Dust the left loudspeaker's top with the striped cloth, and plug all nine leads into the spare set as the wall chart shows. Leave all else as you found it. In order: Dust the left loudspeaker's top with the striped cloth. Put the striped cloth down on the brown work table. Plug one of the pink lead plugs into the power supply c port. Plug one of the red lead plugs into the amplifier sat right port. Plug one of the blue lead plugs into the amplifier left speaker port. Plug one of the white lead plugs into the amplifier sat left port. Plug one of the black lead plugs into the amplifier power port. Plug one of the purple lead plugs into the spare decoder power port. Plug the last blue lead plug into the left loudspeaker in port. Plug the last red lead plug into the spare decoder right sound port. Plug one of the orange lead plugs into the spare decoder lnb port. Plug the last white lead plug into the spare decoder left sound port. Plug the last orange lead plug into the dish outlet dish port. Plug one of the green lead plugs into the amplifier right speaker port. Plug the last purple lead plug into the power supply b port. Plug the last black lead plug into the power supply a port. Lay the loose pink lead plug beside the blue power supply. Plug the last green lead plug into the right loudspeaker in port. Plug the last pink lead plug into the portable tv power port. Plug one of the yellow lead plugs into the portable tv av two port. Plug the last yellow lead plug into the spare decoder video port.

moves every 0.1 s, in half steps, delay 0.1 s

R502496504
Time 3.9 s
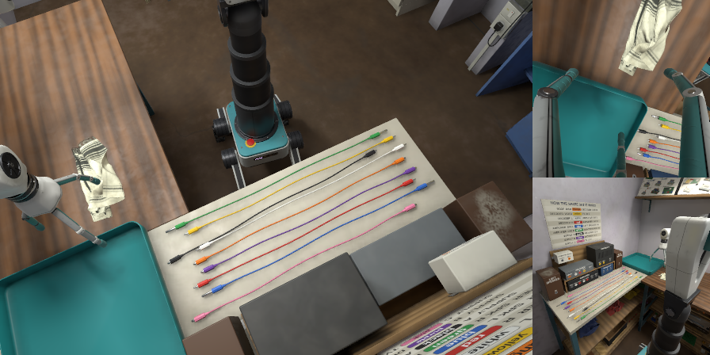C568 R378702308500600500596500527175t500404700i583548700m417548700e346616391

R502492504
R502480504e502490499
R501462502e503474501
R501446502e503458501
R504432503e501448502
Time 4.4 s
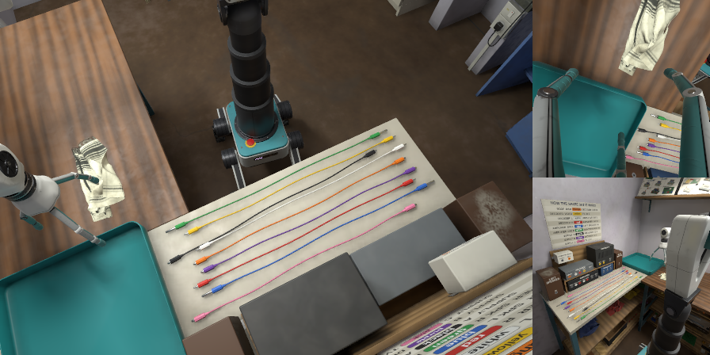C568 R378700308500600500596500527175t500404700i583548700m417548700e346614391

R504428503e500446500
R504438503e500454500
R501450502e502462499
R502454504e502462499
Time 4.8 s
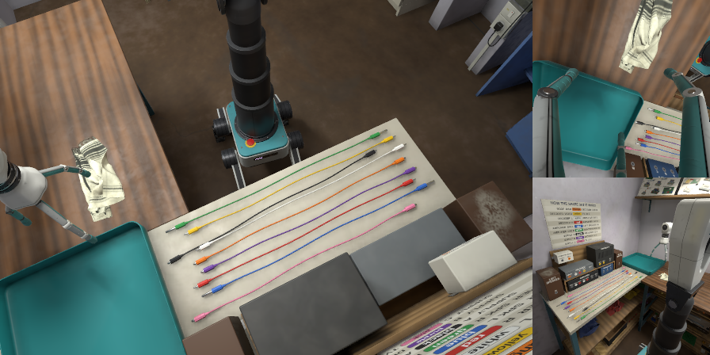C568 R378689308500600500596500527175t500404700i583548700m417548700e346604391

R501452502e502458499
R502450504e502458499
R501456502e502460499
R502472504e502472499
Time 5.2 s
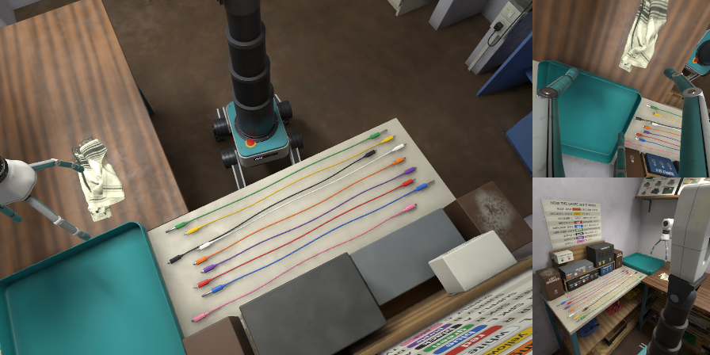C568 R378681308500600500596500527175t500404700i583548700m417548700e346597391

hold
hold
hold
hold
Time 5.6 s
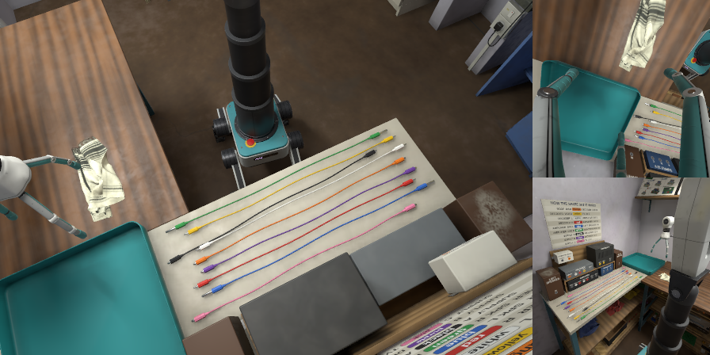C568 R378678308500600500596500527175t500404700i583548700m417548700e347593391

R501466502t500501500i499499500m501499500
R502442504t500507500i494497500m506497500
R502442504t500512500i490494500m510494500
Rt500511500i490495500m510495500
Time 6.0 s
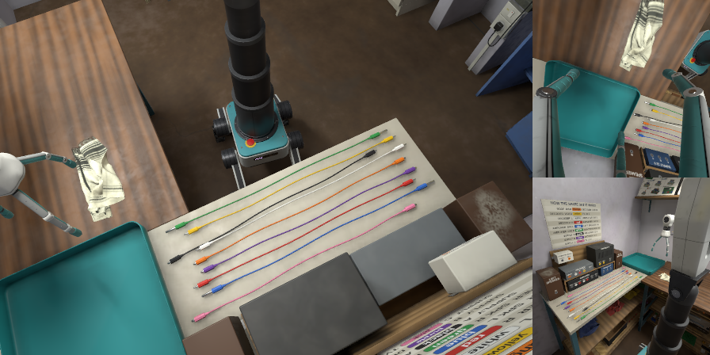C568 R378673308500600500596500527170t500408700i579546700m421546700e346592392

Rt500511500i491495500m509495500
Rt500511500i490495500m509495500
Rt500511500i491494500m509494500
Rt500511500i491494500m509494500
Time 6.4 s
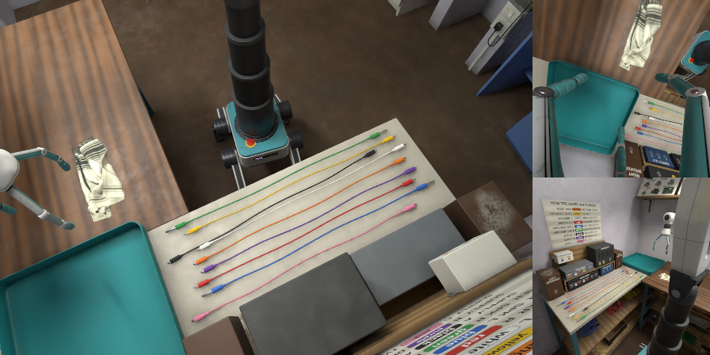C568 R378670308500600500596500527140t500424700i566538700m434539700e346591392

Rt500511500i491494500m509494500
Rt500511500i490495500m510495500
R504494503t500511500i490495500m510495500
R505494504t500511500i490495500m510495500
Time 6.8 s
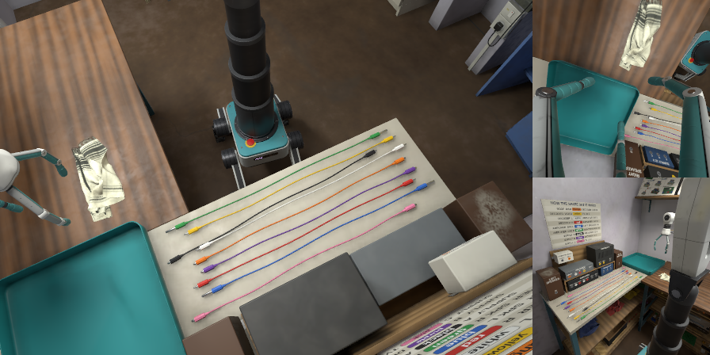C568 R378670308500600500596500527113t500438700i554531700m445531700e346591392

Rt500511500i490494500m510494500
Rt500510500i490494500m510494500
R502496504t500508499i490494499m510494499
Rt500501500i500499500m501500500
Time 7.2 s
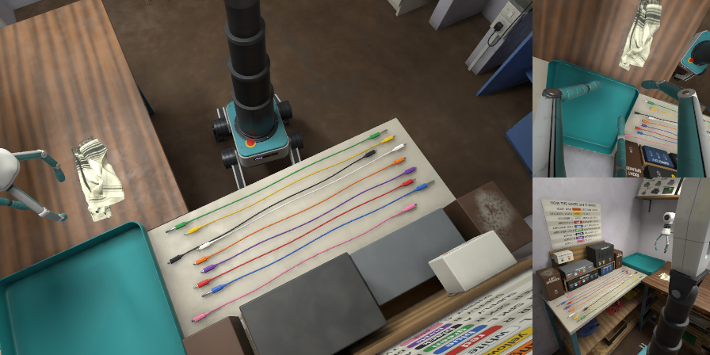C568 R378670308500600500596500527085t500452700i542524700m458525700e346591392

Rt500501500i500499500m501500500
Ri501501500 B501503503
Rt500501500i499500500m501499500 B504513516
B508529534
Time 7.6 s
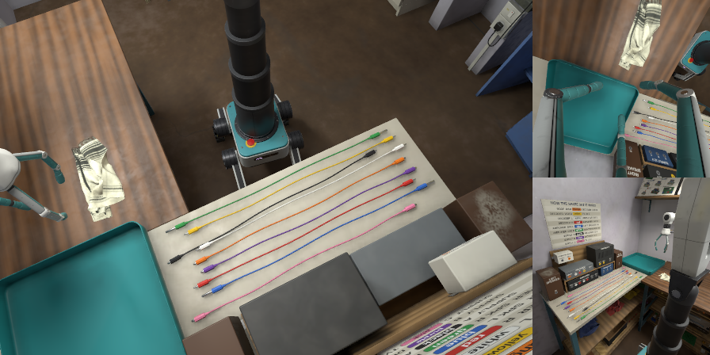C568 R379670308500600500596500528081t500454700i541523699m460524700e346591391

B510542548
B511547553
B511542548
B508529534
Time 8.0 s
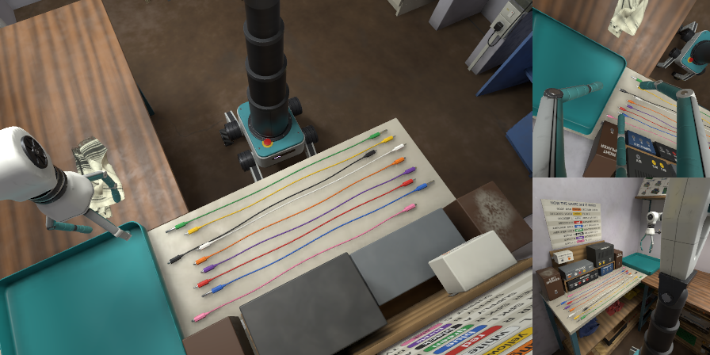C568 R419670296500600500591500541080t500454700i540523700m460523700e371591376

hold
hold
hold
hold
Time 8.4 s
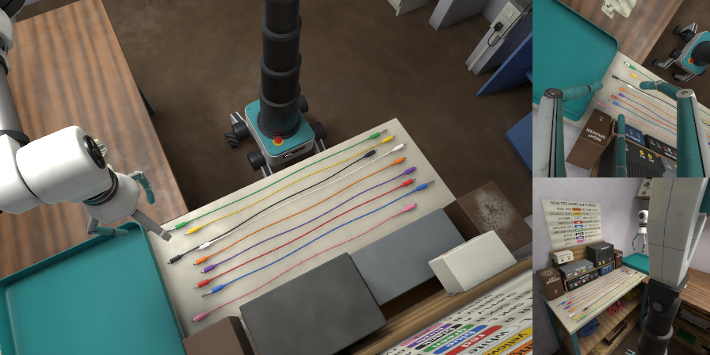C568 R431669295499600500590501544080t500454700i540523700m460523700e383591370

hold
hold
hold
hold
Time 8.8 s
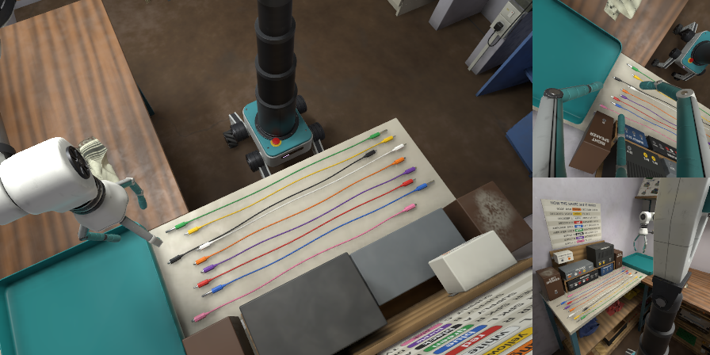C568 R429670293501600500590499544080t500454700i540523700m460523700e382591370

hold
hold
hold
R499498503 B500500500
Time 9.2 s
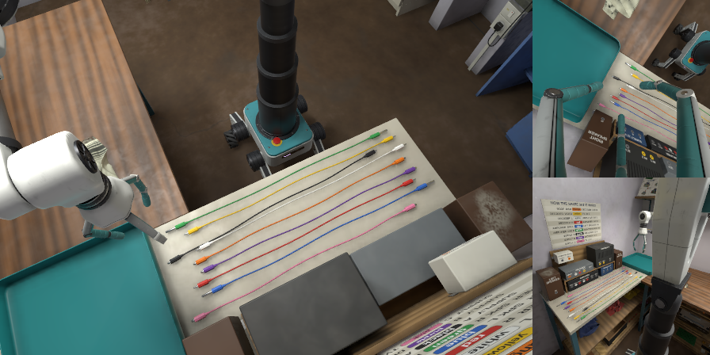C568 R430670294500600500590500544080t500454700i540523700m460523700e383591370

R502496504500498500500
R508496507501496497500
R516496510499490494500
R523498510500484491500
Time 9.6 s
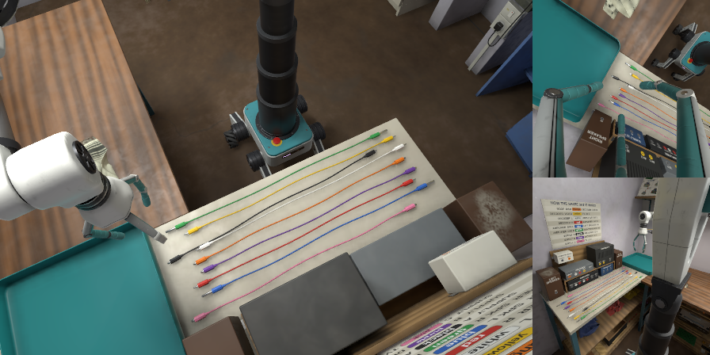C568 R431670294501600500589499546080t500454700i540523700m460523700e383591370

R530498514500478487500
R538498517502474483500
R546496519501470479500e496492505
R552494523501466475500e494486505
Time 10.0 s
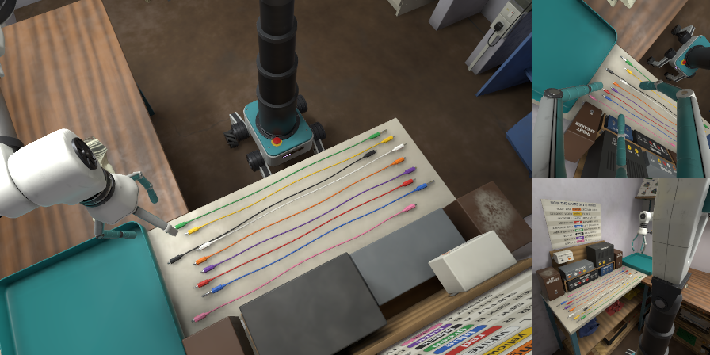C568 R436670296509600502582492557080t500454700i540523700m460523700e382590371

R558492526499462471500
R562490529497460468500
R567486529493458465500
R568482528490456463500
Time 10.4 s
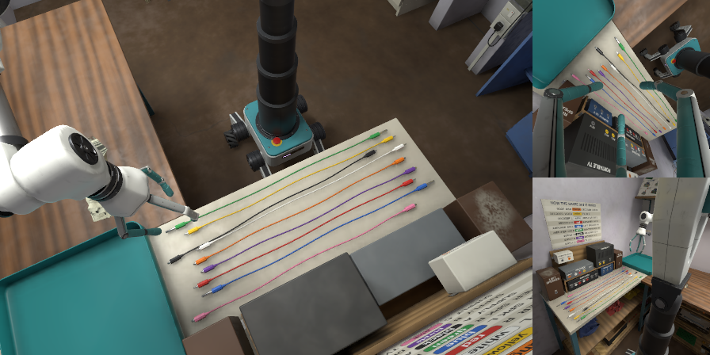C568 R447669301525597505565480574080t500454700i540523700m460523700e381588372

R569476525488456459500e489480513
R570472522484458456500
R566466515479462455500
R562464511473466453500
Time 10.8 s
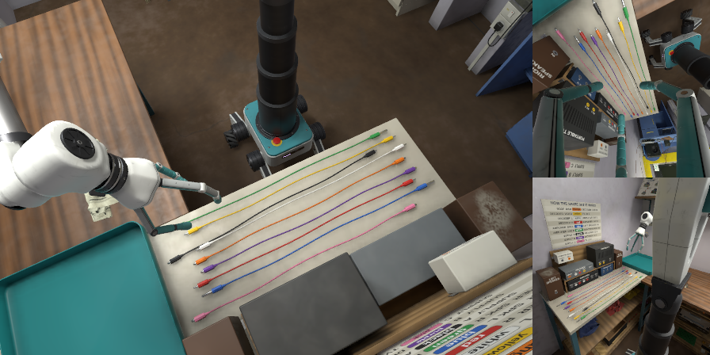C568 R461664304545589506538474589080t500454700i540523700m460523700e380585374

R554462504472470454500
R544460493466476457500
R534462483463482458500
R519464472458490463500
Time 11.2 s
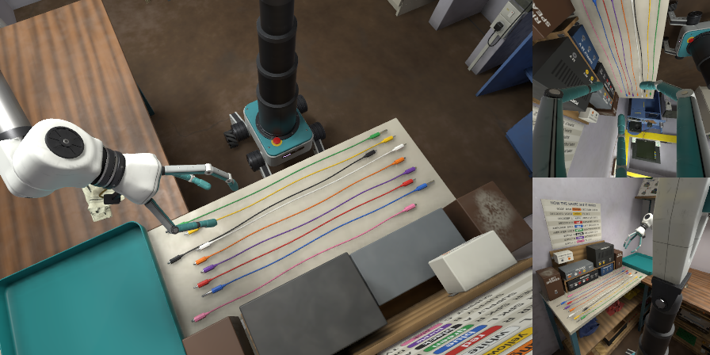C568 R471657304566575502516484597080t500454700i540523700m460523700e378582377

R506470463457496468500
R485478454453504475500e485480523
R468488447453510484500
R447502442453514493500
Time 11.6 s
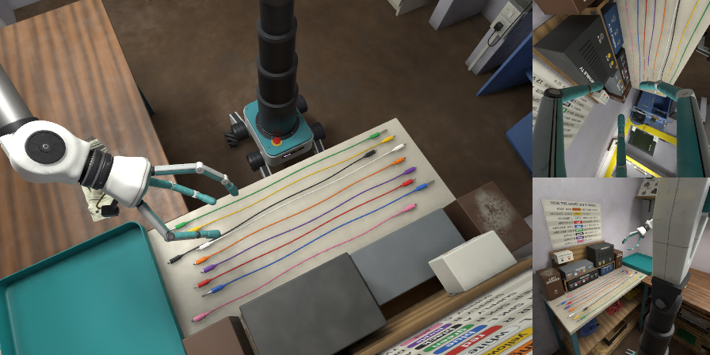C568 R472652296579560486512506599080t500454700i540523700m460523700e375577380

R426516444456520502500
R406532449460522509500
R388546457463526519500
R372560469470526529500e488482529
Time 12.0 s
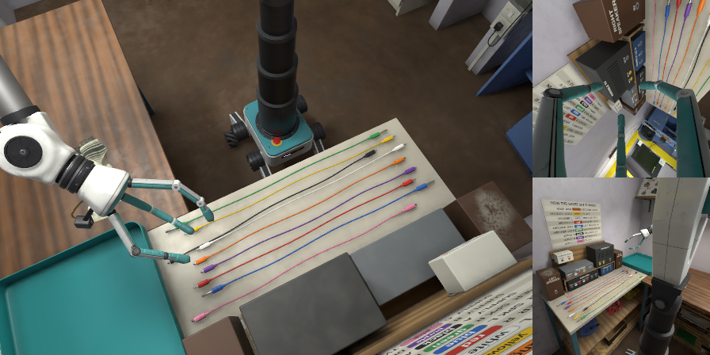C568 R459655284575555464522531593080t500454700i540523700m460523700e373573385

R359574485476526537500e490478525
R350584505485524541500e493476522
R343594527493520547500e492480524
R340598548501516549500e491484527
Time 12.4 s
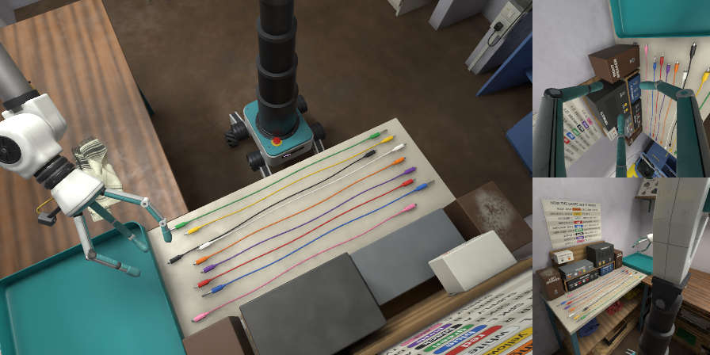C568 R433669280557563447527547584080t500454700i540523700m460523700e371569390

R341598571508514550500e491486527
R346596590514510549500e493482526
R347592610522510547500e495480525
R348580623531516543500e495480525
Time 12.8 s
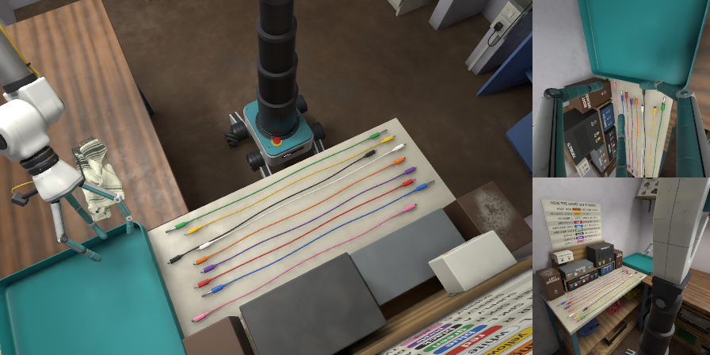C568 R404687292533578446519550584080t500454700i540523700m460523700e370566396

R355558629536528535500e494478532
R372536627541538526500e494476537
R395520624541544519500e495482534
R419512623540542513500e495484534
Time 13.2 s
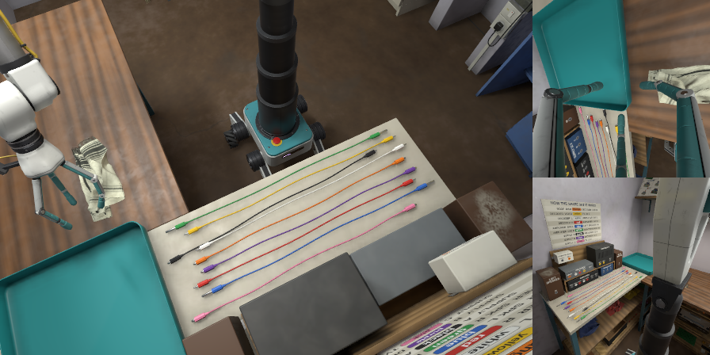C568 R377698314509592461526536590080t500454700i540523700m460523700e368562403

R441510621539538507500e495492530
R459506618536534504500e495496530
R475504609534528500500e495502525
R486502599530524498500e497502520
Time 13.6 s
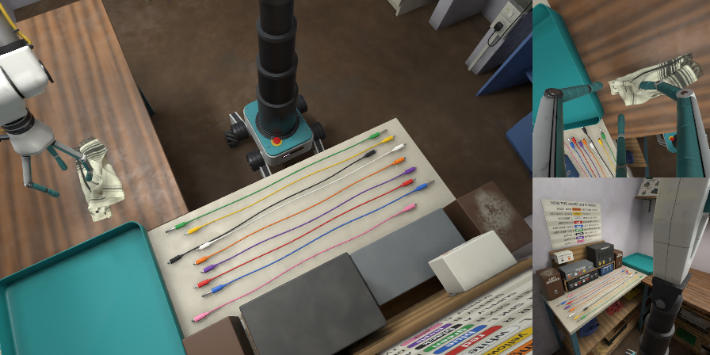C568 R366701335499598481545517588080t500454700i540523700m460523700e367559410

R496502583525518496500e497504515
R502500569521514498500e498504510
R504498552517510498500e498506505
R505498536512508498500e498508501
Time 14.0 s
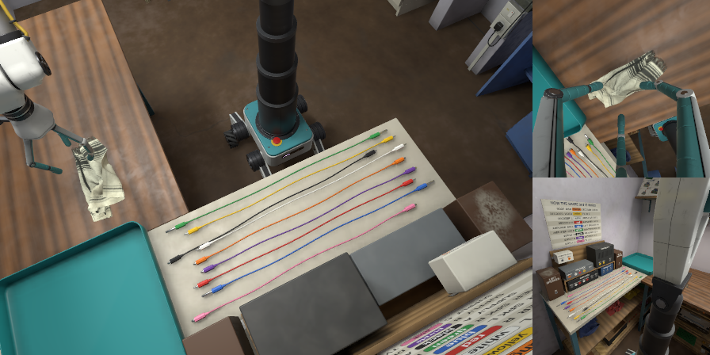C568 R364701350499600496554504584080t500454700i540523700m460523700e366558415

R504498521
R503498510
hold
hold
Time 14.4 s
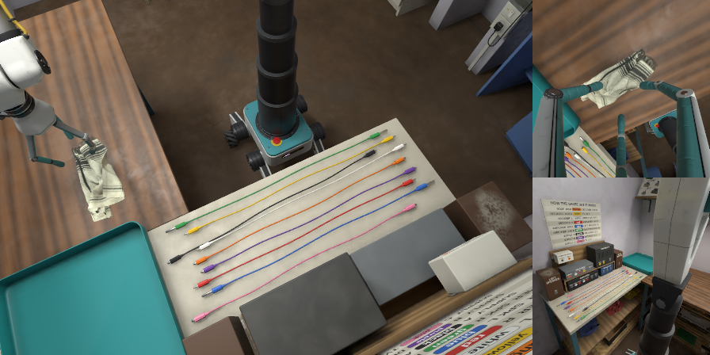C568 R365701354500600500556500583080t500454700i540523700m460523700e366558416

hold
hold
hold
R504498498
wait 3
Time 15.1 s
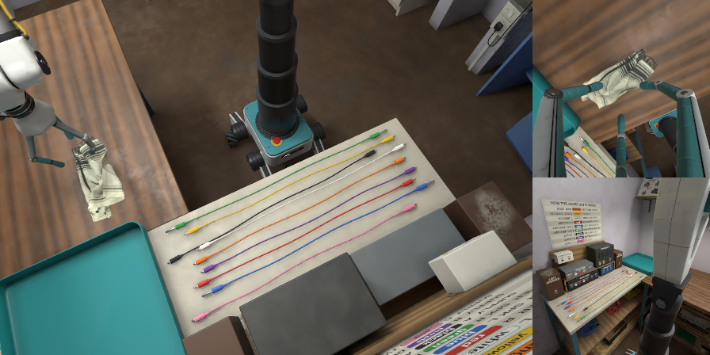C568 R365701354500600500556500583080t500454700i540523700m460523700e366559416

hold
R502520499
R501544497
R501570493
R502582490
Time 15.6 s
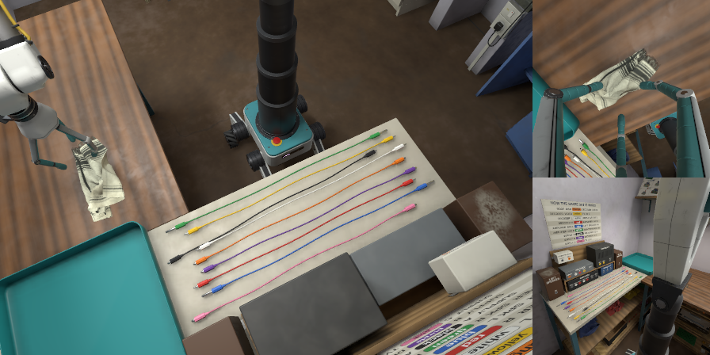C568 R365706353500600500556500583080t500454700i540523700m460523700e366560414

R502588490
R501588493
R500586496
R501580497
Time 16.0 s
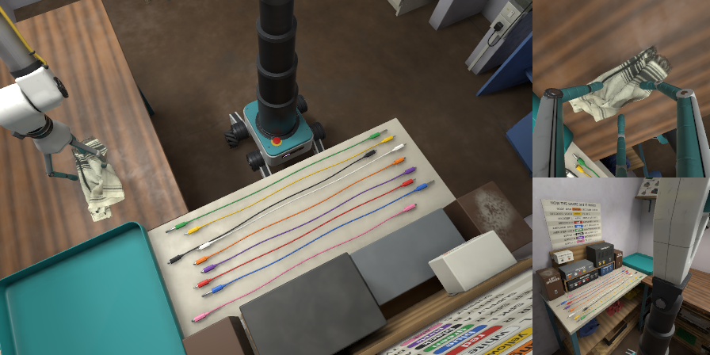C568 R364721352500600500556500583080t500454700i540523700m460523700e367568402

R502566499
R503548501
R504526503
hold
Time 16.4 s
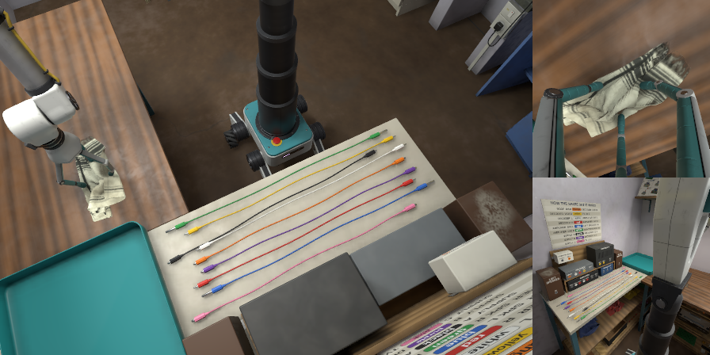C568 R364733351500600500556500583080t500454700i540523699m460523700e370576393

R505504502500500500500
hold
hold
hold
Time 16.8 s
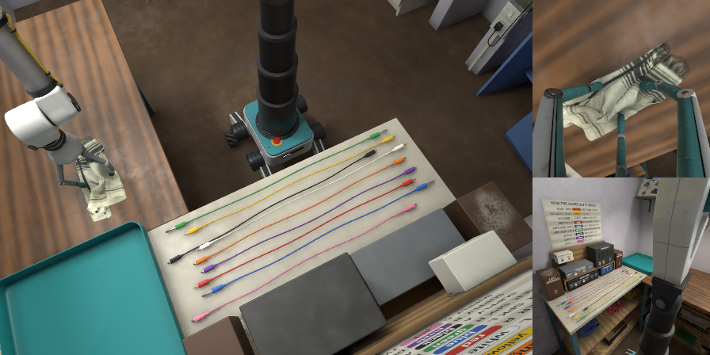C568 R364733351499600501556499583080t500454700i540523699m460523700e370576392

Ri501500502
Rt500503500i498499501m502499500
Rt500508500i493496501m507496500
R505502502t500512500i490494501m510494500
Rt500512500i490494501m510494500
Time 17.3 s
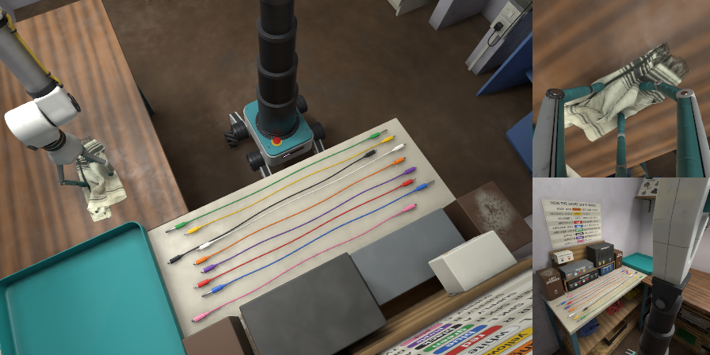C568 R364733351499600501556499583072t500459700i538523699m464521700e370577392

R507502501t500512500i501500501m511494500
Rt500506500i500499500m505497500
Rt500506499i490493499m508495498
Rt500512496i479487496m515491495
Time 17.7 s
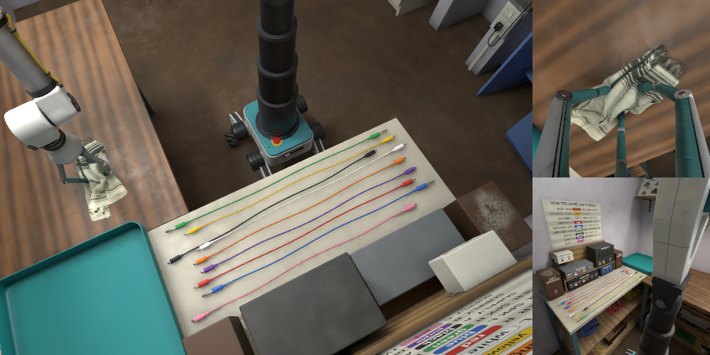C568 R364733351499600501556499583054t500471700i536521699m474515700e370577392

Rt500516495i473484495m521488493
Rt500515496i478488495m518490495
R505494502t500511498i486492497m512493497
R512472501t500510499i489494498m510495498
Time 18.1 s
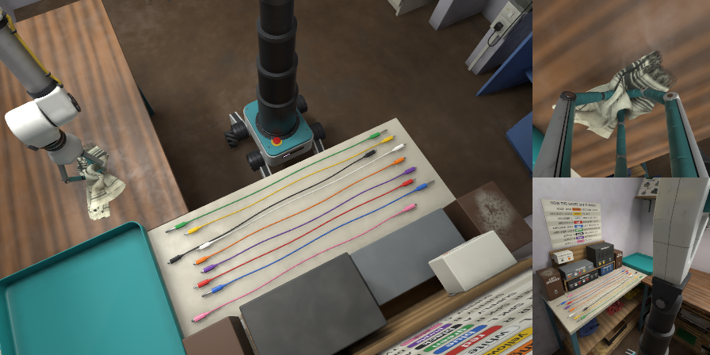C568 R364733351500600501556499583012t500487695i513507695m492504694e370577391

R518448500t500510499i489494498m510494498e487480536
R526418498t500510498i489494497m512494497
R531398500t500511497i489493496m513492495
R535386498t500512497i488493496m514492495
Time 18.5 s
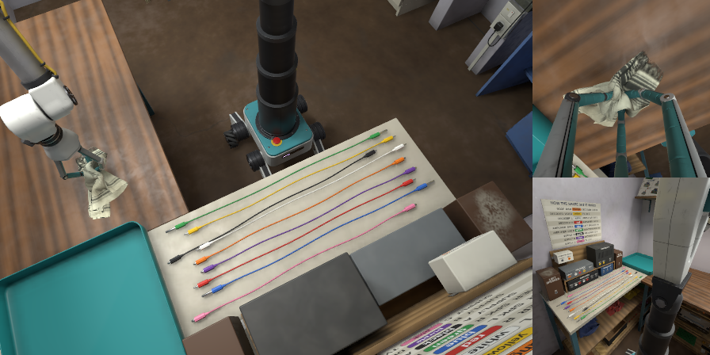C568 R367724350500600500556500583008t500490697i510506696m492505696e368573397

R537382497
R536382495i487492495
R534384496t500512496m515490494e497460560
R532392497t500513496i486491495e499468555
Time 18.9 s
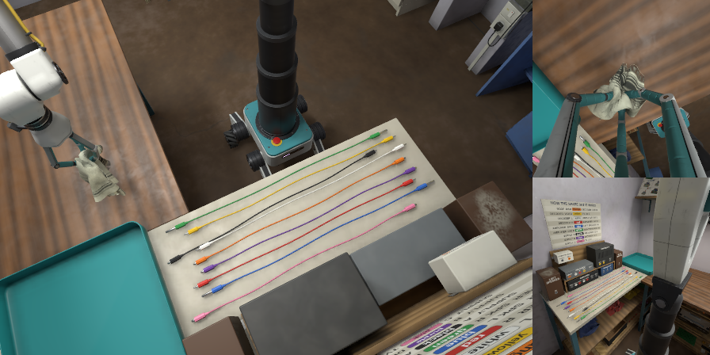C568 R372704350500600500556500583007t500490697i509506697m493505697e366563410

R529404496e501474545
R520434499m516490494e501484524
R511466499i486491494m516490493
Rt500514495
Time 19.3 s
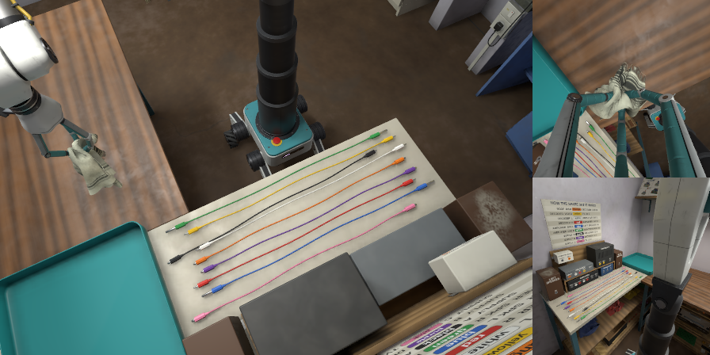C568 R376690349500600500556500583007t500491698i509506697m493505697e366557419

Ri485491494m517489493
hold
hold
R523492470
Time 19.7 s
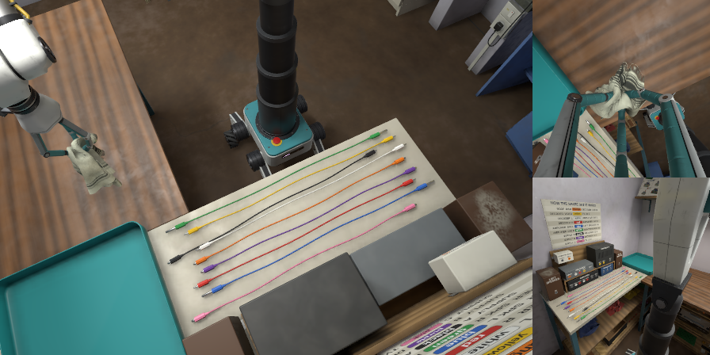C568 R376689349500600500556500583007t500491698i509506697m493505698e366557419

R544486437498496501500
R566480410496490502500
R579476401495484503500e502542434
R587474403493478504500e505542432
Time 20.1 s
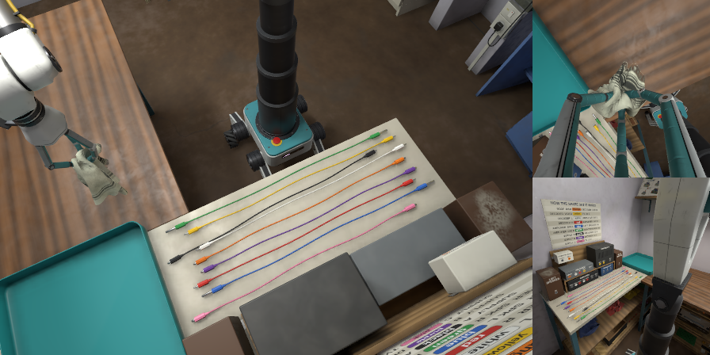C568 R384687338500600499554501584007t500491698i509506698m493505698e366559414

R595472409491476505500e506546434
R601474417489474505500
R606474421489476505500
R610474430489476505500
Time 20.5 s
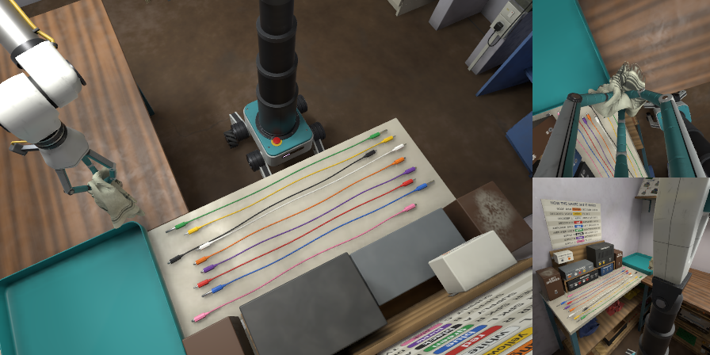C568 R399683322497600494541506591007t500491698i509506697m493505698e367566403

R614474437490476503500
R618474446490474503500
R621474451489474501500
R623474459489474501500
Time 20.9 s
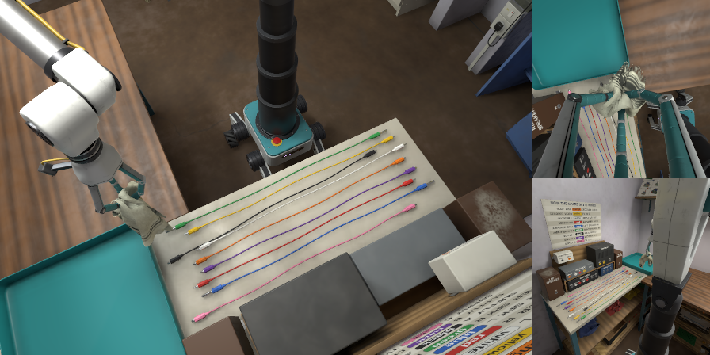C568 R419679310497599488527512595007t500491698i509506697m492505698e371573391

R627474466489474501500
R629474474488474502500
R631474480489476501500
R630474485489476501500
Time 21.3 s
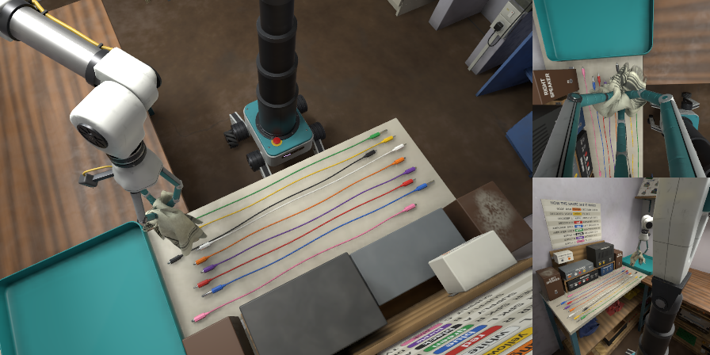C568 R440675304498598482512519598007t500491698i509507697m492505698e376579379

R630476491489476501500
R631476496488474499500
R632476499488474499500
R631476505490474498500
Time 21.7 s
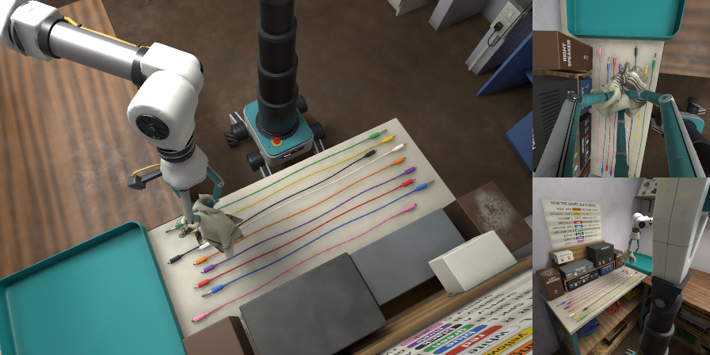C568 R463671301501597475498525597007t500491698i508507697m492504698e384587368

R631478509490474498500e563526438
R631478514490476498500e563528443
R632478515490476498500e567524443
R631480518489474497500
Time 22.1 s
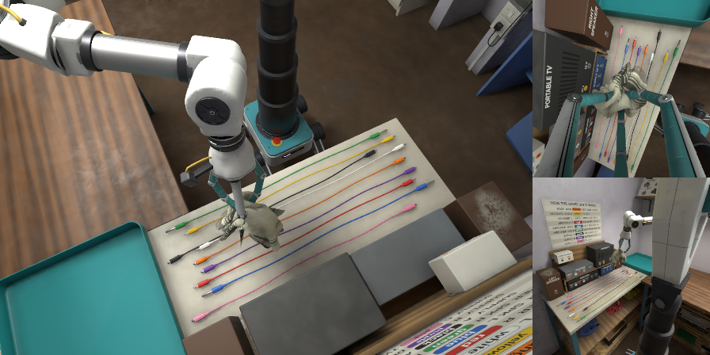C568 R485668302505595470483530594007t500491698i508507697m492504698e395592357

R630480521489474497500
R629480524489474497500
R628480526489476497500
R629480528491474496500
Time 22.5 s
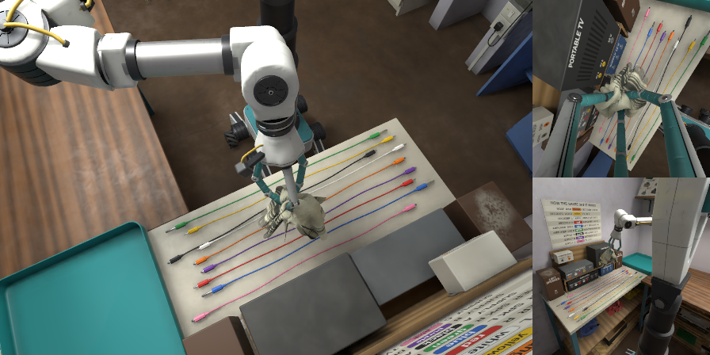C568 R508665304512593466470536588007t500491698i508507697m492504698e408597347

R628480531491474496500
R627480533490474494500
R626482534490476494500
R626482534490476494500t500514495
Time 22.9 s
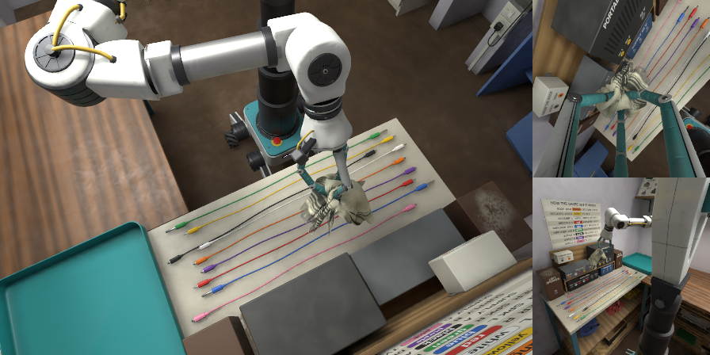C568 R530662309519591463458541581007t500491698i508507697m492504698e424601340

R627482536490474494500
R625482537490474494500
R626482539492474493500
R624480540492474493500e587500486
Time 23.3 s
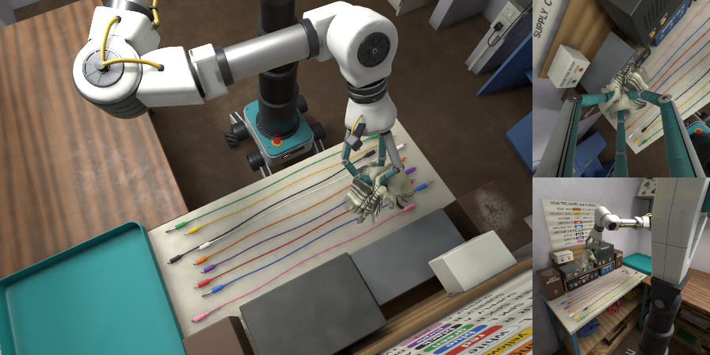C568 R552659314528588462448547572007t500491698i508507697m491504698e440604336

R625482541492476493500i486490494
R625482541492478493500
R624482540495482494500
R617482539
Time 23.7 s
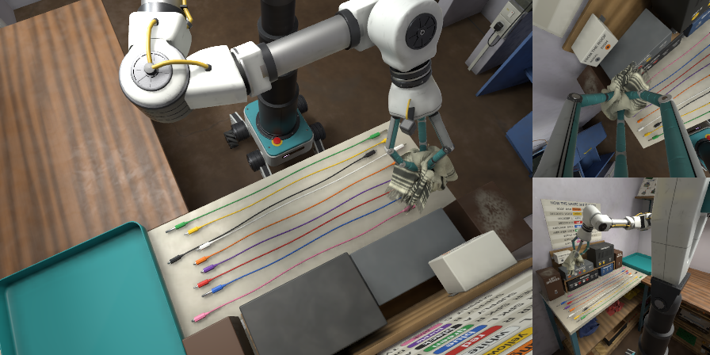C568 R574656321536586463441552562007t500491698i507507697m491504698e457605334

R603484535
R569488525
R536492513
R510496506
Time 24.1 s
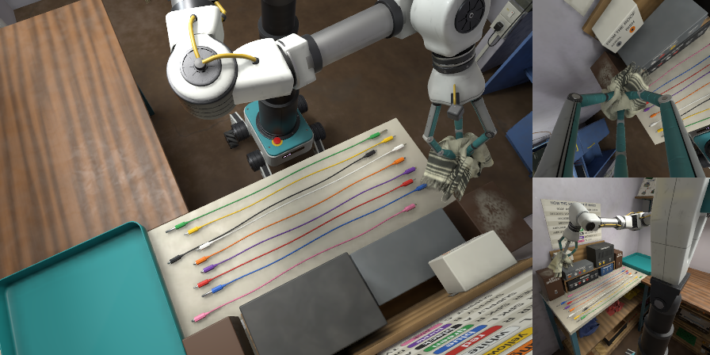C568 R591654326538585464439553559007t500491698i507507697m491504698e474604334

hold
hold
hold
hold
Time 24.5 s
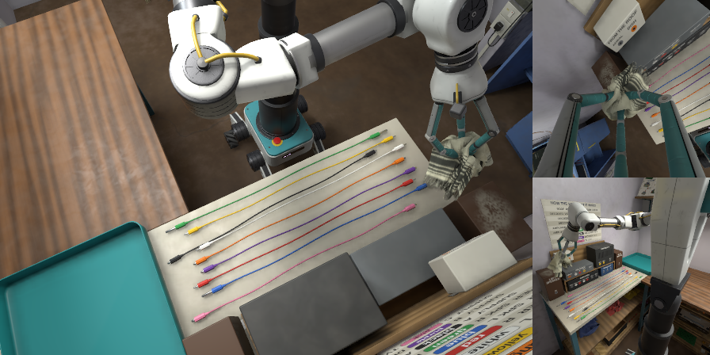C568 R591654326538585463439553559007t500491698i507507697m491504698e475604334

hold
R500498504
hold
hold
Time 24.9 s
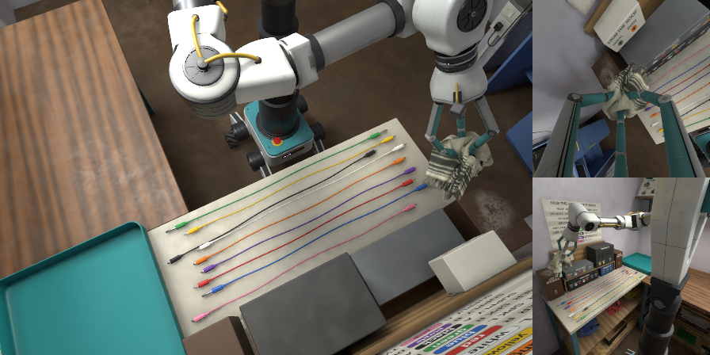C568 R591654326538585464439553559007t500491698i507507697m491504698e474604334

R500498504
hold
hold
hold
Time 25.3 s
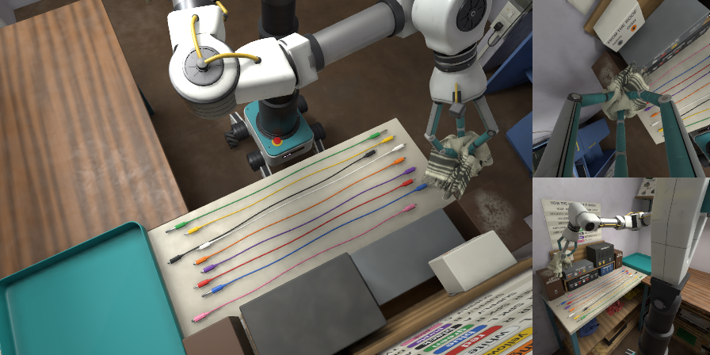C568 R591654326538585464439553559007t500491698i507507697m491504698e474604335

R519506479
R539514453
R559524427498500501500
R568528413
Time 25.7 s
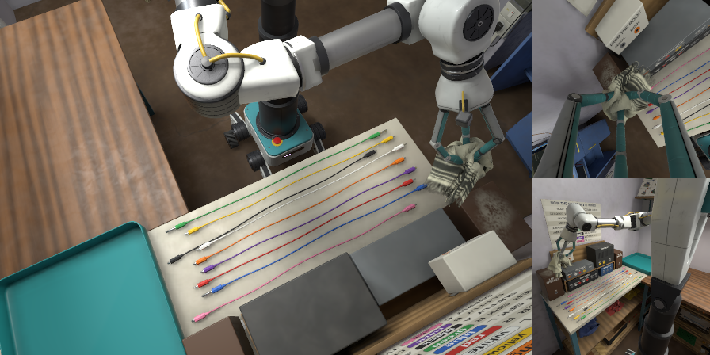C568 R594656321538585464439553560007t500491698i507507697m491504698e476604335

R571530407
R571530407
R571534407
R568540409
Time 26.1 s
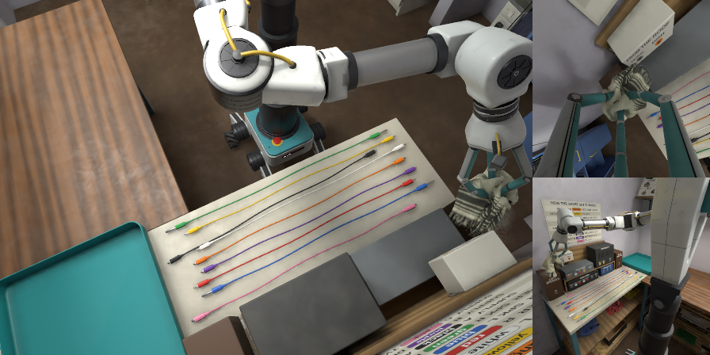C568 R606661305537585464439552560007t500491698i507507697m491504698e486603337

R561556417
R551570429497500499500
R533582451
R516582474
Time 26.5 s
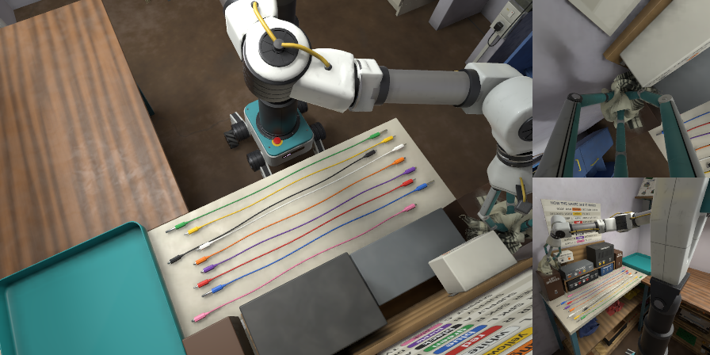C568 R617671291537585464439552560007t500491698i507507697m491504698e500605342

R497570495t500514495
R484554513
R474534532
R469514550
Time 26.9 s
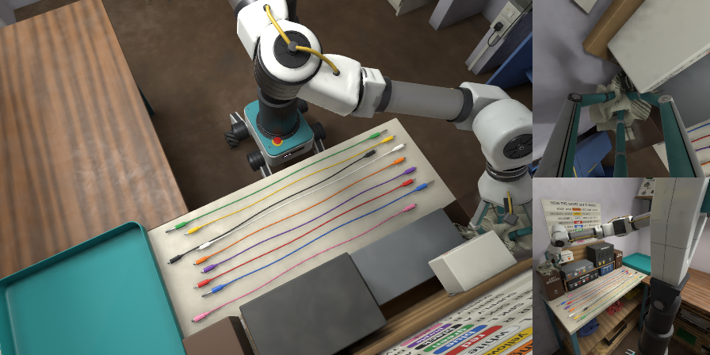C568 R617683290537585463439553559007t500491698i507507697m491503698e504610346

R470504565
R472500568
R474500567
R476500566
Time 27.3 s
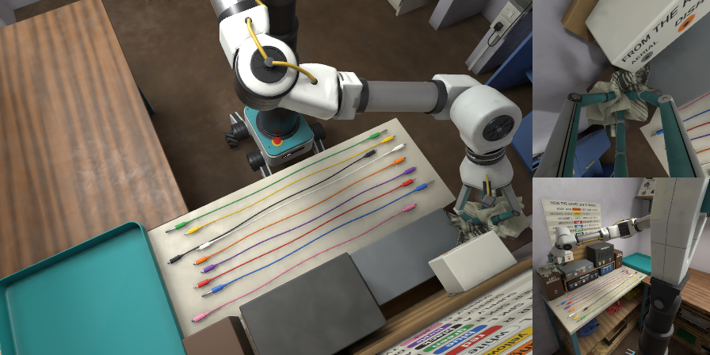C568 R612684300538585462439553559006t500491698i507507697m491503698e495614344

R488500565
R505500558
R530500541
R547500516t500510497i493493496m513494495
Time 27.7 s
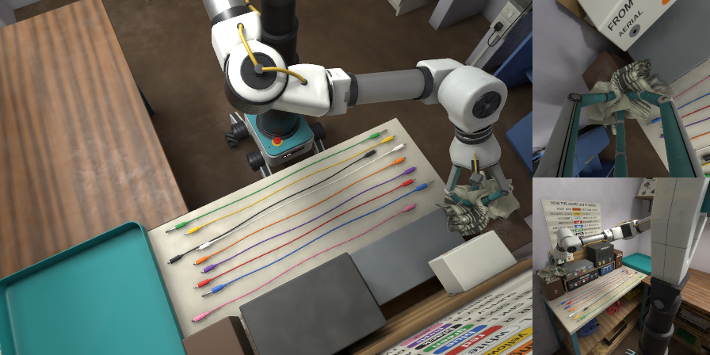C568 R610684310538585463439553559006t500491698i507507697m491503698e491616343

R549500486t500505499i498496499m508497498
R541498466
R524498468
R511498481t500506498
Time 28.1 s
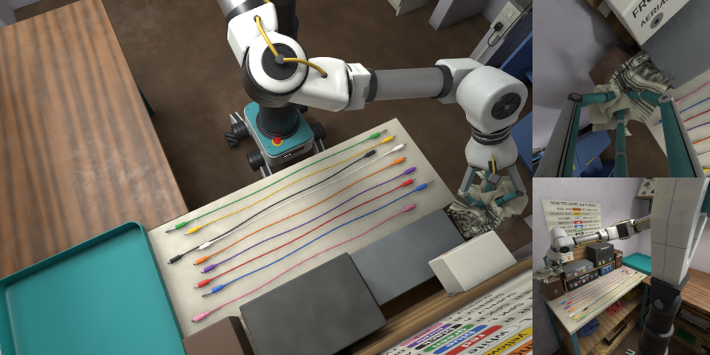C568 R618684308538585463439553559008t500490698i509507698m491504699e499615346

Rm509496497
Rt500507498i495495498m510496496
Ri496496498m509496497
hold
R504500494
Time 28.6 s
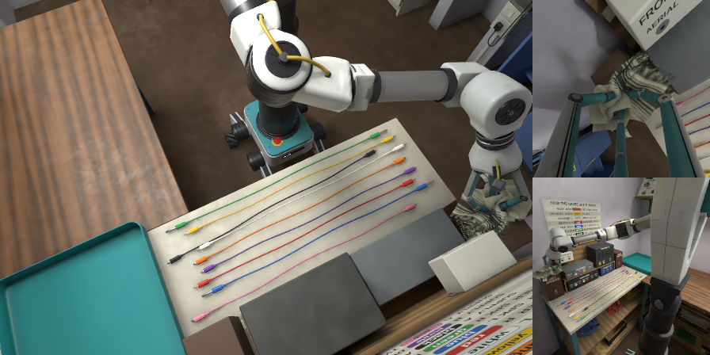C568 R618684306538585463439553559008t500491698i509507698m491504699e501614346

R514500475
R523498457
R530498444
R533498447
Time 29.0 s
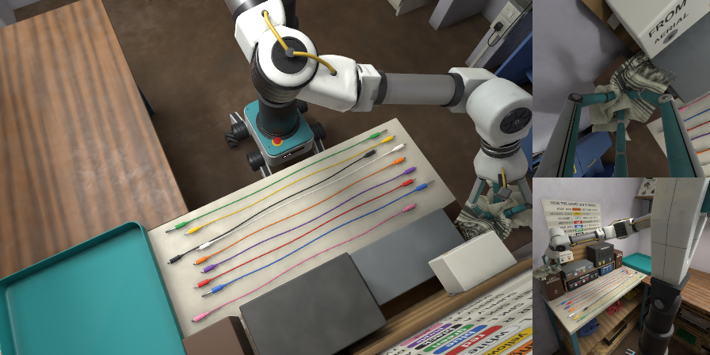C568 R621684301538585463439553559008t500491698i509507698m491504699e503613347

R539498453
R546498472
R549498499
R540500529
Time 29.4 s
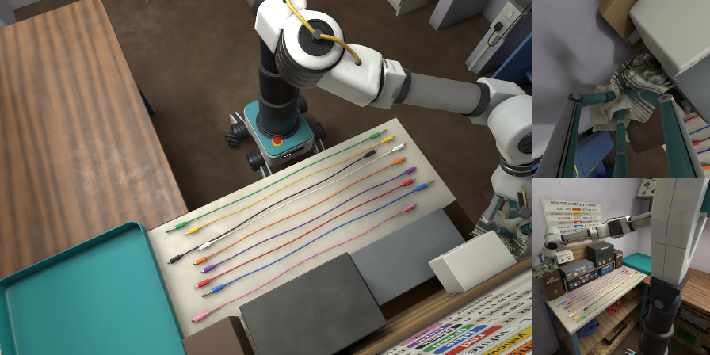C568 R627684293538585463439553559008t500491698i509507698m491504699e513610353

R515500551t500508498i493495498m511495496
R491500561t500506498i495496498m509496497
R474498563t500507498i494496498m510495497
R468498564t500509497i492494497m512494495
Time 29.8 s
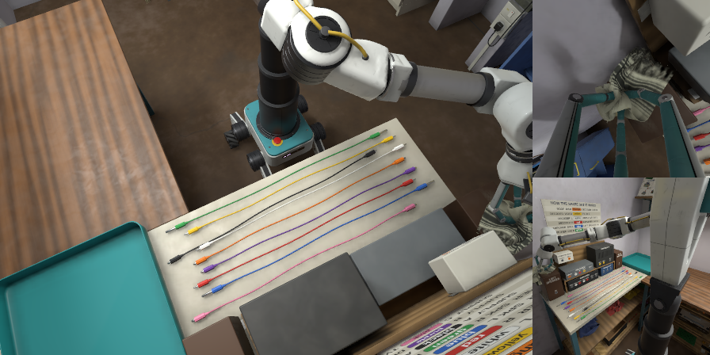C568 R630684301538585463439553559008t500491699i509506698m491504699e516611355

R468498564t500511496i490493496m514493494e453512475
R470498565t500513496i488492495m516491493
R469494563t500514495i486491494m518490492
R470482556t500510497i491494497m513493495
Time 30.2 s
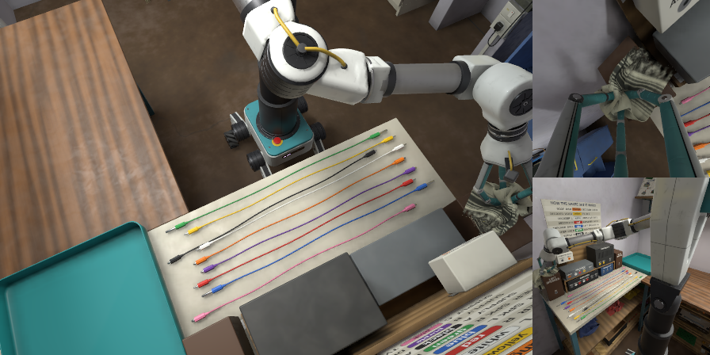C568 R625684311538585462439553559007t500491699i508506698m491504699e507614350

R469460541t500506498i496496498m509496497
R471434526
R465412516t500507498
R456400516
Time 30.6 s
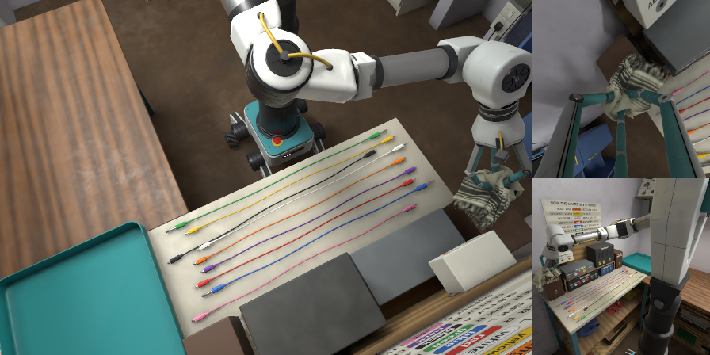C568 R619677318538585463439553559007t500491699i509507698m491505699e501613346

R442396519
R426406522i494495498m511494496
R410426526t500509497i491493497m513493495
R398446530t500511496i489492496m515492494
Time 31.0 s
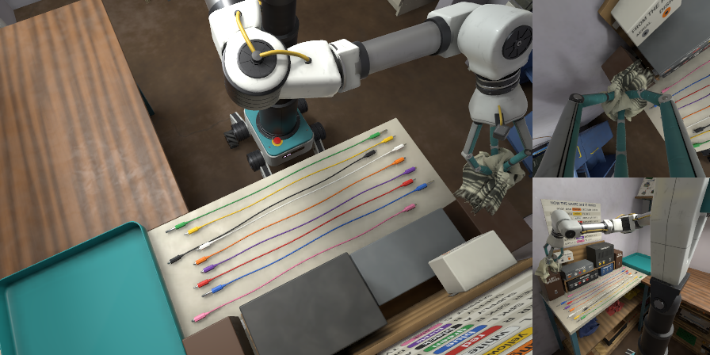C568 R609660321538584462440554559007t500492699i509507698m491505699e492607340

R395462532t500513495i487491494m517490492
R411472528t500514494i485490493m519489491
R444484518t500516494i484489493m521488491
R476492510i484489493
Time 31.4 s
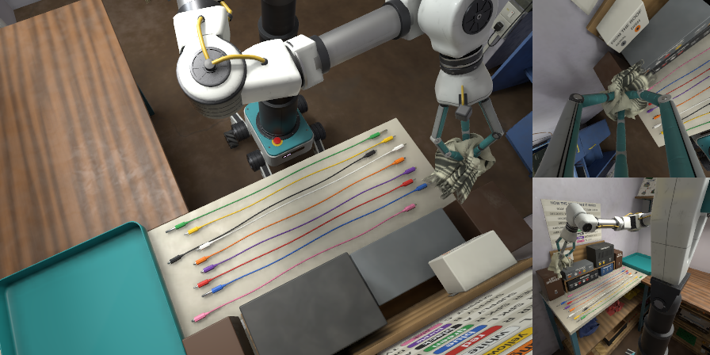C568 R592654325538584463440554559006t500492699i508507698m491505699e477605335

Rt500511496i489492495m516491493
Rt500506498i495495498m510495497
hold
hold
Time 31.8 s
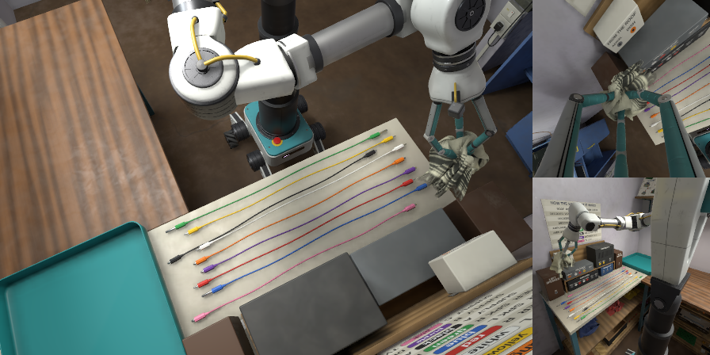C568 R590654326538585463439553559007t500492699i508507698m491505699e474605335

hold
hold
hold
hold
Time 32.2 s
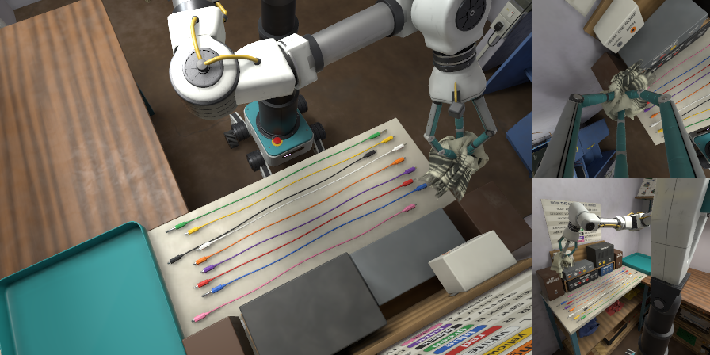C568 R590654326538585463439553559007t500492699i509507698m491505700e474605335

hold
hold
hold
hold
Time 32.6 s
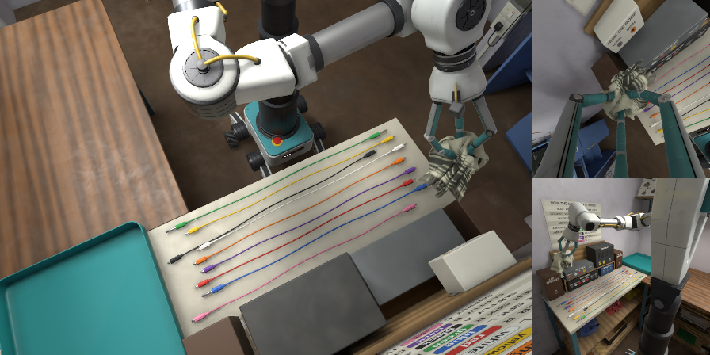C568 R590654326538585463439553559007t500492699i509507698m491505700e474605335

hold
hold
hold
R525508487
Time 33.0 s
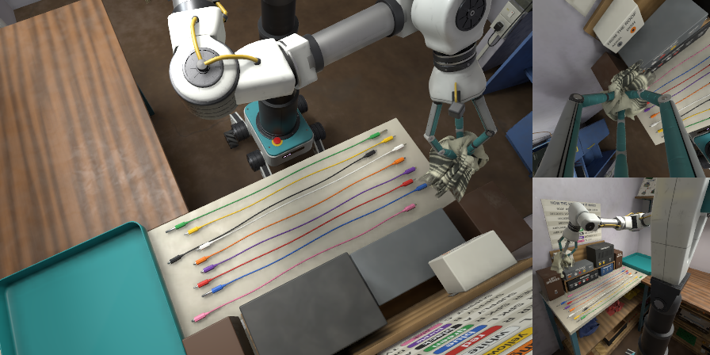C568 R590654326538585463439553559007t500492699i509507698m491505700e474605335

R552518469
R576528452
R590532443
R595534440t500508497i493495497m511494495
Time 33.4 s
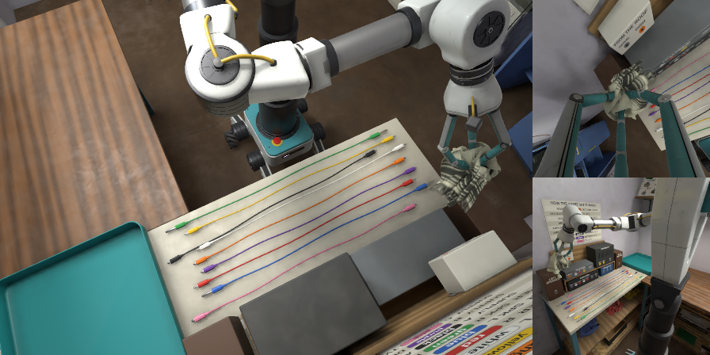C568 R599657320537585463439553559007t500492699i509507698m491505700e480605336

R597534439t500510497i491493497m513493495
R597536439t500511496i489492495m515491493
R593542441t500513495i487491494m517490492
R583558448t500515494i485490493m519489491
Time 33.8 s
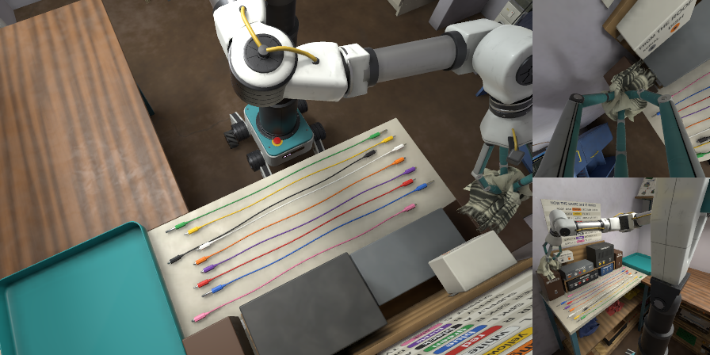C568 R615664309537585463439552559007t500492699i508507698m491505699e495605340

R573572458t500516493i483489492m521488490
R552582473t500516494
R530580489
R508568512
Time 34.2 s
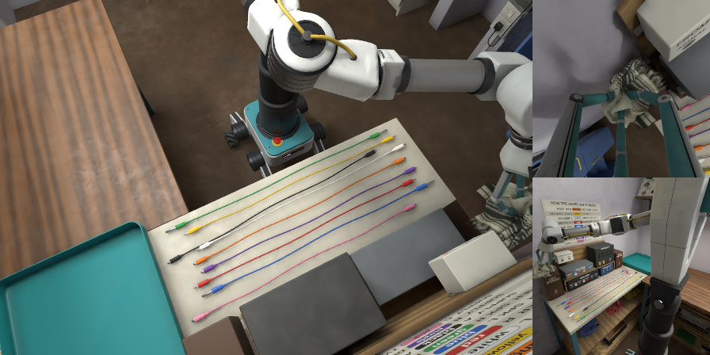C568 R627676301537585463439552559006t500492699i508507698m491505699e509607349

R493548530t500513495i487490494m518490492
R483526545t500508497i493494497m512493495
R475512556t500507498i495495498m510495497
R471504562i494495498m511494496
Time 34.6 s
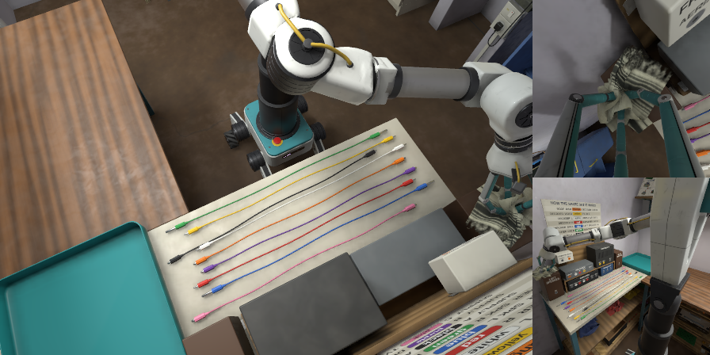C568 R626684306538585463439553559007t500491699i508506698m491504699e509613351

R470504565t500510497i491494497m513493495
R470502565t500512496i489493496m515492494
R471498562t500514495i487492494m517491492
R472482550t500515494i485491493m519490491
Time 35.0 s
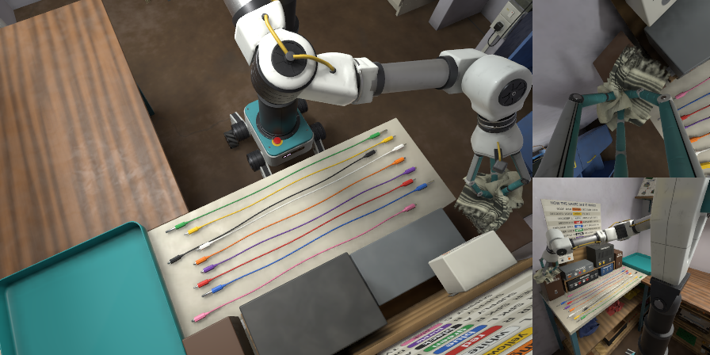C568 R621684316538584462439554559007t500491699i509505698m491504699e503616348

R472462537t500517493i483490492m521489490
R467436524t500514495i486491494m518490492
R462416517t500509497i493495497m512494495
R452404516t500507498i495496498m510495497
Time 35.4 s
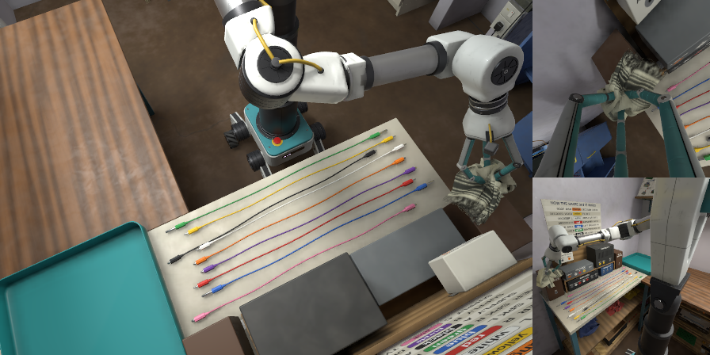C568 R616677322538585463439553559006t500492699i508506698m491504699e497616346

R443400516
R425410516t500508498i493495498m511494496
R411422514t500510496i491494496m513493494
R404438514t500512496i489492495m515491493
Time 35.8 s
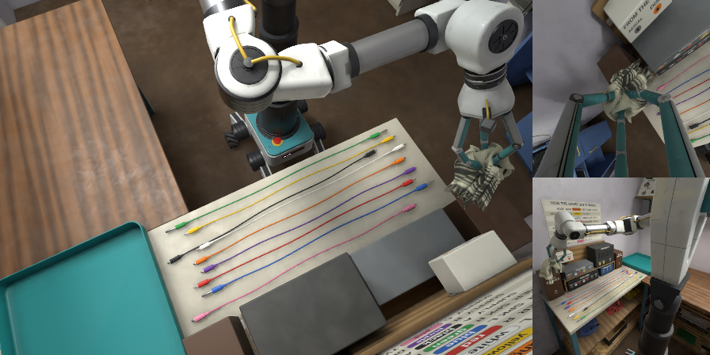C568 R605661324538584463440554559007t500492699i509506699m491505700e489610340

R408452514t500513495i486491494m518490492
R438470510t500515494i485490493m520489491
R468486508t500516493i483489492m522488490
Rt500514495i486491494m518489492
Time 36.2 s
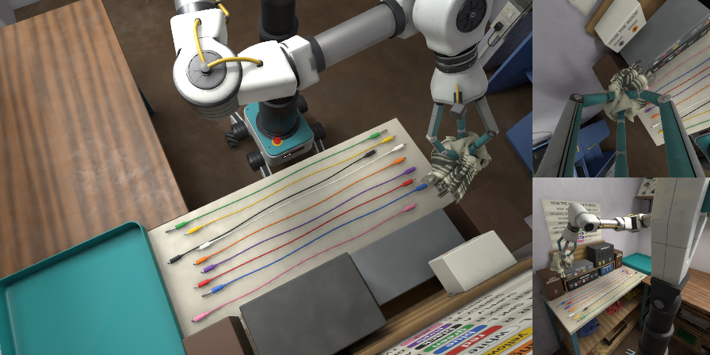C568 R591654325538584463440554559006t500492699i508506698m491505699e475607335

R502498504501500502500t500508497i492494497m512493495
Rt500507498i495495498m510494496
hold
hold
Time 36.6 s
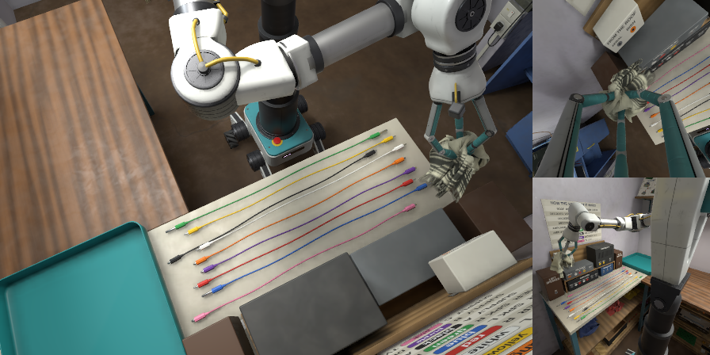C568 R590654326538585463439553559007t500492699i509506698m491505699e474606335

hold
hold
hold
hold
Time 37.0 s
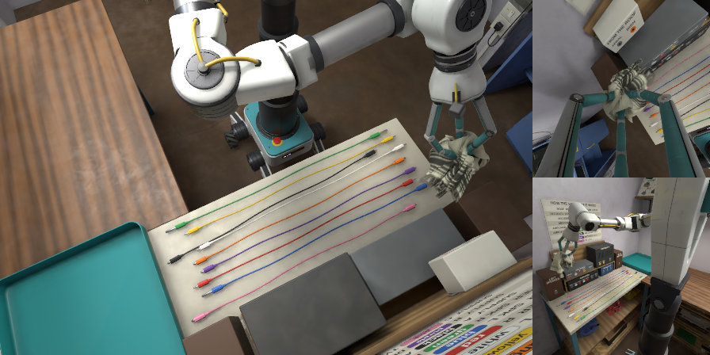C568 R590654326538585463439553559007t500492699i509506698m491505699e475606335

hold
hold
hold
hold
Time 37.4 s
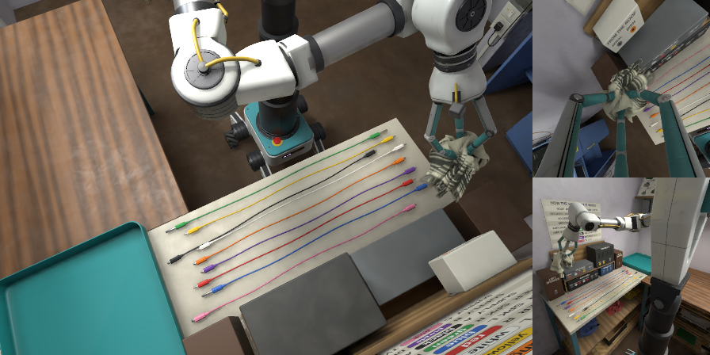C568 R590654326538585463439553559007t500492699i509506698m491505699e475606335

R464502491
R425506480500502500500
R388510470504508503500
R375510467505516504500
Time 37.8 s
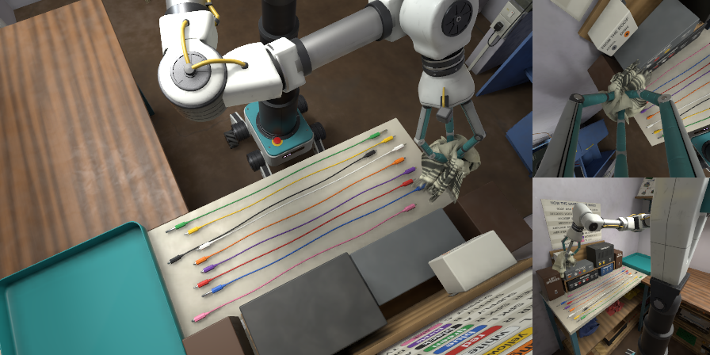C568 R583655323537585463439553560007t500492699i509506698m491505699e469607335

R373510467505522506500
R374512468506524508500
R374512468508524507500
R372512469508524507500
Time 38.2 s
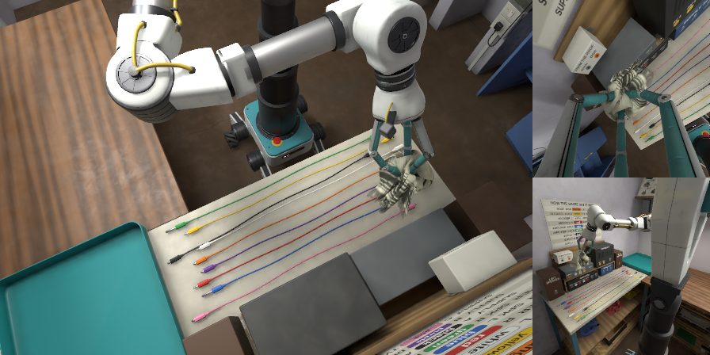C568 R560657317530587462446549568007t500492699i509506698m491505699e451606335

R372510469508526507500
R370510470508526507500
R371510472510526506500
R369510473510526506500
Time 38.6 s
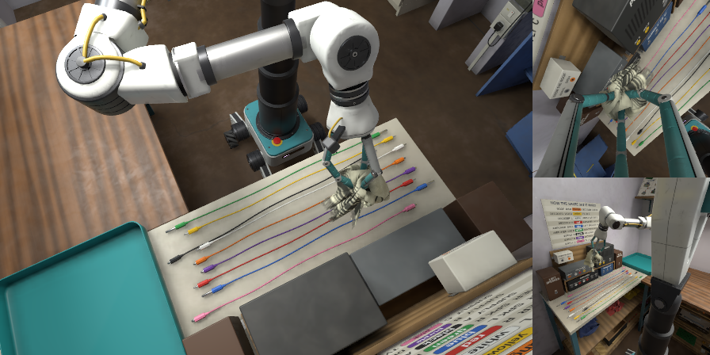C568 R537660311522590462455543578007t500492699i509506698m491505699e433605338

R370510475509524504500
R369512477509524504500
R369512477509524504500
R368512480510526506500
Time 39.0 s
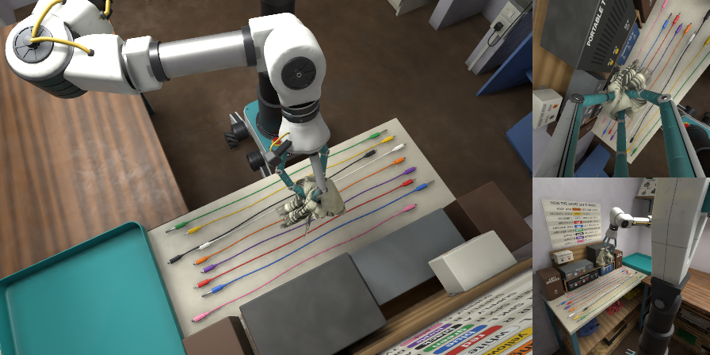C568 R514662307515593465466538586007t500492699i509506698m492505699e416601344

R367512483510526506500
R368510485509526504500
R367510487508526503500
R367512490508524503500
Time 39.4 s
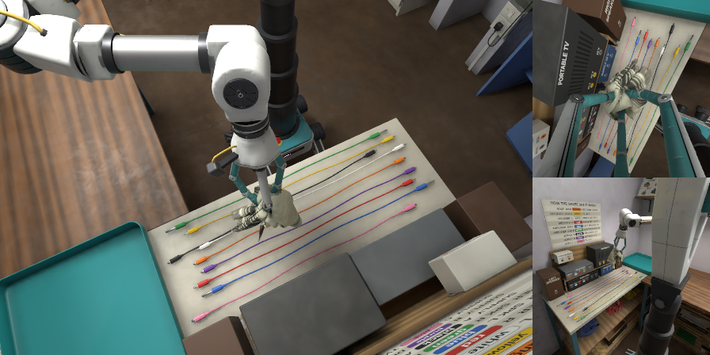C568 R491665303507595469479532592007t500492699i510506699m492506699e401596353

R367512494510524502500
R365512495510524502500
R365514500510526502500
R366514502510526502500
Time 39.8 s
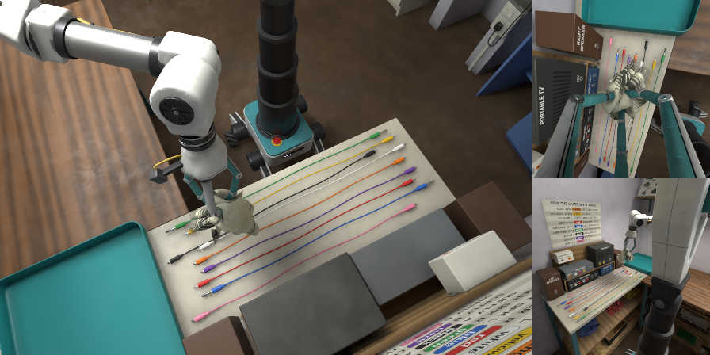C568 R467668302502596474493527596007t500492699i510506699m492506699e387589364

R366514506510526502500
R374514509510524502500
R411510510507516501500
R454504508
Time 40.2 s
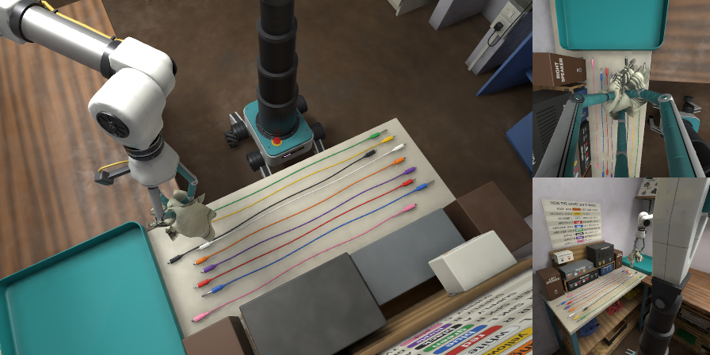C568 R444671303498598479507521598007t500492699i510506699m492506699e378582376

hold
hold
hold
hold
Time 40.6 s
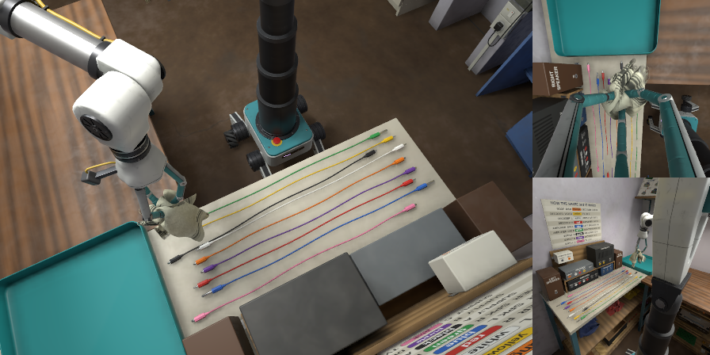C568 R441671303498598480509520598007t500492699i510506699m492506699e376580379

hold
R504496503
hold
hold
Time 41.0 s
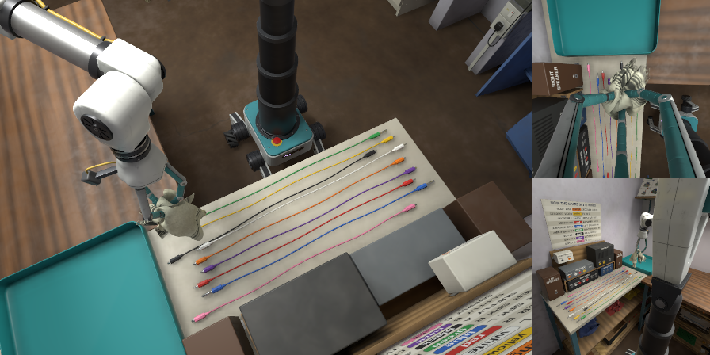C568 R441671303498598480509520598007t500492699i510506699m492506699e376580378

hold
R455504509502508499500
R412510516506516499500
R376516526508524498500e468460564
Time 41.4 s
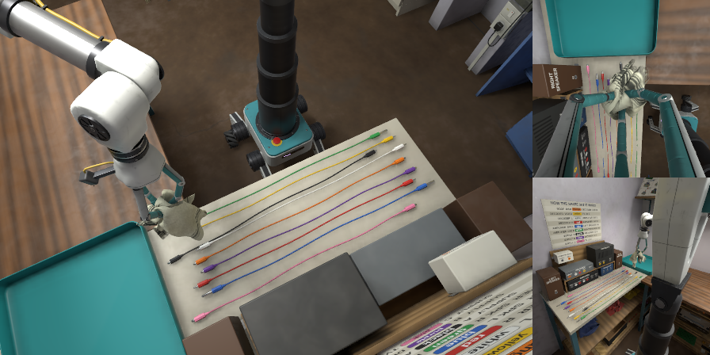C568 R438672304497598481511519598007t500492699i510506699m492506699e376579379

R368518532510526497500e469462567
R370520536510526497500e473464566
R371520542510524497500e479464560
R375520551510524497500e480466562
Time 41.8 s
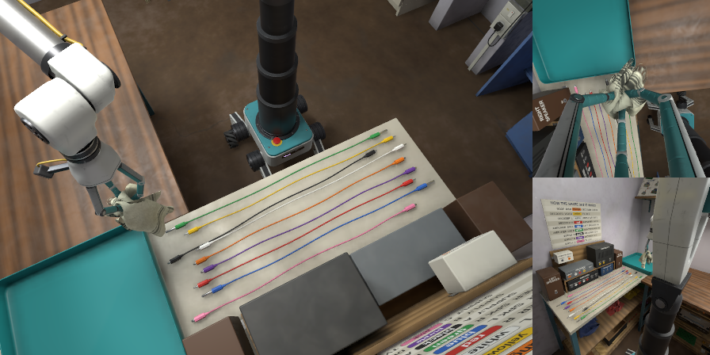C568 R415676309497599487525513596007t500492699i510506699m492506699e371573390

R377520559508524498500
R381522566508526498500
R386524572510526497500
R390526579510526497500
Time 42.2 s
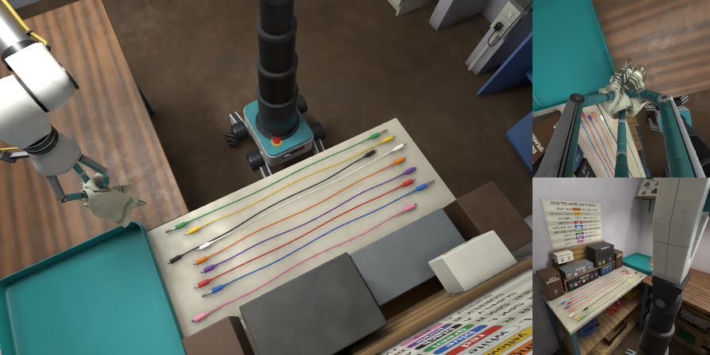C568 R394680319497600493539508592007t500492699i510505699m492506699e368566401

R396526587509524495500
R405526594507520496500e494474555
R414528603505516497500
R423538603504512498500
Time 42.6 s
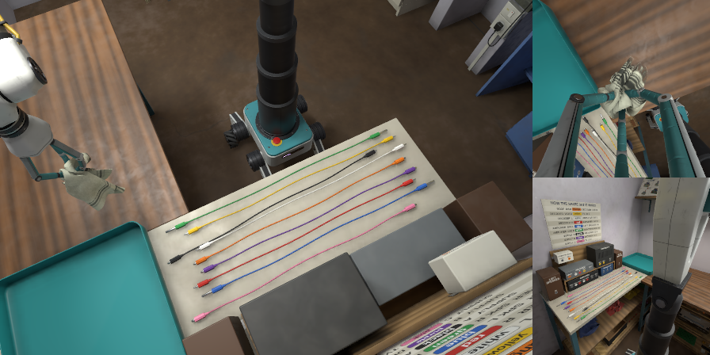C568 R376685334499600498552502586007t500492699i510505699m492506699e367560410

R430552597502508499500
R448574574503506501500
R465592550e498530470
R483600524e498544449
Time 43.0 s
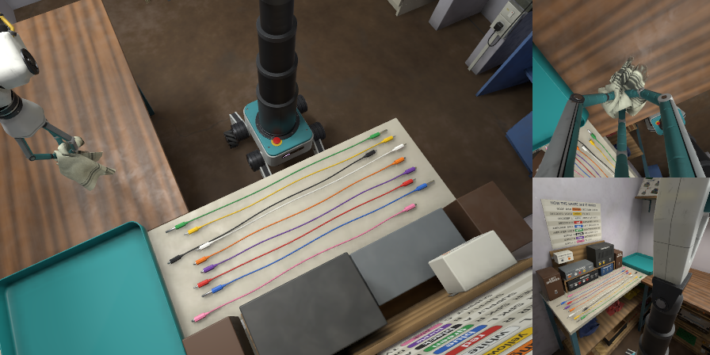C568 R365695349500600500556500583007t500492699i510505699m492506699e367557417

R490596512500500500500e500548444
R496588505t500509497i490495496m511492495e503548440
R497582504t500511496i488494495m513491494
R499578503t500509497i490495496m511492495
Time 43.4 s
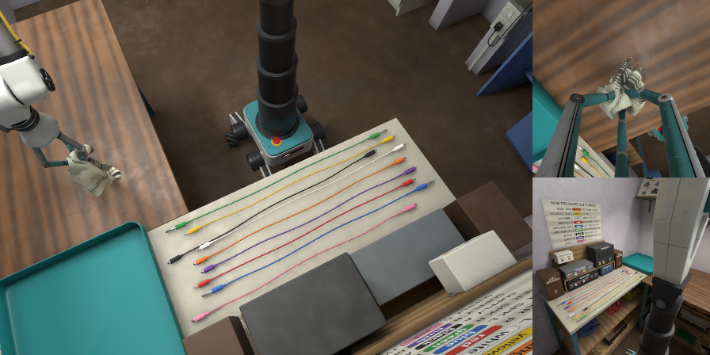C568 R362712351500600500556500583007t500492699i510505699m493506699e366564409

R500576504t500507497i492496497m509493496
R500568504t500507498
R502556504
R501534502
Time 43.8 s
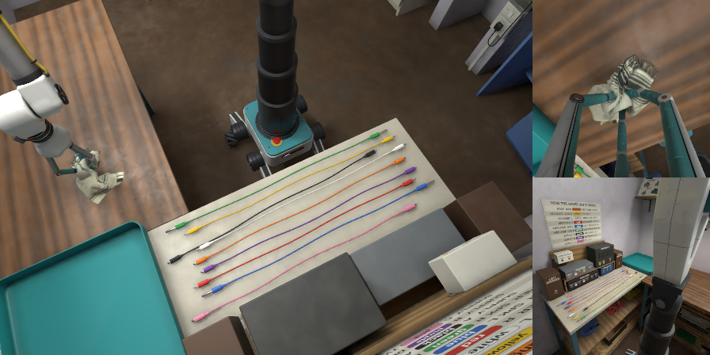C568 R362725352500600500556500583007t500492699i510506699m493507699e368571399

hold
hold
hold
hold
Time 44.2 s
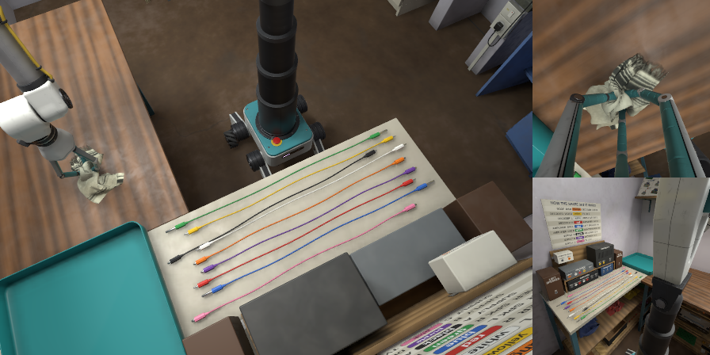C568 R362728351500600500556500583007t500492699i510506699m493507699e369573396

hold
R505498504
R506498504
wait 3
Rt500504498i494497498m506494497
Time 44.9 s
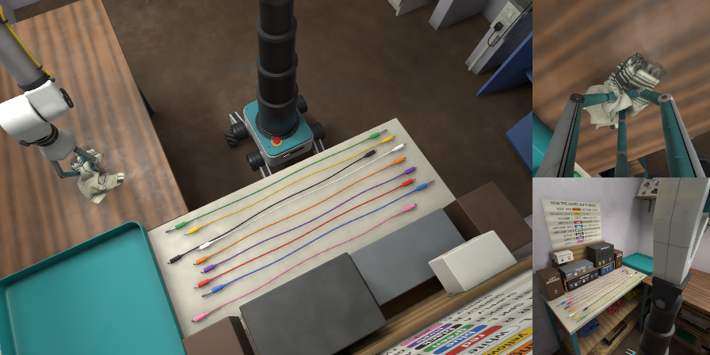C568 R362728351500600500556500583007t500492699i510506699m493507699e369573396

Rt500494500i502502500m497500499
Rt500483500i511507500m486506500
Rt500480501i514509501m483508501
Ri512507501m485508501
Rm493504500
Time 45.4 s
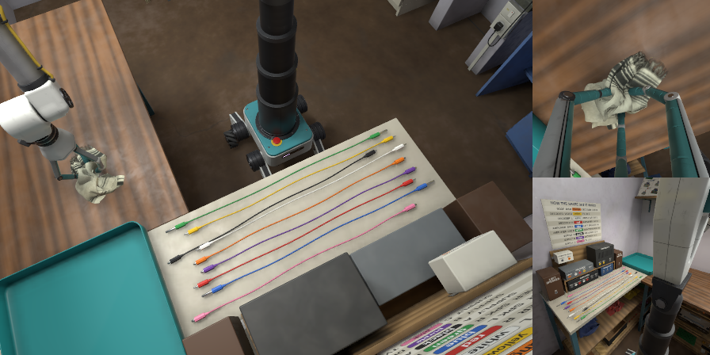C568 R362728351500600500556500583038t500474699i521513699m479512700e369573396

Rm498501500
hold
R511482499496500502500
R524456494494500505500
R541424488487500509500e486464557
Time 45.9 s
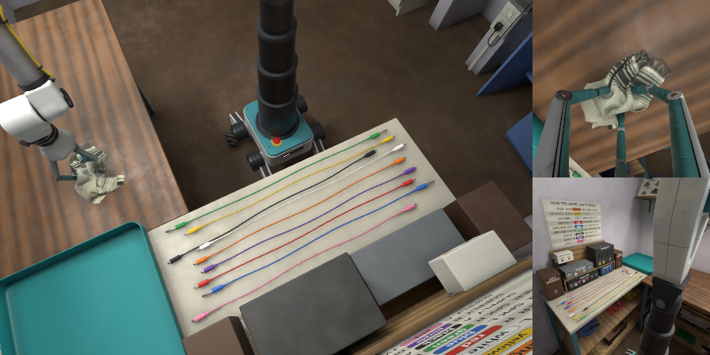C568 R362728351500600500556500583045t500471700i525514700m475514700e369573396

R554400483481500512500e485458575
R561388480480500513500e487458583
R561388480480500513500e491464579
R549410482483500511500
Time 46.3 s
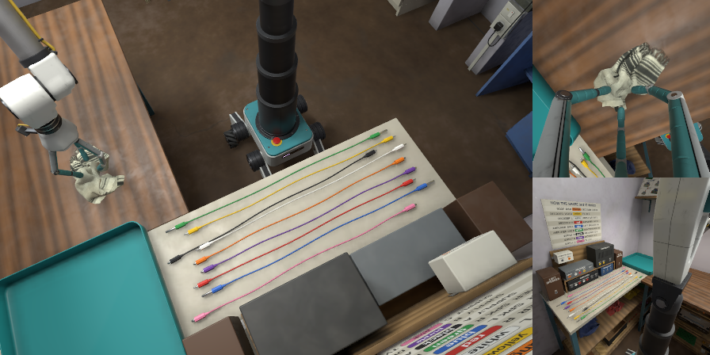C568 R369713348493599491556511582045t500471700i525514700m475514700e366566408

R530446489
hold
R504494498
hold
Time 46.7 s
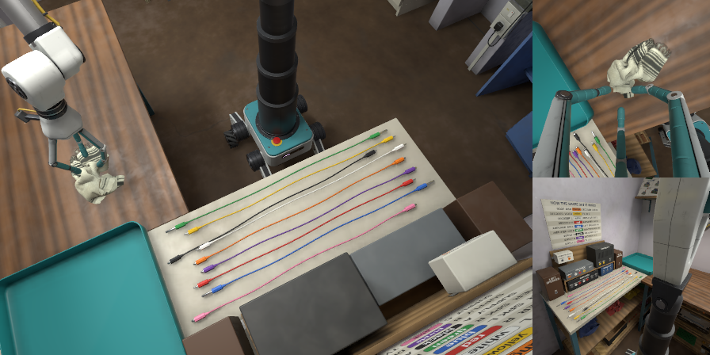C568 R375702345488598484555520581045t500471700i525514700m475514700e366562417

hold
hold
hold
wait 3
R536498486t500506500i495497500m505497500
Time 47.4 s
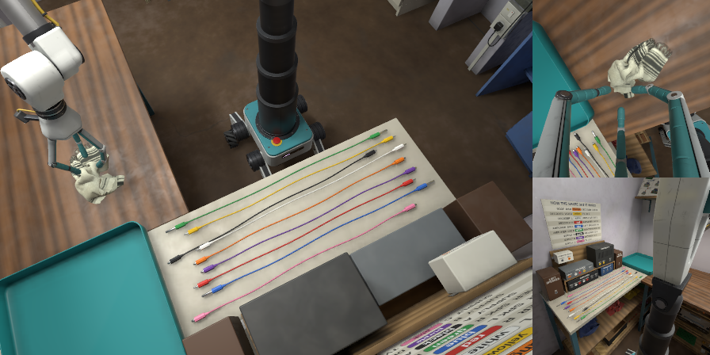C568 R375702345489598484555520581045t500471700i525514700m475514700e366562417

R572496474t500512500i490494500m510494500
R609496462t500504499i496497499m504498499
R624498461t500508498i490494497m510494497e502540443
R632500464t500503500i497499500m503499500e506548434
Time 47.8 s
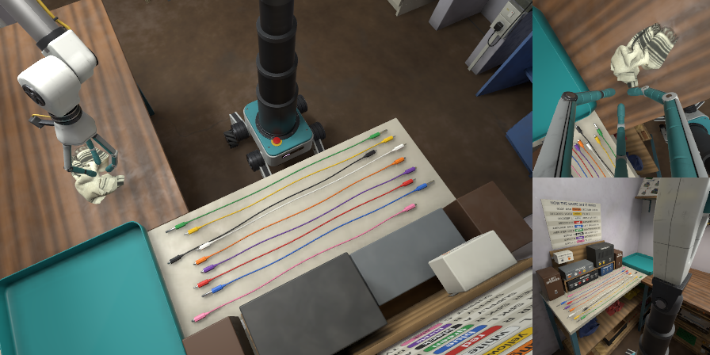C568 R387702340489598484555520581029t500479699i518510699m482510699e366565412

R636500466498500501500t500503500i497499500m503499500
R635502469496496502500t500505499i495497499m505497499
R629502472495490503500t500501500i500499500m500499500
R615502479489480505500t500504499i496497499m505497499
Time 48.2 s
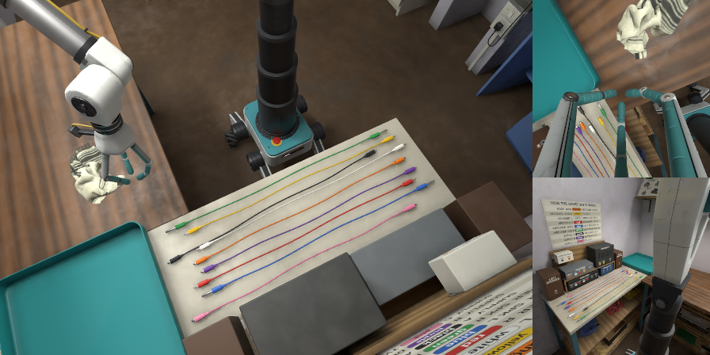C568 R409702334488598483554521582016t500485698i512507698m488507698e368573400

R600502484484470508500t500497502i503502502m497502502
R587502489480462508500t500498501
R583504491480460508500
R583504491479458507500
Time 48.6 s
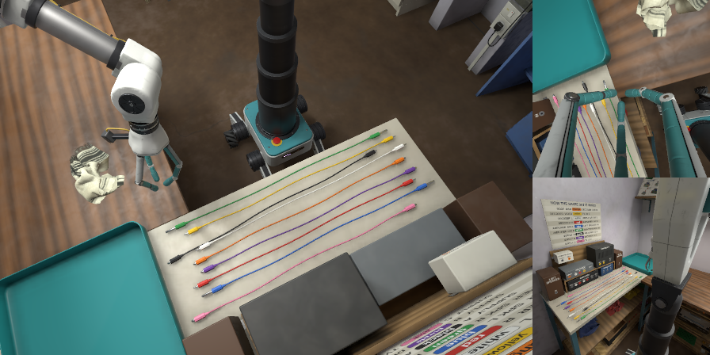C568 R426703330488595472538531587020t500483700i514508699m486508699e371579389

R581504492479458507500
R581504492478458505500
R581504492477458503500
R583504491478456500500
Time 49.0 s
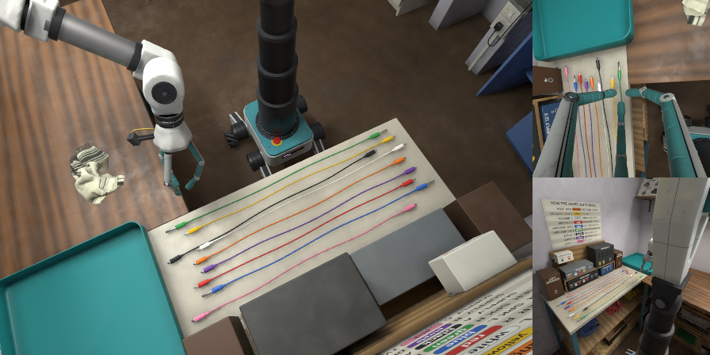C568 R440703327493590458514543589021t500483700i514508700m486508700e375584381

R581506492478456500500
R581506492479456499500
R581506492480456497500
R582506489482456496500
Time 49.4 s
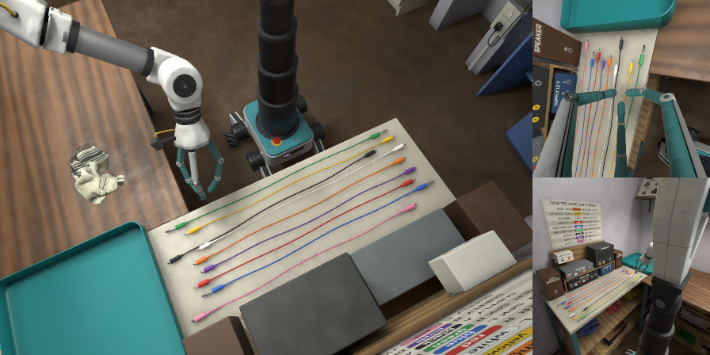C568 R455704325505584446491554584021t500483700i514508700m486508700e379590376

R582506489482456496500
R582506489484456495500e519516477
R584506488486454494500
R584506488487454493500
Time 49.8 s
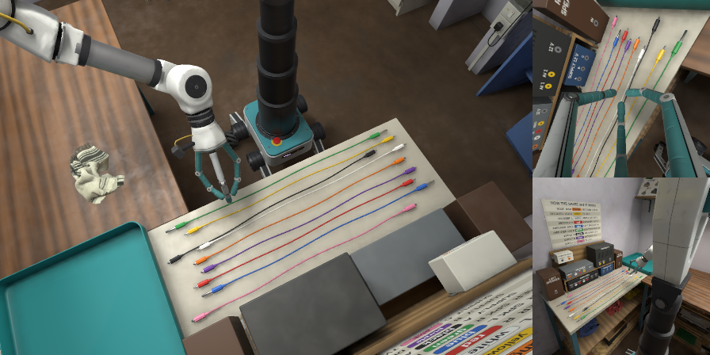C568 R470706322522578441472562573021t500483700i514508700m486508700e383595371

R586506487487454493500
R586506487489454492500
R586506487492452493500
R587506486492452493500
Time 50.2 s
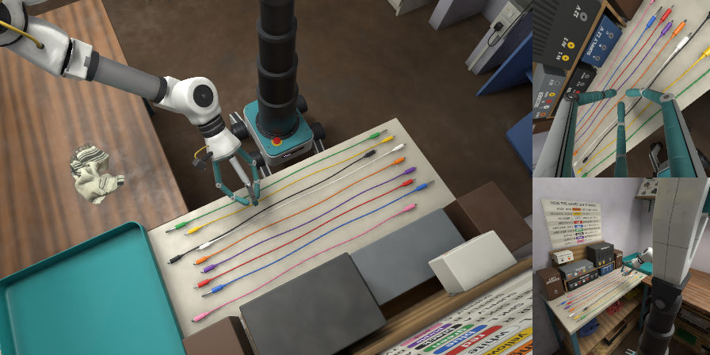C568 R486707319540573445457568559021t500483700i514508700m486508700e387598367

R587506486495452494500
R589508486495452494500
R589506486497452495500
R591506485498452496500
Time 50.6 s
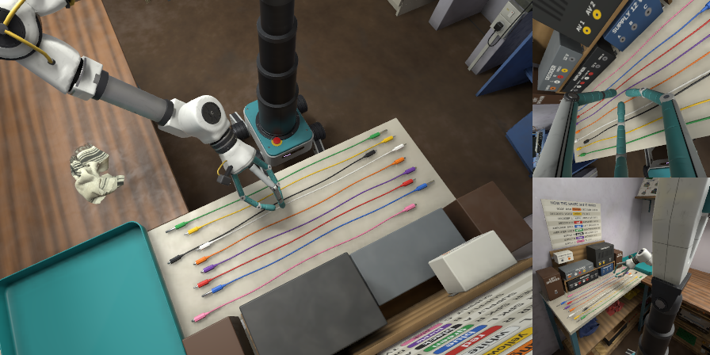C568 R502708317557569456445572542021t500483700i514508700m486508700e392601362

R592506486498452496500
R592506486499452498500
R592508486499454498500
R594506485500454500500
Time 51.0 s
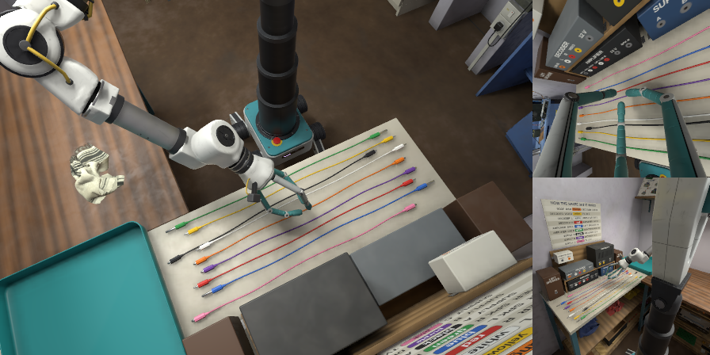C568 R518710315568568473436573524021t500483700i514508700m486508700e400606356

R596508489500452500500
R596508489500452500500
R599510492500454500500
R609514493500468500500
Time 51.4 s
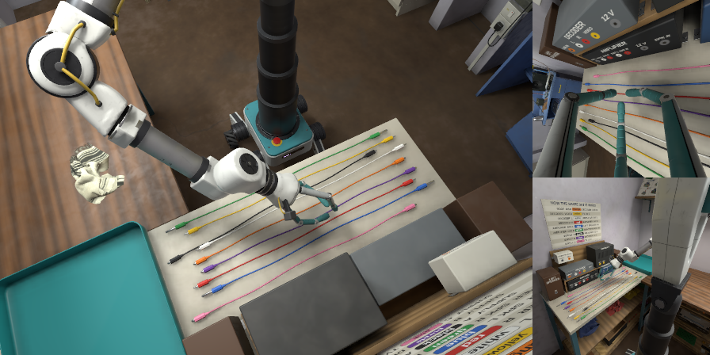C568 R535712314573568493432574505021t500483700i514508700m486508700e411615352

R623516498500482500500
R633522501
R635526505
R634530512
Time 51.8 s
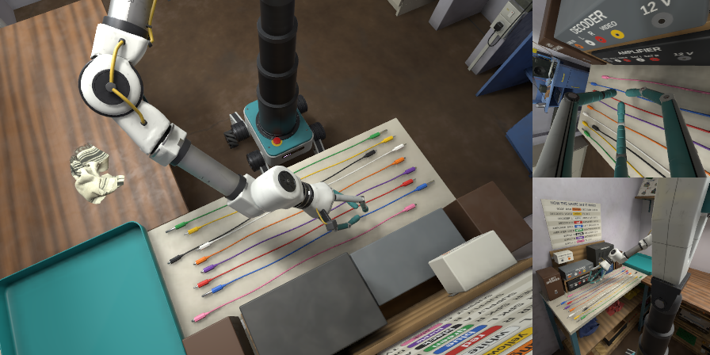C568 R555716314574568502432574498021t500483700i514508700m486508700e429622346

R626536518
R605540529
R579540536
R547528530
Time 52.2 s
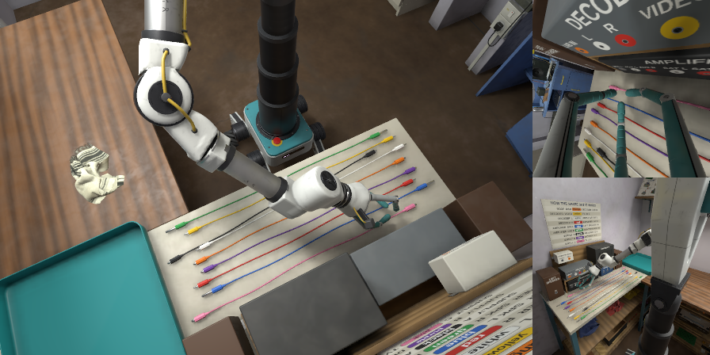C568 R576723317574568502432574498021t500483700i514508700m486508700e449629345

R522512516498500501500
hold
R499498503
hold
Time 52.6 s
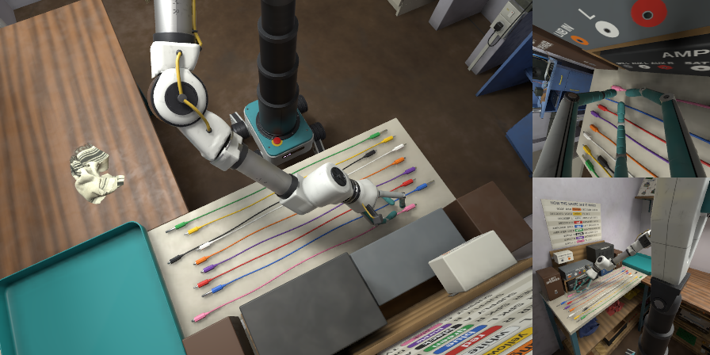C568 R580726319573568502432573497021t500483700i514508700m486508700e454632346

hold
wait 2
R499496503
hold
hold
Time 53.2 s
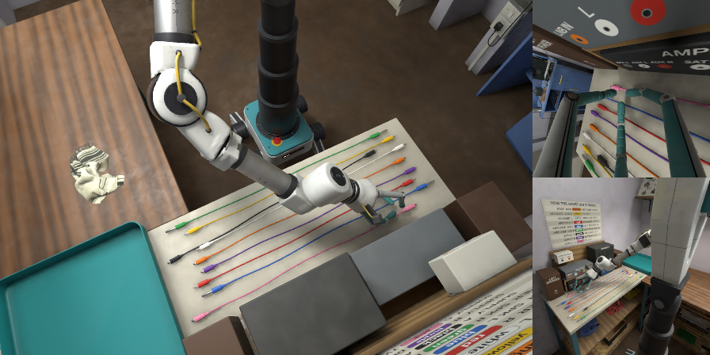C568 R580726319573568502432573497021t500483700i514508700m486508700e454632346

hold
R513500504501504506500t500499500i502501500m499501500
R527504504502510512500
R536510504502512517500t500499500
R537518501500512518500
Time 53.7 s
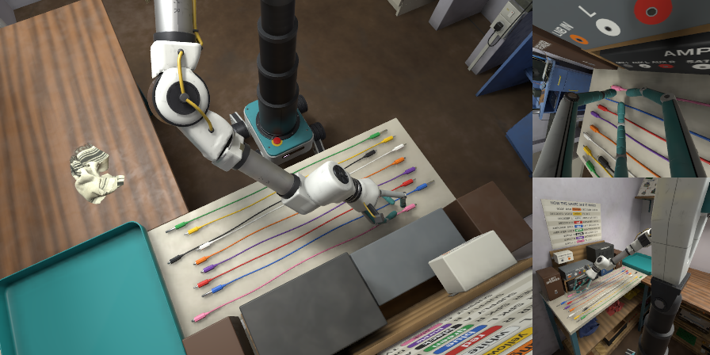C568 R581726320572570501430572499023t500482700i515509700m485509700e457629344

R532524501500510513500
R528530501
R519530502499502503500
R513528503
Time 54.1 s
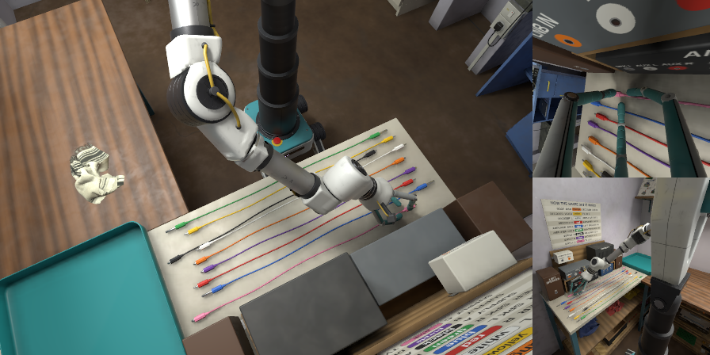C568 R587731319566575497425566504024t500482700i516509700m485509700e468625342

hold
Rm499503501
Rt500505500i497502501m503502501
Ri497502502
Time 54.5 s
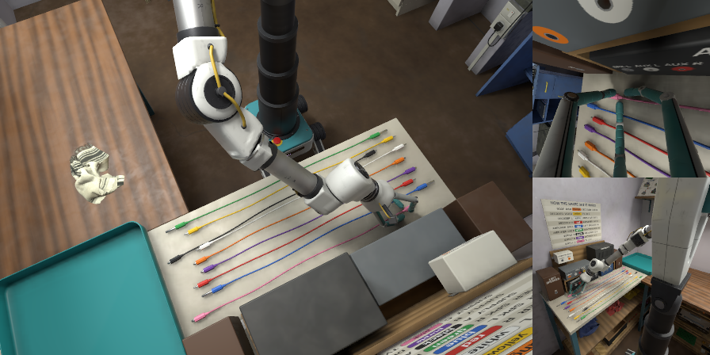C568 R588733319566575497425566504019t500482700i514505698m485504698e470628344

R501508506t500505500m504502502
Rt500505500i497502502m503502502
Rt500505500i497502501m504502501
Rt500500499i496502501m499505501
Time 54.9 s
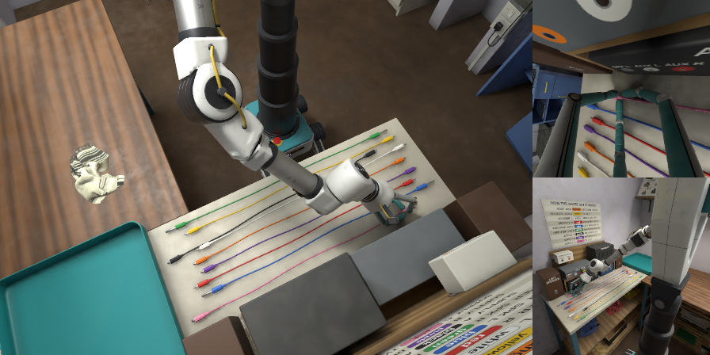C568 R588733319566575497425566504010t500487700i510502699m489502699e470628344

Rt500500499i495501501
hold
Ri499503501
Rt500504499i496501499m505502500
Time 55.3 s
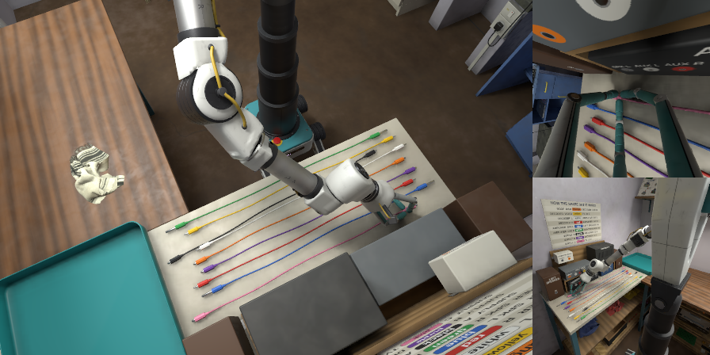C568 R588733319566575497425566504008t500487699i507500699m489502698e470629345

hold
R501502506
hold
R500500504
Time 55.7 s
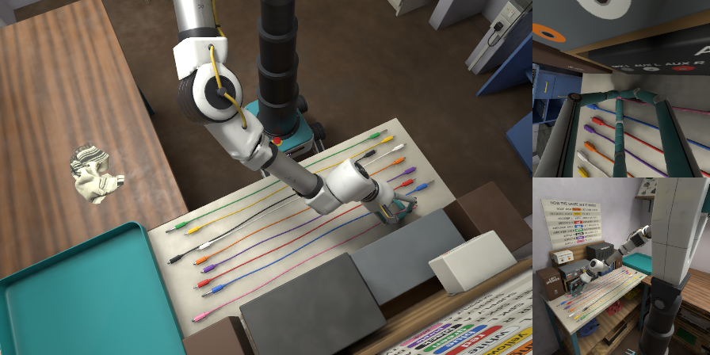C568 R588733319566575497425566504007t500488699i506500699m490501698e470629345

R500498504i496501499
hold
R500494504
R498488505
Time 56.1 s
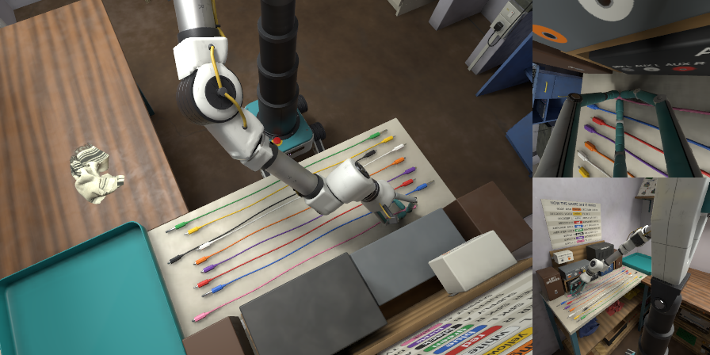C568 R588733319566575497425566504006t500489699i506501699m490502699e470628344

R496476505
R493462504t500502500i496499499m505499499
R492458502t500502500
Ri496499499
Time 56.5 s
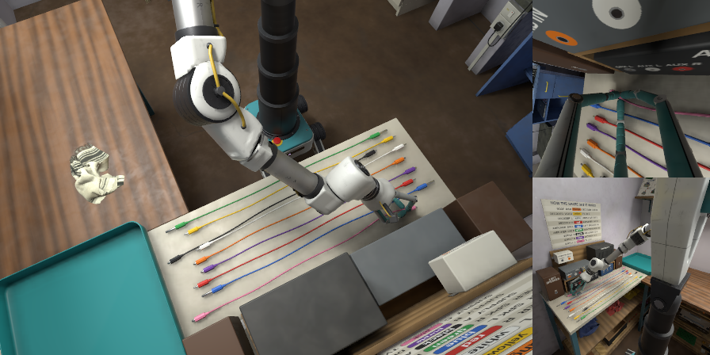C568 R588730319566575497425566504003t500491699i505502699m492504699e469625342

Rt500502499m503499499
Rt500501501i499500501m500500501
R502496504t500503501i498499501m503499501
hold
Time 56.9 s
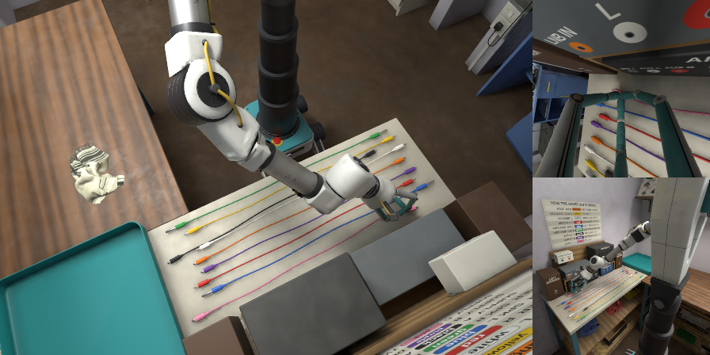C568 R587727319566575497425566504001t500492699i504502699m493503699e468621340

R499494503t500498500i504503500m498502500
R488490502500498496500t500492499i508505499m493504499
R472484503500498491500i508505499
R457482504499496485500
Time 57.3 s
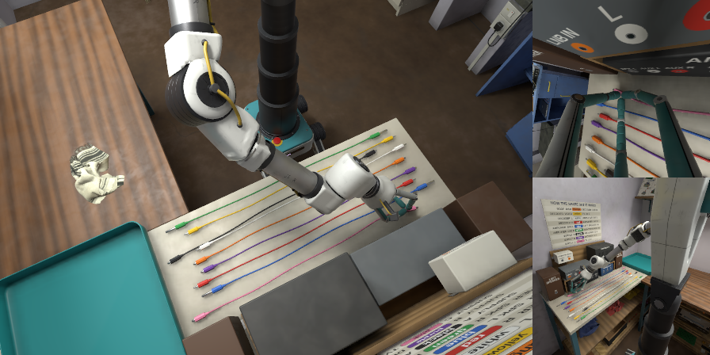C568 R587727319566575497425566504006t500490700i507504700m491505700e467621340

R455482505498496483500
R474496507499498485500
R497508508
R509512509
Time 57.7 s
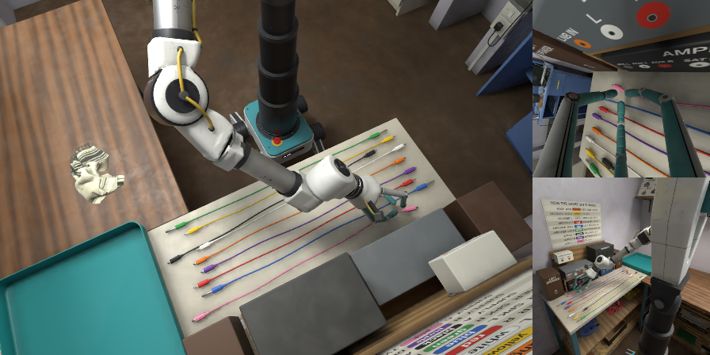C568 R580724319572569498431572502018t500485699i513508700m487507699e454628343

hold
hold
hold
hold
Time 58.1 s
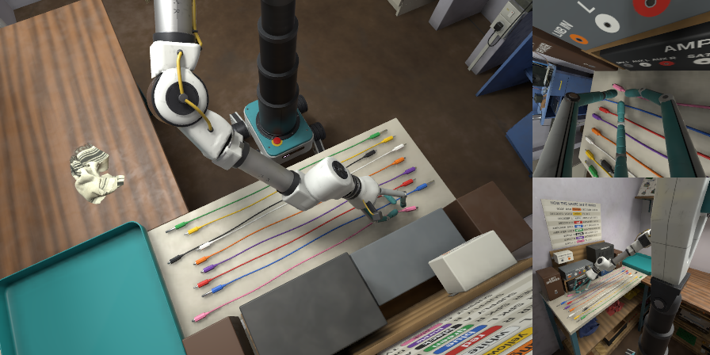C568 R581726320573568498432573502018t500485699i513508700m487507699e455631346

R518510500498492501500
R534524496498488501500
R542534499498488501500
R537534501
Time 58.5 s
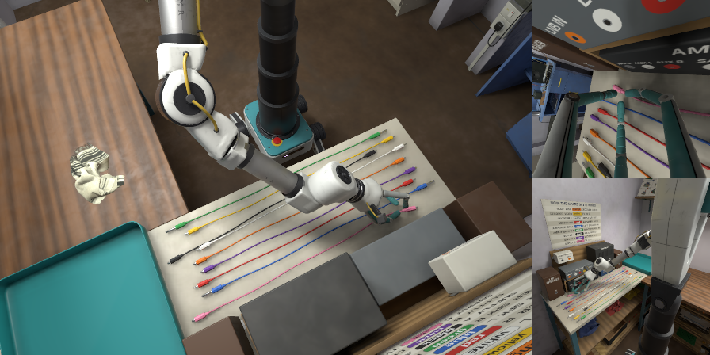C568 R584728320573568501432573499018t500485699i513508700m487507699e458634347

R524530503
R515526503
R508516503
Rm500503501
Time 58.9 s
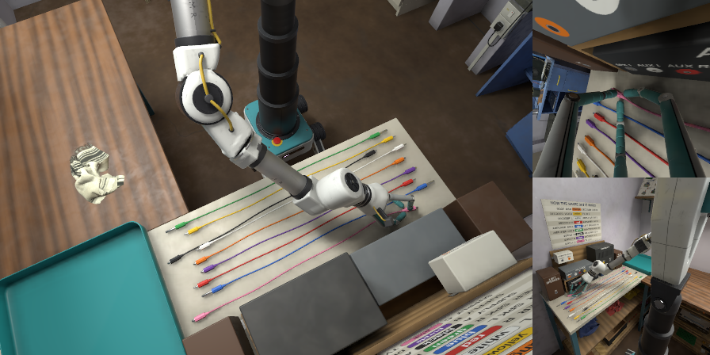C568 R589733320573568502432573497014t500485699i511504698m487504698e465639351

Rt500502501i499503502m501504502
Rt500504501i497502502m503503502
Rt500505500m503502501
Rt500501499i496501501m504502501
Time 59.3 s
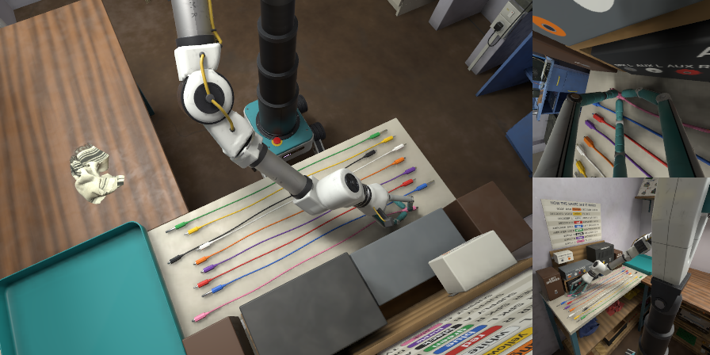C568 R589733319573568502432573497010t500487700i509502699m489502699e466640352

Rt500505499i497502500m503502500
Rt500506498i496501499m504502499
Ri496502499
R500504504
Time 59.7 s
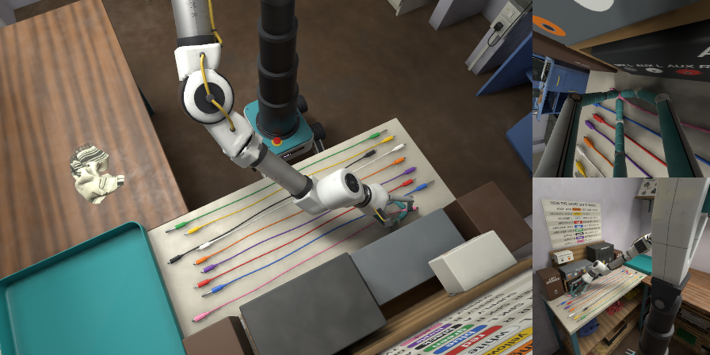C568 R589734319573568502432573497008t500488700i508501699m490502698e466640352

R500500504t500504499m503501500
R500494504
R498486505
R497470508
R497454511i497499499m504499499
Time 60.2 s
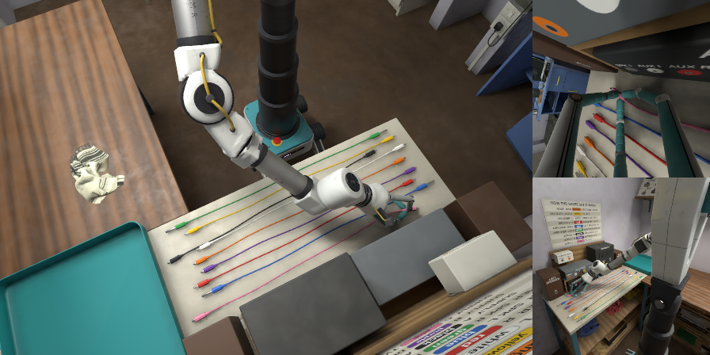C568 R589733320573568502432573497007t500489699i508503699m491503699e465639351

R497460508t500502499m504500499
R497476508i497499499
Rm503500499
Rm503499499
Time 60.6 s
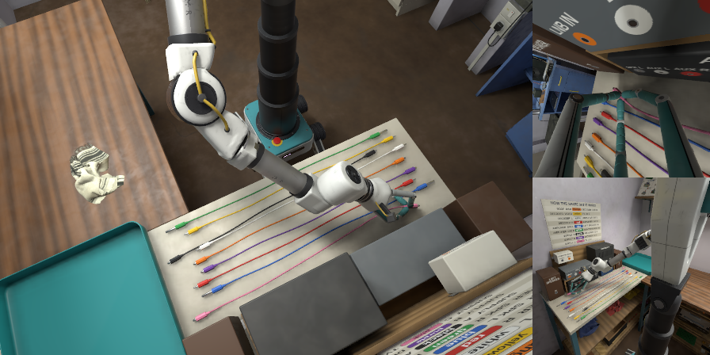C568 R588727321573568502432573497005t500492698i507503699m491504699e462634348

hold
hold
R492490511500512496500i496499499
R483480520500526491500
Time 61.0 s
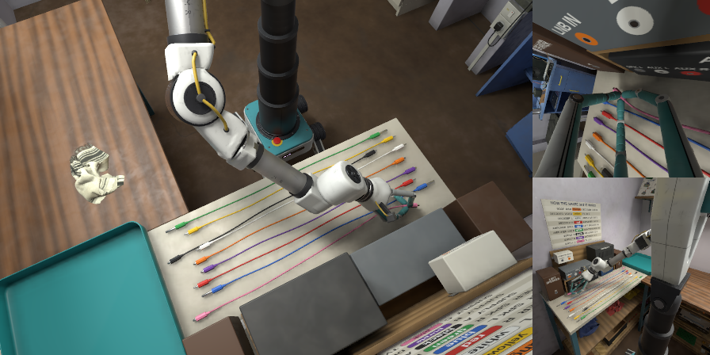C568 R588727321573568502432573497005t500492698i507503699m491504699e462634347

R472472528500538487500
R465468527498542483500e448464482
R460470527496544484500i497499499e457464482
R459470526496544484500e465474489
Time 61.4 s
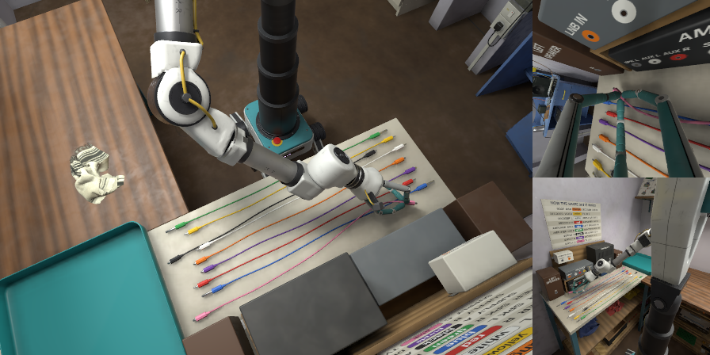C568 R584724323576564488437577509005t500492698i507504699m491504699e454629345

R454474524495546487500e466492500
R448476518495546487500e464508509
R447476516494546488500
R446478512492546488500
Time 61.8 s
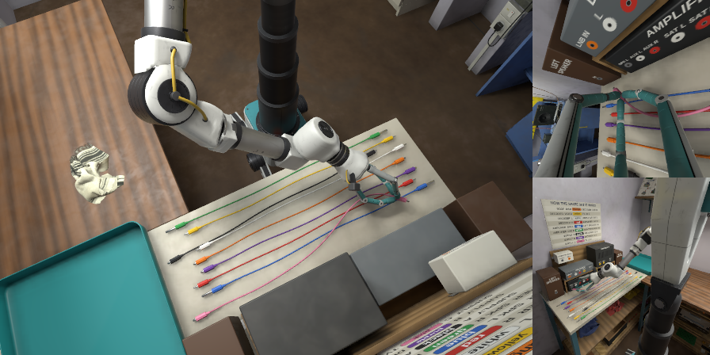C568 R577718325576556467449583523005t500492698i507504699m491504699e449626343

R445478510490548489500
R443480507490548489500
R438480503491548491500
R436482499491548491500m503500499
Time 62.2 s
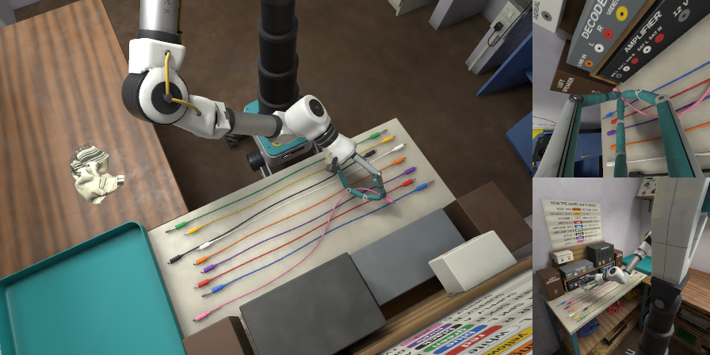C568 R566715325567550445462587531005t500492698i507504699m491504699e444632348

R434484498488546490500
R433484496486546491500
R428486492484546490500e496538531
R424486487484546490500
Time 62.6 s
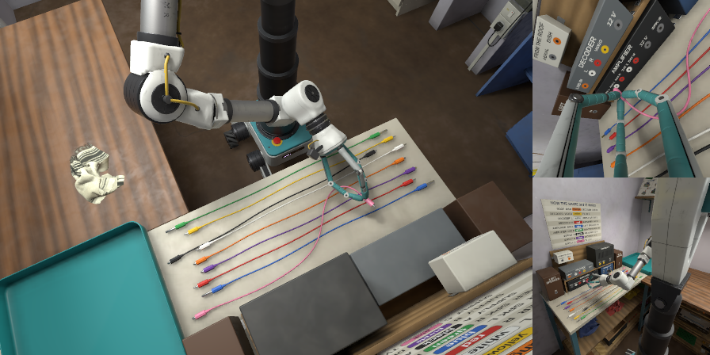C568 R554712323552543426475590535005t500492698i507504699m491504699e441639353

R419488483482544491500
R413488480481544494500
R405488473479544495500
R397490465479544495500e485518523
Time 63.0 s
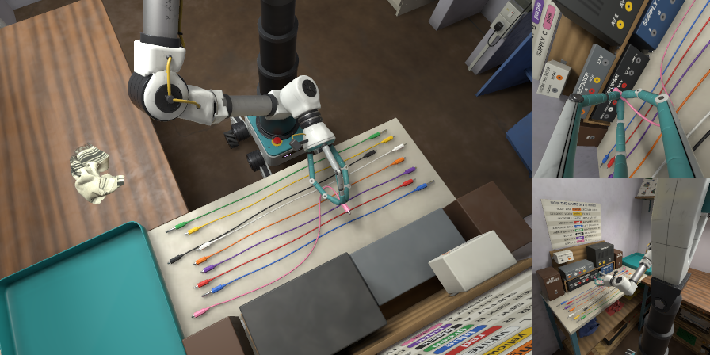C568 R539709319532533411489594531005t500492698i507504699m491504699e440644359

R390490457479540495500
R386492453480534497500
R388492449482526500500
R392492448487520500500
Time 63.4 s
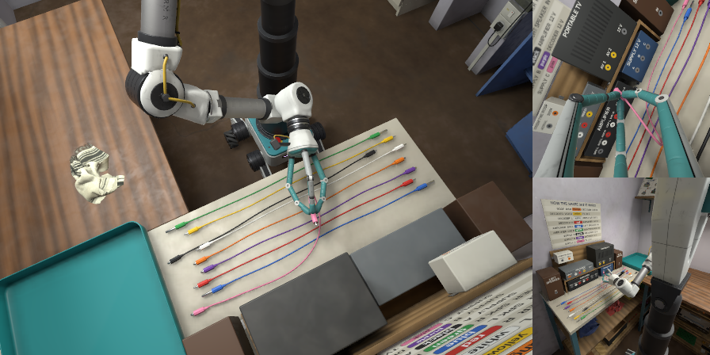C568 R519707311511521403498598521005t500492698i507504699m491504699e436646362

R397492445491514500500e445470494
R404492444e443462489
R410492443496504500500e443458489
R417494444e444458491
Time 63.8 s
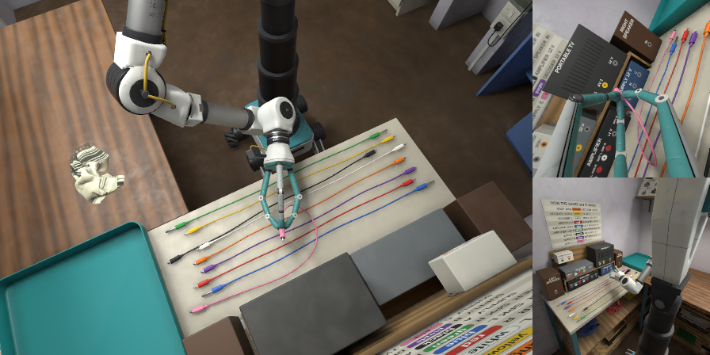C568 R500706302502515401500599515005t500492698i507504699m491504699e427642362

R423494443
R430494442
R437492438
R444494439
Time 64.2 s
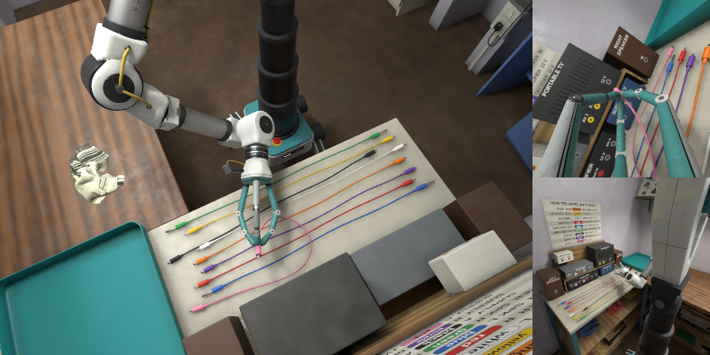C568 R486705291501514401500599514005t500492698i507504699m491504699e418636361

R458510445504490500500
R470530455509478500500
R485548472513466503500
R498558488517460502500
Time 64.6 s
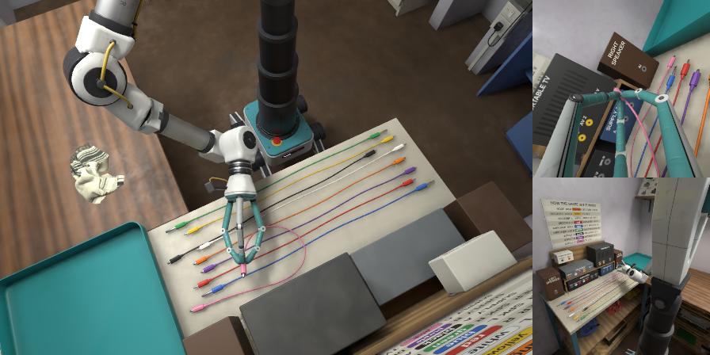C568 R479707281506516401499599516005t500492698i507504699m491504699e413630360

R505560497522458507500e481466489
R509558500526460507500e486464487
R512550492525468510500
R515540486524478508500
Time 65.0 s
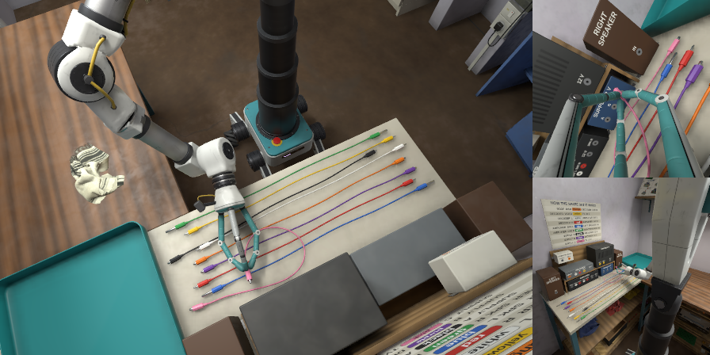C568 R480718279528527408492596525005t500492698i507504699m491504699e410625359

R515520481528488510500
R512500480531496513500
R511484481534498514500
R512478485533500512500
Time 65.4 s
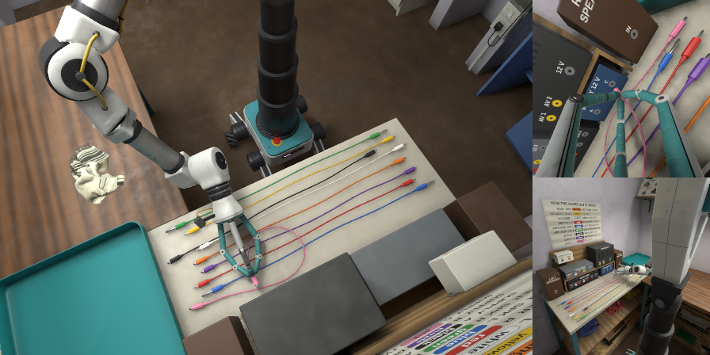C568 R483724277534542416483591539005t500492698i507504699m491504699e409621356

R511482487522500509500
R511488490512500505500
hold
hold
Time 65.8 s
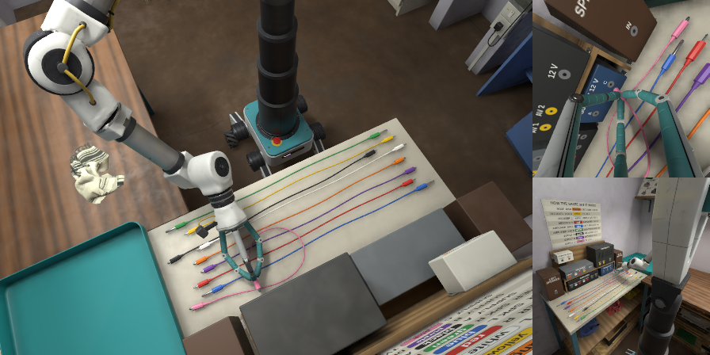C568 R484723274531556423478583552005t500492698i507504699m491504699e407614354

hold
R501496502500500500500
hold
R503498496499498498500
R505498484496494497500
R508502480496492497500
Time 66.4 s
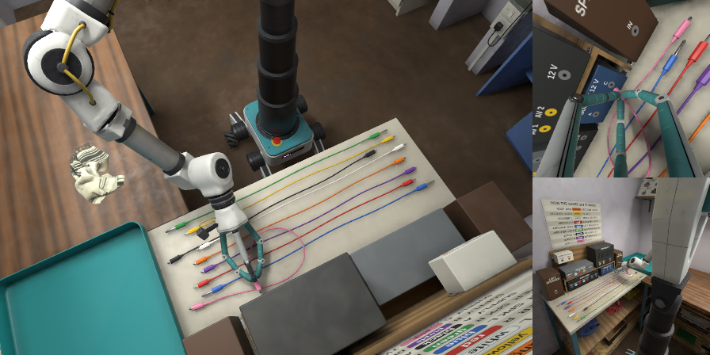C568 R484723274531557424478582552005t500492698i507504699m491504699e408614354

R509504482
R511506490
R511504490
R510502493
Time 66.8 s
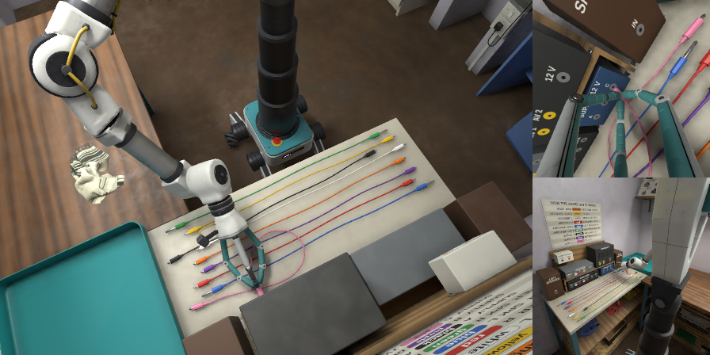C568 R486724270535555424477583551005t500492698i507504699m491504699e409616354

hold
R504496500
Rt500501500m503499499
hold
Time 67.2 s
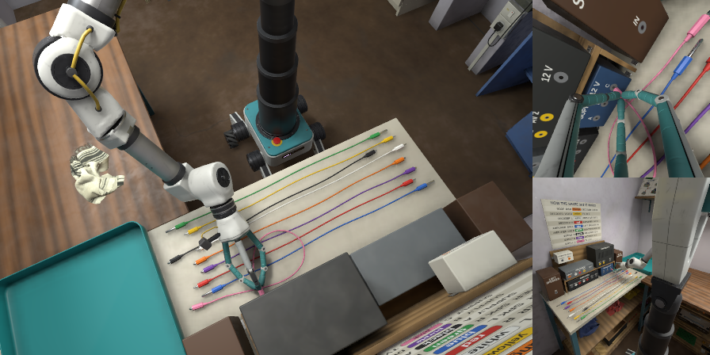C568 R487725269535555424477583551003t500492698i506504699m492504698e410616353

hold
hold
hold
R504496495495500498500t500502500i495497498m504498499
R508494489491500496500t500504499i493496497m507496498
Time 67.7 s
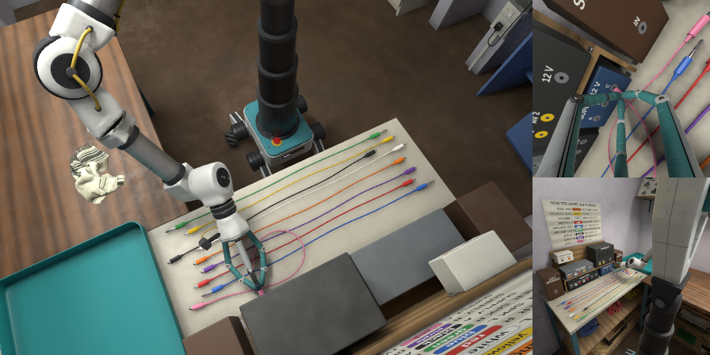C568 R487724269535555424477583551003t500493698i506504699m492504698e410616353

R510494484488500495500t500503499
R511490481488500495500
R511490478
R511490474
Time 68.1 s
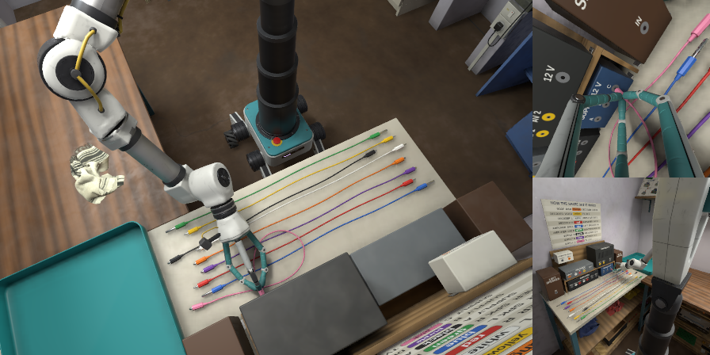C568 R487725268536551422479586547003t500496697i507506699m492507699e411618354

R513488473495500498500
R509496482t500499500i496498499m503497499e513502491
hold
Rt500498502i500501501m499500501
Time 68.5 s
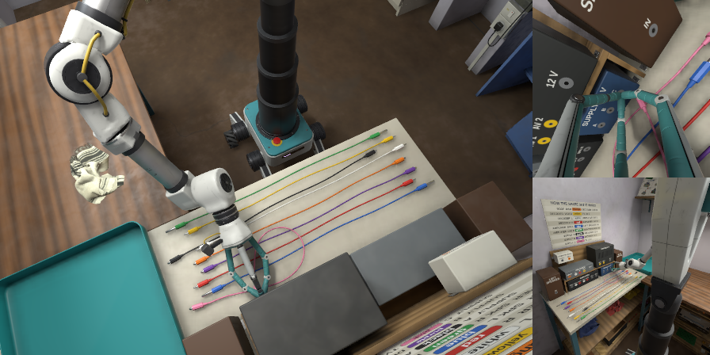C568 R489724264537549421480587544000t500494698i506502698m495503698e414619353

Rt500501502i497499501m502499501
hold
Rt500505500i496498500m504498500
Rt500504499i495497498m504498499
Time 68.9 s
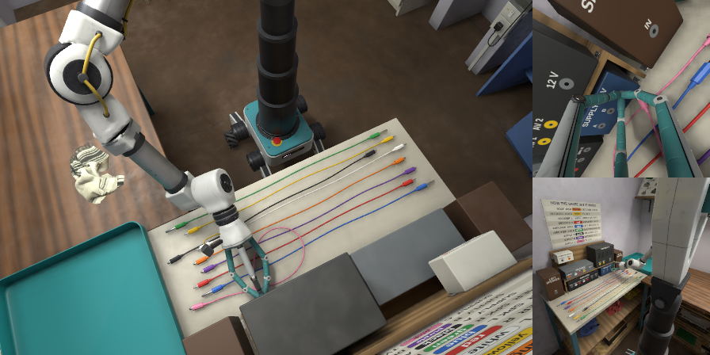C568 R489723264537549421480587544000t500493700i506503700m494503700e414619352

Rt500506498i492496497m506496498
Rm507496497
Rt500506498
R497494513505504502500t500503498i495497497m505497497
R491492527513508507500t500498499i500500498m499500499
R485488541521514510500t500492500i506503499m494503500
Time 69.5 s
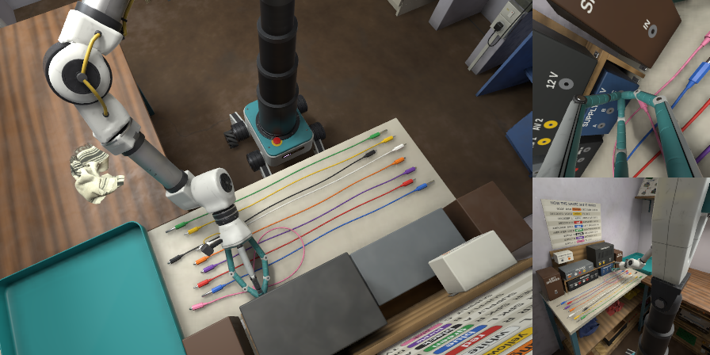C568 R489723264535550421480587546000t500495700i505503700m495503699e414619352

R482486552529516512500t500492500i507504500m493504500
R477488557533520512500
R478488558533520512500
R483498549528516510500
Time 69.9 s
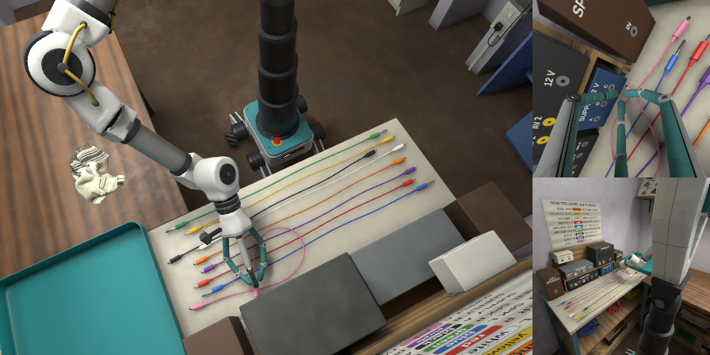C568 R484723273524565428480576561015t500486699i512507700m488507699e409613352

R494508532522512507500
R498512514513508504500
R503508505
hold
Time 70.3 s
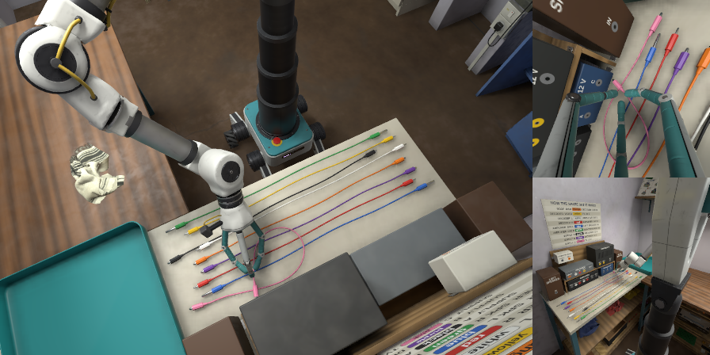C568 R482725278517574435482568571015t500486699i512507700m488507699e409609350

hold
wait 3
R503496501
hold
hold
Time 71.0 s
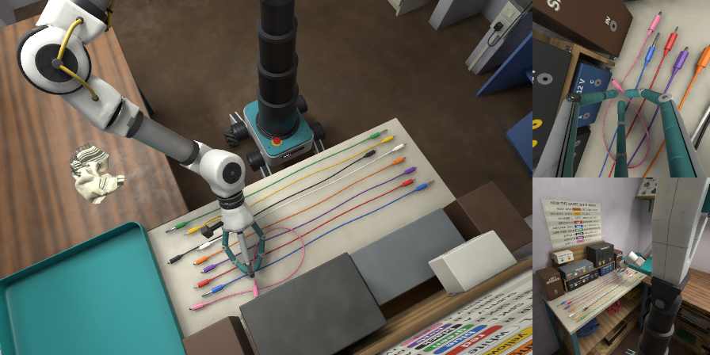C568 R483725278517574435482567572015t500486699i512507700m488507699e410609350

hold
R504498494497504499500
R508500485493506499500
R510508477492508497500
R510514475490510498500
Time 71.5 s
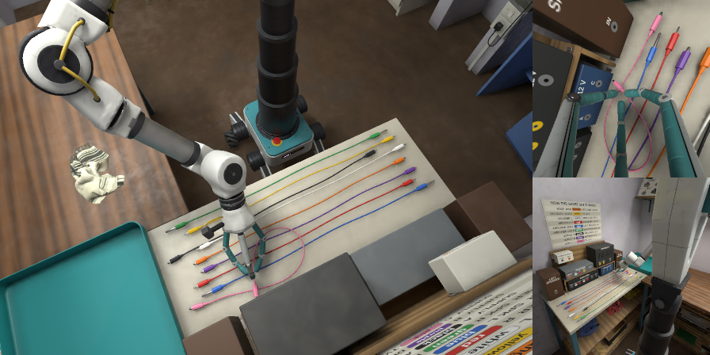C568 R483725277516573434483568571015t500486699i512507700m488507699e411610350

R507522474
R508528476
R505528479
R504526491
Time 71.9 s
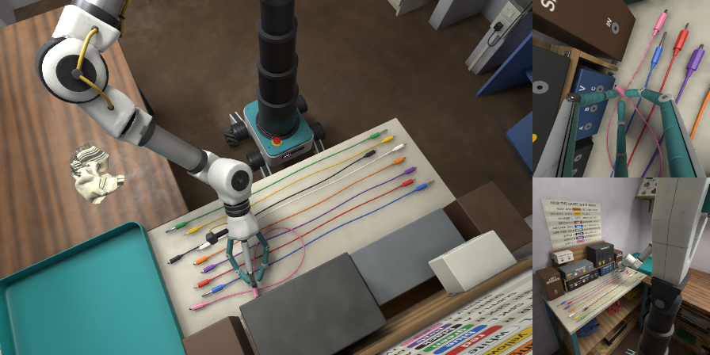C568 R484728272513570430487571569015t500486699i512507700m488507699e415614349

R501516497
hold
hold
Rt500502500i497499500m502499500
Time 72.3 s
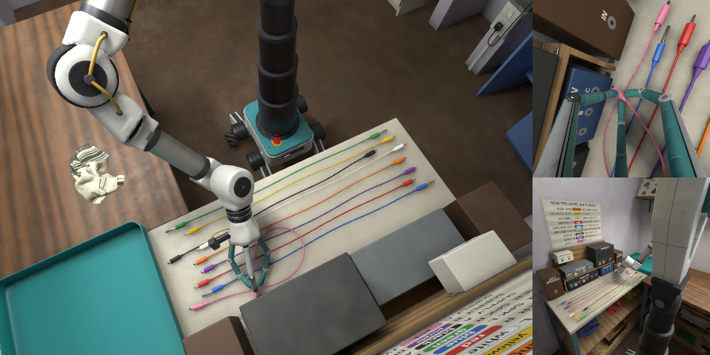C568 R485732270513570430487571569015t500486699i512507700m488507699e418617349

Rt500505500i496498500m504498500
Ri496498500
Rt500501500i499499500m501499500
Rt500503498i495497498m504497498
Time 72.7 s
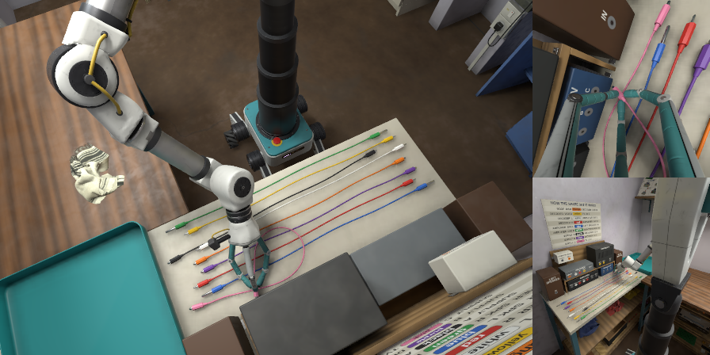C568 R485732270513570430487571569011t500488700i510506700m489506700e418617349

R501498502
Rt500505499i494497498m506497498
R501494502e503494496
R501492502
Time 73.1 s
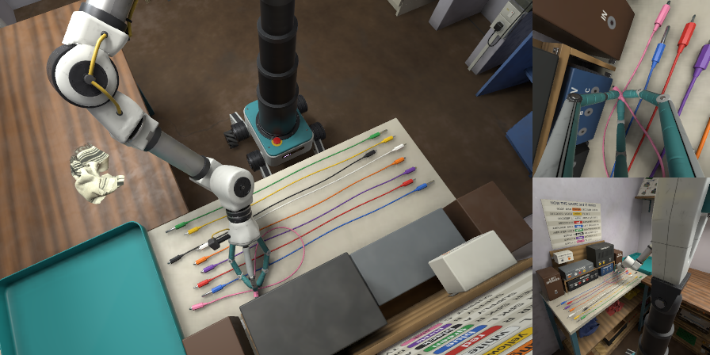C568 R485732270513570430487571569009t500489699i509505699m490505699e418617349

R501486502
R502478504
R499464507
R498454510t500501499
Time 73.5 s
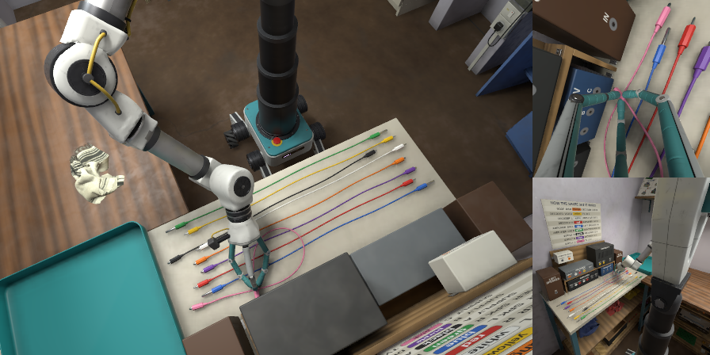C568 R484731270513570430487571569006t500491699i508504699m491505699e417615348

R498462510
R499476507m505499499
hold
hold
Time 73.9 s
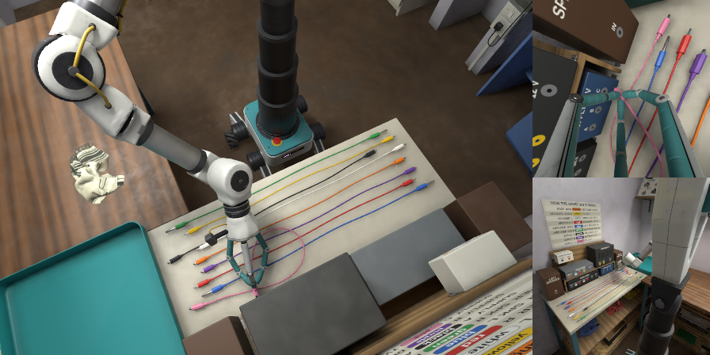C568 R484725271513570430487571569006t500492698i508504699m491505699e414612348

Ri495499498m505499498
hold
hold
R500496504496494500500m504499499
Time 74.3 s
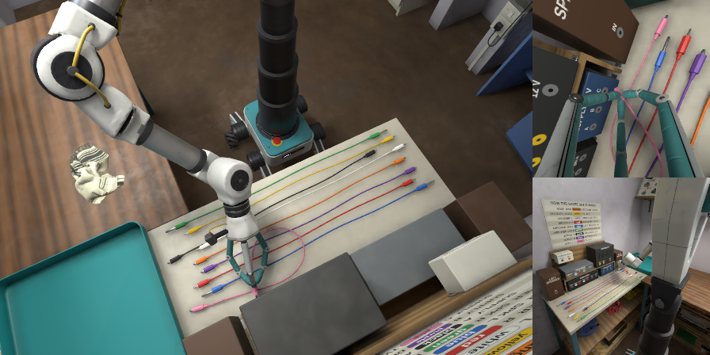C568 R484725271513570430487571569005t500492698i508504699m492505699e414612348

R497496508487486497500t500500501
R496494513479478495500
R494494519476470492500m505499498
R494494519475468490500
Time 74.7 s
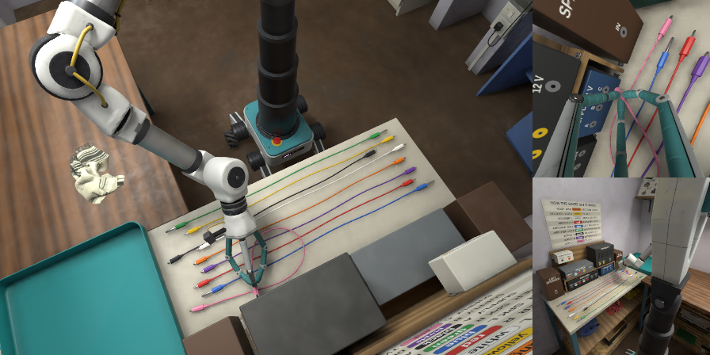C568 R484724272519566427483575564006t500491699i508504699m491505699e412613350

R496496518478470491500t500500499i496500499
R498498510483478493500
R504496503
R505496497t500502500i496498499m503498499
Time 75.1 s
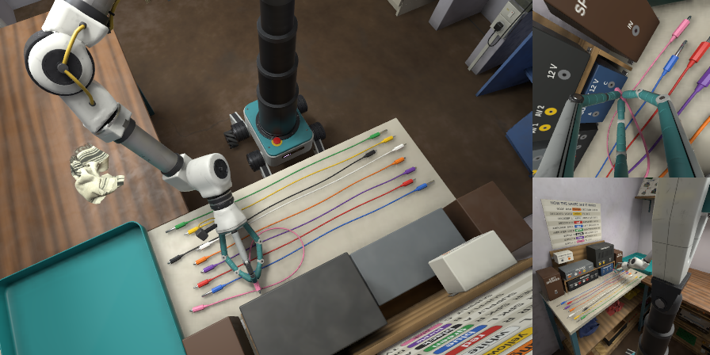C568 R484723274534555423477584550006t500491699i508505699m491505699e407615355

hold
hold
Rm504499499
hold
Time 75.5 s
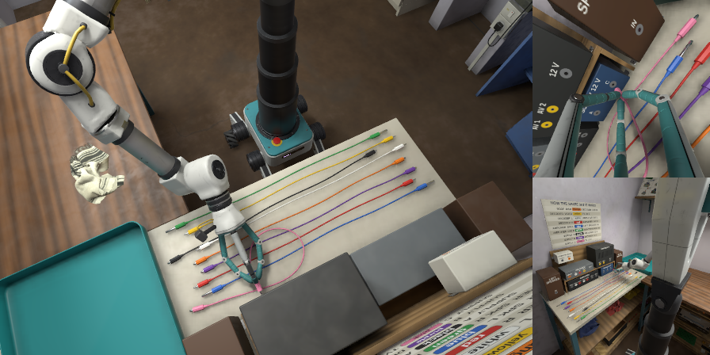C568 R485723273536553423477585548005t500492699i508504699m491504699e407616355

Rt500501499
R502496499497500499500
R503498492492498497500
R503500485488496495500
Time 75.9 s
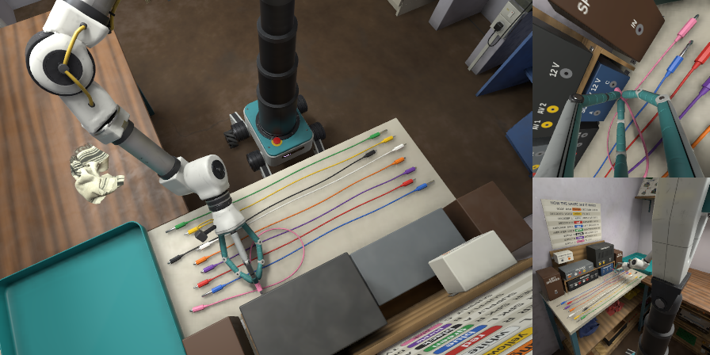C568 R485723273536553423477585548005t500492698i508504699m491505699e407616355

R508504485
R510504488
R512502492
R510502493m505499498
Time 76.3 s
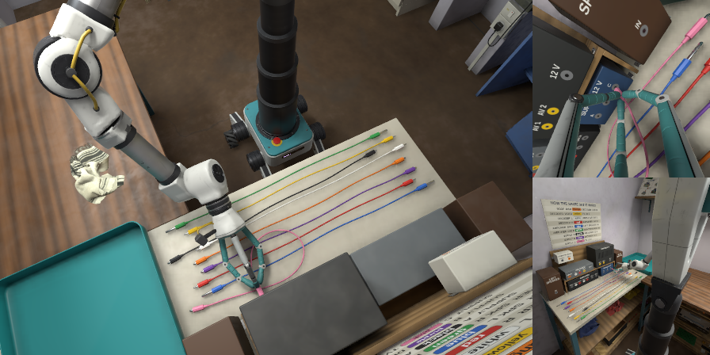C568 R486724270539548421478588543005t500492698i508504699m491505699e409618355

R509500495
Rm504498499
hold
hold
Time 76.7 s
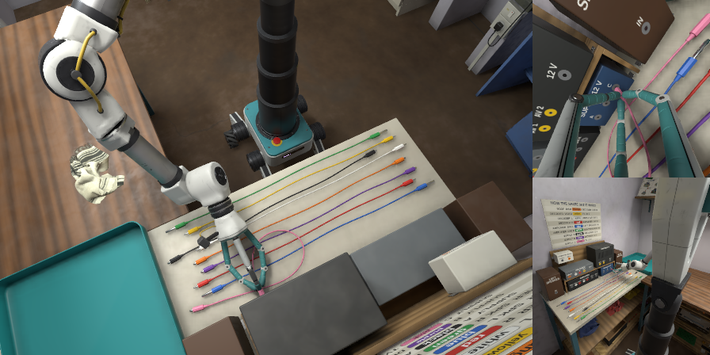C568 R487725269539548421479588543005t500492698i508504699m491505699e411619355

R505494493t500502500i494497498m506497498
R508492485t500504499i492495497m509496497
R511488481i491495496m509495496
R511488478i493494497
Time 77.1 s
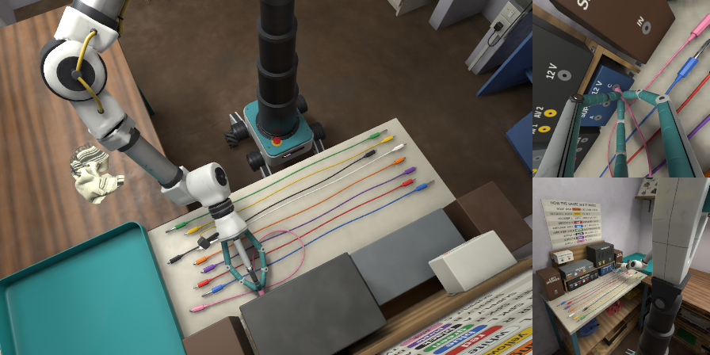C568 R487725268539548422478587543004t500493698i507505699m491505699e411619354

R511488478t500502499m508495497
R512490476
R514490475t500501500
R513492477
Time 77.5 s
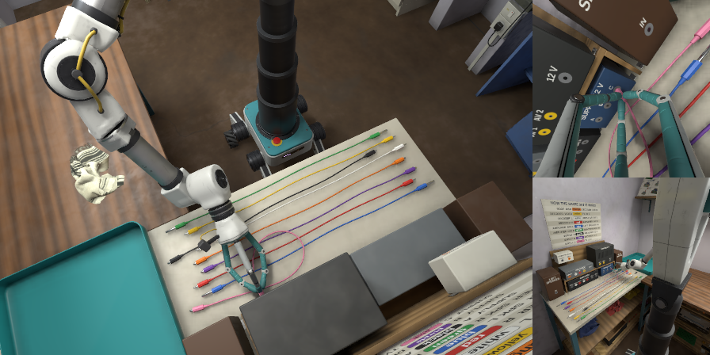C568 R488724267539549422478587544004t500495697i507505699m492506699e412619354

R511490478
Ri492494497
Rt500501499
hold
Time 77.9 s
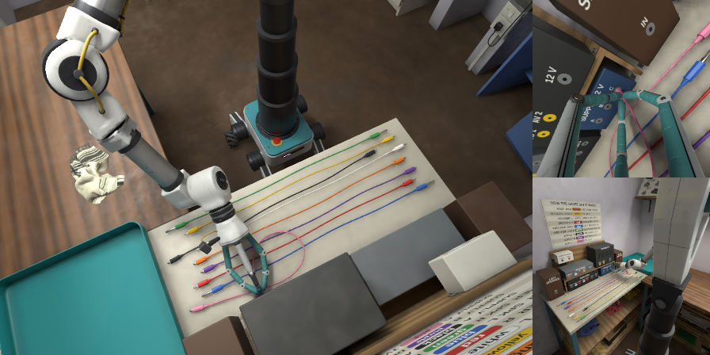C568 R488724266539549422478587544004t500495698i507506698m491507698e412619354

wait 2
R505494493i496497499m504497499e506498495
R502496504t500500501i500500501m500500501
R499496507t500499500i501500500m499500500
R498496510t500498500i501501500m499501500
R495490516
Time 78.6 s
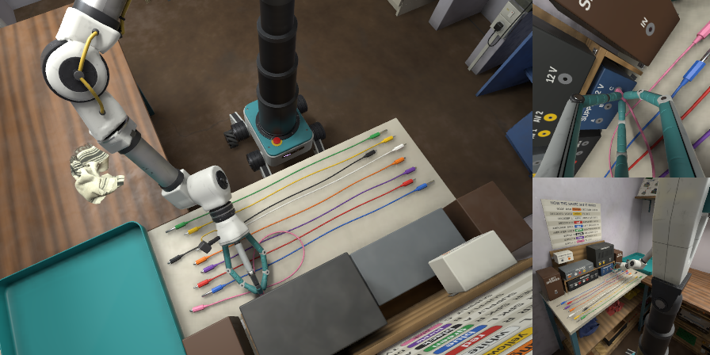C568 R488724266539549422478587543006t500494698i508507699m490507699e412619353

R491480527500498500500
R492460542501494502500
R499440555504486503500t500498500m500499500
R518430565509474504500t500496501i502499500m499499500
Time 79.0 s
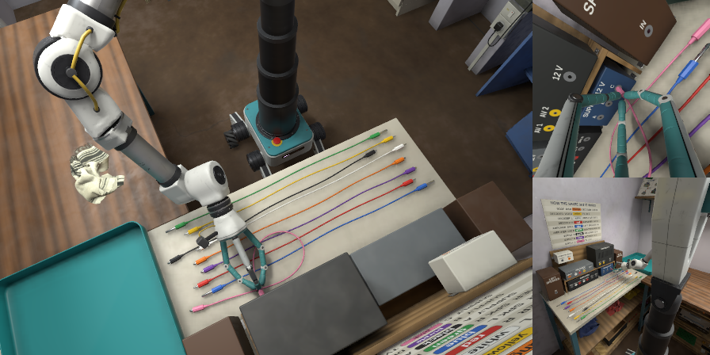C568 R487722270539549422478587543008t500493697i508508698m490508699e409617354

R537430568513464507500t500495502i503499501m499499501
R560440568514458511500t500496502m499500501
R577450566513456511500
R588458562513456511500t500498500e502464486
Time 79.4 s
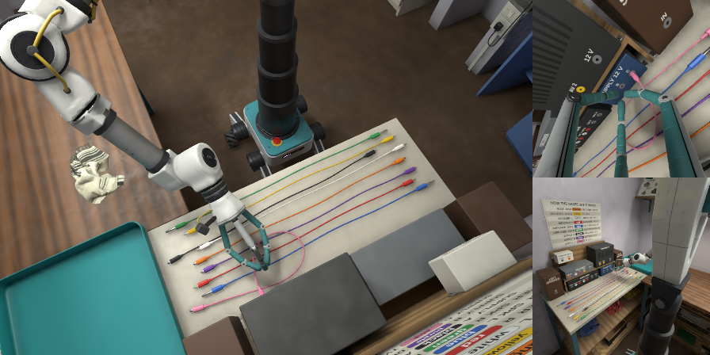C568 R492711281550555433467583544013t500488699i511507699m489507699e400607357

R595464561513456511500t500499500i501500500
R599472557511456512500
R604478557509456513500
R607482555508454512500
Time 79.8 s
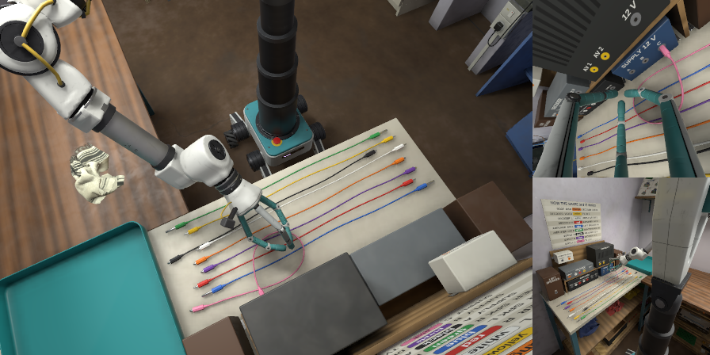C568 R508707293560563452450577539015t500486699i512507699m489507700e402601353

R611486553508454512500
R611492553505454511500
R612494552504454512500
R611500553503454510500
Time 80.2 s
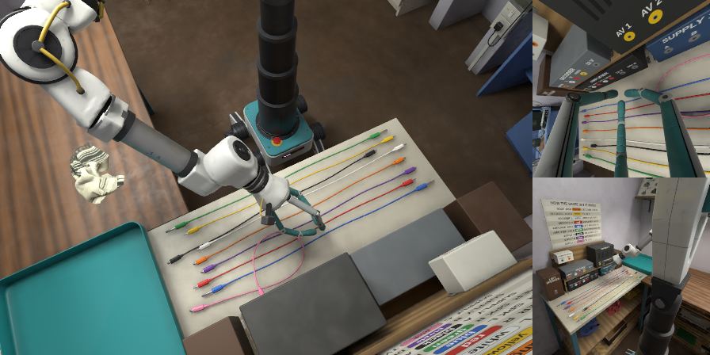C568 R526705302566569472436572527015t500486699i512507699m489507700e413598345

R612504552503454510500
R612510552502454508500
R614512551501454506500
R612518552500454504500
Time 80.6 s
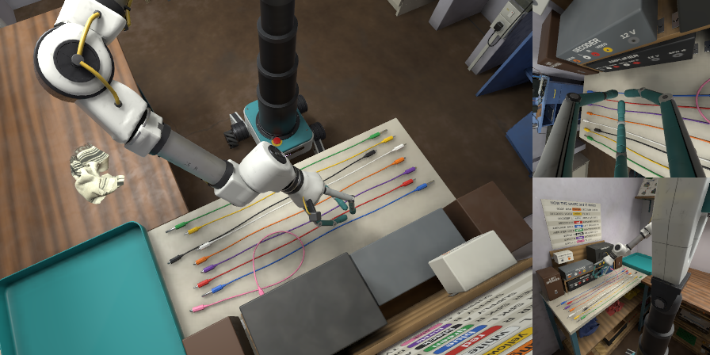C568 R545707312567573491427568509015t500486699i512507699m489507700e427601339

R610524551500454504500
R608532552499454503500
R606536553501454502500
R603546555501454502500
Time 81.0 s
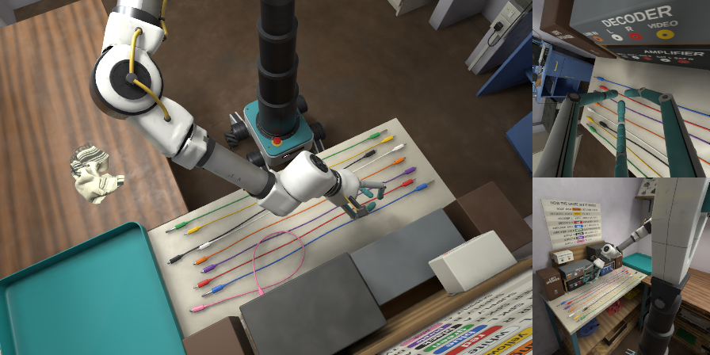C568 R564711322565575510426566488015t500486699i512507699m489507700e444610337

R595552554498458501500
R578558552498468501500
R558556547
R533538533
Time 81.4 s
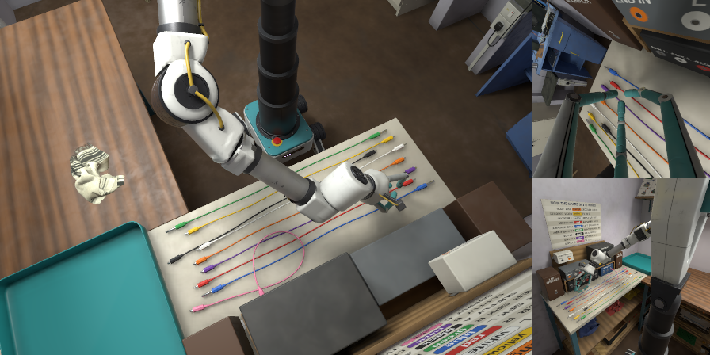C568 R580720331560576526431565470015t500486699i512507699m489507700e463622340

R515518517
R503504505499500498500
hold
hold
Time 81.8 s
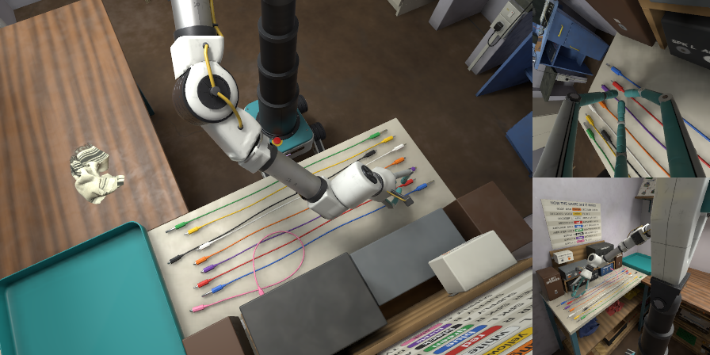C568 R585725335559576528432565468015t500486699i512507699m489507700e469626343

hold
R515510508
R530524514
R537536519
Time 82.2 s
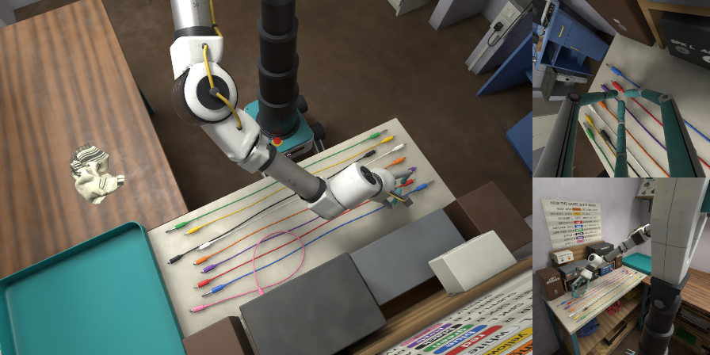C568 R585726335560575528432566468015t500486699i512507699m489507700e469626343

R533538517
R522534511
R511528508
R505516506m499500500
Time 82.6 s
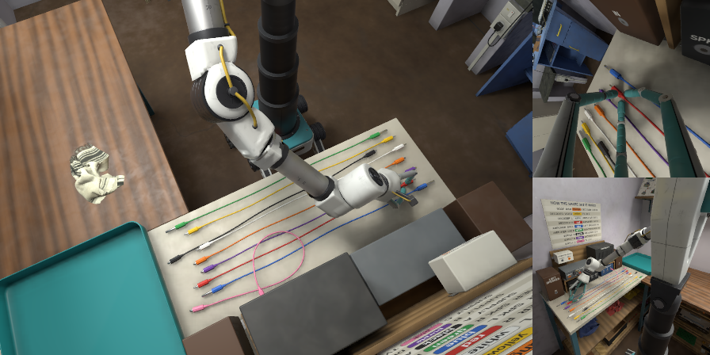C568 R590732338560575528432566468015t500486699i512507699m489507700e476632347

R500512504
Ri499503502m501503501
Ri498502502m503502501
Ri498502502
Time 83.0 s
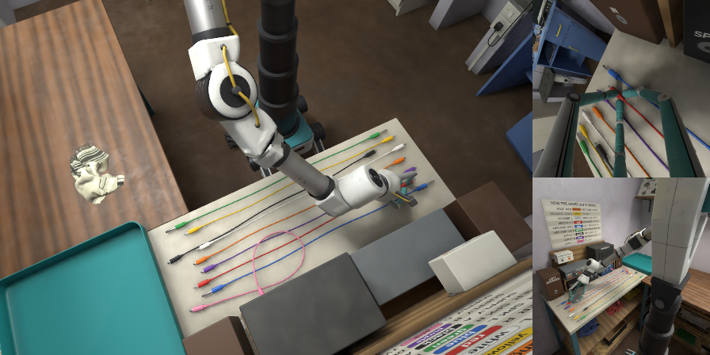C568 R591733338560575528432566468011t500486699i510503698m489502698e477633349

Ri497502501m499505501
Ri496502501
Ri496501501
Rt500502499i498502500m502503501
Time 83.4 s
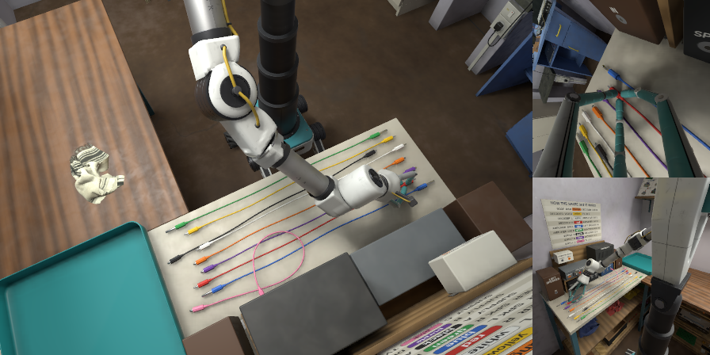C568 R591734338560575528432566468009t500485699i508501699m490502698e477633349

Rt500504499i498502499m504502500
hold
R500502504t500503499i497502499
R500500504
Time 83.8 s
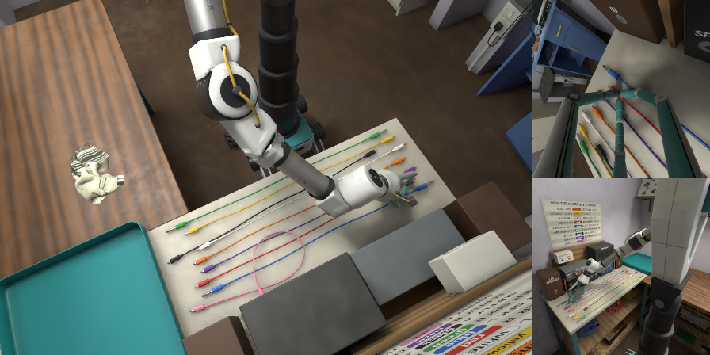C568 R591734338560575528432566468008t500486699i507501698m491501698e477633349

R500494504
R500484504e497484486
R500468504i496500499m503501500
R499456503
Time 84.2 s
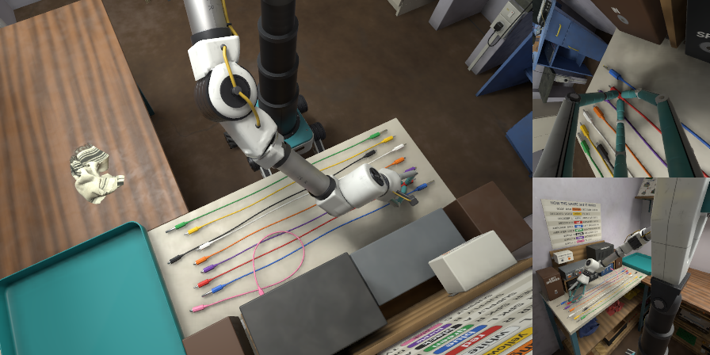C568 R591733338560575528432566468007t500488698i507503699m491504699e477632348

R498462501
hold
R500492504501498502500
hold
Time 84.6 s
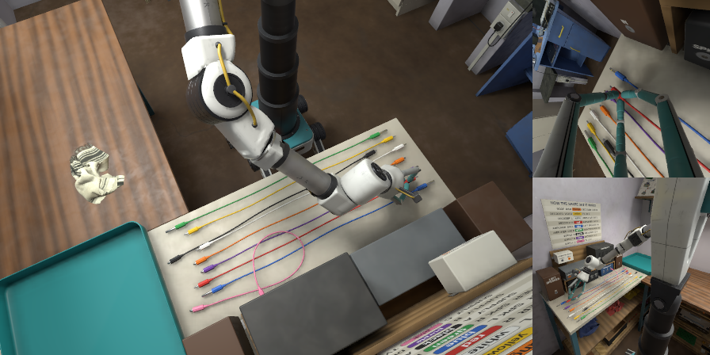C568 R591727338560575528432566468007t500488698i507502698m491504699e474627344

hold
hold
R495490503502512495500
R489484505503526489500
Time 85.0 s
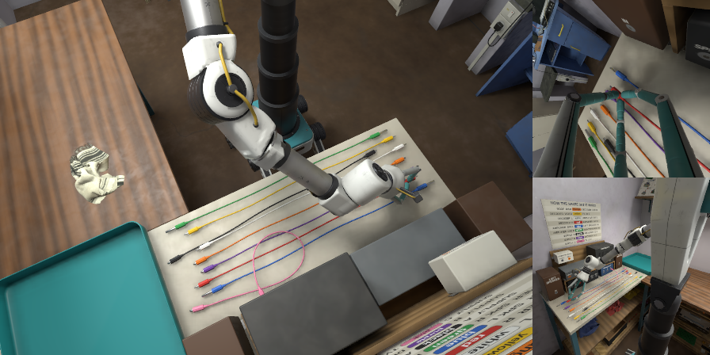C568 R591727338559576528432565468007t500488698i507502698m491504699e475627344

R480480508505536484500
R478478509504542482500
R475480508504544482500
R474480507503544480500
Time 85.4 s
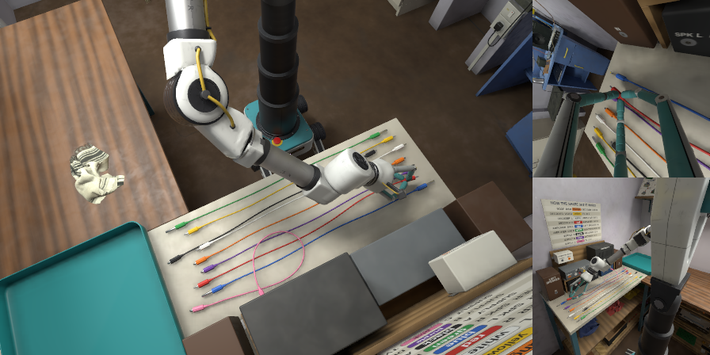C568 R588724338570569516432572484007t500488698i507502698m491504699e464628344

R471482506502544481500
R469482505501544484500
R469482505499546485500
R469484505498546488500
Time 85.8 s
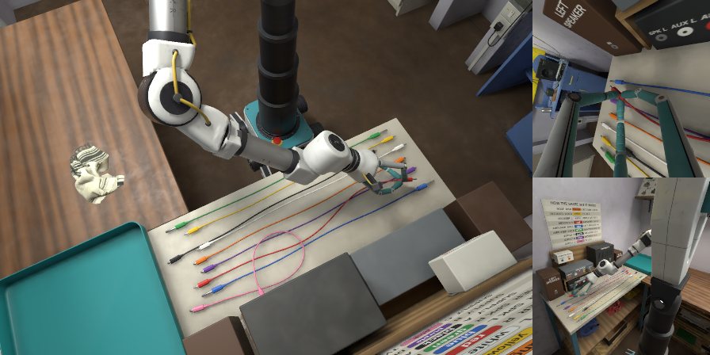C568 R584721337579562498438579502007t500488698i507502698m491504699e451630345

R469486505498546488500e463512515
R467488501496546488500e465522520
R464490500496546488500e467532528
R462490497495546489500
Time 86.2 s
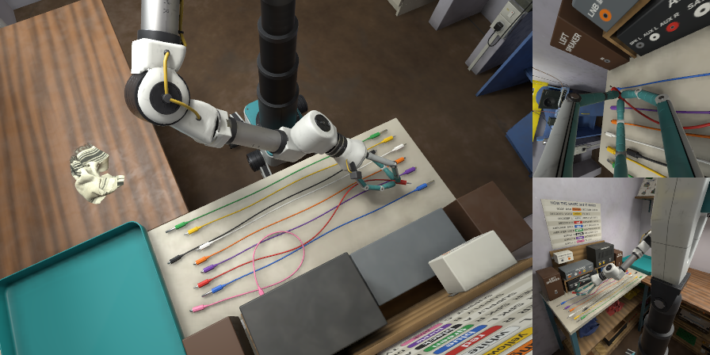C568 R578718336579556476446583517007t500488698i507502698m491504699e445631347

R460492496495546489500
R460494496495548491500
R458494492495548494500
R456494489495548494500
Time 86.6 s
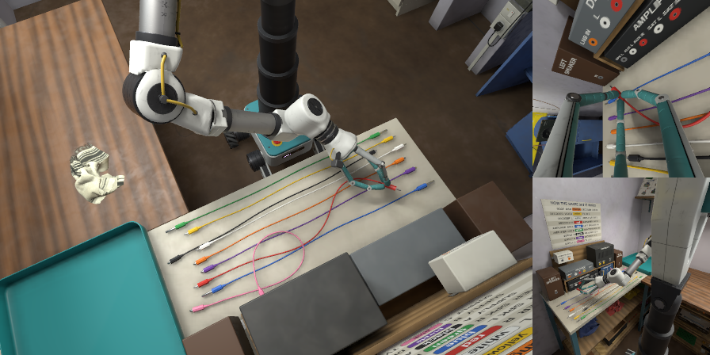C568 R571717333572551453457586528007t500488698i507502698m491504699e441637352

R453498484494548496500
R449500479496548497500
R443502473500548500500
R439504464504546503500e500518518
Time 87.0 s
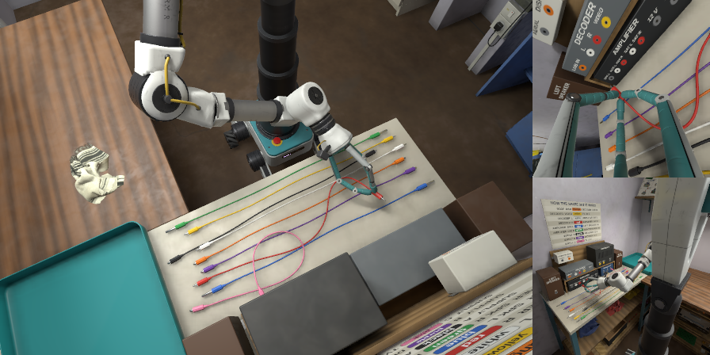C568 R561717328558548434468588537007t500488698i507502698m491504699e441643357

R433512444508544507500e496504505
R433518427514538511500
R451524417517528511500
R474526419519516511500
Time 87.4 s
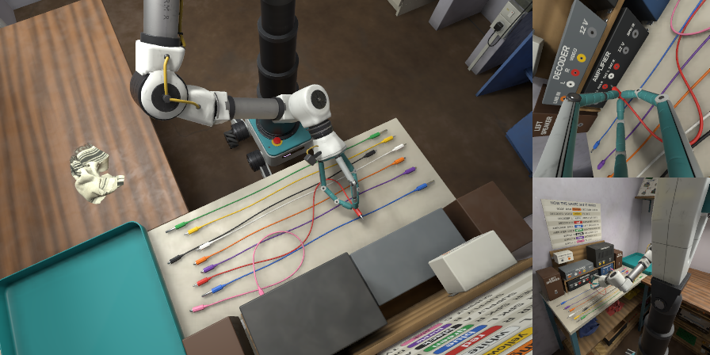C568 R549720318538554425475584549007t500488698i507502698m491504699e440645359

R497518437518508509500
R507506461518502509500
R510494477518500509500
R509490486515500508500
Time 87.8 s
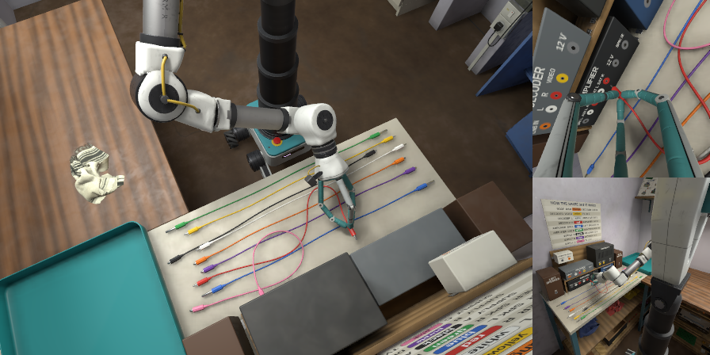C568 R547724307531564430474577558007t500488698i507502698m491504699e441642356

R507492487512500505500
R507496492
R506496495
hold
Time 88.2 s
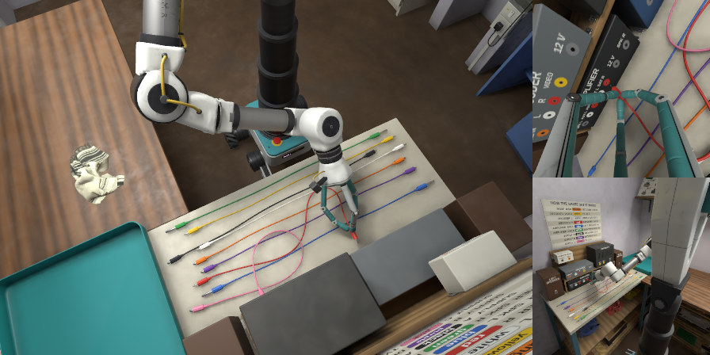C568 R548723305530569434471572563007t500488698i507502698m491504699e443639353

hold
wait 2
R503498492497496499500
R506498481496492500500
R508502480
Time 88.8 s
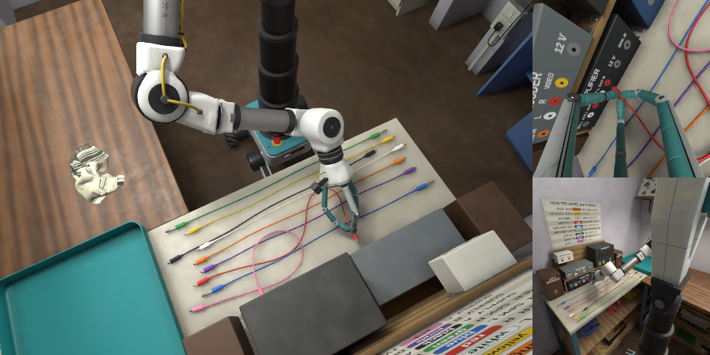C568 R548723305530569434471572563007t500488698i507502698m491504699e443639353

R509504486497496499500
R510506493
R510506493
R511502490
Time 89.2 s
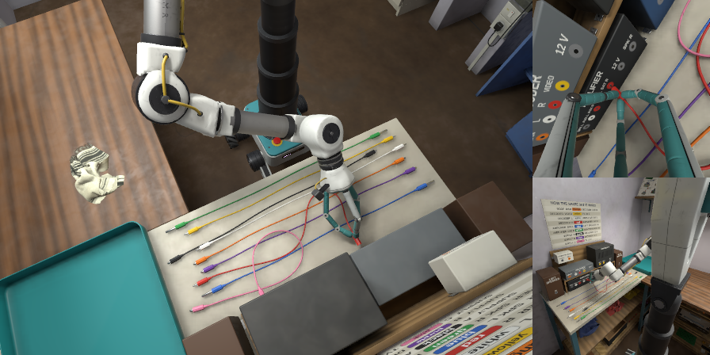C568 R550724301532568434470573561007t500488698i507502698m491504699e444639353

R508500489
R505498493
hold
R504496498
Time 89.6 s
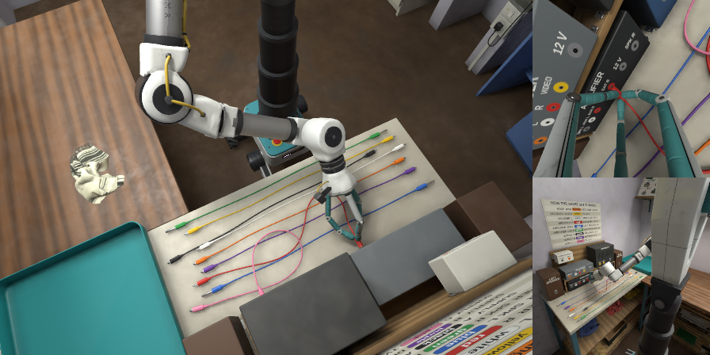C568 R551725300532568434470573561007t500488698i507503698m491505699e445639353

hold
hold
hold
hold
hold
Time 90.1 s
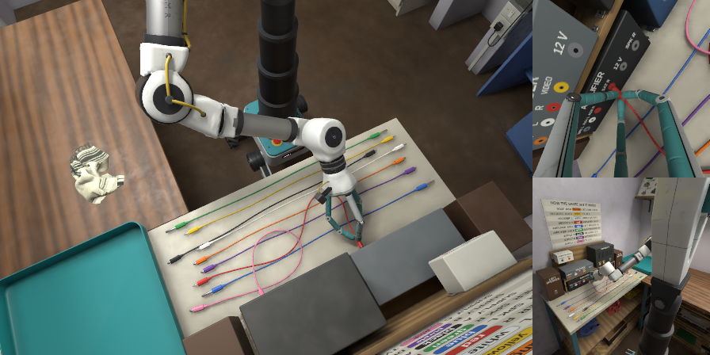C568 R551725300532568434470573561007t500488698i507504698m491505699e445639353

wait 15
R503496492487500493500t500502500i495497499m506497498
R505498488476500488500t500504499i492496497m508496497
R506498486470500486500t500504499i492495497m509495497
R509496486473500487500t500503499i492495497
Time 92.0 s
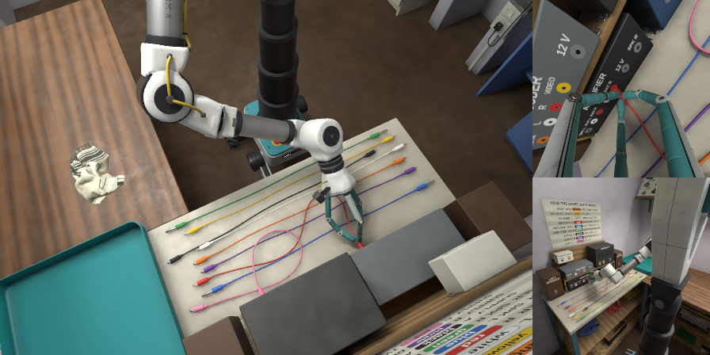C568 R551724299535562429473579555005t500491698i506504698m491505699e445640354

R510494484478500489500t500501500i493495498m508495497
R510494479485500492500
R510496475
R511494474494500496500m508495497
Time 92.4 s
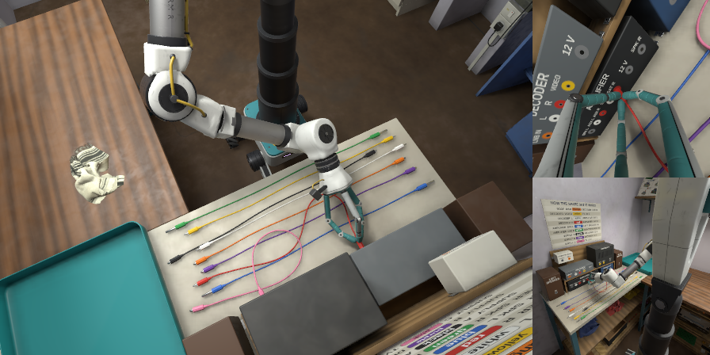C568 R552724297538552423477586546005t500493697i506505698m491506699e445644357

hold
hold
hold
hold
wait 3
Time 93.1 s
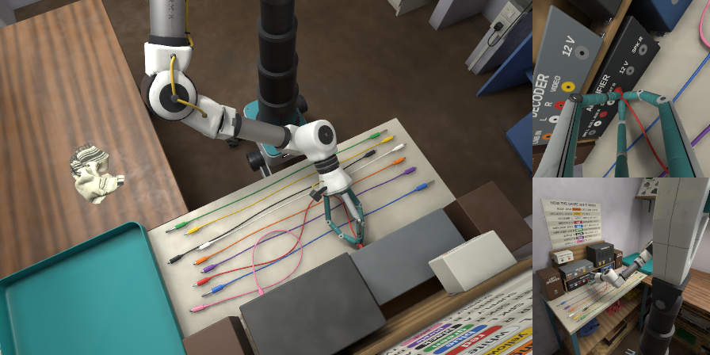C568 R552724297539551423477586546006t500493697i507507698m491507698e446645358

R504494494t500499500i493493498m507494498
R500496504t500498501i497495499m504496499
R499498507t500495501i502499500m500499500
R498496510t500494502i505501501m497501501
R494490514i505502501e491494496
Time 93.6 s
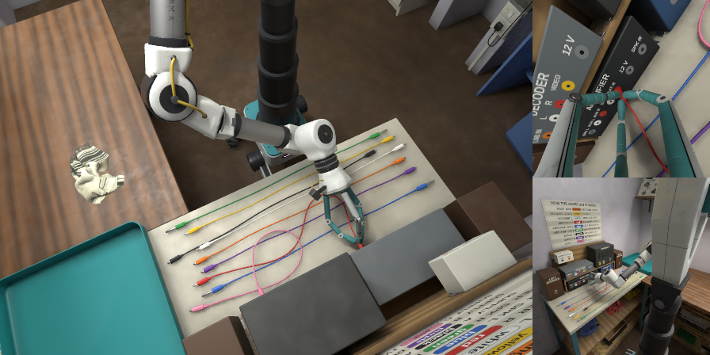C568 R552724298539550423478587545008t500489698i508505699m491506699e445645358

R488482524498502501500i504502501m497501501
R480466531504508503500i502501500
R473452534509516504500i500500501
R462446526514526506500i499500500
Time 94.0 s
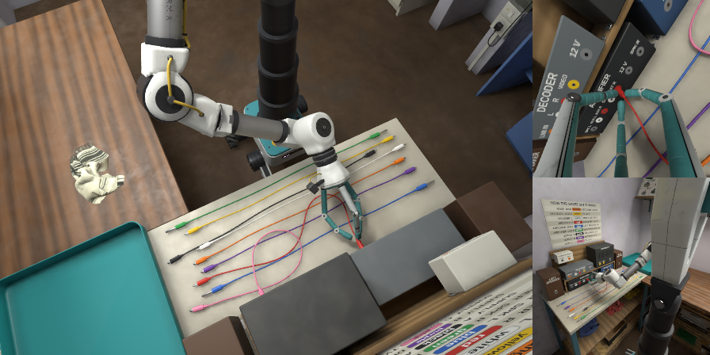C568 R550721301536551422478586546016t500486700i513507699m488507700e443644358

R451448518520534508500
R442456510522538507500
R437462501522540507500
R431468493521542505500
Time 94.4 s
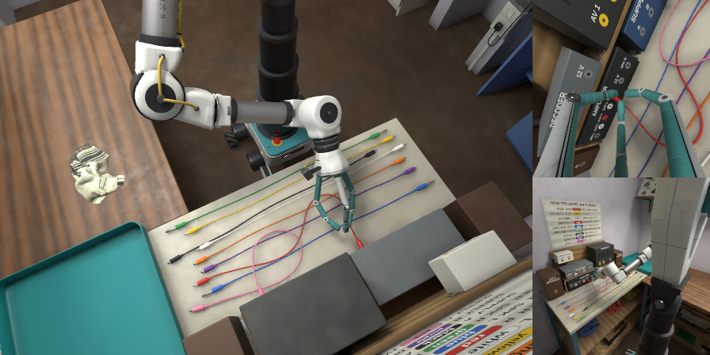C568 R540713304520561423486579559015t500486700i512507700m488507700e440643357

R430474487522544504500
R430478482521544502500
R428482478521544501500
R425486473518544500500
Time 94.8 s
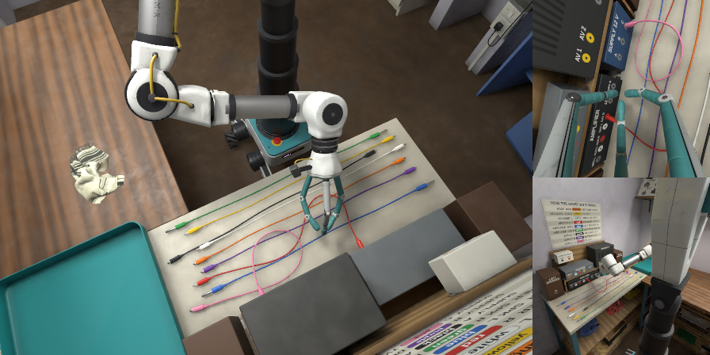C568 R526710301500571429501571571015t500486700i512507700m488507700e438641356

R425490471515546499500
R423494468512546498500
R424498467510548497500e490490494
R423502463508548498500
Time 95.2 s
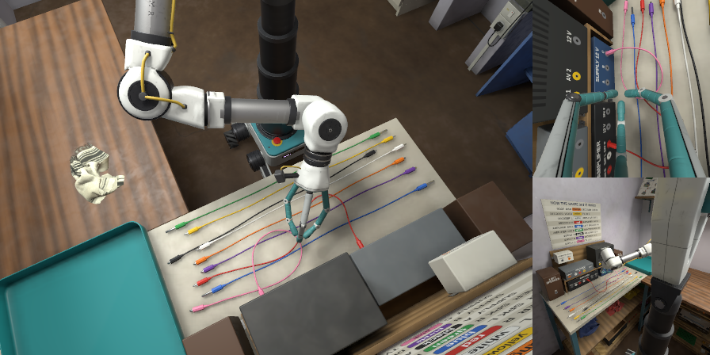C568 R512709297483577439521564574015t500486700i512507700m488507700e436640356

R423504461506548499500
R423506459504548498500
R424510458502548499500
R424514458498548501500
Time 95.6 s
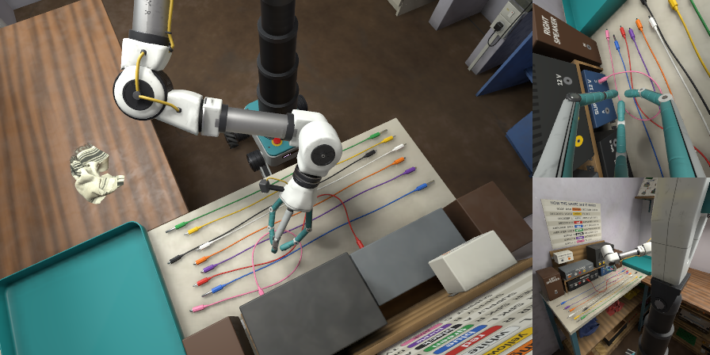C568 R498711290468580448542561567015t500486700i512507700m488507700e435639355

R428520456496548502500
R430524455496546505500
R432528456496546505500
R436532454495546507500
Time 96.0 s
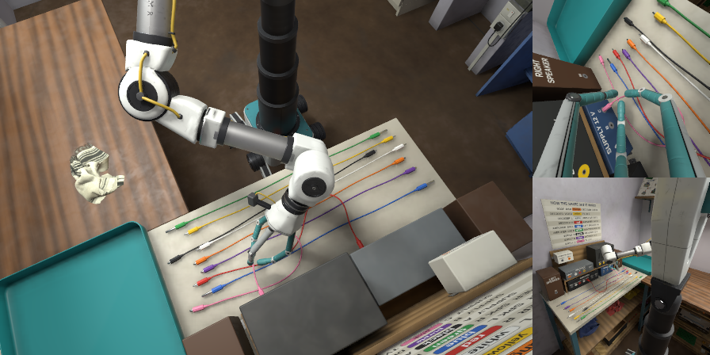C568 R484715283454578459559562552015t500486700i512507700m488507700e438640355

R442540453495544507500
R449544454496534505500
R459544460497522504500
R474530475
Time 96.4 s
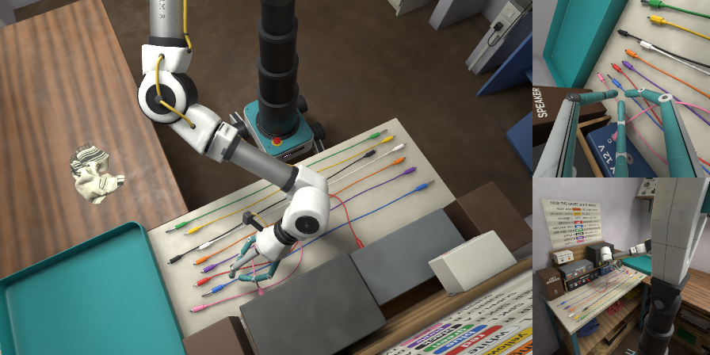C568 R473722275442576470567565535015t500486700i512507700m488507700e447641354

R488516490498504501500
R497502499
hold
hold
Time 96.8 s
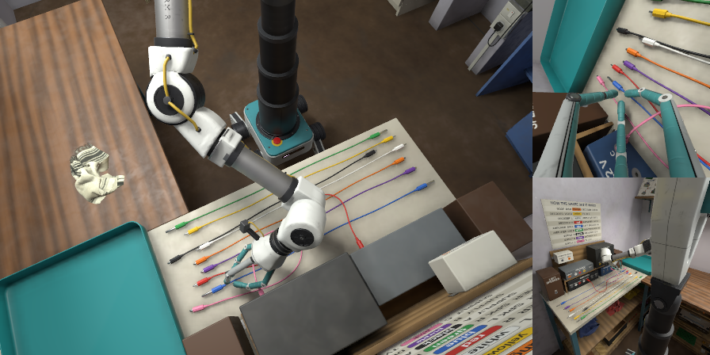C568 R471725273441575471568566533015t500486700i512507700m488507700e451642354

hold
R484512495
R469526487500502500500
R462536483
R470536486
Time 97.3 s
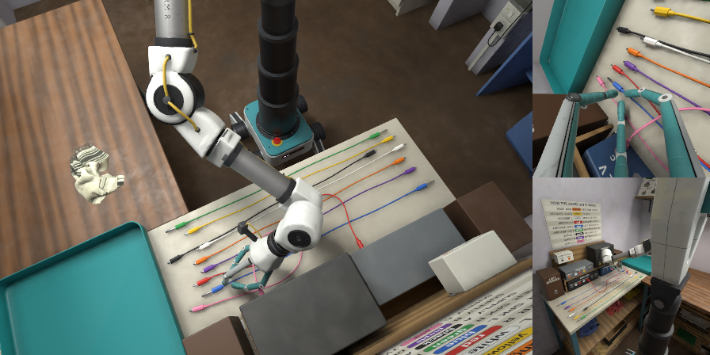C568 R468727272441575471568566532015t500486700i512507700m488507700e450642354

R481532494
R490526498
R496516502
hold
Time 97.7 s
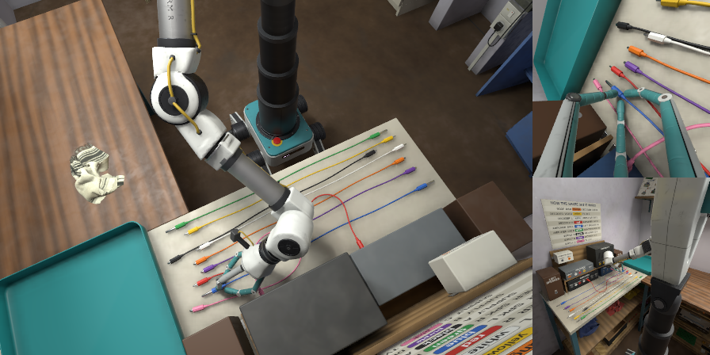C568 R465733269441575472568566532013t500486700i511505699m489505699e453643355

R496508502t500503500i499502501m502502501
Rt500501500i497502501m504501501
Ri497502501
Ri501504501m504501501
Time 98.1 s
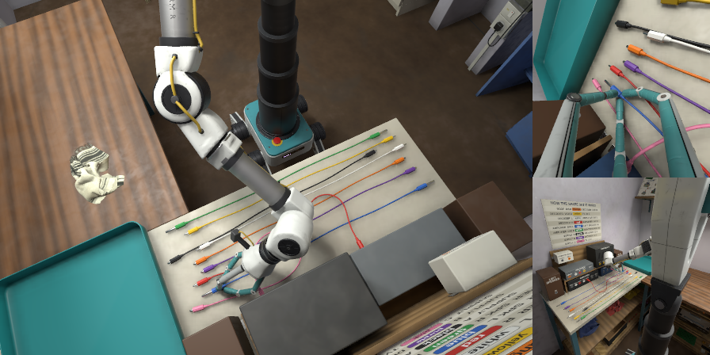C568 R464733269441575471568566532010t500486700i510502698m491502698e453643355

Rm504501501
Rt500503499i498503500m502502500
Rt500505499i496502500m503502499
R497502504
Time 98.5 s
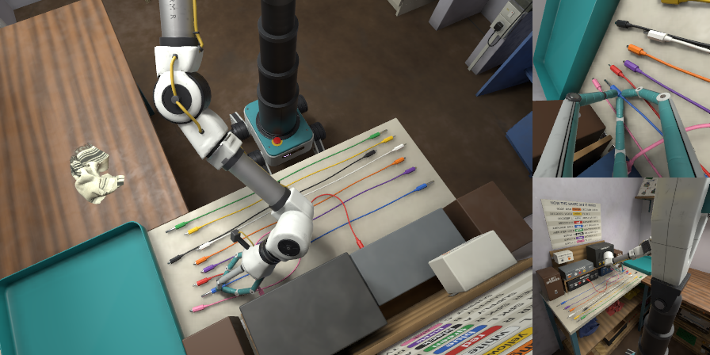C568 R465734269441575471568566532008t500486700i510502698m493501699e453643355

R497500504t500504499
R497494504i496501500m503501499
R498486505
R497468508
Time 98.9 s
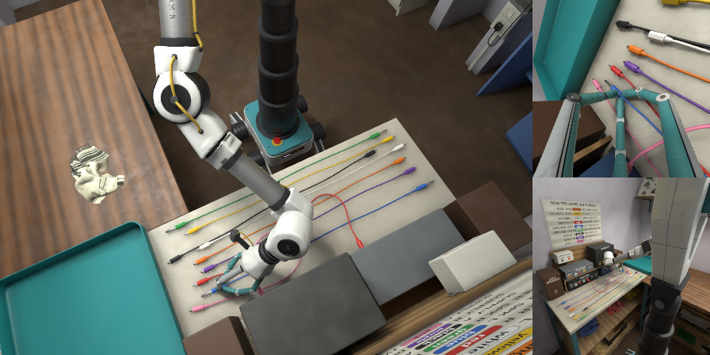C568 R464733269441575471568566532007t500487699i509503698m493502699e453643355

R497454511i496498499m504499499
R497460511i497499499
R497476508
hold
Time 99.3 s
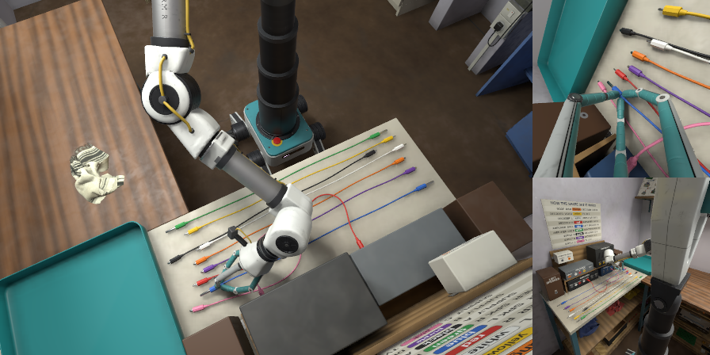C568 R463728270441575471568566532006t500490699i509503699m493503699e448642354

hold
hold
hold
hold
R504488512497488504500
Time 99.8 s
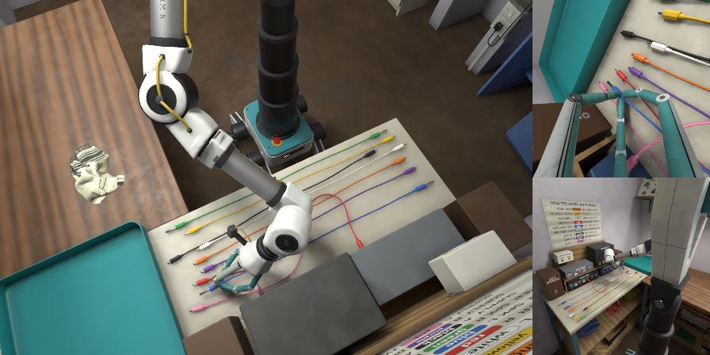C568 R463727271441575472568566532006t500490699i509504699m493503699e447641354

R506480520497474508500
R506472529494462510500
R508470534492458511500e429488512
R512472537490456512500
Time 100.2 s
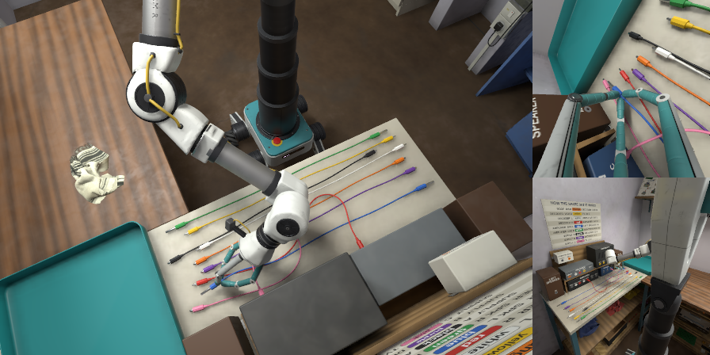C568 R464724273443572461560569540006t500490699i509504699m493503699e441641356

R517472536490456512500
R517476538491456509500
R519476537491456509500
R520476539490456507500
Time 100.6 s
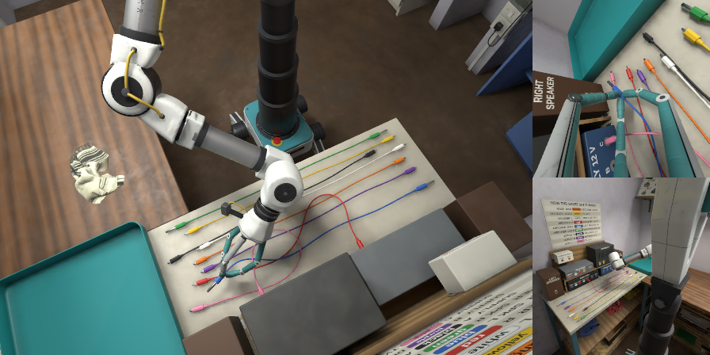C568 R467719277451566443544575550006t500490699i509504699m493503699e429639358

R523478540490456507500
R525478539489456505500
R527480540491456505500
R527482540491456505500
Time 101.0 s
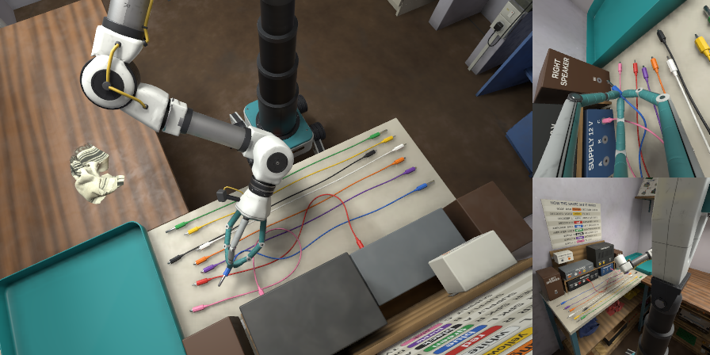C568 R472715282466561428527579555006t500490699i509504699m493503699e419636361

R530482541490454503500
R532482540490454503500
R534484541490454503500
R537484542491454500500
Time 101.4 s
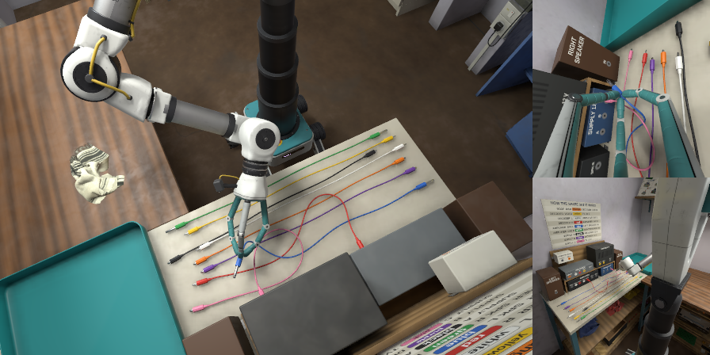C568 R479713288485556419510583555006t500490699i509504699m493503699e411633363

R539486541491454500500
R540486542490454498500
R543486543490454498500
R545488544488454499500
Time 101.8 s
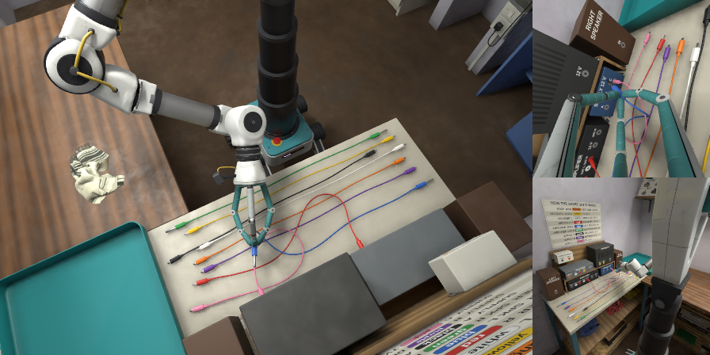C568 R487710295507551415495586551006t500490699i509504699m493503699e405629365

R550488544487456497500e477478503
R555490546487456496500
R560490546486456494500
R563492548487454493500
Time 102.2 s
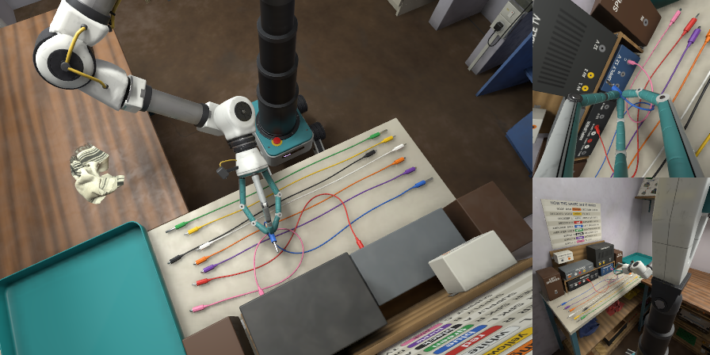C568 R497708302530545416484589542006t500490699i509504699m493503699e401626366

R571492551487454493500
R583492556487456493500
R589492555489458492500
R567494542492470493500
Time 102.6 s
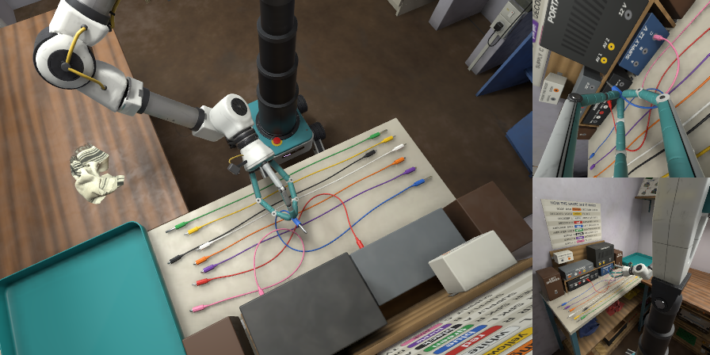C568 R511707311553537424478593530006t500490699i509504699m493503699e401626367

hold
hold
hold
hold
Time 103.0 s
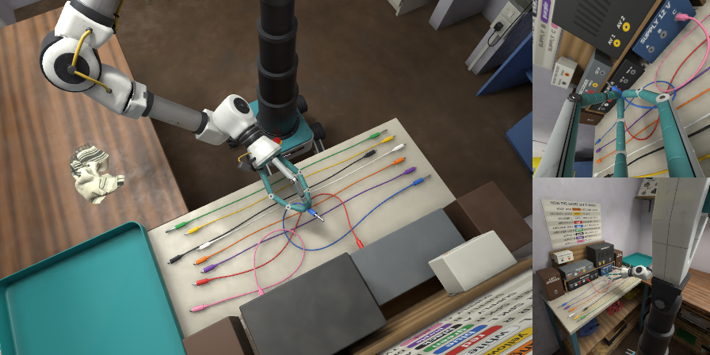C568 R518706315561534429478594526005t500490699i509503699m493503699e403627366

hold
R538496521496492497500e518508491
R575496540493484495500e537524488
R604496554492480493500e554540488
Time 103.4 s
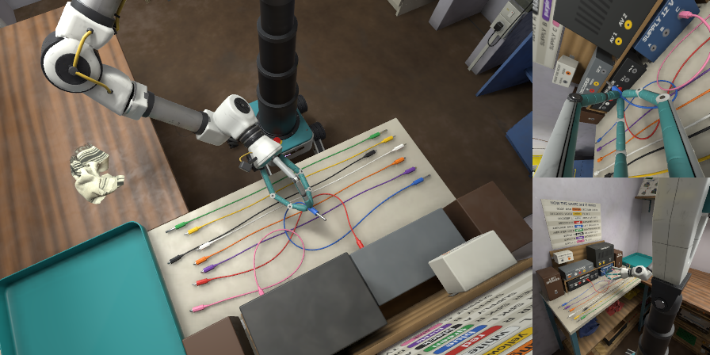C568 R521706317563533430478595524005t500490699i509503699m493503699e403628366

R610498556492484493500e559548492
R608496552495490494500e563552497
R604496550e567552499
R601496543
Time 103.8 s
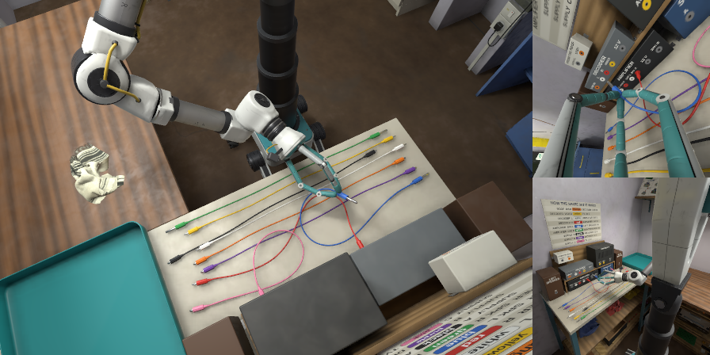C568 R539705326570527434480596518005t500490699i509503699m493503699e414636364

R599496539
R596496534
R593496531
R589496524
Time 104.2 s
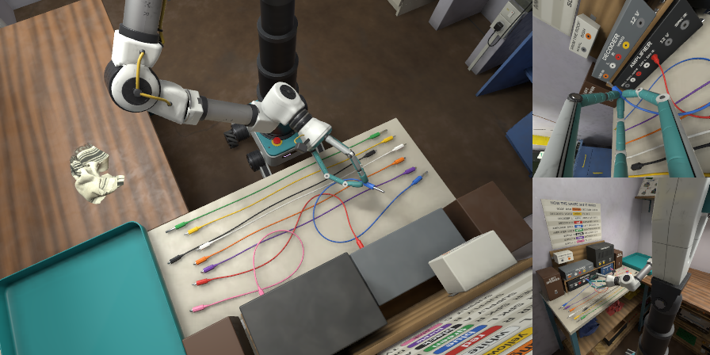C568 R556705332571527434481596518005t500490699i509503699m493503699e426644365

R586496519e570528500
R584496511
R581498505500502500500
R567516499502514504500
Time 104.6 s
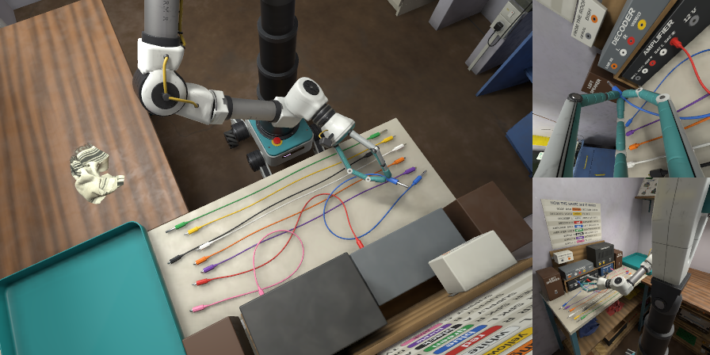C568 R571705334571526434481596518005t500490699i509503699m493503699e438650365

R550538497505526506500
R526556498512536510500
R508564498515540512500
R499562494518540513500
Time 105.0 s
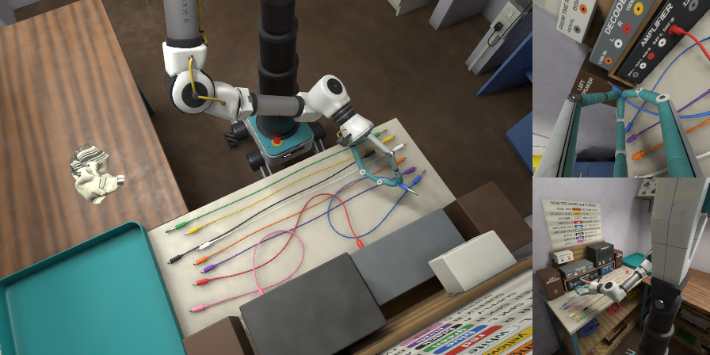C568 R578712333559532426481595525005t500490699i509503699m493503699e452657371

R495560491521536514500
R499552485520530512500
R505542479520520512500
R509520478523512513500t500501499i497499499m503499499e529494492
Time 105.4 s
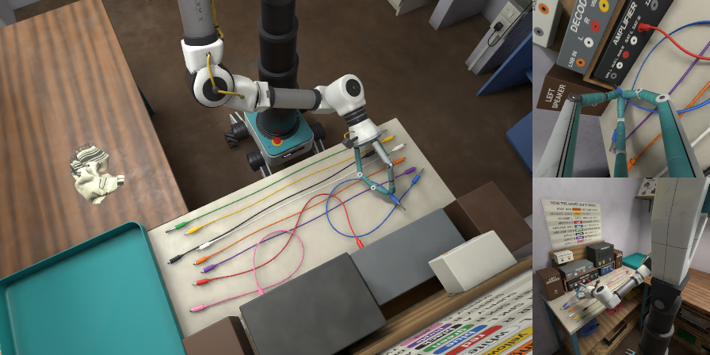C568 R577723330541544420480590539003t500490699i507503698m495502698e462663379

R510498477528506515500t500502500
R510480479532502515500t500500501i500501501m499501501
R510476484532500515500t500502501i498500501m502500501
R510480488523500510500t500503501m502499501
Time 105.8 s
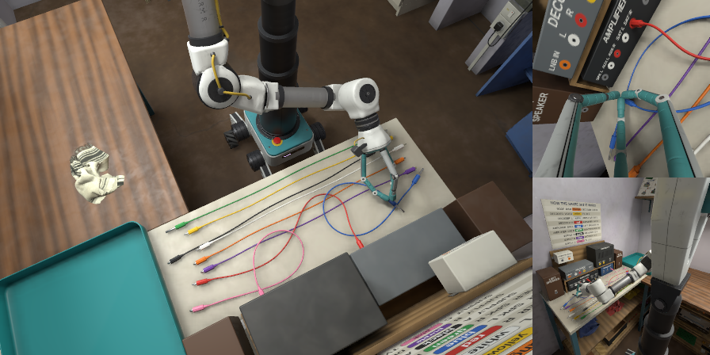C568 R578725326534560427475580554003t500491699i507503699m495503699e466661376

R509488491513500507500t500504500i496498500
Rt500505500i496498500
R504496498t500503499i496498499m504498499
Rt500504498i494497497m506496497
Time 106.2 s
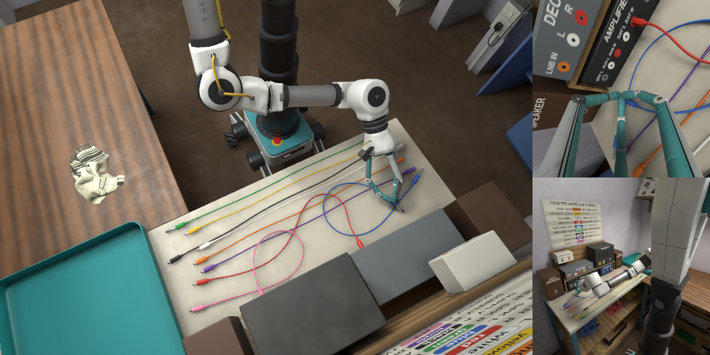C568 R579723325531567432472574560000t500494700i506503700m495503700e467659373

Rt500505498m507496497
R496498506500496500500t500504499i495497498m506497498
R489498517500488500500t500500499i499500499m501500499
R478500527501478502500t500494500i504503500m495503500
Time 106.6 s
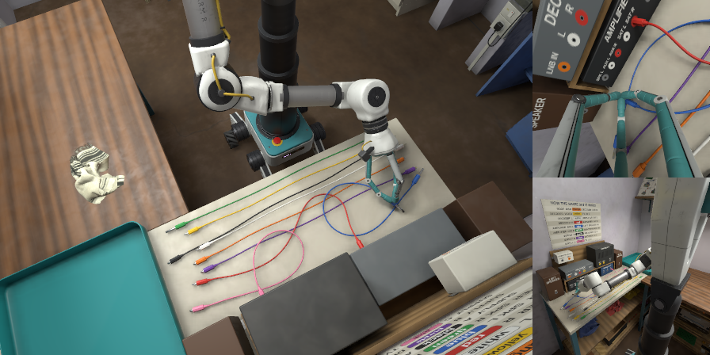C568 R579723325532567433471574560000t500494700i506503700m496503700e467659373

R468500534501468502500t500492500i506504500m492504500
R466500538501464502500
R464500539502462499500m496502500
R472504537502466499500
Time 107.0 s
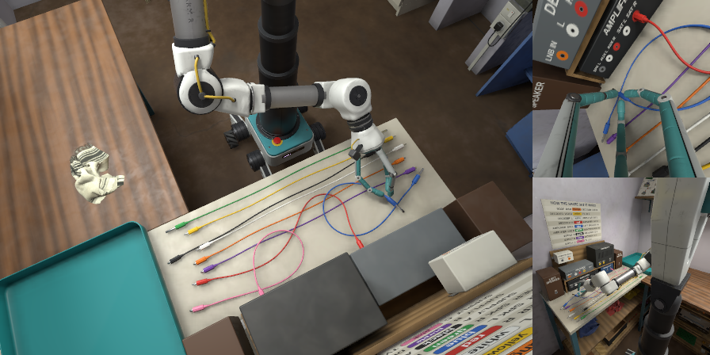C568 R574724331543568440460574554014t500486700i511507700m488507700e457657370

R486512525502474499500
R498516514501484502500
hold
hold
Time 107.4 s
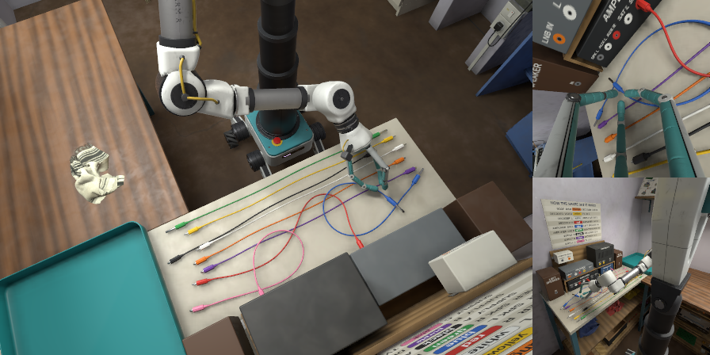C568 R572726335551568447453573549015t500486700i512507700m488507700e448654368

R504498503500498500500
R502498504
hold
R503500501
R515508490500502500500
R529518478
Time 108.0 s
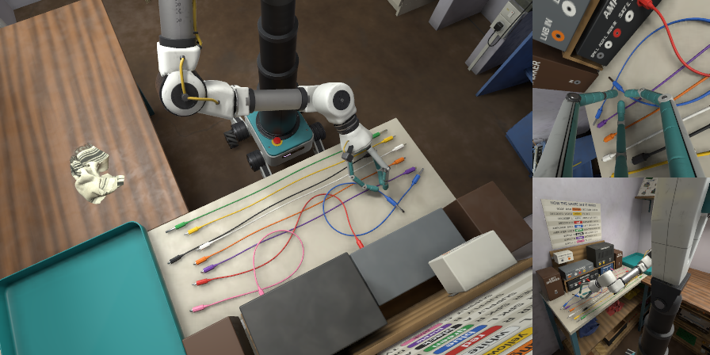C568 R572726335551568448452573548015t500486700i512507700m488507700e448654368

R535528471
R531532473500502500500
R520532483
R512526492
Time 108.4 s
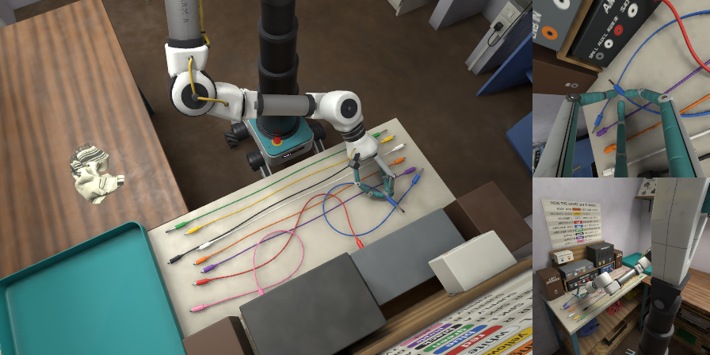C568 R577731331551568447452573549015t500486700i512507700m488507700e454655368

R505518497
hold
Ri501504501m499504501
Rt500503500i499503501m501503501
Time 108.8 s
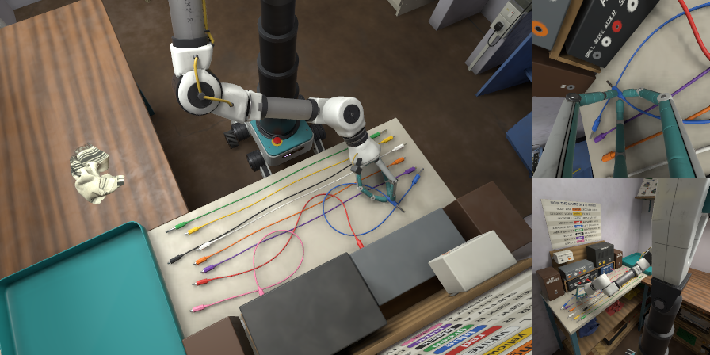C568 R579733330551568447453574549012t500486700i511503698m489503698e457656369

Rt500505500i497501501m503502501
Rt500501500
Ri501504501m503501501
Rt500504499i498502500m501502500
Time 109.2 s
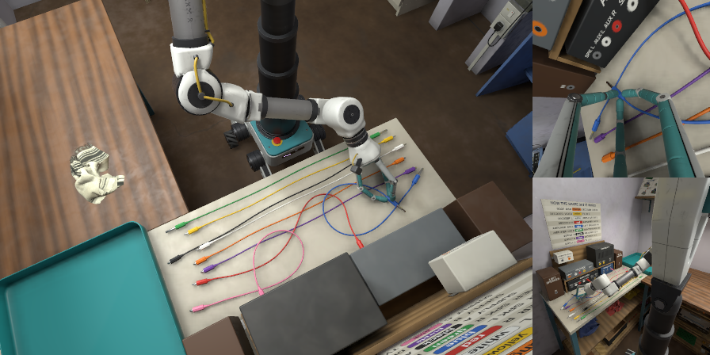C568 R579733329551568447453574549009t500487700i509502699m491502699e457656369

Rt500507498i496501499m503501499
hold
R499502503
R499500503
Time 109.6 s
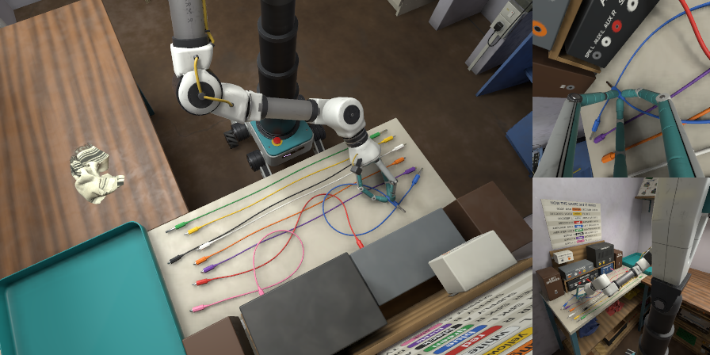C568 R579734329551568447453574549008t500488700i509502698m491502698e457656369

R499494503t500505499
R497486504
R497470504
R499456503i496498499m503499499
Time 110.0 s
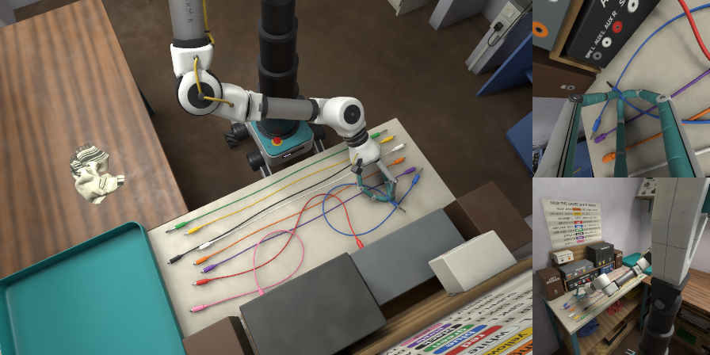C568 R579733329551568447453573549006t500490699i508504699m492504698e456656369

R501460502t500501500i498499500m503499500
Ri498499500
Rt500503501i499500502m501500502
Ri498499501m502499501
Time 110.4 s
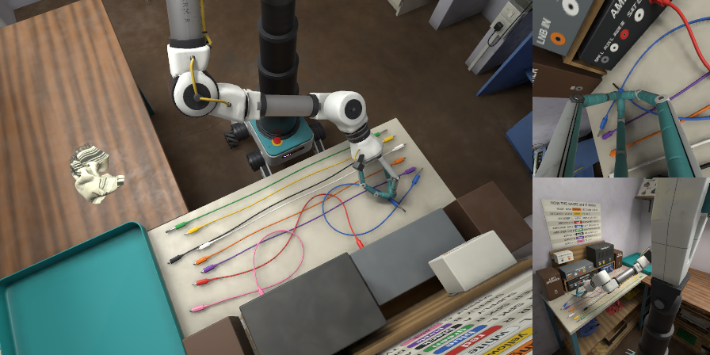C568 R579727329551568447453573549001t500492699i506503698m494503698e455654367

Rt500504501i497499501m503499501
Rt500504498i496498498m504498498
Rt500506498i494496498m506497498
Ri493496497m507496497
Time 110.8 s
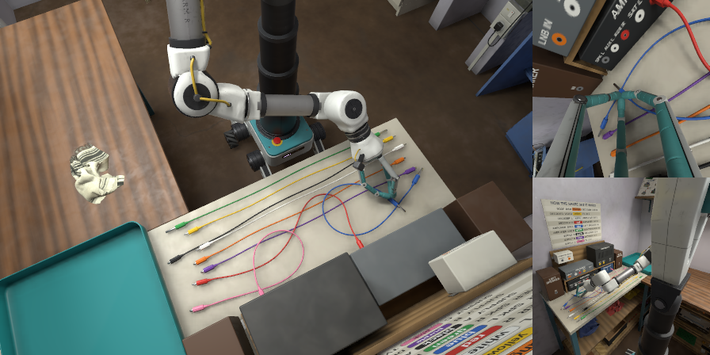C568 R579727329551568447453573549000t500494700i505503700m495503700e455654367

R499498503m506496498
R489492513t500502498i496498498m503498498
R473484523t500496499i502501499m498501499
R460478536t500492500i506503500m494503500
R453476540i507504500m494504500
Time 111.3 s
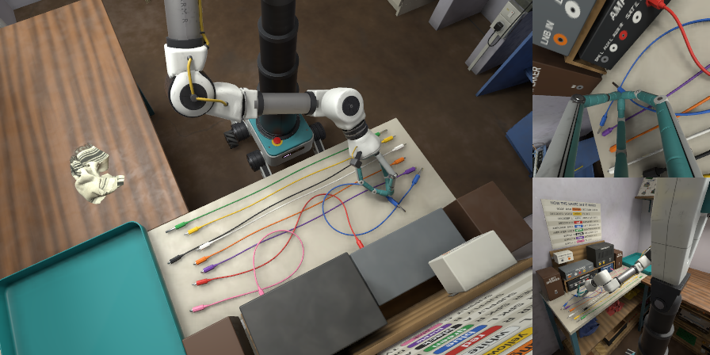C568 R576726332551568447453573549002t500493699i506504699m494504699e453654367

R473492530t500495500
R496510513
R510516502
hold
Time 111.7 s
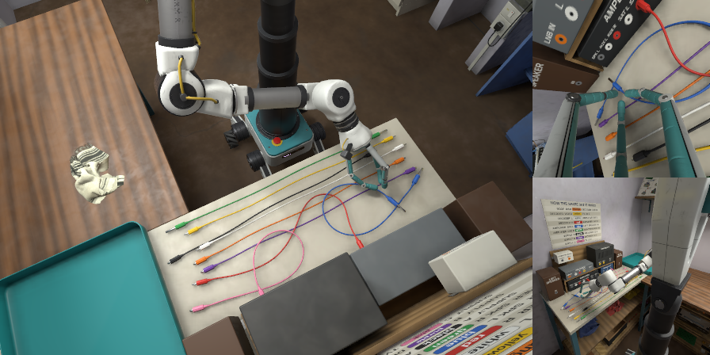C568 R572725336551568447453573549015t500486699i512507700m488507699e448654368

hold
R502498504
hold
hold
hold
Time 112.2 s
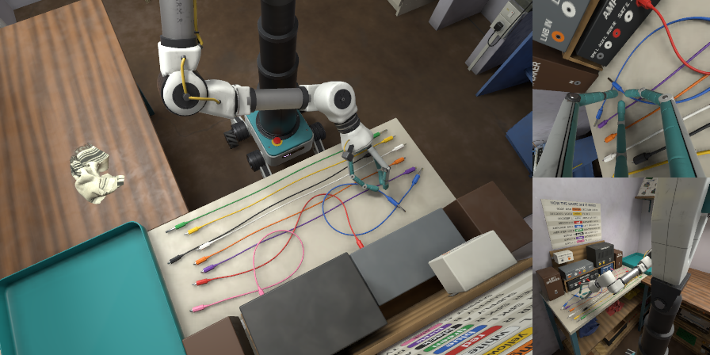C568 R573726336551568447453573549015t500486699i512507700m488507699e449655368

R517510489
R530522475500498500500
R536532470
R531534473
R519530484
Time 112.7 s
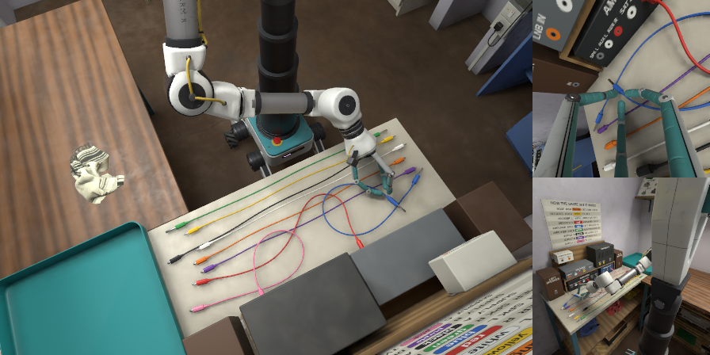C568 R576729332551568448452573549015t500486699i512507700m488507699e453655368

R512526492
R505516497
hold
Rm498504502
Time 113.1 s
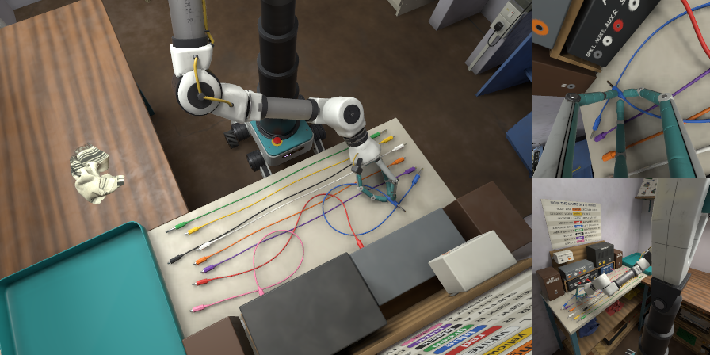C568 R579733330551568448453573549012t500486699i511503698m490504698e457656369

Rt500504500i497502501m502501501
hold
Rt500499500i497502501m503501501
Ri502504501m503501501
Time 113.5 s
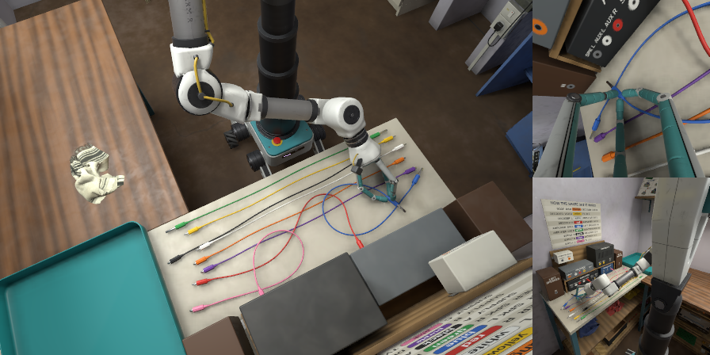C568 R579734330551568448453573549009t500487700i510502698m491502698e457656369

Rt500504499i497502500m503501500
Rt500507499m502502500
Rt500505499i496502500m502502499
hold
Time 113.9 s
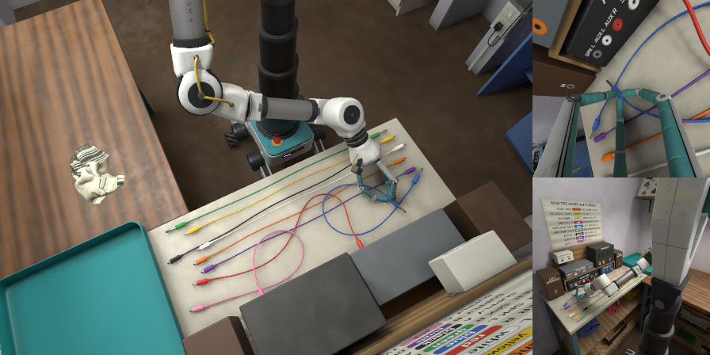C568 R579734330551568448453573549008t500487699i510502698m492501699e457656369

hold
R499502503m503501499
R499500503
R499496503
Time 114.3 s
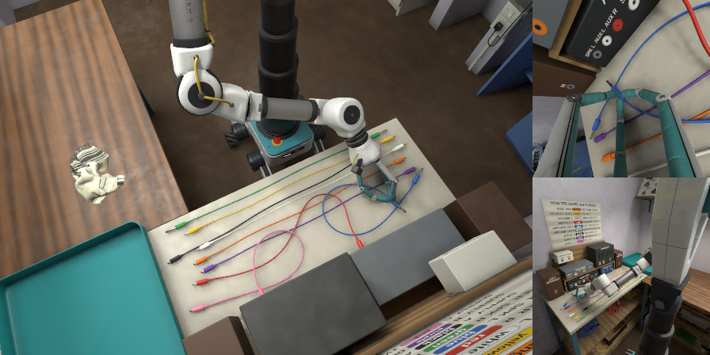C568 R579734329551568448453573549007t500488699i509502698m492502698e457656369

R499492503
R497486504
R499478503i496500499
R499468503i495499498m504499499
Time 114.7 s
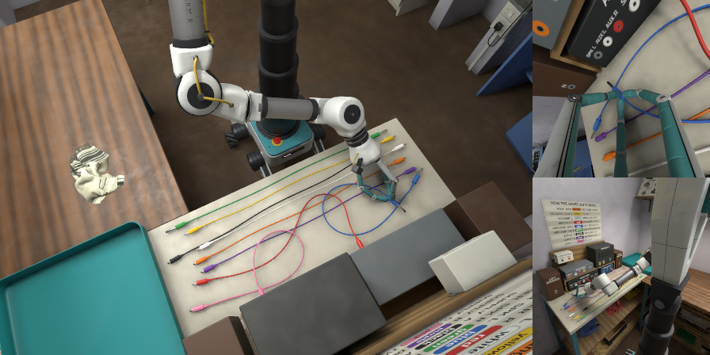C568 R579732330551568448452573549007t500490699i509504699m492503698e456656368

R501464502i497499499m502500500
R501470502t500501500
hold
hold
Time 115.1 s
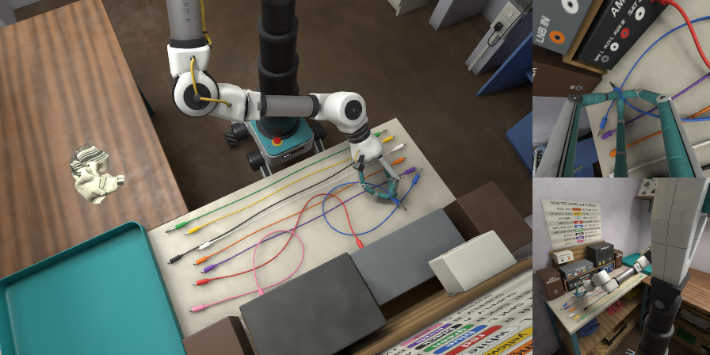C568 R579727330551568448452573549006t500491698i509504699m492504699e455654367

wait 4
R500500504
hold
hold
hold
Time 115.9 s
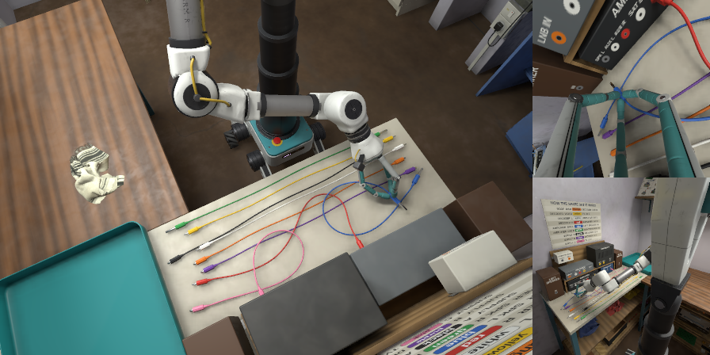C568 R579727330551568448452573549006t500491699i509504699m492504699e455654367

R499494498496510497500
R500488496493522495500
R501486493489534492500
R503482492486540491500
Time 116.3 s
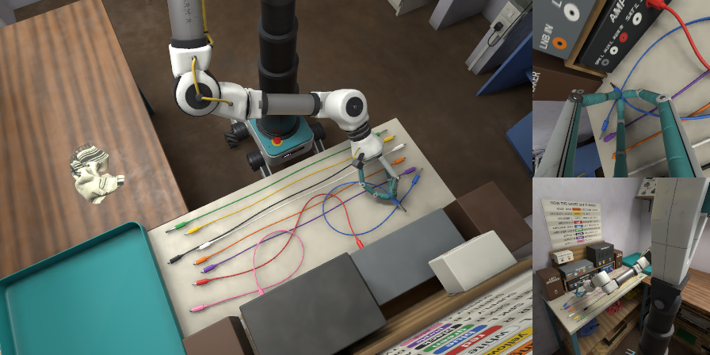C568 R579726329548566443457575551006t500491699i509504699m492504699e456655368

R502484490487538493500
R502486490488532495500
R503490489494522496500
R505494488496512497500
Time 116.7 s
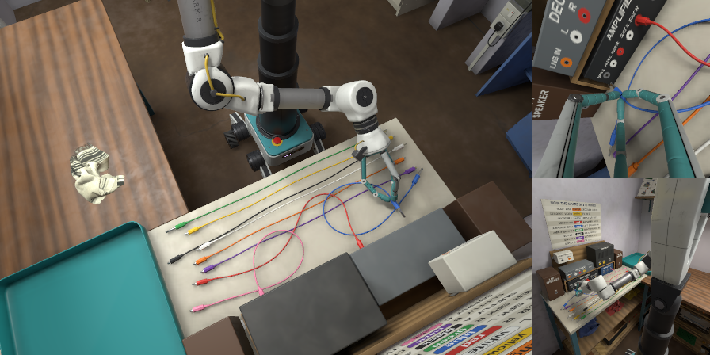C568 R578724326538560430471580553006t500491699i509504699m492504699e462660375

R504496491
hold
hold
hold
R505498493495500498500
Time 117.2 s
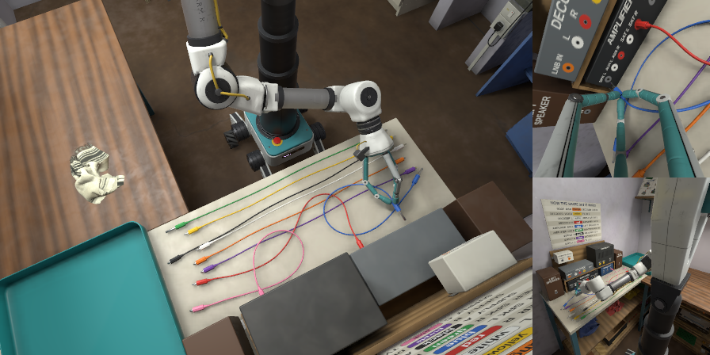C568 R579723324536559428474581553006t500491699i509504699m492504699e465661376

R508500485492502497500
R511502481
R511504486
R510504488
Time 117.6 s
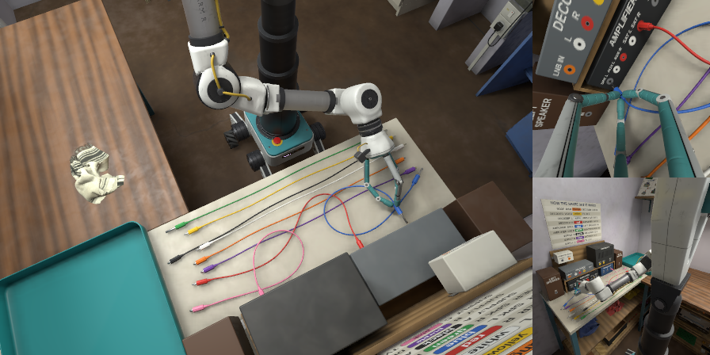C568 R579723322536557426475582551006t500491699i509504699m492504699e466661376

R509504491
R511502490
R510500488
R510498484
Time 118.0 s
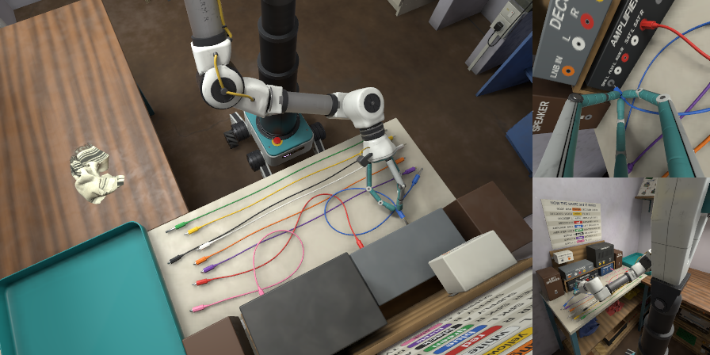C568 R581724319536556425475583551006t500491699i509504699m492504699e468660376

R509498482
R511498481
R511496481
hold
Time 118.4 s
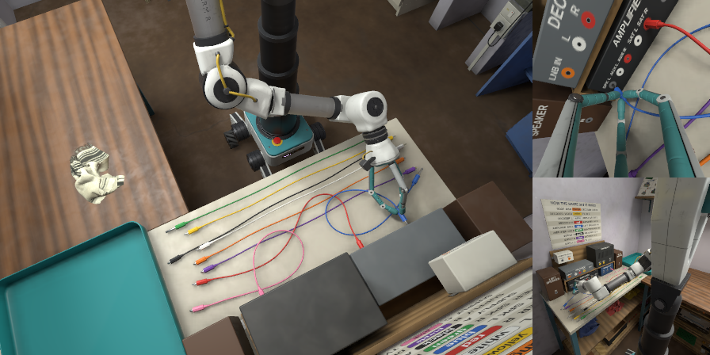C568 R582725317536557426475582551007t500491699i509505699m492505699e470660375

R506496486
hold
hold
hold
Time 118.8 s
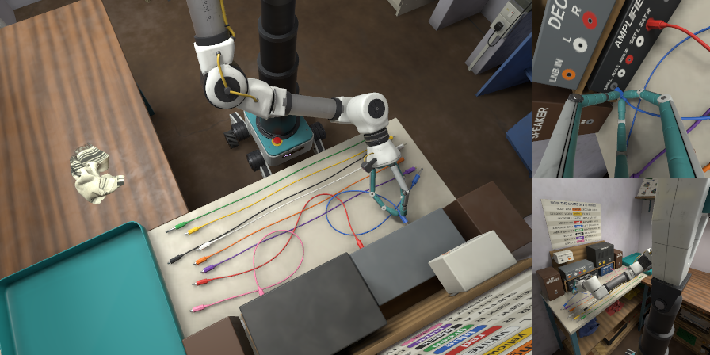C568 R583725315536557426475582551007t500491699i509506699m492506699e471659375

hold
hold
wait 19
R506496490494500496500
R508496485488500495500t500503499i493495498m507495498
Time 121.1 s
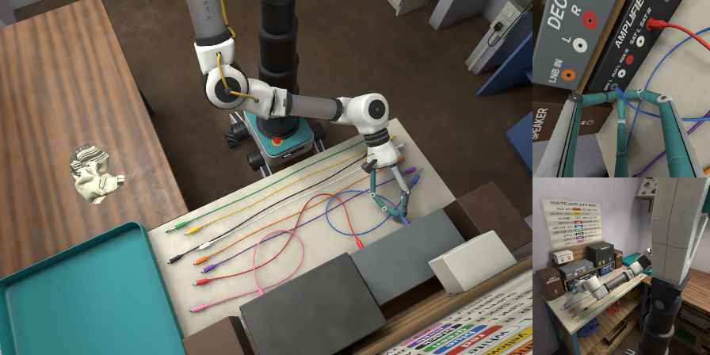C568 R583725315536557426475582551007t500491699i509506699m492506699e471659375

R511494481486500494500t500504498i492495497m507495497
R511494478488500495500
R512492476491500496500
R511494474494500496500
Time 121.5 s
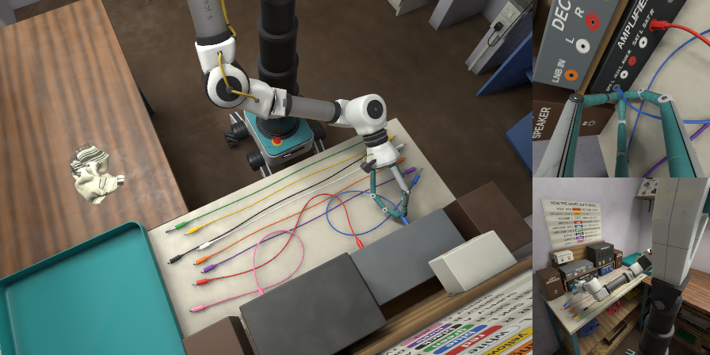C568 R584724314537551423477586546005t500495697i509507698m492506698e472660375

R509494478
R508494480
hold
R509494482
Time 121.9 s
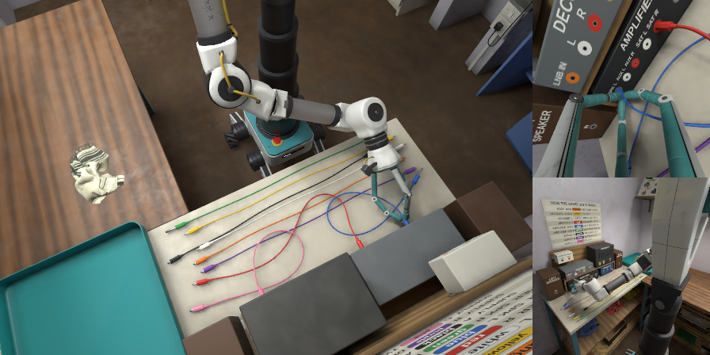C568 R585724312538550422478587545005t500495697i509508698m492507698e472659375

Ri492493498
hold
hold
hold
Rm508493498
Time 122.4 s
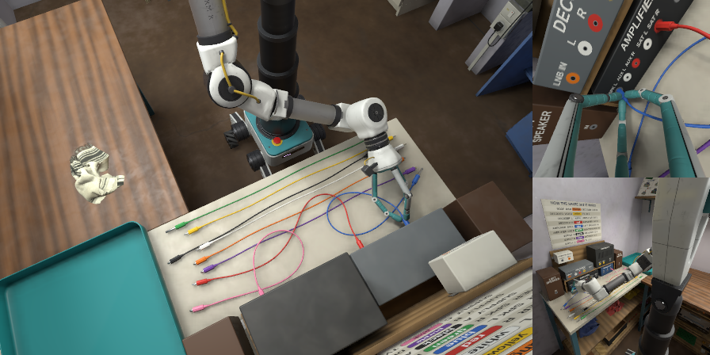C568 R585724312538550422478587545007t500495697i511507699m491507698e473659375

R500500500497500499500i492497497m508497498
Rt500501500
R499498503
hold
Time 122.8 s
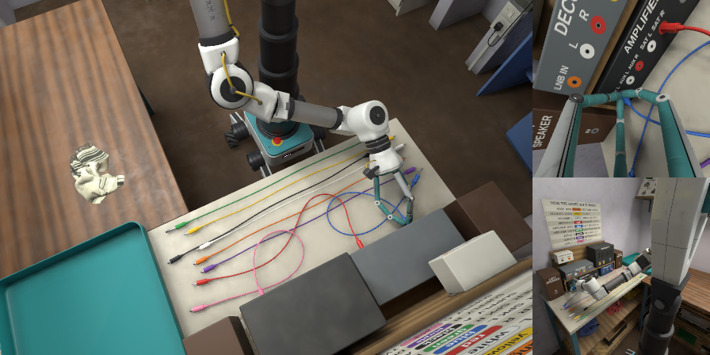C568 R586723310538548421479588543003t500495697i509503698m492503698e474659375

hold
hold
hold
hold
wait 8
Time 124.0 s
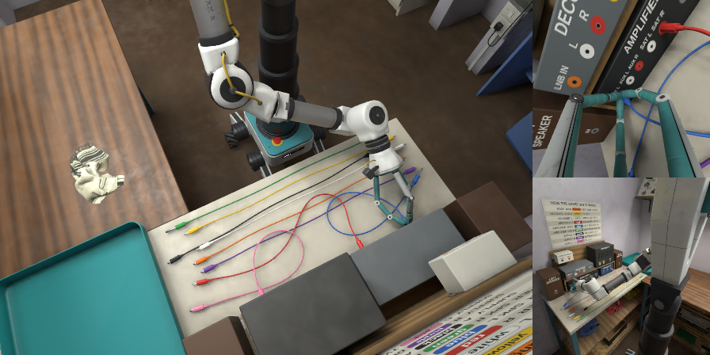C568 R586723310538548421479588543003t500495697i508502698m491502698e473659375

Rt500497501i498501500m504500499
hold
Rt500498501
Rt500502500i494499499m507498498
Rt500504499i493499498m508497497
hold
hold
Rt500498500i498502499m504500499
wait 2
Rt500503499i494499498m508498497
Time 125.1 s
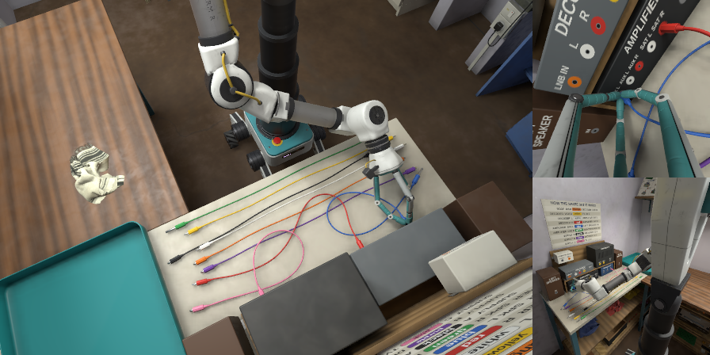C568 R586723310538548421479588543004t500492698i507502698m492503699e473659375

Ri493499498
Rt500501500i496500499m506499498
R500496504t500496501i501503501m501502500
R499492507t500493502i504505502m497504501
R497488511i505506502m496505501
R493484517m496504501
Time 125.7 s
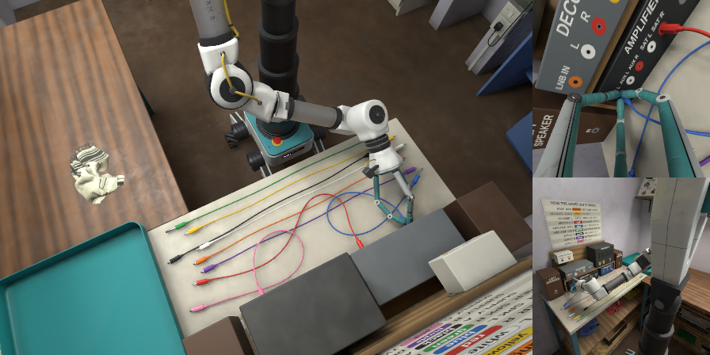C568 R585723310538548421479588543009t500488699i509505699m491505699e473659375

R489478526
R474462536503506501500i501500500
R459442543506512504500
R435432540512522505500
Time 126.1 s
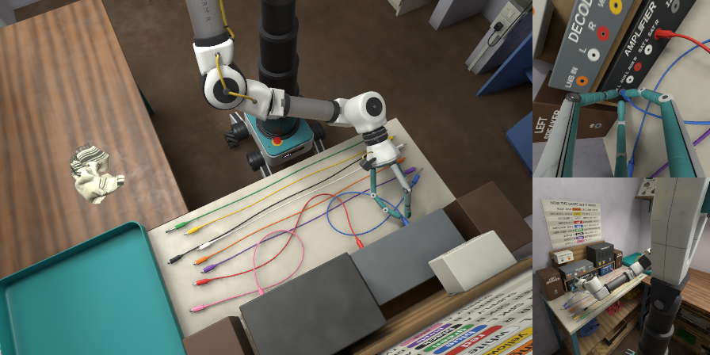C568 R582719314537549421479587544015t500487699i512507700m488507700e470660375

R414432533517530507500e457504504
R395440523519538506500e457504504
R387448511522542507500e458504506
R379458501522542507500
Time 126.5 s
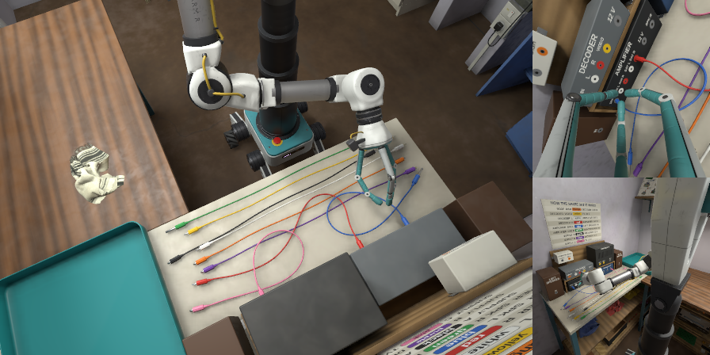C568 R566708319522558421486582556015t500487699i512507700m488507700e462661376

R377464496522544504500
R374472491521544502500
R374476486521544501500
R372480483519544502500
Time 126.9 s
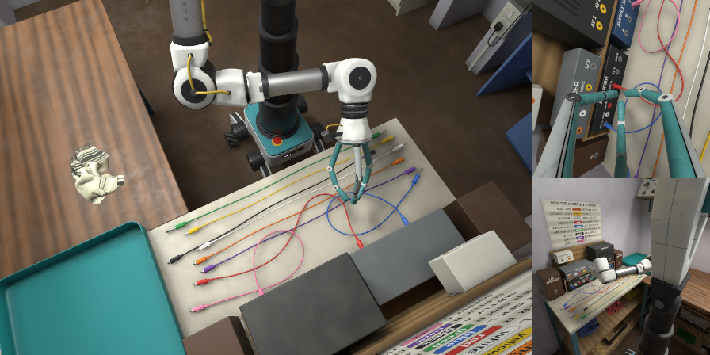C568 R544703319502569427500573569015t500487699i512507700m488507700e454661377

R373482480518544500500
R371488476518544500500
R370490475517544498500t500502500i498499500m502499500
R372494474514542497500t500505500i496498500m504497500
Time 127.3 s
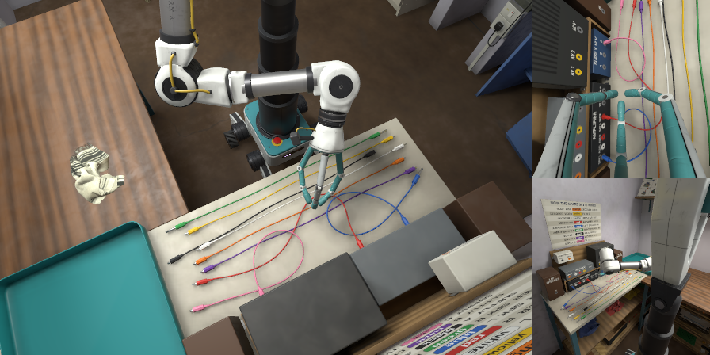C568 R520702315485576437518565574015t500487699i512507700m488507700e445661379

R371498472513542495500i496498500m505497500
R372502469512542496500t500505500i496498500m505497500
R371504468511544495500t500505500i496497500m505497500
R373508467509542495500i496497500m505497500
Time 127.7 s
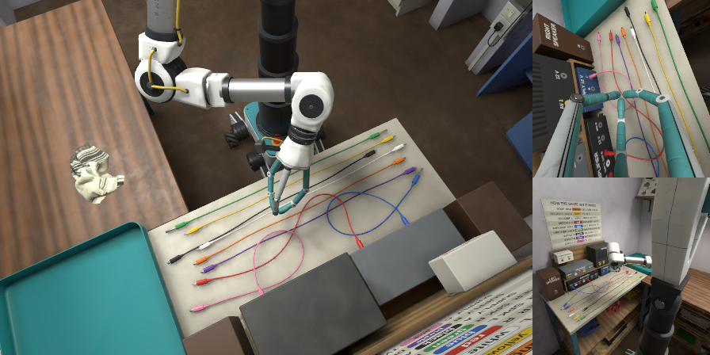C568 R497702311473582449538558572004t500493699i508505700m493504700e435659380

R374512466509542495500t500504500i496497500
R375516463508542494500t500503499i496498498m504497498
R375522459506542495500t500506498i493496497m507496497
R379530457506542495500
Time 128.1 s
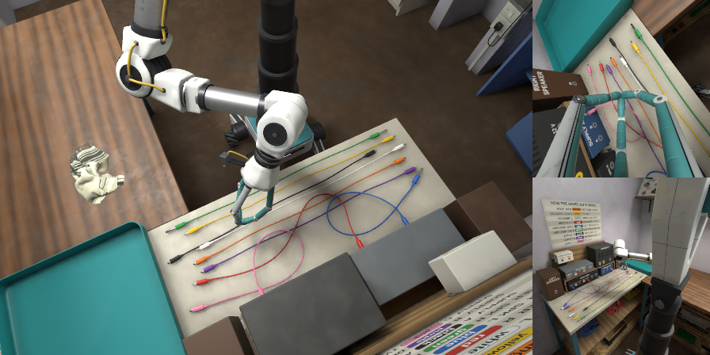C568 R475705305465585461558552563000t500494700i506503700m495503700e426657382

R381536456504542495500m507496497e474490507
R388546452504542494500
R396558450502538495500
R418566454501528497500
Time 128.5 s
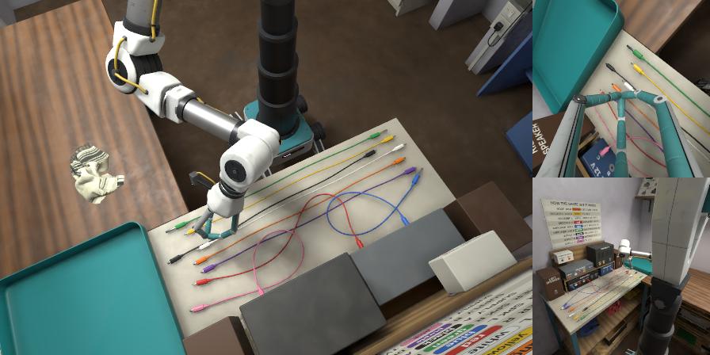C568 R454713298460588474573548548000t500495700i505503700m495503700e421655383

R444564461
R469546475
hold
hold
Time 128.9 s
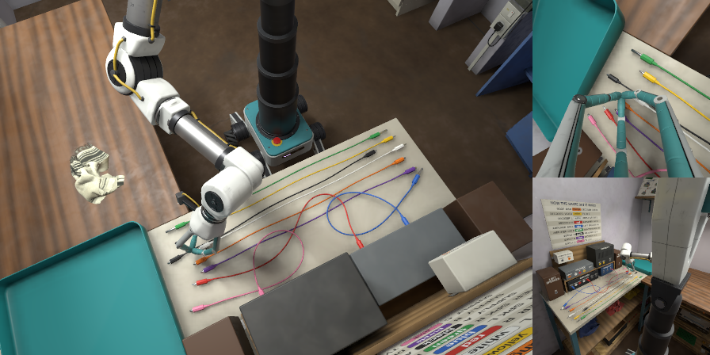C568 R444723291458588478578547541000t500495700i505503700m495503700e421654382

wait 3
Rt500505498
hold
R502496504
hold
hold
R492516493500504500500
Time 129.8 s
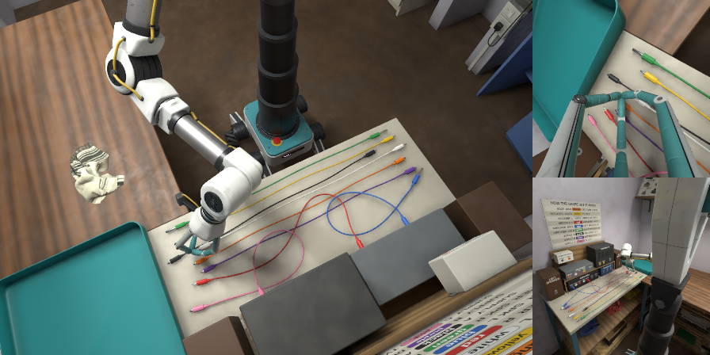C568 R444723291458588478578547541000t500495699i505503700m495503700e421654382

R485538483m506496497
R482552482502504499500t500504498
R486552489
R487536509m506497498
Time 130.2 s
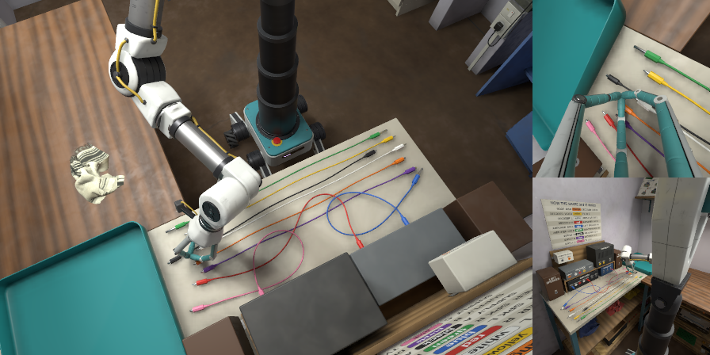C568 R442730289458588479579547540000t500495699i505503700m495503700e423655381

R486520525
R483506538
R483500540t500509497i489494496m511495496
R485492537t500513495i485492493m516492493
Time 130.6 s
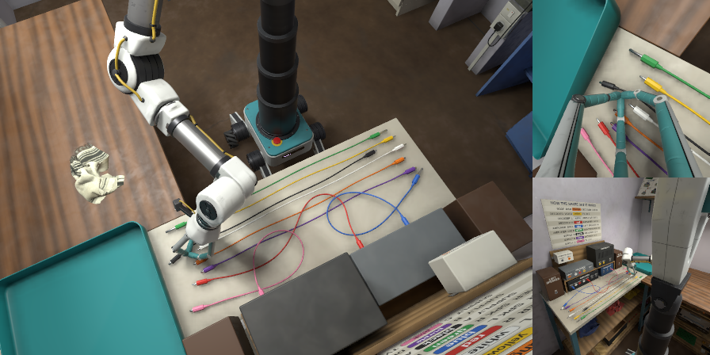C568 R439733292458588479579547540000t500494699i505502699m495502700e421655383

R492480529i486492494
R513462520498502505500t500507497i491495495m510495495
R535448516494502510500t500498499i500500498m500500498
R566458520490502521500t500492501i507504500m493504500
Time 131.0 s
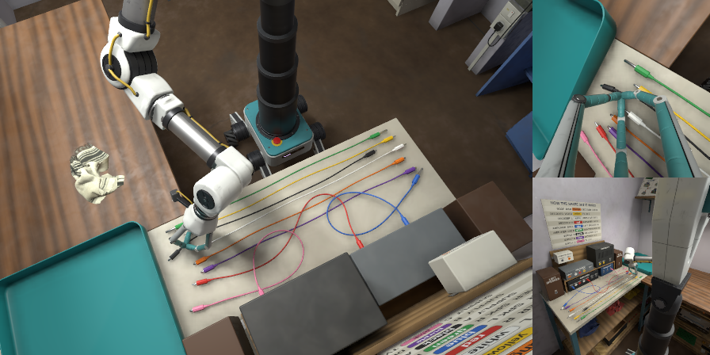C568 R439730296457588479578548539000t500495699i505503699m496503699e417655386

R590474526487504527500t500492501i507504501
R606488531485504532500m494503501
R606494531484504535500
R589502524484502531500t500499500
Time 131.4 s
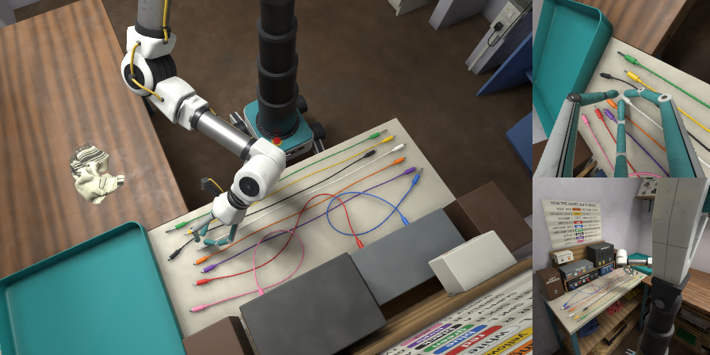C568 R452725300444578474571562534014t500487700i512507700m489506699e428659384

R563508513488502524500
R534508505
hold
hold
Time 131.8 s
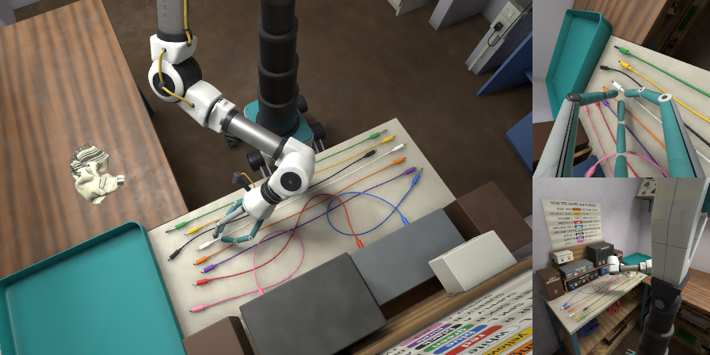C568 R462726302434568470562573529015t500486700i512507700m488506699e442662382

hold
hold
hold
R499498503
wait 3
R488502499498496501500
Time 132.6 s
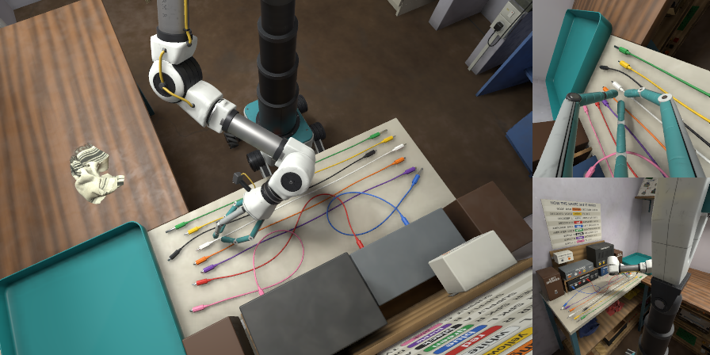C568 R462726302434569470562573529015t500486700i512507700m488506699e442662382

R478506496498490501500
R468514494498488501500
R468520494500488500500
R470526491500490500500
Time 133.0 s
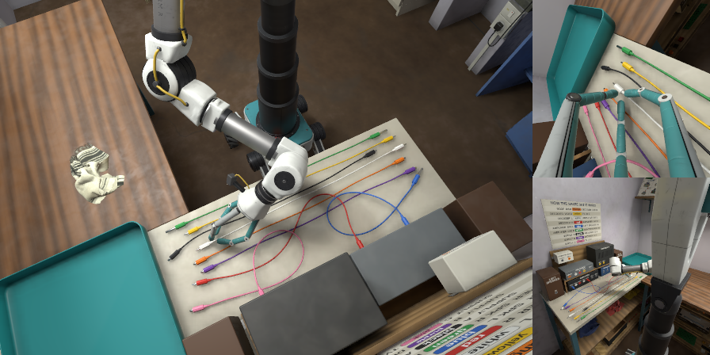C568 R458728301435568466560573531015t500486700i512507700m488506699e438662383

R472530490
R480530492
R487526496
R496516500
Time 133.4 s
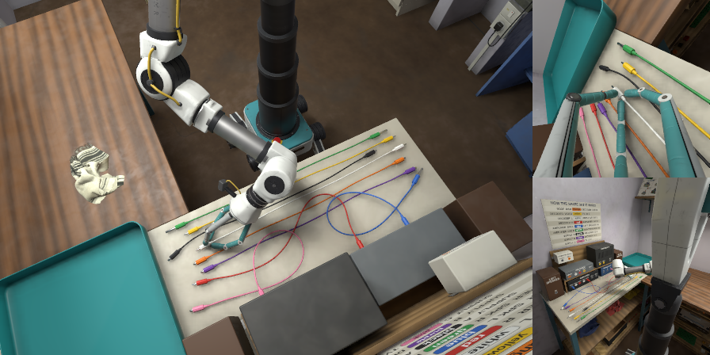C568 R454733298436568464559573533013t500486700i511505699m489505699e435661384

Rm499503501
Rt500503500i498503501m501503501
Rt500505500i496502502m503502502
Rt500501500
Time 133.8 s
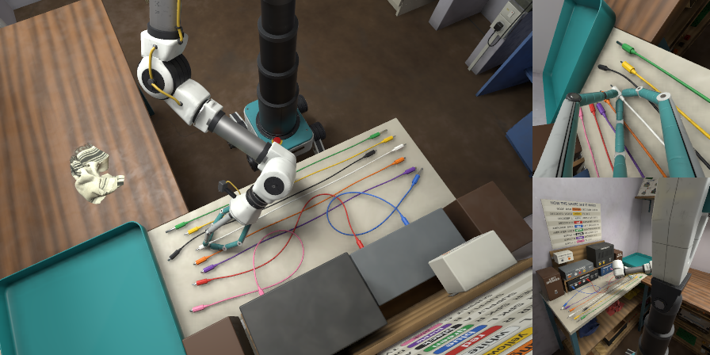C568 R454734298436568463559574533010t500486700i510501698m490502698e435661384

Rt500503499i499504500m501504501
Rt500505498i497503499m503502499
R496504502m503503499
R499500503
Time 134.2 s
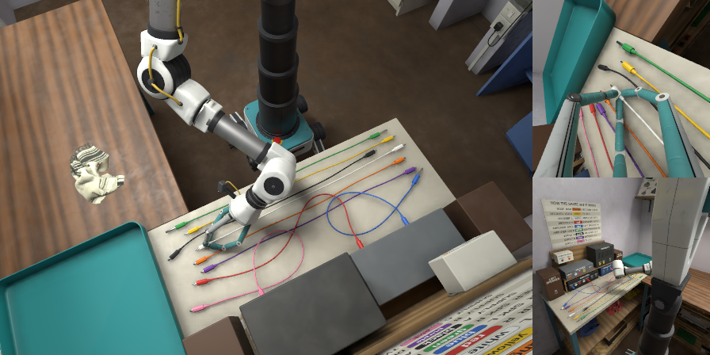C568 R454734298436568463559574533009t500487700i509501698m491501698e435661384

R499496503i497502500
R499492503
R499486503
R499478503t500502499i497500499m503500499
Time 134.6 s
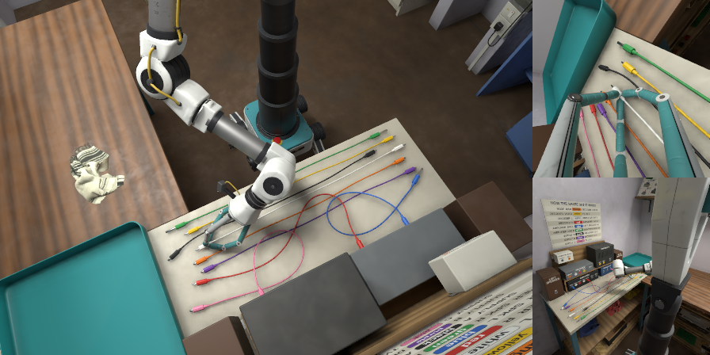C568 R453733298436568464559573534008t500489699i509503699m491504699e435661384

R501468502
R502462504t500501500i496499499m503499499
R502468504
hold
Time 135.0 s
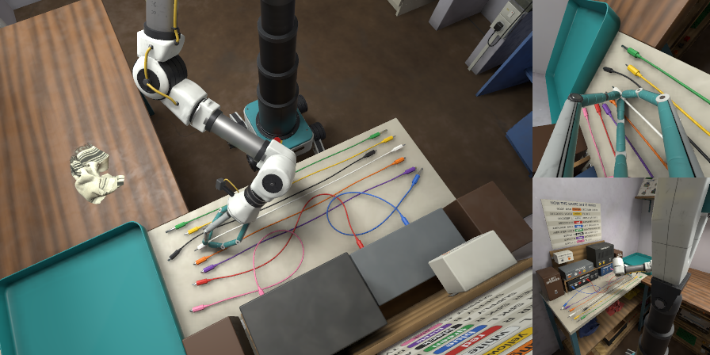C568 R453729298436568464559573534005t500491698i508503699m491504698e433661383

R501492502t500501500
hold
hold
hold
R505486506497488504500
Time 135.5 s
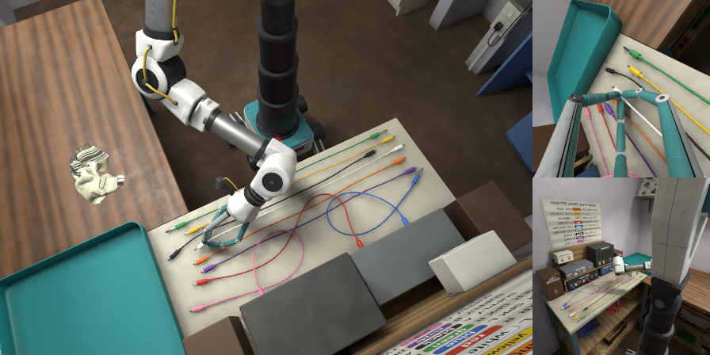C568 R453727298436568464559573534005t500492699i508504699m491504698e433660383

R511476512495474507500
R515468520492464511500
R517466520489458513500
R523468522489456513500
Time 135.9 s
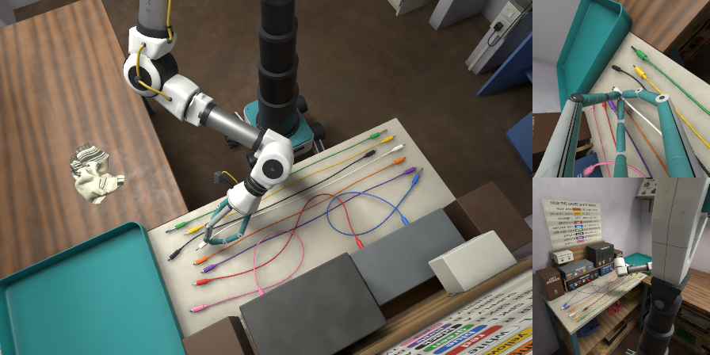C568 R455724299440564453551577539005t500492699i508503699m491504698e428659385

R524468521489456513500
R527470522488456511500
R530470523488456511500
R534472523488454508500
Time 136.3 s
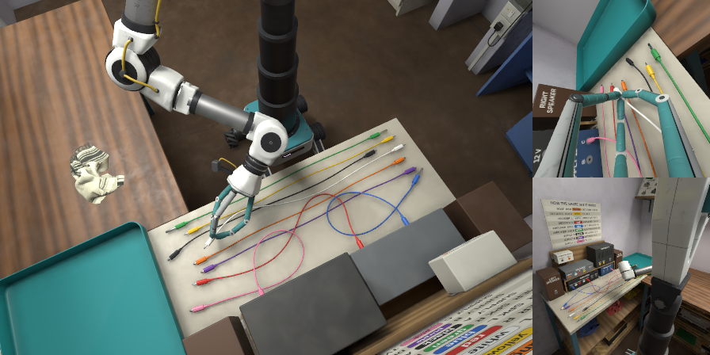C568 R460718301450556434534583545005t500492699i508503699m491504698e419656387

R536474522488454506500
R537476524489454505500
R539478523488454504500
R541478524488454504500
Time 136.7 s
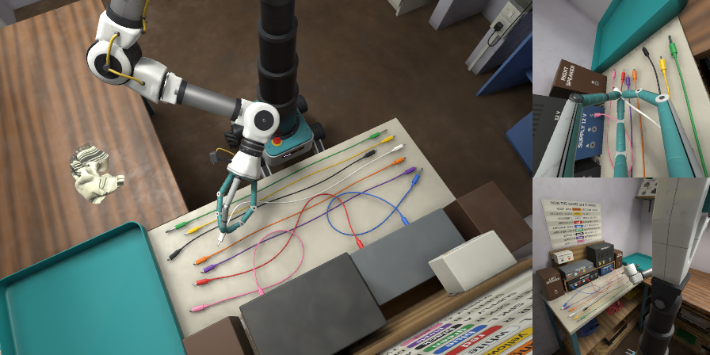C568 R467713303468550419518587546005t500492699i508503699m491504698e410652388

R544482525490454503500
R546482524489454501500
R549484522489454501500
R552486523487454500500
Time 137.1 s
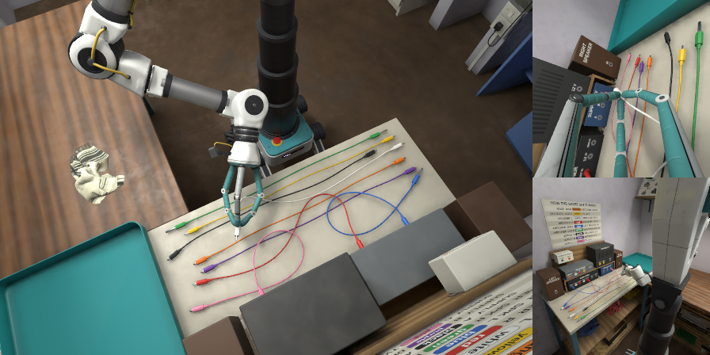C568 R476710306491544411504590544005t500492699i508503699m491504698e403646388

R554486522486454498500
R557488523486454498500
R561488523485454497500
R566490522485454497500
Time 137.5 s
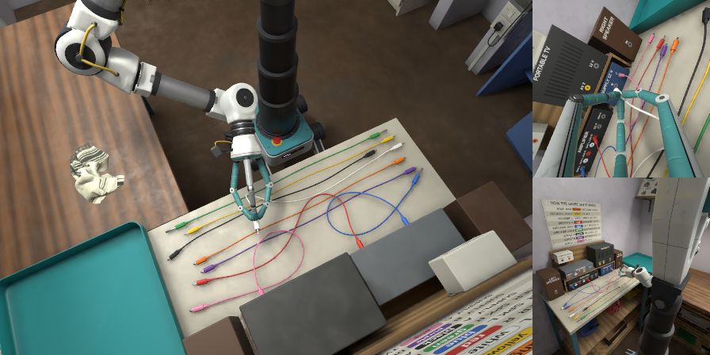C568 R487708310515537408494593536005t500492699i508503699m491504698e398641387

R572492522485454497500
R578492521487454496500
R585494521487454493500
R595496523487454493500
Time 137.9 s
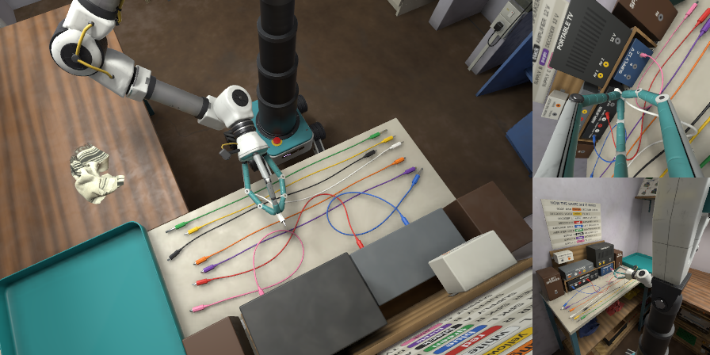C568 R501706313540528413488596525005t500492699i508503699m491504698e397639385

R607498524486456491500
R612498521489460492500e541516466
R614498520492466493500
R611496515495474496500
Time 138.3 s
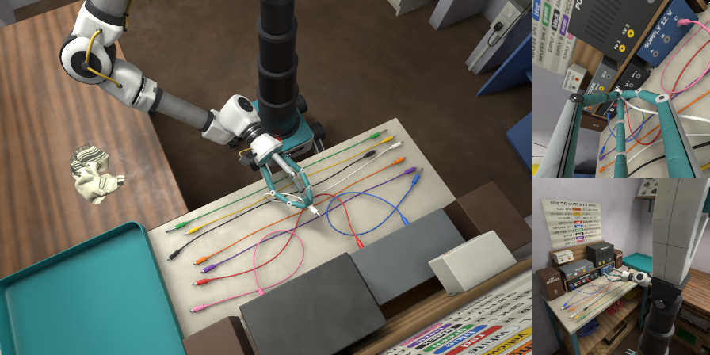C568 R521705317561519423488598515003t500492699i507503699m492504698e402641381

R608498514497480499500t500501500m502499500
R604496509
R600496507500492500500t500502501i498499501m501500502
R595496501t500503501m502499501
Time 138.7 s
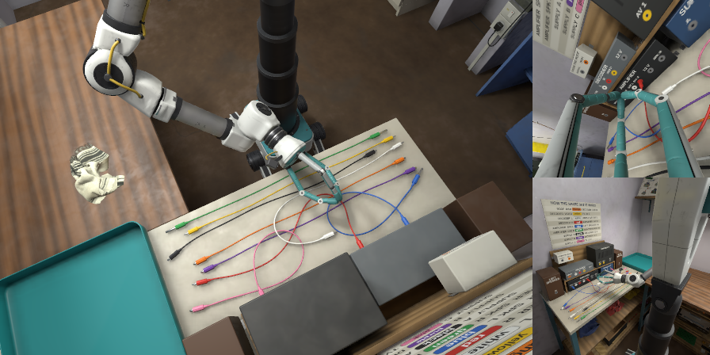C568 R540705319569517430487599512001t500493699i506503698m494503698e412647378

R589496497500500500500t500504501i497499501m503499501
R573512494504512503500t500502499i498499499m502499499
R552526496505520504500t500505498i494496498m506497498
R529524499505518504500t500505498m506496498
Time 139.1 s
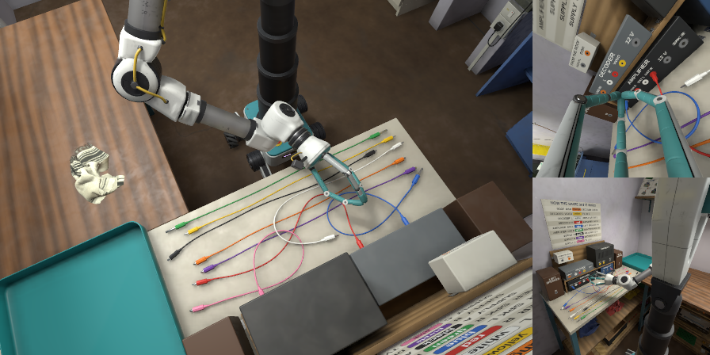C568 R554706318568518429488598513000t500494700i505503700m494504700e423654378

Ri494496498m506496498
hold
hold
hold
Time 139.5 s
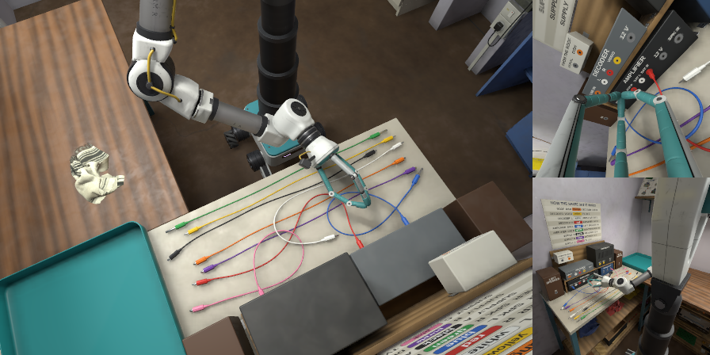C568 R556709318563520425487598515000t500495700i505503700m495503700e429658381

R486500491505494506500
R473500482513486511500t500501499i497498498m502498498
R459500472518478518500t500496499i503502499m497502499
R459498472520472521500t500492500i507504500m493504500
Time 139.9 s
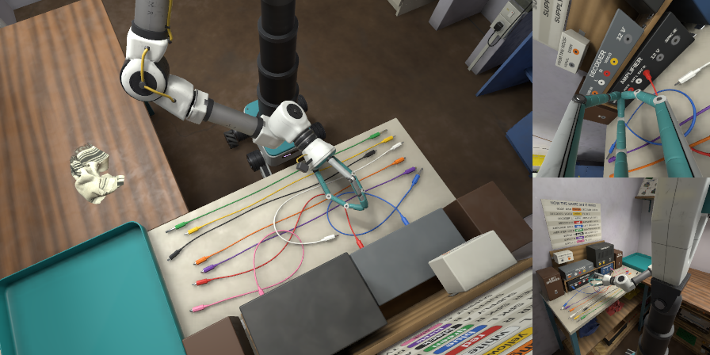C568 R553710316565526429482597519000t500494700i505503700m495503699e426656380

R459498472522468525500t500492500i507504500
R460496471522468525500
R458498470520466526500
R458498470518466527500
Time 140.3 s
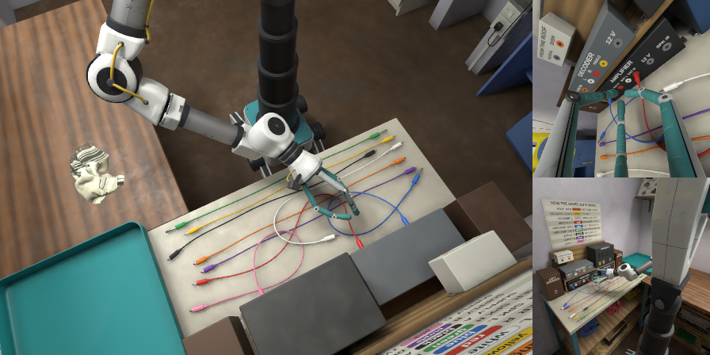C568 R546711312572543446465590526015t500485699i512507699m488507700e416644371

R457498468516464528500
R456498467514464527500
R452502464513462525500
R449504461509460522500
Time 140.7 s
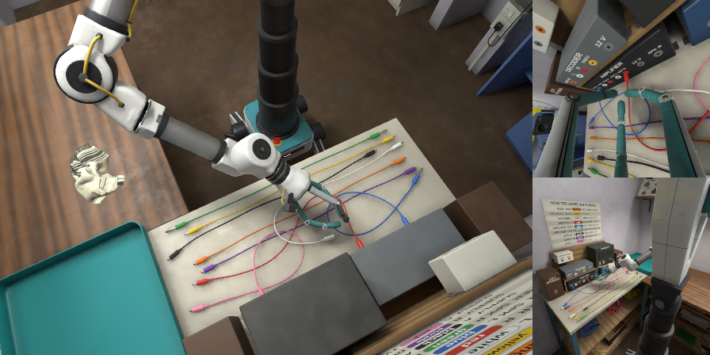C568 R539713307573559465447581524016t500485699i512507699m488507700e412628359

R448506459507458519500
R447508462504456516500
R446514460502456512500
R447518462502454508500
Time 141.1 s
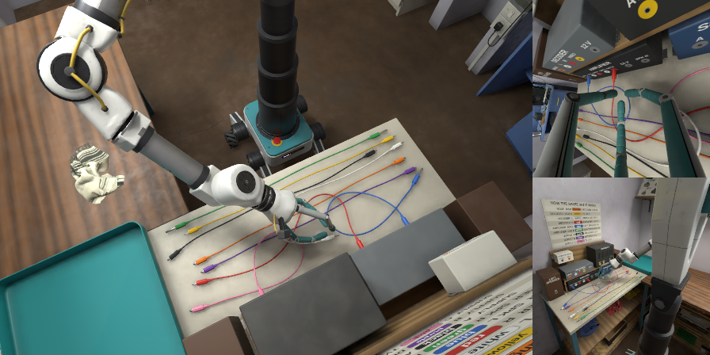C568 R530715301573567486434574512016t500485699i512507699m488507700e413618352

R453530466502454504500
R461538473503456501500
R480544488501464497500
R498542501501474497500
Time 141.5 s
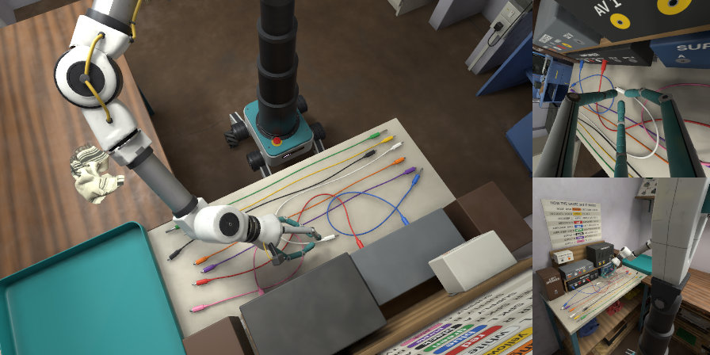C568 R522721296572569506431572495016t500485699i512507699m488507700e418622351

R508530507499484498500
hold
hold
hold
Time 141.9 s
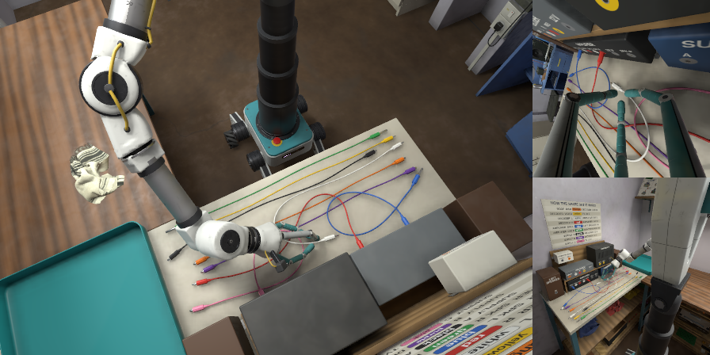C568 R522726297572568513433573488016t500485699i512507699m488507700e426627350

hold
R522508507501496502500
R541520510501492502500
R549530513
R541534510498496501500
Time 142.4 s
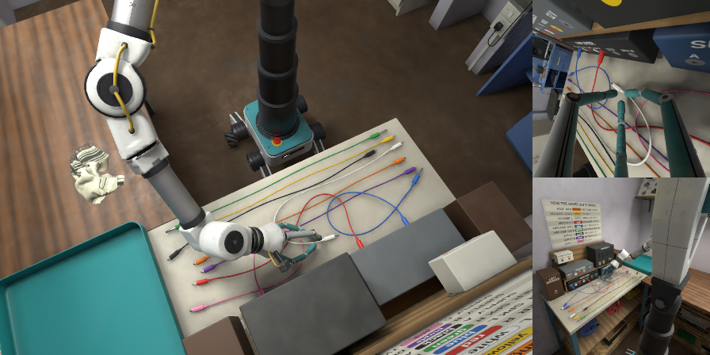C568 R525728298572568515433573487016t500485699i512507699m488507700e430628349

R525532510
R515526508
hold
R505510504
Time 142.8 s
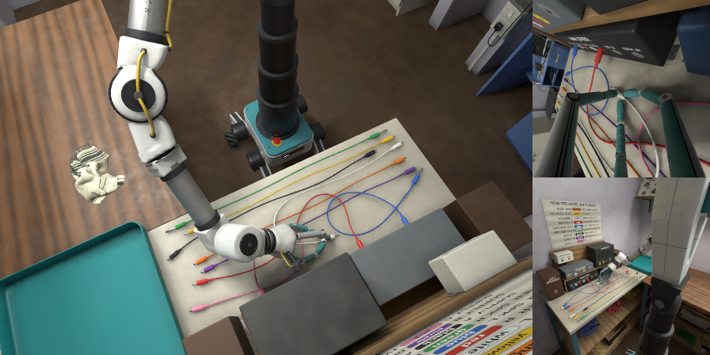C568 R530733299571568515433573485014t500485699i511505698m488504699e437633350

Ri502505502m498505501
Rt500505500i498502502m504502501
Ri498502502
R501506506t500505500i497502501
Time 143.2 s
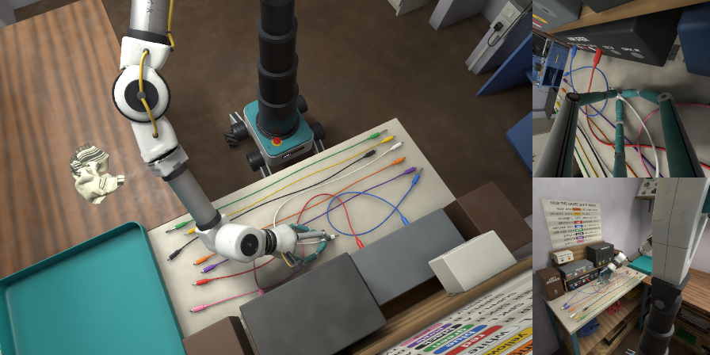C568 R531733299572568515433573485011t500486699i510503698m489502698e438633350

Rt500503498i498502499m503502499
R501504506t500503498i497502499
R501502506
R500498504i498502500
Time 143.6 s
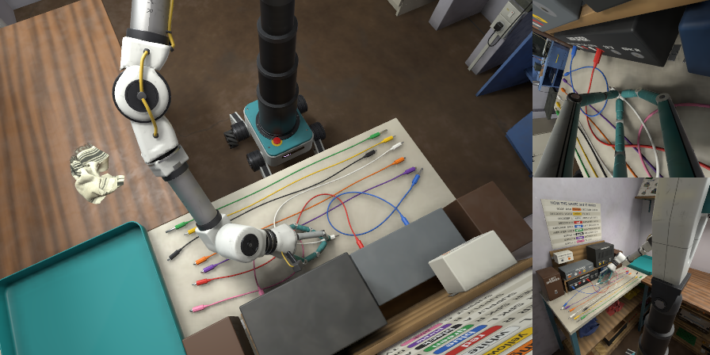C568 R531734299572568515433573485008t500487699i509502698m491502698e438633350

R500494504
R500488504
R498482505i498500500m502500500
R498472505
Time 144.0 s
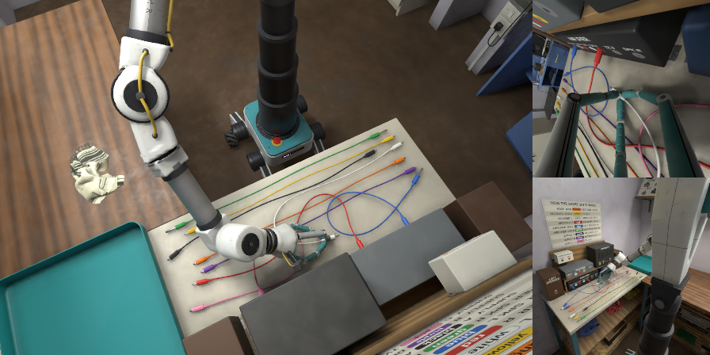C568 R531733299571568515433573485007t500489698i509503698m491504698e437633350

R497462511i498500499m502500499
R497464511t500501500i497500499m503500499e474476493
R498474510e484484495
Re497492495
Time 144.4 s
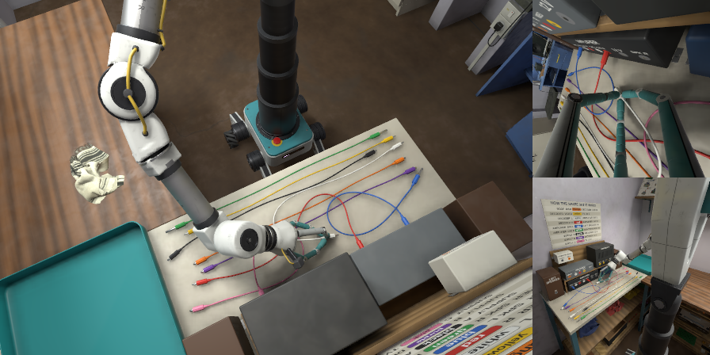C568 R531728300571569515433573485006t500490698i508504698m491504698e432629349

hold
R501496502
hold
R499496503500502500500
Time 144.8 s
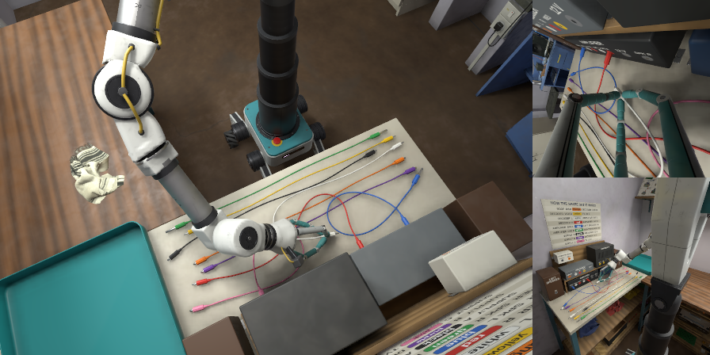C568 R531727300571569515433573485006t500491698i508504698m491504698e431628348

R497494508500512500500
R496490513500526500500
R494484519501538497500
R495480521500544496500
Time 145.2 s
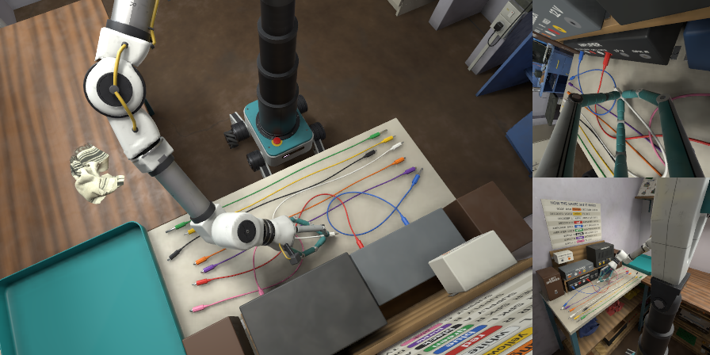C568 R530726301572569509432573492006t500491698i508504698m491504698e428627349

R497480524499546494500
R502480526499546494500
R507482528499546494500
R510482529498544492500
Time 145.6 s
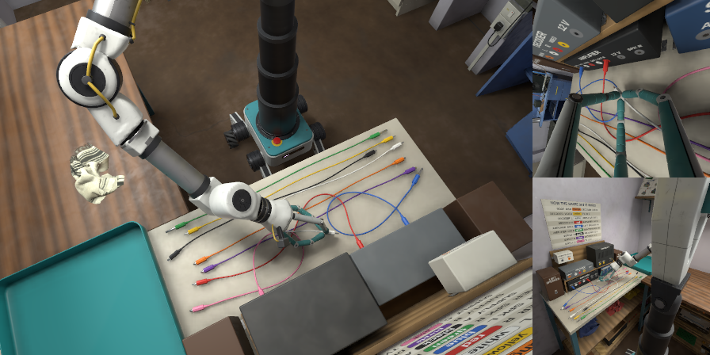C568 R530723303574566489434575510006t500491698i508504698m491504698e416625354

R513484529496544493500
R516486530495546491500
R520488530495546491500
R523490531495546489500
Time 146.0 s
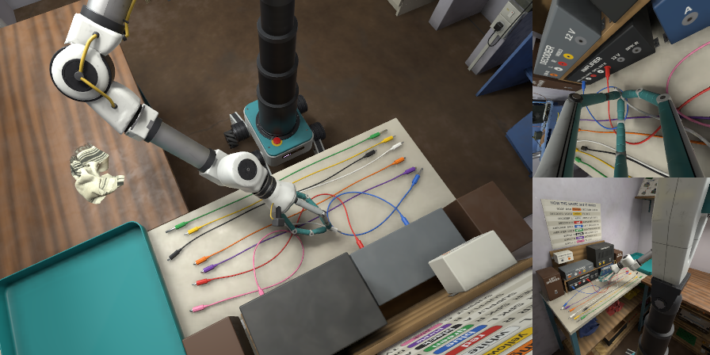C568 R532721306571563469442578525006t500491698i508504698m491504698e410628360

R526488529493544490500
R527490531490544489500
R532492531490544489500
R534496532490546489500e538580561
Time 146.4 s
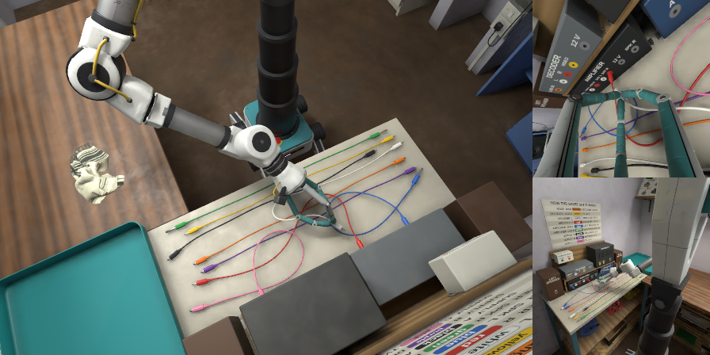C568 R535720310564557449455582536006t500491698i508504698m491504698e411637367

R540496534488546490500e553584560
R546498533488546490500
R558500533487544493500
R568506528490544494500
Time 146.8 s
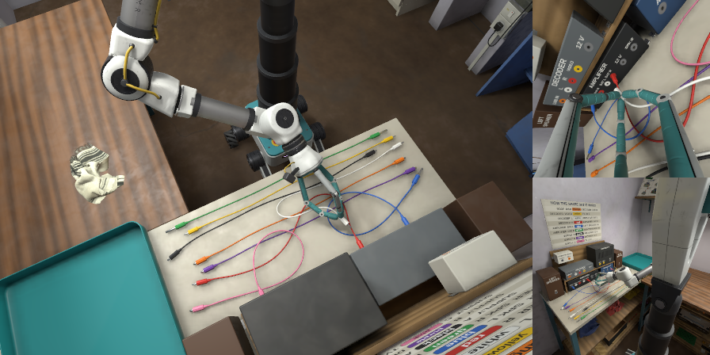C568 R541719313551550430470586541006t500491698i508504698m491504698e419651377

R576514513497534499500
R571522495506524504500
R553518477507512505500
R535512471
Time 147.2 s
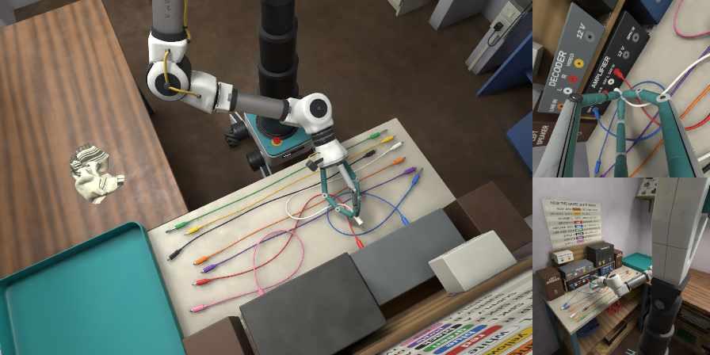C568 R552722314537550421479587545006t500491698i508504698m491504698e438663384

R518504473
R511498481
R506496490
R505496497
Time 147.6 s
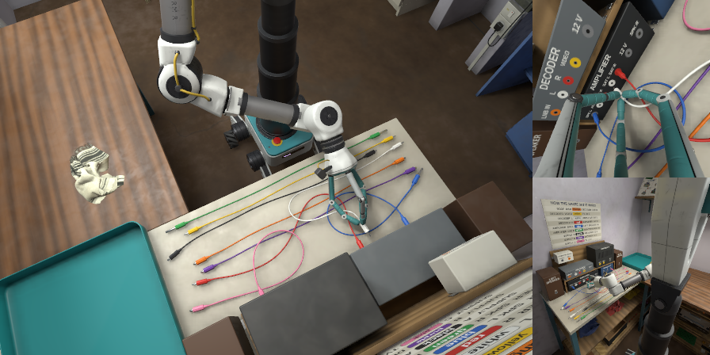C568 R555723309536551422478586546006t500491698i508504698m491504698e444663383

R503498501
hold
hold
R504498494497506499500
R507500487496510497500
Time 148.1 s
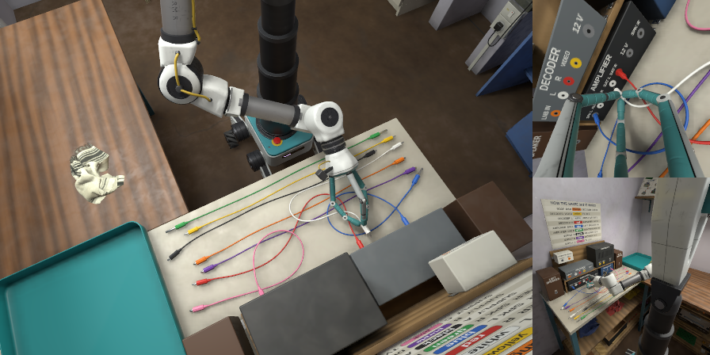C568 R556723309536551422478586546006t500491698i508504698m491504698e445663382

R511502486496510497500
R511504487496506497500
R511504490
R509504491
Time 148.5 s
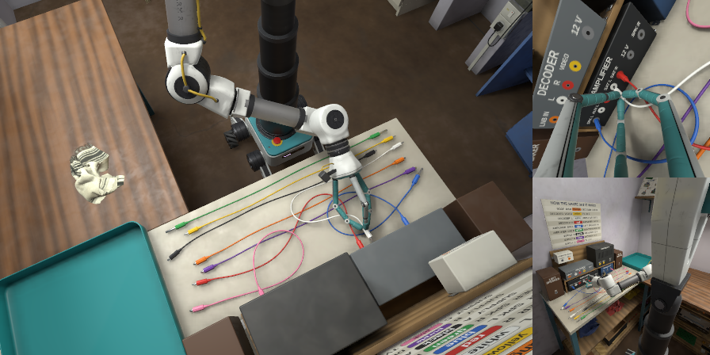C568 R557724306533549419482587545006t500491698i508504698m491504698e449664383

R508502489
R508500489
R508498489
R507498492
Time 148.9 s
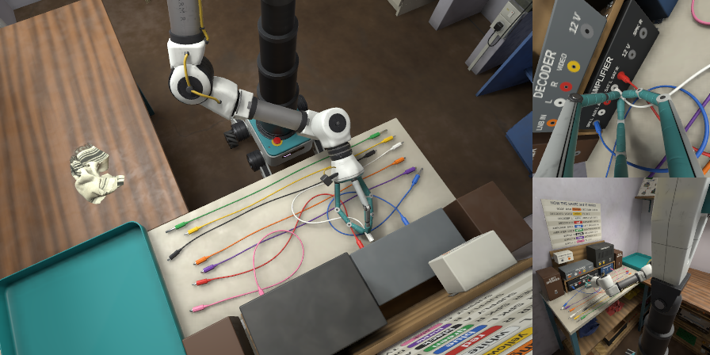C568 R558725304533549419482587545006t500491698i508504698m492505698e451664382

R505496493
hold
Rm502498500
hold
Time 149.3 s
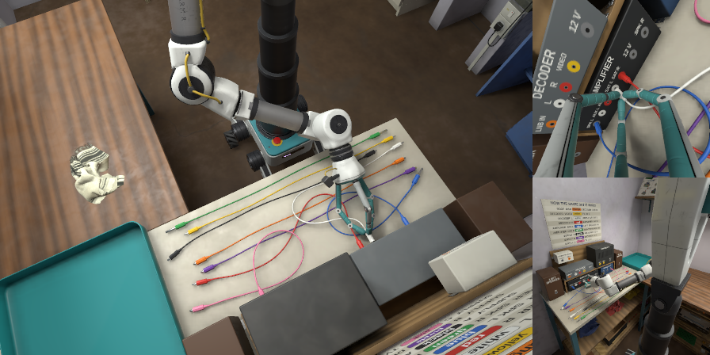C568 R559725303533549419482587545006t500491698i508505698m492506698e452664382

hold
hold
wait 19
R503494492
R506492486t500503499i493496498m507495498
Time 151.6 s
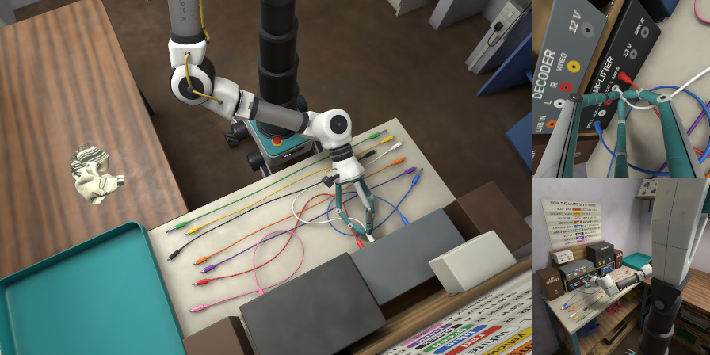C568 R559725303533549419482587545007t500491698i508505698m492506699e452664382

R509490482
R509492482t500503499
R508492480
R508494476
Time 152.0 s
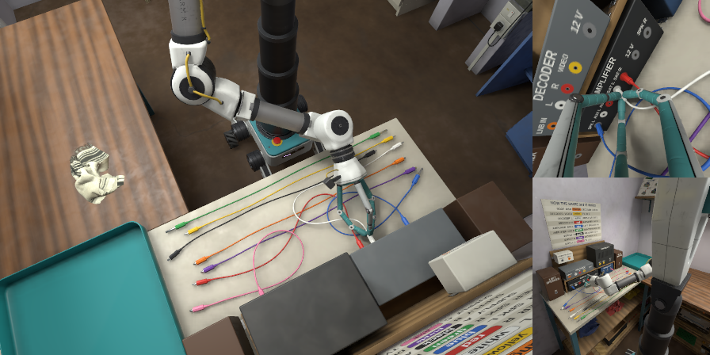C568 R560724302533549419482587546004t500494697i508505698m492506698e452664381

R510494475t500501500
R510494475
Rm506494498
R507494478i491494497
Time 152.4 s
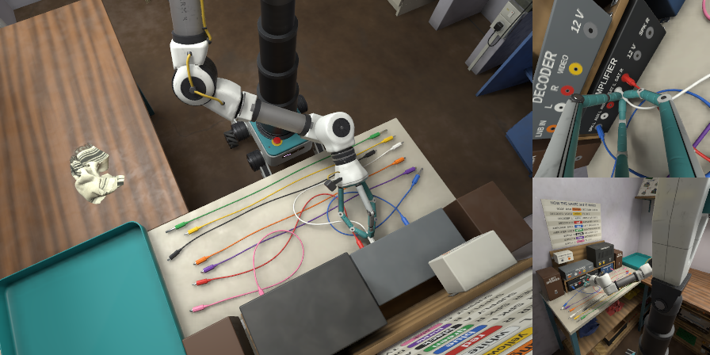C568 R560724301533549419482587546005t500495697i509506699m493507698e453663381

hold
hold
R503496492i492494498
R499498503t500498501i494496499m503495500
R499498507t500494502i499499501m498497501
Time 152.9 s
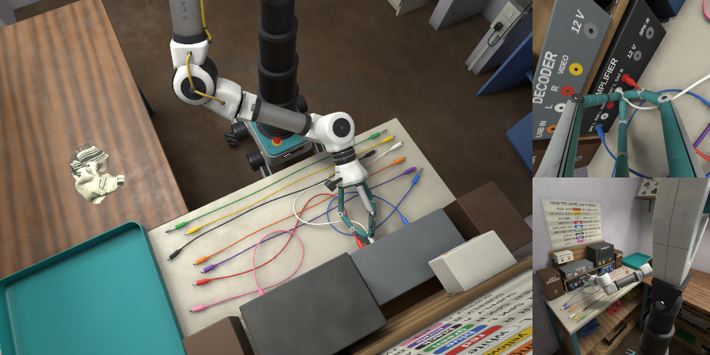C568 R560724301533549419482587546005t500495697i509506698m493507698e454663381

R498496510t500492502i502501501m495500501
R495490516i503502500m495501501
R490484523i503502500m495501501
R485474532498490501500t500499500i501501500m498501500
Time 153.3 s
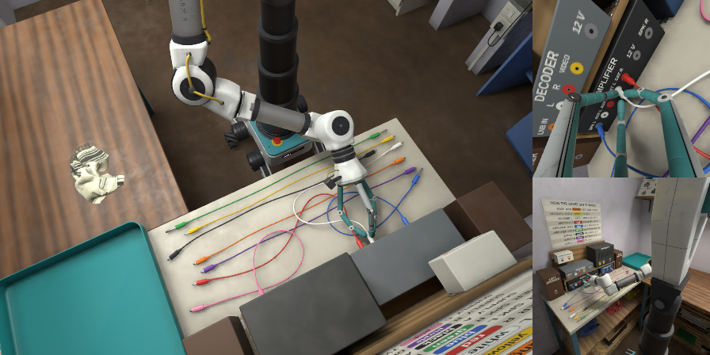C568 R560723302533549419482587545013t500487699i511506699m489507699e453664381

R481466537498478501500
R480464540497466499500m501500500
R481468541499458498500
R483474545499454498500
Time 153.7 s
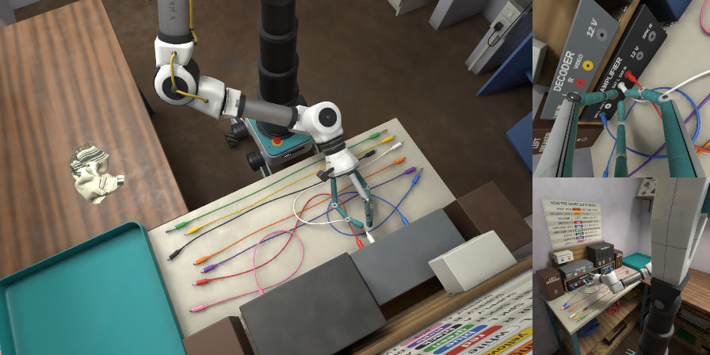C568 R557718308543548423476588542015t500487699i512507699m488507699e443662380

R484478547499452498500
R484482548500450500500
R486484548500450500500
R488486547500450500500
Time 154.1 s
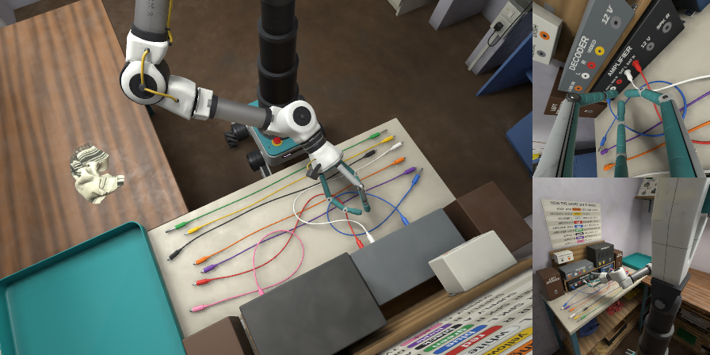C568 R556715317563548438466588534015t500487699i512507699m488507699e428655376

R491490548501452502500
R493494548502452504500
R493496548502452504500
R495498547503452505500
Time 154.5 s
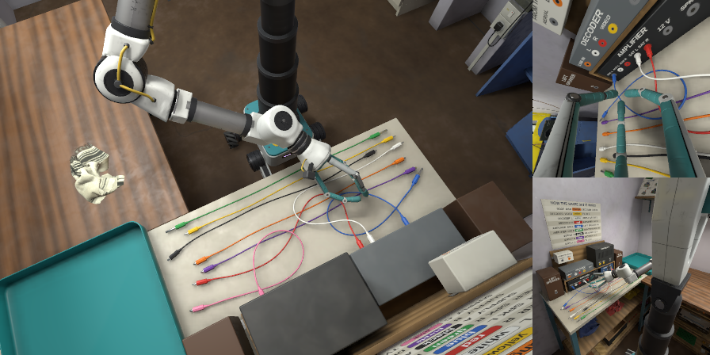C568 R555714326577549458457587523015t500487699i512507699m488507699e418647372

R497500547503452505500
R501502545504452507500
R501506545503452510500
R505504545503452510500
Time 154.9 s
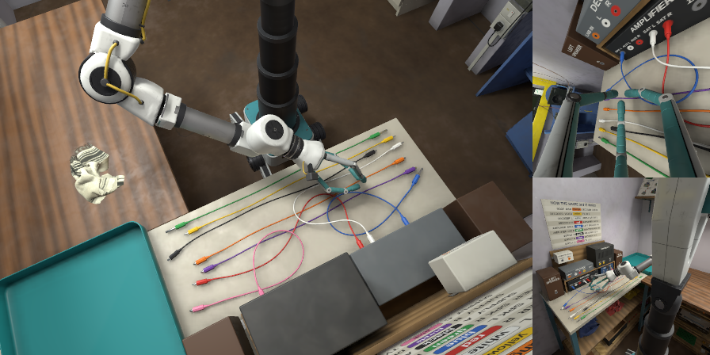C568 R555715335583552481449585511015t500487699i512507699m488507699e415640367

R505508545501452511500
R507510544501452511500
R509514543500452513500
R510516542498454514500
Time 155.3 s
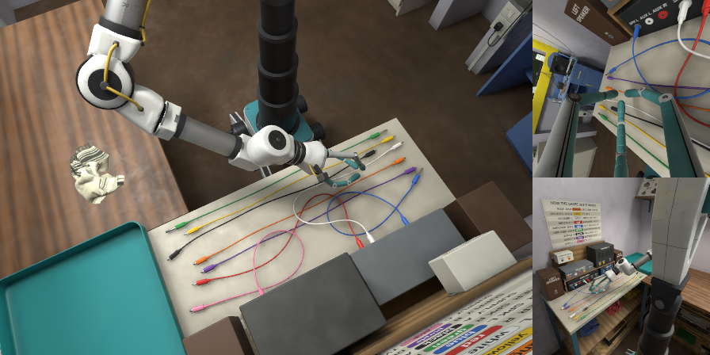C568 R555717344582557505443582496015t500487699i512507699m488507699e418634359

R512518541497454515500
R513520538497454515500
R517522536497454515500
R520528535496462513500
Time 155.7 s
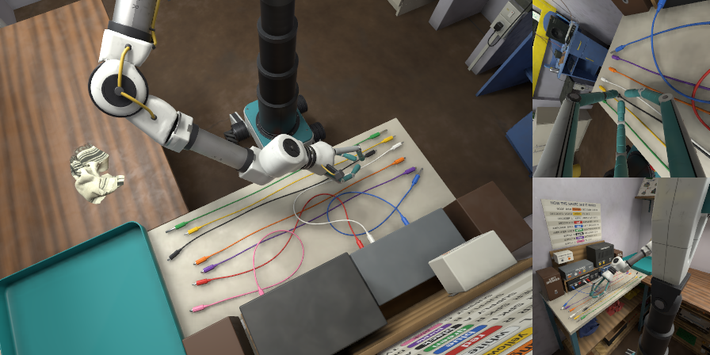C568 R557721352573564525440577479015t500487699i512507699m488507699e427631352

R519530533497472511500
R513522525496484506500
R507510514
hold
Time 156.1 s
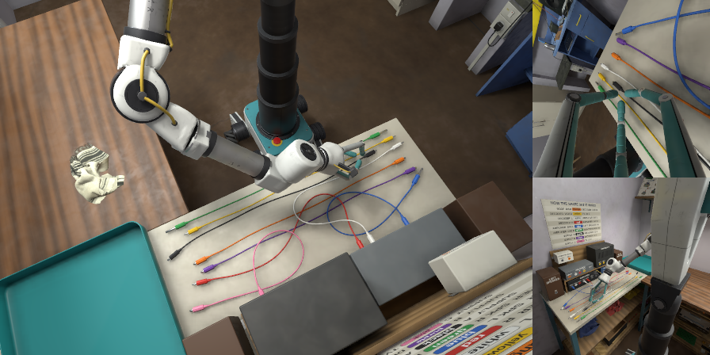C568 R559726358565568535440573468015t500487699i512507699m488507699e437631349

R502498504
hold
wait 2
R521510510500498500500
R538522517
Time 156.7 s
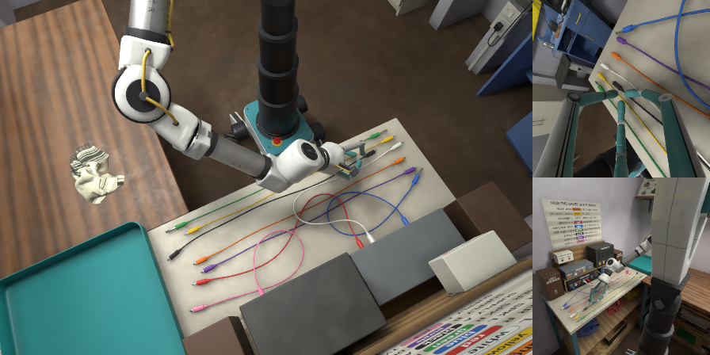C568 R559726358564568535440573467015t500487699i512507699m488507699e437631348

R545532522
R537534519
R523530515500500500500
R513526511
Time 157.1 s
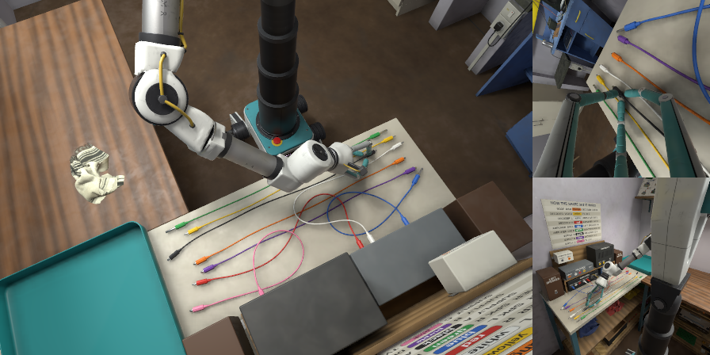C568 R566732361564568536441573467015t500487699i512507699m488507699e444635350

R505516506
R503512505m499504501
Rt500504500i497501501m503503502
hold
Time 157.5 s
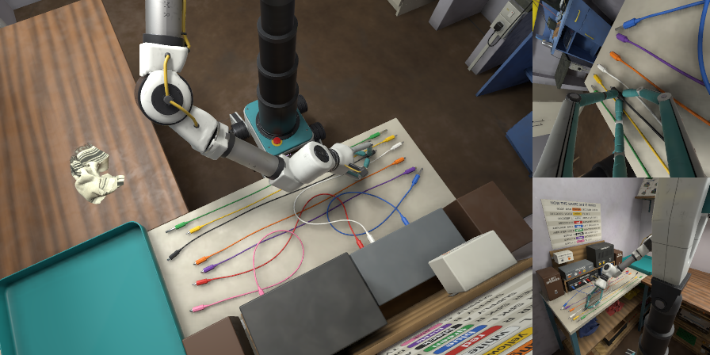C568 R567733361564568536441574467011t500487699i511503698m489501698e446637351

Rt500500501i497502501
Rt500504499i496501500m504503500
Rt500505498i496501499m505503499
R503502505t500506498
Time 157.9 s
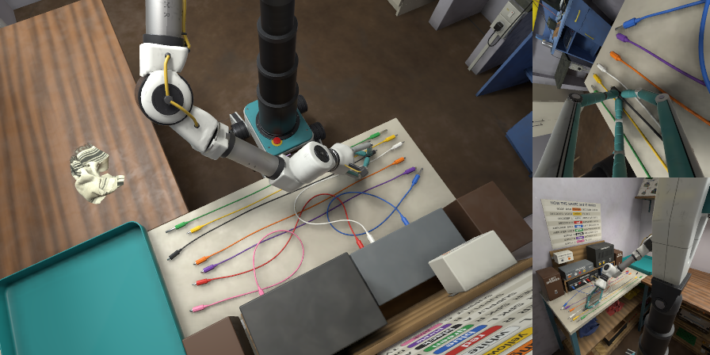C568 R567734361564568536441574467007t500488700i508502699m491499698e446637351

R502498504
R502496504
R501490502
R501484502
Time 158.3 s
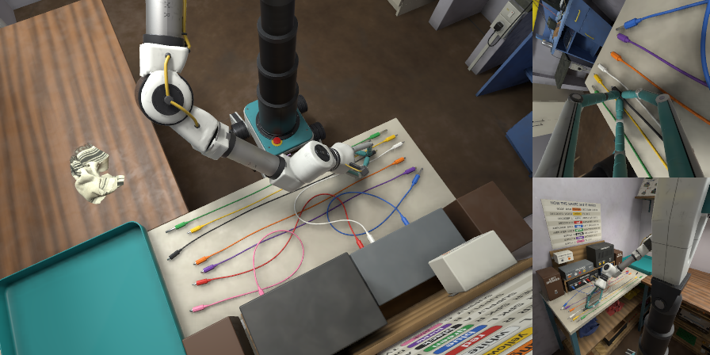C568 R567733362564568536441573467005t500490699i508504699m492502698e446637351

R501474502
R501464502
R499466503i498499500
R499478503
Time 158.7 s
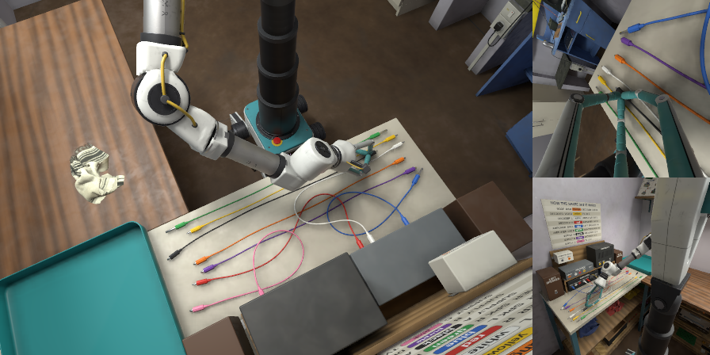C568 R567729361564568536440573467001t500493698i506503698m494503698e445635349

Rt500499501i501501501m499501501
Rt500501500i498499499m502499500
hold
Rt500499501i501501501m499501501
R498496501t500495501i505503501m495503501
R487490493t500494501i506504501m494504501
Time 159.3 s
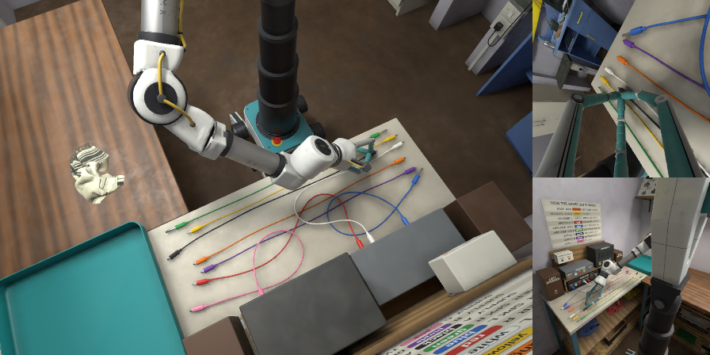C568 R567727361564568536441573467001t500493699i506503698m494503699e444633348

R473482482t500495500
R457476473
R452476473i501500500
R466492486
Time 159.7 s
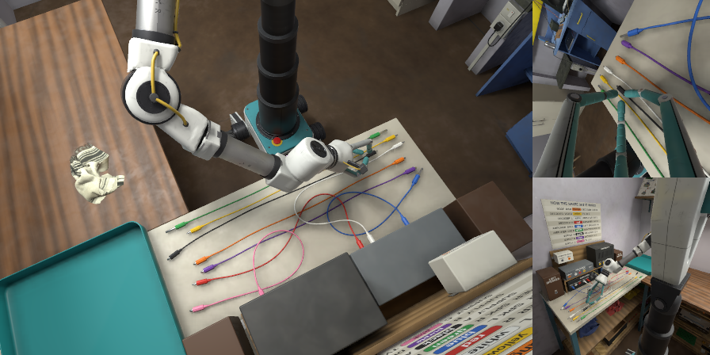C568 R563725359564568536440573467015t500486700i511507699m488507700e440631348

R488510504
R503516514
hold
hold
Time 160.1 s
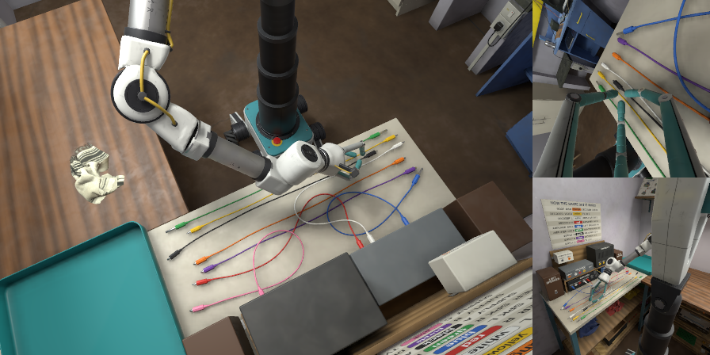C568 R559726357564568536441573467015t500486699i512507699m488507700e437631349

hold
R519510511500502500500t500501500m501499500
R537522519498504501500
R544532525
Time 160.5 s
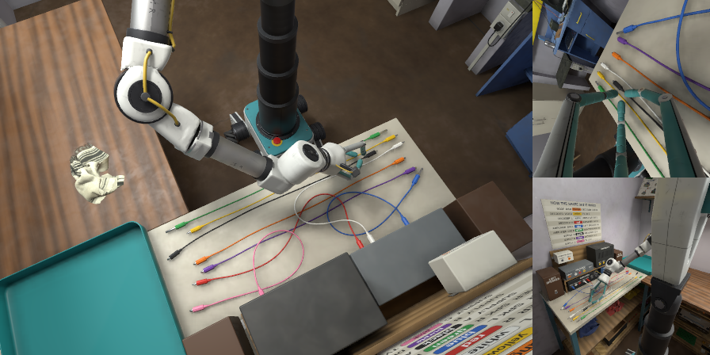C568 R561727358564568536441574467014t500487699i512507699m488507700e438632349

R538534521
R523532515500502500500
R514526511t500497500i502501500m497502500
R507516505t500492500i507505500m492505500
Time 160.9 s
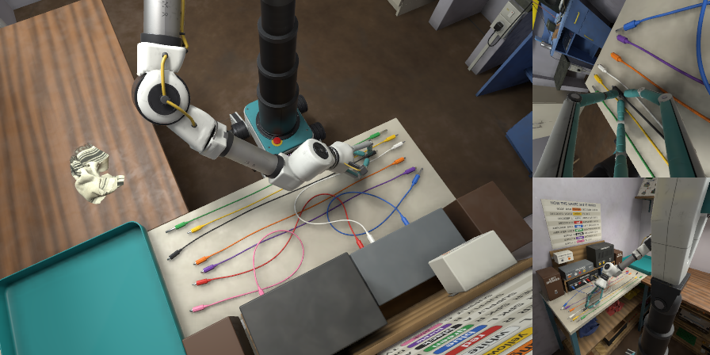C568 R567732361565568534440573468012t500487699i511505699m489504699e445636351

Rt500488500i514511501m487511500
R506508508i516513502m485514501
R505506506i517515504m483515503
R503506505i517515504m484515504
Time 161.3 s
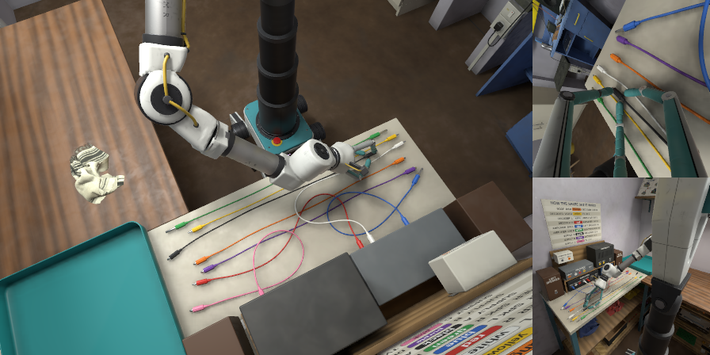C568 R568733361565568534440574468026t500475700i515506696m484506696e446638351

R501506506i516515504m485515504
Ri516515505m485515505
R499506507i515515505m486515505
R498498505i514515505m486515505e497492495
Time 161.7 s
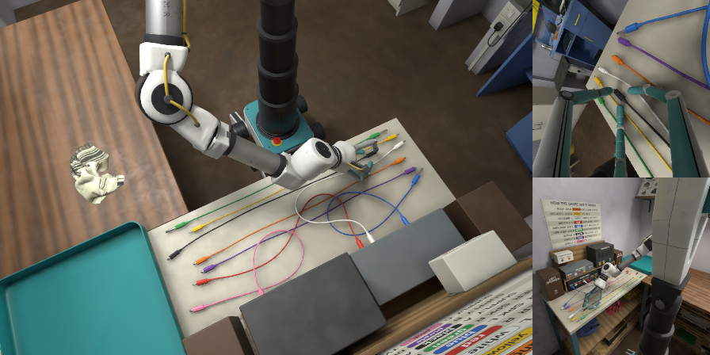C568 R568732361565568534440574468035t500475700i521509698m479510697e446637351

R496490505t500503500i506509503m493509504
R489488501t500508500i495500501m504500502
R482488496t500511500i488494499m511495500
R478486493t500505500i487493499m513493499
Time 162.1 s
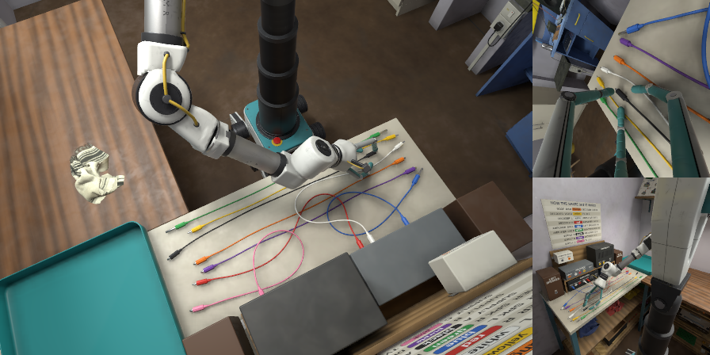C568 R568731361565568534440573468036t500480700i523513701m477513701e446635349

R481484494t500504500i494496499m506496499
R486488494m503498499
R492490497t500507498i494497497m506496497
R496494500t500501500i498499500m501499500
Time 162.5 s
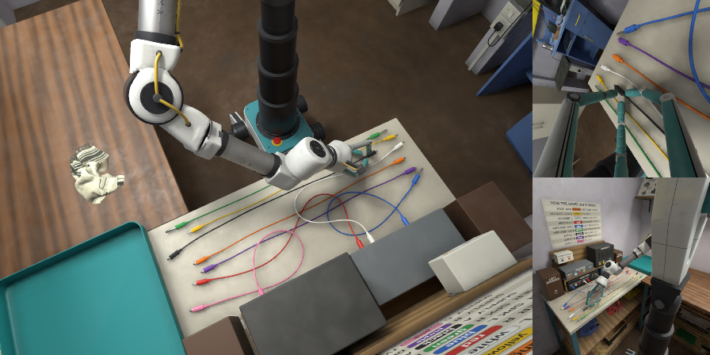C568 R564729360565568534440573468017t500486700i514508699m487508699e442633349

Rt500503499i496498499m504498499
Rt500497501i502501501m498501501
Ri501501501m499501501
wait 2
R502500504
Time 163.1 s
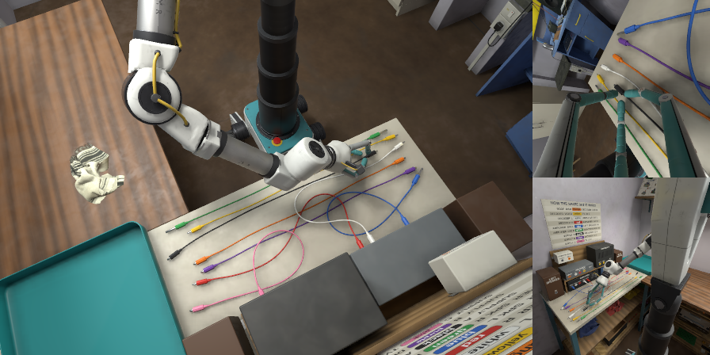C568 R564728360565568534440573468015t500486699i512507700m488507700e442633349

R505506504499498503500
R514516509
R520526512
R520530512
R514526509
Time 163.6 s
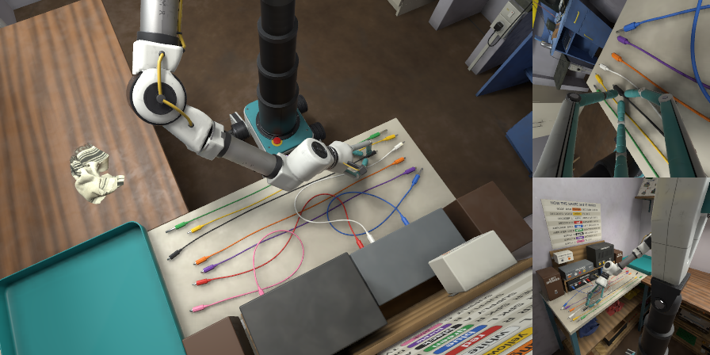C568 R566731361564569535439573468015t500486699i512507700m488507700e444634349

R505516506
R501512506500500500500
R500508504t500502500i499503501m502502501
Rt500505500i497502501m503502501
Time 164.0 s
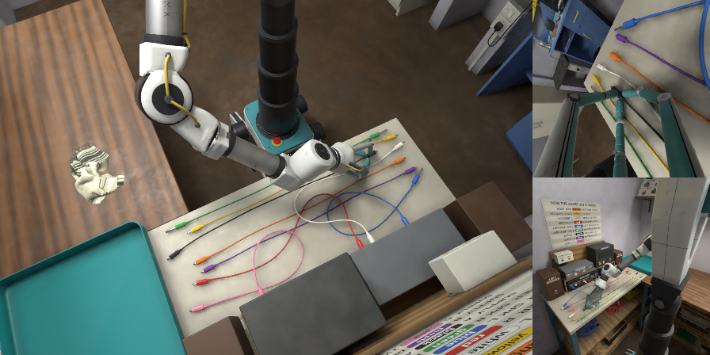C568 R567733361564568535440573468011t500486699i510503698m490502698e446637351

Rt500501500i500504501m501503501
Rt500503499i498502500m503502500
hold
R500502504
R500500504
R502496504
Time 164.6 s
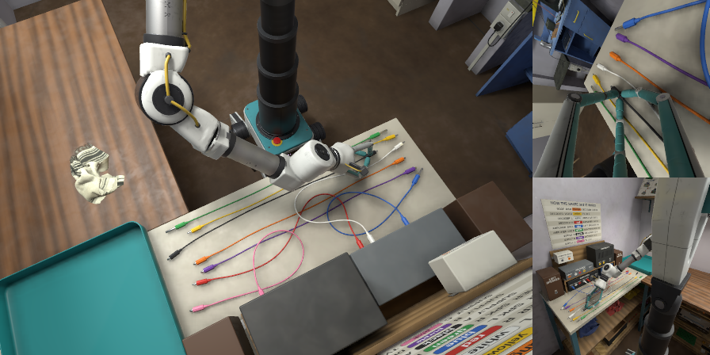C568 R567734361564568535440573468008t500487699i509502698m491502698e446637351

R501492502
R499486503
R499478503i498500499m502499499
R499468503i498500499m502500499
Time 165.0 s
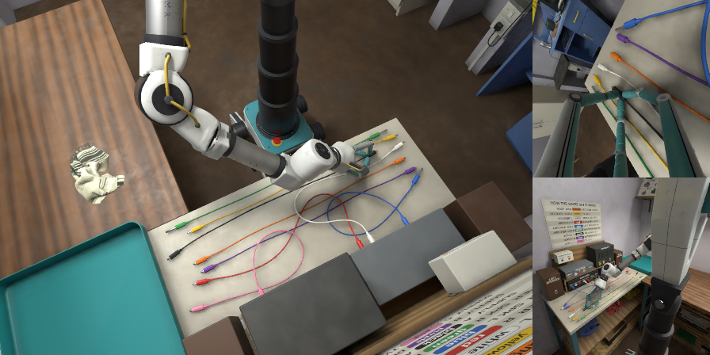C568 R567733362564568535440573468007t500489699i509504698m492504699e446636350

R501464502t500502499i496499499m503499499
R501470502
Rt500501500
hold
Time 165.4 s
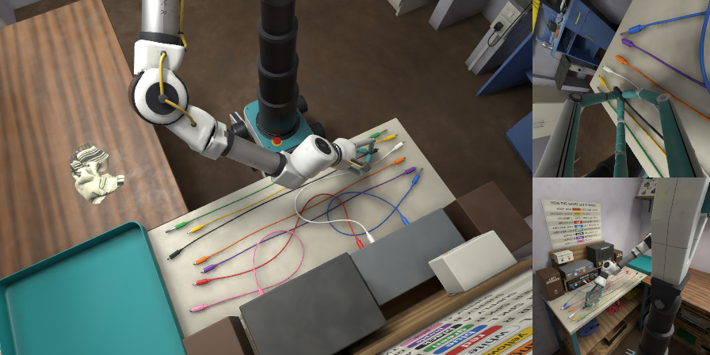C568 R567728361564569535440573468006t500491698i509504698m492504699e445633348

hold
hold
R496490502499514498500
R489480501501528497500
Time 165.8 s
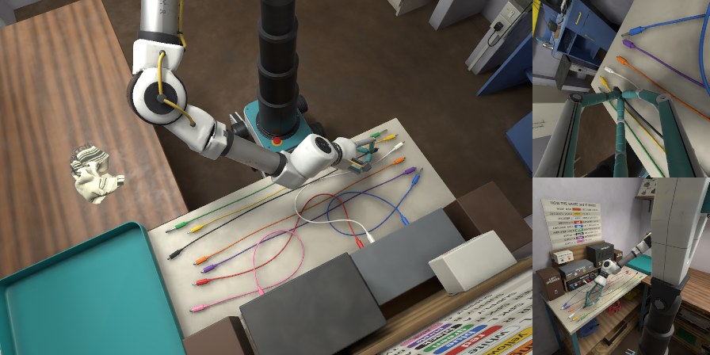C568 R567727361564569535440573468006t500491699i508504698m492504699e444632348

R482474500502540495500
R479470498501544493500
R478472496501546493500
R477474494501548493500
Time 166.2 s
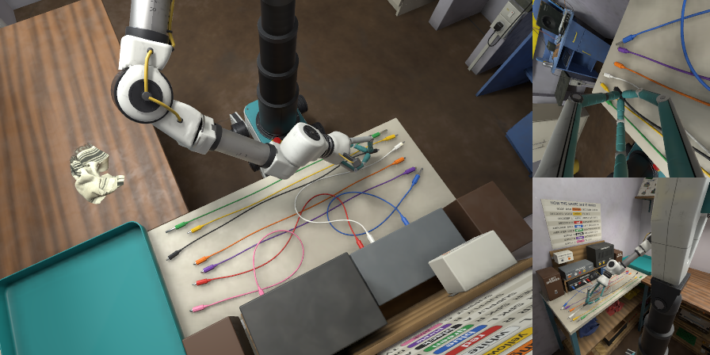C568 R565724360571567522436574480006t500491699i508504698m492504699e437630348

R476476492501548493500e488446472
R475476490501548493500e497448472
R470480486499548494500
R468484485499548494500
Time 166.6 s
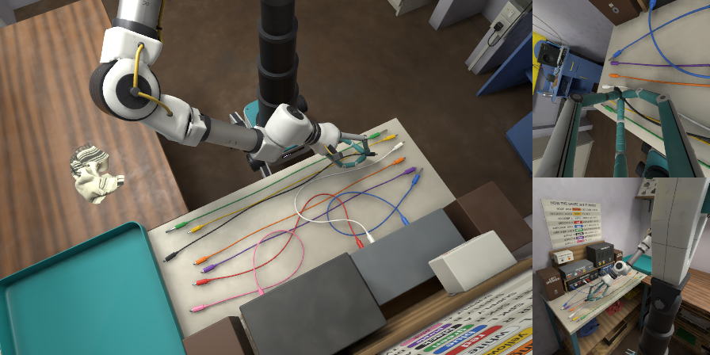C568 R561720357577564501436577499006t500491699i508504698m492504699e435621343

R464488483498546492500
R464490483496546488500
R466494482494546485500
R467496479493546481500
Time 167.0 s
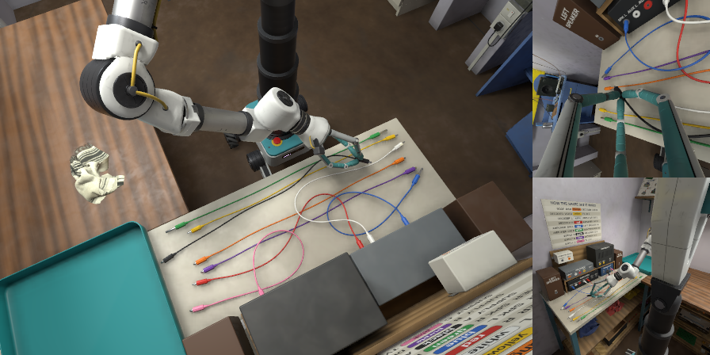C568 R555717352577560480442580515006t500491699i508504698m492504699e432620344

R466496477490544480500
R465498475488544481500e484546535
R466500473486542482500
R464502469486542482500
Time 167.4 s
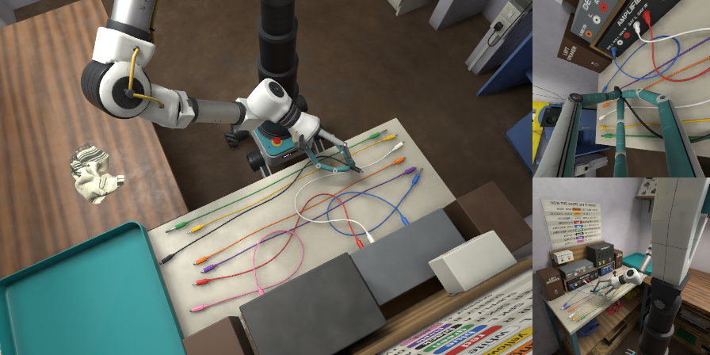C568 R549716346575550457456586525006t500491699i508504698m492504699e427628350

R462506466484542481500
R459508460485544483500
R455512447486544487500
R452514433489544492500
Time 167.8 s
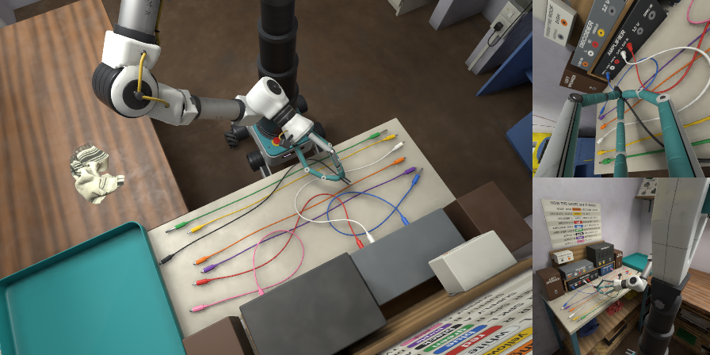C568 R542717339566538436472592527006t500491699i508504698m492504699e428637356

R452520412495542498500e509518513
R457524399501536502500e511504499
R475526396506524504500
R493522404510514506500
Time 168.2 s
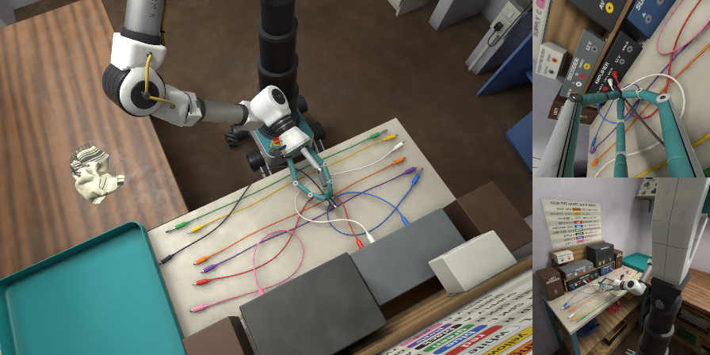C568 R532720324550534420482594529006t500491699i508504698m492504699e429641360

R505512432516506510500
R510498459523502513500
R510486477529500517500
R511482486529500517500
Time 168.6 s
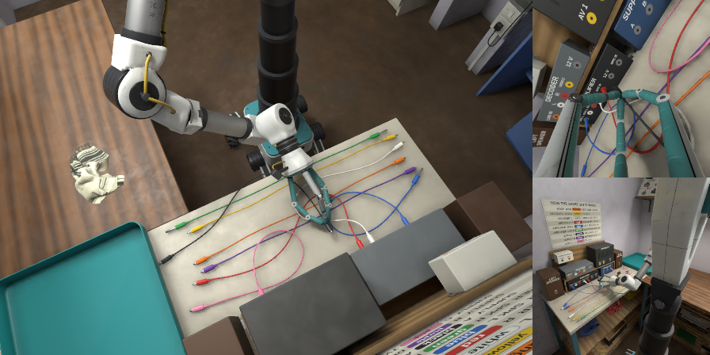C568 R531723310543543420480590537006t500491699i508504698m492504699e430638356

R510486488522500511500
R509492491
R506496495
R504496498
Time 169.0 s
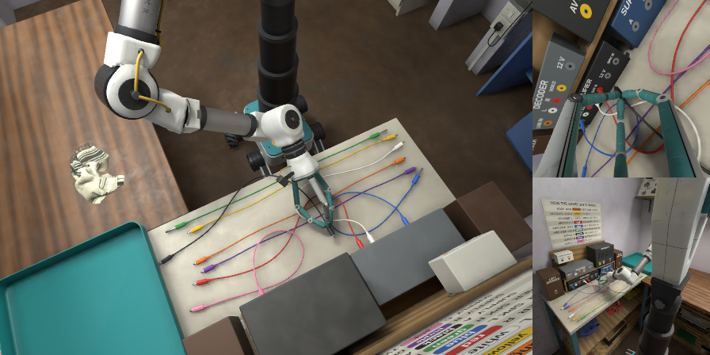C568 R533723308539556427473583549006t500491699i508504698m492504699e429633353

hold
hold
R507498487
R514498475
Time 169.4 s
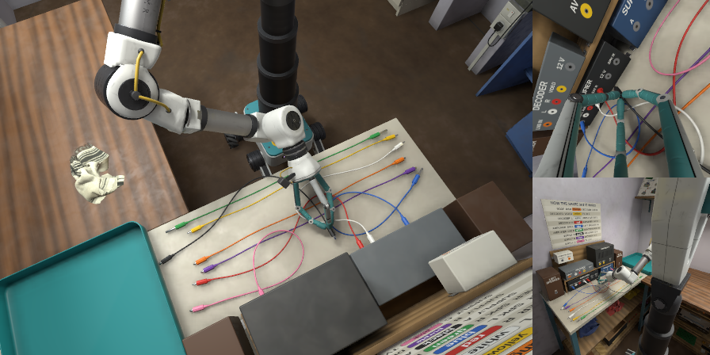C568 R533722307539556427473583550006t500491699i508504698m492504699e430633352

R519498463497500499500e519494488
R518500461
R517500460
R518500461
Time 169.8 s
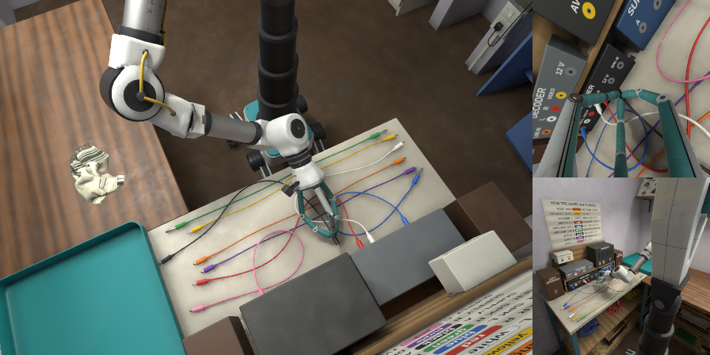C568 R536723301540556427473583549006t500491699i508504698m492504699e432632351

R517502471
R514504484
R511504490
R511504490
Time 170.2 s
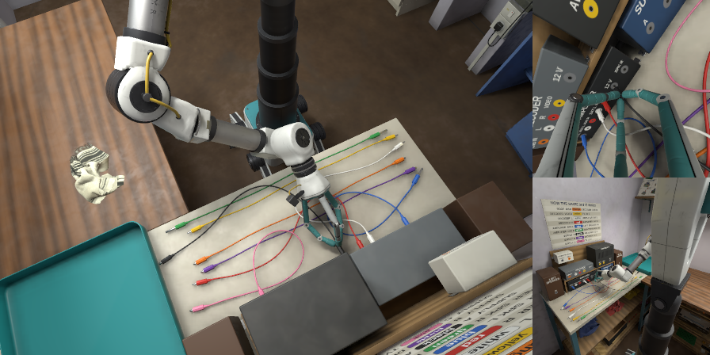C568 R538724296540555427473583549006t500491699i508504698m492504699e435632350

R509502491497500499500
R508500494
R504498498497500499500
hold
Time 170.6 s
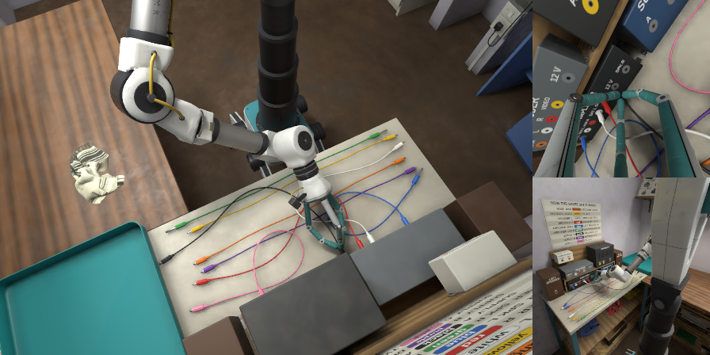C568 R540724294540555426474584548005t500491699i508504698m492504699e437633350

hold
hold
R500498504
R495496512
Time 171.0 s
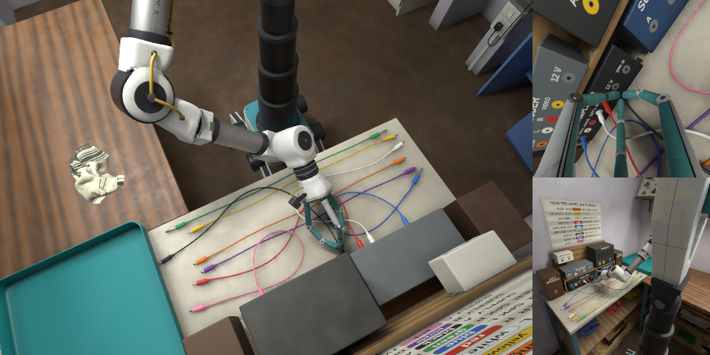C568 R540724294540555426474584548006t500491699i508504698m492504699e437633350

R491494522
R485492532t500501500m503499500
R482490543
R479488547t500500501i501501502m499501501
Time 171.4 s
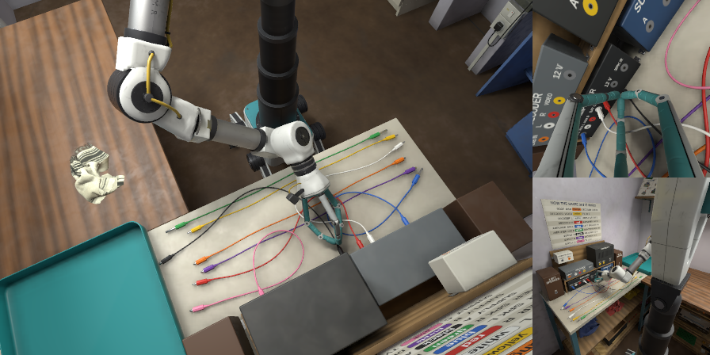C568 R538724298540554426474584548002t500491699i506503698m494503698e436633351

R479490547t500501500i499500500m502499499
R481490541t500502500i498499500m503499499
R488494533t500500501i501501501m498501501
R493494522t500499501i501501501
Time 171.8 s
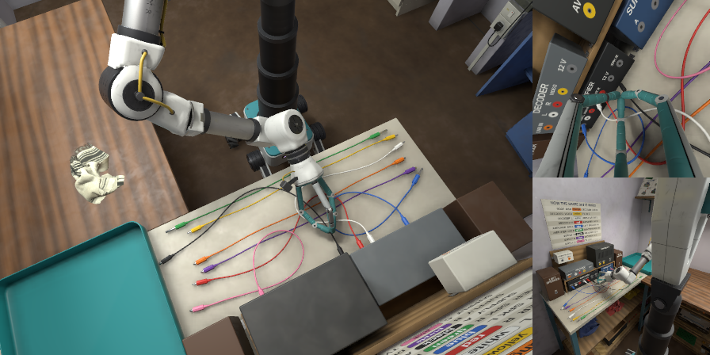C568 R535722305540554426474584548001t500492699i506503699m495503698e431633352

Rt500499500
R498496505
hold
R501498502i501500500
R504498498504498503500t500494500i506503500m495503500
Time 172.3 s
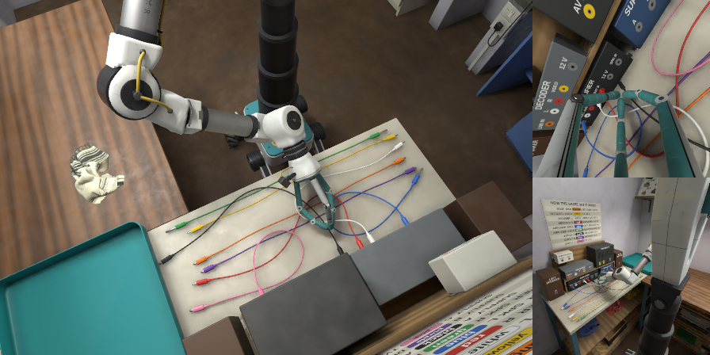C568 R534722307540554426474584548004t500491699i507504699m493504700e430634353

R509500491513494507500
R512502480520490512500m495503500
R514506475525488514500
R514506475526488516500
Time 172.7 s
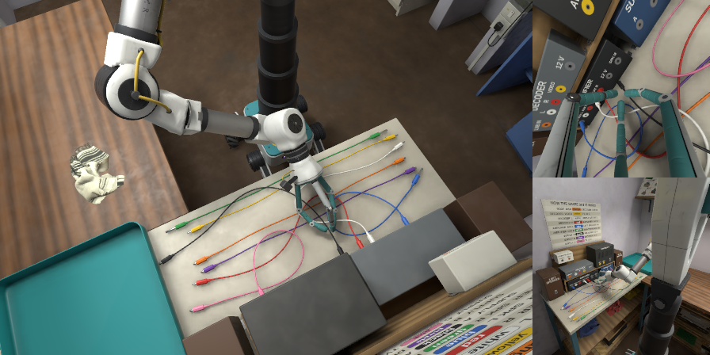C568 R535723305540560430470580551016t500486699i513507700m488507700e430631351

R513506477523488515500
R511502486517492511500
R505500493510494506500
hold
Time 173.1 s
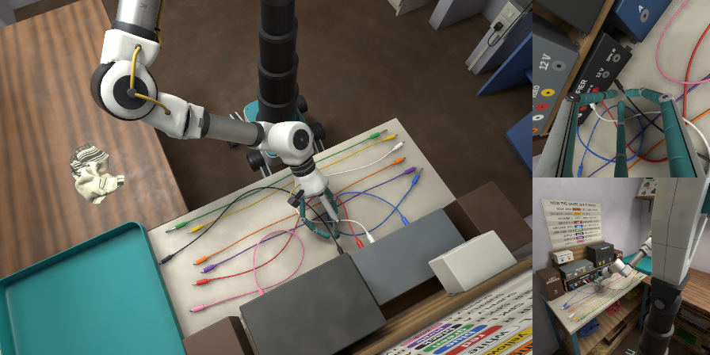C568 R537725302539572442460570559017t500485699i513507700m487507700e432625346

hold
hold
R512510489
R521524476500498500500
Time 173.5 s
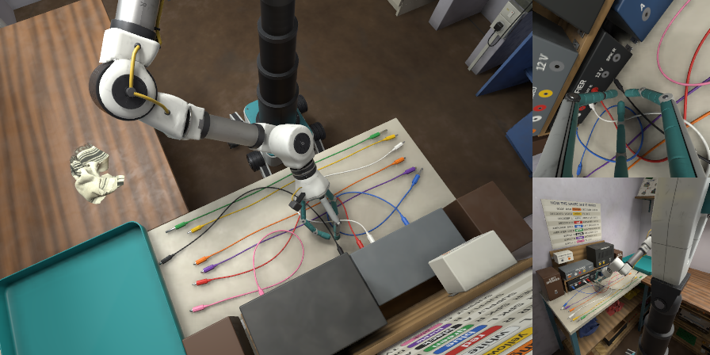C568 R537725301539573444458568560017t500485699i513507700m487507700e433624346

R525536469
R519538472
R513532482
R507526492
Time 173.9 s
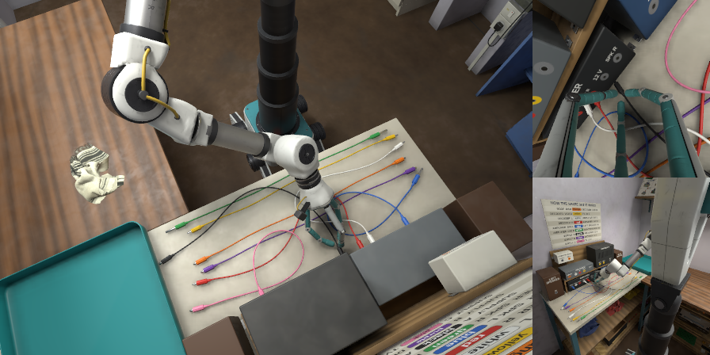C568 R540731297539573444458568560017t500485699i513507700m487507700e437627346

R504516498
R501512502
Rt500502500i498503501m501503501
Rt500505500i497502501m503502501
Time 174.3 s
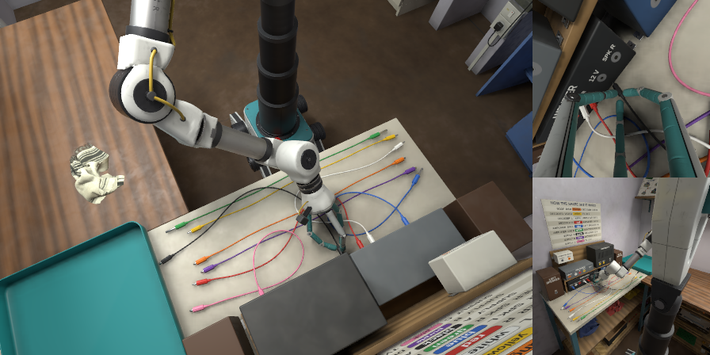C568 R541733295540573444458569559014t500485699i512503698m488503698e439629346

Rt500501500i501505501
Rt500499500m503502501
Rm503501501
Rm503501501
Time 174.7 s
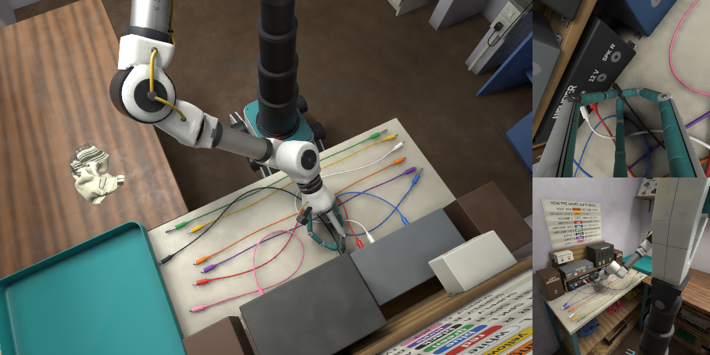C568 R541733295540573444458569559010t500486700i512502698m491502698e440629346

Rm503501501
Rm504501501
Rt500503499i499504501m503502500
Rt500504499i497503501m503501499
hold
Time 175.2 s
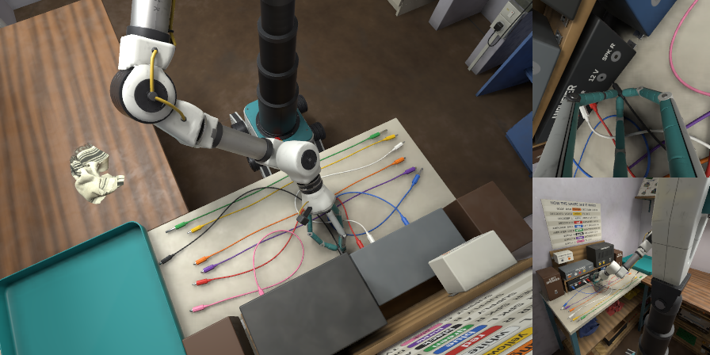C568 R541734295540573444458569559009t500486699i512502698m494500699e440629346

R497502504
R498498505m503501499
R497494508
R495492512t500502499
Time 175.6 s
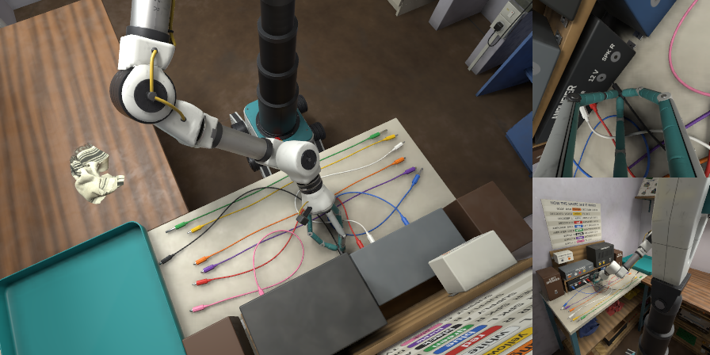C568 R541734295540573444458569559008t500487699i511502698m494501699e440629346

R490486516
R488478520i497501499
R486472525i498501499m503500499
R483468529i498500499
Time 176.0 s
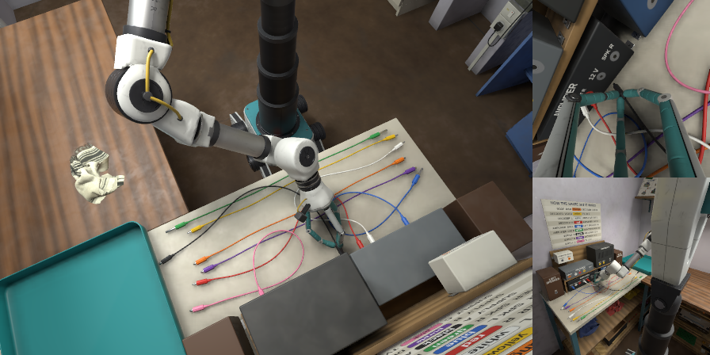C568 R540732297539573444458568560007t500489698i511505699m495502699e437627346

R482470530t500501500i499500500m502500500
R483472529
R488480520t500502501i499499501m501500501
R495488512i498499501m501500501
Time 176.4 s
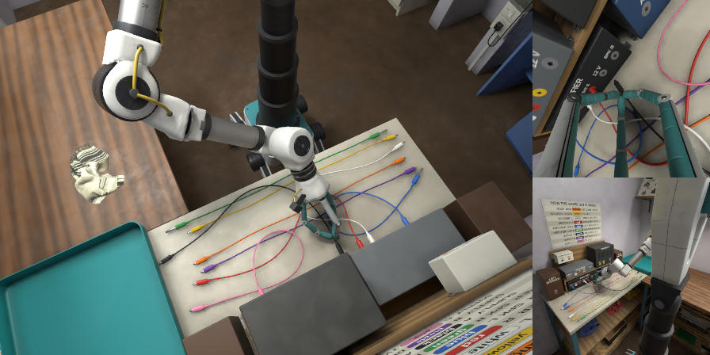C568 R537727302539573444458568560003t500490698i509505698m497502698e433625346

Rt500502501
Rt500504500i496498500
Rt500505500i496498500m501499500
Rt500505500i496498500
Rt500505500i495497500
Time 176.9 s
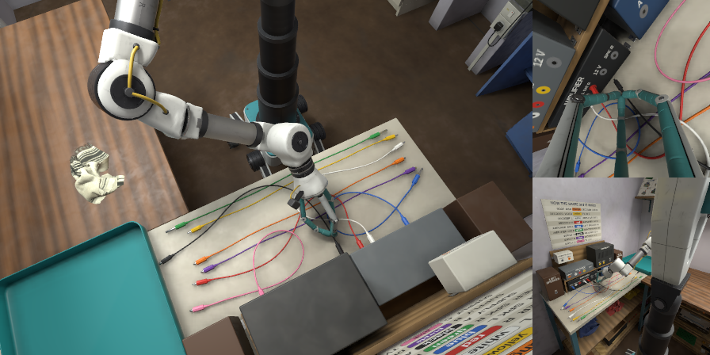C568 R536726303539573444458568560000t500493700i507504700m497503700e431624346

Rt500503499i496498499m504497499
R506500499497508499500t500501498i498499498m502498498
R513504495495518498500t500496499i502501499m497501499
R520512492494526496500t500493499i505503499m492504499
R524520490493528495500i505503500m492504500
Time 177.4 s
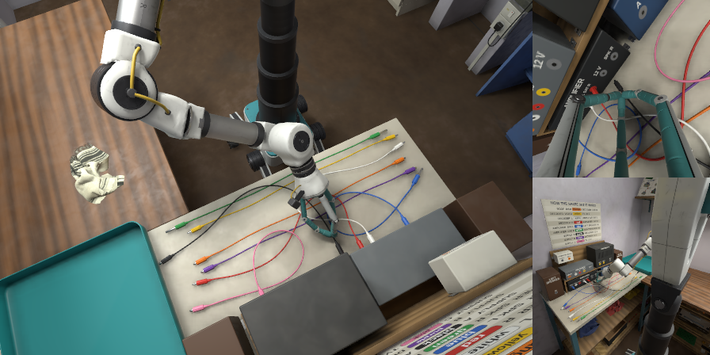C568 R536726302537572442461569561001t500492699i507504700m496503699e433626347

R520526483494522496500t500496500
R515532481
R511530481
R507528487
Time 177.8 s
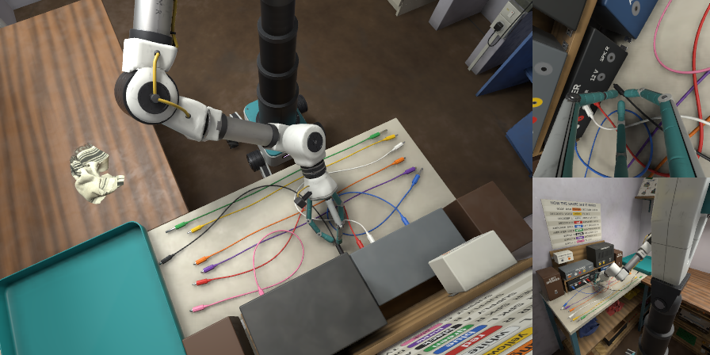C568 R539731299531570435470572563015t500486699i512506700m488507699e440633349

R504518495
Ri501503501
Rt500501500i499504501m500503501
R500508500t500504500i496502501m503502501
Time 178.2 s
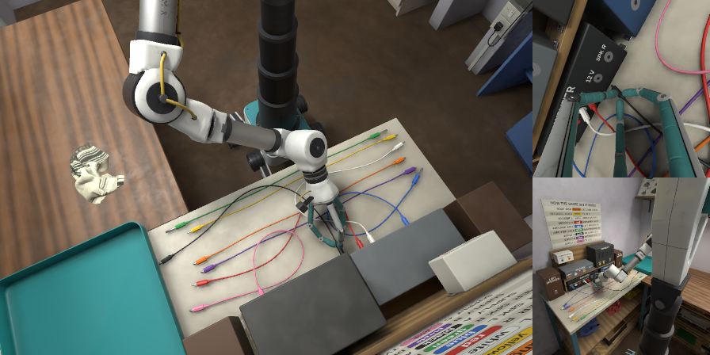C568 R540733297531569435471572563011t500486699i511502698m490503698e443634349

hold
Rt500501500i500504501m499504501
Rt500505498i495501499m504501499
R501504502t500506498
R501500502m504501500
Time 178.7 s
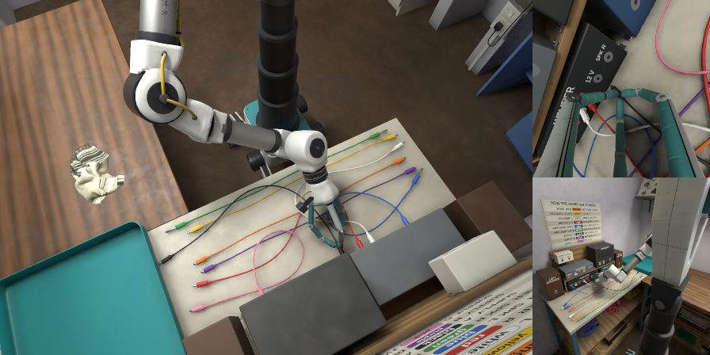C568 R540734297531569435471572563008t500487699i509501698m492502698e443634349

R501496502
R499494503
R500490504
R498484505
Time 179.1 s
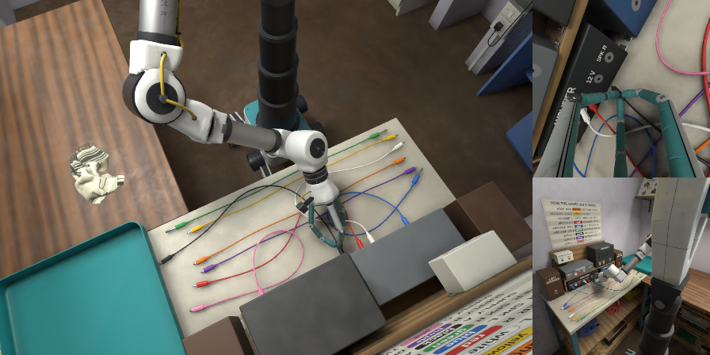C568 R540733297531569435471572563006t500490699i509503699m492503699e443634349

R499480507i495499499
R499478507
R499482507m504499499
hold
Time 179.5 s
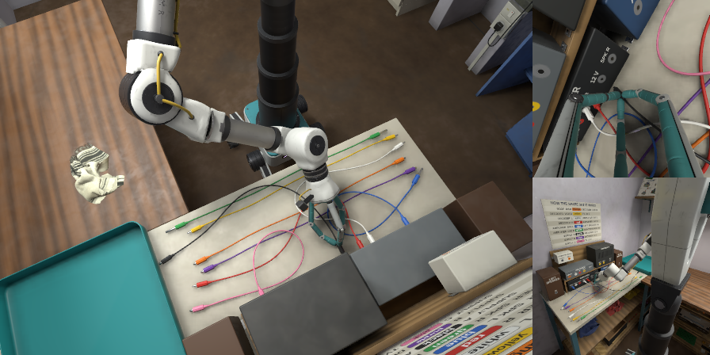C568 R540730298531570435471572563005t500492698i508504699m492504699e441633349

hold
R501496502
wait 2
R498490501494502496500
R495482503486502494500
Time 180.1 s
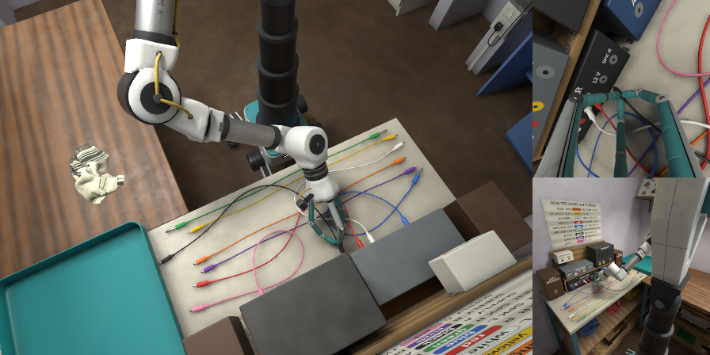C568 R540730298531570435470572563005t500492698i508504699m492504699e441632348

R490474503479502490500
R488470502477500490500
R492474497479500490500
R495482496483500493500
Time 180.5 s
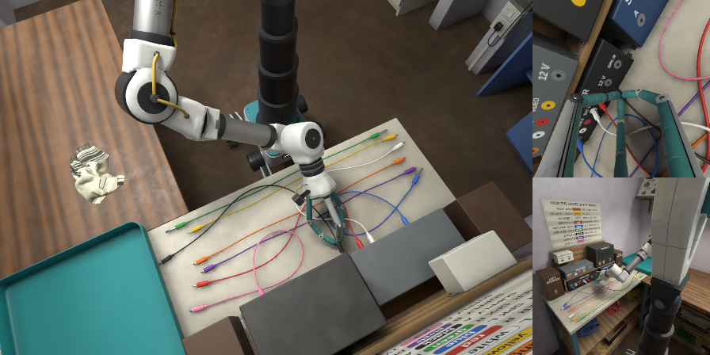C568 R539726297533562428474579556005t500492698i508504699m492504699e438634350

hold
hold
R501496502
hold
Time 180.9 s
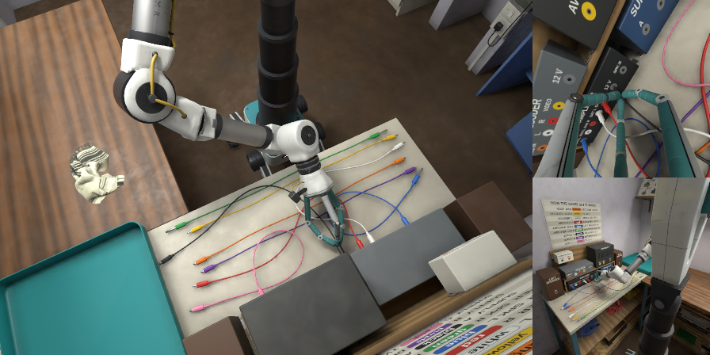C568 R538723296535555424477583550005t500492698i508504699m492504699e437635352

hold
R502498499
R504500498
R507500496
R507502496
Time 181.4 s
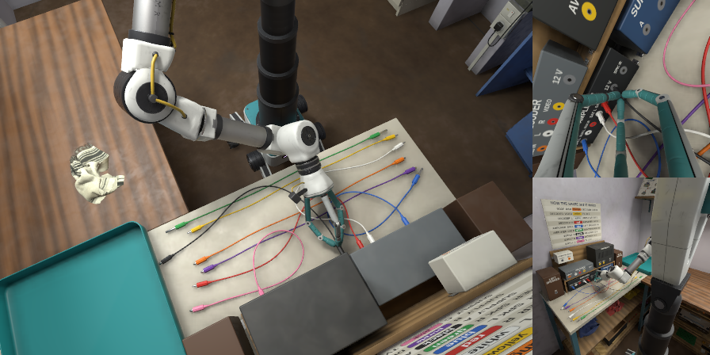C568 R539723295535555424477583550005t500492698i508504699m492504699e437635352

R506502495
R506500495
R505498497
hold
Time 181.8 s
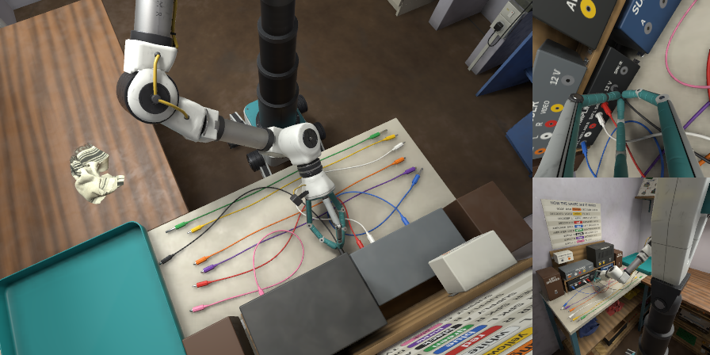C568 R539724294535555424477583550005t500492698i508504699m492504699e438636352

Ri496498498
hold
hold
R505496493495500498500t500503499i492496497m508496497
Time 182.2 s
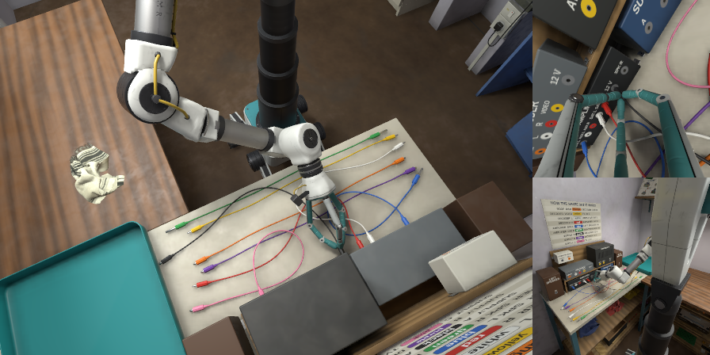C568 R540724294535555424477583550005t500492698i508504699m492504699e439636351

R507496487491500496500i491495497
R509494482488500495500t500503499m509495496
R509494482491500496500t500501500i493496498m507496497e511502499
R510494479492500497500
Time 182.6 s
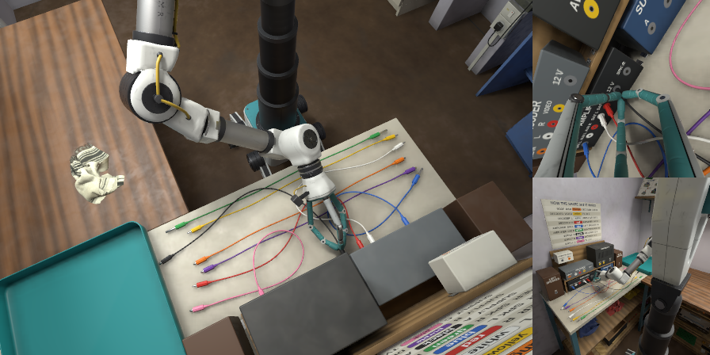C568 R540724293536551422478586547003t500494697i508504698m492504698e439637352

R510494477
R510494475495502498500m507495498
R511494474
R509494478t500501500i492495498
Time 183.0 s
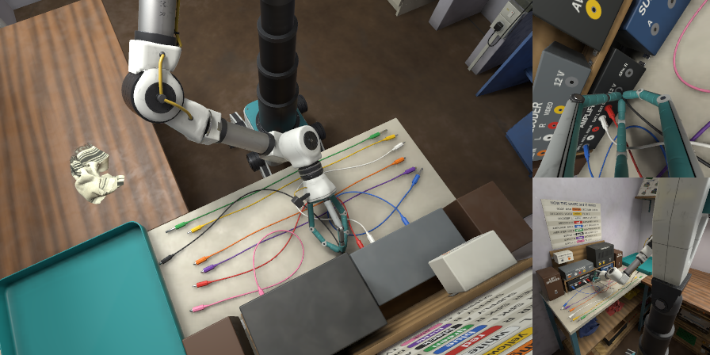C568 R541724292536550421479587545004t500494698i508506698m492506698e441637352

hold
hold
hold
R507492483
R504494494t500499500i494494498m506494498
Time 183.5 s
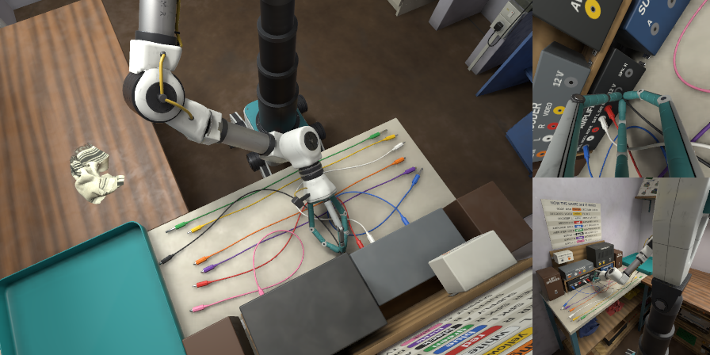C568 R541724292536549421479587545005t500495698i507507698m492507698e441637352

R500496504t500496501i498496500m502496500
R499498507t500492502i503499501m497499501
R498496510t500492502i504501501m496500501
R495490516t500495501i504501501m496501501
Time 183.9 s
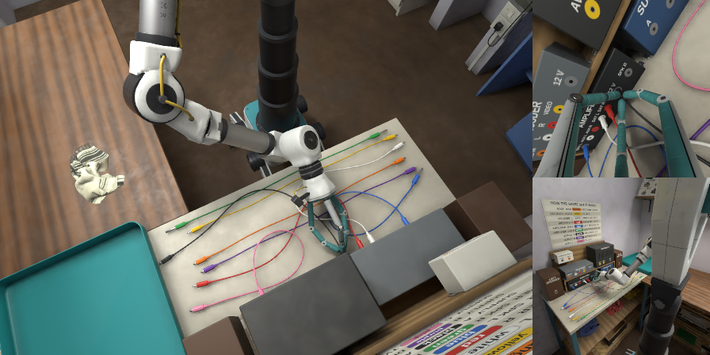C568 R541724292536549420480587544009t500489699i509506699m491506699e441638352

R490482525500498500500i503501500
R489470535500490500500i501500500
R490460541503482501500
R498456544504470503500
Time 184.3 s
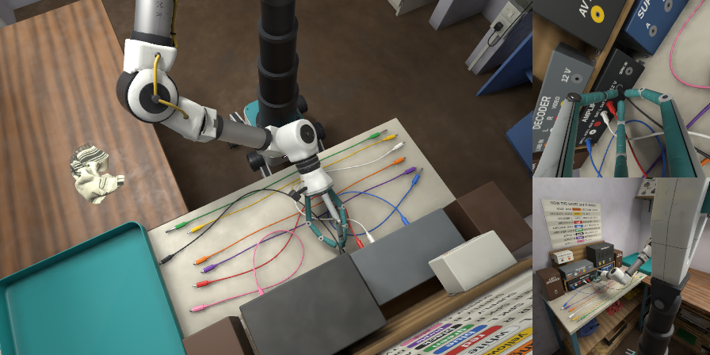C568 R539721296538549421478587544015t500486700i512507699m488507700e438637353

R510456546504462503500
R520464548506456504500e457448482
R530470550506454504500e466450482
R535478547505454504500e477456482
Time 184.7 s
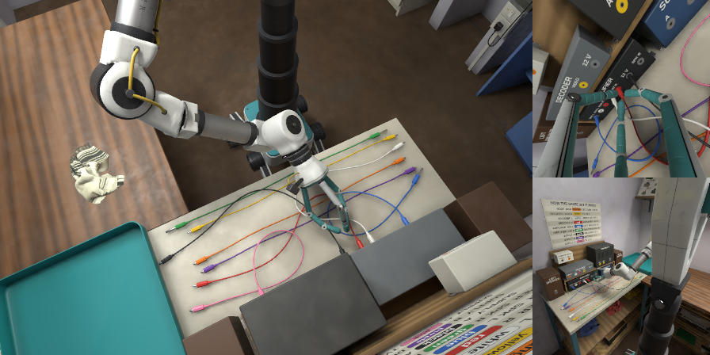C568 R542714304553552433468586540015t500486700i512507699m488507700e429629350

R540482547505454504500
R543486543505454506500
R546490541505454506500
R549494542505454506500
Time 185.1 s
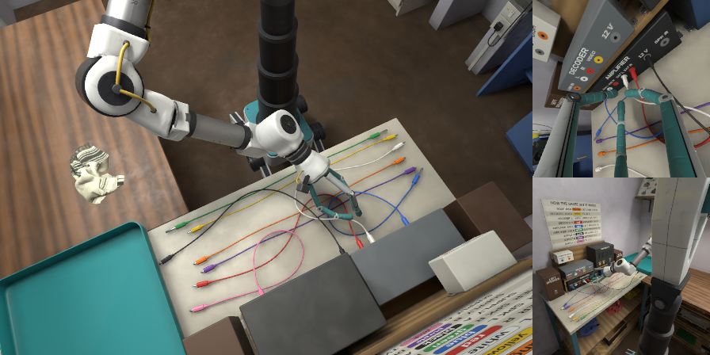C568 R550712313567555451455583532015t500486700i512507699m488507700e427623347

R551496541503454505500
R551498539503454505500
R552500536504454507500
R552504536502454508500
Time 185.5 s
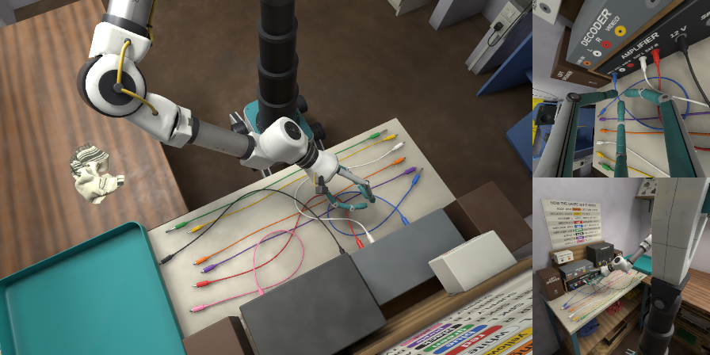C568 R559712321576558471445581520015t500486700i512507699m488507700e429620345

R552506536502454508500
R553510538502454508500
R552512536502456508500
R552514536501456506500
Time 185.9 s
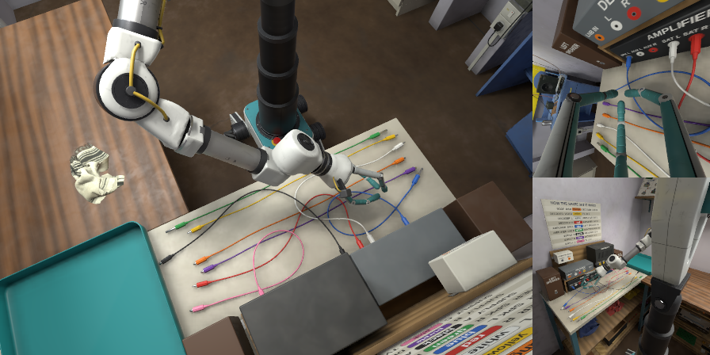C568 R568714328578562493438578505015t500486700i512507699m488507700e435622344

R554516535499454507500
R552518536499454507500
R554520535499454507500
R551526534499456507500
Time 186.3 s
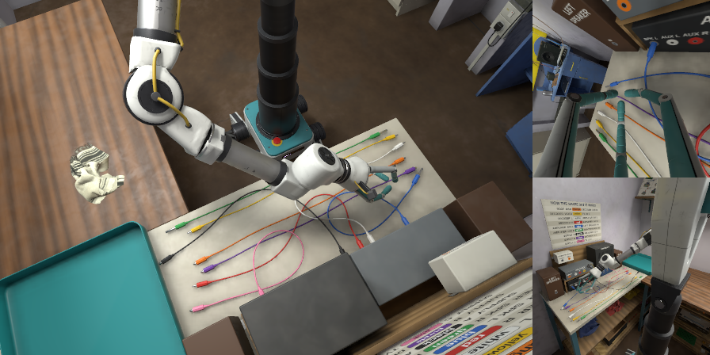C568 R577718335575565513436576488015t500486700i512507699m488507700e444628345

R548530536498458505500
R543532536498466505500
R536534535497476504500
R524524524
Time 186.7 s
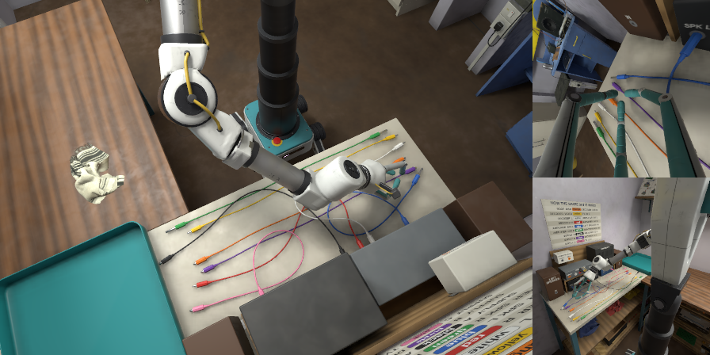C568 R584723342567568530438574473015t500486700i512507699m488507700e459633346

hold
hold
R501498502
hold
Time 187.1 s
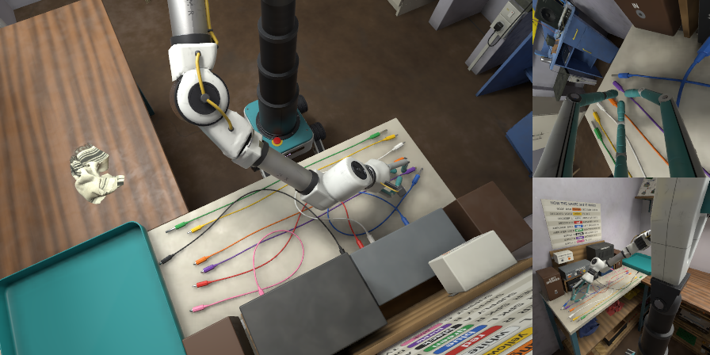C568 R586726344566568532439573470015t500486700i512507699m488507700e464635348

hold
R520510512501502502500
R535522520501504502500
R542532525
R535534520
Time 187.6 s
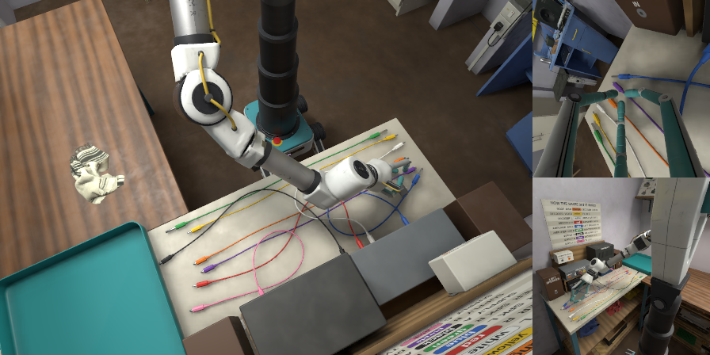C568 R589728345566568532438573471015t500486700i512507699m488507700e466636349

R523532515
R514526509
R507516505
Ri501503501m500503501
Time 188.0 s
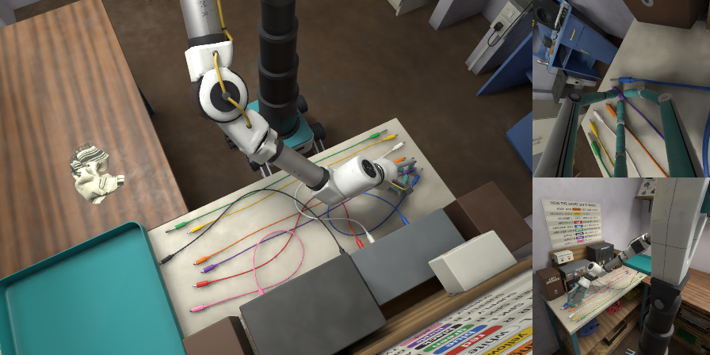C568 R594733348566568531438573472013t500486700i511504699m488504699e472639352

R502508504t500503500i499503501m502503501
Rt500505500i497502501m504502501
Rt500501500i500504501m501504501
Rt500504498i497502500m504502499
hold
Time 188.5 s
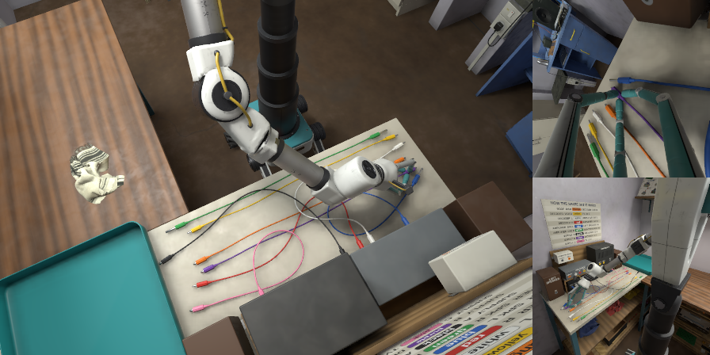C568 R594734348566568531438573472009t500487700i509502698m490501698e473640353

R500504504
R499500503
R499496503
R499492503
R499486503i497501499m502500500
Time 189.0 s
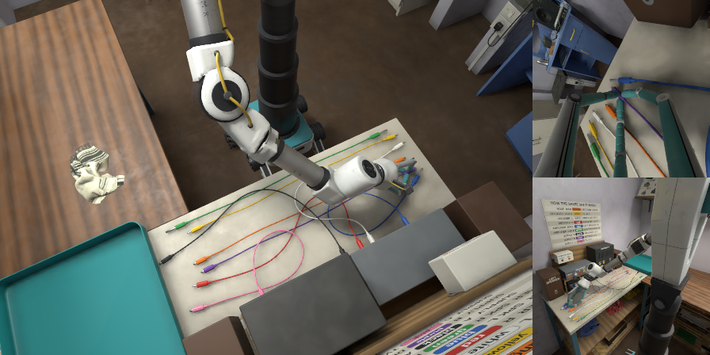C568 R594733348566568531438573472007t500489699i509503698m491503698e473640353

R499478503i497500499
R502468504m502498499
R501462502m503500499
R501470502
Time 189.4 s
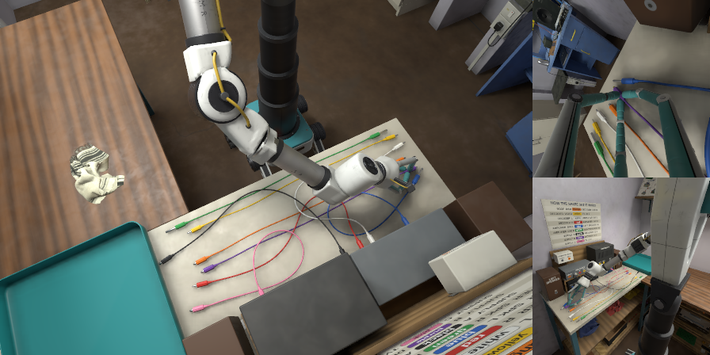C568 R594730348566569531438573471006t500491698i508504698m491503698e471638351

hold
hold
hold
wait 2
R495488503501512497500
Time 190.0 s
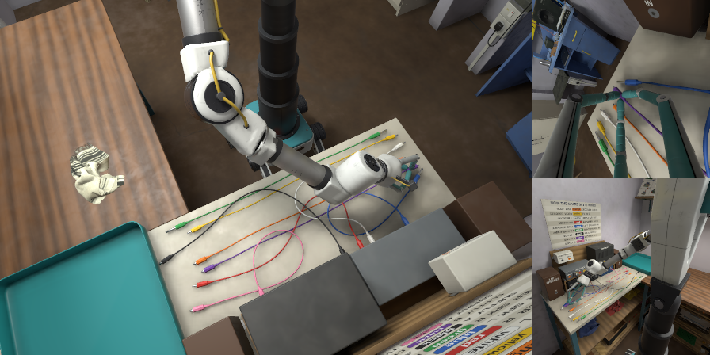C568 R594727348566569531438573471006t500491698i508504698m491504698e470636349

R487478505502526495500
R477468503502538495500
R472464503501544493500
R470462499502546490500
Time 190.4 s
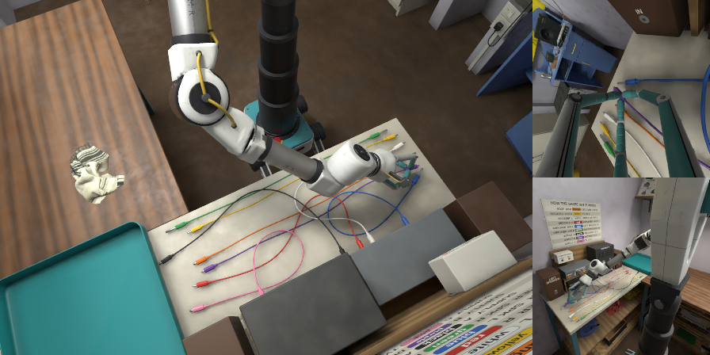C568 R592724347571567521436574482006t500491698i508504698m491504698e464635348

R469464500502546490500
R466466500502546490500
R464466500502546490500e494420458
R461468498499546489500e497434468
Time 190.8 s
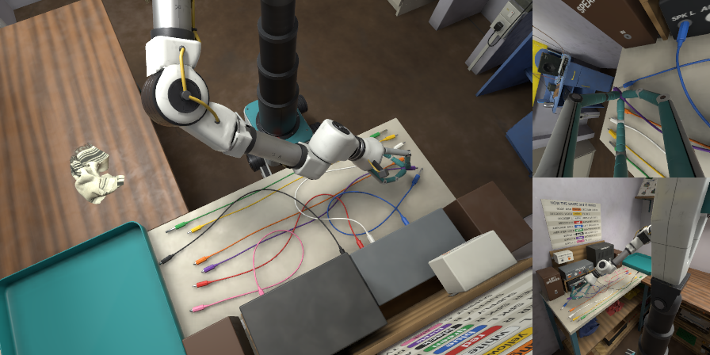C568 R587718345578562500438578500006t500491698i508504698m491504698e456626342

R457470495499546489500
R455474492496546488500e465502502
R454476490494544485500e451532518
R452478491494544483500e447548527
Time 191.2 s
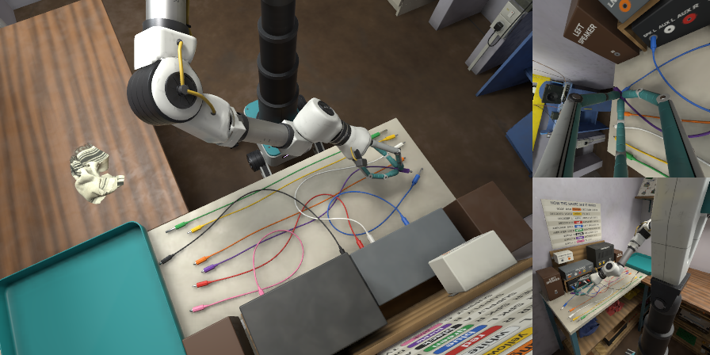C568 R580713342579557479445582515006t500491698i508504698m491504698e454617338

R453476488490544480500e453550531
R452478486490544480500
R452480484487542480500
R449480484485542480500
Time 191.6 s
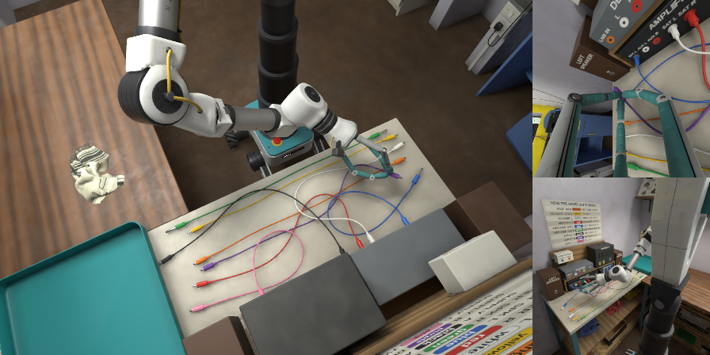C568 R571709338577547456459588524006t500491698i508504698m491504698e446625343

R447480480484542481500
R443480477484542481500
R439480473482542482500e487540531
R430480464484544486500
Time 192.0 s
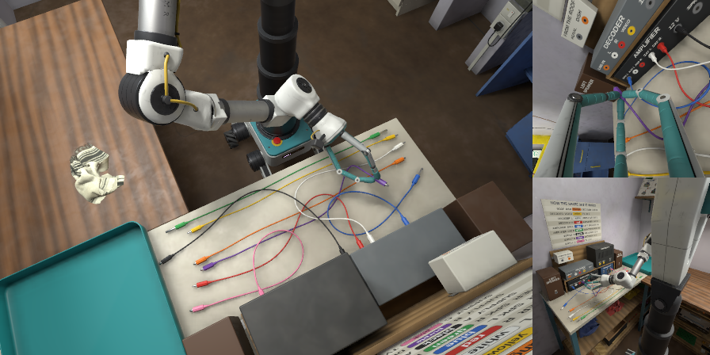C568 R561705333568535435475594524006t500491698i508504698m491504698e442633349

R424478453486544489500
R418480441490540494500
R416480429495536496500
R422486414501528502500e459474494
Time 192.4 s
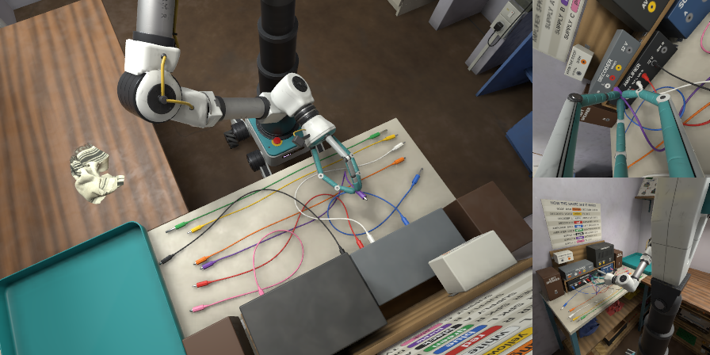C568 R547701323552526418486597522006t500491698i508504698m491504698e439638353

R437490404506520504500e462460483
R464496404510512506500
R489504413513508507500
R512508435510504506500
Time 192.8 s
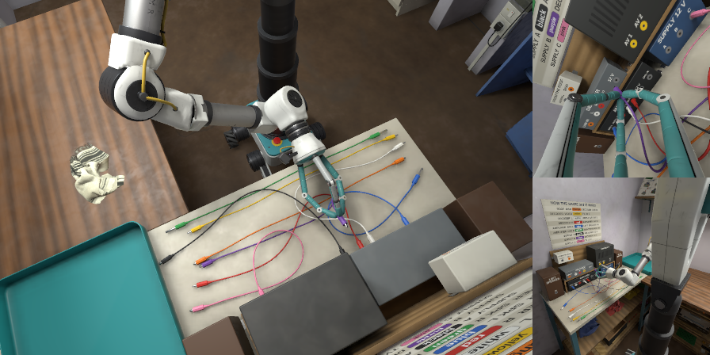C568 R536700307541530414487596527006t500491698i508504698m491504698e432633351

R522512455
R523510475
R520508485
R511502495
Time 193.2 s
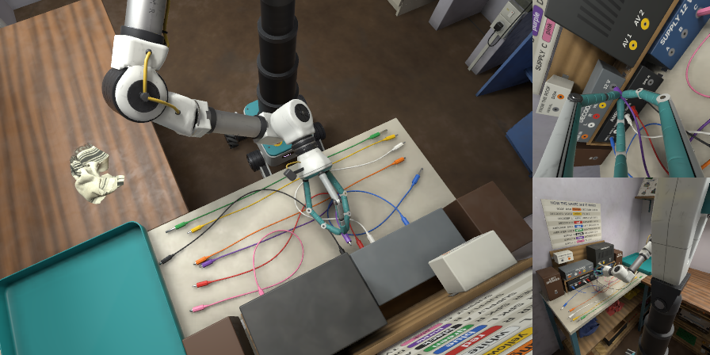C568 R539703299540533415486594530006t500491698i508504698m491504698e435631349

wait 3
R501498502
hold
R505502497495498496500
R511506495490496494500
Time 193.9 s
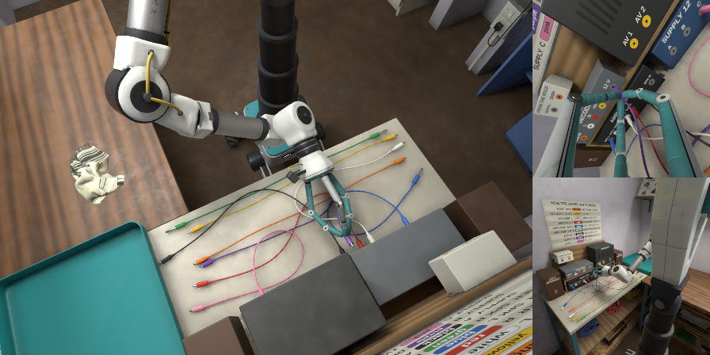C568 R540703298540534415485594530006t500491698i508504698m491504698e436631349

R511508495
R511504495
R509500495
R506498495
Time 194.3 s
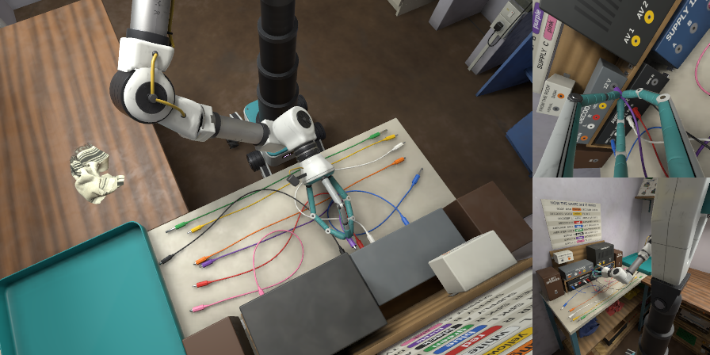C568 R541704296542529414488596526006t500491698i508504698m491504698e437633350

R504492495509500504500
R503484496518500509500
R503478496527500513500e484456477
R503478496528500515500
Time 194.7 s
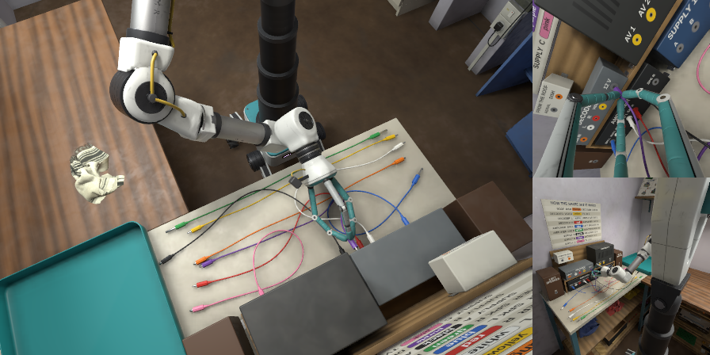C568 R542704295541533415486594530006t500491698i508504698m491504698e437632349

R504478495530500514500
R504480495527500513500
R505484497521500510500
hold
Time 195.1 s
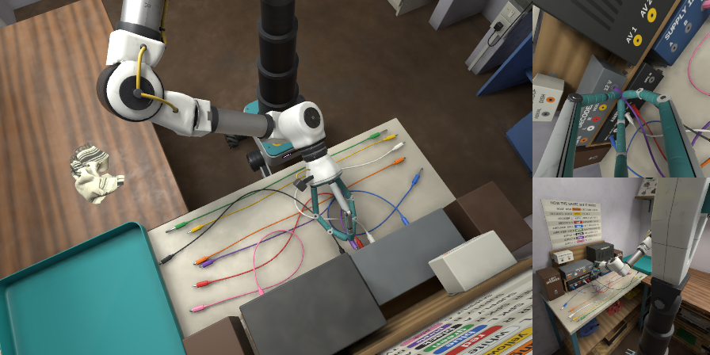C568 R542702295538550422478586545006t500491698i508505698m491505698e435624345

hold
hold
hold
hold
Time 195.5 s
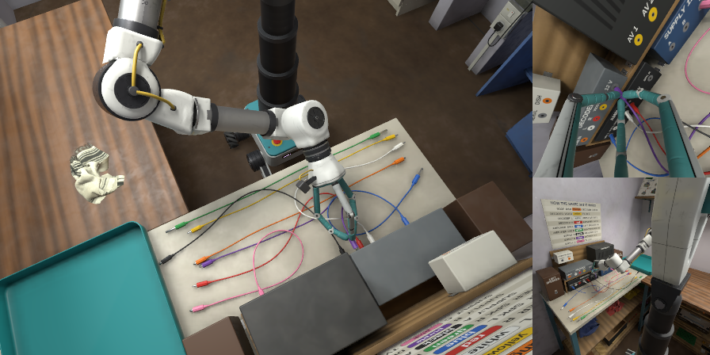C568 R542701295537555425476583550006t500491698i508505698m491505698e435622344

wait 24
R503496496495500498500t500503499i495497498m506497498
R504496491491500496500
R506494486488500495500i495497498
R509494482
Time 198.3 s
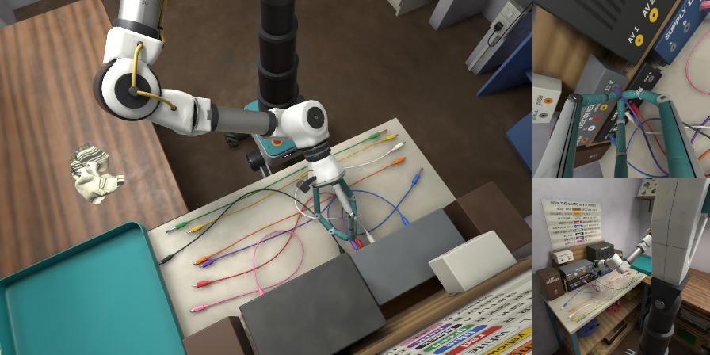C568 R543701295537553424477584548005t500493697i508505698m492505698e435622344

R510494479492502497500m506496498
R510494479
R510496477495502498500
R510494475
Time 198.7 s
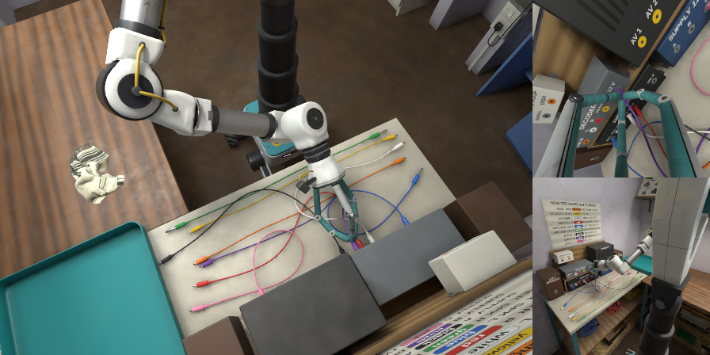C568 R543701294538550422478586545005t500494697i508506697m492506698e436624345

R508496480
hold
hold
hold
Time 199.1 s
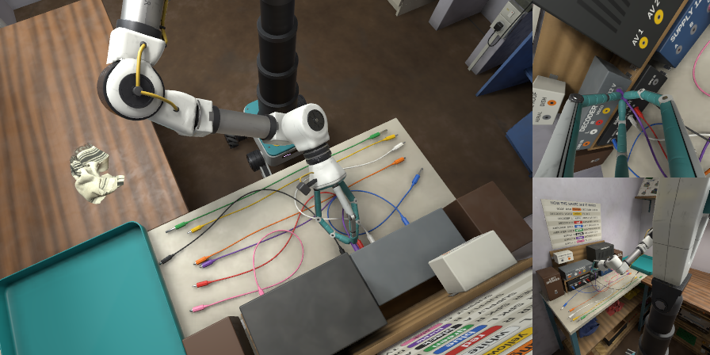C568 R543700292538550422478587545006t500494697i508507697m492507698e436624344

hold
hold
R504496494t500499500i495495499m505495499
R500498504t500497501i499497500m502497500
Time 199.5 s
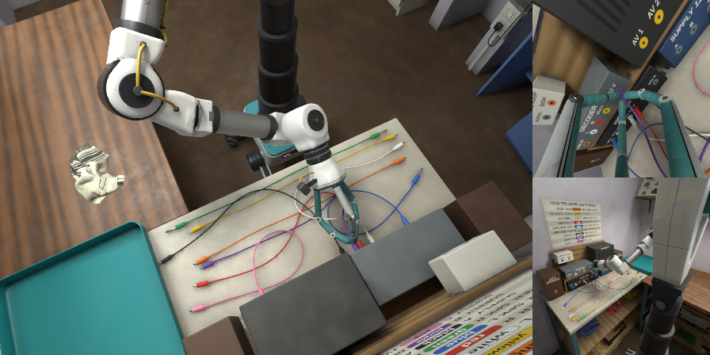C568 R543701292538550422478587545006t500494697i508507697m492507698e436624344

R499500507t500494502i502499502m498499501
R498498510t500493502i504500502m496500501
R495492516m496501502
R493482526t500502501
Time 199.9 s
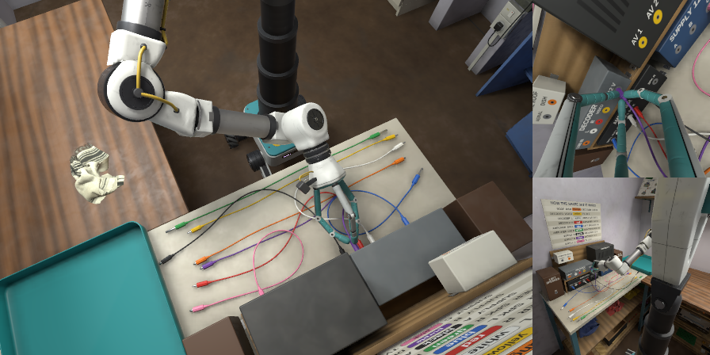C568 R543701293538549421479587544011t500488699i510506699m490506699e436624345

R495466547503496501500t500504500m499500500
R504452565506494504500t500505500e483478493
R530452584512492505500t500505500e505482488
R558466596514490509500t500505500e537494485
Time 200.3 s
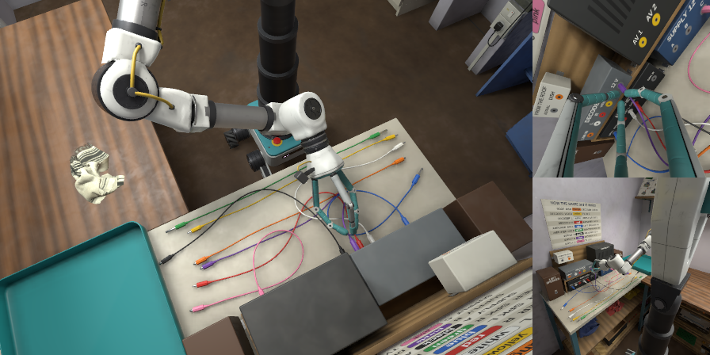C568 R542696299539550423478586545012t500490699i512507700m488507699e433623345

R583486597516488510500t500505500e565508487
R595504593516488510500t500502499i496498499m503499499e582516489
R602518585516488510500t500505498i490495497m509495498
R606528578517488511500t500501500i496498500m503498500
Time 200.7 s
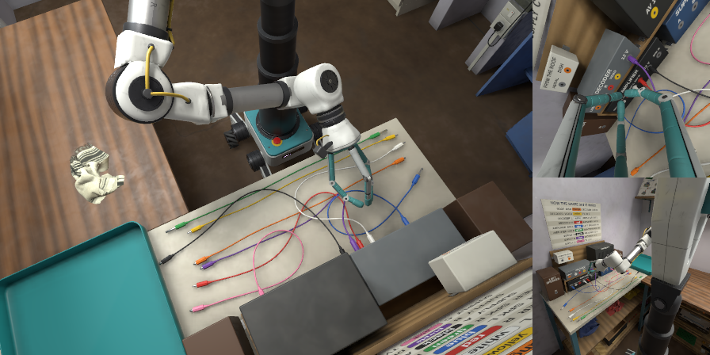C568 R554693315541559430471581551008t500496699i512506699m488507699e443623343

R606536571517488511500t500501501i497499501m502499501
R608542566517488511500i498498501m502499501
R607548560517488511500i496497500m503498500
R609556554517488511500i495497500m504497500
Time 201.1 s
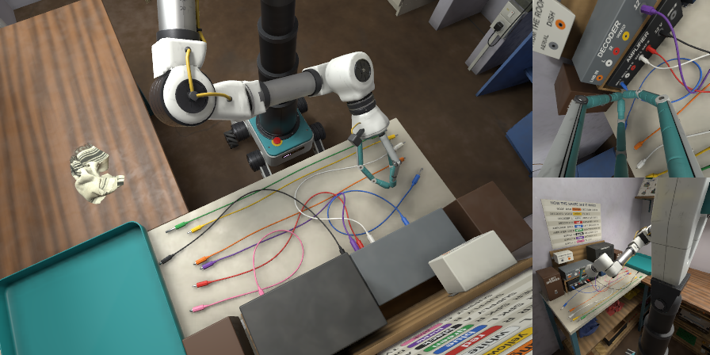C568 R572700328541568439462574556002t500497700i507505700m492505700e461628343

R606564544517488511500m505497500
R602570535514488511500
R585570521511490508500t500506498i492495496m506497497
R566562511507494505500t500505498i493496497m505497497
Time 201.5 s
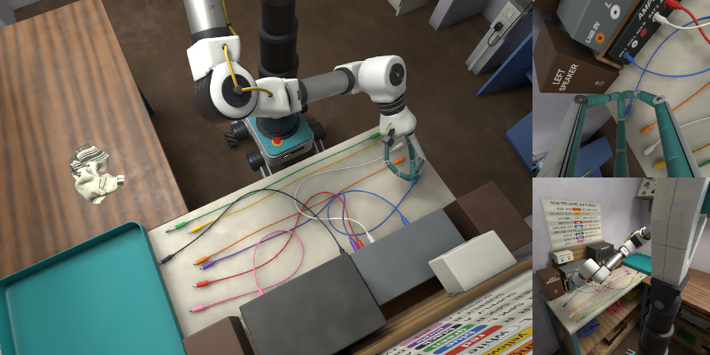C568 R591712337540576449453565560000t500496700i506504701m494503701e479631347

R539542505i493496497m505497497
R517520502503498501500t500506498i492495497m506496498
hold
Rt500506498
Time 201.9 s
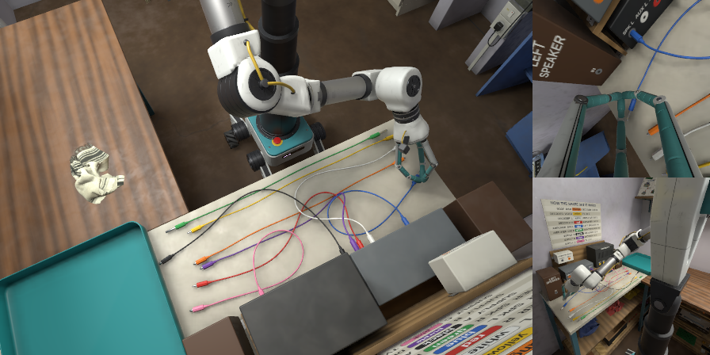C568 R599720338539579453450562561000t500496700i505503700m494503700e487634352

Rt500505498i493496497m506497497
hold
R504512498e507498501
R504536491498500501500
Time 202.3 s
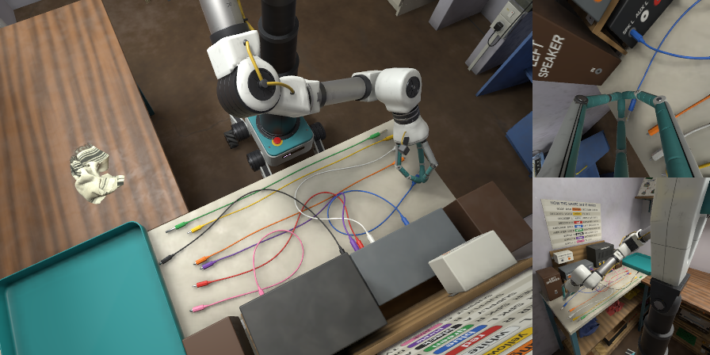C568 R599721338540579453450561561000t500496700i505504700m494504700e487634352

R505556488
R505564493
R498554505t500504498i493496497
R486536521
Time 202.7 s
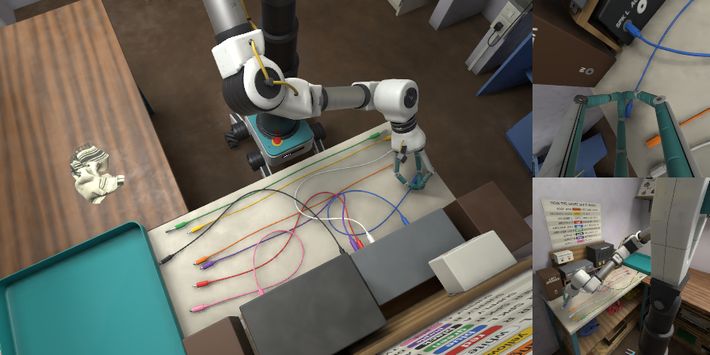C568 R600730336539579453449562560000t500496700i505504700m494504700e489636354

R475514531
R468506539t500507498
R468496539t500506498i495498498m505500499
R476480532t500500499i500500499m500502500
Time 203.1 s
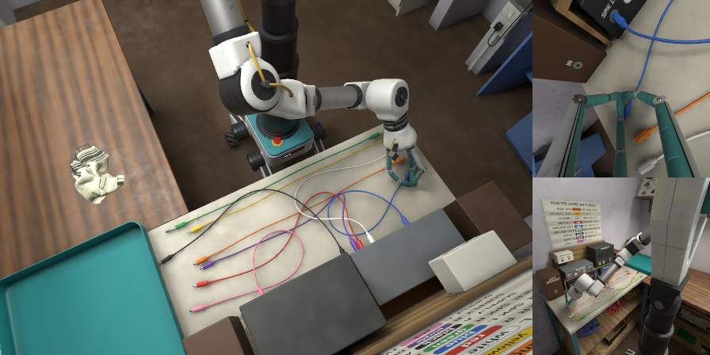C568 R596733341540579453450562560000t500495700i505503700m494502699e487639356

R481464523498494501500t500492499i505503499m496503500
R485458514497480499500t500490500i507504499m494504500
R483464506496468497500i506503500m495503500
R483476502495458496500
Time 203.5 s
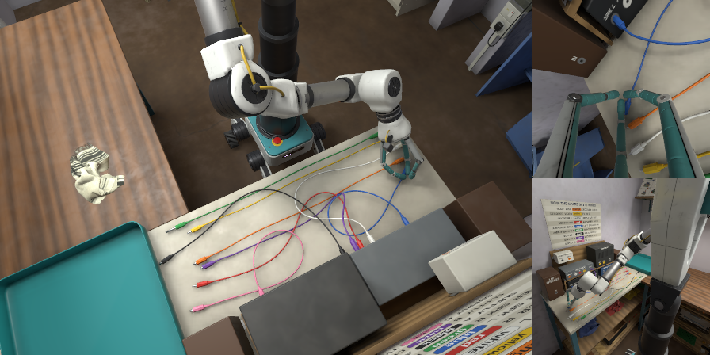C568 R593728344543578455446562556012t500487699i510507699m490506699e483638353

R484486499497454495500
R485492497496454493500
R487496496496454493500
R486500494496454493500
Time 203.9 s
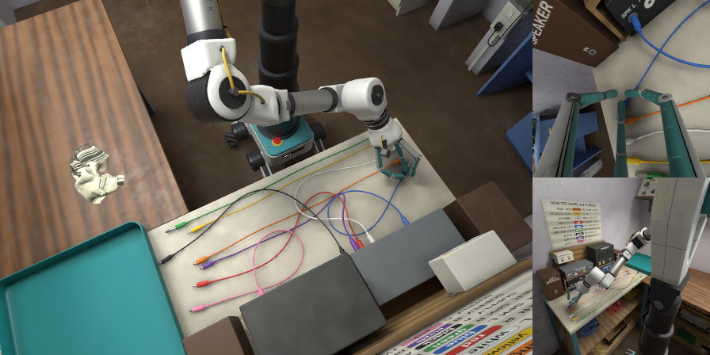C568 R591725344556576465435565539015t500486700i512507700m488507699e473632347

R487500493497452495500
R486502491499452494500
R487500493499452494500
R487502493499452494500
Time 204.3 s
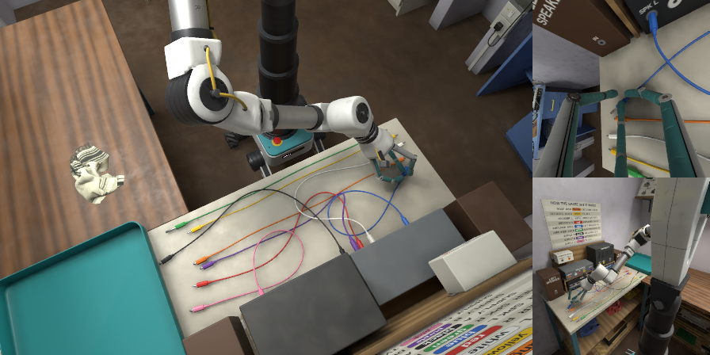C568 R589726344566573481430568519015t500486700i512507700m488507699e466627343

R489500492499454494500
R490502494501454493500
R489500492501456493500
R489500492501460493500
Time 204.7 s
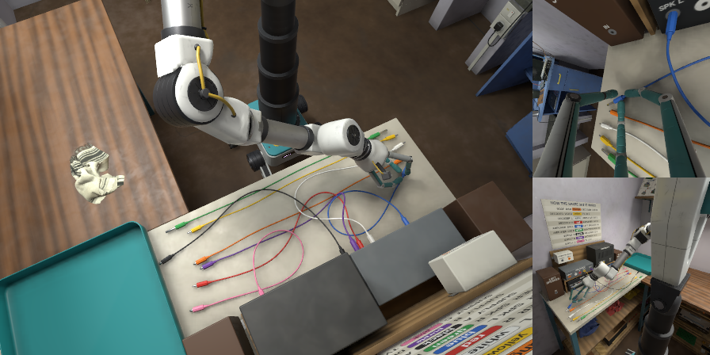C568 R588726344571570500430571500015t500486700i512507700m488507699e462624341

R493498495500470496500
hold
hold
hold
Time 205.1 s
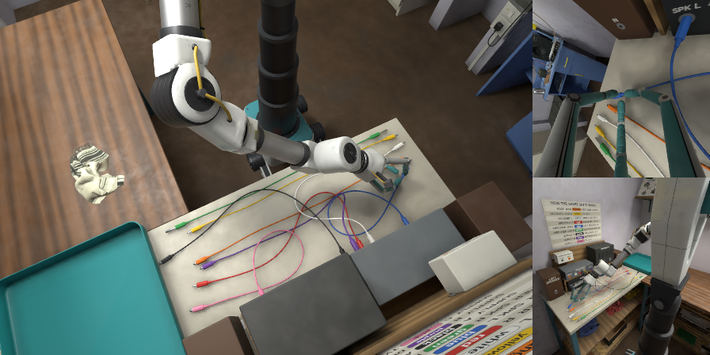C568 R587726343572568511433573488015t500486700i512507700m488507699e461623341

hold
R504498500501488502500m499500500
R504498495500476504500
R506496490500466504500
R507496487498460505500
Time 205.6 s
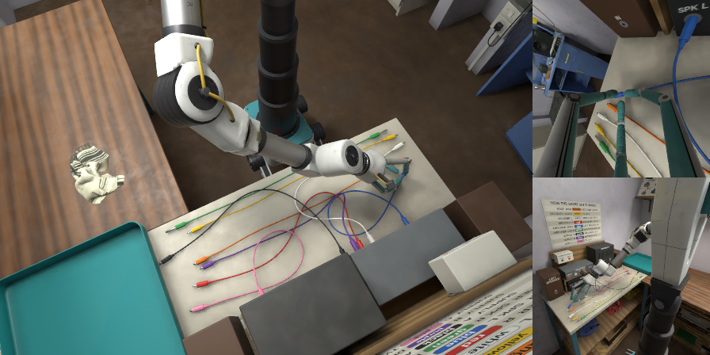C568 R587726343571569516433573485016t500486700i512507700m487507699e464622340

R508496489498456505500
R507494487496456506500
R508494489496456506500
R507492487496456506500e572504517
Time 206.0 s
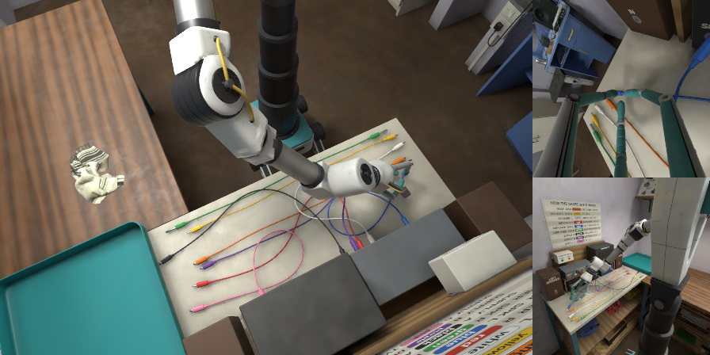C568 R587726342563571532437570468016t500486700i512507700m487507699e474618339

R508494489496456506500e575518527
R508494489496456506500e577530537
R508496494496460506500e576534542
R506496495497468504500e569536543
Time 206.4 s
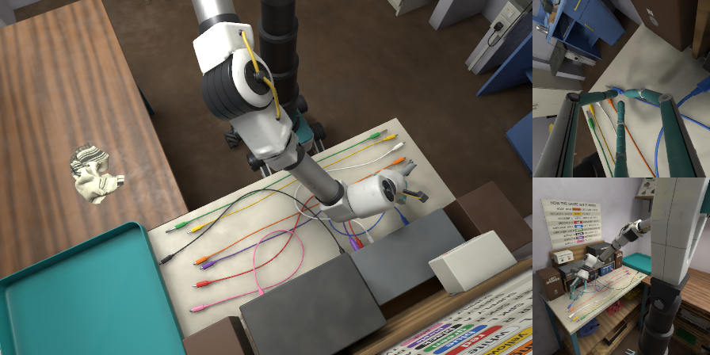C568 R588725340551574545445568451016t500486700i512507700m487507699e486620343

R504496498497480504500e547526534
hold
R499496503498496501500
hold
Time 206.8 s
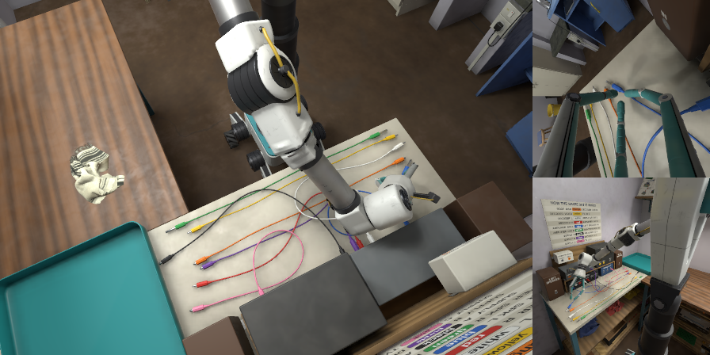C568 R588725340542575551452566442016t500486700i512507700m487507699e494624348

hold
hold
R509512518
R516526532
R522536538
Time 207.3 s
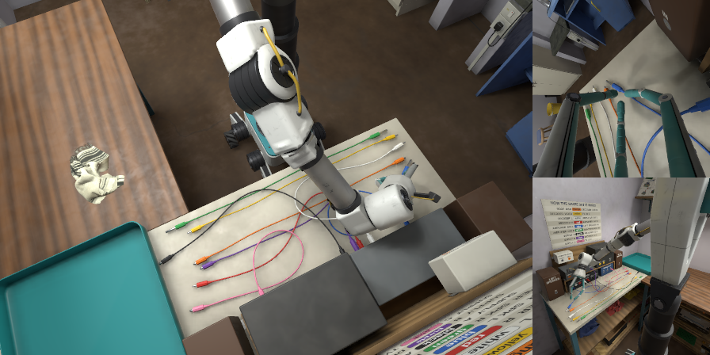C568 R588725340542575551452566442016t500486700i512507700m487507699e495624349

R521536532
R514534522
R507528514
hold
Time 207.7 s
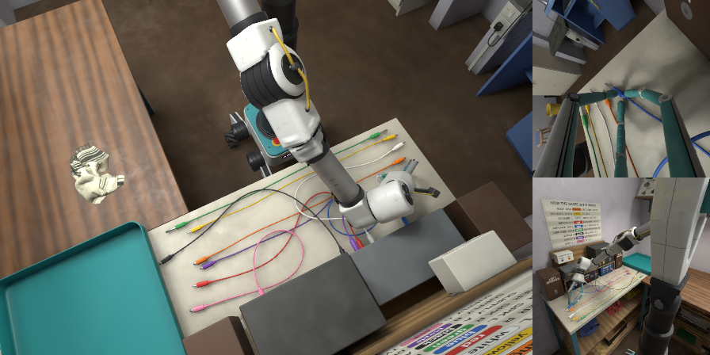C568 R592732345542575551452566442016t500486700i512507700m487507699e500630355

R501510506i502503501m500503501
Ri497501501m504502501
hold
hold
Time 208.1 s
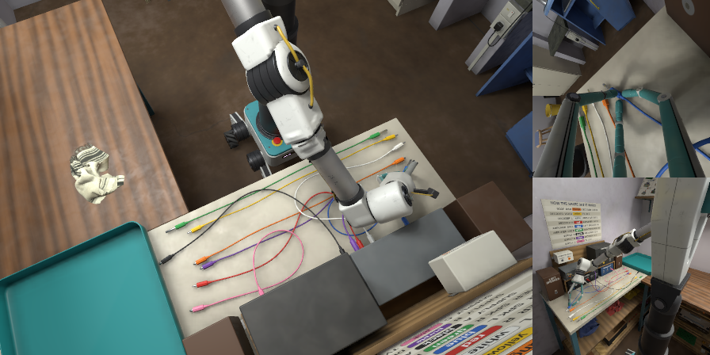C568 R592733345542575551452566442012t500485700i510502698m488502698e502632358

Rt500504499i499503501
Rt500506498i498503500m503503500
Ri498502500
R499504507m503502500
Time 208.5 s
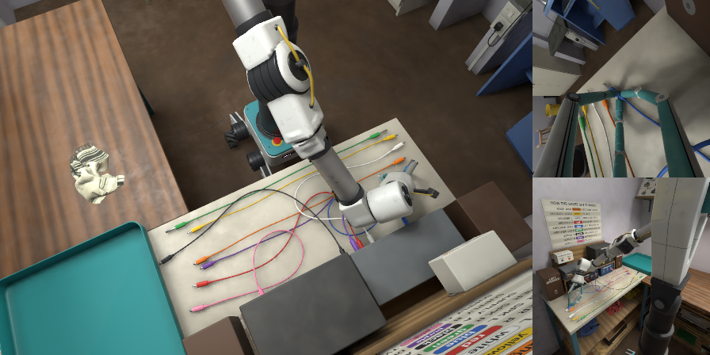C568 R592734345542575551452566442009t500486699i508501698m491501698e502633358

R498500505t500504499
R498496505
R498494505
R498488505i497501499m501500499
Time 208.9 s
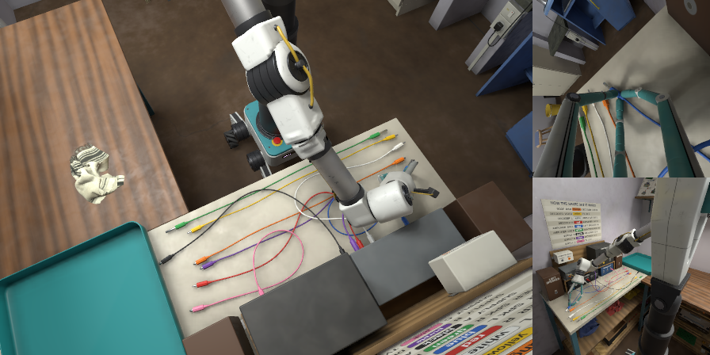C568 R592733346542575551452566442008t500487699i509502698m491502698e501632357

R499482507
R502472508m502499499
R505466509t500502500i496498499m504499499
R505468509i497499500m504500500
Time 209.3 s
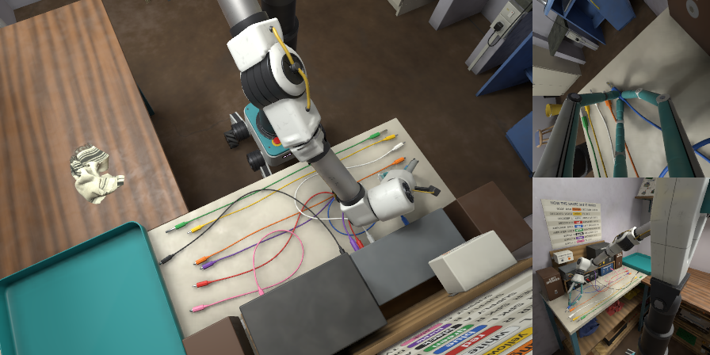C568 R592731346542575551452566442006t500489698i508503698m491503698e499629353

R502478508
R501488506i497500499
hold
hold
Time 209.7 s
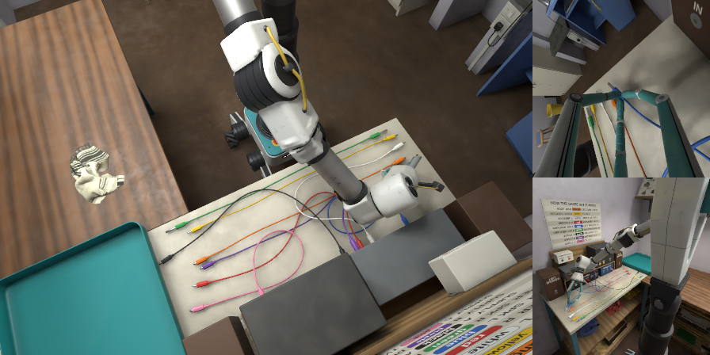C568 R593728347542575551452566442005t500491698i508503699m491503699e496625350

hold
R503496505502512499500
R505496509505526497500
R505494513506538495500
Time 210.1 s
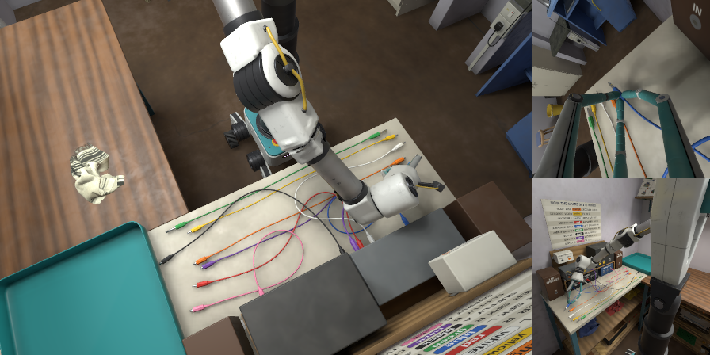C568 R593727347543575550451566443005t500491698i508503698m491503699e496625350

R506492515507542492500e426496470
R508490516506546490500
R508490516506546490500
R508490516504548491500
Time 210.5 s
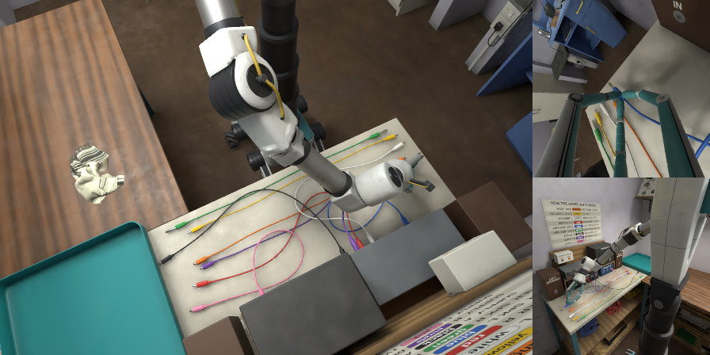C568 R595726348556571542442570458005t500491698i508503698m491503699e484624344

R510490515504548491500
R510492515503548492500
R509492513503546492500
R510492511501546493500
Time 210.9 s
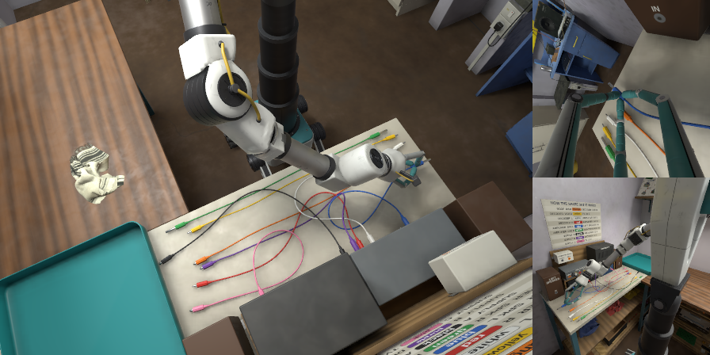C568 R597725350569567526437574477005t500491698i508503698m491503699e473626343

R511492512501548493500
R513492511500548496500
R512490510500548496500
R511492508498548496500
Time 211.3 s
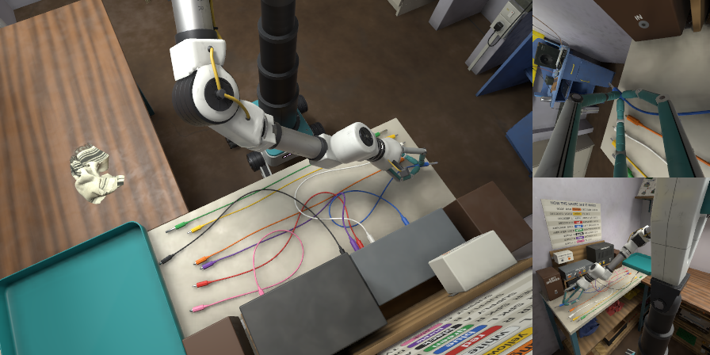C568 R600724350576565506436576496005t500491698i508503698m491503699e468629344

R510492506498548496500e503528519
R512490505499548498500e511530521
R511492503499548498500e517532525
R510492502497548499500e523532527
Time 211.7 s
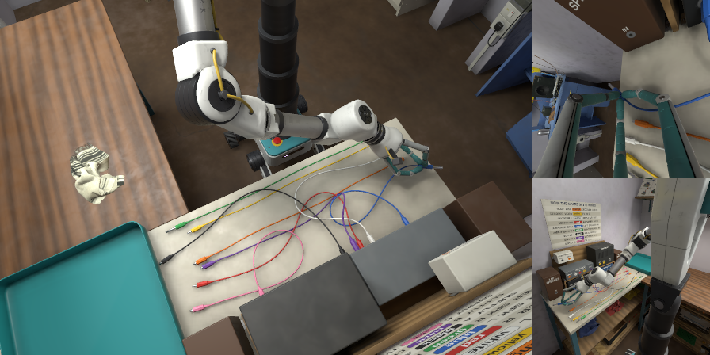C568 R601722349576563484438577514005t500491698i508503698m492503699e469633347

R507492501497548499500
R508490498498548501500
R507490496500548500500
R508490494500548500500
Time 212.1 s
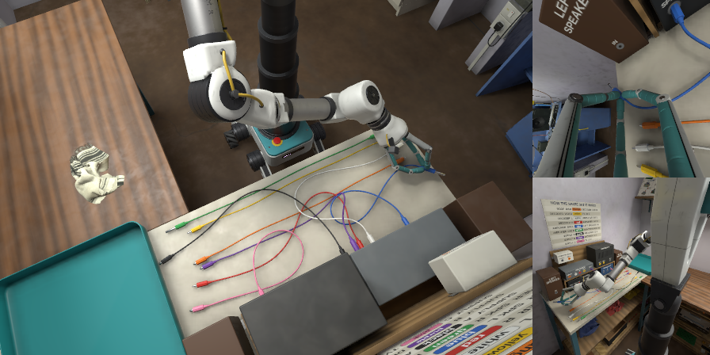C568 R602721347569563464445578530005t500491698i508503698m492503699e474638351

R507490492498550501500
R506488486498550501500
R506488486498550501500
R505488479498548501500
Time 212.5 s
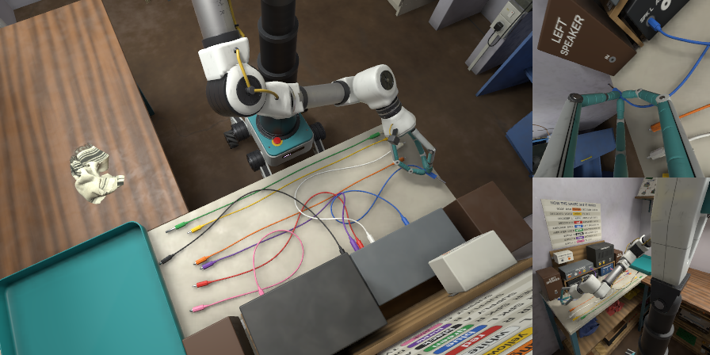C568 R602720344556563446455578544005t500491698i508503698m492503699e481644358

R505486479498548501500
R504486478498542501500
R506490481500536500500
R511500481500524500500
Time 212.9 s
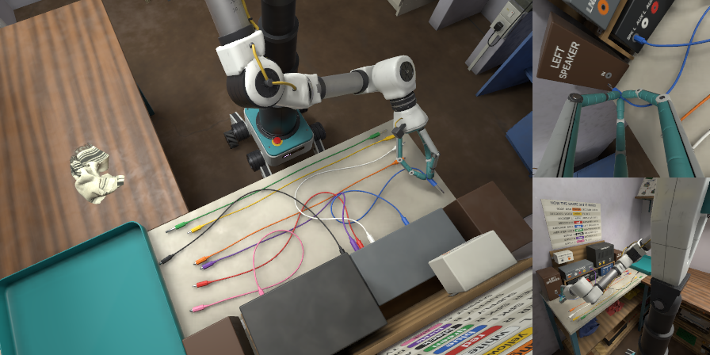C568 R602718339539563432469578555005t500491698i508503698m492503699e490647365

R518510482
R516514483
R514512488
hold
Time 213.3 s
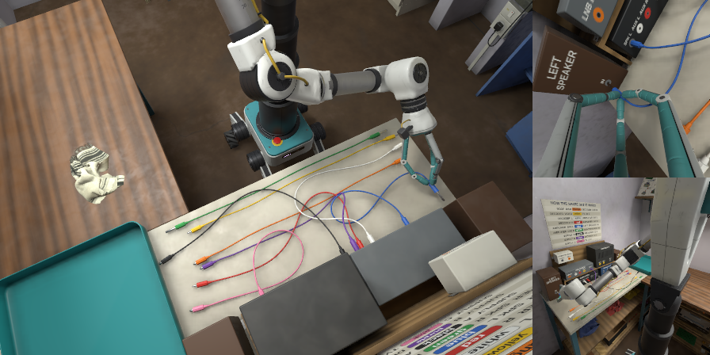C568 R604719335531563429475578558005t500491698i508503698m492503699e496648369

R504502500
hold
hold
R506502499497504499500
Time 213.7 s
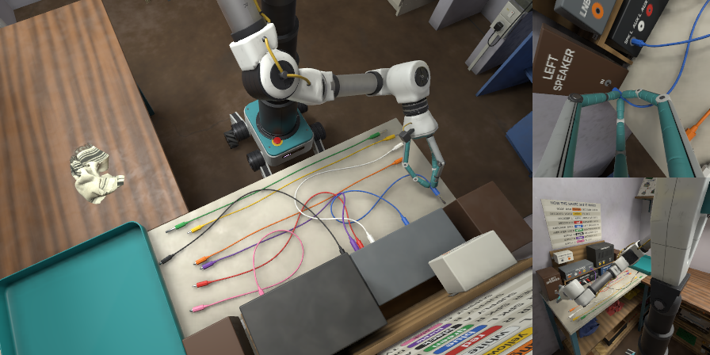C568 R605720334531563429475578558005t500491698i508503698m492503699e497648370

R512506496496508500500
R514508497
R512508496
R507504496
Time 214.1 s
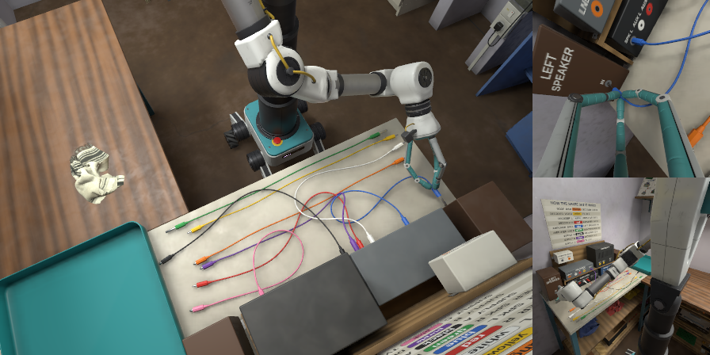C568 R606721333529562427477579557005t500491698i508503698m492503699e500648372

R504502494
R504498491
R507498487
R511496486
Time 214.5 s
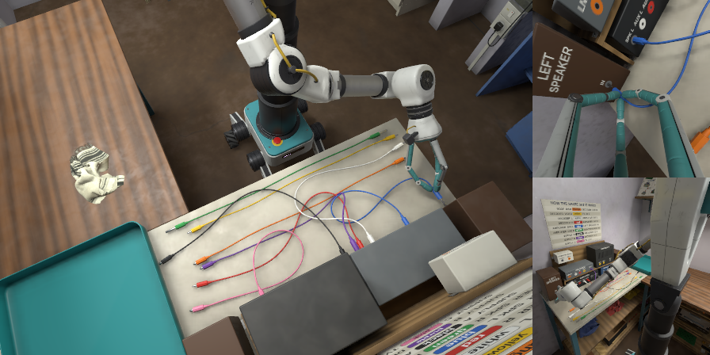C568 R607722332529562427477579557005t500491698i508503698m492503699e501648373

R511498483
R511498483
R510498484m503499499
R508496485
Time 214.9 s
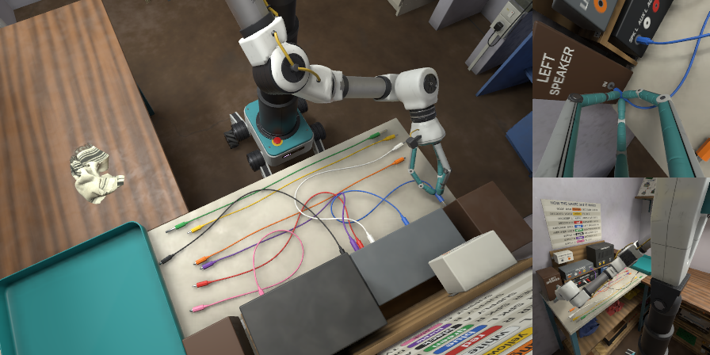C568 R609722330529562427477579557006t500491698i508505698m493506699e503647373

hold
hold
R503498487
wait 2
Rm502495499
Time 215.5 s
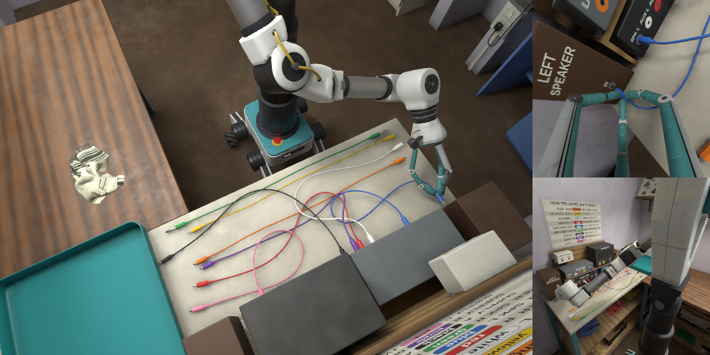C568 R609722329529562427477578558008t500491698i509507699m493508699e503647373

hold
hold
hold
hold
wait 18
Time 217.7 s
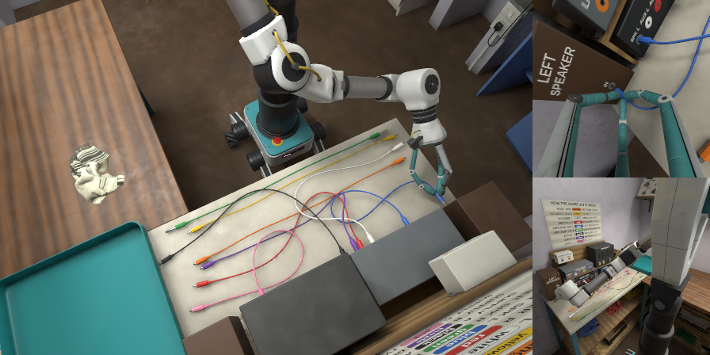C568 R609722329529562427477578558008t500491698i509507698m493508698e503647373

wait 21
R501496488
R501494488
R500492487
R502492486
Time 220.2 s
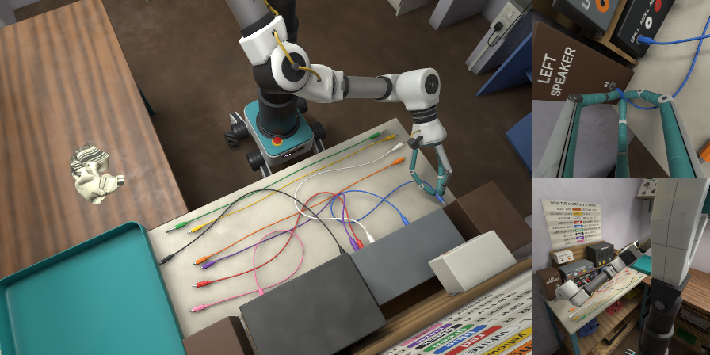C568 R609722329529562427477578558008t500491698i509507698m493508698e503647373

hold
R504496494
hold
hold
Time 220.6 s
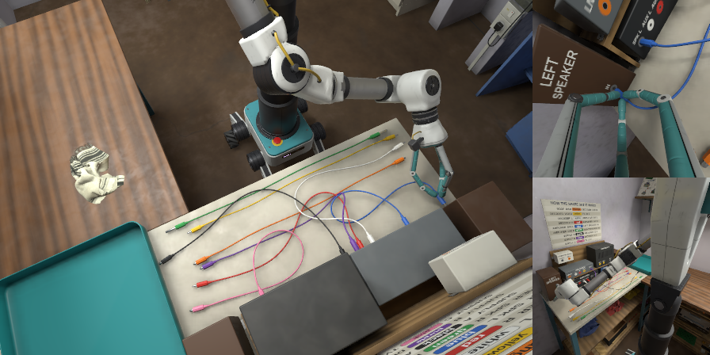C568 R609721328529562427477578558007t500491698i508505698m492506698e503646372

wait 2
R500498500i497498499m502497499
R498498505t500497500i500499500m499499500
R497502508497498499500t500495501i503501501m496500501
R495506512497496499500i504502501m495501501
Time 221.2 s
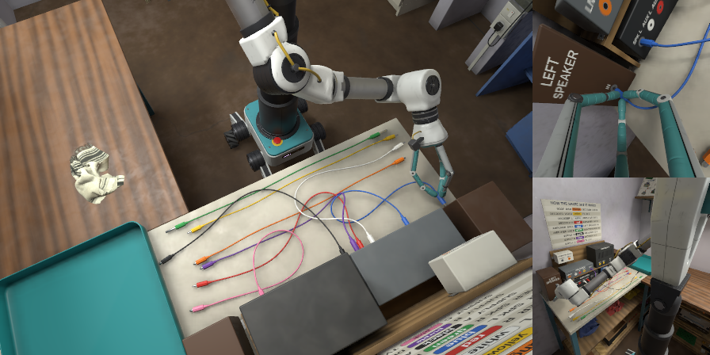C568 R609721328529562427477579557007t500490698i508505698m492506698e503646372

R496510509496494497500i504503501
R496512506496494497500t500502500i498499500m502499500
R498510501497496499500t500505500i496498500m504498500
R500504500
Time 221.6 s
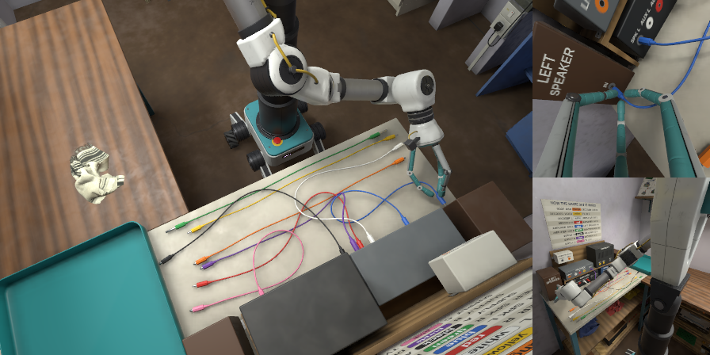C568 R608722329531560427476580555015t500486699i512507699m488507699e501647372

Rt500499500i496498500m504498500
Ri496497500m504498500
R501498502t500502499i499499499m501499499
R502496499t500506498i497498498m503498498
R502492499
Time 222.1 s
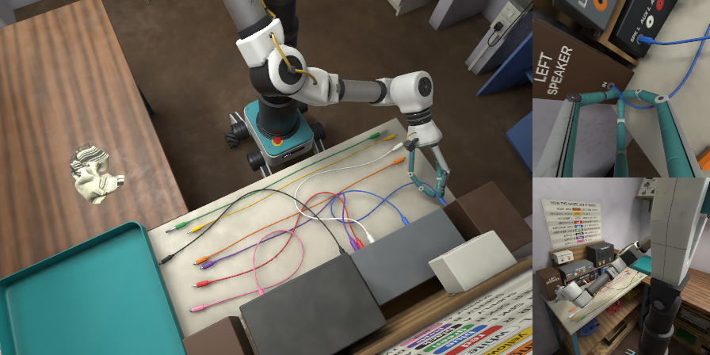C568 R608723329532560427476580555008t500487699i508504700m492504700e501648372

R504492498t500505499m504498498
R504494495t500503500i496498499
R506494495m505496498
R504496495
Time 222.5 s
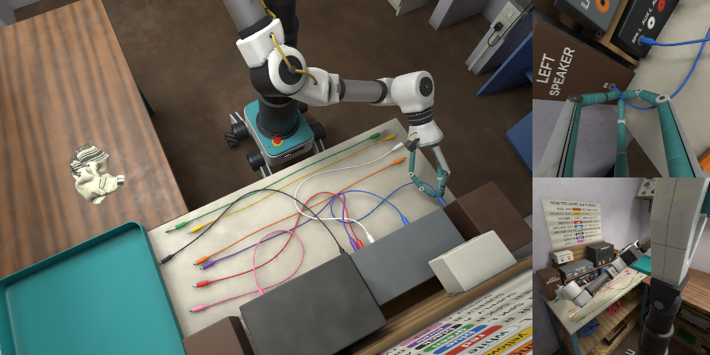C568 R609722328532560427476580555006t500491699i508504699m491506699e501647372

hold
hold
R504496491491500496500t500503499i491495496m509493496
R506496486483500493500t500504499i489494496m510493496
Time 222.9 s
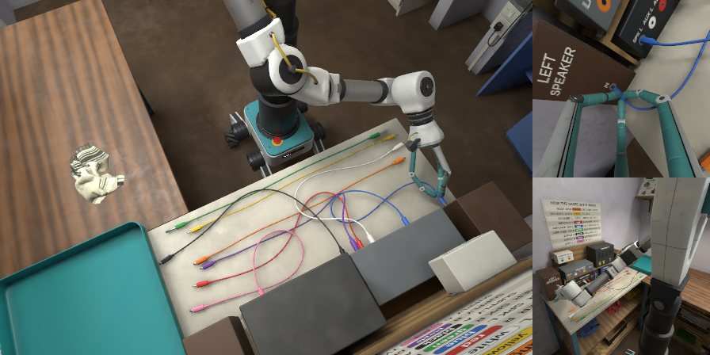C568 R609722328532560427476580555006t500492699i508505699m491506699e501647372

R506496481480500492500i490494496
R507494478483500493500t500502499i491494497m508493497
R510494475486500494500
R510496472
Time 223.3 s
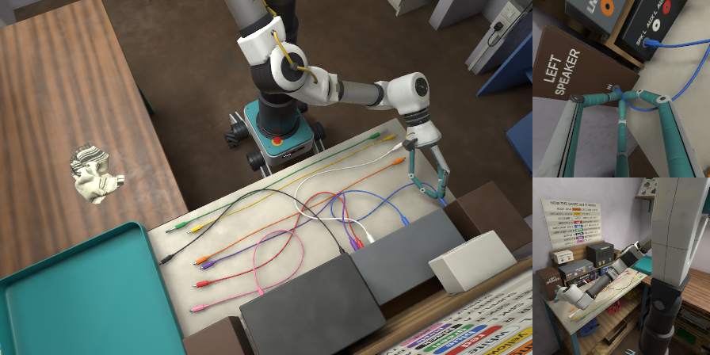C568 R610721327534552422479585547005t500494698i507507699m492508699e502648374

R510496475494500496500
R507494478
R506494481
Rt500500501
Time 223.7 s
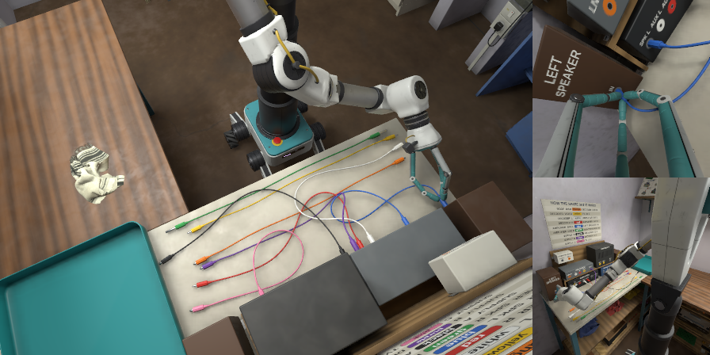C568 R610722325536550421480587545006t500494698i508507699m492508699e503648375

Rt500502500i492492497
hold
Rt500502499
hold
R504496487t500501500i496496499m504496499
R502498499t500500501i499500500m500500501e506496499
R499498507t500499500i501500500m499500500
R498500510t500498500i501500500m499500500
R496496513t500497500i502501500m498501500
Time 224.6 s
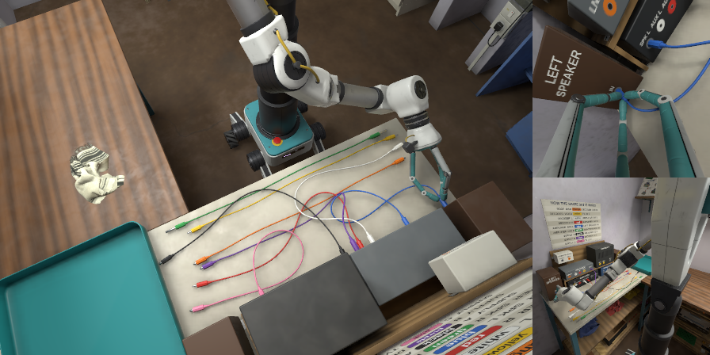C568 R610721325535549420480587545007t500494699i509508699m492509699e503648374

R491488522
R480470531498502501500m499501500
R463446537500508500500t500496500i501499500m499499500
R441430535501516502500t500495501i501498500m499498500
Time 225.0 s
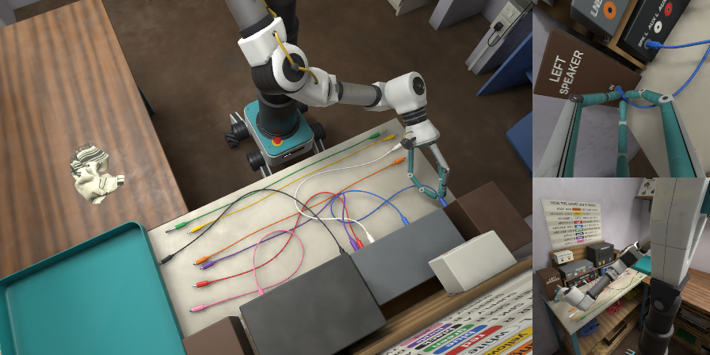C568 R609720328535548420480587544012t500492698i511509699m490510699e501648373

R415424523503526501500m499498500
R396432508504534503500m499498500
R385442494505540502500
R378452482505542502500t500499500e448506482
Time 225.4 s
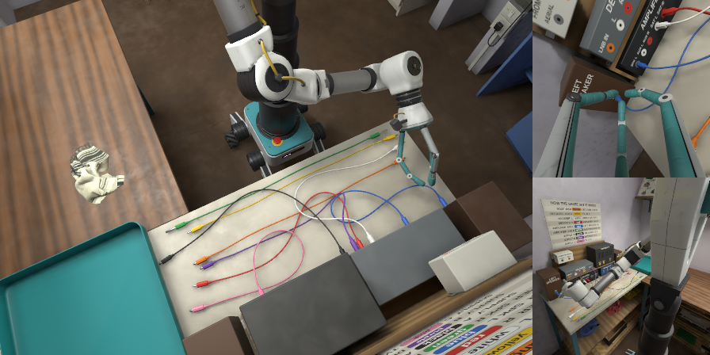C568 R595708332525550417485586548015t500487699i512507699m489508699e493649369

R376462474504542500500
R376470469503540501500
R378476464505540502500
R379480461505540502500
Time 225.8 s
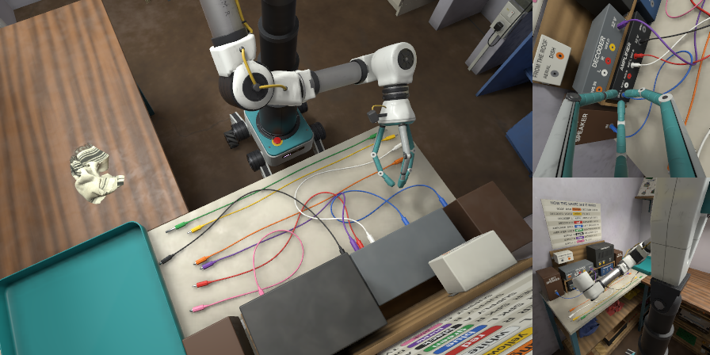C568 R573702328506553416497584553015t500486699i512507699m488507699e483651366

R380484459504542500500
R379490457504542500500
R380492454504540500500
R380498451504540500500e440498488
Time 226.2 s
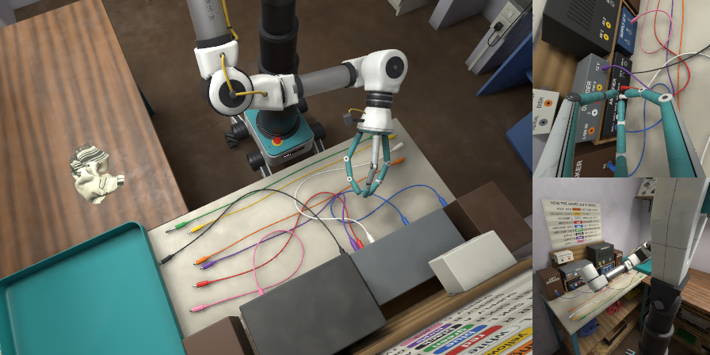C568 R551699321486557419510582556015t500486699i512507699m488507699e472652364

R382500450504540500500
R383504448504540498500
R382506446505540497500
R382512446505540497500
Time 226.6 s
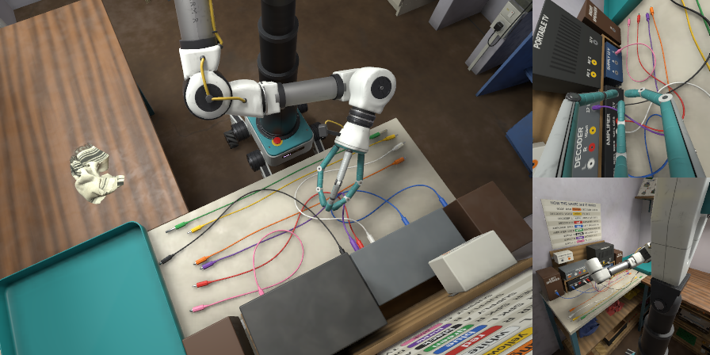C568 R529700312468559426524581554015t500486699i512507699m488507699e462652363

R383514443505540497500
R383518443504540498500
R384522441504540498500
R386526440504538495500
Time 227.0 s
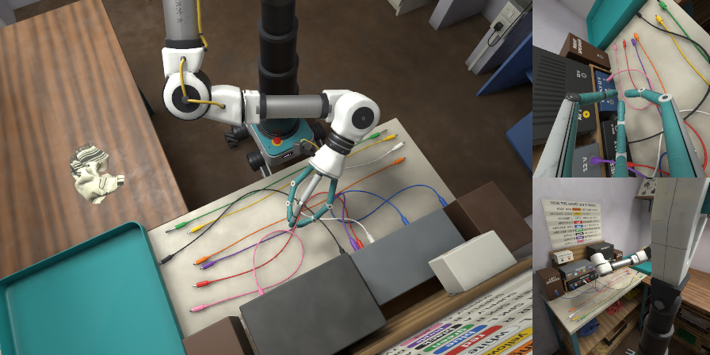C568 R507703303453562437538578550015t500486699i512507699m488507699e452651362

R387532437504538495500
R388538436504538495500
R390542435503538496500e478484489
R394548433502538495500
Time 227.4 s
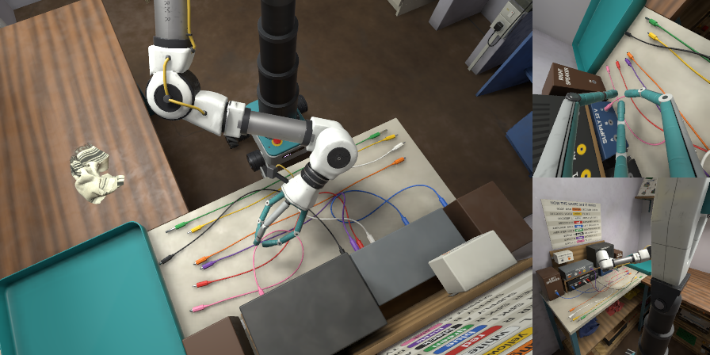C568 R487709293442565451550576542015t500486699i512507699m488507699e446649362

R397554431502536495500
R409560437502530495500
R427562445
R453550461
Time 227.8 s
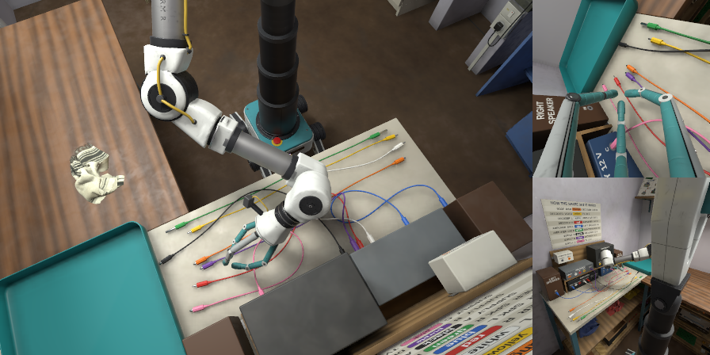C568 R468718282434567466560574531015t500486699i512507699m488507699e446647360

R474530480
hold
hold
hold
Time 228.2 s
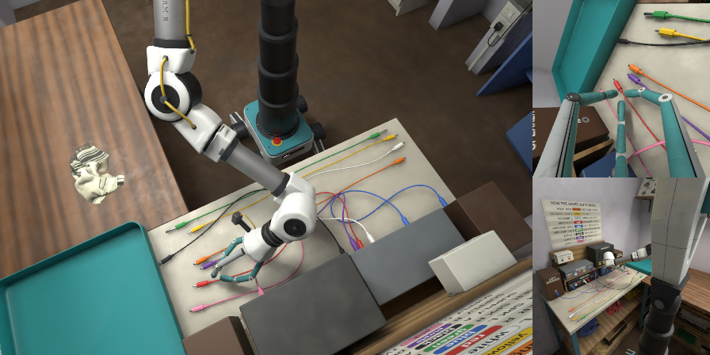C568 R462725277434568468561573529015t500486699i512507699m488507699e447647359

hold
R495500494500508500500
R486506485500514500500
R480512479500518500500
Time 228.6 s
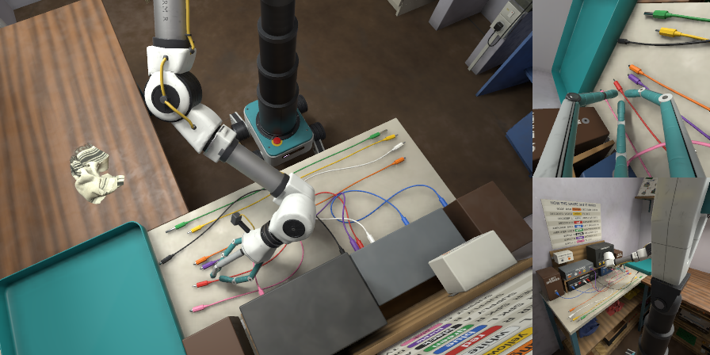C568 R461726276433568470562573528015t500486699i512507699m488507699e447647359

R478520480500518500500
R474526484
R474530489500506500500
R478528493
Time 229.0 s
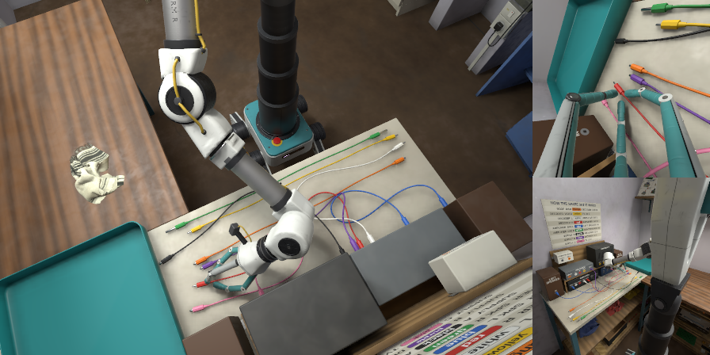C568 R457730273431568476564573522015t500486699i512507699m488507699e455646357

R486524498
R494514501
Ri501502501m499502501
R497506504i501504502m499504502
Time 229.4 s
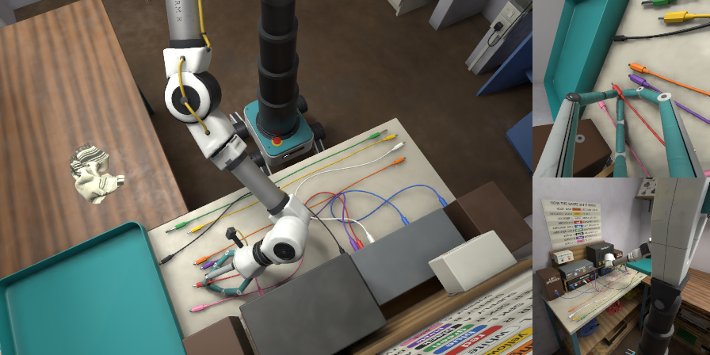C568 R455733272430568476564574522012t500486699i511503698m489503698e458646358

Rt500502500i499503502m500503502
Rt500505500i497502501m503502501
Ri497502501m503502501
Rt500502499i497502500m502502500
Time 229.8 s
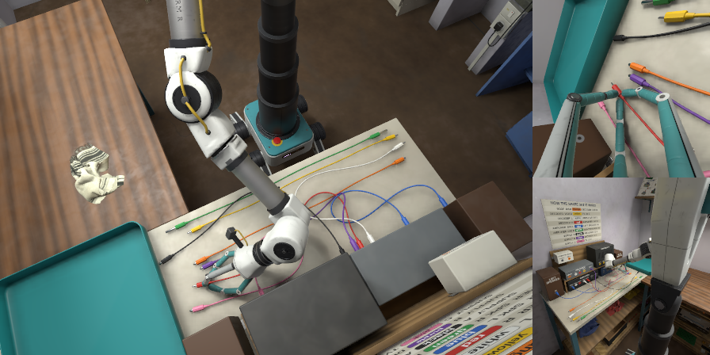C568 R455733272430568476564574522008t500488700i510502699m491502698e458647358

Rt500503498i495501499m503501499
R497502504
R497498504t500504499
R497494504m502501500
R497490504
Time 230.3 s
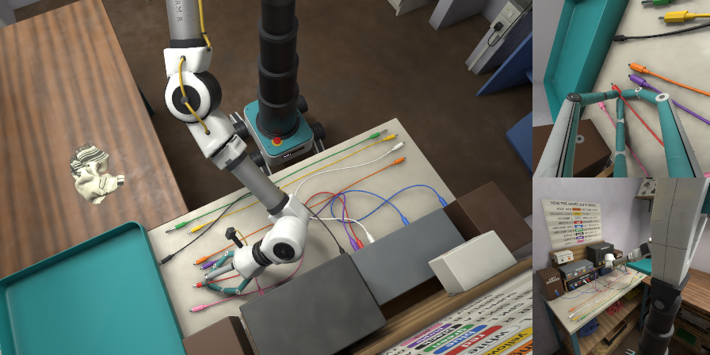C568 R455733272430568476564573522007t500488699i509502698m492502698e458647358

R499484503
R500476504i497498499m503499499
R502466504
R500462504i496499499m503500499
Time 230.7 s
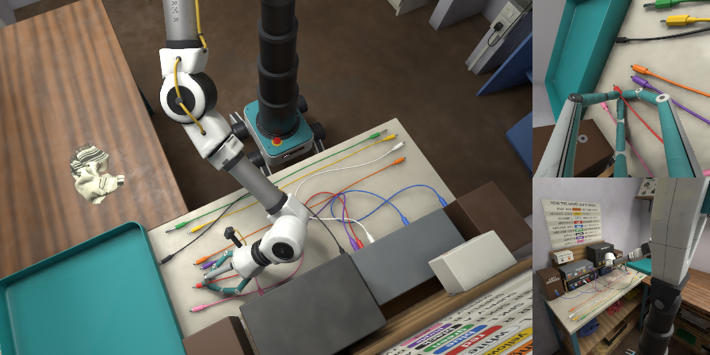C568 R454731272431568476564573522005t500491698i508503699m491503699e456646357

R499468503
hold
hold
hold
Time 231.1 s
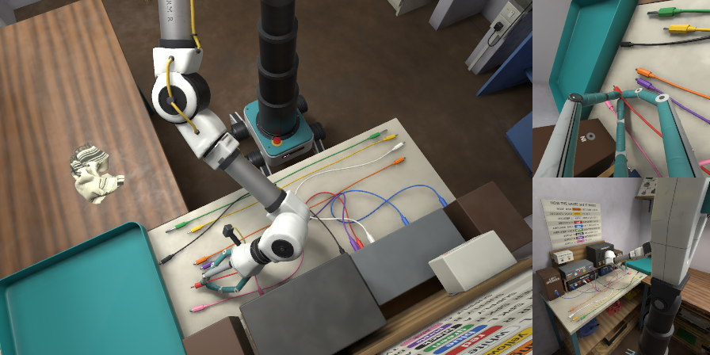C568 R454727272431568476564573522005t500491698i508503699m491504699e452646357

hold
R502496504
hold
hold
R502496504
hold
R502496504
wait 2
R502488512499488503500
R504480521496476506500
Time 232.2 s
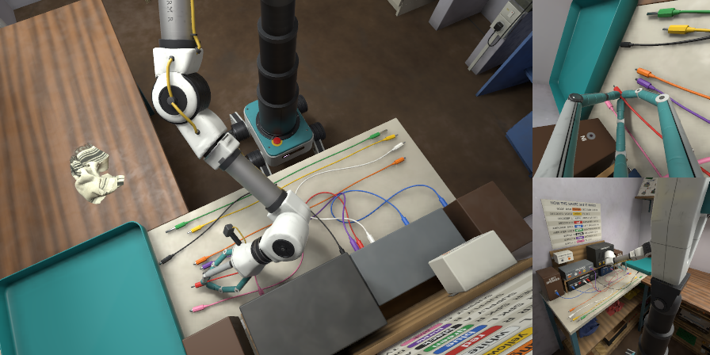C568 R455727272431568476564573522005t500491698i508503699m491504699e452646357

R504472529494464510500
R508470532493460513500
R510470533493458513500
R514472531493458513500
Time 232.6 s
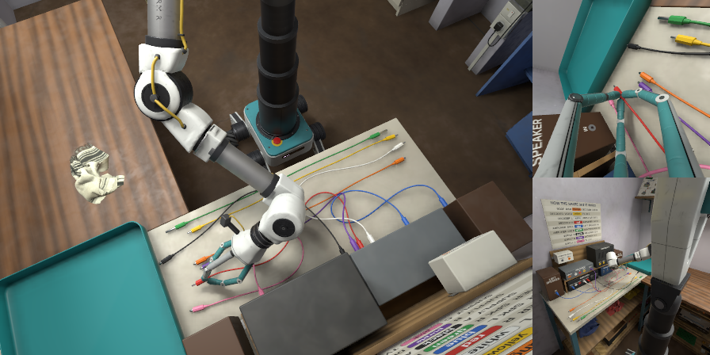C568 R455723275433564463556577531005t500491698i508503699m491504699e441646360

R513472534490456512500
R516472535490456512500e429480514
R517472536489456510500
R519476537491456509500
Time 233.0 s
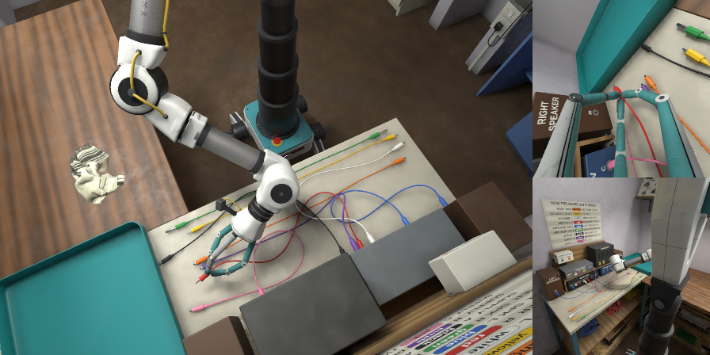C568 R458718278441557443541582539005t500491698i508503699m491504699e428645364

R519476537490456507500
R520476539490456507500
R520478539489456505500
R523478540489454505500
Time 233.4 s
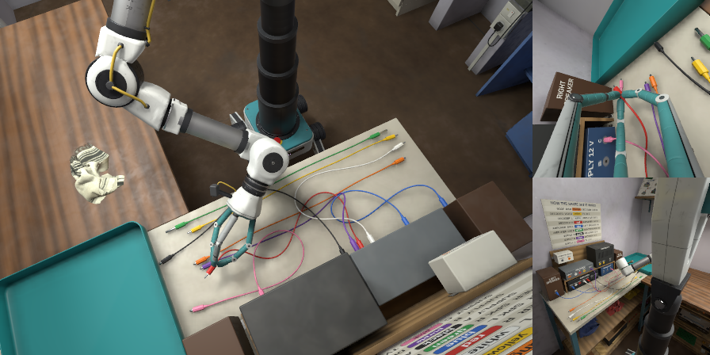C568 R462714283455551426526586543005t500491698i508503699m491504699e417641366

R523478540488454504500
R526478541488454504500
R527480540488456504500
R528482542488456502500
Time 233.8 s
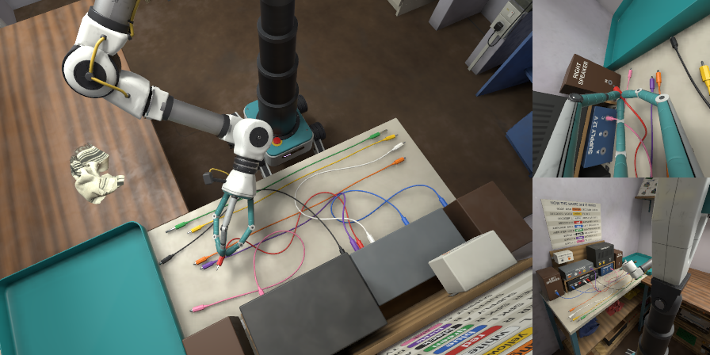C568 R468710289476545414512589543005t500491698i508503699m491504699e408636369

R530482541488454502500
R533480542487454500500
R533482542487454500500
R535484543486456498500
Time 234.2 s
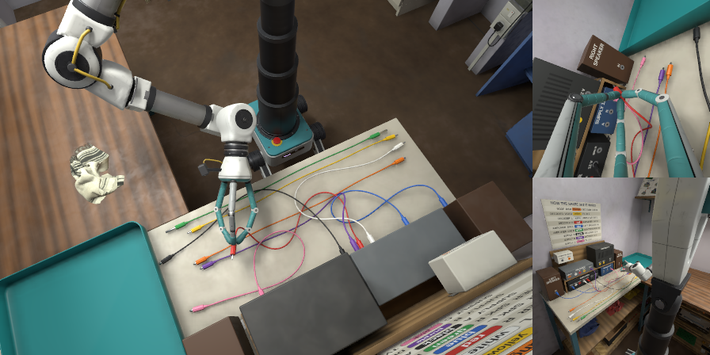C568 R474707295499538408500592538005t500491698i508503699m491504699e400630371

R540486542485456497500
R543486541485456497500
R547486539485454497500
R551484539487454496500e489474492
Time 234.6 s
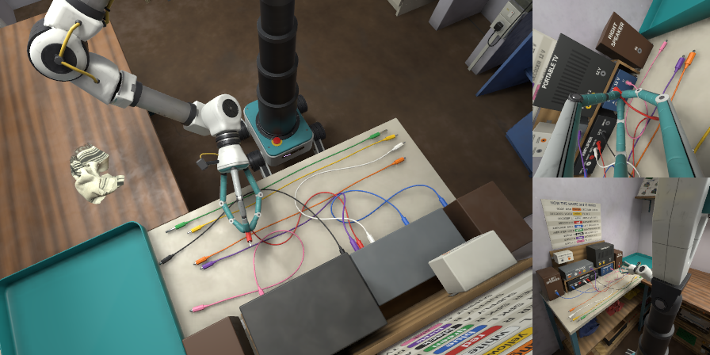C568 R482704302523530408493595529005t500491698i508503699m491504699e396626373

R559484540487454493500
R559486537487458493500
R545490526491470496500
hold
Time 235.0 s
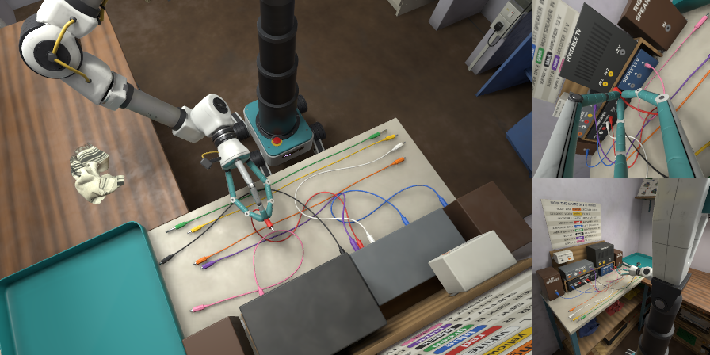C568 R493701308548522415489598519005t500491698i508503699m491504699e395623371

hold
hold
R501498502500498500500
hold
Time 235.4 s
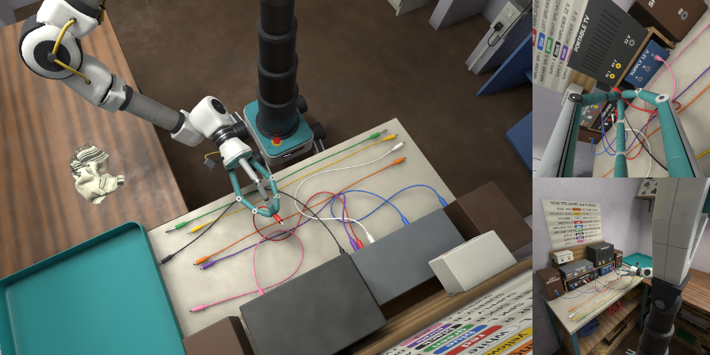C568 R497701310554520418489598516005t500491698i508503699m491504699e395623371

hold
hold
R531492513495486496500
R564488523492472493500
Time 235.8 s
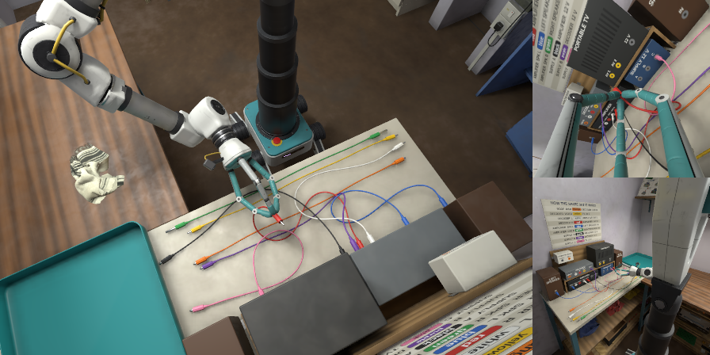C568 R497701310554520418489598516005t500491698i508503699m491504699e395623371

R593486528491464491500
R602488528492466493500
R605488525493472495500e542520472
R605488520495478496500
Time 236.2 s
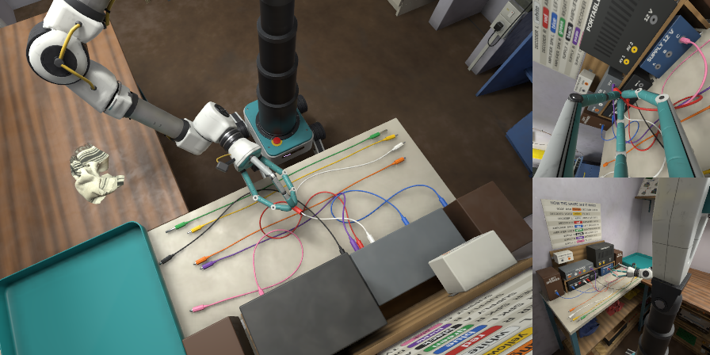C568 R510699314568513428491599510005t500491698i508503699m491504699e399625368

R603488517497484499500
R601488518500488500500
R596488516
R593490515i497500499
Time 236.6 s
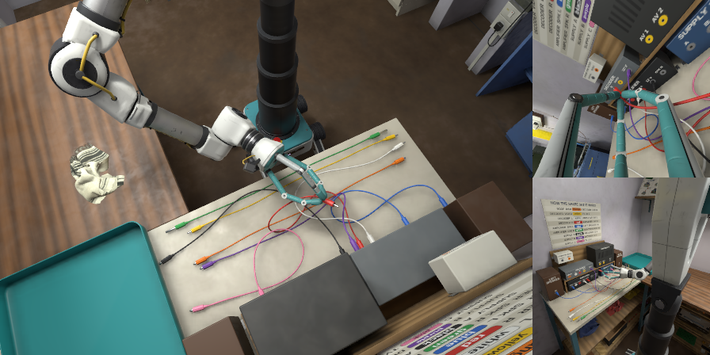C568 R528697317576511435492599507005t500491698i508503699m491504699e407630364

R590490510501500502500
R588492509502500504500e551530490
R587490507505500506500e550524488
R583490504506502508500e551522490
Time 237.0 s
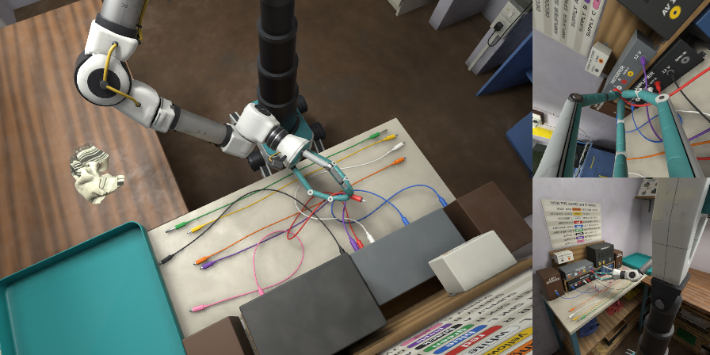C568 R544696319576512436491599507005t500491698i508503699m491504699e416637363

R579492500506508508500
R566496497506518508500
R543502496508530507500
R521508496508538507500
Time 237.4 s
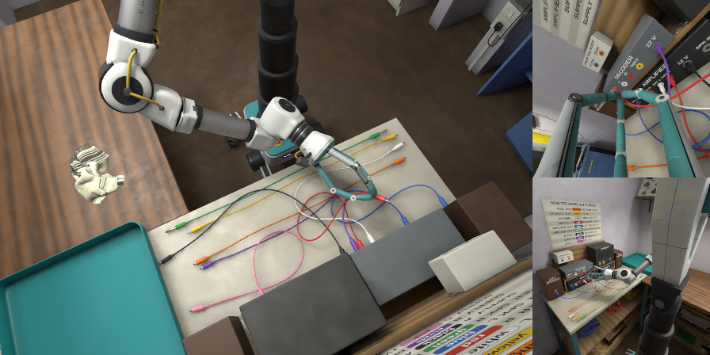C568 R557695319573517434487599511005t500491698i508503699m491504699e426642362

R503512496508544507500
R497516495509544509500
R498518488512536510500
R505518479514524511500
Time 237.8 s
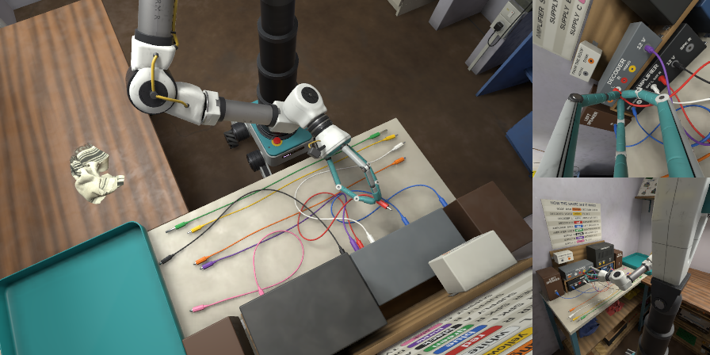C568 R558698316555524420487597520005t500491698i508503699m491504699e435651368

R516518474513514507500
R522516473
R523512479
R518506486
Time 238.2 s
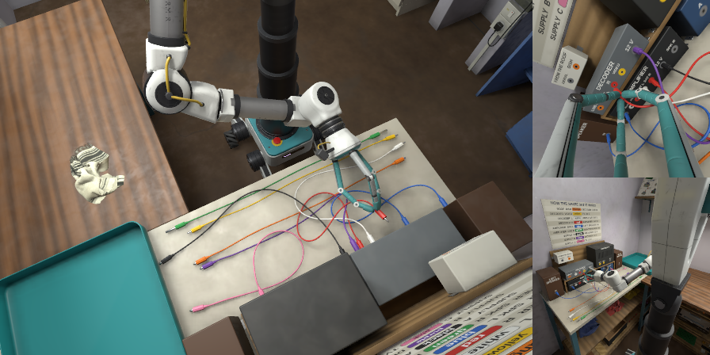C568 R560702312545532417485595528005t500491698i508503699m491504699e441654369

R512502494
hold
hold
hold
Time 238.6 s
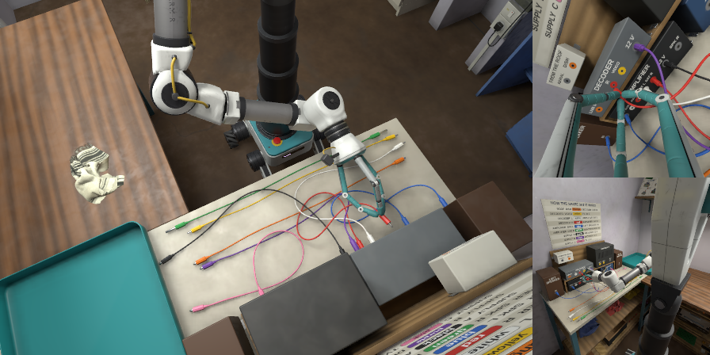C568 R562703310545532416485595528005t500491698i508503699m491504699e444654369

hold
R502498504497508499500
R503500505493514499500
R505502506491520496500
R507502505489522497500
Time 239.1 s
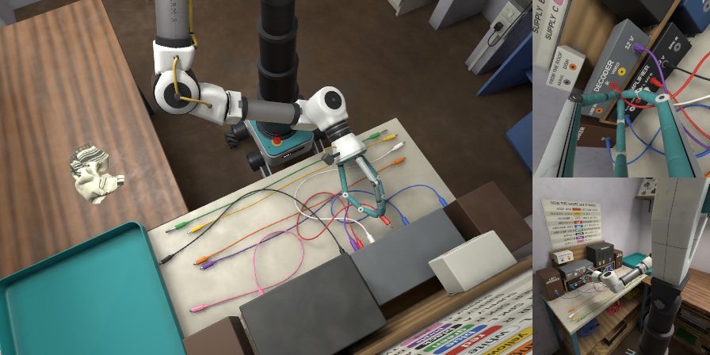C568 R562703310542531415486595528005t500491698i508503699m491504699e446656370

R506502504e536514513
R506502499496510500500e521506502
hold
hold
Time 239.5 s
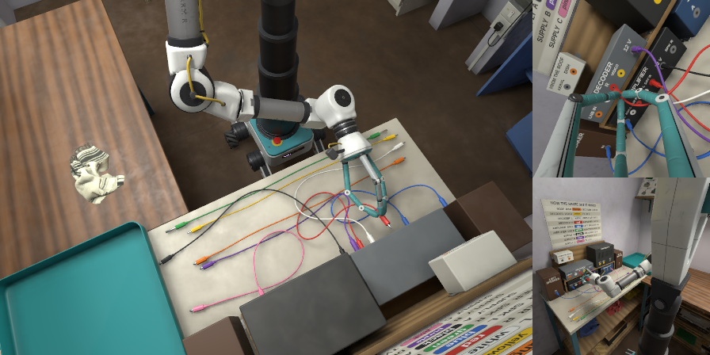C568 R562703309534526410490597524005t500491698i508503699m491504699e452659373

hold
hold
R503500501499500498500
R505502497
R507502496
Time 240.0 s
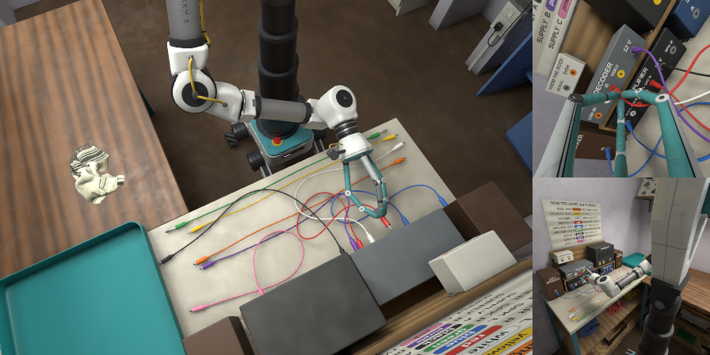C568 R562704309533526409491597524005t500491698i508503699m491504699e453659372

R507500496
R506500495
R505498493
R504492494509500504500
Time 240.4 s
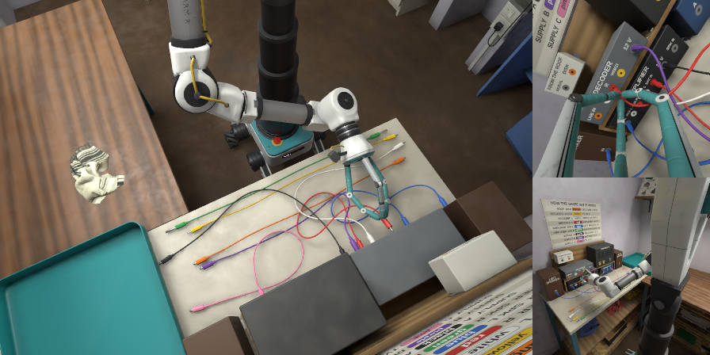C568 R563704308533525409491597524005t500491698i508503699m491504699e454659372

R504484495520500508500
R504478495526500511500
R505476493529500512500
R506476490531500511500
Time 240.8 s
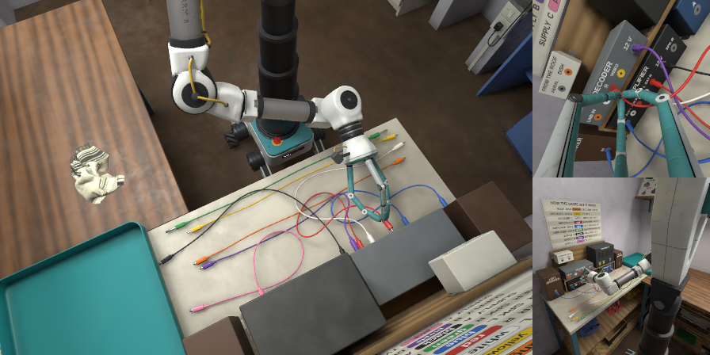C568 R564703307532535412488594532005t500491698i508503699m492505699e453658371

R506478490528500510500
R505482493520500508500
hold
hold
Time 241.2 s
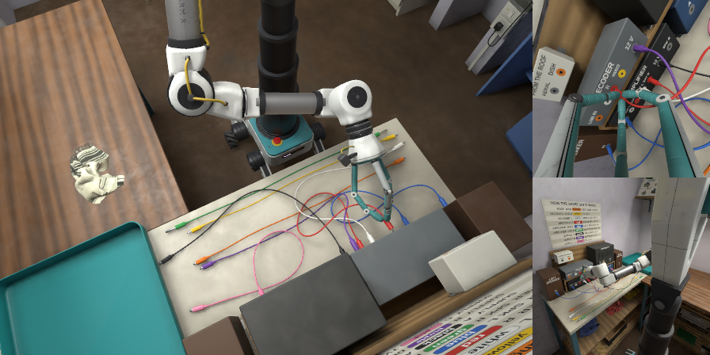C568 R564701306530550419482587547006t500491698i508504699m492506698e453655368

hold
R502498499500500500500
hold
hold
hold
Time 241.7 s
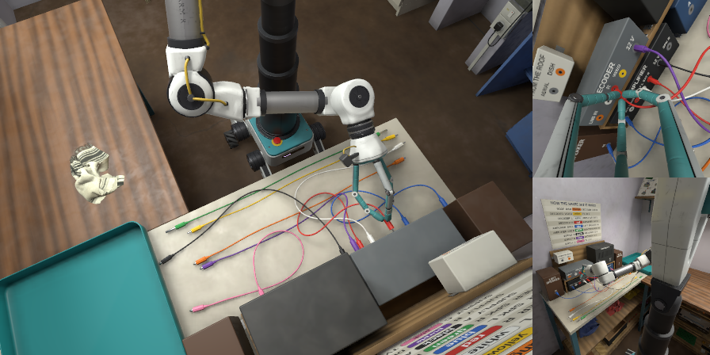C568 R565701306530552420481585549006t500491698i508504699m492506698e454655367

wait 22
R503498492497500499500
R506496486495500498500t500502499i493497497m506495498
R507494483t500503499
R509494482495502498500t500502499
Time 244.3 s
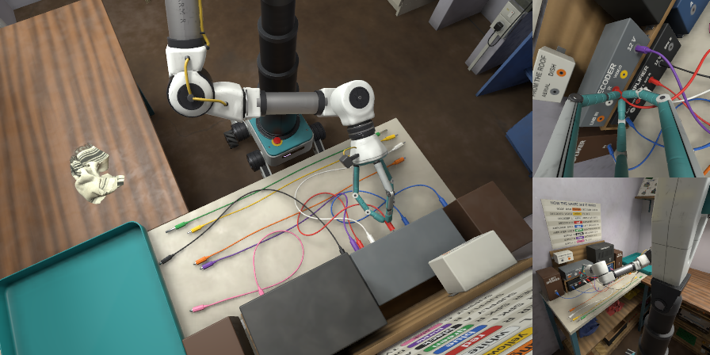C568 R565701305530551419482586548005t500492698i508504698m492506698e454655367

R509494482495502498500i493497498
R509496478
R510496475
R510496475
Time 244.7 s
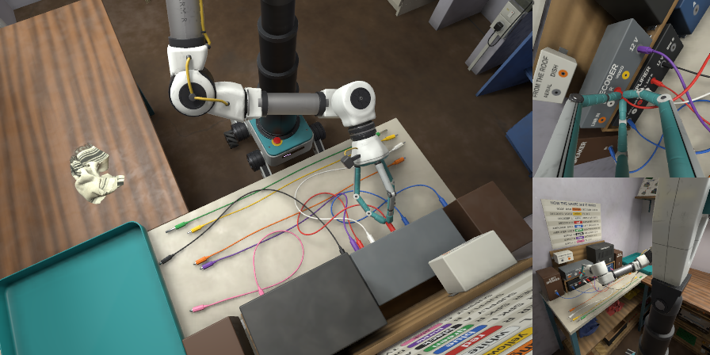C568 R566700304530550419482587546005t500494697i509505698m493508698e455655367

R507496478497500499500
hold
R506496481
hold
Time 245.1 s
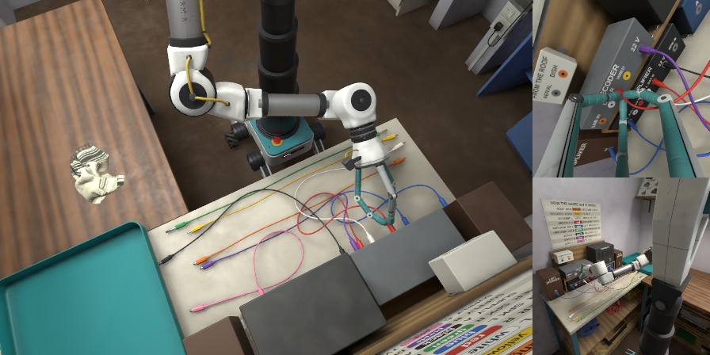C568 R566700303530550419482587546006t500494697i508506698m493509698e455655367

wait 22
R504496494t500499500i493495498m504493499
R500496504t500497501i497497499m501495500
R497496508t500494502i502500501m497497501
R497496511t500493502i504501501m495499501
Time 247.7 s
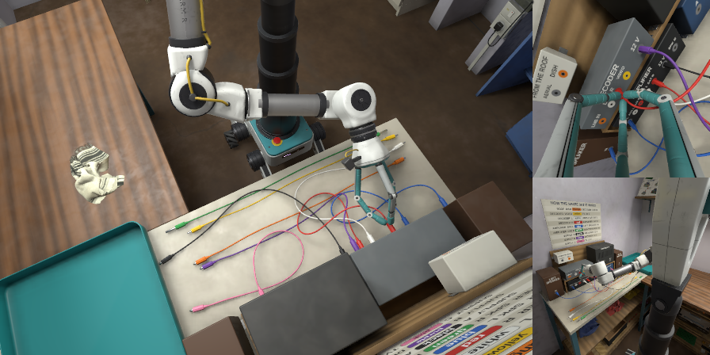C568 R566700304530549418482587546007t500493697i508506698m493508698e455655367

R493490517m495499501
R490486525
R488476533499490498500m499500500
R484470540497478499500
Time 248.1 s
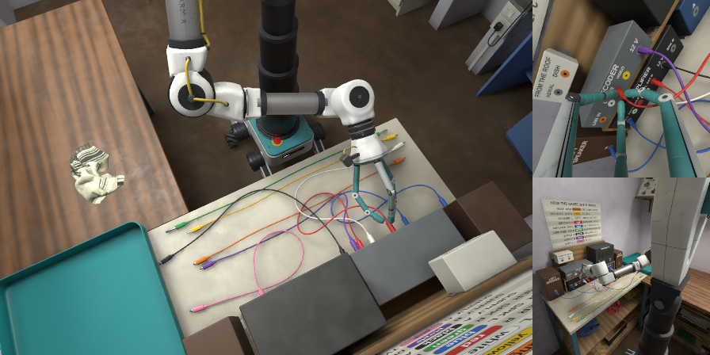C568 R565699306530549418483587546015t500486699i512507699m488507699e454655367

R485472546497466499500
R489480548497458499500
R494494550500454500500
R501504549500452500500
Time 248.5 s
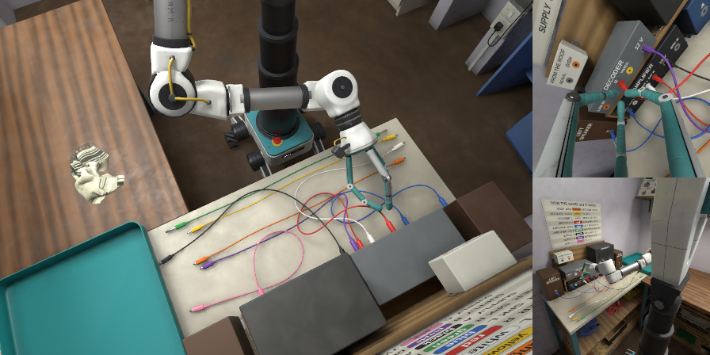C568 R563695313544548424476588541016t500486699i512507699m488507699e443652366

R505512549500450500500e434456480
R506518546500450500500e443456480
R509522543500450500500
R509526540503452501500
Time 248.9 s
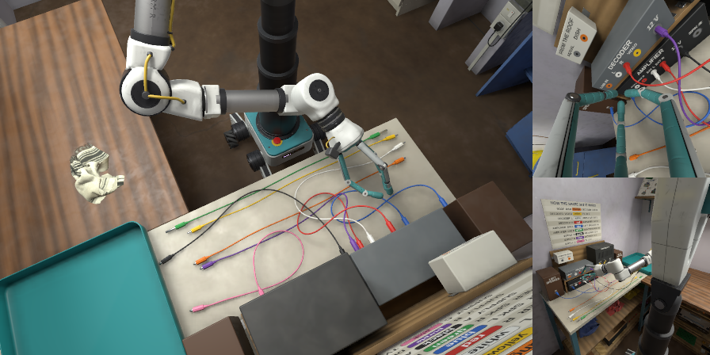C568 R565697322563548439465588532016t500486699i512507699m488507699e431645363

R513526538504452503500
R512528537502452504500
R514530536503450505500
R515532533503450505500
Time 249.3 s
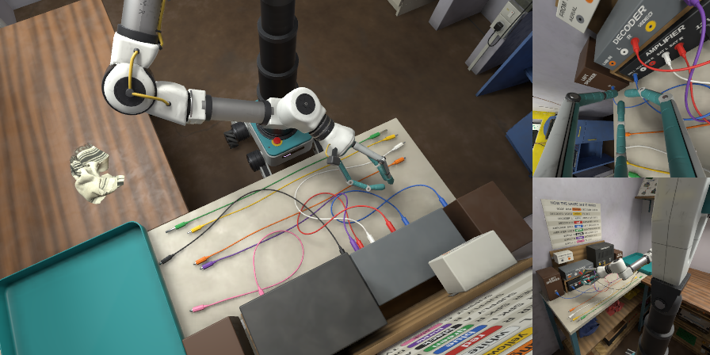C568 R568701330577549459457587522016t500486699i512507699m488507699e426640360

R516530532504452507500
R517532529503452510500
R520530530501452511500
R519532528502452512500
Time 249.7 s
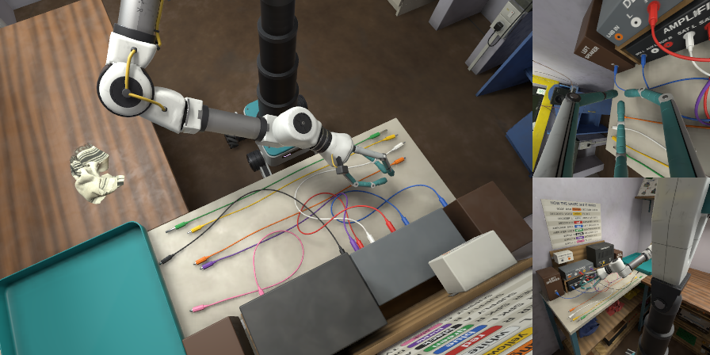C568 R571708337583552483448585510016t500486699i512507699m488507699e428635355

R519532528502452512500
R520532526500454513500
R523532527498454514500
R523532527497454515500
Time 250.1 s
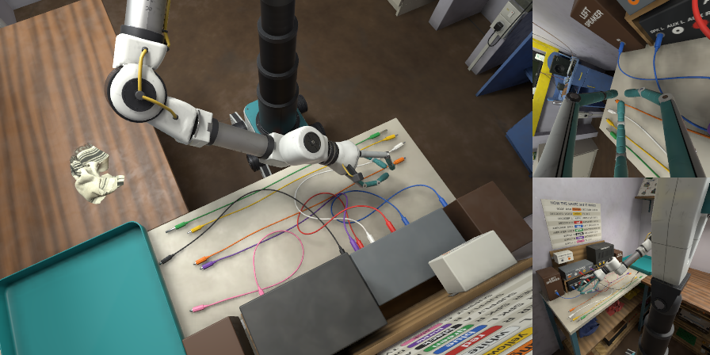C568 R574714343581558507442581495016t500486699i512507699m488507699e437629347

R522532525497454515500
R522534525497454515500
R524536526496462513500
R524534528497472511500
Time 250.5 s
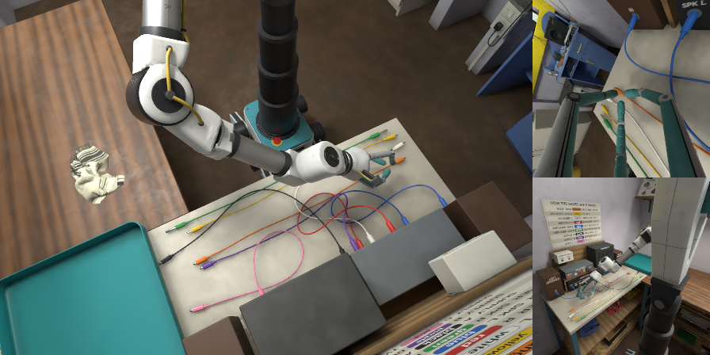C568 R577721348572565526440576477016t500486699i512507699m488507699e451624342

R518524522496484506500
hold
R503502505
hold
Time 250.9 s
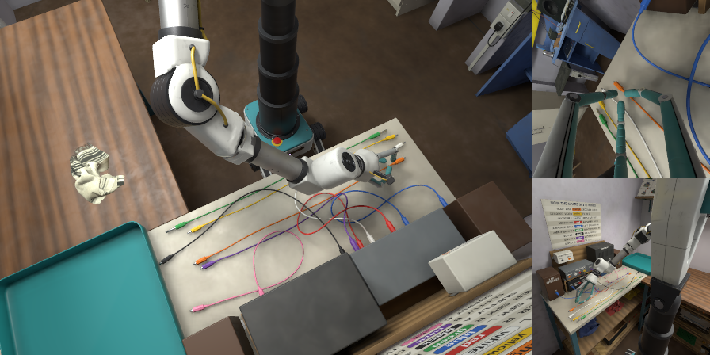C568 R580726352565568534440573468016t500486699i512507699m488507699e460624341

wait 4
R499500503
hold
hold
R517512511501502502500
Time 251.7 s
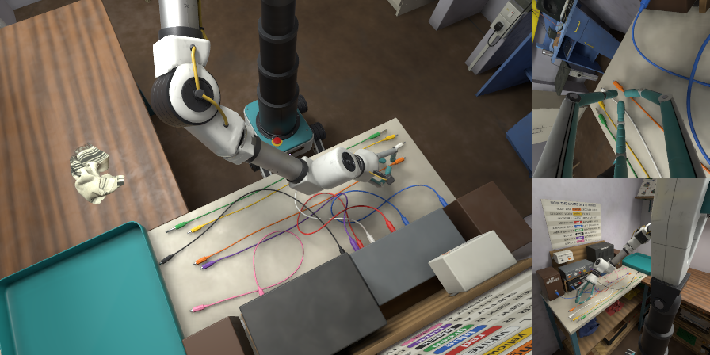C568 R580726352565568534440573468016t500486699i512507699m488507699e460624341

R532524519501506502500
R542534525
R535534520500504500500
R525530514
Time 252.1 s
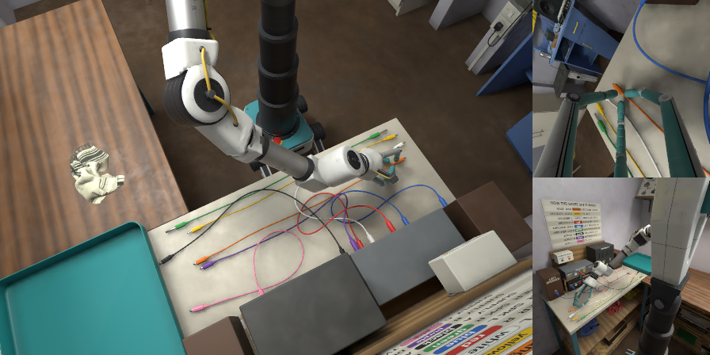C568 R585730354565568533438573470016t500486699i512507699m488507699e464627343

R514526509
R507516505
Ri501503501m500503501
Rt500502500i499504502m501504502
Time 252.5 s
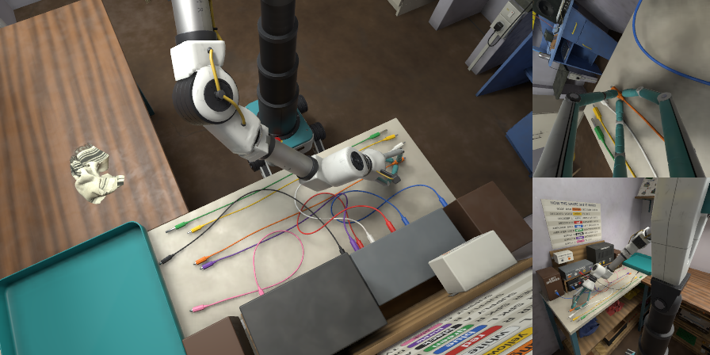C568 R587734355566568533439573470012t500486699i511502698m488502698e468631346

Rt500499500i497503502m503503502
Rt500499500m503503502
Rt500501500i500504501m500504501
R500506504t500506498i497503499m503503499
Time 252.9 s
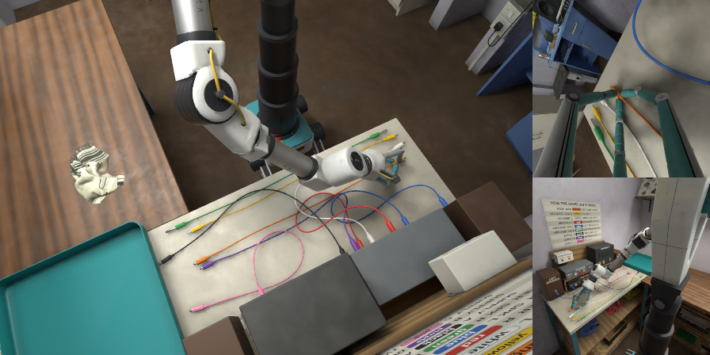C568 R587734355566568533439573470010t500485699i509500699m491501698e468632346

Rt500505499
Rt500505499i496502500m504502500
R499502503
R499500503
R500496504
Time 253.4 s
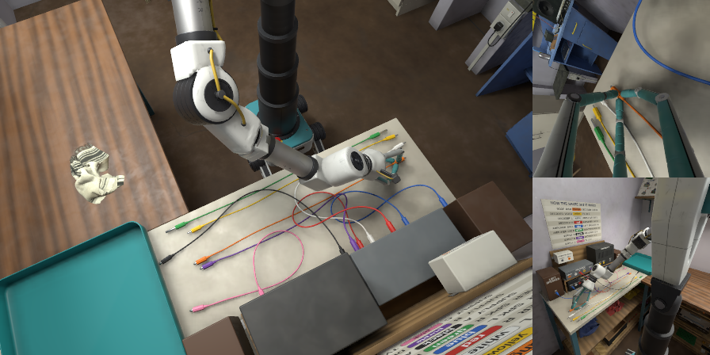C568 R587734356566568533439573470008t500487699i508501698m491501698e468632346

R500492504
R499486503
R499480503i495500498m504500498e495480487
R499470503
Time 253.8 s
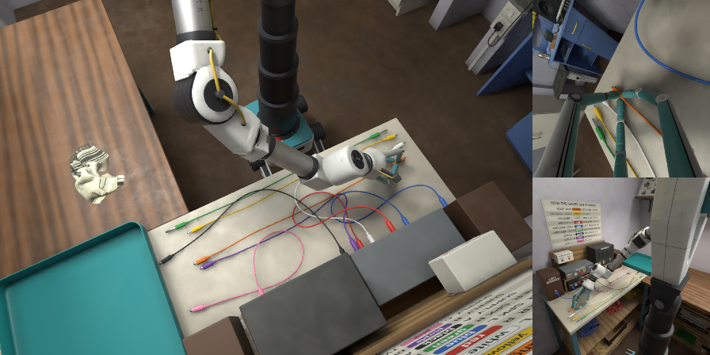C568 R587733356565568532439573470006t500490699i508503699m491503699e468631346

R499464503i497499499m503500499
R501470502
R501482502
hold
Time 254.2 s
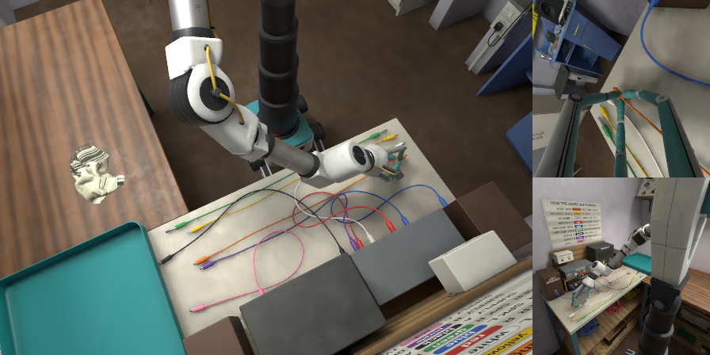C568 R587728356565568532438573470006t500490699i508503699m491504699e467626342

hold
hold
R497492504500512500500
R496486505500526500500
R491480505499538498500
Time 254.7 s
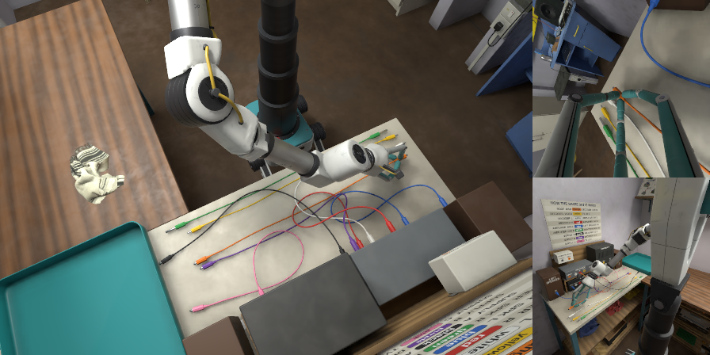C568 R587727356566568530437573472006t500490699i508503699m491504699e466626342

R488476504501544497500
R488476502500546496500
R489474501500548496500
R489474501499548494500
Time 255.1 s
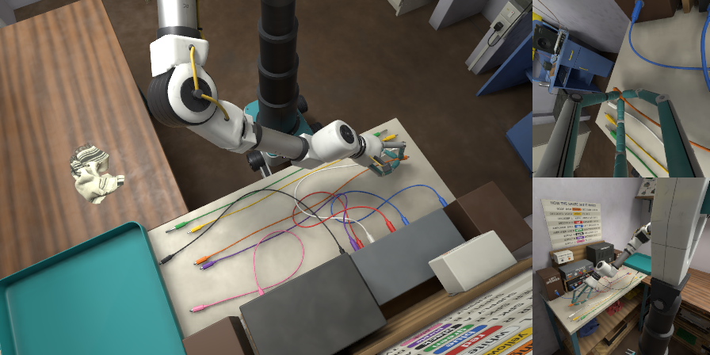C568 R585723354573567513434574489006t500490699i508503699m491504699e459624341

R491474500499548494500
R488476499499546494500e468524516
R490476498500546491500e471532522
R489476497497546490500e473540525
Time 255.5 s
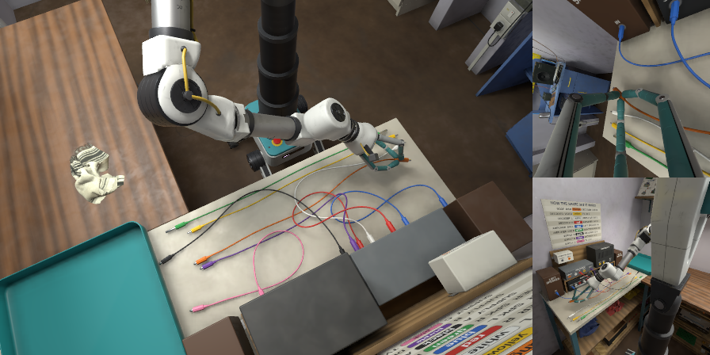C568 R584719352576565492436576507006t500490699i508503699m491504699e455625342

R491476496496546488500
R490476494495546489500
R489474492494546488500
R491474491493546486500
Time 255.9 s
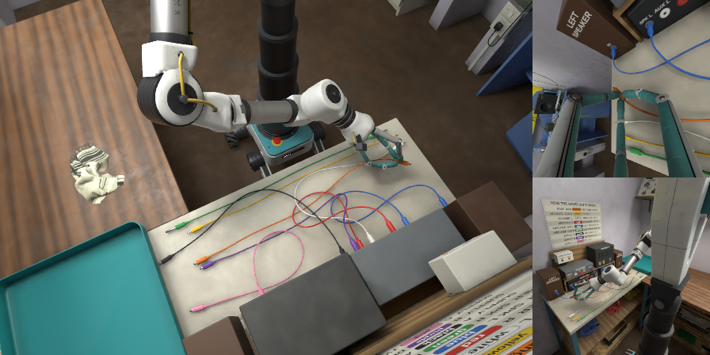C568 R582715350575560470445580522006t500490699i508503699m491504699e451632346

R490476489491546487500
R492474488490546485500
R490474485488544486500
R490474480486544485500
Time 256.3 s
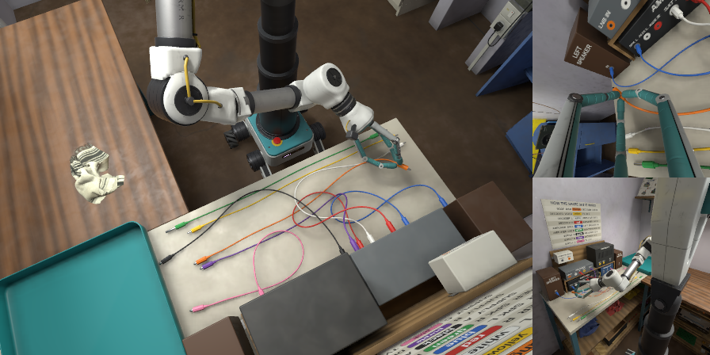C568 R580710346568552448459585532006t500490698i508503699m491504699e452640352

R493472477484544486500
R492474471484544486500
R494472463483544489500
R496472444483542489500e545524526
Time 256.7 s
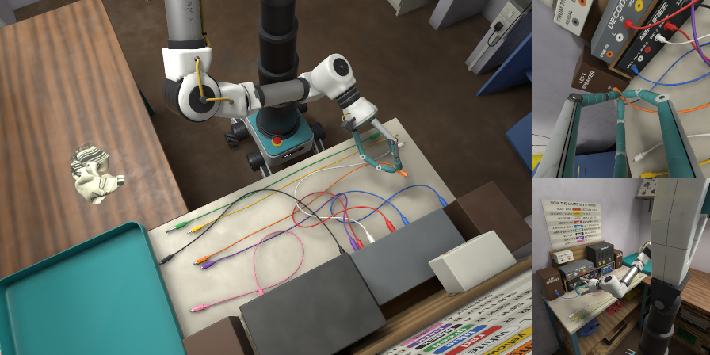C568 R577705340556541428475591533006t500491698i508503699m491504699e456648359

R501472428485540492500e548512516
R510480418491530496500e541498501
R519490423497518499500
R524502438503508501500
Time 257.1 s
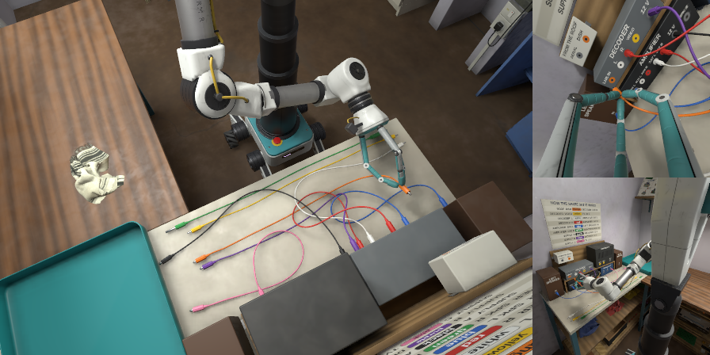C568 R576701326541533415485594530006t500491698i508503699m491504699e464651363

R526510455
R523510475
R518508486
R511504495
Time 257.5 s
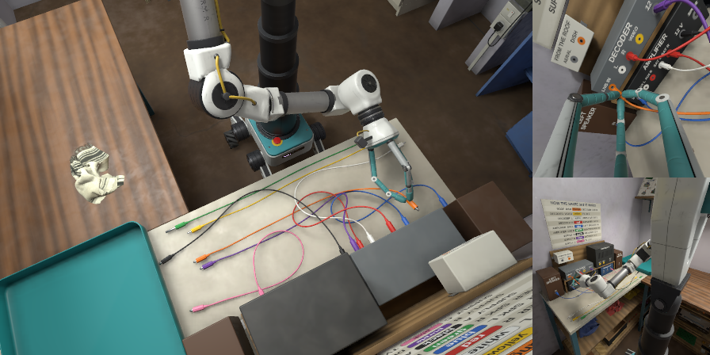C568 R580703318539535415486594532006t500491698i508503699m491504699e468650362

hold
hold
hold
R506498499501506502500
R513500495501510502500
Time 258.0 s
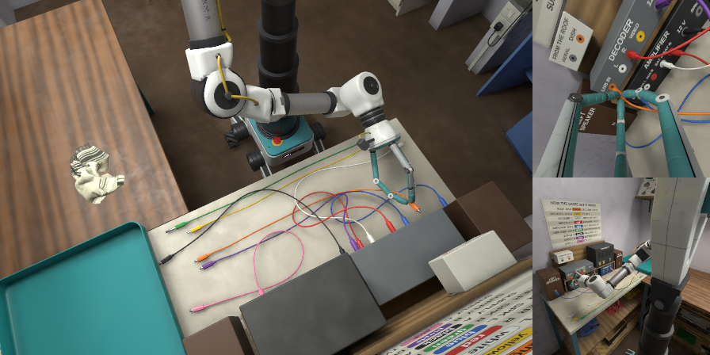C568 R581703318539535415486594532006t500491698i508503699m491504699e470650362

R515500494
R513502495500506500500
R508500494
R506498495503502501500
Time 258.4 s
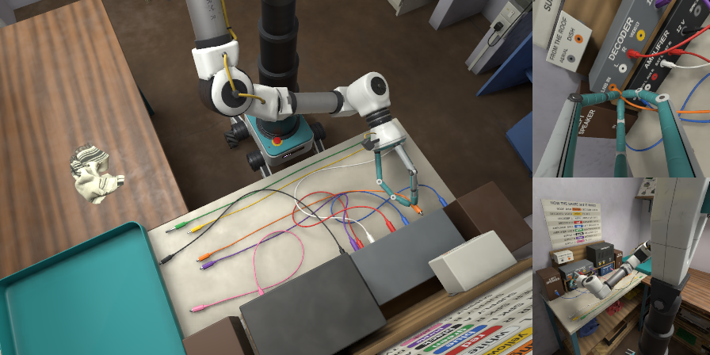C568 R583704316535536413486593533006t500491698i508503699m491504699e473651363

R504492495511500503500
R503486496520500508500
R503480496526500511500
R504478495529500512500
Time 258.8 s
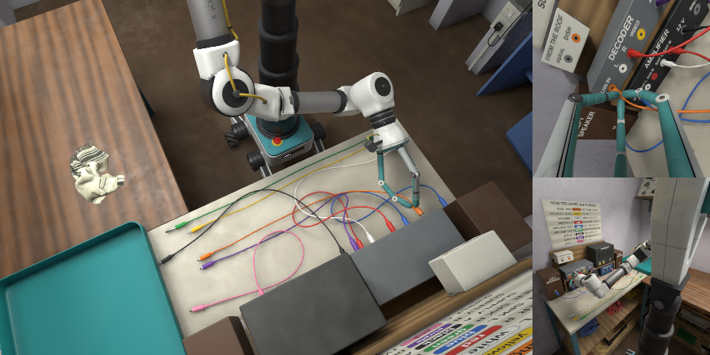C568 R583704315534541415485591538006t500491698i508503699m492504699e474650363

R504478495529500512500
R504480494529500512500
R503484496521500510500
hold
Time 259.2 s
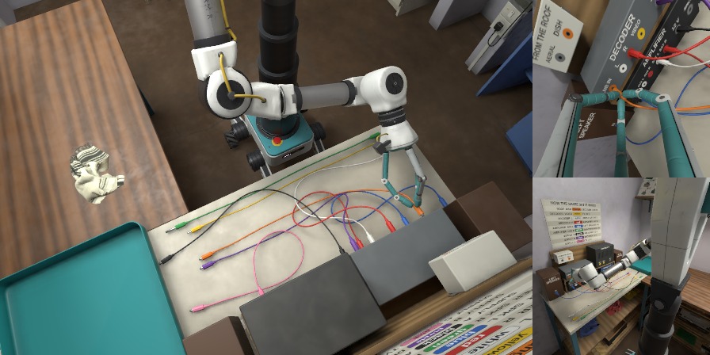C568 R584702315530557424479582553006t500491698i508504699m492505699e473647359

hold
hold
hold
R504498495491500496500t500503499i493497497m506496498
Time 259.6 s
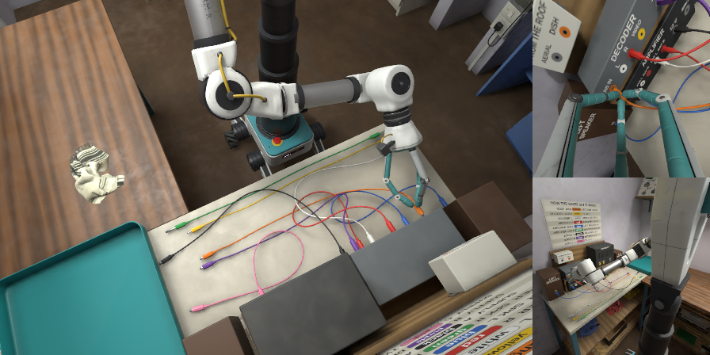C568 R584701315529561426477579557006t500491698i508504699m492505699e474645358

R507498492483500493500t500504499i492497497m507496497
R507498487479500490500t500503499i493497497
R508496485480500492500t500501499
R507498483484500495500m506495498
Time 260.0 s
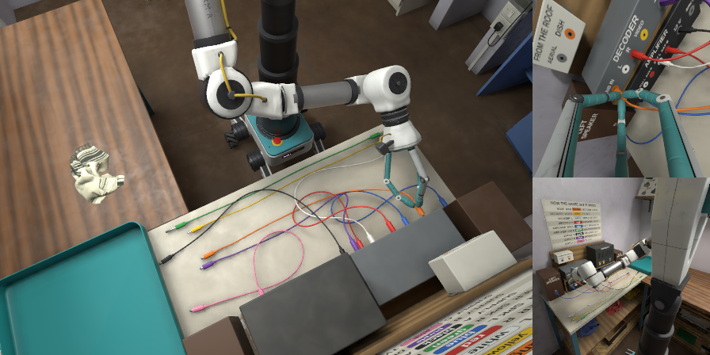C568 R584700314531555423479583551004t500493698i508504698m492506698e474646359

R508498480488500495500
R508498476
R509496473
R507496478
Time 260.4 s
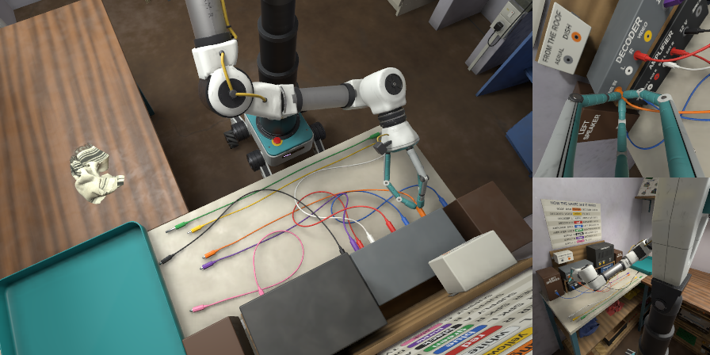C568 R585700313533549419482587546005t500494697i509505698m493506698e474647360

hold
Rm505493498
hold
hold
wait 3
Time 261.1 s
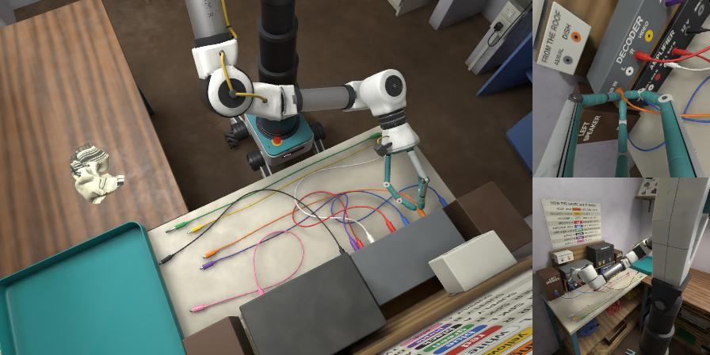C568 R585700313533549419482587546006t500494697i509507698m493508698e474647360

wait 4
R504496494e502494495
R500498504t500498501i495495499m503494500
R499498507t500495502i499498500m498497501
R498496510t500493502i503500501m496499501
R495490516i503501501m495500501
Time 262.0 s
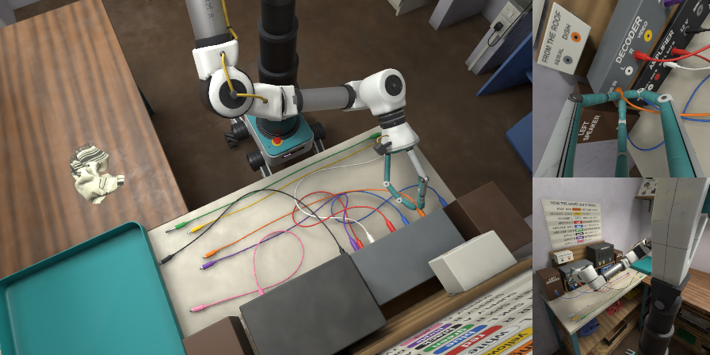C568 R585700313533549419482587545007t500492698i509506699m492507698e474647359

R490484525498498501500t500497501i503501501m496500501
R485476532498490501500
R481470537498480501500i500501500m500501500
R480472540497468499500
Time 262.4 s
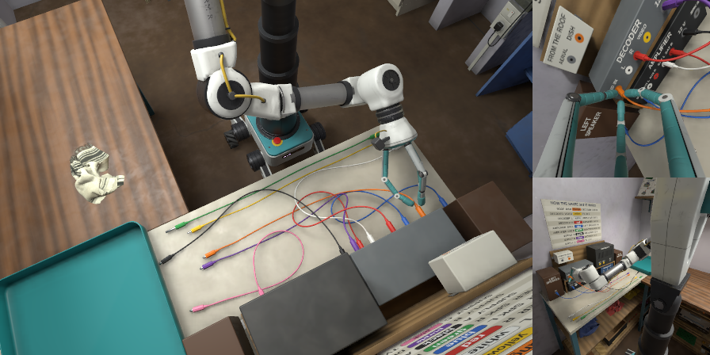C568 R584698316534548419481588544015t500486700i512507700m488507699e472647359

R479480542497460499500
R480492544499454498500
R481500546499454498500
R483508545500452500500
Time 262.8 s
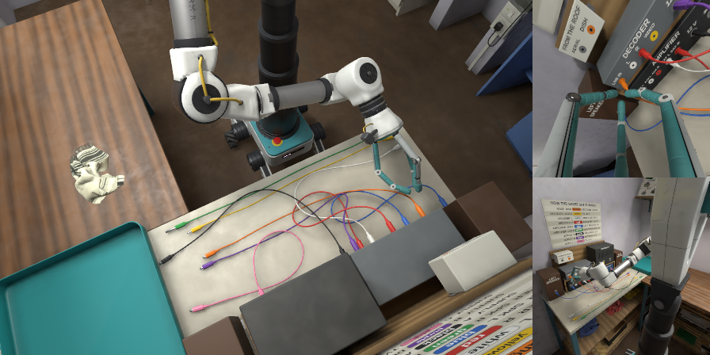C568 R581695323550547428473588538015t500486700i512507699m488507699e459643355

R486512543500452500500
R488518542501452502500
R490522541501452502500
R491524539501452502500
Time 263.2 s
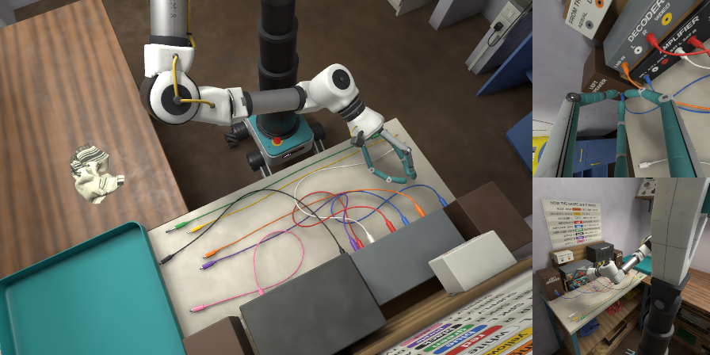C568 R580697331568547444463588529015t500486700i512507699m488507699e447638351

R491524536502454504500
R493526535502454504500e465468484
R495528534503452505500e473472487
R496530531503452505500
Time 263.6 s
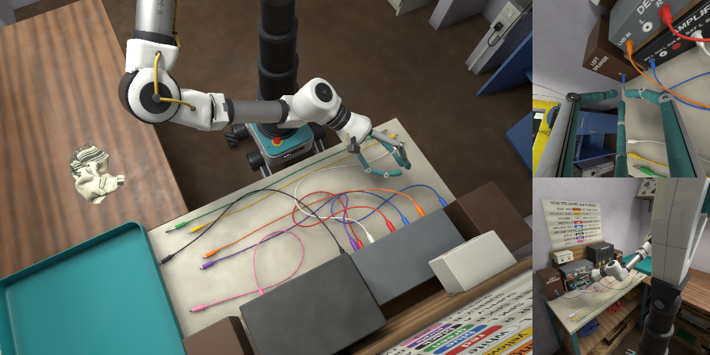C568 R579701339580549465455587519015t500486700i512507699m488507699e440633349

R498530530504452507500
R498530530503454510500
R502530530501454511500
R504528529501454511500
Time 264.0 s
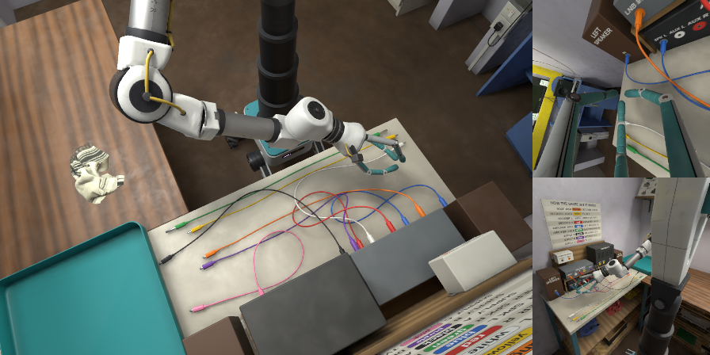C568 R579707346584552488448585507015t500486700i512507699m488507699e438630348

R506530529499454512500
R506530529499454512500
R507530528497454513500
R510530529497454513500
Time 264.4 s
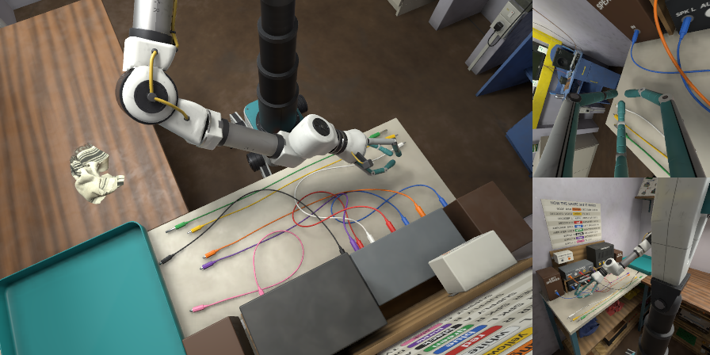C568 R579713352581558511443582492015t500486700i512507699m488507699e441630347

R510532529496454513500
R512532528496456513500
R514530527496458513500
R515534528495464512500
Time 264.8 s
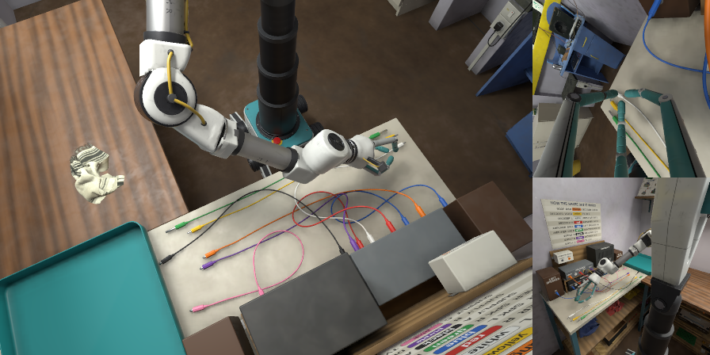C568 R580719357571563530442577474015t500486700i512507699m488507699e451630345

R515532528496472509500
R512524523496484506500
R506512512
hold
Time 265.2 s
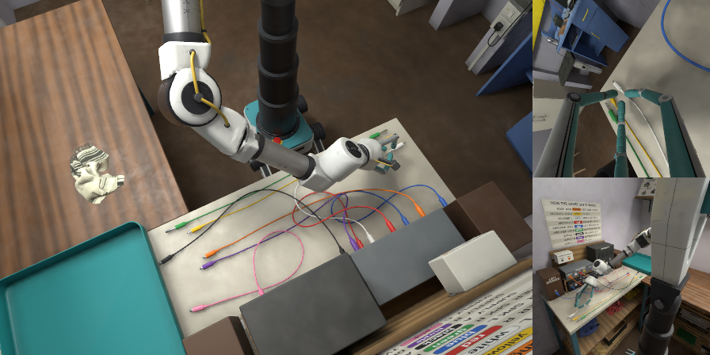C568 R582725362561568541444573462015t500486700i512507699m488507699e461631345

hold
hold
hold
R514510515500506500500
R529522526500510500500
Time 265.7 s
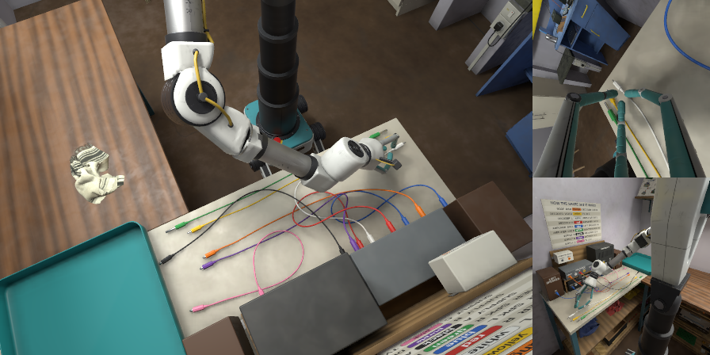C568 R582726363561568541443573462015t500486700i512507699m488507699e462631345

R534532532
R532532524500506500500
R522530516
R514528511
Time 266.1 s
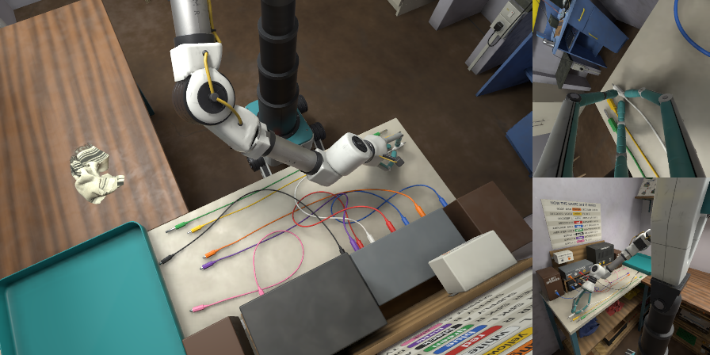C568 R587731367562568538442573465015t500486700i512507699m488507699e466635348

hold
hold
R500508504t500503500i500503502m501503502
Rt500505500i498502502m502502502
Rt500501500i498502502m503502502
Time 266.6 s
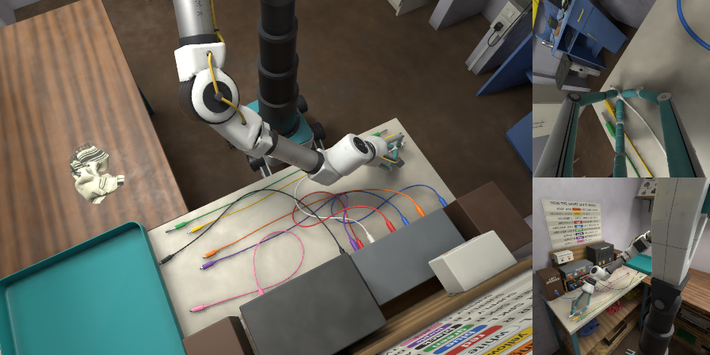C568 R589734367563568538442573465011t500486700i510503698m490503698e468637350

Rt500503499i499503500m501503500
R500506504t500505498i497502499m504502499
R502502504m503502499
R500500504
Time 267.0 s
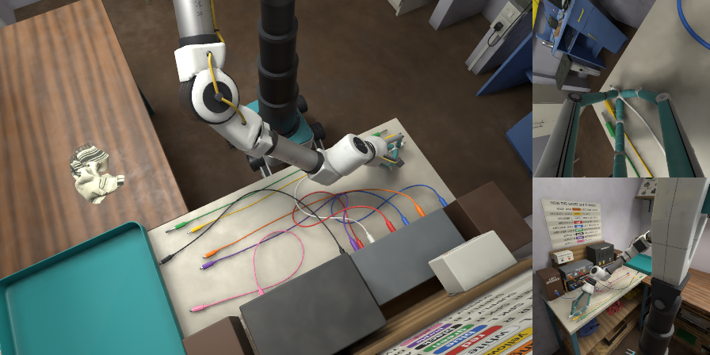C568 R589734367563568538442573465008t500487700i509502698m491502698e468637350

R499496503
R499492503
R499486503
R499478503i497499499m503499499
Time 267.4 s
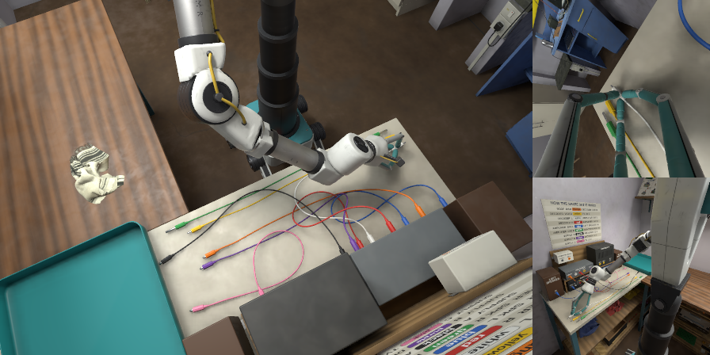C568 R589733367563568538441573465007t500490699i508504698m491504698e468637350

R501468502
R501462502i497499499m503500499
R501470502
hold
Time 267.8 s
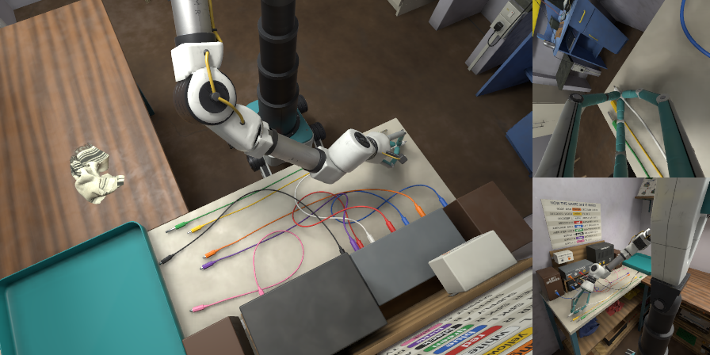C568 R589728367563568538441573465005t500492698i508504698m492504698e467634347

hold
hold
R497490504501512497500
R492484502501526497500
R486476503502538495500
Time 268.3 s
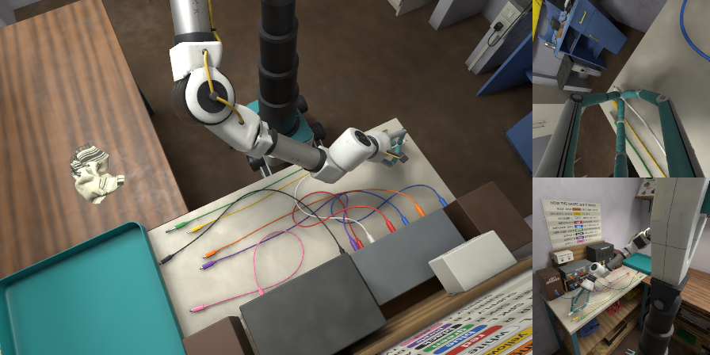C568 R589727367563568537441573466005t500492698i508504698m492504698e465632346

R484472499504542494500
R484472499503546492500
R485472497503546492500
R484472495502546490500e485460479
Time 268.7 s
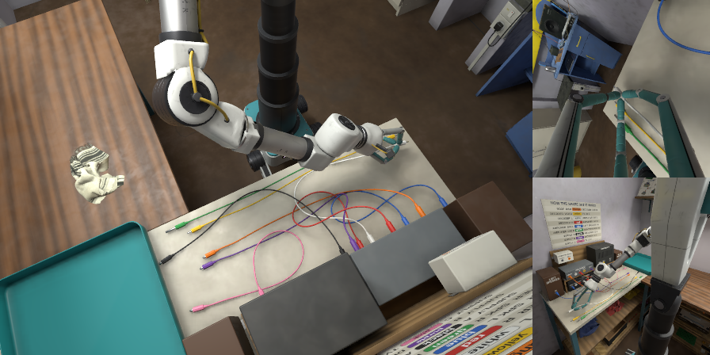C568 R587723366572565522437576481005t500492698i508504698m492504698e458629344

R484472495502546490500e489468483
R481472494500546491500e488482490
R480474492499546489500e484498499
R478474489499546489500e480512508
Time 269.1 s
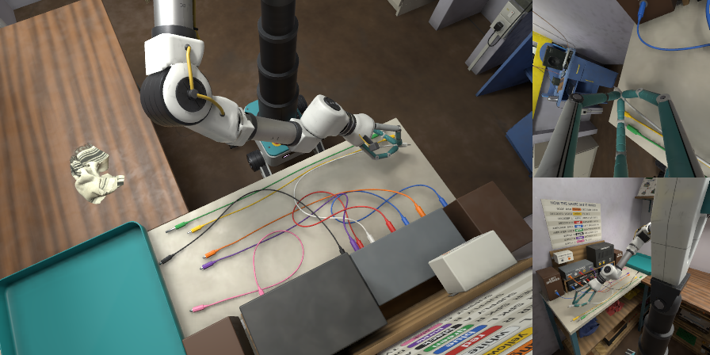C568 R584718363579561502439579499005t500492698i508504698m492504698e457623340

R477474487498546488500
R477474487494546485500
R478474484494546483500
R480472483493544481500
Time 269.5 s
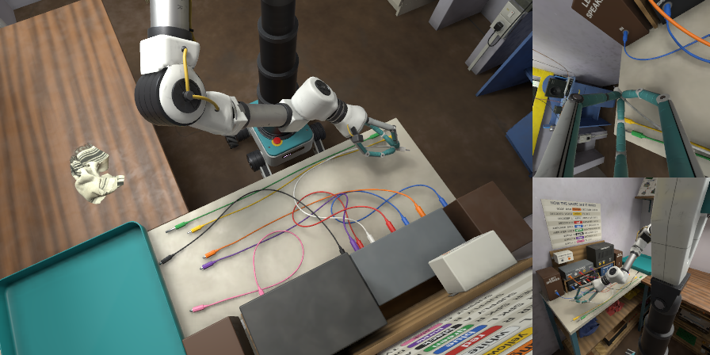C568 R580713359581555480447583514005t500492698i508504698m492504698e453625342

R481472481491544482500
R480472479488544481500
R479474477488544481500
R478476475486542482500e506546533
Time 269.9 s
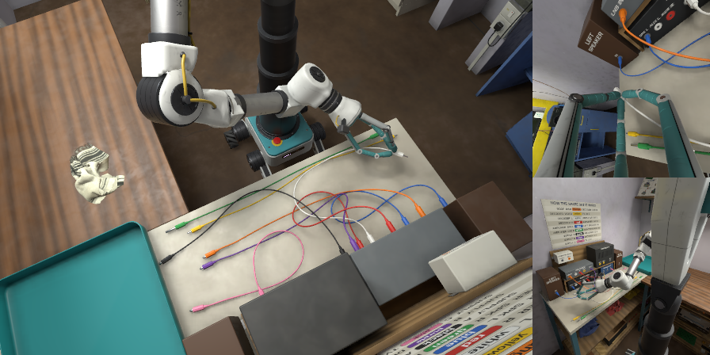C568 R577708354578546456460589522005t500492698i508504698m492504698e451634348

R478478471486542482500
R477480464485542483500
R475482456486544485500
R474482446485544488500
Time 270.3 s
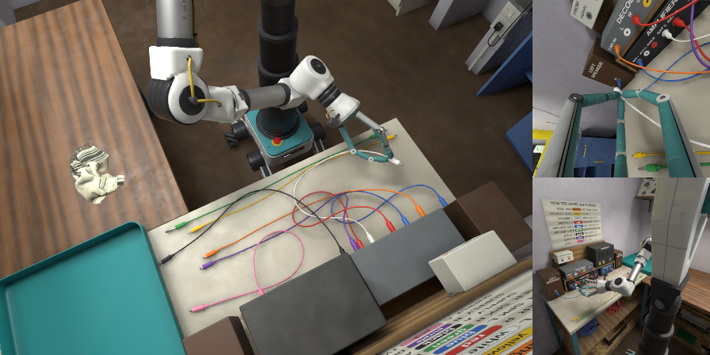C568 R572704347568534435476594523005t500492698i508504698m492504698e452642354

R473482431486544489500
R477486411490540494500
R484492398496534497500e514498497
R495498399504522503500e511484483
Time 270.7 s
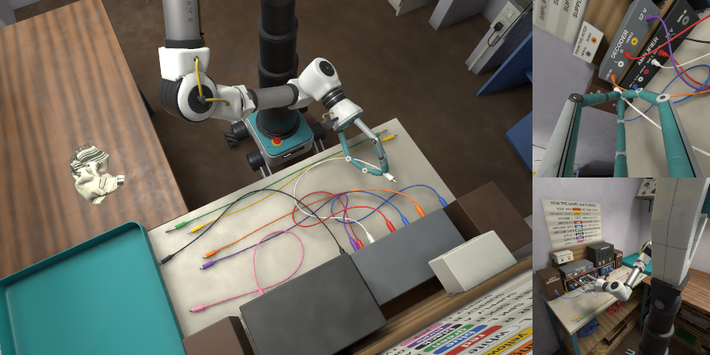C568 R566701334552524418487597521005t500492698i508504698m492504698e455647359

R511504411507512505500e511478478
R520508434e514484484
R526510455e520490490
R525510474
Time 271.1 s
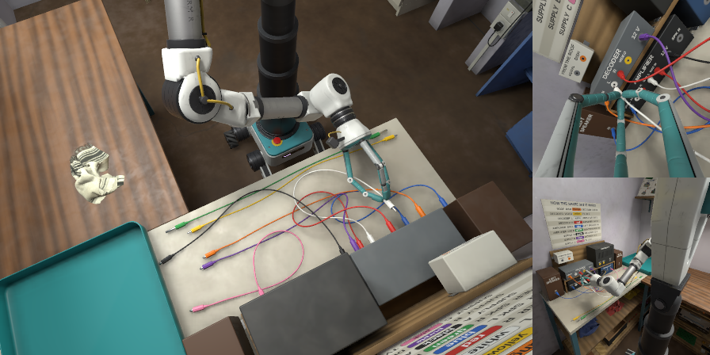C568 R566702318543527414488596524005t500492698i508504698m492504698e458645356

R520508485
R510502493
hold
hold
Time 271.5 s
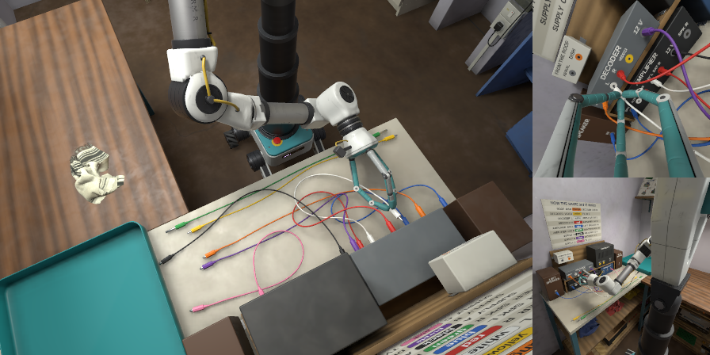C568 R569703314542528414488596525005t500492698i508504698m492504698e461645356

hold
R508500498500504500500
R513502495500506500500
R515504494500506500500
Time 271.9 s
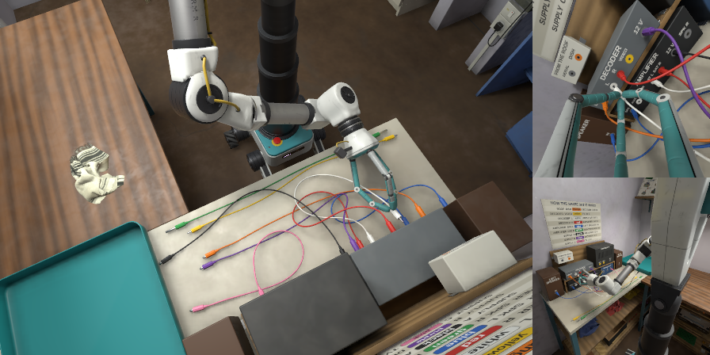C568 R570704313542528413488596525005t500492698i508504698m492504698e461645356

R511504495t500501500i496499499m503499499
R508502494500502500500
R506498495503502501500
R504490495509500504500t500501500m504498499
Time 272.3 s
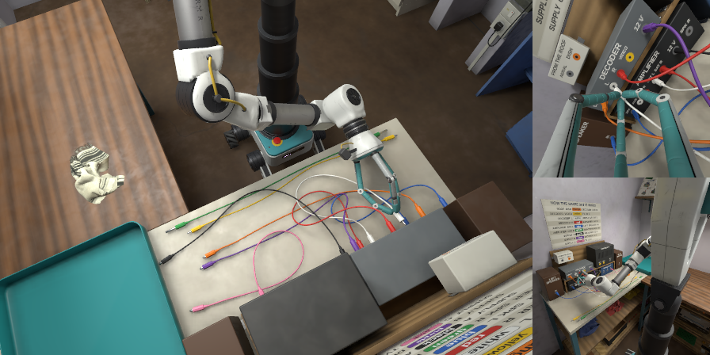C568 R572704311540528413489596526004t500492698i508504698m492504698e464646357

R504484495518500509500
R504478494526500511500
R505476493530500514500t500502499i496499499
R506476490530500514500m504498499
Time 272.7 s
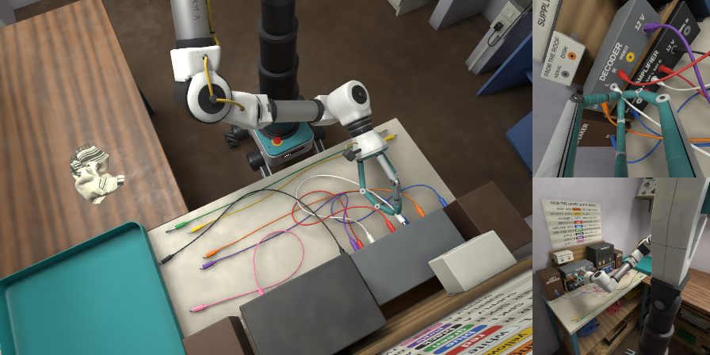C568 R572703311538539416484592536003t500493698i508504698m492504698e463643355

R506478490527500513500t500501500i496498499
R505482493520500508500
hold
R503494496504500503500
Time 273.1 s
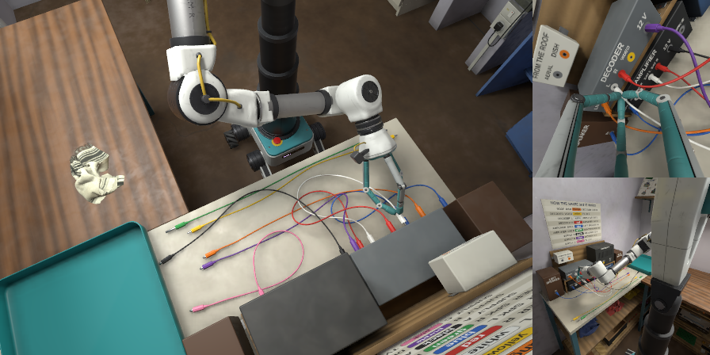C568 R573701310535554423478584549003t500494698i508504699m493505699e462639351

hold
hold
hold
R504496491495500498500t500503499i493496498m507496498
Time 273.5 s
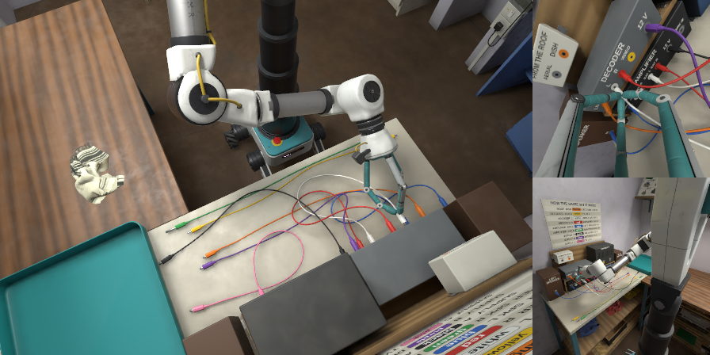C568 R573701310535555424477584550003t500494698i508504699m493504699e462638350

R506496486491500496500
R508494480489502497500i492495497m508495497
R508494480491502496500t500502499
R510494477492502497500i492494497
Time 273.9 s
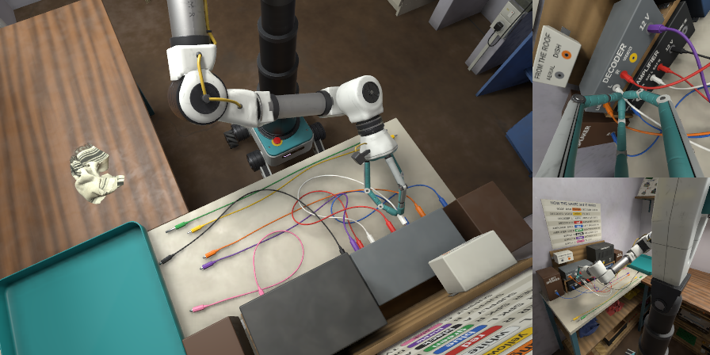C568 R573700309536552422479586547002t500496698i507506699m493506699e462639350

R510496475
R510496472495500498500
R511496469m507493498
hold
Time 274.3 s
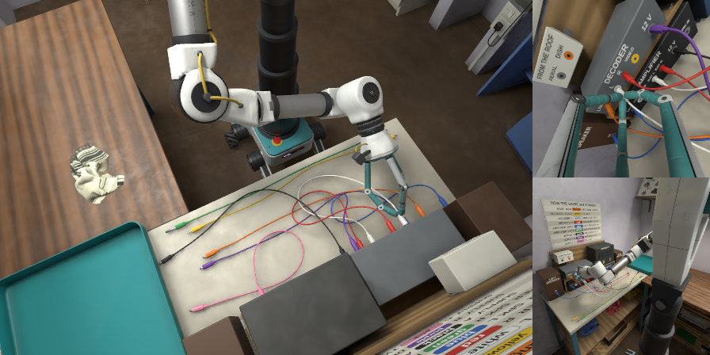C568 R574700309536550421479586546003t500497697i508508698m494507698e463639351

R509496470
hold
hold
hold
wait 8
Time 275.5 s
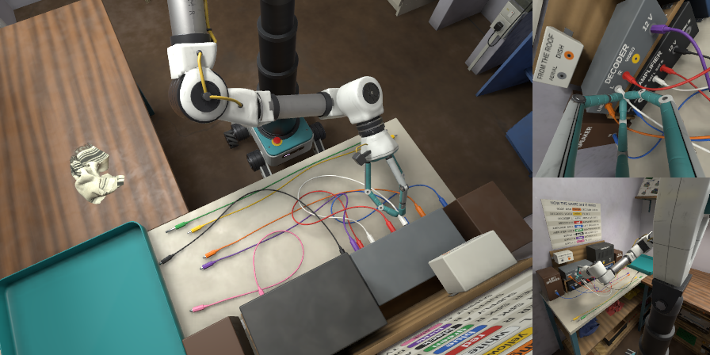C568 R574700309536550422479586546004t500497697i509509698m494508698e463639351

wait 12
R506498472
R502500474
hold
R503502471
R504500469
hold
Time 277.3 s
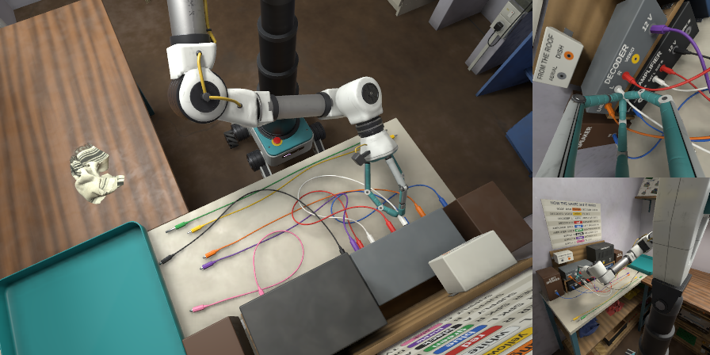C568 R574700309537550422479586546004t500497697i508508698m493507698e462639351

hold
hold
R507496470
R509494469
R510492468
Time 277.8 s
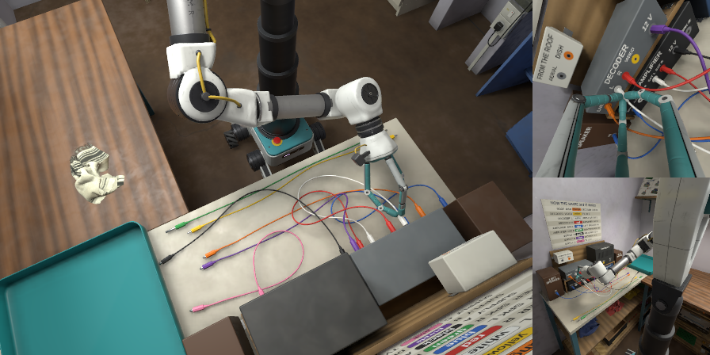C568 R573700308537550422479586546003t500497697i508508698m493507698e462639351

R511492474
R511490474
hold
R510492472
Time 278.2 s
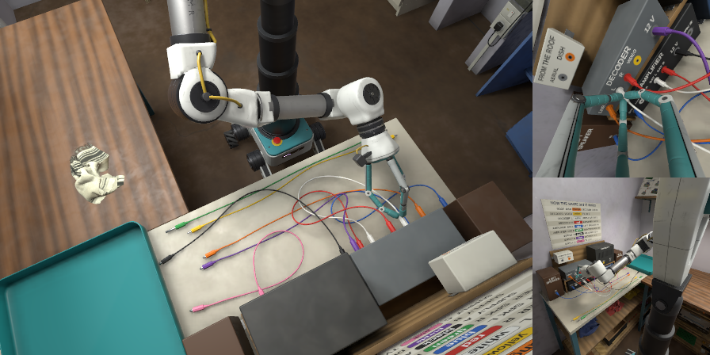C568 R574699308536550422479586546005t500497697i509509698m493509698e463638350

hold
hold
hold
hold
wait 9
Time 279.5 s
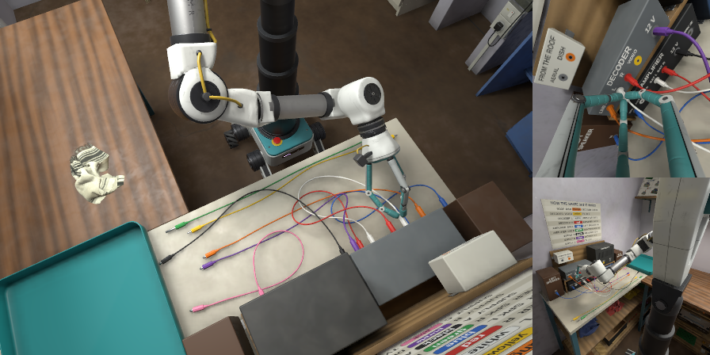C568 R574699307536551422479586546006t500497697i509510699m493510698e463638350

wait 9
R510496475
R506498490t500499500i492491498m505491498e504496498
R502500504t500494501i497494499m501494499
R500500509t500490503i502497501m496497501
R498498510t500490502i503499500m495499501
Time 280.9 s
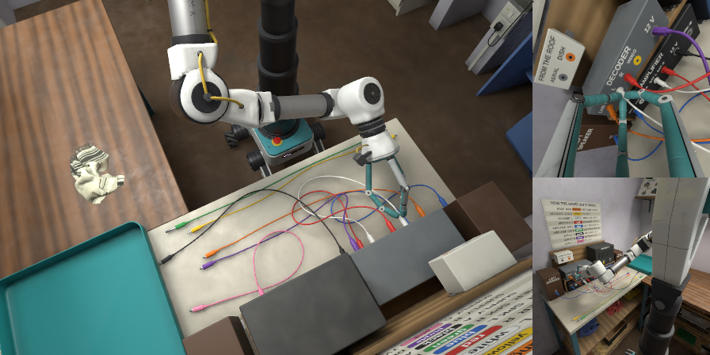C568 R574699308536550421479587545006t500494698i509508699m493507698e463638350

R494490519i504499500m495501501
R487482527t500498500i503500500
R475462538500506500500i501500500
R459448543504514503500
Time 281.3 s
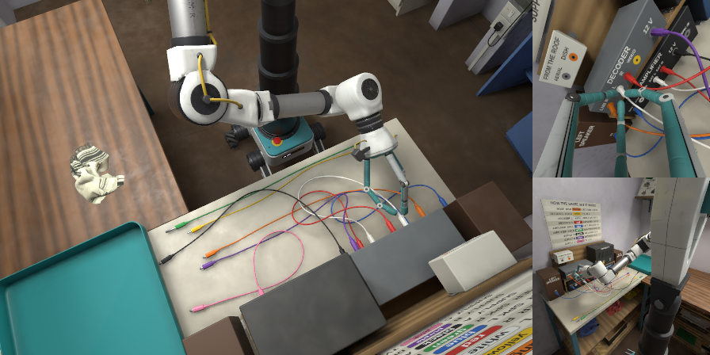C568 R573698310536549421480587545016t500486699i513507699m488507699e462638350

R439442543508526503500
R420448537512536505500
R405462524513542504500
R396476516513544504500
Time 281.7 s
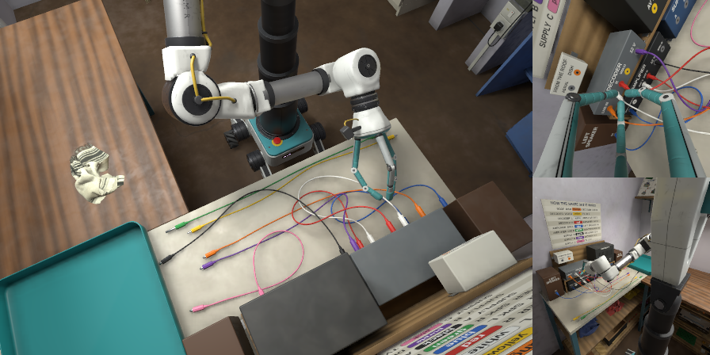C568 R561689317523554419486584552016t500486699i513507699m488507699e459639351

R390488505513546504500e466510508
R389496499513546503500
R390504491513546503500
R391512489512546501500
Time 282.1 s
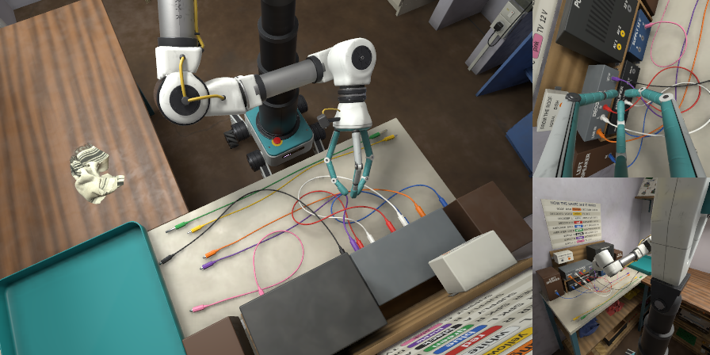C568 R540688317501561420500580561016t500486699i513507699m488507699e453641353

R391518484511546499500
R391522480511546499500
R391526477508546498500
R392530474506546499500
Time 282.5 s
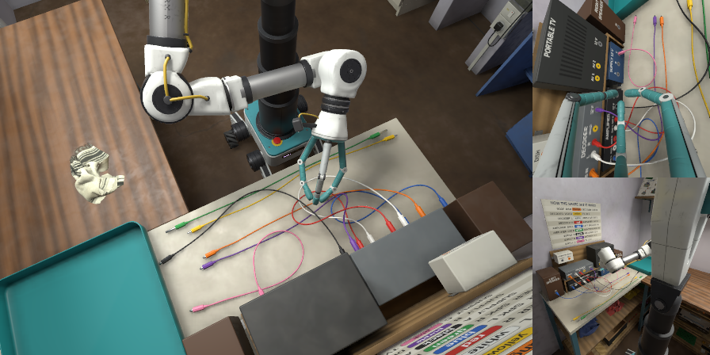C568 R520692315481566427517575564016t500486699i513507699m488507699e445643356

R391534473504546500500
R393538472504546500500
R394542469504546498500
R397544465502546499500e463496510
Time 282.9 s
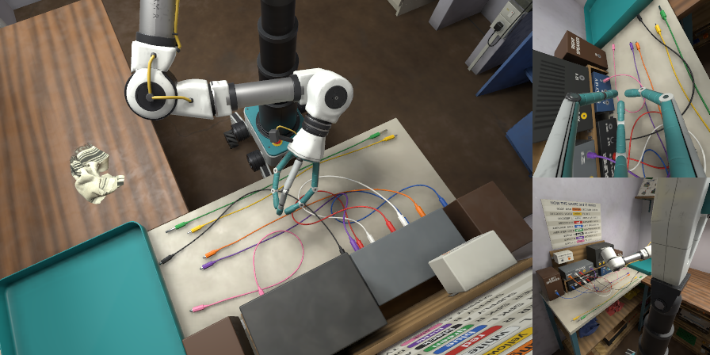C568 R500698310463569437534573559016t500486699i513507699m488507699e437644359

R398548463502546499500
R400552459500546500500
R404558457500546500500
R405562455498546501500
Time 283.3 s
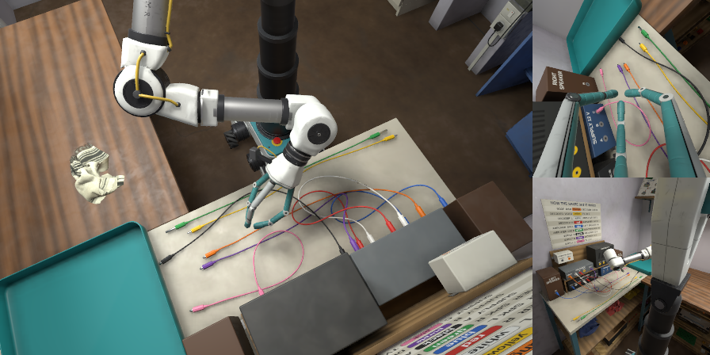C568 R482707304448569450550572548016t500486699i513507699m488507699e432644361

R412566451498544501500
R418568450498542501500
R431568453499530503500
R446560460498518501500
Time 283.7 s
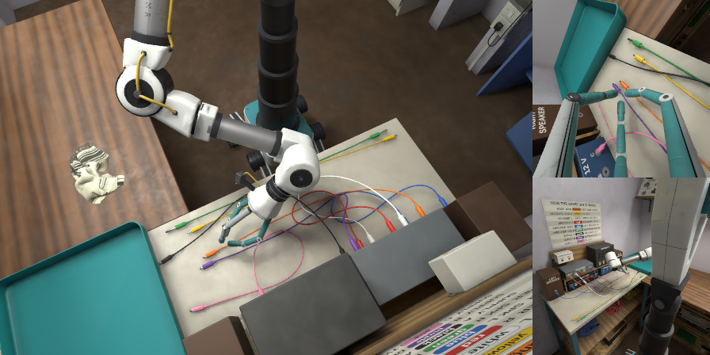C568 R465719296436569465560573533016t500486699i513507699m488507699e433645362

R467540474
hold
hold
hold
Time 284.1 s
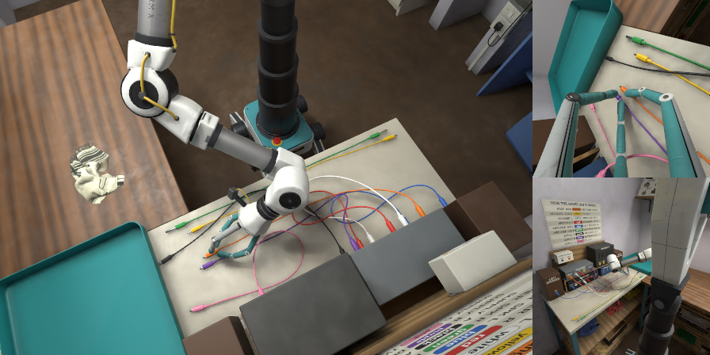C568 R460726292434568468561573530016t500486699i513507699m488507699e435646362

hold
hold
R508508512500494500500
R512520519500492500500
R504532516500492500500
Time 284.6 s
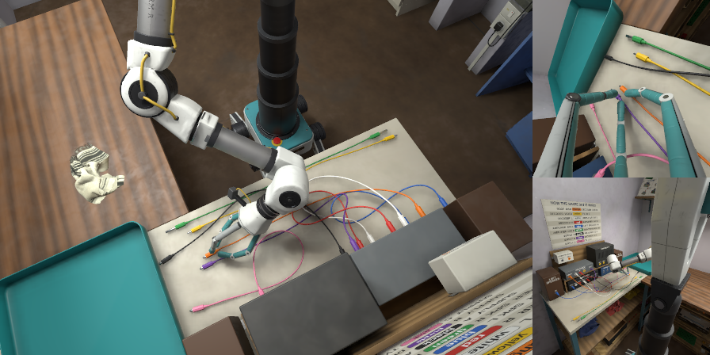C568 R460727292435568467561573531016t500486699i513507699m488507699e435646362

R491532505
R485530497
R488526495
R495516498
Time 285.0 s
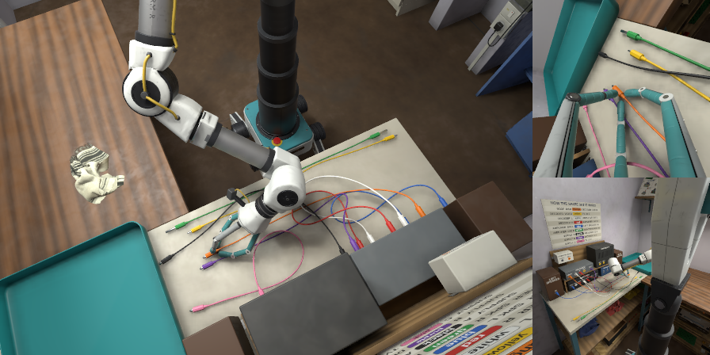C568 R459733293436568465560573532015t500486699i512506699m488506699e435648364

Ri500502501
Ri500505502m499505502
Rt500502500i499504502m501504502
Rt500505500i497503502m503502502
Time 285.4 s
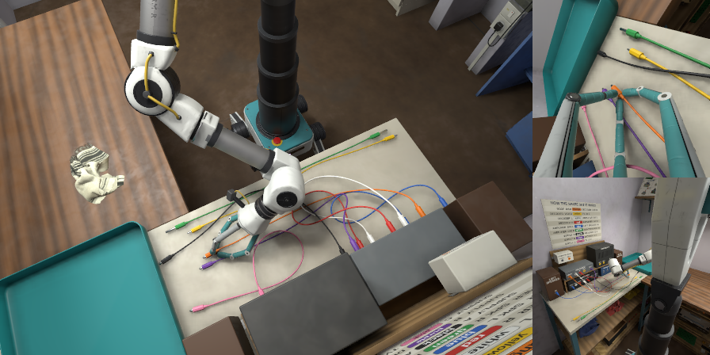C568 R459734293436568465560573532012t500486699i512502698m489502698e436648364

Ri496502501m503502501
Rt500503499i497503500m503502500
Rt500506498i494501499m505501499
R497502504
R499498503
R499496503
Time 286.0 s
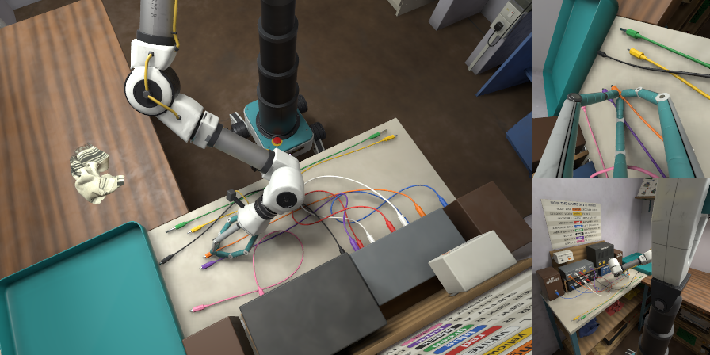C568 R459734292436568465560573532007t500488699i509502698m493502698e435648364

R499492503
R499486503
R499478503
R501468502i495498498m505498498
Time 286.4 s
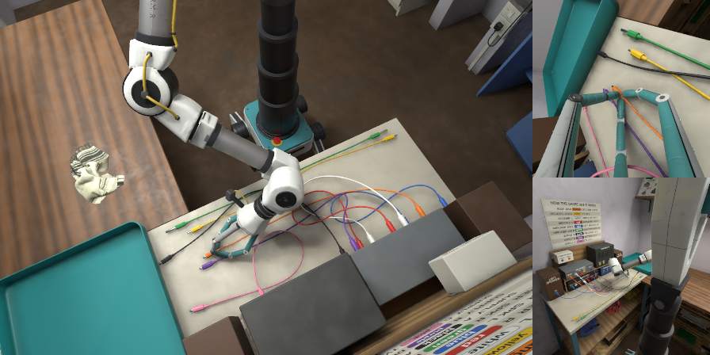C568 R459733292436568465560573532005t500491699i509504699m492503699e435648364

R501462502m504499499
R501468502t500501500i497499499m503499499
Rt500499501i502501501m498501501
Rt500501500i498499500m503499499
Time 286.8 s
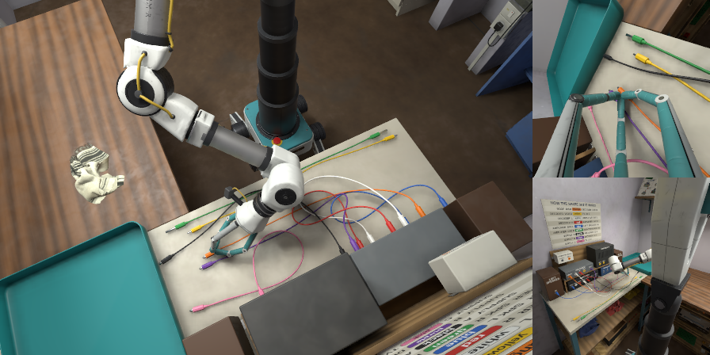C568 R458728292436568465560573532000t500493698i506503698m494503698e432646363

Ri497498499m504498499
Rt500499501i501501501m499501501
hold
R508496507t500494501i506504501m493504501
R522492516501500502500
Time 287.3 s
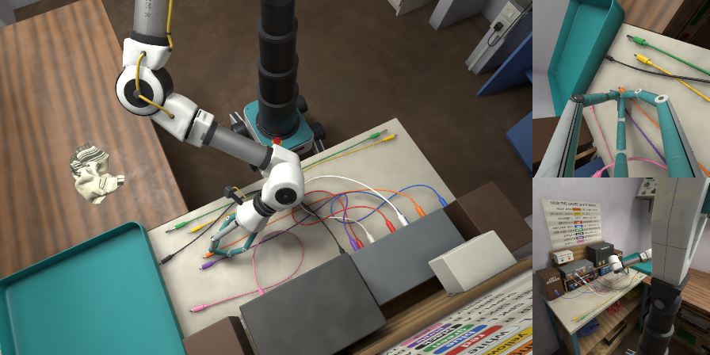C568 R459727292436568465560573532004t500491700i507504699m493504700e432646363

R534490523
R542490525
R536492522
hold
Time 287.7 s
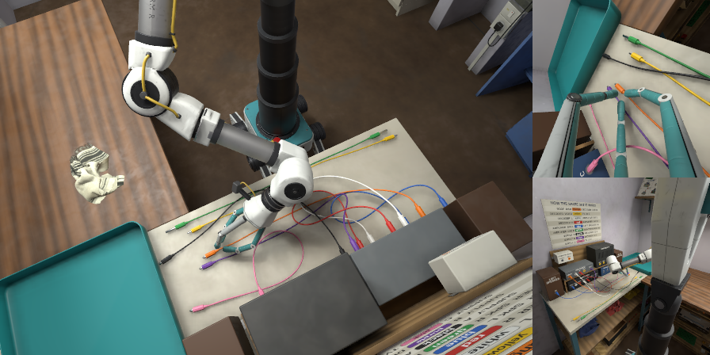C568 R464726296435568466560573533015t500487700i512507700m488507700e435648363

hold
hold
hold
R485508492498502501500
R469522484497504499500
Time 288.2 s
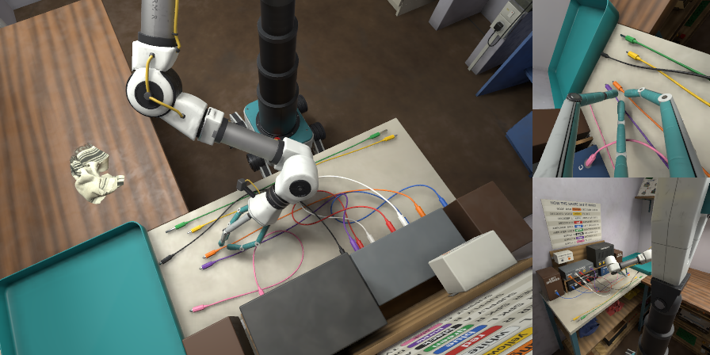C568 R466726297435568466560573533015t500487700i512507700m488507700e437648363

R460532480
R467534483
R477530490
R487526496
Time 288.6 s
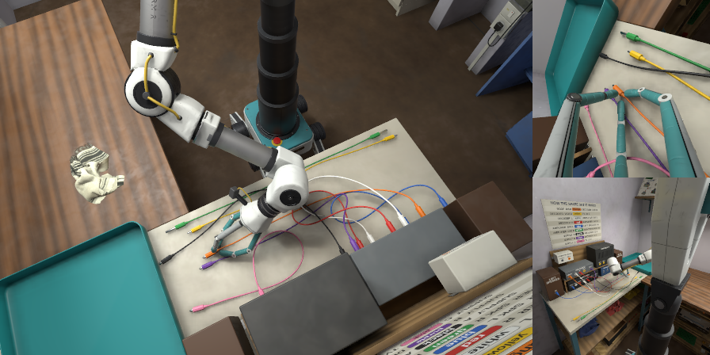C568 R460731293435568466560573531015t500487700i512507700m488507700e436648364

hold
hold
Ri501505501m499504501
Rm499506501
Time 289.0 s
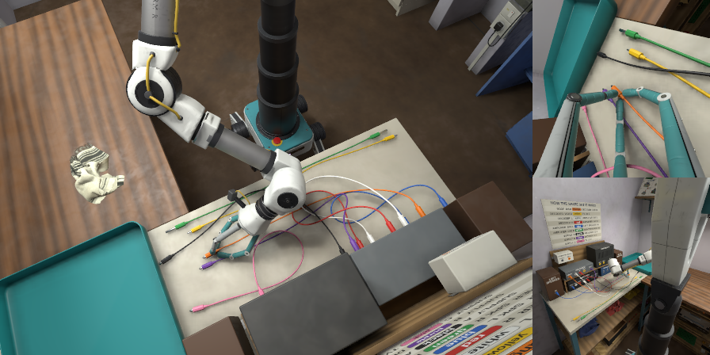C568 R459733293435568466560574531012t500486700i511503698m489503698e436649364

Ri502507502
Rm499507502
Rt500505500i497502502m503502502
Ri497502501m503502501
R497506504t500502500i500503501m500503501
Rt500507497i494500498m506500498
hold
R500502504t500507498i494500499e499494494
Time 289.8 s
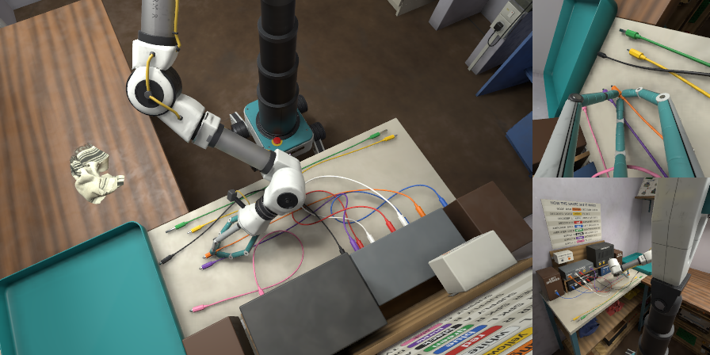C568 R459733292435568466560574531006t500489700i509502698m492502698e436649364

R500498504
R500494504
R500488504
R502482504
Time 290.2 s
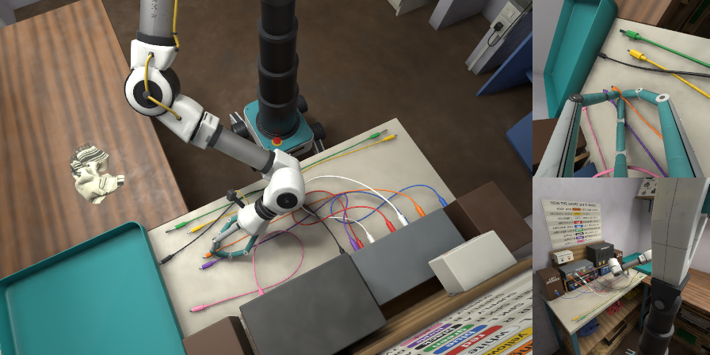C568 R458733293435568466560574531005t500491699i508504699m492503698e436648363

R502472504
R501464502m504499499
R501464502t500497501i501501501m499501501
hold
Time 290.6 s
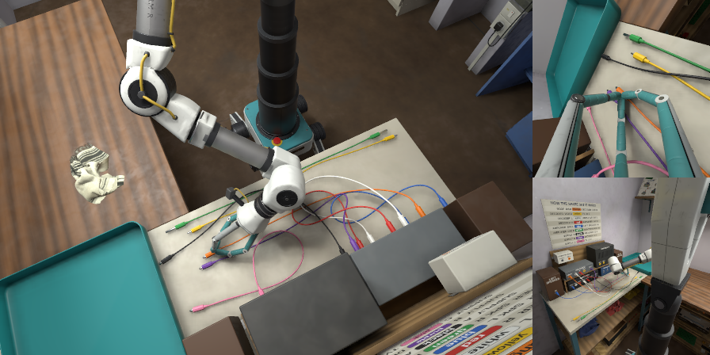C568 R458729293435568466561573531000t500494698i506503698m494503698e434647363

R502488504t500498501
Rm499500501
hold
hold
R512504510496500509500t500495500i505503500m496503500
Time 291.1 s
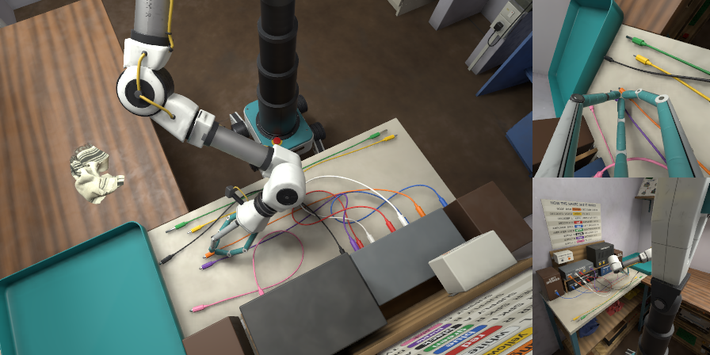C568 R459727293435568466561573531004t500492700i507504699m492504700e433646363

R521510514493498517500
R523516513
R513516507496498509500m498501500
R496518502t500499500
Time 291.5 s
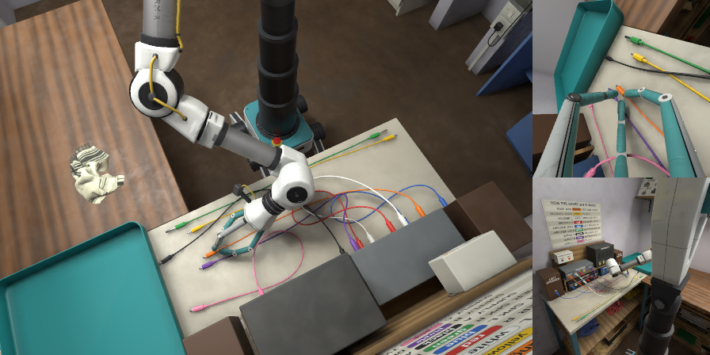C568 R461729294431562464555578529014t500487700i512507699m489507700e438648363

R487520497
R486522494
R488522495
hold
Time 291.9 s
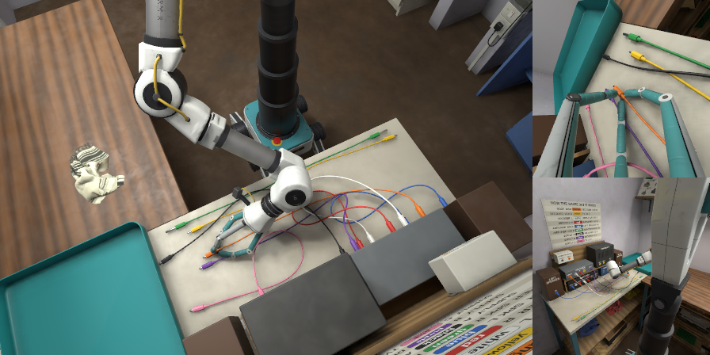C568 R459733293430561463554579529015t500486700i512507699m488506699e440649364

R496508502
hold
Rt500503500i499503501m502502501
Rt500505500i497501501m504501501
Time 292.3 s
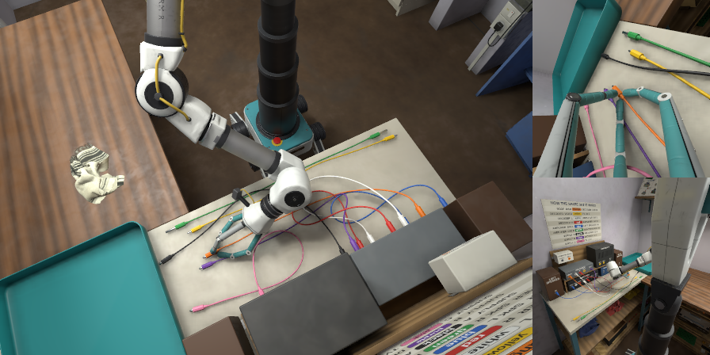C568 R459733293430561463554579529012t500486700i511503698m489503698e440650364

Rt500505500
Rt500502499i498503500m502502500
Rt500506498i495500499m506500499
hold
Ri495500499m505500499
hold
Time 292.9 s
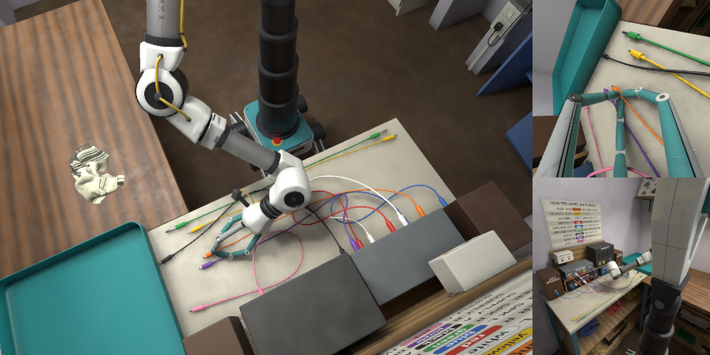C568 R459734293430561463554579529005t500490699i509502698m493502699e440650364

hold
R499500503
R499496503
R499494503
R500492504
R500490504
R502486504
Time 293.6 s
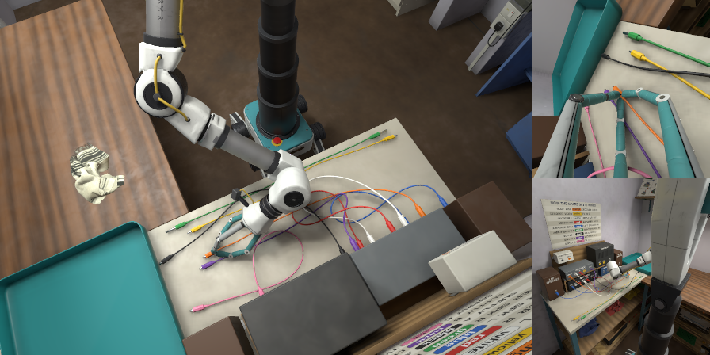C568 R459733293430562463554579529005t500491699i508503699m492503699e440649364

R501482502
R501476502i496499499
R501470502t500498501i501501501m498501501
R501468502m498501501
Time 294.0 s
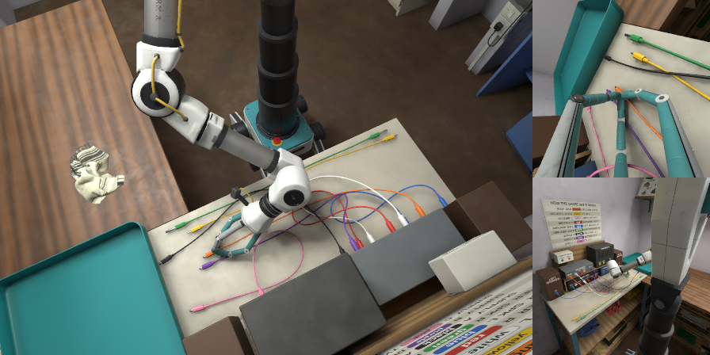C568 R459731293431562463554579529000t500493698i506503698m494503699e438649364

R501474502
hold
hold
hold
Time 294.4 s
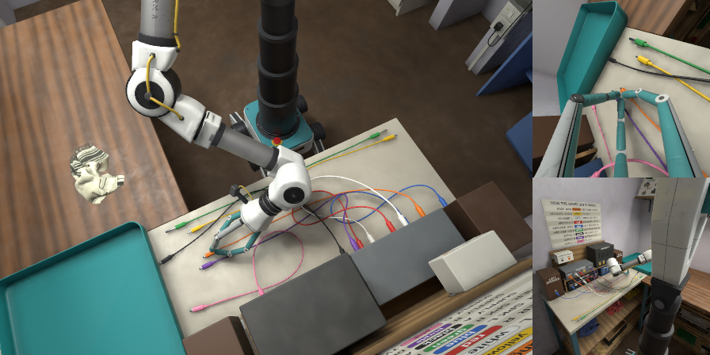C568 R459727293431562463554579529004t500492699i507504699m493504700e437648363

hold
R505502506503500492500t500494500i505503500m495503500
R508508507508500485500
R508512507
R505516504504500491500t500499500m499501500
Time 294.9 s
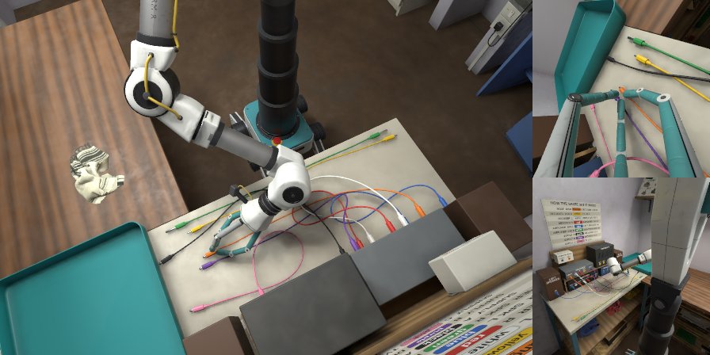C568 R459728293433565464557576530012t500487699i511506699m489506700e435647363

R501518502
R493520499
R492522497
R492522497
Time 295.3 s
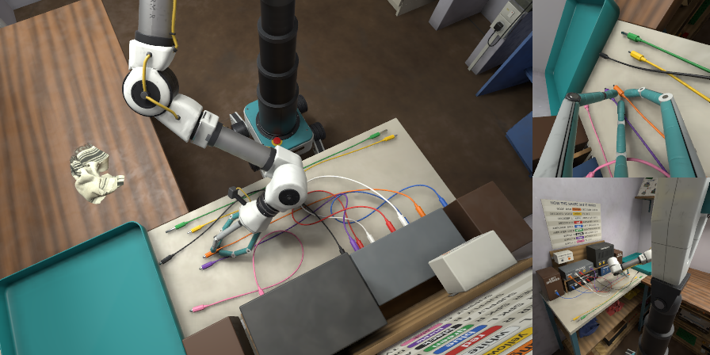C568 R460731293435568466560573532015t500486699i512506699m488507700e435648364

R496514500
Ri500503501m499503501
R496506502i500505502m498505502
Rt500502500i499504502m501504502
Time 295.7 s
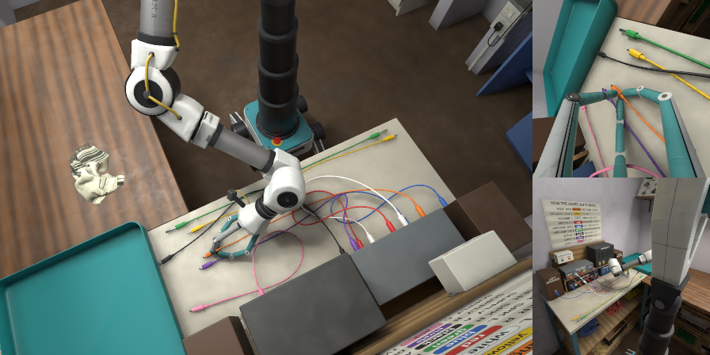C568 R459733293435568465560573532012t500486699i512503698m489502698e436648364

Rt500505500i497502501m503502501
Ri496502501m503502501
Rt500499500i496502501m504501501
Ri501504501m504501501
Rt500503499i498503500m501503500
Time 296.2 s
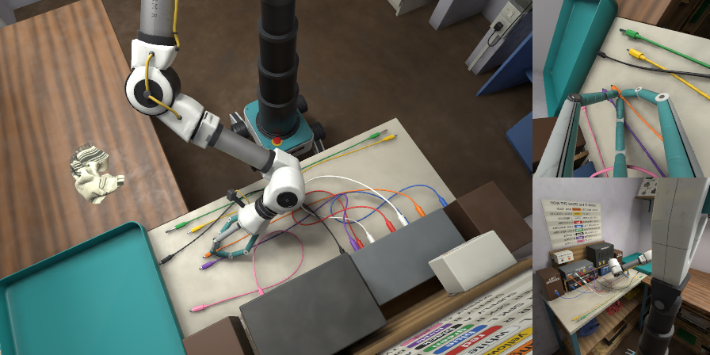C568 R459734293435568465560573532008t500487700i509501699m492501699e436648364

Rt500507498i495501498m505501498
Ri494501499
Rm504501499
R499500503
R499498503
R499494503
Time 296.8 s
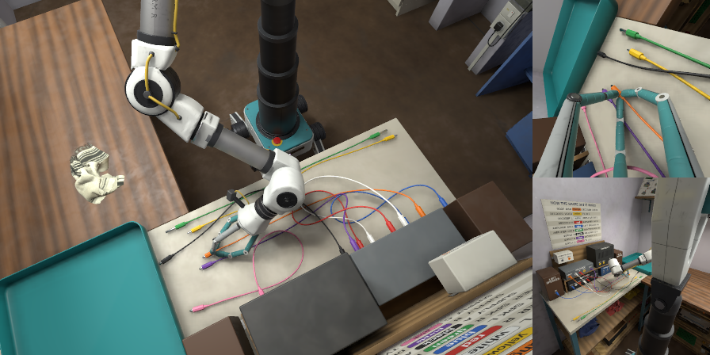C568 R459734293435568465560574532006t500488699i509501698m493501698e436648364

R499490503
R499488503m505499499
R499486503m506498498
R501488502t500501500i494498498
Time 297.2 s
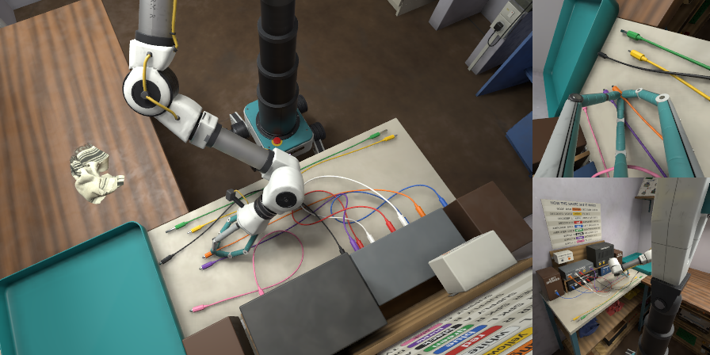C568 R458733293435568465560573532004t500492698i508503699m493503699e435648364

R502490504t500501500i496499499m504499499
Rt500501500i497499499
hold
hold
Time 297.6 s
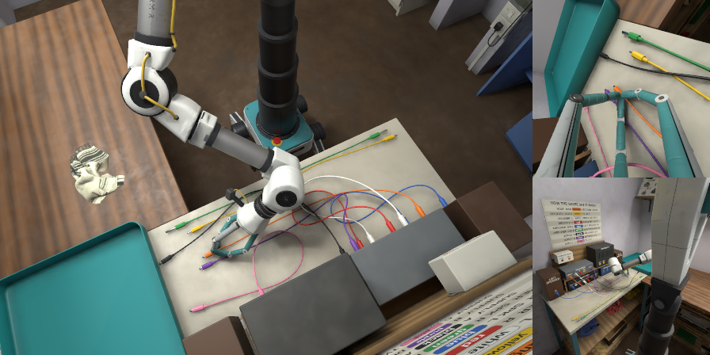C568 R459731293436568465560573532001t500492698i506503698m494502699e434648364

Rm503499499
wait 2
R504496503496502506500t500499500i498500499m502500499
R507496505492504515500t500497501i502502500m498502500
R513498507488504524500t500494501i505504501m495504501
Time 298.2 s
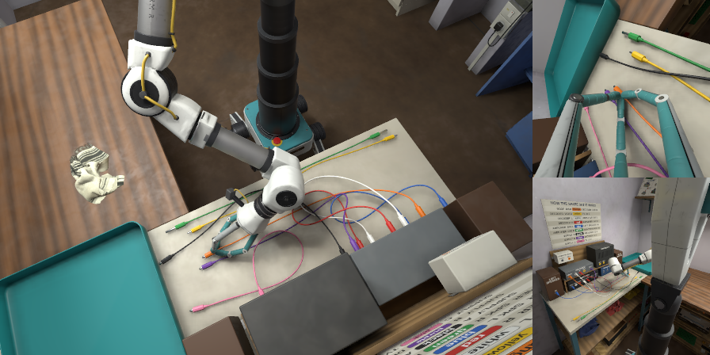C568 R458731293435568465560574531001t500492698i506503698m494502699e435648364

R515500508485504528500m494504501
R513504507488502524500i504503501
R505508504
R499514503
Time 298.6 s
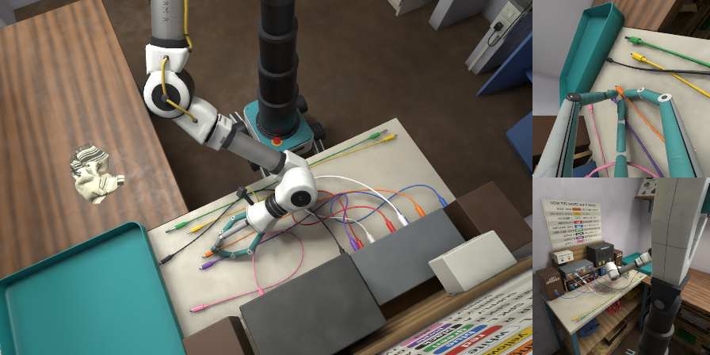C568 R460731293425555463549584524013t500487699i511506699m489506699e445651364

R498518501
R499516503
R499512503
Ri500504501m499504501
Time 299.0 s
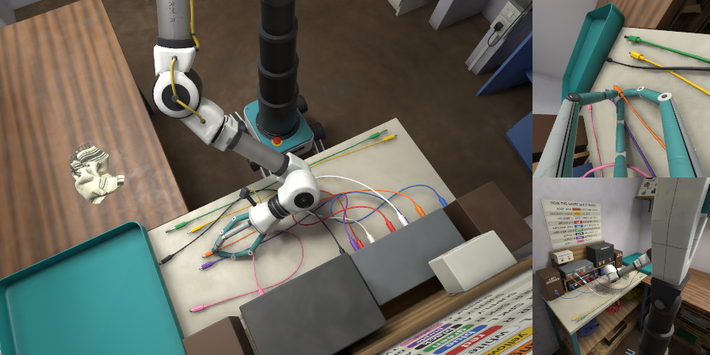C568 R460733293424552462547585523012t500486699i512503699m489503699e448652365

Rm500505501
Rt500504500i496503501m504502501
hold
R496504502t500504500i496503501m504502501
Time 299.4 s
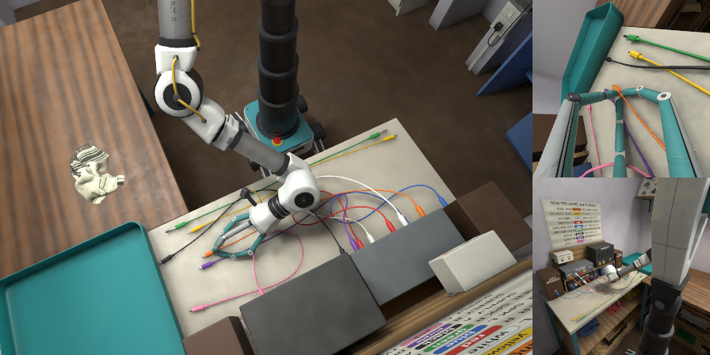C568 R460734293424552462547585523011t500487699i512501698m489501698e448652365

Rt500504500i496502501m505502501
Rt500504500i495502501m505502501
Rt500505500i499504500m502504500
Rt500504499i494501499m507501498
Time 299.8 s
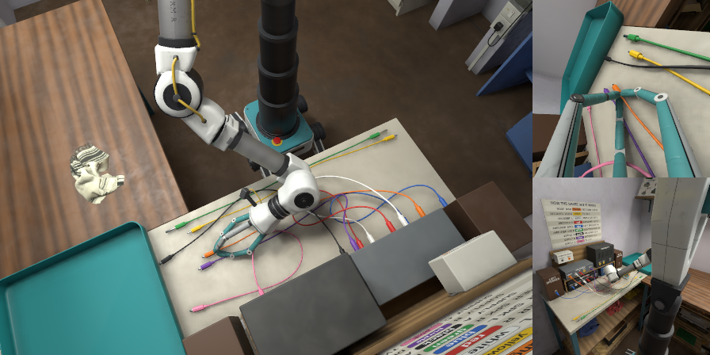C568 R460734293424553462547585523004t500491700i508500699m493500700e448652365

Rt500506498i492500498m508499497
hold
R497500504
R497498504m508499498
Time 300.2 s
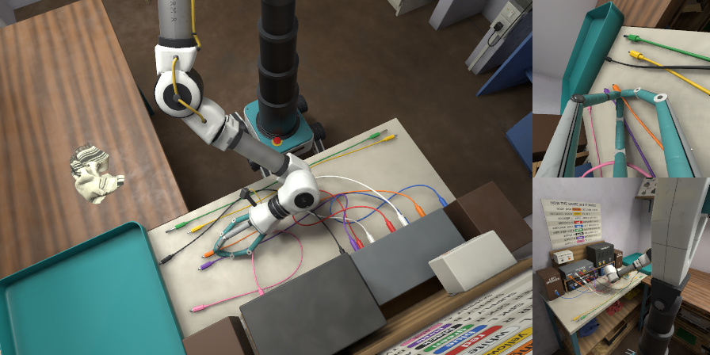C568 R460734293424552462547585523003t500492700i508501699m493500700e448652365

R497496504
R499494503
R499492503
R499488503
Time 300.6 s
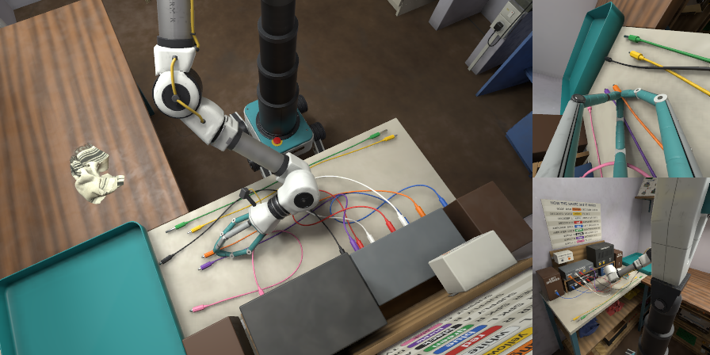C568 R460733293424553462547585524002t500494699i507502700m493501700e448652365

R499484503
hold
R501490502
hold
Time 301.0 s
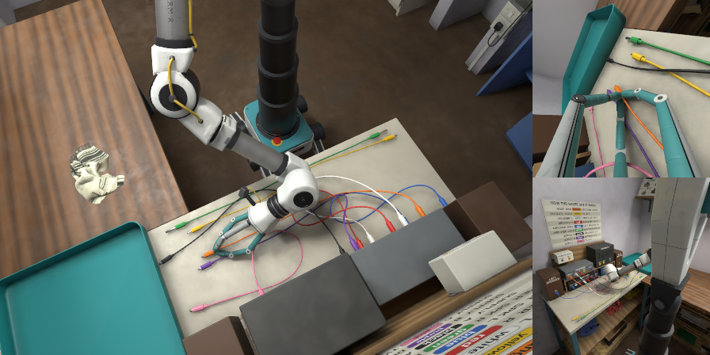C568 R459732293424553462547585524001t500495699i507502700m493502700e446652365

hold
hold
R499490503
R499482503
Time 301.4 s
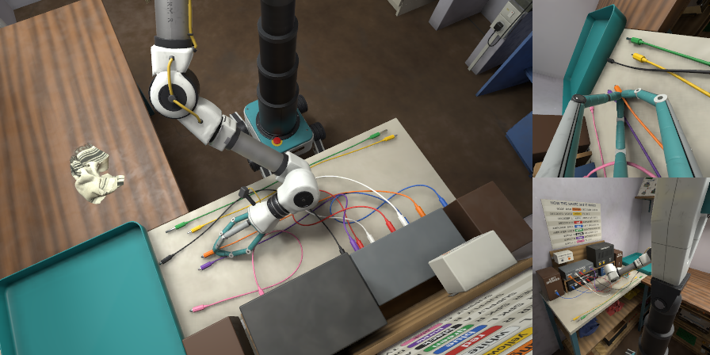C568 R459731293424553462547585524001t500495699i507502700m493502700e446652365

R498476501
R500472500
R502468499
R504468500
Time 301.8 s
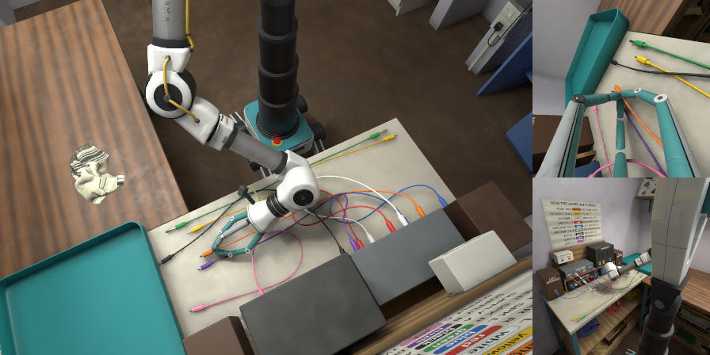C568 R459728293424553462547585524001t500495699i507502700m493502700e444651364

R504478500
hold
hold
R501496502
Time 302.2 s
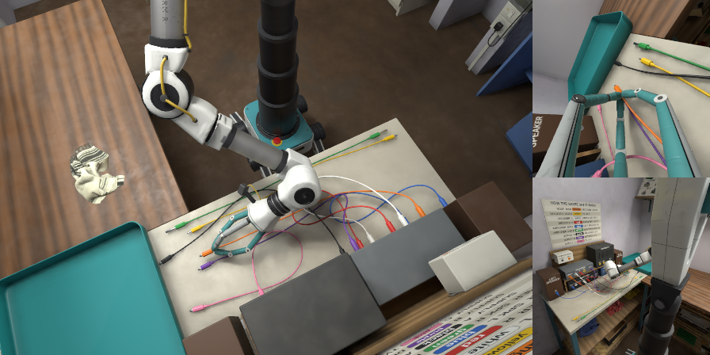C568 R460725293424553462547585524001t500495699i507502700m493502700e443650363

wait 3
R508484503494498510500
R516470501489496519500
R525458501483492529500e543500491
R529448499480490535500e549504495
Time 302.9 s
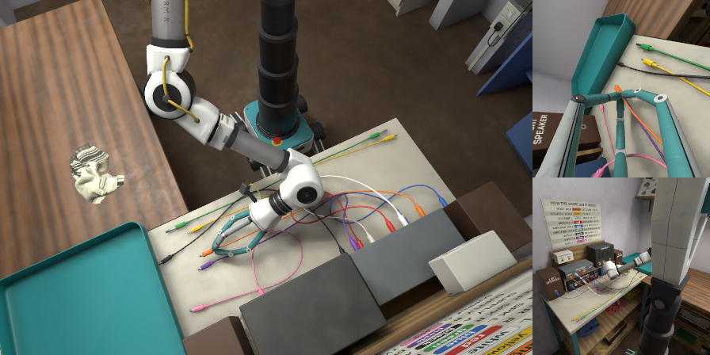C568 R461723292422548460543588522001t500495699i507502700m493502700e445650363

R533444499477488539500e556530525
R538442499477488539500e559550553
R541442501477486539500e556552561
R544440502476482537500e546540550
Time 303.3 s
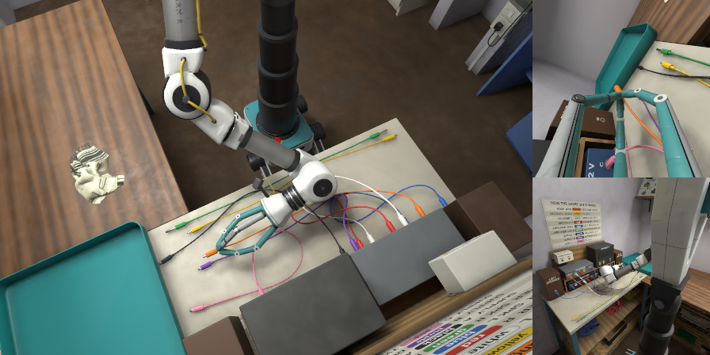C568 R466712291417526451523597513001t500495699i507502700m493502700e454654366

R550440501477478534500e535524534
R555440498476476532500e524512521
R560442498477472530500e514506511
R561444500478470527500e505506511
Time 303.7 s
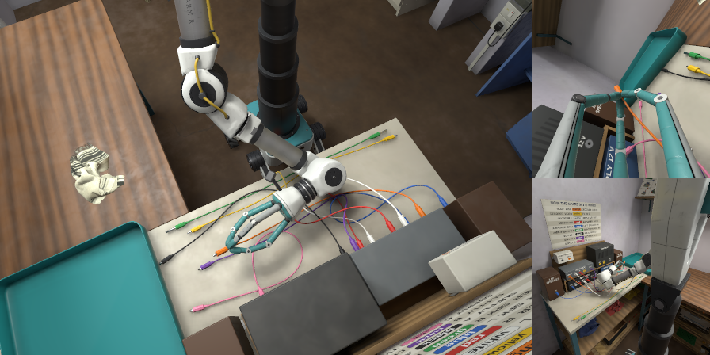C568 R474701290420503439502600501001t500495699i507502700m493502700e461659373

R563446504480466522500e494510514
R560450507481466519500e487512518
R544464507486476512500e488510515
Re495504507
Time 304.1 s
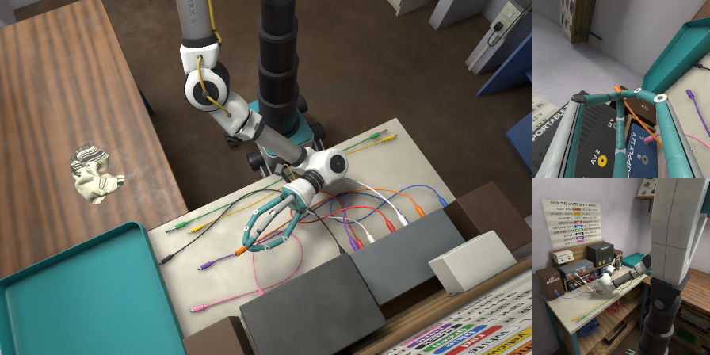C568 R485691289434484427489599488001t500495699i507502700m493502700e461661375

hold
hold
hold
R521484505496484505500e483504506
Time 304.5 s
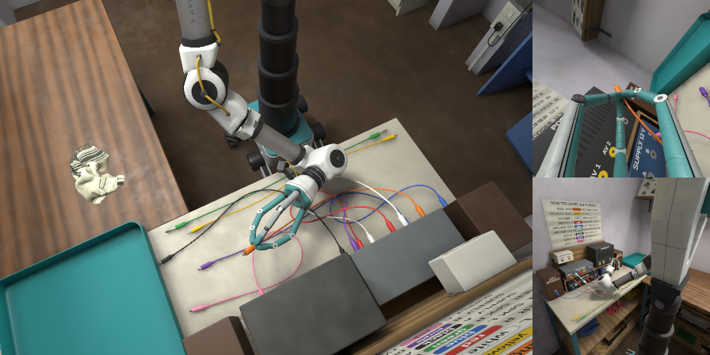C568 R489688289438480424488598485001t500495699i507502700m493502700e460661376

R543468509490470507500e470508516
R558460513487458509500e459512521
R564456514484456508500e459510521
R566460515486454507500e456504511
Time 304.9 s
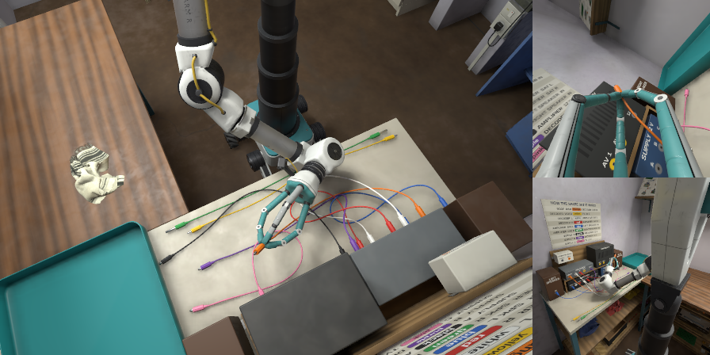C568 R495684289450476417487597479001t500495699i507502700m493502700e457663378

R566462515488454506500e455494496
R565466516491454505500
R561470518493454504500
R558472517494454501500
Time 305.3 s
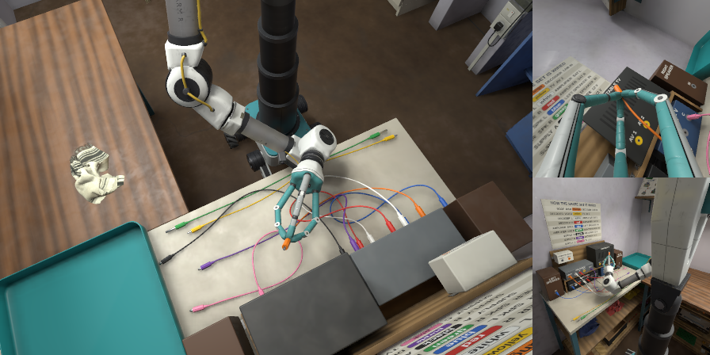C568 R508678291474468409491595469001t500495699i507502700m493502700e449662379

R558476517496454500500
R558478517496452500500
R559478519498452501500
R559478519498452501500
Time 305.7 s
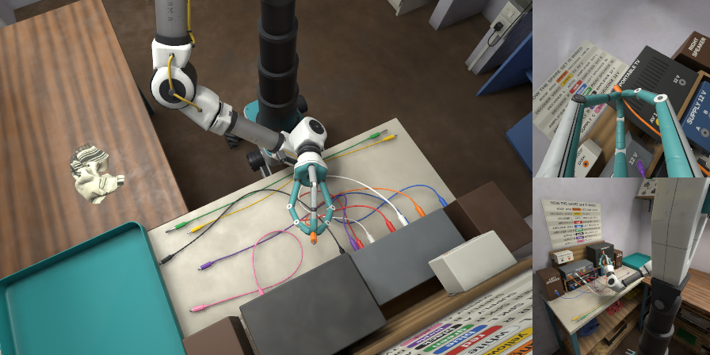C568 R520674293499466406500594466001t500495699i507502700m493502700e442659376

R562480520500454500500
R569480521500454500500
R574480521501454502500
R576482521501454502500
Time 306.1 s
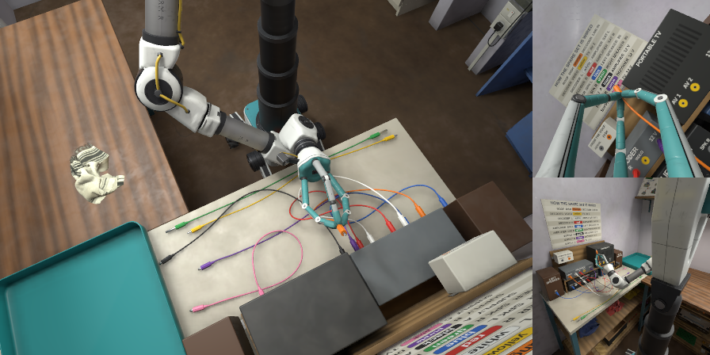C568 R532670296525465410509594467001t500495699i507502700m493502700e436654371

R576482521501456502500e493464461
R579484522502458504500e500466460
R579484522502460504500e505468461
R582486523504464503500e512474467
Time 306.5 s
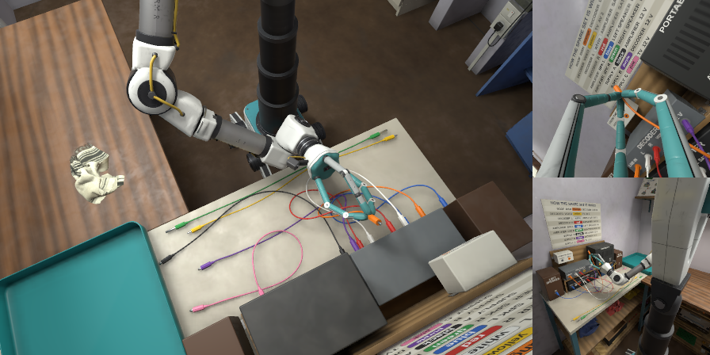C568 R546668300547466419517594471001t500495699i507502700m493502700e435649365

R581484521505468504500
R582486523505472504500
R583484525505476504500
R584486527505478506500
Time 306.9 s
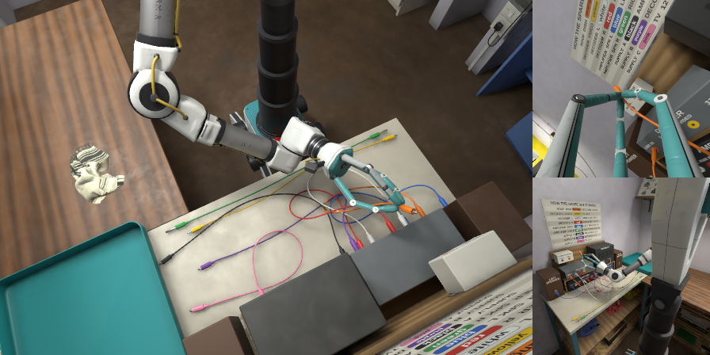C568 R561666304563469429520595477001t500495699i507502700m493502700e438645360

R583484525505482506500
R575486522505484506500
R562488520505488504500
R540492513502492504500
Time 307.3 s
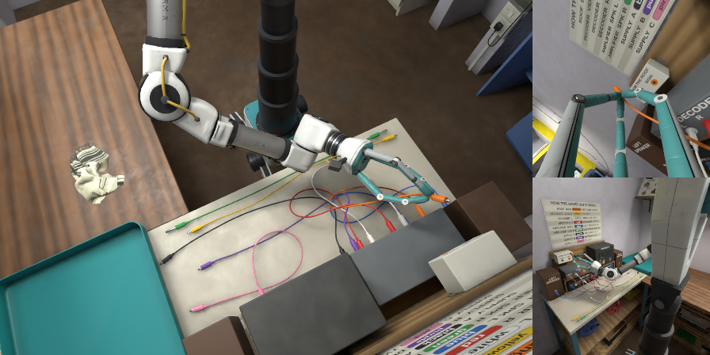C568 R576664308572473435520596482001t500495699i507502700m493502700e444645358

hold
hold
hold
hold
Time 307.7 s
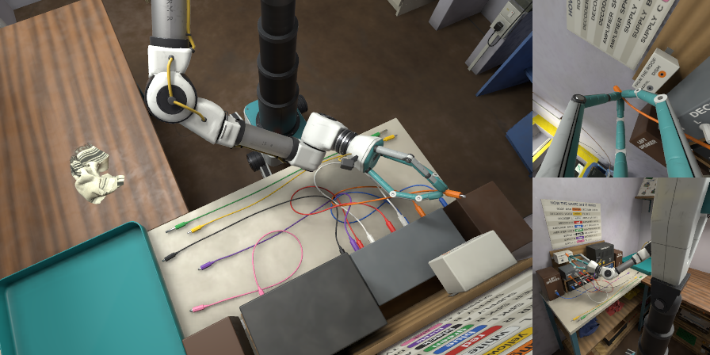C568 R581664310574475438519597483001t500495699i507502700m493502700e447645357

hold
R495504498505508504500
R486512491509516509500e495510512
R482520487514526513500e495520521
R480524483516530514500
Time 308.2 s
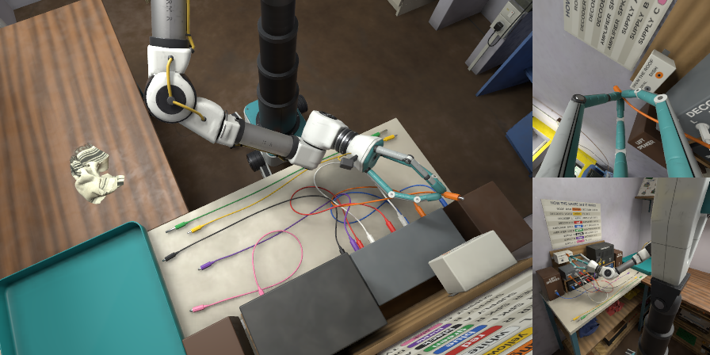C568 R580665308572478435516598485001t500495699i507502700m493502700e446645358

R481528481517532516500
R482530478519532515500
R487534475522532516500
R493538472522532516500
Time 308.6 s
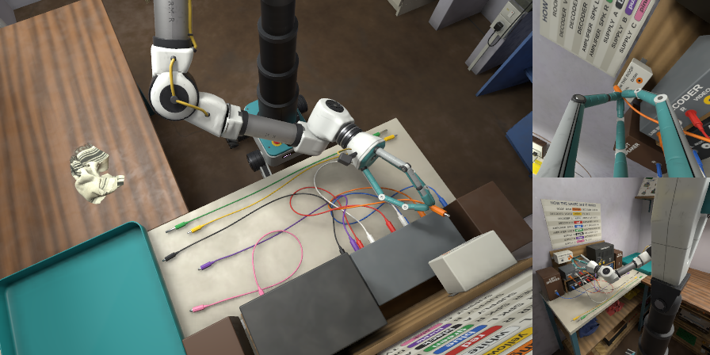C568 R576670304561491421505600493001t500495699i507502700m493502700e447650362

R498536474520528512500
R503532476516524510500
R510522477512516505500
R519514477506508504500
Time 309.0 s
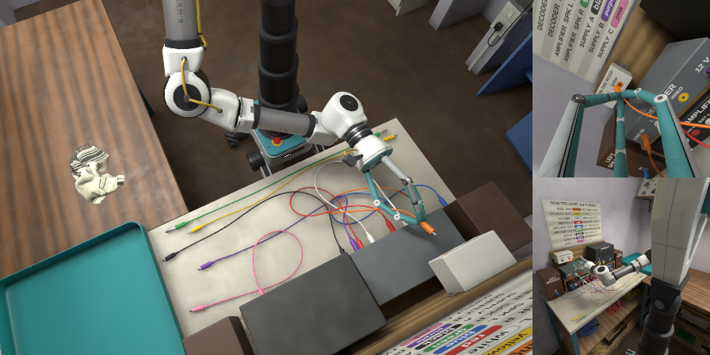C568 R574678298547505412498600505001t500495699i507502700m493502700e453654367

R519506479
R517500485
R510498493
hold
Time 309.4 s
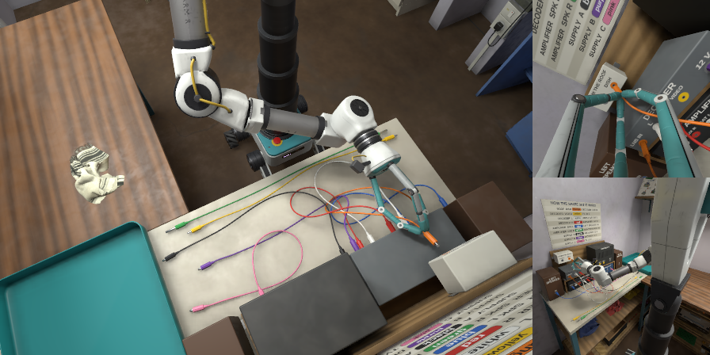C568 R576680294544508410496600508001t500495699i507502700m493502700e458655367

hold
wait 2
R508498498
R512500494498502501500
R514500493
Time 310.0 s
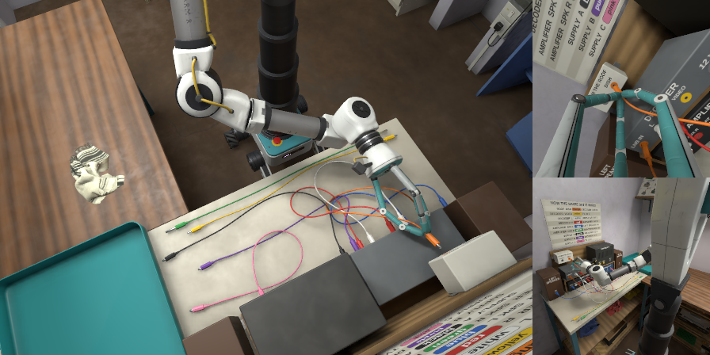C568 R577680293544508411496600508001t500495699i507502700m493502700e459655367

R512500494
R508500494
R506498495502502499500
R503488496514502506500
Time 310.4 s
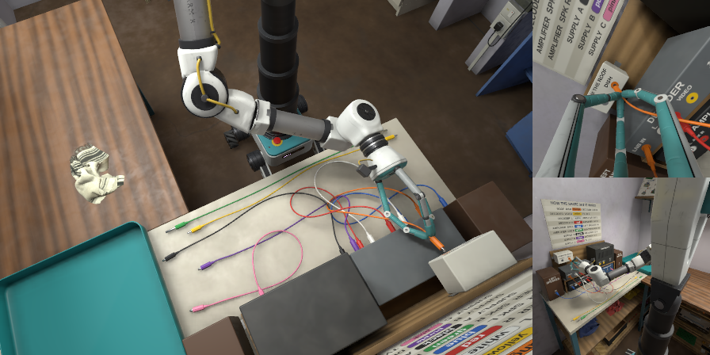C568 R579681292543508410496600507001t500495699i507502700m493502700e461655367

R502476499527500513500
R500466500536500517500
R502464499541500519500
R505466497542500521500e509470466
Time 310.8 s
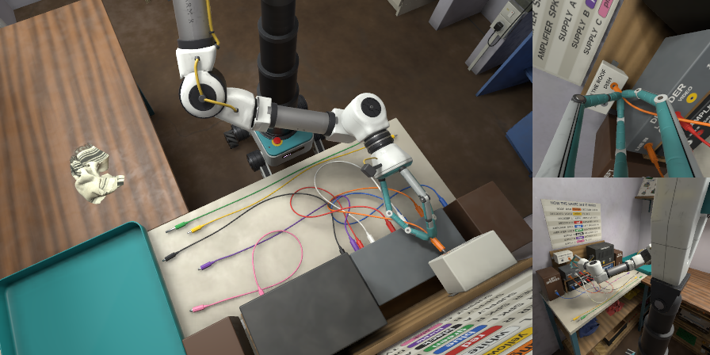C568 R579679291542521412491598519001t500495699i508503700m493503700e461654365

R507468496540500520500
R505478497528500515500m508496497
R504486500515500508500
hold
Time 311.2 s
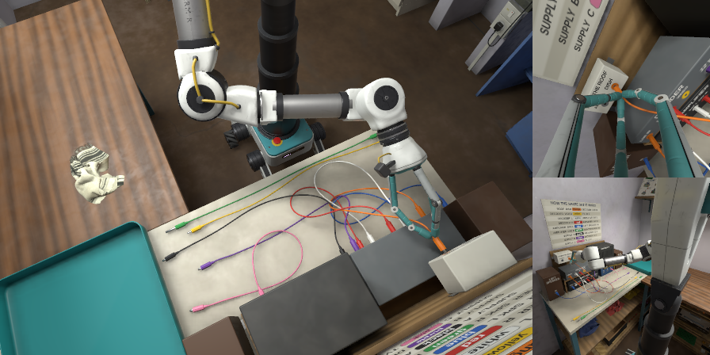C568 R580676291538545419481589541001t500495699i508503700m493503700e463649360

hold
R500498500
hold
Rt500505498i489495496m512494496
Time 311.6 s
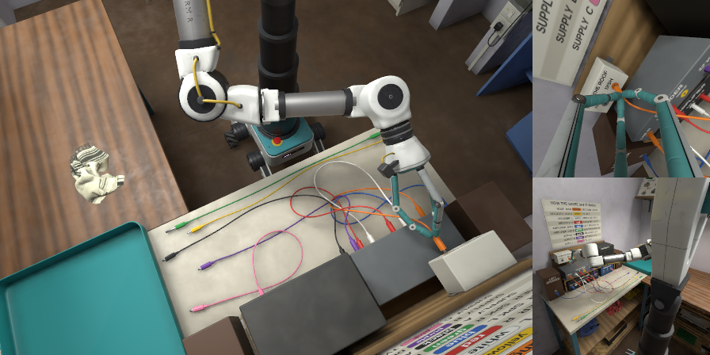C568 R580675291538547421480588543001t500495699i508503700m493503700e463649360

R502500495t500506498m512494495
R503500492i488495495
R505498488m512494495
R507496487
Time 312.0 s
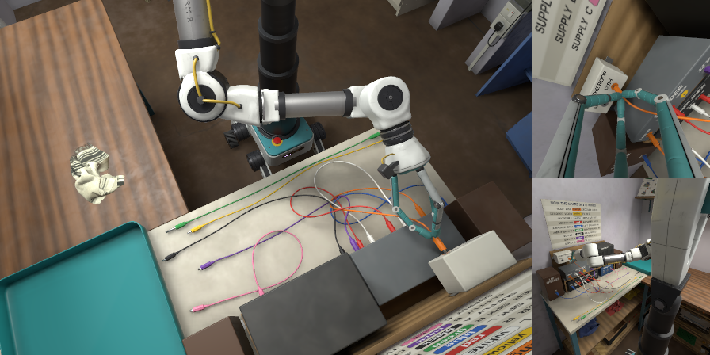C568 R580676290538548421479588543000t500496698i507503700m494503700e463648360

R508494485t500504498i490495496
R507494487t500505498i490495496
R507492487
R507492487i490495496
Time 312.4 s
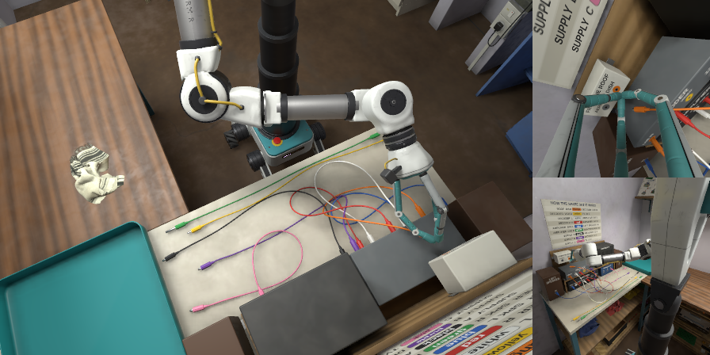C568 R581675288538548420480588543000t500496698i506503699m495503700e464648359

R508494489
R506494490
R506496490
Rt500502499i495497498m506496497
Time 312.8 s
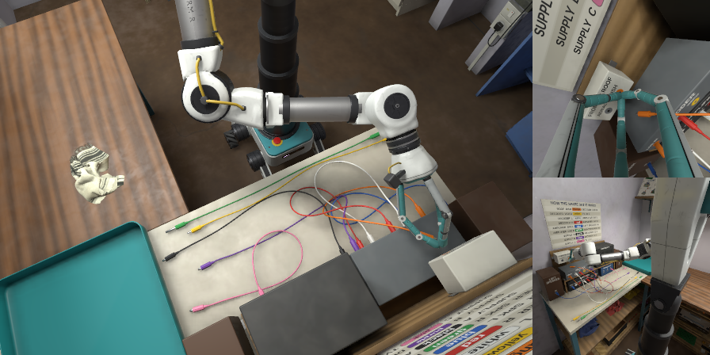C568 R582675285538547420480588543000t500496698i506503699m495503700e466647358

hold
Rt500502499i495498498m506497498
Rt500502499
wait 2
R490496521500498500500t500501500i496499499m505498498
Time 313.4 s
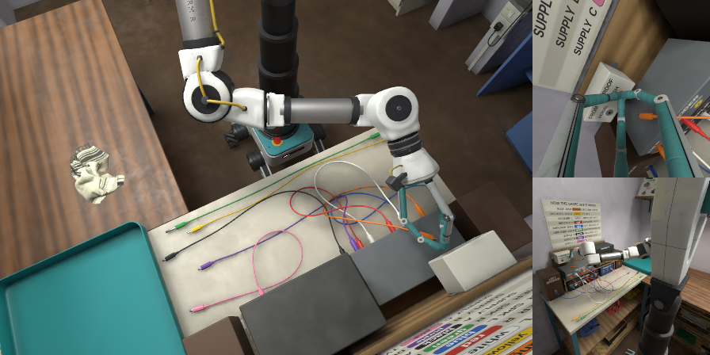C568 R582674284538547420480588543000t500494698i506502699m495503700e466646358

R476496537503492501500t500497500i500501499m500501499
R467502542504480503500t500493501i505504500m494504500
R464506534507470505500t500492501i506505500m493505500
R467510524508460507500t500495501i505503501m494503500
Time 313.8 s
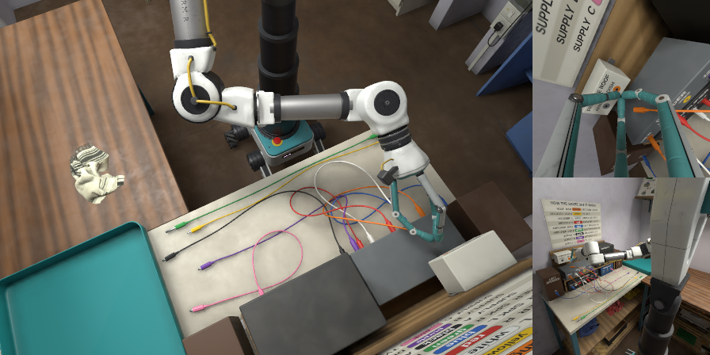C568 R579675289543549424476587543007t500490699i508505699m492505699e461647358

R472510516510458506500
R475510513510456506500
R479510511508456507500
R478510509509454509500
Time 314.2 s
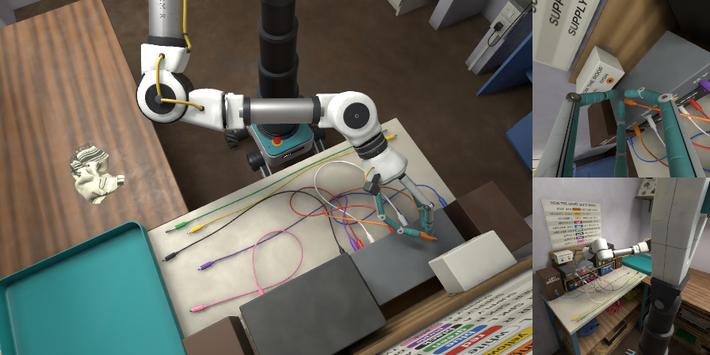C568 R575677293557555439462584540015t500486700i512507700m488507699e446641354

R480510508509454509500
R479510507507456510500
R481512507507456510500
R483510506506460508500
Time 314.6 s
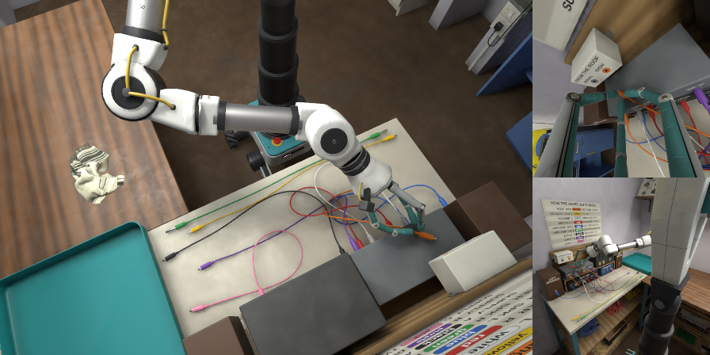C568 R572680295568560458448580531015t500486700i512507700m488507699e436630348

R485506506505466509500
R489504505503478505500
R495500503
hold
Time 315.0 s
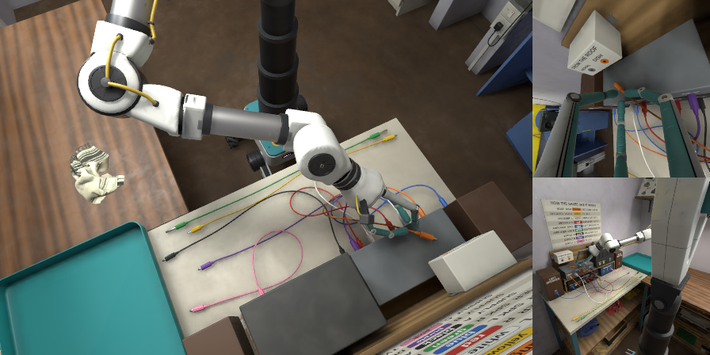C568 R570682296572564472440577523015t500486700i512507700m488507699e432618343

hold
hold
R517512498497500495500
R532526492495500487500
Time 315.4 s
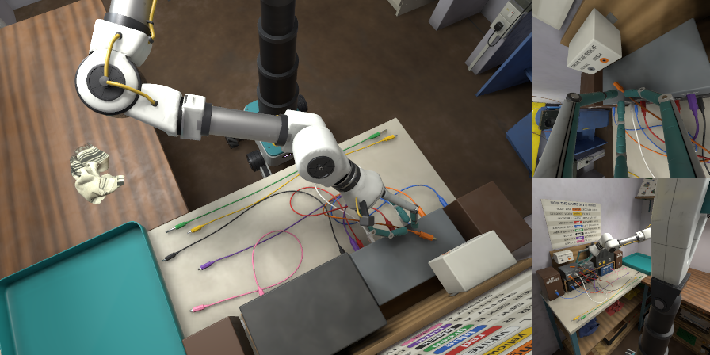C568 R570682296572564473440577523015t500486700i512507700m488507699e432617343

R538536491494498485500
R534534492495500487500
R525528496
R515526499
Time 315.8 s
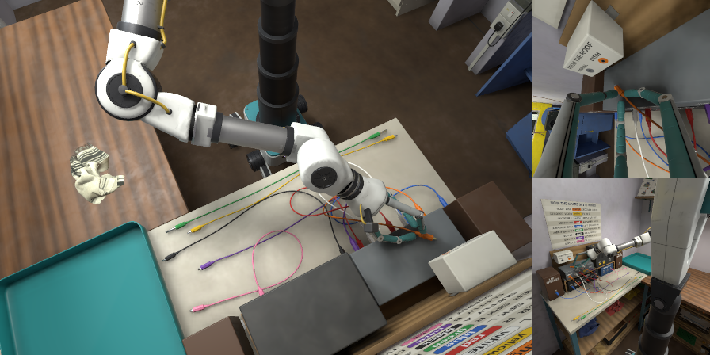C568 R576687294577558472446582521015t500486700i512507700m488507699e436624345

R509516500499500498500
Ri501503500
Ri501505501m499504502
Rt500503500i498503501m501504502
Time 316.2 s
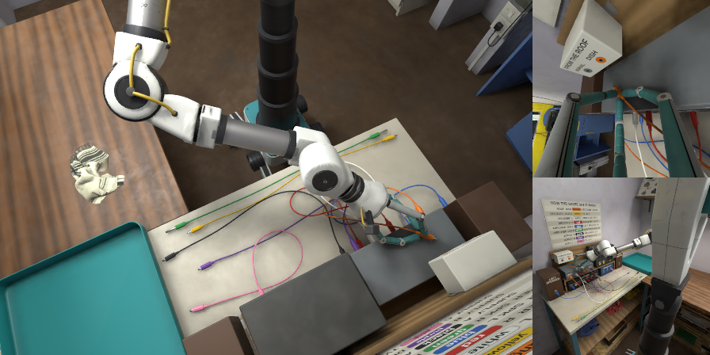C568 R577689294578556471448583520012t500486700i511502698m488503698e438627346

Rt500505500i497502502m504502502
Rt500505500i497502501m505502501
Rt500501500i496501501m506501501
Rt500503499i497502500m504502499
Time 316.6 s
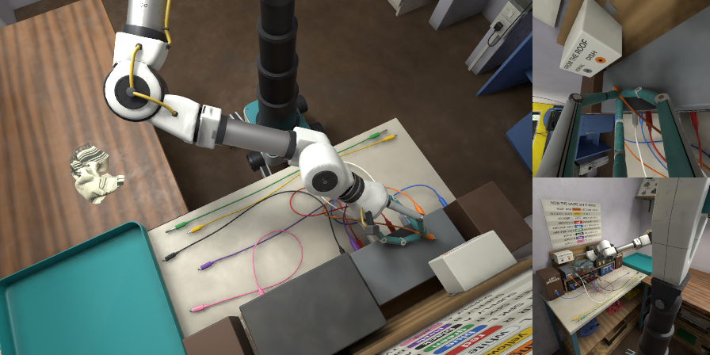C568 R577689294578556471448583520007t500489700i509501699m491501700e438627346

Rt500506498i494500499m506501498
Ri494501498
R502504504
R502500504
R502498504500500500500
R500496504499500498500
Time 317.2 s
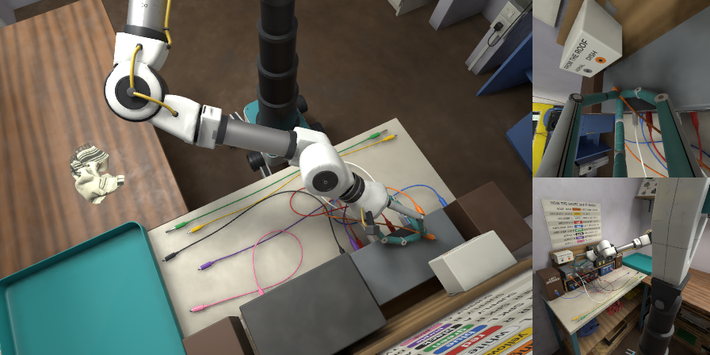C568 R577689294578556471448583520005t500490700i508501699m492502699e438627346

R500496504498500496500i495499498m505499498
R498494505497500495500
R498492505495500489500
R498488505494500483500
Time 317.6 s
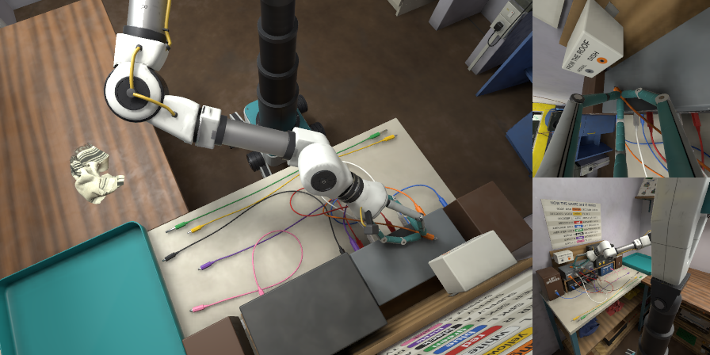C568 R577688294579554471450584519003t500492699i508503699m492503699e437628347

R497488504492500480500i495499499m505499499
R497488504492500480500
R497492504494500485500m504499499
Rt500503501i498500501m502500501
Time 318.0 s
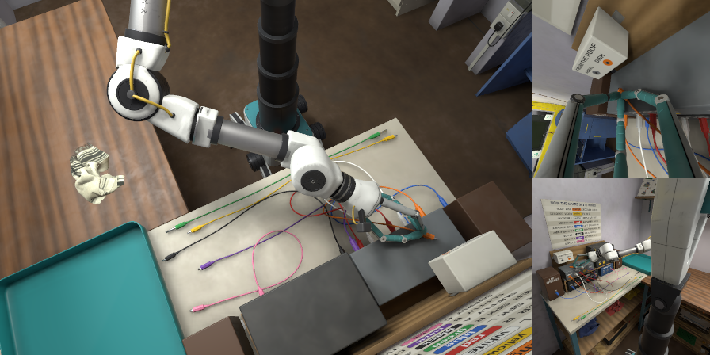C568 R577686294584544469459590515000t500493699i506503698m494502699e435635352

Ri497499501m503499501
Rt500504501
Rt500504498i495497498m505497498
Rt500507498i492496497m508496497
Rt500507497
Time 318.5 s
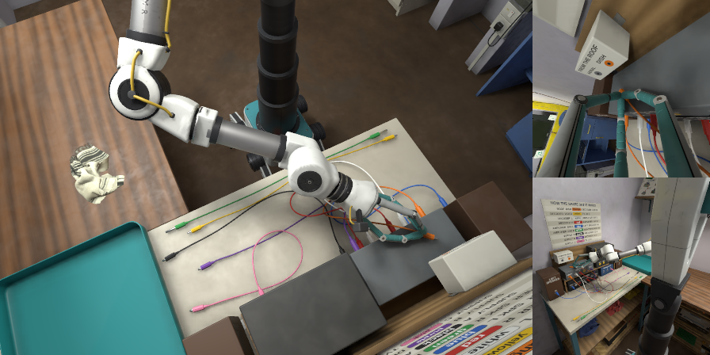C568 R577686294585542469461591515000t500495700i505503700m495503700e434638354

hold
Rt500506498i493495497
R502494504501502506500t500503499i495497498m505497498
R501492506504502512500t500497499i501500499m499500499
R503492505505502518500t500492499i506503499m494503499
R503498505506502520500t500492500i507503500m494504500
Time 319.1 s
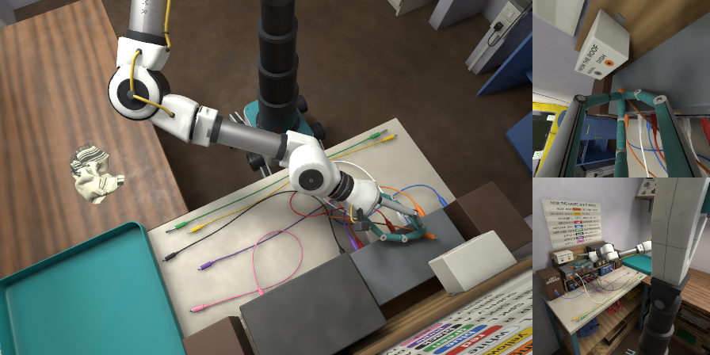C568 R577685294584544468459590516000t500495700i505504700m494503700e434636353

R504506503506500515500m495503500
R503514501
R503518501503500505500t500499500
R503520501
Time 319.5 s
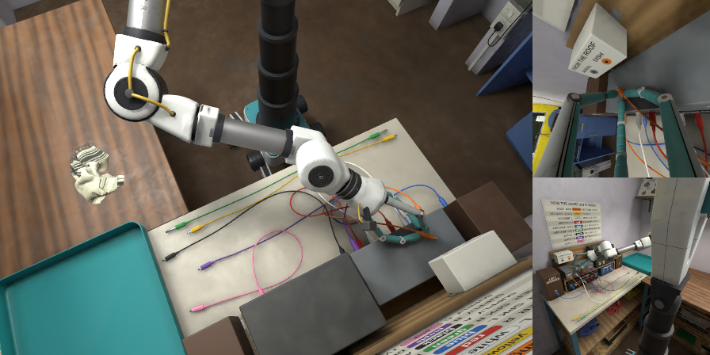C568 R577687294580552470451585519014t500487700i512506700m489507699e436631349

R504516503i500501500
Rm499502501
Ri501505501m499505501
Rt500502500i498504501m501504502
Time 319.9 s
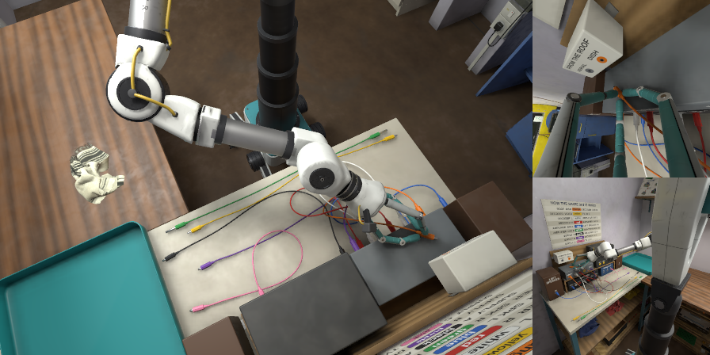C568 R577689294579553469451585519012t500486700i512502699m489502698e437631348

Rt500502499i498504500m502504500
Rt500505498i494501499m505501499
Rt500505499i494501499m505501499
hold
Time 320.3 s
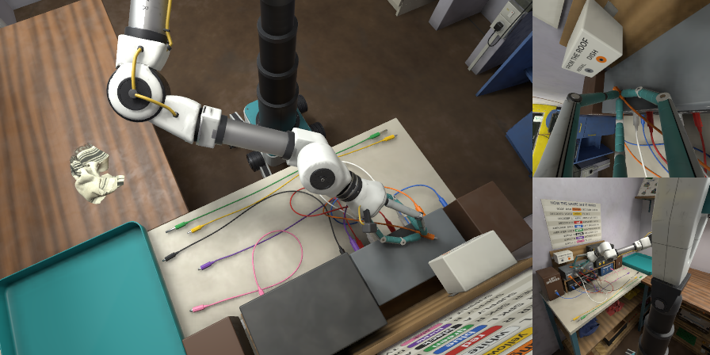C568 R578689294579553470451585519007t500489699i509501698m491501698e438631348

hold
Rt500503499
R502504504
R502500504
R502498504499500498500
R500494504498500496500
R500492504495500491500i497500499m503500499
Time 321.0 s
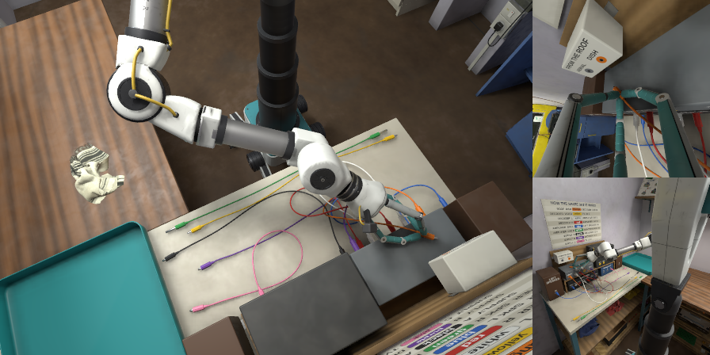C568 R578689294579553469451585519005t500490699i508502698m492502698e437631348

R500490504494500485500
R498490505491500478500i497500499m503500499
R496486506490500471500
R496486506487500466500i496500499
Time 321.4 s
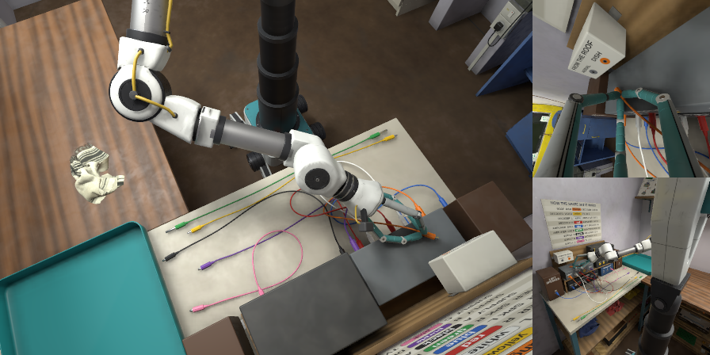C568 R578688294583546468457589517005t500492698i508503698m492503698e436636353

R496484505486500464500
R495490503488500472500
hold
hold
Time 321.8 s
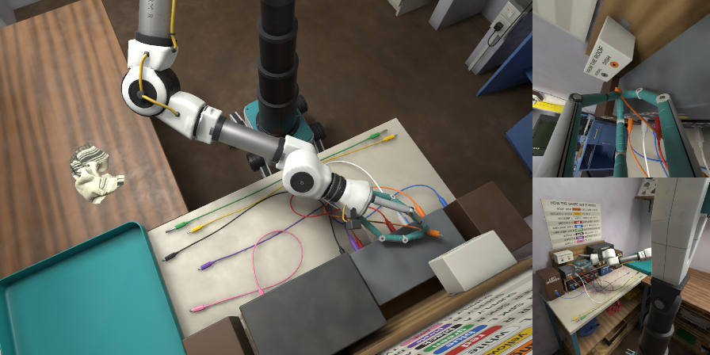C568 R577684294590528466474596510005t500492698i508503698m492503698e435649365

hold
hold
R502496504503504505500
R503494505506508515500
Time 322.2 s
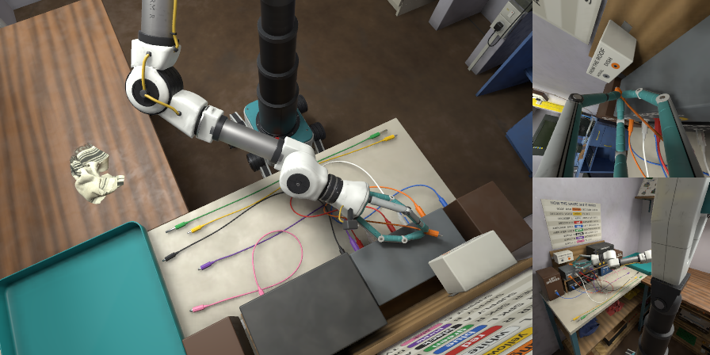C568 R577684294591525466477597509005t500492698i508503698m492503698e436651367

R504490507508518520500
R503490510508528520500
R502490512507536514500
R502490512503542505500
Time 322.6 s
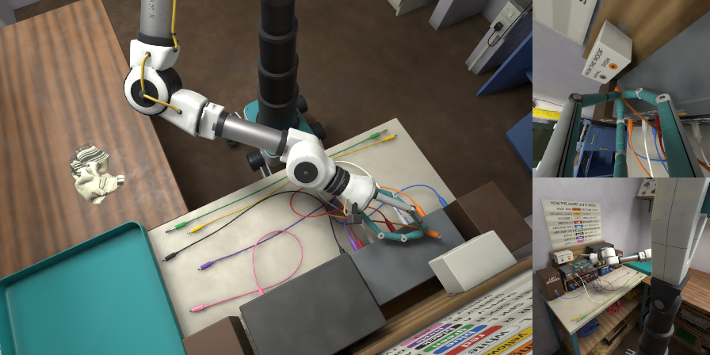C568 R577684294585534459469594515005t500492698i508503698m492503698e436650366

R501490511497544499500
R501492511495546494500e576586621
R501492511491546491500e588580632
R501492511487544489500e599572640
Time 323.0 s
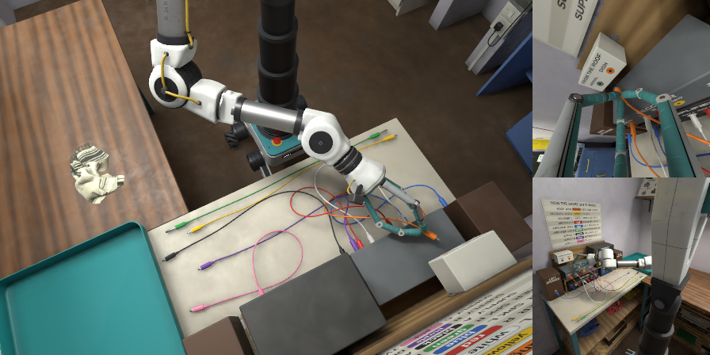C568 R577683295572536440472593523005t500492698i508503699m492503698e445662380

R503490510485542488500
R502492508481542485500
R503492505477538485500
R505498506475532486500e590510596
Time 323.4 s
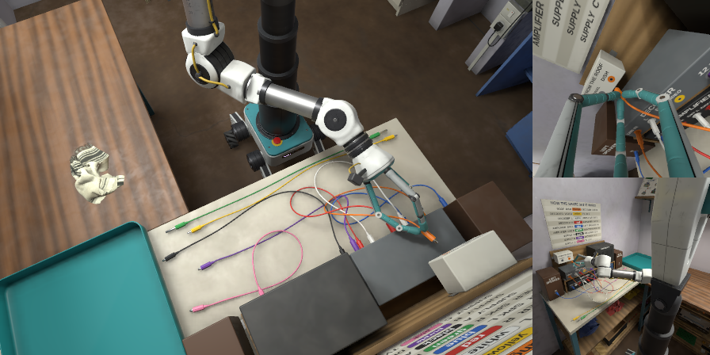C568 R576680294557526422485597521005t500492698i508503699m492503698e462673403

R508500507476524488500
R510502502477516490500
R510500497483508493500
R510498493
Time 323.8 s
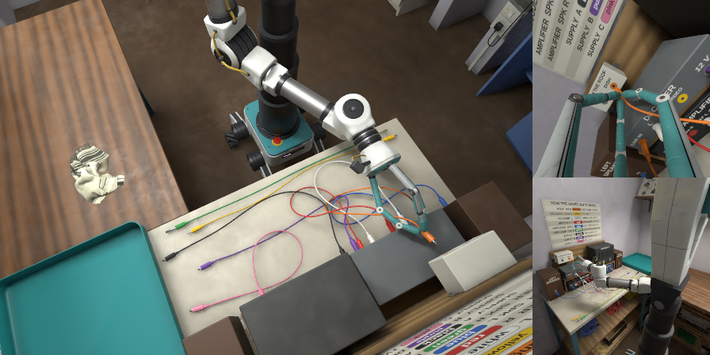C568 R576680294544511411495599510005t500492698i508503699m492503698e474674415

R510496493
R509498495
R506498499
hold
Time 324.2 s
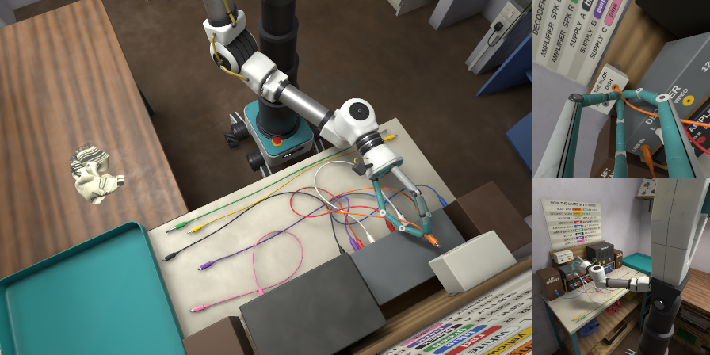C568 R577680292543507410497600506005t500492698i508503699m492503698e474673411

R503496501
hold
hold
hold
R506496499502502499500
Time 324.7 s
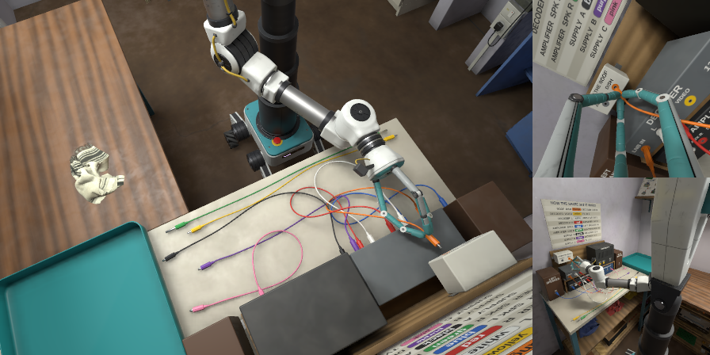C568 R578680292543507410497600506005t500492698i508503699m492503698e474673410

R512496494502504499500
R514498493
R512500494500504500500
R509500495
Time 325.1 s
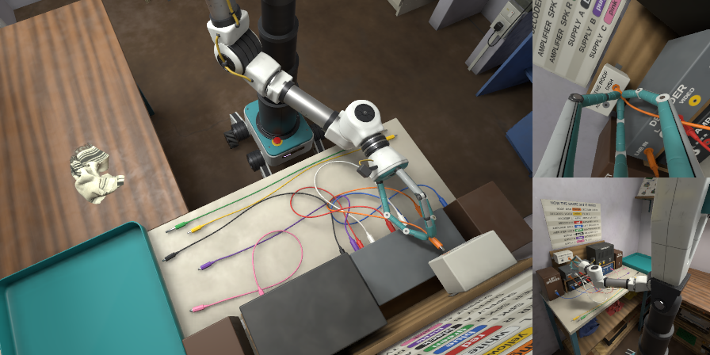C568 R579680291542507409497600507005t500492698i508503699m492503698e477673410

R506496495
R504492495509500504500
R502486499517500507500
R501480502523500510500
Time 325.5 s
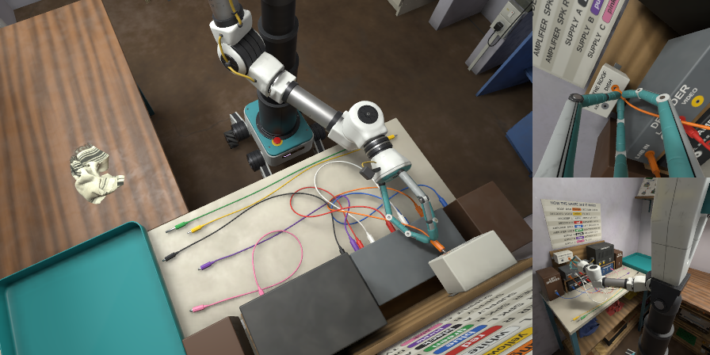C568 R580680289541510409496599509005t500492698i508504699m492504698e479672409

R501478502523500510500e551492534
R502480499524500512500e529492499
R502482499524500512500e515492477
R504482498527500513500
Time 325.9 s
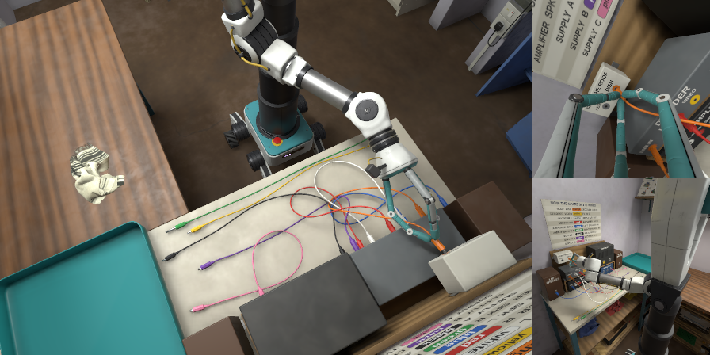C568 R580678289540525412490597523005t500492698i508504699m492504698e487671416

R504482498527500513500
R506480499527500513500e519486454
R505482497524500512500e511486443
R504486498518500509500e505490453
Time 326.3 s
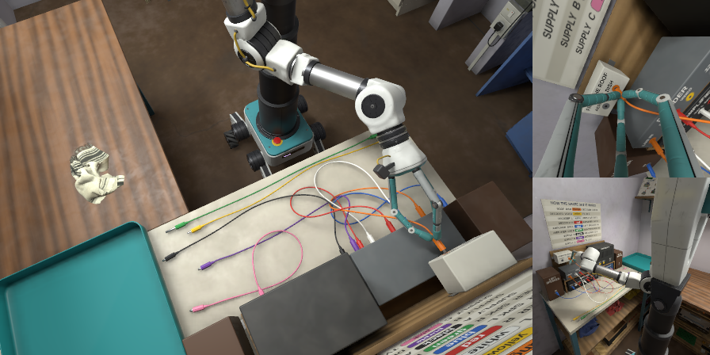C568 R580676289538541417484591538005t500492698i508504699m492504698e489670411

Re502494470
hold
hold
hold
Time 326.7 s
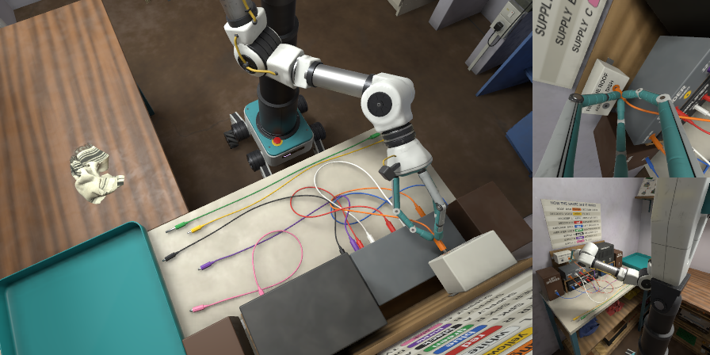C568 R580675289537547420481588543005t500492698i508504699m492504698e490668405

R504496494t500503499i493497498m507497498
R505494488
R507492483
R508492480
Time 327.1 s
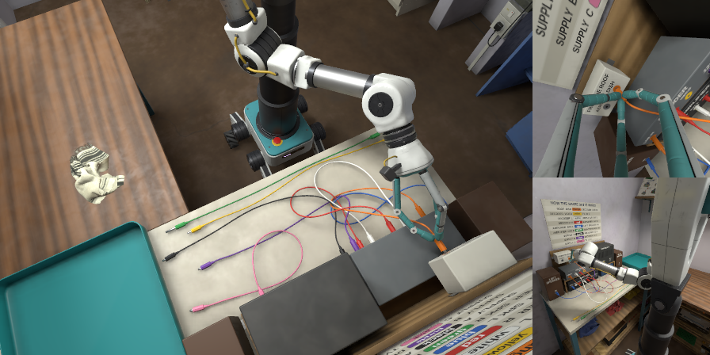C568 R580675289537547420481588543003t500494698i508504699m492505698e490668405

R510494479
R509496478
R510496477
R510496479
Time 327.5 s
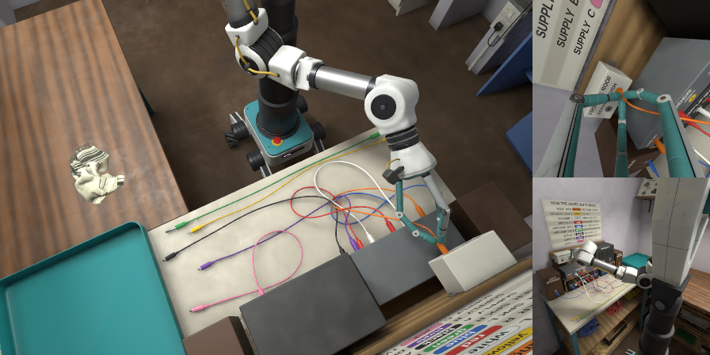C568 R581674287537548420481588544005t500495697i508506699m492507698e491667403

R508496480
hold
hold
hold
hold
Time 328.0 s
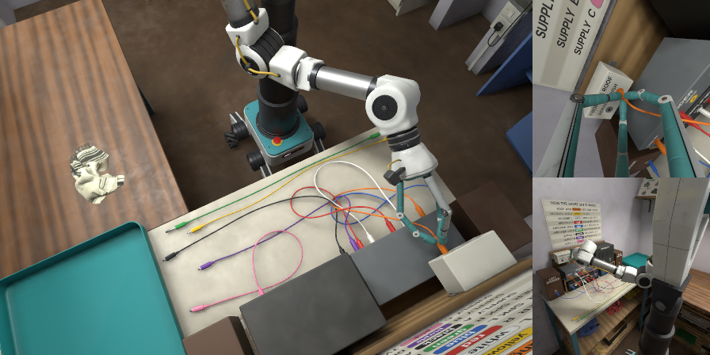C568 R581674287537548420481588544007t500495697i508508698m492509698e492667402

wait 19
R504498494
R500496504t500498500i496493498m505493498
R499496507t500494501i500496500m500495500
R498494510t500492502i504499501m497498501
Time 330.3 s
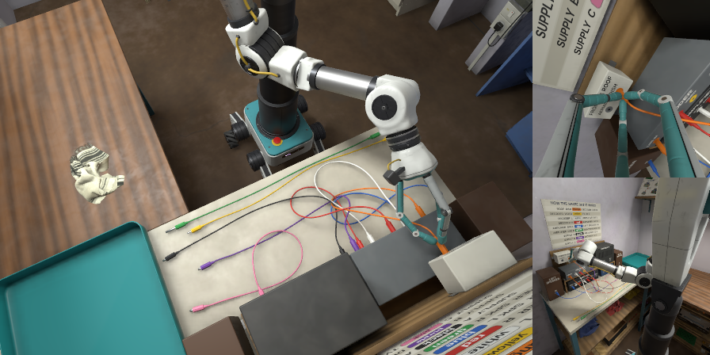C568 R581674287537548420481588544006t500495697i508508699m492508698e491667402

R495488516t500493502i504500501m496500501
R489482526i504501501
R480472540495494498500i502501500
R472464555492486497500e448522531
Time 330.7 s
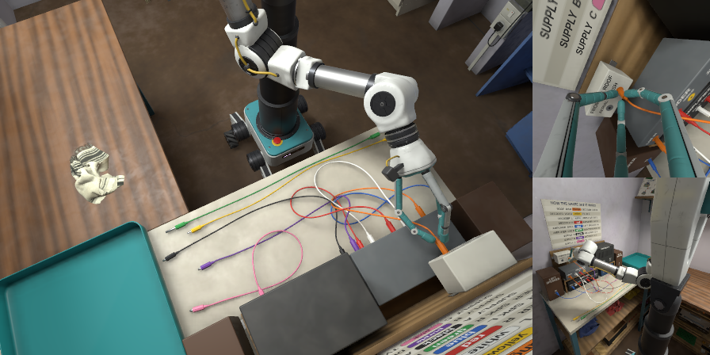C568 R580673289537547420481588543015t500486699i512507699m488507699e490668404

R464470566486476494500e413530536
R460484575482466491500e380530537
R457502578480460488500
R458516580482458487500i499500500
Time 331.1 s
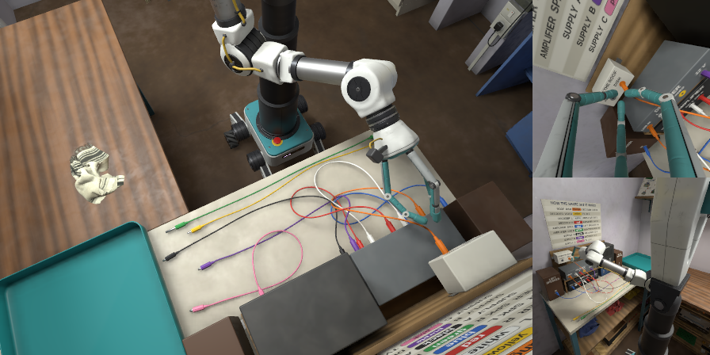C568 R576668299548541422479591535016t500486699i513507699m488507699e477672410

R461528581484458486500e326500502
R462538580486456485500e325486489
R463546577488454486500e335474481
R465552576490454489500
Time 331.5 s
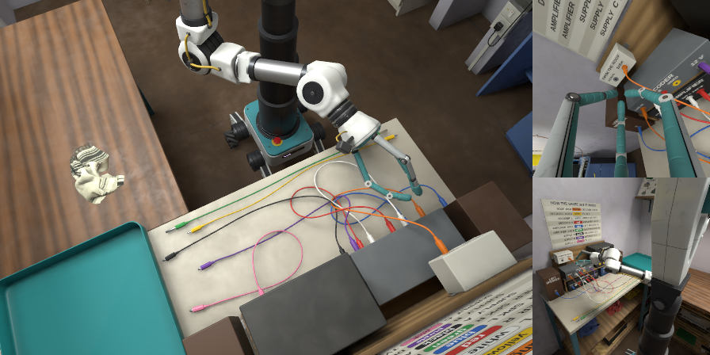C568 R570671313568529433480596520015t500486699i512507699m488507699e449674412

R469554575493452490500
R470558574496452493500
R471560571498452496500
R473564570500452500500
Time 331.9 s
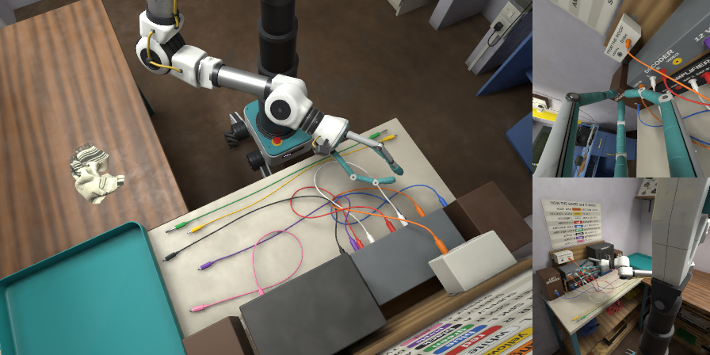C568 R565680327586521453481598510015t500486699i512507699m488507699e426667407

R477564568500452504500
R479566565502452508500
R483564563502452512500
R485562559502454517500
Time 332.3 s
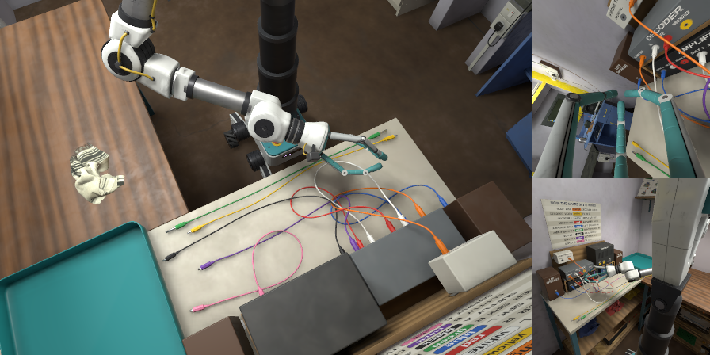C568 R562691340595522478478597505015t500486699i512507699m488507699e413657393

R489562557501454520500
R491562556500456522500
R494560555498456523500
R499558555498458526500
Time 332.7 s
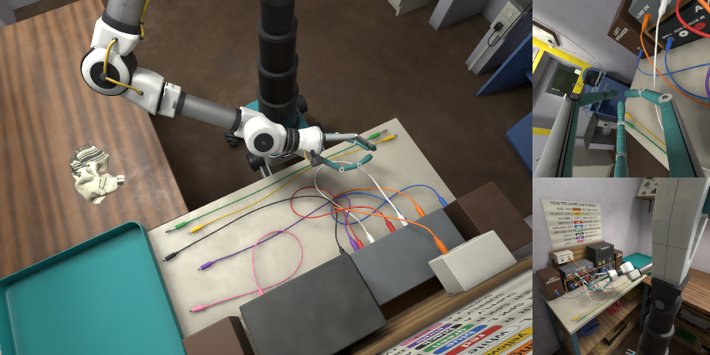C568 R560703351595532503468595498015t500486699i512507699m488507699e412644374

R505558554494458528500e563434395
R509556552492460529500e576438402
R512556550491460530500e588440409
R517556550490462528500e595450422
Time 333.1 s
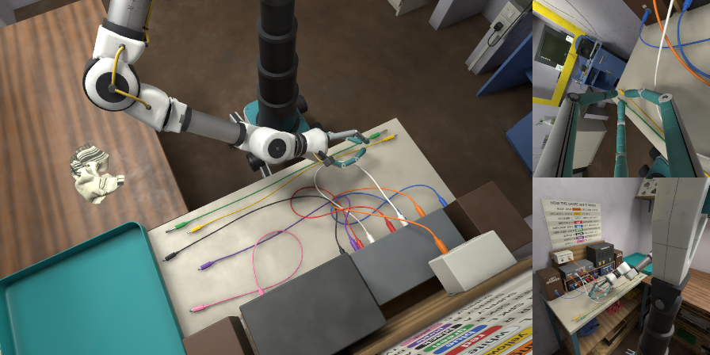C568 R560714362586545524457589487015t500486699i512507699m488507699e422635358

R523554549493470522500e588474448
R524550546494482514500e568498474
R517534534
R510516520497496504500
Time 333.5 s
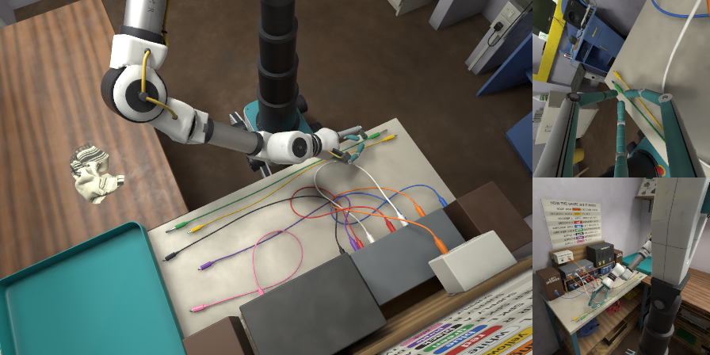C568 R562725370574557536449582475015t500486699i512507699m488507699e436630348

hold
hold
R501498502500500500500
hold
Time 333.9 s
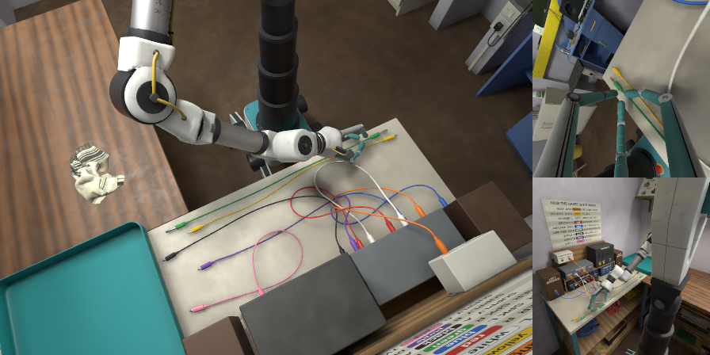C568 R563727373572559537448581473015t500486699i512507699m488507699e439630348

R505500506t500502499i497498499m503498499
R514502511501502497500t500504498i495497498m505497498
R524506517503504496500t500502499i498499499m502499499
R528512519504506495500t500502500i497498499m503498499
R530518518t500501500i499499500
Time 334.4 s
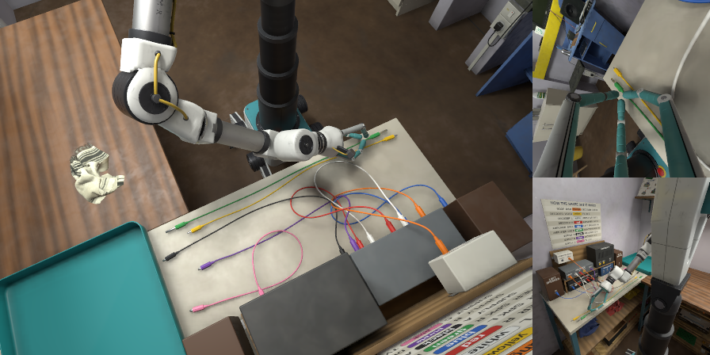C568 R565728374573557537449582474008t500489698i508505698m491505698e439632349

R530526518501504497500
R526526516t500497501i504502502m496502502
R519524511
R509518504t500492501i508505501m492505501
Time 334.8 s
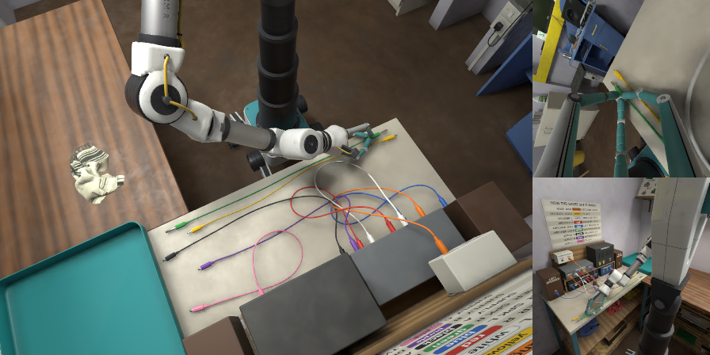C568 R570732376575556536450583476006t500489698i508504698m492504698e443638352

R506508499
R506504499i508506501m494506501
R505502497i508507502m494507502
R505500497i508508502m494507502
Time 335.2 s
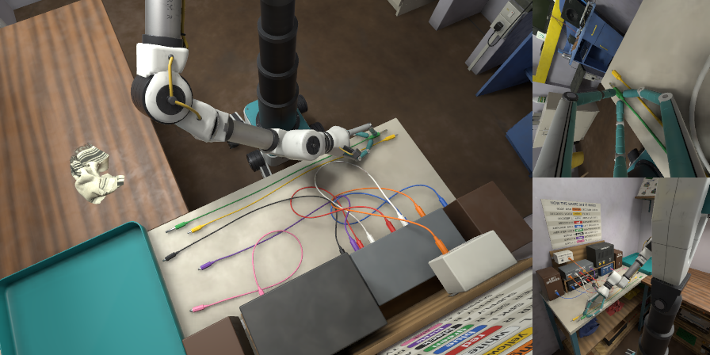C568 R571733377575555536450583476017t500482699i511504698m487505698e444640353

R504496498i508508503m494508503
R500492500t500504500i500503502m501502502
R497490504i498501501m503501501
R496492505t500504500i496499500m504499500
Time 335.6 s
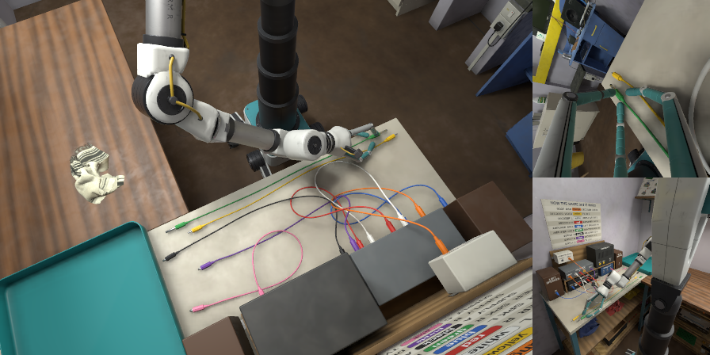C568 R572732376575555535450583476023t500482699i516508699m484508699e444639353

R495496507t500503499i494497498m506497498
R496502506t500503499i494497498m506497498
R499508507t500500501i500500501m500500501
R502510504t500502500i498499500m502499500
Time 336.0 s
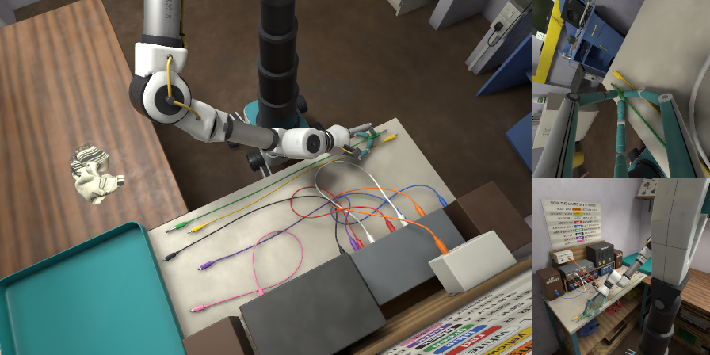C568 R571732377575556535450583476011t500487698i510505698m491506698e443639353

R502512504t500499501i503502501m497502501
R502512504t500499500i502502501
Rm496504501
Ri504506502m496506502
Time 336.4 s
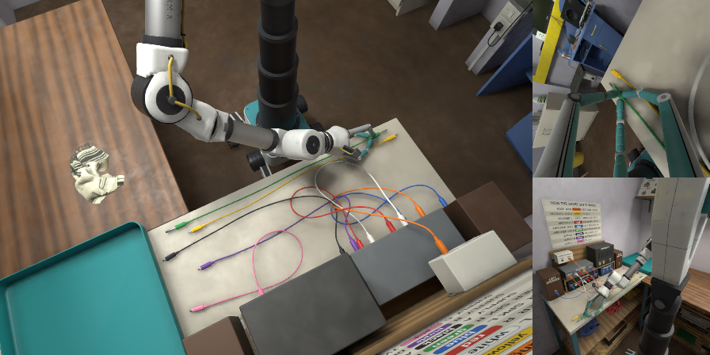C568 R571733377575555535450583476009t500487699i509503698m491503698e444640354

Rt500501500i502504502m498504502
Rt500504499i496501500m503501500
hold
Rt500504499m504501500
Ri497502500
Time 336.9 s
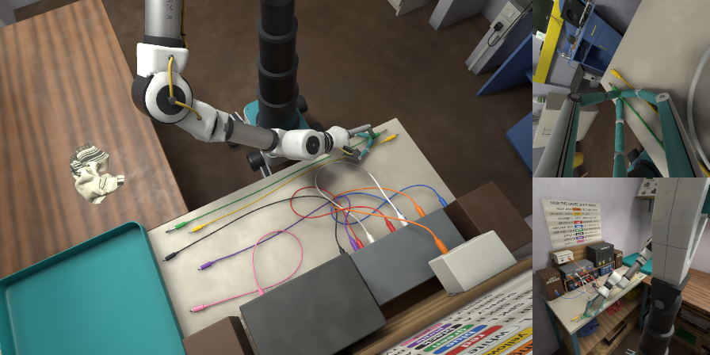C568 R571734377575555535450583476006t500488699i508501698m492501698e444641354

hold
R501502502i496502500
R501500502t500503499
R499496503
R499494503500500500500
R499490503501500497500m504501499
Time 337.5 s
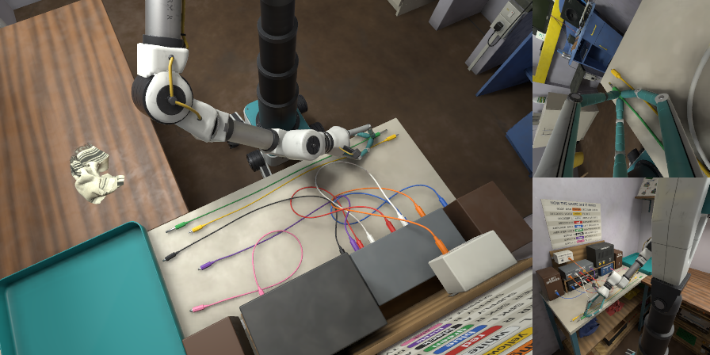C568 R571734377575555535450583476005t500490698i508502699m492502698e444640354

R499486503502500495500t500502500i496500499m504500499
R499482503504500494500
R499478503504500491500
R500474500506500490500t500501500i495499499m505499499
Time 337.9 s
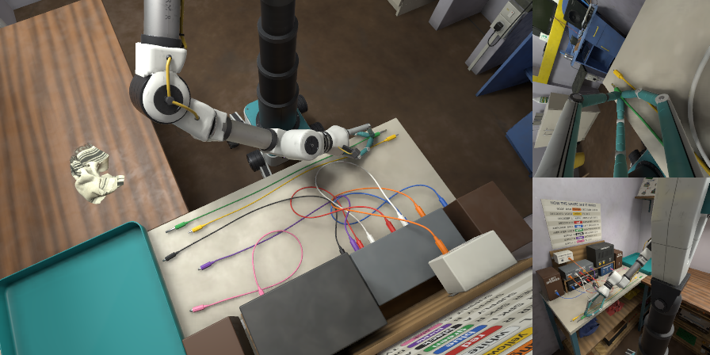C568 R571732377576553536452584477004t500492698i508503699m492503699e442641354

R498474501505500488500
R498476501504500491500
Rt500501500
R501492502501500497500
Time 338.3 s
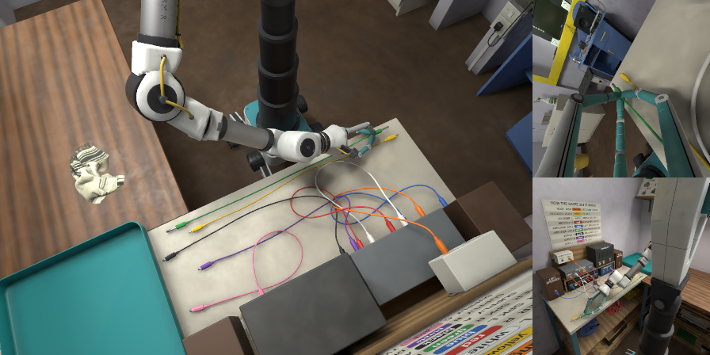C568 R571727377579548538457588480003t500493698i508503699m492503699e439642356

hold
hold
Rt500499500i497499499m503499499
R502498504i497500499m503500499e496506506
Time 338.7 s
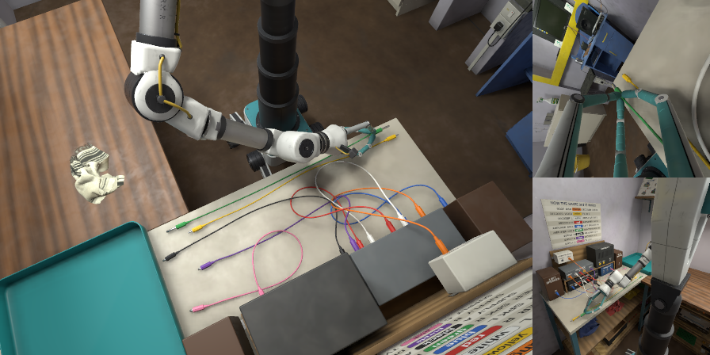C568 R571727377580547538458588480003t500493698i508503699m492503699e439642357

Re493516517
Re490526528
Rt500502500i495498498m505498499e487530536
Ri494498498m506498498e487534540
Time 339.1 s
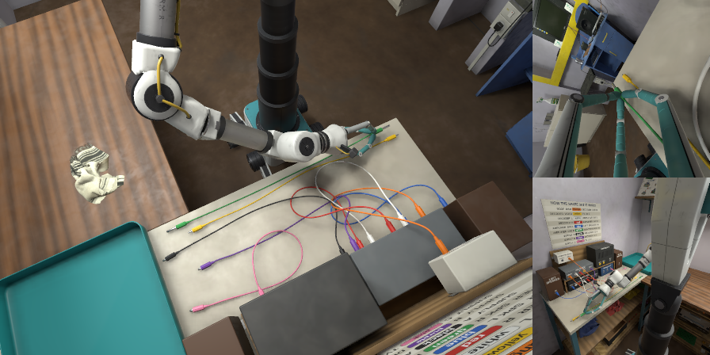C568 R571726377580547538458588480004t500493698i508503699m492503699e438644359

Re488534542
Ri495499499m505499499e489536544
Ri496499499m504499499e491538548
Rt500499500e493538551
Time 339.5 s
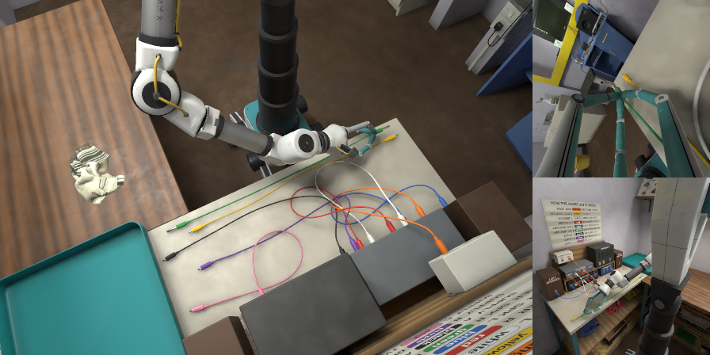C568 R571726377580547538458588480003t500494699i508503699m492503699e436650366

Rm503500499e497540555
Ri497500499e499540559
Re503540562
Re506540564
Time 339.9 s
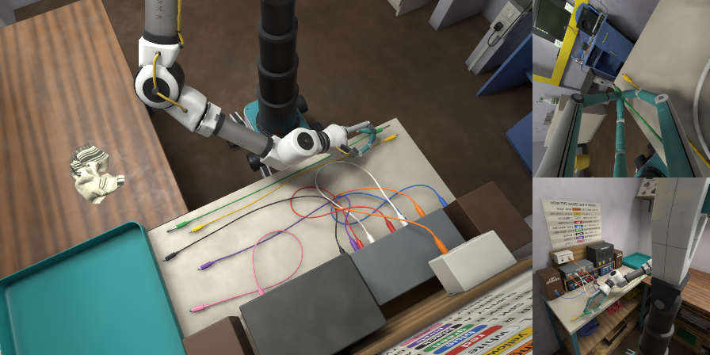C568 R571726377580547538458589480004t500493699i508503700m492503699e435656375

Re512540566
Rt500498501i500502500m500501500e515540569
R500498500m500502500e519538571
R498486496501508497500e504530565
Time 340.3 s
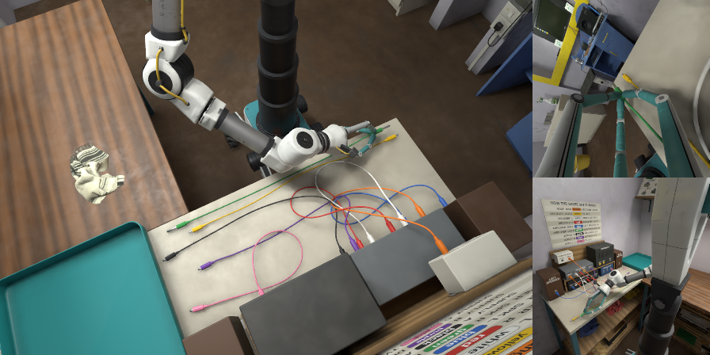C568 R571726377580546538458589480005t500492699i509504700m492504700e437663386

R497470490502520495500
R494454483503532489500
R490444476503540487500m500499500
R486444473504542487500i500499500
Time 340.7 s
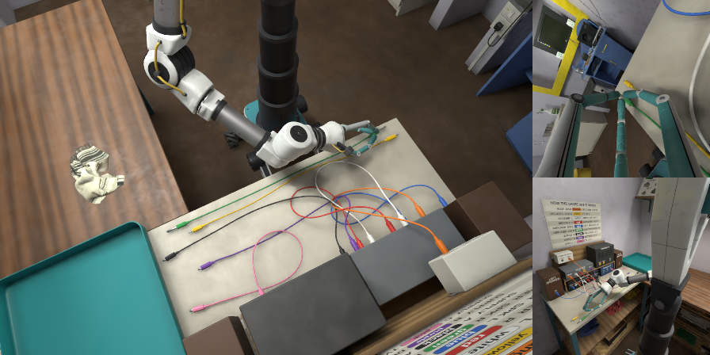C568 R571721374586543528459590487006t500491699i508505700m492505700e435667396

R484446470503544487500
R478452466501544488500
R475454464501546488500
R470456464499546489500
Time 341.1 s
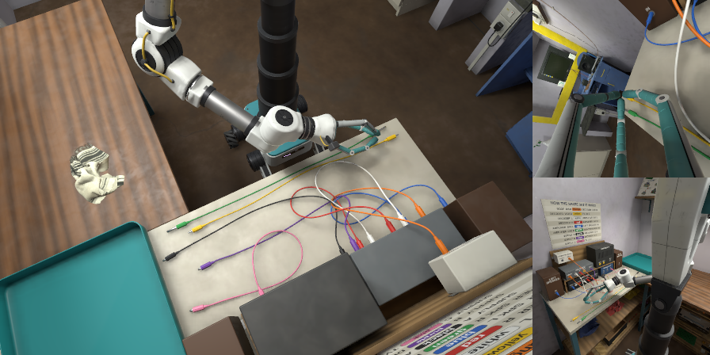C568 R568712367593537506464593498006t500491699i508504700m492504699e427667406

R470460464499546489500
R470462464499546489500
R468466465497546490500
R466470466498546492500
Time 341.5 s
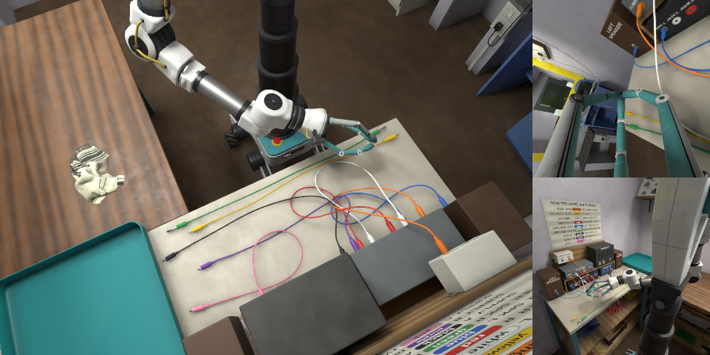C568 R563705358593531481470595507006t500491699i508504700m492504699e421667417

R464474465496546493500
R462476466496546493500
R460478466497546495500
R461480468497548495500
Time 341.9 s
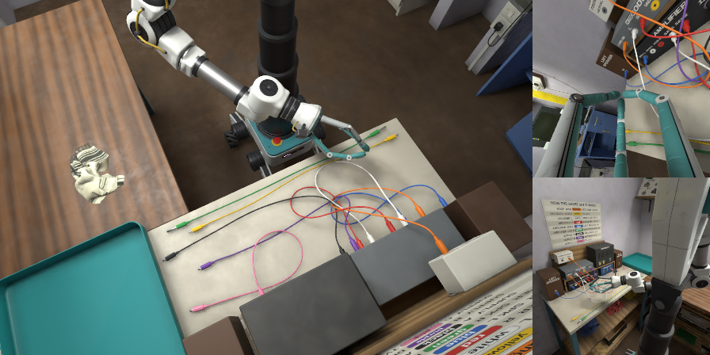C568 R556701350586526456477596512006t500491699i508504700m492504699e420667430

R462480466495548496500e519500558
R463482463495548496500e523502549
R463482463496546497500e525504539
R460484458496546497500
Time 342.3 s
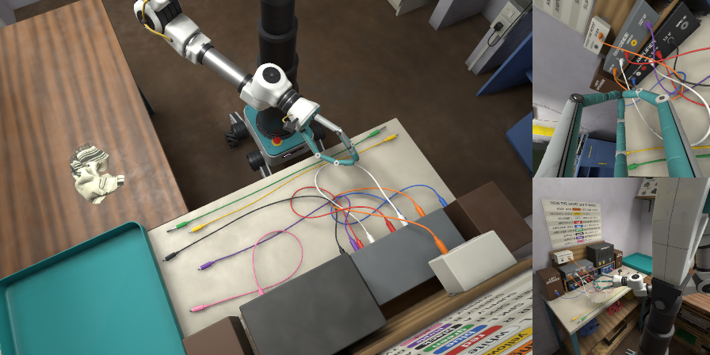C568 R547698343571523434483597516006t500491699i508504700m492504699e423667440

R459488456496546497500
R458492454496548497500
R456494450497548499500
R456496449497548499500
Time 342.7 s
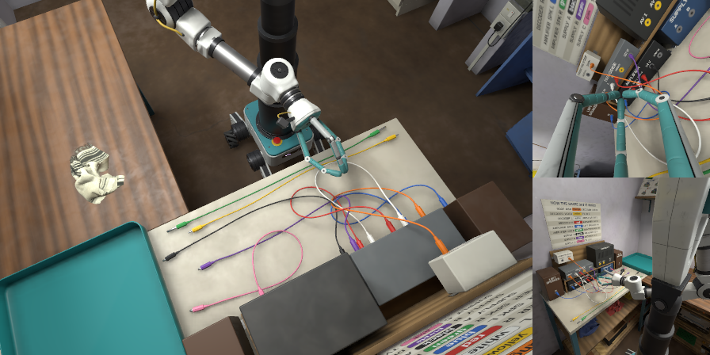C568 R539696334551521417490598518006t500491699i508504700m492504699e430669447

R456496446497546499500
R454500441497546499500
R450504434498544501500
R447512428500540500500
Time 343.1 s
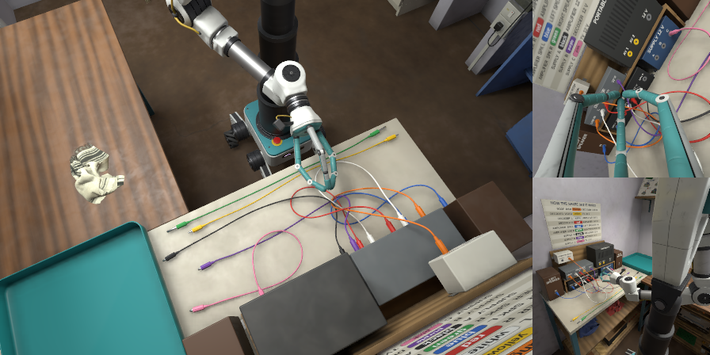C568 R529696323527519406495598519006t500491699i508504700m492504699e442671451

R445520425503534501500
R449534427507520501500
R456548433513506503500
R472560445518488504500
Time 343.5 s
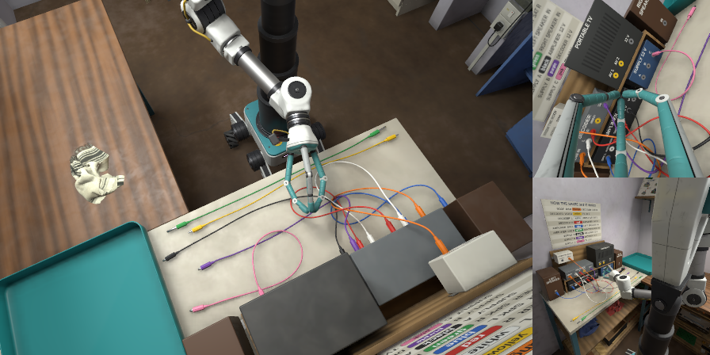C568 R519701310510522403498598521006t500491699i508504700m492504699e452673447

R488564459522474504500
R504564473525466505500
R514560479525464505500
R519552481523466506500
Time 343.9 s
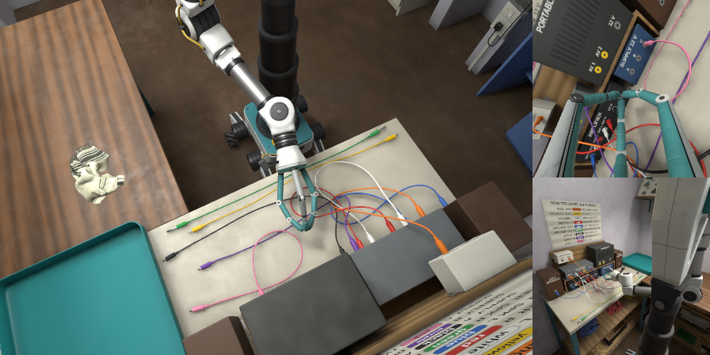C568 R518713303523534409492594533006t500491699i508504700m492504699e449674440

R519546484520470508500
R519536484514480506500
R520528483
R521518485
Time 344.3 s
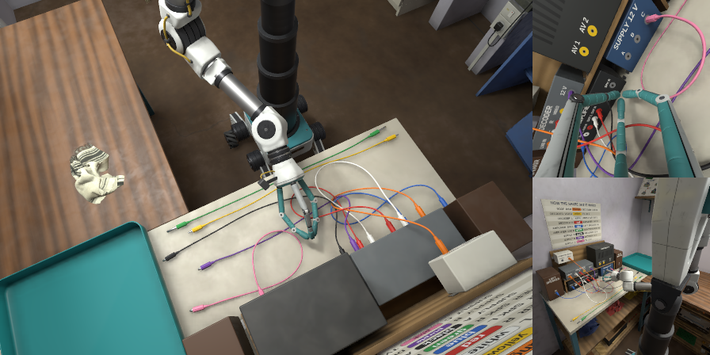C568 R521721300535544418483590541006t500491699i508504700m492504699e439673428

R519510488
R512504492
hold
hold
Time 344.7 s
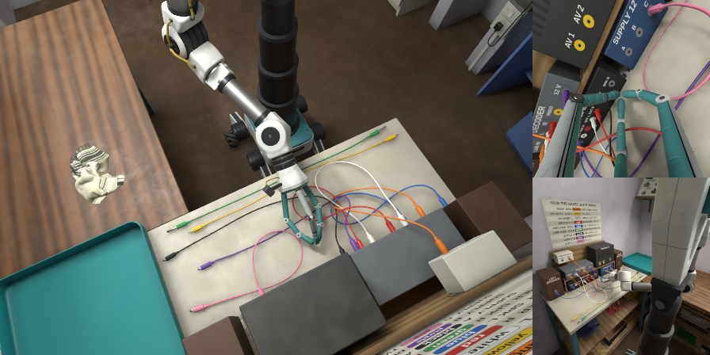C568 R524723297536545418482589541006t500491699i508504700m492504699e441674424

hold
R495468516500490500500t500498500i501501500m499501500
R490440532501480502500t500495500i504503500m496503500
R486422548503468501500
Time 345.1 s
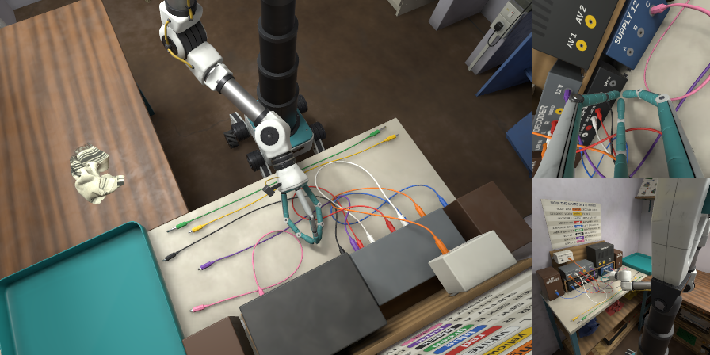C568 R524721298538545419481589541007t500490699i509505700m491505699e440673424

R491422556504458503500
R498428562504454503500m499500500
R507436566504452503500
R515446573504452503500
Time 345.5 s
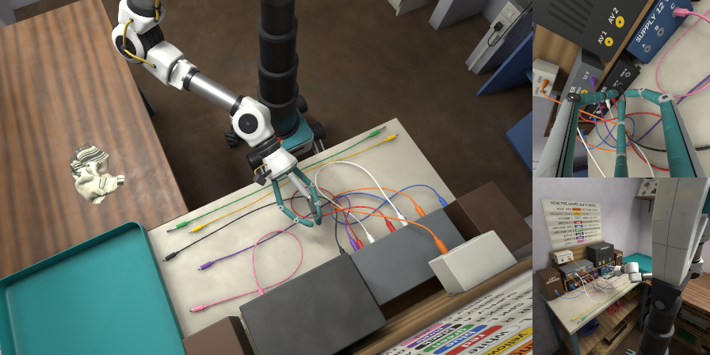C568 R524708308555547431471588537016t500486699i512507700m488507700e415663413

R523454576503450501500
R530464575504450503500
R534474575504450503500
R538484573502450504500
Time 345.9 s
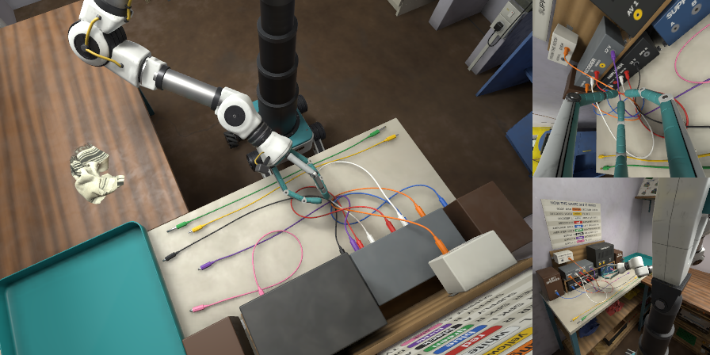C568 R529701322571549450460587528016t500486699i512507700m488507700e399649399

R542494573502450504500
R544502572502450504500
R545508569502452504500
R546516567502452504500
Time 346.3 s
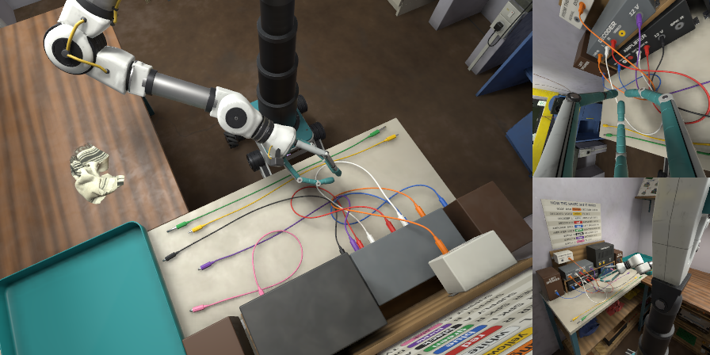C568 R537701336582551472452586516016t500486699i512507700m488507700e396638385

R547522566502452504500
R548528563502450504500
R549532560502450504500
R548538558500450504500
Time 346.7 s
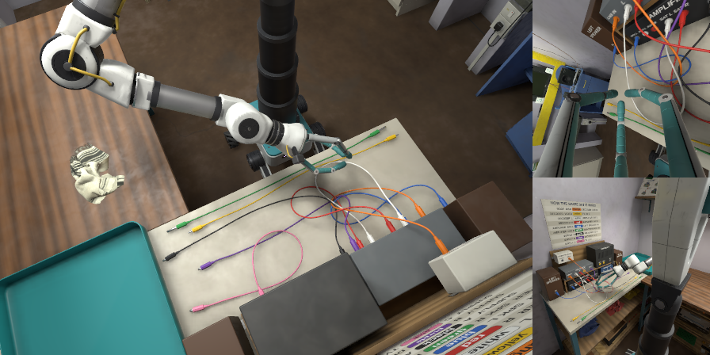C568 R545705348585552496448585502016t500486699i512507700m488507700e402630369

R551542559500452504500
R550546558498452505500
R550550558500450504500e615468418
R548552554498450505500
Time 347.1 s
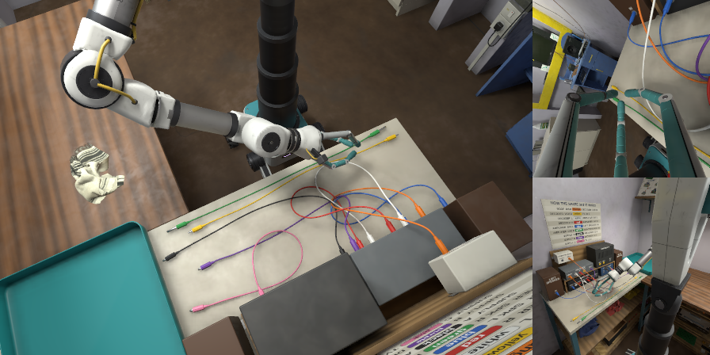C568 R554713359582554520448584487016t500486699i512507700m488507700e416625354

R547556552498452505500
R544558551498462505500
R542556550499474503500
R528538537
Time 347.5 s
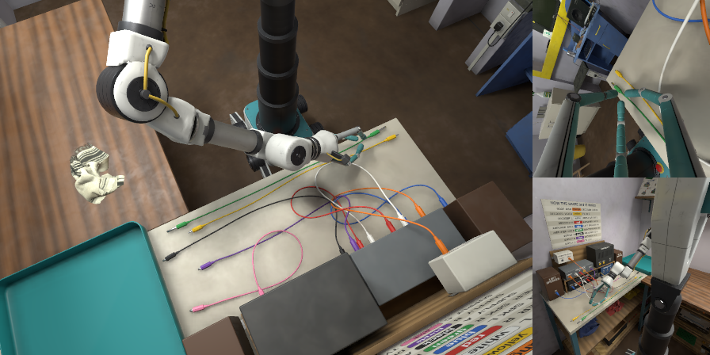C568 R561723369573555540451583474016t500486699i512507700m488507700e437623344

hold
R504504507
hold
hold
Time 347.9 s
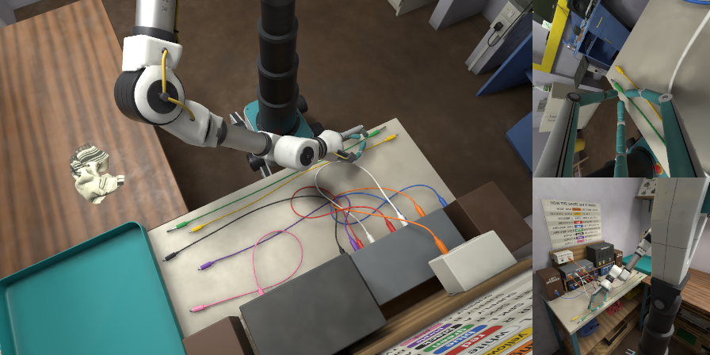C568 R563727373571556543452583472016t500486699i512507700m488507700e444626344

R519508519
R535518534498502501500
R544526538
R540528529
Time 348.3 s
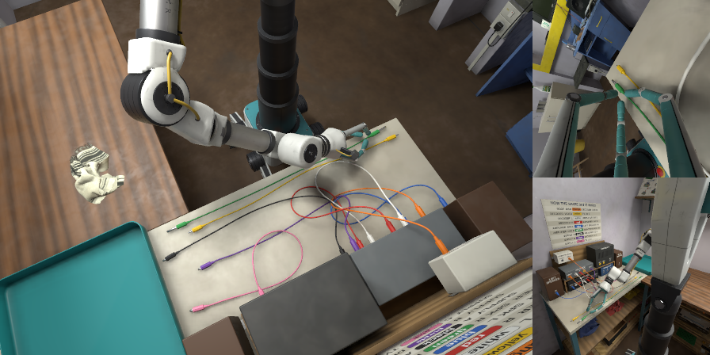C568 R567729376572556542452583472016t500486699i512507700m488507700e446628345

R528528519
R518524513
R509516509
hold
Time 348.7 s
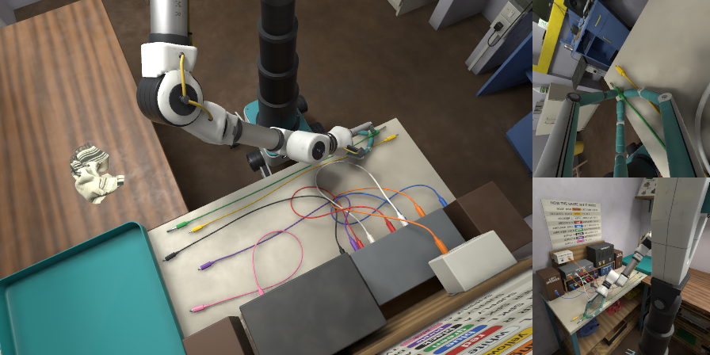C568 R572733379572556542452583472013t500486699i512504699m488504699e450634348

Rm500504501
Ri501505501m499505501
Ri501506502m499506502
Ri501507502m499507502
Rt500505500i497503501m503503501
Rt500505499i495501499m505501499
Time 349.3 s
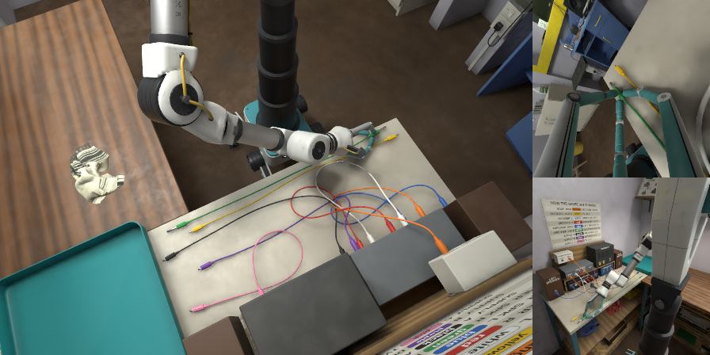C568 R572733379572556542452583472012t500486699i511503699m489503699e451634348

Ri494500499m506500499
Rt500504499i494500499m506500499
R499500503
R499498503
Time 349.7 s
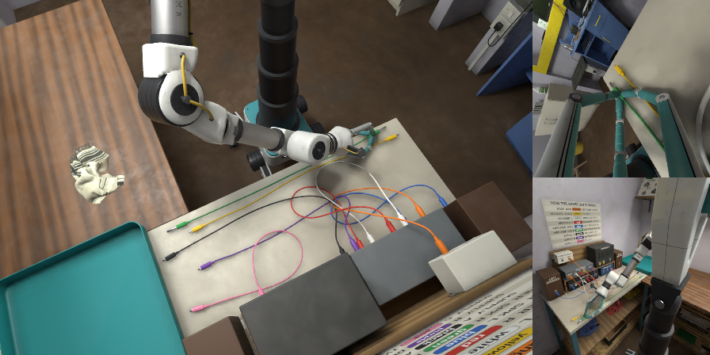C568 R572734379572556542452583472006t500490699i509502698m492501698e451634348

R499494503
R499492503500500500500t500504499i495500499m505500499
R499490503501500497500
R501486502503500496500
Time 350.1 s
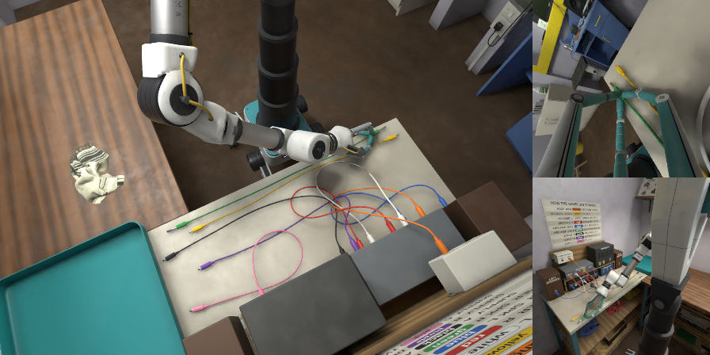C568 R572733379572556542452583472005t500492699i508503699m492503699e451634348

R499482503504500494500e488498499
R498478501504500491500m504499499
R498474501506500490500t500500499i496499499
R498472501506500490500i497499499m503499499
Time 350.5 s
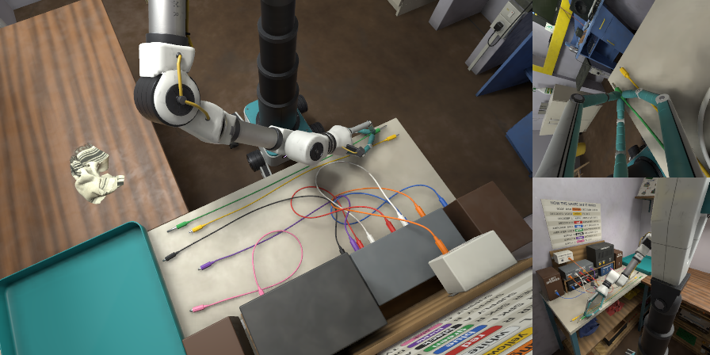C568 R572730379574552543455585474004t500493699i508504699m492504699e449634348

R501476502504500491500t500499500
R501486502t500501500i495498498m505498498
hold
hold
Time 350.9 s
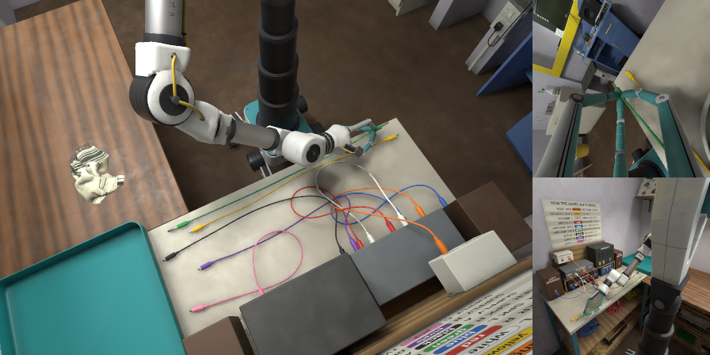C568 R572726379576548544459588476004t500493698i508503699m492503699e446634349

hold
hold
Re495508507
Re488518515
Re484526522
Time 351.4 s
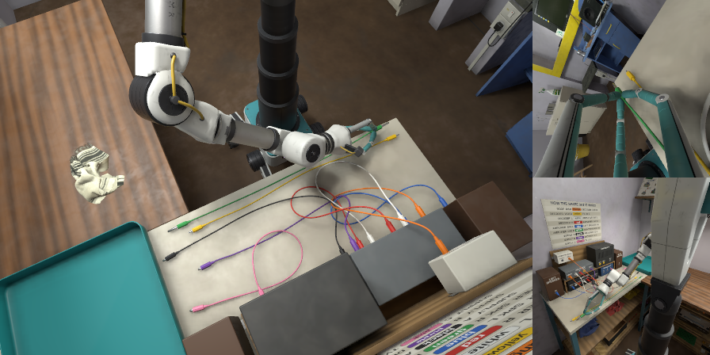C568 R572726379576547544459588476004t500493698i508503699m492503699e446635349

Re482528525
Re482530527
R501498502502500499500e484532531
R501486502502504499500e474528532
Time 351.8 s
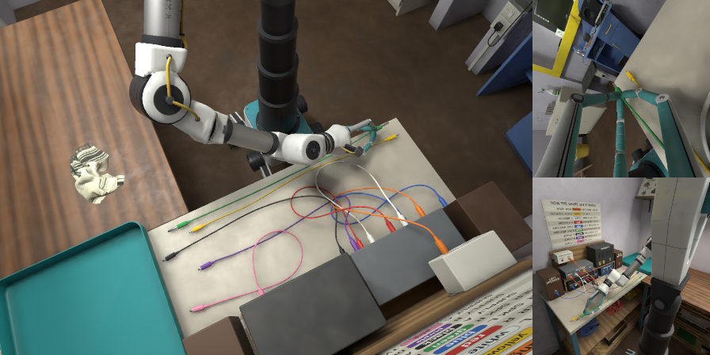C568 R572726379576548544459588476004t500493698i508503699m492503699e443639353

R498462496501514497500e455514526
R498440492502526495500
R494430485503536492500
R492432480504544491500
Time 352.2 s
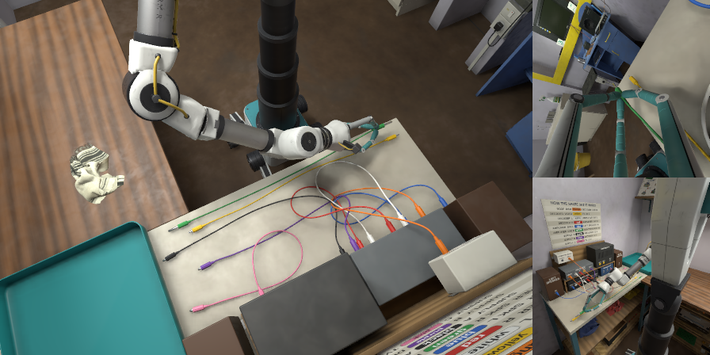C568 R572720377581546537459589481004t500493698i508503699m492503699e437642357

R490440476503546492500
R488446472502548490500
R486454473502548490500
R483460471500548491500
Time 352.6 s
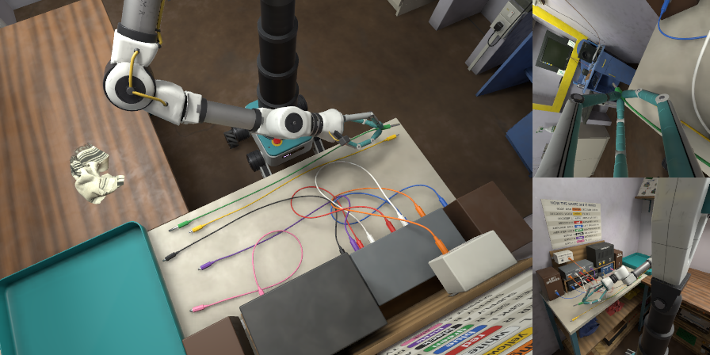C568 R571709371590541515459591493004t500493698i508503699m492503699e424645366

R480464470500548491500
R476468467498548492500
R474472466498548492500
R470474464496550493500
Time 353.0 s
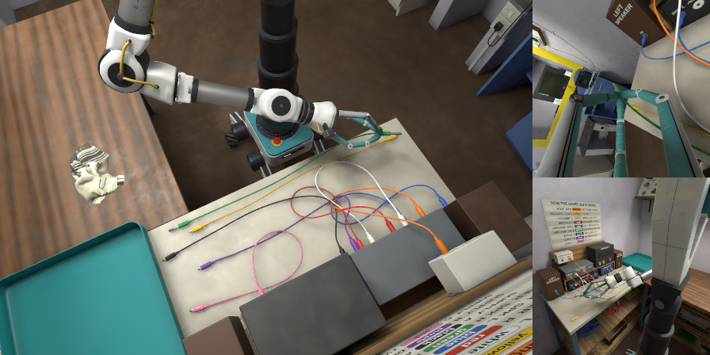C568 R567703364592537490463593504004t500493698i508503699m492503699e415653384

R467476463496550493500
R465478462497550495500
R464480460497550495500
R463482458498550496500i495499499
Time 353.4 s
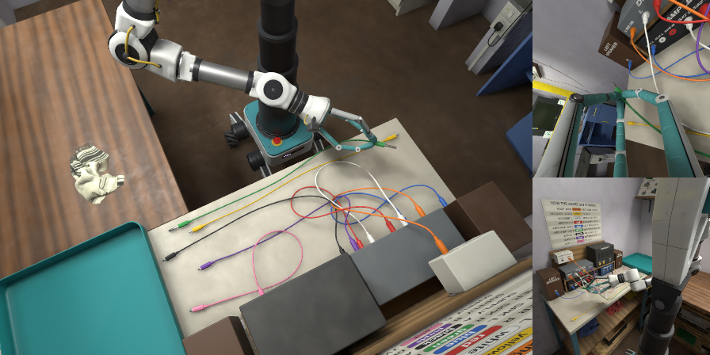C568 R561699355587533464469594513004t500493698i508503699m492503699e414662408

R459484456498550496500e552530653
R455486456496548497500
R451488453496550497500t500501500m505499498
R448490451497550499500i495499498
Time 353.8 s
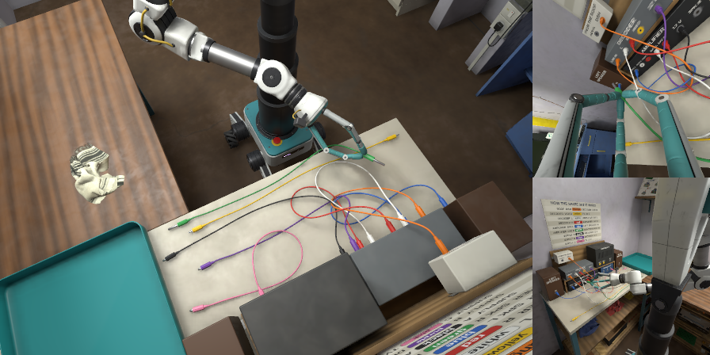C568 R553697346574531440476595520004t500493698i508503699m492503699e421667432

R446490447499550498500
R443492442497548499500
R441494438497548499500
R439496435498546501500m505500499
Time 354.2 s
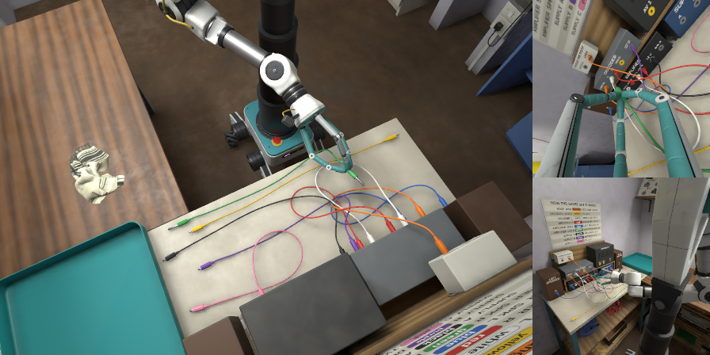C568 R541695335554530422483595525003t500493698i508503699m492503699e436669452

R438498433500544500500e592502538
R437500429500540500500e580506515
R437508427500534500500i495498498m505498498
R439516426503528501500
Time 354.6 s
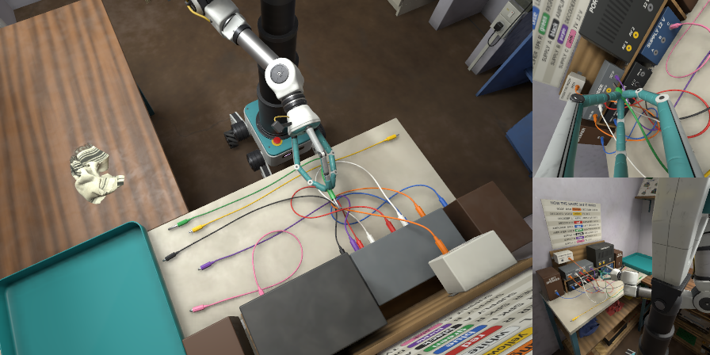C568 R529695322533530411489595528003t500493698i508504699m492504699e451669459

R443524424503522501500i496499499
R452536428505512502500m505499499
R465554437511500503500i495499499
R483570446516488505500
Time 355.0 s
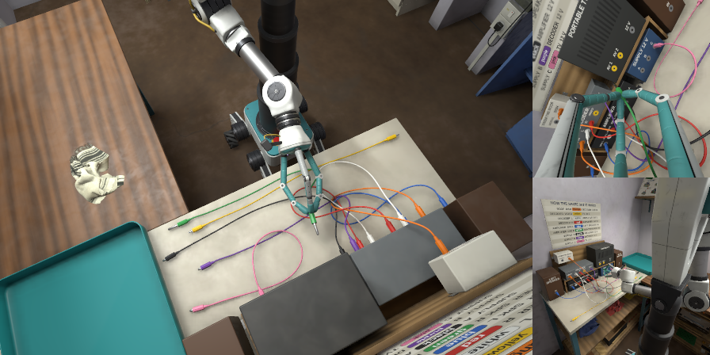C568 R519701309523532408492595531003t500493698i508503699m492503699e456672453

R501580454519476506500i496499499m504499499
R516578460522472507500t500499500i497499499m503500499
R521566467522472509500i498500499m502500499
R521552471518476509500m502501499
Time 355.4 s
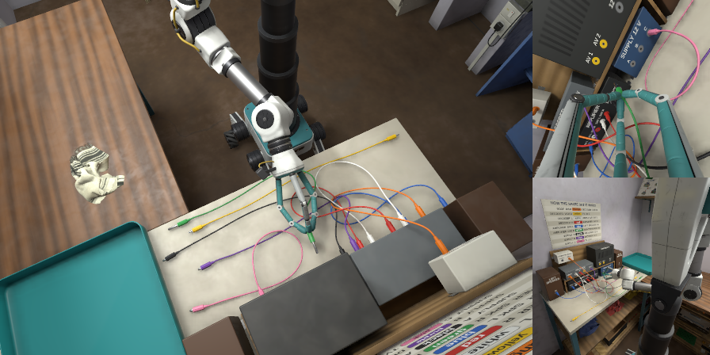C568 R520714302533542416485591539004t500493698i508503699m492503699e445674437

R523536475t500498501i500501500m500502500
R521524480i500501500
R520514485503498501500
R514508493i499501500
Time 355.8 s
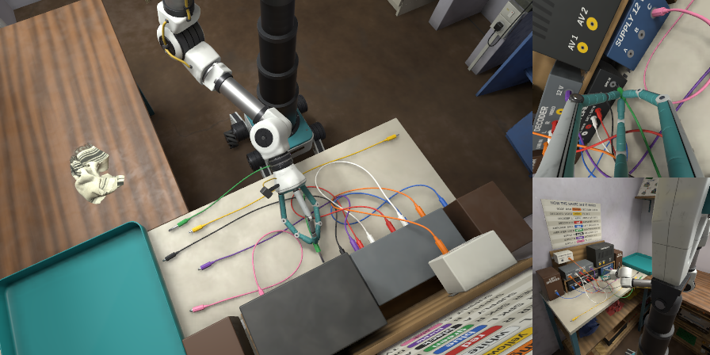C568 R524722297538549421478587543006t500491699i509504700m491505699e439673423

hold
hold
hold
Ri499499500
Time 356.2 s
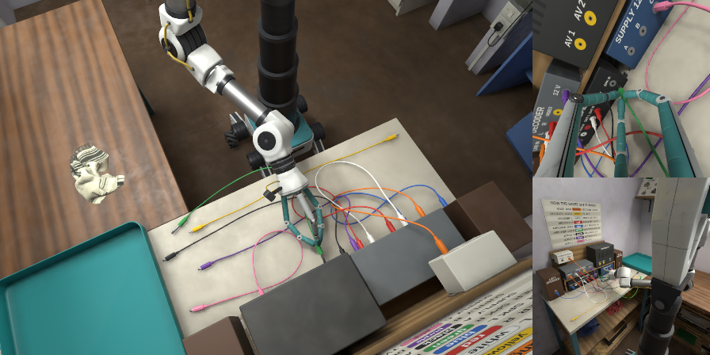C568 R525723296538549422478587544007t500491699i508505700m492505699e440673421

Ri500499500
hold
hold
hold
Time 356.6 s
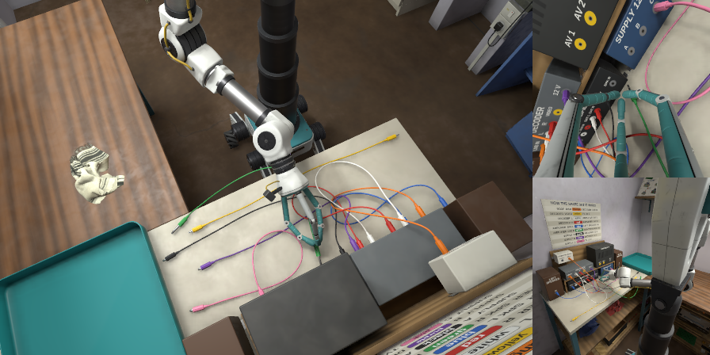C568 R525723296538549422478587544006t500491699i508504700m492505699e440673421

hold
hold
R504500507506510504500t500495500i504502500m496502500e521504505
R506502512514520506500
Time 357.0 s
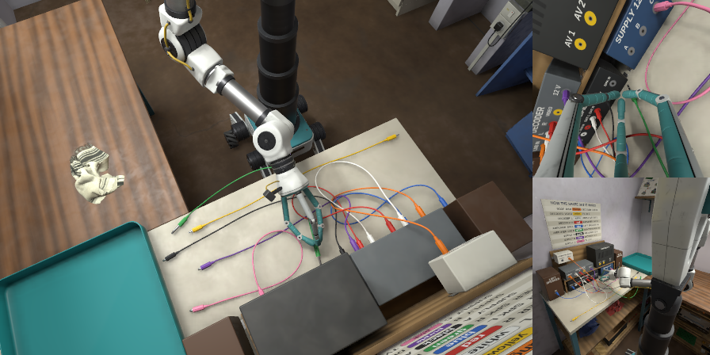C568 R525723296538549422478587544006t500491699i508504700m492505699e440673421

R509508518520528508500
R507514519521528510500i501501500
R506516515517524507500
R505516513514520506500
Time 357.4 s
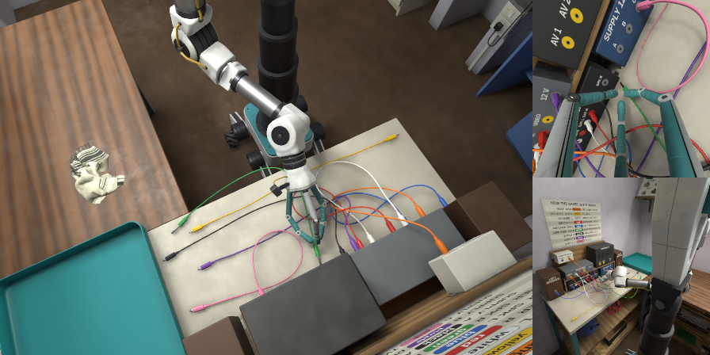C568 R525725299524559423482581556015t500486699i512507700m488507699e448675423

hold
R503504505505506502500
hold
hold
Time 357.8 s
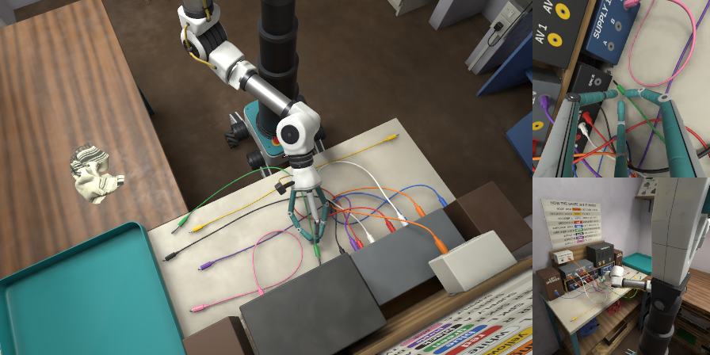C568 R525728300518563425485577562015t500486699i512507700m488507699e453675423

hold
R499504489502500499500
R499512480504500500500
R498518479
R501518488
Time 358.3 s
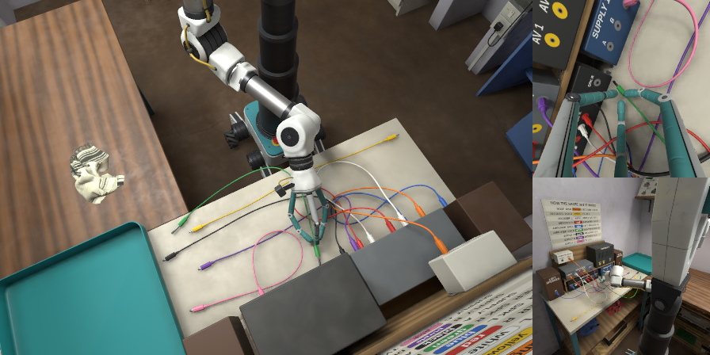C568 R525729298518564426485577563015t500486699i512507700m488507699e454675421

R501512497
hold
R501500502
Rt500502500i497498500m502499500
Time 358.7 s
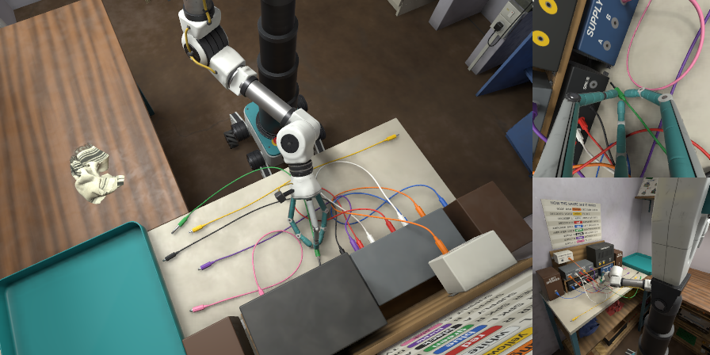C568 R525731297518565426485576563015t500486699i512507700m488507699e454675419

Rt500505500i496498500m504498500
Rt500501500i499500500m501500500
Rt500504499i495497498m505497498
Rt500501500i499499500m502499500
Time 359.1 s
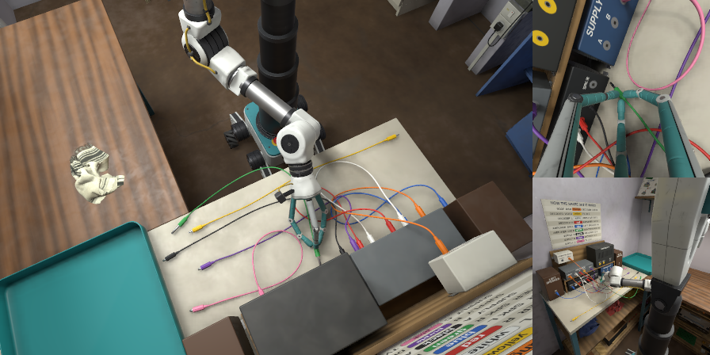C568 R525731297518565426485576563009t500489699i509505700m490506699e455675419

R501496502t500504499i495497499m504497499
R501492502i497498499m503498499
R501488502t500500501i501501501m499500501
R499484503497500499500t500500501i501501501m498502501
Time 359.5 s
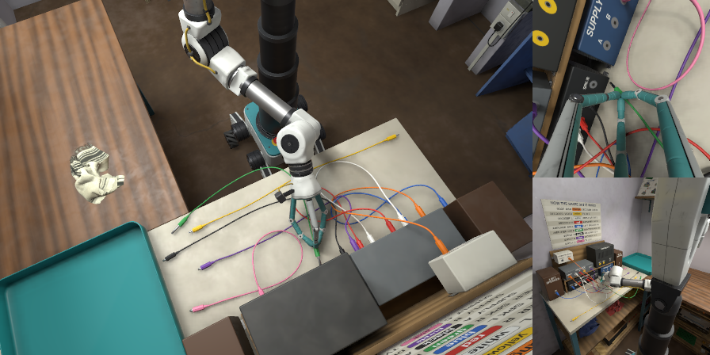C568 R525731297518565426485576563002t500492698i505503699m493503698e455675419

R500482504495498498500t500503501m498502501
R500480504492496497500t500505500
R498478505489492497500t500505500e483500515
R498478505487490497500t500505500e477498516
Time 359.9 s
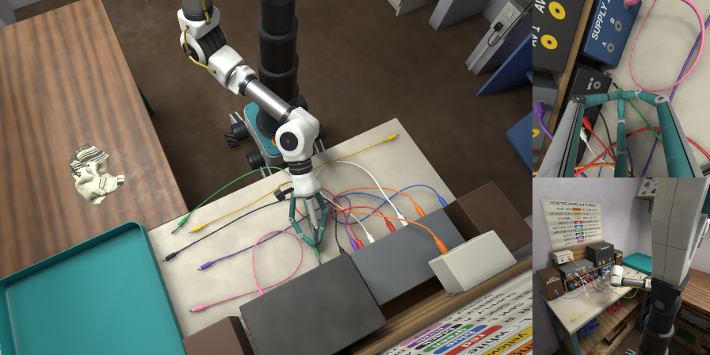C568 R525729297519563425485577562003t500494700i507504700m492505699e453675420

R496478506487488497500t500506500
R498478505487490497500t500504498i495496498m504498499
R499484503492492497500t500505497i493494497m506496498
R499492503495496498500m506496498
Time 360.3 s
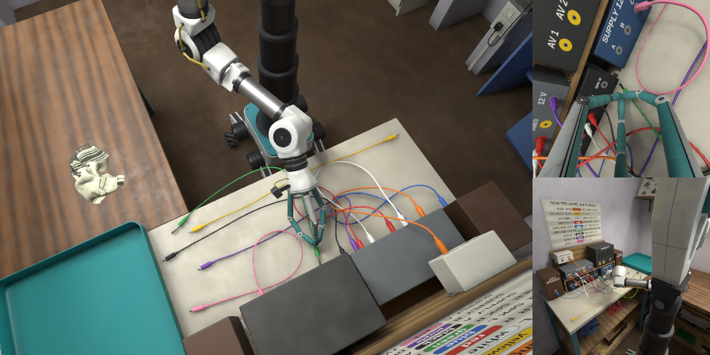C568 R525725297525558422483582555001t500498700i507506700m492506699e449675422

R501496502t500504499i494495498
Rt500504499
hold
hold
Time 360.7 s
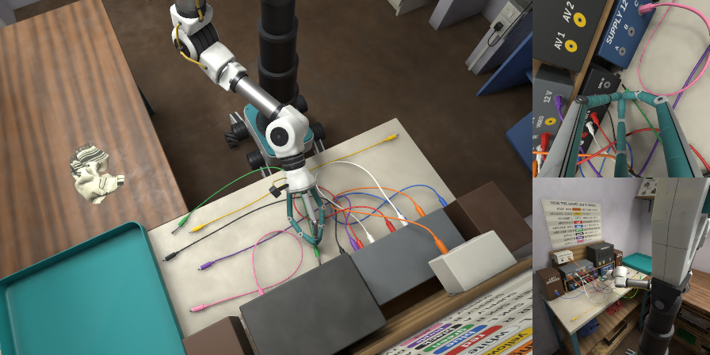C568 R525724297527556421482583553000t500497700i505505700m493504699e448675423

R501504511503504501500t500503499i495496498m504497499
R501510520504510500500t500497499i500499499m500499500
R502516526505512502500t500491499i505502499m496502500
R502520526505514502500t500490500i507503500m495503500
R501516520504510503500
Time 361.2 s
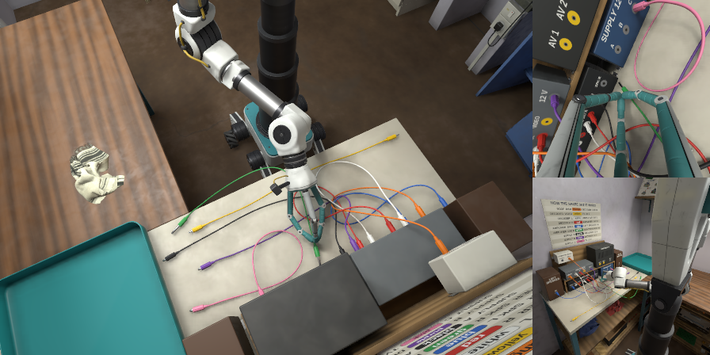C568 R524726299523558422484582555002t500493699i506504699m493504699e450675425

R500512513
R499504507501504502500i501500500
hold
hold
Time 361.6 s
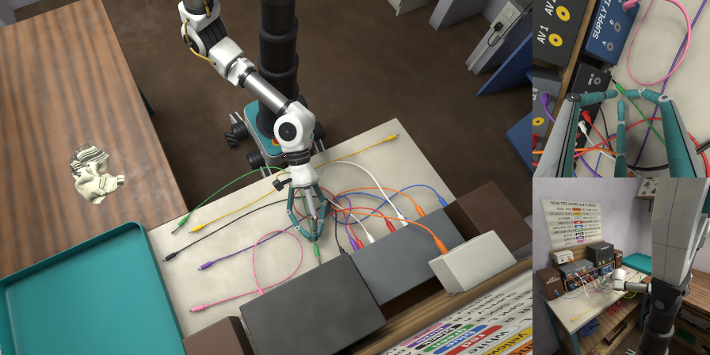C568 R524729302519559422486581558015t500486700i512507700m488507699e454675427

R501498502500500500500
hold
hold
R504504494497500499500
R505510484495502498500
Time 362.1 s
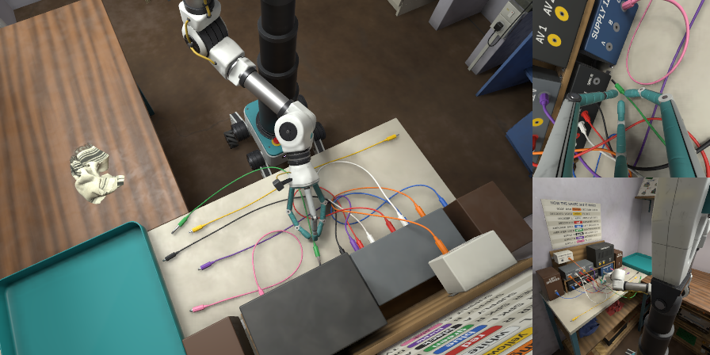C568 R524729302519559422486580558015t500486700i512507700m488507699e454675427

R507518478493502499500
R508520476493502499500
R507522483
R506520490
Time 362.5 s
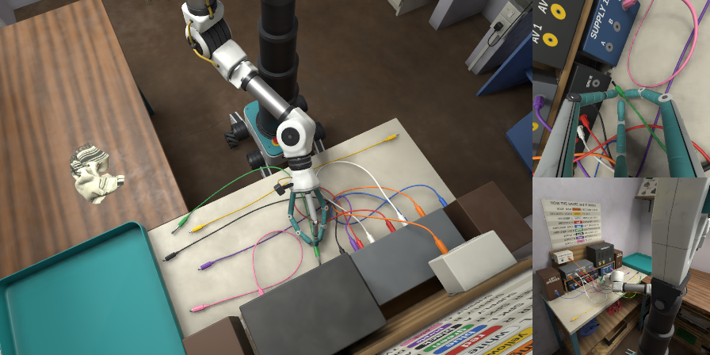C568 R525731298518557420488582555015t500486700i512507700m488507699e457675426

R503514496
hold
Ri500504501m499504501
Rt500503500i498503501m501503501
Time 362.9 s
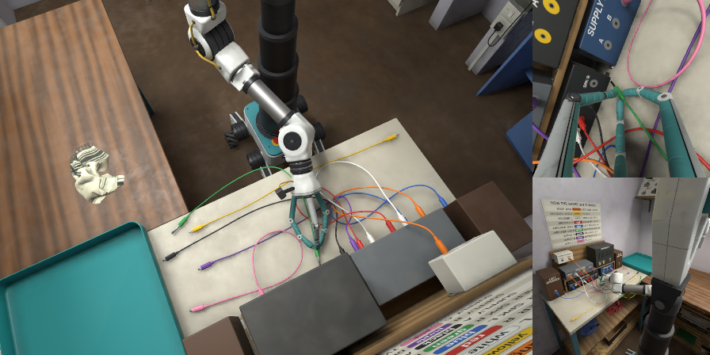C568 R526733297518556419488583554012t500486700i512503699m489503698e458675424

Rt500503499i497502500m502502500
Rt500505498i494501499m505500499
Rt500504498i494501498m505500499
Ri495501499
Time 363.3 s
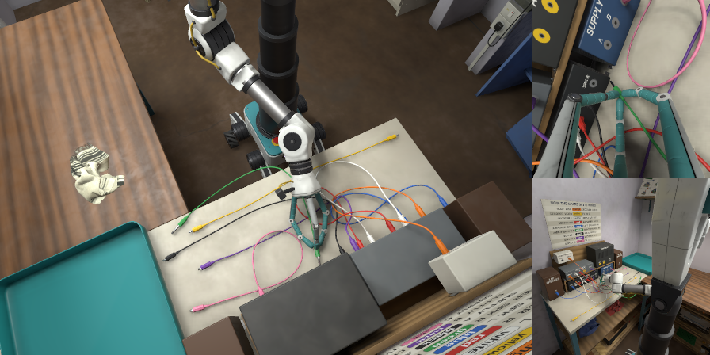C568 R526734296518556419488583554007t500490699i509502698m491502698e458675424

R498500501
R498496501
R498494501i497501500
R498490501497500499500
R501486502495500498500t500502500
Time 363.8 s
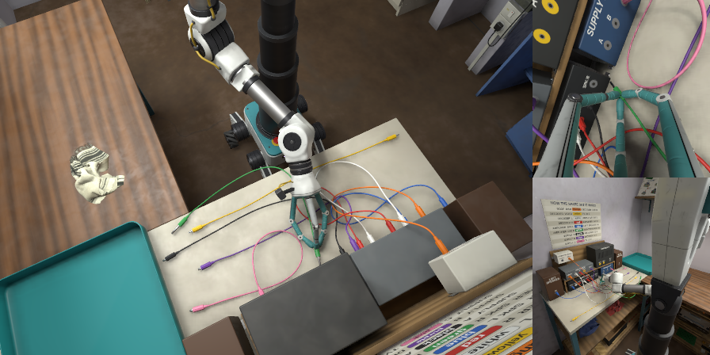C568 R525733296518556419488583555005t500491698i508503698m491503698e458675424

R502482504492500497500
R502478504490500498500
R500478504490500498500i496499499m504499499
R501478506490500498500t500501500e502500517
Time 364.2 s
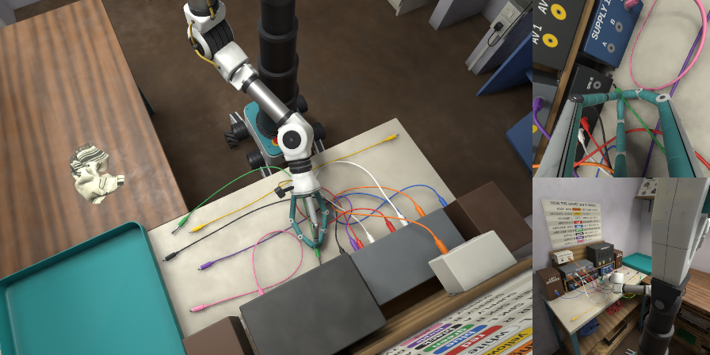C568 R525731296519553417489585552004t500492698i508503699m492503698e458675426

R499480507492500497500
R501484506
Rt500501500
hold
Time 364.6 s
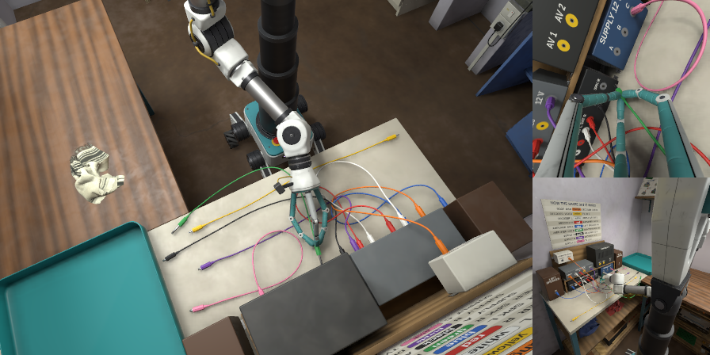C568 R525728297519549415490587548004t500493698i508503699m492503698e458675428

hold
R498494501497492499500i495499499m504499499
R496490500496484500500
R492484497493474499500t500501500
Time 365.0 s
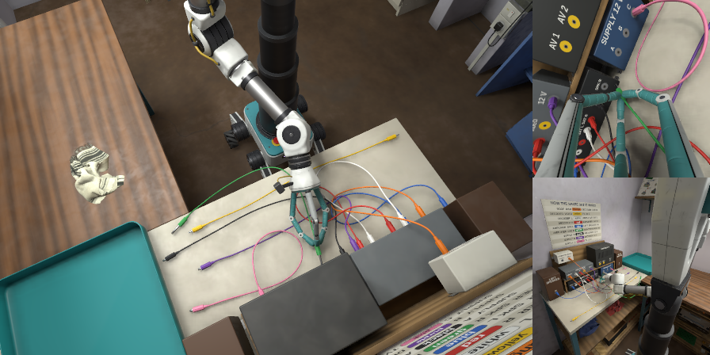C568 R526727297520548415490588547004t500493698i508503699m492503698e457675428

R493482499492470497500
R493482499492468497500m505498499
R496486500494472496500t500501500
R498488496495480498500
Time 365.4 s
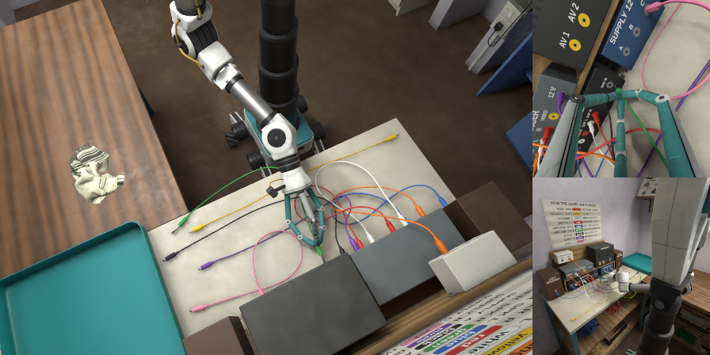C568 R525725296534545417483589541003t500494698i508503699m492503699e446674425

hold
R504496500i496499499m504499499
R503498501t500499500i497500499m503500499
hold
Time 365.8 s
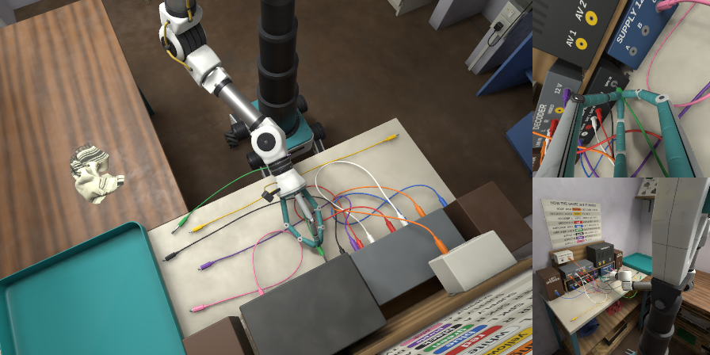C568 R525723296541543420481591538003t500494699i508503699m492503699e440673422

Ri498500499
Rm502500500
Rt500501500i497499499m503499499
R502494499496502497500t500498501i499501501m500501501
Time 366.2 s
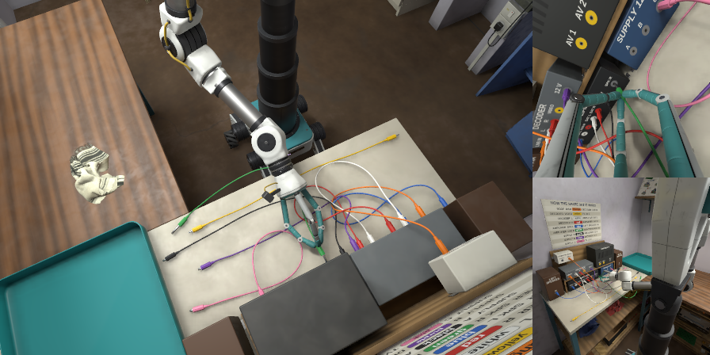C568 R525724295542542420481591538004t500493699i509504699m492504699e440673422

R504496498491502496500
R505504502491500496500
R508508503
R506506499i499500499m501500499
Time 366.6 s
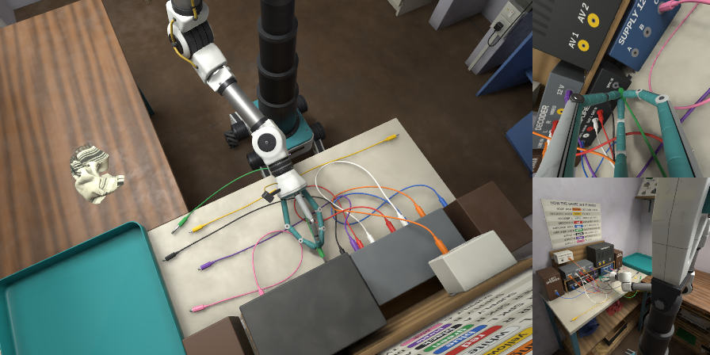C568 R526723295542539418482592535007t500491700i509505700m491505700e446674426

R506502495
R505500493m502500499
R506498490
R509496486
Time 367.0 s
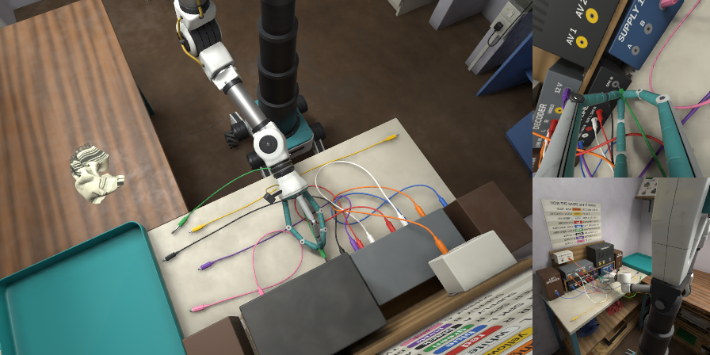C568 R527724294542538418483592534007t500491700i509505700m491505699e450675427

R511496481i498499499
R510496479
hold
Ri500500501m499500500
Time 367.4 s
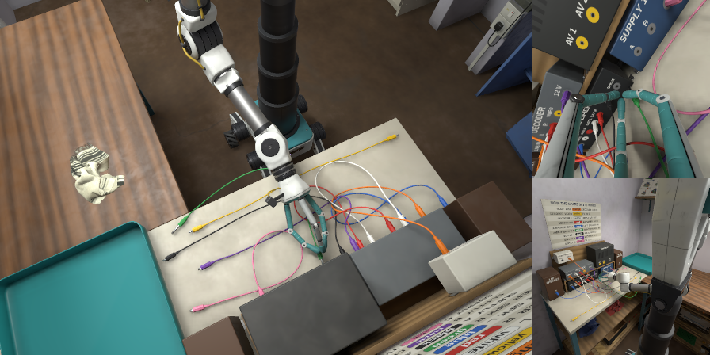C568 R528724291542538418483592534005t500491700i507505699m493505699e451675425

hold
hold
hold
R497496513505510502500t500495500i504502500m496502500
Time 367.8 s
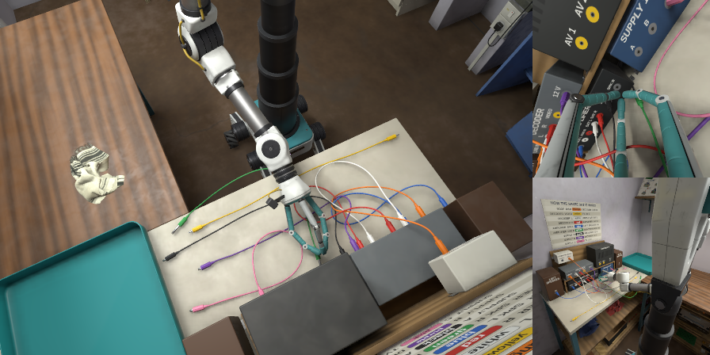C568 R528724291542538418483592534006t500491700i508505700m492505699e451675424

R495496525513520507500
R494502537520528508500
R494510541525530510500
R493516539524528508500
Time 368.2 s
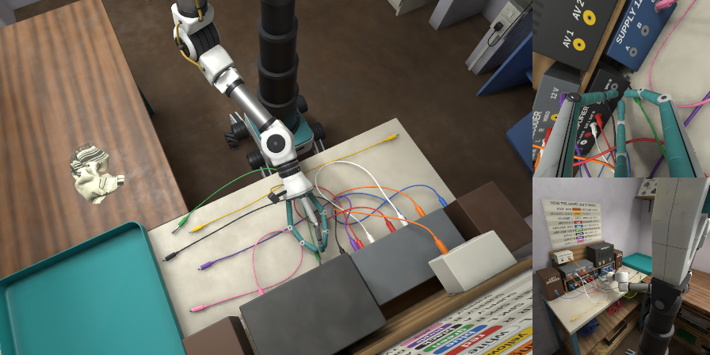C568 R527724294534544417484590541014t500486700i511507700m488507699e449675423

R497516533520522508500
R498512521512514505500
R499506512505508502500
hold
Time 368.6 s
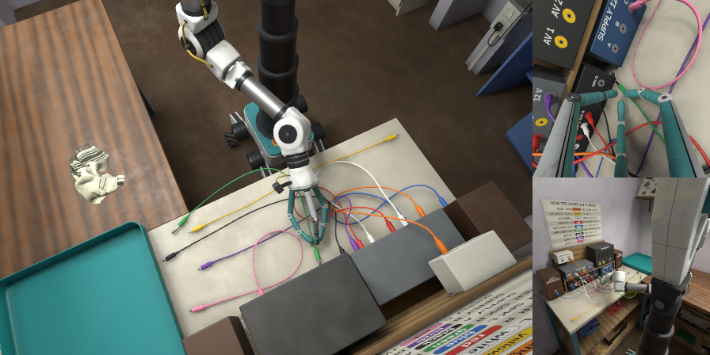C568 R525728299521555419487584553015t500486700i511507700m488507699e452675425

hold
hold
hold
R502502495
R501508488500498500500
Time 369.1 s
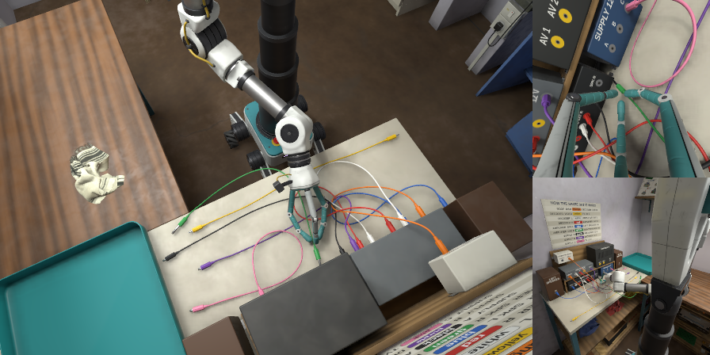C568 R525729300519555419488583554015t500486700i511507700m488507699e453675426

R500514482498496501500
R499520480
R501522484
R502522490
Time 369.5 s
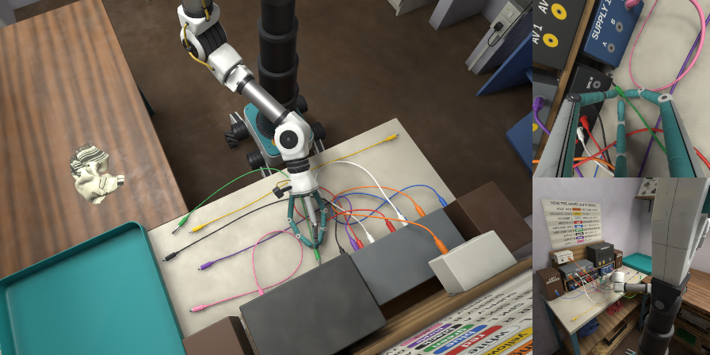C568 R525732296520555419487584553015t500486700i511507700m488507699e453675423

R503514496
Ri501502500m500502501
Ri501504501
Rt500503500i497502501m501503502
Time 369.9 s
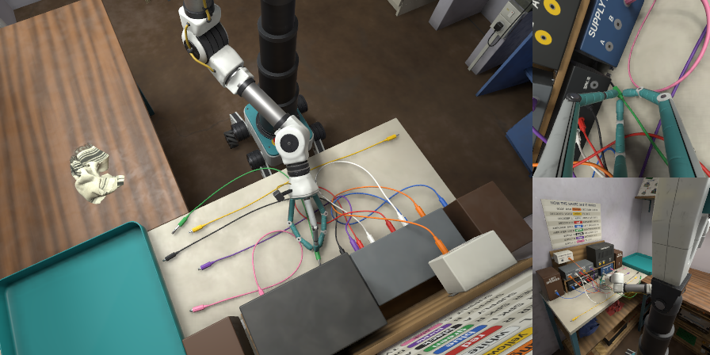C568 R525733295521555419487584553012t500486700i511503699m489503699e454675422

Rt500505500i496501501m504501501
Rt500505500i495501501m504501501
Rt500505500i495500500m505500500
Rt500500499i495500500m501503500
Rt500505498i494499498m507500498
Rt500506498i493499498m508499498
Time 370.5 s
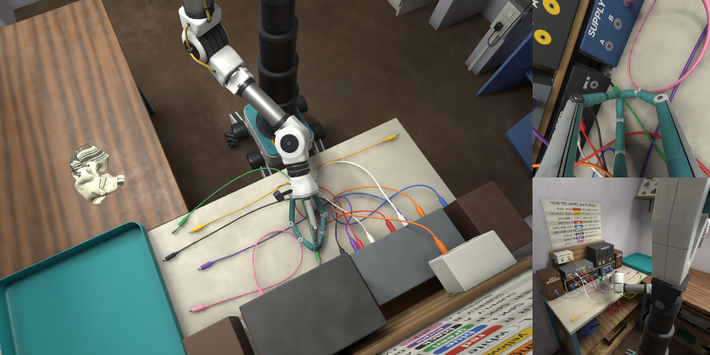C568 R525734295521555419487584553005t500490700i507501700m491502699e454675422

R498500501
R498498501
R499494503500500500500
R499492503498500501500
R500488504496500500500
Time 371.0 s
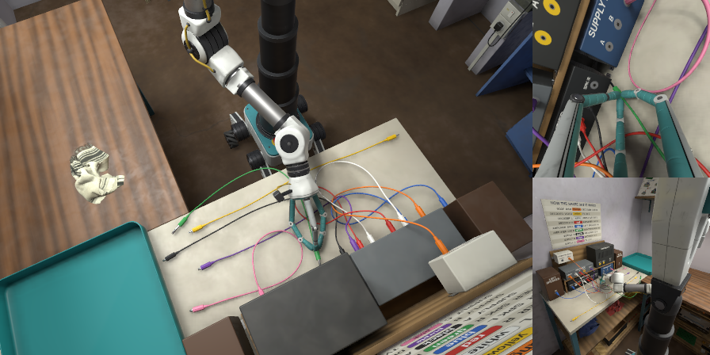C568 R525733295521555419487584553003t500493699i507502700m492502700e454675422

R499482507495500498500
R500478509495500498500t500502499
R500476509492500497500i493498497
R499476507492500497500
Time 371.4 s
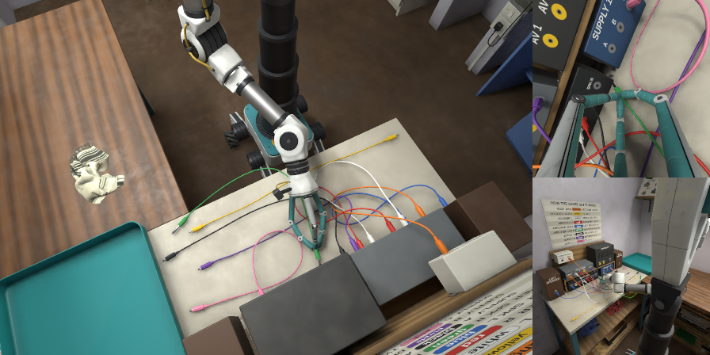C568 R525731296521553418487585551001t500495698i507502700m492502700e453675423

R497478508493500499500t500501500
R499482507
R500488504497500499500
hold
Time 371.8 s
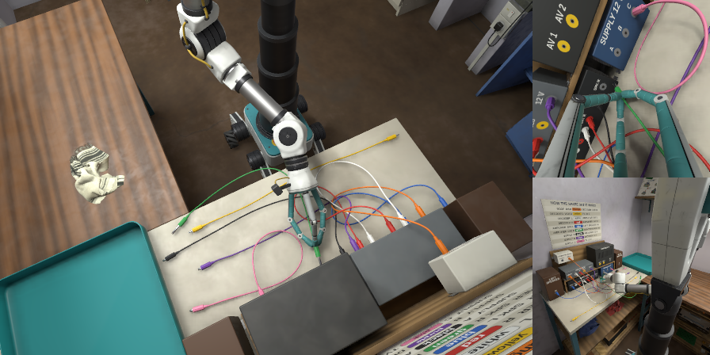C568 R524727296521549416488587548000t500496698i507502700m492502700e452675425

hold
hold
R499494503498490501500
R498490501496482500500
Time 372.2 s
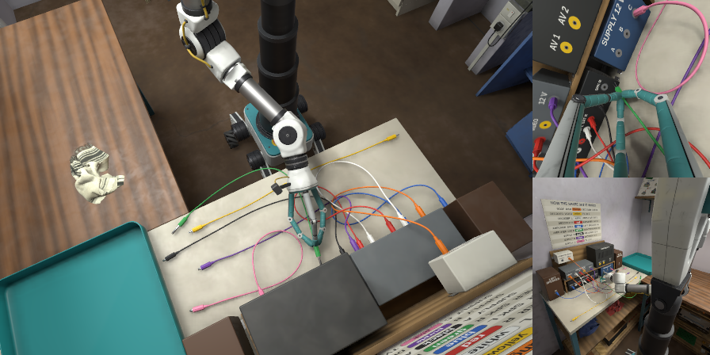C568 R524727296522549416488587547001t500495698i508502700m493502700e452675425

R496484500495474498500
R495484498496470497500
R496484497496472497500
R497488499497476499500e442486471
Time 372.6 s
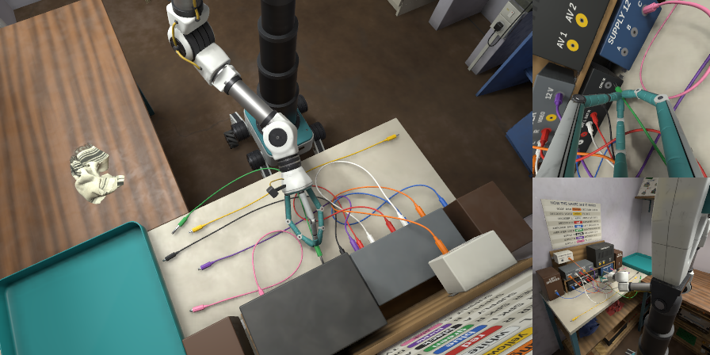C568 R525725296532547418483588544001t500495698i508502700m493502700e443674422

R500490500e466492482
R503494501e484496490
R503496501500496500500e495498496
Re499498498
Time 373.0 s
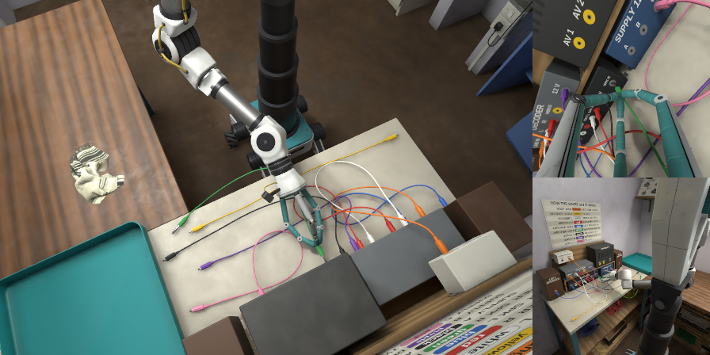C568 R525724296541546421479589541001t500495698i508502700m493502700e436672419

R501498502
hold
hold
R504498503497502499500
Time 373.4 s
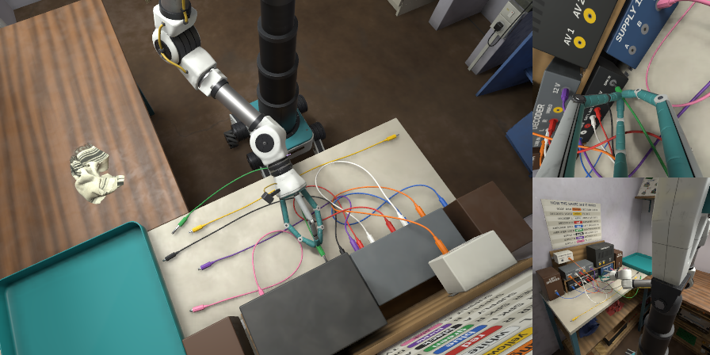C568 R525724296542546422479589541001t500495698i508502700m493502700e437672419

R505500502495502498500
R507502501
R508502498
R507502496
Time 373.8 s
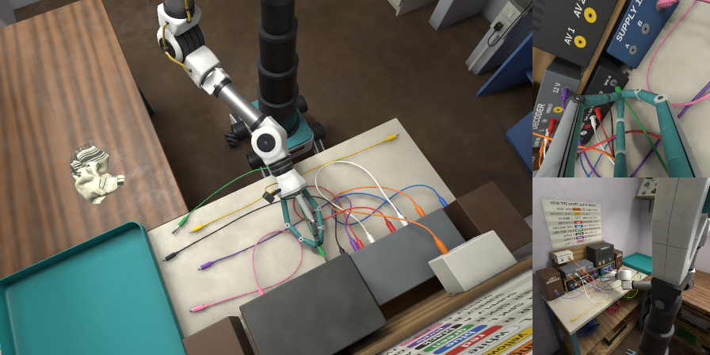C568 R526724296542544420479590539001t500495698i508502700m493502700e440673421

R506500495
R507498492
R508496489
R508496485
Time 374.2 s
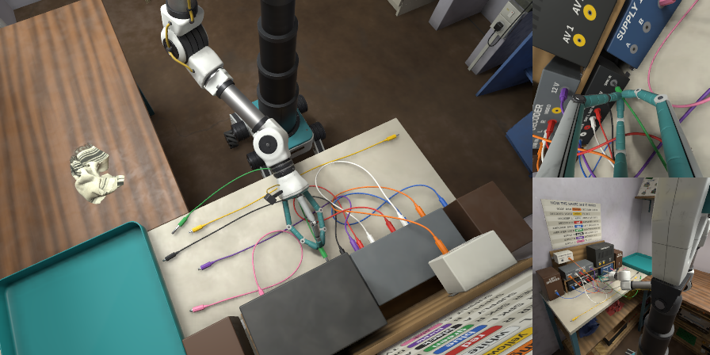C568 R527725295542544420480590539001t500495698i508502700m493502700e441673421

R509498482
R507498487
hold
hold
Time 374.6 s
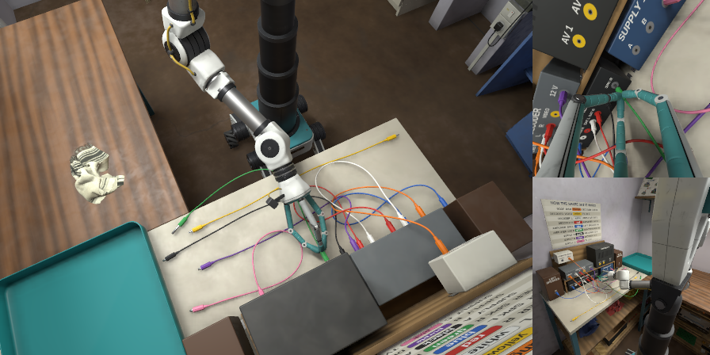C568 R528725292541544420479590539000t500496698i507503700m493503700e443673418

hold
hold
hold
hold
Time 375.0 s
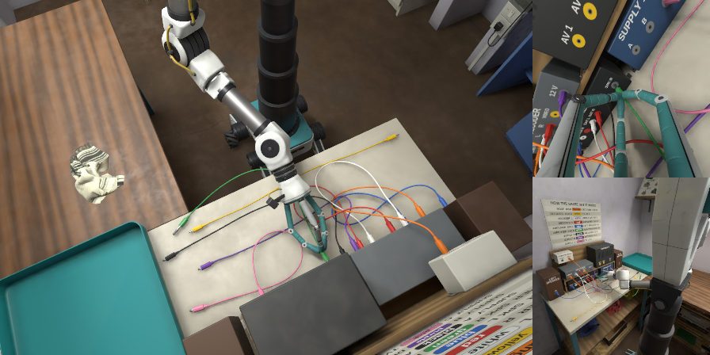C568 R528725292541544420479590539001t500496698i507503699m493503700e442673418

hold
hold
hold
R501498502t500499500i494497498m505498498
R500498504t500496501i499500499m501500499
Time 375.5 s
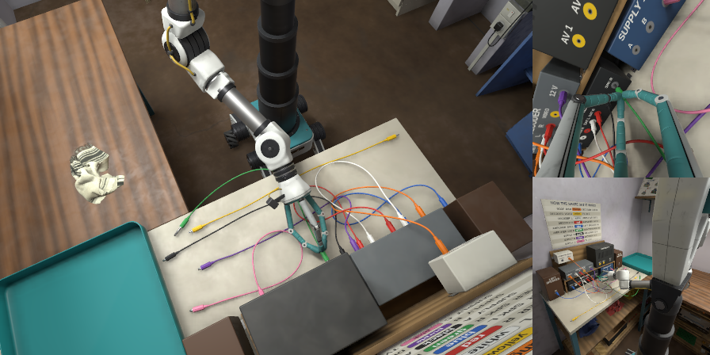C568 R528725292541544420479590539001t500496698i507503699m493503700e442673418

R500498504506502504500t500491501i504503500m496503500
R502498504514504506500t500491501i505504500m495504500
R503500501521506510500i506505500m495505500
R504504498522506511500t500504500i497499500m503499500
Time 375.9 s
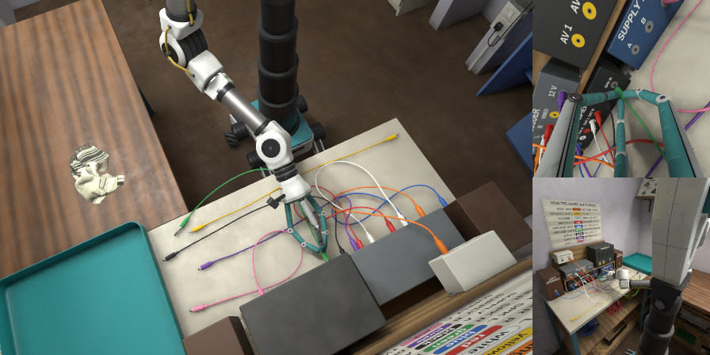C568 R528725292540547421479588542011t500487699i510505699m490505699e440673415

R504504498516504510500t500505500i496498500
R504500500t500505500i496498500
Rt500499500i496498500m500499500
R501498502503500501500i496498500
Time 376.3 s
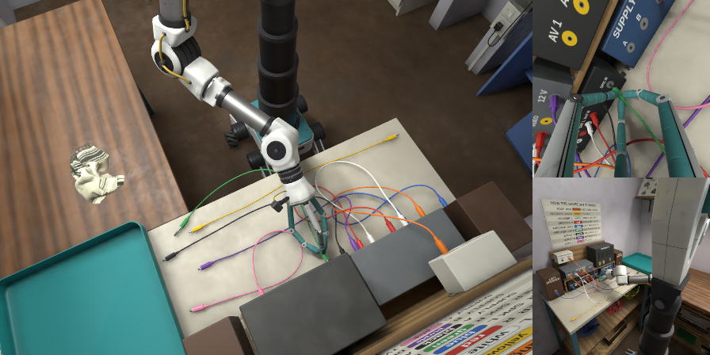C568 R528726292535556425476583551008t500489700i509505699m491506700e438671407

R503496501m500500499
R503492501t500506498i497498498m507497497
R503490501m507497498
R504488498t500505499
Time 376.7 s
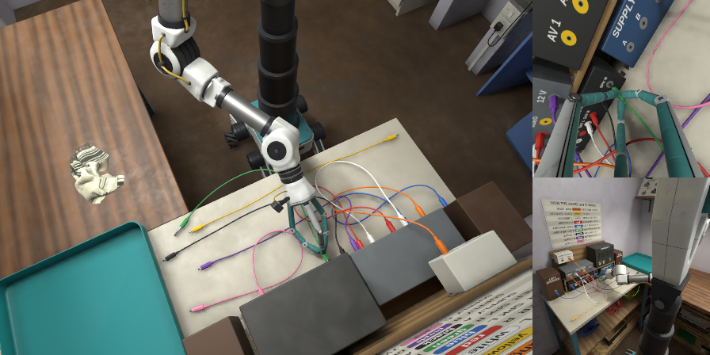C568 R528726292535557426475582552008t500489699i507504700m490505699e437670406

R504492495i496497498
R505494493
R506496490i496497498m504496498
R507496487
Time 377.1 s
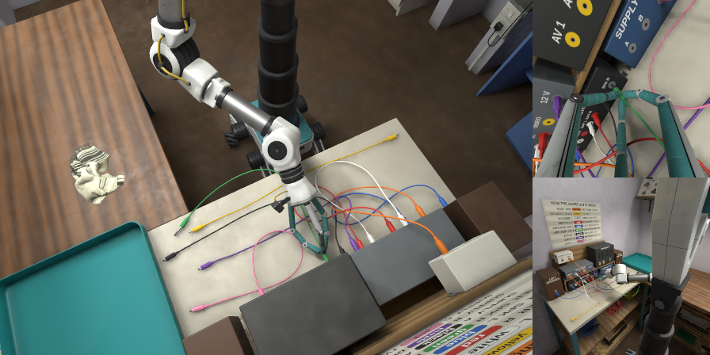C568 R528725291535557426475582552007t500491699i508505699m492506700e437670405

R508496485
R509496486
hold
R505496493
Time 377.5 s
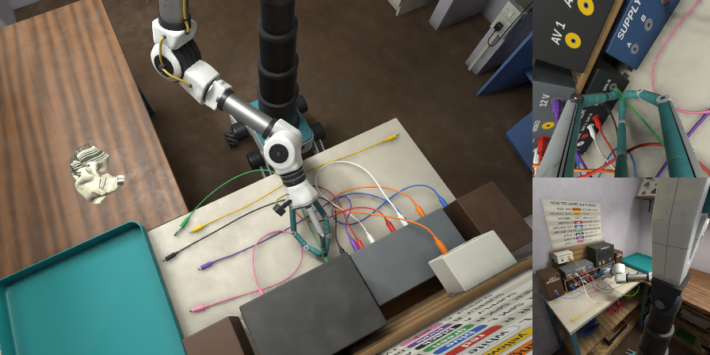C568 R529725290535558426475582552007t500492699i508506699m491507699e438670404

hold
R504496494
hold
Rt500501500i495497499
R504496491495500498500t500503499i490493497m509492497
R505494488488500495500t500504499i489493496m510492496
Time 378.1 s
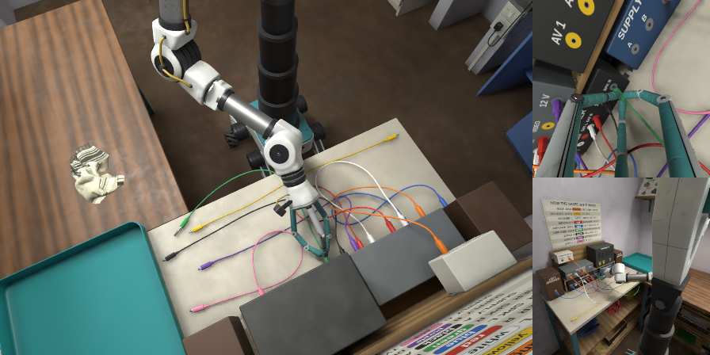C568 R529725289535558426475582552007t500492699i508506699m491507699e438670403

R508494485486500494500i491493497m509492497
R511492481485500492500t500503499
R511492478487500493500
R511494478491500496500
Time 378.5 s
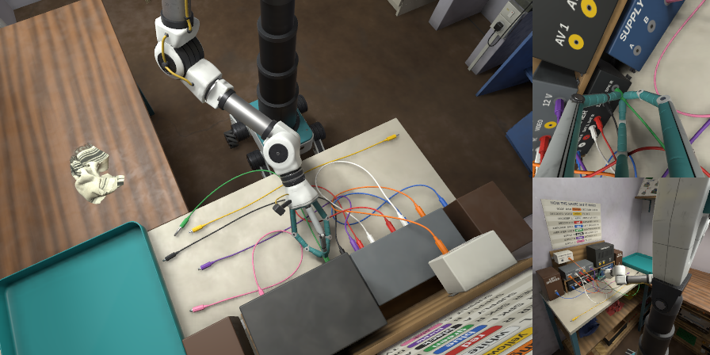C568 R530724288537552423477585547006t500493699i507507699m492508699e440671406

R511494481
R511492481
R511492481t500501500i491493497
Rt500503499i492492497
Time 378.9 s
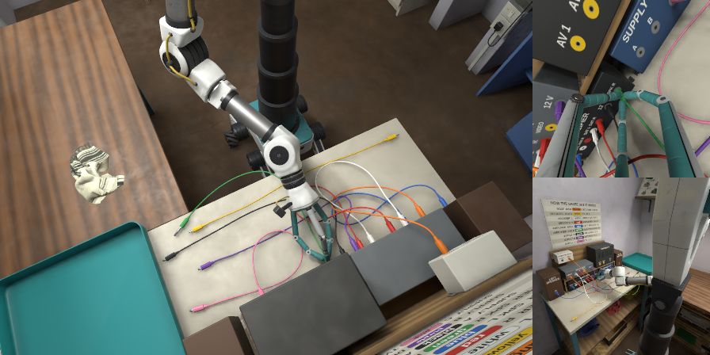C568 R530724287537550422478587545006t500494698i507507699m492508699e443672407

Ri492492497
R509492482496500497500
hold
hold
R504496494i494494498m507493498
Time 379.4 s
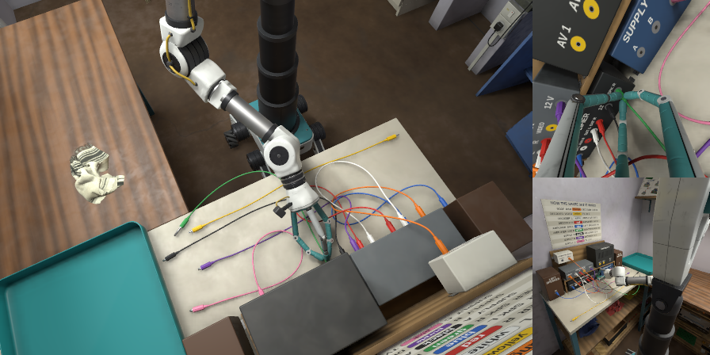C568 R531724287538549422479587545006t500495698i508508699m492509699e443672407

R499498503t500501500i498498500m502498500
R499498507t500499500i501500500m499500500
R498498510t500499500i501501500m499501500
R495492516t500498500i502501500m498501500
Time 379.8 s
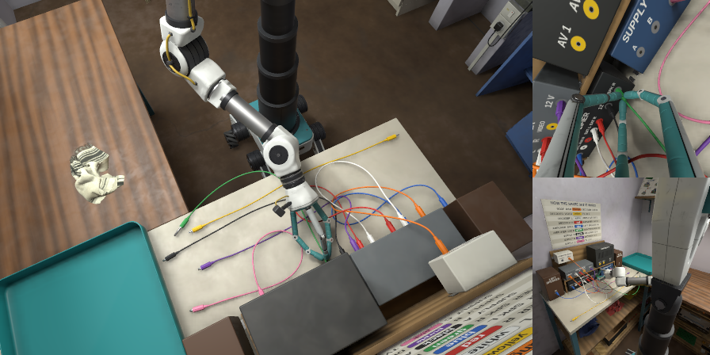C568 R530724287538549421479587544008t500494698i509508699m491509700e443672408

R490484523500502500500t500497500i502501500m498501500
R482470532503508501500t500498500i501501500m499501500
R477460534506518504500t500496501i501499500m499499500
R472456533510528506500t500496501m499498500
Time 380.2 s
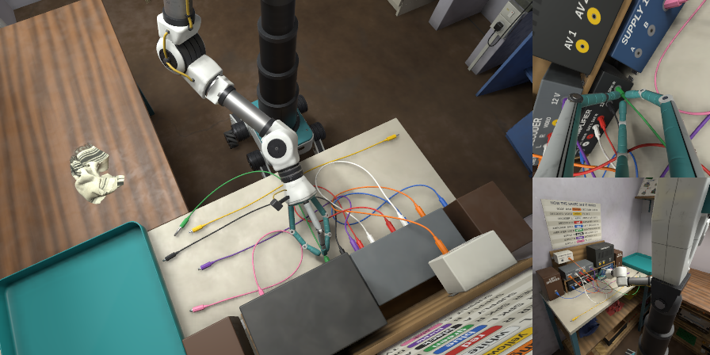C568 R528721290536549421480587545012t500491698i510509699m489510700e440672411

R466460531514536506500t500496501i501498500
R461464525516540505500i501499500m500498500e540512529
R455470521517542502500
R450476517515544503500t500499500m500499500
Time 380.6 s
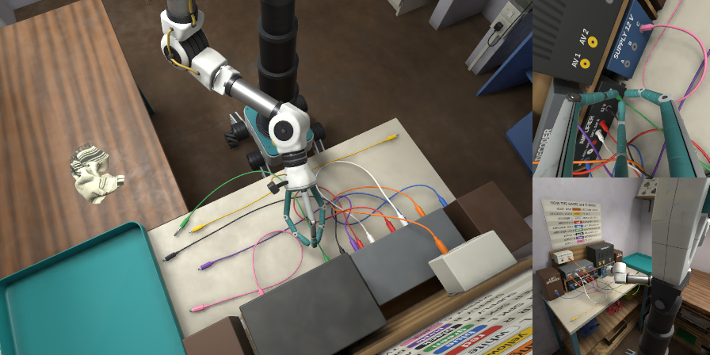C568 R521716295518557420488582555014t500487699i512507699m488508700e442673415

R448480513515544503500
R446484508514546502500
R445488506513546500500
R441490503513546500500
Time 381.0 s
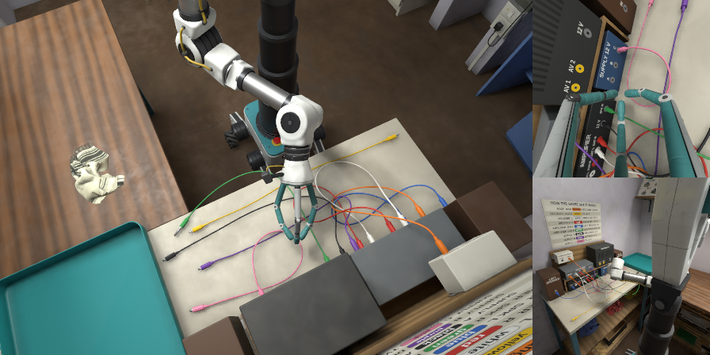C568 R510713297497564423503577564015t500486699i512507699m488507700e451675419

R440492502511544499500
R441496499509546500500
R440500497508546498500
R441502494506546499500
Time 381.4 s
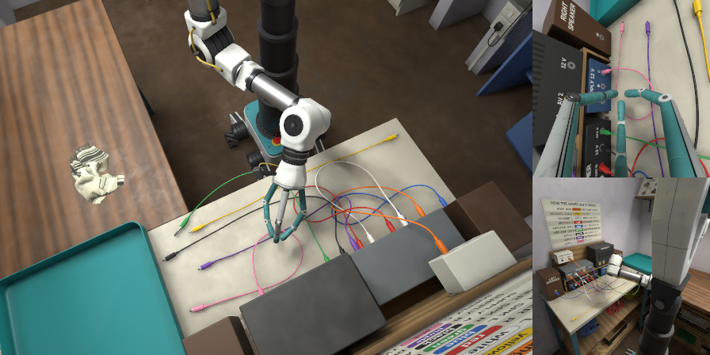C568 R498713297478569431521572566015t500486699i512507699m488507700e459675419

R440504493504546498500
R440508493502546499500
R441510490502546499500
R442514487500546500500
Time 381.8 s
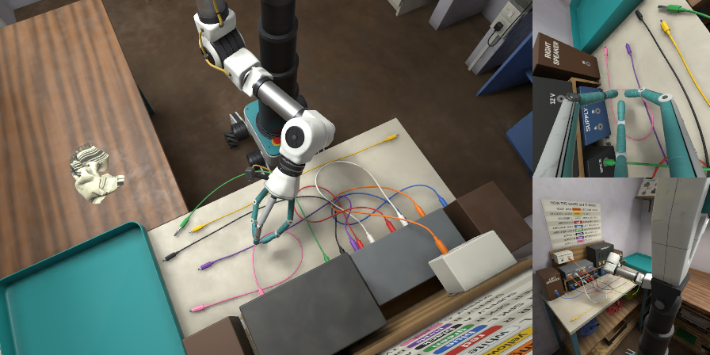C568 R487714296462571441539571559015t500486699i512507699m488507700e466675416

R443516485499546503500
R444520484499546503500
R447522480497546504500
R448526477497546504500
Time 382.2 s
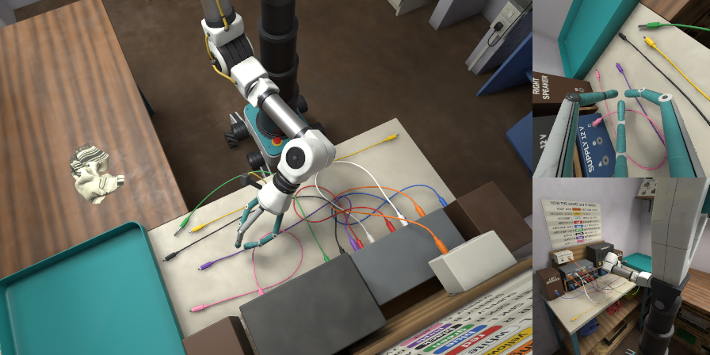C568 R476718294447570453553571546015t500486699i512507699m488507700e472673409

R453530475497544504500
R457534473497534504500
R464534474499524503500
R476524483
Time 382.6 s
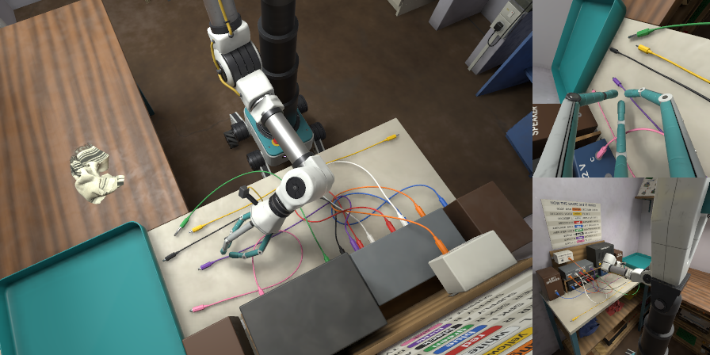C568 R467723290435568466561573531015t500486699i512507699m488507700e477670398

R487510493
hold
hold
hold
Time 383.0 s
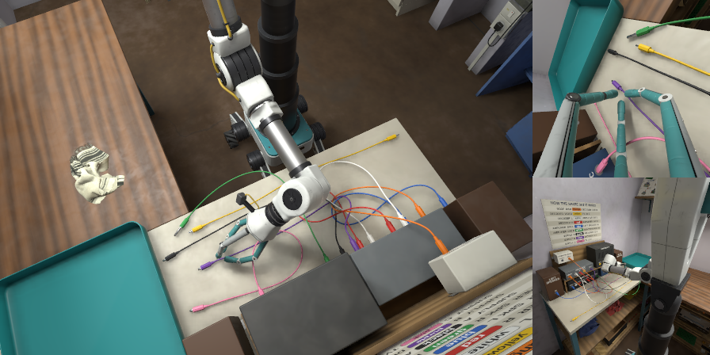C568 R464726289434568469562573529015t500486699i512507699m488507700e478668394

hold
hold
hold
R503496501
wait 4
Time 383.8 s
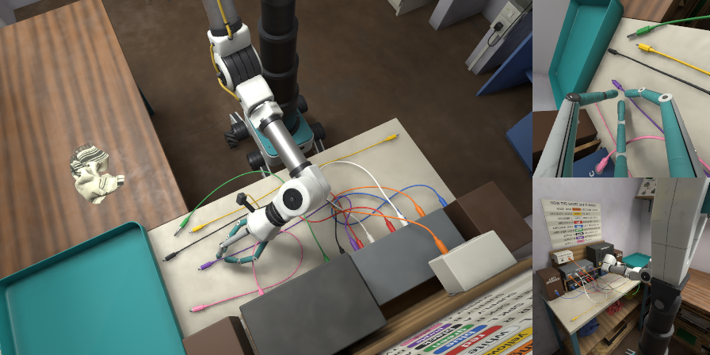C568 R465726288434568469562573529015t500486699i512507699m488507700e478668394

R490502498497500504500
R480506492495502507500
R471514488494502510500
R469522489494500510500
R469528489
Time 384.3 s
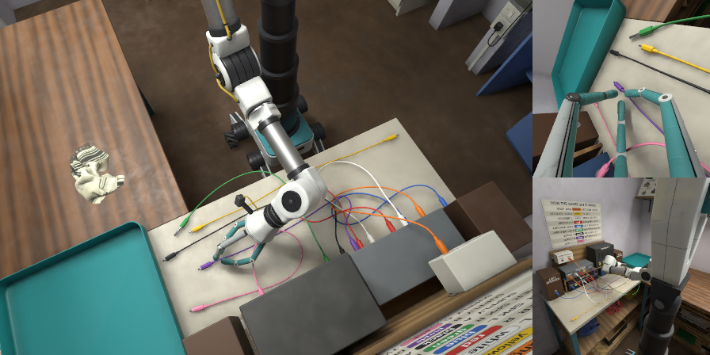C568 R462727287432566468560576527015t500486699i512507699m488507700e477668393

R472530490497500504500
R480526492
R489524497
R496514500
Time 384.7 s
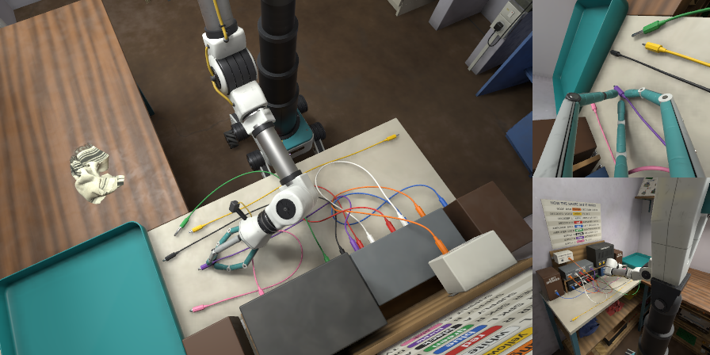C568 R457732285430563467557578526015t500486699i512507699m488507700e475667391

hold
Ri501504501m499504501
Rt500502500i499503501m502502501
R496504502t500504500i497502501m504501501
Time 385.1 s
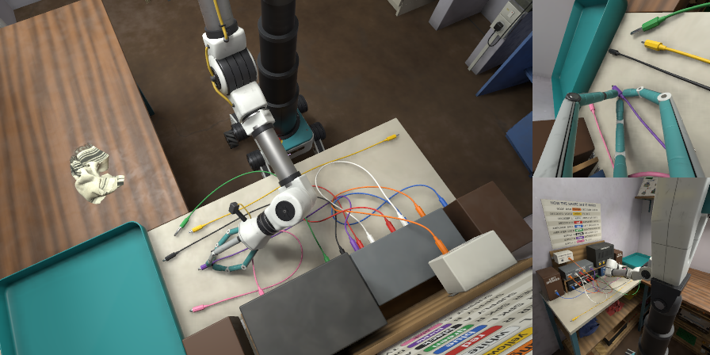C568 R457733285429563467557578526012t500486699i511503698m489503699e475667390

hold
Rt500501500i499503501m502502500
Rt500503499i496501499m504501499
R499500503
R499496503t500505499i495501499m505500499
R499492503501500502500
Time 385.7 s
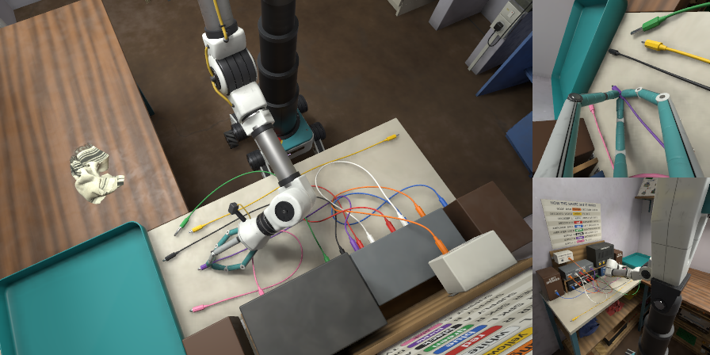C568 R456734284430563467557578526006t500489699i509502698m492502699e474667390

R499490503
R501484502498500505500i496498499m504498498
R502478504496500506500
R503470505494500510500i495497498m505497498
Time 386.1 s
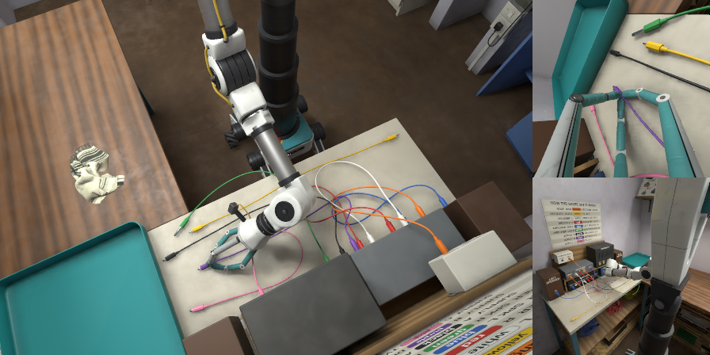C568 R456733284429562467556578526005t500492699i509504699m493503699e474667390

R505464504493500513500t500502499i495499499m505499499
R504472503
Rt500499501i501502502m498502502
Rm498502501
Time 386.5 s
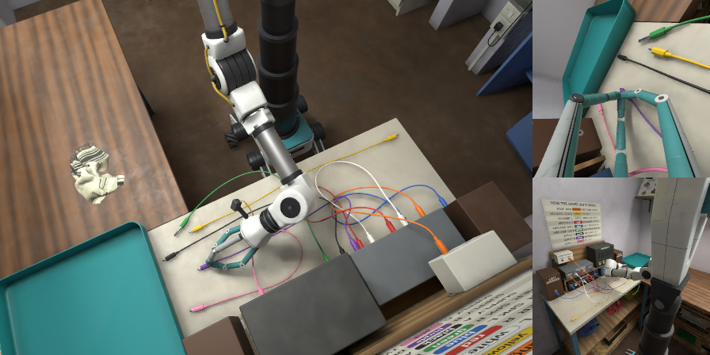C568 R456727284425556465551583524000t500493698i506503698m495502698e474667391

hold
hold
R502500504t500498500i502501500m498501500
R500506504500498500500t500495500i505503500m495503500
R500514504t500495500
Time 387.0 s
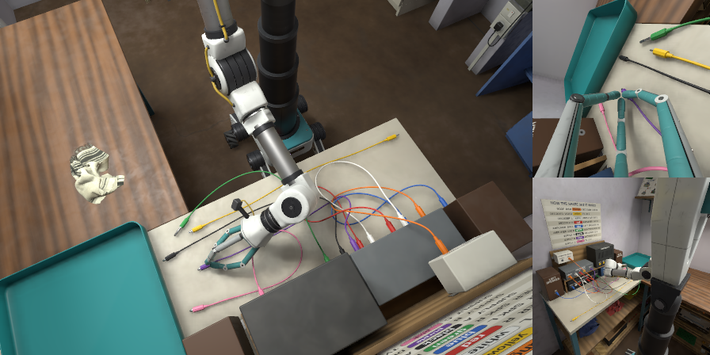C568 R456727284425556465551583523006t500491700i508504700m492505699e474667390

R500520504
R502520504500498500500
R502518504
R499518503500498500500
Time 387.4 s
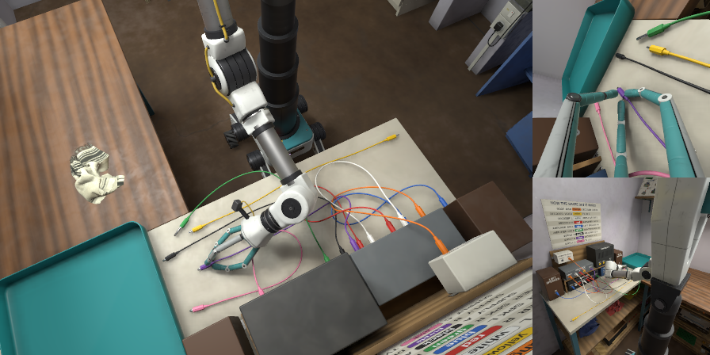C568 R456731285425556464550583524015t500486700i512507700m488507700e474667390

R496518502
R496512500
hold
hold
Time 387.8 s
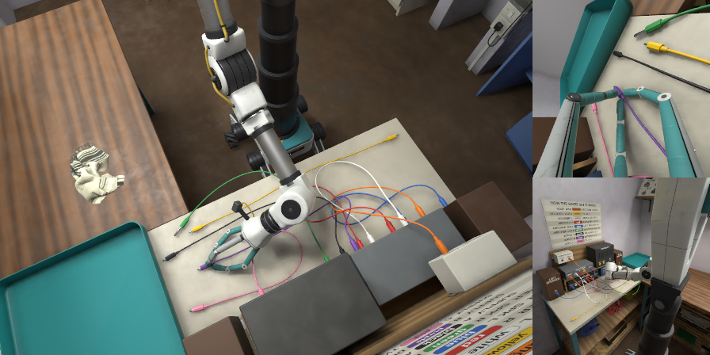C568 R456733285425556463550583524013t500486700i512504699m489504699e475667390

Ri500505500m499504501
hold
Ri500506501m498505502
Rt500501500i500504501m499503501
Rt500505498i495500499m504500499
Rm505500499
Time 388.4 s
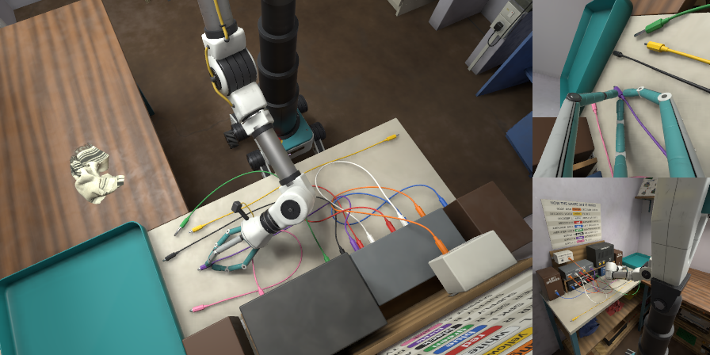C568 R456733284425556463550583524012t500487700i512504699m489504699e474667390

Rt500504499m505500499
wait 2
Ri497501500
R499496503
R499494503
R499490503498500501500m503500500
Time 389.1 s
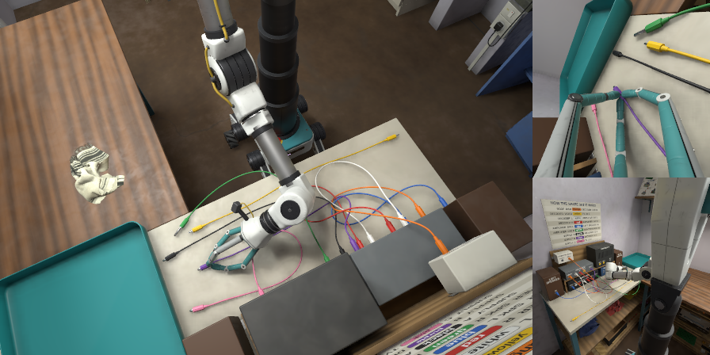C568 R456733284425556463550583524006t500490699i509503698m492503698e474667390

R501486502497500504500i497499499
R502482504496500506500i497500499
R502480504497500508500t500501500
R502478504496500509500
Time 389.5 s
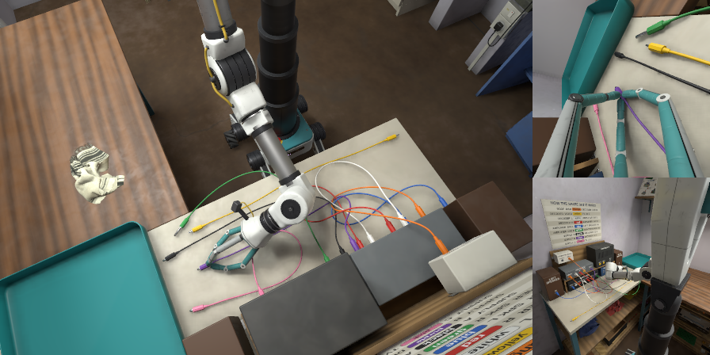C568 R456732284425554463549584523005t500491698i508503698m492504699e474667390

R502474504494500510500
R504472503494500510500
R504474503496500509500
hold
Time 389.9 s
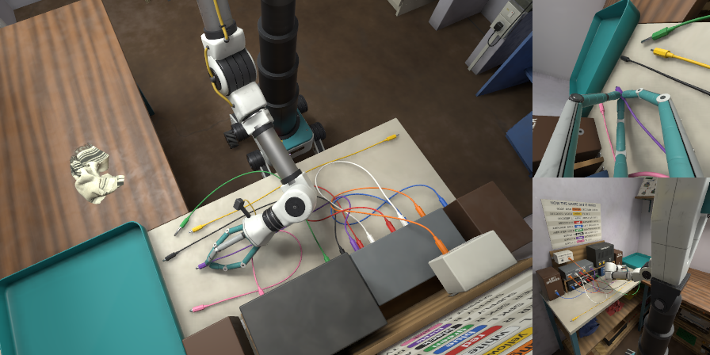C568 R456728284422549461544587521005t500492698i508504698m492504699e474667390

hold
hold
hold
R502488508498488501500
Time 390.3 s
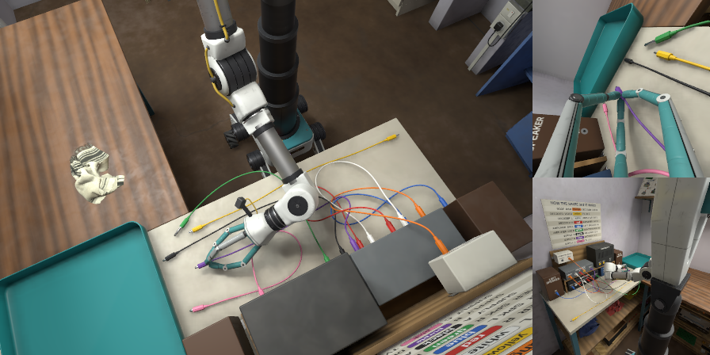C568 R456726284421547461542588520005t500492698i508504698m492504699e474667390

R503480514497474504500
R506472520497462504500e436532576
R508470520497456504500e427530580
R511472517497454504500
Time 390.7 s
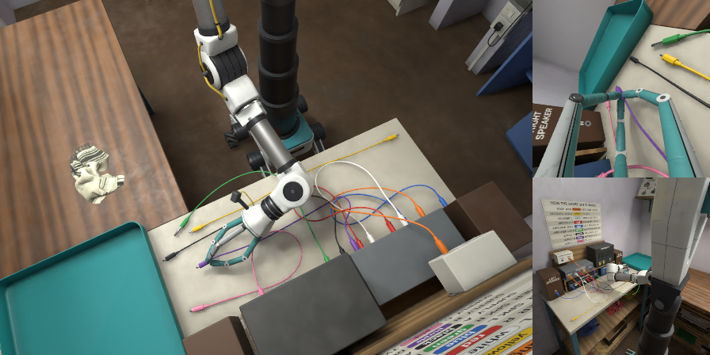C568 R457723286427546449538589526005t500492698i508504698m492504699e468671397

R514476513496452505500
R515478512496452505500
R517480511496452505500
R519482511496452505500
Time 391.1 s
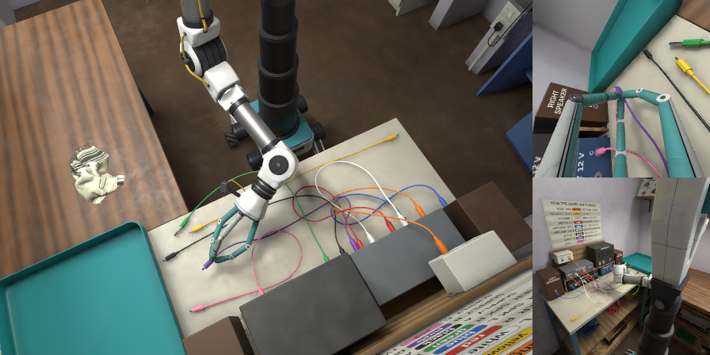C568 R460719286443543430528590533005t500492698i508504698m492504699e454674410

R522484509495452503500
R526486507495452503500
R530488505496452502500
R533490503498452501500
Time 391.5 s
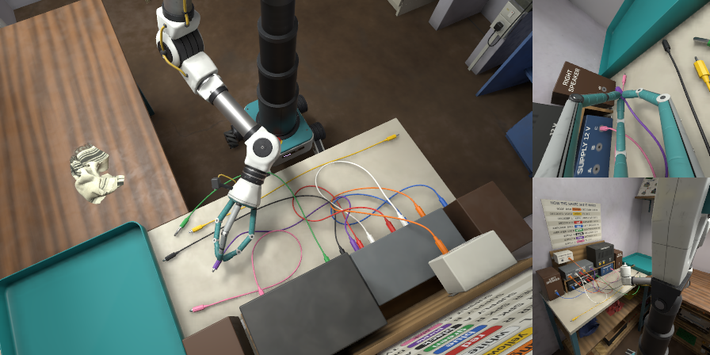C568 R465717286464540416516591537005t500492698i508504698m492504699e439673416

R537490501498452501500
R540492500500452500500
R544494498500452500500
R546496497500452500500
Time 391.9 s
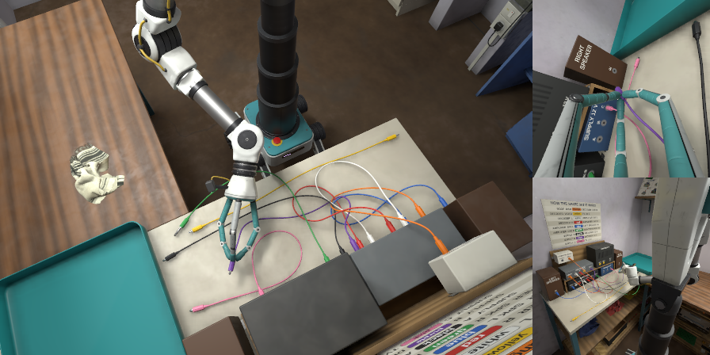C568 R473716285489540409504592540005t500492698i508504698m492504699e425668417

R546498497500452500500
R546500494502452499500
R547502491504452500500
R546508485505452502500
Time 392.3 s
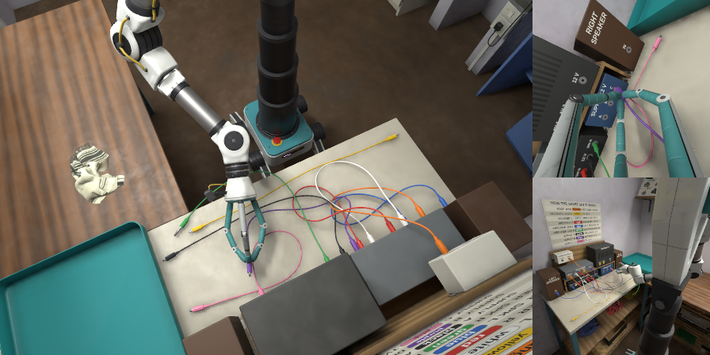C568 R483716284514540410493591540005t500492698i508504698m492504699e414663413

R545514482508452503500
R535516475511458503500
R524516472511466503500
R520516474508478503500
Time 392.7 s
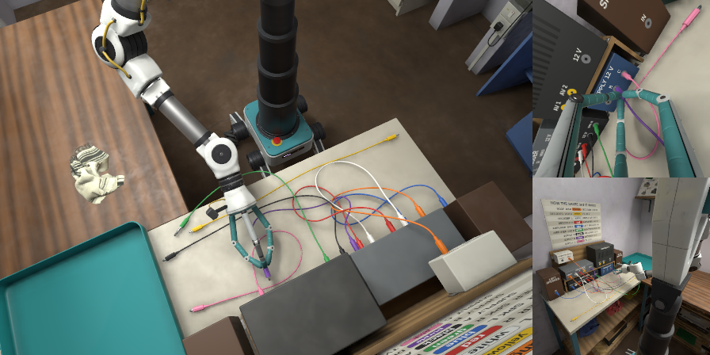C568 R492719281536545418481589541005t500492698i508504698m492504699e408657404

R520516478
R520514483
R517510489
R511504495
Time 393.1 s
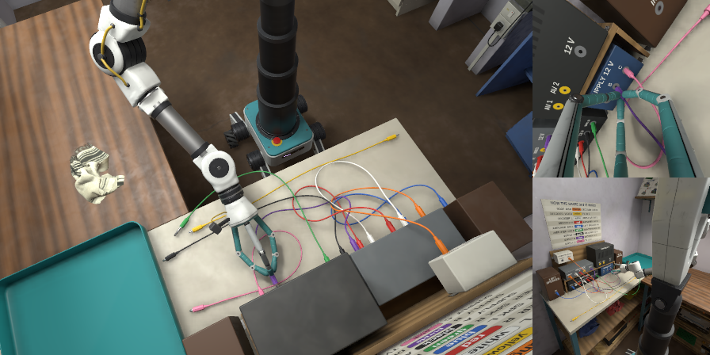C568 R495722277542547422478588542005t500492698i508504698m492504699e409655397

hold
hold
hold
R506498499497500499500
R507502496496500497500
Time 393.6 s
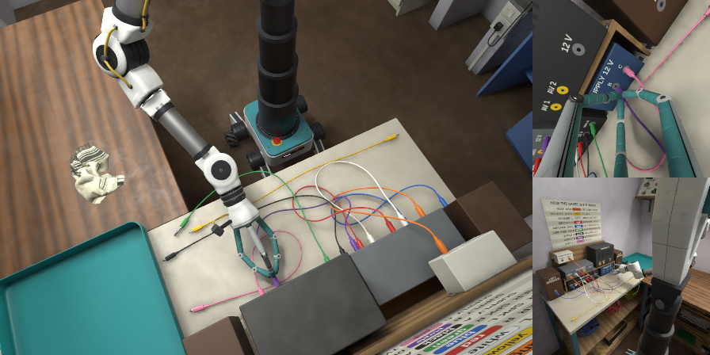C568 R496723277542548422477588542005t500492698i508504698m492504699e411656396

R510506497
R507506496
R507502496
R505500493
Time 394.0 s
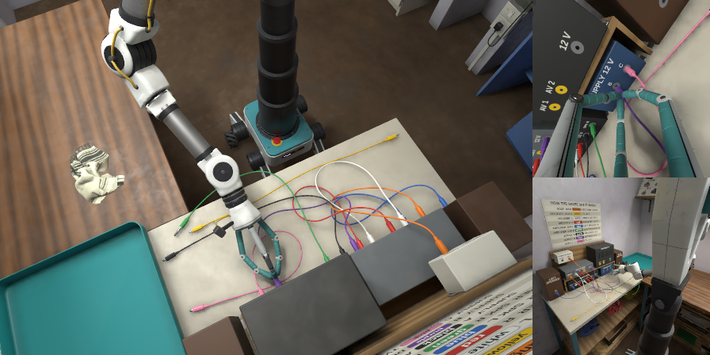C568 R497724276542546422478589541005t500492698i508504698m492504699e414659398

R504498495
Rt500502500i496499500m504499499
hold
Ri496498499
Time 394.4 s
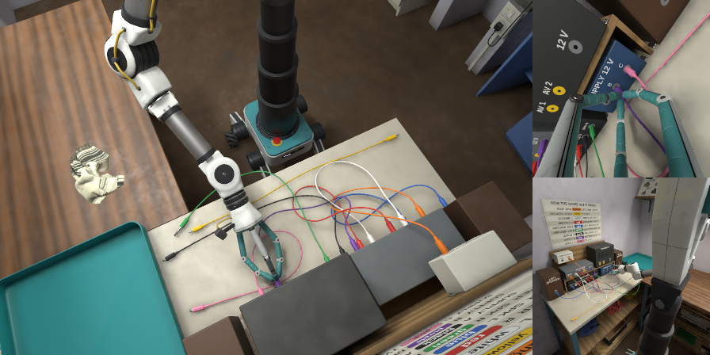C568 R498725275542546422478589541005t500492698i508504698m492504699e415659397

Rt500502499i495498498m505498498
Rm505498499
R503494496t500504498i492496497m509496497
R506492490498500501500t500505499i491495497
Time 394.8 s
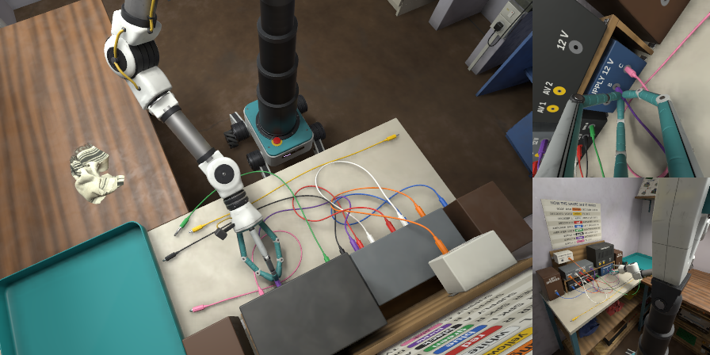C568 R498725274542546422478589541003t500494698i508504699m492504699e415659397

R510490484m509496497
R511490481
R511490478
R511492478
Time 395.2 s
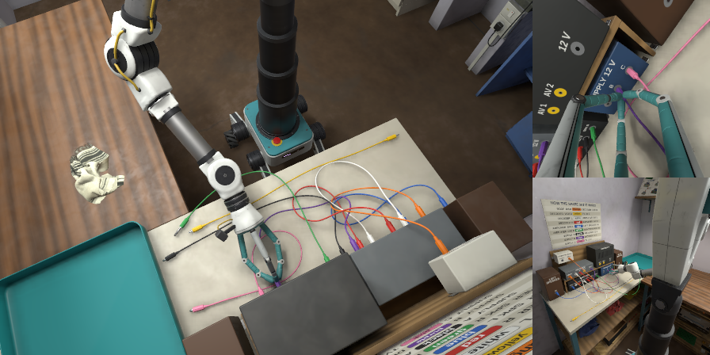C568 R498724273542546422478589540002t500497698i508505699m492505699e416659396

R512492476t500501500i492494497
R511496478
R510494479
hold
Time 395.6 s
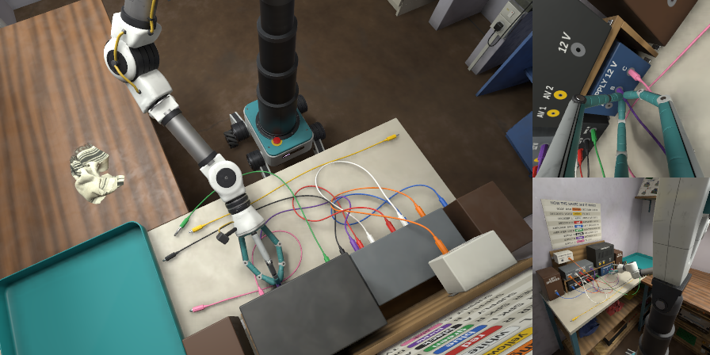C568 R499724272542546422478589541003t500497698i508507699m492506699e416658394

Rt500501499
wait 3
R505494493i494495498m507495498
R501496502t500501500i498498500m502498500
R499496507t500499500i501500500m499500500
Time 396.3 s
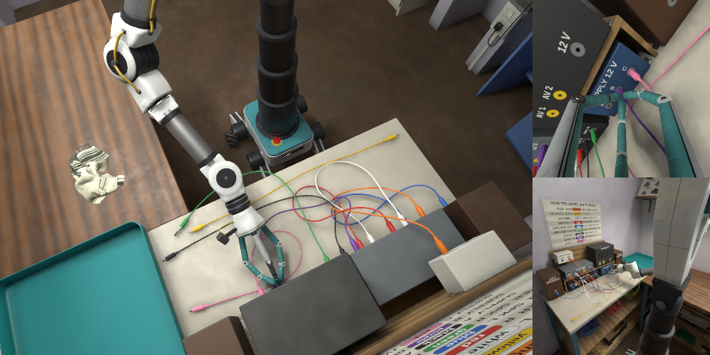C568 R499724272542546422478589541003t500497697i508507698m492506699e416658393

R498496510t500498500i501501500m499501500
R495490516t500497500i502501500m498501500
R490482523500502500500t500497500i502502500m498502500
R483468533500510500500m499501500
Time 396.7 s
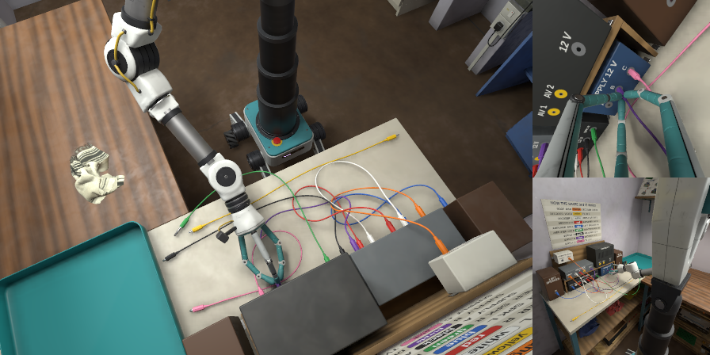C568 R499724273542546422478589540006t500495697i509507699m491507699e416659395

R478460541500520500500t500495501i501500500m499500500
R475460547503532501500t500495501
R468462548503540501500t500495502i501499501m499500501
R461470547503546501500t500497501
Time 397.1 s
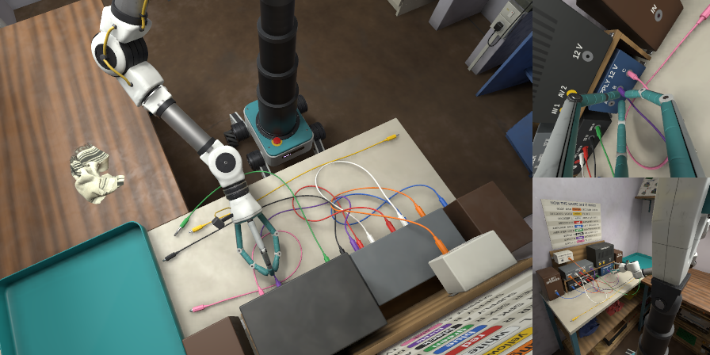C568 R494718278534546418482589543012t500490698i511508699m489507699e409656397

R456476545503548501500
R454482542503548501500e527532547
R450486539504548503500m499499500e535534545
R449490535503550501500e542534542
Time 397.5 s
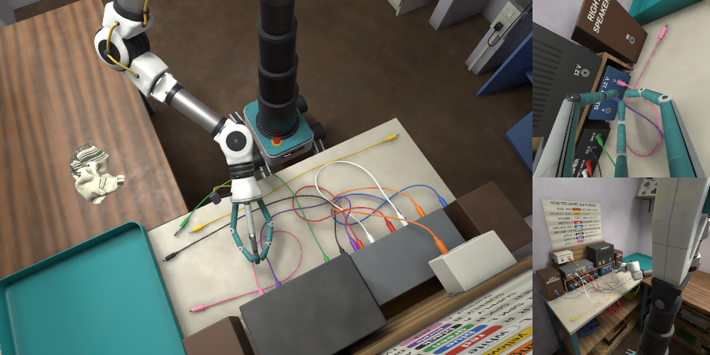C568 R486714285511548413494588548015t500487699i512507700m489507700e410658404

R448494534503550501500e543530536
R447498532503548501500e547530530
R447498527503548501500
R446502526503548501500
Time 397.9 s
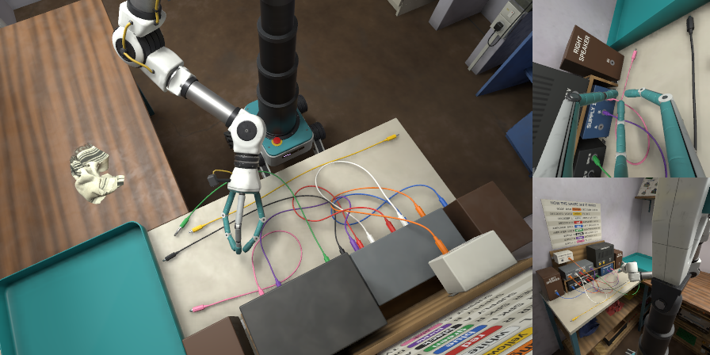C568 R475714291487550414508587549015t500487699i512507700m488507700e417664411

R444504522504548500500
R443508520504548498500
R441510517504550498500
R442514514502550499500
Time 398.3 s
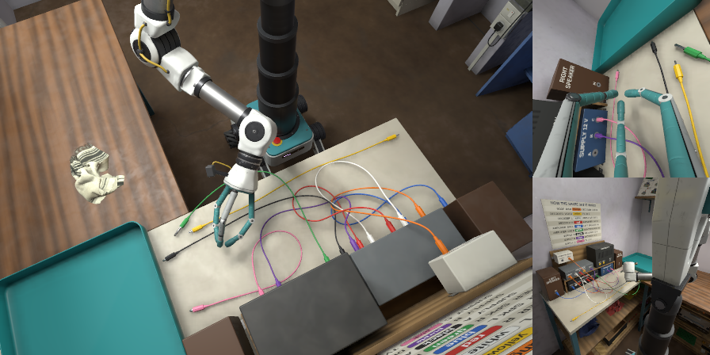C568 R463715295464552423522585547015t500487699i512507700m488507700e426668414

R443516511502548499500
R445520506502548499500
R442522501504548498500
R444526493504548498500
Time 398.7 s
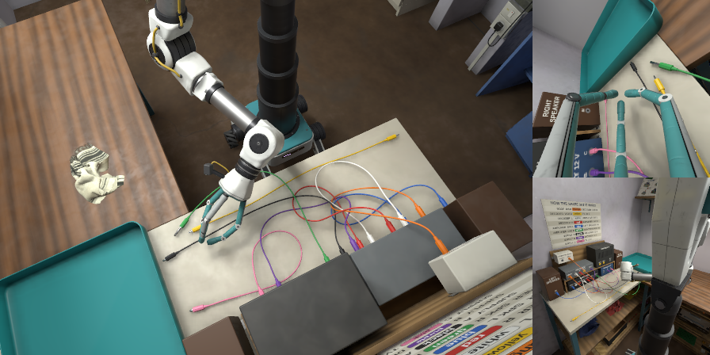C568 R452718298444554437536584540015t500487699i512507700m488507700e435671413

R446530487504546498500
R451534483502536499500
R460534480501526497500
R472522485
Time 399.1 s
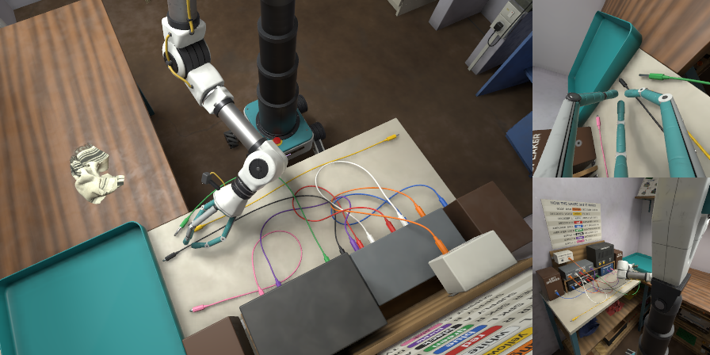C568 R442723297430555454546583531015t500487699i512507700m488507700e445672406

hold
R496500500500502500500
hold
hold
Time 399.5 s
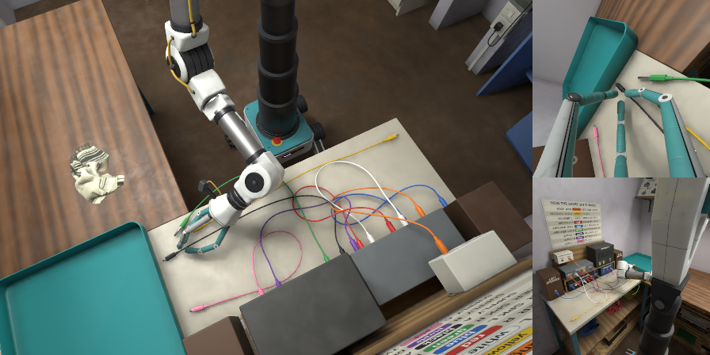C568 R438727295428556459548583528015t500487699i512507700m488507700e447672403

hold
R488506495500498500500
R474516489500496500500
R465524484
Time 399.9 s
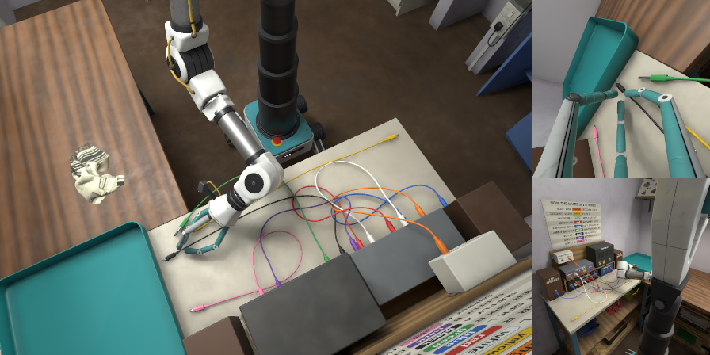C568 R437727294428556459548583528015t500487699i512507700m488507700e447672402

R467526483
R478524489
R487522493
R495516498
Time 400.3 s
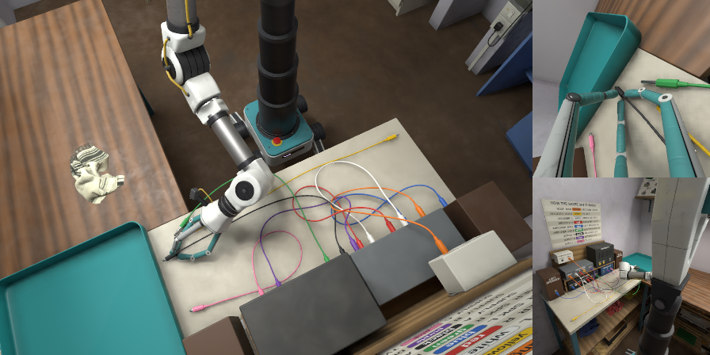C568 R432732291428556458548583529015t500487699i512507700m488507700e444671401

Rm500501500
Rm500503500
Rm500504500
Ri501505501m499505501
Ri501506501m499506501
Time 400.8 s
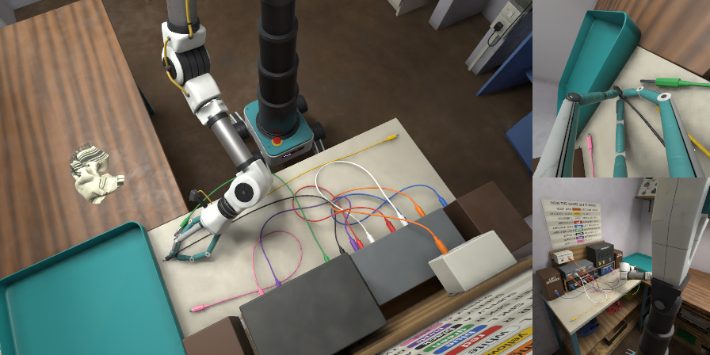C568 R431733291428556458548583528012t500487699i512503699m489504699e445671400

Rt500504500i496502501m503502501
Rt500503499i495500499m505500499
Rt500503499i494500499
Rt500503499i494500499m505500499
R500500504i496500499
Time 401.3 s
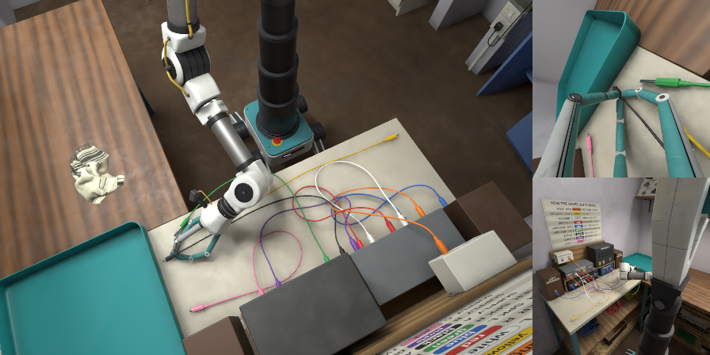C568 R431734291428556458548583528006t500490698i508502698m491502698e445671400

hold
R500498504
R499496503
R499492503
R499490503498500501500m504500499
R499486503496500502500i496499499m504499499
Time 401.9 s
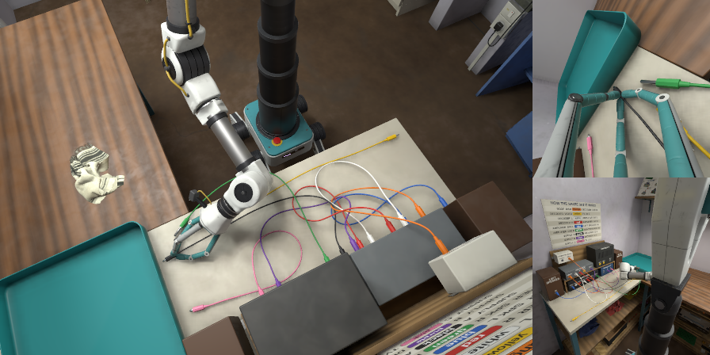C568 R431733291428556458548583529005t500491698i508503698m492503699e444671400

R502484504496500505500
R504480503495500507500
R504476503496500509500m504499499
R504472503494500510500
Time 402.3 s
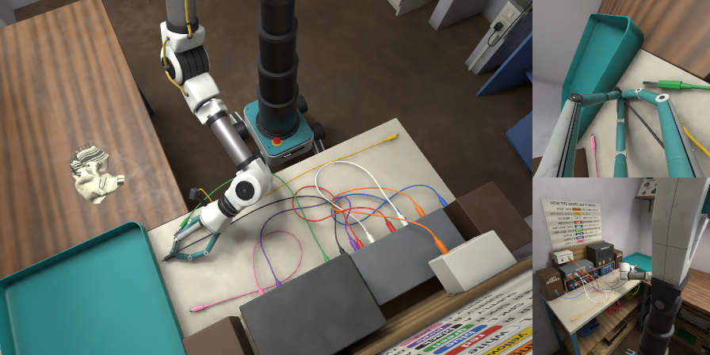C568 R431731291427553457546585527005t500492698i508503699m492503699e444671401

R502470504494500510500
R502476504494500510500
R502484504
hold
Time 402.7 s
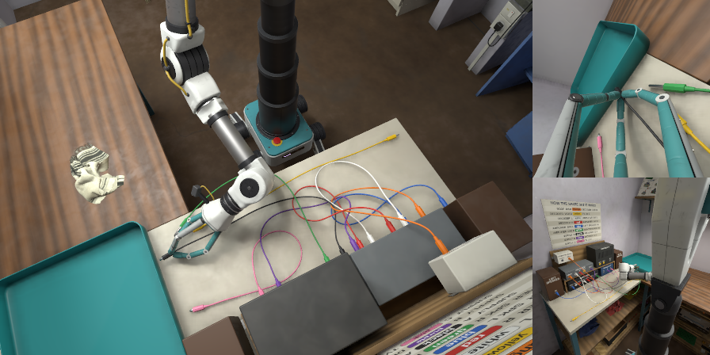C568 R431726291424547455541588524004t500492698i508503699m492503699e444671401

hold
hold
R507482501498488501500
R515468499497476504500
R523460497496464506500
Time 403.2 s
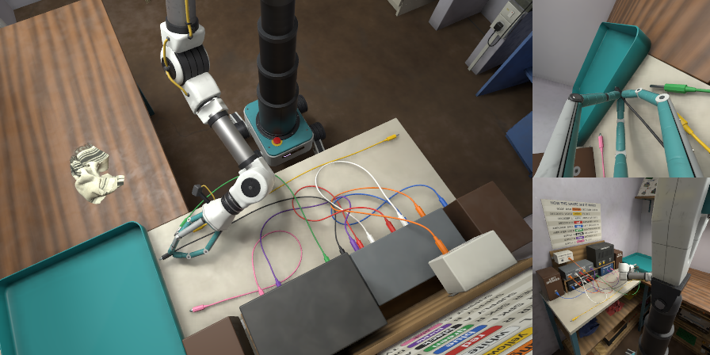C568 R432725291424546454540589524004t500492698i508503699m492503699e443671401

R529462496496460505500
R536466495496456505500
R537472494496454505500
R540478495497454504500
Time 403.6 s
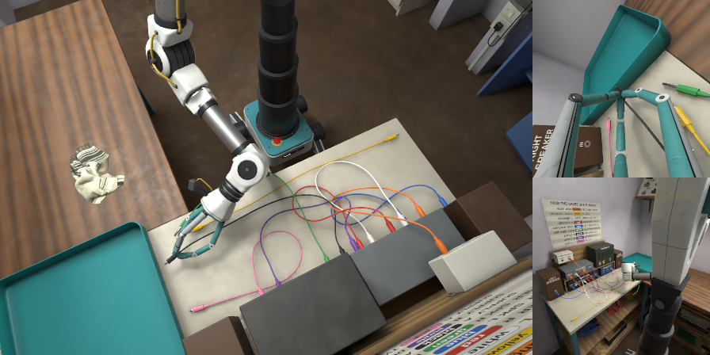C568 R437719289435543437531590530004t500492698i508503699m492503699e433669406

R539480493496454502500
R544482493496454502500
R545484495496454502500
R550486497496454502500
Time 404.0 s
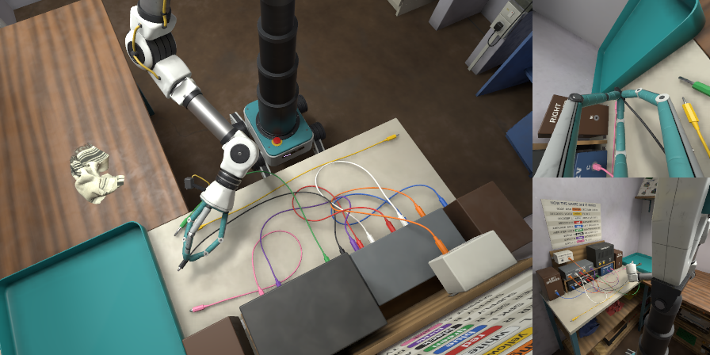C568 R445716286454541421521591536004t500492698i508503699m492503699e421666410

R551488498498454501500
R555490498497454499500
R558492499498454501500
R564494501497454499500
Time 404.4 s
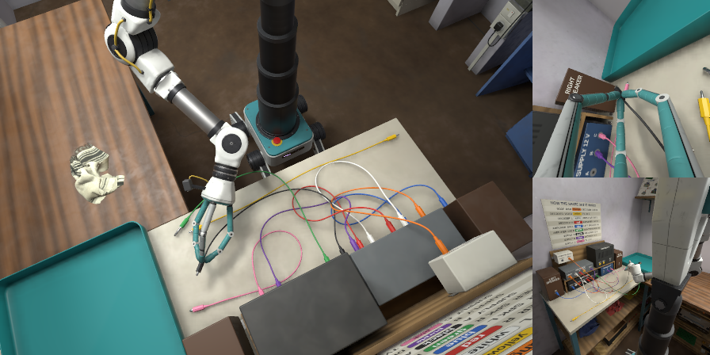C568 R455714285476540411510592538004t500492698i508503699m492503699e411661410

R566494502500452500500
R570496505500452500500
R574496504500454500500
R582500507500456500500
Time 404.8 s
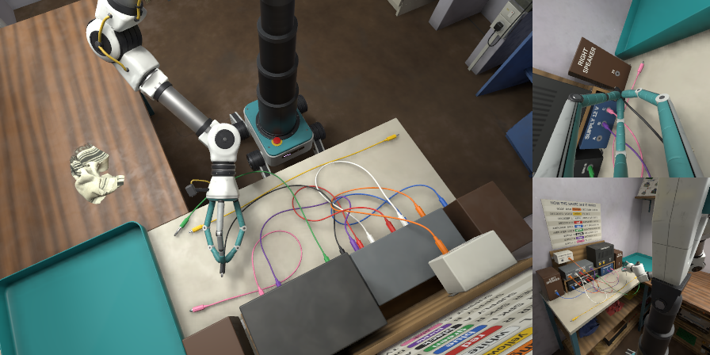C568 R468713284501539408499592539004t500492698i508503699m492503699e404655407

R588500509502458499500
R591502511503460501500
R591504511504462500500
R591512511508468503500
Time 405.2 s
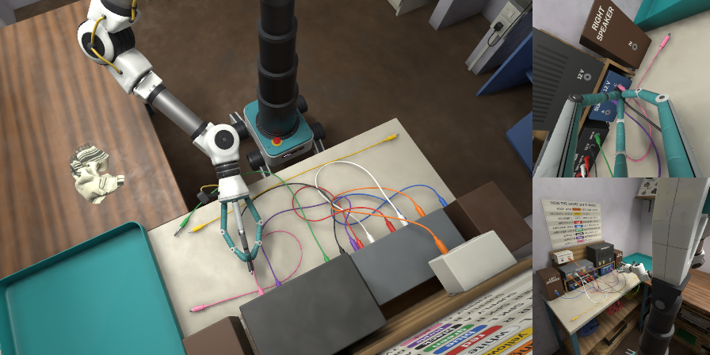C568 R484714285524540411490592538004t500492698i508503699m492503699e402652403

R589516506511474503500
R574522496512480505500
R557526484512486505500
R540526477
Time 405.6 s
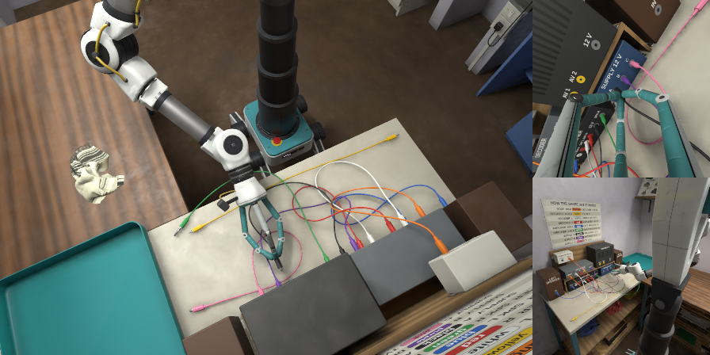C568 R499717286537545418481590540004t500492698i508503699m492503699e406653396

R532522479
R523516484
R516510487
hold
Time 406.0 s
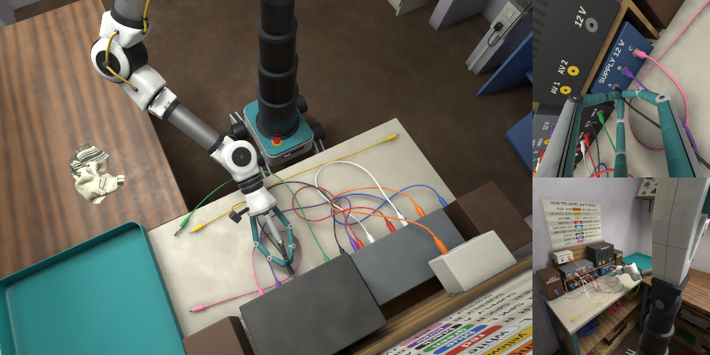C568 R506722283539548421479588543004t500492698i508503699m492503699e412655391

hold
hold
hold
R504500500
R508504498502502499500
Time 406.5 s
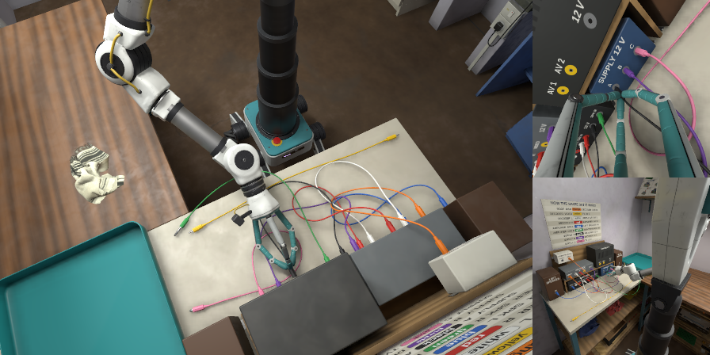C568 R507723282539548421479588543004t500492698i508503699m492503699e413655391

R509504495
R509504495
R508500494
R506500495
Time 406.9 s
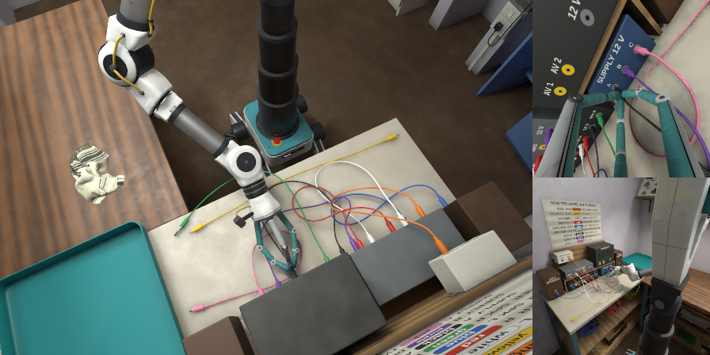C568 R508724280538548421479588544004t500492698i508503699m492503699e415656390

R505498497
hold
hold
hold
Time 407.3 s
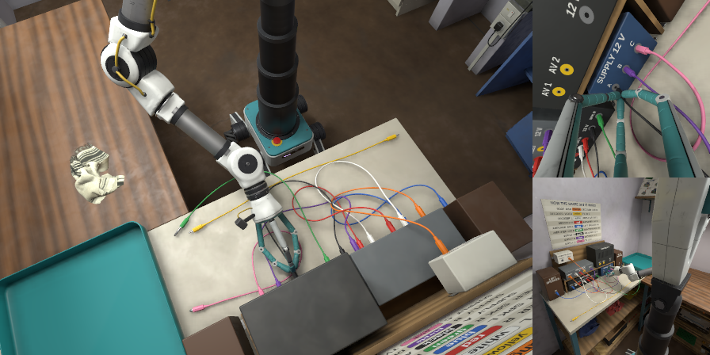C568 R508725280538548421479587544004t500492698i508503699m492503699e416656390

R500496504i496499499
R497494508498500501500
R496494509492500497500
R495496512488502495500
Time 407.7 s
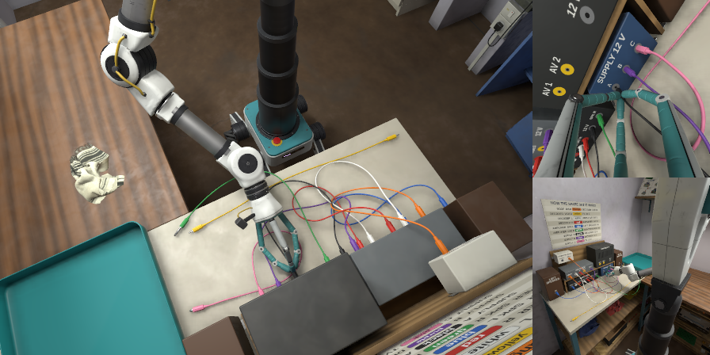C568 R508724280538548421479588544004t500492698i508503699m492503699e416656390

R496498509485502492500
R496500509485502492500
R496500506488500495500
hold
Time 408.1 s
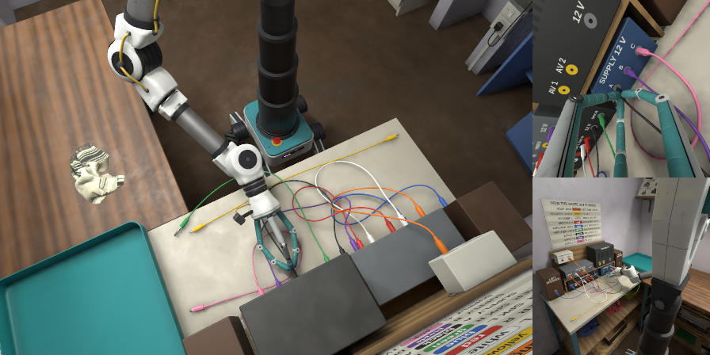C568 R507724281539541417483591537004t500492698i508503699m492503699e418660397

hold
hold
hold
R504496498
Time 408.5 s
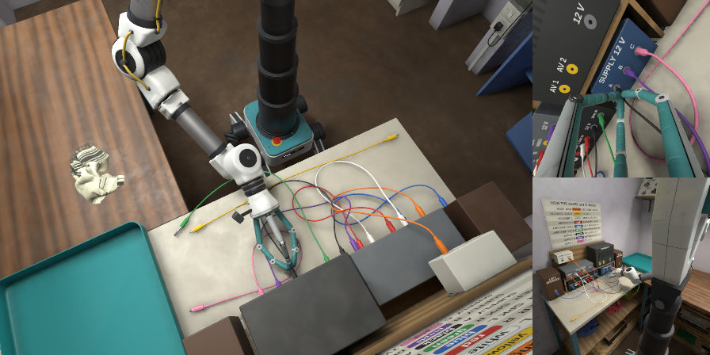C568 R507724281540538417484592535004t500492698i508503699m492503699e419662399

R506496495499502503500
R508496494
R507498496
R505498497
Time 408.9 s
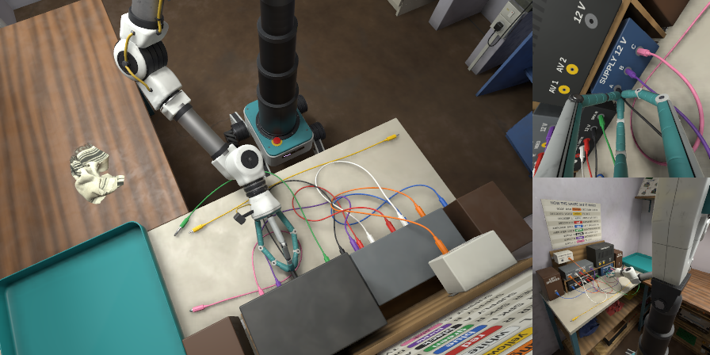C568 R508724280539538416483592535004t500492698i508503699m492503699e420662398

R504498495
hold
hold
hold
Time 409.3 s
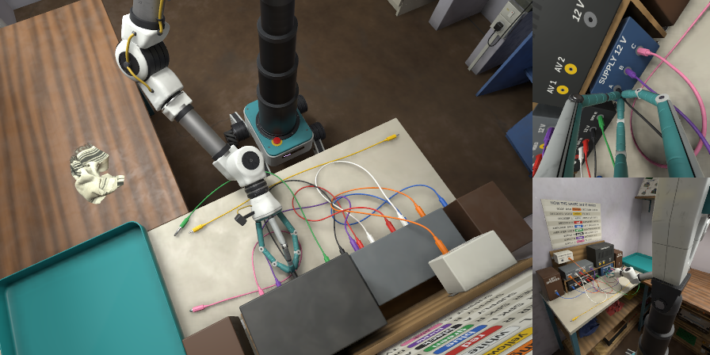C568 R508724280539539416483592535004t500492698i508503699m492503699e421662398

R505492493t500502500i494498498m506498498
R508490485t500503499i493497497m507497497
R511488481
R511486478
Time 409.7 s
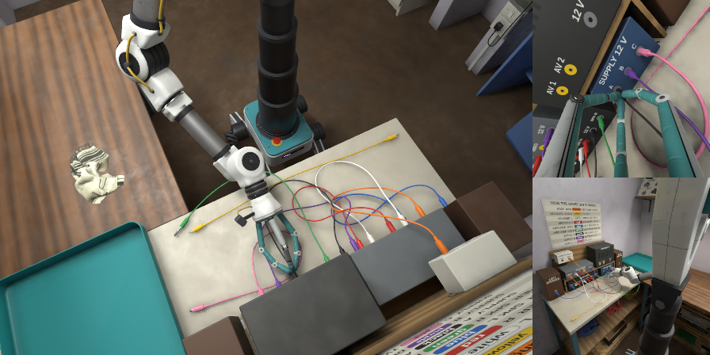C568 R508724279539539416483592535003t500494698i508503698m492504698e421662397

R513488477i492497498
R514488475
R517490476
R515492477
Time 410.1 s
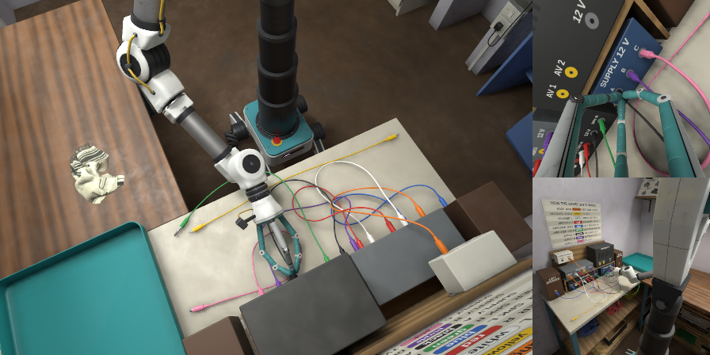C568 R509724277539539417483592535004t500495697i507505697m491506699e422662396

hold
hold
hold
hold
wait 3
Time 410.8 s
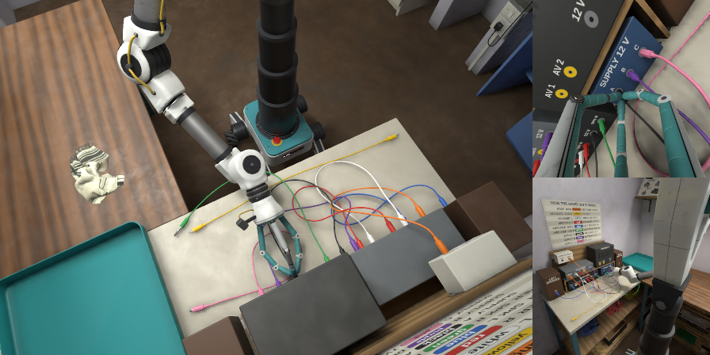C568 R509724277538540417483592536004t500495697i507506697m490506699e422662395

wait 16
R511490481
R506492490t500499500i495495500m508495498
R499496503t500496501i500498501m503498499
R499496507t500492502i504501502m499500500
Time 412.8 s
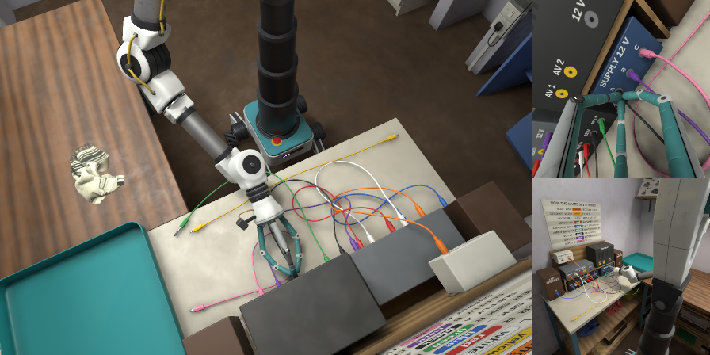C568 R509724277539540417483592536004t500495697i506505697m490506699e422662395

R498494510t500492502i506502502m498501501
R493488517i506503502m497502501
R488480524t500497501i504502501m497502501
R484468531500510500500i501501500
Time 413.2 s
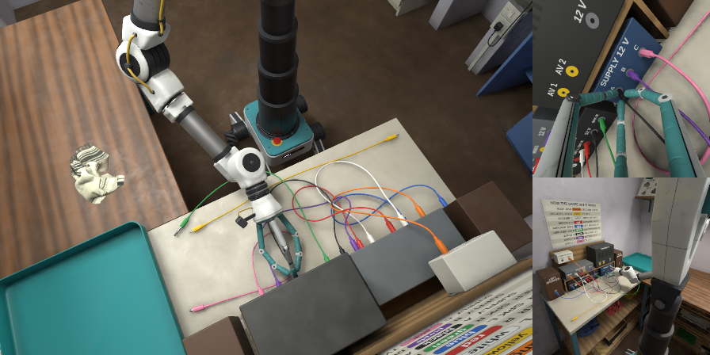C568 R509723278539539416483592535015t500486699i512507700m488507700e421662396

R481460532502520499500m500501500
R474460529503530501500
R465464525505538502500
R460472514505542502500
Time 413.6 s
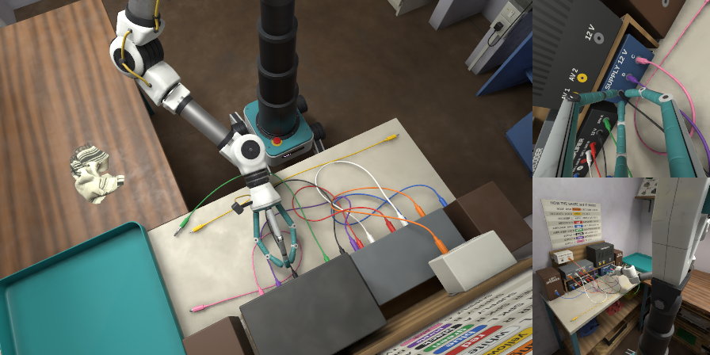C568 R504717283529540413488592538017t500485700i513508699m487508700e417661400

R456478507505544502500
R454484499505546502500
R454488494505546502500
R455492487505546502500
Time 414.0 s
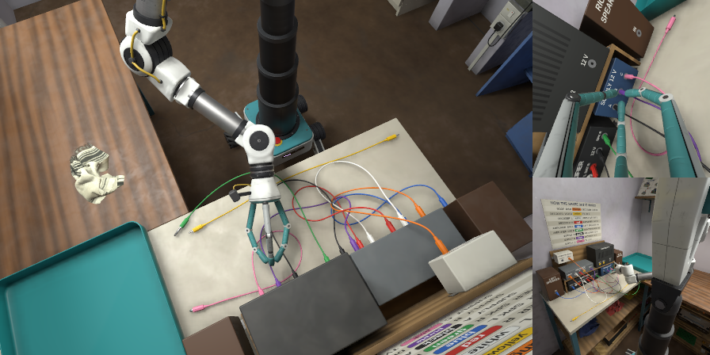C568 R495714283506543410497590543017t500485700i513508699m487508700e421664404

R455494483504544500500
R457498482506544499500
R458500479506544499500
R459504476506546499500
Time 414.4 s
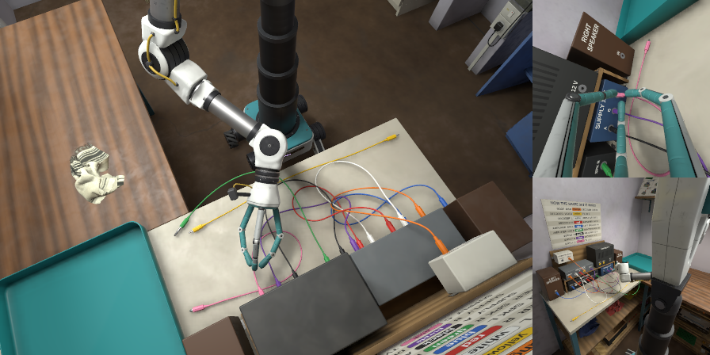C568 R485714280483546413509589545017t500485700i513508699m487508700e431668404

R459506474504546500500
R460508471505546497500
R462510470505544497500
R465512466505544497500
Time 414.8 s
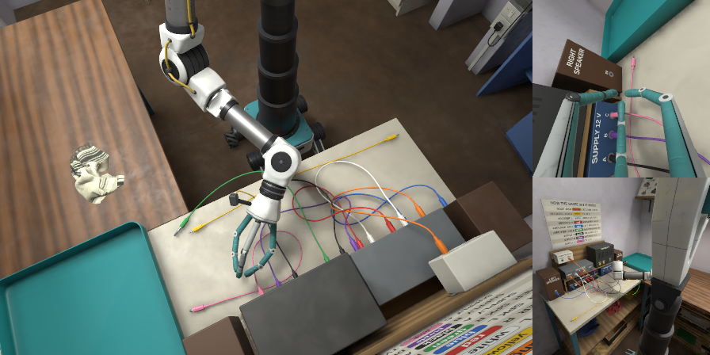C568 R476716276461549422522587544017t500485700i513508699m487508700e444670400

R464514465505544497500
R467516463504544495500
R467518463504544495500
R469520462504544495500
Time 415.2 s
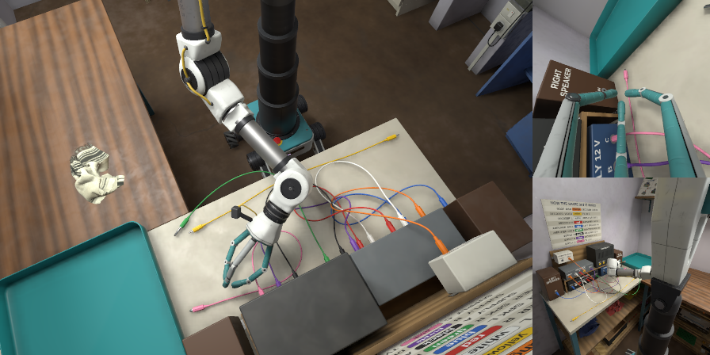C568 R469719270444552436535585539017t500485700i513508699m487508700e457669391

R470522459504542495500
R474524459503534496500
R476524463501524497500
R484518477501514497500
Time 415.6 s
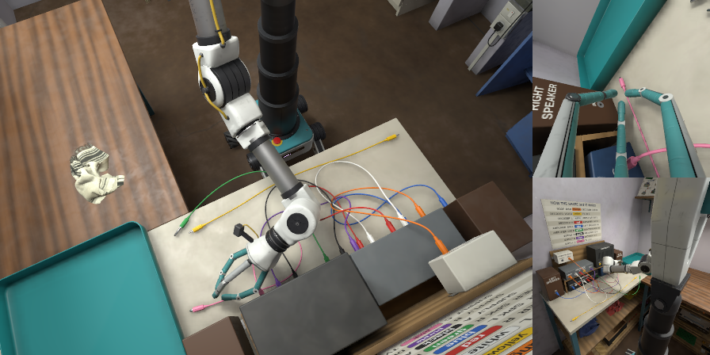C568 R463724264432555452545584531017t500485700i513508699m487508700e471662378

hold
hold
R499496503
hold
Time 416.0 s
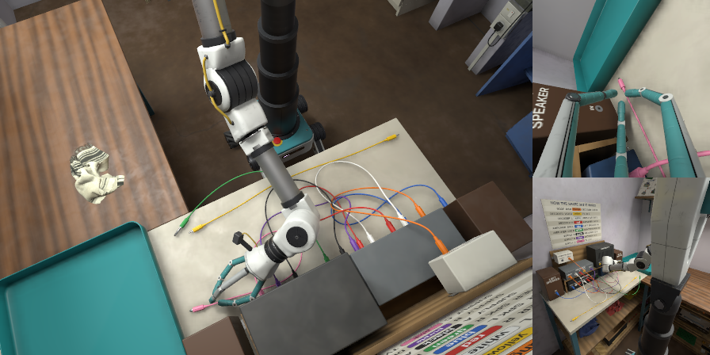C568 R461726262430556455547583530017t500485700i513508699m487508700e475657372

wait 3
R500496504
hold
hold
R499496503
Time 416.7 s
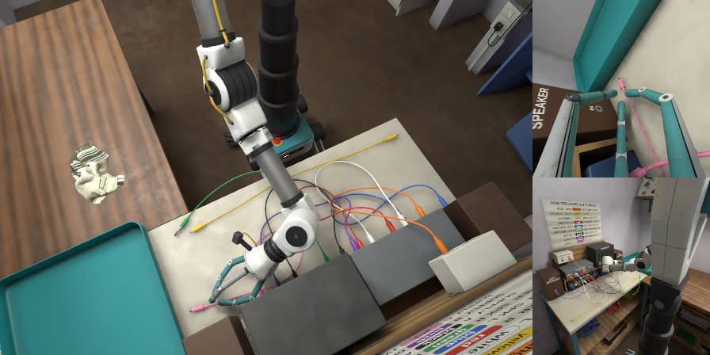C568 R461726262430556455547583530017t500485700i513508699m487508700e475658372

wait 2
R480504492
R462514483500502500500
R454522476
R463526481
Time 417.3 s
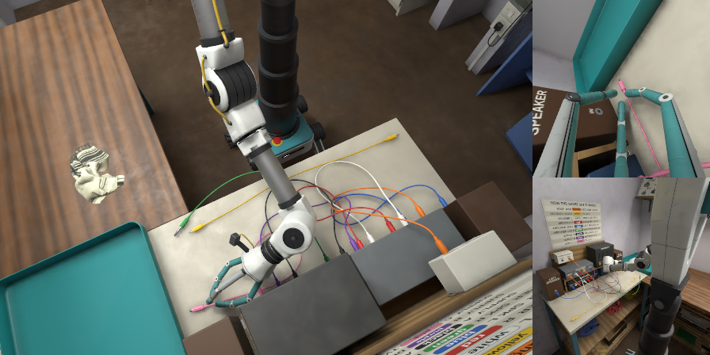C568 R458727261430555455547583530017t500485700i513508699m487508700e474657371

R477524487
R487522496
R491512505
R491504514
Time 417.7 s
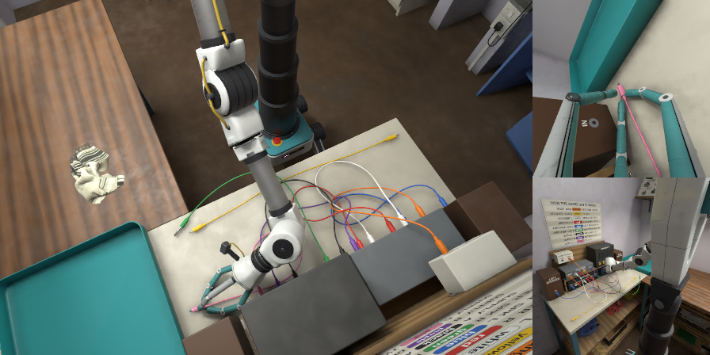C568 R453732257430556456547583529017t500485700i513508699m487508700e476653367

R489502517
R487500518i502502501
R491500514i502503501
R496498506i503504502m500504501
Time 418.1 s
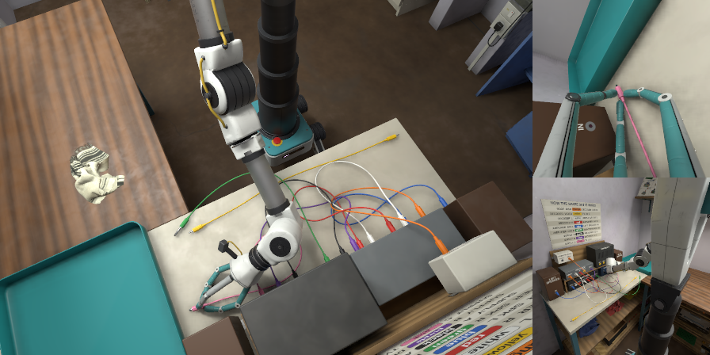C568 R452733259430556455547583529015t500485700i511505699m487505699e474655368

hold
Ri504504502
Ri503504501m500504500
Ri503505501
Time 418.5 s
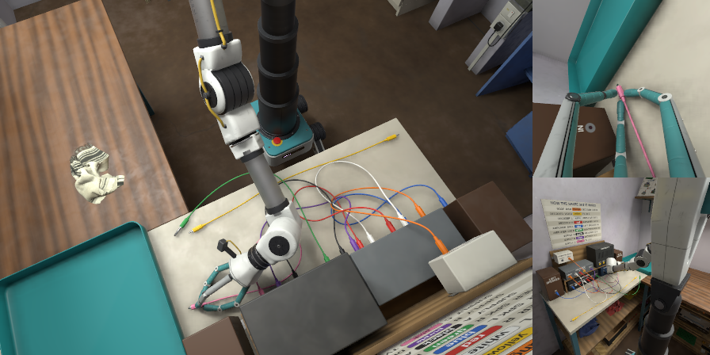C568 R452733259430556456547583529015t500485700i512506699m488506699e473655369

Rm499504500
Ri503505501m499504501
R500500504m499505501
Ri503505501e493492490
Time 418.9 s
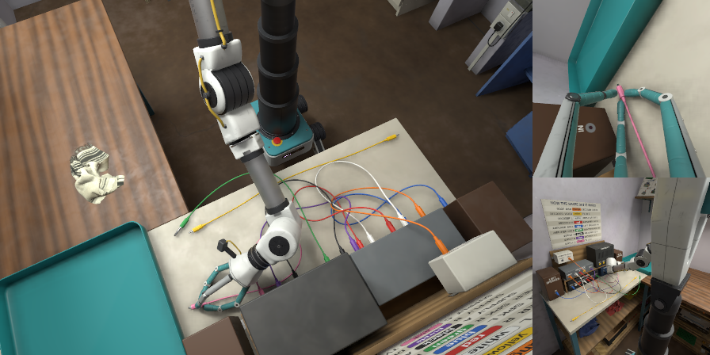C568 R452733259430556455547583529016t500485700i512506699m488507699e473655369

Ri503506501e482492487
Rm498505501e473490482
Re473490482
Ri503506502e472488481
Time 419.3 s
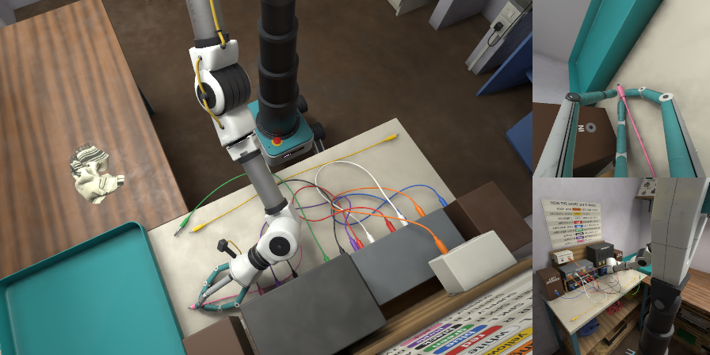C568 R452732259430555455547583529016t500485700i513507699m488507699e471654367

R500502504502500499500e473486478
Re475484477
Rm497504502e475482477
Re476478474
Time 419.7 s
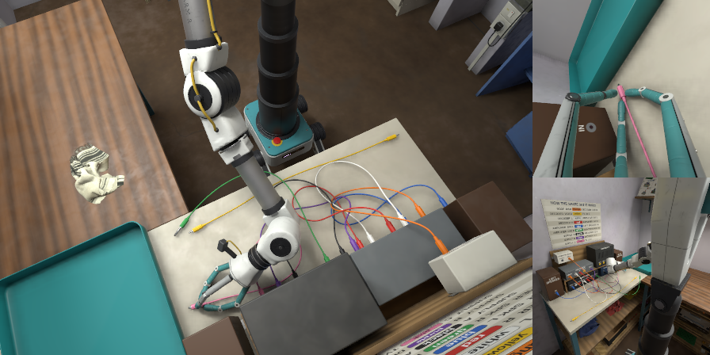C568 R452732259430555455547583529017t500485700i513507699m488507699e465653364

Re477476473
Re479474473
Ri502506501e484472472
Rm497504501e487472471
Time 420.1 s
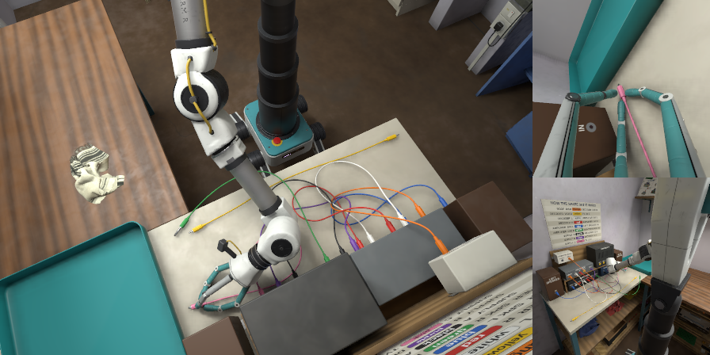C568 R452732259430555455547583529017t500485700i514507700m488507700e461649360

Re490470471
Re492468471
Ri501506501e496466471
Re501466470
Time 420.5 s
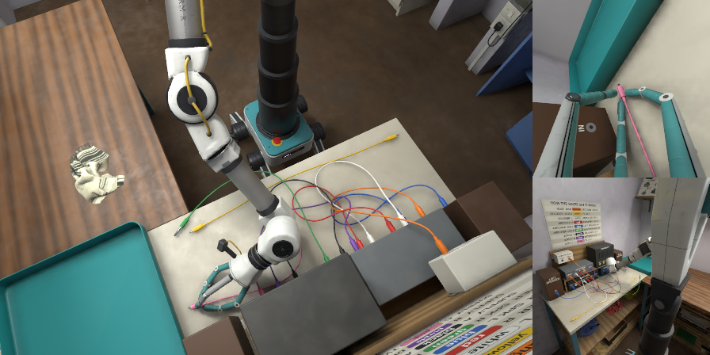C568 R452732259430555455547583529017t500485700i513507699m487507700e458644355

R500504504502502499500t500501500i500503501m499502501e511468474
R502504504502510499500t500506498i494498498m506497498e541486488
R499514507504518500500t500510497i489495496m511494496e586506505
R499514507505524502500t500499500i499501500m501501500e639520530
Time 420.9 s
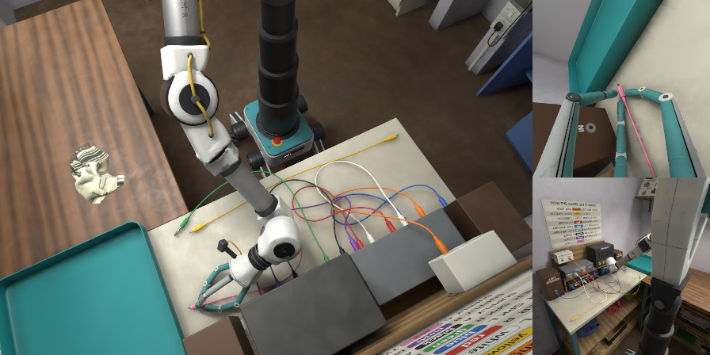C568 R451733259429555456547583529015t500487699i513506699m488506699e459638350

R512500501500520500500t500496501i502504502e644516534
R512496498t500497501i505508504m497509503e602506524
R510494497i505510504m497510503e549496508
R504498503499502498500i503510503m496510503
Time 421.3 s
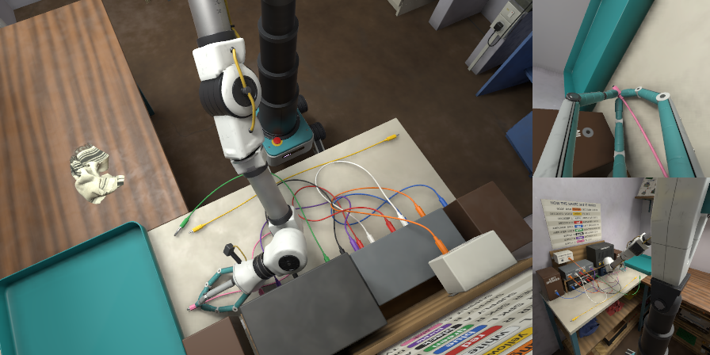C568 R452734259424555465550584524010t500486699i511501698m491501698e479640354

R499500507t500501500i501510502m495509503
Rm495509503
Ri499510501m494509503
hold
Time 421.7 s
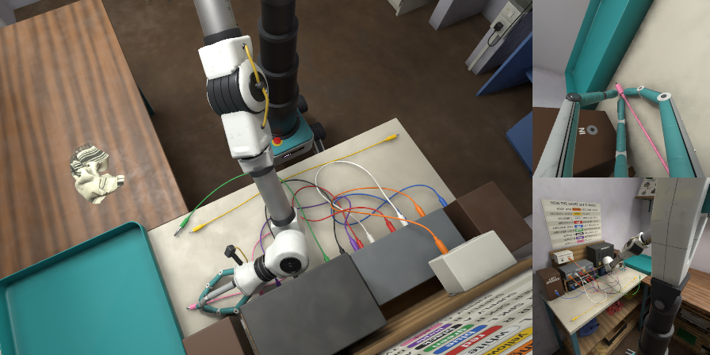C568 R452733258424555465550584523013t500487700i514504700m491505699e482639354

Rm493509503
R496502509i498510501e474484480
R497496508i498510500m492509502e458472466
R496498506i498510500e472484481
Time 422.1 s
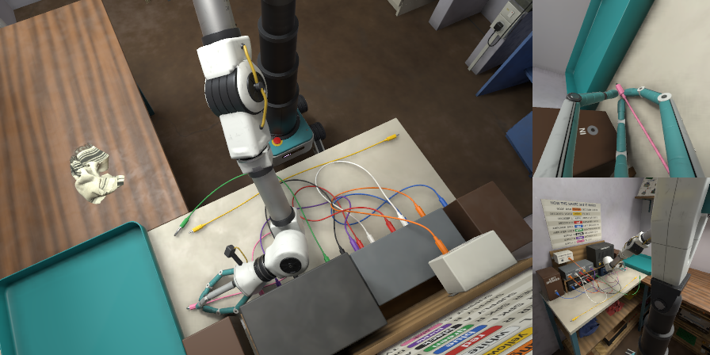C568 R452732258424555466550584523014t500487699i513506700m490506699e481638353

R498504505501500497500m493508502e504512512
R502508508m495506502e519524524
Ri498506501e516520519
Rm496506502
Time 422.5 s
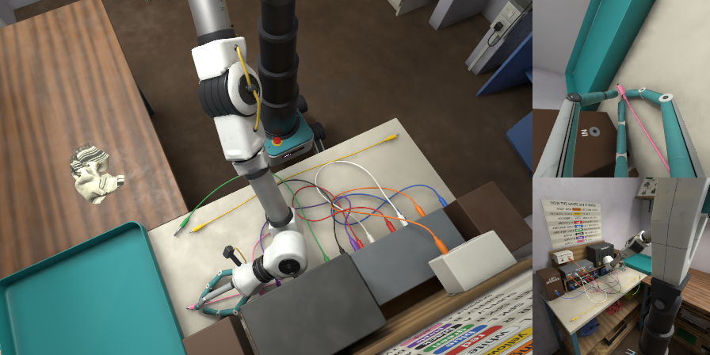C568 R451732258424555466551583522016t500487699i512508699m487508700e478637352

Rm496506502
hold
Rm497506502
hold
R499508512
Rt500504500i496500500m504499500
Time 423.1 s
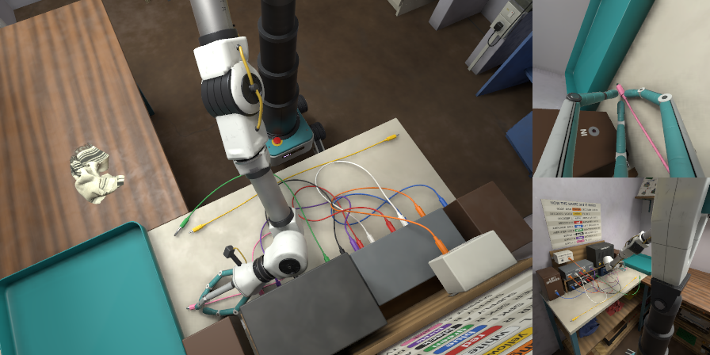C568 R451732258424555466551583522015t500487699i512507700m487507700e479638352

R499508512t500504499i495498498m505498498
Rt500504499i494498498m507498498
Rt500504499i495499499m506499499
hold
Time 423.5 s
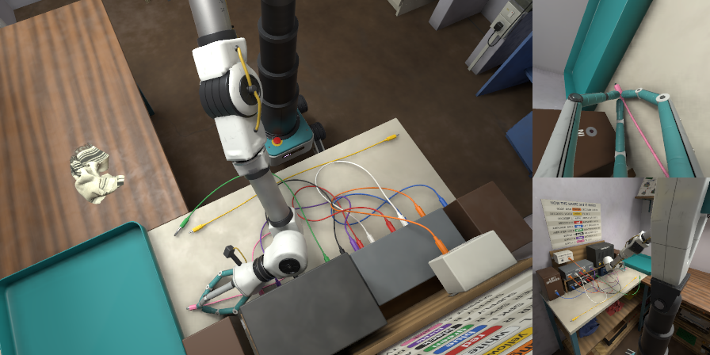C568 R451733258424556466551583522006t500490699i508502698m491502698e479638352

R498498510m505500499
R498494510i496500499
R498490510t500504499
R498488510i496499499
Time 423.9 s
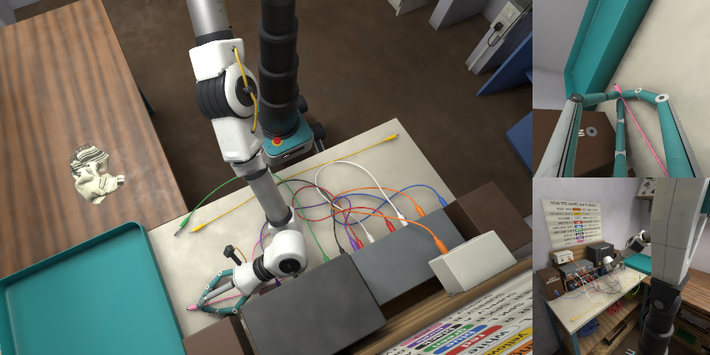C568 R451733258424556466551583523005t500491699i507503699m491503699e477636351

R498482510501500502500m505499499
R497478513499498503500e468486482
R497474515498496505500t500497501i502502501m499502501e460486483
R494472519497496508500
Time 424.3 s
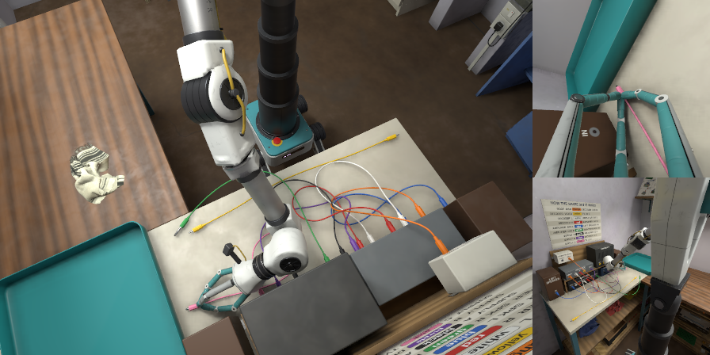C568 R451731259424555465550584523000t500493699i506503698m494503698e472632347

R492472520496496509500
R496476518496496509500
hold
hold
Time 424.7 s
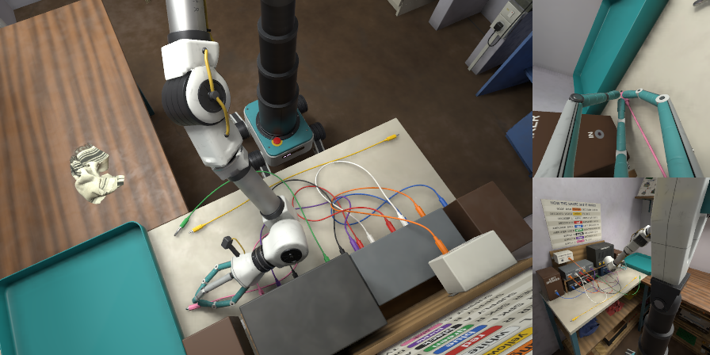C568 R450727261422550462545586522006t500491699i508505699m492505699e464629344

hold
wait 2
Re497508504
R500494504
Re481508494
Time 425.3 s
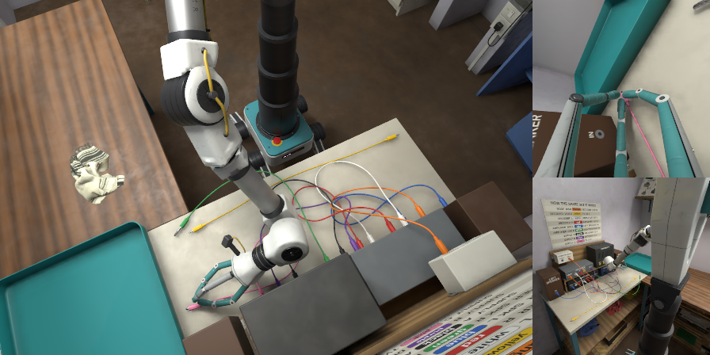C568 R450727262422550462545587522006t500491699i508505699m492505699e464628344

Re476508488
Re471510483
Re471510483
Re472512485
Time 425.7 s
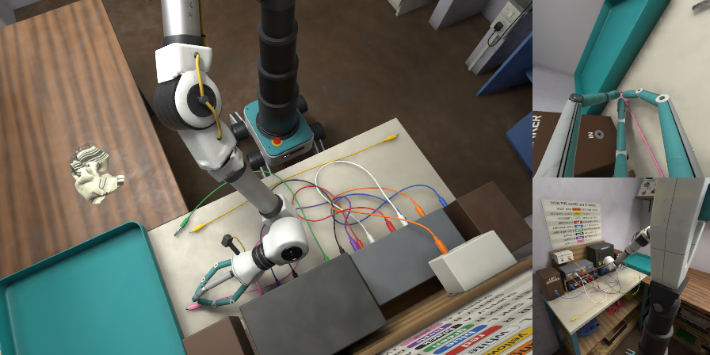C568 R450726262422550462545587522006t500491699i508505699m492505699e460629342

R499496503e475514486
Re478516489
Re484514490
hold
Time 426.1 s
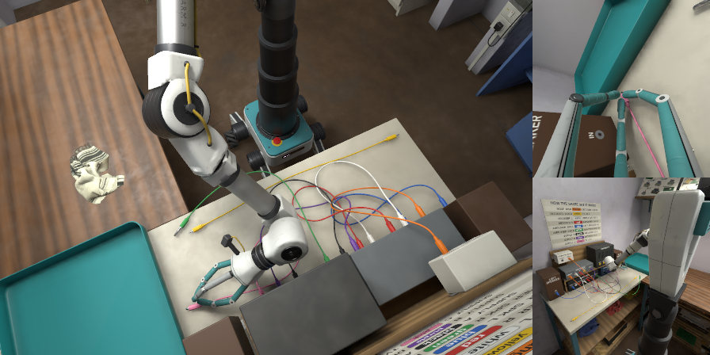C568 R450726262422550462545587522006t500491699i508505699m492505699e454631339

hold
hold
hold
hold
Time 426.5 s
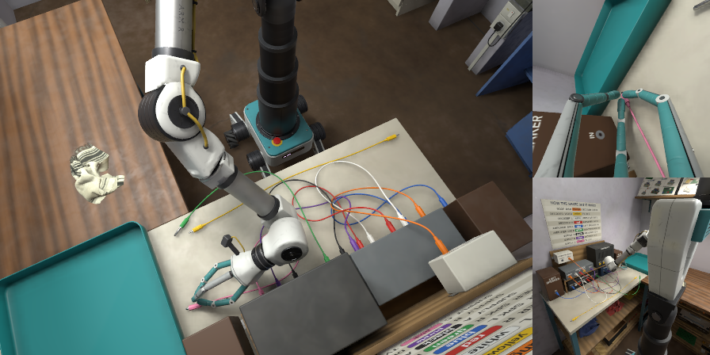C568 R450726262422550462545587522006t500491699i508505699m492505699e453632338

R504504498501500497500t500495500i504502500m496502500
R505508493500500496500
R508514489501502493500
R508518489503502492500
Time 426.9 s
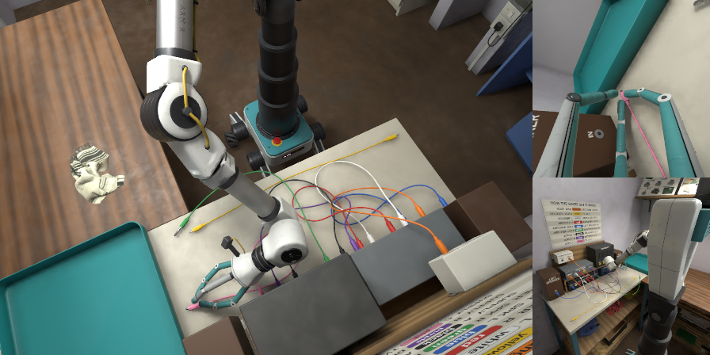C568 R450728261423551462546586523014t500486699i511506699m489506699e454632338

R507518487503502492500
R505516488504502494500
R504518494
R499518498
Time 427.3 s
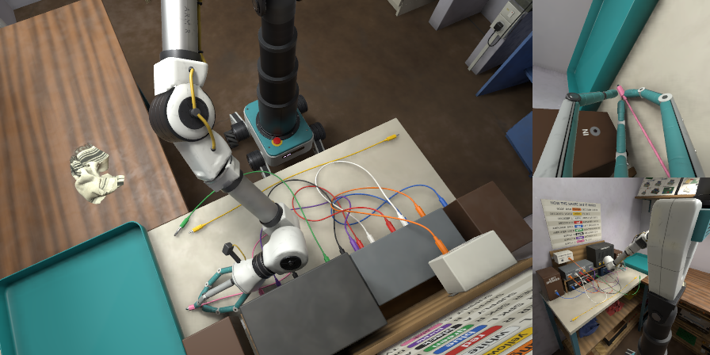C568 R451731258425555464550583523015t500486699i512507699m488507699e457634339

R498512501499500498500
R498506501i500502501
Ri500504501m499504501
Ri500505501m498505502
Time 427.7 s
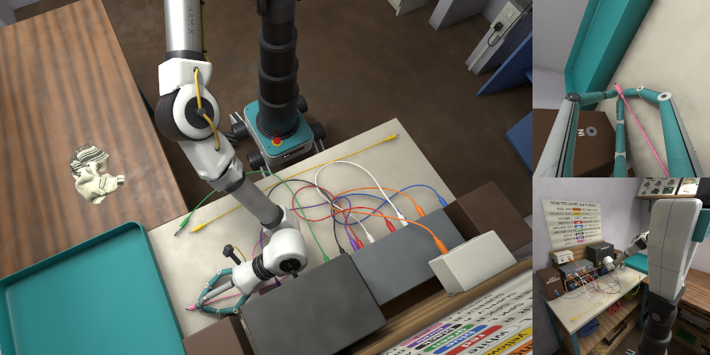C568 R451733258425556465551583523012t500486699i512503699m489503698e459636340

Ri501506501
Ri501507501m498506502
R497504504i501508502m497507502
R495504503
Rt500505500i496502501m502502501
Rt500504499i495501499m504500499
Rt500504499i495500499m505499499
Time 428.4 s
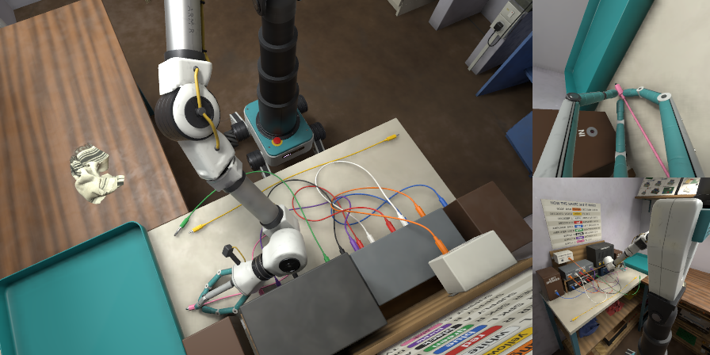C568 R451733258425556464551583523012t500487699i511504699m489504699e458636340

Rt500504499i495500499m506499499
R497500504i496501500m505500500
R497496504
R497494504i496501499m505500499
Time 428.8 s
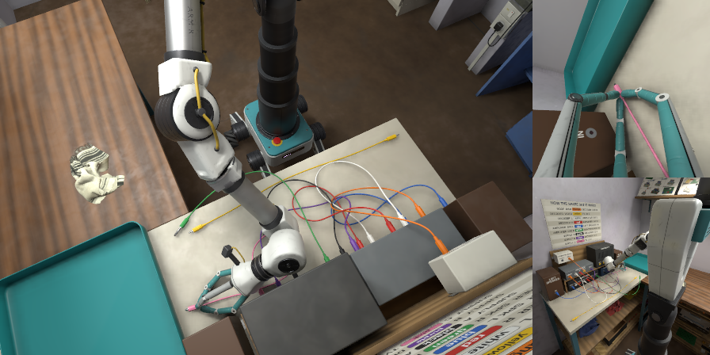C568 R451733258425556464551583523005t500490699i508502698m492502698e458636340

R497492504i495500499
R500488504499500503500t500503499
R500482504496500506500
R501478506496500509500
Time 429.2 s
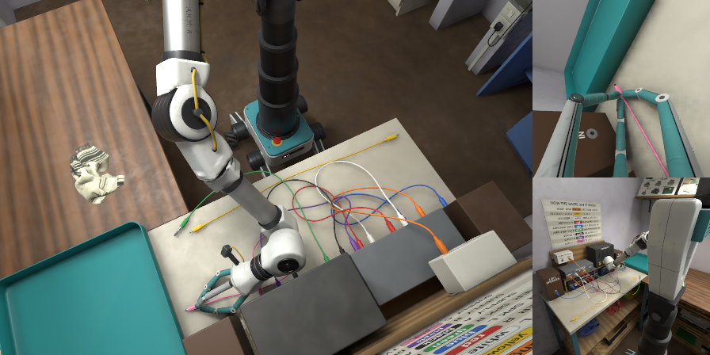C568 R450733258425556464551583523004t500492699i508503699m492503699e457636339

R500476509496500509500t500501500m505499499
R499476512494500510500
R498476514495500512500t500501500
R498480514496500509500
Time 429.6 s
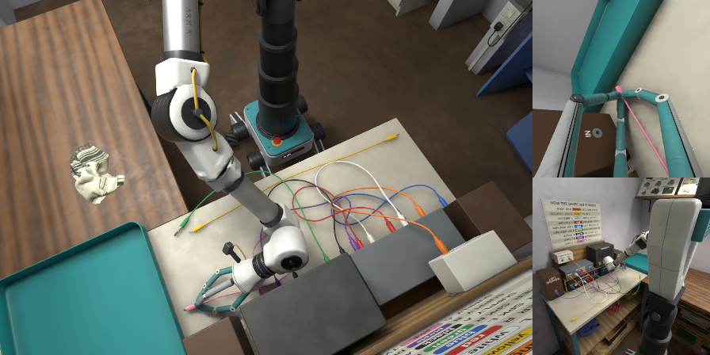C568 R450729259422551463546586521003t500493698i508503699m493503699e457635339

Ri496500499m504499499
R498492505499500503500t500499500i497500499m503499499
Ri498500500m503500499
Rt500497501i500502501m500502500
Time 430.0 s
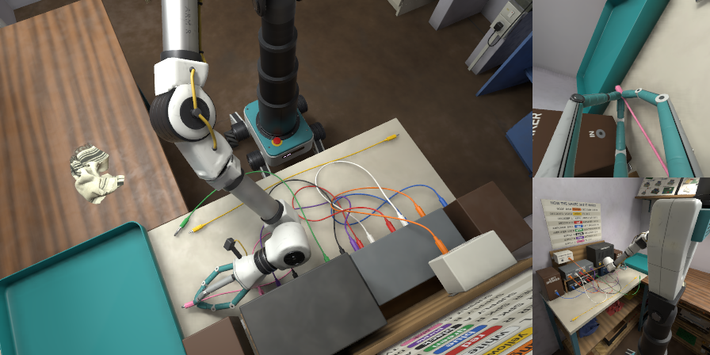C568 R450727260420547462543588520003t500493698i508503699m492503699e457635339

Rt500498501
R500498504m499502500
hold
hold
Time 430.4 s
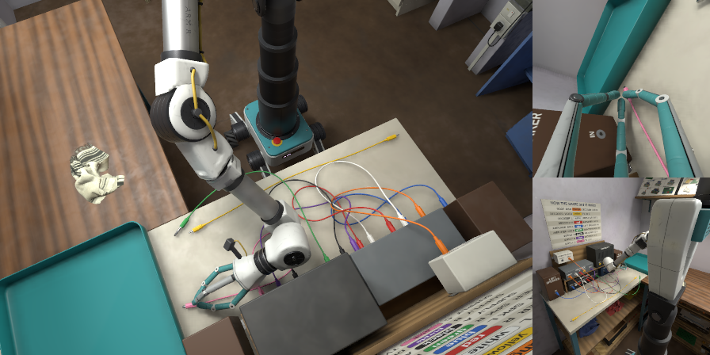C568 R450727260420547462543588520006t500491699i508505700m492505699e457635339

Rm500499500
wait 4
R500498500501502497500t500495500i504502500m496503500
R499504498502502495500
R496510497504504491500
R496514497505504488500
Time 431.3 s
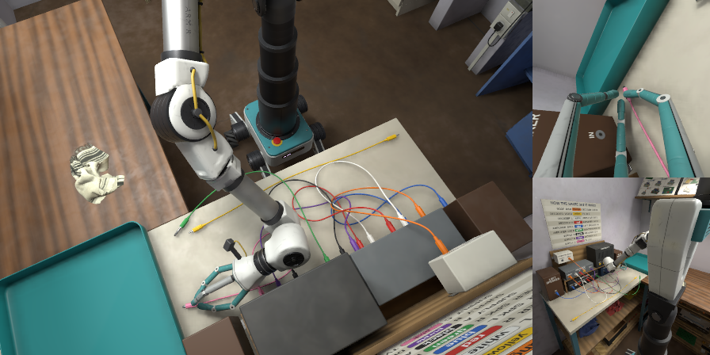C568 R450728260421548463544588520013t500487699i511506700m489506699e457635339

R495512496505504488500
R495512496503502489500
R495514498
R496516500
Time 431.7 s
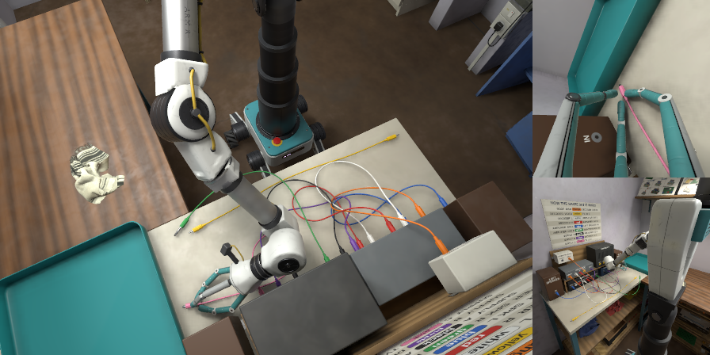C568 R449731259423554466550584522015t500486700i512507700m488507699e457635339

R496512502502500499500
hold
hold
Ri500504500
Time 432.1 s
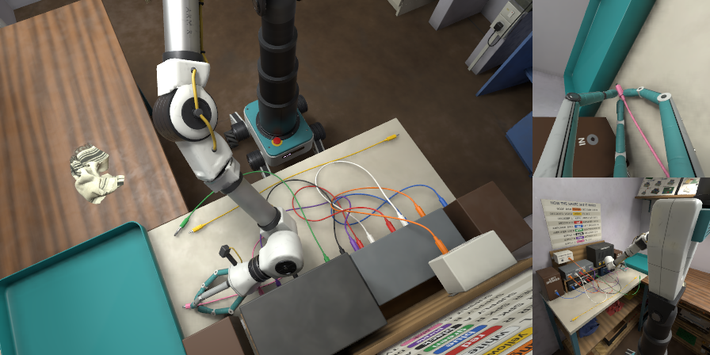C568 R449733258424556467551583522013t500486700i512504699m488504699e458637340

Rm499504501
Ri501506501m499505502
Rt500505500i496501501m503501501
hold
Rt500505500m504501501
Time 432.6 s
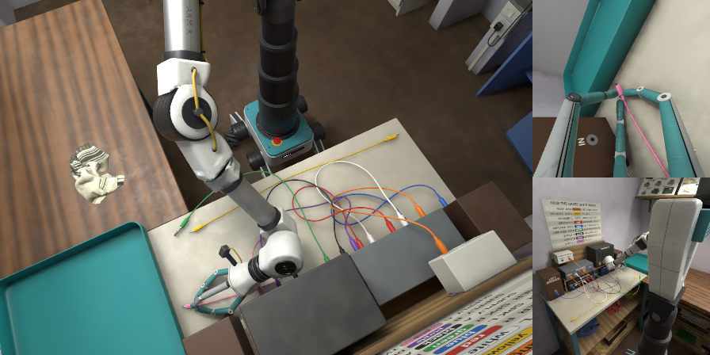C568 R448733258424556467551583522010t500488700i511503699m489503699e458637340

Rt500503498i495500498m505500498
R499500503m505500498
R499496503t500505498i494499498m507499498
R499492503m506499499
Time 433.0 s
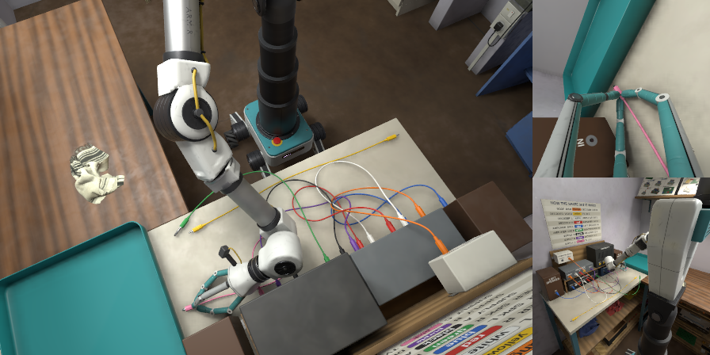C568 R448733258424556467551583522005t500490698i508502698m492502698e458637340

R500490504498500501500
R500486504497500504500t500503500i495498499
R502484504496500506500
R502480504497500508500i496499499
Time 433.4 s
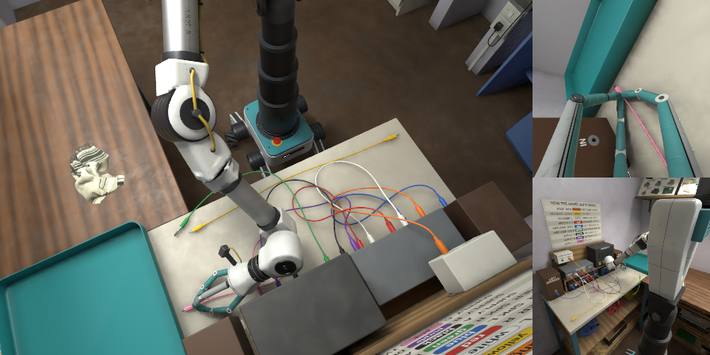C568 R448732258423555466550584522001t500494698i507502698m494502699e457636340

R502476504496500509500t500498501i501502501m499502501
R502472504496500509500
R503472505494500510500
R502478504
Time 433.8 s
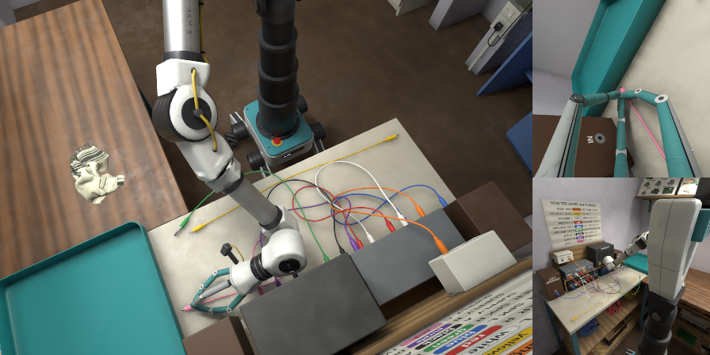C568 R448728258421550465546586520003t500492699i507504699m493504699e458636340

R502486504498500505500m499500500
hold
hold
R499500503501500497500t500499500i501501500
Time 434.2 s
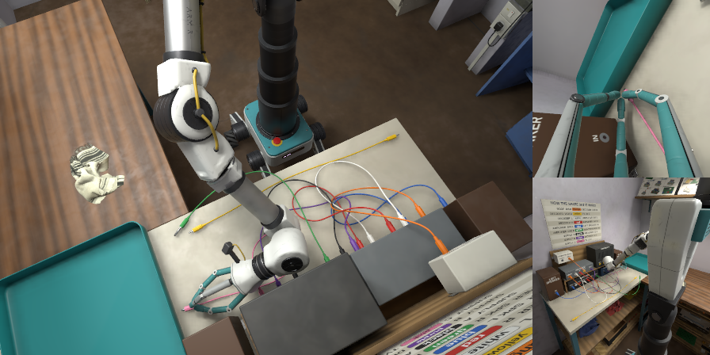C568 R448726258419547465543588519004t500492700i507504699m493504700e458636339

R499506503502500495500t500495500i505503500m496503500
R498512501504500491500t500495500
R498516501503500489500
R497516499505500488500
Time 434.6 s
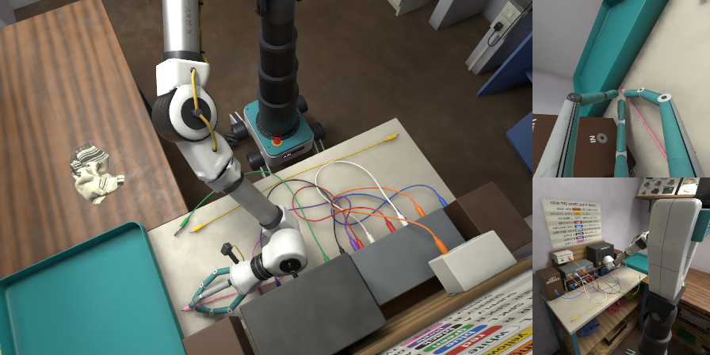C568 R448728258421551466546586520013t500487700i511507699m489507700e458636339

R496516502503500489500
R496516500
R496518502
R498512501
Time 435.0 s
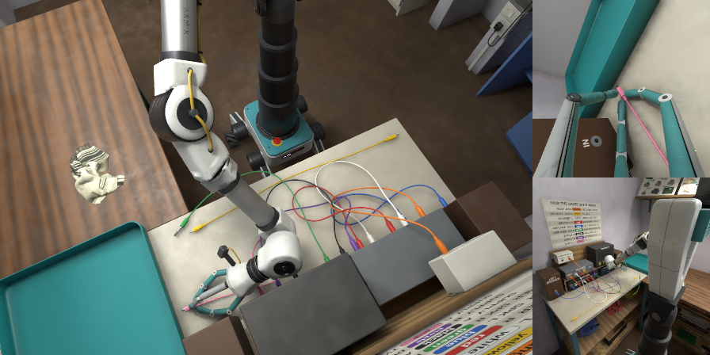C568 R447732258424556467551583522014t500487700i512507699m489507700e456636340

R499506503
hold
Ri500504501m499503501
Rm498504501
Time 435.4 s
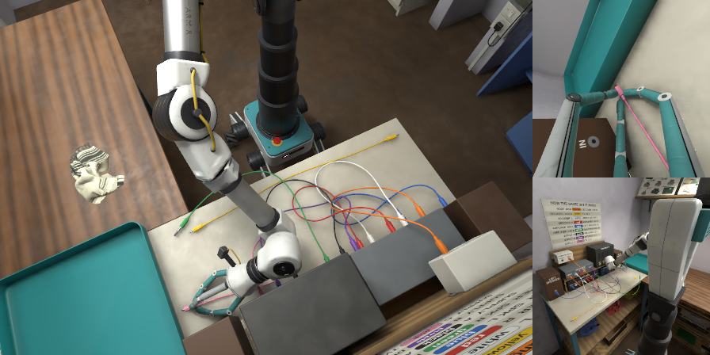C568 R448733258424556466551583522012t500487700i512504699m489504699e457637340

Ri500505501m498505501
Rt500505500i496501501m503501501
Rt500504499i495500499m505500499
Rt500504499i495500499m505499499
Rt500504499i494500499m506499499
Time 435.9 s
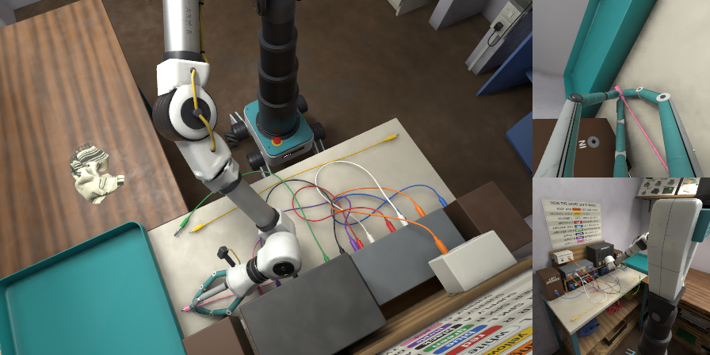C568 R447733257424556466551583522007t500490699i510503699m491503699e457637340

R500498504t500504499i496500499m505500499
R500494504
R499492503
R499490503m504499499
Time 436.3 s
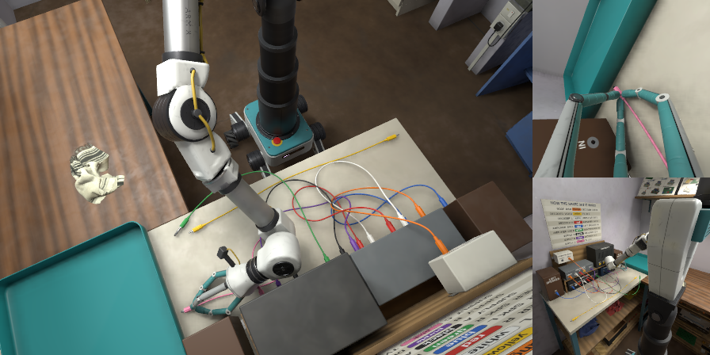C568 R447733257424556466551583522005t500491699i508503699m492503699e457637340

R499486503499502503500i496499499
R500482504498502505500
R502478504497500508500i495499499m504499499
R502476504497500511500t500498501i501502501m498502501
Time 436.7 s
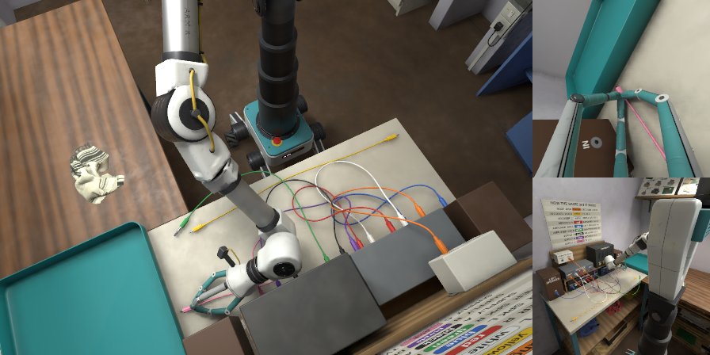C568 R447731257423554467550584521001t500493698i506503698m494503698e457637340

R502472504495500512500m498502501
R503472505495500512500
R503474505496500509500
hold
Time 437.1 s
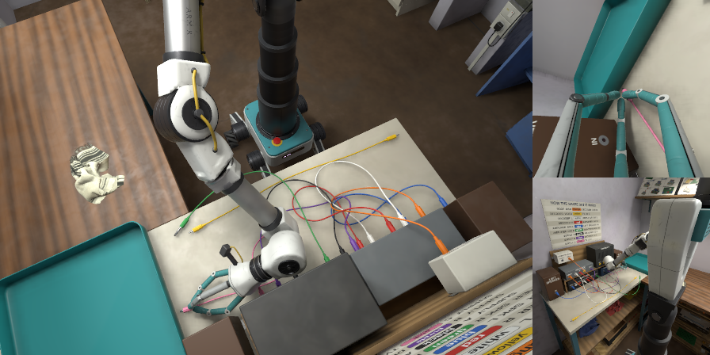C568 R447727258420548465545587519005t500491699i507504699m492504699e458636340

hold
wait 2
R501502502501500497500t500495500i505502500m496502500
R501508502502500495500
R501514502503500492500
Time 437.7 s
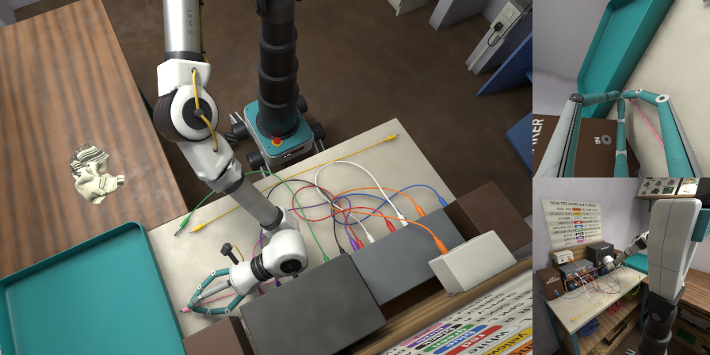C568 R447726258419547465544588519007t500490699i508505699m492505699e458636340

R501520502504500491500
R501520502504500491500
R501518502503500492500
R499518503
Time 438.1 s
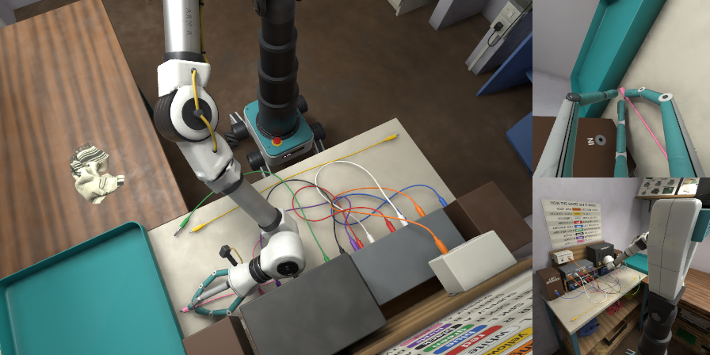C568 R447730257421552466548585521014t500486699i512507699m488506699e458637340

R496518502
R496512502
hold
Ri500503501m499503501
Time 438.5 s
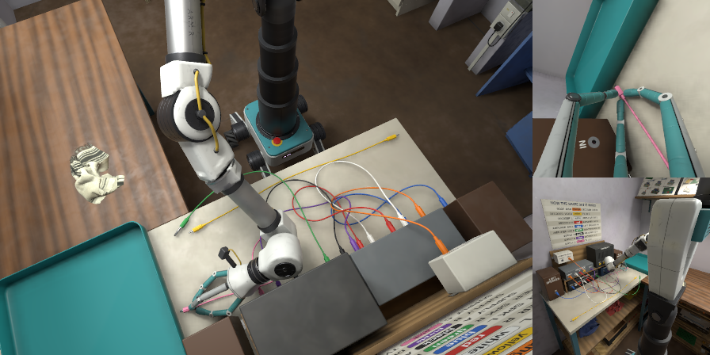C568 R447733257423554467550584521013t500486699i512504698m489504699e459639341

Ri499504501m499504501
Ri499505502m498505502
Ri499506502m498506502
Rt500504500i496502501m503501501
Ri495500500m504500500
Rt500504500i494500500m505500500
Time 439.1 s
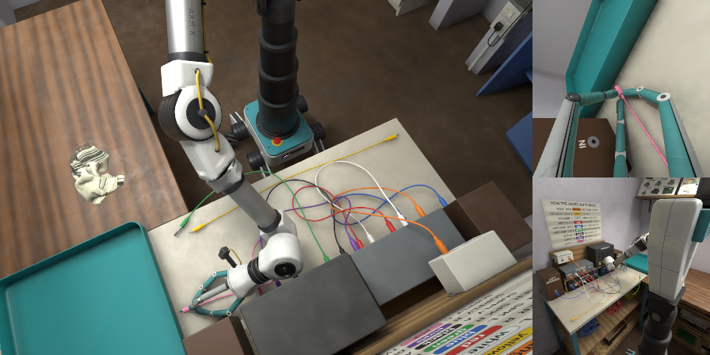C568 R447733257423554466550584521011t500487699i511503699m489504699e459639341

Rt500504500i499502500m505500500
Rt500503499i496501499m503501499
Rt500504498i494500498m505500498
hold
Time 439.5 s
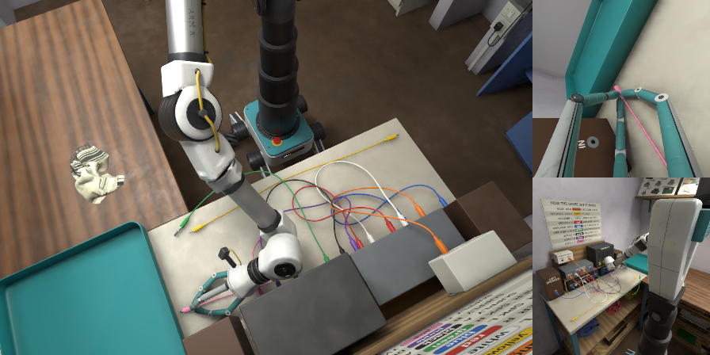C568 R447733257423554466550584521005t500491700i509502699m492502699e459639341

R497496504m506499499
R497492504i494499498
R499490503
R499486503499500503500
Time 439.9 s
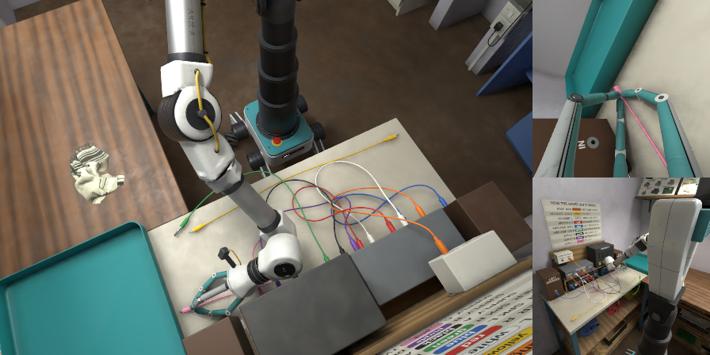C568 R447733257423554467550584521004t500492698i508502699m492502699e459639341

R502482504498500505500t500502500
R503478505497500508500
R505476504496500509500
R502472504494500510500
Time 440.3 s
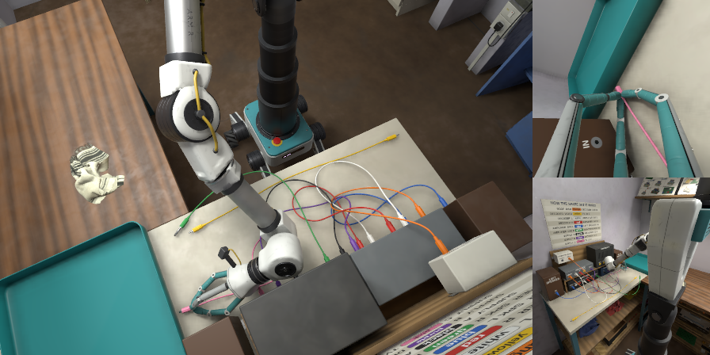C568 R447731257422552466548585521002t500493698i508502699m492503700e459638341

R502470504495500512500e512496498
R502474504496500509500e512496498
hold
R500492504
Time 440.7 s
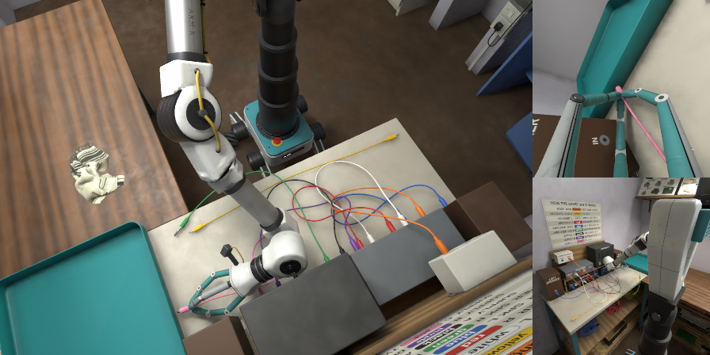C568 R447727257419546465543589518002t500494698i508502699m492503700e460637340

hold
hold
hold
R496490522498490505500
R492482542496478509500
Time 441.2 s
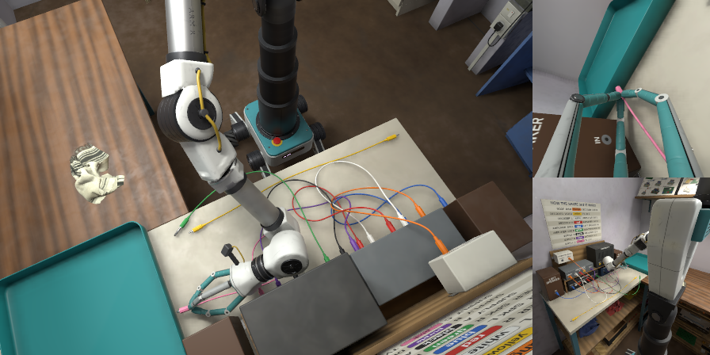C568 R447726257418546465542589518002t500494698i508502699m492503700e460637340

R488476560495468512500
R487472570493462513500i494499499
R489472571490460512500
R492474572490458512500
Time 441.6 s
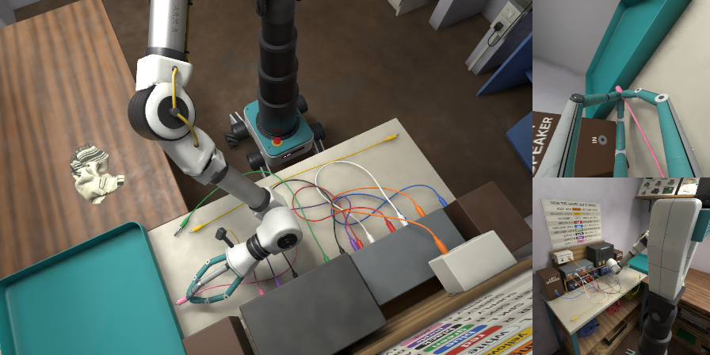C568 R446723264423540451534592522002t500494698i508502699m492503700e446632339

R497474564490458512500t500502500i494498498m506498498e418492520
R500474561491458509500e421500525
R504476556491458509500e422506531
R508476554490458507500i493498498e427506533
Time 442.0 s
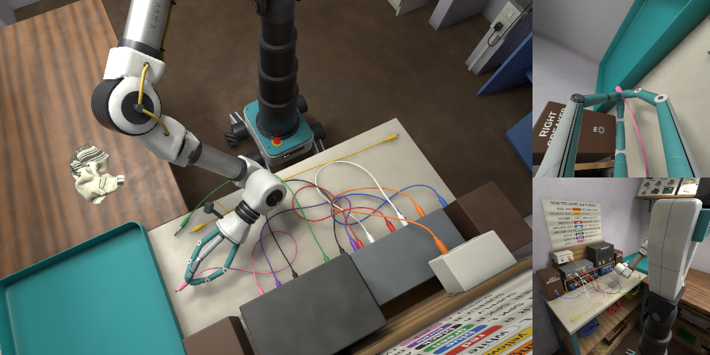C568 R446718274436532431522595524002t500494699i507502699m492503700e431629342

R510476551490458507500t500502499m507498498e431508536
R513476547489456505500e432506537
R514478545489456505500e433502537
R517480541489456505500e438498537
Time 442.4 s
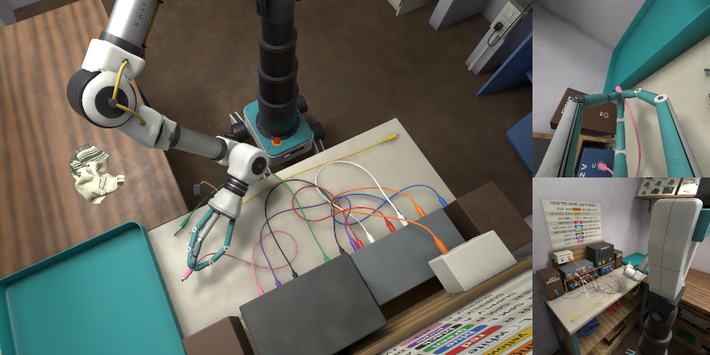C568 R448714281454526415513596523002t500494698i507502700m492503700e418630347

R521480536490456503500e441496537
R525480532490456503500e442492536
R530480527492454502500e446490535
R536480522492454502500e449488533
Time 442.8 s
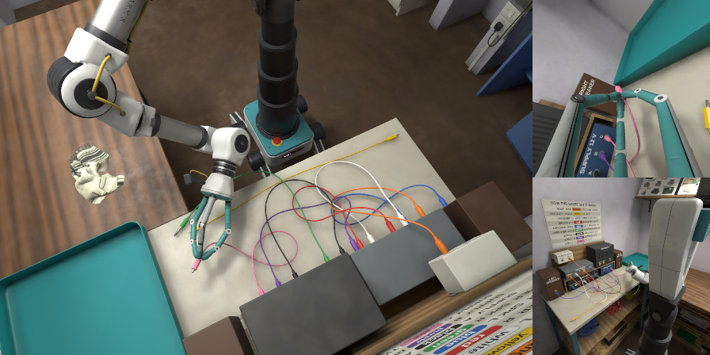C568 R453711287477521405505598520002t500494698i507502700m492503700e408630354

R540480516491454500500e455486530
R544482511491454500500e463484524
R547482505493454499500e467480519
R547484500496458500500e471480517
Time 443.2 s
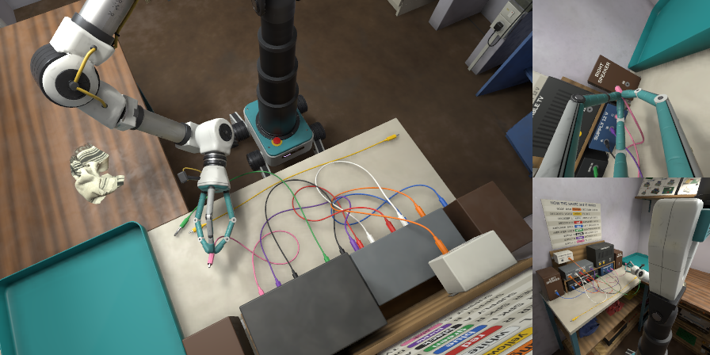C568 R461707289503516401500599516002t500494698i507502700m492503700e401628358

R533488499496470500500
hold
R507496501
R503496501500498500500
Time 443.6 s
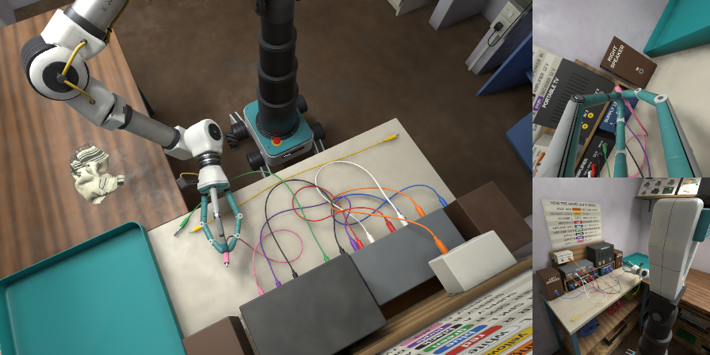C568 R469705289521513403497599513002t500494698i507502700m492503700e397626360

hold
hold
R512492492502492499500
R523488479503486501500
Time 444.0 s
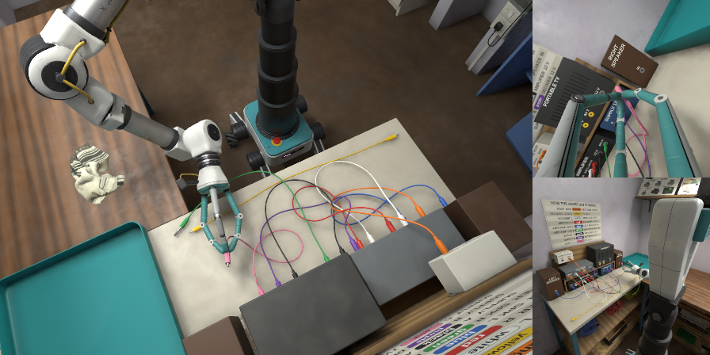C568 R469705289522514403497599513002t500494698i507502700m492503700e397625361

R532484466503478501500
R539482462503476501500
R542480458503474501500
R542480458505474502500
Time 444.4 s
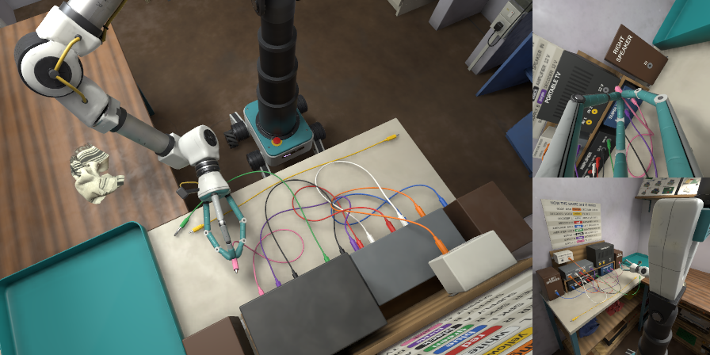C568 R474704284532515406495599514002t500494698i507502700m493503700e396622360

R538482460504476503500
R533484467504480503500
R531492473503486501500
R528498476
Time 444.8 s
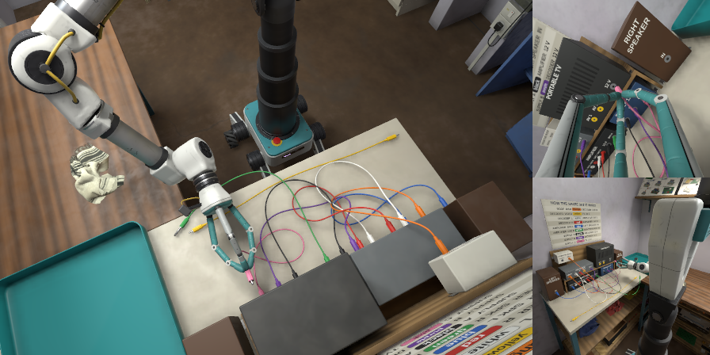C568 R482701277545517412492599515002t500494698i507502700m493503700e396619359

R524504481
R520504485
hold
hold
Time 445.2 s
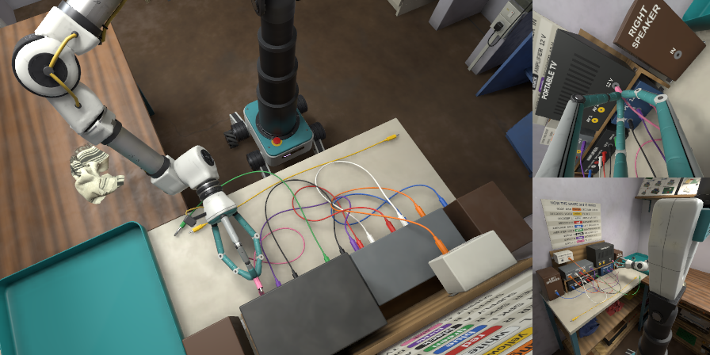C568 R486702273548518414492598516002t500494698i507502700m493503700e399620357

hold
hold
R506498499497502499500
R510500497496506500500
R512500494
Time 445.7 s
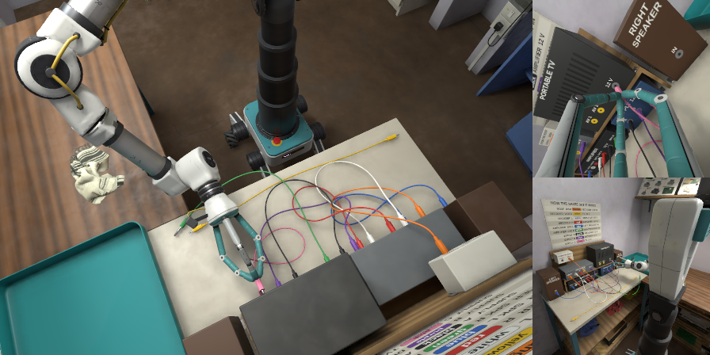C568 R486702273547518414492598516002t500494698i507502700m493503700e399620356

R511500495
R506498495e511500490
R505498497
R505490497509500504500
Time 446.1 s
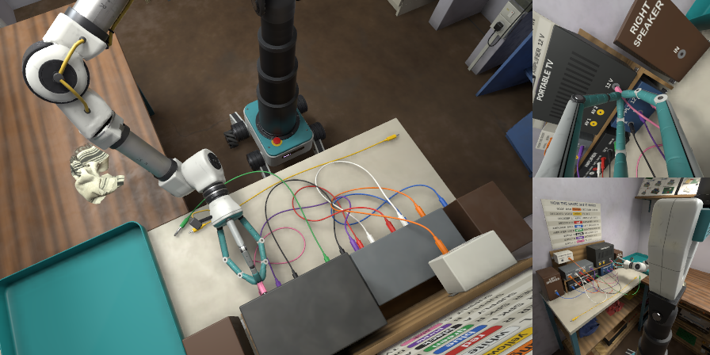C568 R488703271545516412492599514002t500494698i507502700m493503700e402622355

R504482498521500510500
R502474499528500515500
R502472499531500516500t500500501i498500500m502499500
R505474497532500518500t500502501i496498500m504498500
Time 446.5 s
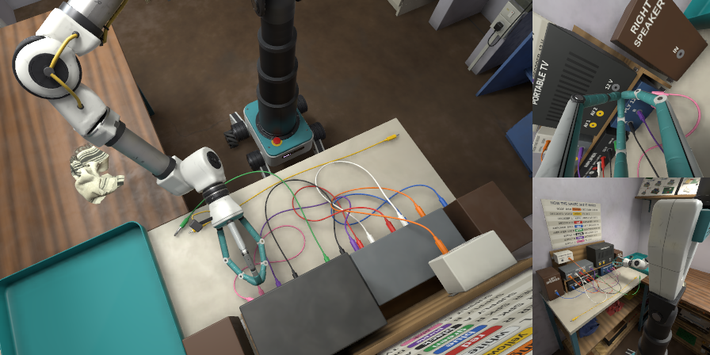C568 R488701270544526414488596523000t500494698i506503699m495503699e399617355

R506476499531500516500t500503501
R505482502522498511500t500502499i496498498m504498498
R504488503t500505498i492496497m508496497
Rt500506498m509495497
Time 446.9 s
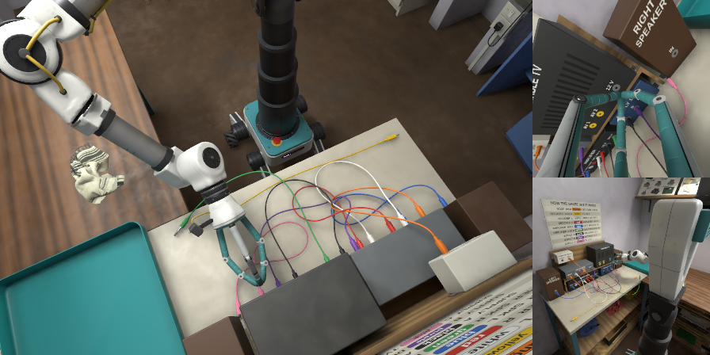C568 R489699270541544420479590539000t500494700i506503700m494503701e395611357

hold
hold
Rt500505498
hold
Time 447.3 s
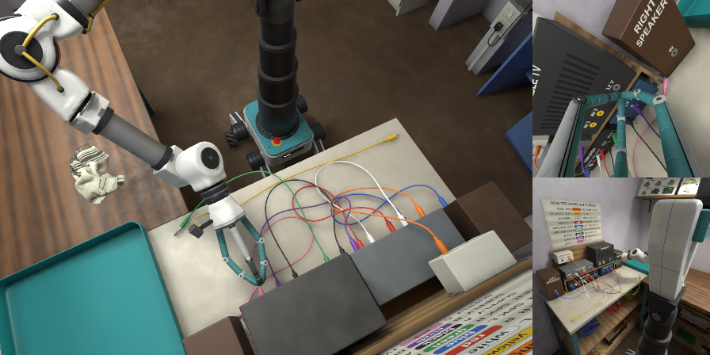C568 R489699270541546421478589541000t500495700i505503700m495503701e395610357

hold
hold
R492508502506492504500
R484522499513484507500m507496496
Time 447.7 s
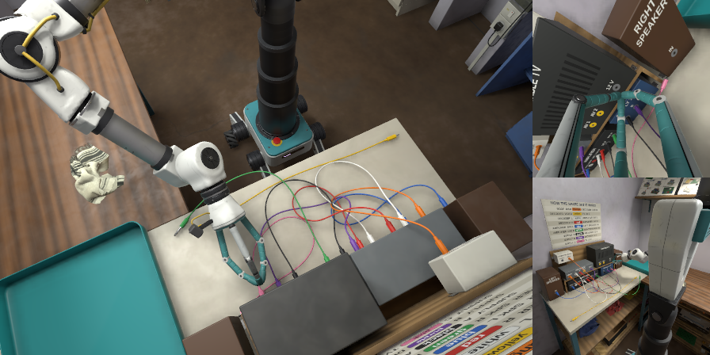C568 R489699270541546421478589541000t500495700i505503700m495503701e395610357

R473536496520476512500t500504498
R470544495523472515500
R469546489524470517500m507496497
R473550482523470519500
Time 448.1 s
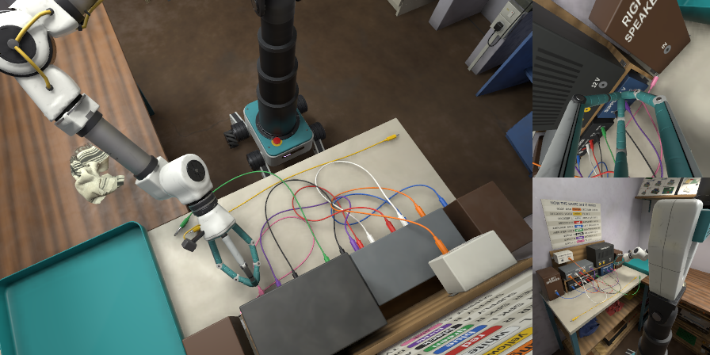C568 R485707270548557433466582546000t500495699i505503700m495503700e393609358

R475556477524470521500
R477558473523472522500
R481550476521474519500
R488540481517478516500
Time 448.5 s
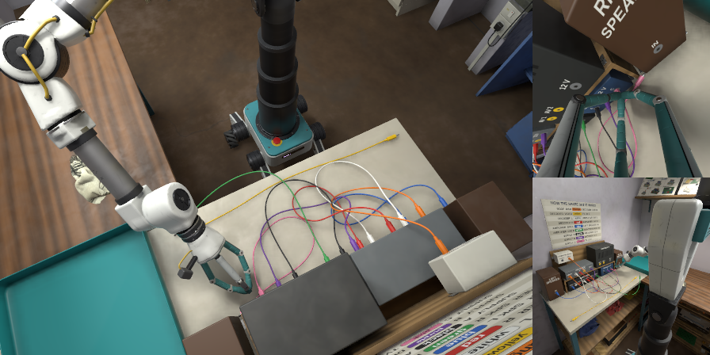C568 R480718266550571450449570549000t500495699i505503700m495503700e395615359

R495524489510486511500
R500510496
hold
Rm507497497
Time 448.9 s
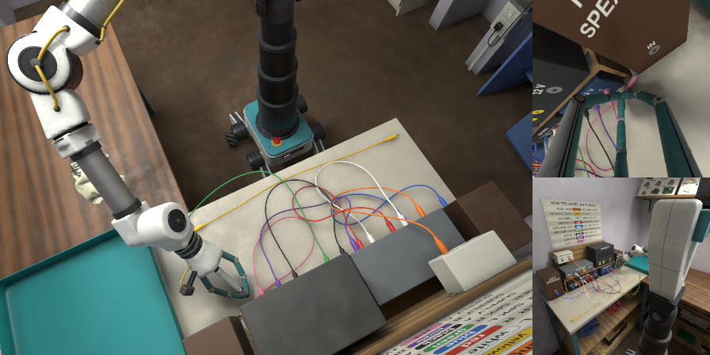C568 R479723264550576459441564549000t500495699i505503700m495503700e399620357

R502496504500500500500
hold
hold
Ri493497497
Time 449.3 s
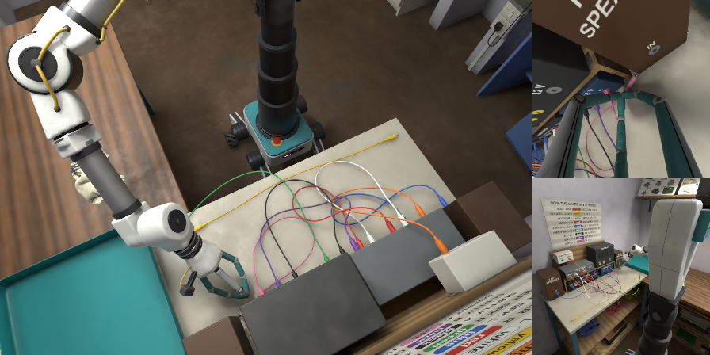C568 R479723264550576459441564549000t500495699i505503700m495503700e399620357

hold
hold
R504496503
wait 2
R512504492497486499500
R520514483495472496500
R527524477494460492500
R525528478495456489500
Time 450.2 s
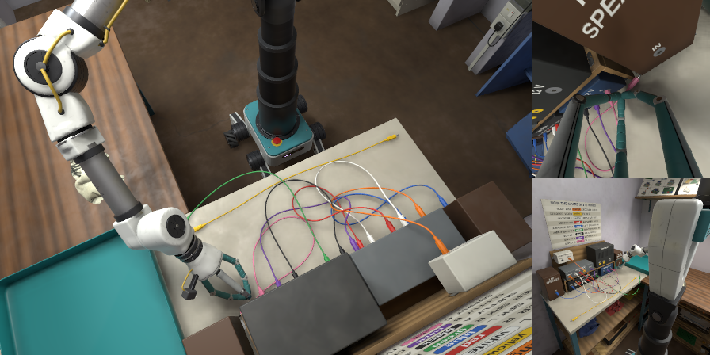C568 R481724263553576462438565544000t500495699i505503700m495503700e401623356

R518526482495458489500
R513526486495462491500
R509522491495472496500t500503498
R505520497497480499500
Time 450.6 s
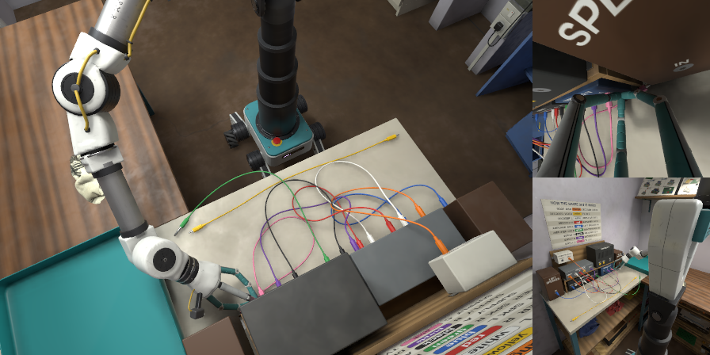C568 R485729260565572475433570526000t500495699i505503700m495503700e411636355

R498510505t500503499
R494504514t500506499i492495497m509495497
R489504522501506502500t500510497i486493494m515493494
R482502530502516504500t500512495i484493493m516492493
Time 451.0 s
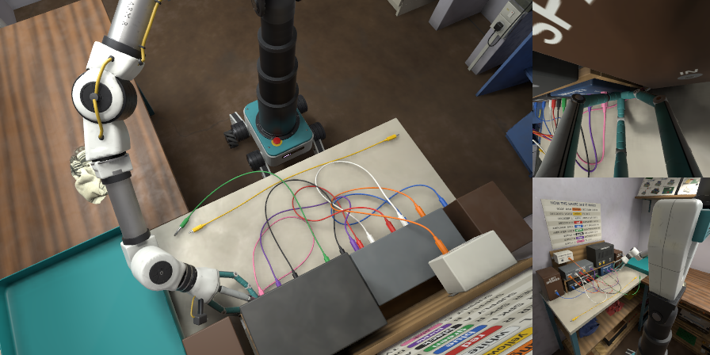C568 R485732260568571480432571520000t500494699i505501700m495502700e416639353

R474502533503524505500t500512495
R469500532503528505500
R464498530503528505500t500512496i484492493m516491493
R457498526503528505500
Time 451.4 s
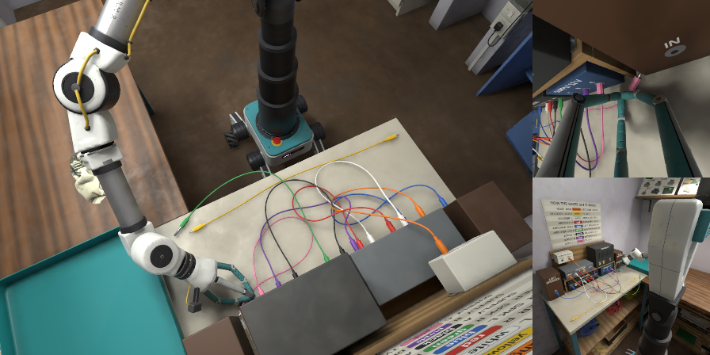C568 R481732264564573473433569528000t500495699i504502699m496502700e407636358

R454498524503528505500
R451498518503526505500
R448498513503522505500
R446498510503520505500
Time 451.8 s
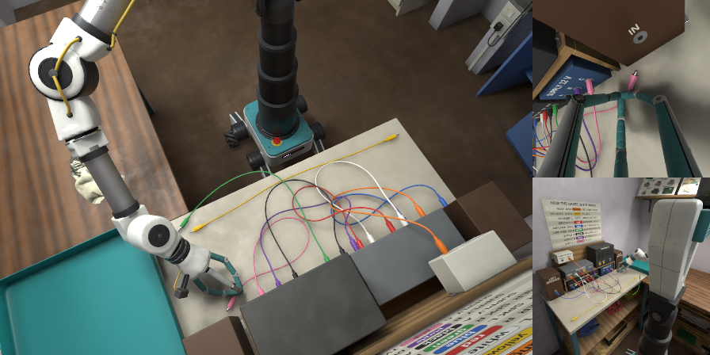C568 R473733267556575465437566540000t500494699i504501699m496502700e398630362

R446498505503516505500
R452496502503512505500
R468486499505508504500
R487474500505504504500
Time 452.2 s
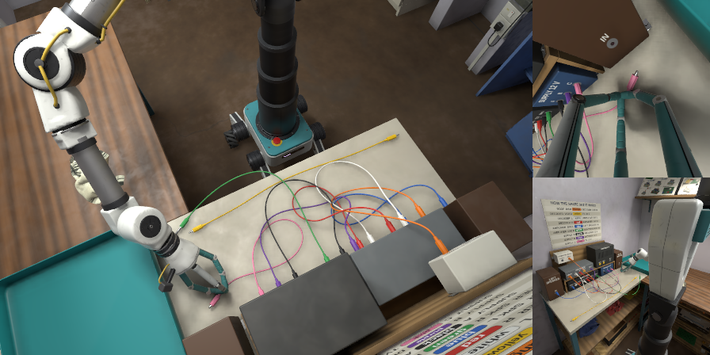C568 R463733267550577460439564547000t500494699i504501699m496502700e394626364

R498454510505508504500
R502440526504512507500
R501434538504518507500
R500440543505518504500
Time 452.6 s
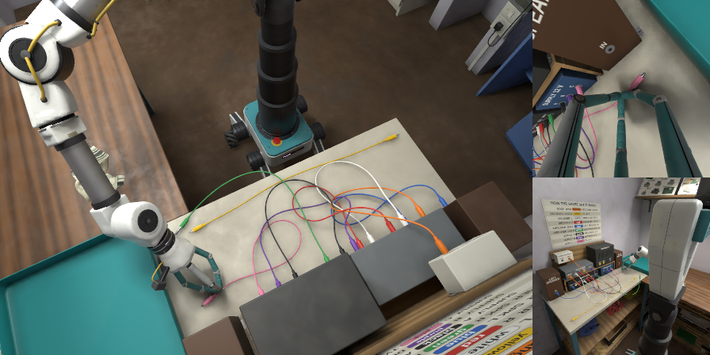C568 R461727269546579460440561552000t500495699i504502700m496503700e391619364

R501460533504514503500
R501478520503508501500t500505499i493497497m507496497
Rt500504499m506496497
Ri493497498
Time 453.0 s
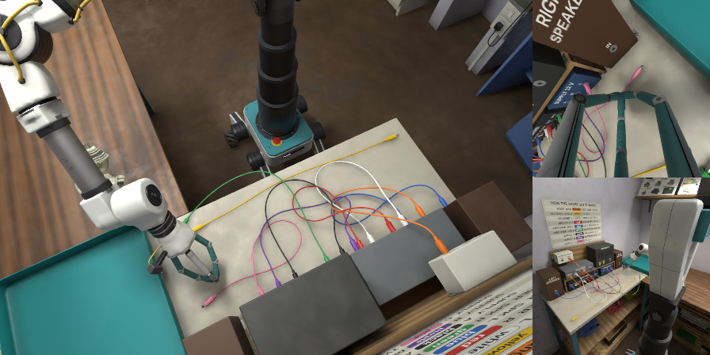C568 R460720274541581457444559558000t500495699i505502700m496503700e388610365

hold
hold
Ri493497497
hold
R505494504
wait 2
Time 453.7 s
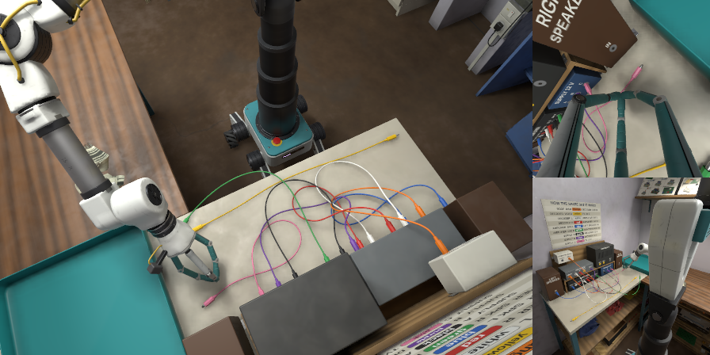C568 R460720274541581458444559558000t500495699i505503700m495503700e388610365

R505496504
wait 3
R505492504492506493500t500503499i494498498m505496498
R505490506484512486500t500498499i500501498m500500498
R504488507478522480500t500493500i506504500m494503500
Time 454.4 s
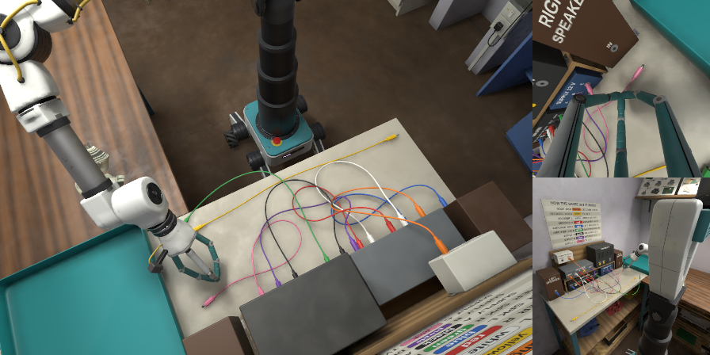C568 R461720274542579455446561558000t500494699i505503700m495503700e388610365

R504486507476528479500t500491500i507505500m492504500
R507486505478530484500t500493501
R512488505481532489500m497502500
R515488503485532492500
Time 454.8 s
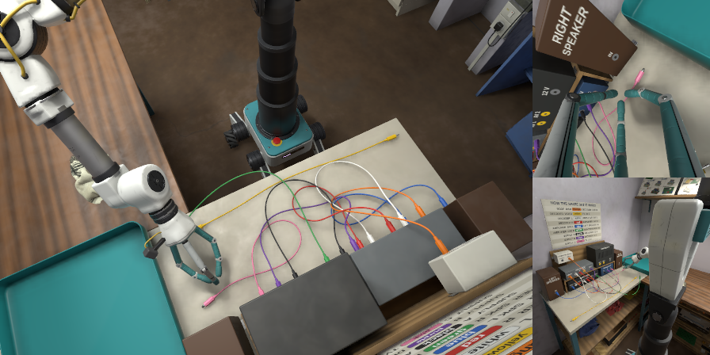C568 R460718273542568440462573556016t500485700i512507700m488507700e385611369

R513494504488538495500t500501500
R512496501488542495500i500499500
R512498501489546497500
R511498499490548498500
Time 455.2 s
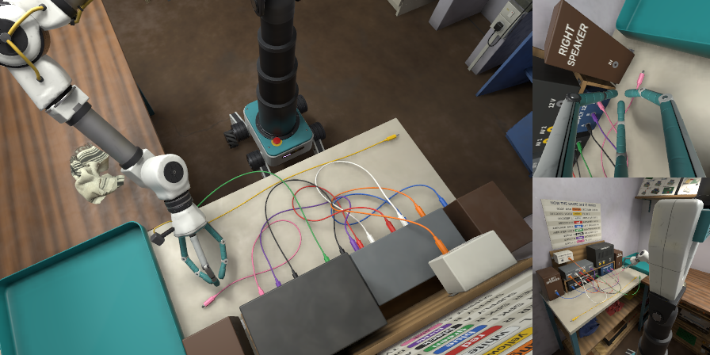C568 R462717272529562427478579558016t500486700i512507700m488507700e386612367

R511500499491548500500
R510500497491550500500
R510502497494550501500
R512504496494550501500
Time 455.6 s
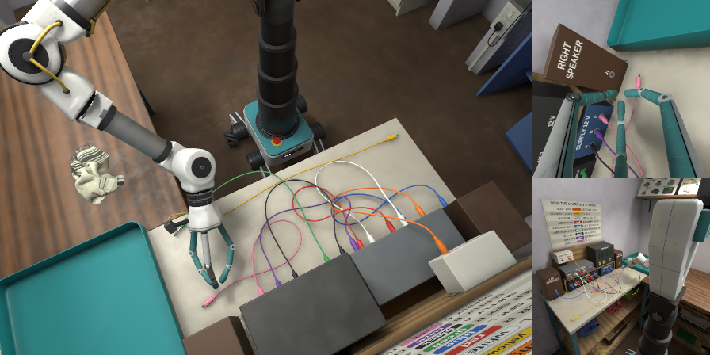C568 R462717271508558419495582558015t500486700i512507700m488507700e392617362

R512506498495548503500
R513506495495548503500
R512508494496548502500
R512510494496550502500
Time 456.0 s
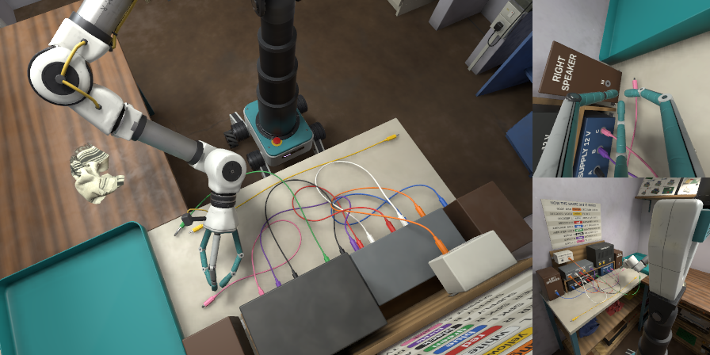C568 R462718269485556418510583555015t500486700i512507700m488507700e402626356

R512510492498550501500
R513512491498550501500
R512514489498548501500
R513516491498548501500
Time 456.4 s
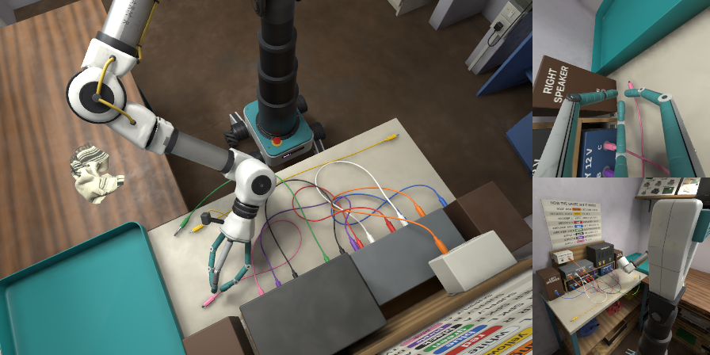C568 R462721268462555426525584549015t500486700i512507700m488507700e415634351

R511516490500548500500
R511514490500546500500
R511514490500542500500
R508512494501534502500
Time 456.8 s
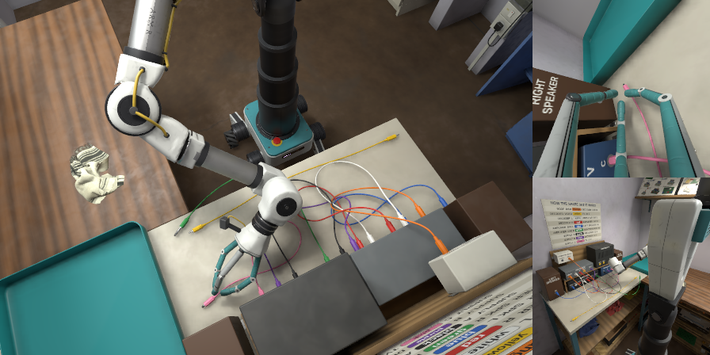C568 R463724267443555439538584540015t500486700i512507700m488507700e430641348

R505506497500522500500
hold
R501496502
hold
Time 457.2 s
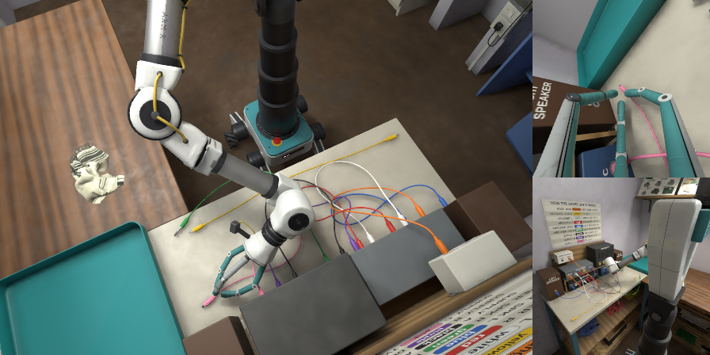C568 R463726266435555447542584535015t500486700i512507700m488507700e440645347

hold
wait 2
R498498501
hold
hold
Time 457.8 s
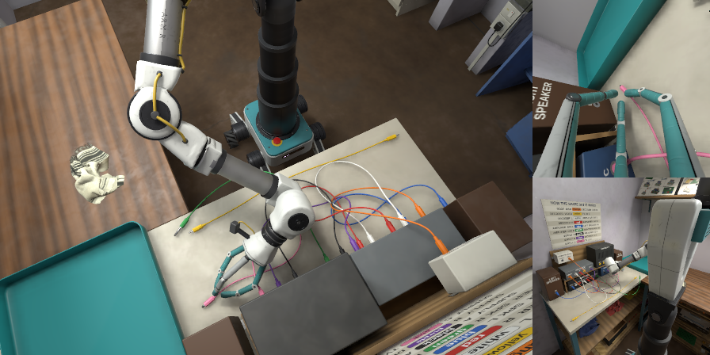C568 R463725266435555447542584535015t500486700i512507700m488507700e440645347

hold
R499498503
R495508498
R491522496
R487532493
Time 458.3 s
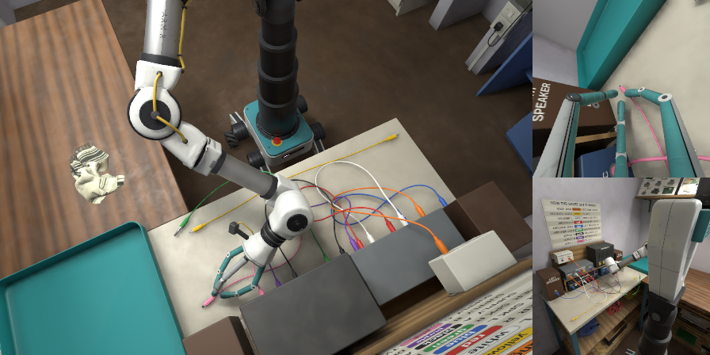C568 R462726266435555447542584535015t500486700i512507700m488507700e440645347

R487534493
R487530493e513508503
R488524495e512506501
R494514496
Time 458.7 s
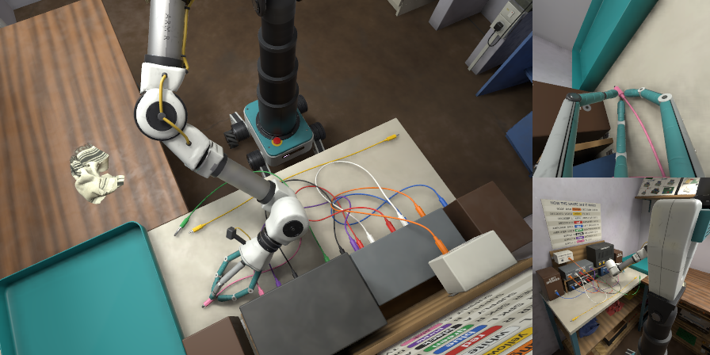C568 R460733264435555447542584535015t500486700i512506700m488506699e442647348

R496508500500498500500i500502500
Ri500504500m500504501
Ri500506501
Ri500507501m499506502
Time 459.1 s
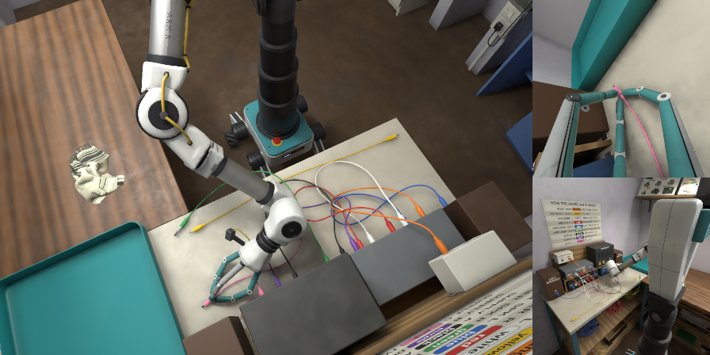C568 R459733263436554446542584535012t500486700i512503698m489503698e442647348

Rm499507502
Rt500505500i496503501m504502501
Ri496502501m504501501
Rt500505500i496501501m505501501
Rt500501500i500503501m501503501
Rt500505498i495501499m505500498
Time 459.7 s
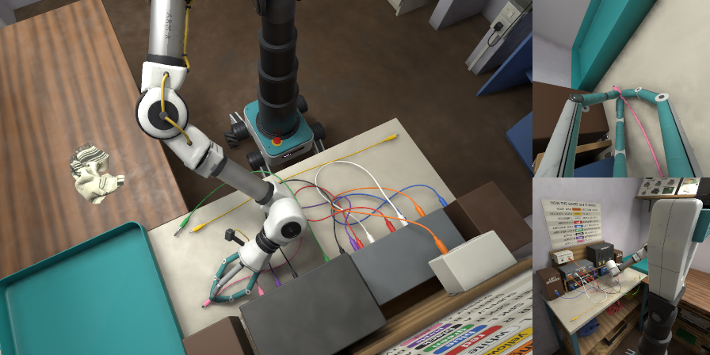C568 R459733263436554446542584535006t500490700i509502699m492501700e442647348

Rm506500498
R499500503t500506498i494500498
R499498503
R499494503
R499492503499500503500
R499488503
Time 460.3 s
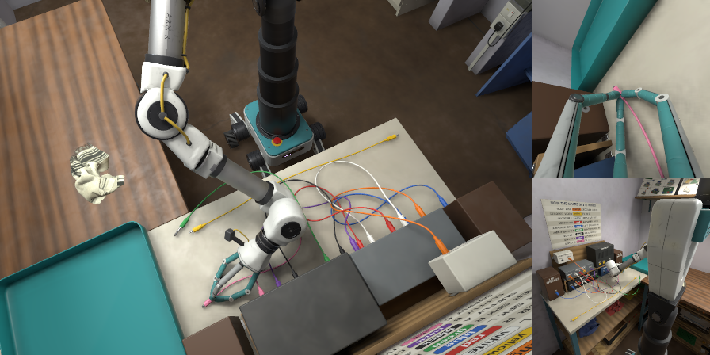C568 R459733263436554446542584535004t500491699i508502699m492502699e442647348

R502484504496500505500
R502478504494500505500i495498499m506497498
R502476504493502508500i496499499m505498498
R502474504493500508500
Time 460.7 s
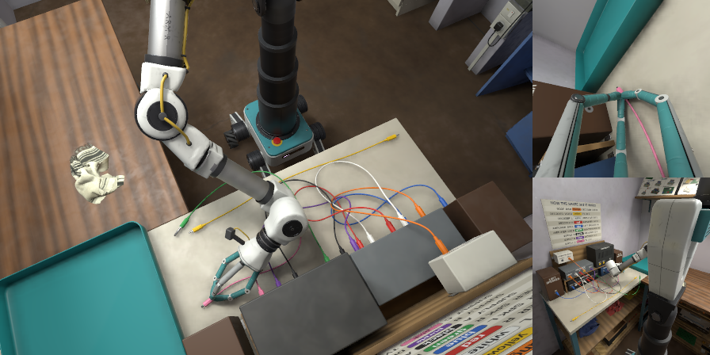C568 R459731263434551445539586533000t500494699i506503698m494503699e442647348

R504472503492500511500t500500501i500501501m501500501
R502476504493500508500t500503501i498499501m503499501
R502484504i497499501
Rt500504500i496498500
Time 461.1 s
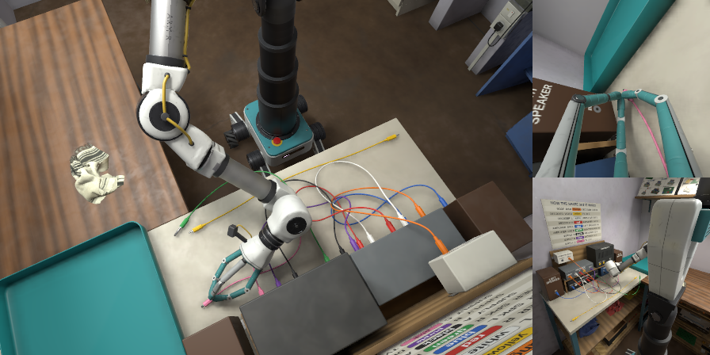C568 R459727263432546443535589529000t500494700i506503700m494503700e443647348

Rt500505498i493496497m508495497
Rt500506498i493496497
Rm509495497
Rt500506498
R501498502502500499500t500505498m507496497
R501504502503500496500t500500499i499499499m502499498
R501510502505502493500t500494499i504502499m496502498
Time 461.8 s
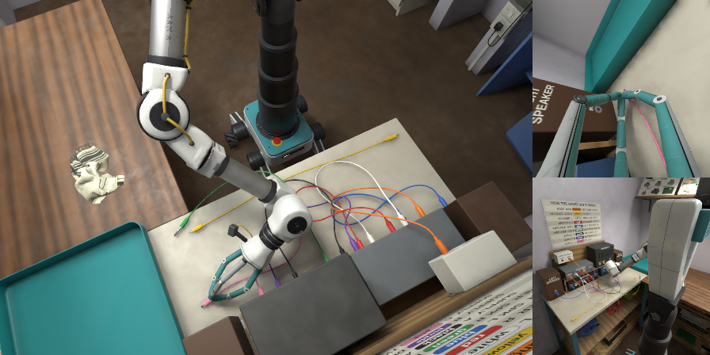C568 R459726263431546443535589529000t500495700i505503700m495503701e443647348

R501516502508502489500t500492500i506504500m493504499
R501516502510502488500t500493500
R501516502510502488500
R501514502506500490500
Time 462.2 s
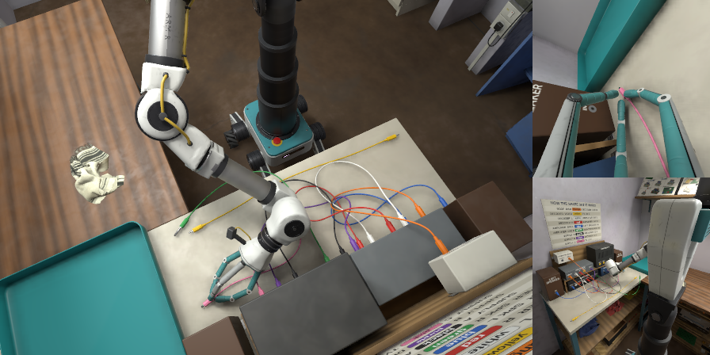C568 R459730263434552446541585533013t500487700i511507700m489507700e442647348

R497518499504500494500
R495516498
hold
Ri501502500
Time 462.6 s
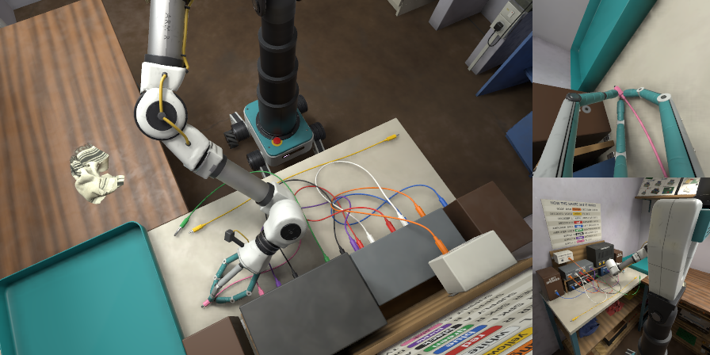C568 R459733263436556448544583535013t500486699i511504699m489505699e442647348

R498504501i501504500
Rm499504501
Ri501505501
Rt500502500i499504501m501503501
Rt500505500i497501501m503501501
Rt500503499i496501499m504500499
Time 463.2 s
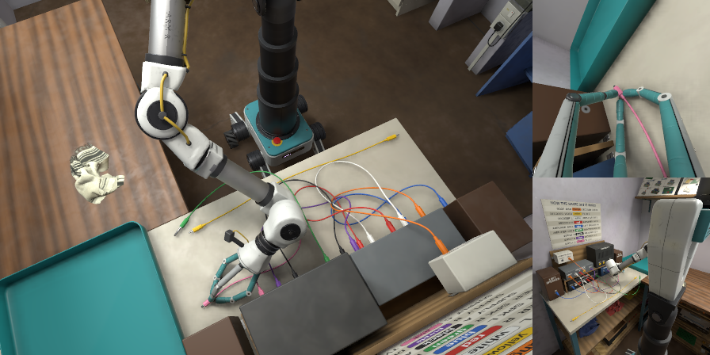C568 R459733263436556448544583535012t500487699i511504698m489504699e442647348

Rt500504499i495500499m506500499
R499500503t500504499i495500499m505500499
R499498503
R499496503
hold
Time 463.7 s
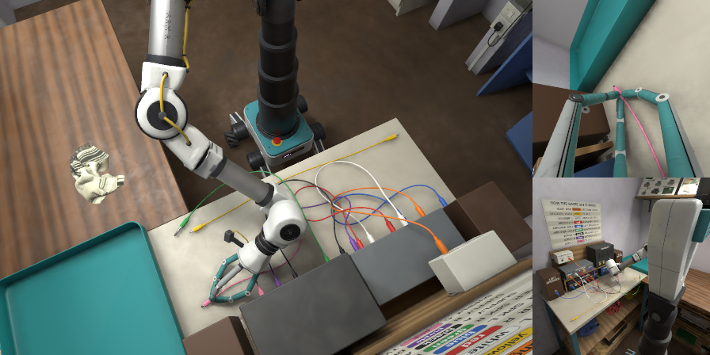C568 R459733263436556448544583535005t500490699i508502698m492502699e442647348

hold
R501494502
R501492502499500503500
R501488502497500504500
R502484504495500507500i496498499m504498498
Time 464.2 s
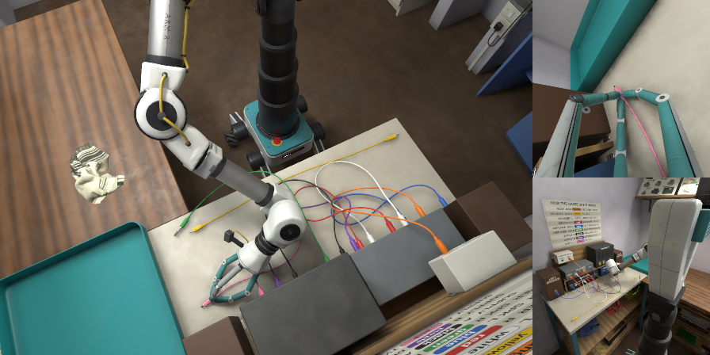C568 R459733263435555448543583535004t500492699i508503699m492503699e442647348

R502480504493500508500i496499499m504499499
R503478505493500508500t500498501i501502501m499502501
R502474504493500508500
R502474504493500508500
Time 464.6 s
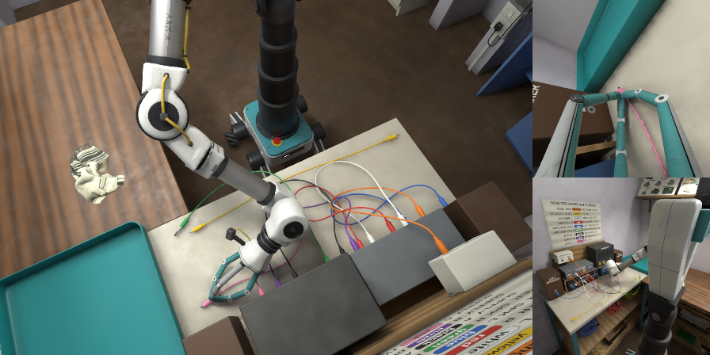C568 R459730263433551446540586532002t500492699i506504699m494504699e442647348

R502480504
hold
hold
hold
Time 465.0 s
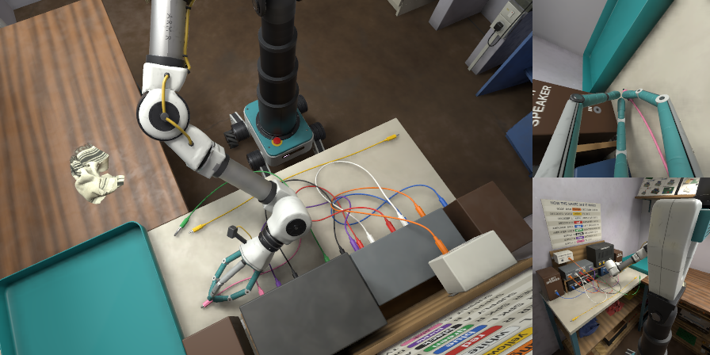C568 R459727263432547444537588530005t500491699i507505699m493504699e443647348

R502500504t500497500i503501500m497501500
R502506504502502499500t500495500i504502500m496502500
R504512503503502496500m496502500
R505516504504504495500
R505516504504502494500
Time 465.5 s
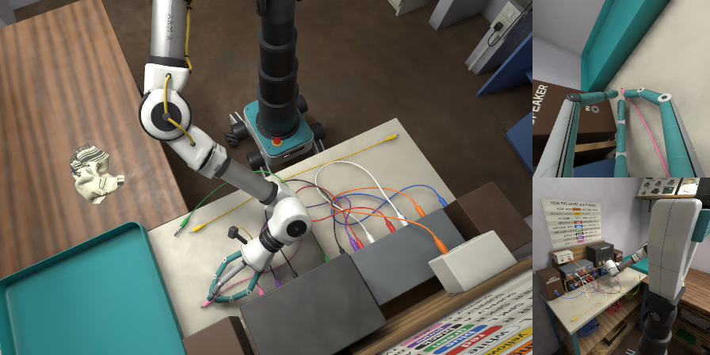C568 R459729263432549446538587530013t500487700i511506699m489506699e444647348

R505516504504502494500
R501518502
R497518499
R496512500
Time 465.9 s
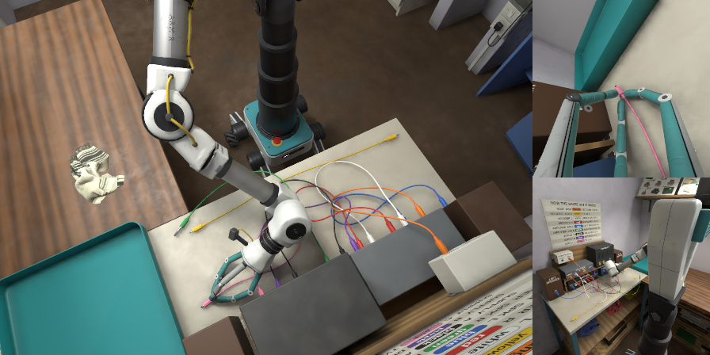C568 R460732263432552447541586531014t500486700i511506699m488506699e445648348

hold
Ri501503501m499503501
Ri501504501m499504501
Ri501505502
Ri501506502m499506502
Rt500505500i497502501m504501501
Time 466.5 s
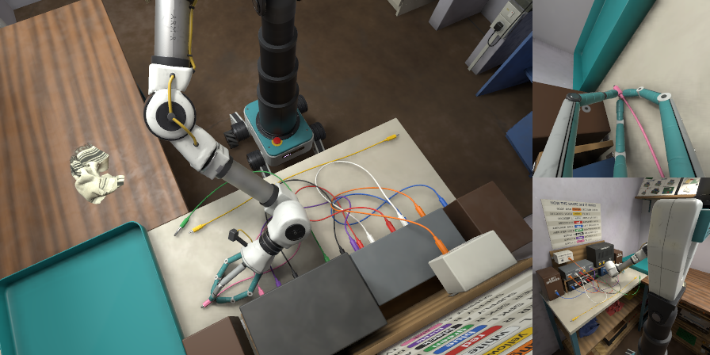C568 R460733263433552447541585531012t500486700i511503699m489504699e445649349

Ri496501501
Rt500505500i495500500m505500500
R499502503t500505500i495500500m505500500
Rt500504499i495500499m505500499
Rt500505498i494499498m507499498
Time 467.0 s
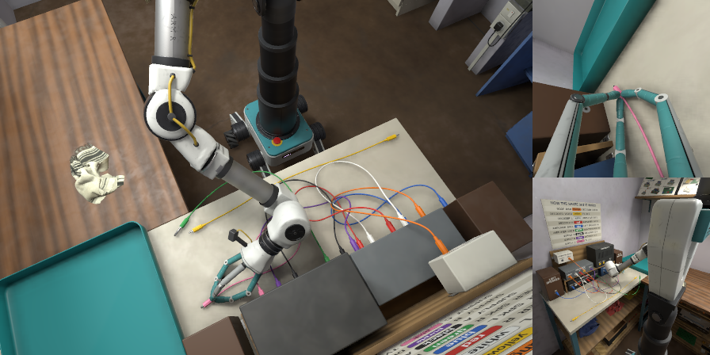C568 R459733263433552447541586531004t500491700i508502700m492502700e445649349

Rt500506498i493499498m507498498
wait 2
R499498503
R499496503
R499492503
R499488503501500502500
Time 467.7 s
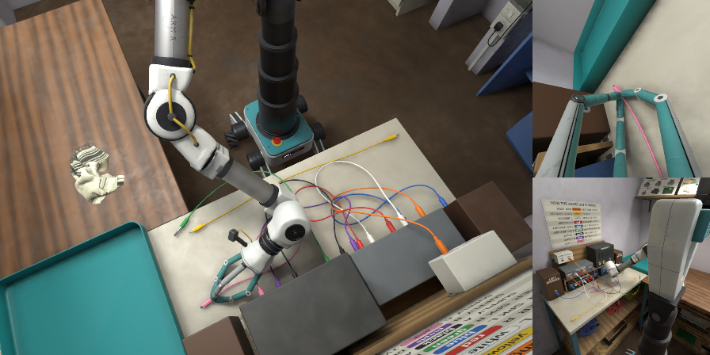C568 R459733263433552447541586531002t500494699i508502699m493502700e445649349

R499484503497500504500
R502480504496500506500i493498498
R502474504495500507500m507498497
R504470503493500508500
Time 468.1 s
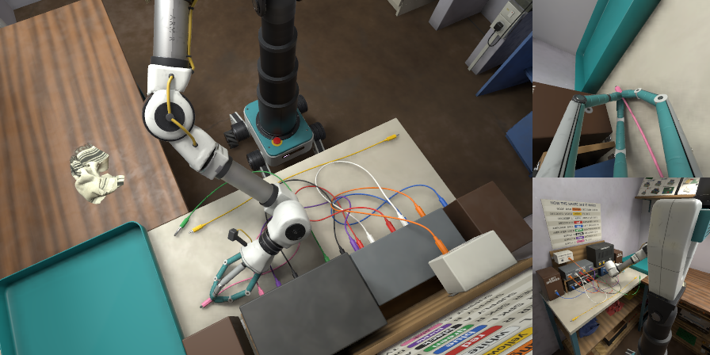C568 R459732263432550447540586531000t500496699i507502700m493502700e445649348

R502476504t500502499
Rm507498498
hold
R501494502
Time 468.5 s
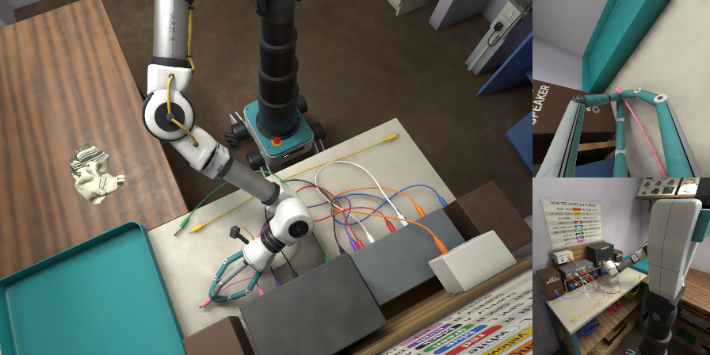C568 R459728263430546446537589528000t500496698i507502700m493502699e445648348

hold
hold
R501506502501500497500
R499516503504500495500
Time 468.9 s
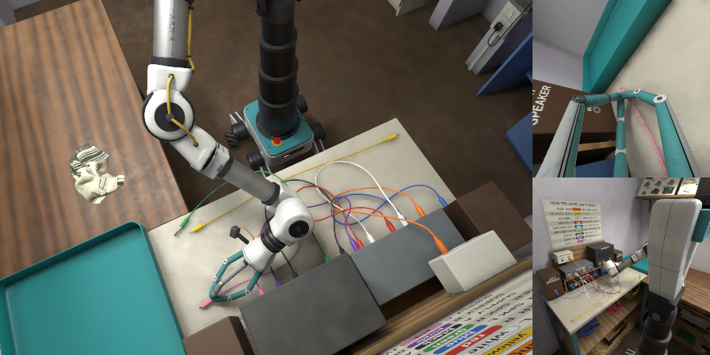C568 R459727263430546446537589528000t500496698i505502699m494502700e445648348

R498524501507500492500
R498522501507500492500
R499516503505500493500t500499500i497499498m504499498
R499510503t500495500i502501499m499502499
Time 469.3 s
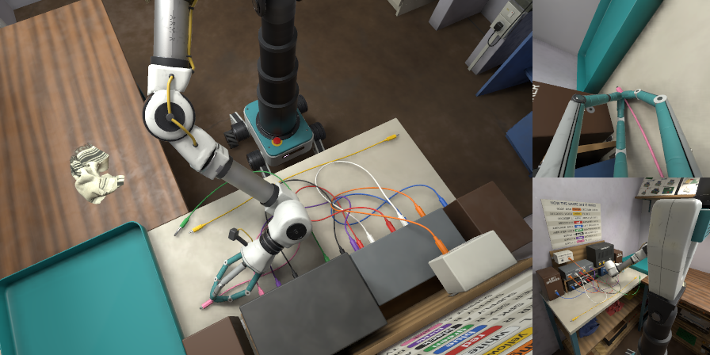C568 R459731263432550447540586531000t500495698i506503700m494502700e445649348

R502506504t500493501i504503500m496504500
R502506504t500494501i504503500m496504500
Rm496504501
R502504504i503504501m496504501
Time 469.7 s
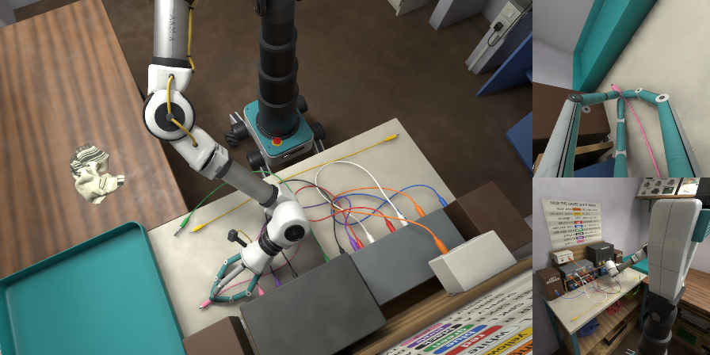C568 R459733263433552448541585532006t500489699i508503699m492503699e445649349

Ri504505501m496505501
Ri504506502m495506502
Ri505506502m495507502
Ri505507503m494508503
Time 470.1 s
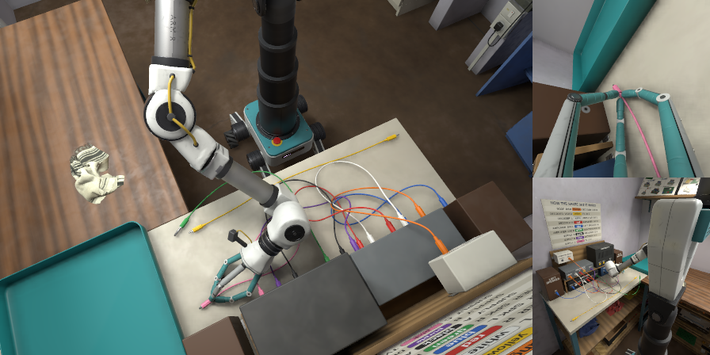C568 R459733263433552448541585532007t500488699i508503698m491503698e445649349

R502498504t500498500i507509503m492509503e502494495
R502490504i508510503m492510503
R499486503
R495490498500502500500i506509502m494509502
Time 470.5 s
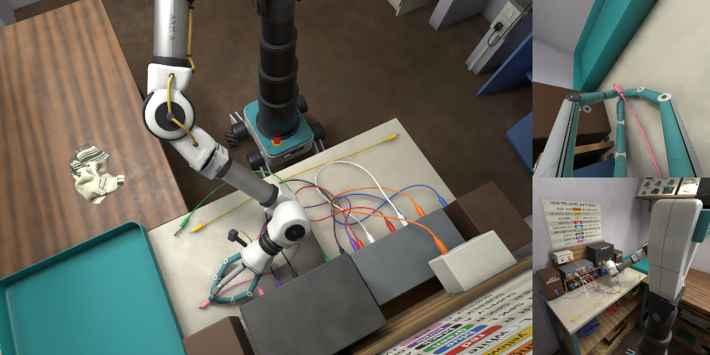C568 R459732263433552448541585532016t500486699i512507700m487507700e445648348

R493500495
R493510495i503504501m497504501
R495516498i501503501m499503501
Ri500503501m499503501
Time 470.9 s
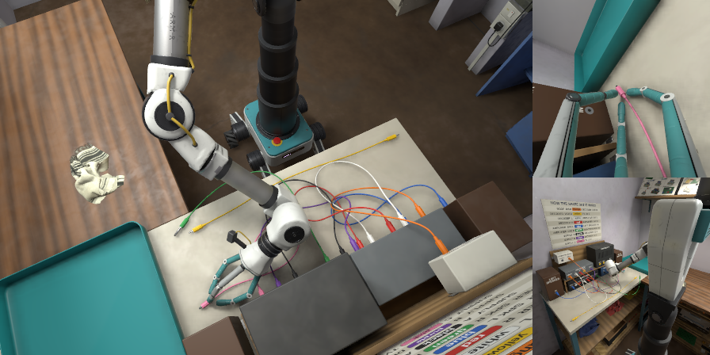C568 R459732262432552448542585531020t500486699i516508700m485509700e445648348

Ri499505501m500504501
Ri499506501
Ri499507501m501506501
Ri498507501m501507501
Rt500502500i496504500m503504500
R498504501t500503499i495501499m505501499
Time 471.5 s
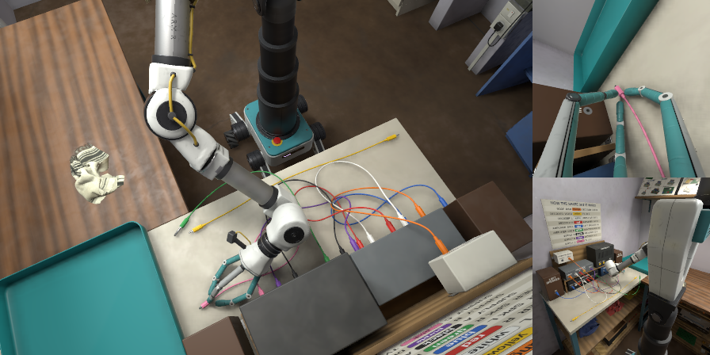C568 R458733262432552448542585531017t500486699i514505700m485506700e446648348

R499500503t500504499i493499498m507499498
R500502504t500503499
R500504504i496500499
Rt500502500m503500500
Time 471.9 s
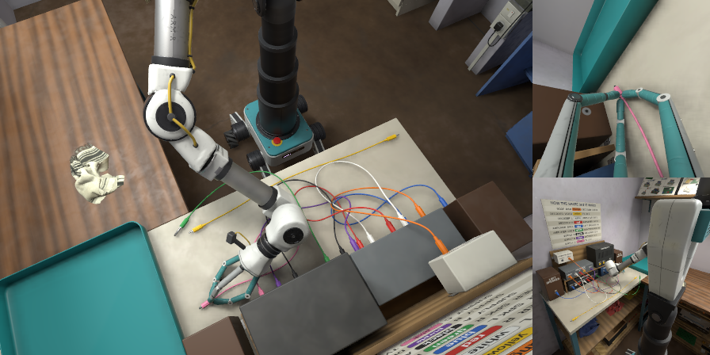C568 R458733262432552448542585532006t500490698i508503698m491503698e445648348

hold
Rm503502500
Rt500503499i497501500m503501500
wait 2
Rt500502500
Rt500500501i500502500m501503500
R502496504t500498500i502504501m499504501
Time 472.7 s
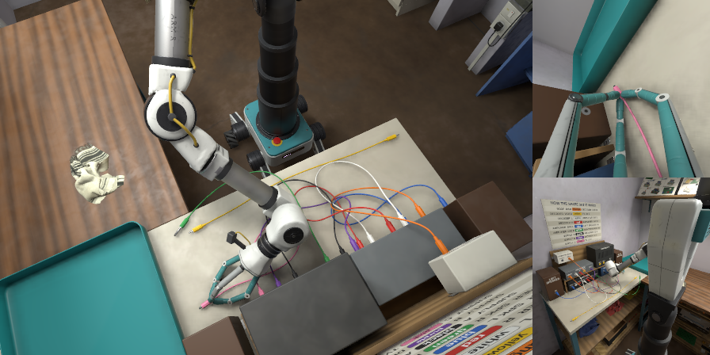C568 R458733262432552448542585531005t500490699i508502698m491502698e446648348

R505490506t500498500i503504501m498504501
Rt500498500i503505502m498505502
R504498503
R498504501i502504502m498504502
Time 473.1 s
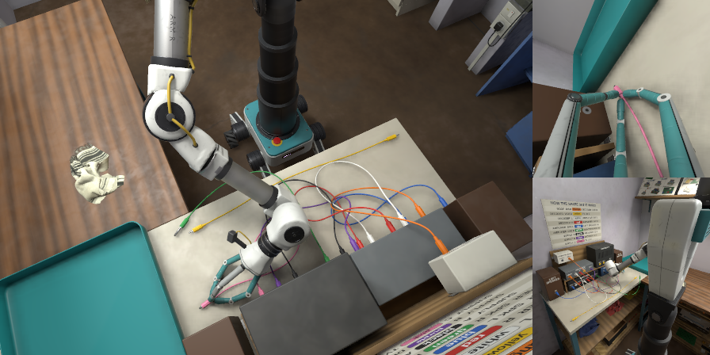C568 R459733262432552448542585532010t500488699i510505699m490505699e445648348

R498506501t500502500i499501501m501501501
Rt500504500i496500500m504499500
Rt500505500i495500500
Rt500504500i495500500m505499500
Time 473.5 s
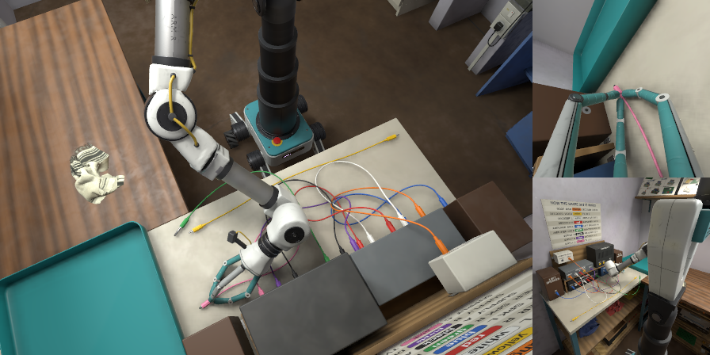C568 R459733262432552448542585531005t500491699i509502699m492502699e446648348

Rt500502499i497501499m503501499
Rt500504498i493499498m507499498
Rt500504499m507499498
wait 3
R499498503
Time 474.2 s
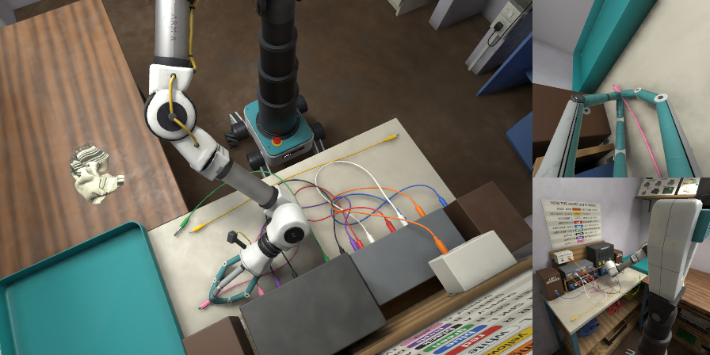C568 R458733262432552448541585531002t500493699i508501699m493501700e446649348

R499496503
R499492503
R501488502498500501500
R501484502497500504500
R501478502495500507500m507498497
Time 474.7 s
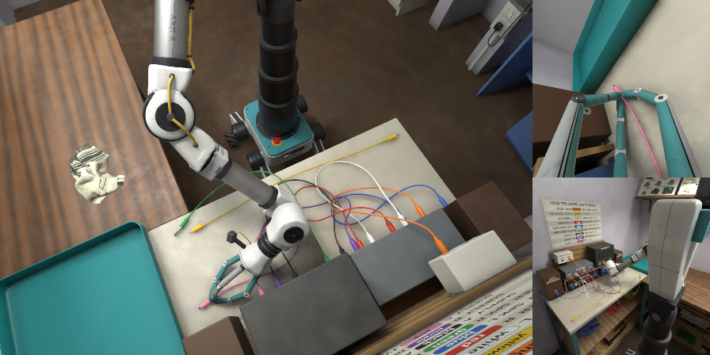C568 R458733262432552448541585531001t500495699i508502699m493502700e445648348

R502476504495500507500i493498498
R503474505493500508500
R502480504
hold
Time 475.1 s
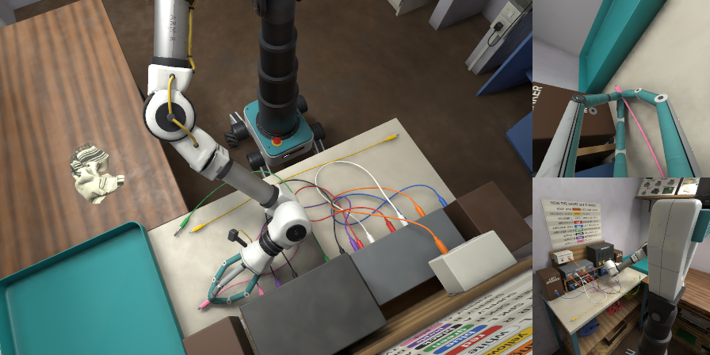C568 R458729262430548447538588529001t500495699i508502700m493503700e445648348

hold
hold
R491486518496490506500
R481476537492480511500
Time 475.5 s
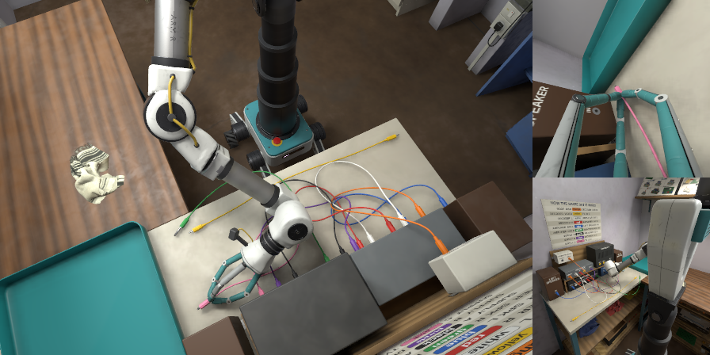C568 R458728262430546446537589528001t500495699i508502700m493503700e446648348

R469466554487468514500
R466462560485464514500
R469462561485460514500
R477464561484460513500
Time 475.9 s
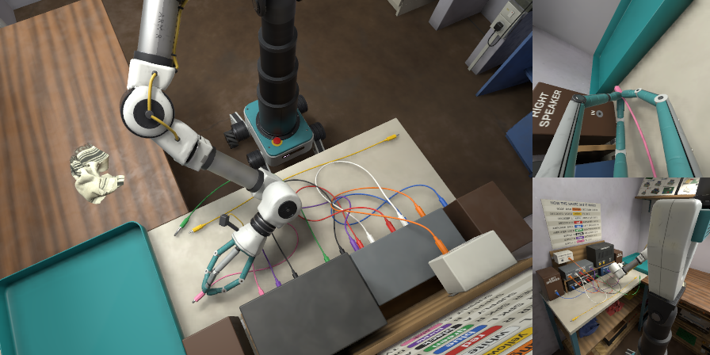C568 R455723268436538433527592527001t500495699i508502700m493503700e432646350

R485466559485458510500e420468519
R494468557485458510500e429466519
R499470555486456507500
R504472552488456506500
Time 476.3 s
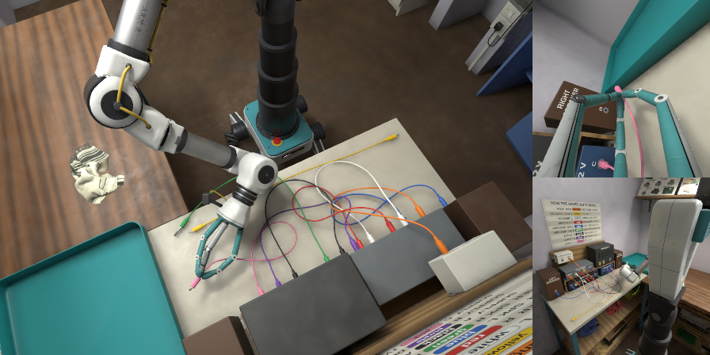C568 R453717277453528416514596524001t500495699i508502700m493503700e418640353

R509474547487456505500
R515474542488456504500
R518476536488456504500
R525476530490454503500
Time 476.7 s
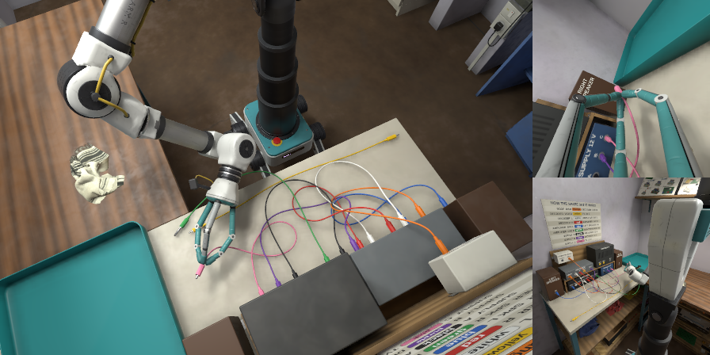C568 R455712284475520405505598520001t500495699i508502700m493503700e408635357

R530478523489454501500
R536480517491454500500
R541482510493454499500e475466504
R546480501493454499500e479464499
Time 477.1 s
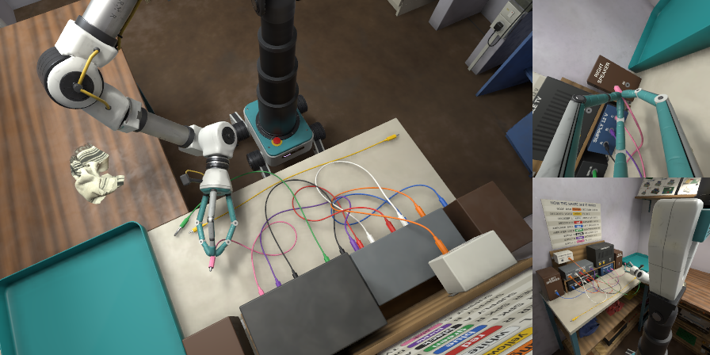C568 R462708288501515401500599515001t500495699i508502700m493503700e401631359

R548478489495454498500
R553480477496456500500
R555478463498460501500
R554478452500466500500
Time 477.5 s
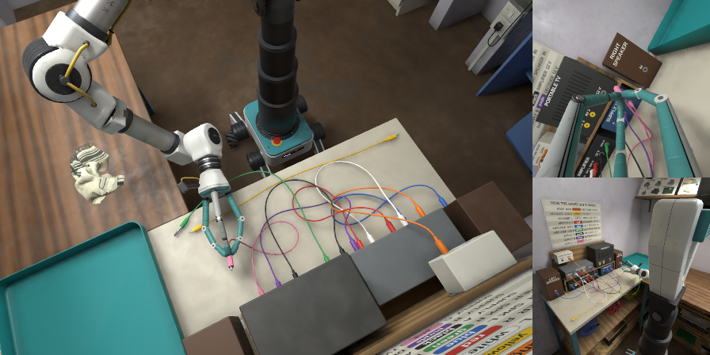C568 R472705286527511404497599511001t500495699i508502700m493503700e399625359

R546480449501472502500
R540484455501478502500
R534492465
R532496470
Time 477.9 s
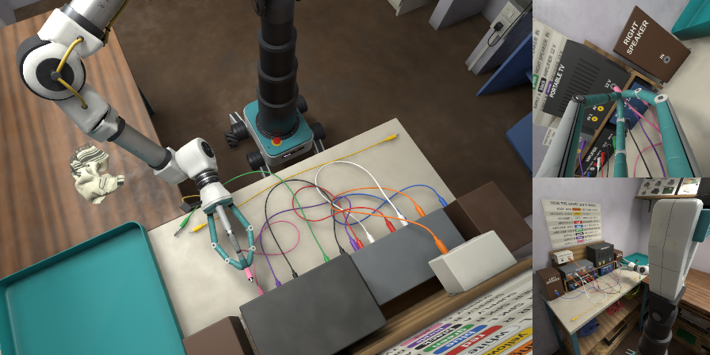C568 R481702278544511411495599510001t500495699i508502700m493503700e399621357

R525502478502498499500
R520500485e518502486
hold
R506496499
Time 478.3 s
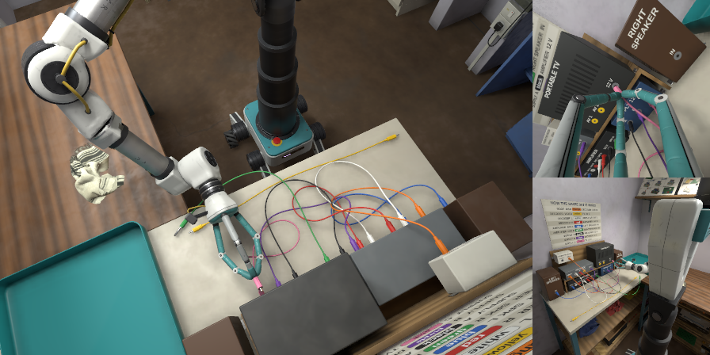C568 R485703274546512412495599510001t500495699i508502700m493503700e402622355

hold
hold
hold
R504492500510506506500
R510488497518510509500
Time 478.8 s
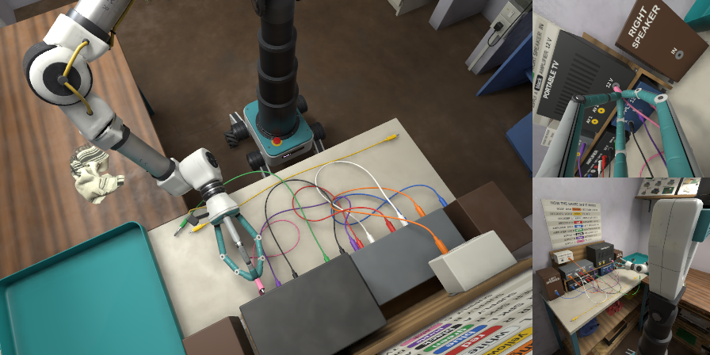C568 R486703273546512412495599510001t500495699i508502700m493503700e403622354

R512488494516508510500
R512494496
R507500496
R507500496
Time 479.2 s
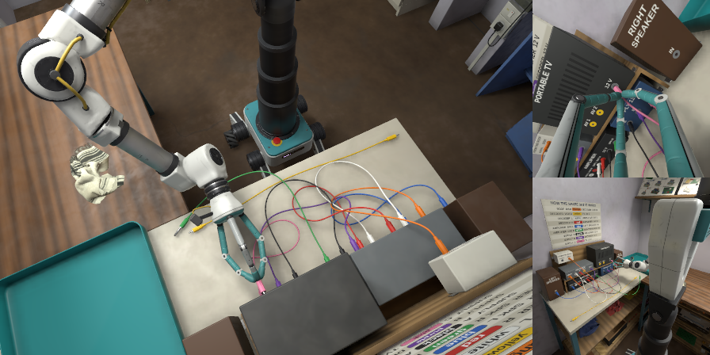C568 R487702272542521412491598519001t500495699i508502700m493503700e401619354

hold
R503496501
R501496502
Rt500502499
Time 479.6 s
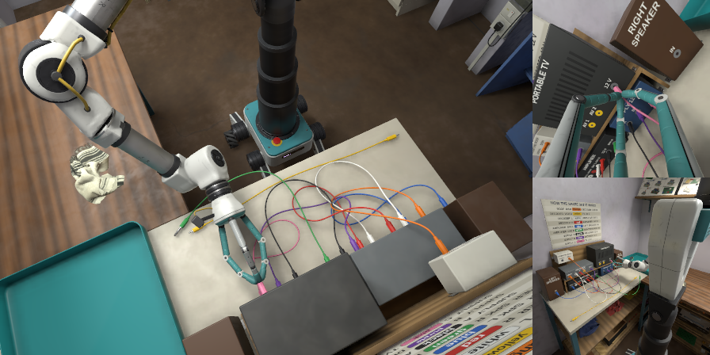C568 R488703271542521412490598519001t500495699i508503700m493502699e402619354

hold
hold
R503494501505502502500
R503490501511502503500
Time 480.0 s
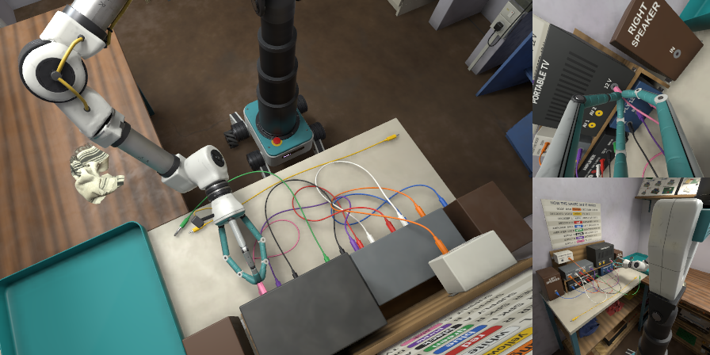C568 R488703271542521412490598519001t500495699i508503700m493503699e402619354

R504484498516502505500
R504482500518502509500m507497498
R504484500514502506500
hold
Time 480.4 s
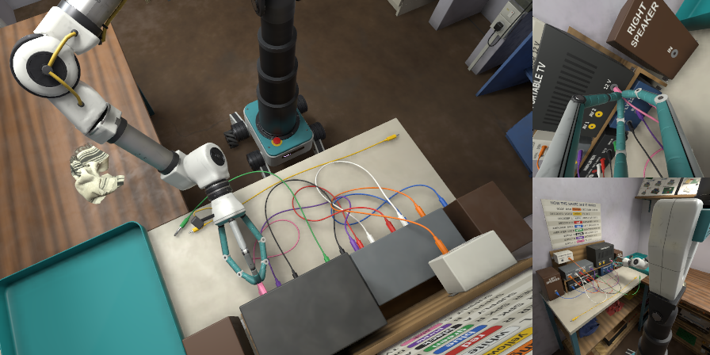C568 R488702271540530413488595527001t500495699i508503700m493503699e400616355

hold
hold
hold
R504492500506500504500
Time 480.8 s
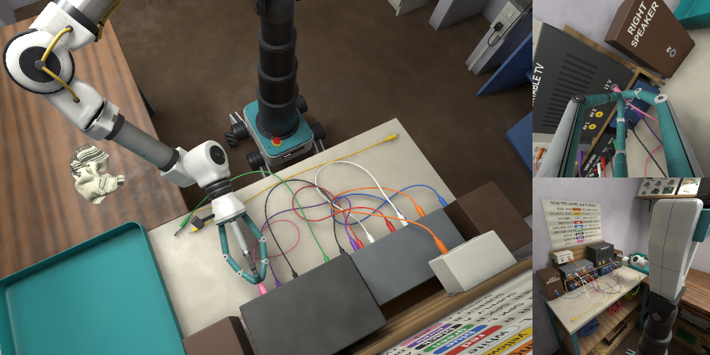C568 R488701271539533414487594531001t500495699i508503700m493503699e399615355

R504488498512500505500
R505482497517502507500
R504482495518502509500
R504486500
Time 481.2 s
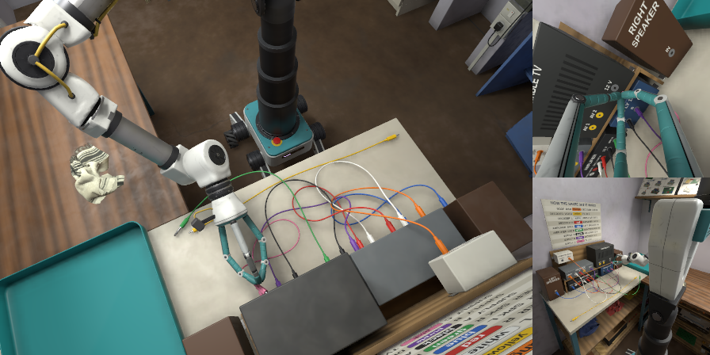C568 R488700270537540416484591537000t500495699i506503699m494503699e398613355

R504492503507500505500
R502496504503500501500
hold
hold
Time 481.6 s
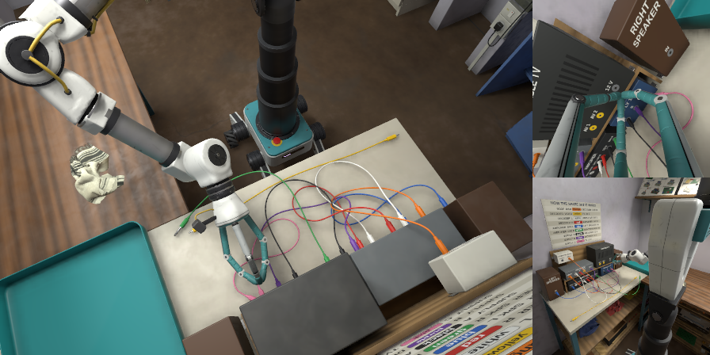C568 R489699270536545418482589541000t500495699i506503699m494503699e397611355

hold
R485502528501508502500t500502499i496498498m505498498
R468508555501516502500t500498500i500501499m500500499
R454512582503528501500t500494501i504503500m496503500
R447514593503536501500t500492501i505504500m494504500
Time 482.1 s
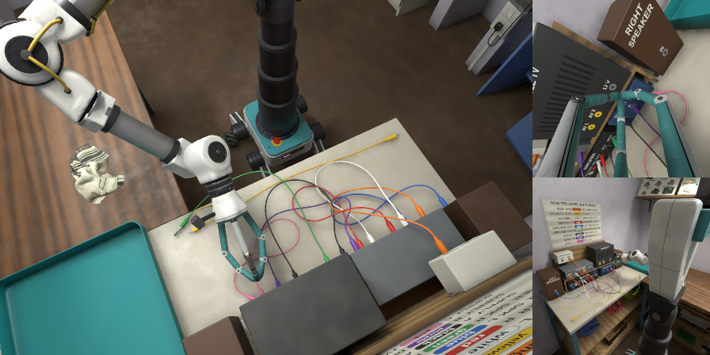C568 R486700273533546417483589543000t500494699i506503699m494503699e396611357

R448516599503540501500i505503501
R448518599503542501500
R448520601503544501500
R448520601503544501500
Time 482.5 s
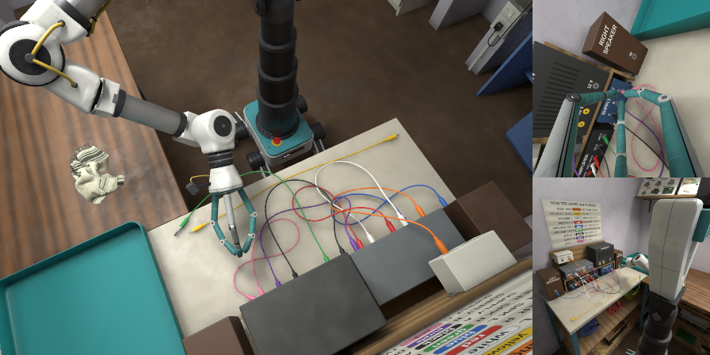C568 R476703289515548413493588547014t500486700i511506700m489506699e394614359

R448522601503544501500
R449524598503544501500
R447528597503544501500
R447530595503544501500
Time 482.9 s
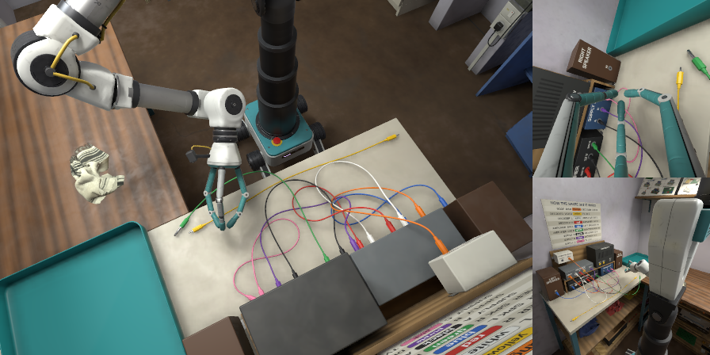C568 R465708306492549413505587549014t500486700i511506700m488507699e397622359

R446534591503544501500e525548501
R443540586503544501500
R442552570503544501500
R441562551503542501500
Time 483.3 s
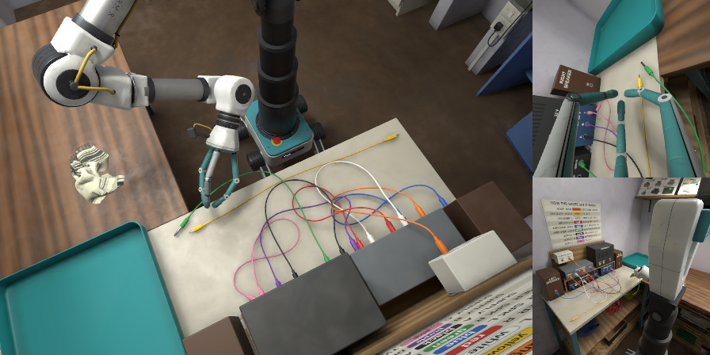C568 R454714322471551419518586548014t500486700i511506700m488507699e401631359

R451562518503532501500
R465556493502520499500
R481536485502510499500
hold
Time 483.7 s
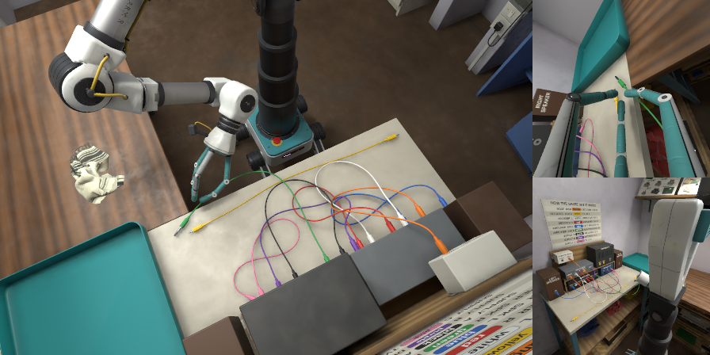C568 R444725327455552427527585544014t500486700i511506700m488507699e404637361

R499504498
hold
hold
hold
R501496502
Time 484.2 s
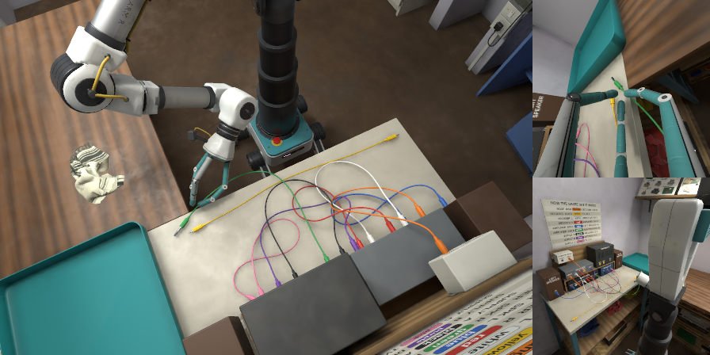C568 R443727326454553428528585544014t500486700i511506700m488507699e405637361

R500498500
R495502491
R488510481
R482514473
R480516470500502500500
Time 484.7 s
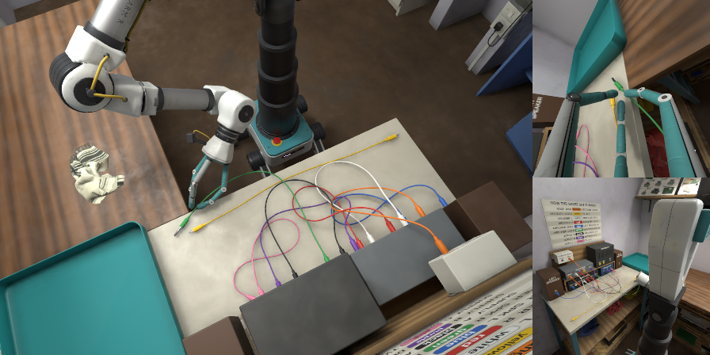C568 R442728324454553428528585544014t500486700i511506700m488507699e404637361

R480514470
R483514471
R486516478
R491518487498500501500
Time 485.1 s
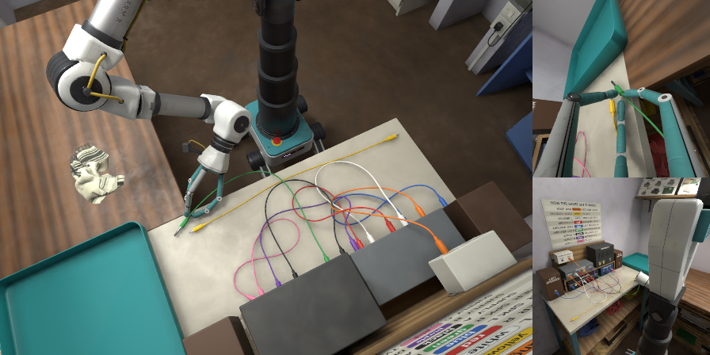C568 R438731318454553429528585544014t500486700i511506700m488507699e403636361

hold
R500506500
Ri500504500m499503501
Ri500504501m499504502
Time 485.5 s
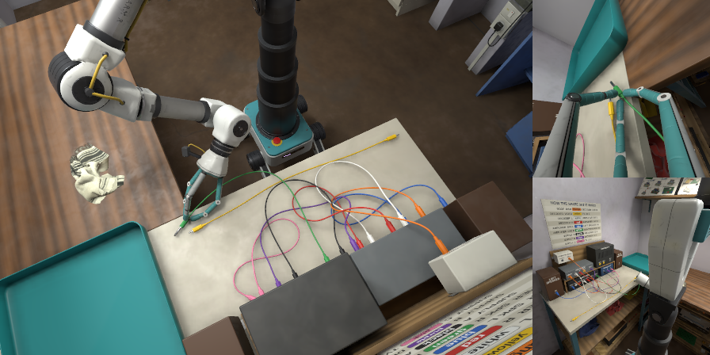C568 R438733317453552428528586543012t500486700i511503699m489504698e404636361

Ri500505501m499505502
R499502503i500506501
Rt500505500i496501501m504501501
hold
Rt500505500i495501501m505500501
Rt500501500i495500500m505500500
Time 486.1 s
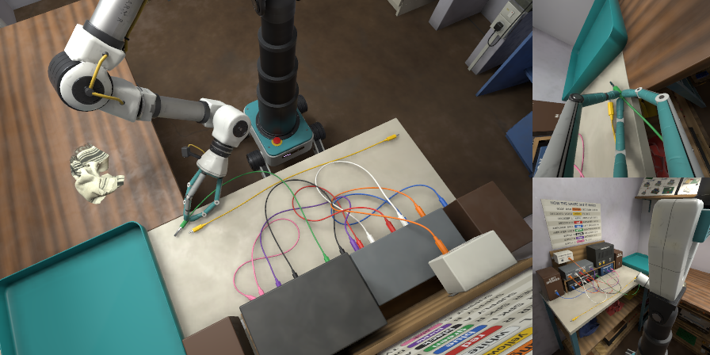C568 R438733317453552428528586543006t500490700i509502699m492502699e404636361

Rt500504498i495500498m505500498
Rt500506498i493499497m507499497
hold
Ri493499498m507499498
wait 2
R501498502
R501494502
R501490502
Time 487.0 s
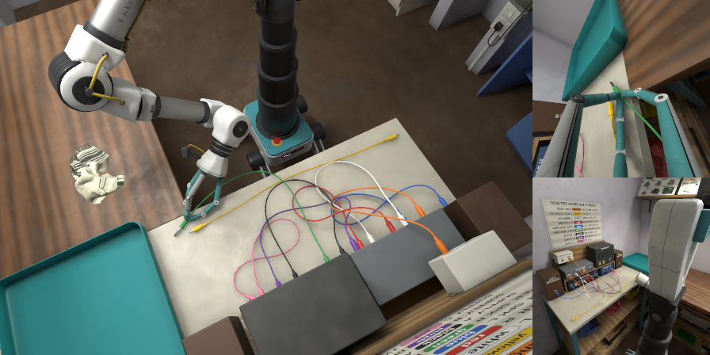C568 R437733317453552428528586543002t500494699i508502699m493501699e404637361

R501488502498500501500
R502484504496500502500
R502480504493500504500e502496495
R502476504491500505500
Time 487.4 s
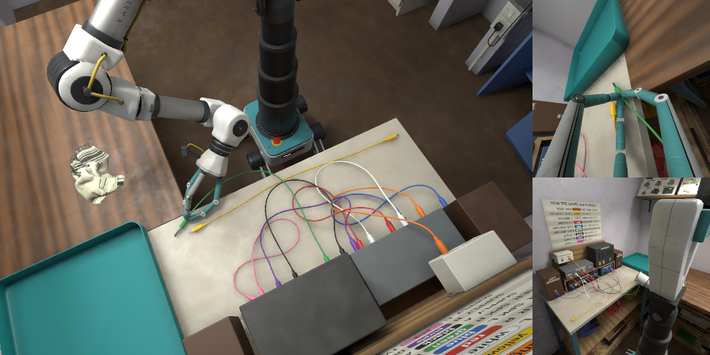C568 R437732317453551428528586543001t500495698i508502699m493502699e403636361

R501472502491500505500
R499480503494500505500
hold
hold
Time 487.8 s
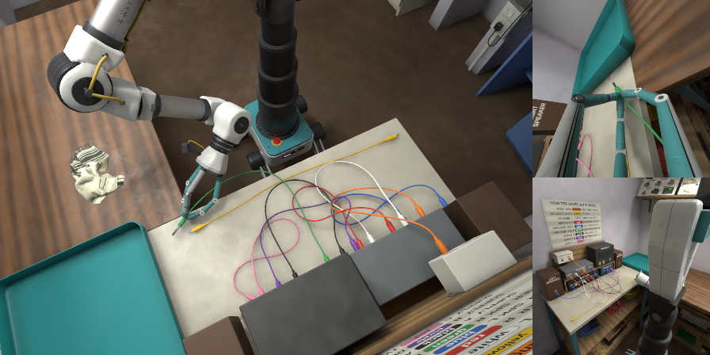C568 R437728316452546426525589539001t500495698i508502699m493502699e404636360

R501496502
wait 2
R495490491496490502500
R487484480493478504500
R480478470489468505500
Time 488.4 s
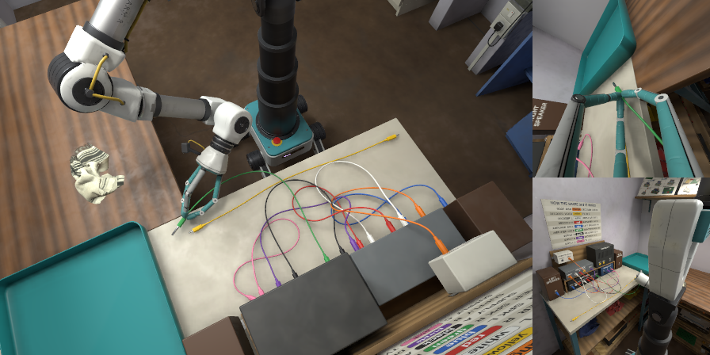C568 R437727316452546425524589539001t500495698i508502699m493502699e404636360

R477476464487462505500
R479474459487458505500e448458529
R480474456487456505500
R486476455490456503500
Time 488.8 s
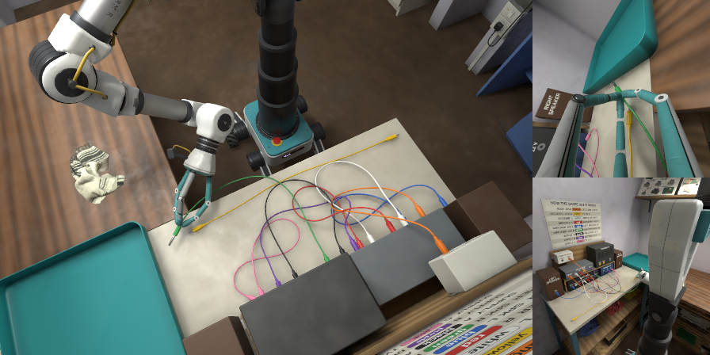C568 R435723309468539414514592536001t500495698i508502699m493502699e397630363

R491478453492456502500
R501482450496454500500
R507484447498454501500
R512486444502454499500e465456525
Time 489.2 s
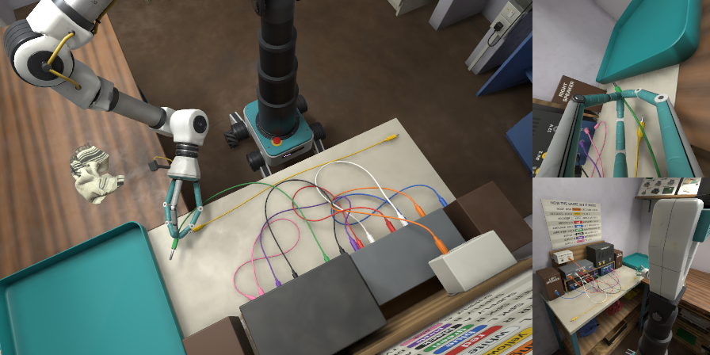C568 R434720300490534406503594534001t500495698i508502699m493502699e390622367

R515486441504456500500
R518488434505456502500
R522488430508458503500
R529492425510464502500
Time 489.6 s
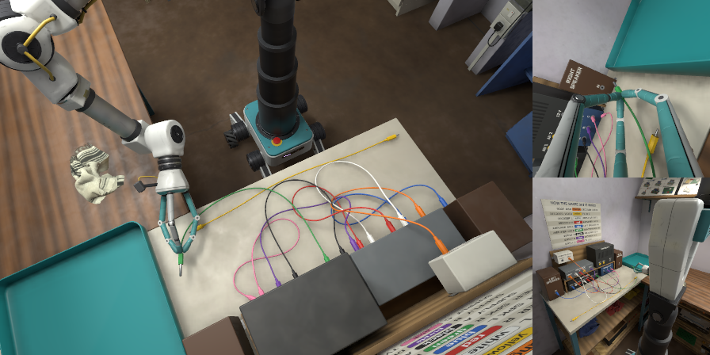C568 R438718289515535408494594535001t500495698i508502699m493502699e385615370

R530492424511470503500
R535494424512476505500
R536494425512478505500
R535494432512482505500
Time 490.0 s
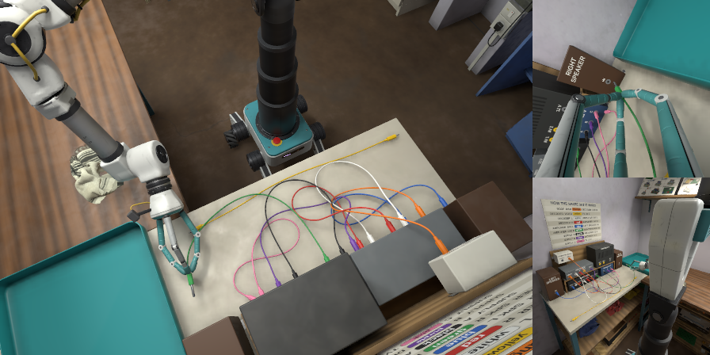C568 R444718277531541414486591538001t500495698i508502699m493502699e385612369

R529496442511486503500
R525500458
R525508469
R523510479501498502500
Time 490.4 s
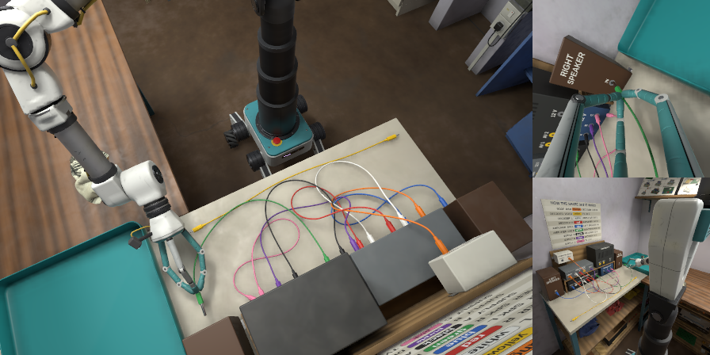C568 R450718266538546420480589542001t500495698i508502699m493502699e388612365

R518506486
R512502496
hold
hold
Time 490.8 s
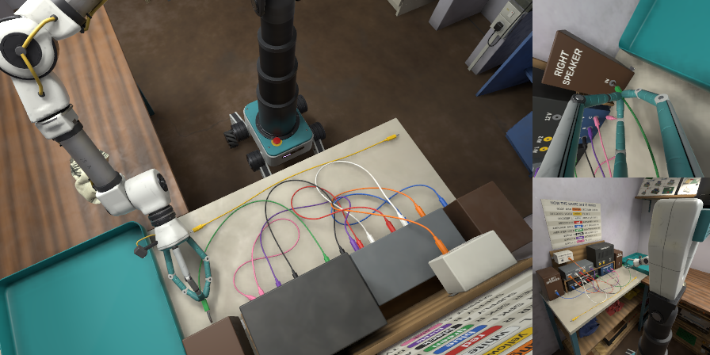C568 R453720263539547421479588542001t500495698i508502699m493502699e391614363

hold
hold
hold
R505496504
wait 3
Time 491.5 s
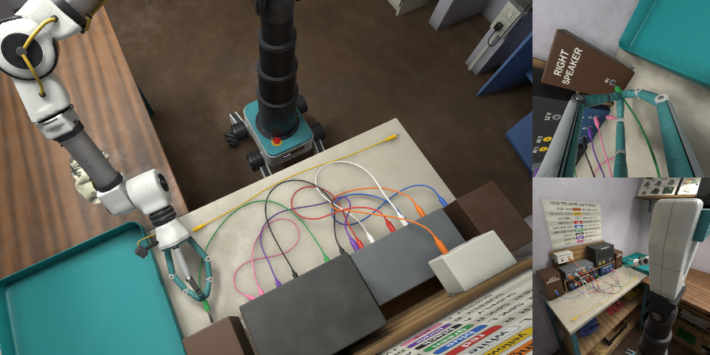C568 R453720263538547421479588542001t500495698i508502699m493502699e391614363

R506500499499498498500
R509504495496494497500
R511504495
R511504495
R507500496
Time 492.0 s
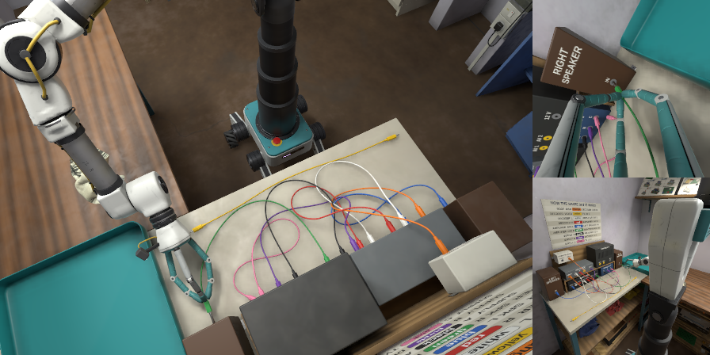C568 R454721262541545421479589540001t500495698i508502699m493502699e392615361

R507498496
R508496494
R510496488e515502486
R510496488
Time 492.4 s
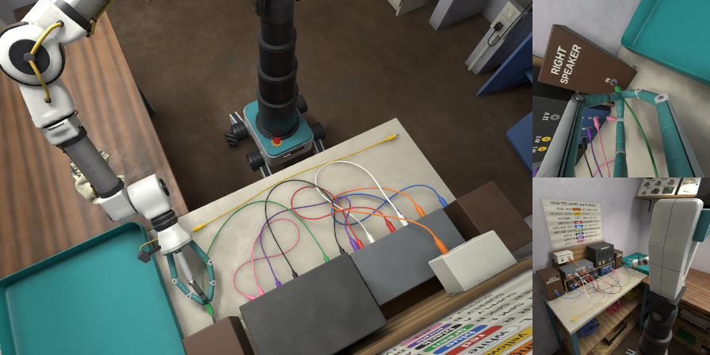C568 R455722260541545421479589540001t500495698i508502699m493502699e393616361

R510496488
R506496495
hold
hold
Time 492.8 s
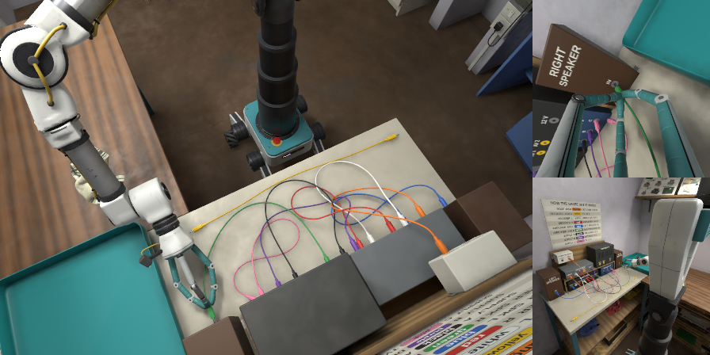C568 R456722258541545421479589540000t500496698i508503699m493502699e395616359

hold
R502496504499500498500t500499500i495499498m506499498
R501496506500500500500t500495501i500501500m500501500
R501496506506502504500t500492501i504504500m495504500
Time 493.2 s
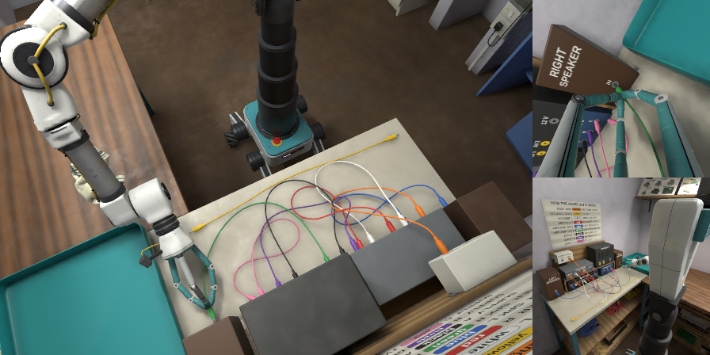C568 R456722258541545421479589540000t500496698i506502699m494502699e395616359

R503496505513504507500t500491501i506505500m494505500
R505498502519504511500i506504501
R508500498519504511500i503502501
R508498498514504506500
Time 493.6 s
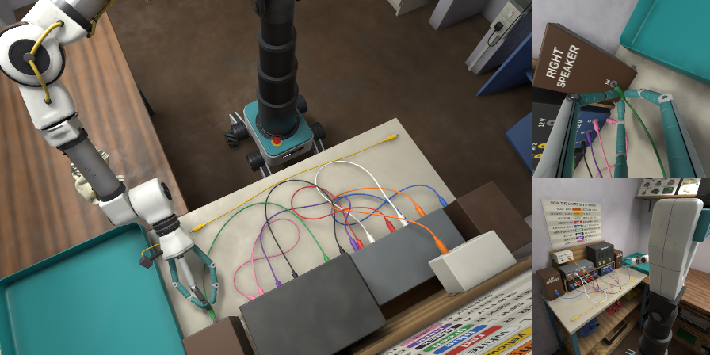C568 R456722258539551423477586546015t500486699i512507699m489507699e394615359

R508498503508502503500
hold
Rt500502500i497498500m502499500
Rt500504500i495497500m504498500
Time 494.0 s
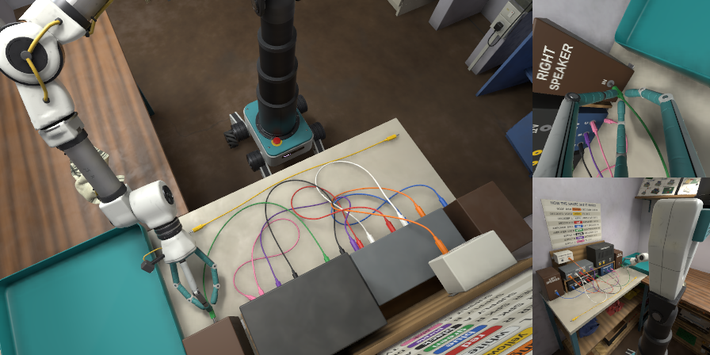C568 R457723258536557426476582552016t500485699i513507700m488507699e394614359

R504494503t500504500
Rt500504500i495497500m504498500
Rt500499500i495497499m504498500
Rt500501500i497498499m501499500
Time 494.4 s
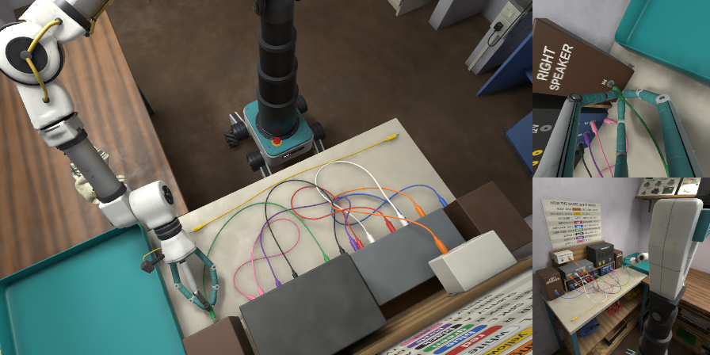C568 R456723258536557426476582552008t500489700i508505700m491505700e394614359

Rt500504499i495497498m504497498
Rm504498498
hold
R505494504t500503499
R505492504
R504490503
R504490500
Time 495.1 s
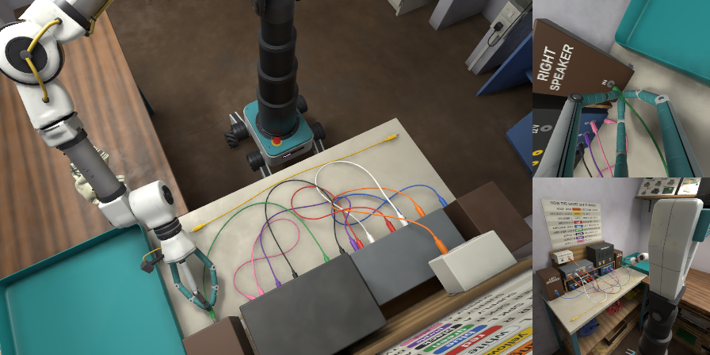C568 R456723258536557426476582552007t500490699i508505700m492505699e394614359

R505492497
R508494494
R512494492
R513494491
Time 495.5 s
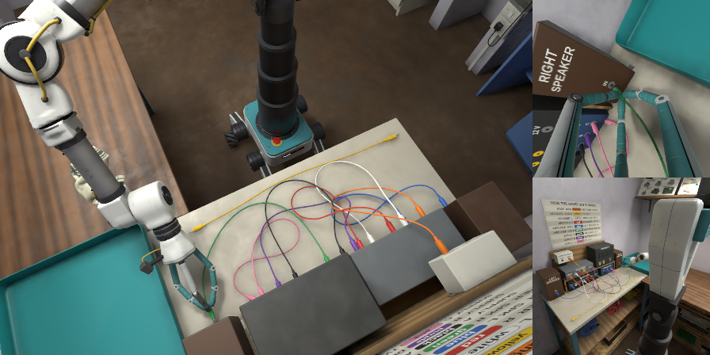C568 R456722257536557426476582552007t500490699i508505700m492506699e394614359

R514492488
R513492486
hold
R509494495
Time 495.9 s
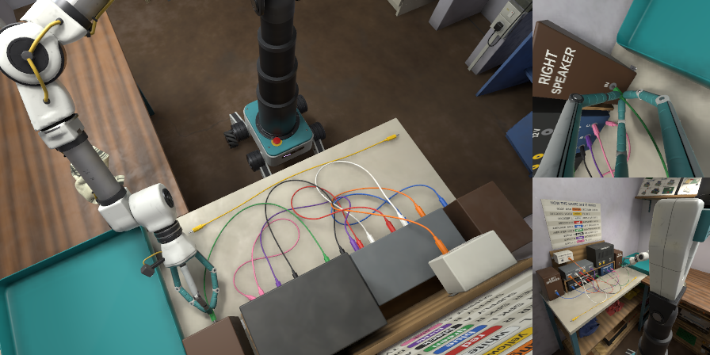C568 R457722255536557427476582552007t500491699i508506700m491506699e395614358

hold
Rt500499500i496495498
hold
hold
R510492497t500504499i492492496m510494496
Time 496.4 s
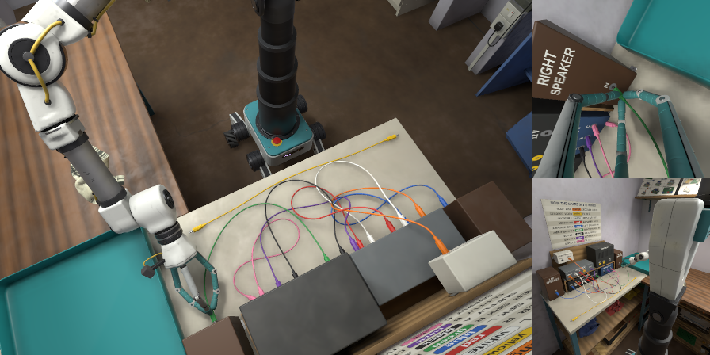C568 R457722255536558427475582552007t500490699i507506700m491506699e396614358

R509490495i491492496
R512490492492500497500m509495497
R512490489487500496500
R515490486485500492500m509494497
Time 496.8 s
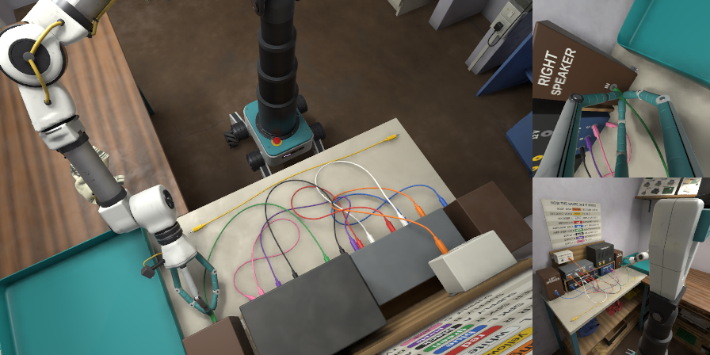C568 R457722255536556426476583551006t500492699i507506699m492506699e396614358

R516490483485500492500
R518488477
R518490477491502496500i492492497
R514490479
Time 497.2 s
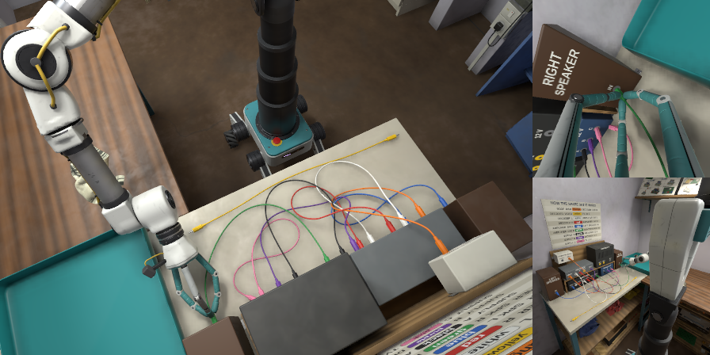C568 R459722253538551423478586546006t500493698i507507699m492507699e397617357

R513490482
R513488482
Rt500503499i491492497m508492497
hold
hold
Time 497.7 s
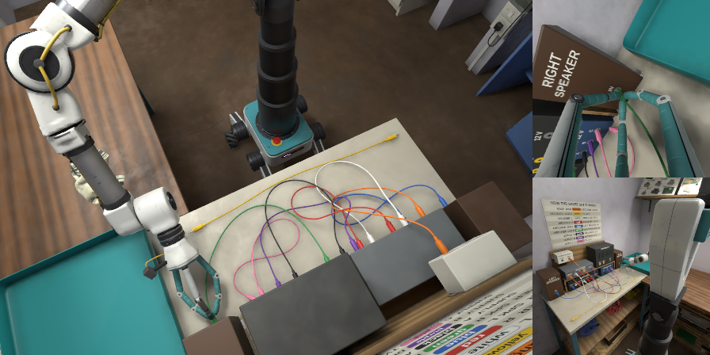C568 R459722252538550422479587545006t500494698i507507699m491508699e398618357

R507492496t500501500i496496499m505496499
R503496505t500499500i500499500m501500500
R500498509t500498500i501500500m499500500
R499496512497500499500t500498500i502500500m499500500
R496490518t500497500i502501500m498501500
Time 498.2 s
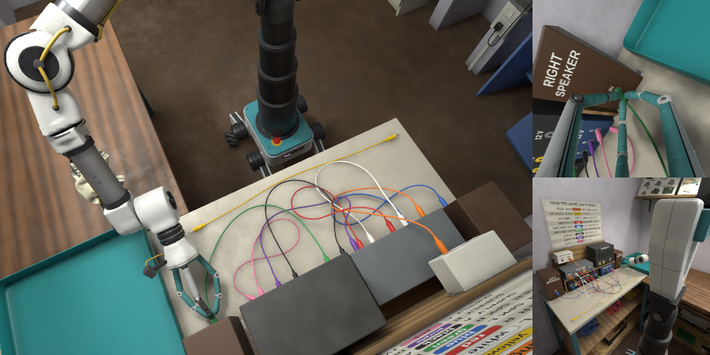C568 R459722252538549421479587544008t500493698i508508699m491509699e397618357

R493480526497498499500t500498500
R493468539495492498500t500498500m499500500
R498460548494482496500t500497501i501499500m500498500
R507464548494472496500t500497501i502499500m500498500
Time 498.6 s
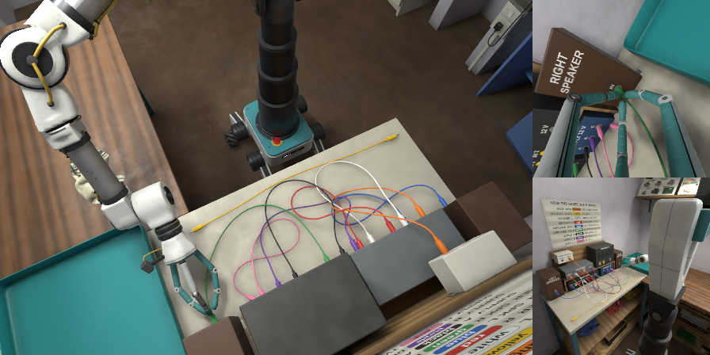C568 R457720256539548421479588543012t500490698i510509699m489510699e394616359

R515472546496464497500t500497501i502498500m499498500
R520488539500460500500i501499500
R524496533504460503500
R527504527505460504500
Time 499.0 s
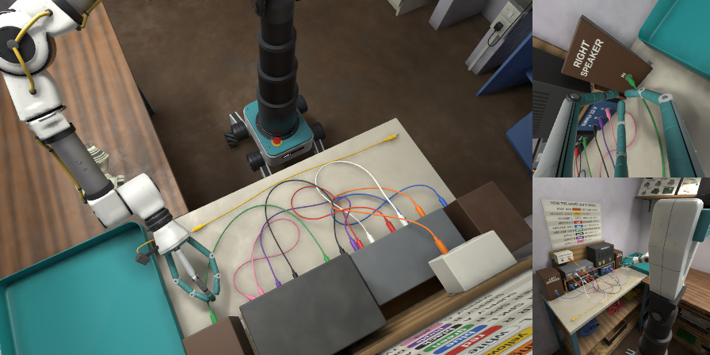C568 R460715263554544429474590536014t500487699i512507699m488507699e391611361

R530510523505460504500e541482457
R531524516505460506500
R531536509506462508500
R530544502506468508500
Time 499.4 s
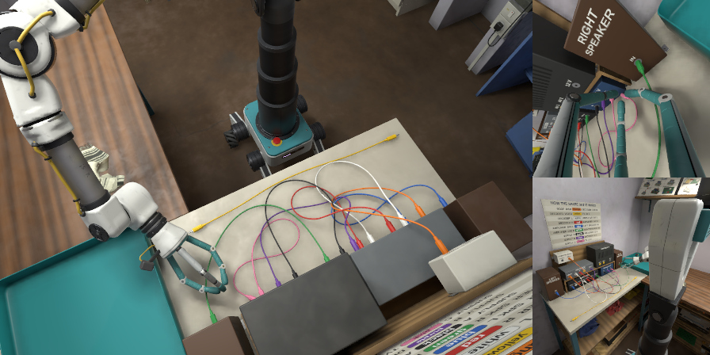C568 R466717268568547444464588530015t500487699i512507699m488507699e396607355

R526544498504478507500
R517530498503488505500
R510514502
hold
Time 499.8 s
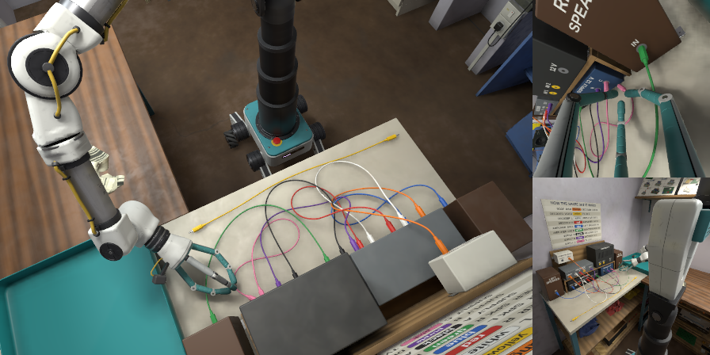C568 R470725268574551456456586527015t500487699i512507699m488507699e406610348

hold
hold
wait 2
R498496501
hold
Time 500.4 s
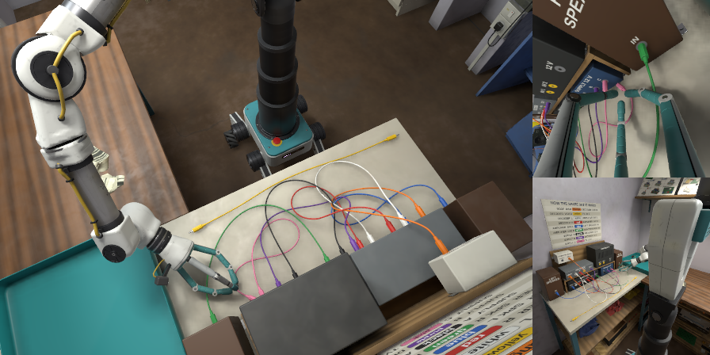C568 R471725268574552457455585527015t500487699i512507699m488507699e407611347

hold
hold
R510504497500498500500
R520512490
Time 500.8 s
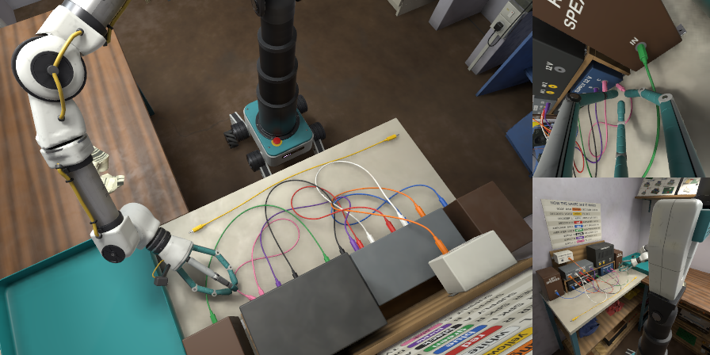C568 R470725268574552457455585527015t500487699i512507699m488507699e407611347

R528520485
R532522484498498501500
R532520484498498501500
R531520486
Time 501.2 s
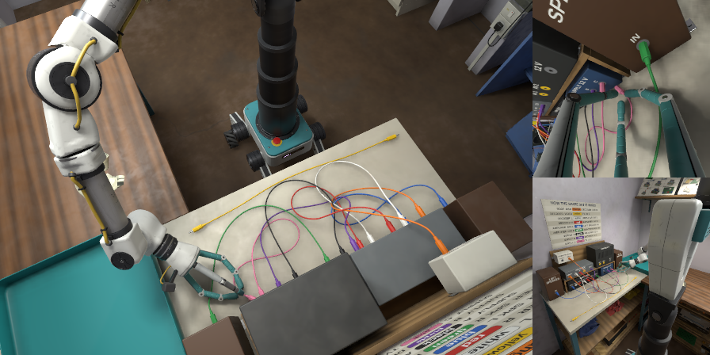C568 R475729265574552458455585526015t500487699i512507699m488507699e412614345

R524522490
R515520494
R509514500
hold
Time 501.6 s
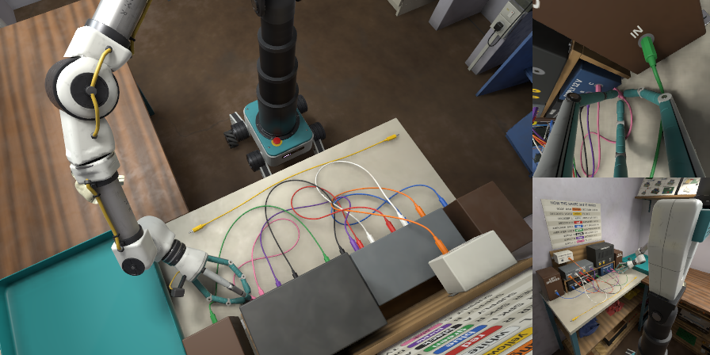C568 R479733263574552458455585525013t500487699i511504699m488504699e418619343

Ri501504501m500504501
Ri502505501
Ri502506502m499506502
Ri502507502m499507502
Ri502508502m498508502
R499502503m498509502
Rt500504500i496502501m504502501
Ri496501501m504501501
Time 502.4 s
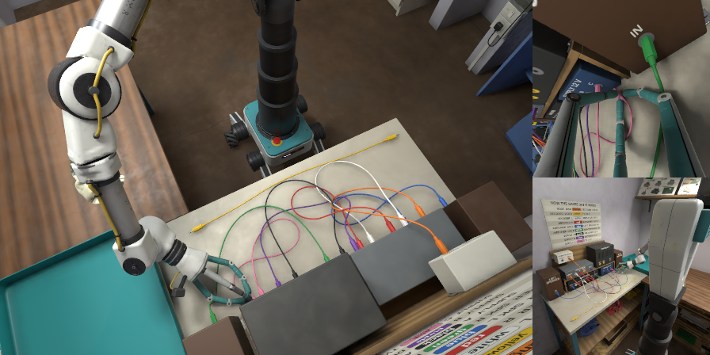C568 R479733263574552458455586525012t500487699i511504699m489504699e418619343

Rt500504501i496500501m504500501
Rt500504500i495500500m505500500
Rt500501499i497501499m503501499
Rt500505498i492499498m508499498
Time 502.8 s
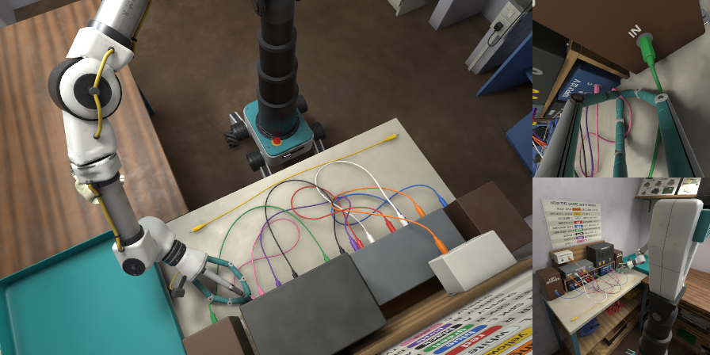C568 R478733263574552458455585525005t500491700i508502700m491502700e418620343

Rt500505498
hold
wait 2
R501498506
R497494508
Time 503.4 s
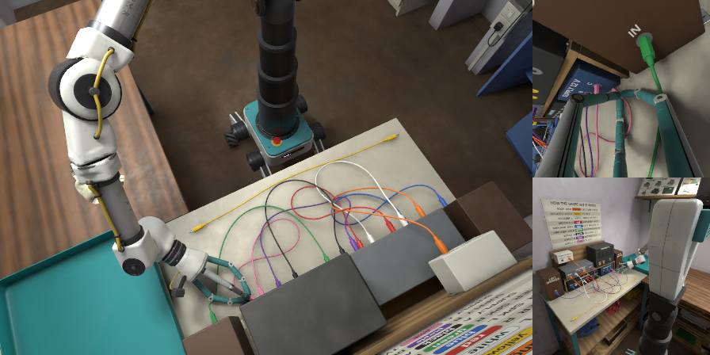C568 R478733263574552458455586525002t500493699i507501700m492501699e418620343

R492492511500502500500
R487488514499508498500
R482486518498516496500
R479484520496524493500
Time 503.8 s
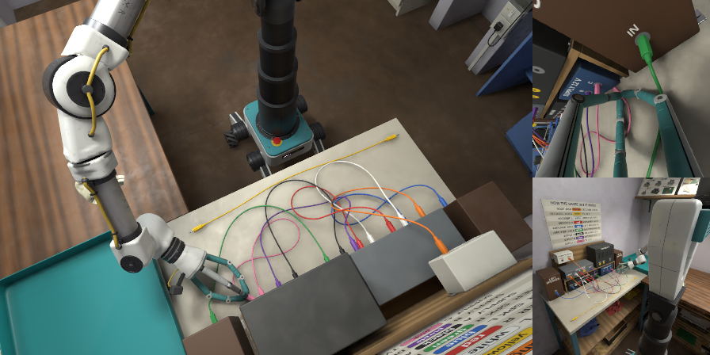C568 R477733264573552456456586526001t500495698i507502700m492502700e416619344

R475482526495530494500
R473478527494536492500
R474474529494540492500
R476474528495540494500
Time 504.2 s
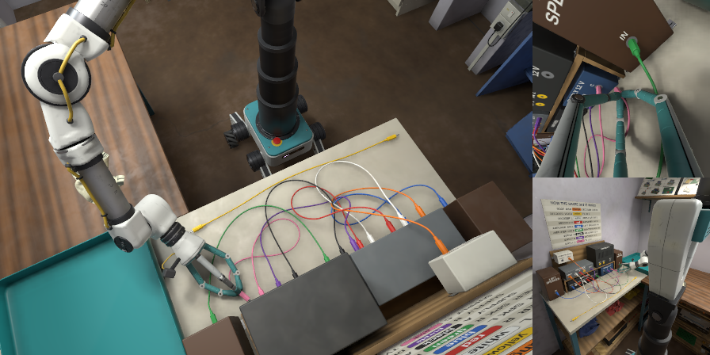C568 R472730267566547442464588531001t500495698i507502700m492502700e405618351

R481474523495534496500
R487478518496528497500
R492484511496518497500
hold
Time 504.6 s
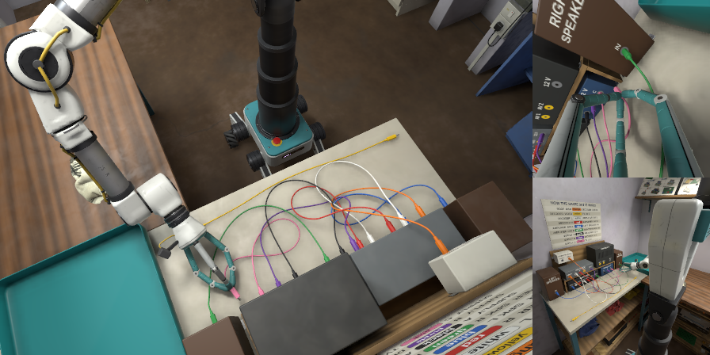C568 R468726269554545429473589536001t500495698i507502700m492502700e395620360

hold
hold
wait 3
R505498504
hold
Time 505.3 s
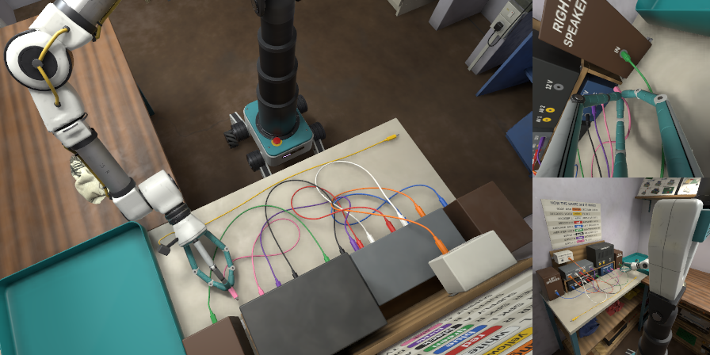C568 R468726269553544427475590536001t500495698i507502700m492502700e394620361

hold
R503496505
hold
hold
hold
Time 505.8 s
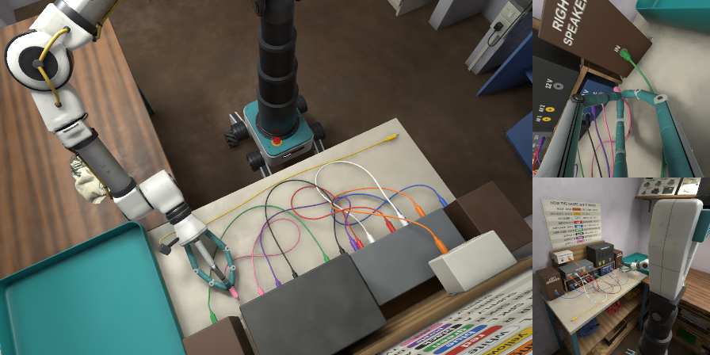C568 R468726270553544427475590536001t500495698i507502700m492502700e394621361

R503492505498510501500
R503488510497524499500
R503484514497536499500
R501482515497542499500
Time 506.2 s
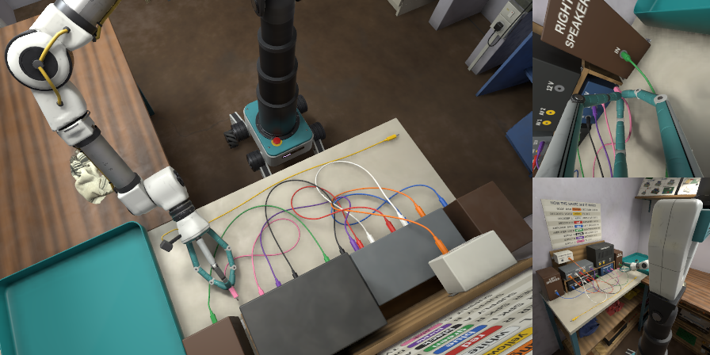C568 R468725270547543423478590537001t500495698i507502700m492502700e394622362

R500482513497544499500
R499486512498546501500
R498488514500548500500
R500490513500548500500
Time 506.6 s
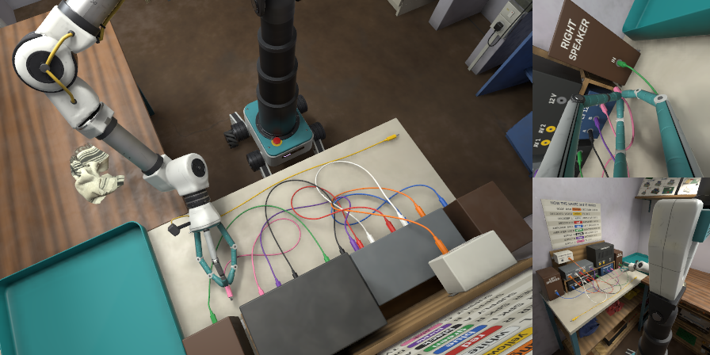C568 R467722271526543413488590541001t500495698i507502700m492502700e393625364

R498490514501548502500
R503490514501548502500
R503492514501546502500e544534480
R503492514503546501500
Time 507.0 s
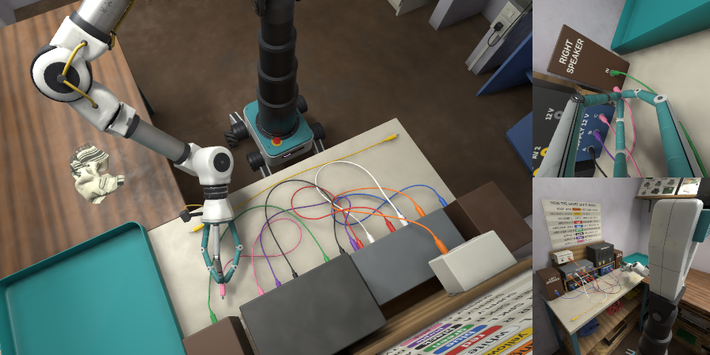C568 R465721273501544410500590544001t500495698i507502700m492502700e398631362

R504492512503546501500
R504494512503548501500
R505496513504548498500
R505498513504546498500
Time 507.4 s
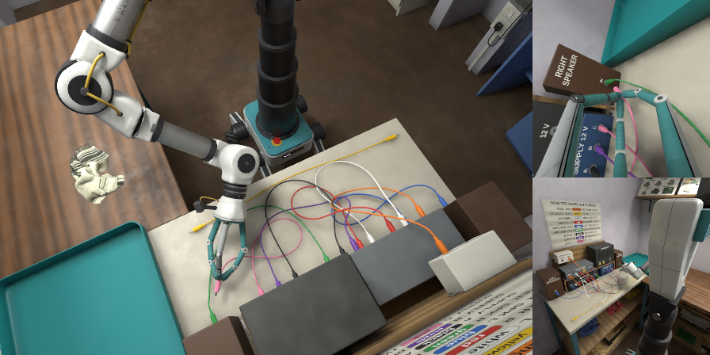C568 R463720275477545414512589544001t500495698i507502700m492502700e406637359

R504498512505546497500
R505498511506546499500
R505498509505546497500
R505500509505546497500
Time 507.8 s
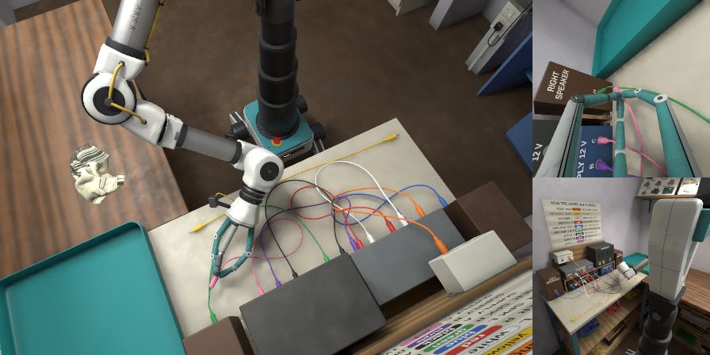C568 R462721277456548424525587542001t500495698i507502700m492502700e416644357

R503502510504546495500
R505504509506546495500
R504506507506544495500
R504506507506544495500e561516487
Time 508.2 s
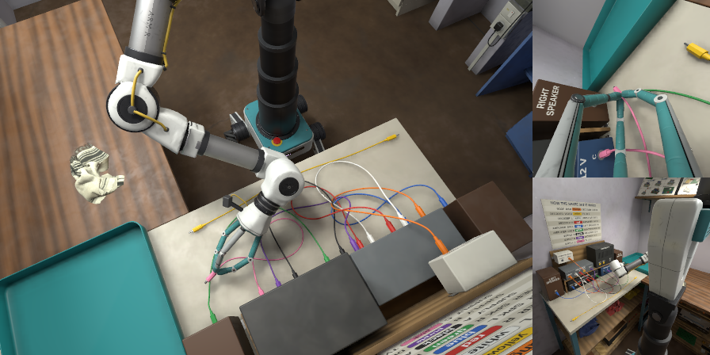C568 R462722279439552440538585536001t500495698i507502700m492502700e427649355

R504508507505544493500
R504508507504544491500
R501508506506544490500
R501508506504544491500
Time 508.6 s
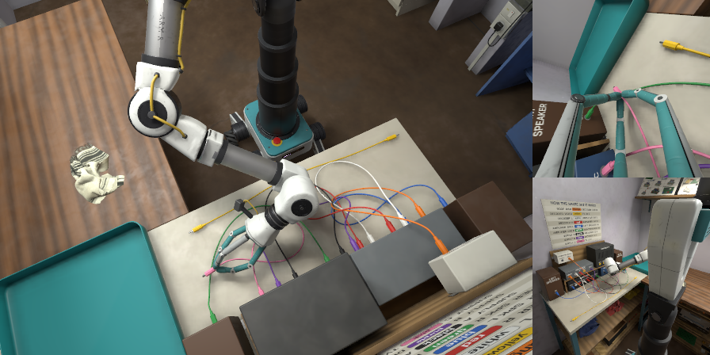C568 R461724281428557459550582527001t500495698i507502700m492502700e437652353

R501508506504540491500
R502506508504532494500
R501502506502520495500
hold
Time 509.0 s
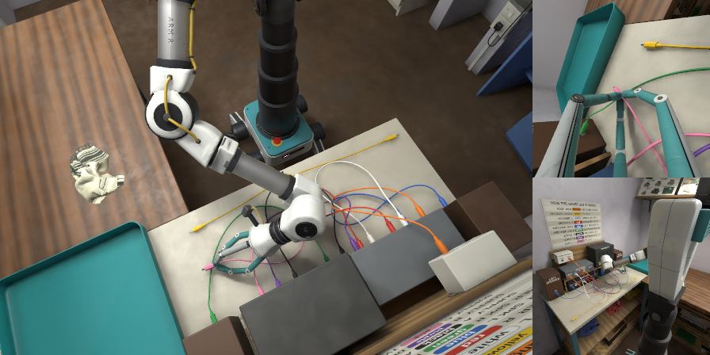C568 R461726283424561478559579517001t500495698i507502700m492502700e446654352

hold
hold
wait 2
R498496501
hold
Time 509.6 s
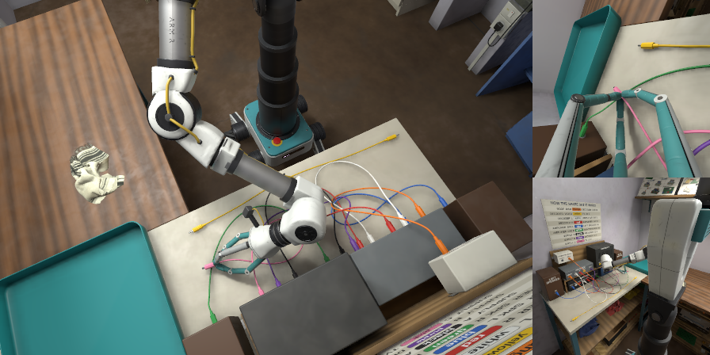C568 R461727284424562480560579516001t500495698i507502700m492502700e447654352

hold
hold
R498500501500504496500
R494506501502508490500
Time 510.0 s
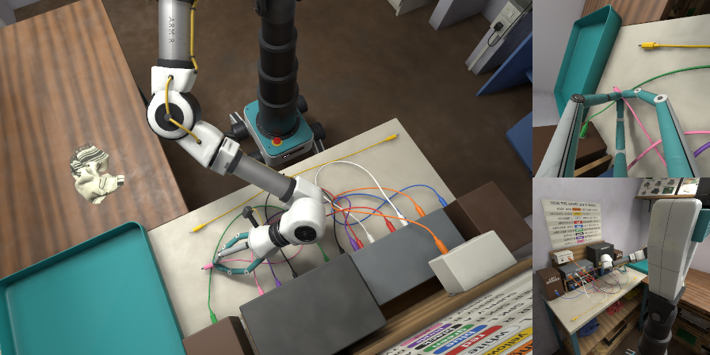C568 R461727283424562480560579516001t500495698i507502700m492502700e447654352

R491510500504510487500
R490512503504510487500
R492510502503508487500
R495508503
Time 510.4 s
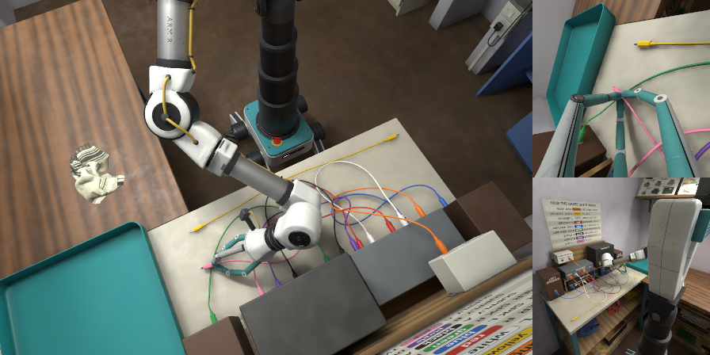C568 R460729283427567484566574514001t500495698i507502700m492502700e446653352

R496506502500504496500t500499500i496499498m504500498
R499502503t500494501i501502499m499503499
Rt500491501i505504499m496505499
Ri505505500m495505500
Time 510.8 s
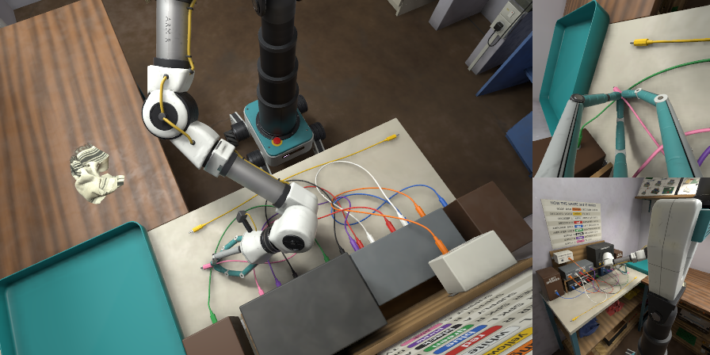C568 R459731284430570487569572513003t500493698i508503700m492503699e445653352

hold
hold
hold
R501502502501498497500t500499500i501500500
R499506503
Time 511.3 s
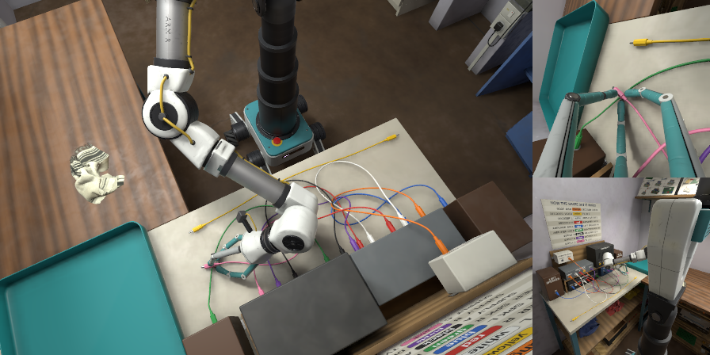C568 R459731284430570487569572512017t500486699i513508699m487507699e445653352

R498510501501496497500
R498508501501498497500
R498504501501498497500
R501502502
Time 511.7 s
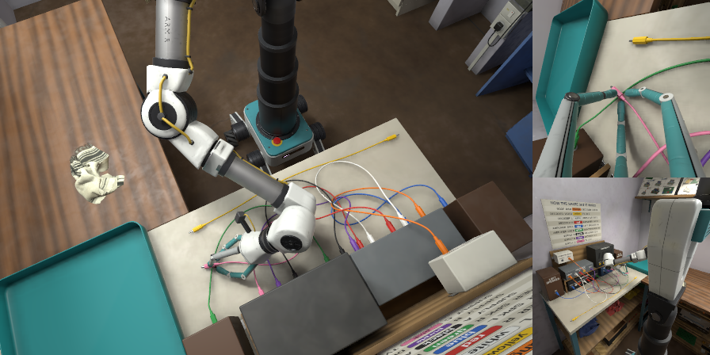C568 R459732283431571486570571514017t500485699i513507699m487507699e444654352

Ri500502500
Rt500502500i498500500m501500500
Rt500504501i496500501m503499501
hold
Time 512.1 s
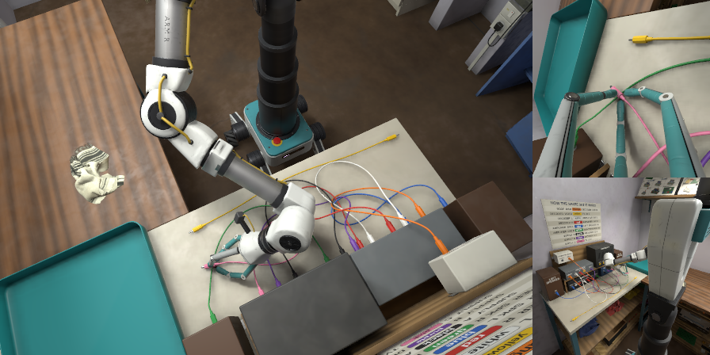C568 R459733283432572486570570515016t500485699i513506699m488506699e444654352

Rt500499500i496499501m504499501
Ri495498500m505498500
Ri495498500m505498500
Rt500504499i497500499m503500499
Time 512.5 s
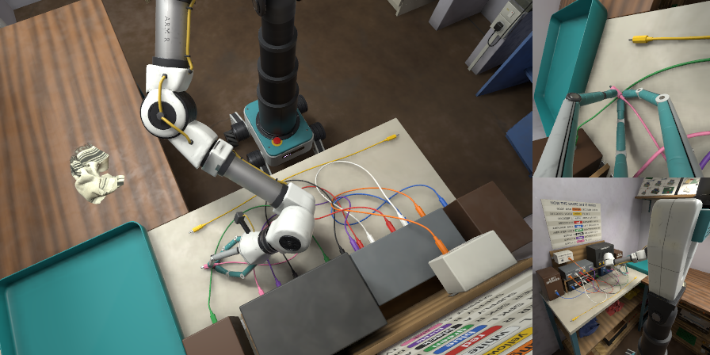C568 R459733283432572486570570515011t500484700i509504700m491504700e444654353

Rt500507498i495499498m504499498
hold
Rt500505499m505499498
Rt500503499
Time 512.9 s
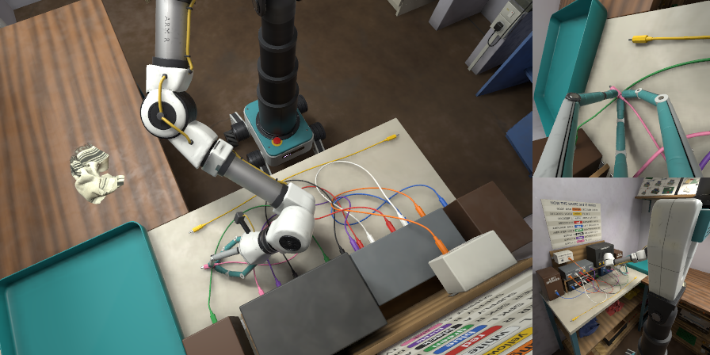C568 R459733283432572486570570515008t500486699i508503700m492503700e444654353

hold
hold
Rt500502500i498499499m503499499
R502496504t500500501i500501500m500500501
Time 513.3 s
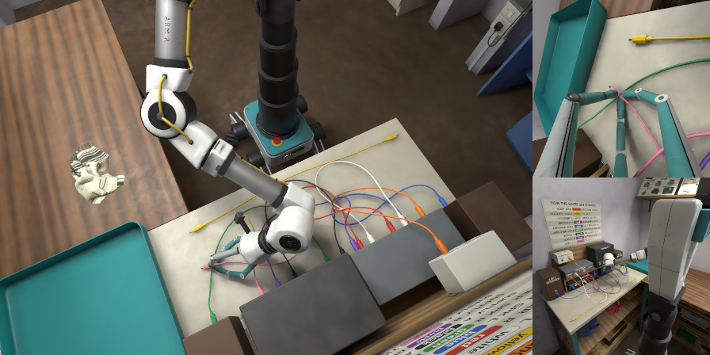C568 R459733283432572486570570515008t500486699i508503700m492503699e444654353

Rt500499500i501501500m499501500
Rt500498500i501501500m498501500
Rt500498499i502501500m498501499
Rt500497500i503502500m497502500
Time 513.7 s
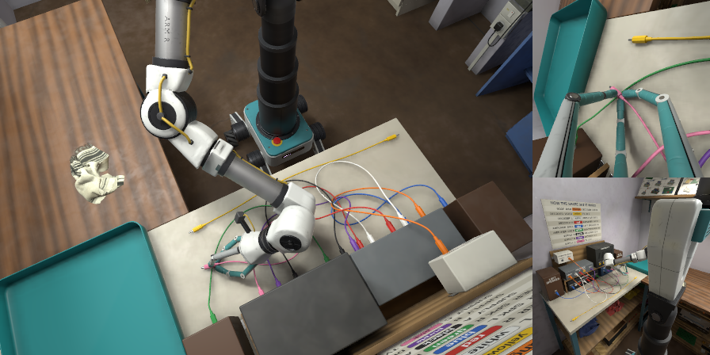C568 R459733283432572486570570515011t500485699i509504700m491504700e444654353

Rt500497500
Rt500498500i503502500
R499496503500500496500t500498500i507505500m494505500
R496494502502500486500t500499500i508506500m493506500
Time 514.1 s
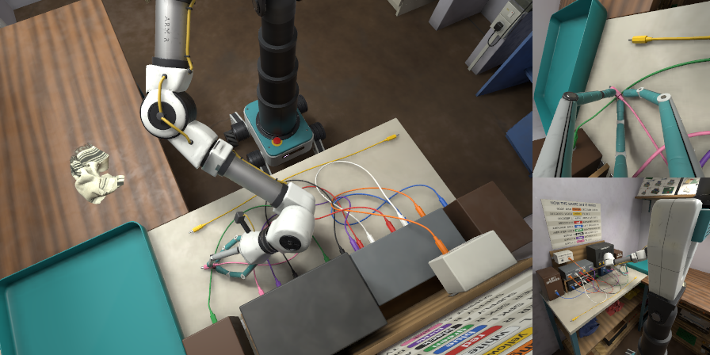C568 R459733283432572486570570515016t500481699i511505699m489505699e444654353

R494492501504500478500t500501500i507506500m493506500
R494494501505500475500i505506501m495505501
R496498502505500479500t500501500i501502501m499502501
Rt500502499i496499499m504499499
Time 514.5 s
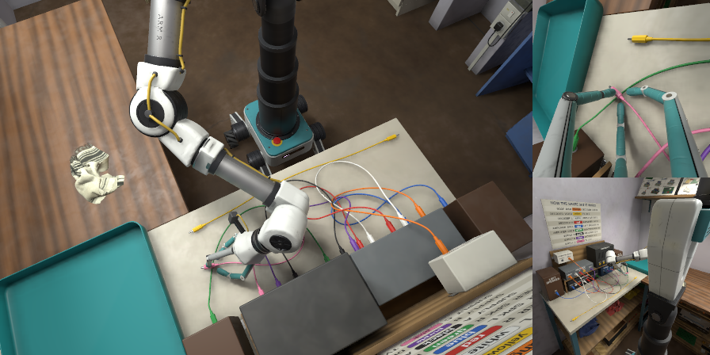C568 R459732283439578487577562516025t500482699i517508699m483509699e438652353

hold
Ri496500499m505499499
Rt500501500i498500500m502500500
R499498503
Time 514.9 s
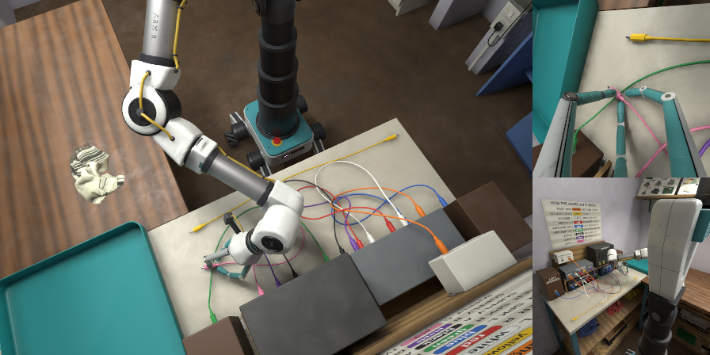C568 R459733283443582489580558517019t500483698i514507698m487507698e435652353

hold
Rt500502500i499500501
Rm501500501
hold
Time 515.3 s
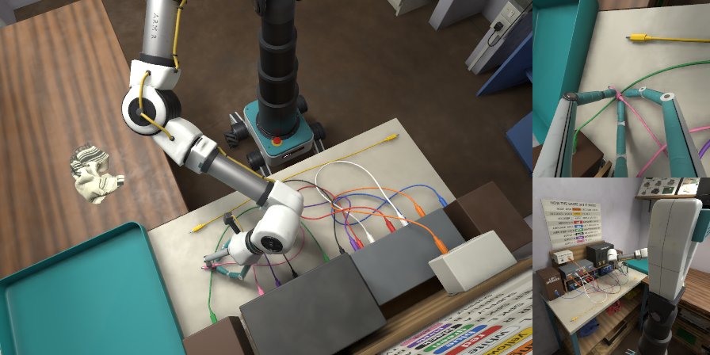C568 R459733283443582489580558517017t500483699i513507698m488507698e435652353

Rt500503499i499500500m502499500
Ri498500500
hold
hold
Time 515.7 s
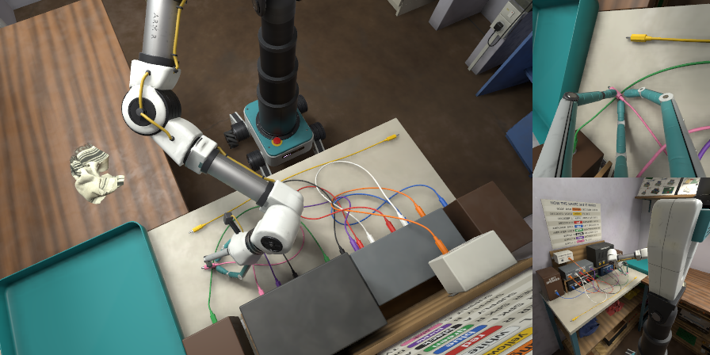C568 R459733283443582489580558516015t500484699i511506698m489506698e435652353

hold
R499498503498496501500t500503500i499500500m501499500
R498498501498490501500m502499500
Ri499499500
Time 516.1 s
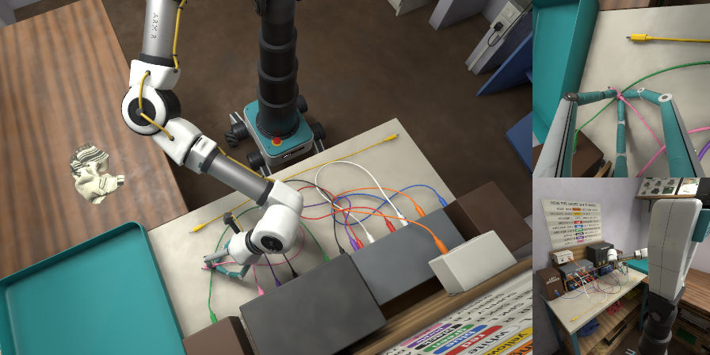C568 R459733283443581488580558517013t500484699i510506698m490506698e435652353

Rt500503499
hold
hold
R502496504
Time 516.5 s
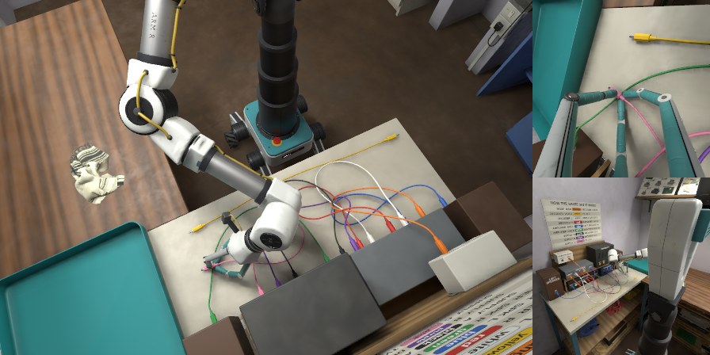C568 R458733283443581486579558520012t500485699i509505698m491505698e434652354

Rt500501500i503501500m498501500
R502498504499500507500t500498501i505503501m495503501
R504498503495500521500i505503501m494503501
R507500501491500531500t500499501i502502501m497502501
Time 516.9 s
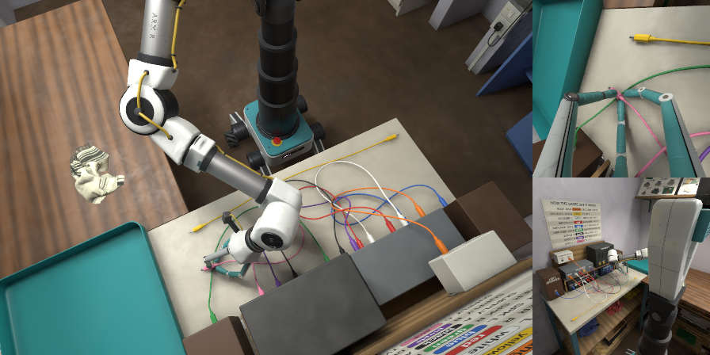C568 R458733283442580486578560519016t500484699i512507698m488507698e434652354

R510502502491500539500
R508502503492500533500t500501500i501501501
R506500504495500521500m499501501
Ri501502501
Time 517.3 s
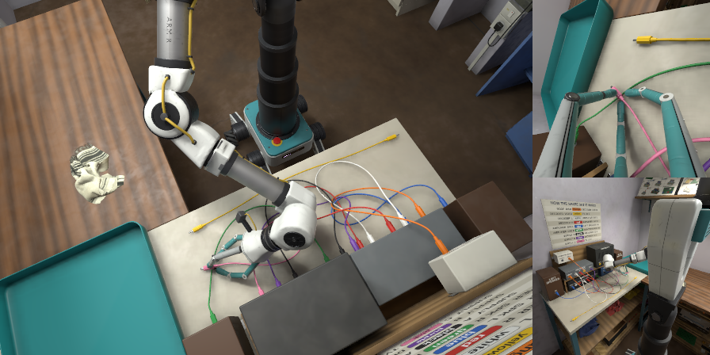C568 R459732283427566482564575516019t500484700i513507699m486507699e445654353

Rm499502501
hold
hold
R497498499499500503500m500501501
R496500497t500502500i499500500m502500500
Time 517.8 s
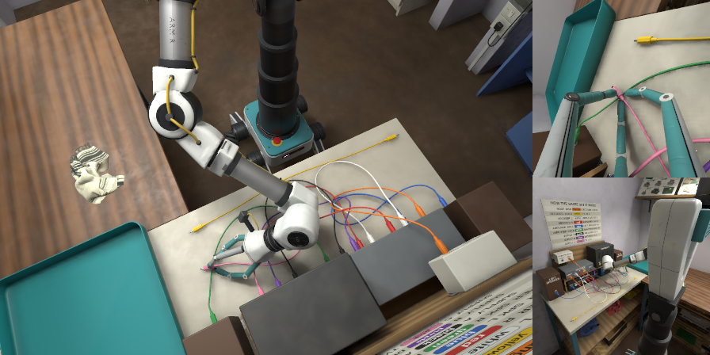C568 R459732283426565482563576516019t500484700i514508700m486508700e447655353

R496500497499500503500t500503499i497498499m503499499
R498502501i496498499m503499499
Rt500501500i499500500m501500500
Rt500499501
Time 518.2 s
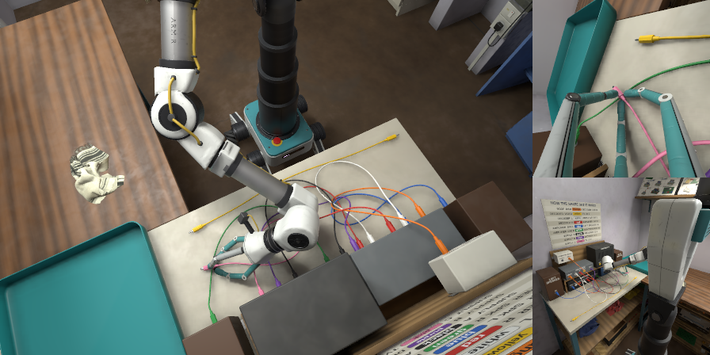C568 R458733282425564482562577515013t500487699i511506699m489506699e448655353

Rm499501501
Rt500505500i497498500m503498500
hold
Rt500502499m504498500
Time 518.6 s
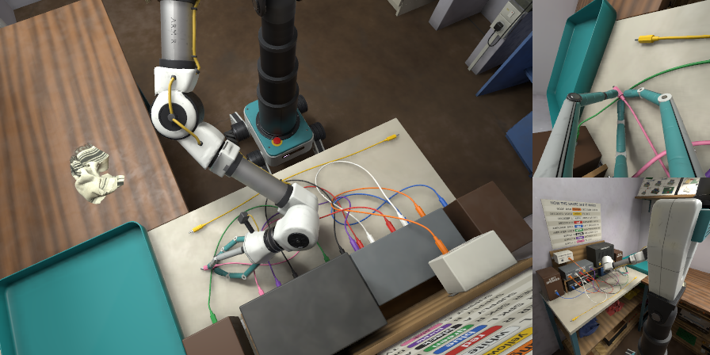C568 R458733282425564482562577515011t500488700i510506699m490505699e448655353

Rt500503499m503499499
Rt500504499i497499499
hold
hold
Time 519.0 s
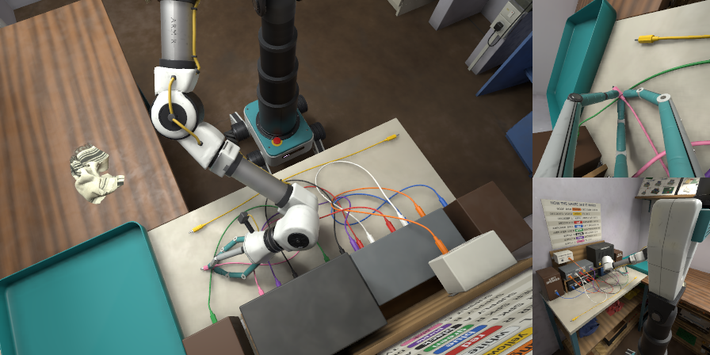C568 R458733282425564482562577515009t500488700i510505699m491505699e448655353

hold
Rt500505498i496497498m504498498
Ri495497498m505497498
R501500502497500504500
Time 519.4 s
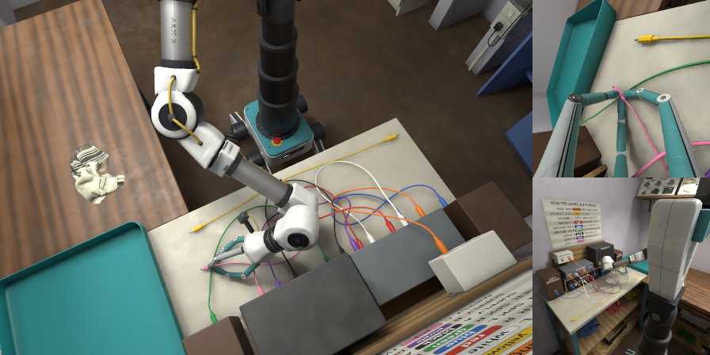C568 R458733282425564482562577515008t500489699i509505699m492505699e448655353

R501500502497500511500
R502502504497500515500m504498499
R504500503496500518500
R502498504495498516500
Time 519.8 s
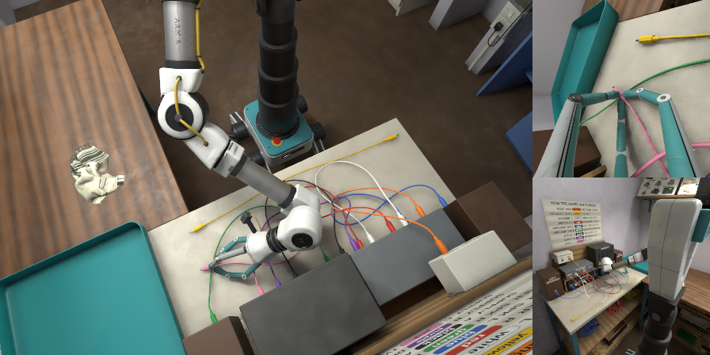C568 R458733282421559481557581514007t500490699i509505699m492505699e451656353

R502494504495496512500
R500490504497494508500
R500488504498492505500
R500484504498488505500i495498499
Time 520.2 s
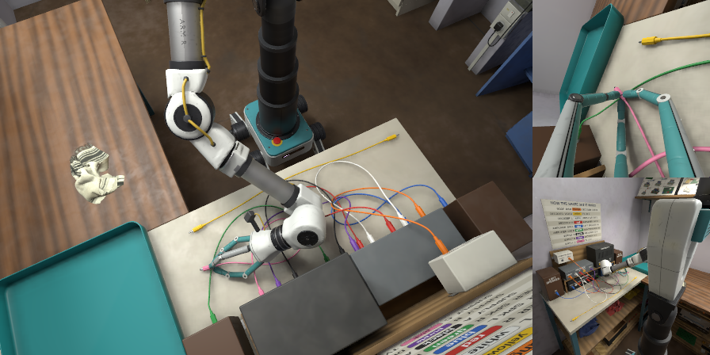C568 R458732282418553478551585514006t500491699i509505699m492505699e454657354

R499482507498482505500
R497478508498478505500t500502500m505497499
R497474508498474505500i495498498m505498498
R499476507498478505500e458486497
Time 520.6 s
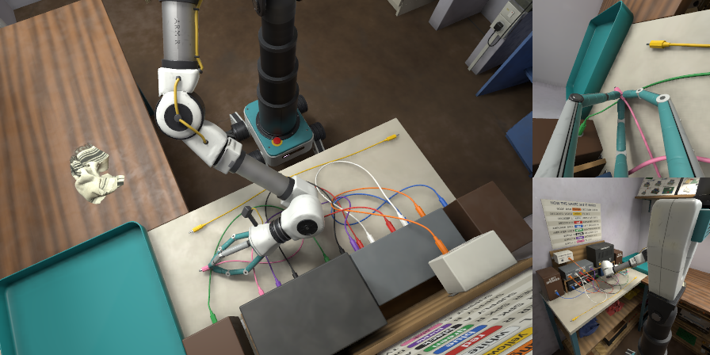C568 R458729282419550469547587518006t500491699i509505699m492504699e449657354

R498484505
R502490504i495499498
hold
Rm506498498
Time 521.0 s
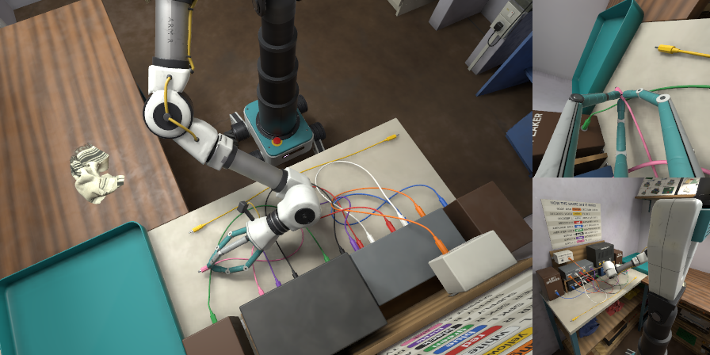C568 R458727282421548462543588521006t500491699i508505699m492504699e443655354

hold
R499496503498498501500
R496492505497488504500m506499498
R493486508496476509500
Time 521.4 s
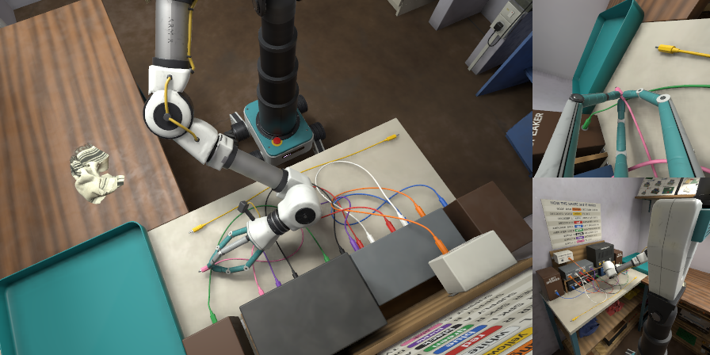C568 R458726282421548461543588521006t500492699i508505699m492505699e444655354

R489478513493466513500
R486476516491460514500
R486474516489458514500m505498498
R487474518489458513500
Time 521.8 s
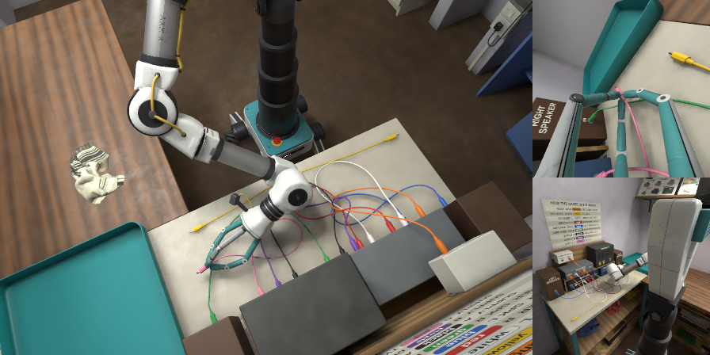C568 R456723283428541444532591525006t500492699i509505699m492505699e435653355

R489472519488458511500
R492472520488456511500i494499498
R495474521488456511500m506498498
R498474521488456508500t500501499
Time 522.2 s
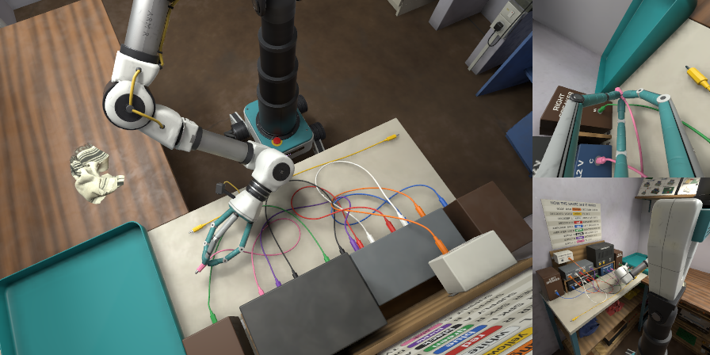C568 R455718284442532425520595525006t500492699i508506699m492505699e423649357

R499474521488456508500
R502472521488454506500m505499498
R507474521488454506500
R510474520488454504500t500501500e446456510
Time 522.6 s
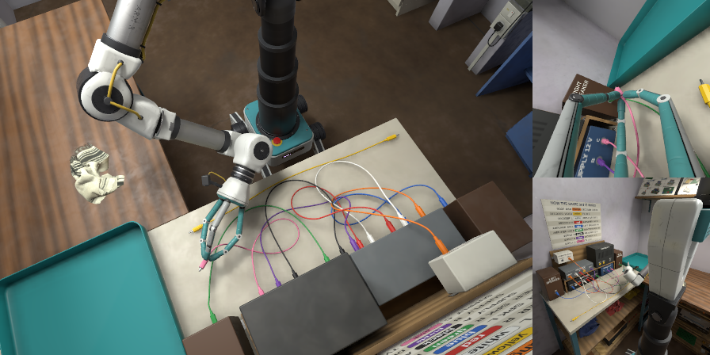C568 R457713286463524410509597523006t500492698i508506699m492505699e412644359

R514476515490454503500m506498498
R518478513489454501500
R522480511491454500500
R527480509491454500500
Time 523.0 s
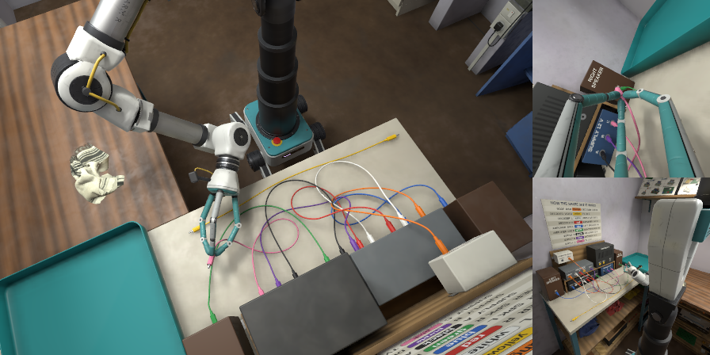C568 R461709288488518402502598518006t500492699i508506699m492505699e404637361

R531480504494452501500
R535482498494452501500
R541480488496452500500
R548478475497456499500
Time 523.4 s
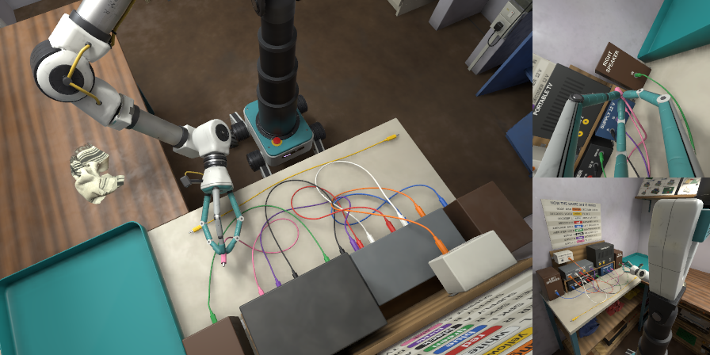C568 R468706288515514402497599514006t500492699i508506699m492505699e398630363

R553476459497462499500
R557476448500470500500e504472482
R552478448500476500500
R545480452501482502500
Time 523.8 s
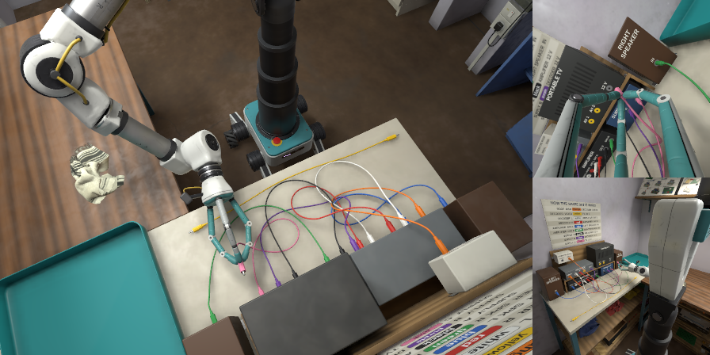C568 R478703281536513407495599512006t500492699i508506699m492505699e396625361

R537490463
R530496471i495498498
R525502478502498499500
R519500484
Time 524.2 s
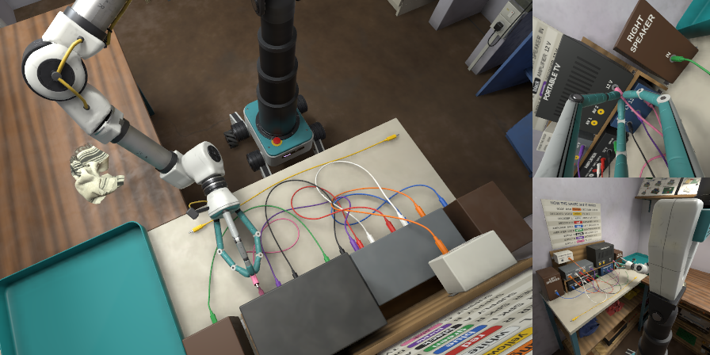C568 R485702274541514410494599512006t500492699i508506699m492505699e399624358

Ri494498498
R504498498
hold
hold
hold
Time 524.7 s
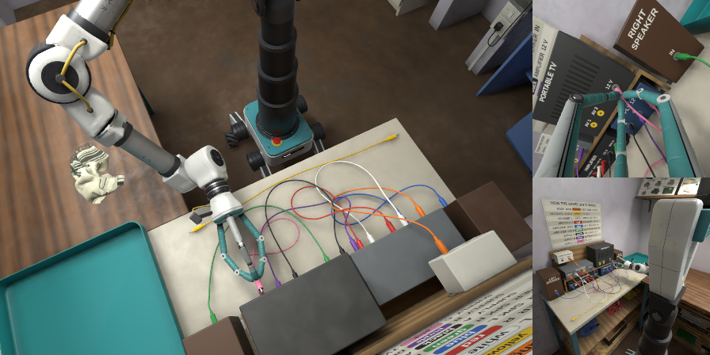C568 R486702272541514410494599513006t500492699i508505699m492505699e400625357

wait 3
R503498505
hold
hold
R501496502
hold
hold
R505494497503500501500
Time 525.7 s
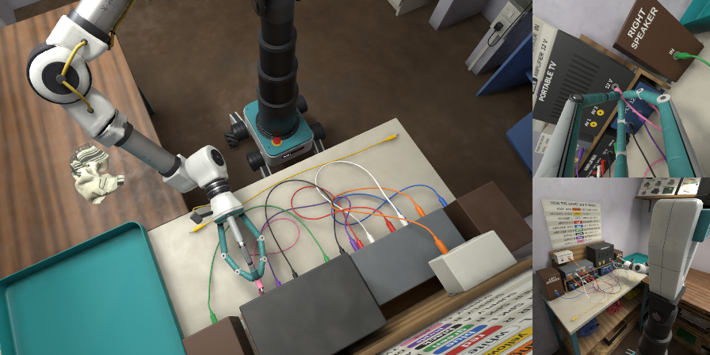C568 R487702273541514410494599513006t500492699i508505699m492505699e401625357

R508492494506500504500
R511492490
R510496493
R508498494
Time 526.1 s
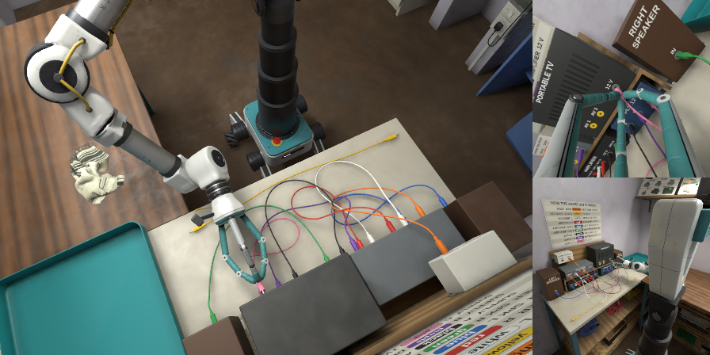C568 R488702271541517410493599515006t500492699i508505699m492505699e400624357

R506496495
R504488495509500504500
R504482498521500510500
R502476499530500514500
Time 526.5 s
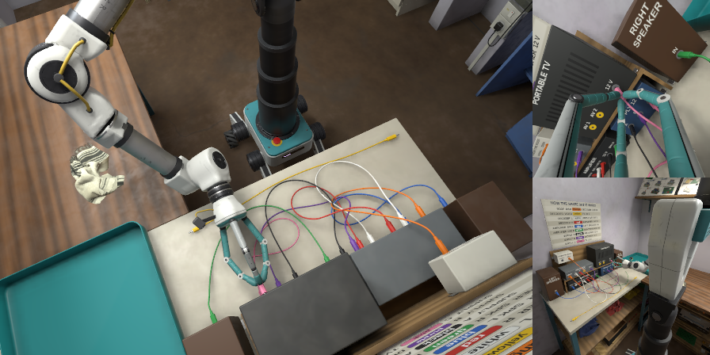C568 R489702270541520411491598518006t500492699i508505699m492505699e401624357

R503474501532500515500
R504474498532500515500
R506476499530498514500
R504480500521498510500i495499498
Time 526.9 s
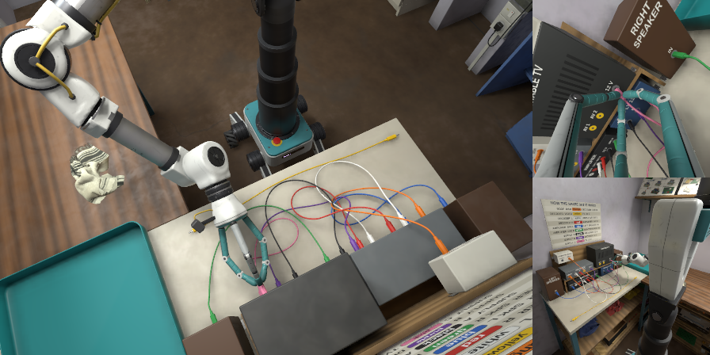C568 R488700270538540417483592536006t500492699i508505699m492505699e396617358

R503488501512500505500
hold
Ri494499498
hold
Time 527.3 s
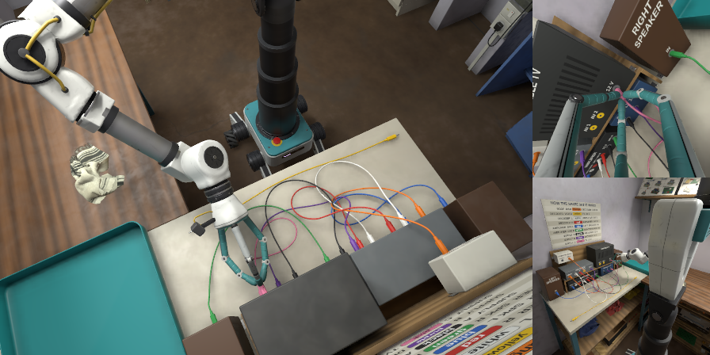C568 R489699270537547420480588543006t500492699i509506699m492506699e395613358

hold
R504494495i493498498m507497498
R508492489i492498498
R510490484e507496492
R511490481t500502499i491497497m507496497e510492488
R510490479t500505498i493494497m507494497e509498491
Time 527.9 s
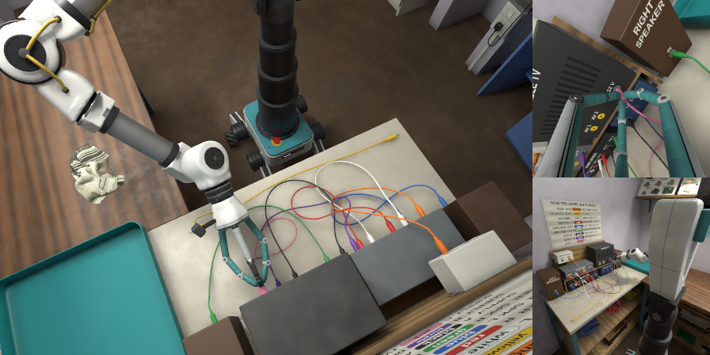C568 R489698269537548420480588543006t500492699i508506699m493506699e395613358

R511492478e509498491
R510492477t500503499e510504493
R512492476i492494498
hold
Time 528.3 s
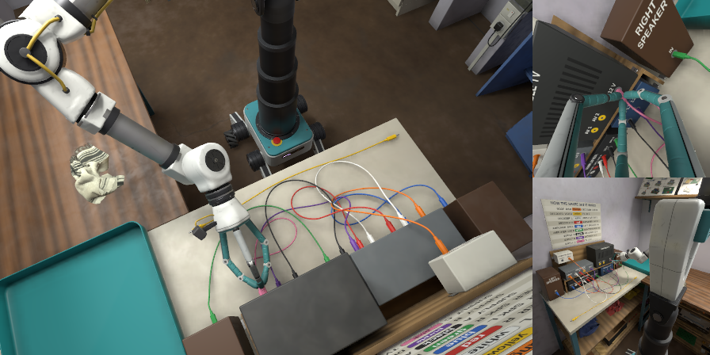C568 R490698267537548421480588544005t500495697i509507698m493507698e396612356

R509490482
Rm507492498
hold
hold
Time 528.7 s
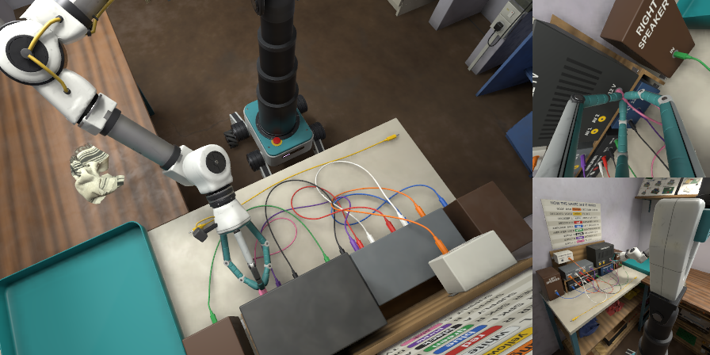C568 R490698267537548421480587544006t500496697i508508698m492509698e397613356

R504494494i496496499m504496499
R500496504t500499500i500499500m501500500
R499496507i501500500m499500500
R498494510t500498500i502501500m499501500
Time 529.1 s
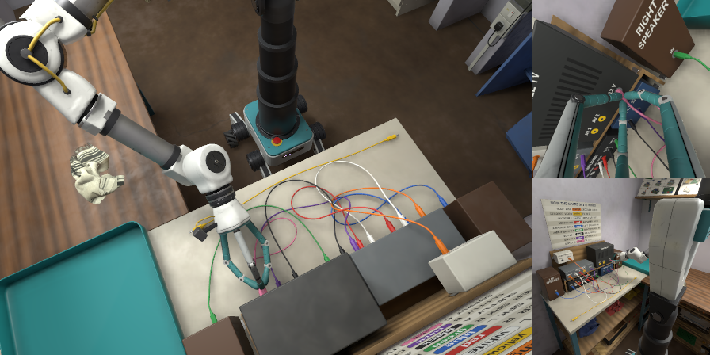C568 R490698267537548420480588544007t500495697i508509699m491509699e396613357

R493488517
R488484529
R473482552500510500500t500497501i500499500m500499500
R462486574503522501500t500495501i501498500m499498500
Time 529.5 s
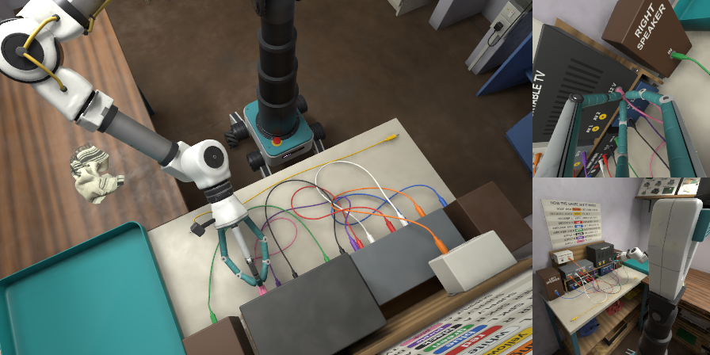C568 R488697270537547420480588543010t500494697i510510699m491510699e395612358

R456492585505536502500t500494502i501498501m498497501
R459498586505542502500
R464508579505546502500t500497501i501499501
R469514570505548502500e527526479
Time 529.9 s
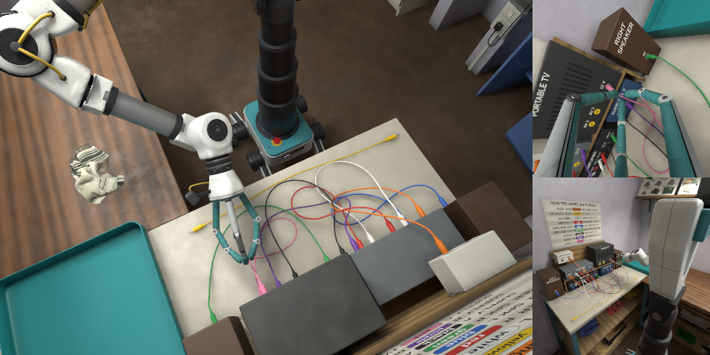C568 R480696283520550416489587549014t500488699i511508700m489507699e391612361

R476518562505550502500
R479520556505550502500
R482522552507548501500m499500500
R483524549507548501500
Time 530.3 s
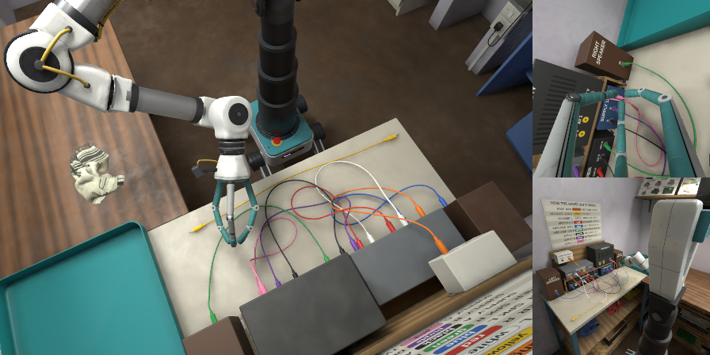C568 R474700293496553415503585553015t500486699i512507700m489507700e397617357

R484524548506548499500
R486526548506548499500
R486528543504550500500
R484530542504550500500
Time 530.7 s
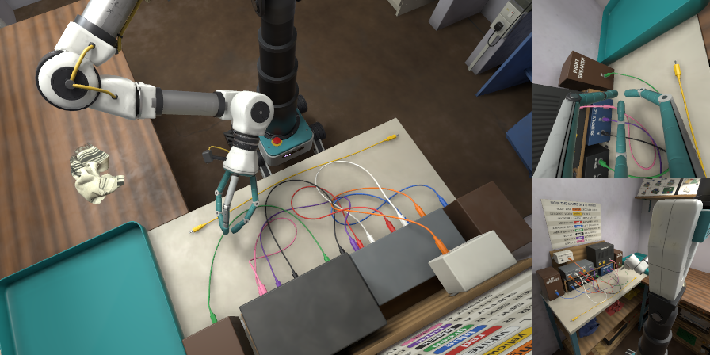C568 R469705302474557422519582553015t500486699i512507700m488507700e406625353

R483534540504550500500
R482536539504548498500
R482542534502548499500e543540496
R482548530500548500500
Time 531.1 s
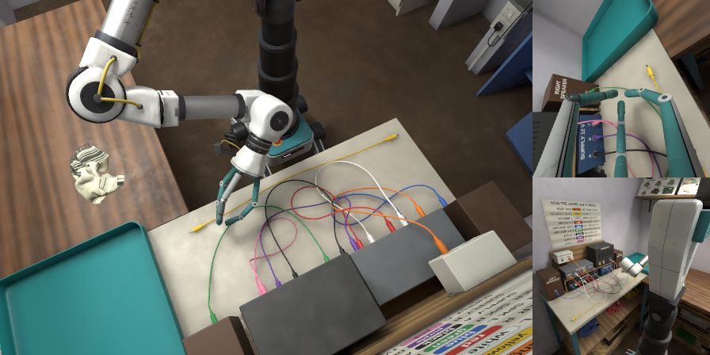C568 R465711309453559434534581547015t500486699i512507700m488507700e414634351

R481554523498548501500
R479560520499548503500e546530494
R480556517499542503500e545518491
R484546513498534501500e537510490
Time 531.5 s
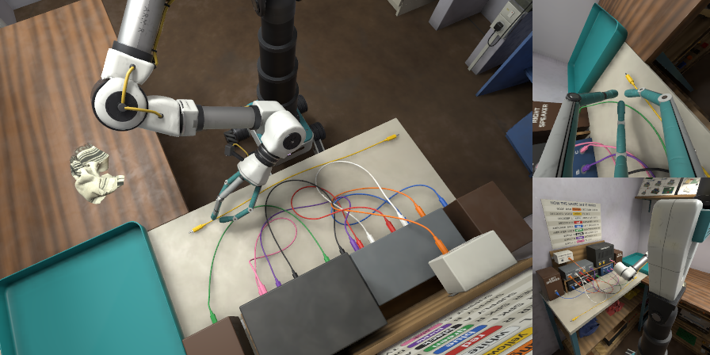C568 R460721314436558449546582535015t500486699i512507700m488507700e423641351

R489528510498522501500e521506496
hold
hold
hold
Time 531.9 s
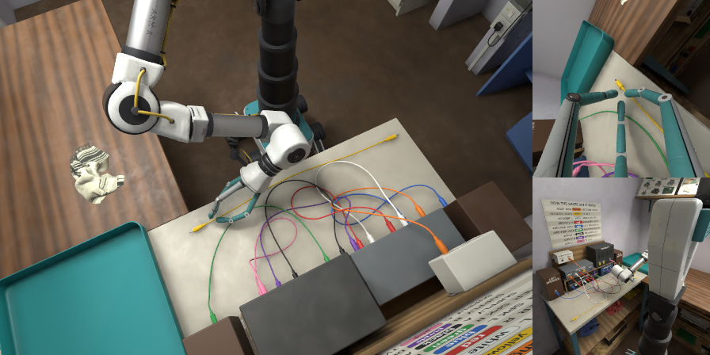C568 R457726315430557457549582529015t500486699i512507700m488507700e428643350

R501498502
hold
hold
hold
R500498500
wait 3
R488508495499500503500m501500500
R473520487498500505500
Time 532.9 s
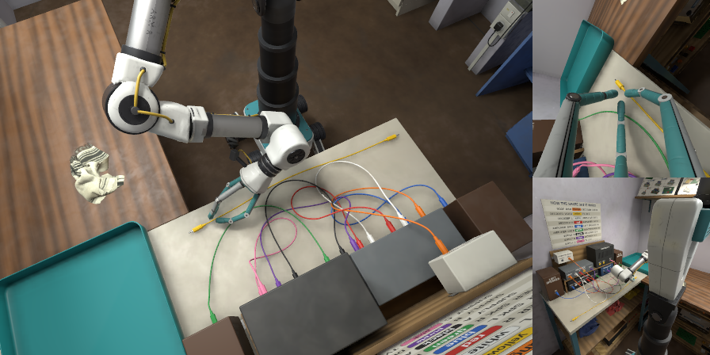C568 R457726315430557457549582529015t500486699i512507700m488507700e428642350

R461528482497500508500
R460530480496500509500
R470528486
R482524491
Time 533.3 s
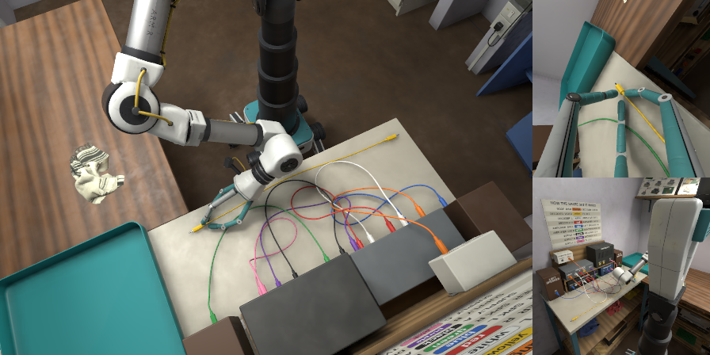C568 R451731312427553457545585527015t500486699i512507700m489507700e427643350

R492514497
hold
Rm499504501
Rt500502500i497503501m502503501
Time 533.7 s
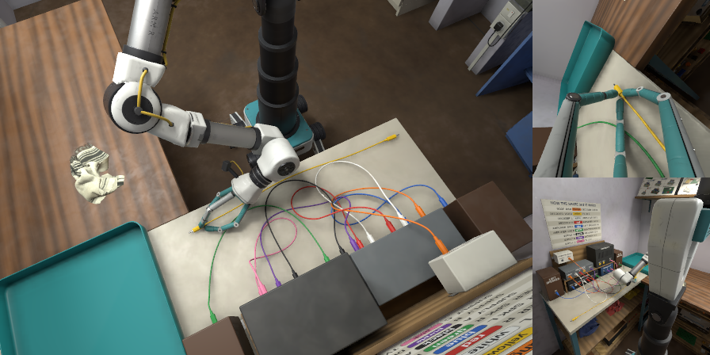C568 R450733311427552456545585527012t500486699i511503699m489503699e428644351

Rt500505500i495501501m504501501
hold
Rt500505500i495501500m504501501
Rt500502499i496501499m503502499
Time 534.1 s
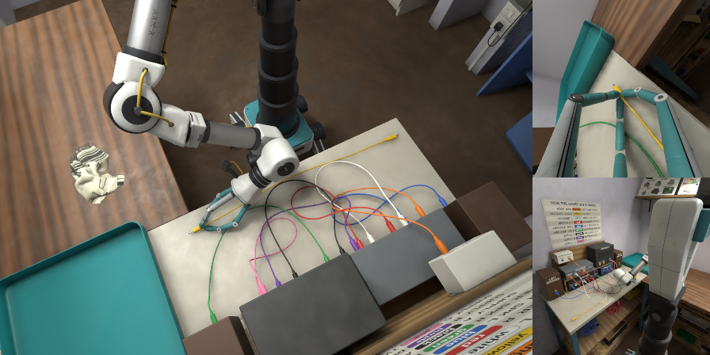C568 R450733311427552456545585527005t500490700i508501700m492501699e428644351

Rt500504498i493500497m506500498
Rt500505498i492499498m507499498
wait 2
R502498504i494500498m506500498
R505496504t500499500i498502499m502502499
R505498504t500496501i502505500m498505500
Rt500494501i503505500m497505500
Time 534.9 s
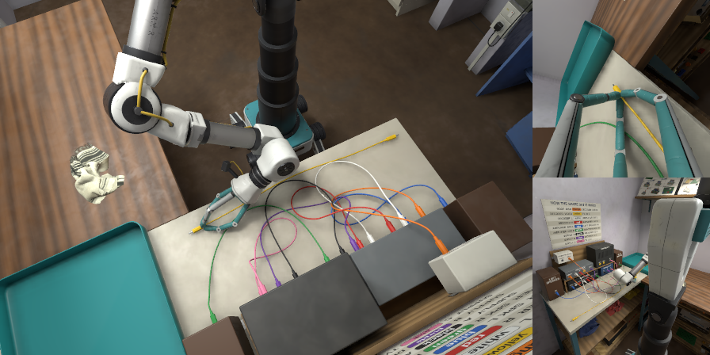C568 R449733311427552456545585527003t500493698i508501700m492501699e428644351

R504500503t500494501i503506500m496506500
R504502503t500502501i500504501m499504501
Rm499504501
Rt500505500i501504501m498504502
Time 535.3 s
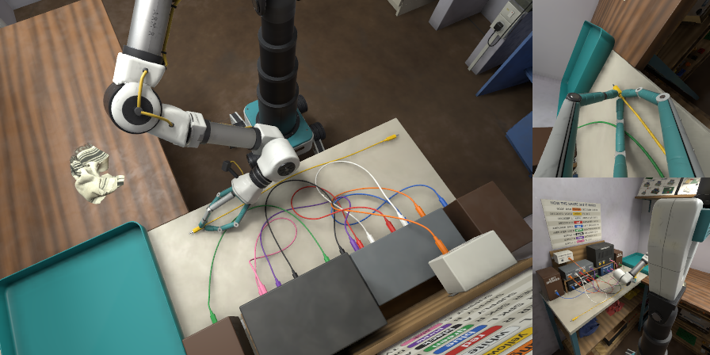C568 R450733311427552456545585527009t500487700i509502698m491502698e428645351

Rt500503499i498502500m501503501
Rt500505497i494500498m504501499
Rt500505498m505500499
Ri494500499
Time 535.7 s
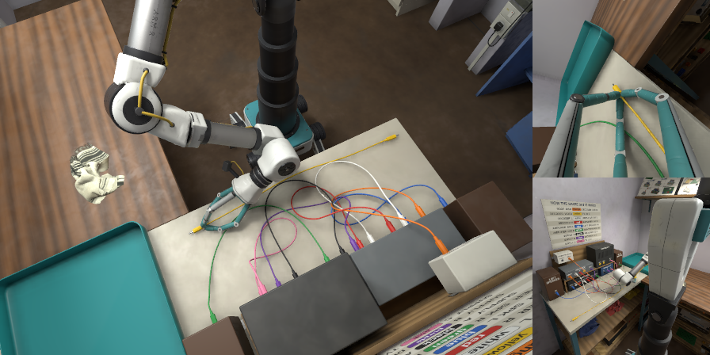C568 R450734311427552456545585527003t500492699i508501698m492501698e428645351

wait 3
R499498503
R499494503
R499492503500498500500
R499488503498496501500
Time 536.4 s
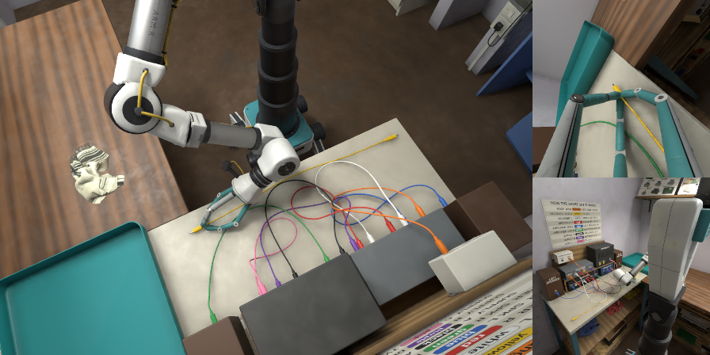C568 R450733311427552456545585527002t500493699i507502699m492502698e428645351

R500484504497490504500t500503499
R500480504496482505500
R499478507495472507500
R496476506493468508500
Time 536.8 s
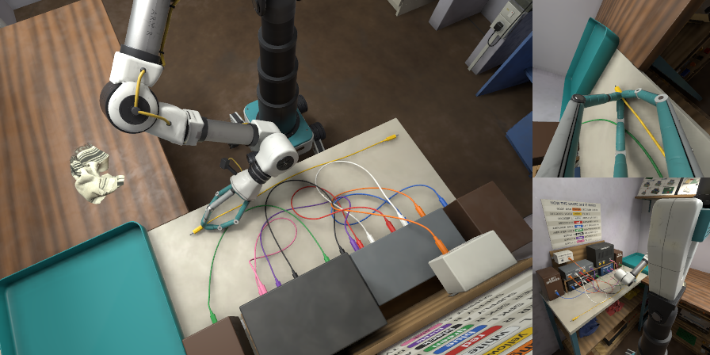C568 R450731311429550450541586529001t500495698i507502699m492503699e426644351

R497482508495474507500
hold
hold
hold
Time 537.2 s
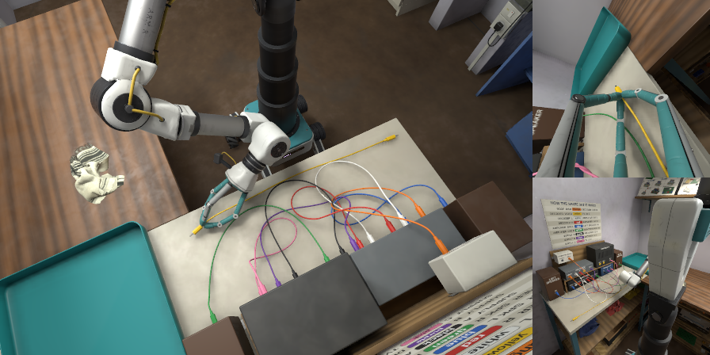C568 R450728311435547440534588532001t500496698i507502699m492503699e423642352

hold
R500496504498488501500
R502494508498476501500
R501494511496464502500e471480501
R502494512496458502500
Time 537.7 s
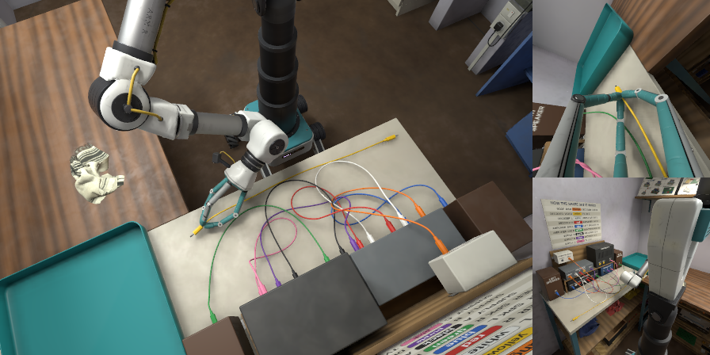C568 R450728311438546436532589533001t500496698i507502699m492503699e422641352

R504494512495454503500
R506494512496454502500e447486523
R509494518496452502500e438494537
R513494520498452501500e432496546
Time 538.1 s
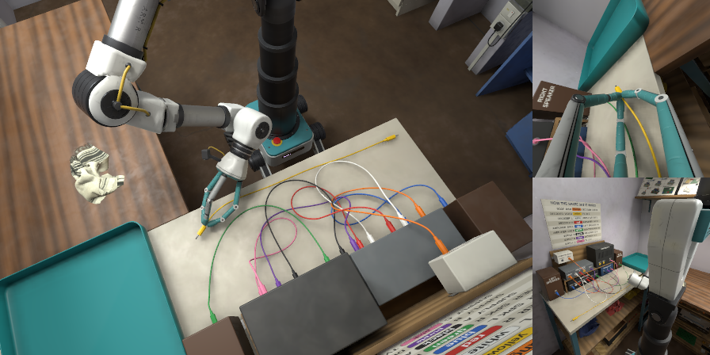C568 R452727311456544421522590538001t500496698i507502699m492503699e416638353

R516494523498452501500e436490542
R522494525498452501500e445482533
R528494528498452501500e448482531
R533496530500452500500e456480527
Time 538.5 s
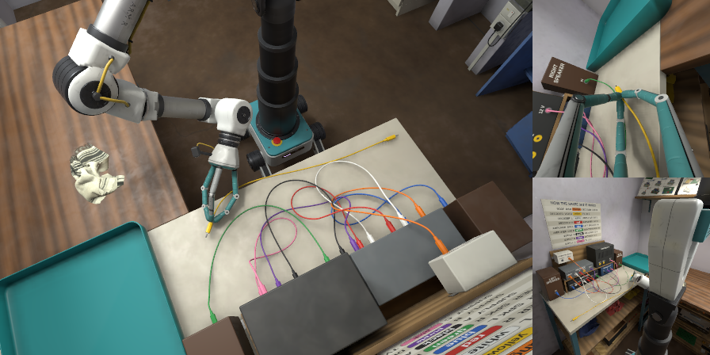C568 R456727314479543412510590542001t500496698i507502699m492503699e405637360

R543496536500452500500
R551498541502454499500
R559500544502458499500e480492515
R561500545504464498500e485498514
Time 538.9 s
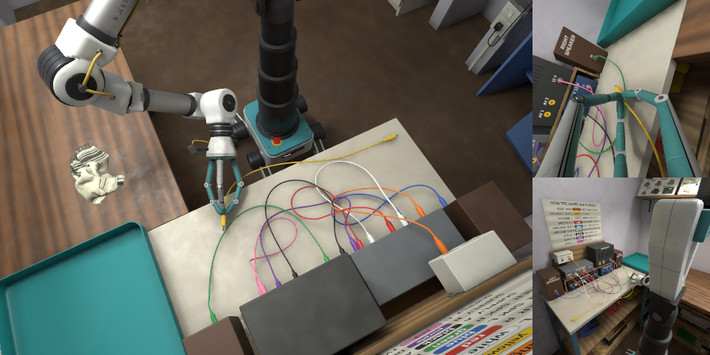C568 R464727319504543410498590543001t500496698i507502699m492503699e399634363

R558500542504470500500
R548500536503476501500
R532498522503484501500
R515498512500492500500
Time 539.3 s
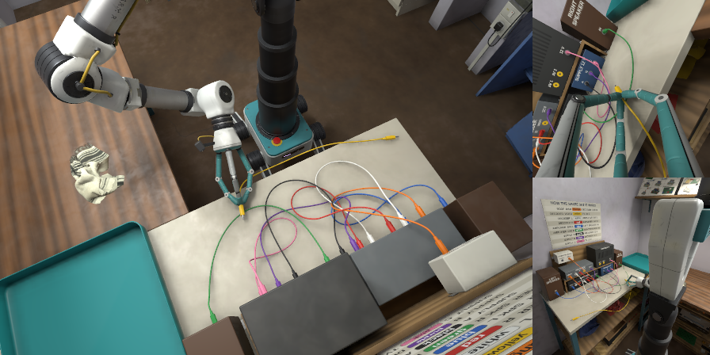C568 R475727326521545413489589544001t500496698i507502699m492503699e398635365

hold
hold
hold
hold
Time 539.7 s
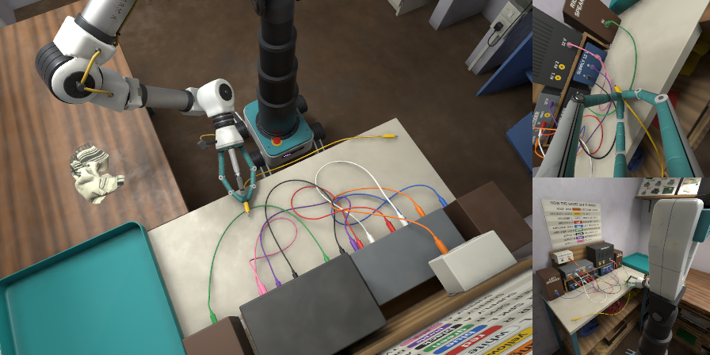C568 R477727328524545414488589544001t500496698i507502699m492503699e398635365

hold
hold
hold
hold
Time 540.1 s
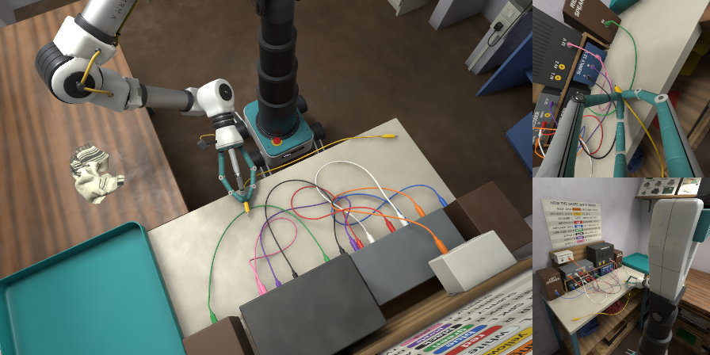C568 R477727328524545414488589544001t500496698i507502699m492503699e398635365

R501504497503498501500
R500510491505496502500
R500514487508494503500
R501516488508494503500
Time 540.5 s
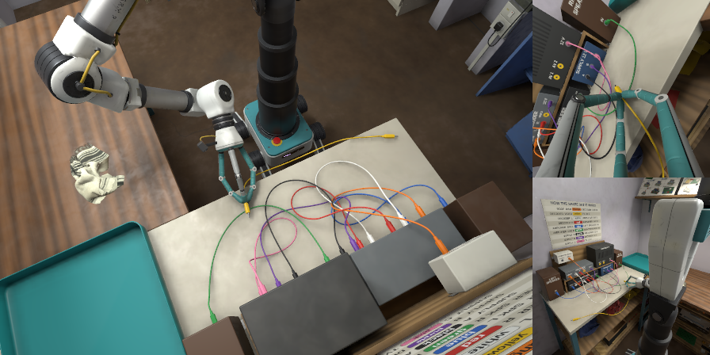C568 R477728327524547415487588545001t500496698i507502699m492503699e398634365

R501514493
R500510496
R499504498502498499500t500499500i497500499m503500499
R500500500t500495501i501502500m500502500
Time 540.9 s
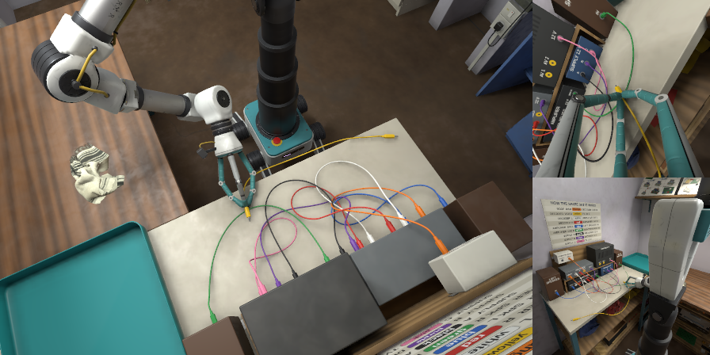C568 R477731325526550417485587548001t500496698i507502699m492503699e398633364

Rt500493502i503504501m498503501
Rt500494501i503503500m497503501
Ri503502501
Ri501501500m499501500
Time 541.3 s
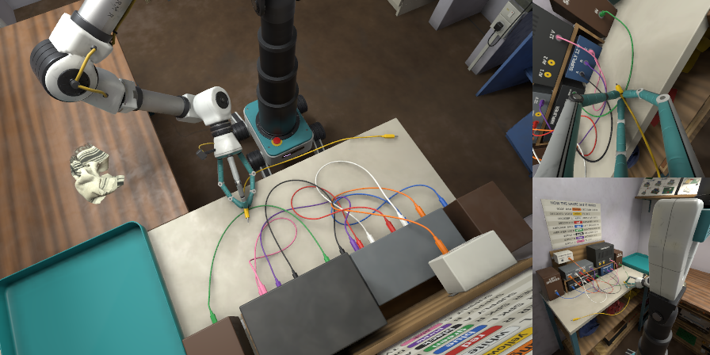C568 R477732325527550418485586548009t500489700i510506700m490505699e397633364

hold
hold
R505496497506504504500
R507496492514506506500
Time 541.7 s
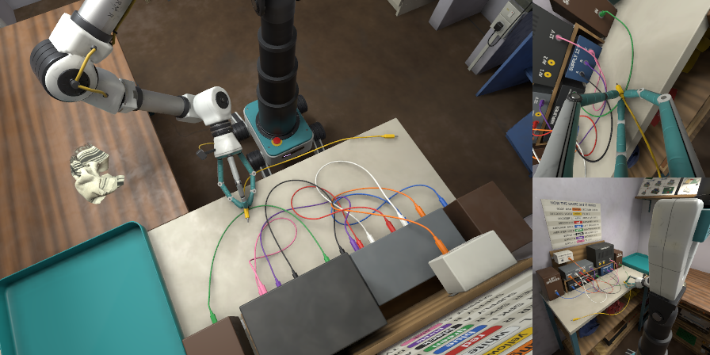C568 R477732325527550418485586548011t500488699i510506700m490506699e397633364

R509496491522508507500
R507498496522508507500
R504502500516506505500
hold
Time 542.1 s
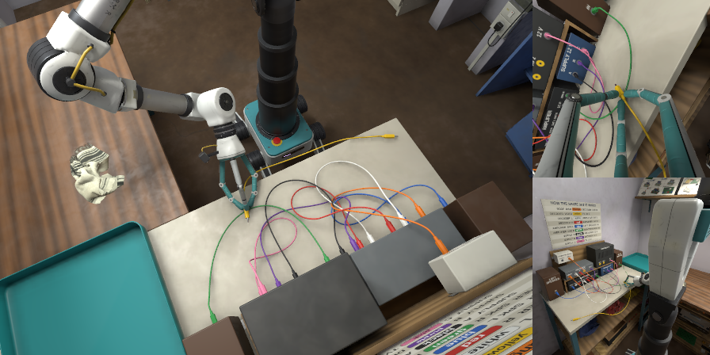C568 R478732324522559422484581557012t500488699i510506700m490506699e397630363

hold
hold
hold
Rt500499500i496498500m504498500
hold
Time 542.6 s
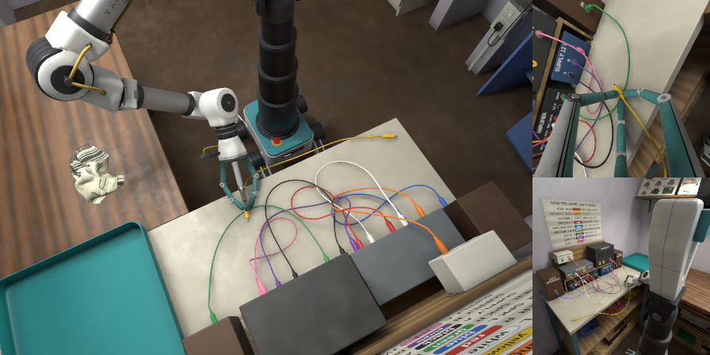C568 R478733324520562424484578560011t500488699i511506699m490506699e397630363

Ri496498500
Ri500501500m504498500
Rt500502499i497499499m502499499
hold
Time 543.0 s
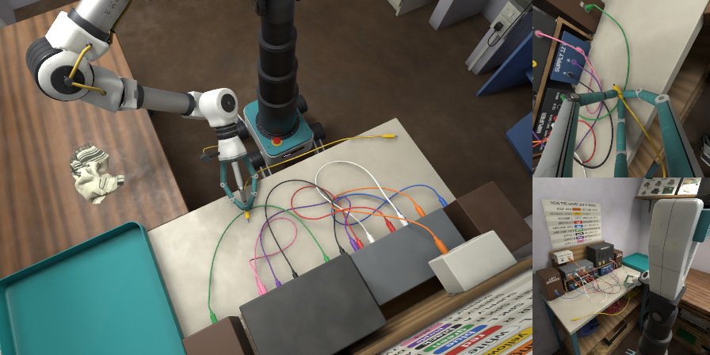C568 R478733324520562424484578560008t500486699i508504700m493504700e397630363

hold
Ri497498499
hold
hold
Rt500503499i495497498m504498498
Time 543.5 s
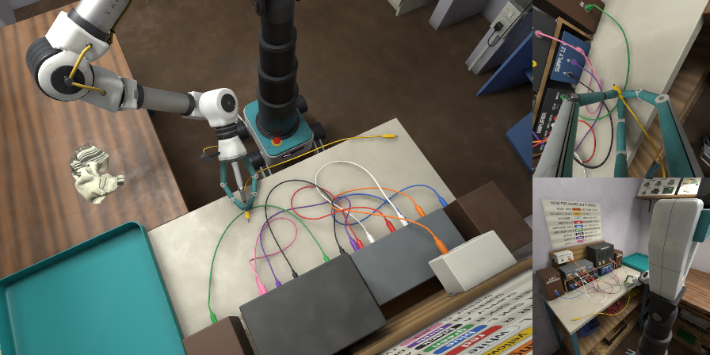C568 R478733324520562424484578560008t500487699i508504700m493504699e397630363

hold
R501498502497502499500
R502500504492504497500i495497498m504498499
R503500505487506497500t500503500
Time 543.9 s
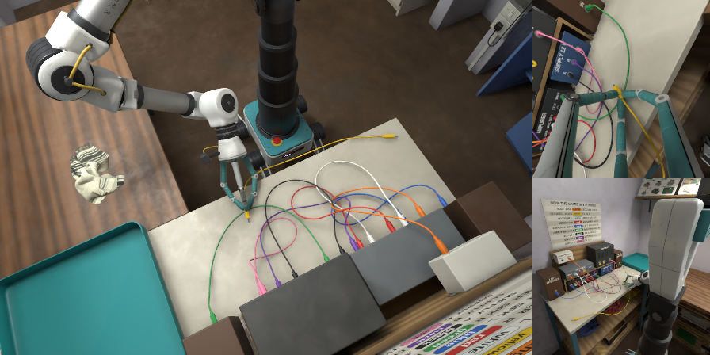C568 R478733324520562424484578560007t500487699i508504699m493504699e397630363

R503500505485508497500
R503496505485508497500
R502494504
R502490504490502498500
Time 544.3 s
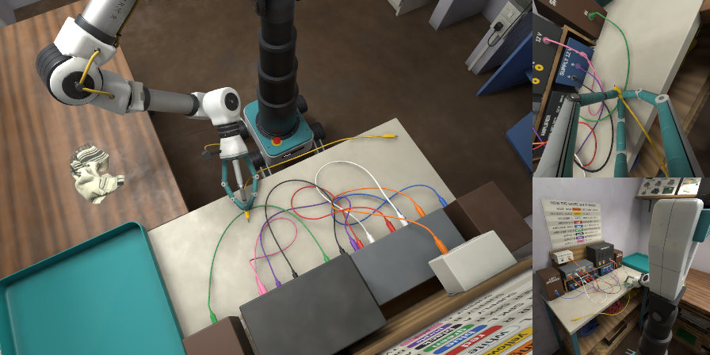C568 R478733324518556419488583555007t500487699i508504699m493504699e400634363

R501490502490498498500
R501488502487496497500
R500484500485496497500
R501480497482494496500e499498498
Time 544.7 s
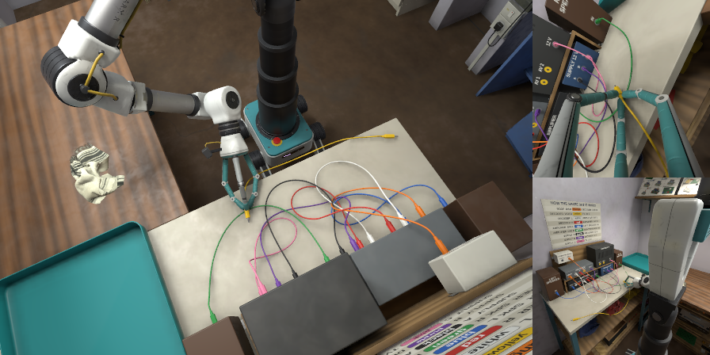C568 R478731324518551416489586549007t500488699i508504699m493504699e400636364

R501476493479494495500
R503478492482494496500
R503486496
hold
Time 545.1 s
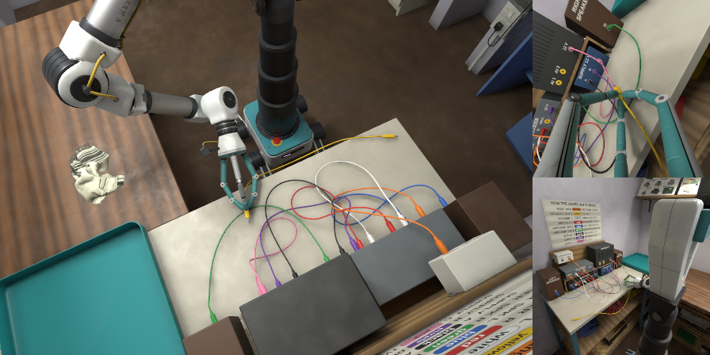C568 R478727322523541412490591540007t500488699i508504699m493504699e401637363

hold
hold
R508482489492496497500
R517464476485492497500
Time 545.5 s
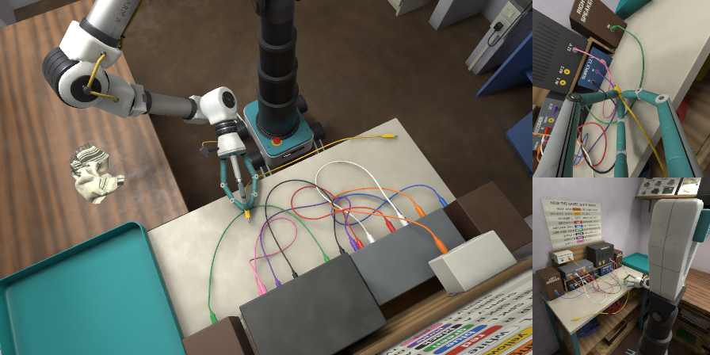C568 R478726322524539411490592538007t500488699i508504699m493504699e401637364

R525448460479490495500
R531442455478488493500
R534442449478488491500
R537444445478486493500
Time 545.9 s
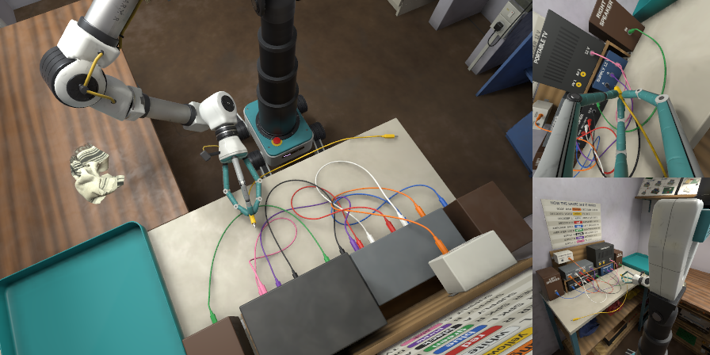C568 R483718315530528409492596527007t500488699i508504699m493504699e401635363

R541450440481486494500e508480480
R542452438483486493500
R546458436487486493500
R544462432491486496500
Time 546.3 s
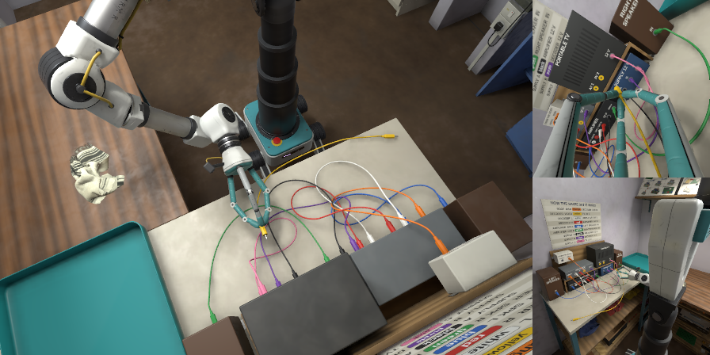C568 R490709304538516409494599515007t500488699i508504699m493504699e402632360

R545468430495486498500
R542474429497486499500
R539478435500488500500e514480479
R533484442500490500500
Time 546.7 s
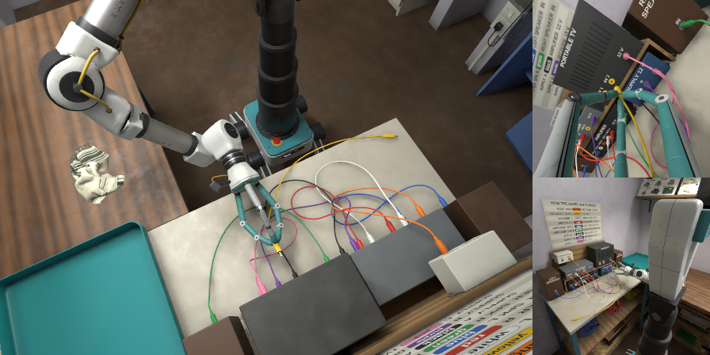C568 R498704292546513412495599512007t500488699i508504699m493504699e404630357

R529490456
R528498467
R525502478
R520502485501500502500
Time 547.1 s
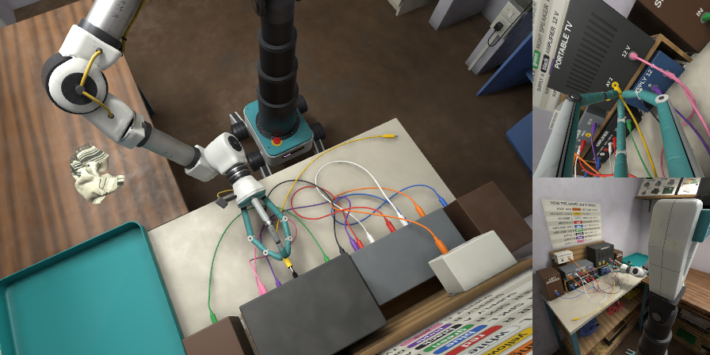C568 R504703284549513414494599511007t500488699i508504699m493504699e407628354

hold
hold
hold
hold
hold
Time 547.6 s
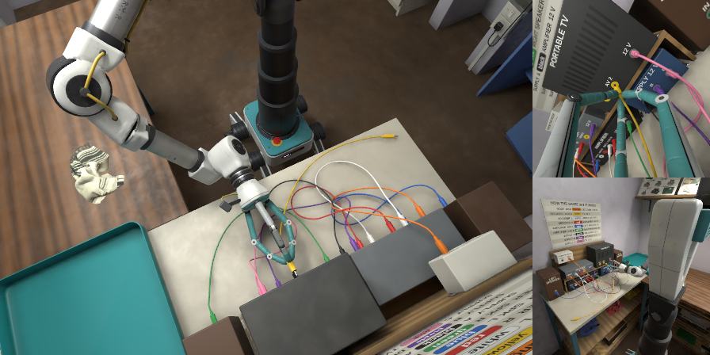C568 R505703282549514414493599512007t500488699i508504699m493504699e409629353

hold
R502496504
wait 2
R504498500496502497500
R509502495494502496500
R511502495
R510502493
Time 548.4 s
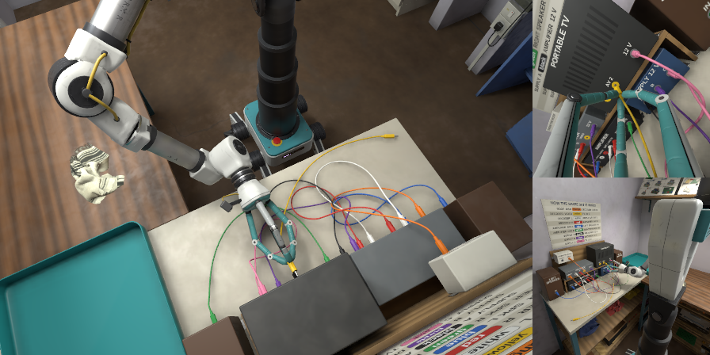C568 R506703282548512413495599510007t500488699i508504699m493504699e410630352

R509498495
R506496495503500501500
R504490495510500506500
R503482496520500512500
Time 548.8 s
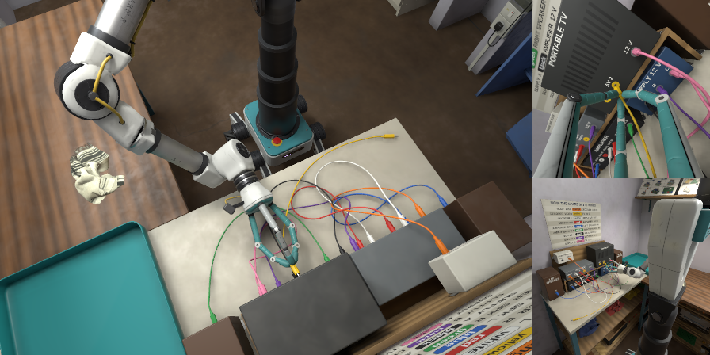C568 R507704281548511413495599510007t500488699i508504699m493504699e411631352

R502476499528500515500
R504472498532500518500
R505472497532500518500e474446498
R507474496529500517500e480452497
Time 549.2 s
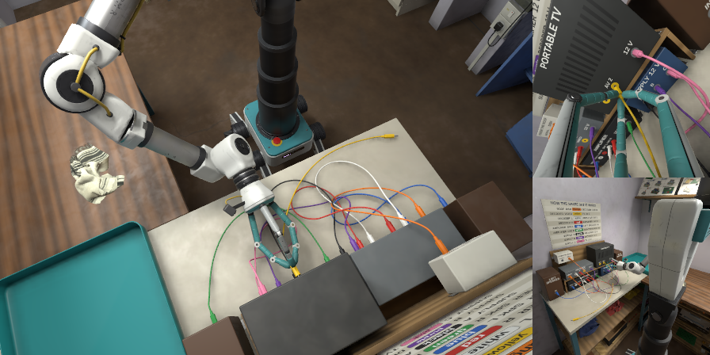C568 R507702280546527415487596523006t500488699i508504699m493504699e407624352

R505480497522500511500e487464497
Re493480499
hold
hold
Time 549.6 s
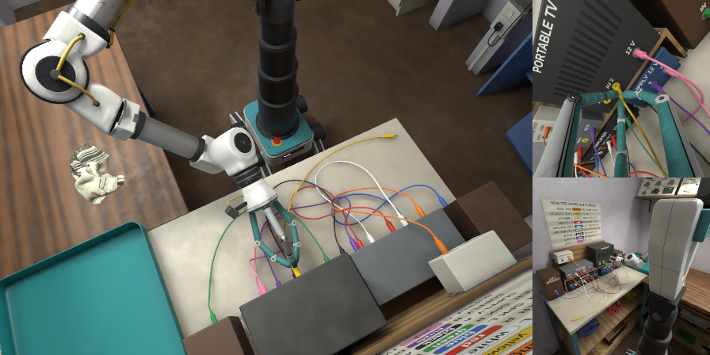C568 R508700280544541420480591536006t500488699i507504699m493504699e404618351

hold
R503496496t500506498i492495497m508496497
R504494494i491495496m509496496
R508492489i491494496
R508492485t500506498i490494496m509494496
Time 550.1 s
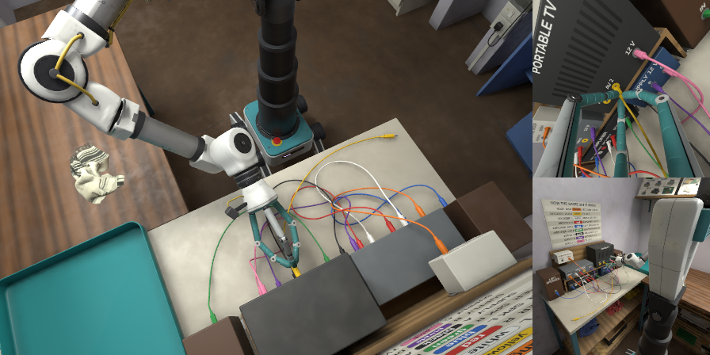C568 R508700279544542421480591537006t500489699i507505699m494504699e404617351

R511492481m509494497
R511492481
R511490478497500499500
R512492476
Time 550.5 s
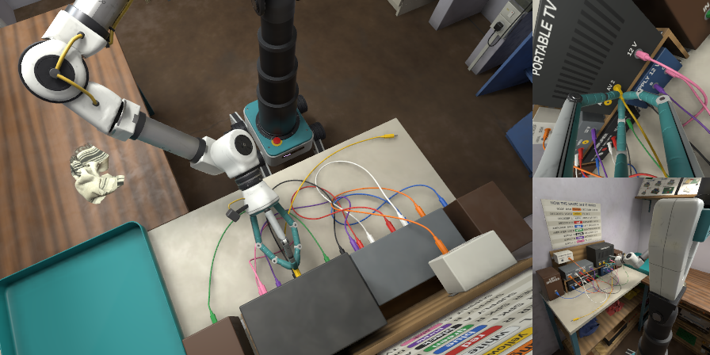C568 R508699278544543421480590538005t500490698i506506699m493505699e405617351

R511492474
R511492474
R510492479
hold
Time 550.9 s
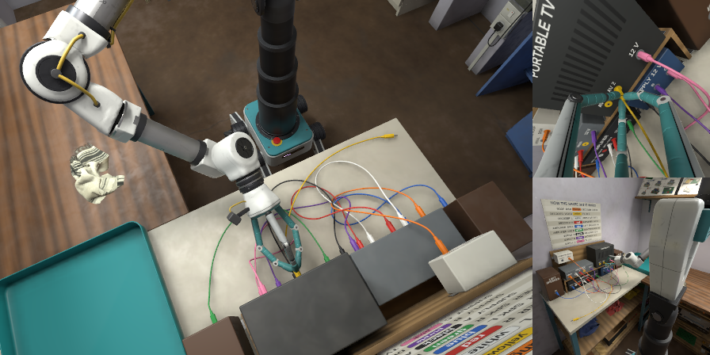C568 R509699277544543421480590538006t500492698i506508699m493506699e406617350

hold
R505494493t500502499i494493498m507494497
R500496504t500501500i498497500m503498500
R500496509t500499500i501500500m499500500
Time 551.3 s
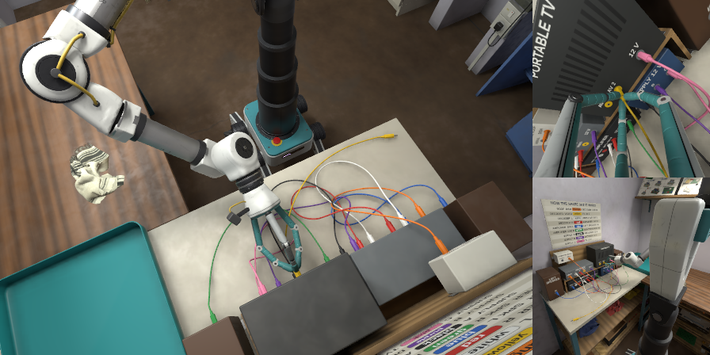C568 R509699277544543421480590538006t500492698i506508699m493507699e406617350

R497496513t500498500i501501500m499501500
R494490519t500498500m499501500
R491484530t500499500i500500499
R485478553m499500500
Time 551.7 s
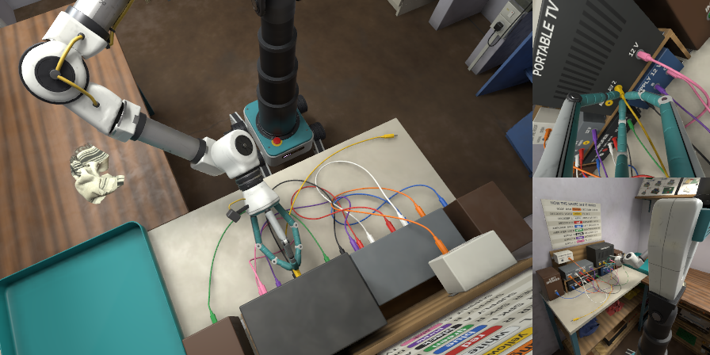C568 R508699278544542421480591537010t500490698i508510699m491508699e405617351

R479476578
R480478605500496500500t500498501i502499501m497500500e457486531
R485480620500492500500t500497501i503498501m498500500e458488533
R500488626500484500500t500497501i503498501m498499500e465492529
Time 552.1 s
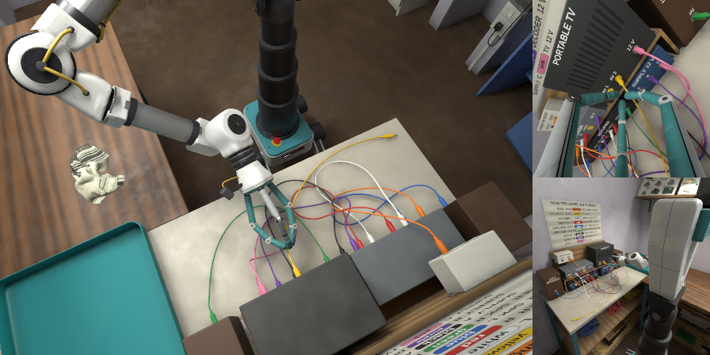C568 R505695292545542421480591537012t500489698i509509699m490508700e399616355

R519500628497476499500t500498501i502499500e474502524
R535512624497470499500e488510515
R546520620497466499500i501500500e497516508
R552524615499462498500e502522508
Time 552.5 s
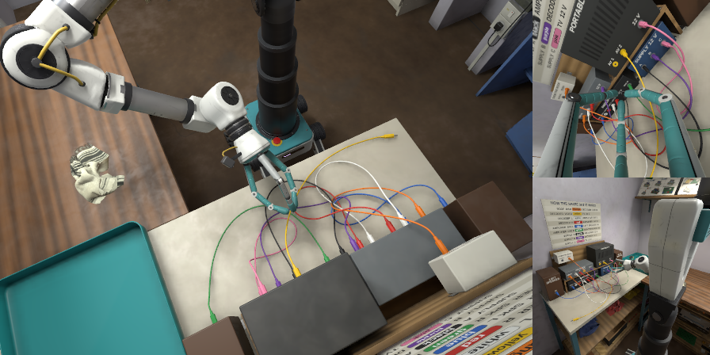C568 R509696313555541427475591533015t500486699i511507699m488507700e395616359

R558526612499460498500e502526508
R559528611499460498500
R561528610499460498500
R565530608499458498500
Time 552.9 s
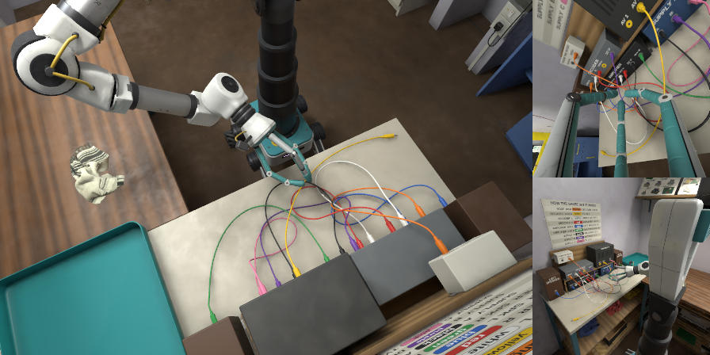C568 R519701333570540441469592526015t500486700i512507699m488507700e396621359

R569532604500458500500
R576536596501458502500e545528474
R583540588502458504500e558528468
R591544577503458505500e570528462
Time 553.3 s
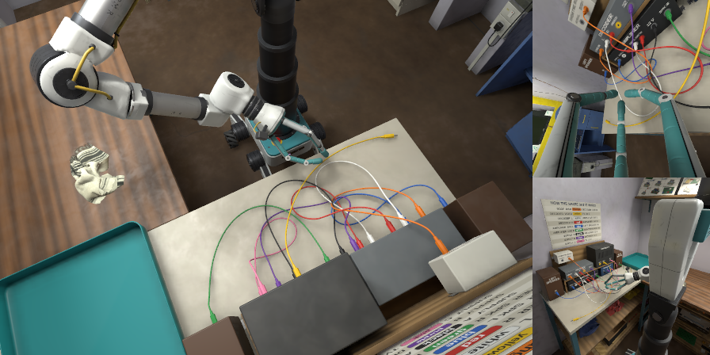C568 R532707352582540460464592517015t500486700i512507699m488507700e402627357

R597546570503460510500e579530461
R602548562504460512500e587528460
R606550558502460512500e596526459
R606550553502460512500e604524462
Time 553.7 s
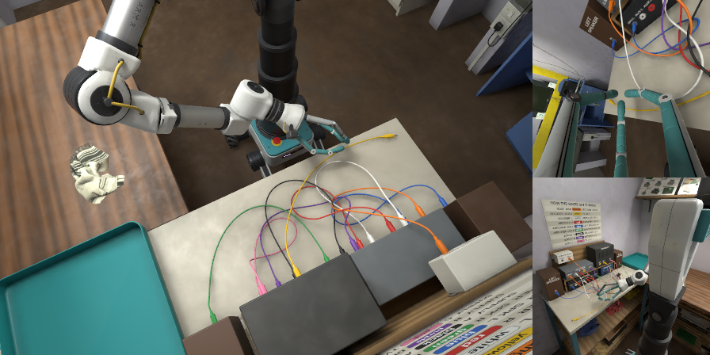C568 R549716365588544481457590509015t500486700i512507699m488507700e416633350

R603550552502462512500e607522467
R594544546501466511500e598520476
R577536539500472509500
R550522526499482507500
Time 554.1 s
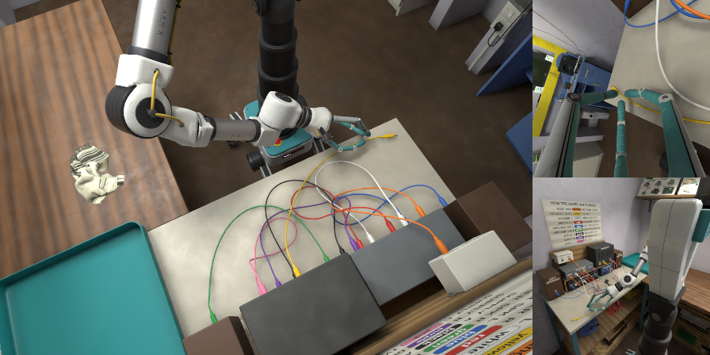C568 R566725374587550500450587500015t500486700i512507699m488507700e435637344

hold
hold
R502498504
hold
hold
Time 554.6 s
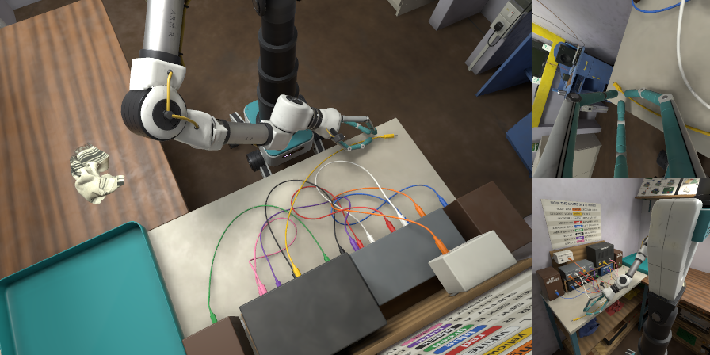C568 R570727376585552505448585496015t500486700i512507699m488507700e442638343

hold
R513502504500498500500
R526510507
R536514509500496500500
R537516510
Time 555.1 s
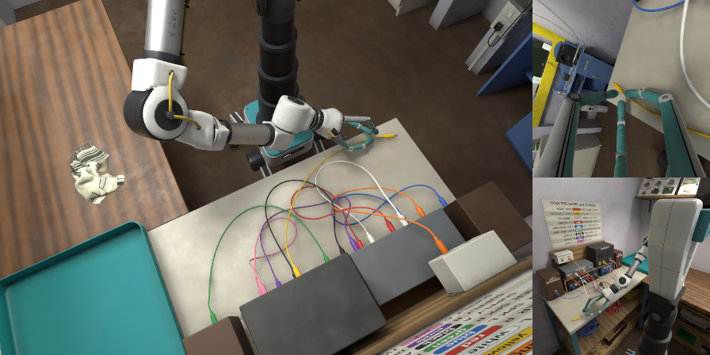C568 R572728377585552506448585496015t500486700i512507699m488507700e443639343

R539516509
R537516510500498500500
R529518508
R518520504
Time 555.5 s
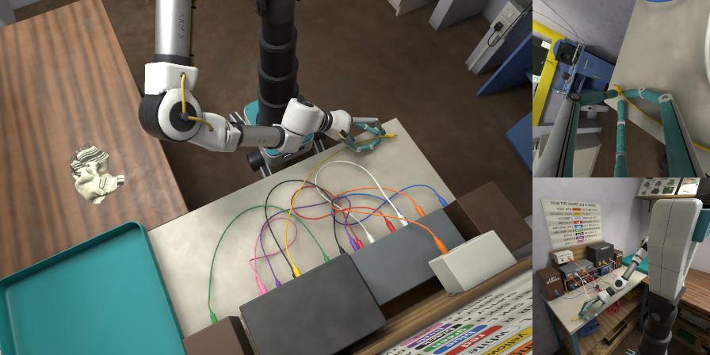C568 R578731378585552507448586496015t500486700i512507699m488507700e449643344

R509512504
hold
hold
R502504504i500504501m499504501
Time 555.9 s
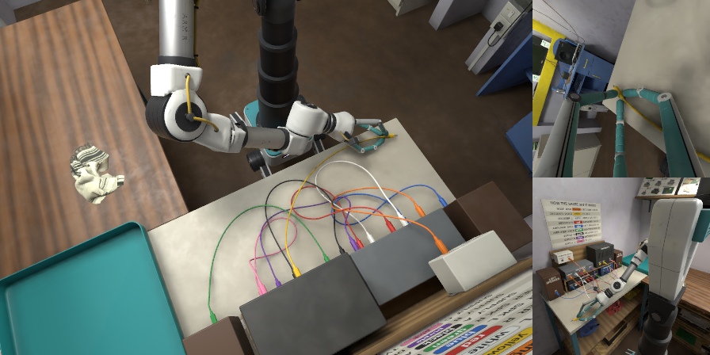C568 R581733378585552508449586495012t500486700i511503699m489503699e451646345

Ri501505501m499505501
Ri501506502m499506502
Ri501507502m499507502
Ri501508502m499508502
R498504505i502508502
Rt500505500i496502501m505502501
R498504505i496501501m505501501
Rt500505500i495500500m505500500
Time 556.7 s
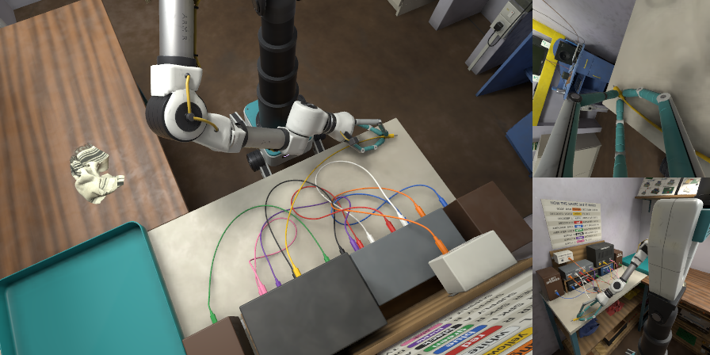C568 R580733378585552508449586495008t500489700i510503699m490503699e451646346

Rt500505500i495500500m502502500
Rt500504498i495500498m506500498
Rt500505498i493499498m508499498
Ri493499498
Rt500504499
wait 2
R500498504
R500494504
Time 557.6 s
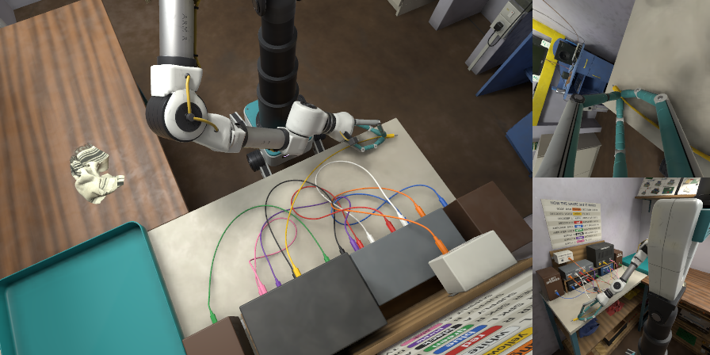C568 R580734378585552508449586495002t500493699i508501699m493501699e451646346

R500492504500500500500
R500488504501502497500
R500484504499506494500
R501480506500512491500
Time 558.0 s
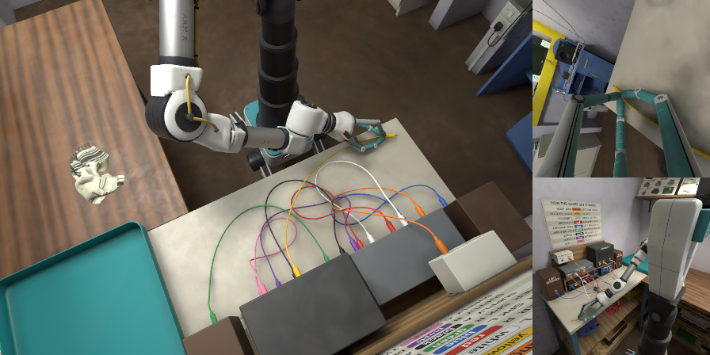C568 R580733378585551508449586496001t500495698i508502700m493502700e450646346

R502476508500518491500e494506505
R500476509500524491500e495510507
R497478508499528494500
R492484506500532496500
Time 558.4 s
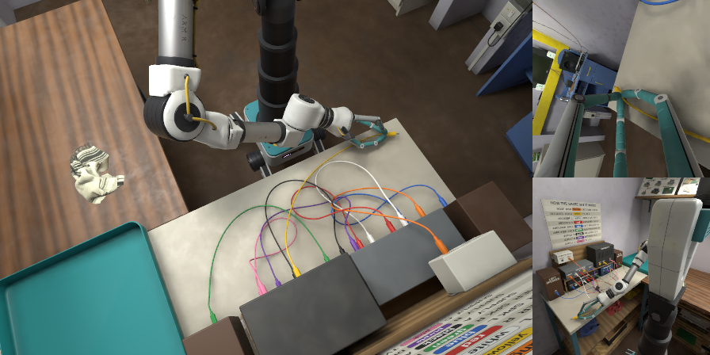C568 R581729378588547500453588500001t500495698i508502700m493502700e449647346

R488486504498536496500
R485488501498540496500
R477488498498544496500
R469488496499546498500
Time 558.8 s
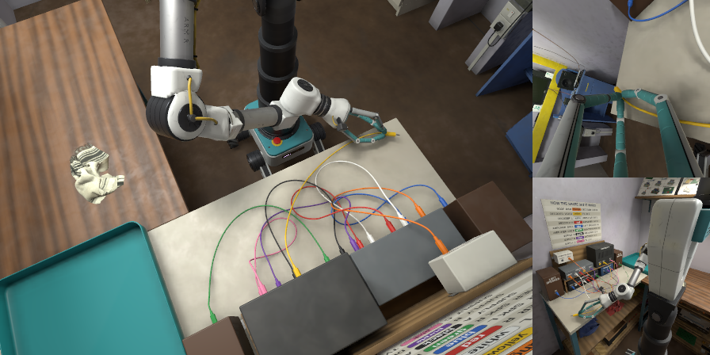C568 R579726378588545482456589509000t500496698i508502700m493502700e449651350

R459488494499548498500e486544539
R448490491499546498500
R440492488497546499500
R432494486498544501500
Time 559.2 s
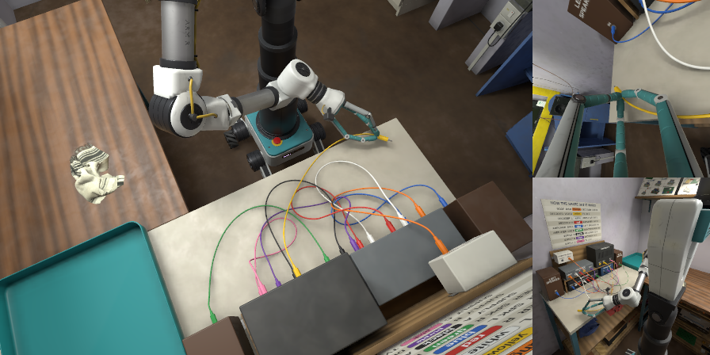C568 R572725375580544460461590520000t500496698i508502700m493502700e447659356

R429494485498542501500
R427496481500536500500
R426498479500530500500e461506520
R425500478500524500500
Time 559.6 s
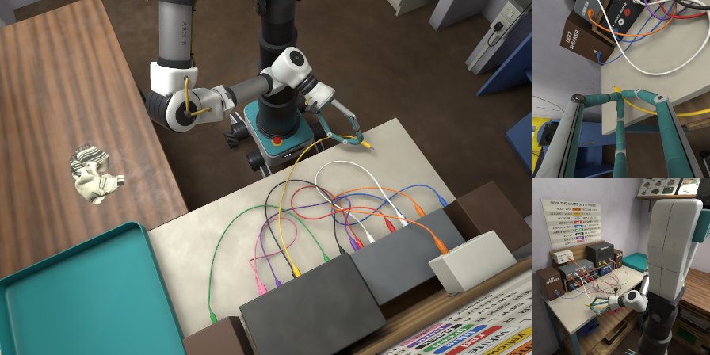C568 R559724371568544442467590529000t500496698i508502700m493502700e441664363

R426502479501520502500
R425504478501516502500
R426506475501512502500
R431510475500508500500
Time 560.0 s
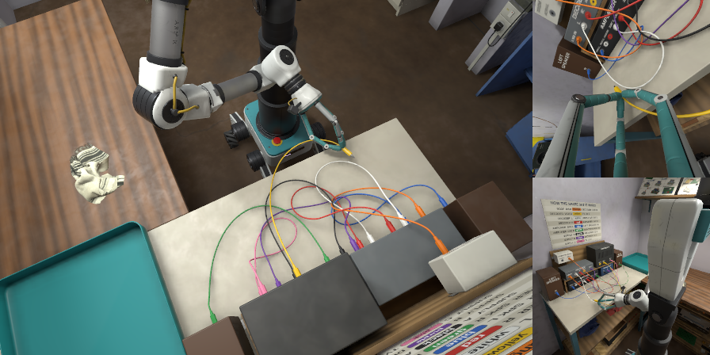C568 R545724366560545434470589534000t500496698i508502700m493502700e433663365

R441512477e454472494
R454512481
R474508489
R488504495
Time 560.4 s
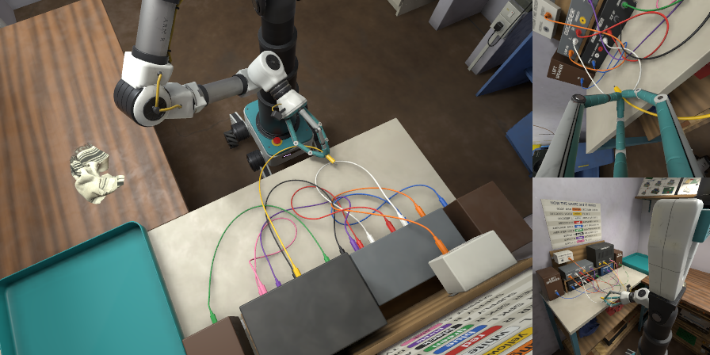C568 R534727361558545432471589535001t500496698i508502700m493502700e425659365

hold
hold
hold
R502498504
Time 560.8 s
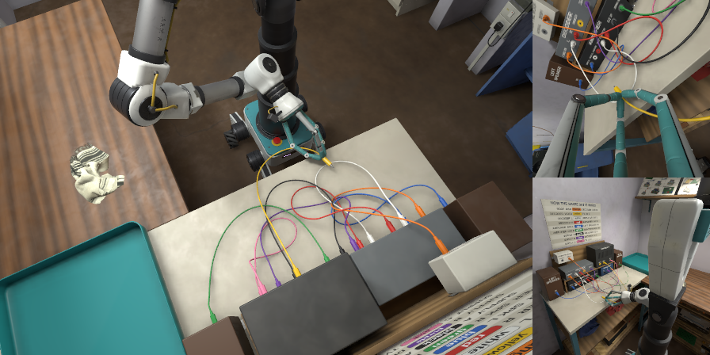C568 R533727360557545432471589535001t500495698i508502700m493502700e424658364

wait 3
R502500504
hold
hold
R501498502
hold
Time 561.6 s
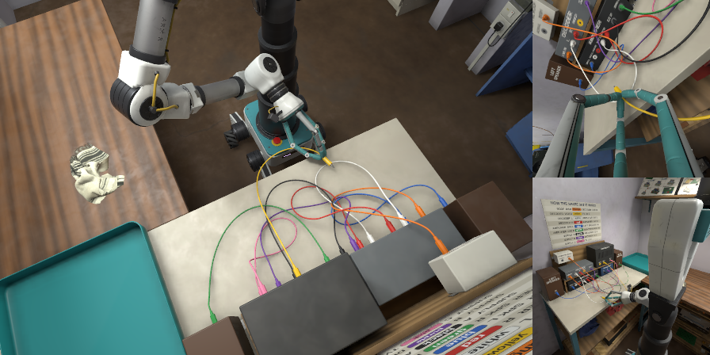C568 R533728361557545432471589535001t500495698i508502700m493502700e424659365

hold
R501502497504502503500
R501508493508504507500
R502512490509504509500
R502514490509504509500
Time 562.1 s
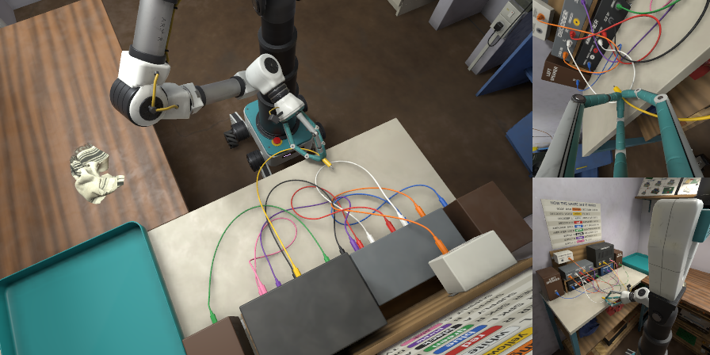C568 R533729360556548432470588538001t500496698i508502700m493502700e424658364

R501512493
R502510495505502504500t500501500
Rt500499500i495500498m505499498
Rt500495501i500502499m500502499
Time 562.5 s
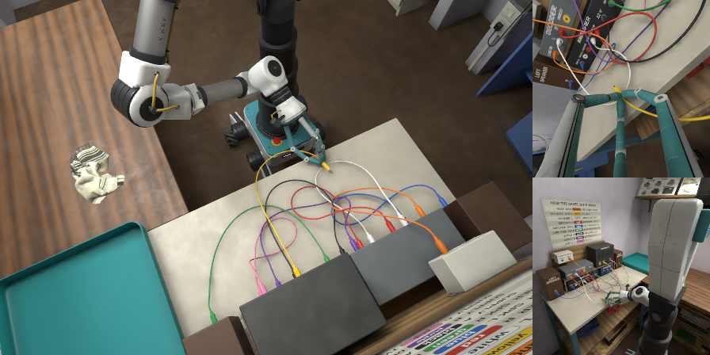C568 R533731358553553433468585541000t500496698i508502700m493502700e425658364

Rt500493501i502504500m497504500
Rt500494501i503504500m497504500
Rm497503500
Ri501501500m499501500
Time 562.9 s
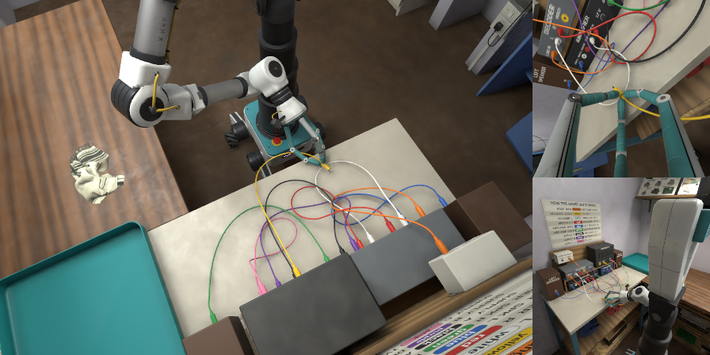C568 R533732358553553434467585542011t500489699i510506700m490506700e425658364

hold
Rm500499500
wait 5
R498498501
hold
hold
hold
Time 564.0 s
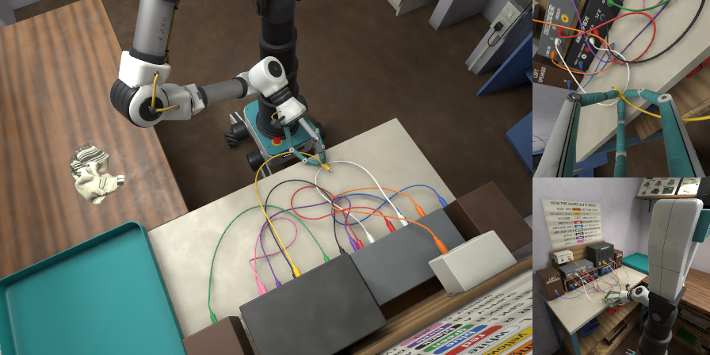C568 R532732358553553433467585542012t500488699i511507700m489506700e425658364

R507498496505500504500
R510498493509498509500
R509500491513496511500
R506502495514494511500
hold
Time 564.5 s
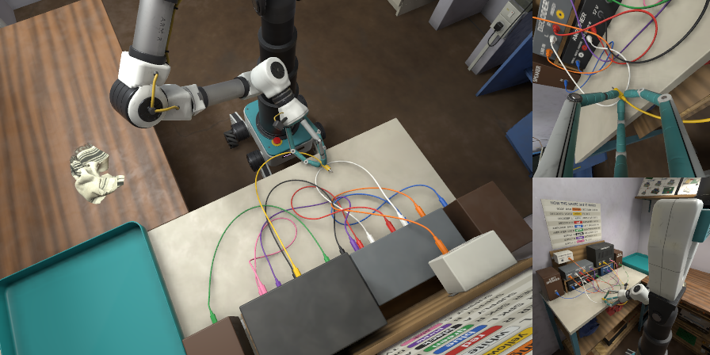C568 R533732357551558436464582545012t500488699i511507700m489506700e425656362

R503500501
hold
hold
Ri498499500m503499500
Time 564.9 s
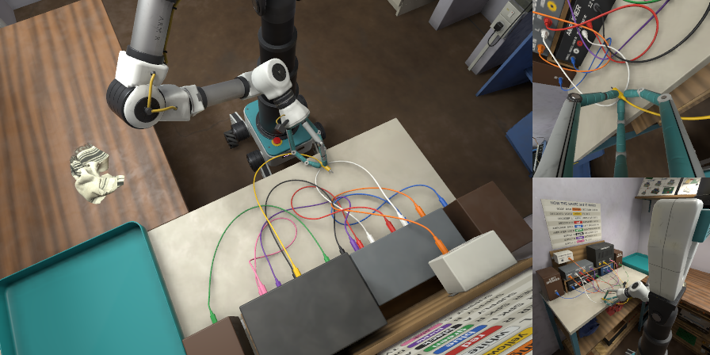C568 R534733357551562440461579548012t500488699i511506699m489506700e424655361

Ri496498500m505498500
R502500504
Rt500502499i498499499m502499499
Rt500503499i498500499
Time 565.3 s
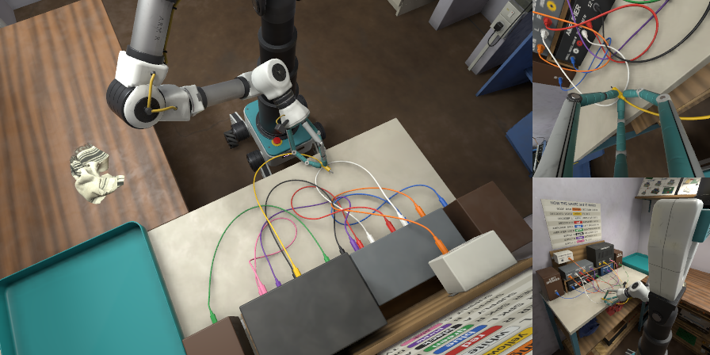C568 R534733357551562440461579548009t500487700i509505700m492505700e424655361

hold
hold
Ri498499499
Rt500504499i496498498m504497498
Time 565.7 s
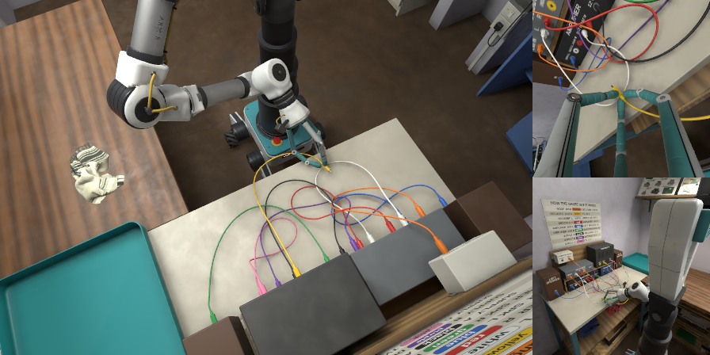C568 R534733357551562440461579548009t500488699i509505699m491505699e425655361

hold
R501500502
R499500503494500496500i496498499
R499502503490500494500
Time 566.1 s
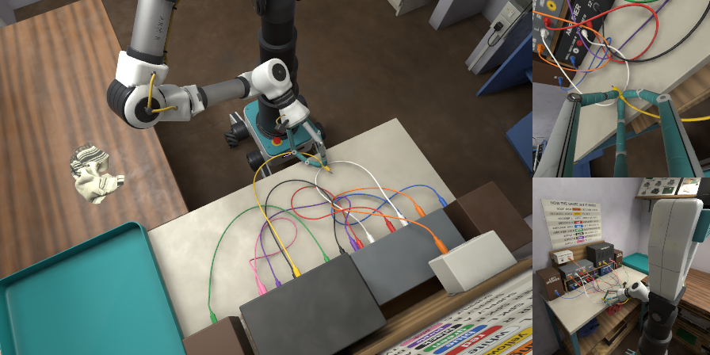C568 R534733357551562440461579548008t500488699i509505699m492504699e425655361

R497502504488498490500
R499498503488498490500
R499496503491498491500
R502492504493500495500
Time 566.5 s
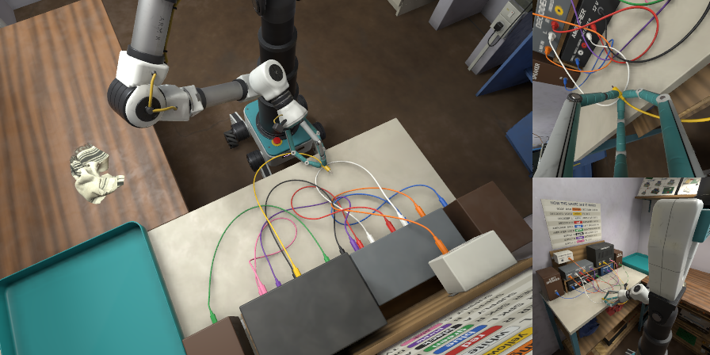C568 R533733357554556437464583543007t500489699i509504699m492504699e424656362

R502490504493500495500
R504486503492502493500i496497498
R503486501488504490500
R505482497487504489500e506508504
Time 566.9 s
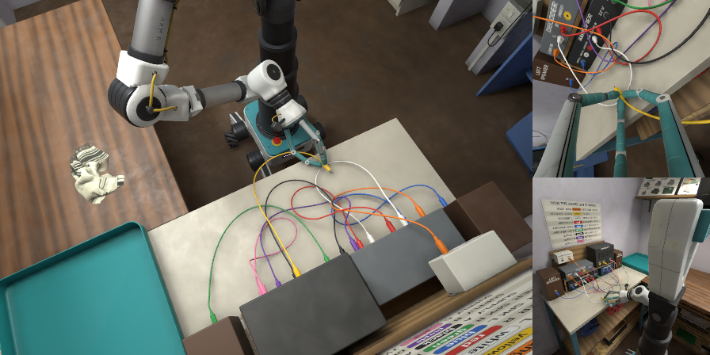C568 R534731357556551434467586539007t500490699i509504699m492504699e424657363

R507478496485504488500e509508504
R507478496485504488500e508508503
R505484497
R503492501
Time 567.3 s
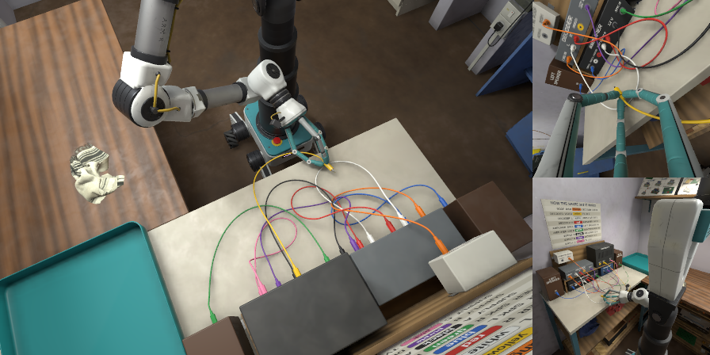C568 R535728356557541429474591532006t500490699i509504699m492504699e426659364

hold
Rm504499499
hold
R501496502
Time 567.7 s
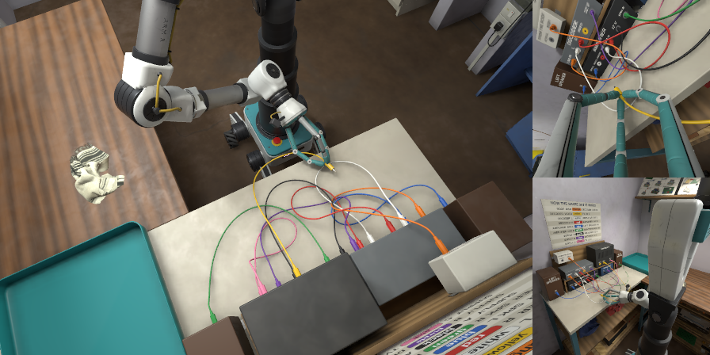C568 R535727355557539428476592531006t500490699i509504699m492504699e426660364

R502482490494504496500
R503464476489508492500
R504448460486512489500
R506440450486514489500
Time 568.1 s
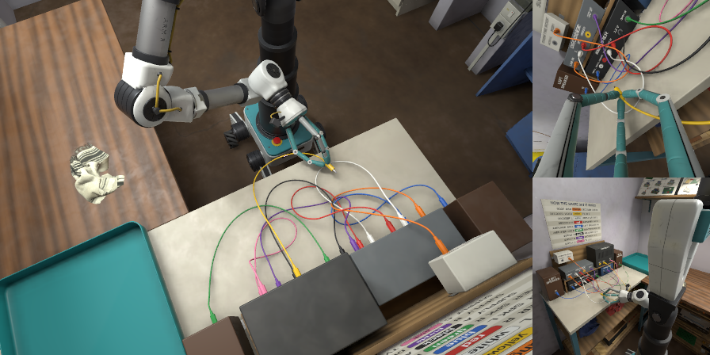C568 R535724353557536426478593529007t500490699i509504699m492504699e426660364

R506438443486514489500
R509440439486514491500
R509442435488512495500e504480478
R512444431491512496500e505476475
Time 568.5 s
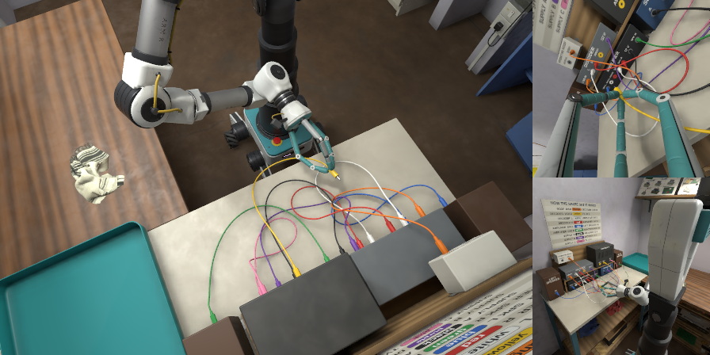C568 R536714343552527419486596523007t500490699i509504699m492504699e426659363

R516450426493510495500
R520458425494510496500
R525468422495510498500
R531478421495508498500
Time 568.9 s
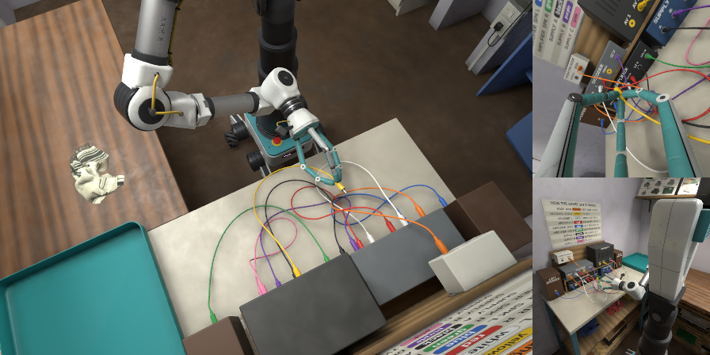C568 R538705330548521415490598519007t500490699i509504699m492504699e428655359

R541488423497506499500e531488477
R547494426499506498500i495498498m504499499e537492476
R548498435500506500500e541494479
R545504448
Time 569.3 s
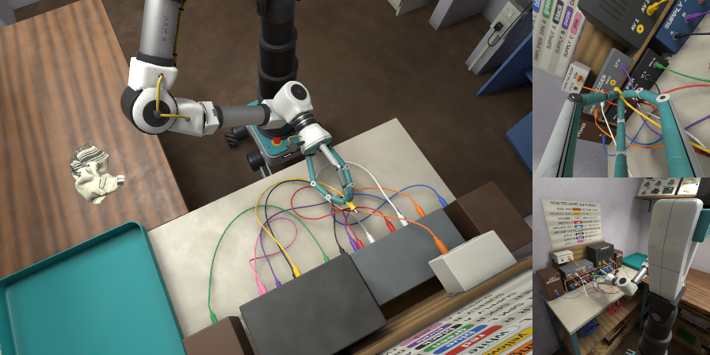C568 R544702316544519412492598517007t500490699i509504699m492504699e433654356

R538506460
R531506468
R524504476m505498498
R519504484
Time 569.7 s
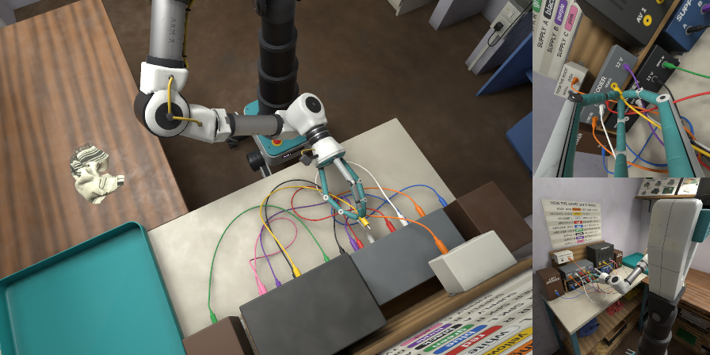C568 R550704308543519412492598517006t500490699i509504699m492504699e440654354

hold
Ri495498499
hold
hold
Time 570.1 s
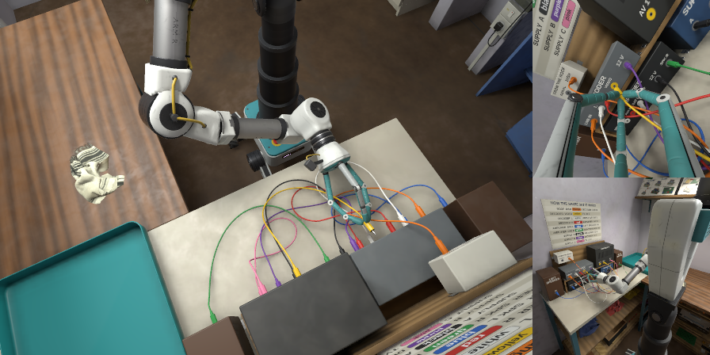C568 R553704306543519412492598518006t500490699i509504699m492504699e442654353

R501498502t500503499
hold
R504498498500502500500
R507500496
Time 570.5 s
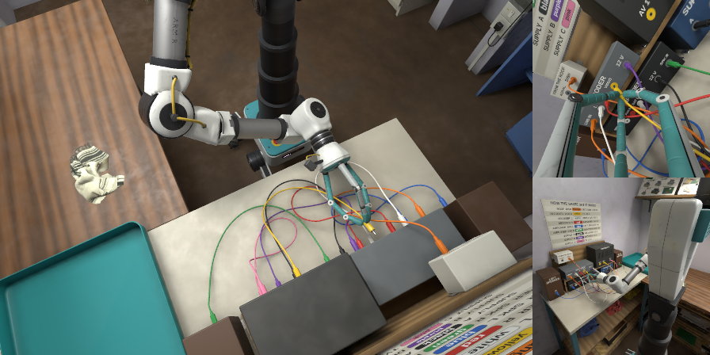C568 R553704305543519412492598518006t500490699i509505699m493504699e442654353

R508500494500504500500
R509500495
R509498495
R508498494
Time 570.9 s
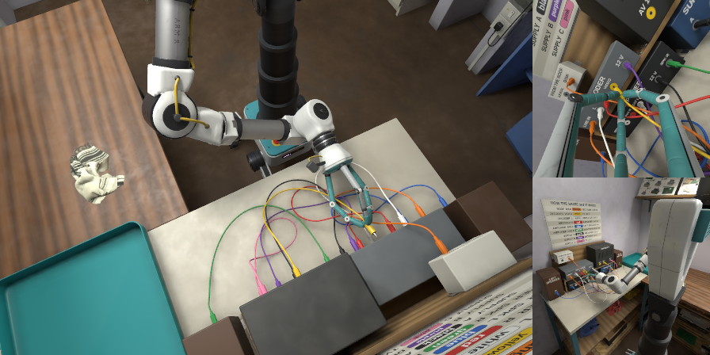C568 R554705304541520411492598518006t500490699i509505699m493504699e443655354

R506492495507500505500
R504484495518500509500
R503478496526500511500
R504476495529500512500
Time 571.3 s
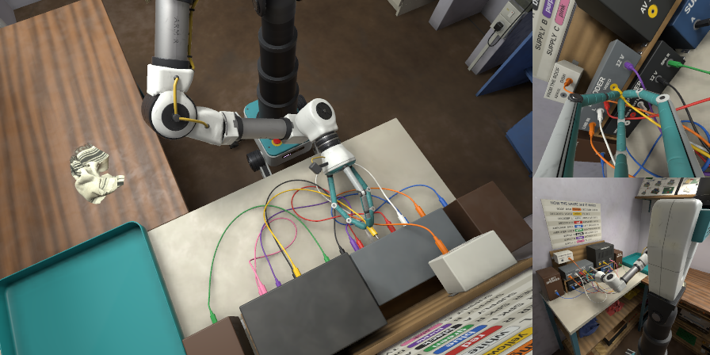C568 R554704303540526412489597524006t500491699i509505699m493505699e443654353

R504476495530500514500m504497499
R506476495528500515500e493462474
R505482497521500510500e496468479
hold
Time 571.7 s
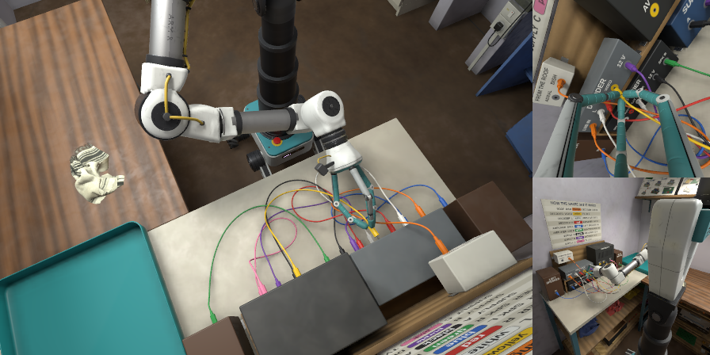C568 R555702302538544418482590540006t500491699i509505700m493505699e442648349

R500494500504500503500
R500496500
hold
hold
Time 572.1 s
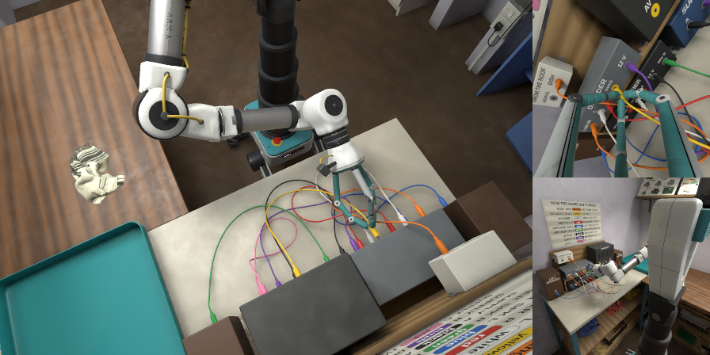C568 R555701302537547420480588542006t500491698i509505700m492505699e442646347

R504498498t500504499i493496497m507496497
R506496495t500505498i491495496m509495496
R508494489t500505498
R510492484
R511490481t500504499m508495497
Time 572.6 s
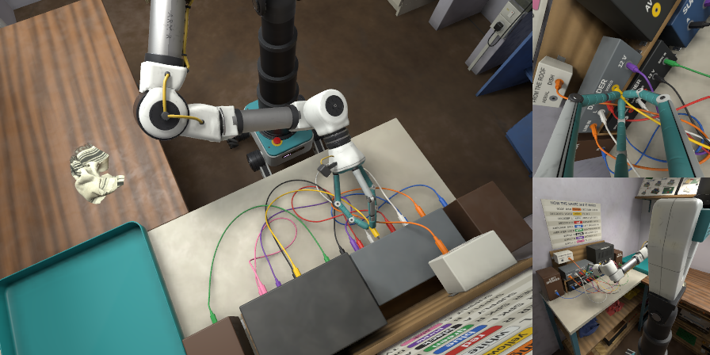C568 R555701302537547420480588542005t500492698i509505699m493505698e442646347

R511490481
R510490479
R510494477
R511494474
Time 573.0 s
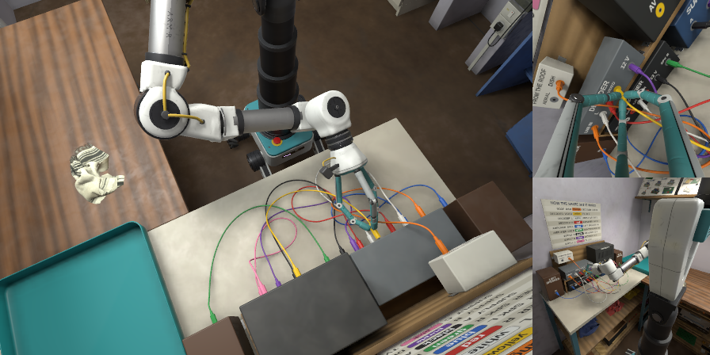C568 R556700300537547420480588543005t500494697i509507699m493507698e443645347

R510494472
R510494475
hold
hold
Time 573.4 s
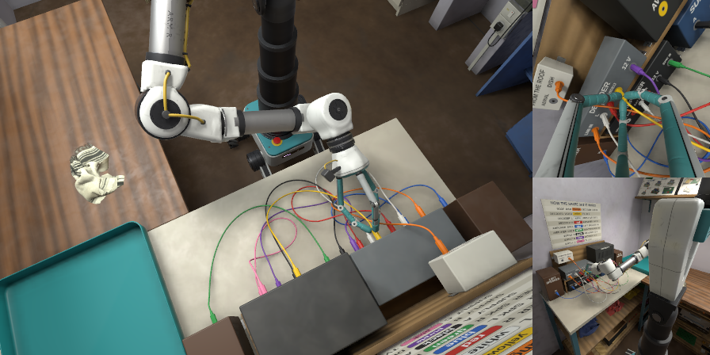C568 R557700299537548421480588543006t500495697i508509699m493509698e443645346

R503496492m508491498
R499498503t500498501i495493499m505493499
R498498505t500494502i500496500m500496500
R497496508t500492502i503499501m496499501
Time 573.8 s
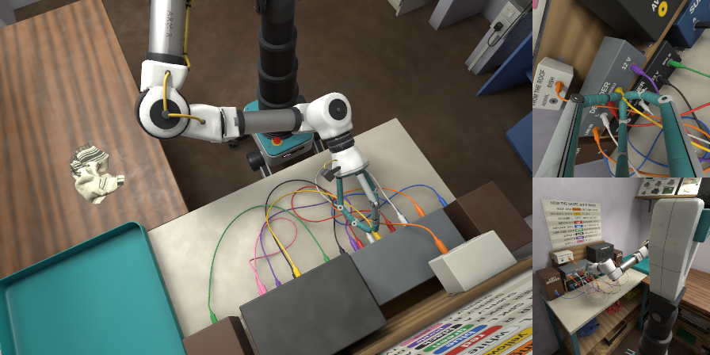C568 R557701299537548420480588543006t500495697i508508699m492508699e443645347

R494490514t500493501i504500500m496500500
R489480526m496500500
R476464541503502501500t500493500i507503500m492503500
R463448551505506502500t500492500i507504500m493504500
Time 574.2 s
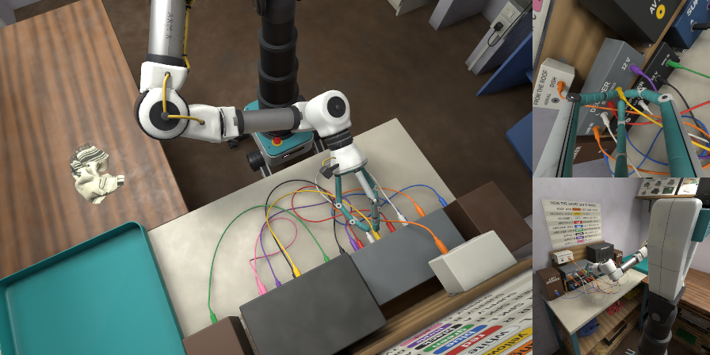C568 R556699301537547420480588542015t500486699i512507699m488507699e442645347

R440442553509512504500
R416448548512516505500
R395460536515518508500e430470504
R384470524517518507500e419464508
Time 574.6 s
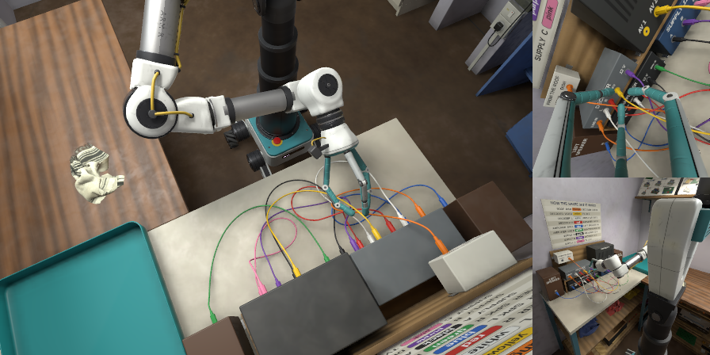C568 R546691309532551420481586548030t500478699i519511699m482511699e436644347

R380478517517520507500e413460511
R379482513516520505500
R379484513518520504500
R381484514518520504500
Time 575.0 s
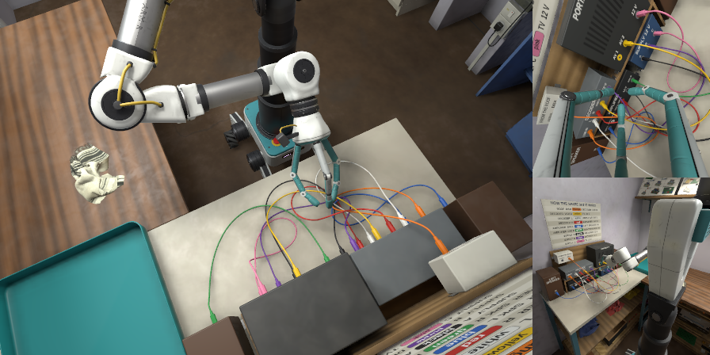C568 R525688312522560423484580558031t500478699i519511699m481511699e422637349

R392484513516518505500
R409486511513514504500
R441490508508510503500
R471494506
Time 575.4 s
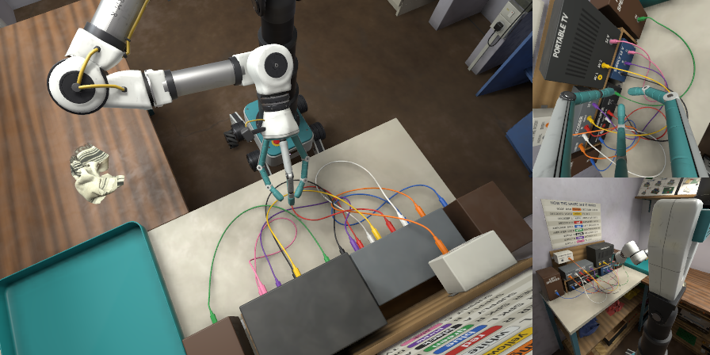C568 R505686314513568428489573567031t500478699i519511699m481511699e407630354

hold
hold
hold
hold
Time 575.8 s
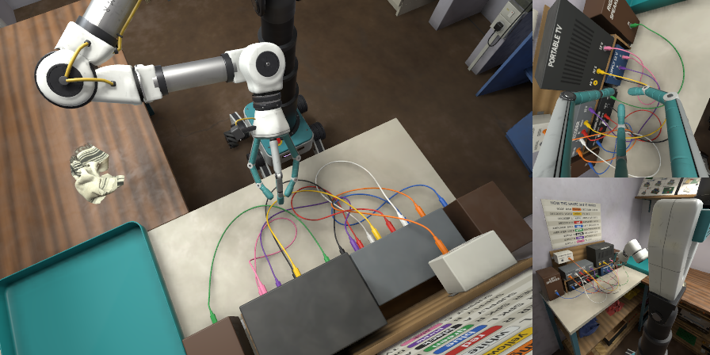C568 R501686315511569429490572568031t500478699i519511699m481511699e405628355

hold
hold
R501498502
hold
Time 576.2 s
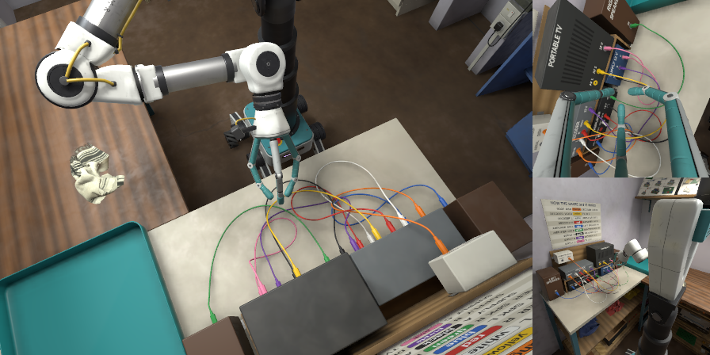C568 R501686315511569429490572568031t500478699i519511699m481511699e405628355

hold
hold
hold
hold
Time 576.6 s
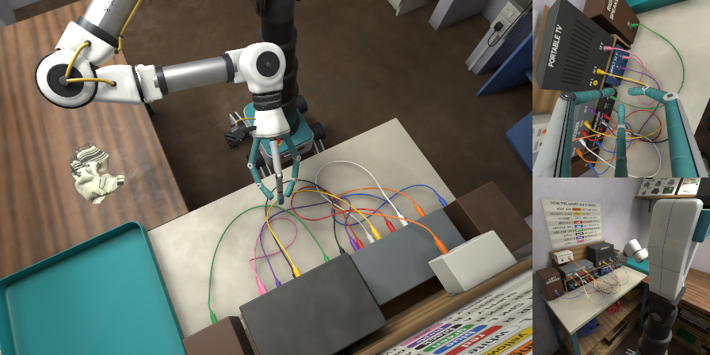C568 R501686315511569429490572568031t500478699i519511699m481511699e405628355

done
